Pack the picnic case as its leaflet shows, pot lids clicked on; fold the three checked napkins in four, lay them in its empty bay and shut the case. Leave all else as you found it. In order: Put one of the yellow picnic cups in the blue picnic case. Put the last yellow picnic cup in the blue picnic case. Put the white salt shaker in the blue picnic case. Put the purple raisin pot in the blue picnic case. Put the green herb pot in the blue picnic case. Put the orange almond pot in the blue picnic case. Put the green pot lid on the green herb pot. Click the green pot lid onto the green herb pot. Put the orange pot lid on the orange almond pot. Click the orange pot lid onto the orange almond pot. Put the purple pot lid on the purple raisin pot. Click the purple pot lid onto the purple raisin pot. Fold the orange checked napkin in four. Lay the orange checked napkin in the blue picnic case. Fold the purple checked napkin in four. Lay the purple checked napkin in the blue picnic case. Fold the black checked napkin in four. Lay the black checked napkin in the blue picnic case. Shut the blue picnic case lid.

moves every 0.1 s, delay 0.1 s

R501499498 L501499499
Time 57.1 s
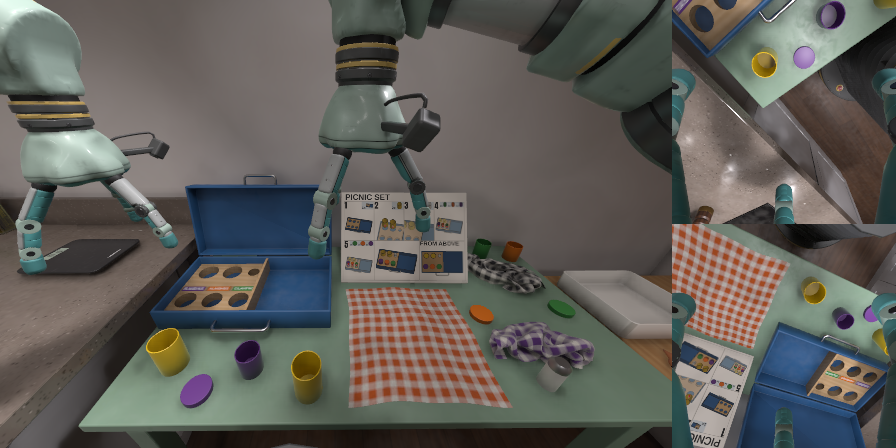C527 R508532316500600500401500511142t500418647i571541647m429541647e569497290 L419543323500600500599500489142t500582647i571459647m429459647e386496261 E506528

E490507
E465523
E430546
R501499499 L501498498 E399567
E382578
E384576
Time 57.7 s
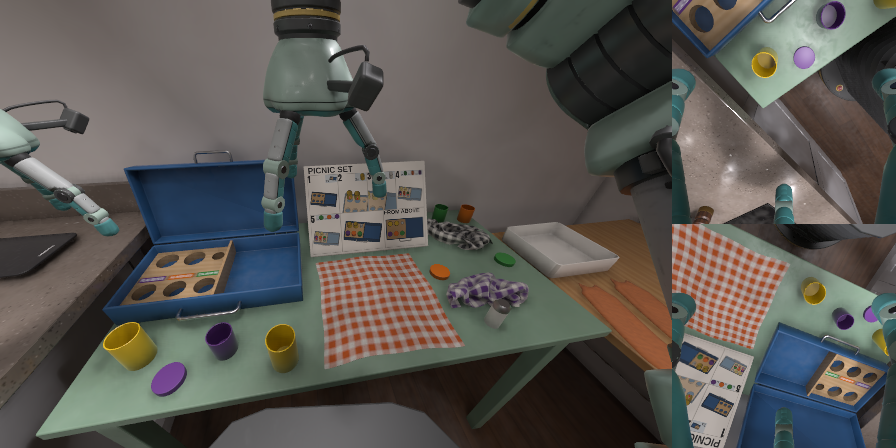C534 R494532312500600500400500496142t500418647i571541647m429541647e558496296 L405543305500600500600500505142t500582647i571459647m429459647e382495239 E494536

E407561
hold
hold
hold
hold
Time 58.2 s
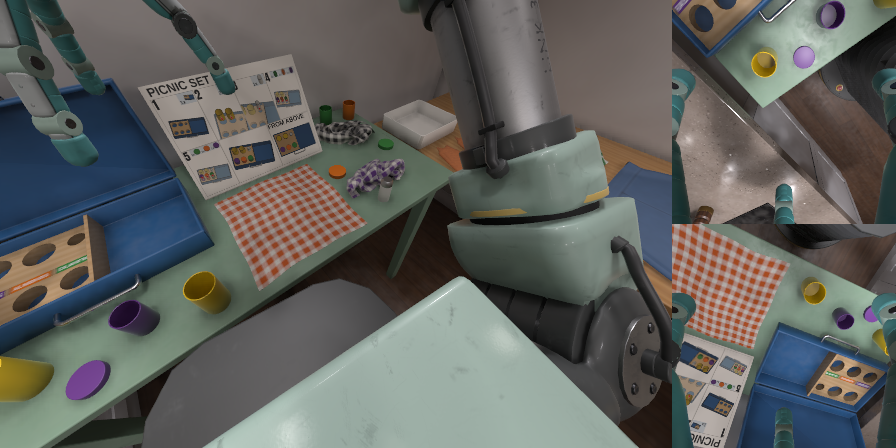C551 R451524308500600500414500450142t500418647i571541647m429541647e516489324 L376535260500600500586500550142t500582647i571459647m429459647e386488191 E469552

hold
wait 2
R501503498t500506500i495497500m505497500
R499509496t500512500i490494500m510494500
R495521493500501500500t500511500i490494500m510494500
R491532490500502500500t500509499i491495499m509495499
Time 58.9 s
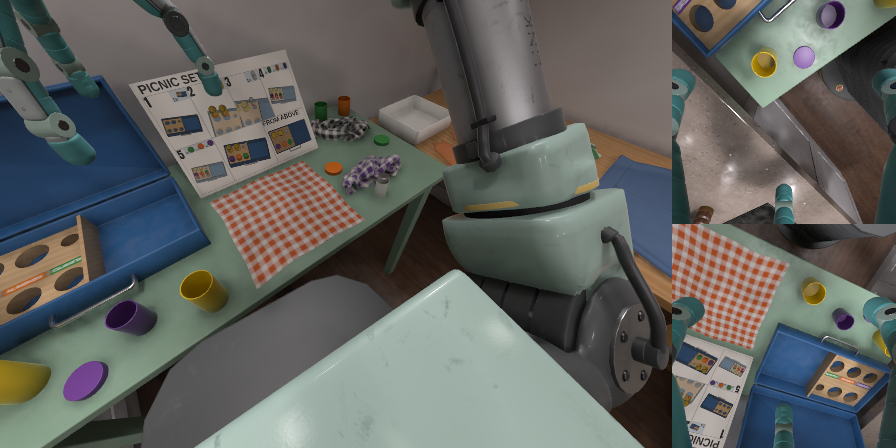C552 R449525307500600500415500448130t500427647i563536647m437536647e514489325 L376535258500600500585500552142t500582647i571459647m429459647e387487189 E469553

R487543487500503500500t500506500i491495500m509495500
R484551485500503501500t500505500i490495500m510495500
R483555483500503501500t500506500i490494500m510494500
R482558482500503501500t500507500i491495500m509495500
R482558482500503500500t500508500i496498500m504498500
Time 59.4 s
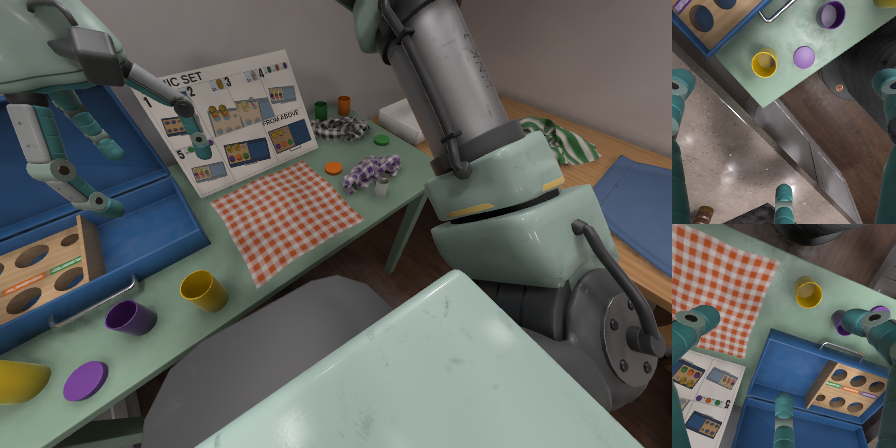C552 R444541302500600500413500451105t500436647i551529647m449529647e507499330 L376535258500600500585500552142t500582647i571459647m429459647e387487189 E469553

R482558482500504500500t500508500i497498500m503498500
R483558482500504500500t500499500i496498500m504498500
R484559483t500508500i483490498m517490498
R486560486500503501500t500503500i500499500m500499500
R489560488t500504500i499499500m501499500
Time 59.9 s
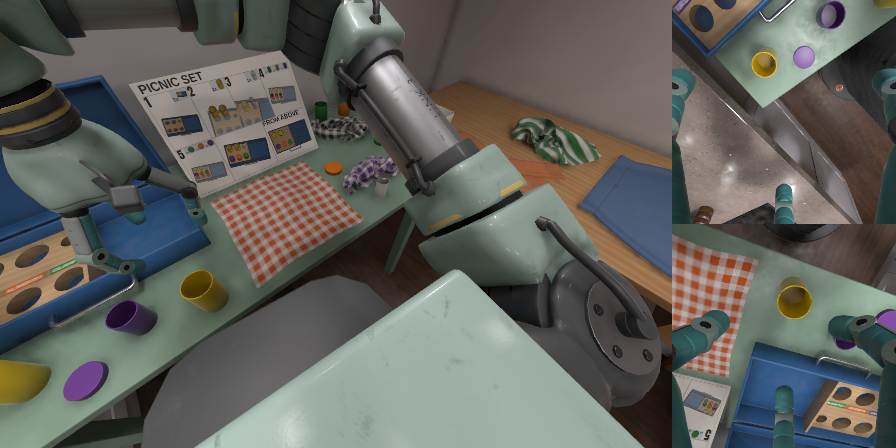C552 R436566295501600500411501455078t500446647i538522646m462522646e496514333 L376535258500600500585500552142t500582647i571459647m429459647e387487189 E469553

R494557493i508505501m492505501
R498552495i505503500m495503500
R500540498
R501528499
R502515499
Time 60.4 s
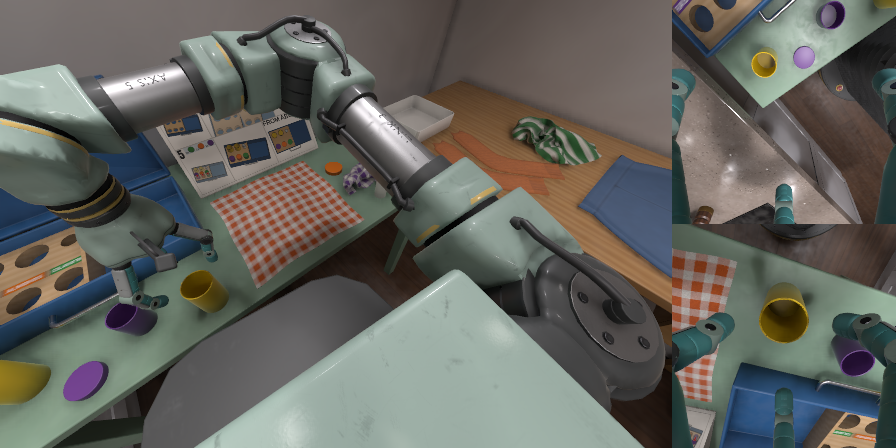C552 R434586293500600500410500457088t500448647i545526647m455526647e490528335 L376535258500600500585500552142t500582647i571459647m429459647e387487189 E469553

R502507499
hold
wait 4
R502498500
R502497500
hold
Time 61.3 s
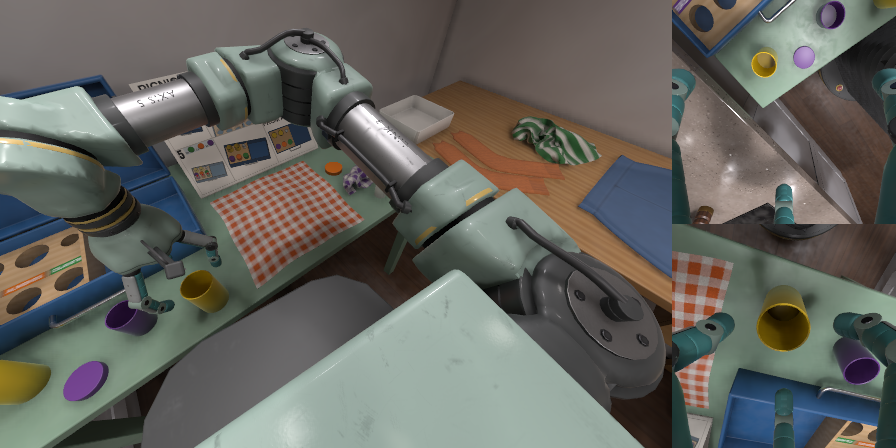C552 R434589293500600500410500457088t500448647i545526647m455526647e490531336 L376535258500600500585500552142t500582647i571459647m429459647e387487189 E469553

hold
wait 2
R502501500t500505500i496498500m504498500
R502504500
R502511500t500505500i496498500m504498500
R502517499t500505500i496497500m504497500
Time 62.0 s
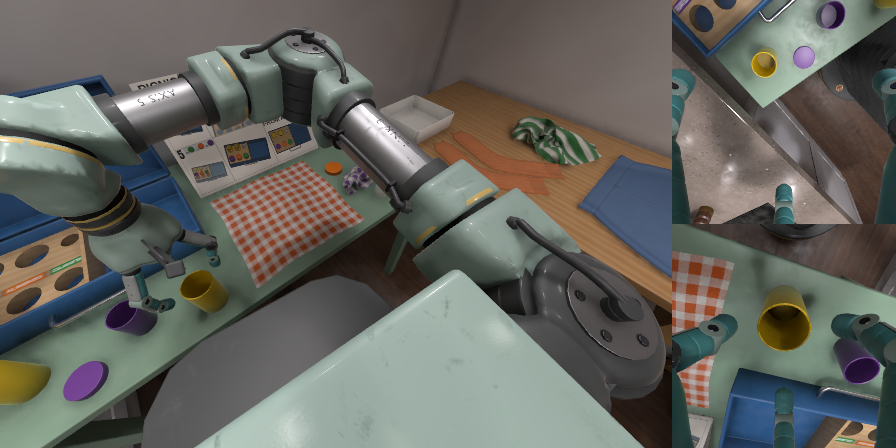C552 R434589293500600500410500457084t500450647i544525647m456525647e490531336 L376535258500600500585500552142t500582647i571459647m429459647e387487189 E469553

R502524499t500505500i496497500m504497500
R501527499t500503499i496498499m504498499
R501528500t500510498i487493498m513493498
R501526500t500501500i499500500m501500500
R501520500500500500500t500498501
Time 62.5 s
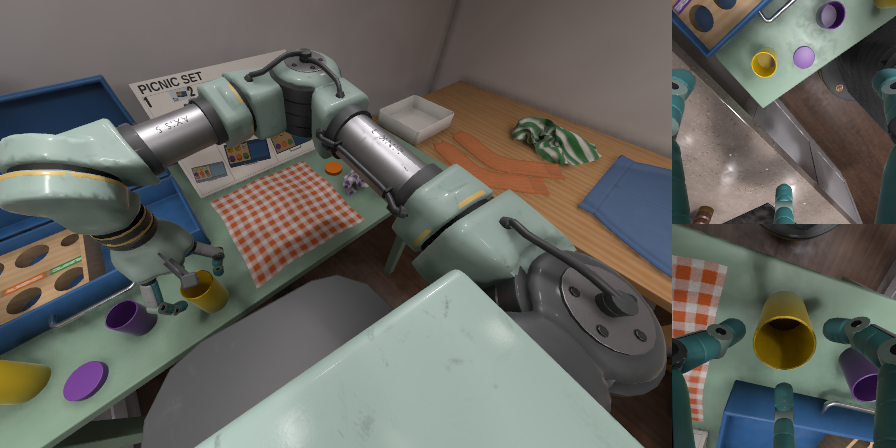C552 R434598293500600500410500457067t500459646i536521646m464521646e489537337 L376535258500600500585500552142t500582647i571459647m429459647e387487189 E469553

R502514499
Rt500498500
hold
hold
hold
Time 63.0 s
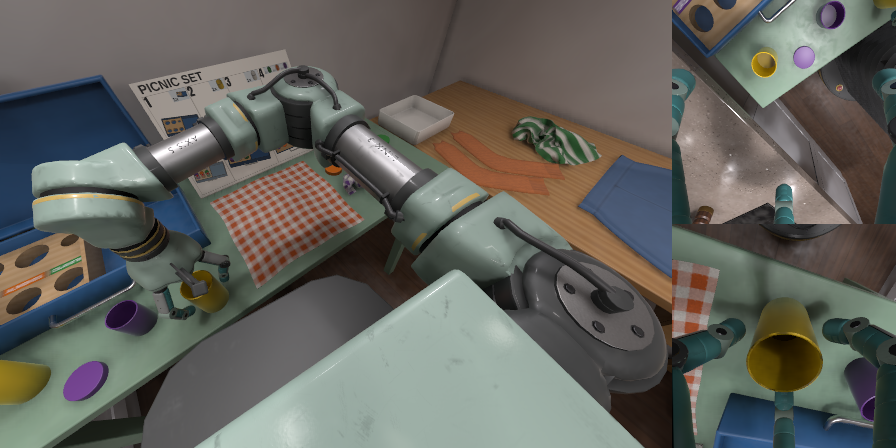C552 R434604293500600500410500457070t500457647i537522646m463522646e489541337 L376535258500600500585500552142t500582647i571459647m429459647e387487189 E469553

Rt500504500i497498500m503498500
R501499500t500512500i490494500m510494500
Rt500512500i490494500m510494500
Rt500503499i496498499m504498499
Rt500505498i492496497m508495497
Rt500509497i487493496m513492496
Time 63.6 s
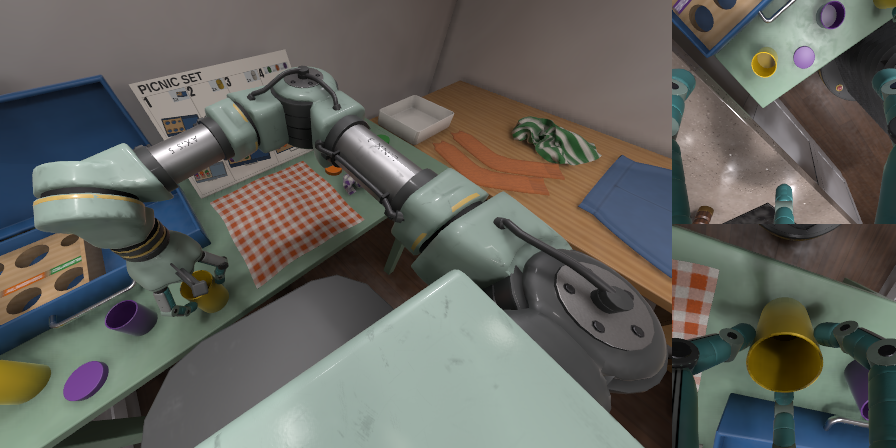C552 R434604293500600500410500457055t500465646i531518647m469518647e489542337 L376535258500600500585500552142t500582647i571459647m429459647e387487189 E469553

Rt500511497i487492496m514492496
hold
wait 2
R502494500
R502489500
R501478500
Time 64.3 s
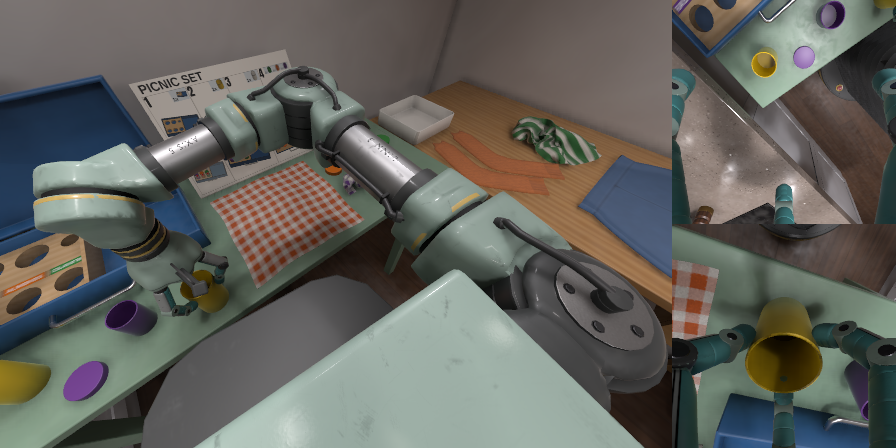C552 R434604293500600500410500457052t500466646i530517646m470517646e489542337 L376535258500600500585500552142t500582647i571459647m429459647e387487189 E469553

R501467500
R502456505
R504451511
R506452522500501500500
R509457532500502500500
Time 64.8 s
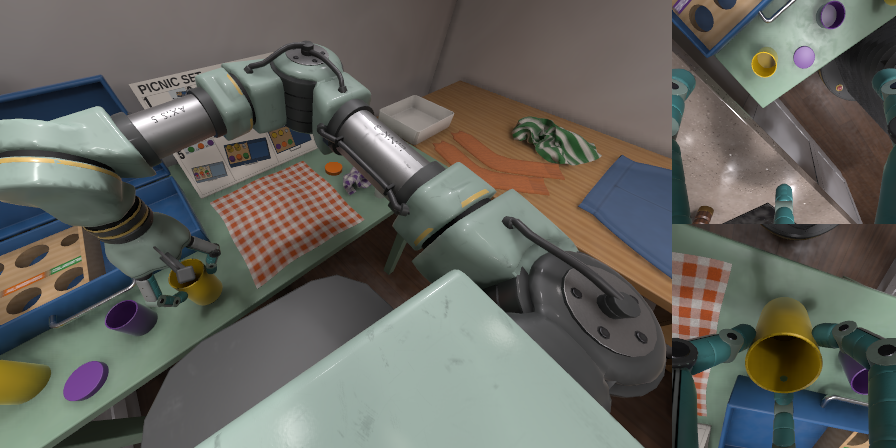C552 R434592294500600500410500457052t500466646i530516646m470517646e490533337 L376535258500600500585500552142t500582647i571459647m429459647e388487189 E469553

R511465542500504500500
R512471548500504500500
R513475551500504500500
R513476551500504500500
R513476551
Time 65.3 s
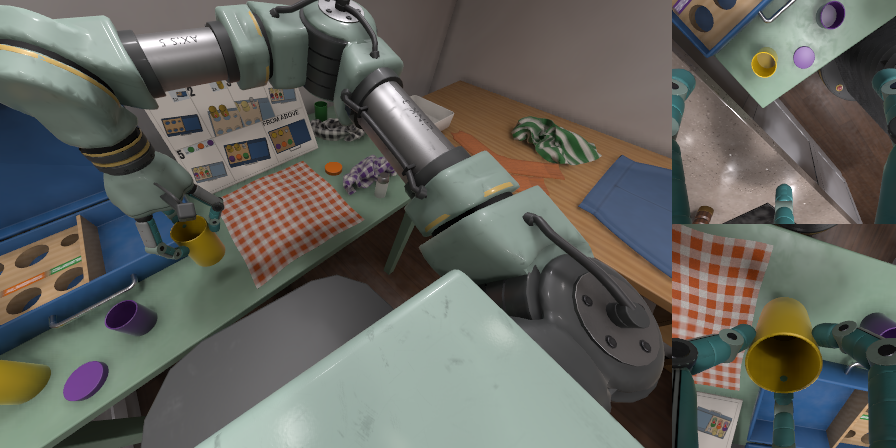C552 R438579309500600500408500460052t500466646i530516646m470517646e501524340 L376535258500600500585500552142t500582647i571459647m429459647e387487189 E469553

R513477551500504500500
R512478548
R511480543500503500500
R509485533500502500500
R507489523500502500500
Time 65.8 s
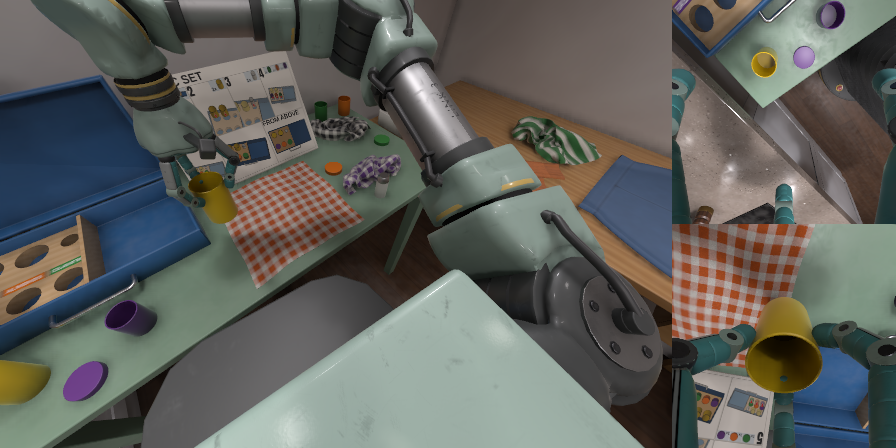C553 R442570326500600499406500465052t500466646i530516646m470517646e511518340 L375534257500600500586500551142t500582647i571459647m429459647e386486188 E469553

R505493513
hold
hold
hold
hold
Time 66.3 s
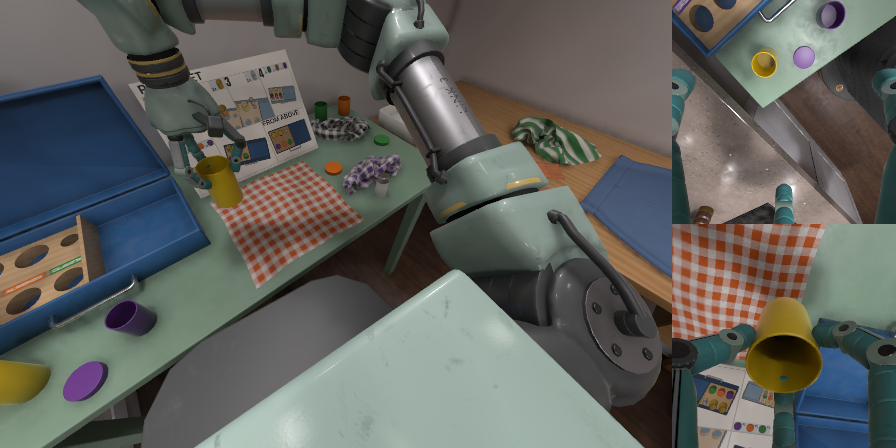C553 R444567332500600499406500467052t500466646i530516646m470517646e514516340 L375534256500600500586500551142t500582647i571459647m429459647e386487187 E469553

B500504500
B502514500
Ri487494496m513492495 B503529499
R497499497501500500500 B505543499
B506552499
B507555500
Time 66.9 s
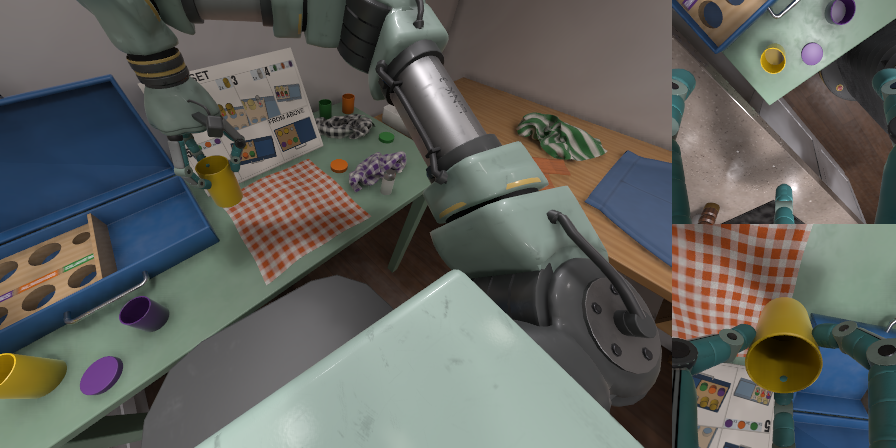C553 R438571335499600499406499466052t500466646i529517646m470517646e506520343 L371537258500600499585501552142t500582647i571459647m429459647e380490189 E469553

B506551500
B504542500
B503527499
B501512500
B500501506
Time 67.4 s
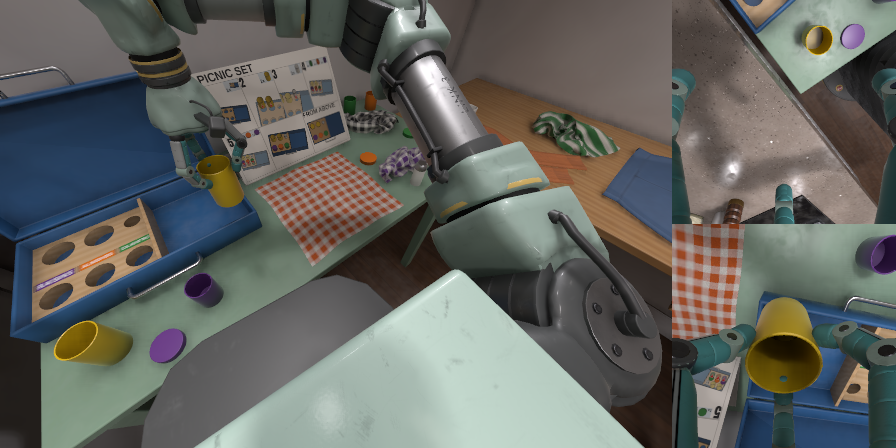C553 R445568333500600500406501466052t500466646i529517646m470517646e516516343 L377535257501600500585499552142t500582647i571459647m429459647e390486189 E469553

R504499502 B500499515
B501500526
B501502536
B501503546
B501504555
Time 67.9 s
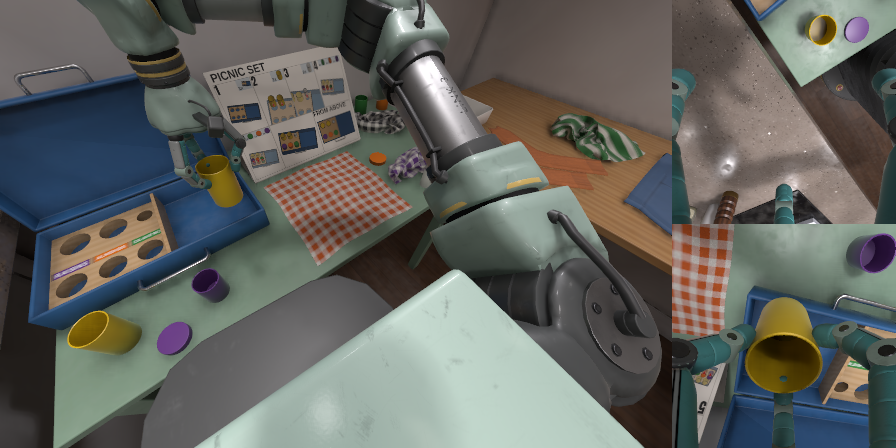C553 R443569334500600500406500465052t500466646i529517646m470517646e512517343 L377535256500600500585500553142t500582647i571459647m429459647e388488187 E469553

L502498499 B502504563
B502503570
B502503576
B501504581
B501505585
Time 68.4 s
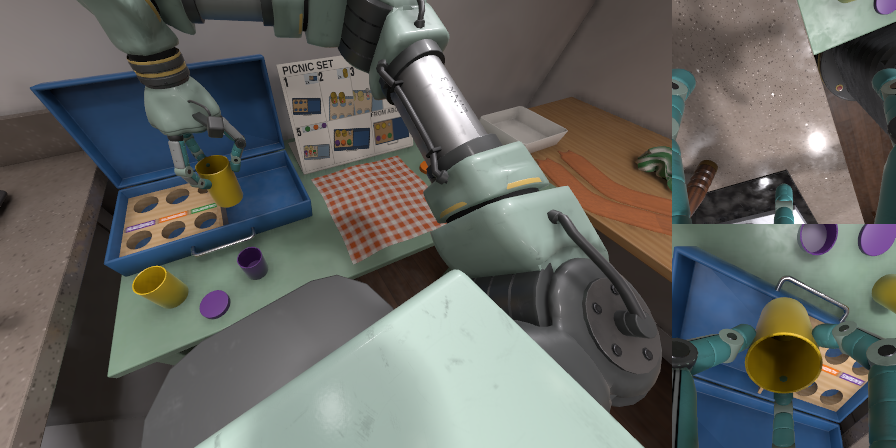C553 R442572329500600500407500463052t500466646i529517646m470517646e512521340 L377539251500600500584500554142t500582647i571459647m429459647e390491182 E469553

B502505587
Ri488493496m513492496 B502504588
B502504587
B502504586
B502504582
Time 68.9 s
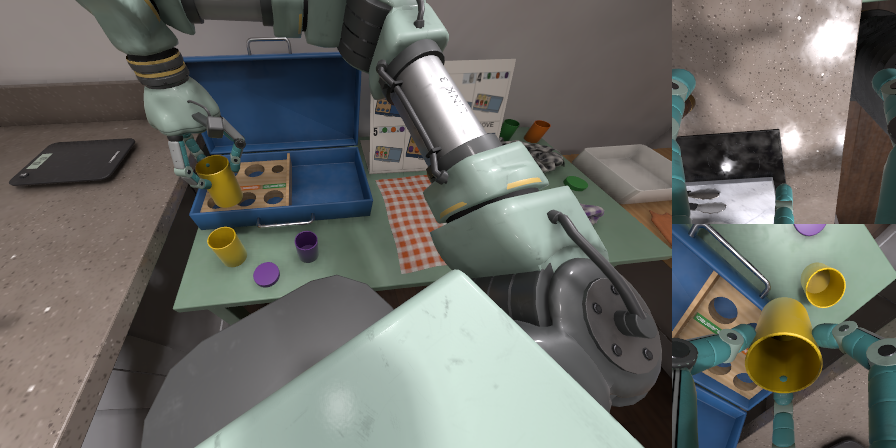C553 R441563330500600500407500463052t500466646i529517646m470517646e511511341 L376530252501600500584500555142t500582647i571459647m429459647e390482183 E469553

B501504578
B501504572
B502503566
B502503557
B501502549
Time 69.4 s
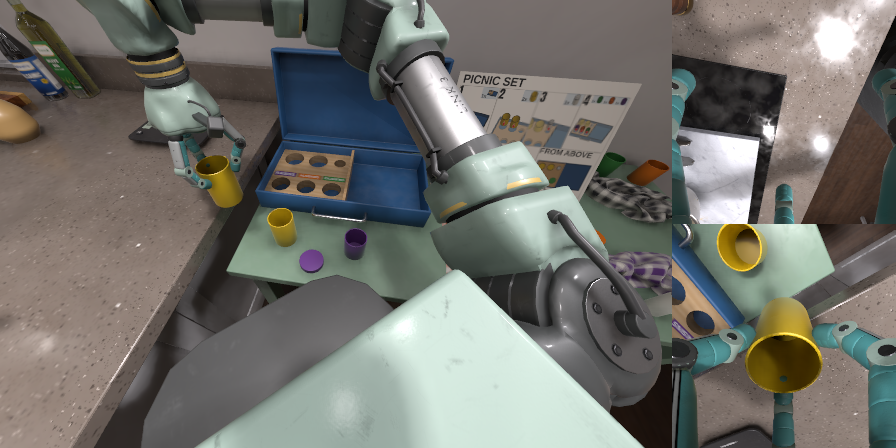C553 R441569333500600500407500464052t500466646i529517646m470517646e511517343 L375535255500600500585500553142t500582647i571459647m429459647e388488187 E469553

B501502539
B501501529
B500501518
B500501508
hold
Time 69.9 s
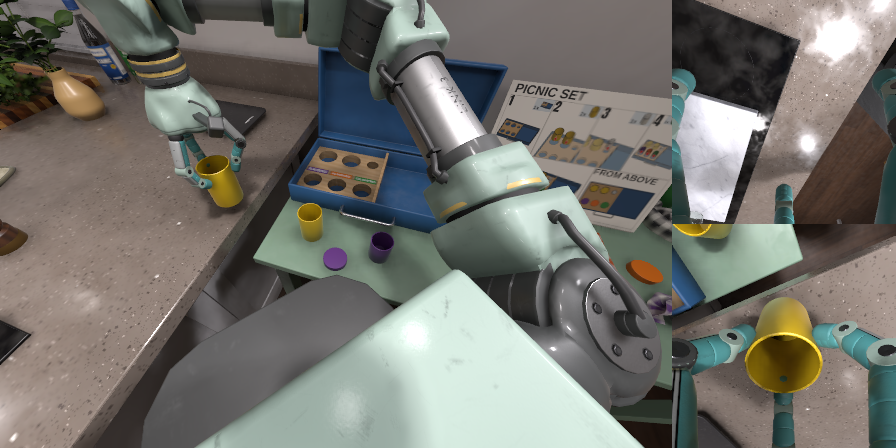C552 R441567335500600500406500465052t500466646i529517646m470517646e511515344 L374533258500600500585500553142t500582647i571459647m429459647e387486189 E469553

hold
hold
hold
hold
R505499503
R509499508500501500500
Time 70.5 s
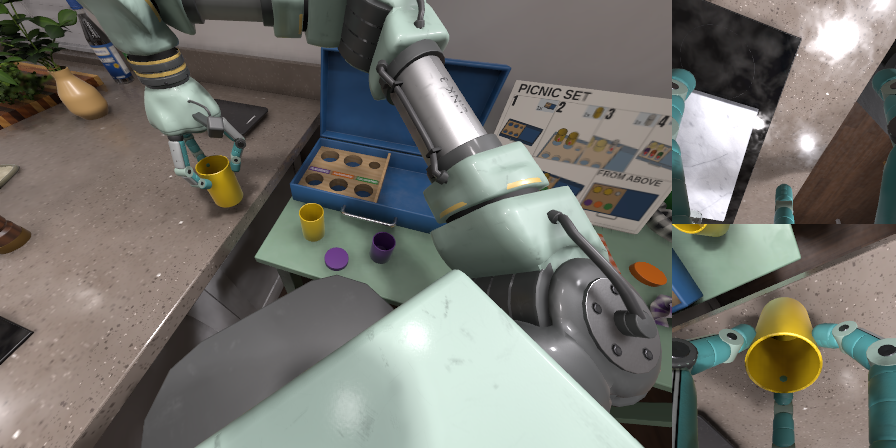C553 R442567335500600500406500466052t500466646i529517646m470517646e511515344 L374533258500600500585500552142t500582647i571459647m429459647e386486190 E469553

R517500518500503500500
R525500527500504500500
R534501536500506500500
R540502542500506500500
R543502546500507500500
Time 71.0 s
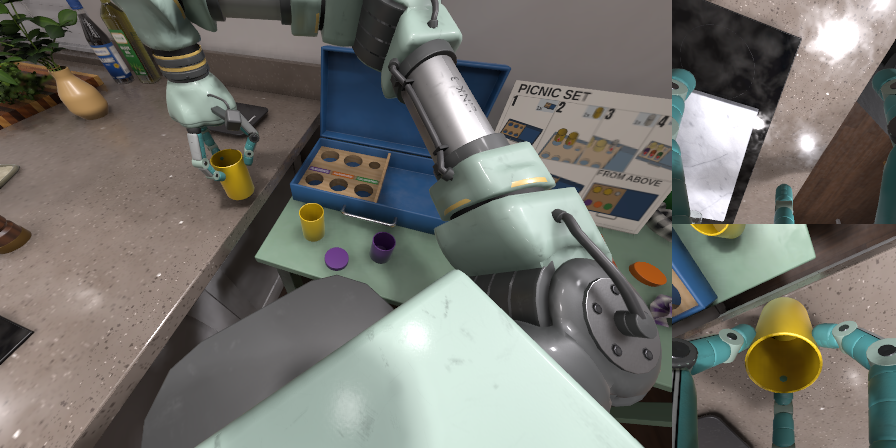C553 R447567341500600500405500469052t500466646i529517646m470517646e517515346 L374533257500600500585500553142t500582647i571459647m429459647e387485188 E469553

R544502547500507500500
R544502548500508500500
R544503548500507500500
R543503550501507500500
R542505551501507500500
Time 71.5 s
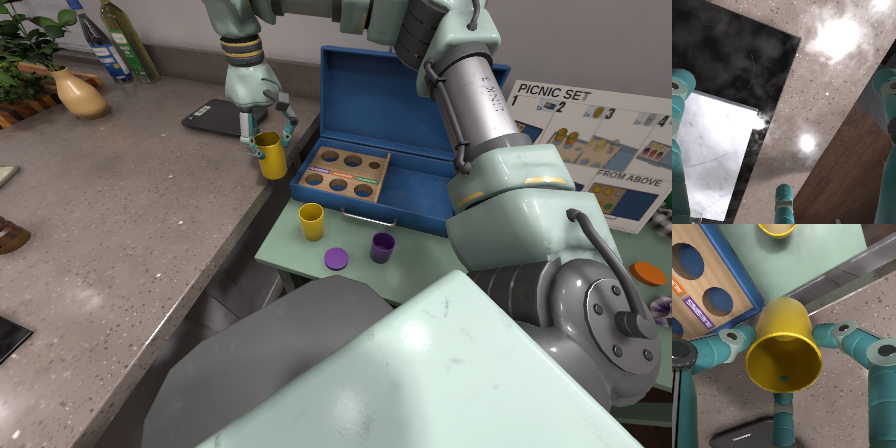C553 R463569360500600500402500478052t500466646i529517646m470517646e533517350 L374533258500600500585500552142t500582647i571459647m429459647e386486189 E469553

R539506552501507500500
R536509553500507500500
R533510554500506500500
R532511555500506500500
R532511556501506500500
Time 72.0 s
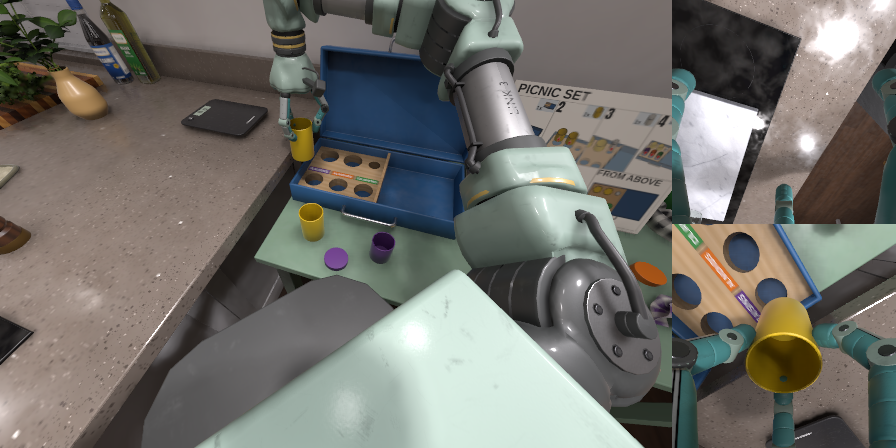C553 R477572380500600500401500487052t500466646i529517646m470517646e542520352 L374533258500600500585500552142t500582647i571459647m429459647e386486189 E469553

R532512555501506500500
R531515554501506500500
R529519551500506500500
R523527540
R516533526
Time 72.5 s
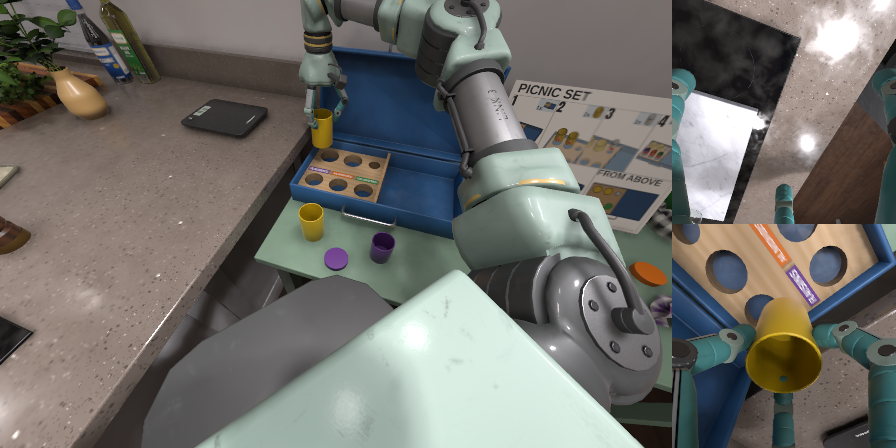C553 R489577402499600500400499495052t500466646i529517646m470517646e540524353 L374533258500600500585500552142t500582647i571459647m429459647e386486189 E469553

R509532513
R504525505
R502514501
R501506499501500500500
Ri489492497
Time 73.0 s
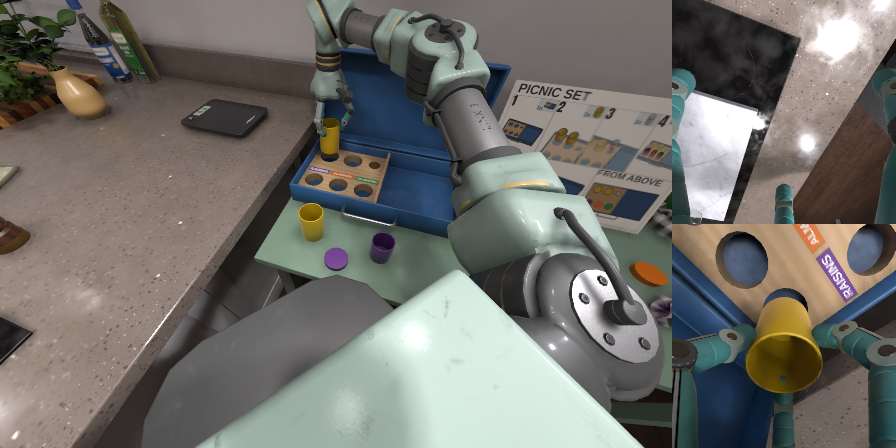C553 R493588409500600499400500497052t500466646i529517646m470517646e538531354 L374533258500600500585500552142t500582647i571459647m429459647e386486189 E469553

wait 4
R501499498
hold
Ri488493496m512492496
hold
hold
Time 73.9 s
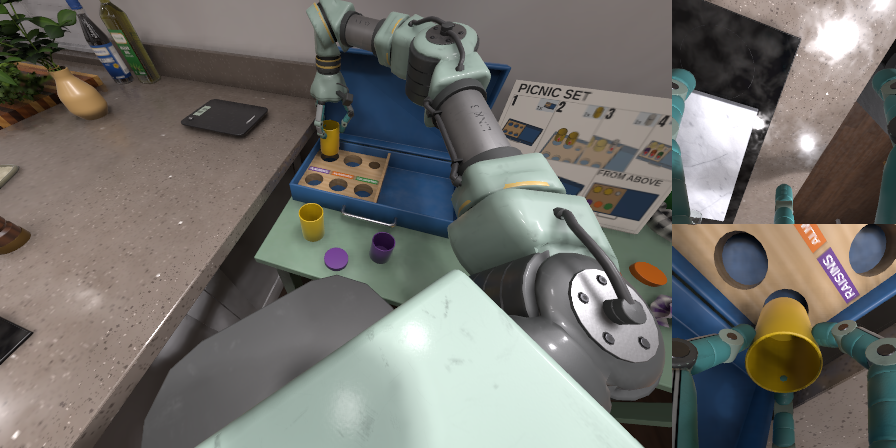C553 R493589409500600500400500497052t500466646i530516646m470517646e538532355 L374533258500600500585500552142t500582647i571459647m429459647e386486189 E469553

R500499498
R500500497
R500503496
R501505496500501500500
R501508496
R501509497
R501510497
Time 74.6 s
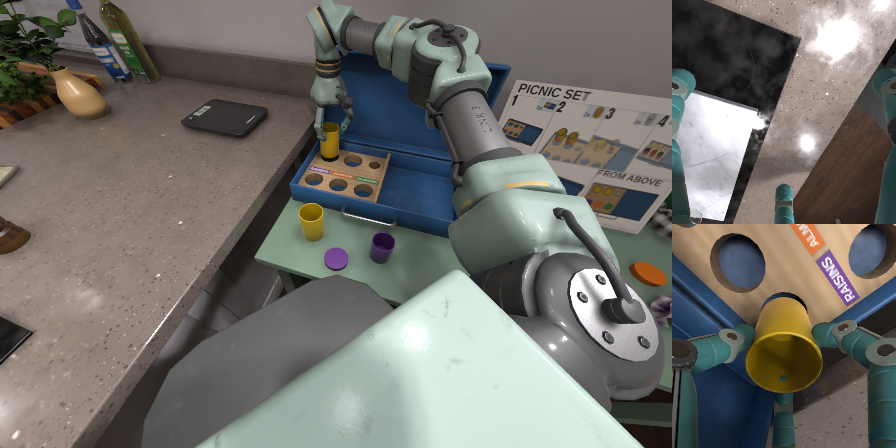C553 R492591408500600500400500498052t500466646i530516646m470517646e539533355 L374533258500600500585500552142t500582647i571459647m429459647e386486189 E469553

R501510498
R501511498
R500511499i487494496m512491496
R500510499
R500508499
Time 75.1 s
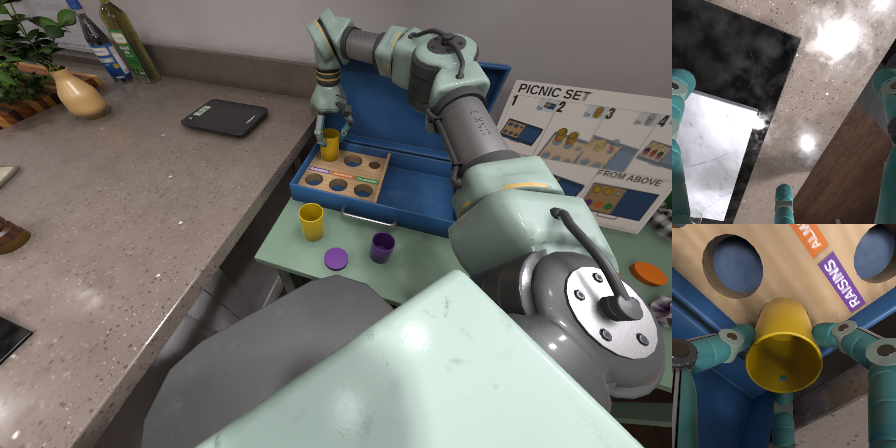C553 R492595408500600500400500498052t500466646i530516646m470516646e540535355 L374533258500600500585500552142t500582647i571459647m429459647e386486189 E469553

R501506499
R501504498
hold
hold
R501499499
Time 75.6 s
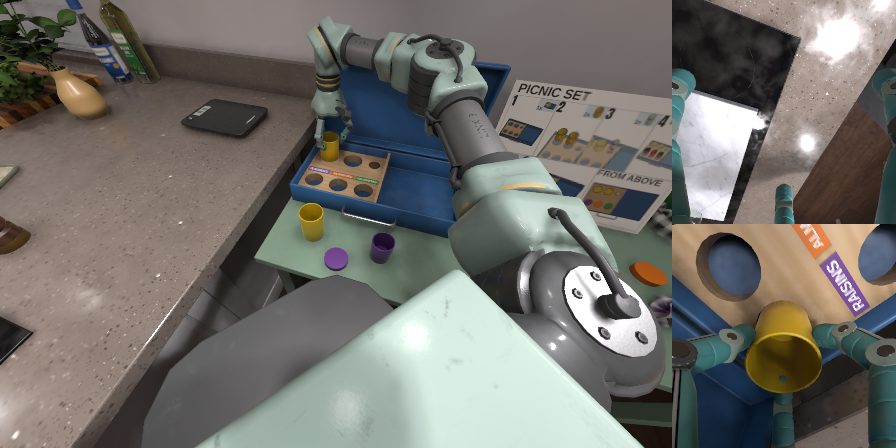C553 R492598408500600500400500498052t500466646i529517646m470516646e540537355 L374533258500600500585500552142t500582647i571459647m429459647e386486189 E469553

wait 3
R501499499i489492496m513492496
R501500499
R501502499
R501503499
R501504499
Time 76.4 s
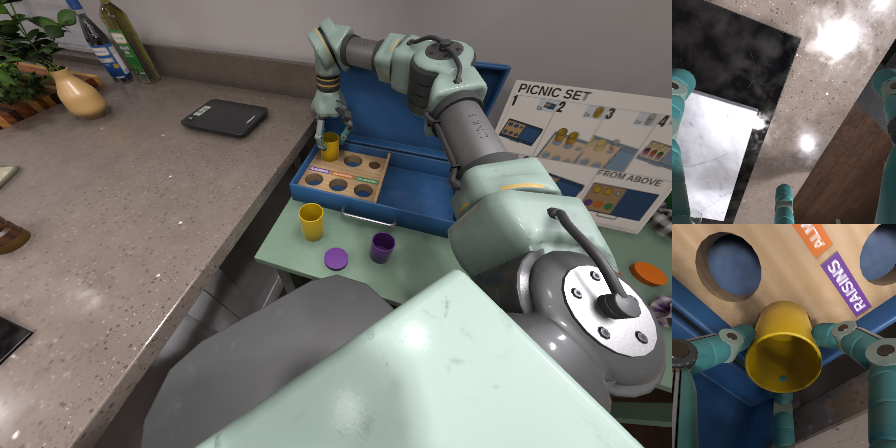C553 R492599408500600500400500498052t500466646i529516646m470516646e540537355 L374533258500600500585500552142t500582647i571459647m429459647e386486189 E469553

R501505499
R501504499
R501503499
hold
hold
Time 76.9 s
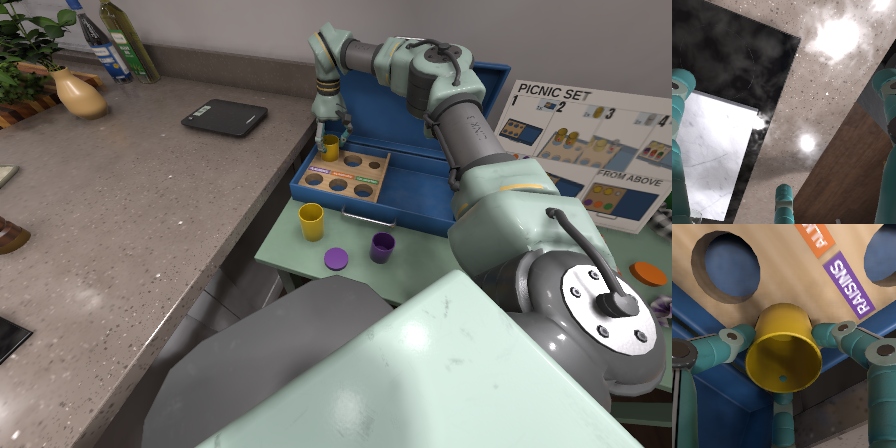C553 R492600408500600500400500498052t500466646i529516646m470516646e540538356 L374533258500600500585500552142t500582647i571459647m429459647e386486189 E469553

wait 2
Rt500505499i494496498m507496498
Rt500499500i499500500m501500500
Rt500499500i501501500m499501500
Rt500498500i502501500m498501500
Rt500497500i503502500m497502500
Rt500494500i505503500m495503500
Rm496503500
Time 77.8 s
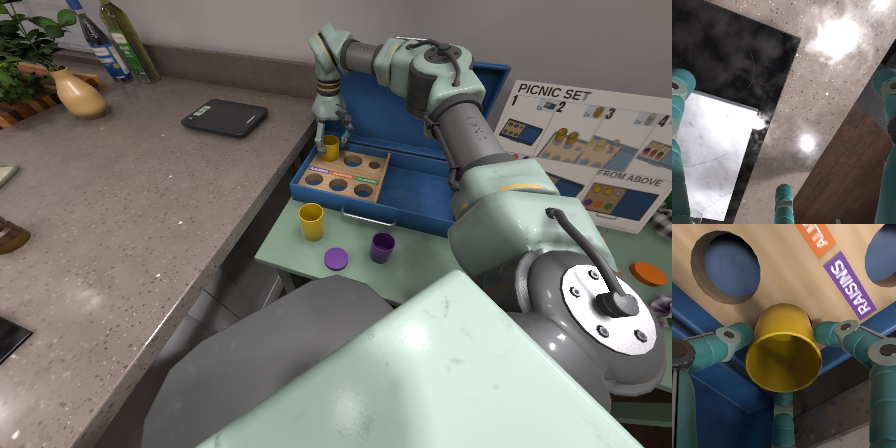C553 R492601408500600500400500498057t500463646i532518646m468518646e540538356 L374533258500600500585500552142t500582647i571459647m429459647e386486189 E469553

Ri503502500
hold
Ri501501500
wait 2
R501495499t500496500i504503500m496502500
R501489499
R501477499m497502500
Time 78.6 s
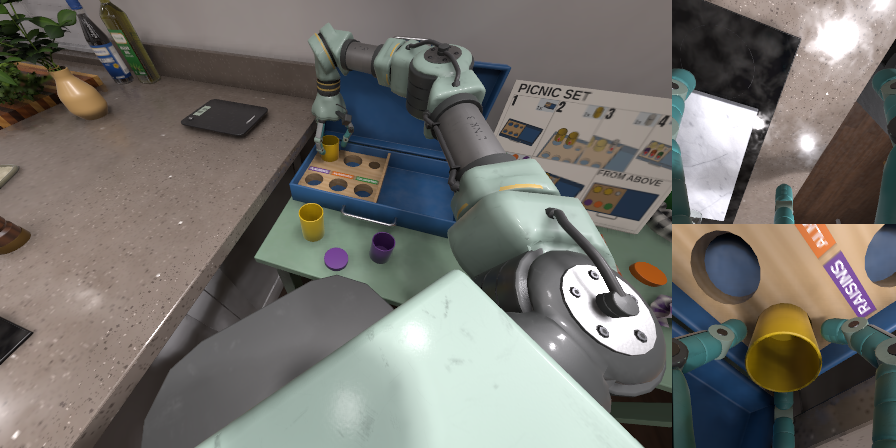C553 R492601408500600500400500498069t500457646i537521646m463521646e540538356 L374533258500600500585500552142t500582647i571459647m429459647e386486189 E469553

R500466497
R499457490
R498456480
R496465465500499499500
R495478453
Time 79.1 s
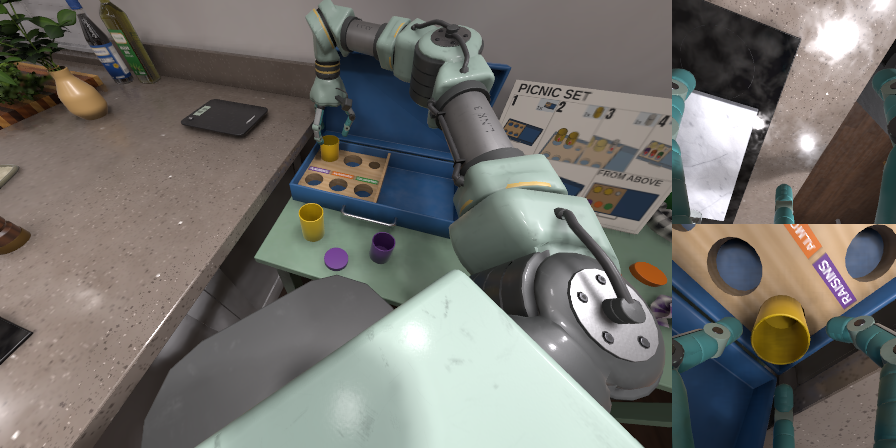C553 R492589406500600500400500498075t500455646i540523646m461523646e541532354 L374533258500600500585500552142t500582647i571459647m429459647e386486189 E469553

R494489444
R493495440500499500500
R493496439
R493497439500498500500
R493497439
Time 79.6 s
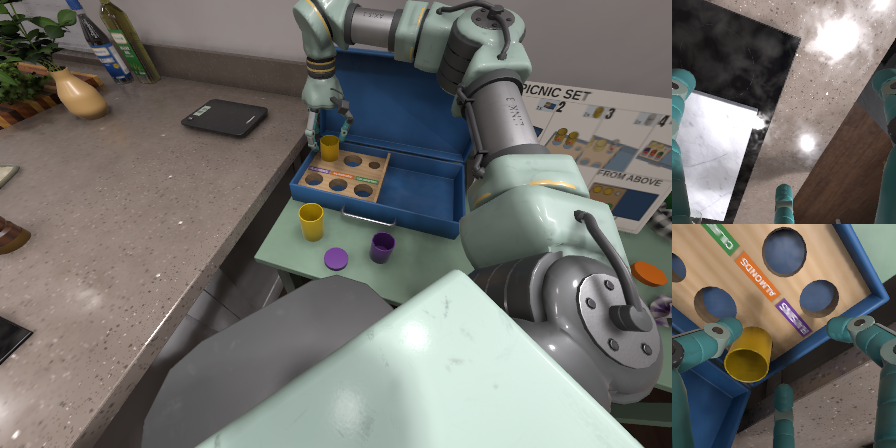C553 R489584387501600501400501496075t500454646i540523646m461523646e552527353 L374533258500600500585500552142t500582647i571459647m429459647e386486189 E469553

R492497439
R492496440499499500500
R492496440
R493497440499499500500
R493498439
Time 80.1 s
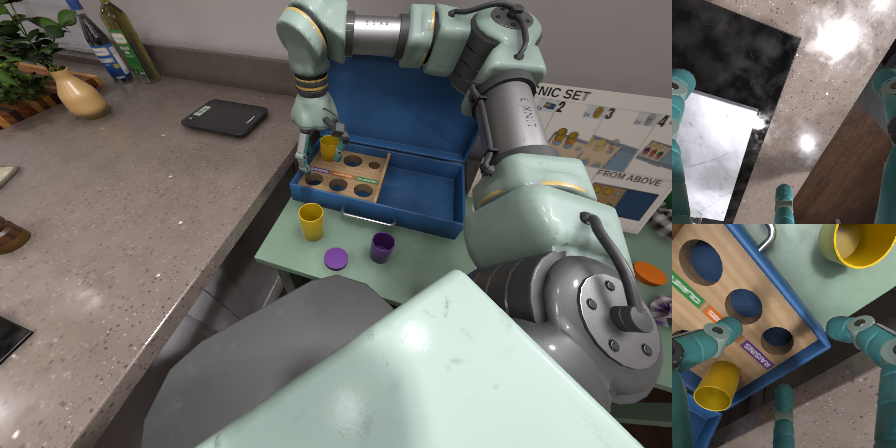C553 R486583364501600501400501495075t500454646i540523646m461523646e555527353 L374533258500600500585500552142t500582647i571459647m429459647e386486190 E469553

R493500439499498500500
R493504442
R495514454
R497524469
R499526484
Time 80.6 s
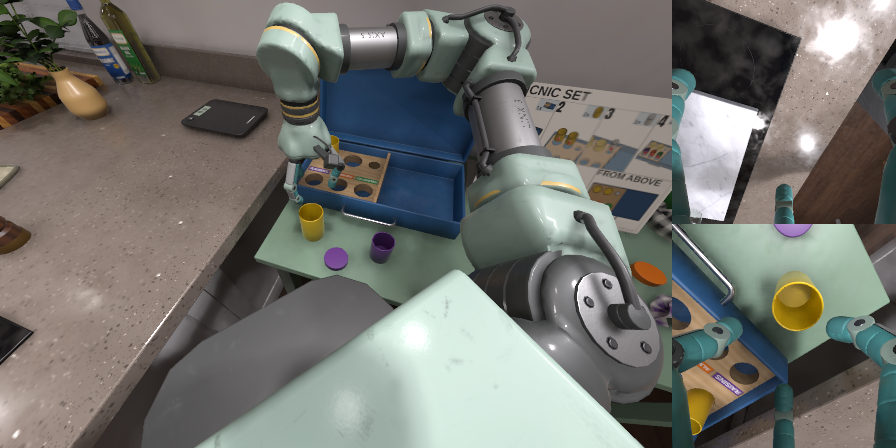C553 R483584342501600501400501493075t500454646i540523646m461523646e552528354 L374533258500600500585500552142t500582647i571459647m429459647e386486190 E469553

R500523493
R501514497
hold
hold
hold
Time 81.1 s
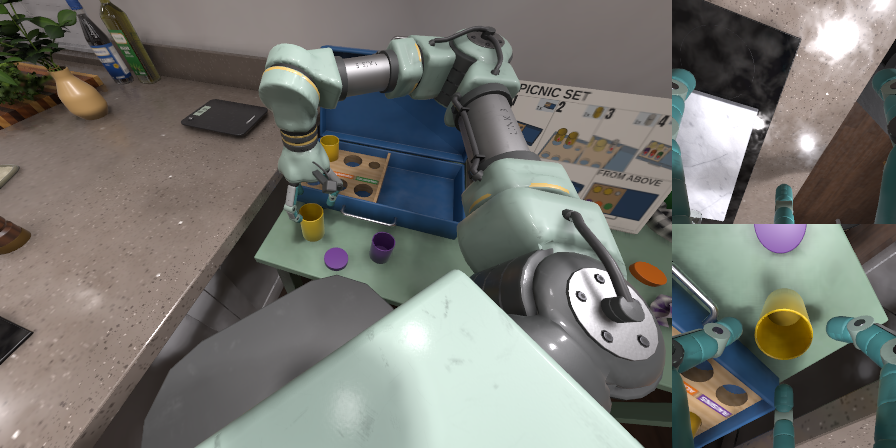C553 R483592338501600500400501493075t500454646i540523646m461523646e550533355 L374533258500600500585500552142t500582647i571459647m429459647e386486190 E469553

hold
hold
hold
R501499500
R501499501
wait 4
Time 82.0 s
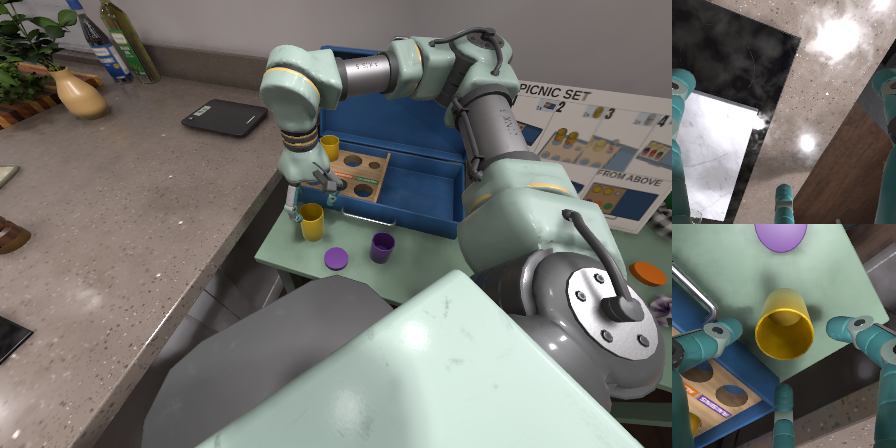C553 R483592338501600500400501493075t500454646i540523646m461523646e551534355 L374533258500600500585500552142t500582647i571459647m429459647e386486190 E469553

R501500499t500501500i498499500m502499500
R501503499t500505499i493496499m507496499
R501507499500500501500t500501500i498499500m502499500
R501512499t500506499i493496499m507496499
R501516499t500499501i500500501m500500501
R501519499t500503500i495497500m504498500
R501519499t500499501i502501501m497502501
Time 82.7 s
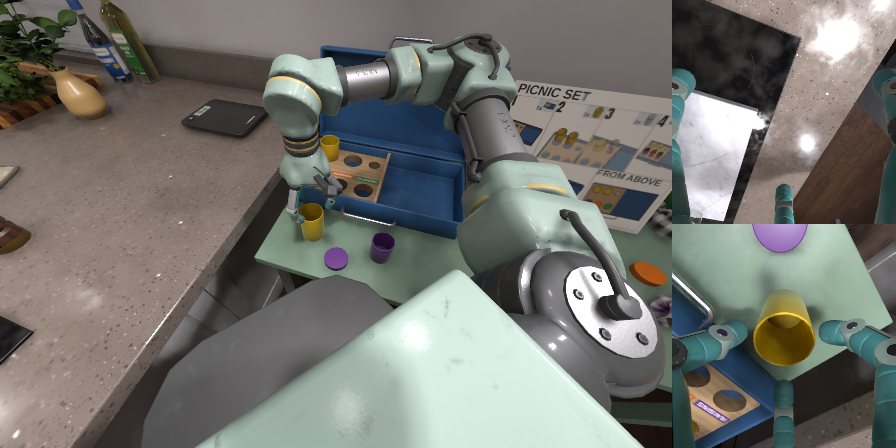C553 R483595338500600500400500493063t500459646i534520646m466519646e551536355 L374533258500600500585500552142t500582647i571459647m429459647e386486190 E469553

R501518499
R501514499
R501510499501500501500
hold
hold
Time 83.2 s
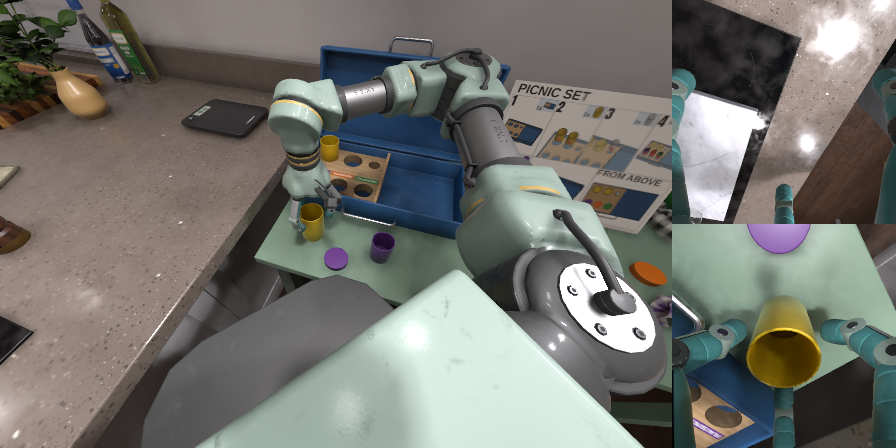C553 R483602338500600500400500493067t500458647i536520647m464521647e551540356 L374533258500600500585500552142t500582647i571459647m429459647e386486190 E469553

hold
hold
Rt500504500i496498500m504498500
Rt500511500i491495500m510494500
Rt500504499i495497499m505497499
Rt500502500i498499500m502499500
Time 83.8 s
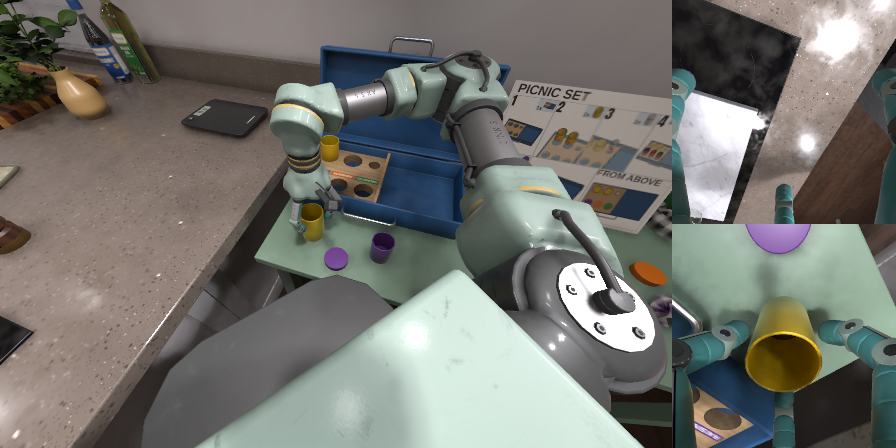C553 R483603338499600501400499493060t500462647i533519647m467519647e551541356 L374533258500600500585500552142t500582647i571459647m429459647e386486190 E469553

Rt500503499i496498499m504498499
Rt500509498i491495497m510495497
Rt500512497i486492495m515492495
Rt500512497i485491495m515491495
hold
hold
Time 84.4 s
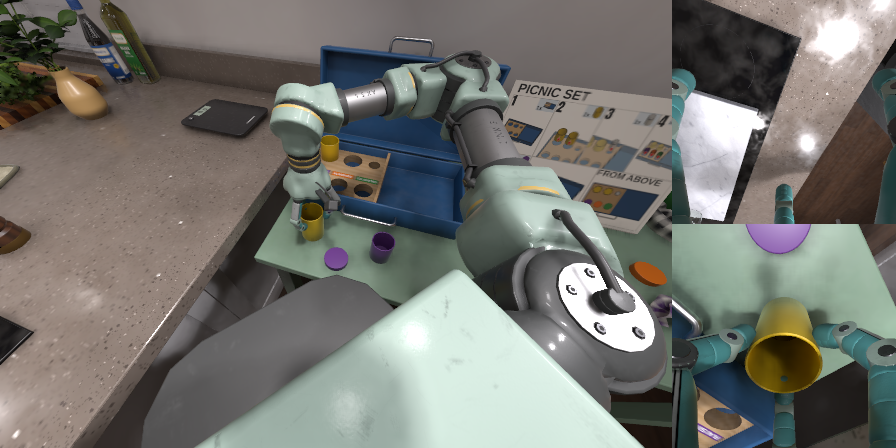C553 R483603338499600501400499493052t500466646i529517646m470517646e551541356 L374533258500600500585500552142t500582647i571459647m429459647e386486190 E469553

Ri486492496
hold
hold
R501494499
R501488499
R501476499e499483498
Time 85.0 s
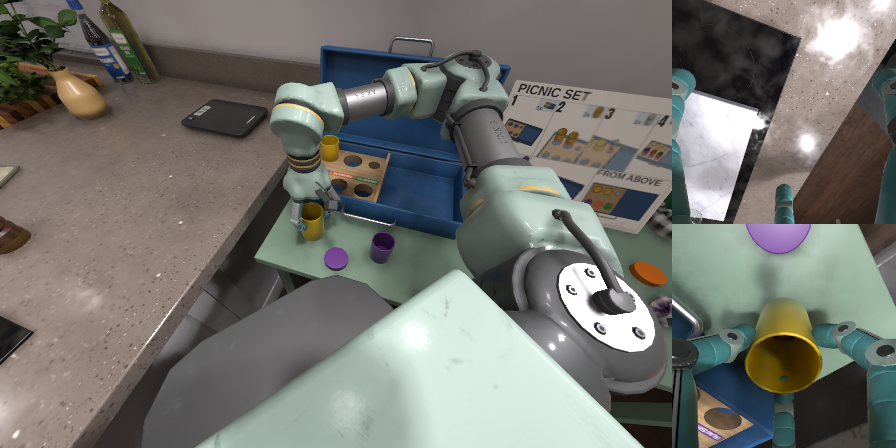C553 R483603338499600501400500493052t500466646i529517646m470517646e551541356 L374533258500600500585500552142t500582647i571459647m429459647e386486190 E469553

R501464500e501476497
R501452501e501468495
R503446505
R509452518
R515463532
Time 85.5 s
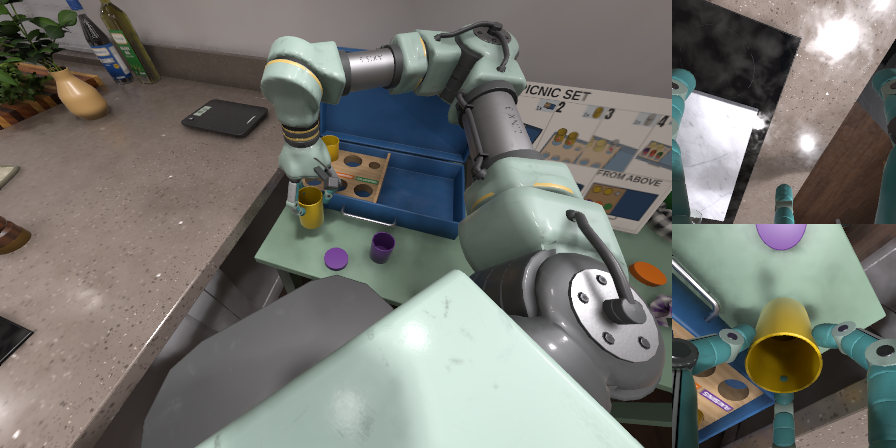C553 R483588339499600501400499493052t500466646i529517646m470517646e552532354 L374533258500600500585500552142t500582647i571459647m429459647e386486190 E469553

R521478545500501500500
R525489553
R527496556
R527498557500501500500
R527499557
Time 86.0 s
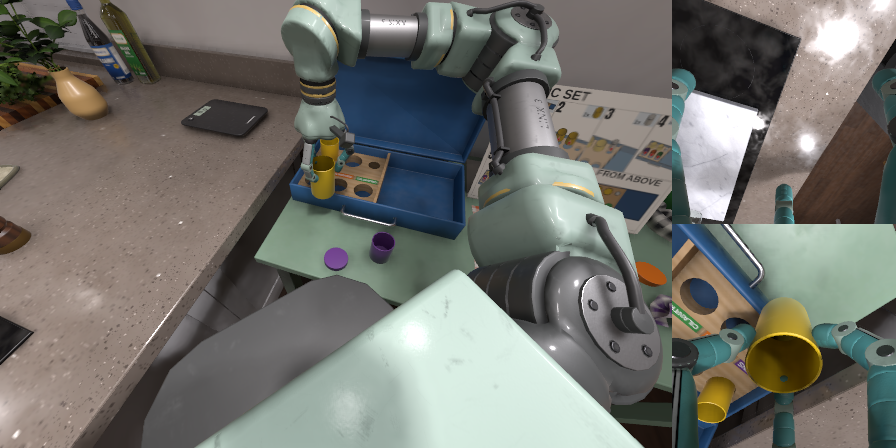C553 R490581354499600500400499494052t500466646i529517646m470517646e560527352 L374533258500600500585500552142t500582647i571459647m429459647e386486190 E469553

R526499557500502499500
R526499557
R526499557
R527499557501501500500
R527499556501501500500
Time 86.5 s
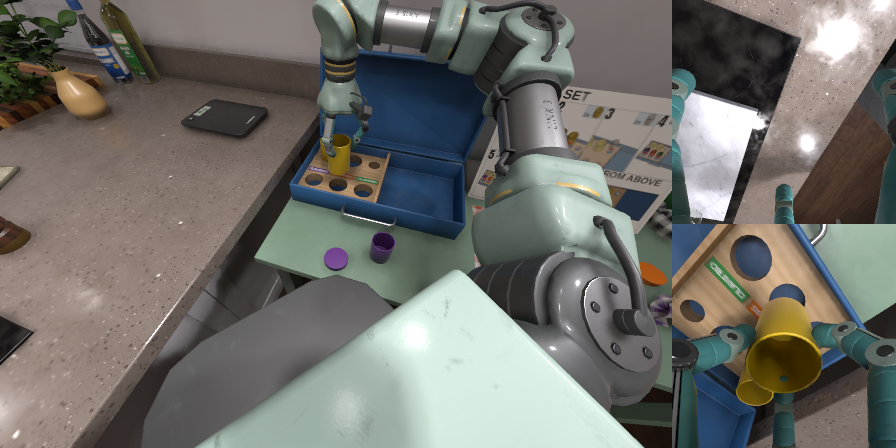C553 R500581379500600499400500495052t500466646i529517646m470517646e565527351 L374533258500600500585500552142t500582647i571459647m429459647e386486190 E469553

R527500556
R525502554501501500500i485493495
R520513544
R514523530
R509526516
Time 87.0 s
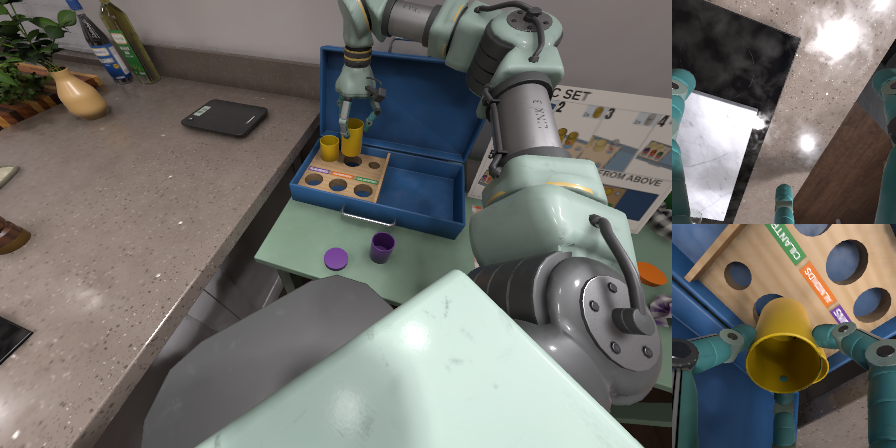C553 R509583399500600499400500497052t500466646i529517646m470517646e562528351 L374533258500600500585500552142t500582647i571459647m429459647e386486189 E469553

R505522506
R502513502
hold
hold
hold
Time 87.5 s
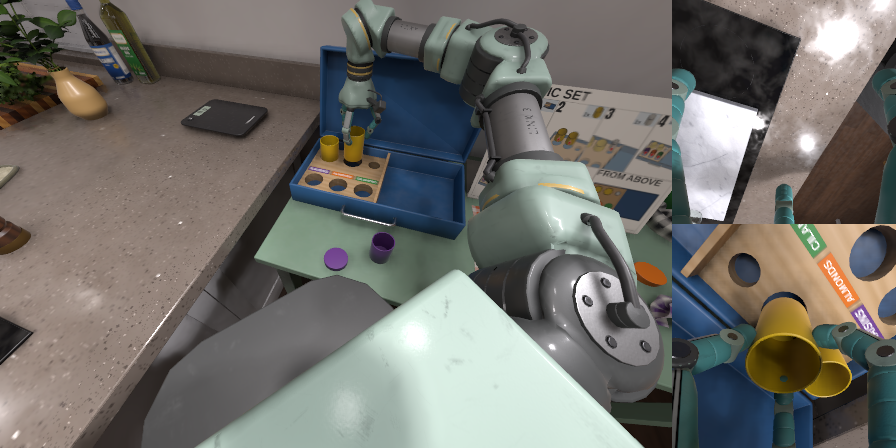C553 R511590402500600500400500497052t500466646i529517646m470517646e562532352 L374533258500600500585500552142t500582647i571459647m429459647e386486189 E469553

hold
hold
hold
R500498498
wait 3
R501500498
R501501498i486492495m515493495
R502504498500501500500
R502506498
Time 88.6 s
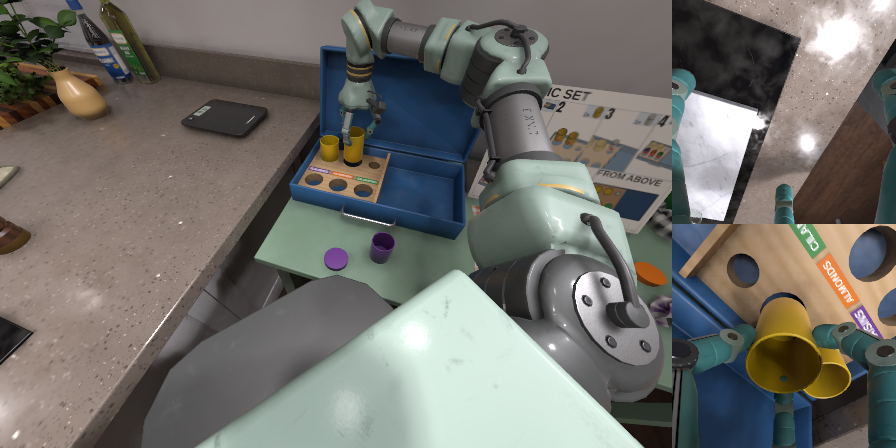C553 R511590402500600500400500497052t500467646i529517646m470517646e562532353 L374533258500600500585500552142t500582647i571459647m429459647e386486189 E469553

R501509498
R501511498
R500512499
R501512499
R501513499
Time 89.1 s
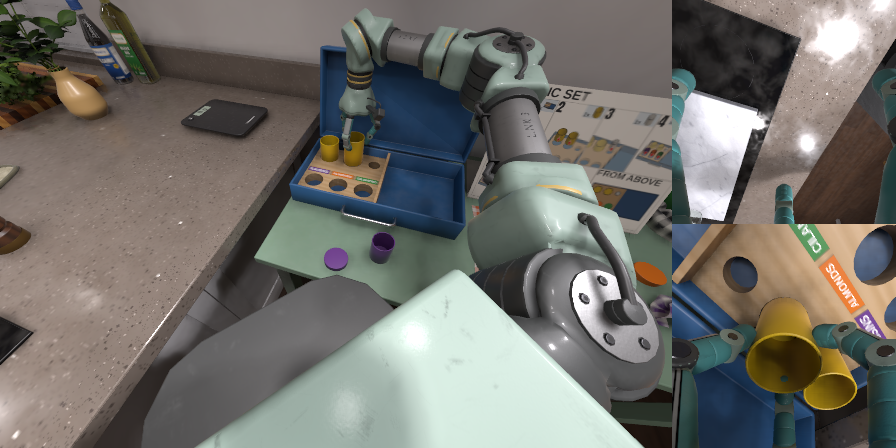C553 R511594402500600500400500498052t500467646i529517646m470518646e562535353 L374533258500600500585500552142t500582647i571459647m429459647e386486189 E469553

R501512499
R500512499
R500510499
R500508499
R501505499
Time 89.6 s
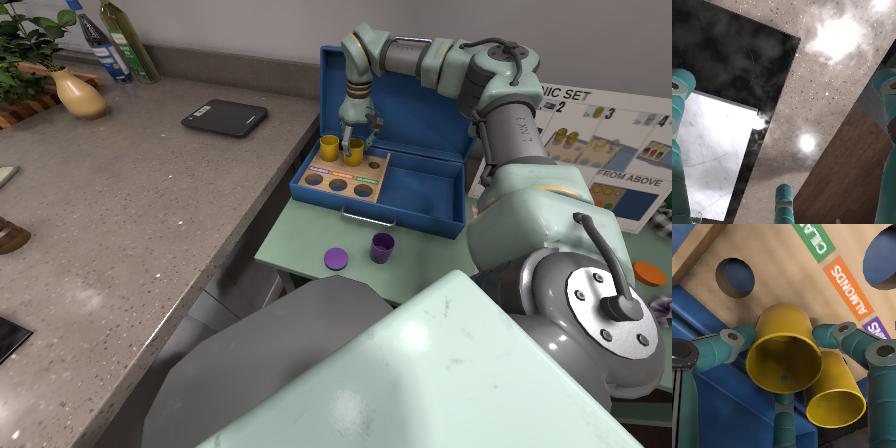C553 R511599402500600500400500498052t500467646i529517646m470518646e563537353 L374533258500600500585500552142t500582647i571459647m429459647e386486189 E469553

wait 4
Rt500505499i493496498m507496498
Rt500500501i499500500m501500500
Rt500499500i501501500m499501500
Rt500498500i502501500m498501500
Rt500496499i503502500m497502500
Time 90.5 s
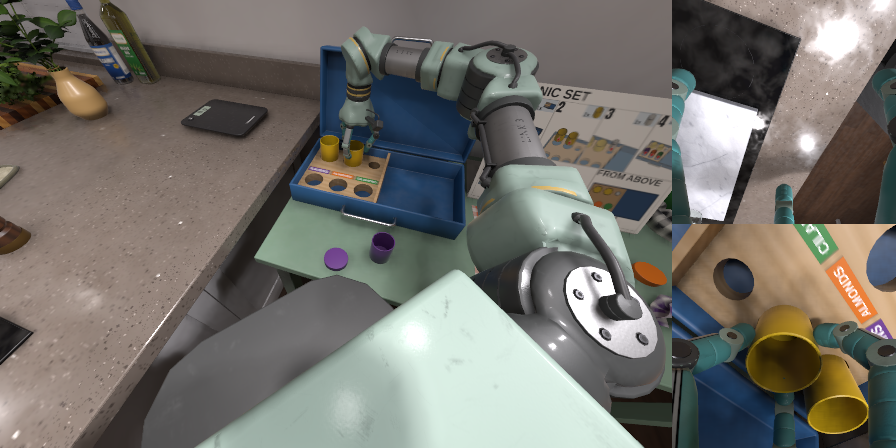C553 R511601402500600500400500498055t500465647i531518647m469519647e563538353 L374533258500600500585500552142t500582647i571459647m429459647e386486189 E469553

Rt500494500i506503500m495503500
Ri505502500m496502500
hold
Rt500498500
Rt500499500
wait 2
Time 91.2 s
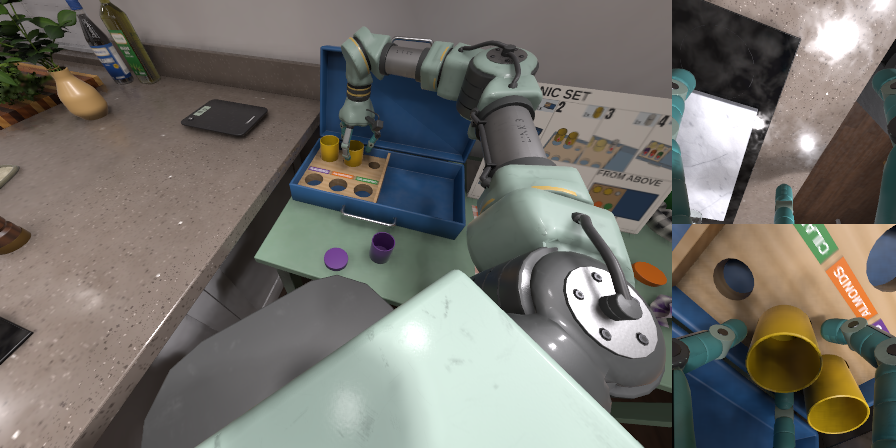C553 R511601402500600500400500498067t500458647i536521647m464521647e563538353 L374533258500600500585500552142t500582647i571459647m429459647e386486189 E469553

R500494499t500502500i498499500m502499500
R500488499t500506499i493496499m506496499
R500476499t500502500i498499500m501499500
R500464499t500506499i493496499m507496499
R503453496t500500501i501501500m500500501
R509449492500501499500
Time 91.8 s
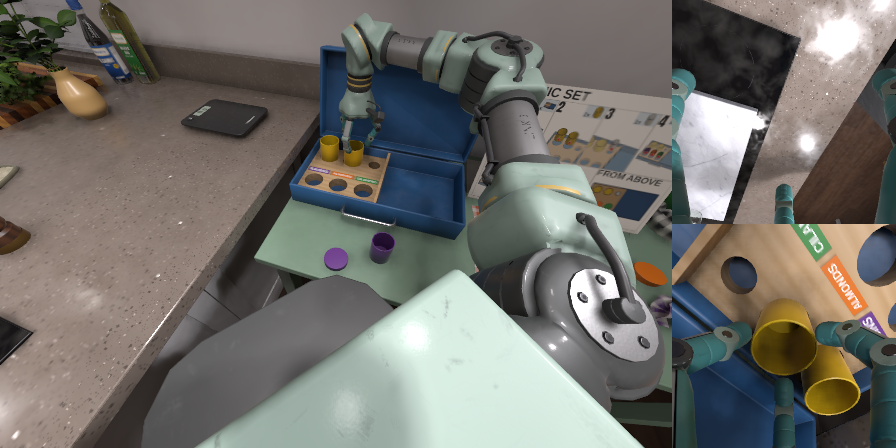C553 R511594402500600500400500498056t500463646i531518646m469518646e563536353 L374533258500600500585500552142t500582647i571459647m429459647e386486189 E469553

R521457483500504499500t500498500
R533469474500506500500
R543481466499508500500
R548488462499509500500
R549491461499509500500
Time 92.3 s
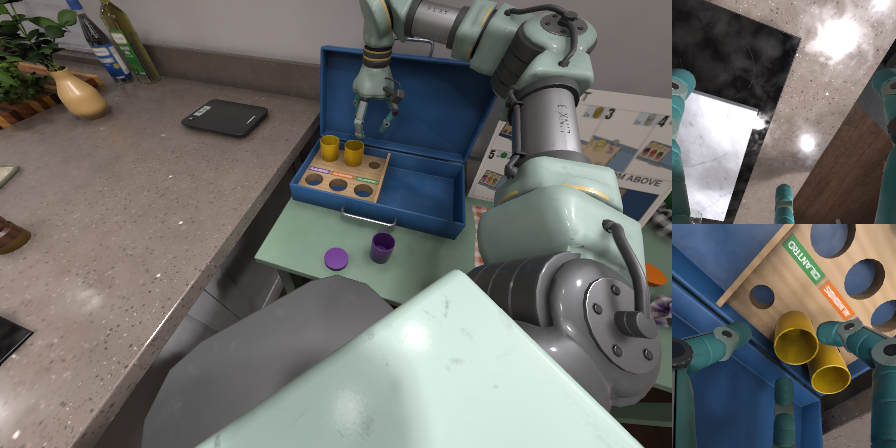C553 R521581394500600500400500504059t500462646i533519646m468519647e572528349 L374533258500600500585500552142t500582647i571459647m429459647e386486189 E469553

R549493461500509500500e552504474
R549493461500509500500
R549493461500509500500
R549494461499509500500
R550495462499509500500
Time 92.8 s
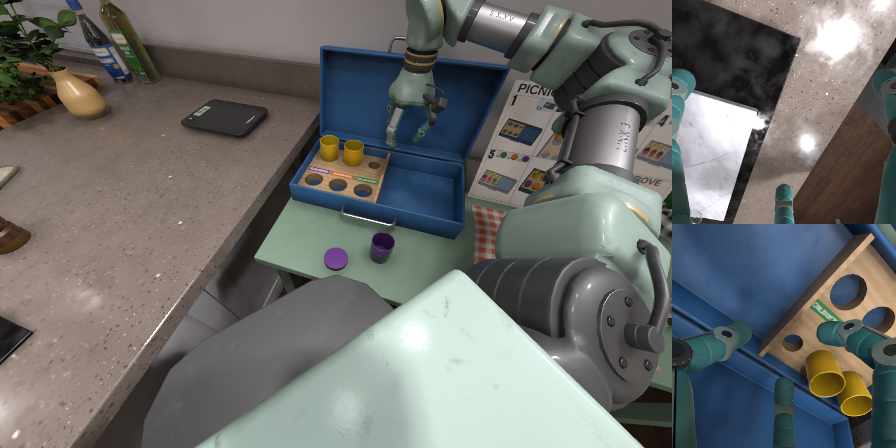C553 R539578380500600500401500516060t500462646i533519646m468519647e593530338 L374533258500600500585500552142t500582647i571459647m429459647e386486190 E469553

R550496462499509499500
R550496463500509499500
R550496463500509499500
R551496463500510500500
R551497463499510500500
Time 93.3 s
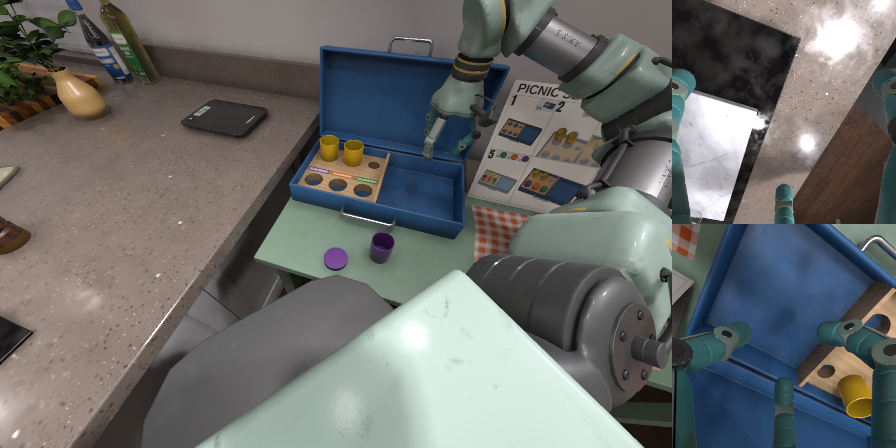C553 R559577366500600500404500527060t500462646i533519646m468519647e609539326 L374533259500600500585500552142t500582647i571459647m429459647e385486190 E469553

R549498465499510500500
R540499471499508500500
R530499478500506500500
R523498483500504499500
R519498486500503499500
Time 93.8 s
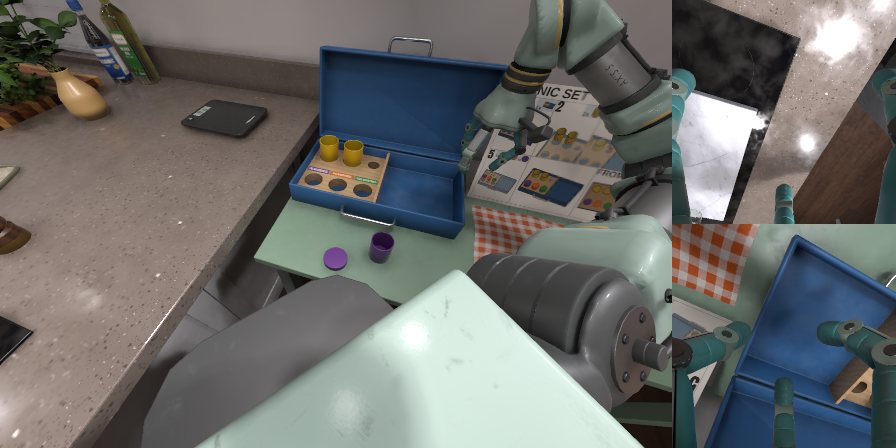C552 R575577355500600500407500538060t500462646i533519646m468519647e619551313 L374533259500600500585500552142t500582647i571459647m429459647e385486190 E469553

R518497487500503499500
R520498486500504500500
R529498480500505500500
R538498473500507500500e519495457 Le500500501
R543498470500508500500e520492451
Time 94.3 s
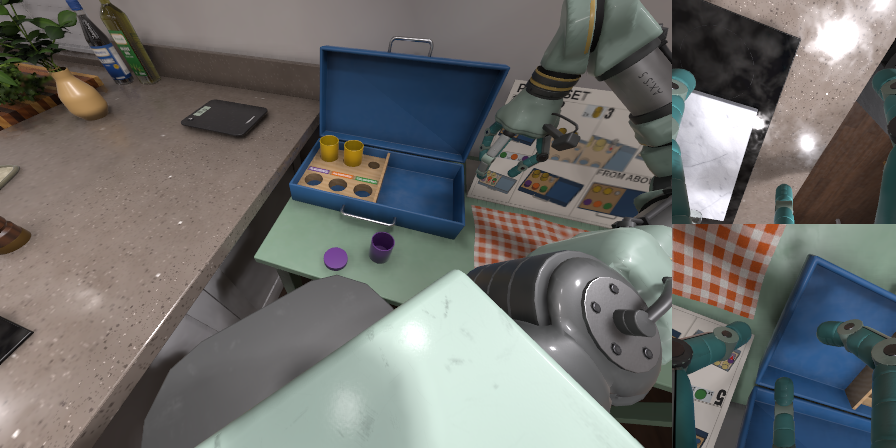C552 R582576351500600500409500542060t500462646i533519646m468519647e624551305 L374533259500600500585500552142t500582647i571459647m429459647e385486190 E469553

R541498471500508499500e517489451 Le500499501
R532497477e511489462
R522498484500504499500e507491474
R512498491
hold
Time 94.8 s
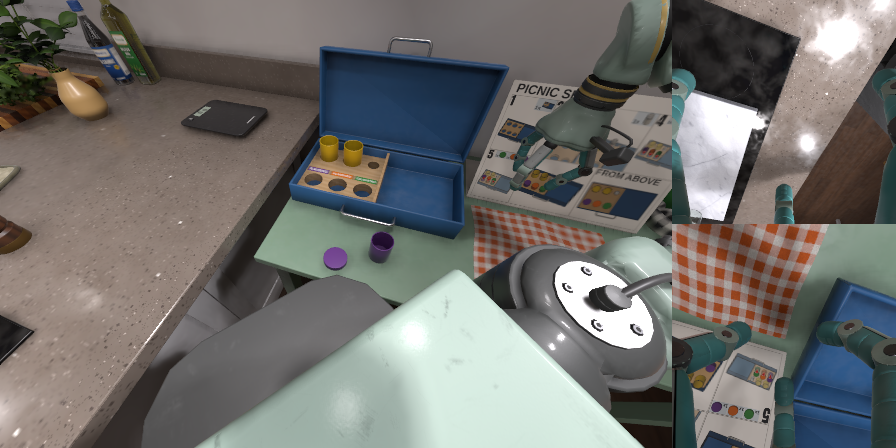C552 R596576341501600500413501550060t500462646i533519646m468519647e630548289 L374533259500600500585500552142t500582647i571459647m429459647e385486191 E469553

hold
hold
hold
B500500498
B498498489
B495495472
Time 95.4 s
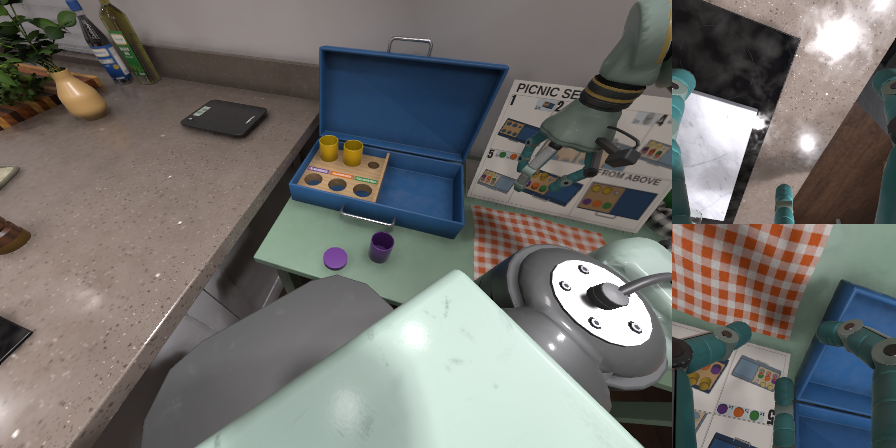C552 R597576340501600500414501550060t500462646i533519646m468519647e630548287 L374533259500600500585500552142t500582647i571459647m429459647e385486190 E469553

B492492453
R503500499500500501500 B489490440
R503500499 B488489434
B488490437
B491491446
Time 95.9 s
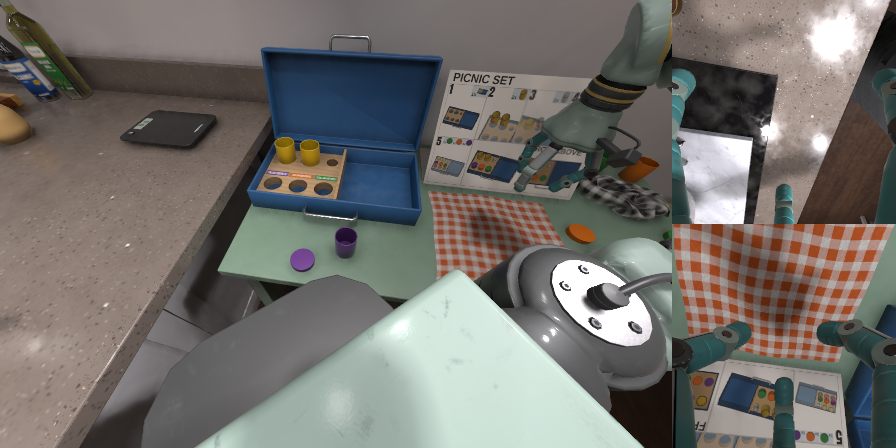C552 R600576339501600500414501551060t500462646i533519646m468519647e633547285 L376533259500600500586500552142t500582647i571459647m429459647e387485191 E469553

B493494462
B497497481
hold
hold
hold
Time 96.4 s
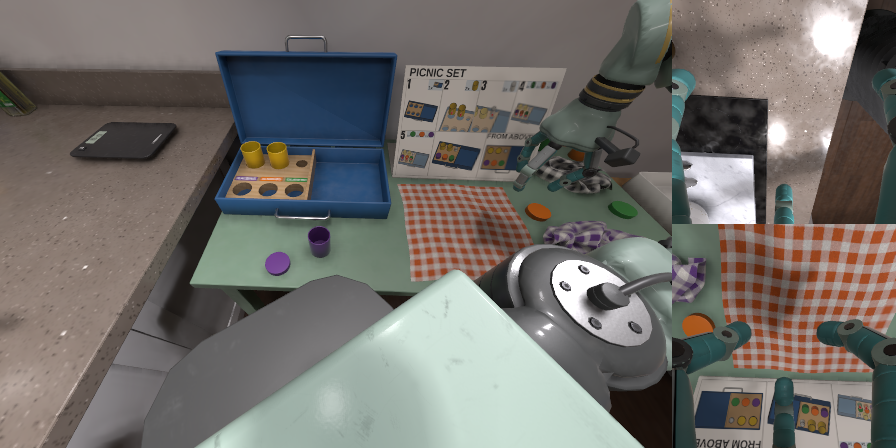C553 R597578338500600500413500550060t500462646i533519646m468519647e631549285 L374535256500600500585500553142t500582647i571459647m429459647e386487188 E469553

hold
hold
R505499496500501500500
R509499493500502500500
R519500487500505500500e505495475
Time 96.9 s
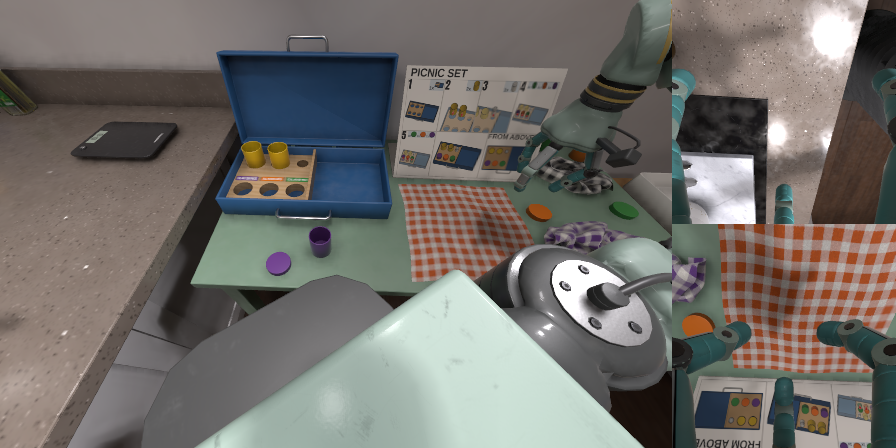C553 R599578338500600500414501550060t500462646i533519646m468519647e631549285 L375535256500600500585500552142t500582647i571459647m429459647e386487188 E469553

R530501481500507500500e506490464
R542503474500510500500e506484451
R549503469501512500500e504480444 L500499498
R553503467501513500500e502484443
R555502466501514500500e500490446
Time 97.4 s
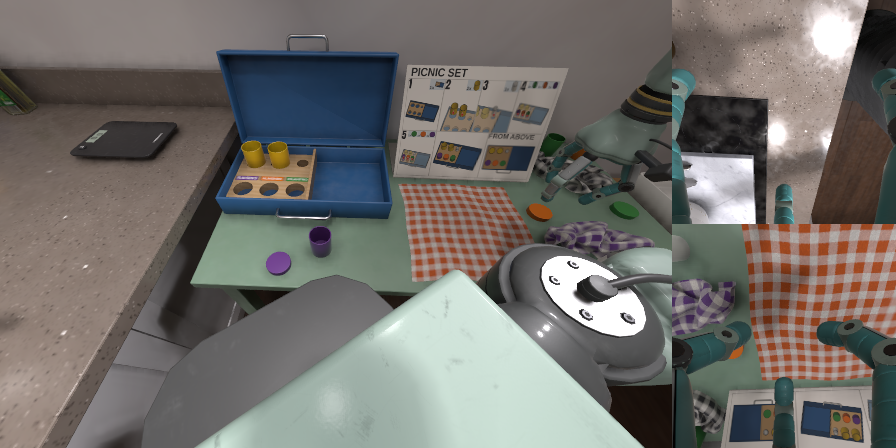C553 R612579330500600499420500560060t500462646i533519646m468519647e633545271 L375534256500600500585500552142t500582647i571459647m429459647e387487188 E469553

R555503466500514500500
R556504466500514500500
R556504466500513500500
R556505465500513500500
R553511466500513499500
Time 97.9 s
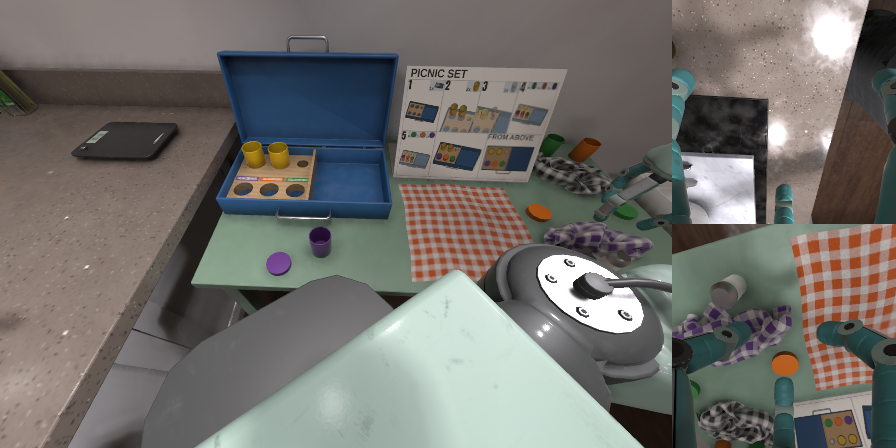C553 R633581318499600500432500573060t500462646i533519646m468519647e633543253 L375535257500600500585500552142t500582647i571459647m429459647e386487188 E469553

R548519469500513499500e496510475
R535530477e498522483
R521537486
R510534493
R503527497
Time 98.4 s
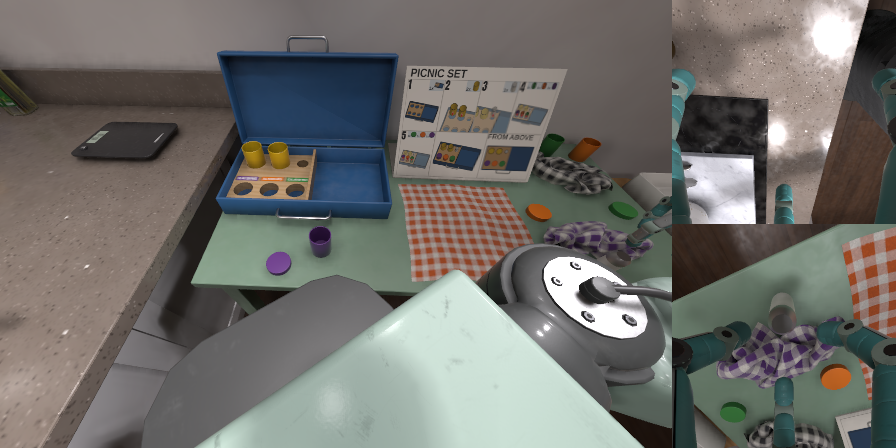C553 R648590309500600500442500581060t500462646i533519646m468519647e632547243 L375535257500600500585500552142t500582647i571459647m429459647e386487189 E469553

R501515499
hold
hold
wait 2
R499501499t500504500i496498500m505497499
R499503499
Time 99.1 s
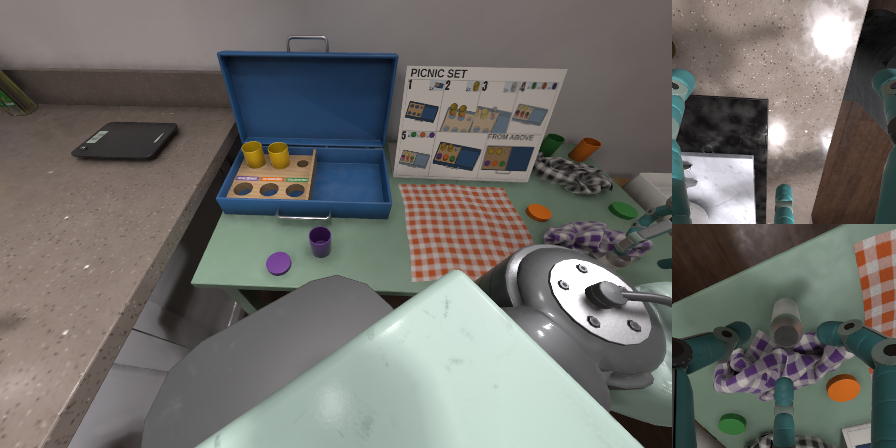C553 R649596309500600500442500581060t500462646i533519646m468519647e631552243 L375535257500600500585500552142t500582647i571459647m429459647e386487188 E469553

R499507499t500504500
R499511499500501500500t500504500i496498500m503498500
R499516499t500504500
R499519499t500501500i499499500
R499520499t500504499i495497499m506496498
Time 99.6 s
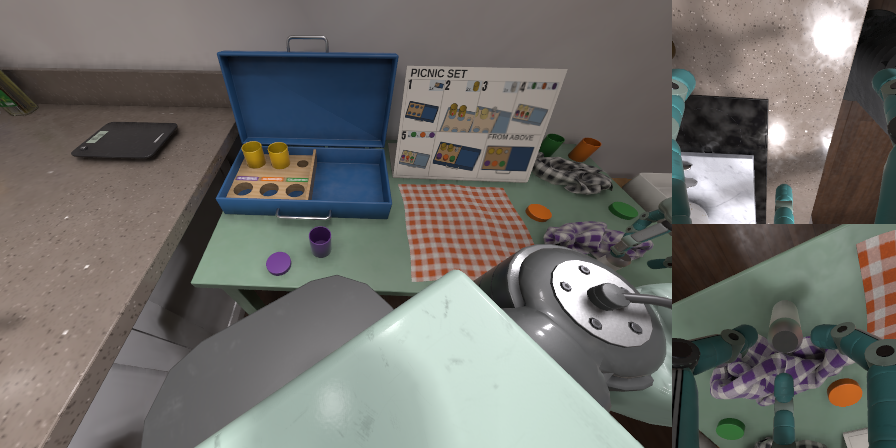C553 R649599309500600500442500582047t500468646i528516646m473515646e631554243 L375535257500600500585500552142t500582647i571459647m429459647e386487188 E469553

R499518500t500501500i499499500m502499500
R499514499t500505499i494496498m506497498
R500509499t500500501i499499500m500500501
R500505499t500499501i501501501m497502501
hold
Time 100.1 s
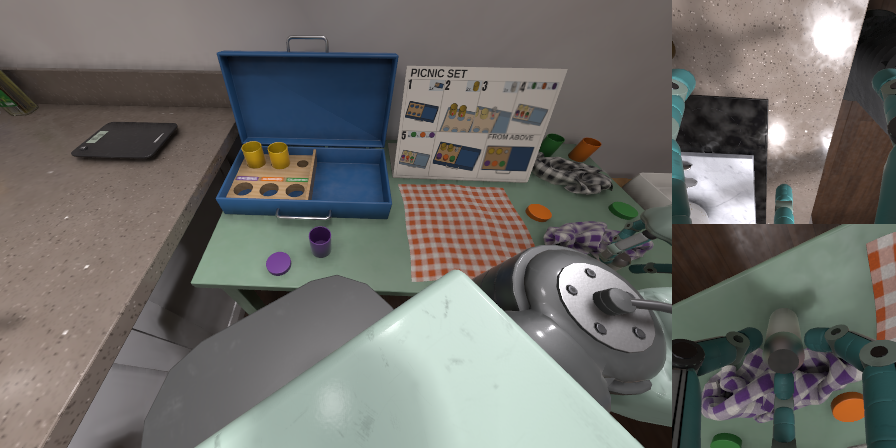C553 R648606309500600500443500582037t500472646i523513645m478513645e631558242 L375535257500600500585500552142t500582647i571459647m429459647e386487188 E469553

hold
hold
Rt500505500i497498500m503498500
Rt500512500i490494500m510494500
Rt500504499i495497499m505497499
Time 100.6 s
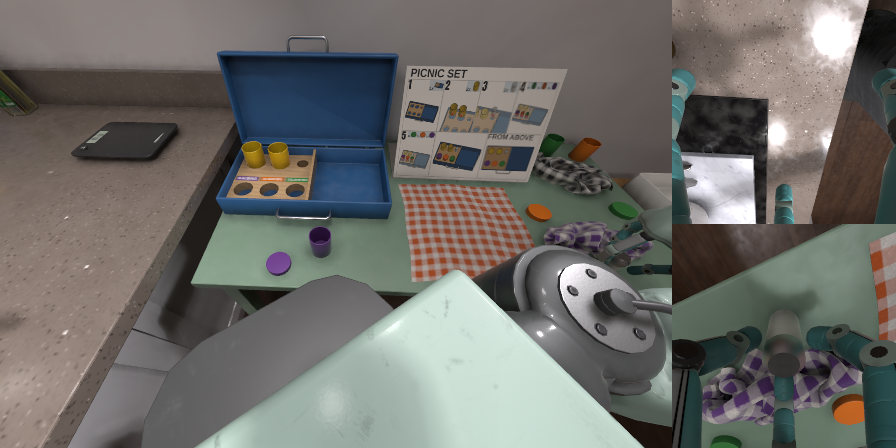C553 R648607309500600500443500582040t500473647i524514647m476514647e631559242 L375535257500600500585500552142t500582647i571459647m429459647e386487188 E469553

Rt500503500i498499500m502499500
Rt500504498i496498498m504498498
Rt500510497i489494496m511494496
Rt500514494i483490492m517490492
Rt500514494i483490491
Rm516491492
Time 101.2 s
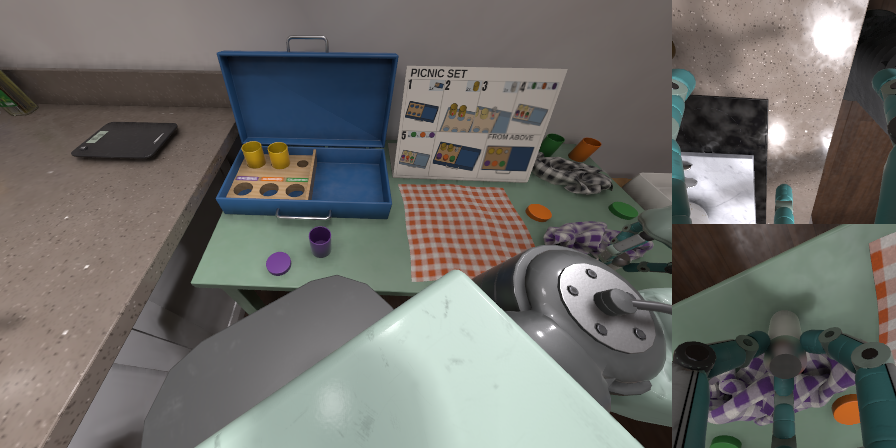C553 R648607309500600500443500582028t500479646i520512646m481511646e631559242 L375535257500600500585500552142t500582647i571459647m429459647e386487188 E469553

hold
Ri484490492
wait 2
R500493499
R500486499
R500472499
R499460500e502477503
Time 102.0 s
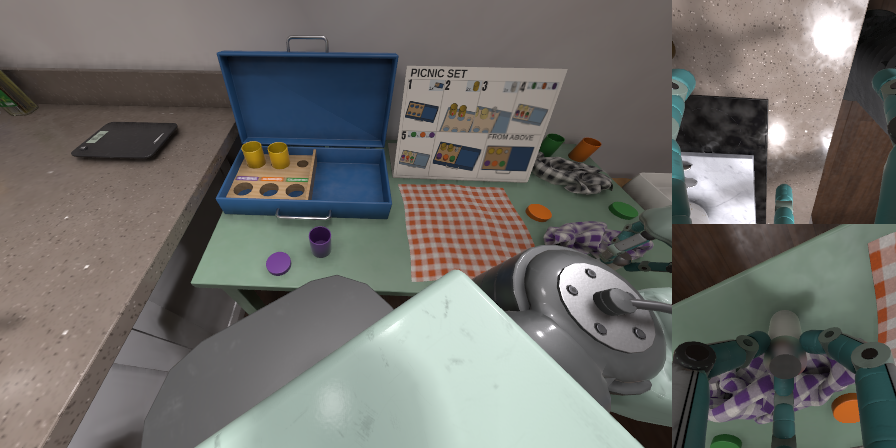C553 R648606309500600500443500582028t500479646i520512646m481511646e631558242 L375535257500600500585500552142t500582647i571459647m429459647e386487188 E469553

R492449504501499500500
R483445511501497500500
R470453521500493500500
R458465530500490500500
R449478537500487500500
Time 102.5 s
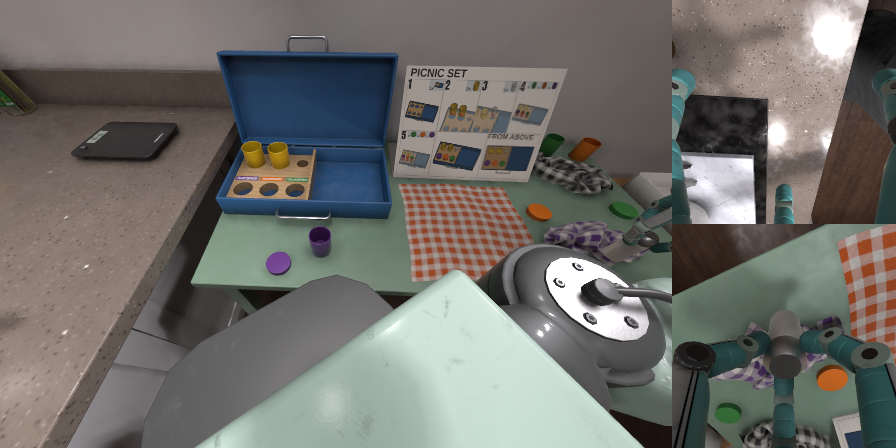C553 R645589312500600501441500581028t500479646i520512646m481511646e632547245 L375535257500600500585500552142t500582647i571459647m429459647e386487188 E469553

R445486540500486500500e505497543
R444490541500486501500
R444491541500487501500
R444492541500487501500
R443492540500487500500
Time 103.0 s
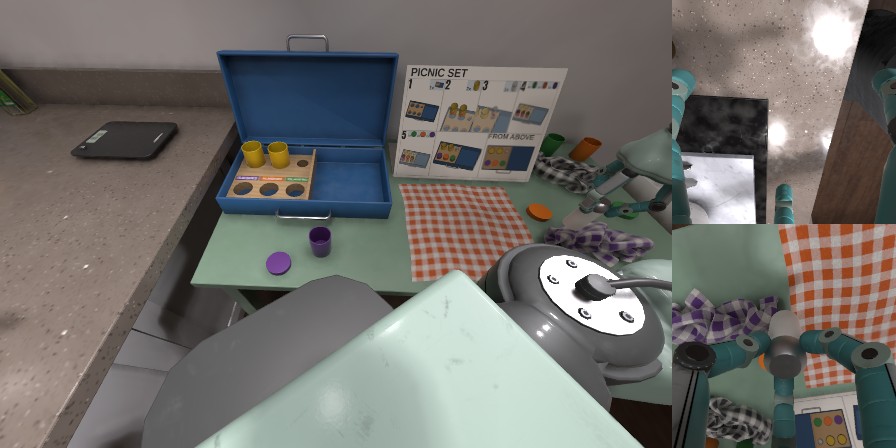C553 R625582327500600500428500569028t500479646i520512646m481511646e634544260 L375535257500600500585500552142t500582647i571459647m429459647e386487188 E469553

R442492539501487500500
R441492538501487500500
R440493536501487500500
R439494535500487500500
R439495533500487500500
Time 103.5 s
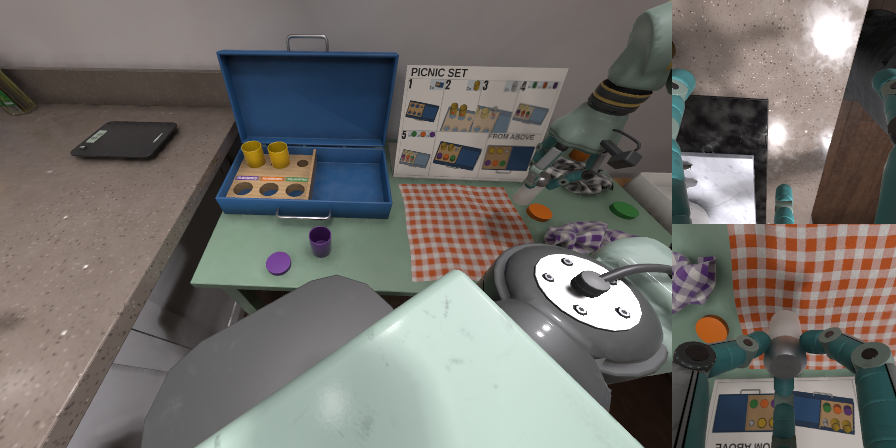C553 R603580342500600500417500556028t500479646i520512646m481511646e632543282 L375534256500600500585500552142t500582647i571459647m429459647e386487188 E469553

R438495533500487501500
R437496531501486501500
R436496530500484501500
R436497528500483500500
R435497527500483500500m517492492
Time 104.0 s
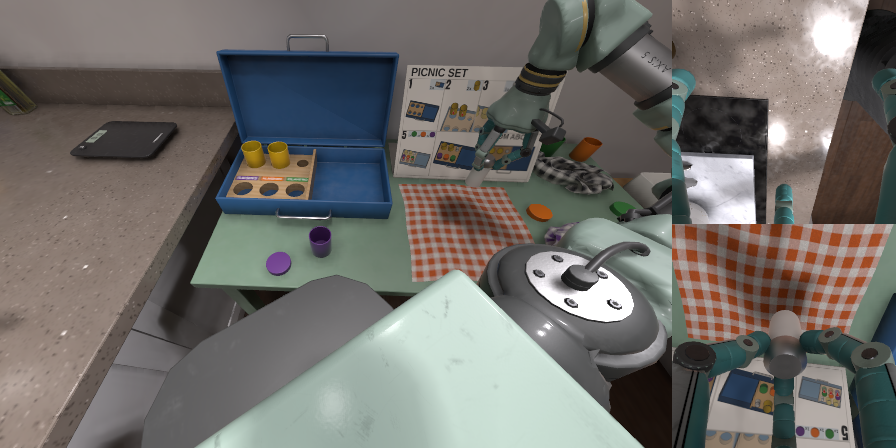C553 R579578355500600500408500540028t500479646i520512646m481511646e623545306 L375534256500600500585500552142t500582647i571459647m429459647e387487188 E469553

R434498526500484500500e455510559 Le499500501
R433498525501484501500e453503553
R433497524501484501500e453494547
R434497522501484500500e452488543
R434498522501484500500e450483540
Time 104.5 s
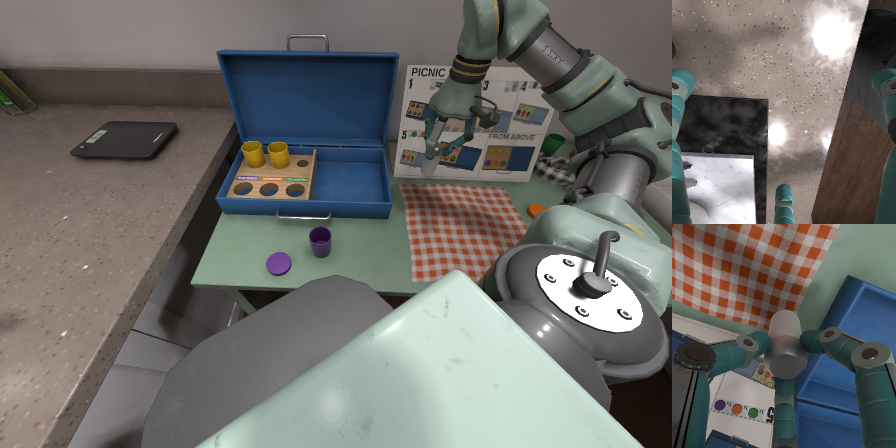C553 R555579365500600500402500520028t500479646i520512646m481511646e607549327 L375535258500600500586500551142t500582647i571459647m429459647e385488190 E469553

R433498521501484500500e448482537
R433499521500484500500e445485535
R433499521500484500500e442490533
R433499521500484500500
R433499522501484501500i483491492
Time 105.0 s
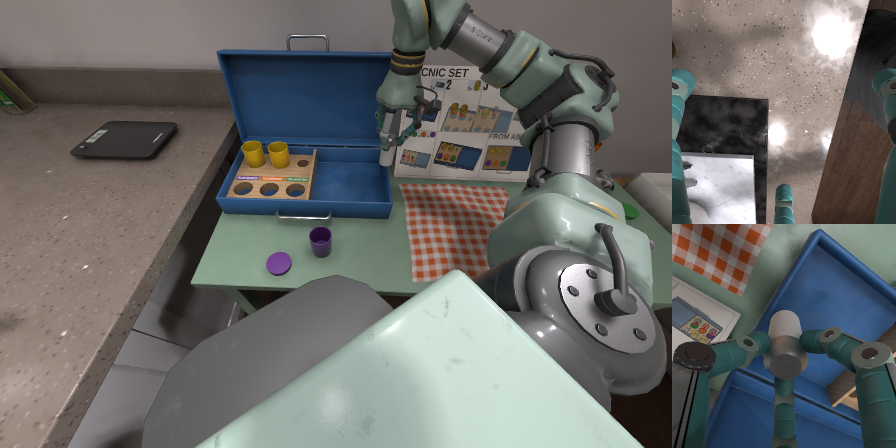C553 R529579374500600500400500499028t500479646i520511646m481511646e587543342 L375535258500600500586500551142t500582647i571459647m429459647e385488189 E469553

R434500522501484501500
R434500523501485500500
R435500524501486500500
R435500525501489500500
R435500526501490500500
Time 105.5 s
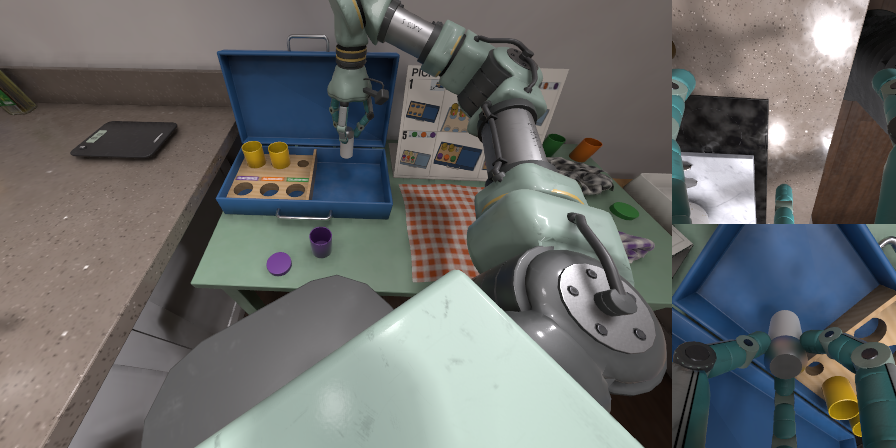C553 R504580383500600500402500478028t500479646i520512646m481511646e563541351 L375535258500600500586500551142t500582647i571459647m429459647e386488189 E469553

R436501526501491501500
R438505526501491501500
R443512525500492501500
R458525518500494500500
R476535511
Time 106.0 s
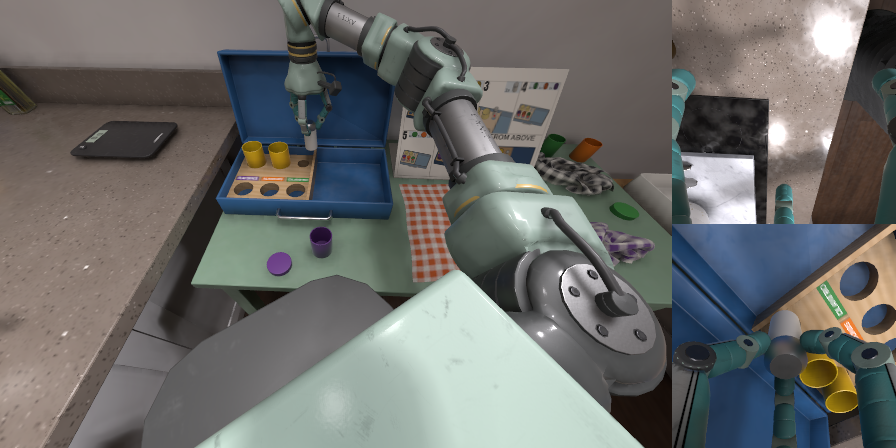C553 R480581394500600500406500466028t500479646i520512646m481511646e535538353 L375535258500600500586500551142t500582647i571459647m429459647e386488189 E469553

R491536504501498500500
R499529501
R501517499
hold
R501502499
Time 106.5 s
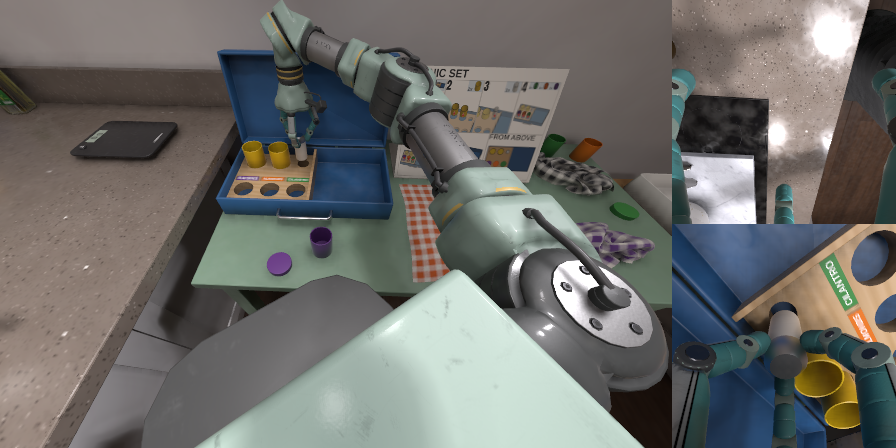C553 R473593397500600500407500463028t500479646i520512646m481512646e528545353 L375535258500600500586500551142t500582647i571459647m429459647e386488189 E469553

hold
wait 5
R502498499
hold
hold
R502500499
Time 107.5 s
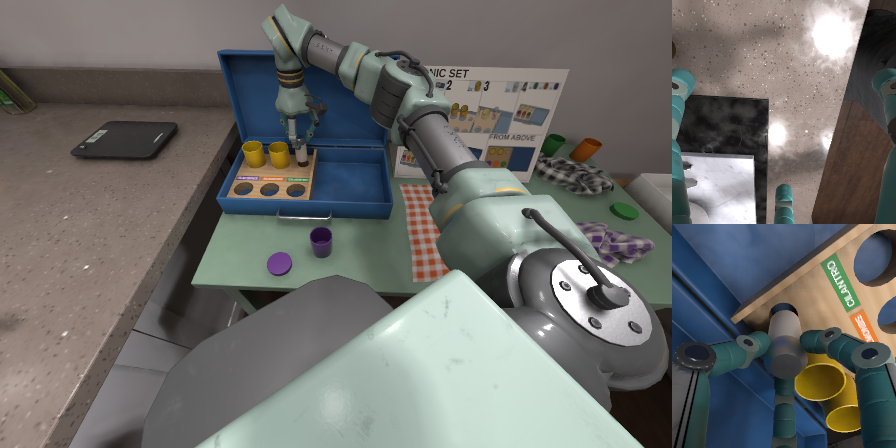C553 R474594397500600500407500463028t500479646i520512646m481512646e528545353 L375535258500600500586500551142t500582647i571459647m429459647e386488189 E469553

R502501499
R503503499t500512495i482492492
R503505499
R503507499
R502509499
R502510499
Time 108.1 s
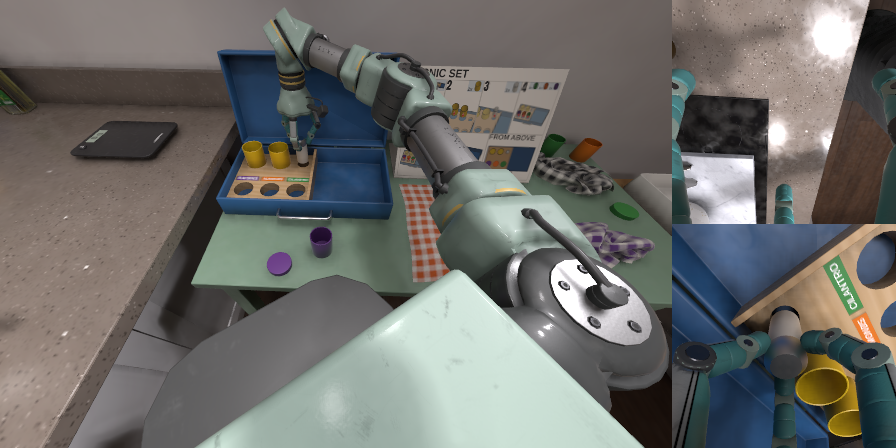C553 R474595397500600500407500463028t500479646i520512646m481512646e529546353 L375535258500600500586500551142t500582647i571459647m429459647e386488189 E469553

R501511499
R501511499
R501511499
R501511499
R501511499
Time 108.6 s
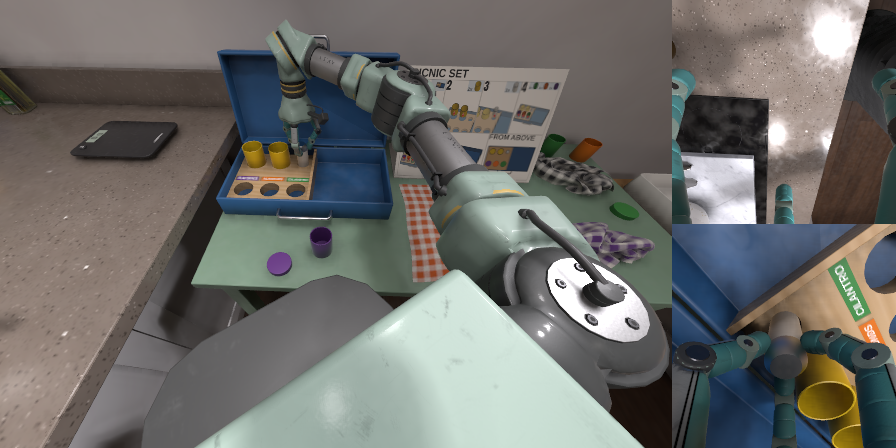C553 R474600397500600500407500463028t500479646i520512646m481512646e529549353 L375535258500600500586500551142t500582647i571459647m429459647e386488189 E469553

R501510499
R501508499
R501506499
R502504499
hold
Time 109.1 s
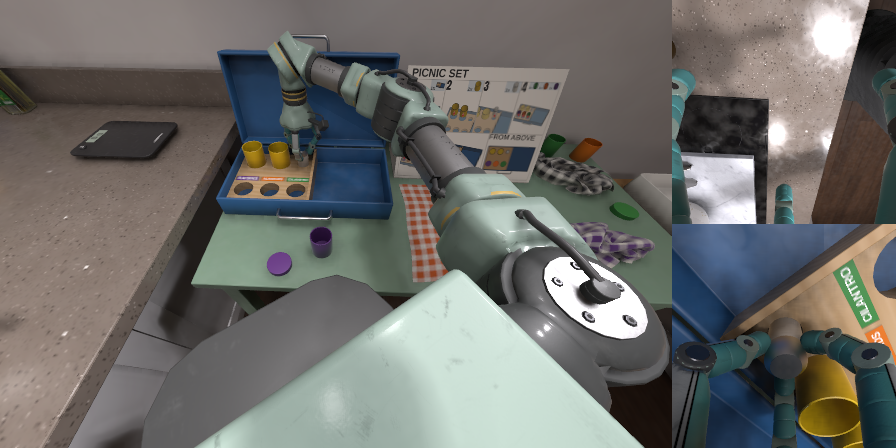C553 R474604397500600500407500463028t500479646i520512646m481512646e530552353 L375535258500600500586500551142t500582647i571459647m429459647e386488189 E469553

hold
R501499499
hold
Ri482490491
hold
R501499499t500509496i487493494m513494494
Rt500503499i495498498m504498498
Rt500499500i500501500m499500500
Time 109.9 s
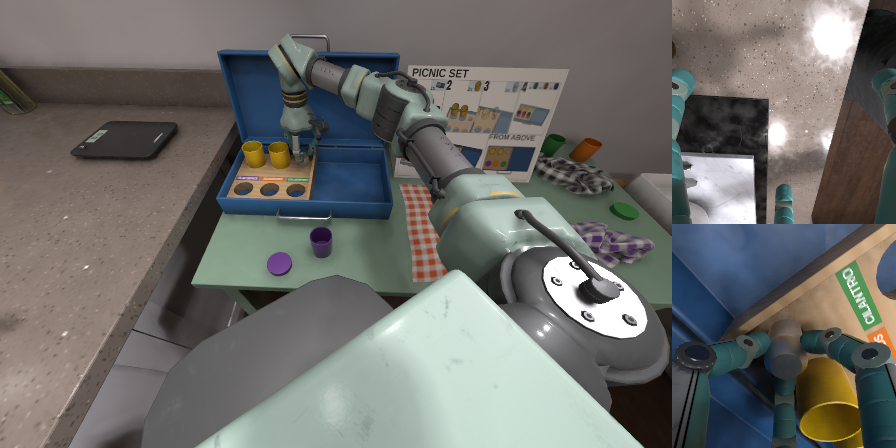C553 R474605397500600500407500463028t500479646i520512646m481512646e530552353 L375535258500600500586500551142t500582647i571459647m429459647e386488189 E469553

Rt500498500i502501500m498501500
Rt500497500i503501500m498501500
Rt500496500i503502500m497502500
hold
Rt500497500i501501500
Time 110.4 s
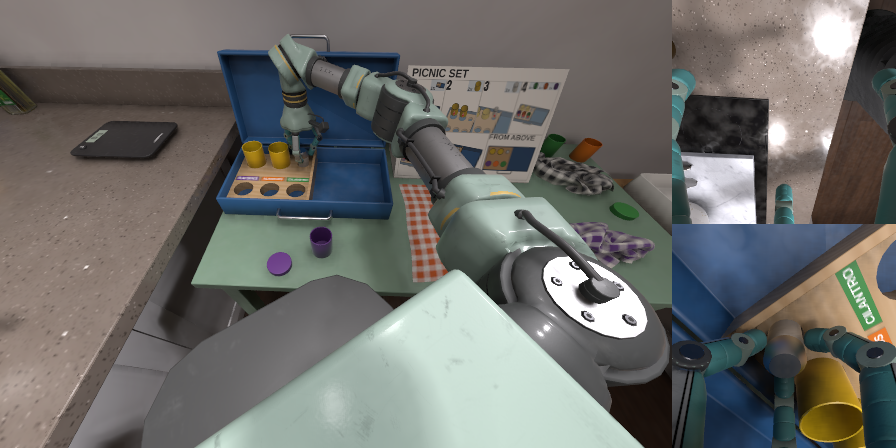C553 R474605397500600500407500463037t500475646i523514647m477513646e530552353 L375535258500600500586500551142t500582647i571459647m429459647e386488189 E469553

Rt500498500i501500500
Rm499500500
Rt500499500
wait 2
R501494499t500496500i503501500m497502500
R501488499
R501476499
R502466497
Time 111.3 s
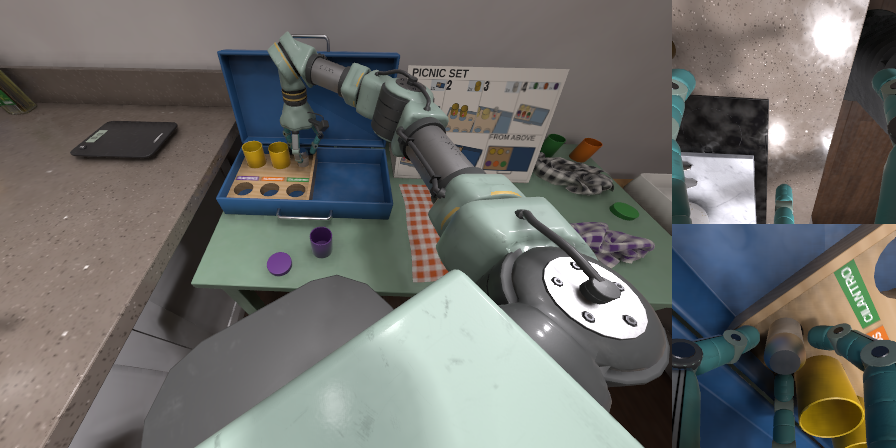C553 R474604397500600500407500463046t500469647i527516647m473515647e530552353 L375535258500600500586500551142t500582647i571459647m429459647e386488189 E469553

R504459487
R507460474
R510471459e527494503
R513483448e534502503
R514492442499499500500e535509502
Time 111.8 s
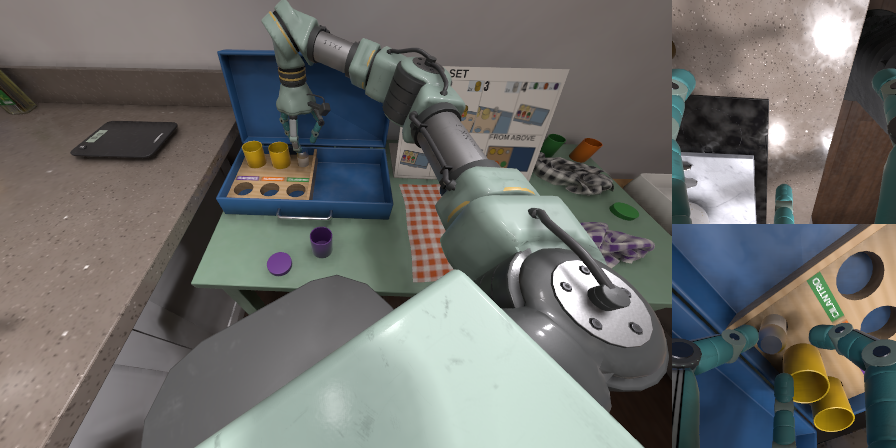C553 R476590390500600501407500463047t500468647i527516647m473516647e534544354 L375535258500600500586500551142t500582647i571459647m429459647e386488189 E469553

R515496440
R515497439
R515498438499499500500
R515498437
R514498438
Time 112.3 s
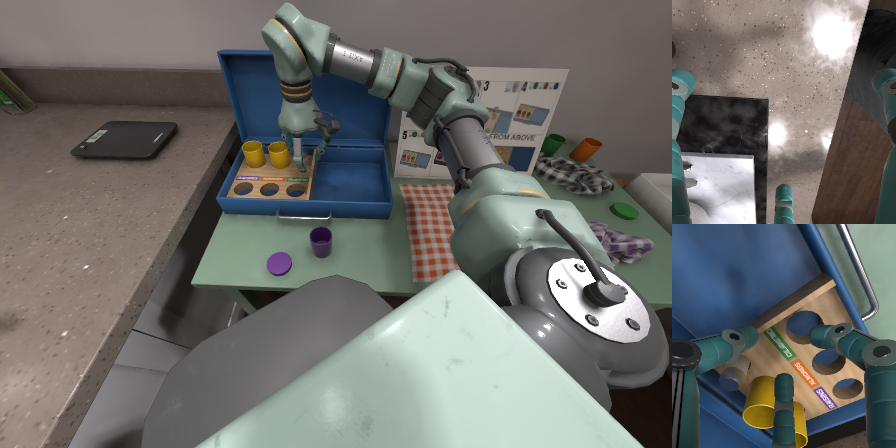C553 R481589367500600501408500461047t500468647i527516647m473516647e547548354 L375535258500600500586500551142t500582647i571459647m429459647e386488189 E469553

R515498438499499500500
R514498438499498500500
R515498438e504505500
R514498438e500504500
R515500439
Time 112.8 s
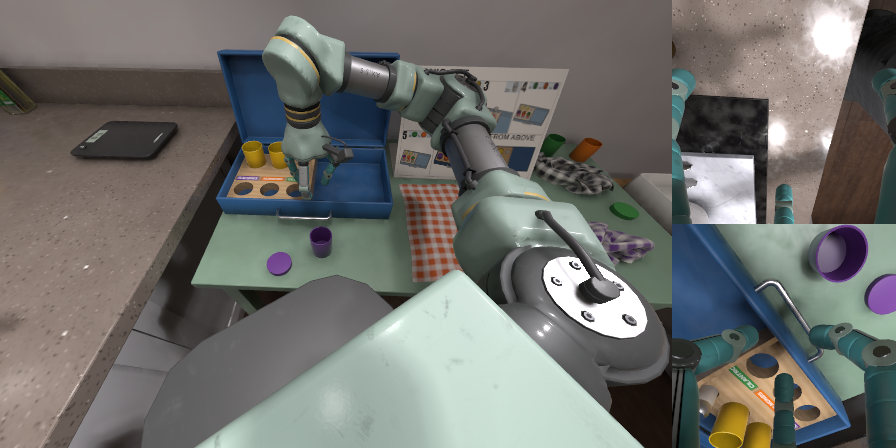C553 R485589343500600500408500460047t500468647i527516647m473516647e552551354 L375535258500600500586500551142t500582647i571459647m429459647e386488189 E469553

R514504441499499500500
R511515453
R508525468
R505527483
R503523492
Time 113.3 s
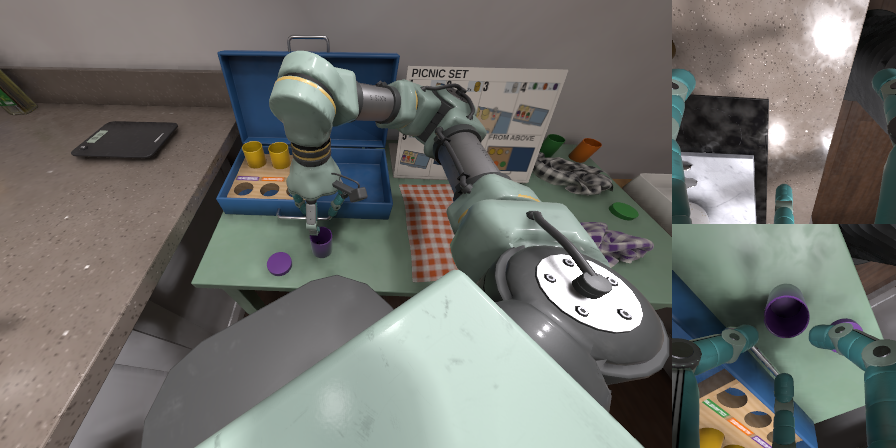C553 R489593324500600500409500458047t500468647i527516647m473516647e549555354 L375535256500600500585500552142t500582647i571459647m429459647e387488187 E469553

R502514496
hold
R501502499
hold
hold
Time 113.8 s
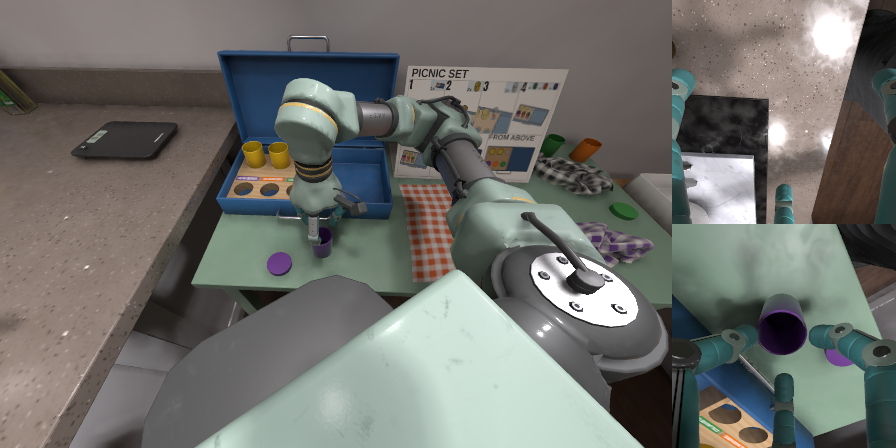C553 R489598323500600500409500458047t500468647i527516647m473516647e549560354 L375535256500600500585500552142t500582647i571459647m429459647e387487187 E469553

hold
hold
hold
R500499500
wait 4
R501500499t500492500i507504500m493504500
R501501499
R502504499501499500500
R502507500
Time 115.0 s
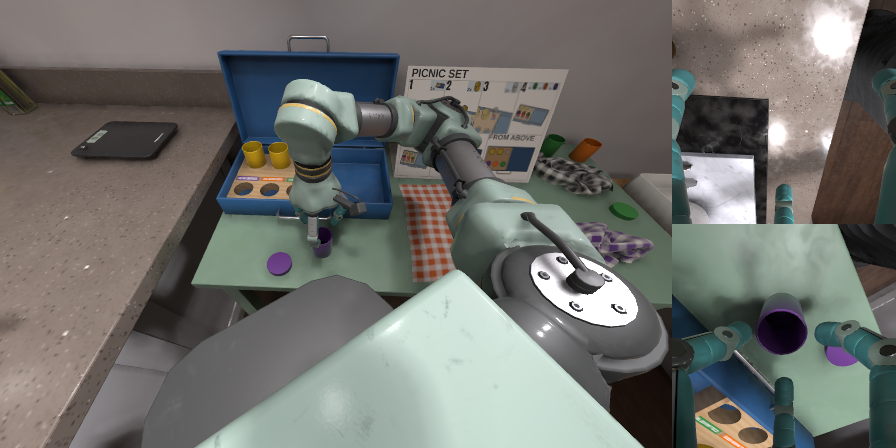C553 R489598323500600499409500458058t500462647i532518647m468518647e549560354 L375535256500600500585500552142t500582647i571459647m429459647e387487187 E469553

R503509500
R502511500
R502512499
R502513499
R502513499
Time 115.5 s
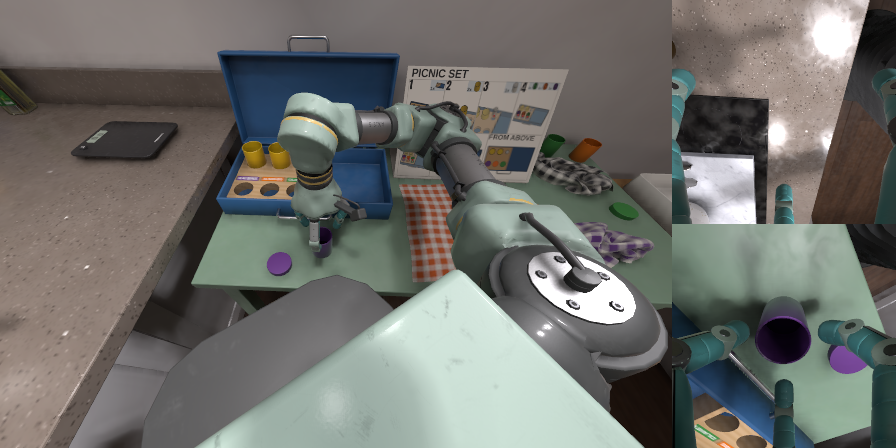C553 R490602323500600500410500457063t500460647i534520647m466520647e550562353 L375535256500600500585500552142t500582647i571459647m429459647e387487187 E469553

R501513500
R501512500
R501511499
R501508499
R501506499
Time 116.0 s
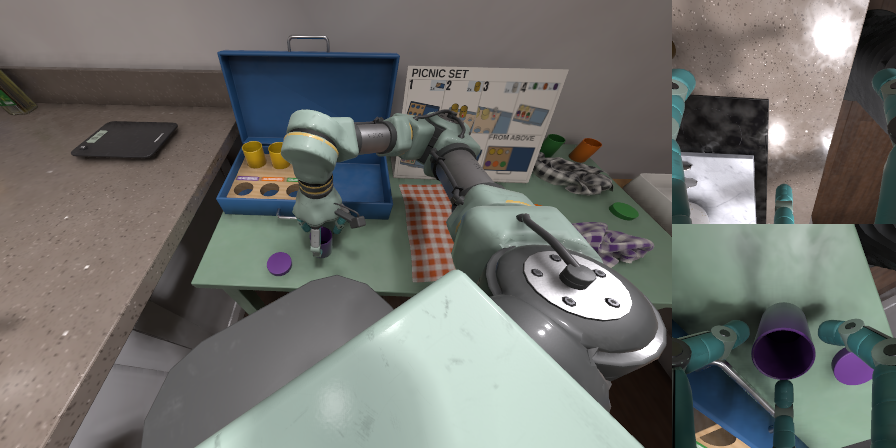C553 R490608323500600500410500457063t500460647i534520647m466520647e551566353 L375535256500600500585500552142t500582647i571459647m429459647e387487187 E469553

hold
hold
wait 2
Rt500508500i492496500m507496500
Rt500501500i498499500m502499500
Rt500505499i493496498m507496498
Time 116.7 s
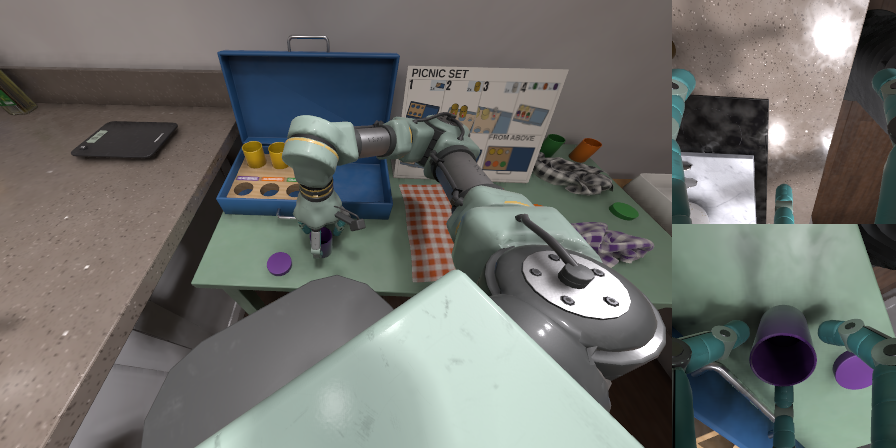C553 R490609323500600500410500457061t500462647i533519647m467519647e551567353 L375535256500600500585500552142t500582647i571459647m429459647e387487187 E469553

Rt500505500i495497500m505497500
Rt500505500i496497500m504498500
Rt500504501i500500501m503498501
Rt500502499i496498499m504498499
Rt500507497i490494496m509495496
Rt500510496i486492494m513492494
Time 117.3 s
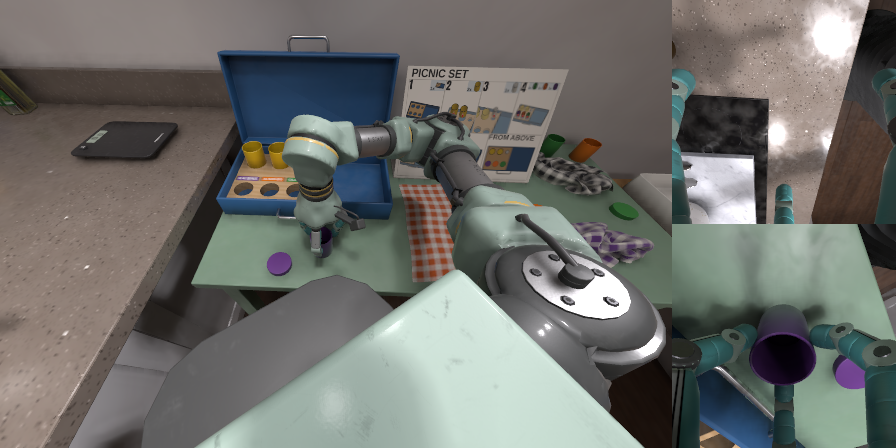C553 R490609323500600500410500457048t500467647i528516647m472516647e551567353 L375535256500600500585500552142t500582647i571459647m429459647e387488187 E469553

hold
Rm512493496
hold
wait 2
R501494500
R501487500
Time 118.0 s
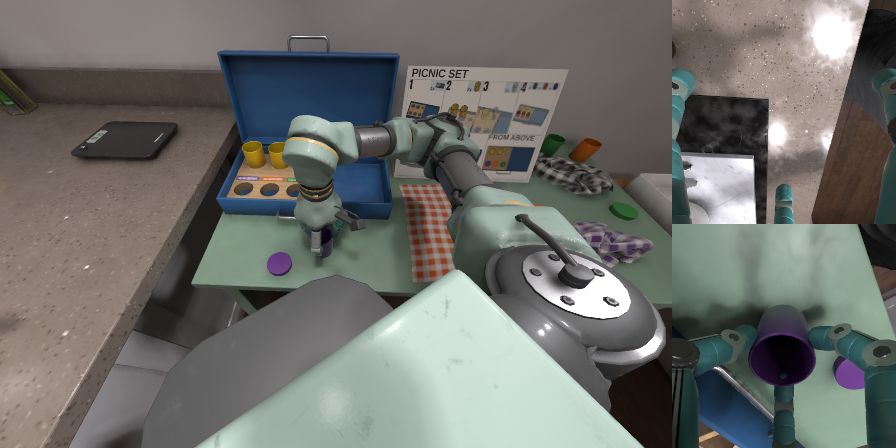C553 R490609323500600500410500457046t500468646i526515646m474515646e551567353 L375535256500600500585500552142t500582647i571459647m429459647e387487187 E469553

R501475500
R500463500
R499451500
R495445503
R484452512500503499500
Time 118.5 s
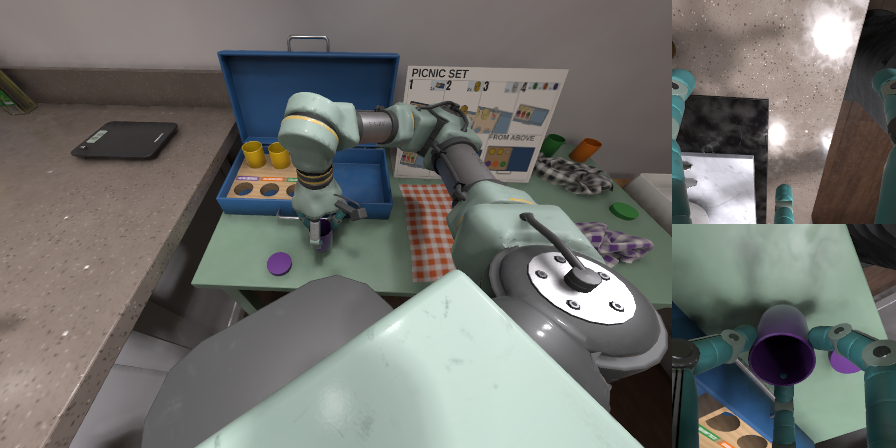C553 R490600323500600500410500457046t500468646i526515646m474515646e550561353 L375535256500600500585500552142t500582647i571459647m429459647e387487187 E469553

R470465523500506500500
R459481532500509500500
R453491537500510500500
R451496539500510500500
R450498539500510500500
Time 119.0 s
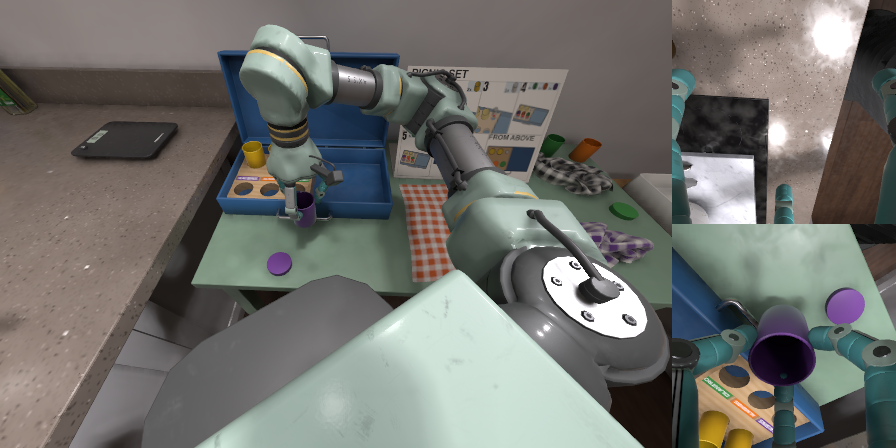C553 R479587332500600500407500464046t500468646i526515646m474515646e541550354 L375535256500600500585500552142t500582647i571459647m429459647e387487187 E469553

R450499540501510500500
R450499540501510501500
R450500540501510501500
R450499540501510501500
R450499539501511500500
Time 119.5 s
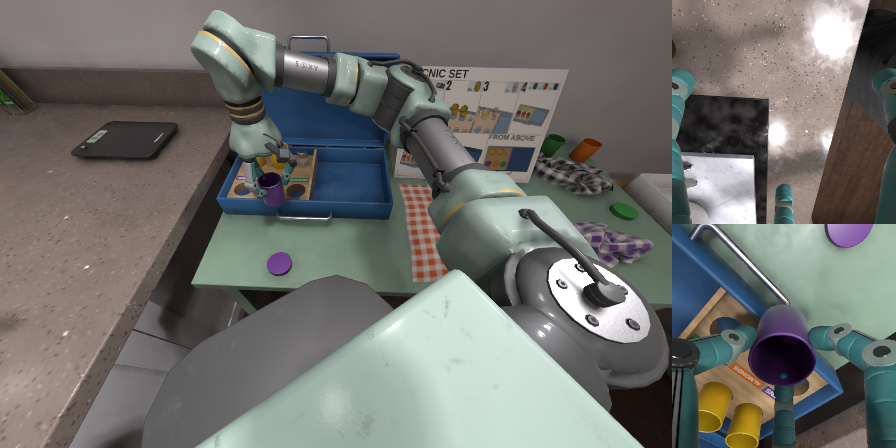C553 R459587347501600499403501476046t500468646i526515646m474515646e526546353 L375535256500600500585500552142t500582647i571459647m429459647e387487187 E469553

R451499539501511500500
R451500539501510501500
R453501538501510501500
R462511530501508501500
R474522521
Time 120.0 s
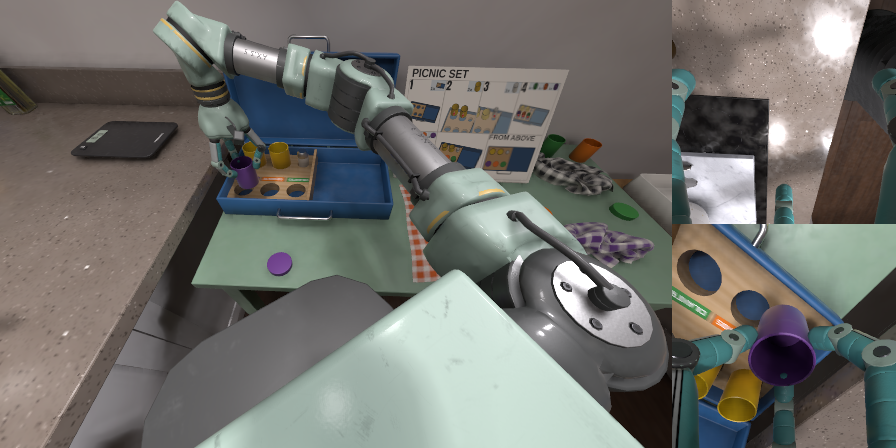C553 R442588362501600499400501490046t500468646i526515646m474515646e507543347 L375536258500600500586500551142t500582647i571459647m429459647e386488189 E469553

R486527512501503501500
R495525506
R499515502
R501507500
hold
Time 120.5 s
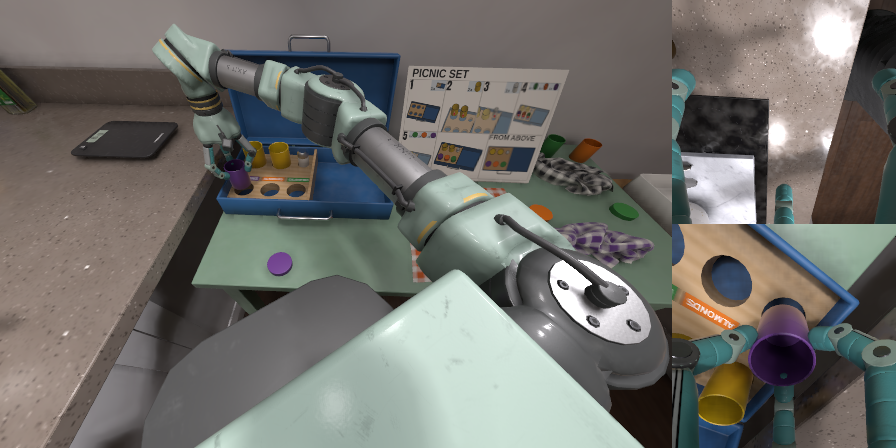C553 R433596369500600500400500496046t500468646i526515646m474515646e498547343 L375536258500600500586500551142t500582647i571459647m429459647e386488189 E469553

R501499499500500500500
hold
R502499499
Ri489492496m512492496
hold
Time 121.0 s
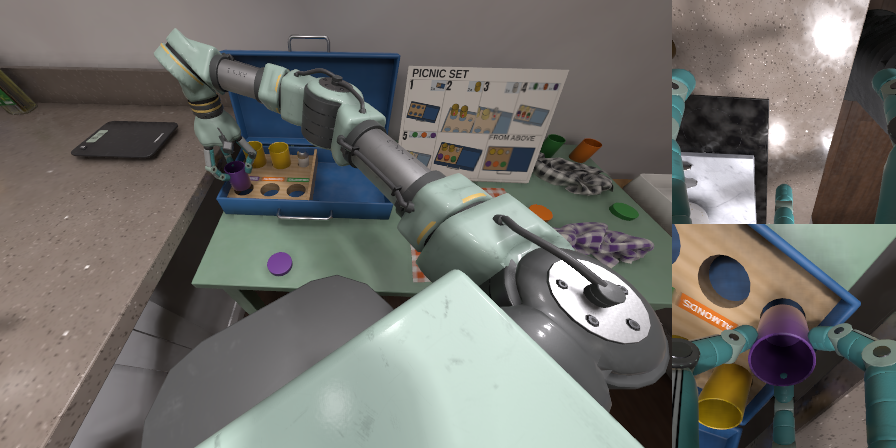C553 R432597368500600500400500495046t500468646i526515646m474515646e497547342 L375535256500600500585500552142t500582647i571459647m429459647e387487187 E469553

hold
R502500499
R502502499
R502505499
R502507499
R502509499
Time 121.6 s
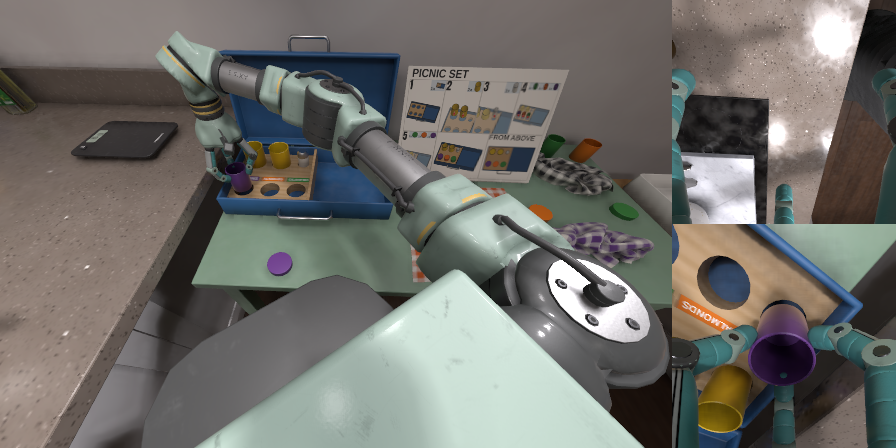C553 R432598368500600500400500495046t500468646i526515646m474515646e498548342 L375535256500600500585500552142t500582647i571459647m429459647e387487187 E469553

R502511499
R502512498
R502513499
R502512499
R502512499
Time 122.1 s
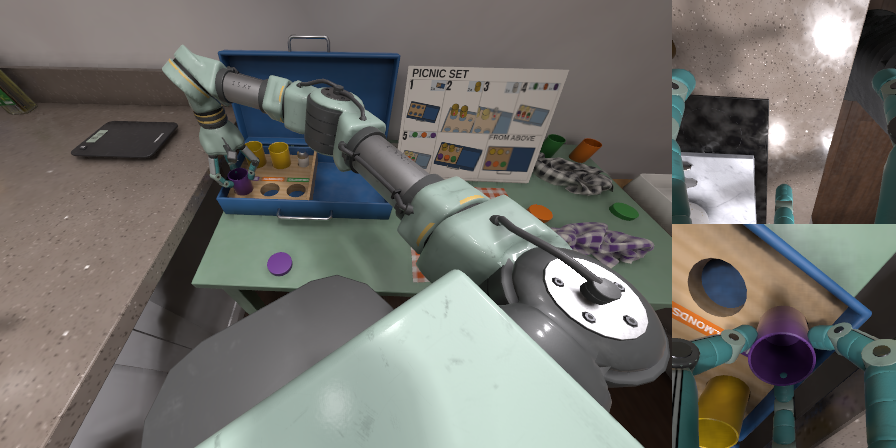C553 R433603369500600500400500496046t500468646i526515646m474515646e499551343 L375536258500600500586500551142t500582647i571459647m429459647e386488189 E469553

R502511499
R502509499t500510497i488494496m511492495
R501506499
R501503499
hold
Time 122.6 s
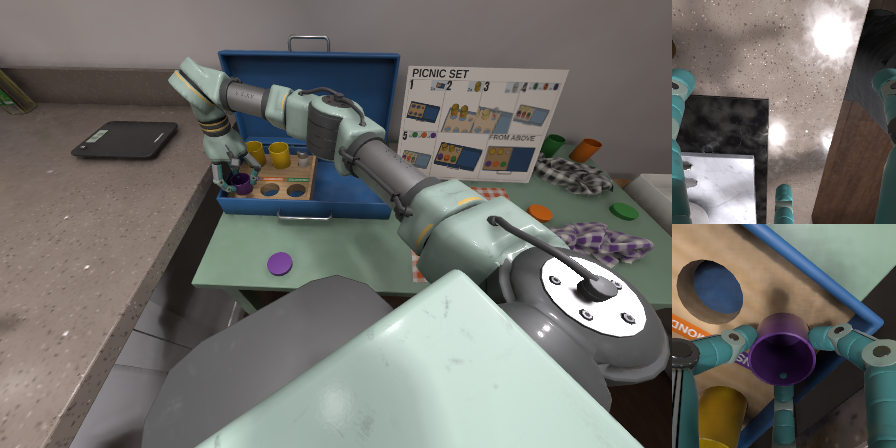C553 R434607369500600500400500497046t500468646i526515646m474515646e499554343 L375536258500600500586500551142t500582647i571459647m429459647e386488189 E469553

hold
hold
R502499500
Re497506497
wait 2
Rt500506499i494496498m507496498
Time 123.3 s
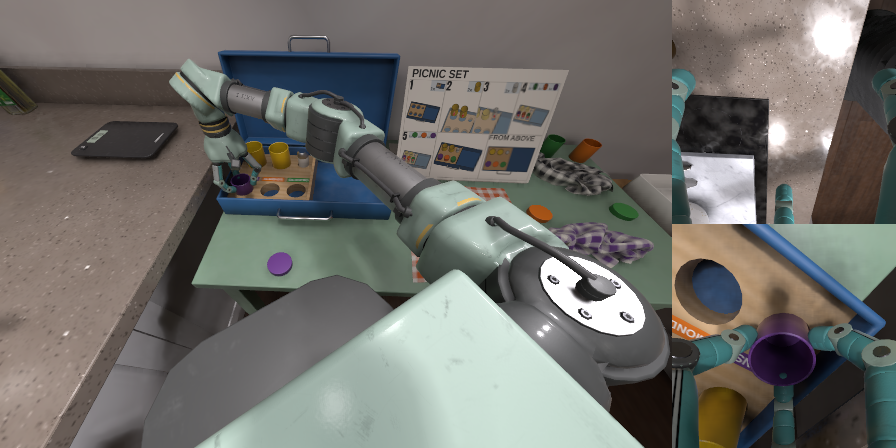C553 R432607368500600500400500495046t500468646i526515646m473515646e498555342 L375535256500600500585500553142t500582647i571459647m429459647e387487187 E469553

Rt500501500i499500500m501500500
Rt500499500i501501500m499501500
Rt500498500i502501500m498501500
Rt500496500i503502500m497501500
Rt500495500i505503500m495502500
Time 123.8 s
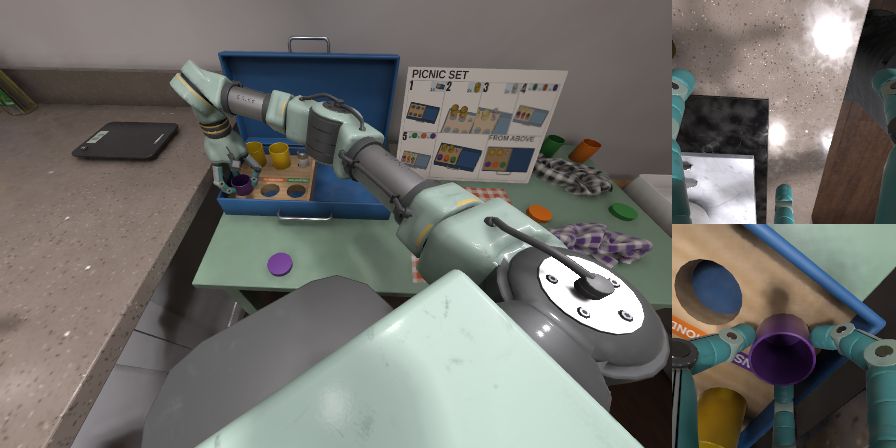C553 R433612367500600500400500496051t500465647i528516646m472516646e498560341 L375540256500600500586500552142t500582647i571459647m429459647e386492187 E469553

Rt500497500m496503500
Rt500498500i504502500m497502500
hold
Rm499501500
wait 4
R502499499
hold
hold
R502493499t500498500i502501500m498501500
R502486499
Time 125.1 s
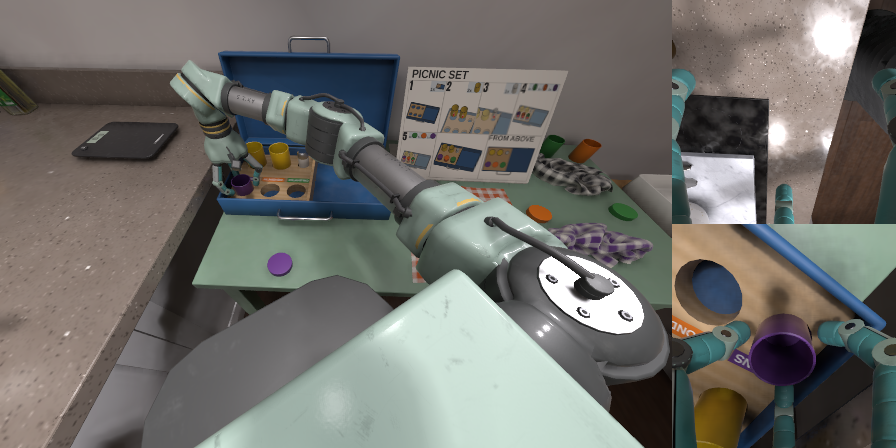C553 R433612367500600500400500496062t500461647i534520646m467519646e498560341 L375540256500600500586500552142t500582647i571459647m429459647e386492187 E469553

R502471499
R504459498
R512449498500501500500
R523446497
R541457495500502500500
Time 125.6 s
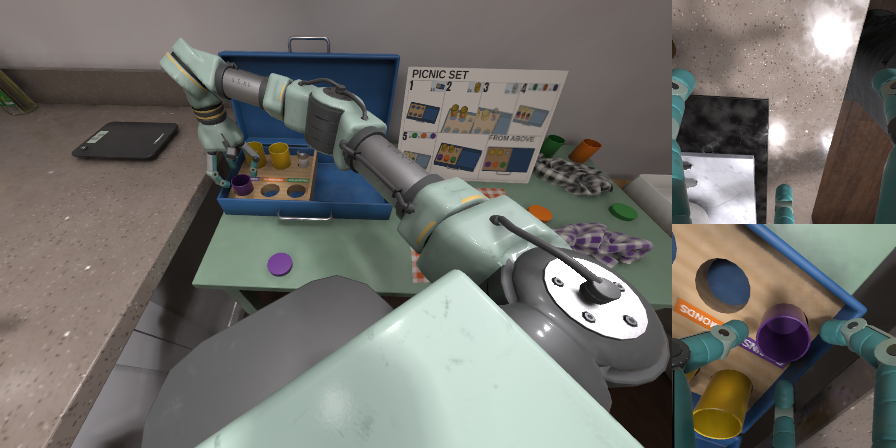C553 R437597370500600500400500496065t500459647i535520646m465520646e502549345 L378535259500600500585500552142t500582647i571459647m429459647e390488190 E469553

R556471494500503501500
R568485493500504500500
R573491493
R574494492499503500500
R574495492499503500500
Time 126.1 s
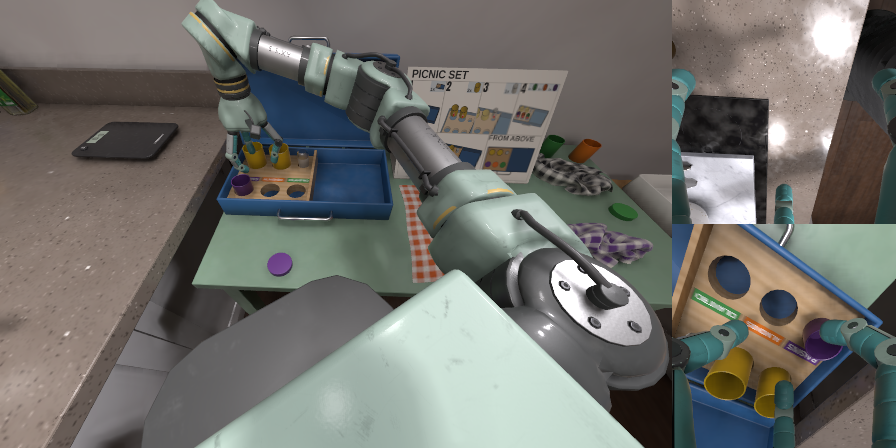C553 R453591365500600501400500500065t500459647i535520646m465520646e520549350 L375540256500600500586500552142t500582647i571459647m429459647e386492187 E469553

R574495491499504500500
R574494492500504500500
R574494492500504499500
R574495492500503499500
R573495491499503499500
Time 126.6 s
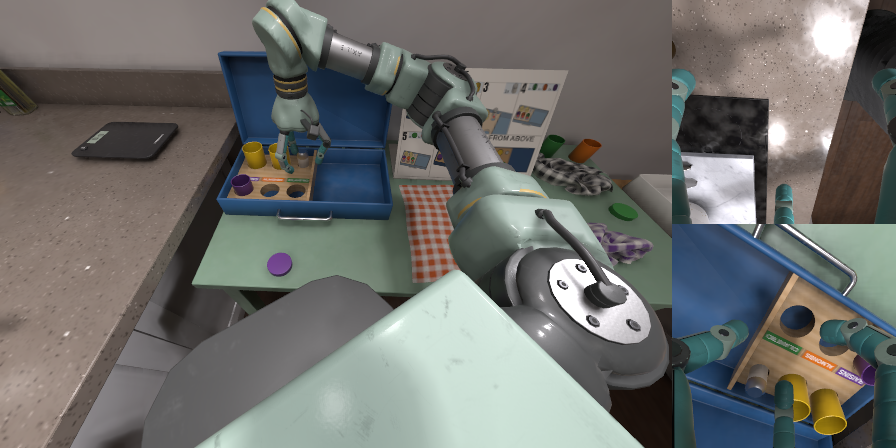C553 R484584365499600501400499504065t500459647i535520646m465520646e551546356 L378535259500600500585500552142t500582647i571459647m429459647e389488190 E469553

R573495491499503500500
R573495490499504500500
R573496490
R573496489500504500500
R573496488
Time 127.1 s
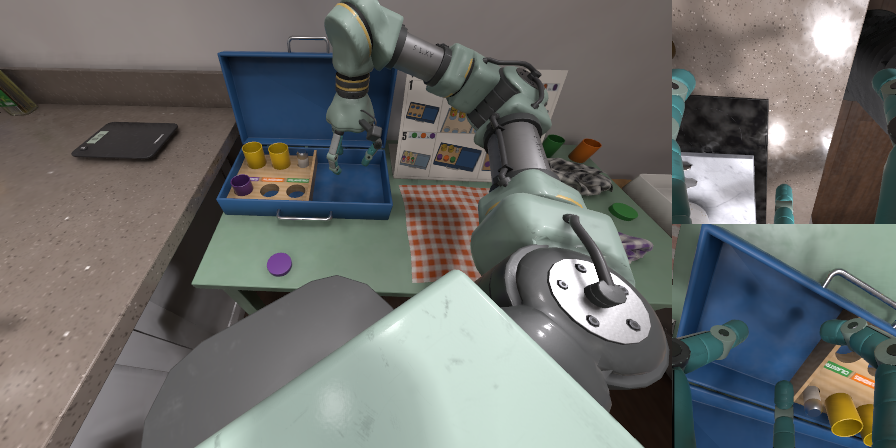C553 R511583362499600500400499509065t500459647i535520646m465520646e578546350 L378535259500600500585500552142t500582647i571459647m429459647e389488190 E469553

R573496488500503499500
R572497488500503499500
R572497487500503499500
R572498487500504500500
R572498486
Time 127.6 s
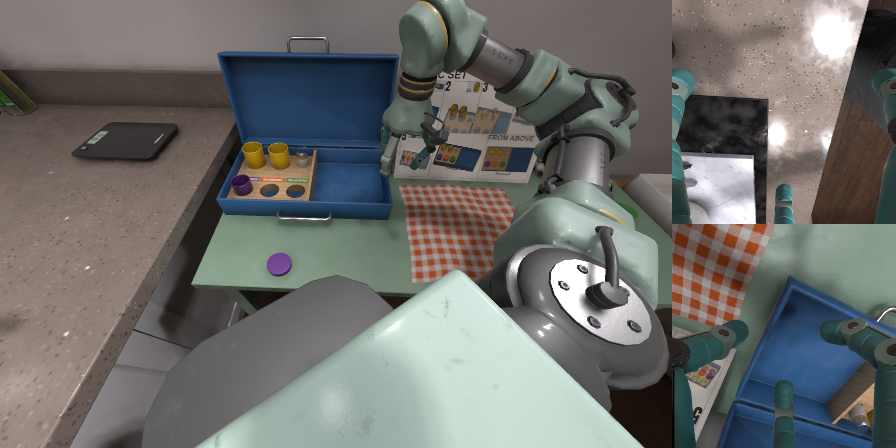C553 R533587355499600500401499512065t500459647i535520646m465520646e599551333 L375540256500600500586500552142t500582647i571459647m429459647e385492187 E469553

R572498486500503500500
R572498486500503499500
R572498485500503499500e539507447
R571498485499504499500e534508447
R571499484e531506445
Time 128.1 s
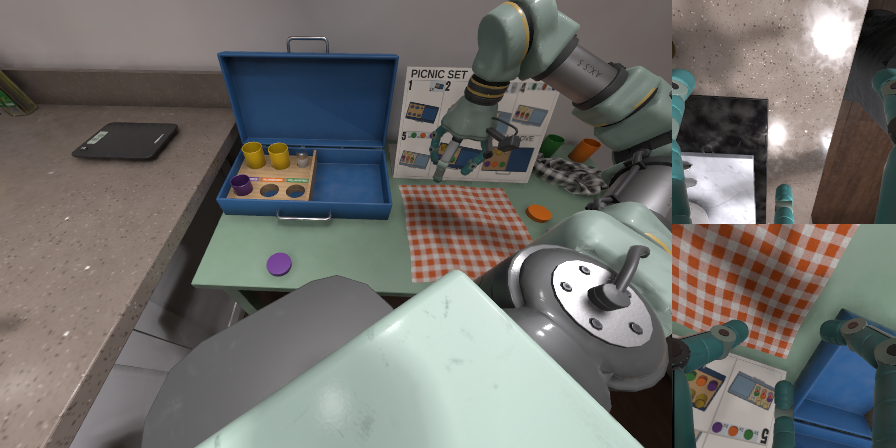C553 R563586350499600501401499517065t500459647i535520646m465520646e618552313 L375540256500600500586500552142t500582647i571459647m429459647e385492187 E469553

R571499484500503500500e527496442
R571499484500503500500e525488440
R572498484500503499500e521487442
R572498484500504499500
R571498484
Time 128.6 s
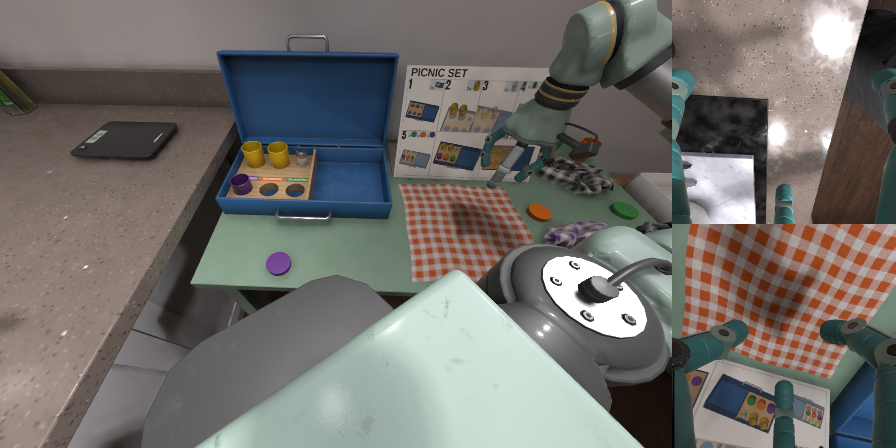C553 R590581346499600500402499520065t500459647i535520646m465520646e629546293 L375534256500600500585500552142t500582647i571459647m429459647e386487188 E469553

R570498485501503499500
R566499485500503499500
R559499486
R546499489500502499500
R532498492
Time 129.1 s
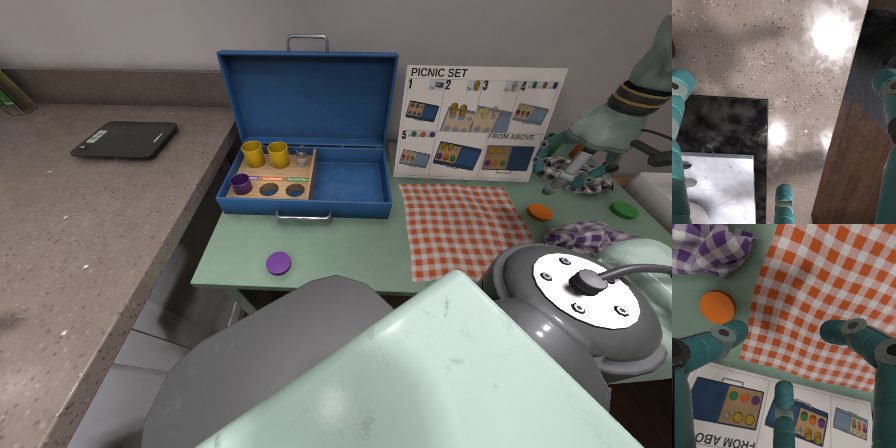C553 R616581341499600500403499524065t500459647i535520646m465520646e633542276 L375534256500600500585500552142t500582647i571459647m429459647e386487188 E469553

R519498495
hold
R503499498500501500500
hold
hold
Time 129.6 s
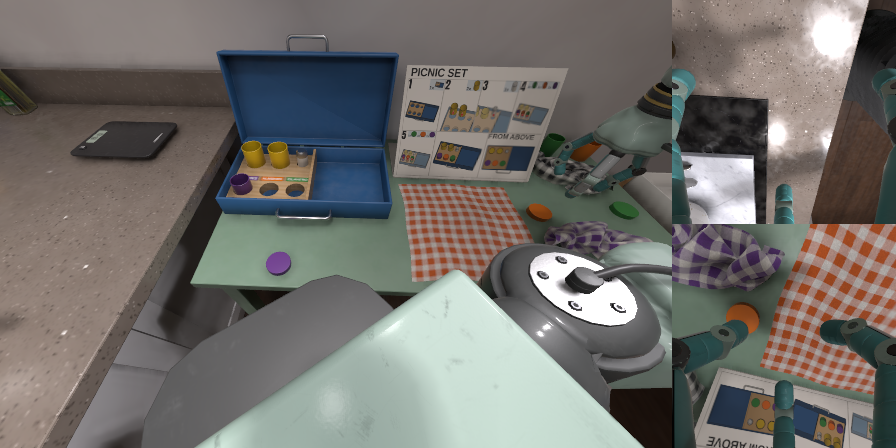C553 R625581340500600500403500525065t500459647i535520646m465520646e633540272 L375535256500600500585500552142t500582647i571459647m429459647e386487188 E469553

hold
hold
hold
R499498499
R498498499
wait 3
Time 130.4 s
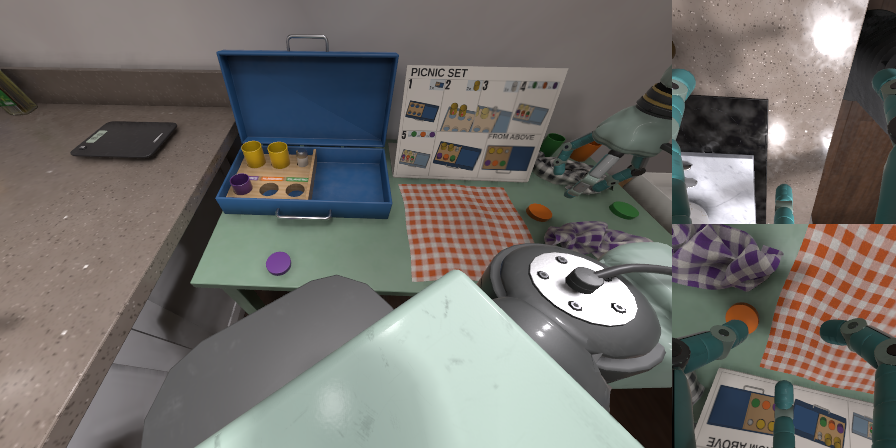C553 R624581340500600500403500526065t500459647i535520646m465520646e633540273 L375534256500600500585500552142t500582647i571459647m429459647e386487188 E469553

hold
B499499501
B495495504
B489490509
B482483515
R503500497 B476476521
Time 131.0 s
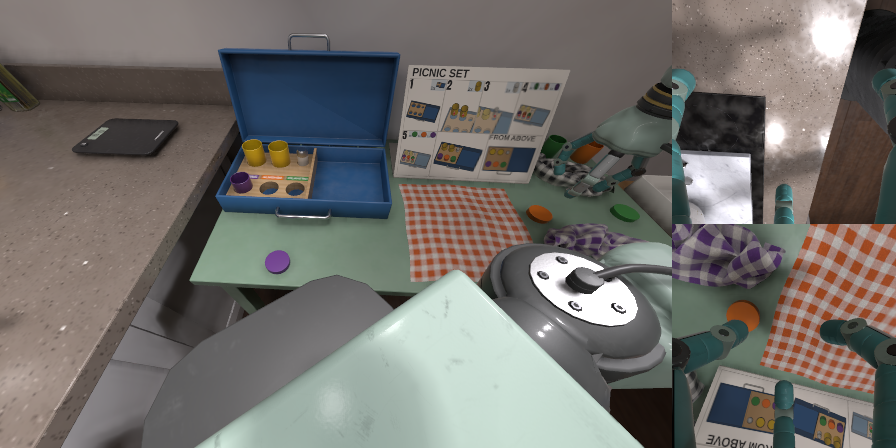C553 R630579339500600500404500527065t500459647i535520646m465520646e638539271 L380534258501600500586500552142t500582647i571459647m429459647e391486190 E469553

B470470526
B465465531
B461460535
B457455539
B453452542
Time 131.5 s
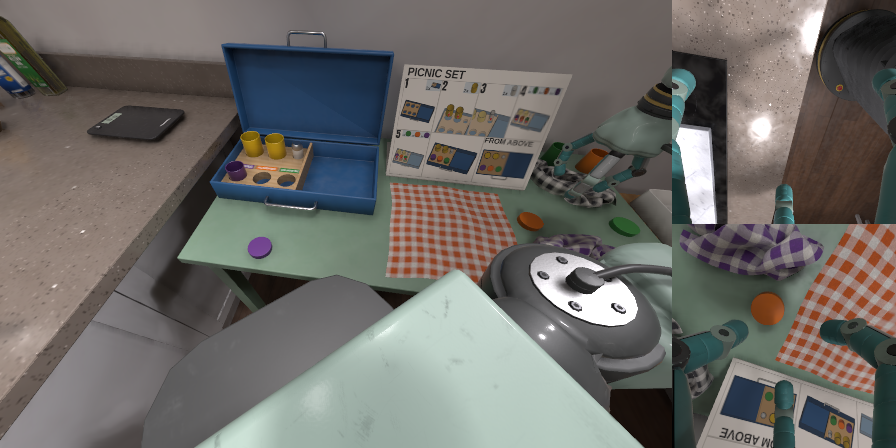C553 R628580339500600500403500525065t500459647i535520646m465520646e635540271 L380534255500600500585500553142t500582647i571459647m429459647e388487189 E469553

B450449544
B448447546
B447445547
B447445548
B447445548
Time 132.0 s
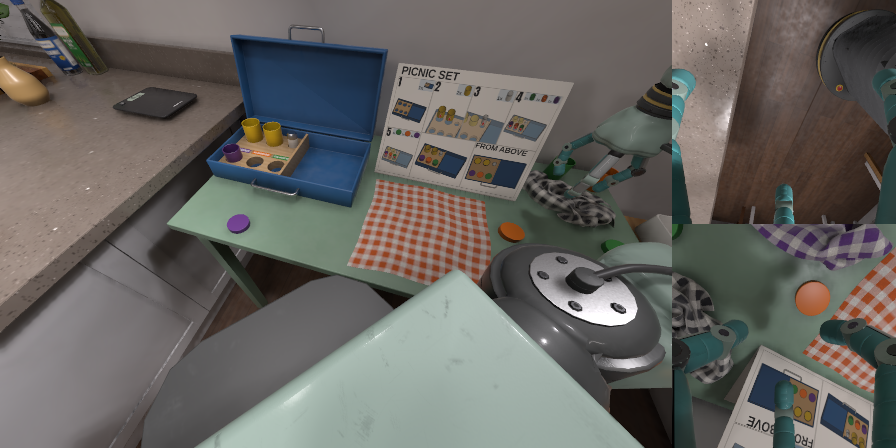C552 R624583342500600500403500525065t500459647i535520646m465520646e630542274 L375537257500600500585500553142t500582647i571459647m429459647e383489192 E469553

B448446547
B450448545
B452450543
B455454540
B459458537
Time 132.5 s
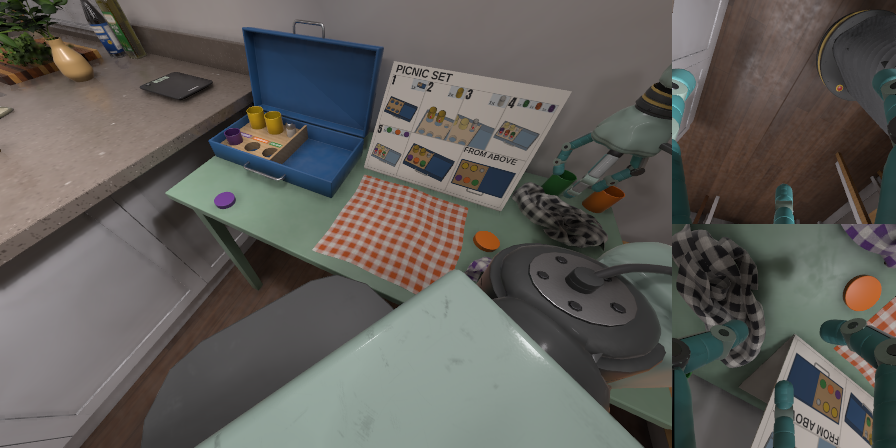C553 R629580340500600500403500525065t500459647i535520646m465520646e635540272 L380534255500600500585500553142t500582647i571459647m429459647e388487189 E469553

B464463532
B469468528
B474474523
B480481518
R498498500 B486487512
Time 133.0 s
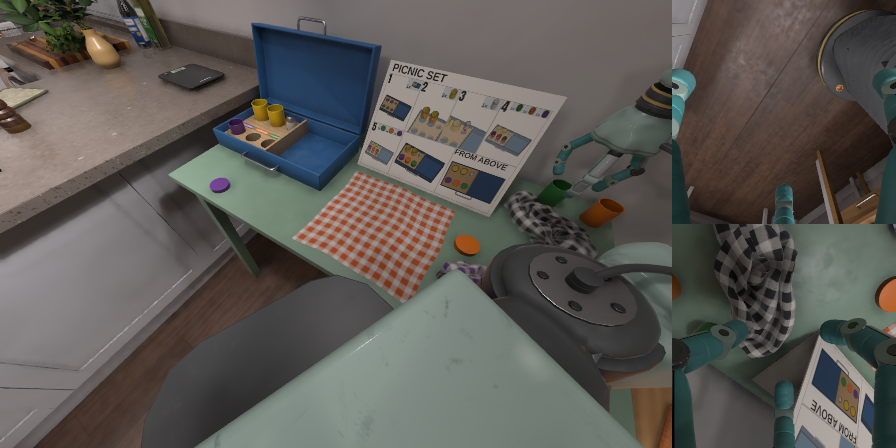C553 R626581341499600500403500525065t500459647i535520646m465520646e634540274 L377534256500600500585500553142t500582647i571459647m429459647e387487189 E469553

B493493506
hold
hold
hold
hold
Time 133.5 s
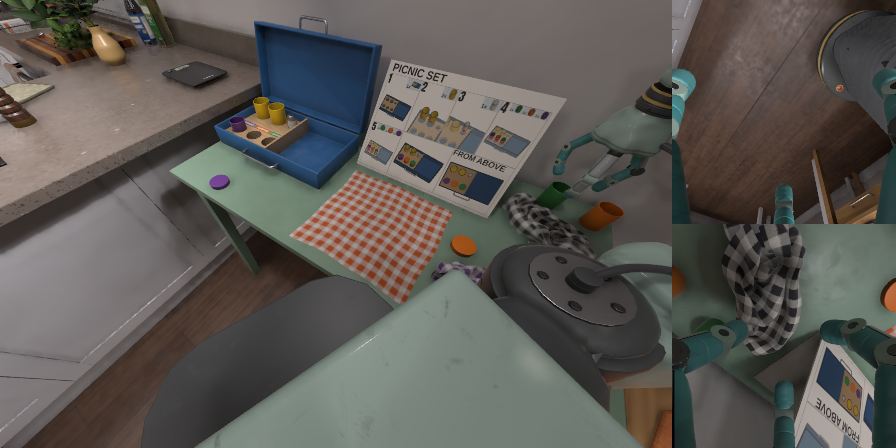C552 R627581339500600500404500528065t500459647i535520646m465520646e634541272 L376535261500600500586500551142t500582647i571459647m429459647e386488192 E469553

hold
hold
hold
hold
hold
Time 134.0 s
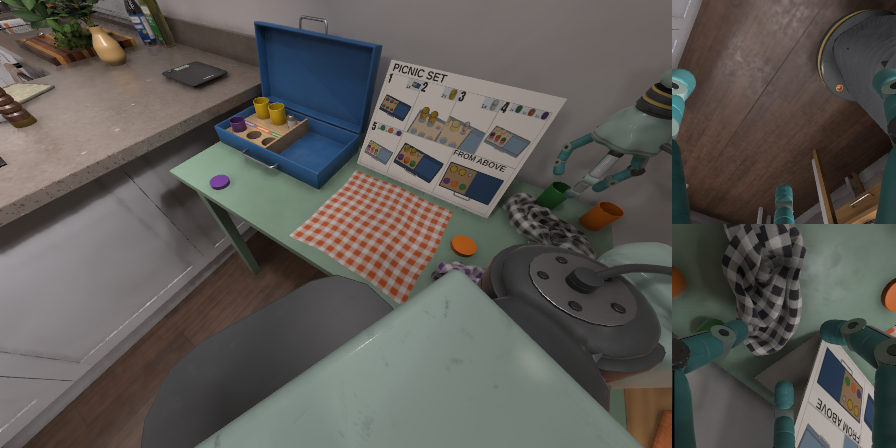C552 R627581339500600500404500528065t500459647i535520646m465520646e634541272 L376535261500600500586500551142t500582647i571459647m429459647e386487192 E469553

R502499501
R506499504500499500500
R514500510501497499500
R520501516501495499500
R527502521502494499500
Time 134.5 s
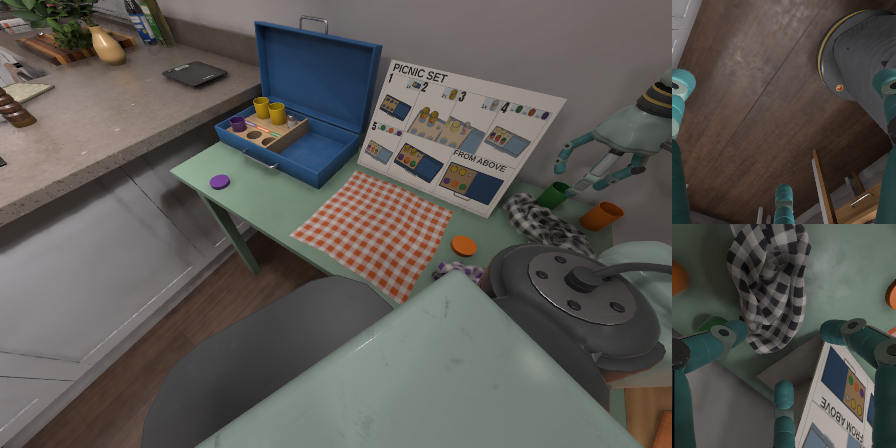C552 R629581341500600500403500526065t500459647i535520646m465520646e634540273 L376535261500600500586500551142t500582647i571459647m429459647e387487192 E469553

R532503525502493499500
R535503528502493498500
R536503529502492498500
R536503529502492498500e493500530 L500499498
R535505529502492498500e492504531
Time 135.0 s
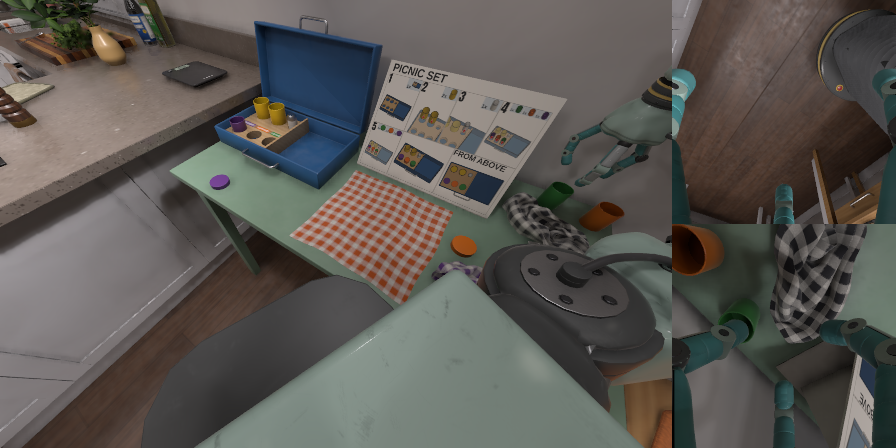C552 R642583352501600502401501517065t500459647i535520646m465520646e633539281 L376535261500600500586500551142t500582647i571459647m429459647e386487192 E469553

R531512526502493498500
R526521521502494498500
R518528514
R510531508
R504526503
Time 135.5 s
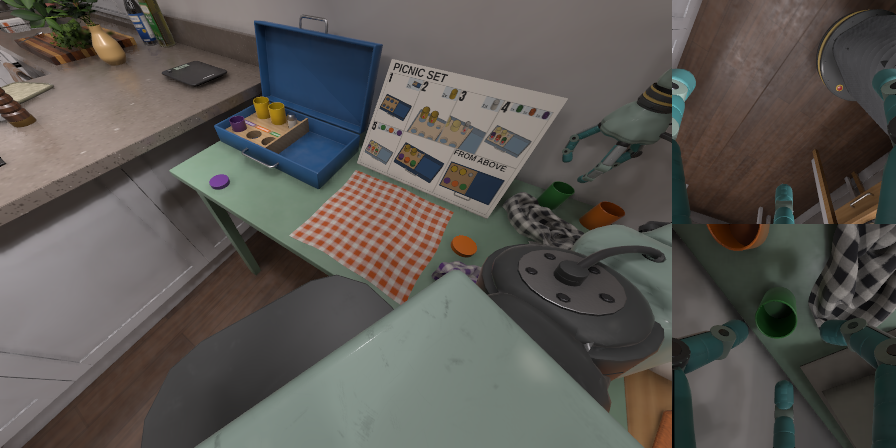C552 R653590361502600504400502509065t500459647i535520646m465520646e631541291 L376534261500600500586500551142t500582647i571459647m429459647e387487192 E469553

R501519500
R500511499
hold
hold
hold
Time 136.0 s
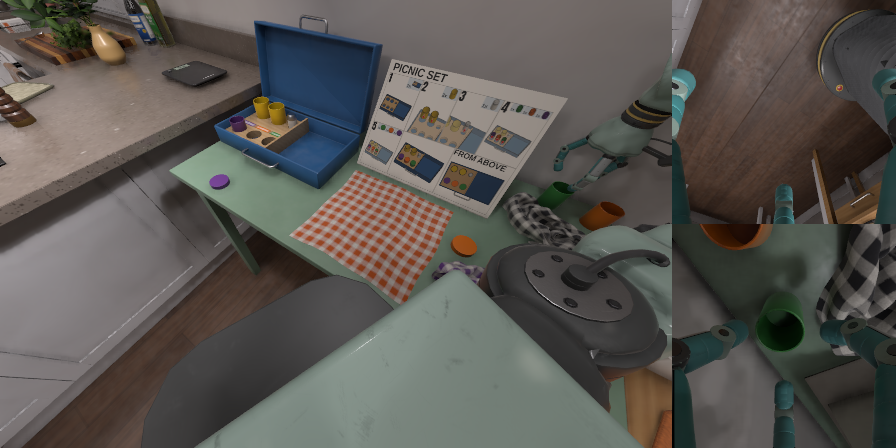C552 R653597361503600504400503509065t500459647i535520646m465520646e631544292 L376534261500600500586500551142t500582647i571459647m429459647e387487192 E469553

hold
R500499499
R500501499
R501504500
R502507500
R502510500
R502512500
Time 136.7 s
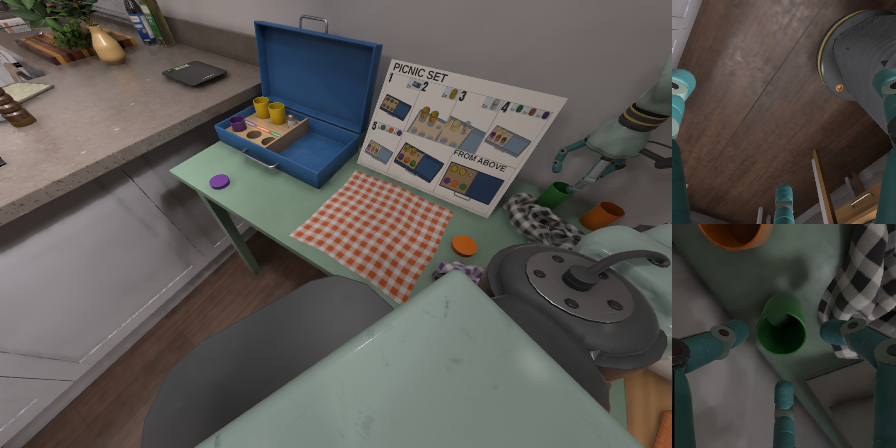C552 R654598362503600504400503509065t500459647i535520646m465520646e631544292 L376534261500600500586500551142t500582647i571459647m429459647e387487192 E469553

R502513500
R501514500
R501514499
R500514499
R500513499
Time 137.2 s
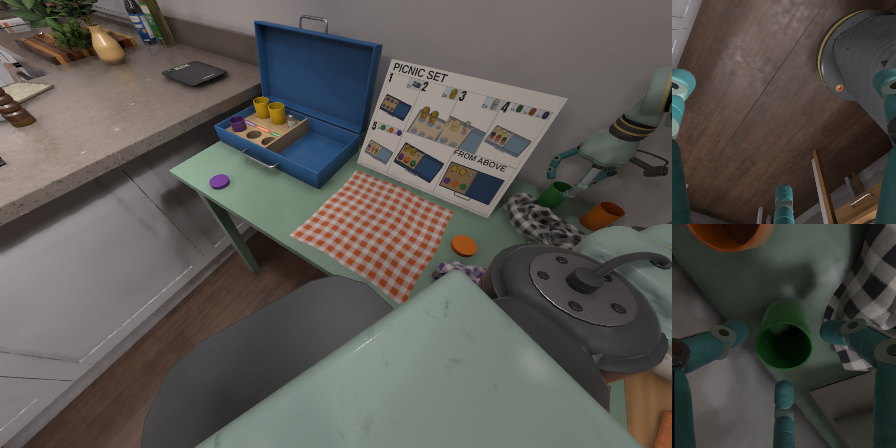C552 R655604362503600504400503509065t500459647i535520646m465520646e631546292 L376534261500600500586500551142t500582647i571459647m429459647e387487192 E469553

R500511499
R500509499
hold
R500503499
R500500499
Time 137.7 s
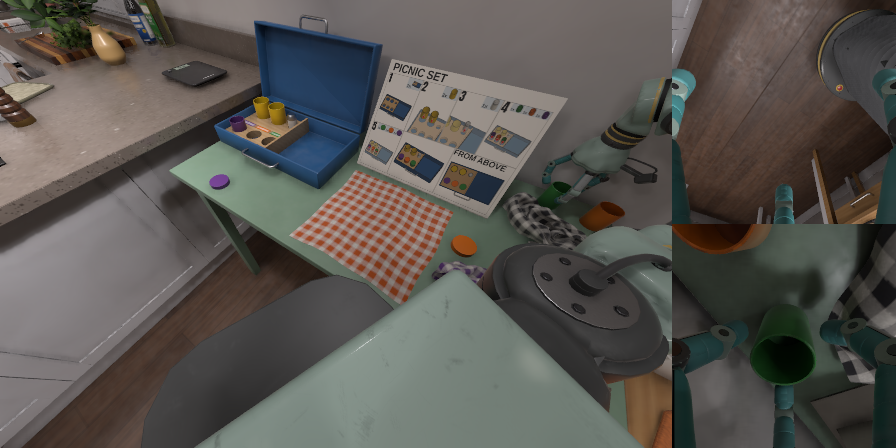C552 R655608362503600504400502509065t500459647i535520646m465520646e631547292 L376534261500600500586500551142t500582647i571459647m429459647e387487192 E469553

hold
hold
Rt500504500i497498500m503498500
Rt500512500i490494500m510494500
Rt500512500
Rt500502500i498499500m502499500
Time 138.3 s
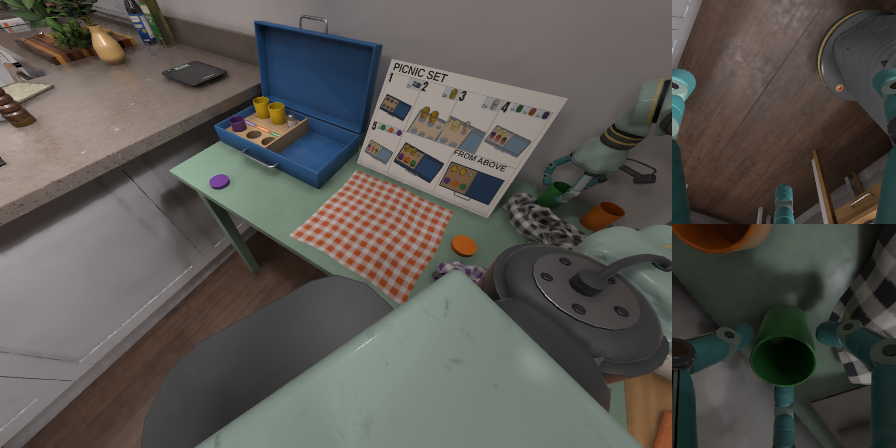C552 R655609362503600504400503509052t500467647i530517646m470517646e631547293 L376534261500600500586500551142t500582647i571459647m429459647e387487192 E469553

Rt500504498i494497498m506496498
Rt500509497i489494496m511493496
Rt500511496i486492495m514492495
Rt500510497
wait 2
R499493498
R499487498e500499500
R499475498e500496501
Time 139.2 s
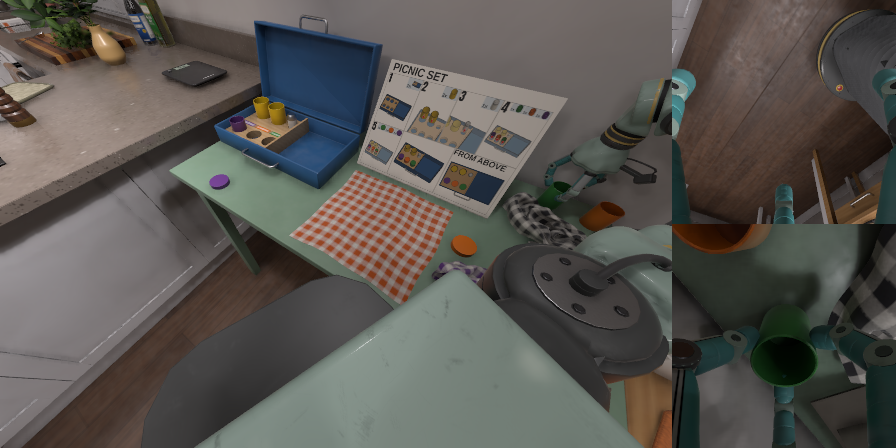C552 R655608362503600504400503509046t500469646i527516646m473516646e631547292 L376534261500600500586500551142t500582647i571459647m429459647e387487192 E469553

R498464498e499491501
R497451496e500486502
R494445492
R485449482
R475461471500499500500
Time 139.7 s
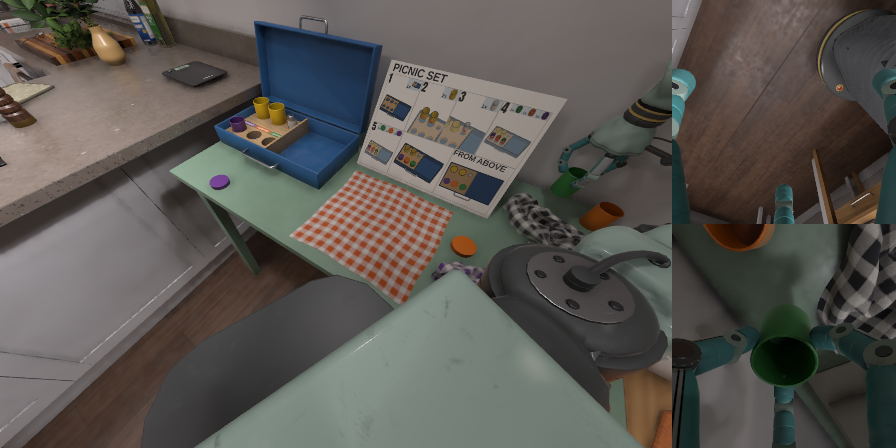C552 R654594361503600505400503509046t500469646i527516646m473516646e631544292 L376535261500600500586500551142t500582647i571459647m429459647e386487192 E469553

R467474460
R461484454500498500500
R459490452500498500500e508500452
R456493452499497501500e506504455
R453494455499497501500e504506461
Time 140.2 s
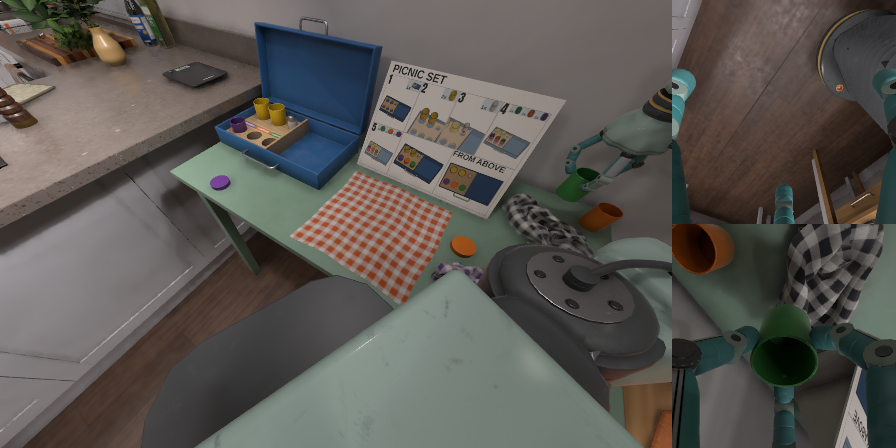C552 R642586348504600505400503507046t500469646i527516646m473516646e634541277 L376535261500600500586500551142t500582647i571459647m429459647e386488192 E469553

R450494460e503507468
R445495469500498501500
R441495478
R438496491
R438497501499499500500
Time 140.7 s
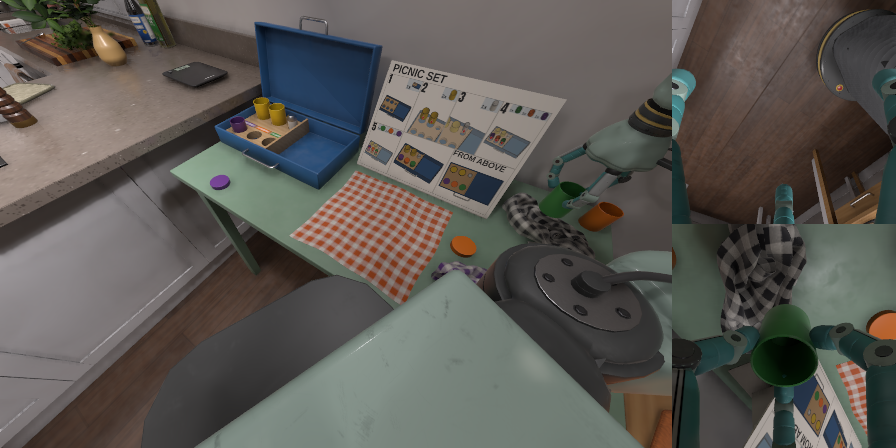C552 R621584334503600505400503504046t500469646i527516646m473516646e635543265 L376535261500600500586500551142t500582647i571459647m429459647e386488192 E469553

R439498513
R441498520e494508553
R443498526
R443498528
R444499529
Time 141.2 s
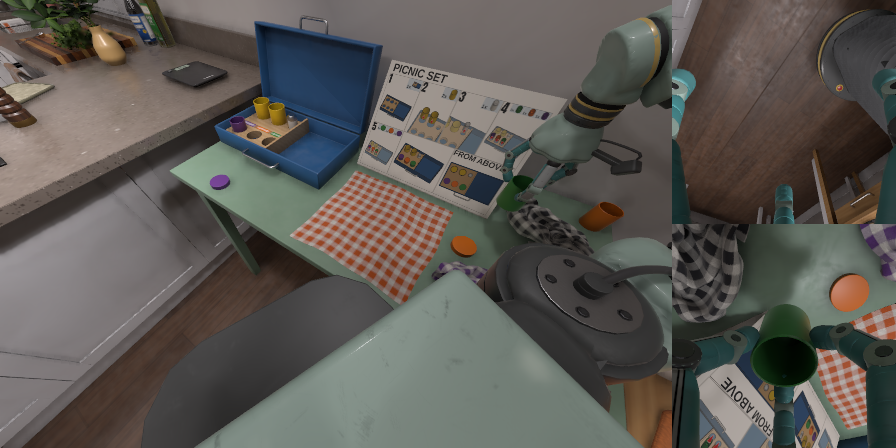C552 R600583339504600504400503503046t500469646i527516646m473516646e634545280 L376535261500600500586500551142t500582647i571459647m429459647e387487192 E469553

R444499530
R444499530
R444499530
R444499530
R444499530
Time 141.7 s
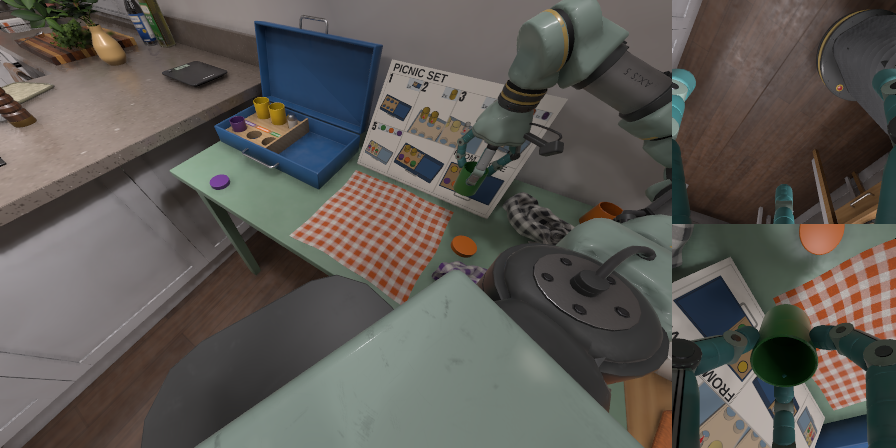C552 R577583352503600504400503503046t500469646i527516646m473516646e626546304 L376535261500600500586500551142t500582647i571459647m429459647e387487192 E469553

R443499530501500501500
R443499529
R443499529501499501500e454504551 Le500500500
R443499529501497500500e453499546
R443499529500495500500e452492541
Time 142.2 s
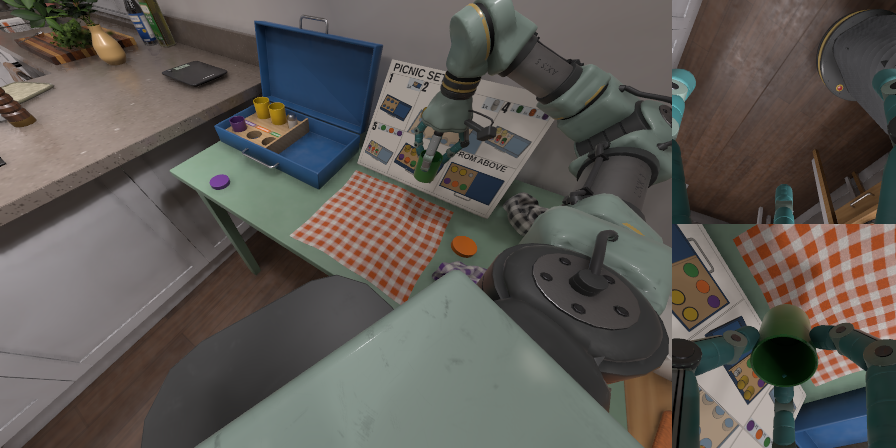C553 R552581364503600504400503501046t500469646i527516646m473516646e607548328 L373533259500600500585500552142t500582647i571459647m429459647e385486190 E469553

R444499528500492500500
R444499528500491500500
R444499528501490500500e450491532
R443499528501490500500e447491530
R443500527501490500500e446491527
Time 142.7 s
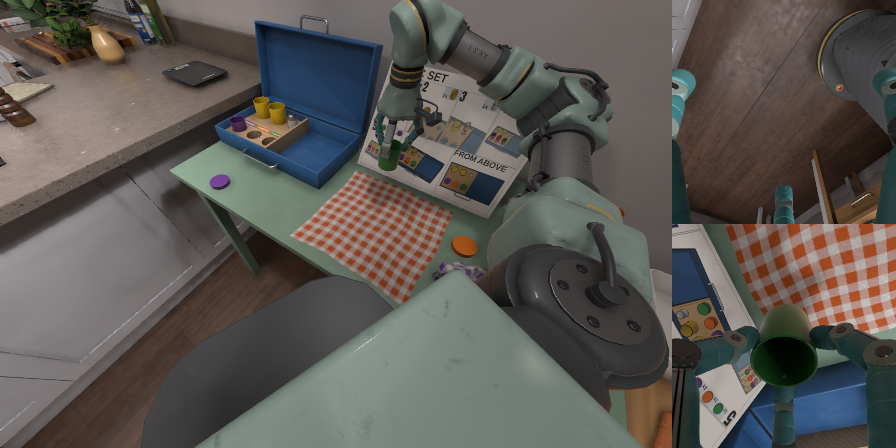C553 R529582377503600504400503491046t500469646i527516646m473516646e589545343 L373533258500600500585500552142t500582647i571459647m429459647e385486190 E469553

R443500527501490500500
R444500527501490501500
R447499525501491501500
R453500522500492501500
R463500517501494500500
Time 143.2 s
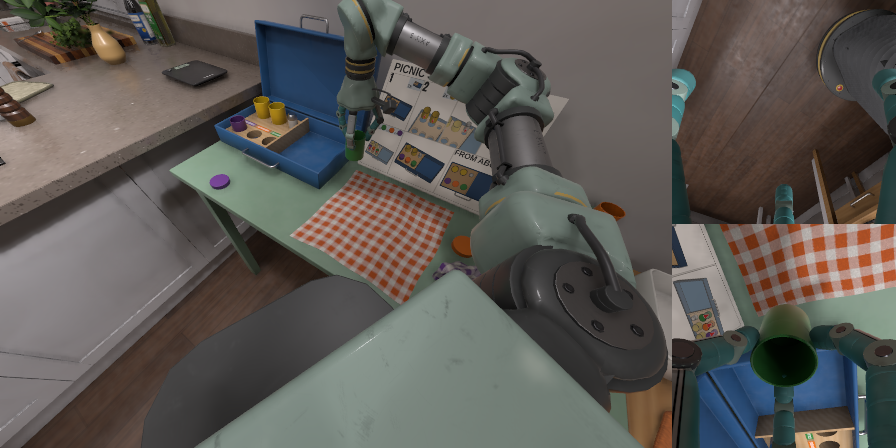C553 R509582386502600504402503479046t500469646i527516646m473516646e568542352 L373533258500600500585500552142t500582647i571459647m429459647e385485189 E469553

R474500512501496500500
R486499506501497500500
hold
hold
hold
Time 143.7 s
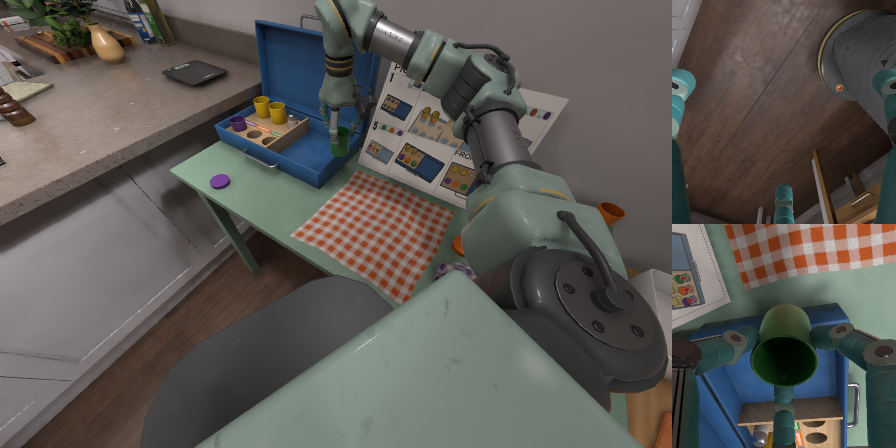C553 R499582391502600505404503473046t500469646i527516646m473516646e558541354 L374533258500600500585500552142t500582647i571459647m429459647e386485189 E469553

hold
hold
hold
R501499499
R502499499
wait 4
B505502500
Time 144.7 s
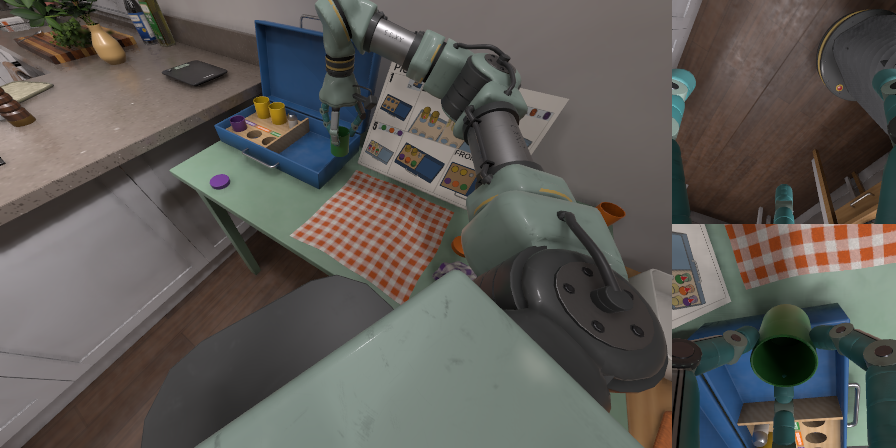C553 R499582391501600505404503473046t500469646i527516646m473516646e558541354 L373533258500600500585500552142t500582647i571459647m429459647e385485189 E469553

B514507500
B525512499
B535516499
B543520499
B550523500
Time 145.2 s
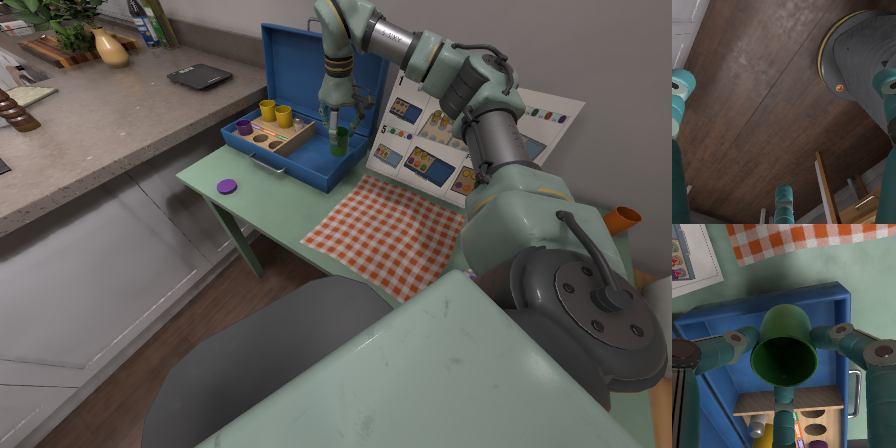C552 R499584394501600505404503474046t500469646i527516646m473516646e559542355 L372534262500600500586500552142t500582647i571459647m429459647e385487192 E469553

B554525499
B557526499
B556527499
B554526499
Ri488492495m513494495 B550523499
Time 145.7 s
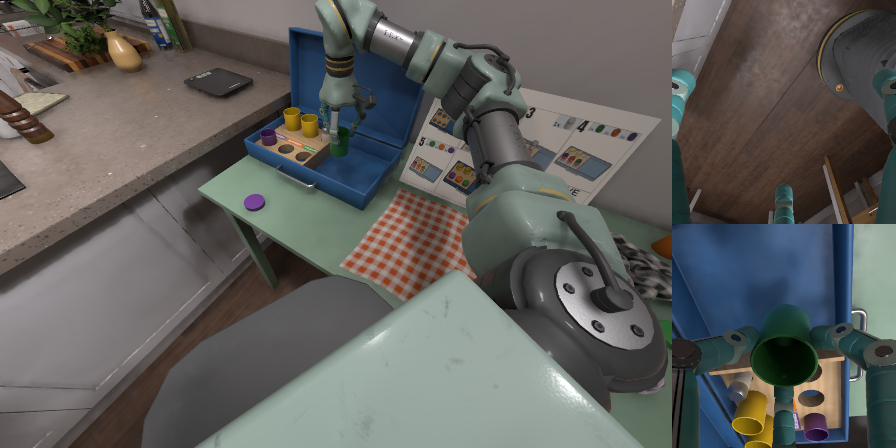C553 R496585391501600505404503473046t500469646i527516646m473516646e558544352 L371536258500600500585500552142t500582647i571459647m429459647e385488188 E469553

B545520499
B537517499
B527513499
B516508500
hold
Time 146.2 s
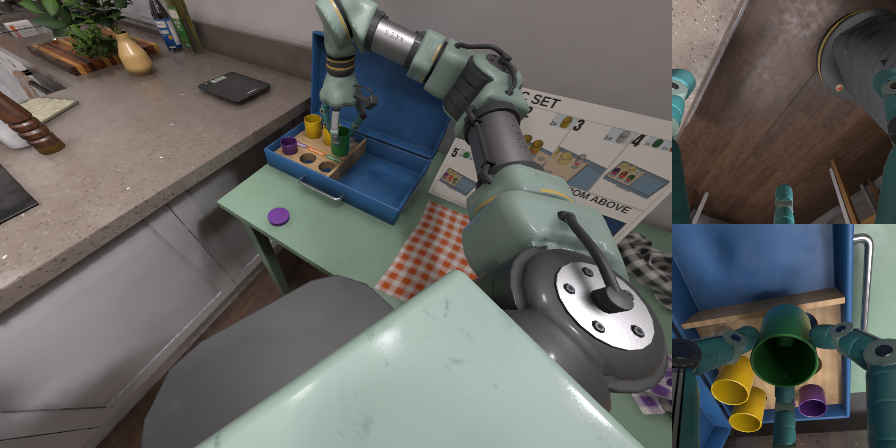C553 R505588387502600505404503473046t500469646i528515646m474516646e566546349 L379538255501600500585500552142t500582647i571459647m429459647e392491184 E469553

hold
hold
hold
hold
Rm512493496
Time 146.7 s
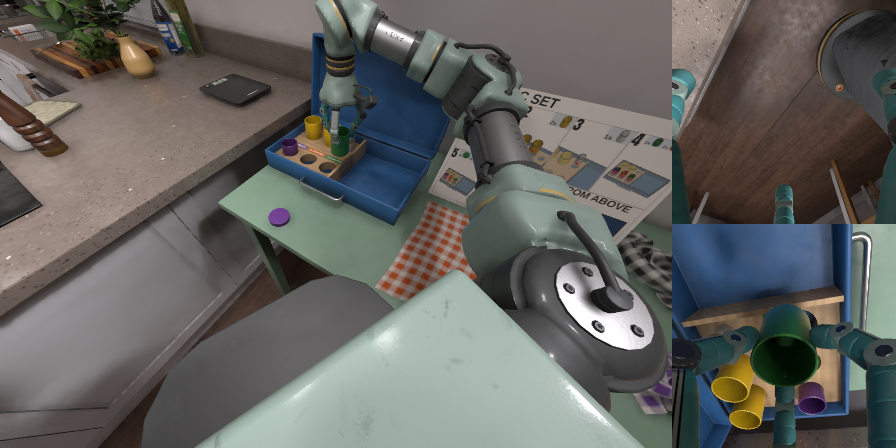C553 R505587388501600505404503473046t500469646i528515646m474516645e564546351 L379538255500600500585500552142t500582647i571459647m429459647e391491186 E469553

hold
hold
hold
hold
hold
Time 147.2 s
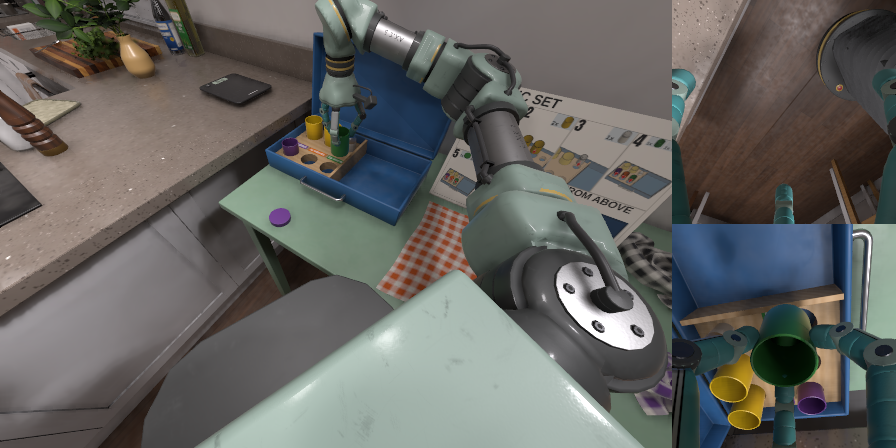C553 R506588387501600505404503473046t500469646i528515646m473516646e564546350 L380538255500600500585500552142t500582647i571459647m429459647e391491186 E469553

Ri487494496m512492496
hold
hold
R499499499
R497500500
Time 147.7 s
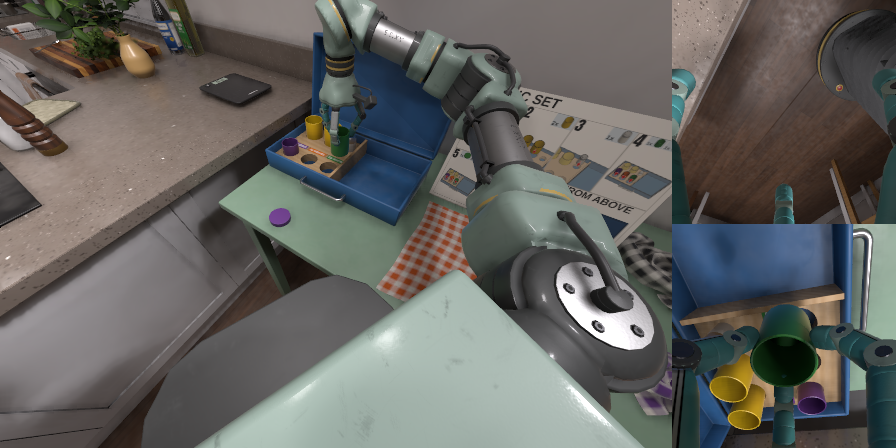C553 R506588387501600505404503473046t500469646i527516646m473515646e564546350 L379538255500600500585500552142t500582647i571459647m429459647e391491186 E469553

R491503501
R484506502
R480511503500499500500
R478517503
R482522502
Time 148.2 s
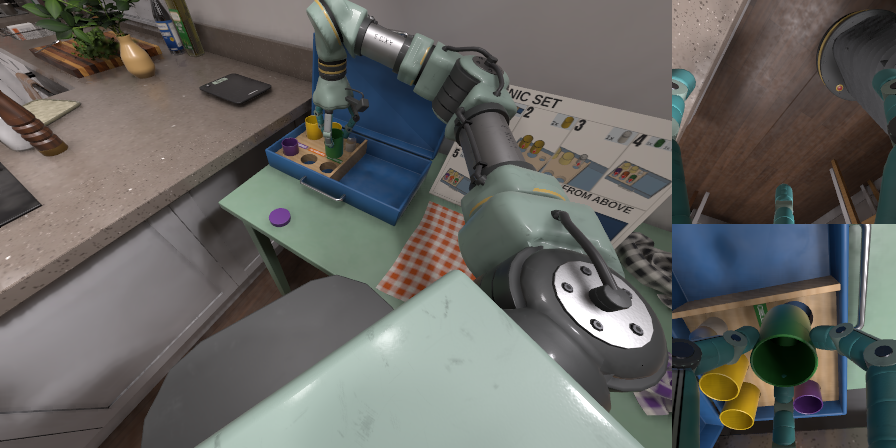C553 R501590388502600505404503473046t500469646i527516646m473515646e560547351 L379538255500600500585500552142t500582647i571459647m429459647e391491186 E469553

R489525501
R495522500
R499516499501500501500
R500509499
R501504499
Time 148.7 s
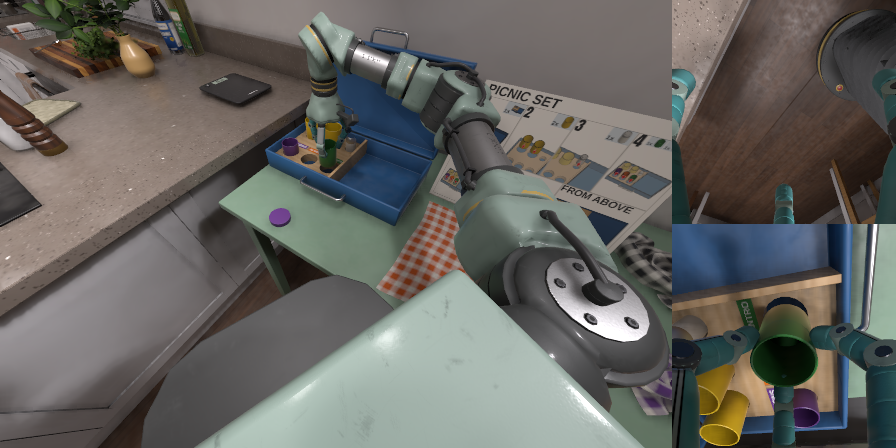C553 R497598389501600505404503472046t500469646i527516646m473515646e557552352 L380538255500600500585500552142t500582647i571459647m429459647e391491186 E469553

hold
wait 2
R501500499
R501501499i488492495m513493495
R502504499499500500500
R502506500
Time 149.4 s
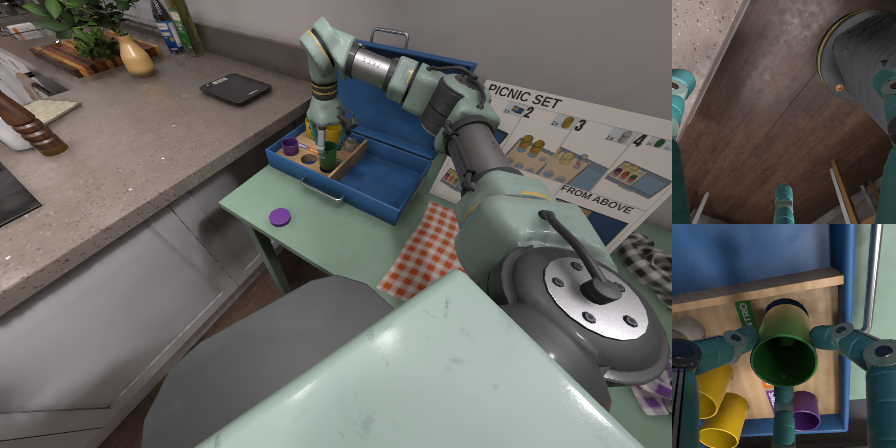C553 R497600389501600506404502472046t500469646i527516646m473516646e557554352 L379538255500600500585500552142t500582647i571459647m429459647e391491186 E469553

R502509500
R501511500
R501512499
R501512499
R501512499
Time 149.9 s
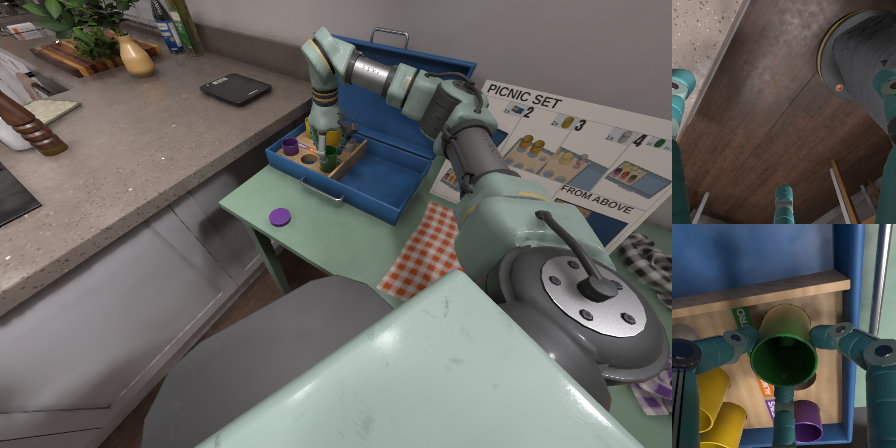C553 R497604389501600505404502472046t500469646i527515646m473516646e557556352 L379538255500600500585500552142t500582647i571459647m429459647e391491186 E469553

R501512499
R500512499
R500510499
R500508499
R501505499
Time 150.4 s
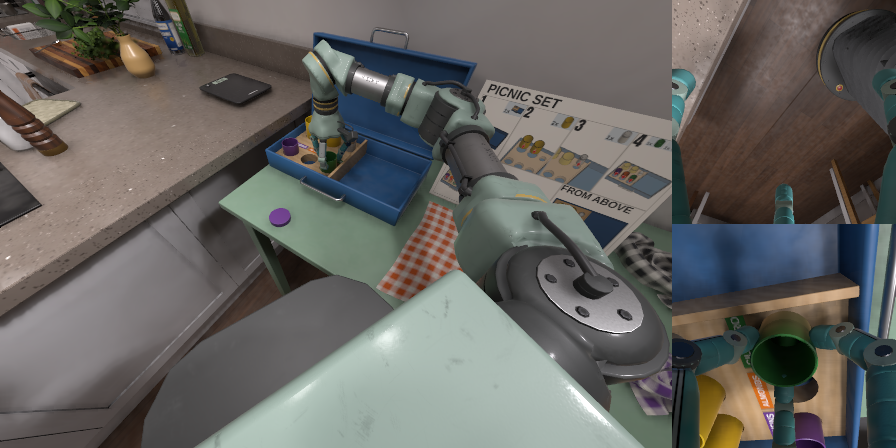C553 R497609389501600505404502472046t500469646i527515646m473516646e558559352 L379538255500600500585500552142t500582647i571459647m429459647e391491186 E469553

R501502499
R501500499
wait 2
Rt500505499i493497498m506496498
Rt500499500i499500500m501500500
Rt500499500i501501500m499501500
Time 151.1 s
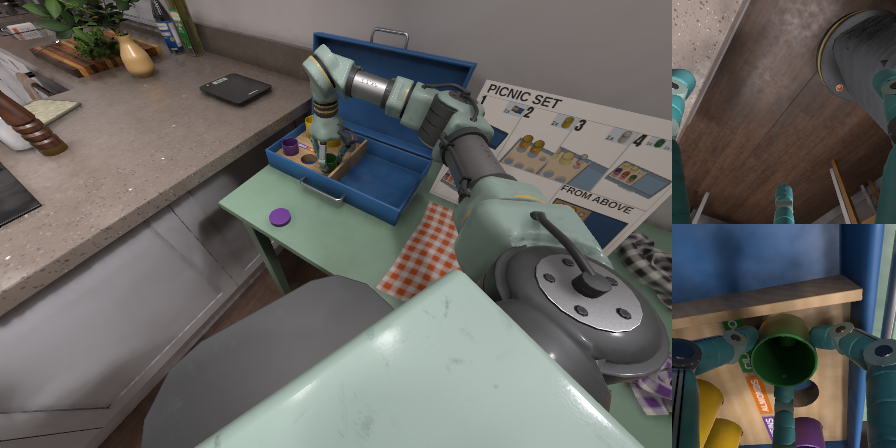C553 R497610389501600505404502472046t500469646i527515646m473516646e558560352 L379538255500600500585500552142t500582647i571459647m429459647e391491186 E469553

Rt500498500i502501500m498501500
Rt500497500i503502500m497502500
Rt500495500i504502500m496503500
Rt500495500
Ri503502500m497501500
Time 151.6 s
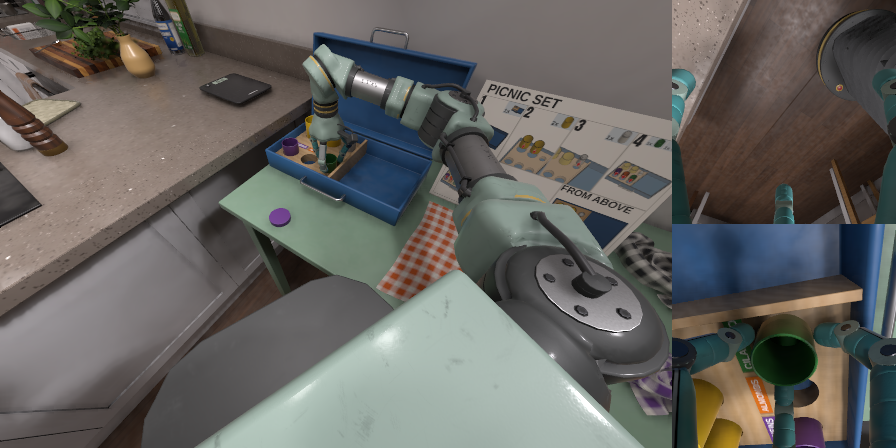C553 R497610389501600505404502472057t500464646i532518646m469518646e558560352 L379538255500600500585500552142t500582647i571459647m429459647e391491186 E469553

hold
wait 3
R501494499t500498500i502501500m498502500
R501486499
R501472499t500498500
R503460498
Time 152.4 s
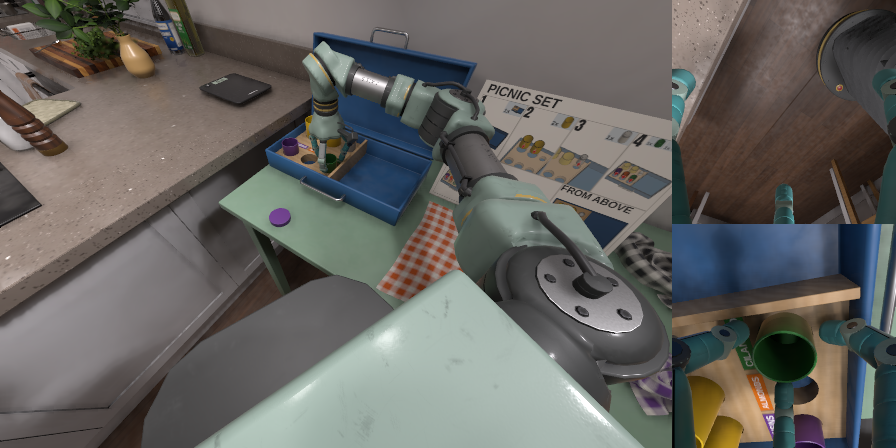C553 R497608389501600505404502472065t500460646i535520646m465520646e558559352 L379538255500600500585500552142t500582647i571459647m429459647e391491186 E469553

R513453493500502500500
R527454487500503500500
R544465479499505500500
R557478474499506500500
R564489471499507500500
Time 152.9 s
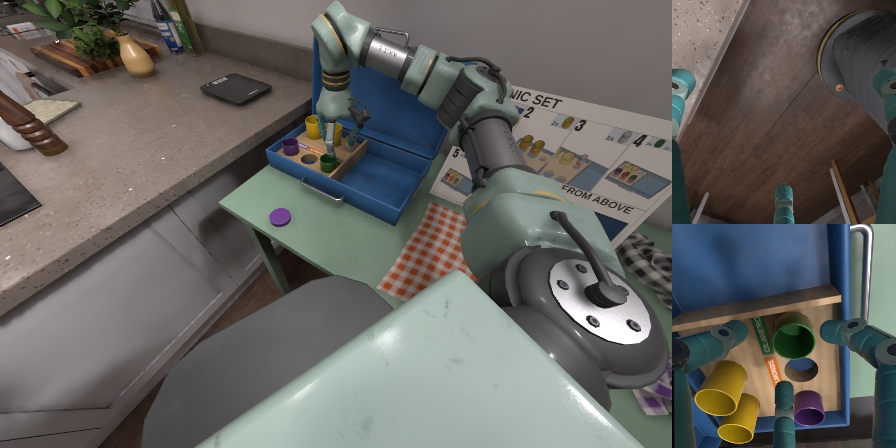C553 R505593385501600505403502476066t500459646i535520646m465521646e564550351 L380538255500600500585500552142t500582647i571459647m429459647e391491186 E469553

R567494470498507500500
R567495469498507500500
R567495469498507500500
R567495469499507500500
R567495468499507500500
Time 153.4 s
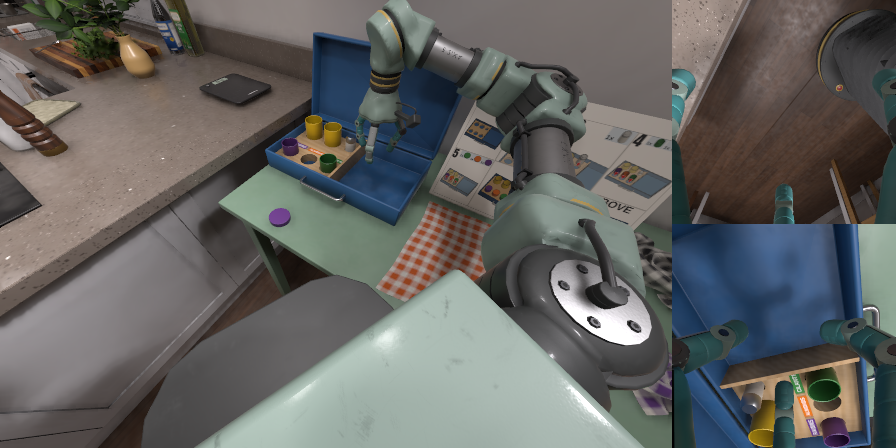C553 R530591374501600503401502485066t500459646i535520646m465521646e588550343 L379538255500600500585500552142t500582647i571459647m429459647e391491186 E469553

R567496468498507500500
R566496467498508500500
R566496467498508501500
R565496466499508501500
R565496465499507500500
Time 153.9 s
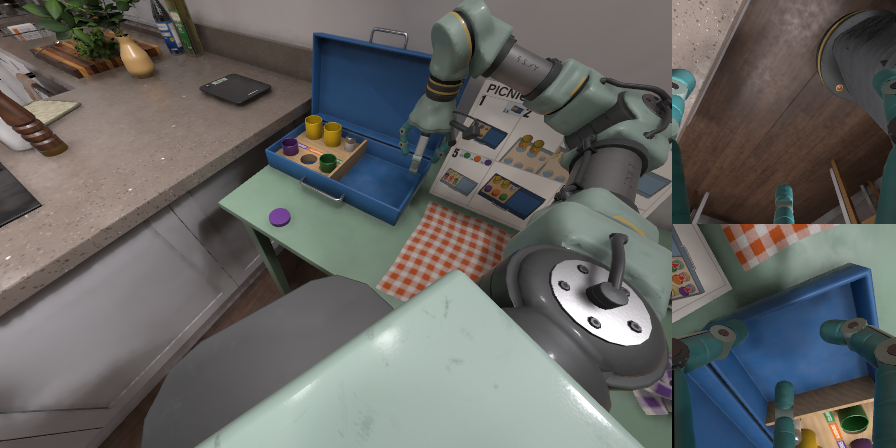C553 R556590362500600501400501495066t500459646i535520646m465521646e610551327 L379538255500600500585500552142t500582647i571459647m429459647e391491186 E469553

R564497464499506500500
R563497463499506500500
R563497462499506500500
R563497462499505500500
R563497461500505499500
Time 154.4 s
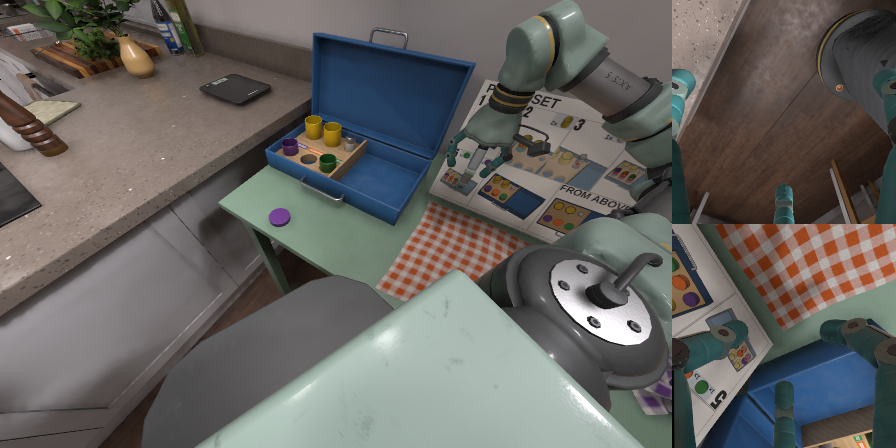C553 R580589349500600500400500503066t500459646i535520646m465521646e627552305 L379538255500600500585500552142t500582647i571459647m429459647e391491187 E469553

R562498460500505499500e524502434
R562498460500505499500
R561498459500505500500
R561498459500505500500
R560498458500505500500
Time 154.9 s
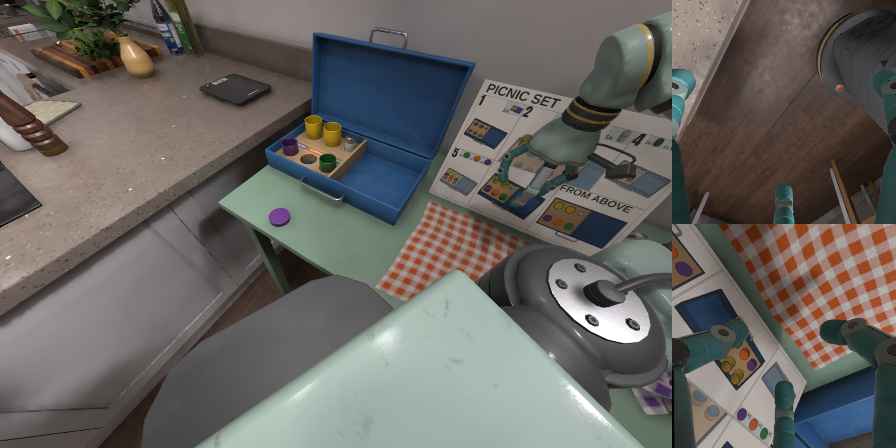C553 R604589335500600500400500510066t500459646i535520646m465521646e636552279 L379538255500600500585500552142t500582647i571459647m429459647e391491187 E469553

R560498458500505499500e503493437
R560498457500505499500e500495439
R560499458500505499500
R556499461500505500500
R550499465500505500500
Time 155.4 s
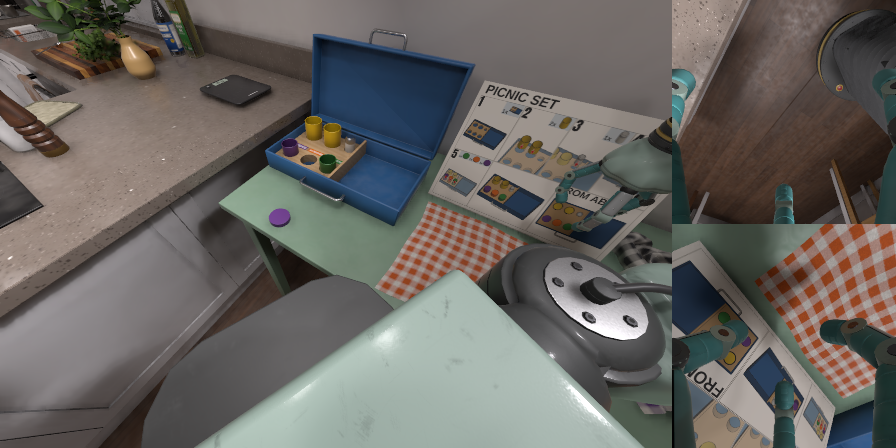C553 R627589319500600501401500516066t500459646i535520646m465521646e638551255 L379538256500600500585500552142t500582647i571459647m429459647e390491187 E469553

R539499472
R528498480
R516499488
R508499494500501499500
hold
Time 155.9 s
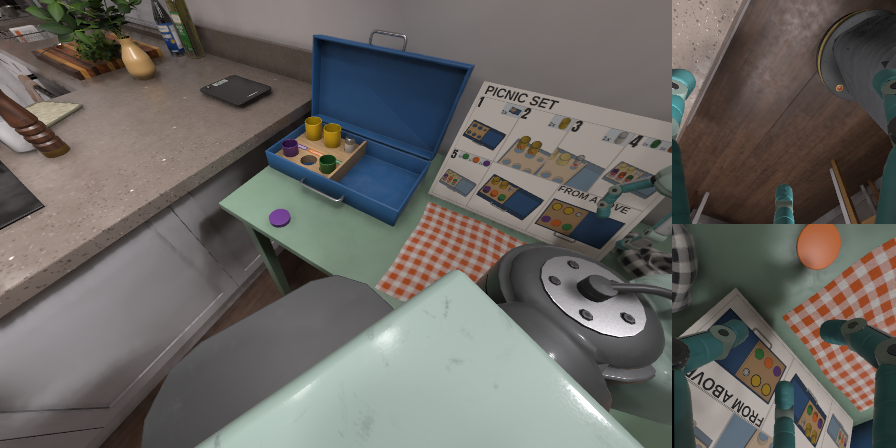C553 R640589311500600501402500520066t500459646i535520646m465521646e636549243 L379539256500600500585500552142t500582647i571459647m429459647e390491187 E469553

hold
hold
hold
B494497500
B483493500
B470487501
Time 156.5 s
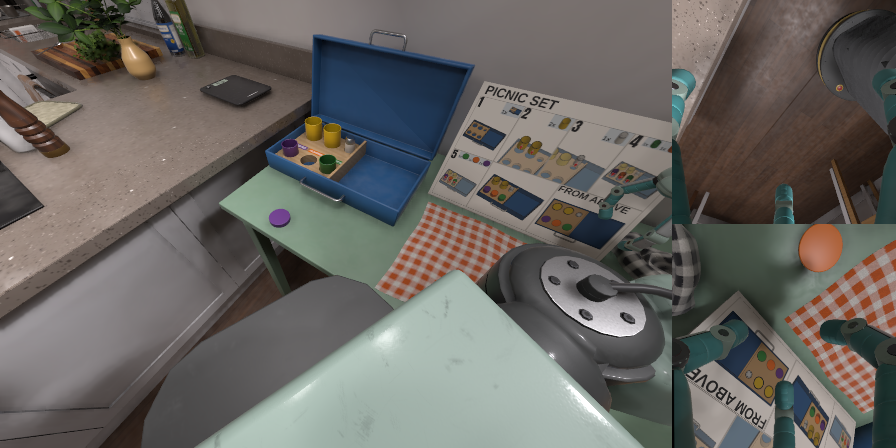C553 R640589310501600500402501521066t500459646i535520646m465521646e636548242 L379539256500600500585500552142t500582647i571459647m429459647e390491187 E469553

B459482502
B449477502
B442474501
B438472501
B438471502
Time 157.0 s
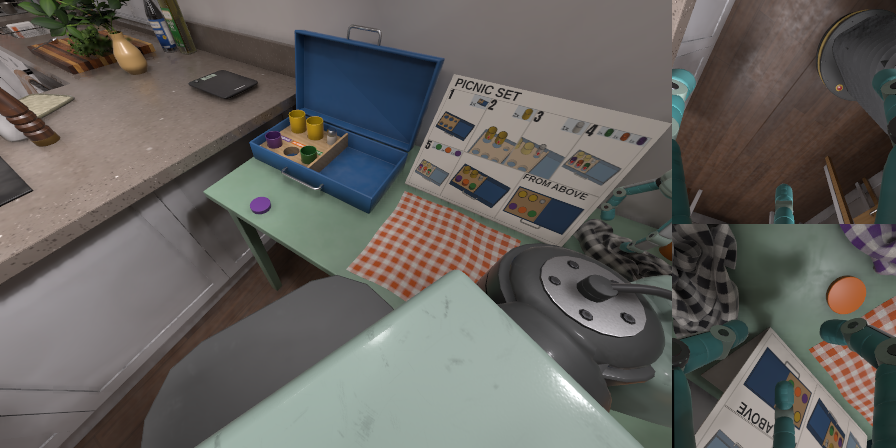C552 R641586309501600501402500520066t500459646i535520646m465521646e636545241 L380536254500600500585500552142t500582647i571459647m429459647e391488185 E469553

B439472502
B444475502
B451478501
B460482501
B471487501
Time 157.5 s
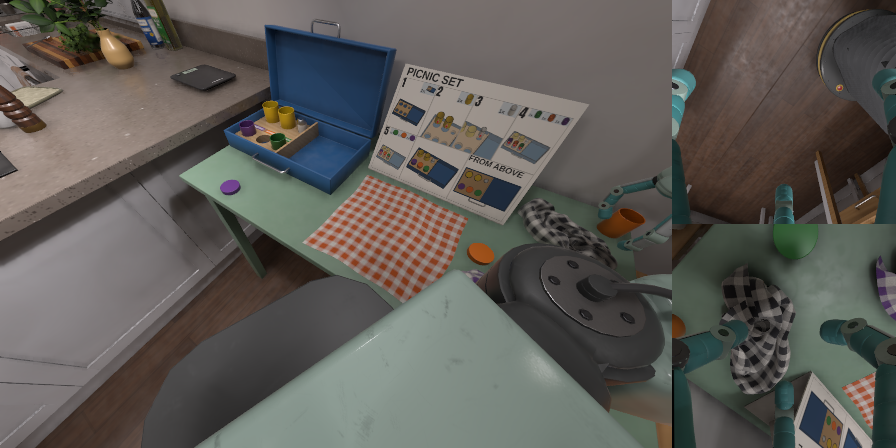C552 R638586312500600501402500521066t500459646i535520646m465521646e633544245 L377534259500600500586500552142t500582647i571459647m429459647e387487191 E469553

B484493501
hold
hold
hold
hold
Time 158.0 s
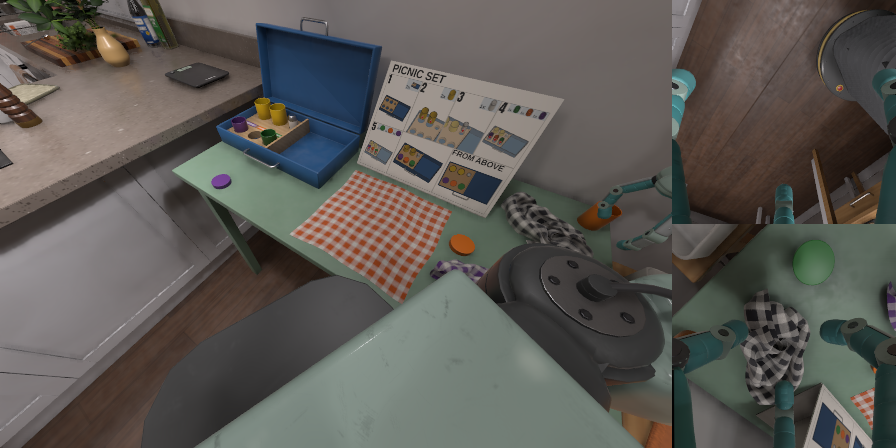C552 R637586313501600501402500522066t500459646i535520646m465521646e632545245 L375535262500600500586500551142t500582647i571459647m429459647e385488193 E469553

hold
hold
hold
hold
hold
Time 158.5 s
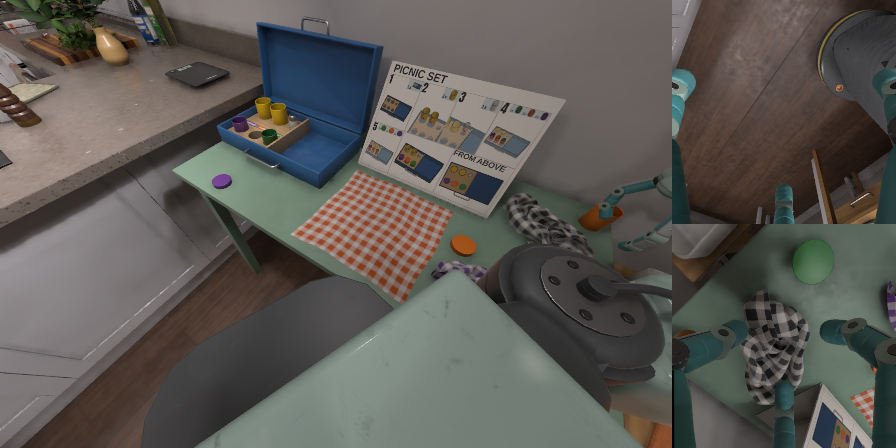C552 R638586312500600501402500522066t500459646i535520646m465521646e633545244 L376535261500600500586500551142t500582647i571459647m429459647e386488193 E469553

hold
hold
hold
R503499501
R507499505500499500500
R514499511
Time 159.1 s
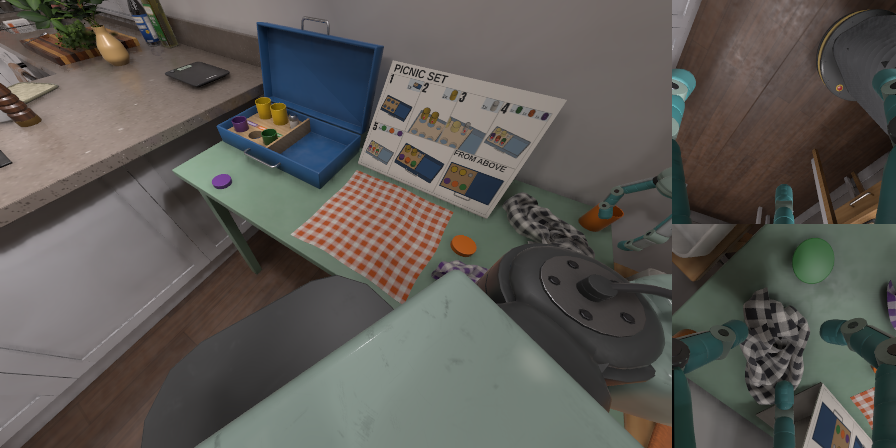C552 R638586312501600501402500522066t500459646i535520646m465521646e633545244 L376535261500600500586500551142t500582647i571459647m429459647e386488192 E469553

R522500517500498500500
R530500524500497500500
R535501529500496500500
R538500531500496500500
R539500532500496500500e502495539
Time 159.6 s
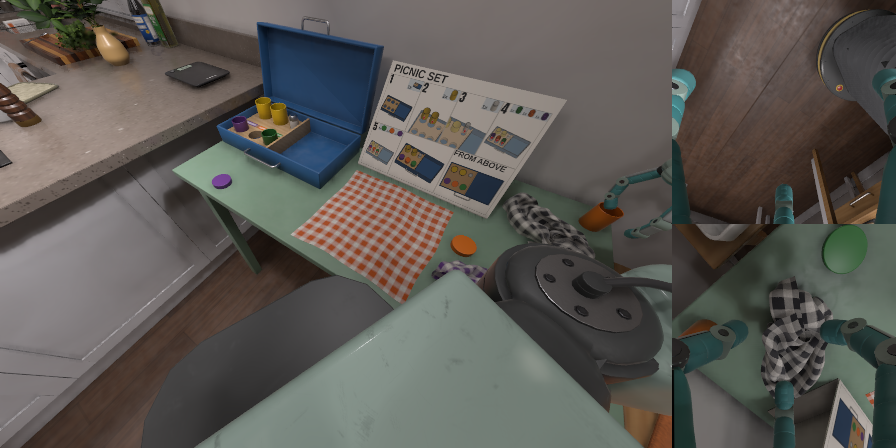C552 R648586320500600500402500518066t500459646i535520646m465521646e634543252 L376535261500600500586500551142t500582647i571459647m429459647e386488192 E469553

R539500532500496500500
R540500532501496499500
R540500532500496499500
R540501532501496499500
R538504531500496499500
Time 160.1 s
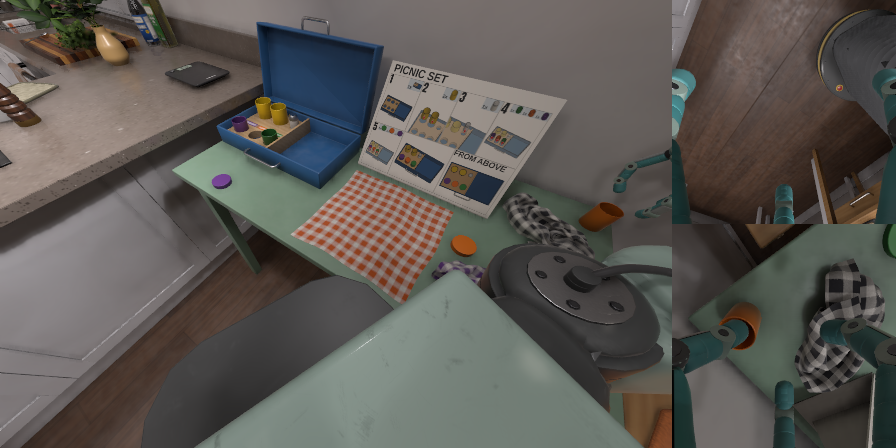C552 R663587333500600500401500513066t500459646i535520646m465521646e635540268 L376535261500600500586500551142t500582647i571459647m429459647e386488192 E469553

R535510529
R526519522500498499500
R517526513
R508525505
R504519501
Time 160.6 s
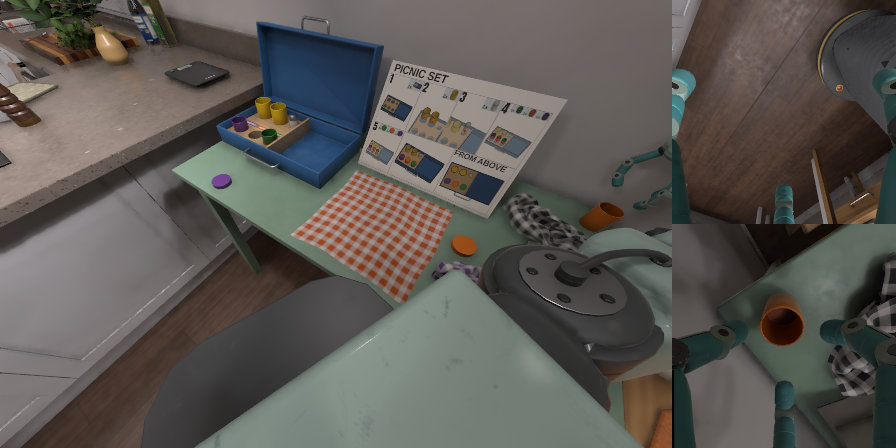C552 R674592342500600500400500510066t500459646i535520646m465521646e632540286 L376535261500600500586500551142t500582647i571459647m429459647e386488192 E469553

hold
R500504499
R499501499
hold
hold
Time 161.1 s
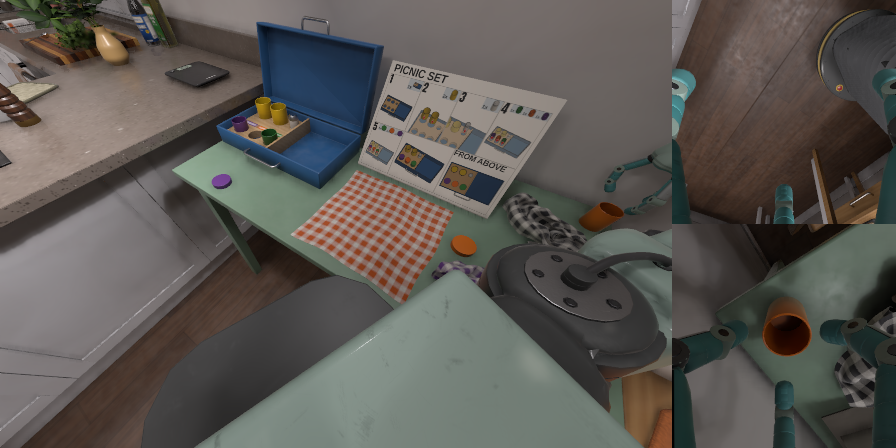C552 R675598343500600500400500510066t500459646i535520646m465521646e632543287 L376535261500600500586500551142t500582647i571459647m429459647e386488192 E469553

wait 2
R500498499
R500499499
R499500499
R499503499e501507502
R498507500
R497511500
R497514500500499501500
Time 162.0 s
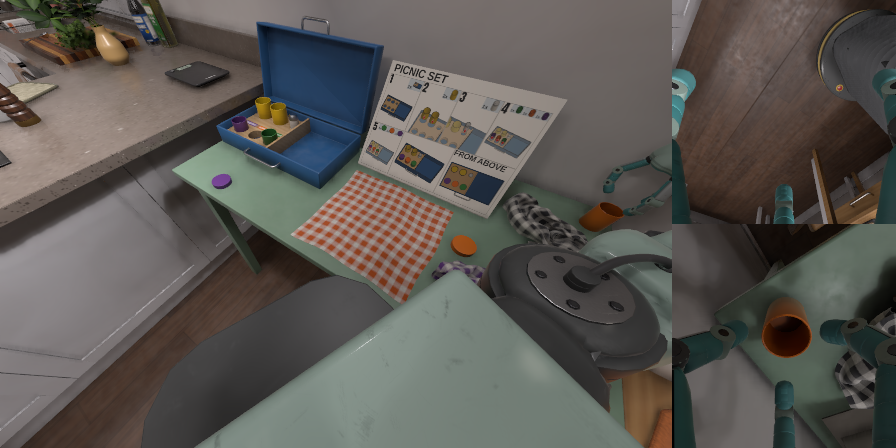C552 R675598343500600500400500510066t500459646i535520646m465521646e632544287 L376535261500600500586500551142t500582647i571459647m429459647e386488192 E469553

R497516500
R498517499
R499517499
R499515499
R500512499
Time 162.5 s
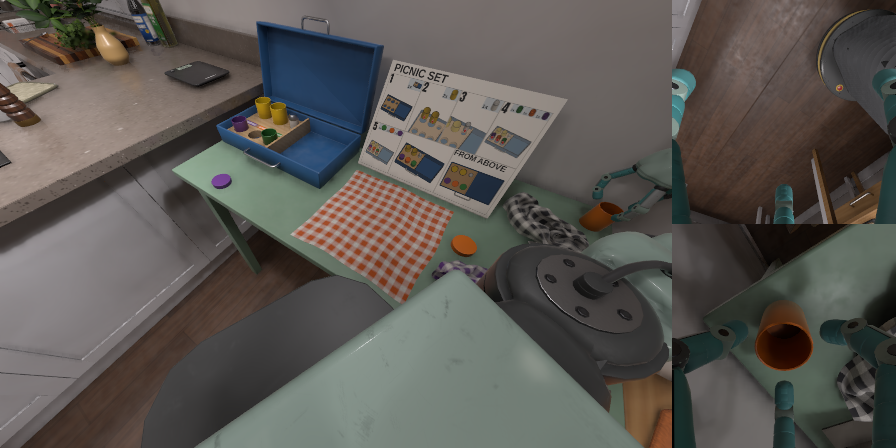C552 R674605343499600500400499509066t500459646i535520646m465521646e632548287 L376535261500600500586500551142t500582647i571459647m429459647e386488192 E469553

R500509499
hold
R500502499
hold
hold
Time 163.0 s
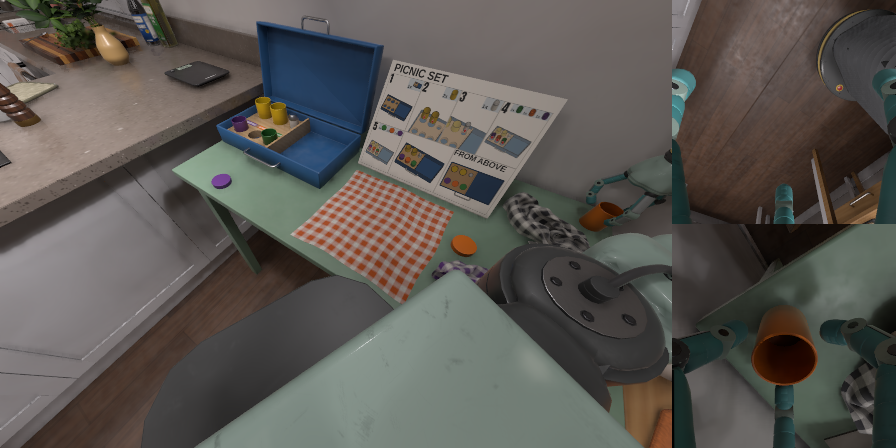C552 R674609343499600500400499509066t500459646i535520646m465521646e632550287 L376535261500600500586500551142t500582647i571459647m429459647e386488192 E469553

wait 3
R499498499
hold
R498498498
R499498498
hold
hold
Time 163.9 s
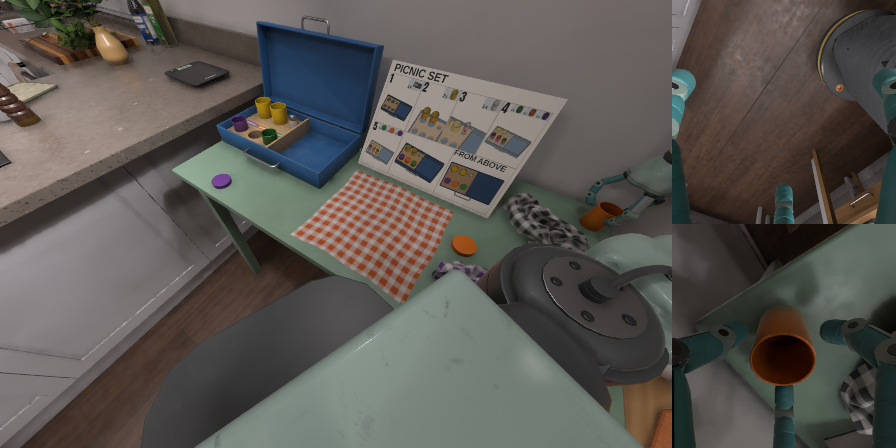C552 R674609343499600500400499509066t500459646i535520646m465521646e632550287 L376535261500600500586500551142t500582647i571459647m429459647e386488192 E469553

Rt500504500i497498500m503498500
Rt500512500i490494500m509494500
Rm510494500
Rt500501500i499499500m501499500
Rt500504499i495497499m506497499
Rt500508497i489494496m511494496
Rt500511496i486492495m514492495
Rt500510497
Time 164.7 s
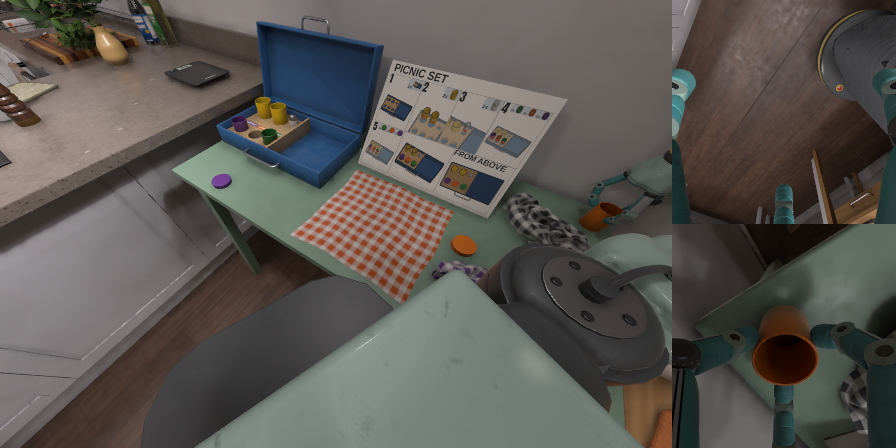C552 R674609343499600500400499509048t500468646i528516646m472516646e632550287 L376535261500600500586500551142t500582647i571459647m429459647e386488192 E469553

Rm512493496
hold
Rt500509497
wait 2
R500493499
R499485498
R499472498
R497459497
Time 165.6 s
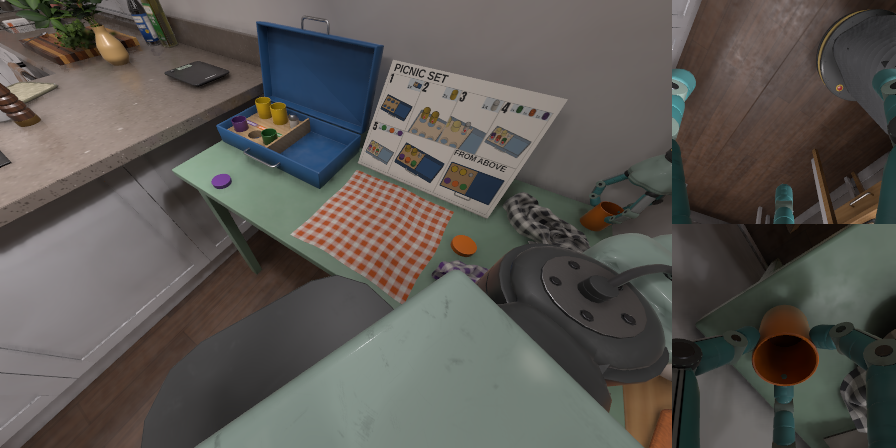C552 R674608343499600500400499509046t500470646i528515646m473516646e632549287 L376535261500600500586500551142t500582647i571459647m429459647e386488192 E469553

R491448494
R482444489e502474480
R467454482501499499500e506481462
R453469475e508491451
R442483470500498500500e507500446
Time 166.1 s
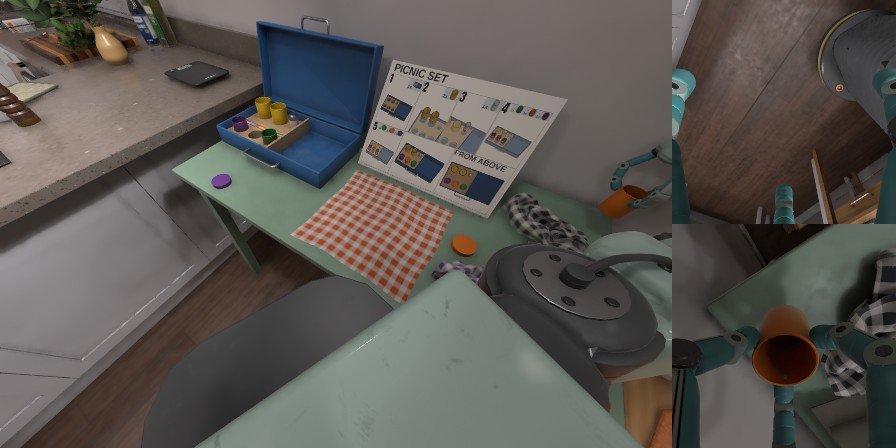C552 R670591341500600500400500509046t500470646i528515646m473516646e633540281 L376535261500600500586500551142t500582647i571459647m429459647e386488192 E469553

R436490468500498500500e505505449
R433493469500497501500e503508456
R432495473e501508464
R430495480500497501500e501510477
R429496487
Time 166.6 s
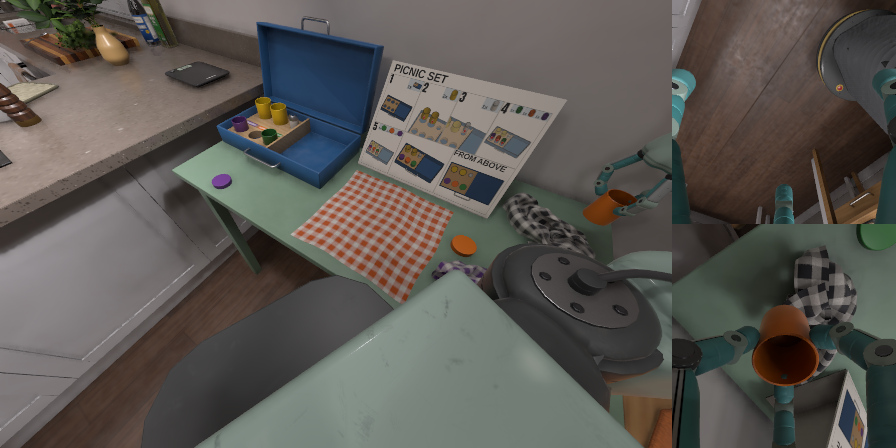C552 R647586331501600501400501506046t500470646i528515646m473516646e635542263 L376535261500600500586500551142t500582647i571459647m429459647e386488192 E469553

R428496496
R428497505
R430498514
R432498522
R434498528e495510558
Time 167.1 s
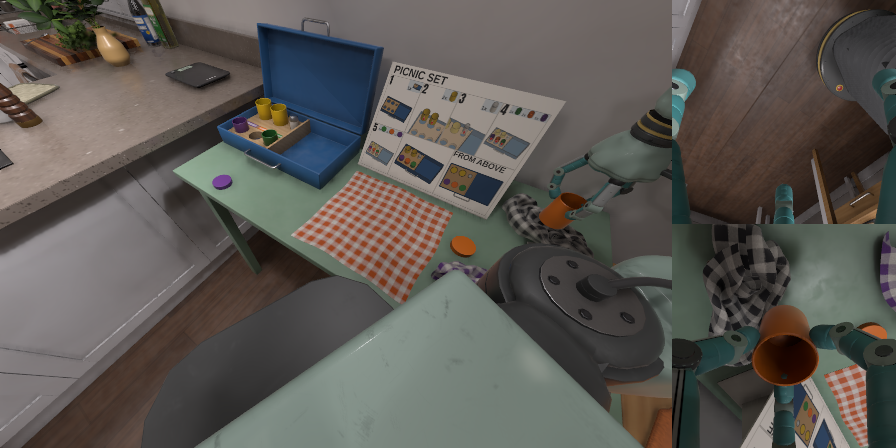C553 R618586330501600501400501503046t500470646i528515646m473515646e634546264 L375536258500600500585500552142t500582647i571459647m429459647e386488190 E469553

R436498532
R437498534
R437498535
R437499534
R437499534m513494496
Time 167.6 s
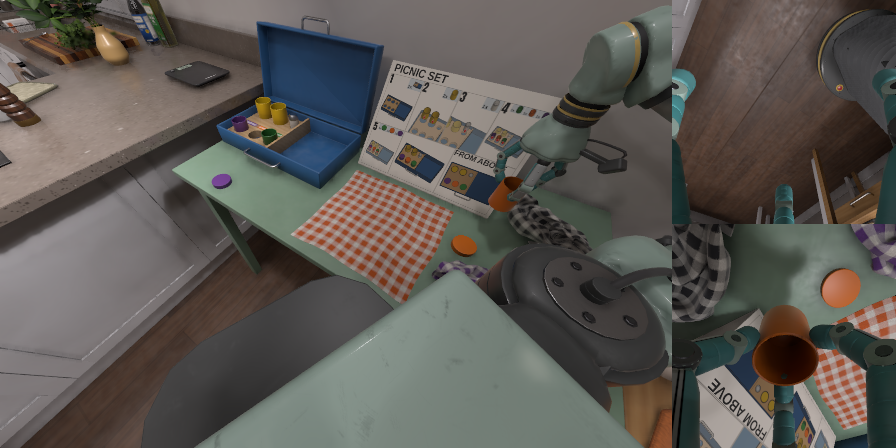C552 R595585342501600500400500504046t500470646i528515646m473515646e632548287 L376535261500600500586500551142t500582647i571459647m429459647e386488192 E469553

R437499534
R436499533
R436499532
R435499531
R435498530
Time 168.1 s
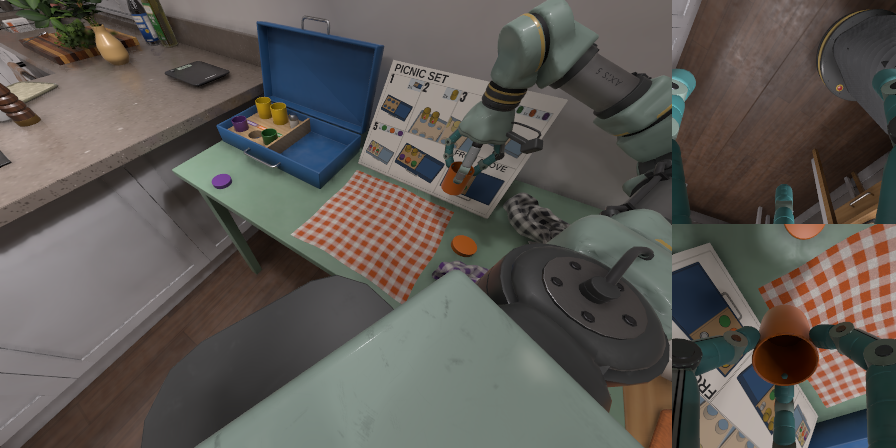C552 R571585356500600500400500504046t500470646i528515646m473516646e622548312 L376535261500600500586500551142t500582647i571459647m429459647e387488192 E469553

R434498529500499500500e450499555
R434498528501498500500e446497552
R433498527501497500500
R433499525501497500500
R433498524500497500500
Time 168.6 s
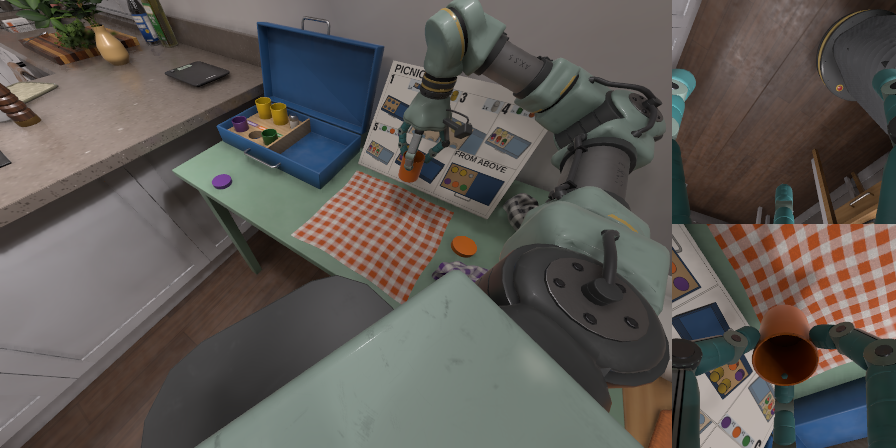C553 R544586367501600500400501502046t500470646i528515646m473516646e602548333 L376536258500600500586500552142t500582647i571459647m429459647e387488189 E469553

R432498523500496500500
R432499522
R431499521501496501500
R431499519501496501500e435491524
R431499519501496501500
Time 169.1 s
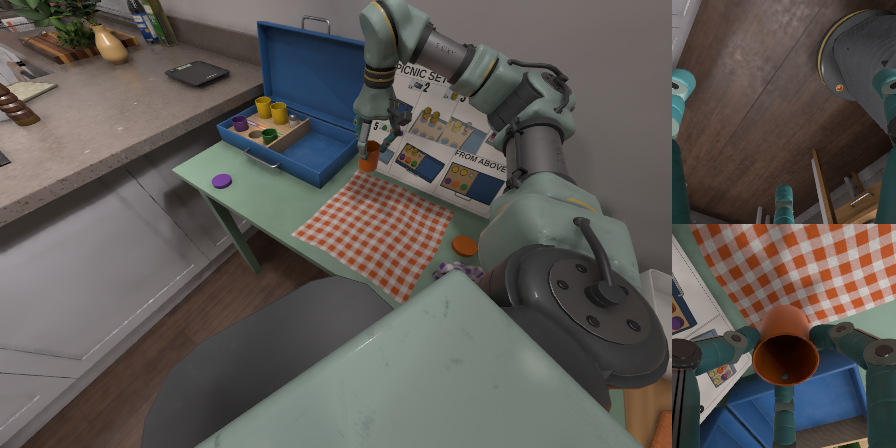C552 R521585377501600500400501498046t500470646i528515646m473516646e581547348 L377535260500600500586500551142t500582647i571459647m429459647e387488191 E469553

R431498519501496500500
R431498519501496500500
R432499519
R437499518501497500500
R444499516501497501500i486494496m512493496
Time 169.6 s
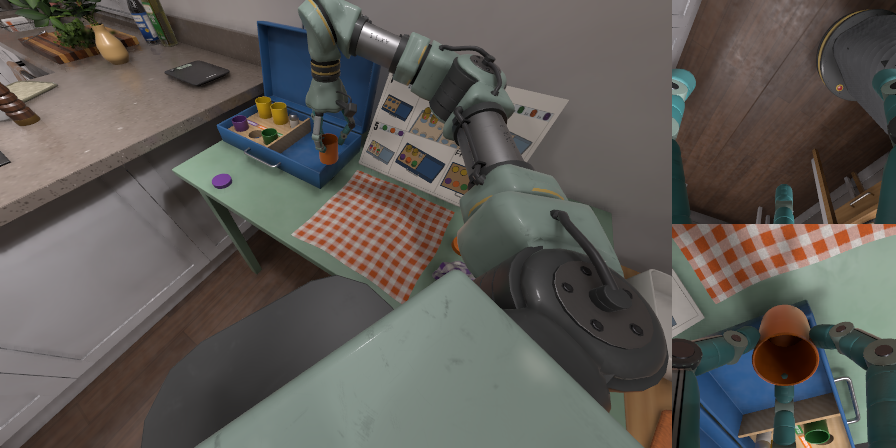C553 R489583386501600500400501491046t500470646i528515646m473516646e550541356 L373533258500600500585500552142t500582647i571459647m429459647e385486189 E469553

R457499512
R470498508500498501500
R483498504
hold
hold
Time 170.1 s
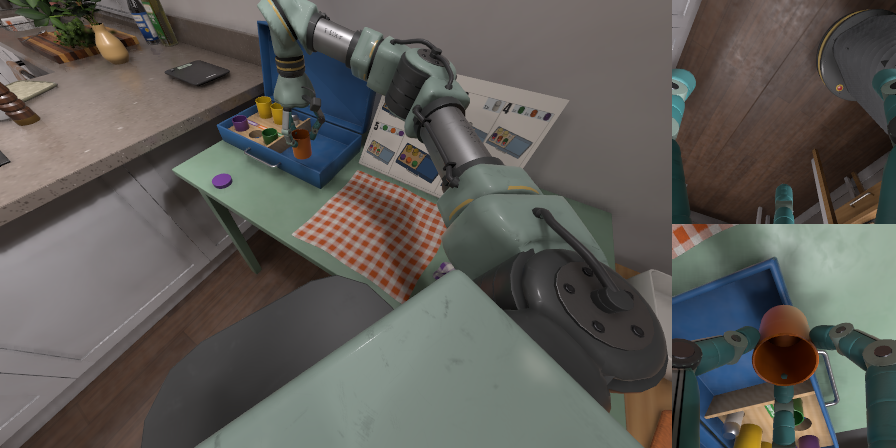C553 R472583390500600500401500488046t500470646i527516646m473515646e532539355 L374533258500600500585500552142t500582647i571459647m429459647e385486189 E469553

R501499499501500500500
hold
hold
hold
hold
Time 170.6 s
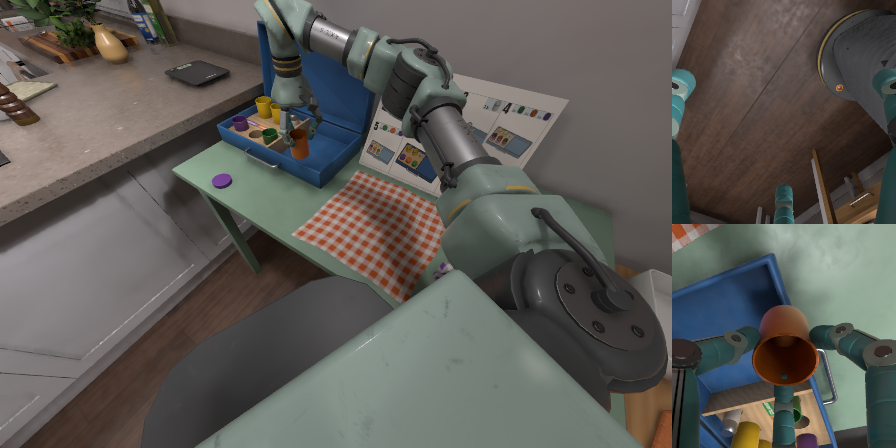C553 R471583391501600501401501488046t500470646i527516646m473515646e531539355 L373533258500600500585500552142t500582647i571459647m429459647e385486189 E469553

hold
R502499500i487493495m513494495
R503500500
hold
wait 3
B502501499
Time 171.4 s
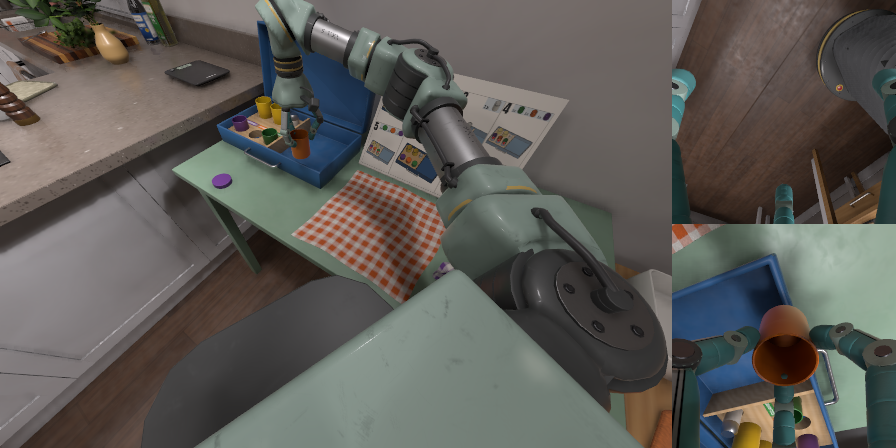C553 R472584391501600501401501488046t500470646i527516646m473516646e531539355 L374533258500600500585500552142t500582647i571459647m429459647e385486189 E469553

B507504497
B516509494
B525514491
R497500501 B533519488
B540523485
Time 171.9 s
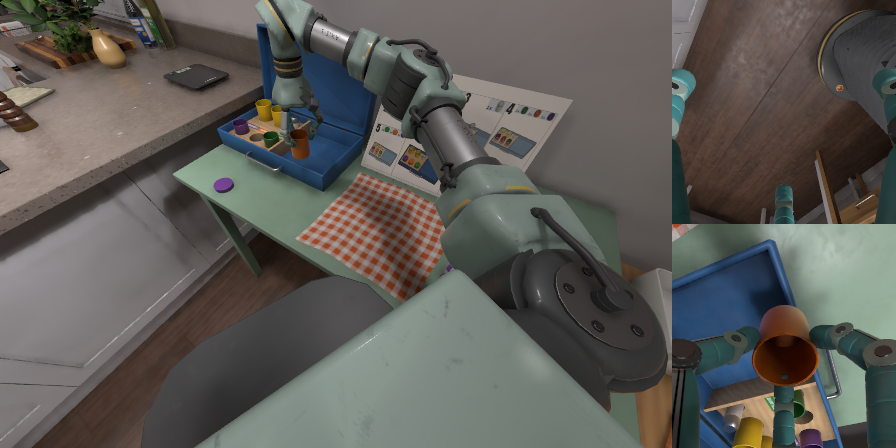C553 R473585391500600501401500488046t500470646i527516646m473516646e532541355 L375534259500600500585500552142t500582647i571459647m429459647e387487189 E469553

B547526482
B552529480
B555531479
B557532478
B559532478
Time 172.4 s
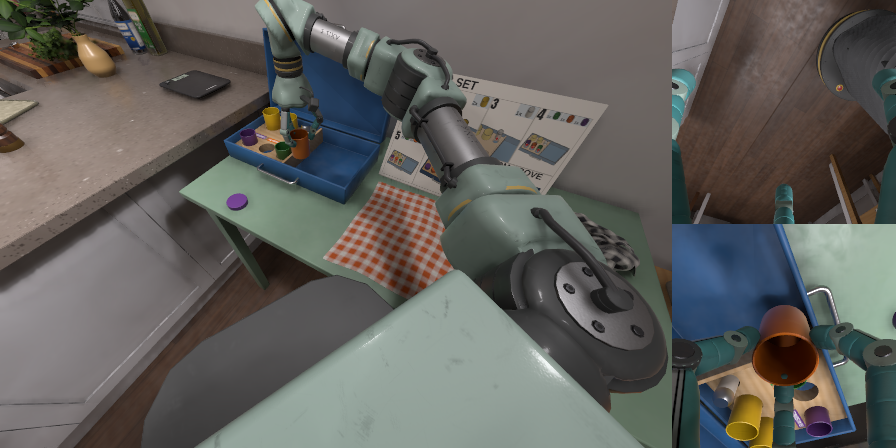C553 R473588390501600501401501489046t500470646i527516646m473516646e534543352 L373537259500600500586500551142t500582647i571459647m429459647e387490187 E469553

B559533478
B557532478
Rt500508498i487492495m513495496 B554530479
B550527481
B544525483
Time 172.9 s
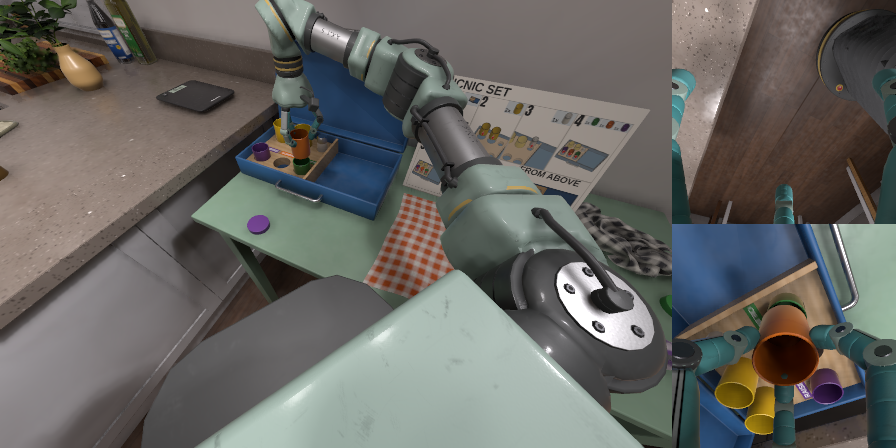C553 R479589387501600501401501488046t500470646i527516646m473516646e538544351 L380539255501600500585500552142t500582647i571459647m429459647e392491186 E469553

B537521486
B529517489
B521512492
B512507495
hold
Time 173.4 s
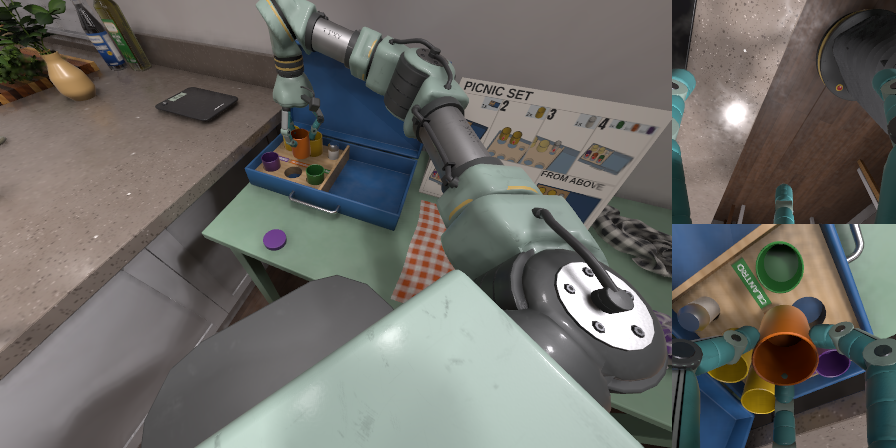C553 R475586389501600501401501488046t500469646i528515646m473516646e536542353 L377536257501600500585500552142t500582647i571459647m429459647e390489187 E469553

hold
hold
hold
hold
hold
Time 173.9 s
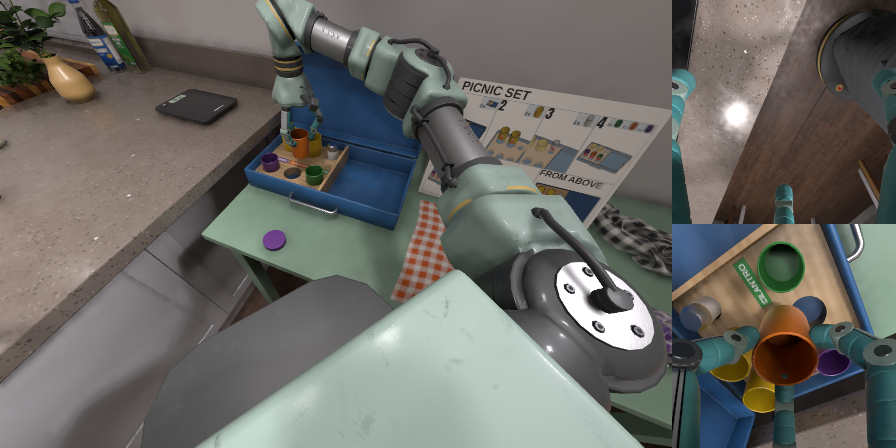C553 R474586389500600501401500488046t500469646i528515646m473516646e534542354 L376536257500600500585500552142t500582647i571459647m429459647e388489188 E469553

hold
hold
hold
hold
hold
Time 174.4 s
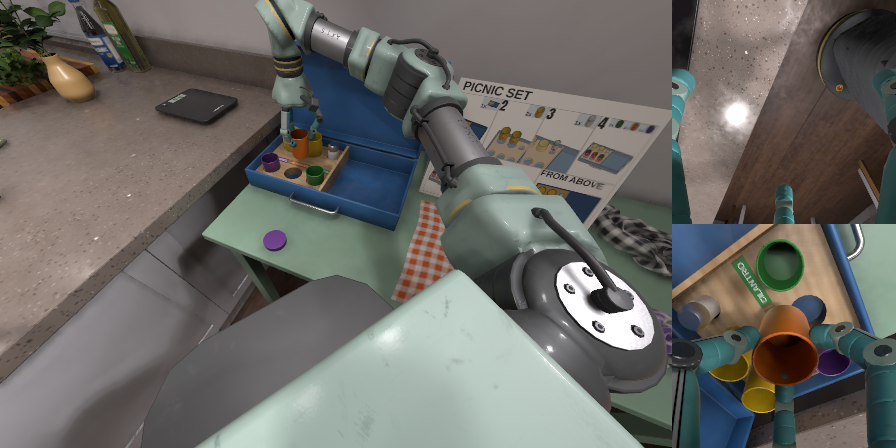C553 R475586389501600501401501488046t500469646i528515646m473516646e534542354 L377536257500600500585500552142t500582647i571459647m429459647e388489188 E469553

Rt500509497i486494495m512494496
hold
hold
R500499498
R497500497
R491503495
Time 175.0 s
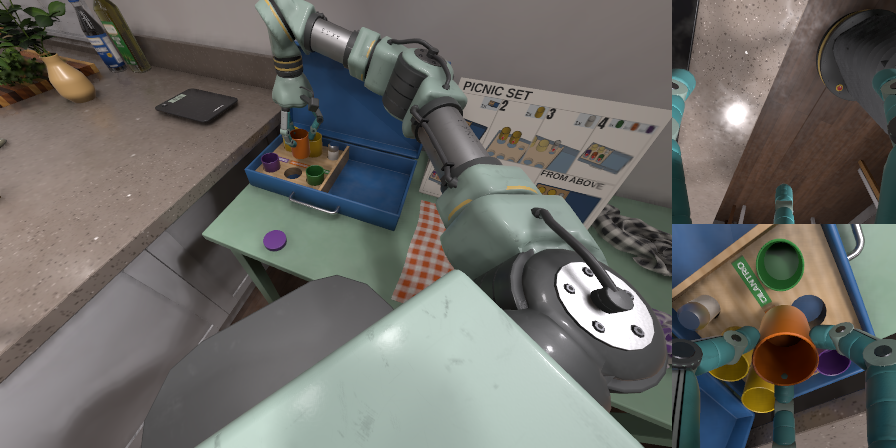C553 R475586389501600501401501488046t500470646i527516646m473516646e534542354 L377536257500600500585500552142t500582647i571459647m429459647e388489188 E469553

R485506493
R482511491500499500500
R480516490
R485521492500499501500
R491523494
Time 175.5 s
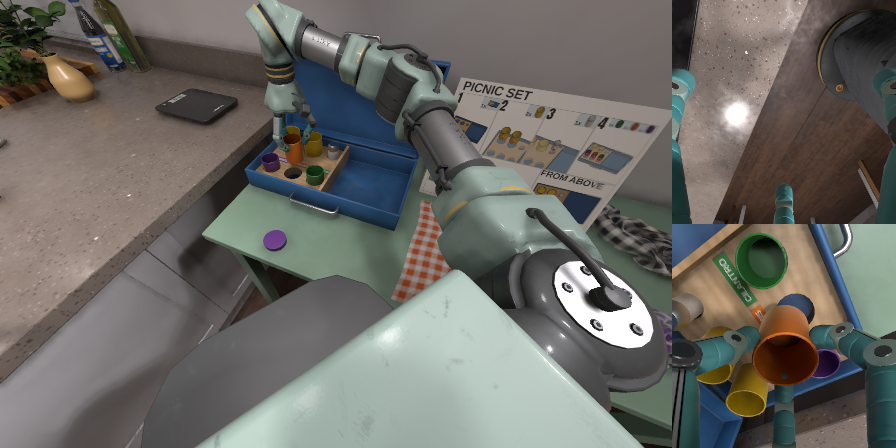C553 R470589387501600501401501488046t500470646i527516646m473516646e530544354 L377536257500600500585500552142t500582647i571459647m429459647e388489188 E469553

R497521497
R500515499
R501509499
hold
hold
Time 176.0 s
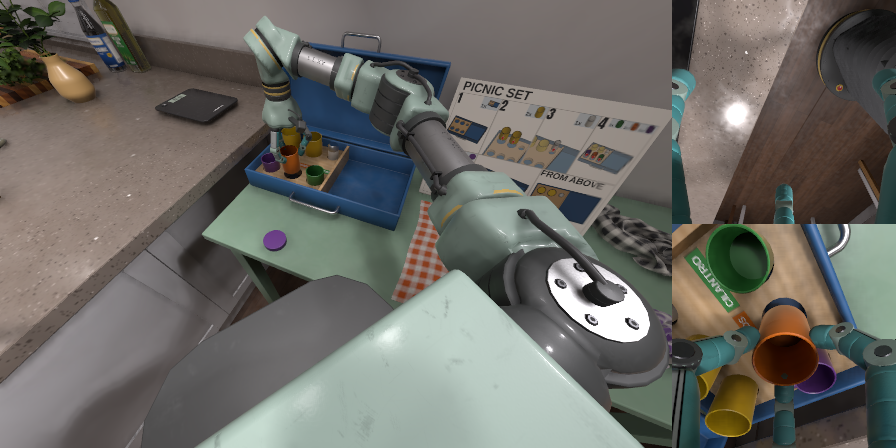C553 R467597386500600500401500487046t500470646i527516646m473516646e529549354 L377536257500600500585500552142t500582647i571459647m429459647e388489188 E469553

hold
hold
R502500499
R502501499
R502504499499500500500
R502506499
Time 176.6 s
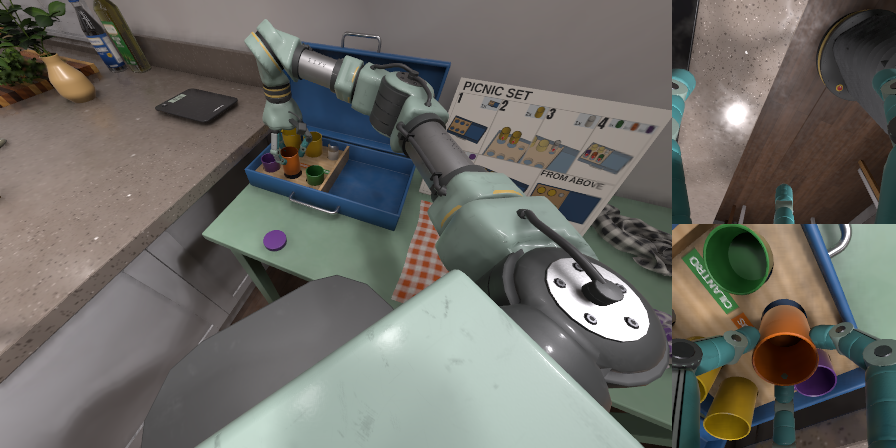C553 R467598386500600500401500487046t500470646i527516646m473516646e529550354 L377536257500600500585500552142t500582647i571459647m429459647e389489188 E469553

R502509499
R501510499
R501511499
R501512499
R501513499
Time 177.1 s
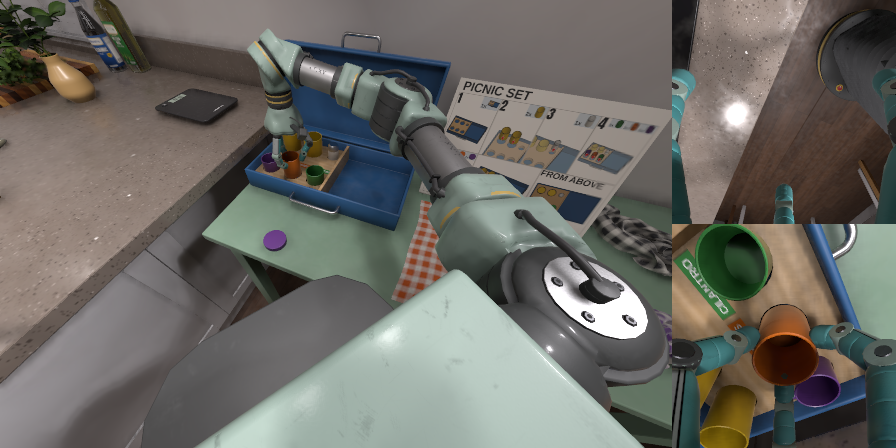C553 R467602386500600500401500487046t500470646i527516646m473516646e529552354 L377536257500600500585500552142t500582647i571459647m429459647e389489188 E469553

R502513499
R502511499
R502510499
R501508499
hold
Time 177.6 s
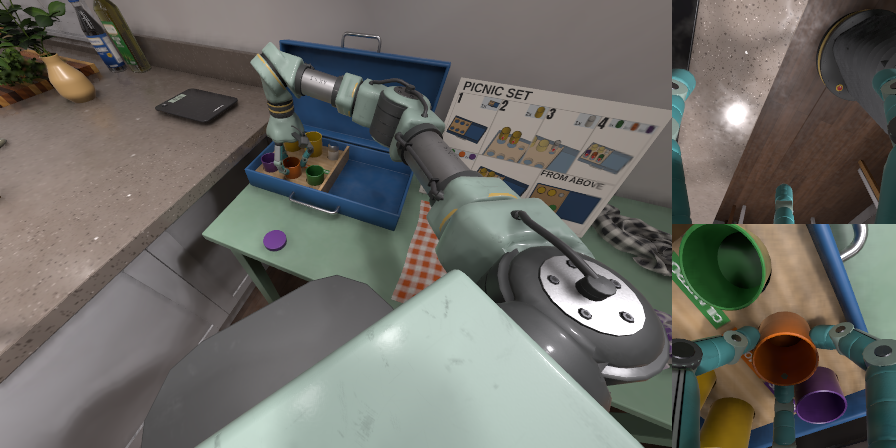C553 R467607386500600499401500487046t500470646i527516646m473516646e530556354 L377536257500600500585500552142t500582647i571459647m429459647e389489188 E469553

R501502500
hold
hold
R501499499
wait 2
Rt500504499i493496498m506497498
Rt500501500i499500500m501500500
Rt500498500i501501500m499501500
Rt500497500i502501500m498501500
Rt500496500i503502500m497502500
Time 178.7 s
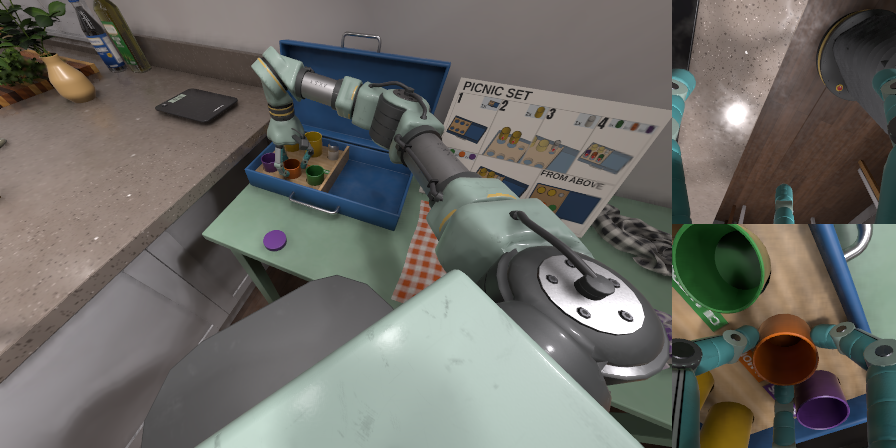C553 R467608386500600500401500487048t500469646i528516646m472516646e530557354 L377536257500600500585500552142t500582647i571459647m429459647e388489188 E469553

Rt500495500i505503500m495503500
Rt500495500i504502500m496502500
hold
Ri501501500
hold
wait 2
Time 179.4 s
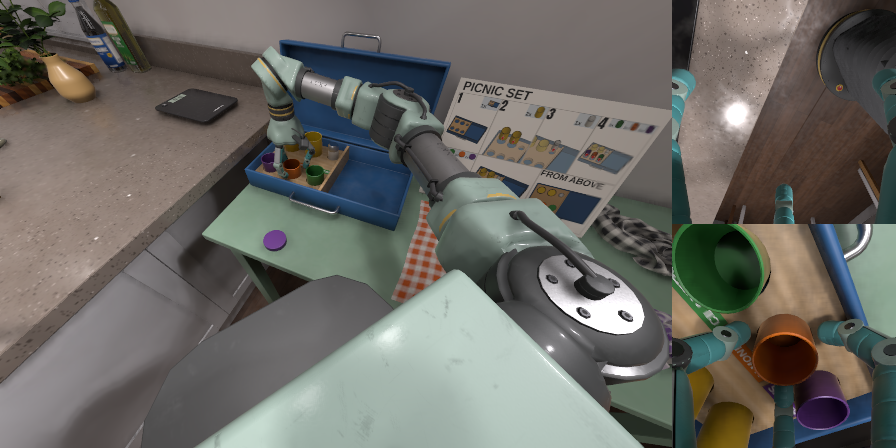C553 R467608386500600500401500487061t500461646i534519646m467519646e530557354 L377536257500600500585500552142t500582647i571459647m429459647e389489188 E469553

R501493499t500495500i505503500m495503500
R501486499
R502472499i504502500
R505461498
R518457494500502500500
R533459489500504500500
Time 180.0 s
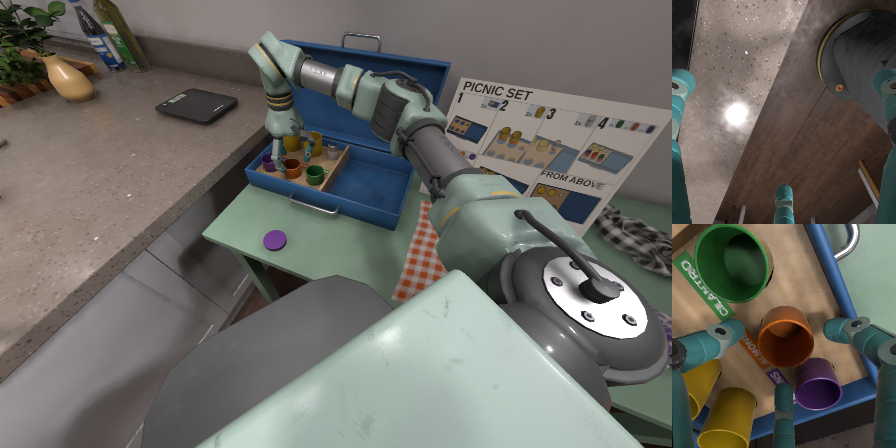C553 R468600386500600500401500487071t500457646i538522646m462522646e530553354 L377536257500600500585500552142t500582647i571459647m429459647e389489188 E469553

R550471484500506500500
R562483481500506500500
R568492479500507500500
R570496479499507500500
R570497478499507500500
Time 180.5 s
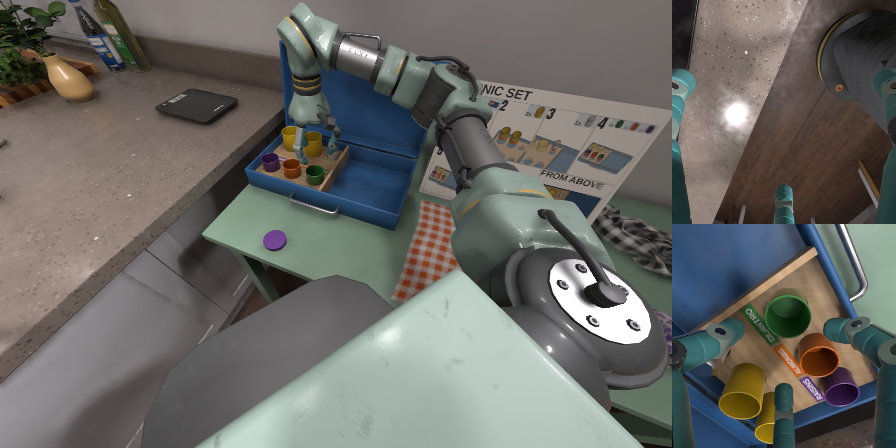C553 R487592380500600500400500494071t500457646i538522646m462522646e549548355 L377536257500600500585500552142t500582647i571459647m429459647e388489188 E469553

R569497478499507500500
R569497477500507500500
R569497477500507499500
R570497477500507499500
R569497477499507499500
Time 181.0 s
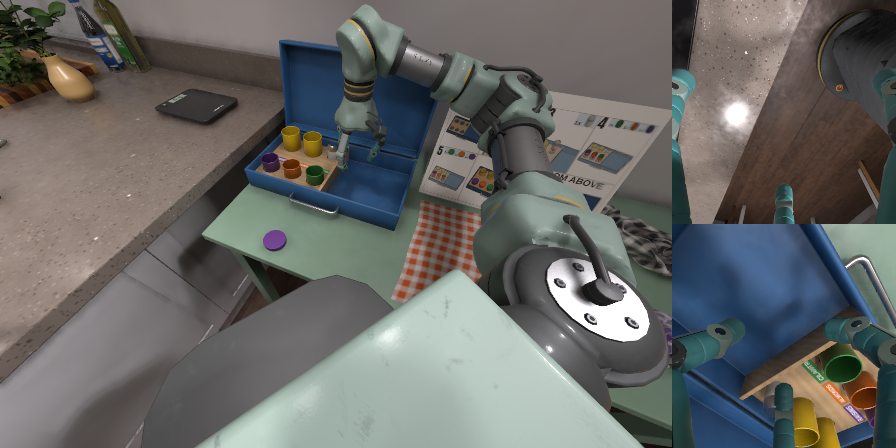C553 R511591373499600500400499503071t500457646i538522646m462522646e575550350 L377536257500600500585500552142t500582647i571459647m429459647e388489188 E469553

R569497477499507500500
R568498476499507500500
R568498476500507500500
R568498475500507499500
R568498474500508499500
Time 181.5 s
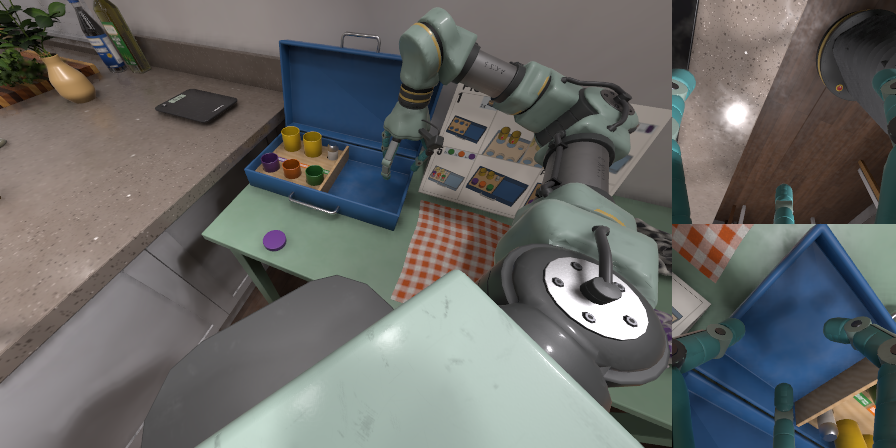C553 R537590364500600500401500512071t500457646i538522646m462522646e599550337 L376536257500600500585500552142t500582647i571459647m429459647e388489188 E469553

R568498473500508499500
R567498473500508500500
R567498473500507500500
R566499472500507500500
R566499471500506500500
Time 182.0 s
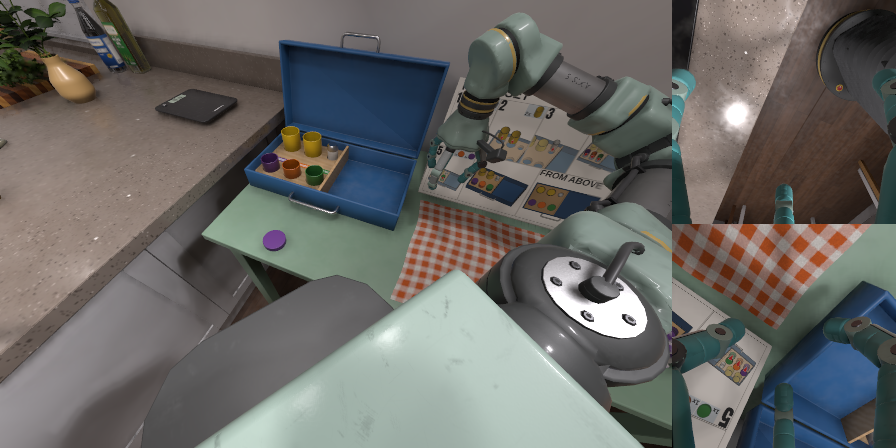C553 R565590354500600500403500523071t500457646i538522646m462522646e619549316 L376536257500600500585500552142t500582647i571459647m429459647e388489188 E469553

R566499470500507499500
R566499469500507499500
R565499469499507499500
R565500468499507500500e518496435
R565500468500507500500e513498438
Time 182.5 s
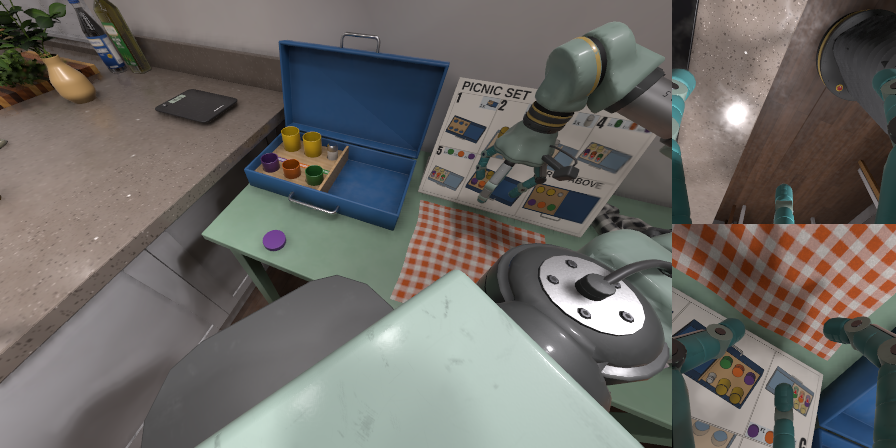C553 R590590343500600500405500532071t500457646i538522646m462522646e631548291 L376536257500600500585500552142t500582647i571459647m429459647e388489189 E469553

R564501467500507500500
R564501467500507499500
R564501466500507499500
R564501466500507499500
R564501466500507500500e498494453
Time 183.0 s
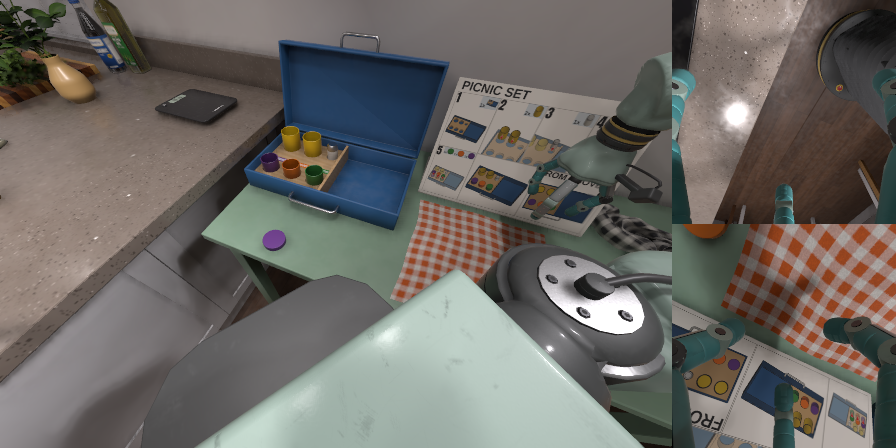C553 R615591332500600500408500540071t500457646i538522646m462522646e635546268 L376536257500600500585500552142t500582647i571459647m429459647e388489189 E469553

R564502466500507500500e497496457
R564502465500507500500e496497462
R564503465500507499500e495495465
R563504465500505499500e495495471
R563504464500504499500e495496475
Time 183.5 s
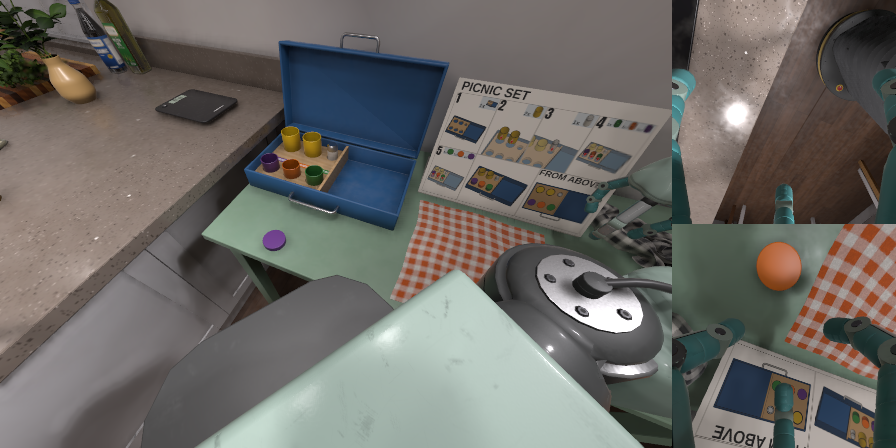C553 R640593319499600500413500549071t500457646i538522646m462522646e634544251 L376536257500600500585500552142t500582647i571459647m429459647e387489189 E469553

R563504465500503499500
R563505464500504499500
R563506464
R562506463500504499500
R562506463
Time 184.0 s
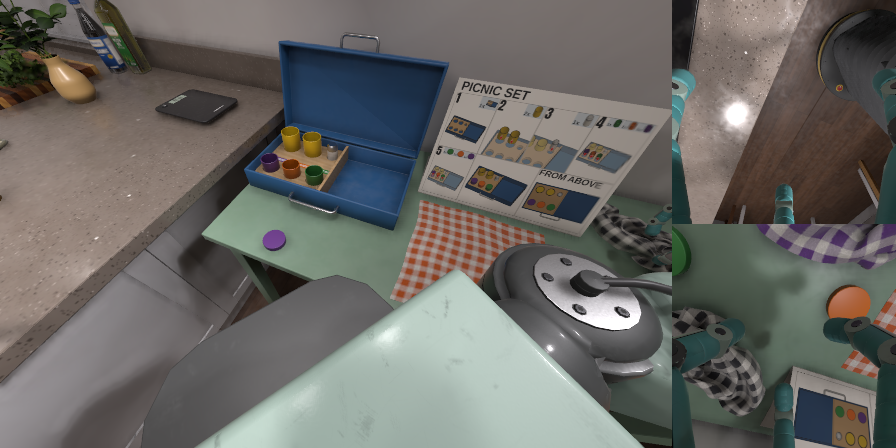C553 R661595308500600500415500552071t500457646i538522646m462522646e632542244 L376536257500600500585500552142t500582647i571459647m429459647e387489189 E469553

R562507463500503499500e502501508
R562507464500503500500e503504516
R561511465500504500500
R557516467
R543527474500503499500
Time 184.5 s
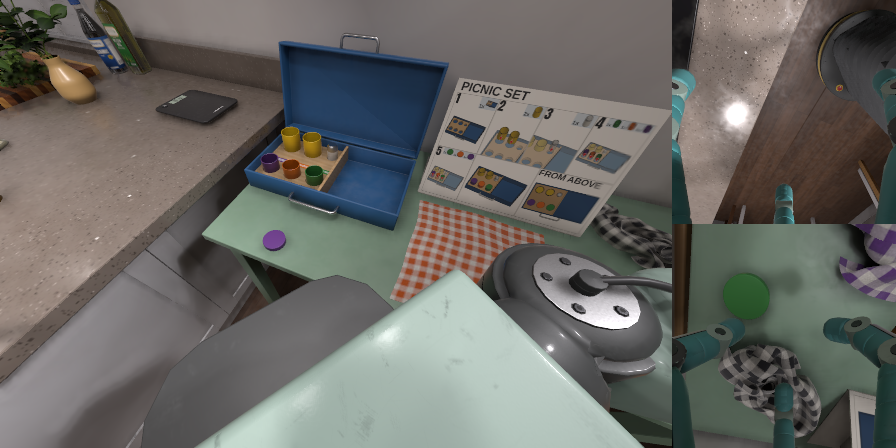C553 R683600296499600500417499555071t500457646i538522646m462522646e629544250 L372538257500600500585500553142t500582647i571459647m429459647e384490189 E469553

R528535483
R514535491
R505528496
R501516498
hold
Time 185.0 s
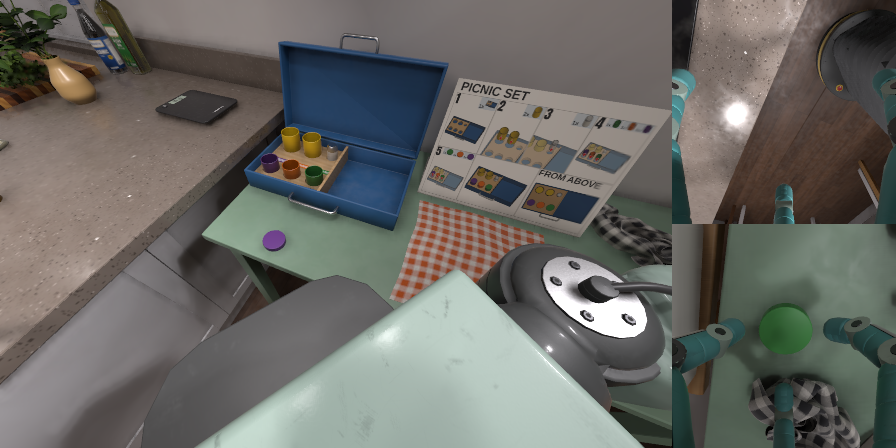C553 R693612290500600500418500557071t500457646i538522646m462522646e630551258 L372538257500600500585500553142t500582647i571459647m429459647e384490188 E469553

hold
hold
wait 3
R498499499
hold
hold
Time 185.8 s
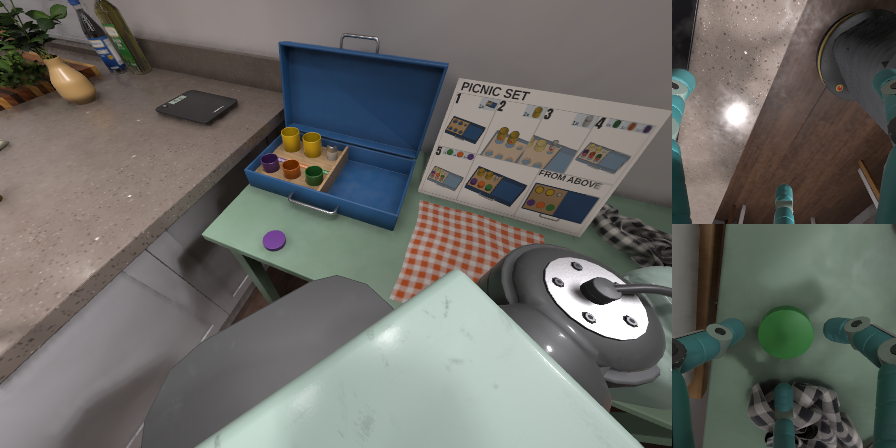C553 R692614290500600500418500557071t500457646i538522646m462522646e631553257 L372538257500600500585500553142t500582647i571459647m429459647e384490188 E469553

R499498499
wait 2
R500499499
R500501499
R500504500
R499507501500499500500
R499510501
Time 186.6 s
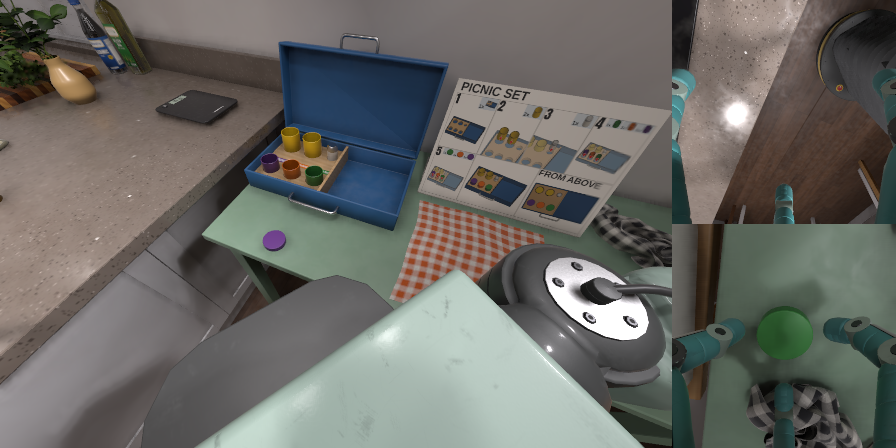C553 R692614290500600500418500557071t500457646i538522646m462522646e631553257 L372538257500600500585500553142t500582647i571459647m429459647e384490188 E469553

R499512501
R499513500
R500514500
R500513499
R500511499
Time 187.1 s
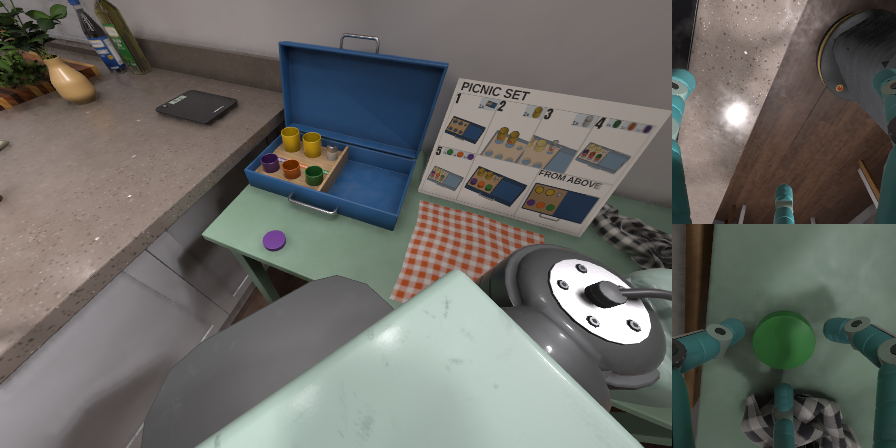C553 R692618291500600500417500556071t500457646i538522646m462522646e631556258 L372538257500600500585500553142t500582647i571459647m429459647e384490188 E469553

R499508499
R499505499
hold
hold
hold
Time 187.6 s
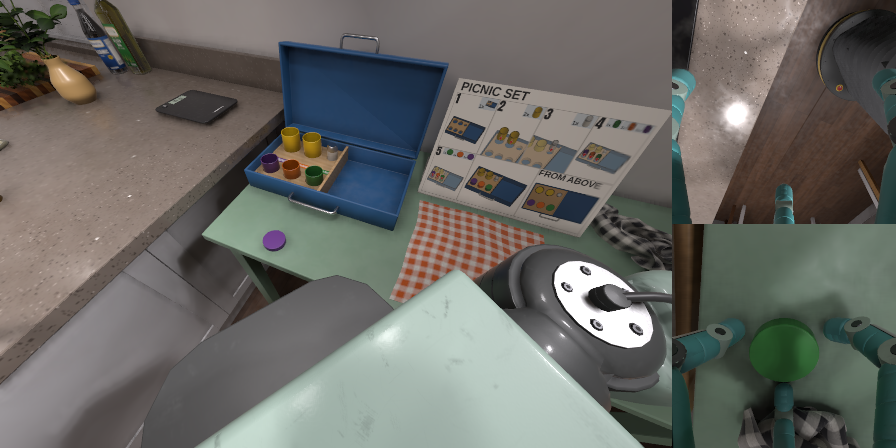C553 R692623291500600500417500556071t500457646i538522646m462522646e630558258 L372538257500600500585500553142t500582647i571459647m429459647e384490188 E469553

hold
R500499500t500508500i493496500m507496500
Rt500512500i490494500m510494500
Rt500511500i490494500m510494500
Rt500502500i497498500m503498500
Rt500504498i493496498m507496498
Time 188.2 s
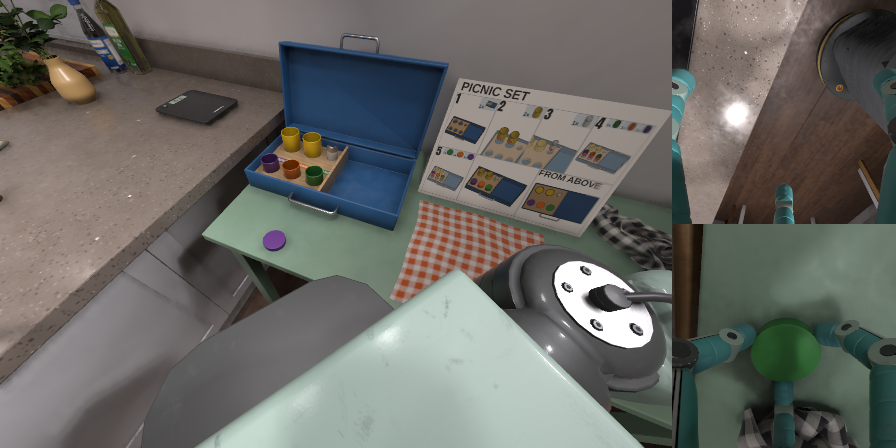C553 R692623291500600500417500556055t500466647i531518647m469518647e631558258 L372538257500600500585500553142t500582647i571459647m429459647e384490188 E469553

Rt500509497i487493496m512493496
Rt500511497i486492496m513493496
Ri487493496
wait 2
R499494499t500509497
R499487499
R500474499
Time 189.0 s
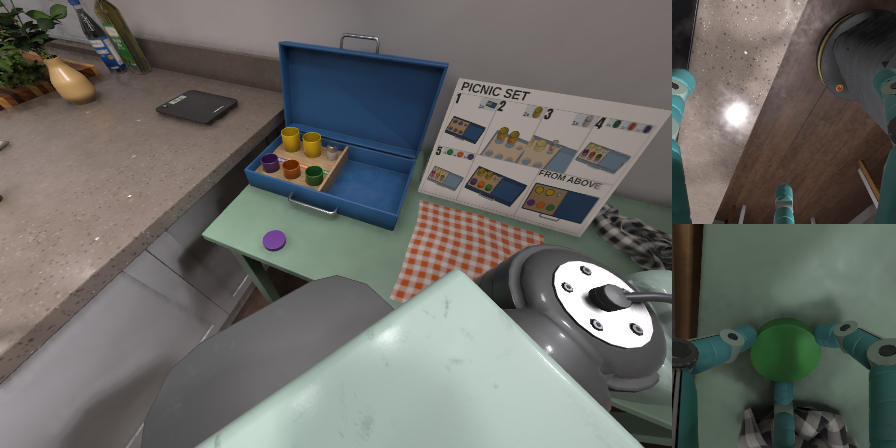C553 R692623291500600500417500556052t500467646i530517646m470517646e630558258 L372538257500600500585500553142t500582647i571459647m429459647e384490188 E469553

R499462499
R494450502e499471494
R487445506500499500500e498470489
R473452514500498500500e496473480
R460463521500496500500e496479476
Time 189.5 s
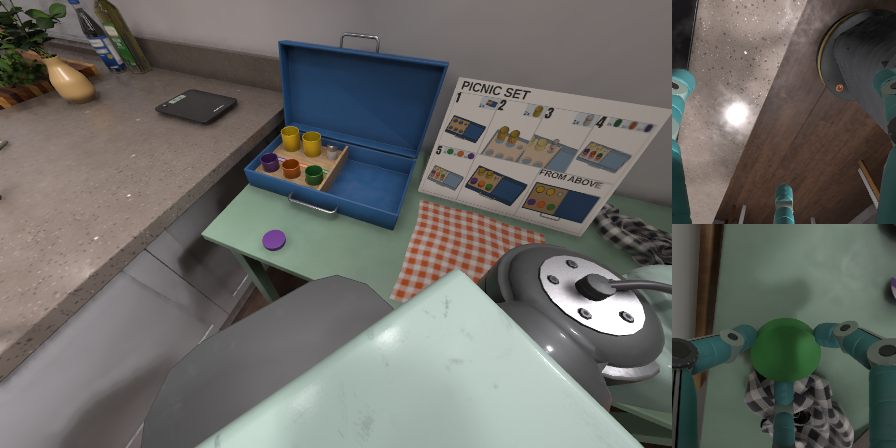C552 R695605288500600500418500557052t500467646i530518646m470517646e634547253 L376535258500600500585500552142t500582647i571459647m429459647e386488189 E469553

R450477527500494500500
R444485530500494501500
R442489531500494501500
R441492532500494501500
R441492531501494501500e499502494
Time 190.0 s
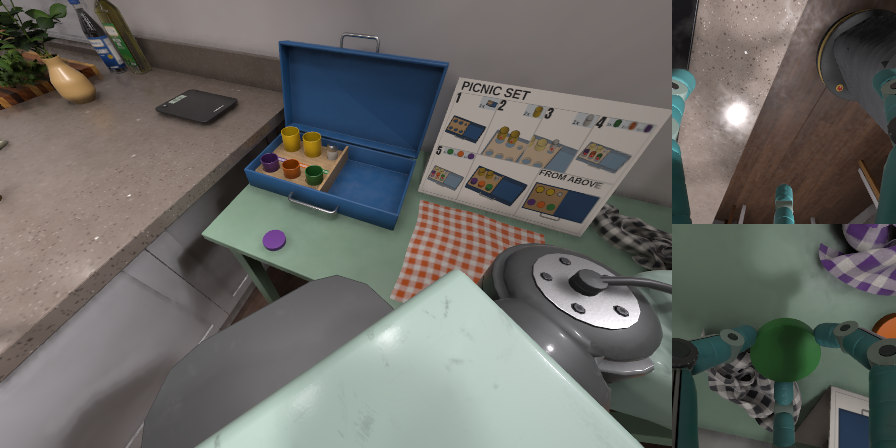C552 R676596299500600499414501552052t500467646i530518646m470517646e632541245 L376535258500600500585500552142t500582647i571459647m429459647e387488190 E469553

R441493531501494501500e500505498
R441493531501494501500
R441493531500494500500
R440494531500494500500
R440494530500494500500
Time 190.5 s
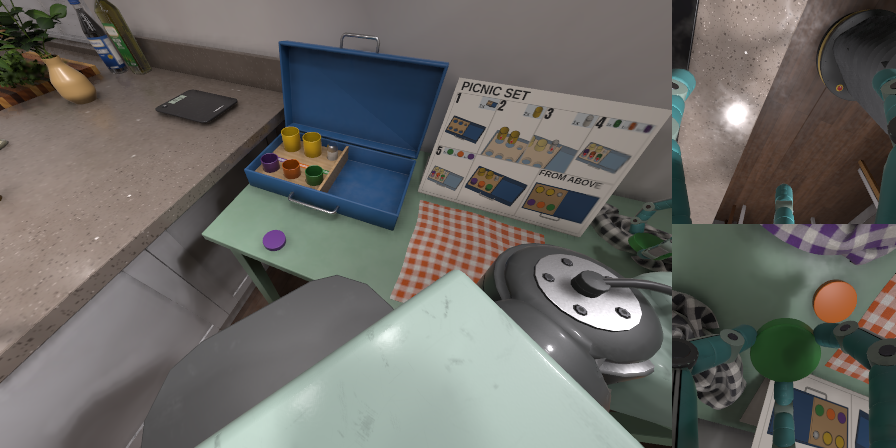C552 R656595310500600500411500545052t500467646i530518646m470517646e632542244 L376535258500600500585500552142t500582647i571459647m429459647e387488189 E469553

R440495529500494501500e504505520
R440495529500493501500e505509527
R440496528500493501500e505510529
R440496529500492501500i487492496m513493496
R440496528501492500500
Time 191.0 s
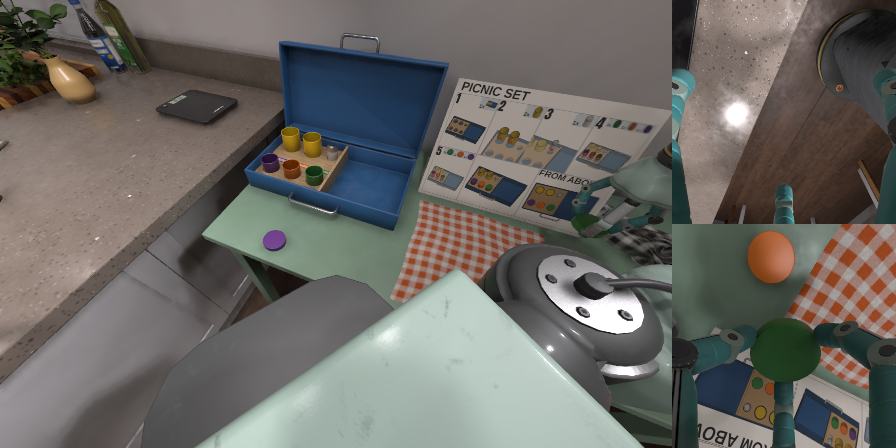C552 R629594321500600500407500536052t500467646i530518646m470517646e633545251 L375536255500600500585500552142t500582647i571459647m429459647e386489187 E469553

R439497528501492501500
R439497527501492500500
R439497527500492501500
R439497526500492500500e495505555
R439498526500492501500e492507558
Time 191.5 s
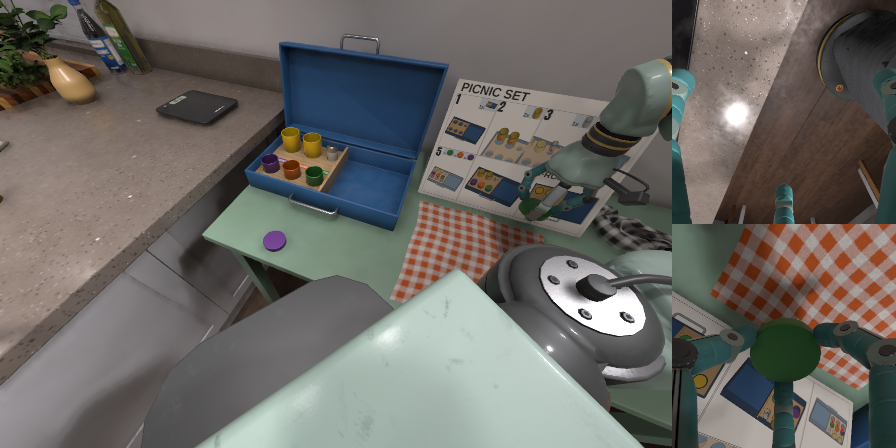C552 R606594332500600500404500526052t500467646i530517646m470517646e634547266 L375537255500600500585500552142t500582647i571459647m429459647e386489187 E469553

R439498526500492500500e490508559
R439498526500492501500
R438497526500492500500
R438498525500492501500
R438498524500492500500
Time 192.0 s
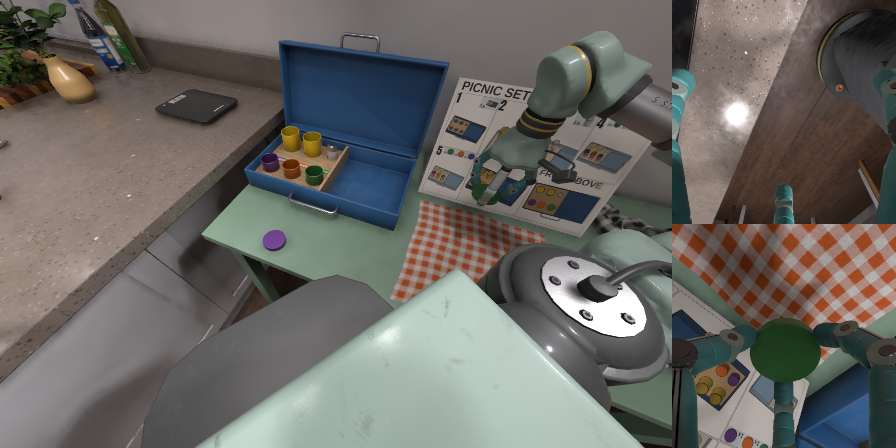C553 R584593345500600500401500516052t500467646i530517646m470517646e631548292 L376536257500600500585500552142t500582647i571459647m429459647e388489189 E469553

R438498524500493500500
R438498524501493500500
R437498523501493501500
R437498522501493501500
R437498522500493501500
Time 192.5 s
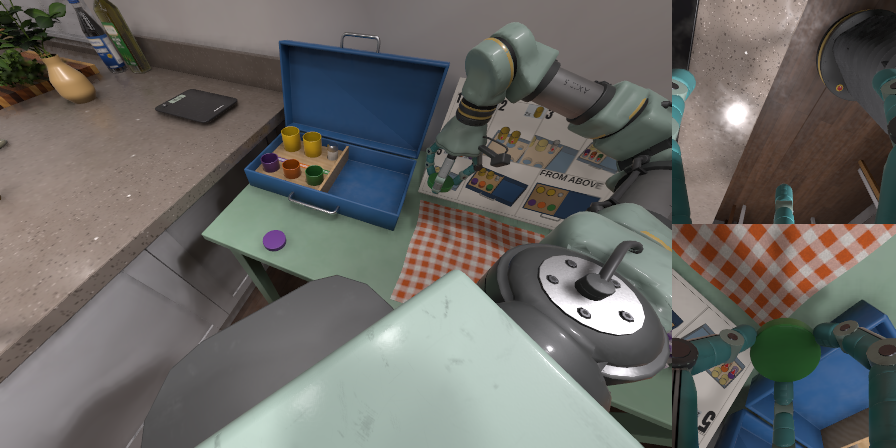C553 R560592354500600500400500506052t500467646i530517646m470517646e619550316 L376536257500600500585500552142t500582647i571459647m429459647e388489188 E469553

R437498522500494500500
R437498521500494500500
R436498520500494500500e446499545 Le500500501
R436498520501493500500
R436498520501493500500
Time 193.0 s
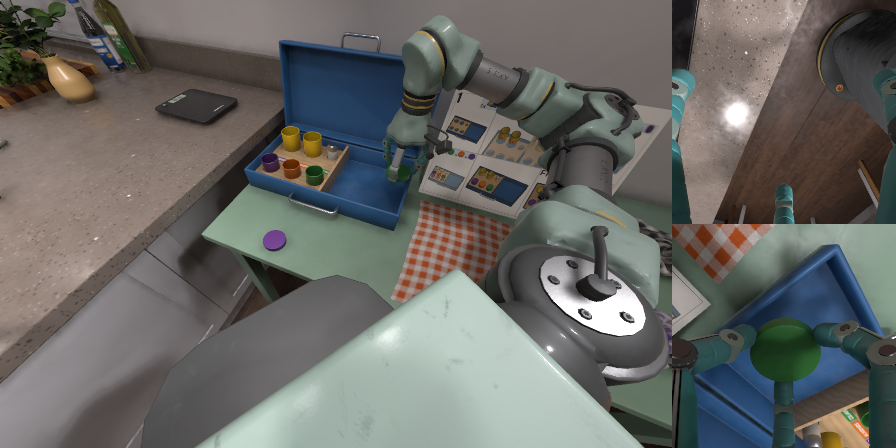C553 R536592363500600499400500498052t500467646i530517646m470517646e601551335 L376536257500600500585500552142t500582647i571459647m429459647e388489188 E469553

R436498520501493501500
R437499519500494501500
R437499519500494501500
R437499518500494500500
R436498519501494500500
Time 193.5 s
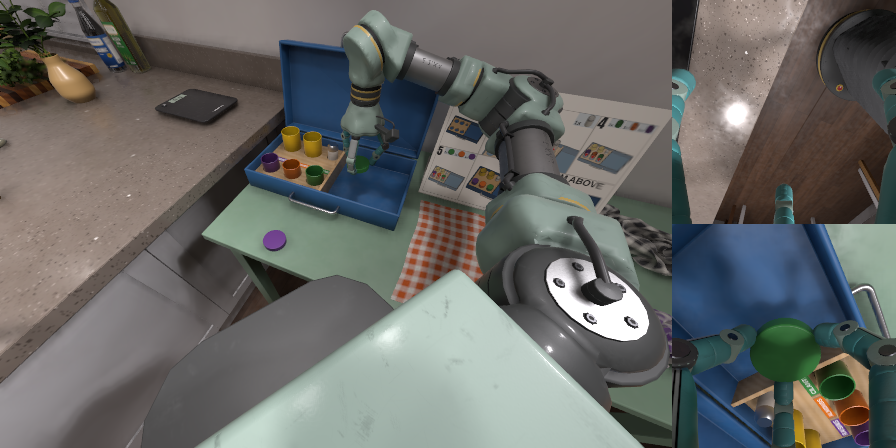C553 R512592371500600499401500489052t500467646i530517646m470517646e579550348 L376536257500600500585500552142t500582647i571459647m429459647e388489188 E469553

R436499518501493500500
R438500518501494500500
R447509515501494501500
R460517512
R476522507
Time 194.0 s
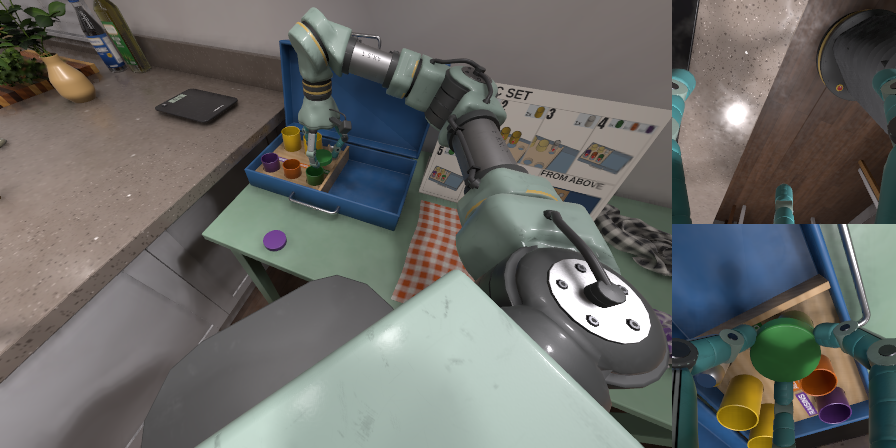C553 R488593377500600500402500481052t500467646i530517646m470517646e555548354 L376536257500600500585500552142t500582647i571459647m429459647e388489188 E469553

R489520503
R497513501
R500506499
hold
hold
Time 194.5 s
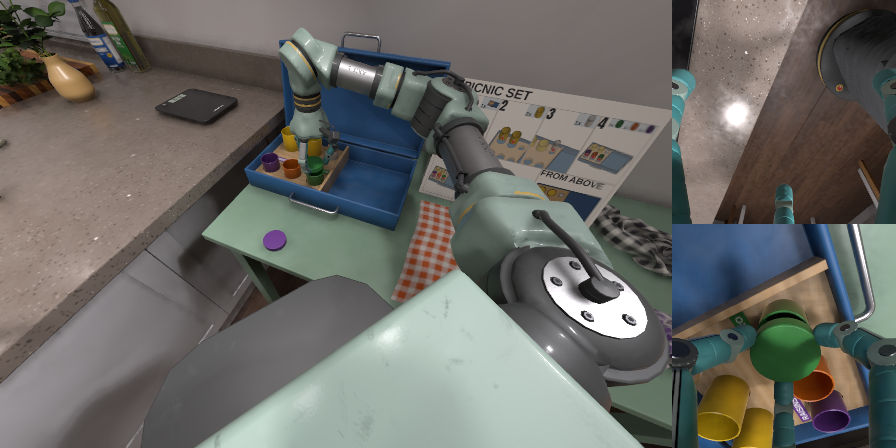C553 R484600379500600500402500480052t500467646i530517646m470517646e549553355 L377536257500600500585500552142t500582647i571459647m429459647e388489188 E469553

hold
hold
hold
R502499500
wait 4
R501499499
R502500499
R502501498
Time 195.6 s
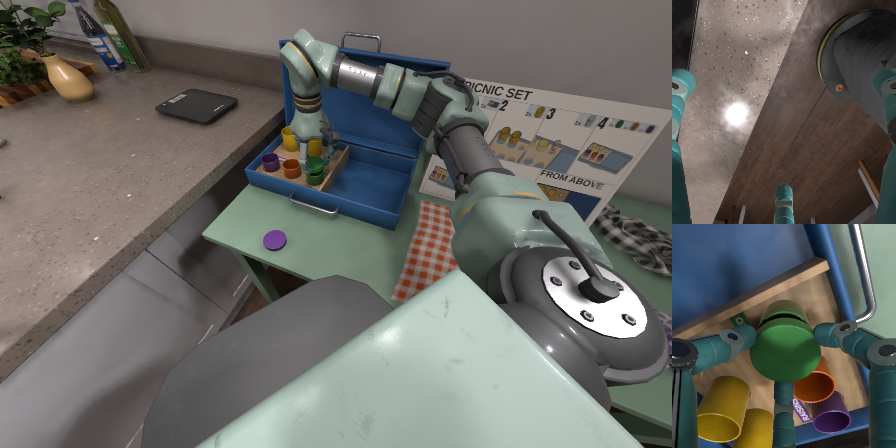C553 R484600379500600500402500480052t500467646i530517646m470517646e550553355 L377536257500600500585500552142t500582647i571459647m429459647e388489188 E469553

R502503498500499499500t500508498i487491496m513494496
R502504498
R502505498
R502506499
R502506499
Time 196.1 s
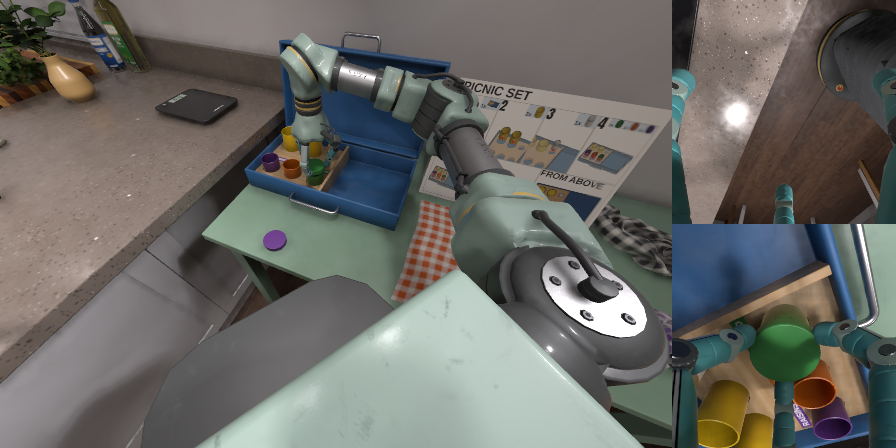C553 R485602379501600500402501479052t500466646i531516646m471517646e550553355 L377536257500600500585500552142t500582647i571459647m429459647e388489188 E469553

R501506499
R501506499
R501506499
R501505499
Ri486493495m511493496
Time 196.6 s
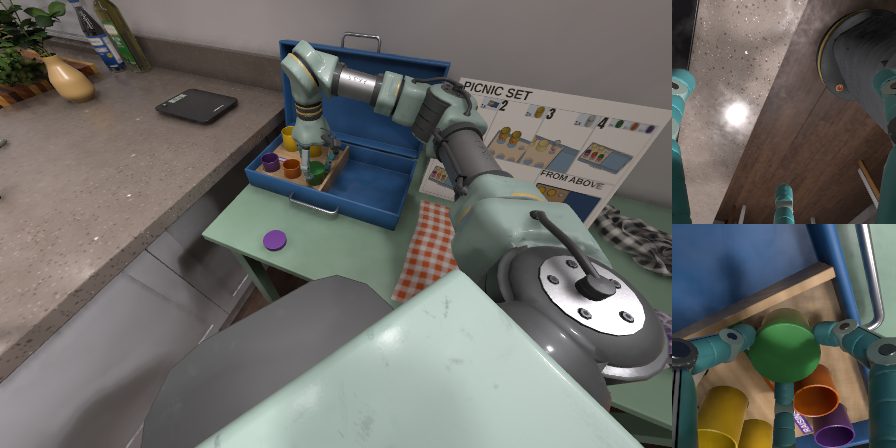C553 R485604379500600500402500479052t500466646i531516646m471517646e550555355 L377536257500600500585500552142t500582647i571459647m429459647e388489188 E469553

R501504499
hold
hold
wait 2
R501501500
hold
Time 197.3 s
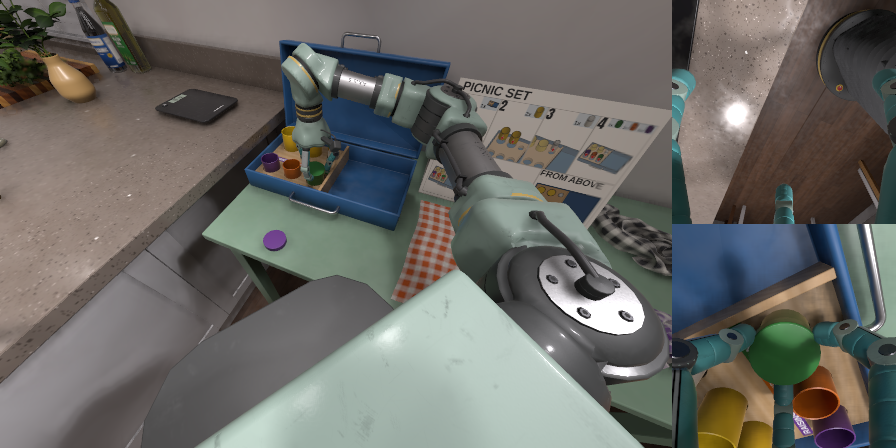C553 R485605379500600501402500479052t500466646i531516646m471516645e550556355 L377536257500600500585500552142t500582647i571459647m429459647e388489188 E469553

R501500500
R502499499
R501498499
Rt500510497m510494498
R500498500
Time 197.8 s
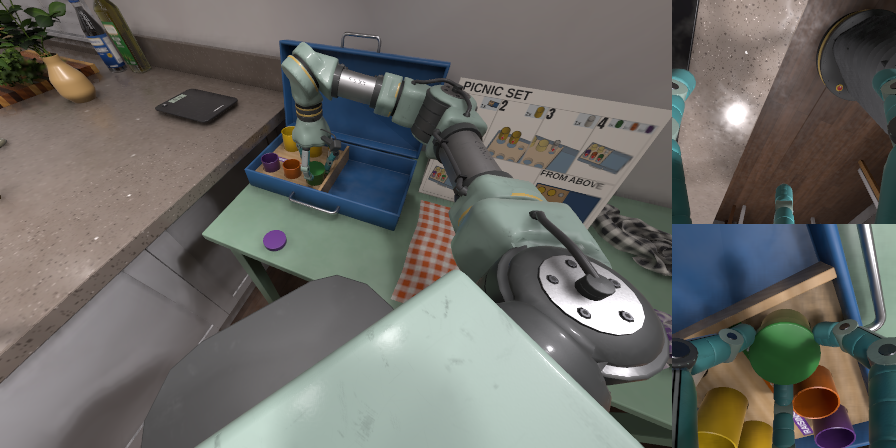C553 R485604379500600500402501479052t500466646i531516646m471516645e550556355 L377536257500600500585500552142t500582647i571459647m429459647e388489188 E469553

R500499500
R500500500
R500501500
R501502500
R501502500
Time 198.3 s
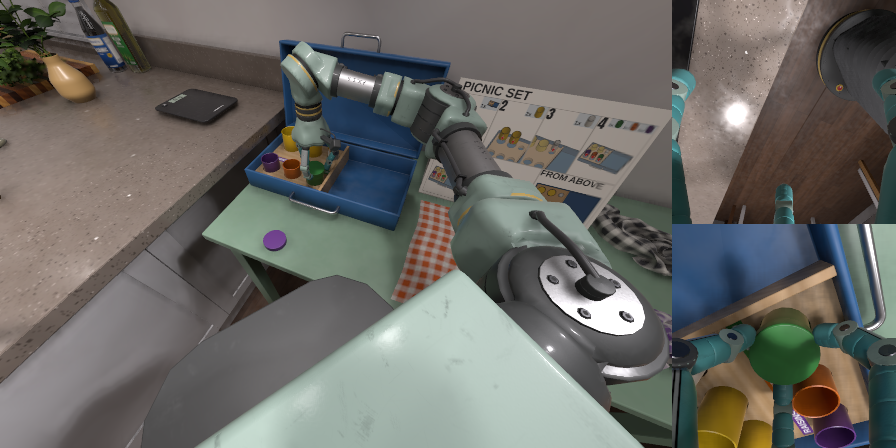C553 R484604379501600500402501479052t500466646i530517646m470516645e550555355 L377536257500600500585500552142t500582647i571459647m429459647e388489188 E469553

R501503499
hold
hold
hold
Rt500507498i491494497m509496498
Rt500502499i497498499m503499499
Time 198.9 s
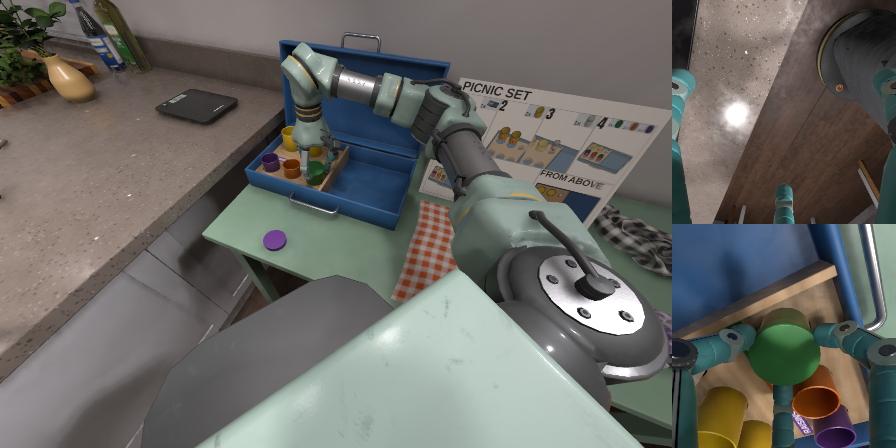C553 R484605379500600501402501479052t500466646i530517646m470516645e550556355 L377536257500600500585500552142t500582647i571459647m429459647e388489188 E469553

Rt500499500i501500500m499500500
Rt500498500i501501500m498501500
Rt500497500i502502500m497502500
Rt500496500i503502500m497502500
hold
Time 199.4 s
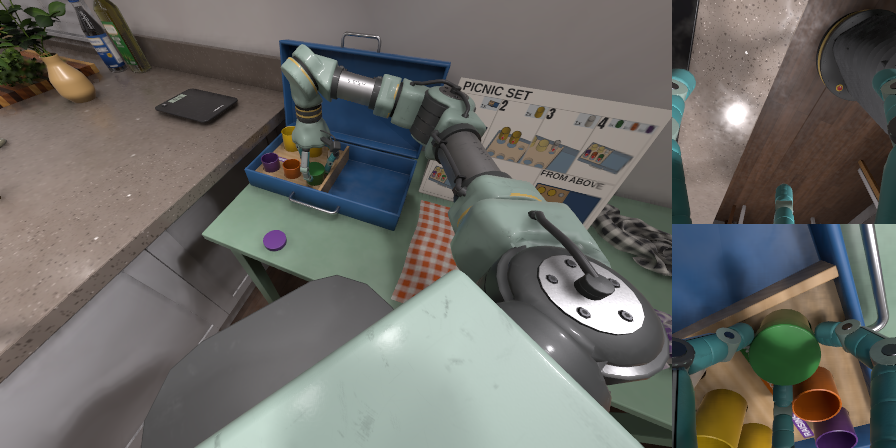C553 R484606379501600500402501479057t500464646i532518646m468517645e550556355 L377536257500600500585500552142t500582647i571459647m429459647e388489188 E469553

Rt500497500m498501501
Ri501501500m498502501
R501498500
Rt500499501
R501497500
R501496499
hold
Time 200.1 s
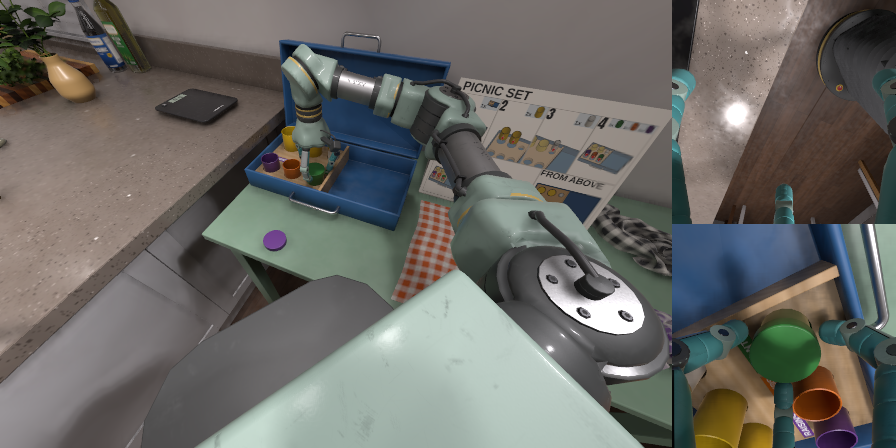C553 R484605379501600500402501479065t500459647i535520646m465520646e550556355 L377536257500600500585500552142t500582647i571459647m429459647e388489188 E469553

hold
R501497499
hold
hold
hold
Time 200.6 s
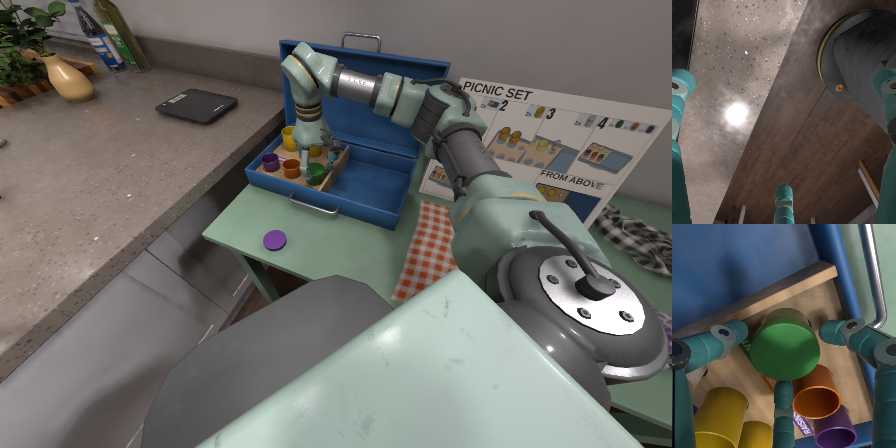C553 R484605379501600500402501479065t500459647i535520646m465520646e550555355 L377536257500600500585500552142t500582647i571459647m429459647e388489188 E469553

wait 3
R500498499
R500497499
R500495499
R500493500
R500492500
R500491499
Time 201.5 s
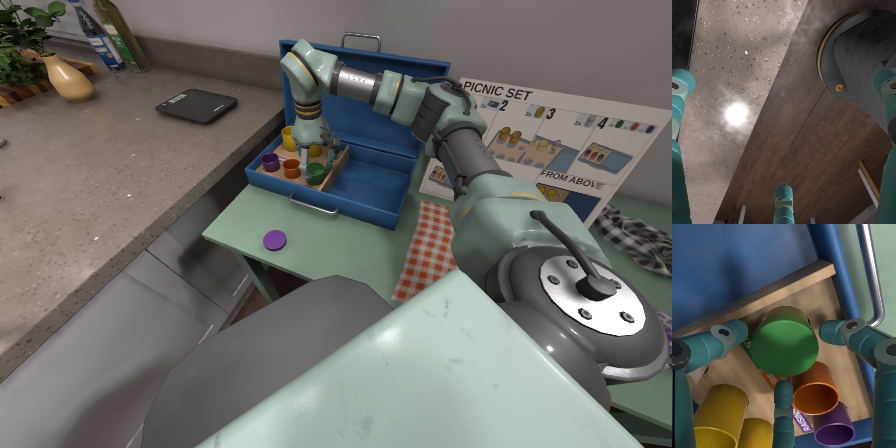C553 R484603379501600500402501479065t500459647i535520646m465520646e550555355 L377536257500600500585500552142t500582647i571459647m429459647e388489188 E469553

R501492499500500501500
R501494499
hold
hold
hold
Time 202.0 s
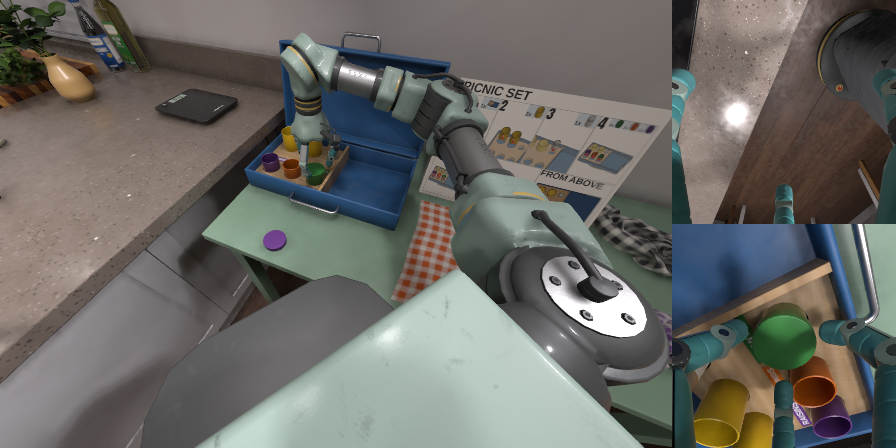C553 R484601379500600500402500479065t500459647i535520646m465520646e550554355 L377536257500600500585500552142t500582647i571459647m429459647e388489188 E469553

R501498498500501500500t500505500i497498501m503498501
Rt500513500i490494501m510495501
Rm510494500
R501498498t500513500i489494500m511494500
Rt500513500i488494500m512494500
Rt500513500i488494500m511494500
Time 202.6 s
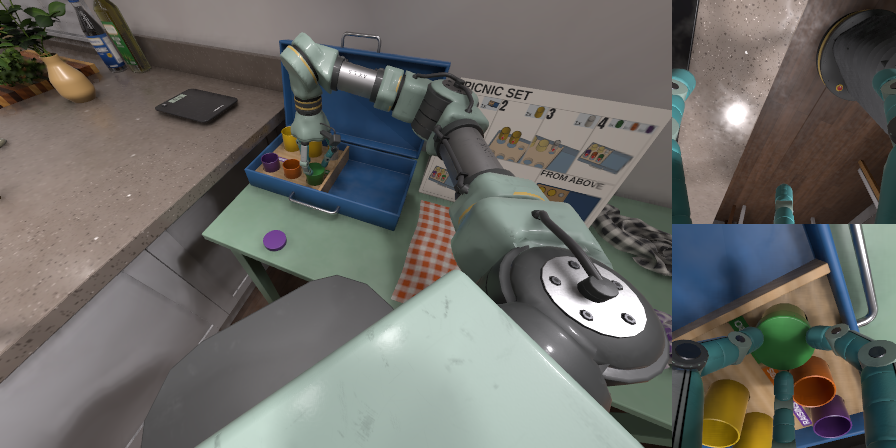C553 R484601379500600500402500480038t500474647i524514647m476514647e550553355 L377536257500600500585500552142t500582647i571459647m429459647e388489188 E469553

Rt500506499i490494499m511494499
Rt500505499i494496499m506496499
Rt500503499i497498498m503498498
Rt500508497i492495496m507496496
Rt500501499i498499499m502499499
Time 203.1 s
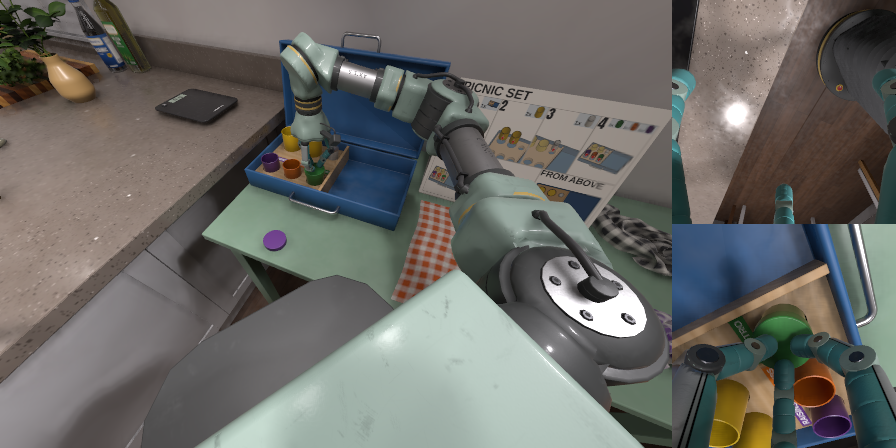C553 R484601379500600500402500480013t500486646i512507646m487507646e550553355 L377536257500600500585500552142t500582647i571459647m429459647e388489188 E469553

Rt500504498i493496497m507496497
Rt500497502i503502502m498501502
Rt500501500i499499500m501500500
Rt500505498i494497497m505497497
Rt500498501i503502502m497501502
hold
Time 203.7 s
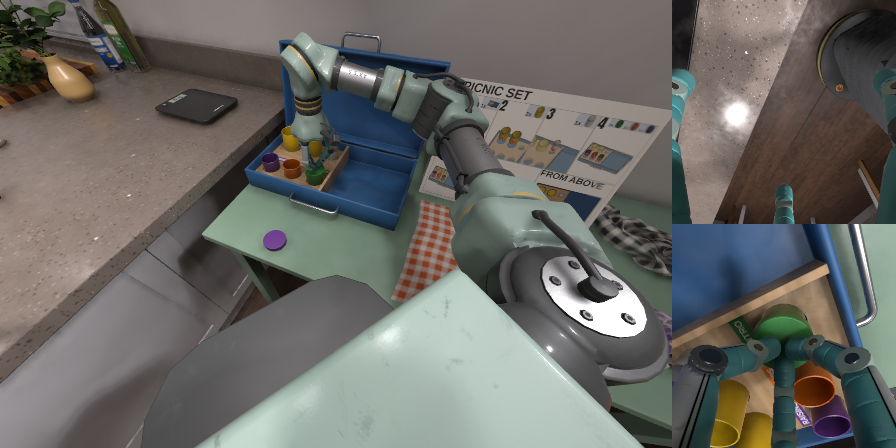C553 R484601379500600500402500480003t500489645i507504644m492505644e550553355 L377536257500600500585500552142t500582647i571459647m429459647e388489188 E469553

hold
hold
Rm499501500
R501500499
R501501499
R501503499
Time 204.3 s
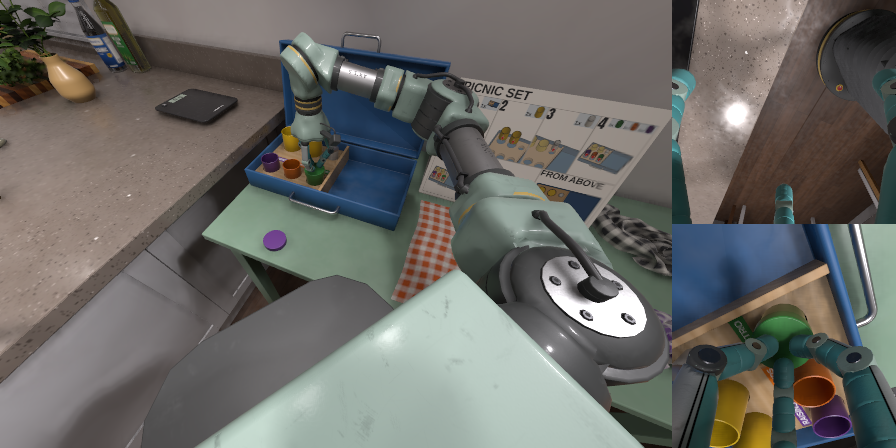C553 R484601379500600500402500480012t500486646i512507647m488507646e550553355 L377536257500600500585500552142t500582647i571459647m429459647e388489188 E469553

R501503500
R501504500
R501505500
R501507500
R501508500
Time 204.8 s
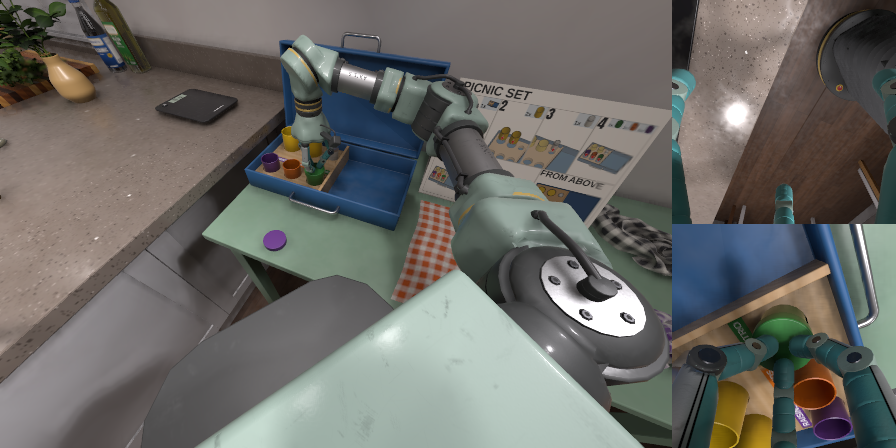C553 R484602379500600500402500480012t500486646i512507647m488507646e550554355 L377536257500600500585500552142t500582647i571459647m429459647e388489188 E469553

R501509500
R501509500499499499500
R501510500m500500501
Ri501500501
Ri500499500m501500500
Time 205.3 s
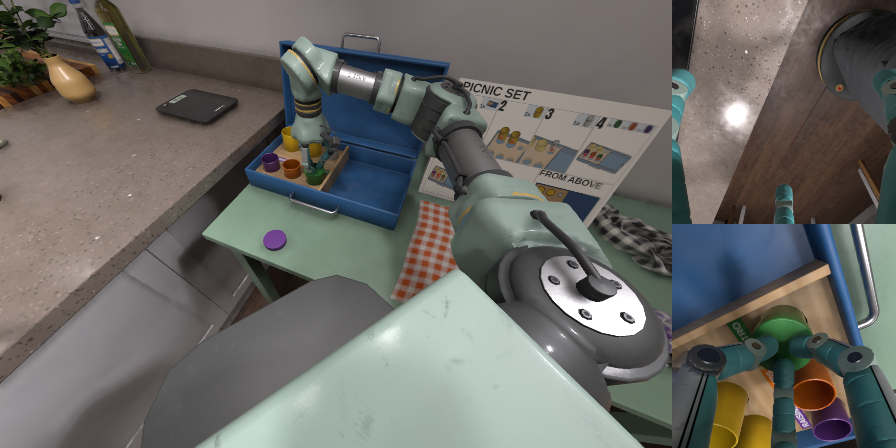C552 R484601378500600500402500480012t500486646i512507646m488507646e550553353 L376535257500600500586500551142t500582647i571459647m429459647e387488188 E469553

Rt500504499i495497498m505498498
Rt500505498i493496497m507497497
R502508499500500500500m506497497
hold
Rt500496503i505503503m495503503
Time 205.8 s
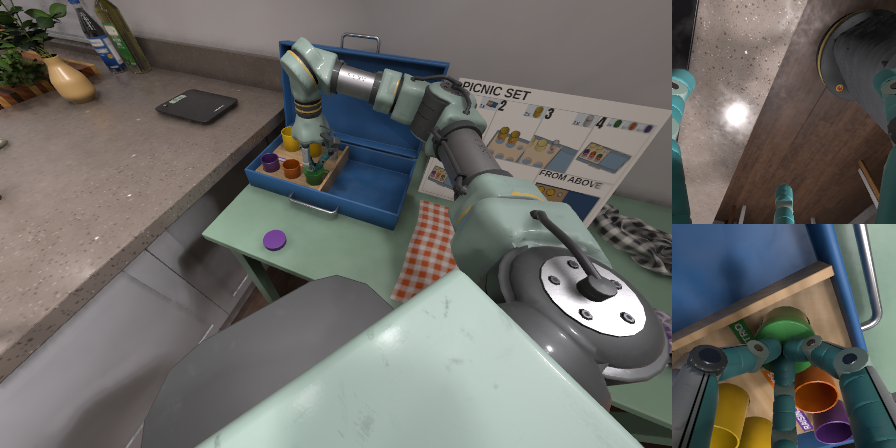C553 R484603380501600500402501479002t500489644i507504644m493504644e549554356 L376536257500600500585500552142t500582647i571459647m429459647e388489189 E469553

Rm495503503
Rt500495504
R500508499t500495503i505504502m495503502
R500509499t500495503i506504502
R500510499t500495503i506504502m496503502
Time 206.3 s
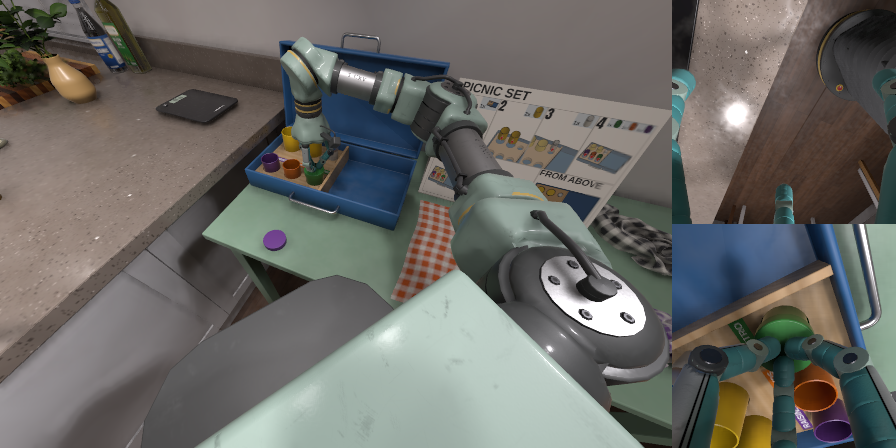C553 R484602379500600500402500479007t500488646i509505646m490506646e549554356 L376536257500600500585500552142t500582647i571459647m429459647e388489189 E469553

R500512499i505504502m496503502
R500513499t500494503i505504502m496503502
R501515499
Rt500494504i505504503m495503503
R501515499t500493504
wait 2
Rt500492504m494504503
R501516499
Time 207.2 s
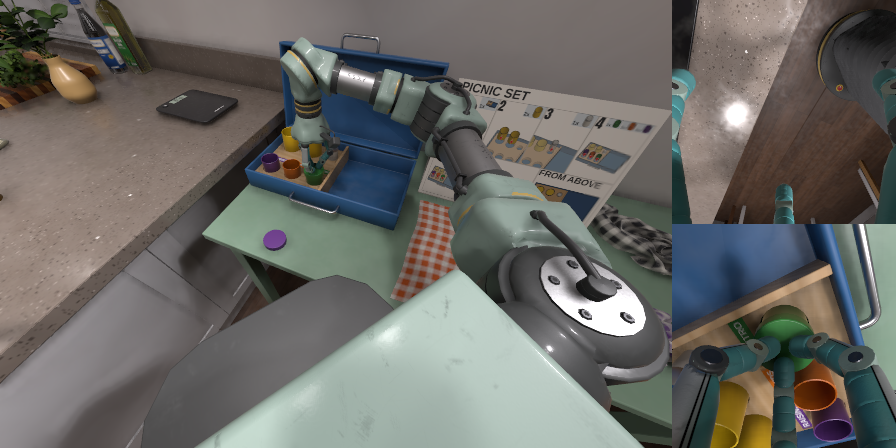C552 R484601378500600501402500480010t500487646i512507646m489506646e549553354 L375535257500600500586500551142t500582647i571459647m429459647e386488189 E469553

Rt500491504
Ri505504503
Rm493504503
Rt500490504i505504504
hold
Rm493505503
R502515499
R502514499m494505503
R502513500t500491504i506506504
R502511500
R502510499i506507504
R502508499t500490504m495505503
hold
R503507499i507508503
R503507499m497504503
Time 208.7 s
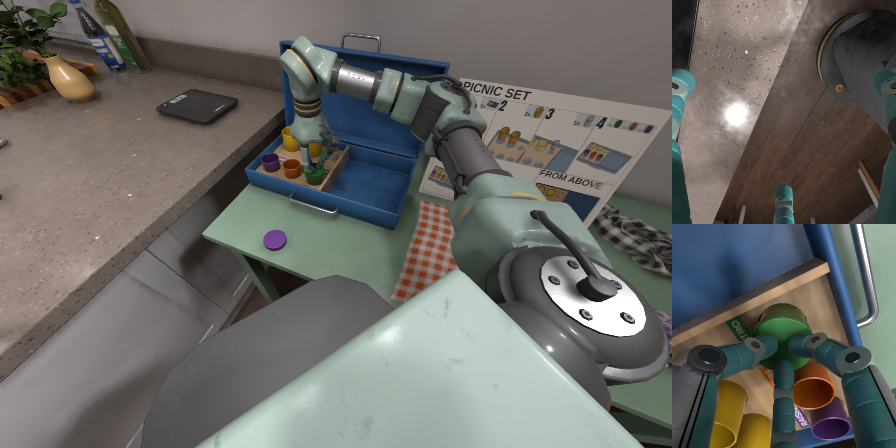C552 R484601378500600500402500480013t500485647i512506647m486508647e550553353 L376535257500600500586500551142t500582647i571459647m429459647e387488188 E469553

Rt500493503m497503502
Rm498502502
Rt500496502i504503502
hold
Rt500497501i503502501m499501501
Rt500498501i502501502
Rt500494500i505502501m496502500
R502507499t500485499i513507500m488507499
R502506500t500474499i523512499m478513499
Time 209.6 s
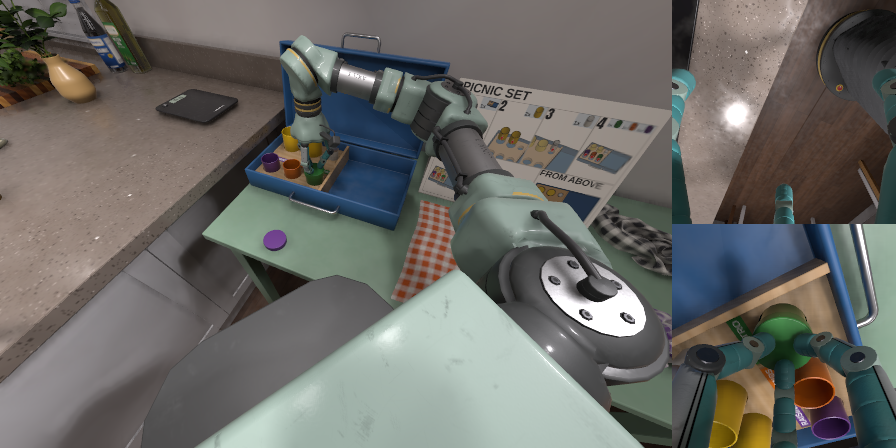C553 R484602379500600500402500479019t500482647i514510647m486509647e550554355 L376536257500600500585500552142t500582647i571459647m429459647e388489189 E469553

R502502500t500467498i532517498m469518498
R502499499t500472498i531517498m471516498
R502495498t500495499i516509499m477513497
R501491498t500507501i498499501m499500501
R501491498i491494502m509495502
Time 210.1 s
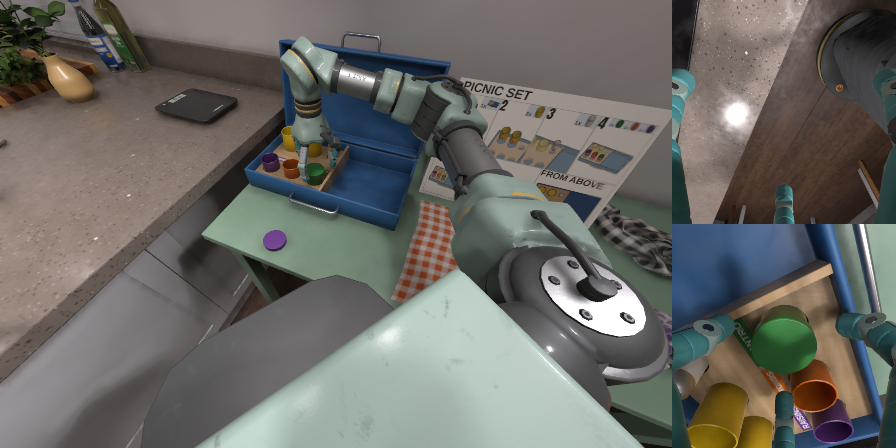C553 R484602379500600500402500479089t500450645i546527645m452528644e550554355 L377536257500600500585500552142t500582647i571459647m429459647e388489188 E469553

R501493499t500505501i491495501m511493502
Rt500502500
Rt500501500
Ri499499500
hold
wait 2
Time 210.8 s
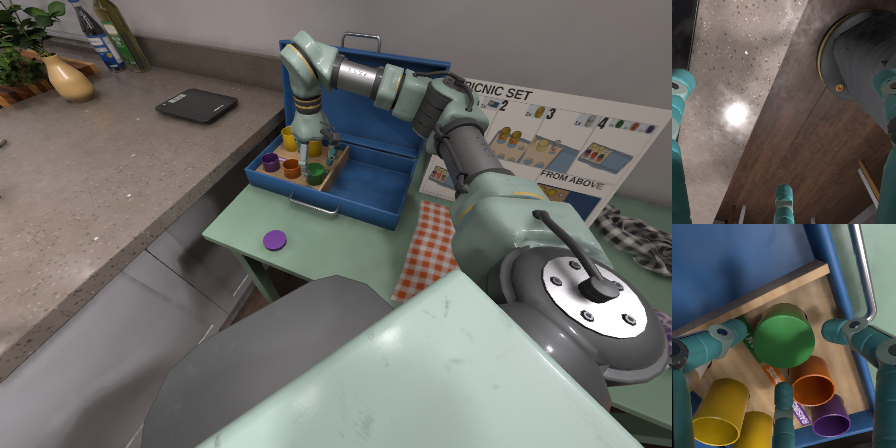C553 R484600379500600500402500479068t500458646i536521646m463521646e550553355 L377536257500600500585500552142t500582647i571459647m429459647e388489188 E469553

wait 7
R501500499
hold
R501503499
R501504499
R501507499
R501508499
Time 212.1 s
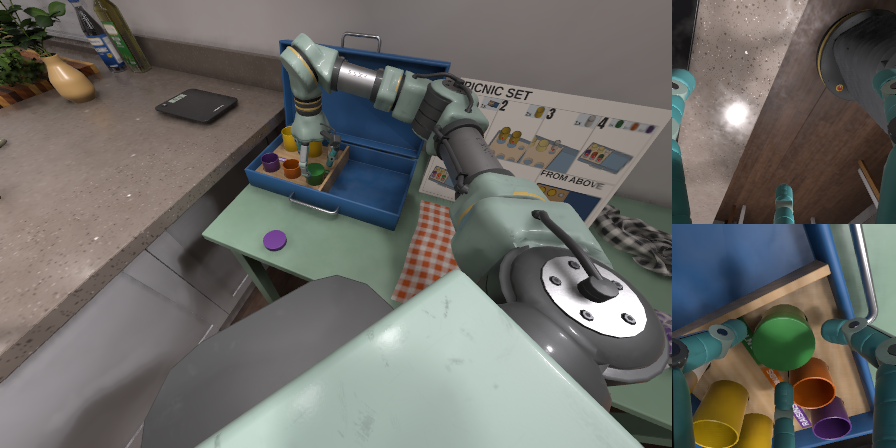C553 R484602379500600500402500479068t500458646i536521646m463521646e550553355 L377536257500600500585500552142t500582647i571459647m429459647e388489188 E469553

R501508499
R501508499
hold
R500504500
hold
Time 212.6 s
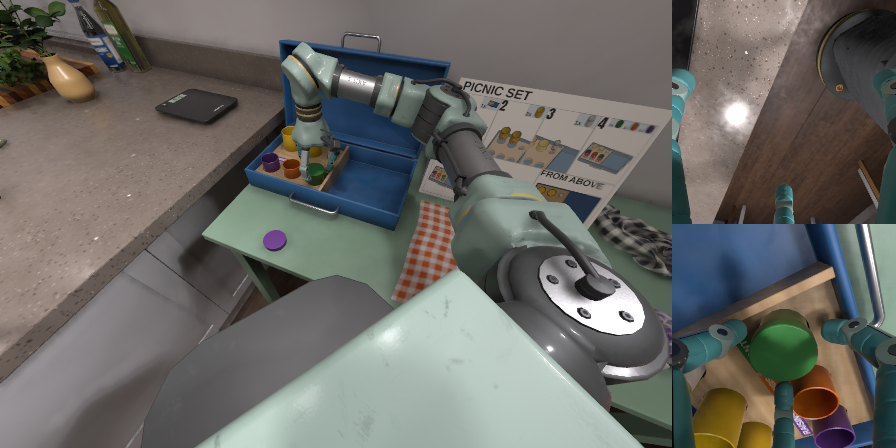C553 R484605379500600500402500479068t500458646i536521646m463521646e550556355 L377536257500600500585500552142t500582647i571459647m429459647e388489188 E469553

hold
R501499499
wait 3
Rt500504500i497498500m503498500
Rt500511500i490494500m510494500
Rt500505500i496498500m504498500
Rt500504499i494497499m505497499
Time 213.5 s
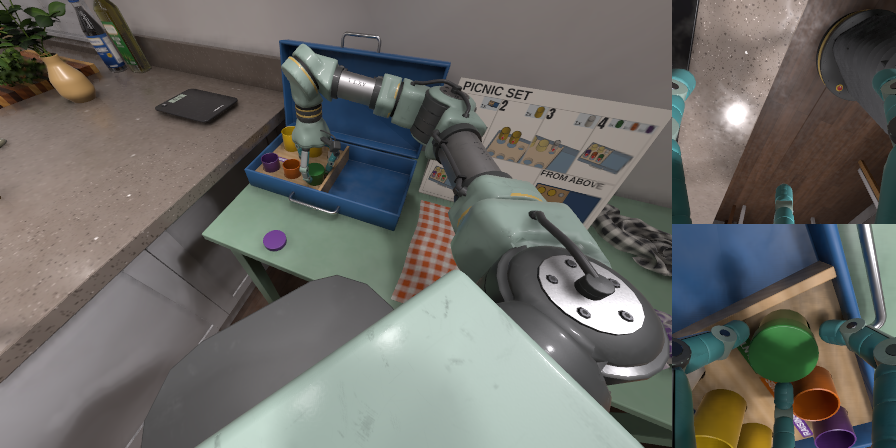C553 R484605379500600500402500479061t500462647i533519646m466519646e550556355 L377536257500600500585500552142t500582647i571459647m429459647e388489188 E469553

Rt500507498i491495497m509495497
Rt500511497i487492496m514492496
hold
hold
Ri488494496
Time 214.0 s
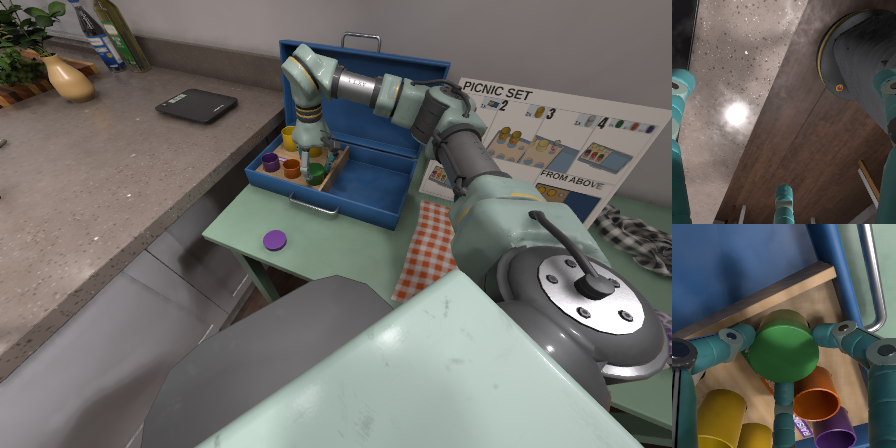C553 R484605379500600500402500479053t500466646i530516646m470517646e550556355 L377536257500600500585500552142t500582647i571459647m429459647e388489188 E469553

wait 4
R500497499
R500496499
R500495499
R501495499
R501495500m512492496
R501495500
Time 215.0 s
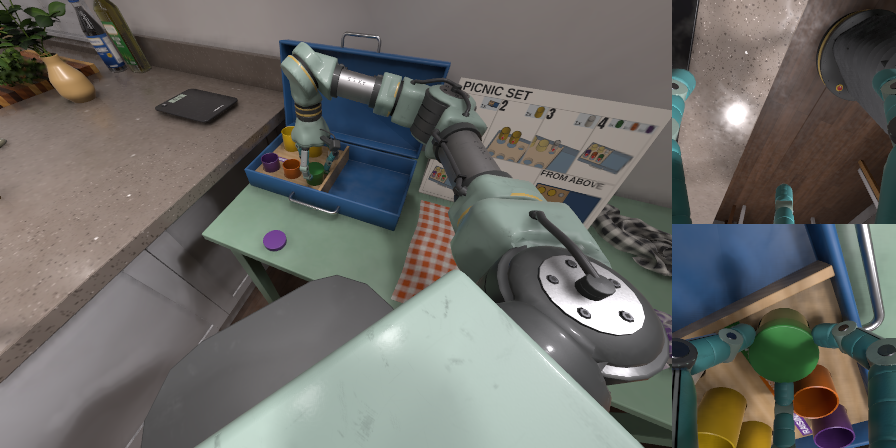C553 R484604379500600500402500479053t500466646i529516646m470517646e550555355 L377536257500600500585500552142t500582647i571459647m429459647e388489188 E469553

hold
R501496499
hold
hold
hold
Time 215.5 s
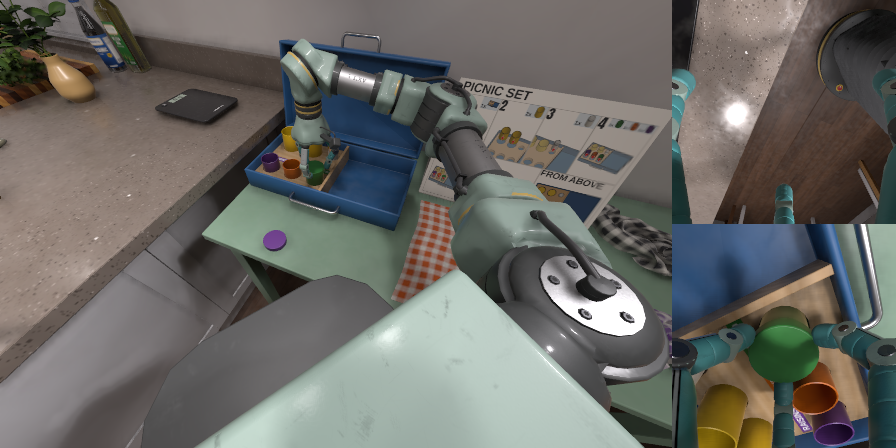C553 R484603379500600500402500479053t500466646i529516646m469517646e550555355 L377536257500600500585500552142t500582647i571459647m429459647e388489188 E469553

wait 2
R501498499
R501497499501501501500
R501495499
R501494499
R501494499500500500500
hold
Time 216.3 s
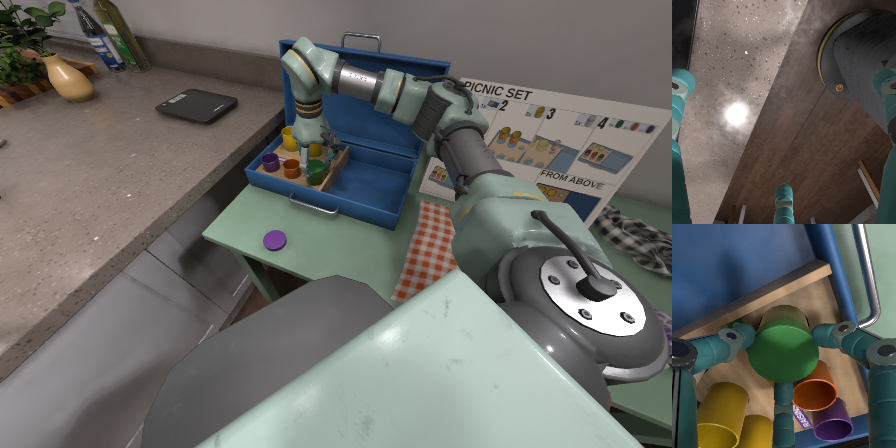C553 R484602379499600501402500480053t500466646i529516646m469517646e550554355 L377536257500600500585500552142t500582647i571459647m429459647e388489188 E469553

R500496499
hold
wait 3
R501499500
R501500500
R501502500m512491496
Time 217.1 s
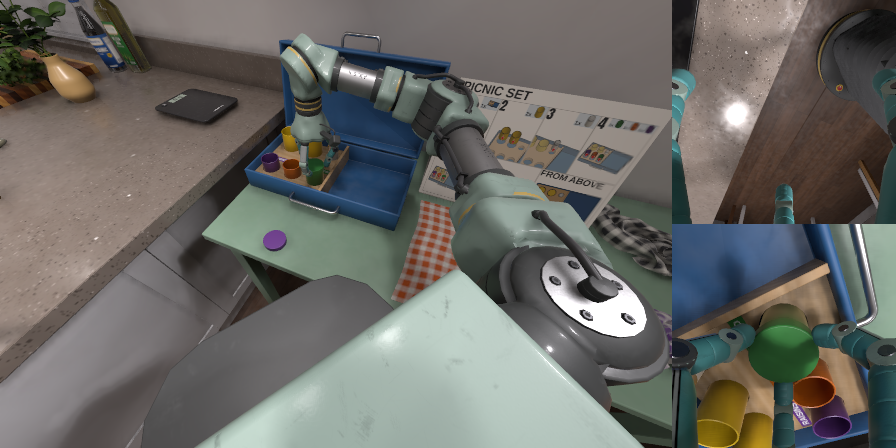C553 R484601379500600500402500480053t500466646i529516646m469517646e550554355 L377536257500600500585500552142t500582647i571459647m429459647e388489188 E469553

R501503499
R501505499
R501506499
R502506499
R502506499
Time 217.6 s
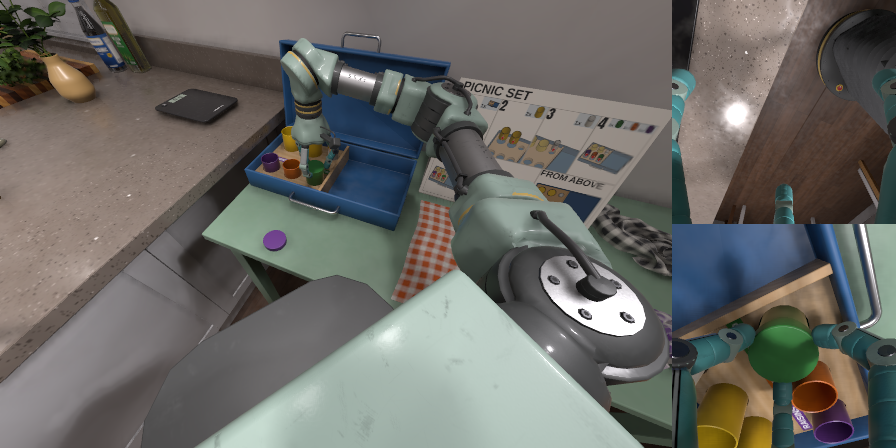C553 R484603379500600500402500480053t500466646i529517646m469516646e550555355 L377536257500600500585500552142t500582647i571459647m429459647e388489188 E469553

R501504500
R501502500
hold
hold
R501499499i490493497m513493496
hold
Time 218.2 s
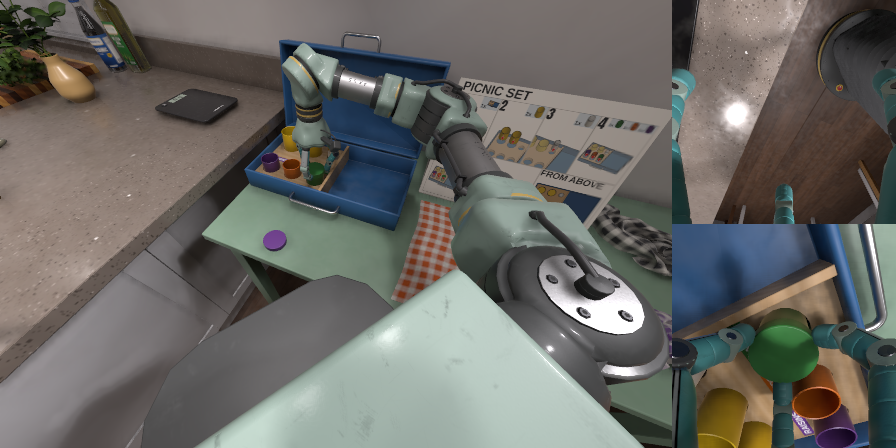C553 R484605379500600500402500480053t500466646i529517646m469516646e550556355 L377536257500600500585500552142t500582647i571459647m429459647e388489188 E469553

hold
hold
hold
Rt500505499i494497499m506496499
Rt500501500i499500500m500499500
Rt500498500i501501500m499501500
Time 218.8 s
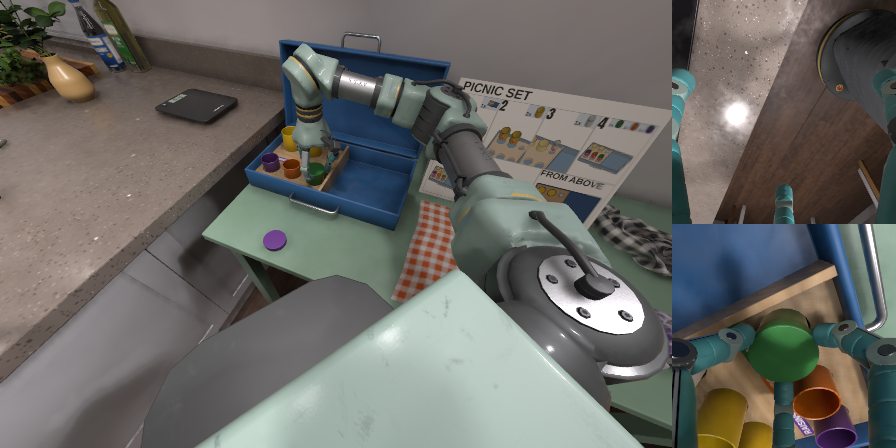C553 R484605379500600500402500480053t500465646i530516646m469517646e550556355 L377536257500600500585500552142t500582647i571459647m429459647e388489188 E469553

Rt500497500i502501500m498501500
Rt500496500i503502500m497502500
Ri503501500
Ri503501500
Rt500498500i502502500
Rm499501500
Ri501502500
hold
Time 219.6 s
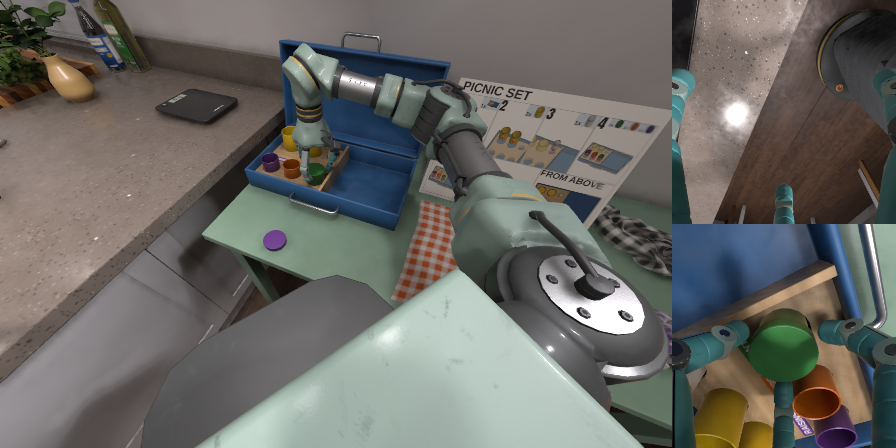C553 R484605379500600500402500480065t500459646i535520646m465520646e550556355 L377536257500600500585500552142t500582647i571459647m429459647e388489188 E469553

hold
R501494499t500497500i503502500m497502500
R502487499
R506475497
R514466495500502500500
R531470489500505500500
R549479484500508500500
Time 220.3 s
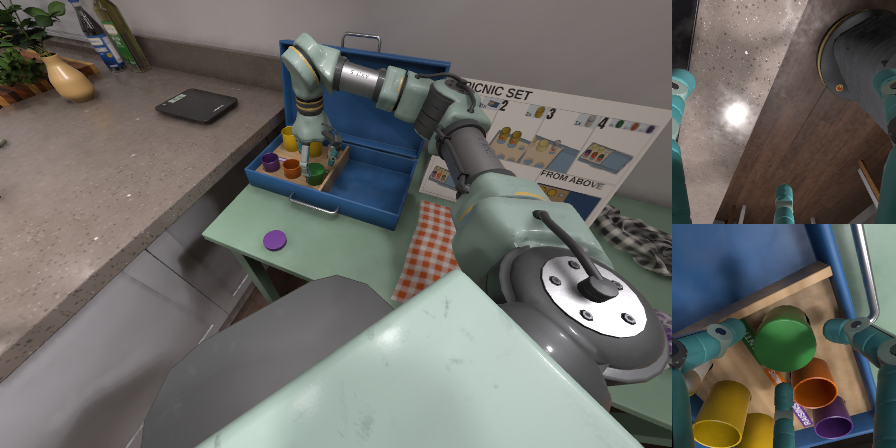C553 R486600378500600500402500480071t500457646i537522646m462522646e551553355 L377536257500600500585500552142t500582647i571459647m429459647e388489188 E469553

R562490480500509500500
R569495478500510500500
R571498478499511500500
R570498477499511500500
R570499477499511499500
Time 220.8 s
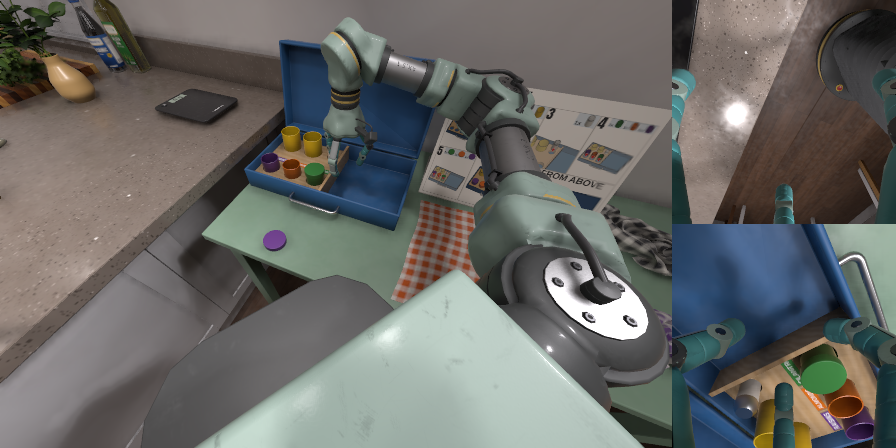C553 R507595372499600501400499491071t500457646i538522646m462522646e573551351 L377536257500600500585500552142t500582647i571459647m429459647e388489188 E469553

R570499476500511499500
R570499475500511499500
R570499474500511500500
R569499473499510500500
R568500473499510500500
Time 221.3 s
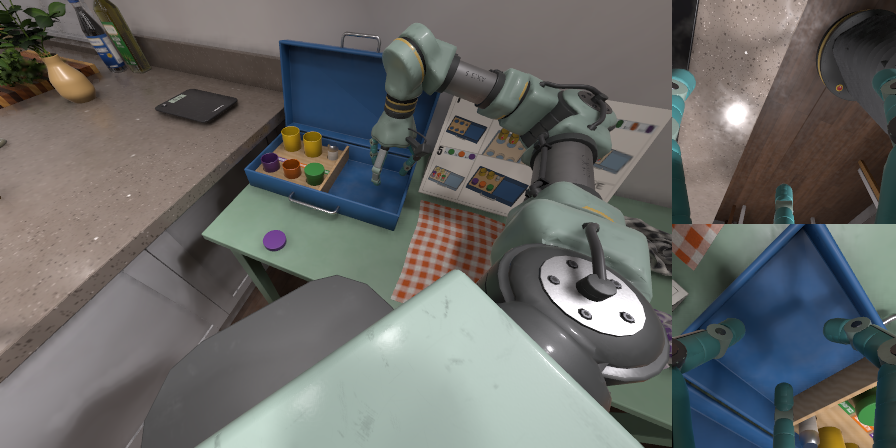C553 R533595363500600501400500506071t500457646i538522646m462522646e597552338 L376536257500600500585500552142t500582647i571459647m429459647e388489188 E469553

R567500471499510500500
R567500470500511499500
R567500469500511499500
R566500468500511499500
R566501467500512500500
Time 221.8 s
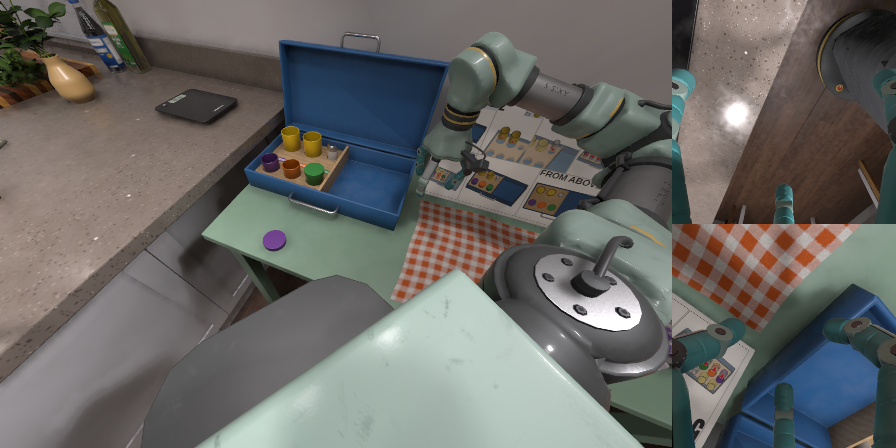C553 R559595353500600500402500520071t500457646i538522646m462522646e618550317 L376536257500600500585500552142t500582647i571459647m429459647e388489188 E469553

R565501465500512500500
R565501464500512500500e528493427
R564502463500512500500e523495426
R563502462500512500500e517495427
R562503462500512500500e512496429
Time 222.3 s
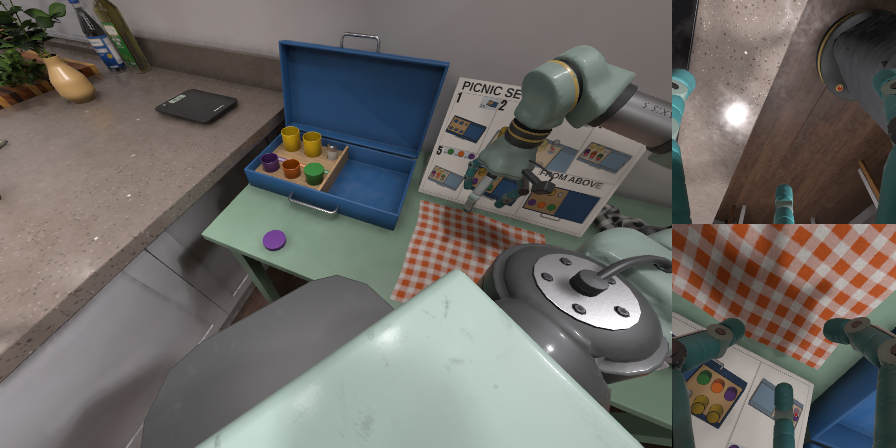C553 R584596341500600500406500535071t500457646i538522646m462522646e632547289 L376536257500600500585500552142t500582647i571459647m429459647e388489189 E469553

R562502461500511499500e508496429
R562502460500511499500
R562502460500511499500
R562503460499512500500
R562503460500512500500
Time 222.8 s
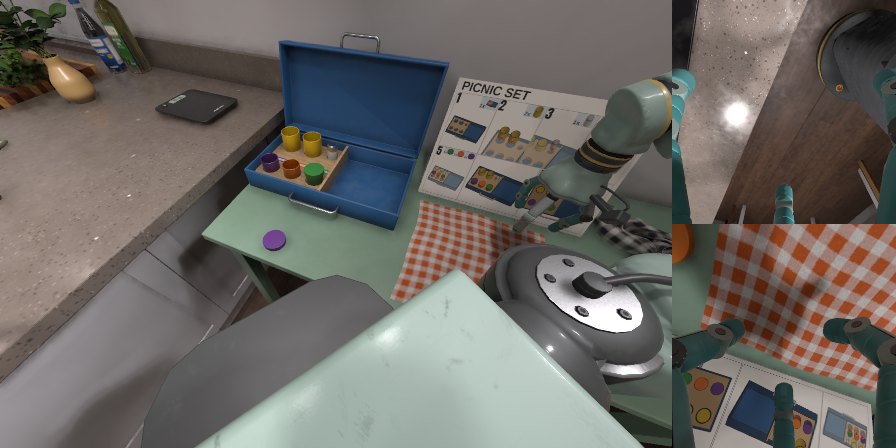C553 R608598327500600500413500549071t500457646i538522646m462522646e635545262 L376536257500600500585500552142t500582647i571459647m429459647e388489189 E469553

R562503460500512500500e492498449
R561506460500512499500
R558511462500511499500
R545523470500509499500
R530534480
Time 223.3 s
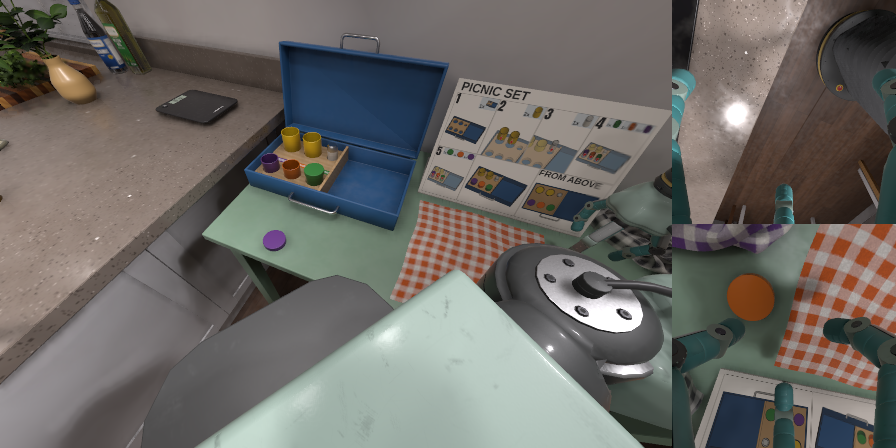C552 R631600309500600500422500562071t500457646i538522646m462522646e631544239 L375536255500600500585500552142t500582647i571459647m429459647e386489187 E469553

R515535490
R506529496
hold
R500507499500500500500
hold
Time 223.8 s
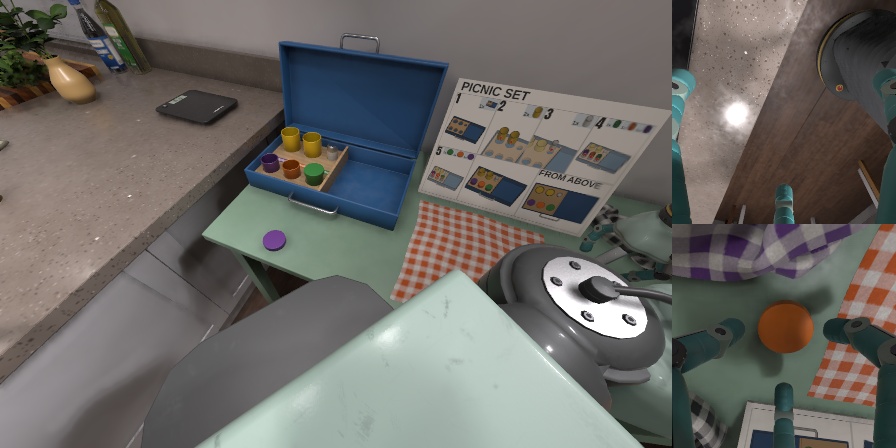C552 R638612305500600500424500566071t500457646i538522646m462522646e630550235 L375536255500600500585500552142t500582647i571459647m429459647e386489187 E469553

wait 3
R500499499
hold
R499499499
hold
hold
R500499499
hold
hold
R500500499
R500502499
R500505498
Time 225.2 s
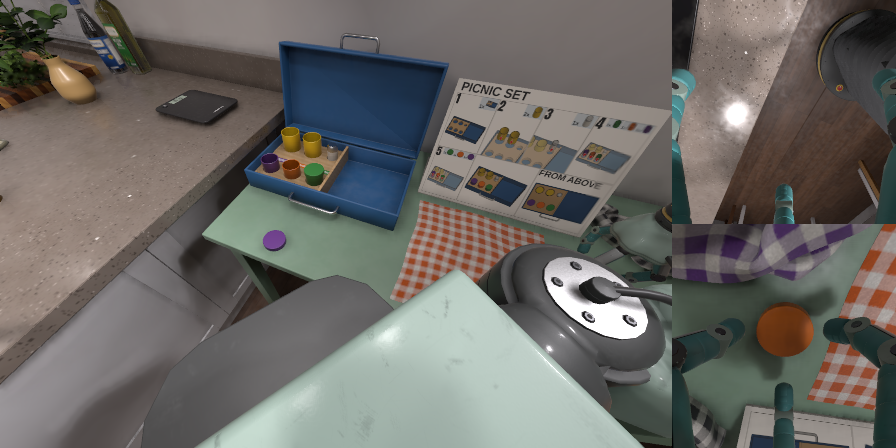C552 R638612305500600500424500566071t500457646i538522646m462522646e630550235 L375536255500600500585500552142t500582647i571459647m429459647e386489187 E469553

R500507498e500508500
R499510498
R499512499
R499513499
R500513499
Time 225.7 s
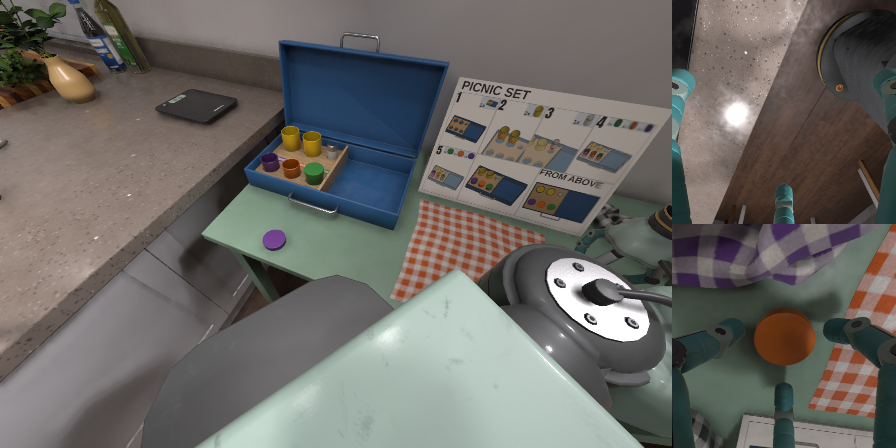C553 R639616307500600500424500565071t500457646i538522646m462522646e631552238 L376536257500600500585500552142t500582647i571459647m429459647e388489189 E469553

R500513499
R500511499
R500509499
hold
R500503499
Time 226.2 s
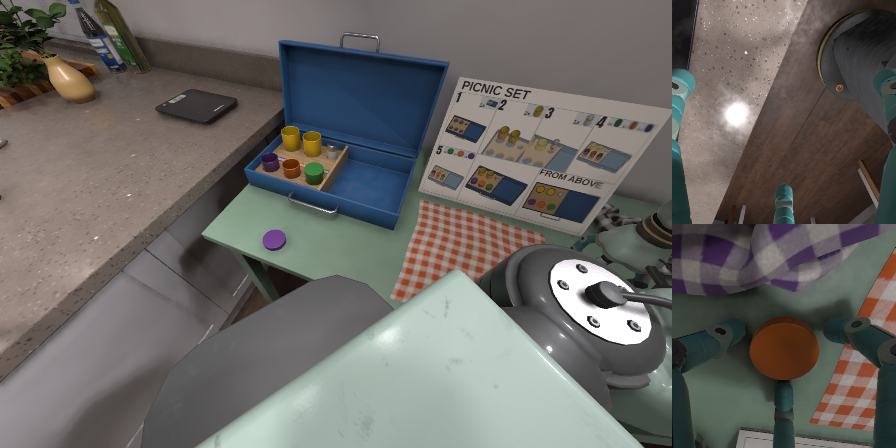C553 R639620307500600500424500565071t500457646i538522646m462522646e631555238 L376536257500600500585500552142t500582647i571459647m429459647e388488189 E469553

hold
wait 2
Rt500508500i493496500m507496500
Rt500512500i490494500m510494500
Rt500511500m510494500
Rt500502500i498498500m503499500
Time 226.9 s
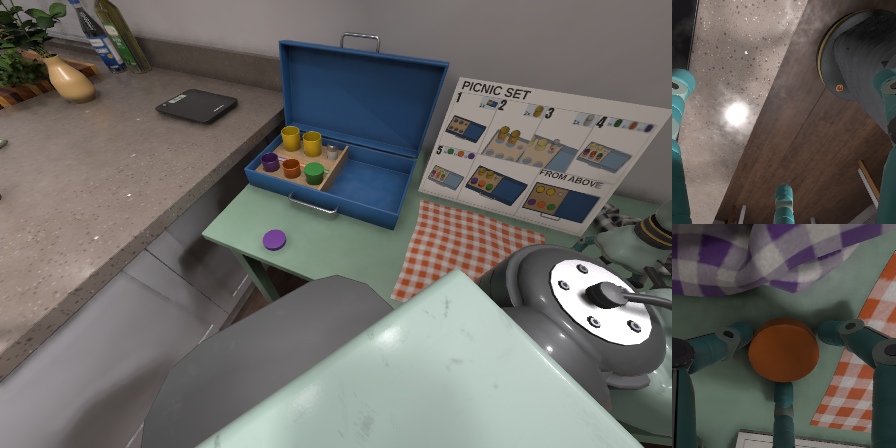C553 R639621307500600500424500565057t500465647i532519646m468518646e631556238 L376536257500600500585500552142t500582647i571459647m429459647e388489189 E469553

Rt500504498i494496498m507497498
Rt500508497i488493496m512493496
Rt500511497i486492496m513492496
hold
hold
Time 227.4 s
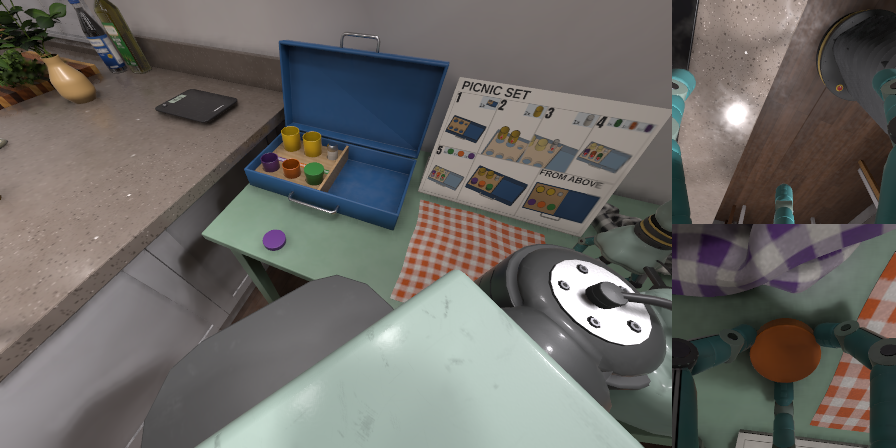C553 R639621307500600500424500565053t500467646i530517646m470517646e631556238 L376536257500600500585500552142t500582647i571459647m429459647e388489189 E469553

Rt500509497
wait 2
R500495499
R500488499
R500475499
R500462500e500479500
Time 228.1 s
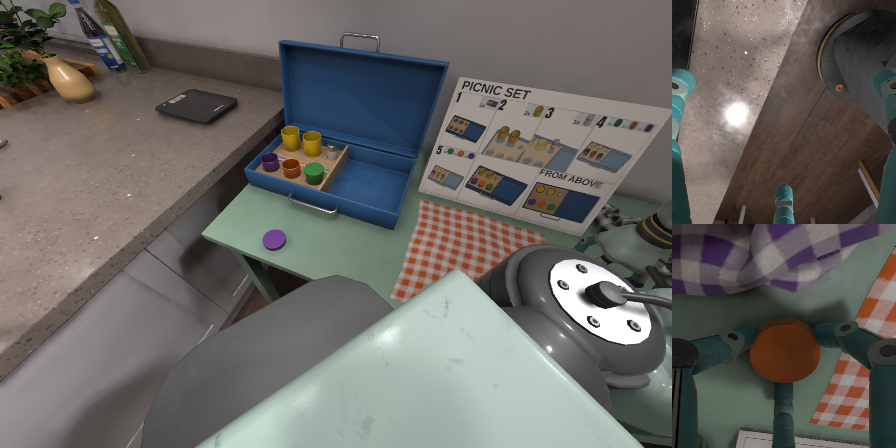C553 R639619307500600500424500565052t500467646i530518646m470517646e631555238 L376536257500600500585500552142t500582647i571459647m429459647e388488189 E469553

R495451502e500473502
R488446507500498500500e501470507
R474453515500495500500e503475515
R462464522500492500500e505483523
R452479528500490500500
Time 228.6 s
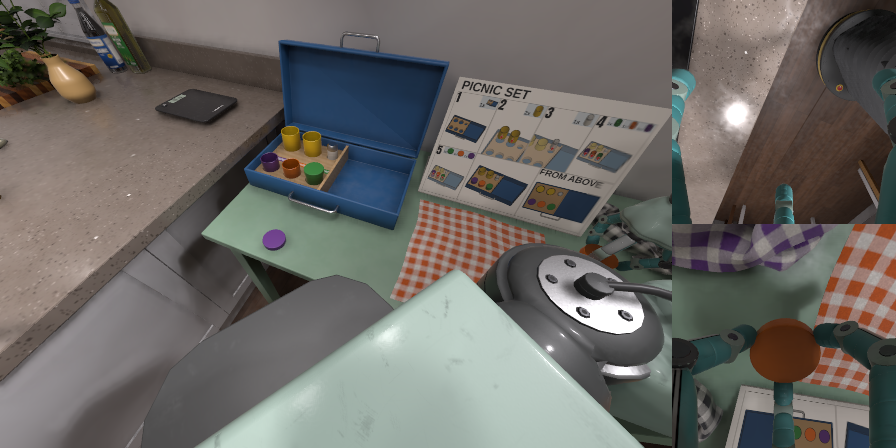C553 R635602310500600500423500563052t500467646i530518646m470517646e631545239 L376536257500600500585500552142t500582647i571459647m429459647e388488189 E469553

R446488531499490500500
R443492532500490501500
R443494532500490501500
R443495532500489501500e505505554
R443495532500489500500e503507559
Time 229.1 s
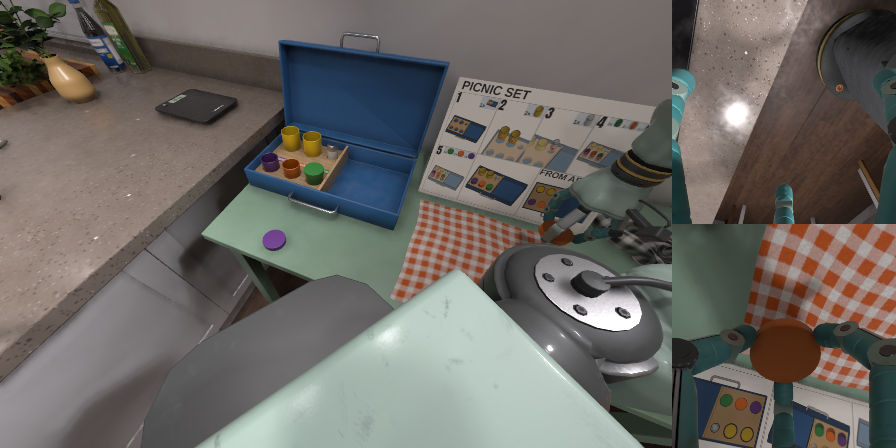C553 R616598320500600500416500554052t500467646i530518646m470517646e634544253 L376536257500600500585500552142t500582647i571459647m429459647e388488189 E469553

R443495532500489500500
R443494532501490500500
R442494532501490501500
R442495531500490501500
R441495530500490501500
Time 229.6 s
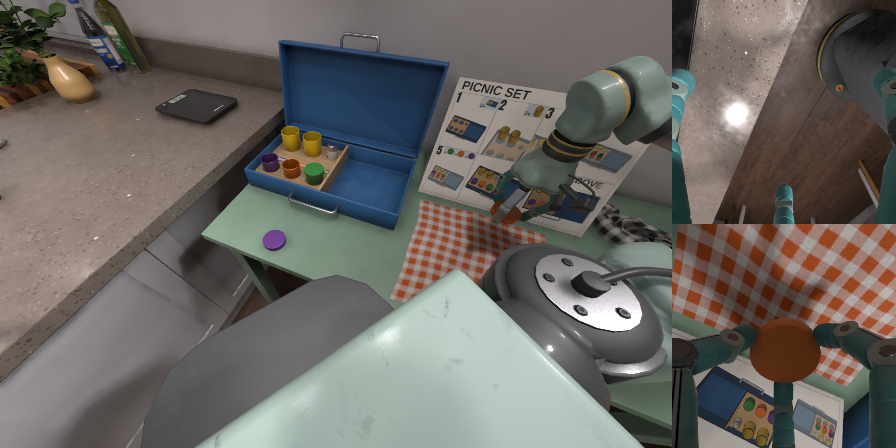C553 R592596334500600500408500540052t500467646i530518646m470517646e634545276 L376536257500600500585500552142t500582647i571459647m429459647e388489189 E469553

R441496530500490500500
R441496529500490500500
R441496529500490500500
R440496528500490500500
R440496527500490501500
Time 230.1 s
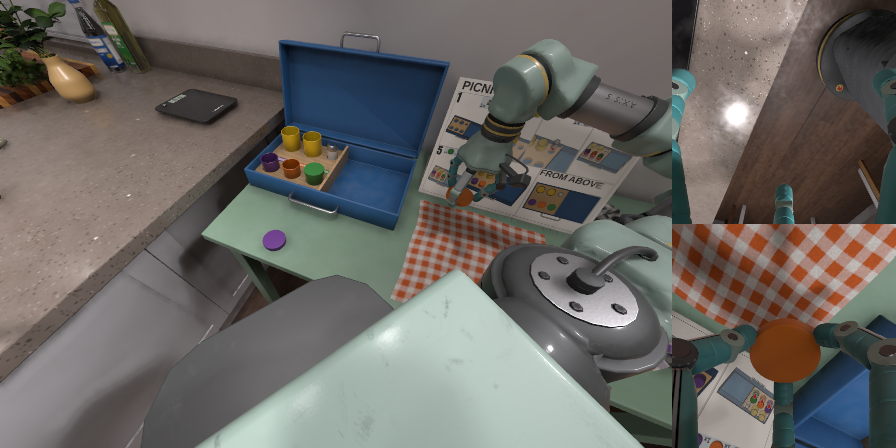C553 R572595345501600499404501529052t500467646i530518646m470517646e627547302 L376536257500600500585500552142t500582647i571459647m429459647e388488189 E469553

R439496526501491501500
R440497526501492501500
R439497525501493500500e451507556 Le500499501
R439497525500493500500i488492496m513494496
R439497524500493500500
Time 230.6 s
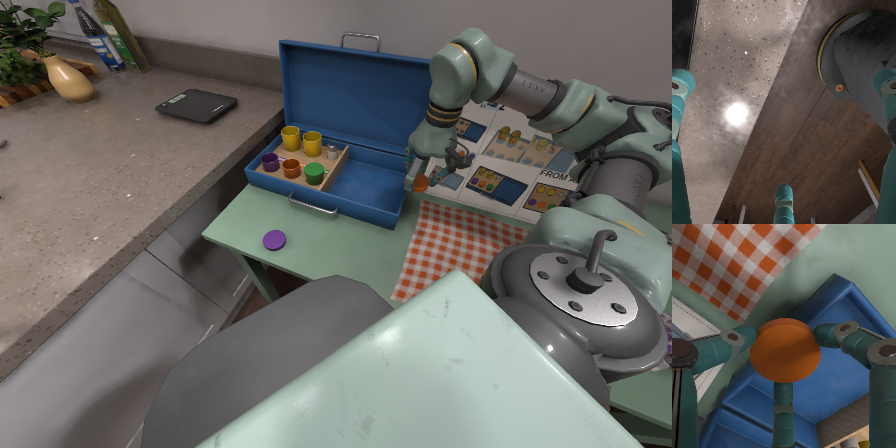C553 R547594356500600499401500517052t500467646i530518646m470517646e611552326 L376536257500600500585500552142t500582647i571459647m429459647e388489188 E469553

R439497524500493500500
R438498523500493500500
R438498522501493500500
R438499521501493500500
R438498521501494501500
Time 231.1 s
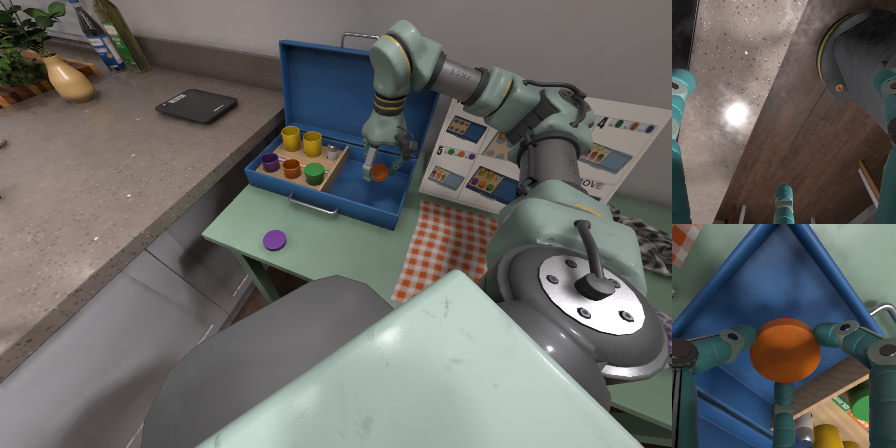C553 R523594365501600499400501507052t500467646i530517646m470517646e590552343 L376536257500600500585500552142t500582647i571459647m429459647e388488188 E469553

R438499521501494501500
R438499521500494501500
R438499521501493500500
R438498521500493500500
R438499521501493500500
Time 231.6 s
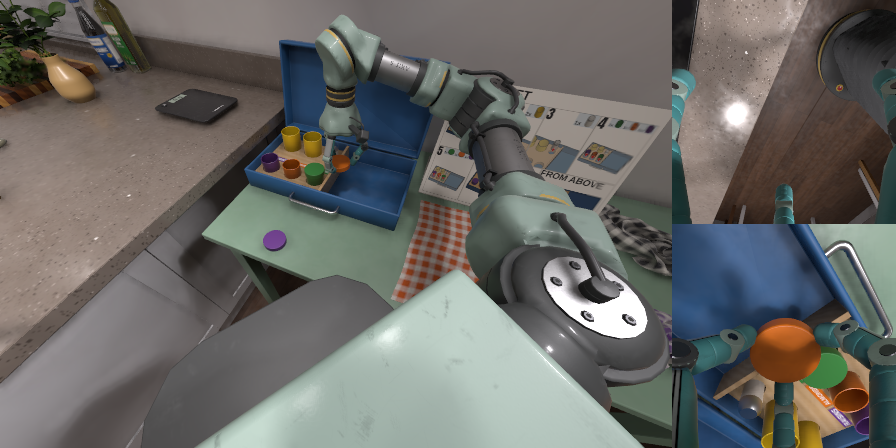C553 R500594374500600499400500499052t500467646i530517646m470517646e567552352 L376536257500600500585500552142t500582647i571459647m429459647e388488188 E469553

R438499521501494500500
R438499521501494501500
R439500521501494501500
R447506518500494501500
R458513514
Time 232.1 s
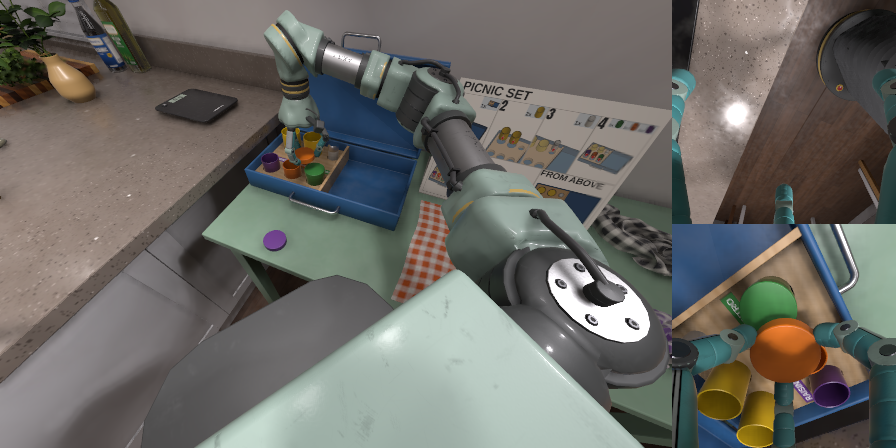C553 R476594382500600499400500490052t500467646i530517646m470517646e542549355 L377536257500600500585500552142t500582647i571459647m429459647e389488188 E469553

R474516508501497500500
R487516504
R496511501i487493496m512493497
hold
hold
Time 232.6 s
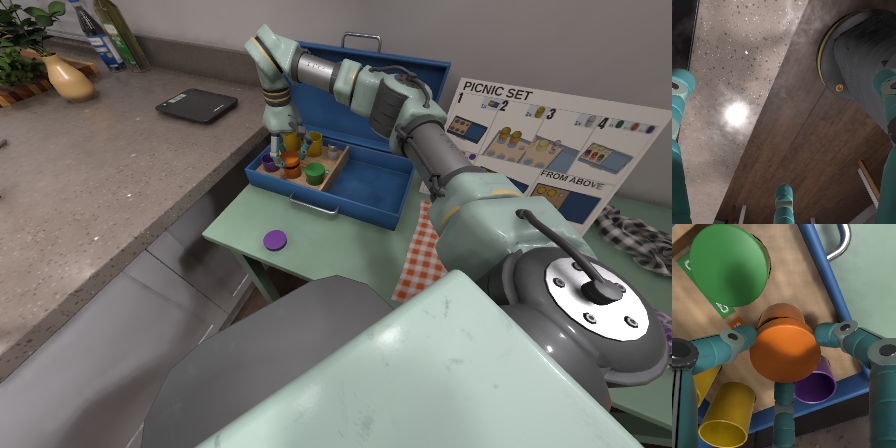C553 R467600385501600500401501487052t500467646i530517646m470517646e529551354 L377536257500600500585500552142t500582647i571459647m429459647e389488188 E469553

hold
R501499499
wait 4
R502499500
hold
hold
R502498499
hold
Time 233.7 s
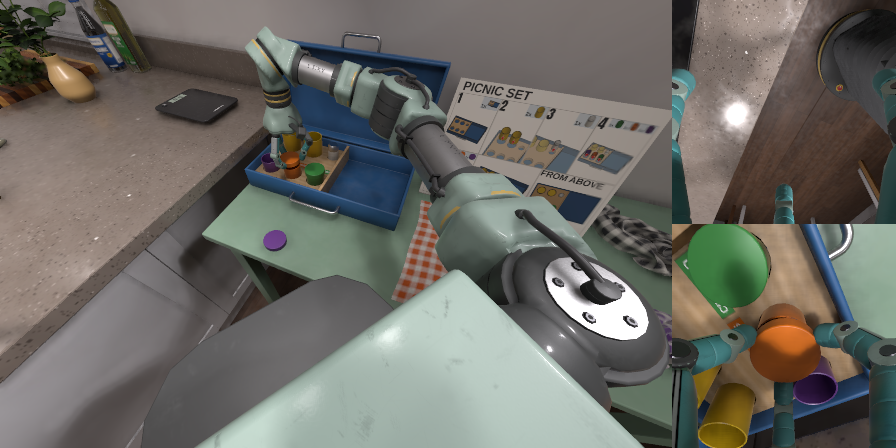C553 R467600385501600500401501487052t500467646i530517646m470517646e529551354 L377536257500600500585500552142t500582647i571459647m429459647e389488188 E469553

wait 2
R501499499
R501500500
R501501500
R501502500
R502503500500500501500
R502503501
R502503501
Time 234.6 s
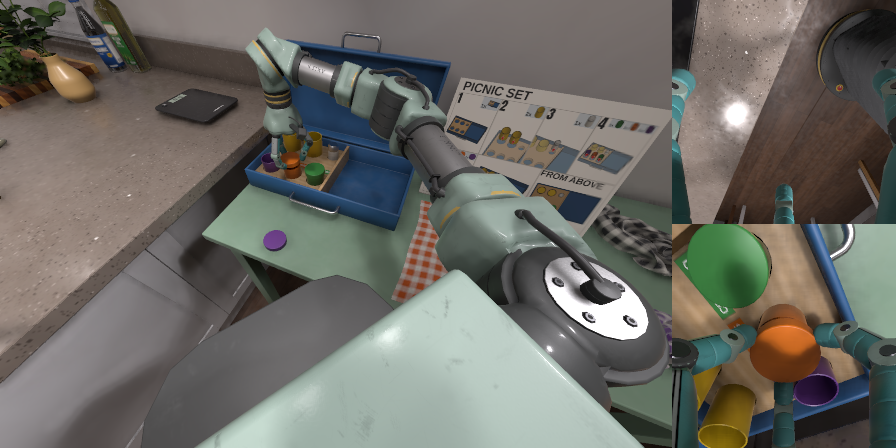C553 R467601385500600500401500487052t500467646i530517646m470517646e529552354 L377536257500600500585500552142t500582647i571459647m429459647e389488188 E469553

R501504500
R501504500
R501504499
R501504499
R501503499
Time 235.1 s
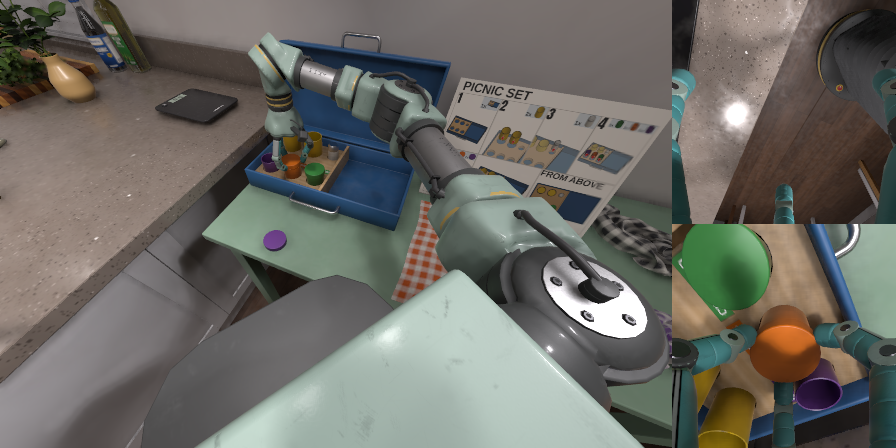C553 R467603386500600500401500487052t500467646i530517646m470517646e529553354 L377536257500600500585500552142t500582647i571459647m429459647e389488188 E469553

hold
R502501500
hold
Rt500508498m513492496
hold
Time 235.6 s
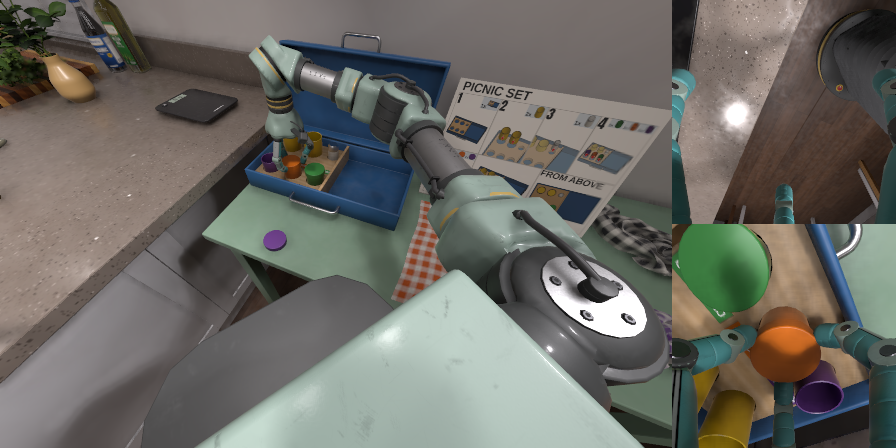C553 R467604386500600500401500487052t500467646i530518646m470517646e529554354 L377536257500600500585500552142t500582647i571459647m429459647e389488188 E469553

hold
Rt500504499i493496498m507496498
R501500499t500501500i500500501m500501500
Rt500499500i501501500m499501500
Rt500497500i502501500m498502500
R501500499t500496500i503502500m497502500
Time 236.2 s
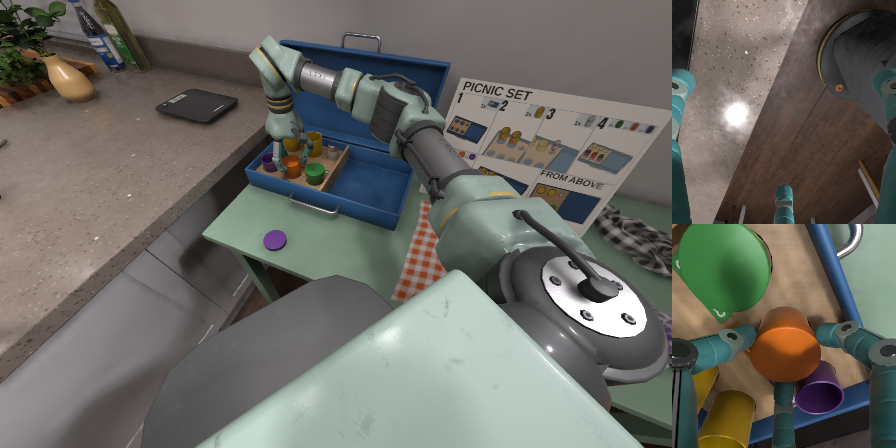C553 R467604386500600500401500487055t500466646i531519646m468518647e529554354 L377536257500600500585500552142t500582647i571459647m429459647e389488188 E469553

Rt500496500i503502500m497502500
Rt500497500i502501500
Rt500497500i502501500
Ri501500500
hold
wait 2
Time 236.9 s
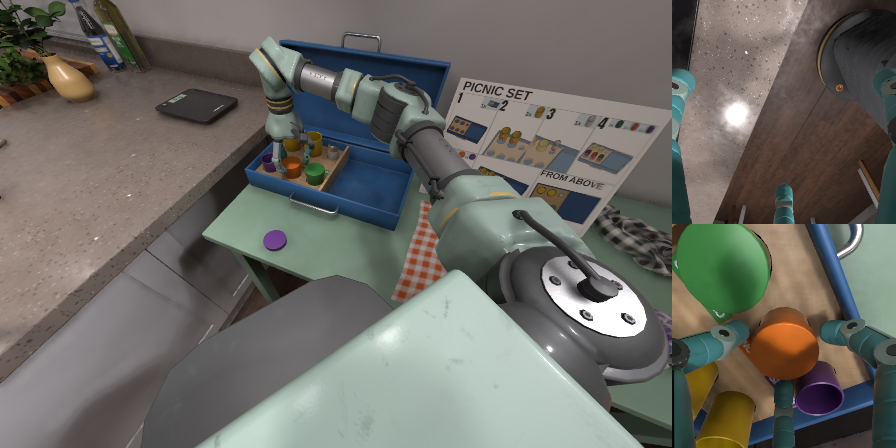C553 R467604386500600500401500487064t500460646i535520646m465520647e530554354 L377536257500600500585500552142t500582647i571459647m429459647e389488188 E469553

R501498499
R501497499
R501495499
R501493499i501500500
R501491499
R501491499
R501492499
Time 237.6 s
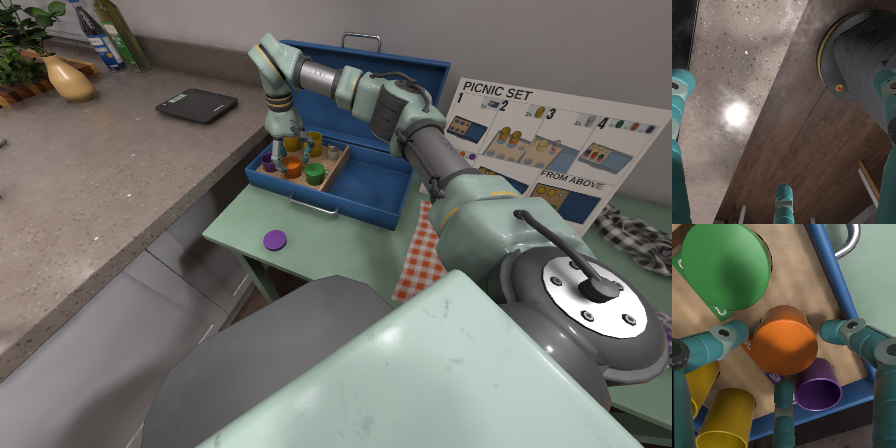C553 R467603386500600500401500487065t500460646i535520646m465520647e530553354 L377536257500600500585500552142t500582647i571459647m429459647e389488188 E469553

R501494500
hold
hold
R502498499
hold
hold
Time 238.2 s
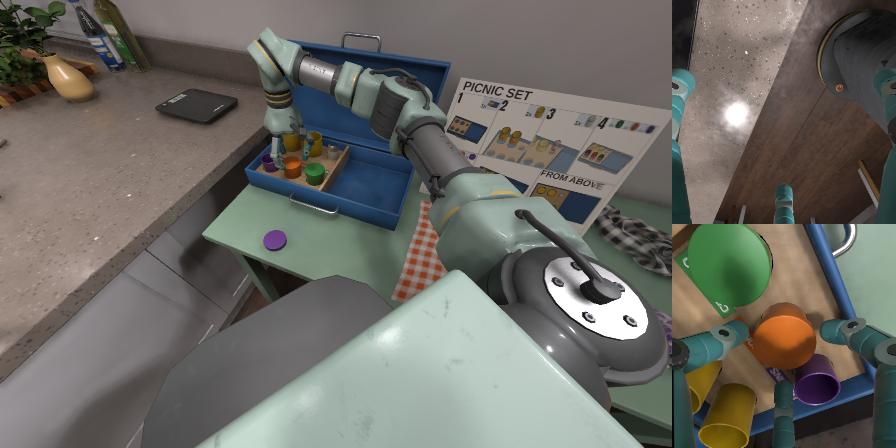C553 R467601386500600500401500487065t500460646i535520646m465520647e529552354 L377536257500600500585500552142t500582647i571459647m429459647e389488188 E469553

hold
R500499499t500503500i497498500m504498500
R500500499501501500500t500511500i490495500m511494500
Ri490495500
Rt500511500i490494500m511494500
R501499499500500500500t500511500i490494500m511494500
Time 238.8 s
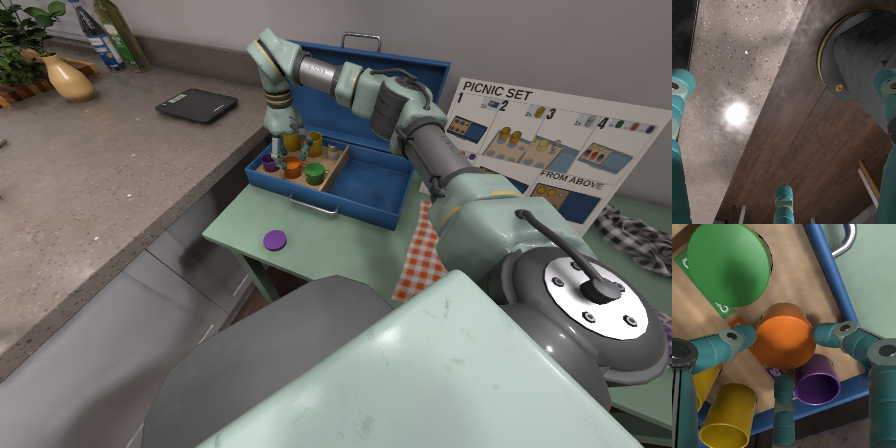C553 R467601386500600500401500488048t500468646i528517646m473516647e529552354 L377536257500600500585500552142t500582647i571459647m429459647e389488188 E469553

Rt500511500i490494500m511494500
Rt500511500i490494500m510494500
Rt500504500i496498500m505497499
Rt500504500i496498500m504498499
Rt500501500i497499499m503498499
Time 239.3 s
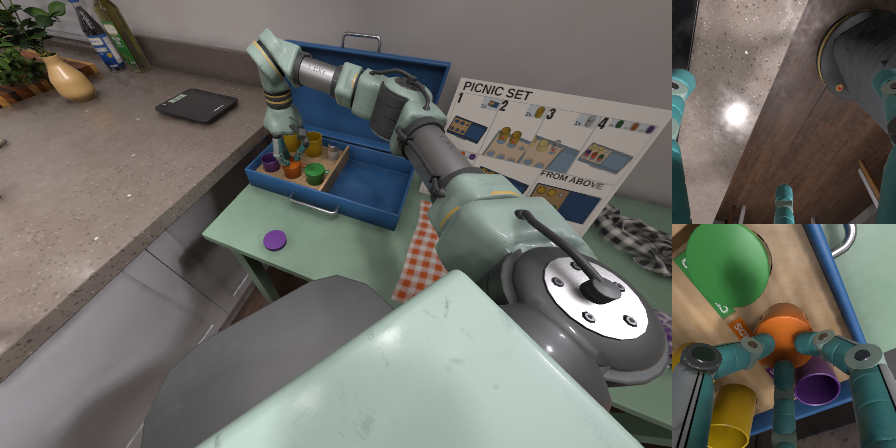C553 R467601386500600500401500488019t500483646i516509647m485508647e529552354 L377536257500600500585500552142t500582647i571459647m429459647e389488188 E469553

Rt500507497i490494495m510494495
Rt500501499i498498499m502499499
Rt500507497i492495496m508496496
Rt500498502i503502503m495503503
Rt500501500i498499499m502499499
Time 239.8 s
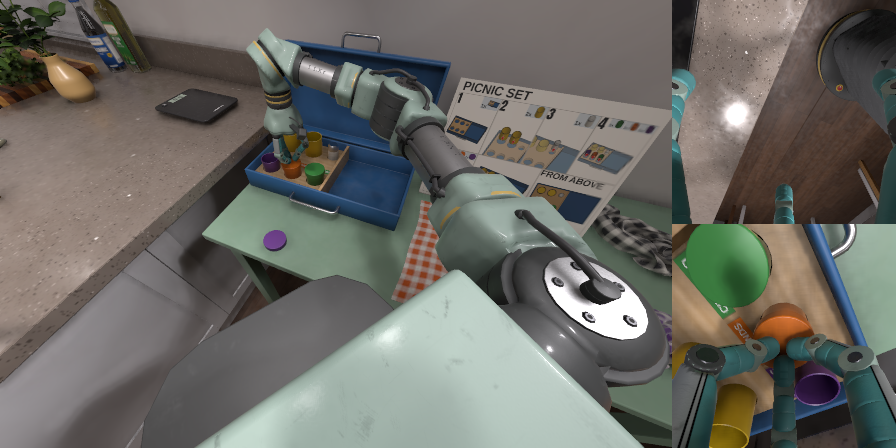C553 R467601386500600500401500488003t500489644i508505644m494504643e529552354 L377536257500600500585500552142t500582647i571459647m429459647e389488188 E469553

Rt500497502i504502503m494503503
Rm496502502
Ri503502502
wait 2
R501499499
R501500499
R501501499
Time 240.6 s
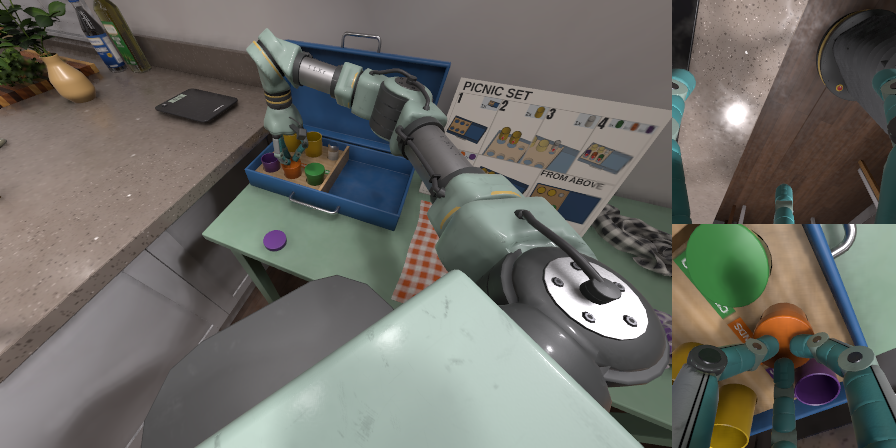C553 R467601386500600500401500488012t500486646i512507647m488507647e529552354 L377536257500600500585500552142t500582647i571459647m429459647e389488188 E469553

R501503499
R501504499
R502505499
R502507499
R502508499
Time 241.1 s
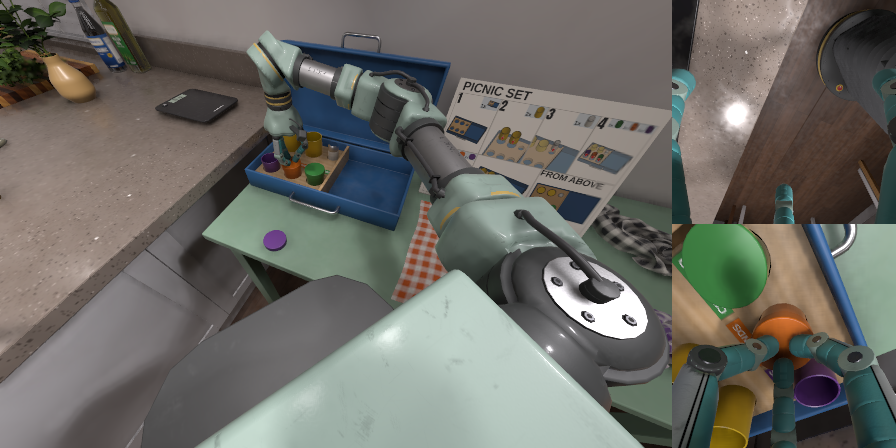C553 R467602386500600501401500487011t500486646i512507646m488506646e529553354 L377536257500600500585500552142t500582647i571459647m429459647e389489188 E469553

R502510499
R502512499t500499501
R502514499
R502515499m500501501
R502515500i500501501
hold
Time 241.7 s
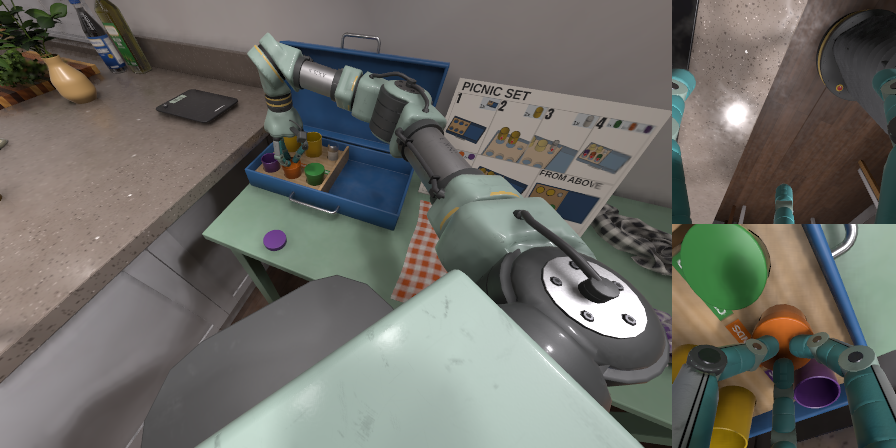C552 R467601385499600501401499489011t500487646i512507646m488507646e529552352 L376535257500600500586500551142t500582647i571459647m429459647e387487188 E469553

R502515500
hold
Rt500499502
Ri500501502m500502501
Rt500498502
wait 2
R502515500
R502513500
R502511500t500497502
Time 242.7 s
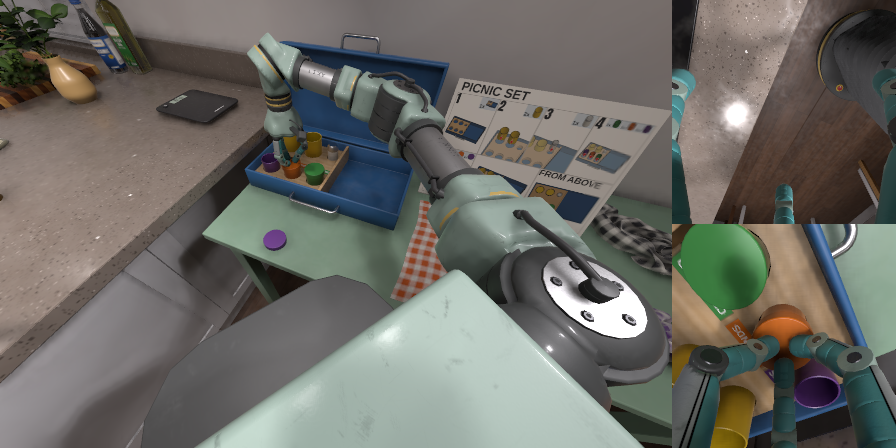C552 R467601385500600501401500489011t500487647i512507647m488507647e529552353 L375535257500600500586500551142t500582647i571459647m429459647e387487189 E469553

R502508499
R502504499
R502500499i501501501
R502497499t500497501
R503495499
R503494499t500497501i501502501m499499500
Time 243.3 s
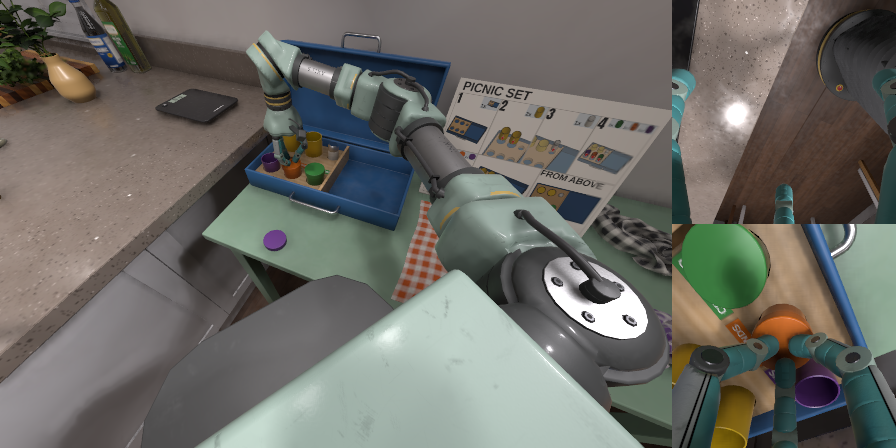C553 R467602386500600500401500487012t500486647i512507647m488508647e529552354 L376536257500600500585500552142t500582647i571459647m429459647e389488188 E469553

R502493499t500498500i501501500m500499500
Rt500501499i500500499
Rt500502499
hold
hold
Rt500492500i507504500m493504500
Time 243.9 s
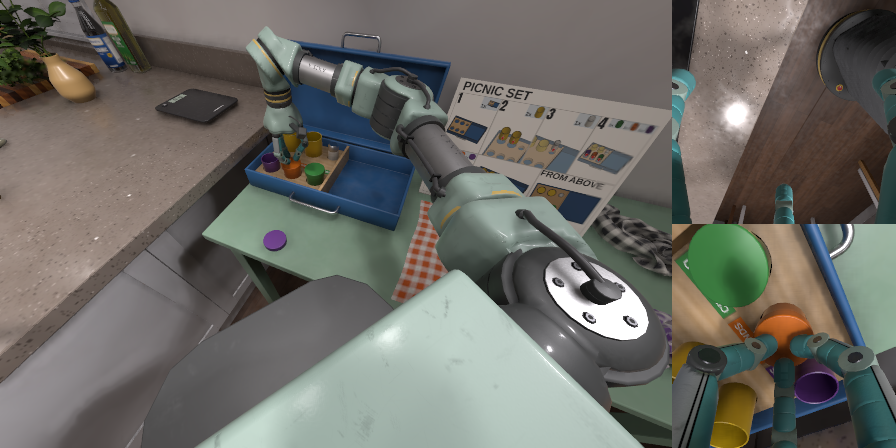C553 R467600386500600500401500488013t500485647i512507647m488507647e529551354 L377536257500600500585500552142t500582647i571459647m429459647e389488188 E469553

Rt500484500i514508500m485508500
Rt500477500i521512500m479512500
Rt500480500i519510500m481511500
hold
Ri506503500
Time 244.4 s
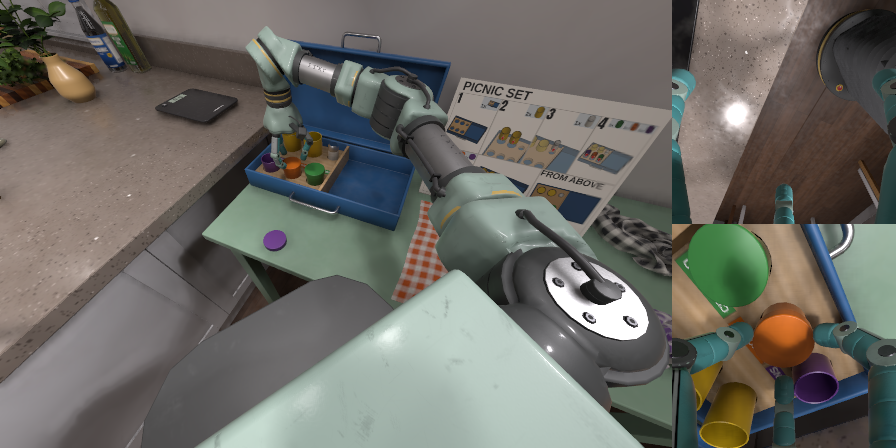C553 R467600386500600500401500487060t500461647i532519647m468519647e529551354 L377536257500600500585500552142t500582647i571459647m429459647e389488188 E469553

hold
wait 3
R502500499
R502501499
R502503499
R501505500
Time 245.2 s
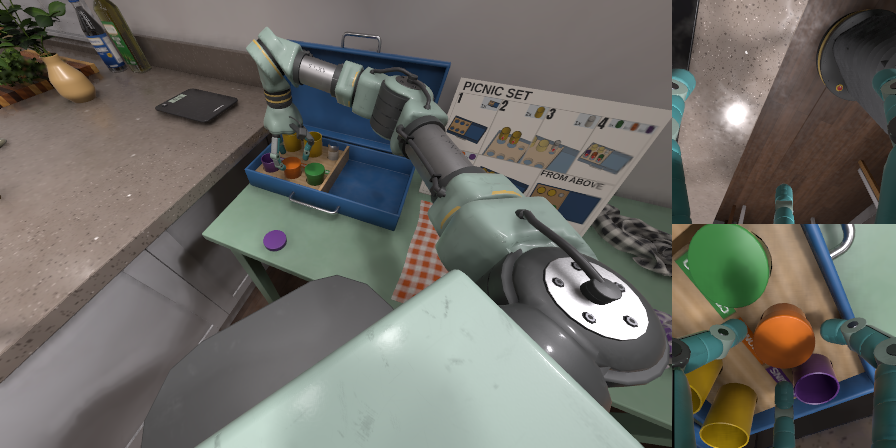C553 R467601386500600500401500488067t500458647i536520647m464521647e530552354 L377536257500600500585500552142t500582647i571459647m429459647e389488188 E469553

R501507500499499500500
R501508499
R501508499
R501508499
R501505499
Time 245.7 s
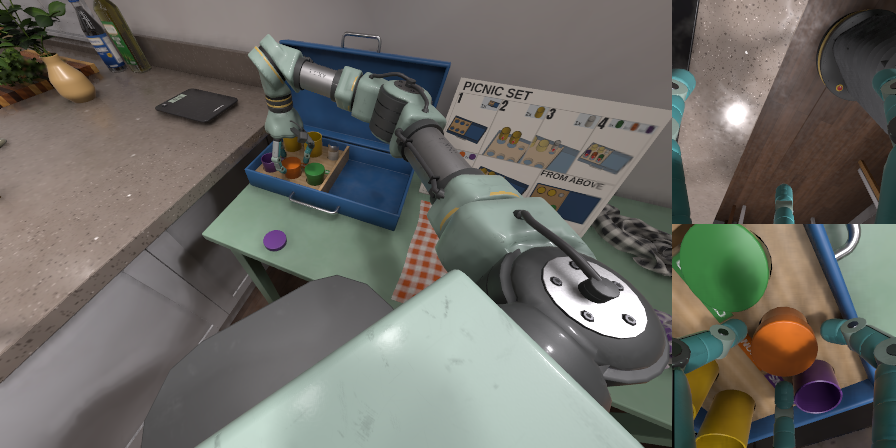C553 R467604386500600499401500487067t500458647i536520647m464521647e529553354 L377536257500600500585500552142t500582647i571459647m429459647e389488188 E469553

R501503499
R501501499
hold
hold
hold
Rt500505500i496498500m504497500
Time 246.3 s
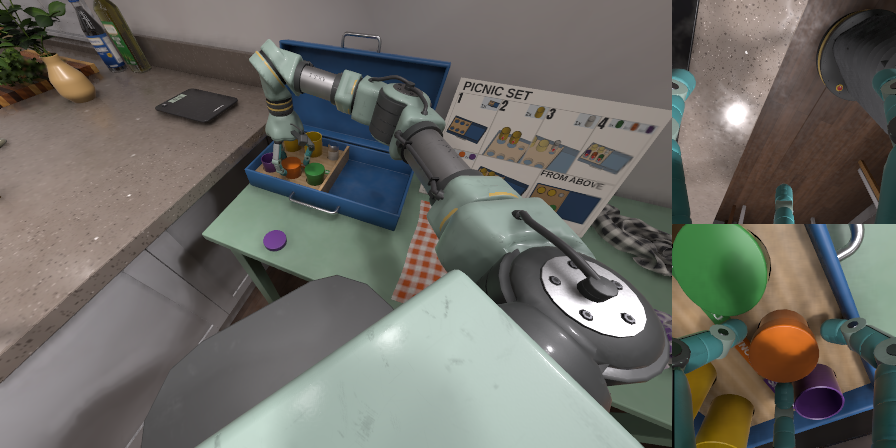C553 R467605386500600499401500487067t500458647i536520647m464521647e529554354 L377536257500600500585500552142t500582647i571459647m429459647e389488188 E469553

Rt500508500i493496500m507496500
Rt500505499i495497499m506497499
Rt500503500i498499500m503498500
hold
Rt500506499i494497499m506496499
Rt500510497i488493497m512493496
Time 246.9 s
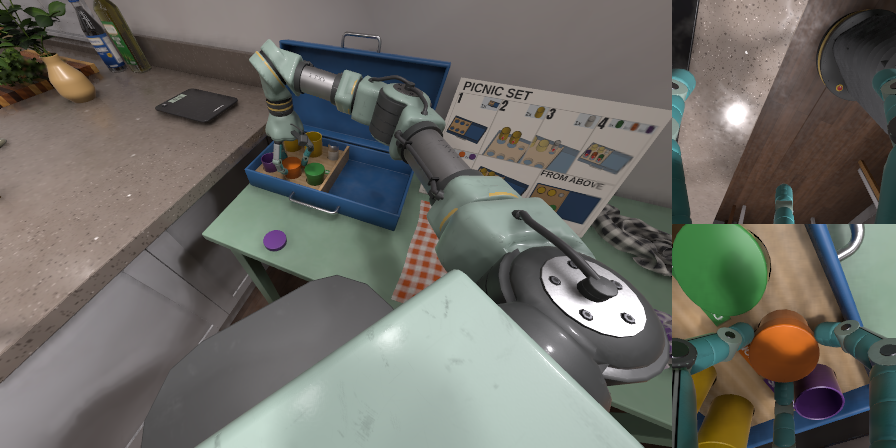C553 R467605386500600499401500487056t500464647i531518647m468518647e529554354 L377536257500600500585500552142t500582647i571459647m429459647e389488188 E469553

Rt500512496i485492495m516491494
Ri486492495
Rm514492495
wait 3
R501498499
R501496499
R501495499
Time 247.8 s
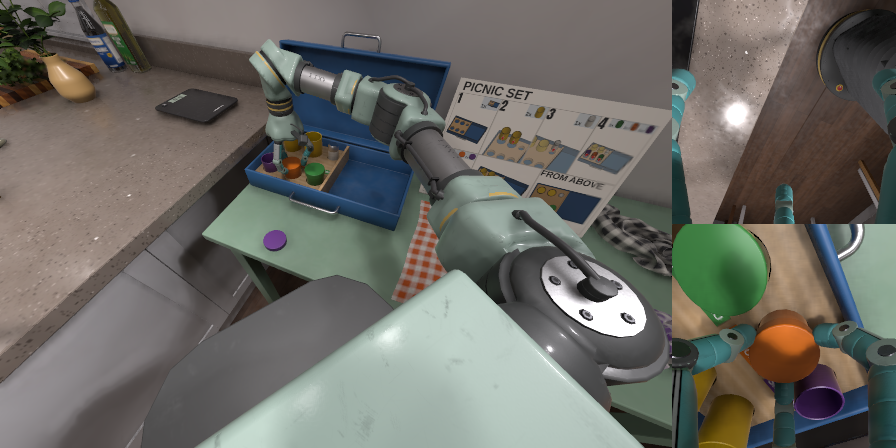C553 R467605386500600499401500487052t500466646i530517646m470517646e529554354 L377536257500600500585500552142t500582647i571459647m429459647e389488188 E469553

R501493499
R501493499
R501492499
R501492499501501500500
R501493499
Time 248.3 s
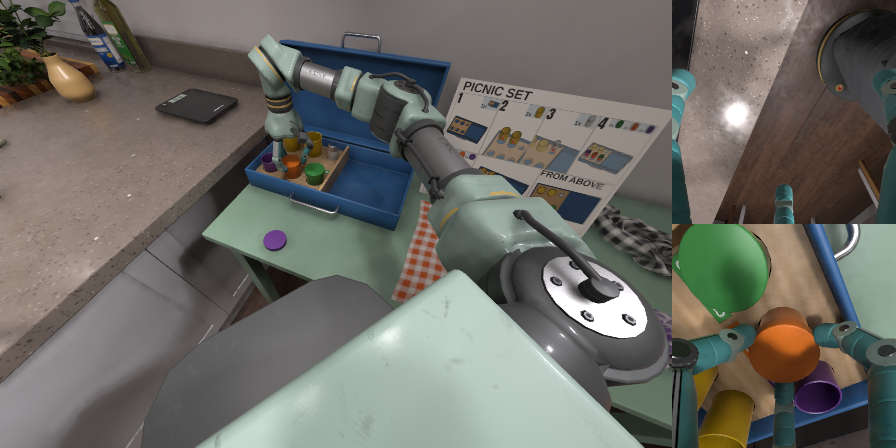C553 R467603386500600499401500487052t500466646i530517646m470517646e529553354 L377536257500600500585500552142t500582647i571459647m429459647e389488188 E469553

R501494499
R501495500
hold
R501497499
hold
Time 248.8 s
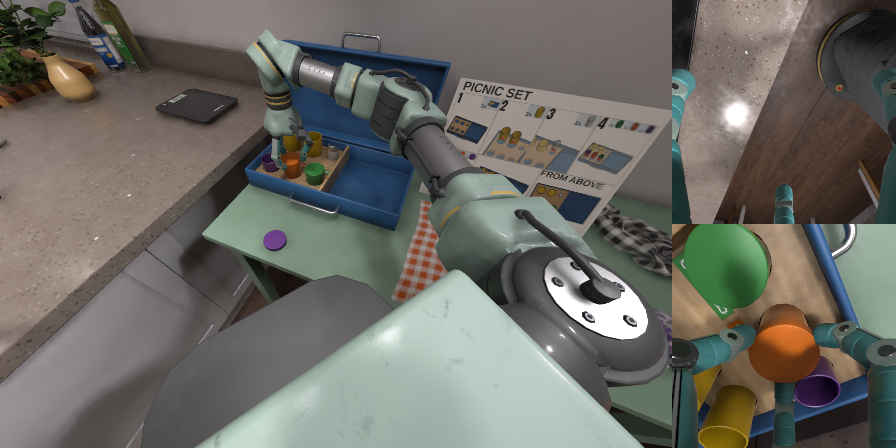C553 R467602386500600500401500487052t500466646i530517646m470517646e529552354 L377536257500600500585500552142t500582647i571459647m429459647e389488188 E469553

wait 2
R502499500
R502500500
R502502500
R501503499
R501505499
R501506499
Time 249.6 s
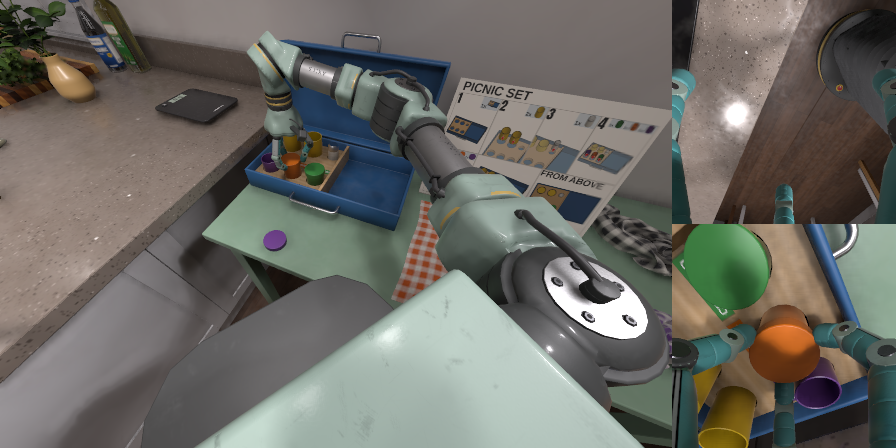C553 R467602386500600500401500487052t500466646i530517646m470517646e529552354 L377536257500600500585500552142t500582647i571459647m429459647e389488188 E469553

R501506499
R501505499
R501504499
hold
hold
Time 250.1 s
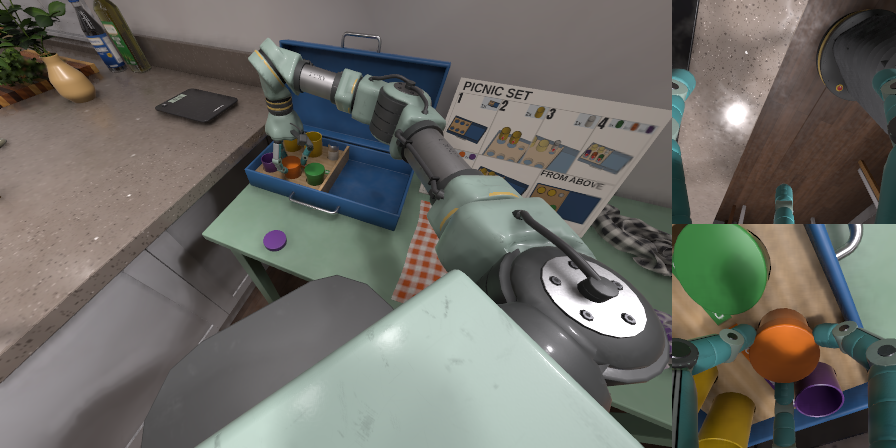C553 R467605386500600500401500487052t500466646i530517646m470517646e530554354 L377536257500600500585500552142t500582647i571459647m429459647e389488188 E469553

hold
R502499500
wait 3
Rt500508498i490493497m510494497
Rt500503499i496498499m504498499
Rt500499500i501500500m499500500
Rt500498500i502501500m498501500
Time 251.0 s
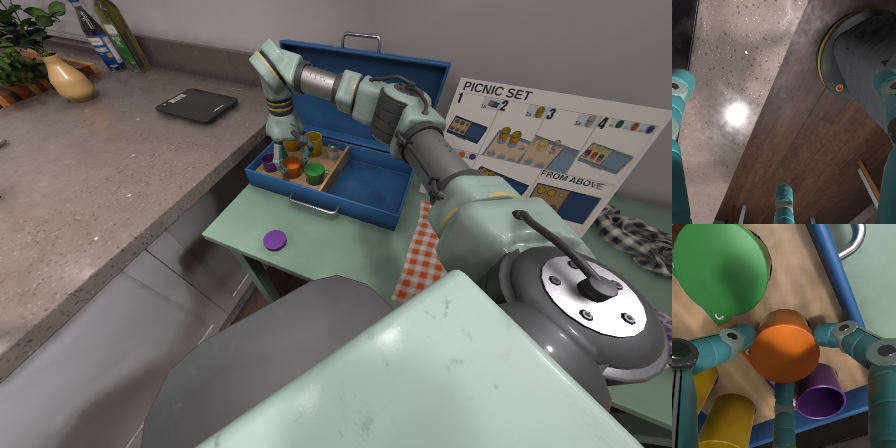C553 R467605386500600500401500487054t500466646i530517646m470518647e530554354 L377536257500600500585500552142t500582647i571459647m429459647e389488188 E469553

Rt500497500i503502500m497502500
Rt500496500i503502500m497502500
Rt500496500i503502500m497502500
R501499499500499500500t500497500
hold
Rt500499500i501501500
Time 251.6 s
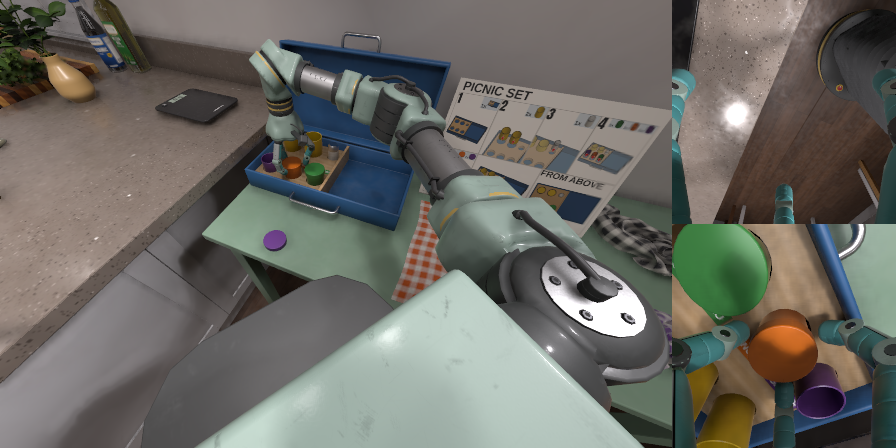C553 R467605386500600500401500487064t500460646i534520647m465520647e530554354 L377536257500600500585500552142t500582647i571459647m429459647e389488188 E469553

hold
hold
R501494499t500497500i503502500m497502500
R501488498
R500477495
R500470489
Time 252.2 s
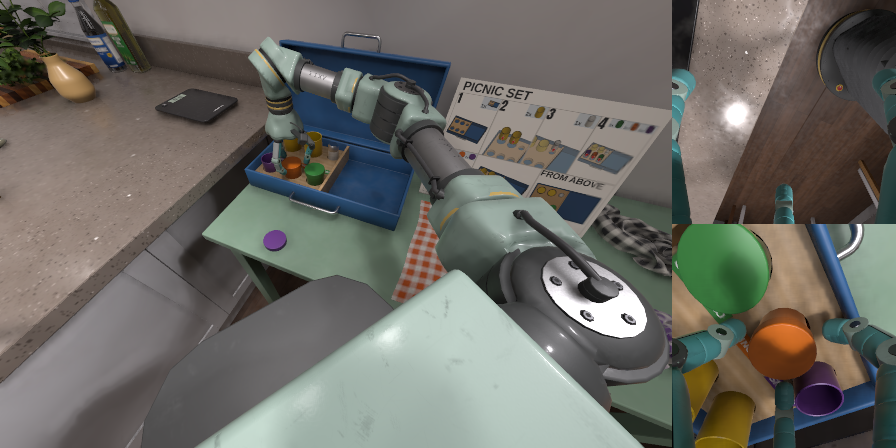C553 R467604386500600500401500487070t500457646i537522647m463522647e530554354 L377536257500600500585500552142t500582647i571459647m429459647e389488188 E469553

R498473474t500499500m499500500
R497482458500499501500
R495491446
R495497440499498500500
R494499438499498500500
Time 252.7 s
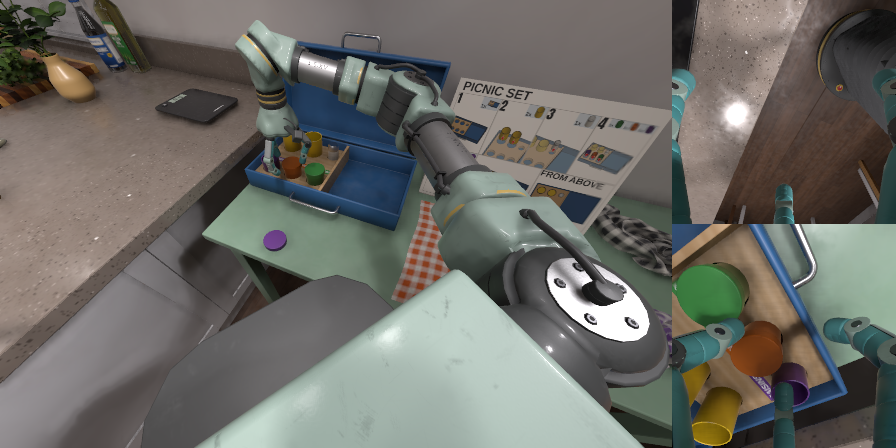C553 R466596374500600501401500486072t500456646i538522646m462522647e532550354 L377536257500600500585500552142t500582647i571459647m429459647e389488188 E469553

R494500438
R494500438499498500500e493514499 Le499500504
R494500438
R495500437499498500500
R494501438
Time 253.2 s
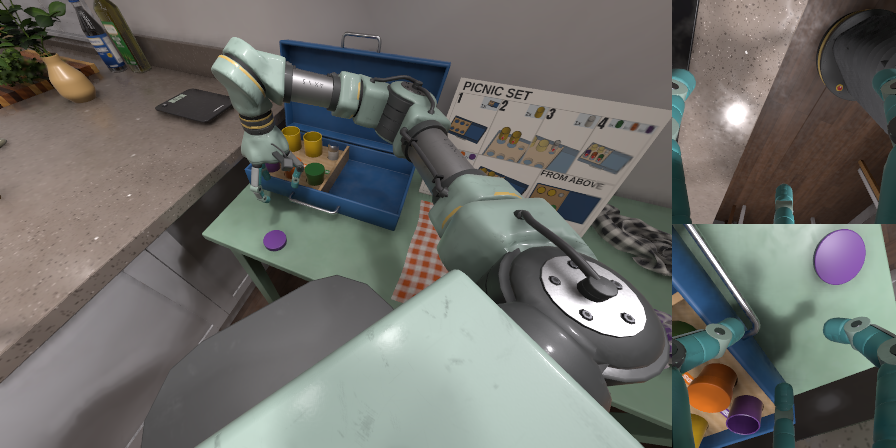C553 R463597352500600500401500483072t500456646i538522646m462522647e532554354 L377536257500600500585500552142t500582647i571459647m429459647e389488188 E469553

R495511443500498500500
R496521451
R498533466
R499538481
R500535492
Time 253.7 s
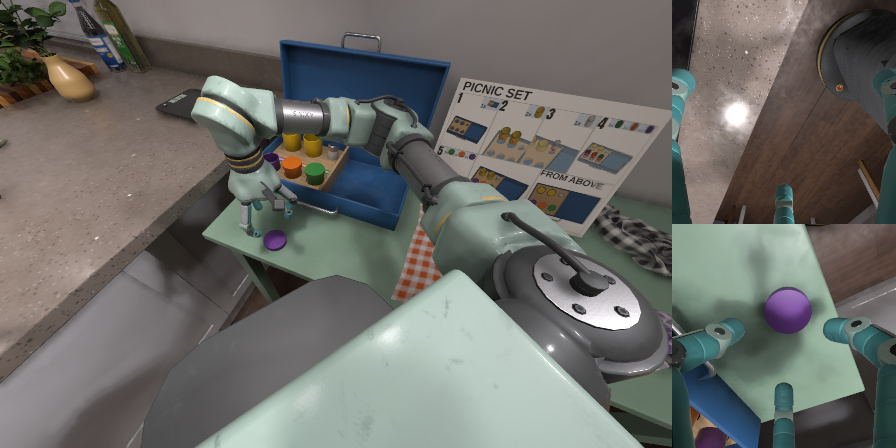C553 R461603331500600500402500482072t500456646i538522646m462522647e526561353 L377536257500600500585500552142t500582647i571459647m429459647e389489188 E469553

R501526497
R501515498
hold
hold
hold
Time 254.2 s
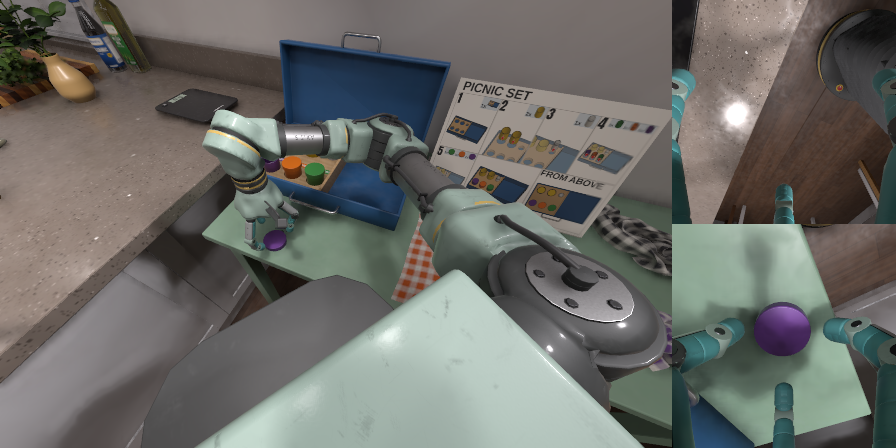C553 R461612330500600500402500482072t500456646i538522646m462522647e525568352 L377536257500600500585500552142t500582647i571459647m429459647e389489188 E469553

hold
R502500500
R502501500
R502504500
R502507500
R503510500
R503512500
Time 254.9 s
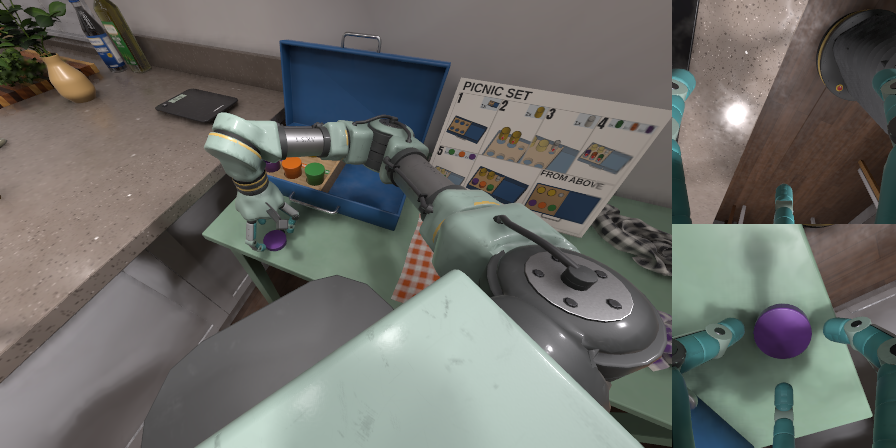C553 R461613330500600500402500481072t500456646i538522646m462522647e526569352 L377536257500600500585500552142t500582647i571459647m429459647e389489188 E469553

R502513499500499501500
R502514499
R502513499
R501511500500500500500
R501508500
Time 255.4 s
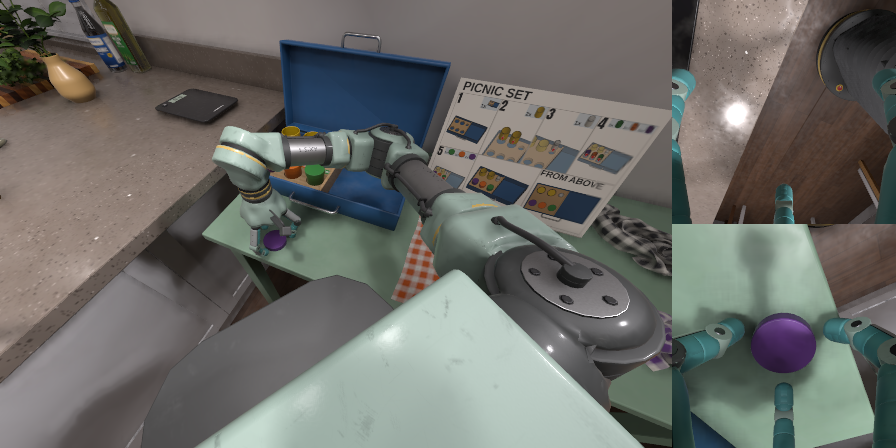C553 R461618330499600500402499481072t500456646i538522646m462522647e527573351 L377536257500600500585500552142t500582647i571459647m429459647e389489188 E469553

R501506500
hold
hold
hold
Rt500508500i493496500m507496500
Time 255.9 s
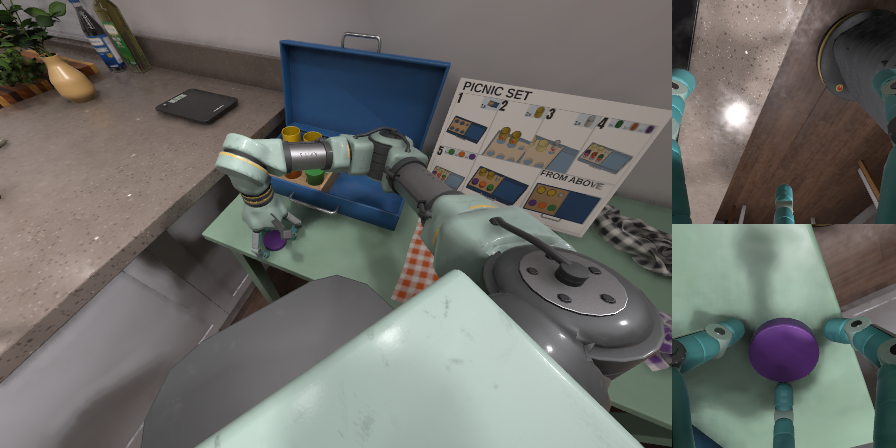C553 R461621330499600500402499481072t500456646i538522646m462522646e527575351 L377536257500600500585500552142t500582647i571459647m429459647e389489188 E469553

Rt500512500i490494500m510494500
Rt500512500i490494500m510494500
Rt500502499i497498499m503498499
Rt500504499i493496498m508496498
Rt500509497i488493496m513493496
Rt500511497i486492496m514492496
Ri487493496
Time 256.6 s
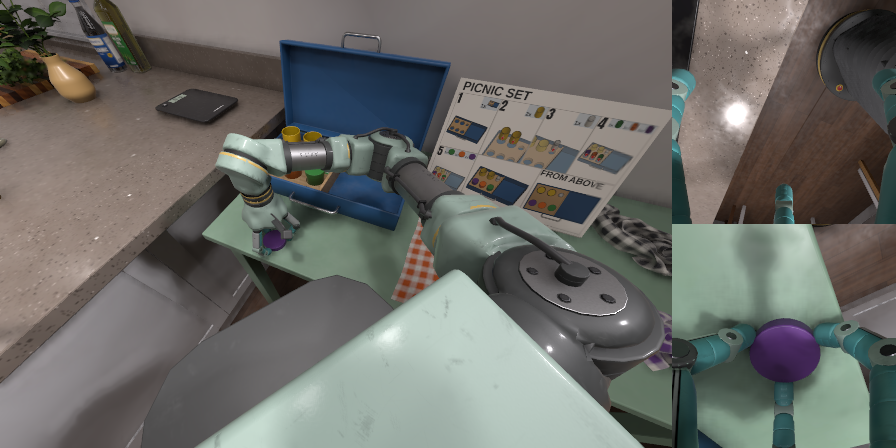C553 R461621330500600500402499481053t500467646i530517646m470517646e527575351 L377536257500600500585500552142t500582647i571459647m429459647e389489188 E469553

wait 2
R501495499
R501489499
R501477499
R501464499
R501453500
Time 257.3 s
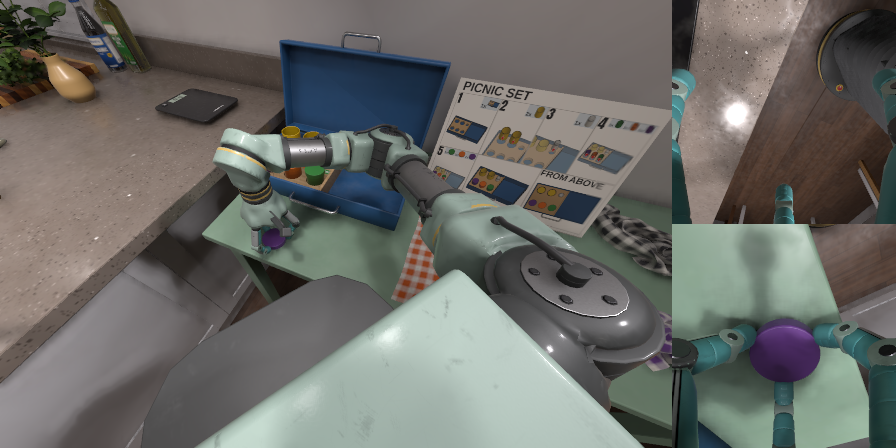C553 R461618329500600500402500481052t500467646i530517646m470517646e527573351 L377536257500600500585500552142t500582647i571459647m429459647e389489188 E469553

R502445503
R502446513500501500500
R504452526500503500500
R505465540500504500500
R506479551500505500500
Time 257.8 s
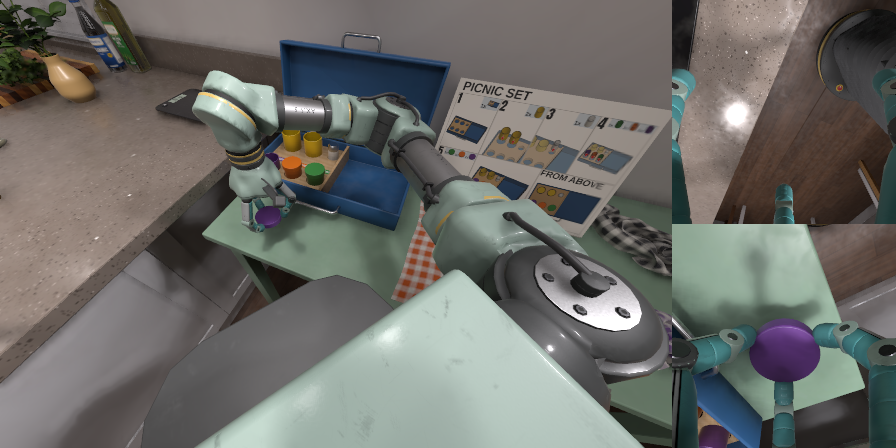C553 R462599334500600500402500482052t500467646i530517646m470517646e526560353 L377536257500600500585500552142t500582647i571459647m429459647e389489188 E469553

R507489557500505500500
R507494560500506500500
R507495561500506500500
R507496561500506500500
R507496561501506500500
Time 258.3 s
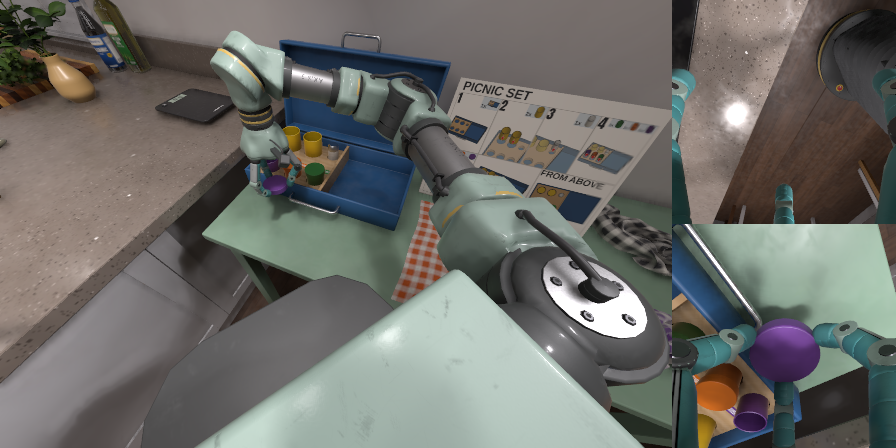C553 R463595356500600499401500489052t500467646i530517646m470517646e532553354 L377536257500600500585500552142t500582647i571459647m429459647e389489188 E469553

R507496560501505500500
R506496556501505500500
R506496550501504500500
R505497539501504500500m512491496
R504497527
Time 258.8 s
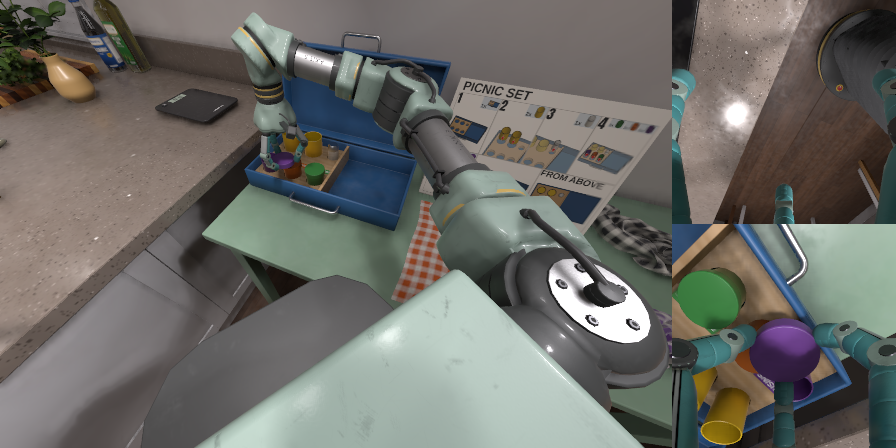C553 R465594378500600499400500496052t500467646i530517646m470517646e531548354 L377536257500600500585500552142t500582647i571459647m429459647e389489188 E469553

R503498515
hold
hold
hold
hold
B501501500
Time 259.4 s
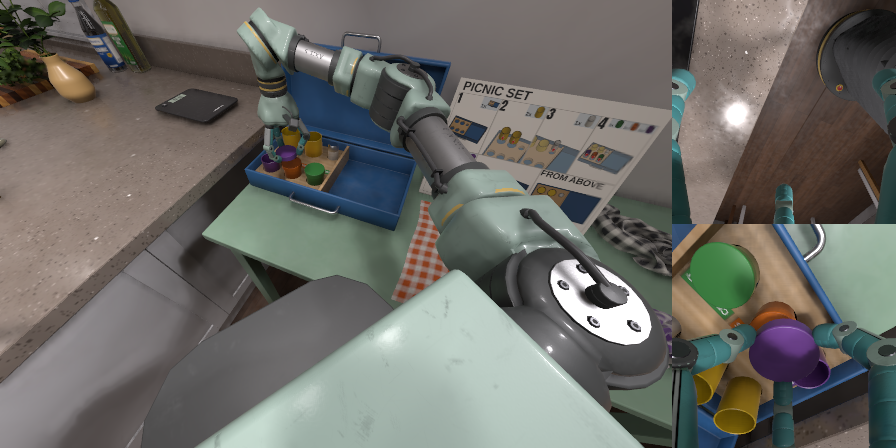C553 R466594383500600500400500498052t500467646i529517646m469517646e529547354 L377536257500600500585500552142t500582647i571459647m429459647e389489188 E469553

B507506500
B518516500
B528524499
B530526499
B523520500
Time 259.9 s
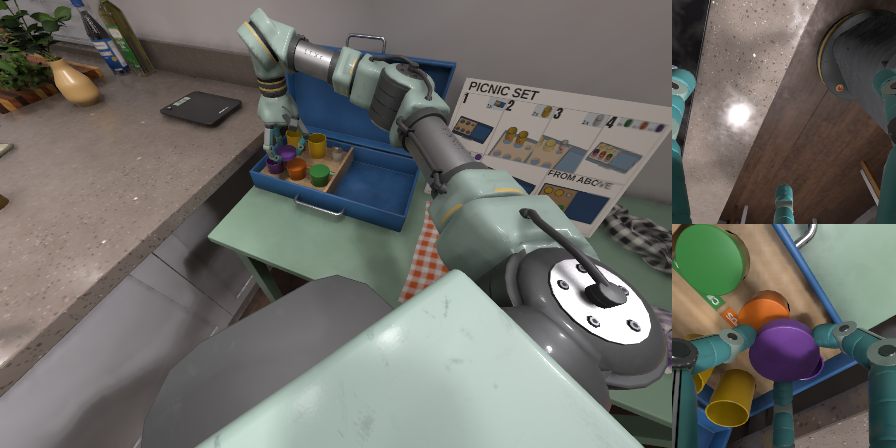C552 R462590389499600500400499499052t500467646i529517646m469517646e523544359 L372532264499600500586500551142t500582647i571459647m429459647e381485196 E469553

hold
hold
hold
hold
Ri489493496m513493496
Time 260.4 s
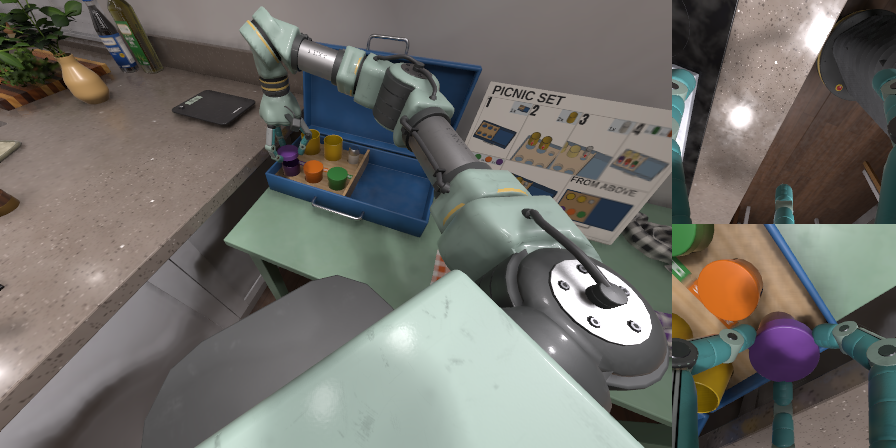C553 R471594382500600500400500499052t500467646i529517646m469517646e534548353 L381536256500600500586500551142t500582647i571459647m429459647e391489187 E469553

hold
hold
hold
hold
hold
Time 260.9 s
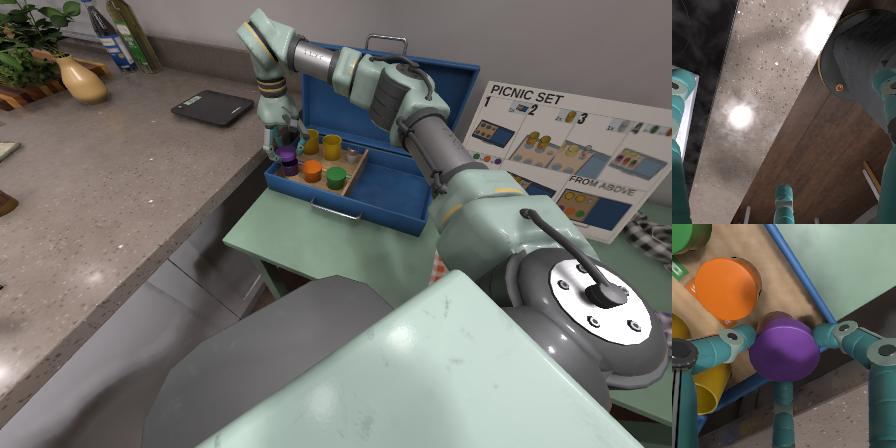C553 R468595383501600500400501499052t500467646i530517646m470517646e531548352 L378537257501600500586500552142t500582647i571459647m429459647e390489188 E469553

hold
hold
hold
R500499501
R500499504
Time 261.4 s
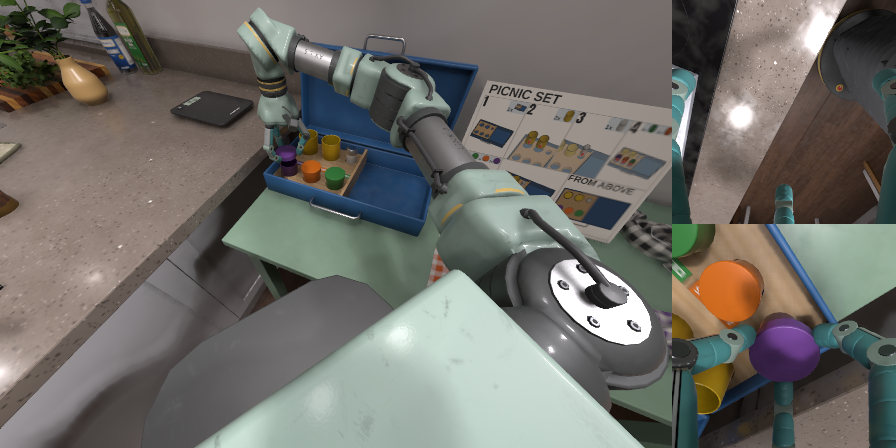C553 R465594382500600500400500498052t500467646i530517646m470517646e528547352 L376537255500600500585500552142t500582647i571459647m429459647e388489186 E469553

R499501509
R498503513
R497508513
R497512510
R499513506
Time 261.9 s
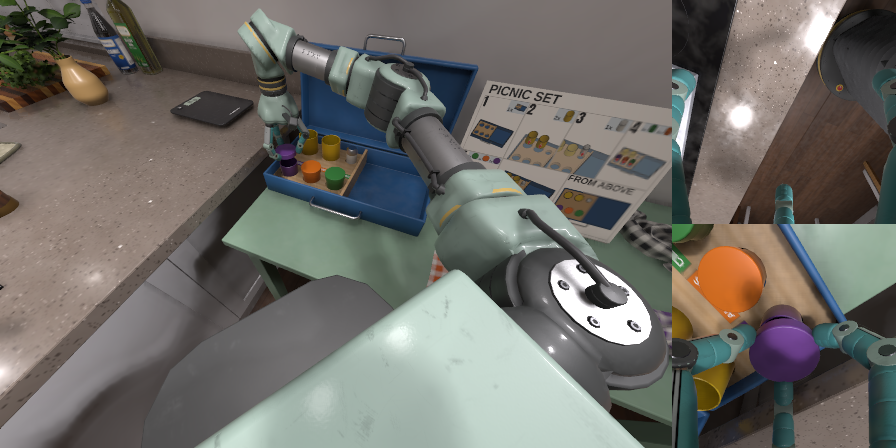C553 R464595385500600500400500498052t500467646i530517646m470517646e525547351 L376537255500600500585500552142t500582647i571459647m429459647e388489186 E469553

R501510502
R501506500
hold
hold
hold
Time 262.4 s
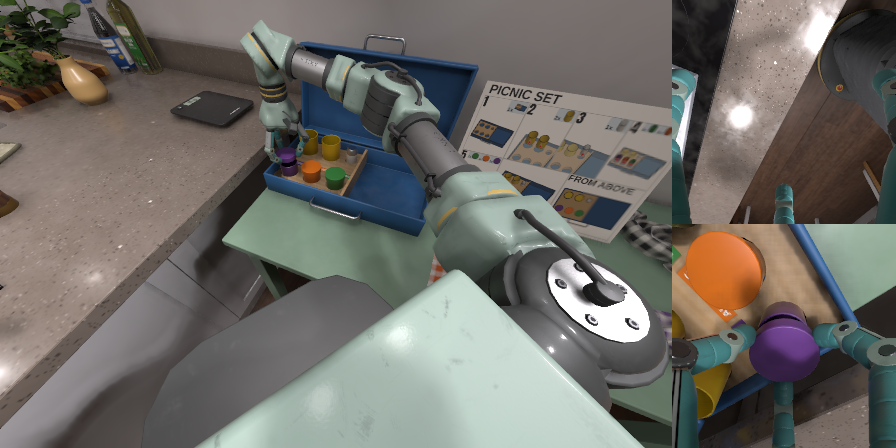C553 R464599387500600500400500498052t500467646i530517646m470517646e524550351 L376537255500600500585500552142t500582647i571459647m429459647e388489186 E469553

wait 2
R502499500
R502500500
R502502500
R502503500
R502504500
R502504500
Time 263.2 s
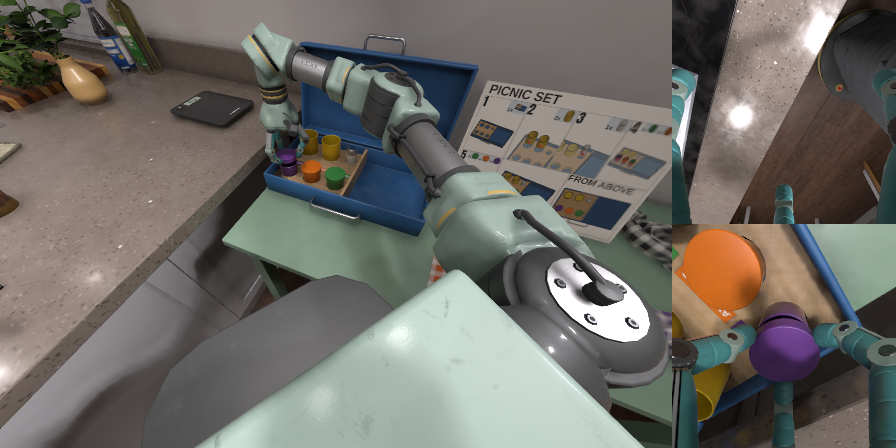C553 R464600387500600500400500498052t500467646i530517646m470517646e524550351 L376537255500600500585500552142t500582647i571459647m429459647e388489186 E469553

R502504500i489493497m512491496
R502504499
R502504499
R501504499
R501504499
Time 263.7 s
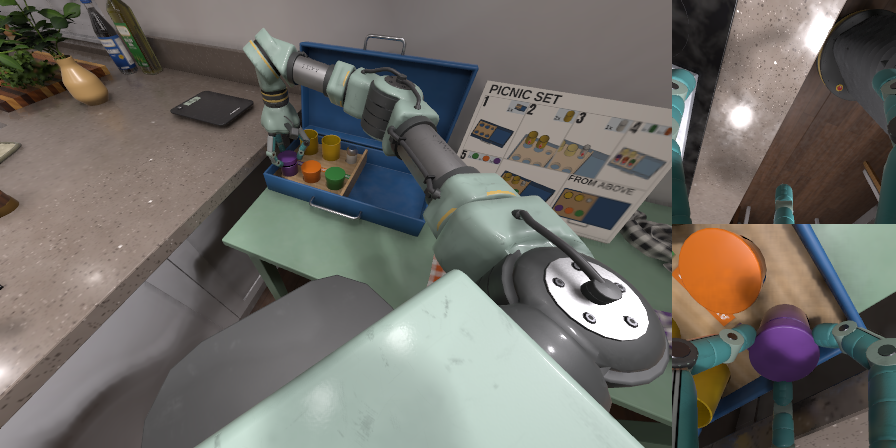C553 R464602387500600500400500498052t500467646i530517646m469516646e525551351 L376537255500600500585500552142t500582647i571459647m429459647e388489186 E469553

R501504499
R501504499
hold
hold
hold
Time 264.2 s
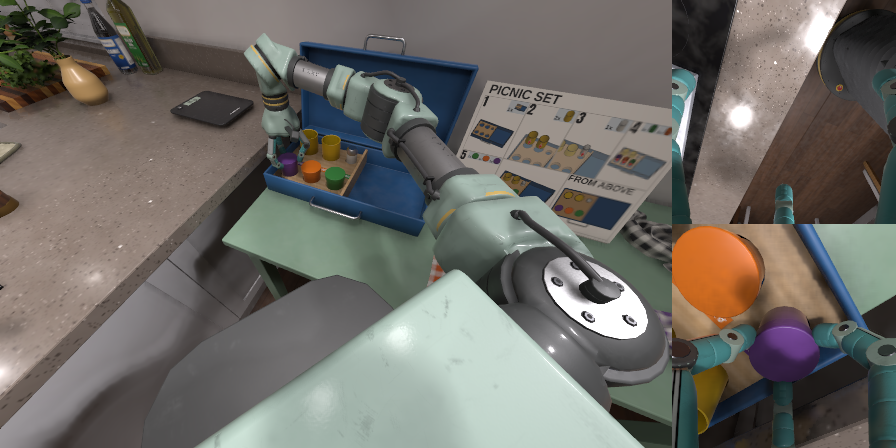C553 R464604387500600500400500498052t500467646i530517646m469516646e525553351 L376537255500600500585500552142t500582647i571459647m429459647e388489186 E469553

hold
hold
R502501500
hold
hold
R501501499
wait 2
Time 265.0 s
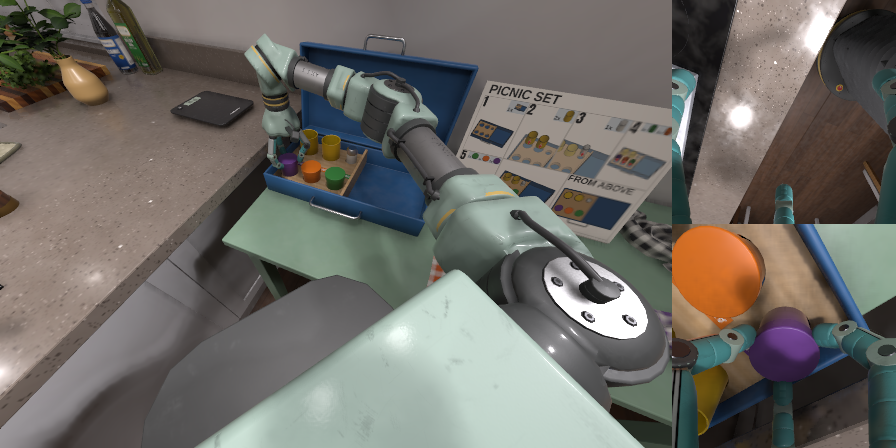C553 R464604387500600500400500498052t500467646i530517646m469516646e525553351 L376537255500600500585500552142t500582647i571459647m429459647e388489187 E469553

hold
Rt500507498i492495498m510494497
Rt500503499i497498499m503498499
Rt500499500i501500500m499500500
Rt500498500i502501500m498501500
Rt500497500i503502500m497501500
R502499499501500501500t500496500i504502500m497502500
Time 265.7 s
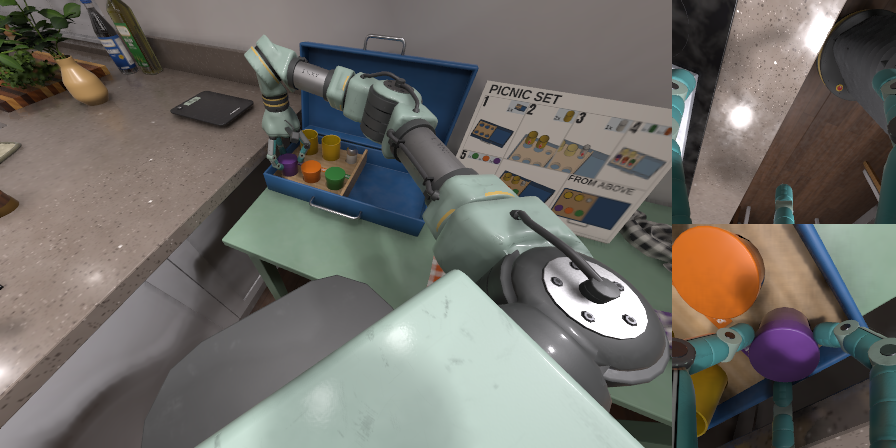C553 R464605387500600500400500498056t500464646i531517646m467517646e525553351 L376537255500600500585500552142t500582647i571459647m429459647e388489186 E469553

Ri503502500
Rt500497500
Ri501501500m499501500
Rm500501500
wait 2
Ri501501501
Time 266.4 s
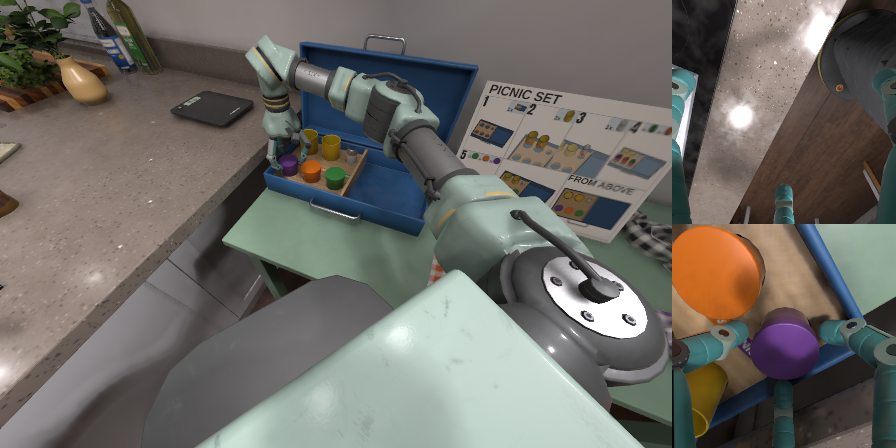C553 R464605387500600501400500498065t500460646i536520647m465520646e526553351 L376537255500600500585500552142t500582647i571459647m429459647e388489186 E469553

hold
R501498499
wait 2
R501497499
R501496499
R501494499
R501493499
R501491500499500499500
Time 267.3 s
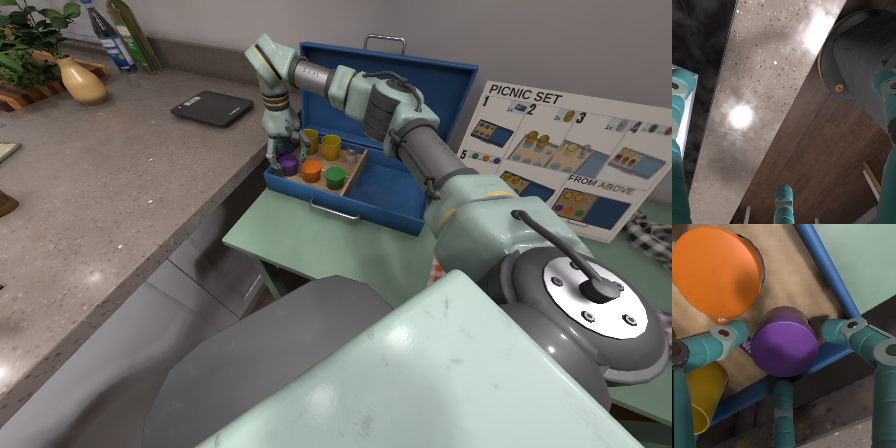C553 R464604387499600501400500498065t500460646i536521647m465520646e525553351 L376537255500600500585500552142t500582647i571459647m429459647e388489186 E469553

R501491500
R501492500
R501494499
hold
hold
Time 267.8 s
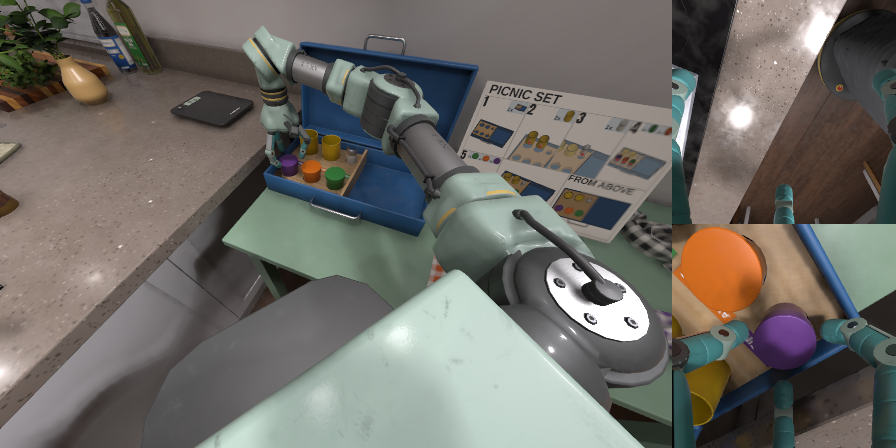C553 R464601387501600500400501498065t500460646i536521647m465520646e524551351 L376537255500600500585500552142t500582647i571459647m429459647e388489186 E469553

hold
Rt500503501i496498500m503499501
R502500498501500501500t500511501i489494500m510495501
Rt500511500m510494500
Rt500513500i489494500m511494500
Rt500513500i489493500m511493500
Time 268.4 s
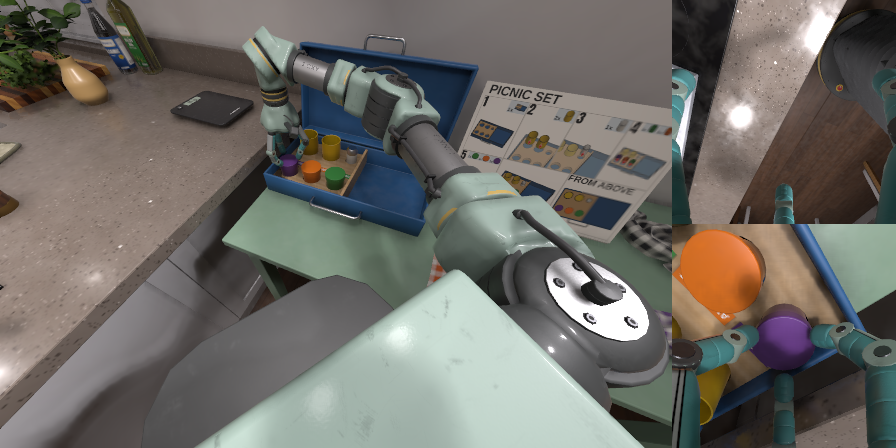C553 R464601387500600500400500498048t500468647i528516647m472516647e525551351 L376537255500600500585500552142t500582647i571459647m429459647e388489186 E469553

Rt500512500i489493500m511494500
hold
Rt500508497i489494495m511494495
Rt500503500i496498500m503498500
Rt500506497i492496496m508496496
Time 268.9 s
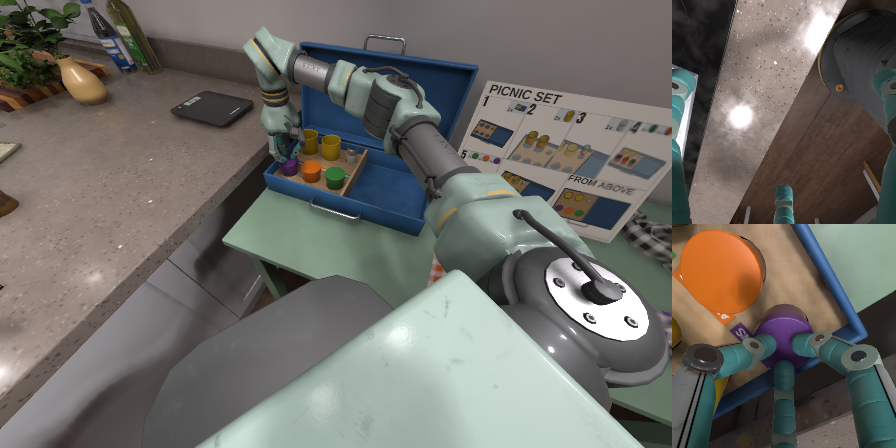C553 R464601387500600500400500498016t500484646i514508646m486508646e525551351 L376537255500600500585500552142t500582647i571459647m429459647e388489186 E469553

Rt500512494i485491491m515491491
Rt500501500i498499500m501499500
Rt500503499i495497498m505497498
Rt500495503i504503503m495503503
Ri505504503m495503503
hold
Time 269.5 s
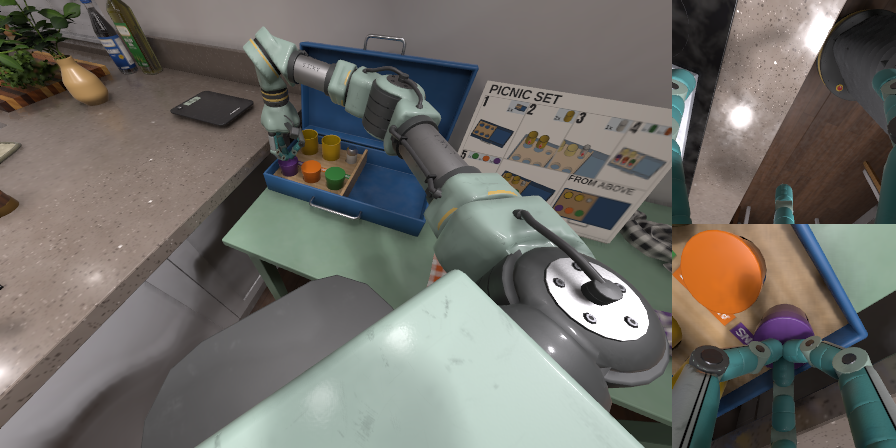C553 R464601387500600500400500498001t500490644i507503644m493504644e525551351 L376537255500600500585500552142t500582647i571459647m429459647e388489186 E469553

hold
hold
Ri501500500
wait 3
R501500499
R501501499
R501503499
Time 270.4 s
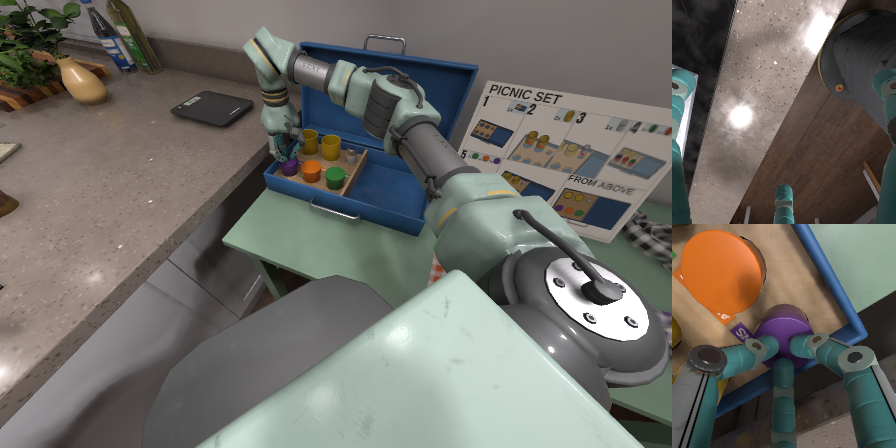C553 R464601387500600500400500498012t500486646i512507646m488506646e525551351 L376537255500600500585500552142t500582647i571459647m429459647e388489186 E469553

R501504500
R501505500
R501506500
R501508500499500500500
R501510500t500500501
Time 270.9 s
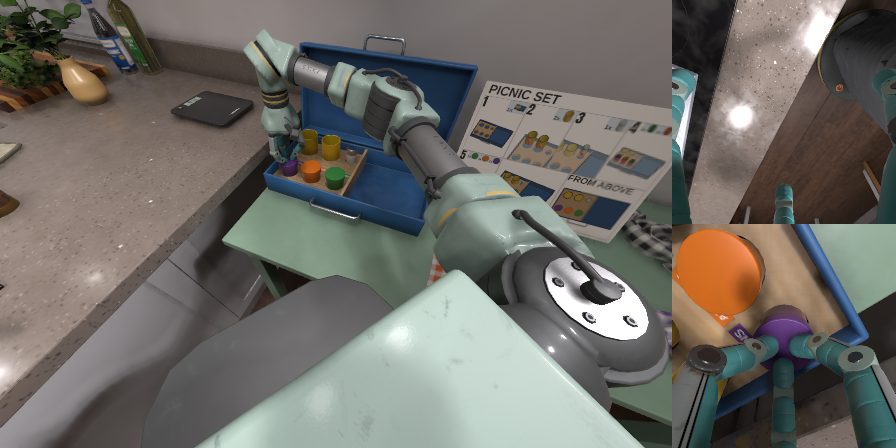C553 R464602387499600501400499498012t500486646i512507646m488506646e525552352 L376537255500600500585500552142t500582647i571459647m429459647e388489187 E469553

R501512500m500501501
R501513500
R501514500i500501501
R501515500
Rm500501501
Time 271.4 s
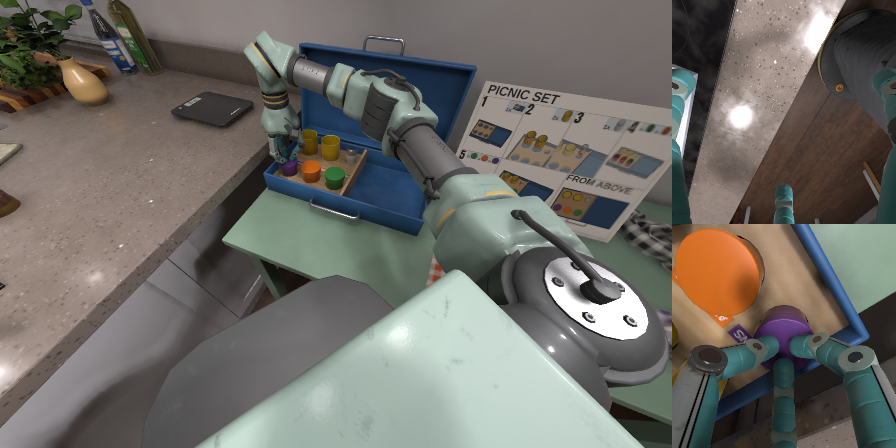C553 R464603388499600500400499498011t500486646i512507646m488507646e524552352 L376537256500600500585500552142t500582647i571459647m429459647e387489188 E469553

hold
hold
Rt500499501
Rm499502501
hold
Ri500501501
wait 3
R502513499
R502510499
R502507500
R502504500
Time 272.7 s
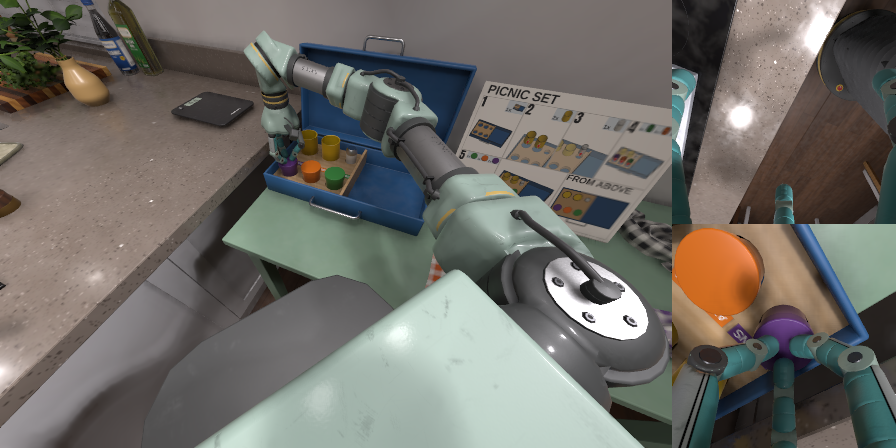C553 R464603388500600500400500498011t500486646i512507646m488507646e524552352 L376537256500600500585500552142t500582647i571459647m429459647e387489188 E469553

R502500500
R502497499t500498501i500501501m499502501
R502494499
R502493499t500498501m499502501
R501493499m499500500
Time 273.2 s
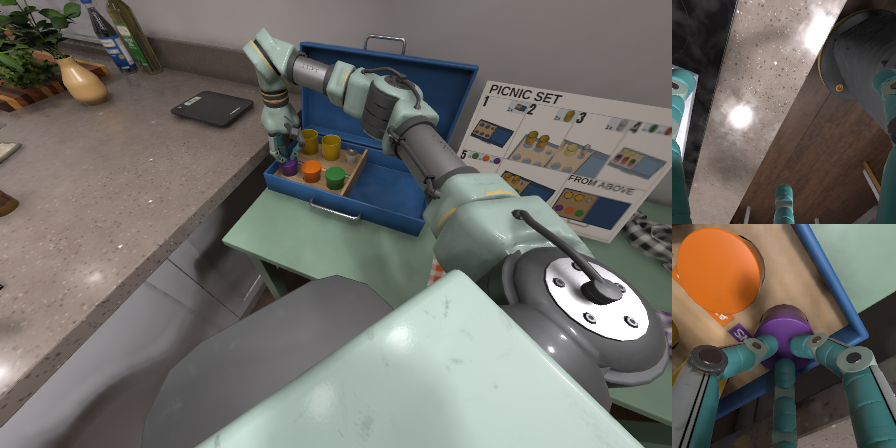C553 R464602387500600499400500498013t500485647i512508647m488508647e525551351 L376537256500600500585500552142t500582647i571459647m429459647e388489187 E469553

Rt500501500i500499500m500499500
Rt500501499i500499499
Rm501499499
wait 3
Rt500492500i508504500m492504500
Rt500483500i515509500m485508500
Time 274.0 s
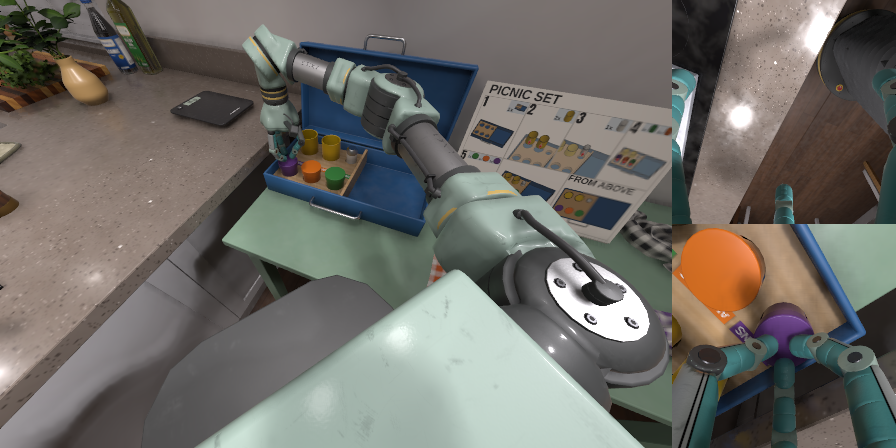C553 R464601387500600500400500498012t500486647i512507646m488507646e525551351 L376537255500600500585500552142t500582647i571459647m429459647e388489186 E469553

Rt500476500i521512500m479512500
Rt500480500i518511500m482511500
hold
hold
hold
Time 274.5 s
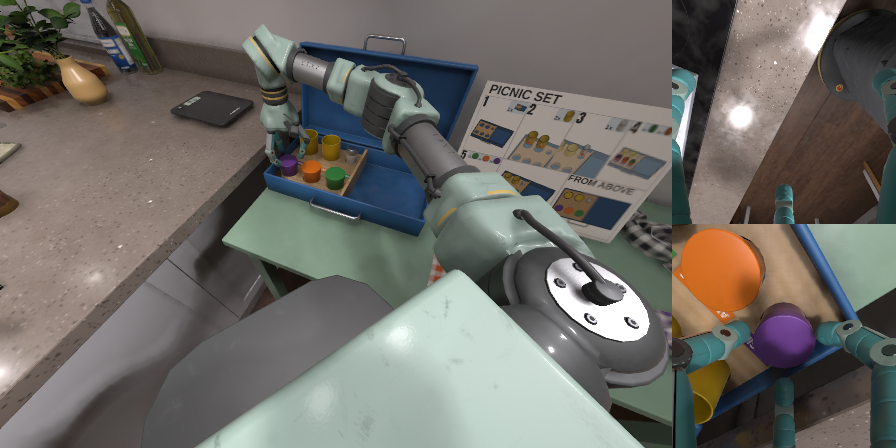C553 R464601387500600500400500498063t500460647i534520647m467520646e525551351 L376537255500600500585500552142t500582647i571459647m429459647e388489186 E469553

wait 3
R502499499
R502500499
R502502499
R501505499
R501507499
R501508499
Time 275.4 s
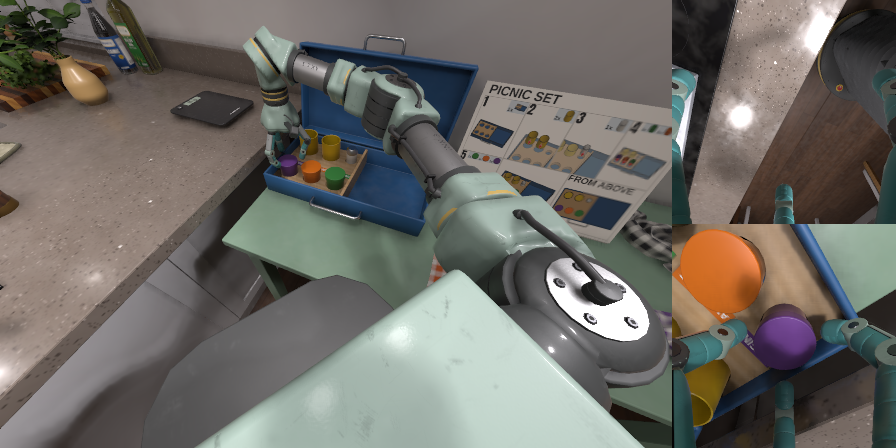C553 R464601387500600500400500498067t500458647i536521646m464521646e525551351 L376537255500600500585500552142t500582647i571459647m429459647e388489186 E469553

R501508499
R501507500
R501506500
hold
R501502499
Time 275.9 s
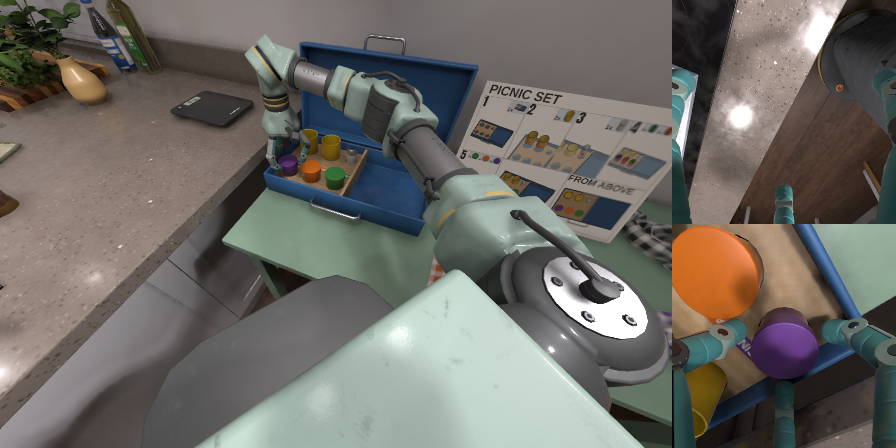C553 R464604387500600500400500498067t500458647i536521646m464521646e525553351 L376537255500600500585500552142t500582647i571459647m429459647e388489186 E469553

hold
R501499499501500499500
hold
hold
R501499499500500500500
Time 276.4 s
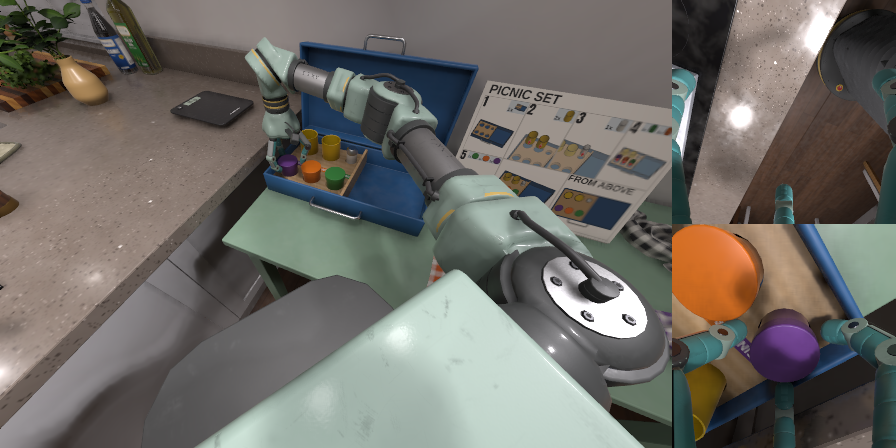C553 R464606387500600500400500498067t500458647i536521646m464521646e525553351 L376537255500600500585500552142t500582647i571459647m429459647e388489186 E469553

Rt500504500i497498500m503498500
Rt500511500i491494500m509494500
Rt500504499i496497499m504497499
Rt500502500i498499500m501499500
Rt500503500i498499500m502499500
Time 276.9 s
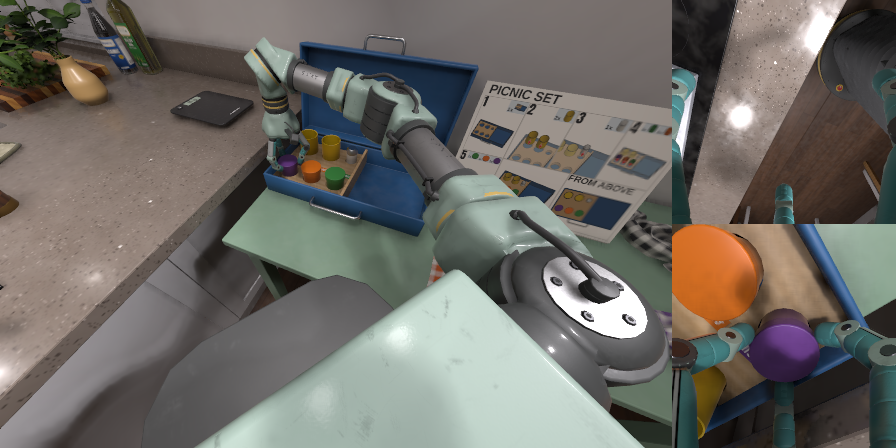C553 R464606387501600500400501498055t500465647i531518646m469518646e524553351 L376537255500600500585500552142t500582647i571459647m429459647e388489186 E469553

Rt500508498i492495498m508495498
Rt500512497i486492496m514492496
Rt500512496i485492495m515491495
Rt500511497
hold
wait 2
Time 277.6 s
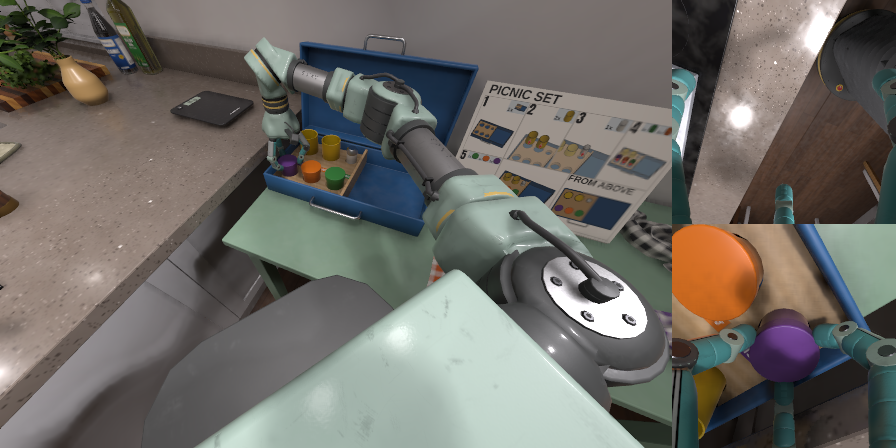C553 R464606387500600500400500498052t500466646i529517646m470517646e524554351 L376537255500600500585500552142t500582647i571459647m429459647e388489186 E469553

R502498499
R502497499
R501496499
R501495499
R501494499
R501493499
R501492499
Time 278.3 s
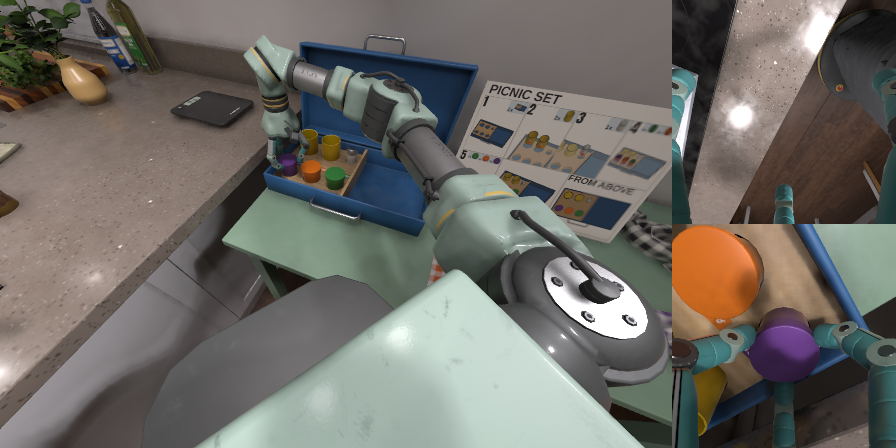C553 R464604387500600500400500498052t500466646i529517646m470517646e525553351 L376537255500600500585500552142t500582647i571459647m429459647e388489186 E469553

R501492499
R501492499500500501500
R501493499
hold
R501496499
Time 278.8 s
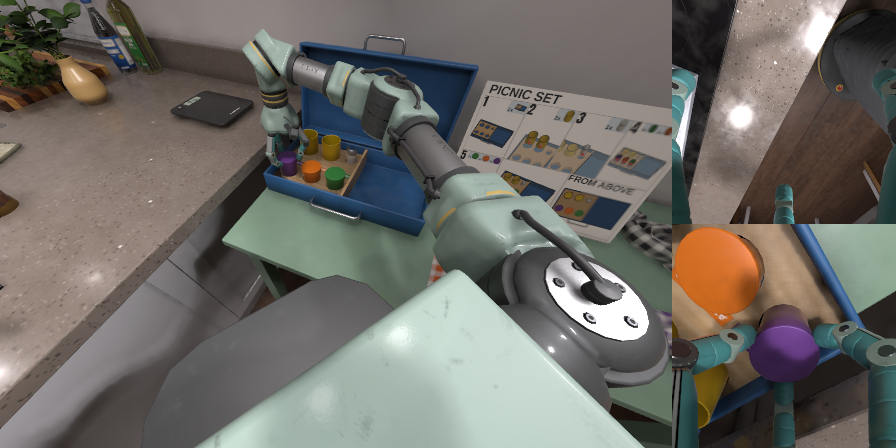C553 R464602387500600500400500498052t500466646i529517646m470517646e525551351 L376537255500600500585500552142t500582647i571459647m429459647e388489186 E469553

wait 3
R502499499
R502500499
R502502499
R501503499
R501505500
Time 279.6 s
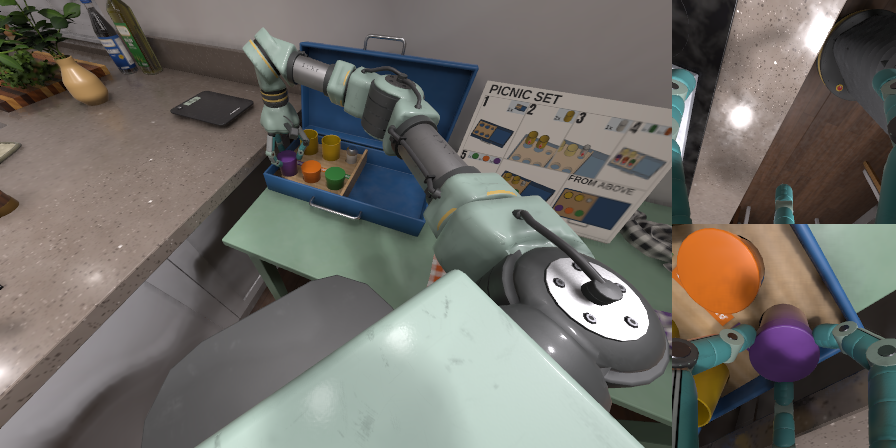C553 R464602387500600500400500498052t500466646i529517646m470517646e525551351 L376537255500600500585500552142t500582647i571459647m429459647e388489186 E469553

R501506500
R501506499
R502506499
R502504499
R502503499m515493495
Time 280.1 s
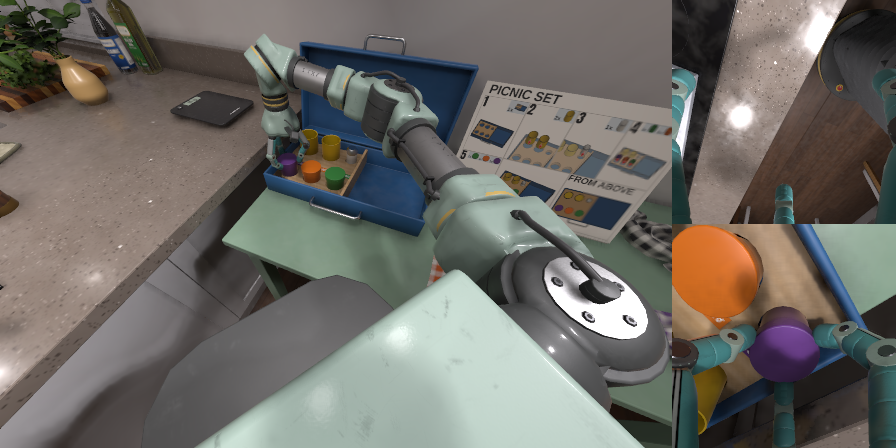C553 R464604387500600500400500498052t500466646i529517646m470517646e525553351 L376537255500600500585500552142t500582647i571459647m429459647e388489186 E469553

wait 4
Rt500505499i493496498m507496498
Rt500499500i499500500m501500500
Rt500499500i501501500m499501500
Rt500498500i502501500m498501500
Rt500497500i503502500m497502500
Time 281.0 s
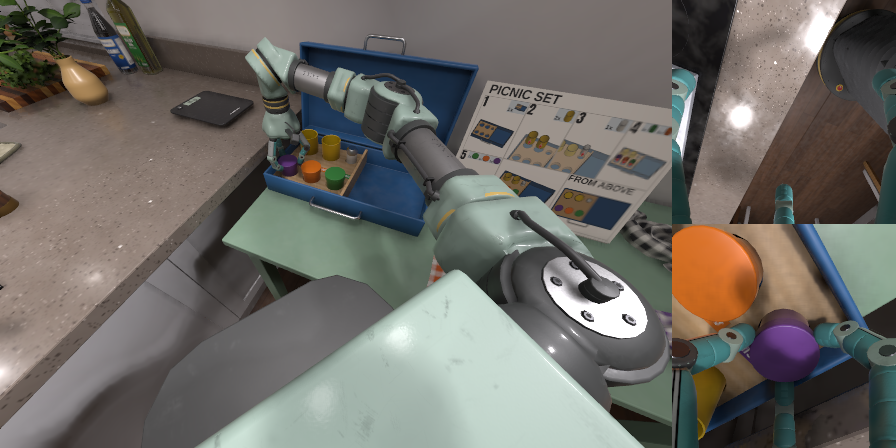C553 R464606387500600500400500498056t500465647i531518646m469519646e525554351 L376537255500600500585500552142t500582647i571459647m429459647e388489186 E469553

Rt500494500i504502500m496502500
Rt500495500m497501500
Rt500497500
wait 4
R501494499t500508500i493496500m507496500
R501488499t500502500i497499500m502499500
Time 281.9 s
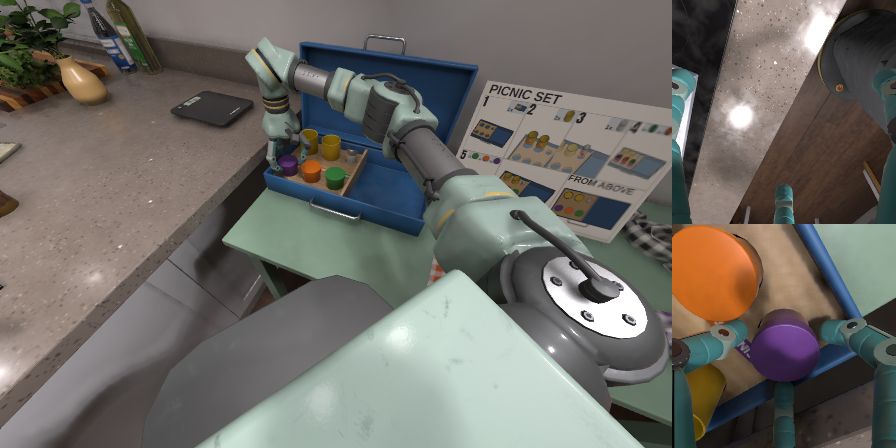C553 R464605387500600500400500498065t500459646i535520646m465520646e525554351 L376537255500600500585500552142t500582647i571459647m429459647e388489186 E469553

R501476499t500506499i493496499m507496499
R502466498t500505500i496498500m504498500
R505460493500497500500t500504500
R510461487500493500500t500504501i497498501m503498501
R515470480500487500500t500503499i496497499m504497499
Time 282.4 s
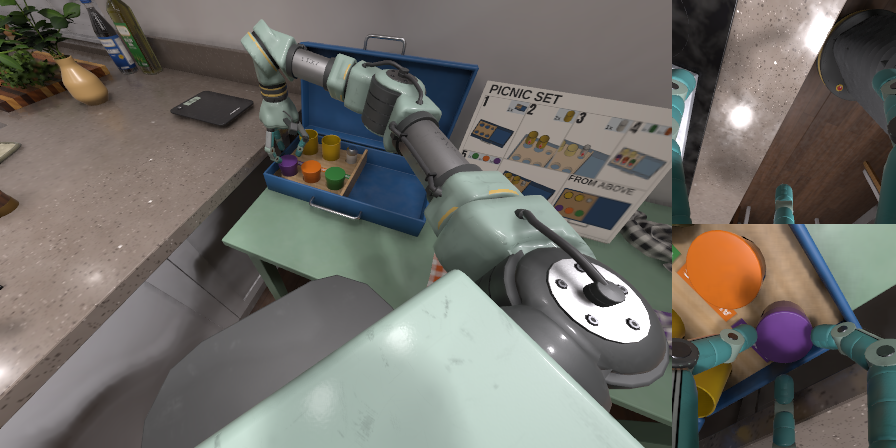C553 R464597386500600500400500498049t500467646i528516646m472516646e525548351 L376537255500600500585500552142t500582647i571459647m429459647e388489186 E469553

R519481474500482500500t500502500i499499500m501499500
R522490470500479500500
R523494467500478500500
R524496466500477500500
R524497465499477500500
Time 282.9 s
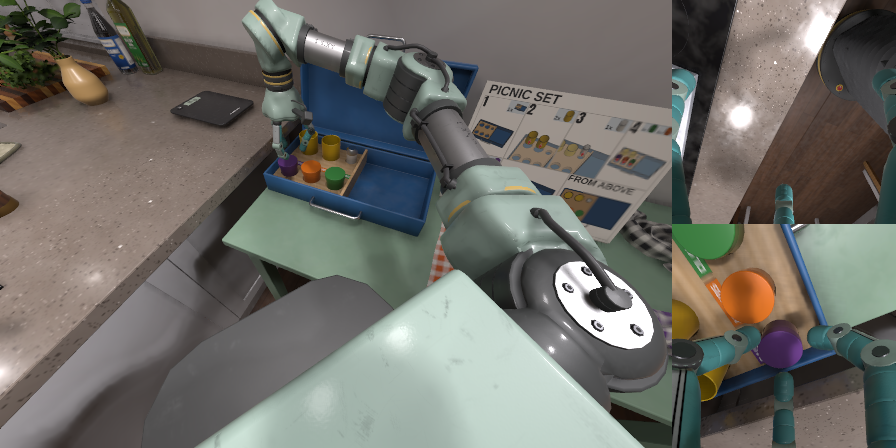C553 R470590377500600501403500476044t500470646i526515646m474515646e536544353 L376537255500600500585500552142t500582647i571459647m429459647e388489186 E469553

R524497465499477500500
R524497465499477499500e526503500
R524497465500477499500
R524498465500477499500
R524498465500477500500
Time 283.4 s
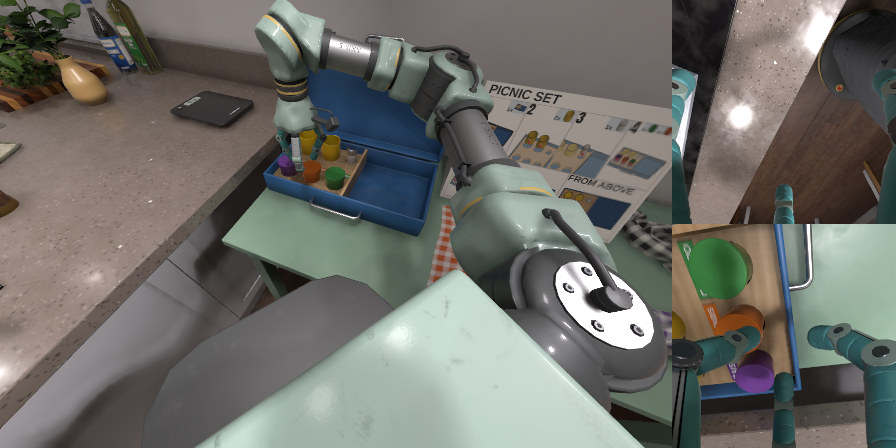C553 R479589364500600500415500448044t500470646i526515646m474515646e547544353 L376537255500600500585500552142t500582647i571459647m429459647e388489186 E469553

R524497465499477500500
R524497465499477500500
R524497465499477500500
R524497465500477500500
R524497465500477500500
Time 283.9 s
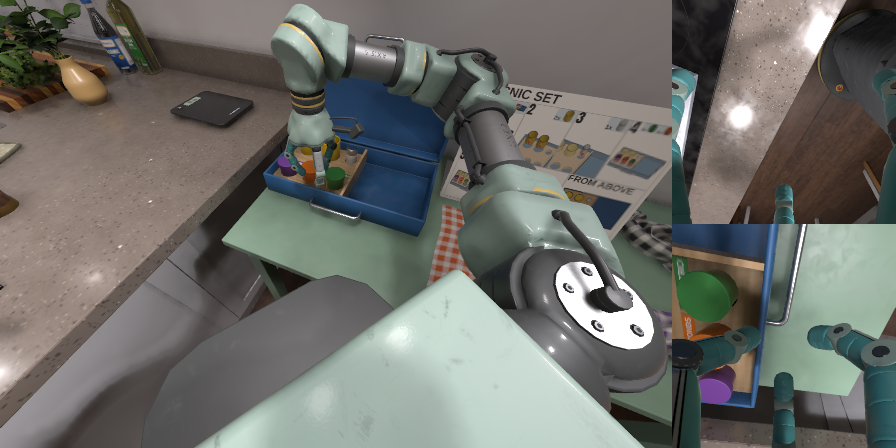C553 R488588351500600500434500425044t500470646i526515646m474515646e557544352 L376537255500600500585500552142t500582647i571459647m429459647e388489187 E469553

R524498466500477500500
R523498466499477500500
R522498468499479500500
R520497471499481499500
R516498477500485499500
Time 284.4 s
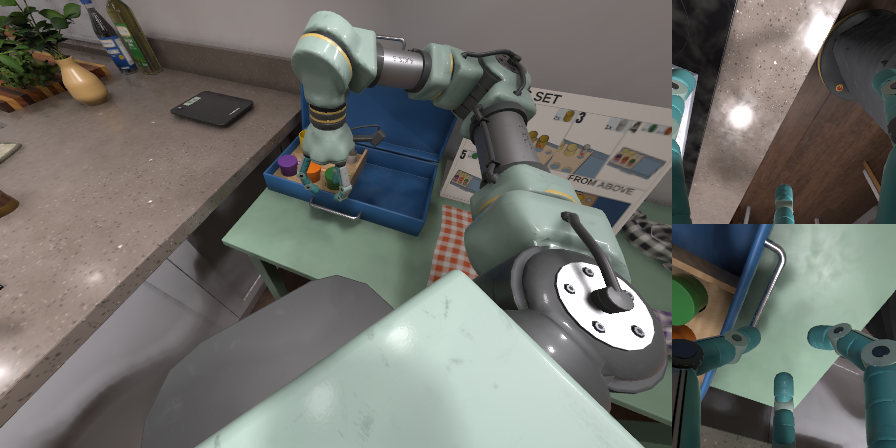C553 R496588340500600500457500410044t500470646i526515646m474515646e564544351 L376537256500600500585500552142t500582647i571459647m429459647e388489187 E469553

R511498484500489499500
R506499491500494500500
R503499495
hold
hold
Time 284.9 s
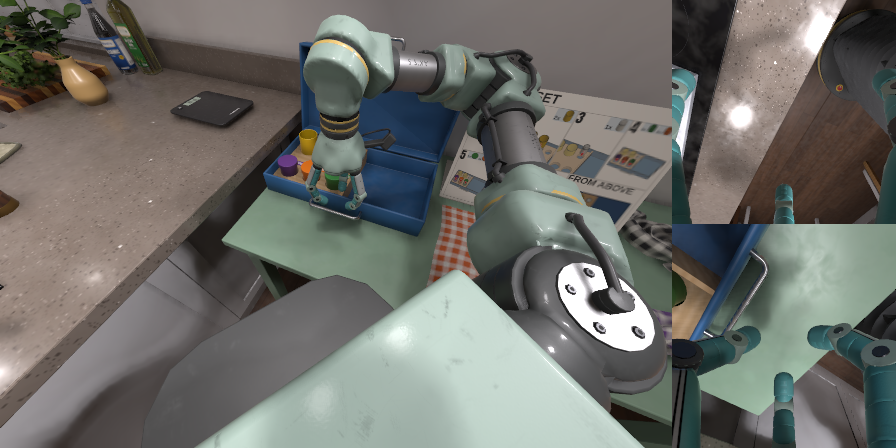C553 R501587333500600500474500404044t500470646i526515646m474515646e567543350 L376537256500600500585500552142t500582647i571459647m429459647e388489187 E469553

hold
B500500499
B497499491
B492497475
B487495457
B482494442
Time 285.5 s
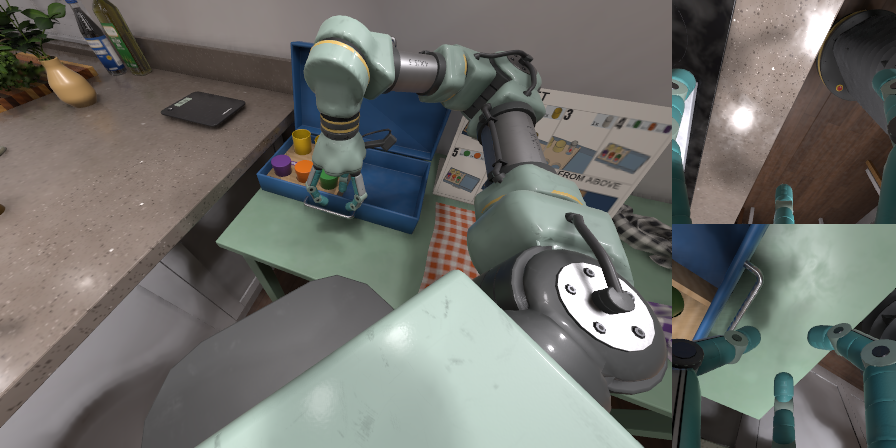C553 R503588332501600500472500404045t500470646i526515646m474515646e568543350 L377537257501600500586499551142t500582647i571459647m429459647e389489186 E469553

B479493433
B477493428
B478493430
B480494436
B484495448
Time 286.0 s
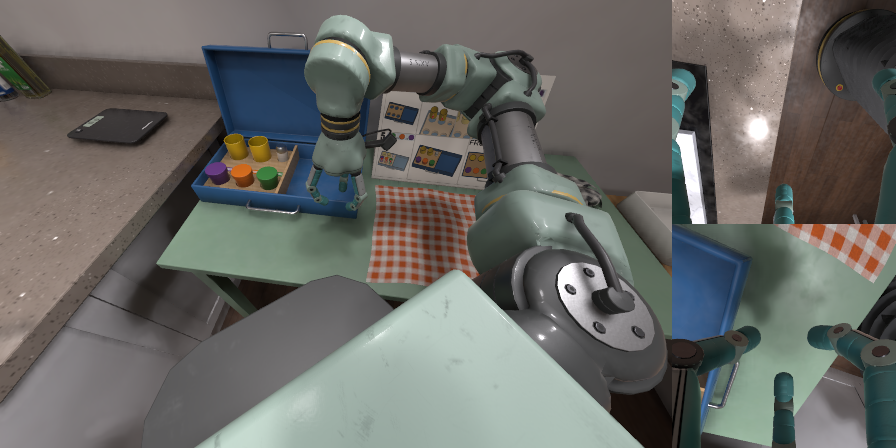C552 R506586333500600500470500405045t500470646i526515646m474515646e569541351 L379534261500600500587500549142t500582647i571459647m429459647e388487189 E469553

B490496464
B495498483
B499499490
B499497484
B498494469
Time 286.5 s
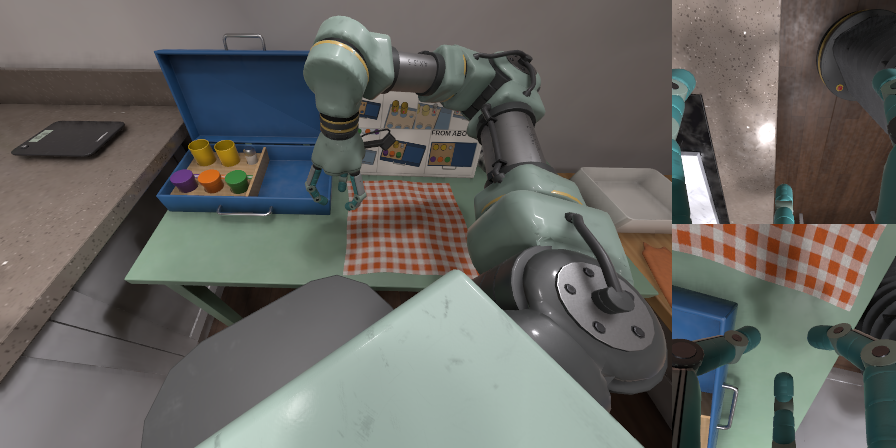C553 R501584334500600500473500404045t500470646i526515646m474515646e567540351 L376533258500600500586500552142t500582647i571459647m429459647e387485189 E469553

R503498499 B496491454
B495489442
B494487432
B493485425
B493485420
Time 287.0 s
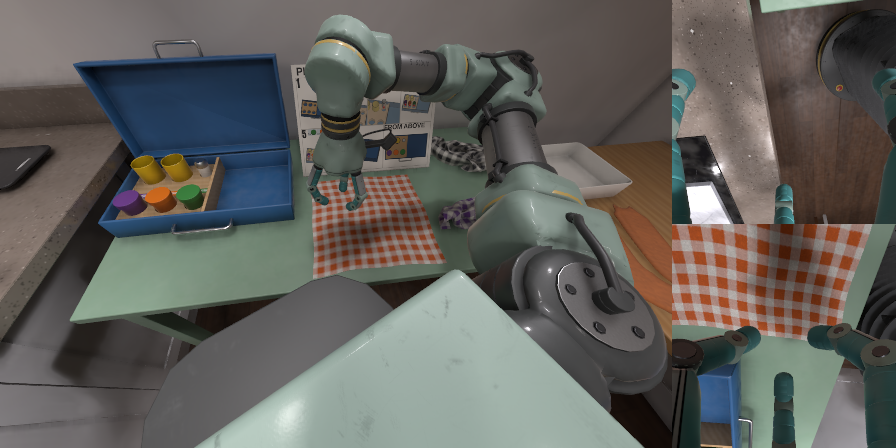C553 R505589332500600500470500404045t500470646i526515646m474515646e567545349 L378538259500600500587500549142t500582647i571459647m429459647e387491187 E469553

B493485419
B493485420
B493485424
B494487430
B495489439
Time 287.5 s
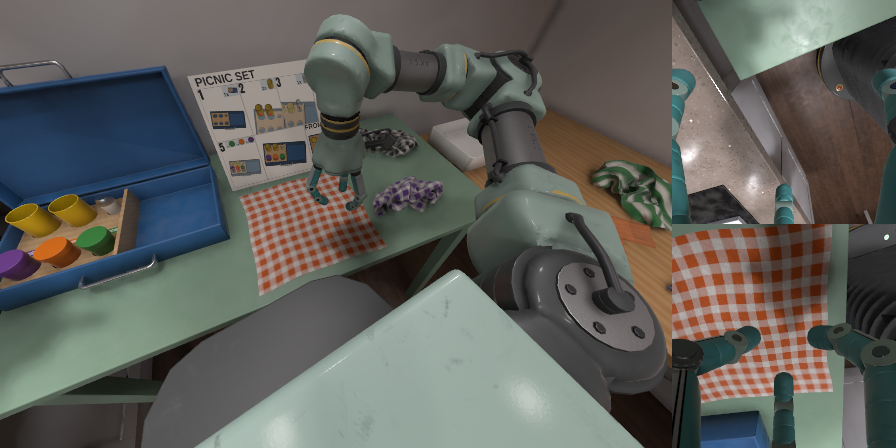C553 R507587332500600500471500404045t500470646i526515646m474515646e570543349 L380537259500600500587500550142t500582647i571459647m429459647e390489186 E469553

B496490450
B497493463
B498496477
hold
hold
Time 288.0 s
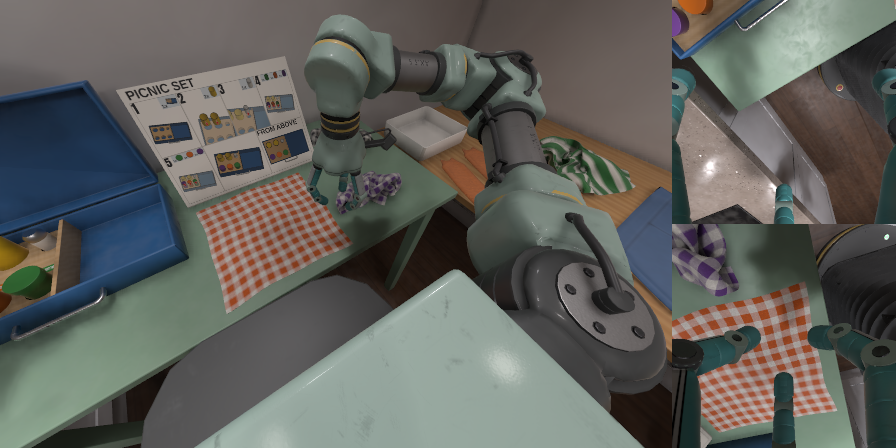C553 R502584334500600500473500404045t500470646i526515646m474515646e567540351 L377533258500600500586500552142t500582647i571459647m429459647e387486188 E469553

hold
hold
hold
hold
E504500
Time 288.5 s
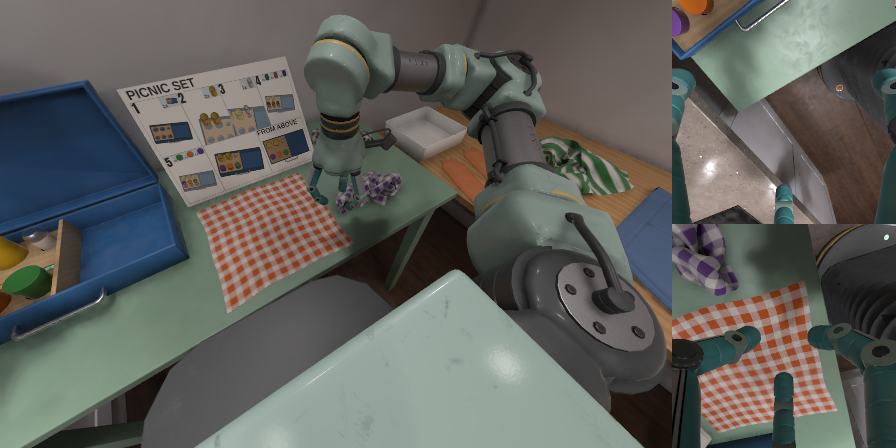C553 R502584334500600500473500404045t500470646i526515646m474515646e568540351 L377534258500600500585500552142t500582647i571459647m429459647e388486189 E469553

E523496
E550490
E574485
E577485
E557489
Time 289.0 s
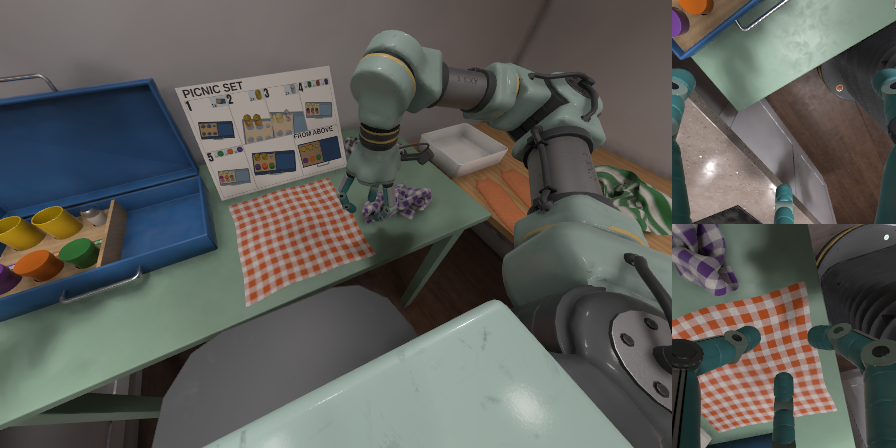C552 R517588331500600500460500408045t500470646i526515646m474515646e585544339 L382537274500600500592500539142t500582647i571459647m429459647e384490204 E480550

hold
hold
hold
hold
hold
hold
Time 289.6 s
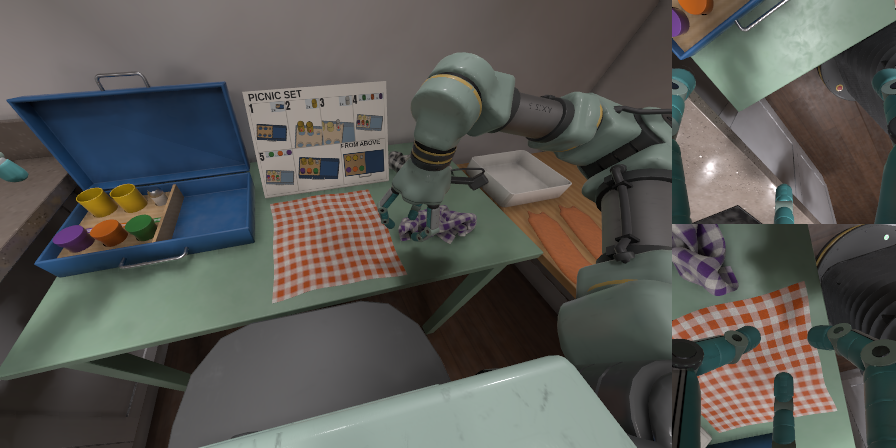C549 R537586326500600500443500418045t500470646i526515646m474515646e605542320 L394535296500600500598500520142t500582647i571459647m429459647e381487227 E488549

hold
L500499498500499500500
L498500496500497499500
L496501493500494499500
L493502489500490498500
L491503484500486497500
L488505480500482495500
L487508476500478493500
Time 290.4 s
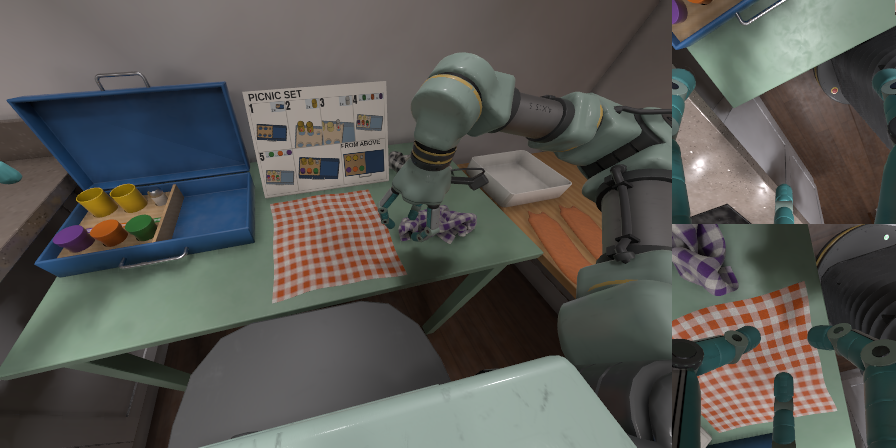C549 R537586326500600500443500418045t500470646i526515646m474515646e605542320 L392536293502600500596498529142t500582647i571459647m429459647e380489225 E488549

L485511473499475492500
L486515471498471491500
L487518469497469489500
L490522469496467488500
L493526469494465486500
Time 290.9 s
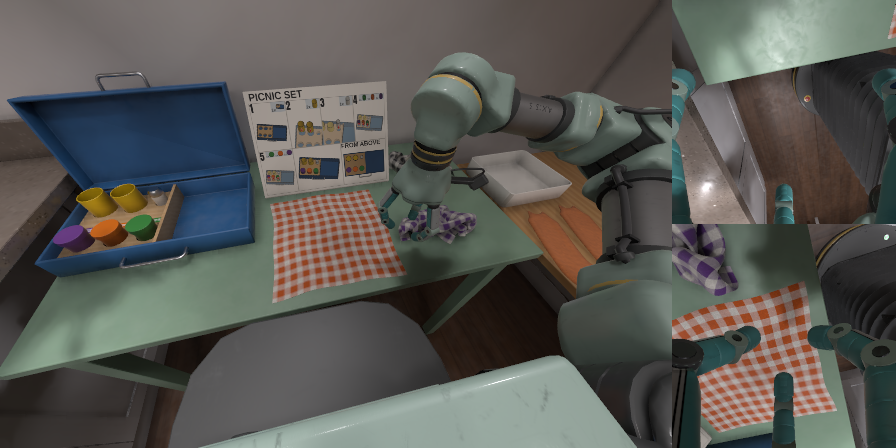C549 R537586326500600500443500418045t500470646i526515646m474515646e605542320 L387541284513599501580489559142t500582647i571459647m429459647e373498215 E488549

L497530470492465485500e479545476
L502533473489464483500e479550479
L508536476487465482500
L514537480484466482500
L521538485482469482500e481561499
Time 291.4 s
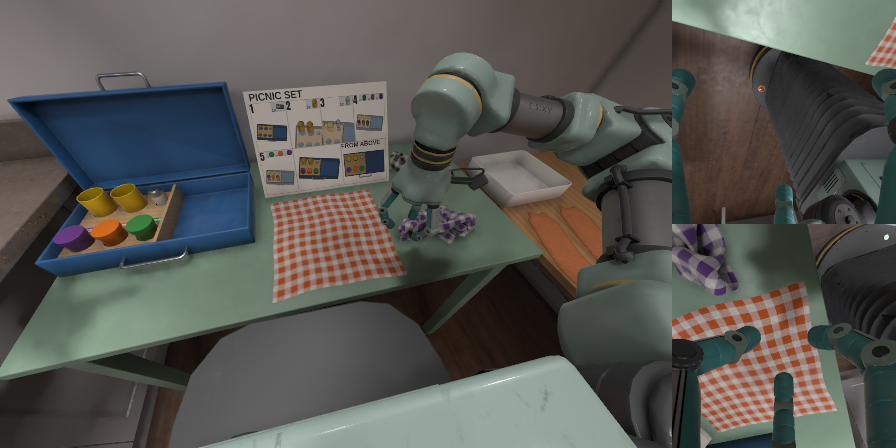C549 R537586326500600500443500418045t500470646i526515646m474515646e606542321 L386552273532595502542484589142t500582647i571459647m429459647e365516205 E488549

L527537490479471483500e482564509
L534535494477474484500e484564517
L538532499476477487500e487563526
Re499501499 L538530506479481491500e490559534
L536528515483485495500e492555543
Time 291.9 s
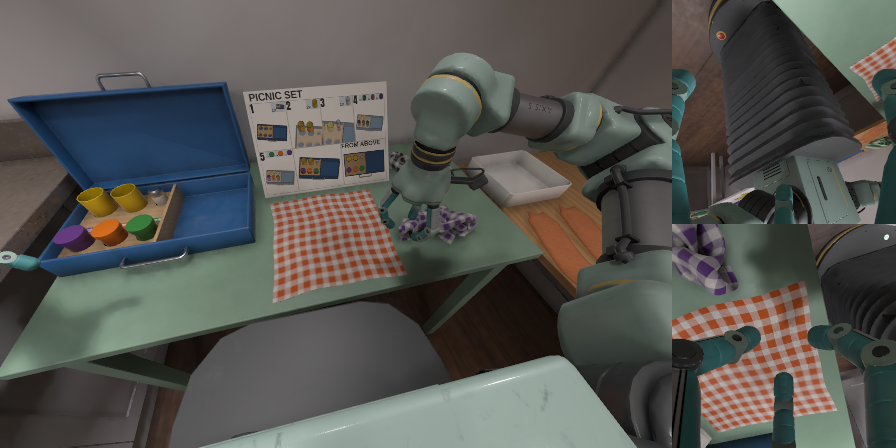C549 R537586326500600500443500418045t500470646i526515646m474515646e606542321 L396566270554584494503505600142t500582647i571459647m429459647e358540207 E488549

L535525524487489499500e495548549
L537521530489492502500e499540559
L540517533491493505500e502531563
L542512533492494507500e506521567
L544508532494495510500e509511568
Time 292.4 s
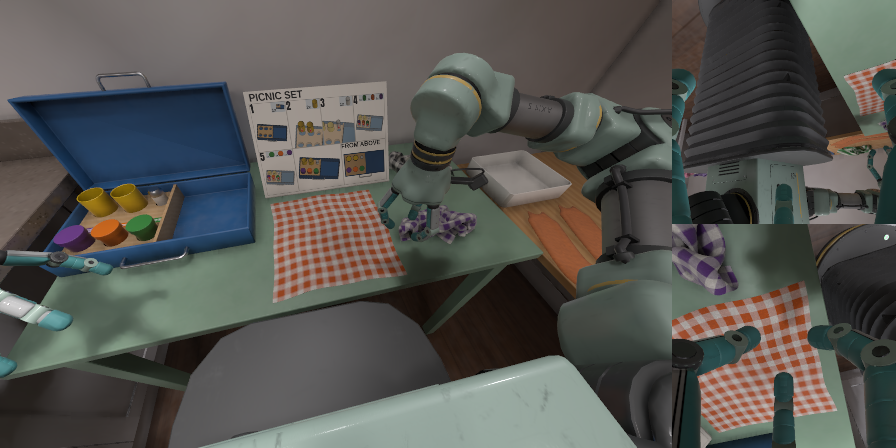C549 R537586326500600500443500418045t500470646i526515646m474515646e606542321 L410576278557581487488524596142t500582647i571459647m429459647e357558225 E488549

L544503530495495512500e512501568
L544499528496496514500e514493567
L542497526498495515500e517485564
L540496523499495516500e520478561
Re500500500 L538494520501495517500e522474557
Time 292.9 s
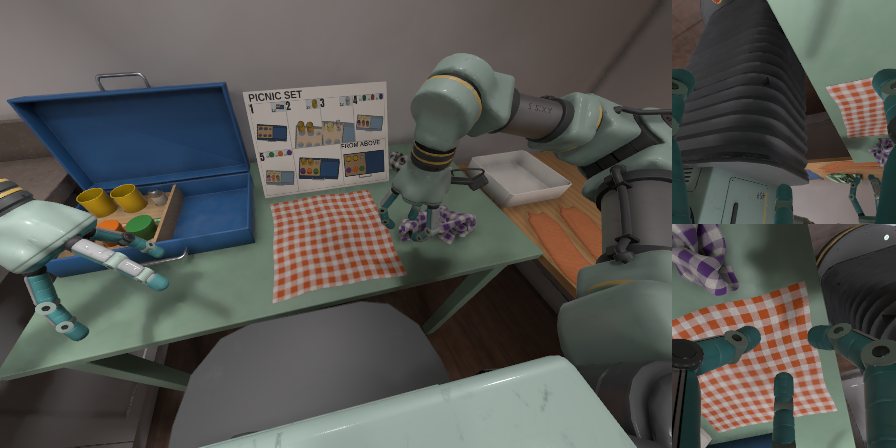C549 R537586326500600500443500418045t500470646i526515646m474515646e605542320 L426579290545588484477529593142t500582647i571459647m429459647e361559250 E488549

Re500499500 L534493518502495517500e523470552
L531493515503494517500e524467546
L527492513504494517500e524464540
L524492511505494517500e523465535
L520493509506494516500e523467530
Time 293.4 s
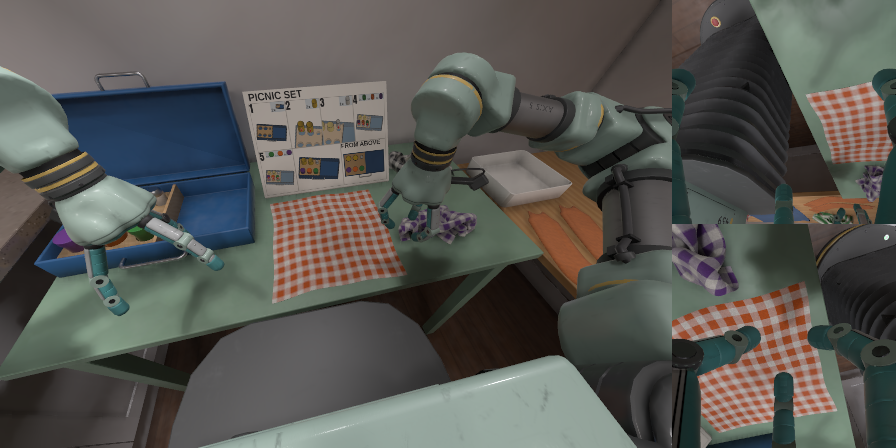C549 R536588324500600500441500419045t500470646i526515646m474515646e604543317 L437579296525596488467521592142t500582647i571459647m429459647e367549270 E488549

L517493508506494514500e522469525
L513494506505495512500e521471520
L511494505505496510500e517474515
L508495504504496509500e515477512
L506495502504497507500
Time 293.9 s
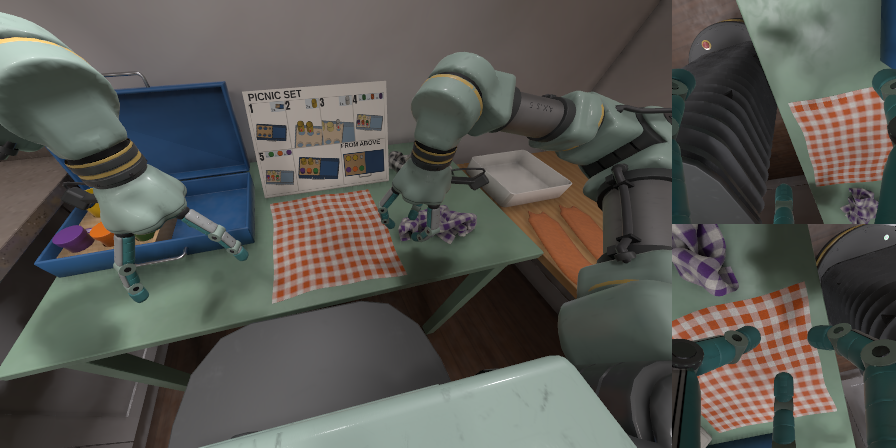C549 R536588324500600500441500419045t500470646i526515646m474515646e604543317 L442577300507600496457507590142t500582647i571459647m429459647e375537279 E488549

L504496501503498505500
L503497500502499503500
hold
L500499499
hold
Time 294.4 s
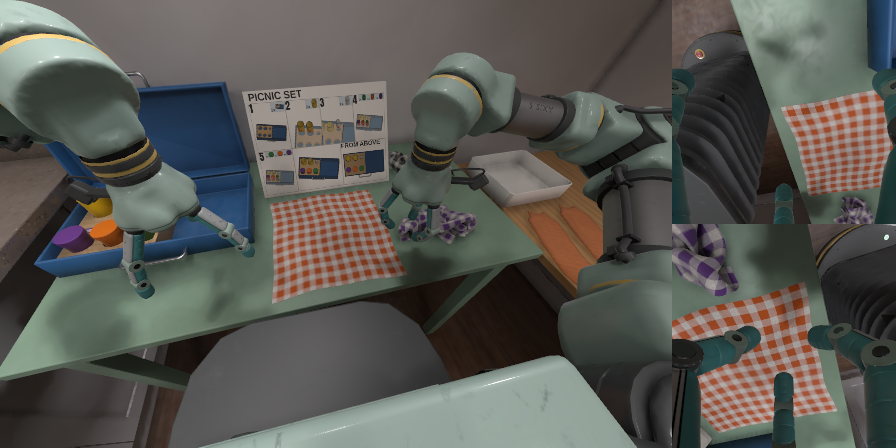C549 R537586326500600500443500418045t500470646i526515646m474515646e605541320 L446574302500600500453500588142t500582647i571459647m429459647e380530282 E488549

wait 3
L500498498
hold
hold
R500500499500499500500t500501500i499500500m501500500 L501499498t500493500i494503500m506503500
R500501498500498500500t500504499i495497499m505497499 L503501499t500488500i489506500m511506500
R500503497500495500500t500502500i498499500m502499500 L508503500t500489500i490506500m510506500
R501504496500492500500t500503499i496498499m504498499 L512505501t500491500i491506500m509506500
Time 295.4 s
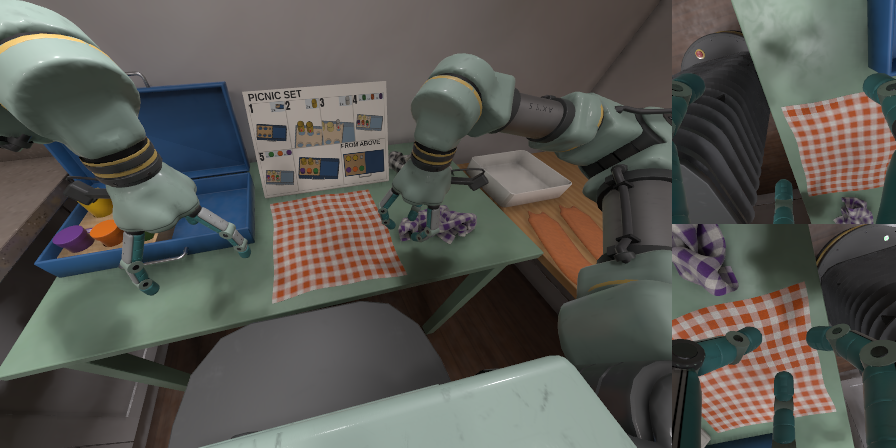C549 R537586326500600500444500417040t500472646i524514646m476514646e605542320 L446574302500600500453500588129t500573647i563463647m437464647e380530282 E488549

R501506496500489500500t500499500i501500500m499501500 L516506501t500494500i491506500m509506500
R501508496500487500500t500499501m499500501 L518508501t500495500i490506500m510506500
R501509495500487500500t500499501i501501501m499501501 L520509501t500495500i490505500m510505500
R501510495500486500500 L520509502t500493500i490505500m510505500
R501509495500486500500 L520509502t500492500i490505500m510505500
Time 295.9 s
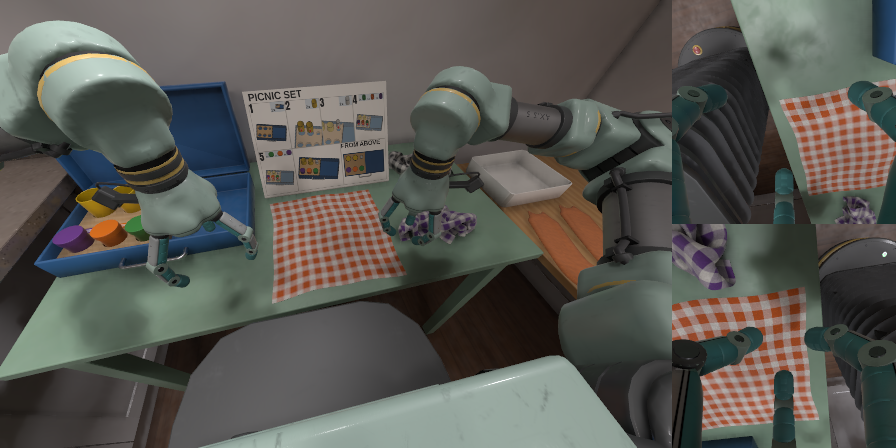C549 R536591322500600500455500411040t500472647i524514646m476514647e605545316 L451579301500600500455500589102t500563647i549472647m451472647e383534287 E488549

R501509495500486500500 L520509502t500492500i490506500m510506500
R500509495500486500500 L520510501t500492500i490506500m510506500
R500510495500486500500 L520511501t500492500i490506500m510506500
R500510495500486500500 L519512501t500491500i489506500m511506500
R500510495501486500500 L518513502501499500500t500490500i489506500m511506500
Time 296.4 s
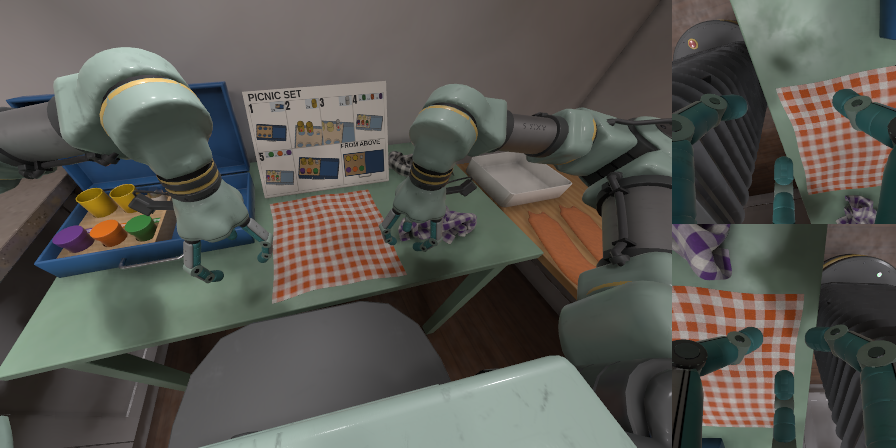C549 R537595321500600500472500404040t500472647i524514647m476514647e605546316 L458583302500600500454500589071t500550647i535480647m465480647e390537293 E488549

R501510495501486500500 L517514501t500488500i495503500m505503500
R501510496500486500500 L516515501t500488500i495503500m505503500
R501510496500487500500 L514517501t500487500
R500511497500489500500 L512518500t500497499i494504498m506504498
R500512497500492500500 L510520500t500489496i484510493m516510493
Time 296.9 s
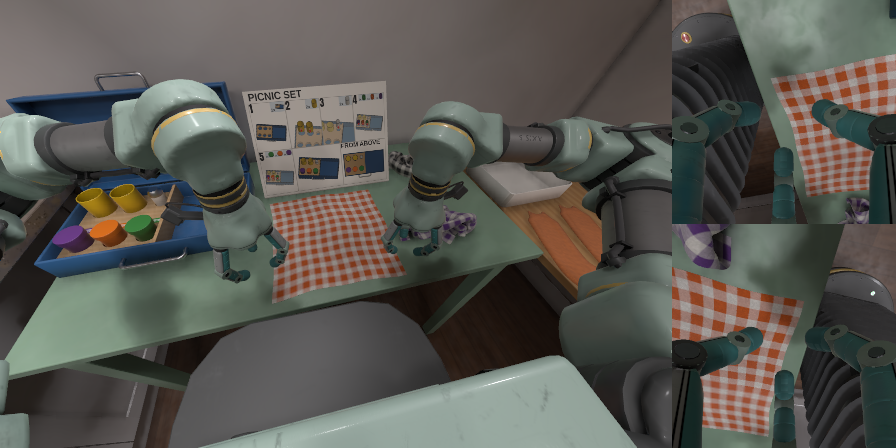C549 R537600320500600500490500400040t500472647i524514647m476514647e606548315 L465589303500600500454500589044t500532647i525485647m475485647e396540298 E488549

R499512497 L508520500t500496499i497502499m503502499
R500512497 L506521500t500489498i492505497m508505497
R500512497 L505521500t500501502i508495503m492495503
R500513498 L503521499
R500513498 L502522499
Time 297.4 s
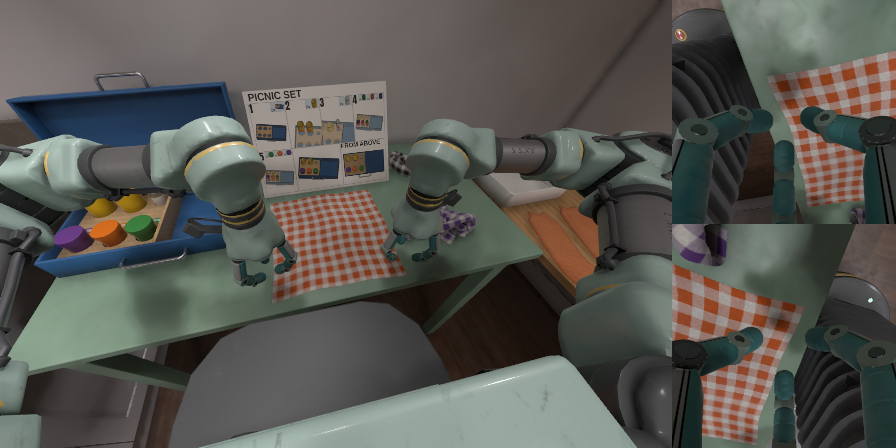C549 R537605319500600500496500400040t500472647i524514647m476514647e607551315 L468597304500600500454500589029t500525646i519489645m481489645e398546301 E488549

R500513498 L501522499
R500513498 L500522499
R499513499 L500522499
R499513499 L499522499
R499513499 L499522499
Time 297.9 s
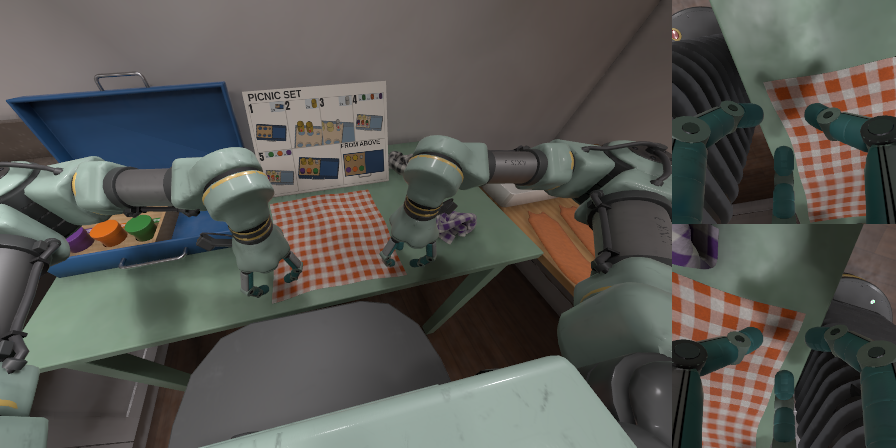C549 R537611319500600500496500400040t500472647i524514647m476514647e607554315 L468606304500600500454500589039t500528647i524486646m476486646e399552301 E488549

R499512499 L499521499
R499511499 L500520498
R500510499 L500518499
R500508499 L499514498
R500505499 L499510499
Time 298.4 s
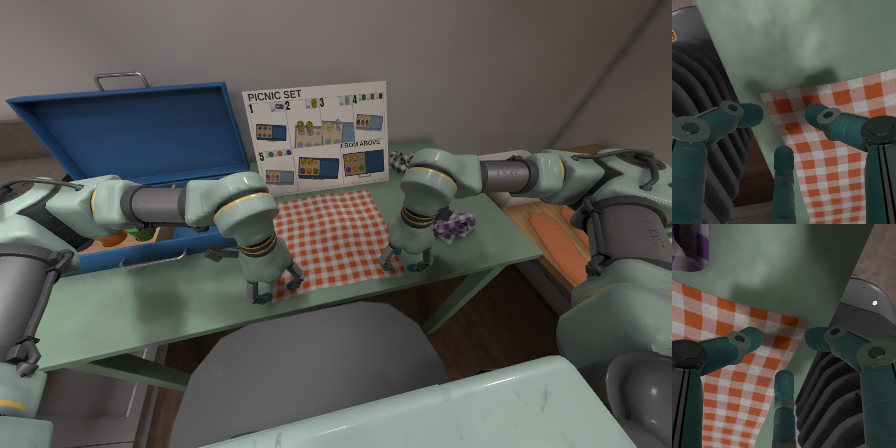C549 R537615319500600500496500400040t500472647i524514647m476514647e607557315 L468614304500600500454500589039t500528647i524486646m476486646e399558301 E488549

hold
hold
hold
R499499499
hold
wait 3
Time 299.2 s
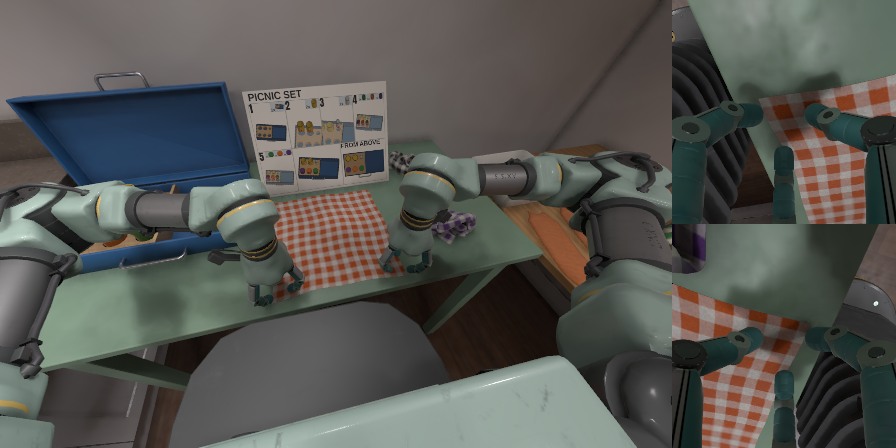C549 R537617319500600500496500400040t500472647i524514647m476514647e607558315 L468617304500600500454500589039t500528647i524486646m476486646e398560300 E488549

R498499499
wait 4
L500499499
R499500499 L500500499
R499502499 L500502499
R499503499 L500504500
R499505499 L500506500500501500500
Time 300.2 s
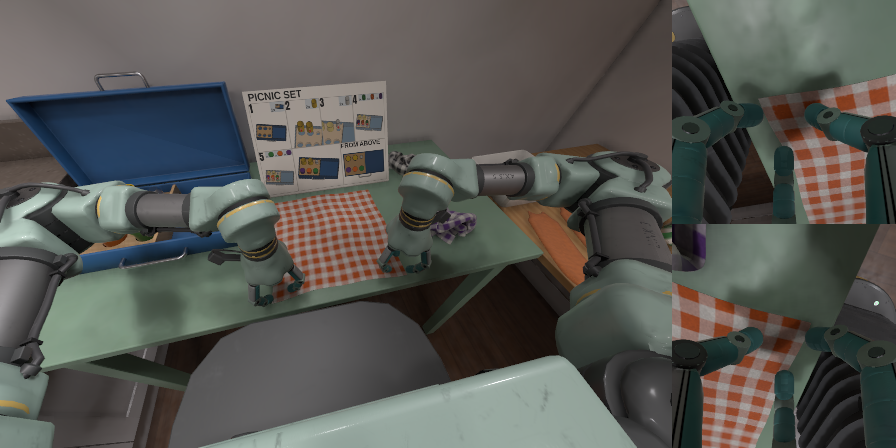C549 R537617319500600500496500400040t500472647i524514647m476514647e606558315 L468617304500600500454500589039t500528647i524486646m476486646e398560301 E488549

R499505500 L500507500
R499506500 L500507500
R499507499 L500507500
R500507499 L500507500
R500506499 L500506499
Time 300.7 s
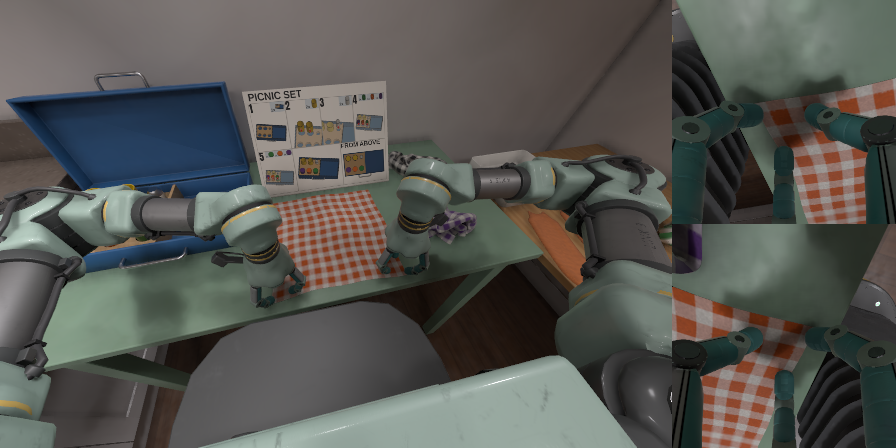C549 R536620319500600500495500400040t500472647i524514647m476514647e606560315 L468620304500600500455500589039t500528647i524486646m476486646e399562300 E488549

R500504499 L500505499
hold
hold
R499500499
hold
hold
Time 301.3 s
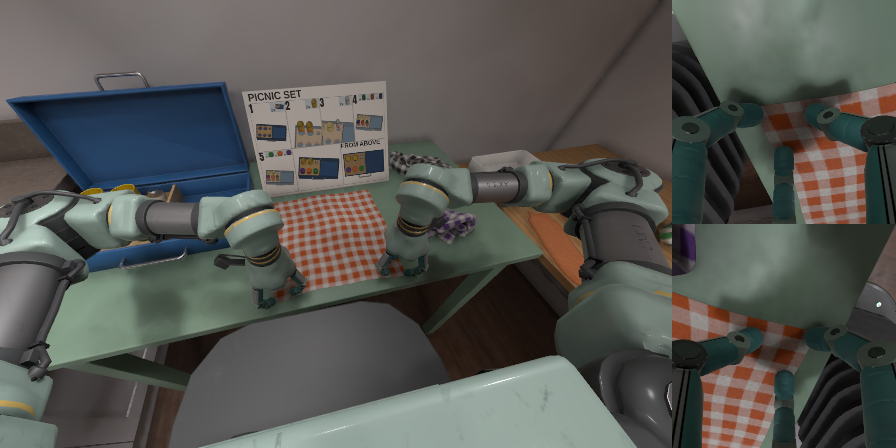C549 R538620321500600500497500400040t500472647i524514647m476514647e608559318 L470620306500600500453500588039t500528647i524486646m476486646e400561301 E488549

Rt500505500i496497500m504497500 Lt500495500i497502501m503502501
hold
Rt500505500i496497500m504497500 Lt500495500i496502500m504502500
R500500499t500505500i495497500m505497500 Lt500495500i495503500m505503500
Rt500505500i495498500 Lt500495500i495503500m506503500
Rt500505500i495497500m505497500 Lt500495500i495503500
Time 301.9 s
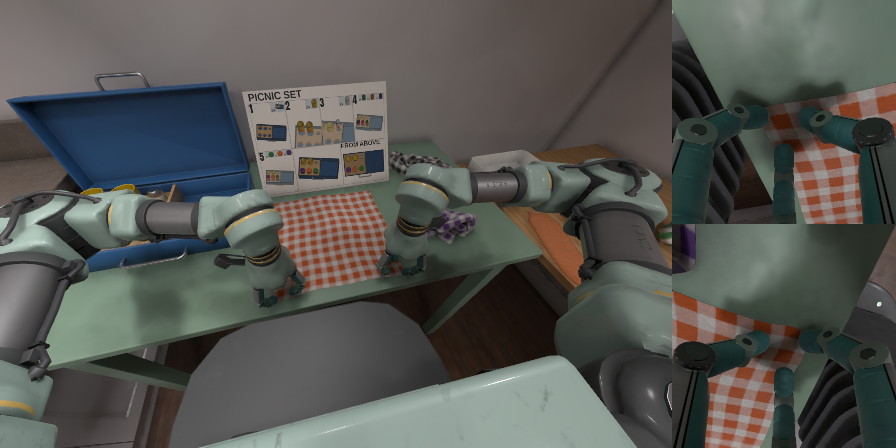C549 R537620322500600500497500400029t500479647i519511647m479512647e607559319 L470620306500600500453500588029t500521647i519489647m478487647e400561301 E488549

Rt500505500i495497500m501500499 Lt500495500i495503500m502501499
Rt500505500i495497500m501500499 Lt500495500i495503500
Rt500505500i495497500 Lt500495500i495503500
Rt500505500i495497500 Lt500495500i495503500
Rt500505500i495497500 Lt500495500i495503500
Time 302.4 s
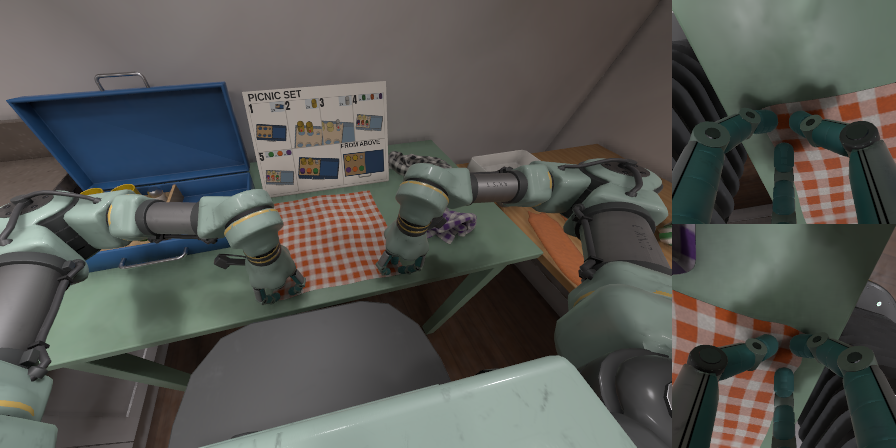C549 R538620322500600500497500400019t500486647i512507647m478513647e607559319 L470620306500600500453500588018t500513647i512493647m479488647e400561301 E488549

Rt500506500i495497500 Lt500495500i495503500
Rt500506499i495496499 Lt500495500i495503500
R500501498500500500500t500503499i495496499 Lt500494500i495503500
Rt500500499i495496499 Lt500494500i495503500
Ri496496500 L500501499t500495499i494504499
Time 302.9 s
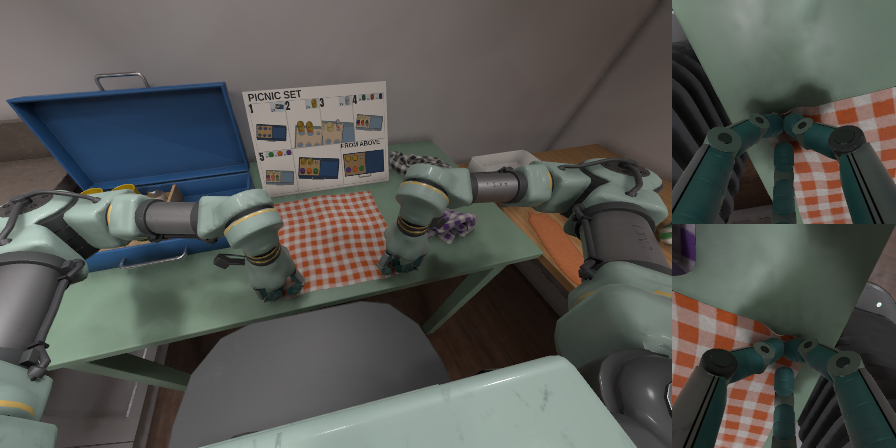C549 R538620322500600500497500400010t500492647i505504647m480512647e607559319 L470619306500600500453500588009t500507648i506495648m480488647e400561301 E488549

Ri496496500 Lt500492496i492506495m506504498
Rt500506497i494495495m507496497 Lt500482489i480514484m520512489
Rt500517490i482489484m521488489 Lt500473481i470520471m531518479
Rt500526483i473483472m531482479 Lt500471478i468523466m528516478
Rt500526482i474481471m527484480 Lt500473479i469524467m523512482
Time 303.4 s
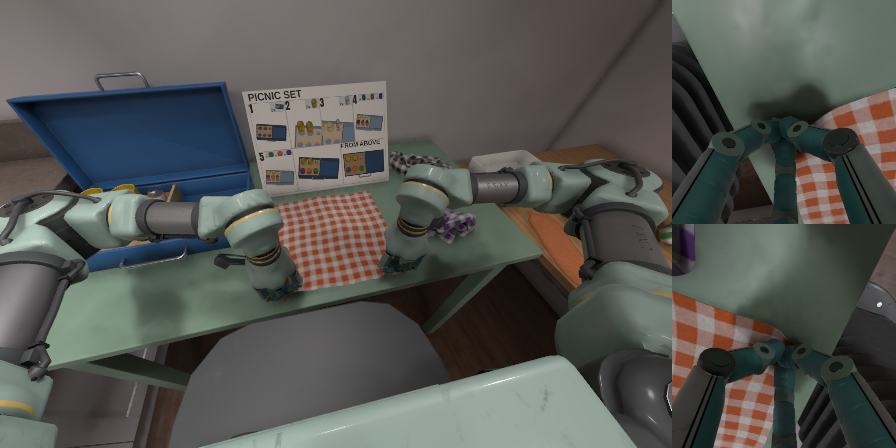C549 R538620322500600500497500400002t500492646i498503645m486508644e608559318 L470620306500600500453500588000t500503646i501493647m491496642e400561301 E488549

Rm525486481 Li471525468
Rt500499502i504498503m497503504 Lt500474481
Rt500501502i503497503m498502504
Rm499501503
Rt500505500m503499501
Rt500506499m504498500
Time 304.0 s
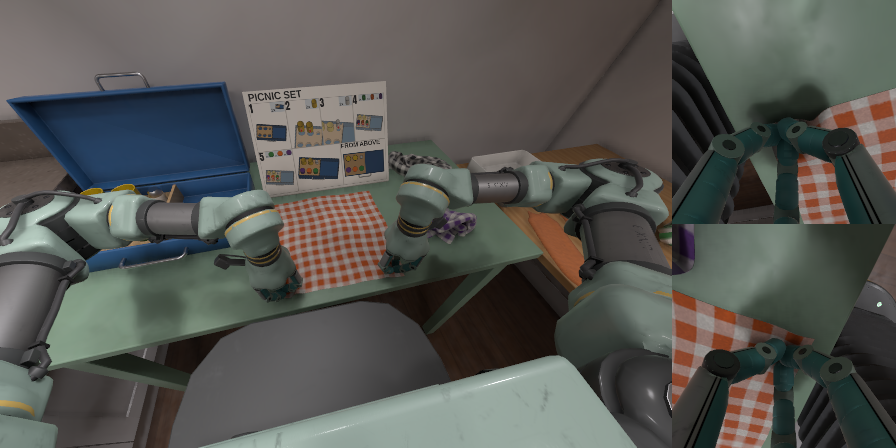C549 R538620321500600500497500400003t500493647i499505647m485508647e608559319 L470620306500600500453500588000t500502646i499492646m491499641e400561301 E488549

Rt500506499m505498500
Rt500506499m506497500
Rm507496499
Rm507496498
Rm508495498
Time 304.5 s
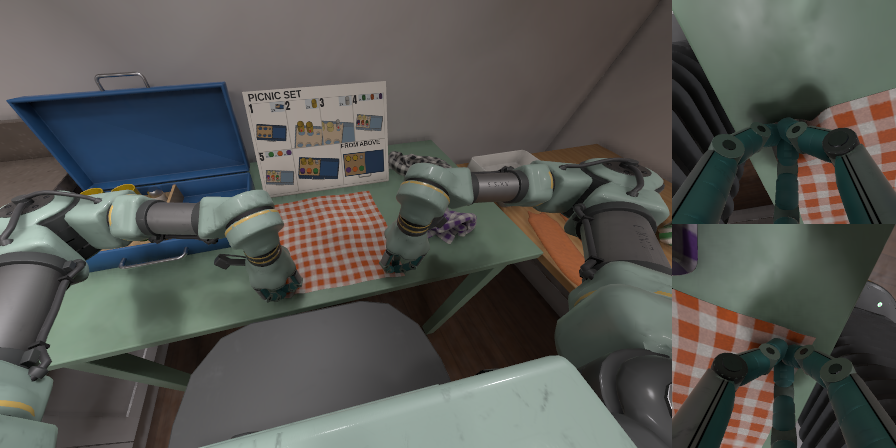C549 R538619322500600500497500400001t500495649i500506648m488507649e608559319 L470620306500600500453500588000t500502646i499492646m491499641e400561301 E488549

Rm508495498
Rm509496498
R500502499m509496498
Rm510496498
Rm510495497
Rt500516491i486487489m518491488
Rt500526483i473480476m530484476
Rt500533475i465475463m538480463
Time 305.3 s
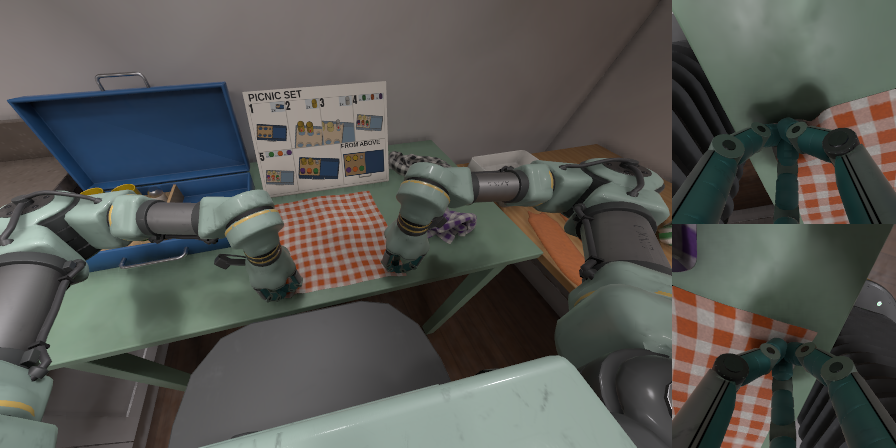C549 R538619322500600500497500400000t500495649i502506648m491503649e608559319 L470620306500600500453500588000t500502646i498492646m491499641e400561301 E488549

Rm538481465
Ri468474465
hold
Rt500521483i484475476m534494472
Rt500513490i493477485m524501483
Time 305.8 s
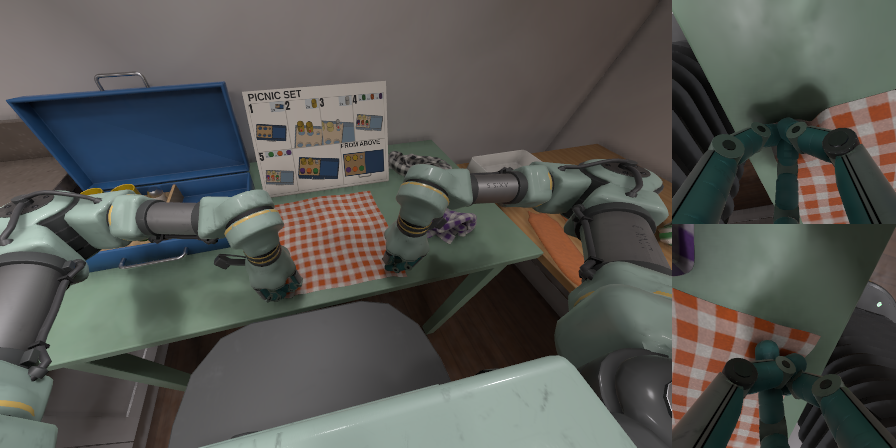C549 R538620321500600500497500400019t500512638i477506634m502484637e608559318 L470620306500600500453500588000t500502646i498492646m491499641e400561301 E488549

Rm524501483
Rt500480510i528496514m495519509
Rm496519508
hold
Rm502517504
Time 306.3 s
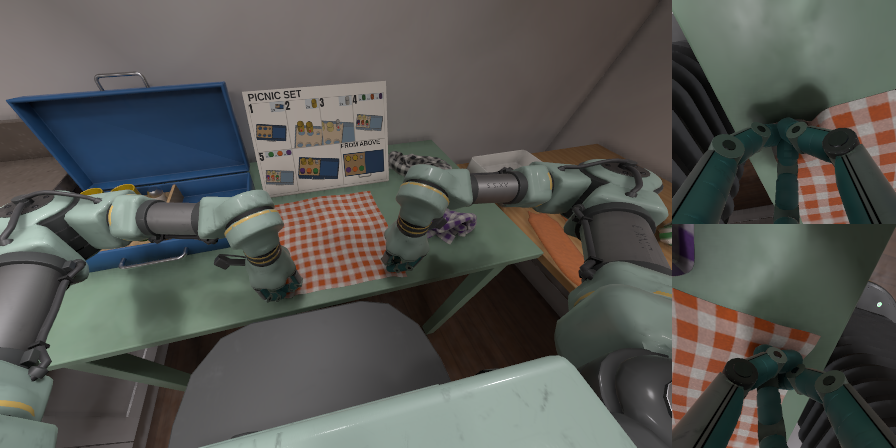C549 R537622319500600500495500400009t500505643i485506639m492487644e606561315 L468622304500600500455500589000t500502646i498492646m491499641e399563300 E488549

Rt500516490i491481488m530500481
Rt500524483i483477477m539494469
Rm538495470
Ri486477479m535497473
Rm532498475
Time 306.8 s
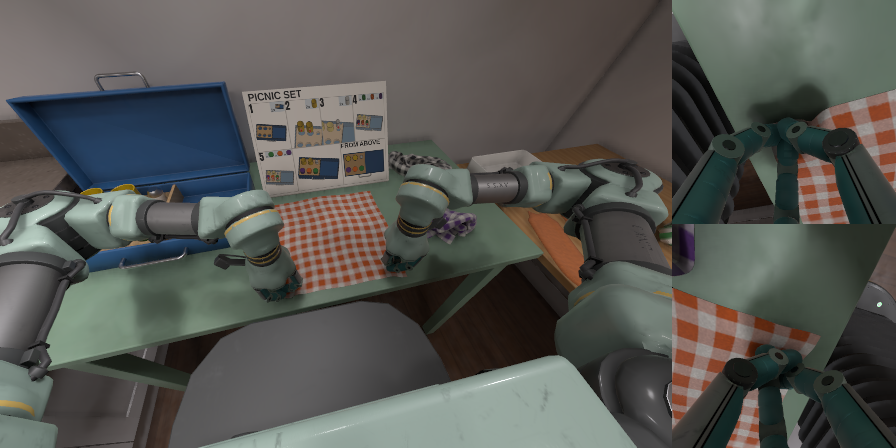C549 R537622319500600500495500400013t500509642i482506637m496486641e606561315 L468622304500600500455500589000t500502646i498492646m491499641e399563300 E488549

R499498499t500489505i520495509m500516505 L500498499
R499497499t500486506i523495509 L500497499
Rt500486505i523496510
Lm523509484
Rm505513501
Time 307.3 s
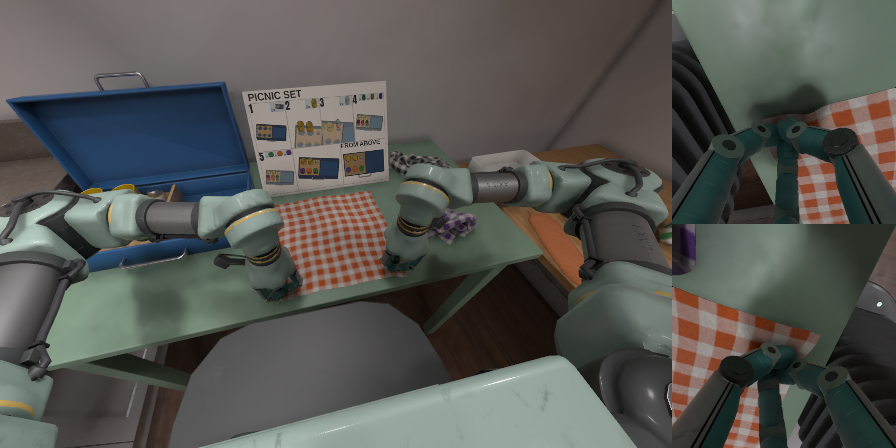C549 R536621319500600500495500400006t500503644i486506639m491488645e606561315 L468621304500600500454500589000t500502646i498492646m491499641e399563300 E488549

hold
Lt500475481i473525469m523509483
Rm506512501
Rt500496502i516497507m506511501
Rt500498501i514496505m509509500 Lt500476481i473524470m522509484
Ri513496505 Lt500482486i479520478m515505490
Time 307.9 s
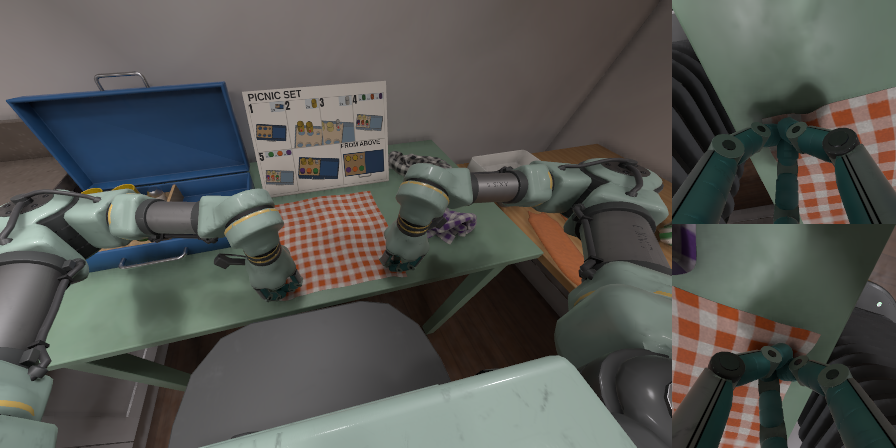C549 R536621319500600500495500400002t500500644i489506640m490490645e606561315 L469621304500600500455500589000t500502645i499492646m491499641e399563300 E488549

Lt500488491i486516486m508500496
Rm509509499 Lt500494496i494511493m500496501
Lt500500499i501506498m493491504
hold
Ri512496505 Lt500499499i499505498
Lt500501501i503502501m498498503
Lm499499502
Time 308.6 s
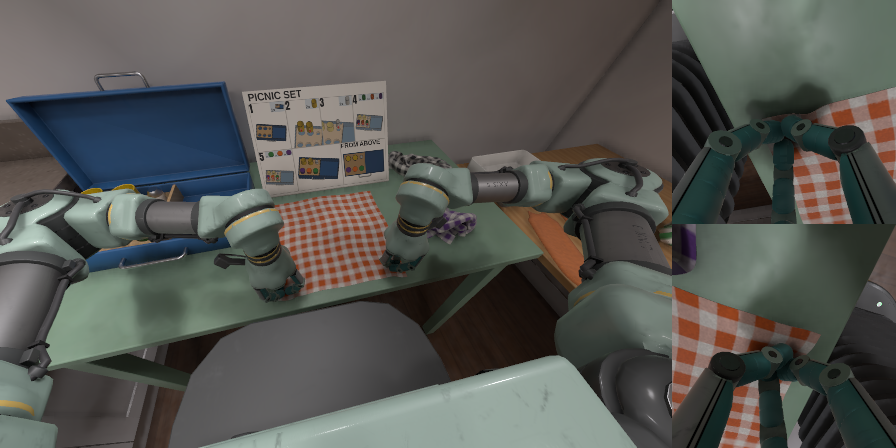C549 R536621319500600500495500400002t500500644i489506640m490490645e606561315 L469621304500600500455500589006t500507647i503493646m484490646e399563300 E488549

Rt500498500m509508499 Lt500501500m500500501
Lm502502500
Lt500499499m503502500
Ri511499505m508506499 Lt500508499i509497500m503502500
R499498499500499500500t500495502i513500506m505508500 L500498499500501500500t500508500
R499497498500497500500t500490502i519503507m500511501 L500497499500503500500m502501500
R499495498500494500500t500486503i523506508m496513502 L501495498500506500500i503499500
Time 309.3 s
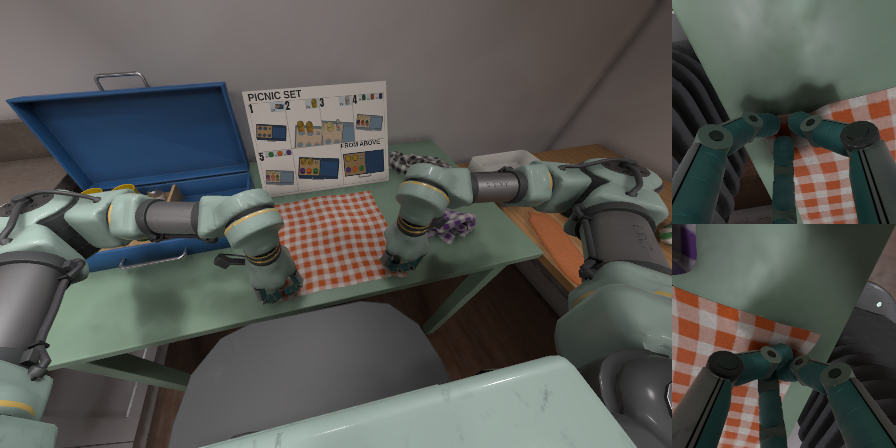C549 R536621319500600500496500400003t500499644i489506639m489489644e606561315 L469621304500600500455500589013t500514646i510492647m487492646e399563300 E488549

R498493497500491500500t500487503m496513502 L501494497500509500500
R498491496500488500500i513502503 L502492497500512500500t500499500i500501500
R497490495500486500500i505499500m500505500 L503490497500514500500
R498490495500486500500i502498500m501504500 L503490497500514500500
R498490496500487500500 L503490497500513500500t500499500i500501500
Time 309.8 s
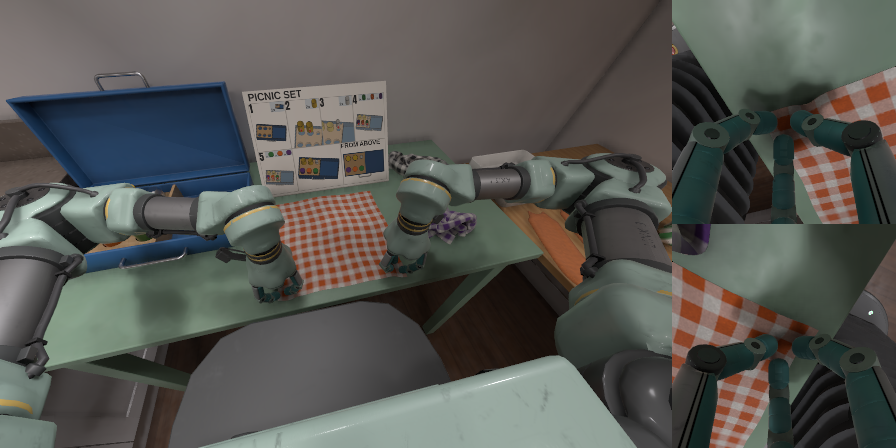C549 R536619318500600500509500400014t500485647i512509647m486504646e606559315 L469619304500600500467500594013t500515647i512492647m488493646e400561301 E488549

R498492497500490500500i500499500m501502500 L502493497500510500500
R498494497500493500500 L501494498500507500500
Rt500501500i500499500
Rm501501501 L499498498500502499500
R499498499500499500500
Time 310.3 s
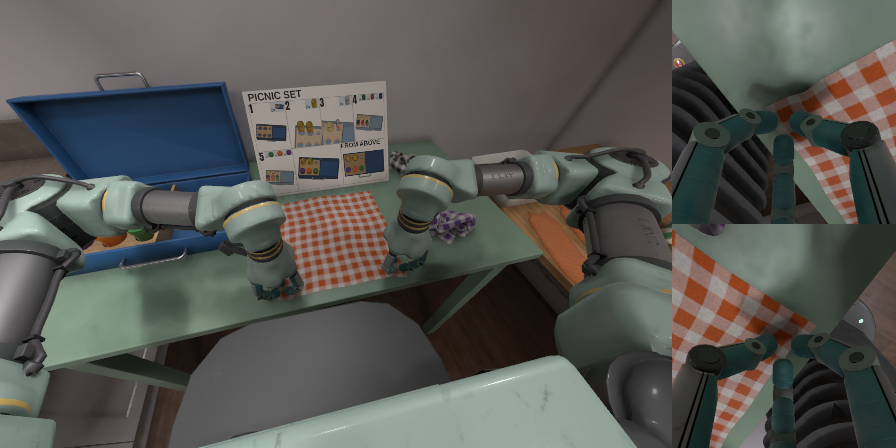C549 R535617317500600500520500402013t500485647i513508647m487506646e605557316 L470617303500600500478500598012t500514646i512493647m488493646e401558302 E488549

Rm501500500 L499499499
L500499499
hold
Lt500505499
hold
Lt500507501
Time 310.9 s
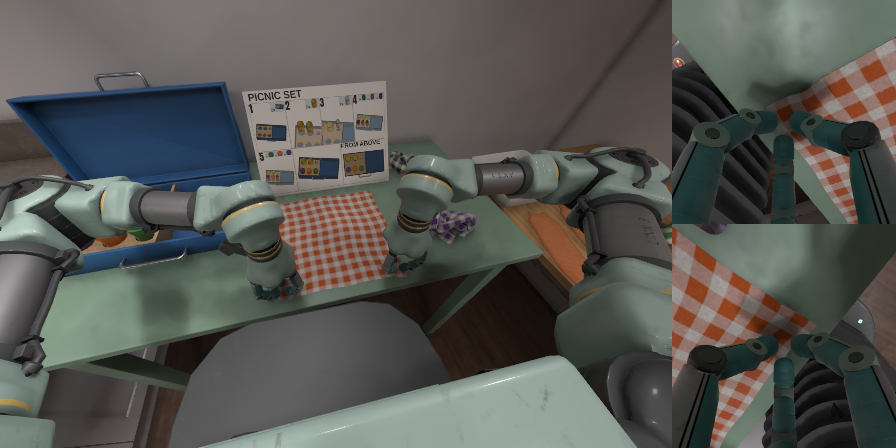C549 R535617317500600500521500402012t500486647i513508647m488507646e605557316 L470617303500600500479500598013t500515646i512493647m488493646e400558302 E488549

Lt500510502
Lt500510502
Lt500509501
Lt500509501
Lt500509500
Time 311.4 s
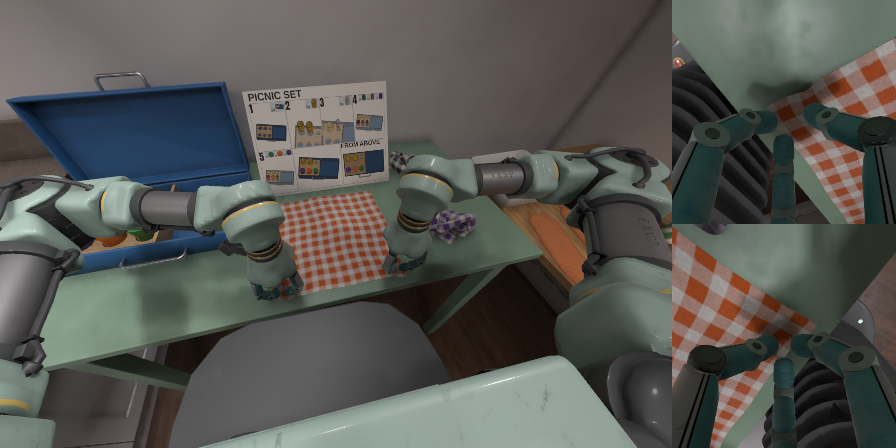C549 R535617317500600500521500402012t500486647i513508647m488507646e605557316 L470617303500600500479500598022t500528648i512493647m488493646e400558302 E488549

Lt500509500
Lt500509500
Lt500510500
Lt500510500
Lt500509499
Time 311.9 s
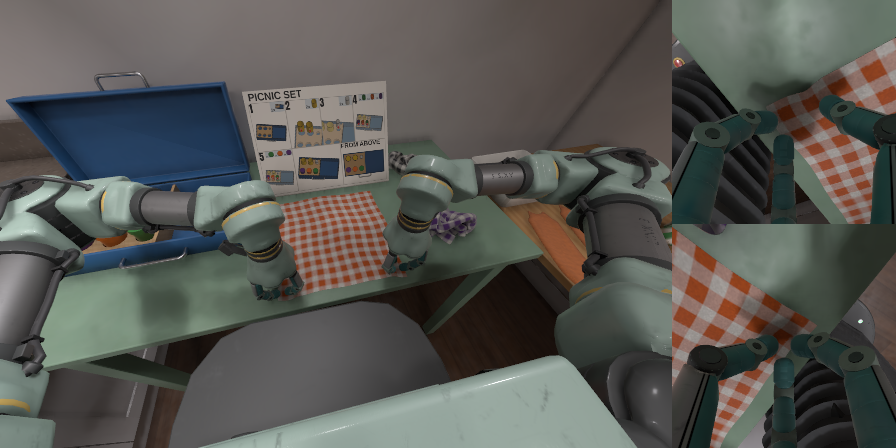C549 R535617317500600500521500402012t500486647i513508647m488507646e605557316 L470617303500600500479500598031t500542648i512493647m488493646e400558302 E488549

Lt500509499
Lt500508499
Rt500495499 Lt500505499
hold
Rt500493501
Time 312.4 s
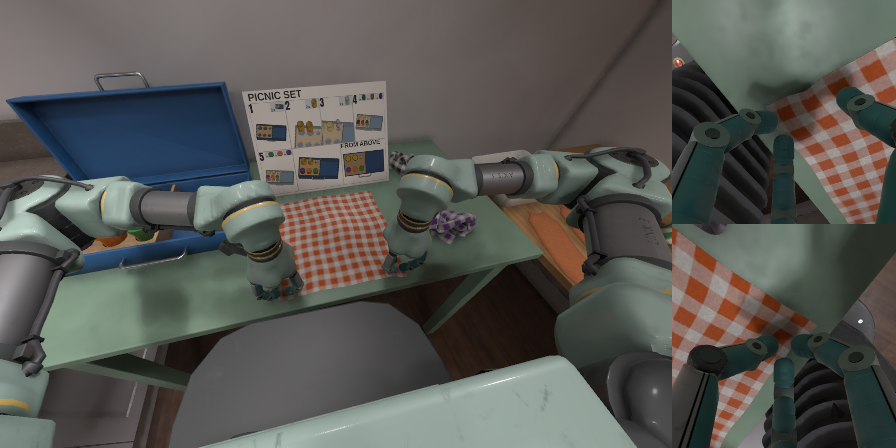C549 R535617317500600500521500402013t500485646i513508647m488507646e605557316 L470617303500600500479500598040t500555647i512493647m488493646e400558302 E488549

Rt500490502
Rt500490502
Rt500491501
Rt500491501
Rt500491500
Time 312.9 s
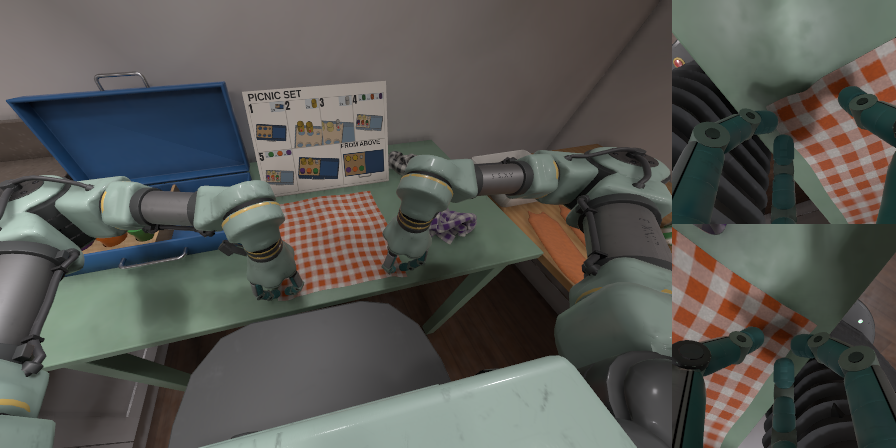C549 R535617317500600500521500402021t500473648i513508647m488507646e605557316 L470617303500600500479500598040t500556647i512493647m488493646e400558302 E488549

Rt500491500
Rt500491500
Rt500491500
Rt500491500
Rt500491499
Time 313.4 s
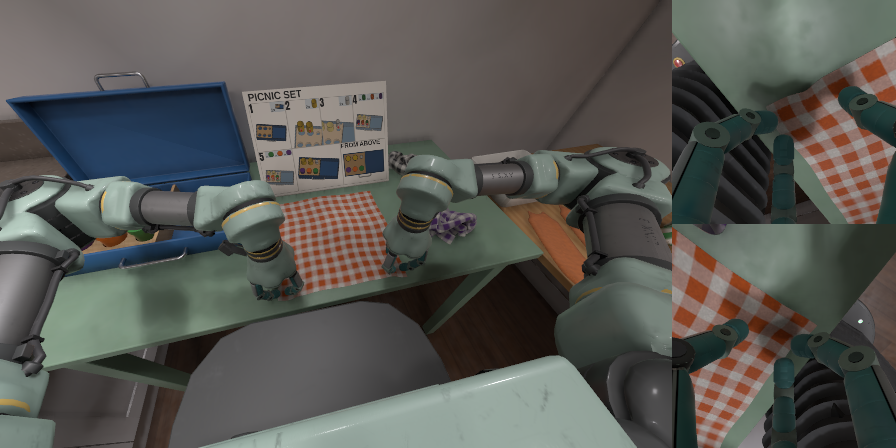C549 R535617317500600500521500402031t500458648i513508647m488507646e605557316 L470617303500600500479500598040t500556647i512493647m488493646e400558302 E488549

Rt500491499
Rt500492499
hold
R500499499
R500500499 L500500499
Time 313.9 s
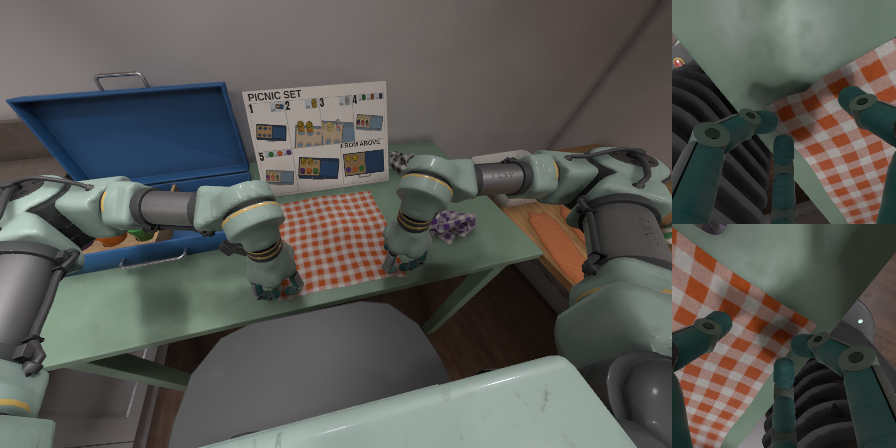C549 R535617317500600500521500402040t500445647i513508647m488507646e605557316 L470617303500600500479500598040t500556647i512493647m488493646e400558302 E488549

R500502498 L500502499
R501504498 L500504499
R501505498 L501506499
R501506497 L501507499
R501507497501500500500 L501507499
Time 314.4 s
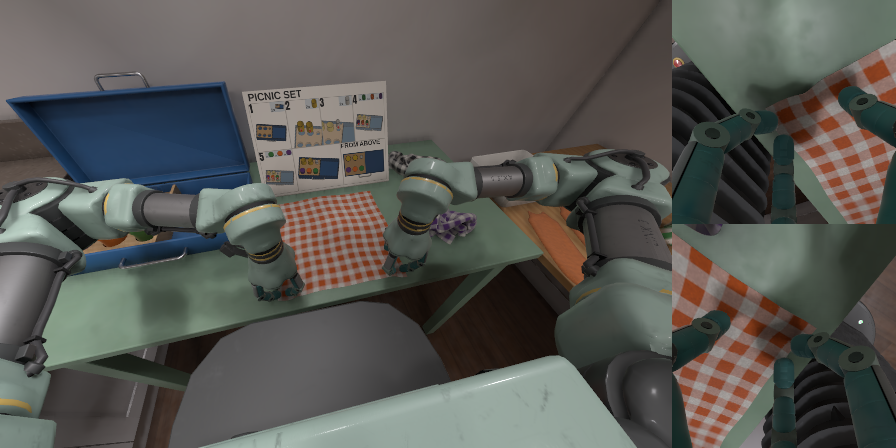C549 R536618317500600500521500402040t500444647i513508647m488507646e606558316 L470618303500600500479500598040t500556647i512493647m488493646e400559302 E488549

R501508497 L501507500
R501507497 L501506500
R501506498 L501506499500500501500
R501504498 L501505499
R501503498
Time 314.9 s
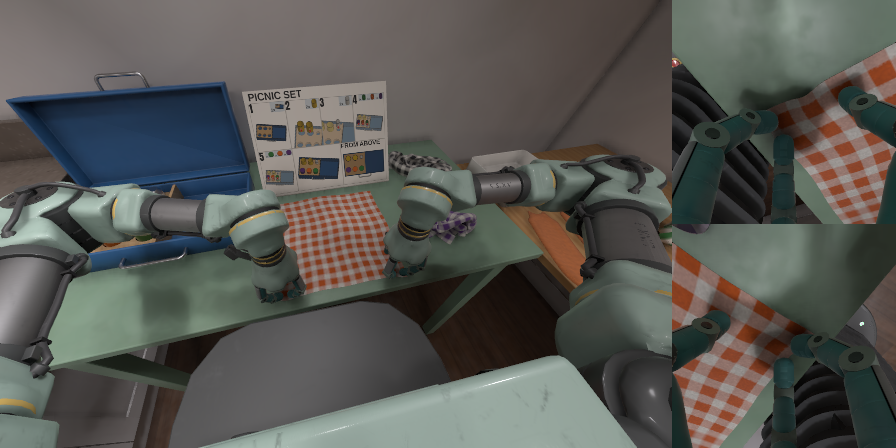C549 R536621317500600500521500402040t500444647i513508647m488507646e606559315 L471621304500600500479500598040t500556647i512493647m488493646e401561302 E488549

hold
hold
hold
Lt500488500
hold
Lt500489500
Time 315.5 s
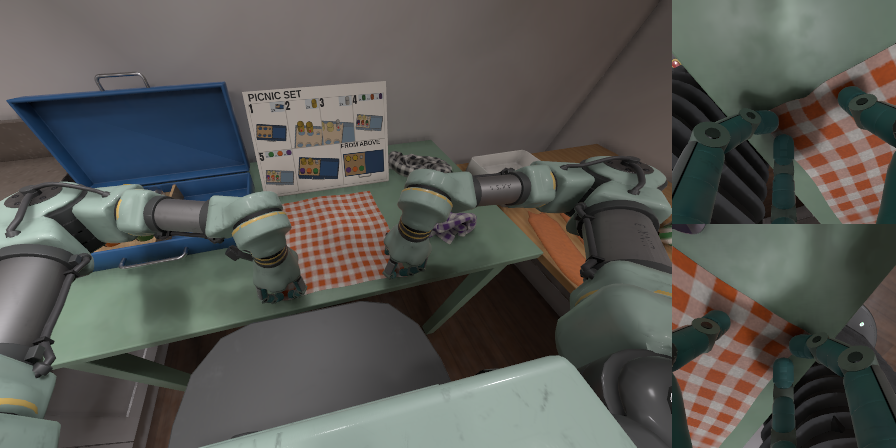C549 R538620319500600501522501403039t500444647i512507646m488506646e608558319 L473620305499600500477500597040t500556647i512493646m488493646e403559303 E488549

Lt500490500
Lt500491500
Lt500491500
Lt500493500
hold
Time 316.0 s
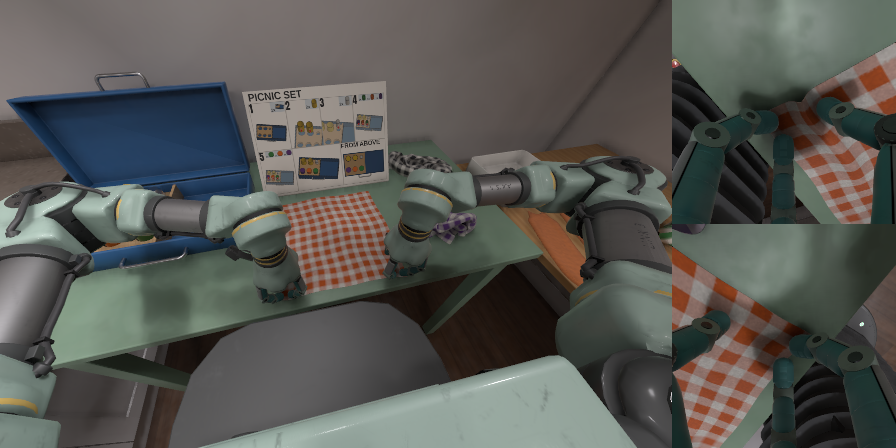C549 R538620319500600501522501403039t500444647i512507646m488506646e608558319 L473620305499600500477500597028t500538647i512493646m488493646e403559303 E488549

hold
hold
Rt500512500
Rt500513500
Rt500513500
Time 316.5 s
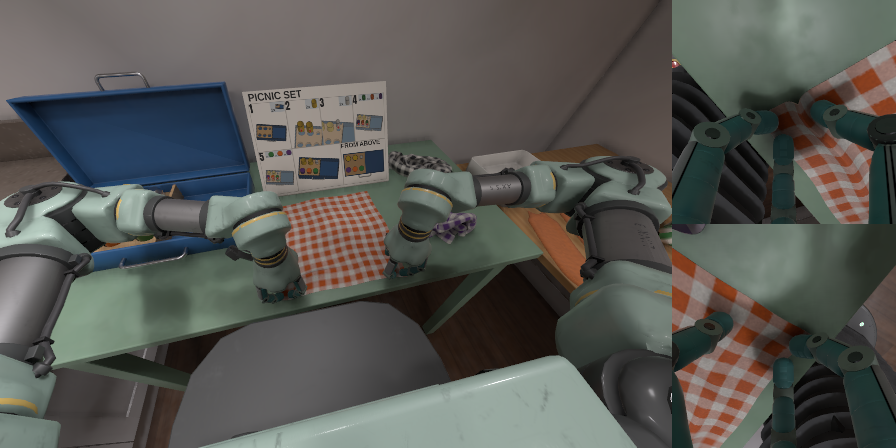C549 R538620319500600501522501403035t500450647i512507646m488506646e608558318 L473620305499600500477500597025t500533647i512493646m488493646e403559303 E488549

Rt500511500
Rt500510500
Rt500509499
hold
hold
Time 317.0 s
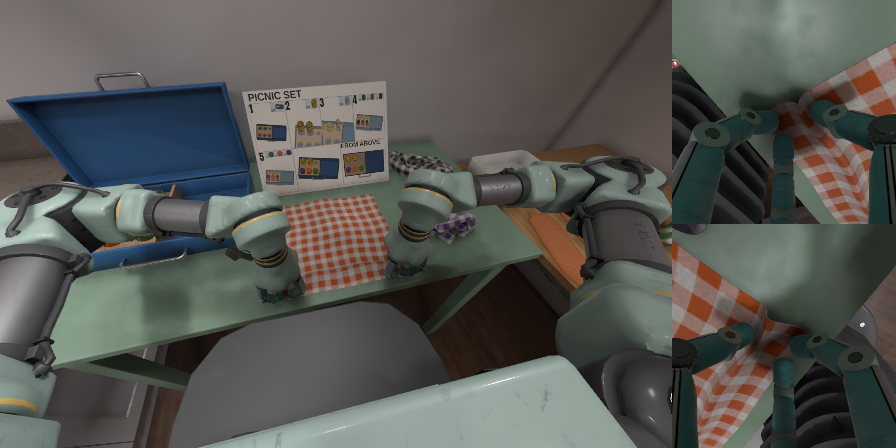C549 R538620319500600501523501403025t500465647i512507646m488506646e608558318 L473620305499600500477500597025t500533647i512493646m488493646e403559303 E488549

hold
Rt500501500
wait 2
Lt500496502
Lt500495501
Lt500494501
Lt500494501
Lt500494501
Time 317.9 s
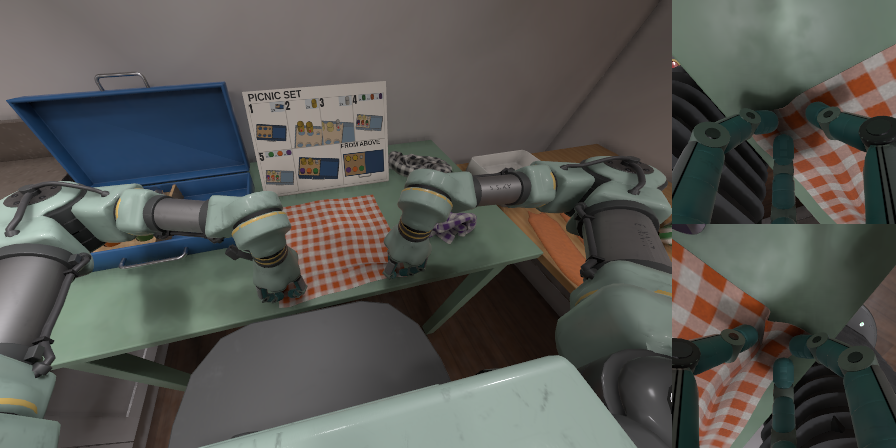C549 R538620319500600501522501403024t500468646i512507646m488506646e608558318 L473620305499600501477499597022t500528648i512493647m488493646e403559303 E488549

Lt500493500
Lt500491499
Lt500491498
Lt500491498
Lt500491498
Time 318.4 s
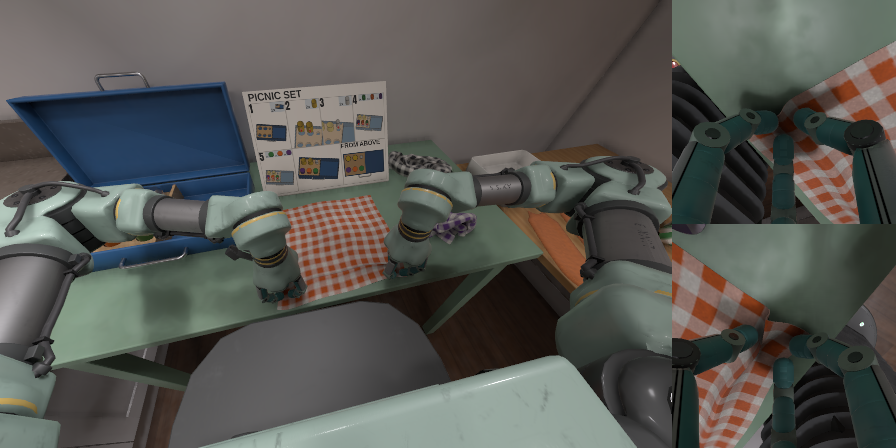C549 R538620319500600501522501403023t500468646i512507646m488506646e608558318 L473620305499600501477499597014t500517647i512493647m488493646e403559303 E488549

Lt500491498
Lt500491497
Lt500491496
Lt500493497
hold
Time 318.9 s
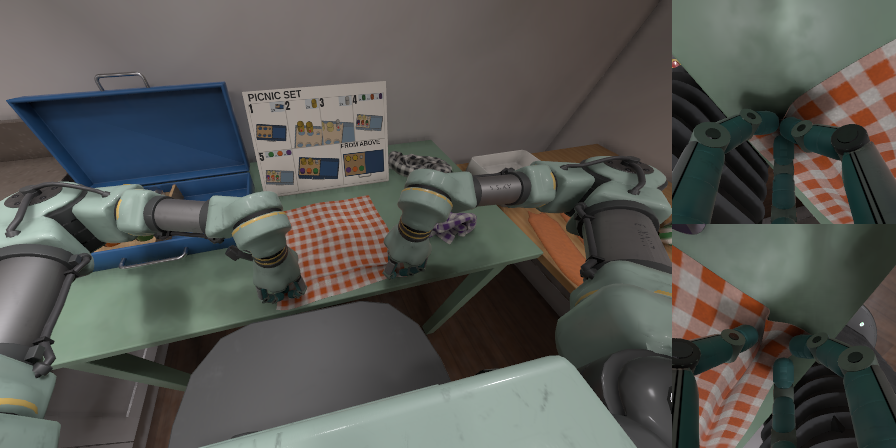C549 R538620319500600501522501403023t500468646i512507646m488506646e608558318 L473620305499600500477500597005t500503643i512493646m488493646e403559303 E488549

hold
Rt500506501
Rt500505501
Rt500505501
Rt500506501
hold
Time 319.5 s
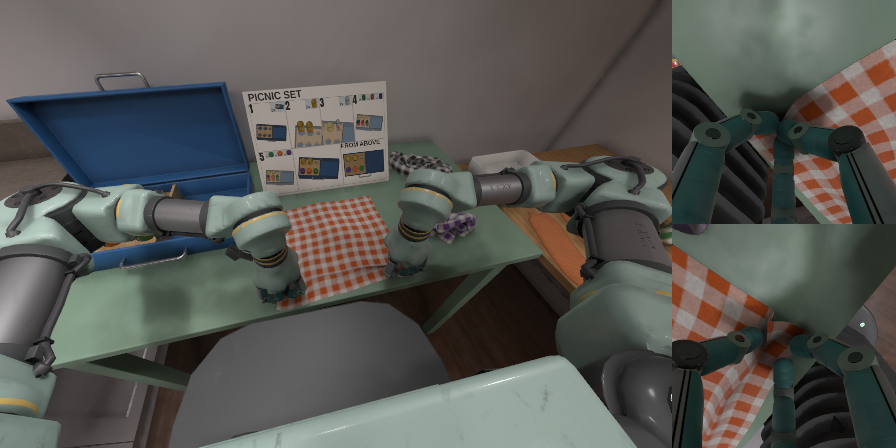C549 R538620319500600501523501403021t500472647i512507646m488506646e608558318 L473620305499600500477500597004t500502643i512493646m488493646e403559303 E488549

Rt500506500
R500501498499500499500t500507500
Rt500507499
Rt500508499
Rt500508498
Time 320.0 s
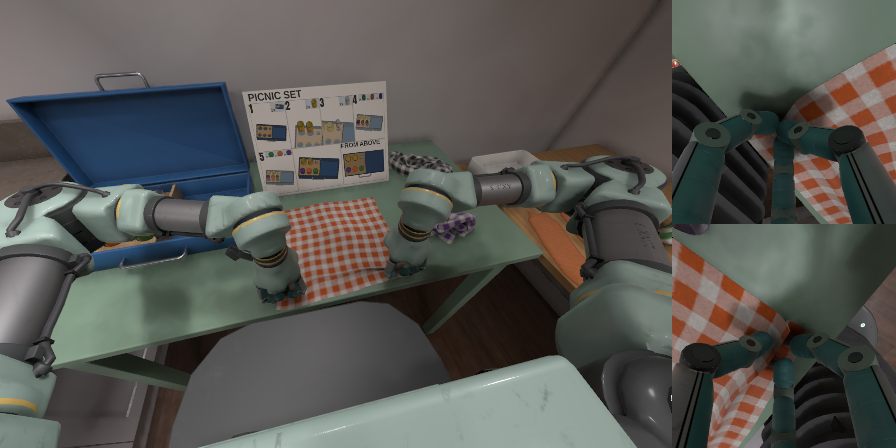C549 R538620319500600501523501403015t500482647i512507647m488506646e608558319 L473620305499600500477500597004t500502643i512493646m488493646e403559303 E488549

R500501499t500508498
Rt500509497
Rt500509497
Rt500509497
Rt500509497
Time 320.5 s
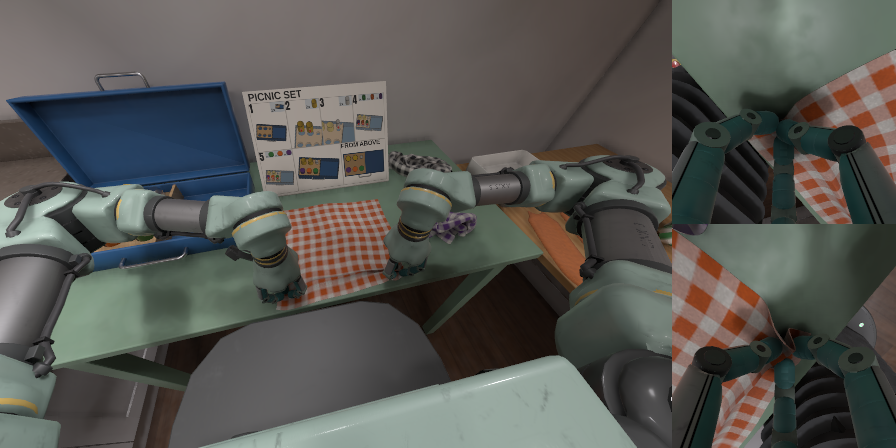C549 R538620319500600501523501403009t500490646i511508646m488508646e607558319 L473620305499600500477500597004t500502643i512493646m488493646e403559303 E488549

hold
hold
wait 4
L500498498
L501496498
L501494497
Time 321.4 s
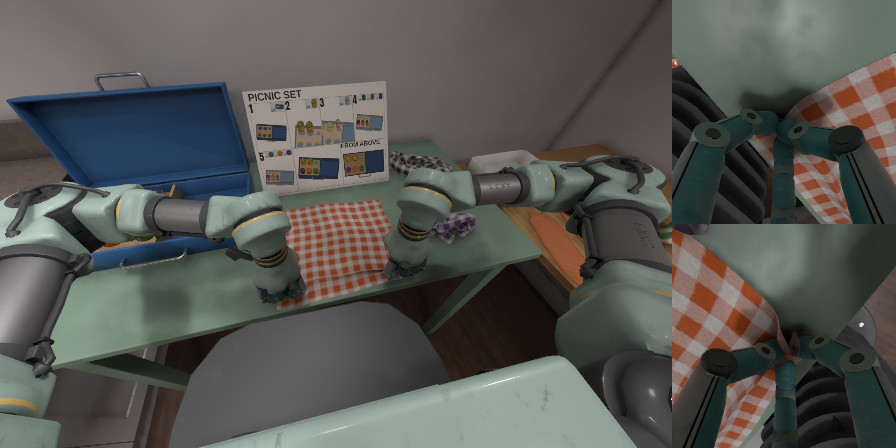C549 R538620319500600500523500403009t500493646i512510647m488509647e607558319 L473620305499600500477500597004t500502643i512493646m488493646e403559303 E488549

L501491497501501499500
L501489496
L501489496
L502490496
L502492497
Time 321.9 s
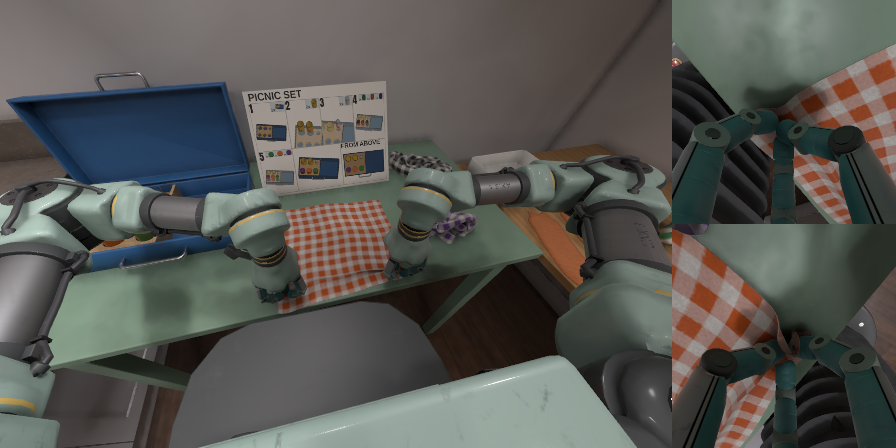C549 R538620319500600500523500403009t500493646i512510647m488509647e608558319 L473617304500600501478500598004t500501643i512493647m488493646e403557303 E488549

L501494498
hold
hold
hold
Lt500509503
Lt500505500
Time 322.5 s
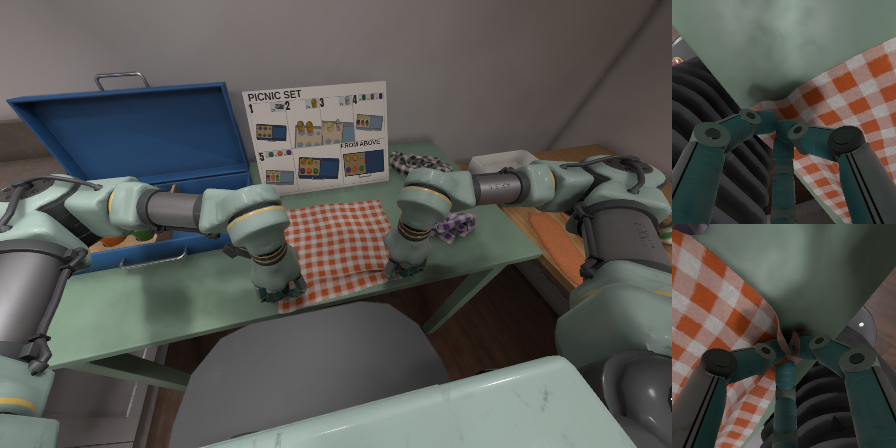C549 R538620319500600500523500403009t500493646i512510647m488509647e608558319 L474615304500600501478500598004t500501643i512493647m488493646e404556303 E488549

Lt500507501
Lt500511504
Lt500512504
Lt500512504
Lt500510502
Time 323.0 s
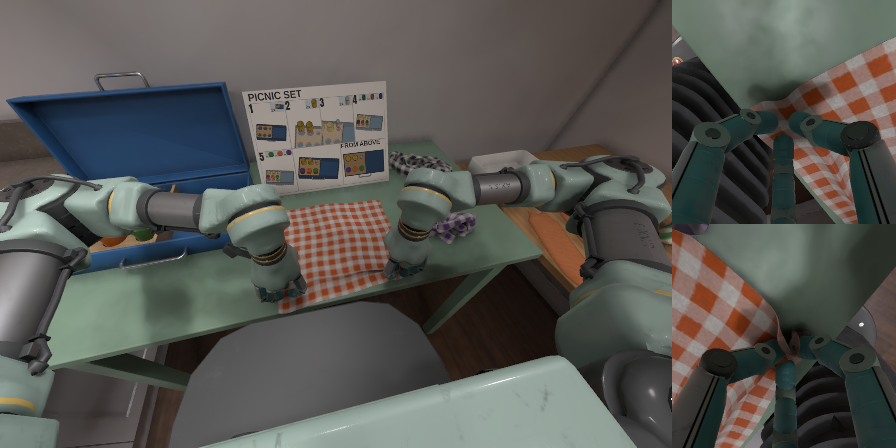C549 R538620319500600500523500403009t500493646i512510647m488509647e608558319 L474615304500600501478500598013t500516647i512493647m488493646e404556303 E488549

Lt500511502
Lt500510502
Lt500510501
Lt500510501
Lt500509500
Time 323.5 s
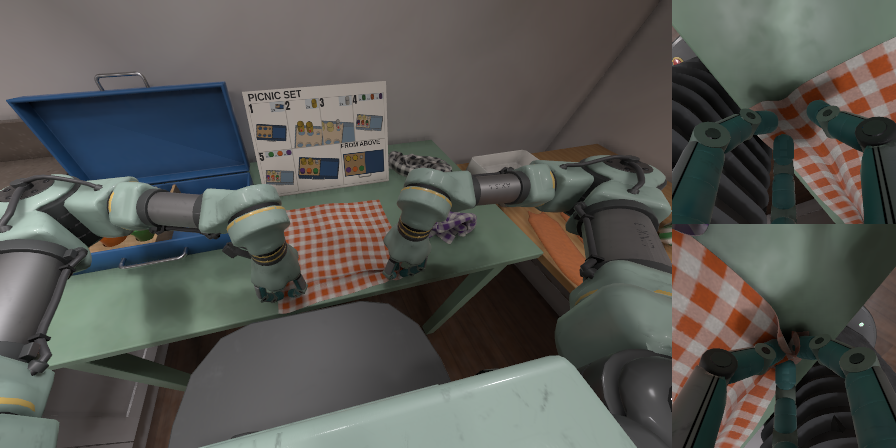C549 R538620319500600500523500403009t500493646i512510647m488509647e608558319 L474615304500600501478500598024t500531650i512493647m488493646e404556303 E488549

Lt500509500
Lt500509500
Lt500504498
Lt500505498
Lt500505498
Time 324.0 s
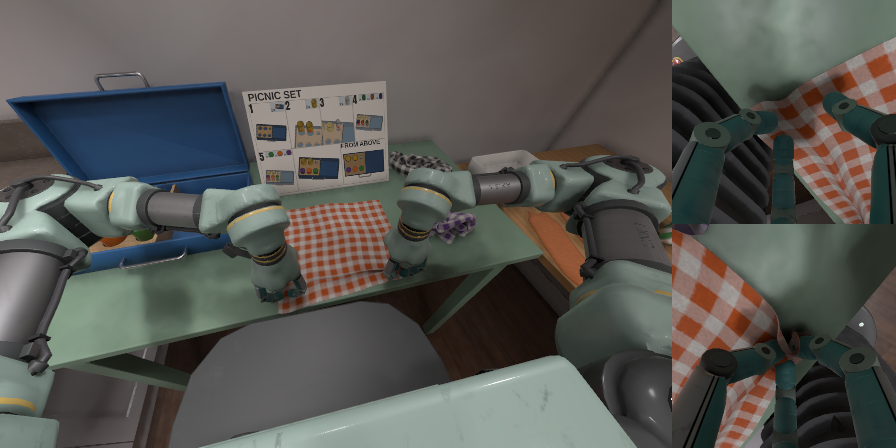C549 R538620319500600500523500403009t500493646i512510647m488509647e608558319 L474615304500600501478500598033t500545650i512493647m488493646e404556303 E488549

Lt500508499
Lt500509499
Lt500508498
hold
Lt500503499
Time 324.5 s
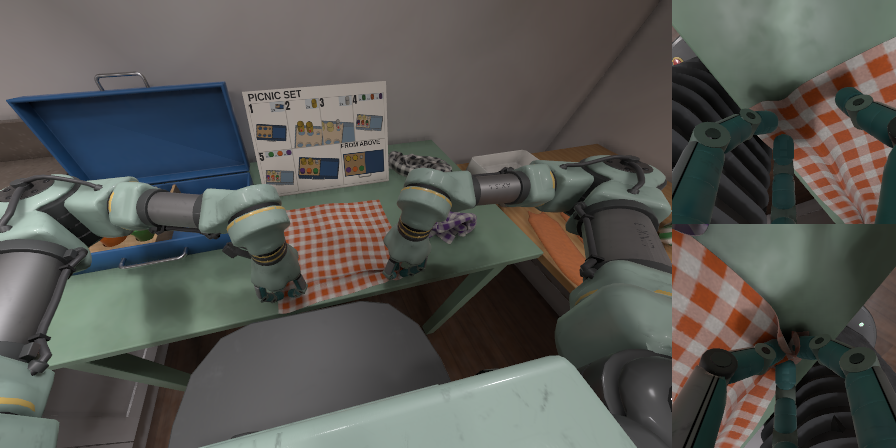C549 R538620319500600500523500403009t500493646i512510647m488509647e608558319 L474615304500600501478500598040t500555647i512493647m488493646e404556303 E488549

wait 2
L500499498
hold
L501500496
L502501494
L502502492
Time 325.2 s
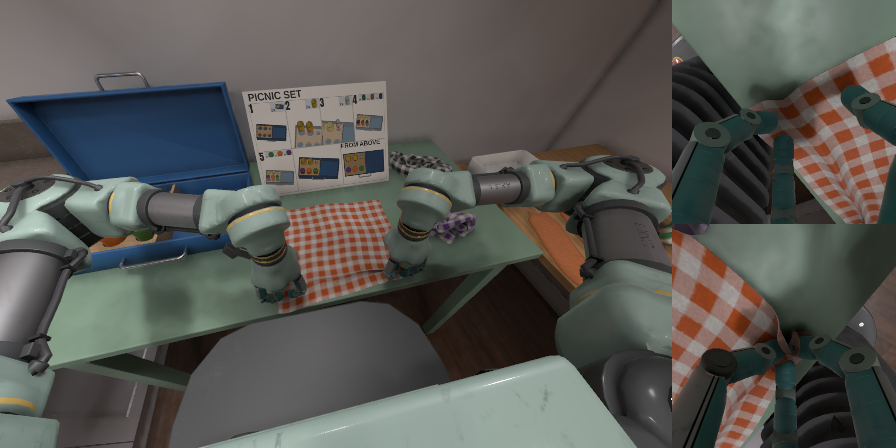C549 R538620319500600500523500403009t500493646i512510647m488509647e608558319 L474615303500600501478500598042t500558646i512493647m488493646e404556303 E488549

L503503491
L502504491501499501500
L502505491
L502506492
L502507494
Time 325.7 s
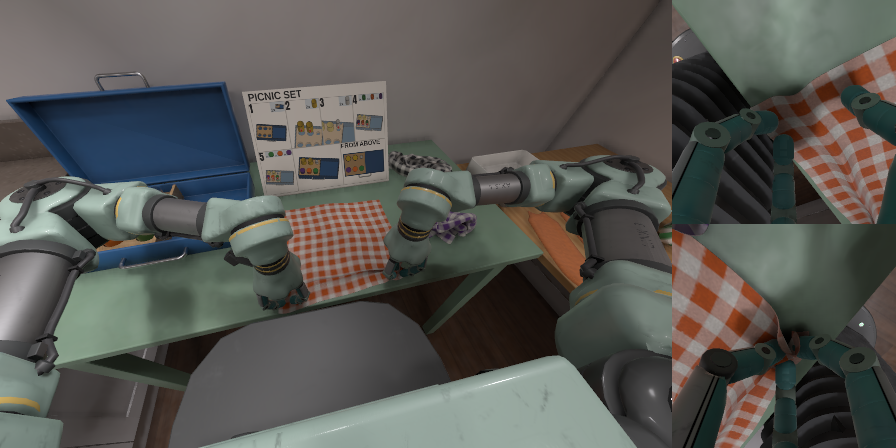C549 R538620319500600500523500403009t500493646i512510647m488509647e608558319 L475617300500600501477499597042t500558646i512493647m488493646e405558304 E488549

L501507496
L500507498
L500505499
L499504499
hold
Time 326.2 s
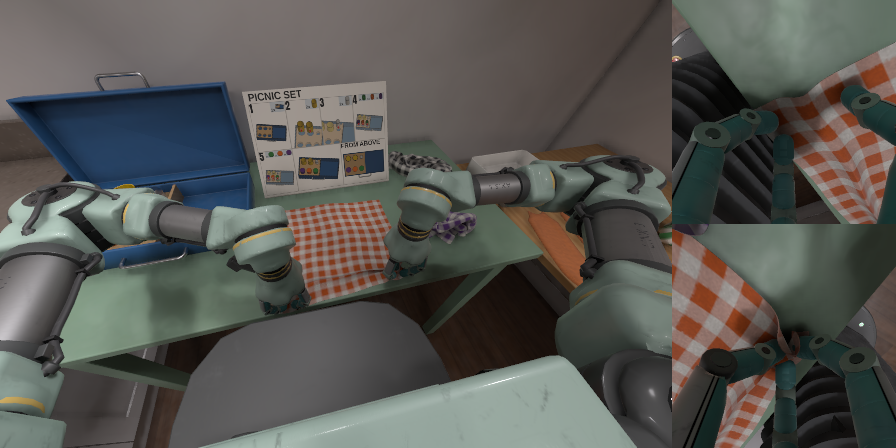C549 R538620319500600500523500403009t500493646i512510647m488509647e608558319 L475620299499600501477499597041t500558646i512493646m488493646e406560304 E488549

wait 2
L500501500
Lt500487500m500500501
hold
Lt500488500
Lt500490501
Lt500491501
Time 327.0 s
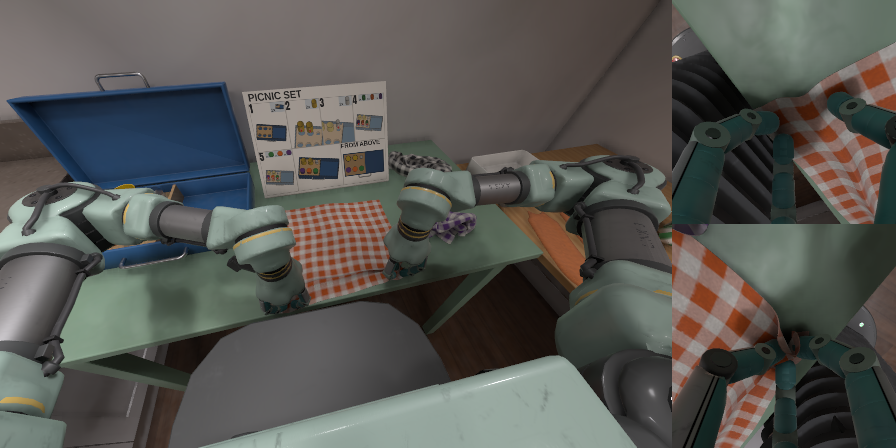C549 R538620319500600501522500403009t500493646i512510647m487509647e607558319 L475620299499600501477499597032t500546646i511493646m489493646e406560304 E488549

Lt500491500
Lt500492499
hold
hold
hold
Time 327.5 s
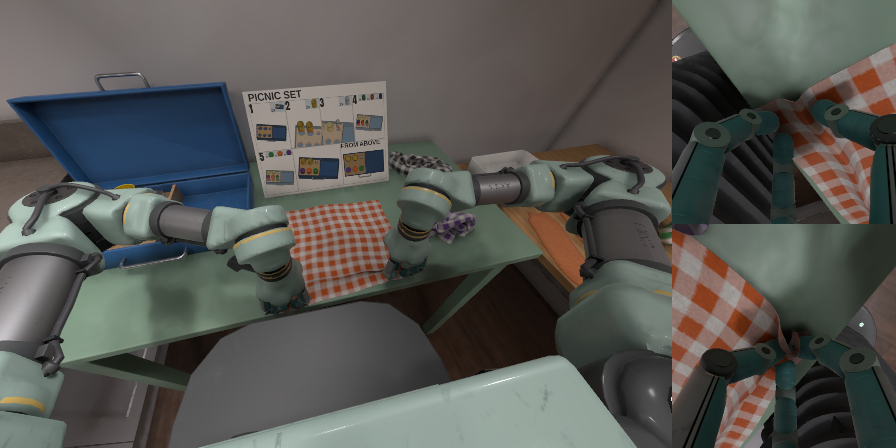C549 R538620319500600500523500403009t500493646i512510647m487509647e607558319 L475620299499600501477499597024t500533646i512493646m489493646e406560304 E488549

hold
Lt500494501
Lt500495501
Lt500495501
Lt500494501
hold
Lt500494501
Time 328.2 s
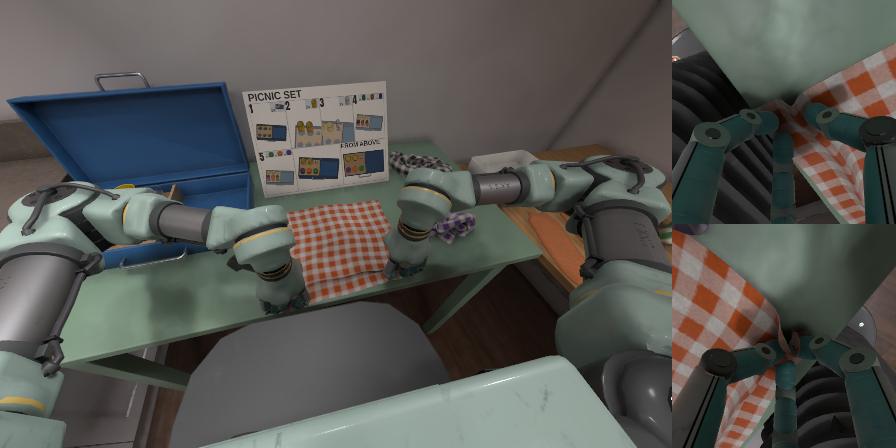C549 R538620319500600500523500403009t500493646i512510647m487509647e607558319 L475620300499600502477498597020t500527647i512493646m489493646e406560304 E488549

Lt500493500
Lt500492499
Ri500497500 Lt500492498
Lt500491498
Lt500492498
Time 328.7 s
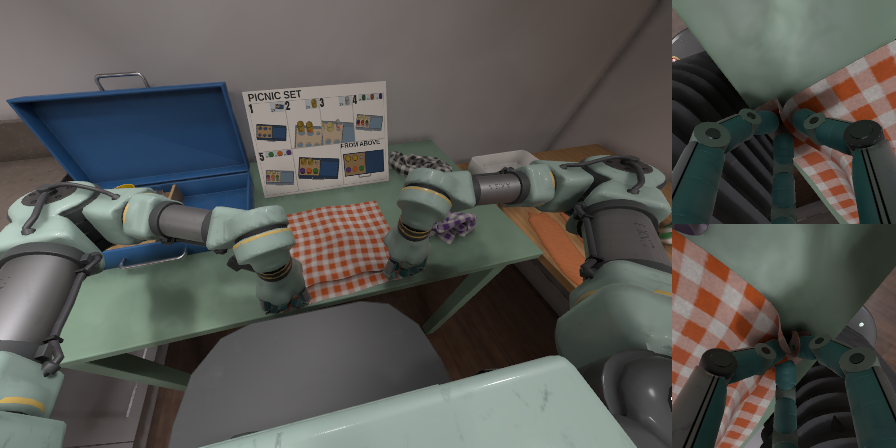C549 R538620319500600500523500403009t500493646i512510647m487509647e607558319 L475620300499600502477498597012t500516647i512493646m489493646e406560304 E488549

Lt500492498
Lt500491497
Lt500490496
hold
hold
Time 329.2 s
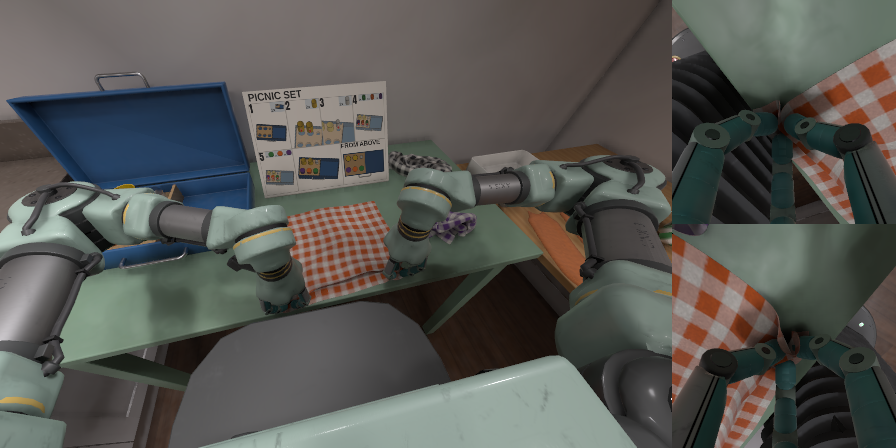C549 R538620319500600500522500403009t500493646i512510647m487509647e607558319 L475620300500600502477498597008t500508646i511491646m489491646e406560304 E488549

R500499499 L499499499
R500496499 L499496499
R500491500 L499490501499500500500
R499485501 L498484502
R499478503 L498477505
R499475504 L497473506
R499473507 L497471510499500499500
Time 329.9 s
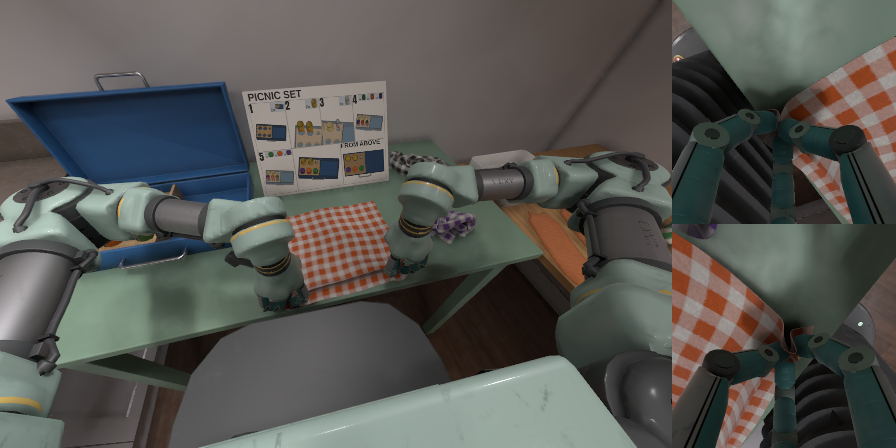C549 R536619317500600500521500402007t500496644i513509647m487508647e606558315 L474619299499600501479499598006t500503643i512492647m488492647e404559304 E488549

R499473509 L497472513
R499474512 L496474516
R498476515 L496476519
R498478517 L495478521
R497479519 L495480523
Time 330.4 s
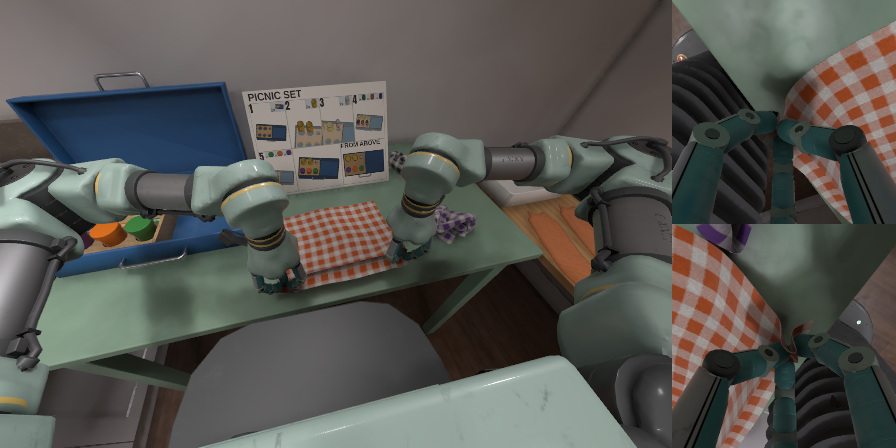C549 R536609321500600500521500402006t500497644i513509647m487508647e606552316 L473608304500600500479501598006t500503643i512492647m488492647e403552303 E488549

R498481520 L494483524
R498484522 L494485526
R498487524 L494489527
R497490524 L494491528
R497492523 L494494527
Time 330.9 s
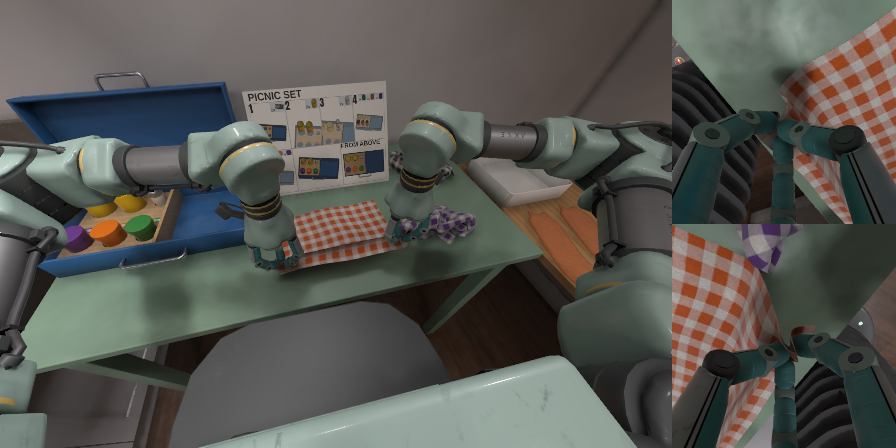C549 R536602329500600500521500402007t500497644i513508647m487508647e604547317 L471602314500600499479501598006t500503643i512492647m487492647e402546302 E488549

R497494521 L494496524
R498496517 L496497518
R498497511 L497497512
R499498506 L498498507
hold
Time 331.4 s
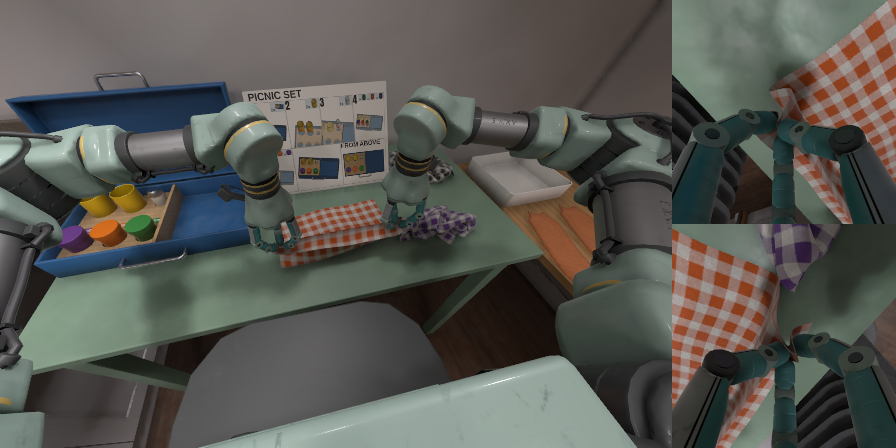C549 R535600337500600500521500402007t500497644i513508647m487508647e602546318 L469601323500600499479501598006t500503643i512492647m487492648e402544302 E488549

hold
L499499499
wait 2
R499499500 L499499499
R499500502498499500500 L499500501498499500500
R498501506496498499500 L498501503496499500500
R498502510493498499500 L497502506493498499500
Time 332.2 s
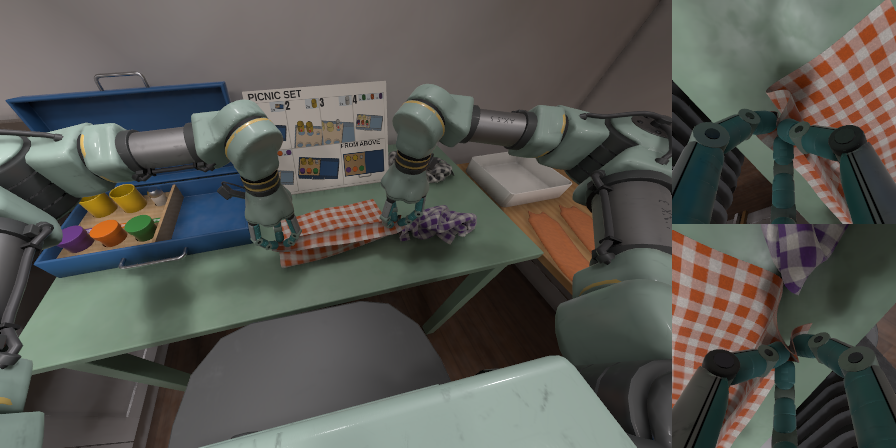C549 R535600338500600500521500402007t500497644i513508647m487508647e602546318 L469600324500600499479501598006t500503643i512492647m487492648e402544302 E488549

R497503514491497498500 L497504508491497498500
R497504517489497498500 L496504510490497498500
R496505519488496498500 L496505511489497498500
R496506519488496498500 L496505512489497498500
R496506519488496498500 L496505512488496498500
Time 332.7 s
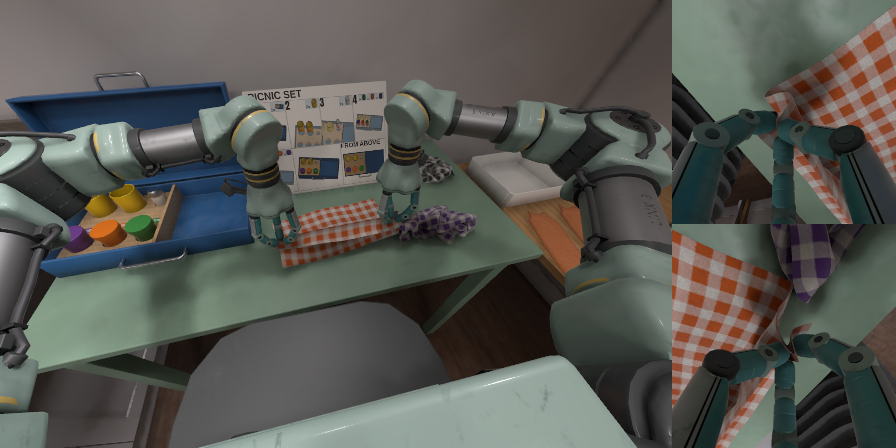C549 R534602343502599488525488404007t500497644i513508647m487508647e597545321 L468602327502599488475512596006t500503643i512492647m487492648e404545303 E488549

R496506518487497497500 L496506511488496498500
R496507518488497497500 L496507511488496498500
R496508518488497497500 L496508512489497498500
R497509518491497498500 L496509512491497498500
R497510517 L496510513494498499500
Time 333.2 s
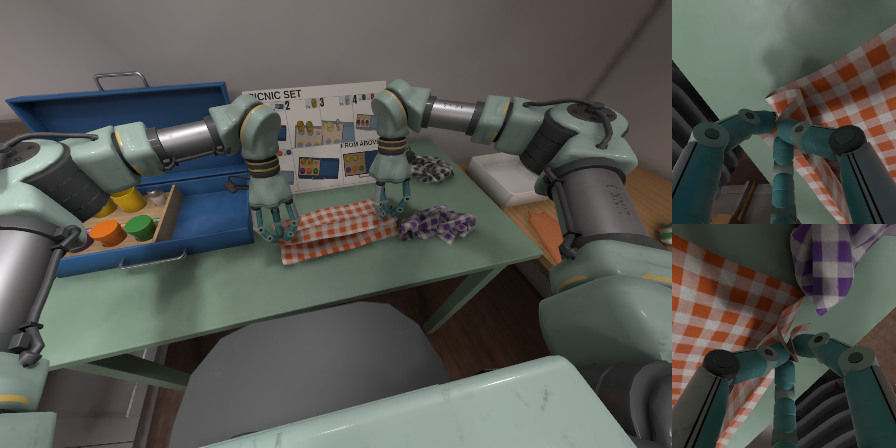C549 R533605350506596471528471409007t500497644i513508647m487509647e587545326 L467605332506596472471528592006t500503643i512492647m486492648e408547305 E488549

R497511516 L495512512
R497512515 L496513512
R497513515 L496514512
R497514515 L496515512500500500500
R497515515 L496515512
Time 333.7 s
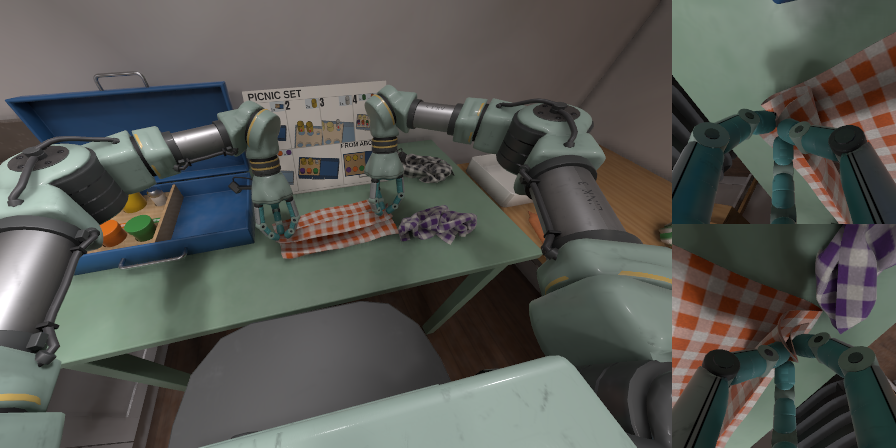C549 R532610357507594466530466411008t500497644i513508647m486509647e579546329 L466610337507594467470534589007t500503643i512492647m486491648e411550307 E488549

R498514514 L496515511
R498513513 L496513510
R499512511 L496512509
R499509508 L497509507
R499506506 L497506505
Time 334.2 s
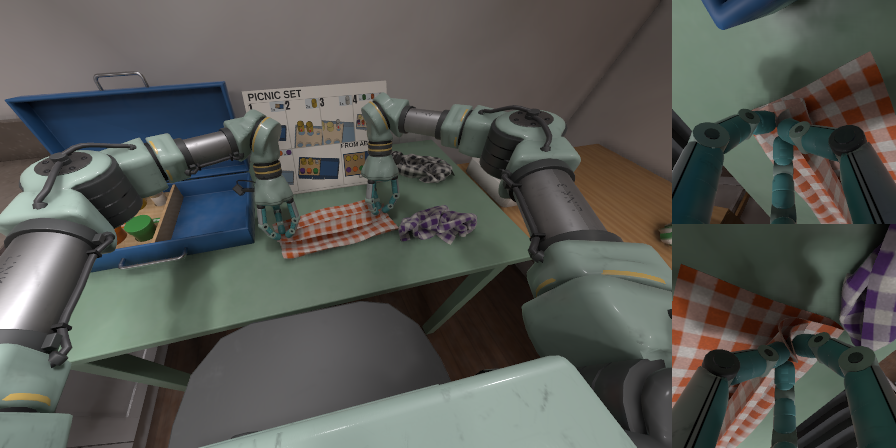C549 R531615363507594466530466411008t500496644i513509647m486509647e574549331 L465615341507594466470534589007t500503643i512492647m486491648e414553308 E488549

L498503502
R500501501
hold
hold
hold
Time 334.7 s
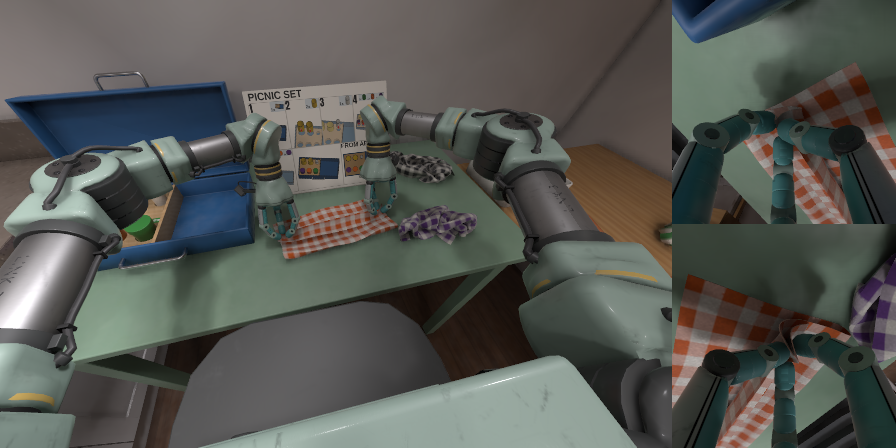C549 R530617364507594467530466411008t500496644i513509648m486509647e572550331 L465617343507594467470534589007t500503643i512491647m486491648e416554308 E488549

R500496497502500500500 L499496498501500501500
R500492495503501500500 L499492496503501501500
R500484492506502501500 L498484494506502501500
R500476488508503501500 L498476491509503501500
R500469484511503502500 L498468488511503502500
R500464481513504502500 L497463487513504502500
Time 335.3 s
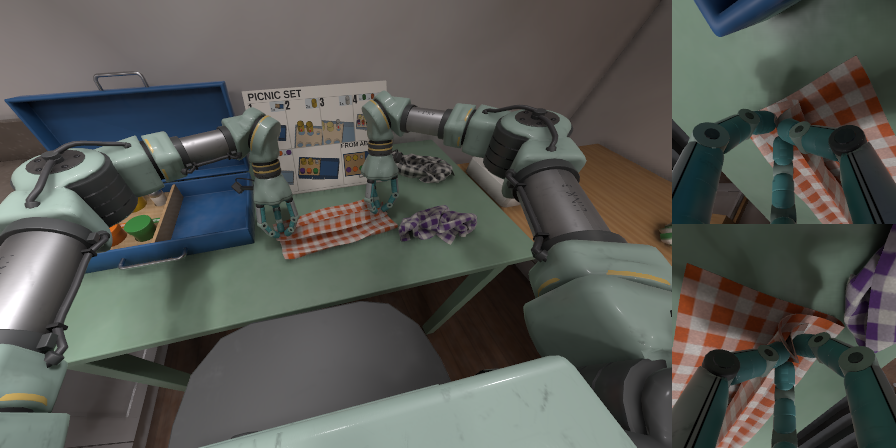C549 R530614363506595471529470409008t500496644i513509647m486509647e576549330 L465614342506595470471530591007t500503643i512491647m486491648e413551307 E488549

R500461480514504503500 L497460486514504503500
R500459479515504503500 L497459485514504503500
R500459478514504503500 L498459484514504503500
R500459477514504502500 L499459483514504502500
R501460477512504502500 L500460481512504502500
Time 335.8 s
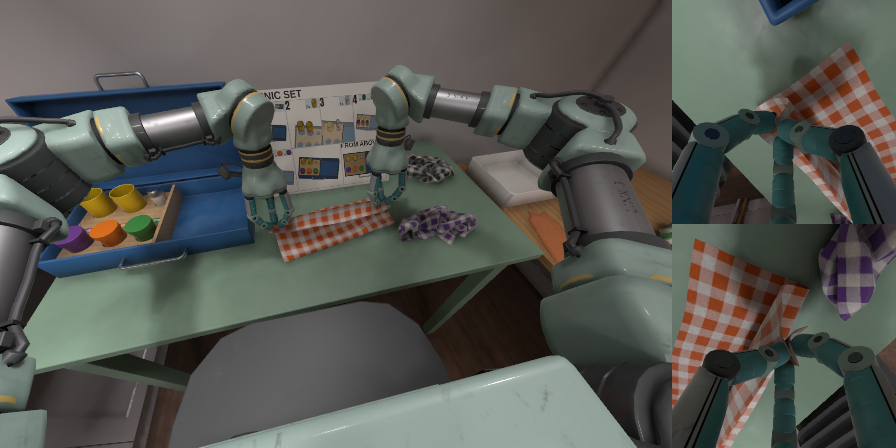C549 R530599356502599490525489404007t500497644i513508647m486509647e588542325 L464599337501599489476511596006t500503643i512492647m487491648e406542304 E488549

R501461476510503502500 L500461480510503502500e489479490
R501462476 L501462480506502501500
R502463476 L501462480
R502463475501501500500 L501463479
R502463475 L501463478
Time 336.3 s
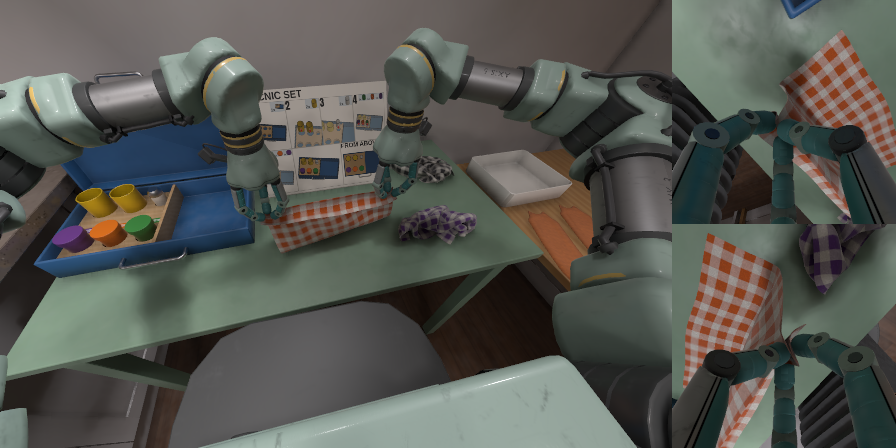C549 R530585348500600500522500402007t500497644i513508647m486509647e595535321 L464585331500600500479500598006t500503643i512492647m487492648e401533300 E488549

R503463474 L502464477
R503463474 L502464477500500500500
R503464474 L503464476
R503464474 L503464476
R503465474 L503465476
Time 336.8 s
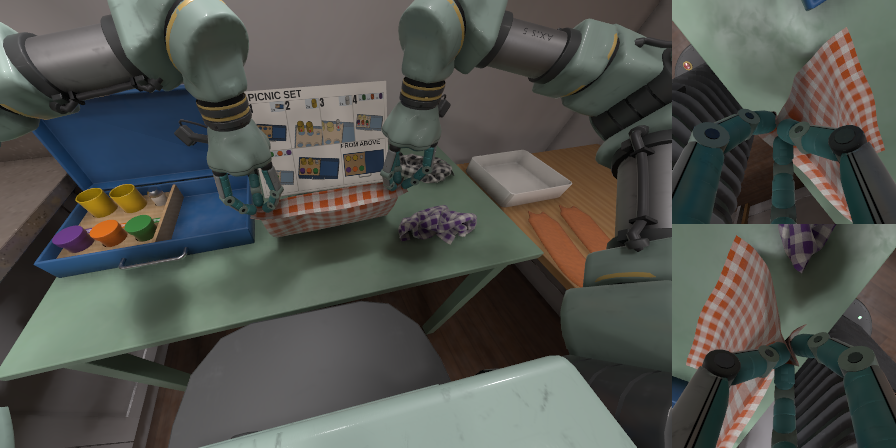C549 R532571339500600501521501402007t500497644i513508647m486509647e597527318 L465571323500600500479500598006t500503643i512492647m487492648e401524297 E488549

R503464474 L502465476
R503464474 L502465476
R503464474 L502465476
R502467475 L503467478
R502470478 L502471480
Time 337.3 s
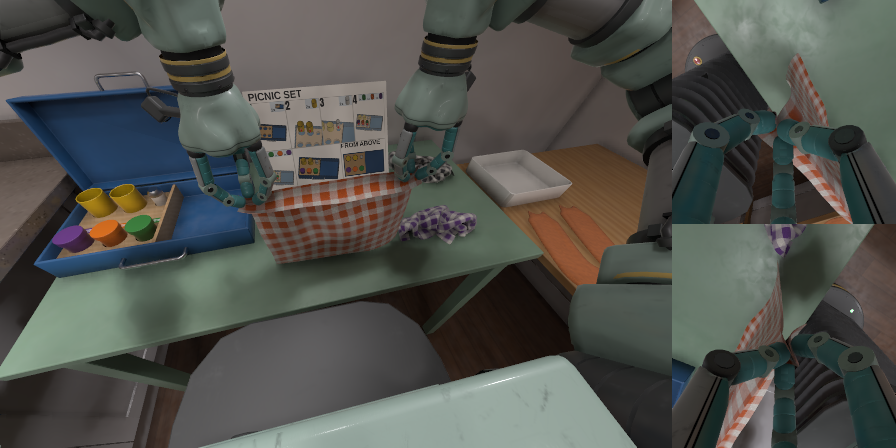C549 R533559330500600501521501402007t500497644i513508647m486508647e598520314 L466559315500600500479500598006t500503643i512492647m487492648e401515293 E488549

R502477482 L502477484
R501483488 L501484488
R500490492 L500490493
hold
hold
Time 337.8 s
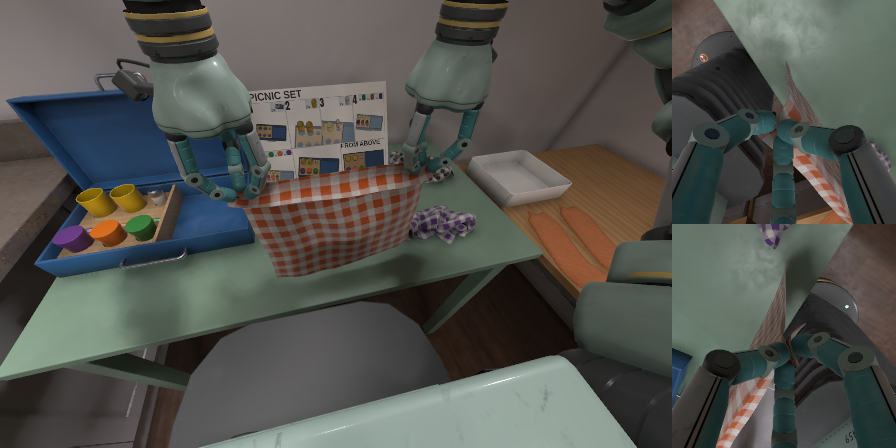C549 R534549326500600501523501403007t500497644i513508647m486508647e600513314 L468549311500600500477500597006t500503643i512492647m487492648e403508291 E488549

hold
hold
hold
hold
hold
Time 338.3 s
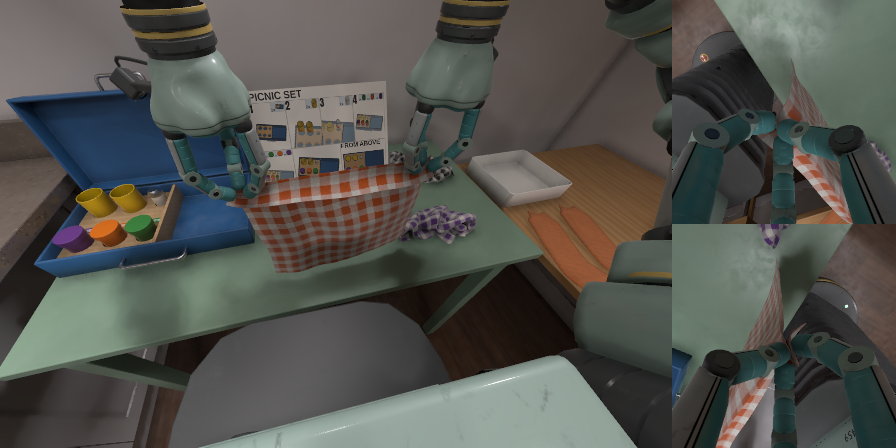C549 R533551324500600500521500402007t500497644i513508647m486508647e598514311 L466550309500600500479500598006t500503643i512492647m487492648e402509290 E488549

hold
hold
hold
hold
hold
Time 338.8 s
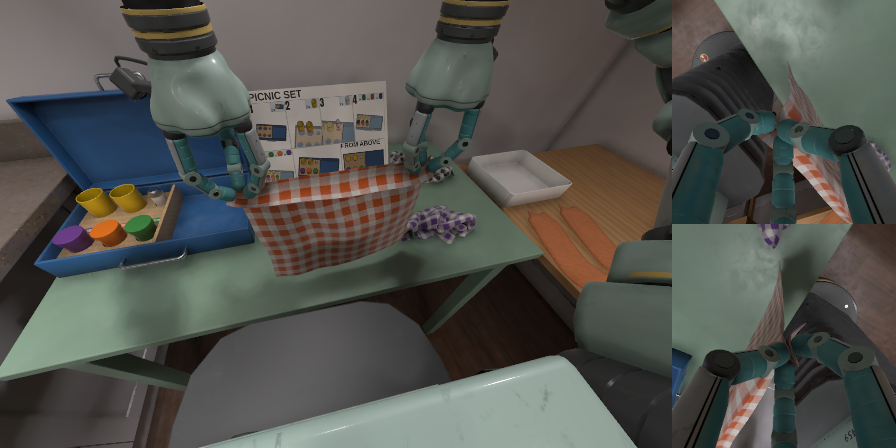C549 R533551324500600500521500402007t500497644i513508647m486508647e598514311 L466550309500600500479500598006t500503643i512492647m487492648e402509290 E488549

hold
hold
hold
hold
hold
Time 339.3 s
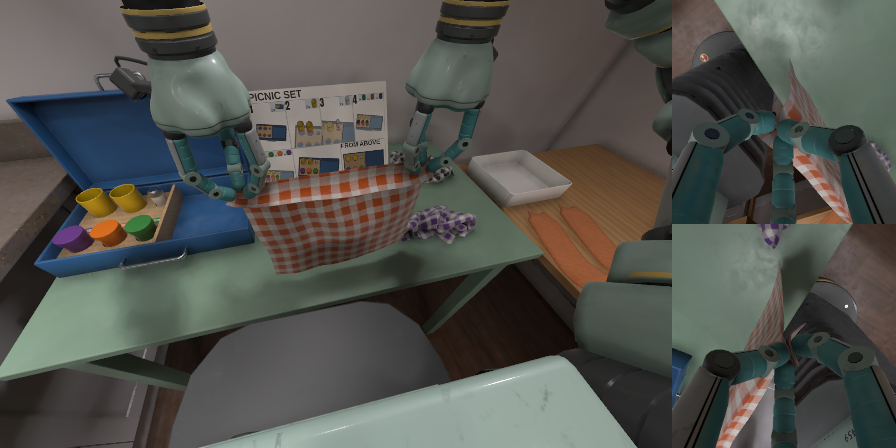C549 R533551324500600500521500402007t500497644i513508647m486508647e598514311 L466551309500600500479500598006t500503643i512492647m487492648e402509290 E488549

hold
hold
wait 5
R499500501 L500501501
R499503505 L499503504
R498507511 L498507511
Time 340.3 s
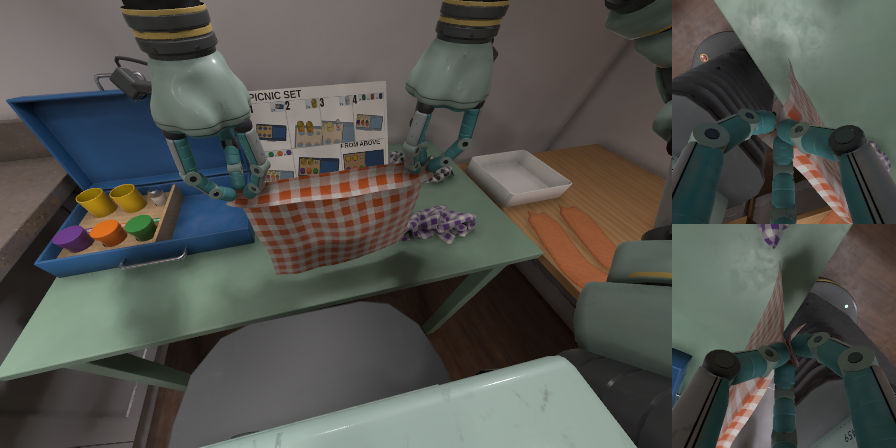C549 R533551324500600500521500402007t500497644i513508647m486508647e598514311 L466551309500600500479500598006t500503643i512492647m487492648e402509290 E488549

R497511517 L497511517
R496516523 L496516523
R496519527 L495520527
R495522529 L495522529
R494523530500500500500 L494523529
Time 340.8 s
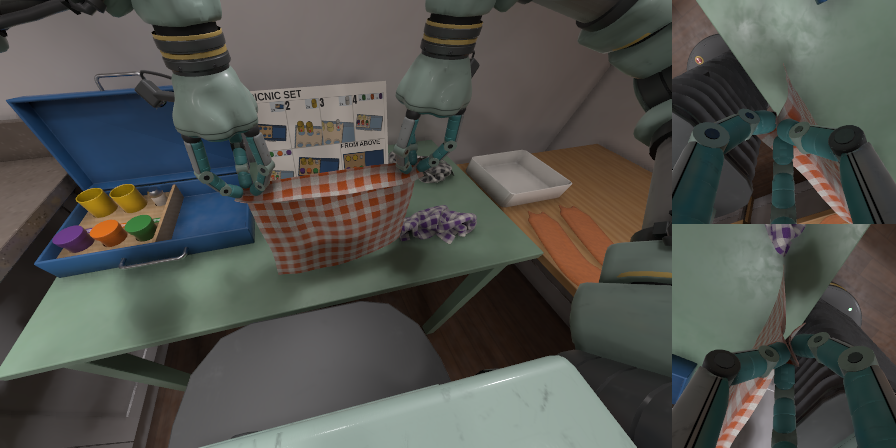C549 R533554334500600500523500403007t500497644i513508647m486508647e598515316 L467554319500600500477500597006t500502643i512492647m487492648e404510293 E488549

R494524528 L494524528
R493525528 L493525528
R493525527 L493525528
R493525528 L493526528
R493525528 L493526527
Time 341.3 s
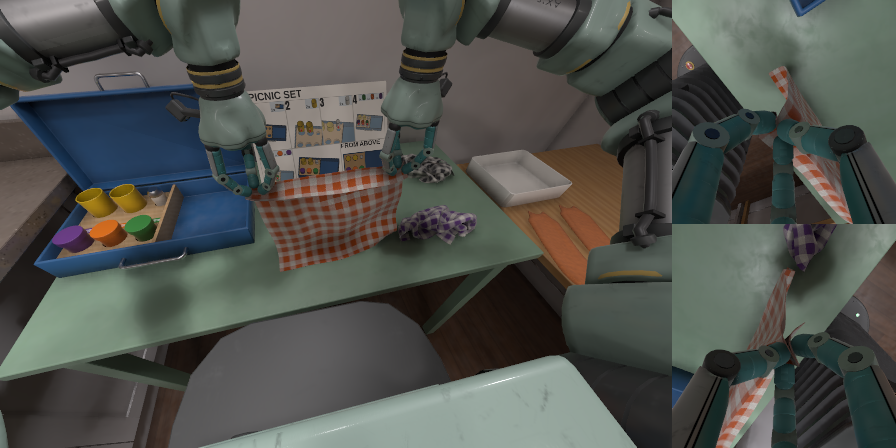C549 R530566343500600499521499402007t500497644i513508647m486508647e594522317 L463566329500600500479500598006t500502643i512492647m487492647e403518295 E488549

R493526527 L493526527
R493527526 L493526527
R493527526 L493527527
R494527526 L493527526
R494527526 L493528525
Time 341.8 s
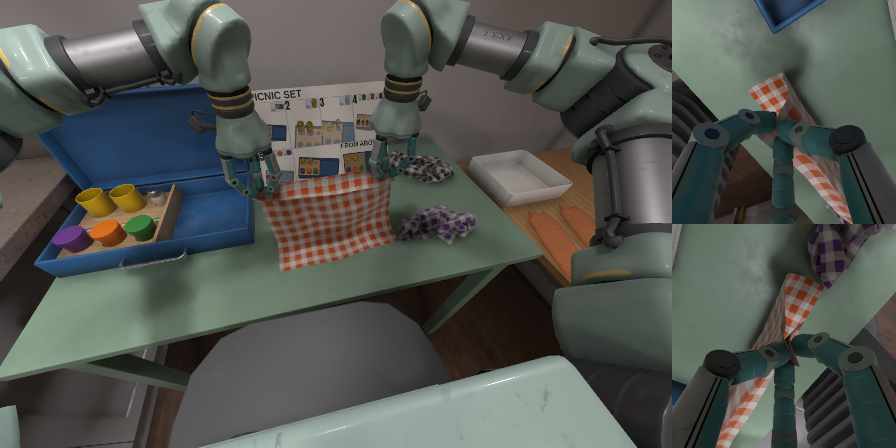C549 R528577354500600499521499402006t500497644i513508647m487508647e590528321 L461576339500600500479500598006t500502643i512492647m487492647e404524299 E488549

R494528525 L493528525
R494527525 L493527524
R494526523 L494526523
R494523520 L494523521
R496518515 L495517516
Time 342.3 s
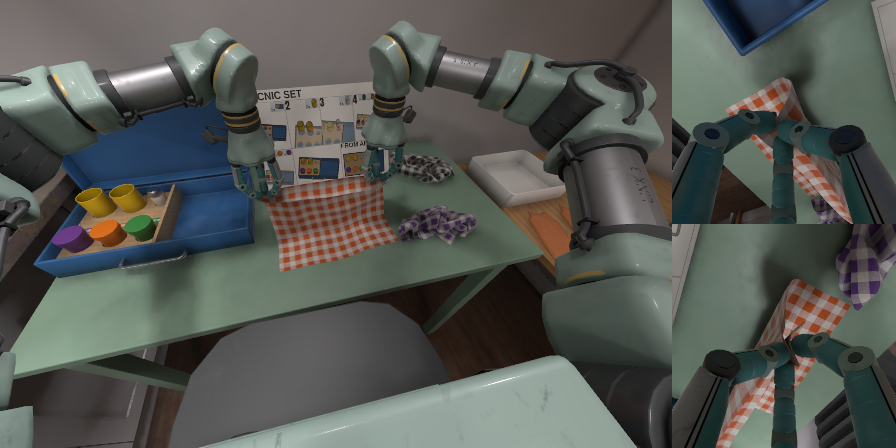C549 R526587364500600499521499402006t500497644i513508647m487508647e585534325 L459587349500600500479500598006t500502643i512492647m487492647e406531302 E488549

R497512510 L497512511
R498506505 L498506505
hold
hold
hold
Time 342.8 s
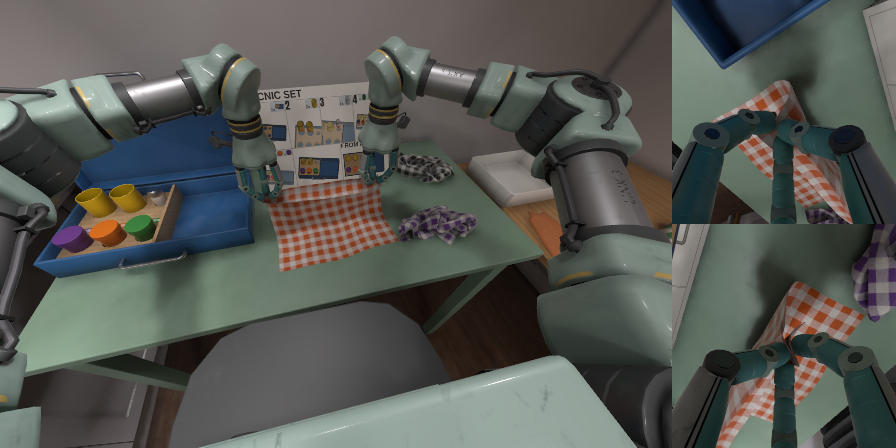C549 R525592367500600500521500402006t500497644i513508647m487508647e582537327 L458592353500600500479500598006t500502643i512492647m487492647e408535303 E488549

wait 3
R501500500 L501501499
R502503501 L502504499
R504508503 L504510499
R505514505 L506515498
R507519506 L509521497500500499500
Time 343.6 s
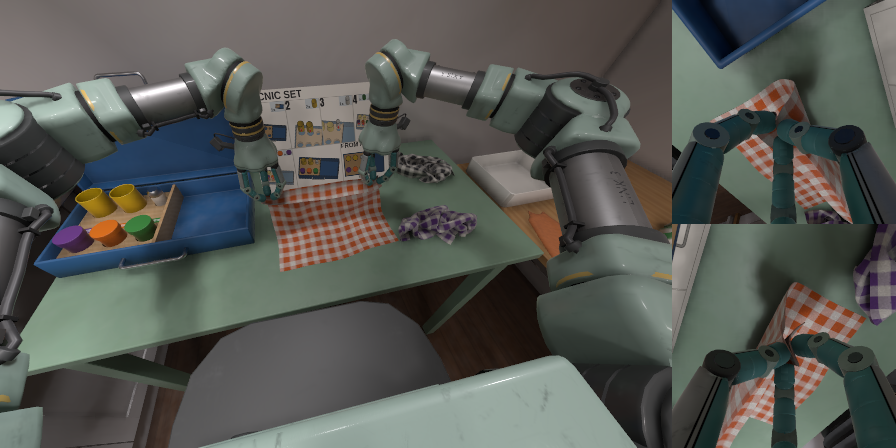C549 R525593368500600500521500402006t500497644i513508647m487508647e582538327 L459593353500600500479500598006t500502643i512492647m487492647e408535304 E488549

R508523505 L511524495e502523504
R509524500 L512524490
R510523492 L511523484
R510521484 L511520478
R511517478 L510517475
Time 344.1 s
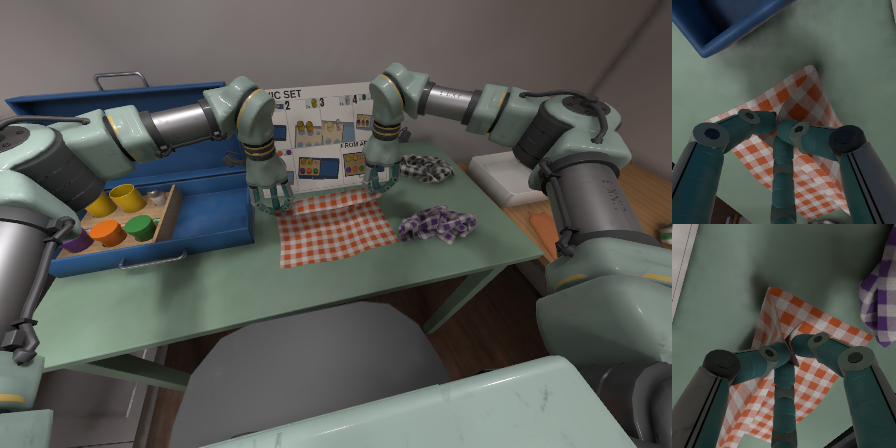C549 R528602369500600500521500402006t500497644i513508647m487508647e585543327 L463602351500600500479500598006t500502643i512492647m487492647e409542305 E488549

R510515475 L510515473
R510514474 L509514472
R509513473 L509512471
R508511472 L509511470
R508509471 L508509469
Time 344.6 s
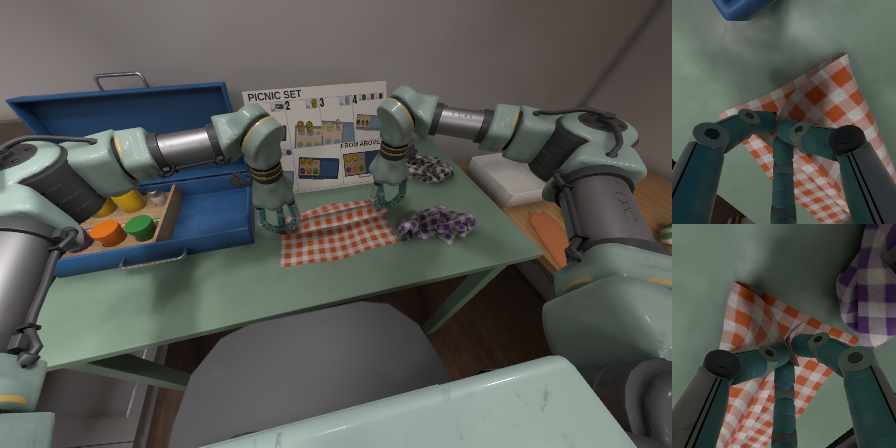C549 R532609360500600500521500402007t500497644i513508647m486508647e592547324 L467609341501600500479500598006t500502643i512492647m487492647e406547304 E488549

R507507470 L507508469
R506506471 L506506470
R505504474 L505505473
R504503480 L504503479
R503501485 L503502485
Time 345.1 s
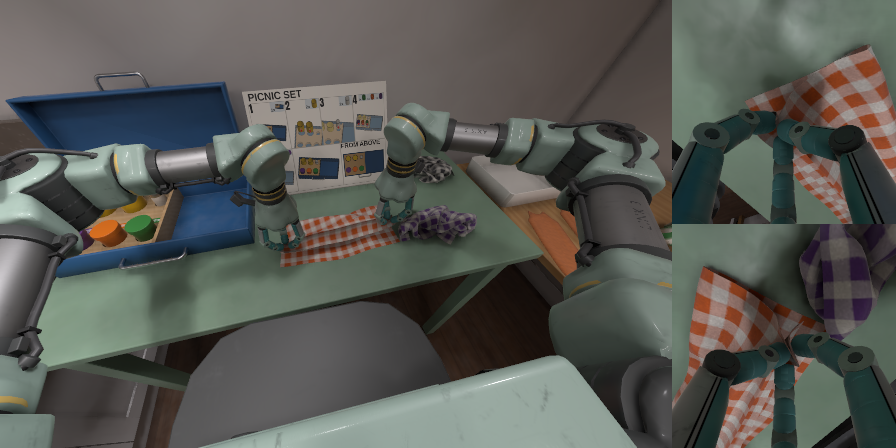C549 R535612350500600500521500402007t500497644i513508647m486508647e598550321 L469612330501600500479500598006t500502643i512492647m487492647e404551304 E488549

L501501491
L500500495
hold
hold
R499499499
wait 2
R499498500 L499498500
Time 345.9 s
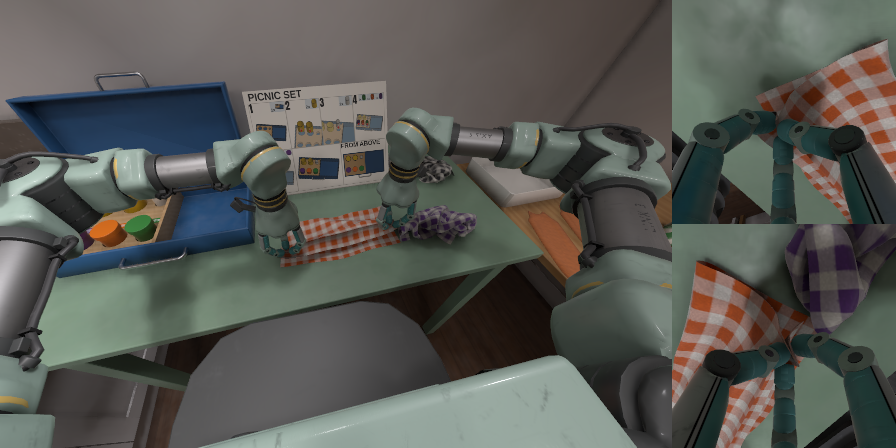C549 R535612347500600500521500402007t500497644i513508647m486508647e600551320 L470613327501600500479500598006t500502643i512492647m487492647e404551303 E488549

R499497501 L499498502
R499495503 L498496505
R499494505 L498495508
R499496507 L497494512501500500500
R498500508 L496494514
R498505507 L496499514
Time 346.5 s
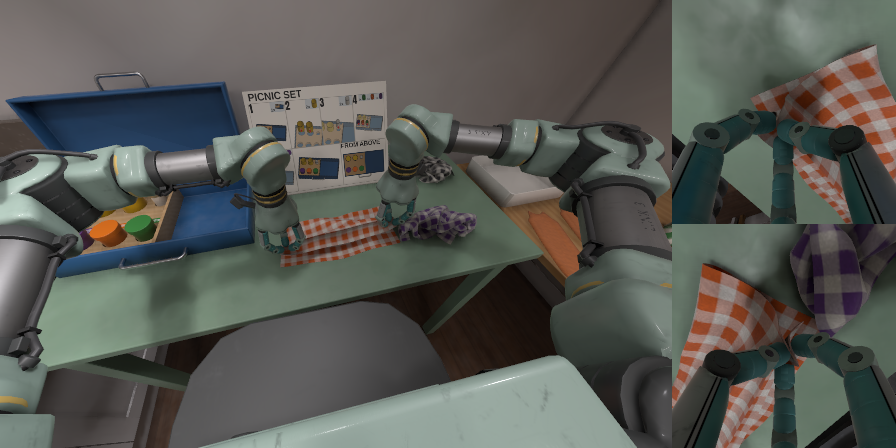C549 R535611349500600500521500402007t500497644i513508647m486508647e599550320 L470612330501600500479500598006t500502643i512492647m487492647e404551304 E488549

R498509505 L496504513
R499511502 L498511509500500501500
R499512501 L498514506
R499512500 L499515503
R499511500 L498514502
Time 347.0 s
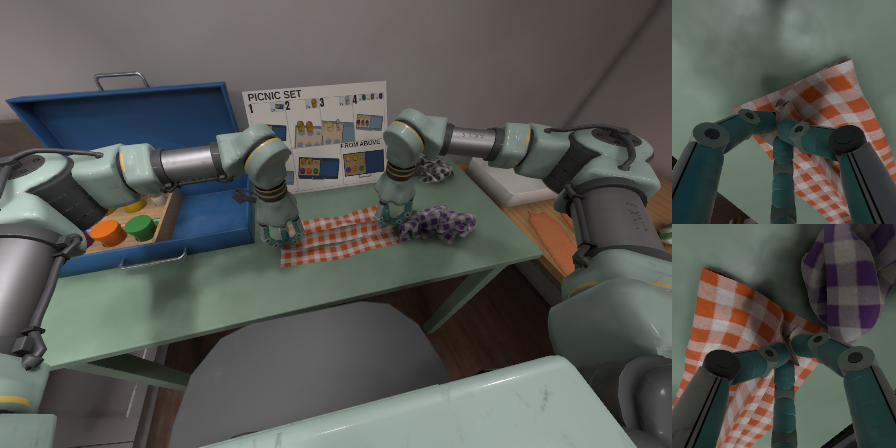C549 R535615351500600500521500402007t500497644i513508647m486508647e598552321 L469614334500600500479500598006t500502643i512492647m487492647e405551304 E488549

R499508500 L499511501
R499505500 L499508500
hold
R500500499
hold
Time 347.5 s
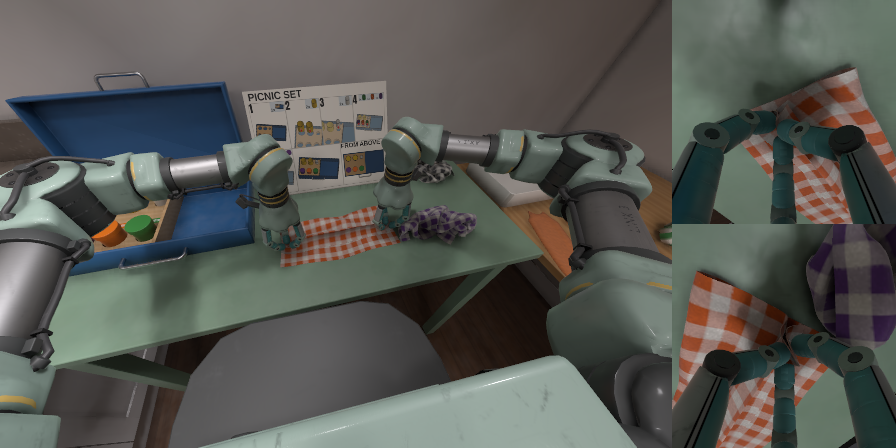C549 R535618351500600500521500402006t500497644i513508647m486508647e598554321 L469618335500600500479500598006t500502643i512492647m487492647e406554304 E488549

L499499499
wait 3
Lt500507501
Lt500505499
Lt500507501
Lt500509503
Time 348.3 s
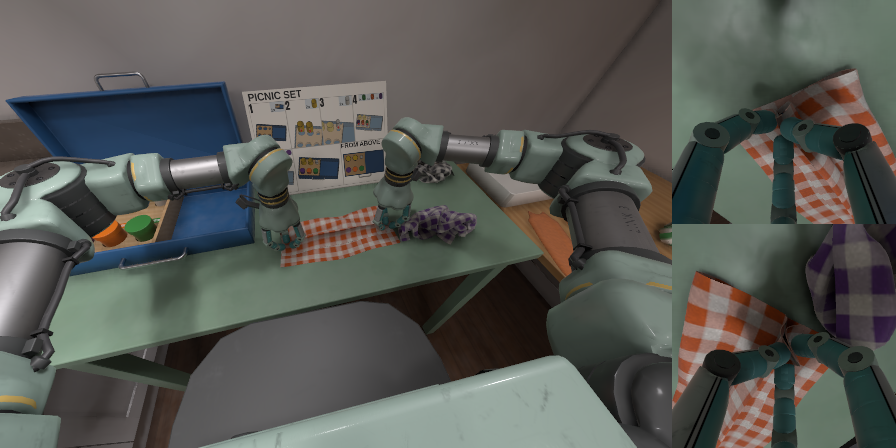C549 R535619351500600500521500402006t500497644i513508647m487508647e598554321 L468618335500600500479500598007t500505643i513492647m487492647e406554304 E488549

Lt500511504
R499499499500499500500 Lt500510503
Lt500509502
Lt500509502
Lt500509502
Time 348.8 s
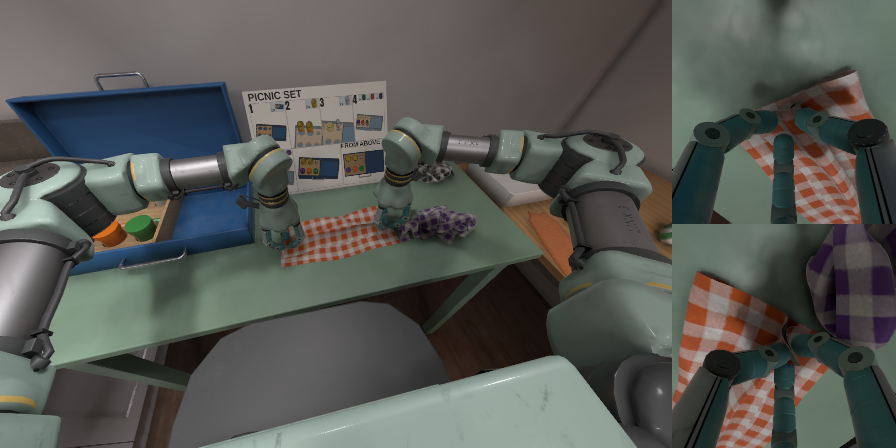C549 R535619352500600500522500402006t500497644i513508647m487508647e598554321 L468618335500600500479500598017t500520647i512492647m488493647e405554304 E488549

Lt500509501
Lt500508501
Lt500508500
Lt500508500
Lt500508500
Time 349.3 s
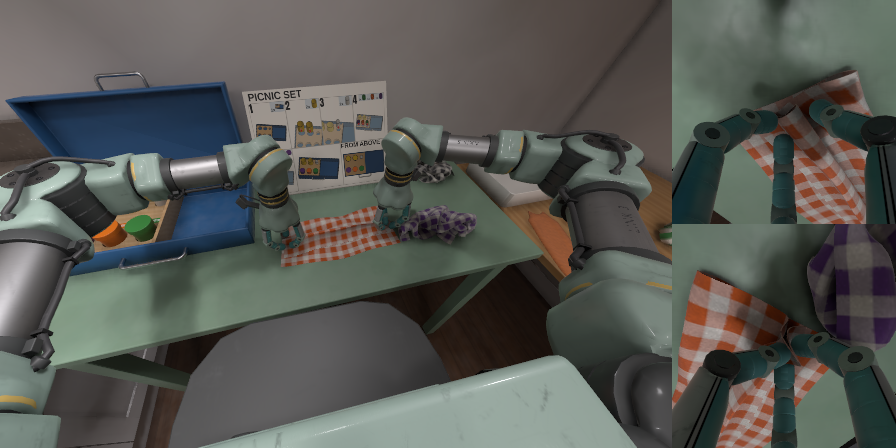C549 R535619351500600500522500402006t500497644i513508647m487508647e598554321 L468618335500600500479500598025t500533649i512492647m488493647e406554304 E488549

Rt500493502 Lt500508500
Rt500495500 Lt500508500
Rt500494500 Lt500508499
Rt500493501 Lt500508499
Rt500492502 Lt500508499
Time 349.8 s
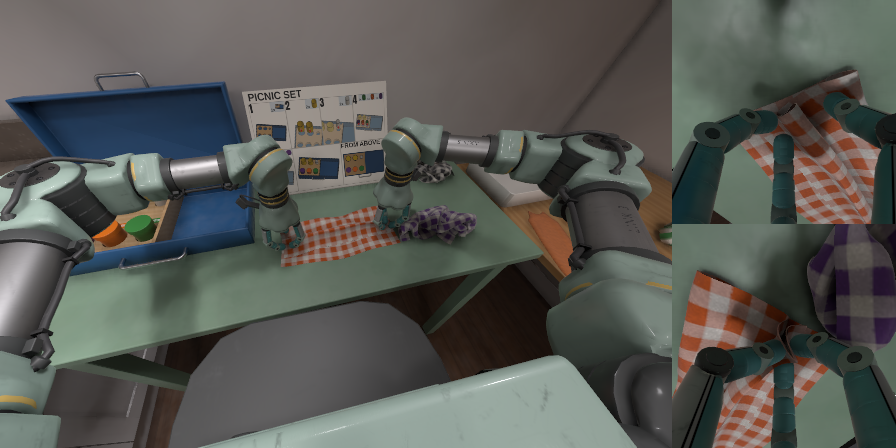C549 R535619351500600500522500402008t500492644i512507647m488507647e598554321 L468618335500600500479500598034t500546649i512493647m488493647e405554304 E488549

Rt500491503 Lt500509499
Rt500491502 Lt500507499
Rt500491502
Rt500492501
Rt500491501
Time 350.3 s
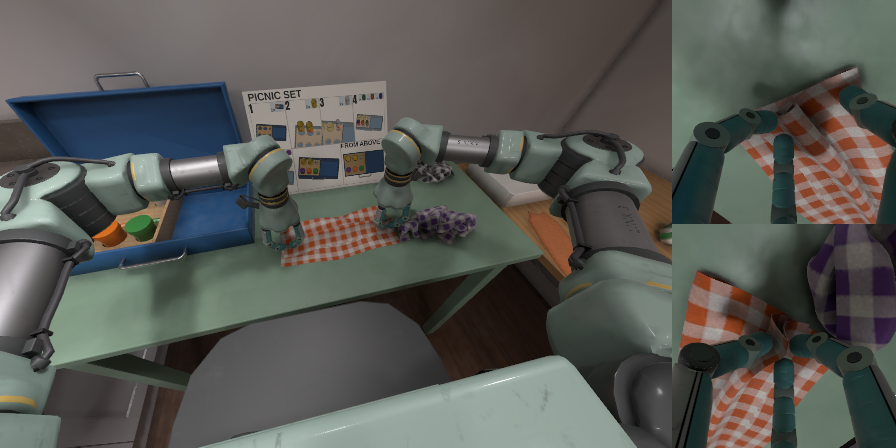C549 R535619351500600500522500402017t500479647i512507647m488507646e598554321 L468618335500600500479500598041t500557647i512493647m488493647e405554304 E488549

Rt500491501
Rt500491501
Rt500491500
Rt500491500
Rt500491500
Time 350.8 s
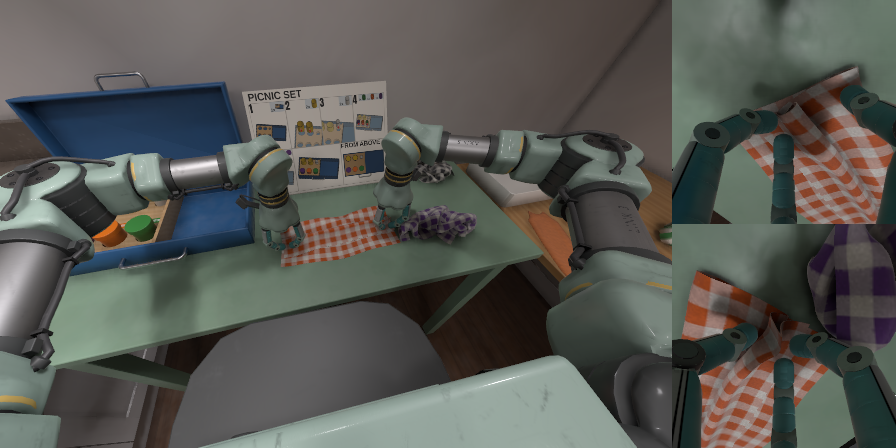C549 R535619351500600500522500402026t500465649i512507647m488507646e598554321 L468618335500600500479500598042t500558647i512492647m488493647e405554304 E488549

Rt500491500
R500496498t500491499 L500497498
R500493497t500491499 L500495497
R501488495t500491499 L500490496
R501482493501501500500t500491499 L501486494
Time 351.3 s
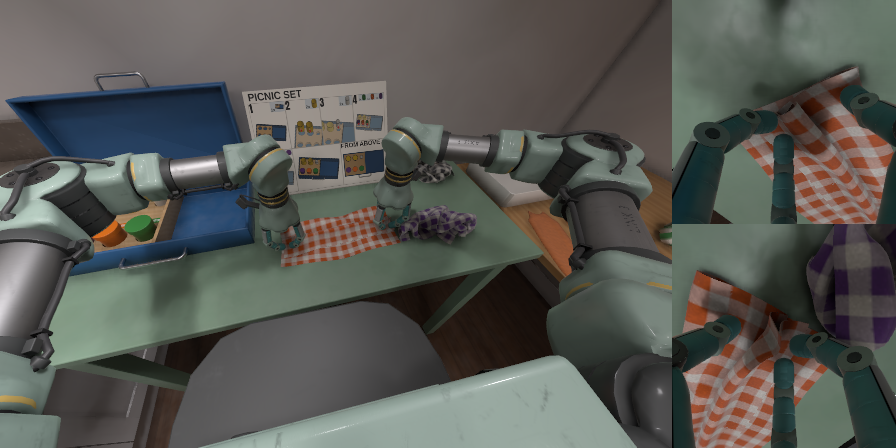C549 R535618351500600500522500402035t500451648i512507647m488507646e598554321 L469618335500600500479500598042t500558647i512493647m488493647e405554304 E488549

R503477492 L502481494500500499500
R504473492t500496499 L503478493
R505470494 L504477493
R506469495 L505476494
R506471496 L505478495
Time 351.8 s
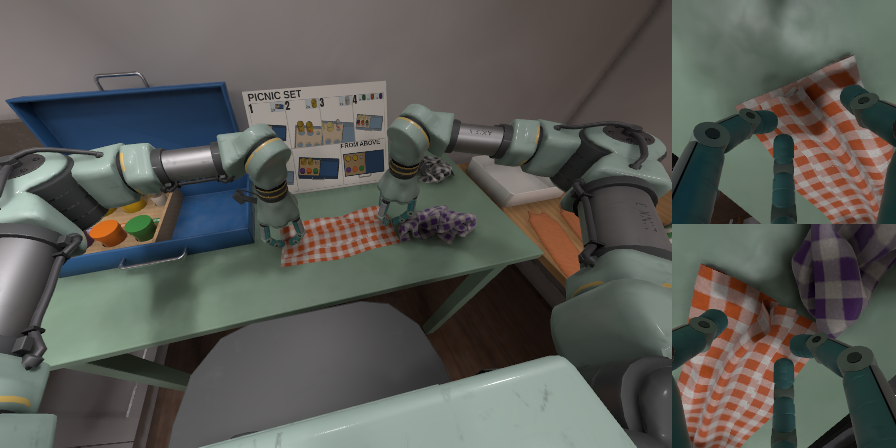C549 R536610349500600501521501402041t500442647i512507647m488507646e600549319 L469612333500600500479500598042t500558647i512493647m488493647e405550304 E488549

R505474496 L505480495
R504479496 L504484496
R503485497 L502488497
L501493498
hold
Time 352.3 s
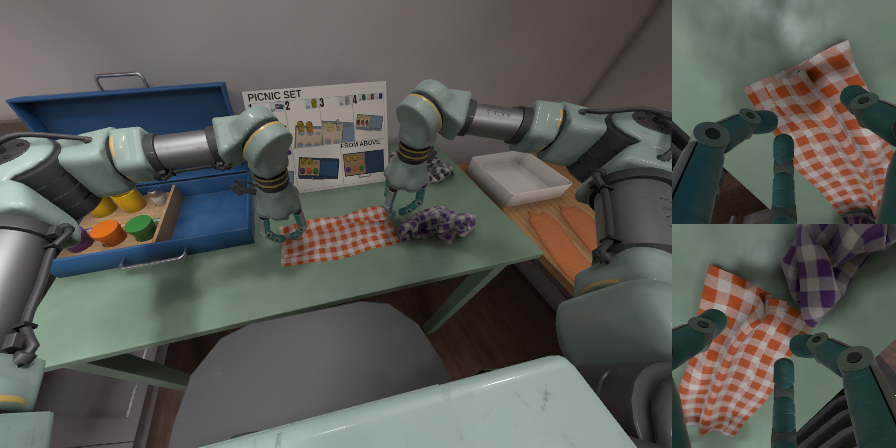C549 R538602348500600501521501402041t500442647i512507647m488507646e602544318 L471605332500600500479500598042t500558647i512493647m488493647e406546305 E488549

hold
R499498499
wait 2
R498499500t500515500i525515500m475515500 L500499500501500500500t500486500i525486500m474486500
R496499502502500500500t500506500i533519500m467519500 L501499503502500501500t500494500i533482500m467481500
R492501505504500501500t500502500i530517499m470517500 L502500507505500501500t500498499i530483499m470483499
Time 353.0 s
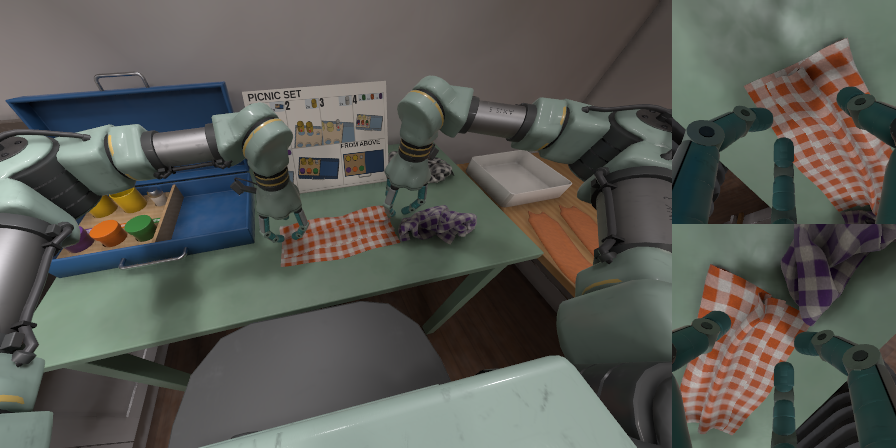C549 R538601348500600501521501402052t500449647i522513648m478513647e602544318 L472604332500600500479500598053t500551647i523487648m477487648e406545305 E488549

R488502508507500501500 L504500512507500502500
R484504511509500502500i507504499 L505501516510500502500
R481505514511500502500 L506501519511500502500t500501500
R480506515512500503500 L506502520512500503500
R479506516513500503500 L506502521513500503500
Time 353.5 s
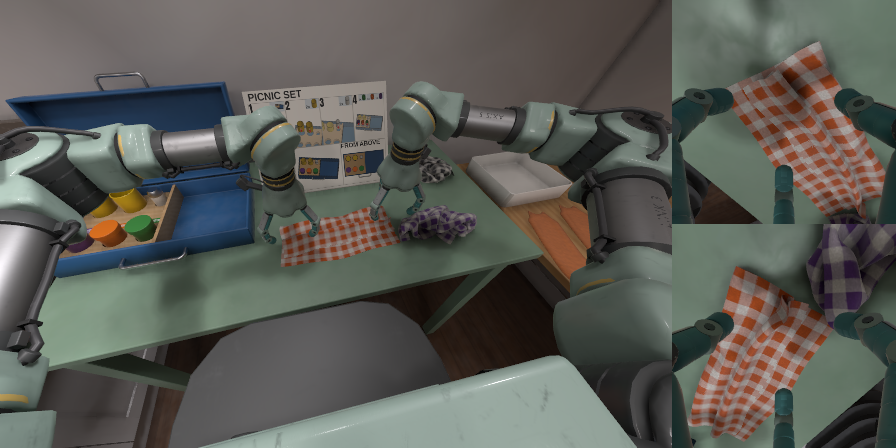C549 R533602353498599510521510403089t500447647i546526647m455526647e600545319 L473605338498599511479489597090t500553646i546474646m454474647e409545306 E488549

R479505516513500503500 L507502521513500503500
R478506516513500503500 L507502521513500503500
R478505516513500503500 L507502522513500503500
R479506516513500503500 L507503522513500503500
R480506516513500503500 L506503521513500503500
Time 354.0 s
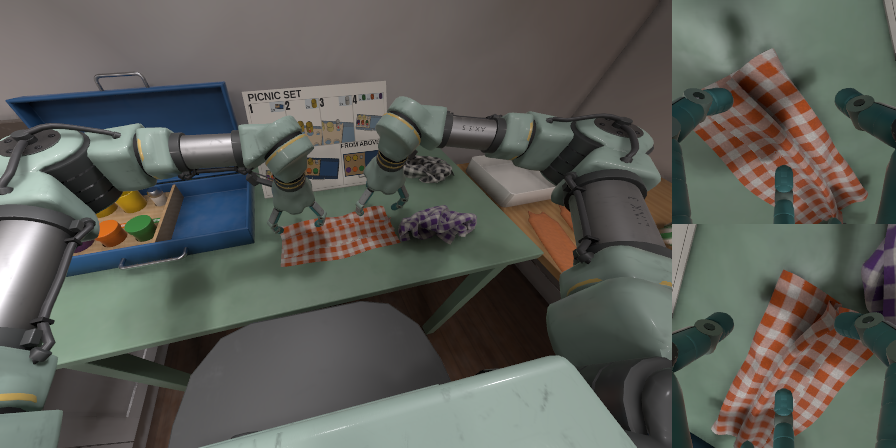C549 R526605360495596527520527406089t500447647i546526647m454526647e596548322 L476606347494596527480472594090t500553646i546474646m454474647e413544307 E488549

R481508515512500503500 L506505519512500502500
R483511512510500502500 L505509515510500502500
R486515509508500502500 L504513512508500502500
R490518505 L503516507
R495519502 L501518503
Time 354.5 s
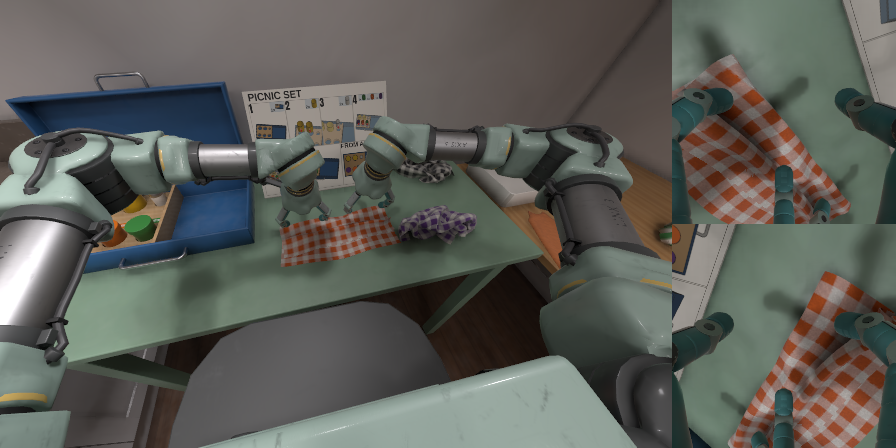C549 R519609366492591540519541411089t500447647i546526647m454526647e592552324 L478610354491591540481459589090t500553646i546474646m454474647e417546309 E488549

R498516499 L501515499
R499511498 L500511498
R499506498
hold
L499500499
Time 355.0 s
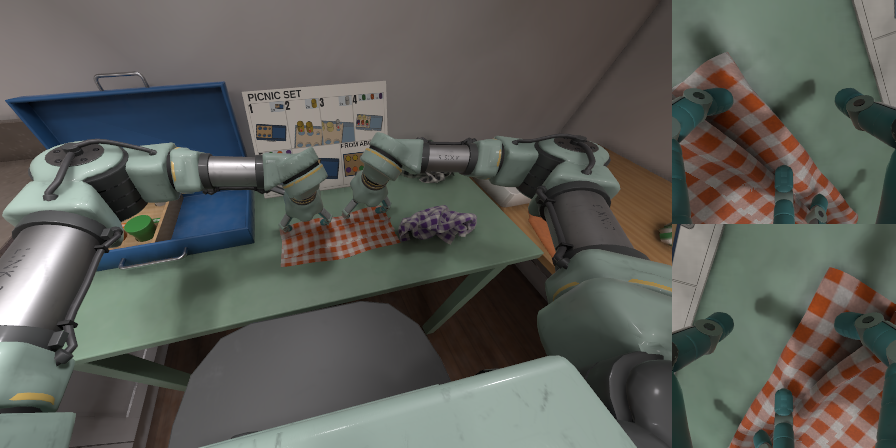C549 R518615366491591541519542411089t500447647i546526647m454526647e591557324 L479615355491591541481458588090t500553646i546474646m454474647e418550309 E488549

R500499499
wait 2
R500499499 L499500498
R500500498 L499501498
R500503498 L499503498500500499500
R500505497 L500505498
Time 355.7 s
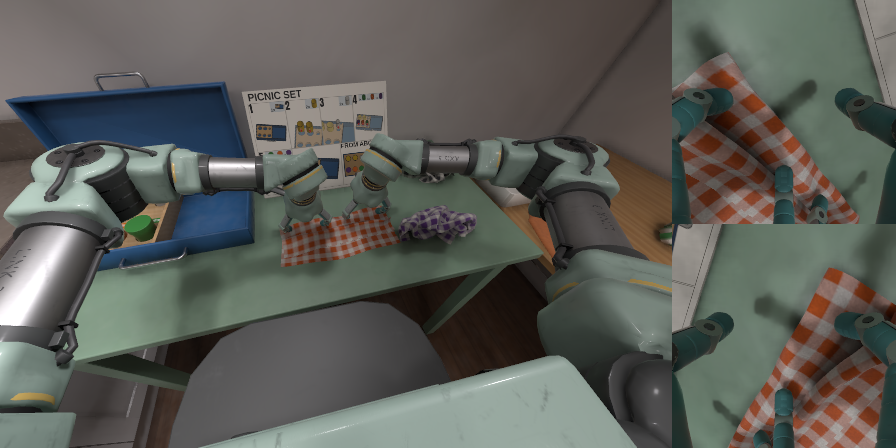C549 R518615366491591541519542411089t500447647i546526647m454526647e591557324 L479615355491591541481458589090t500553646i546474646m454474647e418550309 E488549

R500505495 L500505495
R501504493501499500500 L501505493
R501502490 L501503490
R502501488 L502501489
R502499487 L502499488
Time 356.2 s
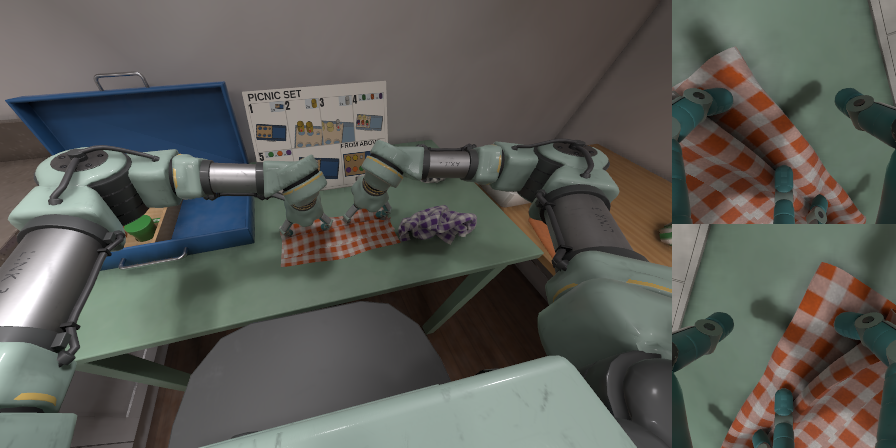C549 R519617364491591541519542412089t500447647i546526647m454526647e592558324 L479618353491591541481458589090t500553646i546474646m454474647e418552309 E488549

R502499487 L502499488
R502498487 L502498488
R502498487 L502499488
R502498487 L502498487
R502498488 L502499487
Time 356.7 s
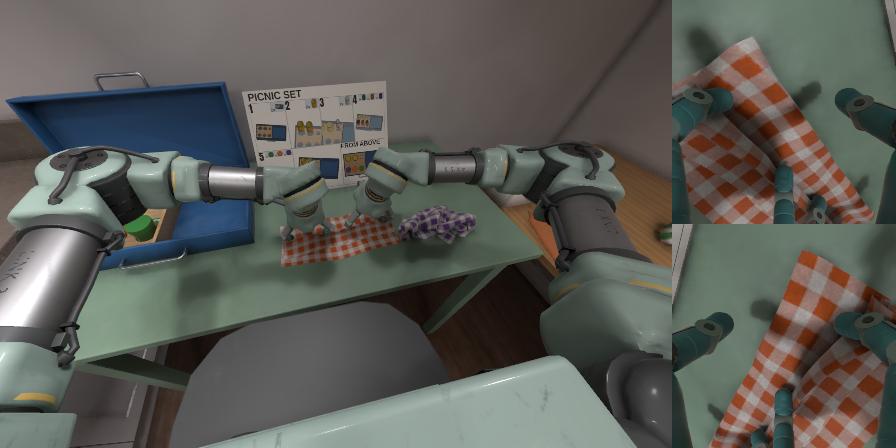C549 R520617360491590542520543412089t500447647i546526647m454526647e594558323 L480618349491591541480458589090t500553646i546474646m454474647e418552309 E488549

R502499488 L502498487
R502499487 L502499488
R502499487 L502499488
R502499487 L502499488
R502499487 L502499487
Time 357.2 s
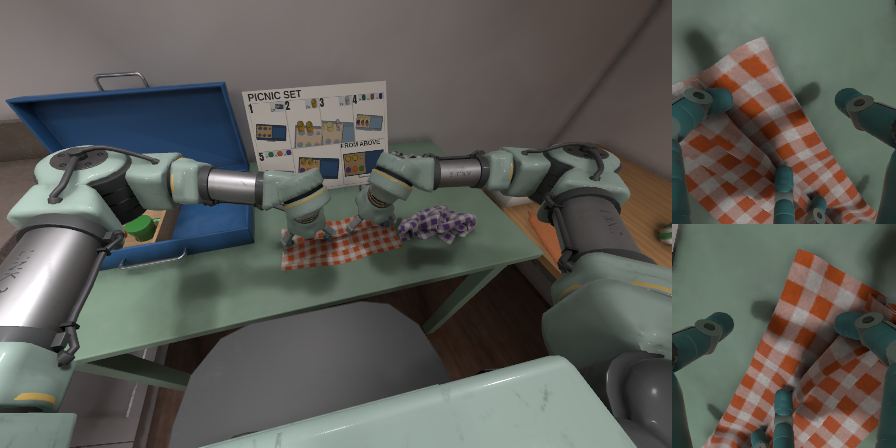C549 R521617355491590542519543412089t500447647i546526647m454526647e595558322 L481618345491591541481458589090t500553646i546474646m454474647e418551309 E488549

R502499487 L502498487
R502498488 L502499488
R502498489 L501499490
R501498491 L501499492
L500499494
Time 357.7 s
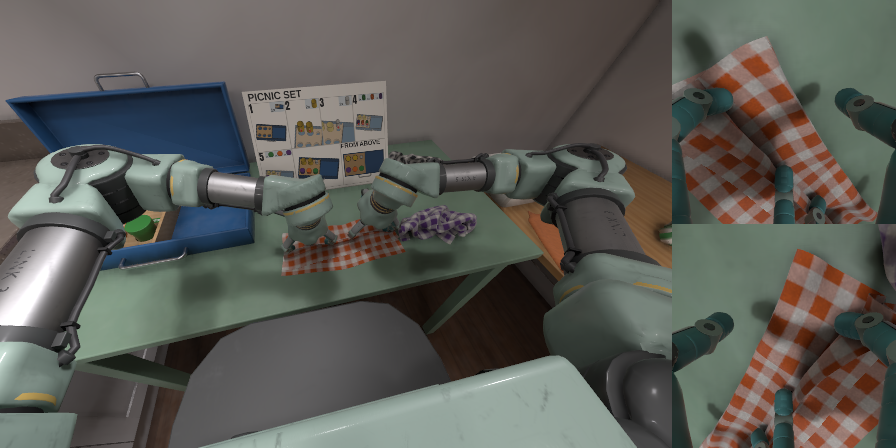C549 R522617351491590542519543412089t500447647i546526647m454526647e597558321 L482618341491591541481458589090t500553646i546474646m454474647e418551309 E488549

R500499496
hold
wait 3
L500500499
L500501499
L500502499
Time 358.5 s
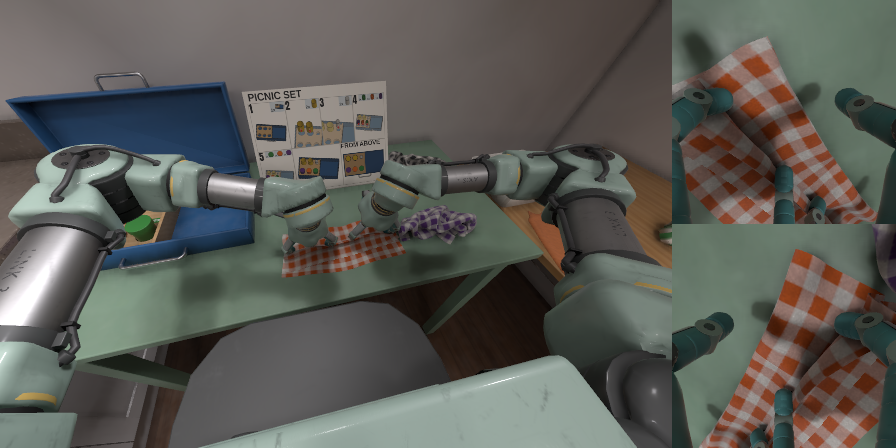C549 R522618350491590542520543412089t500447647i546526647m454526647e597558321 L482618340491591541481458589090t500553646i546474646m454474647e419551309 E488549

L499502499
L499501499
hold
hold
hold
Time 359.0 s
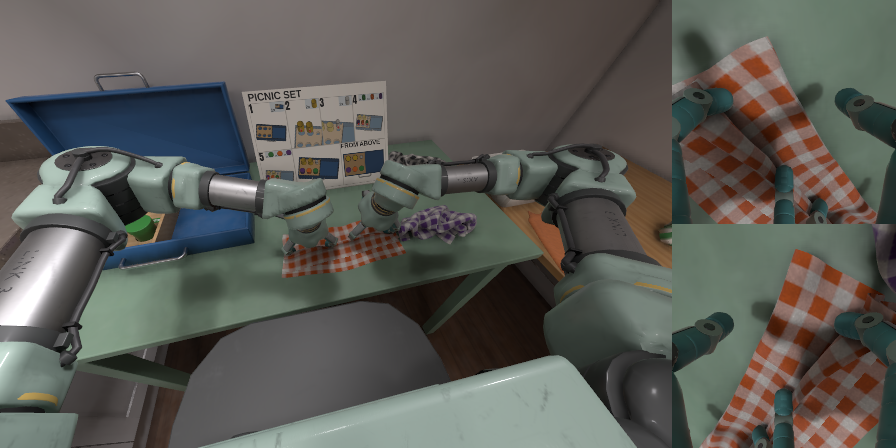C549 R522618350491590542520543412089t500447647i546526647m454526647e597558321 L482619340491591541481458589090t500553646i546474646m454474647e419552310 E488549

R499498498
R500498497
R500498495
R501498493
R502499491
R502499489
R502499488
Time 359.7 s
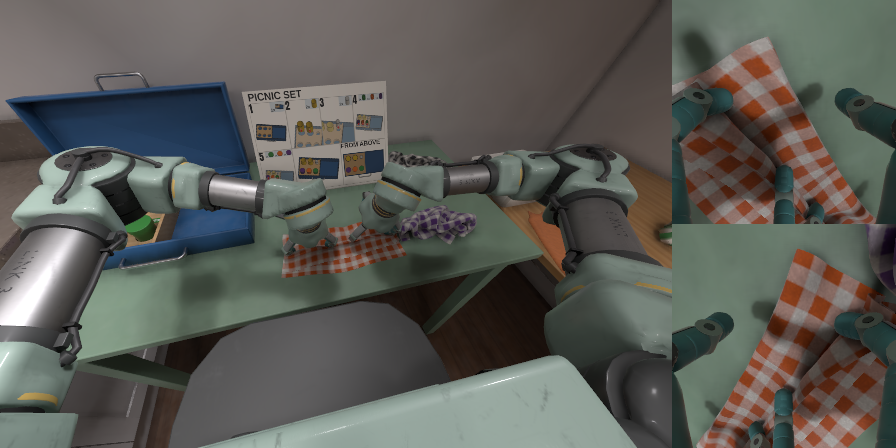C549 R522617348491590542520543412089t500447647i546526647m454526647e597558321 L482619340491591541480458589090t500553646i546474646m454474647e419552310 E488549

R502499488
R502498488
R502498488
R502498487
R502499488499501499500
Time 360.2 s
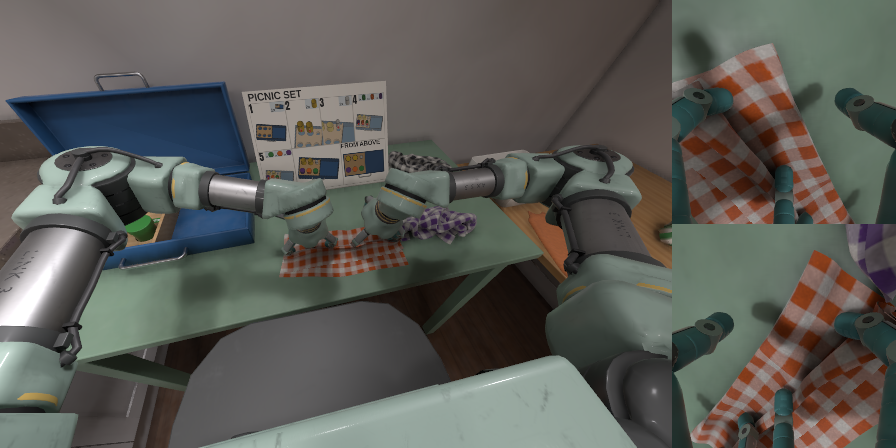C549 R523617344491590542520543412089t500447647i546526647m454526647e598558320 L482619340491591541481458589090t500553646i546474646m454474647e419552310 E488549

R502499488
R502499490
R501498492500500500500
R501498494
hold
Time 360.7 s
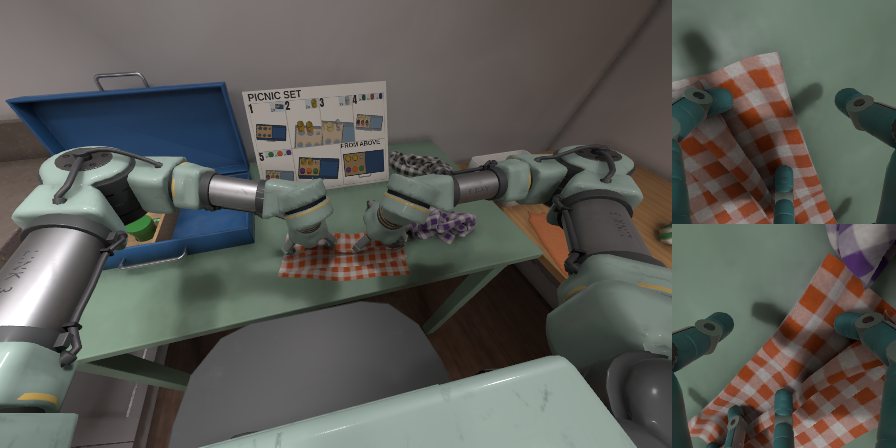C549 R524617340492591541519542411089t500447647i546526647m454526647e599558320 L482619340491591541481458589090t500553646i546474646m454474647e419552310 E488549

hold
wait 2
R499497499t500508500i493496500m507496500 L499498499t500491500i492504500m507504500
R499496500t500512500i489494500m510495500 L499496500t500488500i489506500m511506500
R499492501t500512500m510495500 L499493501t500488500i489506500
R498489502t500512500i490494500m511494500 L499489502t500488500i490506500m510506500
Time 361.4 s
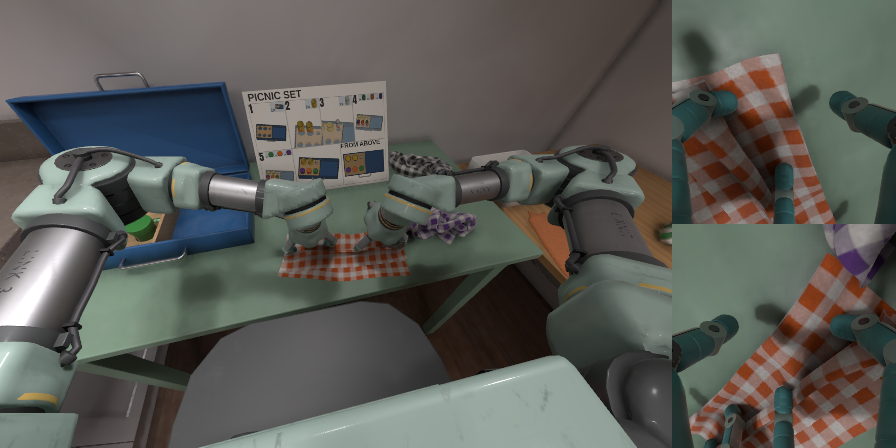C549 R525617340491591541519542411078t500454647i541523647m459523647e599558320 L482619340491591541481458589078t500546647i541476646m459477647e419552310 E488549

R499487501499500500500t500512500i490494500m511494500 L499487501499501501500t500488500i490506500m510506500
R499487499497501500500t500512500i490494500m511494500 L500486499497502500500t500488500i490506500m510506500
R500489497495502499500t500513500i489494500m511493500 L500487497495503500500t500488500i490506500m511506500
R501491496493503499500t500513500i489494500m511493500 L501489495493503499500t500488500i490506500m511506500
R501492495491504499500t500513500i489494500m511493500 L501491493491504499500t500488500i490506500m511506500
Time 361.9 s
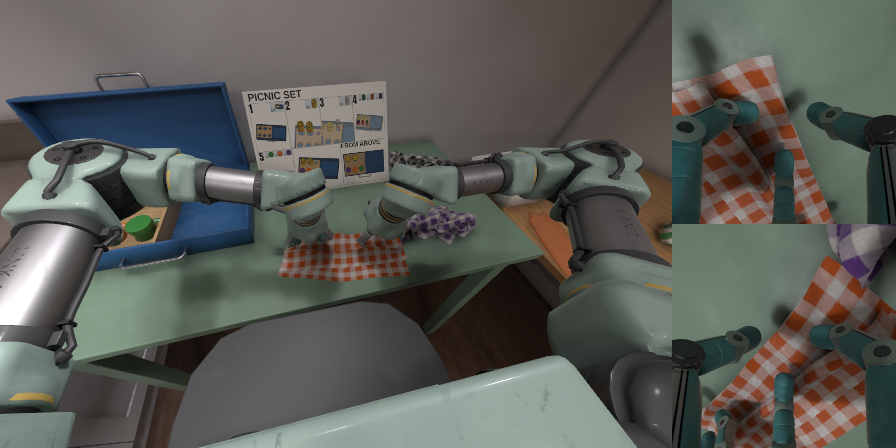C549 R524613340492592539518540410042t500472647i526515647m475515647e599556320 L482615340492592539482460590043t500528647i526485646m474485647e418549309 E488549

R502494493490504499500t500506500i489494500 L502492491490504499500i490506500m511506500
R502495492490504499500t500505500i495497500m506497500 L502493490490504499500t500495500i496502500m505503500
R502496491490504499500t500501499m502499499 L502494489490504499500t500497500i495503500m505503500
R502497491490504499500t500506498i496497497m506497497 L502495488490504499500t500497499i497502499m503502498
R502497491490504499500t500501499i499499499m502499499 L502496488490504499500t500493497i492505496m509505495
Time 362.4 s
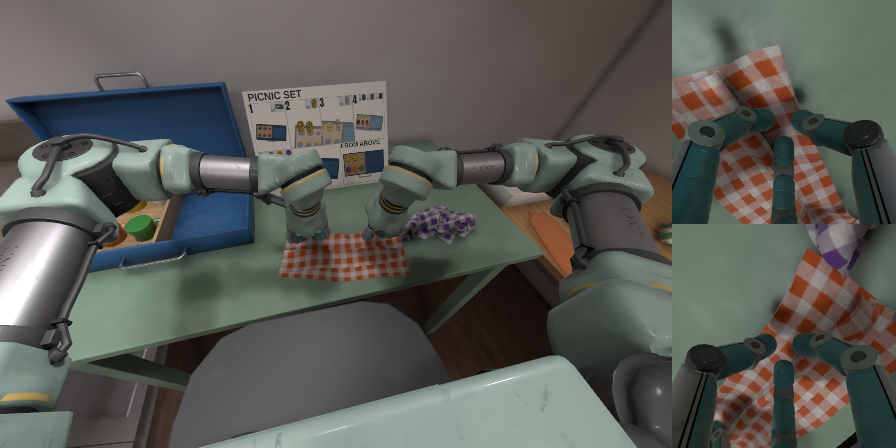C549 R525612338494596529515530406017t500484647i514508647m486508647e599554321 L483612337494595529486470594018t500516647i515491647m486492647e418547309 E488549

R502498490490504499500t500503499i495497498m505497498 L502498488490504499500t500499499i498501499m502501499
R502500490491504499500t500506497i492495496m508495496 L502500487490505499500t500497499i495503498m505503498
R503502489491505498500t500509496i488493494m512493494 L503501486490505498500t500495498i493504497m507504497
R503503488491505498500t500506497i492495495m508495495 L503502486491505498500i492504496m508505496
R503503488490505498500t500495503i505504504m494504504 L503503486491504498500t500504502i504497503m495497503
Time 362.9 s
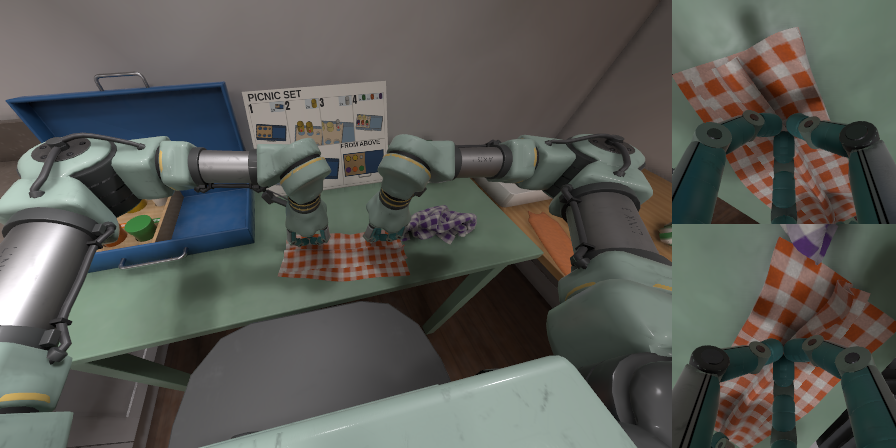C549 R527612334497599516509516402000t500491644i507503643m494503643e598554321 L484612332496599515492485598002t500510644i508496644m493496644e418548309 E488549

R503503488490504498500 L502504486491504498500
R503503489491504498500m495504503 L502504487491504499500
R503503490492503498500t500498501 L502504488492504499500
R502503492494503499500i501500500 L502503490494503499500
L501502493496502499500
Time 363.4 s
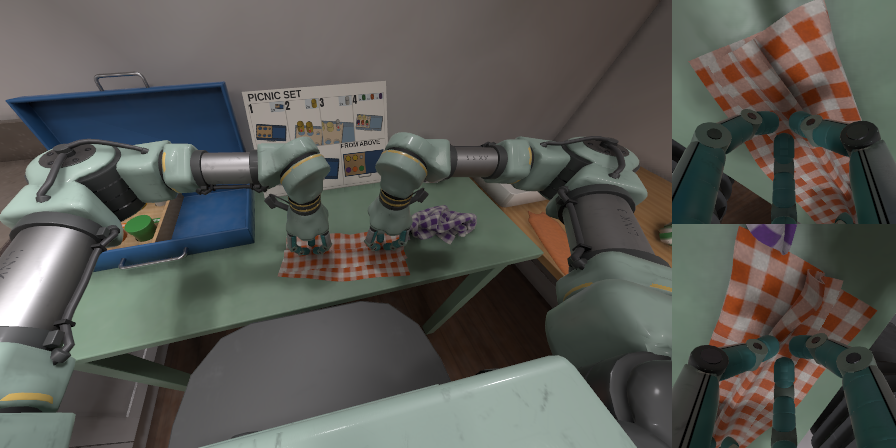C549 R528614330500600503504503400011t500487647i511507647m489507647e598556321 L485614327499600503497497600011t500514646i511493647m489493646e418550309 E488549

R500500496498501500500 L500500495497501499500
hold
hold
hold
Lt500505499
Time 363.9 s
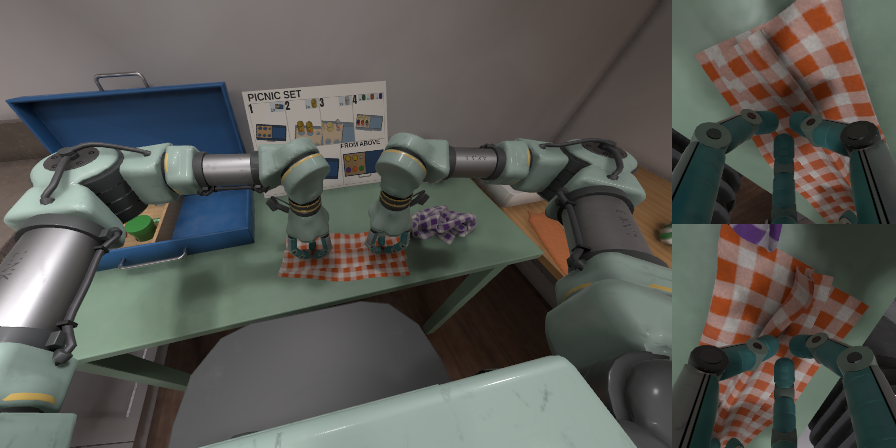C549 R528614329500600499502499400011t500486647i512507647m488507647e598556321 L486614325500600499499501600011t500514646i512493647m488493646e418551309 E488549

hold
Lt500505499
Lt500506500
Lt500507500
Lt500508501
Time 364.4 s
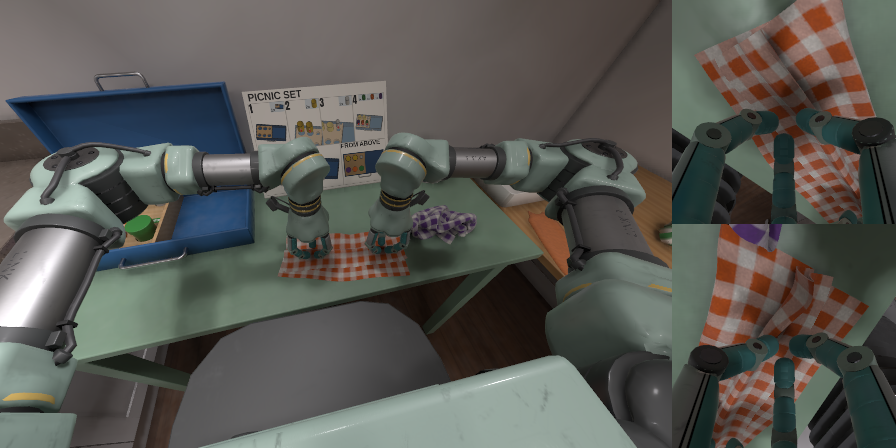C549 R528614329500600499502499400011t500486647i512507647m488507647e598556321 L486614325500600499499501600016t500521645i512493647m488493646e418551309 E488549

Lt500509501
Lt500509501
Lt500509500
Lt500507500
hold
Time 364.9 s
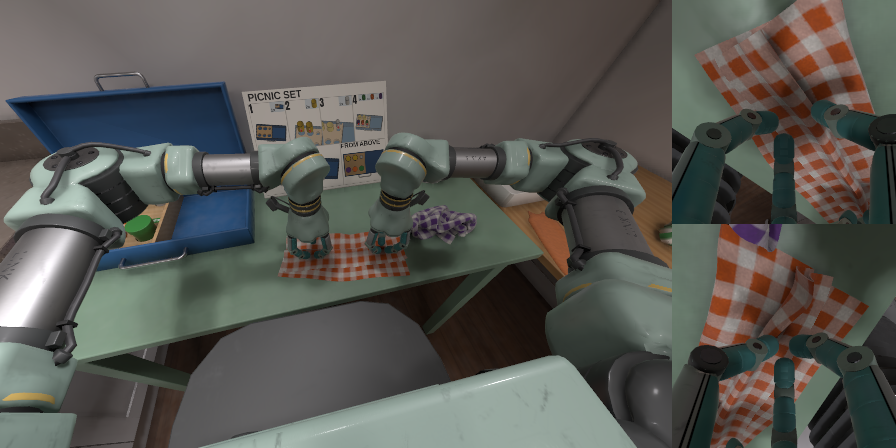C549 R528614329500600499502499400011t500486647i512507647m488507647e598556321 L486614325500600499499501600025t500535646i512493647m488493646e418551309 E488549

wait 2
Rt500495499
hold
Rt500495499
Rt500494499
Rt500493500
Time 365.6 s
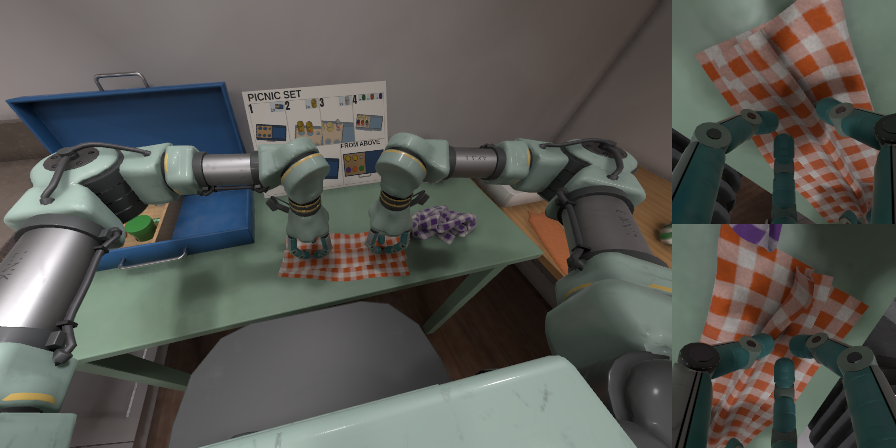C549 R528614329500600499502499400015t500482646i512507647m488507647e598556321 L486614325500600499499501600027t500537646i512493647m488493646e418551309 E488549

Rt500492501
Rt500491501
Rt500491501
Rt500491500
Rt500493500
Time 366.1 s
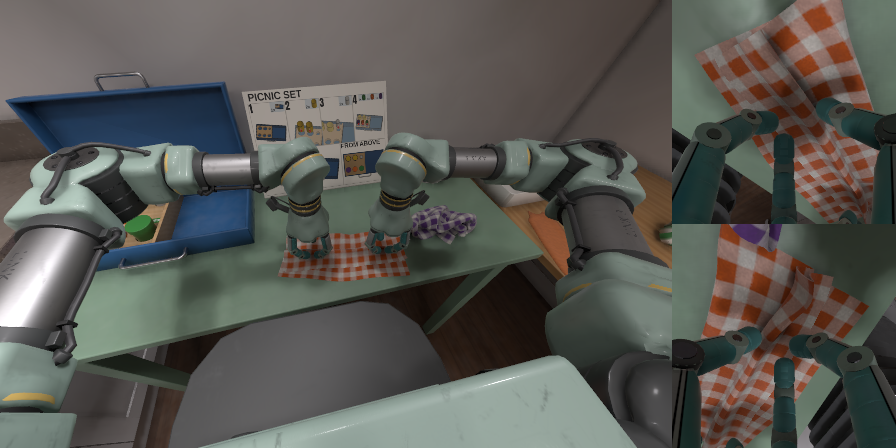C549 R528614329500600499502499400023t500469646i512507647m488507647e598556321 L486614325500600499499501600027t500537646i512493647m488493646e418551309 E488549

hold
hold
hold
R499500499 L500500499
R499501498 L500501498
R500504498 L500504498
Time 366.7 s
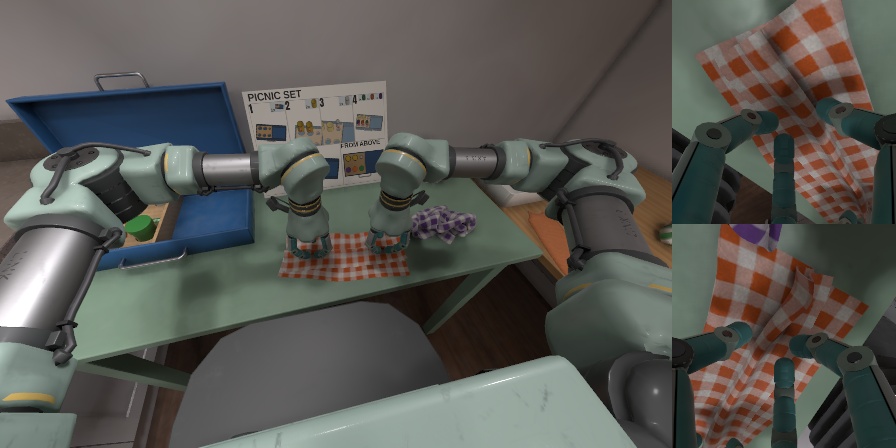C549 R528614329500600499502499400027t500462646i512507647m488507647e598556321 L486614325500600499499501600027t500537646i512493647m488493646e418551309 E488549

R500506497499501500500 L499506497
R500508497 L499508497
R500509497499501499500 L499510497
R499510497 L500511497499500500500
R499511497499500499500 L500511496
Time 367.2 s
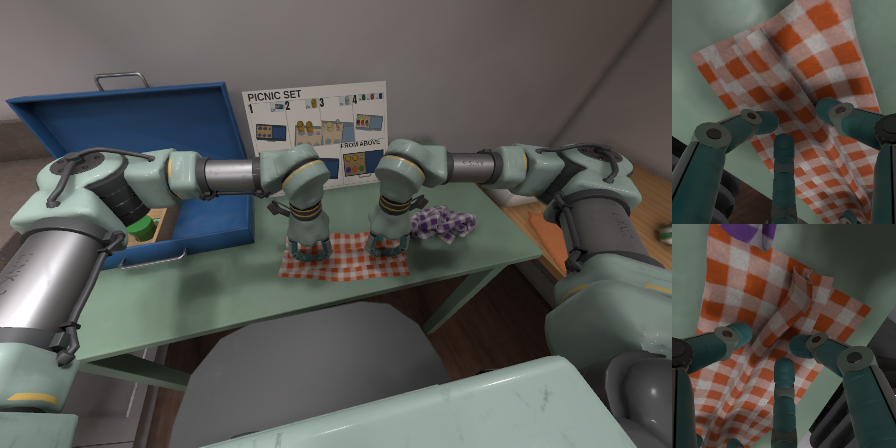C549 R529617328500600498501498400027t500462646i512507647m488507647e598558321 L486617325500600499499501600027t500537646i512493647m488493646e418553309 E488549

R499511497 L500510497e501512500
R500509497 L499509497
R500507497 L499507497
L499504498500499499500
hold
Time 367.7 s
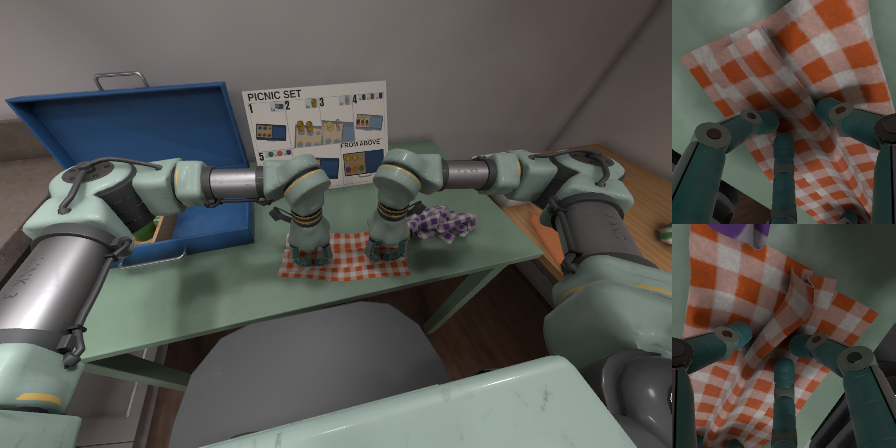C549 R529621327501600497501497400027t500462646i512507647m488507647e597560321 L486621324500600498499502600027t500538646i512493647m488493646e418557309 E488549

hold
hold
Rt500489500
Rt500488501
Rt500488500
Rt500489500
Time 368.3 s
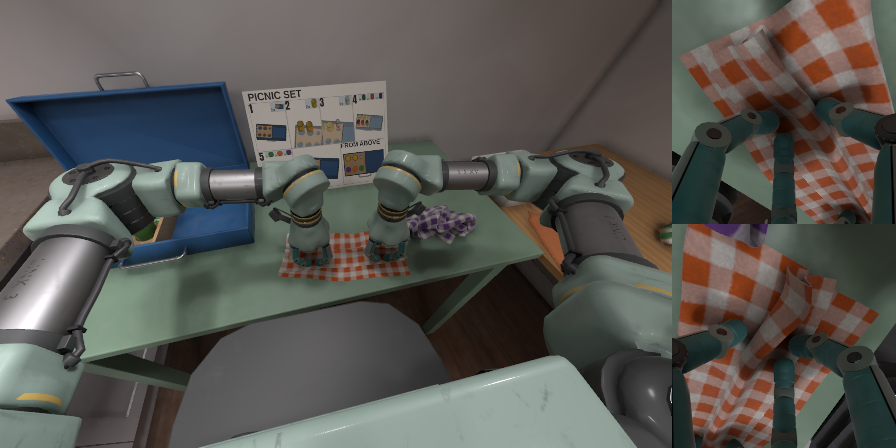C549 R529621327501600498501498400031t500456646i512507646m489507646e598561321 L486621324501600498498502600027t500538646i512493647m488493646e417557309 E488549

Rt500491500
Rt500493500
hold
Rt500496501
hold
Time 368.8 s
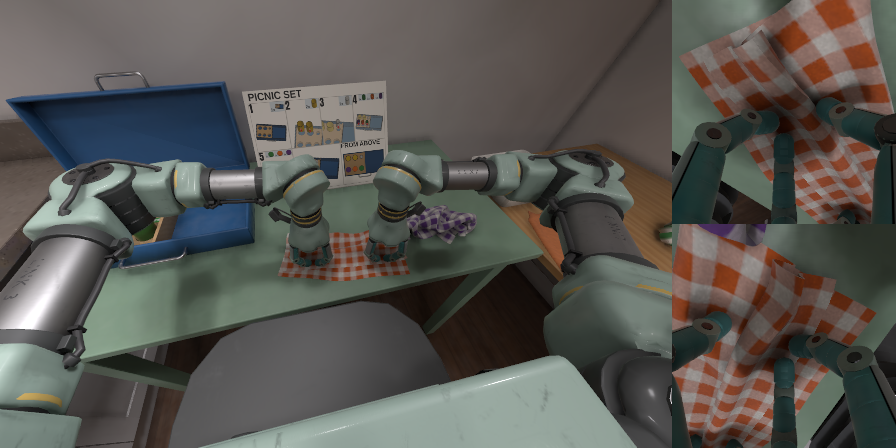C549 R530619329501600498503498400038t500445646i512507646m489507646e599559324 L487619326501600498497502600027t500538646i512493647m488493646e419555310 E488549

Rt500497501
Rt500496500
Rt500495500
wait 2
Rt500496500
hold
Lt500513501
Lt500512501
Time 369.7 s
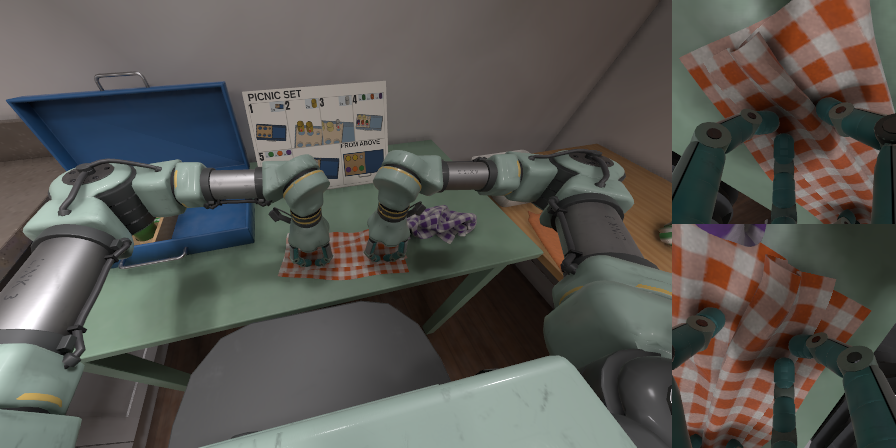C549 R530619329501600498503498400042t500440647i512507646m489507646e599559324 L487619326501600498497502600027t500538646i512493647m488493646e419555310 E488549

Lt500512500
Lt500512500
Lt500510500
hold
Lt500505500
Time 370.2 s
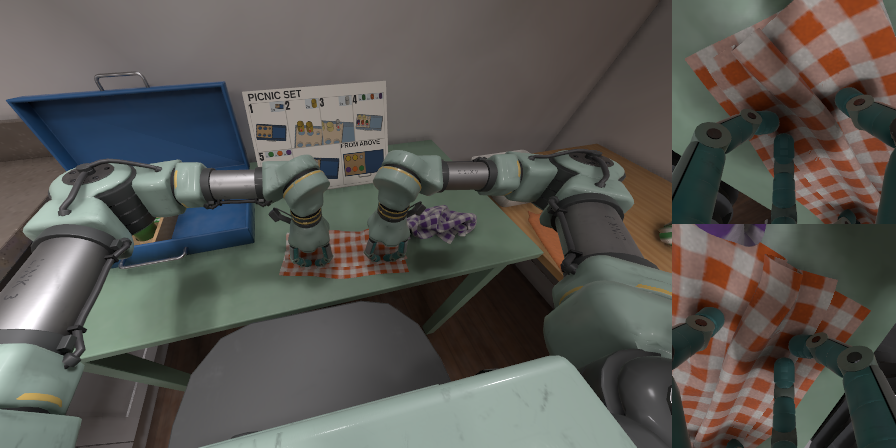C549 R530619329501600498503498400042t500440647i512507646m489507646e599559324 L487620326501600498497502600038t500554647i512493647m488493646e419555310 E488549

Lt500504500
Lt500504500
hold
Lt500503501
hold
Lt500503501
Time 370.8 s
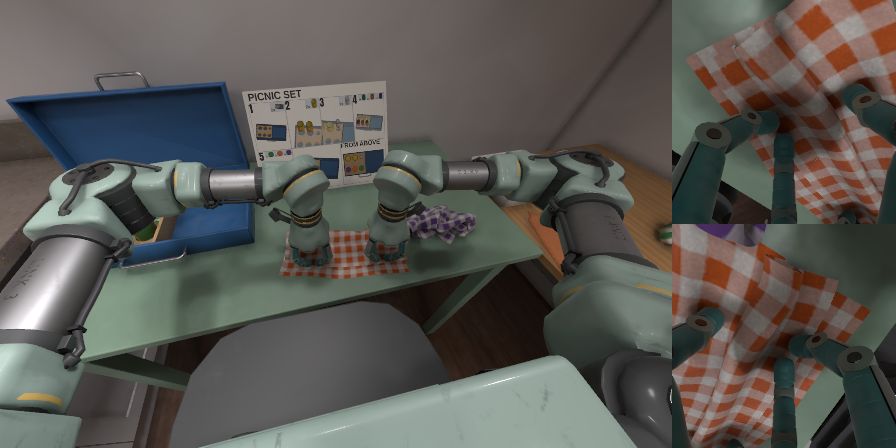C549 R530619329501600498503498400042t500440647i512507646m489507646e599559324 L487619326501600498497502600041t500559647i512493647m488493646e419555310 E488549

Rt500497500 Lt500504500
Lt500505500
L499501499t500505500
hold
Rt500498501 Lt500504500
Lt500504500
Rt500495500 Lt500504500
Rt500498501 Lt500504500
Rt500498501 Lt500504500
Rt500498501 Lt500504500
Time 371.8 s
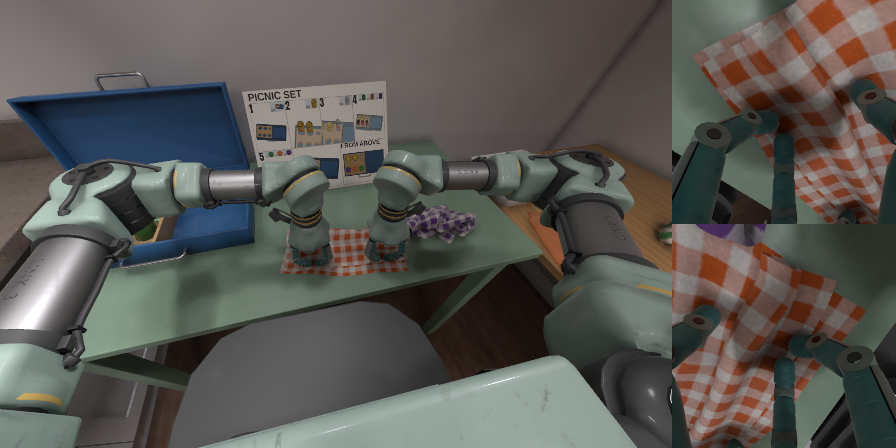C549 R530619330501600499503499400044t500436648i512507646m489507646e599559324 L487619326501600499497501600046t500566648i512493647m488493646e419555310 E488549

Rt500497500 Lt500504500
R500502499t500496500 Lt500505500
Rt500496500
Rt500496500 Lt500505499
Rt500496500 Lt500505499
Rt500496500 Lt500505499
Rt500496500 Lt500504499
Rt500496500 Lt500504499
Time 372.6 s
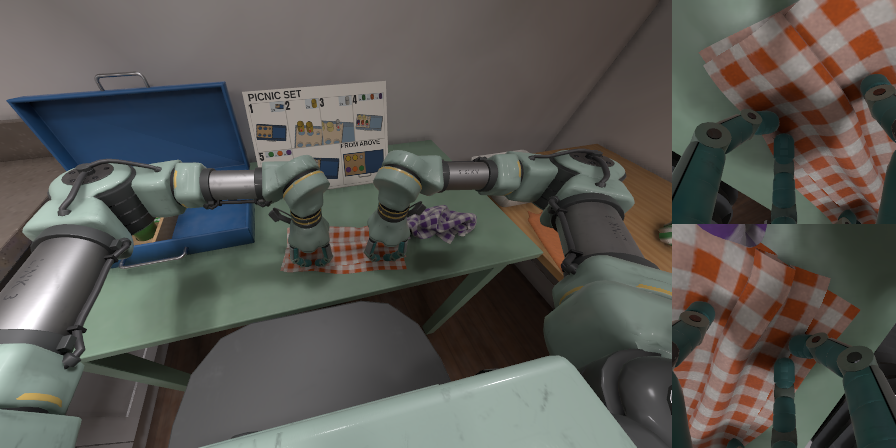C549 R530619330501600499503499400048t500430649i512507646m489507646e599559324 L487619326501600499497501600052t500575648i511493647m488493646e419555310 E488549

Rt500496499 Lt500504499
Rt500496499
Rt500496499 Lt500503500
Lt500503500
Rt500498500 Lt500503499
Rt500498500 Lt500504499
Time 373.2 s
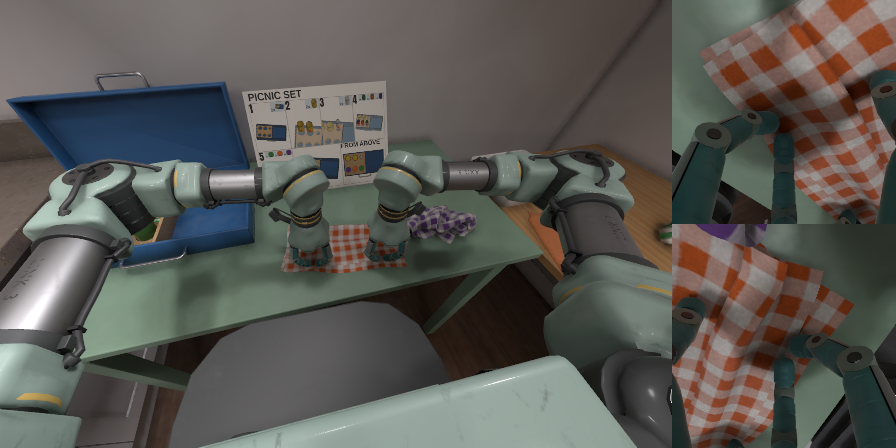C549 R530619330501600499503499400052t500425648i512507646m489507646e599559324 L487619326501600498497502600056t500581647i511493646m488493646e419555310 E488549

Rt500498500 Lt500501500
Rt500497500 Lt500502500
Lt500503499
Rt500496499
Rt500495499 Lt500504498
Lt500503499
Rt500496498
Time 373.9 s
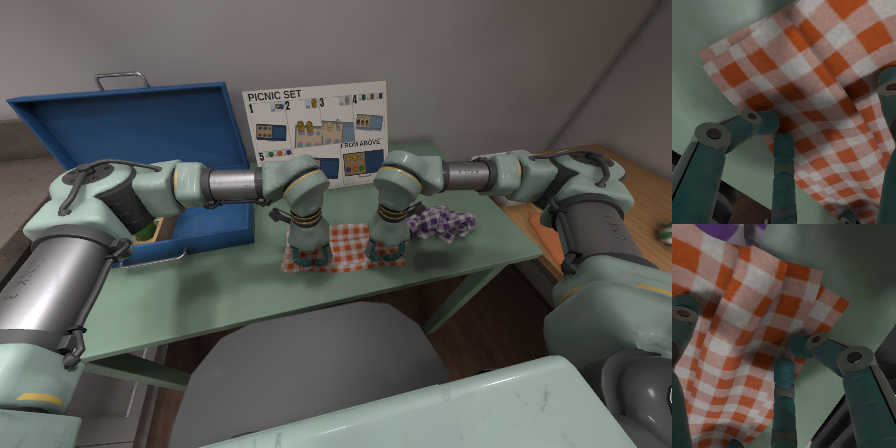C549 R530619330501600499503499400056t500419647i512507646m489507646e599559324 L487620326501600498497502600059t500586645i511493646m488493646e419555310 E488549

Rt500494497 Lt500502499
Rt500495498 Lt500502499
Rt500498499
Rt500499500
Rt500498499
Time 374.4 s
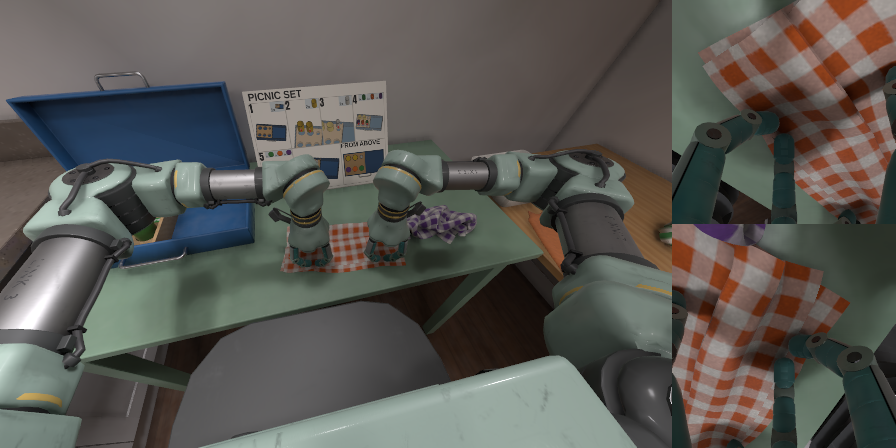C549 R530620329501600498503498400061t500411644i512506646m489507646e599559324 L487620326501600498497502600062t500590643i511493646m488493646e419555310 E488549

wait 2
R499498499t500499500 L500497499
R499495499 L500492499
R499490499 L500483500i501500500
R500483500 L500474501499502500500
R501477500 L501472502500506500500
R503473500 L502476503500512500500
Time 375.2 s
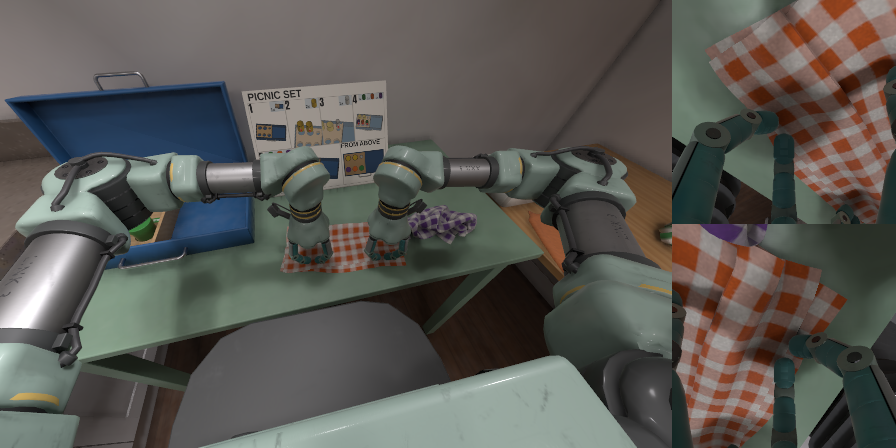C549 R529619327501600497501497400062t500410644i512506646m488507646e598560321 L486617324501600498499502600062t500590643i512493646m488493647e417555309 E488549

R506473500 L503482503501517500500
R510473501 L504486503500520500500
R513474502 L504488504501522500500
R515475502 L504489504501522500500
R516475502 L505490505501522500500
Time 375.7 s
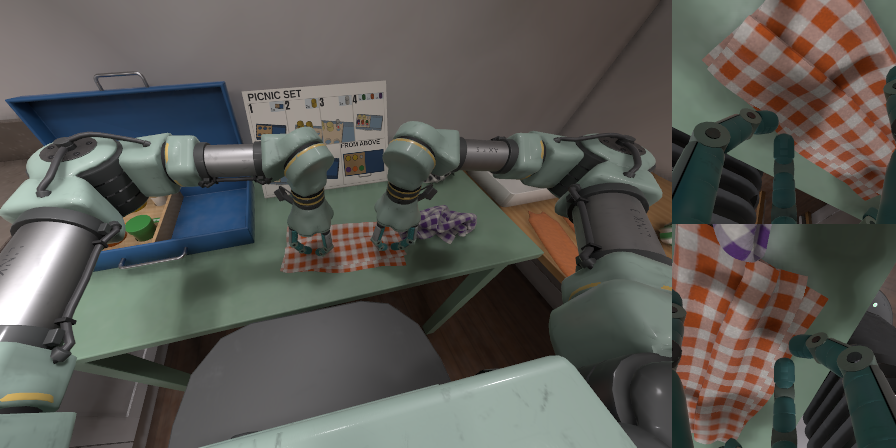C549 R532609328501600498501498400062t500410644i512506646m488507646e600554320 L487611326500600498522502598063t500590643i512493646m488493647e419548310 E488549

R516476502 L505490504501522500500
R516476502501500500500 L505491504500522500500
R516476502 L505491504501522500500
R516475502 L505492505501522500500
R516475502 L505493505501522500500
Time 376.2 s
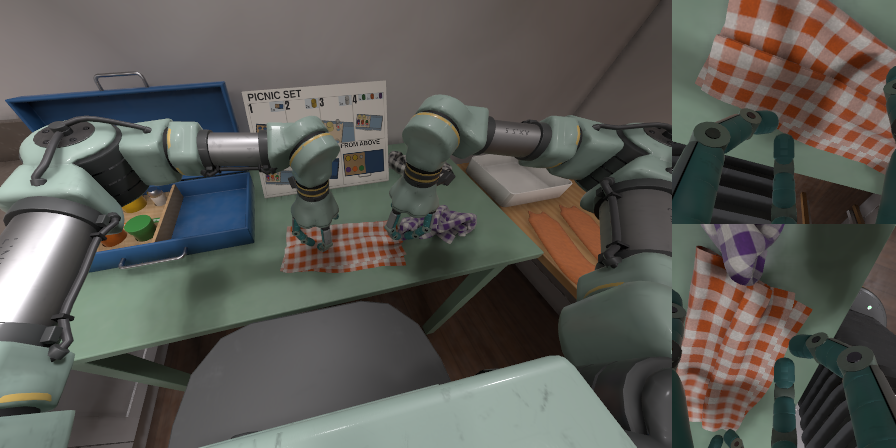C549 R538600329501600498501498400062t500410644i512506646m488507646e605548316 L489607328499600499549501587063t500590643i512493646m488493647e422543310 E488549

R516476502501500500500 L505494506501522500500
R517477502 L506495505500522499500
R518478502 L506496505500522499500
R519479503 L506496505500522499500
R520480503500498500500 L506497506501522500500
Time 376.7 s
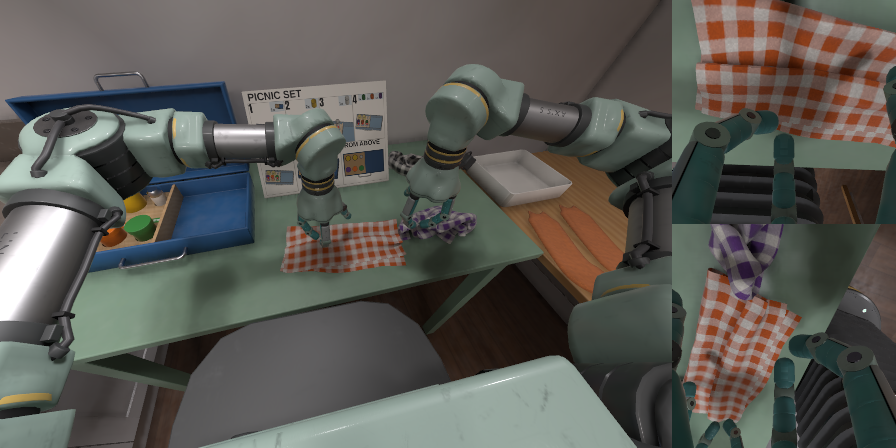C549 R545592330500600499501499400062t500410644i512506646m488507646e611543311 L492606331500600499572501569063t500590643i512493646m488493647e425540310 E488549

R521481504500495500500 L506498505500522500500
R522482504500493500500 L506500505500522500500
R523482504500493500500 L506501506500522500500
R523484504500493500500 L506501506500522500500
R524485504500493500500 L507501506500522500500
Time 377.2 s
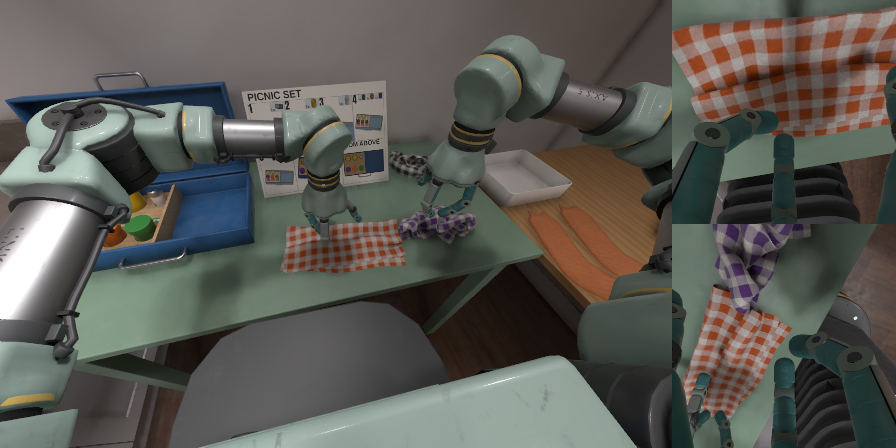C549 R553586332500600499507499400062t500410644i512506646m488507646e616539306 L494606333500600499588501548063t500590643i512493646m488493647e428538311 E488549

R524485504501492500500 L507501506500522500500
R524486504501492500500 L507501506501522500500
R522486504500493500500 L506501506501521500500
R520488504500494500500 L506501505500519499500
R515490503 L504500503500514499500
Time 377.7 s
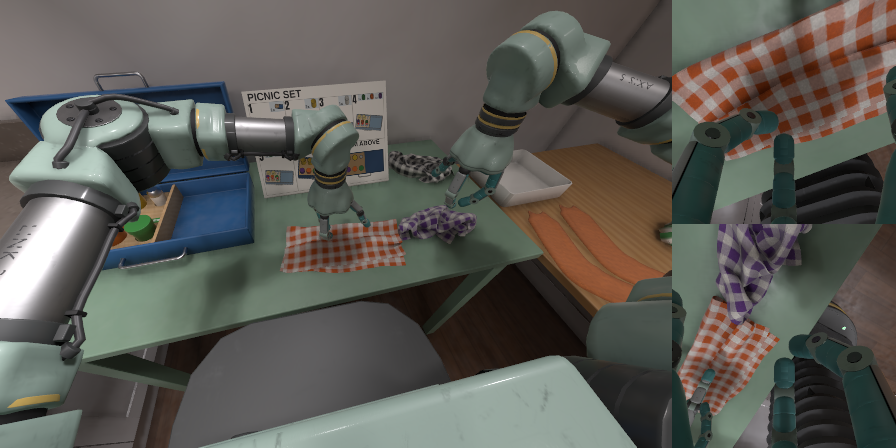C549 R563580334500600499518499402062t500410644i512506646m488507646e621537299 L497607336499600500598501518063t500590643i512493646m488493647e432537311 E488549

R511493501500497499500 L502500502500510500500
hold
R502497499 L500499500
hold
hold
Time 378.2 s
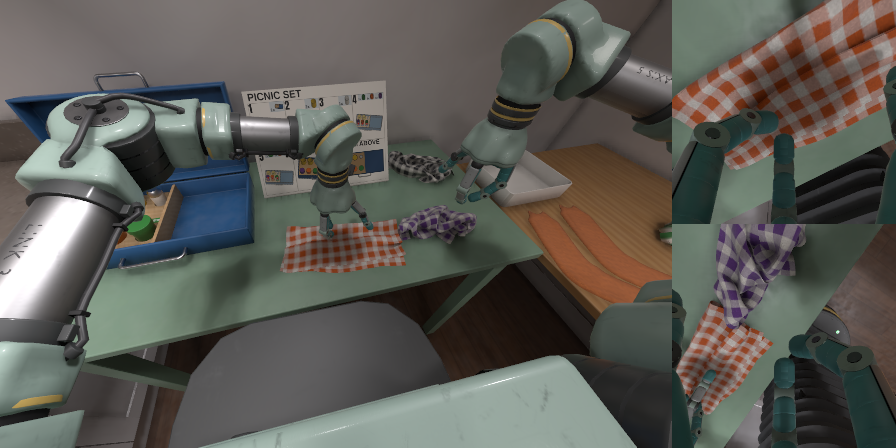C549 R566578335500600499521499402062t500410644i512506646m488507646e622536297 L498607337499600500600501506063t500590643i512493646m488493647e434537311 E488549

hold
Lt500496501
hold
Lt500495501
Lt500494502
Lt500493502
Lt500492502
Lt500493501
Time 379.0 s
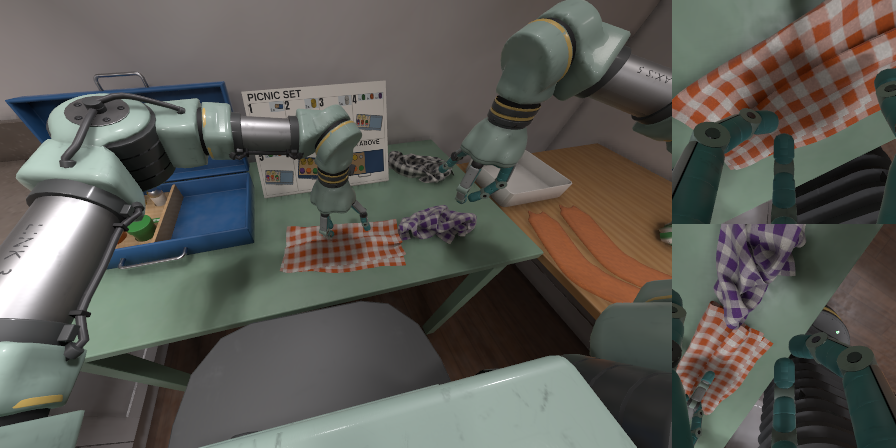C549 R566578335500600499521499402062t500410644i512506646m488507646e622536297 L498607337499600500600501506057t500582646i512493646m488493647e434537311 E488549

Lt500493501
Lt500493501
Lt500493500
Lt500493500
Lt500494500
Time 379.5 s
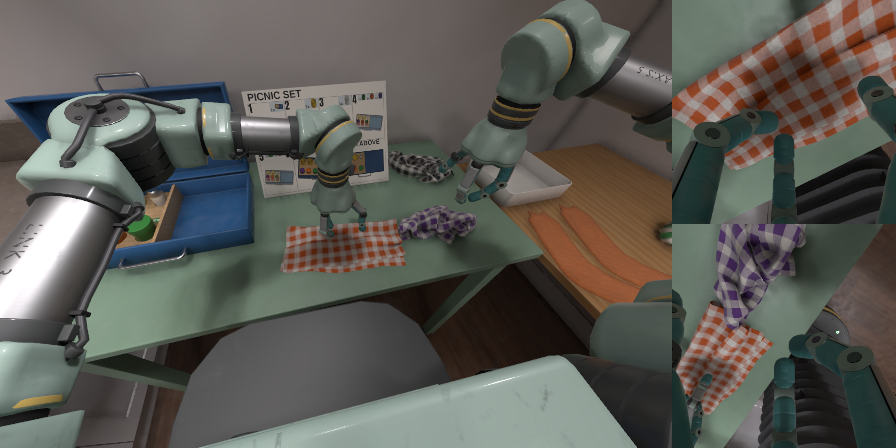C549 R566578335500600499521499402062t500410644i512506646m488507646e622536297 L498607337499600500600501506049t500570648i512493646m488493647e434537311 E488549

Lt500493500
Lt500493499
Lt500494499
L499500498
L499502498500500499500
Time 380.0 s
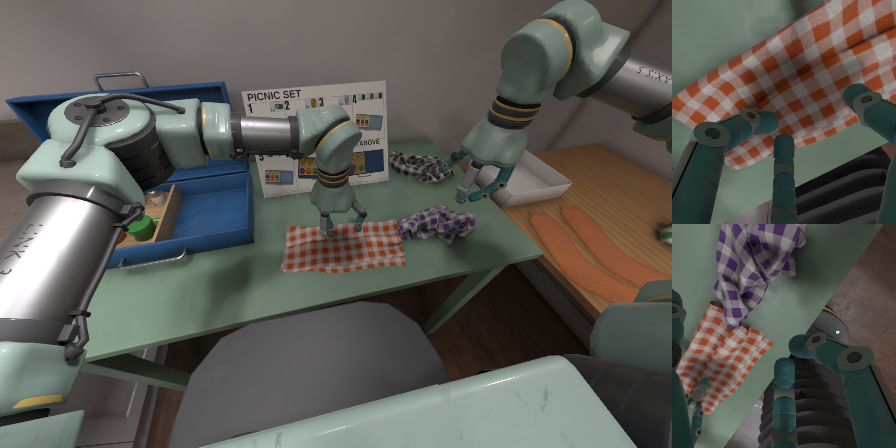C549 R566578335500600499521499402062t500410644i512506646m488507646e622536297 L498607337499600500600501506042t500559647i512493646m488493647e434537311 E488549

L499506497
L499509497
L499513496
L499516496500500499500
L499518496
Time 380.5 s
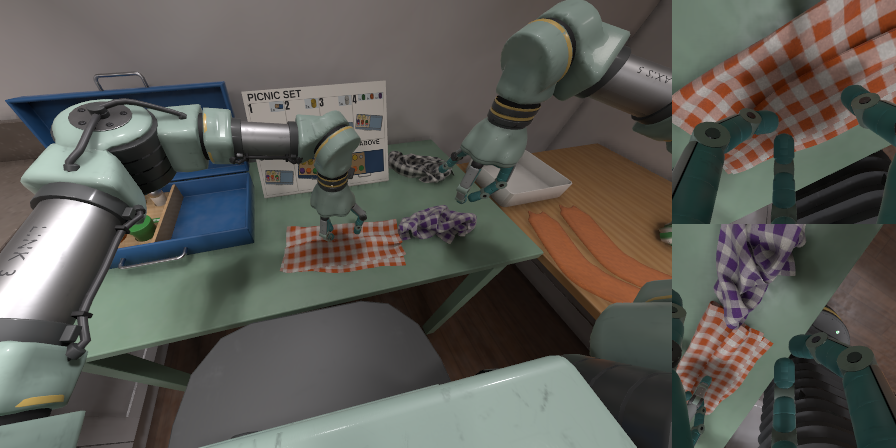C549 R566578335501600499521499402062t500410644i512506646m488507646e622536297 L498610337500600500600500506041t500558646i512493646m488493647e433539312 E488549

L499518496501499498500e497519502
L499518496e498519502
L499518496
L499517497
L499516498
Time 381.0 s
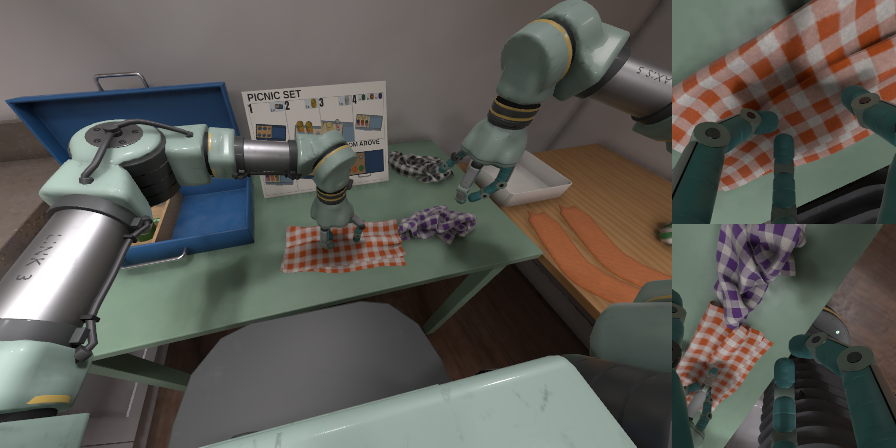C549 R566578335500600499521499402062t500410644i512506646m488507646e622536297 L498617335502600500600498507041t500558646i512493646m488493647e432545312 E488549

L499512499
L499508499
hold
hold
hold
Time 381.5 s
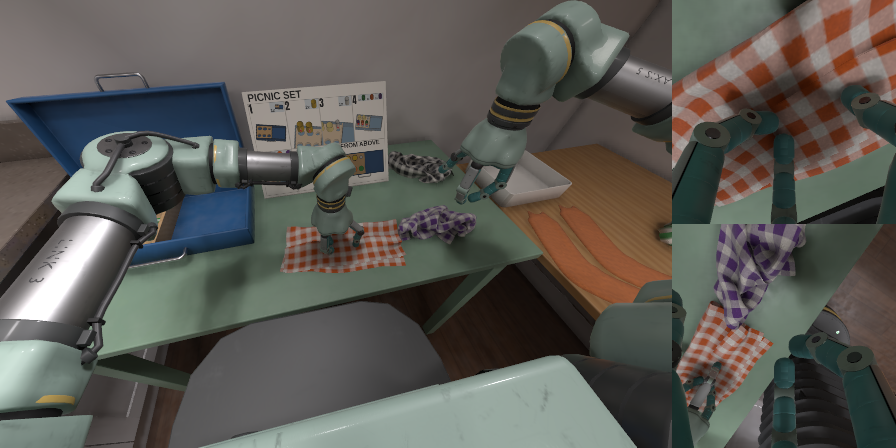C549 R566579335500600499521499402062t500410644i512506646m488507646e622536297 L498622335502600501600498507041t500558646i512493646m489493646e432548312 E488549

hold
Lt500487500
hold
Lt500488500
Lt500490500
Lt500491500
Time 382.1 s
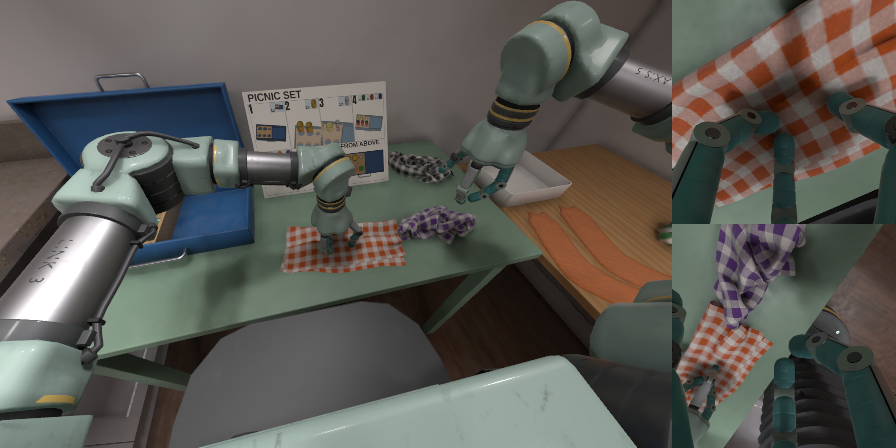C549 R567577338501600499522499403062t500410644i512506646m488507646e624534301 L499620337502600501600498509032t500546647i512493646m489494646e433546313 E488549

Lt500491500
Lt500492500
hold
hold
hold
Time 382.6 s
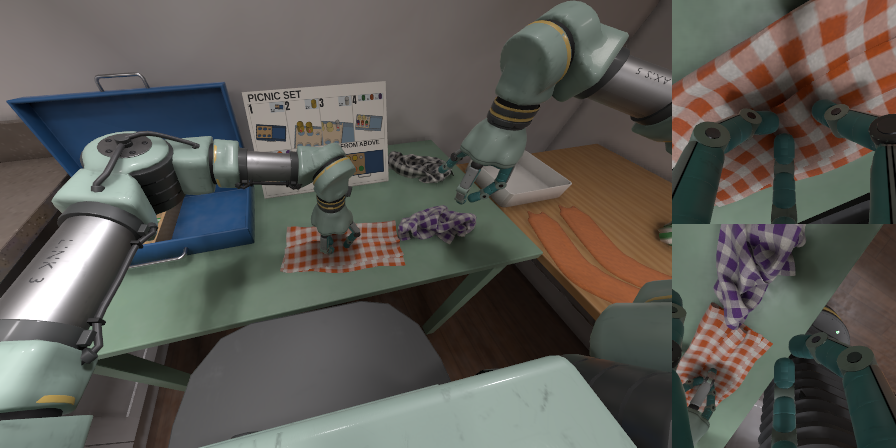C549 R567577338501600499522499403062t500410644i512506646m488507646e624534301 L499620337502600501600498509024t500533647i512493646m489494646e433546313 E488549

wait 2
Lt500496502
Lt500495501
Lt500494501
Lt500494501
Lt500494500
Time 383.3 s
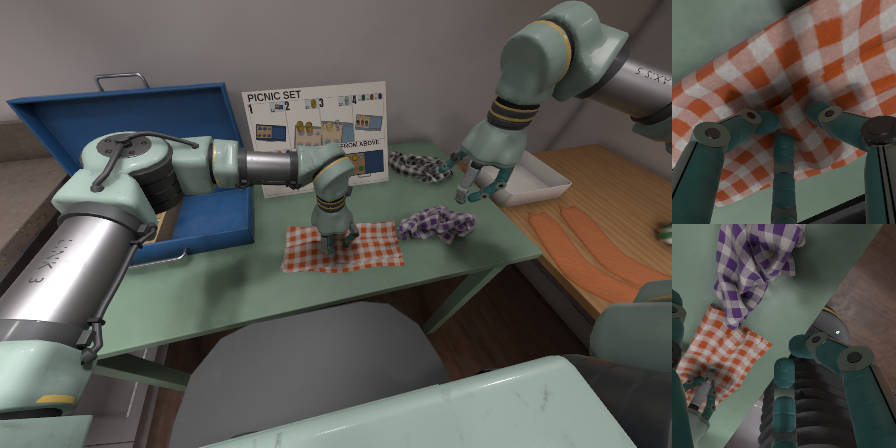C549 R567577338500600499522499403062t500410644i512506646m488507646e624534301 L499620337502600501600498509022t500529648i512493646m488493646e433546313 E488549

Lt500493500
Lt500492499
Lt500492499
Lt500491498
Lt500491498
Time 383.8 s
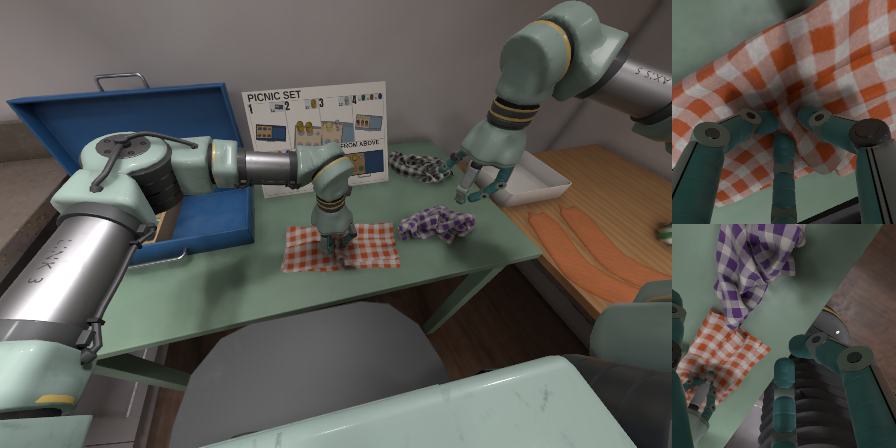C549 R567577338501600499522499403062t500410644i512506646m488507646e624534301 L499620337503600501600497509016t500521648i512493646m488493647e433547313 E488549

Lt500491498
Lt500491498
Lt500491497
Lt500490497
Lt500490496
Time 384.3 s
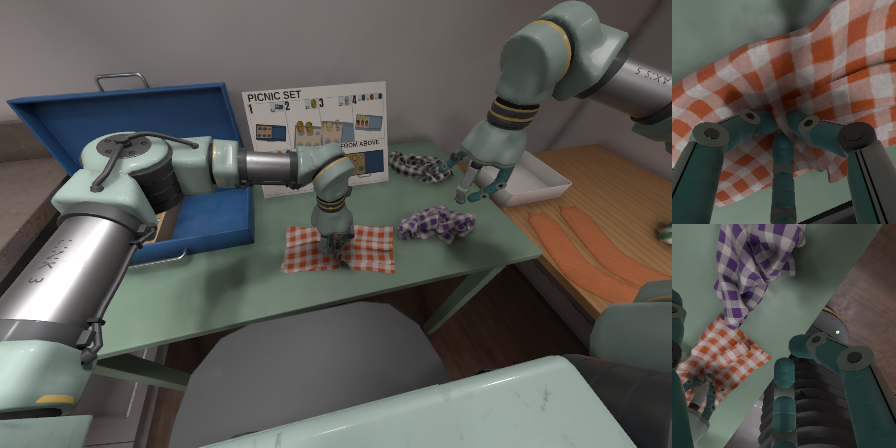C549 R567577338501600499522499403062t500410644i512506646m488507646e624534301 L499620337502600501600498509010t500512647i512492646m489492646e433546313 E488549

Lt500490496
hold
Lt500491496
L499499498
L499496498
L499490498
L499483499
L499475499
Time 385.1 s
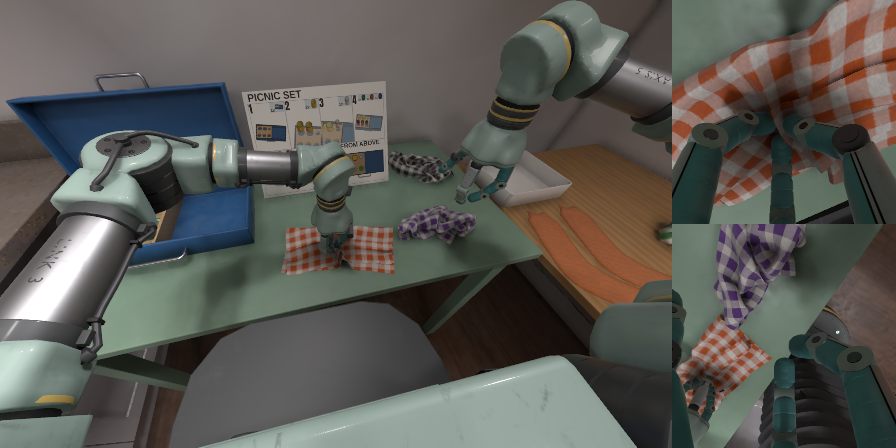C549 R567577338501600499522499403062t500410644i512506646m488507646e624534301 L499620337502600501600498509009t500508646i512491646m489491647e433546313 E488549

L499470499499500501500
L499467499
L499467499
L499467499
L498467499
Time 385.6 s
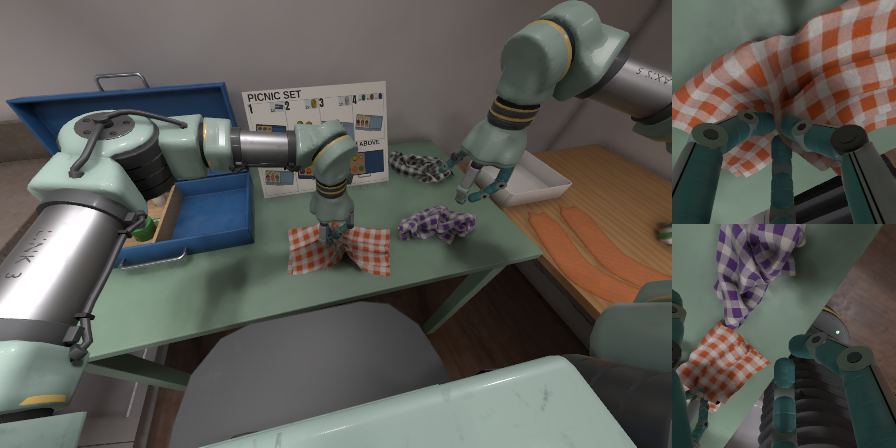C549 R566579335500600499521499402062t500410644i512506646m488507646e622536297 L498611335501600500600499507008t500506645i512491647m488491647e432540312 E488549

L497467499
L497467499500499501500
L496467500
L496466500
L495467500500499500500
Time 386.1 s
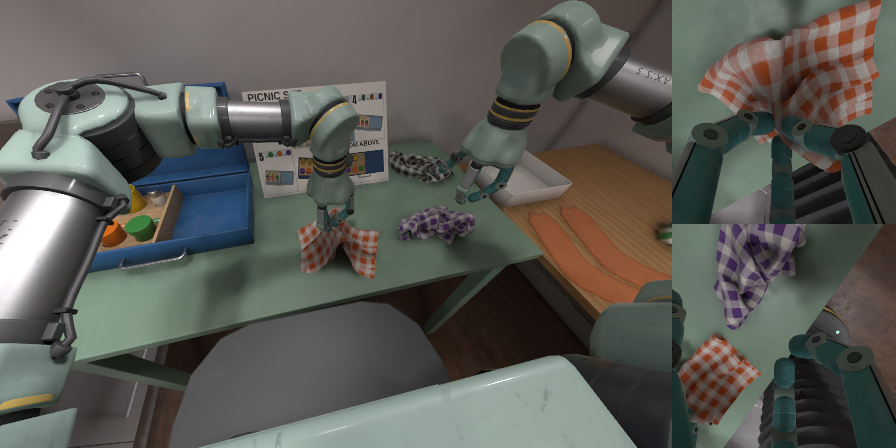C549 R566579335501600499521499402062t500410644i512506646m488507646e622536297 L497599336500600500600500508008t500506645i512491647m488491647e432532310 E488549

L494467500500499500500
L493467500500498500500
L494467501
L494467501
L494468501500499501500
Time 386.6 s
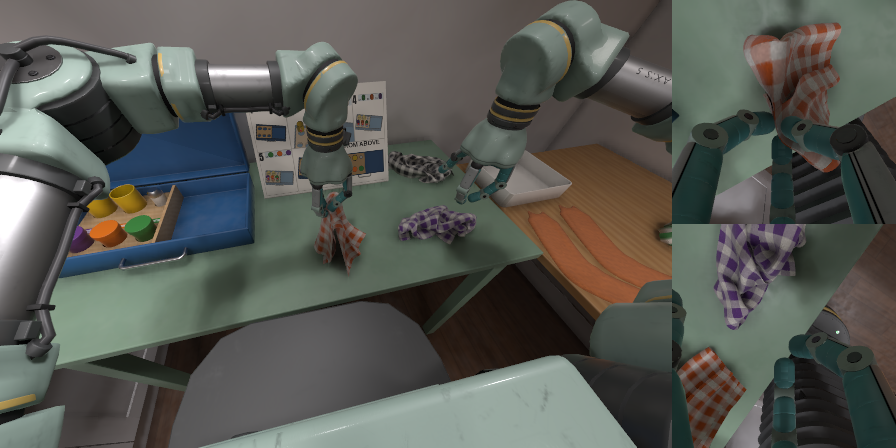C549 R566579335501600499521499402062t500410644i512506646m488507646e622536297 L496587336500600500600500509008t500506645i512491647m488491647e431524308 E488549

L494470500
L495473500500499501500
L496478500500499500500
L497484499
hold
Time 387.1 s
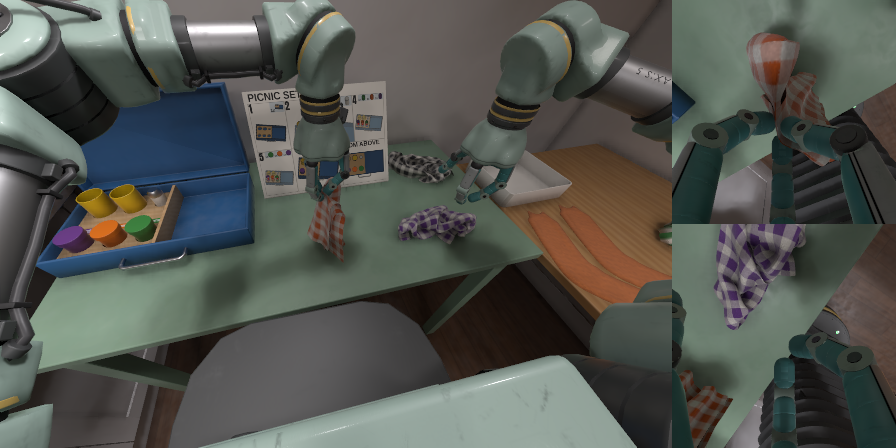C549 R566579335500600499521499402062t500410644i512506646m488507646e622536297 L494576337499600500599501511008t500506645i512491647m488491647e431517305 E488549

L498495499
hold
hold
hold
hold
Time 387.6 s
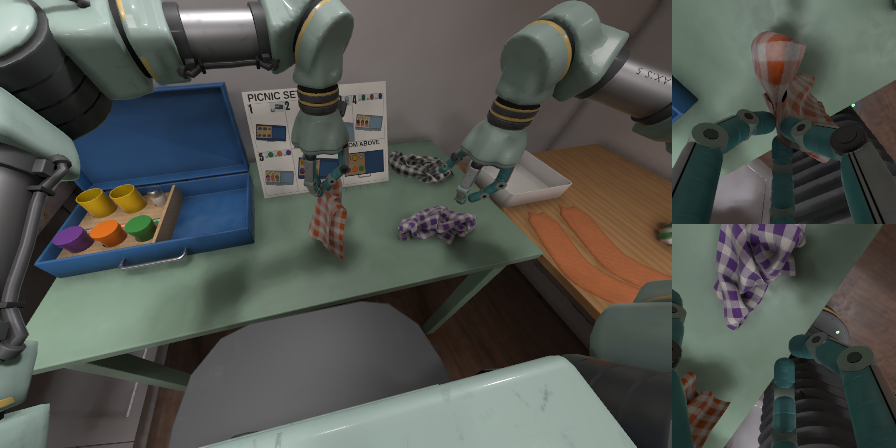C549 R566579335500600499521499402062t500410644i512506646m488507646e622536297 L493574337499600499599501511008t500505645i512491647m488491647e431515304 E488549

L499499498
hold
hold
hold
hold
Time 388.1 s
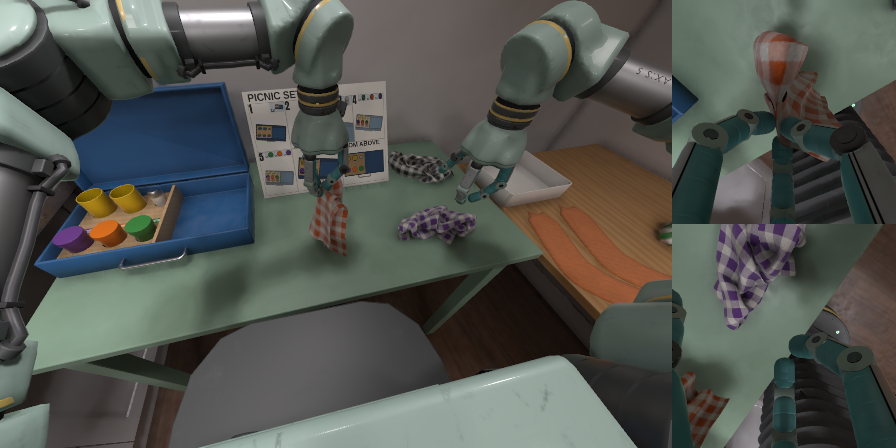C549 R566579335500600499521499402062t500410644i512506646m488507646e622536297 L493574337499600499599501511008t500505645i512491647m488491647e431515304 E488549

hold
hold
hold
hold
hold
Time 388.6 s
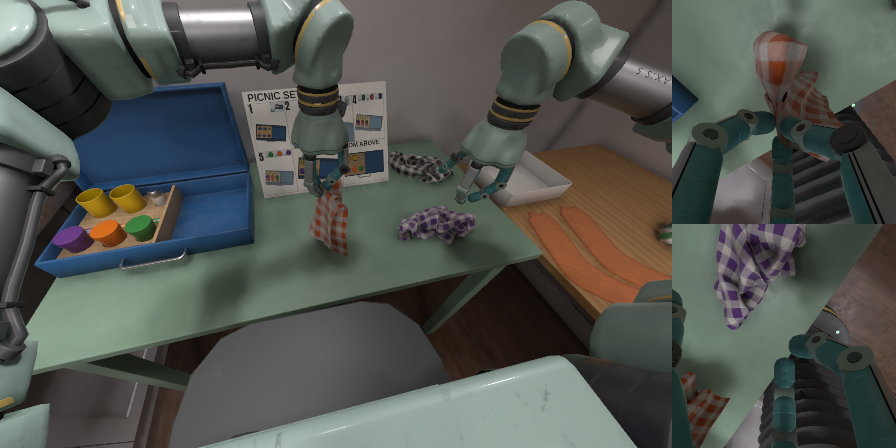C549 R566579335500600499521499402062t500410644i512506646m488507646e622536297 L493574337499600499599501511008t500505645i512491647m488491647e431515304 E488549

hold
hold
hold
hold
hold
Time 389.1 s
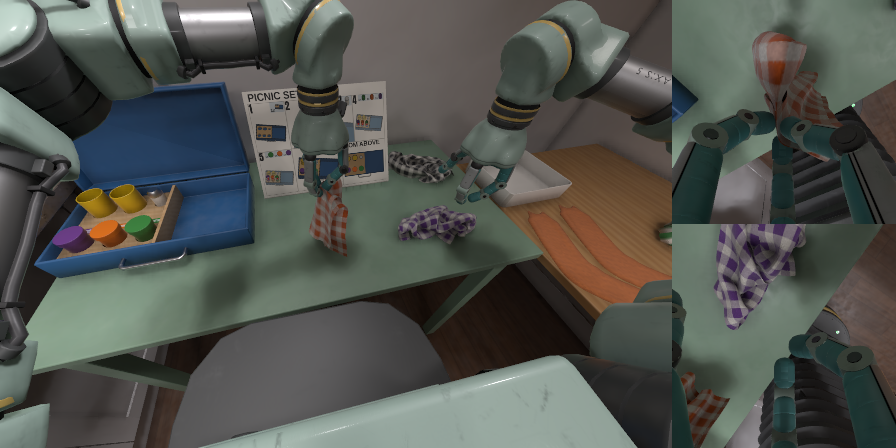C549 R566579335500600499521499402062t500410644i512506646m488507646e622536297 L493574337499600499599501511008t500505645i512491647m488491647e431515304 E488549

hold
hold
hold
hold
hold
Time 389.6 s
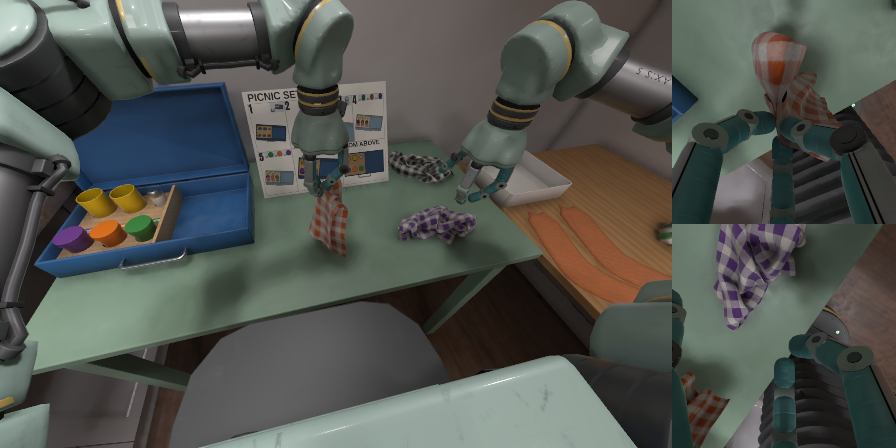C549 R566579335500600499521499402062t500410644i512506646m488507646e622536297 L493574337499600499599501511008t500505645i512491647m488491647e431515304 E488549

hold
L497498499500498500500
L494496500501496500500
L489494502501493500500
L483491503502489500500
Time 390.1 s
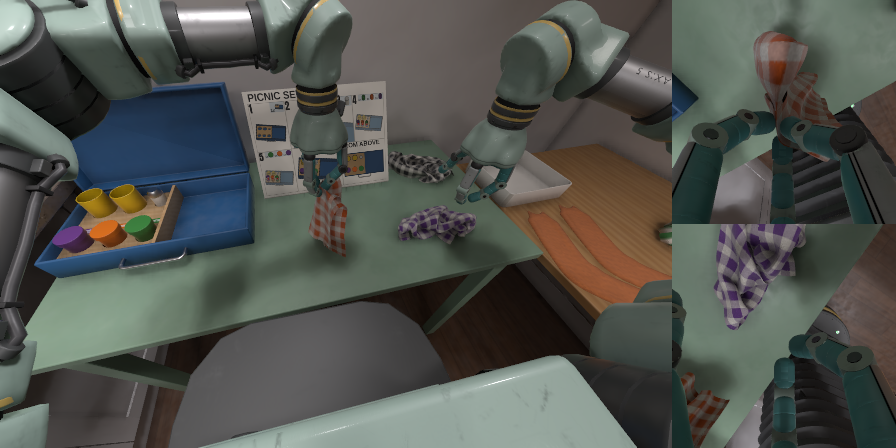C549 R566579335500600499521499402062t500410644i512506646m488507646e622536297 L493574337499600500599501513008t500505645i512491647m488491647e431515304 E488549

L478488504502486499500
L474486505503483499500
L472485506503481499500e480498494
L472485506504481500500
L472485506503480500500
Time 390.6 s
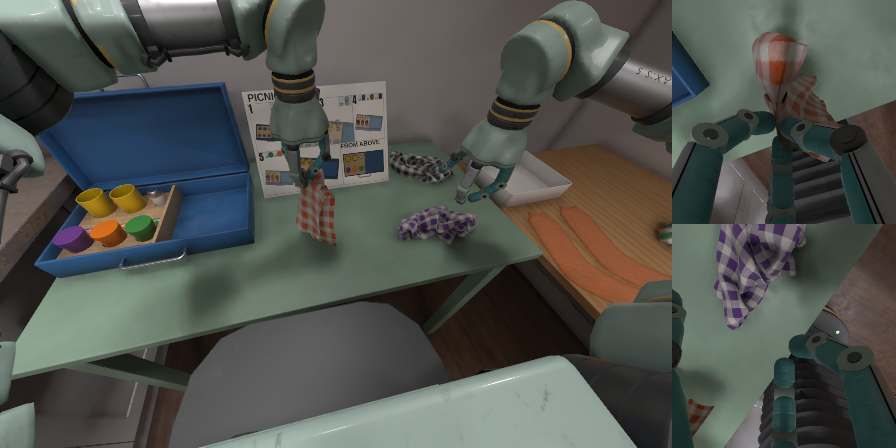C549 R566579335500600499521499402062t500410644i512506646m488507646e622536297 L484569340500600503595499532008t500505645i512491647m488491647e424514302 E488549

L471485506503481500500
L471485506503480500500
L471485506504481500500
L471486507504480500500
L471487507504481499500
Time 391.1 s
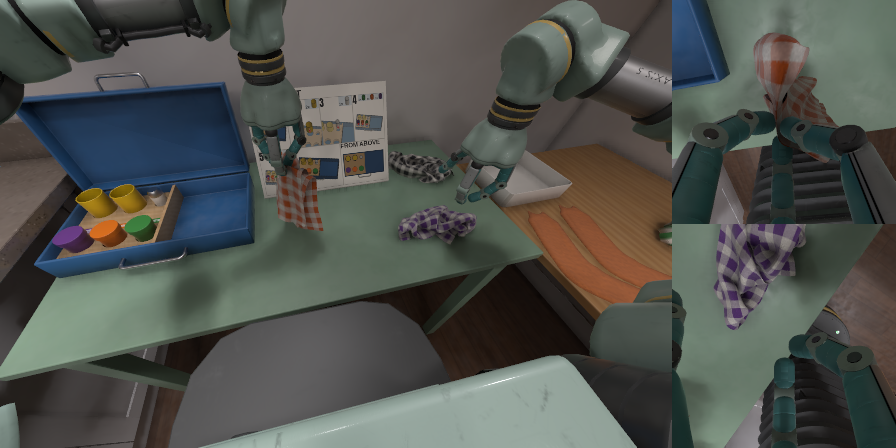C549 R567579335500600499521499402062t500410644i512506646m488507646e622536297 L474564343499600507583497555008t500505645i512491647m488491647e417511299 E488549

L470488507503481499500
L468489508503481499500
L466491509504481499500
L463492510505481498500
L461495511505481498500
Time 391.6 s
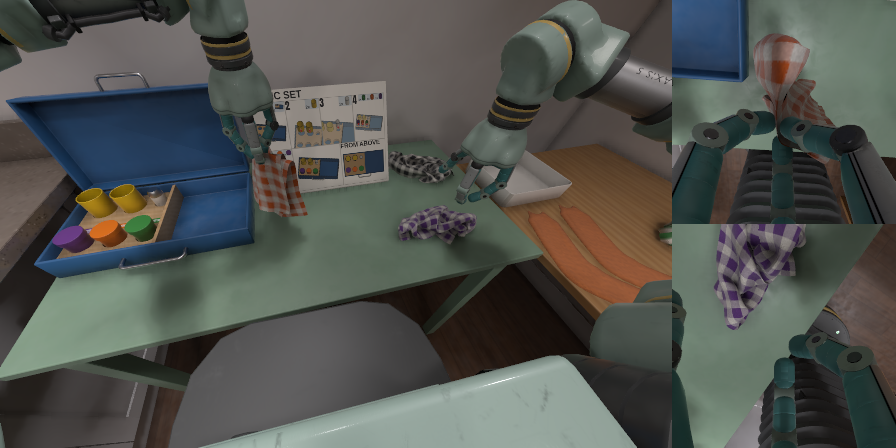C549 R567579335500600499521499402062t500410644i512506646m488507646e623536297 L462560347498599511566493575008t500505645i513491647m488491647e410510295 E488549

L460497512505481497500
L459498512505481497500
L459499512505481497500
L459499512505481497500
L459499512505481498500
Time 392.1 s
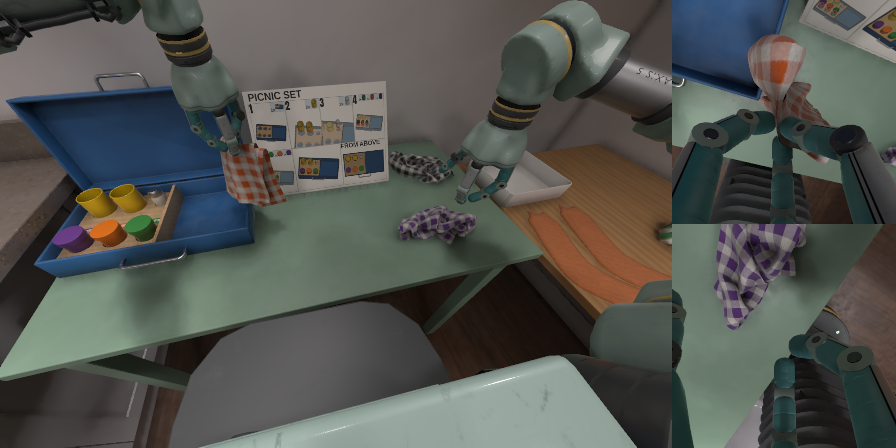C549 R567579335500600499521499402062t500410644i512506646m488507646e623536297 L447559352498599517545486588008t500505645i513491647m488491647e401512291 E488549

L459499513505481498500
L460499513505481498500
L460499513505481497500
L460499512505481497500
L460500512505481497500
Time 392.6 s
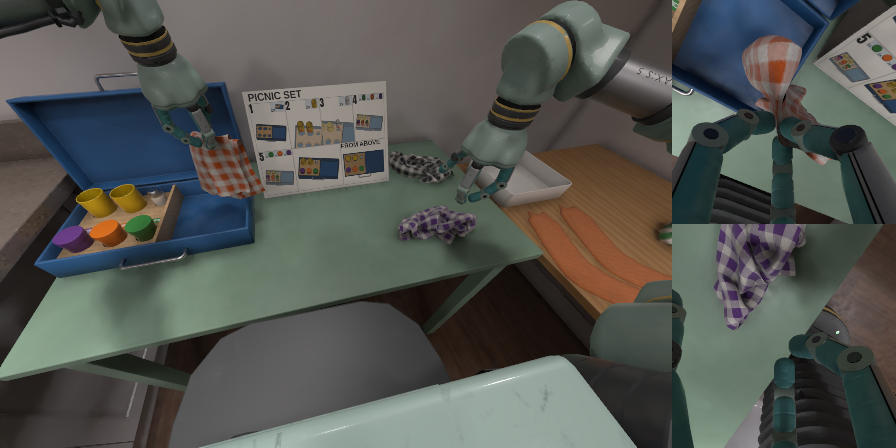C549 R567579335500600499521499402062t500410644i512506646m488507646e623536297 L432559358497597522521479595008t500505645i513491647m488491647e395514288 E488549

L462502512505481497500
L464506513505482497500
L467512513505483497500
L469519514506484498500
L473524515506486498500
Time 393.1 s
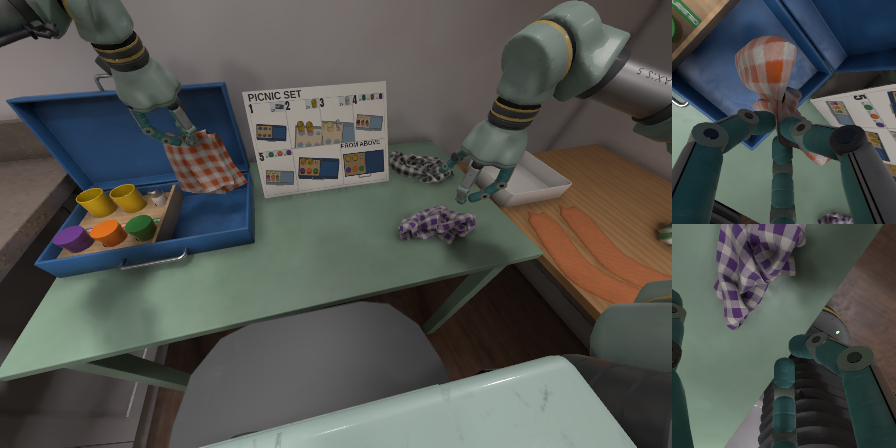C549 R567579335500600499521499402062t500410644i512506646m488507646e623536297 L418562364495596527497472596008t500505645i513491647m488491647e390518286 E488549

L477527514506488498500
L481526512505490498500
L486521509504492498500
L491515506503494499500
hold
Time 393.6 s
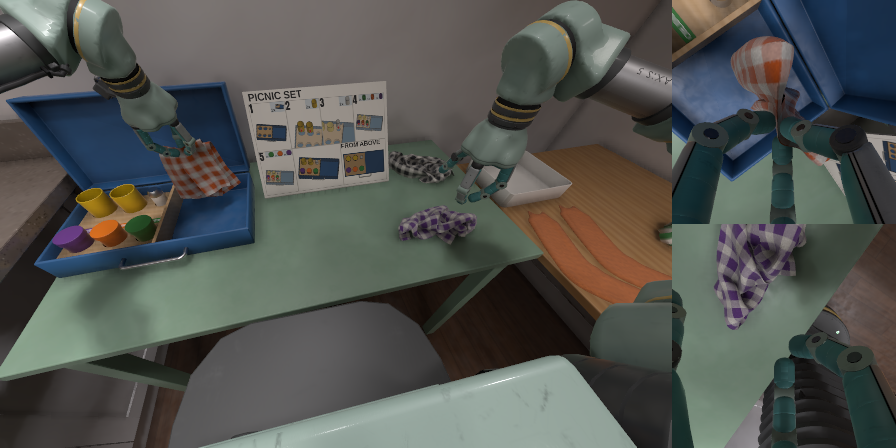C549 R567579335501600499521499402062t500410644i512506646m488507646e623536297 L410572369493594532482467593008t500505645i513491647m488491647e386525286 E488549

hold
L499500499
hold
hold
hold
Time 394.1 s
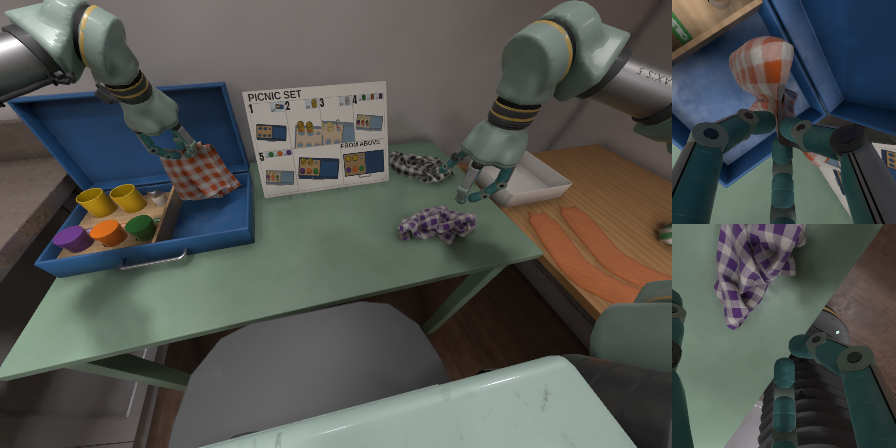C549 R567579335501600499521499402062t500410644i512506646m488507646e623536297 L410573370492594533480466592008t500505645i513491647m488491647e385527286 E488549

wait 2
L499501499
L499504499
L498510500
L498515500501501499500
L499520498
L500524494502501499500
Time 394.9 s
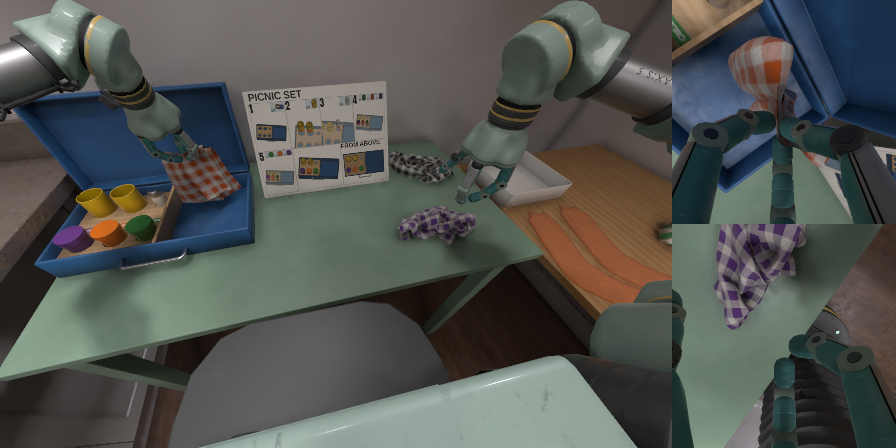C549 R567579335501600499521499402062t500410644i512506646m488507646e623536297 L409576371493594534480465592008t500505645i513491647m488491647e385529287 E488549

L501524488503500500500
L503524484504500501500
L503523480504500501500
L505522479504500501500
L504522479504500501500
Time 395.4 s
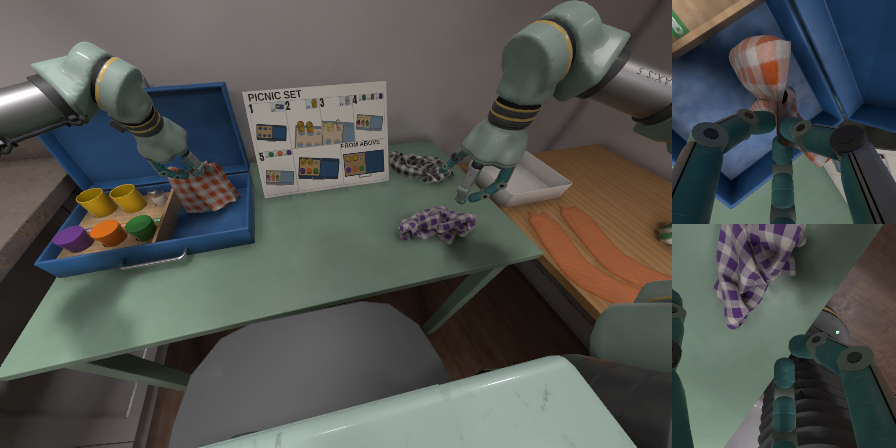C549 R567579335501600499521499402062t500410644i512506646m488507646e623536297 L410586366492592537481462590007t500505645i513491647m488491647e380534283 E488549

L505522479504500501500
L504523479504500500500
L504523479505500500500
L504523480505500501500
L504523480505500501500
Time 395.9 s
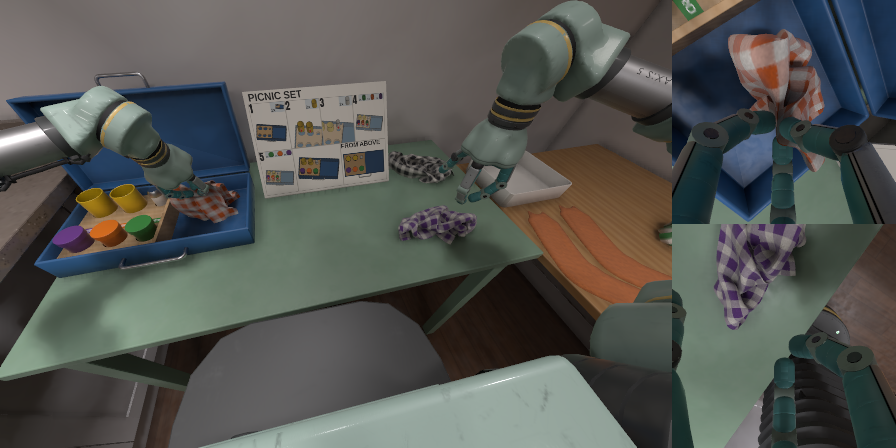C549 R567579335501600499521499402062t500410644i512506646m488507646e623536297 L411595359491590543481456588007t500505644i513491647m488491647e374540278 E488549

L505523481505500501500
L504524481505500501500
L504524482504500501500
L503525483
L503523485
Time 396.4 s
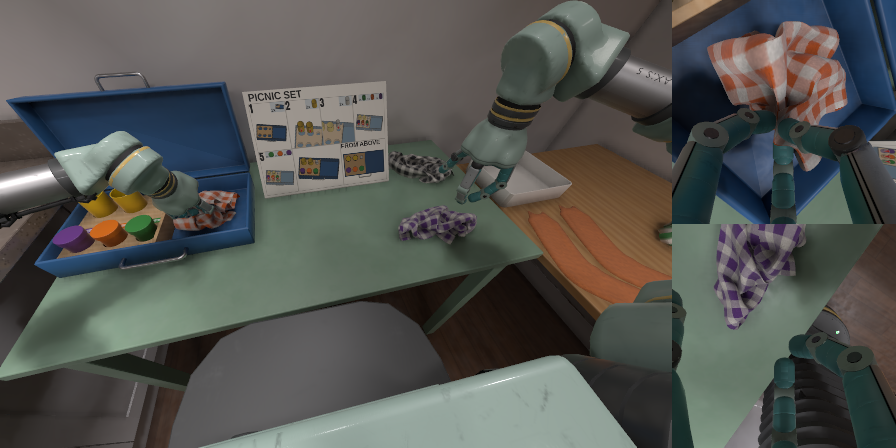C549 R567579335501600499521499402062t500410644i512506646m488507646e623536297 L413604352490587548481451585006t500503644i513492647m488492647e370546274 E488549

L503521487
L502516490
L501511493
L501506496
hold
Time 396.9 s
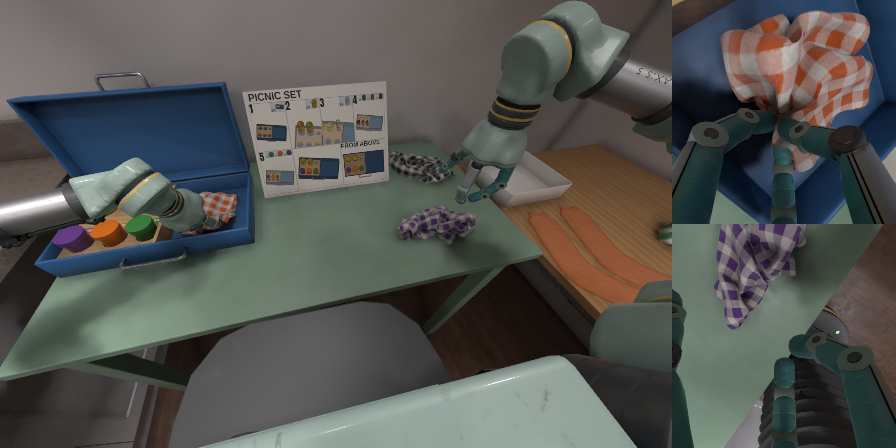C549 R568577338501600499522499403062t500410644i512506646m488507646e624534301 L415610349489587549480450584006t500503644i513492647m488492647e370549272 E488549

hold
hold
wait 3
L499496500
L499492501
L498484504498500499500
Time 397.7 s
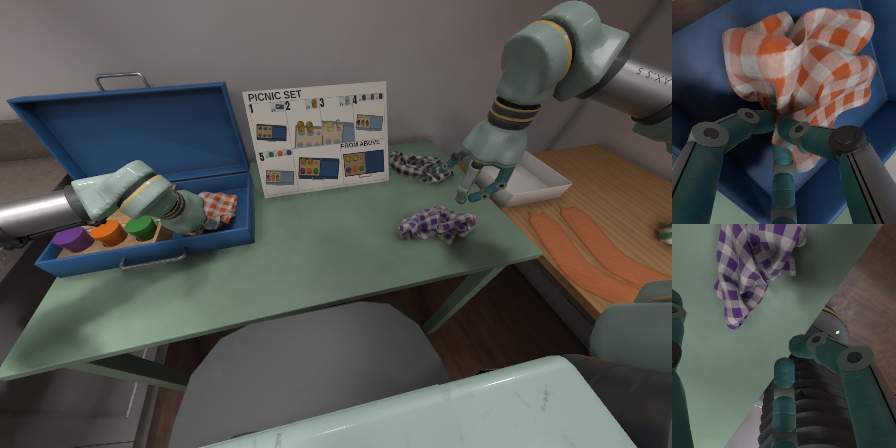C549 R568577338501600499522499403062t500410644i512506646m488507646e624534301 L415610349489587548480450585006t500503644i513492647m488492647e370549272 E488549

L498477507497500499500
L497469511496500499500
L497465513495500499500
L497462514494500499500
L497460514494500499500
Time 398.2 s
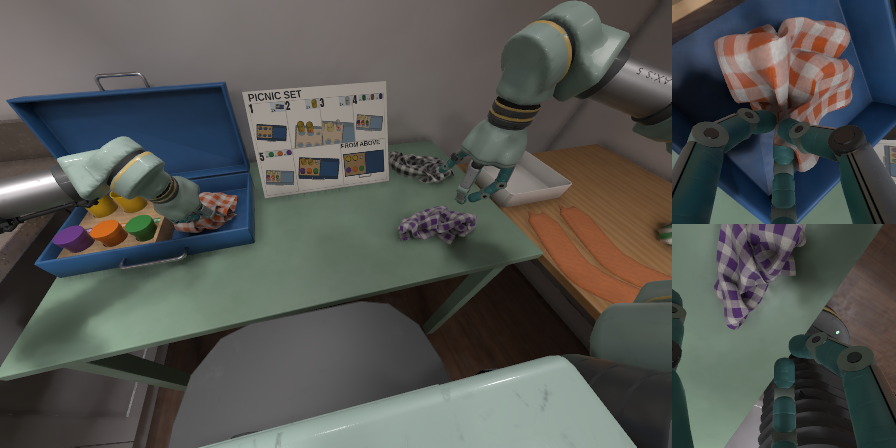C549 R568577338501600499522499403062t500410644i512506646m488507646e625534301 L414602352490589545480454586006t500503644i513492647m488492647e372545274 E488549

L498459514494500499500
L499459513494501499500
L502459512494505500500
L504460510494510502500
L507460508493514504500
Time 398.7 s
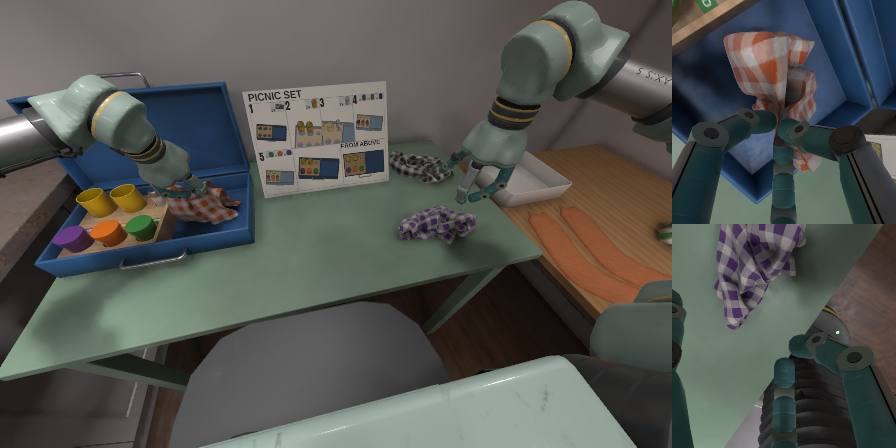C549 R567579335501600499521499402062t500410644i512506646m488507646e623536297 L413590356492592538482461590006t500503644i513492647m488492647e374537278 E488549

L509461507493517504500
L511461506493518505500
L512461506494518505500
L513463505494518505500
L514465505494518504500
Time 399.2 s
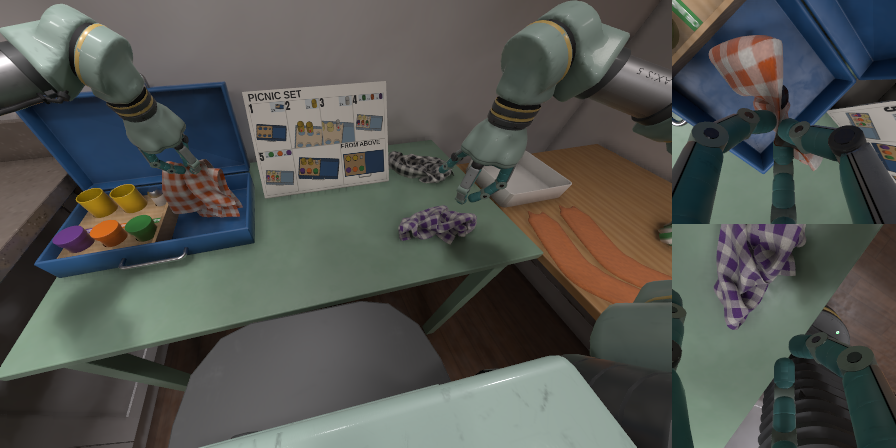C549 R567579335501600499521499402062t500410644i512506646m488507646e623536297 L416577359494595531500469595006t500503644i513492647m488492647e381527282 E488549

L516470504494519504500
L518475503494519504500
L518482502496519504500
L517487501498520503500
L517492500499520503500
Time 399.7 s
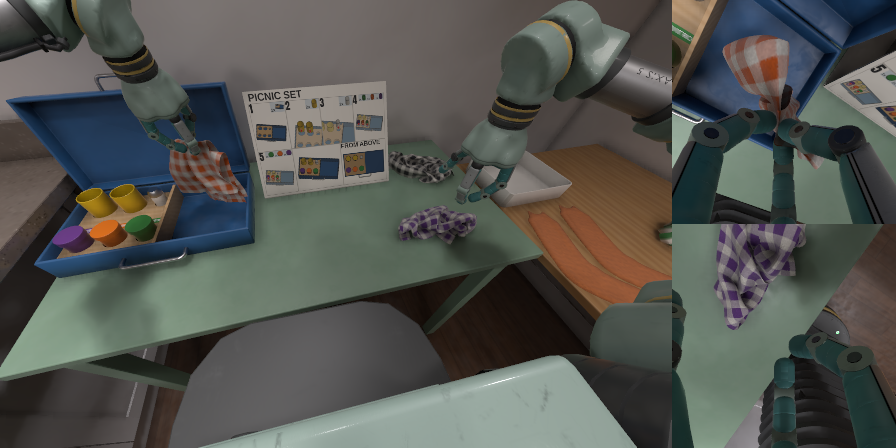C549 R567579335501600499521499402062t500410644i512506646m488507646e623536297 L422564361495597524528478593006t500503643i513492647m488492647e390518286 E488549

L516494500499520502500
L518495500500520502500
L519497499500520502500
L520498499500520502500
L521499499499520502500
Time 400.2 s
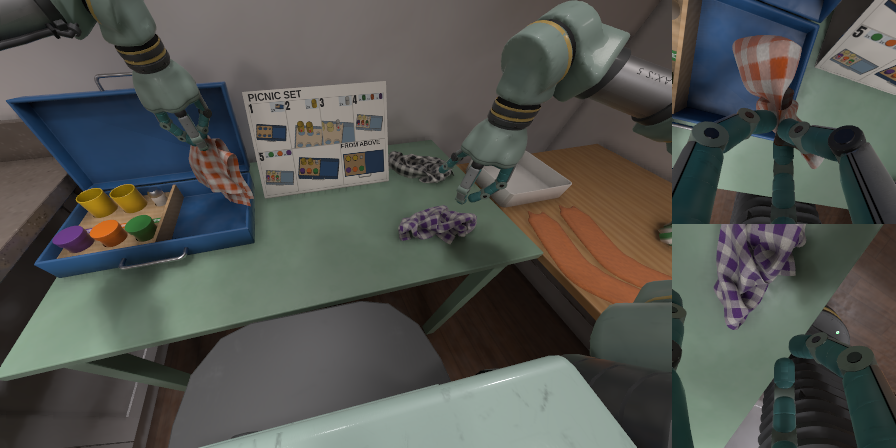C549 R567579335501600499521499402062t500410644i512506646m488507646e623536297 L429562362499597524552480583006t500503643i513492647m488492647e393516288 E488549

L521500499499520502500
L521500499499520502500
L520500499500520502500
L520500499500520502500
L520500499499520502500
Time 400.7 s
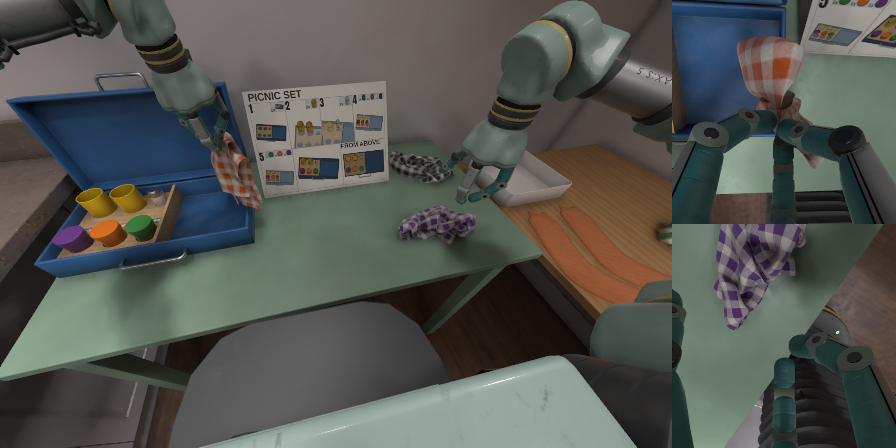C549 R567579335501600499521499402062t500410644i512506646m488507646e623536297 L438562362502597523573483566006t500503643i513492647m487492647e397516291 E488549

L520500499499520502500
L519501499499520502500
L518502499500520502500
L516504499500520502500
L515508499500519502500
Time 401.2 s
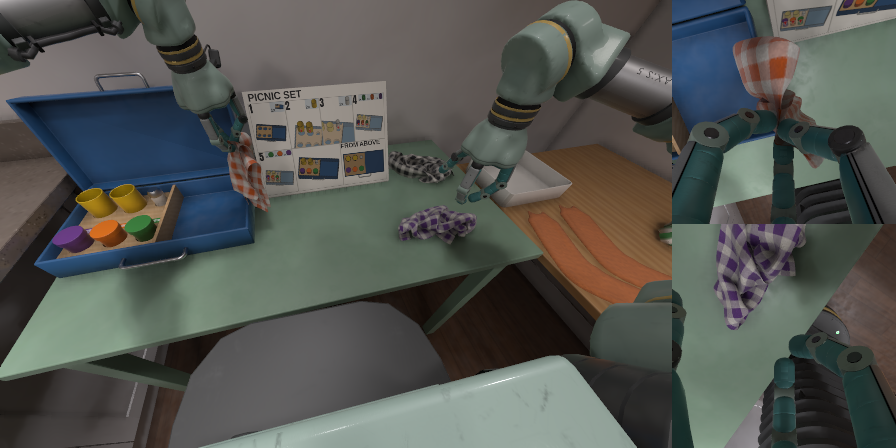C549 R567579335500600499521499402062t500410644i512506646m488507646e623536297 L445563362505598521588486545006t500503643i513492647m487492647e401515293 E488549

L513517499500516501500
L510526499500513500500
L506531499501510499500
L502531498501508499500
L500525498501506499500
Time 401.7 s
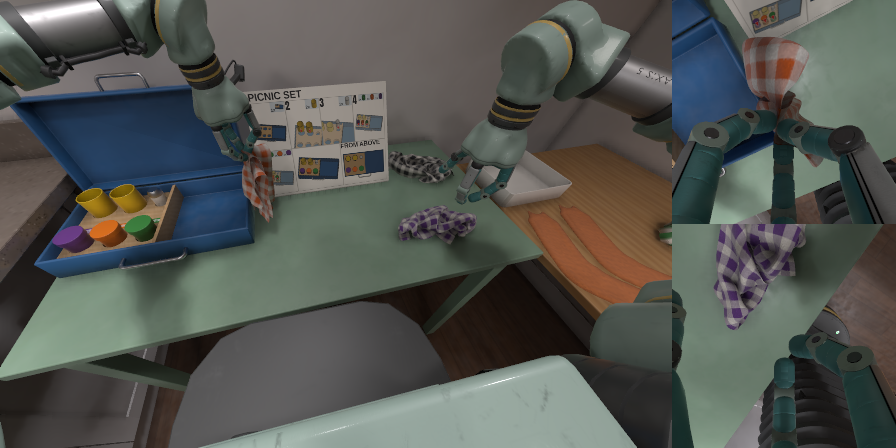C549 R567579335500600499521499402062t500410644i512506646m488507646e623536297 L451570362508598520596487525006t500503643i513492647m487492647e402519296 E488549

L500517498501504499500
L500509498
L500504499
hold
hold
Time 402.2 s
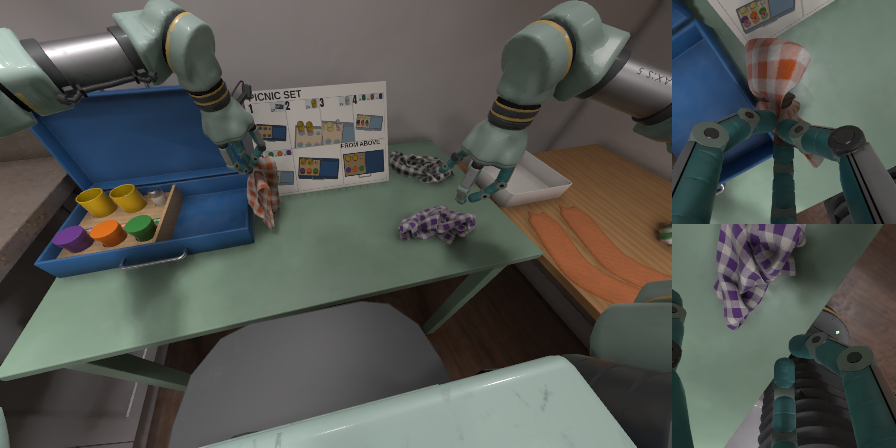C549 R567579335500600499521499402062t500410644i512506646m488507646e623536297 L451577362510597520597486520006t500503643i513492647m487492647e399524296 E488549

hold
hold
hold
hold
hold
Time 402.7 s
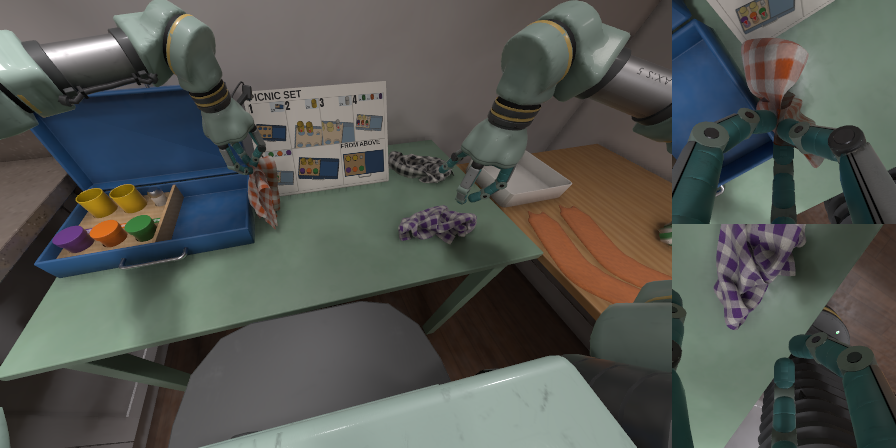C549 R567579335500600499521499402062t500410644i512506646m488507646e623536297 L451578362510597520597486520006t500503643i513492647m487492647e399524296 E488549

hold
hold
hold
hold
hold
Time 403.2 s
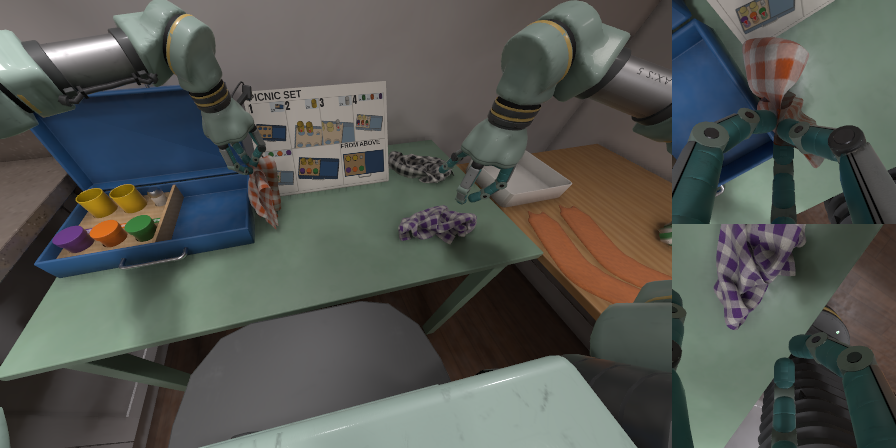C549 R567579335500600499521499402062t500410644i512506646m488507646e623536297 L451578362510597520597486520006t500503643i513492647m487492647e399524296 E488549

hold
hold
hold
hold
hold
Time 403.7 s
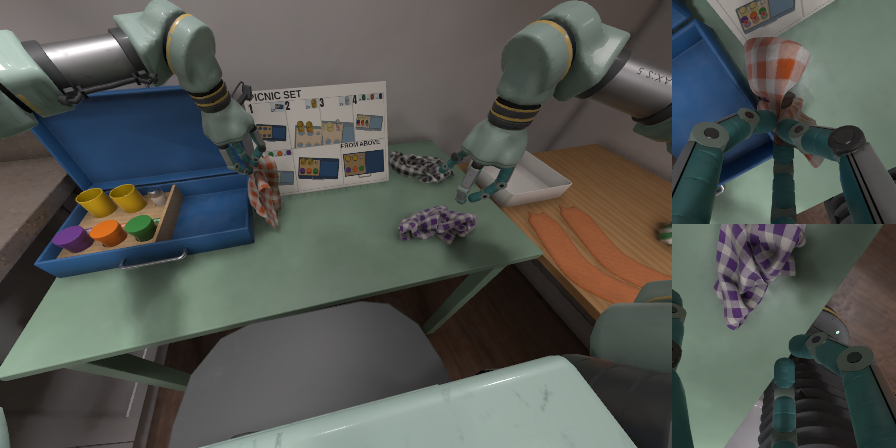C549 R567579335500600499521499402062t500410644i512506646m488507646e623536297 L451578362510597520597486520006t500503643i513492647m487492647e399524296 E488549

hold
hold
hold
hold
hold
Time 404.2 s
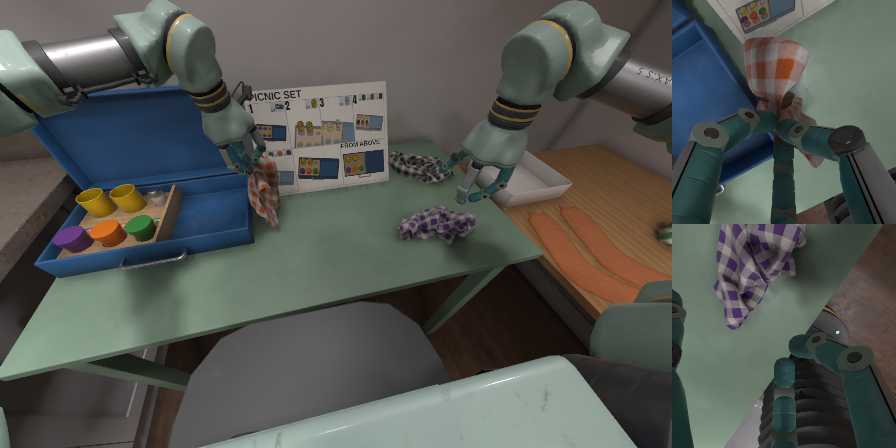C549 R567579335500600499521499402062t500410644i512506646m488507646e623536297 L451578362510597520597486520006t500503643i513492647m487492647e399524296 E488549

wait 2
L497499499
L494500499
L489501499501500498500
L483502499501500497500
L478504499501500496500
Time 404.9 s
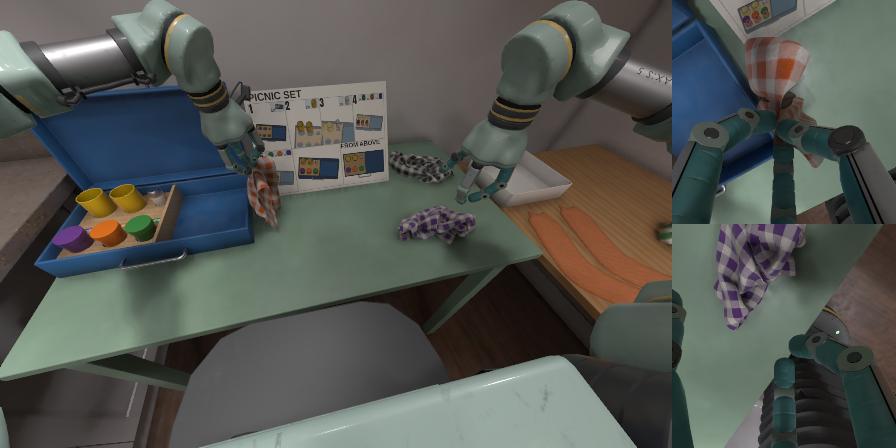C549 R567579335500600499521499402062t500410644i512506646m488507646e623536297 L450578362510597520597486520006t500503643i513492647m487492647e399524296 E488549

L474505499501500496500
L472505499501501495500
L471506499501501495500
L471506499501501495500
L471508499501500495500
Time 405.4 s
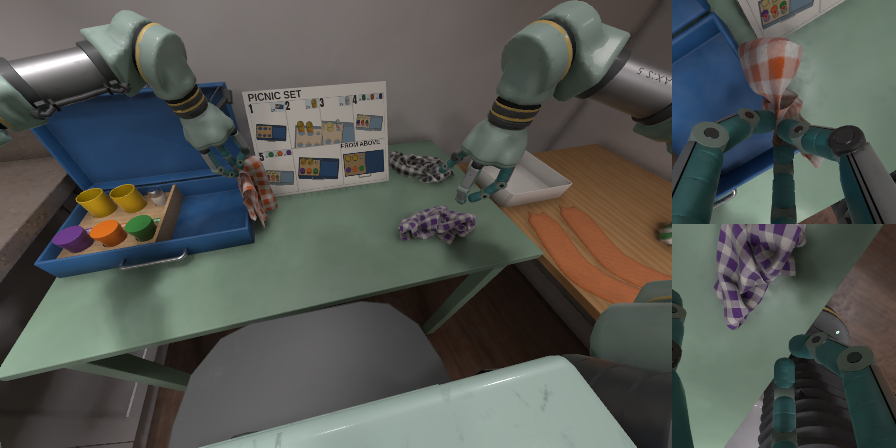C549 R567579335500600499521499402062t500410644i512506646m488507646e623536297 L441580362516596521596480519006t500503643i513492647m487492647e391528292 E488549

L472509499501500496500
L472511498501500496500
L473512498501500496500
L473512498502500495500
L474513497501500495500
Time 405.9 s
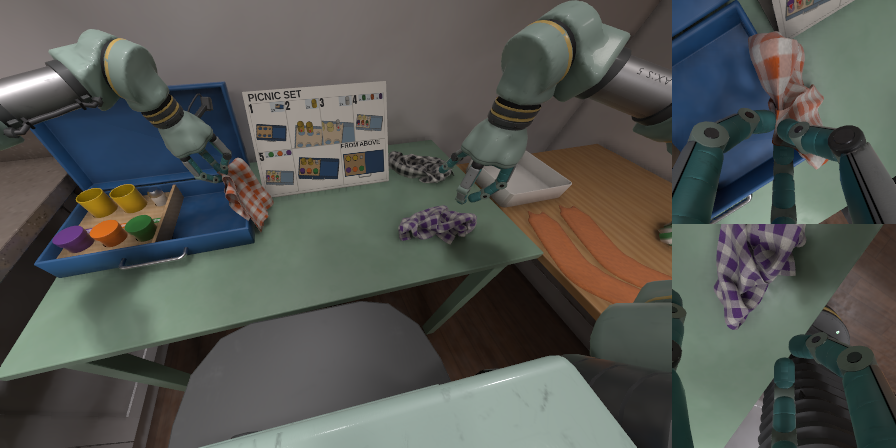C549 R567579335500600499521499402062t500410644i512506646m488507646e623536297 L432583363521595522595475518006t500503643i513492647m487492647e384533287 E488549

L474513497501500495500
L474513497501501496500
L474514497501501496500
L474513497502501496500
L474514497502500495500
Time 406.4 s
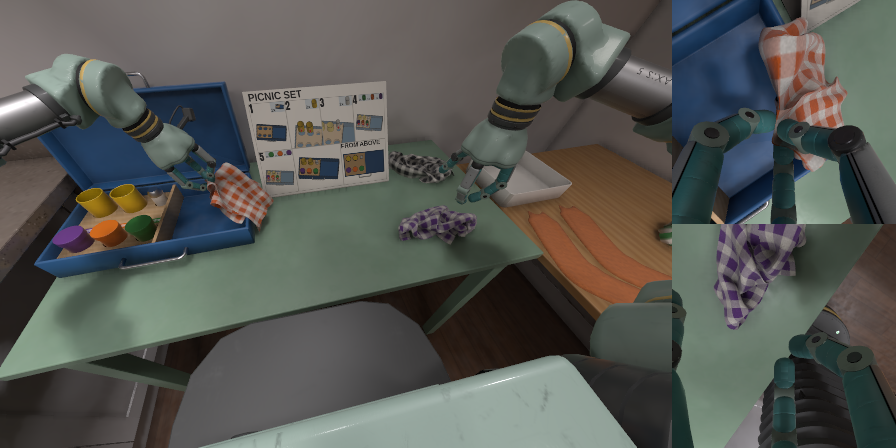C549 R567579335501600499521499402062t500410644i512506646m488507646e623536297 L421589362528593523593468517006t500502643i513492647m487492647e378539283 E488549

L475514496
L475514495501500496500
L476514495501500497500
L475514495501500497500
L476515495
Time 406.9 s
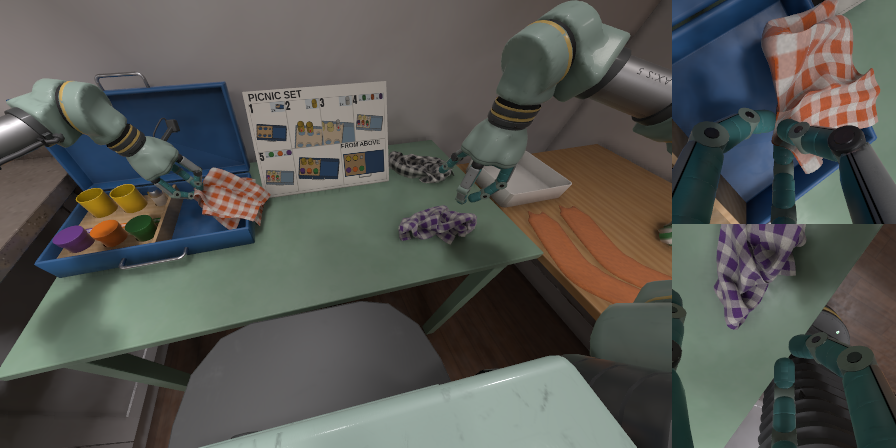C549 R567579335501600499521499402062t500410644i512506646m488507646e623536297 L412595361533591525591463516005t500502643i513492647m487492647e373544278 E488549

L476515495500500498500
L476515494500500498500
L477515494501501498500
L479514494501501498500
L481513495501500498500
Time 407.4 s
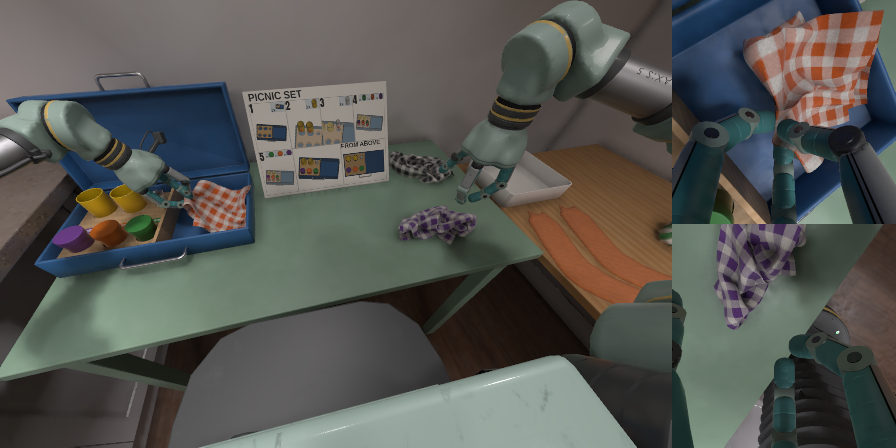C549 R567579335501600499521499402062t500410644i512506646m488507646e623536297 L403601360536590525590460516005t500502643i513492647m487492647e371548275 E488549

L485510496
L489506497
hold
hold
hold
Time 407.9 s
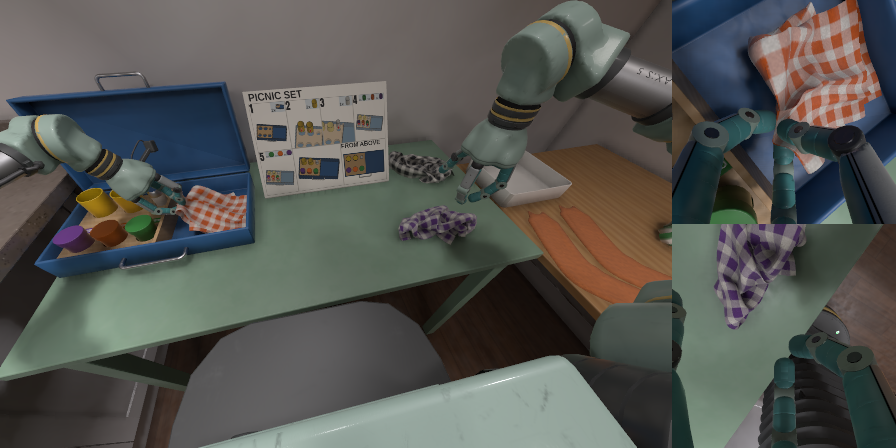C549 R567578335501600499521499402062t500410644i512506646m488507646e623536297 L397605359537589526589458516005t500502643i513492647m487492647e369551273 E488549

hold
L500500499
L499501499
L498504499
L497506499500501500500
L497508499
L497509499
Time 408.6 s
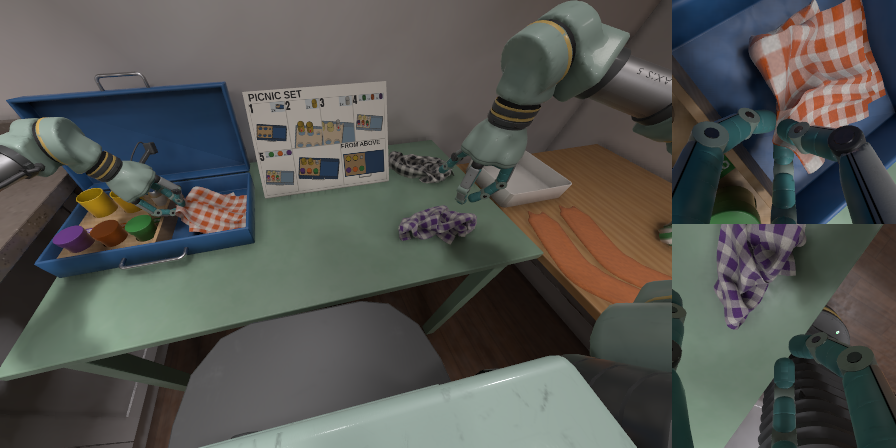C549 R567579335501600499521499402062t500410644i512506646m488507646e623536297 L396607359537589526589458516005t500502643i513492647m487492647e369551273 E488549

L498508499
L498505499
L499502499
hold
hold
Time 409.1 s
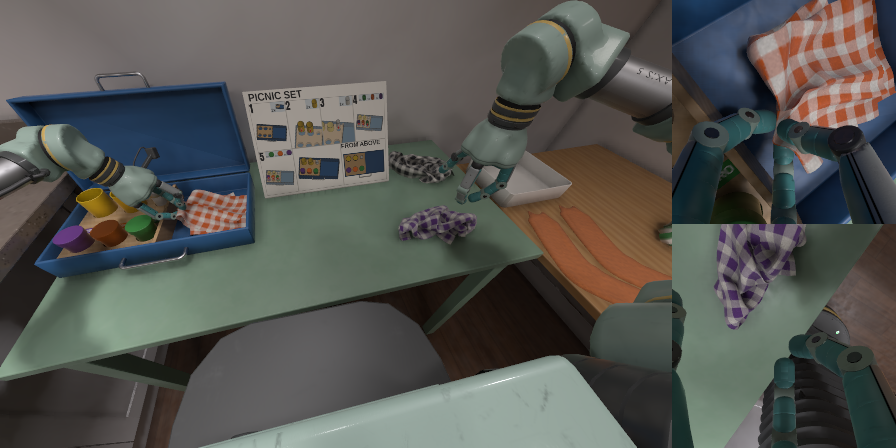C549 R567579335501600499521499402062t500410644i512506646m488507646e623536297 L395610359537589525590458515005t500502643i513492647m487492647e369553273 E488549

L500499499
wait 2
Lt500505500
L500499499500500499500
Lt500505500
Lt500505500
Lt500506500
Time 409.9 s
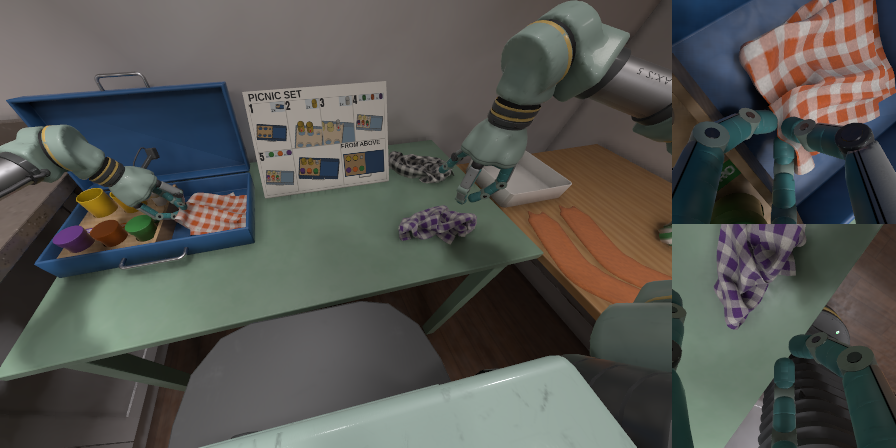C549 R567579335501600499521499402062t500410644i512506646m488507646e623536297 L395610359538589525589458515008t500507643i513493647m488493647e369553273 E488549

Lt500507501
Lt500508502
Lt500509502
Lt500509502
Lt500509501
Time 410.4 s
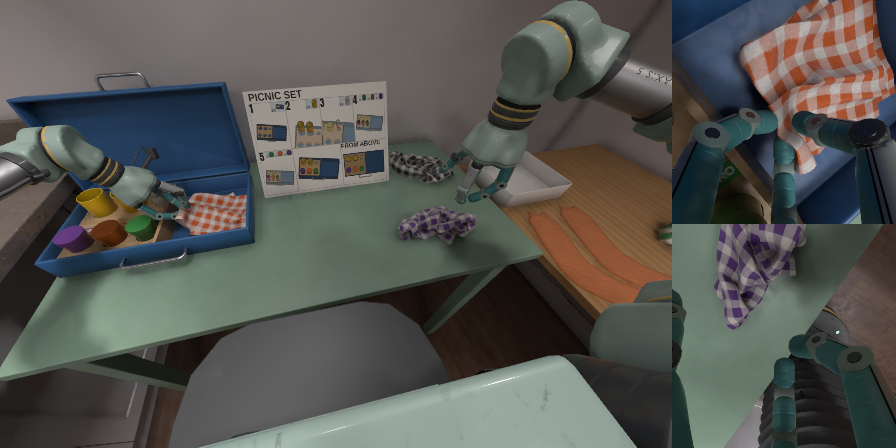C549 R567579335501600499521499402062t500410644i512506646m488507646e623536297 L395610359538589525589457515015t500518645i513493647m488493647e369553273 E488549

Lt500509501
Lt500509501
Lt500509501
Lt500509501
L501498498t500509500
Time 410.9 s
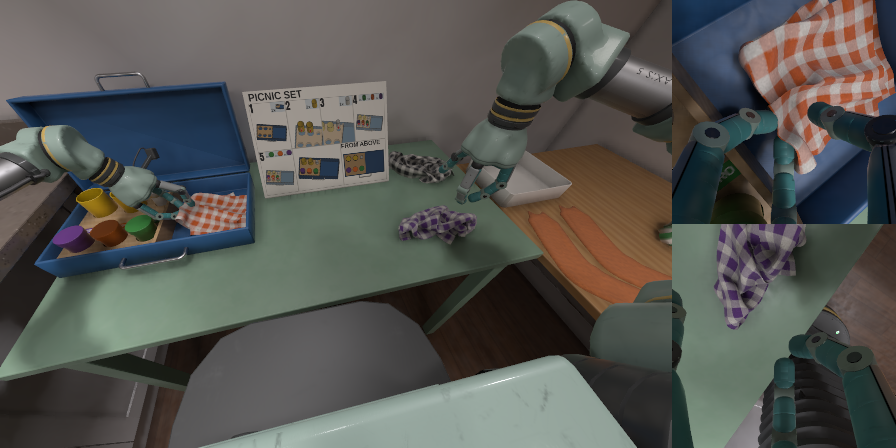C549 R567579335501600499521499402062t500410644i512506646m488507646e623536297 L395610359538589525589457515024t500532647i513493647m488493647e369553273 E488549

L500495498t500509500
L500490497t500508500
L498481496500500501500t500505500
L498473494500499501500
L500465490499497502500
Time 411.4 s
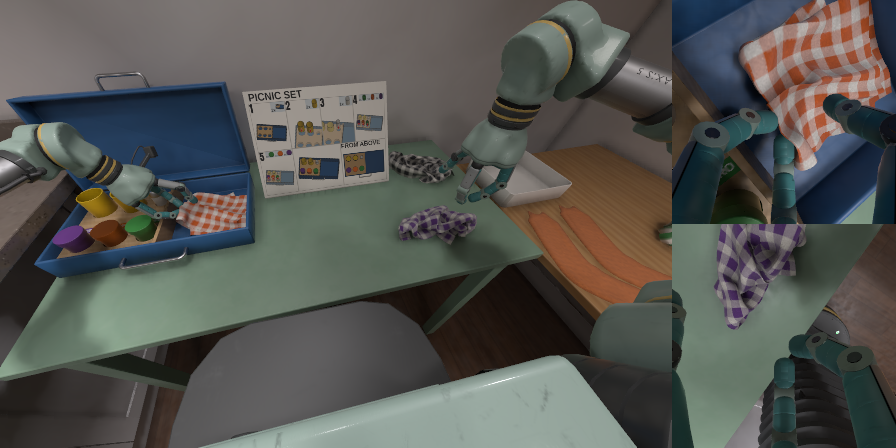C549 R567579335501600499521499402062t500410644i512506646m488507646e623536297 L395609359538589525589457515032t500544647i513493647m488493647e369552273 E488549

L503461485498495503500
L506459480496492505500
L509459476495491506500
L511460474495489507500
L513461473494489507500
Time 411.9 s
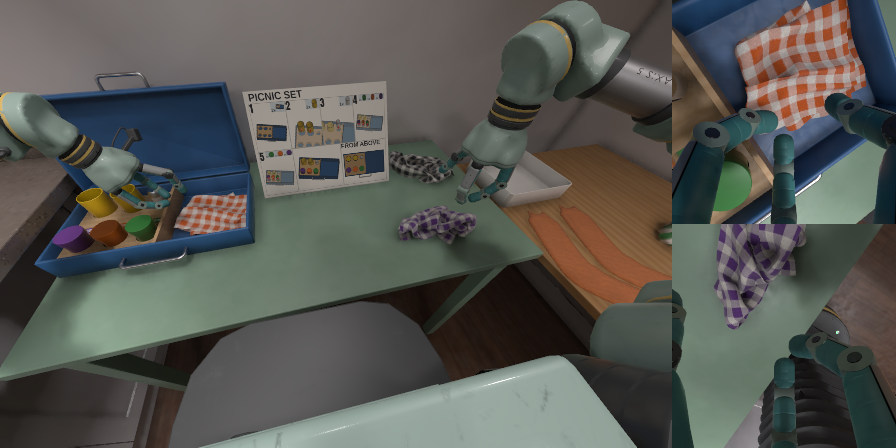C549 R567578335501600499521499402062t500410644i512506646m488507646e623536297 L396594354532591525590462523033t500545647i513493647m488493647e367544269 E488549

L515464473494488506500
L517468473494486505500
L520473473493484504500
L522477474493482503500
L525481475493481502500
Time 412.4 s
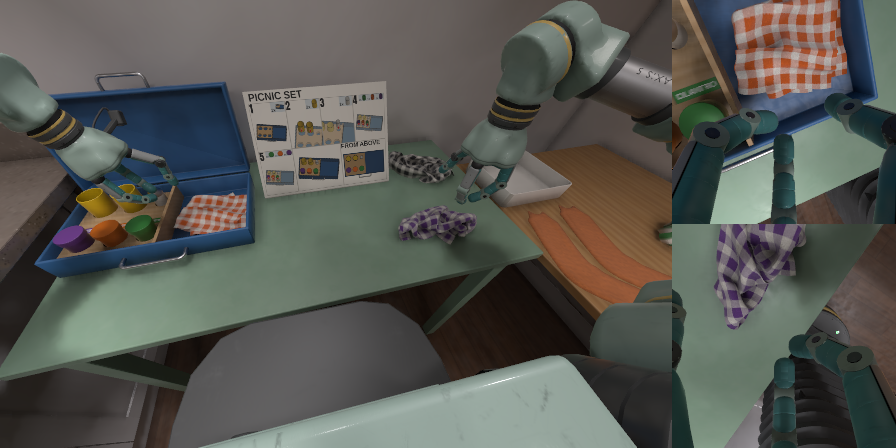C549 R568577338501600499522499403062t500410644i512506646m488507646e625534301 L402580344520595523586472541033t500545647i513493647m488493647e368533264 E488549

L526484475493480502500
L528486475493479502500
L528486475493479502500
L528486475493479501500
L527487475493480501500
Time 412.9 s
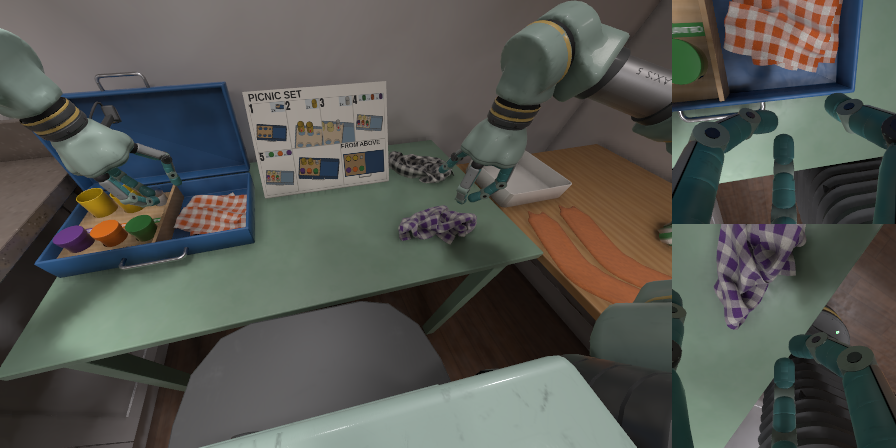C549 R568577338501600499522499403062t500410644i512506646m488507646e625534301 L411574335512598518573479565033t500545647i513493647m488493647e369528264 E488549

L526488476493481501500
L523489478494483501500
L518491483495487501500
L512493488497491501500
L507496493498495500500
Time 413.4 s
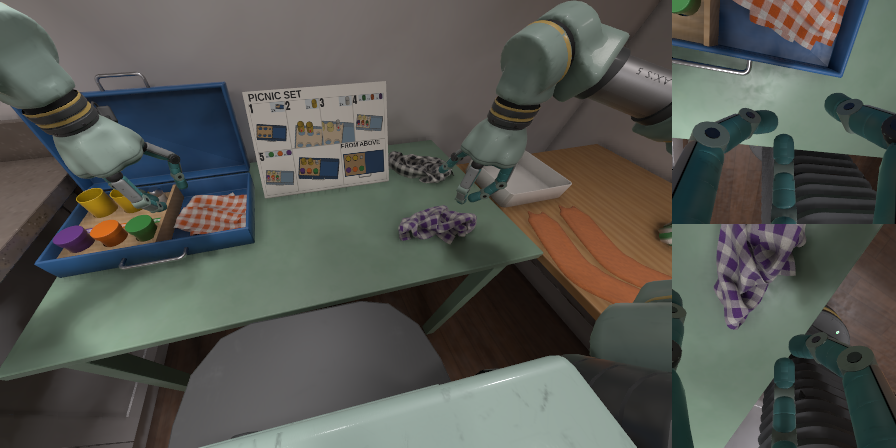C549 R568577338501600499522499403062t500410644i512506646m488507646e624534301 L421569326507599512555486582033t500545647i513493647m488493647e371524266 E488549

hold
hold
L500499498
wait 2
Lt500512500
L500499499
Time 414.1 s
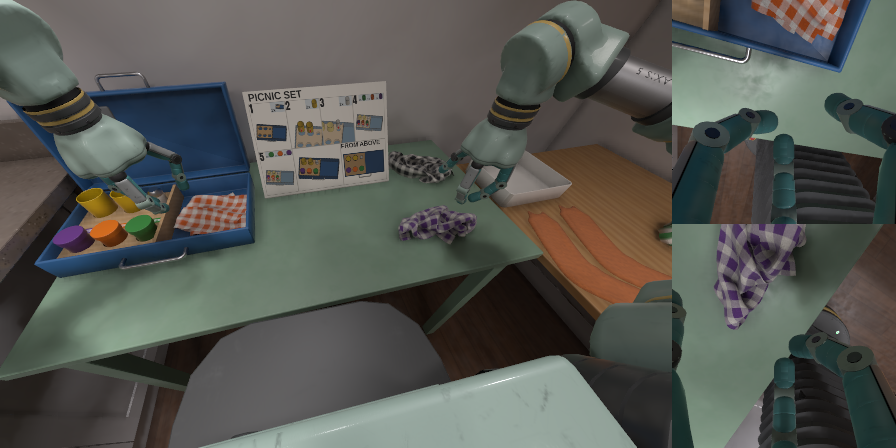C549 R568577338501600499522499403062t500410644i512506646m488507646e624534301 L422569324506599511551488585033t500545647i513493647m488493647e372523267 E488549

Lt500512500
Lt500509499
Lt500508500
hold
Lt500503500
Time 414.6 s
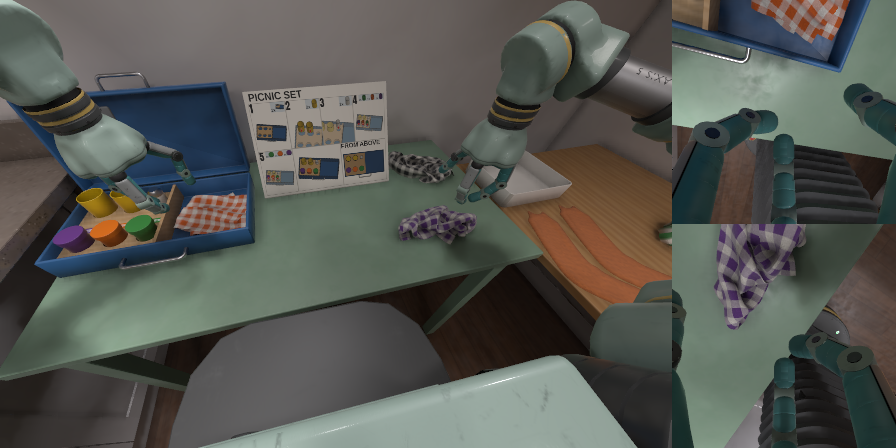C549 R568577338501600499522499403062t500410644i512506646m488507646e624534301 L422569324506599511551488585044t500562647i513493647m488493647e372523267 E488549

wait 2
L499499500500501501500
L498500502500503501500
L496502505500507503500
L495504508500511504500
L493506511500515505500
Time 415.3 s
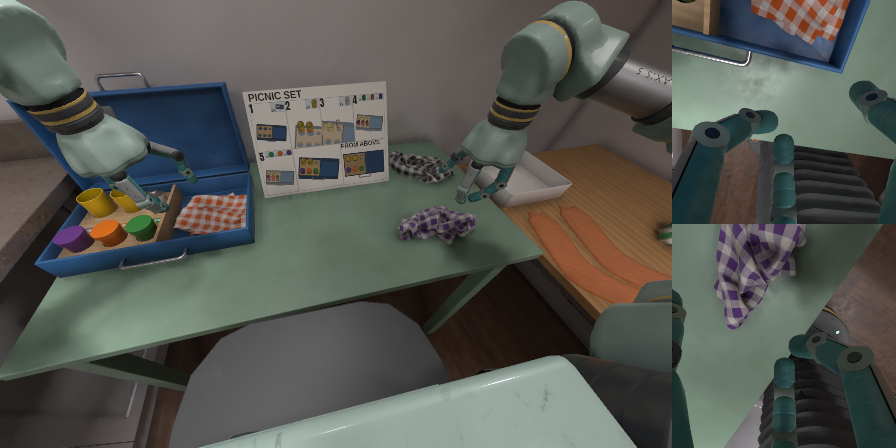C549 R568577338501600499522499403062t500410644i512506646m488507646e624534301 L422569325505599510555489583046t500565647i513493647m488493647e372523267 E488549

L492507513500518506500
L491507515500520506500
L490508515500520507500
L490508515500520507500
L490508515500520507500
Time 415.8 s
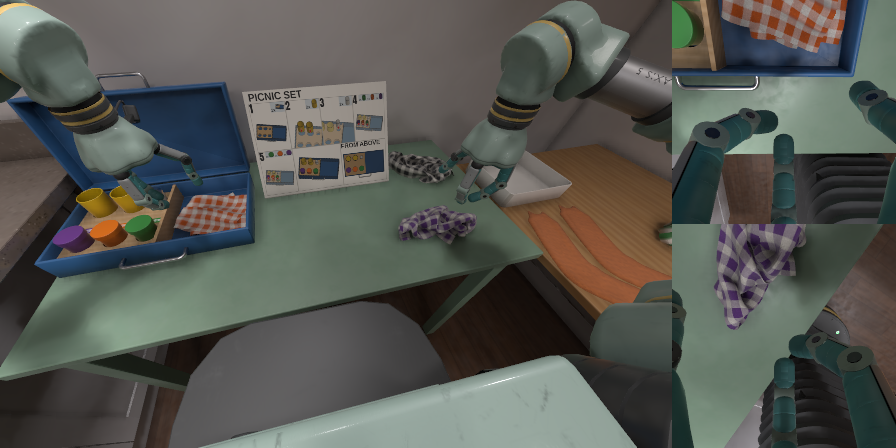C549 R568577338501600499522499403062t500410644i512506646m488507646e624534301 L419572331500600509574494567046t500565647i513493647m488493647e375522270 E488549

L491508515500521507500
L491508515499521507500
L491508514500521507500
L491509514500520507500
L491510513500520507500
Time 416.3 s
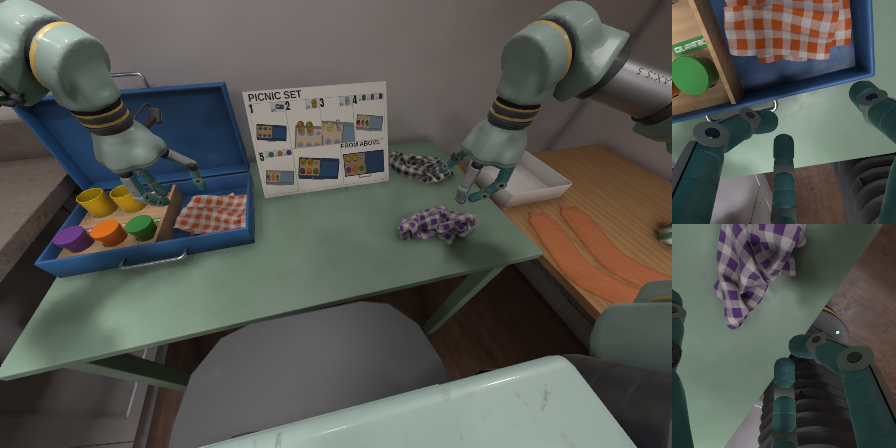C549 R568577338501600499522499403062t500410644i512506646m488507646e624534301 L415576337493599509589502545046t500565647i513493647m488493647e378521274 E488549

L492511513500520507500
L492512513499520507500
L492512513498520507500
L492514512497520507500
L493514512496520508500
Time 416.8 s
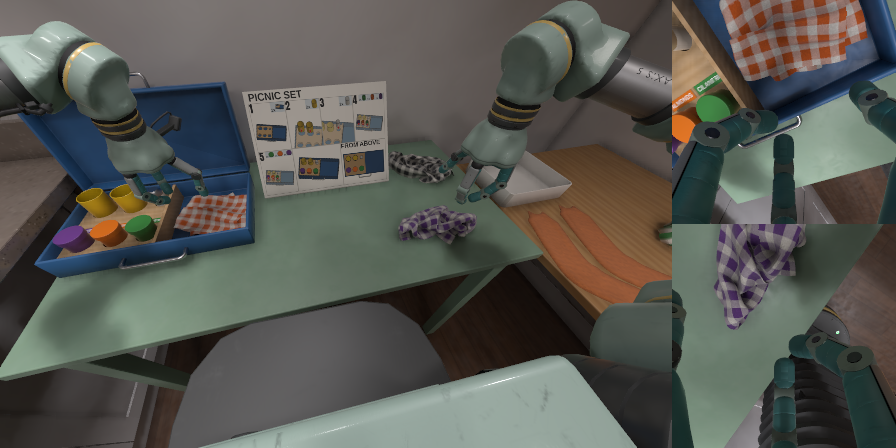C549 R567579335501600499521499402062t500410644i512506646m488507646e623536297 L411582342487599511598511518046t500565647i513493647m488493647e378523277 E488549

L493516511496520508500
L494516511496519508500
L494517510496519508500
L495517510496519508500
L495517509496520508500
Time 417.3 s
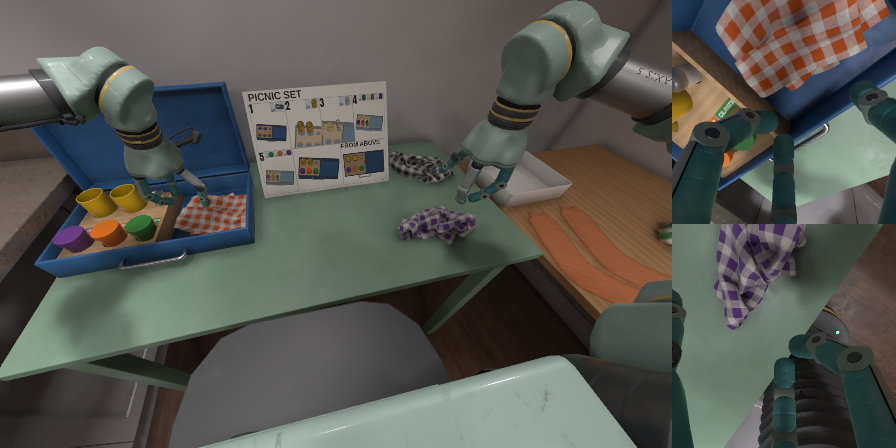C549 R567579335501600499521499402062t500410644i512506646m488507646e623536297 L408589347479597510597522492046t500565647i513493647m488493647e381524281 E488549

L495517509496520508500
L495519508496518507500
L496521507497516507500
L497524504
L498525502
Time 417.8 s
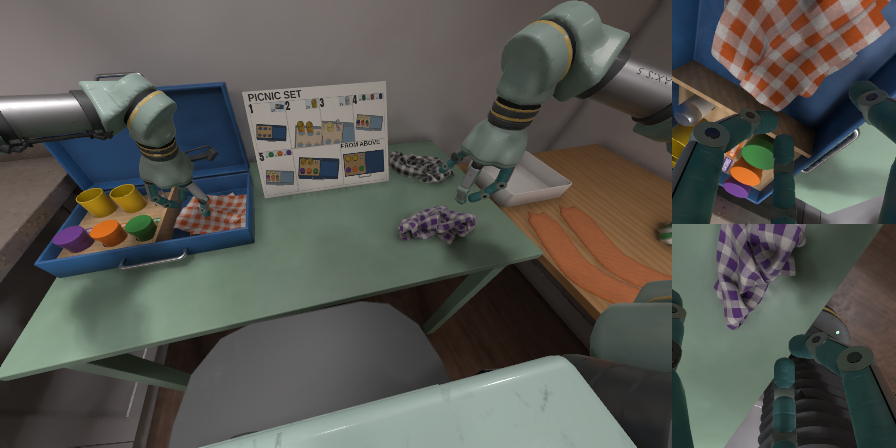C549 R567579335501600499521499402062t500410644i512506646m488507646e623536297 L406597351472595511590530467046t500565647i513493647m488493647e385526286 E488549

L499521500
L499515500500501500500
L499509499
hold
hold
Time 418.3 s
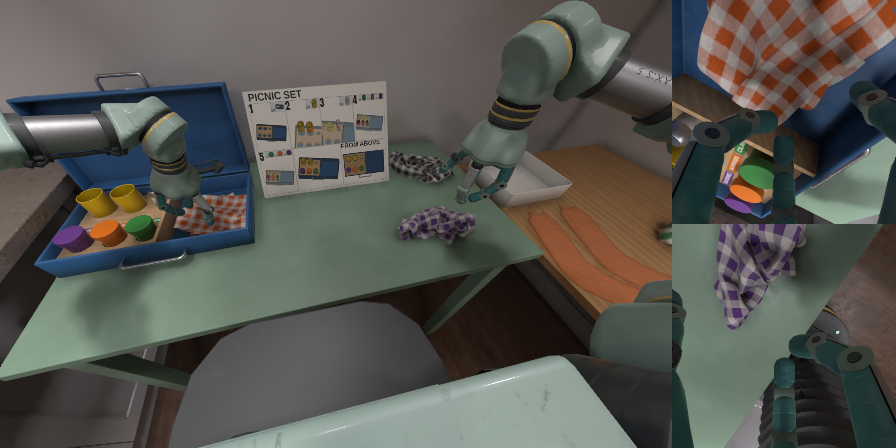C549 R567579335501600499521499402062t500410644i512506646m488507646e623536297 L406604351471595511588531464046t500565647i513493647m488493647e385530287 E488549

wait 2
L500500499
L500502499
L500505499
L500509499
L501512499
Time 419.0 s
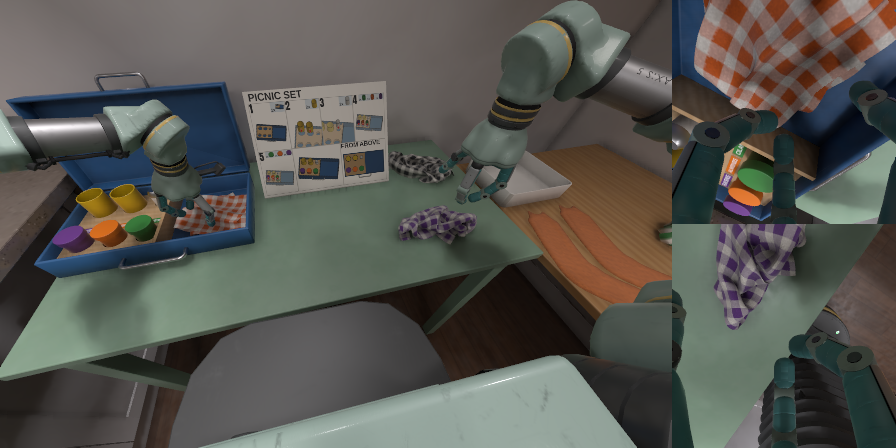C549 R567579335501600499521499402062t500410644i512506646m488507646e623536297 L406605351471595511588531464046t500565647i513493647m488493647e385530287 E488549

L501515499
L501516500
L501516500
L501516500
L500514499
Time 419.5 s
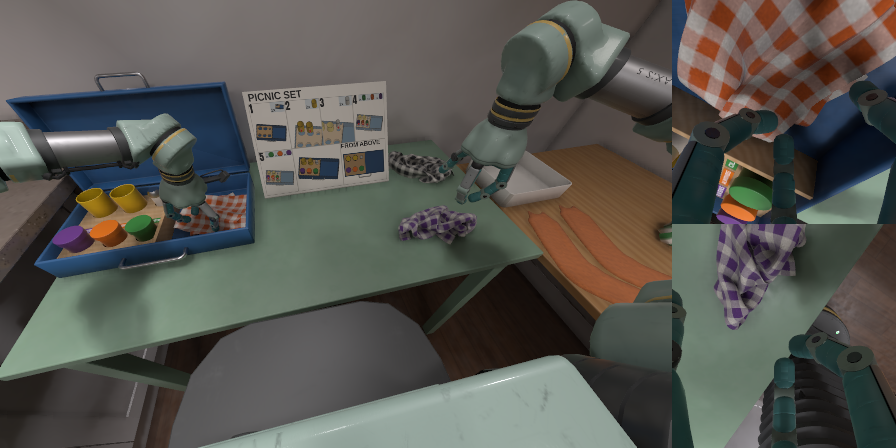C549 R567579335501600499521499402062t500410644i512506646m488507646e623536297 L406610351471595511588531464046t500565647i513493647m488493647e385534289 E488549

L500511499501500500500
L500507499
hold
L500501499
hold
L499500499
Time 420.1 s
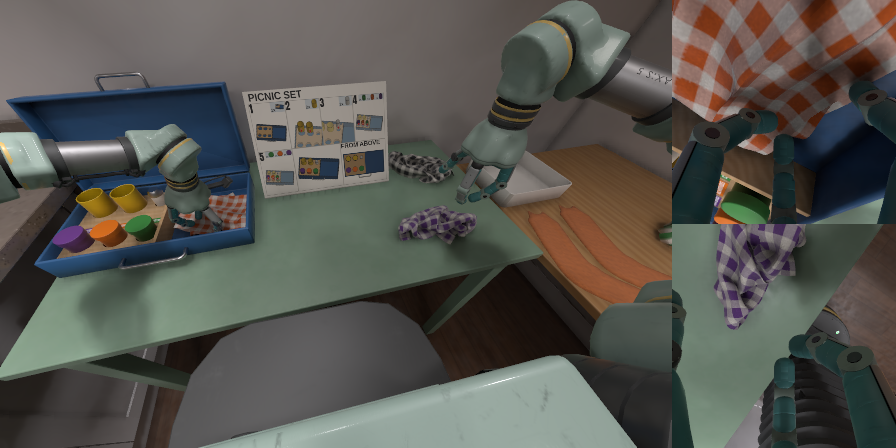C549 R567579335501600499521499402062t500410644i512506646m488507646e623536297 L407615352471595512588531464046t500564647i513493647m488493647e385537289 E488549

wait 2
L500500499
L501500499
L504500500
L506500501500500500500
L508500501
L510500502
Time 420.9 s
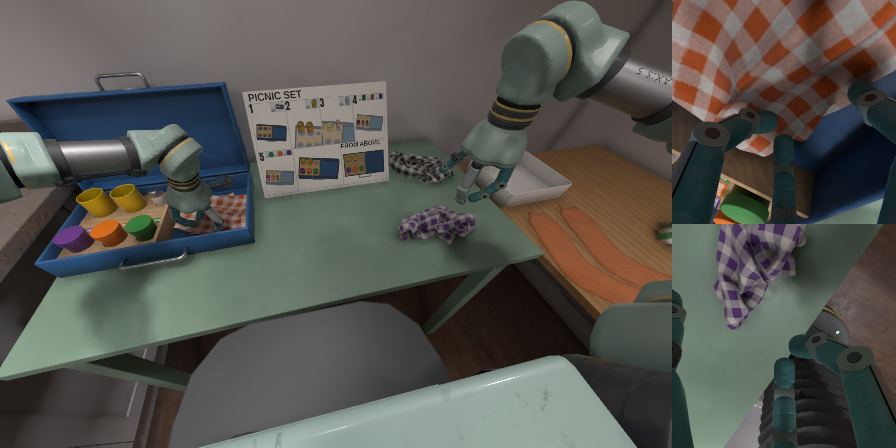C549 R568577338501600499522499403062t500410644i512506646m488507646e624534301 L408613352471595511589531466045t500563647i513493647m488493647e387535290 E488549

L511500501
L511500502
L511499502
L511500502
L511500502
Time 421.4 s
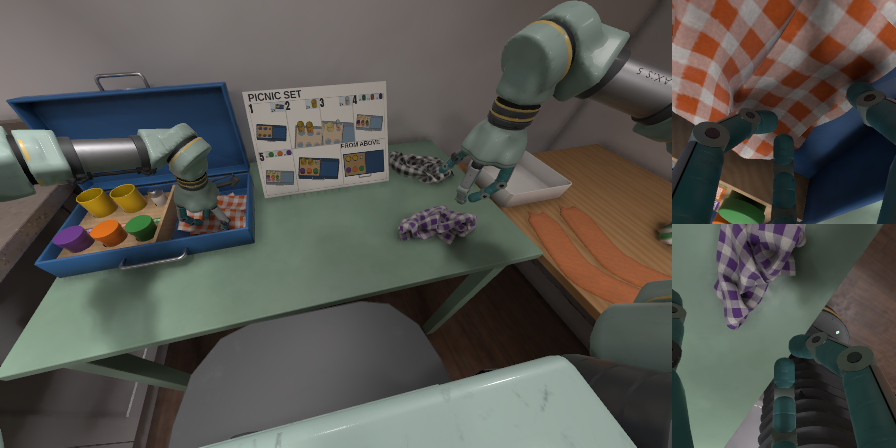C549 R567579335501600499521499402062t500410644i512506646m488507646e623536297 L412615353472595511588531464045t500563647i513493647m488493647e388537292 E488549

L509500501
L507500501
L505500500
hold
hold
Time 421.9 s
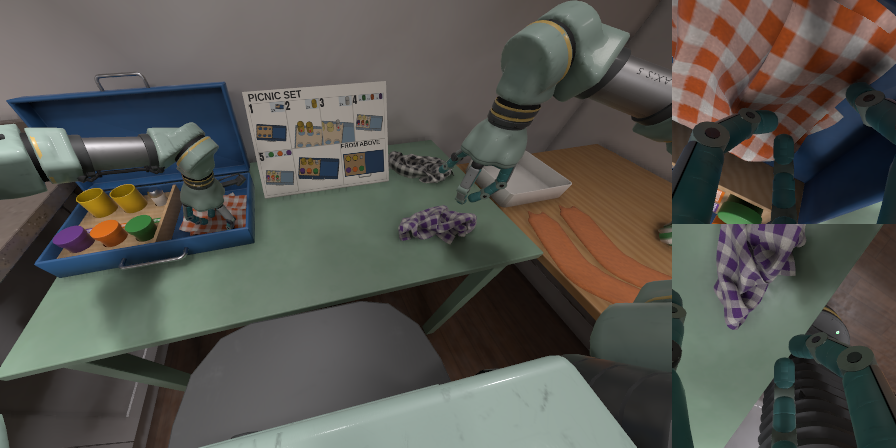C549 R567579335501600499521499402062t500410644i512506646m488507646e623536297 L415615354472595511588531464044t500562647i513493647m488493647e390537294 E488549

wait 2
L500498498
L500497498
L498494498
L496491497
L493489496
L491489495
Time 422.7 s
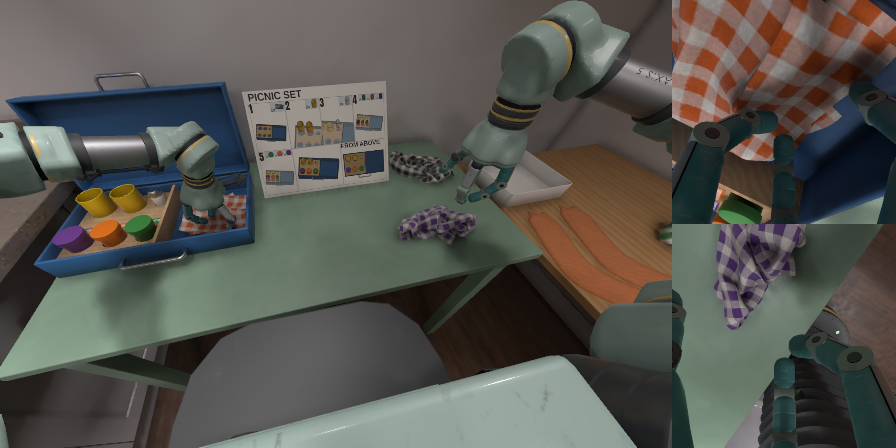C549 R567579335501600499521499402062t500410644i512506646m488507646e623536297 L415614353471595511588531464046t500564647i513493647m488493647e390536293 E488549

L488491495
L486495495
L484497495
L484500495
L486503496
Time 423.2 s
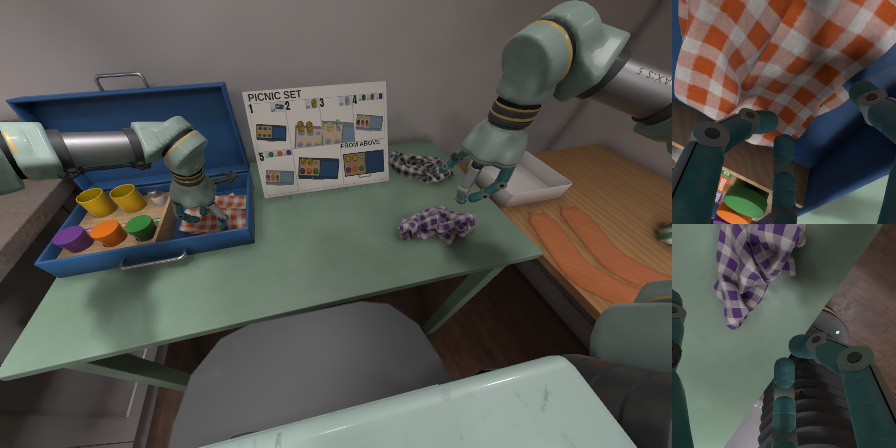C549 R567579335500600499521499402062t500410644i512506646m488507646e623536297 L410612352471595512588531464046t500564647i513493647m488493647e387534291 E488549

L488507496
L492510497
L495510498
L498509499
L499506499
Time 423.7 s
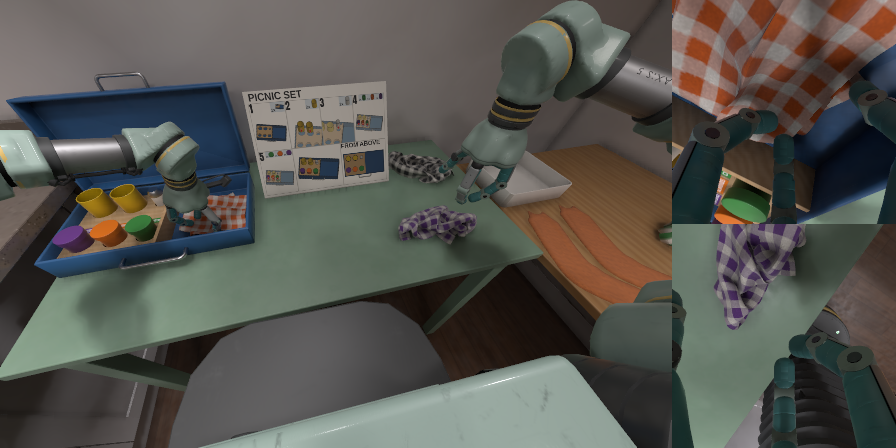C549 R567579335501600499521499402062t500410644i512506646m488507646e623536297 L406614351471595511588531464046t500564647i513493647m488493647e385536289 E488549

hold
hold
hold
L500503499
L501503499
L503503500
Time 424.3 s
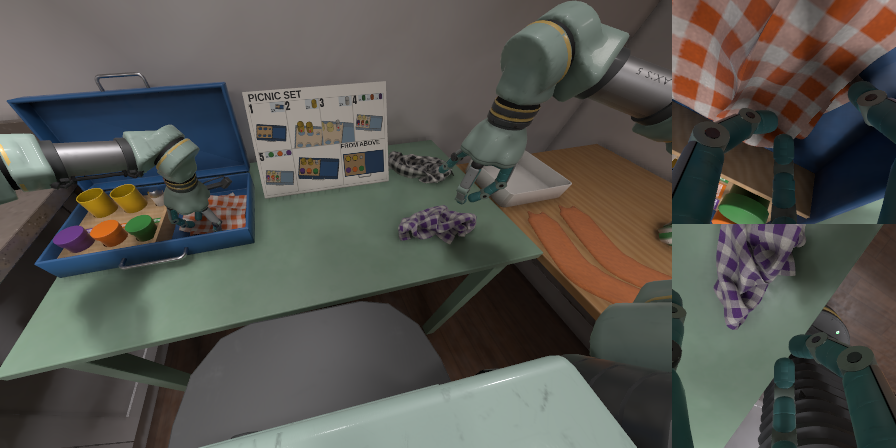C549 R568577338501600499522499403062t500410644i512506646m488507646e624534301 L407613352472595511589530465045t500564647i513493647m488493647e386535289 E488549

L506503500
L508503500
L511503501t500503500
L512503501
L513503501t500505500
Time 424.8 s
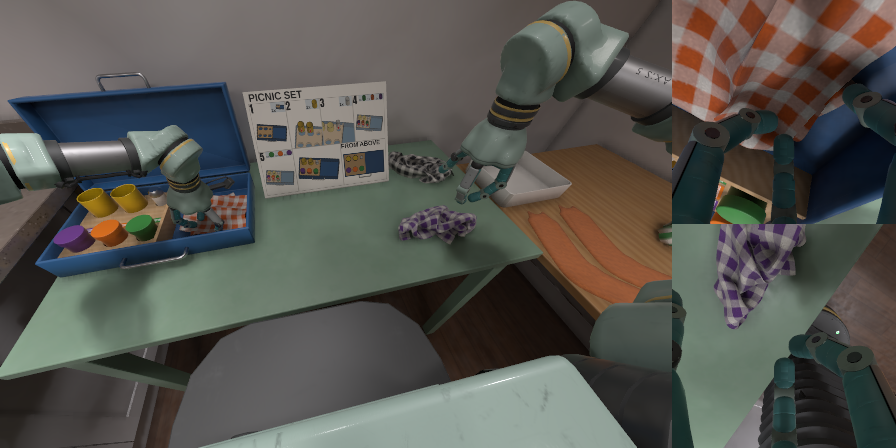C549 R568577338501600499522499403062t500410644i512506646m488507646e624534301 L409614352472595511589530465042t500559647i513493647m488493647e387535290 E488549

L513503500
L514503500
L514503500
L514503500501499502500
L513503500
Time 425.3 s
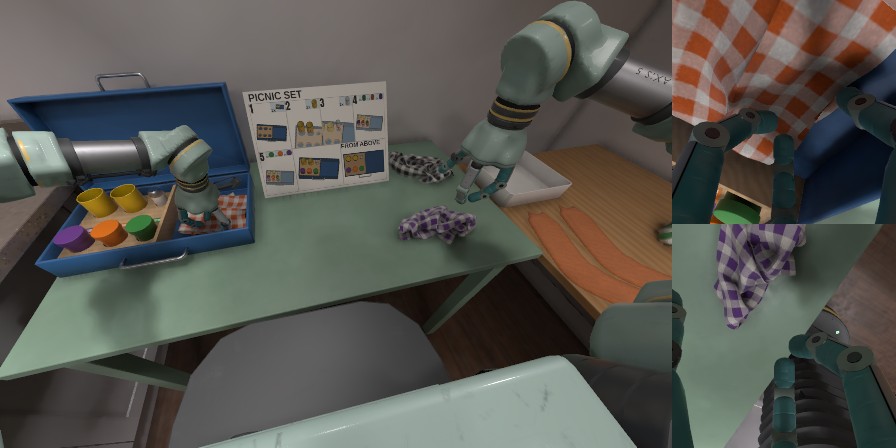C549 R568577338501600499522499403062t500410644i512506646m488507646e624534301 L413614352472595511589530465039t500554647i513493647m488493647e390535292 E488549

L512504500t500509499
L510504499
L508504499
Lt500509500
Lt500509500
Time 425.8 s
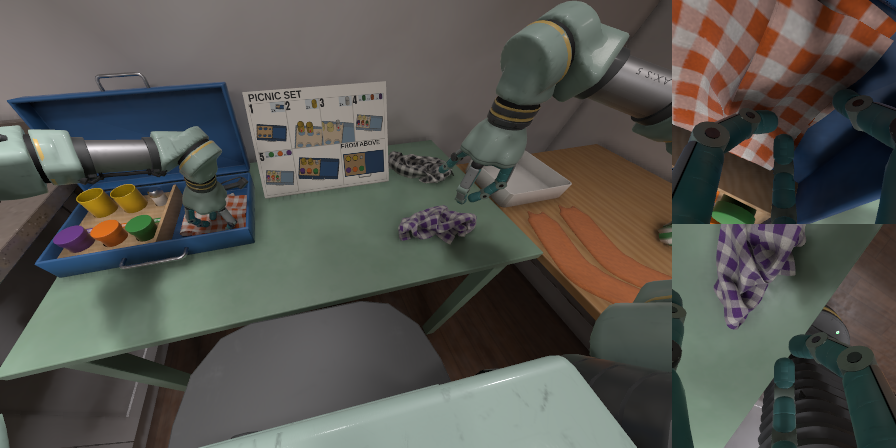C549 R568577338501600499522499403062t500410644i512506646m488507646e624534301 L417614353471595511589531466037t500551646i513493647m488493647e392535294 E488549

hold
Lt500509500
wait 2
L502499499t500509500
R499500500 L502494499501500500500
R497501500 L502485499
R495503500 L501474498t500508500
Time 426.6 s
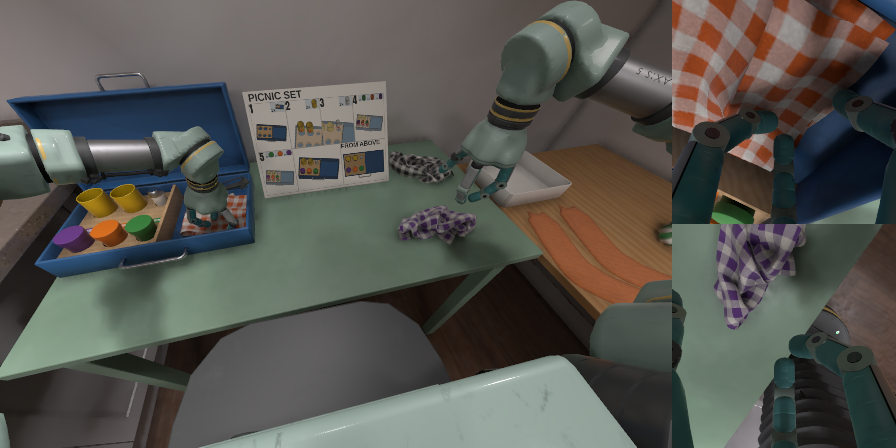C549 R568577338501600499522499403062t500410644i512506646m488507646e624534301 L417614353471595511589531466038t500552646i513493647m488493647e392535294 E488549

R494504500 L500463498t500505500
R493505500 L500457498t500504500
R492505500 L501458496500497498500t500504500
R492506500501499501500 L502463495500493495500t500503501
R492506501 L503469494501488492500
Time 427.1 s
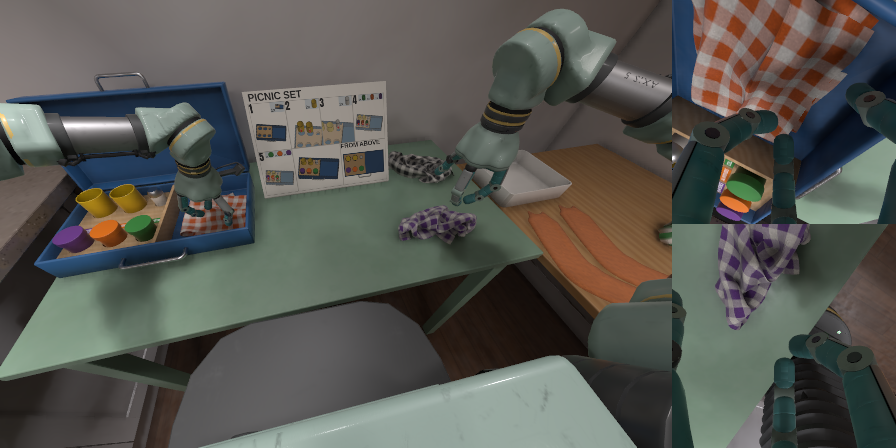C549 R565581336501600499521499402062t500410644i512506646m488507646e622537299 L417604352471595512588531465045t500562646i513493647m488493647e391529292 E488549

R492506500 L503475494501484490500t500501500
R492506501500500500500 L504478493501481489500
R492505500 L504480492502480488500
R492506501 L505480491502480488500
R493506501 L505480491502480488500
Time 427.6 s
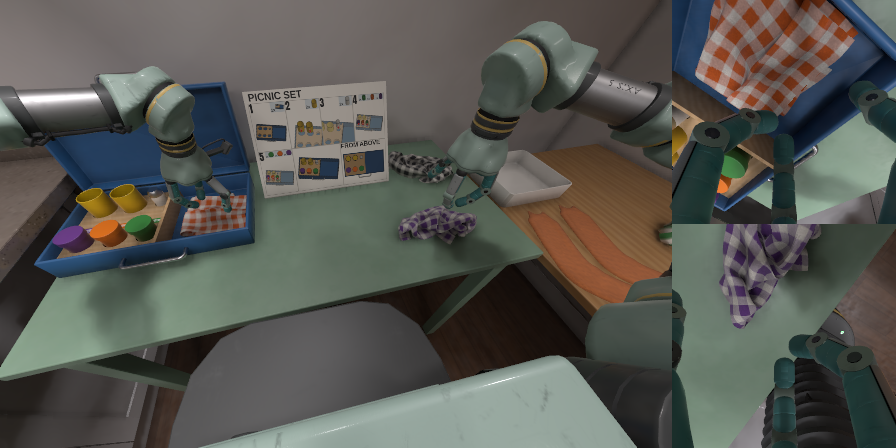C549 R562583336500600500521500402062t500410644i512506646m488507646e621538300 L419594350481598509596520484046t500565647i513493647m488493647e388526289 E488549

R492506501 L505480491502480488500
R493506500 L505481491502480488500
R492506500 L505481491502480488500
R493506500 L505482491501480488500
R492506501 L506482491501480488500
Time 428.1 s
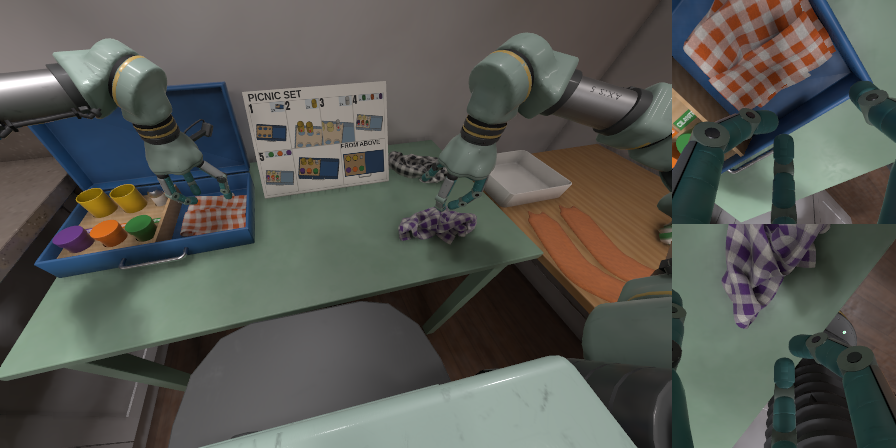C549 R559586337500600499521499402062t500410644i512506646m488507646e619539302 L421587347494600508599505510046t500565646i513493647m488493647e383526284 E488549

R492505501501500500500 L507482491501480487500
R492506501 L508483491502480487500
R493506500 L509485491502480488500
R493506500 L509486491501480488500
R493506501 L510488492499480488500
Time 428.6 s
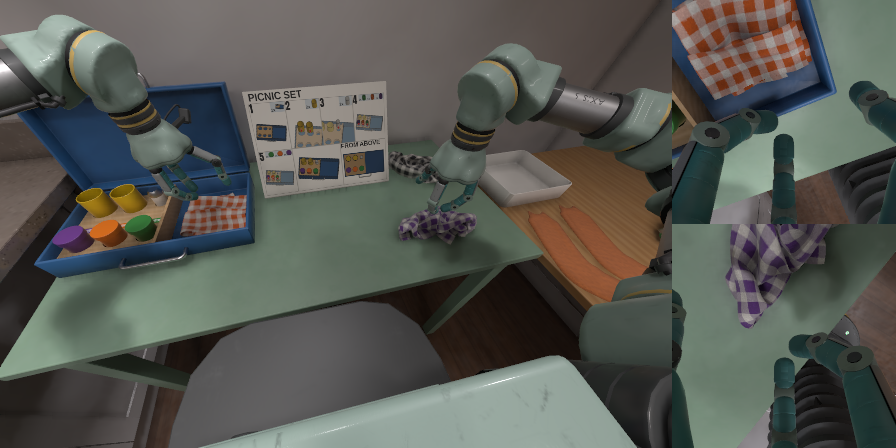C549 R557589338500600500521500402062t500410644i512506646m488507646e617541304 L425581344509599510593488536046t500565646i513493647m488493647e379527280 E488549

R493506501 L510489492496481488500
R493506501 L510491493494481488500
R493506501 L510492493492482488500
R493506500 L510493494492482488500
R493507500 L511493494492482488500
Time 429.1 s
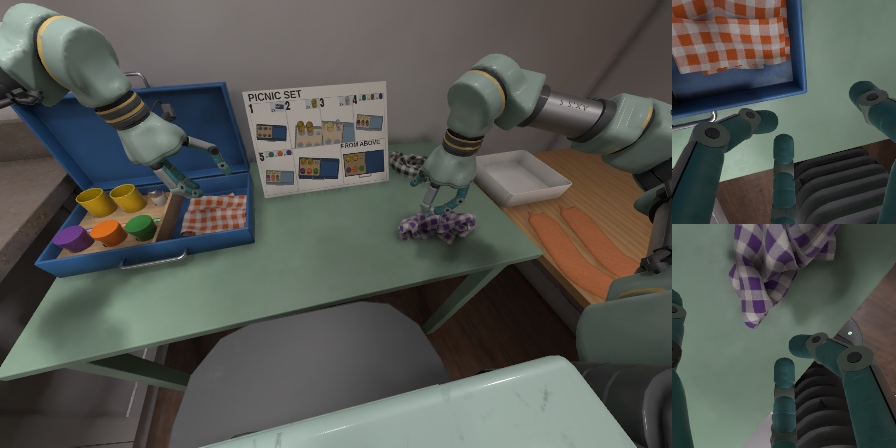C549 R554592339500600500521500402062t500410644i512506646m488507646e616542306 L429577341521597509577478559046t500565646i513493647m488493647e376529278 E488549

R494507500 L511494494492482488500
R494508500 L512495494491482488500
R495507500 L512495493491482488500
R495508500 L513496493491482488500
R496508500 L513496493492481488500
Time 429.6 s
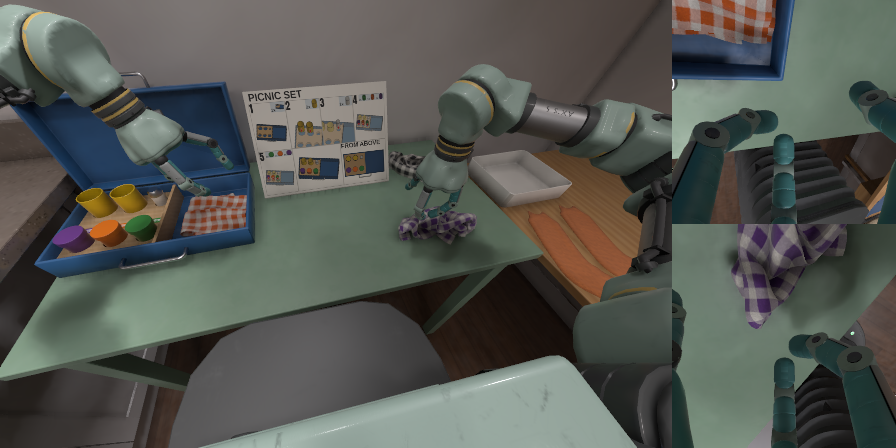C549 R552595339500600500521500402062t500410644i512506646m488507646e614543308 L434575339535594505557475578046t500565646i513493647m488493647e375533278 E488549

R496509500 L514496493492482488500
R497508500 L513497493492482488500
R498508500 L514497493491482488500
R499509499 L513497493491482488500
R499509499 L513497493491482488500
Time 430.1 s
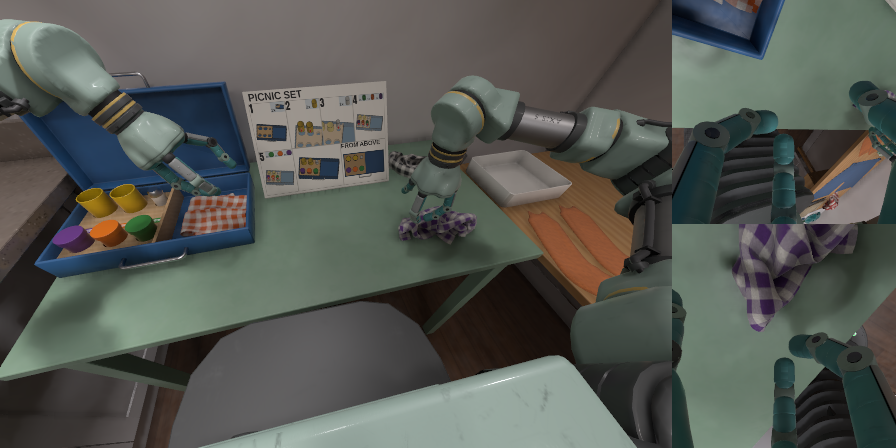C549 R550599340500600500521500402062t500410644i512506646m488507646e614545309 L439574337548588505532478592046t500565646i512493647m488493647e373538277 E488549

R499509499 L513496493492482488500
R500509499 L514496493492481488500
R500509499 L514496493492481488500
R500509499 L514497493491481488500
R500509499 L513497493491482488500
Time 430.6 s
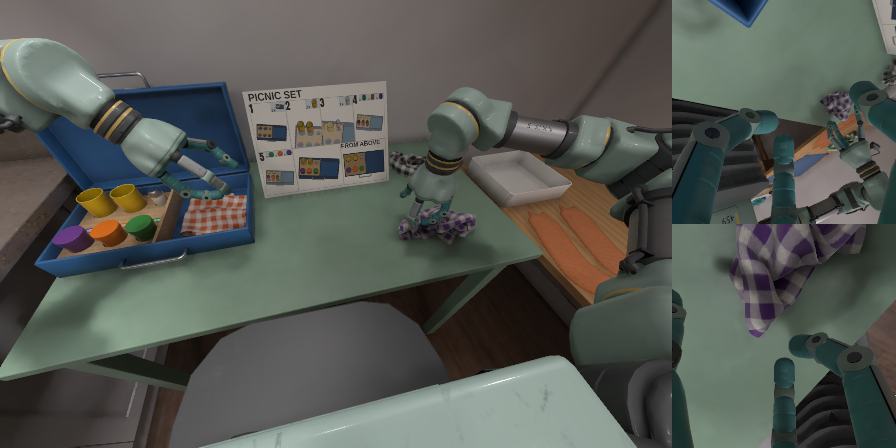C549 R550603340500600500521500402062t500410644i512506646m488507646e614547309 L445573335559580508506486599046t500565646i512493647m488493647e370543274 E488549

R500508499 L513497493492484489500
R500507499 L511497494493485490500
R500506499 L509497495495488492500
L507498496496492494500
L504498497498495497500
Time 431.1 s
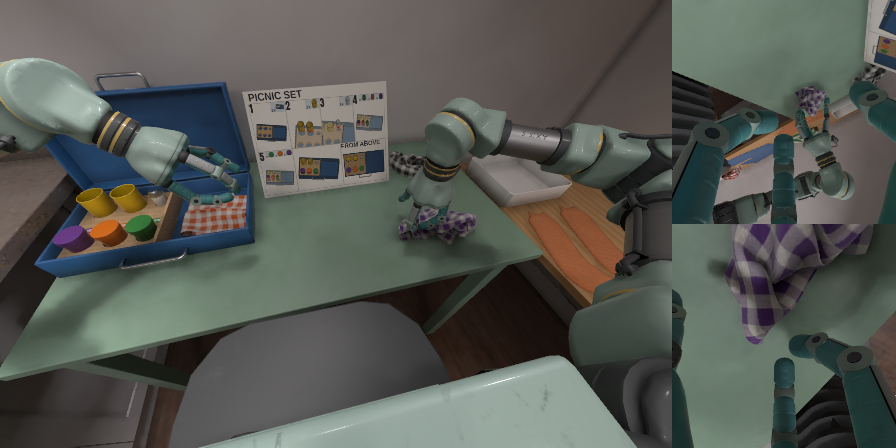C549 R550606340500600500521500402062t500410644i512506646m488507646e614549309 L450572333568572514483497598046t500565646i512493647m488493647e368548271 E488549

R500500499
hold
hold
hold
R500501499
R499504499
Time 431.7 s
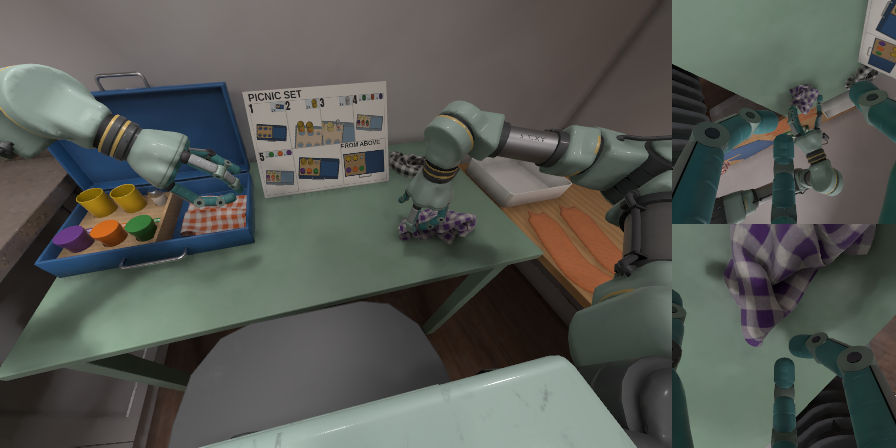C549 R550607340500600500521500402062t500410644i512506646m488507646e614550309 L451572332569571515479500598046t500565646i512493647m488493647e367549270 E488549

R498510499
R498515499
R497521499
R497525500
R496525500
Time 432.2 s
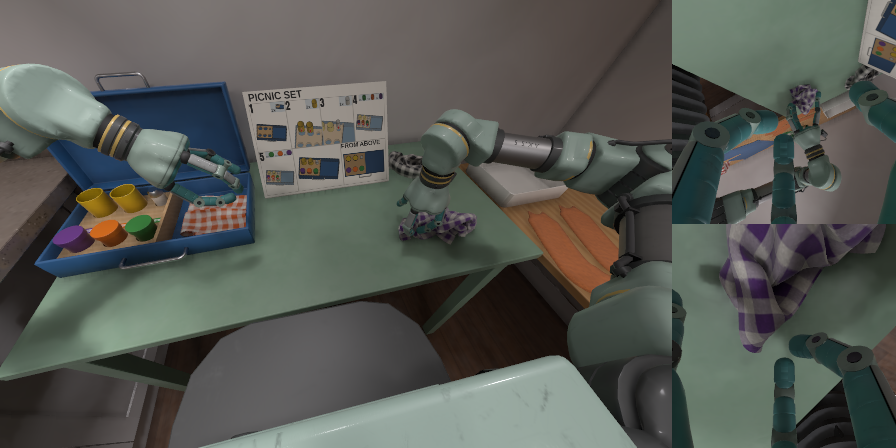C549 R550611340500600500521500402062t500410644i512506646m488507646e613552310 L451572332569571515479500598046t500565646i512493647m488493647e367549270 E488549

R497524500
R497518500
R498513500
hold
L500499499
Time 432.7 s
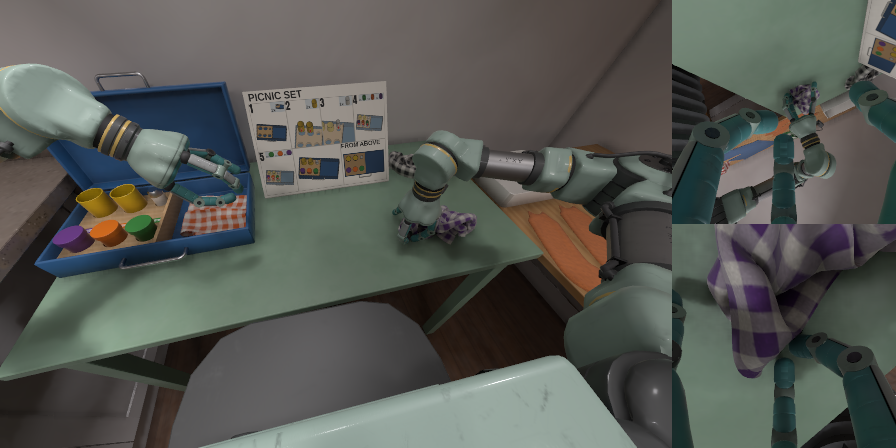C549 R548620340500600500521500402062t500410644i512506646m488507646e612557311 L451572332569571515479500598046t500565646i512493647m488493647e367549270 E488549

hold
hold
Rt500499498
Rt500505502
Rt500514506
Rt500515506
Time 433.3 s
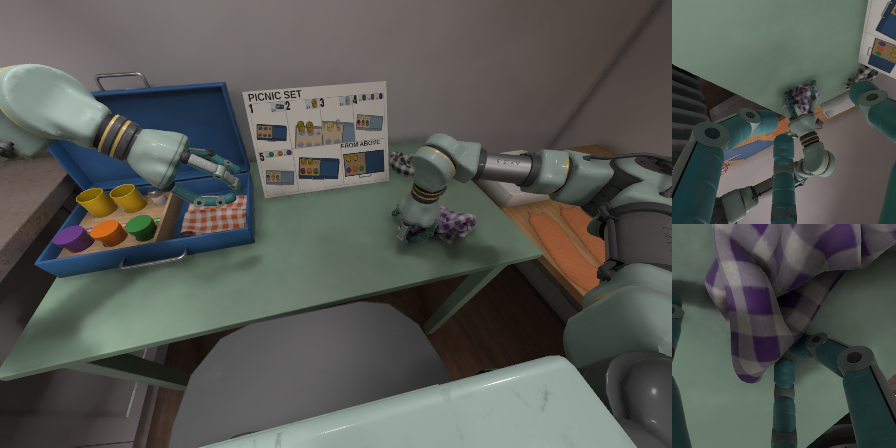C549 R548621340500600500521500402062t500410643i512506646m488507646e612557311 L450572332569571515479500598046t500565646i512493647m488493647e367549270 E488549

Rt500516505
Rt500516504
Rt500517503
Rt500517502
Rt500517501
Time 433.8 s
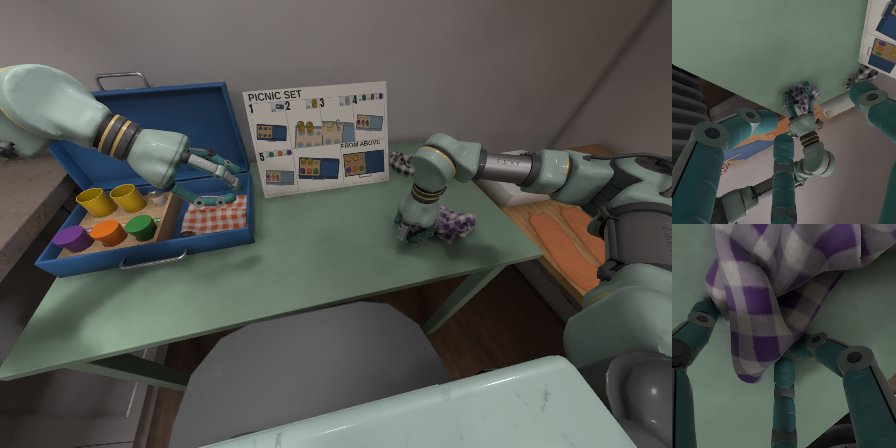C549 R548621340500600500521500402045t500436652i512506646m488507646e612557311 L450572332569571515479500598046t500565646i512493647m488493647e367549270 E488549

Rt500517500
Rt500517499
Rt500517498
Rt500516497
Rt500516496
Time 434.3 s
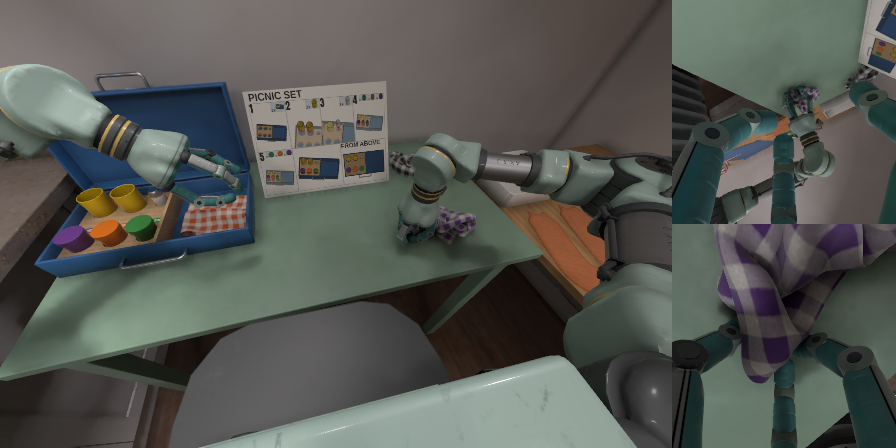C549 R548621340500600500521500402027t500463652i512506646m488507646e612557311 L451572332569571515479500598046t500565646i512493647m488493647e367549270 E488549

Rt500514497
Rt500511497
Rt500509498
Rt500509498
Rt500508498
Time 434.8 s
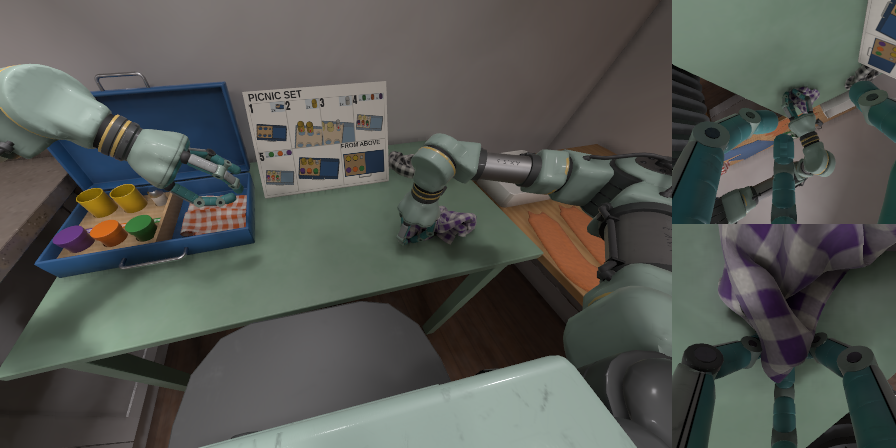C549 R548621340500600500521500402013t500483647i512506646m488507646e612557311 L450572332569571515479500598046t500565646i512493647m488493647e367549270 E488549

Rt500509497
Rt500509497
Rt500508497
hold
hold
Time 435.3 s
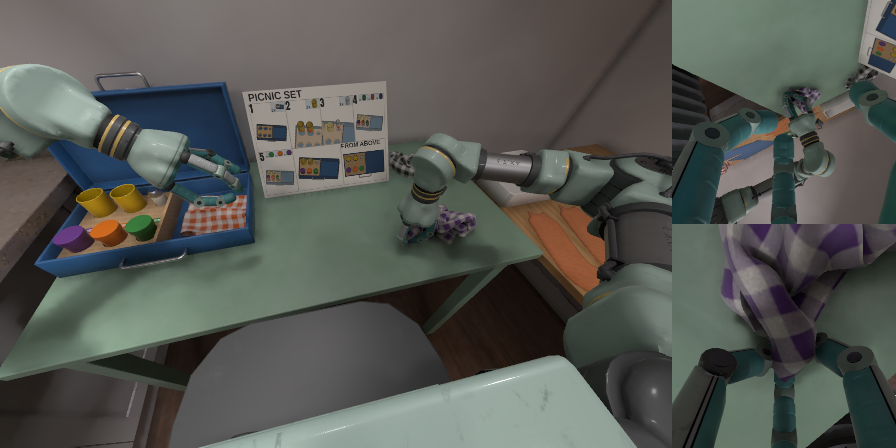C549 R548621340500600500521500402005t500496644i512507646m488507647e612557311 L450572332569571515479500598046t500565646i512493647m488493647e367549270 E488549

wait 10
R500497499
R501494499
R501488499
R501483499
R501478499
R500474500
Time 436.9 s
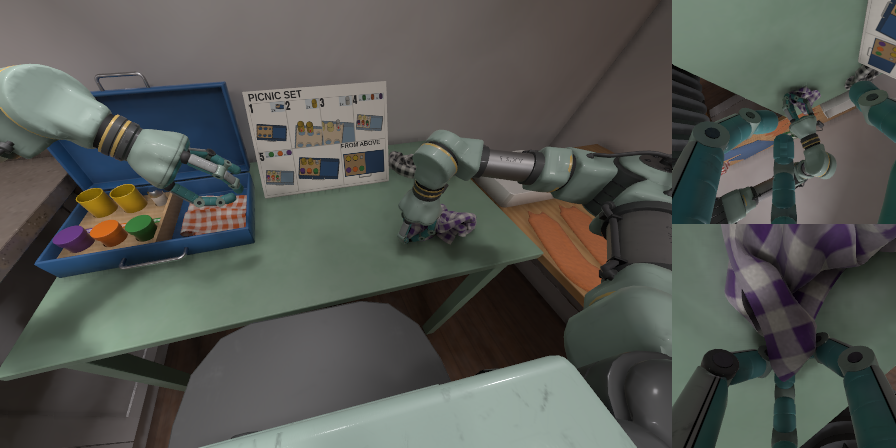C549 R548618340500600500521500402005t500497643i512507647m488508647e612556311 L450572332569571515479500598046t500565646i512493647m488493647e367549270 E488549

R501472500
R501471500
R501471500
R501471500
R501470500
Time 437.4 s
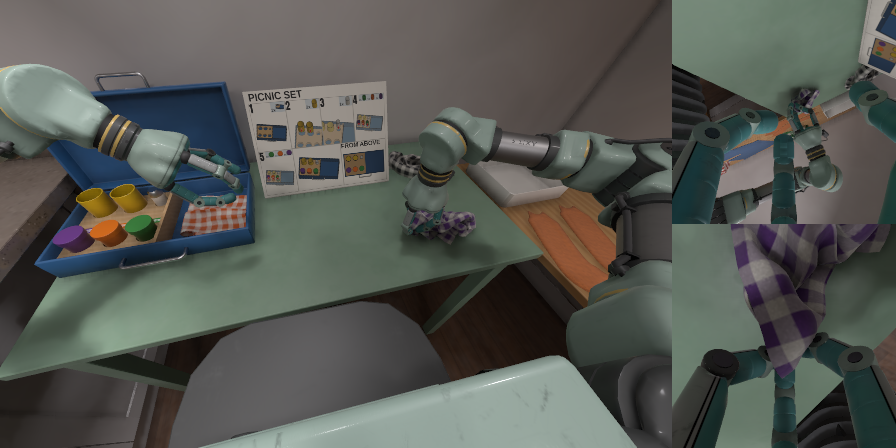C549 R549609341500600500521500402005t500497643i512507647m488508647e613551311 L450572332569571515479500598046t500565646i512493647m488493647e367549270 E488549

R500470500
R501470500
R501471500
R501473500
R501476499
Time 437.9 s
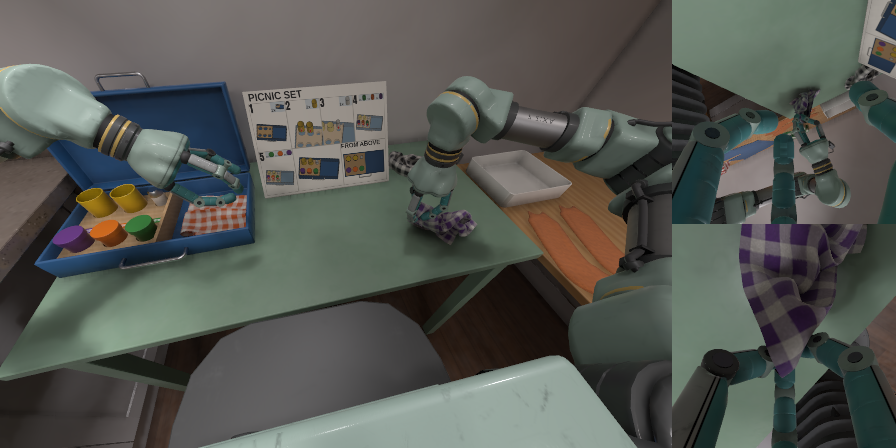C549 R549598341500600500521500402005t500497643i512507647m488508647e612545310 L450572332569571515479500598046t500565646i512493647m488493647e367549270 E488549

R500481500
R500486499
hold
hold
hold
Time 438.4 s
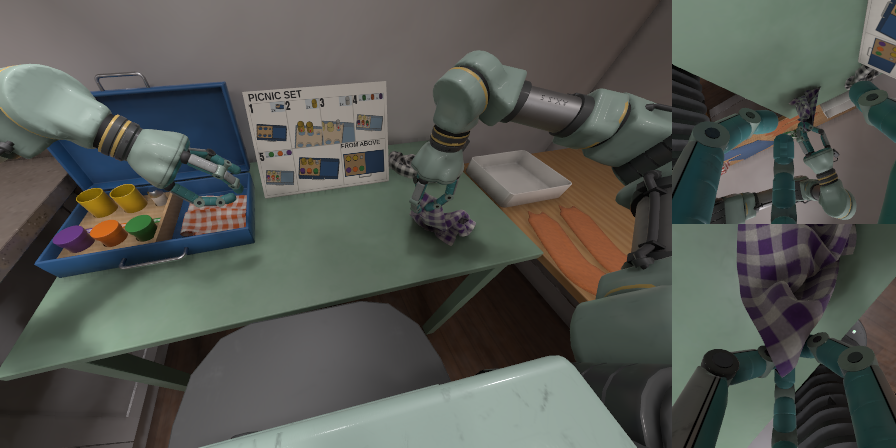C549 R549591341500600500521500402005t500497643i512507647m488508647e612541310 L450572332569571515479500598046t500565646i512493647m488493647e367549270 E488549

hold
hold
hold
R501499499
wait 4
R501495499500500501500
R501491499500500502500
R503482500500500505500
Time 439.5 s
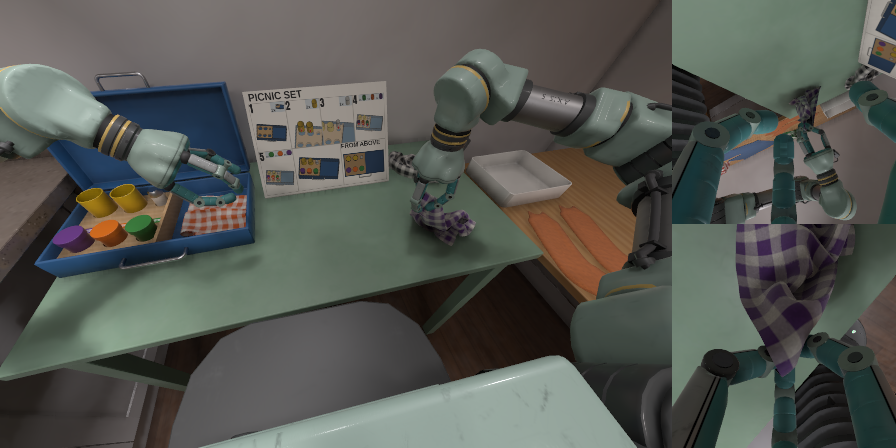C549 R549591341500600500521500402005t500497643i512507647m488508647e612541310 L450572332569571515479500598046t500565646i512493647m488493647e367549270 E488549

R504474501500500507500
R505465502501500509500
R506459502500500510500
R506456503500500511500
R506454503500500511500
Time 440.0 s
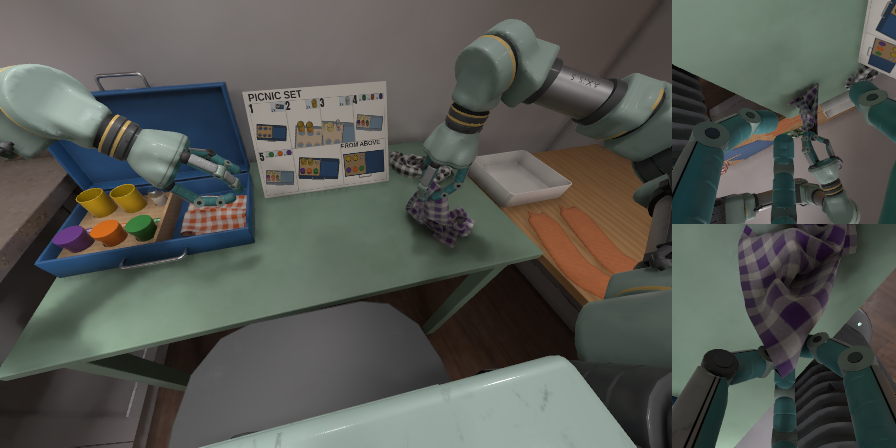C549 R551581342491600500521502402005t500497643i512507647m488508647e615539307 L451572332569571515479500598046t500565646i512493647m488493647e367549270 E488549

R506454503500500511500
R507453503500500511500
R506453503500500511500m500499500
R506453502500500511500
R504454502500500512500
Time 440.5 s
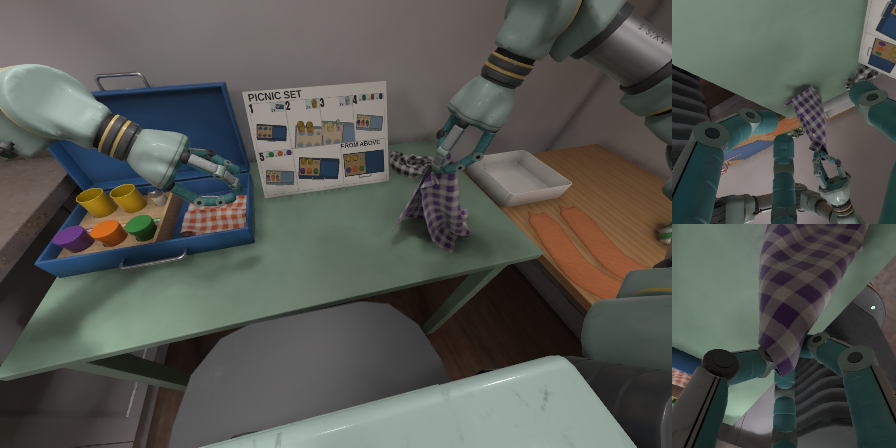C549 R553564344477597500521505402005t500497643i512507647m488508647e617534303 L450572332569571515479500598046t500565646i512493647m488493647e367549270 E488549

R501454502500500512500e499486496
R497454501500500512500
R492455501501500512500
R487456500500500512500
R482458499500500512500
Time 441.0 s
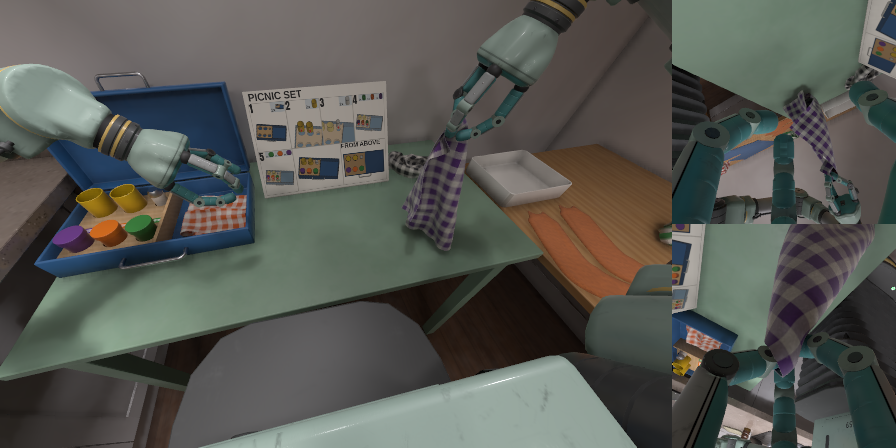C549 R552547345462592500520508402005t500497643i512507647m488508647e617529302 L450572332569571515479500598046t500565646i512493647m488493647e367549271 E488549

R479460498500500512500
R476461497500500512500
R475462497500500512500
R474462497500500512500
R473463498500500512500
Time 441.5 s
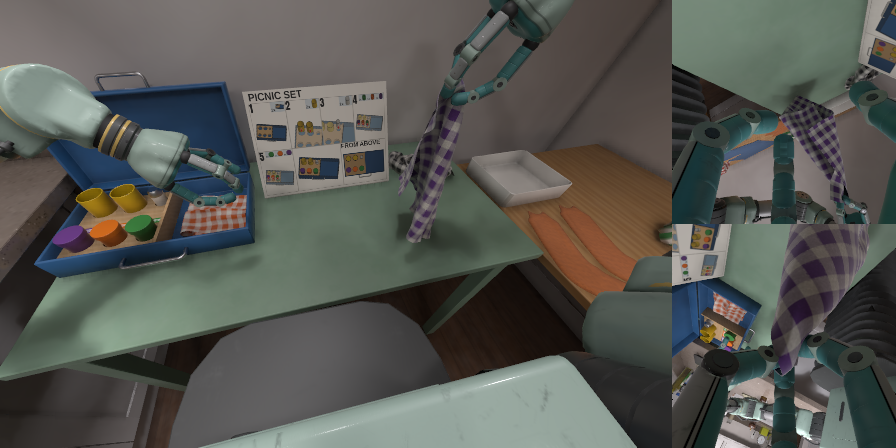C549 R544531345448585500518511402005t500497643i512507647m488508647e613525304 L450572332569571515479500598046t500565646i512493647m488493647e367549270 E488549

R473463497500500512500
R473463497500500511500
R474463497500500511500
R476465497500500511500
R478469497500500510500
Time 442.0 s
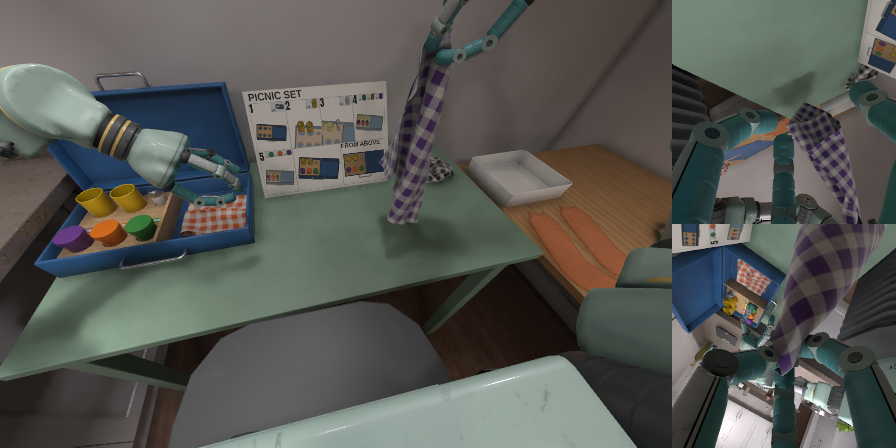C549 R534517344436576500516514402005t500497643i512507647m488508647e607521308 L450572332569571515479500598046t500565646i512493647m488493647e367549270 E488549

R483476498500500508500
R488483498500500506500
R493490498
hold
hold
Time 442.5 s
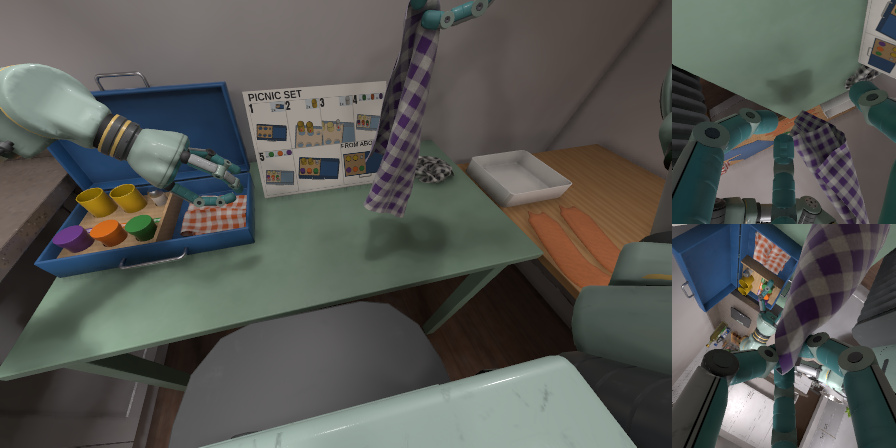C549 R527508344428570500515516402005t500497643i512507647m488508647e603519310 L451572332569571515479500598046t500565646i512493647m488493647e367549270 E488549

hold
hold
hold
hold
hold
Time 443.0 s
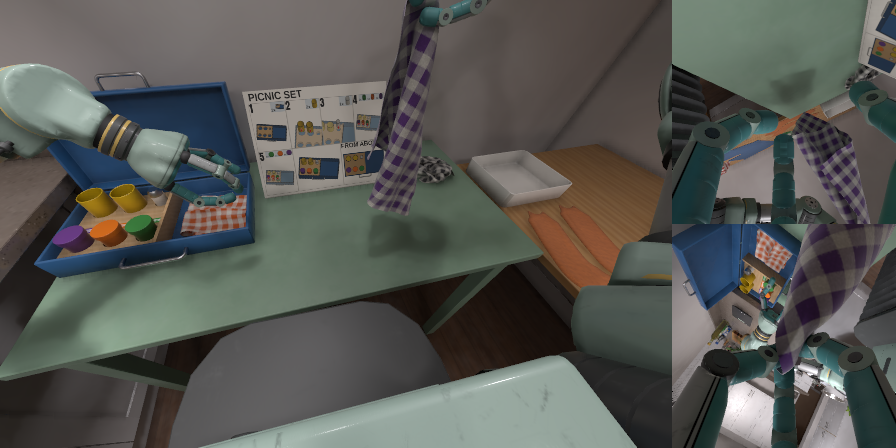C549 R527508344428569500514516402005t500497643i512507647m488508647e603519311 L450572332569571515479500598046t500565646i512493647m488493647e367549270 E488549

hold
hold
hold
hold
hold
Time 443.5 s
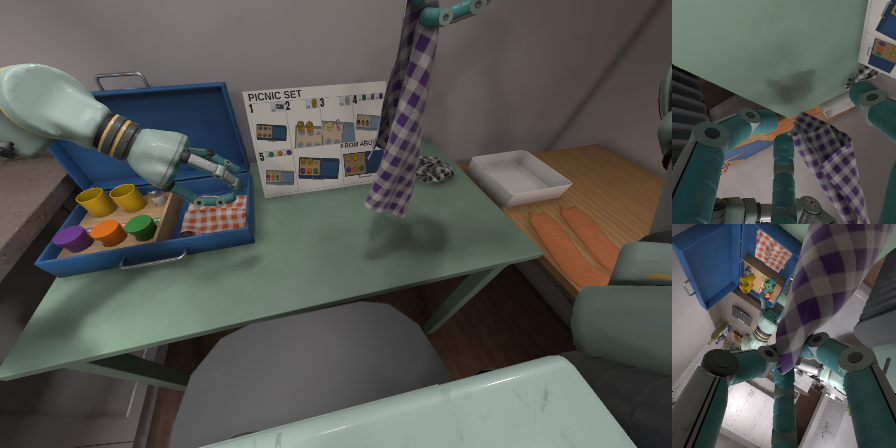C549 R527508344428569500514516402005t500497643i512507647m488508647e603519311 L450572332569571515479500598046t500565646i512493647m488493647e367549270 E488549

hold
hold
hold
hold
hold
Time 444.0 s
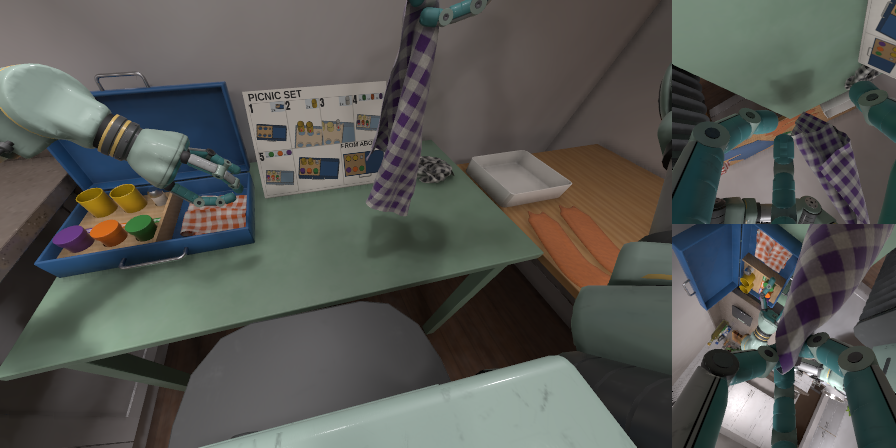C549 R527508344428569500514516402005t500497643i512507647m488508647e603519311 L450572332569571515479500598046t500565646i512493647m488493647e367549270 E488549

hold
hold
hold
hold
hold
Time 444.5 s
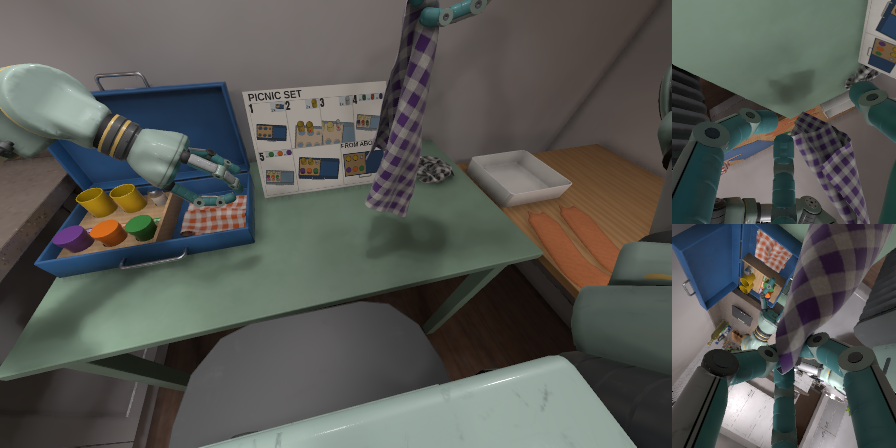C549 R527508344428569500514516402005t500497643i512507647m488508647e603519311 L450572332569571515479500598046t500565646i512493647m488493647e367549270 E488549

hold
hold
hold
hold
hold
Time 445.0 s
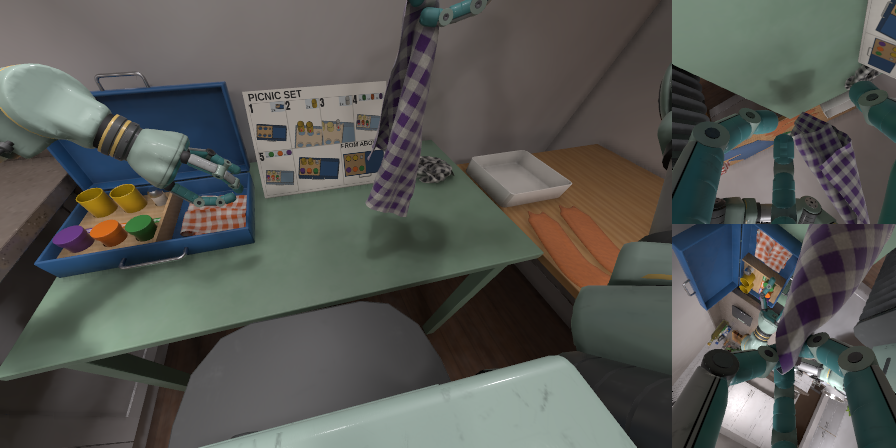C549 R527508344428569500514516402005t500497643i512507647m488508647e603519311 L450572332569571515479500598046t500565646i512493647m488493647e367549270 E488549

hold
hold
hold
hold
hold
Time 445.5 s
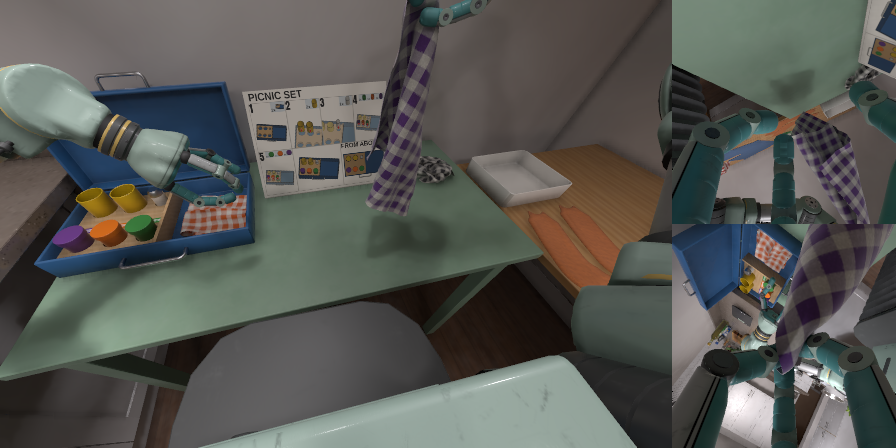C549 R527508344428569500514516402005t500497643i512507647m488508647e603519311 L450572332569571515479500598046t500565646i512493647m488493647e367549270 E488549

hold
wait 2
R500498499500501500500 L502498500500500499500
R500498500500502500500 L505497501501499498500
R501498502500505500500 L510496503502499496500
R501499503501507500500 L515494504502498495500
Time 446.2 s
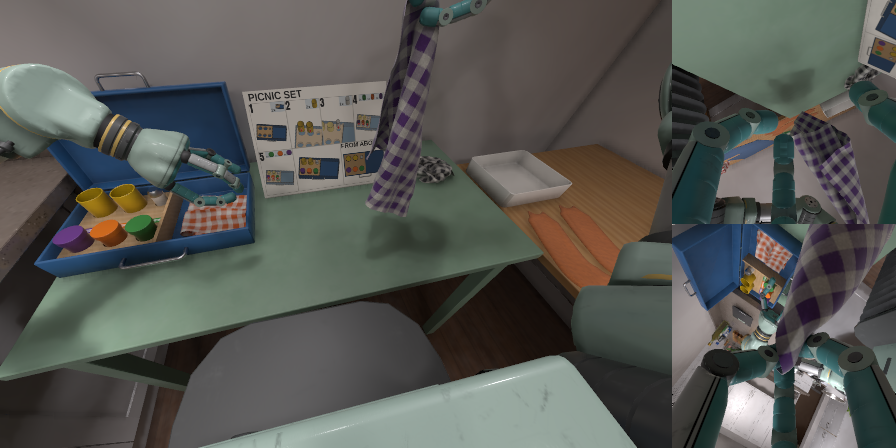C549 R527508344428569501514516402005t500497643i512507647m488508647e603519311 L451571333569571516478500598046t500565646i512493647m488493647e367549271 E488549

R501499504501510500500 L520492507503497493500
R501499504501512500500 L523491508503496492500
R501499505500513500500 L525490509503496491500
R501499505500513500500 L526490509503496491500
R501499506500513500500 L526490510503496490500
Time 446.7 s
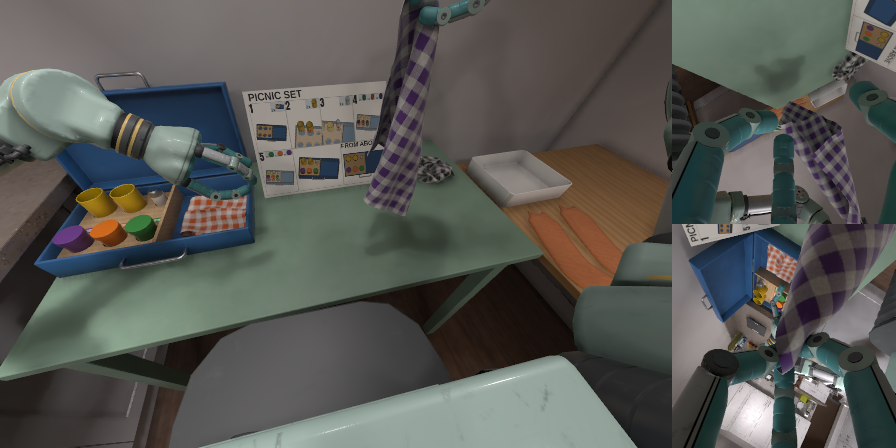C549 R527508346428569510502516401005t500497643i512507647m488508647e604520310 L458569336574564520475498597046t500565646i512493647m488493647e369551273 E488549

R501498506500513500500 L526490510504495490500
R501498506500513500500 L526490510504495490500
R501498506500514500500 L526490510504495490500
R500499505500514500500 L527490509504496490500
R500499505500514500500 L526490510504496491500
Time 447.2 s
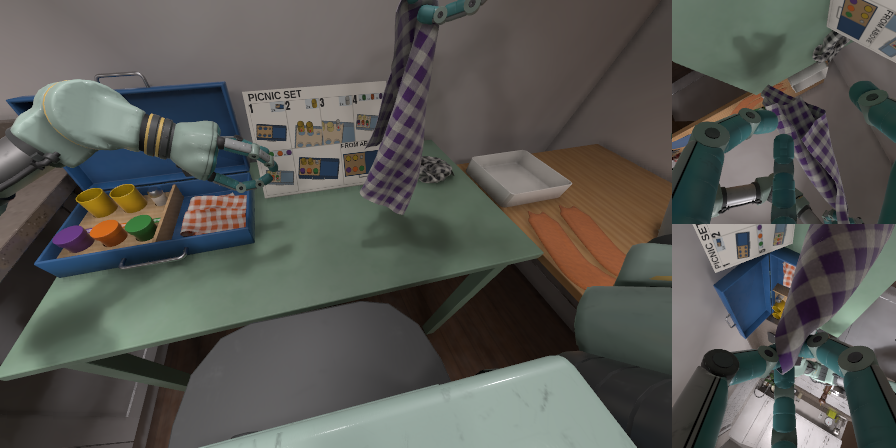C549 R528508349431569522485516402005t500497643i512507647m488508647e605520308 L468565340580553528469498595046t500565646i512493647m488493647e372555278 E488549

R500499505500513500500 L526490510503496491500
R500498506500513500500 L526490510503496491500
R500498506501513500500 L527490509503496490500
R500499506500513500500 L527490509504496490500
R500499506500514500500 L527490509504495490500
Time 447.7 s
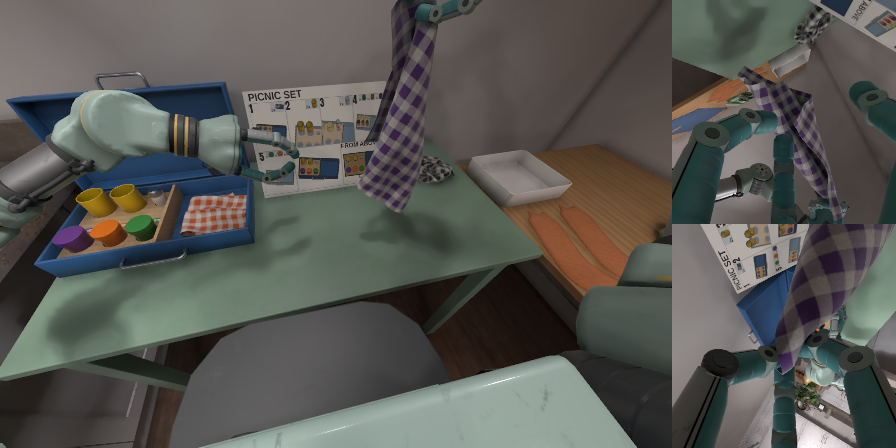C549 R528508352436569534467516407005t500497643i512507647m488508647e606519308 L479562344584542534464498593046t500565646i512493647m488493647e377558283 E488549

R500499506500514500500 L526489510504495490500
R500498505500514500500 L526489510504495491500
R500498505501513500500 L526490510503496491500
R500498505501512500500 L524491508503496491500
R500499504500511500500 L522492507503496492500
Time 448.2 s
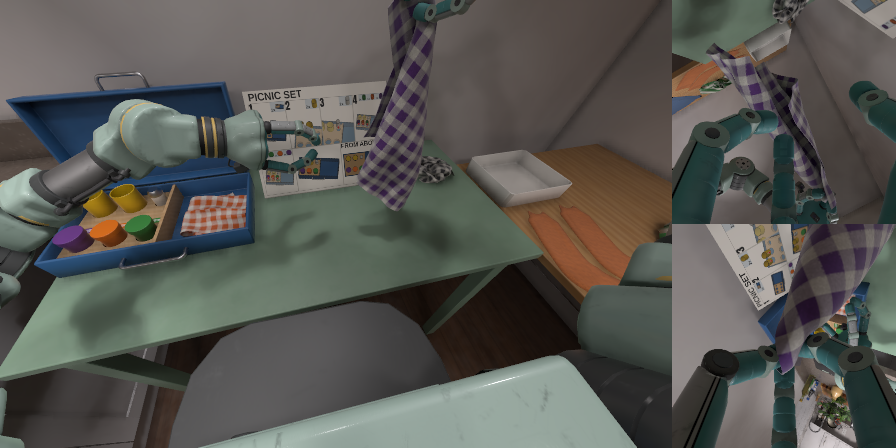C549 R529508356443569545451516414005t500497643i512507647m488508647e605517307 L489558349587529541458499591046t500565646i512493647m488493647e382562288 E488549

R500499503500509500500 L517493505503497494500
R500499502 L512495504502498495500
hold
hold
R499498499500501500500
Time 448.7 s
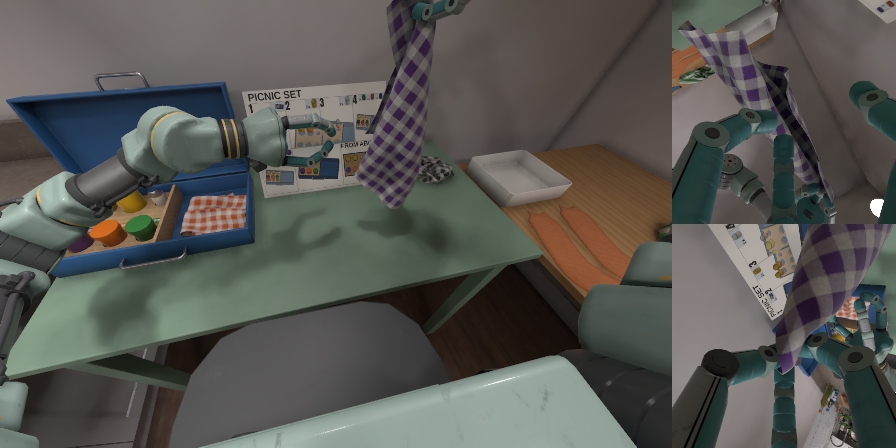C549 R529508357449569551442516420005t500497643i512507647m488508647e605516307 L495556351587521544455500589046t500565646i512493647m488493647e387565291 E488549

hold
hold
hold
hold
hold
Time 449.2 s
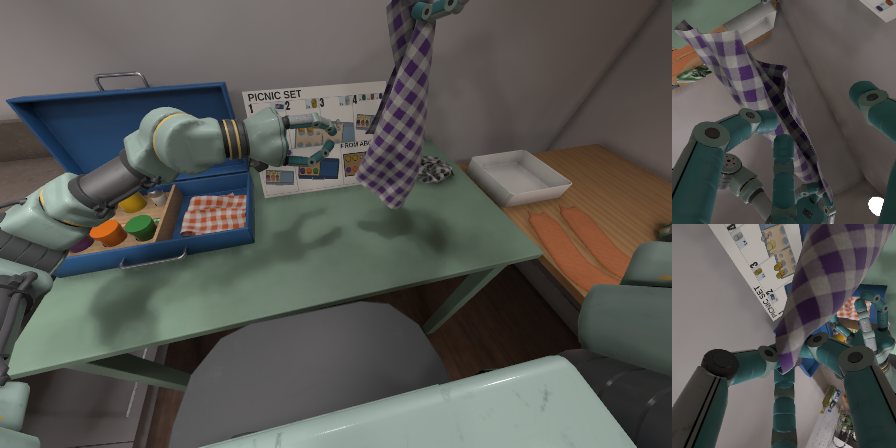C549 R529508358449569551441516421005t500497643i512507647m488508647e605516307 L496555352587520545454500589046t500565646i512493647m488493647e387566292 E488549

hold
L501498499
L503498499
L507498500
L510498501
L514498502
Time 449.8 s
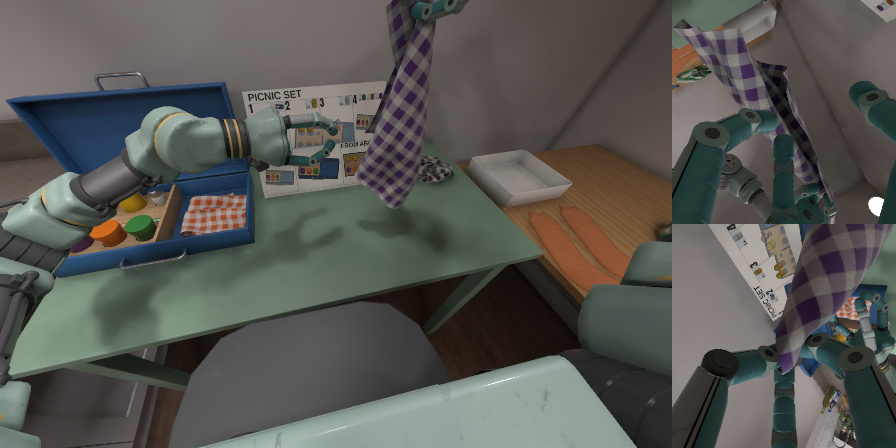C549 R529508358449569551441516421005t500497643i512507647m488508647e605516307 L496555352587520545454500589046t500565646i512493647m488493647e387566292 E488549

L516498503
L517498503
L518497503500499501500e515495512
L517497504
L518497504
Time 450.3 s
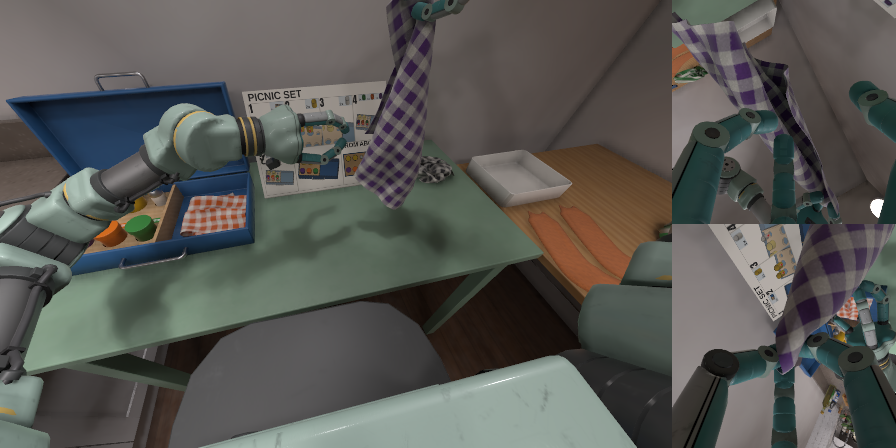C549 R529508358449569551441516421005t500497643i512507647m488508647e605516307 L502555353587520545454500589046t500565646i512493647m488493647e392566296 E488549

L517498504
L518499504
L517500505
L516501506
L516502507
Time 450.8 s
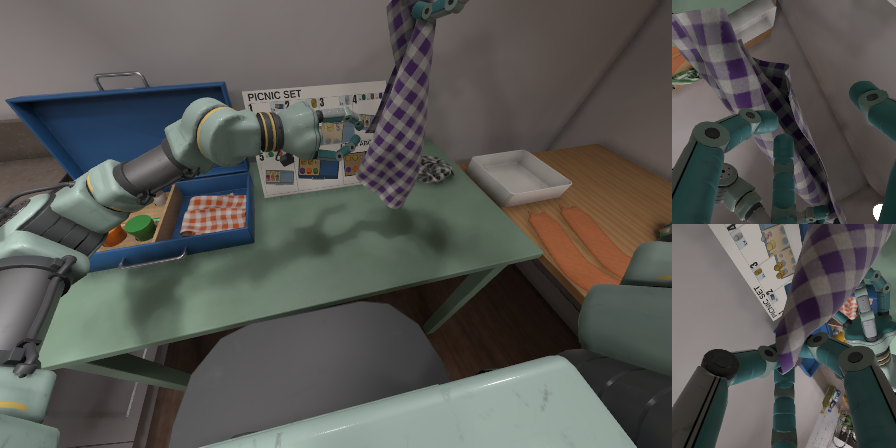C549 R529508358449569551441516421005t500497643i512507647m488508647e605516307 L509555355587521545454500589046t500565646i512493647m488493647e398564300 E488549

L516503507
L516503507
L515503506
L514502506
L513502505
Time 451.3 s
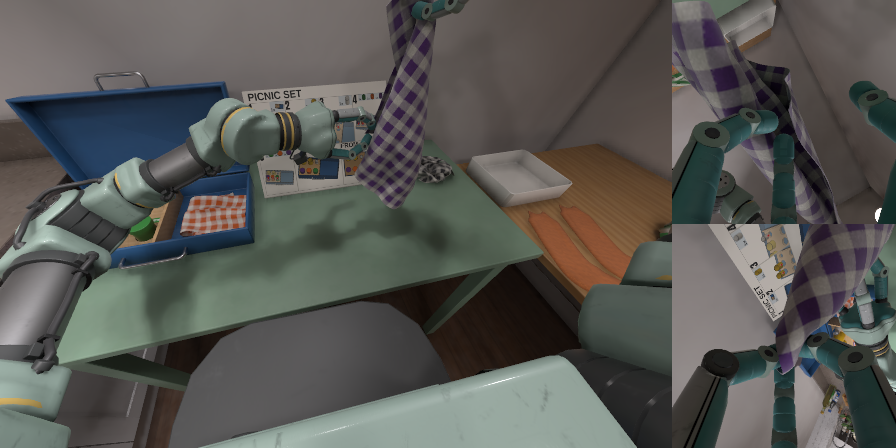C549 R529508358449569551441516421005t500497643i512507647m488508647e604516307 L516556359587521545454500589046t500565646i512493647m488493647e404566303 E488549

L510501504
L507500502e506498503
L503499501
hold
hold
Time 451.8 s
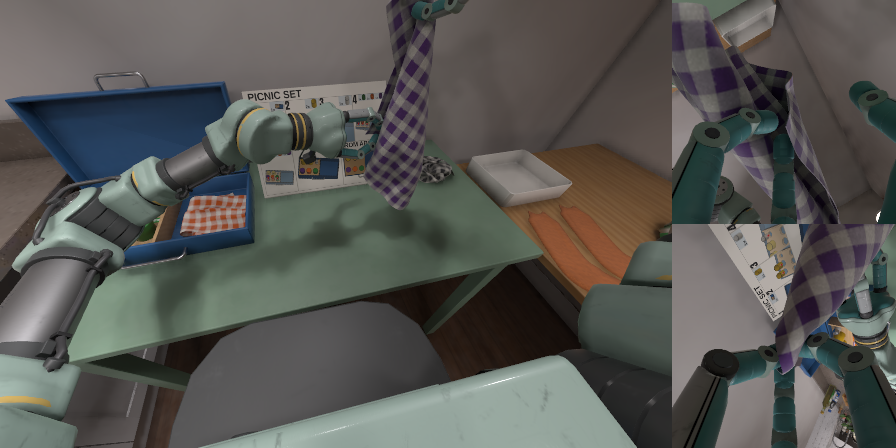C549 R529508358449569551441516421005t500497643i512507647m488508647e604516307 L520557361587521545454500589046t500565646i512493647m488493647e408566305 E488549

hold
hold
hold
hold
hold
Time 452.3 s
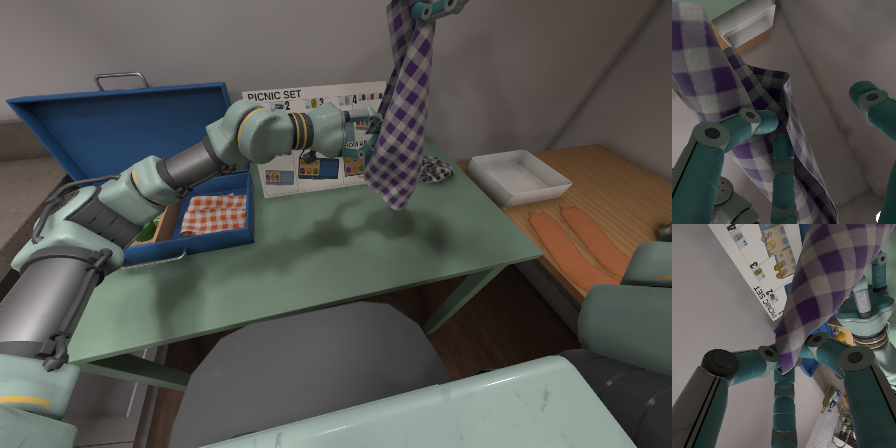C549 R529508358449569551441516421005t500497643i512507647m488508647e605516307 L520557361587521545454500589046t500565646i512493647m488493647e408565305 E488549

L499498498
hold
hold
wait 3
Lt500485501
Lt500489502
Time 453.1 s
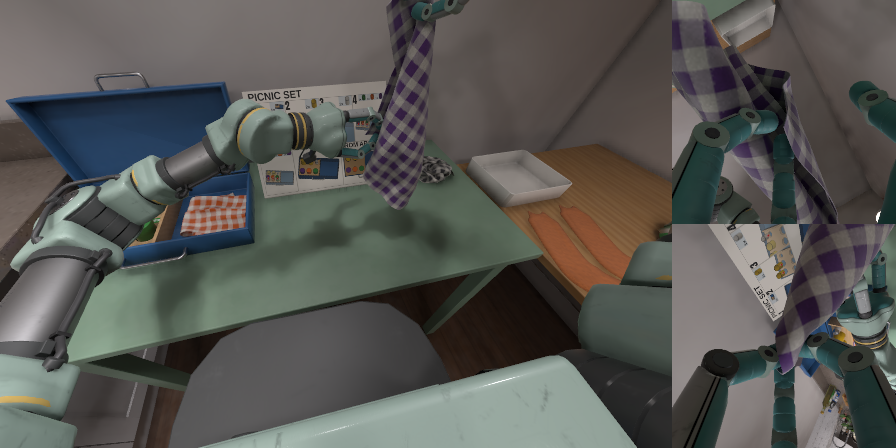C549 R529508358449569551441516421005t500497643i512507647m488508647e605516307 L520557361587521545454500589046t500565646i512493647m488493647e408565305 E488549

Lt500491502
Lt500493502
Lt500491501
Lt500490501
Lt500490501
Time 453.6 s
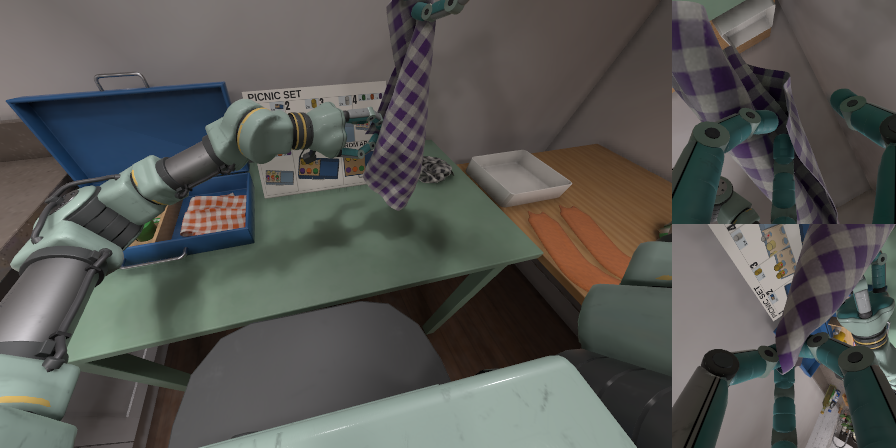C549 R529508358449569551441516421005t500497643i512507647m488508647e605516307 L520557361587521545454500589035t500549649i512493647m488493647e408565305 E488549

Lt500491500
Lt500490500
Lt500490499
Lt500491499
Lt500491499
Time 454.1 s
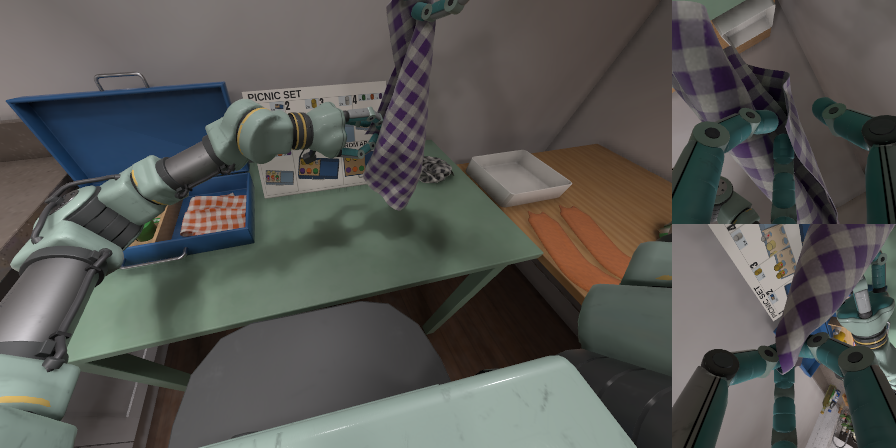C549 R529508358449569551441516421005t500497643i512507647m488508647e605516307 L520557361587521545454500589025t500533650i512493647m488493647e408565305 E488549

Lt500491499
Lt500491499
Lt500491499
Lt500491498
Lt500491498
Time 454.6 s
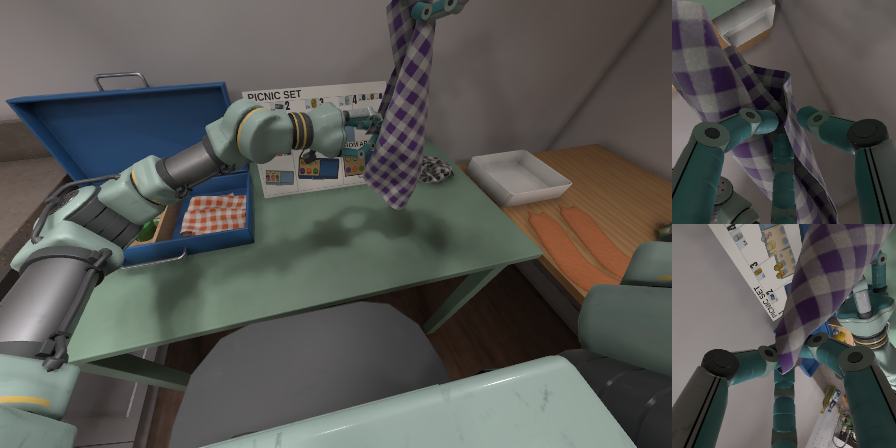C549 R529508358449569551441516421005t500497643i512507647m488508647e605516307 L520557361587521545454500589016t500519648i512493647m488493647e408565305 E488549

Lt500491497
Lt500491497
Lt500491497
Lt500493498
hold
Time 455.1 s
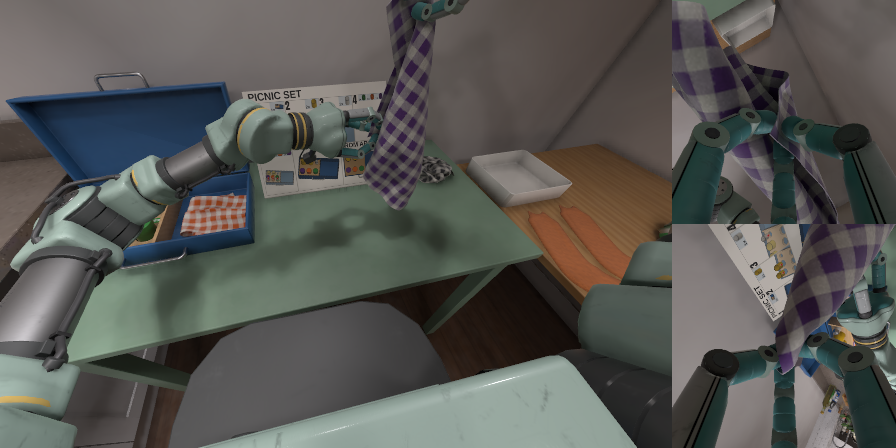C549 R529508358449569551441516421005t500497643i512507647m488508647e605516307 L520557361587521545454500589007t500507644i512493647m488493647e408565305 E488549

hold
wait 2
R499500498500499499500 L497498497500501501500
R499501497499498499500 L494497496499502502500
R499503496498495499500 L489495493497503505500
R498505495497493499500 L484494492495504508500
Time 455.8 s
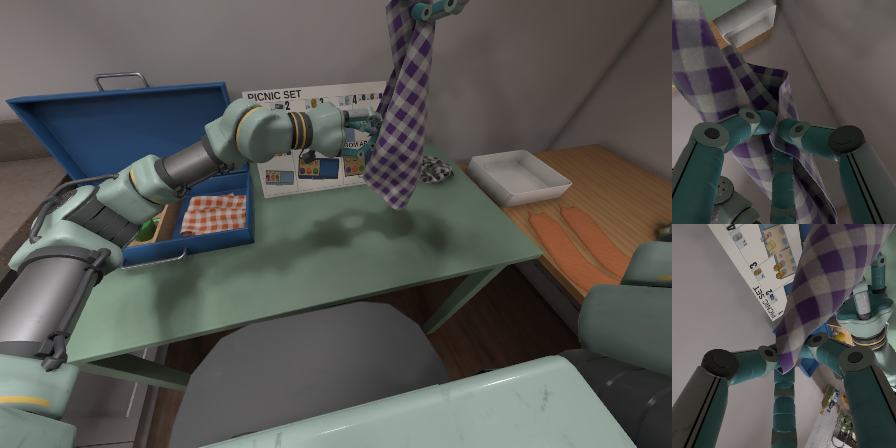C549 R529508357449569551442516420005t500497643i512507647m488508647e604516307 L519557360587522545454500589005t500503644i512492647m488492647e408565305 E488549

R498508495496490499500 L479492490493505510500
R498510494495488498500 L475491488492506512500
R498511495494487498500 L472489487492506513500
R498511494494487498500 L471489486491507514500
R498511494494487498500 L471489486491507514500
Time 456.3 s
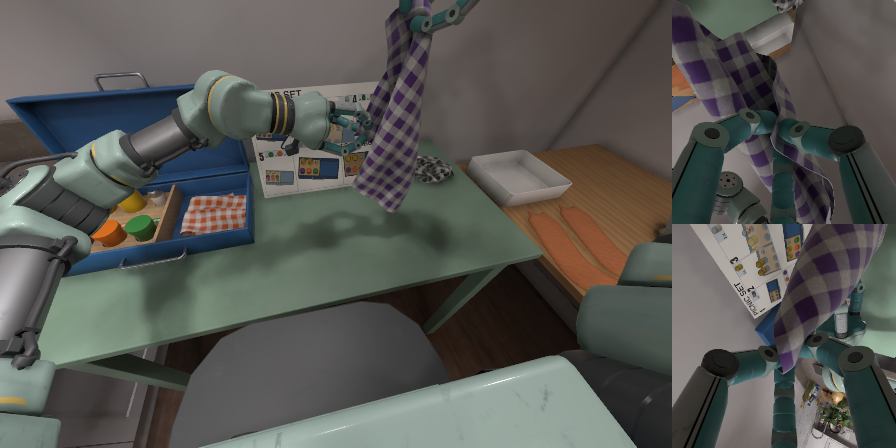C549 R528512356445573540452512413005t500497643i512507647m488508647e605518308 L512555357586536537460502592005t500503644i512492647m488492647e402554303 E488549

R498512493494487498500 L471489486491507514500
R498513493494486498500 L472489485491507514500
R497513493494486498500 L472489485491507514500
R497513493494486498500 L473489485491507514500
R496513493494487498500 L473488484492506514500
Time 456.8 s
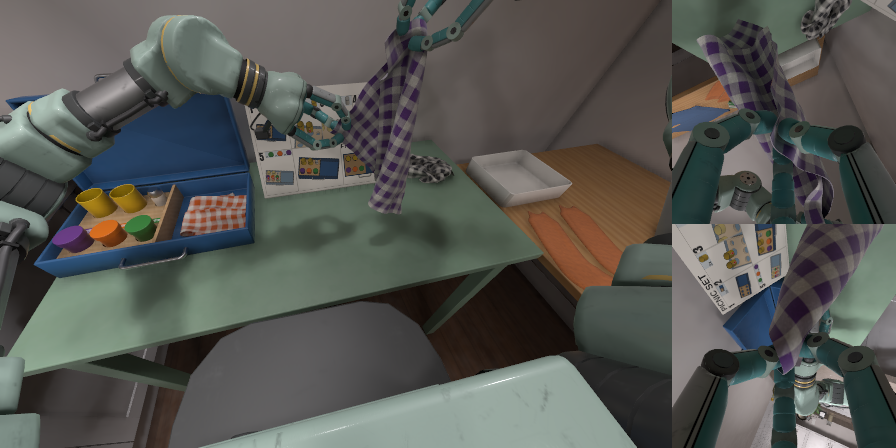C549 R528517353441577524469506405005t500497643i513507647m488508647e604520310 L501552352580555524467506594005t500503644i512492647m488492647e399542300 E488549

R496515492495487497500 L474488483494505515500
R495516492497487495500 L475487482496504517500
R495517491499487494500 L475488482497504518500
R495518490500487493500 L476487481498503518500
R495519490500487493500 L476487481498503518500
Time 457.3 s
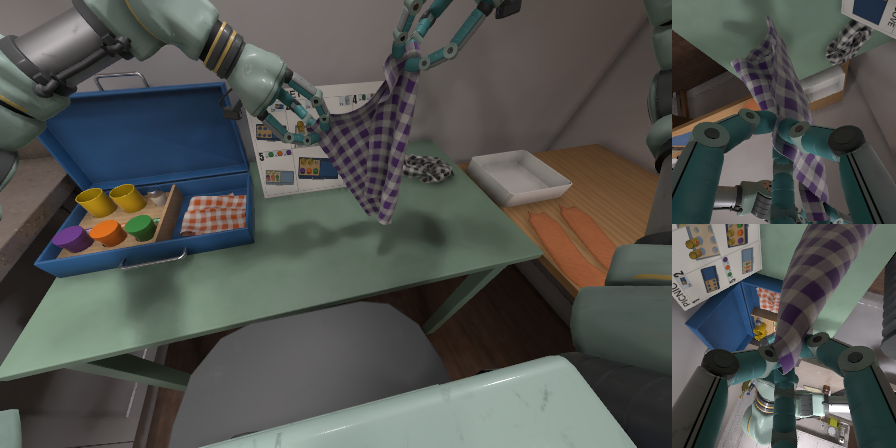C549 R527523351441581509486501401005t500497643i513507647m488508647e602521311 L491549346568572514472507596005t500503644i512492647m488492647e398529297 E488549

R494519490500487492500 L477487480498503518500
R494520490500487492500 L477487480498503519500
R494520489500487492500 L478488480498503519500
R494521489500488493500 L478487481498503519500
R494520489500488493500 L478488481498503518500
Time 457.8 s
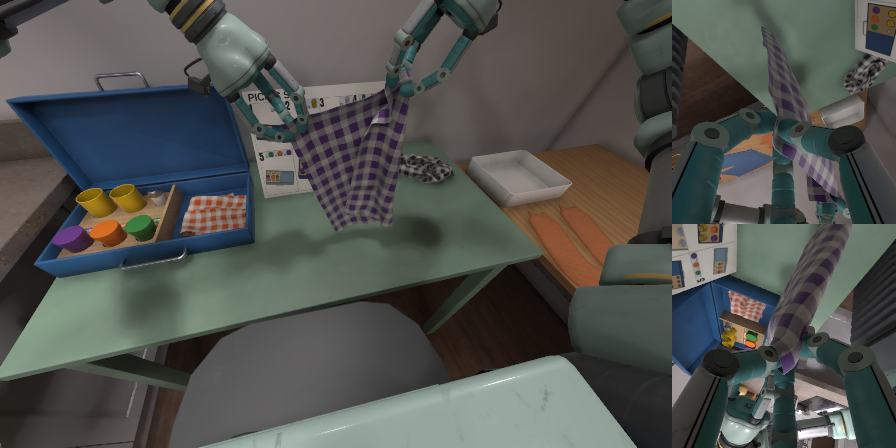C549 R525531347449586499503501400005t500497643i513507647m488508647e600522313 L481545339549587510475503597005t500503644i512492647m488492647e400516293 E488549

R494519490500488493500 L479488482498503517500
R494516491500489494500 L481490483498502515500
R495513493500492495500 L485492486498502512500
R497509494500494497500 L489494490499501509500
hold
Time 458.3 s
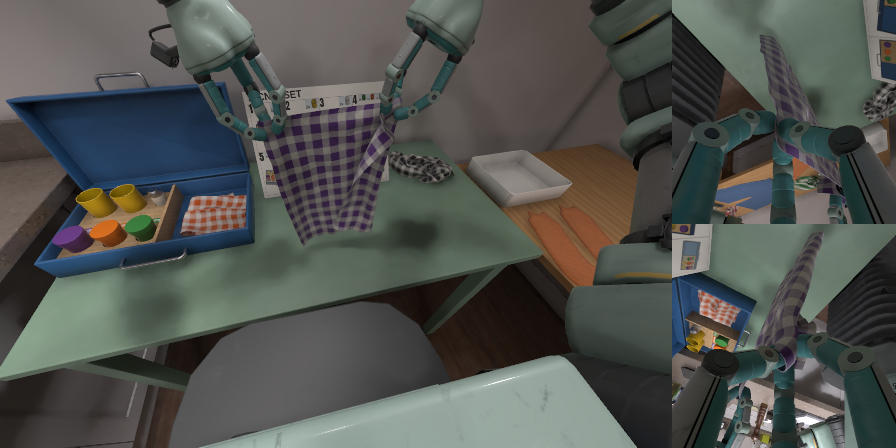C549 R523539344457590492519500402005t500497643i512507647m487508647e598522315 L473541333530595506478500598006t500503644i512492647m487492647e402505288 E488549

hold
hold
R499499499
hold
hold
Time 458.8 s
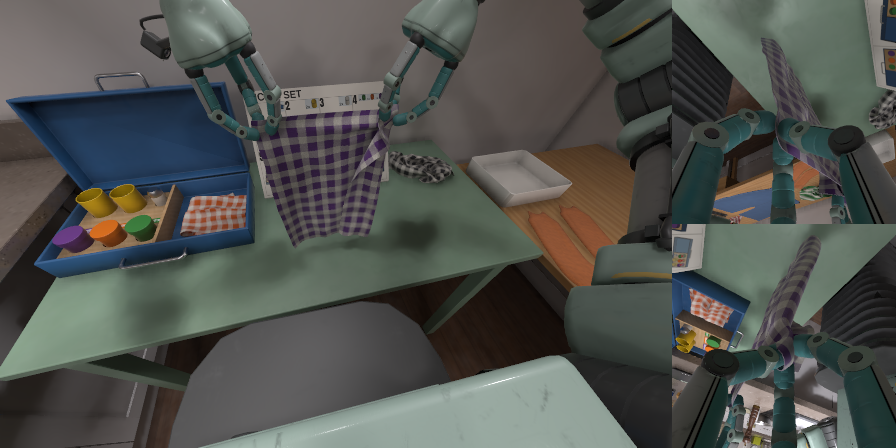C549 R523541343459591491522500402006t500497643i512507647m487508647e598523315 L472541332525597506479500598006t500503644i512492647m487491647e403503287 E488549

hold
hold
hold
hold
hold
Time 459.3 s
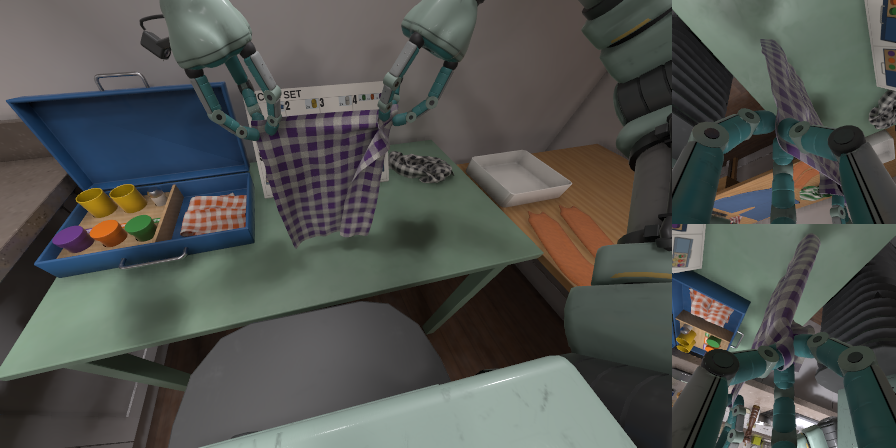C549 R523541343459591491521500402006t500497643i512507647m487508647e598523315 L472541332525597506479500598006t500503644i512492647m487491647e403503287 E488549

hold
hold
hold
hold
hold
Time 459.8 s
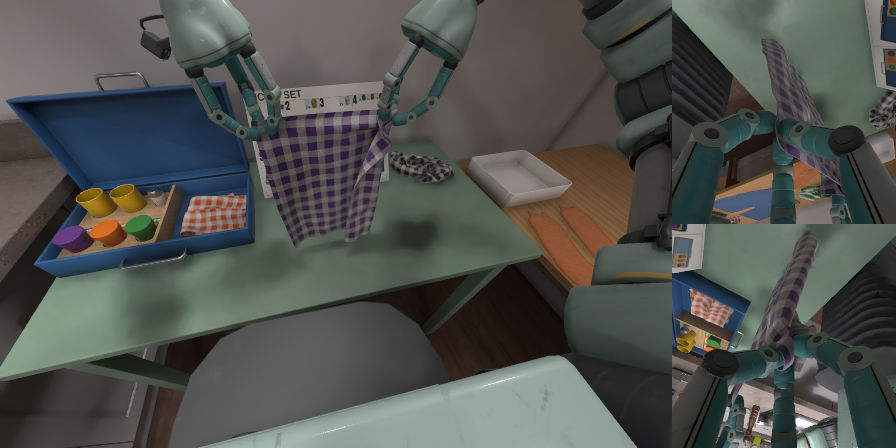C549 R523541343459591491521500402006t500497643i512507647m487508647e598523315 L472541332525597506479500598006t500503644i512492647m487491647e403503287 E488549

hold
hold
hold
hold
hold
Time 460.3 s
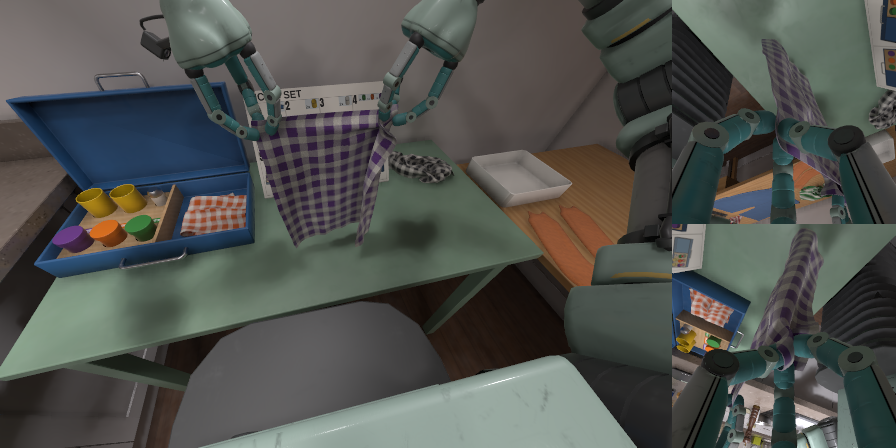C549 R523541343459591491521500402006t500497643i512507647m487508647e598523315 L472541332525597506479500598006t500503644i512492647m487491647e403503287 E488549

hold
hold
hold
hold
hold
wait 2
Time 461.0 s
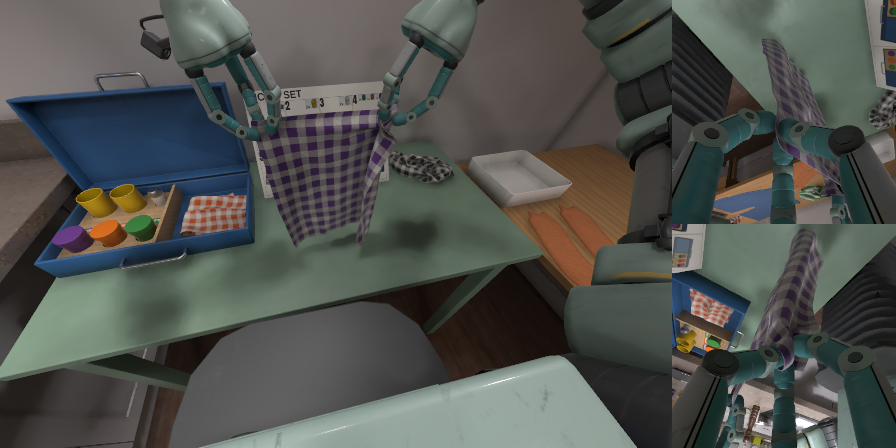C549 R523541343459591491521500402006t500497643i512507647m487508647e598523315 L472541332525597506479500598006t500503644i512492647m487491647e403503287 E488549

hold
hold
hold
R500498498501499499500
R500498498502496499500
R499498498504492500500
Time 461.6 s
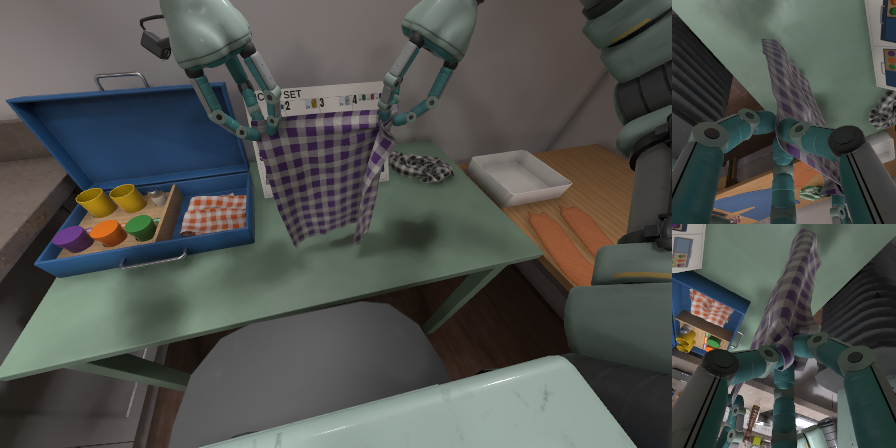C549 R523541343459591491522500402006t500497643i512507647m487508647e598523315 L472541332525597506479500598006t500503644i512492647m487491647e403503287 E488549

R499498499506487500500
R499498499507483501500
R500499499509480501500
R500499499509478501500
R500499499510477500500
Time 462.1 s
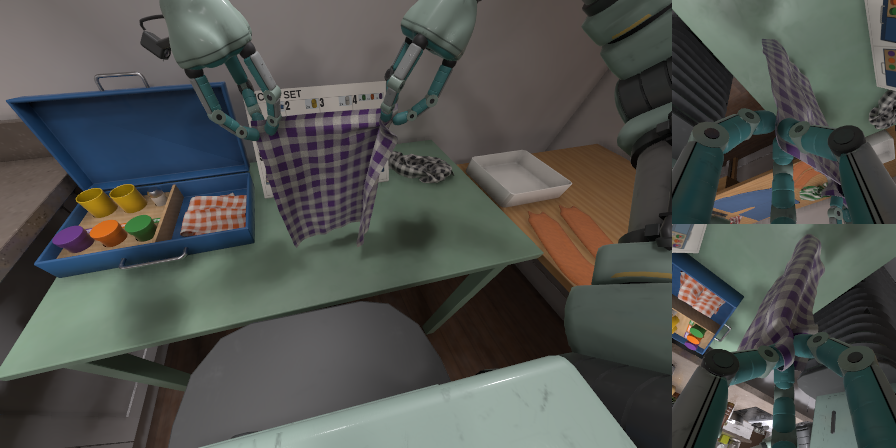C549 R523541343460591491537507407006t500497643i512507647m487508647e597522315 L472541332525597506479500598006t500503644i512492647m487492647e403503287 E488549

R499498499510476500500
R499498499510476500500
R499498498510476501500
R500499498510477501500
R500499498510477501500
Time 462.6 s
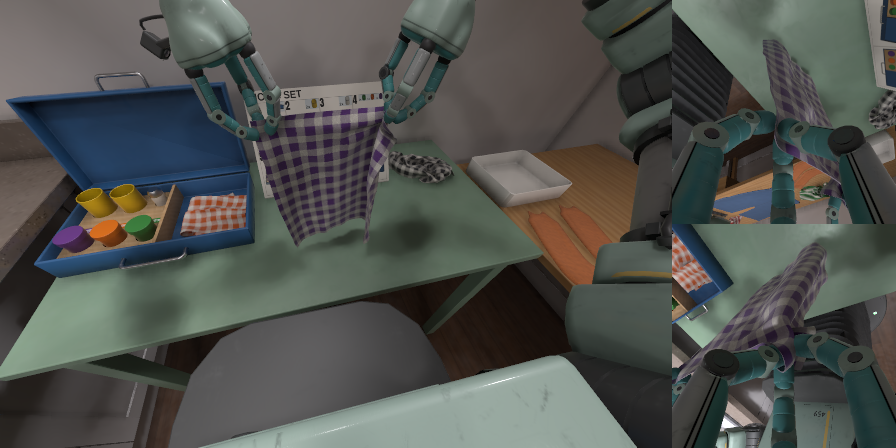C549 R523541343463592490564518425005t500497643i513507647m487508647e596520315 L472541332525597506479500598006t500503644i512492647m488492647e403503287 E488549

R500499499510477501500
R500498499510477500500
R499498499510477500500
R499498498510477500500
R499499498509477501500
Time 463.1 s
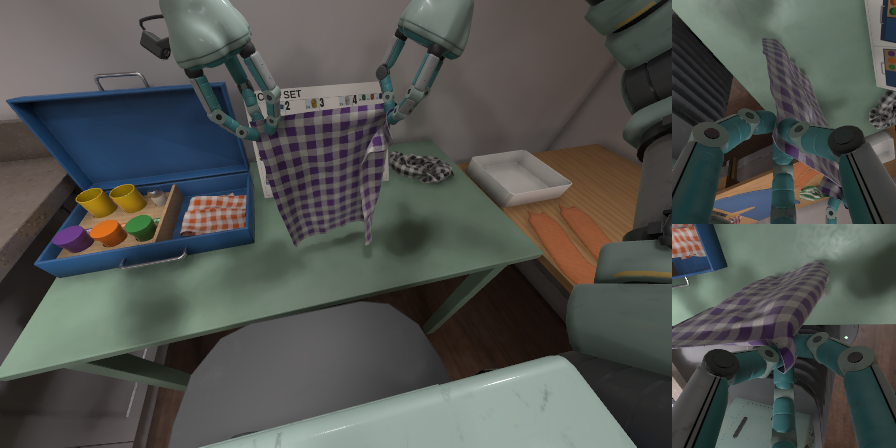C549 R523540343465593492584527454005t500498643i513507647m487508647e596519315 L471541332525597506479500598006t500503644i512492647m488492647e403503287 E488549

R500499498509476501500
R500499499509476501500
R500498499510476501500
R500498499510477500500
R500498499509476500500
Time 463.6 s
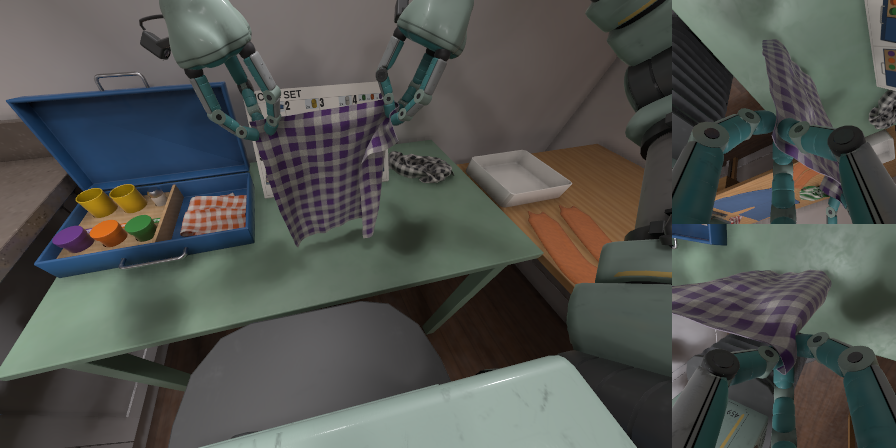C549 R523541344466594492594532486005t500498643i512507647m487507647e596517314 L471541332525597506479500598006t500503644i512492647m488492647e403503287 E488549

R500499499508476500500
R500499499508476500500
R500499498508476501500
R500498498508476501500
R500498498508476500500
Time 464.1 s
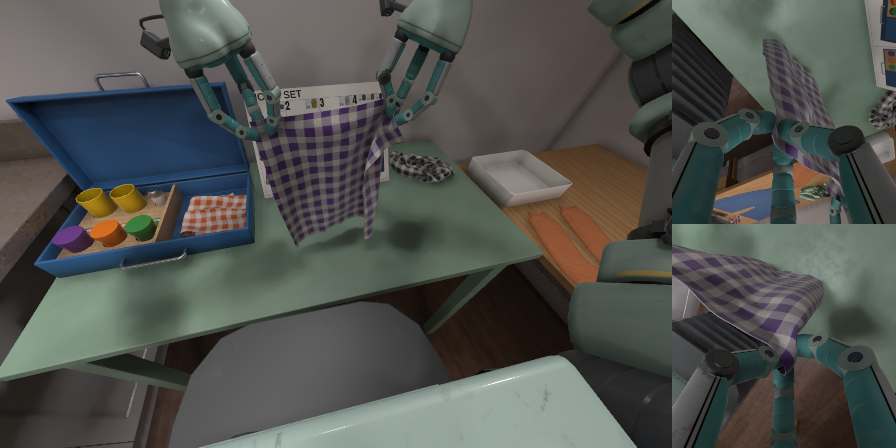C549 R524541344469595493593532519005t500498643i512507647m487507647e595516314 L472541332525597506479500598006t500503644i512492647m488492647e403503287 E488549

R500498499508476500500
R500499499508476500500
R500499499507476500500
R501499499507476500500
R501498499507476500500
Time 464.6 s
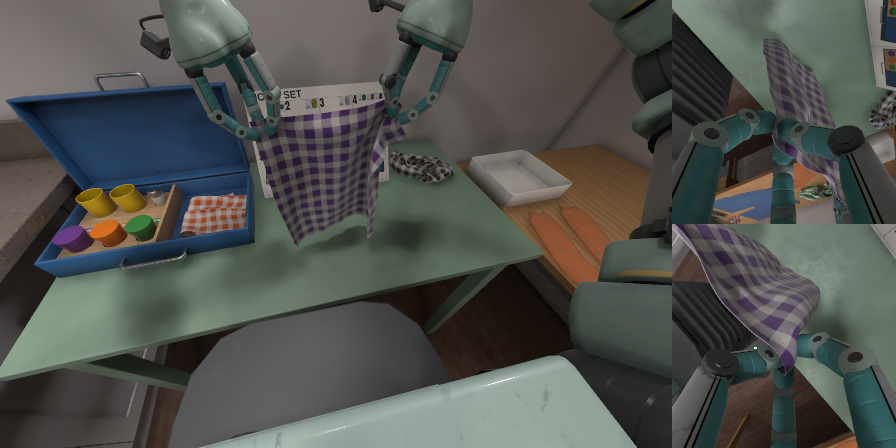C549 R524541344471595493583529548005t500498643i512507647m487507647e595515314 L472541332525597506479500598006t500503644i512492647m488492647e403503287 E488549

R501498499508476500500
R500498499508476501500
R500499499508476501500
R500499499508476500500
R501499499508476500500
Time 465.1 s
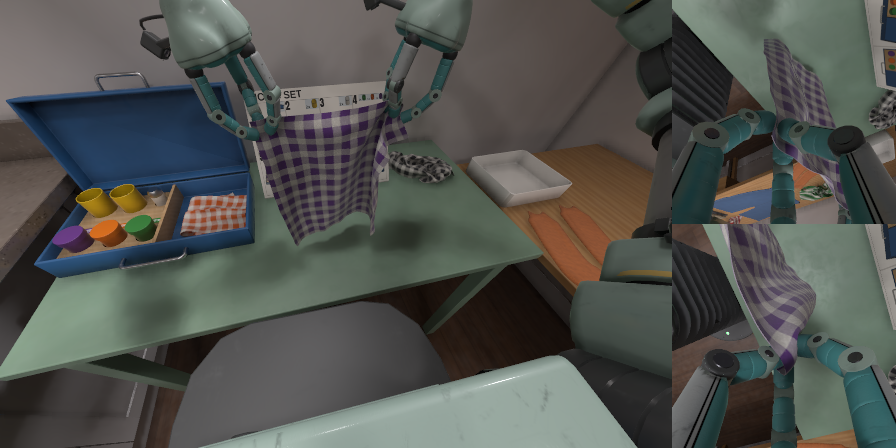C549 R524540344473596493561523576005t500498643i512507647m487507647e594513313 L472541332525597506479500598006t500503644i512492647m488492647e403503287 E488549

R501499498508476500500
R501499498507476500500
R501499498507477500500
R500498499506480500500
R500498499505484500500
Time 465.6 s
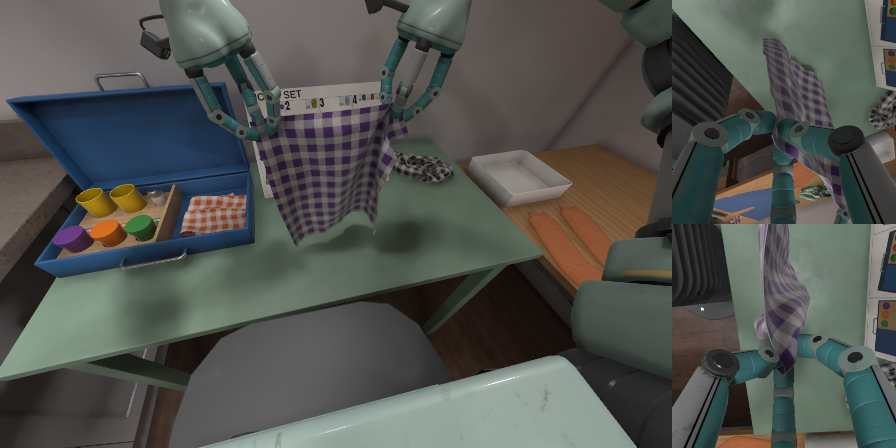C549 R525541344475597494534514593005t500498643i512507647m487507647e594512312 L472541332525597506479500598006t500503644i512492647m488492647e403503287 E488549

R499498499504489500500
hold
R499499498501497500500
R500499498
hold
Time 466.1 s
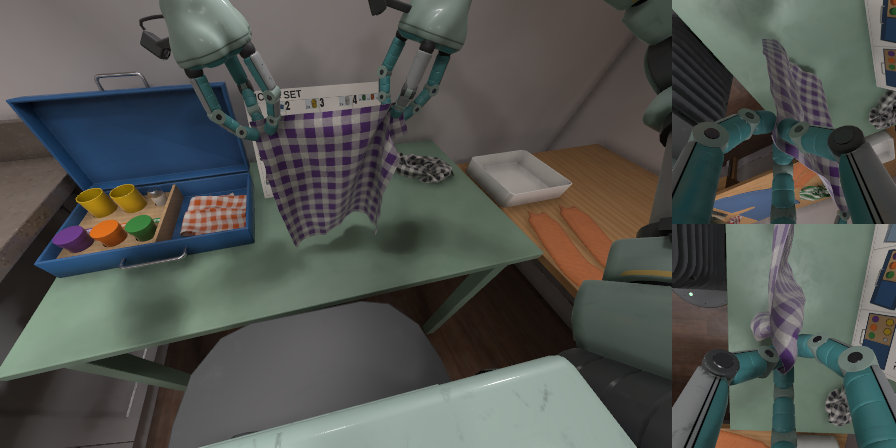C549 R525540344475597495522510597005t500498643i512507647m487507647e594512312 L472541332525597506479500598006t500503644i512492647m488492647e403503287 E488549

hold
hold
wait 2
R498500498500500501500 L500497498
R497501498500500503500 L501494499
R495504498499500505500 L504488499501500501500
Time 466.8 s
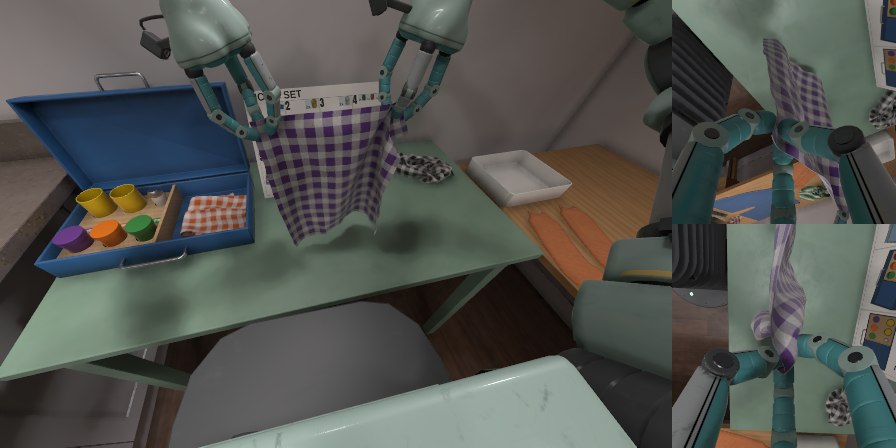C549 R525541344475597495521511597005t500498643i512507647m487507647e594512312 L472541332525597506479500598006t500503644i512492647m488492647e403503287 E488549

R493506497498500508500 L506483500502500501500
R491508496497500510500 L509478500503500502500
R489510496497500512500 L510475500504500502500
R488511496497500513500 L511472500504499502500
R487512496497500514500 L511471500505499502500
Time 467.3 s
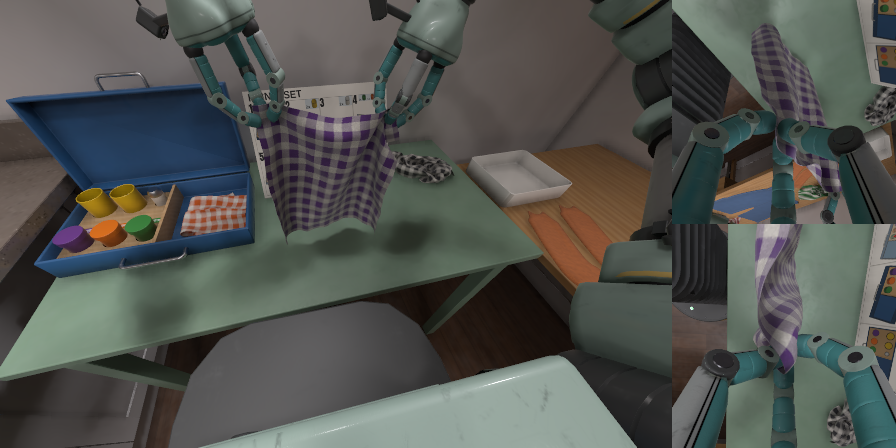C549 R522543343466594492520515597005t500498643i512507647m487507647e597517314 L474535333524597508479497598006t500503644i512492647m488492647e407499286 E488549

R487512495497500514500 L511471500505499502500
R487512495497500514500 L511471501505499502500
R487512496497500514500 L511471501504500503500
R487512496497500514500 L511471501504500503500
R487512496497500514500 L511471500504500503500
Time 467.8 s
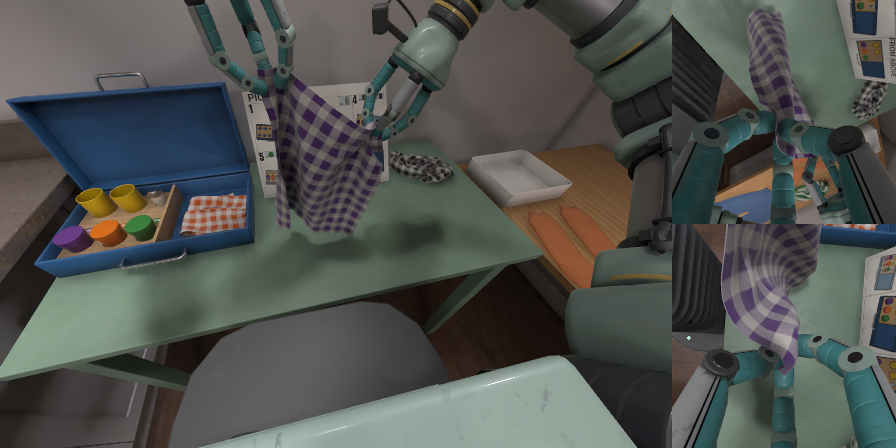C549 R517548342450586489517522596005t500498643i512507647m487507647e601528315 L478524334521597514478491597006t500503644i512492647m488492647e415492284 E488549

R487512495497500514500 L511471500504499502500
R488512496497500513500 L510473500504499502500
R489510496497500512500 L509476500504499501500
R491508497498500509500 L506481500503500501500
R493505497499500507500 L504486499502500501500
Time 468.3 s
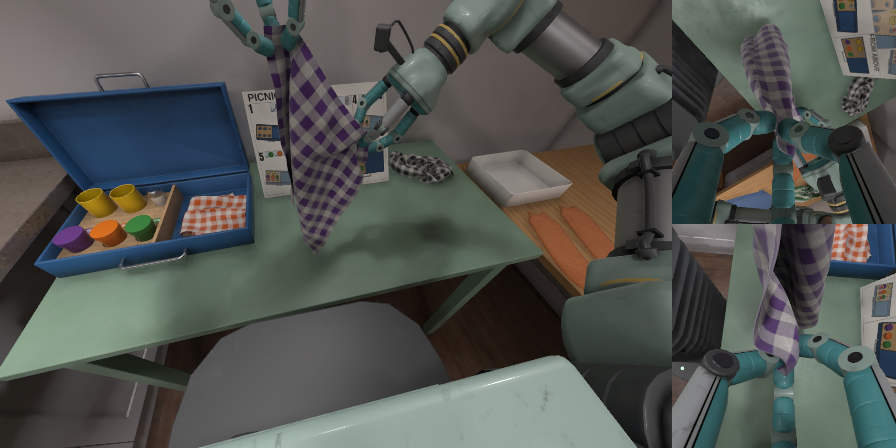C549 R512553341435575486512529595005t500498643i512507647m487507647e604538315 L482514334517597519478485596006t500503644i512492647m488492647e423486281 E488549

hold
hold
L500498499501500500500
hold
hold
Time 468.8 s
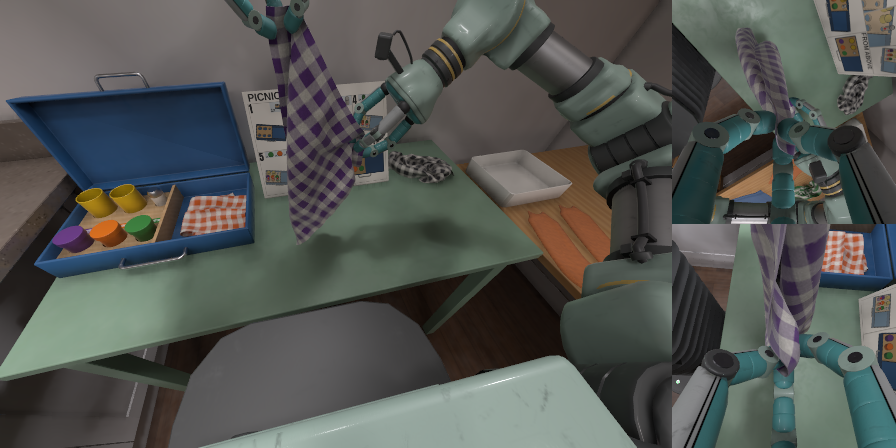C549 R510554341431570485510530595005t500498643i512507647m487507647e605541315 L484511335516596521478483596006t500503644i512492647m488492647e426484280 E488549

hold
L499499498
hold
hold
R498499498 L498499498
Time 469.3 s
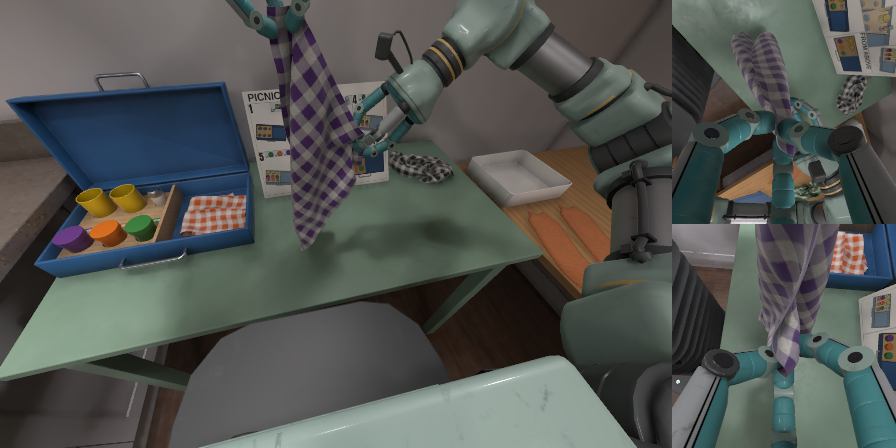C549 R510554341431570485510530595005t500498643i512507647m487507647e605541315 L484511335517596521478483596006t500503644i512492647m488492647e426484280 E488549

hold
hold
hold
hold
hold
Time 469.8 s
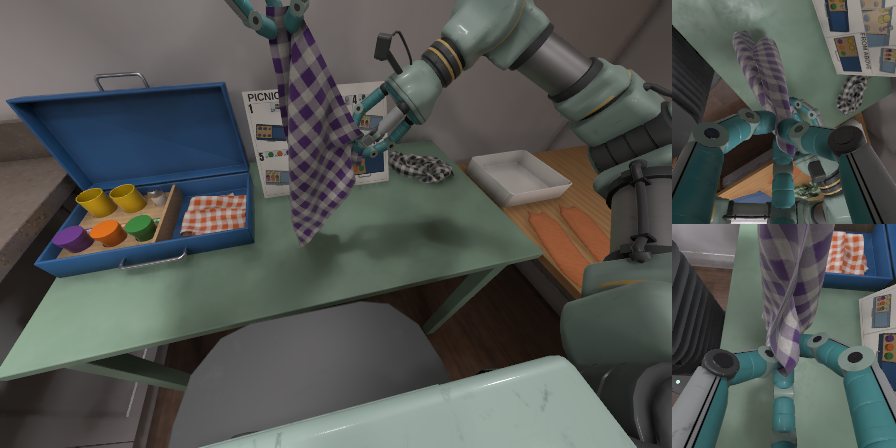C549 R510554341431571485510530595005t500498643i512507647m487507647e605541315 L484511335517596521478483596006t500503644i512492647m488492647e426484280 E488549

hold
hold
Rt500494501
Rt500495500
Rt500493502
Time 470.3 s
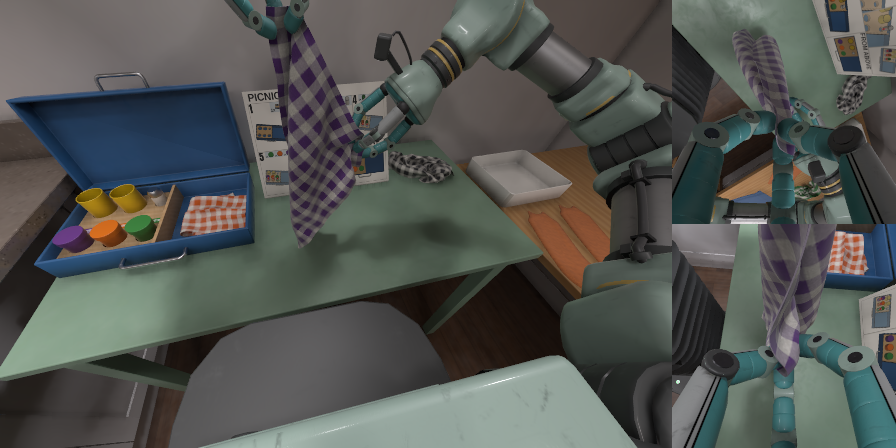C549 R510554341431571485510530595005t500497643i512507647m487507647e605541315 L484511335517596521478483596006t500503644i512492647m488492647e426484280 E488549

Rt500491503
Rt500491503
Rt500491502
Rt500492502
Rt500491502
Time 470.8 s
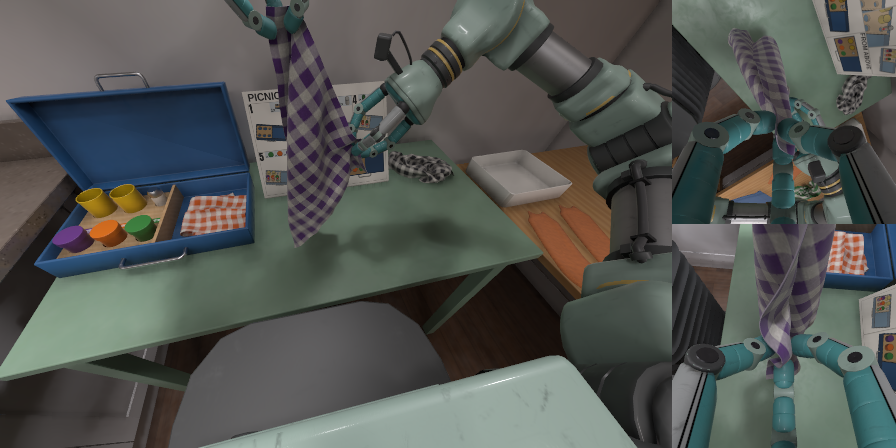C549 R510554341431571485510530595013t500485646i512507647m488507647e605541315 L484511335517596521478483596006t500503644i512492647m488492647e426484280 E488549

Rt500491502
Rt500492501
Rt500492501
Rt500492500
Rt500492500
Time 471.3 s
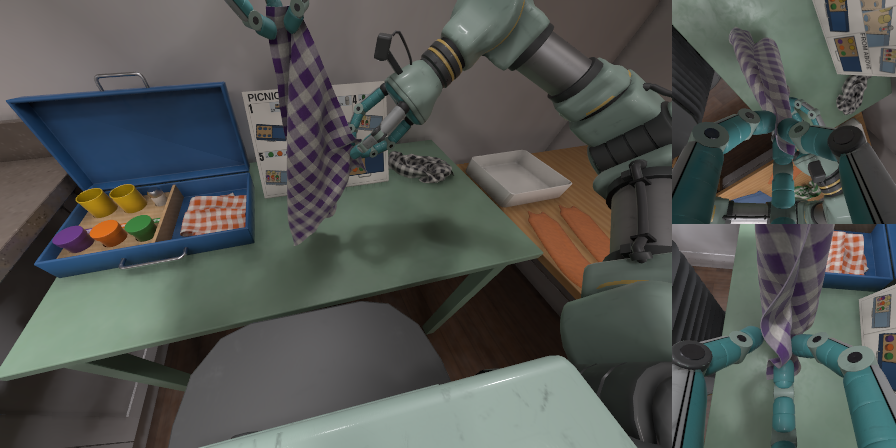C549 R510554341431571485510530595021t500472649i512507647m488507647e605541315 L484511335517596521478483596006t500503644i512492647m488492647e426484280 E488549

Rt500492500
Rt500491500
Rt500491500
Rt500491500
Rt500491499
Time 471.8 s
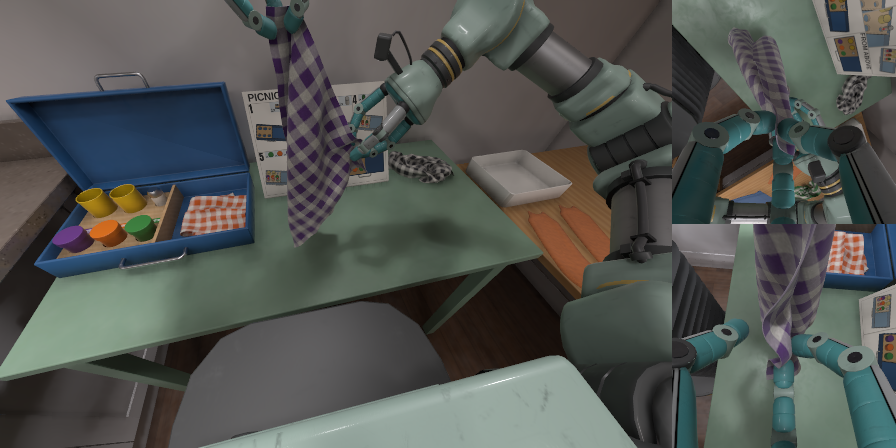C549 R510554341431571485510530595031t500458649i512507647m488507647e605541315 L484511335517596521478483596006t500503644i512492647m488492647e426484280 E488549

Rt500492499
R500498499t500492499
R502498499t500492499
R506498500499500501500
R511499501499500502500t500497499
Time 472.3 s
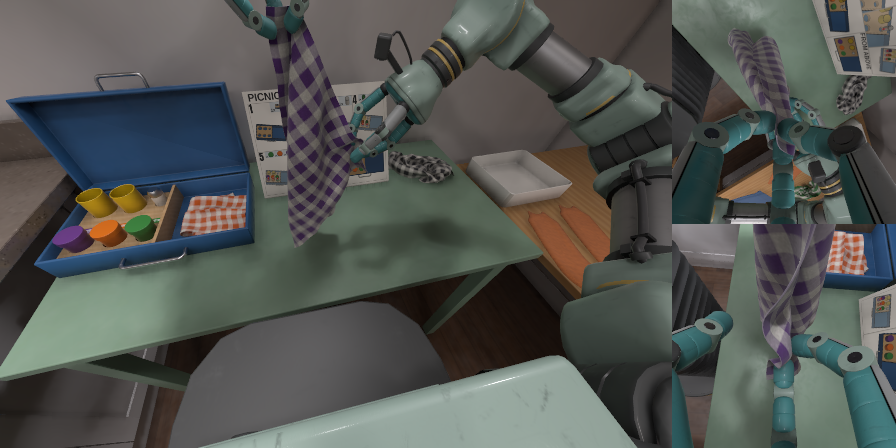C549 R510554341431571485510530595040t500445648i512507647m488507647e605541315 L484511335517596521478483596006t500503644i512492647m488492647e426484280 E488549

R517499503499500504500
R522500504499500505500
R525501504498500506500
R526505504498500507500
R525509503498500509500 L499499498
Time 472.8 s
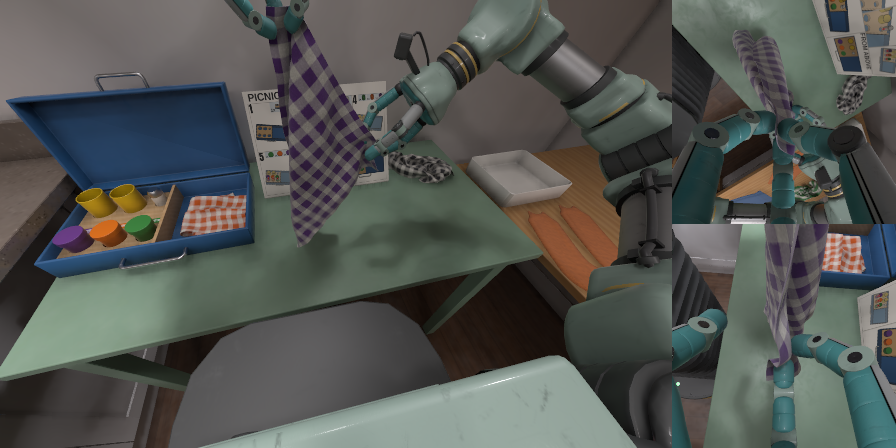C549 R517554342427567484509532594042t500442647i512507647m488507647e610544312 L484511335517596521478483596006t500503644i512492647m488492647e426484280 E488549

R523515502498500511500
R521518501498500512500
R520521500497500512500
R519522499497500512500
R518523499497500512500
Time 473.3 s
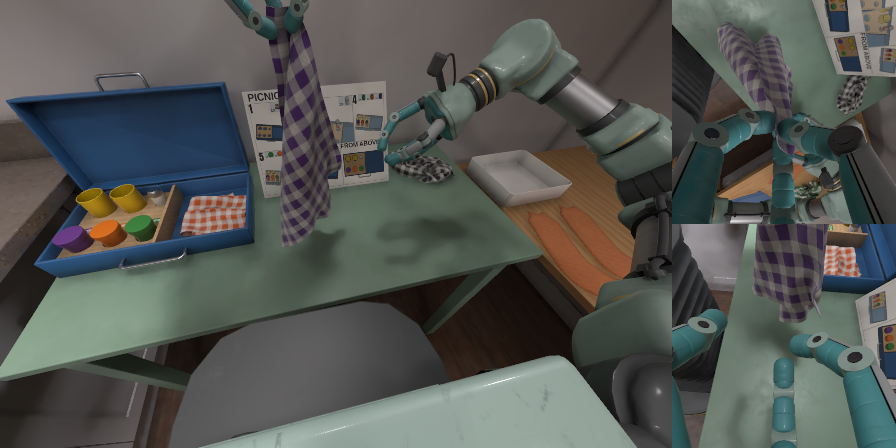C549 R526560343419556482504536593042t500442647i512507647m488507647e618552305 L484511335517596521478483596006t500503644i512492647m488492647e426484280 E488549

R517522499497500512500
R516521499498500511500
R514518499498500510500
R510513499499500508500
R506508499499500505500
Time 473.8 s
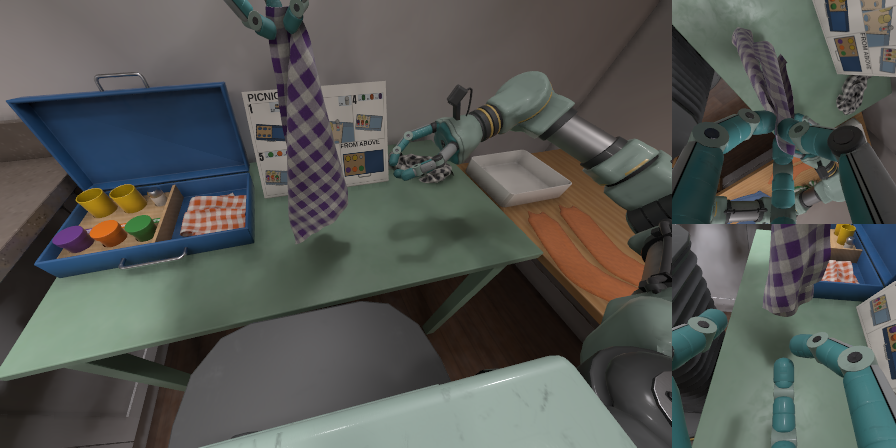C549 R533566346412542479497539592042t500442647i512507647m488507647e625557302 L484509336516596521476483596006t500503644i512492647m488492647e428482280 E488549

hold
hold
hold
hold
R500499498
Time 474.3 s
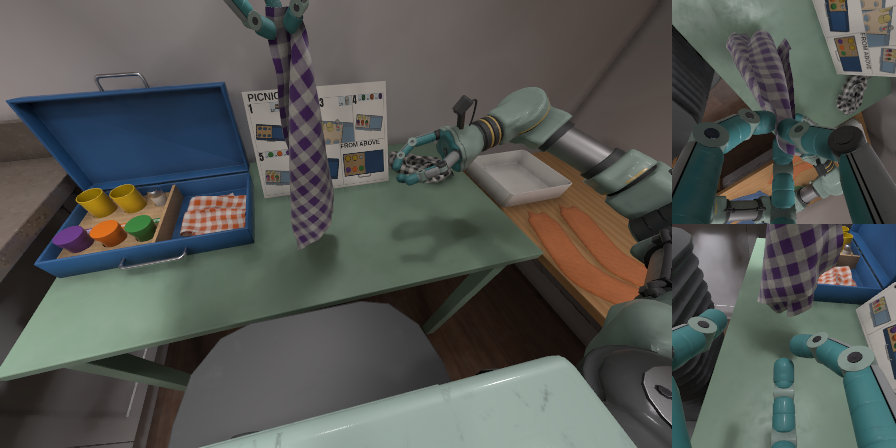C549 R535568346410538479495540592042t500442647i512507647m488507647e626559300 L484509336516596521476483596006t500503644i512492647m488492647e428482280 E488549

hold
hold
hold
hold
hold
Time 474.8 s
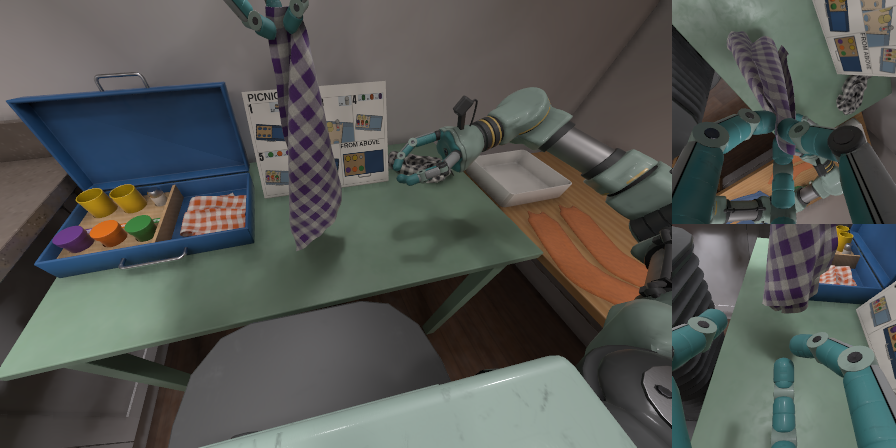C549 R535569346410538479495540592042t500442647i512507647m488507647e626559300 L484509336516596521476483596006t500503644i512492647m488492647e428482280 E488549

hold
hold
hold
hold
hold
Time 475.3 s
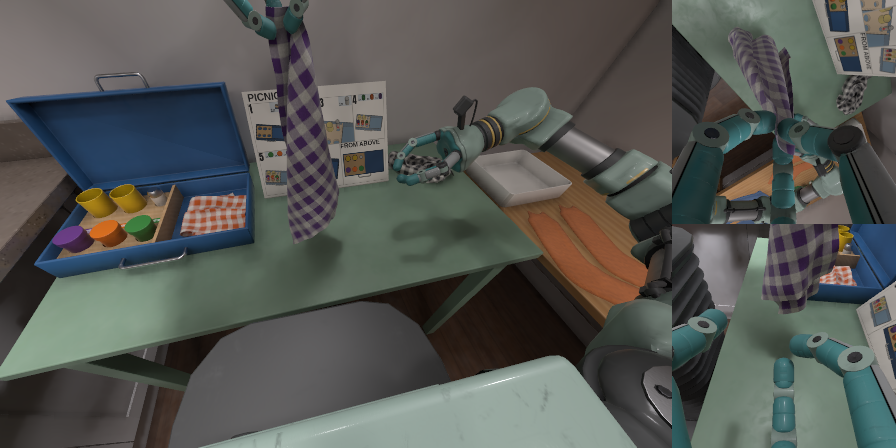C549 R535569345410538479495540592042t500442647i512507647m488507647e626559300 L484509336516596521476483596006t500503644i512492647m488492647e428482280 E488549

hold
hold
hold
hold
hold
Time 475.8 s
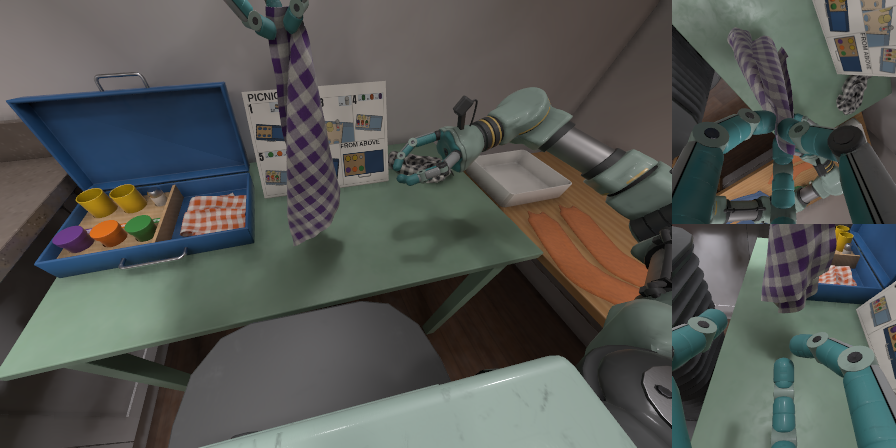C549 R535569345410538479495540592042t500442647i512507647m488507647e626559300 L484509336516596521476483596006t500503644i512492647m488492647e428482280 E488549

hold
hold
hold
hold
hold
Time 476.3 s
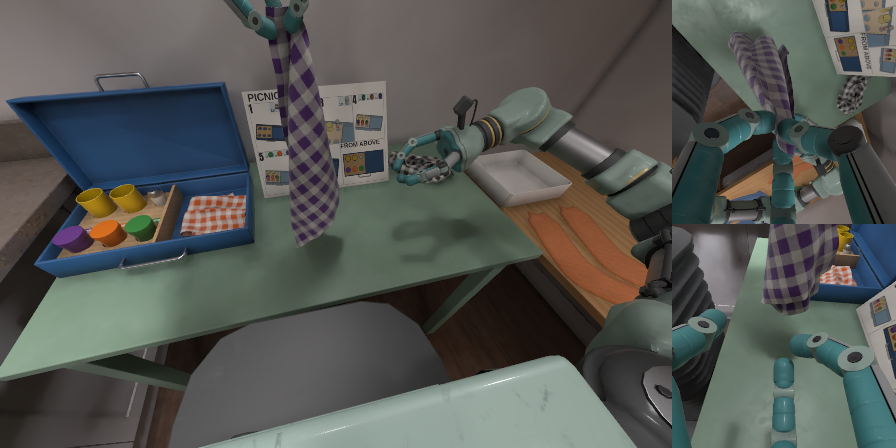C549 R535569345410538479495540592042t500442647i512507647m488507647e626559300 L484509336516596521476483596006t500503644i512492647m488492647e428482280 E488549

hold
hold
hold
hold
hold
hold
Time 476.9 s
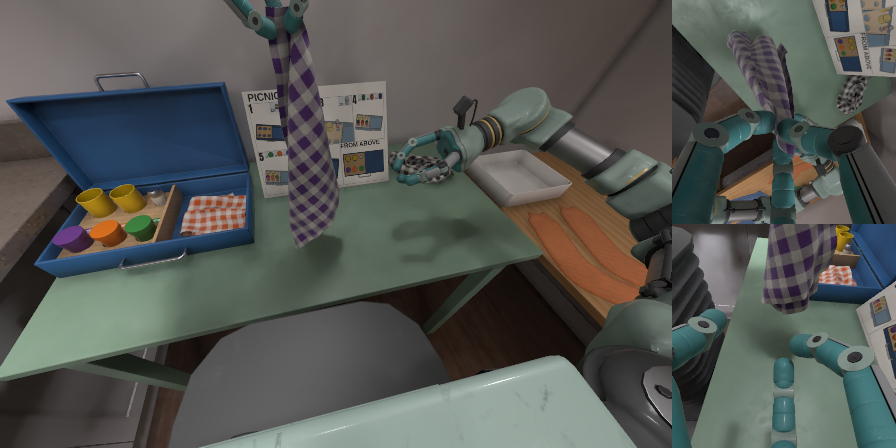C549 R535569345410538479495540592042t500442647i512507647m488507647e626559300 L484509336516596521476483596006t500503644i512492647m488492647e428482280 E488549

hold
hold
hold
hold
hold
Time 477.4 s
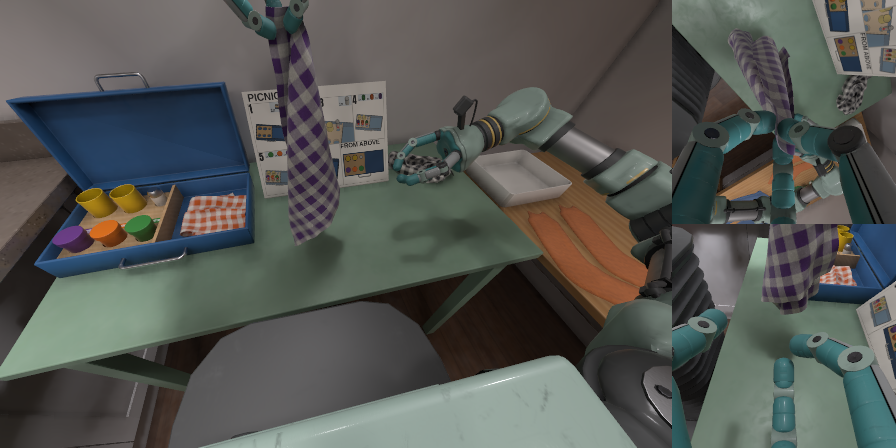C549 R535569345410538479495540592042t500442647i512507647m488507647e626559300 L484509336516596521476483596006t500503644i512492647m488492647e428482280 E488549

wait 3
L499499498500502500500
R498498498 L499499499501504501500
R498498497501500501500 L499499499501508502500
R497499495501501502500 L499499500502512503500
R497499494502501502500 L499499500503517504500
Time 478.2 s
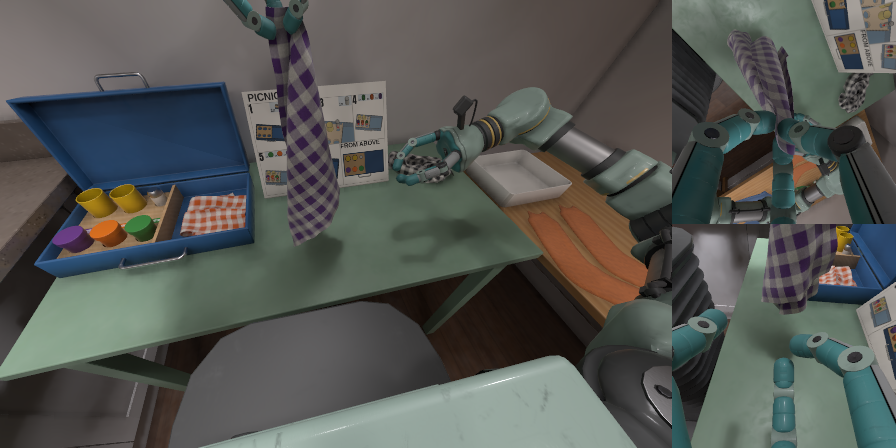C549 R535568345410537479495540592042t500442647i512507647m488507647e626559300 L484509336516596521481482597006t500503644i512492647m488492647e428482280 E488549

R496499493502502502500 L498499501504520504500
R496499494502502502500 L498499501504522504500
R495499494 L498499501504523505500
R495498494502501502500 L498498501504523505500
R495498494 L499499501504523505500
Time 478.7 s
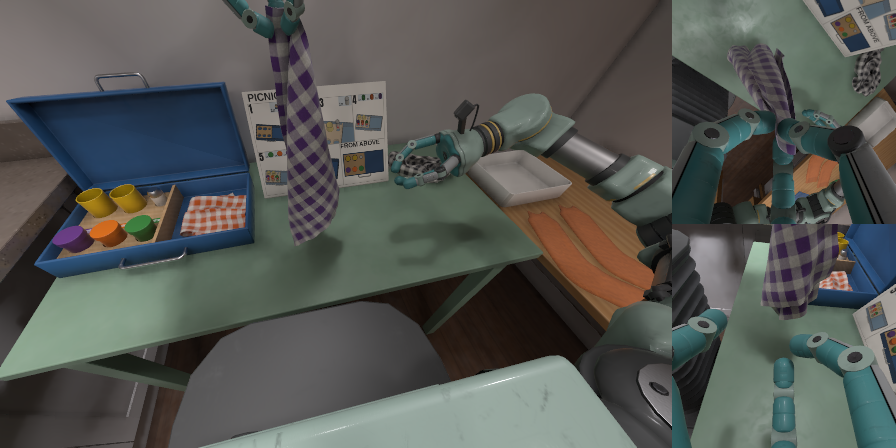C549 R533569344408535482496538593042t500442647i512507647m488507647e627560298 L484509337516596521508477597006t500503644i512492647m488492647e428482281 E488549

R495498494 L498498501504523505500
R494499494501501501500 L498499501504523505500
R494499495501501501500 L498499501504523505500
R493498495 L498499501504523505500
R494498495 L499499501504523505500
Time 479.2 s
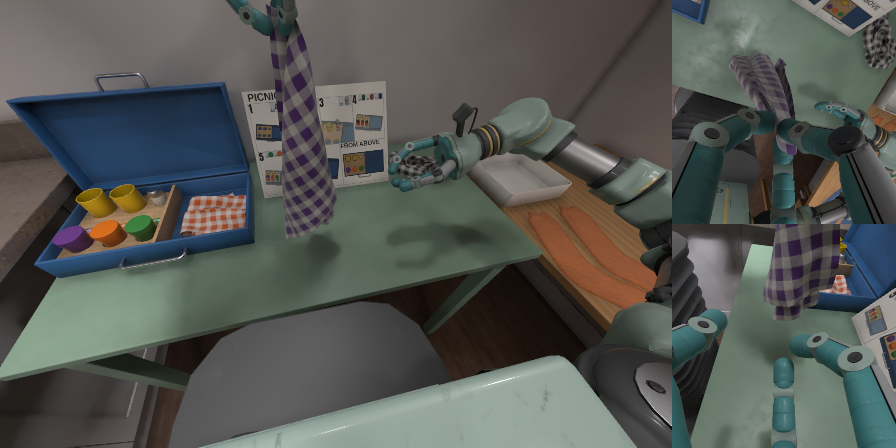C549 R532569342408534483496536593042t500442647i512507647m488507647e628560297 L484509338516596521539474588006t500503644i512492647m488492647e429482281 E488549

R494498495501500501500 L498499501504523505500
R494498495 L499499501504523505500
R494498495 L498499501504523505500
R494498496501501501500 L499498501504523505500
R493498496 L498498501504523505500
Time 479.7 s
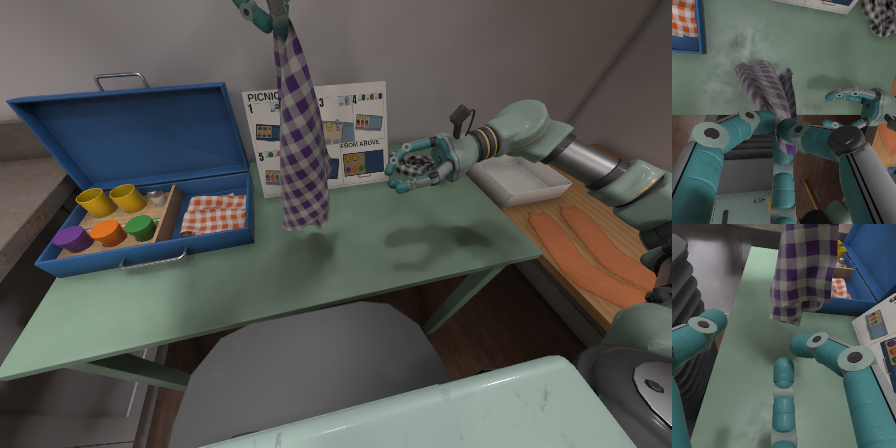C549 R530568341407533484496535594042t500442647i512507647m488507647e628560296 L484509339516596521565474571006t500503644i512492647m488492647e429482281 E488549

R493498496 L498498501504523505500
R493498495 L498499501504523505500
R494498495e499498502 L498499501504523505500
R494498495e499498502 L499499501504523505500
R494498496501500501500e499498502 L499499501504523505500
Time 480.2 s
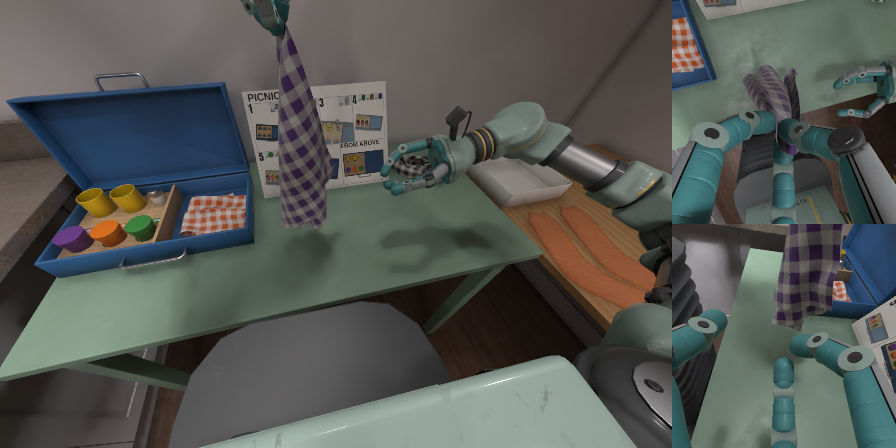C549 R527568339407533484496535594042t500442647i512507647m488507647e628560296 L483509340516596521584475549006t500503644i512492647m488492647e430482282 E488549

R494498495 L499499501504523505500
R494498496 L498499501504523505500
R493498495 L498499501504523505500
R493498496 L498499500504523505500
R493498495501501500500 L498499500504523505500
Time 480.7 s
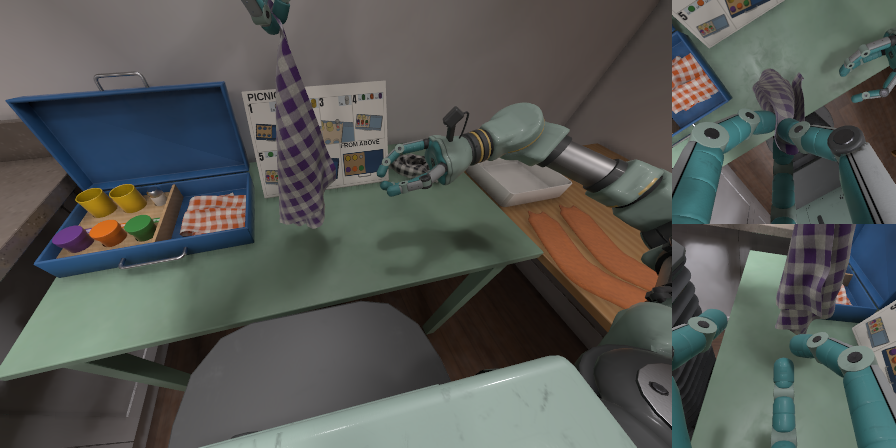C549 R525568338406532485496534594042t500442647i512507647m488507647e628559297 L483508342516596521597480517006t500503644i512492647m488492647e431483282 E488549

R494498496 L498499501504523505500
R494498495 L499499501504523505500
R494498496 L499499501504523505500
R493498496500500501500 L499499501504523505500
R493498496 L498499501504523504500
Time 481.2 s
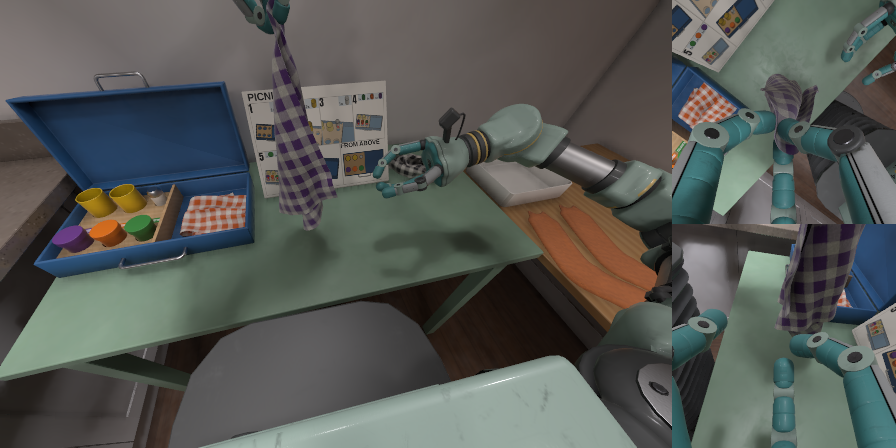C549 R523567337406532486497533594042t500442647i512507647m488507647e628560297 L483508343516596521598487486006t500503644i512492647m488492647e432483282 E488549

R493498495500500501500 L498499501504522504500
R494498495 L498499501504521504500
R494498496 L498498500504519504500
R496499497501500500500 L499499500503515503500
R497499497 L499499499502511503500
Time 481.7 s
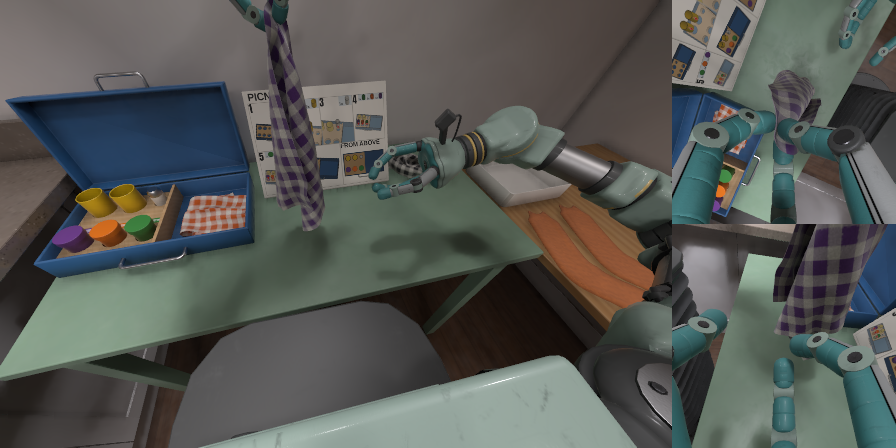C549 R521567336406531486497533594042t500442647i512507647m488507647e628560297 L483508344516596521591494458006t500503644i512492647m487492647e432483283 E488549

hold
hold
hold
hold
hold
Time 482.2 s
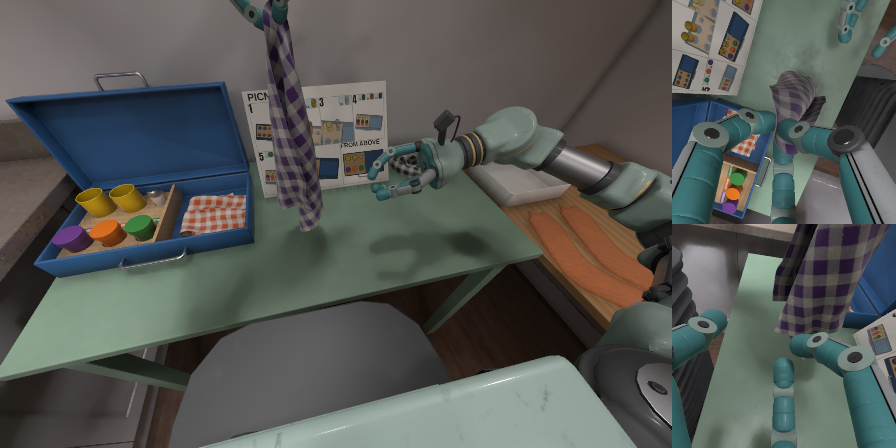C549 R521567336406531486497533594042t500442647i512507647m488507647e628560297 L483508344516596521587496452006t500503644i512492647m487492647e432483283 E488549

R499498499
hold
hold
hold
hold
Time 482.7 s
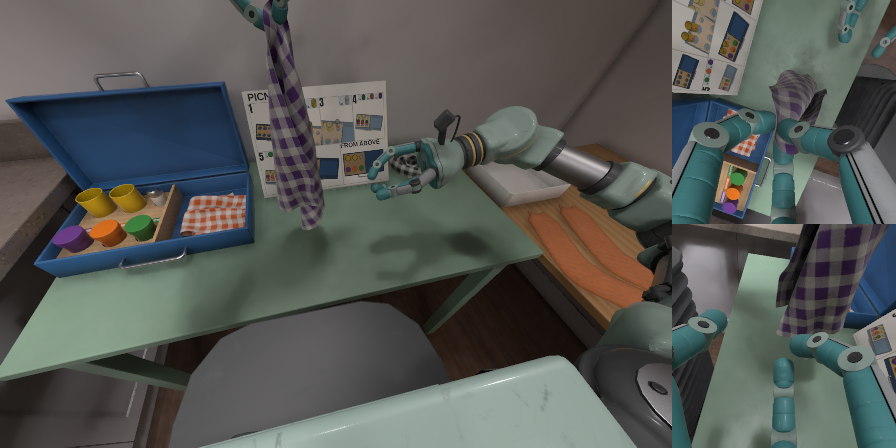C549 R521567336406531486497533594042t500442647i512507647m488507647e628560297 L483508344516596521587496452006t500503644i512492647m487492647e432483283 E488549

hold
hold
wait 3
R498499498500501500500
R496499497501502501500
R492500496502503501500
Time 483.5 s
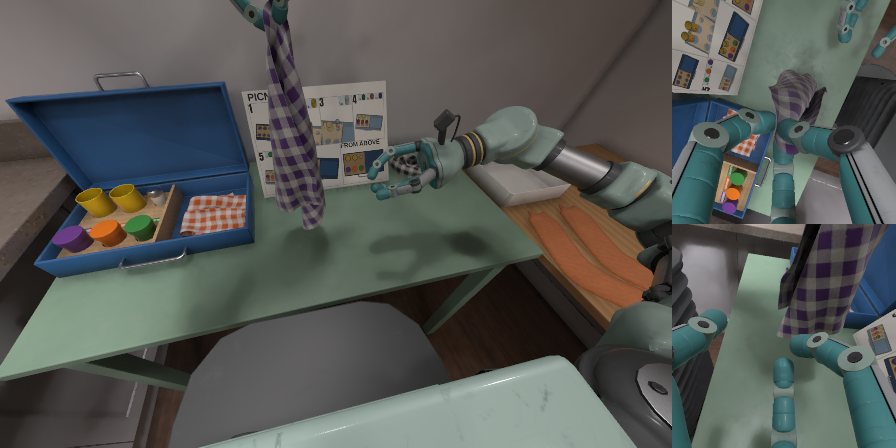C549 R521567336406531486497533594042t500442647i512507647m488507647e628560297 L483508344516596521587496452006t500503644i512492647m487492647e432483283 E488549

R488500495503504501500
R485501494504506501500
R482501493504507501500
R481501492505507501500
R481501492505507501500
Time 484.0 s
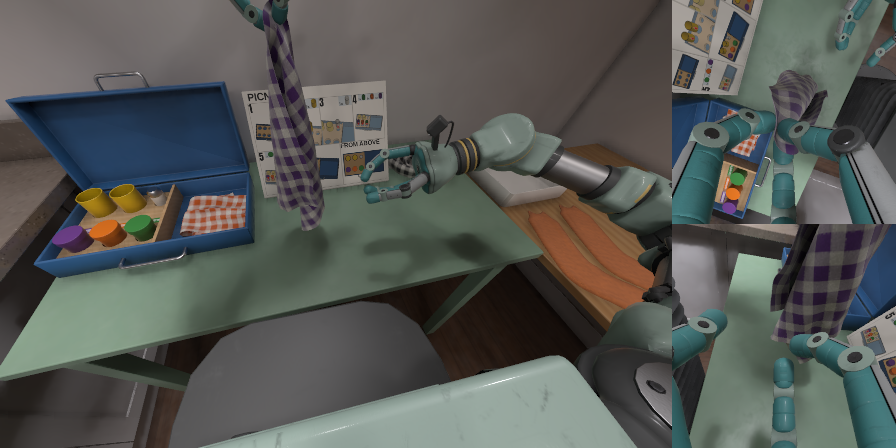C549 R517568335405530491501530595042t500442647i512507647m488507647e628560297 L483508344516596521587496452006t500503644i512492647m487492647e432483283 E488549

R480501492505507501500
R480501492505508501500
R480501492505508501500
R480501492505508501500
R480501493504507501500
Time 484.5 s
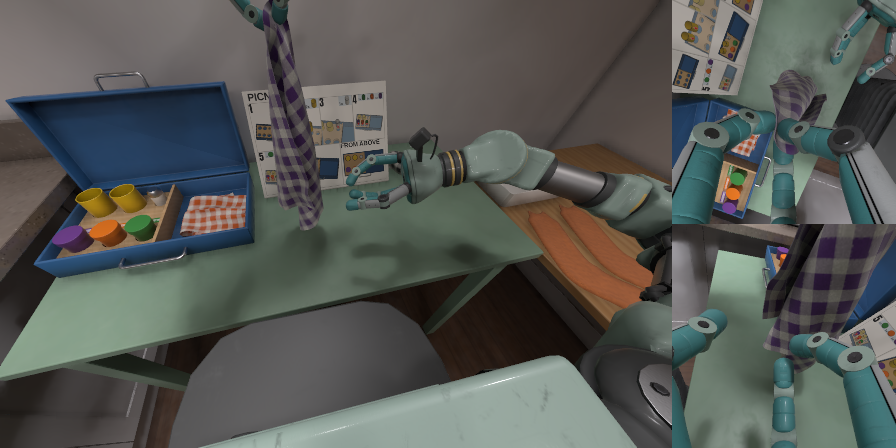C549 R509569332404529504511523597041t500442647i512507647m488507647e627560298 L483508344516596521587496452006t500503644i512492647m487492647e432483283 E488549

R479501494503505502500
R479502495e488495515
R479502497501502501500e488497516
R480503499e486498517
R480503500e486502517
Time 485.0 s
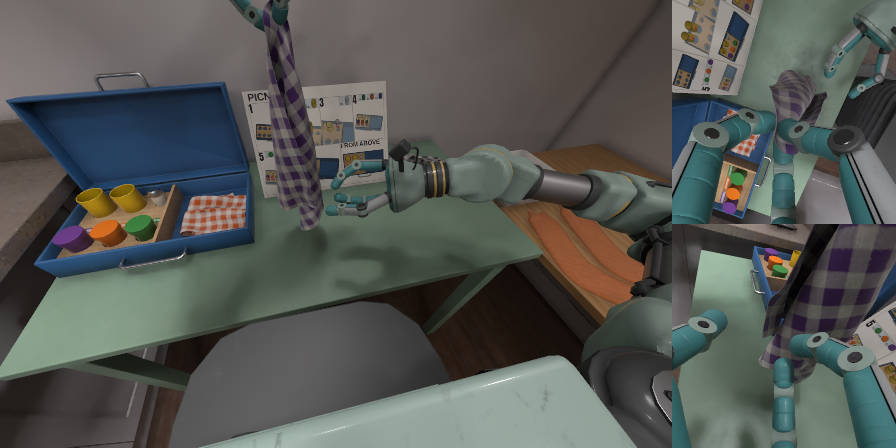C549 R502570331404527511517520597041t500442647i512507647m488507647e624558302 L483509344516596521587496452006t500503644i512492647m487492647e432483283 E488549

R480504500e483502518
R480504500
R481504500
R483503500
R486502500
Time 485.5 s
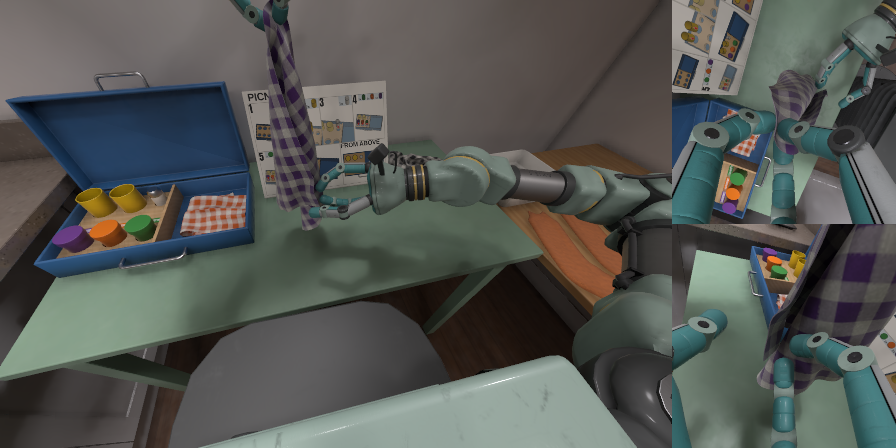C549 R495572332405527512518520596041t500442647i512507647m488507647e619559308 L483509344516596521587496452006t500503644i512492647m487492647e432483283 E488549

R490501500
hold
hold
R498499498
hold
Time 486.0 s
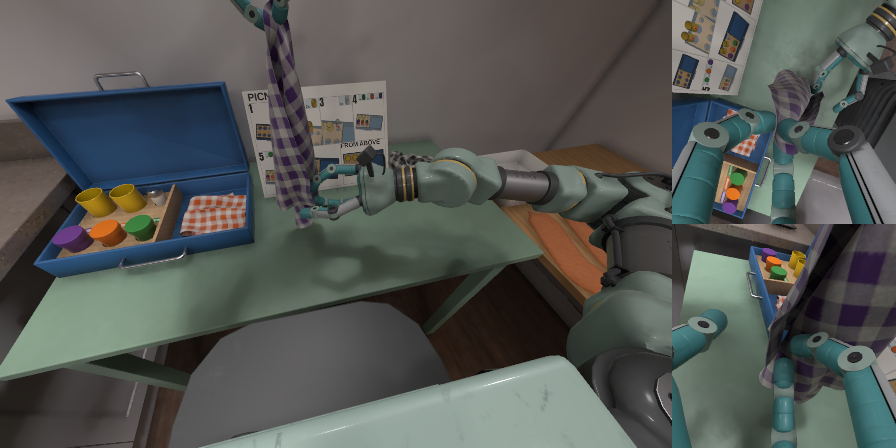C549 R490575331405527513519520596041t500442647i512507647m488507647e615562307 L482510342516596521587496450006t500503644i512492647m487492647e431485282 E488549

hold
hold
hold
hold
hold
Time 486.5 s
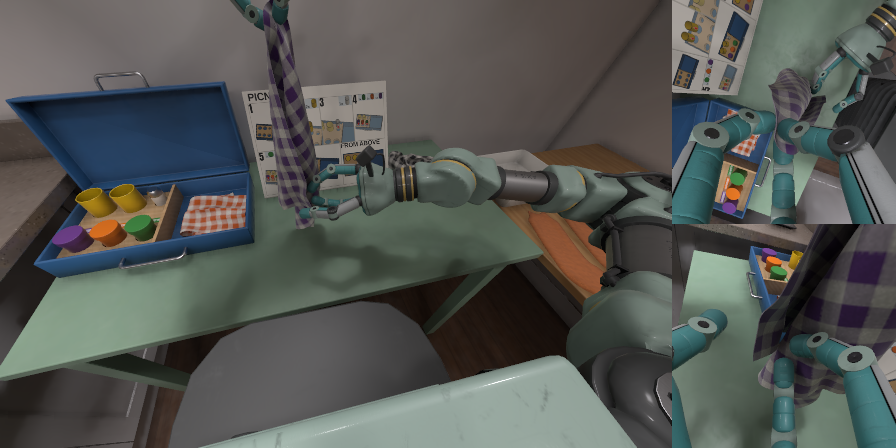C549 R491573332405527512518520596041t500442647i512507647m488507647e616560311 L483508344516596521587496452006t500503644i512492647m487492647e433483283 E488549

hold
hold
hold
hold
hold
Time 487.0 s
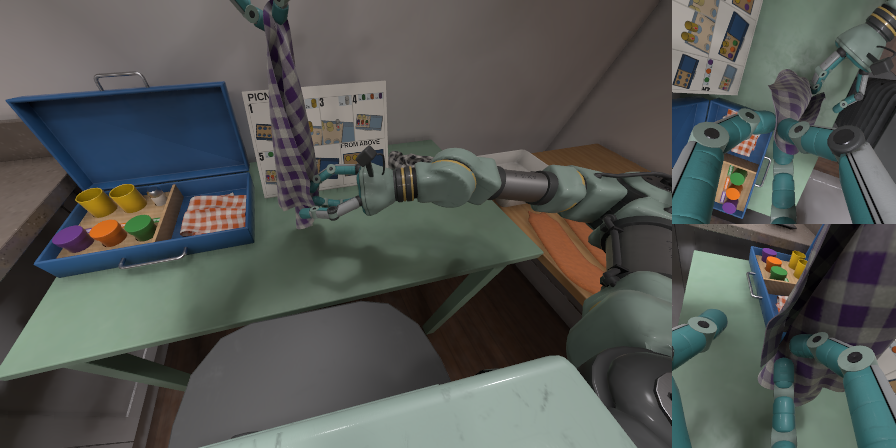C549 R491573332405527512518520596041t500442647i512507647m488507647e616560311 L483508344516596521587496452006t500503644i512492647m487492647e433483283 E488549

hold
hold
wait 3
R498499498
R497499498
R496499497
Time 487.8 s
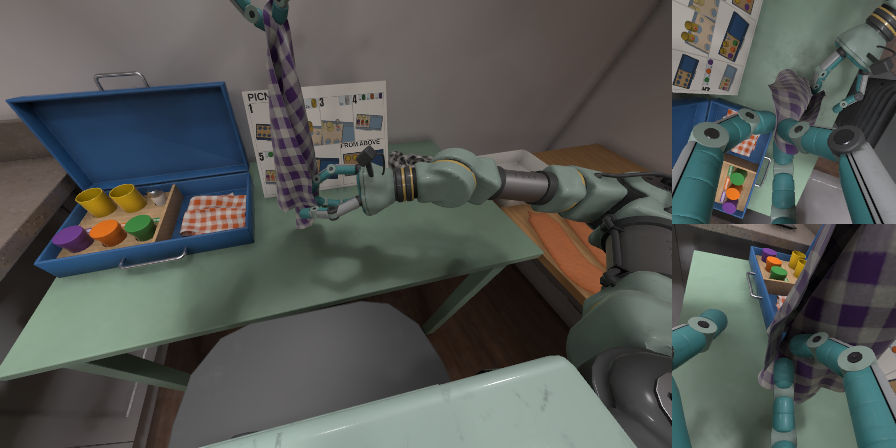C549 R491573332405527512518520596041t500442647i512507647m488507647e616560311 L483508344516596521587496452006t500503644i512492647m487492647e433483283 E488549

R494498496
R493498495501499500500
R492498495
R492498496
R492498496
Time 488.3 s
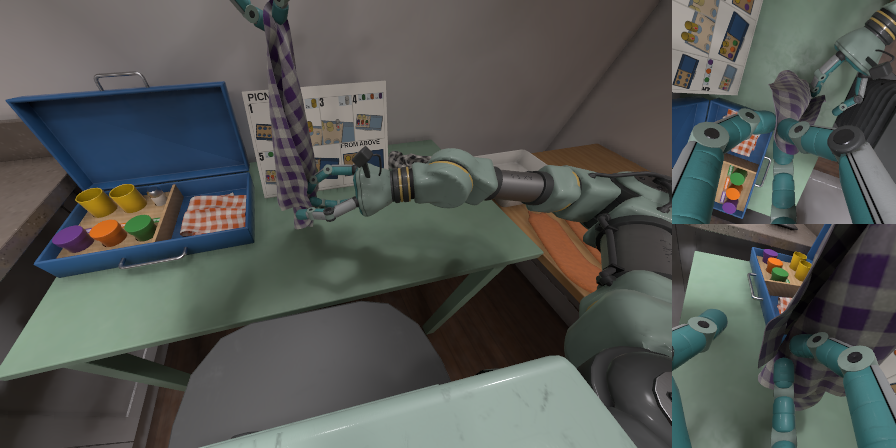C549 R489573331404527512517519597041t500442647i512507647m488507647e614561312 L483508344516596521587496452006t500503644i512492647m487492647e433483283 E488549

R493498496
hold
hold
R498499498
hold
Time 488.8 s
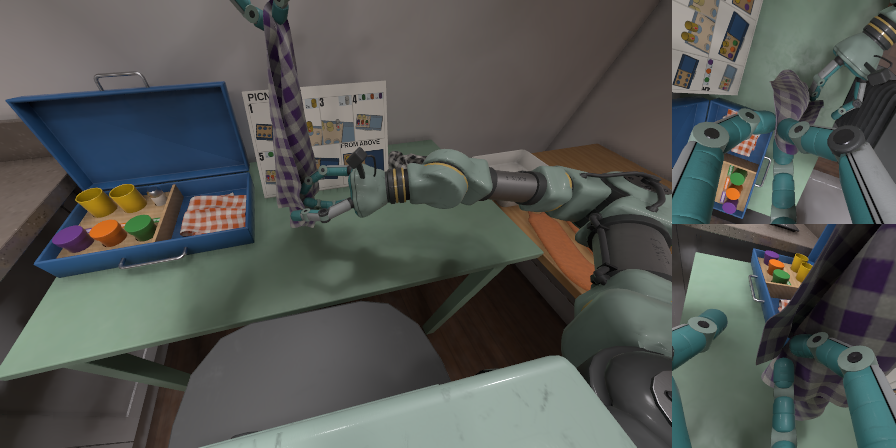C549 R486574329405527513518519596041t500442647i512507647m488507647e611564310 L482510342516596521587496450006t500503644i512492647m487492647e431485282 E488549

hold
hold
hold
hold
hold
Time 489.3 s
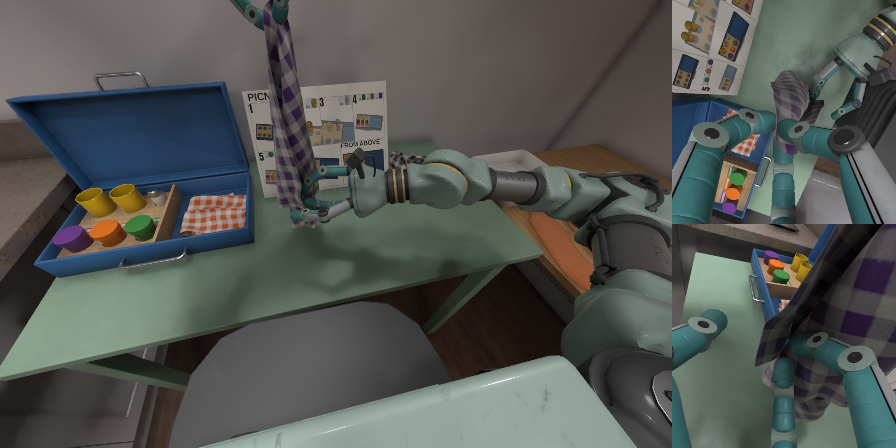C549 R486574329405527513518519596041t500442647i512507647m488507647e611564310 L482510342516596521587496450006t500503644i512492647m487492647e431485282 E488549

hold
hold
hold
hold
hold
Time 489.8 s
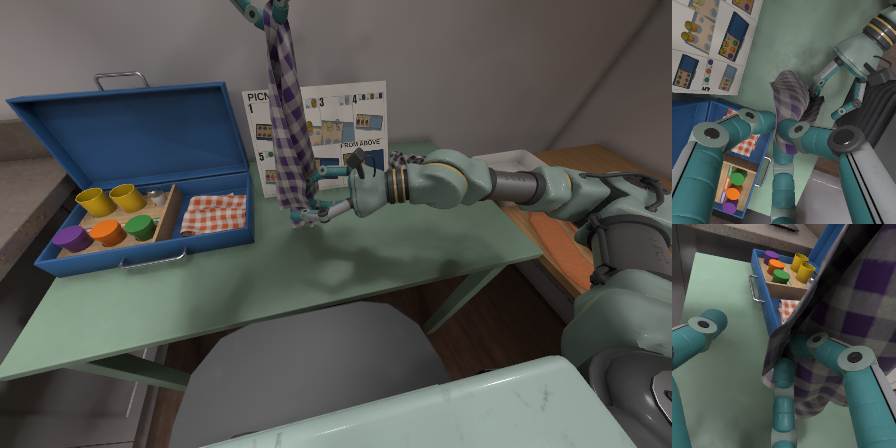C549 R486574329405527513518519596041t500442647i512507647m488507647e611564310 L482510342516596521587496450006t500503644i512492647m487492647e431485282 E488549

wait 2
Rt500503500
Rt500514500
Rt500504503
Rt500506502
Rt500506502
Rt500509501
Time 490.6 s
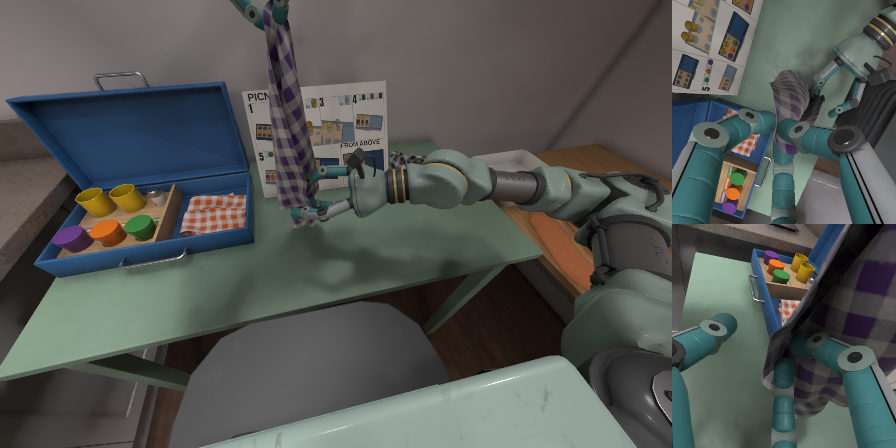C549 R486574329405527513518519596037t500449649i512507647m488507647e611564310 L482510342516596521587496450006t500503644i512492647m487492647e431485282 E488549

Rt500509501
Rt500509500
Rt500510500
Rt500510500
Rt500509500
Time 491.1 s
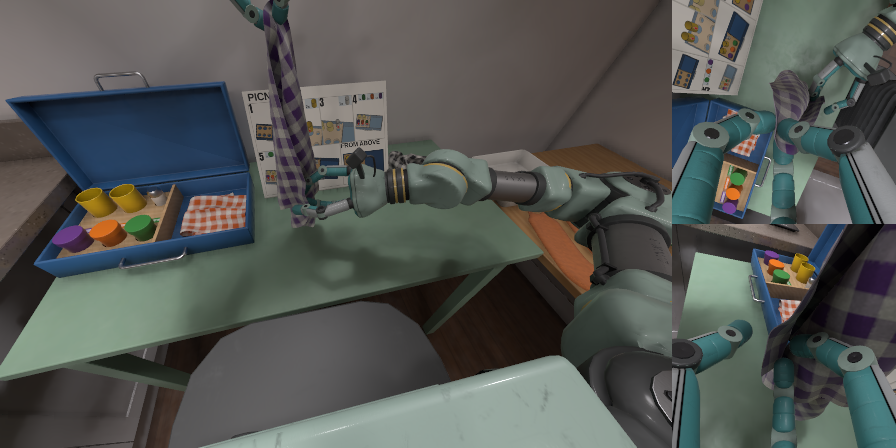C549 R486574329405527513518519596027t500464650i512507647m488507647e611564310 L482510342516596521587496450006t500503644i512492647m487492647e431485282 E488549

Rt500510499
Rt500510498
Rt500510498
Rt500510498
Rt500509498
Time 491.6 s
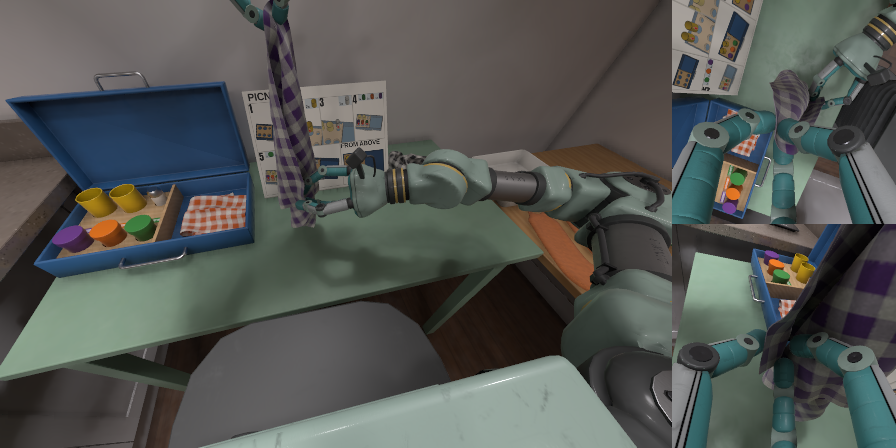C549 R486574329405527513518519596017t500479648i512507647m488507647e611564310 L482510342516596521587496450006t500503644i512492647m487492647e431485282 E488549

Rt500509498
Rt500509497
Rt500509497
Rt500509497
hold
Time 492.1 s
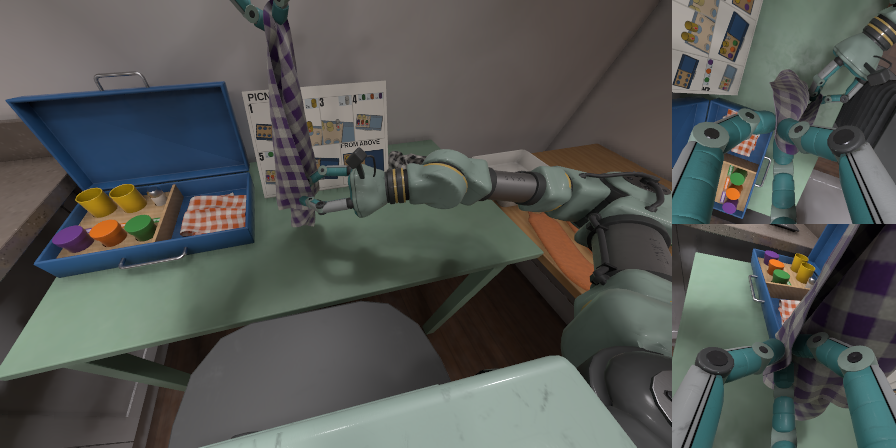C549 R486574329405527513518519596008t500493645i512507647m488507647e611564310 L482510342516596521587496450006t500503644i512492647m487492647e431485282 E488549

hold
hold
hold
hold
hold
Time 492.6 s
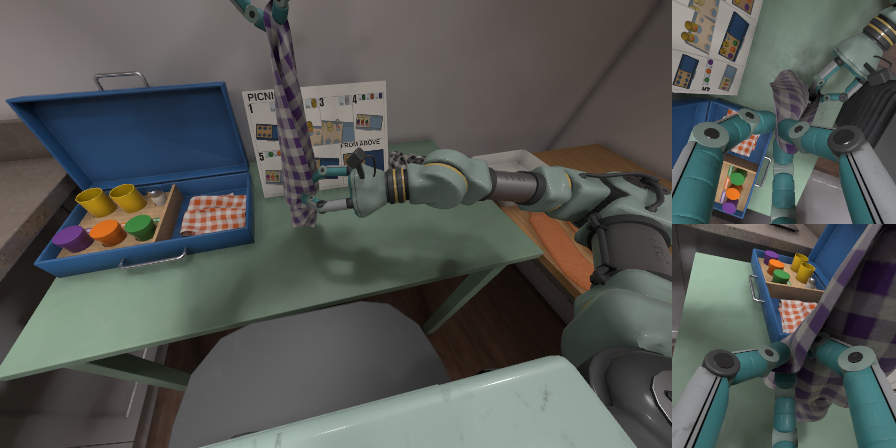C549 R486574329405527513518519596006t500497644i512508647m488508647e611564310 L482510342516596521587496450006t500503644i512492647m487492647e431485282 E488549

hold
hold
hold
hold
hold
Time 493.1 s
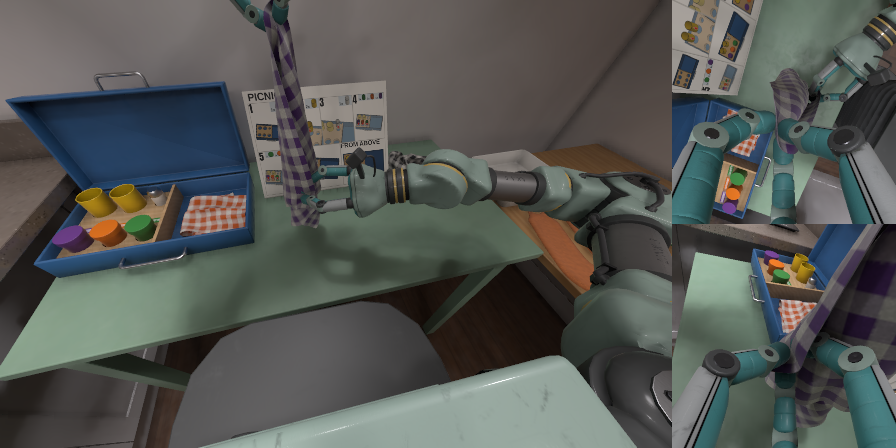C549 R486574329405527513518519596006t500497644i512508647m488508647e611564310 L482510342516596521587496450006t500503644i512492647m487492647e431485282 E488549

hold
hold
hold
hold
hold
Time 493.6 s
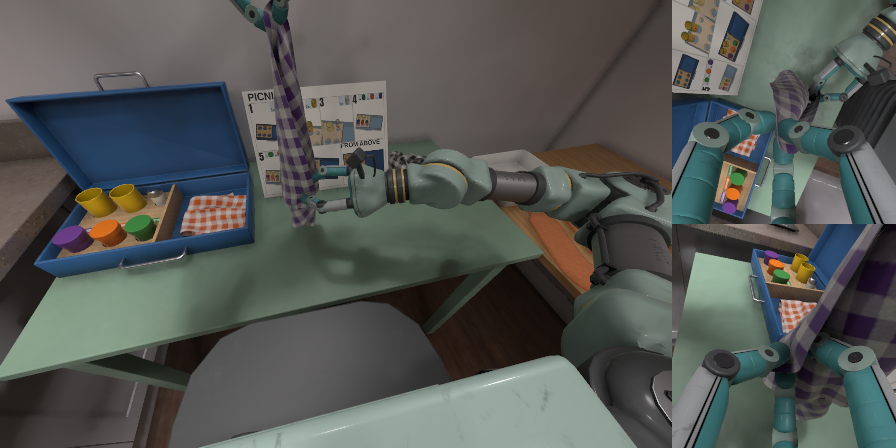C549 R486574329405527513518519596006t500497644i512508647m488508647e611564310 L482510342516596521587496450006t500503644i512492647m487492647e431485282 E488549

hold
hold
hold
hold
hold
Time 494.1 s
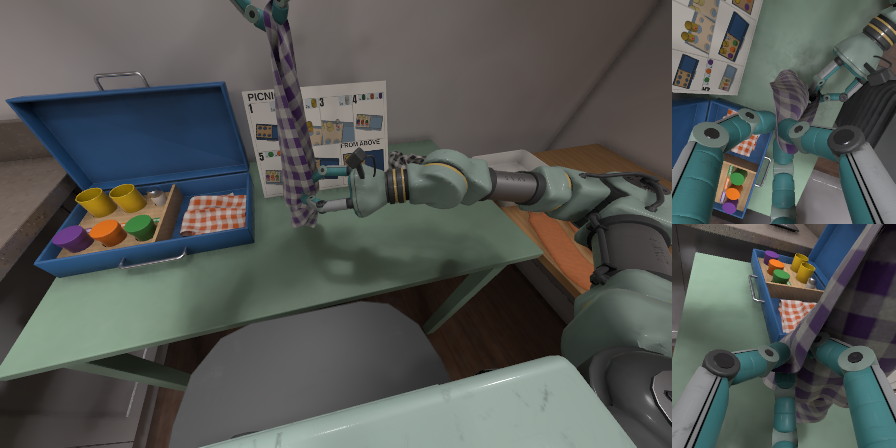C549 R486574329405527513518519596006t500497644i512508647m488508647e611564310 L482510342516596521587496450006t500503644i512492647m487492647e431485282 E488549

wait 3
R500498498500500499500 L499499498500498499500
R502497498500499498500 L498500497499496499500
R506496499500498496500 L497501496498492498500
R510494500501498495500 L496502494497488497500
R514493500501497494500 L496504493497483496500
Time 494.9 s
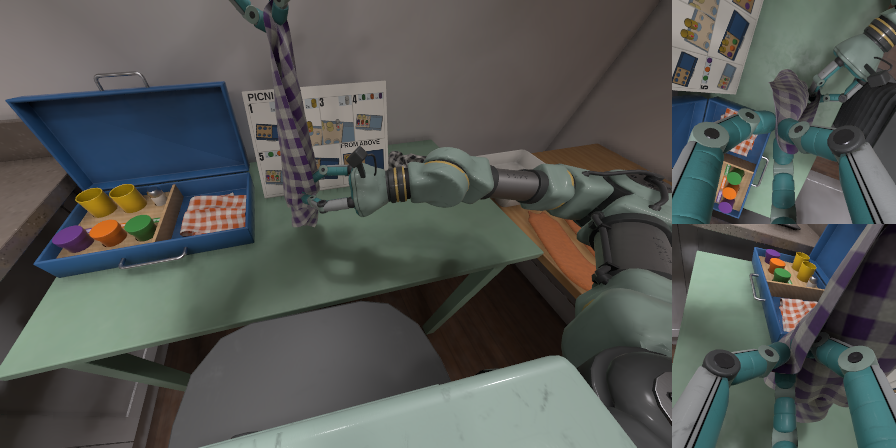C549 R487574329405528512518519596006t500497644i512508647m488508647e612563310 L482511342516596521588495452006t500503644i512492647m487492647e430485282 E488549

R517492500501497493500 L495504492496480496500
R519491500501496492500 L495505492495478496500
R519490500501496492500 L495505492495477495500
R519490500501496492500 L495505492495477495500
R519490500501496492500 L495505492495477495500
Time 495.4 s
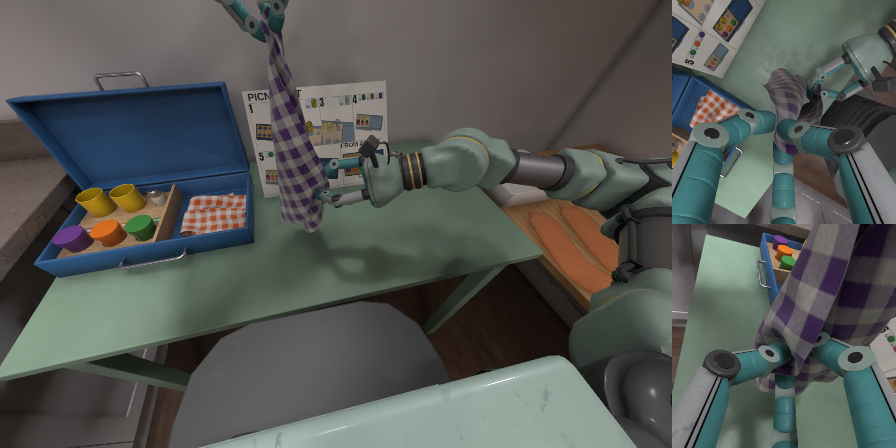C549 R495570331407537507514516598005t500497644i512507647m488508647e617554310 L481511341516597520597489479006t500503644i513492647m488492647e429483282 E488549

R518490500501496492500 L495505492495477495500
R519490500501496491500 L495506491495477495500
R519490500501496491500 L495506491495476495500
R519490500501496491500 L495506491495476495500
R519490500501496492500 L495506491494477495500
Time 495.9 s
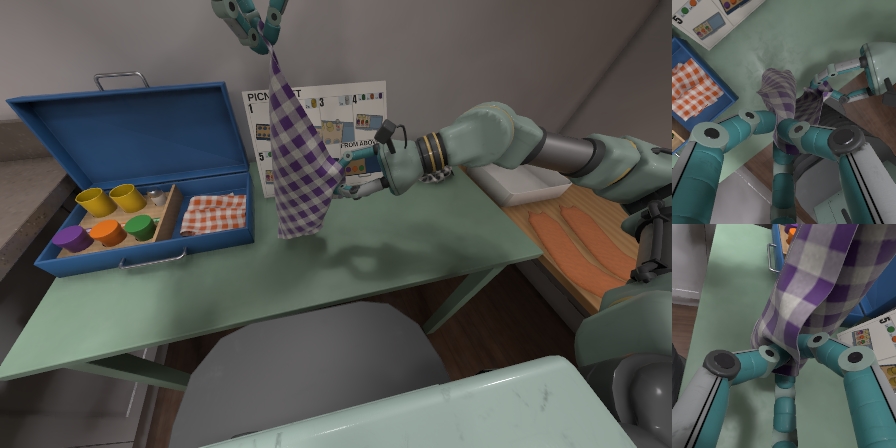C549 R503567332412547503511514598005t500497644i512507647m488508647e620550307 L480513339516597518598482510006t500503644i513492647m488492647e425484282 E488549

R519490501501496492500e504487495 L495506492494477495500
R519490500500496492500 L495506492495477495500
R519489500501496491500 L495506491495477496500
R518489499501496491500 L495506490495477496500
R518488499501496491500 L495507490495477496500
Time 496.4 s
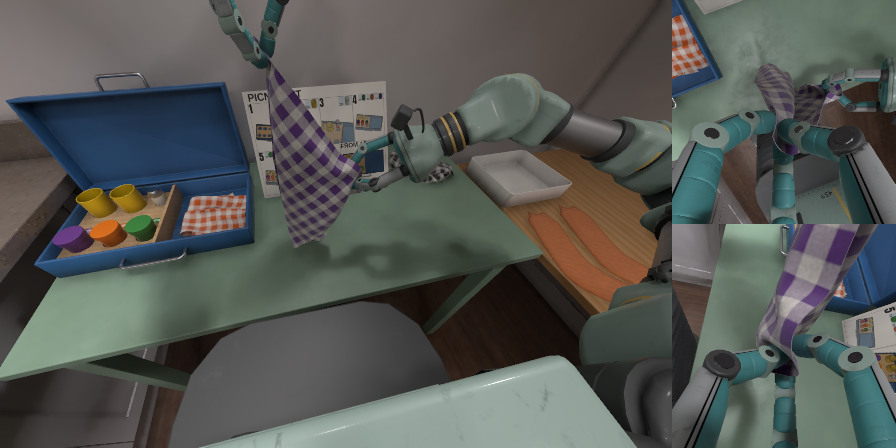C549 R510564332417556499507512599005t500497644i512507647m488508647e622545305 L478516336517597517589477541006t500503644i513492647m488492647e420486282 E488549

R518488499501496491500 L495507490495477495500
R517487499501496491500 L496508490495477495500
R517486498500496490500 L496509489494477495500
R516485497500497489500 L496511488494477496500
R516484497500498488500 L495513486493477497500
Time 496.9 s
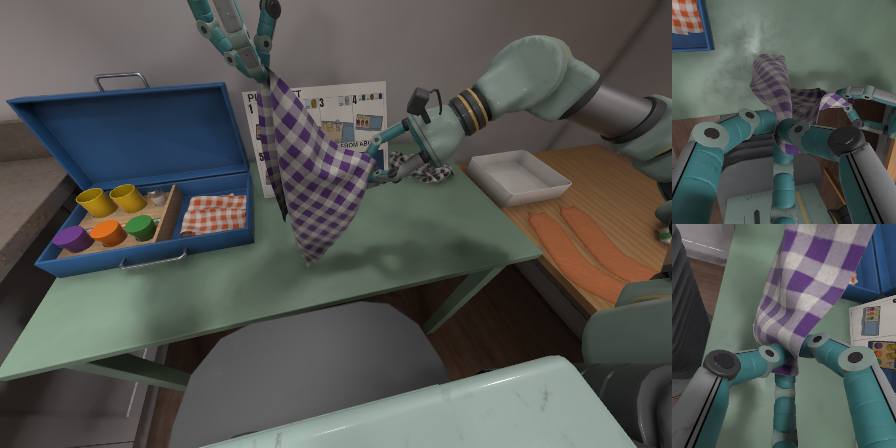C549 R518560332424565496503510599005t500497644i512507647m488508647e622541304 L477519333518597515570476567006t500503644i513492647m488492647e416487281 E488549

R515484496500499487500 L495514485493477497500
R514483496500500487500 L495515484493477497500
R513483496500500487500 L496516483493477497500
R513482496500500487500 L496517483493477497500
R512482495500499487500 L496517482493477497500
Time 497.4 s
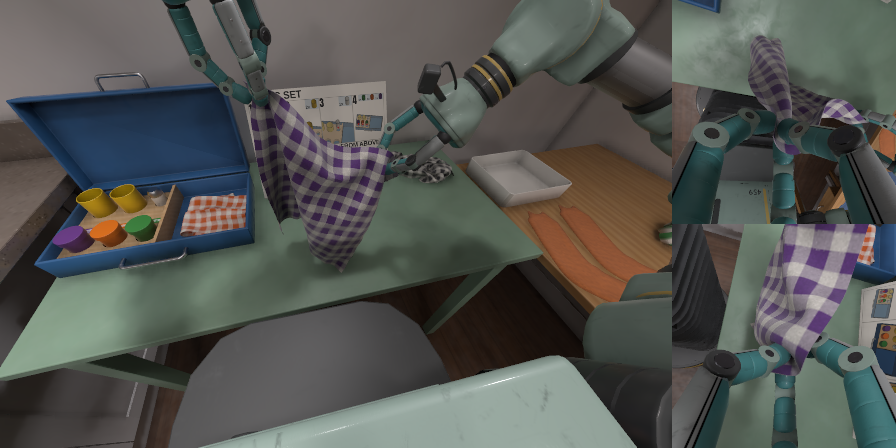C549 R524555331436577494503510600005t500497644i512507647m488508647e620534305 L476525328518598512546481587006t500503644i513492647m488492647e411490281 E488549

R512482494500499486500 L497517482493477497500
R512482494499499486500 L496517482493477497500
R512481494499499486500 L497517482493477497500
R512481495500500487500 L496518482493477497500
R511481495500500487500 L496518482493477497500
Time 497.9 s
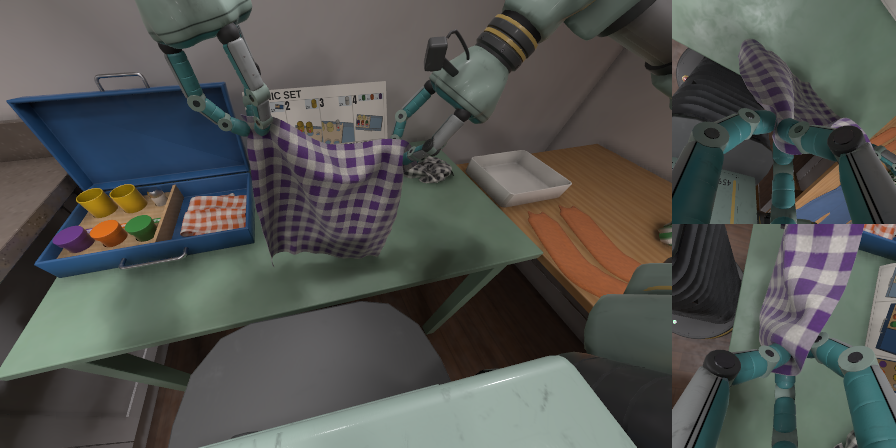C549 R530549330451587493503510599005t500497644i512507647m488508647e617526306 L475532321519598508517488598006t500503644i513492647m488492647e406493281 E488549

R511482495500500487500 L497517482493477497500
R510483494500499488500 L497516484494478497500
R509484495500499489500 L497514485494481498500
R507488496500500492500 L497511488496485498500
R505491497500500494500 L498507491497489499500
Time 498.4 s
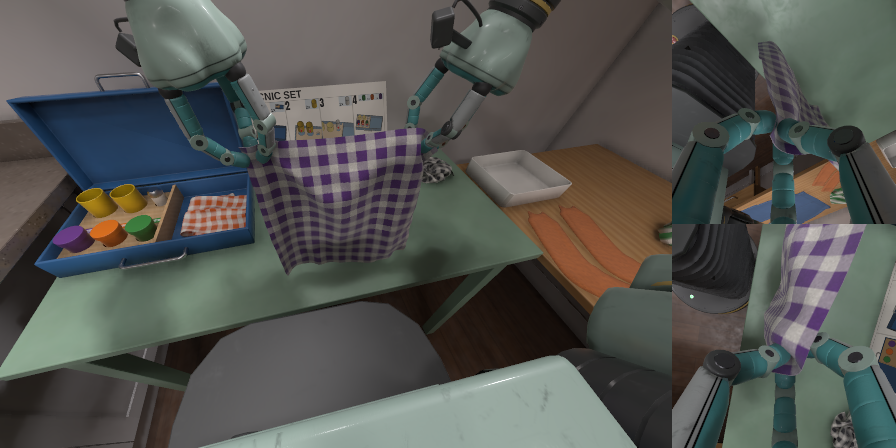C549 R535543328465594493504509600005t500497644i512507647m488508647e613518306 L474539315520598506487497599006t500503644i513492647m488492647e401497281 E488549

R503494497 L499504495
hold
hold
hold
R499499499 L499499498
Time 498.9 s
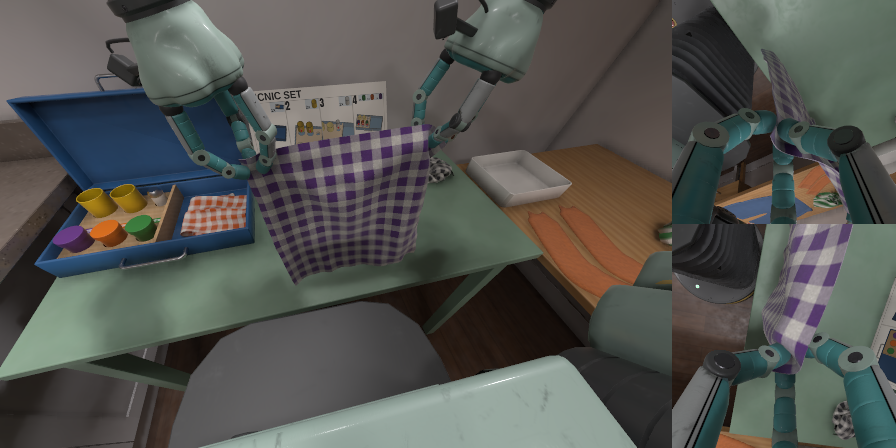C549 R536541328470595493505509600005t500497644i512507647m488508647e612515306 L474541313521598505477500597006t500503644i513492647m488492647e399498281 E488549

hold
hold
hold
hold
hold
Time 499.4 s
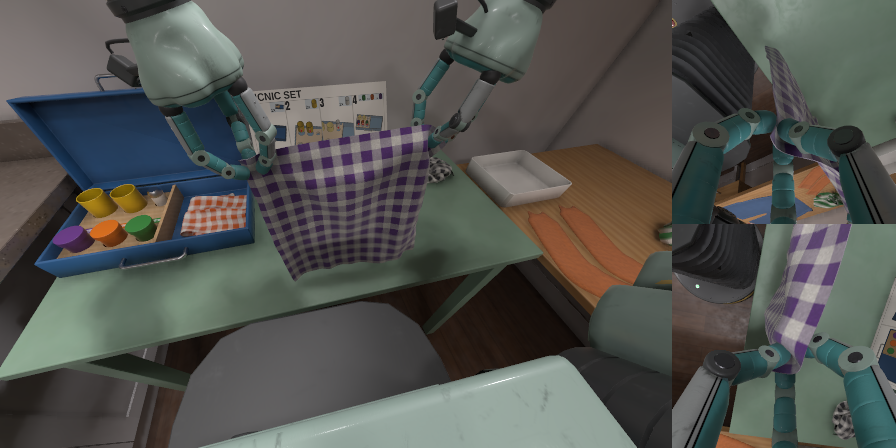C549 R536541328470595493505509600005t500497644i512507647m488508647e612515306 L473541313520598505477500597006t500503644i513492647m488492647e399498281 E488549

hold
hold
hold
hold
hold
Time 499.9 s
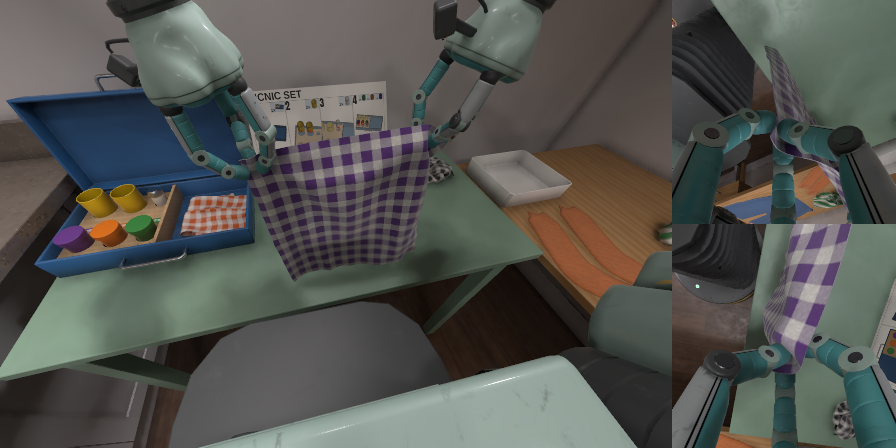C549 R536541328470595493505509600005t500497644i512507647m488508647e612515306 L473541313520598505477500597006t500503644i513492647m488492647e399498280 E488549

hold
hold
hold
hold
hold
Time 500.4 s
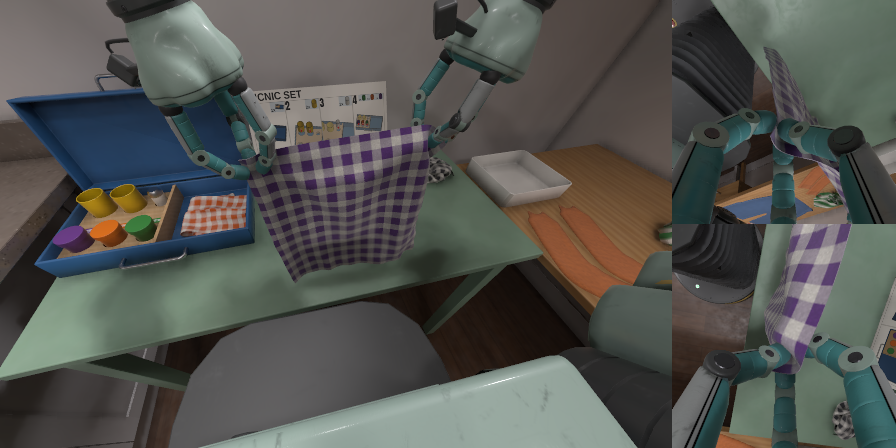C549 R536541328470595493505509600005t500497644i512507647m488508647e612515306 L473541313520598505477500597006t500503644i513492647m488492647e399498281 E488549

hold
hold
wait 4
R499501499500499499500 L499501499
R499505500501498497500 L499505500500500501500
R500512501503495495500 L498512503499500502500
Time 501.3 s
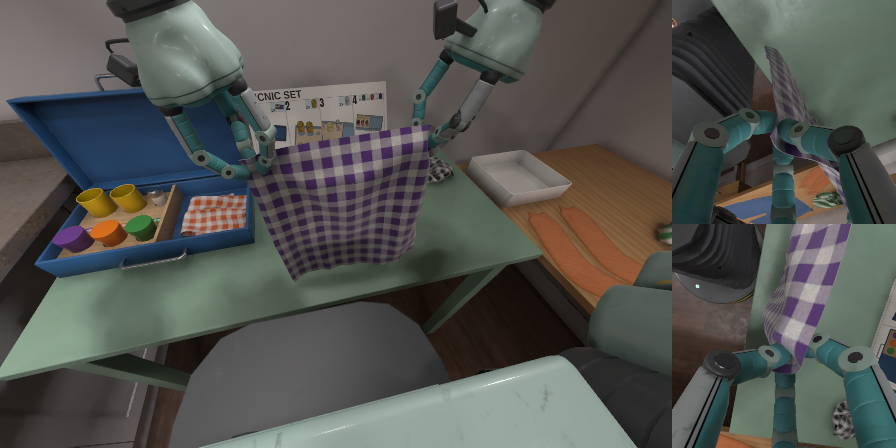C549 R536541328470595493505509600005t500497644i512507647m488508647e612515306 L473541313520598505477500597006t500503644i513492647m488492647e399498281 E488549

R500518504504492492500 L498518506499500504500
R499522510504492493500 L496521512
R497523517503494494500 L495521519
R495522524 L493519525
R493520527 L492519528
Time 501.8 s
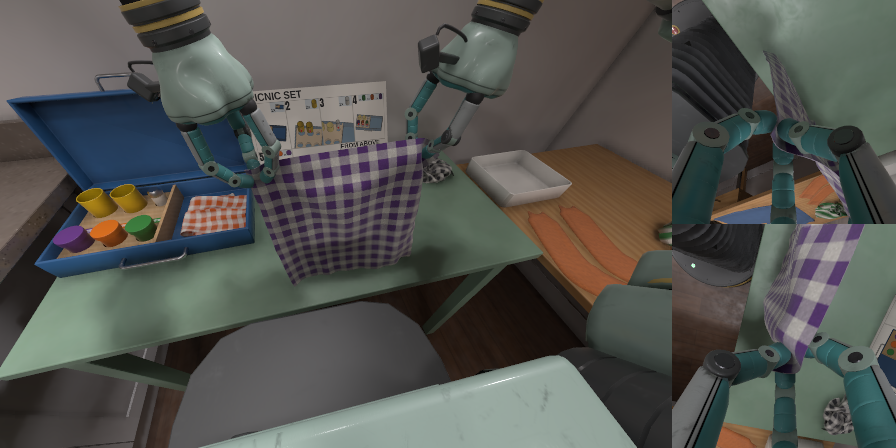C549 R537548331478597495497505600005t500497644i512507647m488508647e610515308 L473548317517598504478500597006t500503644i513492647m488492647e400500283 E488549

R492519529 L492518528
R492519528 L492520528
R493520528502500500500 L493520527502500500500
R493521527504499500500 L493521526504499501500
R493522527506499501500 L494522525506499501500
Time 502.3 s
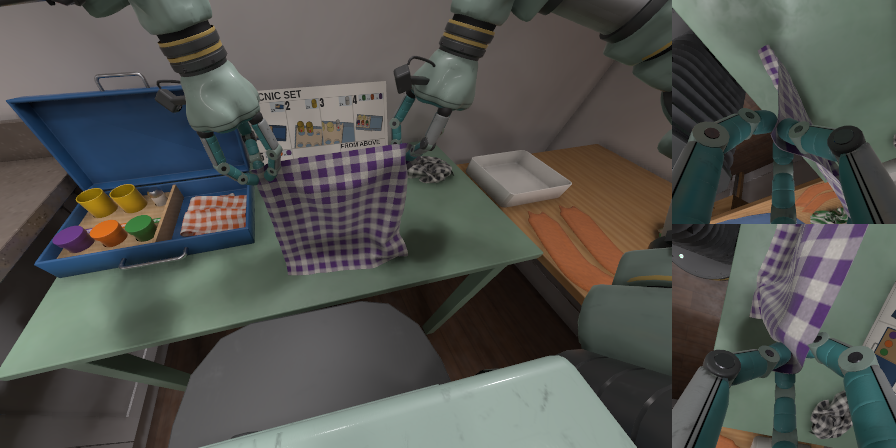C549 R533558340480598495498504600005t500497644i512507647m488508647e604520310 L469557326517598504479500598006t500503644i513492647m488492647e399507287 E488549

R494523526507499501500 L494522525506499501500
R494523525507499501500 L494523525506499501500
R494523525506498501500 L493523525506500501500
R493524525506498501500 L493523525506500501500
R493524526506498502500 L493523525506500501500
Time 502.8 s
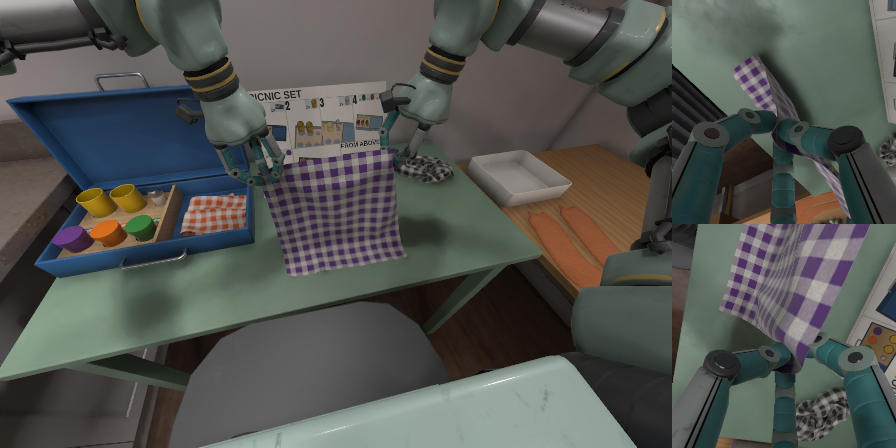C549 R531567350479598502496497600005t500498644i512507647m488508647e602525313 L467566337516598511478493597006t500503644i513492647m488492647e399513291 E488549

R493524525506499501500 L493523524505499501500
R493524525505499501500 L493523524504499501500
R494524525 L494523524
R494525525 L494524524
R494525525 L494525524
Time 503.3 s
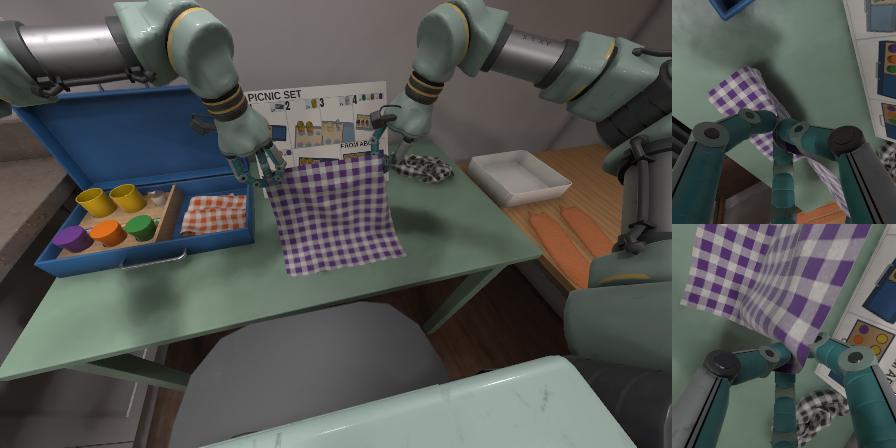C549 R529577361477597508494490599005t500498644i512507647m488508647e600530317 L464576347514598517478487597006t500503644i513492647m488492647e400518294 E488549

R494525524 L494525524
R494523522 L494523522
R495520520 L494520519
R495515515 L495515514
R497510510 L497510510
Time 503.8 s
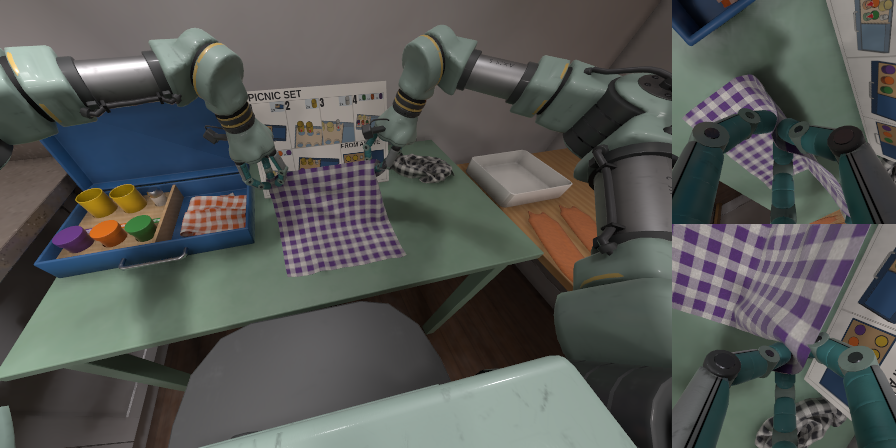C549 R527586370477597509494490599005t500498644i512507647m488508647e595535321 L462585356514598517478487597006t500503644i513492647m488492647e402525298 E488549

R498505505 L498505505
hold
hold
hold
hold
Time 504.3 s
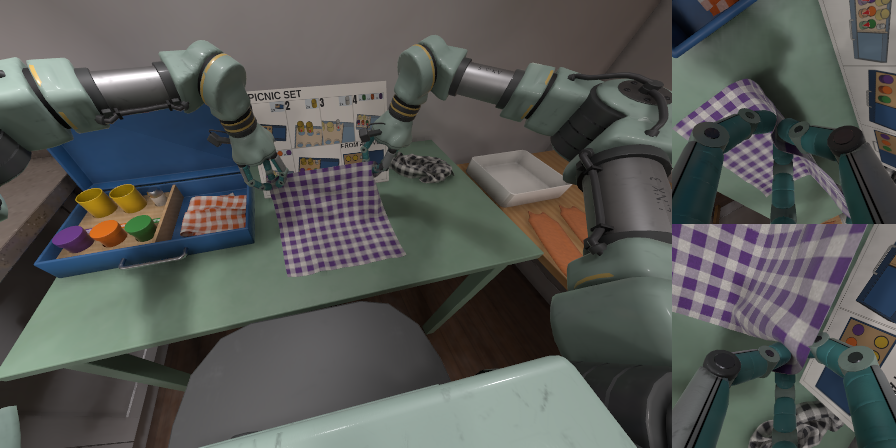C549 R526589373477597509494489599005t500498644i512507647m488508647e593537322 L462588359514598517478486596006t500503644i513492647m488492647e403527299 E488549

hold
hold
L500498499
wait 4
R500499496 L500499497
R501500494502501500500 L501500494501500501500
R503502488503502500500 L503502488503500502500
R505504484505503499500 L505503482504500504500
R506506478506503499500 L508505476505500505500
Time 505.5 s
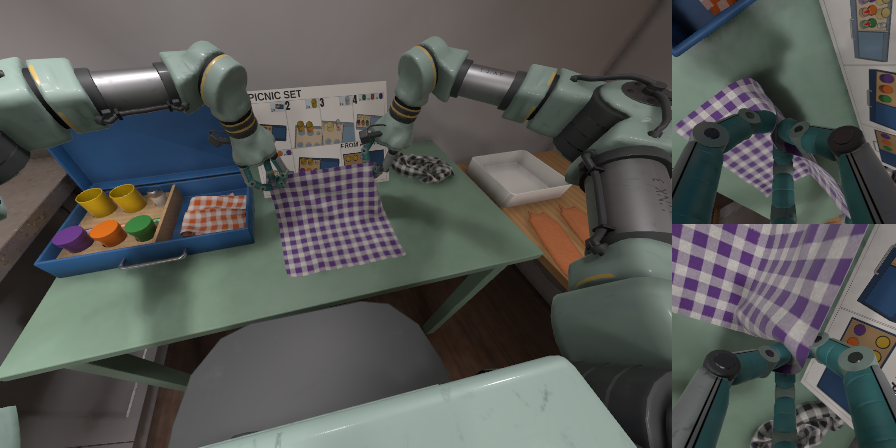C549 R526590372477597510495488599005t500498644i512507647m488508647e595537321 L462588358513597518478485596006t500503644i513492647m488492647e403527299 E488549

R507507475507503498500 L509506473506499505500
R508508473507504498500e520502488 L509508471506499506500
R508509472508504498500 L509509471506499505500
R508510472507503499500 L508511470506500505500
R507511472507502501500 L508512471507500503500
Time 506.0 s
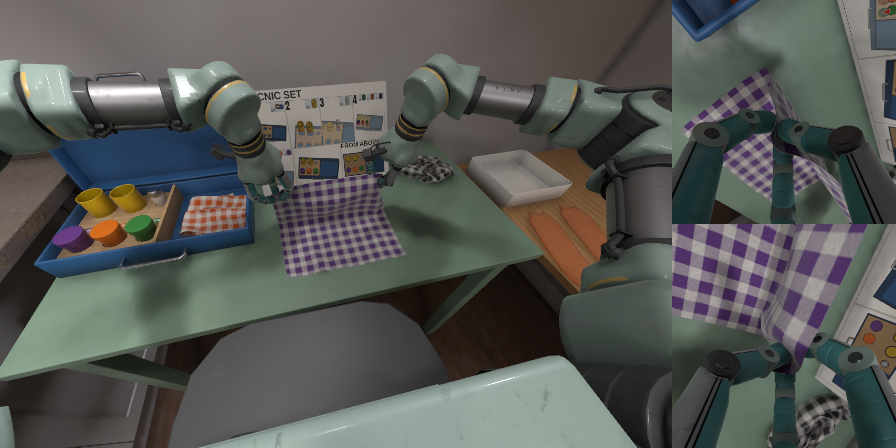C549 R529593364480596520499480598005t500498644i512507647m488508647e602538317 L465591349506597525478477595006t500503644i513492647m488492647e402525298 E488549

R507513473507501502500 L508513471507500502500
R507514473507501502500 L507514472507499501500
R507514473507500502500 L507515472507499501500
R506514473507500501500 L506516472507499501500
R506515474507500501500 L506517473507500502500
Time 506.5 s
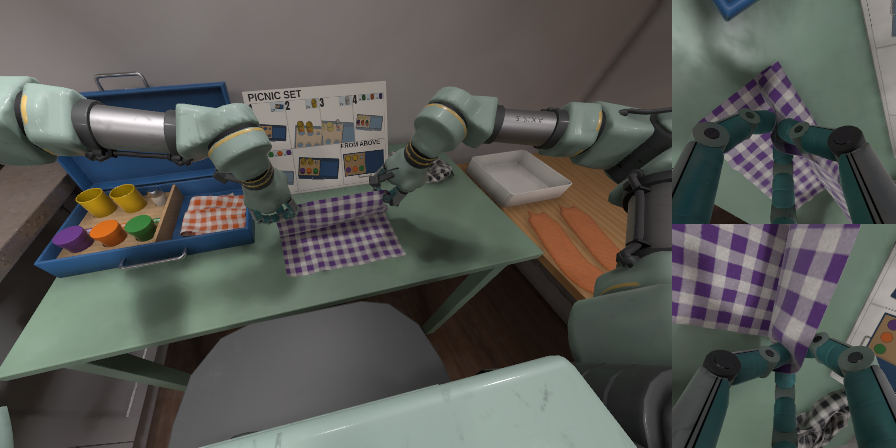C549 R532598354479593529501470595005t500498644i512507647m488508647e610542312 L468596339503594534478467592006t500503644i513492647m488492647e401525297 E488549

R506516475507501501500 L506517473507500502500
R505517476507501502500 L506518475507500502500
R505518476507501502500 L506520475507500501500
R504519477506500502500 L506521476507500501500
R504520478506500501500 L505522477507500501500
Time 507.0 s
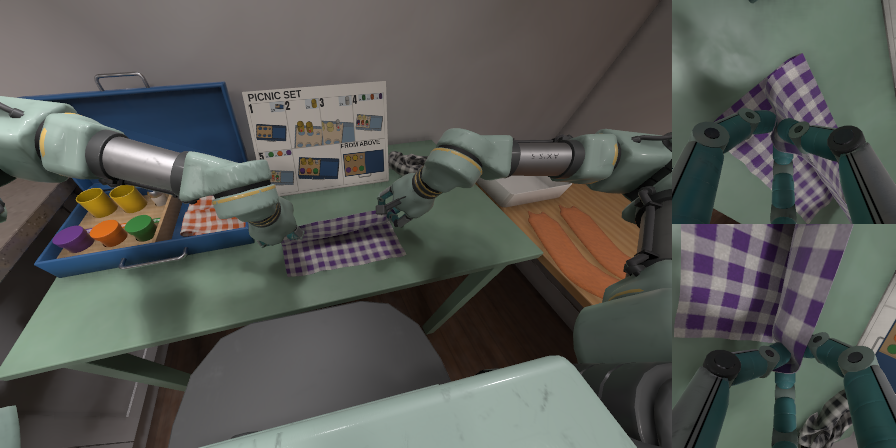C549 R534605345478590538503461592005t500498644i512507647m488508647e616546307 L470603330501590543479458588006t500503644i513492647m488492647e404528300 E488549

R504521479506500501500 L504523478506500501500e517511511
R504521480506500501500 L503523480505499501500
R503521482 L503523482504500501500
R502519485 L502520485
R501515490 L502517488
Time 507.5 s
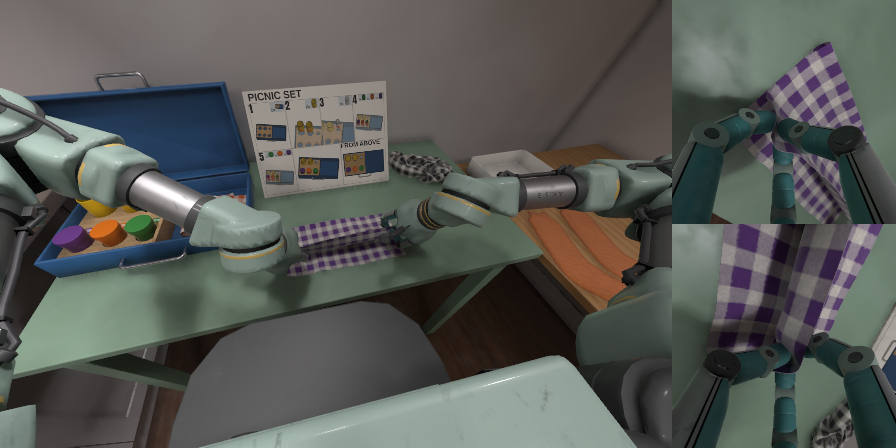C549 R537610341476586544502455589005t500498644i512507647m488508647e620550308 L473610324499587549478452585006t500503644i513492647m488492647e411530304 E488549

R501510494 L501512492
R500506496
hold
hold
hold
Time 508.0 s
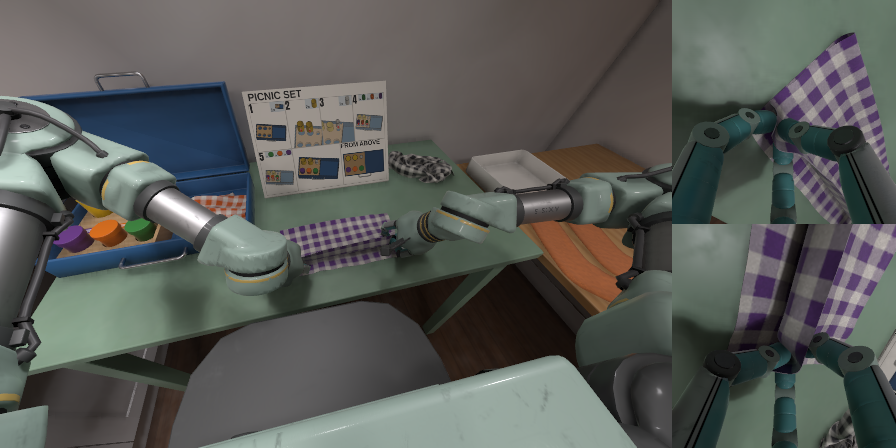C549 R538616338476586545502454589005t500498644i512507647m488508647e621553307 L474615321498586551478450584006t500503644i513492647m488492647e414534306 E488549

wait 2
Rt500493502
Rt500495500
Rt500495500
Rt500495500
Rt500495500
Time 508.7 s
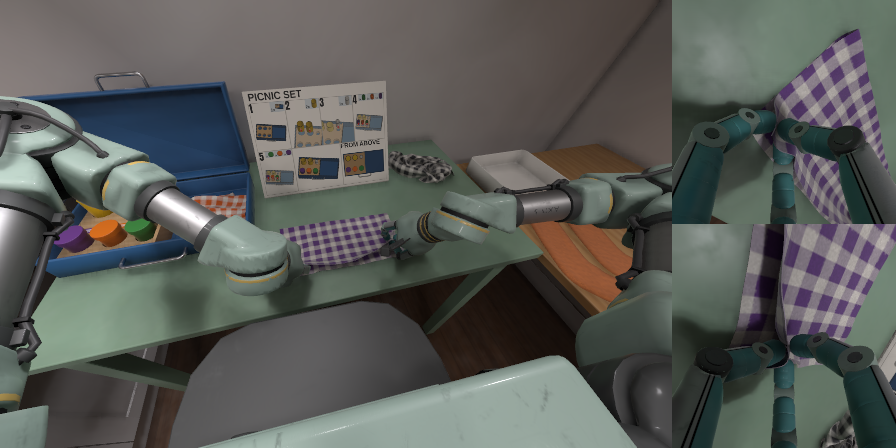C549 R538616338476586545502454589008t500492644i512507647m488507647e621553307 L474615321498586551478450584006t500503644i513492647m488492647e414534306 E488549

Rt500495500
Rt500494500
Rt500493501
Rt500492501
Rt500491502
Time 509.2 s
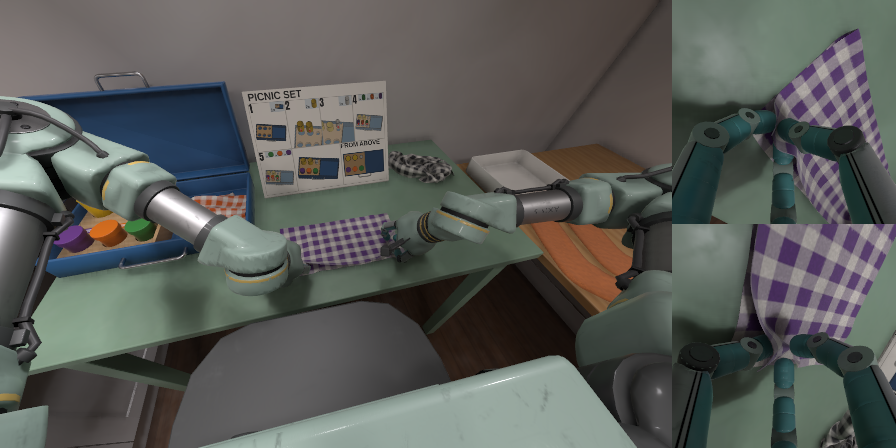C549 R538616338476586545502454589014t500484644i512507647m488507647e621553307 L474615321498586551478450584006t500503644i513492647m488492647e414534306 E488549

Rt500491501
Rt500491501
Rt500491501
Rt500491501
Rt500491501
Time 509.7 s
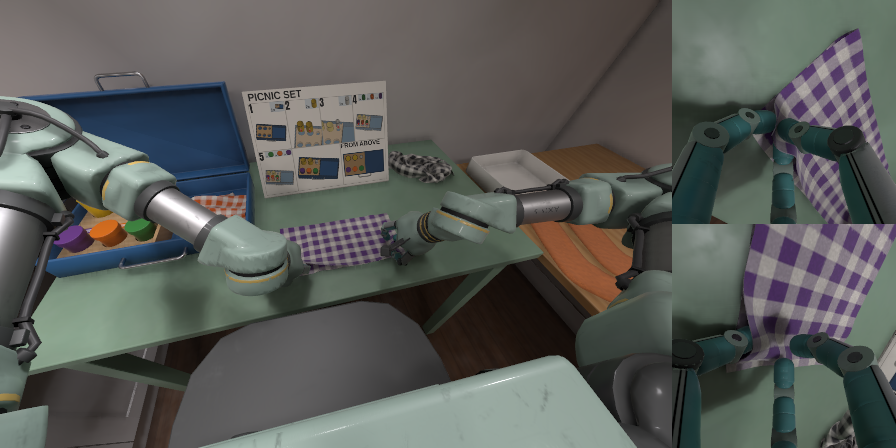C549 R538616338476586545502454589024t500469647i512507647m488507647e621553307 L474615321498586551478450584006t500503644i513492647m488492647e414534306 E488549

Rt500491500
Rt500491500
Rt500491500
Rt500490500
Rt500489500 Lt500507502
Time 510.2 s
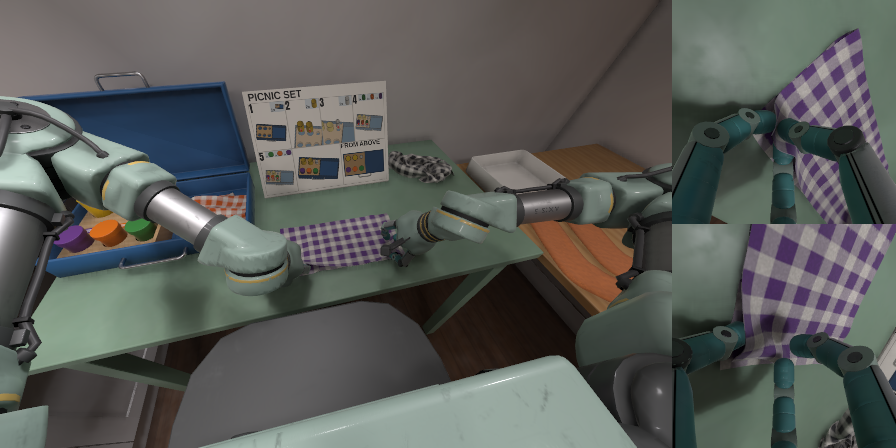C549 R537615338476586545502454589028t500462646i512507647m488507647e621553307 L474615321498586551478450584006t500503644i513492647m488492647e414534307 E488549

Rt500487501 Lt500505500
Rt500485501 Lt500505500
Rt500485501 Lt500505499
Lt500505500
Lt500507501
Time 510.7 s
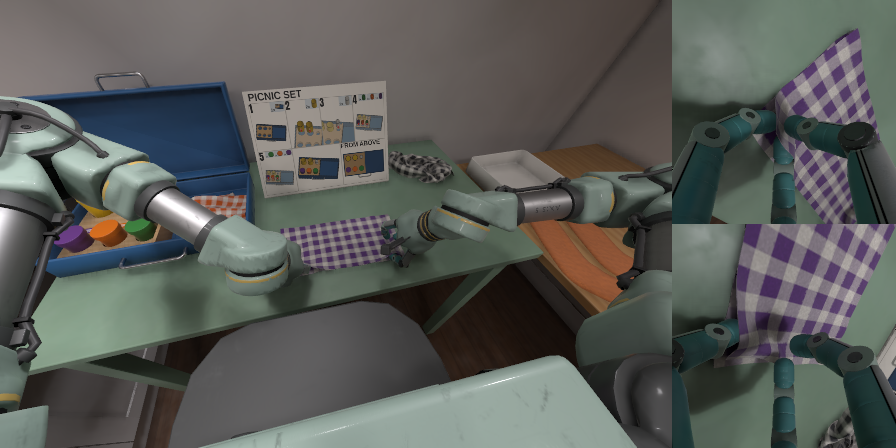C549 R537615338476586545502454589032t500456645i512507647m488507647e621553307 L474615321498586551478450584010t500510644i513493647m488493647e414534307 E488549

Rt500489502 Lt500508502
Rt500491502 Lt500508502
Rt500493502 Lt500508501
Lt500508501
Rt500492502
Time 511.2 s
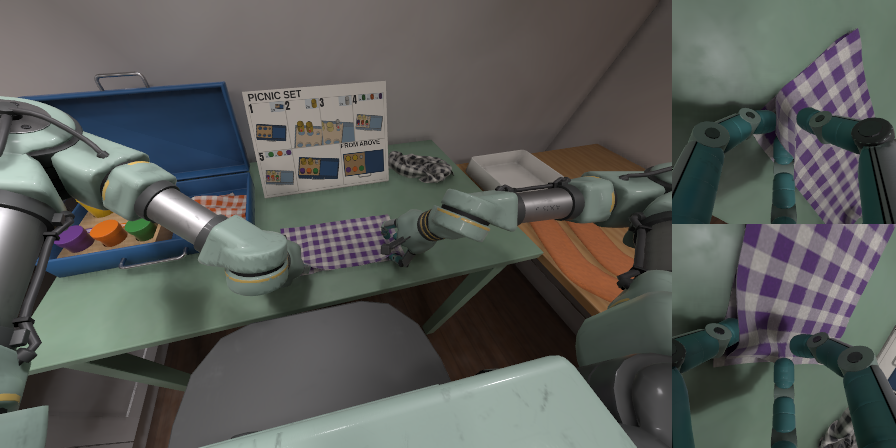C549 R537615338476586545502454589032t500457646i512507647m488507647e621553307 L474615321498586551478450584017t500522646i513493647m488493647e414534307 E488549

hold
Rt500490502
Rt500489501
Rt500488500
Rt500489500
R500502497500500500500t500490500 L499498498499500500500
R500500495498500500500t500490500 L499496497498499499500
R501497493496500499500 L500493495496499499500
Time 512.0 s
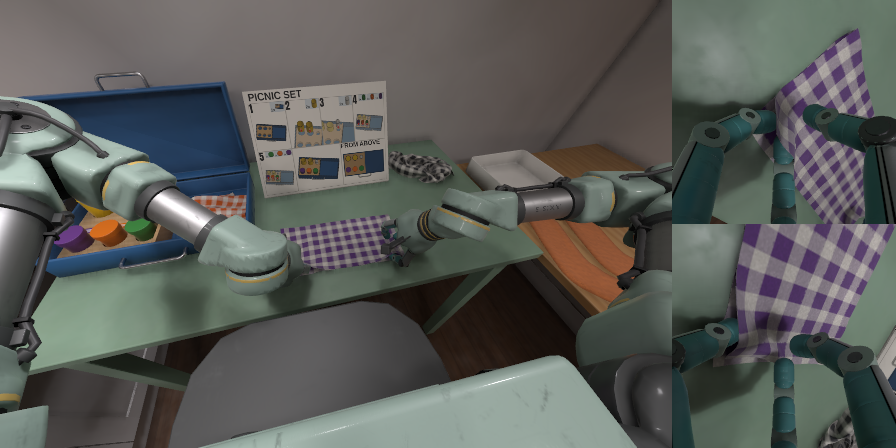C549 R537615338476586545502454589032t500456646i512507647m488507647e621553307 L474615321498586551478450584020t500526647i513493647m488493647e414534307 E488549

R502494490493500498500t500490500 L500490494494499498500
R503490490491500497500t500493501 L501487493492500498500
R503486491490500497500t500501501 L502484493490500497500
R505482493489499497500t500506501 L502482495489501497500
R507480496489499497500t500507500 L503481497489501497500
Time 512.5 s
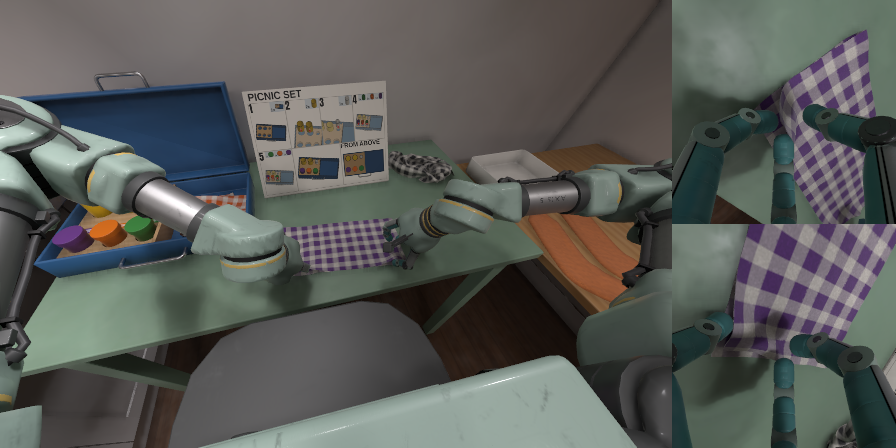C549 R538613335478590537501462593038t500447647i512507647m488507647e621550307 L474612319500590543477458588020t500526647i513493647m488493647e411532305 E488549

R508478498489499497500 L503481499489501497500
R509478499490499497500 L504481500489501497500
R508479499491499498500t500501500 L504482500489500498500
R508481499492500498500t500501500 L504484500490500498500
R506485499494500499500 L503487500493500498500e497493497
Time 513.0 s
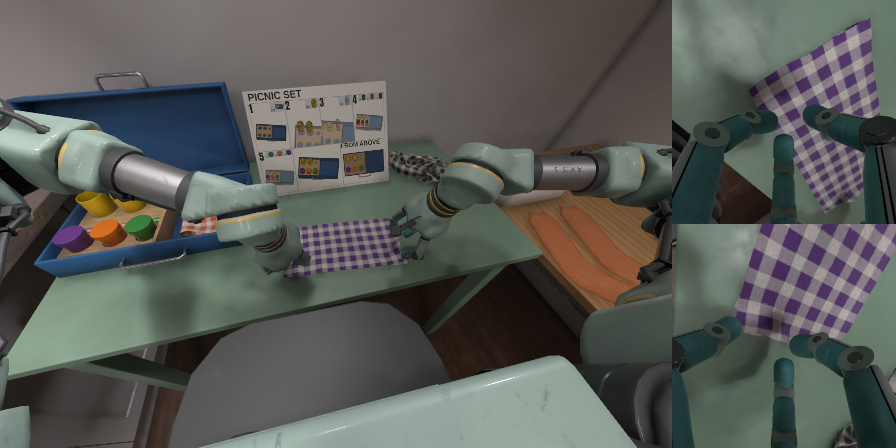C549 R541606334480595525499474597033t500454647i512507647m488507647e622545306 L475606318503595531476470593020t500526647i513493647m488493647e406529302 E488549

R504489499495500499500 L502490500495501498500
hold
R500496499
hold
hold
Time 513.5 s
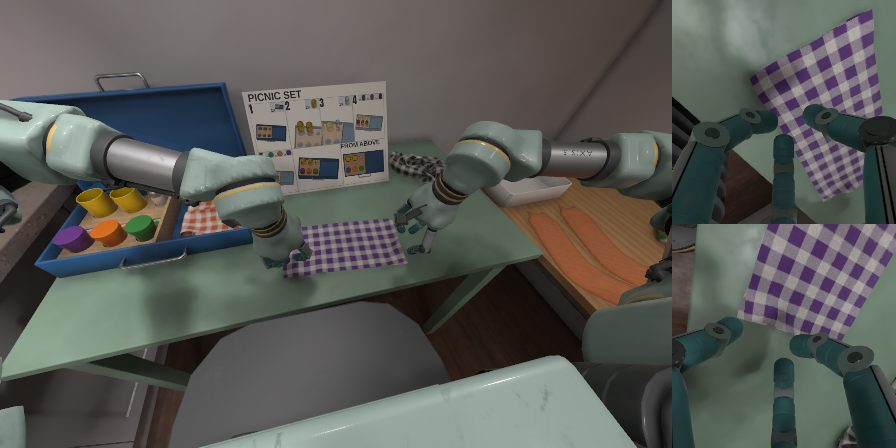C549 R544602334482597518498482598033t500455647i512507647m488507647e622543305 L477603318506597523477479595020t500526647i512493647m488493647e406528301 E488549

hold
Lt500509501
Lt500512502
Lt500512502
Lt500512501
Lt500512501
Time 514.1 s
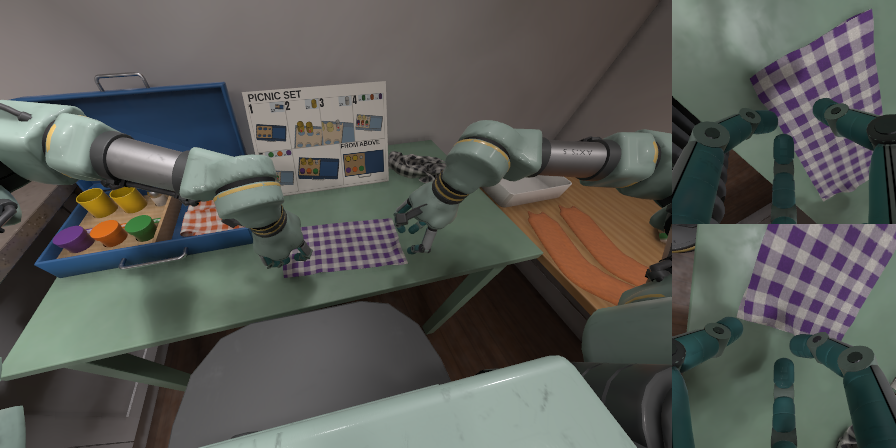C549 R544602334482597518498482598033t500455647i512507647m488507647e622543305 L477603318506597523477479595028t500537648i512493647m488493647e406527301 E488549

Lt500512500
Lt500512500
Lt500512499
Lt500512499
Lt500512498
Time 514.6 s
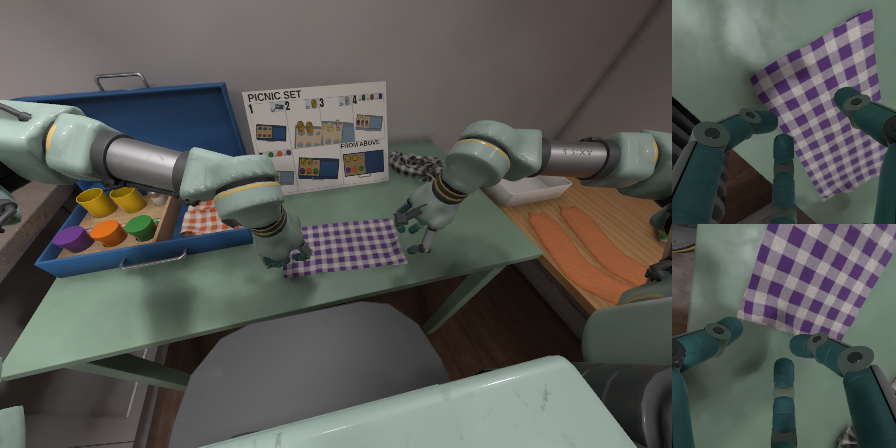C549 R544602334482597518498482598033t500455647i512507647m488507647e622543305 L477603318506597523477479595040t500555649i512493647m488493647e406527301 E488549

Lt500510498
Lt500508499
hold
Lt500504500
Lt500504500
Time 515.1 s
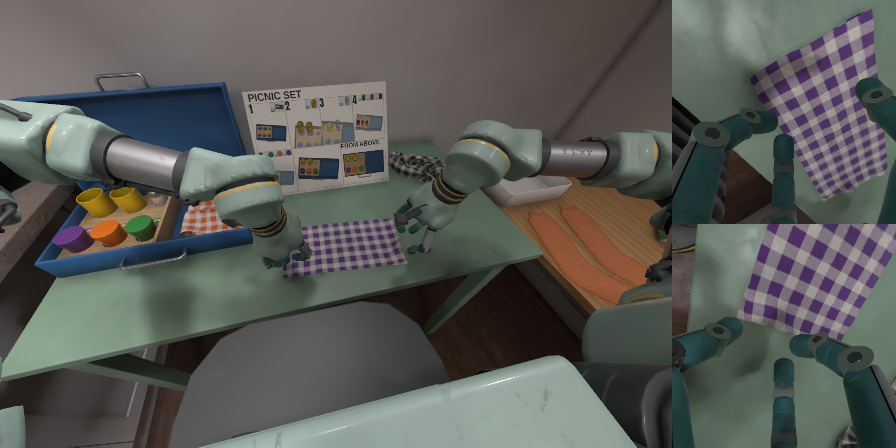C549 R544602334482597518498482598033t500455647i512507647m488507647e622543305 L477603318506597523477479595050t500570647i512493647m488493647e406527301 E488549

R500497500 L500499499500501500500t500504500
R502496502500501500500 L501499500499503501500
R505494506501502500500 L503499502499508502500
R507492509501503500500 L506499505498512503500
R510489512501504499500 L508499507498517503500
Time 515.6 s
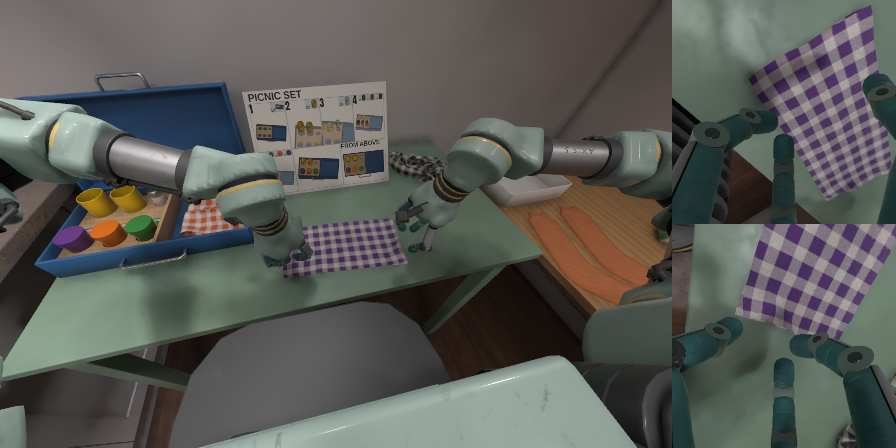C549 R544601335482597518499481598033t500455647i512507647m488507647e622542305 L477603319506597522481480596053t500575647i513493647m488493647e406527301 E488549

R512487514501505499500 L509499508498519504500
R513486516501505499500 L510498509498521504500
R513486517501505500500 L510498509498522504500
R513486517501505500500 L511498509497522504500
R513486517501506499500 L511499509497522504500
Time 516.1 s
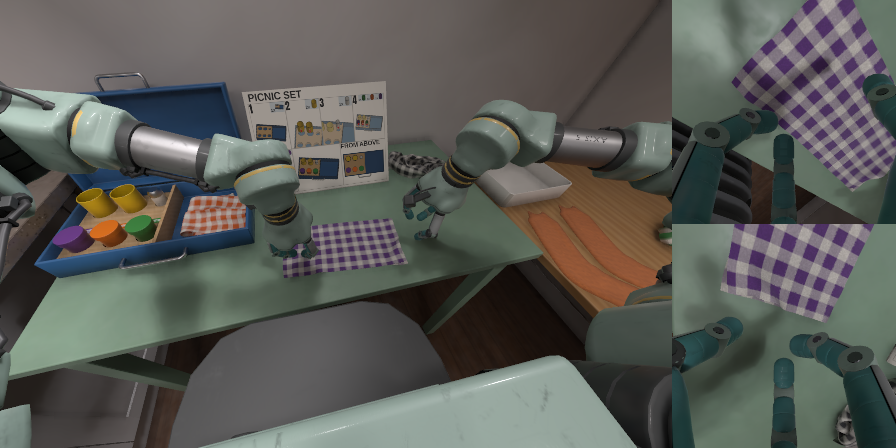C549 R548599339484597520507480598033t500455647i512507647m488507647e622543299 L480604321506598517509483598053t500575647i512493647m488493647e409528302 E488549

R513487516501506499500 L511499509497522504500
R513487517501506499500 L511499509497522504500
R513487517501505499500 L510499509498522504500
R513487518501505499500 L510498509498522504500
R513489519501505500500 L510499509498522504500
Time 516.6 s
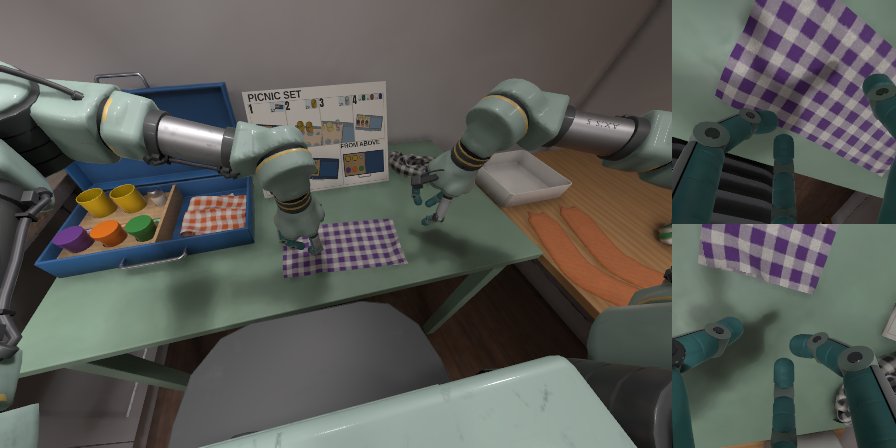C549 R554594346486596523514479597033t500455647i512507647m488507647e623542298 L484605324504599511538488592053t500575647i513493647m488493647e415526304 E488549

R512490520501506500500 L510499509497522505500
R512492520501506500500 L510500508497522505500
R511493521502507500500 L510500508497522505500
R510495521503507501500 L510500508497523504500
R509497522503507501500e497497503 L510501508497523504500
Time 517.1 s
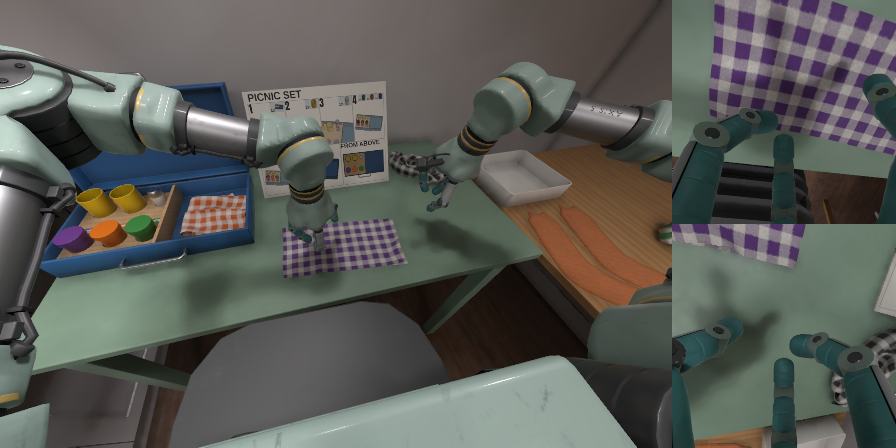C549 R559592354488596525521478595033t500455647i512507647m488507647e622541298 L488605328501600507563494577053t500575647i512493647m488493647e422525306 E488549

R509498523503507501500 L510502508498523502500
R509499523503507501500 L510503508498522501500
R508500523503507501500 L510504508499522500500
R508500523503507501500 L510505508498522500500
R508500523503507501500 L510506508498523500500
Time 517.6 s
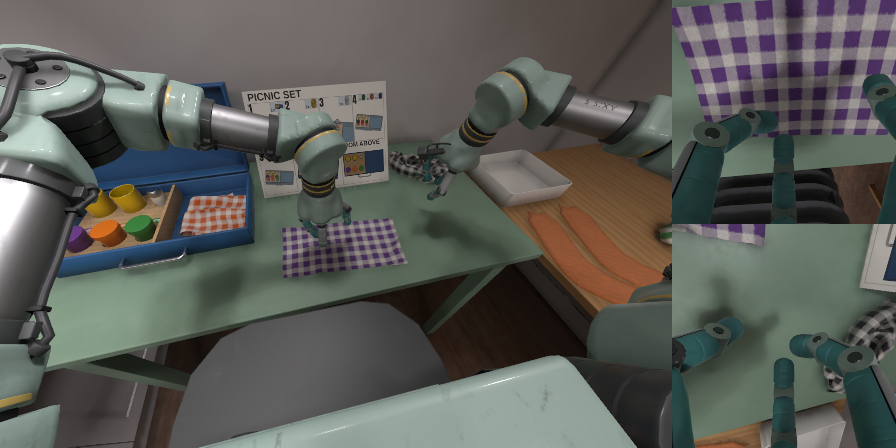C549 R562591363489595529530475592033t500455647i512507647m488507647e622540299 L492606331499600504583498555053t500575647i513493647m488493647e428525308 E488549

R508500523502507501500 L510506507498523500500
R508500523502507501500 L510507508499523500500
R508500523503507501500 L510507507499522500500
R508500523503507501500 L509509507499522500500
R508501522503507501500 L508511506498520500500
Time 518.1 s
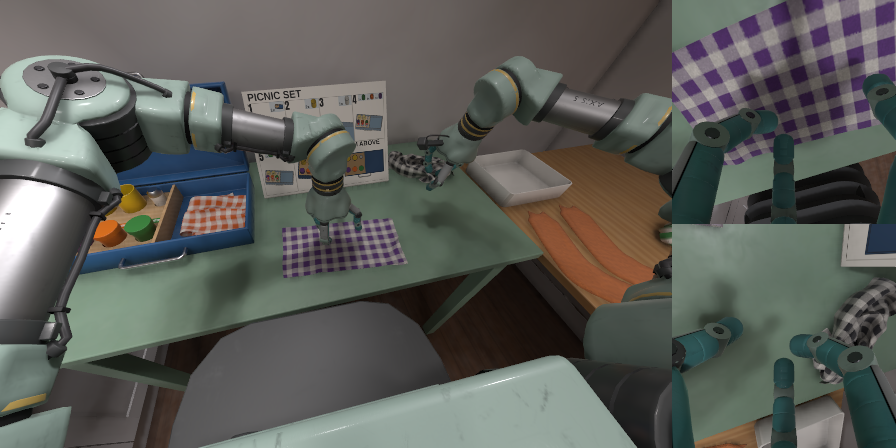C549 R565592372490594532538474589033t500455647i512507647m488507647e620540301 L496609334500600502595500531053t500575647i513493647m488493647e433528309 E488549

R507501521502506501500 L505516504499514499500
R506500519502506501500 L503521501
R505499514 L500519500
R503499510502503500500 L499515499500501500500
L499508499
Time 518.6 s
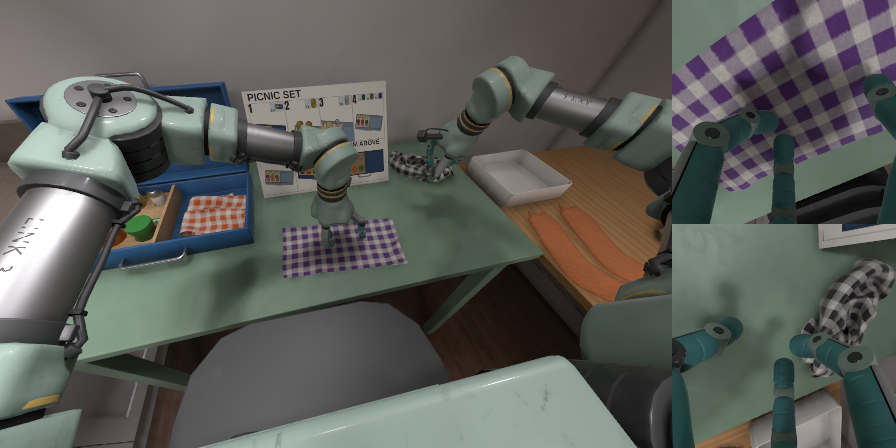C549 R569593380492593536546472584033t500455647i512507647m488507647e617541304 L498616336501600500599499513053t500575647i513493647m488493647e436533311 E488549

hold
hold
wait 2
L500500498
L500501498
L500505498
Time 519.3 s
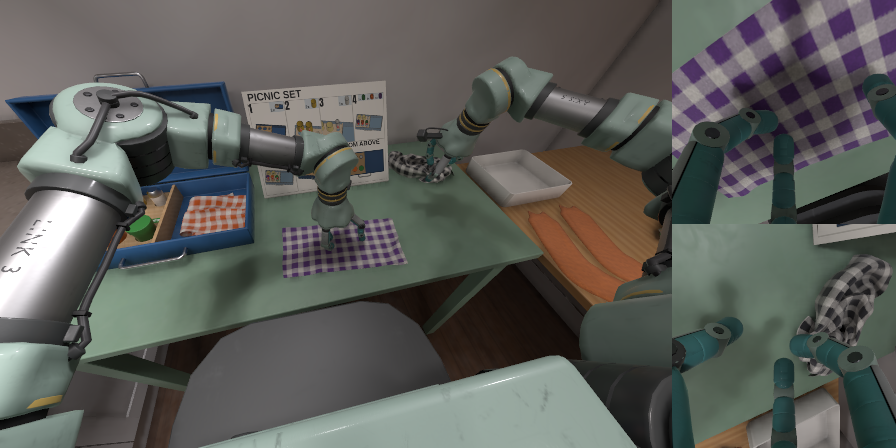C549 R569593382492593537547471583033t500455647i512507647m488507647e617541304 L498618336500600500599500513053t500575647i513493647m488493647e436534311 E488549

L499507499
L499510499
L499510499501500500500
L500508499
L500505499
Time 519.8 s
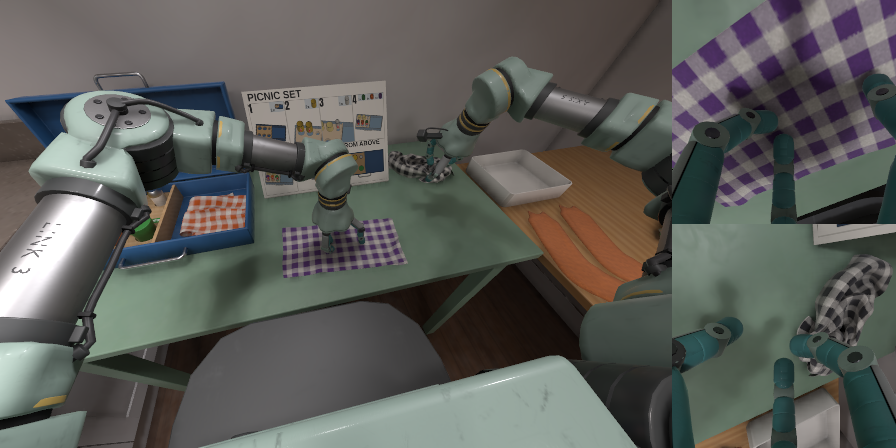C549 R569593382492593537547471583033t500455647i512507647m488507647e617541304 L498621336500600500599500513053t500575647i513493647m488493647e437536311 E488549

hold
hold
hold
Lt500492501
Lt500485503
Lt500485502
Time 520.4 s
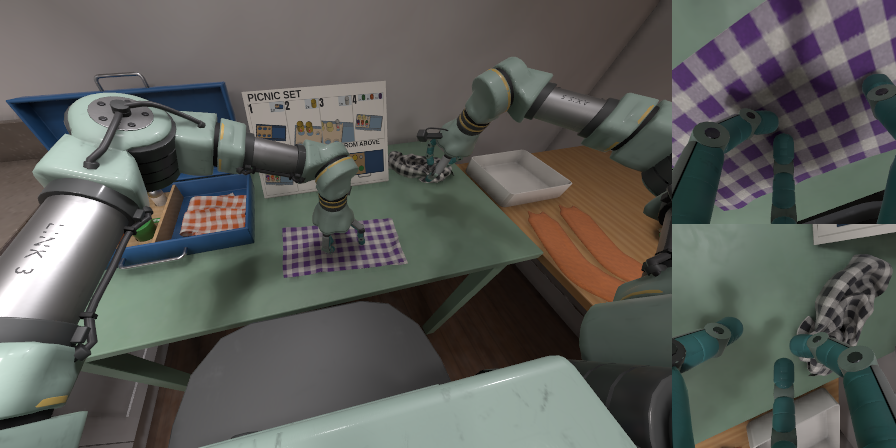C549 R569591384492593537546471584033t500455647i512507647m488507647e619540308 L499620338500600501599500514051t500573647i512493646m489493646e438535313 E488549

Lt500485502
Lt500485501
L498502498t500485500
Lt500485500
Lt500486499
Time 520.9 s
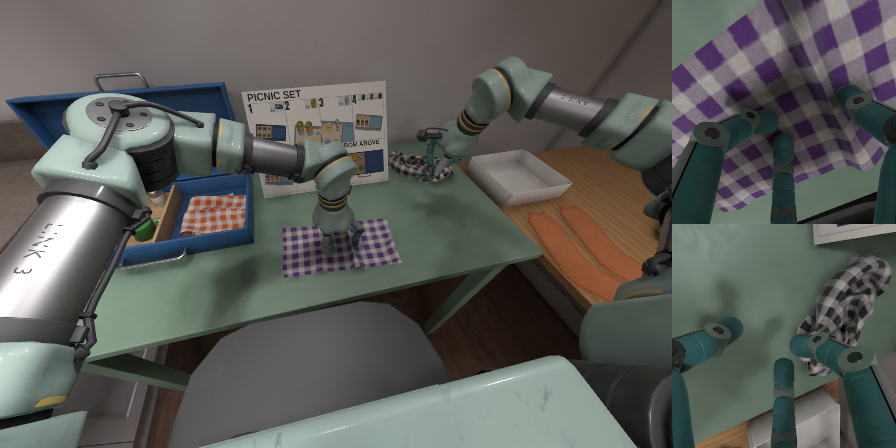C549 R569591384492593537546471584033t500455647i512507647m488507647e619540308 L500620338501600501599499514039t500554649i512493646m488493647e438535313 E488549

Lt500488498
Lt500490498
Lt500492498
hold
hold
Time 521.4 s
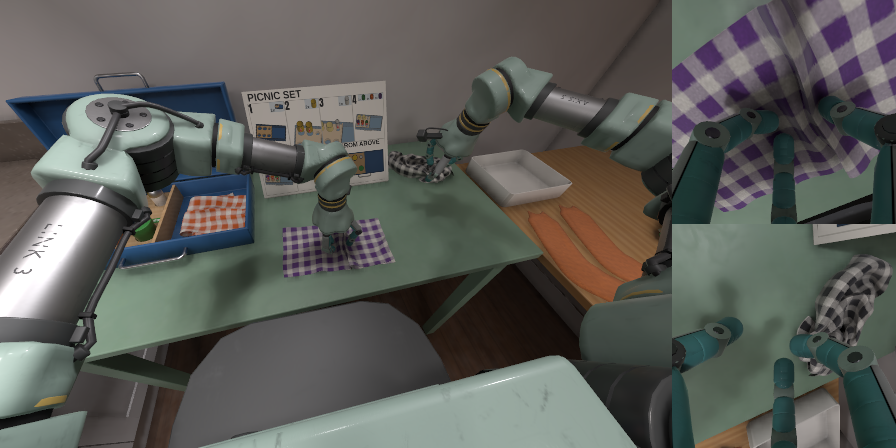C549 R569591384492593537546471584033t500455647i512507647m488507647e619540308 L500620338501600501599499514028t500539647i512494646m489494646e438535313 E488549

hold
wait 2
Lt500493501
Lt500495502
Lt500495502
Lt500494501
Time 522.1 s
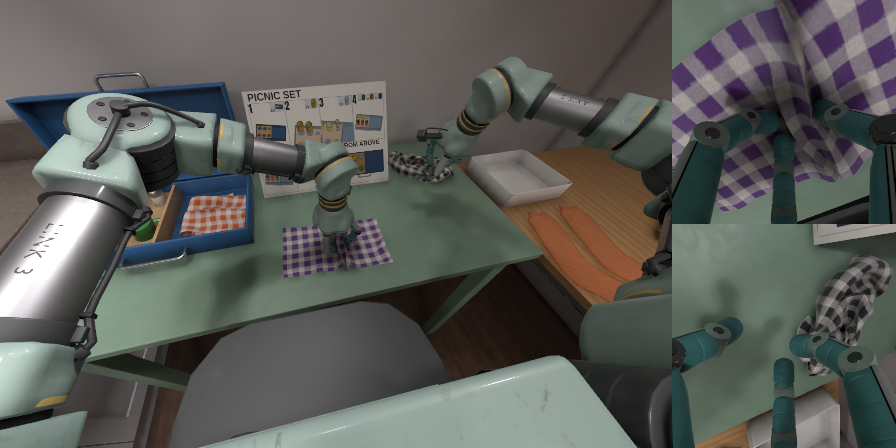C549 R569591384492593537546471584033t500455647i512507647m488507647e619539308 L500620338501600501599499514024t500533647i512493646m489493646e438535313 E488549

Lt500494501
Lt500493500
Lt500493500
Lt500492499
Lt500492499
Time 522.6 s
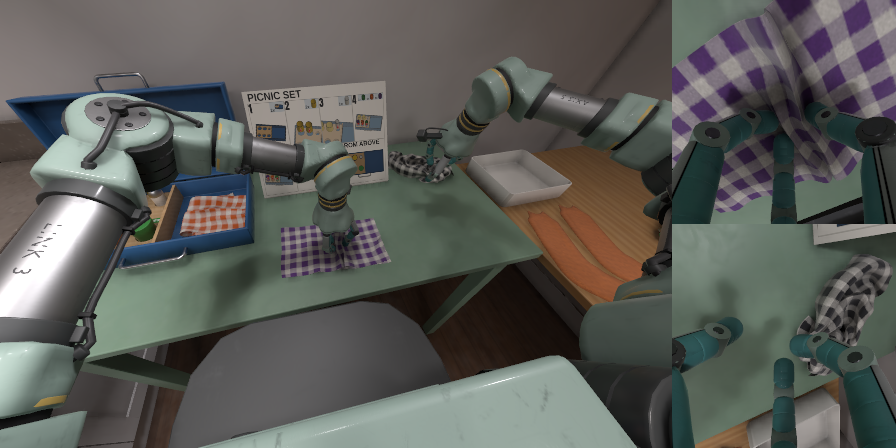C549 R569591384492593537546471584033t500455647i512507647m488507647e618540308 L500619338502600501599498514020t500527649i512493646m488493646e438535313 E488549

Lt500492499
Lt500492499
Lt500492498
Lt500491498
Lt500491497
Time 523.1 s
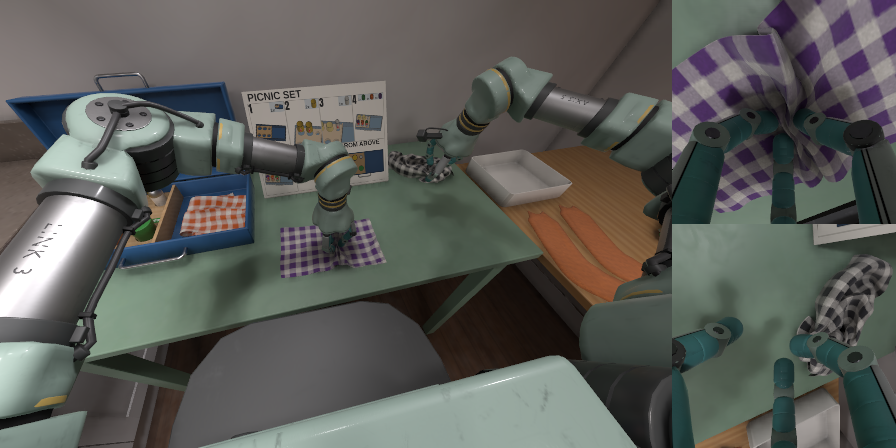C549 R569591384492593537546471584033t500455647i512507647m488507647e618540308 L500620338501600501599499514013t500516647i512493646m489493646e438535313 E488549

Lt500491498
Lt500491497
Lt500491497
hold
hold
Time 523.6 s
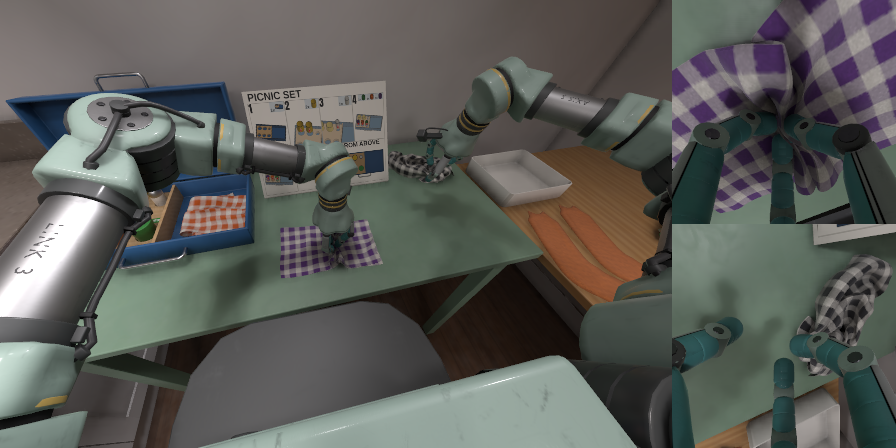C549 R569591384492593537546471584033t500455647i512507647m488507647e619539308 L500620338500600501599499514007t500508646i511492646m490492646e438535313 E488549

hold
L499499498
L499496498
L499490498
L499483499
L499475499
L499470499t500495497
L499468499
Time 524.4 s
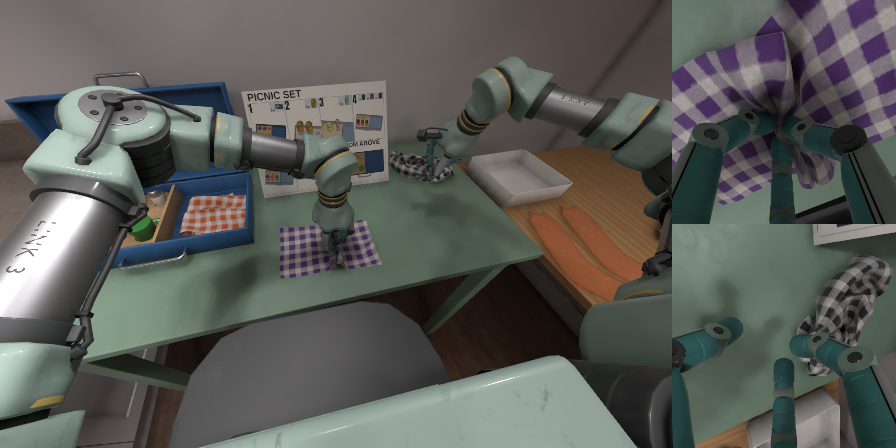C549 R569593381492593537547471583033t500455647i512507647m488507647e617541304 L498618336500600500599500513007t500506645i512491647m488491647e437535311 E488549

L499467499
L499466499
L499466499
L499466499
L499467499
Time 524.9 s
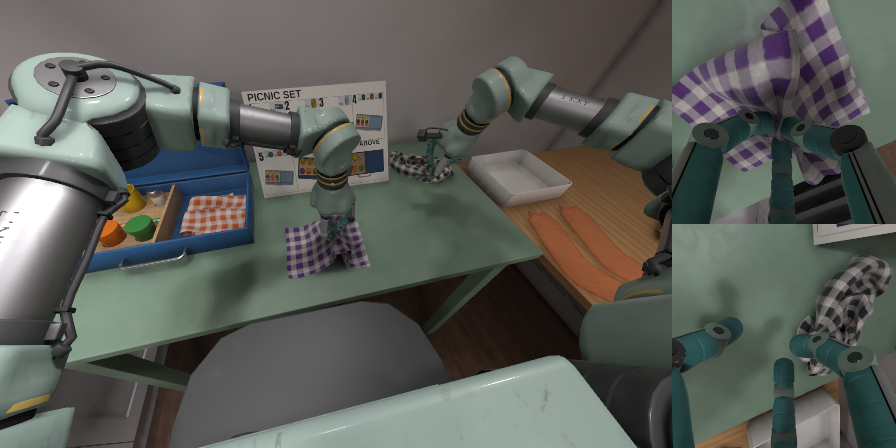C549 R569593382492593537547471583033t500455647i512507647m488507647e617541304 L498606336500600500599500513007t500505645i512491647m488491647e436527309 E488549

L499467500499500500500
L499467500
L498467500
L497467500
L493469502
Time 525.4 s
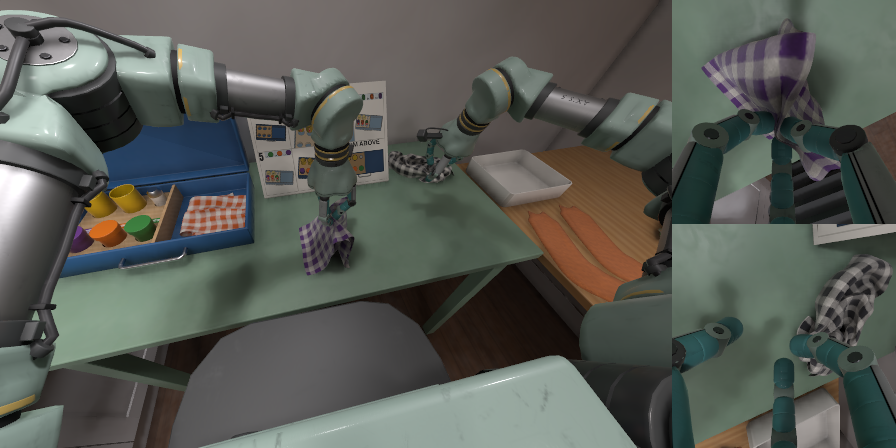C549 R569593382492593537547471583033t500455647i512507647m488507647e617541304 L498594336500600500599500513007t500505645i512491647m488491647e436519307 E488549

L489470505
L483475508501499499500
L479479510502499499500
L475485512503499499500
L473489512503499499500
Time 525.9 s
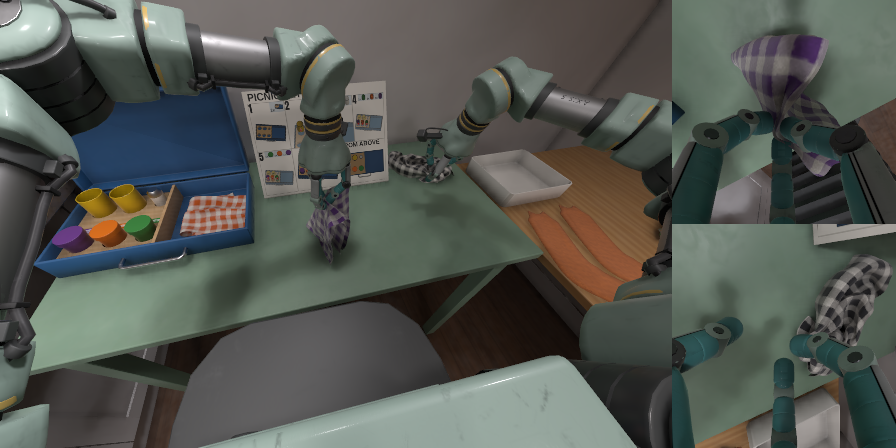C549 R569593382492593537547471583033t500455647i512507647m488507647e617541304 L495584338501600500599499513007t500505645i512491647m488491647e433514304 E488549

L471493513503498499500
L471495513503498498500
L471495514
L471495514502499498500
L471495514502499499500
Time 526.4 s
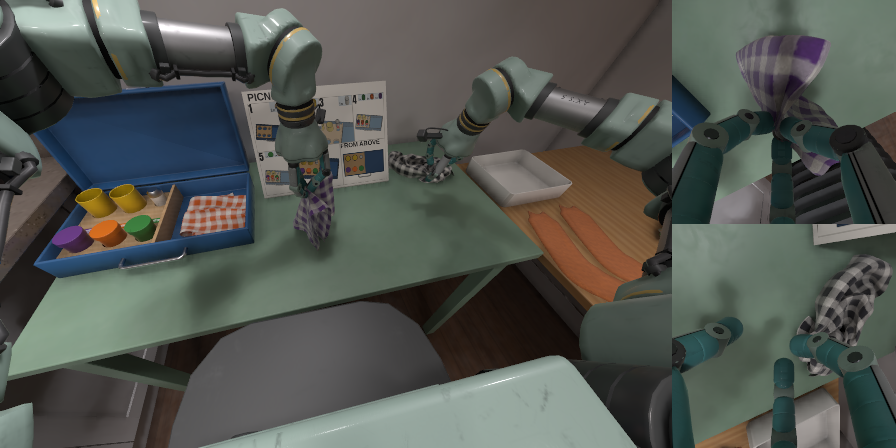C549 R569593382492593537547471583033t500455647i512507647m488507647e617541304 L484581345503600504599497515007t500505645i512491647m488491647e425513302 E488549

L471496513503499499500
L471496513503498499500
L471496513503498498500
L471497513503498498500
L471498513503498498500
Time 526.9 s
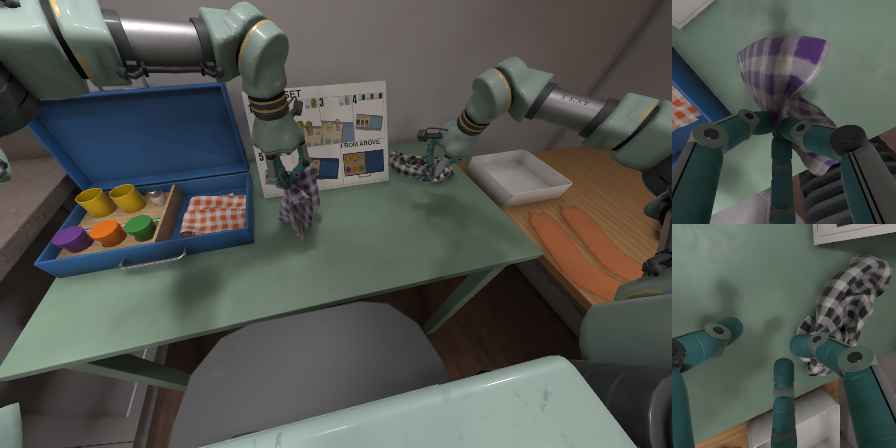C549 R569593382492593537547471583033t500455647i512507647m488507647e617541304 L473579351504600507598495517007t500505645i512491647m488491647e418513300 E488549

L471499513504498498500
L471500513504498498500
L471500513504498497500
L471500513504498497500
L472500511504499497500
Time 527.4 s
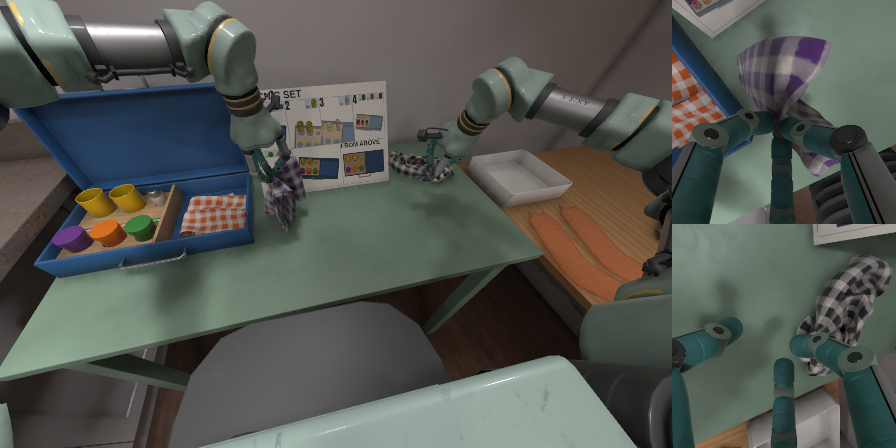C549 R569593382492593537547471583033t500455647i512507647m488507647e617541304 L463579356507599512598491519007t500505645i512491647m488491647e410515298 E488549

L475500510503499498500
L481500507503499498500
L486500505
hold
hold
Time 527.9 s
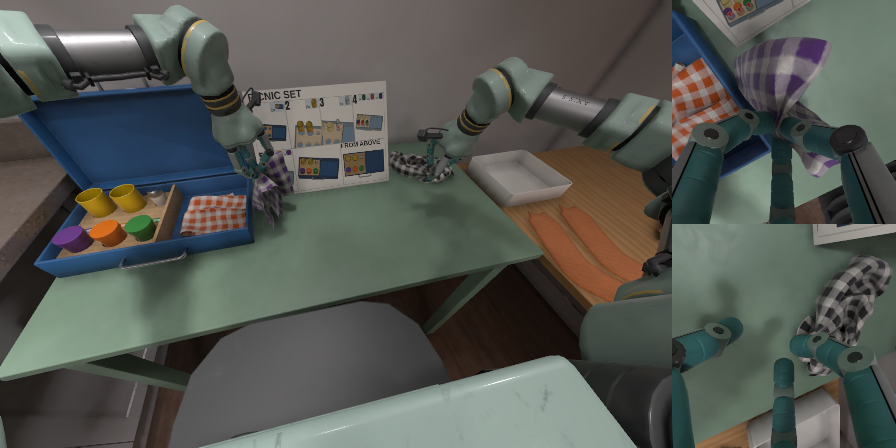C549 R569593382492593537547471583033t500455647i512507647m488507647e618541304 L454580361510598516597487520007t500505645i512491647m488491647e404517296 E488549

hold
hold
hold
hold
hold
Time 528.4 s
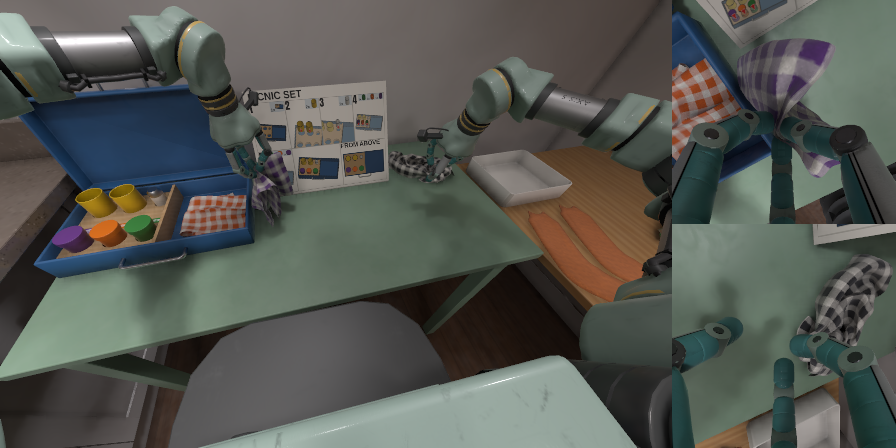C549 R569593382492593537547471583033t500455647i512507647m488507647e618541304 L454580361510598516597487520007t500505645i512491647m488491647e404518296 E488549

hold
hold
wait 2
L497500499
L495501499501500499500
L489503500502500498500
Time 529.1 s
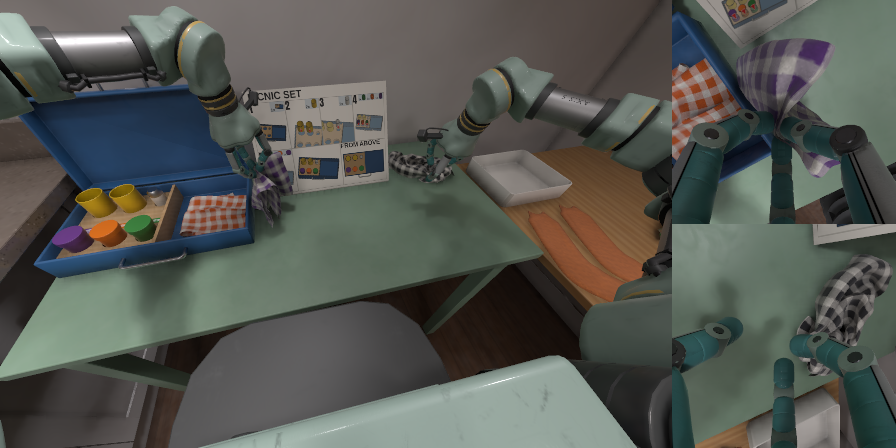C549 R569593382492593537547471583033t500455647i512507647m488507647e618541304 L453580361510598516597487520007t500505645i512491647m488491647e404518296 E488549

L484505500503500497500
L479507500503500496500
L476508500504500495500
L474509501503500495500
L473509501503501495500
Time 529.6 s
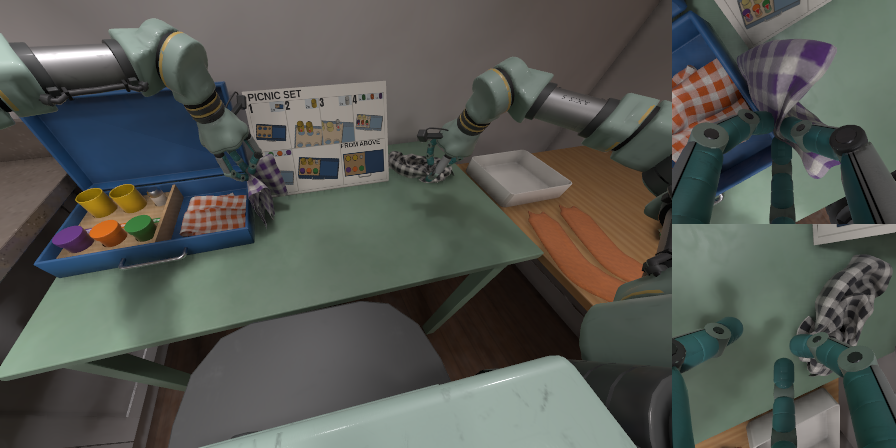C549 R569593382492593537547471583033t500455647i512507647m488507647e618541304 L447583362515597520596481520007t500505645i512491647m488491647e398521294 E488549

L472509501502501495500
L472509500502500495500
L471509500502500495500
L471508499502500495500
L472508499501500495500
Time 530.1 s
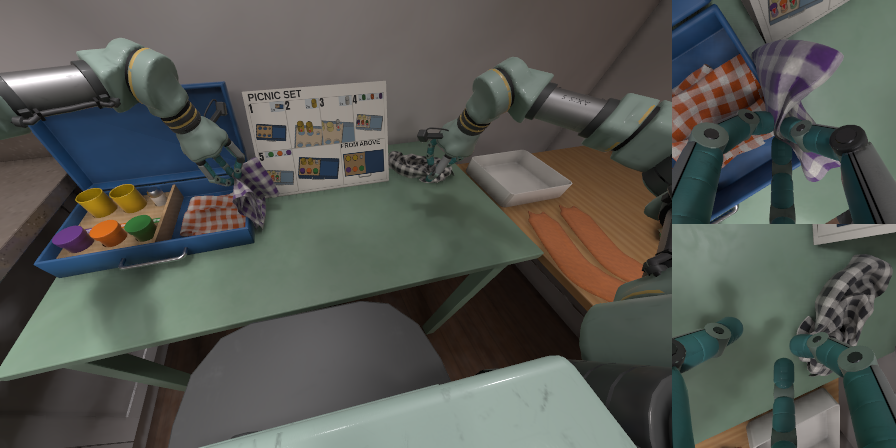C549 R569593382492593537547471583033t500455647i512507647m488507647e618541304 L437586363521595522595475518007t500505645i512491647m488491647e389526289 E488549

L472509499501501496500
L473509498501500496500
L473510498501501496500
L473510497501500496500
L473511496501500495500
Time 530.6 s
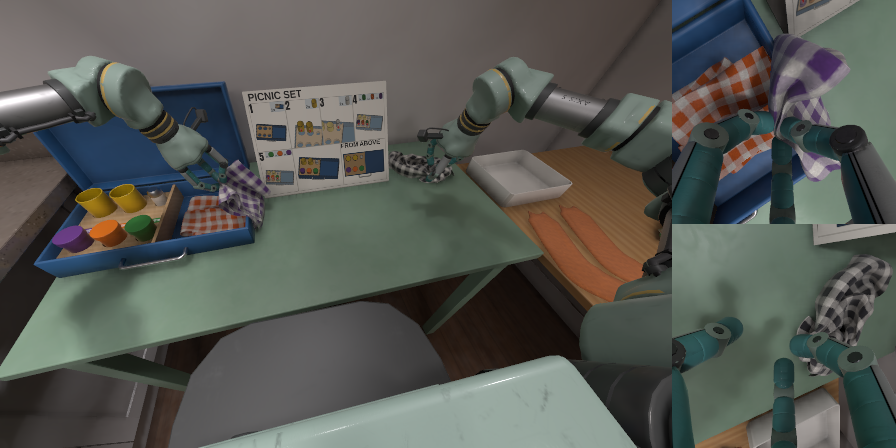C549 R570593382492593537547471583033t500455647i512507647m488507647e618541304 L427590363527594523593469517007t500505645i512491647m488491647e382531285 E488549

L473511495501500496500
L473512495501500496500
L474511495502501496500
L474512495501501496500
L474512495501501496500
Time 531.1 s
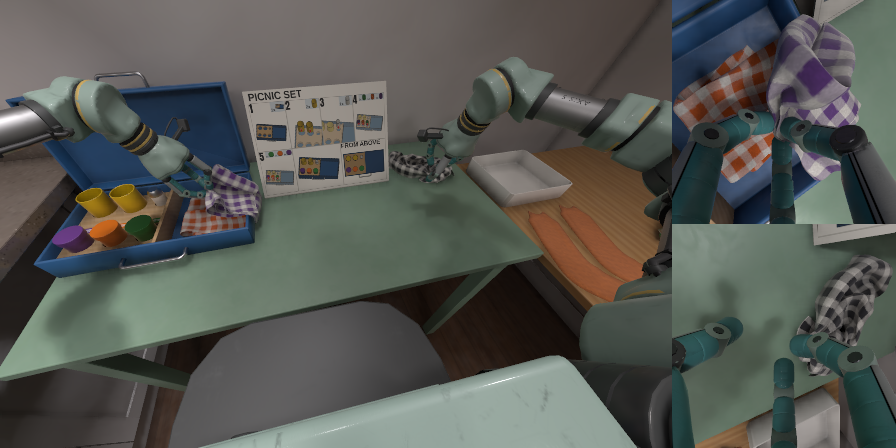C549 R570593382492593537547471583033t500455647i512507647m488507647e618541304 L417595362532592524592464517007t500505645i512491647m488491647e377537281 E488549

L474512495501500496500
L475513495
L475513494501500498500
L476513494
L476512494501500499500
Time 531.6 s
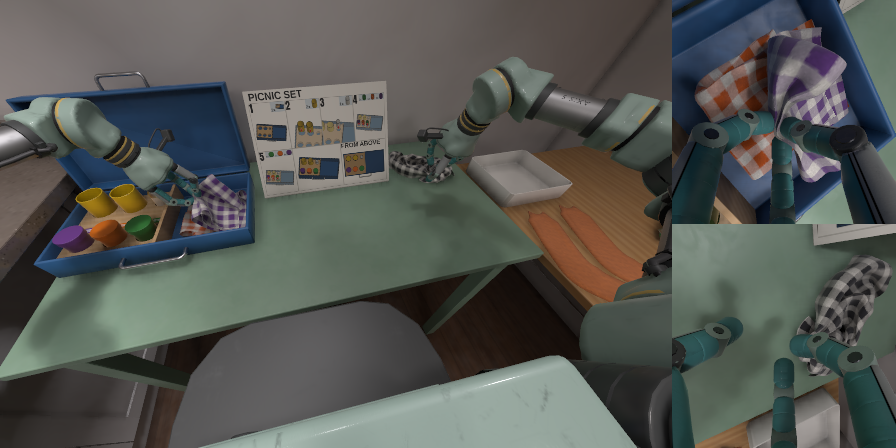C549 R570593382492593537547471583033t500455647i512507647m488507647e618541304 L407600361536590525590460516007t500505645i512491647m488491647e373542277 E488549

L477511495
L480510495500500499500
L484508496500500499500
L489505497
hold
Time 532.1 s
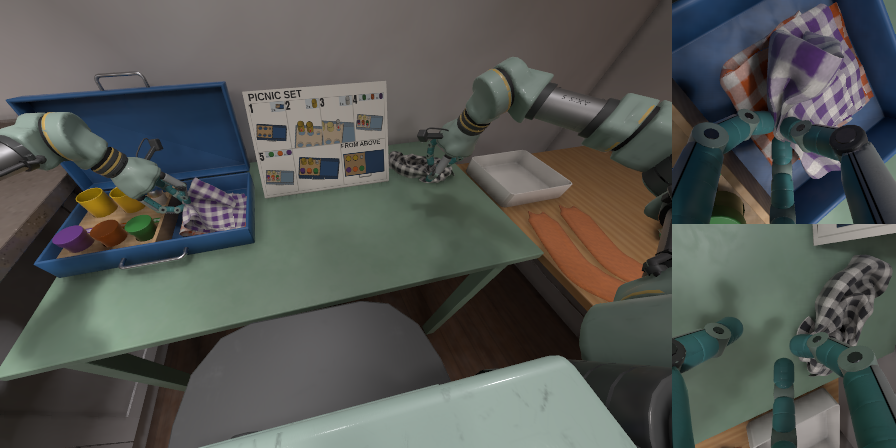C549 R570593382492593537547471583033t500455647i512507647m488507647e618541304 L399605359537589525590458516007t500505645i512491647m488491647e370545274 E488549

L497501498
hold
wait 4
L501498499
L502498499
hold
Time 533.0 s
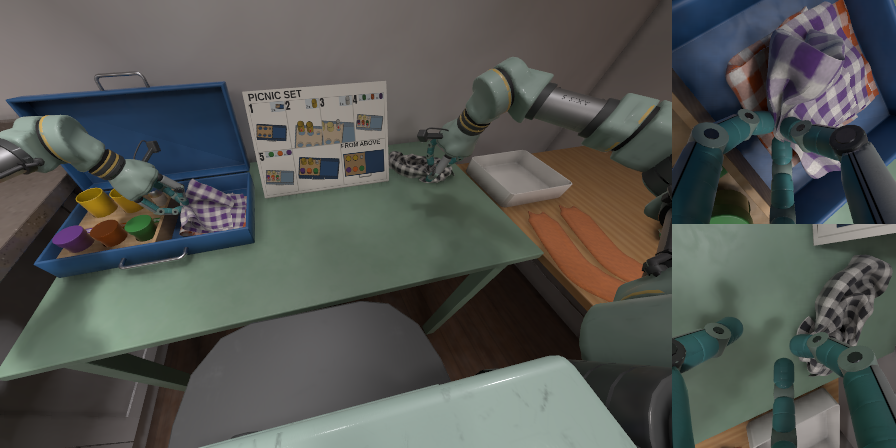C549 R570593382492593537547471583033t500455647i512507647m488507647e618541304 L398606359537589525589458516007t500505645i512491647m488491647e370546274 E488549

hold
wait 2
L500500499
L500501498
L499503498
L499505498
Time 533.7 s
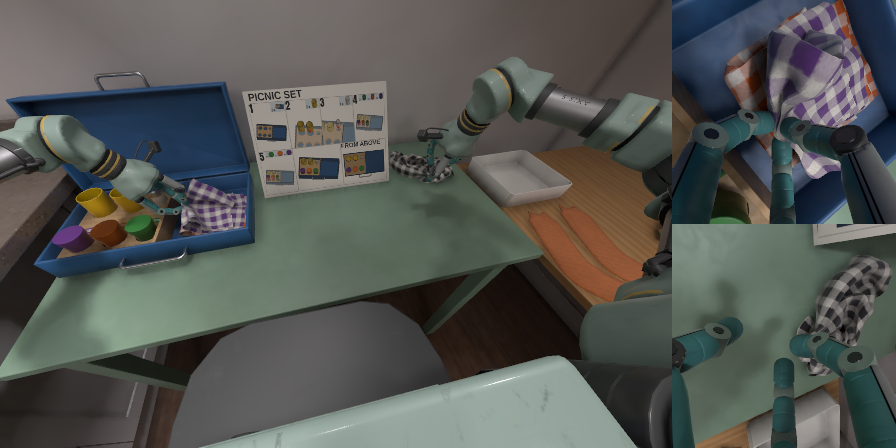C549 R570593382492593537547471583033t500455647i512507647m488507647e618542304 L399606359537589525589458516007t500505645i512491647m488491647e370546274 E488549

L499507498
L499507499
L499506499
L500504499
hold
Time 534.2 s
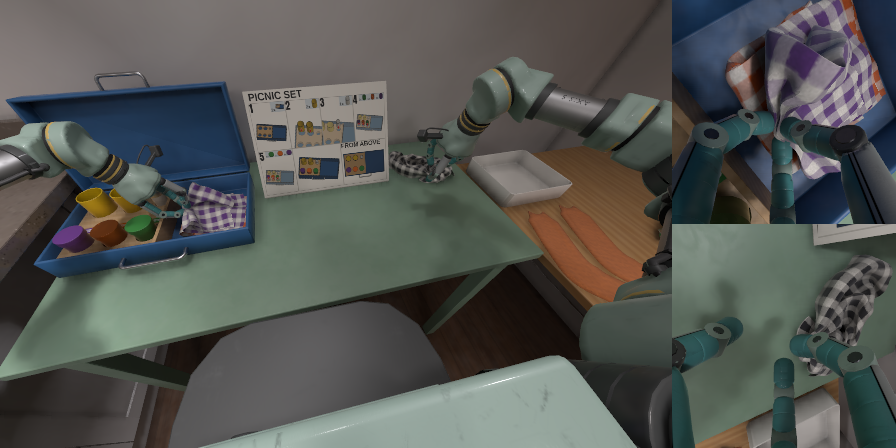C549 R570593382492593537547471583033t500455647i512507647m488507647e618541304 L398608359537589525589458516007t500505645i512491647m488491647e370547274 E488549

hold
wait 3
Lt500504500
hold
Lt500505500
Lt500505500
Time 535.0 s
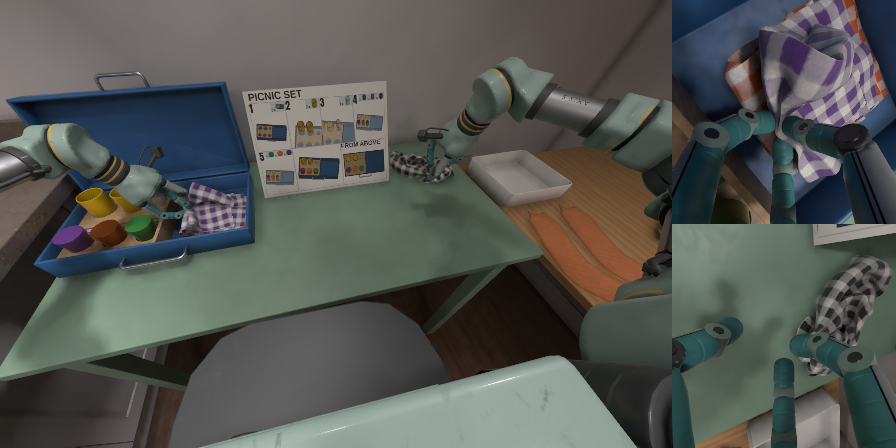C549 R570593382492593537547471583033t500455647i512507647m488507647e618541304 L398609359537589525589458516009t500508645i513492647m488492647e370548274 E488549

Lt500505499
Lt500505500
Lt500507501
Lt500508501
Lt500508501
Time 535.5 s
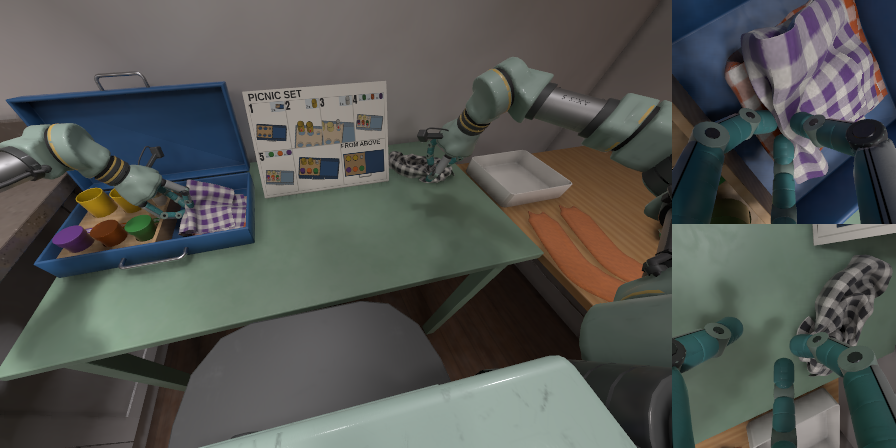C549 R570593382492593537547471583033t500455647i512507647m488507647e618541304 L398609359537589525589458516013t500514644i513493647m488493647e370548274 E488549

Lt500509501
Lt500509501
Lt500509501
Lt500510501
Lt500510501
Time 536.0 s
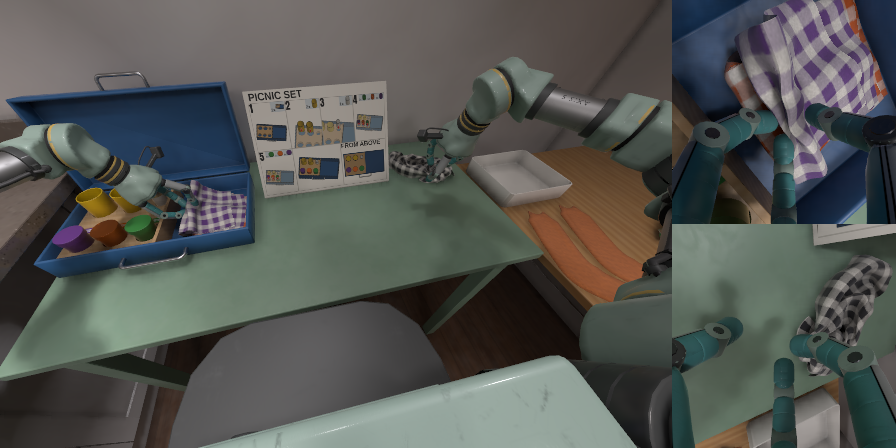C549 R570593382492593537547471583033t500455647i512507647m488507647e618541304 L398609359537589525589458516023t500529646i513493647m488493647e370548274 E488549

Lt500509500
L499497498t500509500
L499494498
L498488498t500504500
L497482497
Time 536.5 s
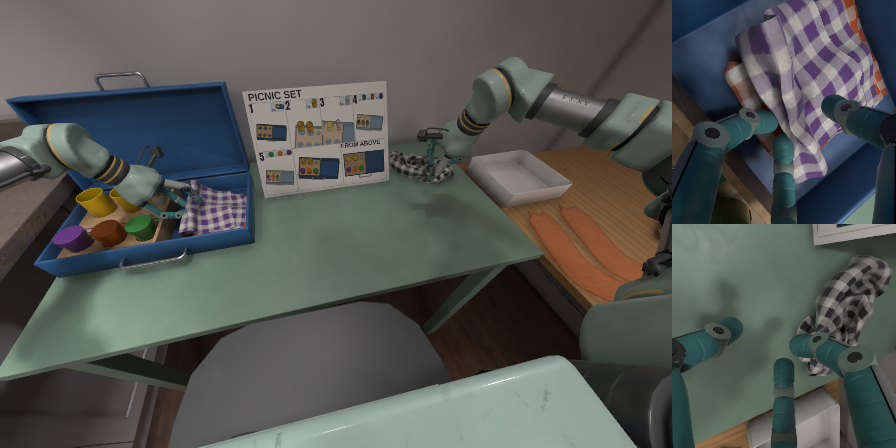C549 R570593382492593537547471583033t500455647i512507647m488507647e618541304 L398609359537589525589458516032t500543647i513493647m488493647e370547274 E488549

L495476497
L494472497
L494472496
L495474497
L496480497
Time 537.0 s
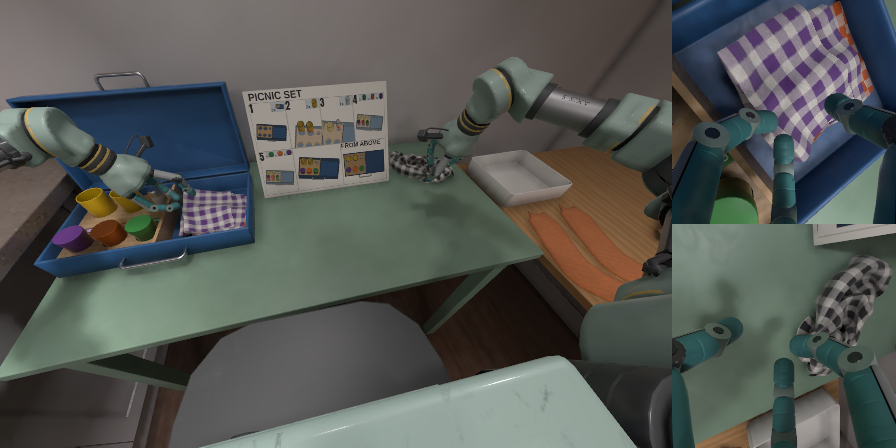C549 R570593382492593537547471583033t500455647i512507647m488507647e618542304 L396601358537589525589458516033t500545647i513493647m488493647e369544273 E488549

L497485498
Le503494503
L499495498
hold
hold
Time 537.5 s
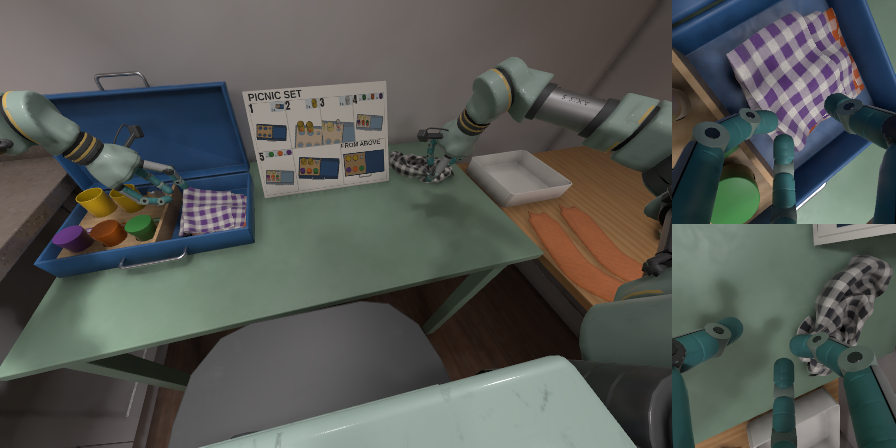C549 R570593382492593537547471583033t500455647i512507647m488507647e618542304 L395596358537589525589458516033t500545647i513493647m488493647e369541272 E488549

hold
R501498499500501501500 L501496497500499499500
R503499500500502501500 L503493496499498499500
R506499501501505502500 L506487492498495497500
R510500503502507503500 L509481489497493496500
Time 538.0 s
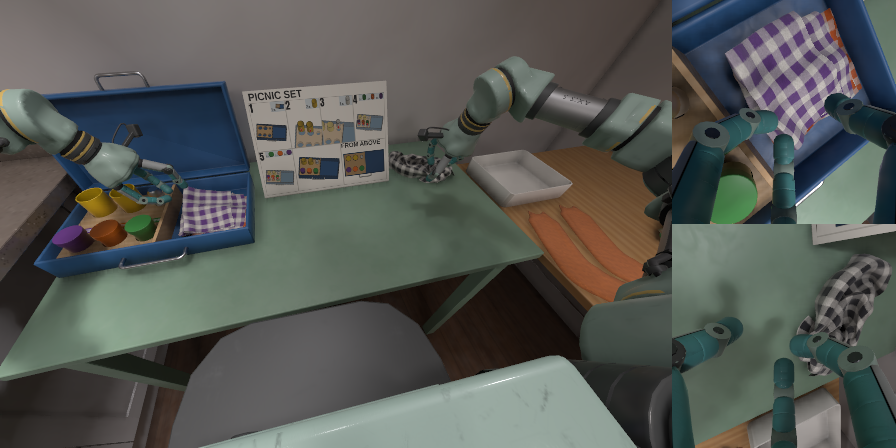C549 R570593382492593537548471583033t500455647i512507647m488507647e618542304 L396595357538589525589457517033t500545647i513493647m488493647e369540272 E488549

R513500504502509504500 L511475485496490495500
R515500505502510505500 L513470483495488494500
R516500506503511505500 L516468481494487493500
R517500506503512505500 L518469481494486493500
R518501506503512505500 L521472482493485492500
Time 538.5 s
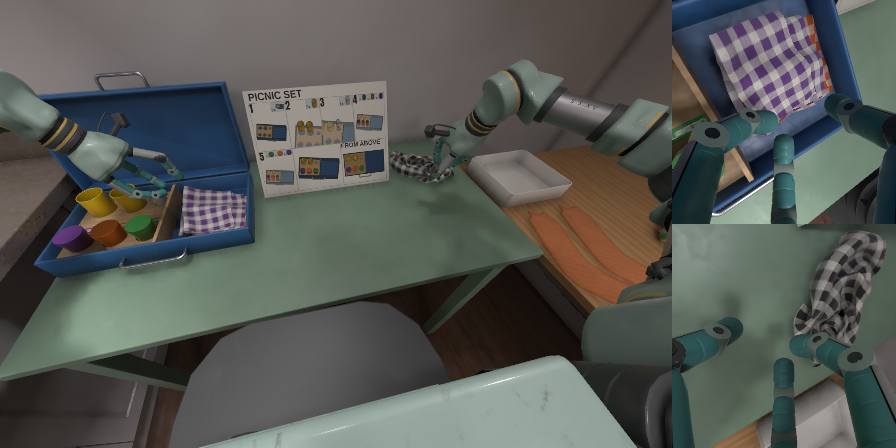C549 R575593384492591540559472576033t500455647i512507647m488507647e620543302 L400585352540588526582453532033t500545647i513493647m488493647e367536267 E488549

R518501506503512505500 L522476485491485492500
R518501506503512505500 L523481487490484492500
R517500506503512505500 L524484490488485491500
R517500506502512505500 L526487491488485491500
R517500506502512505500 L527489492487485491500
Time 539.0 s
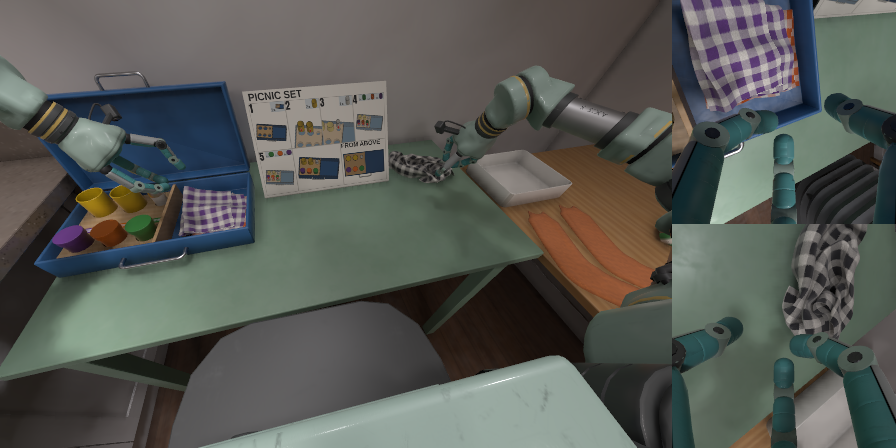C549 R582594387493589545572474564033t500455647i512507647m488507647e622545300 L409577347544586524569450553033t500545647i513493647m488493647e366533264 E488549

R517500506502512505500 L528490492487484491500
R517501506503512505500 L528491492487484491500
R517501505503512505500 L528492492487484491500
R517501505503512505500 L528492492487485491500e505495506
R516501506503512505500 L528492493487485491500
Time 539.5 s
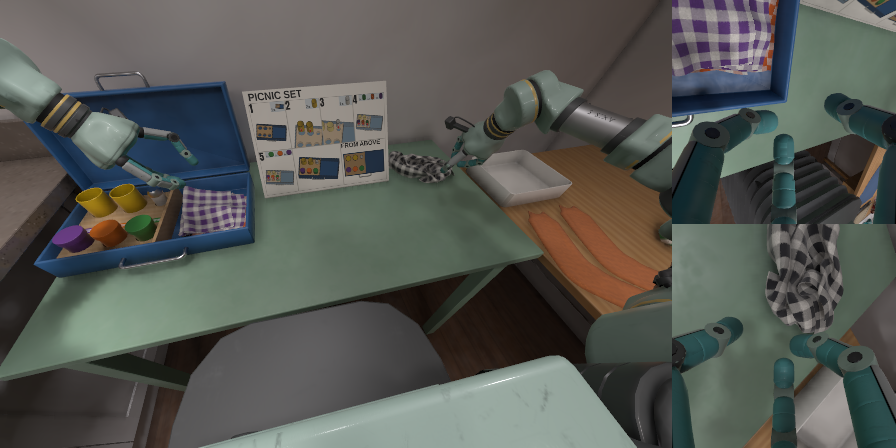C549 R588595389494587548582477552033t500455647i512507647m488507647e624547298 L418574344549585519552454572033t500545647i513493647m488493647e367532266 E488549

R516502507503512505500 L528492493487484491500
R515503507503511506500 L528492493487484491500
R515505508503511506500 L528493492487484491500
R515506508504511506500 L529492492487485491500
R515507509504511507500 L528492492487485491500
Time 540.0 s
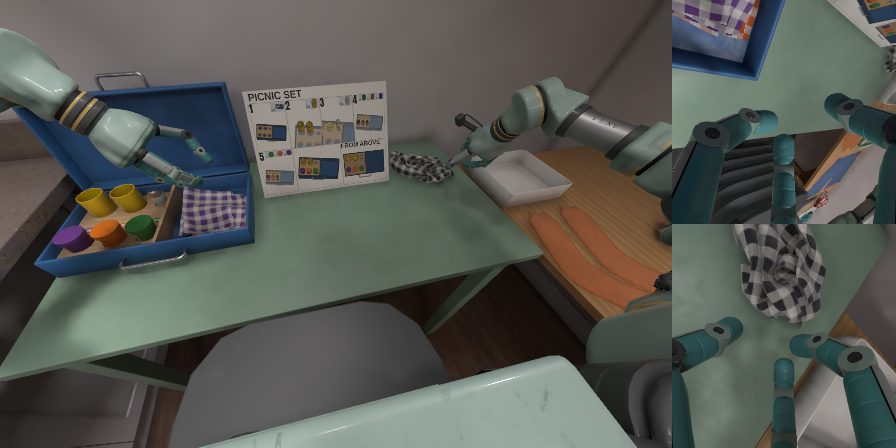C549 R594596393495585553591482537033t500455647i512507647m488507647e625549296 L430571342556581515528464589033t500545647i512493647m488493647e369530268 E488549

R514509510504510507500 L528492492487484491500
R514510511504510508500 L528492492487484491500
R512511511504510507500 L528492492487484490500
R512511512505510507500 L528492492487484490500
R512512512505510507500 L528492492488484491500
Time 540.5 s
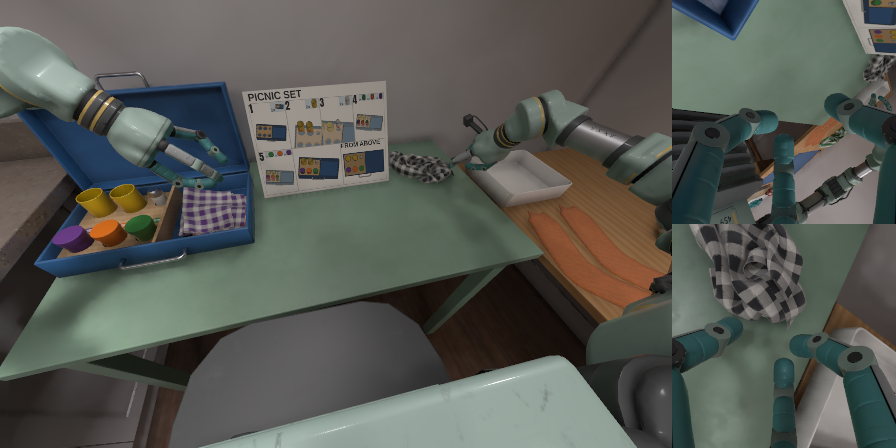C549 R600601397495582557597490523033t500455647i512507647m488507647e625552296 L441568339562577514505479598033t500545647i512493647m488493647e370530269 E488549

R511512512505510507500 L527492492488485491500
R511511511504509507500 L526493493488486492500
R510510509504508506500 L523493493489487492500
R507507507503506505500 L518495495492490494500
R505505504503505504500 L512496495494493495500
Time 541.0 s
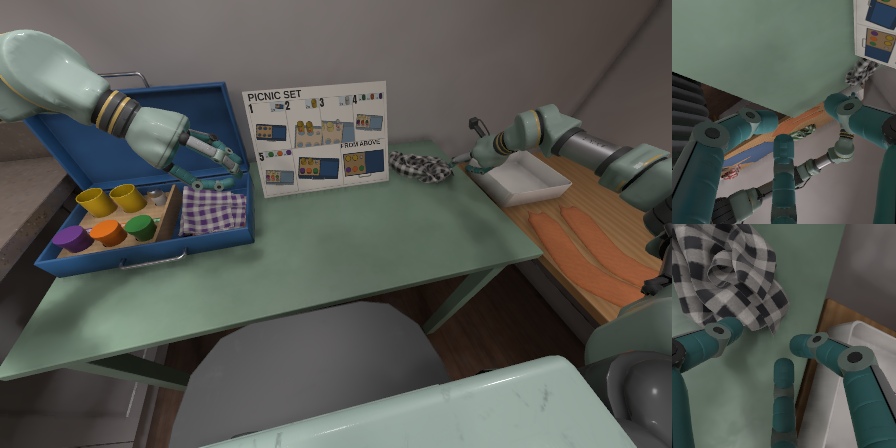C549 R605605402495578563599498510033t500455647i512507647m488507647e625555296 L452566337568572514484495599033t500545647i512493647m488493647e371530271 E488549

L507497497497496497500
hold
hold
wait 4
L498499498
hold
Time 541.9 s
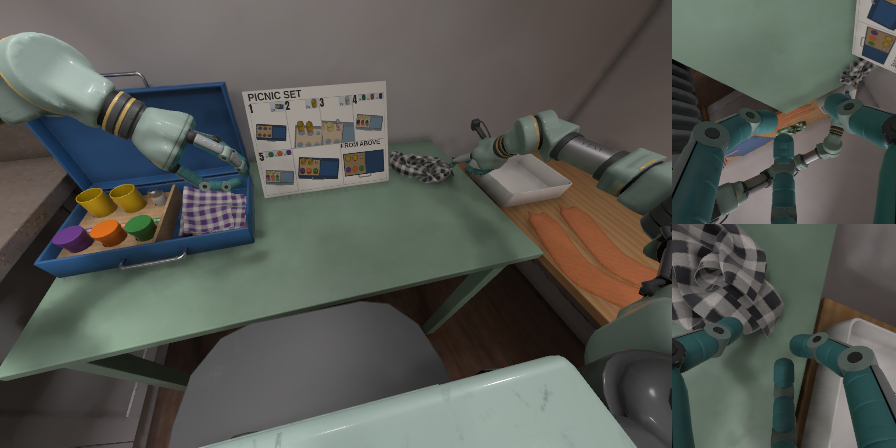C549 R606607403495576564600500507033t500455647i512507647m488507647e625556296 L454565336569570515479500598033t500545647i512493647m488493647e371530271 E488549

hold
hold
L499499499
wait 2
Rt500508501
hold
Rt500509500
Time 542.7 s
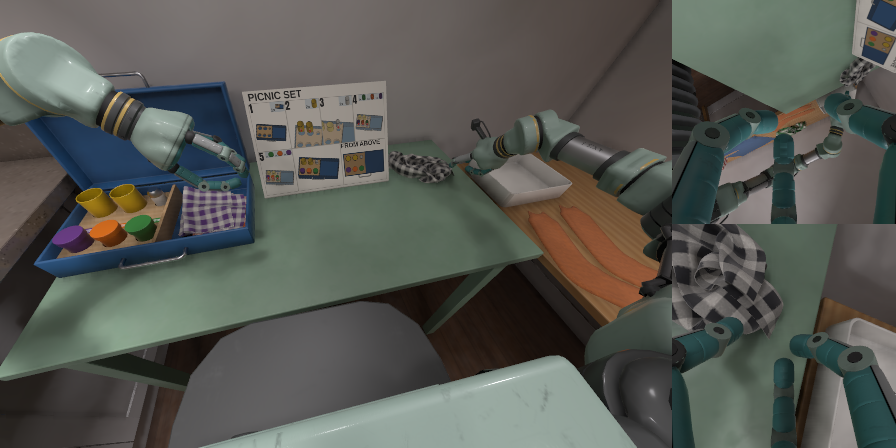C549 R606607403495576564600500507032t500456647i512507647m488507647e625556296 L454565336569570515479500598033t500545647i512493647m488493647e371530271 E488549

Rt500510500
Rt500510499
Rt500508499
hold
hold
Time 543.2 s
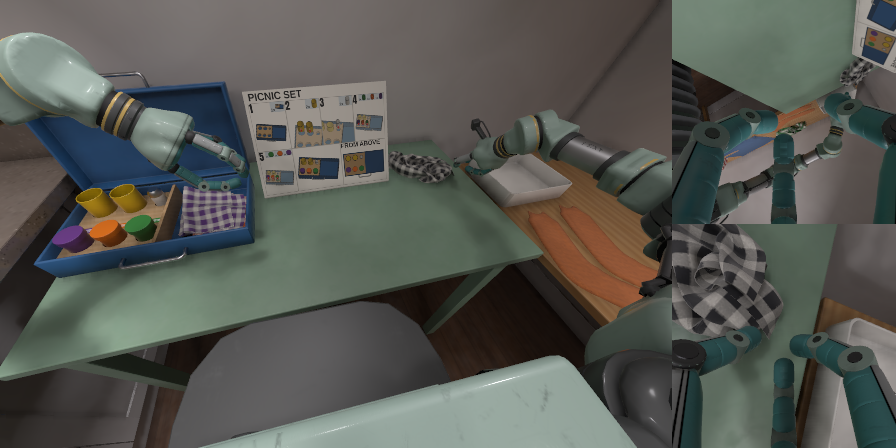C549 R606607403495576564600500507022t500471647i512507647m488507647e625556296 L454565336569570515479500598033t500545647i513493647m488493647e371530271 E488549

hold
R499499499500499499500
R499500499501498498500
R500501498503496497500
R500503497504495496500
R501505497506493494500
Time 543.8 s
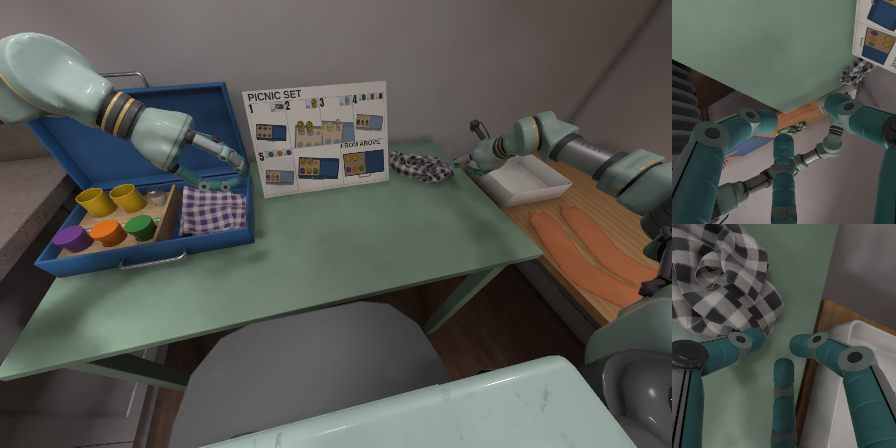C549 R606607403495576565600498509021t500473646i512507647m488507647e625557296 L454565336569570515479500598033t500545647i513493647m488493647e371530271 E488549

R500507497507492493500
R500508497507491492500
R500508497508491492500
R500508496508491492500
R500507496508491492500
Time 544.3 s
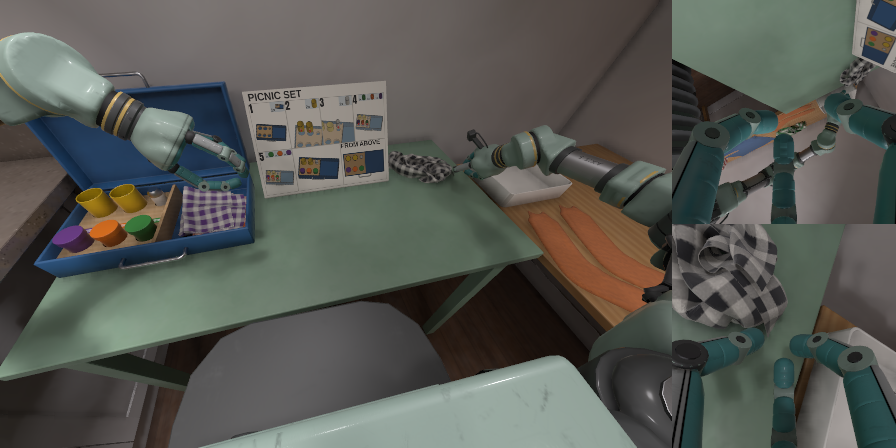C549 R606610403495570571597488519021t500473646i512507647m488507647e627558293 L454565336569570515479500598033t500545647i513493647m488493647e371530271 E488549

R500508496508491493500
R500507497508490493500
R501508497508490493500
R501507498508490492500
R500507498507491492500
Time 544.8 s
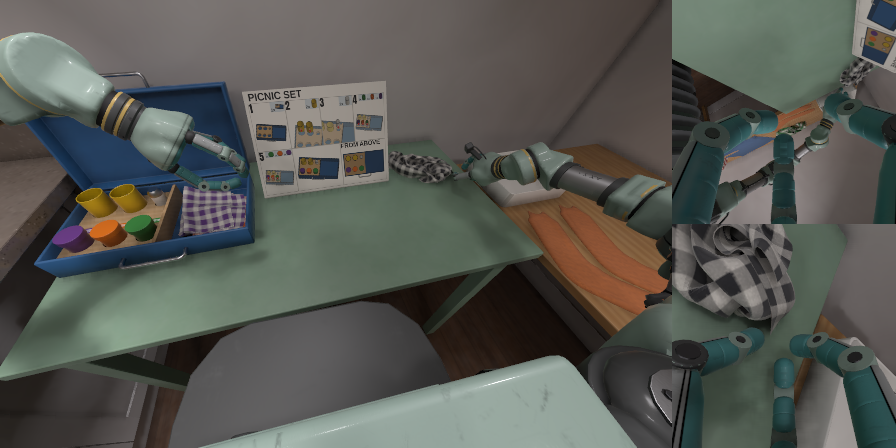C549 R606614402492563577593476529021t500473646i512507647m488507647e629560290 L454565336569570515479500598033t500545647i513493647m488493647e371530271 E488549

R500507499507492492500
R499508501505494494500
R499508505504496496500
R498508508
R497507511
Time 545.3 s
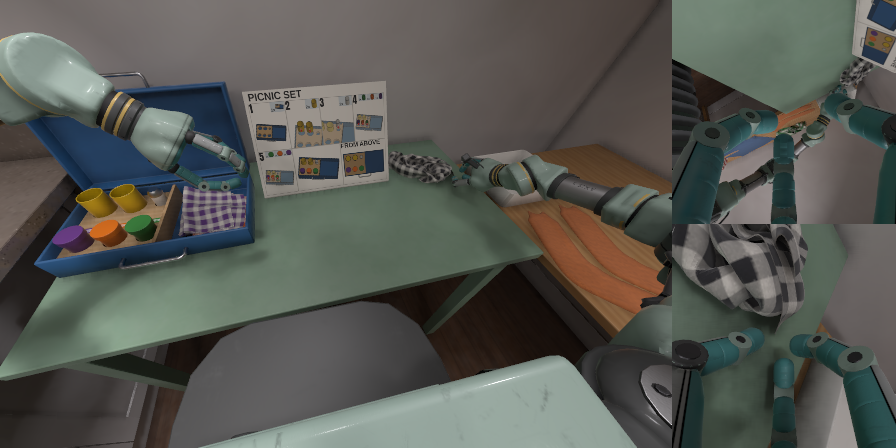C549 R606615406489558581587466537021t500473646i512507647m488507647e631560293 L455563337569570516478500597033t500545647i513493647m488493647e372528271 E488549

R496505512
R497503513
R496501513
R496499513
R497498512
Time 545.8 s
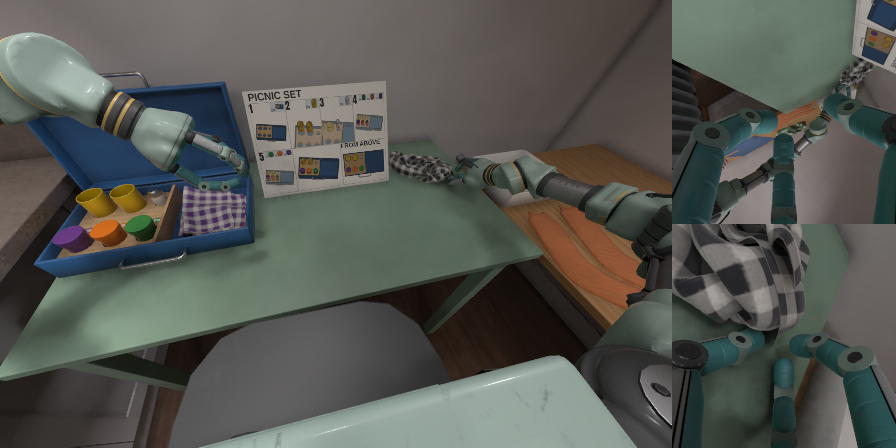C549 R606620408490558581587465535021t500473646i512507647m488507647e626564293 L454565336569570515479500598033t500545647i513493647m488493647e371530271 E488549

R497498511
R498498508
R498499506
R498498503
hold
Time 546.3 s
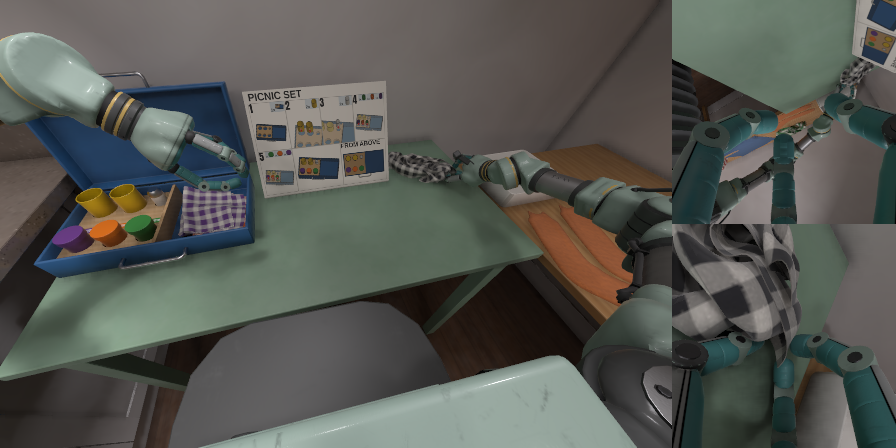C549 R605620412490558581587465535021t500473646i512507647m488507647e623565297 L454565336569570515479500598033t500545647i513493647m488493647e371530271 E488549

hold
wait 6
Rt500505501
hold
Rt500505501
Rt500506500
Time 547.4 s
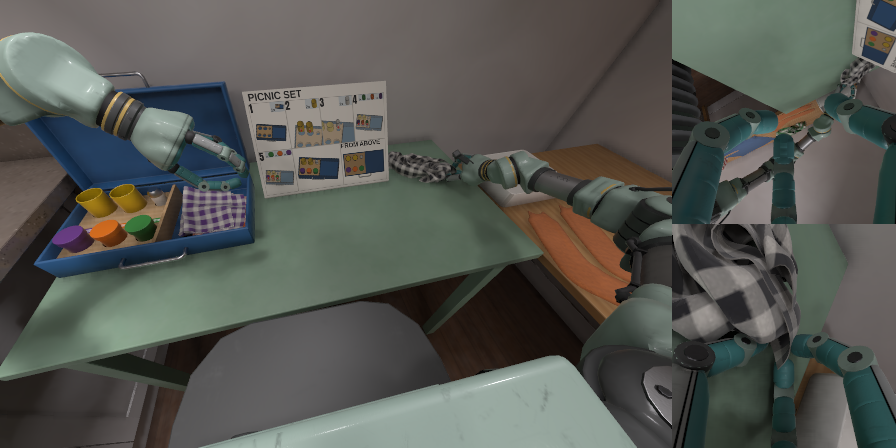C549 R605620413490558581587465535018t500477647i512507647m488507647e623565298 L454565336569570515479500598033t500545647i512493647m488493647e371530271 E488549

Rt500507500
Rt500508499
Rt500509498
Rt500509497
Rt500509497
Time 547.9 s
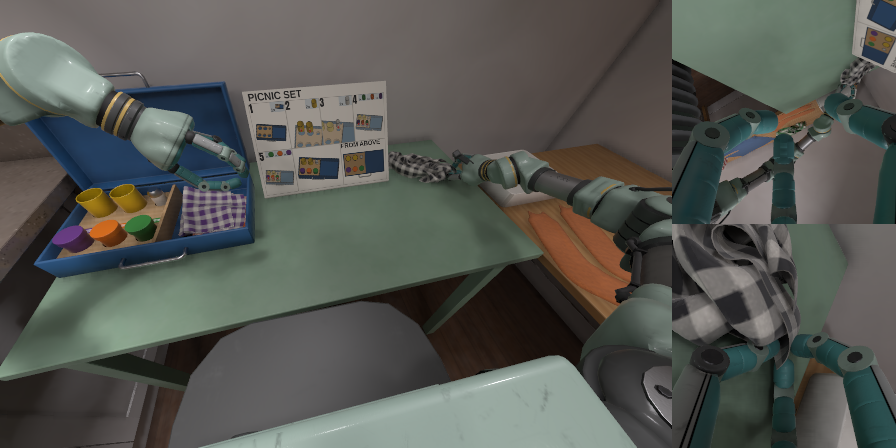C549 R605620413490558581587465535011t500487647i512507647m488507647e623565298 L454565336569570515479500598033t500545647i513493647m488493647e371530271 E488549

Rt500509497
hold
hold
hold
hold
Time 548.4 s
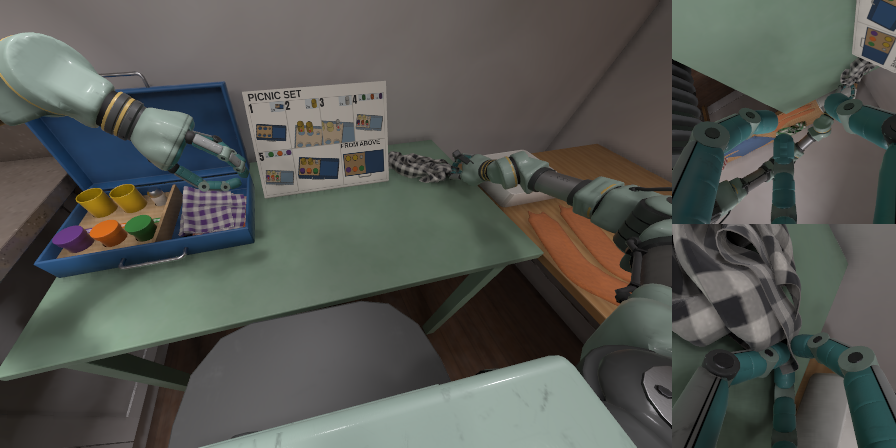C549 R605620412490558581587465535005t500497644i512508647m488508647e623565298 L454565336569570515479500598033t500545647i512493647m488493647e371530271 E488549

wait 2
R498496498e498496504
R498493497
R497488494
R497484492
R496479489
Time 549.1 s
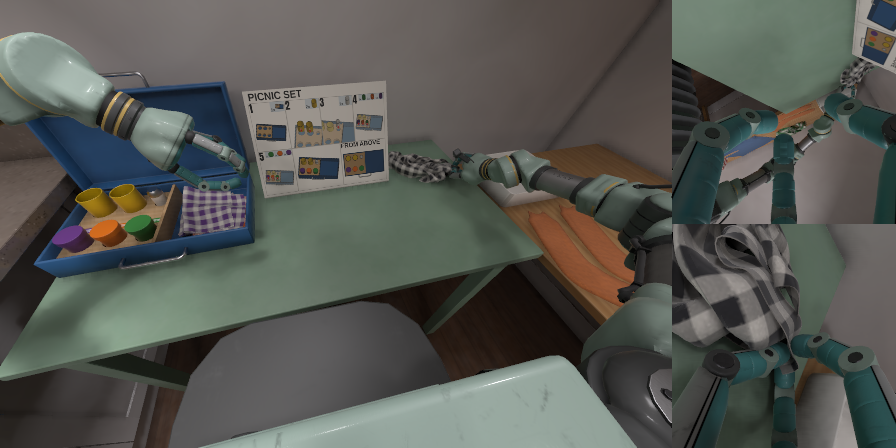C549 R604618412490558581587465535005t500497644i512508647m488508647e623563298 L454565336569570515479500598033t500545647i513493647m488493647e371530271 E488549

R495476488
R494475487499500501500
R494474487497501503500
R492474487495503505500
R491473487494504506500
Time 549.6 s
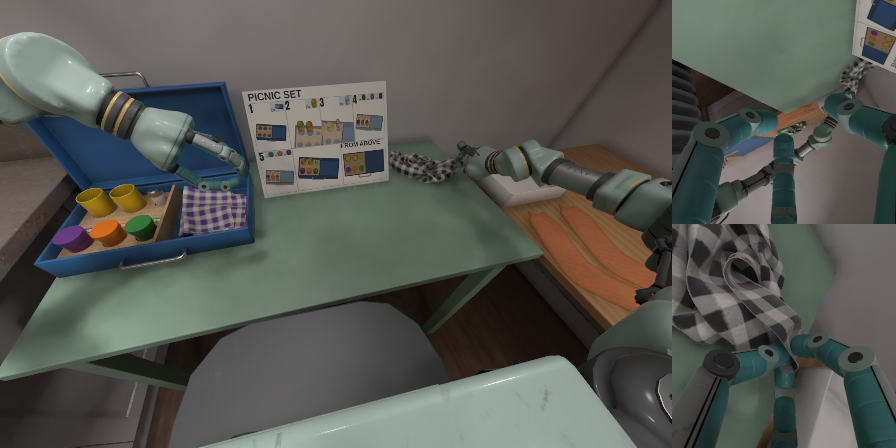C549 R603610408490559580588467535005t500497644i512508647m488508647e626560294 L454565336569570515479500598033t500545647i513493647m488493647e371530271 E488549

R490474487493505506500
R489473487493505506500
R490474487492505506500
R490474487492505507500
R490474487492505507500
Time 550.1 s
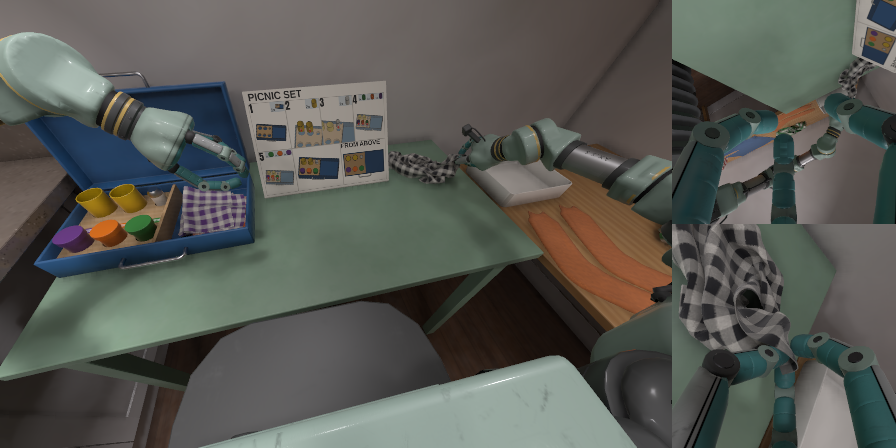C549 R599600403490565575592478532005t500497644i512508647m488508647e628556292 L454565336569570515479500598033t500545647i513493647m488493647e371530271 E488549

R490474487493505507500
R490474487493505506500
R490474487492505506500
R490474488492505507500
R490475488492505507500
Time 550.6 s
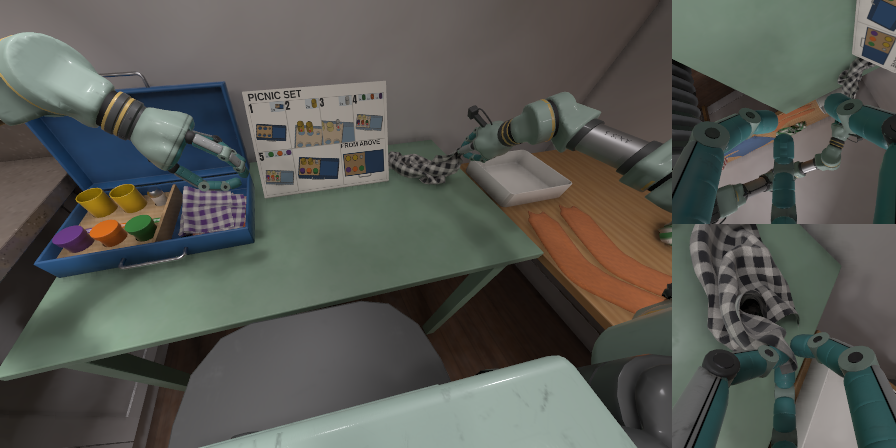C549 R596591399488571569596489527005t500497644i512508647m488508647e628552292 L454565336569570515479500598033t500545647i512493647m488493647e371530271 E488549

R490476488493505506500
R491478489494504505500
R493483491495503504500
R495487494496502503500
R497492496
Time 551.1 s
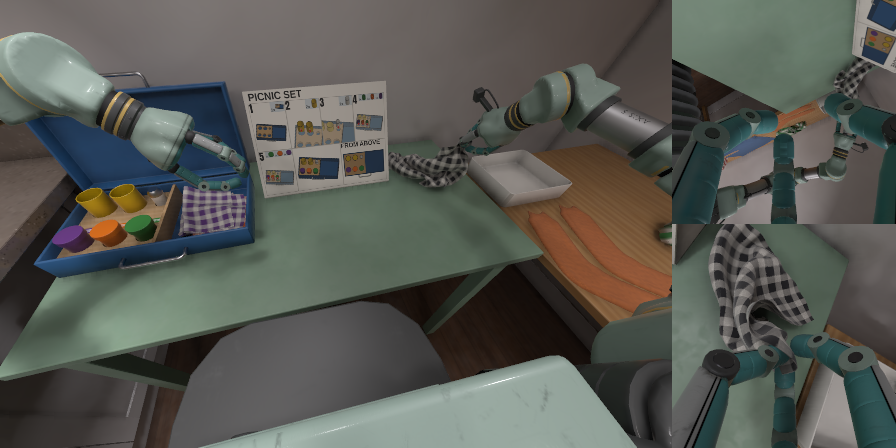C549 R593584395486576564597498523005t500497644i512508647m488508647e628549292 L454565336569570515479500598033t500545647i513493647m488493647e371530271 E488549

hold
hold
hold
hold
hold
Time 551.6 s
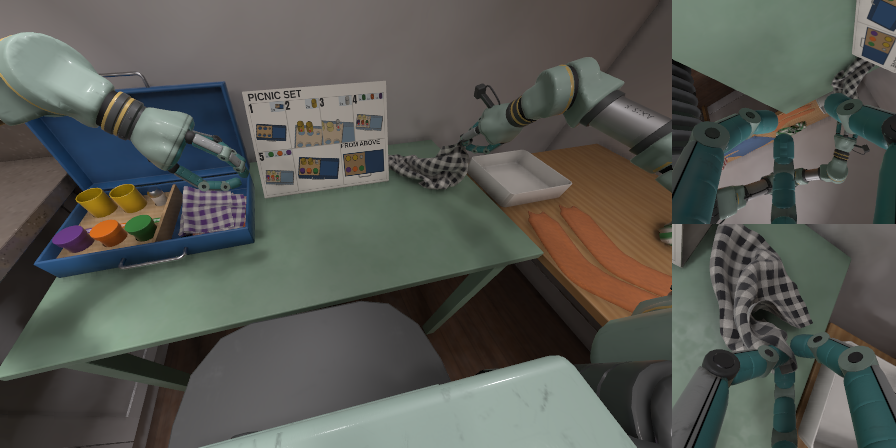C549 R592583394486577562598500522005t500497644i512508647m488508647e627548293 L454565336569570515479500598033t500545647i513493647m488493647e371530271 E488549

hold
hold
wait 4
R499495497
R499491496
R498482493499499499500
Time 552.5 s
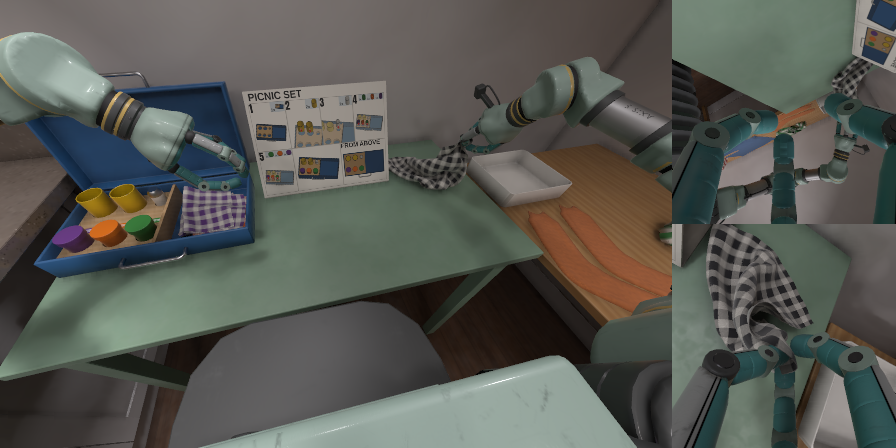C549 R592582394486577562598500522005t500497644i512508647m488508647e627548293 L454565336569570515479500598033t500545647i513493647m488493647e371530271 E488549

R498475490498498499500
R497466487497497498500
R497461484496497498500
R496457483495497498500
R496456482495497498500
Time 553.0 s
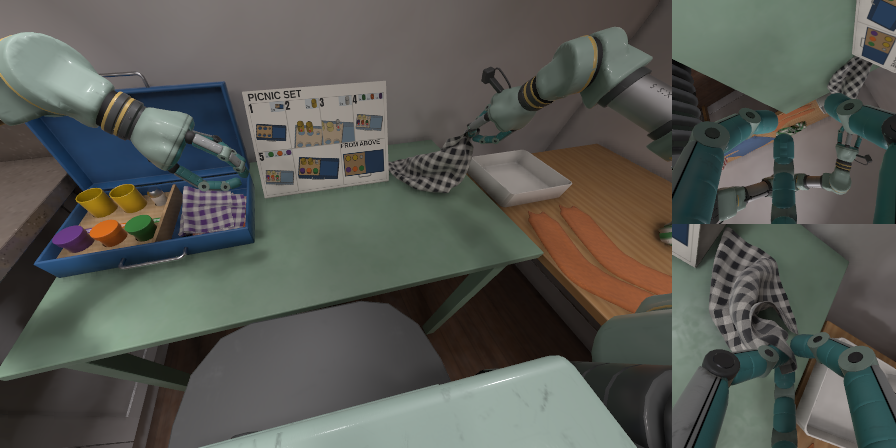C549 R591572390486579560597499525005t500497644i512508647m488508647e627545292 L454565336569570515479500598033t500545647i513493647m488493647e371530271 E488549

R496455482495496498500
R496455482495496498500
R497455482495496498500
R496456482495497498500
R496456482495497498500
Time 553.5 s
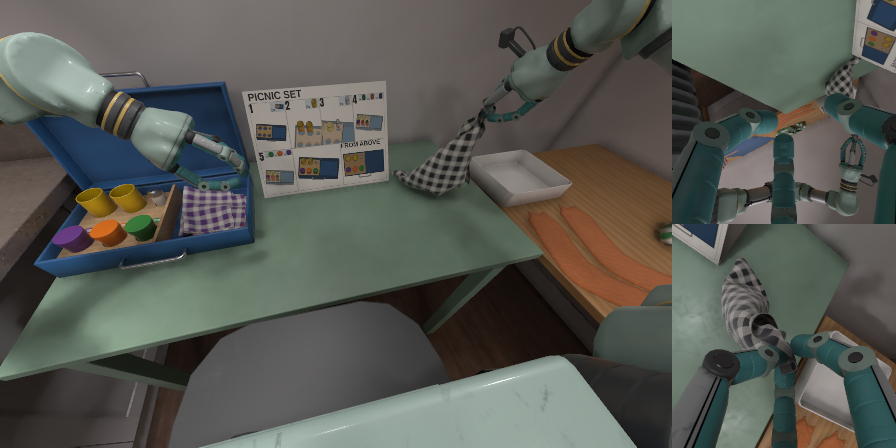C549 R590556384485583553596498529005t500497644i512508647m488508647e626537293 L454565336569570515479500598033t500545647i513493647m488493647e371530271 E488549

R495456482495497498500e489471504
R493456482495496498500
R491457481495496498500
R488458481495496498500
R485460481495495498500
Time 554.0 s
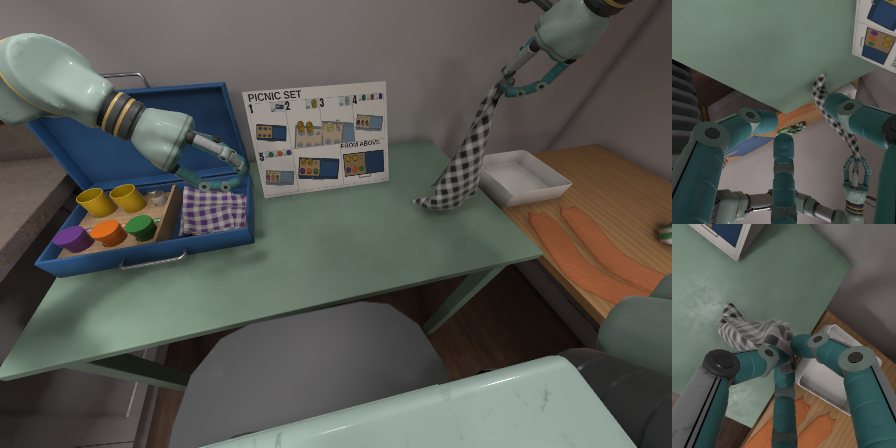C549 R588540377485587547594498534005t500497644i512508647m488508647e622527294 L454566336569570515479500598033t500545647i513493647m488493647e371530271 E488549

R481461481495494498500
R478463480495493499500
R475465479496493499500
R473466479496493499500
R472467480496492499500
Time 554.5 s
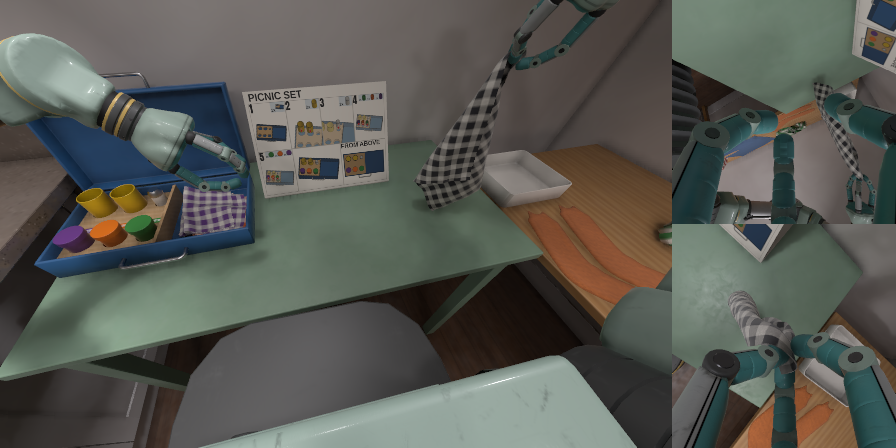C549 R581527370483590540591499542005t500497644i512508647m488508647e617516295 L454566336569570515479500598033t500545647i513493647m488493647e371530271 E488549

R472468480496492499500
R470469481496492499500
R468471481496492499500
R465474482496493500500
R463478483496493500500
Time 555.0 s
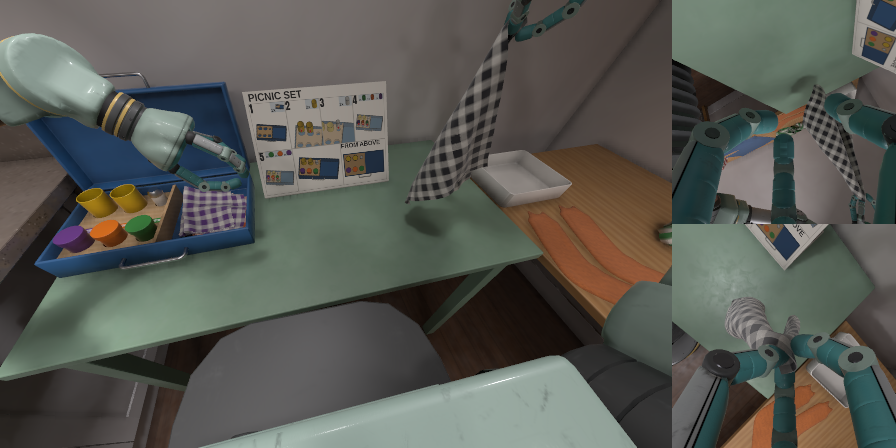C549 R571516364480592534587500550005t500497644i512508647m488508647e609506296 L454566336569570515479500598033t500545647i512493647m488493647e371530271 E488549

R460483484497494501500
R459487486497494501500
R457491487497494502500
R457494488497494502500
R456496488498494503500
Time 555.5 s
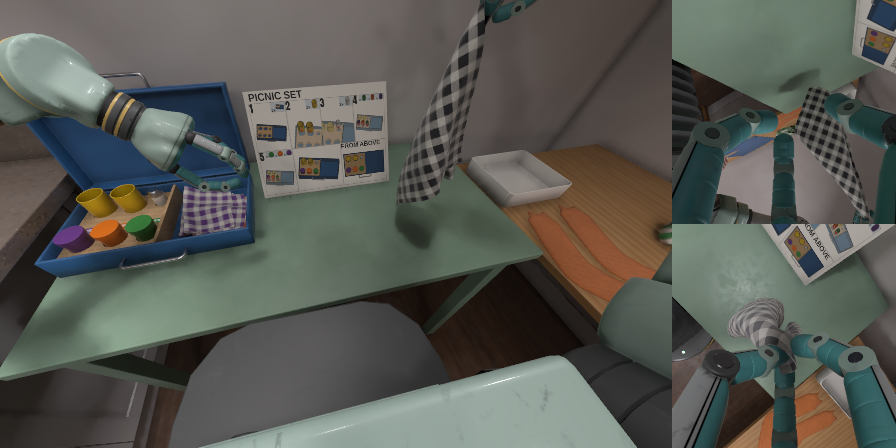C549 R555508360476593527581504559005t500497644i512508647m488508647e603498301 L455564337569570516478500597033t500545647i513493647m488493647e373528271 E488549

R456496489498494503500
R456496488498495503500
R456496489498495502500
R459496489498495502500
R463497491498495502500
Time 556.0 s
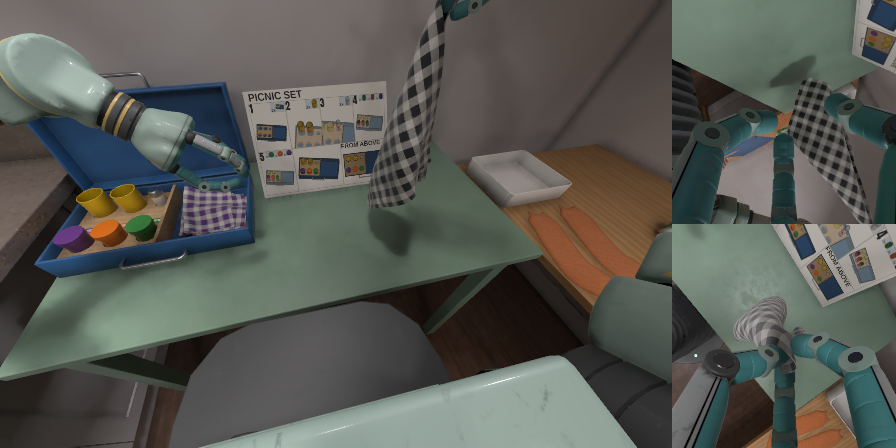C549 R537509354472593523577508563005t500497644i512508647m488508647e594498302 L454566336569570515479500598033t500545647i512493647m488493647e371530271 E488549

R472497492
R481498494
R489498496
R495498497500499501500
hold
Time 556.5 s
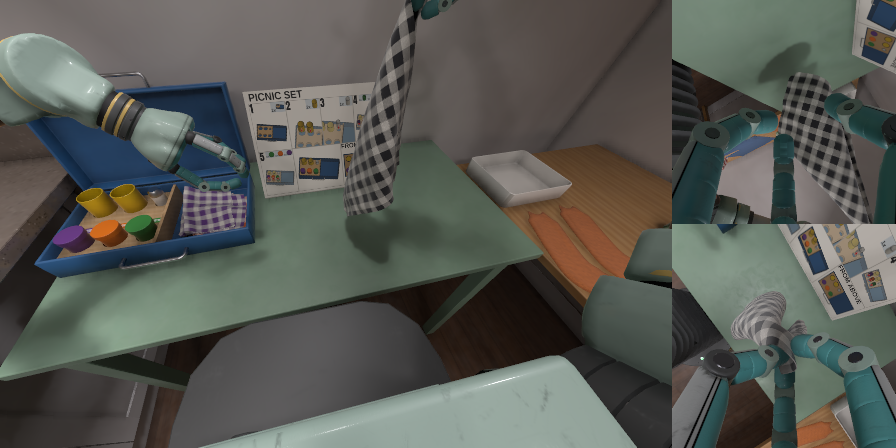C549 R528508352470593520575510566005t500497644i512508647m488508647e589497305 L454566336569570515479500598033t500545647i513493647m488493647e371530271 E488549

hold
R501499499
hold
hold
R501499499500500499500
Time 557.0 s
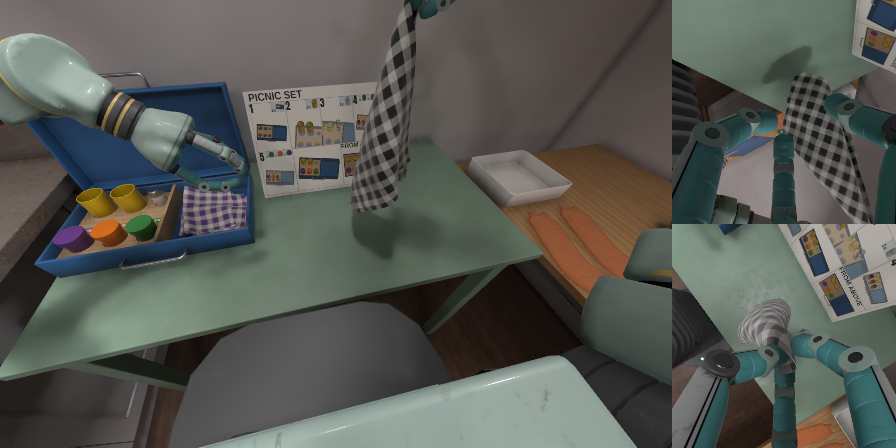C549 R527508352469593520574510566005t500497644i512508647m488508647e588497305 L454566336569570515479500598033t500545647i512493647m488493647e371530271 E488549

hold
hold
hold
hold
hold
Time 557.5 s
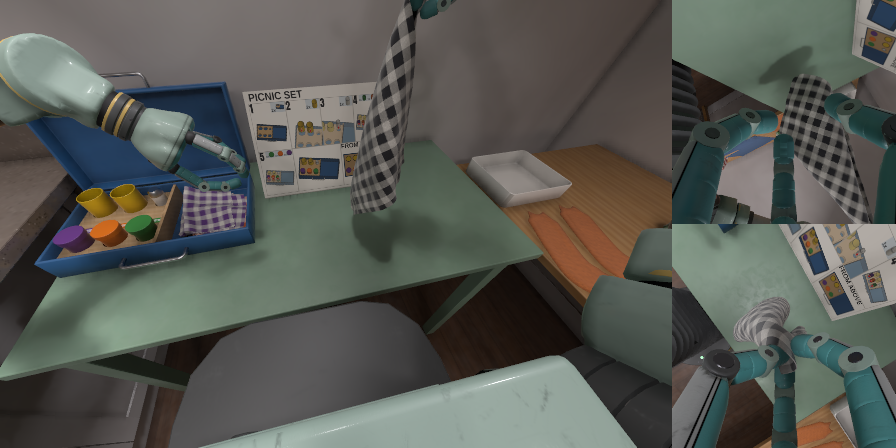C549 R527508352470593520574510566005t500497644i512508647m488508647e588497305 L454566336569570515479500598033t500545647i513493647m488493647e371530271 E488549

hold
hold
hold
hold
hold
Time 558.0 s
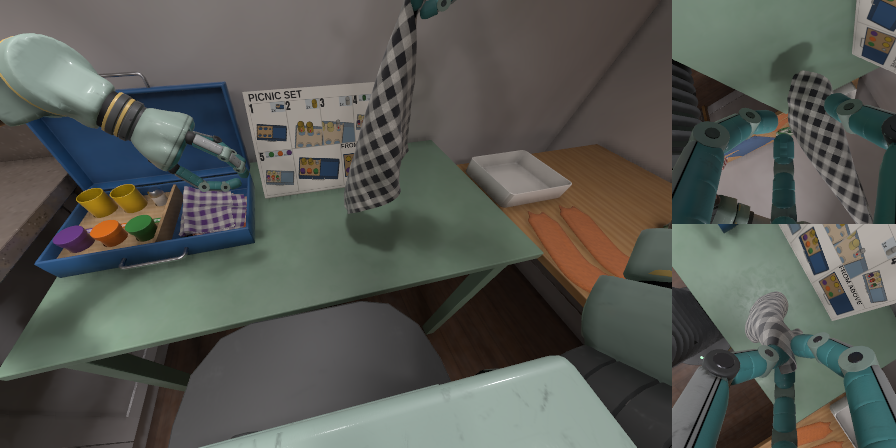C549 R527508352470593520574510566005t500497644i512508647m488508647e588497305 L454566336569570515479500598033t500545647i513493647m488493647e371530271 E488549

hold
hold
hold
hold
hold
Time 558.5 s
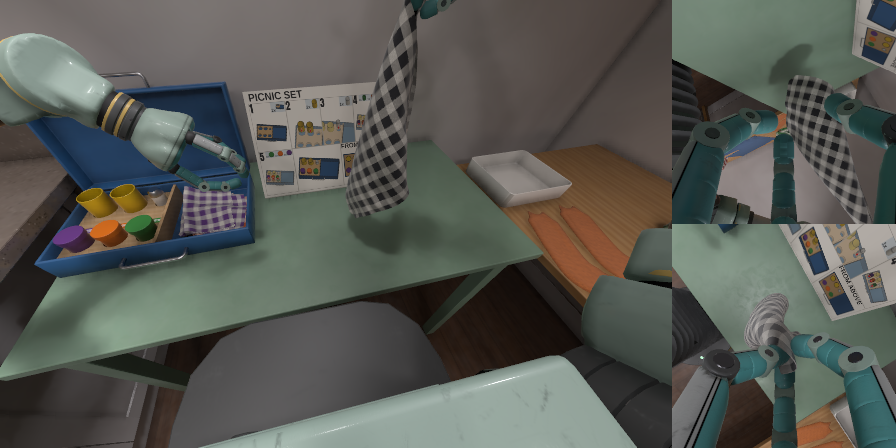C549 R527508352470593520574510566005t500497644i512508647m488508647e588497305 L454566336569570515479500598033t500545647i513493647m488493647e371530271 E488549

hold
hold
hold
hold
hold
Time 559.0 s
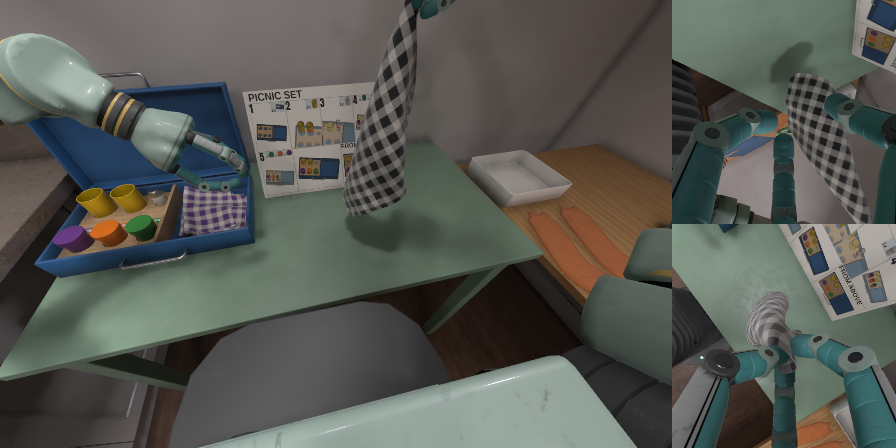C549 R527508352470593520574510566005t500497644i512508647m488508647e588497305 L454566336569570515479500598033t500545647i512493647m488493647e371530271 E488549

hold
hold
hold
hold
hold
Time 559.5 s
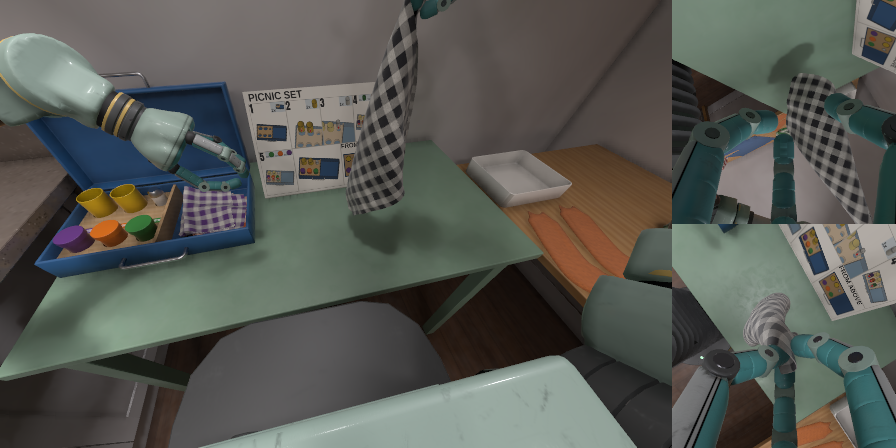C549 R527508352470593520574510566005t500497644i512508647m488508647e588497305 L454566336569570515479500598033t500545647i513493647m488493647e371530271 E488549

hold
hold
hold
hold
hold
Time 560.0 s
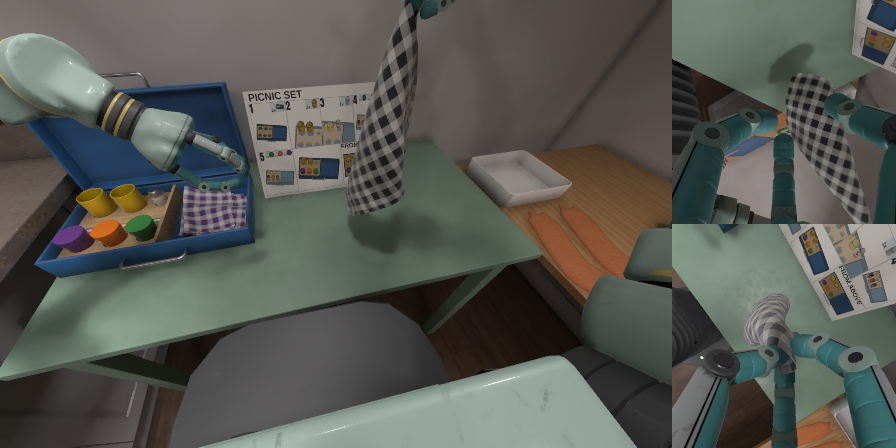C549 R527508352470593520574510566005t500497644i512508647m488508647e588497305 L454566336569570515479500598033t500545647i512493647m488493647e371530271 E488549

hold
hold
hold
hold
hold
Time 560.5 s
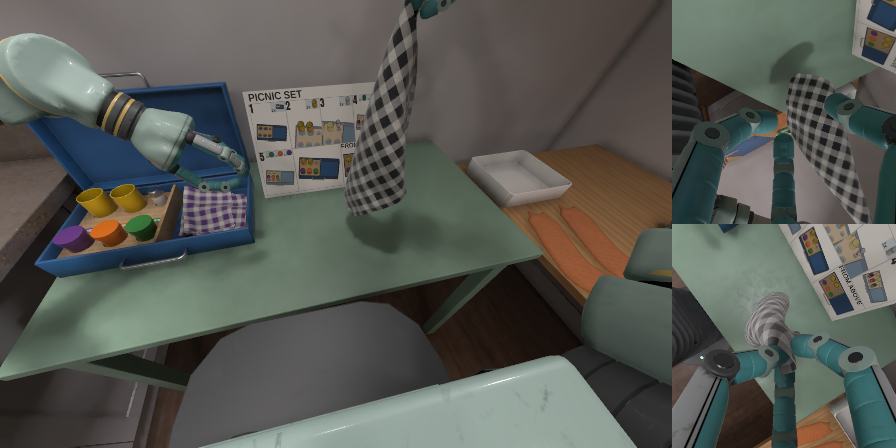C549 R527508352470593520574510566005t500497644i512508647m488508647e588497305 L454566336569570515479500598033t500545647i513493647m488493647e371530271 E488549

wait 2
R500499498500502501500 L502499499
R500499498499504501500 L503499499
R501499499498508501500 L506499499500500499500
R502499499496512502500 L508500499501499498500
R502499499495517502500 L510500499501499497500
R502499499494520503500 L512500499501499496500
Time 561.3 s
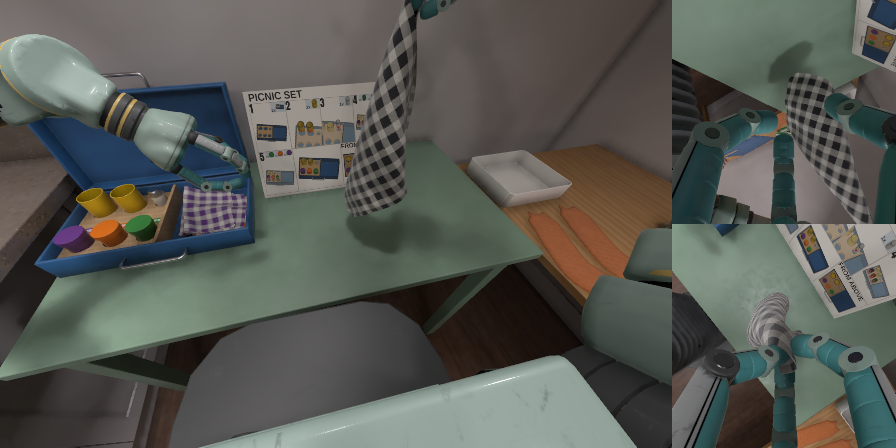C549 R527508352470593520578512561005t500497644i512508647m488508647e588497305 L455566336570570515479500598033t500545647i512493647m488493647e371531271 E488549

R502499499493522503500 L513500499501499496500
R502498499493522503500 L514500498501499496500
R502498499493522503500 L514500499501499496500
R502498499493522503500e495503505 L514501499501499496500
R502499499493523503500 L514501499501499496500
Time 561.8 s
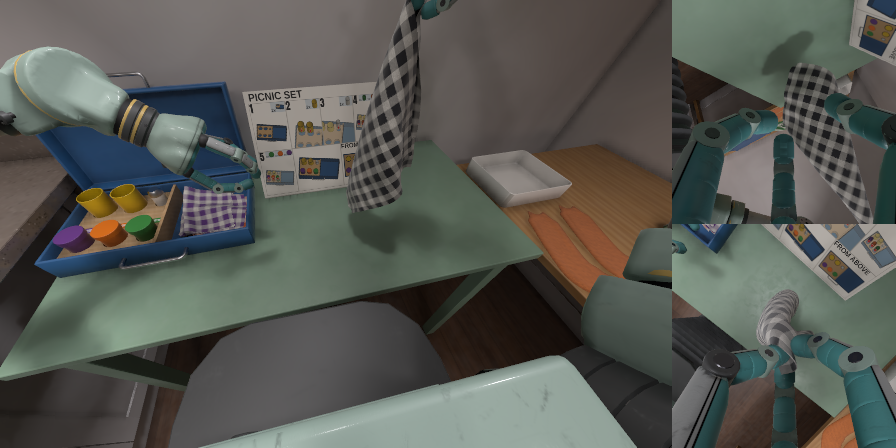C549 R528508352472594520591519536005t500497644i513508647m488508647e587496305 L460566336573566517478500597033t500545647i512493647m488493647e371532272 E488549

R502499500493523504500 L515501499501499496500
R502499500493523504500 L515500499501499496500
R503499499493523504500 L514500499501499496500
R503499499493522503500 L514500499502499496500e503503505
R503499499493522503500 L514501499502499496500e503503505
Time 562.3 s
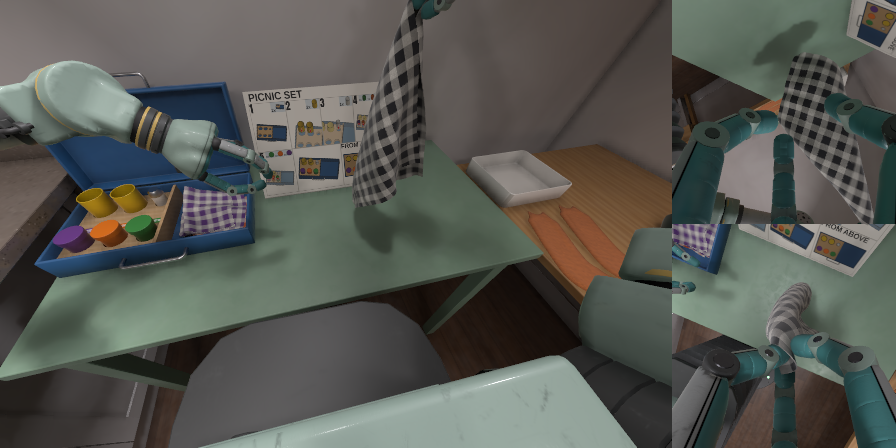C549 R529508352473594519596526506005t500497644i513508647m488508647e587497306 L466567336576562519476500597033t500545647i512493647m488493647e372534274 E488549

R502499499493522503500 L514501499501499496500
R502498499493523503500 L514500499501499496500
R502499499493523503500 L514500499501499496500
R502499499493523503500 L514500499501499496500
R502499499494523503500 L514500499501499496500
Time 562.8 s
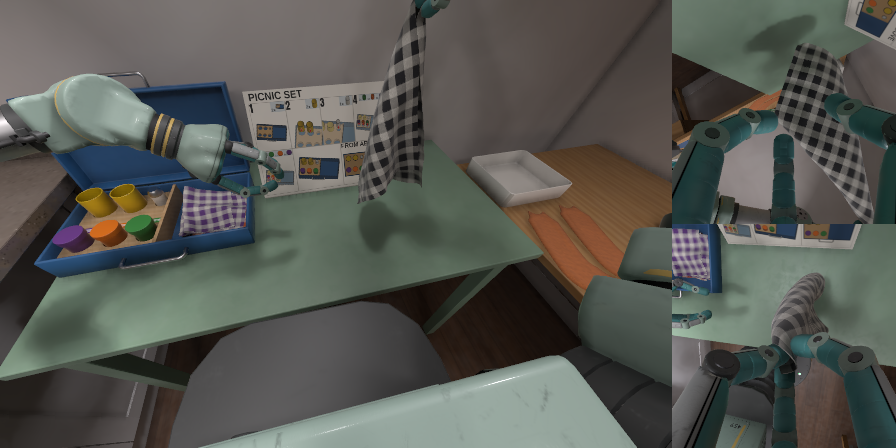C549 R530508352475595518593529477005t500497644i513508647m488508647e586497306 L470567336579558520475500597033t500545647i513493647m488493647e373535276 E488549

R502499499494523503500 L514501499501499496500
R502498499494522503500 L514501499502499496500
R502499499494522503500 L514501499502499496500
R502499499494522503500 L514500499502499496500
R502499499494523503500 L514500499501499496500
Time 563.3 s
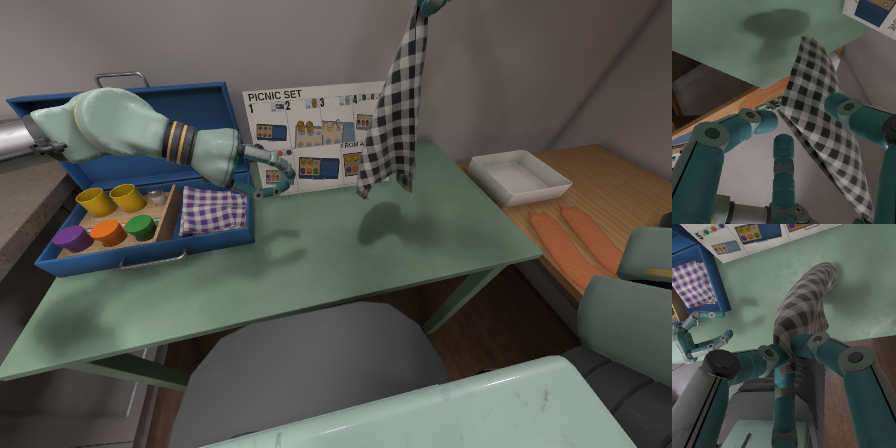C549 R531508353476596517579529446005t500497644i513508647m488508647e585496307 L476568336582553522474500597033t500545647i512493647m488493647e374537278 E488549

R502499499494523502500 L514501499501499496500
R502498499494523502500 L514501499501499496500
R501499499494523502500 L514501499501499496500
R501498499494523503500 L514500499501499495500
R502499499494523503500 L515500499501499496500
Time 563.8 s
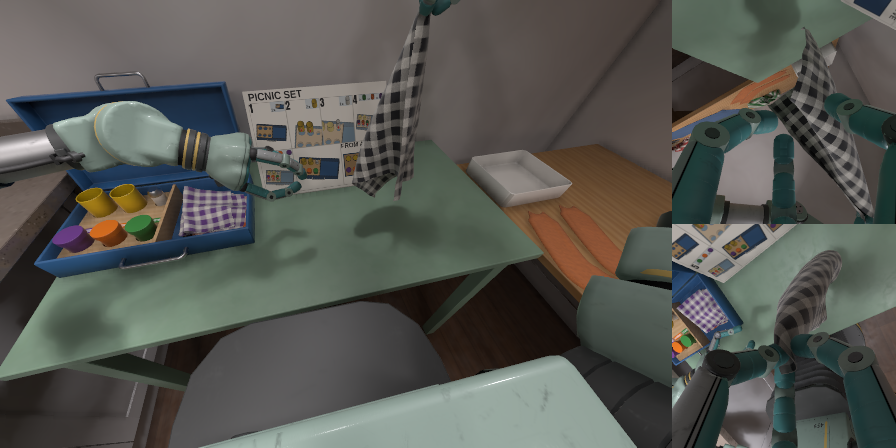C549 R531508353478596516560526425005t500497644i513508647m488508647e584496307 L481568337584549524473500596033t500545647i512493647m488493647e376538280 E488549

R502499499494523503500 L515501499501499496500
R502499499494523503500e497497499 L515501499501499496500
R502499499494523503500 L514501498501499496500
R502498499494523503500 L514501498502499496500
R502498499494522503500 L514500498502499496500
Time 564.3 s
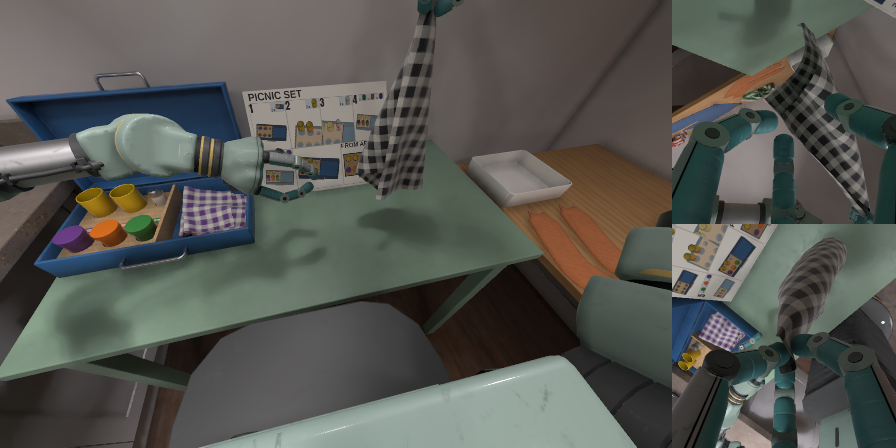C549 R532508353479597515530521407005t500497644i513508647m488508647e583496306 L487569337586543526471500596033t500545647i512493647m488493647e378539282 E488549

R502499499494521502500 L513500499501499496500
R501499499495519502500e496497499 L512500499501500496500
R501499499496515502500 L509500499
R500499498498511501500 L506500499501500498500
R500499498499506501500
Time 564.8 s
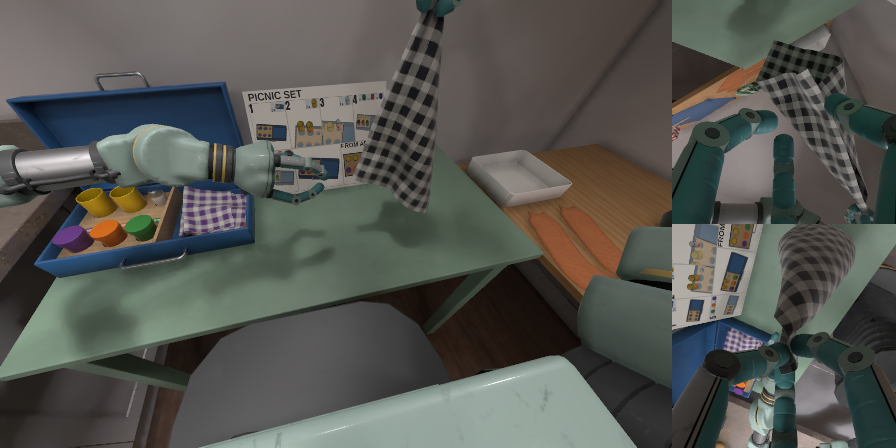C549 R532508353480597513503514401005t500497644i513508647m488508647e583495306 L492569337588539527471500596033t500545647i513493647m488493647e380540285 E488549

L502499499
hold
R500499499 L501499498
hold
hold
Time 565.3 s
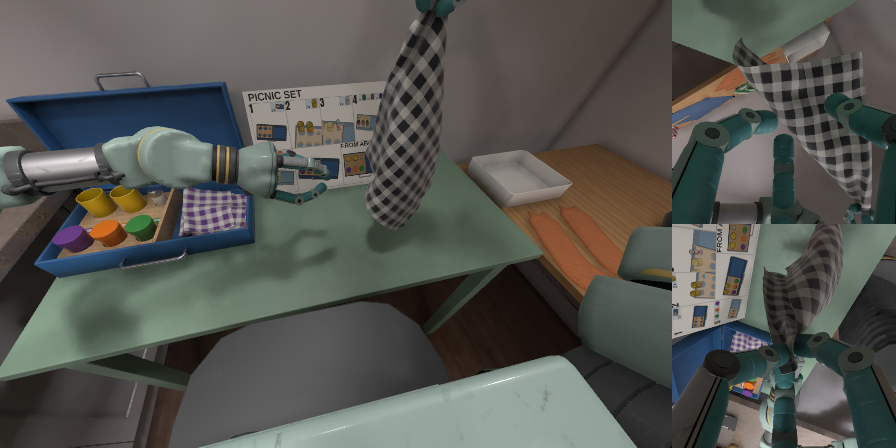C549 R532508353480597513498513401005t500497644i513508647m488508647e583495306 L493569337589538527470500596033t500545647i512493647m488493647e380540285 E488549

hold
hold
R501499498
L501498498
hold
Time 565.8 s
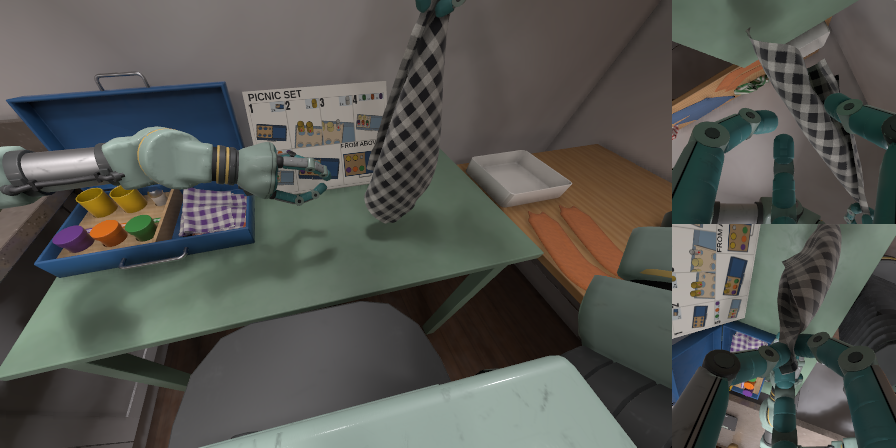C549 R533508353480597513498513401005t500497644i513508647m488508647e583495306 L493569337589538527470500596033t500545647i512493647m488493647e380540285 E488549

hold
hold
hold
hold
hold
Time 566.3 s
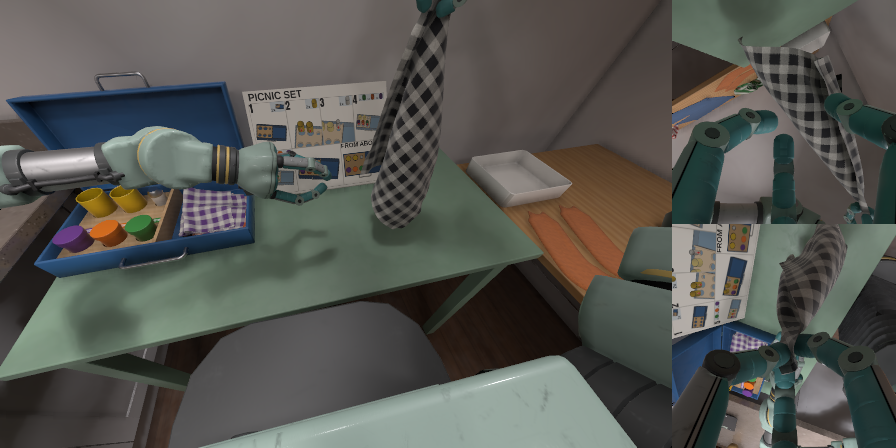C549 R533508353480597513498513401005t500497644i513507647m488508647e583495306 L493569337589538527470500596033t500545647i512493647m488493647e380539285 E488549

hold
hold
hold
hold
hold
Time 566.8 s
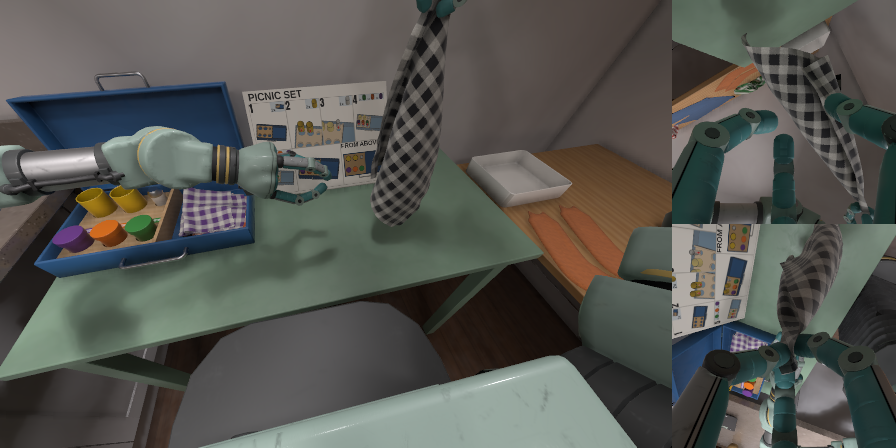C549 R533508353480597513498513401005t500497644i513507647m488508647e583495306 L493569337589538527470500596033t500545647i512493647m488493647e380539285 E488549

hold
hold
hold
hold
hold
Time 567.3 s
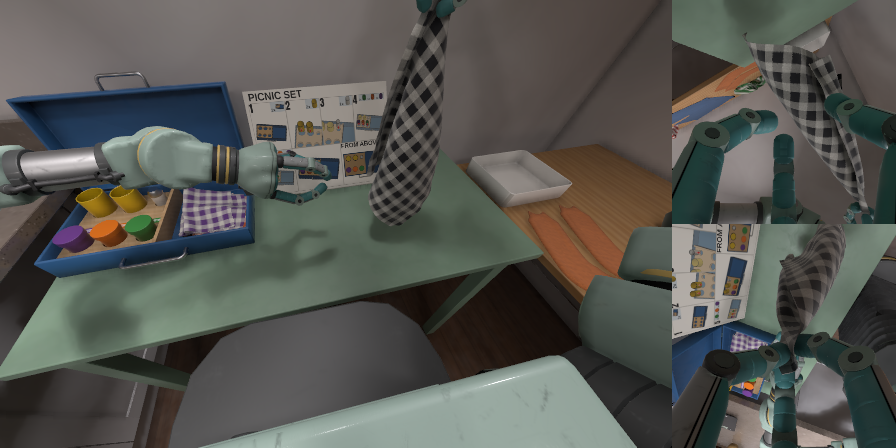C549 R533508353480597513498513401005t500497644i513507647m488508647e583495306 L493569337589538527470500596033t500545647i512493647m488493647e380539285 E488549

hold
hold
hold
hold
hold
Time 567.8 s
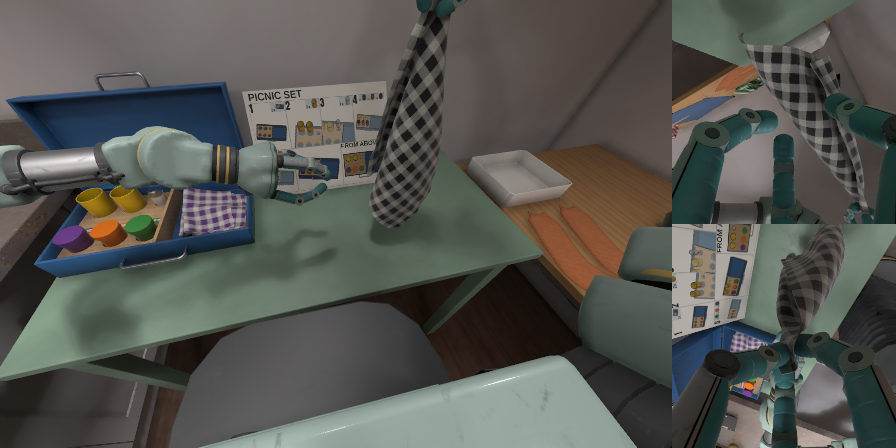C549 R533508353480597513498513401005t500497644i513507647m488508647e583495306 L493569337589538527470500596033t500545647i513493647m488493647e380539285 E488549

hold
hold
hold
hold
hold
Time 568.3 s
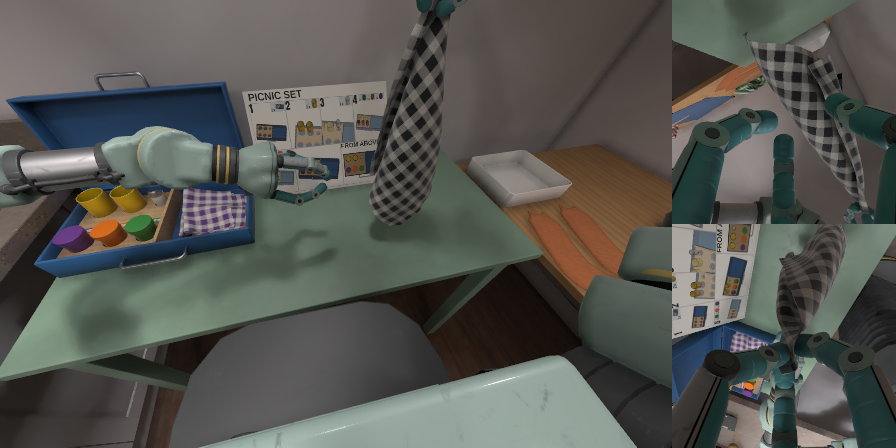C549 R533508353480597513498513401005t500497644i513507647m488508647e583495306 L493569337589538527470500596033t500545647i512493647m488493647e380539285 E488549

hold
hold
hold
hold
hold
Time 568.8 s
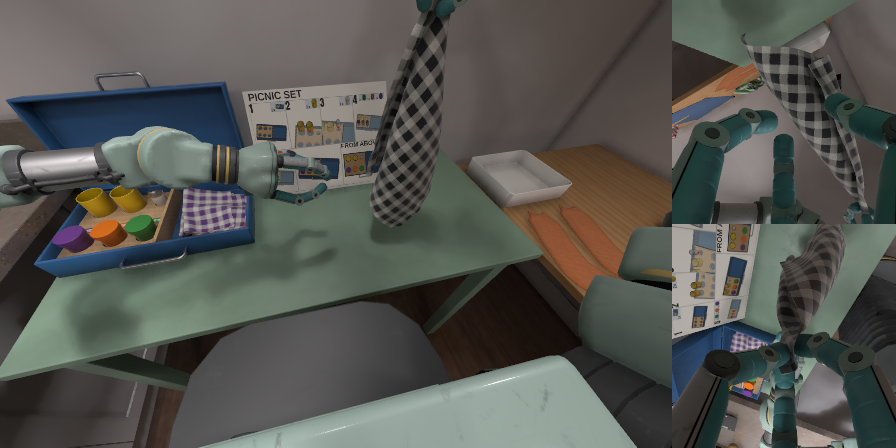C549 R533508353480597513498513401005t500497644i513507647m488508647e583495306 L493569337589538527470500596033t500545647i513493647m488493647e380539285 E488549

hold
hold
hold
hold
hold
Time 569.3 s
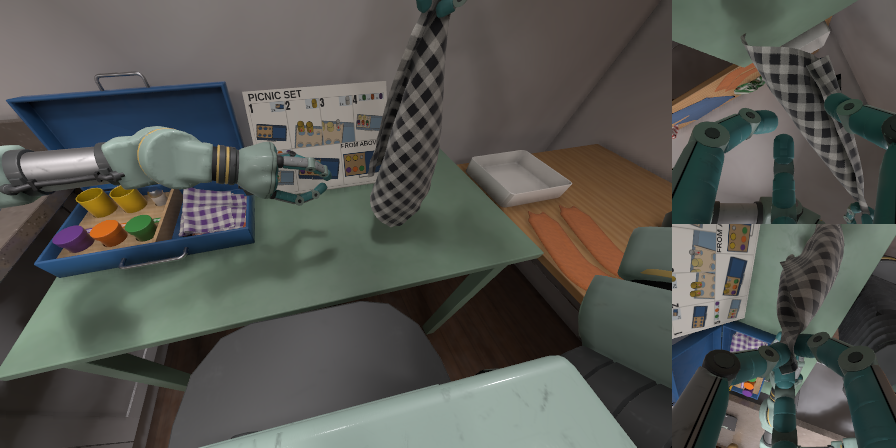C549 R533508353480597513498513401005t500497644i513507647m488508647e583495306 L493569337589538527470500596033t500545647i512493647m488493647e380539285 E488549

hold
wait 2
R500499498500499500500 L501499499
R500499498500497500500
R501499497500494500500 L502498500
R502499496500491500500 L502497501
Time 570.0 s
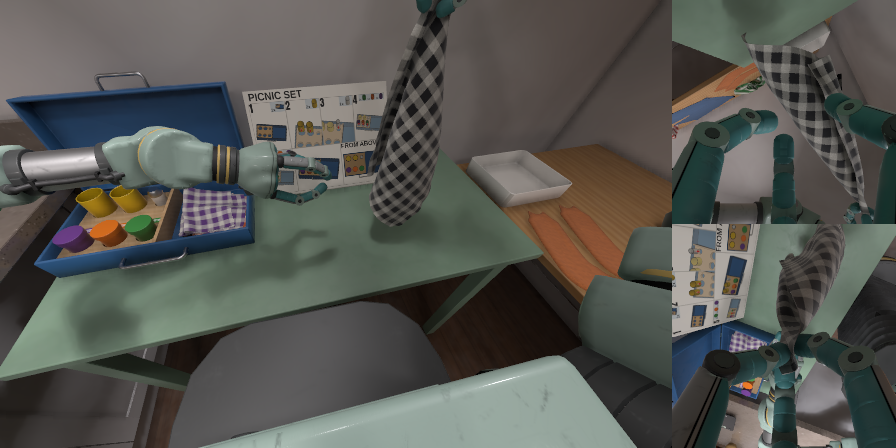C549 R533508353480597513500513401005t500497644i513507647m488508647e583495306 L493569337589538527470500596033t500545647i513493647m488493647e380539285 E488549

R502499494500488500500 L503496502
R503499493500486500500 L504496502
R503499493500485500500 L504496502500500499500
R503499494500484500500 L504496502
R502499494500484500500 L504496502
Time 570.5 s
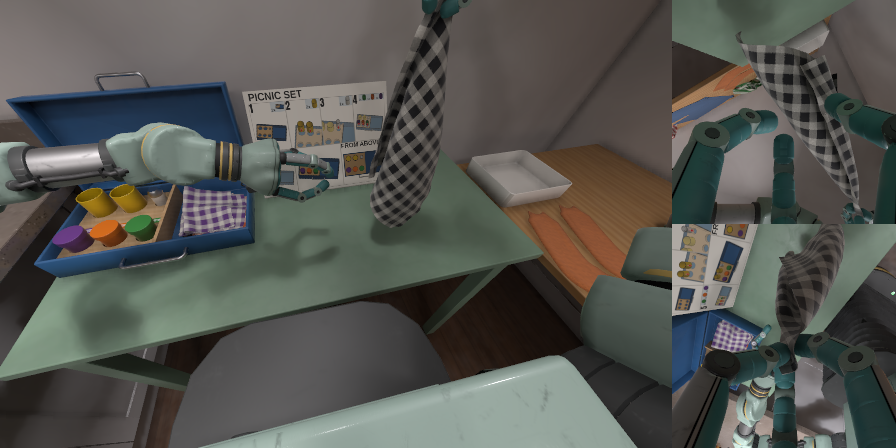C549 R534508351478597510514513402005t500497644i513508647m488508647e584494305 L494568338589537527471500596033t500545647i512493647m488493647e381539286 E488549

R502498494500483500500 L504496503
R502498493500483500500 L504496503
R503498493500483500500 L504496502
R503499493500484500500 L504496502501500499500
R502499493500484500500 L503496502
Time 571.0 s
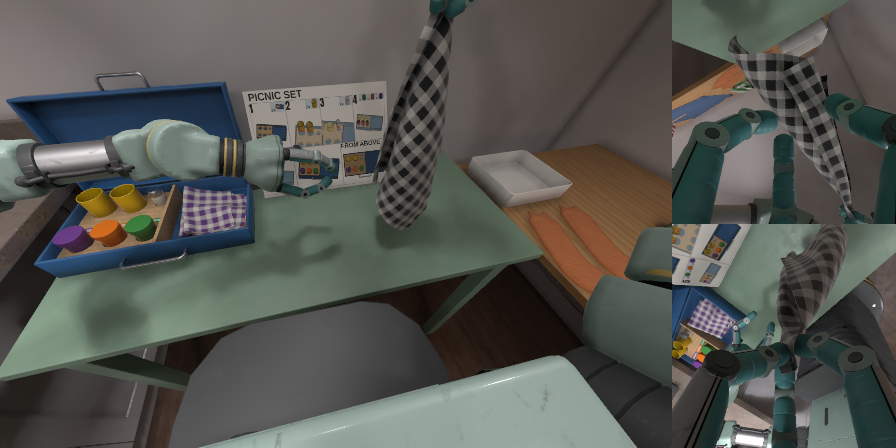C549 R535508349476597504537513408005t500497644i513508647m488508647e585493304 L495567339589537527471500596033t500545647i512493647m488493647e383540288 E488549

R502499493500484500500 L503495503
R502499493500484500500 L503496503
R502499493500484500500 L504496502
R502499493500484500500 L504496502500499499500
R502498493500483500500 L504496502
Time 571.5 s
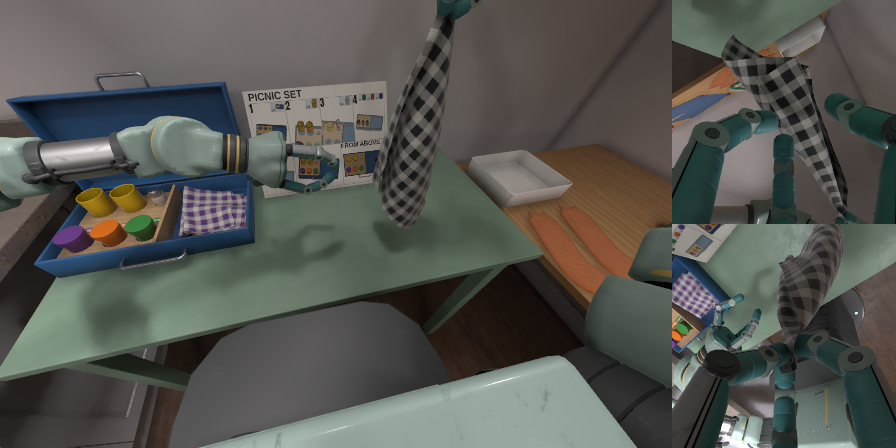C549 R536508347476597499556513418005t500497644i513508647m488508647e585492303 L497566341589536527471500596033t500545647i512493647m488493647e384540289 E488549

R502498493500483500500e494492494 L504496502
R502498493500484500500e494491494 L503496502
R503499494500484500500 L503496502
R502499494500485500500 L503496502500500499500
R502499494500486500500 L503496502
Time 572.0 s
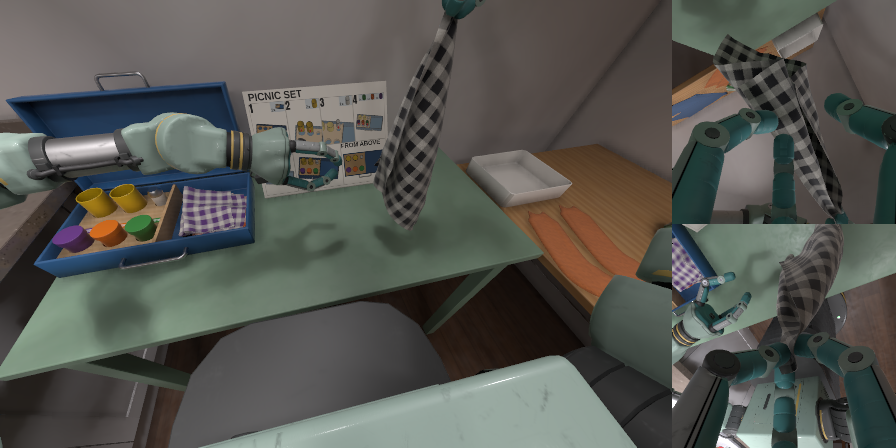C549 R537508345477597494572513432005t500497644i513508647m488508647e584490300 L498565342589535528470500595033t500545647i512493647m488493647e385539290 E488549

R501499495500490500500 L503497501
R501499496500493500500
R500499497500496500500 L502498499
L501498499
hold
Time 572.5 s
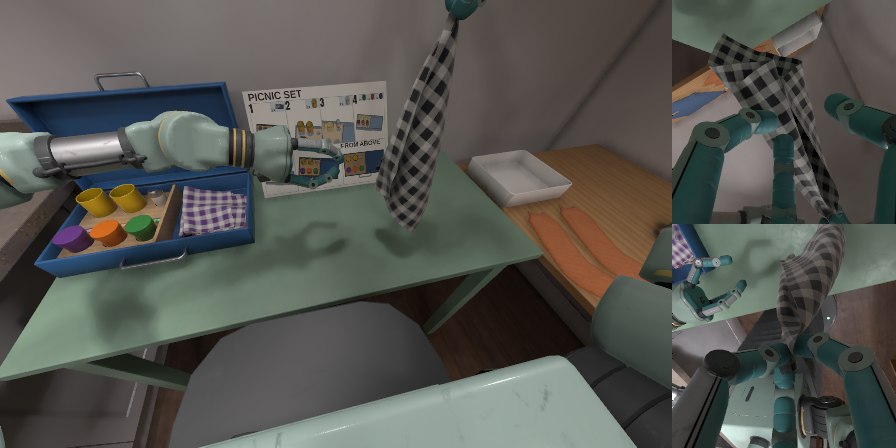C549 R537508344478597491580513441005t500497644i513508647m488508647e583488299 L499564343590535528470501595033t500545647i512493647m488493647e386540290 E488549

hold
hold
hold
hold
hold
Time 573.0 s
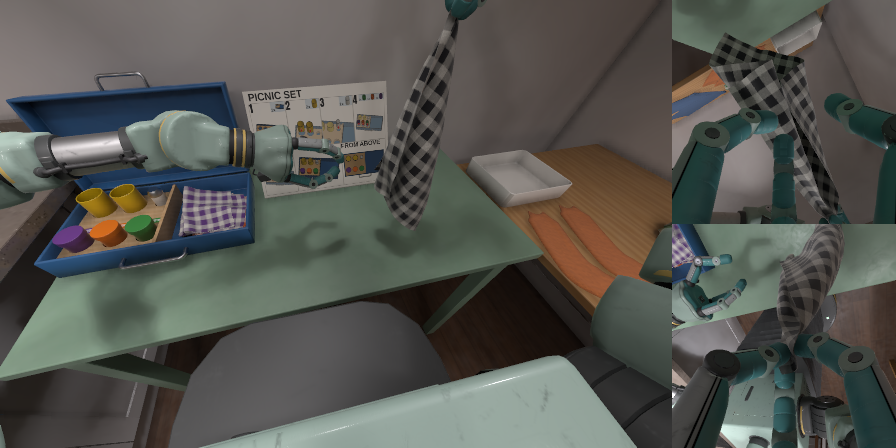C549 R537508344478597490580513441005t500497644i513508647m488508647e583488299 L499564343590534528470501595033t500545647i513493647m488493647e386540291 E488549

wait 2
L501499499
L503500499
L506500499
L509501500501500500500
L512502500
L514503501
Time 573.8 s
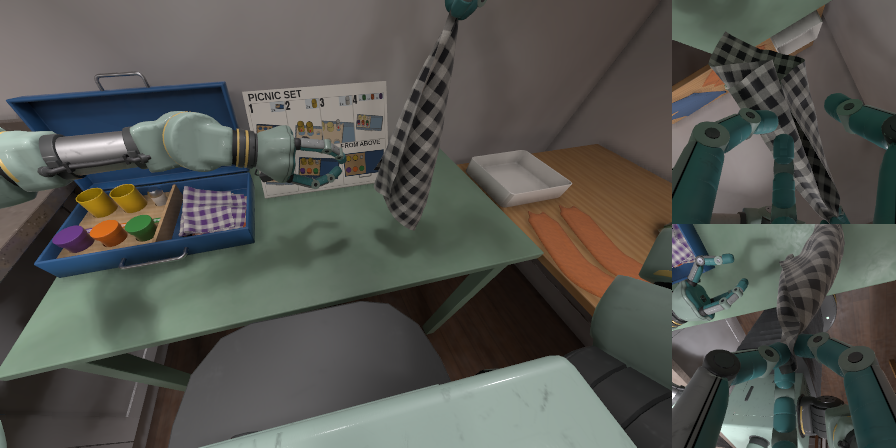C549 R537508344478597490580513441005t500497644i513508647m488508647e583488299 L500565343590534528470500595033t500545647i512493647m488493647e387539291 E488549

L515503501
L516503501
L516504501
L516504501
L516503501
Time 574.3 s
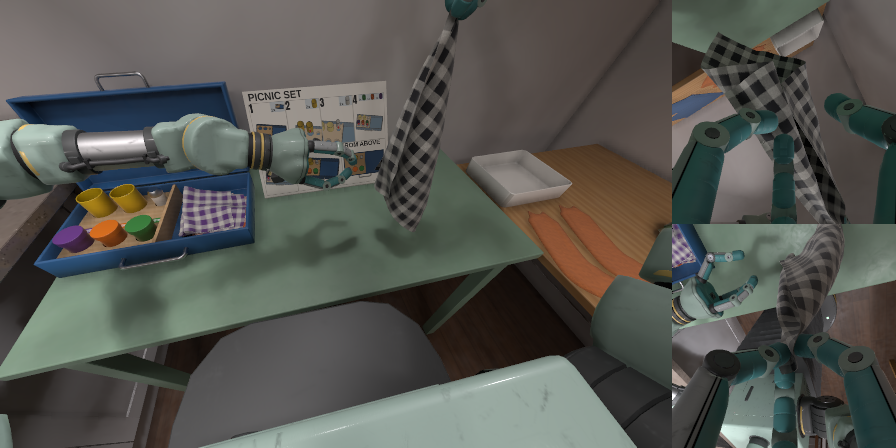C549 R537508344478597490580513441005t500497644i513508647m488508647e583488299 L506566344590534528470500595033t500545647i512493647m488493647e392537295 E488549

L516503501
L516503501
L516503501500501500500
L516503502
L516502503
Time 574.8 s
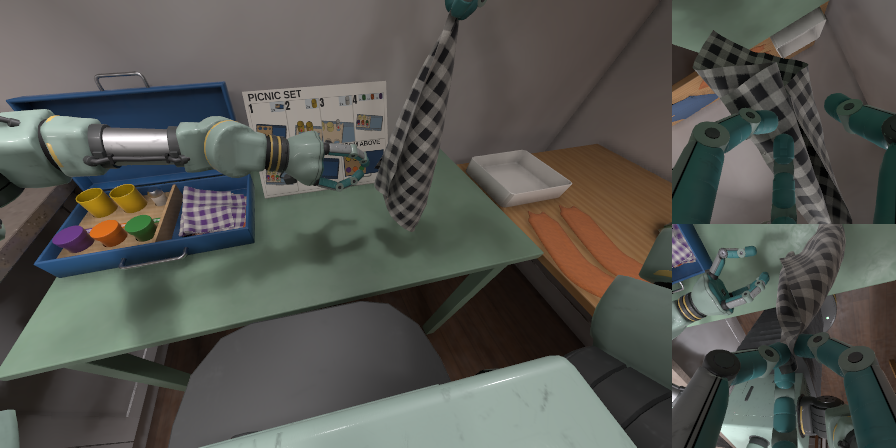C549 R537508344478597490580513441005t500497644i513508647m488508647e583488299 L512568345590534528470500595033t500545647i512493647m488493647e397534298 E488549

L516502503
L515502503
L515502503
L515502503
L514501505
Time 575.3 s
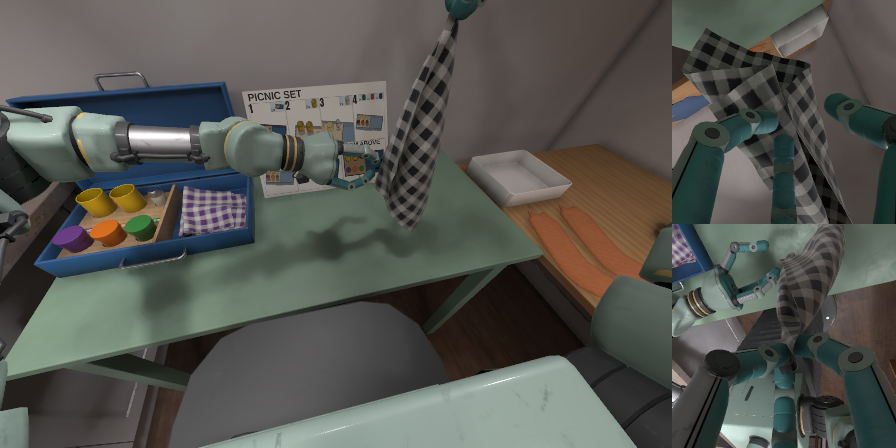C549 R537508344478597490580513441005t500497644i513508647m488508647e583488299 L518569347590534527471500596033t500545647i512493647m488493647e403534301 E488549

L513500507
L511500508
L509499509
L506499507
L504499505
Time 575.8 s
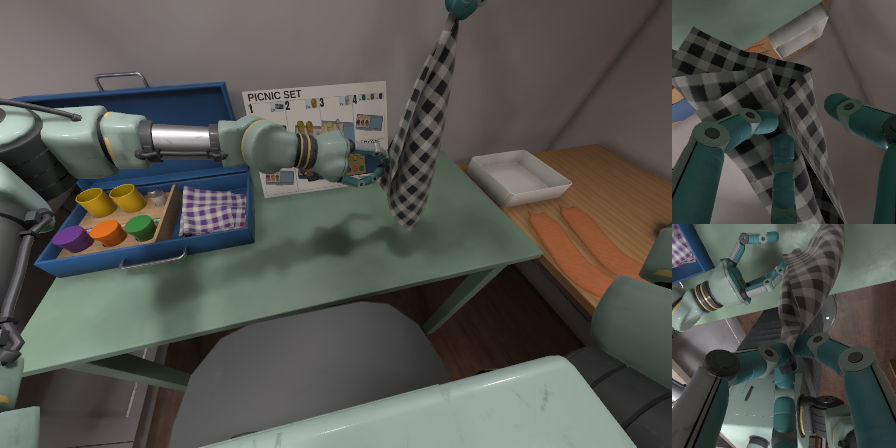C549 R537508344478597490580513441005t500497644i513508647m488508647e583488299 L523570350590534527471500596033t500545647i512493647m488493647e408536304 E488549

hold
hold
hold
hold
hold
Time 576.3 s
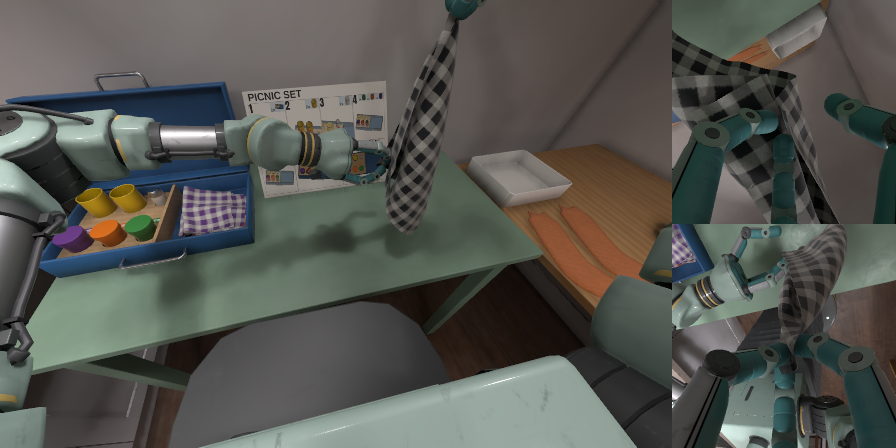C549 R537508344478597490580513441005t500497644i513508647m488508647e583488299 L524570352590534527471500596033t500545647i512493647m488493647e409537305 E488549

hold
hold
hold
hold
hold
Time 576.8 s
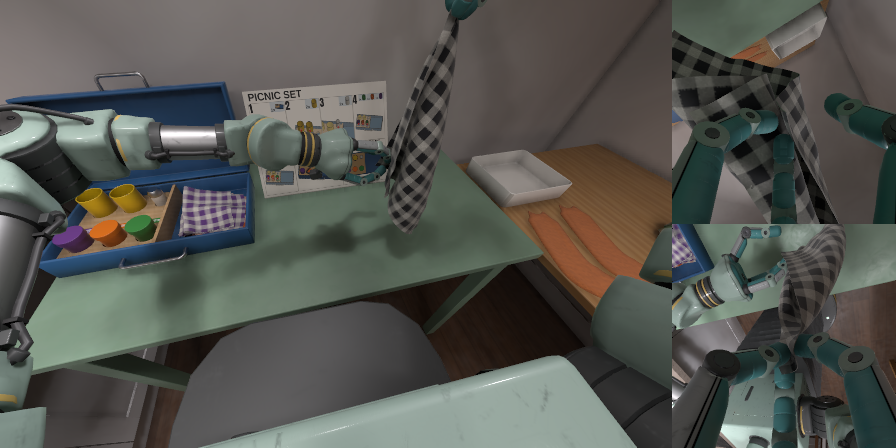C549 R537508344478597490580513441005t500497644i513508647m488508647e583488299 L524570352590534527471500596033t500545647i512493647m488493647e409537305 E488549

hold
hold
hold
hold
hold
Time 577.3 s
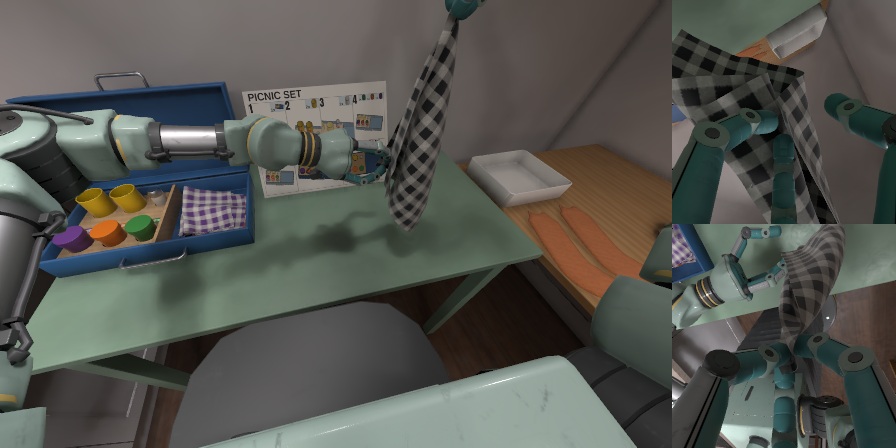C549 R537508344478597490580513441005t500497644i513508647m488508647e583488299 L524570352590534527471500596033t500545647i512493647m488493647e409537305 E488549

hold
hold
hold
hold
hold
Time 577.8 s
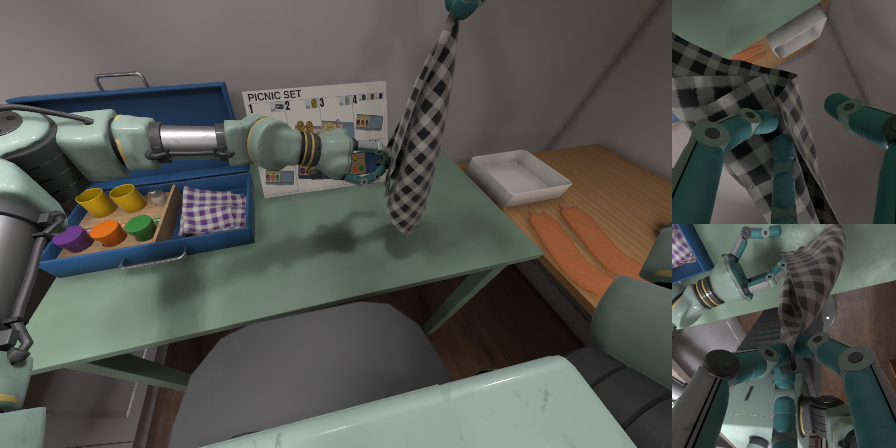C549 R537508344478597490580513441005t500497644i513508647m488508647e583488299 L524570352590534527471500596033t500545647i512493647m488493647e409537305 E488549

hold
hold
hold
hold
hold
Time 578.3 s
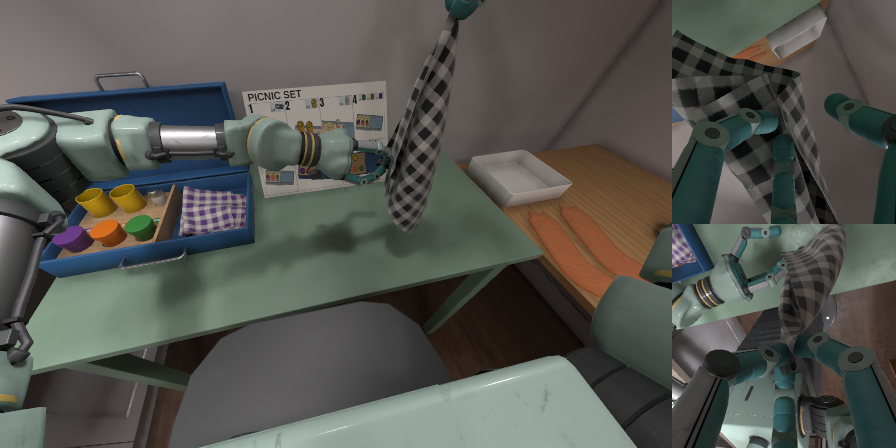C549 R537508344478597490580513441005t500497644i513508647m488508647e583488299 L524570352590534527471500596033t500545647i512493647m488493647e409537305 E488549

hold
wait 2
L500498498
L501499499
L502499500
L503500501501499500500
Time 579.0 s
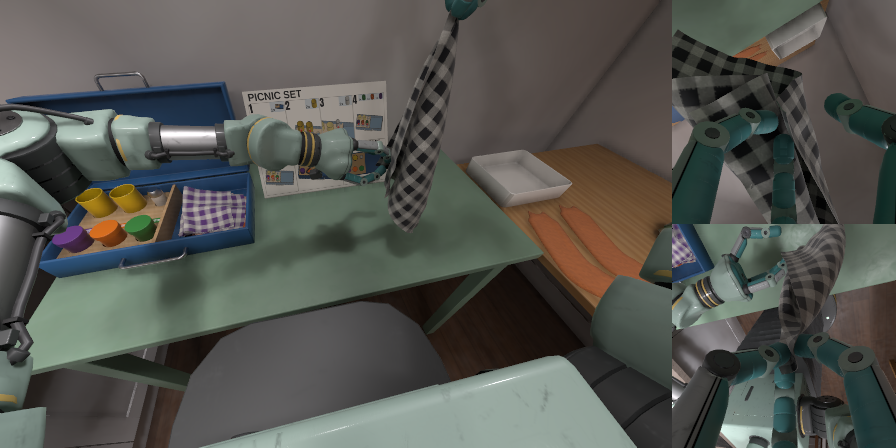C549 R537508344478597490580513441005t500497644i513508647m488508647e583488299 L524570352590534527471500596033t500545647i513493647m488493647e409537305 E488549

L505500502
L505500503
L506500503
L505500503
L504500502
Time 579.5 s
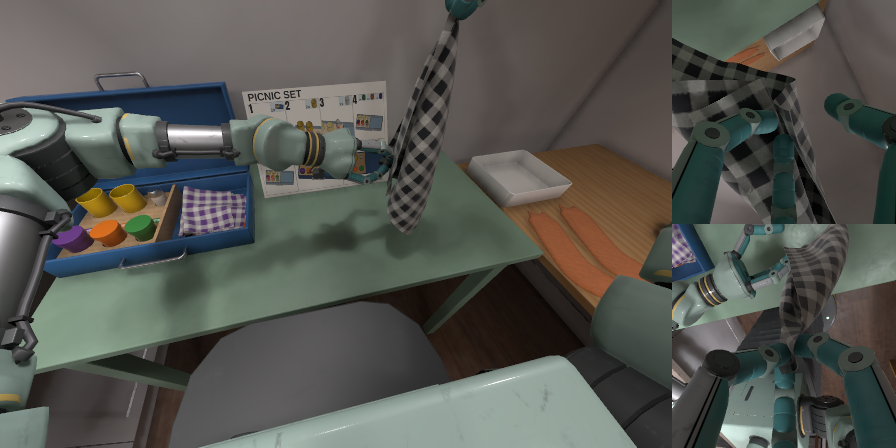C549 R537508344478597490580513441005t500497644i513508647m488508647e583488299 L526571354590534528470499595033t500545647i512493647m488493647e411537306 E488549

hold
hold
hold
hold
hold
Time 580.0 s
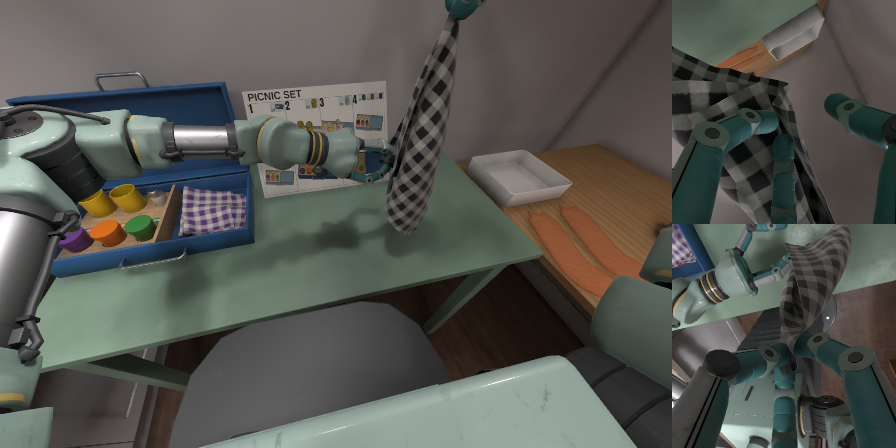C549 R537508344478597490580513441005t500497644i513508647m488508647e583488299 L527571355590534528470499595033t500545647i512493647m488493647e413538306 E488549

hold
hold
hold
hold
hold
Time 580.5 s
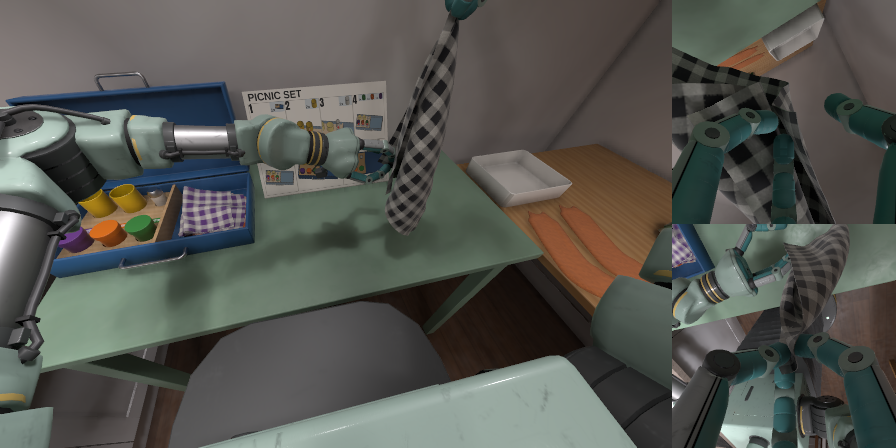C549 R537508344478597490580513441005t500497644i513508647m488508647e583488299 L527571355590534528470499595033t500545647i512493647m488493647e413538306 E488549

hold
hold
hold
hold
hold
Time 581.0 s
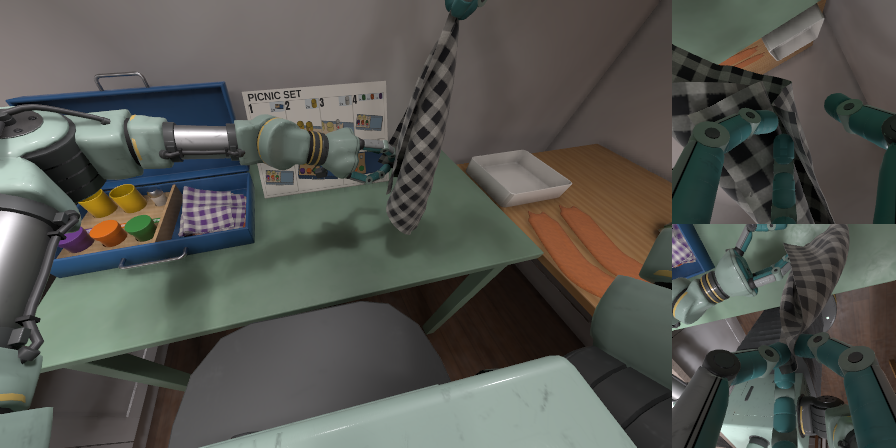C549 R537508344478597490580513441005t500497644i513508647m488508647e583488299 L527571355590534528470499595033t500545647i512493647m488493647e413538306 E488549

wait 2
Lt500493501
Lt500495502
Lt500495502
Lt500494502
Lt500494501
Lt500492500
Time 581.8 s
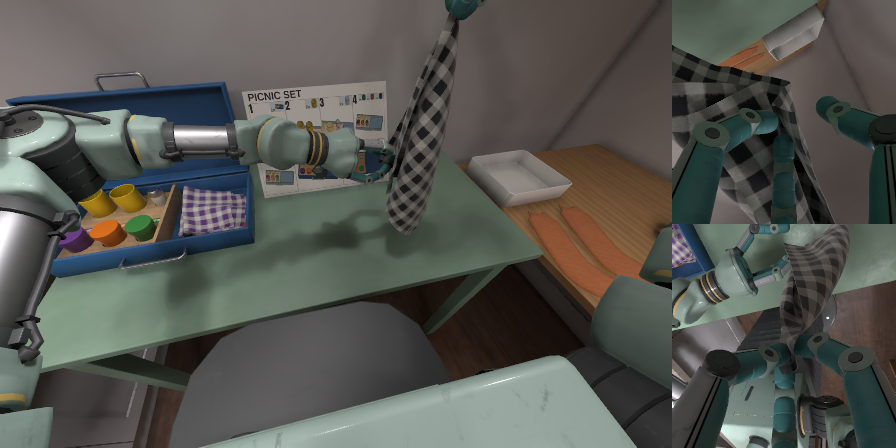C549 R537508344478597490580513441005t500497644i513508647m488508647e583488299 L527571355590534528470499595027t500537649i512493647m488493647e413538306 E488549

Lt500491500
Lt500491499
Lt500491499
Lt500490498
Lt500491498
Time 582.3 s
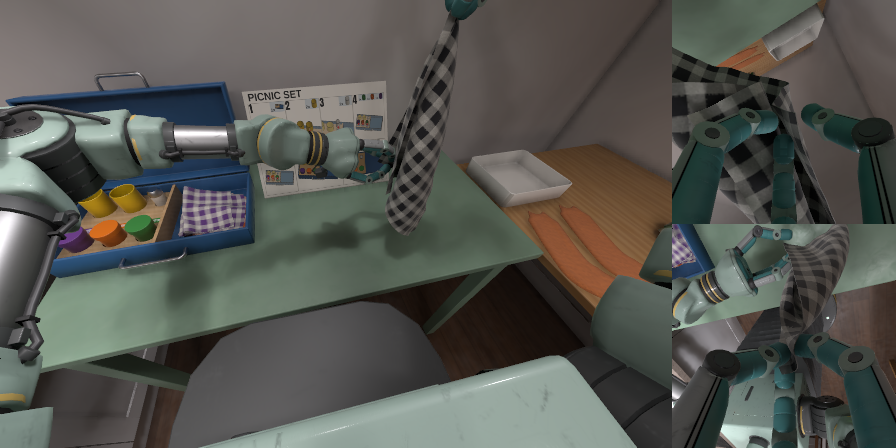C549 R537508344478597490580513441005t500497644i513508647m488508647e583488299 L527571355590534528470499595019t500524649i513493647m488493647e413538306 E488549

Lt500491498
Lt500491498
Lt500492498
Lt500491498
Lt500491497
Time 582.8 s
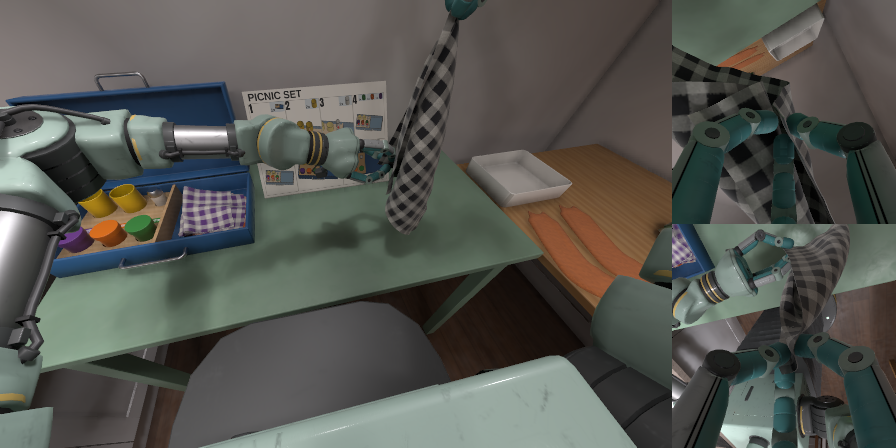C549 R537508344478597490580513441005t500497644i513508647m488508647e583488299 L527571355590534528470499595009t500510645i512493647m488493647e413538306 E488549

Lt500493497
hold
hold
Lt500497499
hold
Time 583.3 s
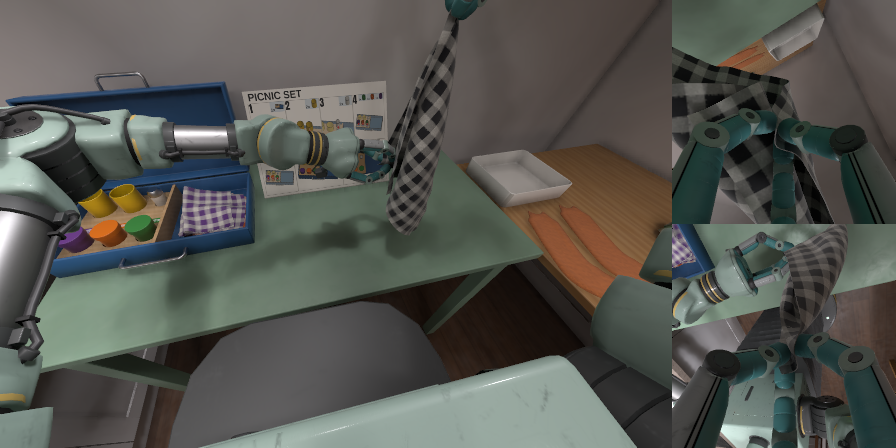C549 R537508344478597490580513441005t500497644i513508647m488508647e583488299 L527571355590534528470499595006t500503643i512492647m488492647e413538306 E488549

hold
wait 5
R499499498501498500500 L497498497
R499501497501496500500 L495497495499500501500
R499503496503491500500 L490495493499500503500
R499505495504487500500 L486493490498501506500
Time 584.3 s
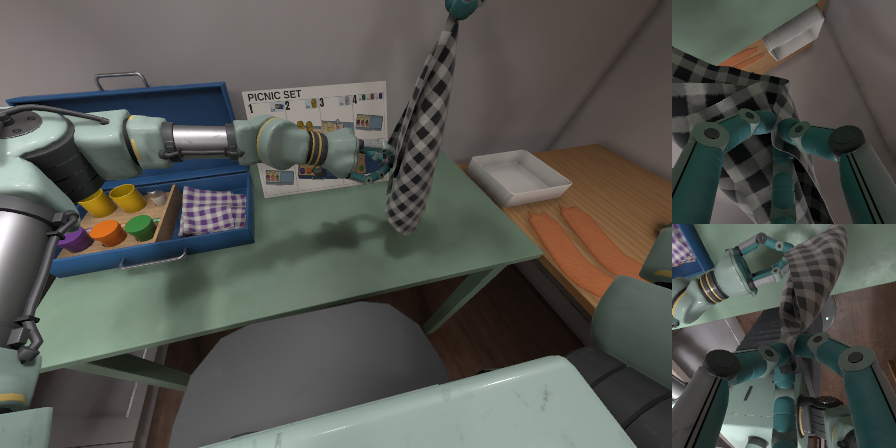C549 R537508344478597491581513442005t500497644i513508647m488508647e583488299 L527571355590534528470499595006t500503644i512492647m488492647e412538306 E488549

R499507494505483500500 L482491488498501508500
R499508493505480499500 L478490486497502509500
R499509492506478499500 L477489485497502510500
R499510492506477499500 L476490484497502510500
R499510492507477500500 L475489485497502510500
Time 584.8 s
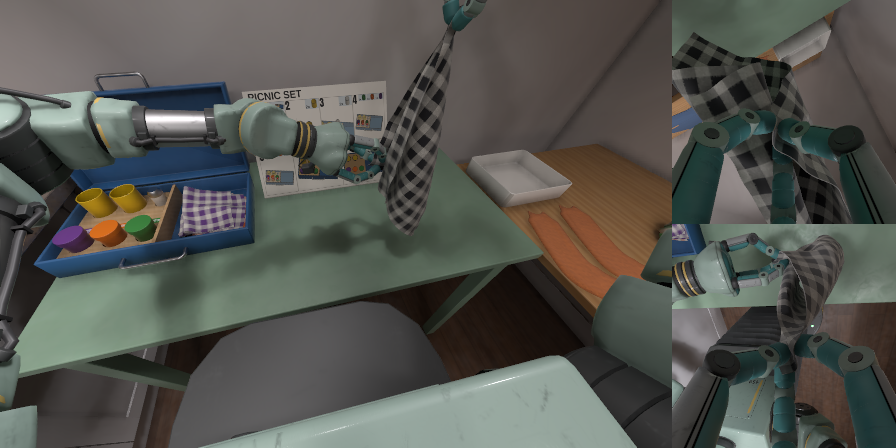C549 R537511342480598492591515462005t500497644i513508647m488508647e586490299 L520569351586544526472500596006t500503644i512492647m488492647e408532303 E488549

R499510492506477500500 L476490484497502510500
R499510492506477500500 L475490485497502510500
R499510492506477499500 L476489485497502510500
R499510492507477499500 L475489485497502511500
R499510492507477500500 L476489485497502511500
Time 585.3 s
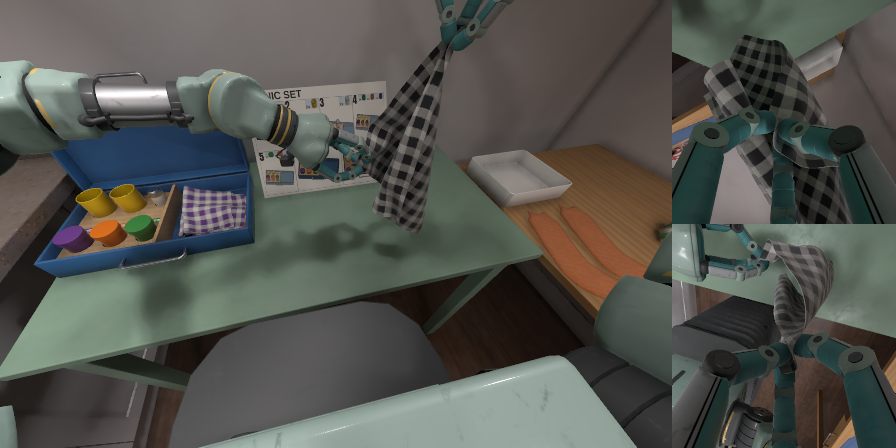C549 R537516340483598494598517492005t500497644i513508647m488508647e590492299 L511566346580556522474500597006t500503644i512492647m488492647e402524298 E488549

R499510492507477500500 L476490484497502511500
R499511492506477500500 L476489485497502510500
R499511492506476499500 L477489484497502510500
R499511492506476499500 L477488484497502510500
R499512492506476499500 L478488483497502511500
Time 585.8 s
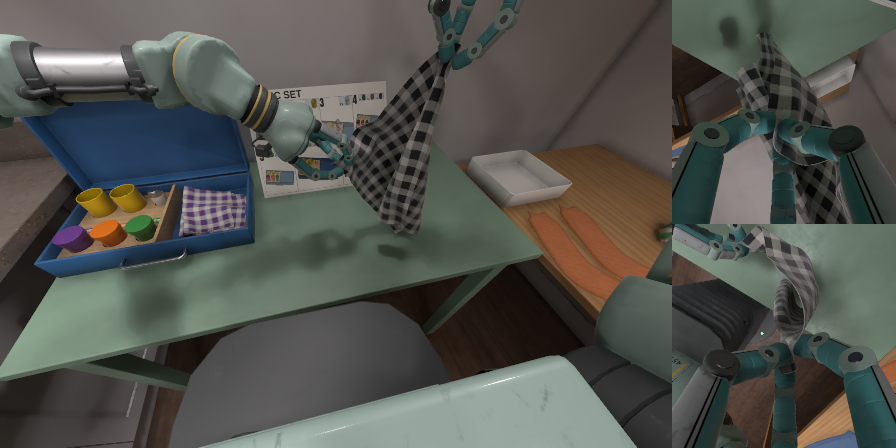C549 R537520338485599498596515524005t500497644i513508647m488508647e594494299 L501562340572567518476500597006t500503644i512492647m488492647e399517293 E488549

R499512492505477499500 L479488482497502512500
R499512491504477499500 L480487482497501512500
R499512491503477499500 L480486481497501513500
R499512491502476498500 L481486481497500513500
R498513491502476498500 L481486480497500513500
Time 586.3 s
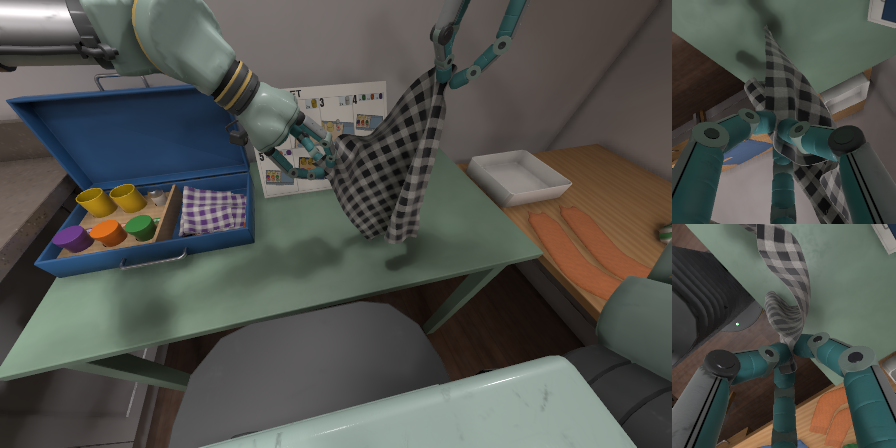C549 R537525335487599500584511553005t500497644i513508647m488508647e597497299 L493558334561578514478500598006t500503644i512492647m488492647e398509287 E488549

R498513491502476498500 L483486480497500513500
R498514491502476498500 L483485479497500513500
R498514491502476498500 L484485479497500513500
R498514491502476498500 L484484479497500513500
R498514491502476498500 L484485479497500513500
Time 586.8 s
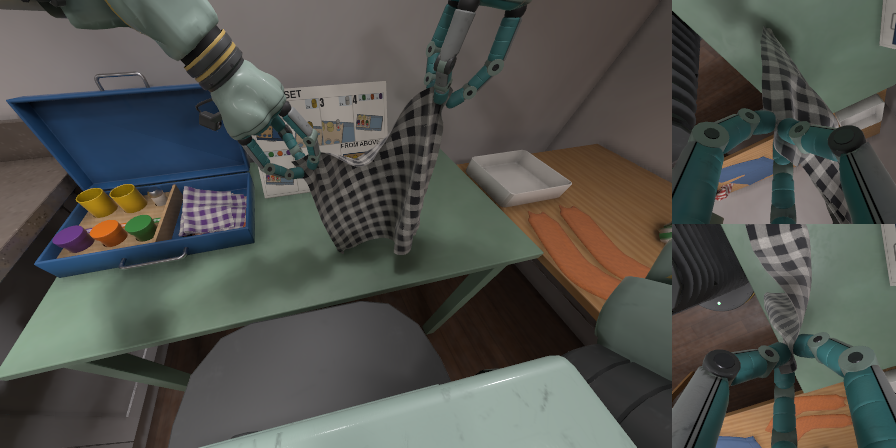C549 R537530332489599499565508575005t500497644i513508647m488508647e598499300 L486554328549587511478500598006t500503644i512492647m488492647e399500281 E488549

R498514490502476498500 L484485480497500513500
R498514490502476498500 L483485480497500513500
R499514490502476498500 L483485480497500513500
R499514490502477498500 L483485479497500513500
R498514491502477498500 L484485479497500512500
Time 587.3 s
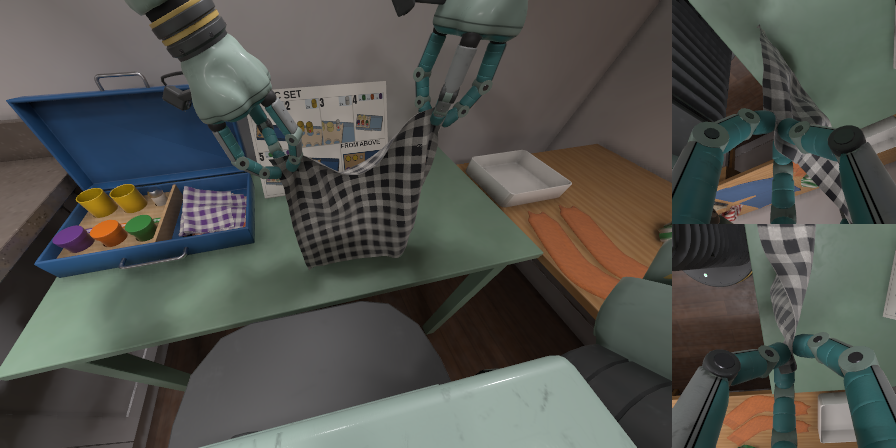C549 R537534332493600498537504593005t500497644i513508647m488508647e601499304 L481547322533594508477500597006t500503644i512492647m488492647e404489276 E488549

R498513491502478498500 L485486481497500512500
R498511492502480498500 L487488483497500511500
R498509493501484498500 L489490487498500509500
R499506495501489499500 L493493490498500506500
L495495493
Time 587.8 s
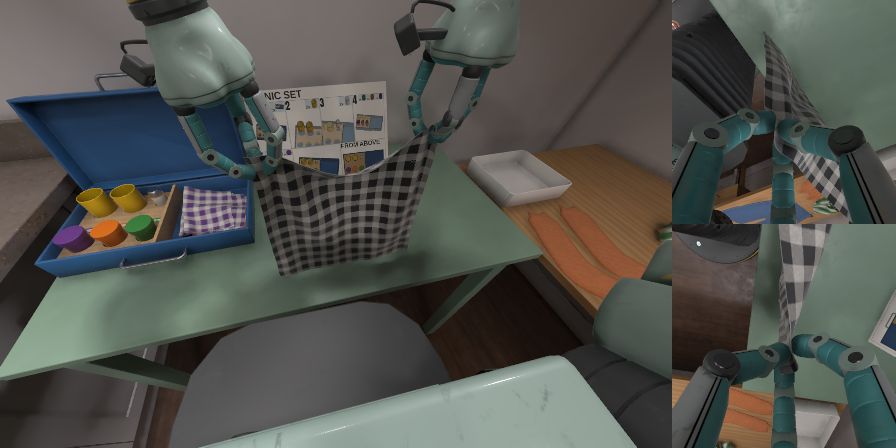C549 R537540329496600499508501600005t500497644i513508647m487508647e602501305 L475542315518598504477500597006t500503644i512492647m488492647e408483270 E488549

hold
R499499498500499500500
hold
hold
L500499499
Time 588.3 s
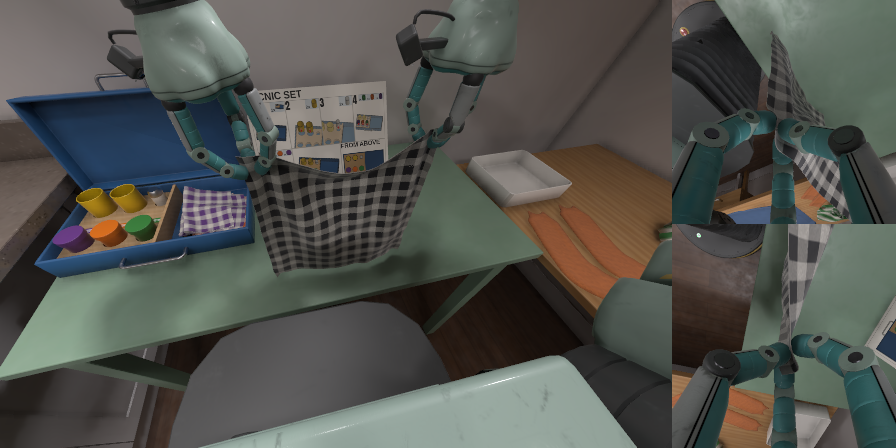C549 R537541328496600499501501600005t500497644i513508647m487508647e602501305 L473541313514599503477501597006t500503644i512492647m488492647e408482269 E488549

hold
hold
L500500500
hold
hold
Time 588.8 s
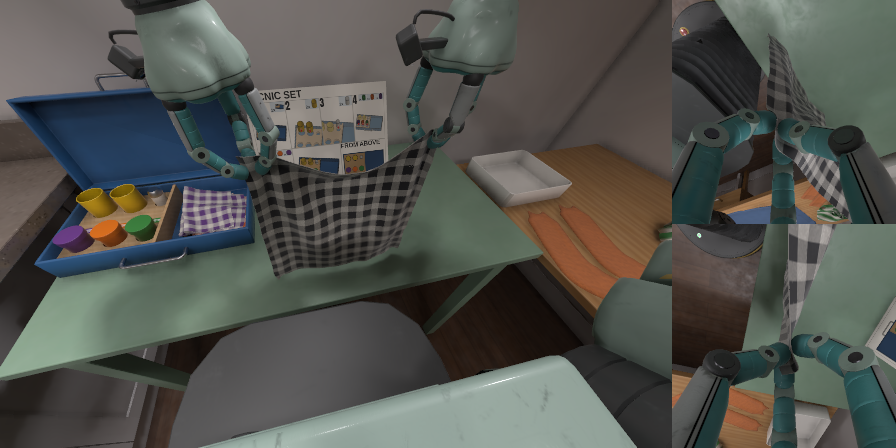C549 R537541328496600499501501600005t500497644i513508647m487508647e602501305 L473541313514599503477501597006t500503644i512492647m488492647e408482269 E488549

hold
hold
hold
hold
hold
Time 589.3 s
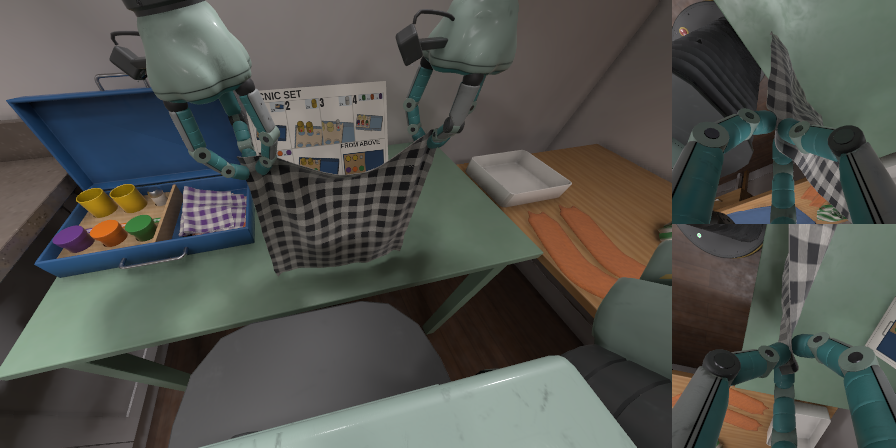C549 R537541328496600499501501600005t500497644i513508647m487508647e602501305 L473541313514599503477501597006t500503644i512492647m488492647e408482270 E488549

hold
hold
hold
hold
hold
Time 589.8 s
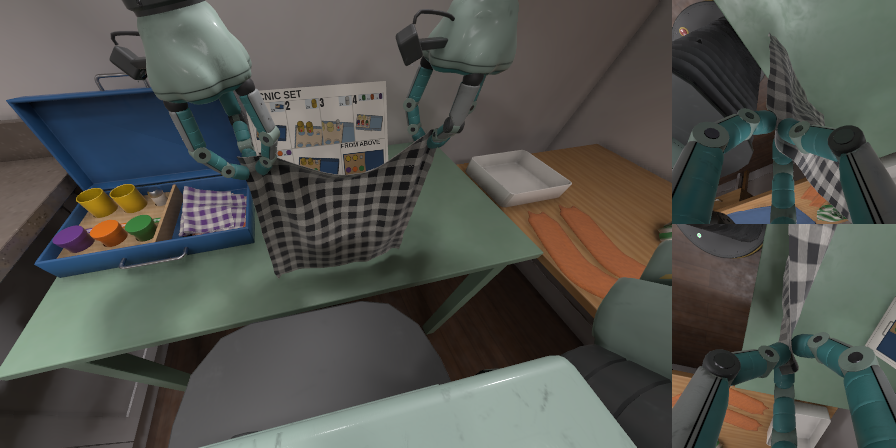C549 R537541328496600499501501600005t500497644i513508647m487508647e602501305 L473541313514599503477501597006t500503644i512492647m488492647e408482270 E488549

hold
hold
R501501500500499499500 L499501500500500501500
R502504502 L498504501
R504510506501497497500 L496511505500501503500
R504516511501496496500 L494516510500501503500
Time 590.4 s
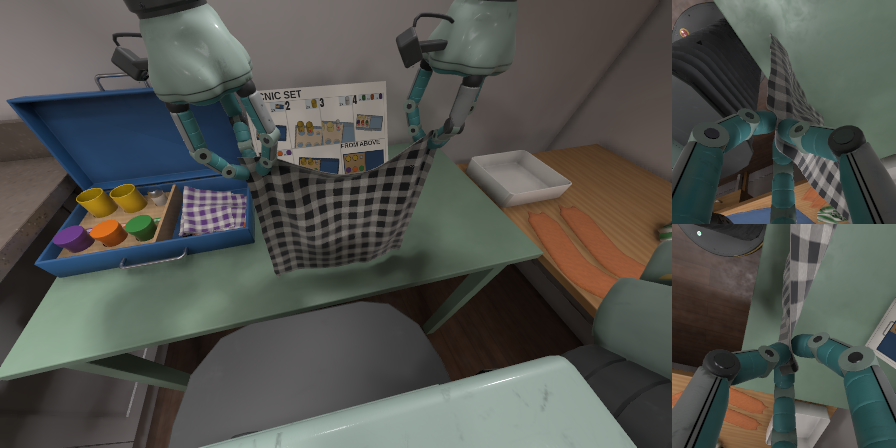C549 R537542328497600499500501600005t500497644i513508647m487508647e602501305 L473542314513599503477501597006t500503644i512492647m488492647e409482270 E488549

R502519518501496497500 L493520517500501503500
R498521525 L492520524500500502500
R495520529 L492520528e506511518
R493520531 L492520530
R493521530502500500500 L492521530502500500500
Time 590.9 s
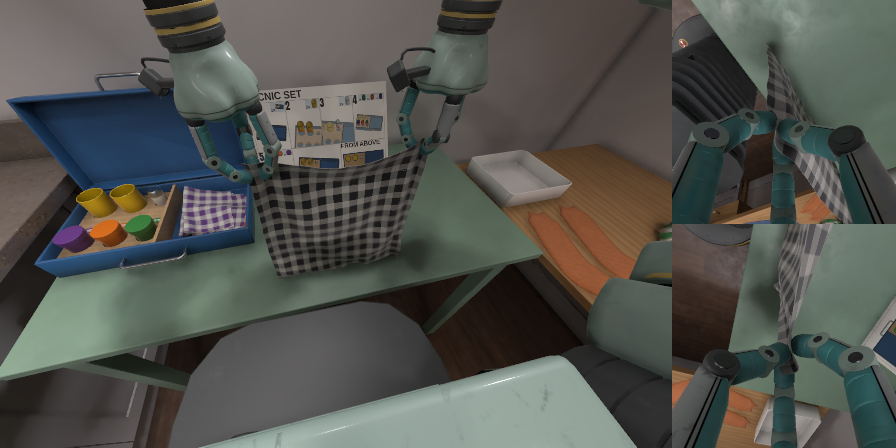C549 R537549337500600500497500600005t500497644i513508647m487508647e601504308 L471550322510599502477500597006t500503644i512492647m488492647e410485275 E488549

R493521529503499501500 L492522529503500501500
R493523529504499501500 L492523528505500501500
R493523528505499502500 L493523528506500501500
R493524528506499502500 L493524528506499501500
R493525527506499503500 L493524527506499501500
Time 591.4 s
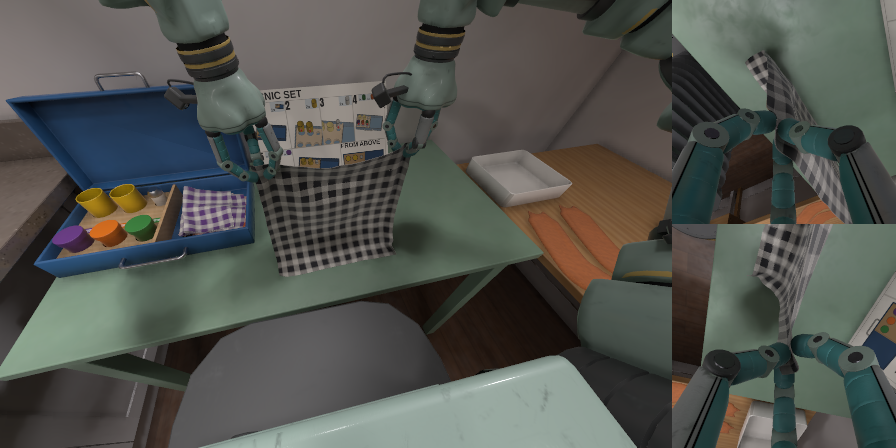C549 R534560346499600503497497600005t500497644i513508647m487508647e596510310 L467560332509599506479496598006t500503644i512492647m488492647e409492281 E488549

R493525527506498503500 L493524527506499501500
R493525527506499503500 L493525527506500501500
R493525527506499503500 L493525527506500501500
R493525527505499502500 L493525526505500501500
R493525527 L493526526
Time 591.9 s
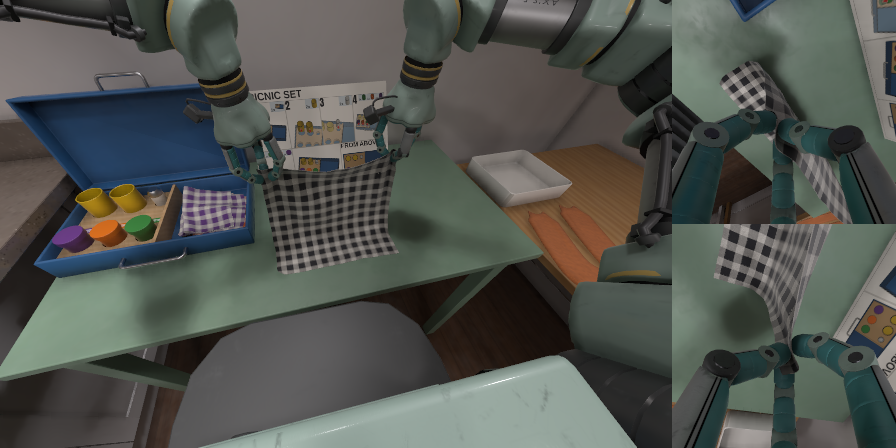C549 R531570357495599511496489599005t500497644i513508647m487508647e595517315 L464570343508599514479488597006t500503644i512492647m488492647e410498286 E488549

R493526526 L493526526
R494527526 L493527526
R494527525 L493526525
R494525523 L494525523
R495522521 L494522520
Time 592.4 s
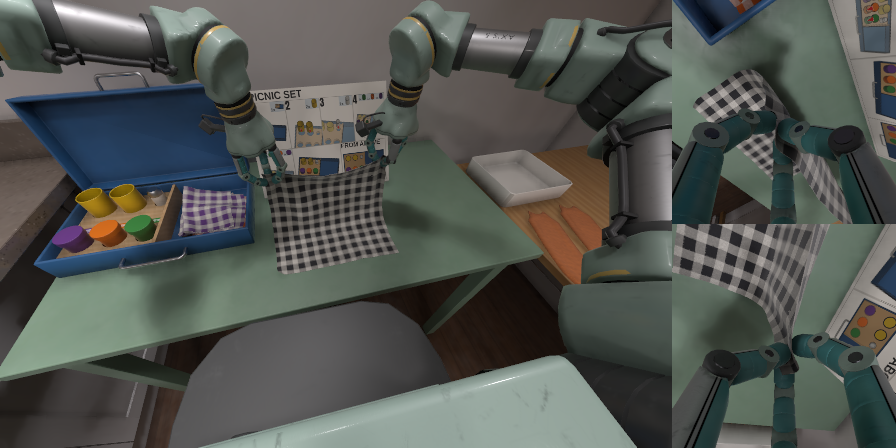C549 R529581368494599512495487599005t500497644i513508647m487508647e591523319 L462581354508599515478486597006t500503644i512492647m488492647e411505292 E488549

R496517516 L496517516
R497511511 L496511511
R498506505 L498506505
hold
hold
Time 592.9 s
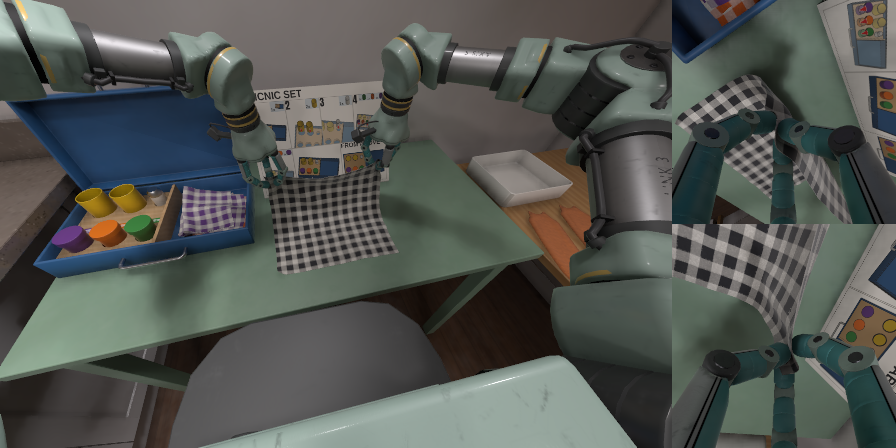C549 R528587374494599512495487599005t500497644i513508647m487508647e587528322 L461587359508598516478486597006t500503644i512492647m488492647e413511296 E488549

hold
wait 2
R500499496501500501500 L500499497501500501500
R500500493502500501500 L501500494502500501500
R501501488504500502500 L502502488503500502500
R503503482505501502500 L503504482505499502500
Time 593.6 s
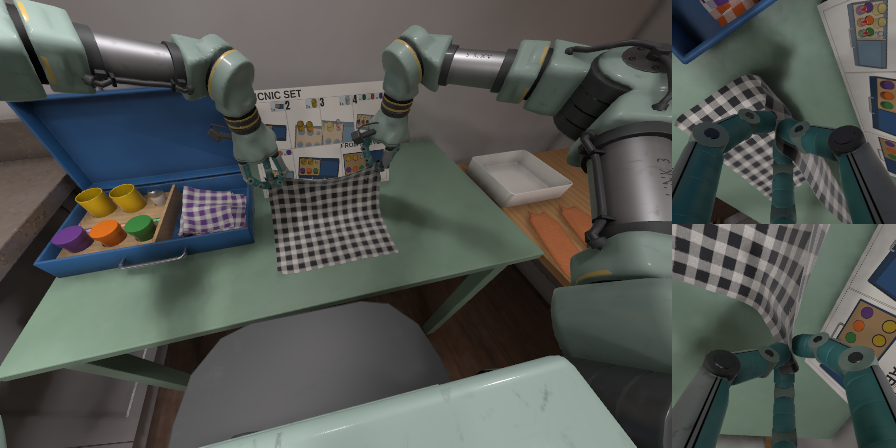C549 R528587373493599514495486599005t500497644i513508647m487508647e588528322 L461587358507598517479485597006t500503644i512492647m488492647e413511296 E488549

R504505476506501503500 L503507477506499503500
R505507472507501504500 L504509473507499503500
R505509471507501504500 L504510472507500504500e500488492
R505510471507501503500 L505511471507500504500
R505512471507501503500 L505512471507500503500
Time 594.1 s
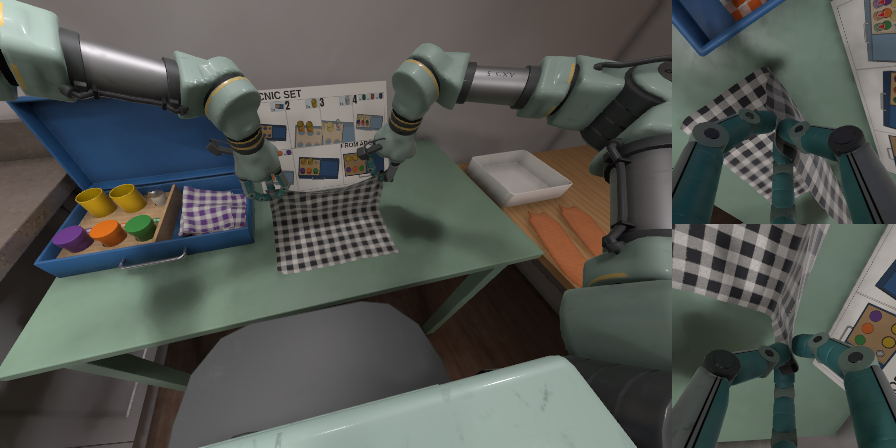C549 R529590366490597521497478598005t500497644i513508647m487508647e597530319 L462590351503597524478477595006t500503644i512492647m488492647e411507294 E488549

R505513471507501502500 L505514472507499502500
R504514472506500502500 L504514472507500501500
R504515472506500501500 L504515473506500501500
R504516473506500501500 L504515473506500501500
R505516473506500501500 L505516474506500501500
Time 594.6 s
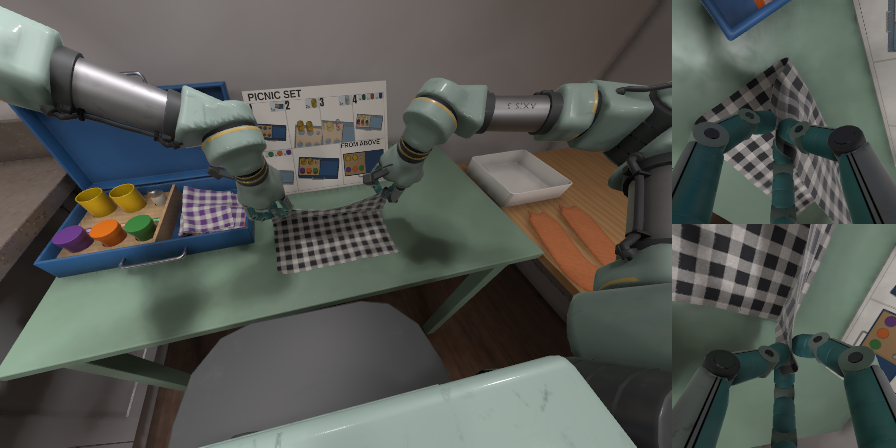C549 R531596355488594531499469595005t500497644i513508647m487508647e604534314 L464596341500594534479467592006t500503644i512492647m488492647e412503291 E488549

R505517474506500502500 L505517474506500501500
R505517475506500502500 L505518475506500501500
R504519476505500501500 L504519475506499501500
R504520477505500501500 L504520476505499501500e512508511
R504521477505500501500 L504521477505500501500
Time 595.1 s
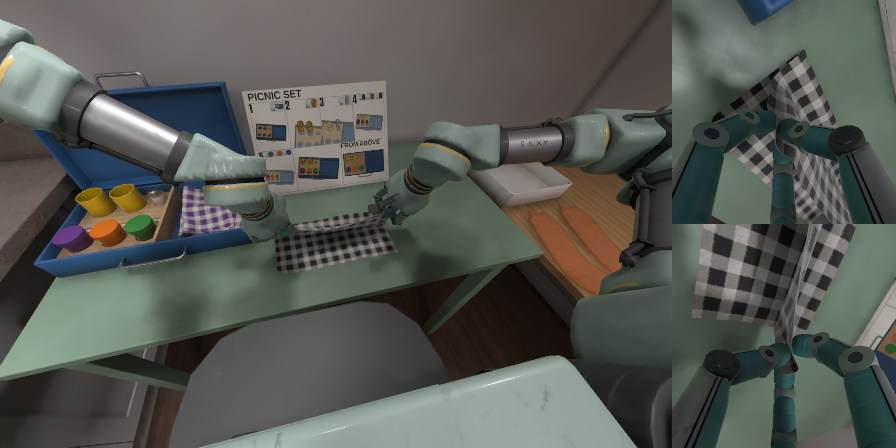C549 R534601348485591538498461592005t500497644i513508647m487508647e611537315 L467601333497591541478459589006t500503644i512492647m488492647e415502294 E488549

R504521478505500501500 L503522479505500501500
R504522479505500501500 L504522479505500501500
R503523480504500501500 L503522481505500501500
R503522483 L503522483
R502520486 L503520486
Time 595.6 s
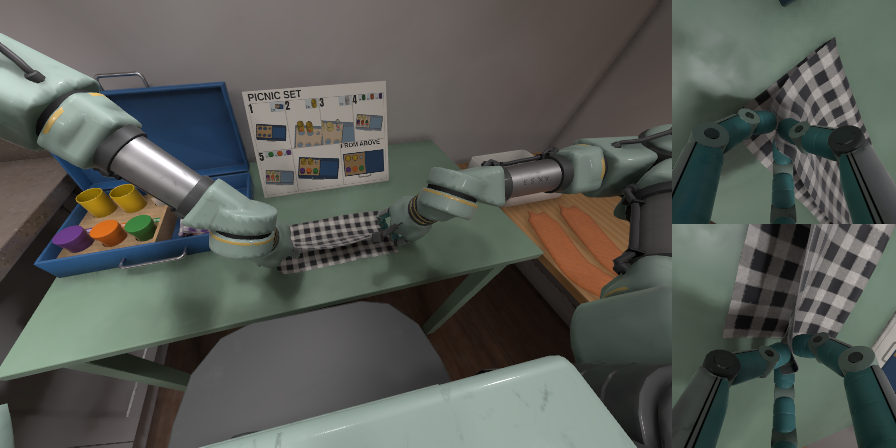C549 R536610340484589544499456590005t500497644i513508647m487508647e613543314 L468610325496588547479454586006t500503644i512492647m488492647e421507299 E488549

R501516490501500500500 L502516489e509514510
R500511493 L501511492
hold
hold
hold
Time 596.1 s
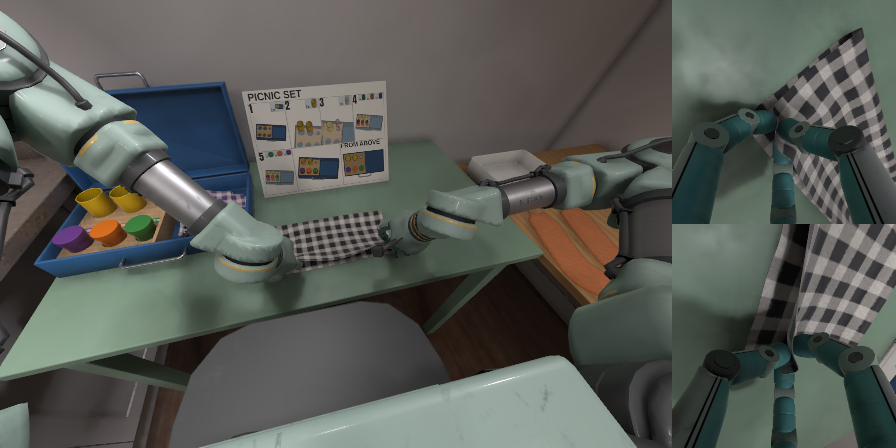C549 R535617335485588545500455589005t500497644i513508647m487508647e612549310 L468617321497588548480453586006t500503644i512492647m488492647e423514302 E488549

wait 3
Rt500495500
hold
hold
Rt500495500
Rt500495500
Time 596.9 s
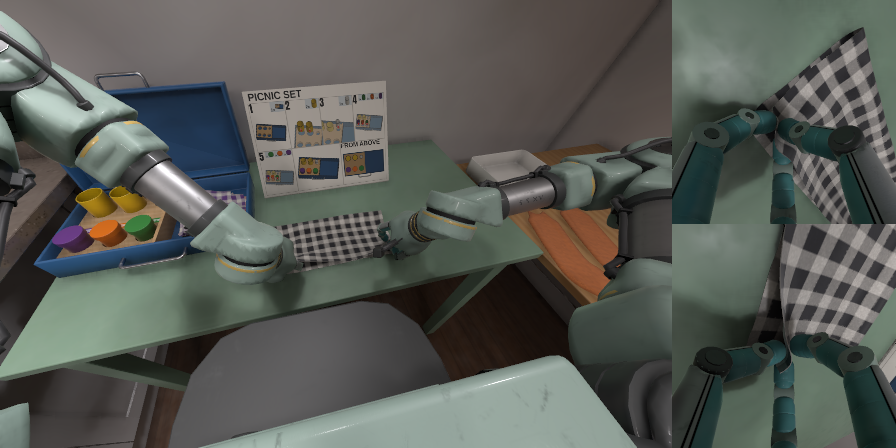C549 R536616337484588545499455589008t500493644i512507647m488507647e614548314 L469615322496588548479453586006t500503644i512492647m488492647e424513303 E488549

Rt500494500
Rt500493501
Rt500492502
Rt500491502
Rt500491502
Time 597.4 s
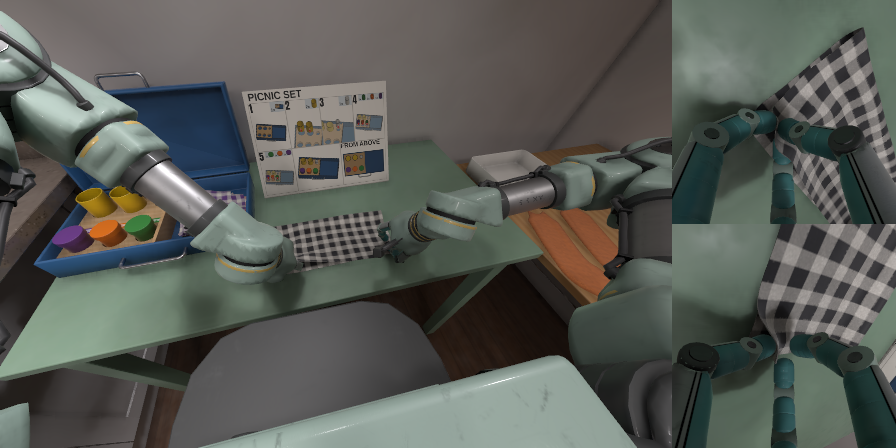C549 R536616337484588545499455589015t500482645i512507647m488507647e614548314 L469615322496588548479453585006t500503644i512492647m488492647e424513303 E488549

Rt500492501
Rt500492501
Rt500492501
Rt500491501
Rt500491500
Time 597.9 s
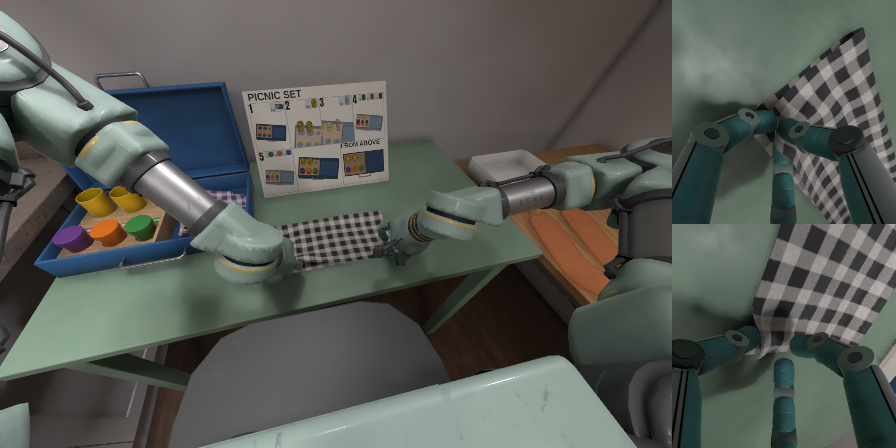C549 R536616337484588545499455589023t500469647i512507647m488507647e614548314 L469615322496588548479453585006t500503644i512492647m488492647e424513303 E488549

Rt500492500
Rt500492500
Rt500491500
Rt500491500 Lt500505500
R500500499t500491500
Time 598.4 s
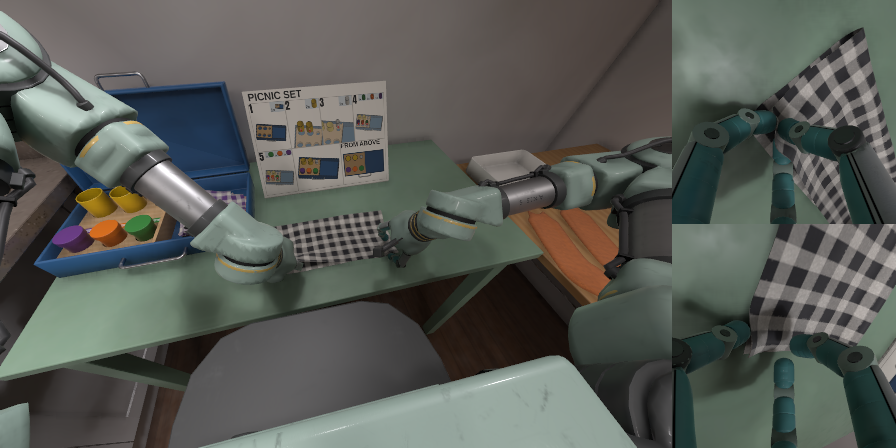C549 R536615337484588545499455589030t500460646i512507647m488507647e614547314 L469615322496588548479453585006t500503644i513492647m488492647e424513303 E488549

Rt500490500 Lt500512505
Rt500489500 Lt500512505
Rt500487500 Lt500512504
Rt500487501 Lt500512504
Rt500489502 Lt500512503
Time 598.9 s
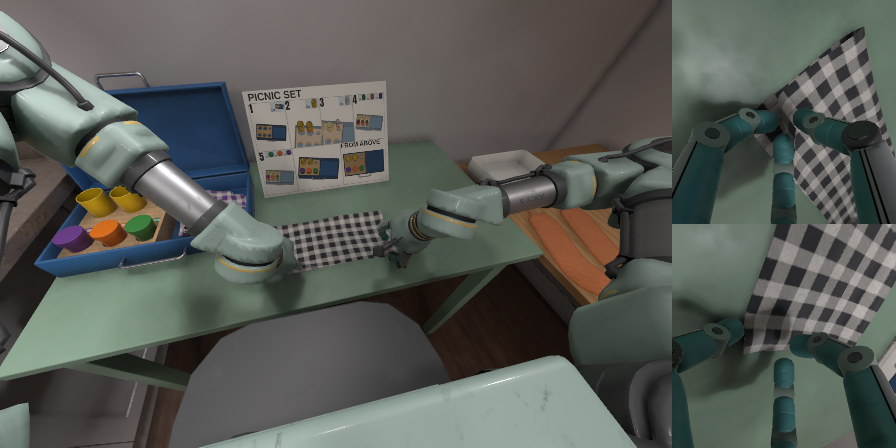C549 R536615338484588545499455589033t500455645i512507647m488507647e614547314 L469615322496588548479453585016t500519649i513493647m488493647e424513303 E488549

Rt500492502 Lt500512502
Rt500494502 Lt500510501
Rt500495502 Lt500510501
Rt500495502 Lt500510500
Lt500509500
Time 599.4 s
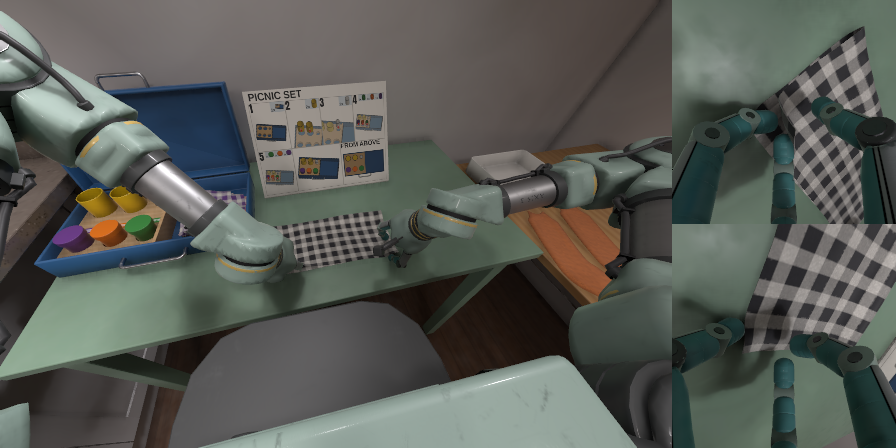C549 R536615338484588544499455589032t500456647i512507647m488507647e614547314 L469615322496588548479453585027t500536652i513493647m488493647e424513303 E488549

Rt500494501 Lt500509500
Rt500493500 Lt500509499
Rt500492499 Lt500509499
R500501498500500500500 L499498499499500500500t500509499
R500499496499500499500t500492499 L500496497498500499500t500510499
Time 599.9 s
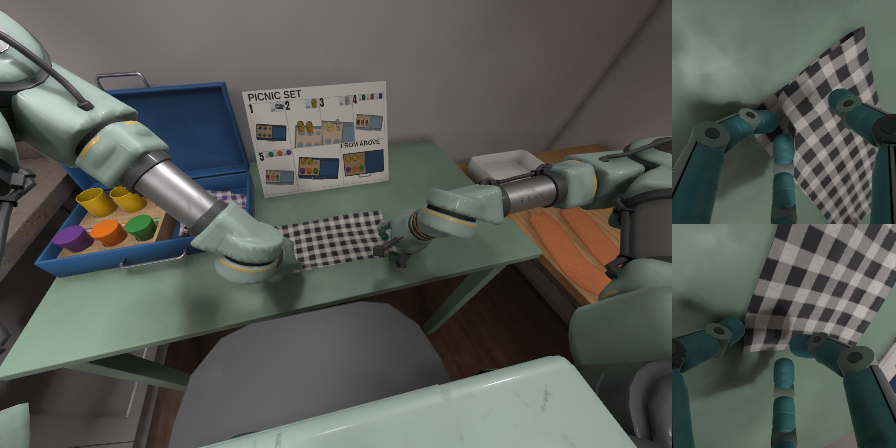C549 R536615338484588544499455589032t500456646i512507647m488507647e614547314 L469615322496588548479453585036t500549651i513493647m488493647e424513303 E488549

R501494493496500498500 L500491496495500499500t500509498
R502488491492501497500t500493501 L502485494492500499500t500508498
R504481491490500497500t500498502 L503480495489503500500t500508498
R507475493488500497500t500504501 L506477497488507502500t500509498
R509471496488500497500t500506500 L508476501487512504500t500508498
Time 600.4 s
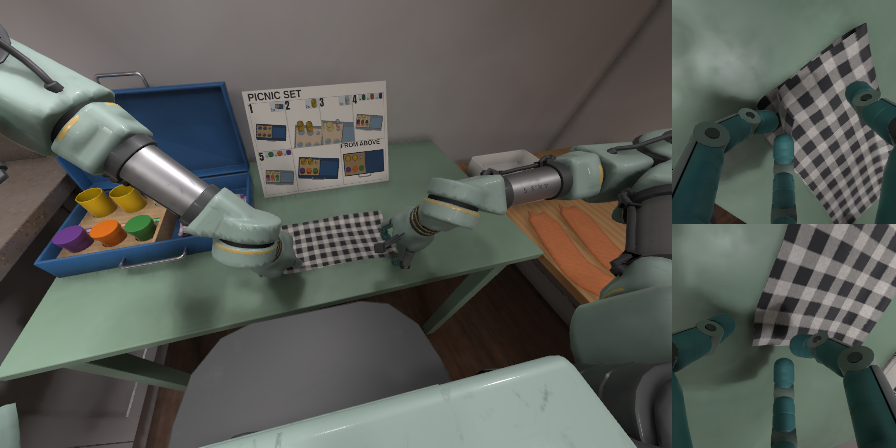C549 R536614333487592537499462593037t500449647i512507647m488507647e612547310 L469613319497592540481460590045t500564649i513493647m488493647e420511300 E488549

R511469498488500497500 L511476504487515505500
R512470500489501498500 L512478507487516506500t500502499e513479491
R513471501490502498500 L512481509487516506500
R513474502491506499500 L512485509489517505500
R513477502493511500500 L511489509491519504500
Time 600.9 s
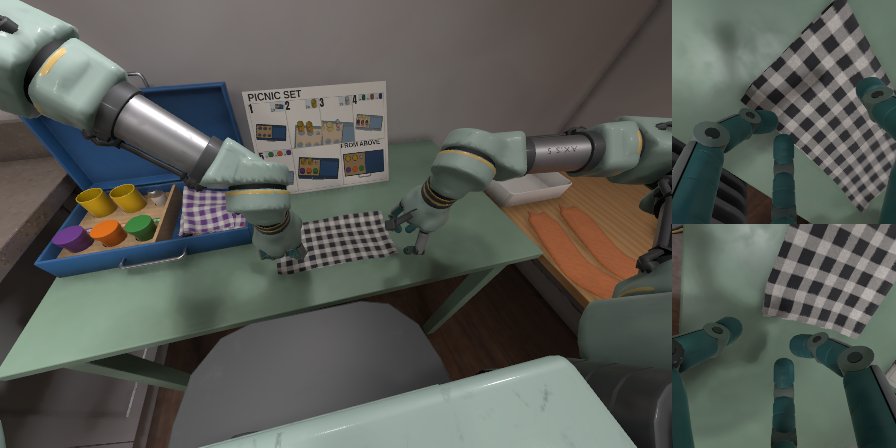C549 R542601335490597523498477597033t500454646i512507647m488507647e617538310 L474604323496597524500476597050t500570647i513493647m488493647e424500296 E488549

R512481502495516501500 L509493508494521503500
R512483502497519501500 L508495508495522502500
R513483503497520501500 L508497509496522502500
R514484503498520501500 L508498510496522502500
R515484504498520502500 L508500510496522502500
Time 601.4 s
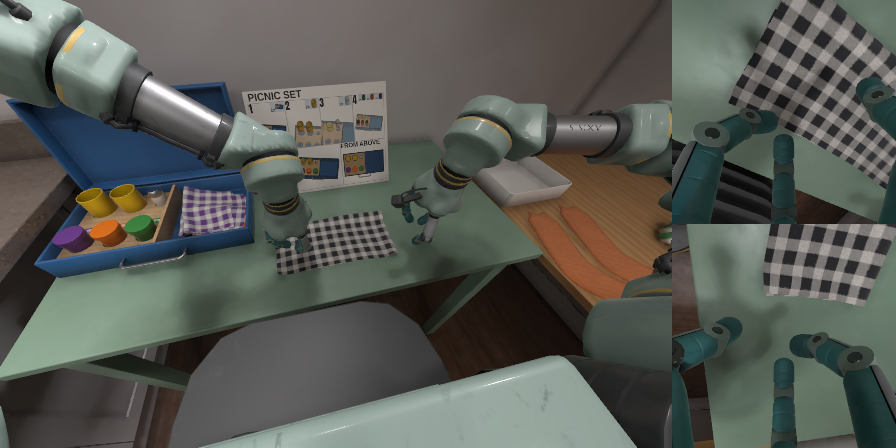C549 R547595336493598518519483597033t500454646i512507647m488507647e619535307 L478602326497599517527484595050t500570647i513493647m488493647e426500297 E488549

R515484504498520502500 L508500510496522502500
R514484504497519502500 L508500510497522501500
R514484503497519502500 L509500511497522501500
R514484504497520501500 L509500511497522501500
R515484504498520501500 L509500511496522502500
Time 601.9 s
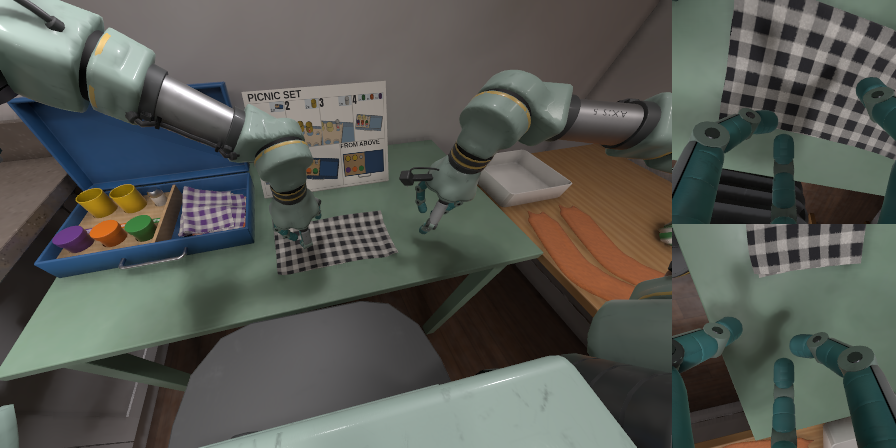C549 R553589338495598517544487589033t500454646i512507647m488507647e621534304 L481602331500599512553490584050t500570647i513493647m488493647e428504299 E488549

R515484504497520501500 L509500510496522502500
R515484504498520502500 L509500510496522502500
R514484504497519502500 L508500510497522502500
R514484503497520502500 L508500510497521502500
R514484503497520501500 L508502510497521501500
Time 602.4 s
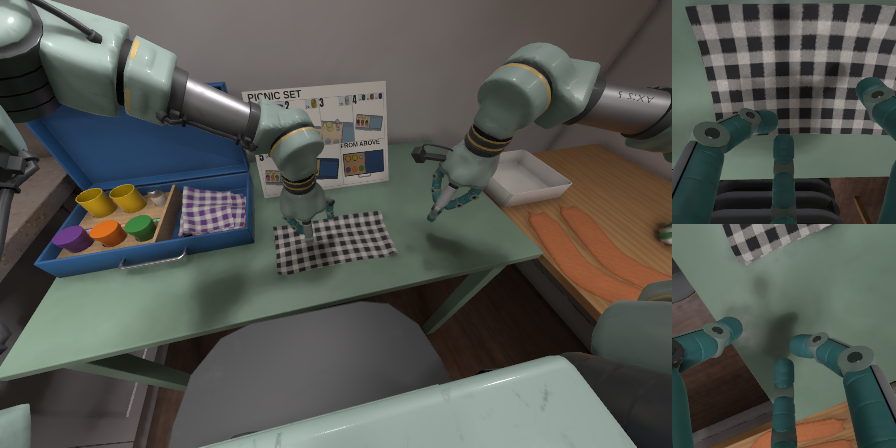C549 R558586337497599514567492574033t500454646i512507647m488507647e622535297 L484604334500600507577496564050t500570647i513493647m488493647e429510301 E488549

R514484504498520501500 L508503509496521501500
R515484504498519501500 L508509509496522501500
R515484504498519501500 L509515509497522501500
R514484504498519502500 L510521509497521500500
R513486503498518501500 L510523507498520499500
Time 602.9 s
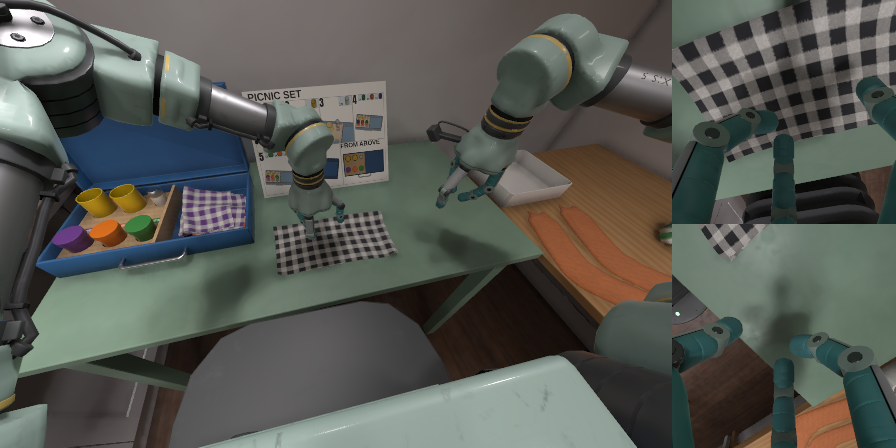C549 R564580339498599511584495554033t500454646i512507647m488507647e623533295 L487608337499600502592500540050t500570647i513493647m488493647e433515304 E488549

R510488502498515501500 L507521506498516499500
R507491501498511501500 L505516503499512499500
R504493500 L503510502500508500500
L501505500500504500500
R501497499
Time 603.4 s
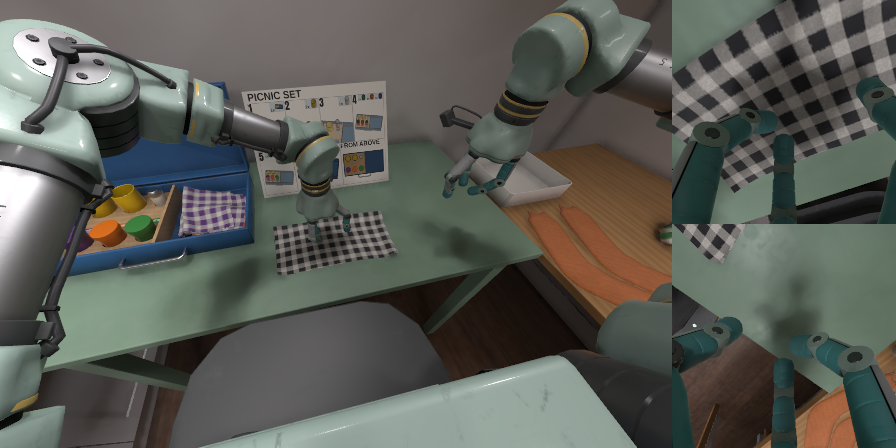C549 R568576340498600509592498540033t500454646i512507647m488507647e624533294 L490615339500600500597500522050t500570647i513493647m488493647e436522308 E488549

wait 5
L499498499
R498498499
hold
hold
hold
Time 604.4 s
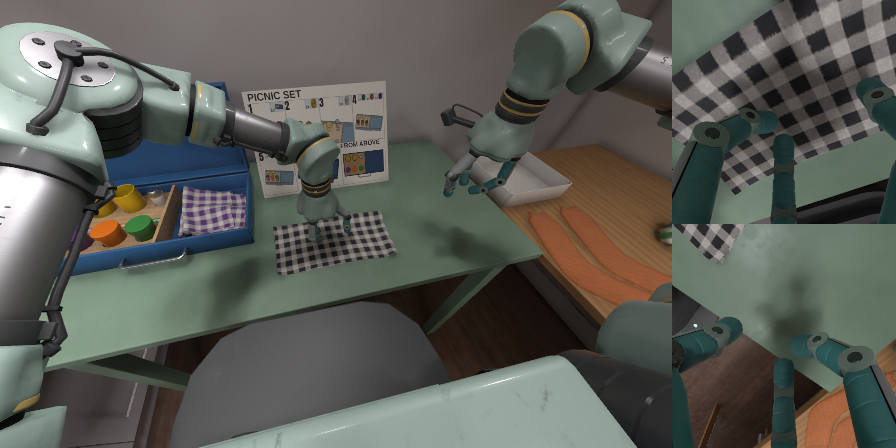C549 R568576340498600509592498539033t500454646i512507647m488507647e624532294 L490615340500600500598500522050t500570647i513493647m488493647e436522308 E488549

hold
L499500498
L499501498
L499504498
L499507498
L499510498
L500512498
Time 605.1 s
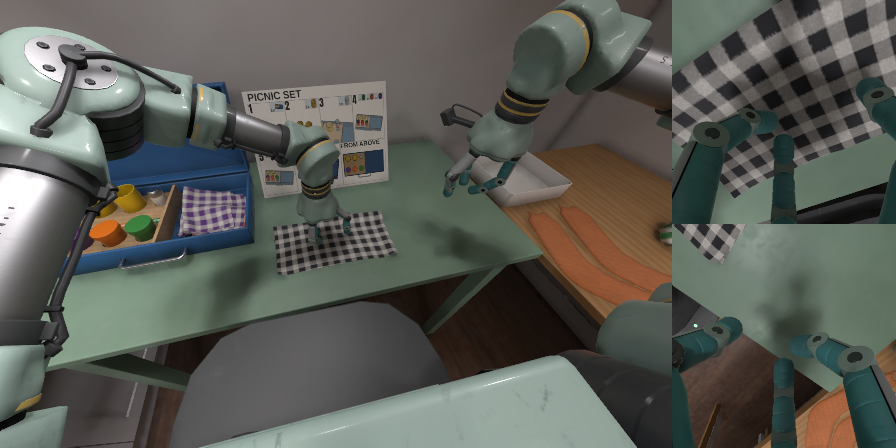C549 R568576340498600509592498539033t500454646i512507647m488507647e624532294 L490617339500600500598500522050t500570647i513493647m488493647e436523308 E488549

L500513498
L500512499501501499500
L499509499
L499506499
L499502498500500500500
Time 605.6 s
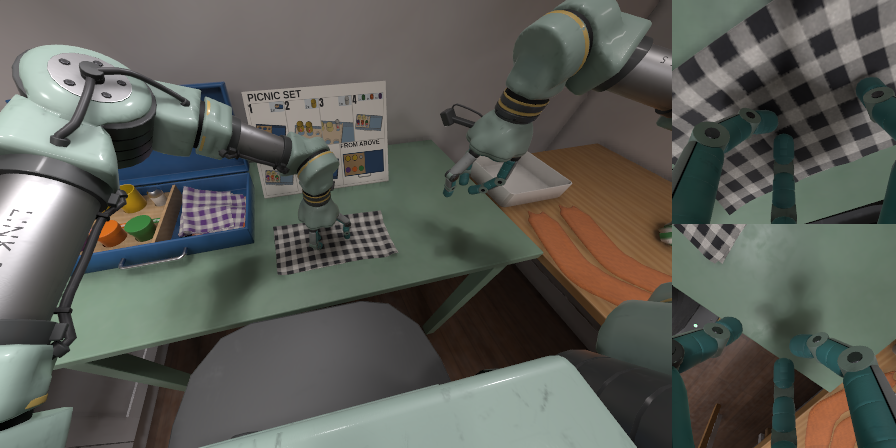C549 R568576340498600509592498539033t500454646i512507647m488507647e624532294 L490621339501600500598499521050t500570647i513493647m488493647e436526309 E488549

L499501498
hold
L499501499
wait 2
Lt500489501
Lt500485502
Lt500485501
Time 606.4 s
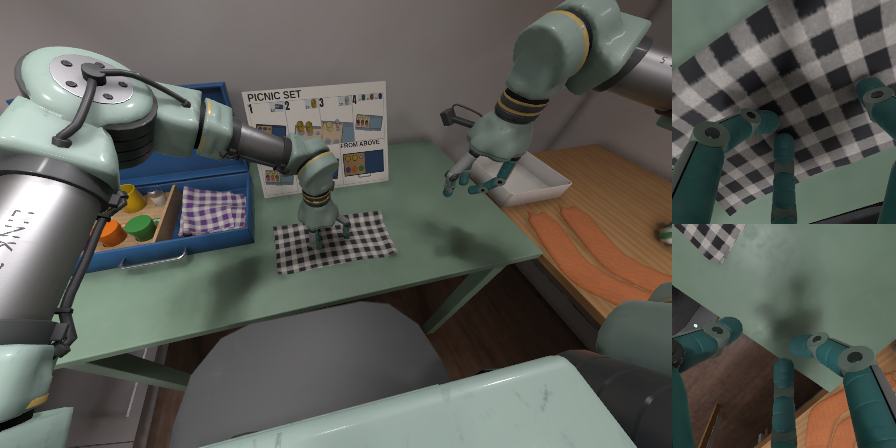C549 R569574343498600509591498541033t500454646i512507647m488507647e625531297 L491620341501600500597499523048t500570647i512493646m489493646e438525310 E488549

Lt500485500
Lt500485500
Lt500486499
Lt500487499
hold
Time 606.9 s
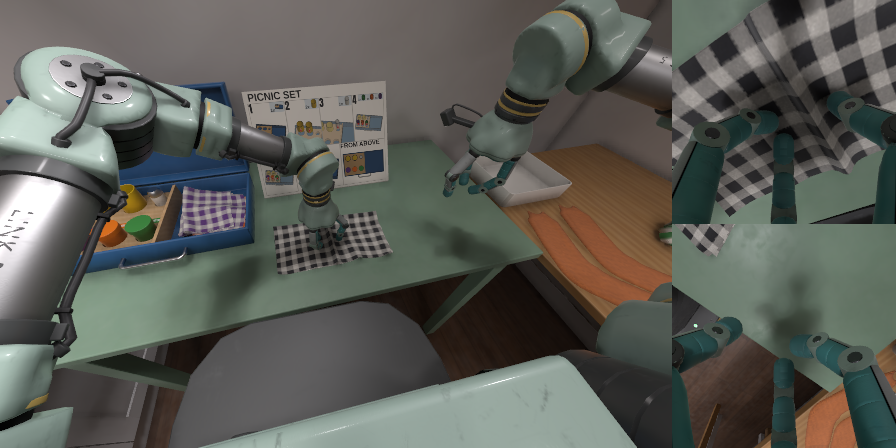C549 R569574343498600509591498541033t500454646i512507647m488507647e625531297 L491620341501600500597499523032t500545648i512493646m489493646e438525310 E488549

hold
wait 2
Lt500496502
Lt500495501
Lt500494501
Lt500494501
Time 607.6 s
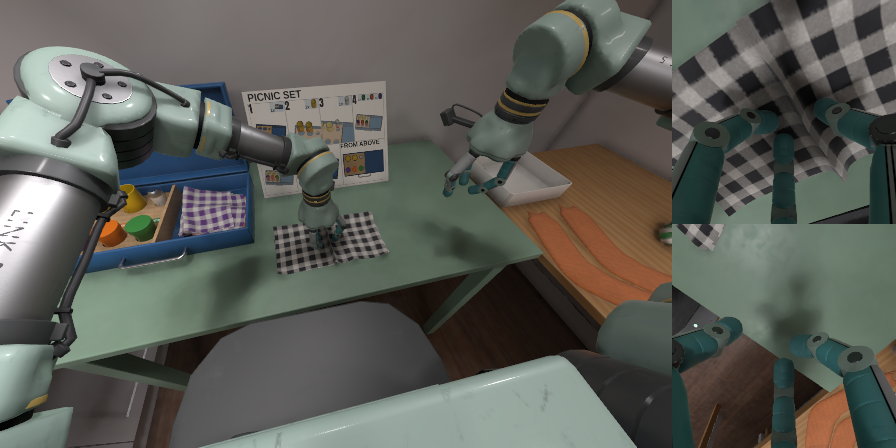C549 R569574343498600509591498541033t500454646i512507647m488507647e625531297 L491620341501600500597499523026t500536648i512493646m489493646e438525310 E488549

L498502498t500494501
Lt500493500
Lt500492500
Lt500492499
Lt500492499
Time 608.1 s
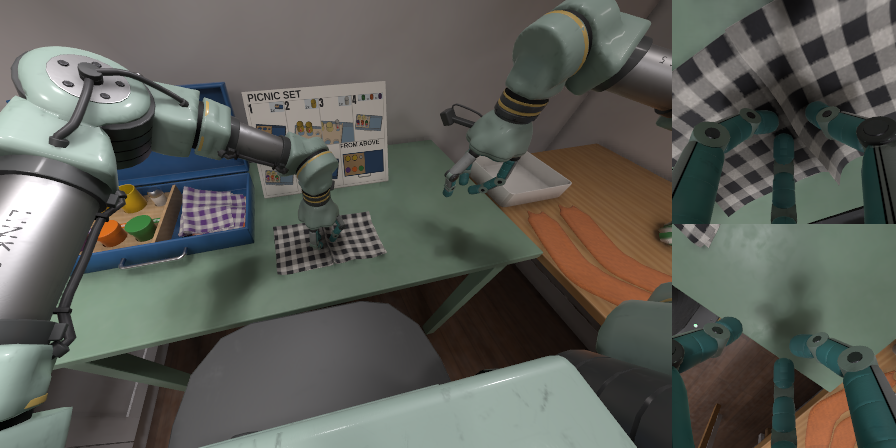C549 R569574343498600509591498541033t500454646i512507647m488507647e625530298 L491619341502600501597498522021t500528649i512493646m488493647e437525310 E488549

Lt500491499
Lt500492499
Lt500492498
Lt500491498
Lt500491497
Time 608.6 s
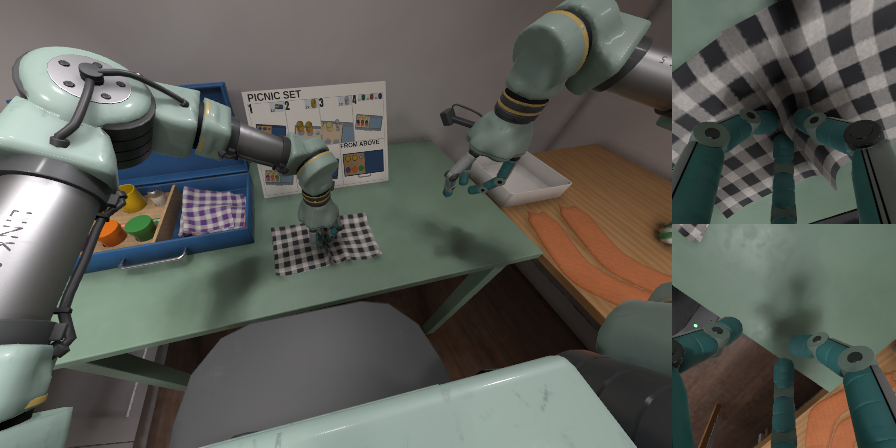C549 R569574343498600509591498541033t500454646i512507647m488507647e625530298 L491620341502600501597498523014t500518648i512493646m488493647e437525310 E488549

Lt500491497
Lt500491497
Lt500491497
Lt500490496
hold
hold
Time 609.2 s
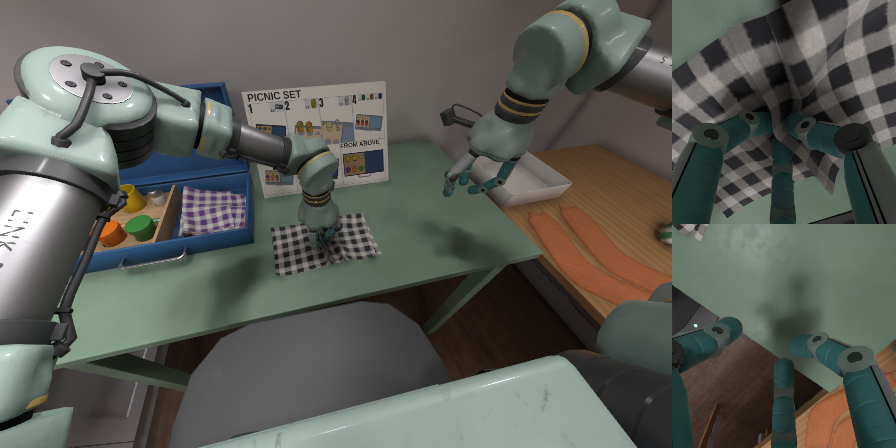C549 R569574343498600509591498541033t500454646i512507647m488507647e625530297 L491620341501600500597499523009t500509646i512491646m489492646e438525310 E488549

hold
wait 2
L498500498
L498496498
L498490498
L499484499
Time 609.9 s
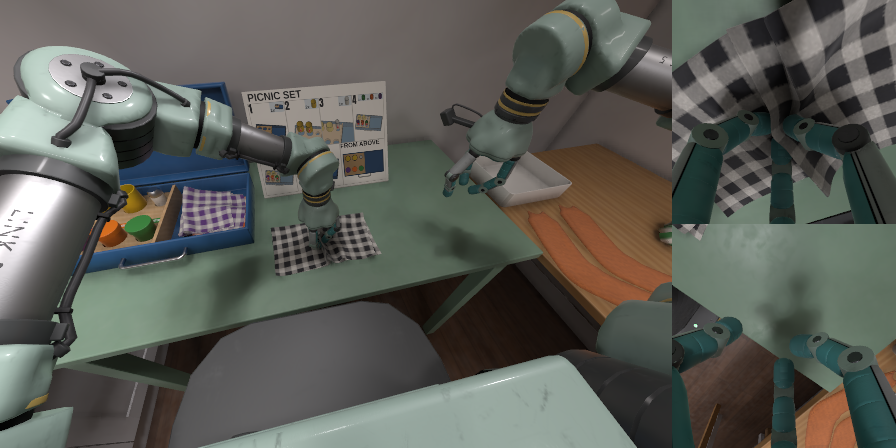C549 R569574343498600509591498541033t500454646i512507647m488507647e625531297 L491619341501600500597499523009t500507646i512490647m489491647e438525310 E488549

L499476499
L500471499
L499468499e501480493
L499468499
L499468499
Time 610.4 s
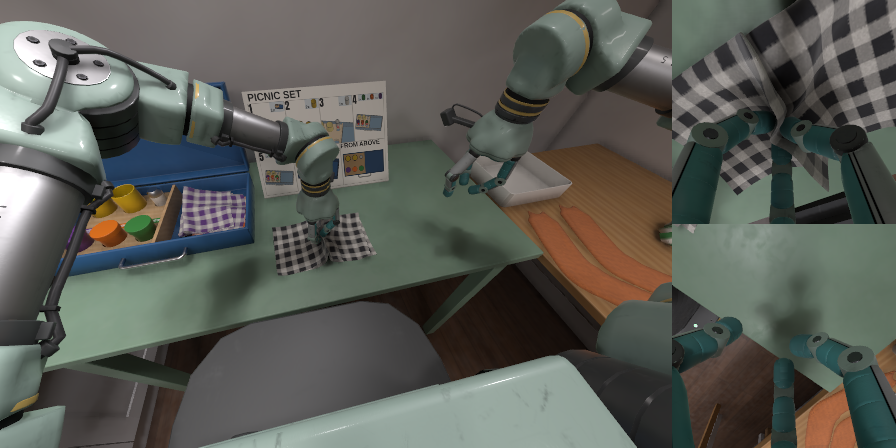C549 R568576340498600509592498539033t500454646i512507647m488507647e624532294 L490613339501600500598499521008t500505644i513491647m488491647e436521307 E488549

L499468499
L499467499
L499468499
L499467499
L500468499
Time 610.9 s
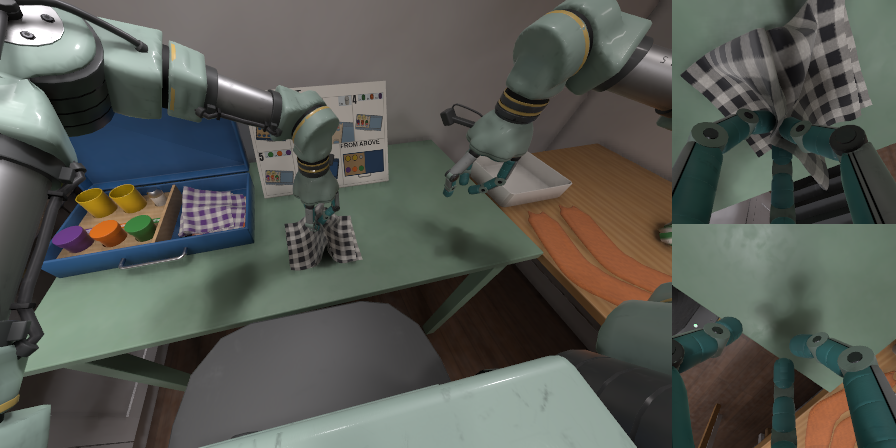C549 R568576340498600509592498539033t500454646i512507647m488507647e624532294 L490602340501600500598499521007t500504644i513491647m488491647e435514304 E488549

L499468500500500501500
L499468500
L496468501
L494469502
L489472505
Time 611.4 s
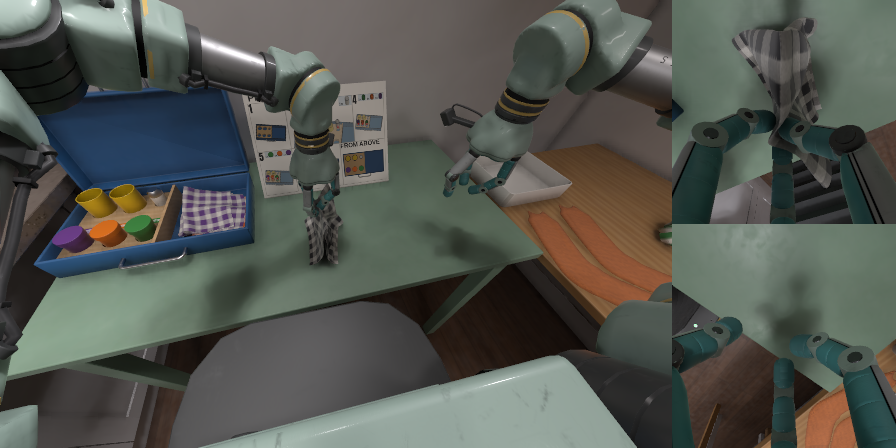C549 R568576340498600509592498539033t500454646i512507647m488507647e624532294 L490590340500600500598500521007t500504644i513491647m488491647e435507301 E488549

L485475508501500499500
L480480511502500498500
L477484512503500498500
L475488513503500498500
L473491514503500498500
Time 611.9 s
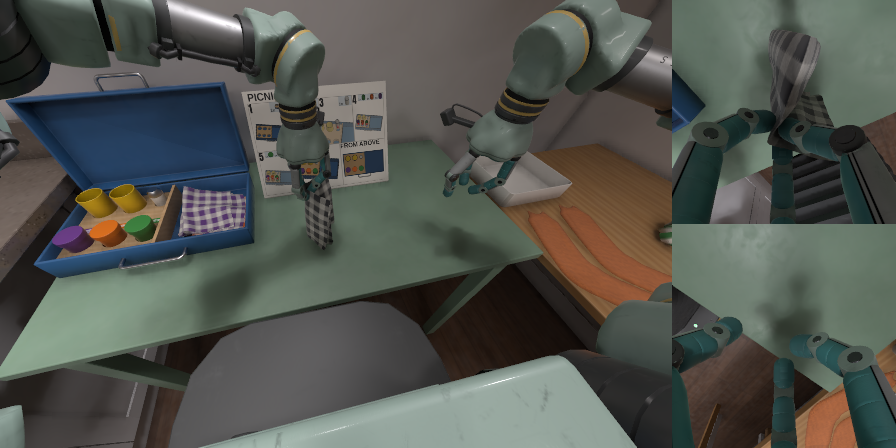C549 R569574343498600509591498541033t500454646i512507647m488507647e625530297 L485579345501600502597498523007t500504644i513492647m488491647e433502299 E488549

L473493514503500498500
L472495515504500499500
L473496514504500499500
L473496514504500499500
L473497513503500498500
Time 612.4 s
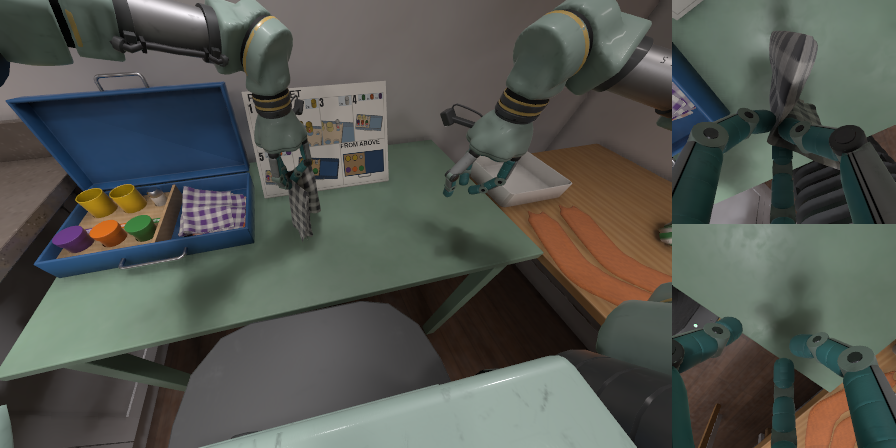C549 R568576340498600509592498539033t500454646i512507647m488507647e624532294 L475579350503600506598496521007t500504644i513492647m488491647e424504297 E488549

L472497513504500498500
L471499513504500497500
L471499513504500497500
L471501513504500497500
L472501512504500498500
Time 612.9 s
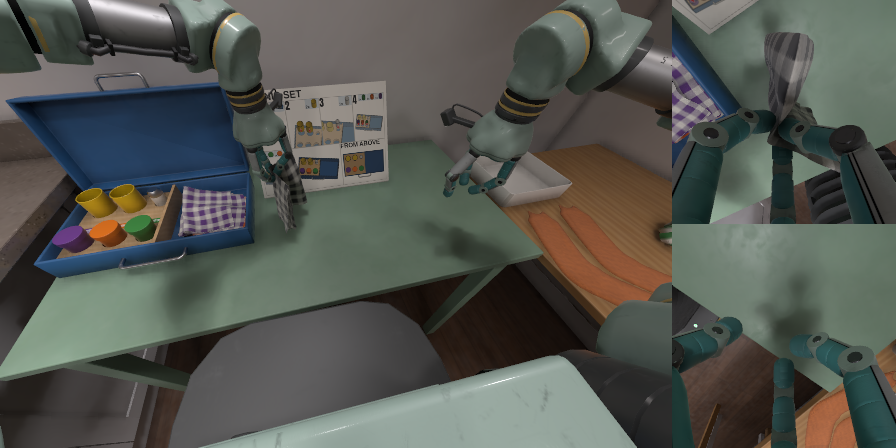C549 R568576340498600509592498539033t500454646i512507647m488507647e624532294 L465578356506599511597491521007t500504644i513492647m488491647e416506295 E488549

L474502511504500498500
L477502509504500498500
L481501507
L486500504
L492499502
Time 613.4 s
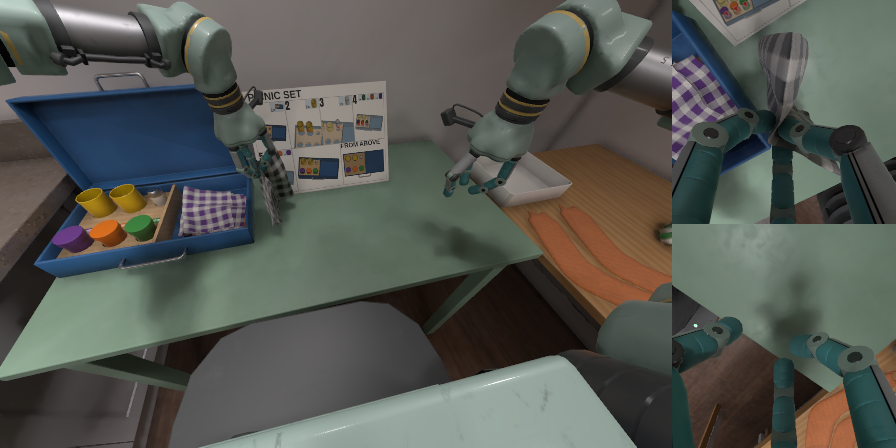C549 R568576340498600509592498539033t500454646i512507647m488507647e624532294 L455579360509598515597488520007t500504644i513492647m488491647e409509294 E488549

L496499500501500500500
hold
L499499499
hold
hold
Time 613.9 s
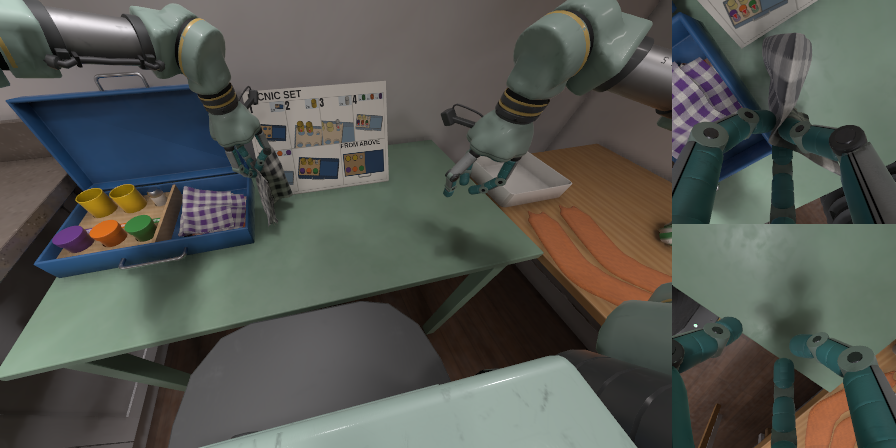C549 R568576340498600509592498539033t500454646i512507647m488507647e624532293 L453579361510598516597487520007t500504644i513492647m488491647e408509294 E488549

hold
hold
hold
hold
L497499499500500499500
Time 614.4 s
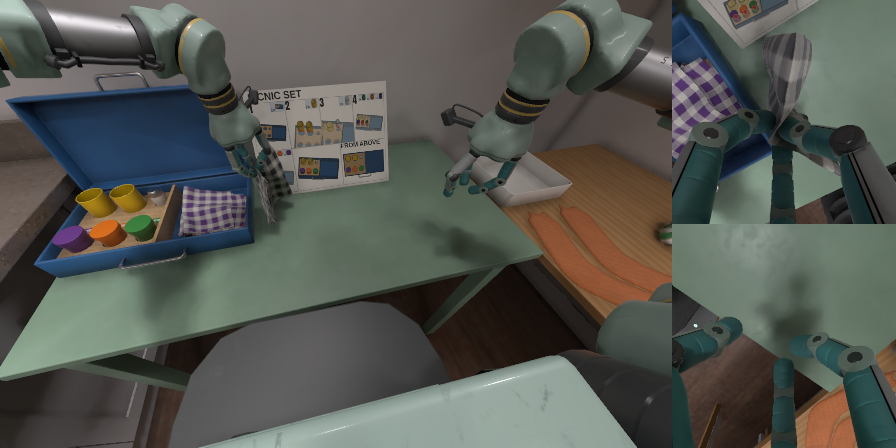C549 R568576340498600509592498539033t500454646i512507647m488507647e624533294 L453579362510598516597487520007t500504644i513492647m488491647e408509294 E488549

L495500499501500498500
L489502499502500497500
L484504500503500496500
L478506500503500496500
L475507501504500495500
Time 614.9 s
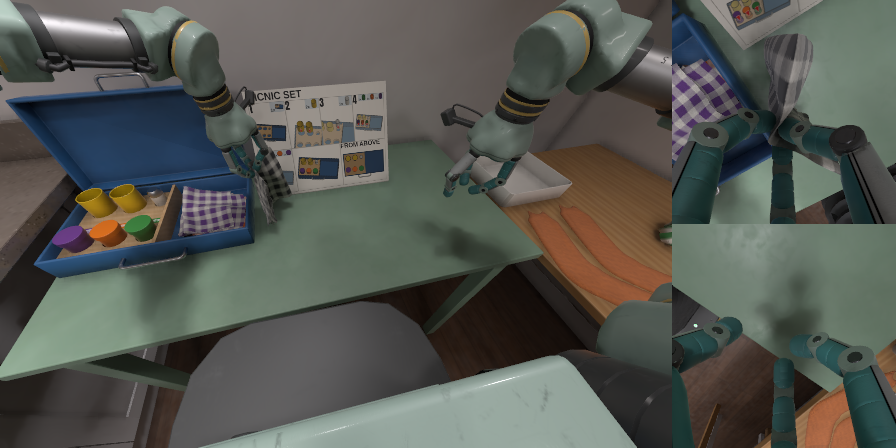C549 R568576340498600509592498539033t500454646i512507647m488507647e624532294 L451580362512598518597485520007t500504644i513492647m488491647e405510293 E488549

L473508500504500495500
L472508500503500494500
L472508500502500495500e479513492
L472508500502500495500e481513493
L472508500501500495500
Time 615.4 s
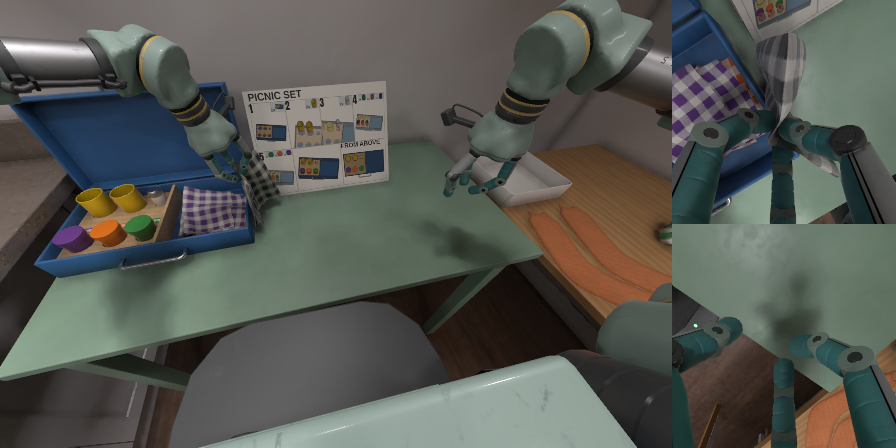C549 R568576340498600509592498539033t500454646i512507647m488507647e624533294 L442583363519596522596477519007t500504644i513492647m488491647e396515289 E488549

L472508500501500495500
L471508499501501495500
L472509499501501495500
L472510498502501496500
L472510497502500496500
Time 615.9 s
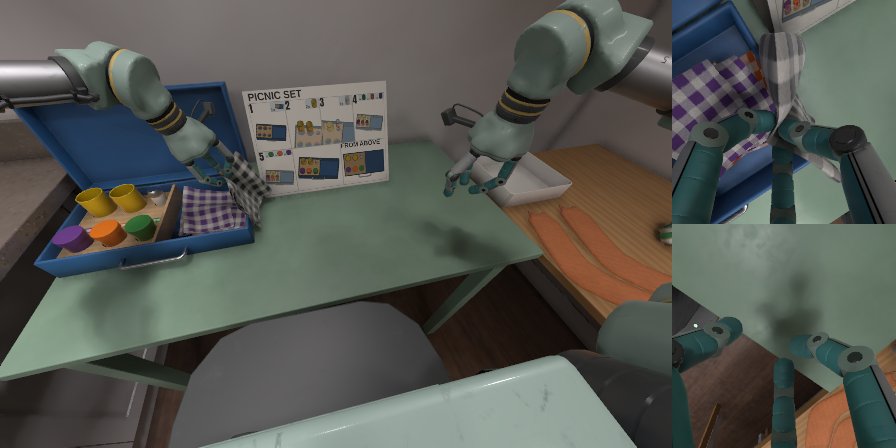C549 R568576340498600509592498539033t500454646i512507647m488507647e624532294 L432587363525594523594471518007t500504644i513492647m488491647e388520286 E488549

L473509496502500496500
L473510496501500496500
L473510496501500495500
L473511496501500495500
L474511495501500495500
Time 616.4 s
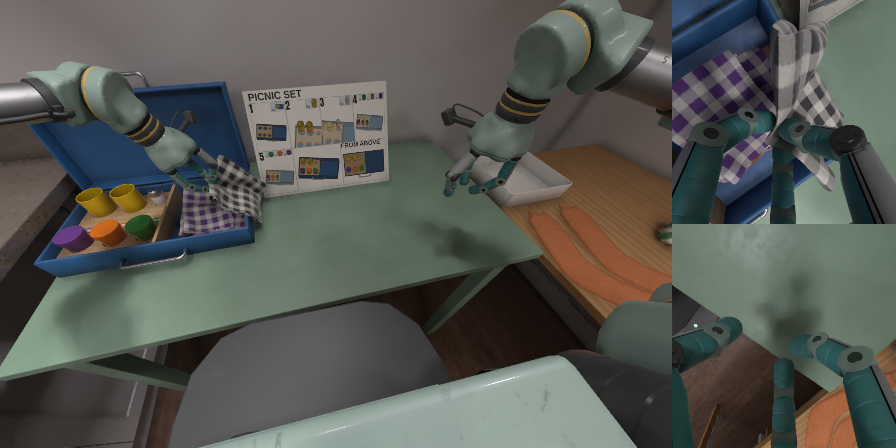C549 R568576340498600509592498539033t500454646i512507647m488507647e624532294 L421591363530592524592465517007t500503644i513492647m488491647e381525282 E488549

L474511495501500496500
L474512494501501496500
L474512494
L475512494501501497500
L475512494
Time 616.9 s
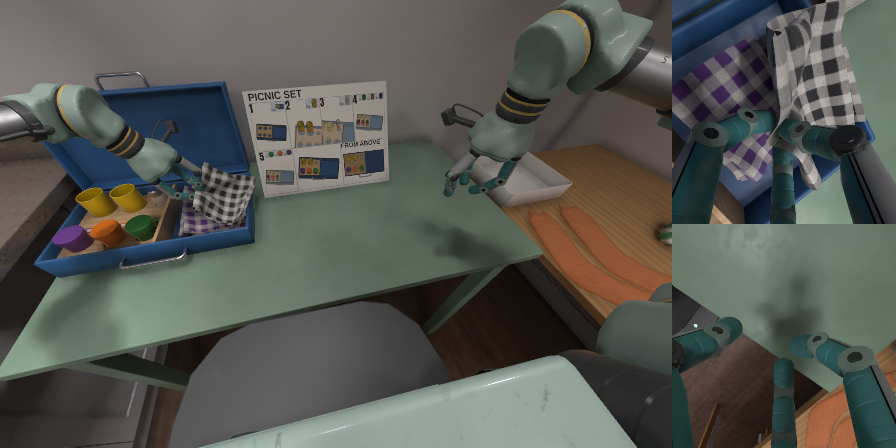C549 R568576340498600509592498539033t500454646i512507647m488507647e624532294 L413595362535590525590460516007t500503644i513492647m488491647e376532278 E488549

L476513495
L476513494
L478513495
L480511495500500499500
L485508496
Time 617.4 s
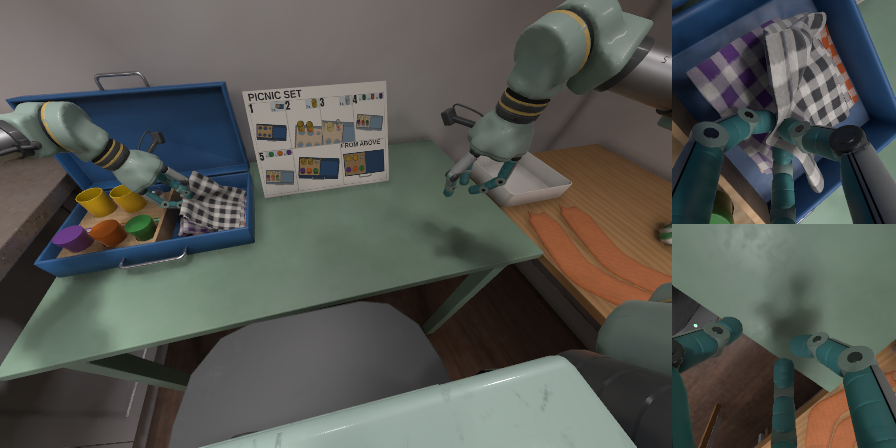C549 R568576340498600509592498539033t500454646i512507647m488507647e625532294 L403600360537589525590458516007t500503644i513492647m488491647e372536275 E488549

L489505497
L494502498
hold
hold
hold
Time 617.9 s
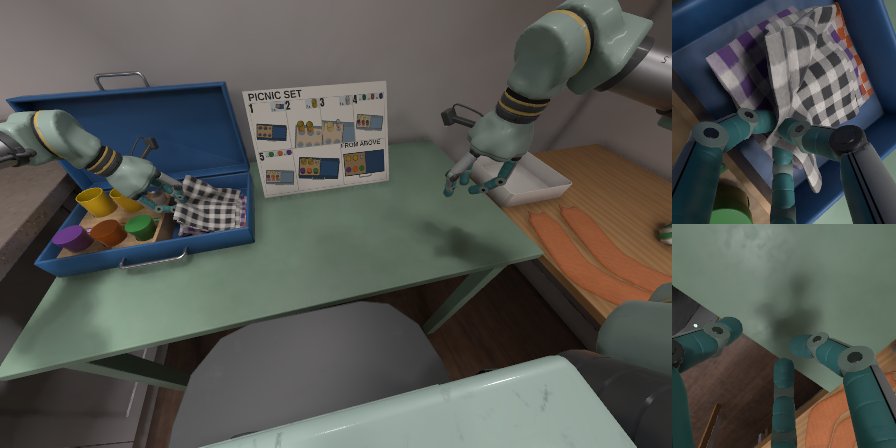C549 R568576340498600509592498539033t500454646i512507647m488507647e625532294 L398604359538589525589457515007t500503644i513492647m488491647e371538275 E488549

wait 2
L500499498
L501500498
L501502499
L501504499
L502506499
L502506499501499501500
L502505499
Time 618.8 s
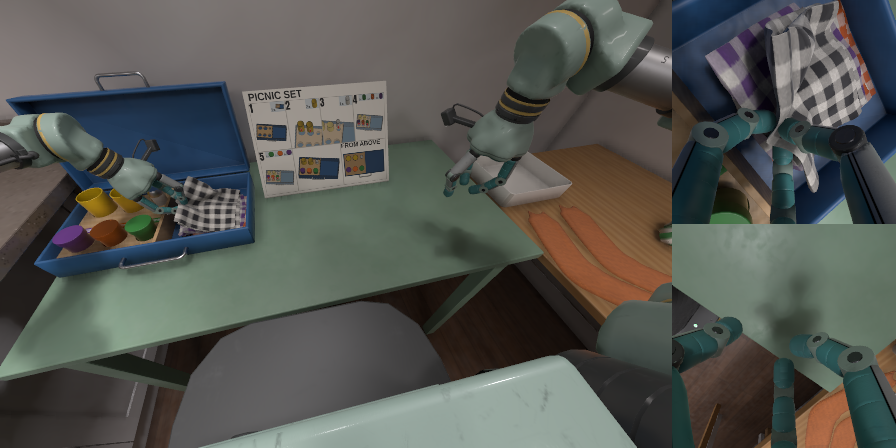C549 R568576340498600509592498539033t500454646i512507647m488507647e625532294 L398605359538589525589457516007t500503644i513492647m488491647e371539275 E488549

hold
L501501499500500500500
hold
hold
hold
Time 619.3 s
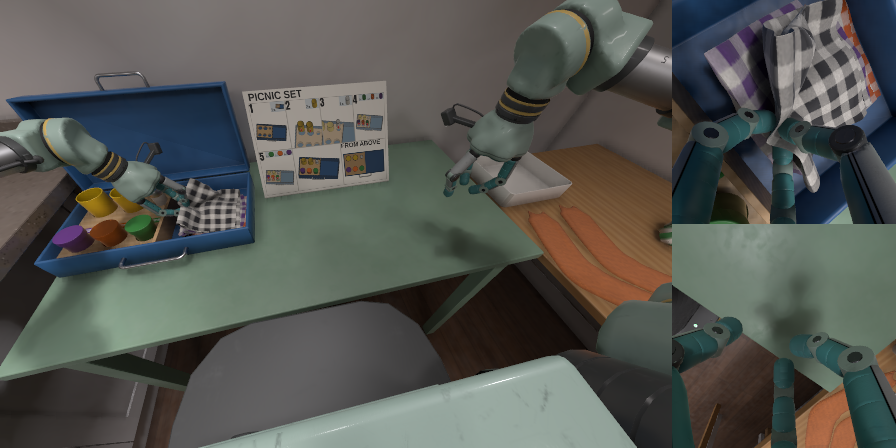C549 R568576340498600509592498539033t500454646i512507647m488507647e625532294 L399607359537589526589458516007t500503644i513492647m488491647e371540275 E488549

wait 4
L501498499
hold
hold
Lt500505500
hold
hold
Lt500505500
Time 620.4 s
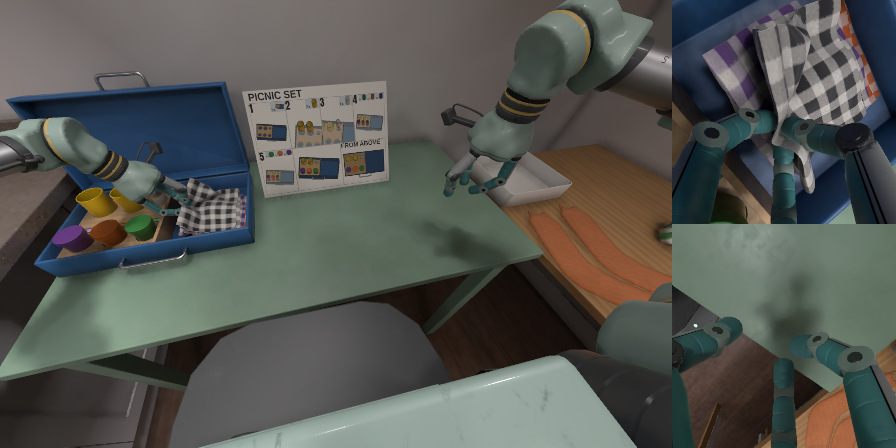C549 R568576340498600509592498539033t500454646i512507647m488507647e625532294 L399607359537589526589458516008t500507644i513493647m488493647e371540275 E488549

Lt500506500
Lt500506500
Lt500508501
Lt500509502
Lt500509502
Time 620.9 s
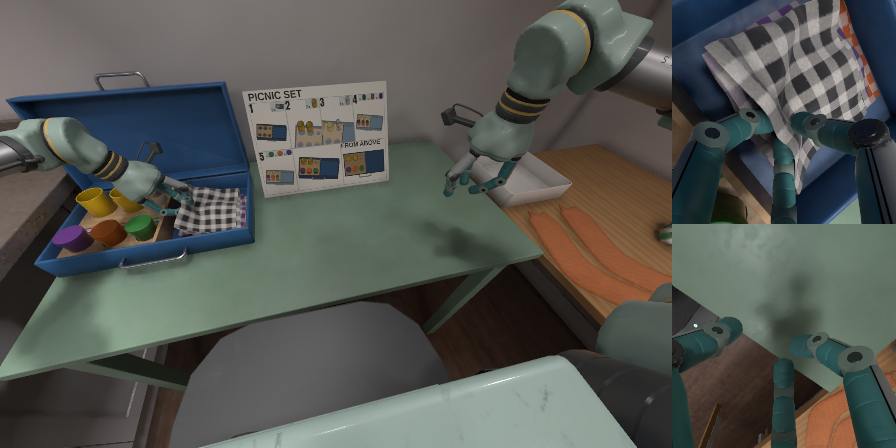C549 R568576340498600509592498539033t500454646i512507647m488507647e625532294 L399607359537589526589458516013t500515644i513493647m488493647e371540275 E488549

Lt500509502
Lt500509501
Lt500509501
Lt500509501
Lt500509500
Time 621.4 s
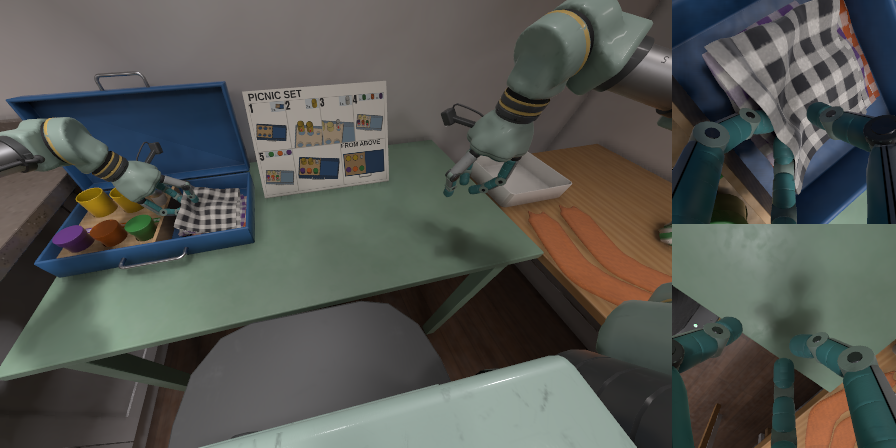C549 R568576340498600509592498539033t500454646i512507647m488507647e625532294 L399607359537589526589458516024t500531647i513493647m488493647e371540275 E488549

Lt500509500
L500497498t500509500
L499495498t500507500
L498490498
L497485497e502491501
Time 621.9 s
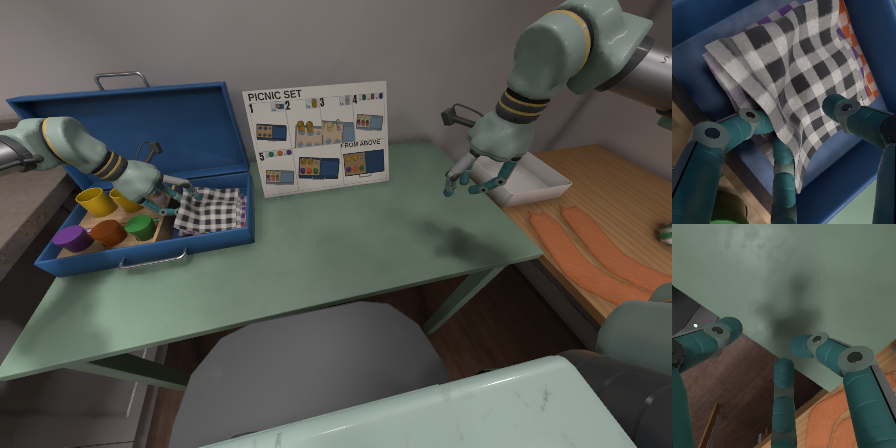C549 R568576340498600509592498539033t500454646i512507647m488507647e625532294 L399606359537589526589458516032t500544647i513493647m488493647e371540275 E488549

L496480497
L496477497
L496475497
L495475497
L495476497
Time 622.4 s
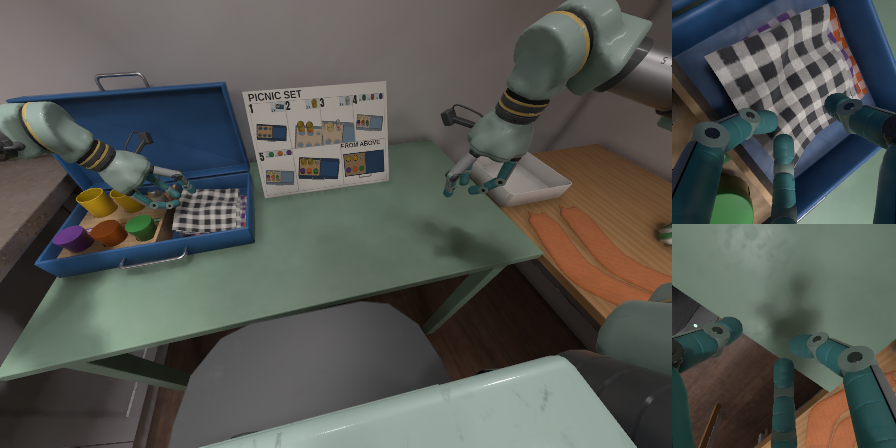C549 R568576340498600509592498539033t500454646i512507647m488507647e625533294 L397599359537589526589458516033t500545647i513493647m488493647e371536274 E488549

L495479497
L497483497
L498488498
L499493498
hold
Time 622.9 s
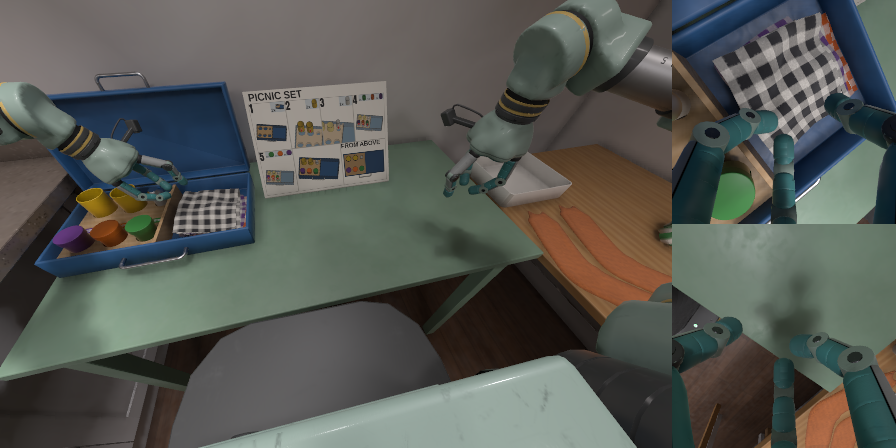C549 R568576340498600509592498539033t500454646i512507647m488507647e625533294 L396592358537589526589458516033t500545647i513493647m488493647e371532272 E488549

hold
L500498499
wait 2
L500496499500499500500
L499493499501497500500
L498486500502492500500
L497480501503488500500
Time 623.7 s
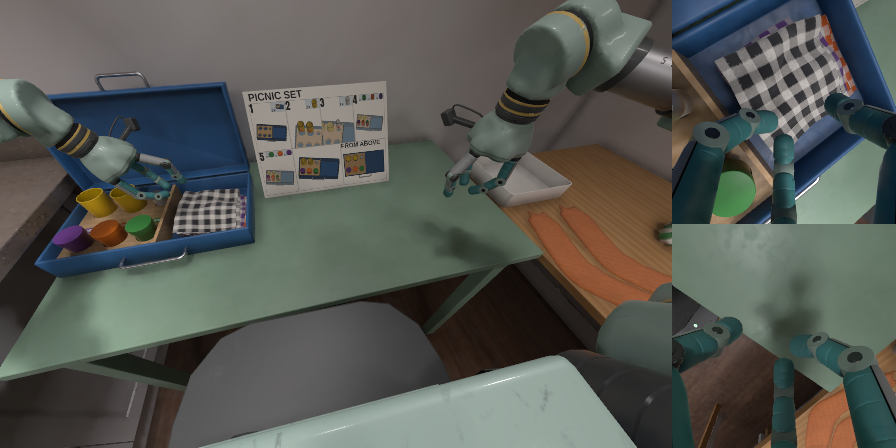C549 R568576340498600509592498539033t500454646i512507647m488507647e625533294 L396591358537589526589458517033t500545647i513493647m488493647e371532272 E488549

L496474502503484500500
L496470502504481499500
L495467502504479499500
L495466502505478499500
L494465502505478500500
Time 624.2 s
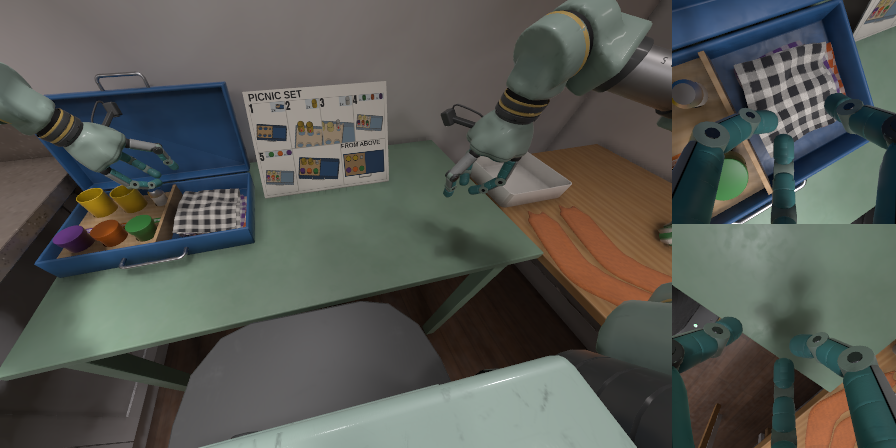C549 R568576340498600509592498539033t500454646i512507647m488507647e625533294 L394584360532588535585457530033t500545647i513493647m488493647e369527267 E488549

L494465503505478500500e503479491
Re498497501 L495465504504478500500
L495465505504478500500
L495466505504478499500
L493467506505478499500
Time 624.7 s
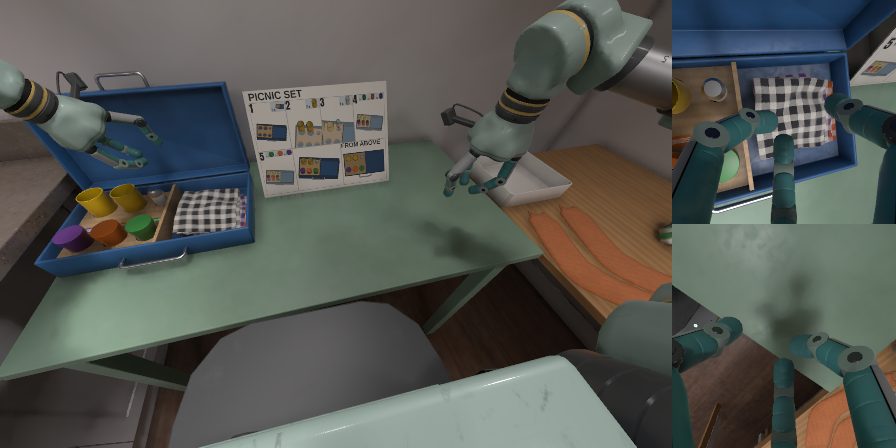C549 R569574343498600509591498541033t500454646i512507647m488507647e626530297 L392568362518585549571454554033t500545647i513493647m488493647e372518262 E488549

L492470507506479497500
L492473507508481495500
L492477508509482493500
L492478508510482492500
L491479509511482492500
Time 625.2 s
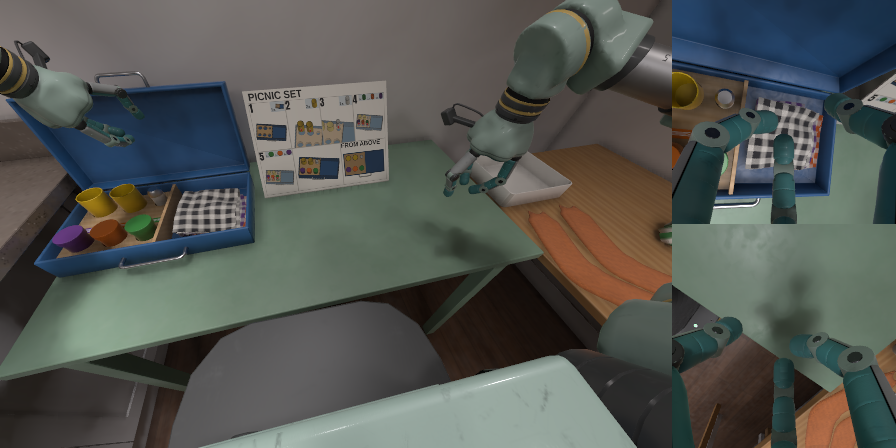C549 R569574343498600509591498541033t500454646i512507647m488507647e626530297 L389556365507580559552446567033t500545647i513493647m488493647e373513260 E488549

L491479509511482491500
L491479510511483491500
L491479511511483491500
L491480511511483491500
L491480511511482491500
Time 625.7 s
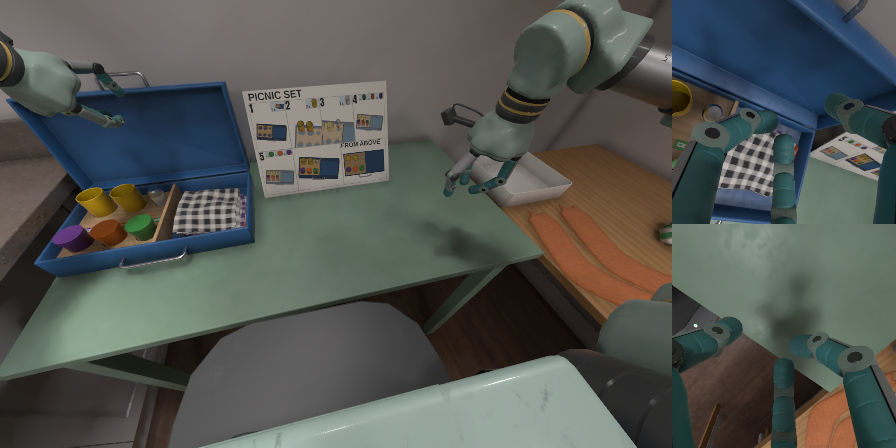C549 R569574343498600509591498541033t500454646i512507647m488507647e626530297 L385549370500571571529432568033t500545647i513493647m488493647e372512258 E488549

L491480511511482491500
L491480512511482491500
L491482512511483491500
L491483513511483492500
L491486516511484492500e508496512
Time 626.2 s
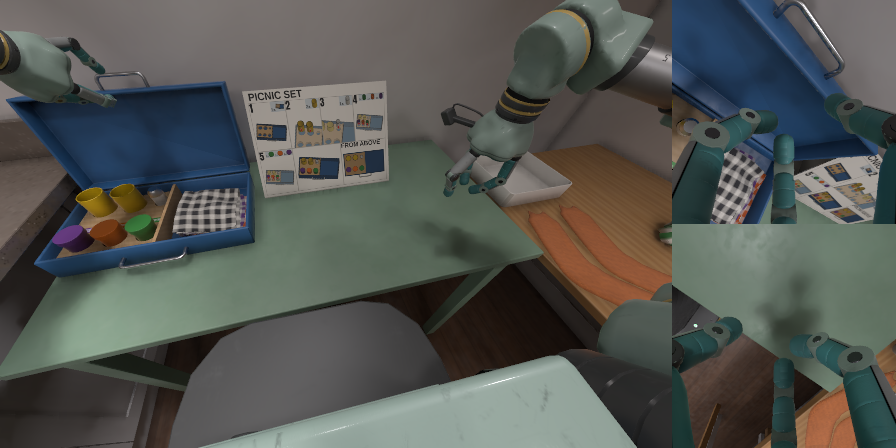C549 R569574343498600509591498541033t500454646i512507647m488507647e626530297 L381541375490561579505421561033t500545647i513493647m488493647e373511259 E488549

L491488520510486493500
L490493527509490496500
L490498533508495499500
L490503535507498501500
L491505533506499501500
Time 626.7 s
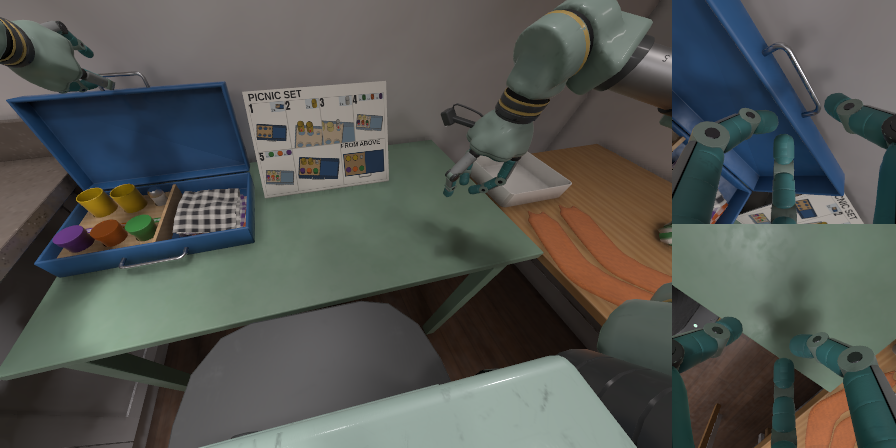C549 R569574343498600509591498541033t500454646i512507647m488507647e626530297 L378537382481552583489415551033t500545647i513493647m488493647e376511265 E488549

L494505526505500501500
L495503518
hold
hold
L500499500501500500500
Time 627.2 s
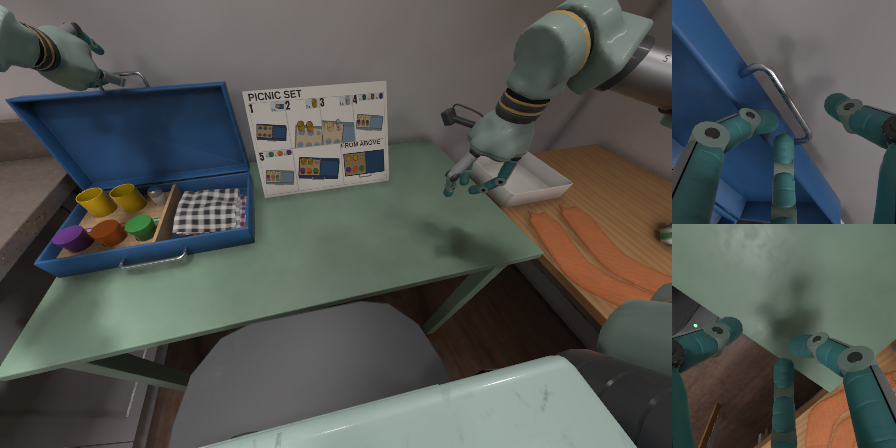C549 R568576340498600509592498539033t500454646i512507647m488507647e625532293 L374541394481546587490411545033t500545647i513493647m488493647e377517272 E488549

hold
hold
hold
L500500499
L499500501
L499502503
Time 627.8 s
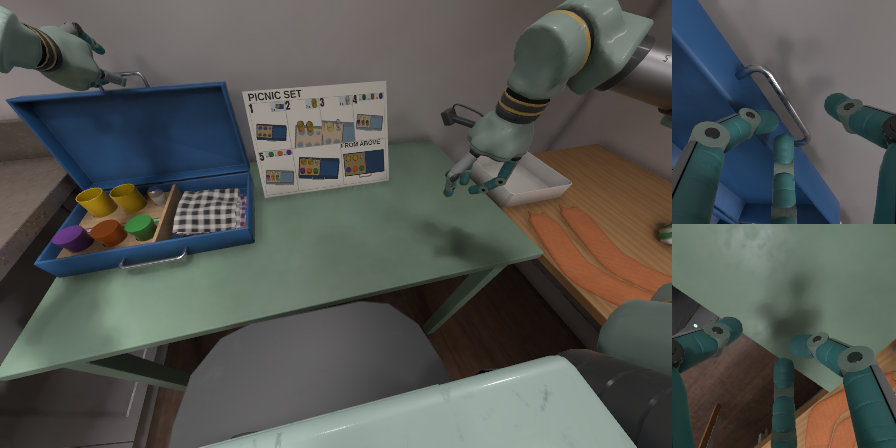C549 R568576340498600509592498539033t500454646i512507647m488507647e625532293 L374541395482546587490411545033t500545647i513493647m488493647e377517273 E488549

L498503506
L498504509
L497505511
L497506512
L497506512
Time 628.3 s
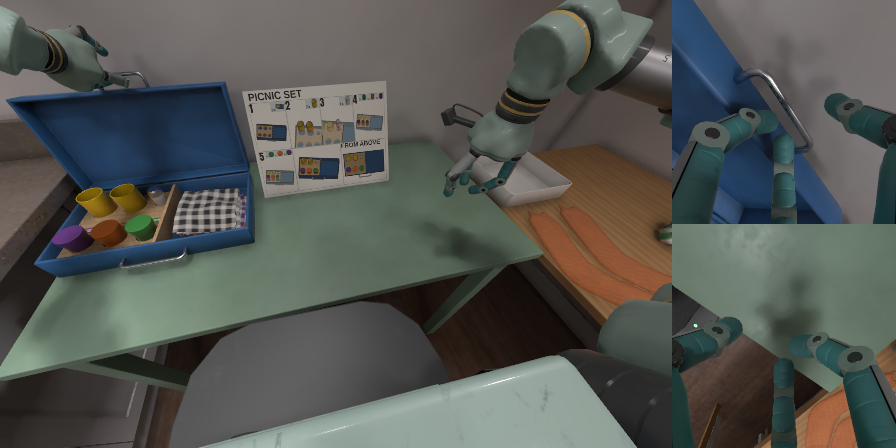C549 R568576340498600509592498539033t500454646i512507647m488507647e624532293 L374543398481546587490411545033t500545647i513493647m488493647e379519275 E488549

L497505512
L497505513500499500500
L497503512
L497502511
L498500509
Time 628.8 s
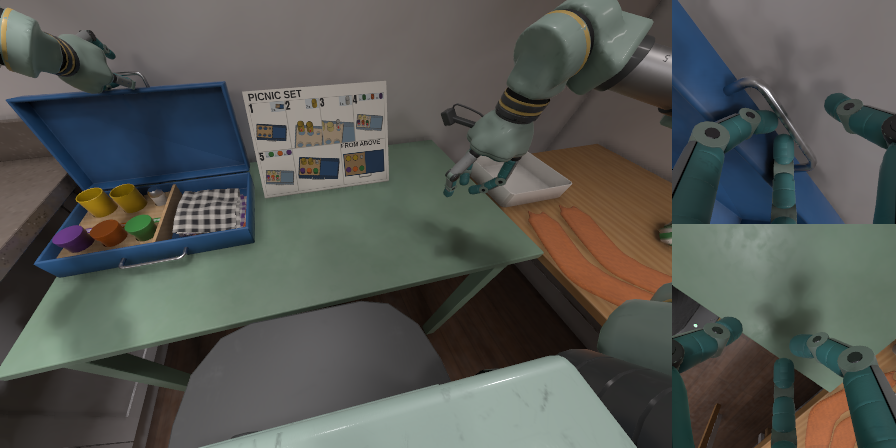C549 R568576340498600509592498539033t500454646i512507647m488507647e625532293 L372545403481546587490411545033t500545647i513493647m488493647e382521281 E488549

hold
L499499502
hold
L500498499
hold
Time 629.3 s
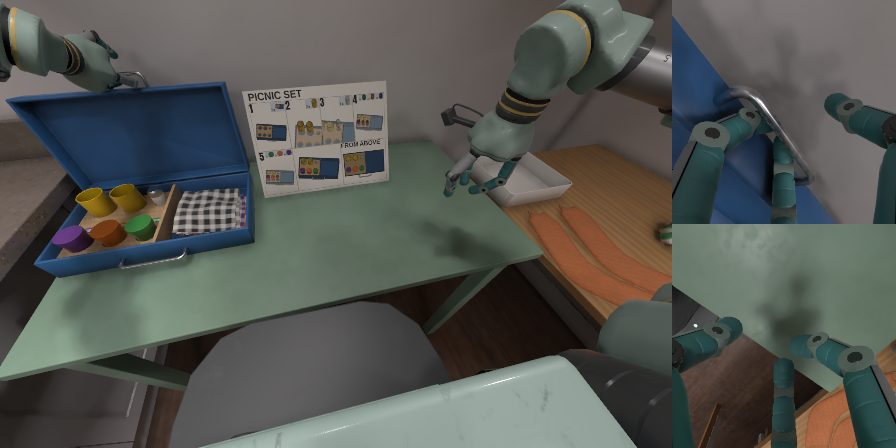C549 R568576340498600509592498539033t500454646i512507647m488507647e624532293 L372546406481546587490411545033t500545647i513493647m488493647e384523283 E488549

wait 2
Lt500490500
Lt500496502
Lt500495502
Lt500495502
hold
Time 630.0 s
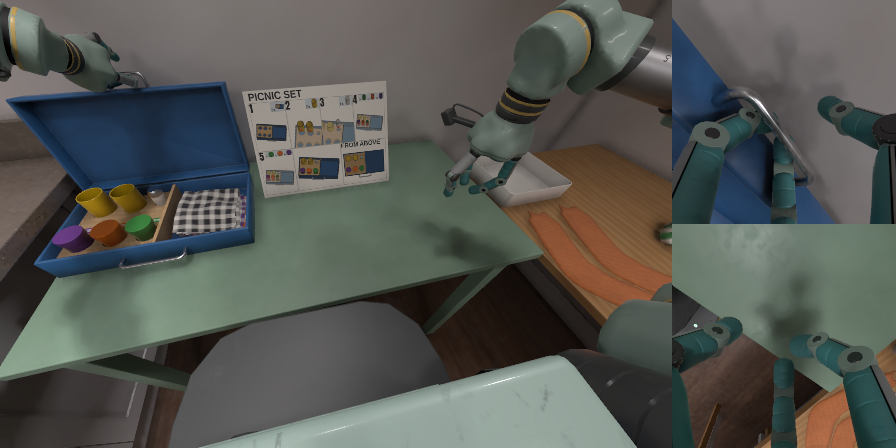C549 R568576340498600509592498539033t500454646i512507647m488507647e624532293 L372546406481546587490411545029t500539648i513493647m488493647e384523284 E488549

Lt500494501
Lt500493501
Lt500492500
Lt500491499
Lt500490498
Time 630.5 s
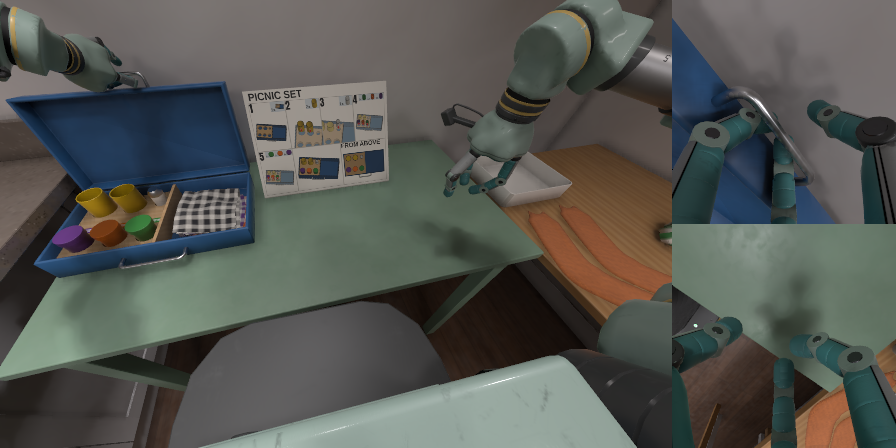C549 R568576340498600509592498539033t500454646i512507647m488507647e624532293 L372546406481546587490411545022t500529650i513493647m488493647e384523284 E488549

Lt500490498
Lt500491498
Lt500491498
Lt500491498
Lt500491498
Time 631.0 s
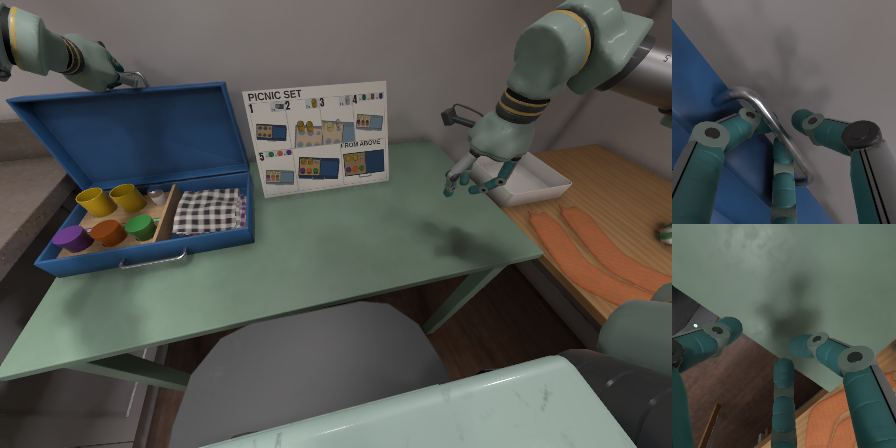C549 R568576340498600509592498539033t500454646i512507647m488507647e624532293 L372546406481546587490411545013t500515647i513493647m488493647e384523284 E488549

L501498496t500491497
L501498494
L502496489
L503496484t500496498
L504494479499500500500t500495498
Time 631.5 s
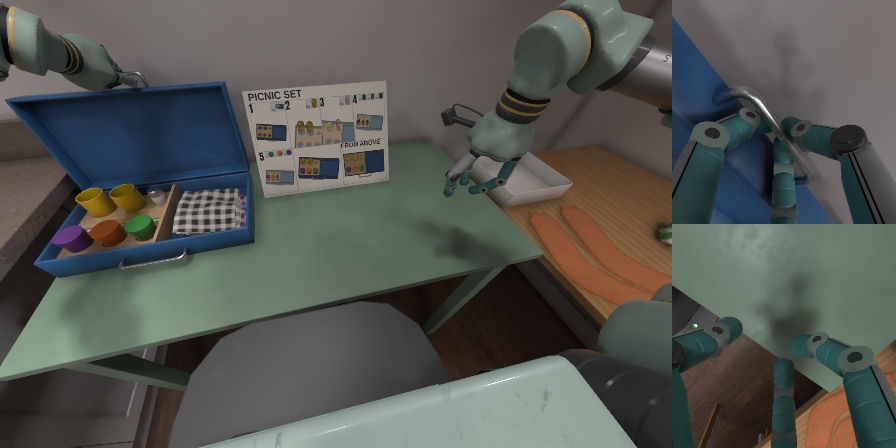C549 R568576340498600509592498539033t500454646i512507647m488507647e624532293 L372545405481546587490411545006t500505645i513493647m488493647e383522283 E488549

L505494475t500494498
L506495474498500499500t500494498e491488483
L506496473
L506497473498500499500t500497498
L506497473498500499500t500499498
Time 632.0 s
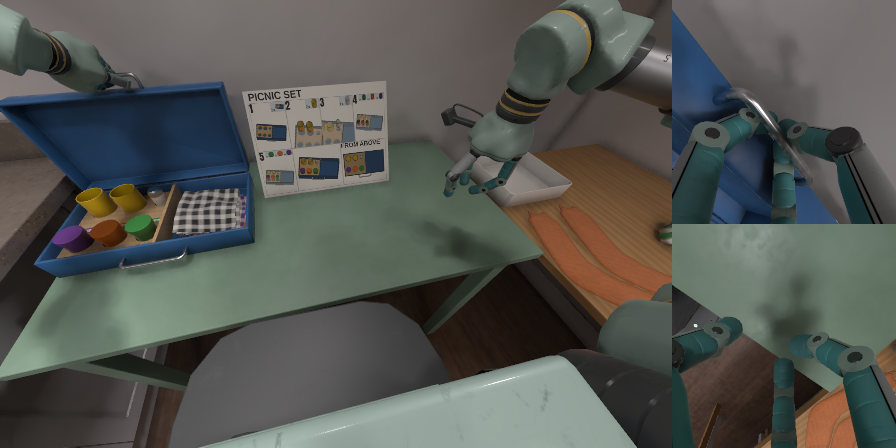C549 R568576340498600509592498539033t500454646i512507647m488507647e624532293 L374544397481547586490412546004t500501644i513493647m488493647e379518275 E488549

L506497473t500501499
L506498473498501500500t500503500
L506498473498501500500t500504501
L506498473498500500500
L506499473498500499500t500501501
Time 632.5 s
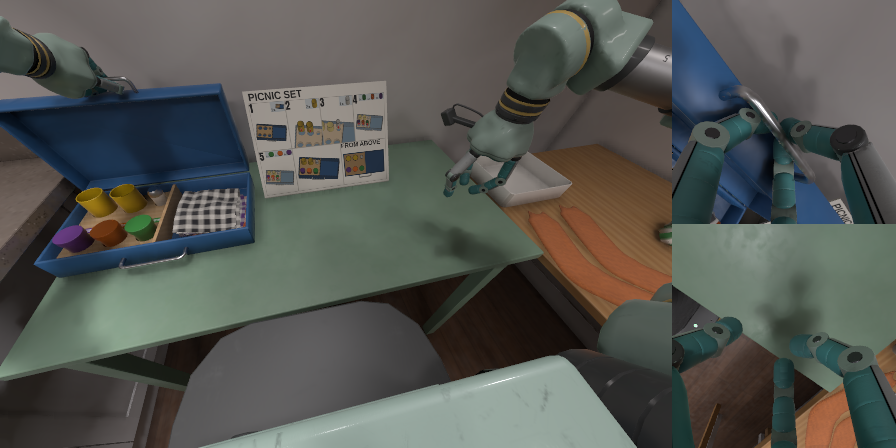C549 R568576340498600509592498539033t500454646i512507647m488507647e625532293 L376543387482549585490413548006t500505644i513493647m488493647e374515267 E488549

L506500473498500499500t500497500
L506502473t500494499
L506503473498500500500t500494499e490505485
L506504474498500500500t500493498e490506485
L505504474497500499500
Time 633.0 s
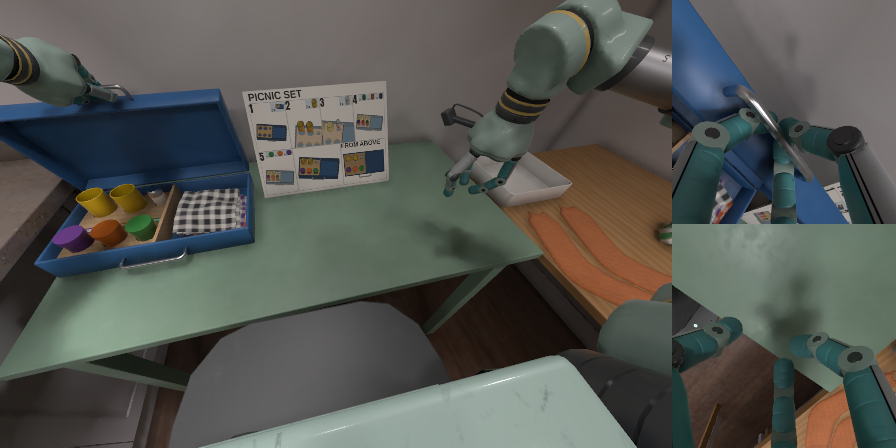C549 R569574343498600509591498541033t500454646i512507647m488507647e626530297 L378542377481551584488414550005t500502645i513493647m488493647e372513259 E488549

L505504475t500498498
L506504474498500499500t500501499
L506505474498500500500t500502499
L506506475498500500500
L505506477t500501500
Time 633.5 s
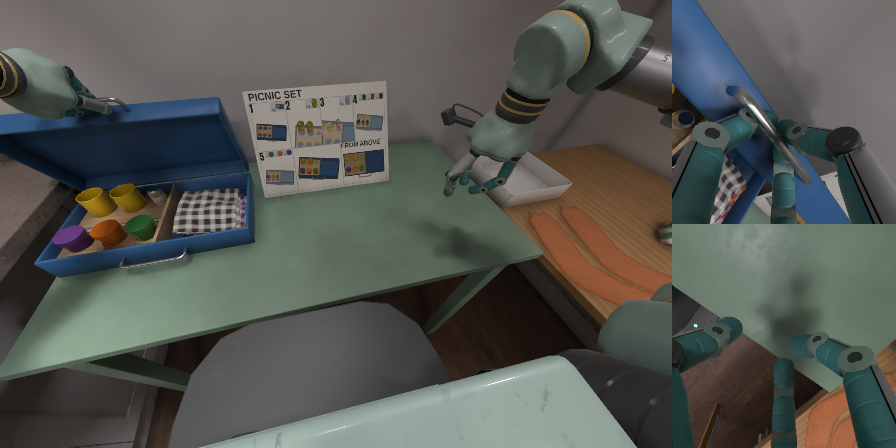C549 R569574343498600509591498541033t500454646i512507647m488507647e626530297 L380544369481554582488416552004t500501644i512493647m488492647e369515252 E488549

L505506480498500500500
L504505484
L503503488
hold
hold
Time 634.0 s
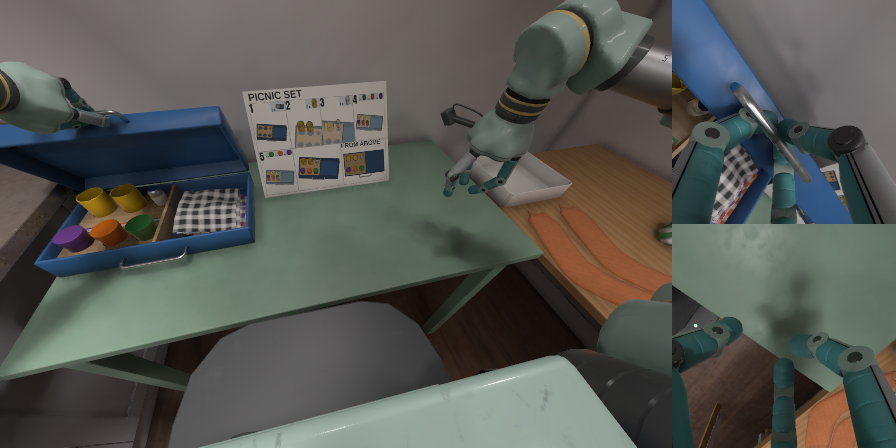C549 R569574343498600509591498541033t500454646i512507647m488507647e626530297 L382547361481556581488417554005t500502643i513493647m488493647e367516248 E488549

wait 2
L500499497500500499500
L501500495
L502502490499500499500
L503504486
L504506482498500499500
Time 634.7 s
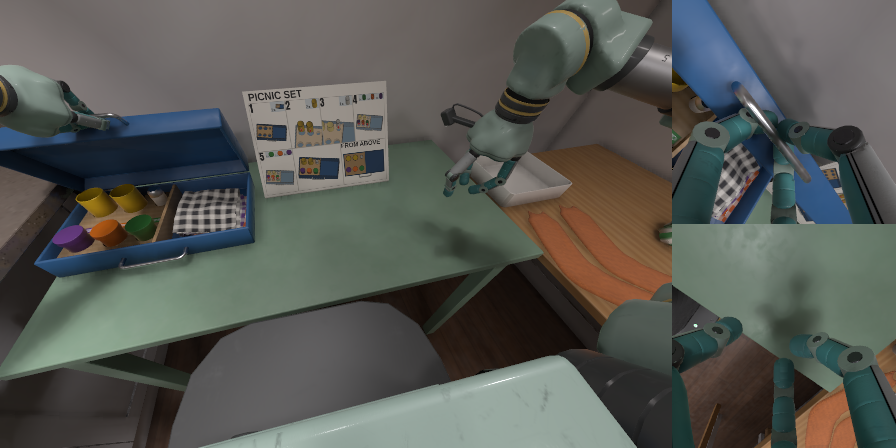C549 R569574343498600509591498541033t500454646i512507647m488507647e626530297 L383547359481556581487417554005t500502643i513493647m488493647e366516246 E488549

L505508480498500499500
L505509478498500499500e494510491
L505510478498500500500e493512490
L505511478498500500500
L505512478498500500500
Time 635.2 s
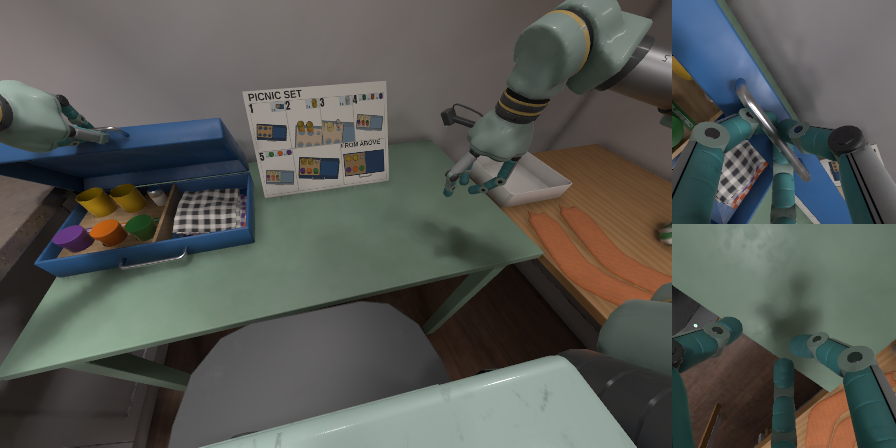C549 R569574343498600509591498541033t500454646i512507647m488507647e626530297 L384551352482558579486419556005t500502644i512493647m488492647e364519242 E488549

L505512479498500500500
L505513479498500499500
L505513479
L505514479498500499500
L505514480
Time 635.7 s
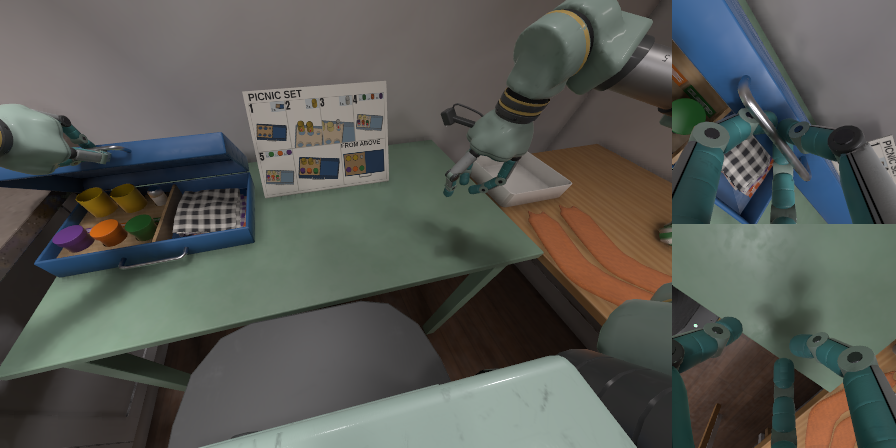C549 R569574343498600509591498541033t500454646i512507647m488507647e626530297 L386556346482560578486420558005t500503644i512492647m488492647e361524238 E488549

L505514481498500500500
L505515481498500500500
L505516481498500500500
L505517482498500499500
L504517482498500499500
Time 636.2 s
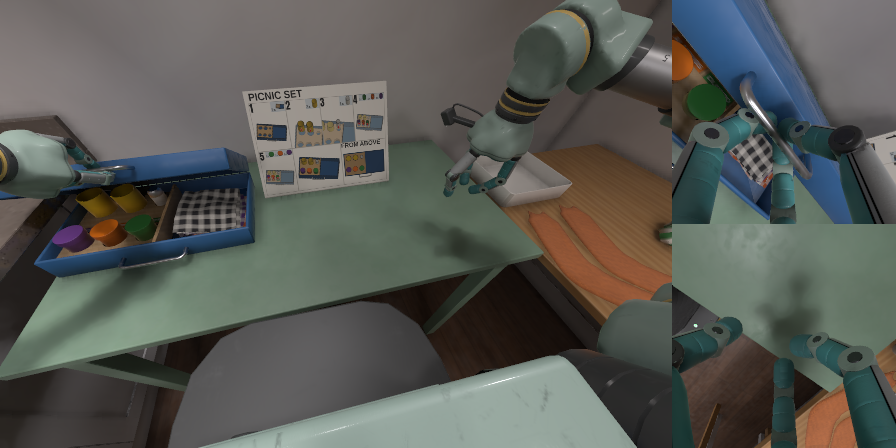C549 R568576340498600509592498539033t500454646i512507647m488507647e625532293 L387565338483562577487422560006t500503644i513492647m488492647e357530234 E488549

L504517483498500499500
L504517483498500500500
L504518484498500500500
L504518484498500500500
L504519485498500499500t500498498
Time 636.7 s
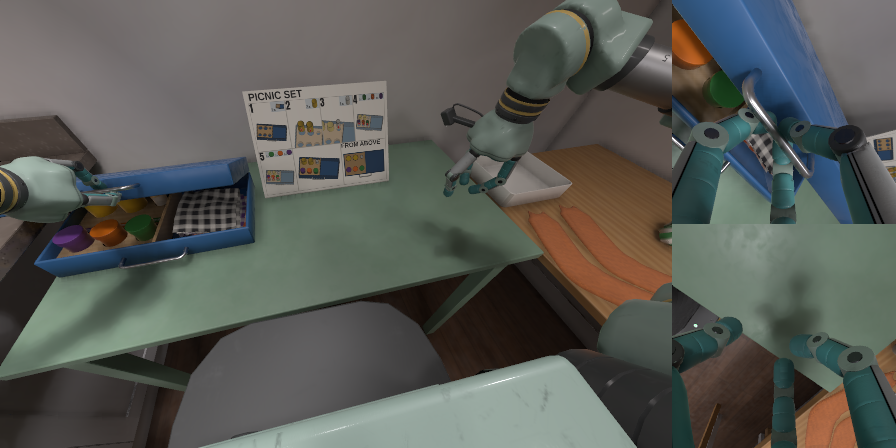C549 R569574343498600509591498541033t500454646i512507647m488507647e626530297 L389571332483564575485423562007t500504644i513492647m488491647e358532230 E488549

L504519485498500499500t500497498
L503519486498500499500t500496498
L504520486t500495498
L503520487498501500500t500494498e498514497
L504520487498500500500e497514497
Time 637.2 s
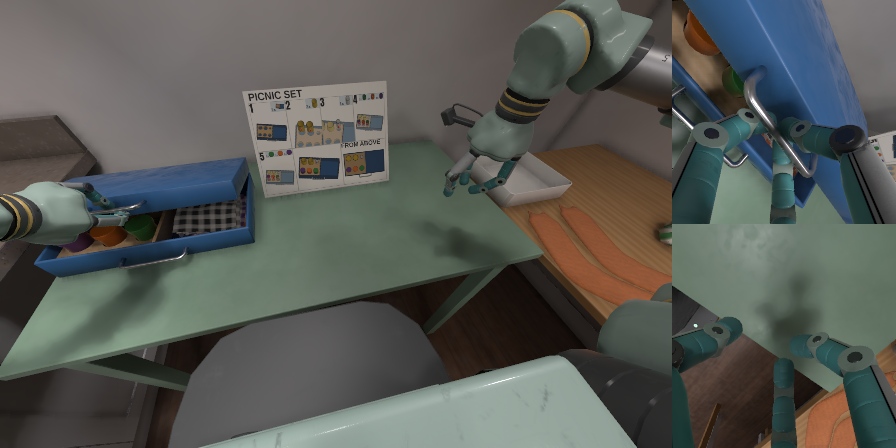C549 R568576340498600509592498539033t500454646i512507647m488507647e625532293 L389581327484566573485425564007t500504644i513491647m487491647e355538228 E488549

L503520488498500500500
L503521489498500500500
L503521489498500499500
L503521490498500499500
L503522490498500499500
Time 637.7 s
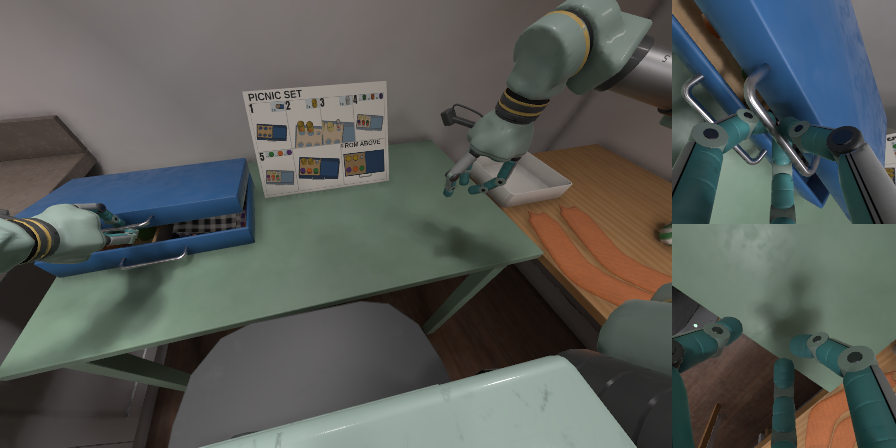C549 R568576340498600509592498539033t500454646i512507647m488507647e625532293 L390590324484568572485427566008t500504645i513491647m487491647e354543227 E488549

L503522491498500500500
L503521491498500500500
L502518492
L502514493t500498497
L502509494499500499500t500497496
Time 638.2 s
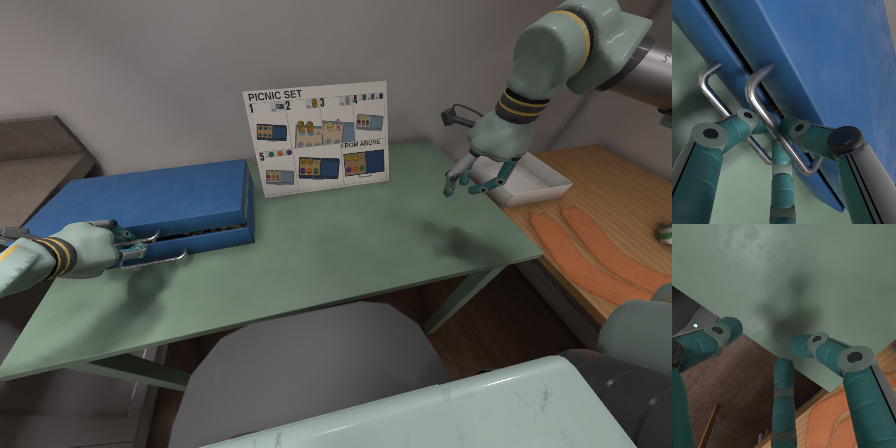C549 R568576340498600509592498539033t500454646i512507647m488507647e625532293 L390599321485569570485428568008t500505646i513491647m487491647e354546227 E488549

hold
L501501497t500492494
Lt500489493
Lt500489494
hold
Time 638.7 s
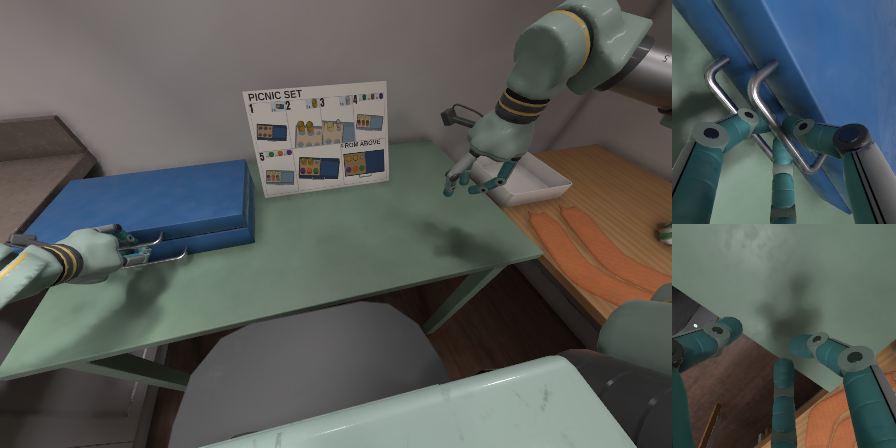C549 R568576340498600509592498539033t500454646i512507647m488507647e625532293 L390602321485570570484429568009t500507645i513491647m487491647e354547227 E488549

hold
L501499496
hold
L502501496499501501500
L502502495
L502504495
L502505495
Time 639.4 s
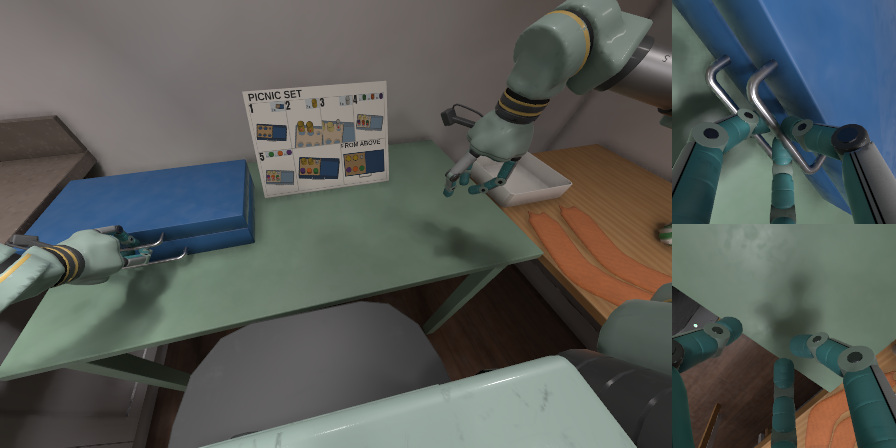C549 R568576340498600509592498539033t500454646i512507647m488507647e625532293 L390603321485570569485429569009t500506645i513491647m487491647e354547227 E488549

L502505495499500500500
L502506494t500495498
L502506495t500492497
L501506495t500492498
Lt500490496
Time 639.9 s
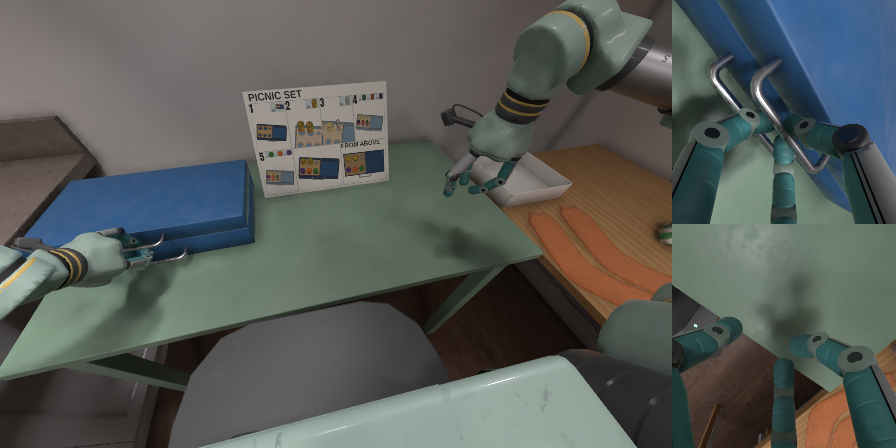C549 R569574343498600509591498541033t500454646i512507647m488507647e626530297 L392602320484570569485429569009t500509647i513493647m488493647e356545227 E488549

Lt500488494
Lt500486492
hold
Lt500486492
Lt500486492
Lt500502499
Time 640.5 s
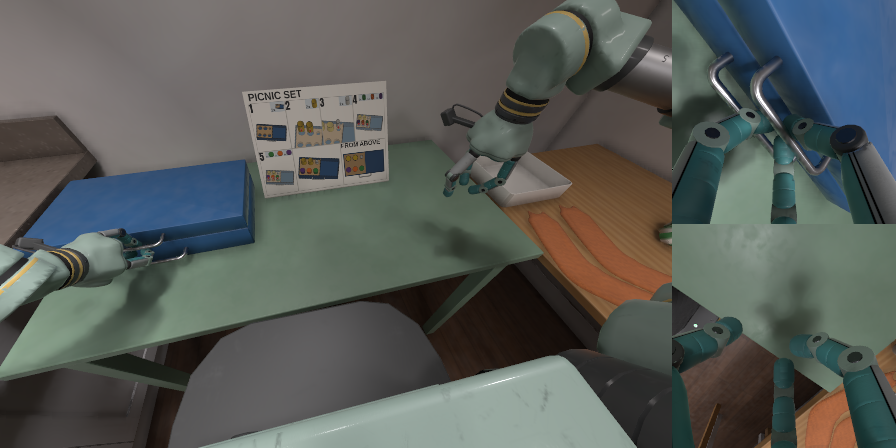C549 R568576340498600509592498539033t500454646i512507647m488507647e624532293 L390604321485570569486429569008t500507647i513493647m488493647e354547228 E488549

Lt500504499
Lt500505499
Lt500505499
Lt500505499
Lt500505499
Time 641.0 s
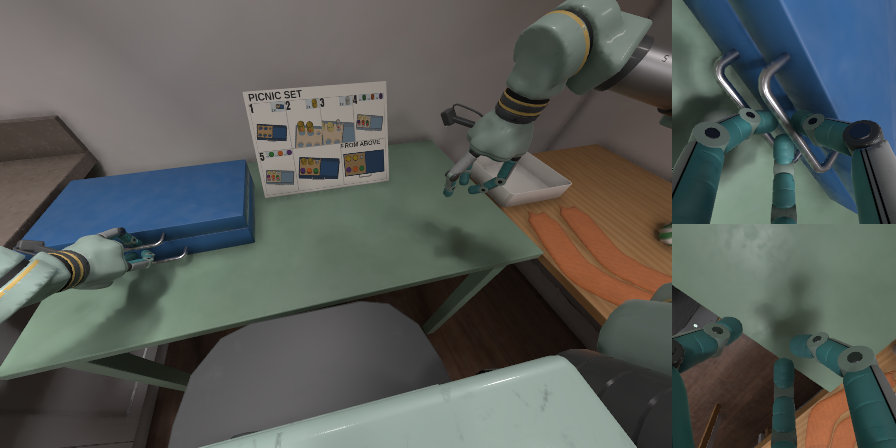C549 R569574343498600509591498541033t500454646i512507647m488507647e626530297 L392603320484571569484430569014t500516646i513493647m488493647e356546228 E488549

Lt500505499
Lt500506500
Lt500508501
Lt500509501
Lt500509501
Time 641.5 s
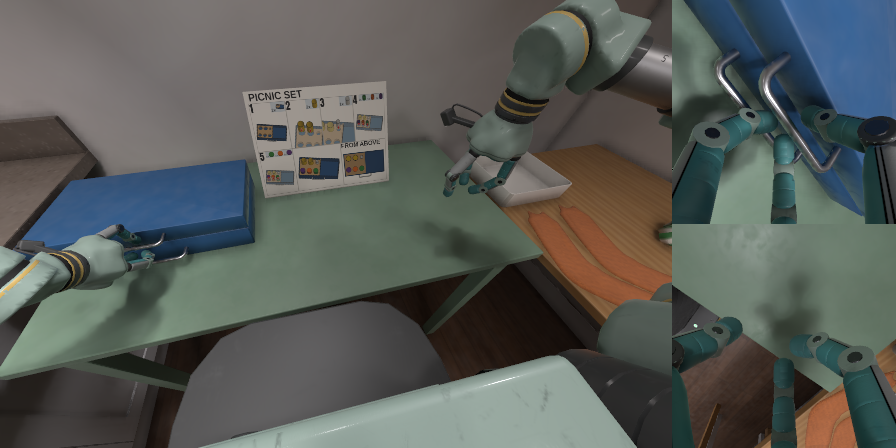C549 R569574343498600509591498541033t500454646i512507647m488507647e626530297 L392603320484571569484430569019t500524646i513493647m488493647e356546228 E488549

Lt500509501
Lt500509501
Lt500510501
Lt500510501
Lt500511501
L500497500t500512502
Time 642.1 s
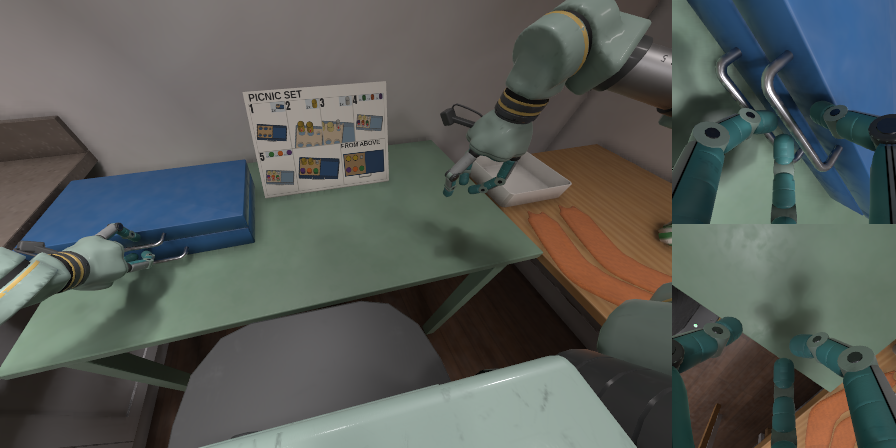C549 R569574343498600509591498541033t500454646i512507647m488507647e626530298 L392604320484571568484430570025t500533646i513493647m488493647e356546228 E488549

L501495499499500500500t500514502
L501492497498500500500t500515502
L502489495497500500500t500515502
L502487493497500499500t500515502
L502485491496500499500t500515501
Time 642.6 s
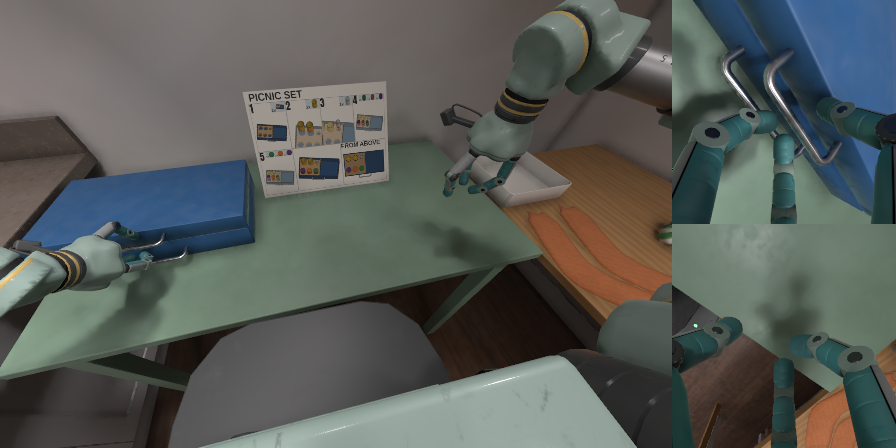C549 R569574343498600509591498541033t500454646i512507647m488507647e626530298 L392602318484573567484431571028t500538646i513493647m488493647e356545227 E488549

L502484491495500499500t500514501
L502483490493500499500t500508499
L502482491492500498500t500497499
L502481492492500498500t500493499
L501481494492500498500t500493500
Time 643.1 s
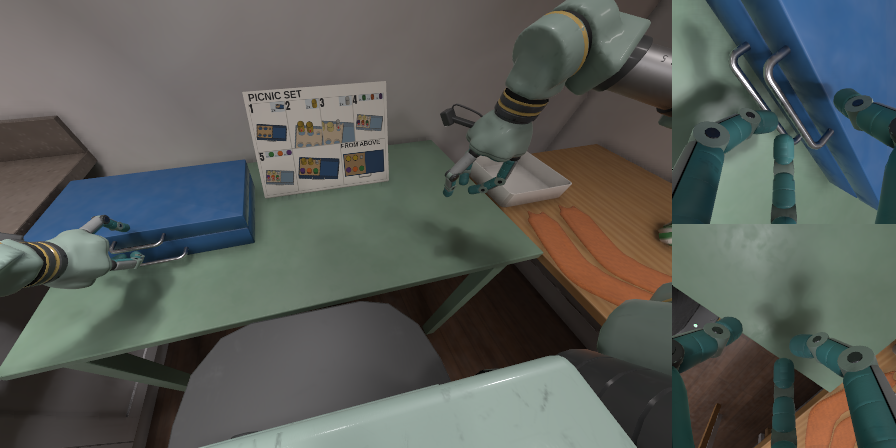C549 R569574343498600509591498541033t500454646i512507647m488507647e626530297 L393596315486578561483438576037t500551647i513493647m488493647e356544225 E488549

L501481494492500498500
L501481495491500498500
L502480494491500498500t500499500
L502481495492500498500
L502483495493500498500
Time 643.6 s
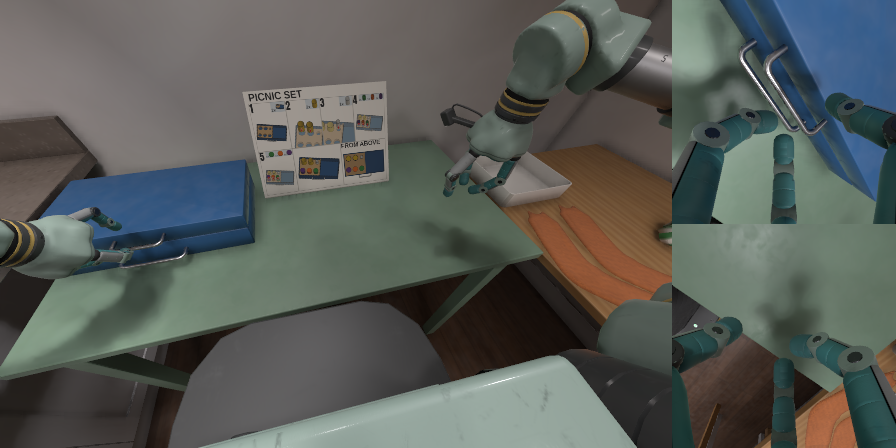C549 R569574343498600509591498541033t500454646i512507647m488507647e626530297 L393591313488584553481446582033t500545647i513493647m488493647e357540227 E488549

L501487496495500499500
L501490497496500499500
hold
hold
hold
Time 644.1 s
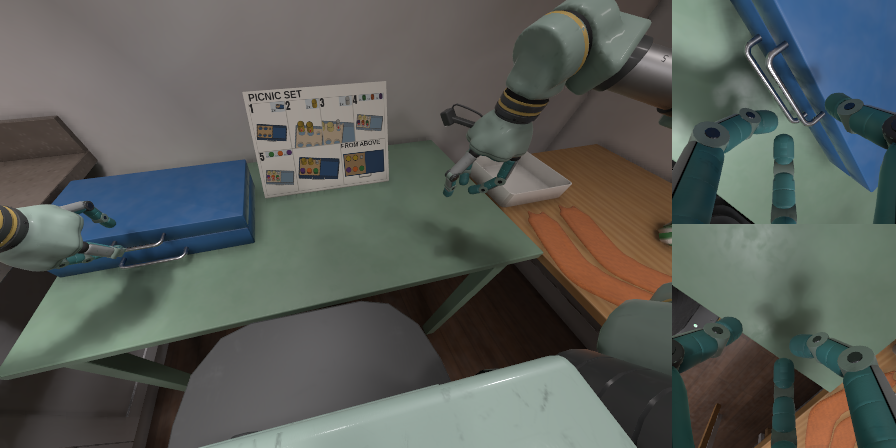C549 R569574343498600509591498541033t500454646i512507647m488507647e626530297 L394586311489588546480453586033t500545647i513493647m488493647e357537229 E488549

hold
Rt500512500i513508500m487508500 L500497499t500489500i513492500m487493500
R500498499t500503500i524514500m475514500 L501496499499500500500t500497500i524486500m475486500
R499497498t500492500i530517500m470517500 L502493498498500500500t500508500i530483500m470483500
Rt500481500i528516500m472516500 L504490498497500500500t500519500i528484500m471484500
R498496497 L505487497496500499500
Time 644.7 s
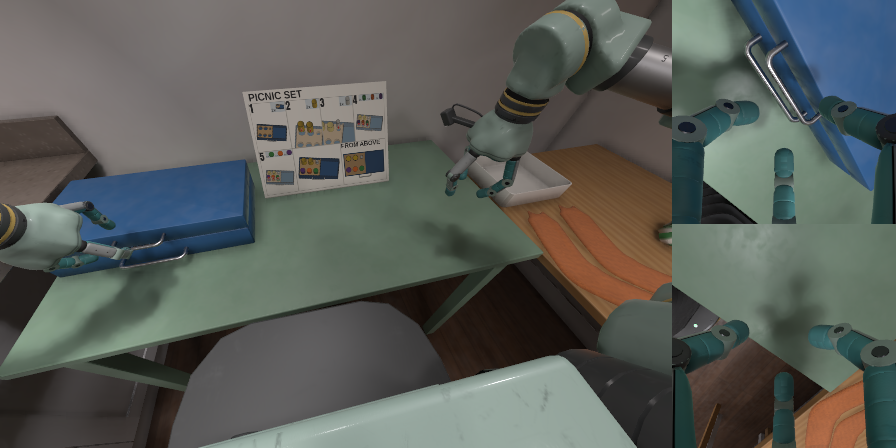C549 R569574343498600509591498541061t500457647i532518647m468518647e626530297 L394585311489589545480454586061t500543647i532481647m468482647e357536229 E488549

R498495497m490506499 L506484497495500499500m490494499
R497495497500501500500 L507483497494500499500
R497495497 L507482497494500499500
R497495497 L507483497494500499500
R498495496 L507482497495500498500
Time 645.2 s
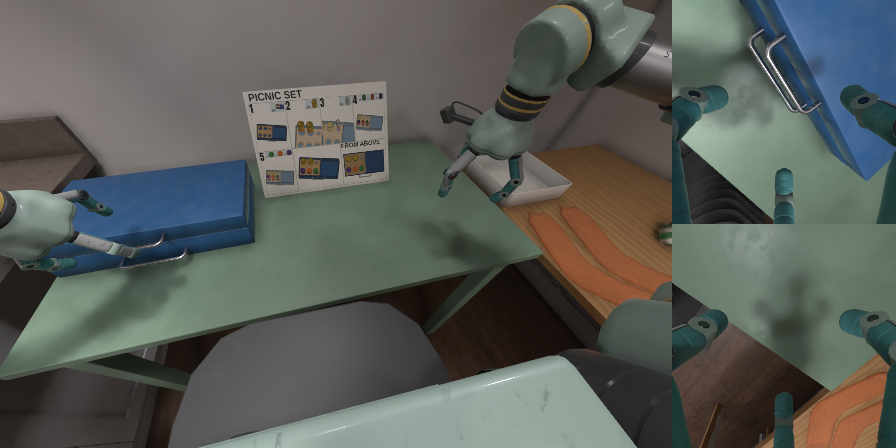C549 R568573342498600509592498540099t500442647i549528647m450529647e626529298 L396580310490591539480460589099t500558647i550471647m450471647e358532232 E488549

R498494496 L507482497495500498500
R498494496 L507482496494500498500
R497494497 L507483496494500499500
R497495497 L506483497494500499500
R497495497 L507482497494500499500
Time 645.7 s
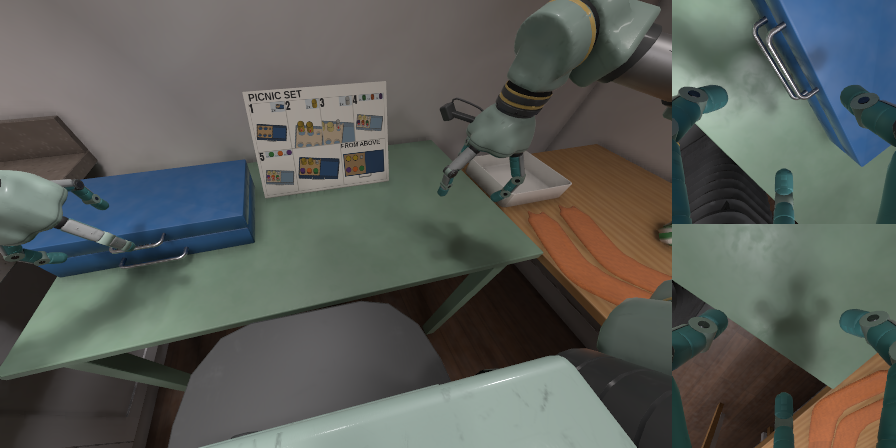C549 R567571341498600509592498540099t500442647i550529647m450529647e625528298 L399574309492594532479467592100t500558647i550471647m450471646e360527235 E488549

R497495497 L506482497495500499500
R497495497 L507482496494500499500
R498495497 L507483496495500499500
R498495496 L507484497495500499500
R498495497 L506486497495500499500
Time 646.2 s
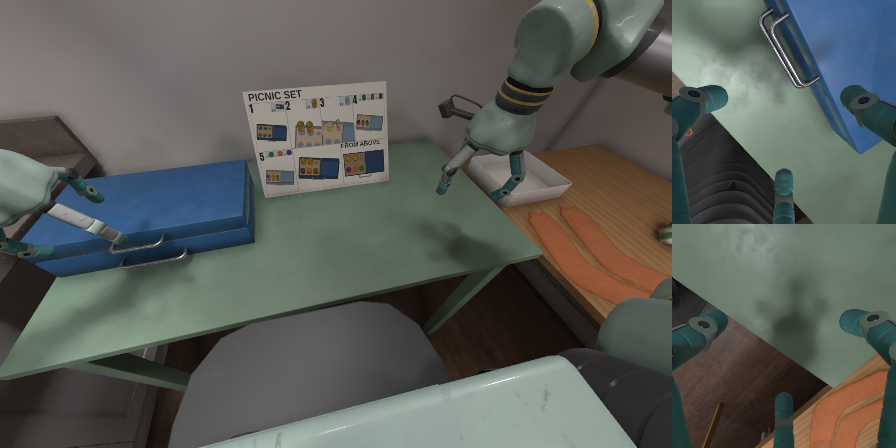C549 R566570341498600509592498540099t500442647i550529647m450529647e624527298 L401568308494597525478474594100t500558647i550471647m450471646e362522239 E488549

L504488498e506487505
R499497498 L503491498497500499500
hold
hold
hold
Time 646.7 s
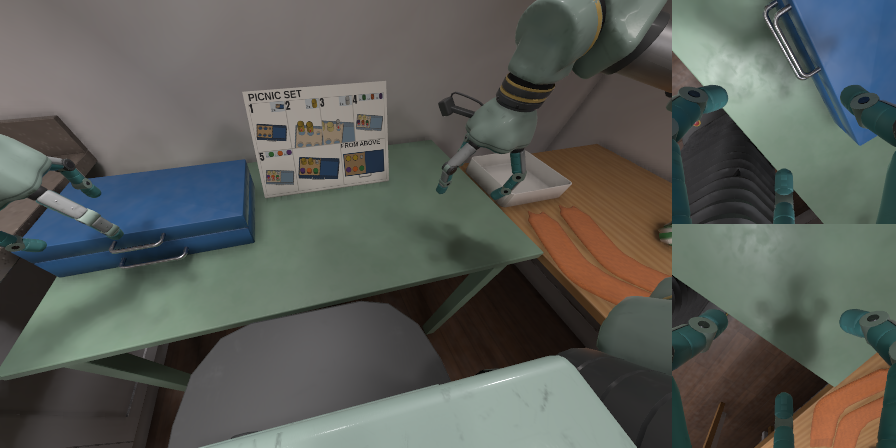C549 R565569340498600509592498540099t500442647i550529647m450529647e624527298 L403564308495598520478479595100t500558647i550471647m450471646e364517240 E488549

hold
hold
hold
R501499499
hold
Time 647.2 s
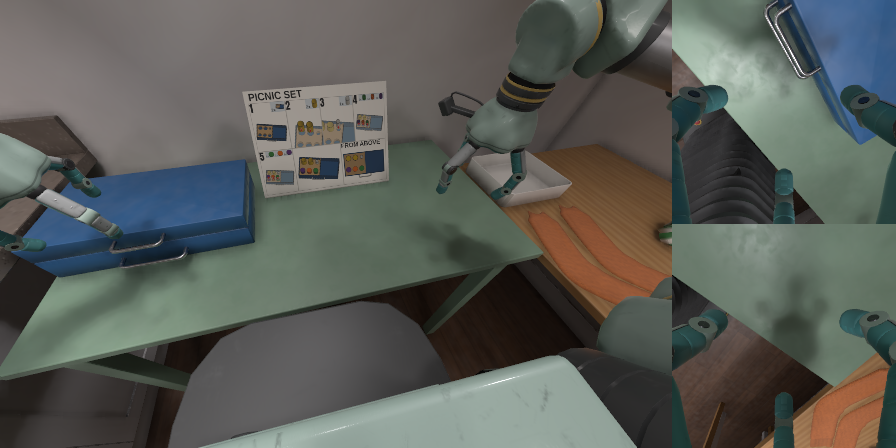C549 R565568340498600509592498540099t500442647i550529647m450529647e624527298 L403563307495598520478479595100t500558647i550471647m450471646e364517240 E488549

hold
hold
hold
hold
hold
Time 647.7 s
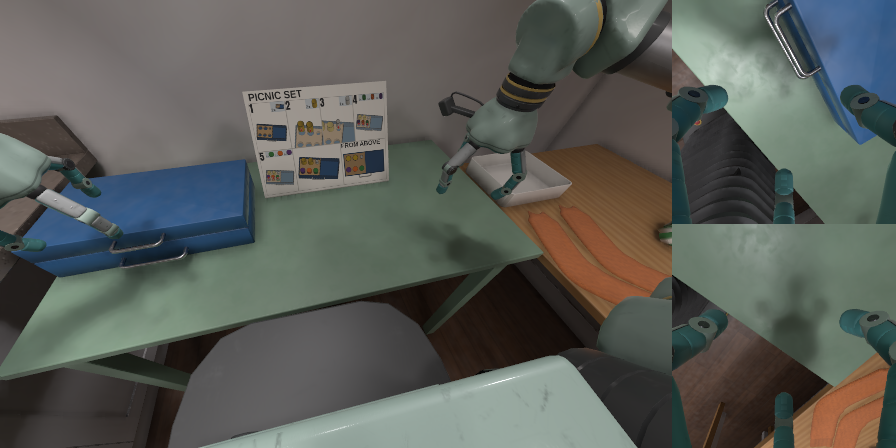C549 R565569340498600509592498540099t500442647i550529647m450529647e624527298 L403563307495598520478479595100t500558647i550471647m450471646e364517240 E488549

done
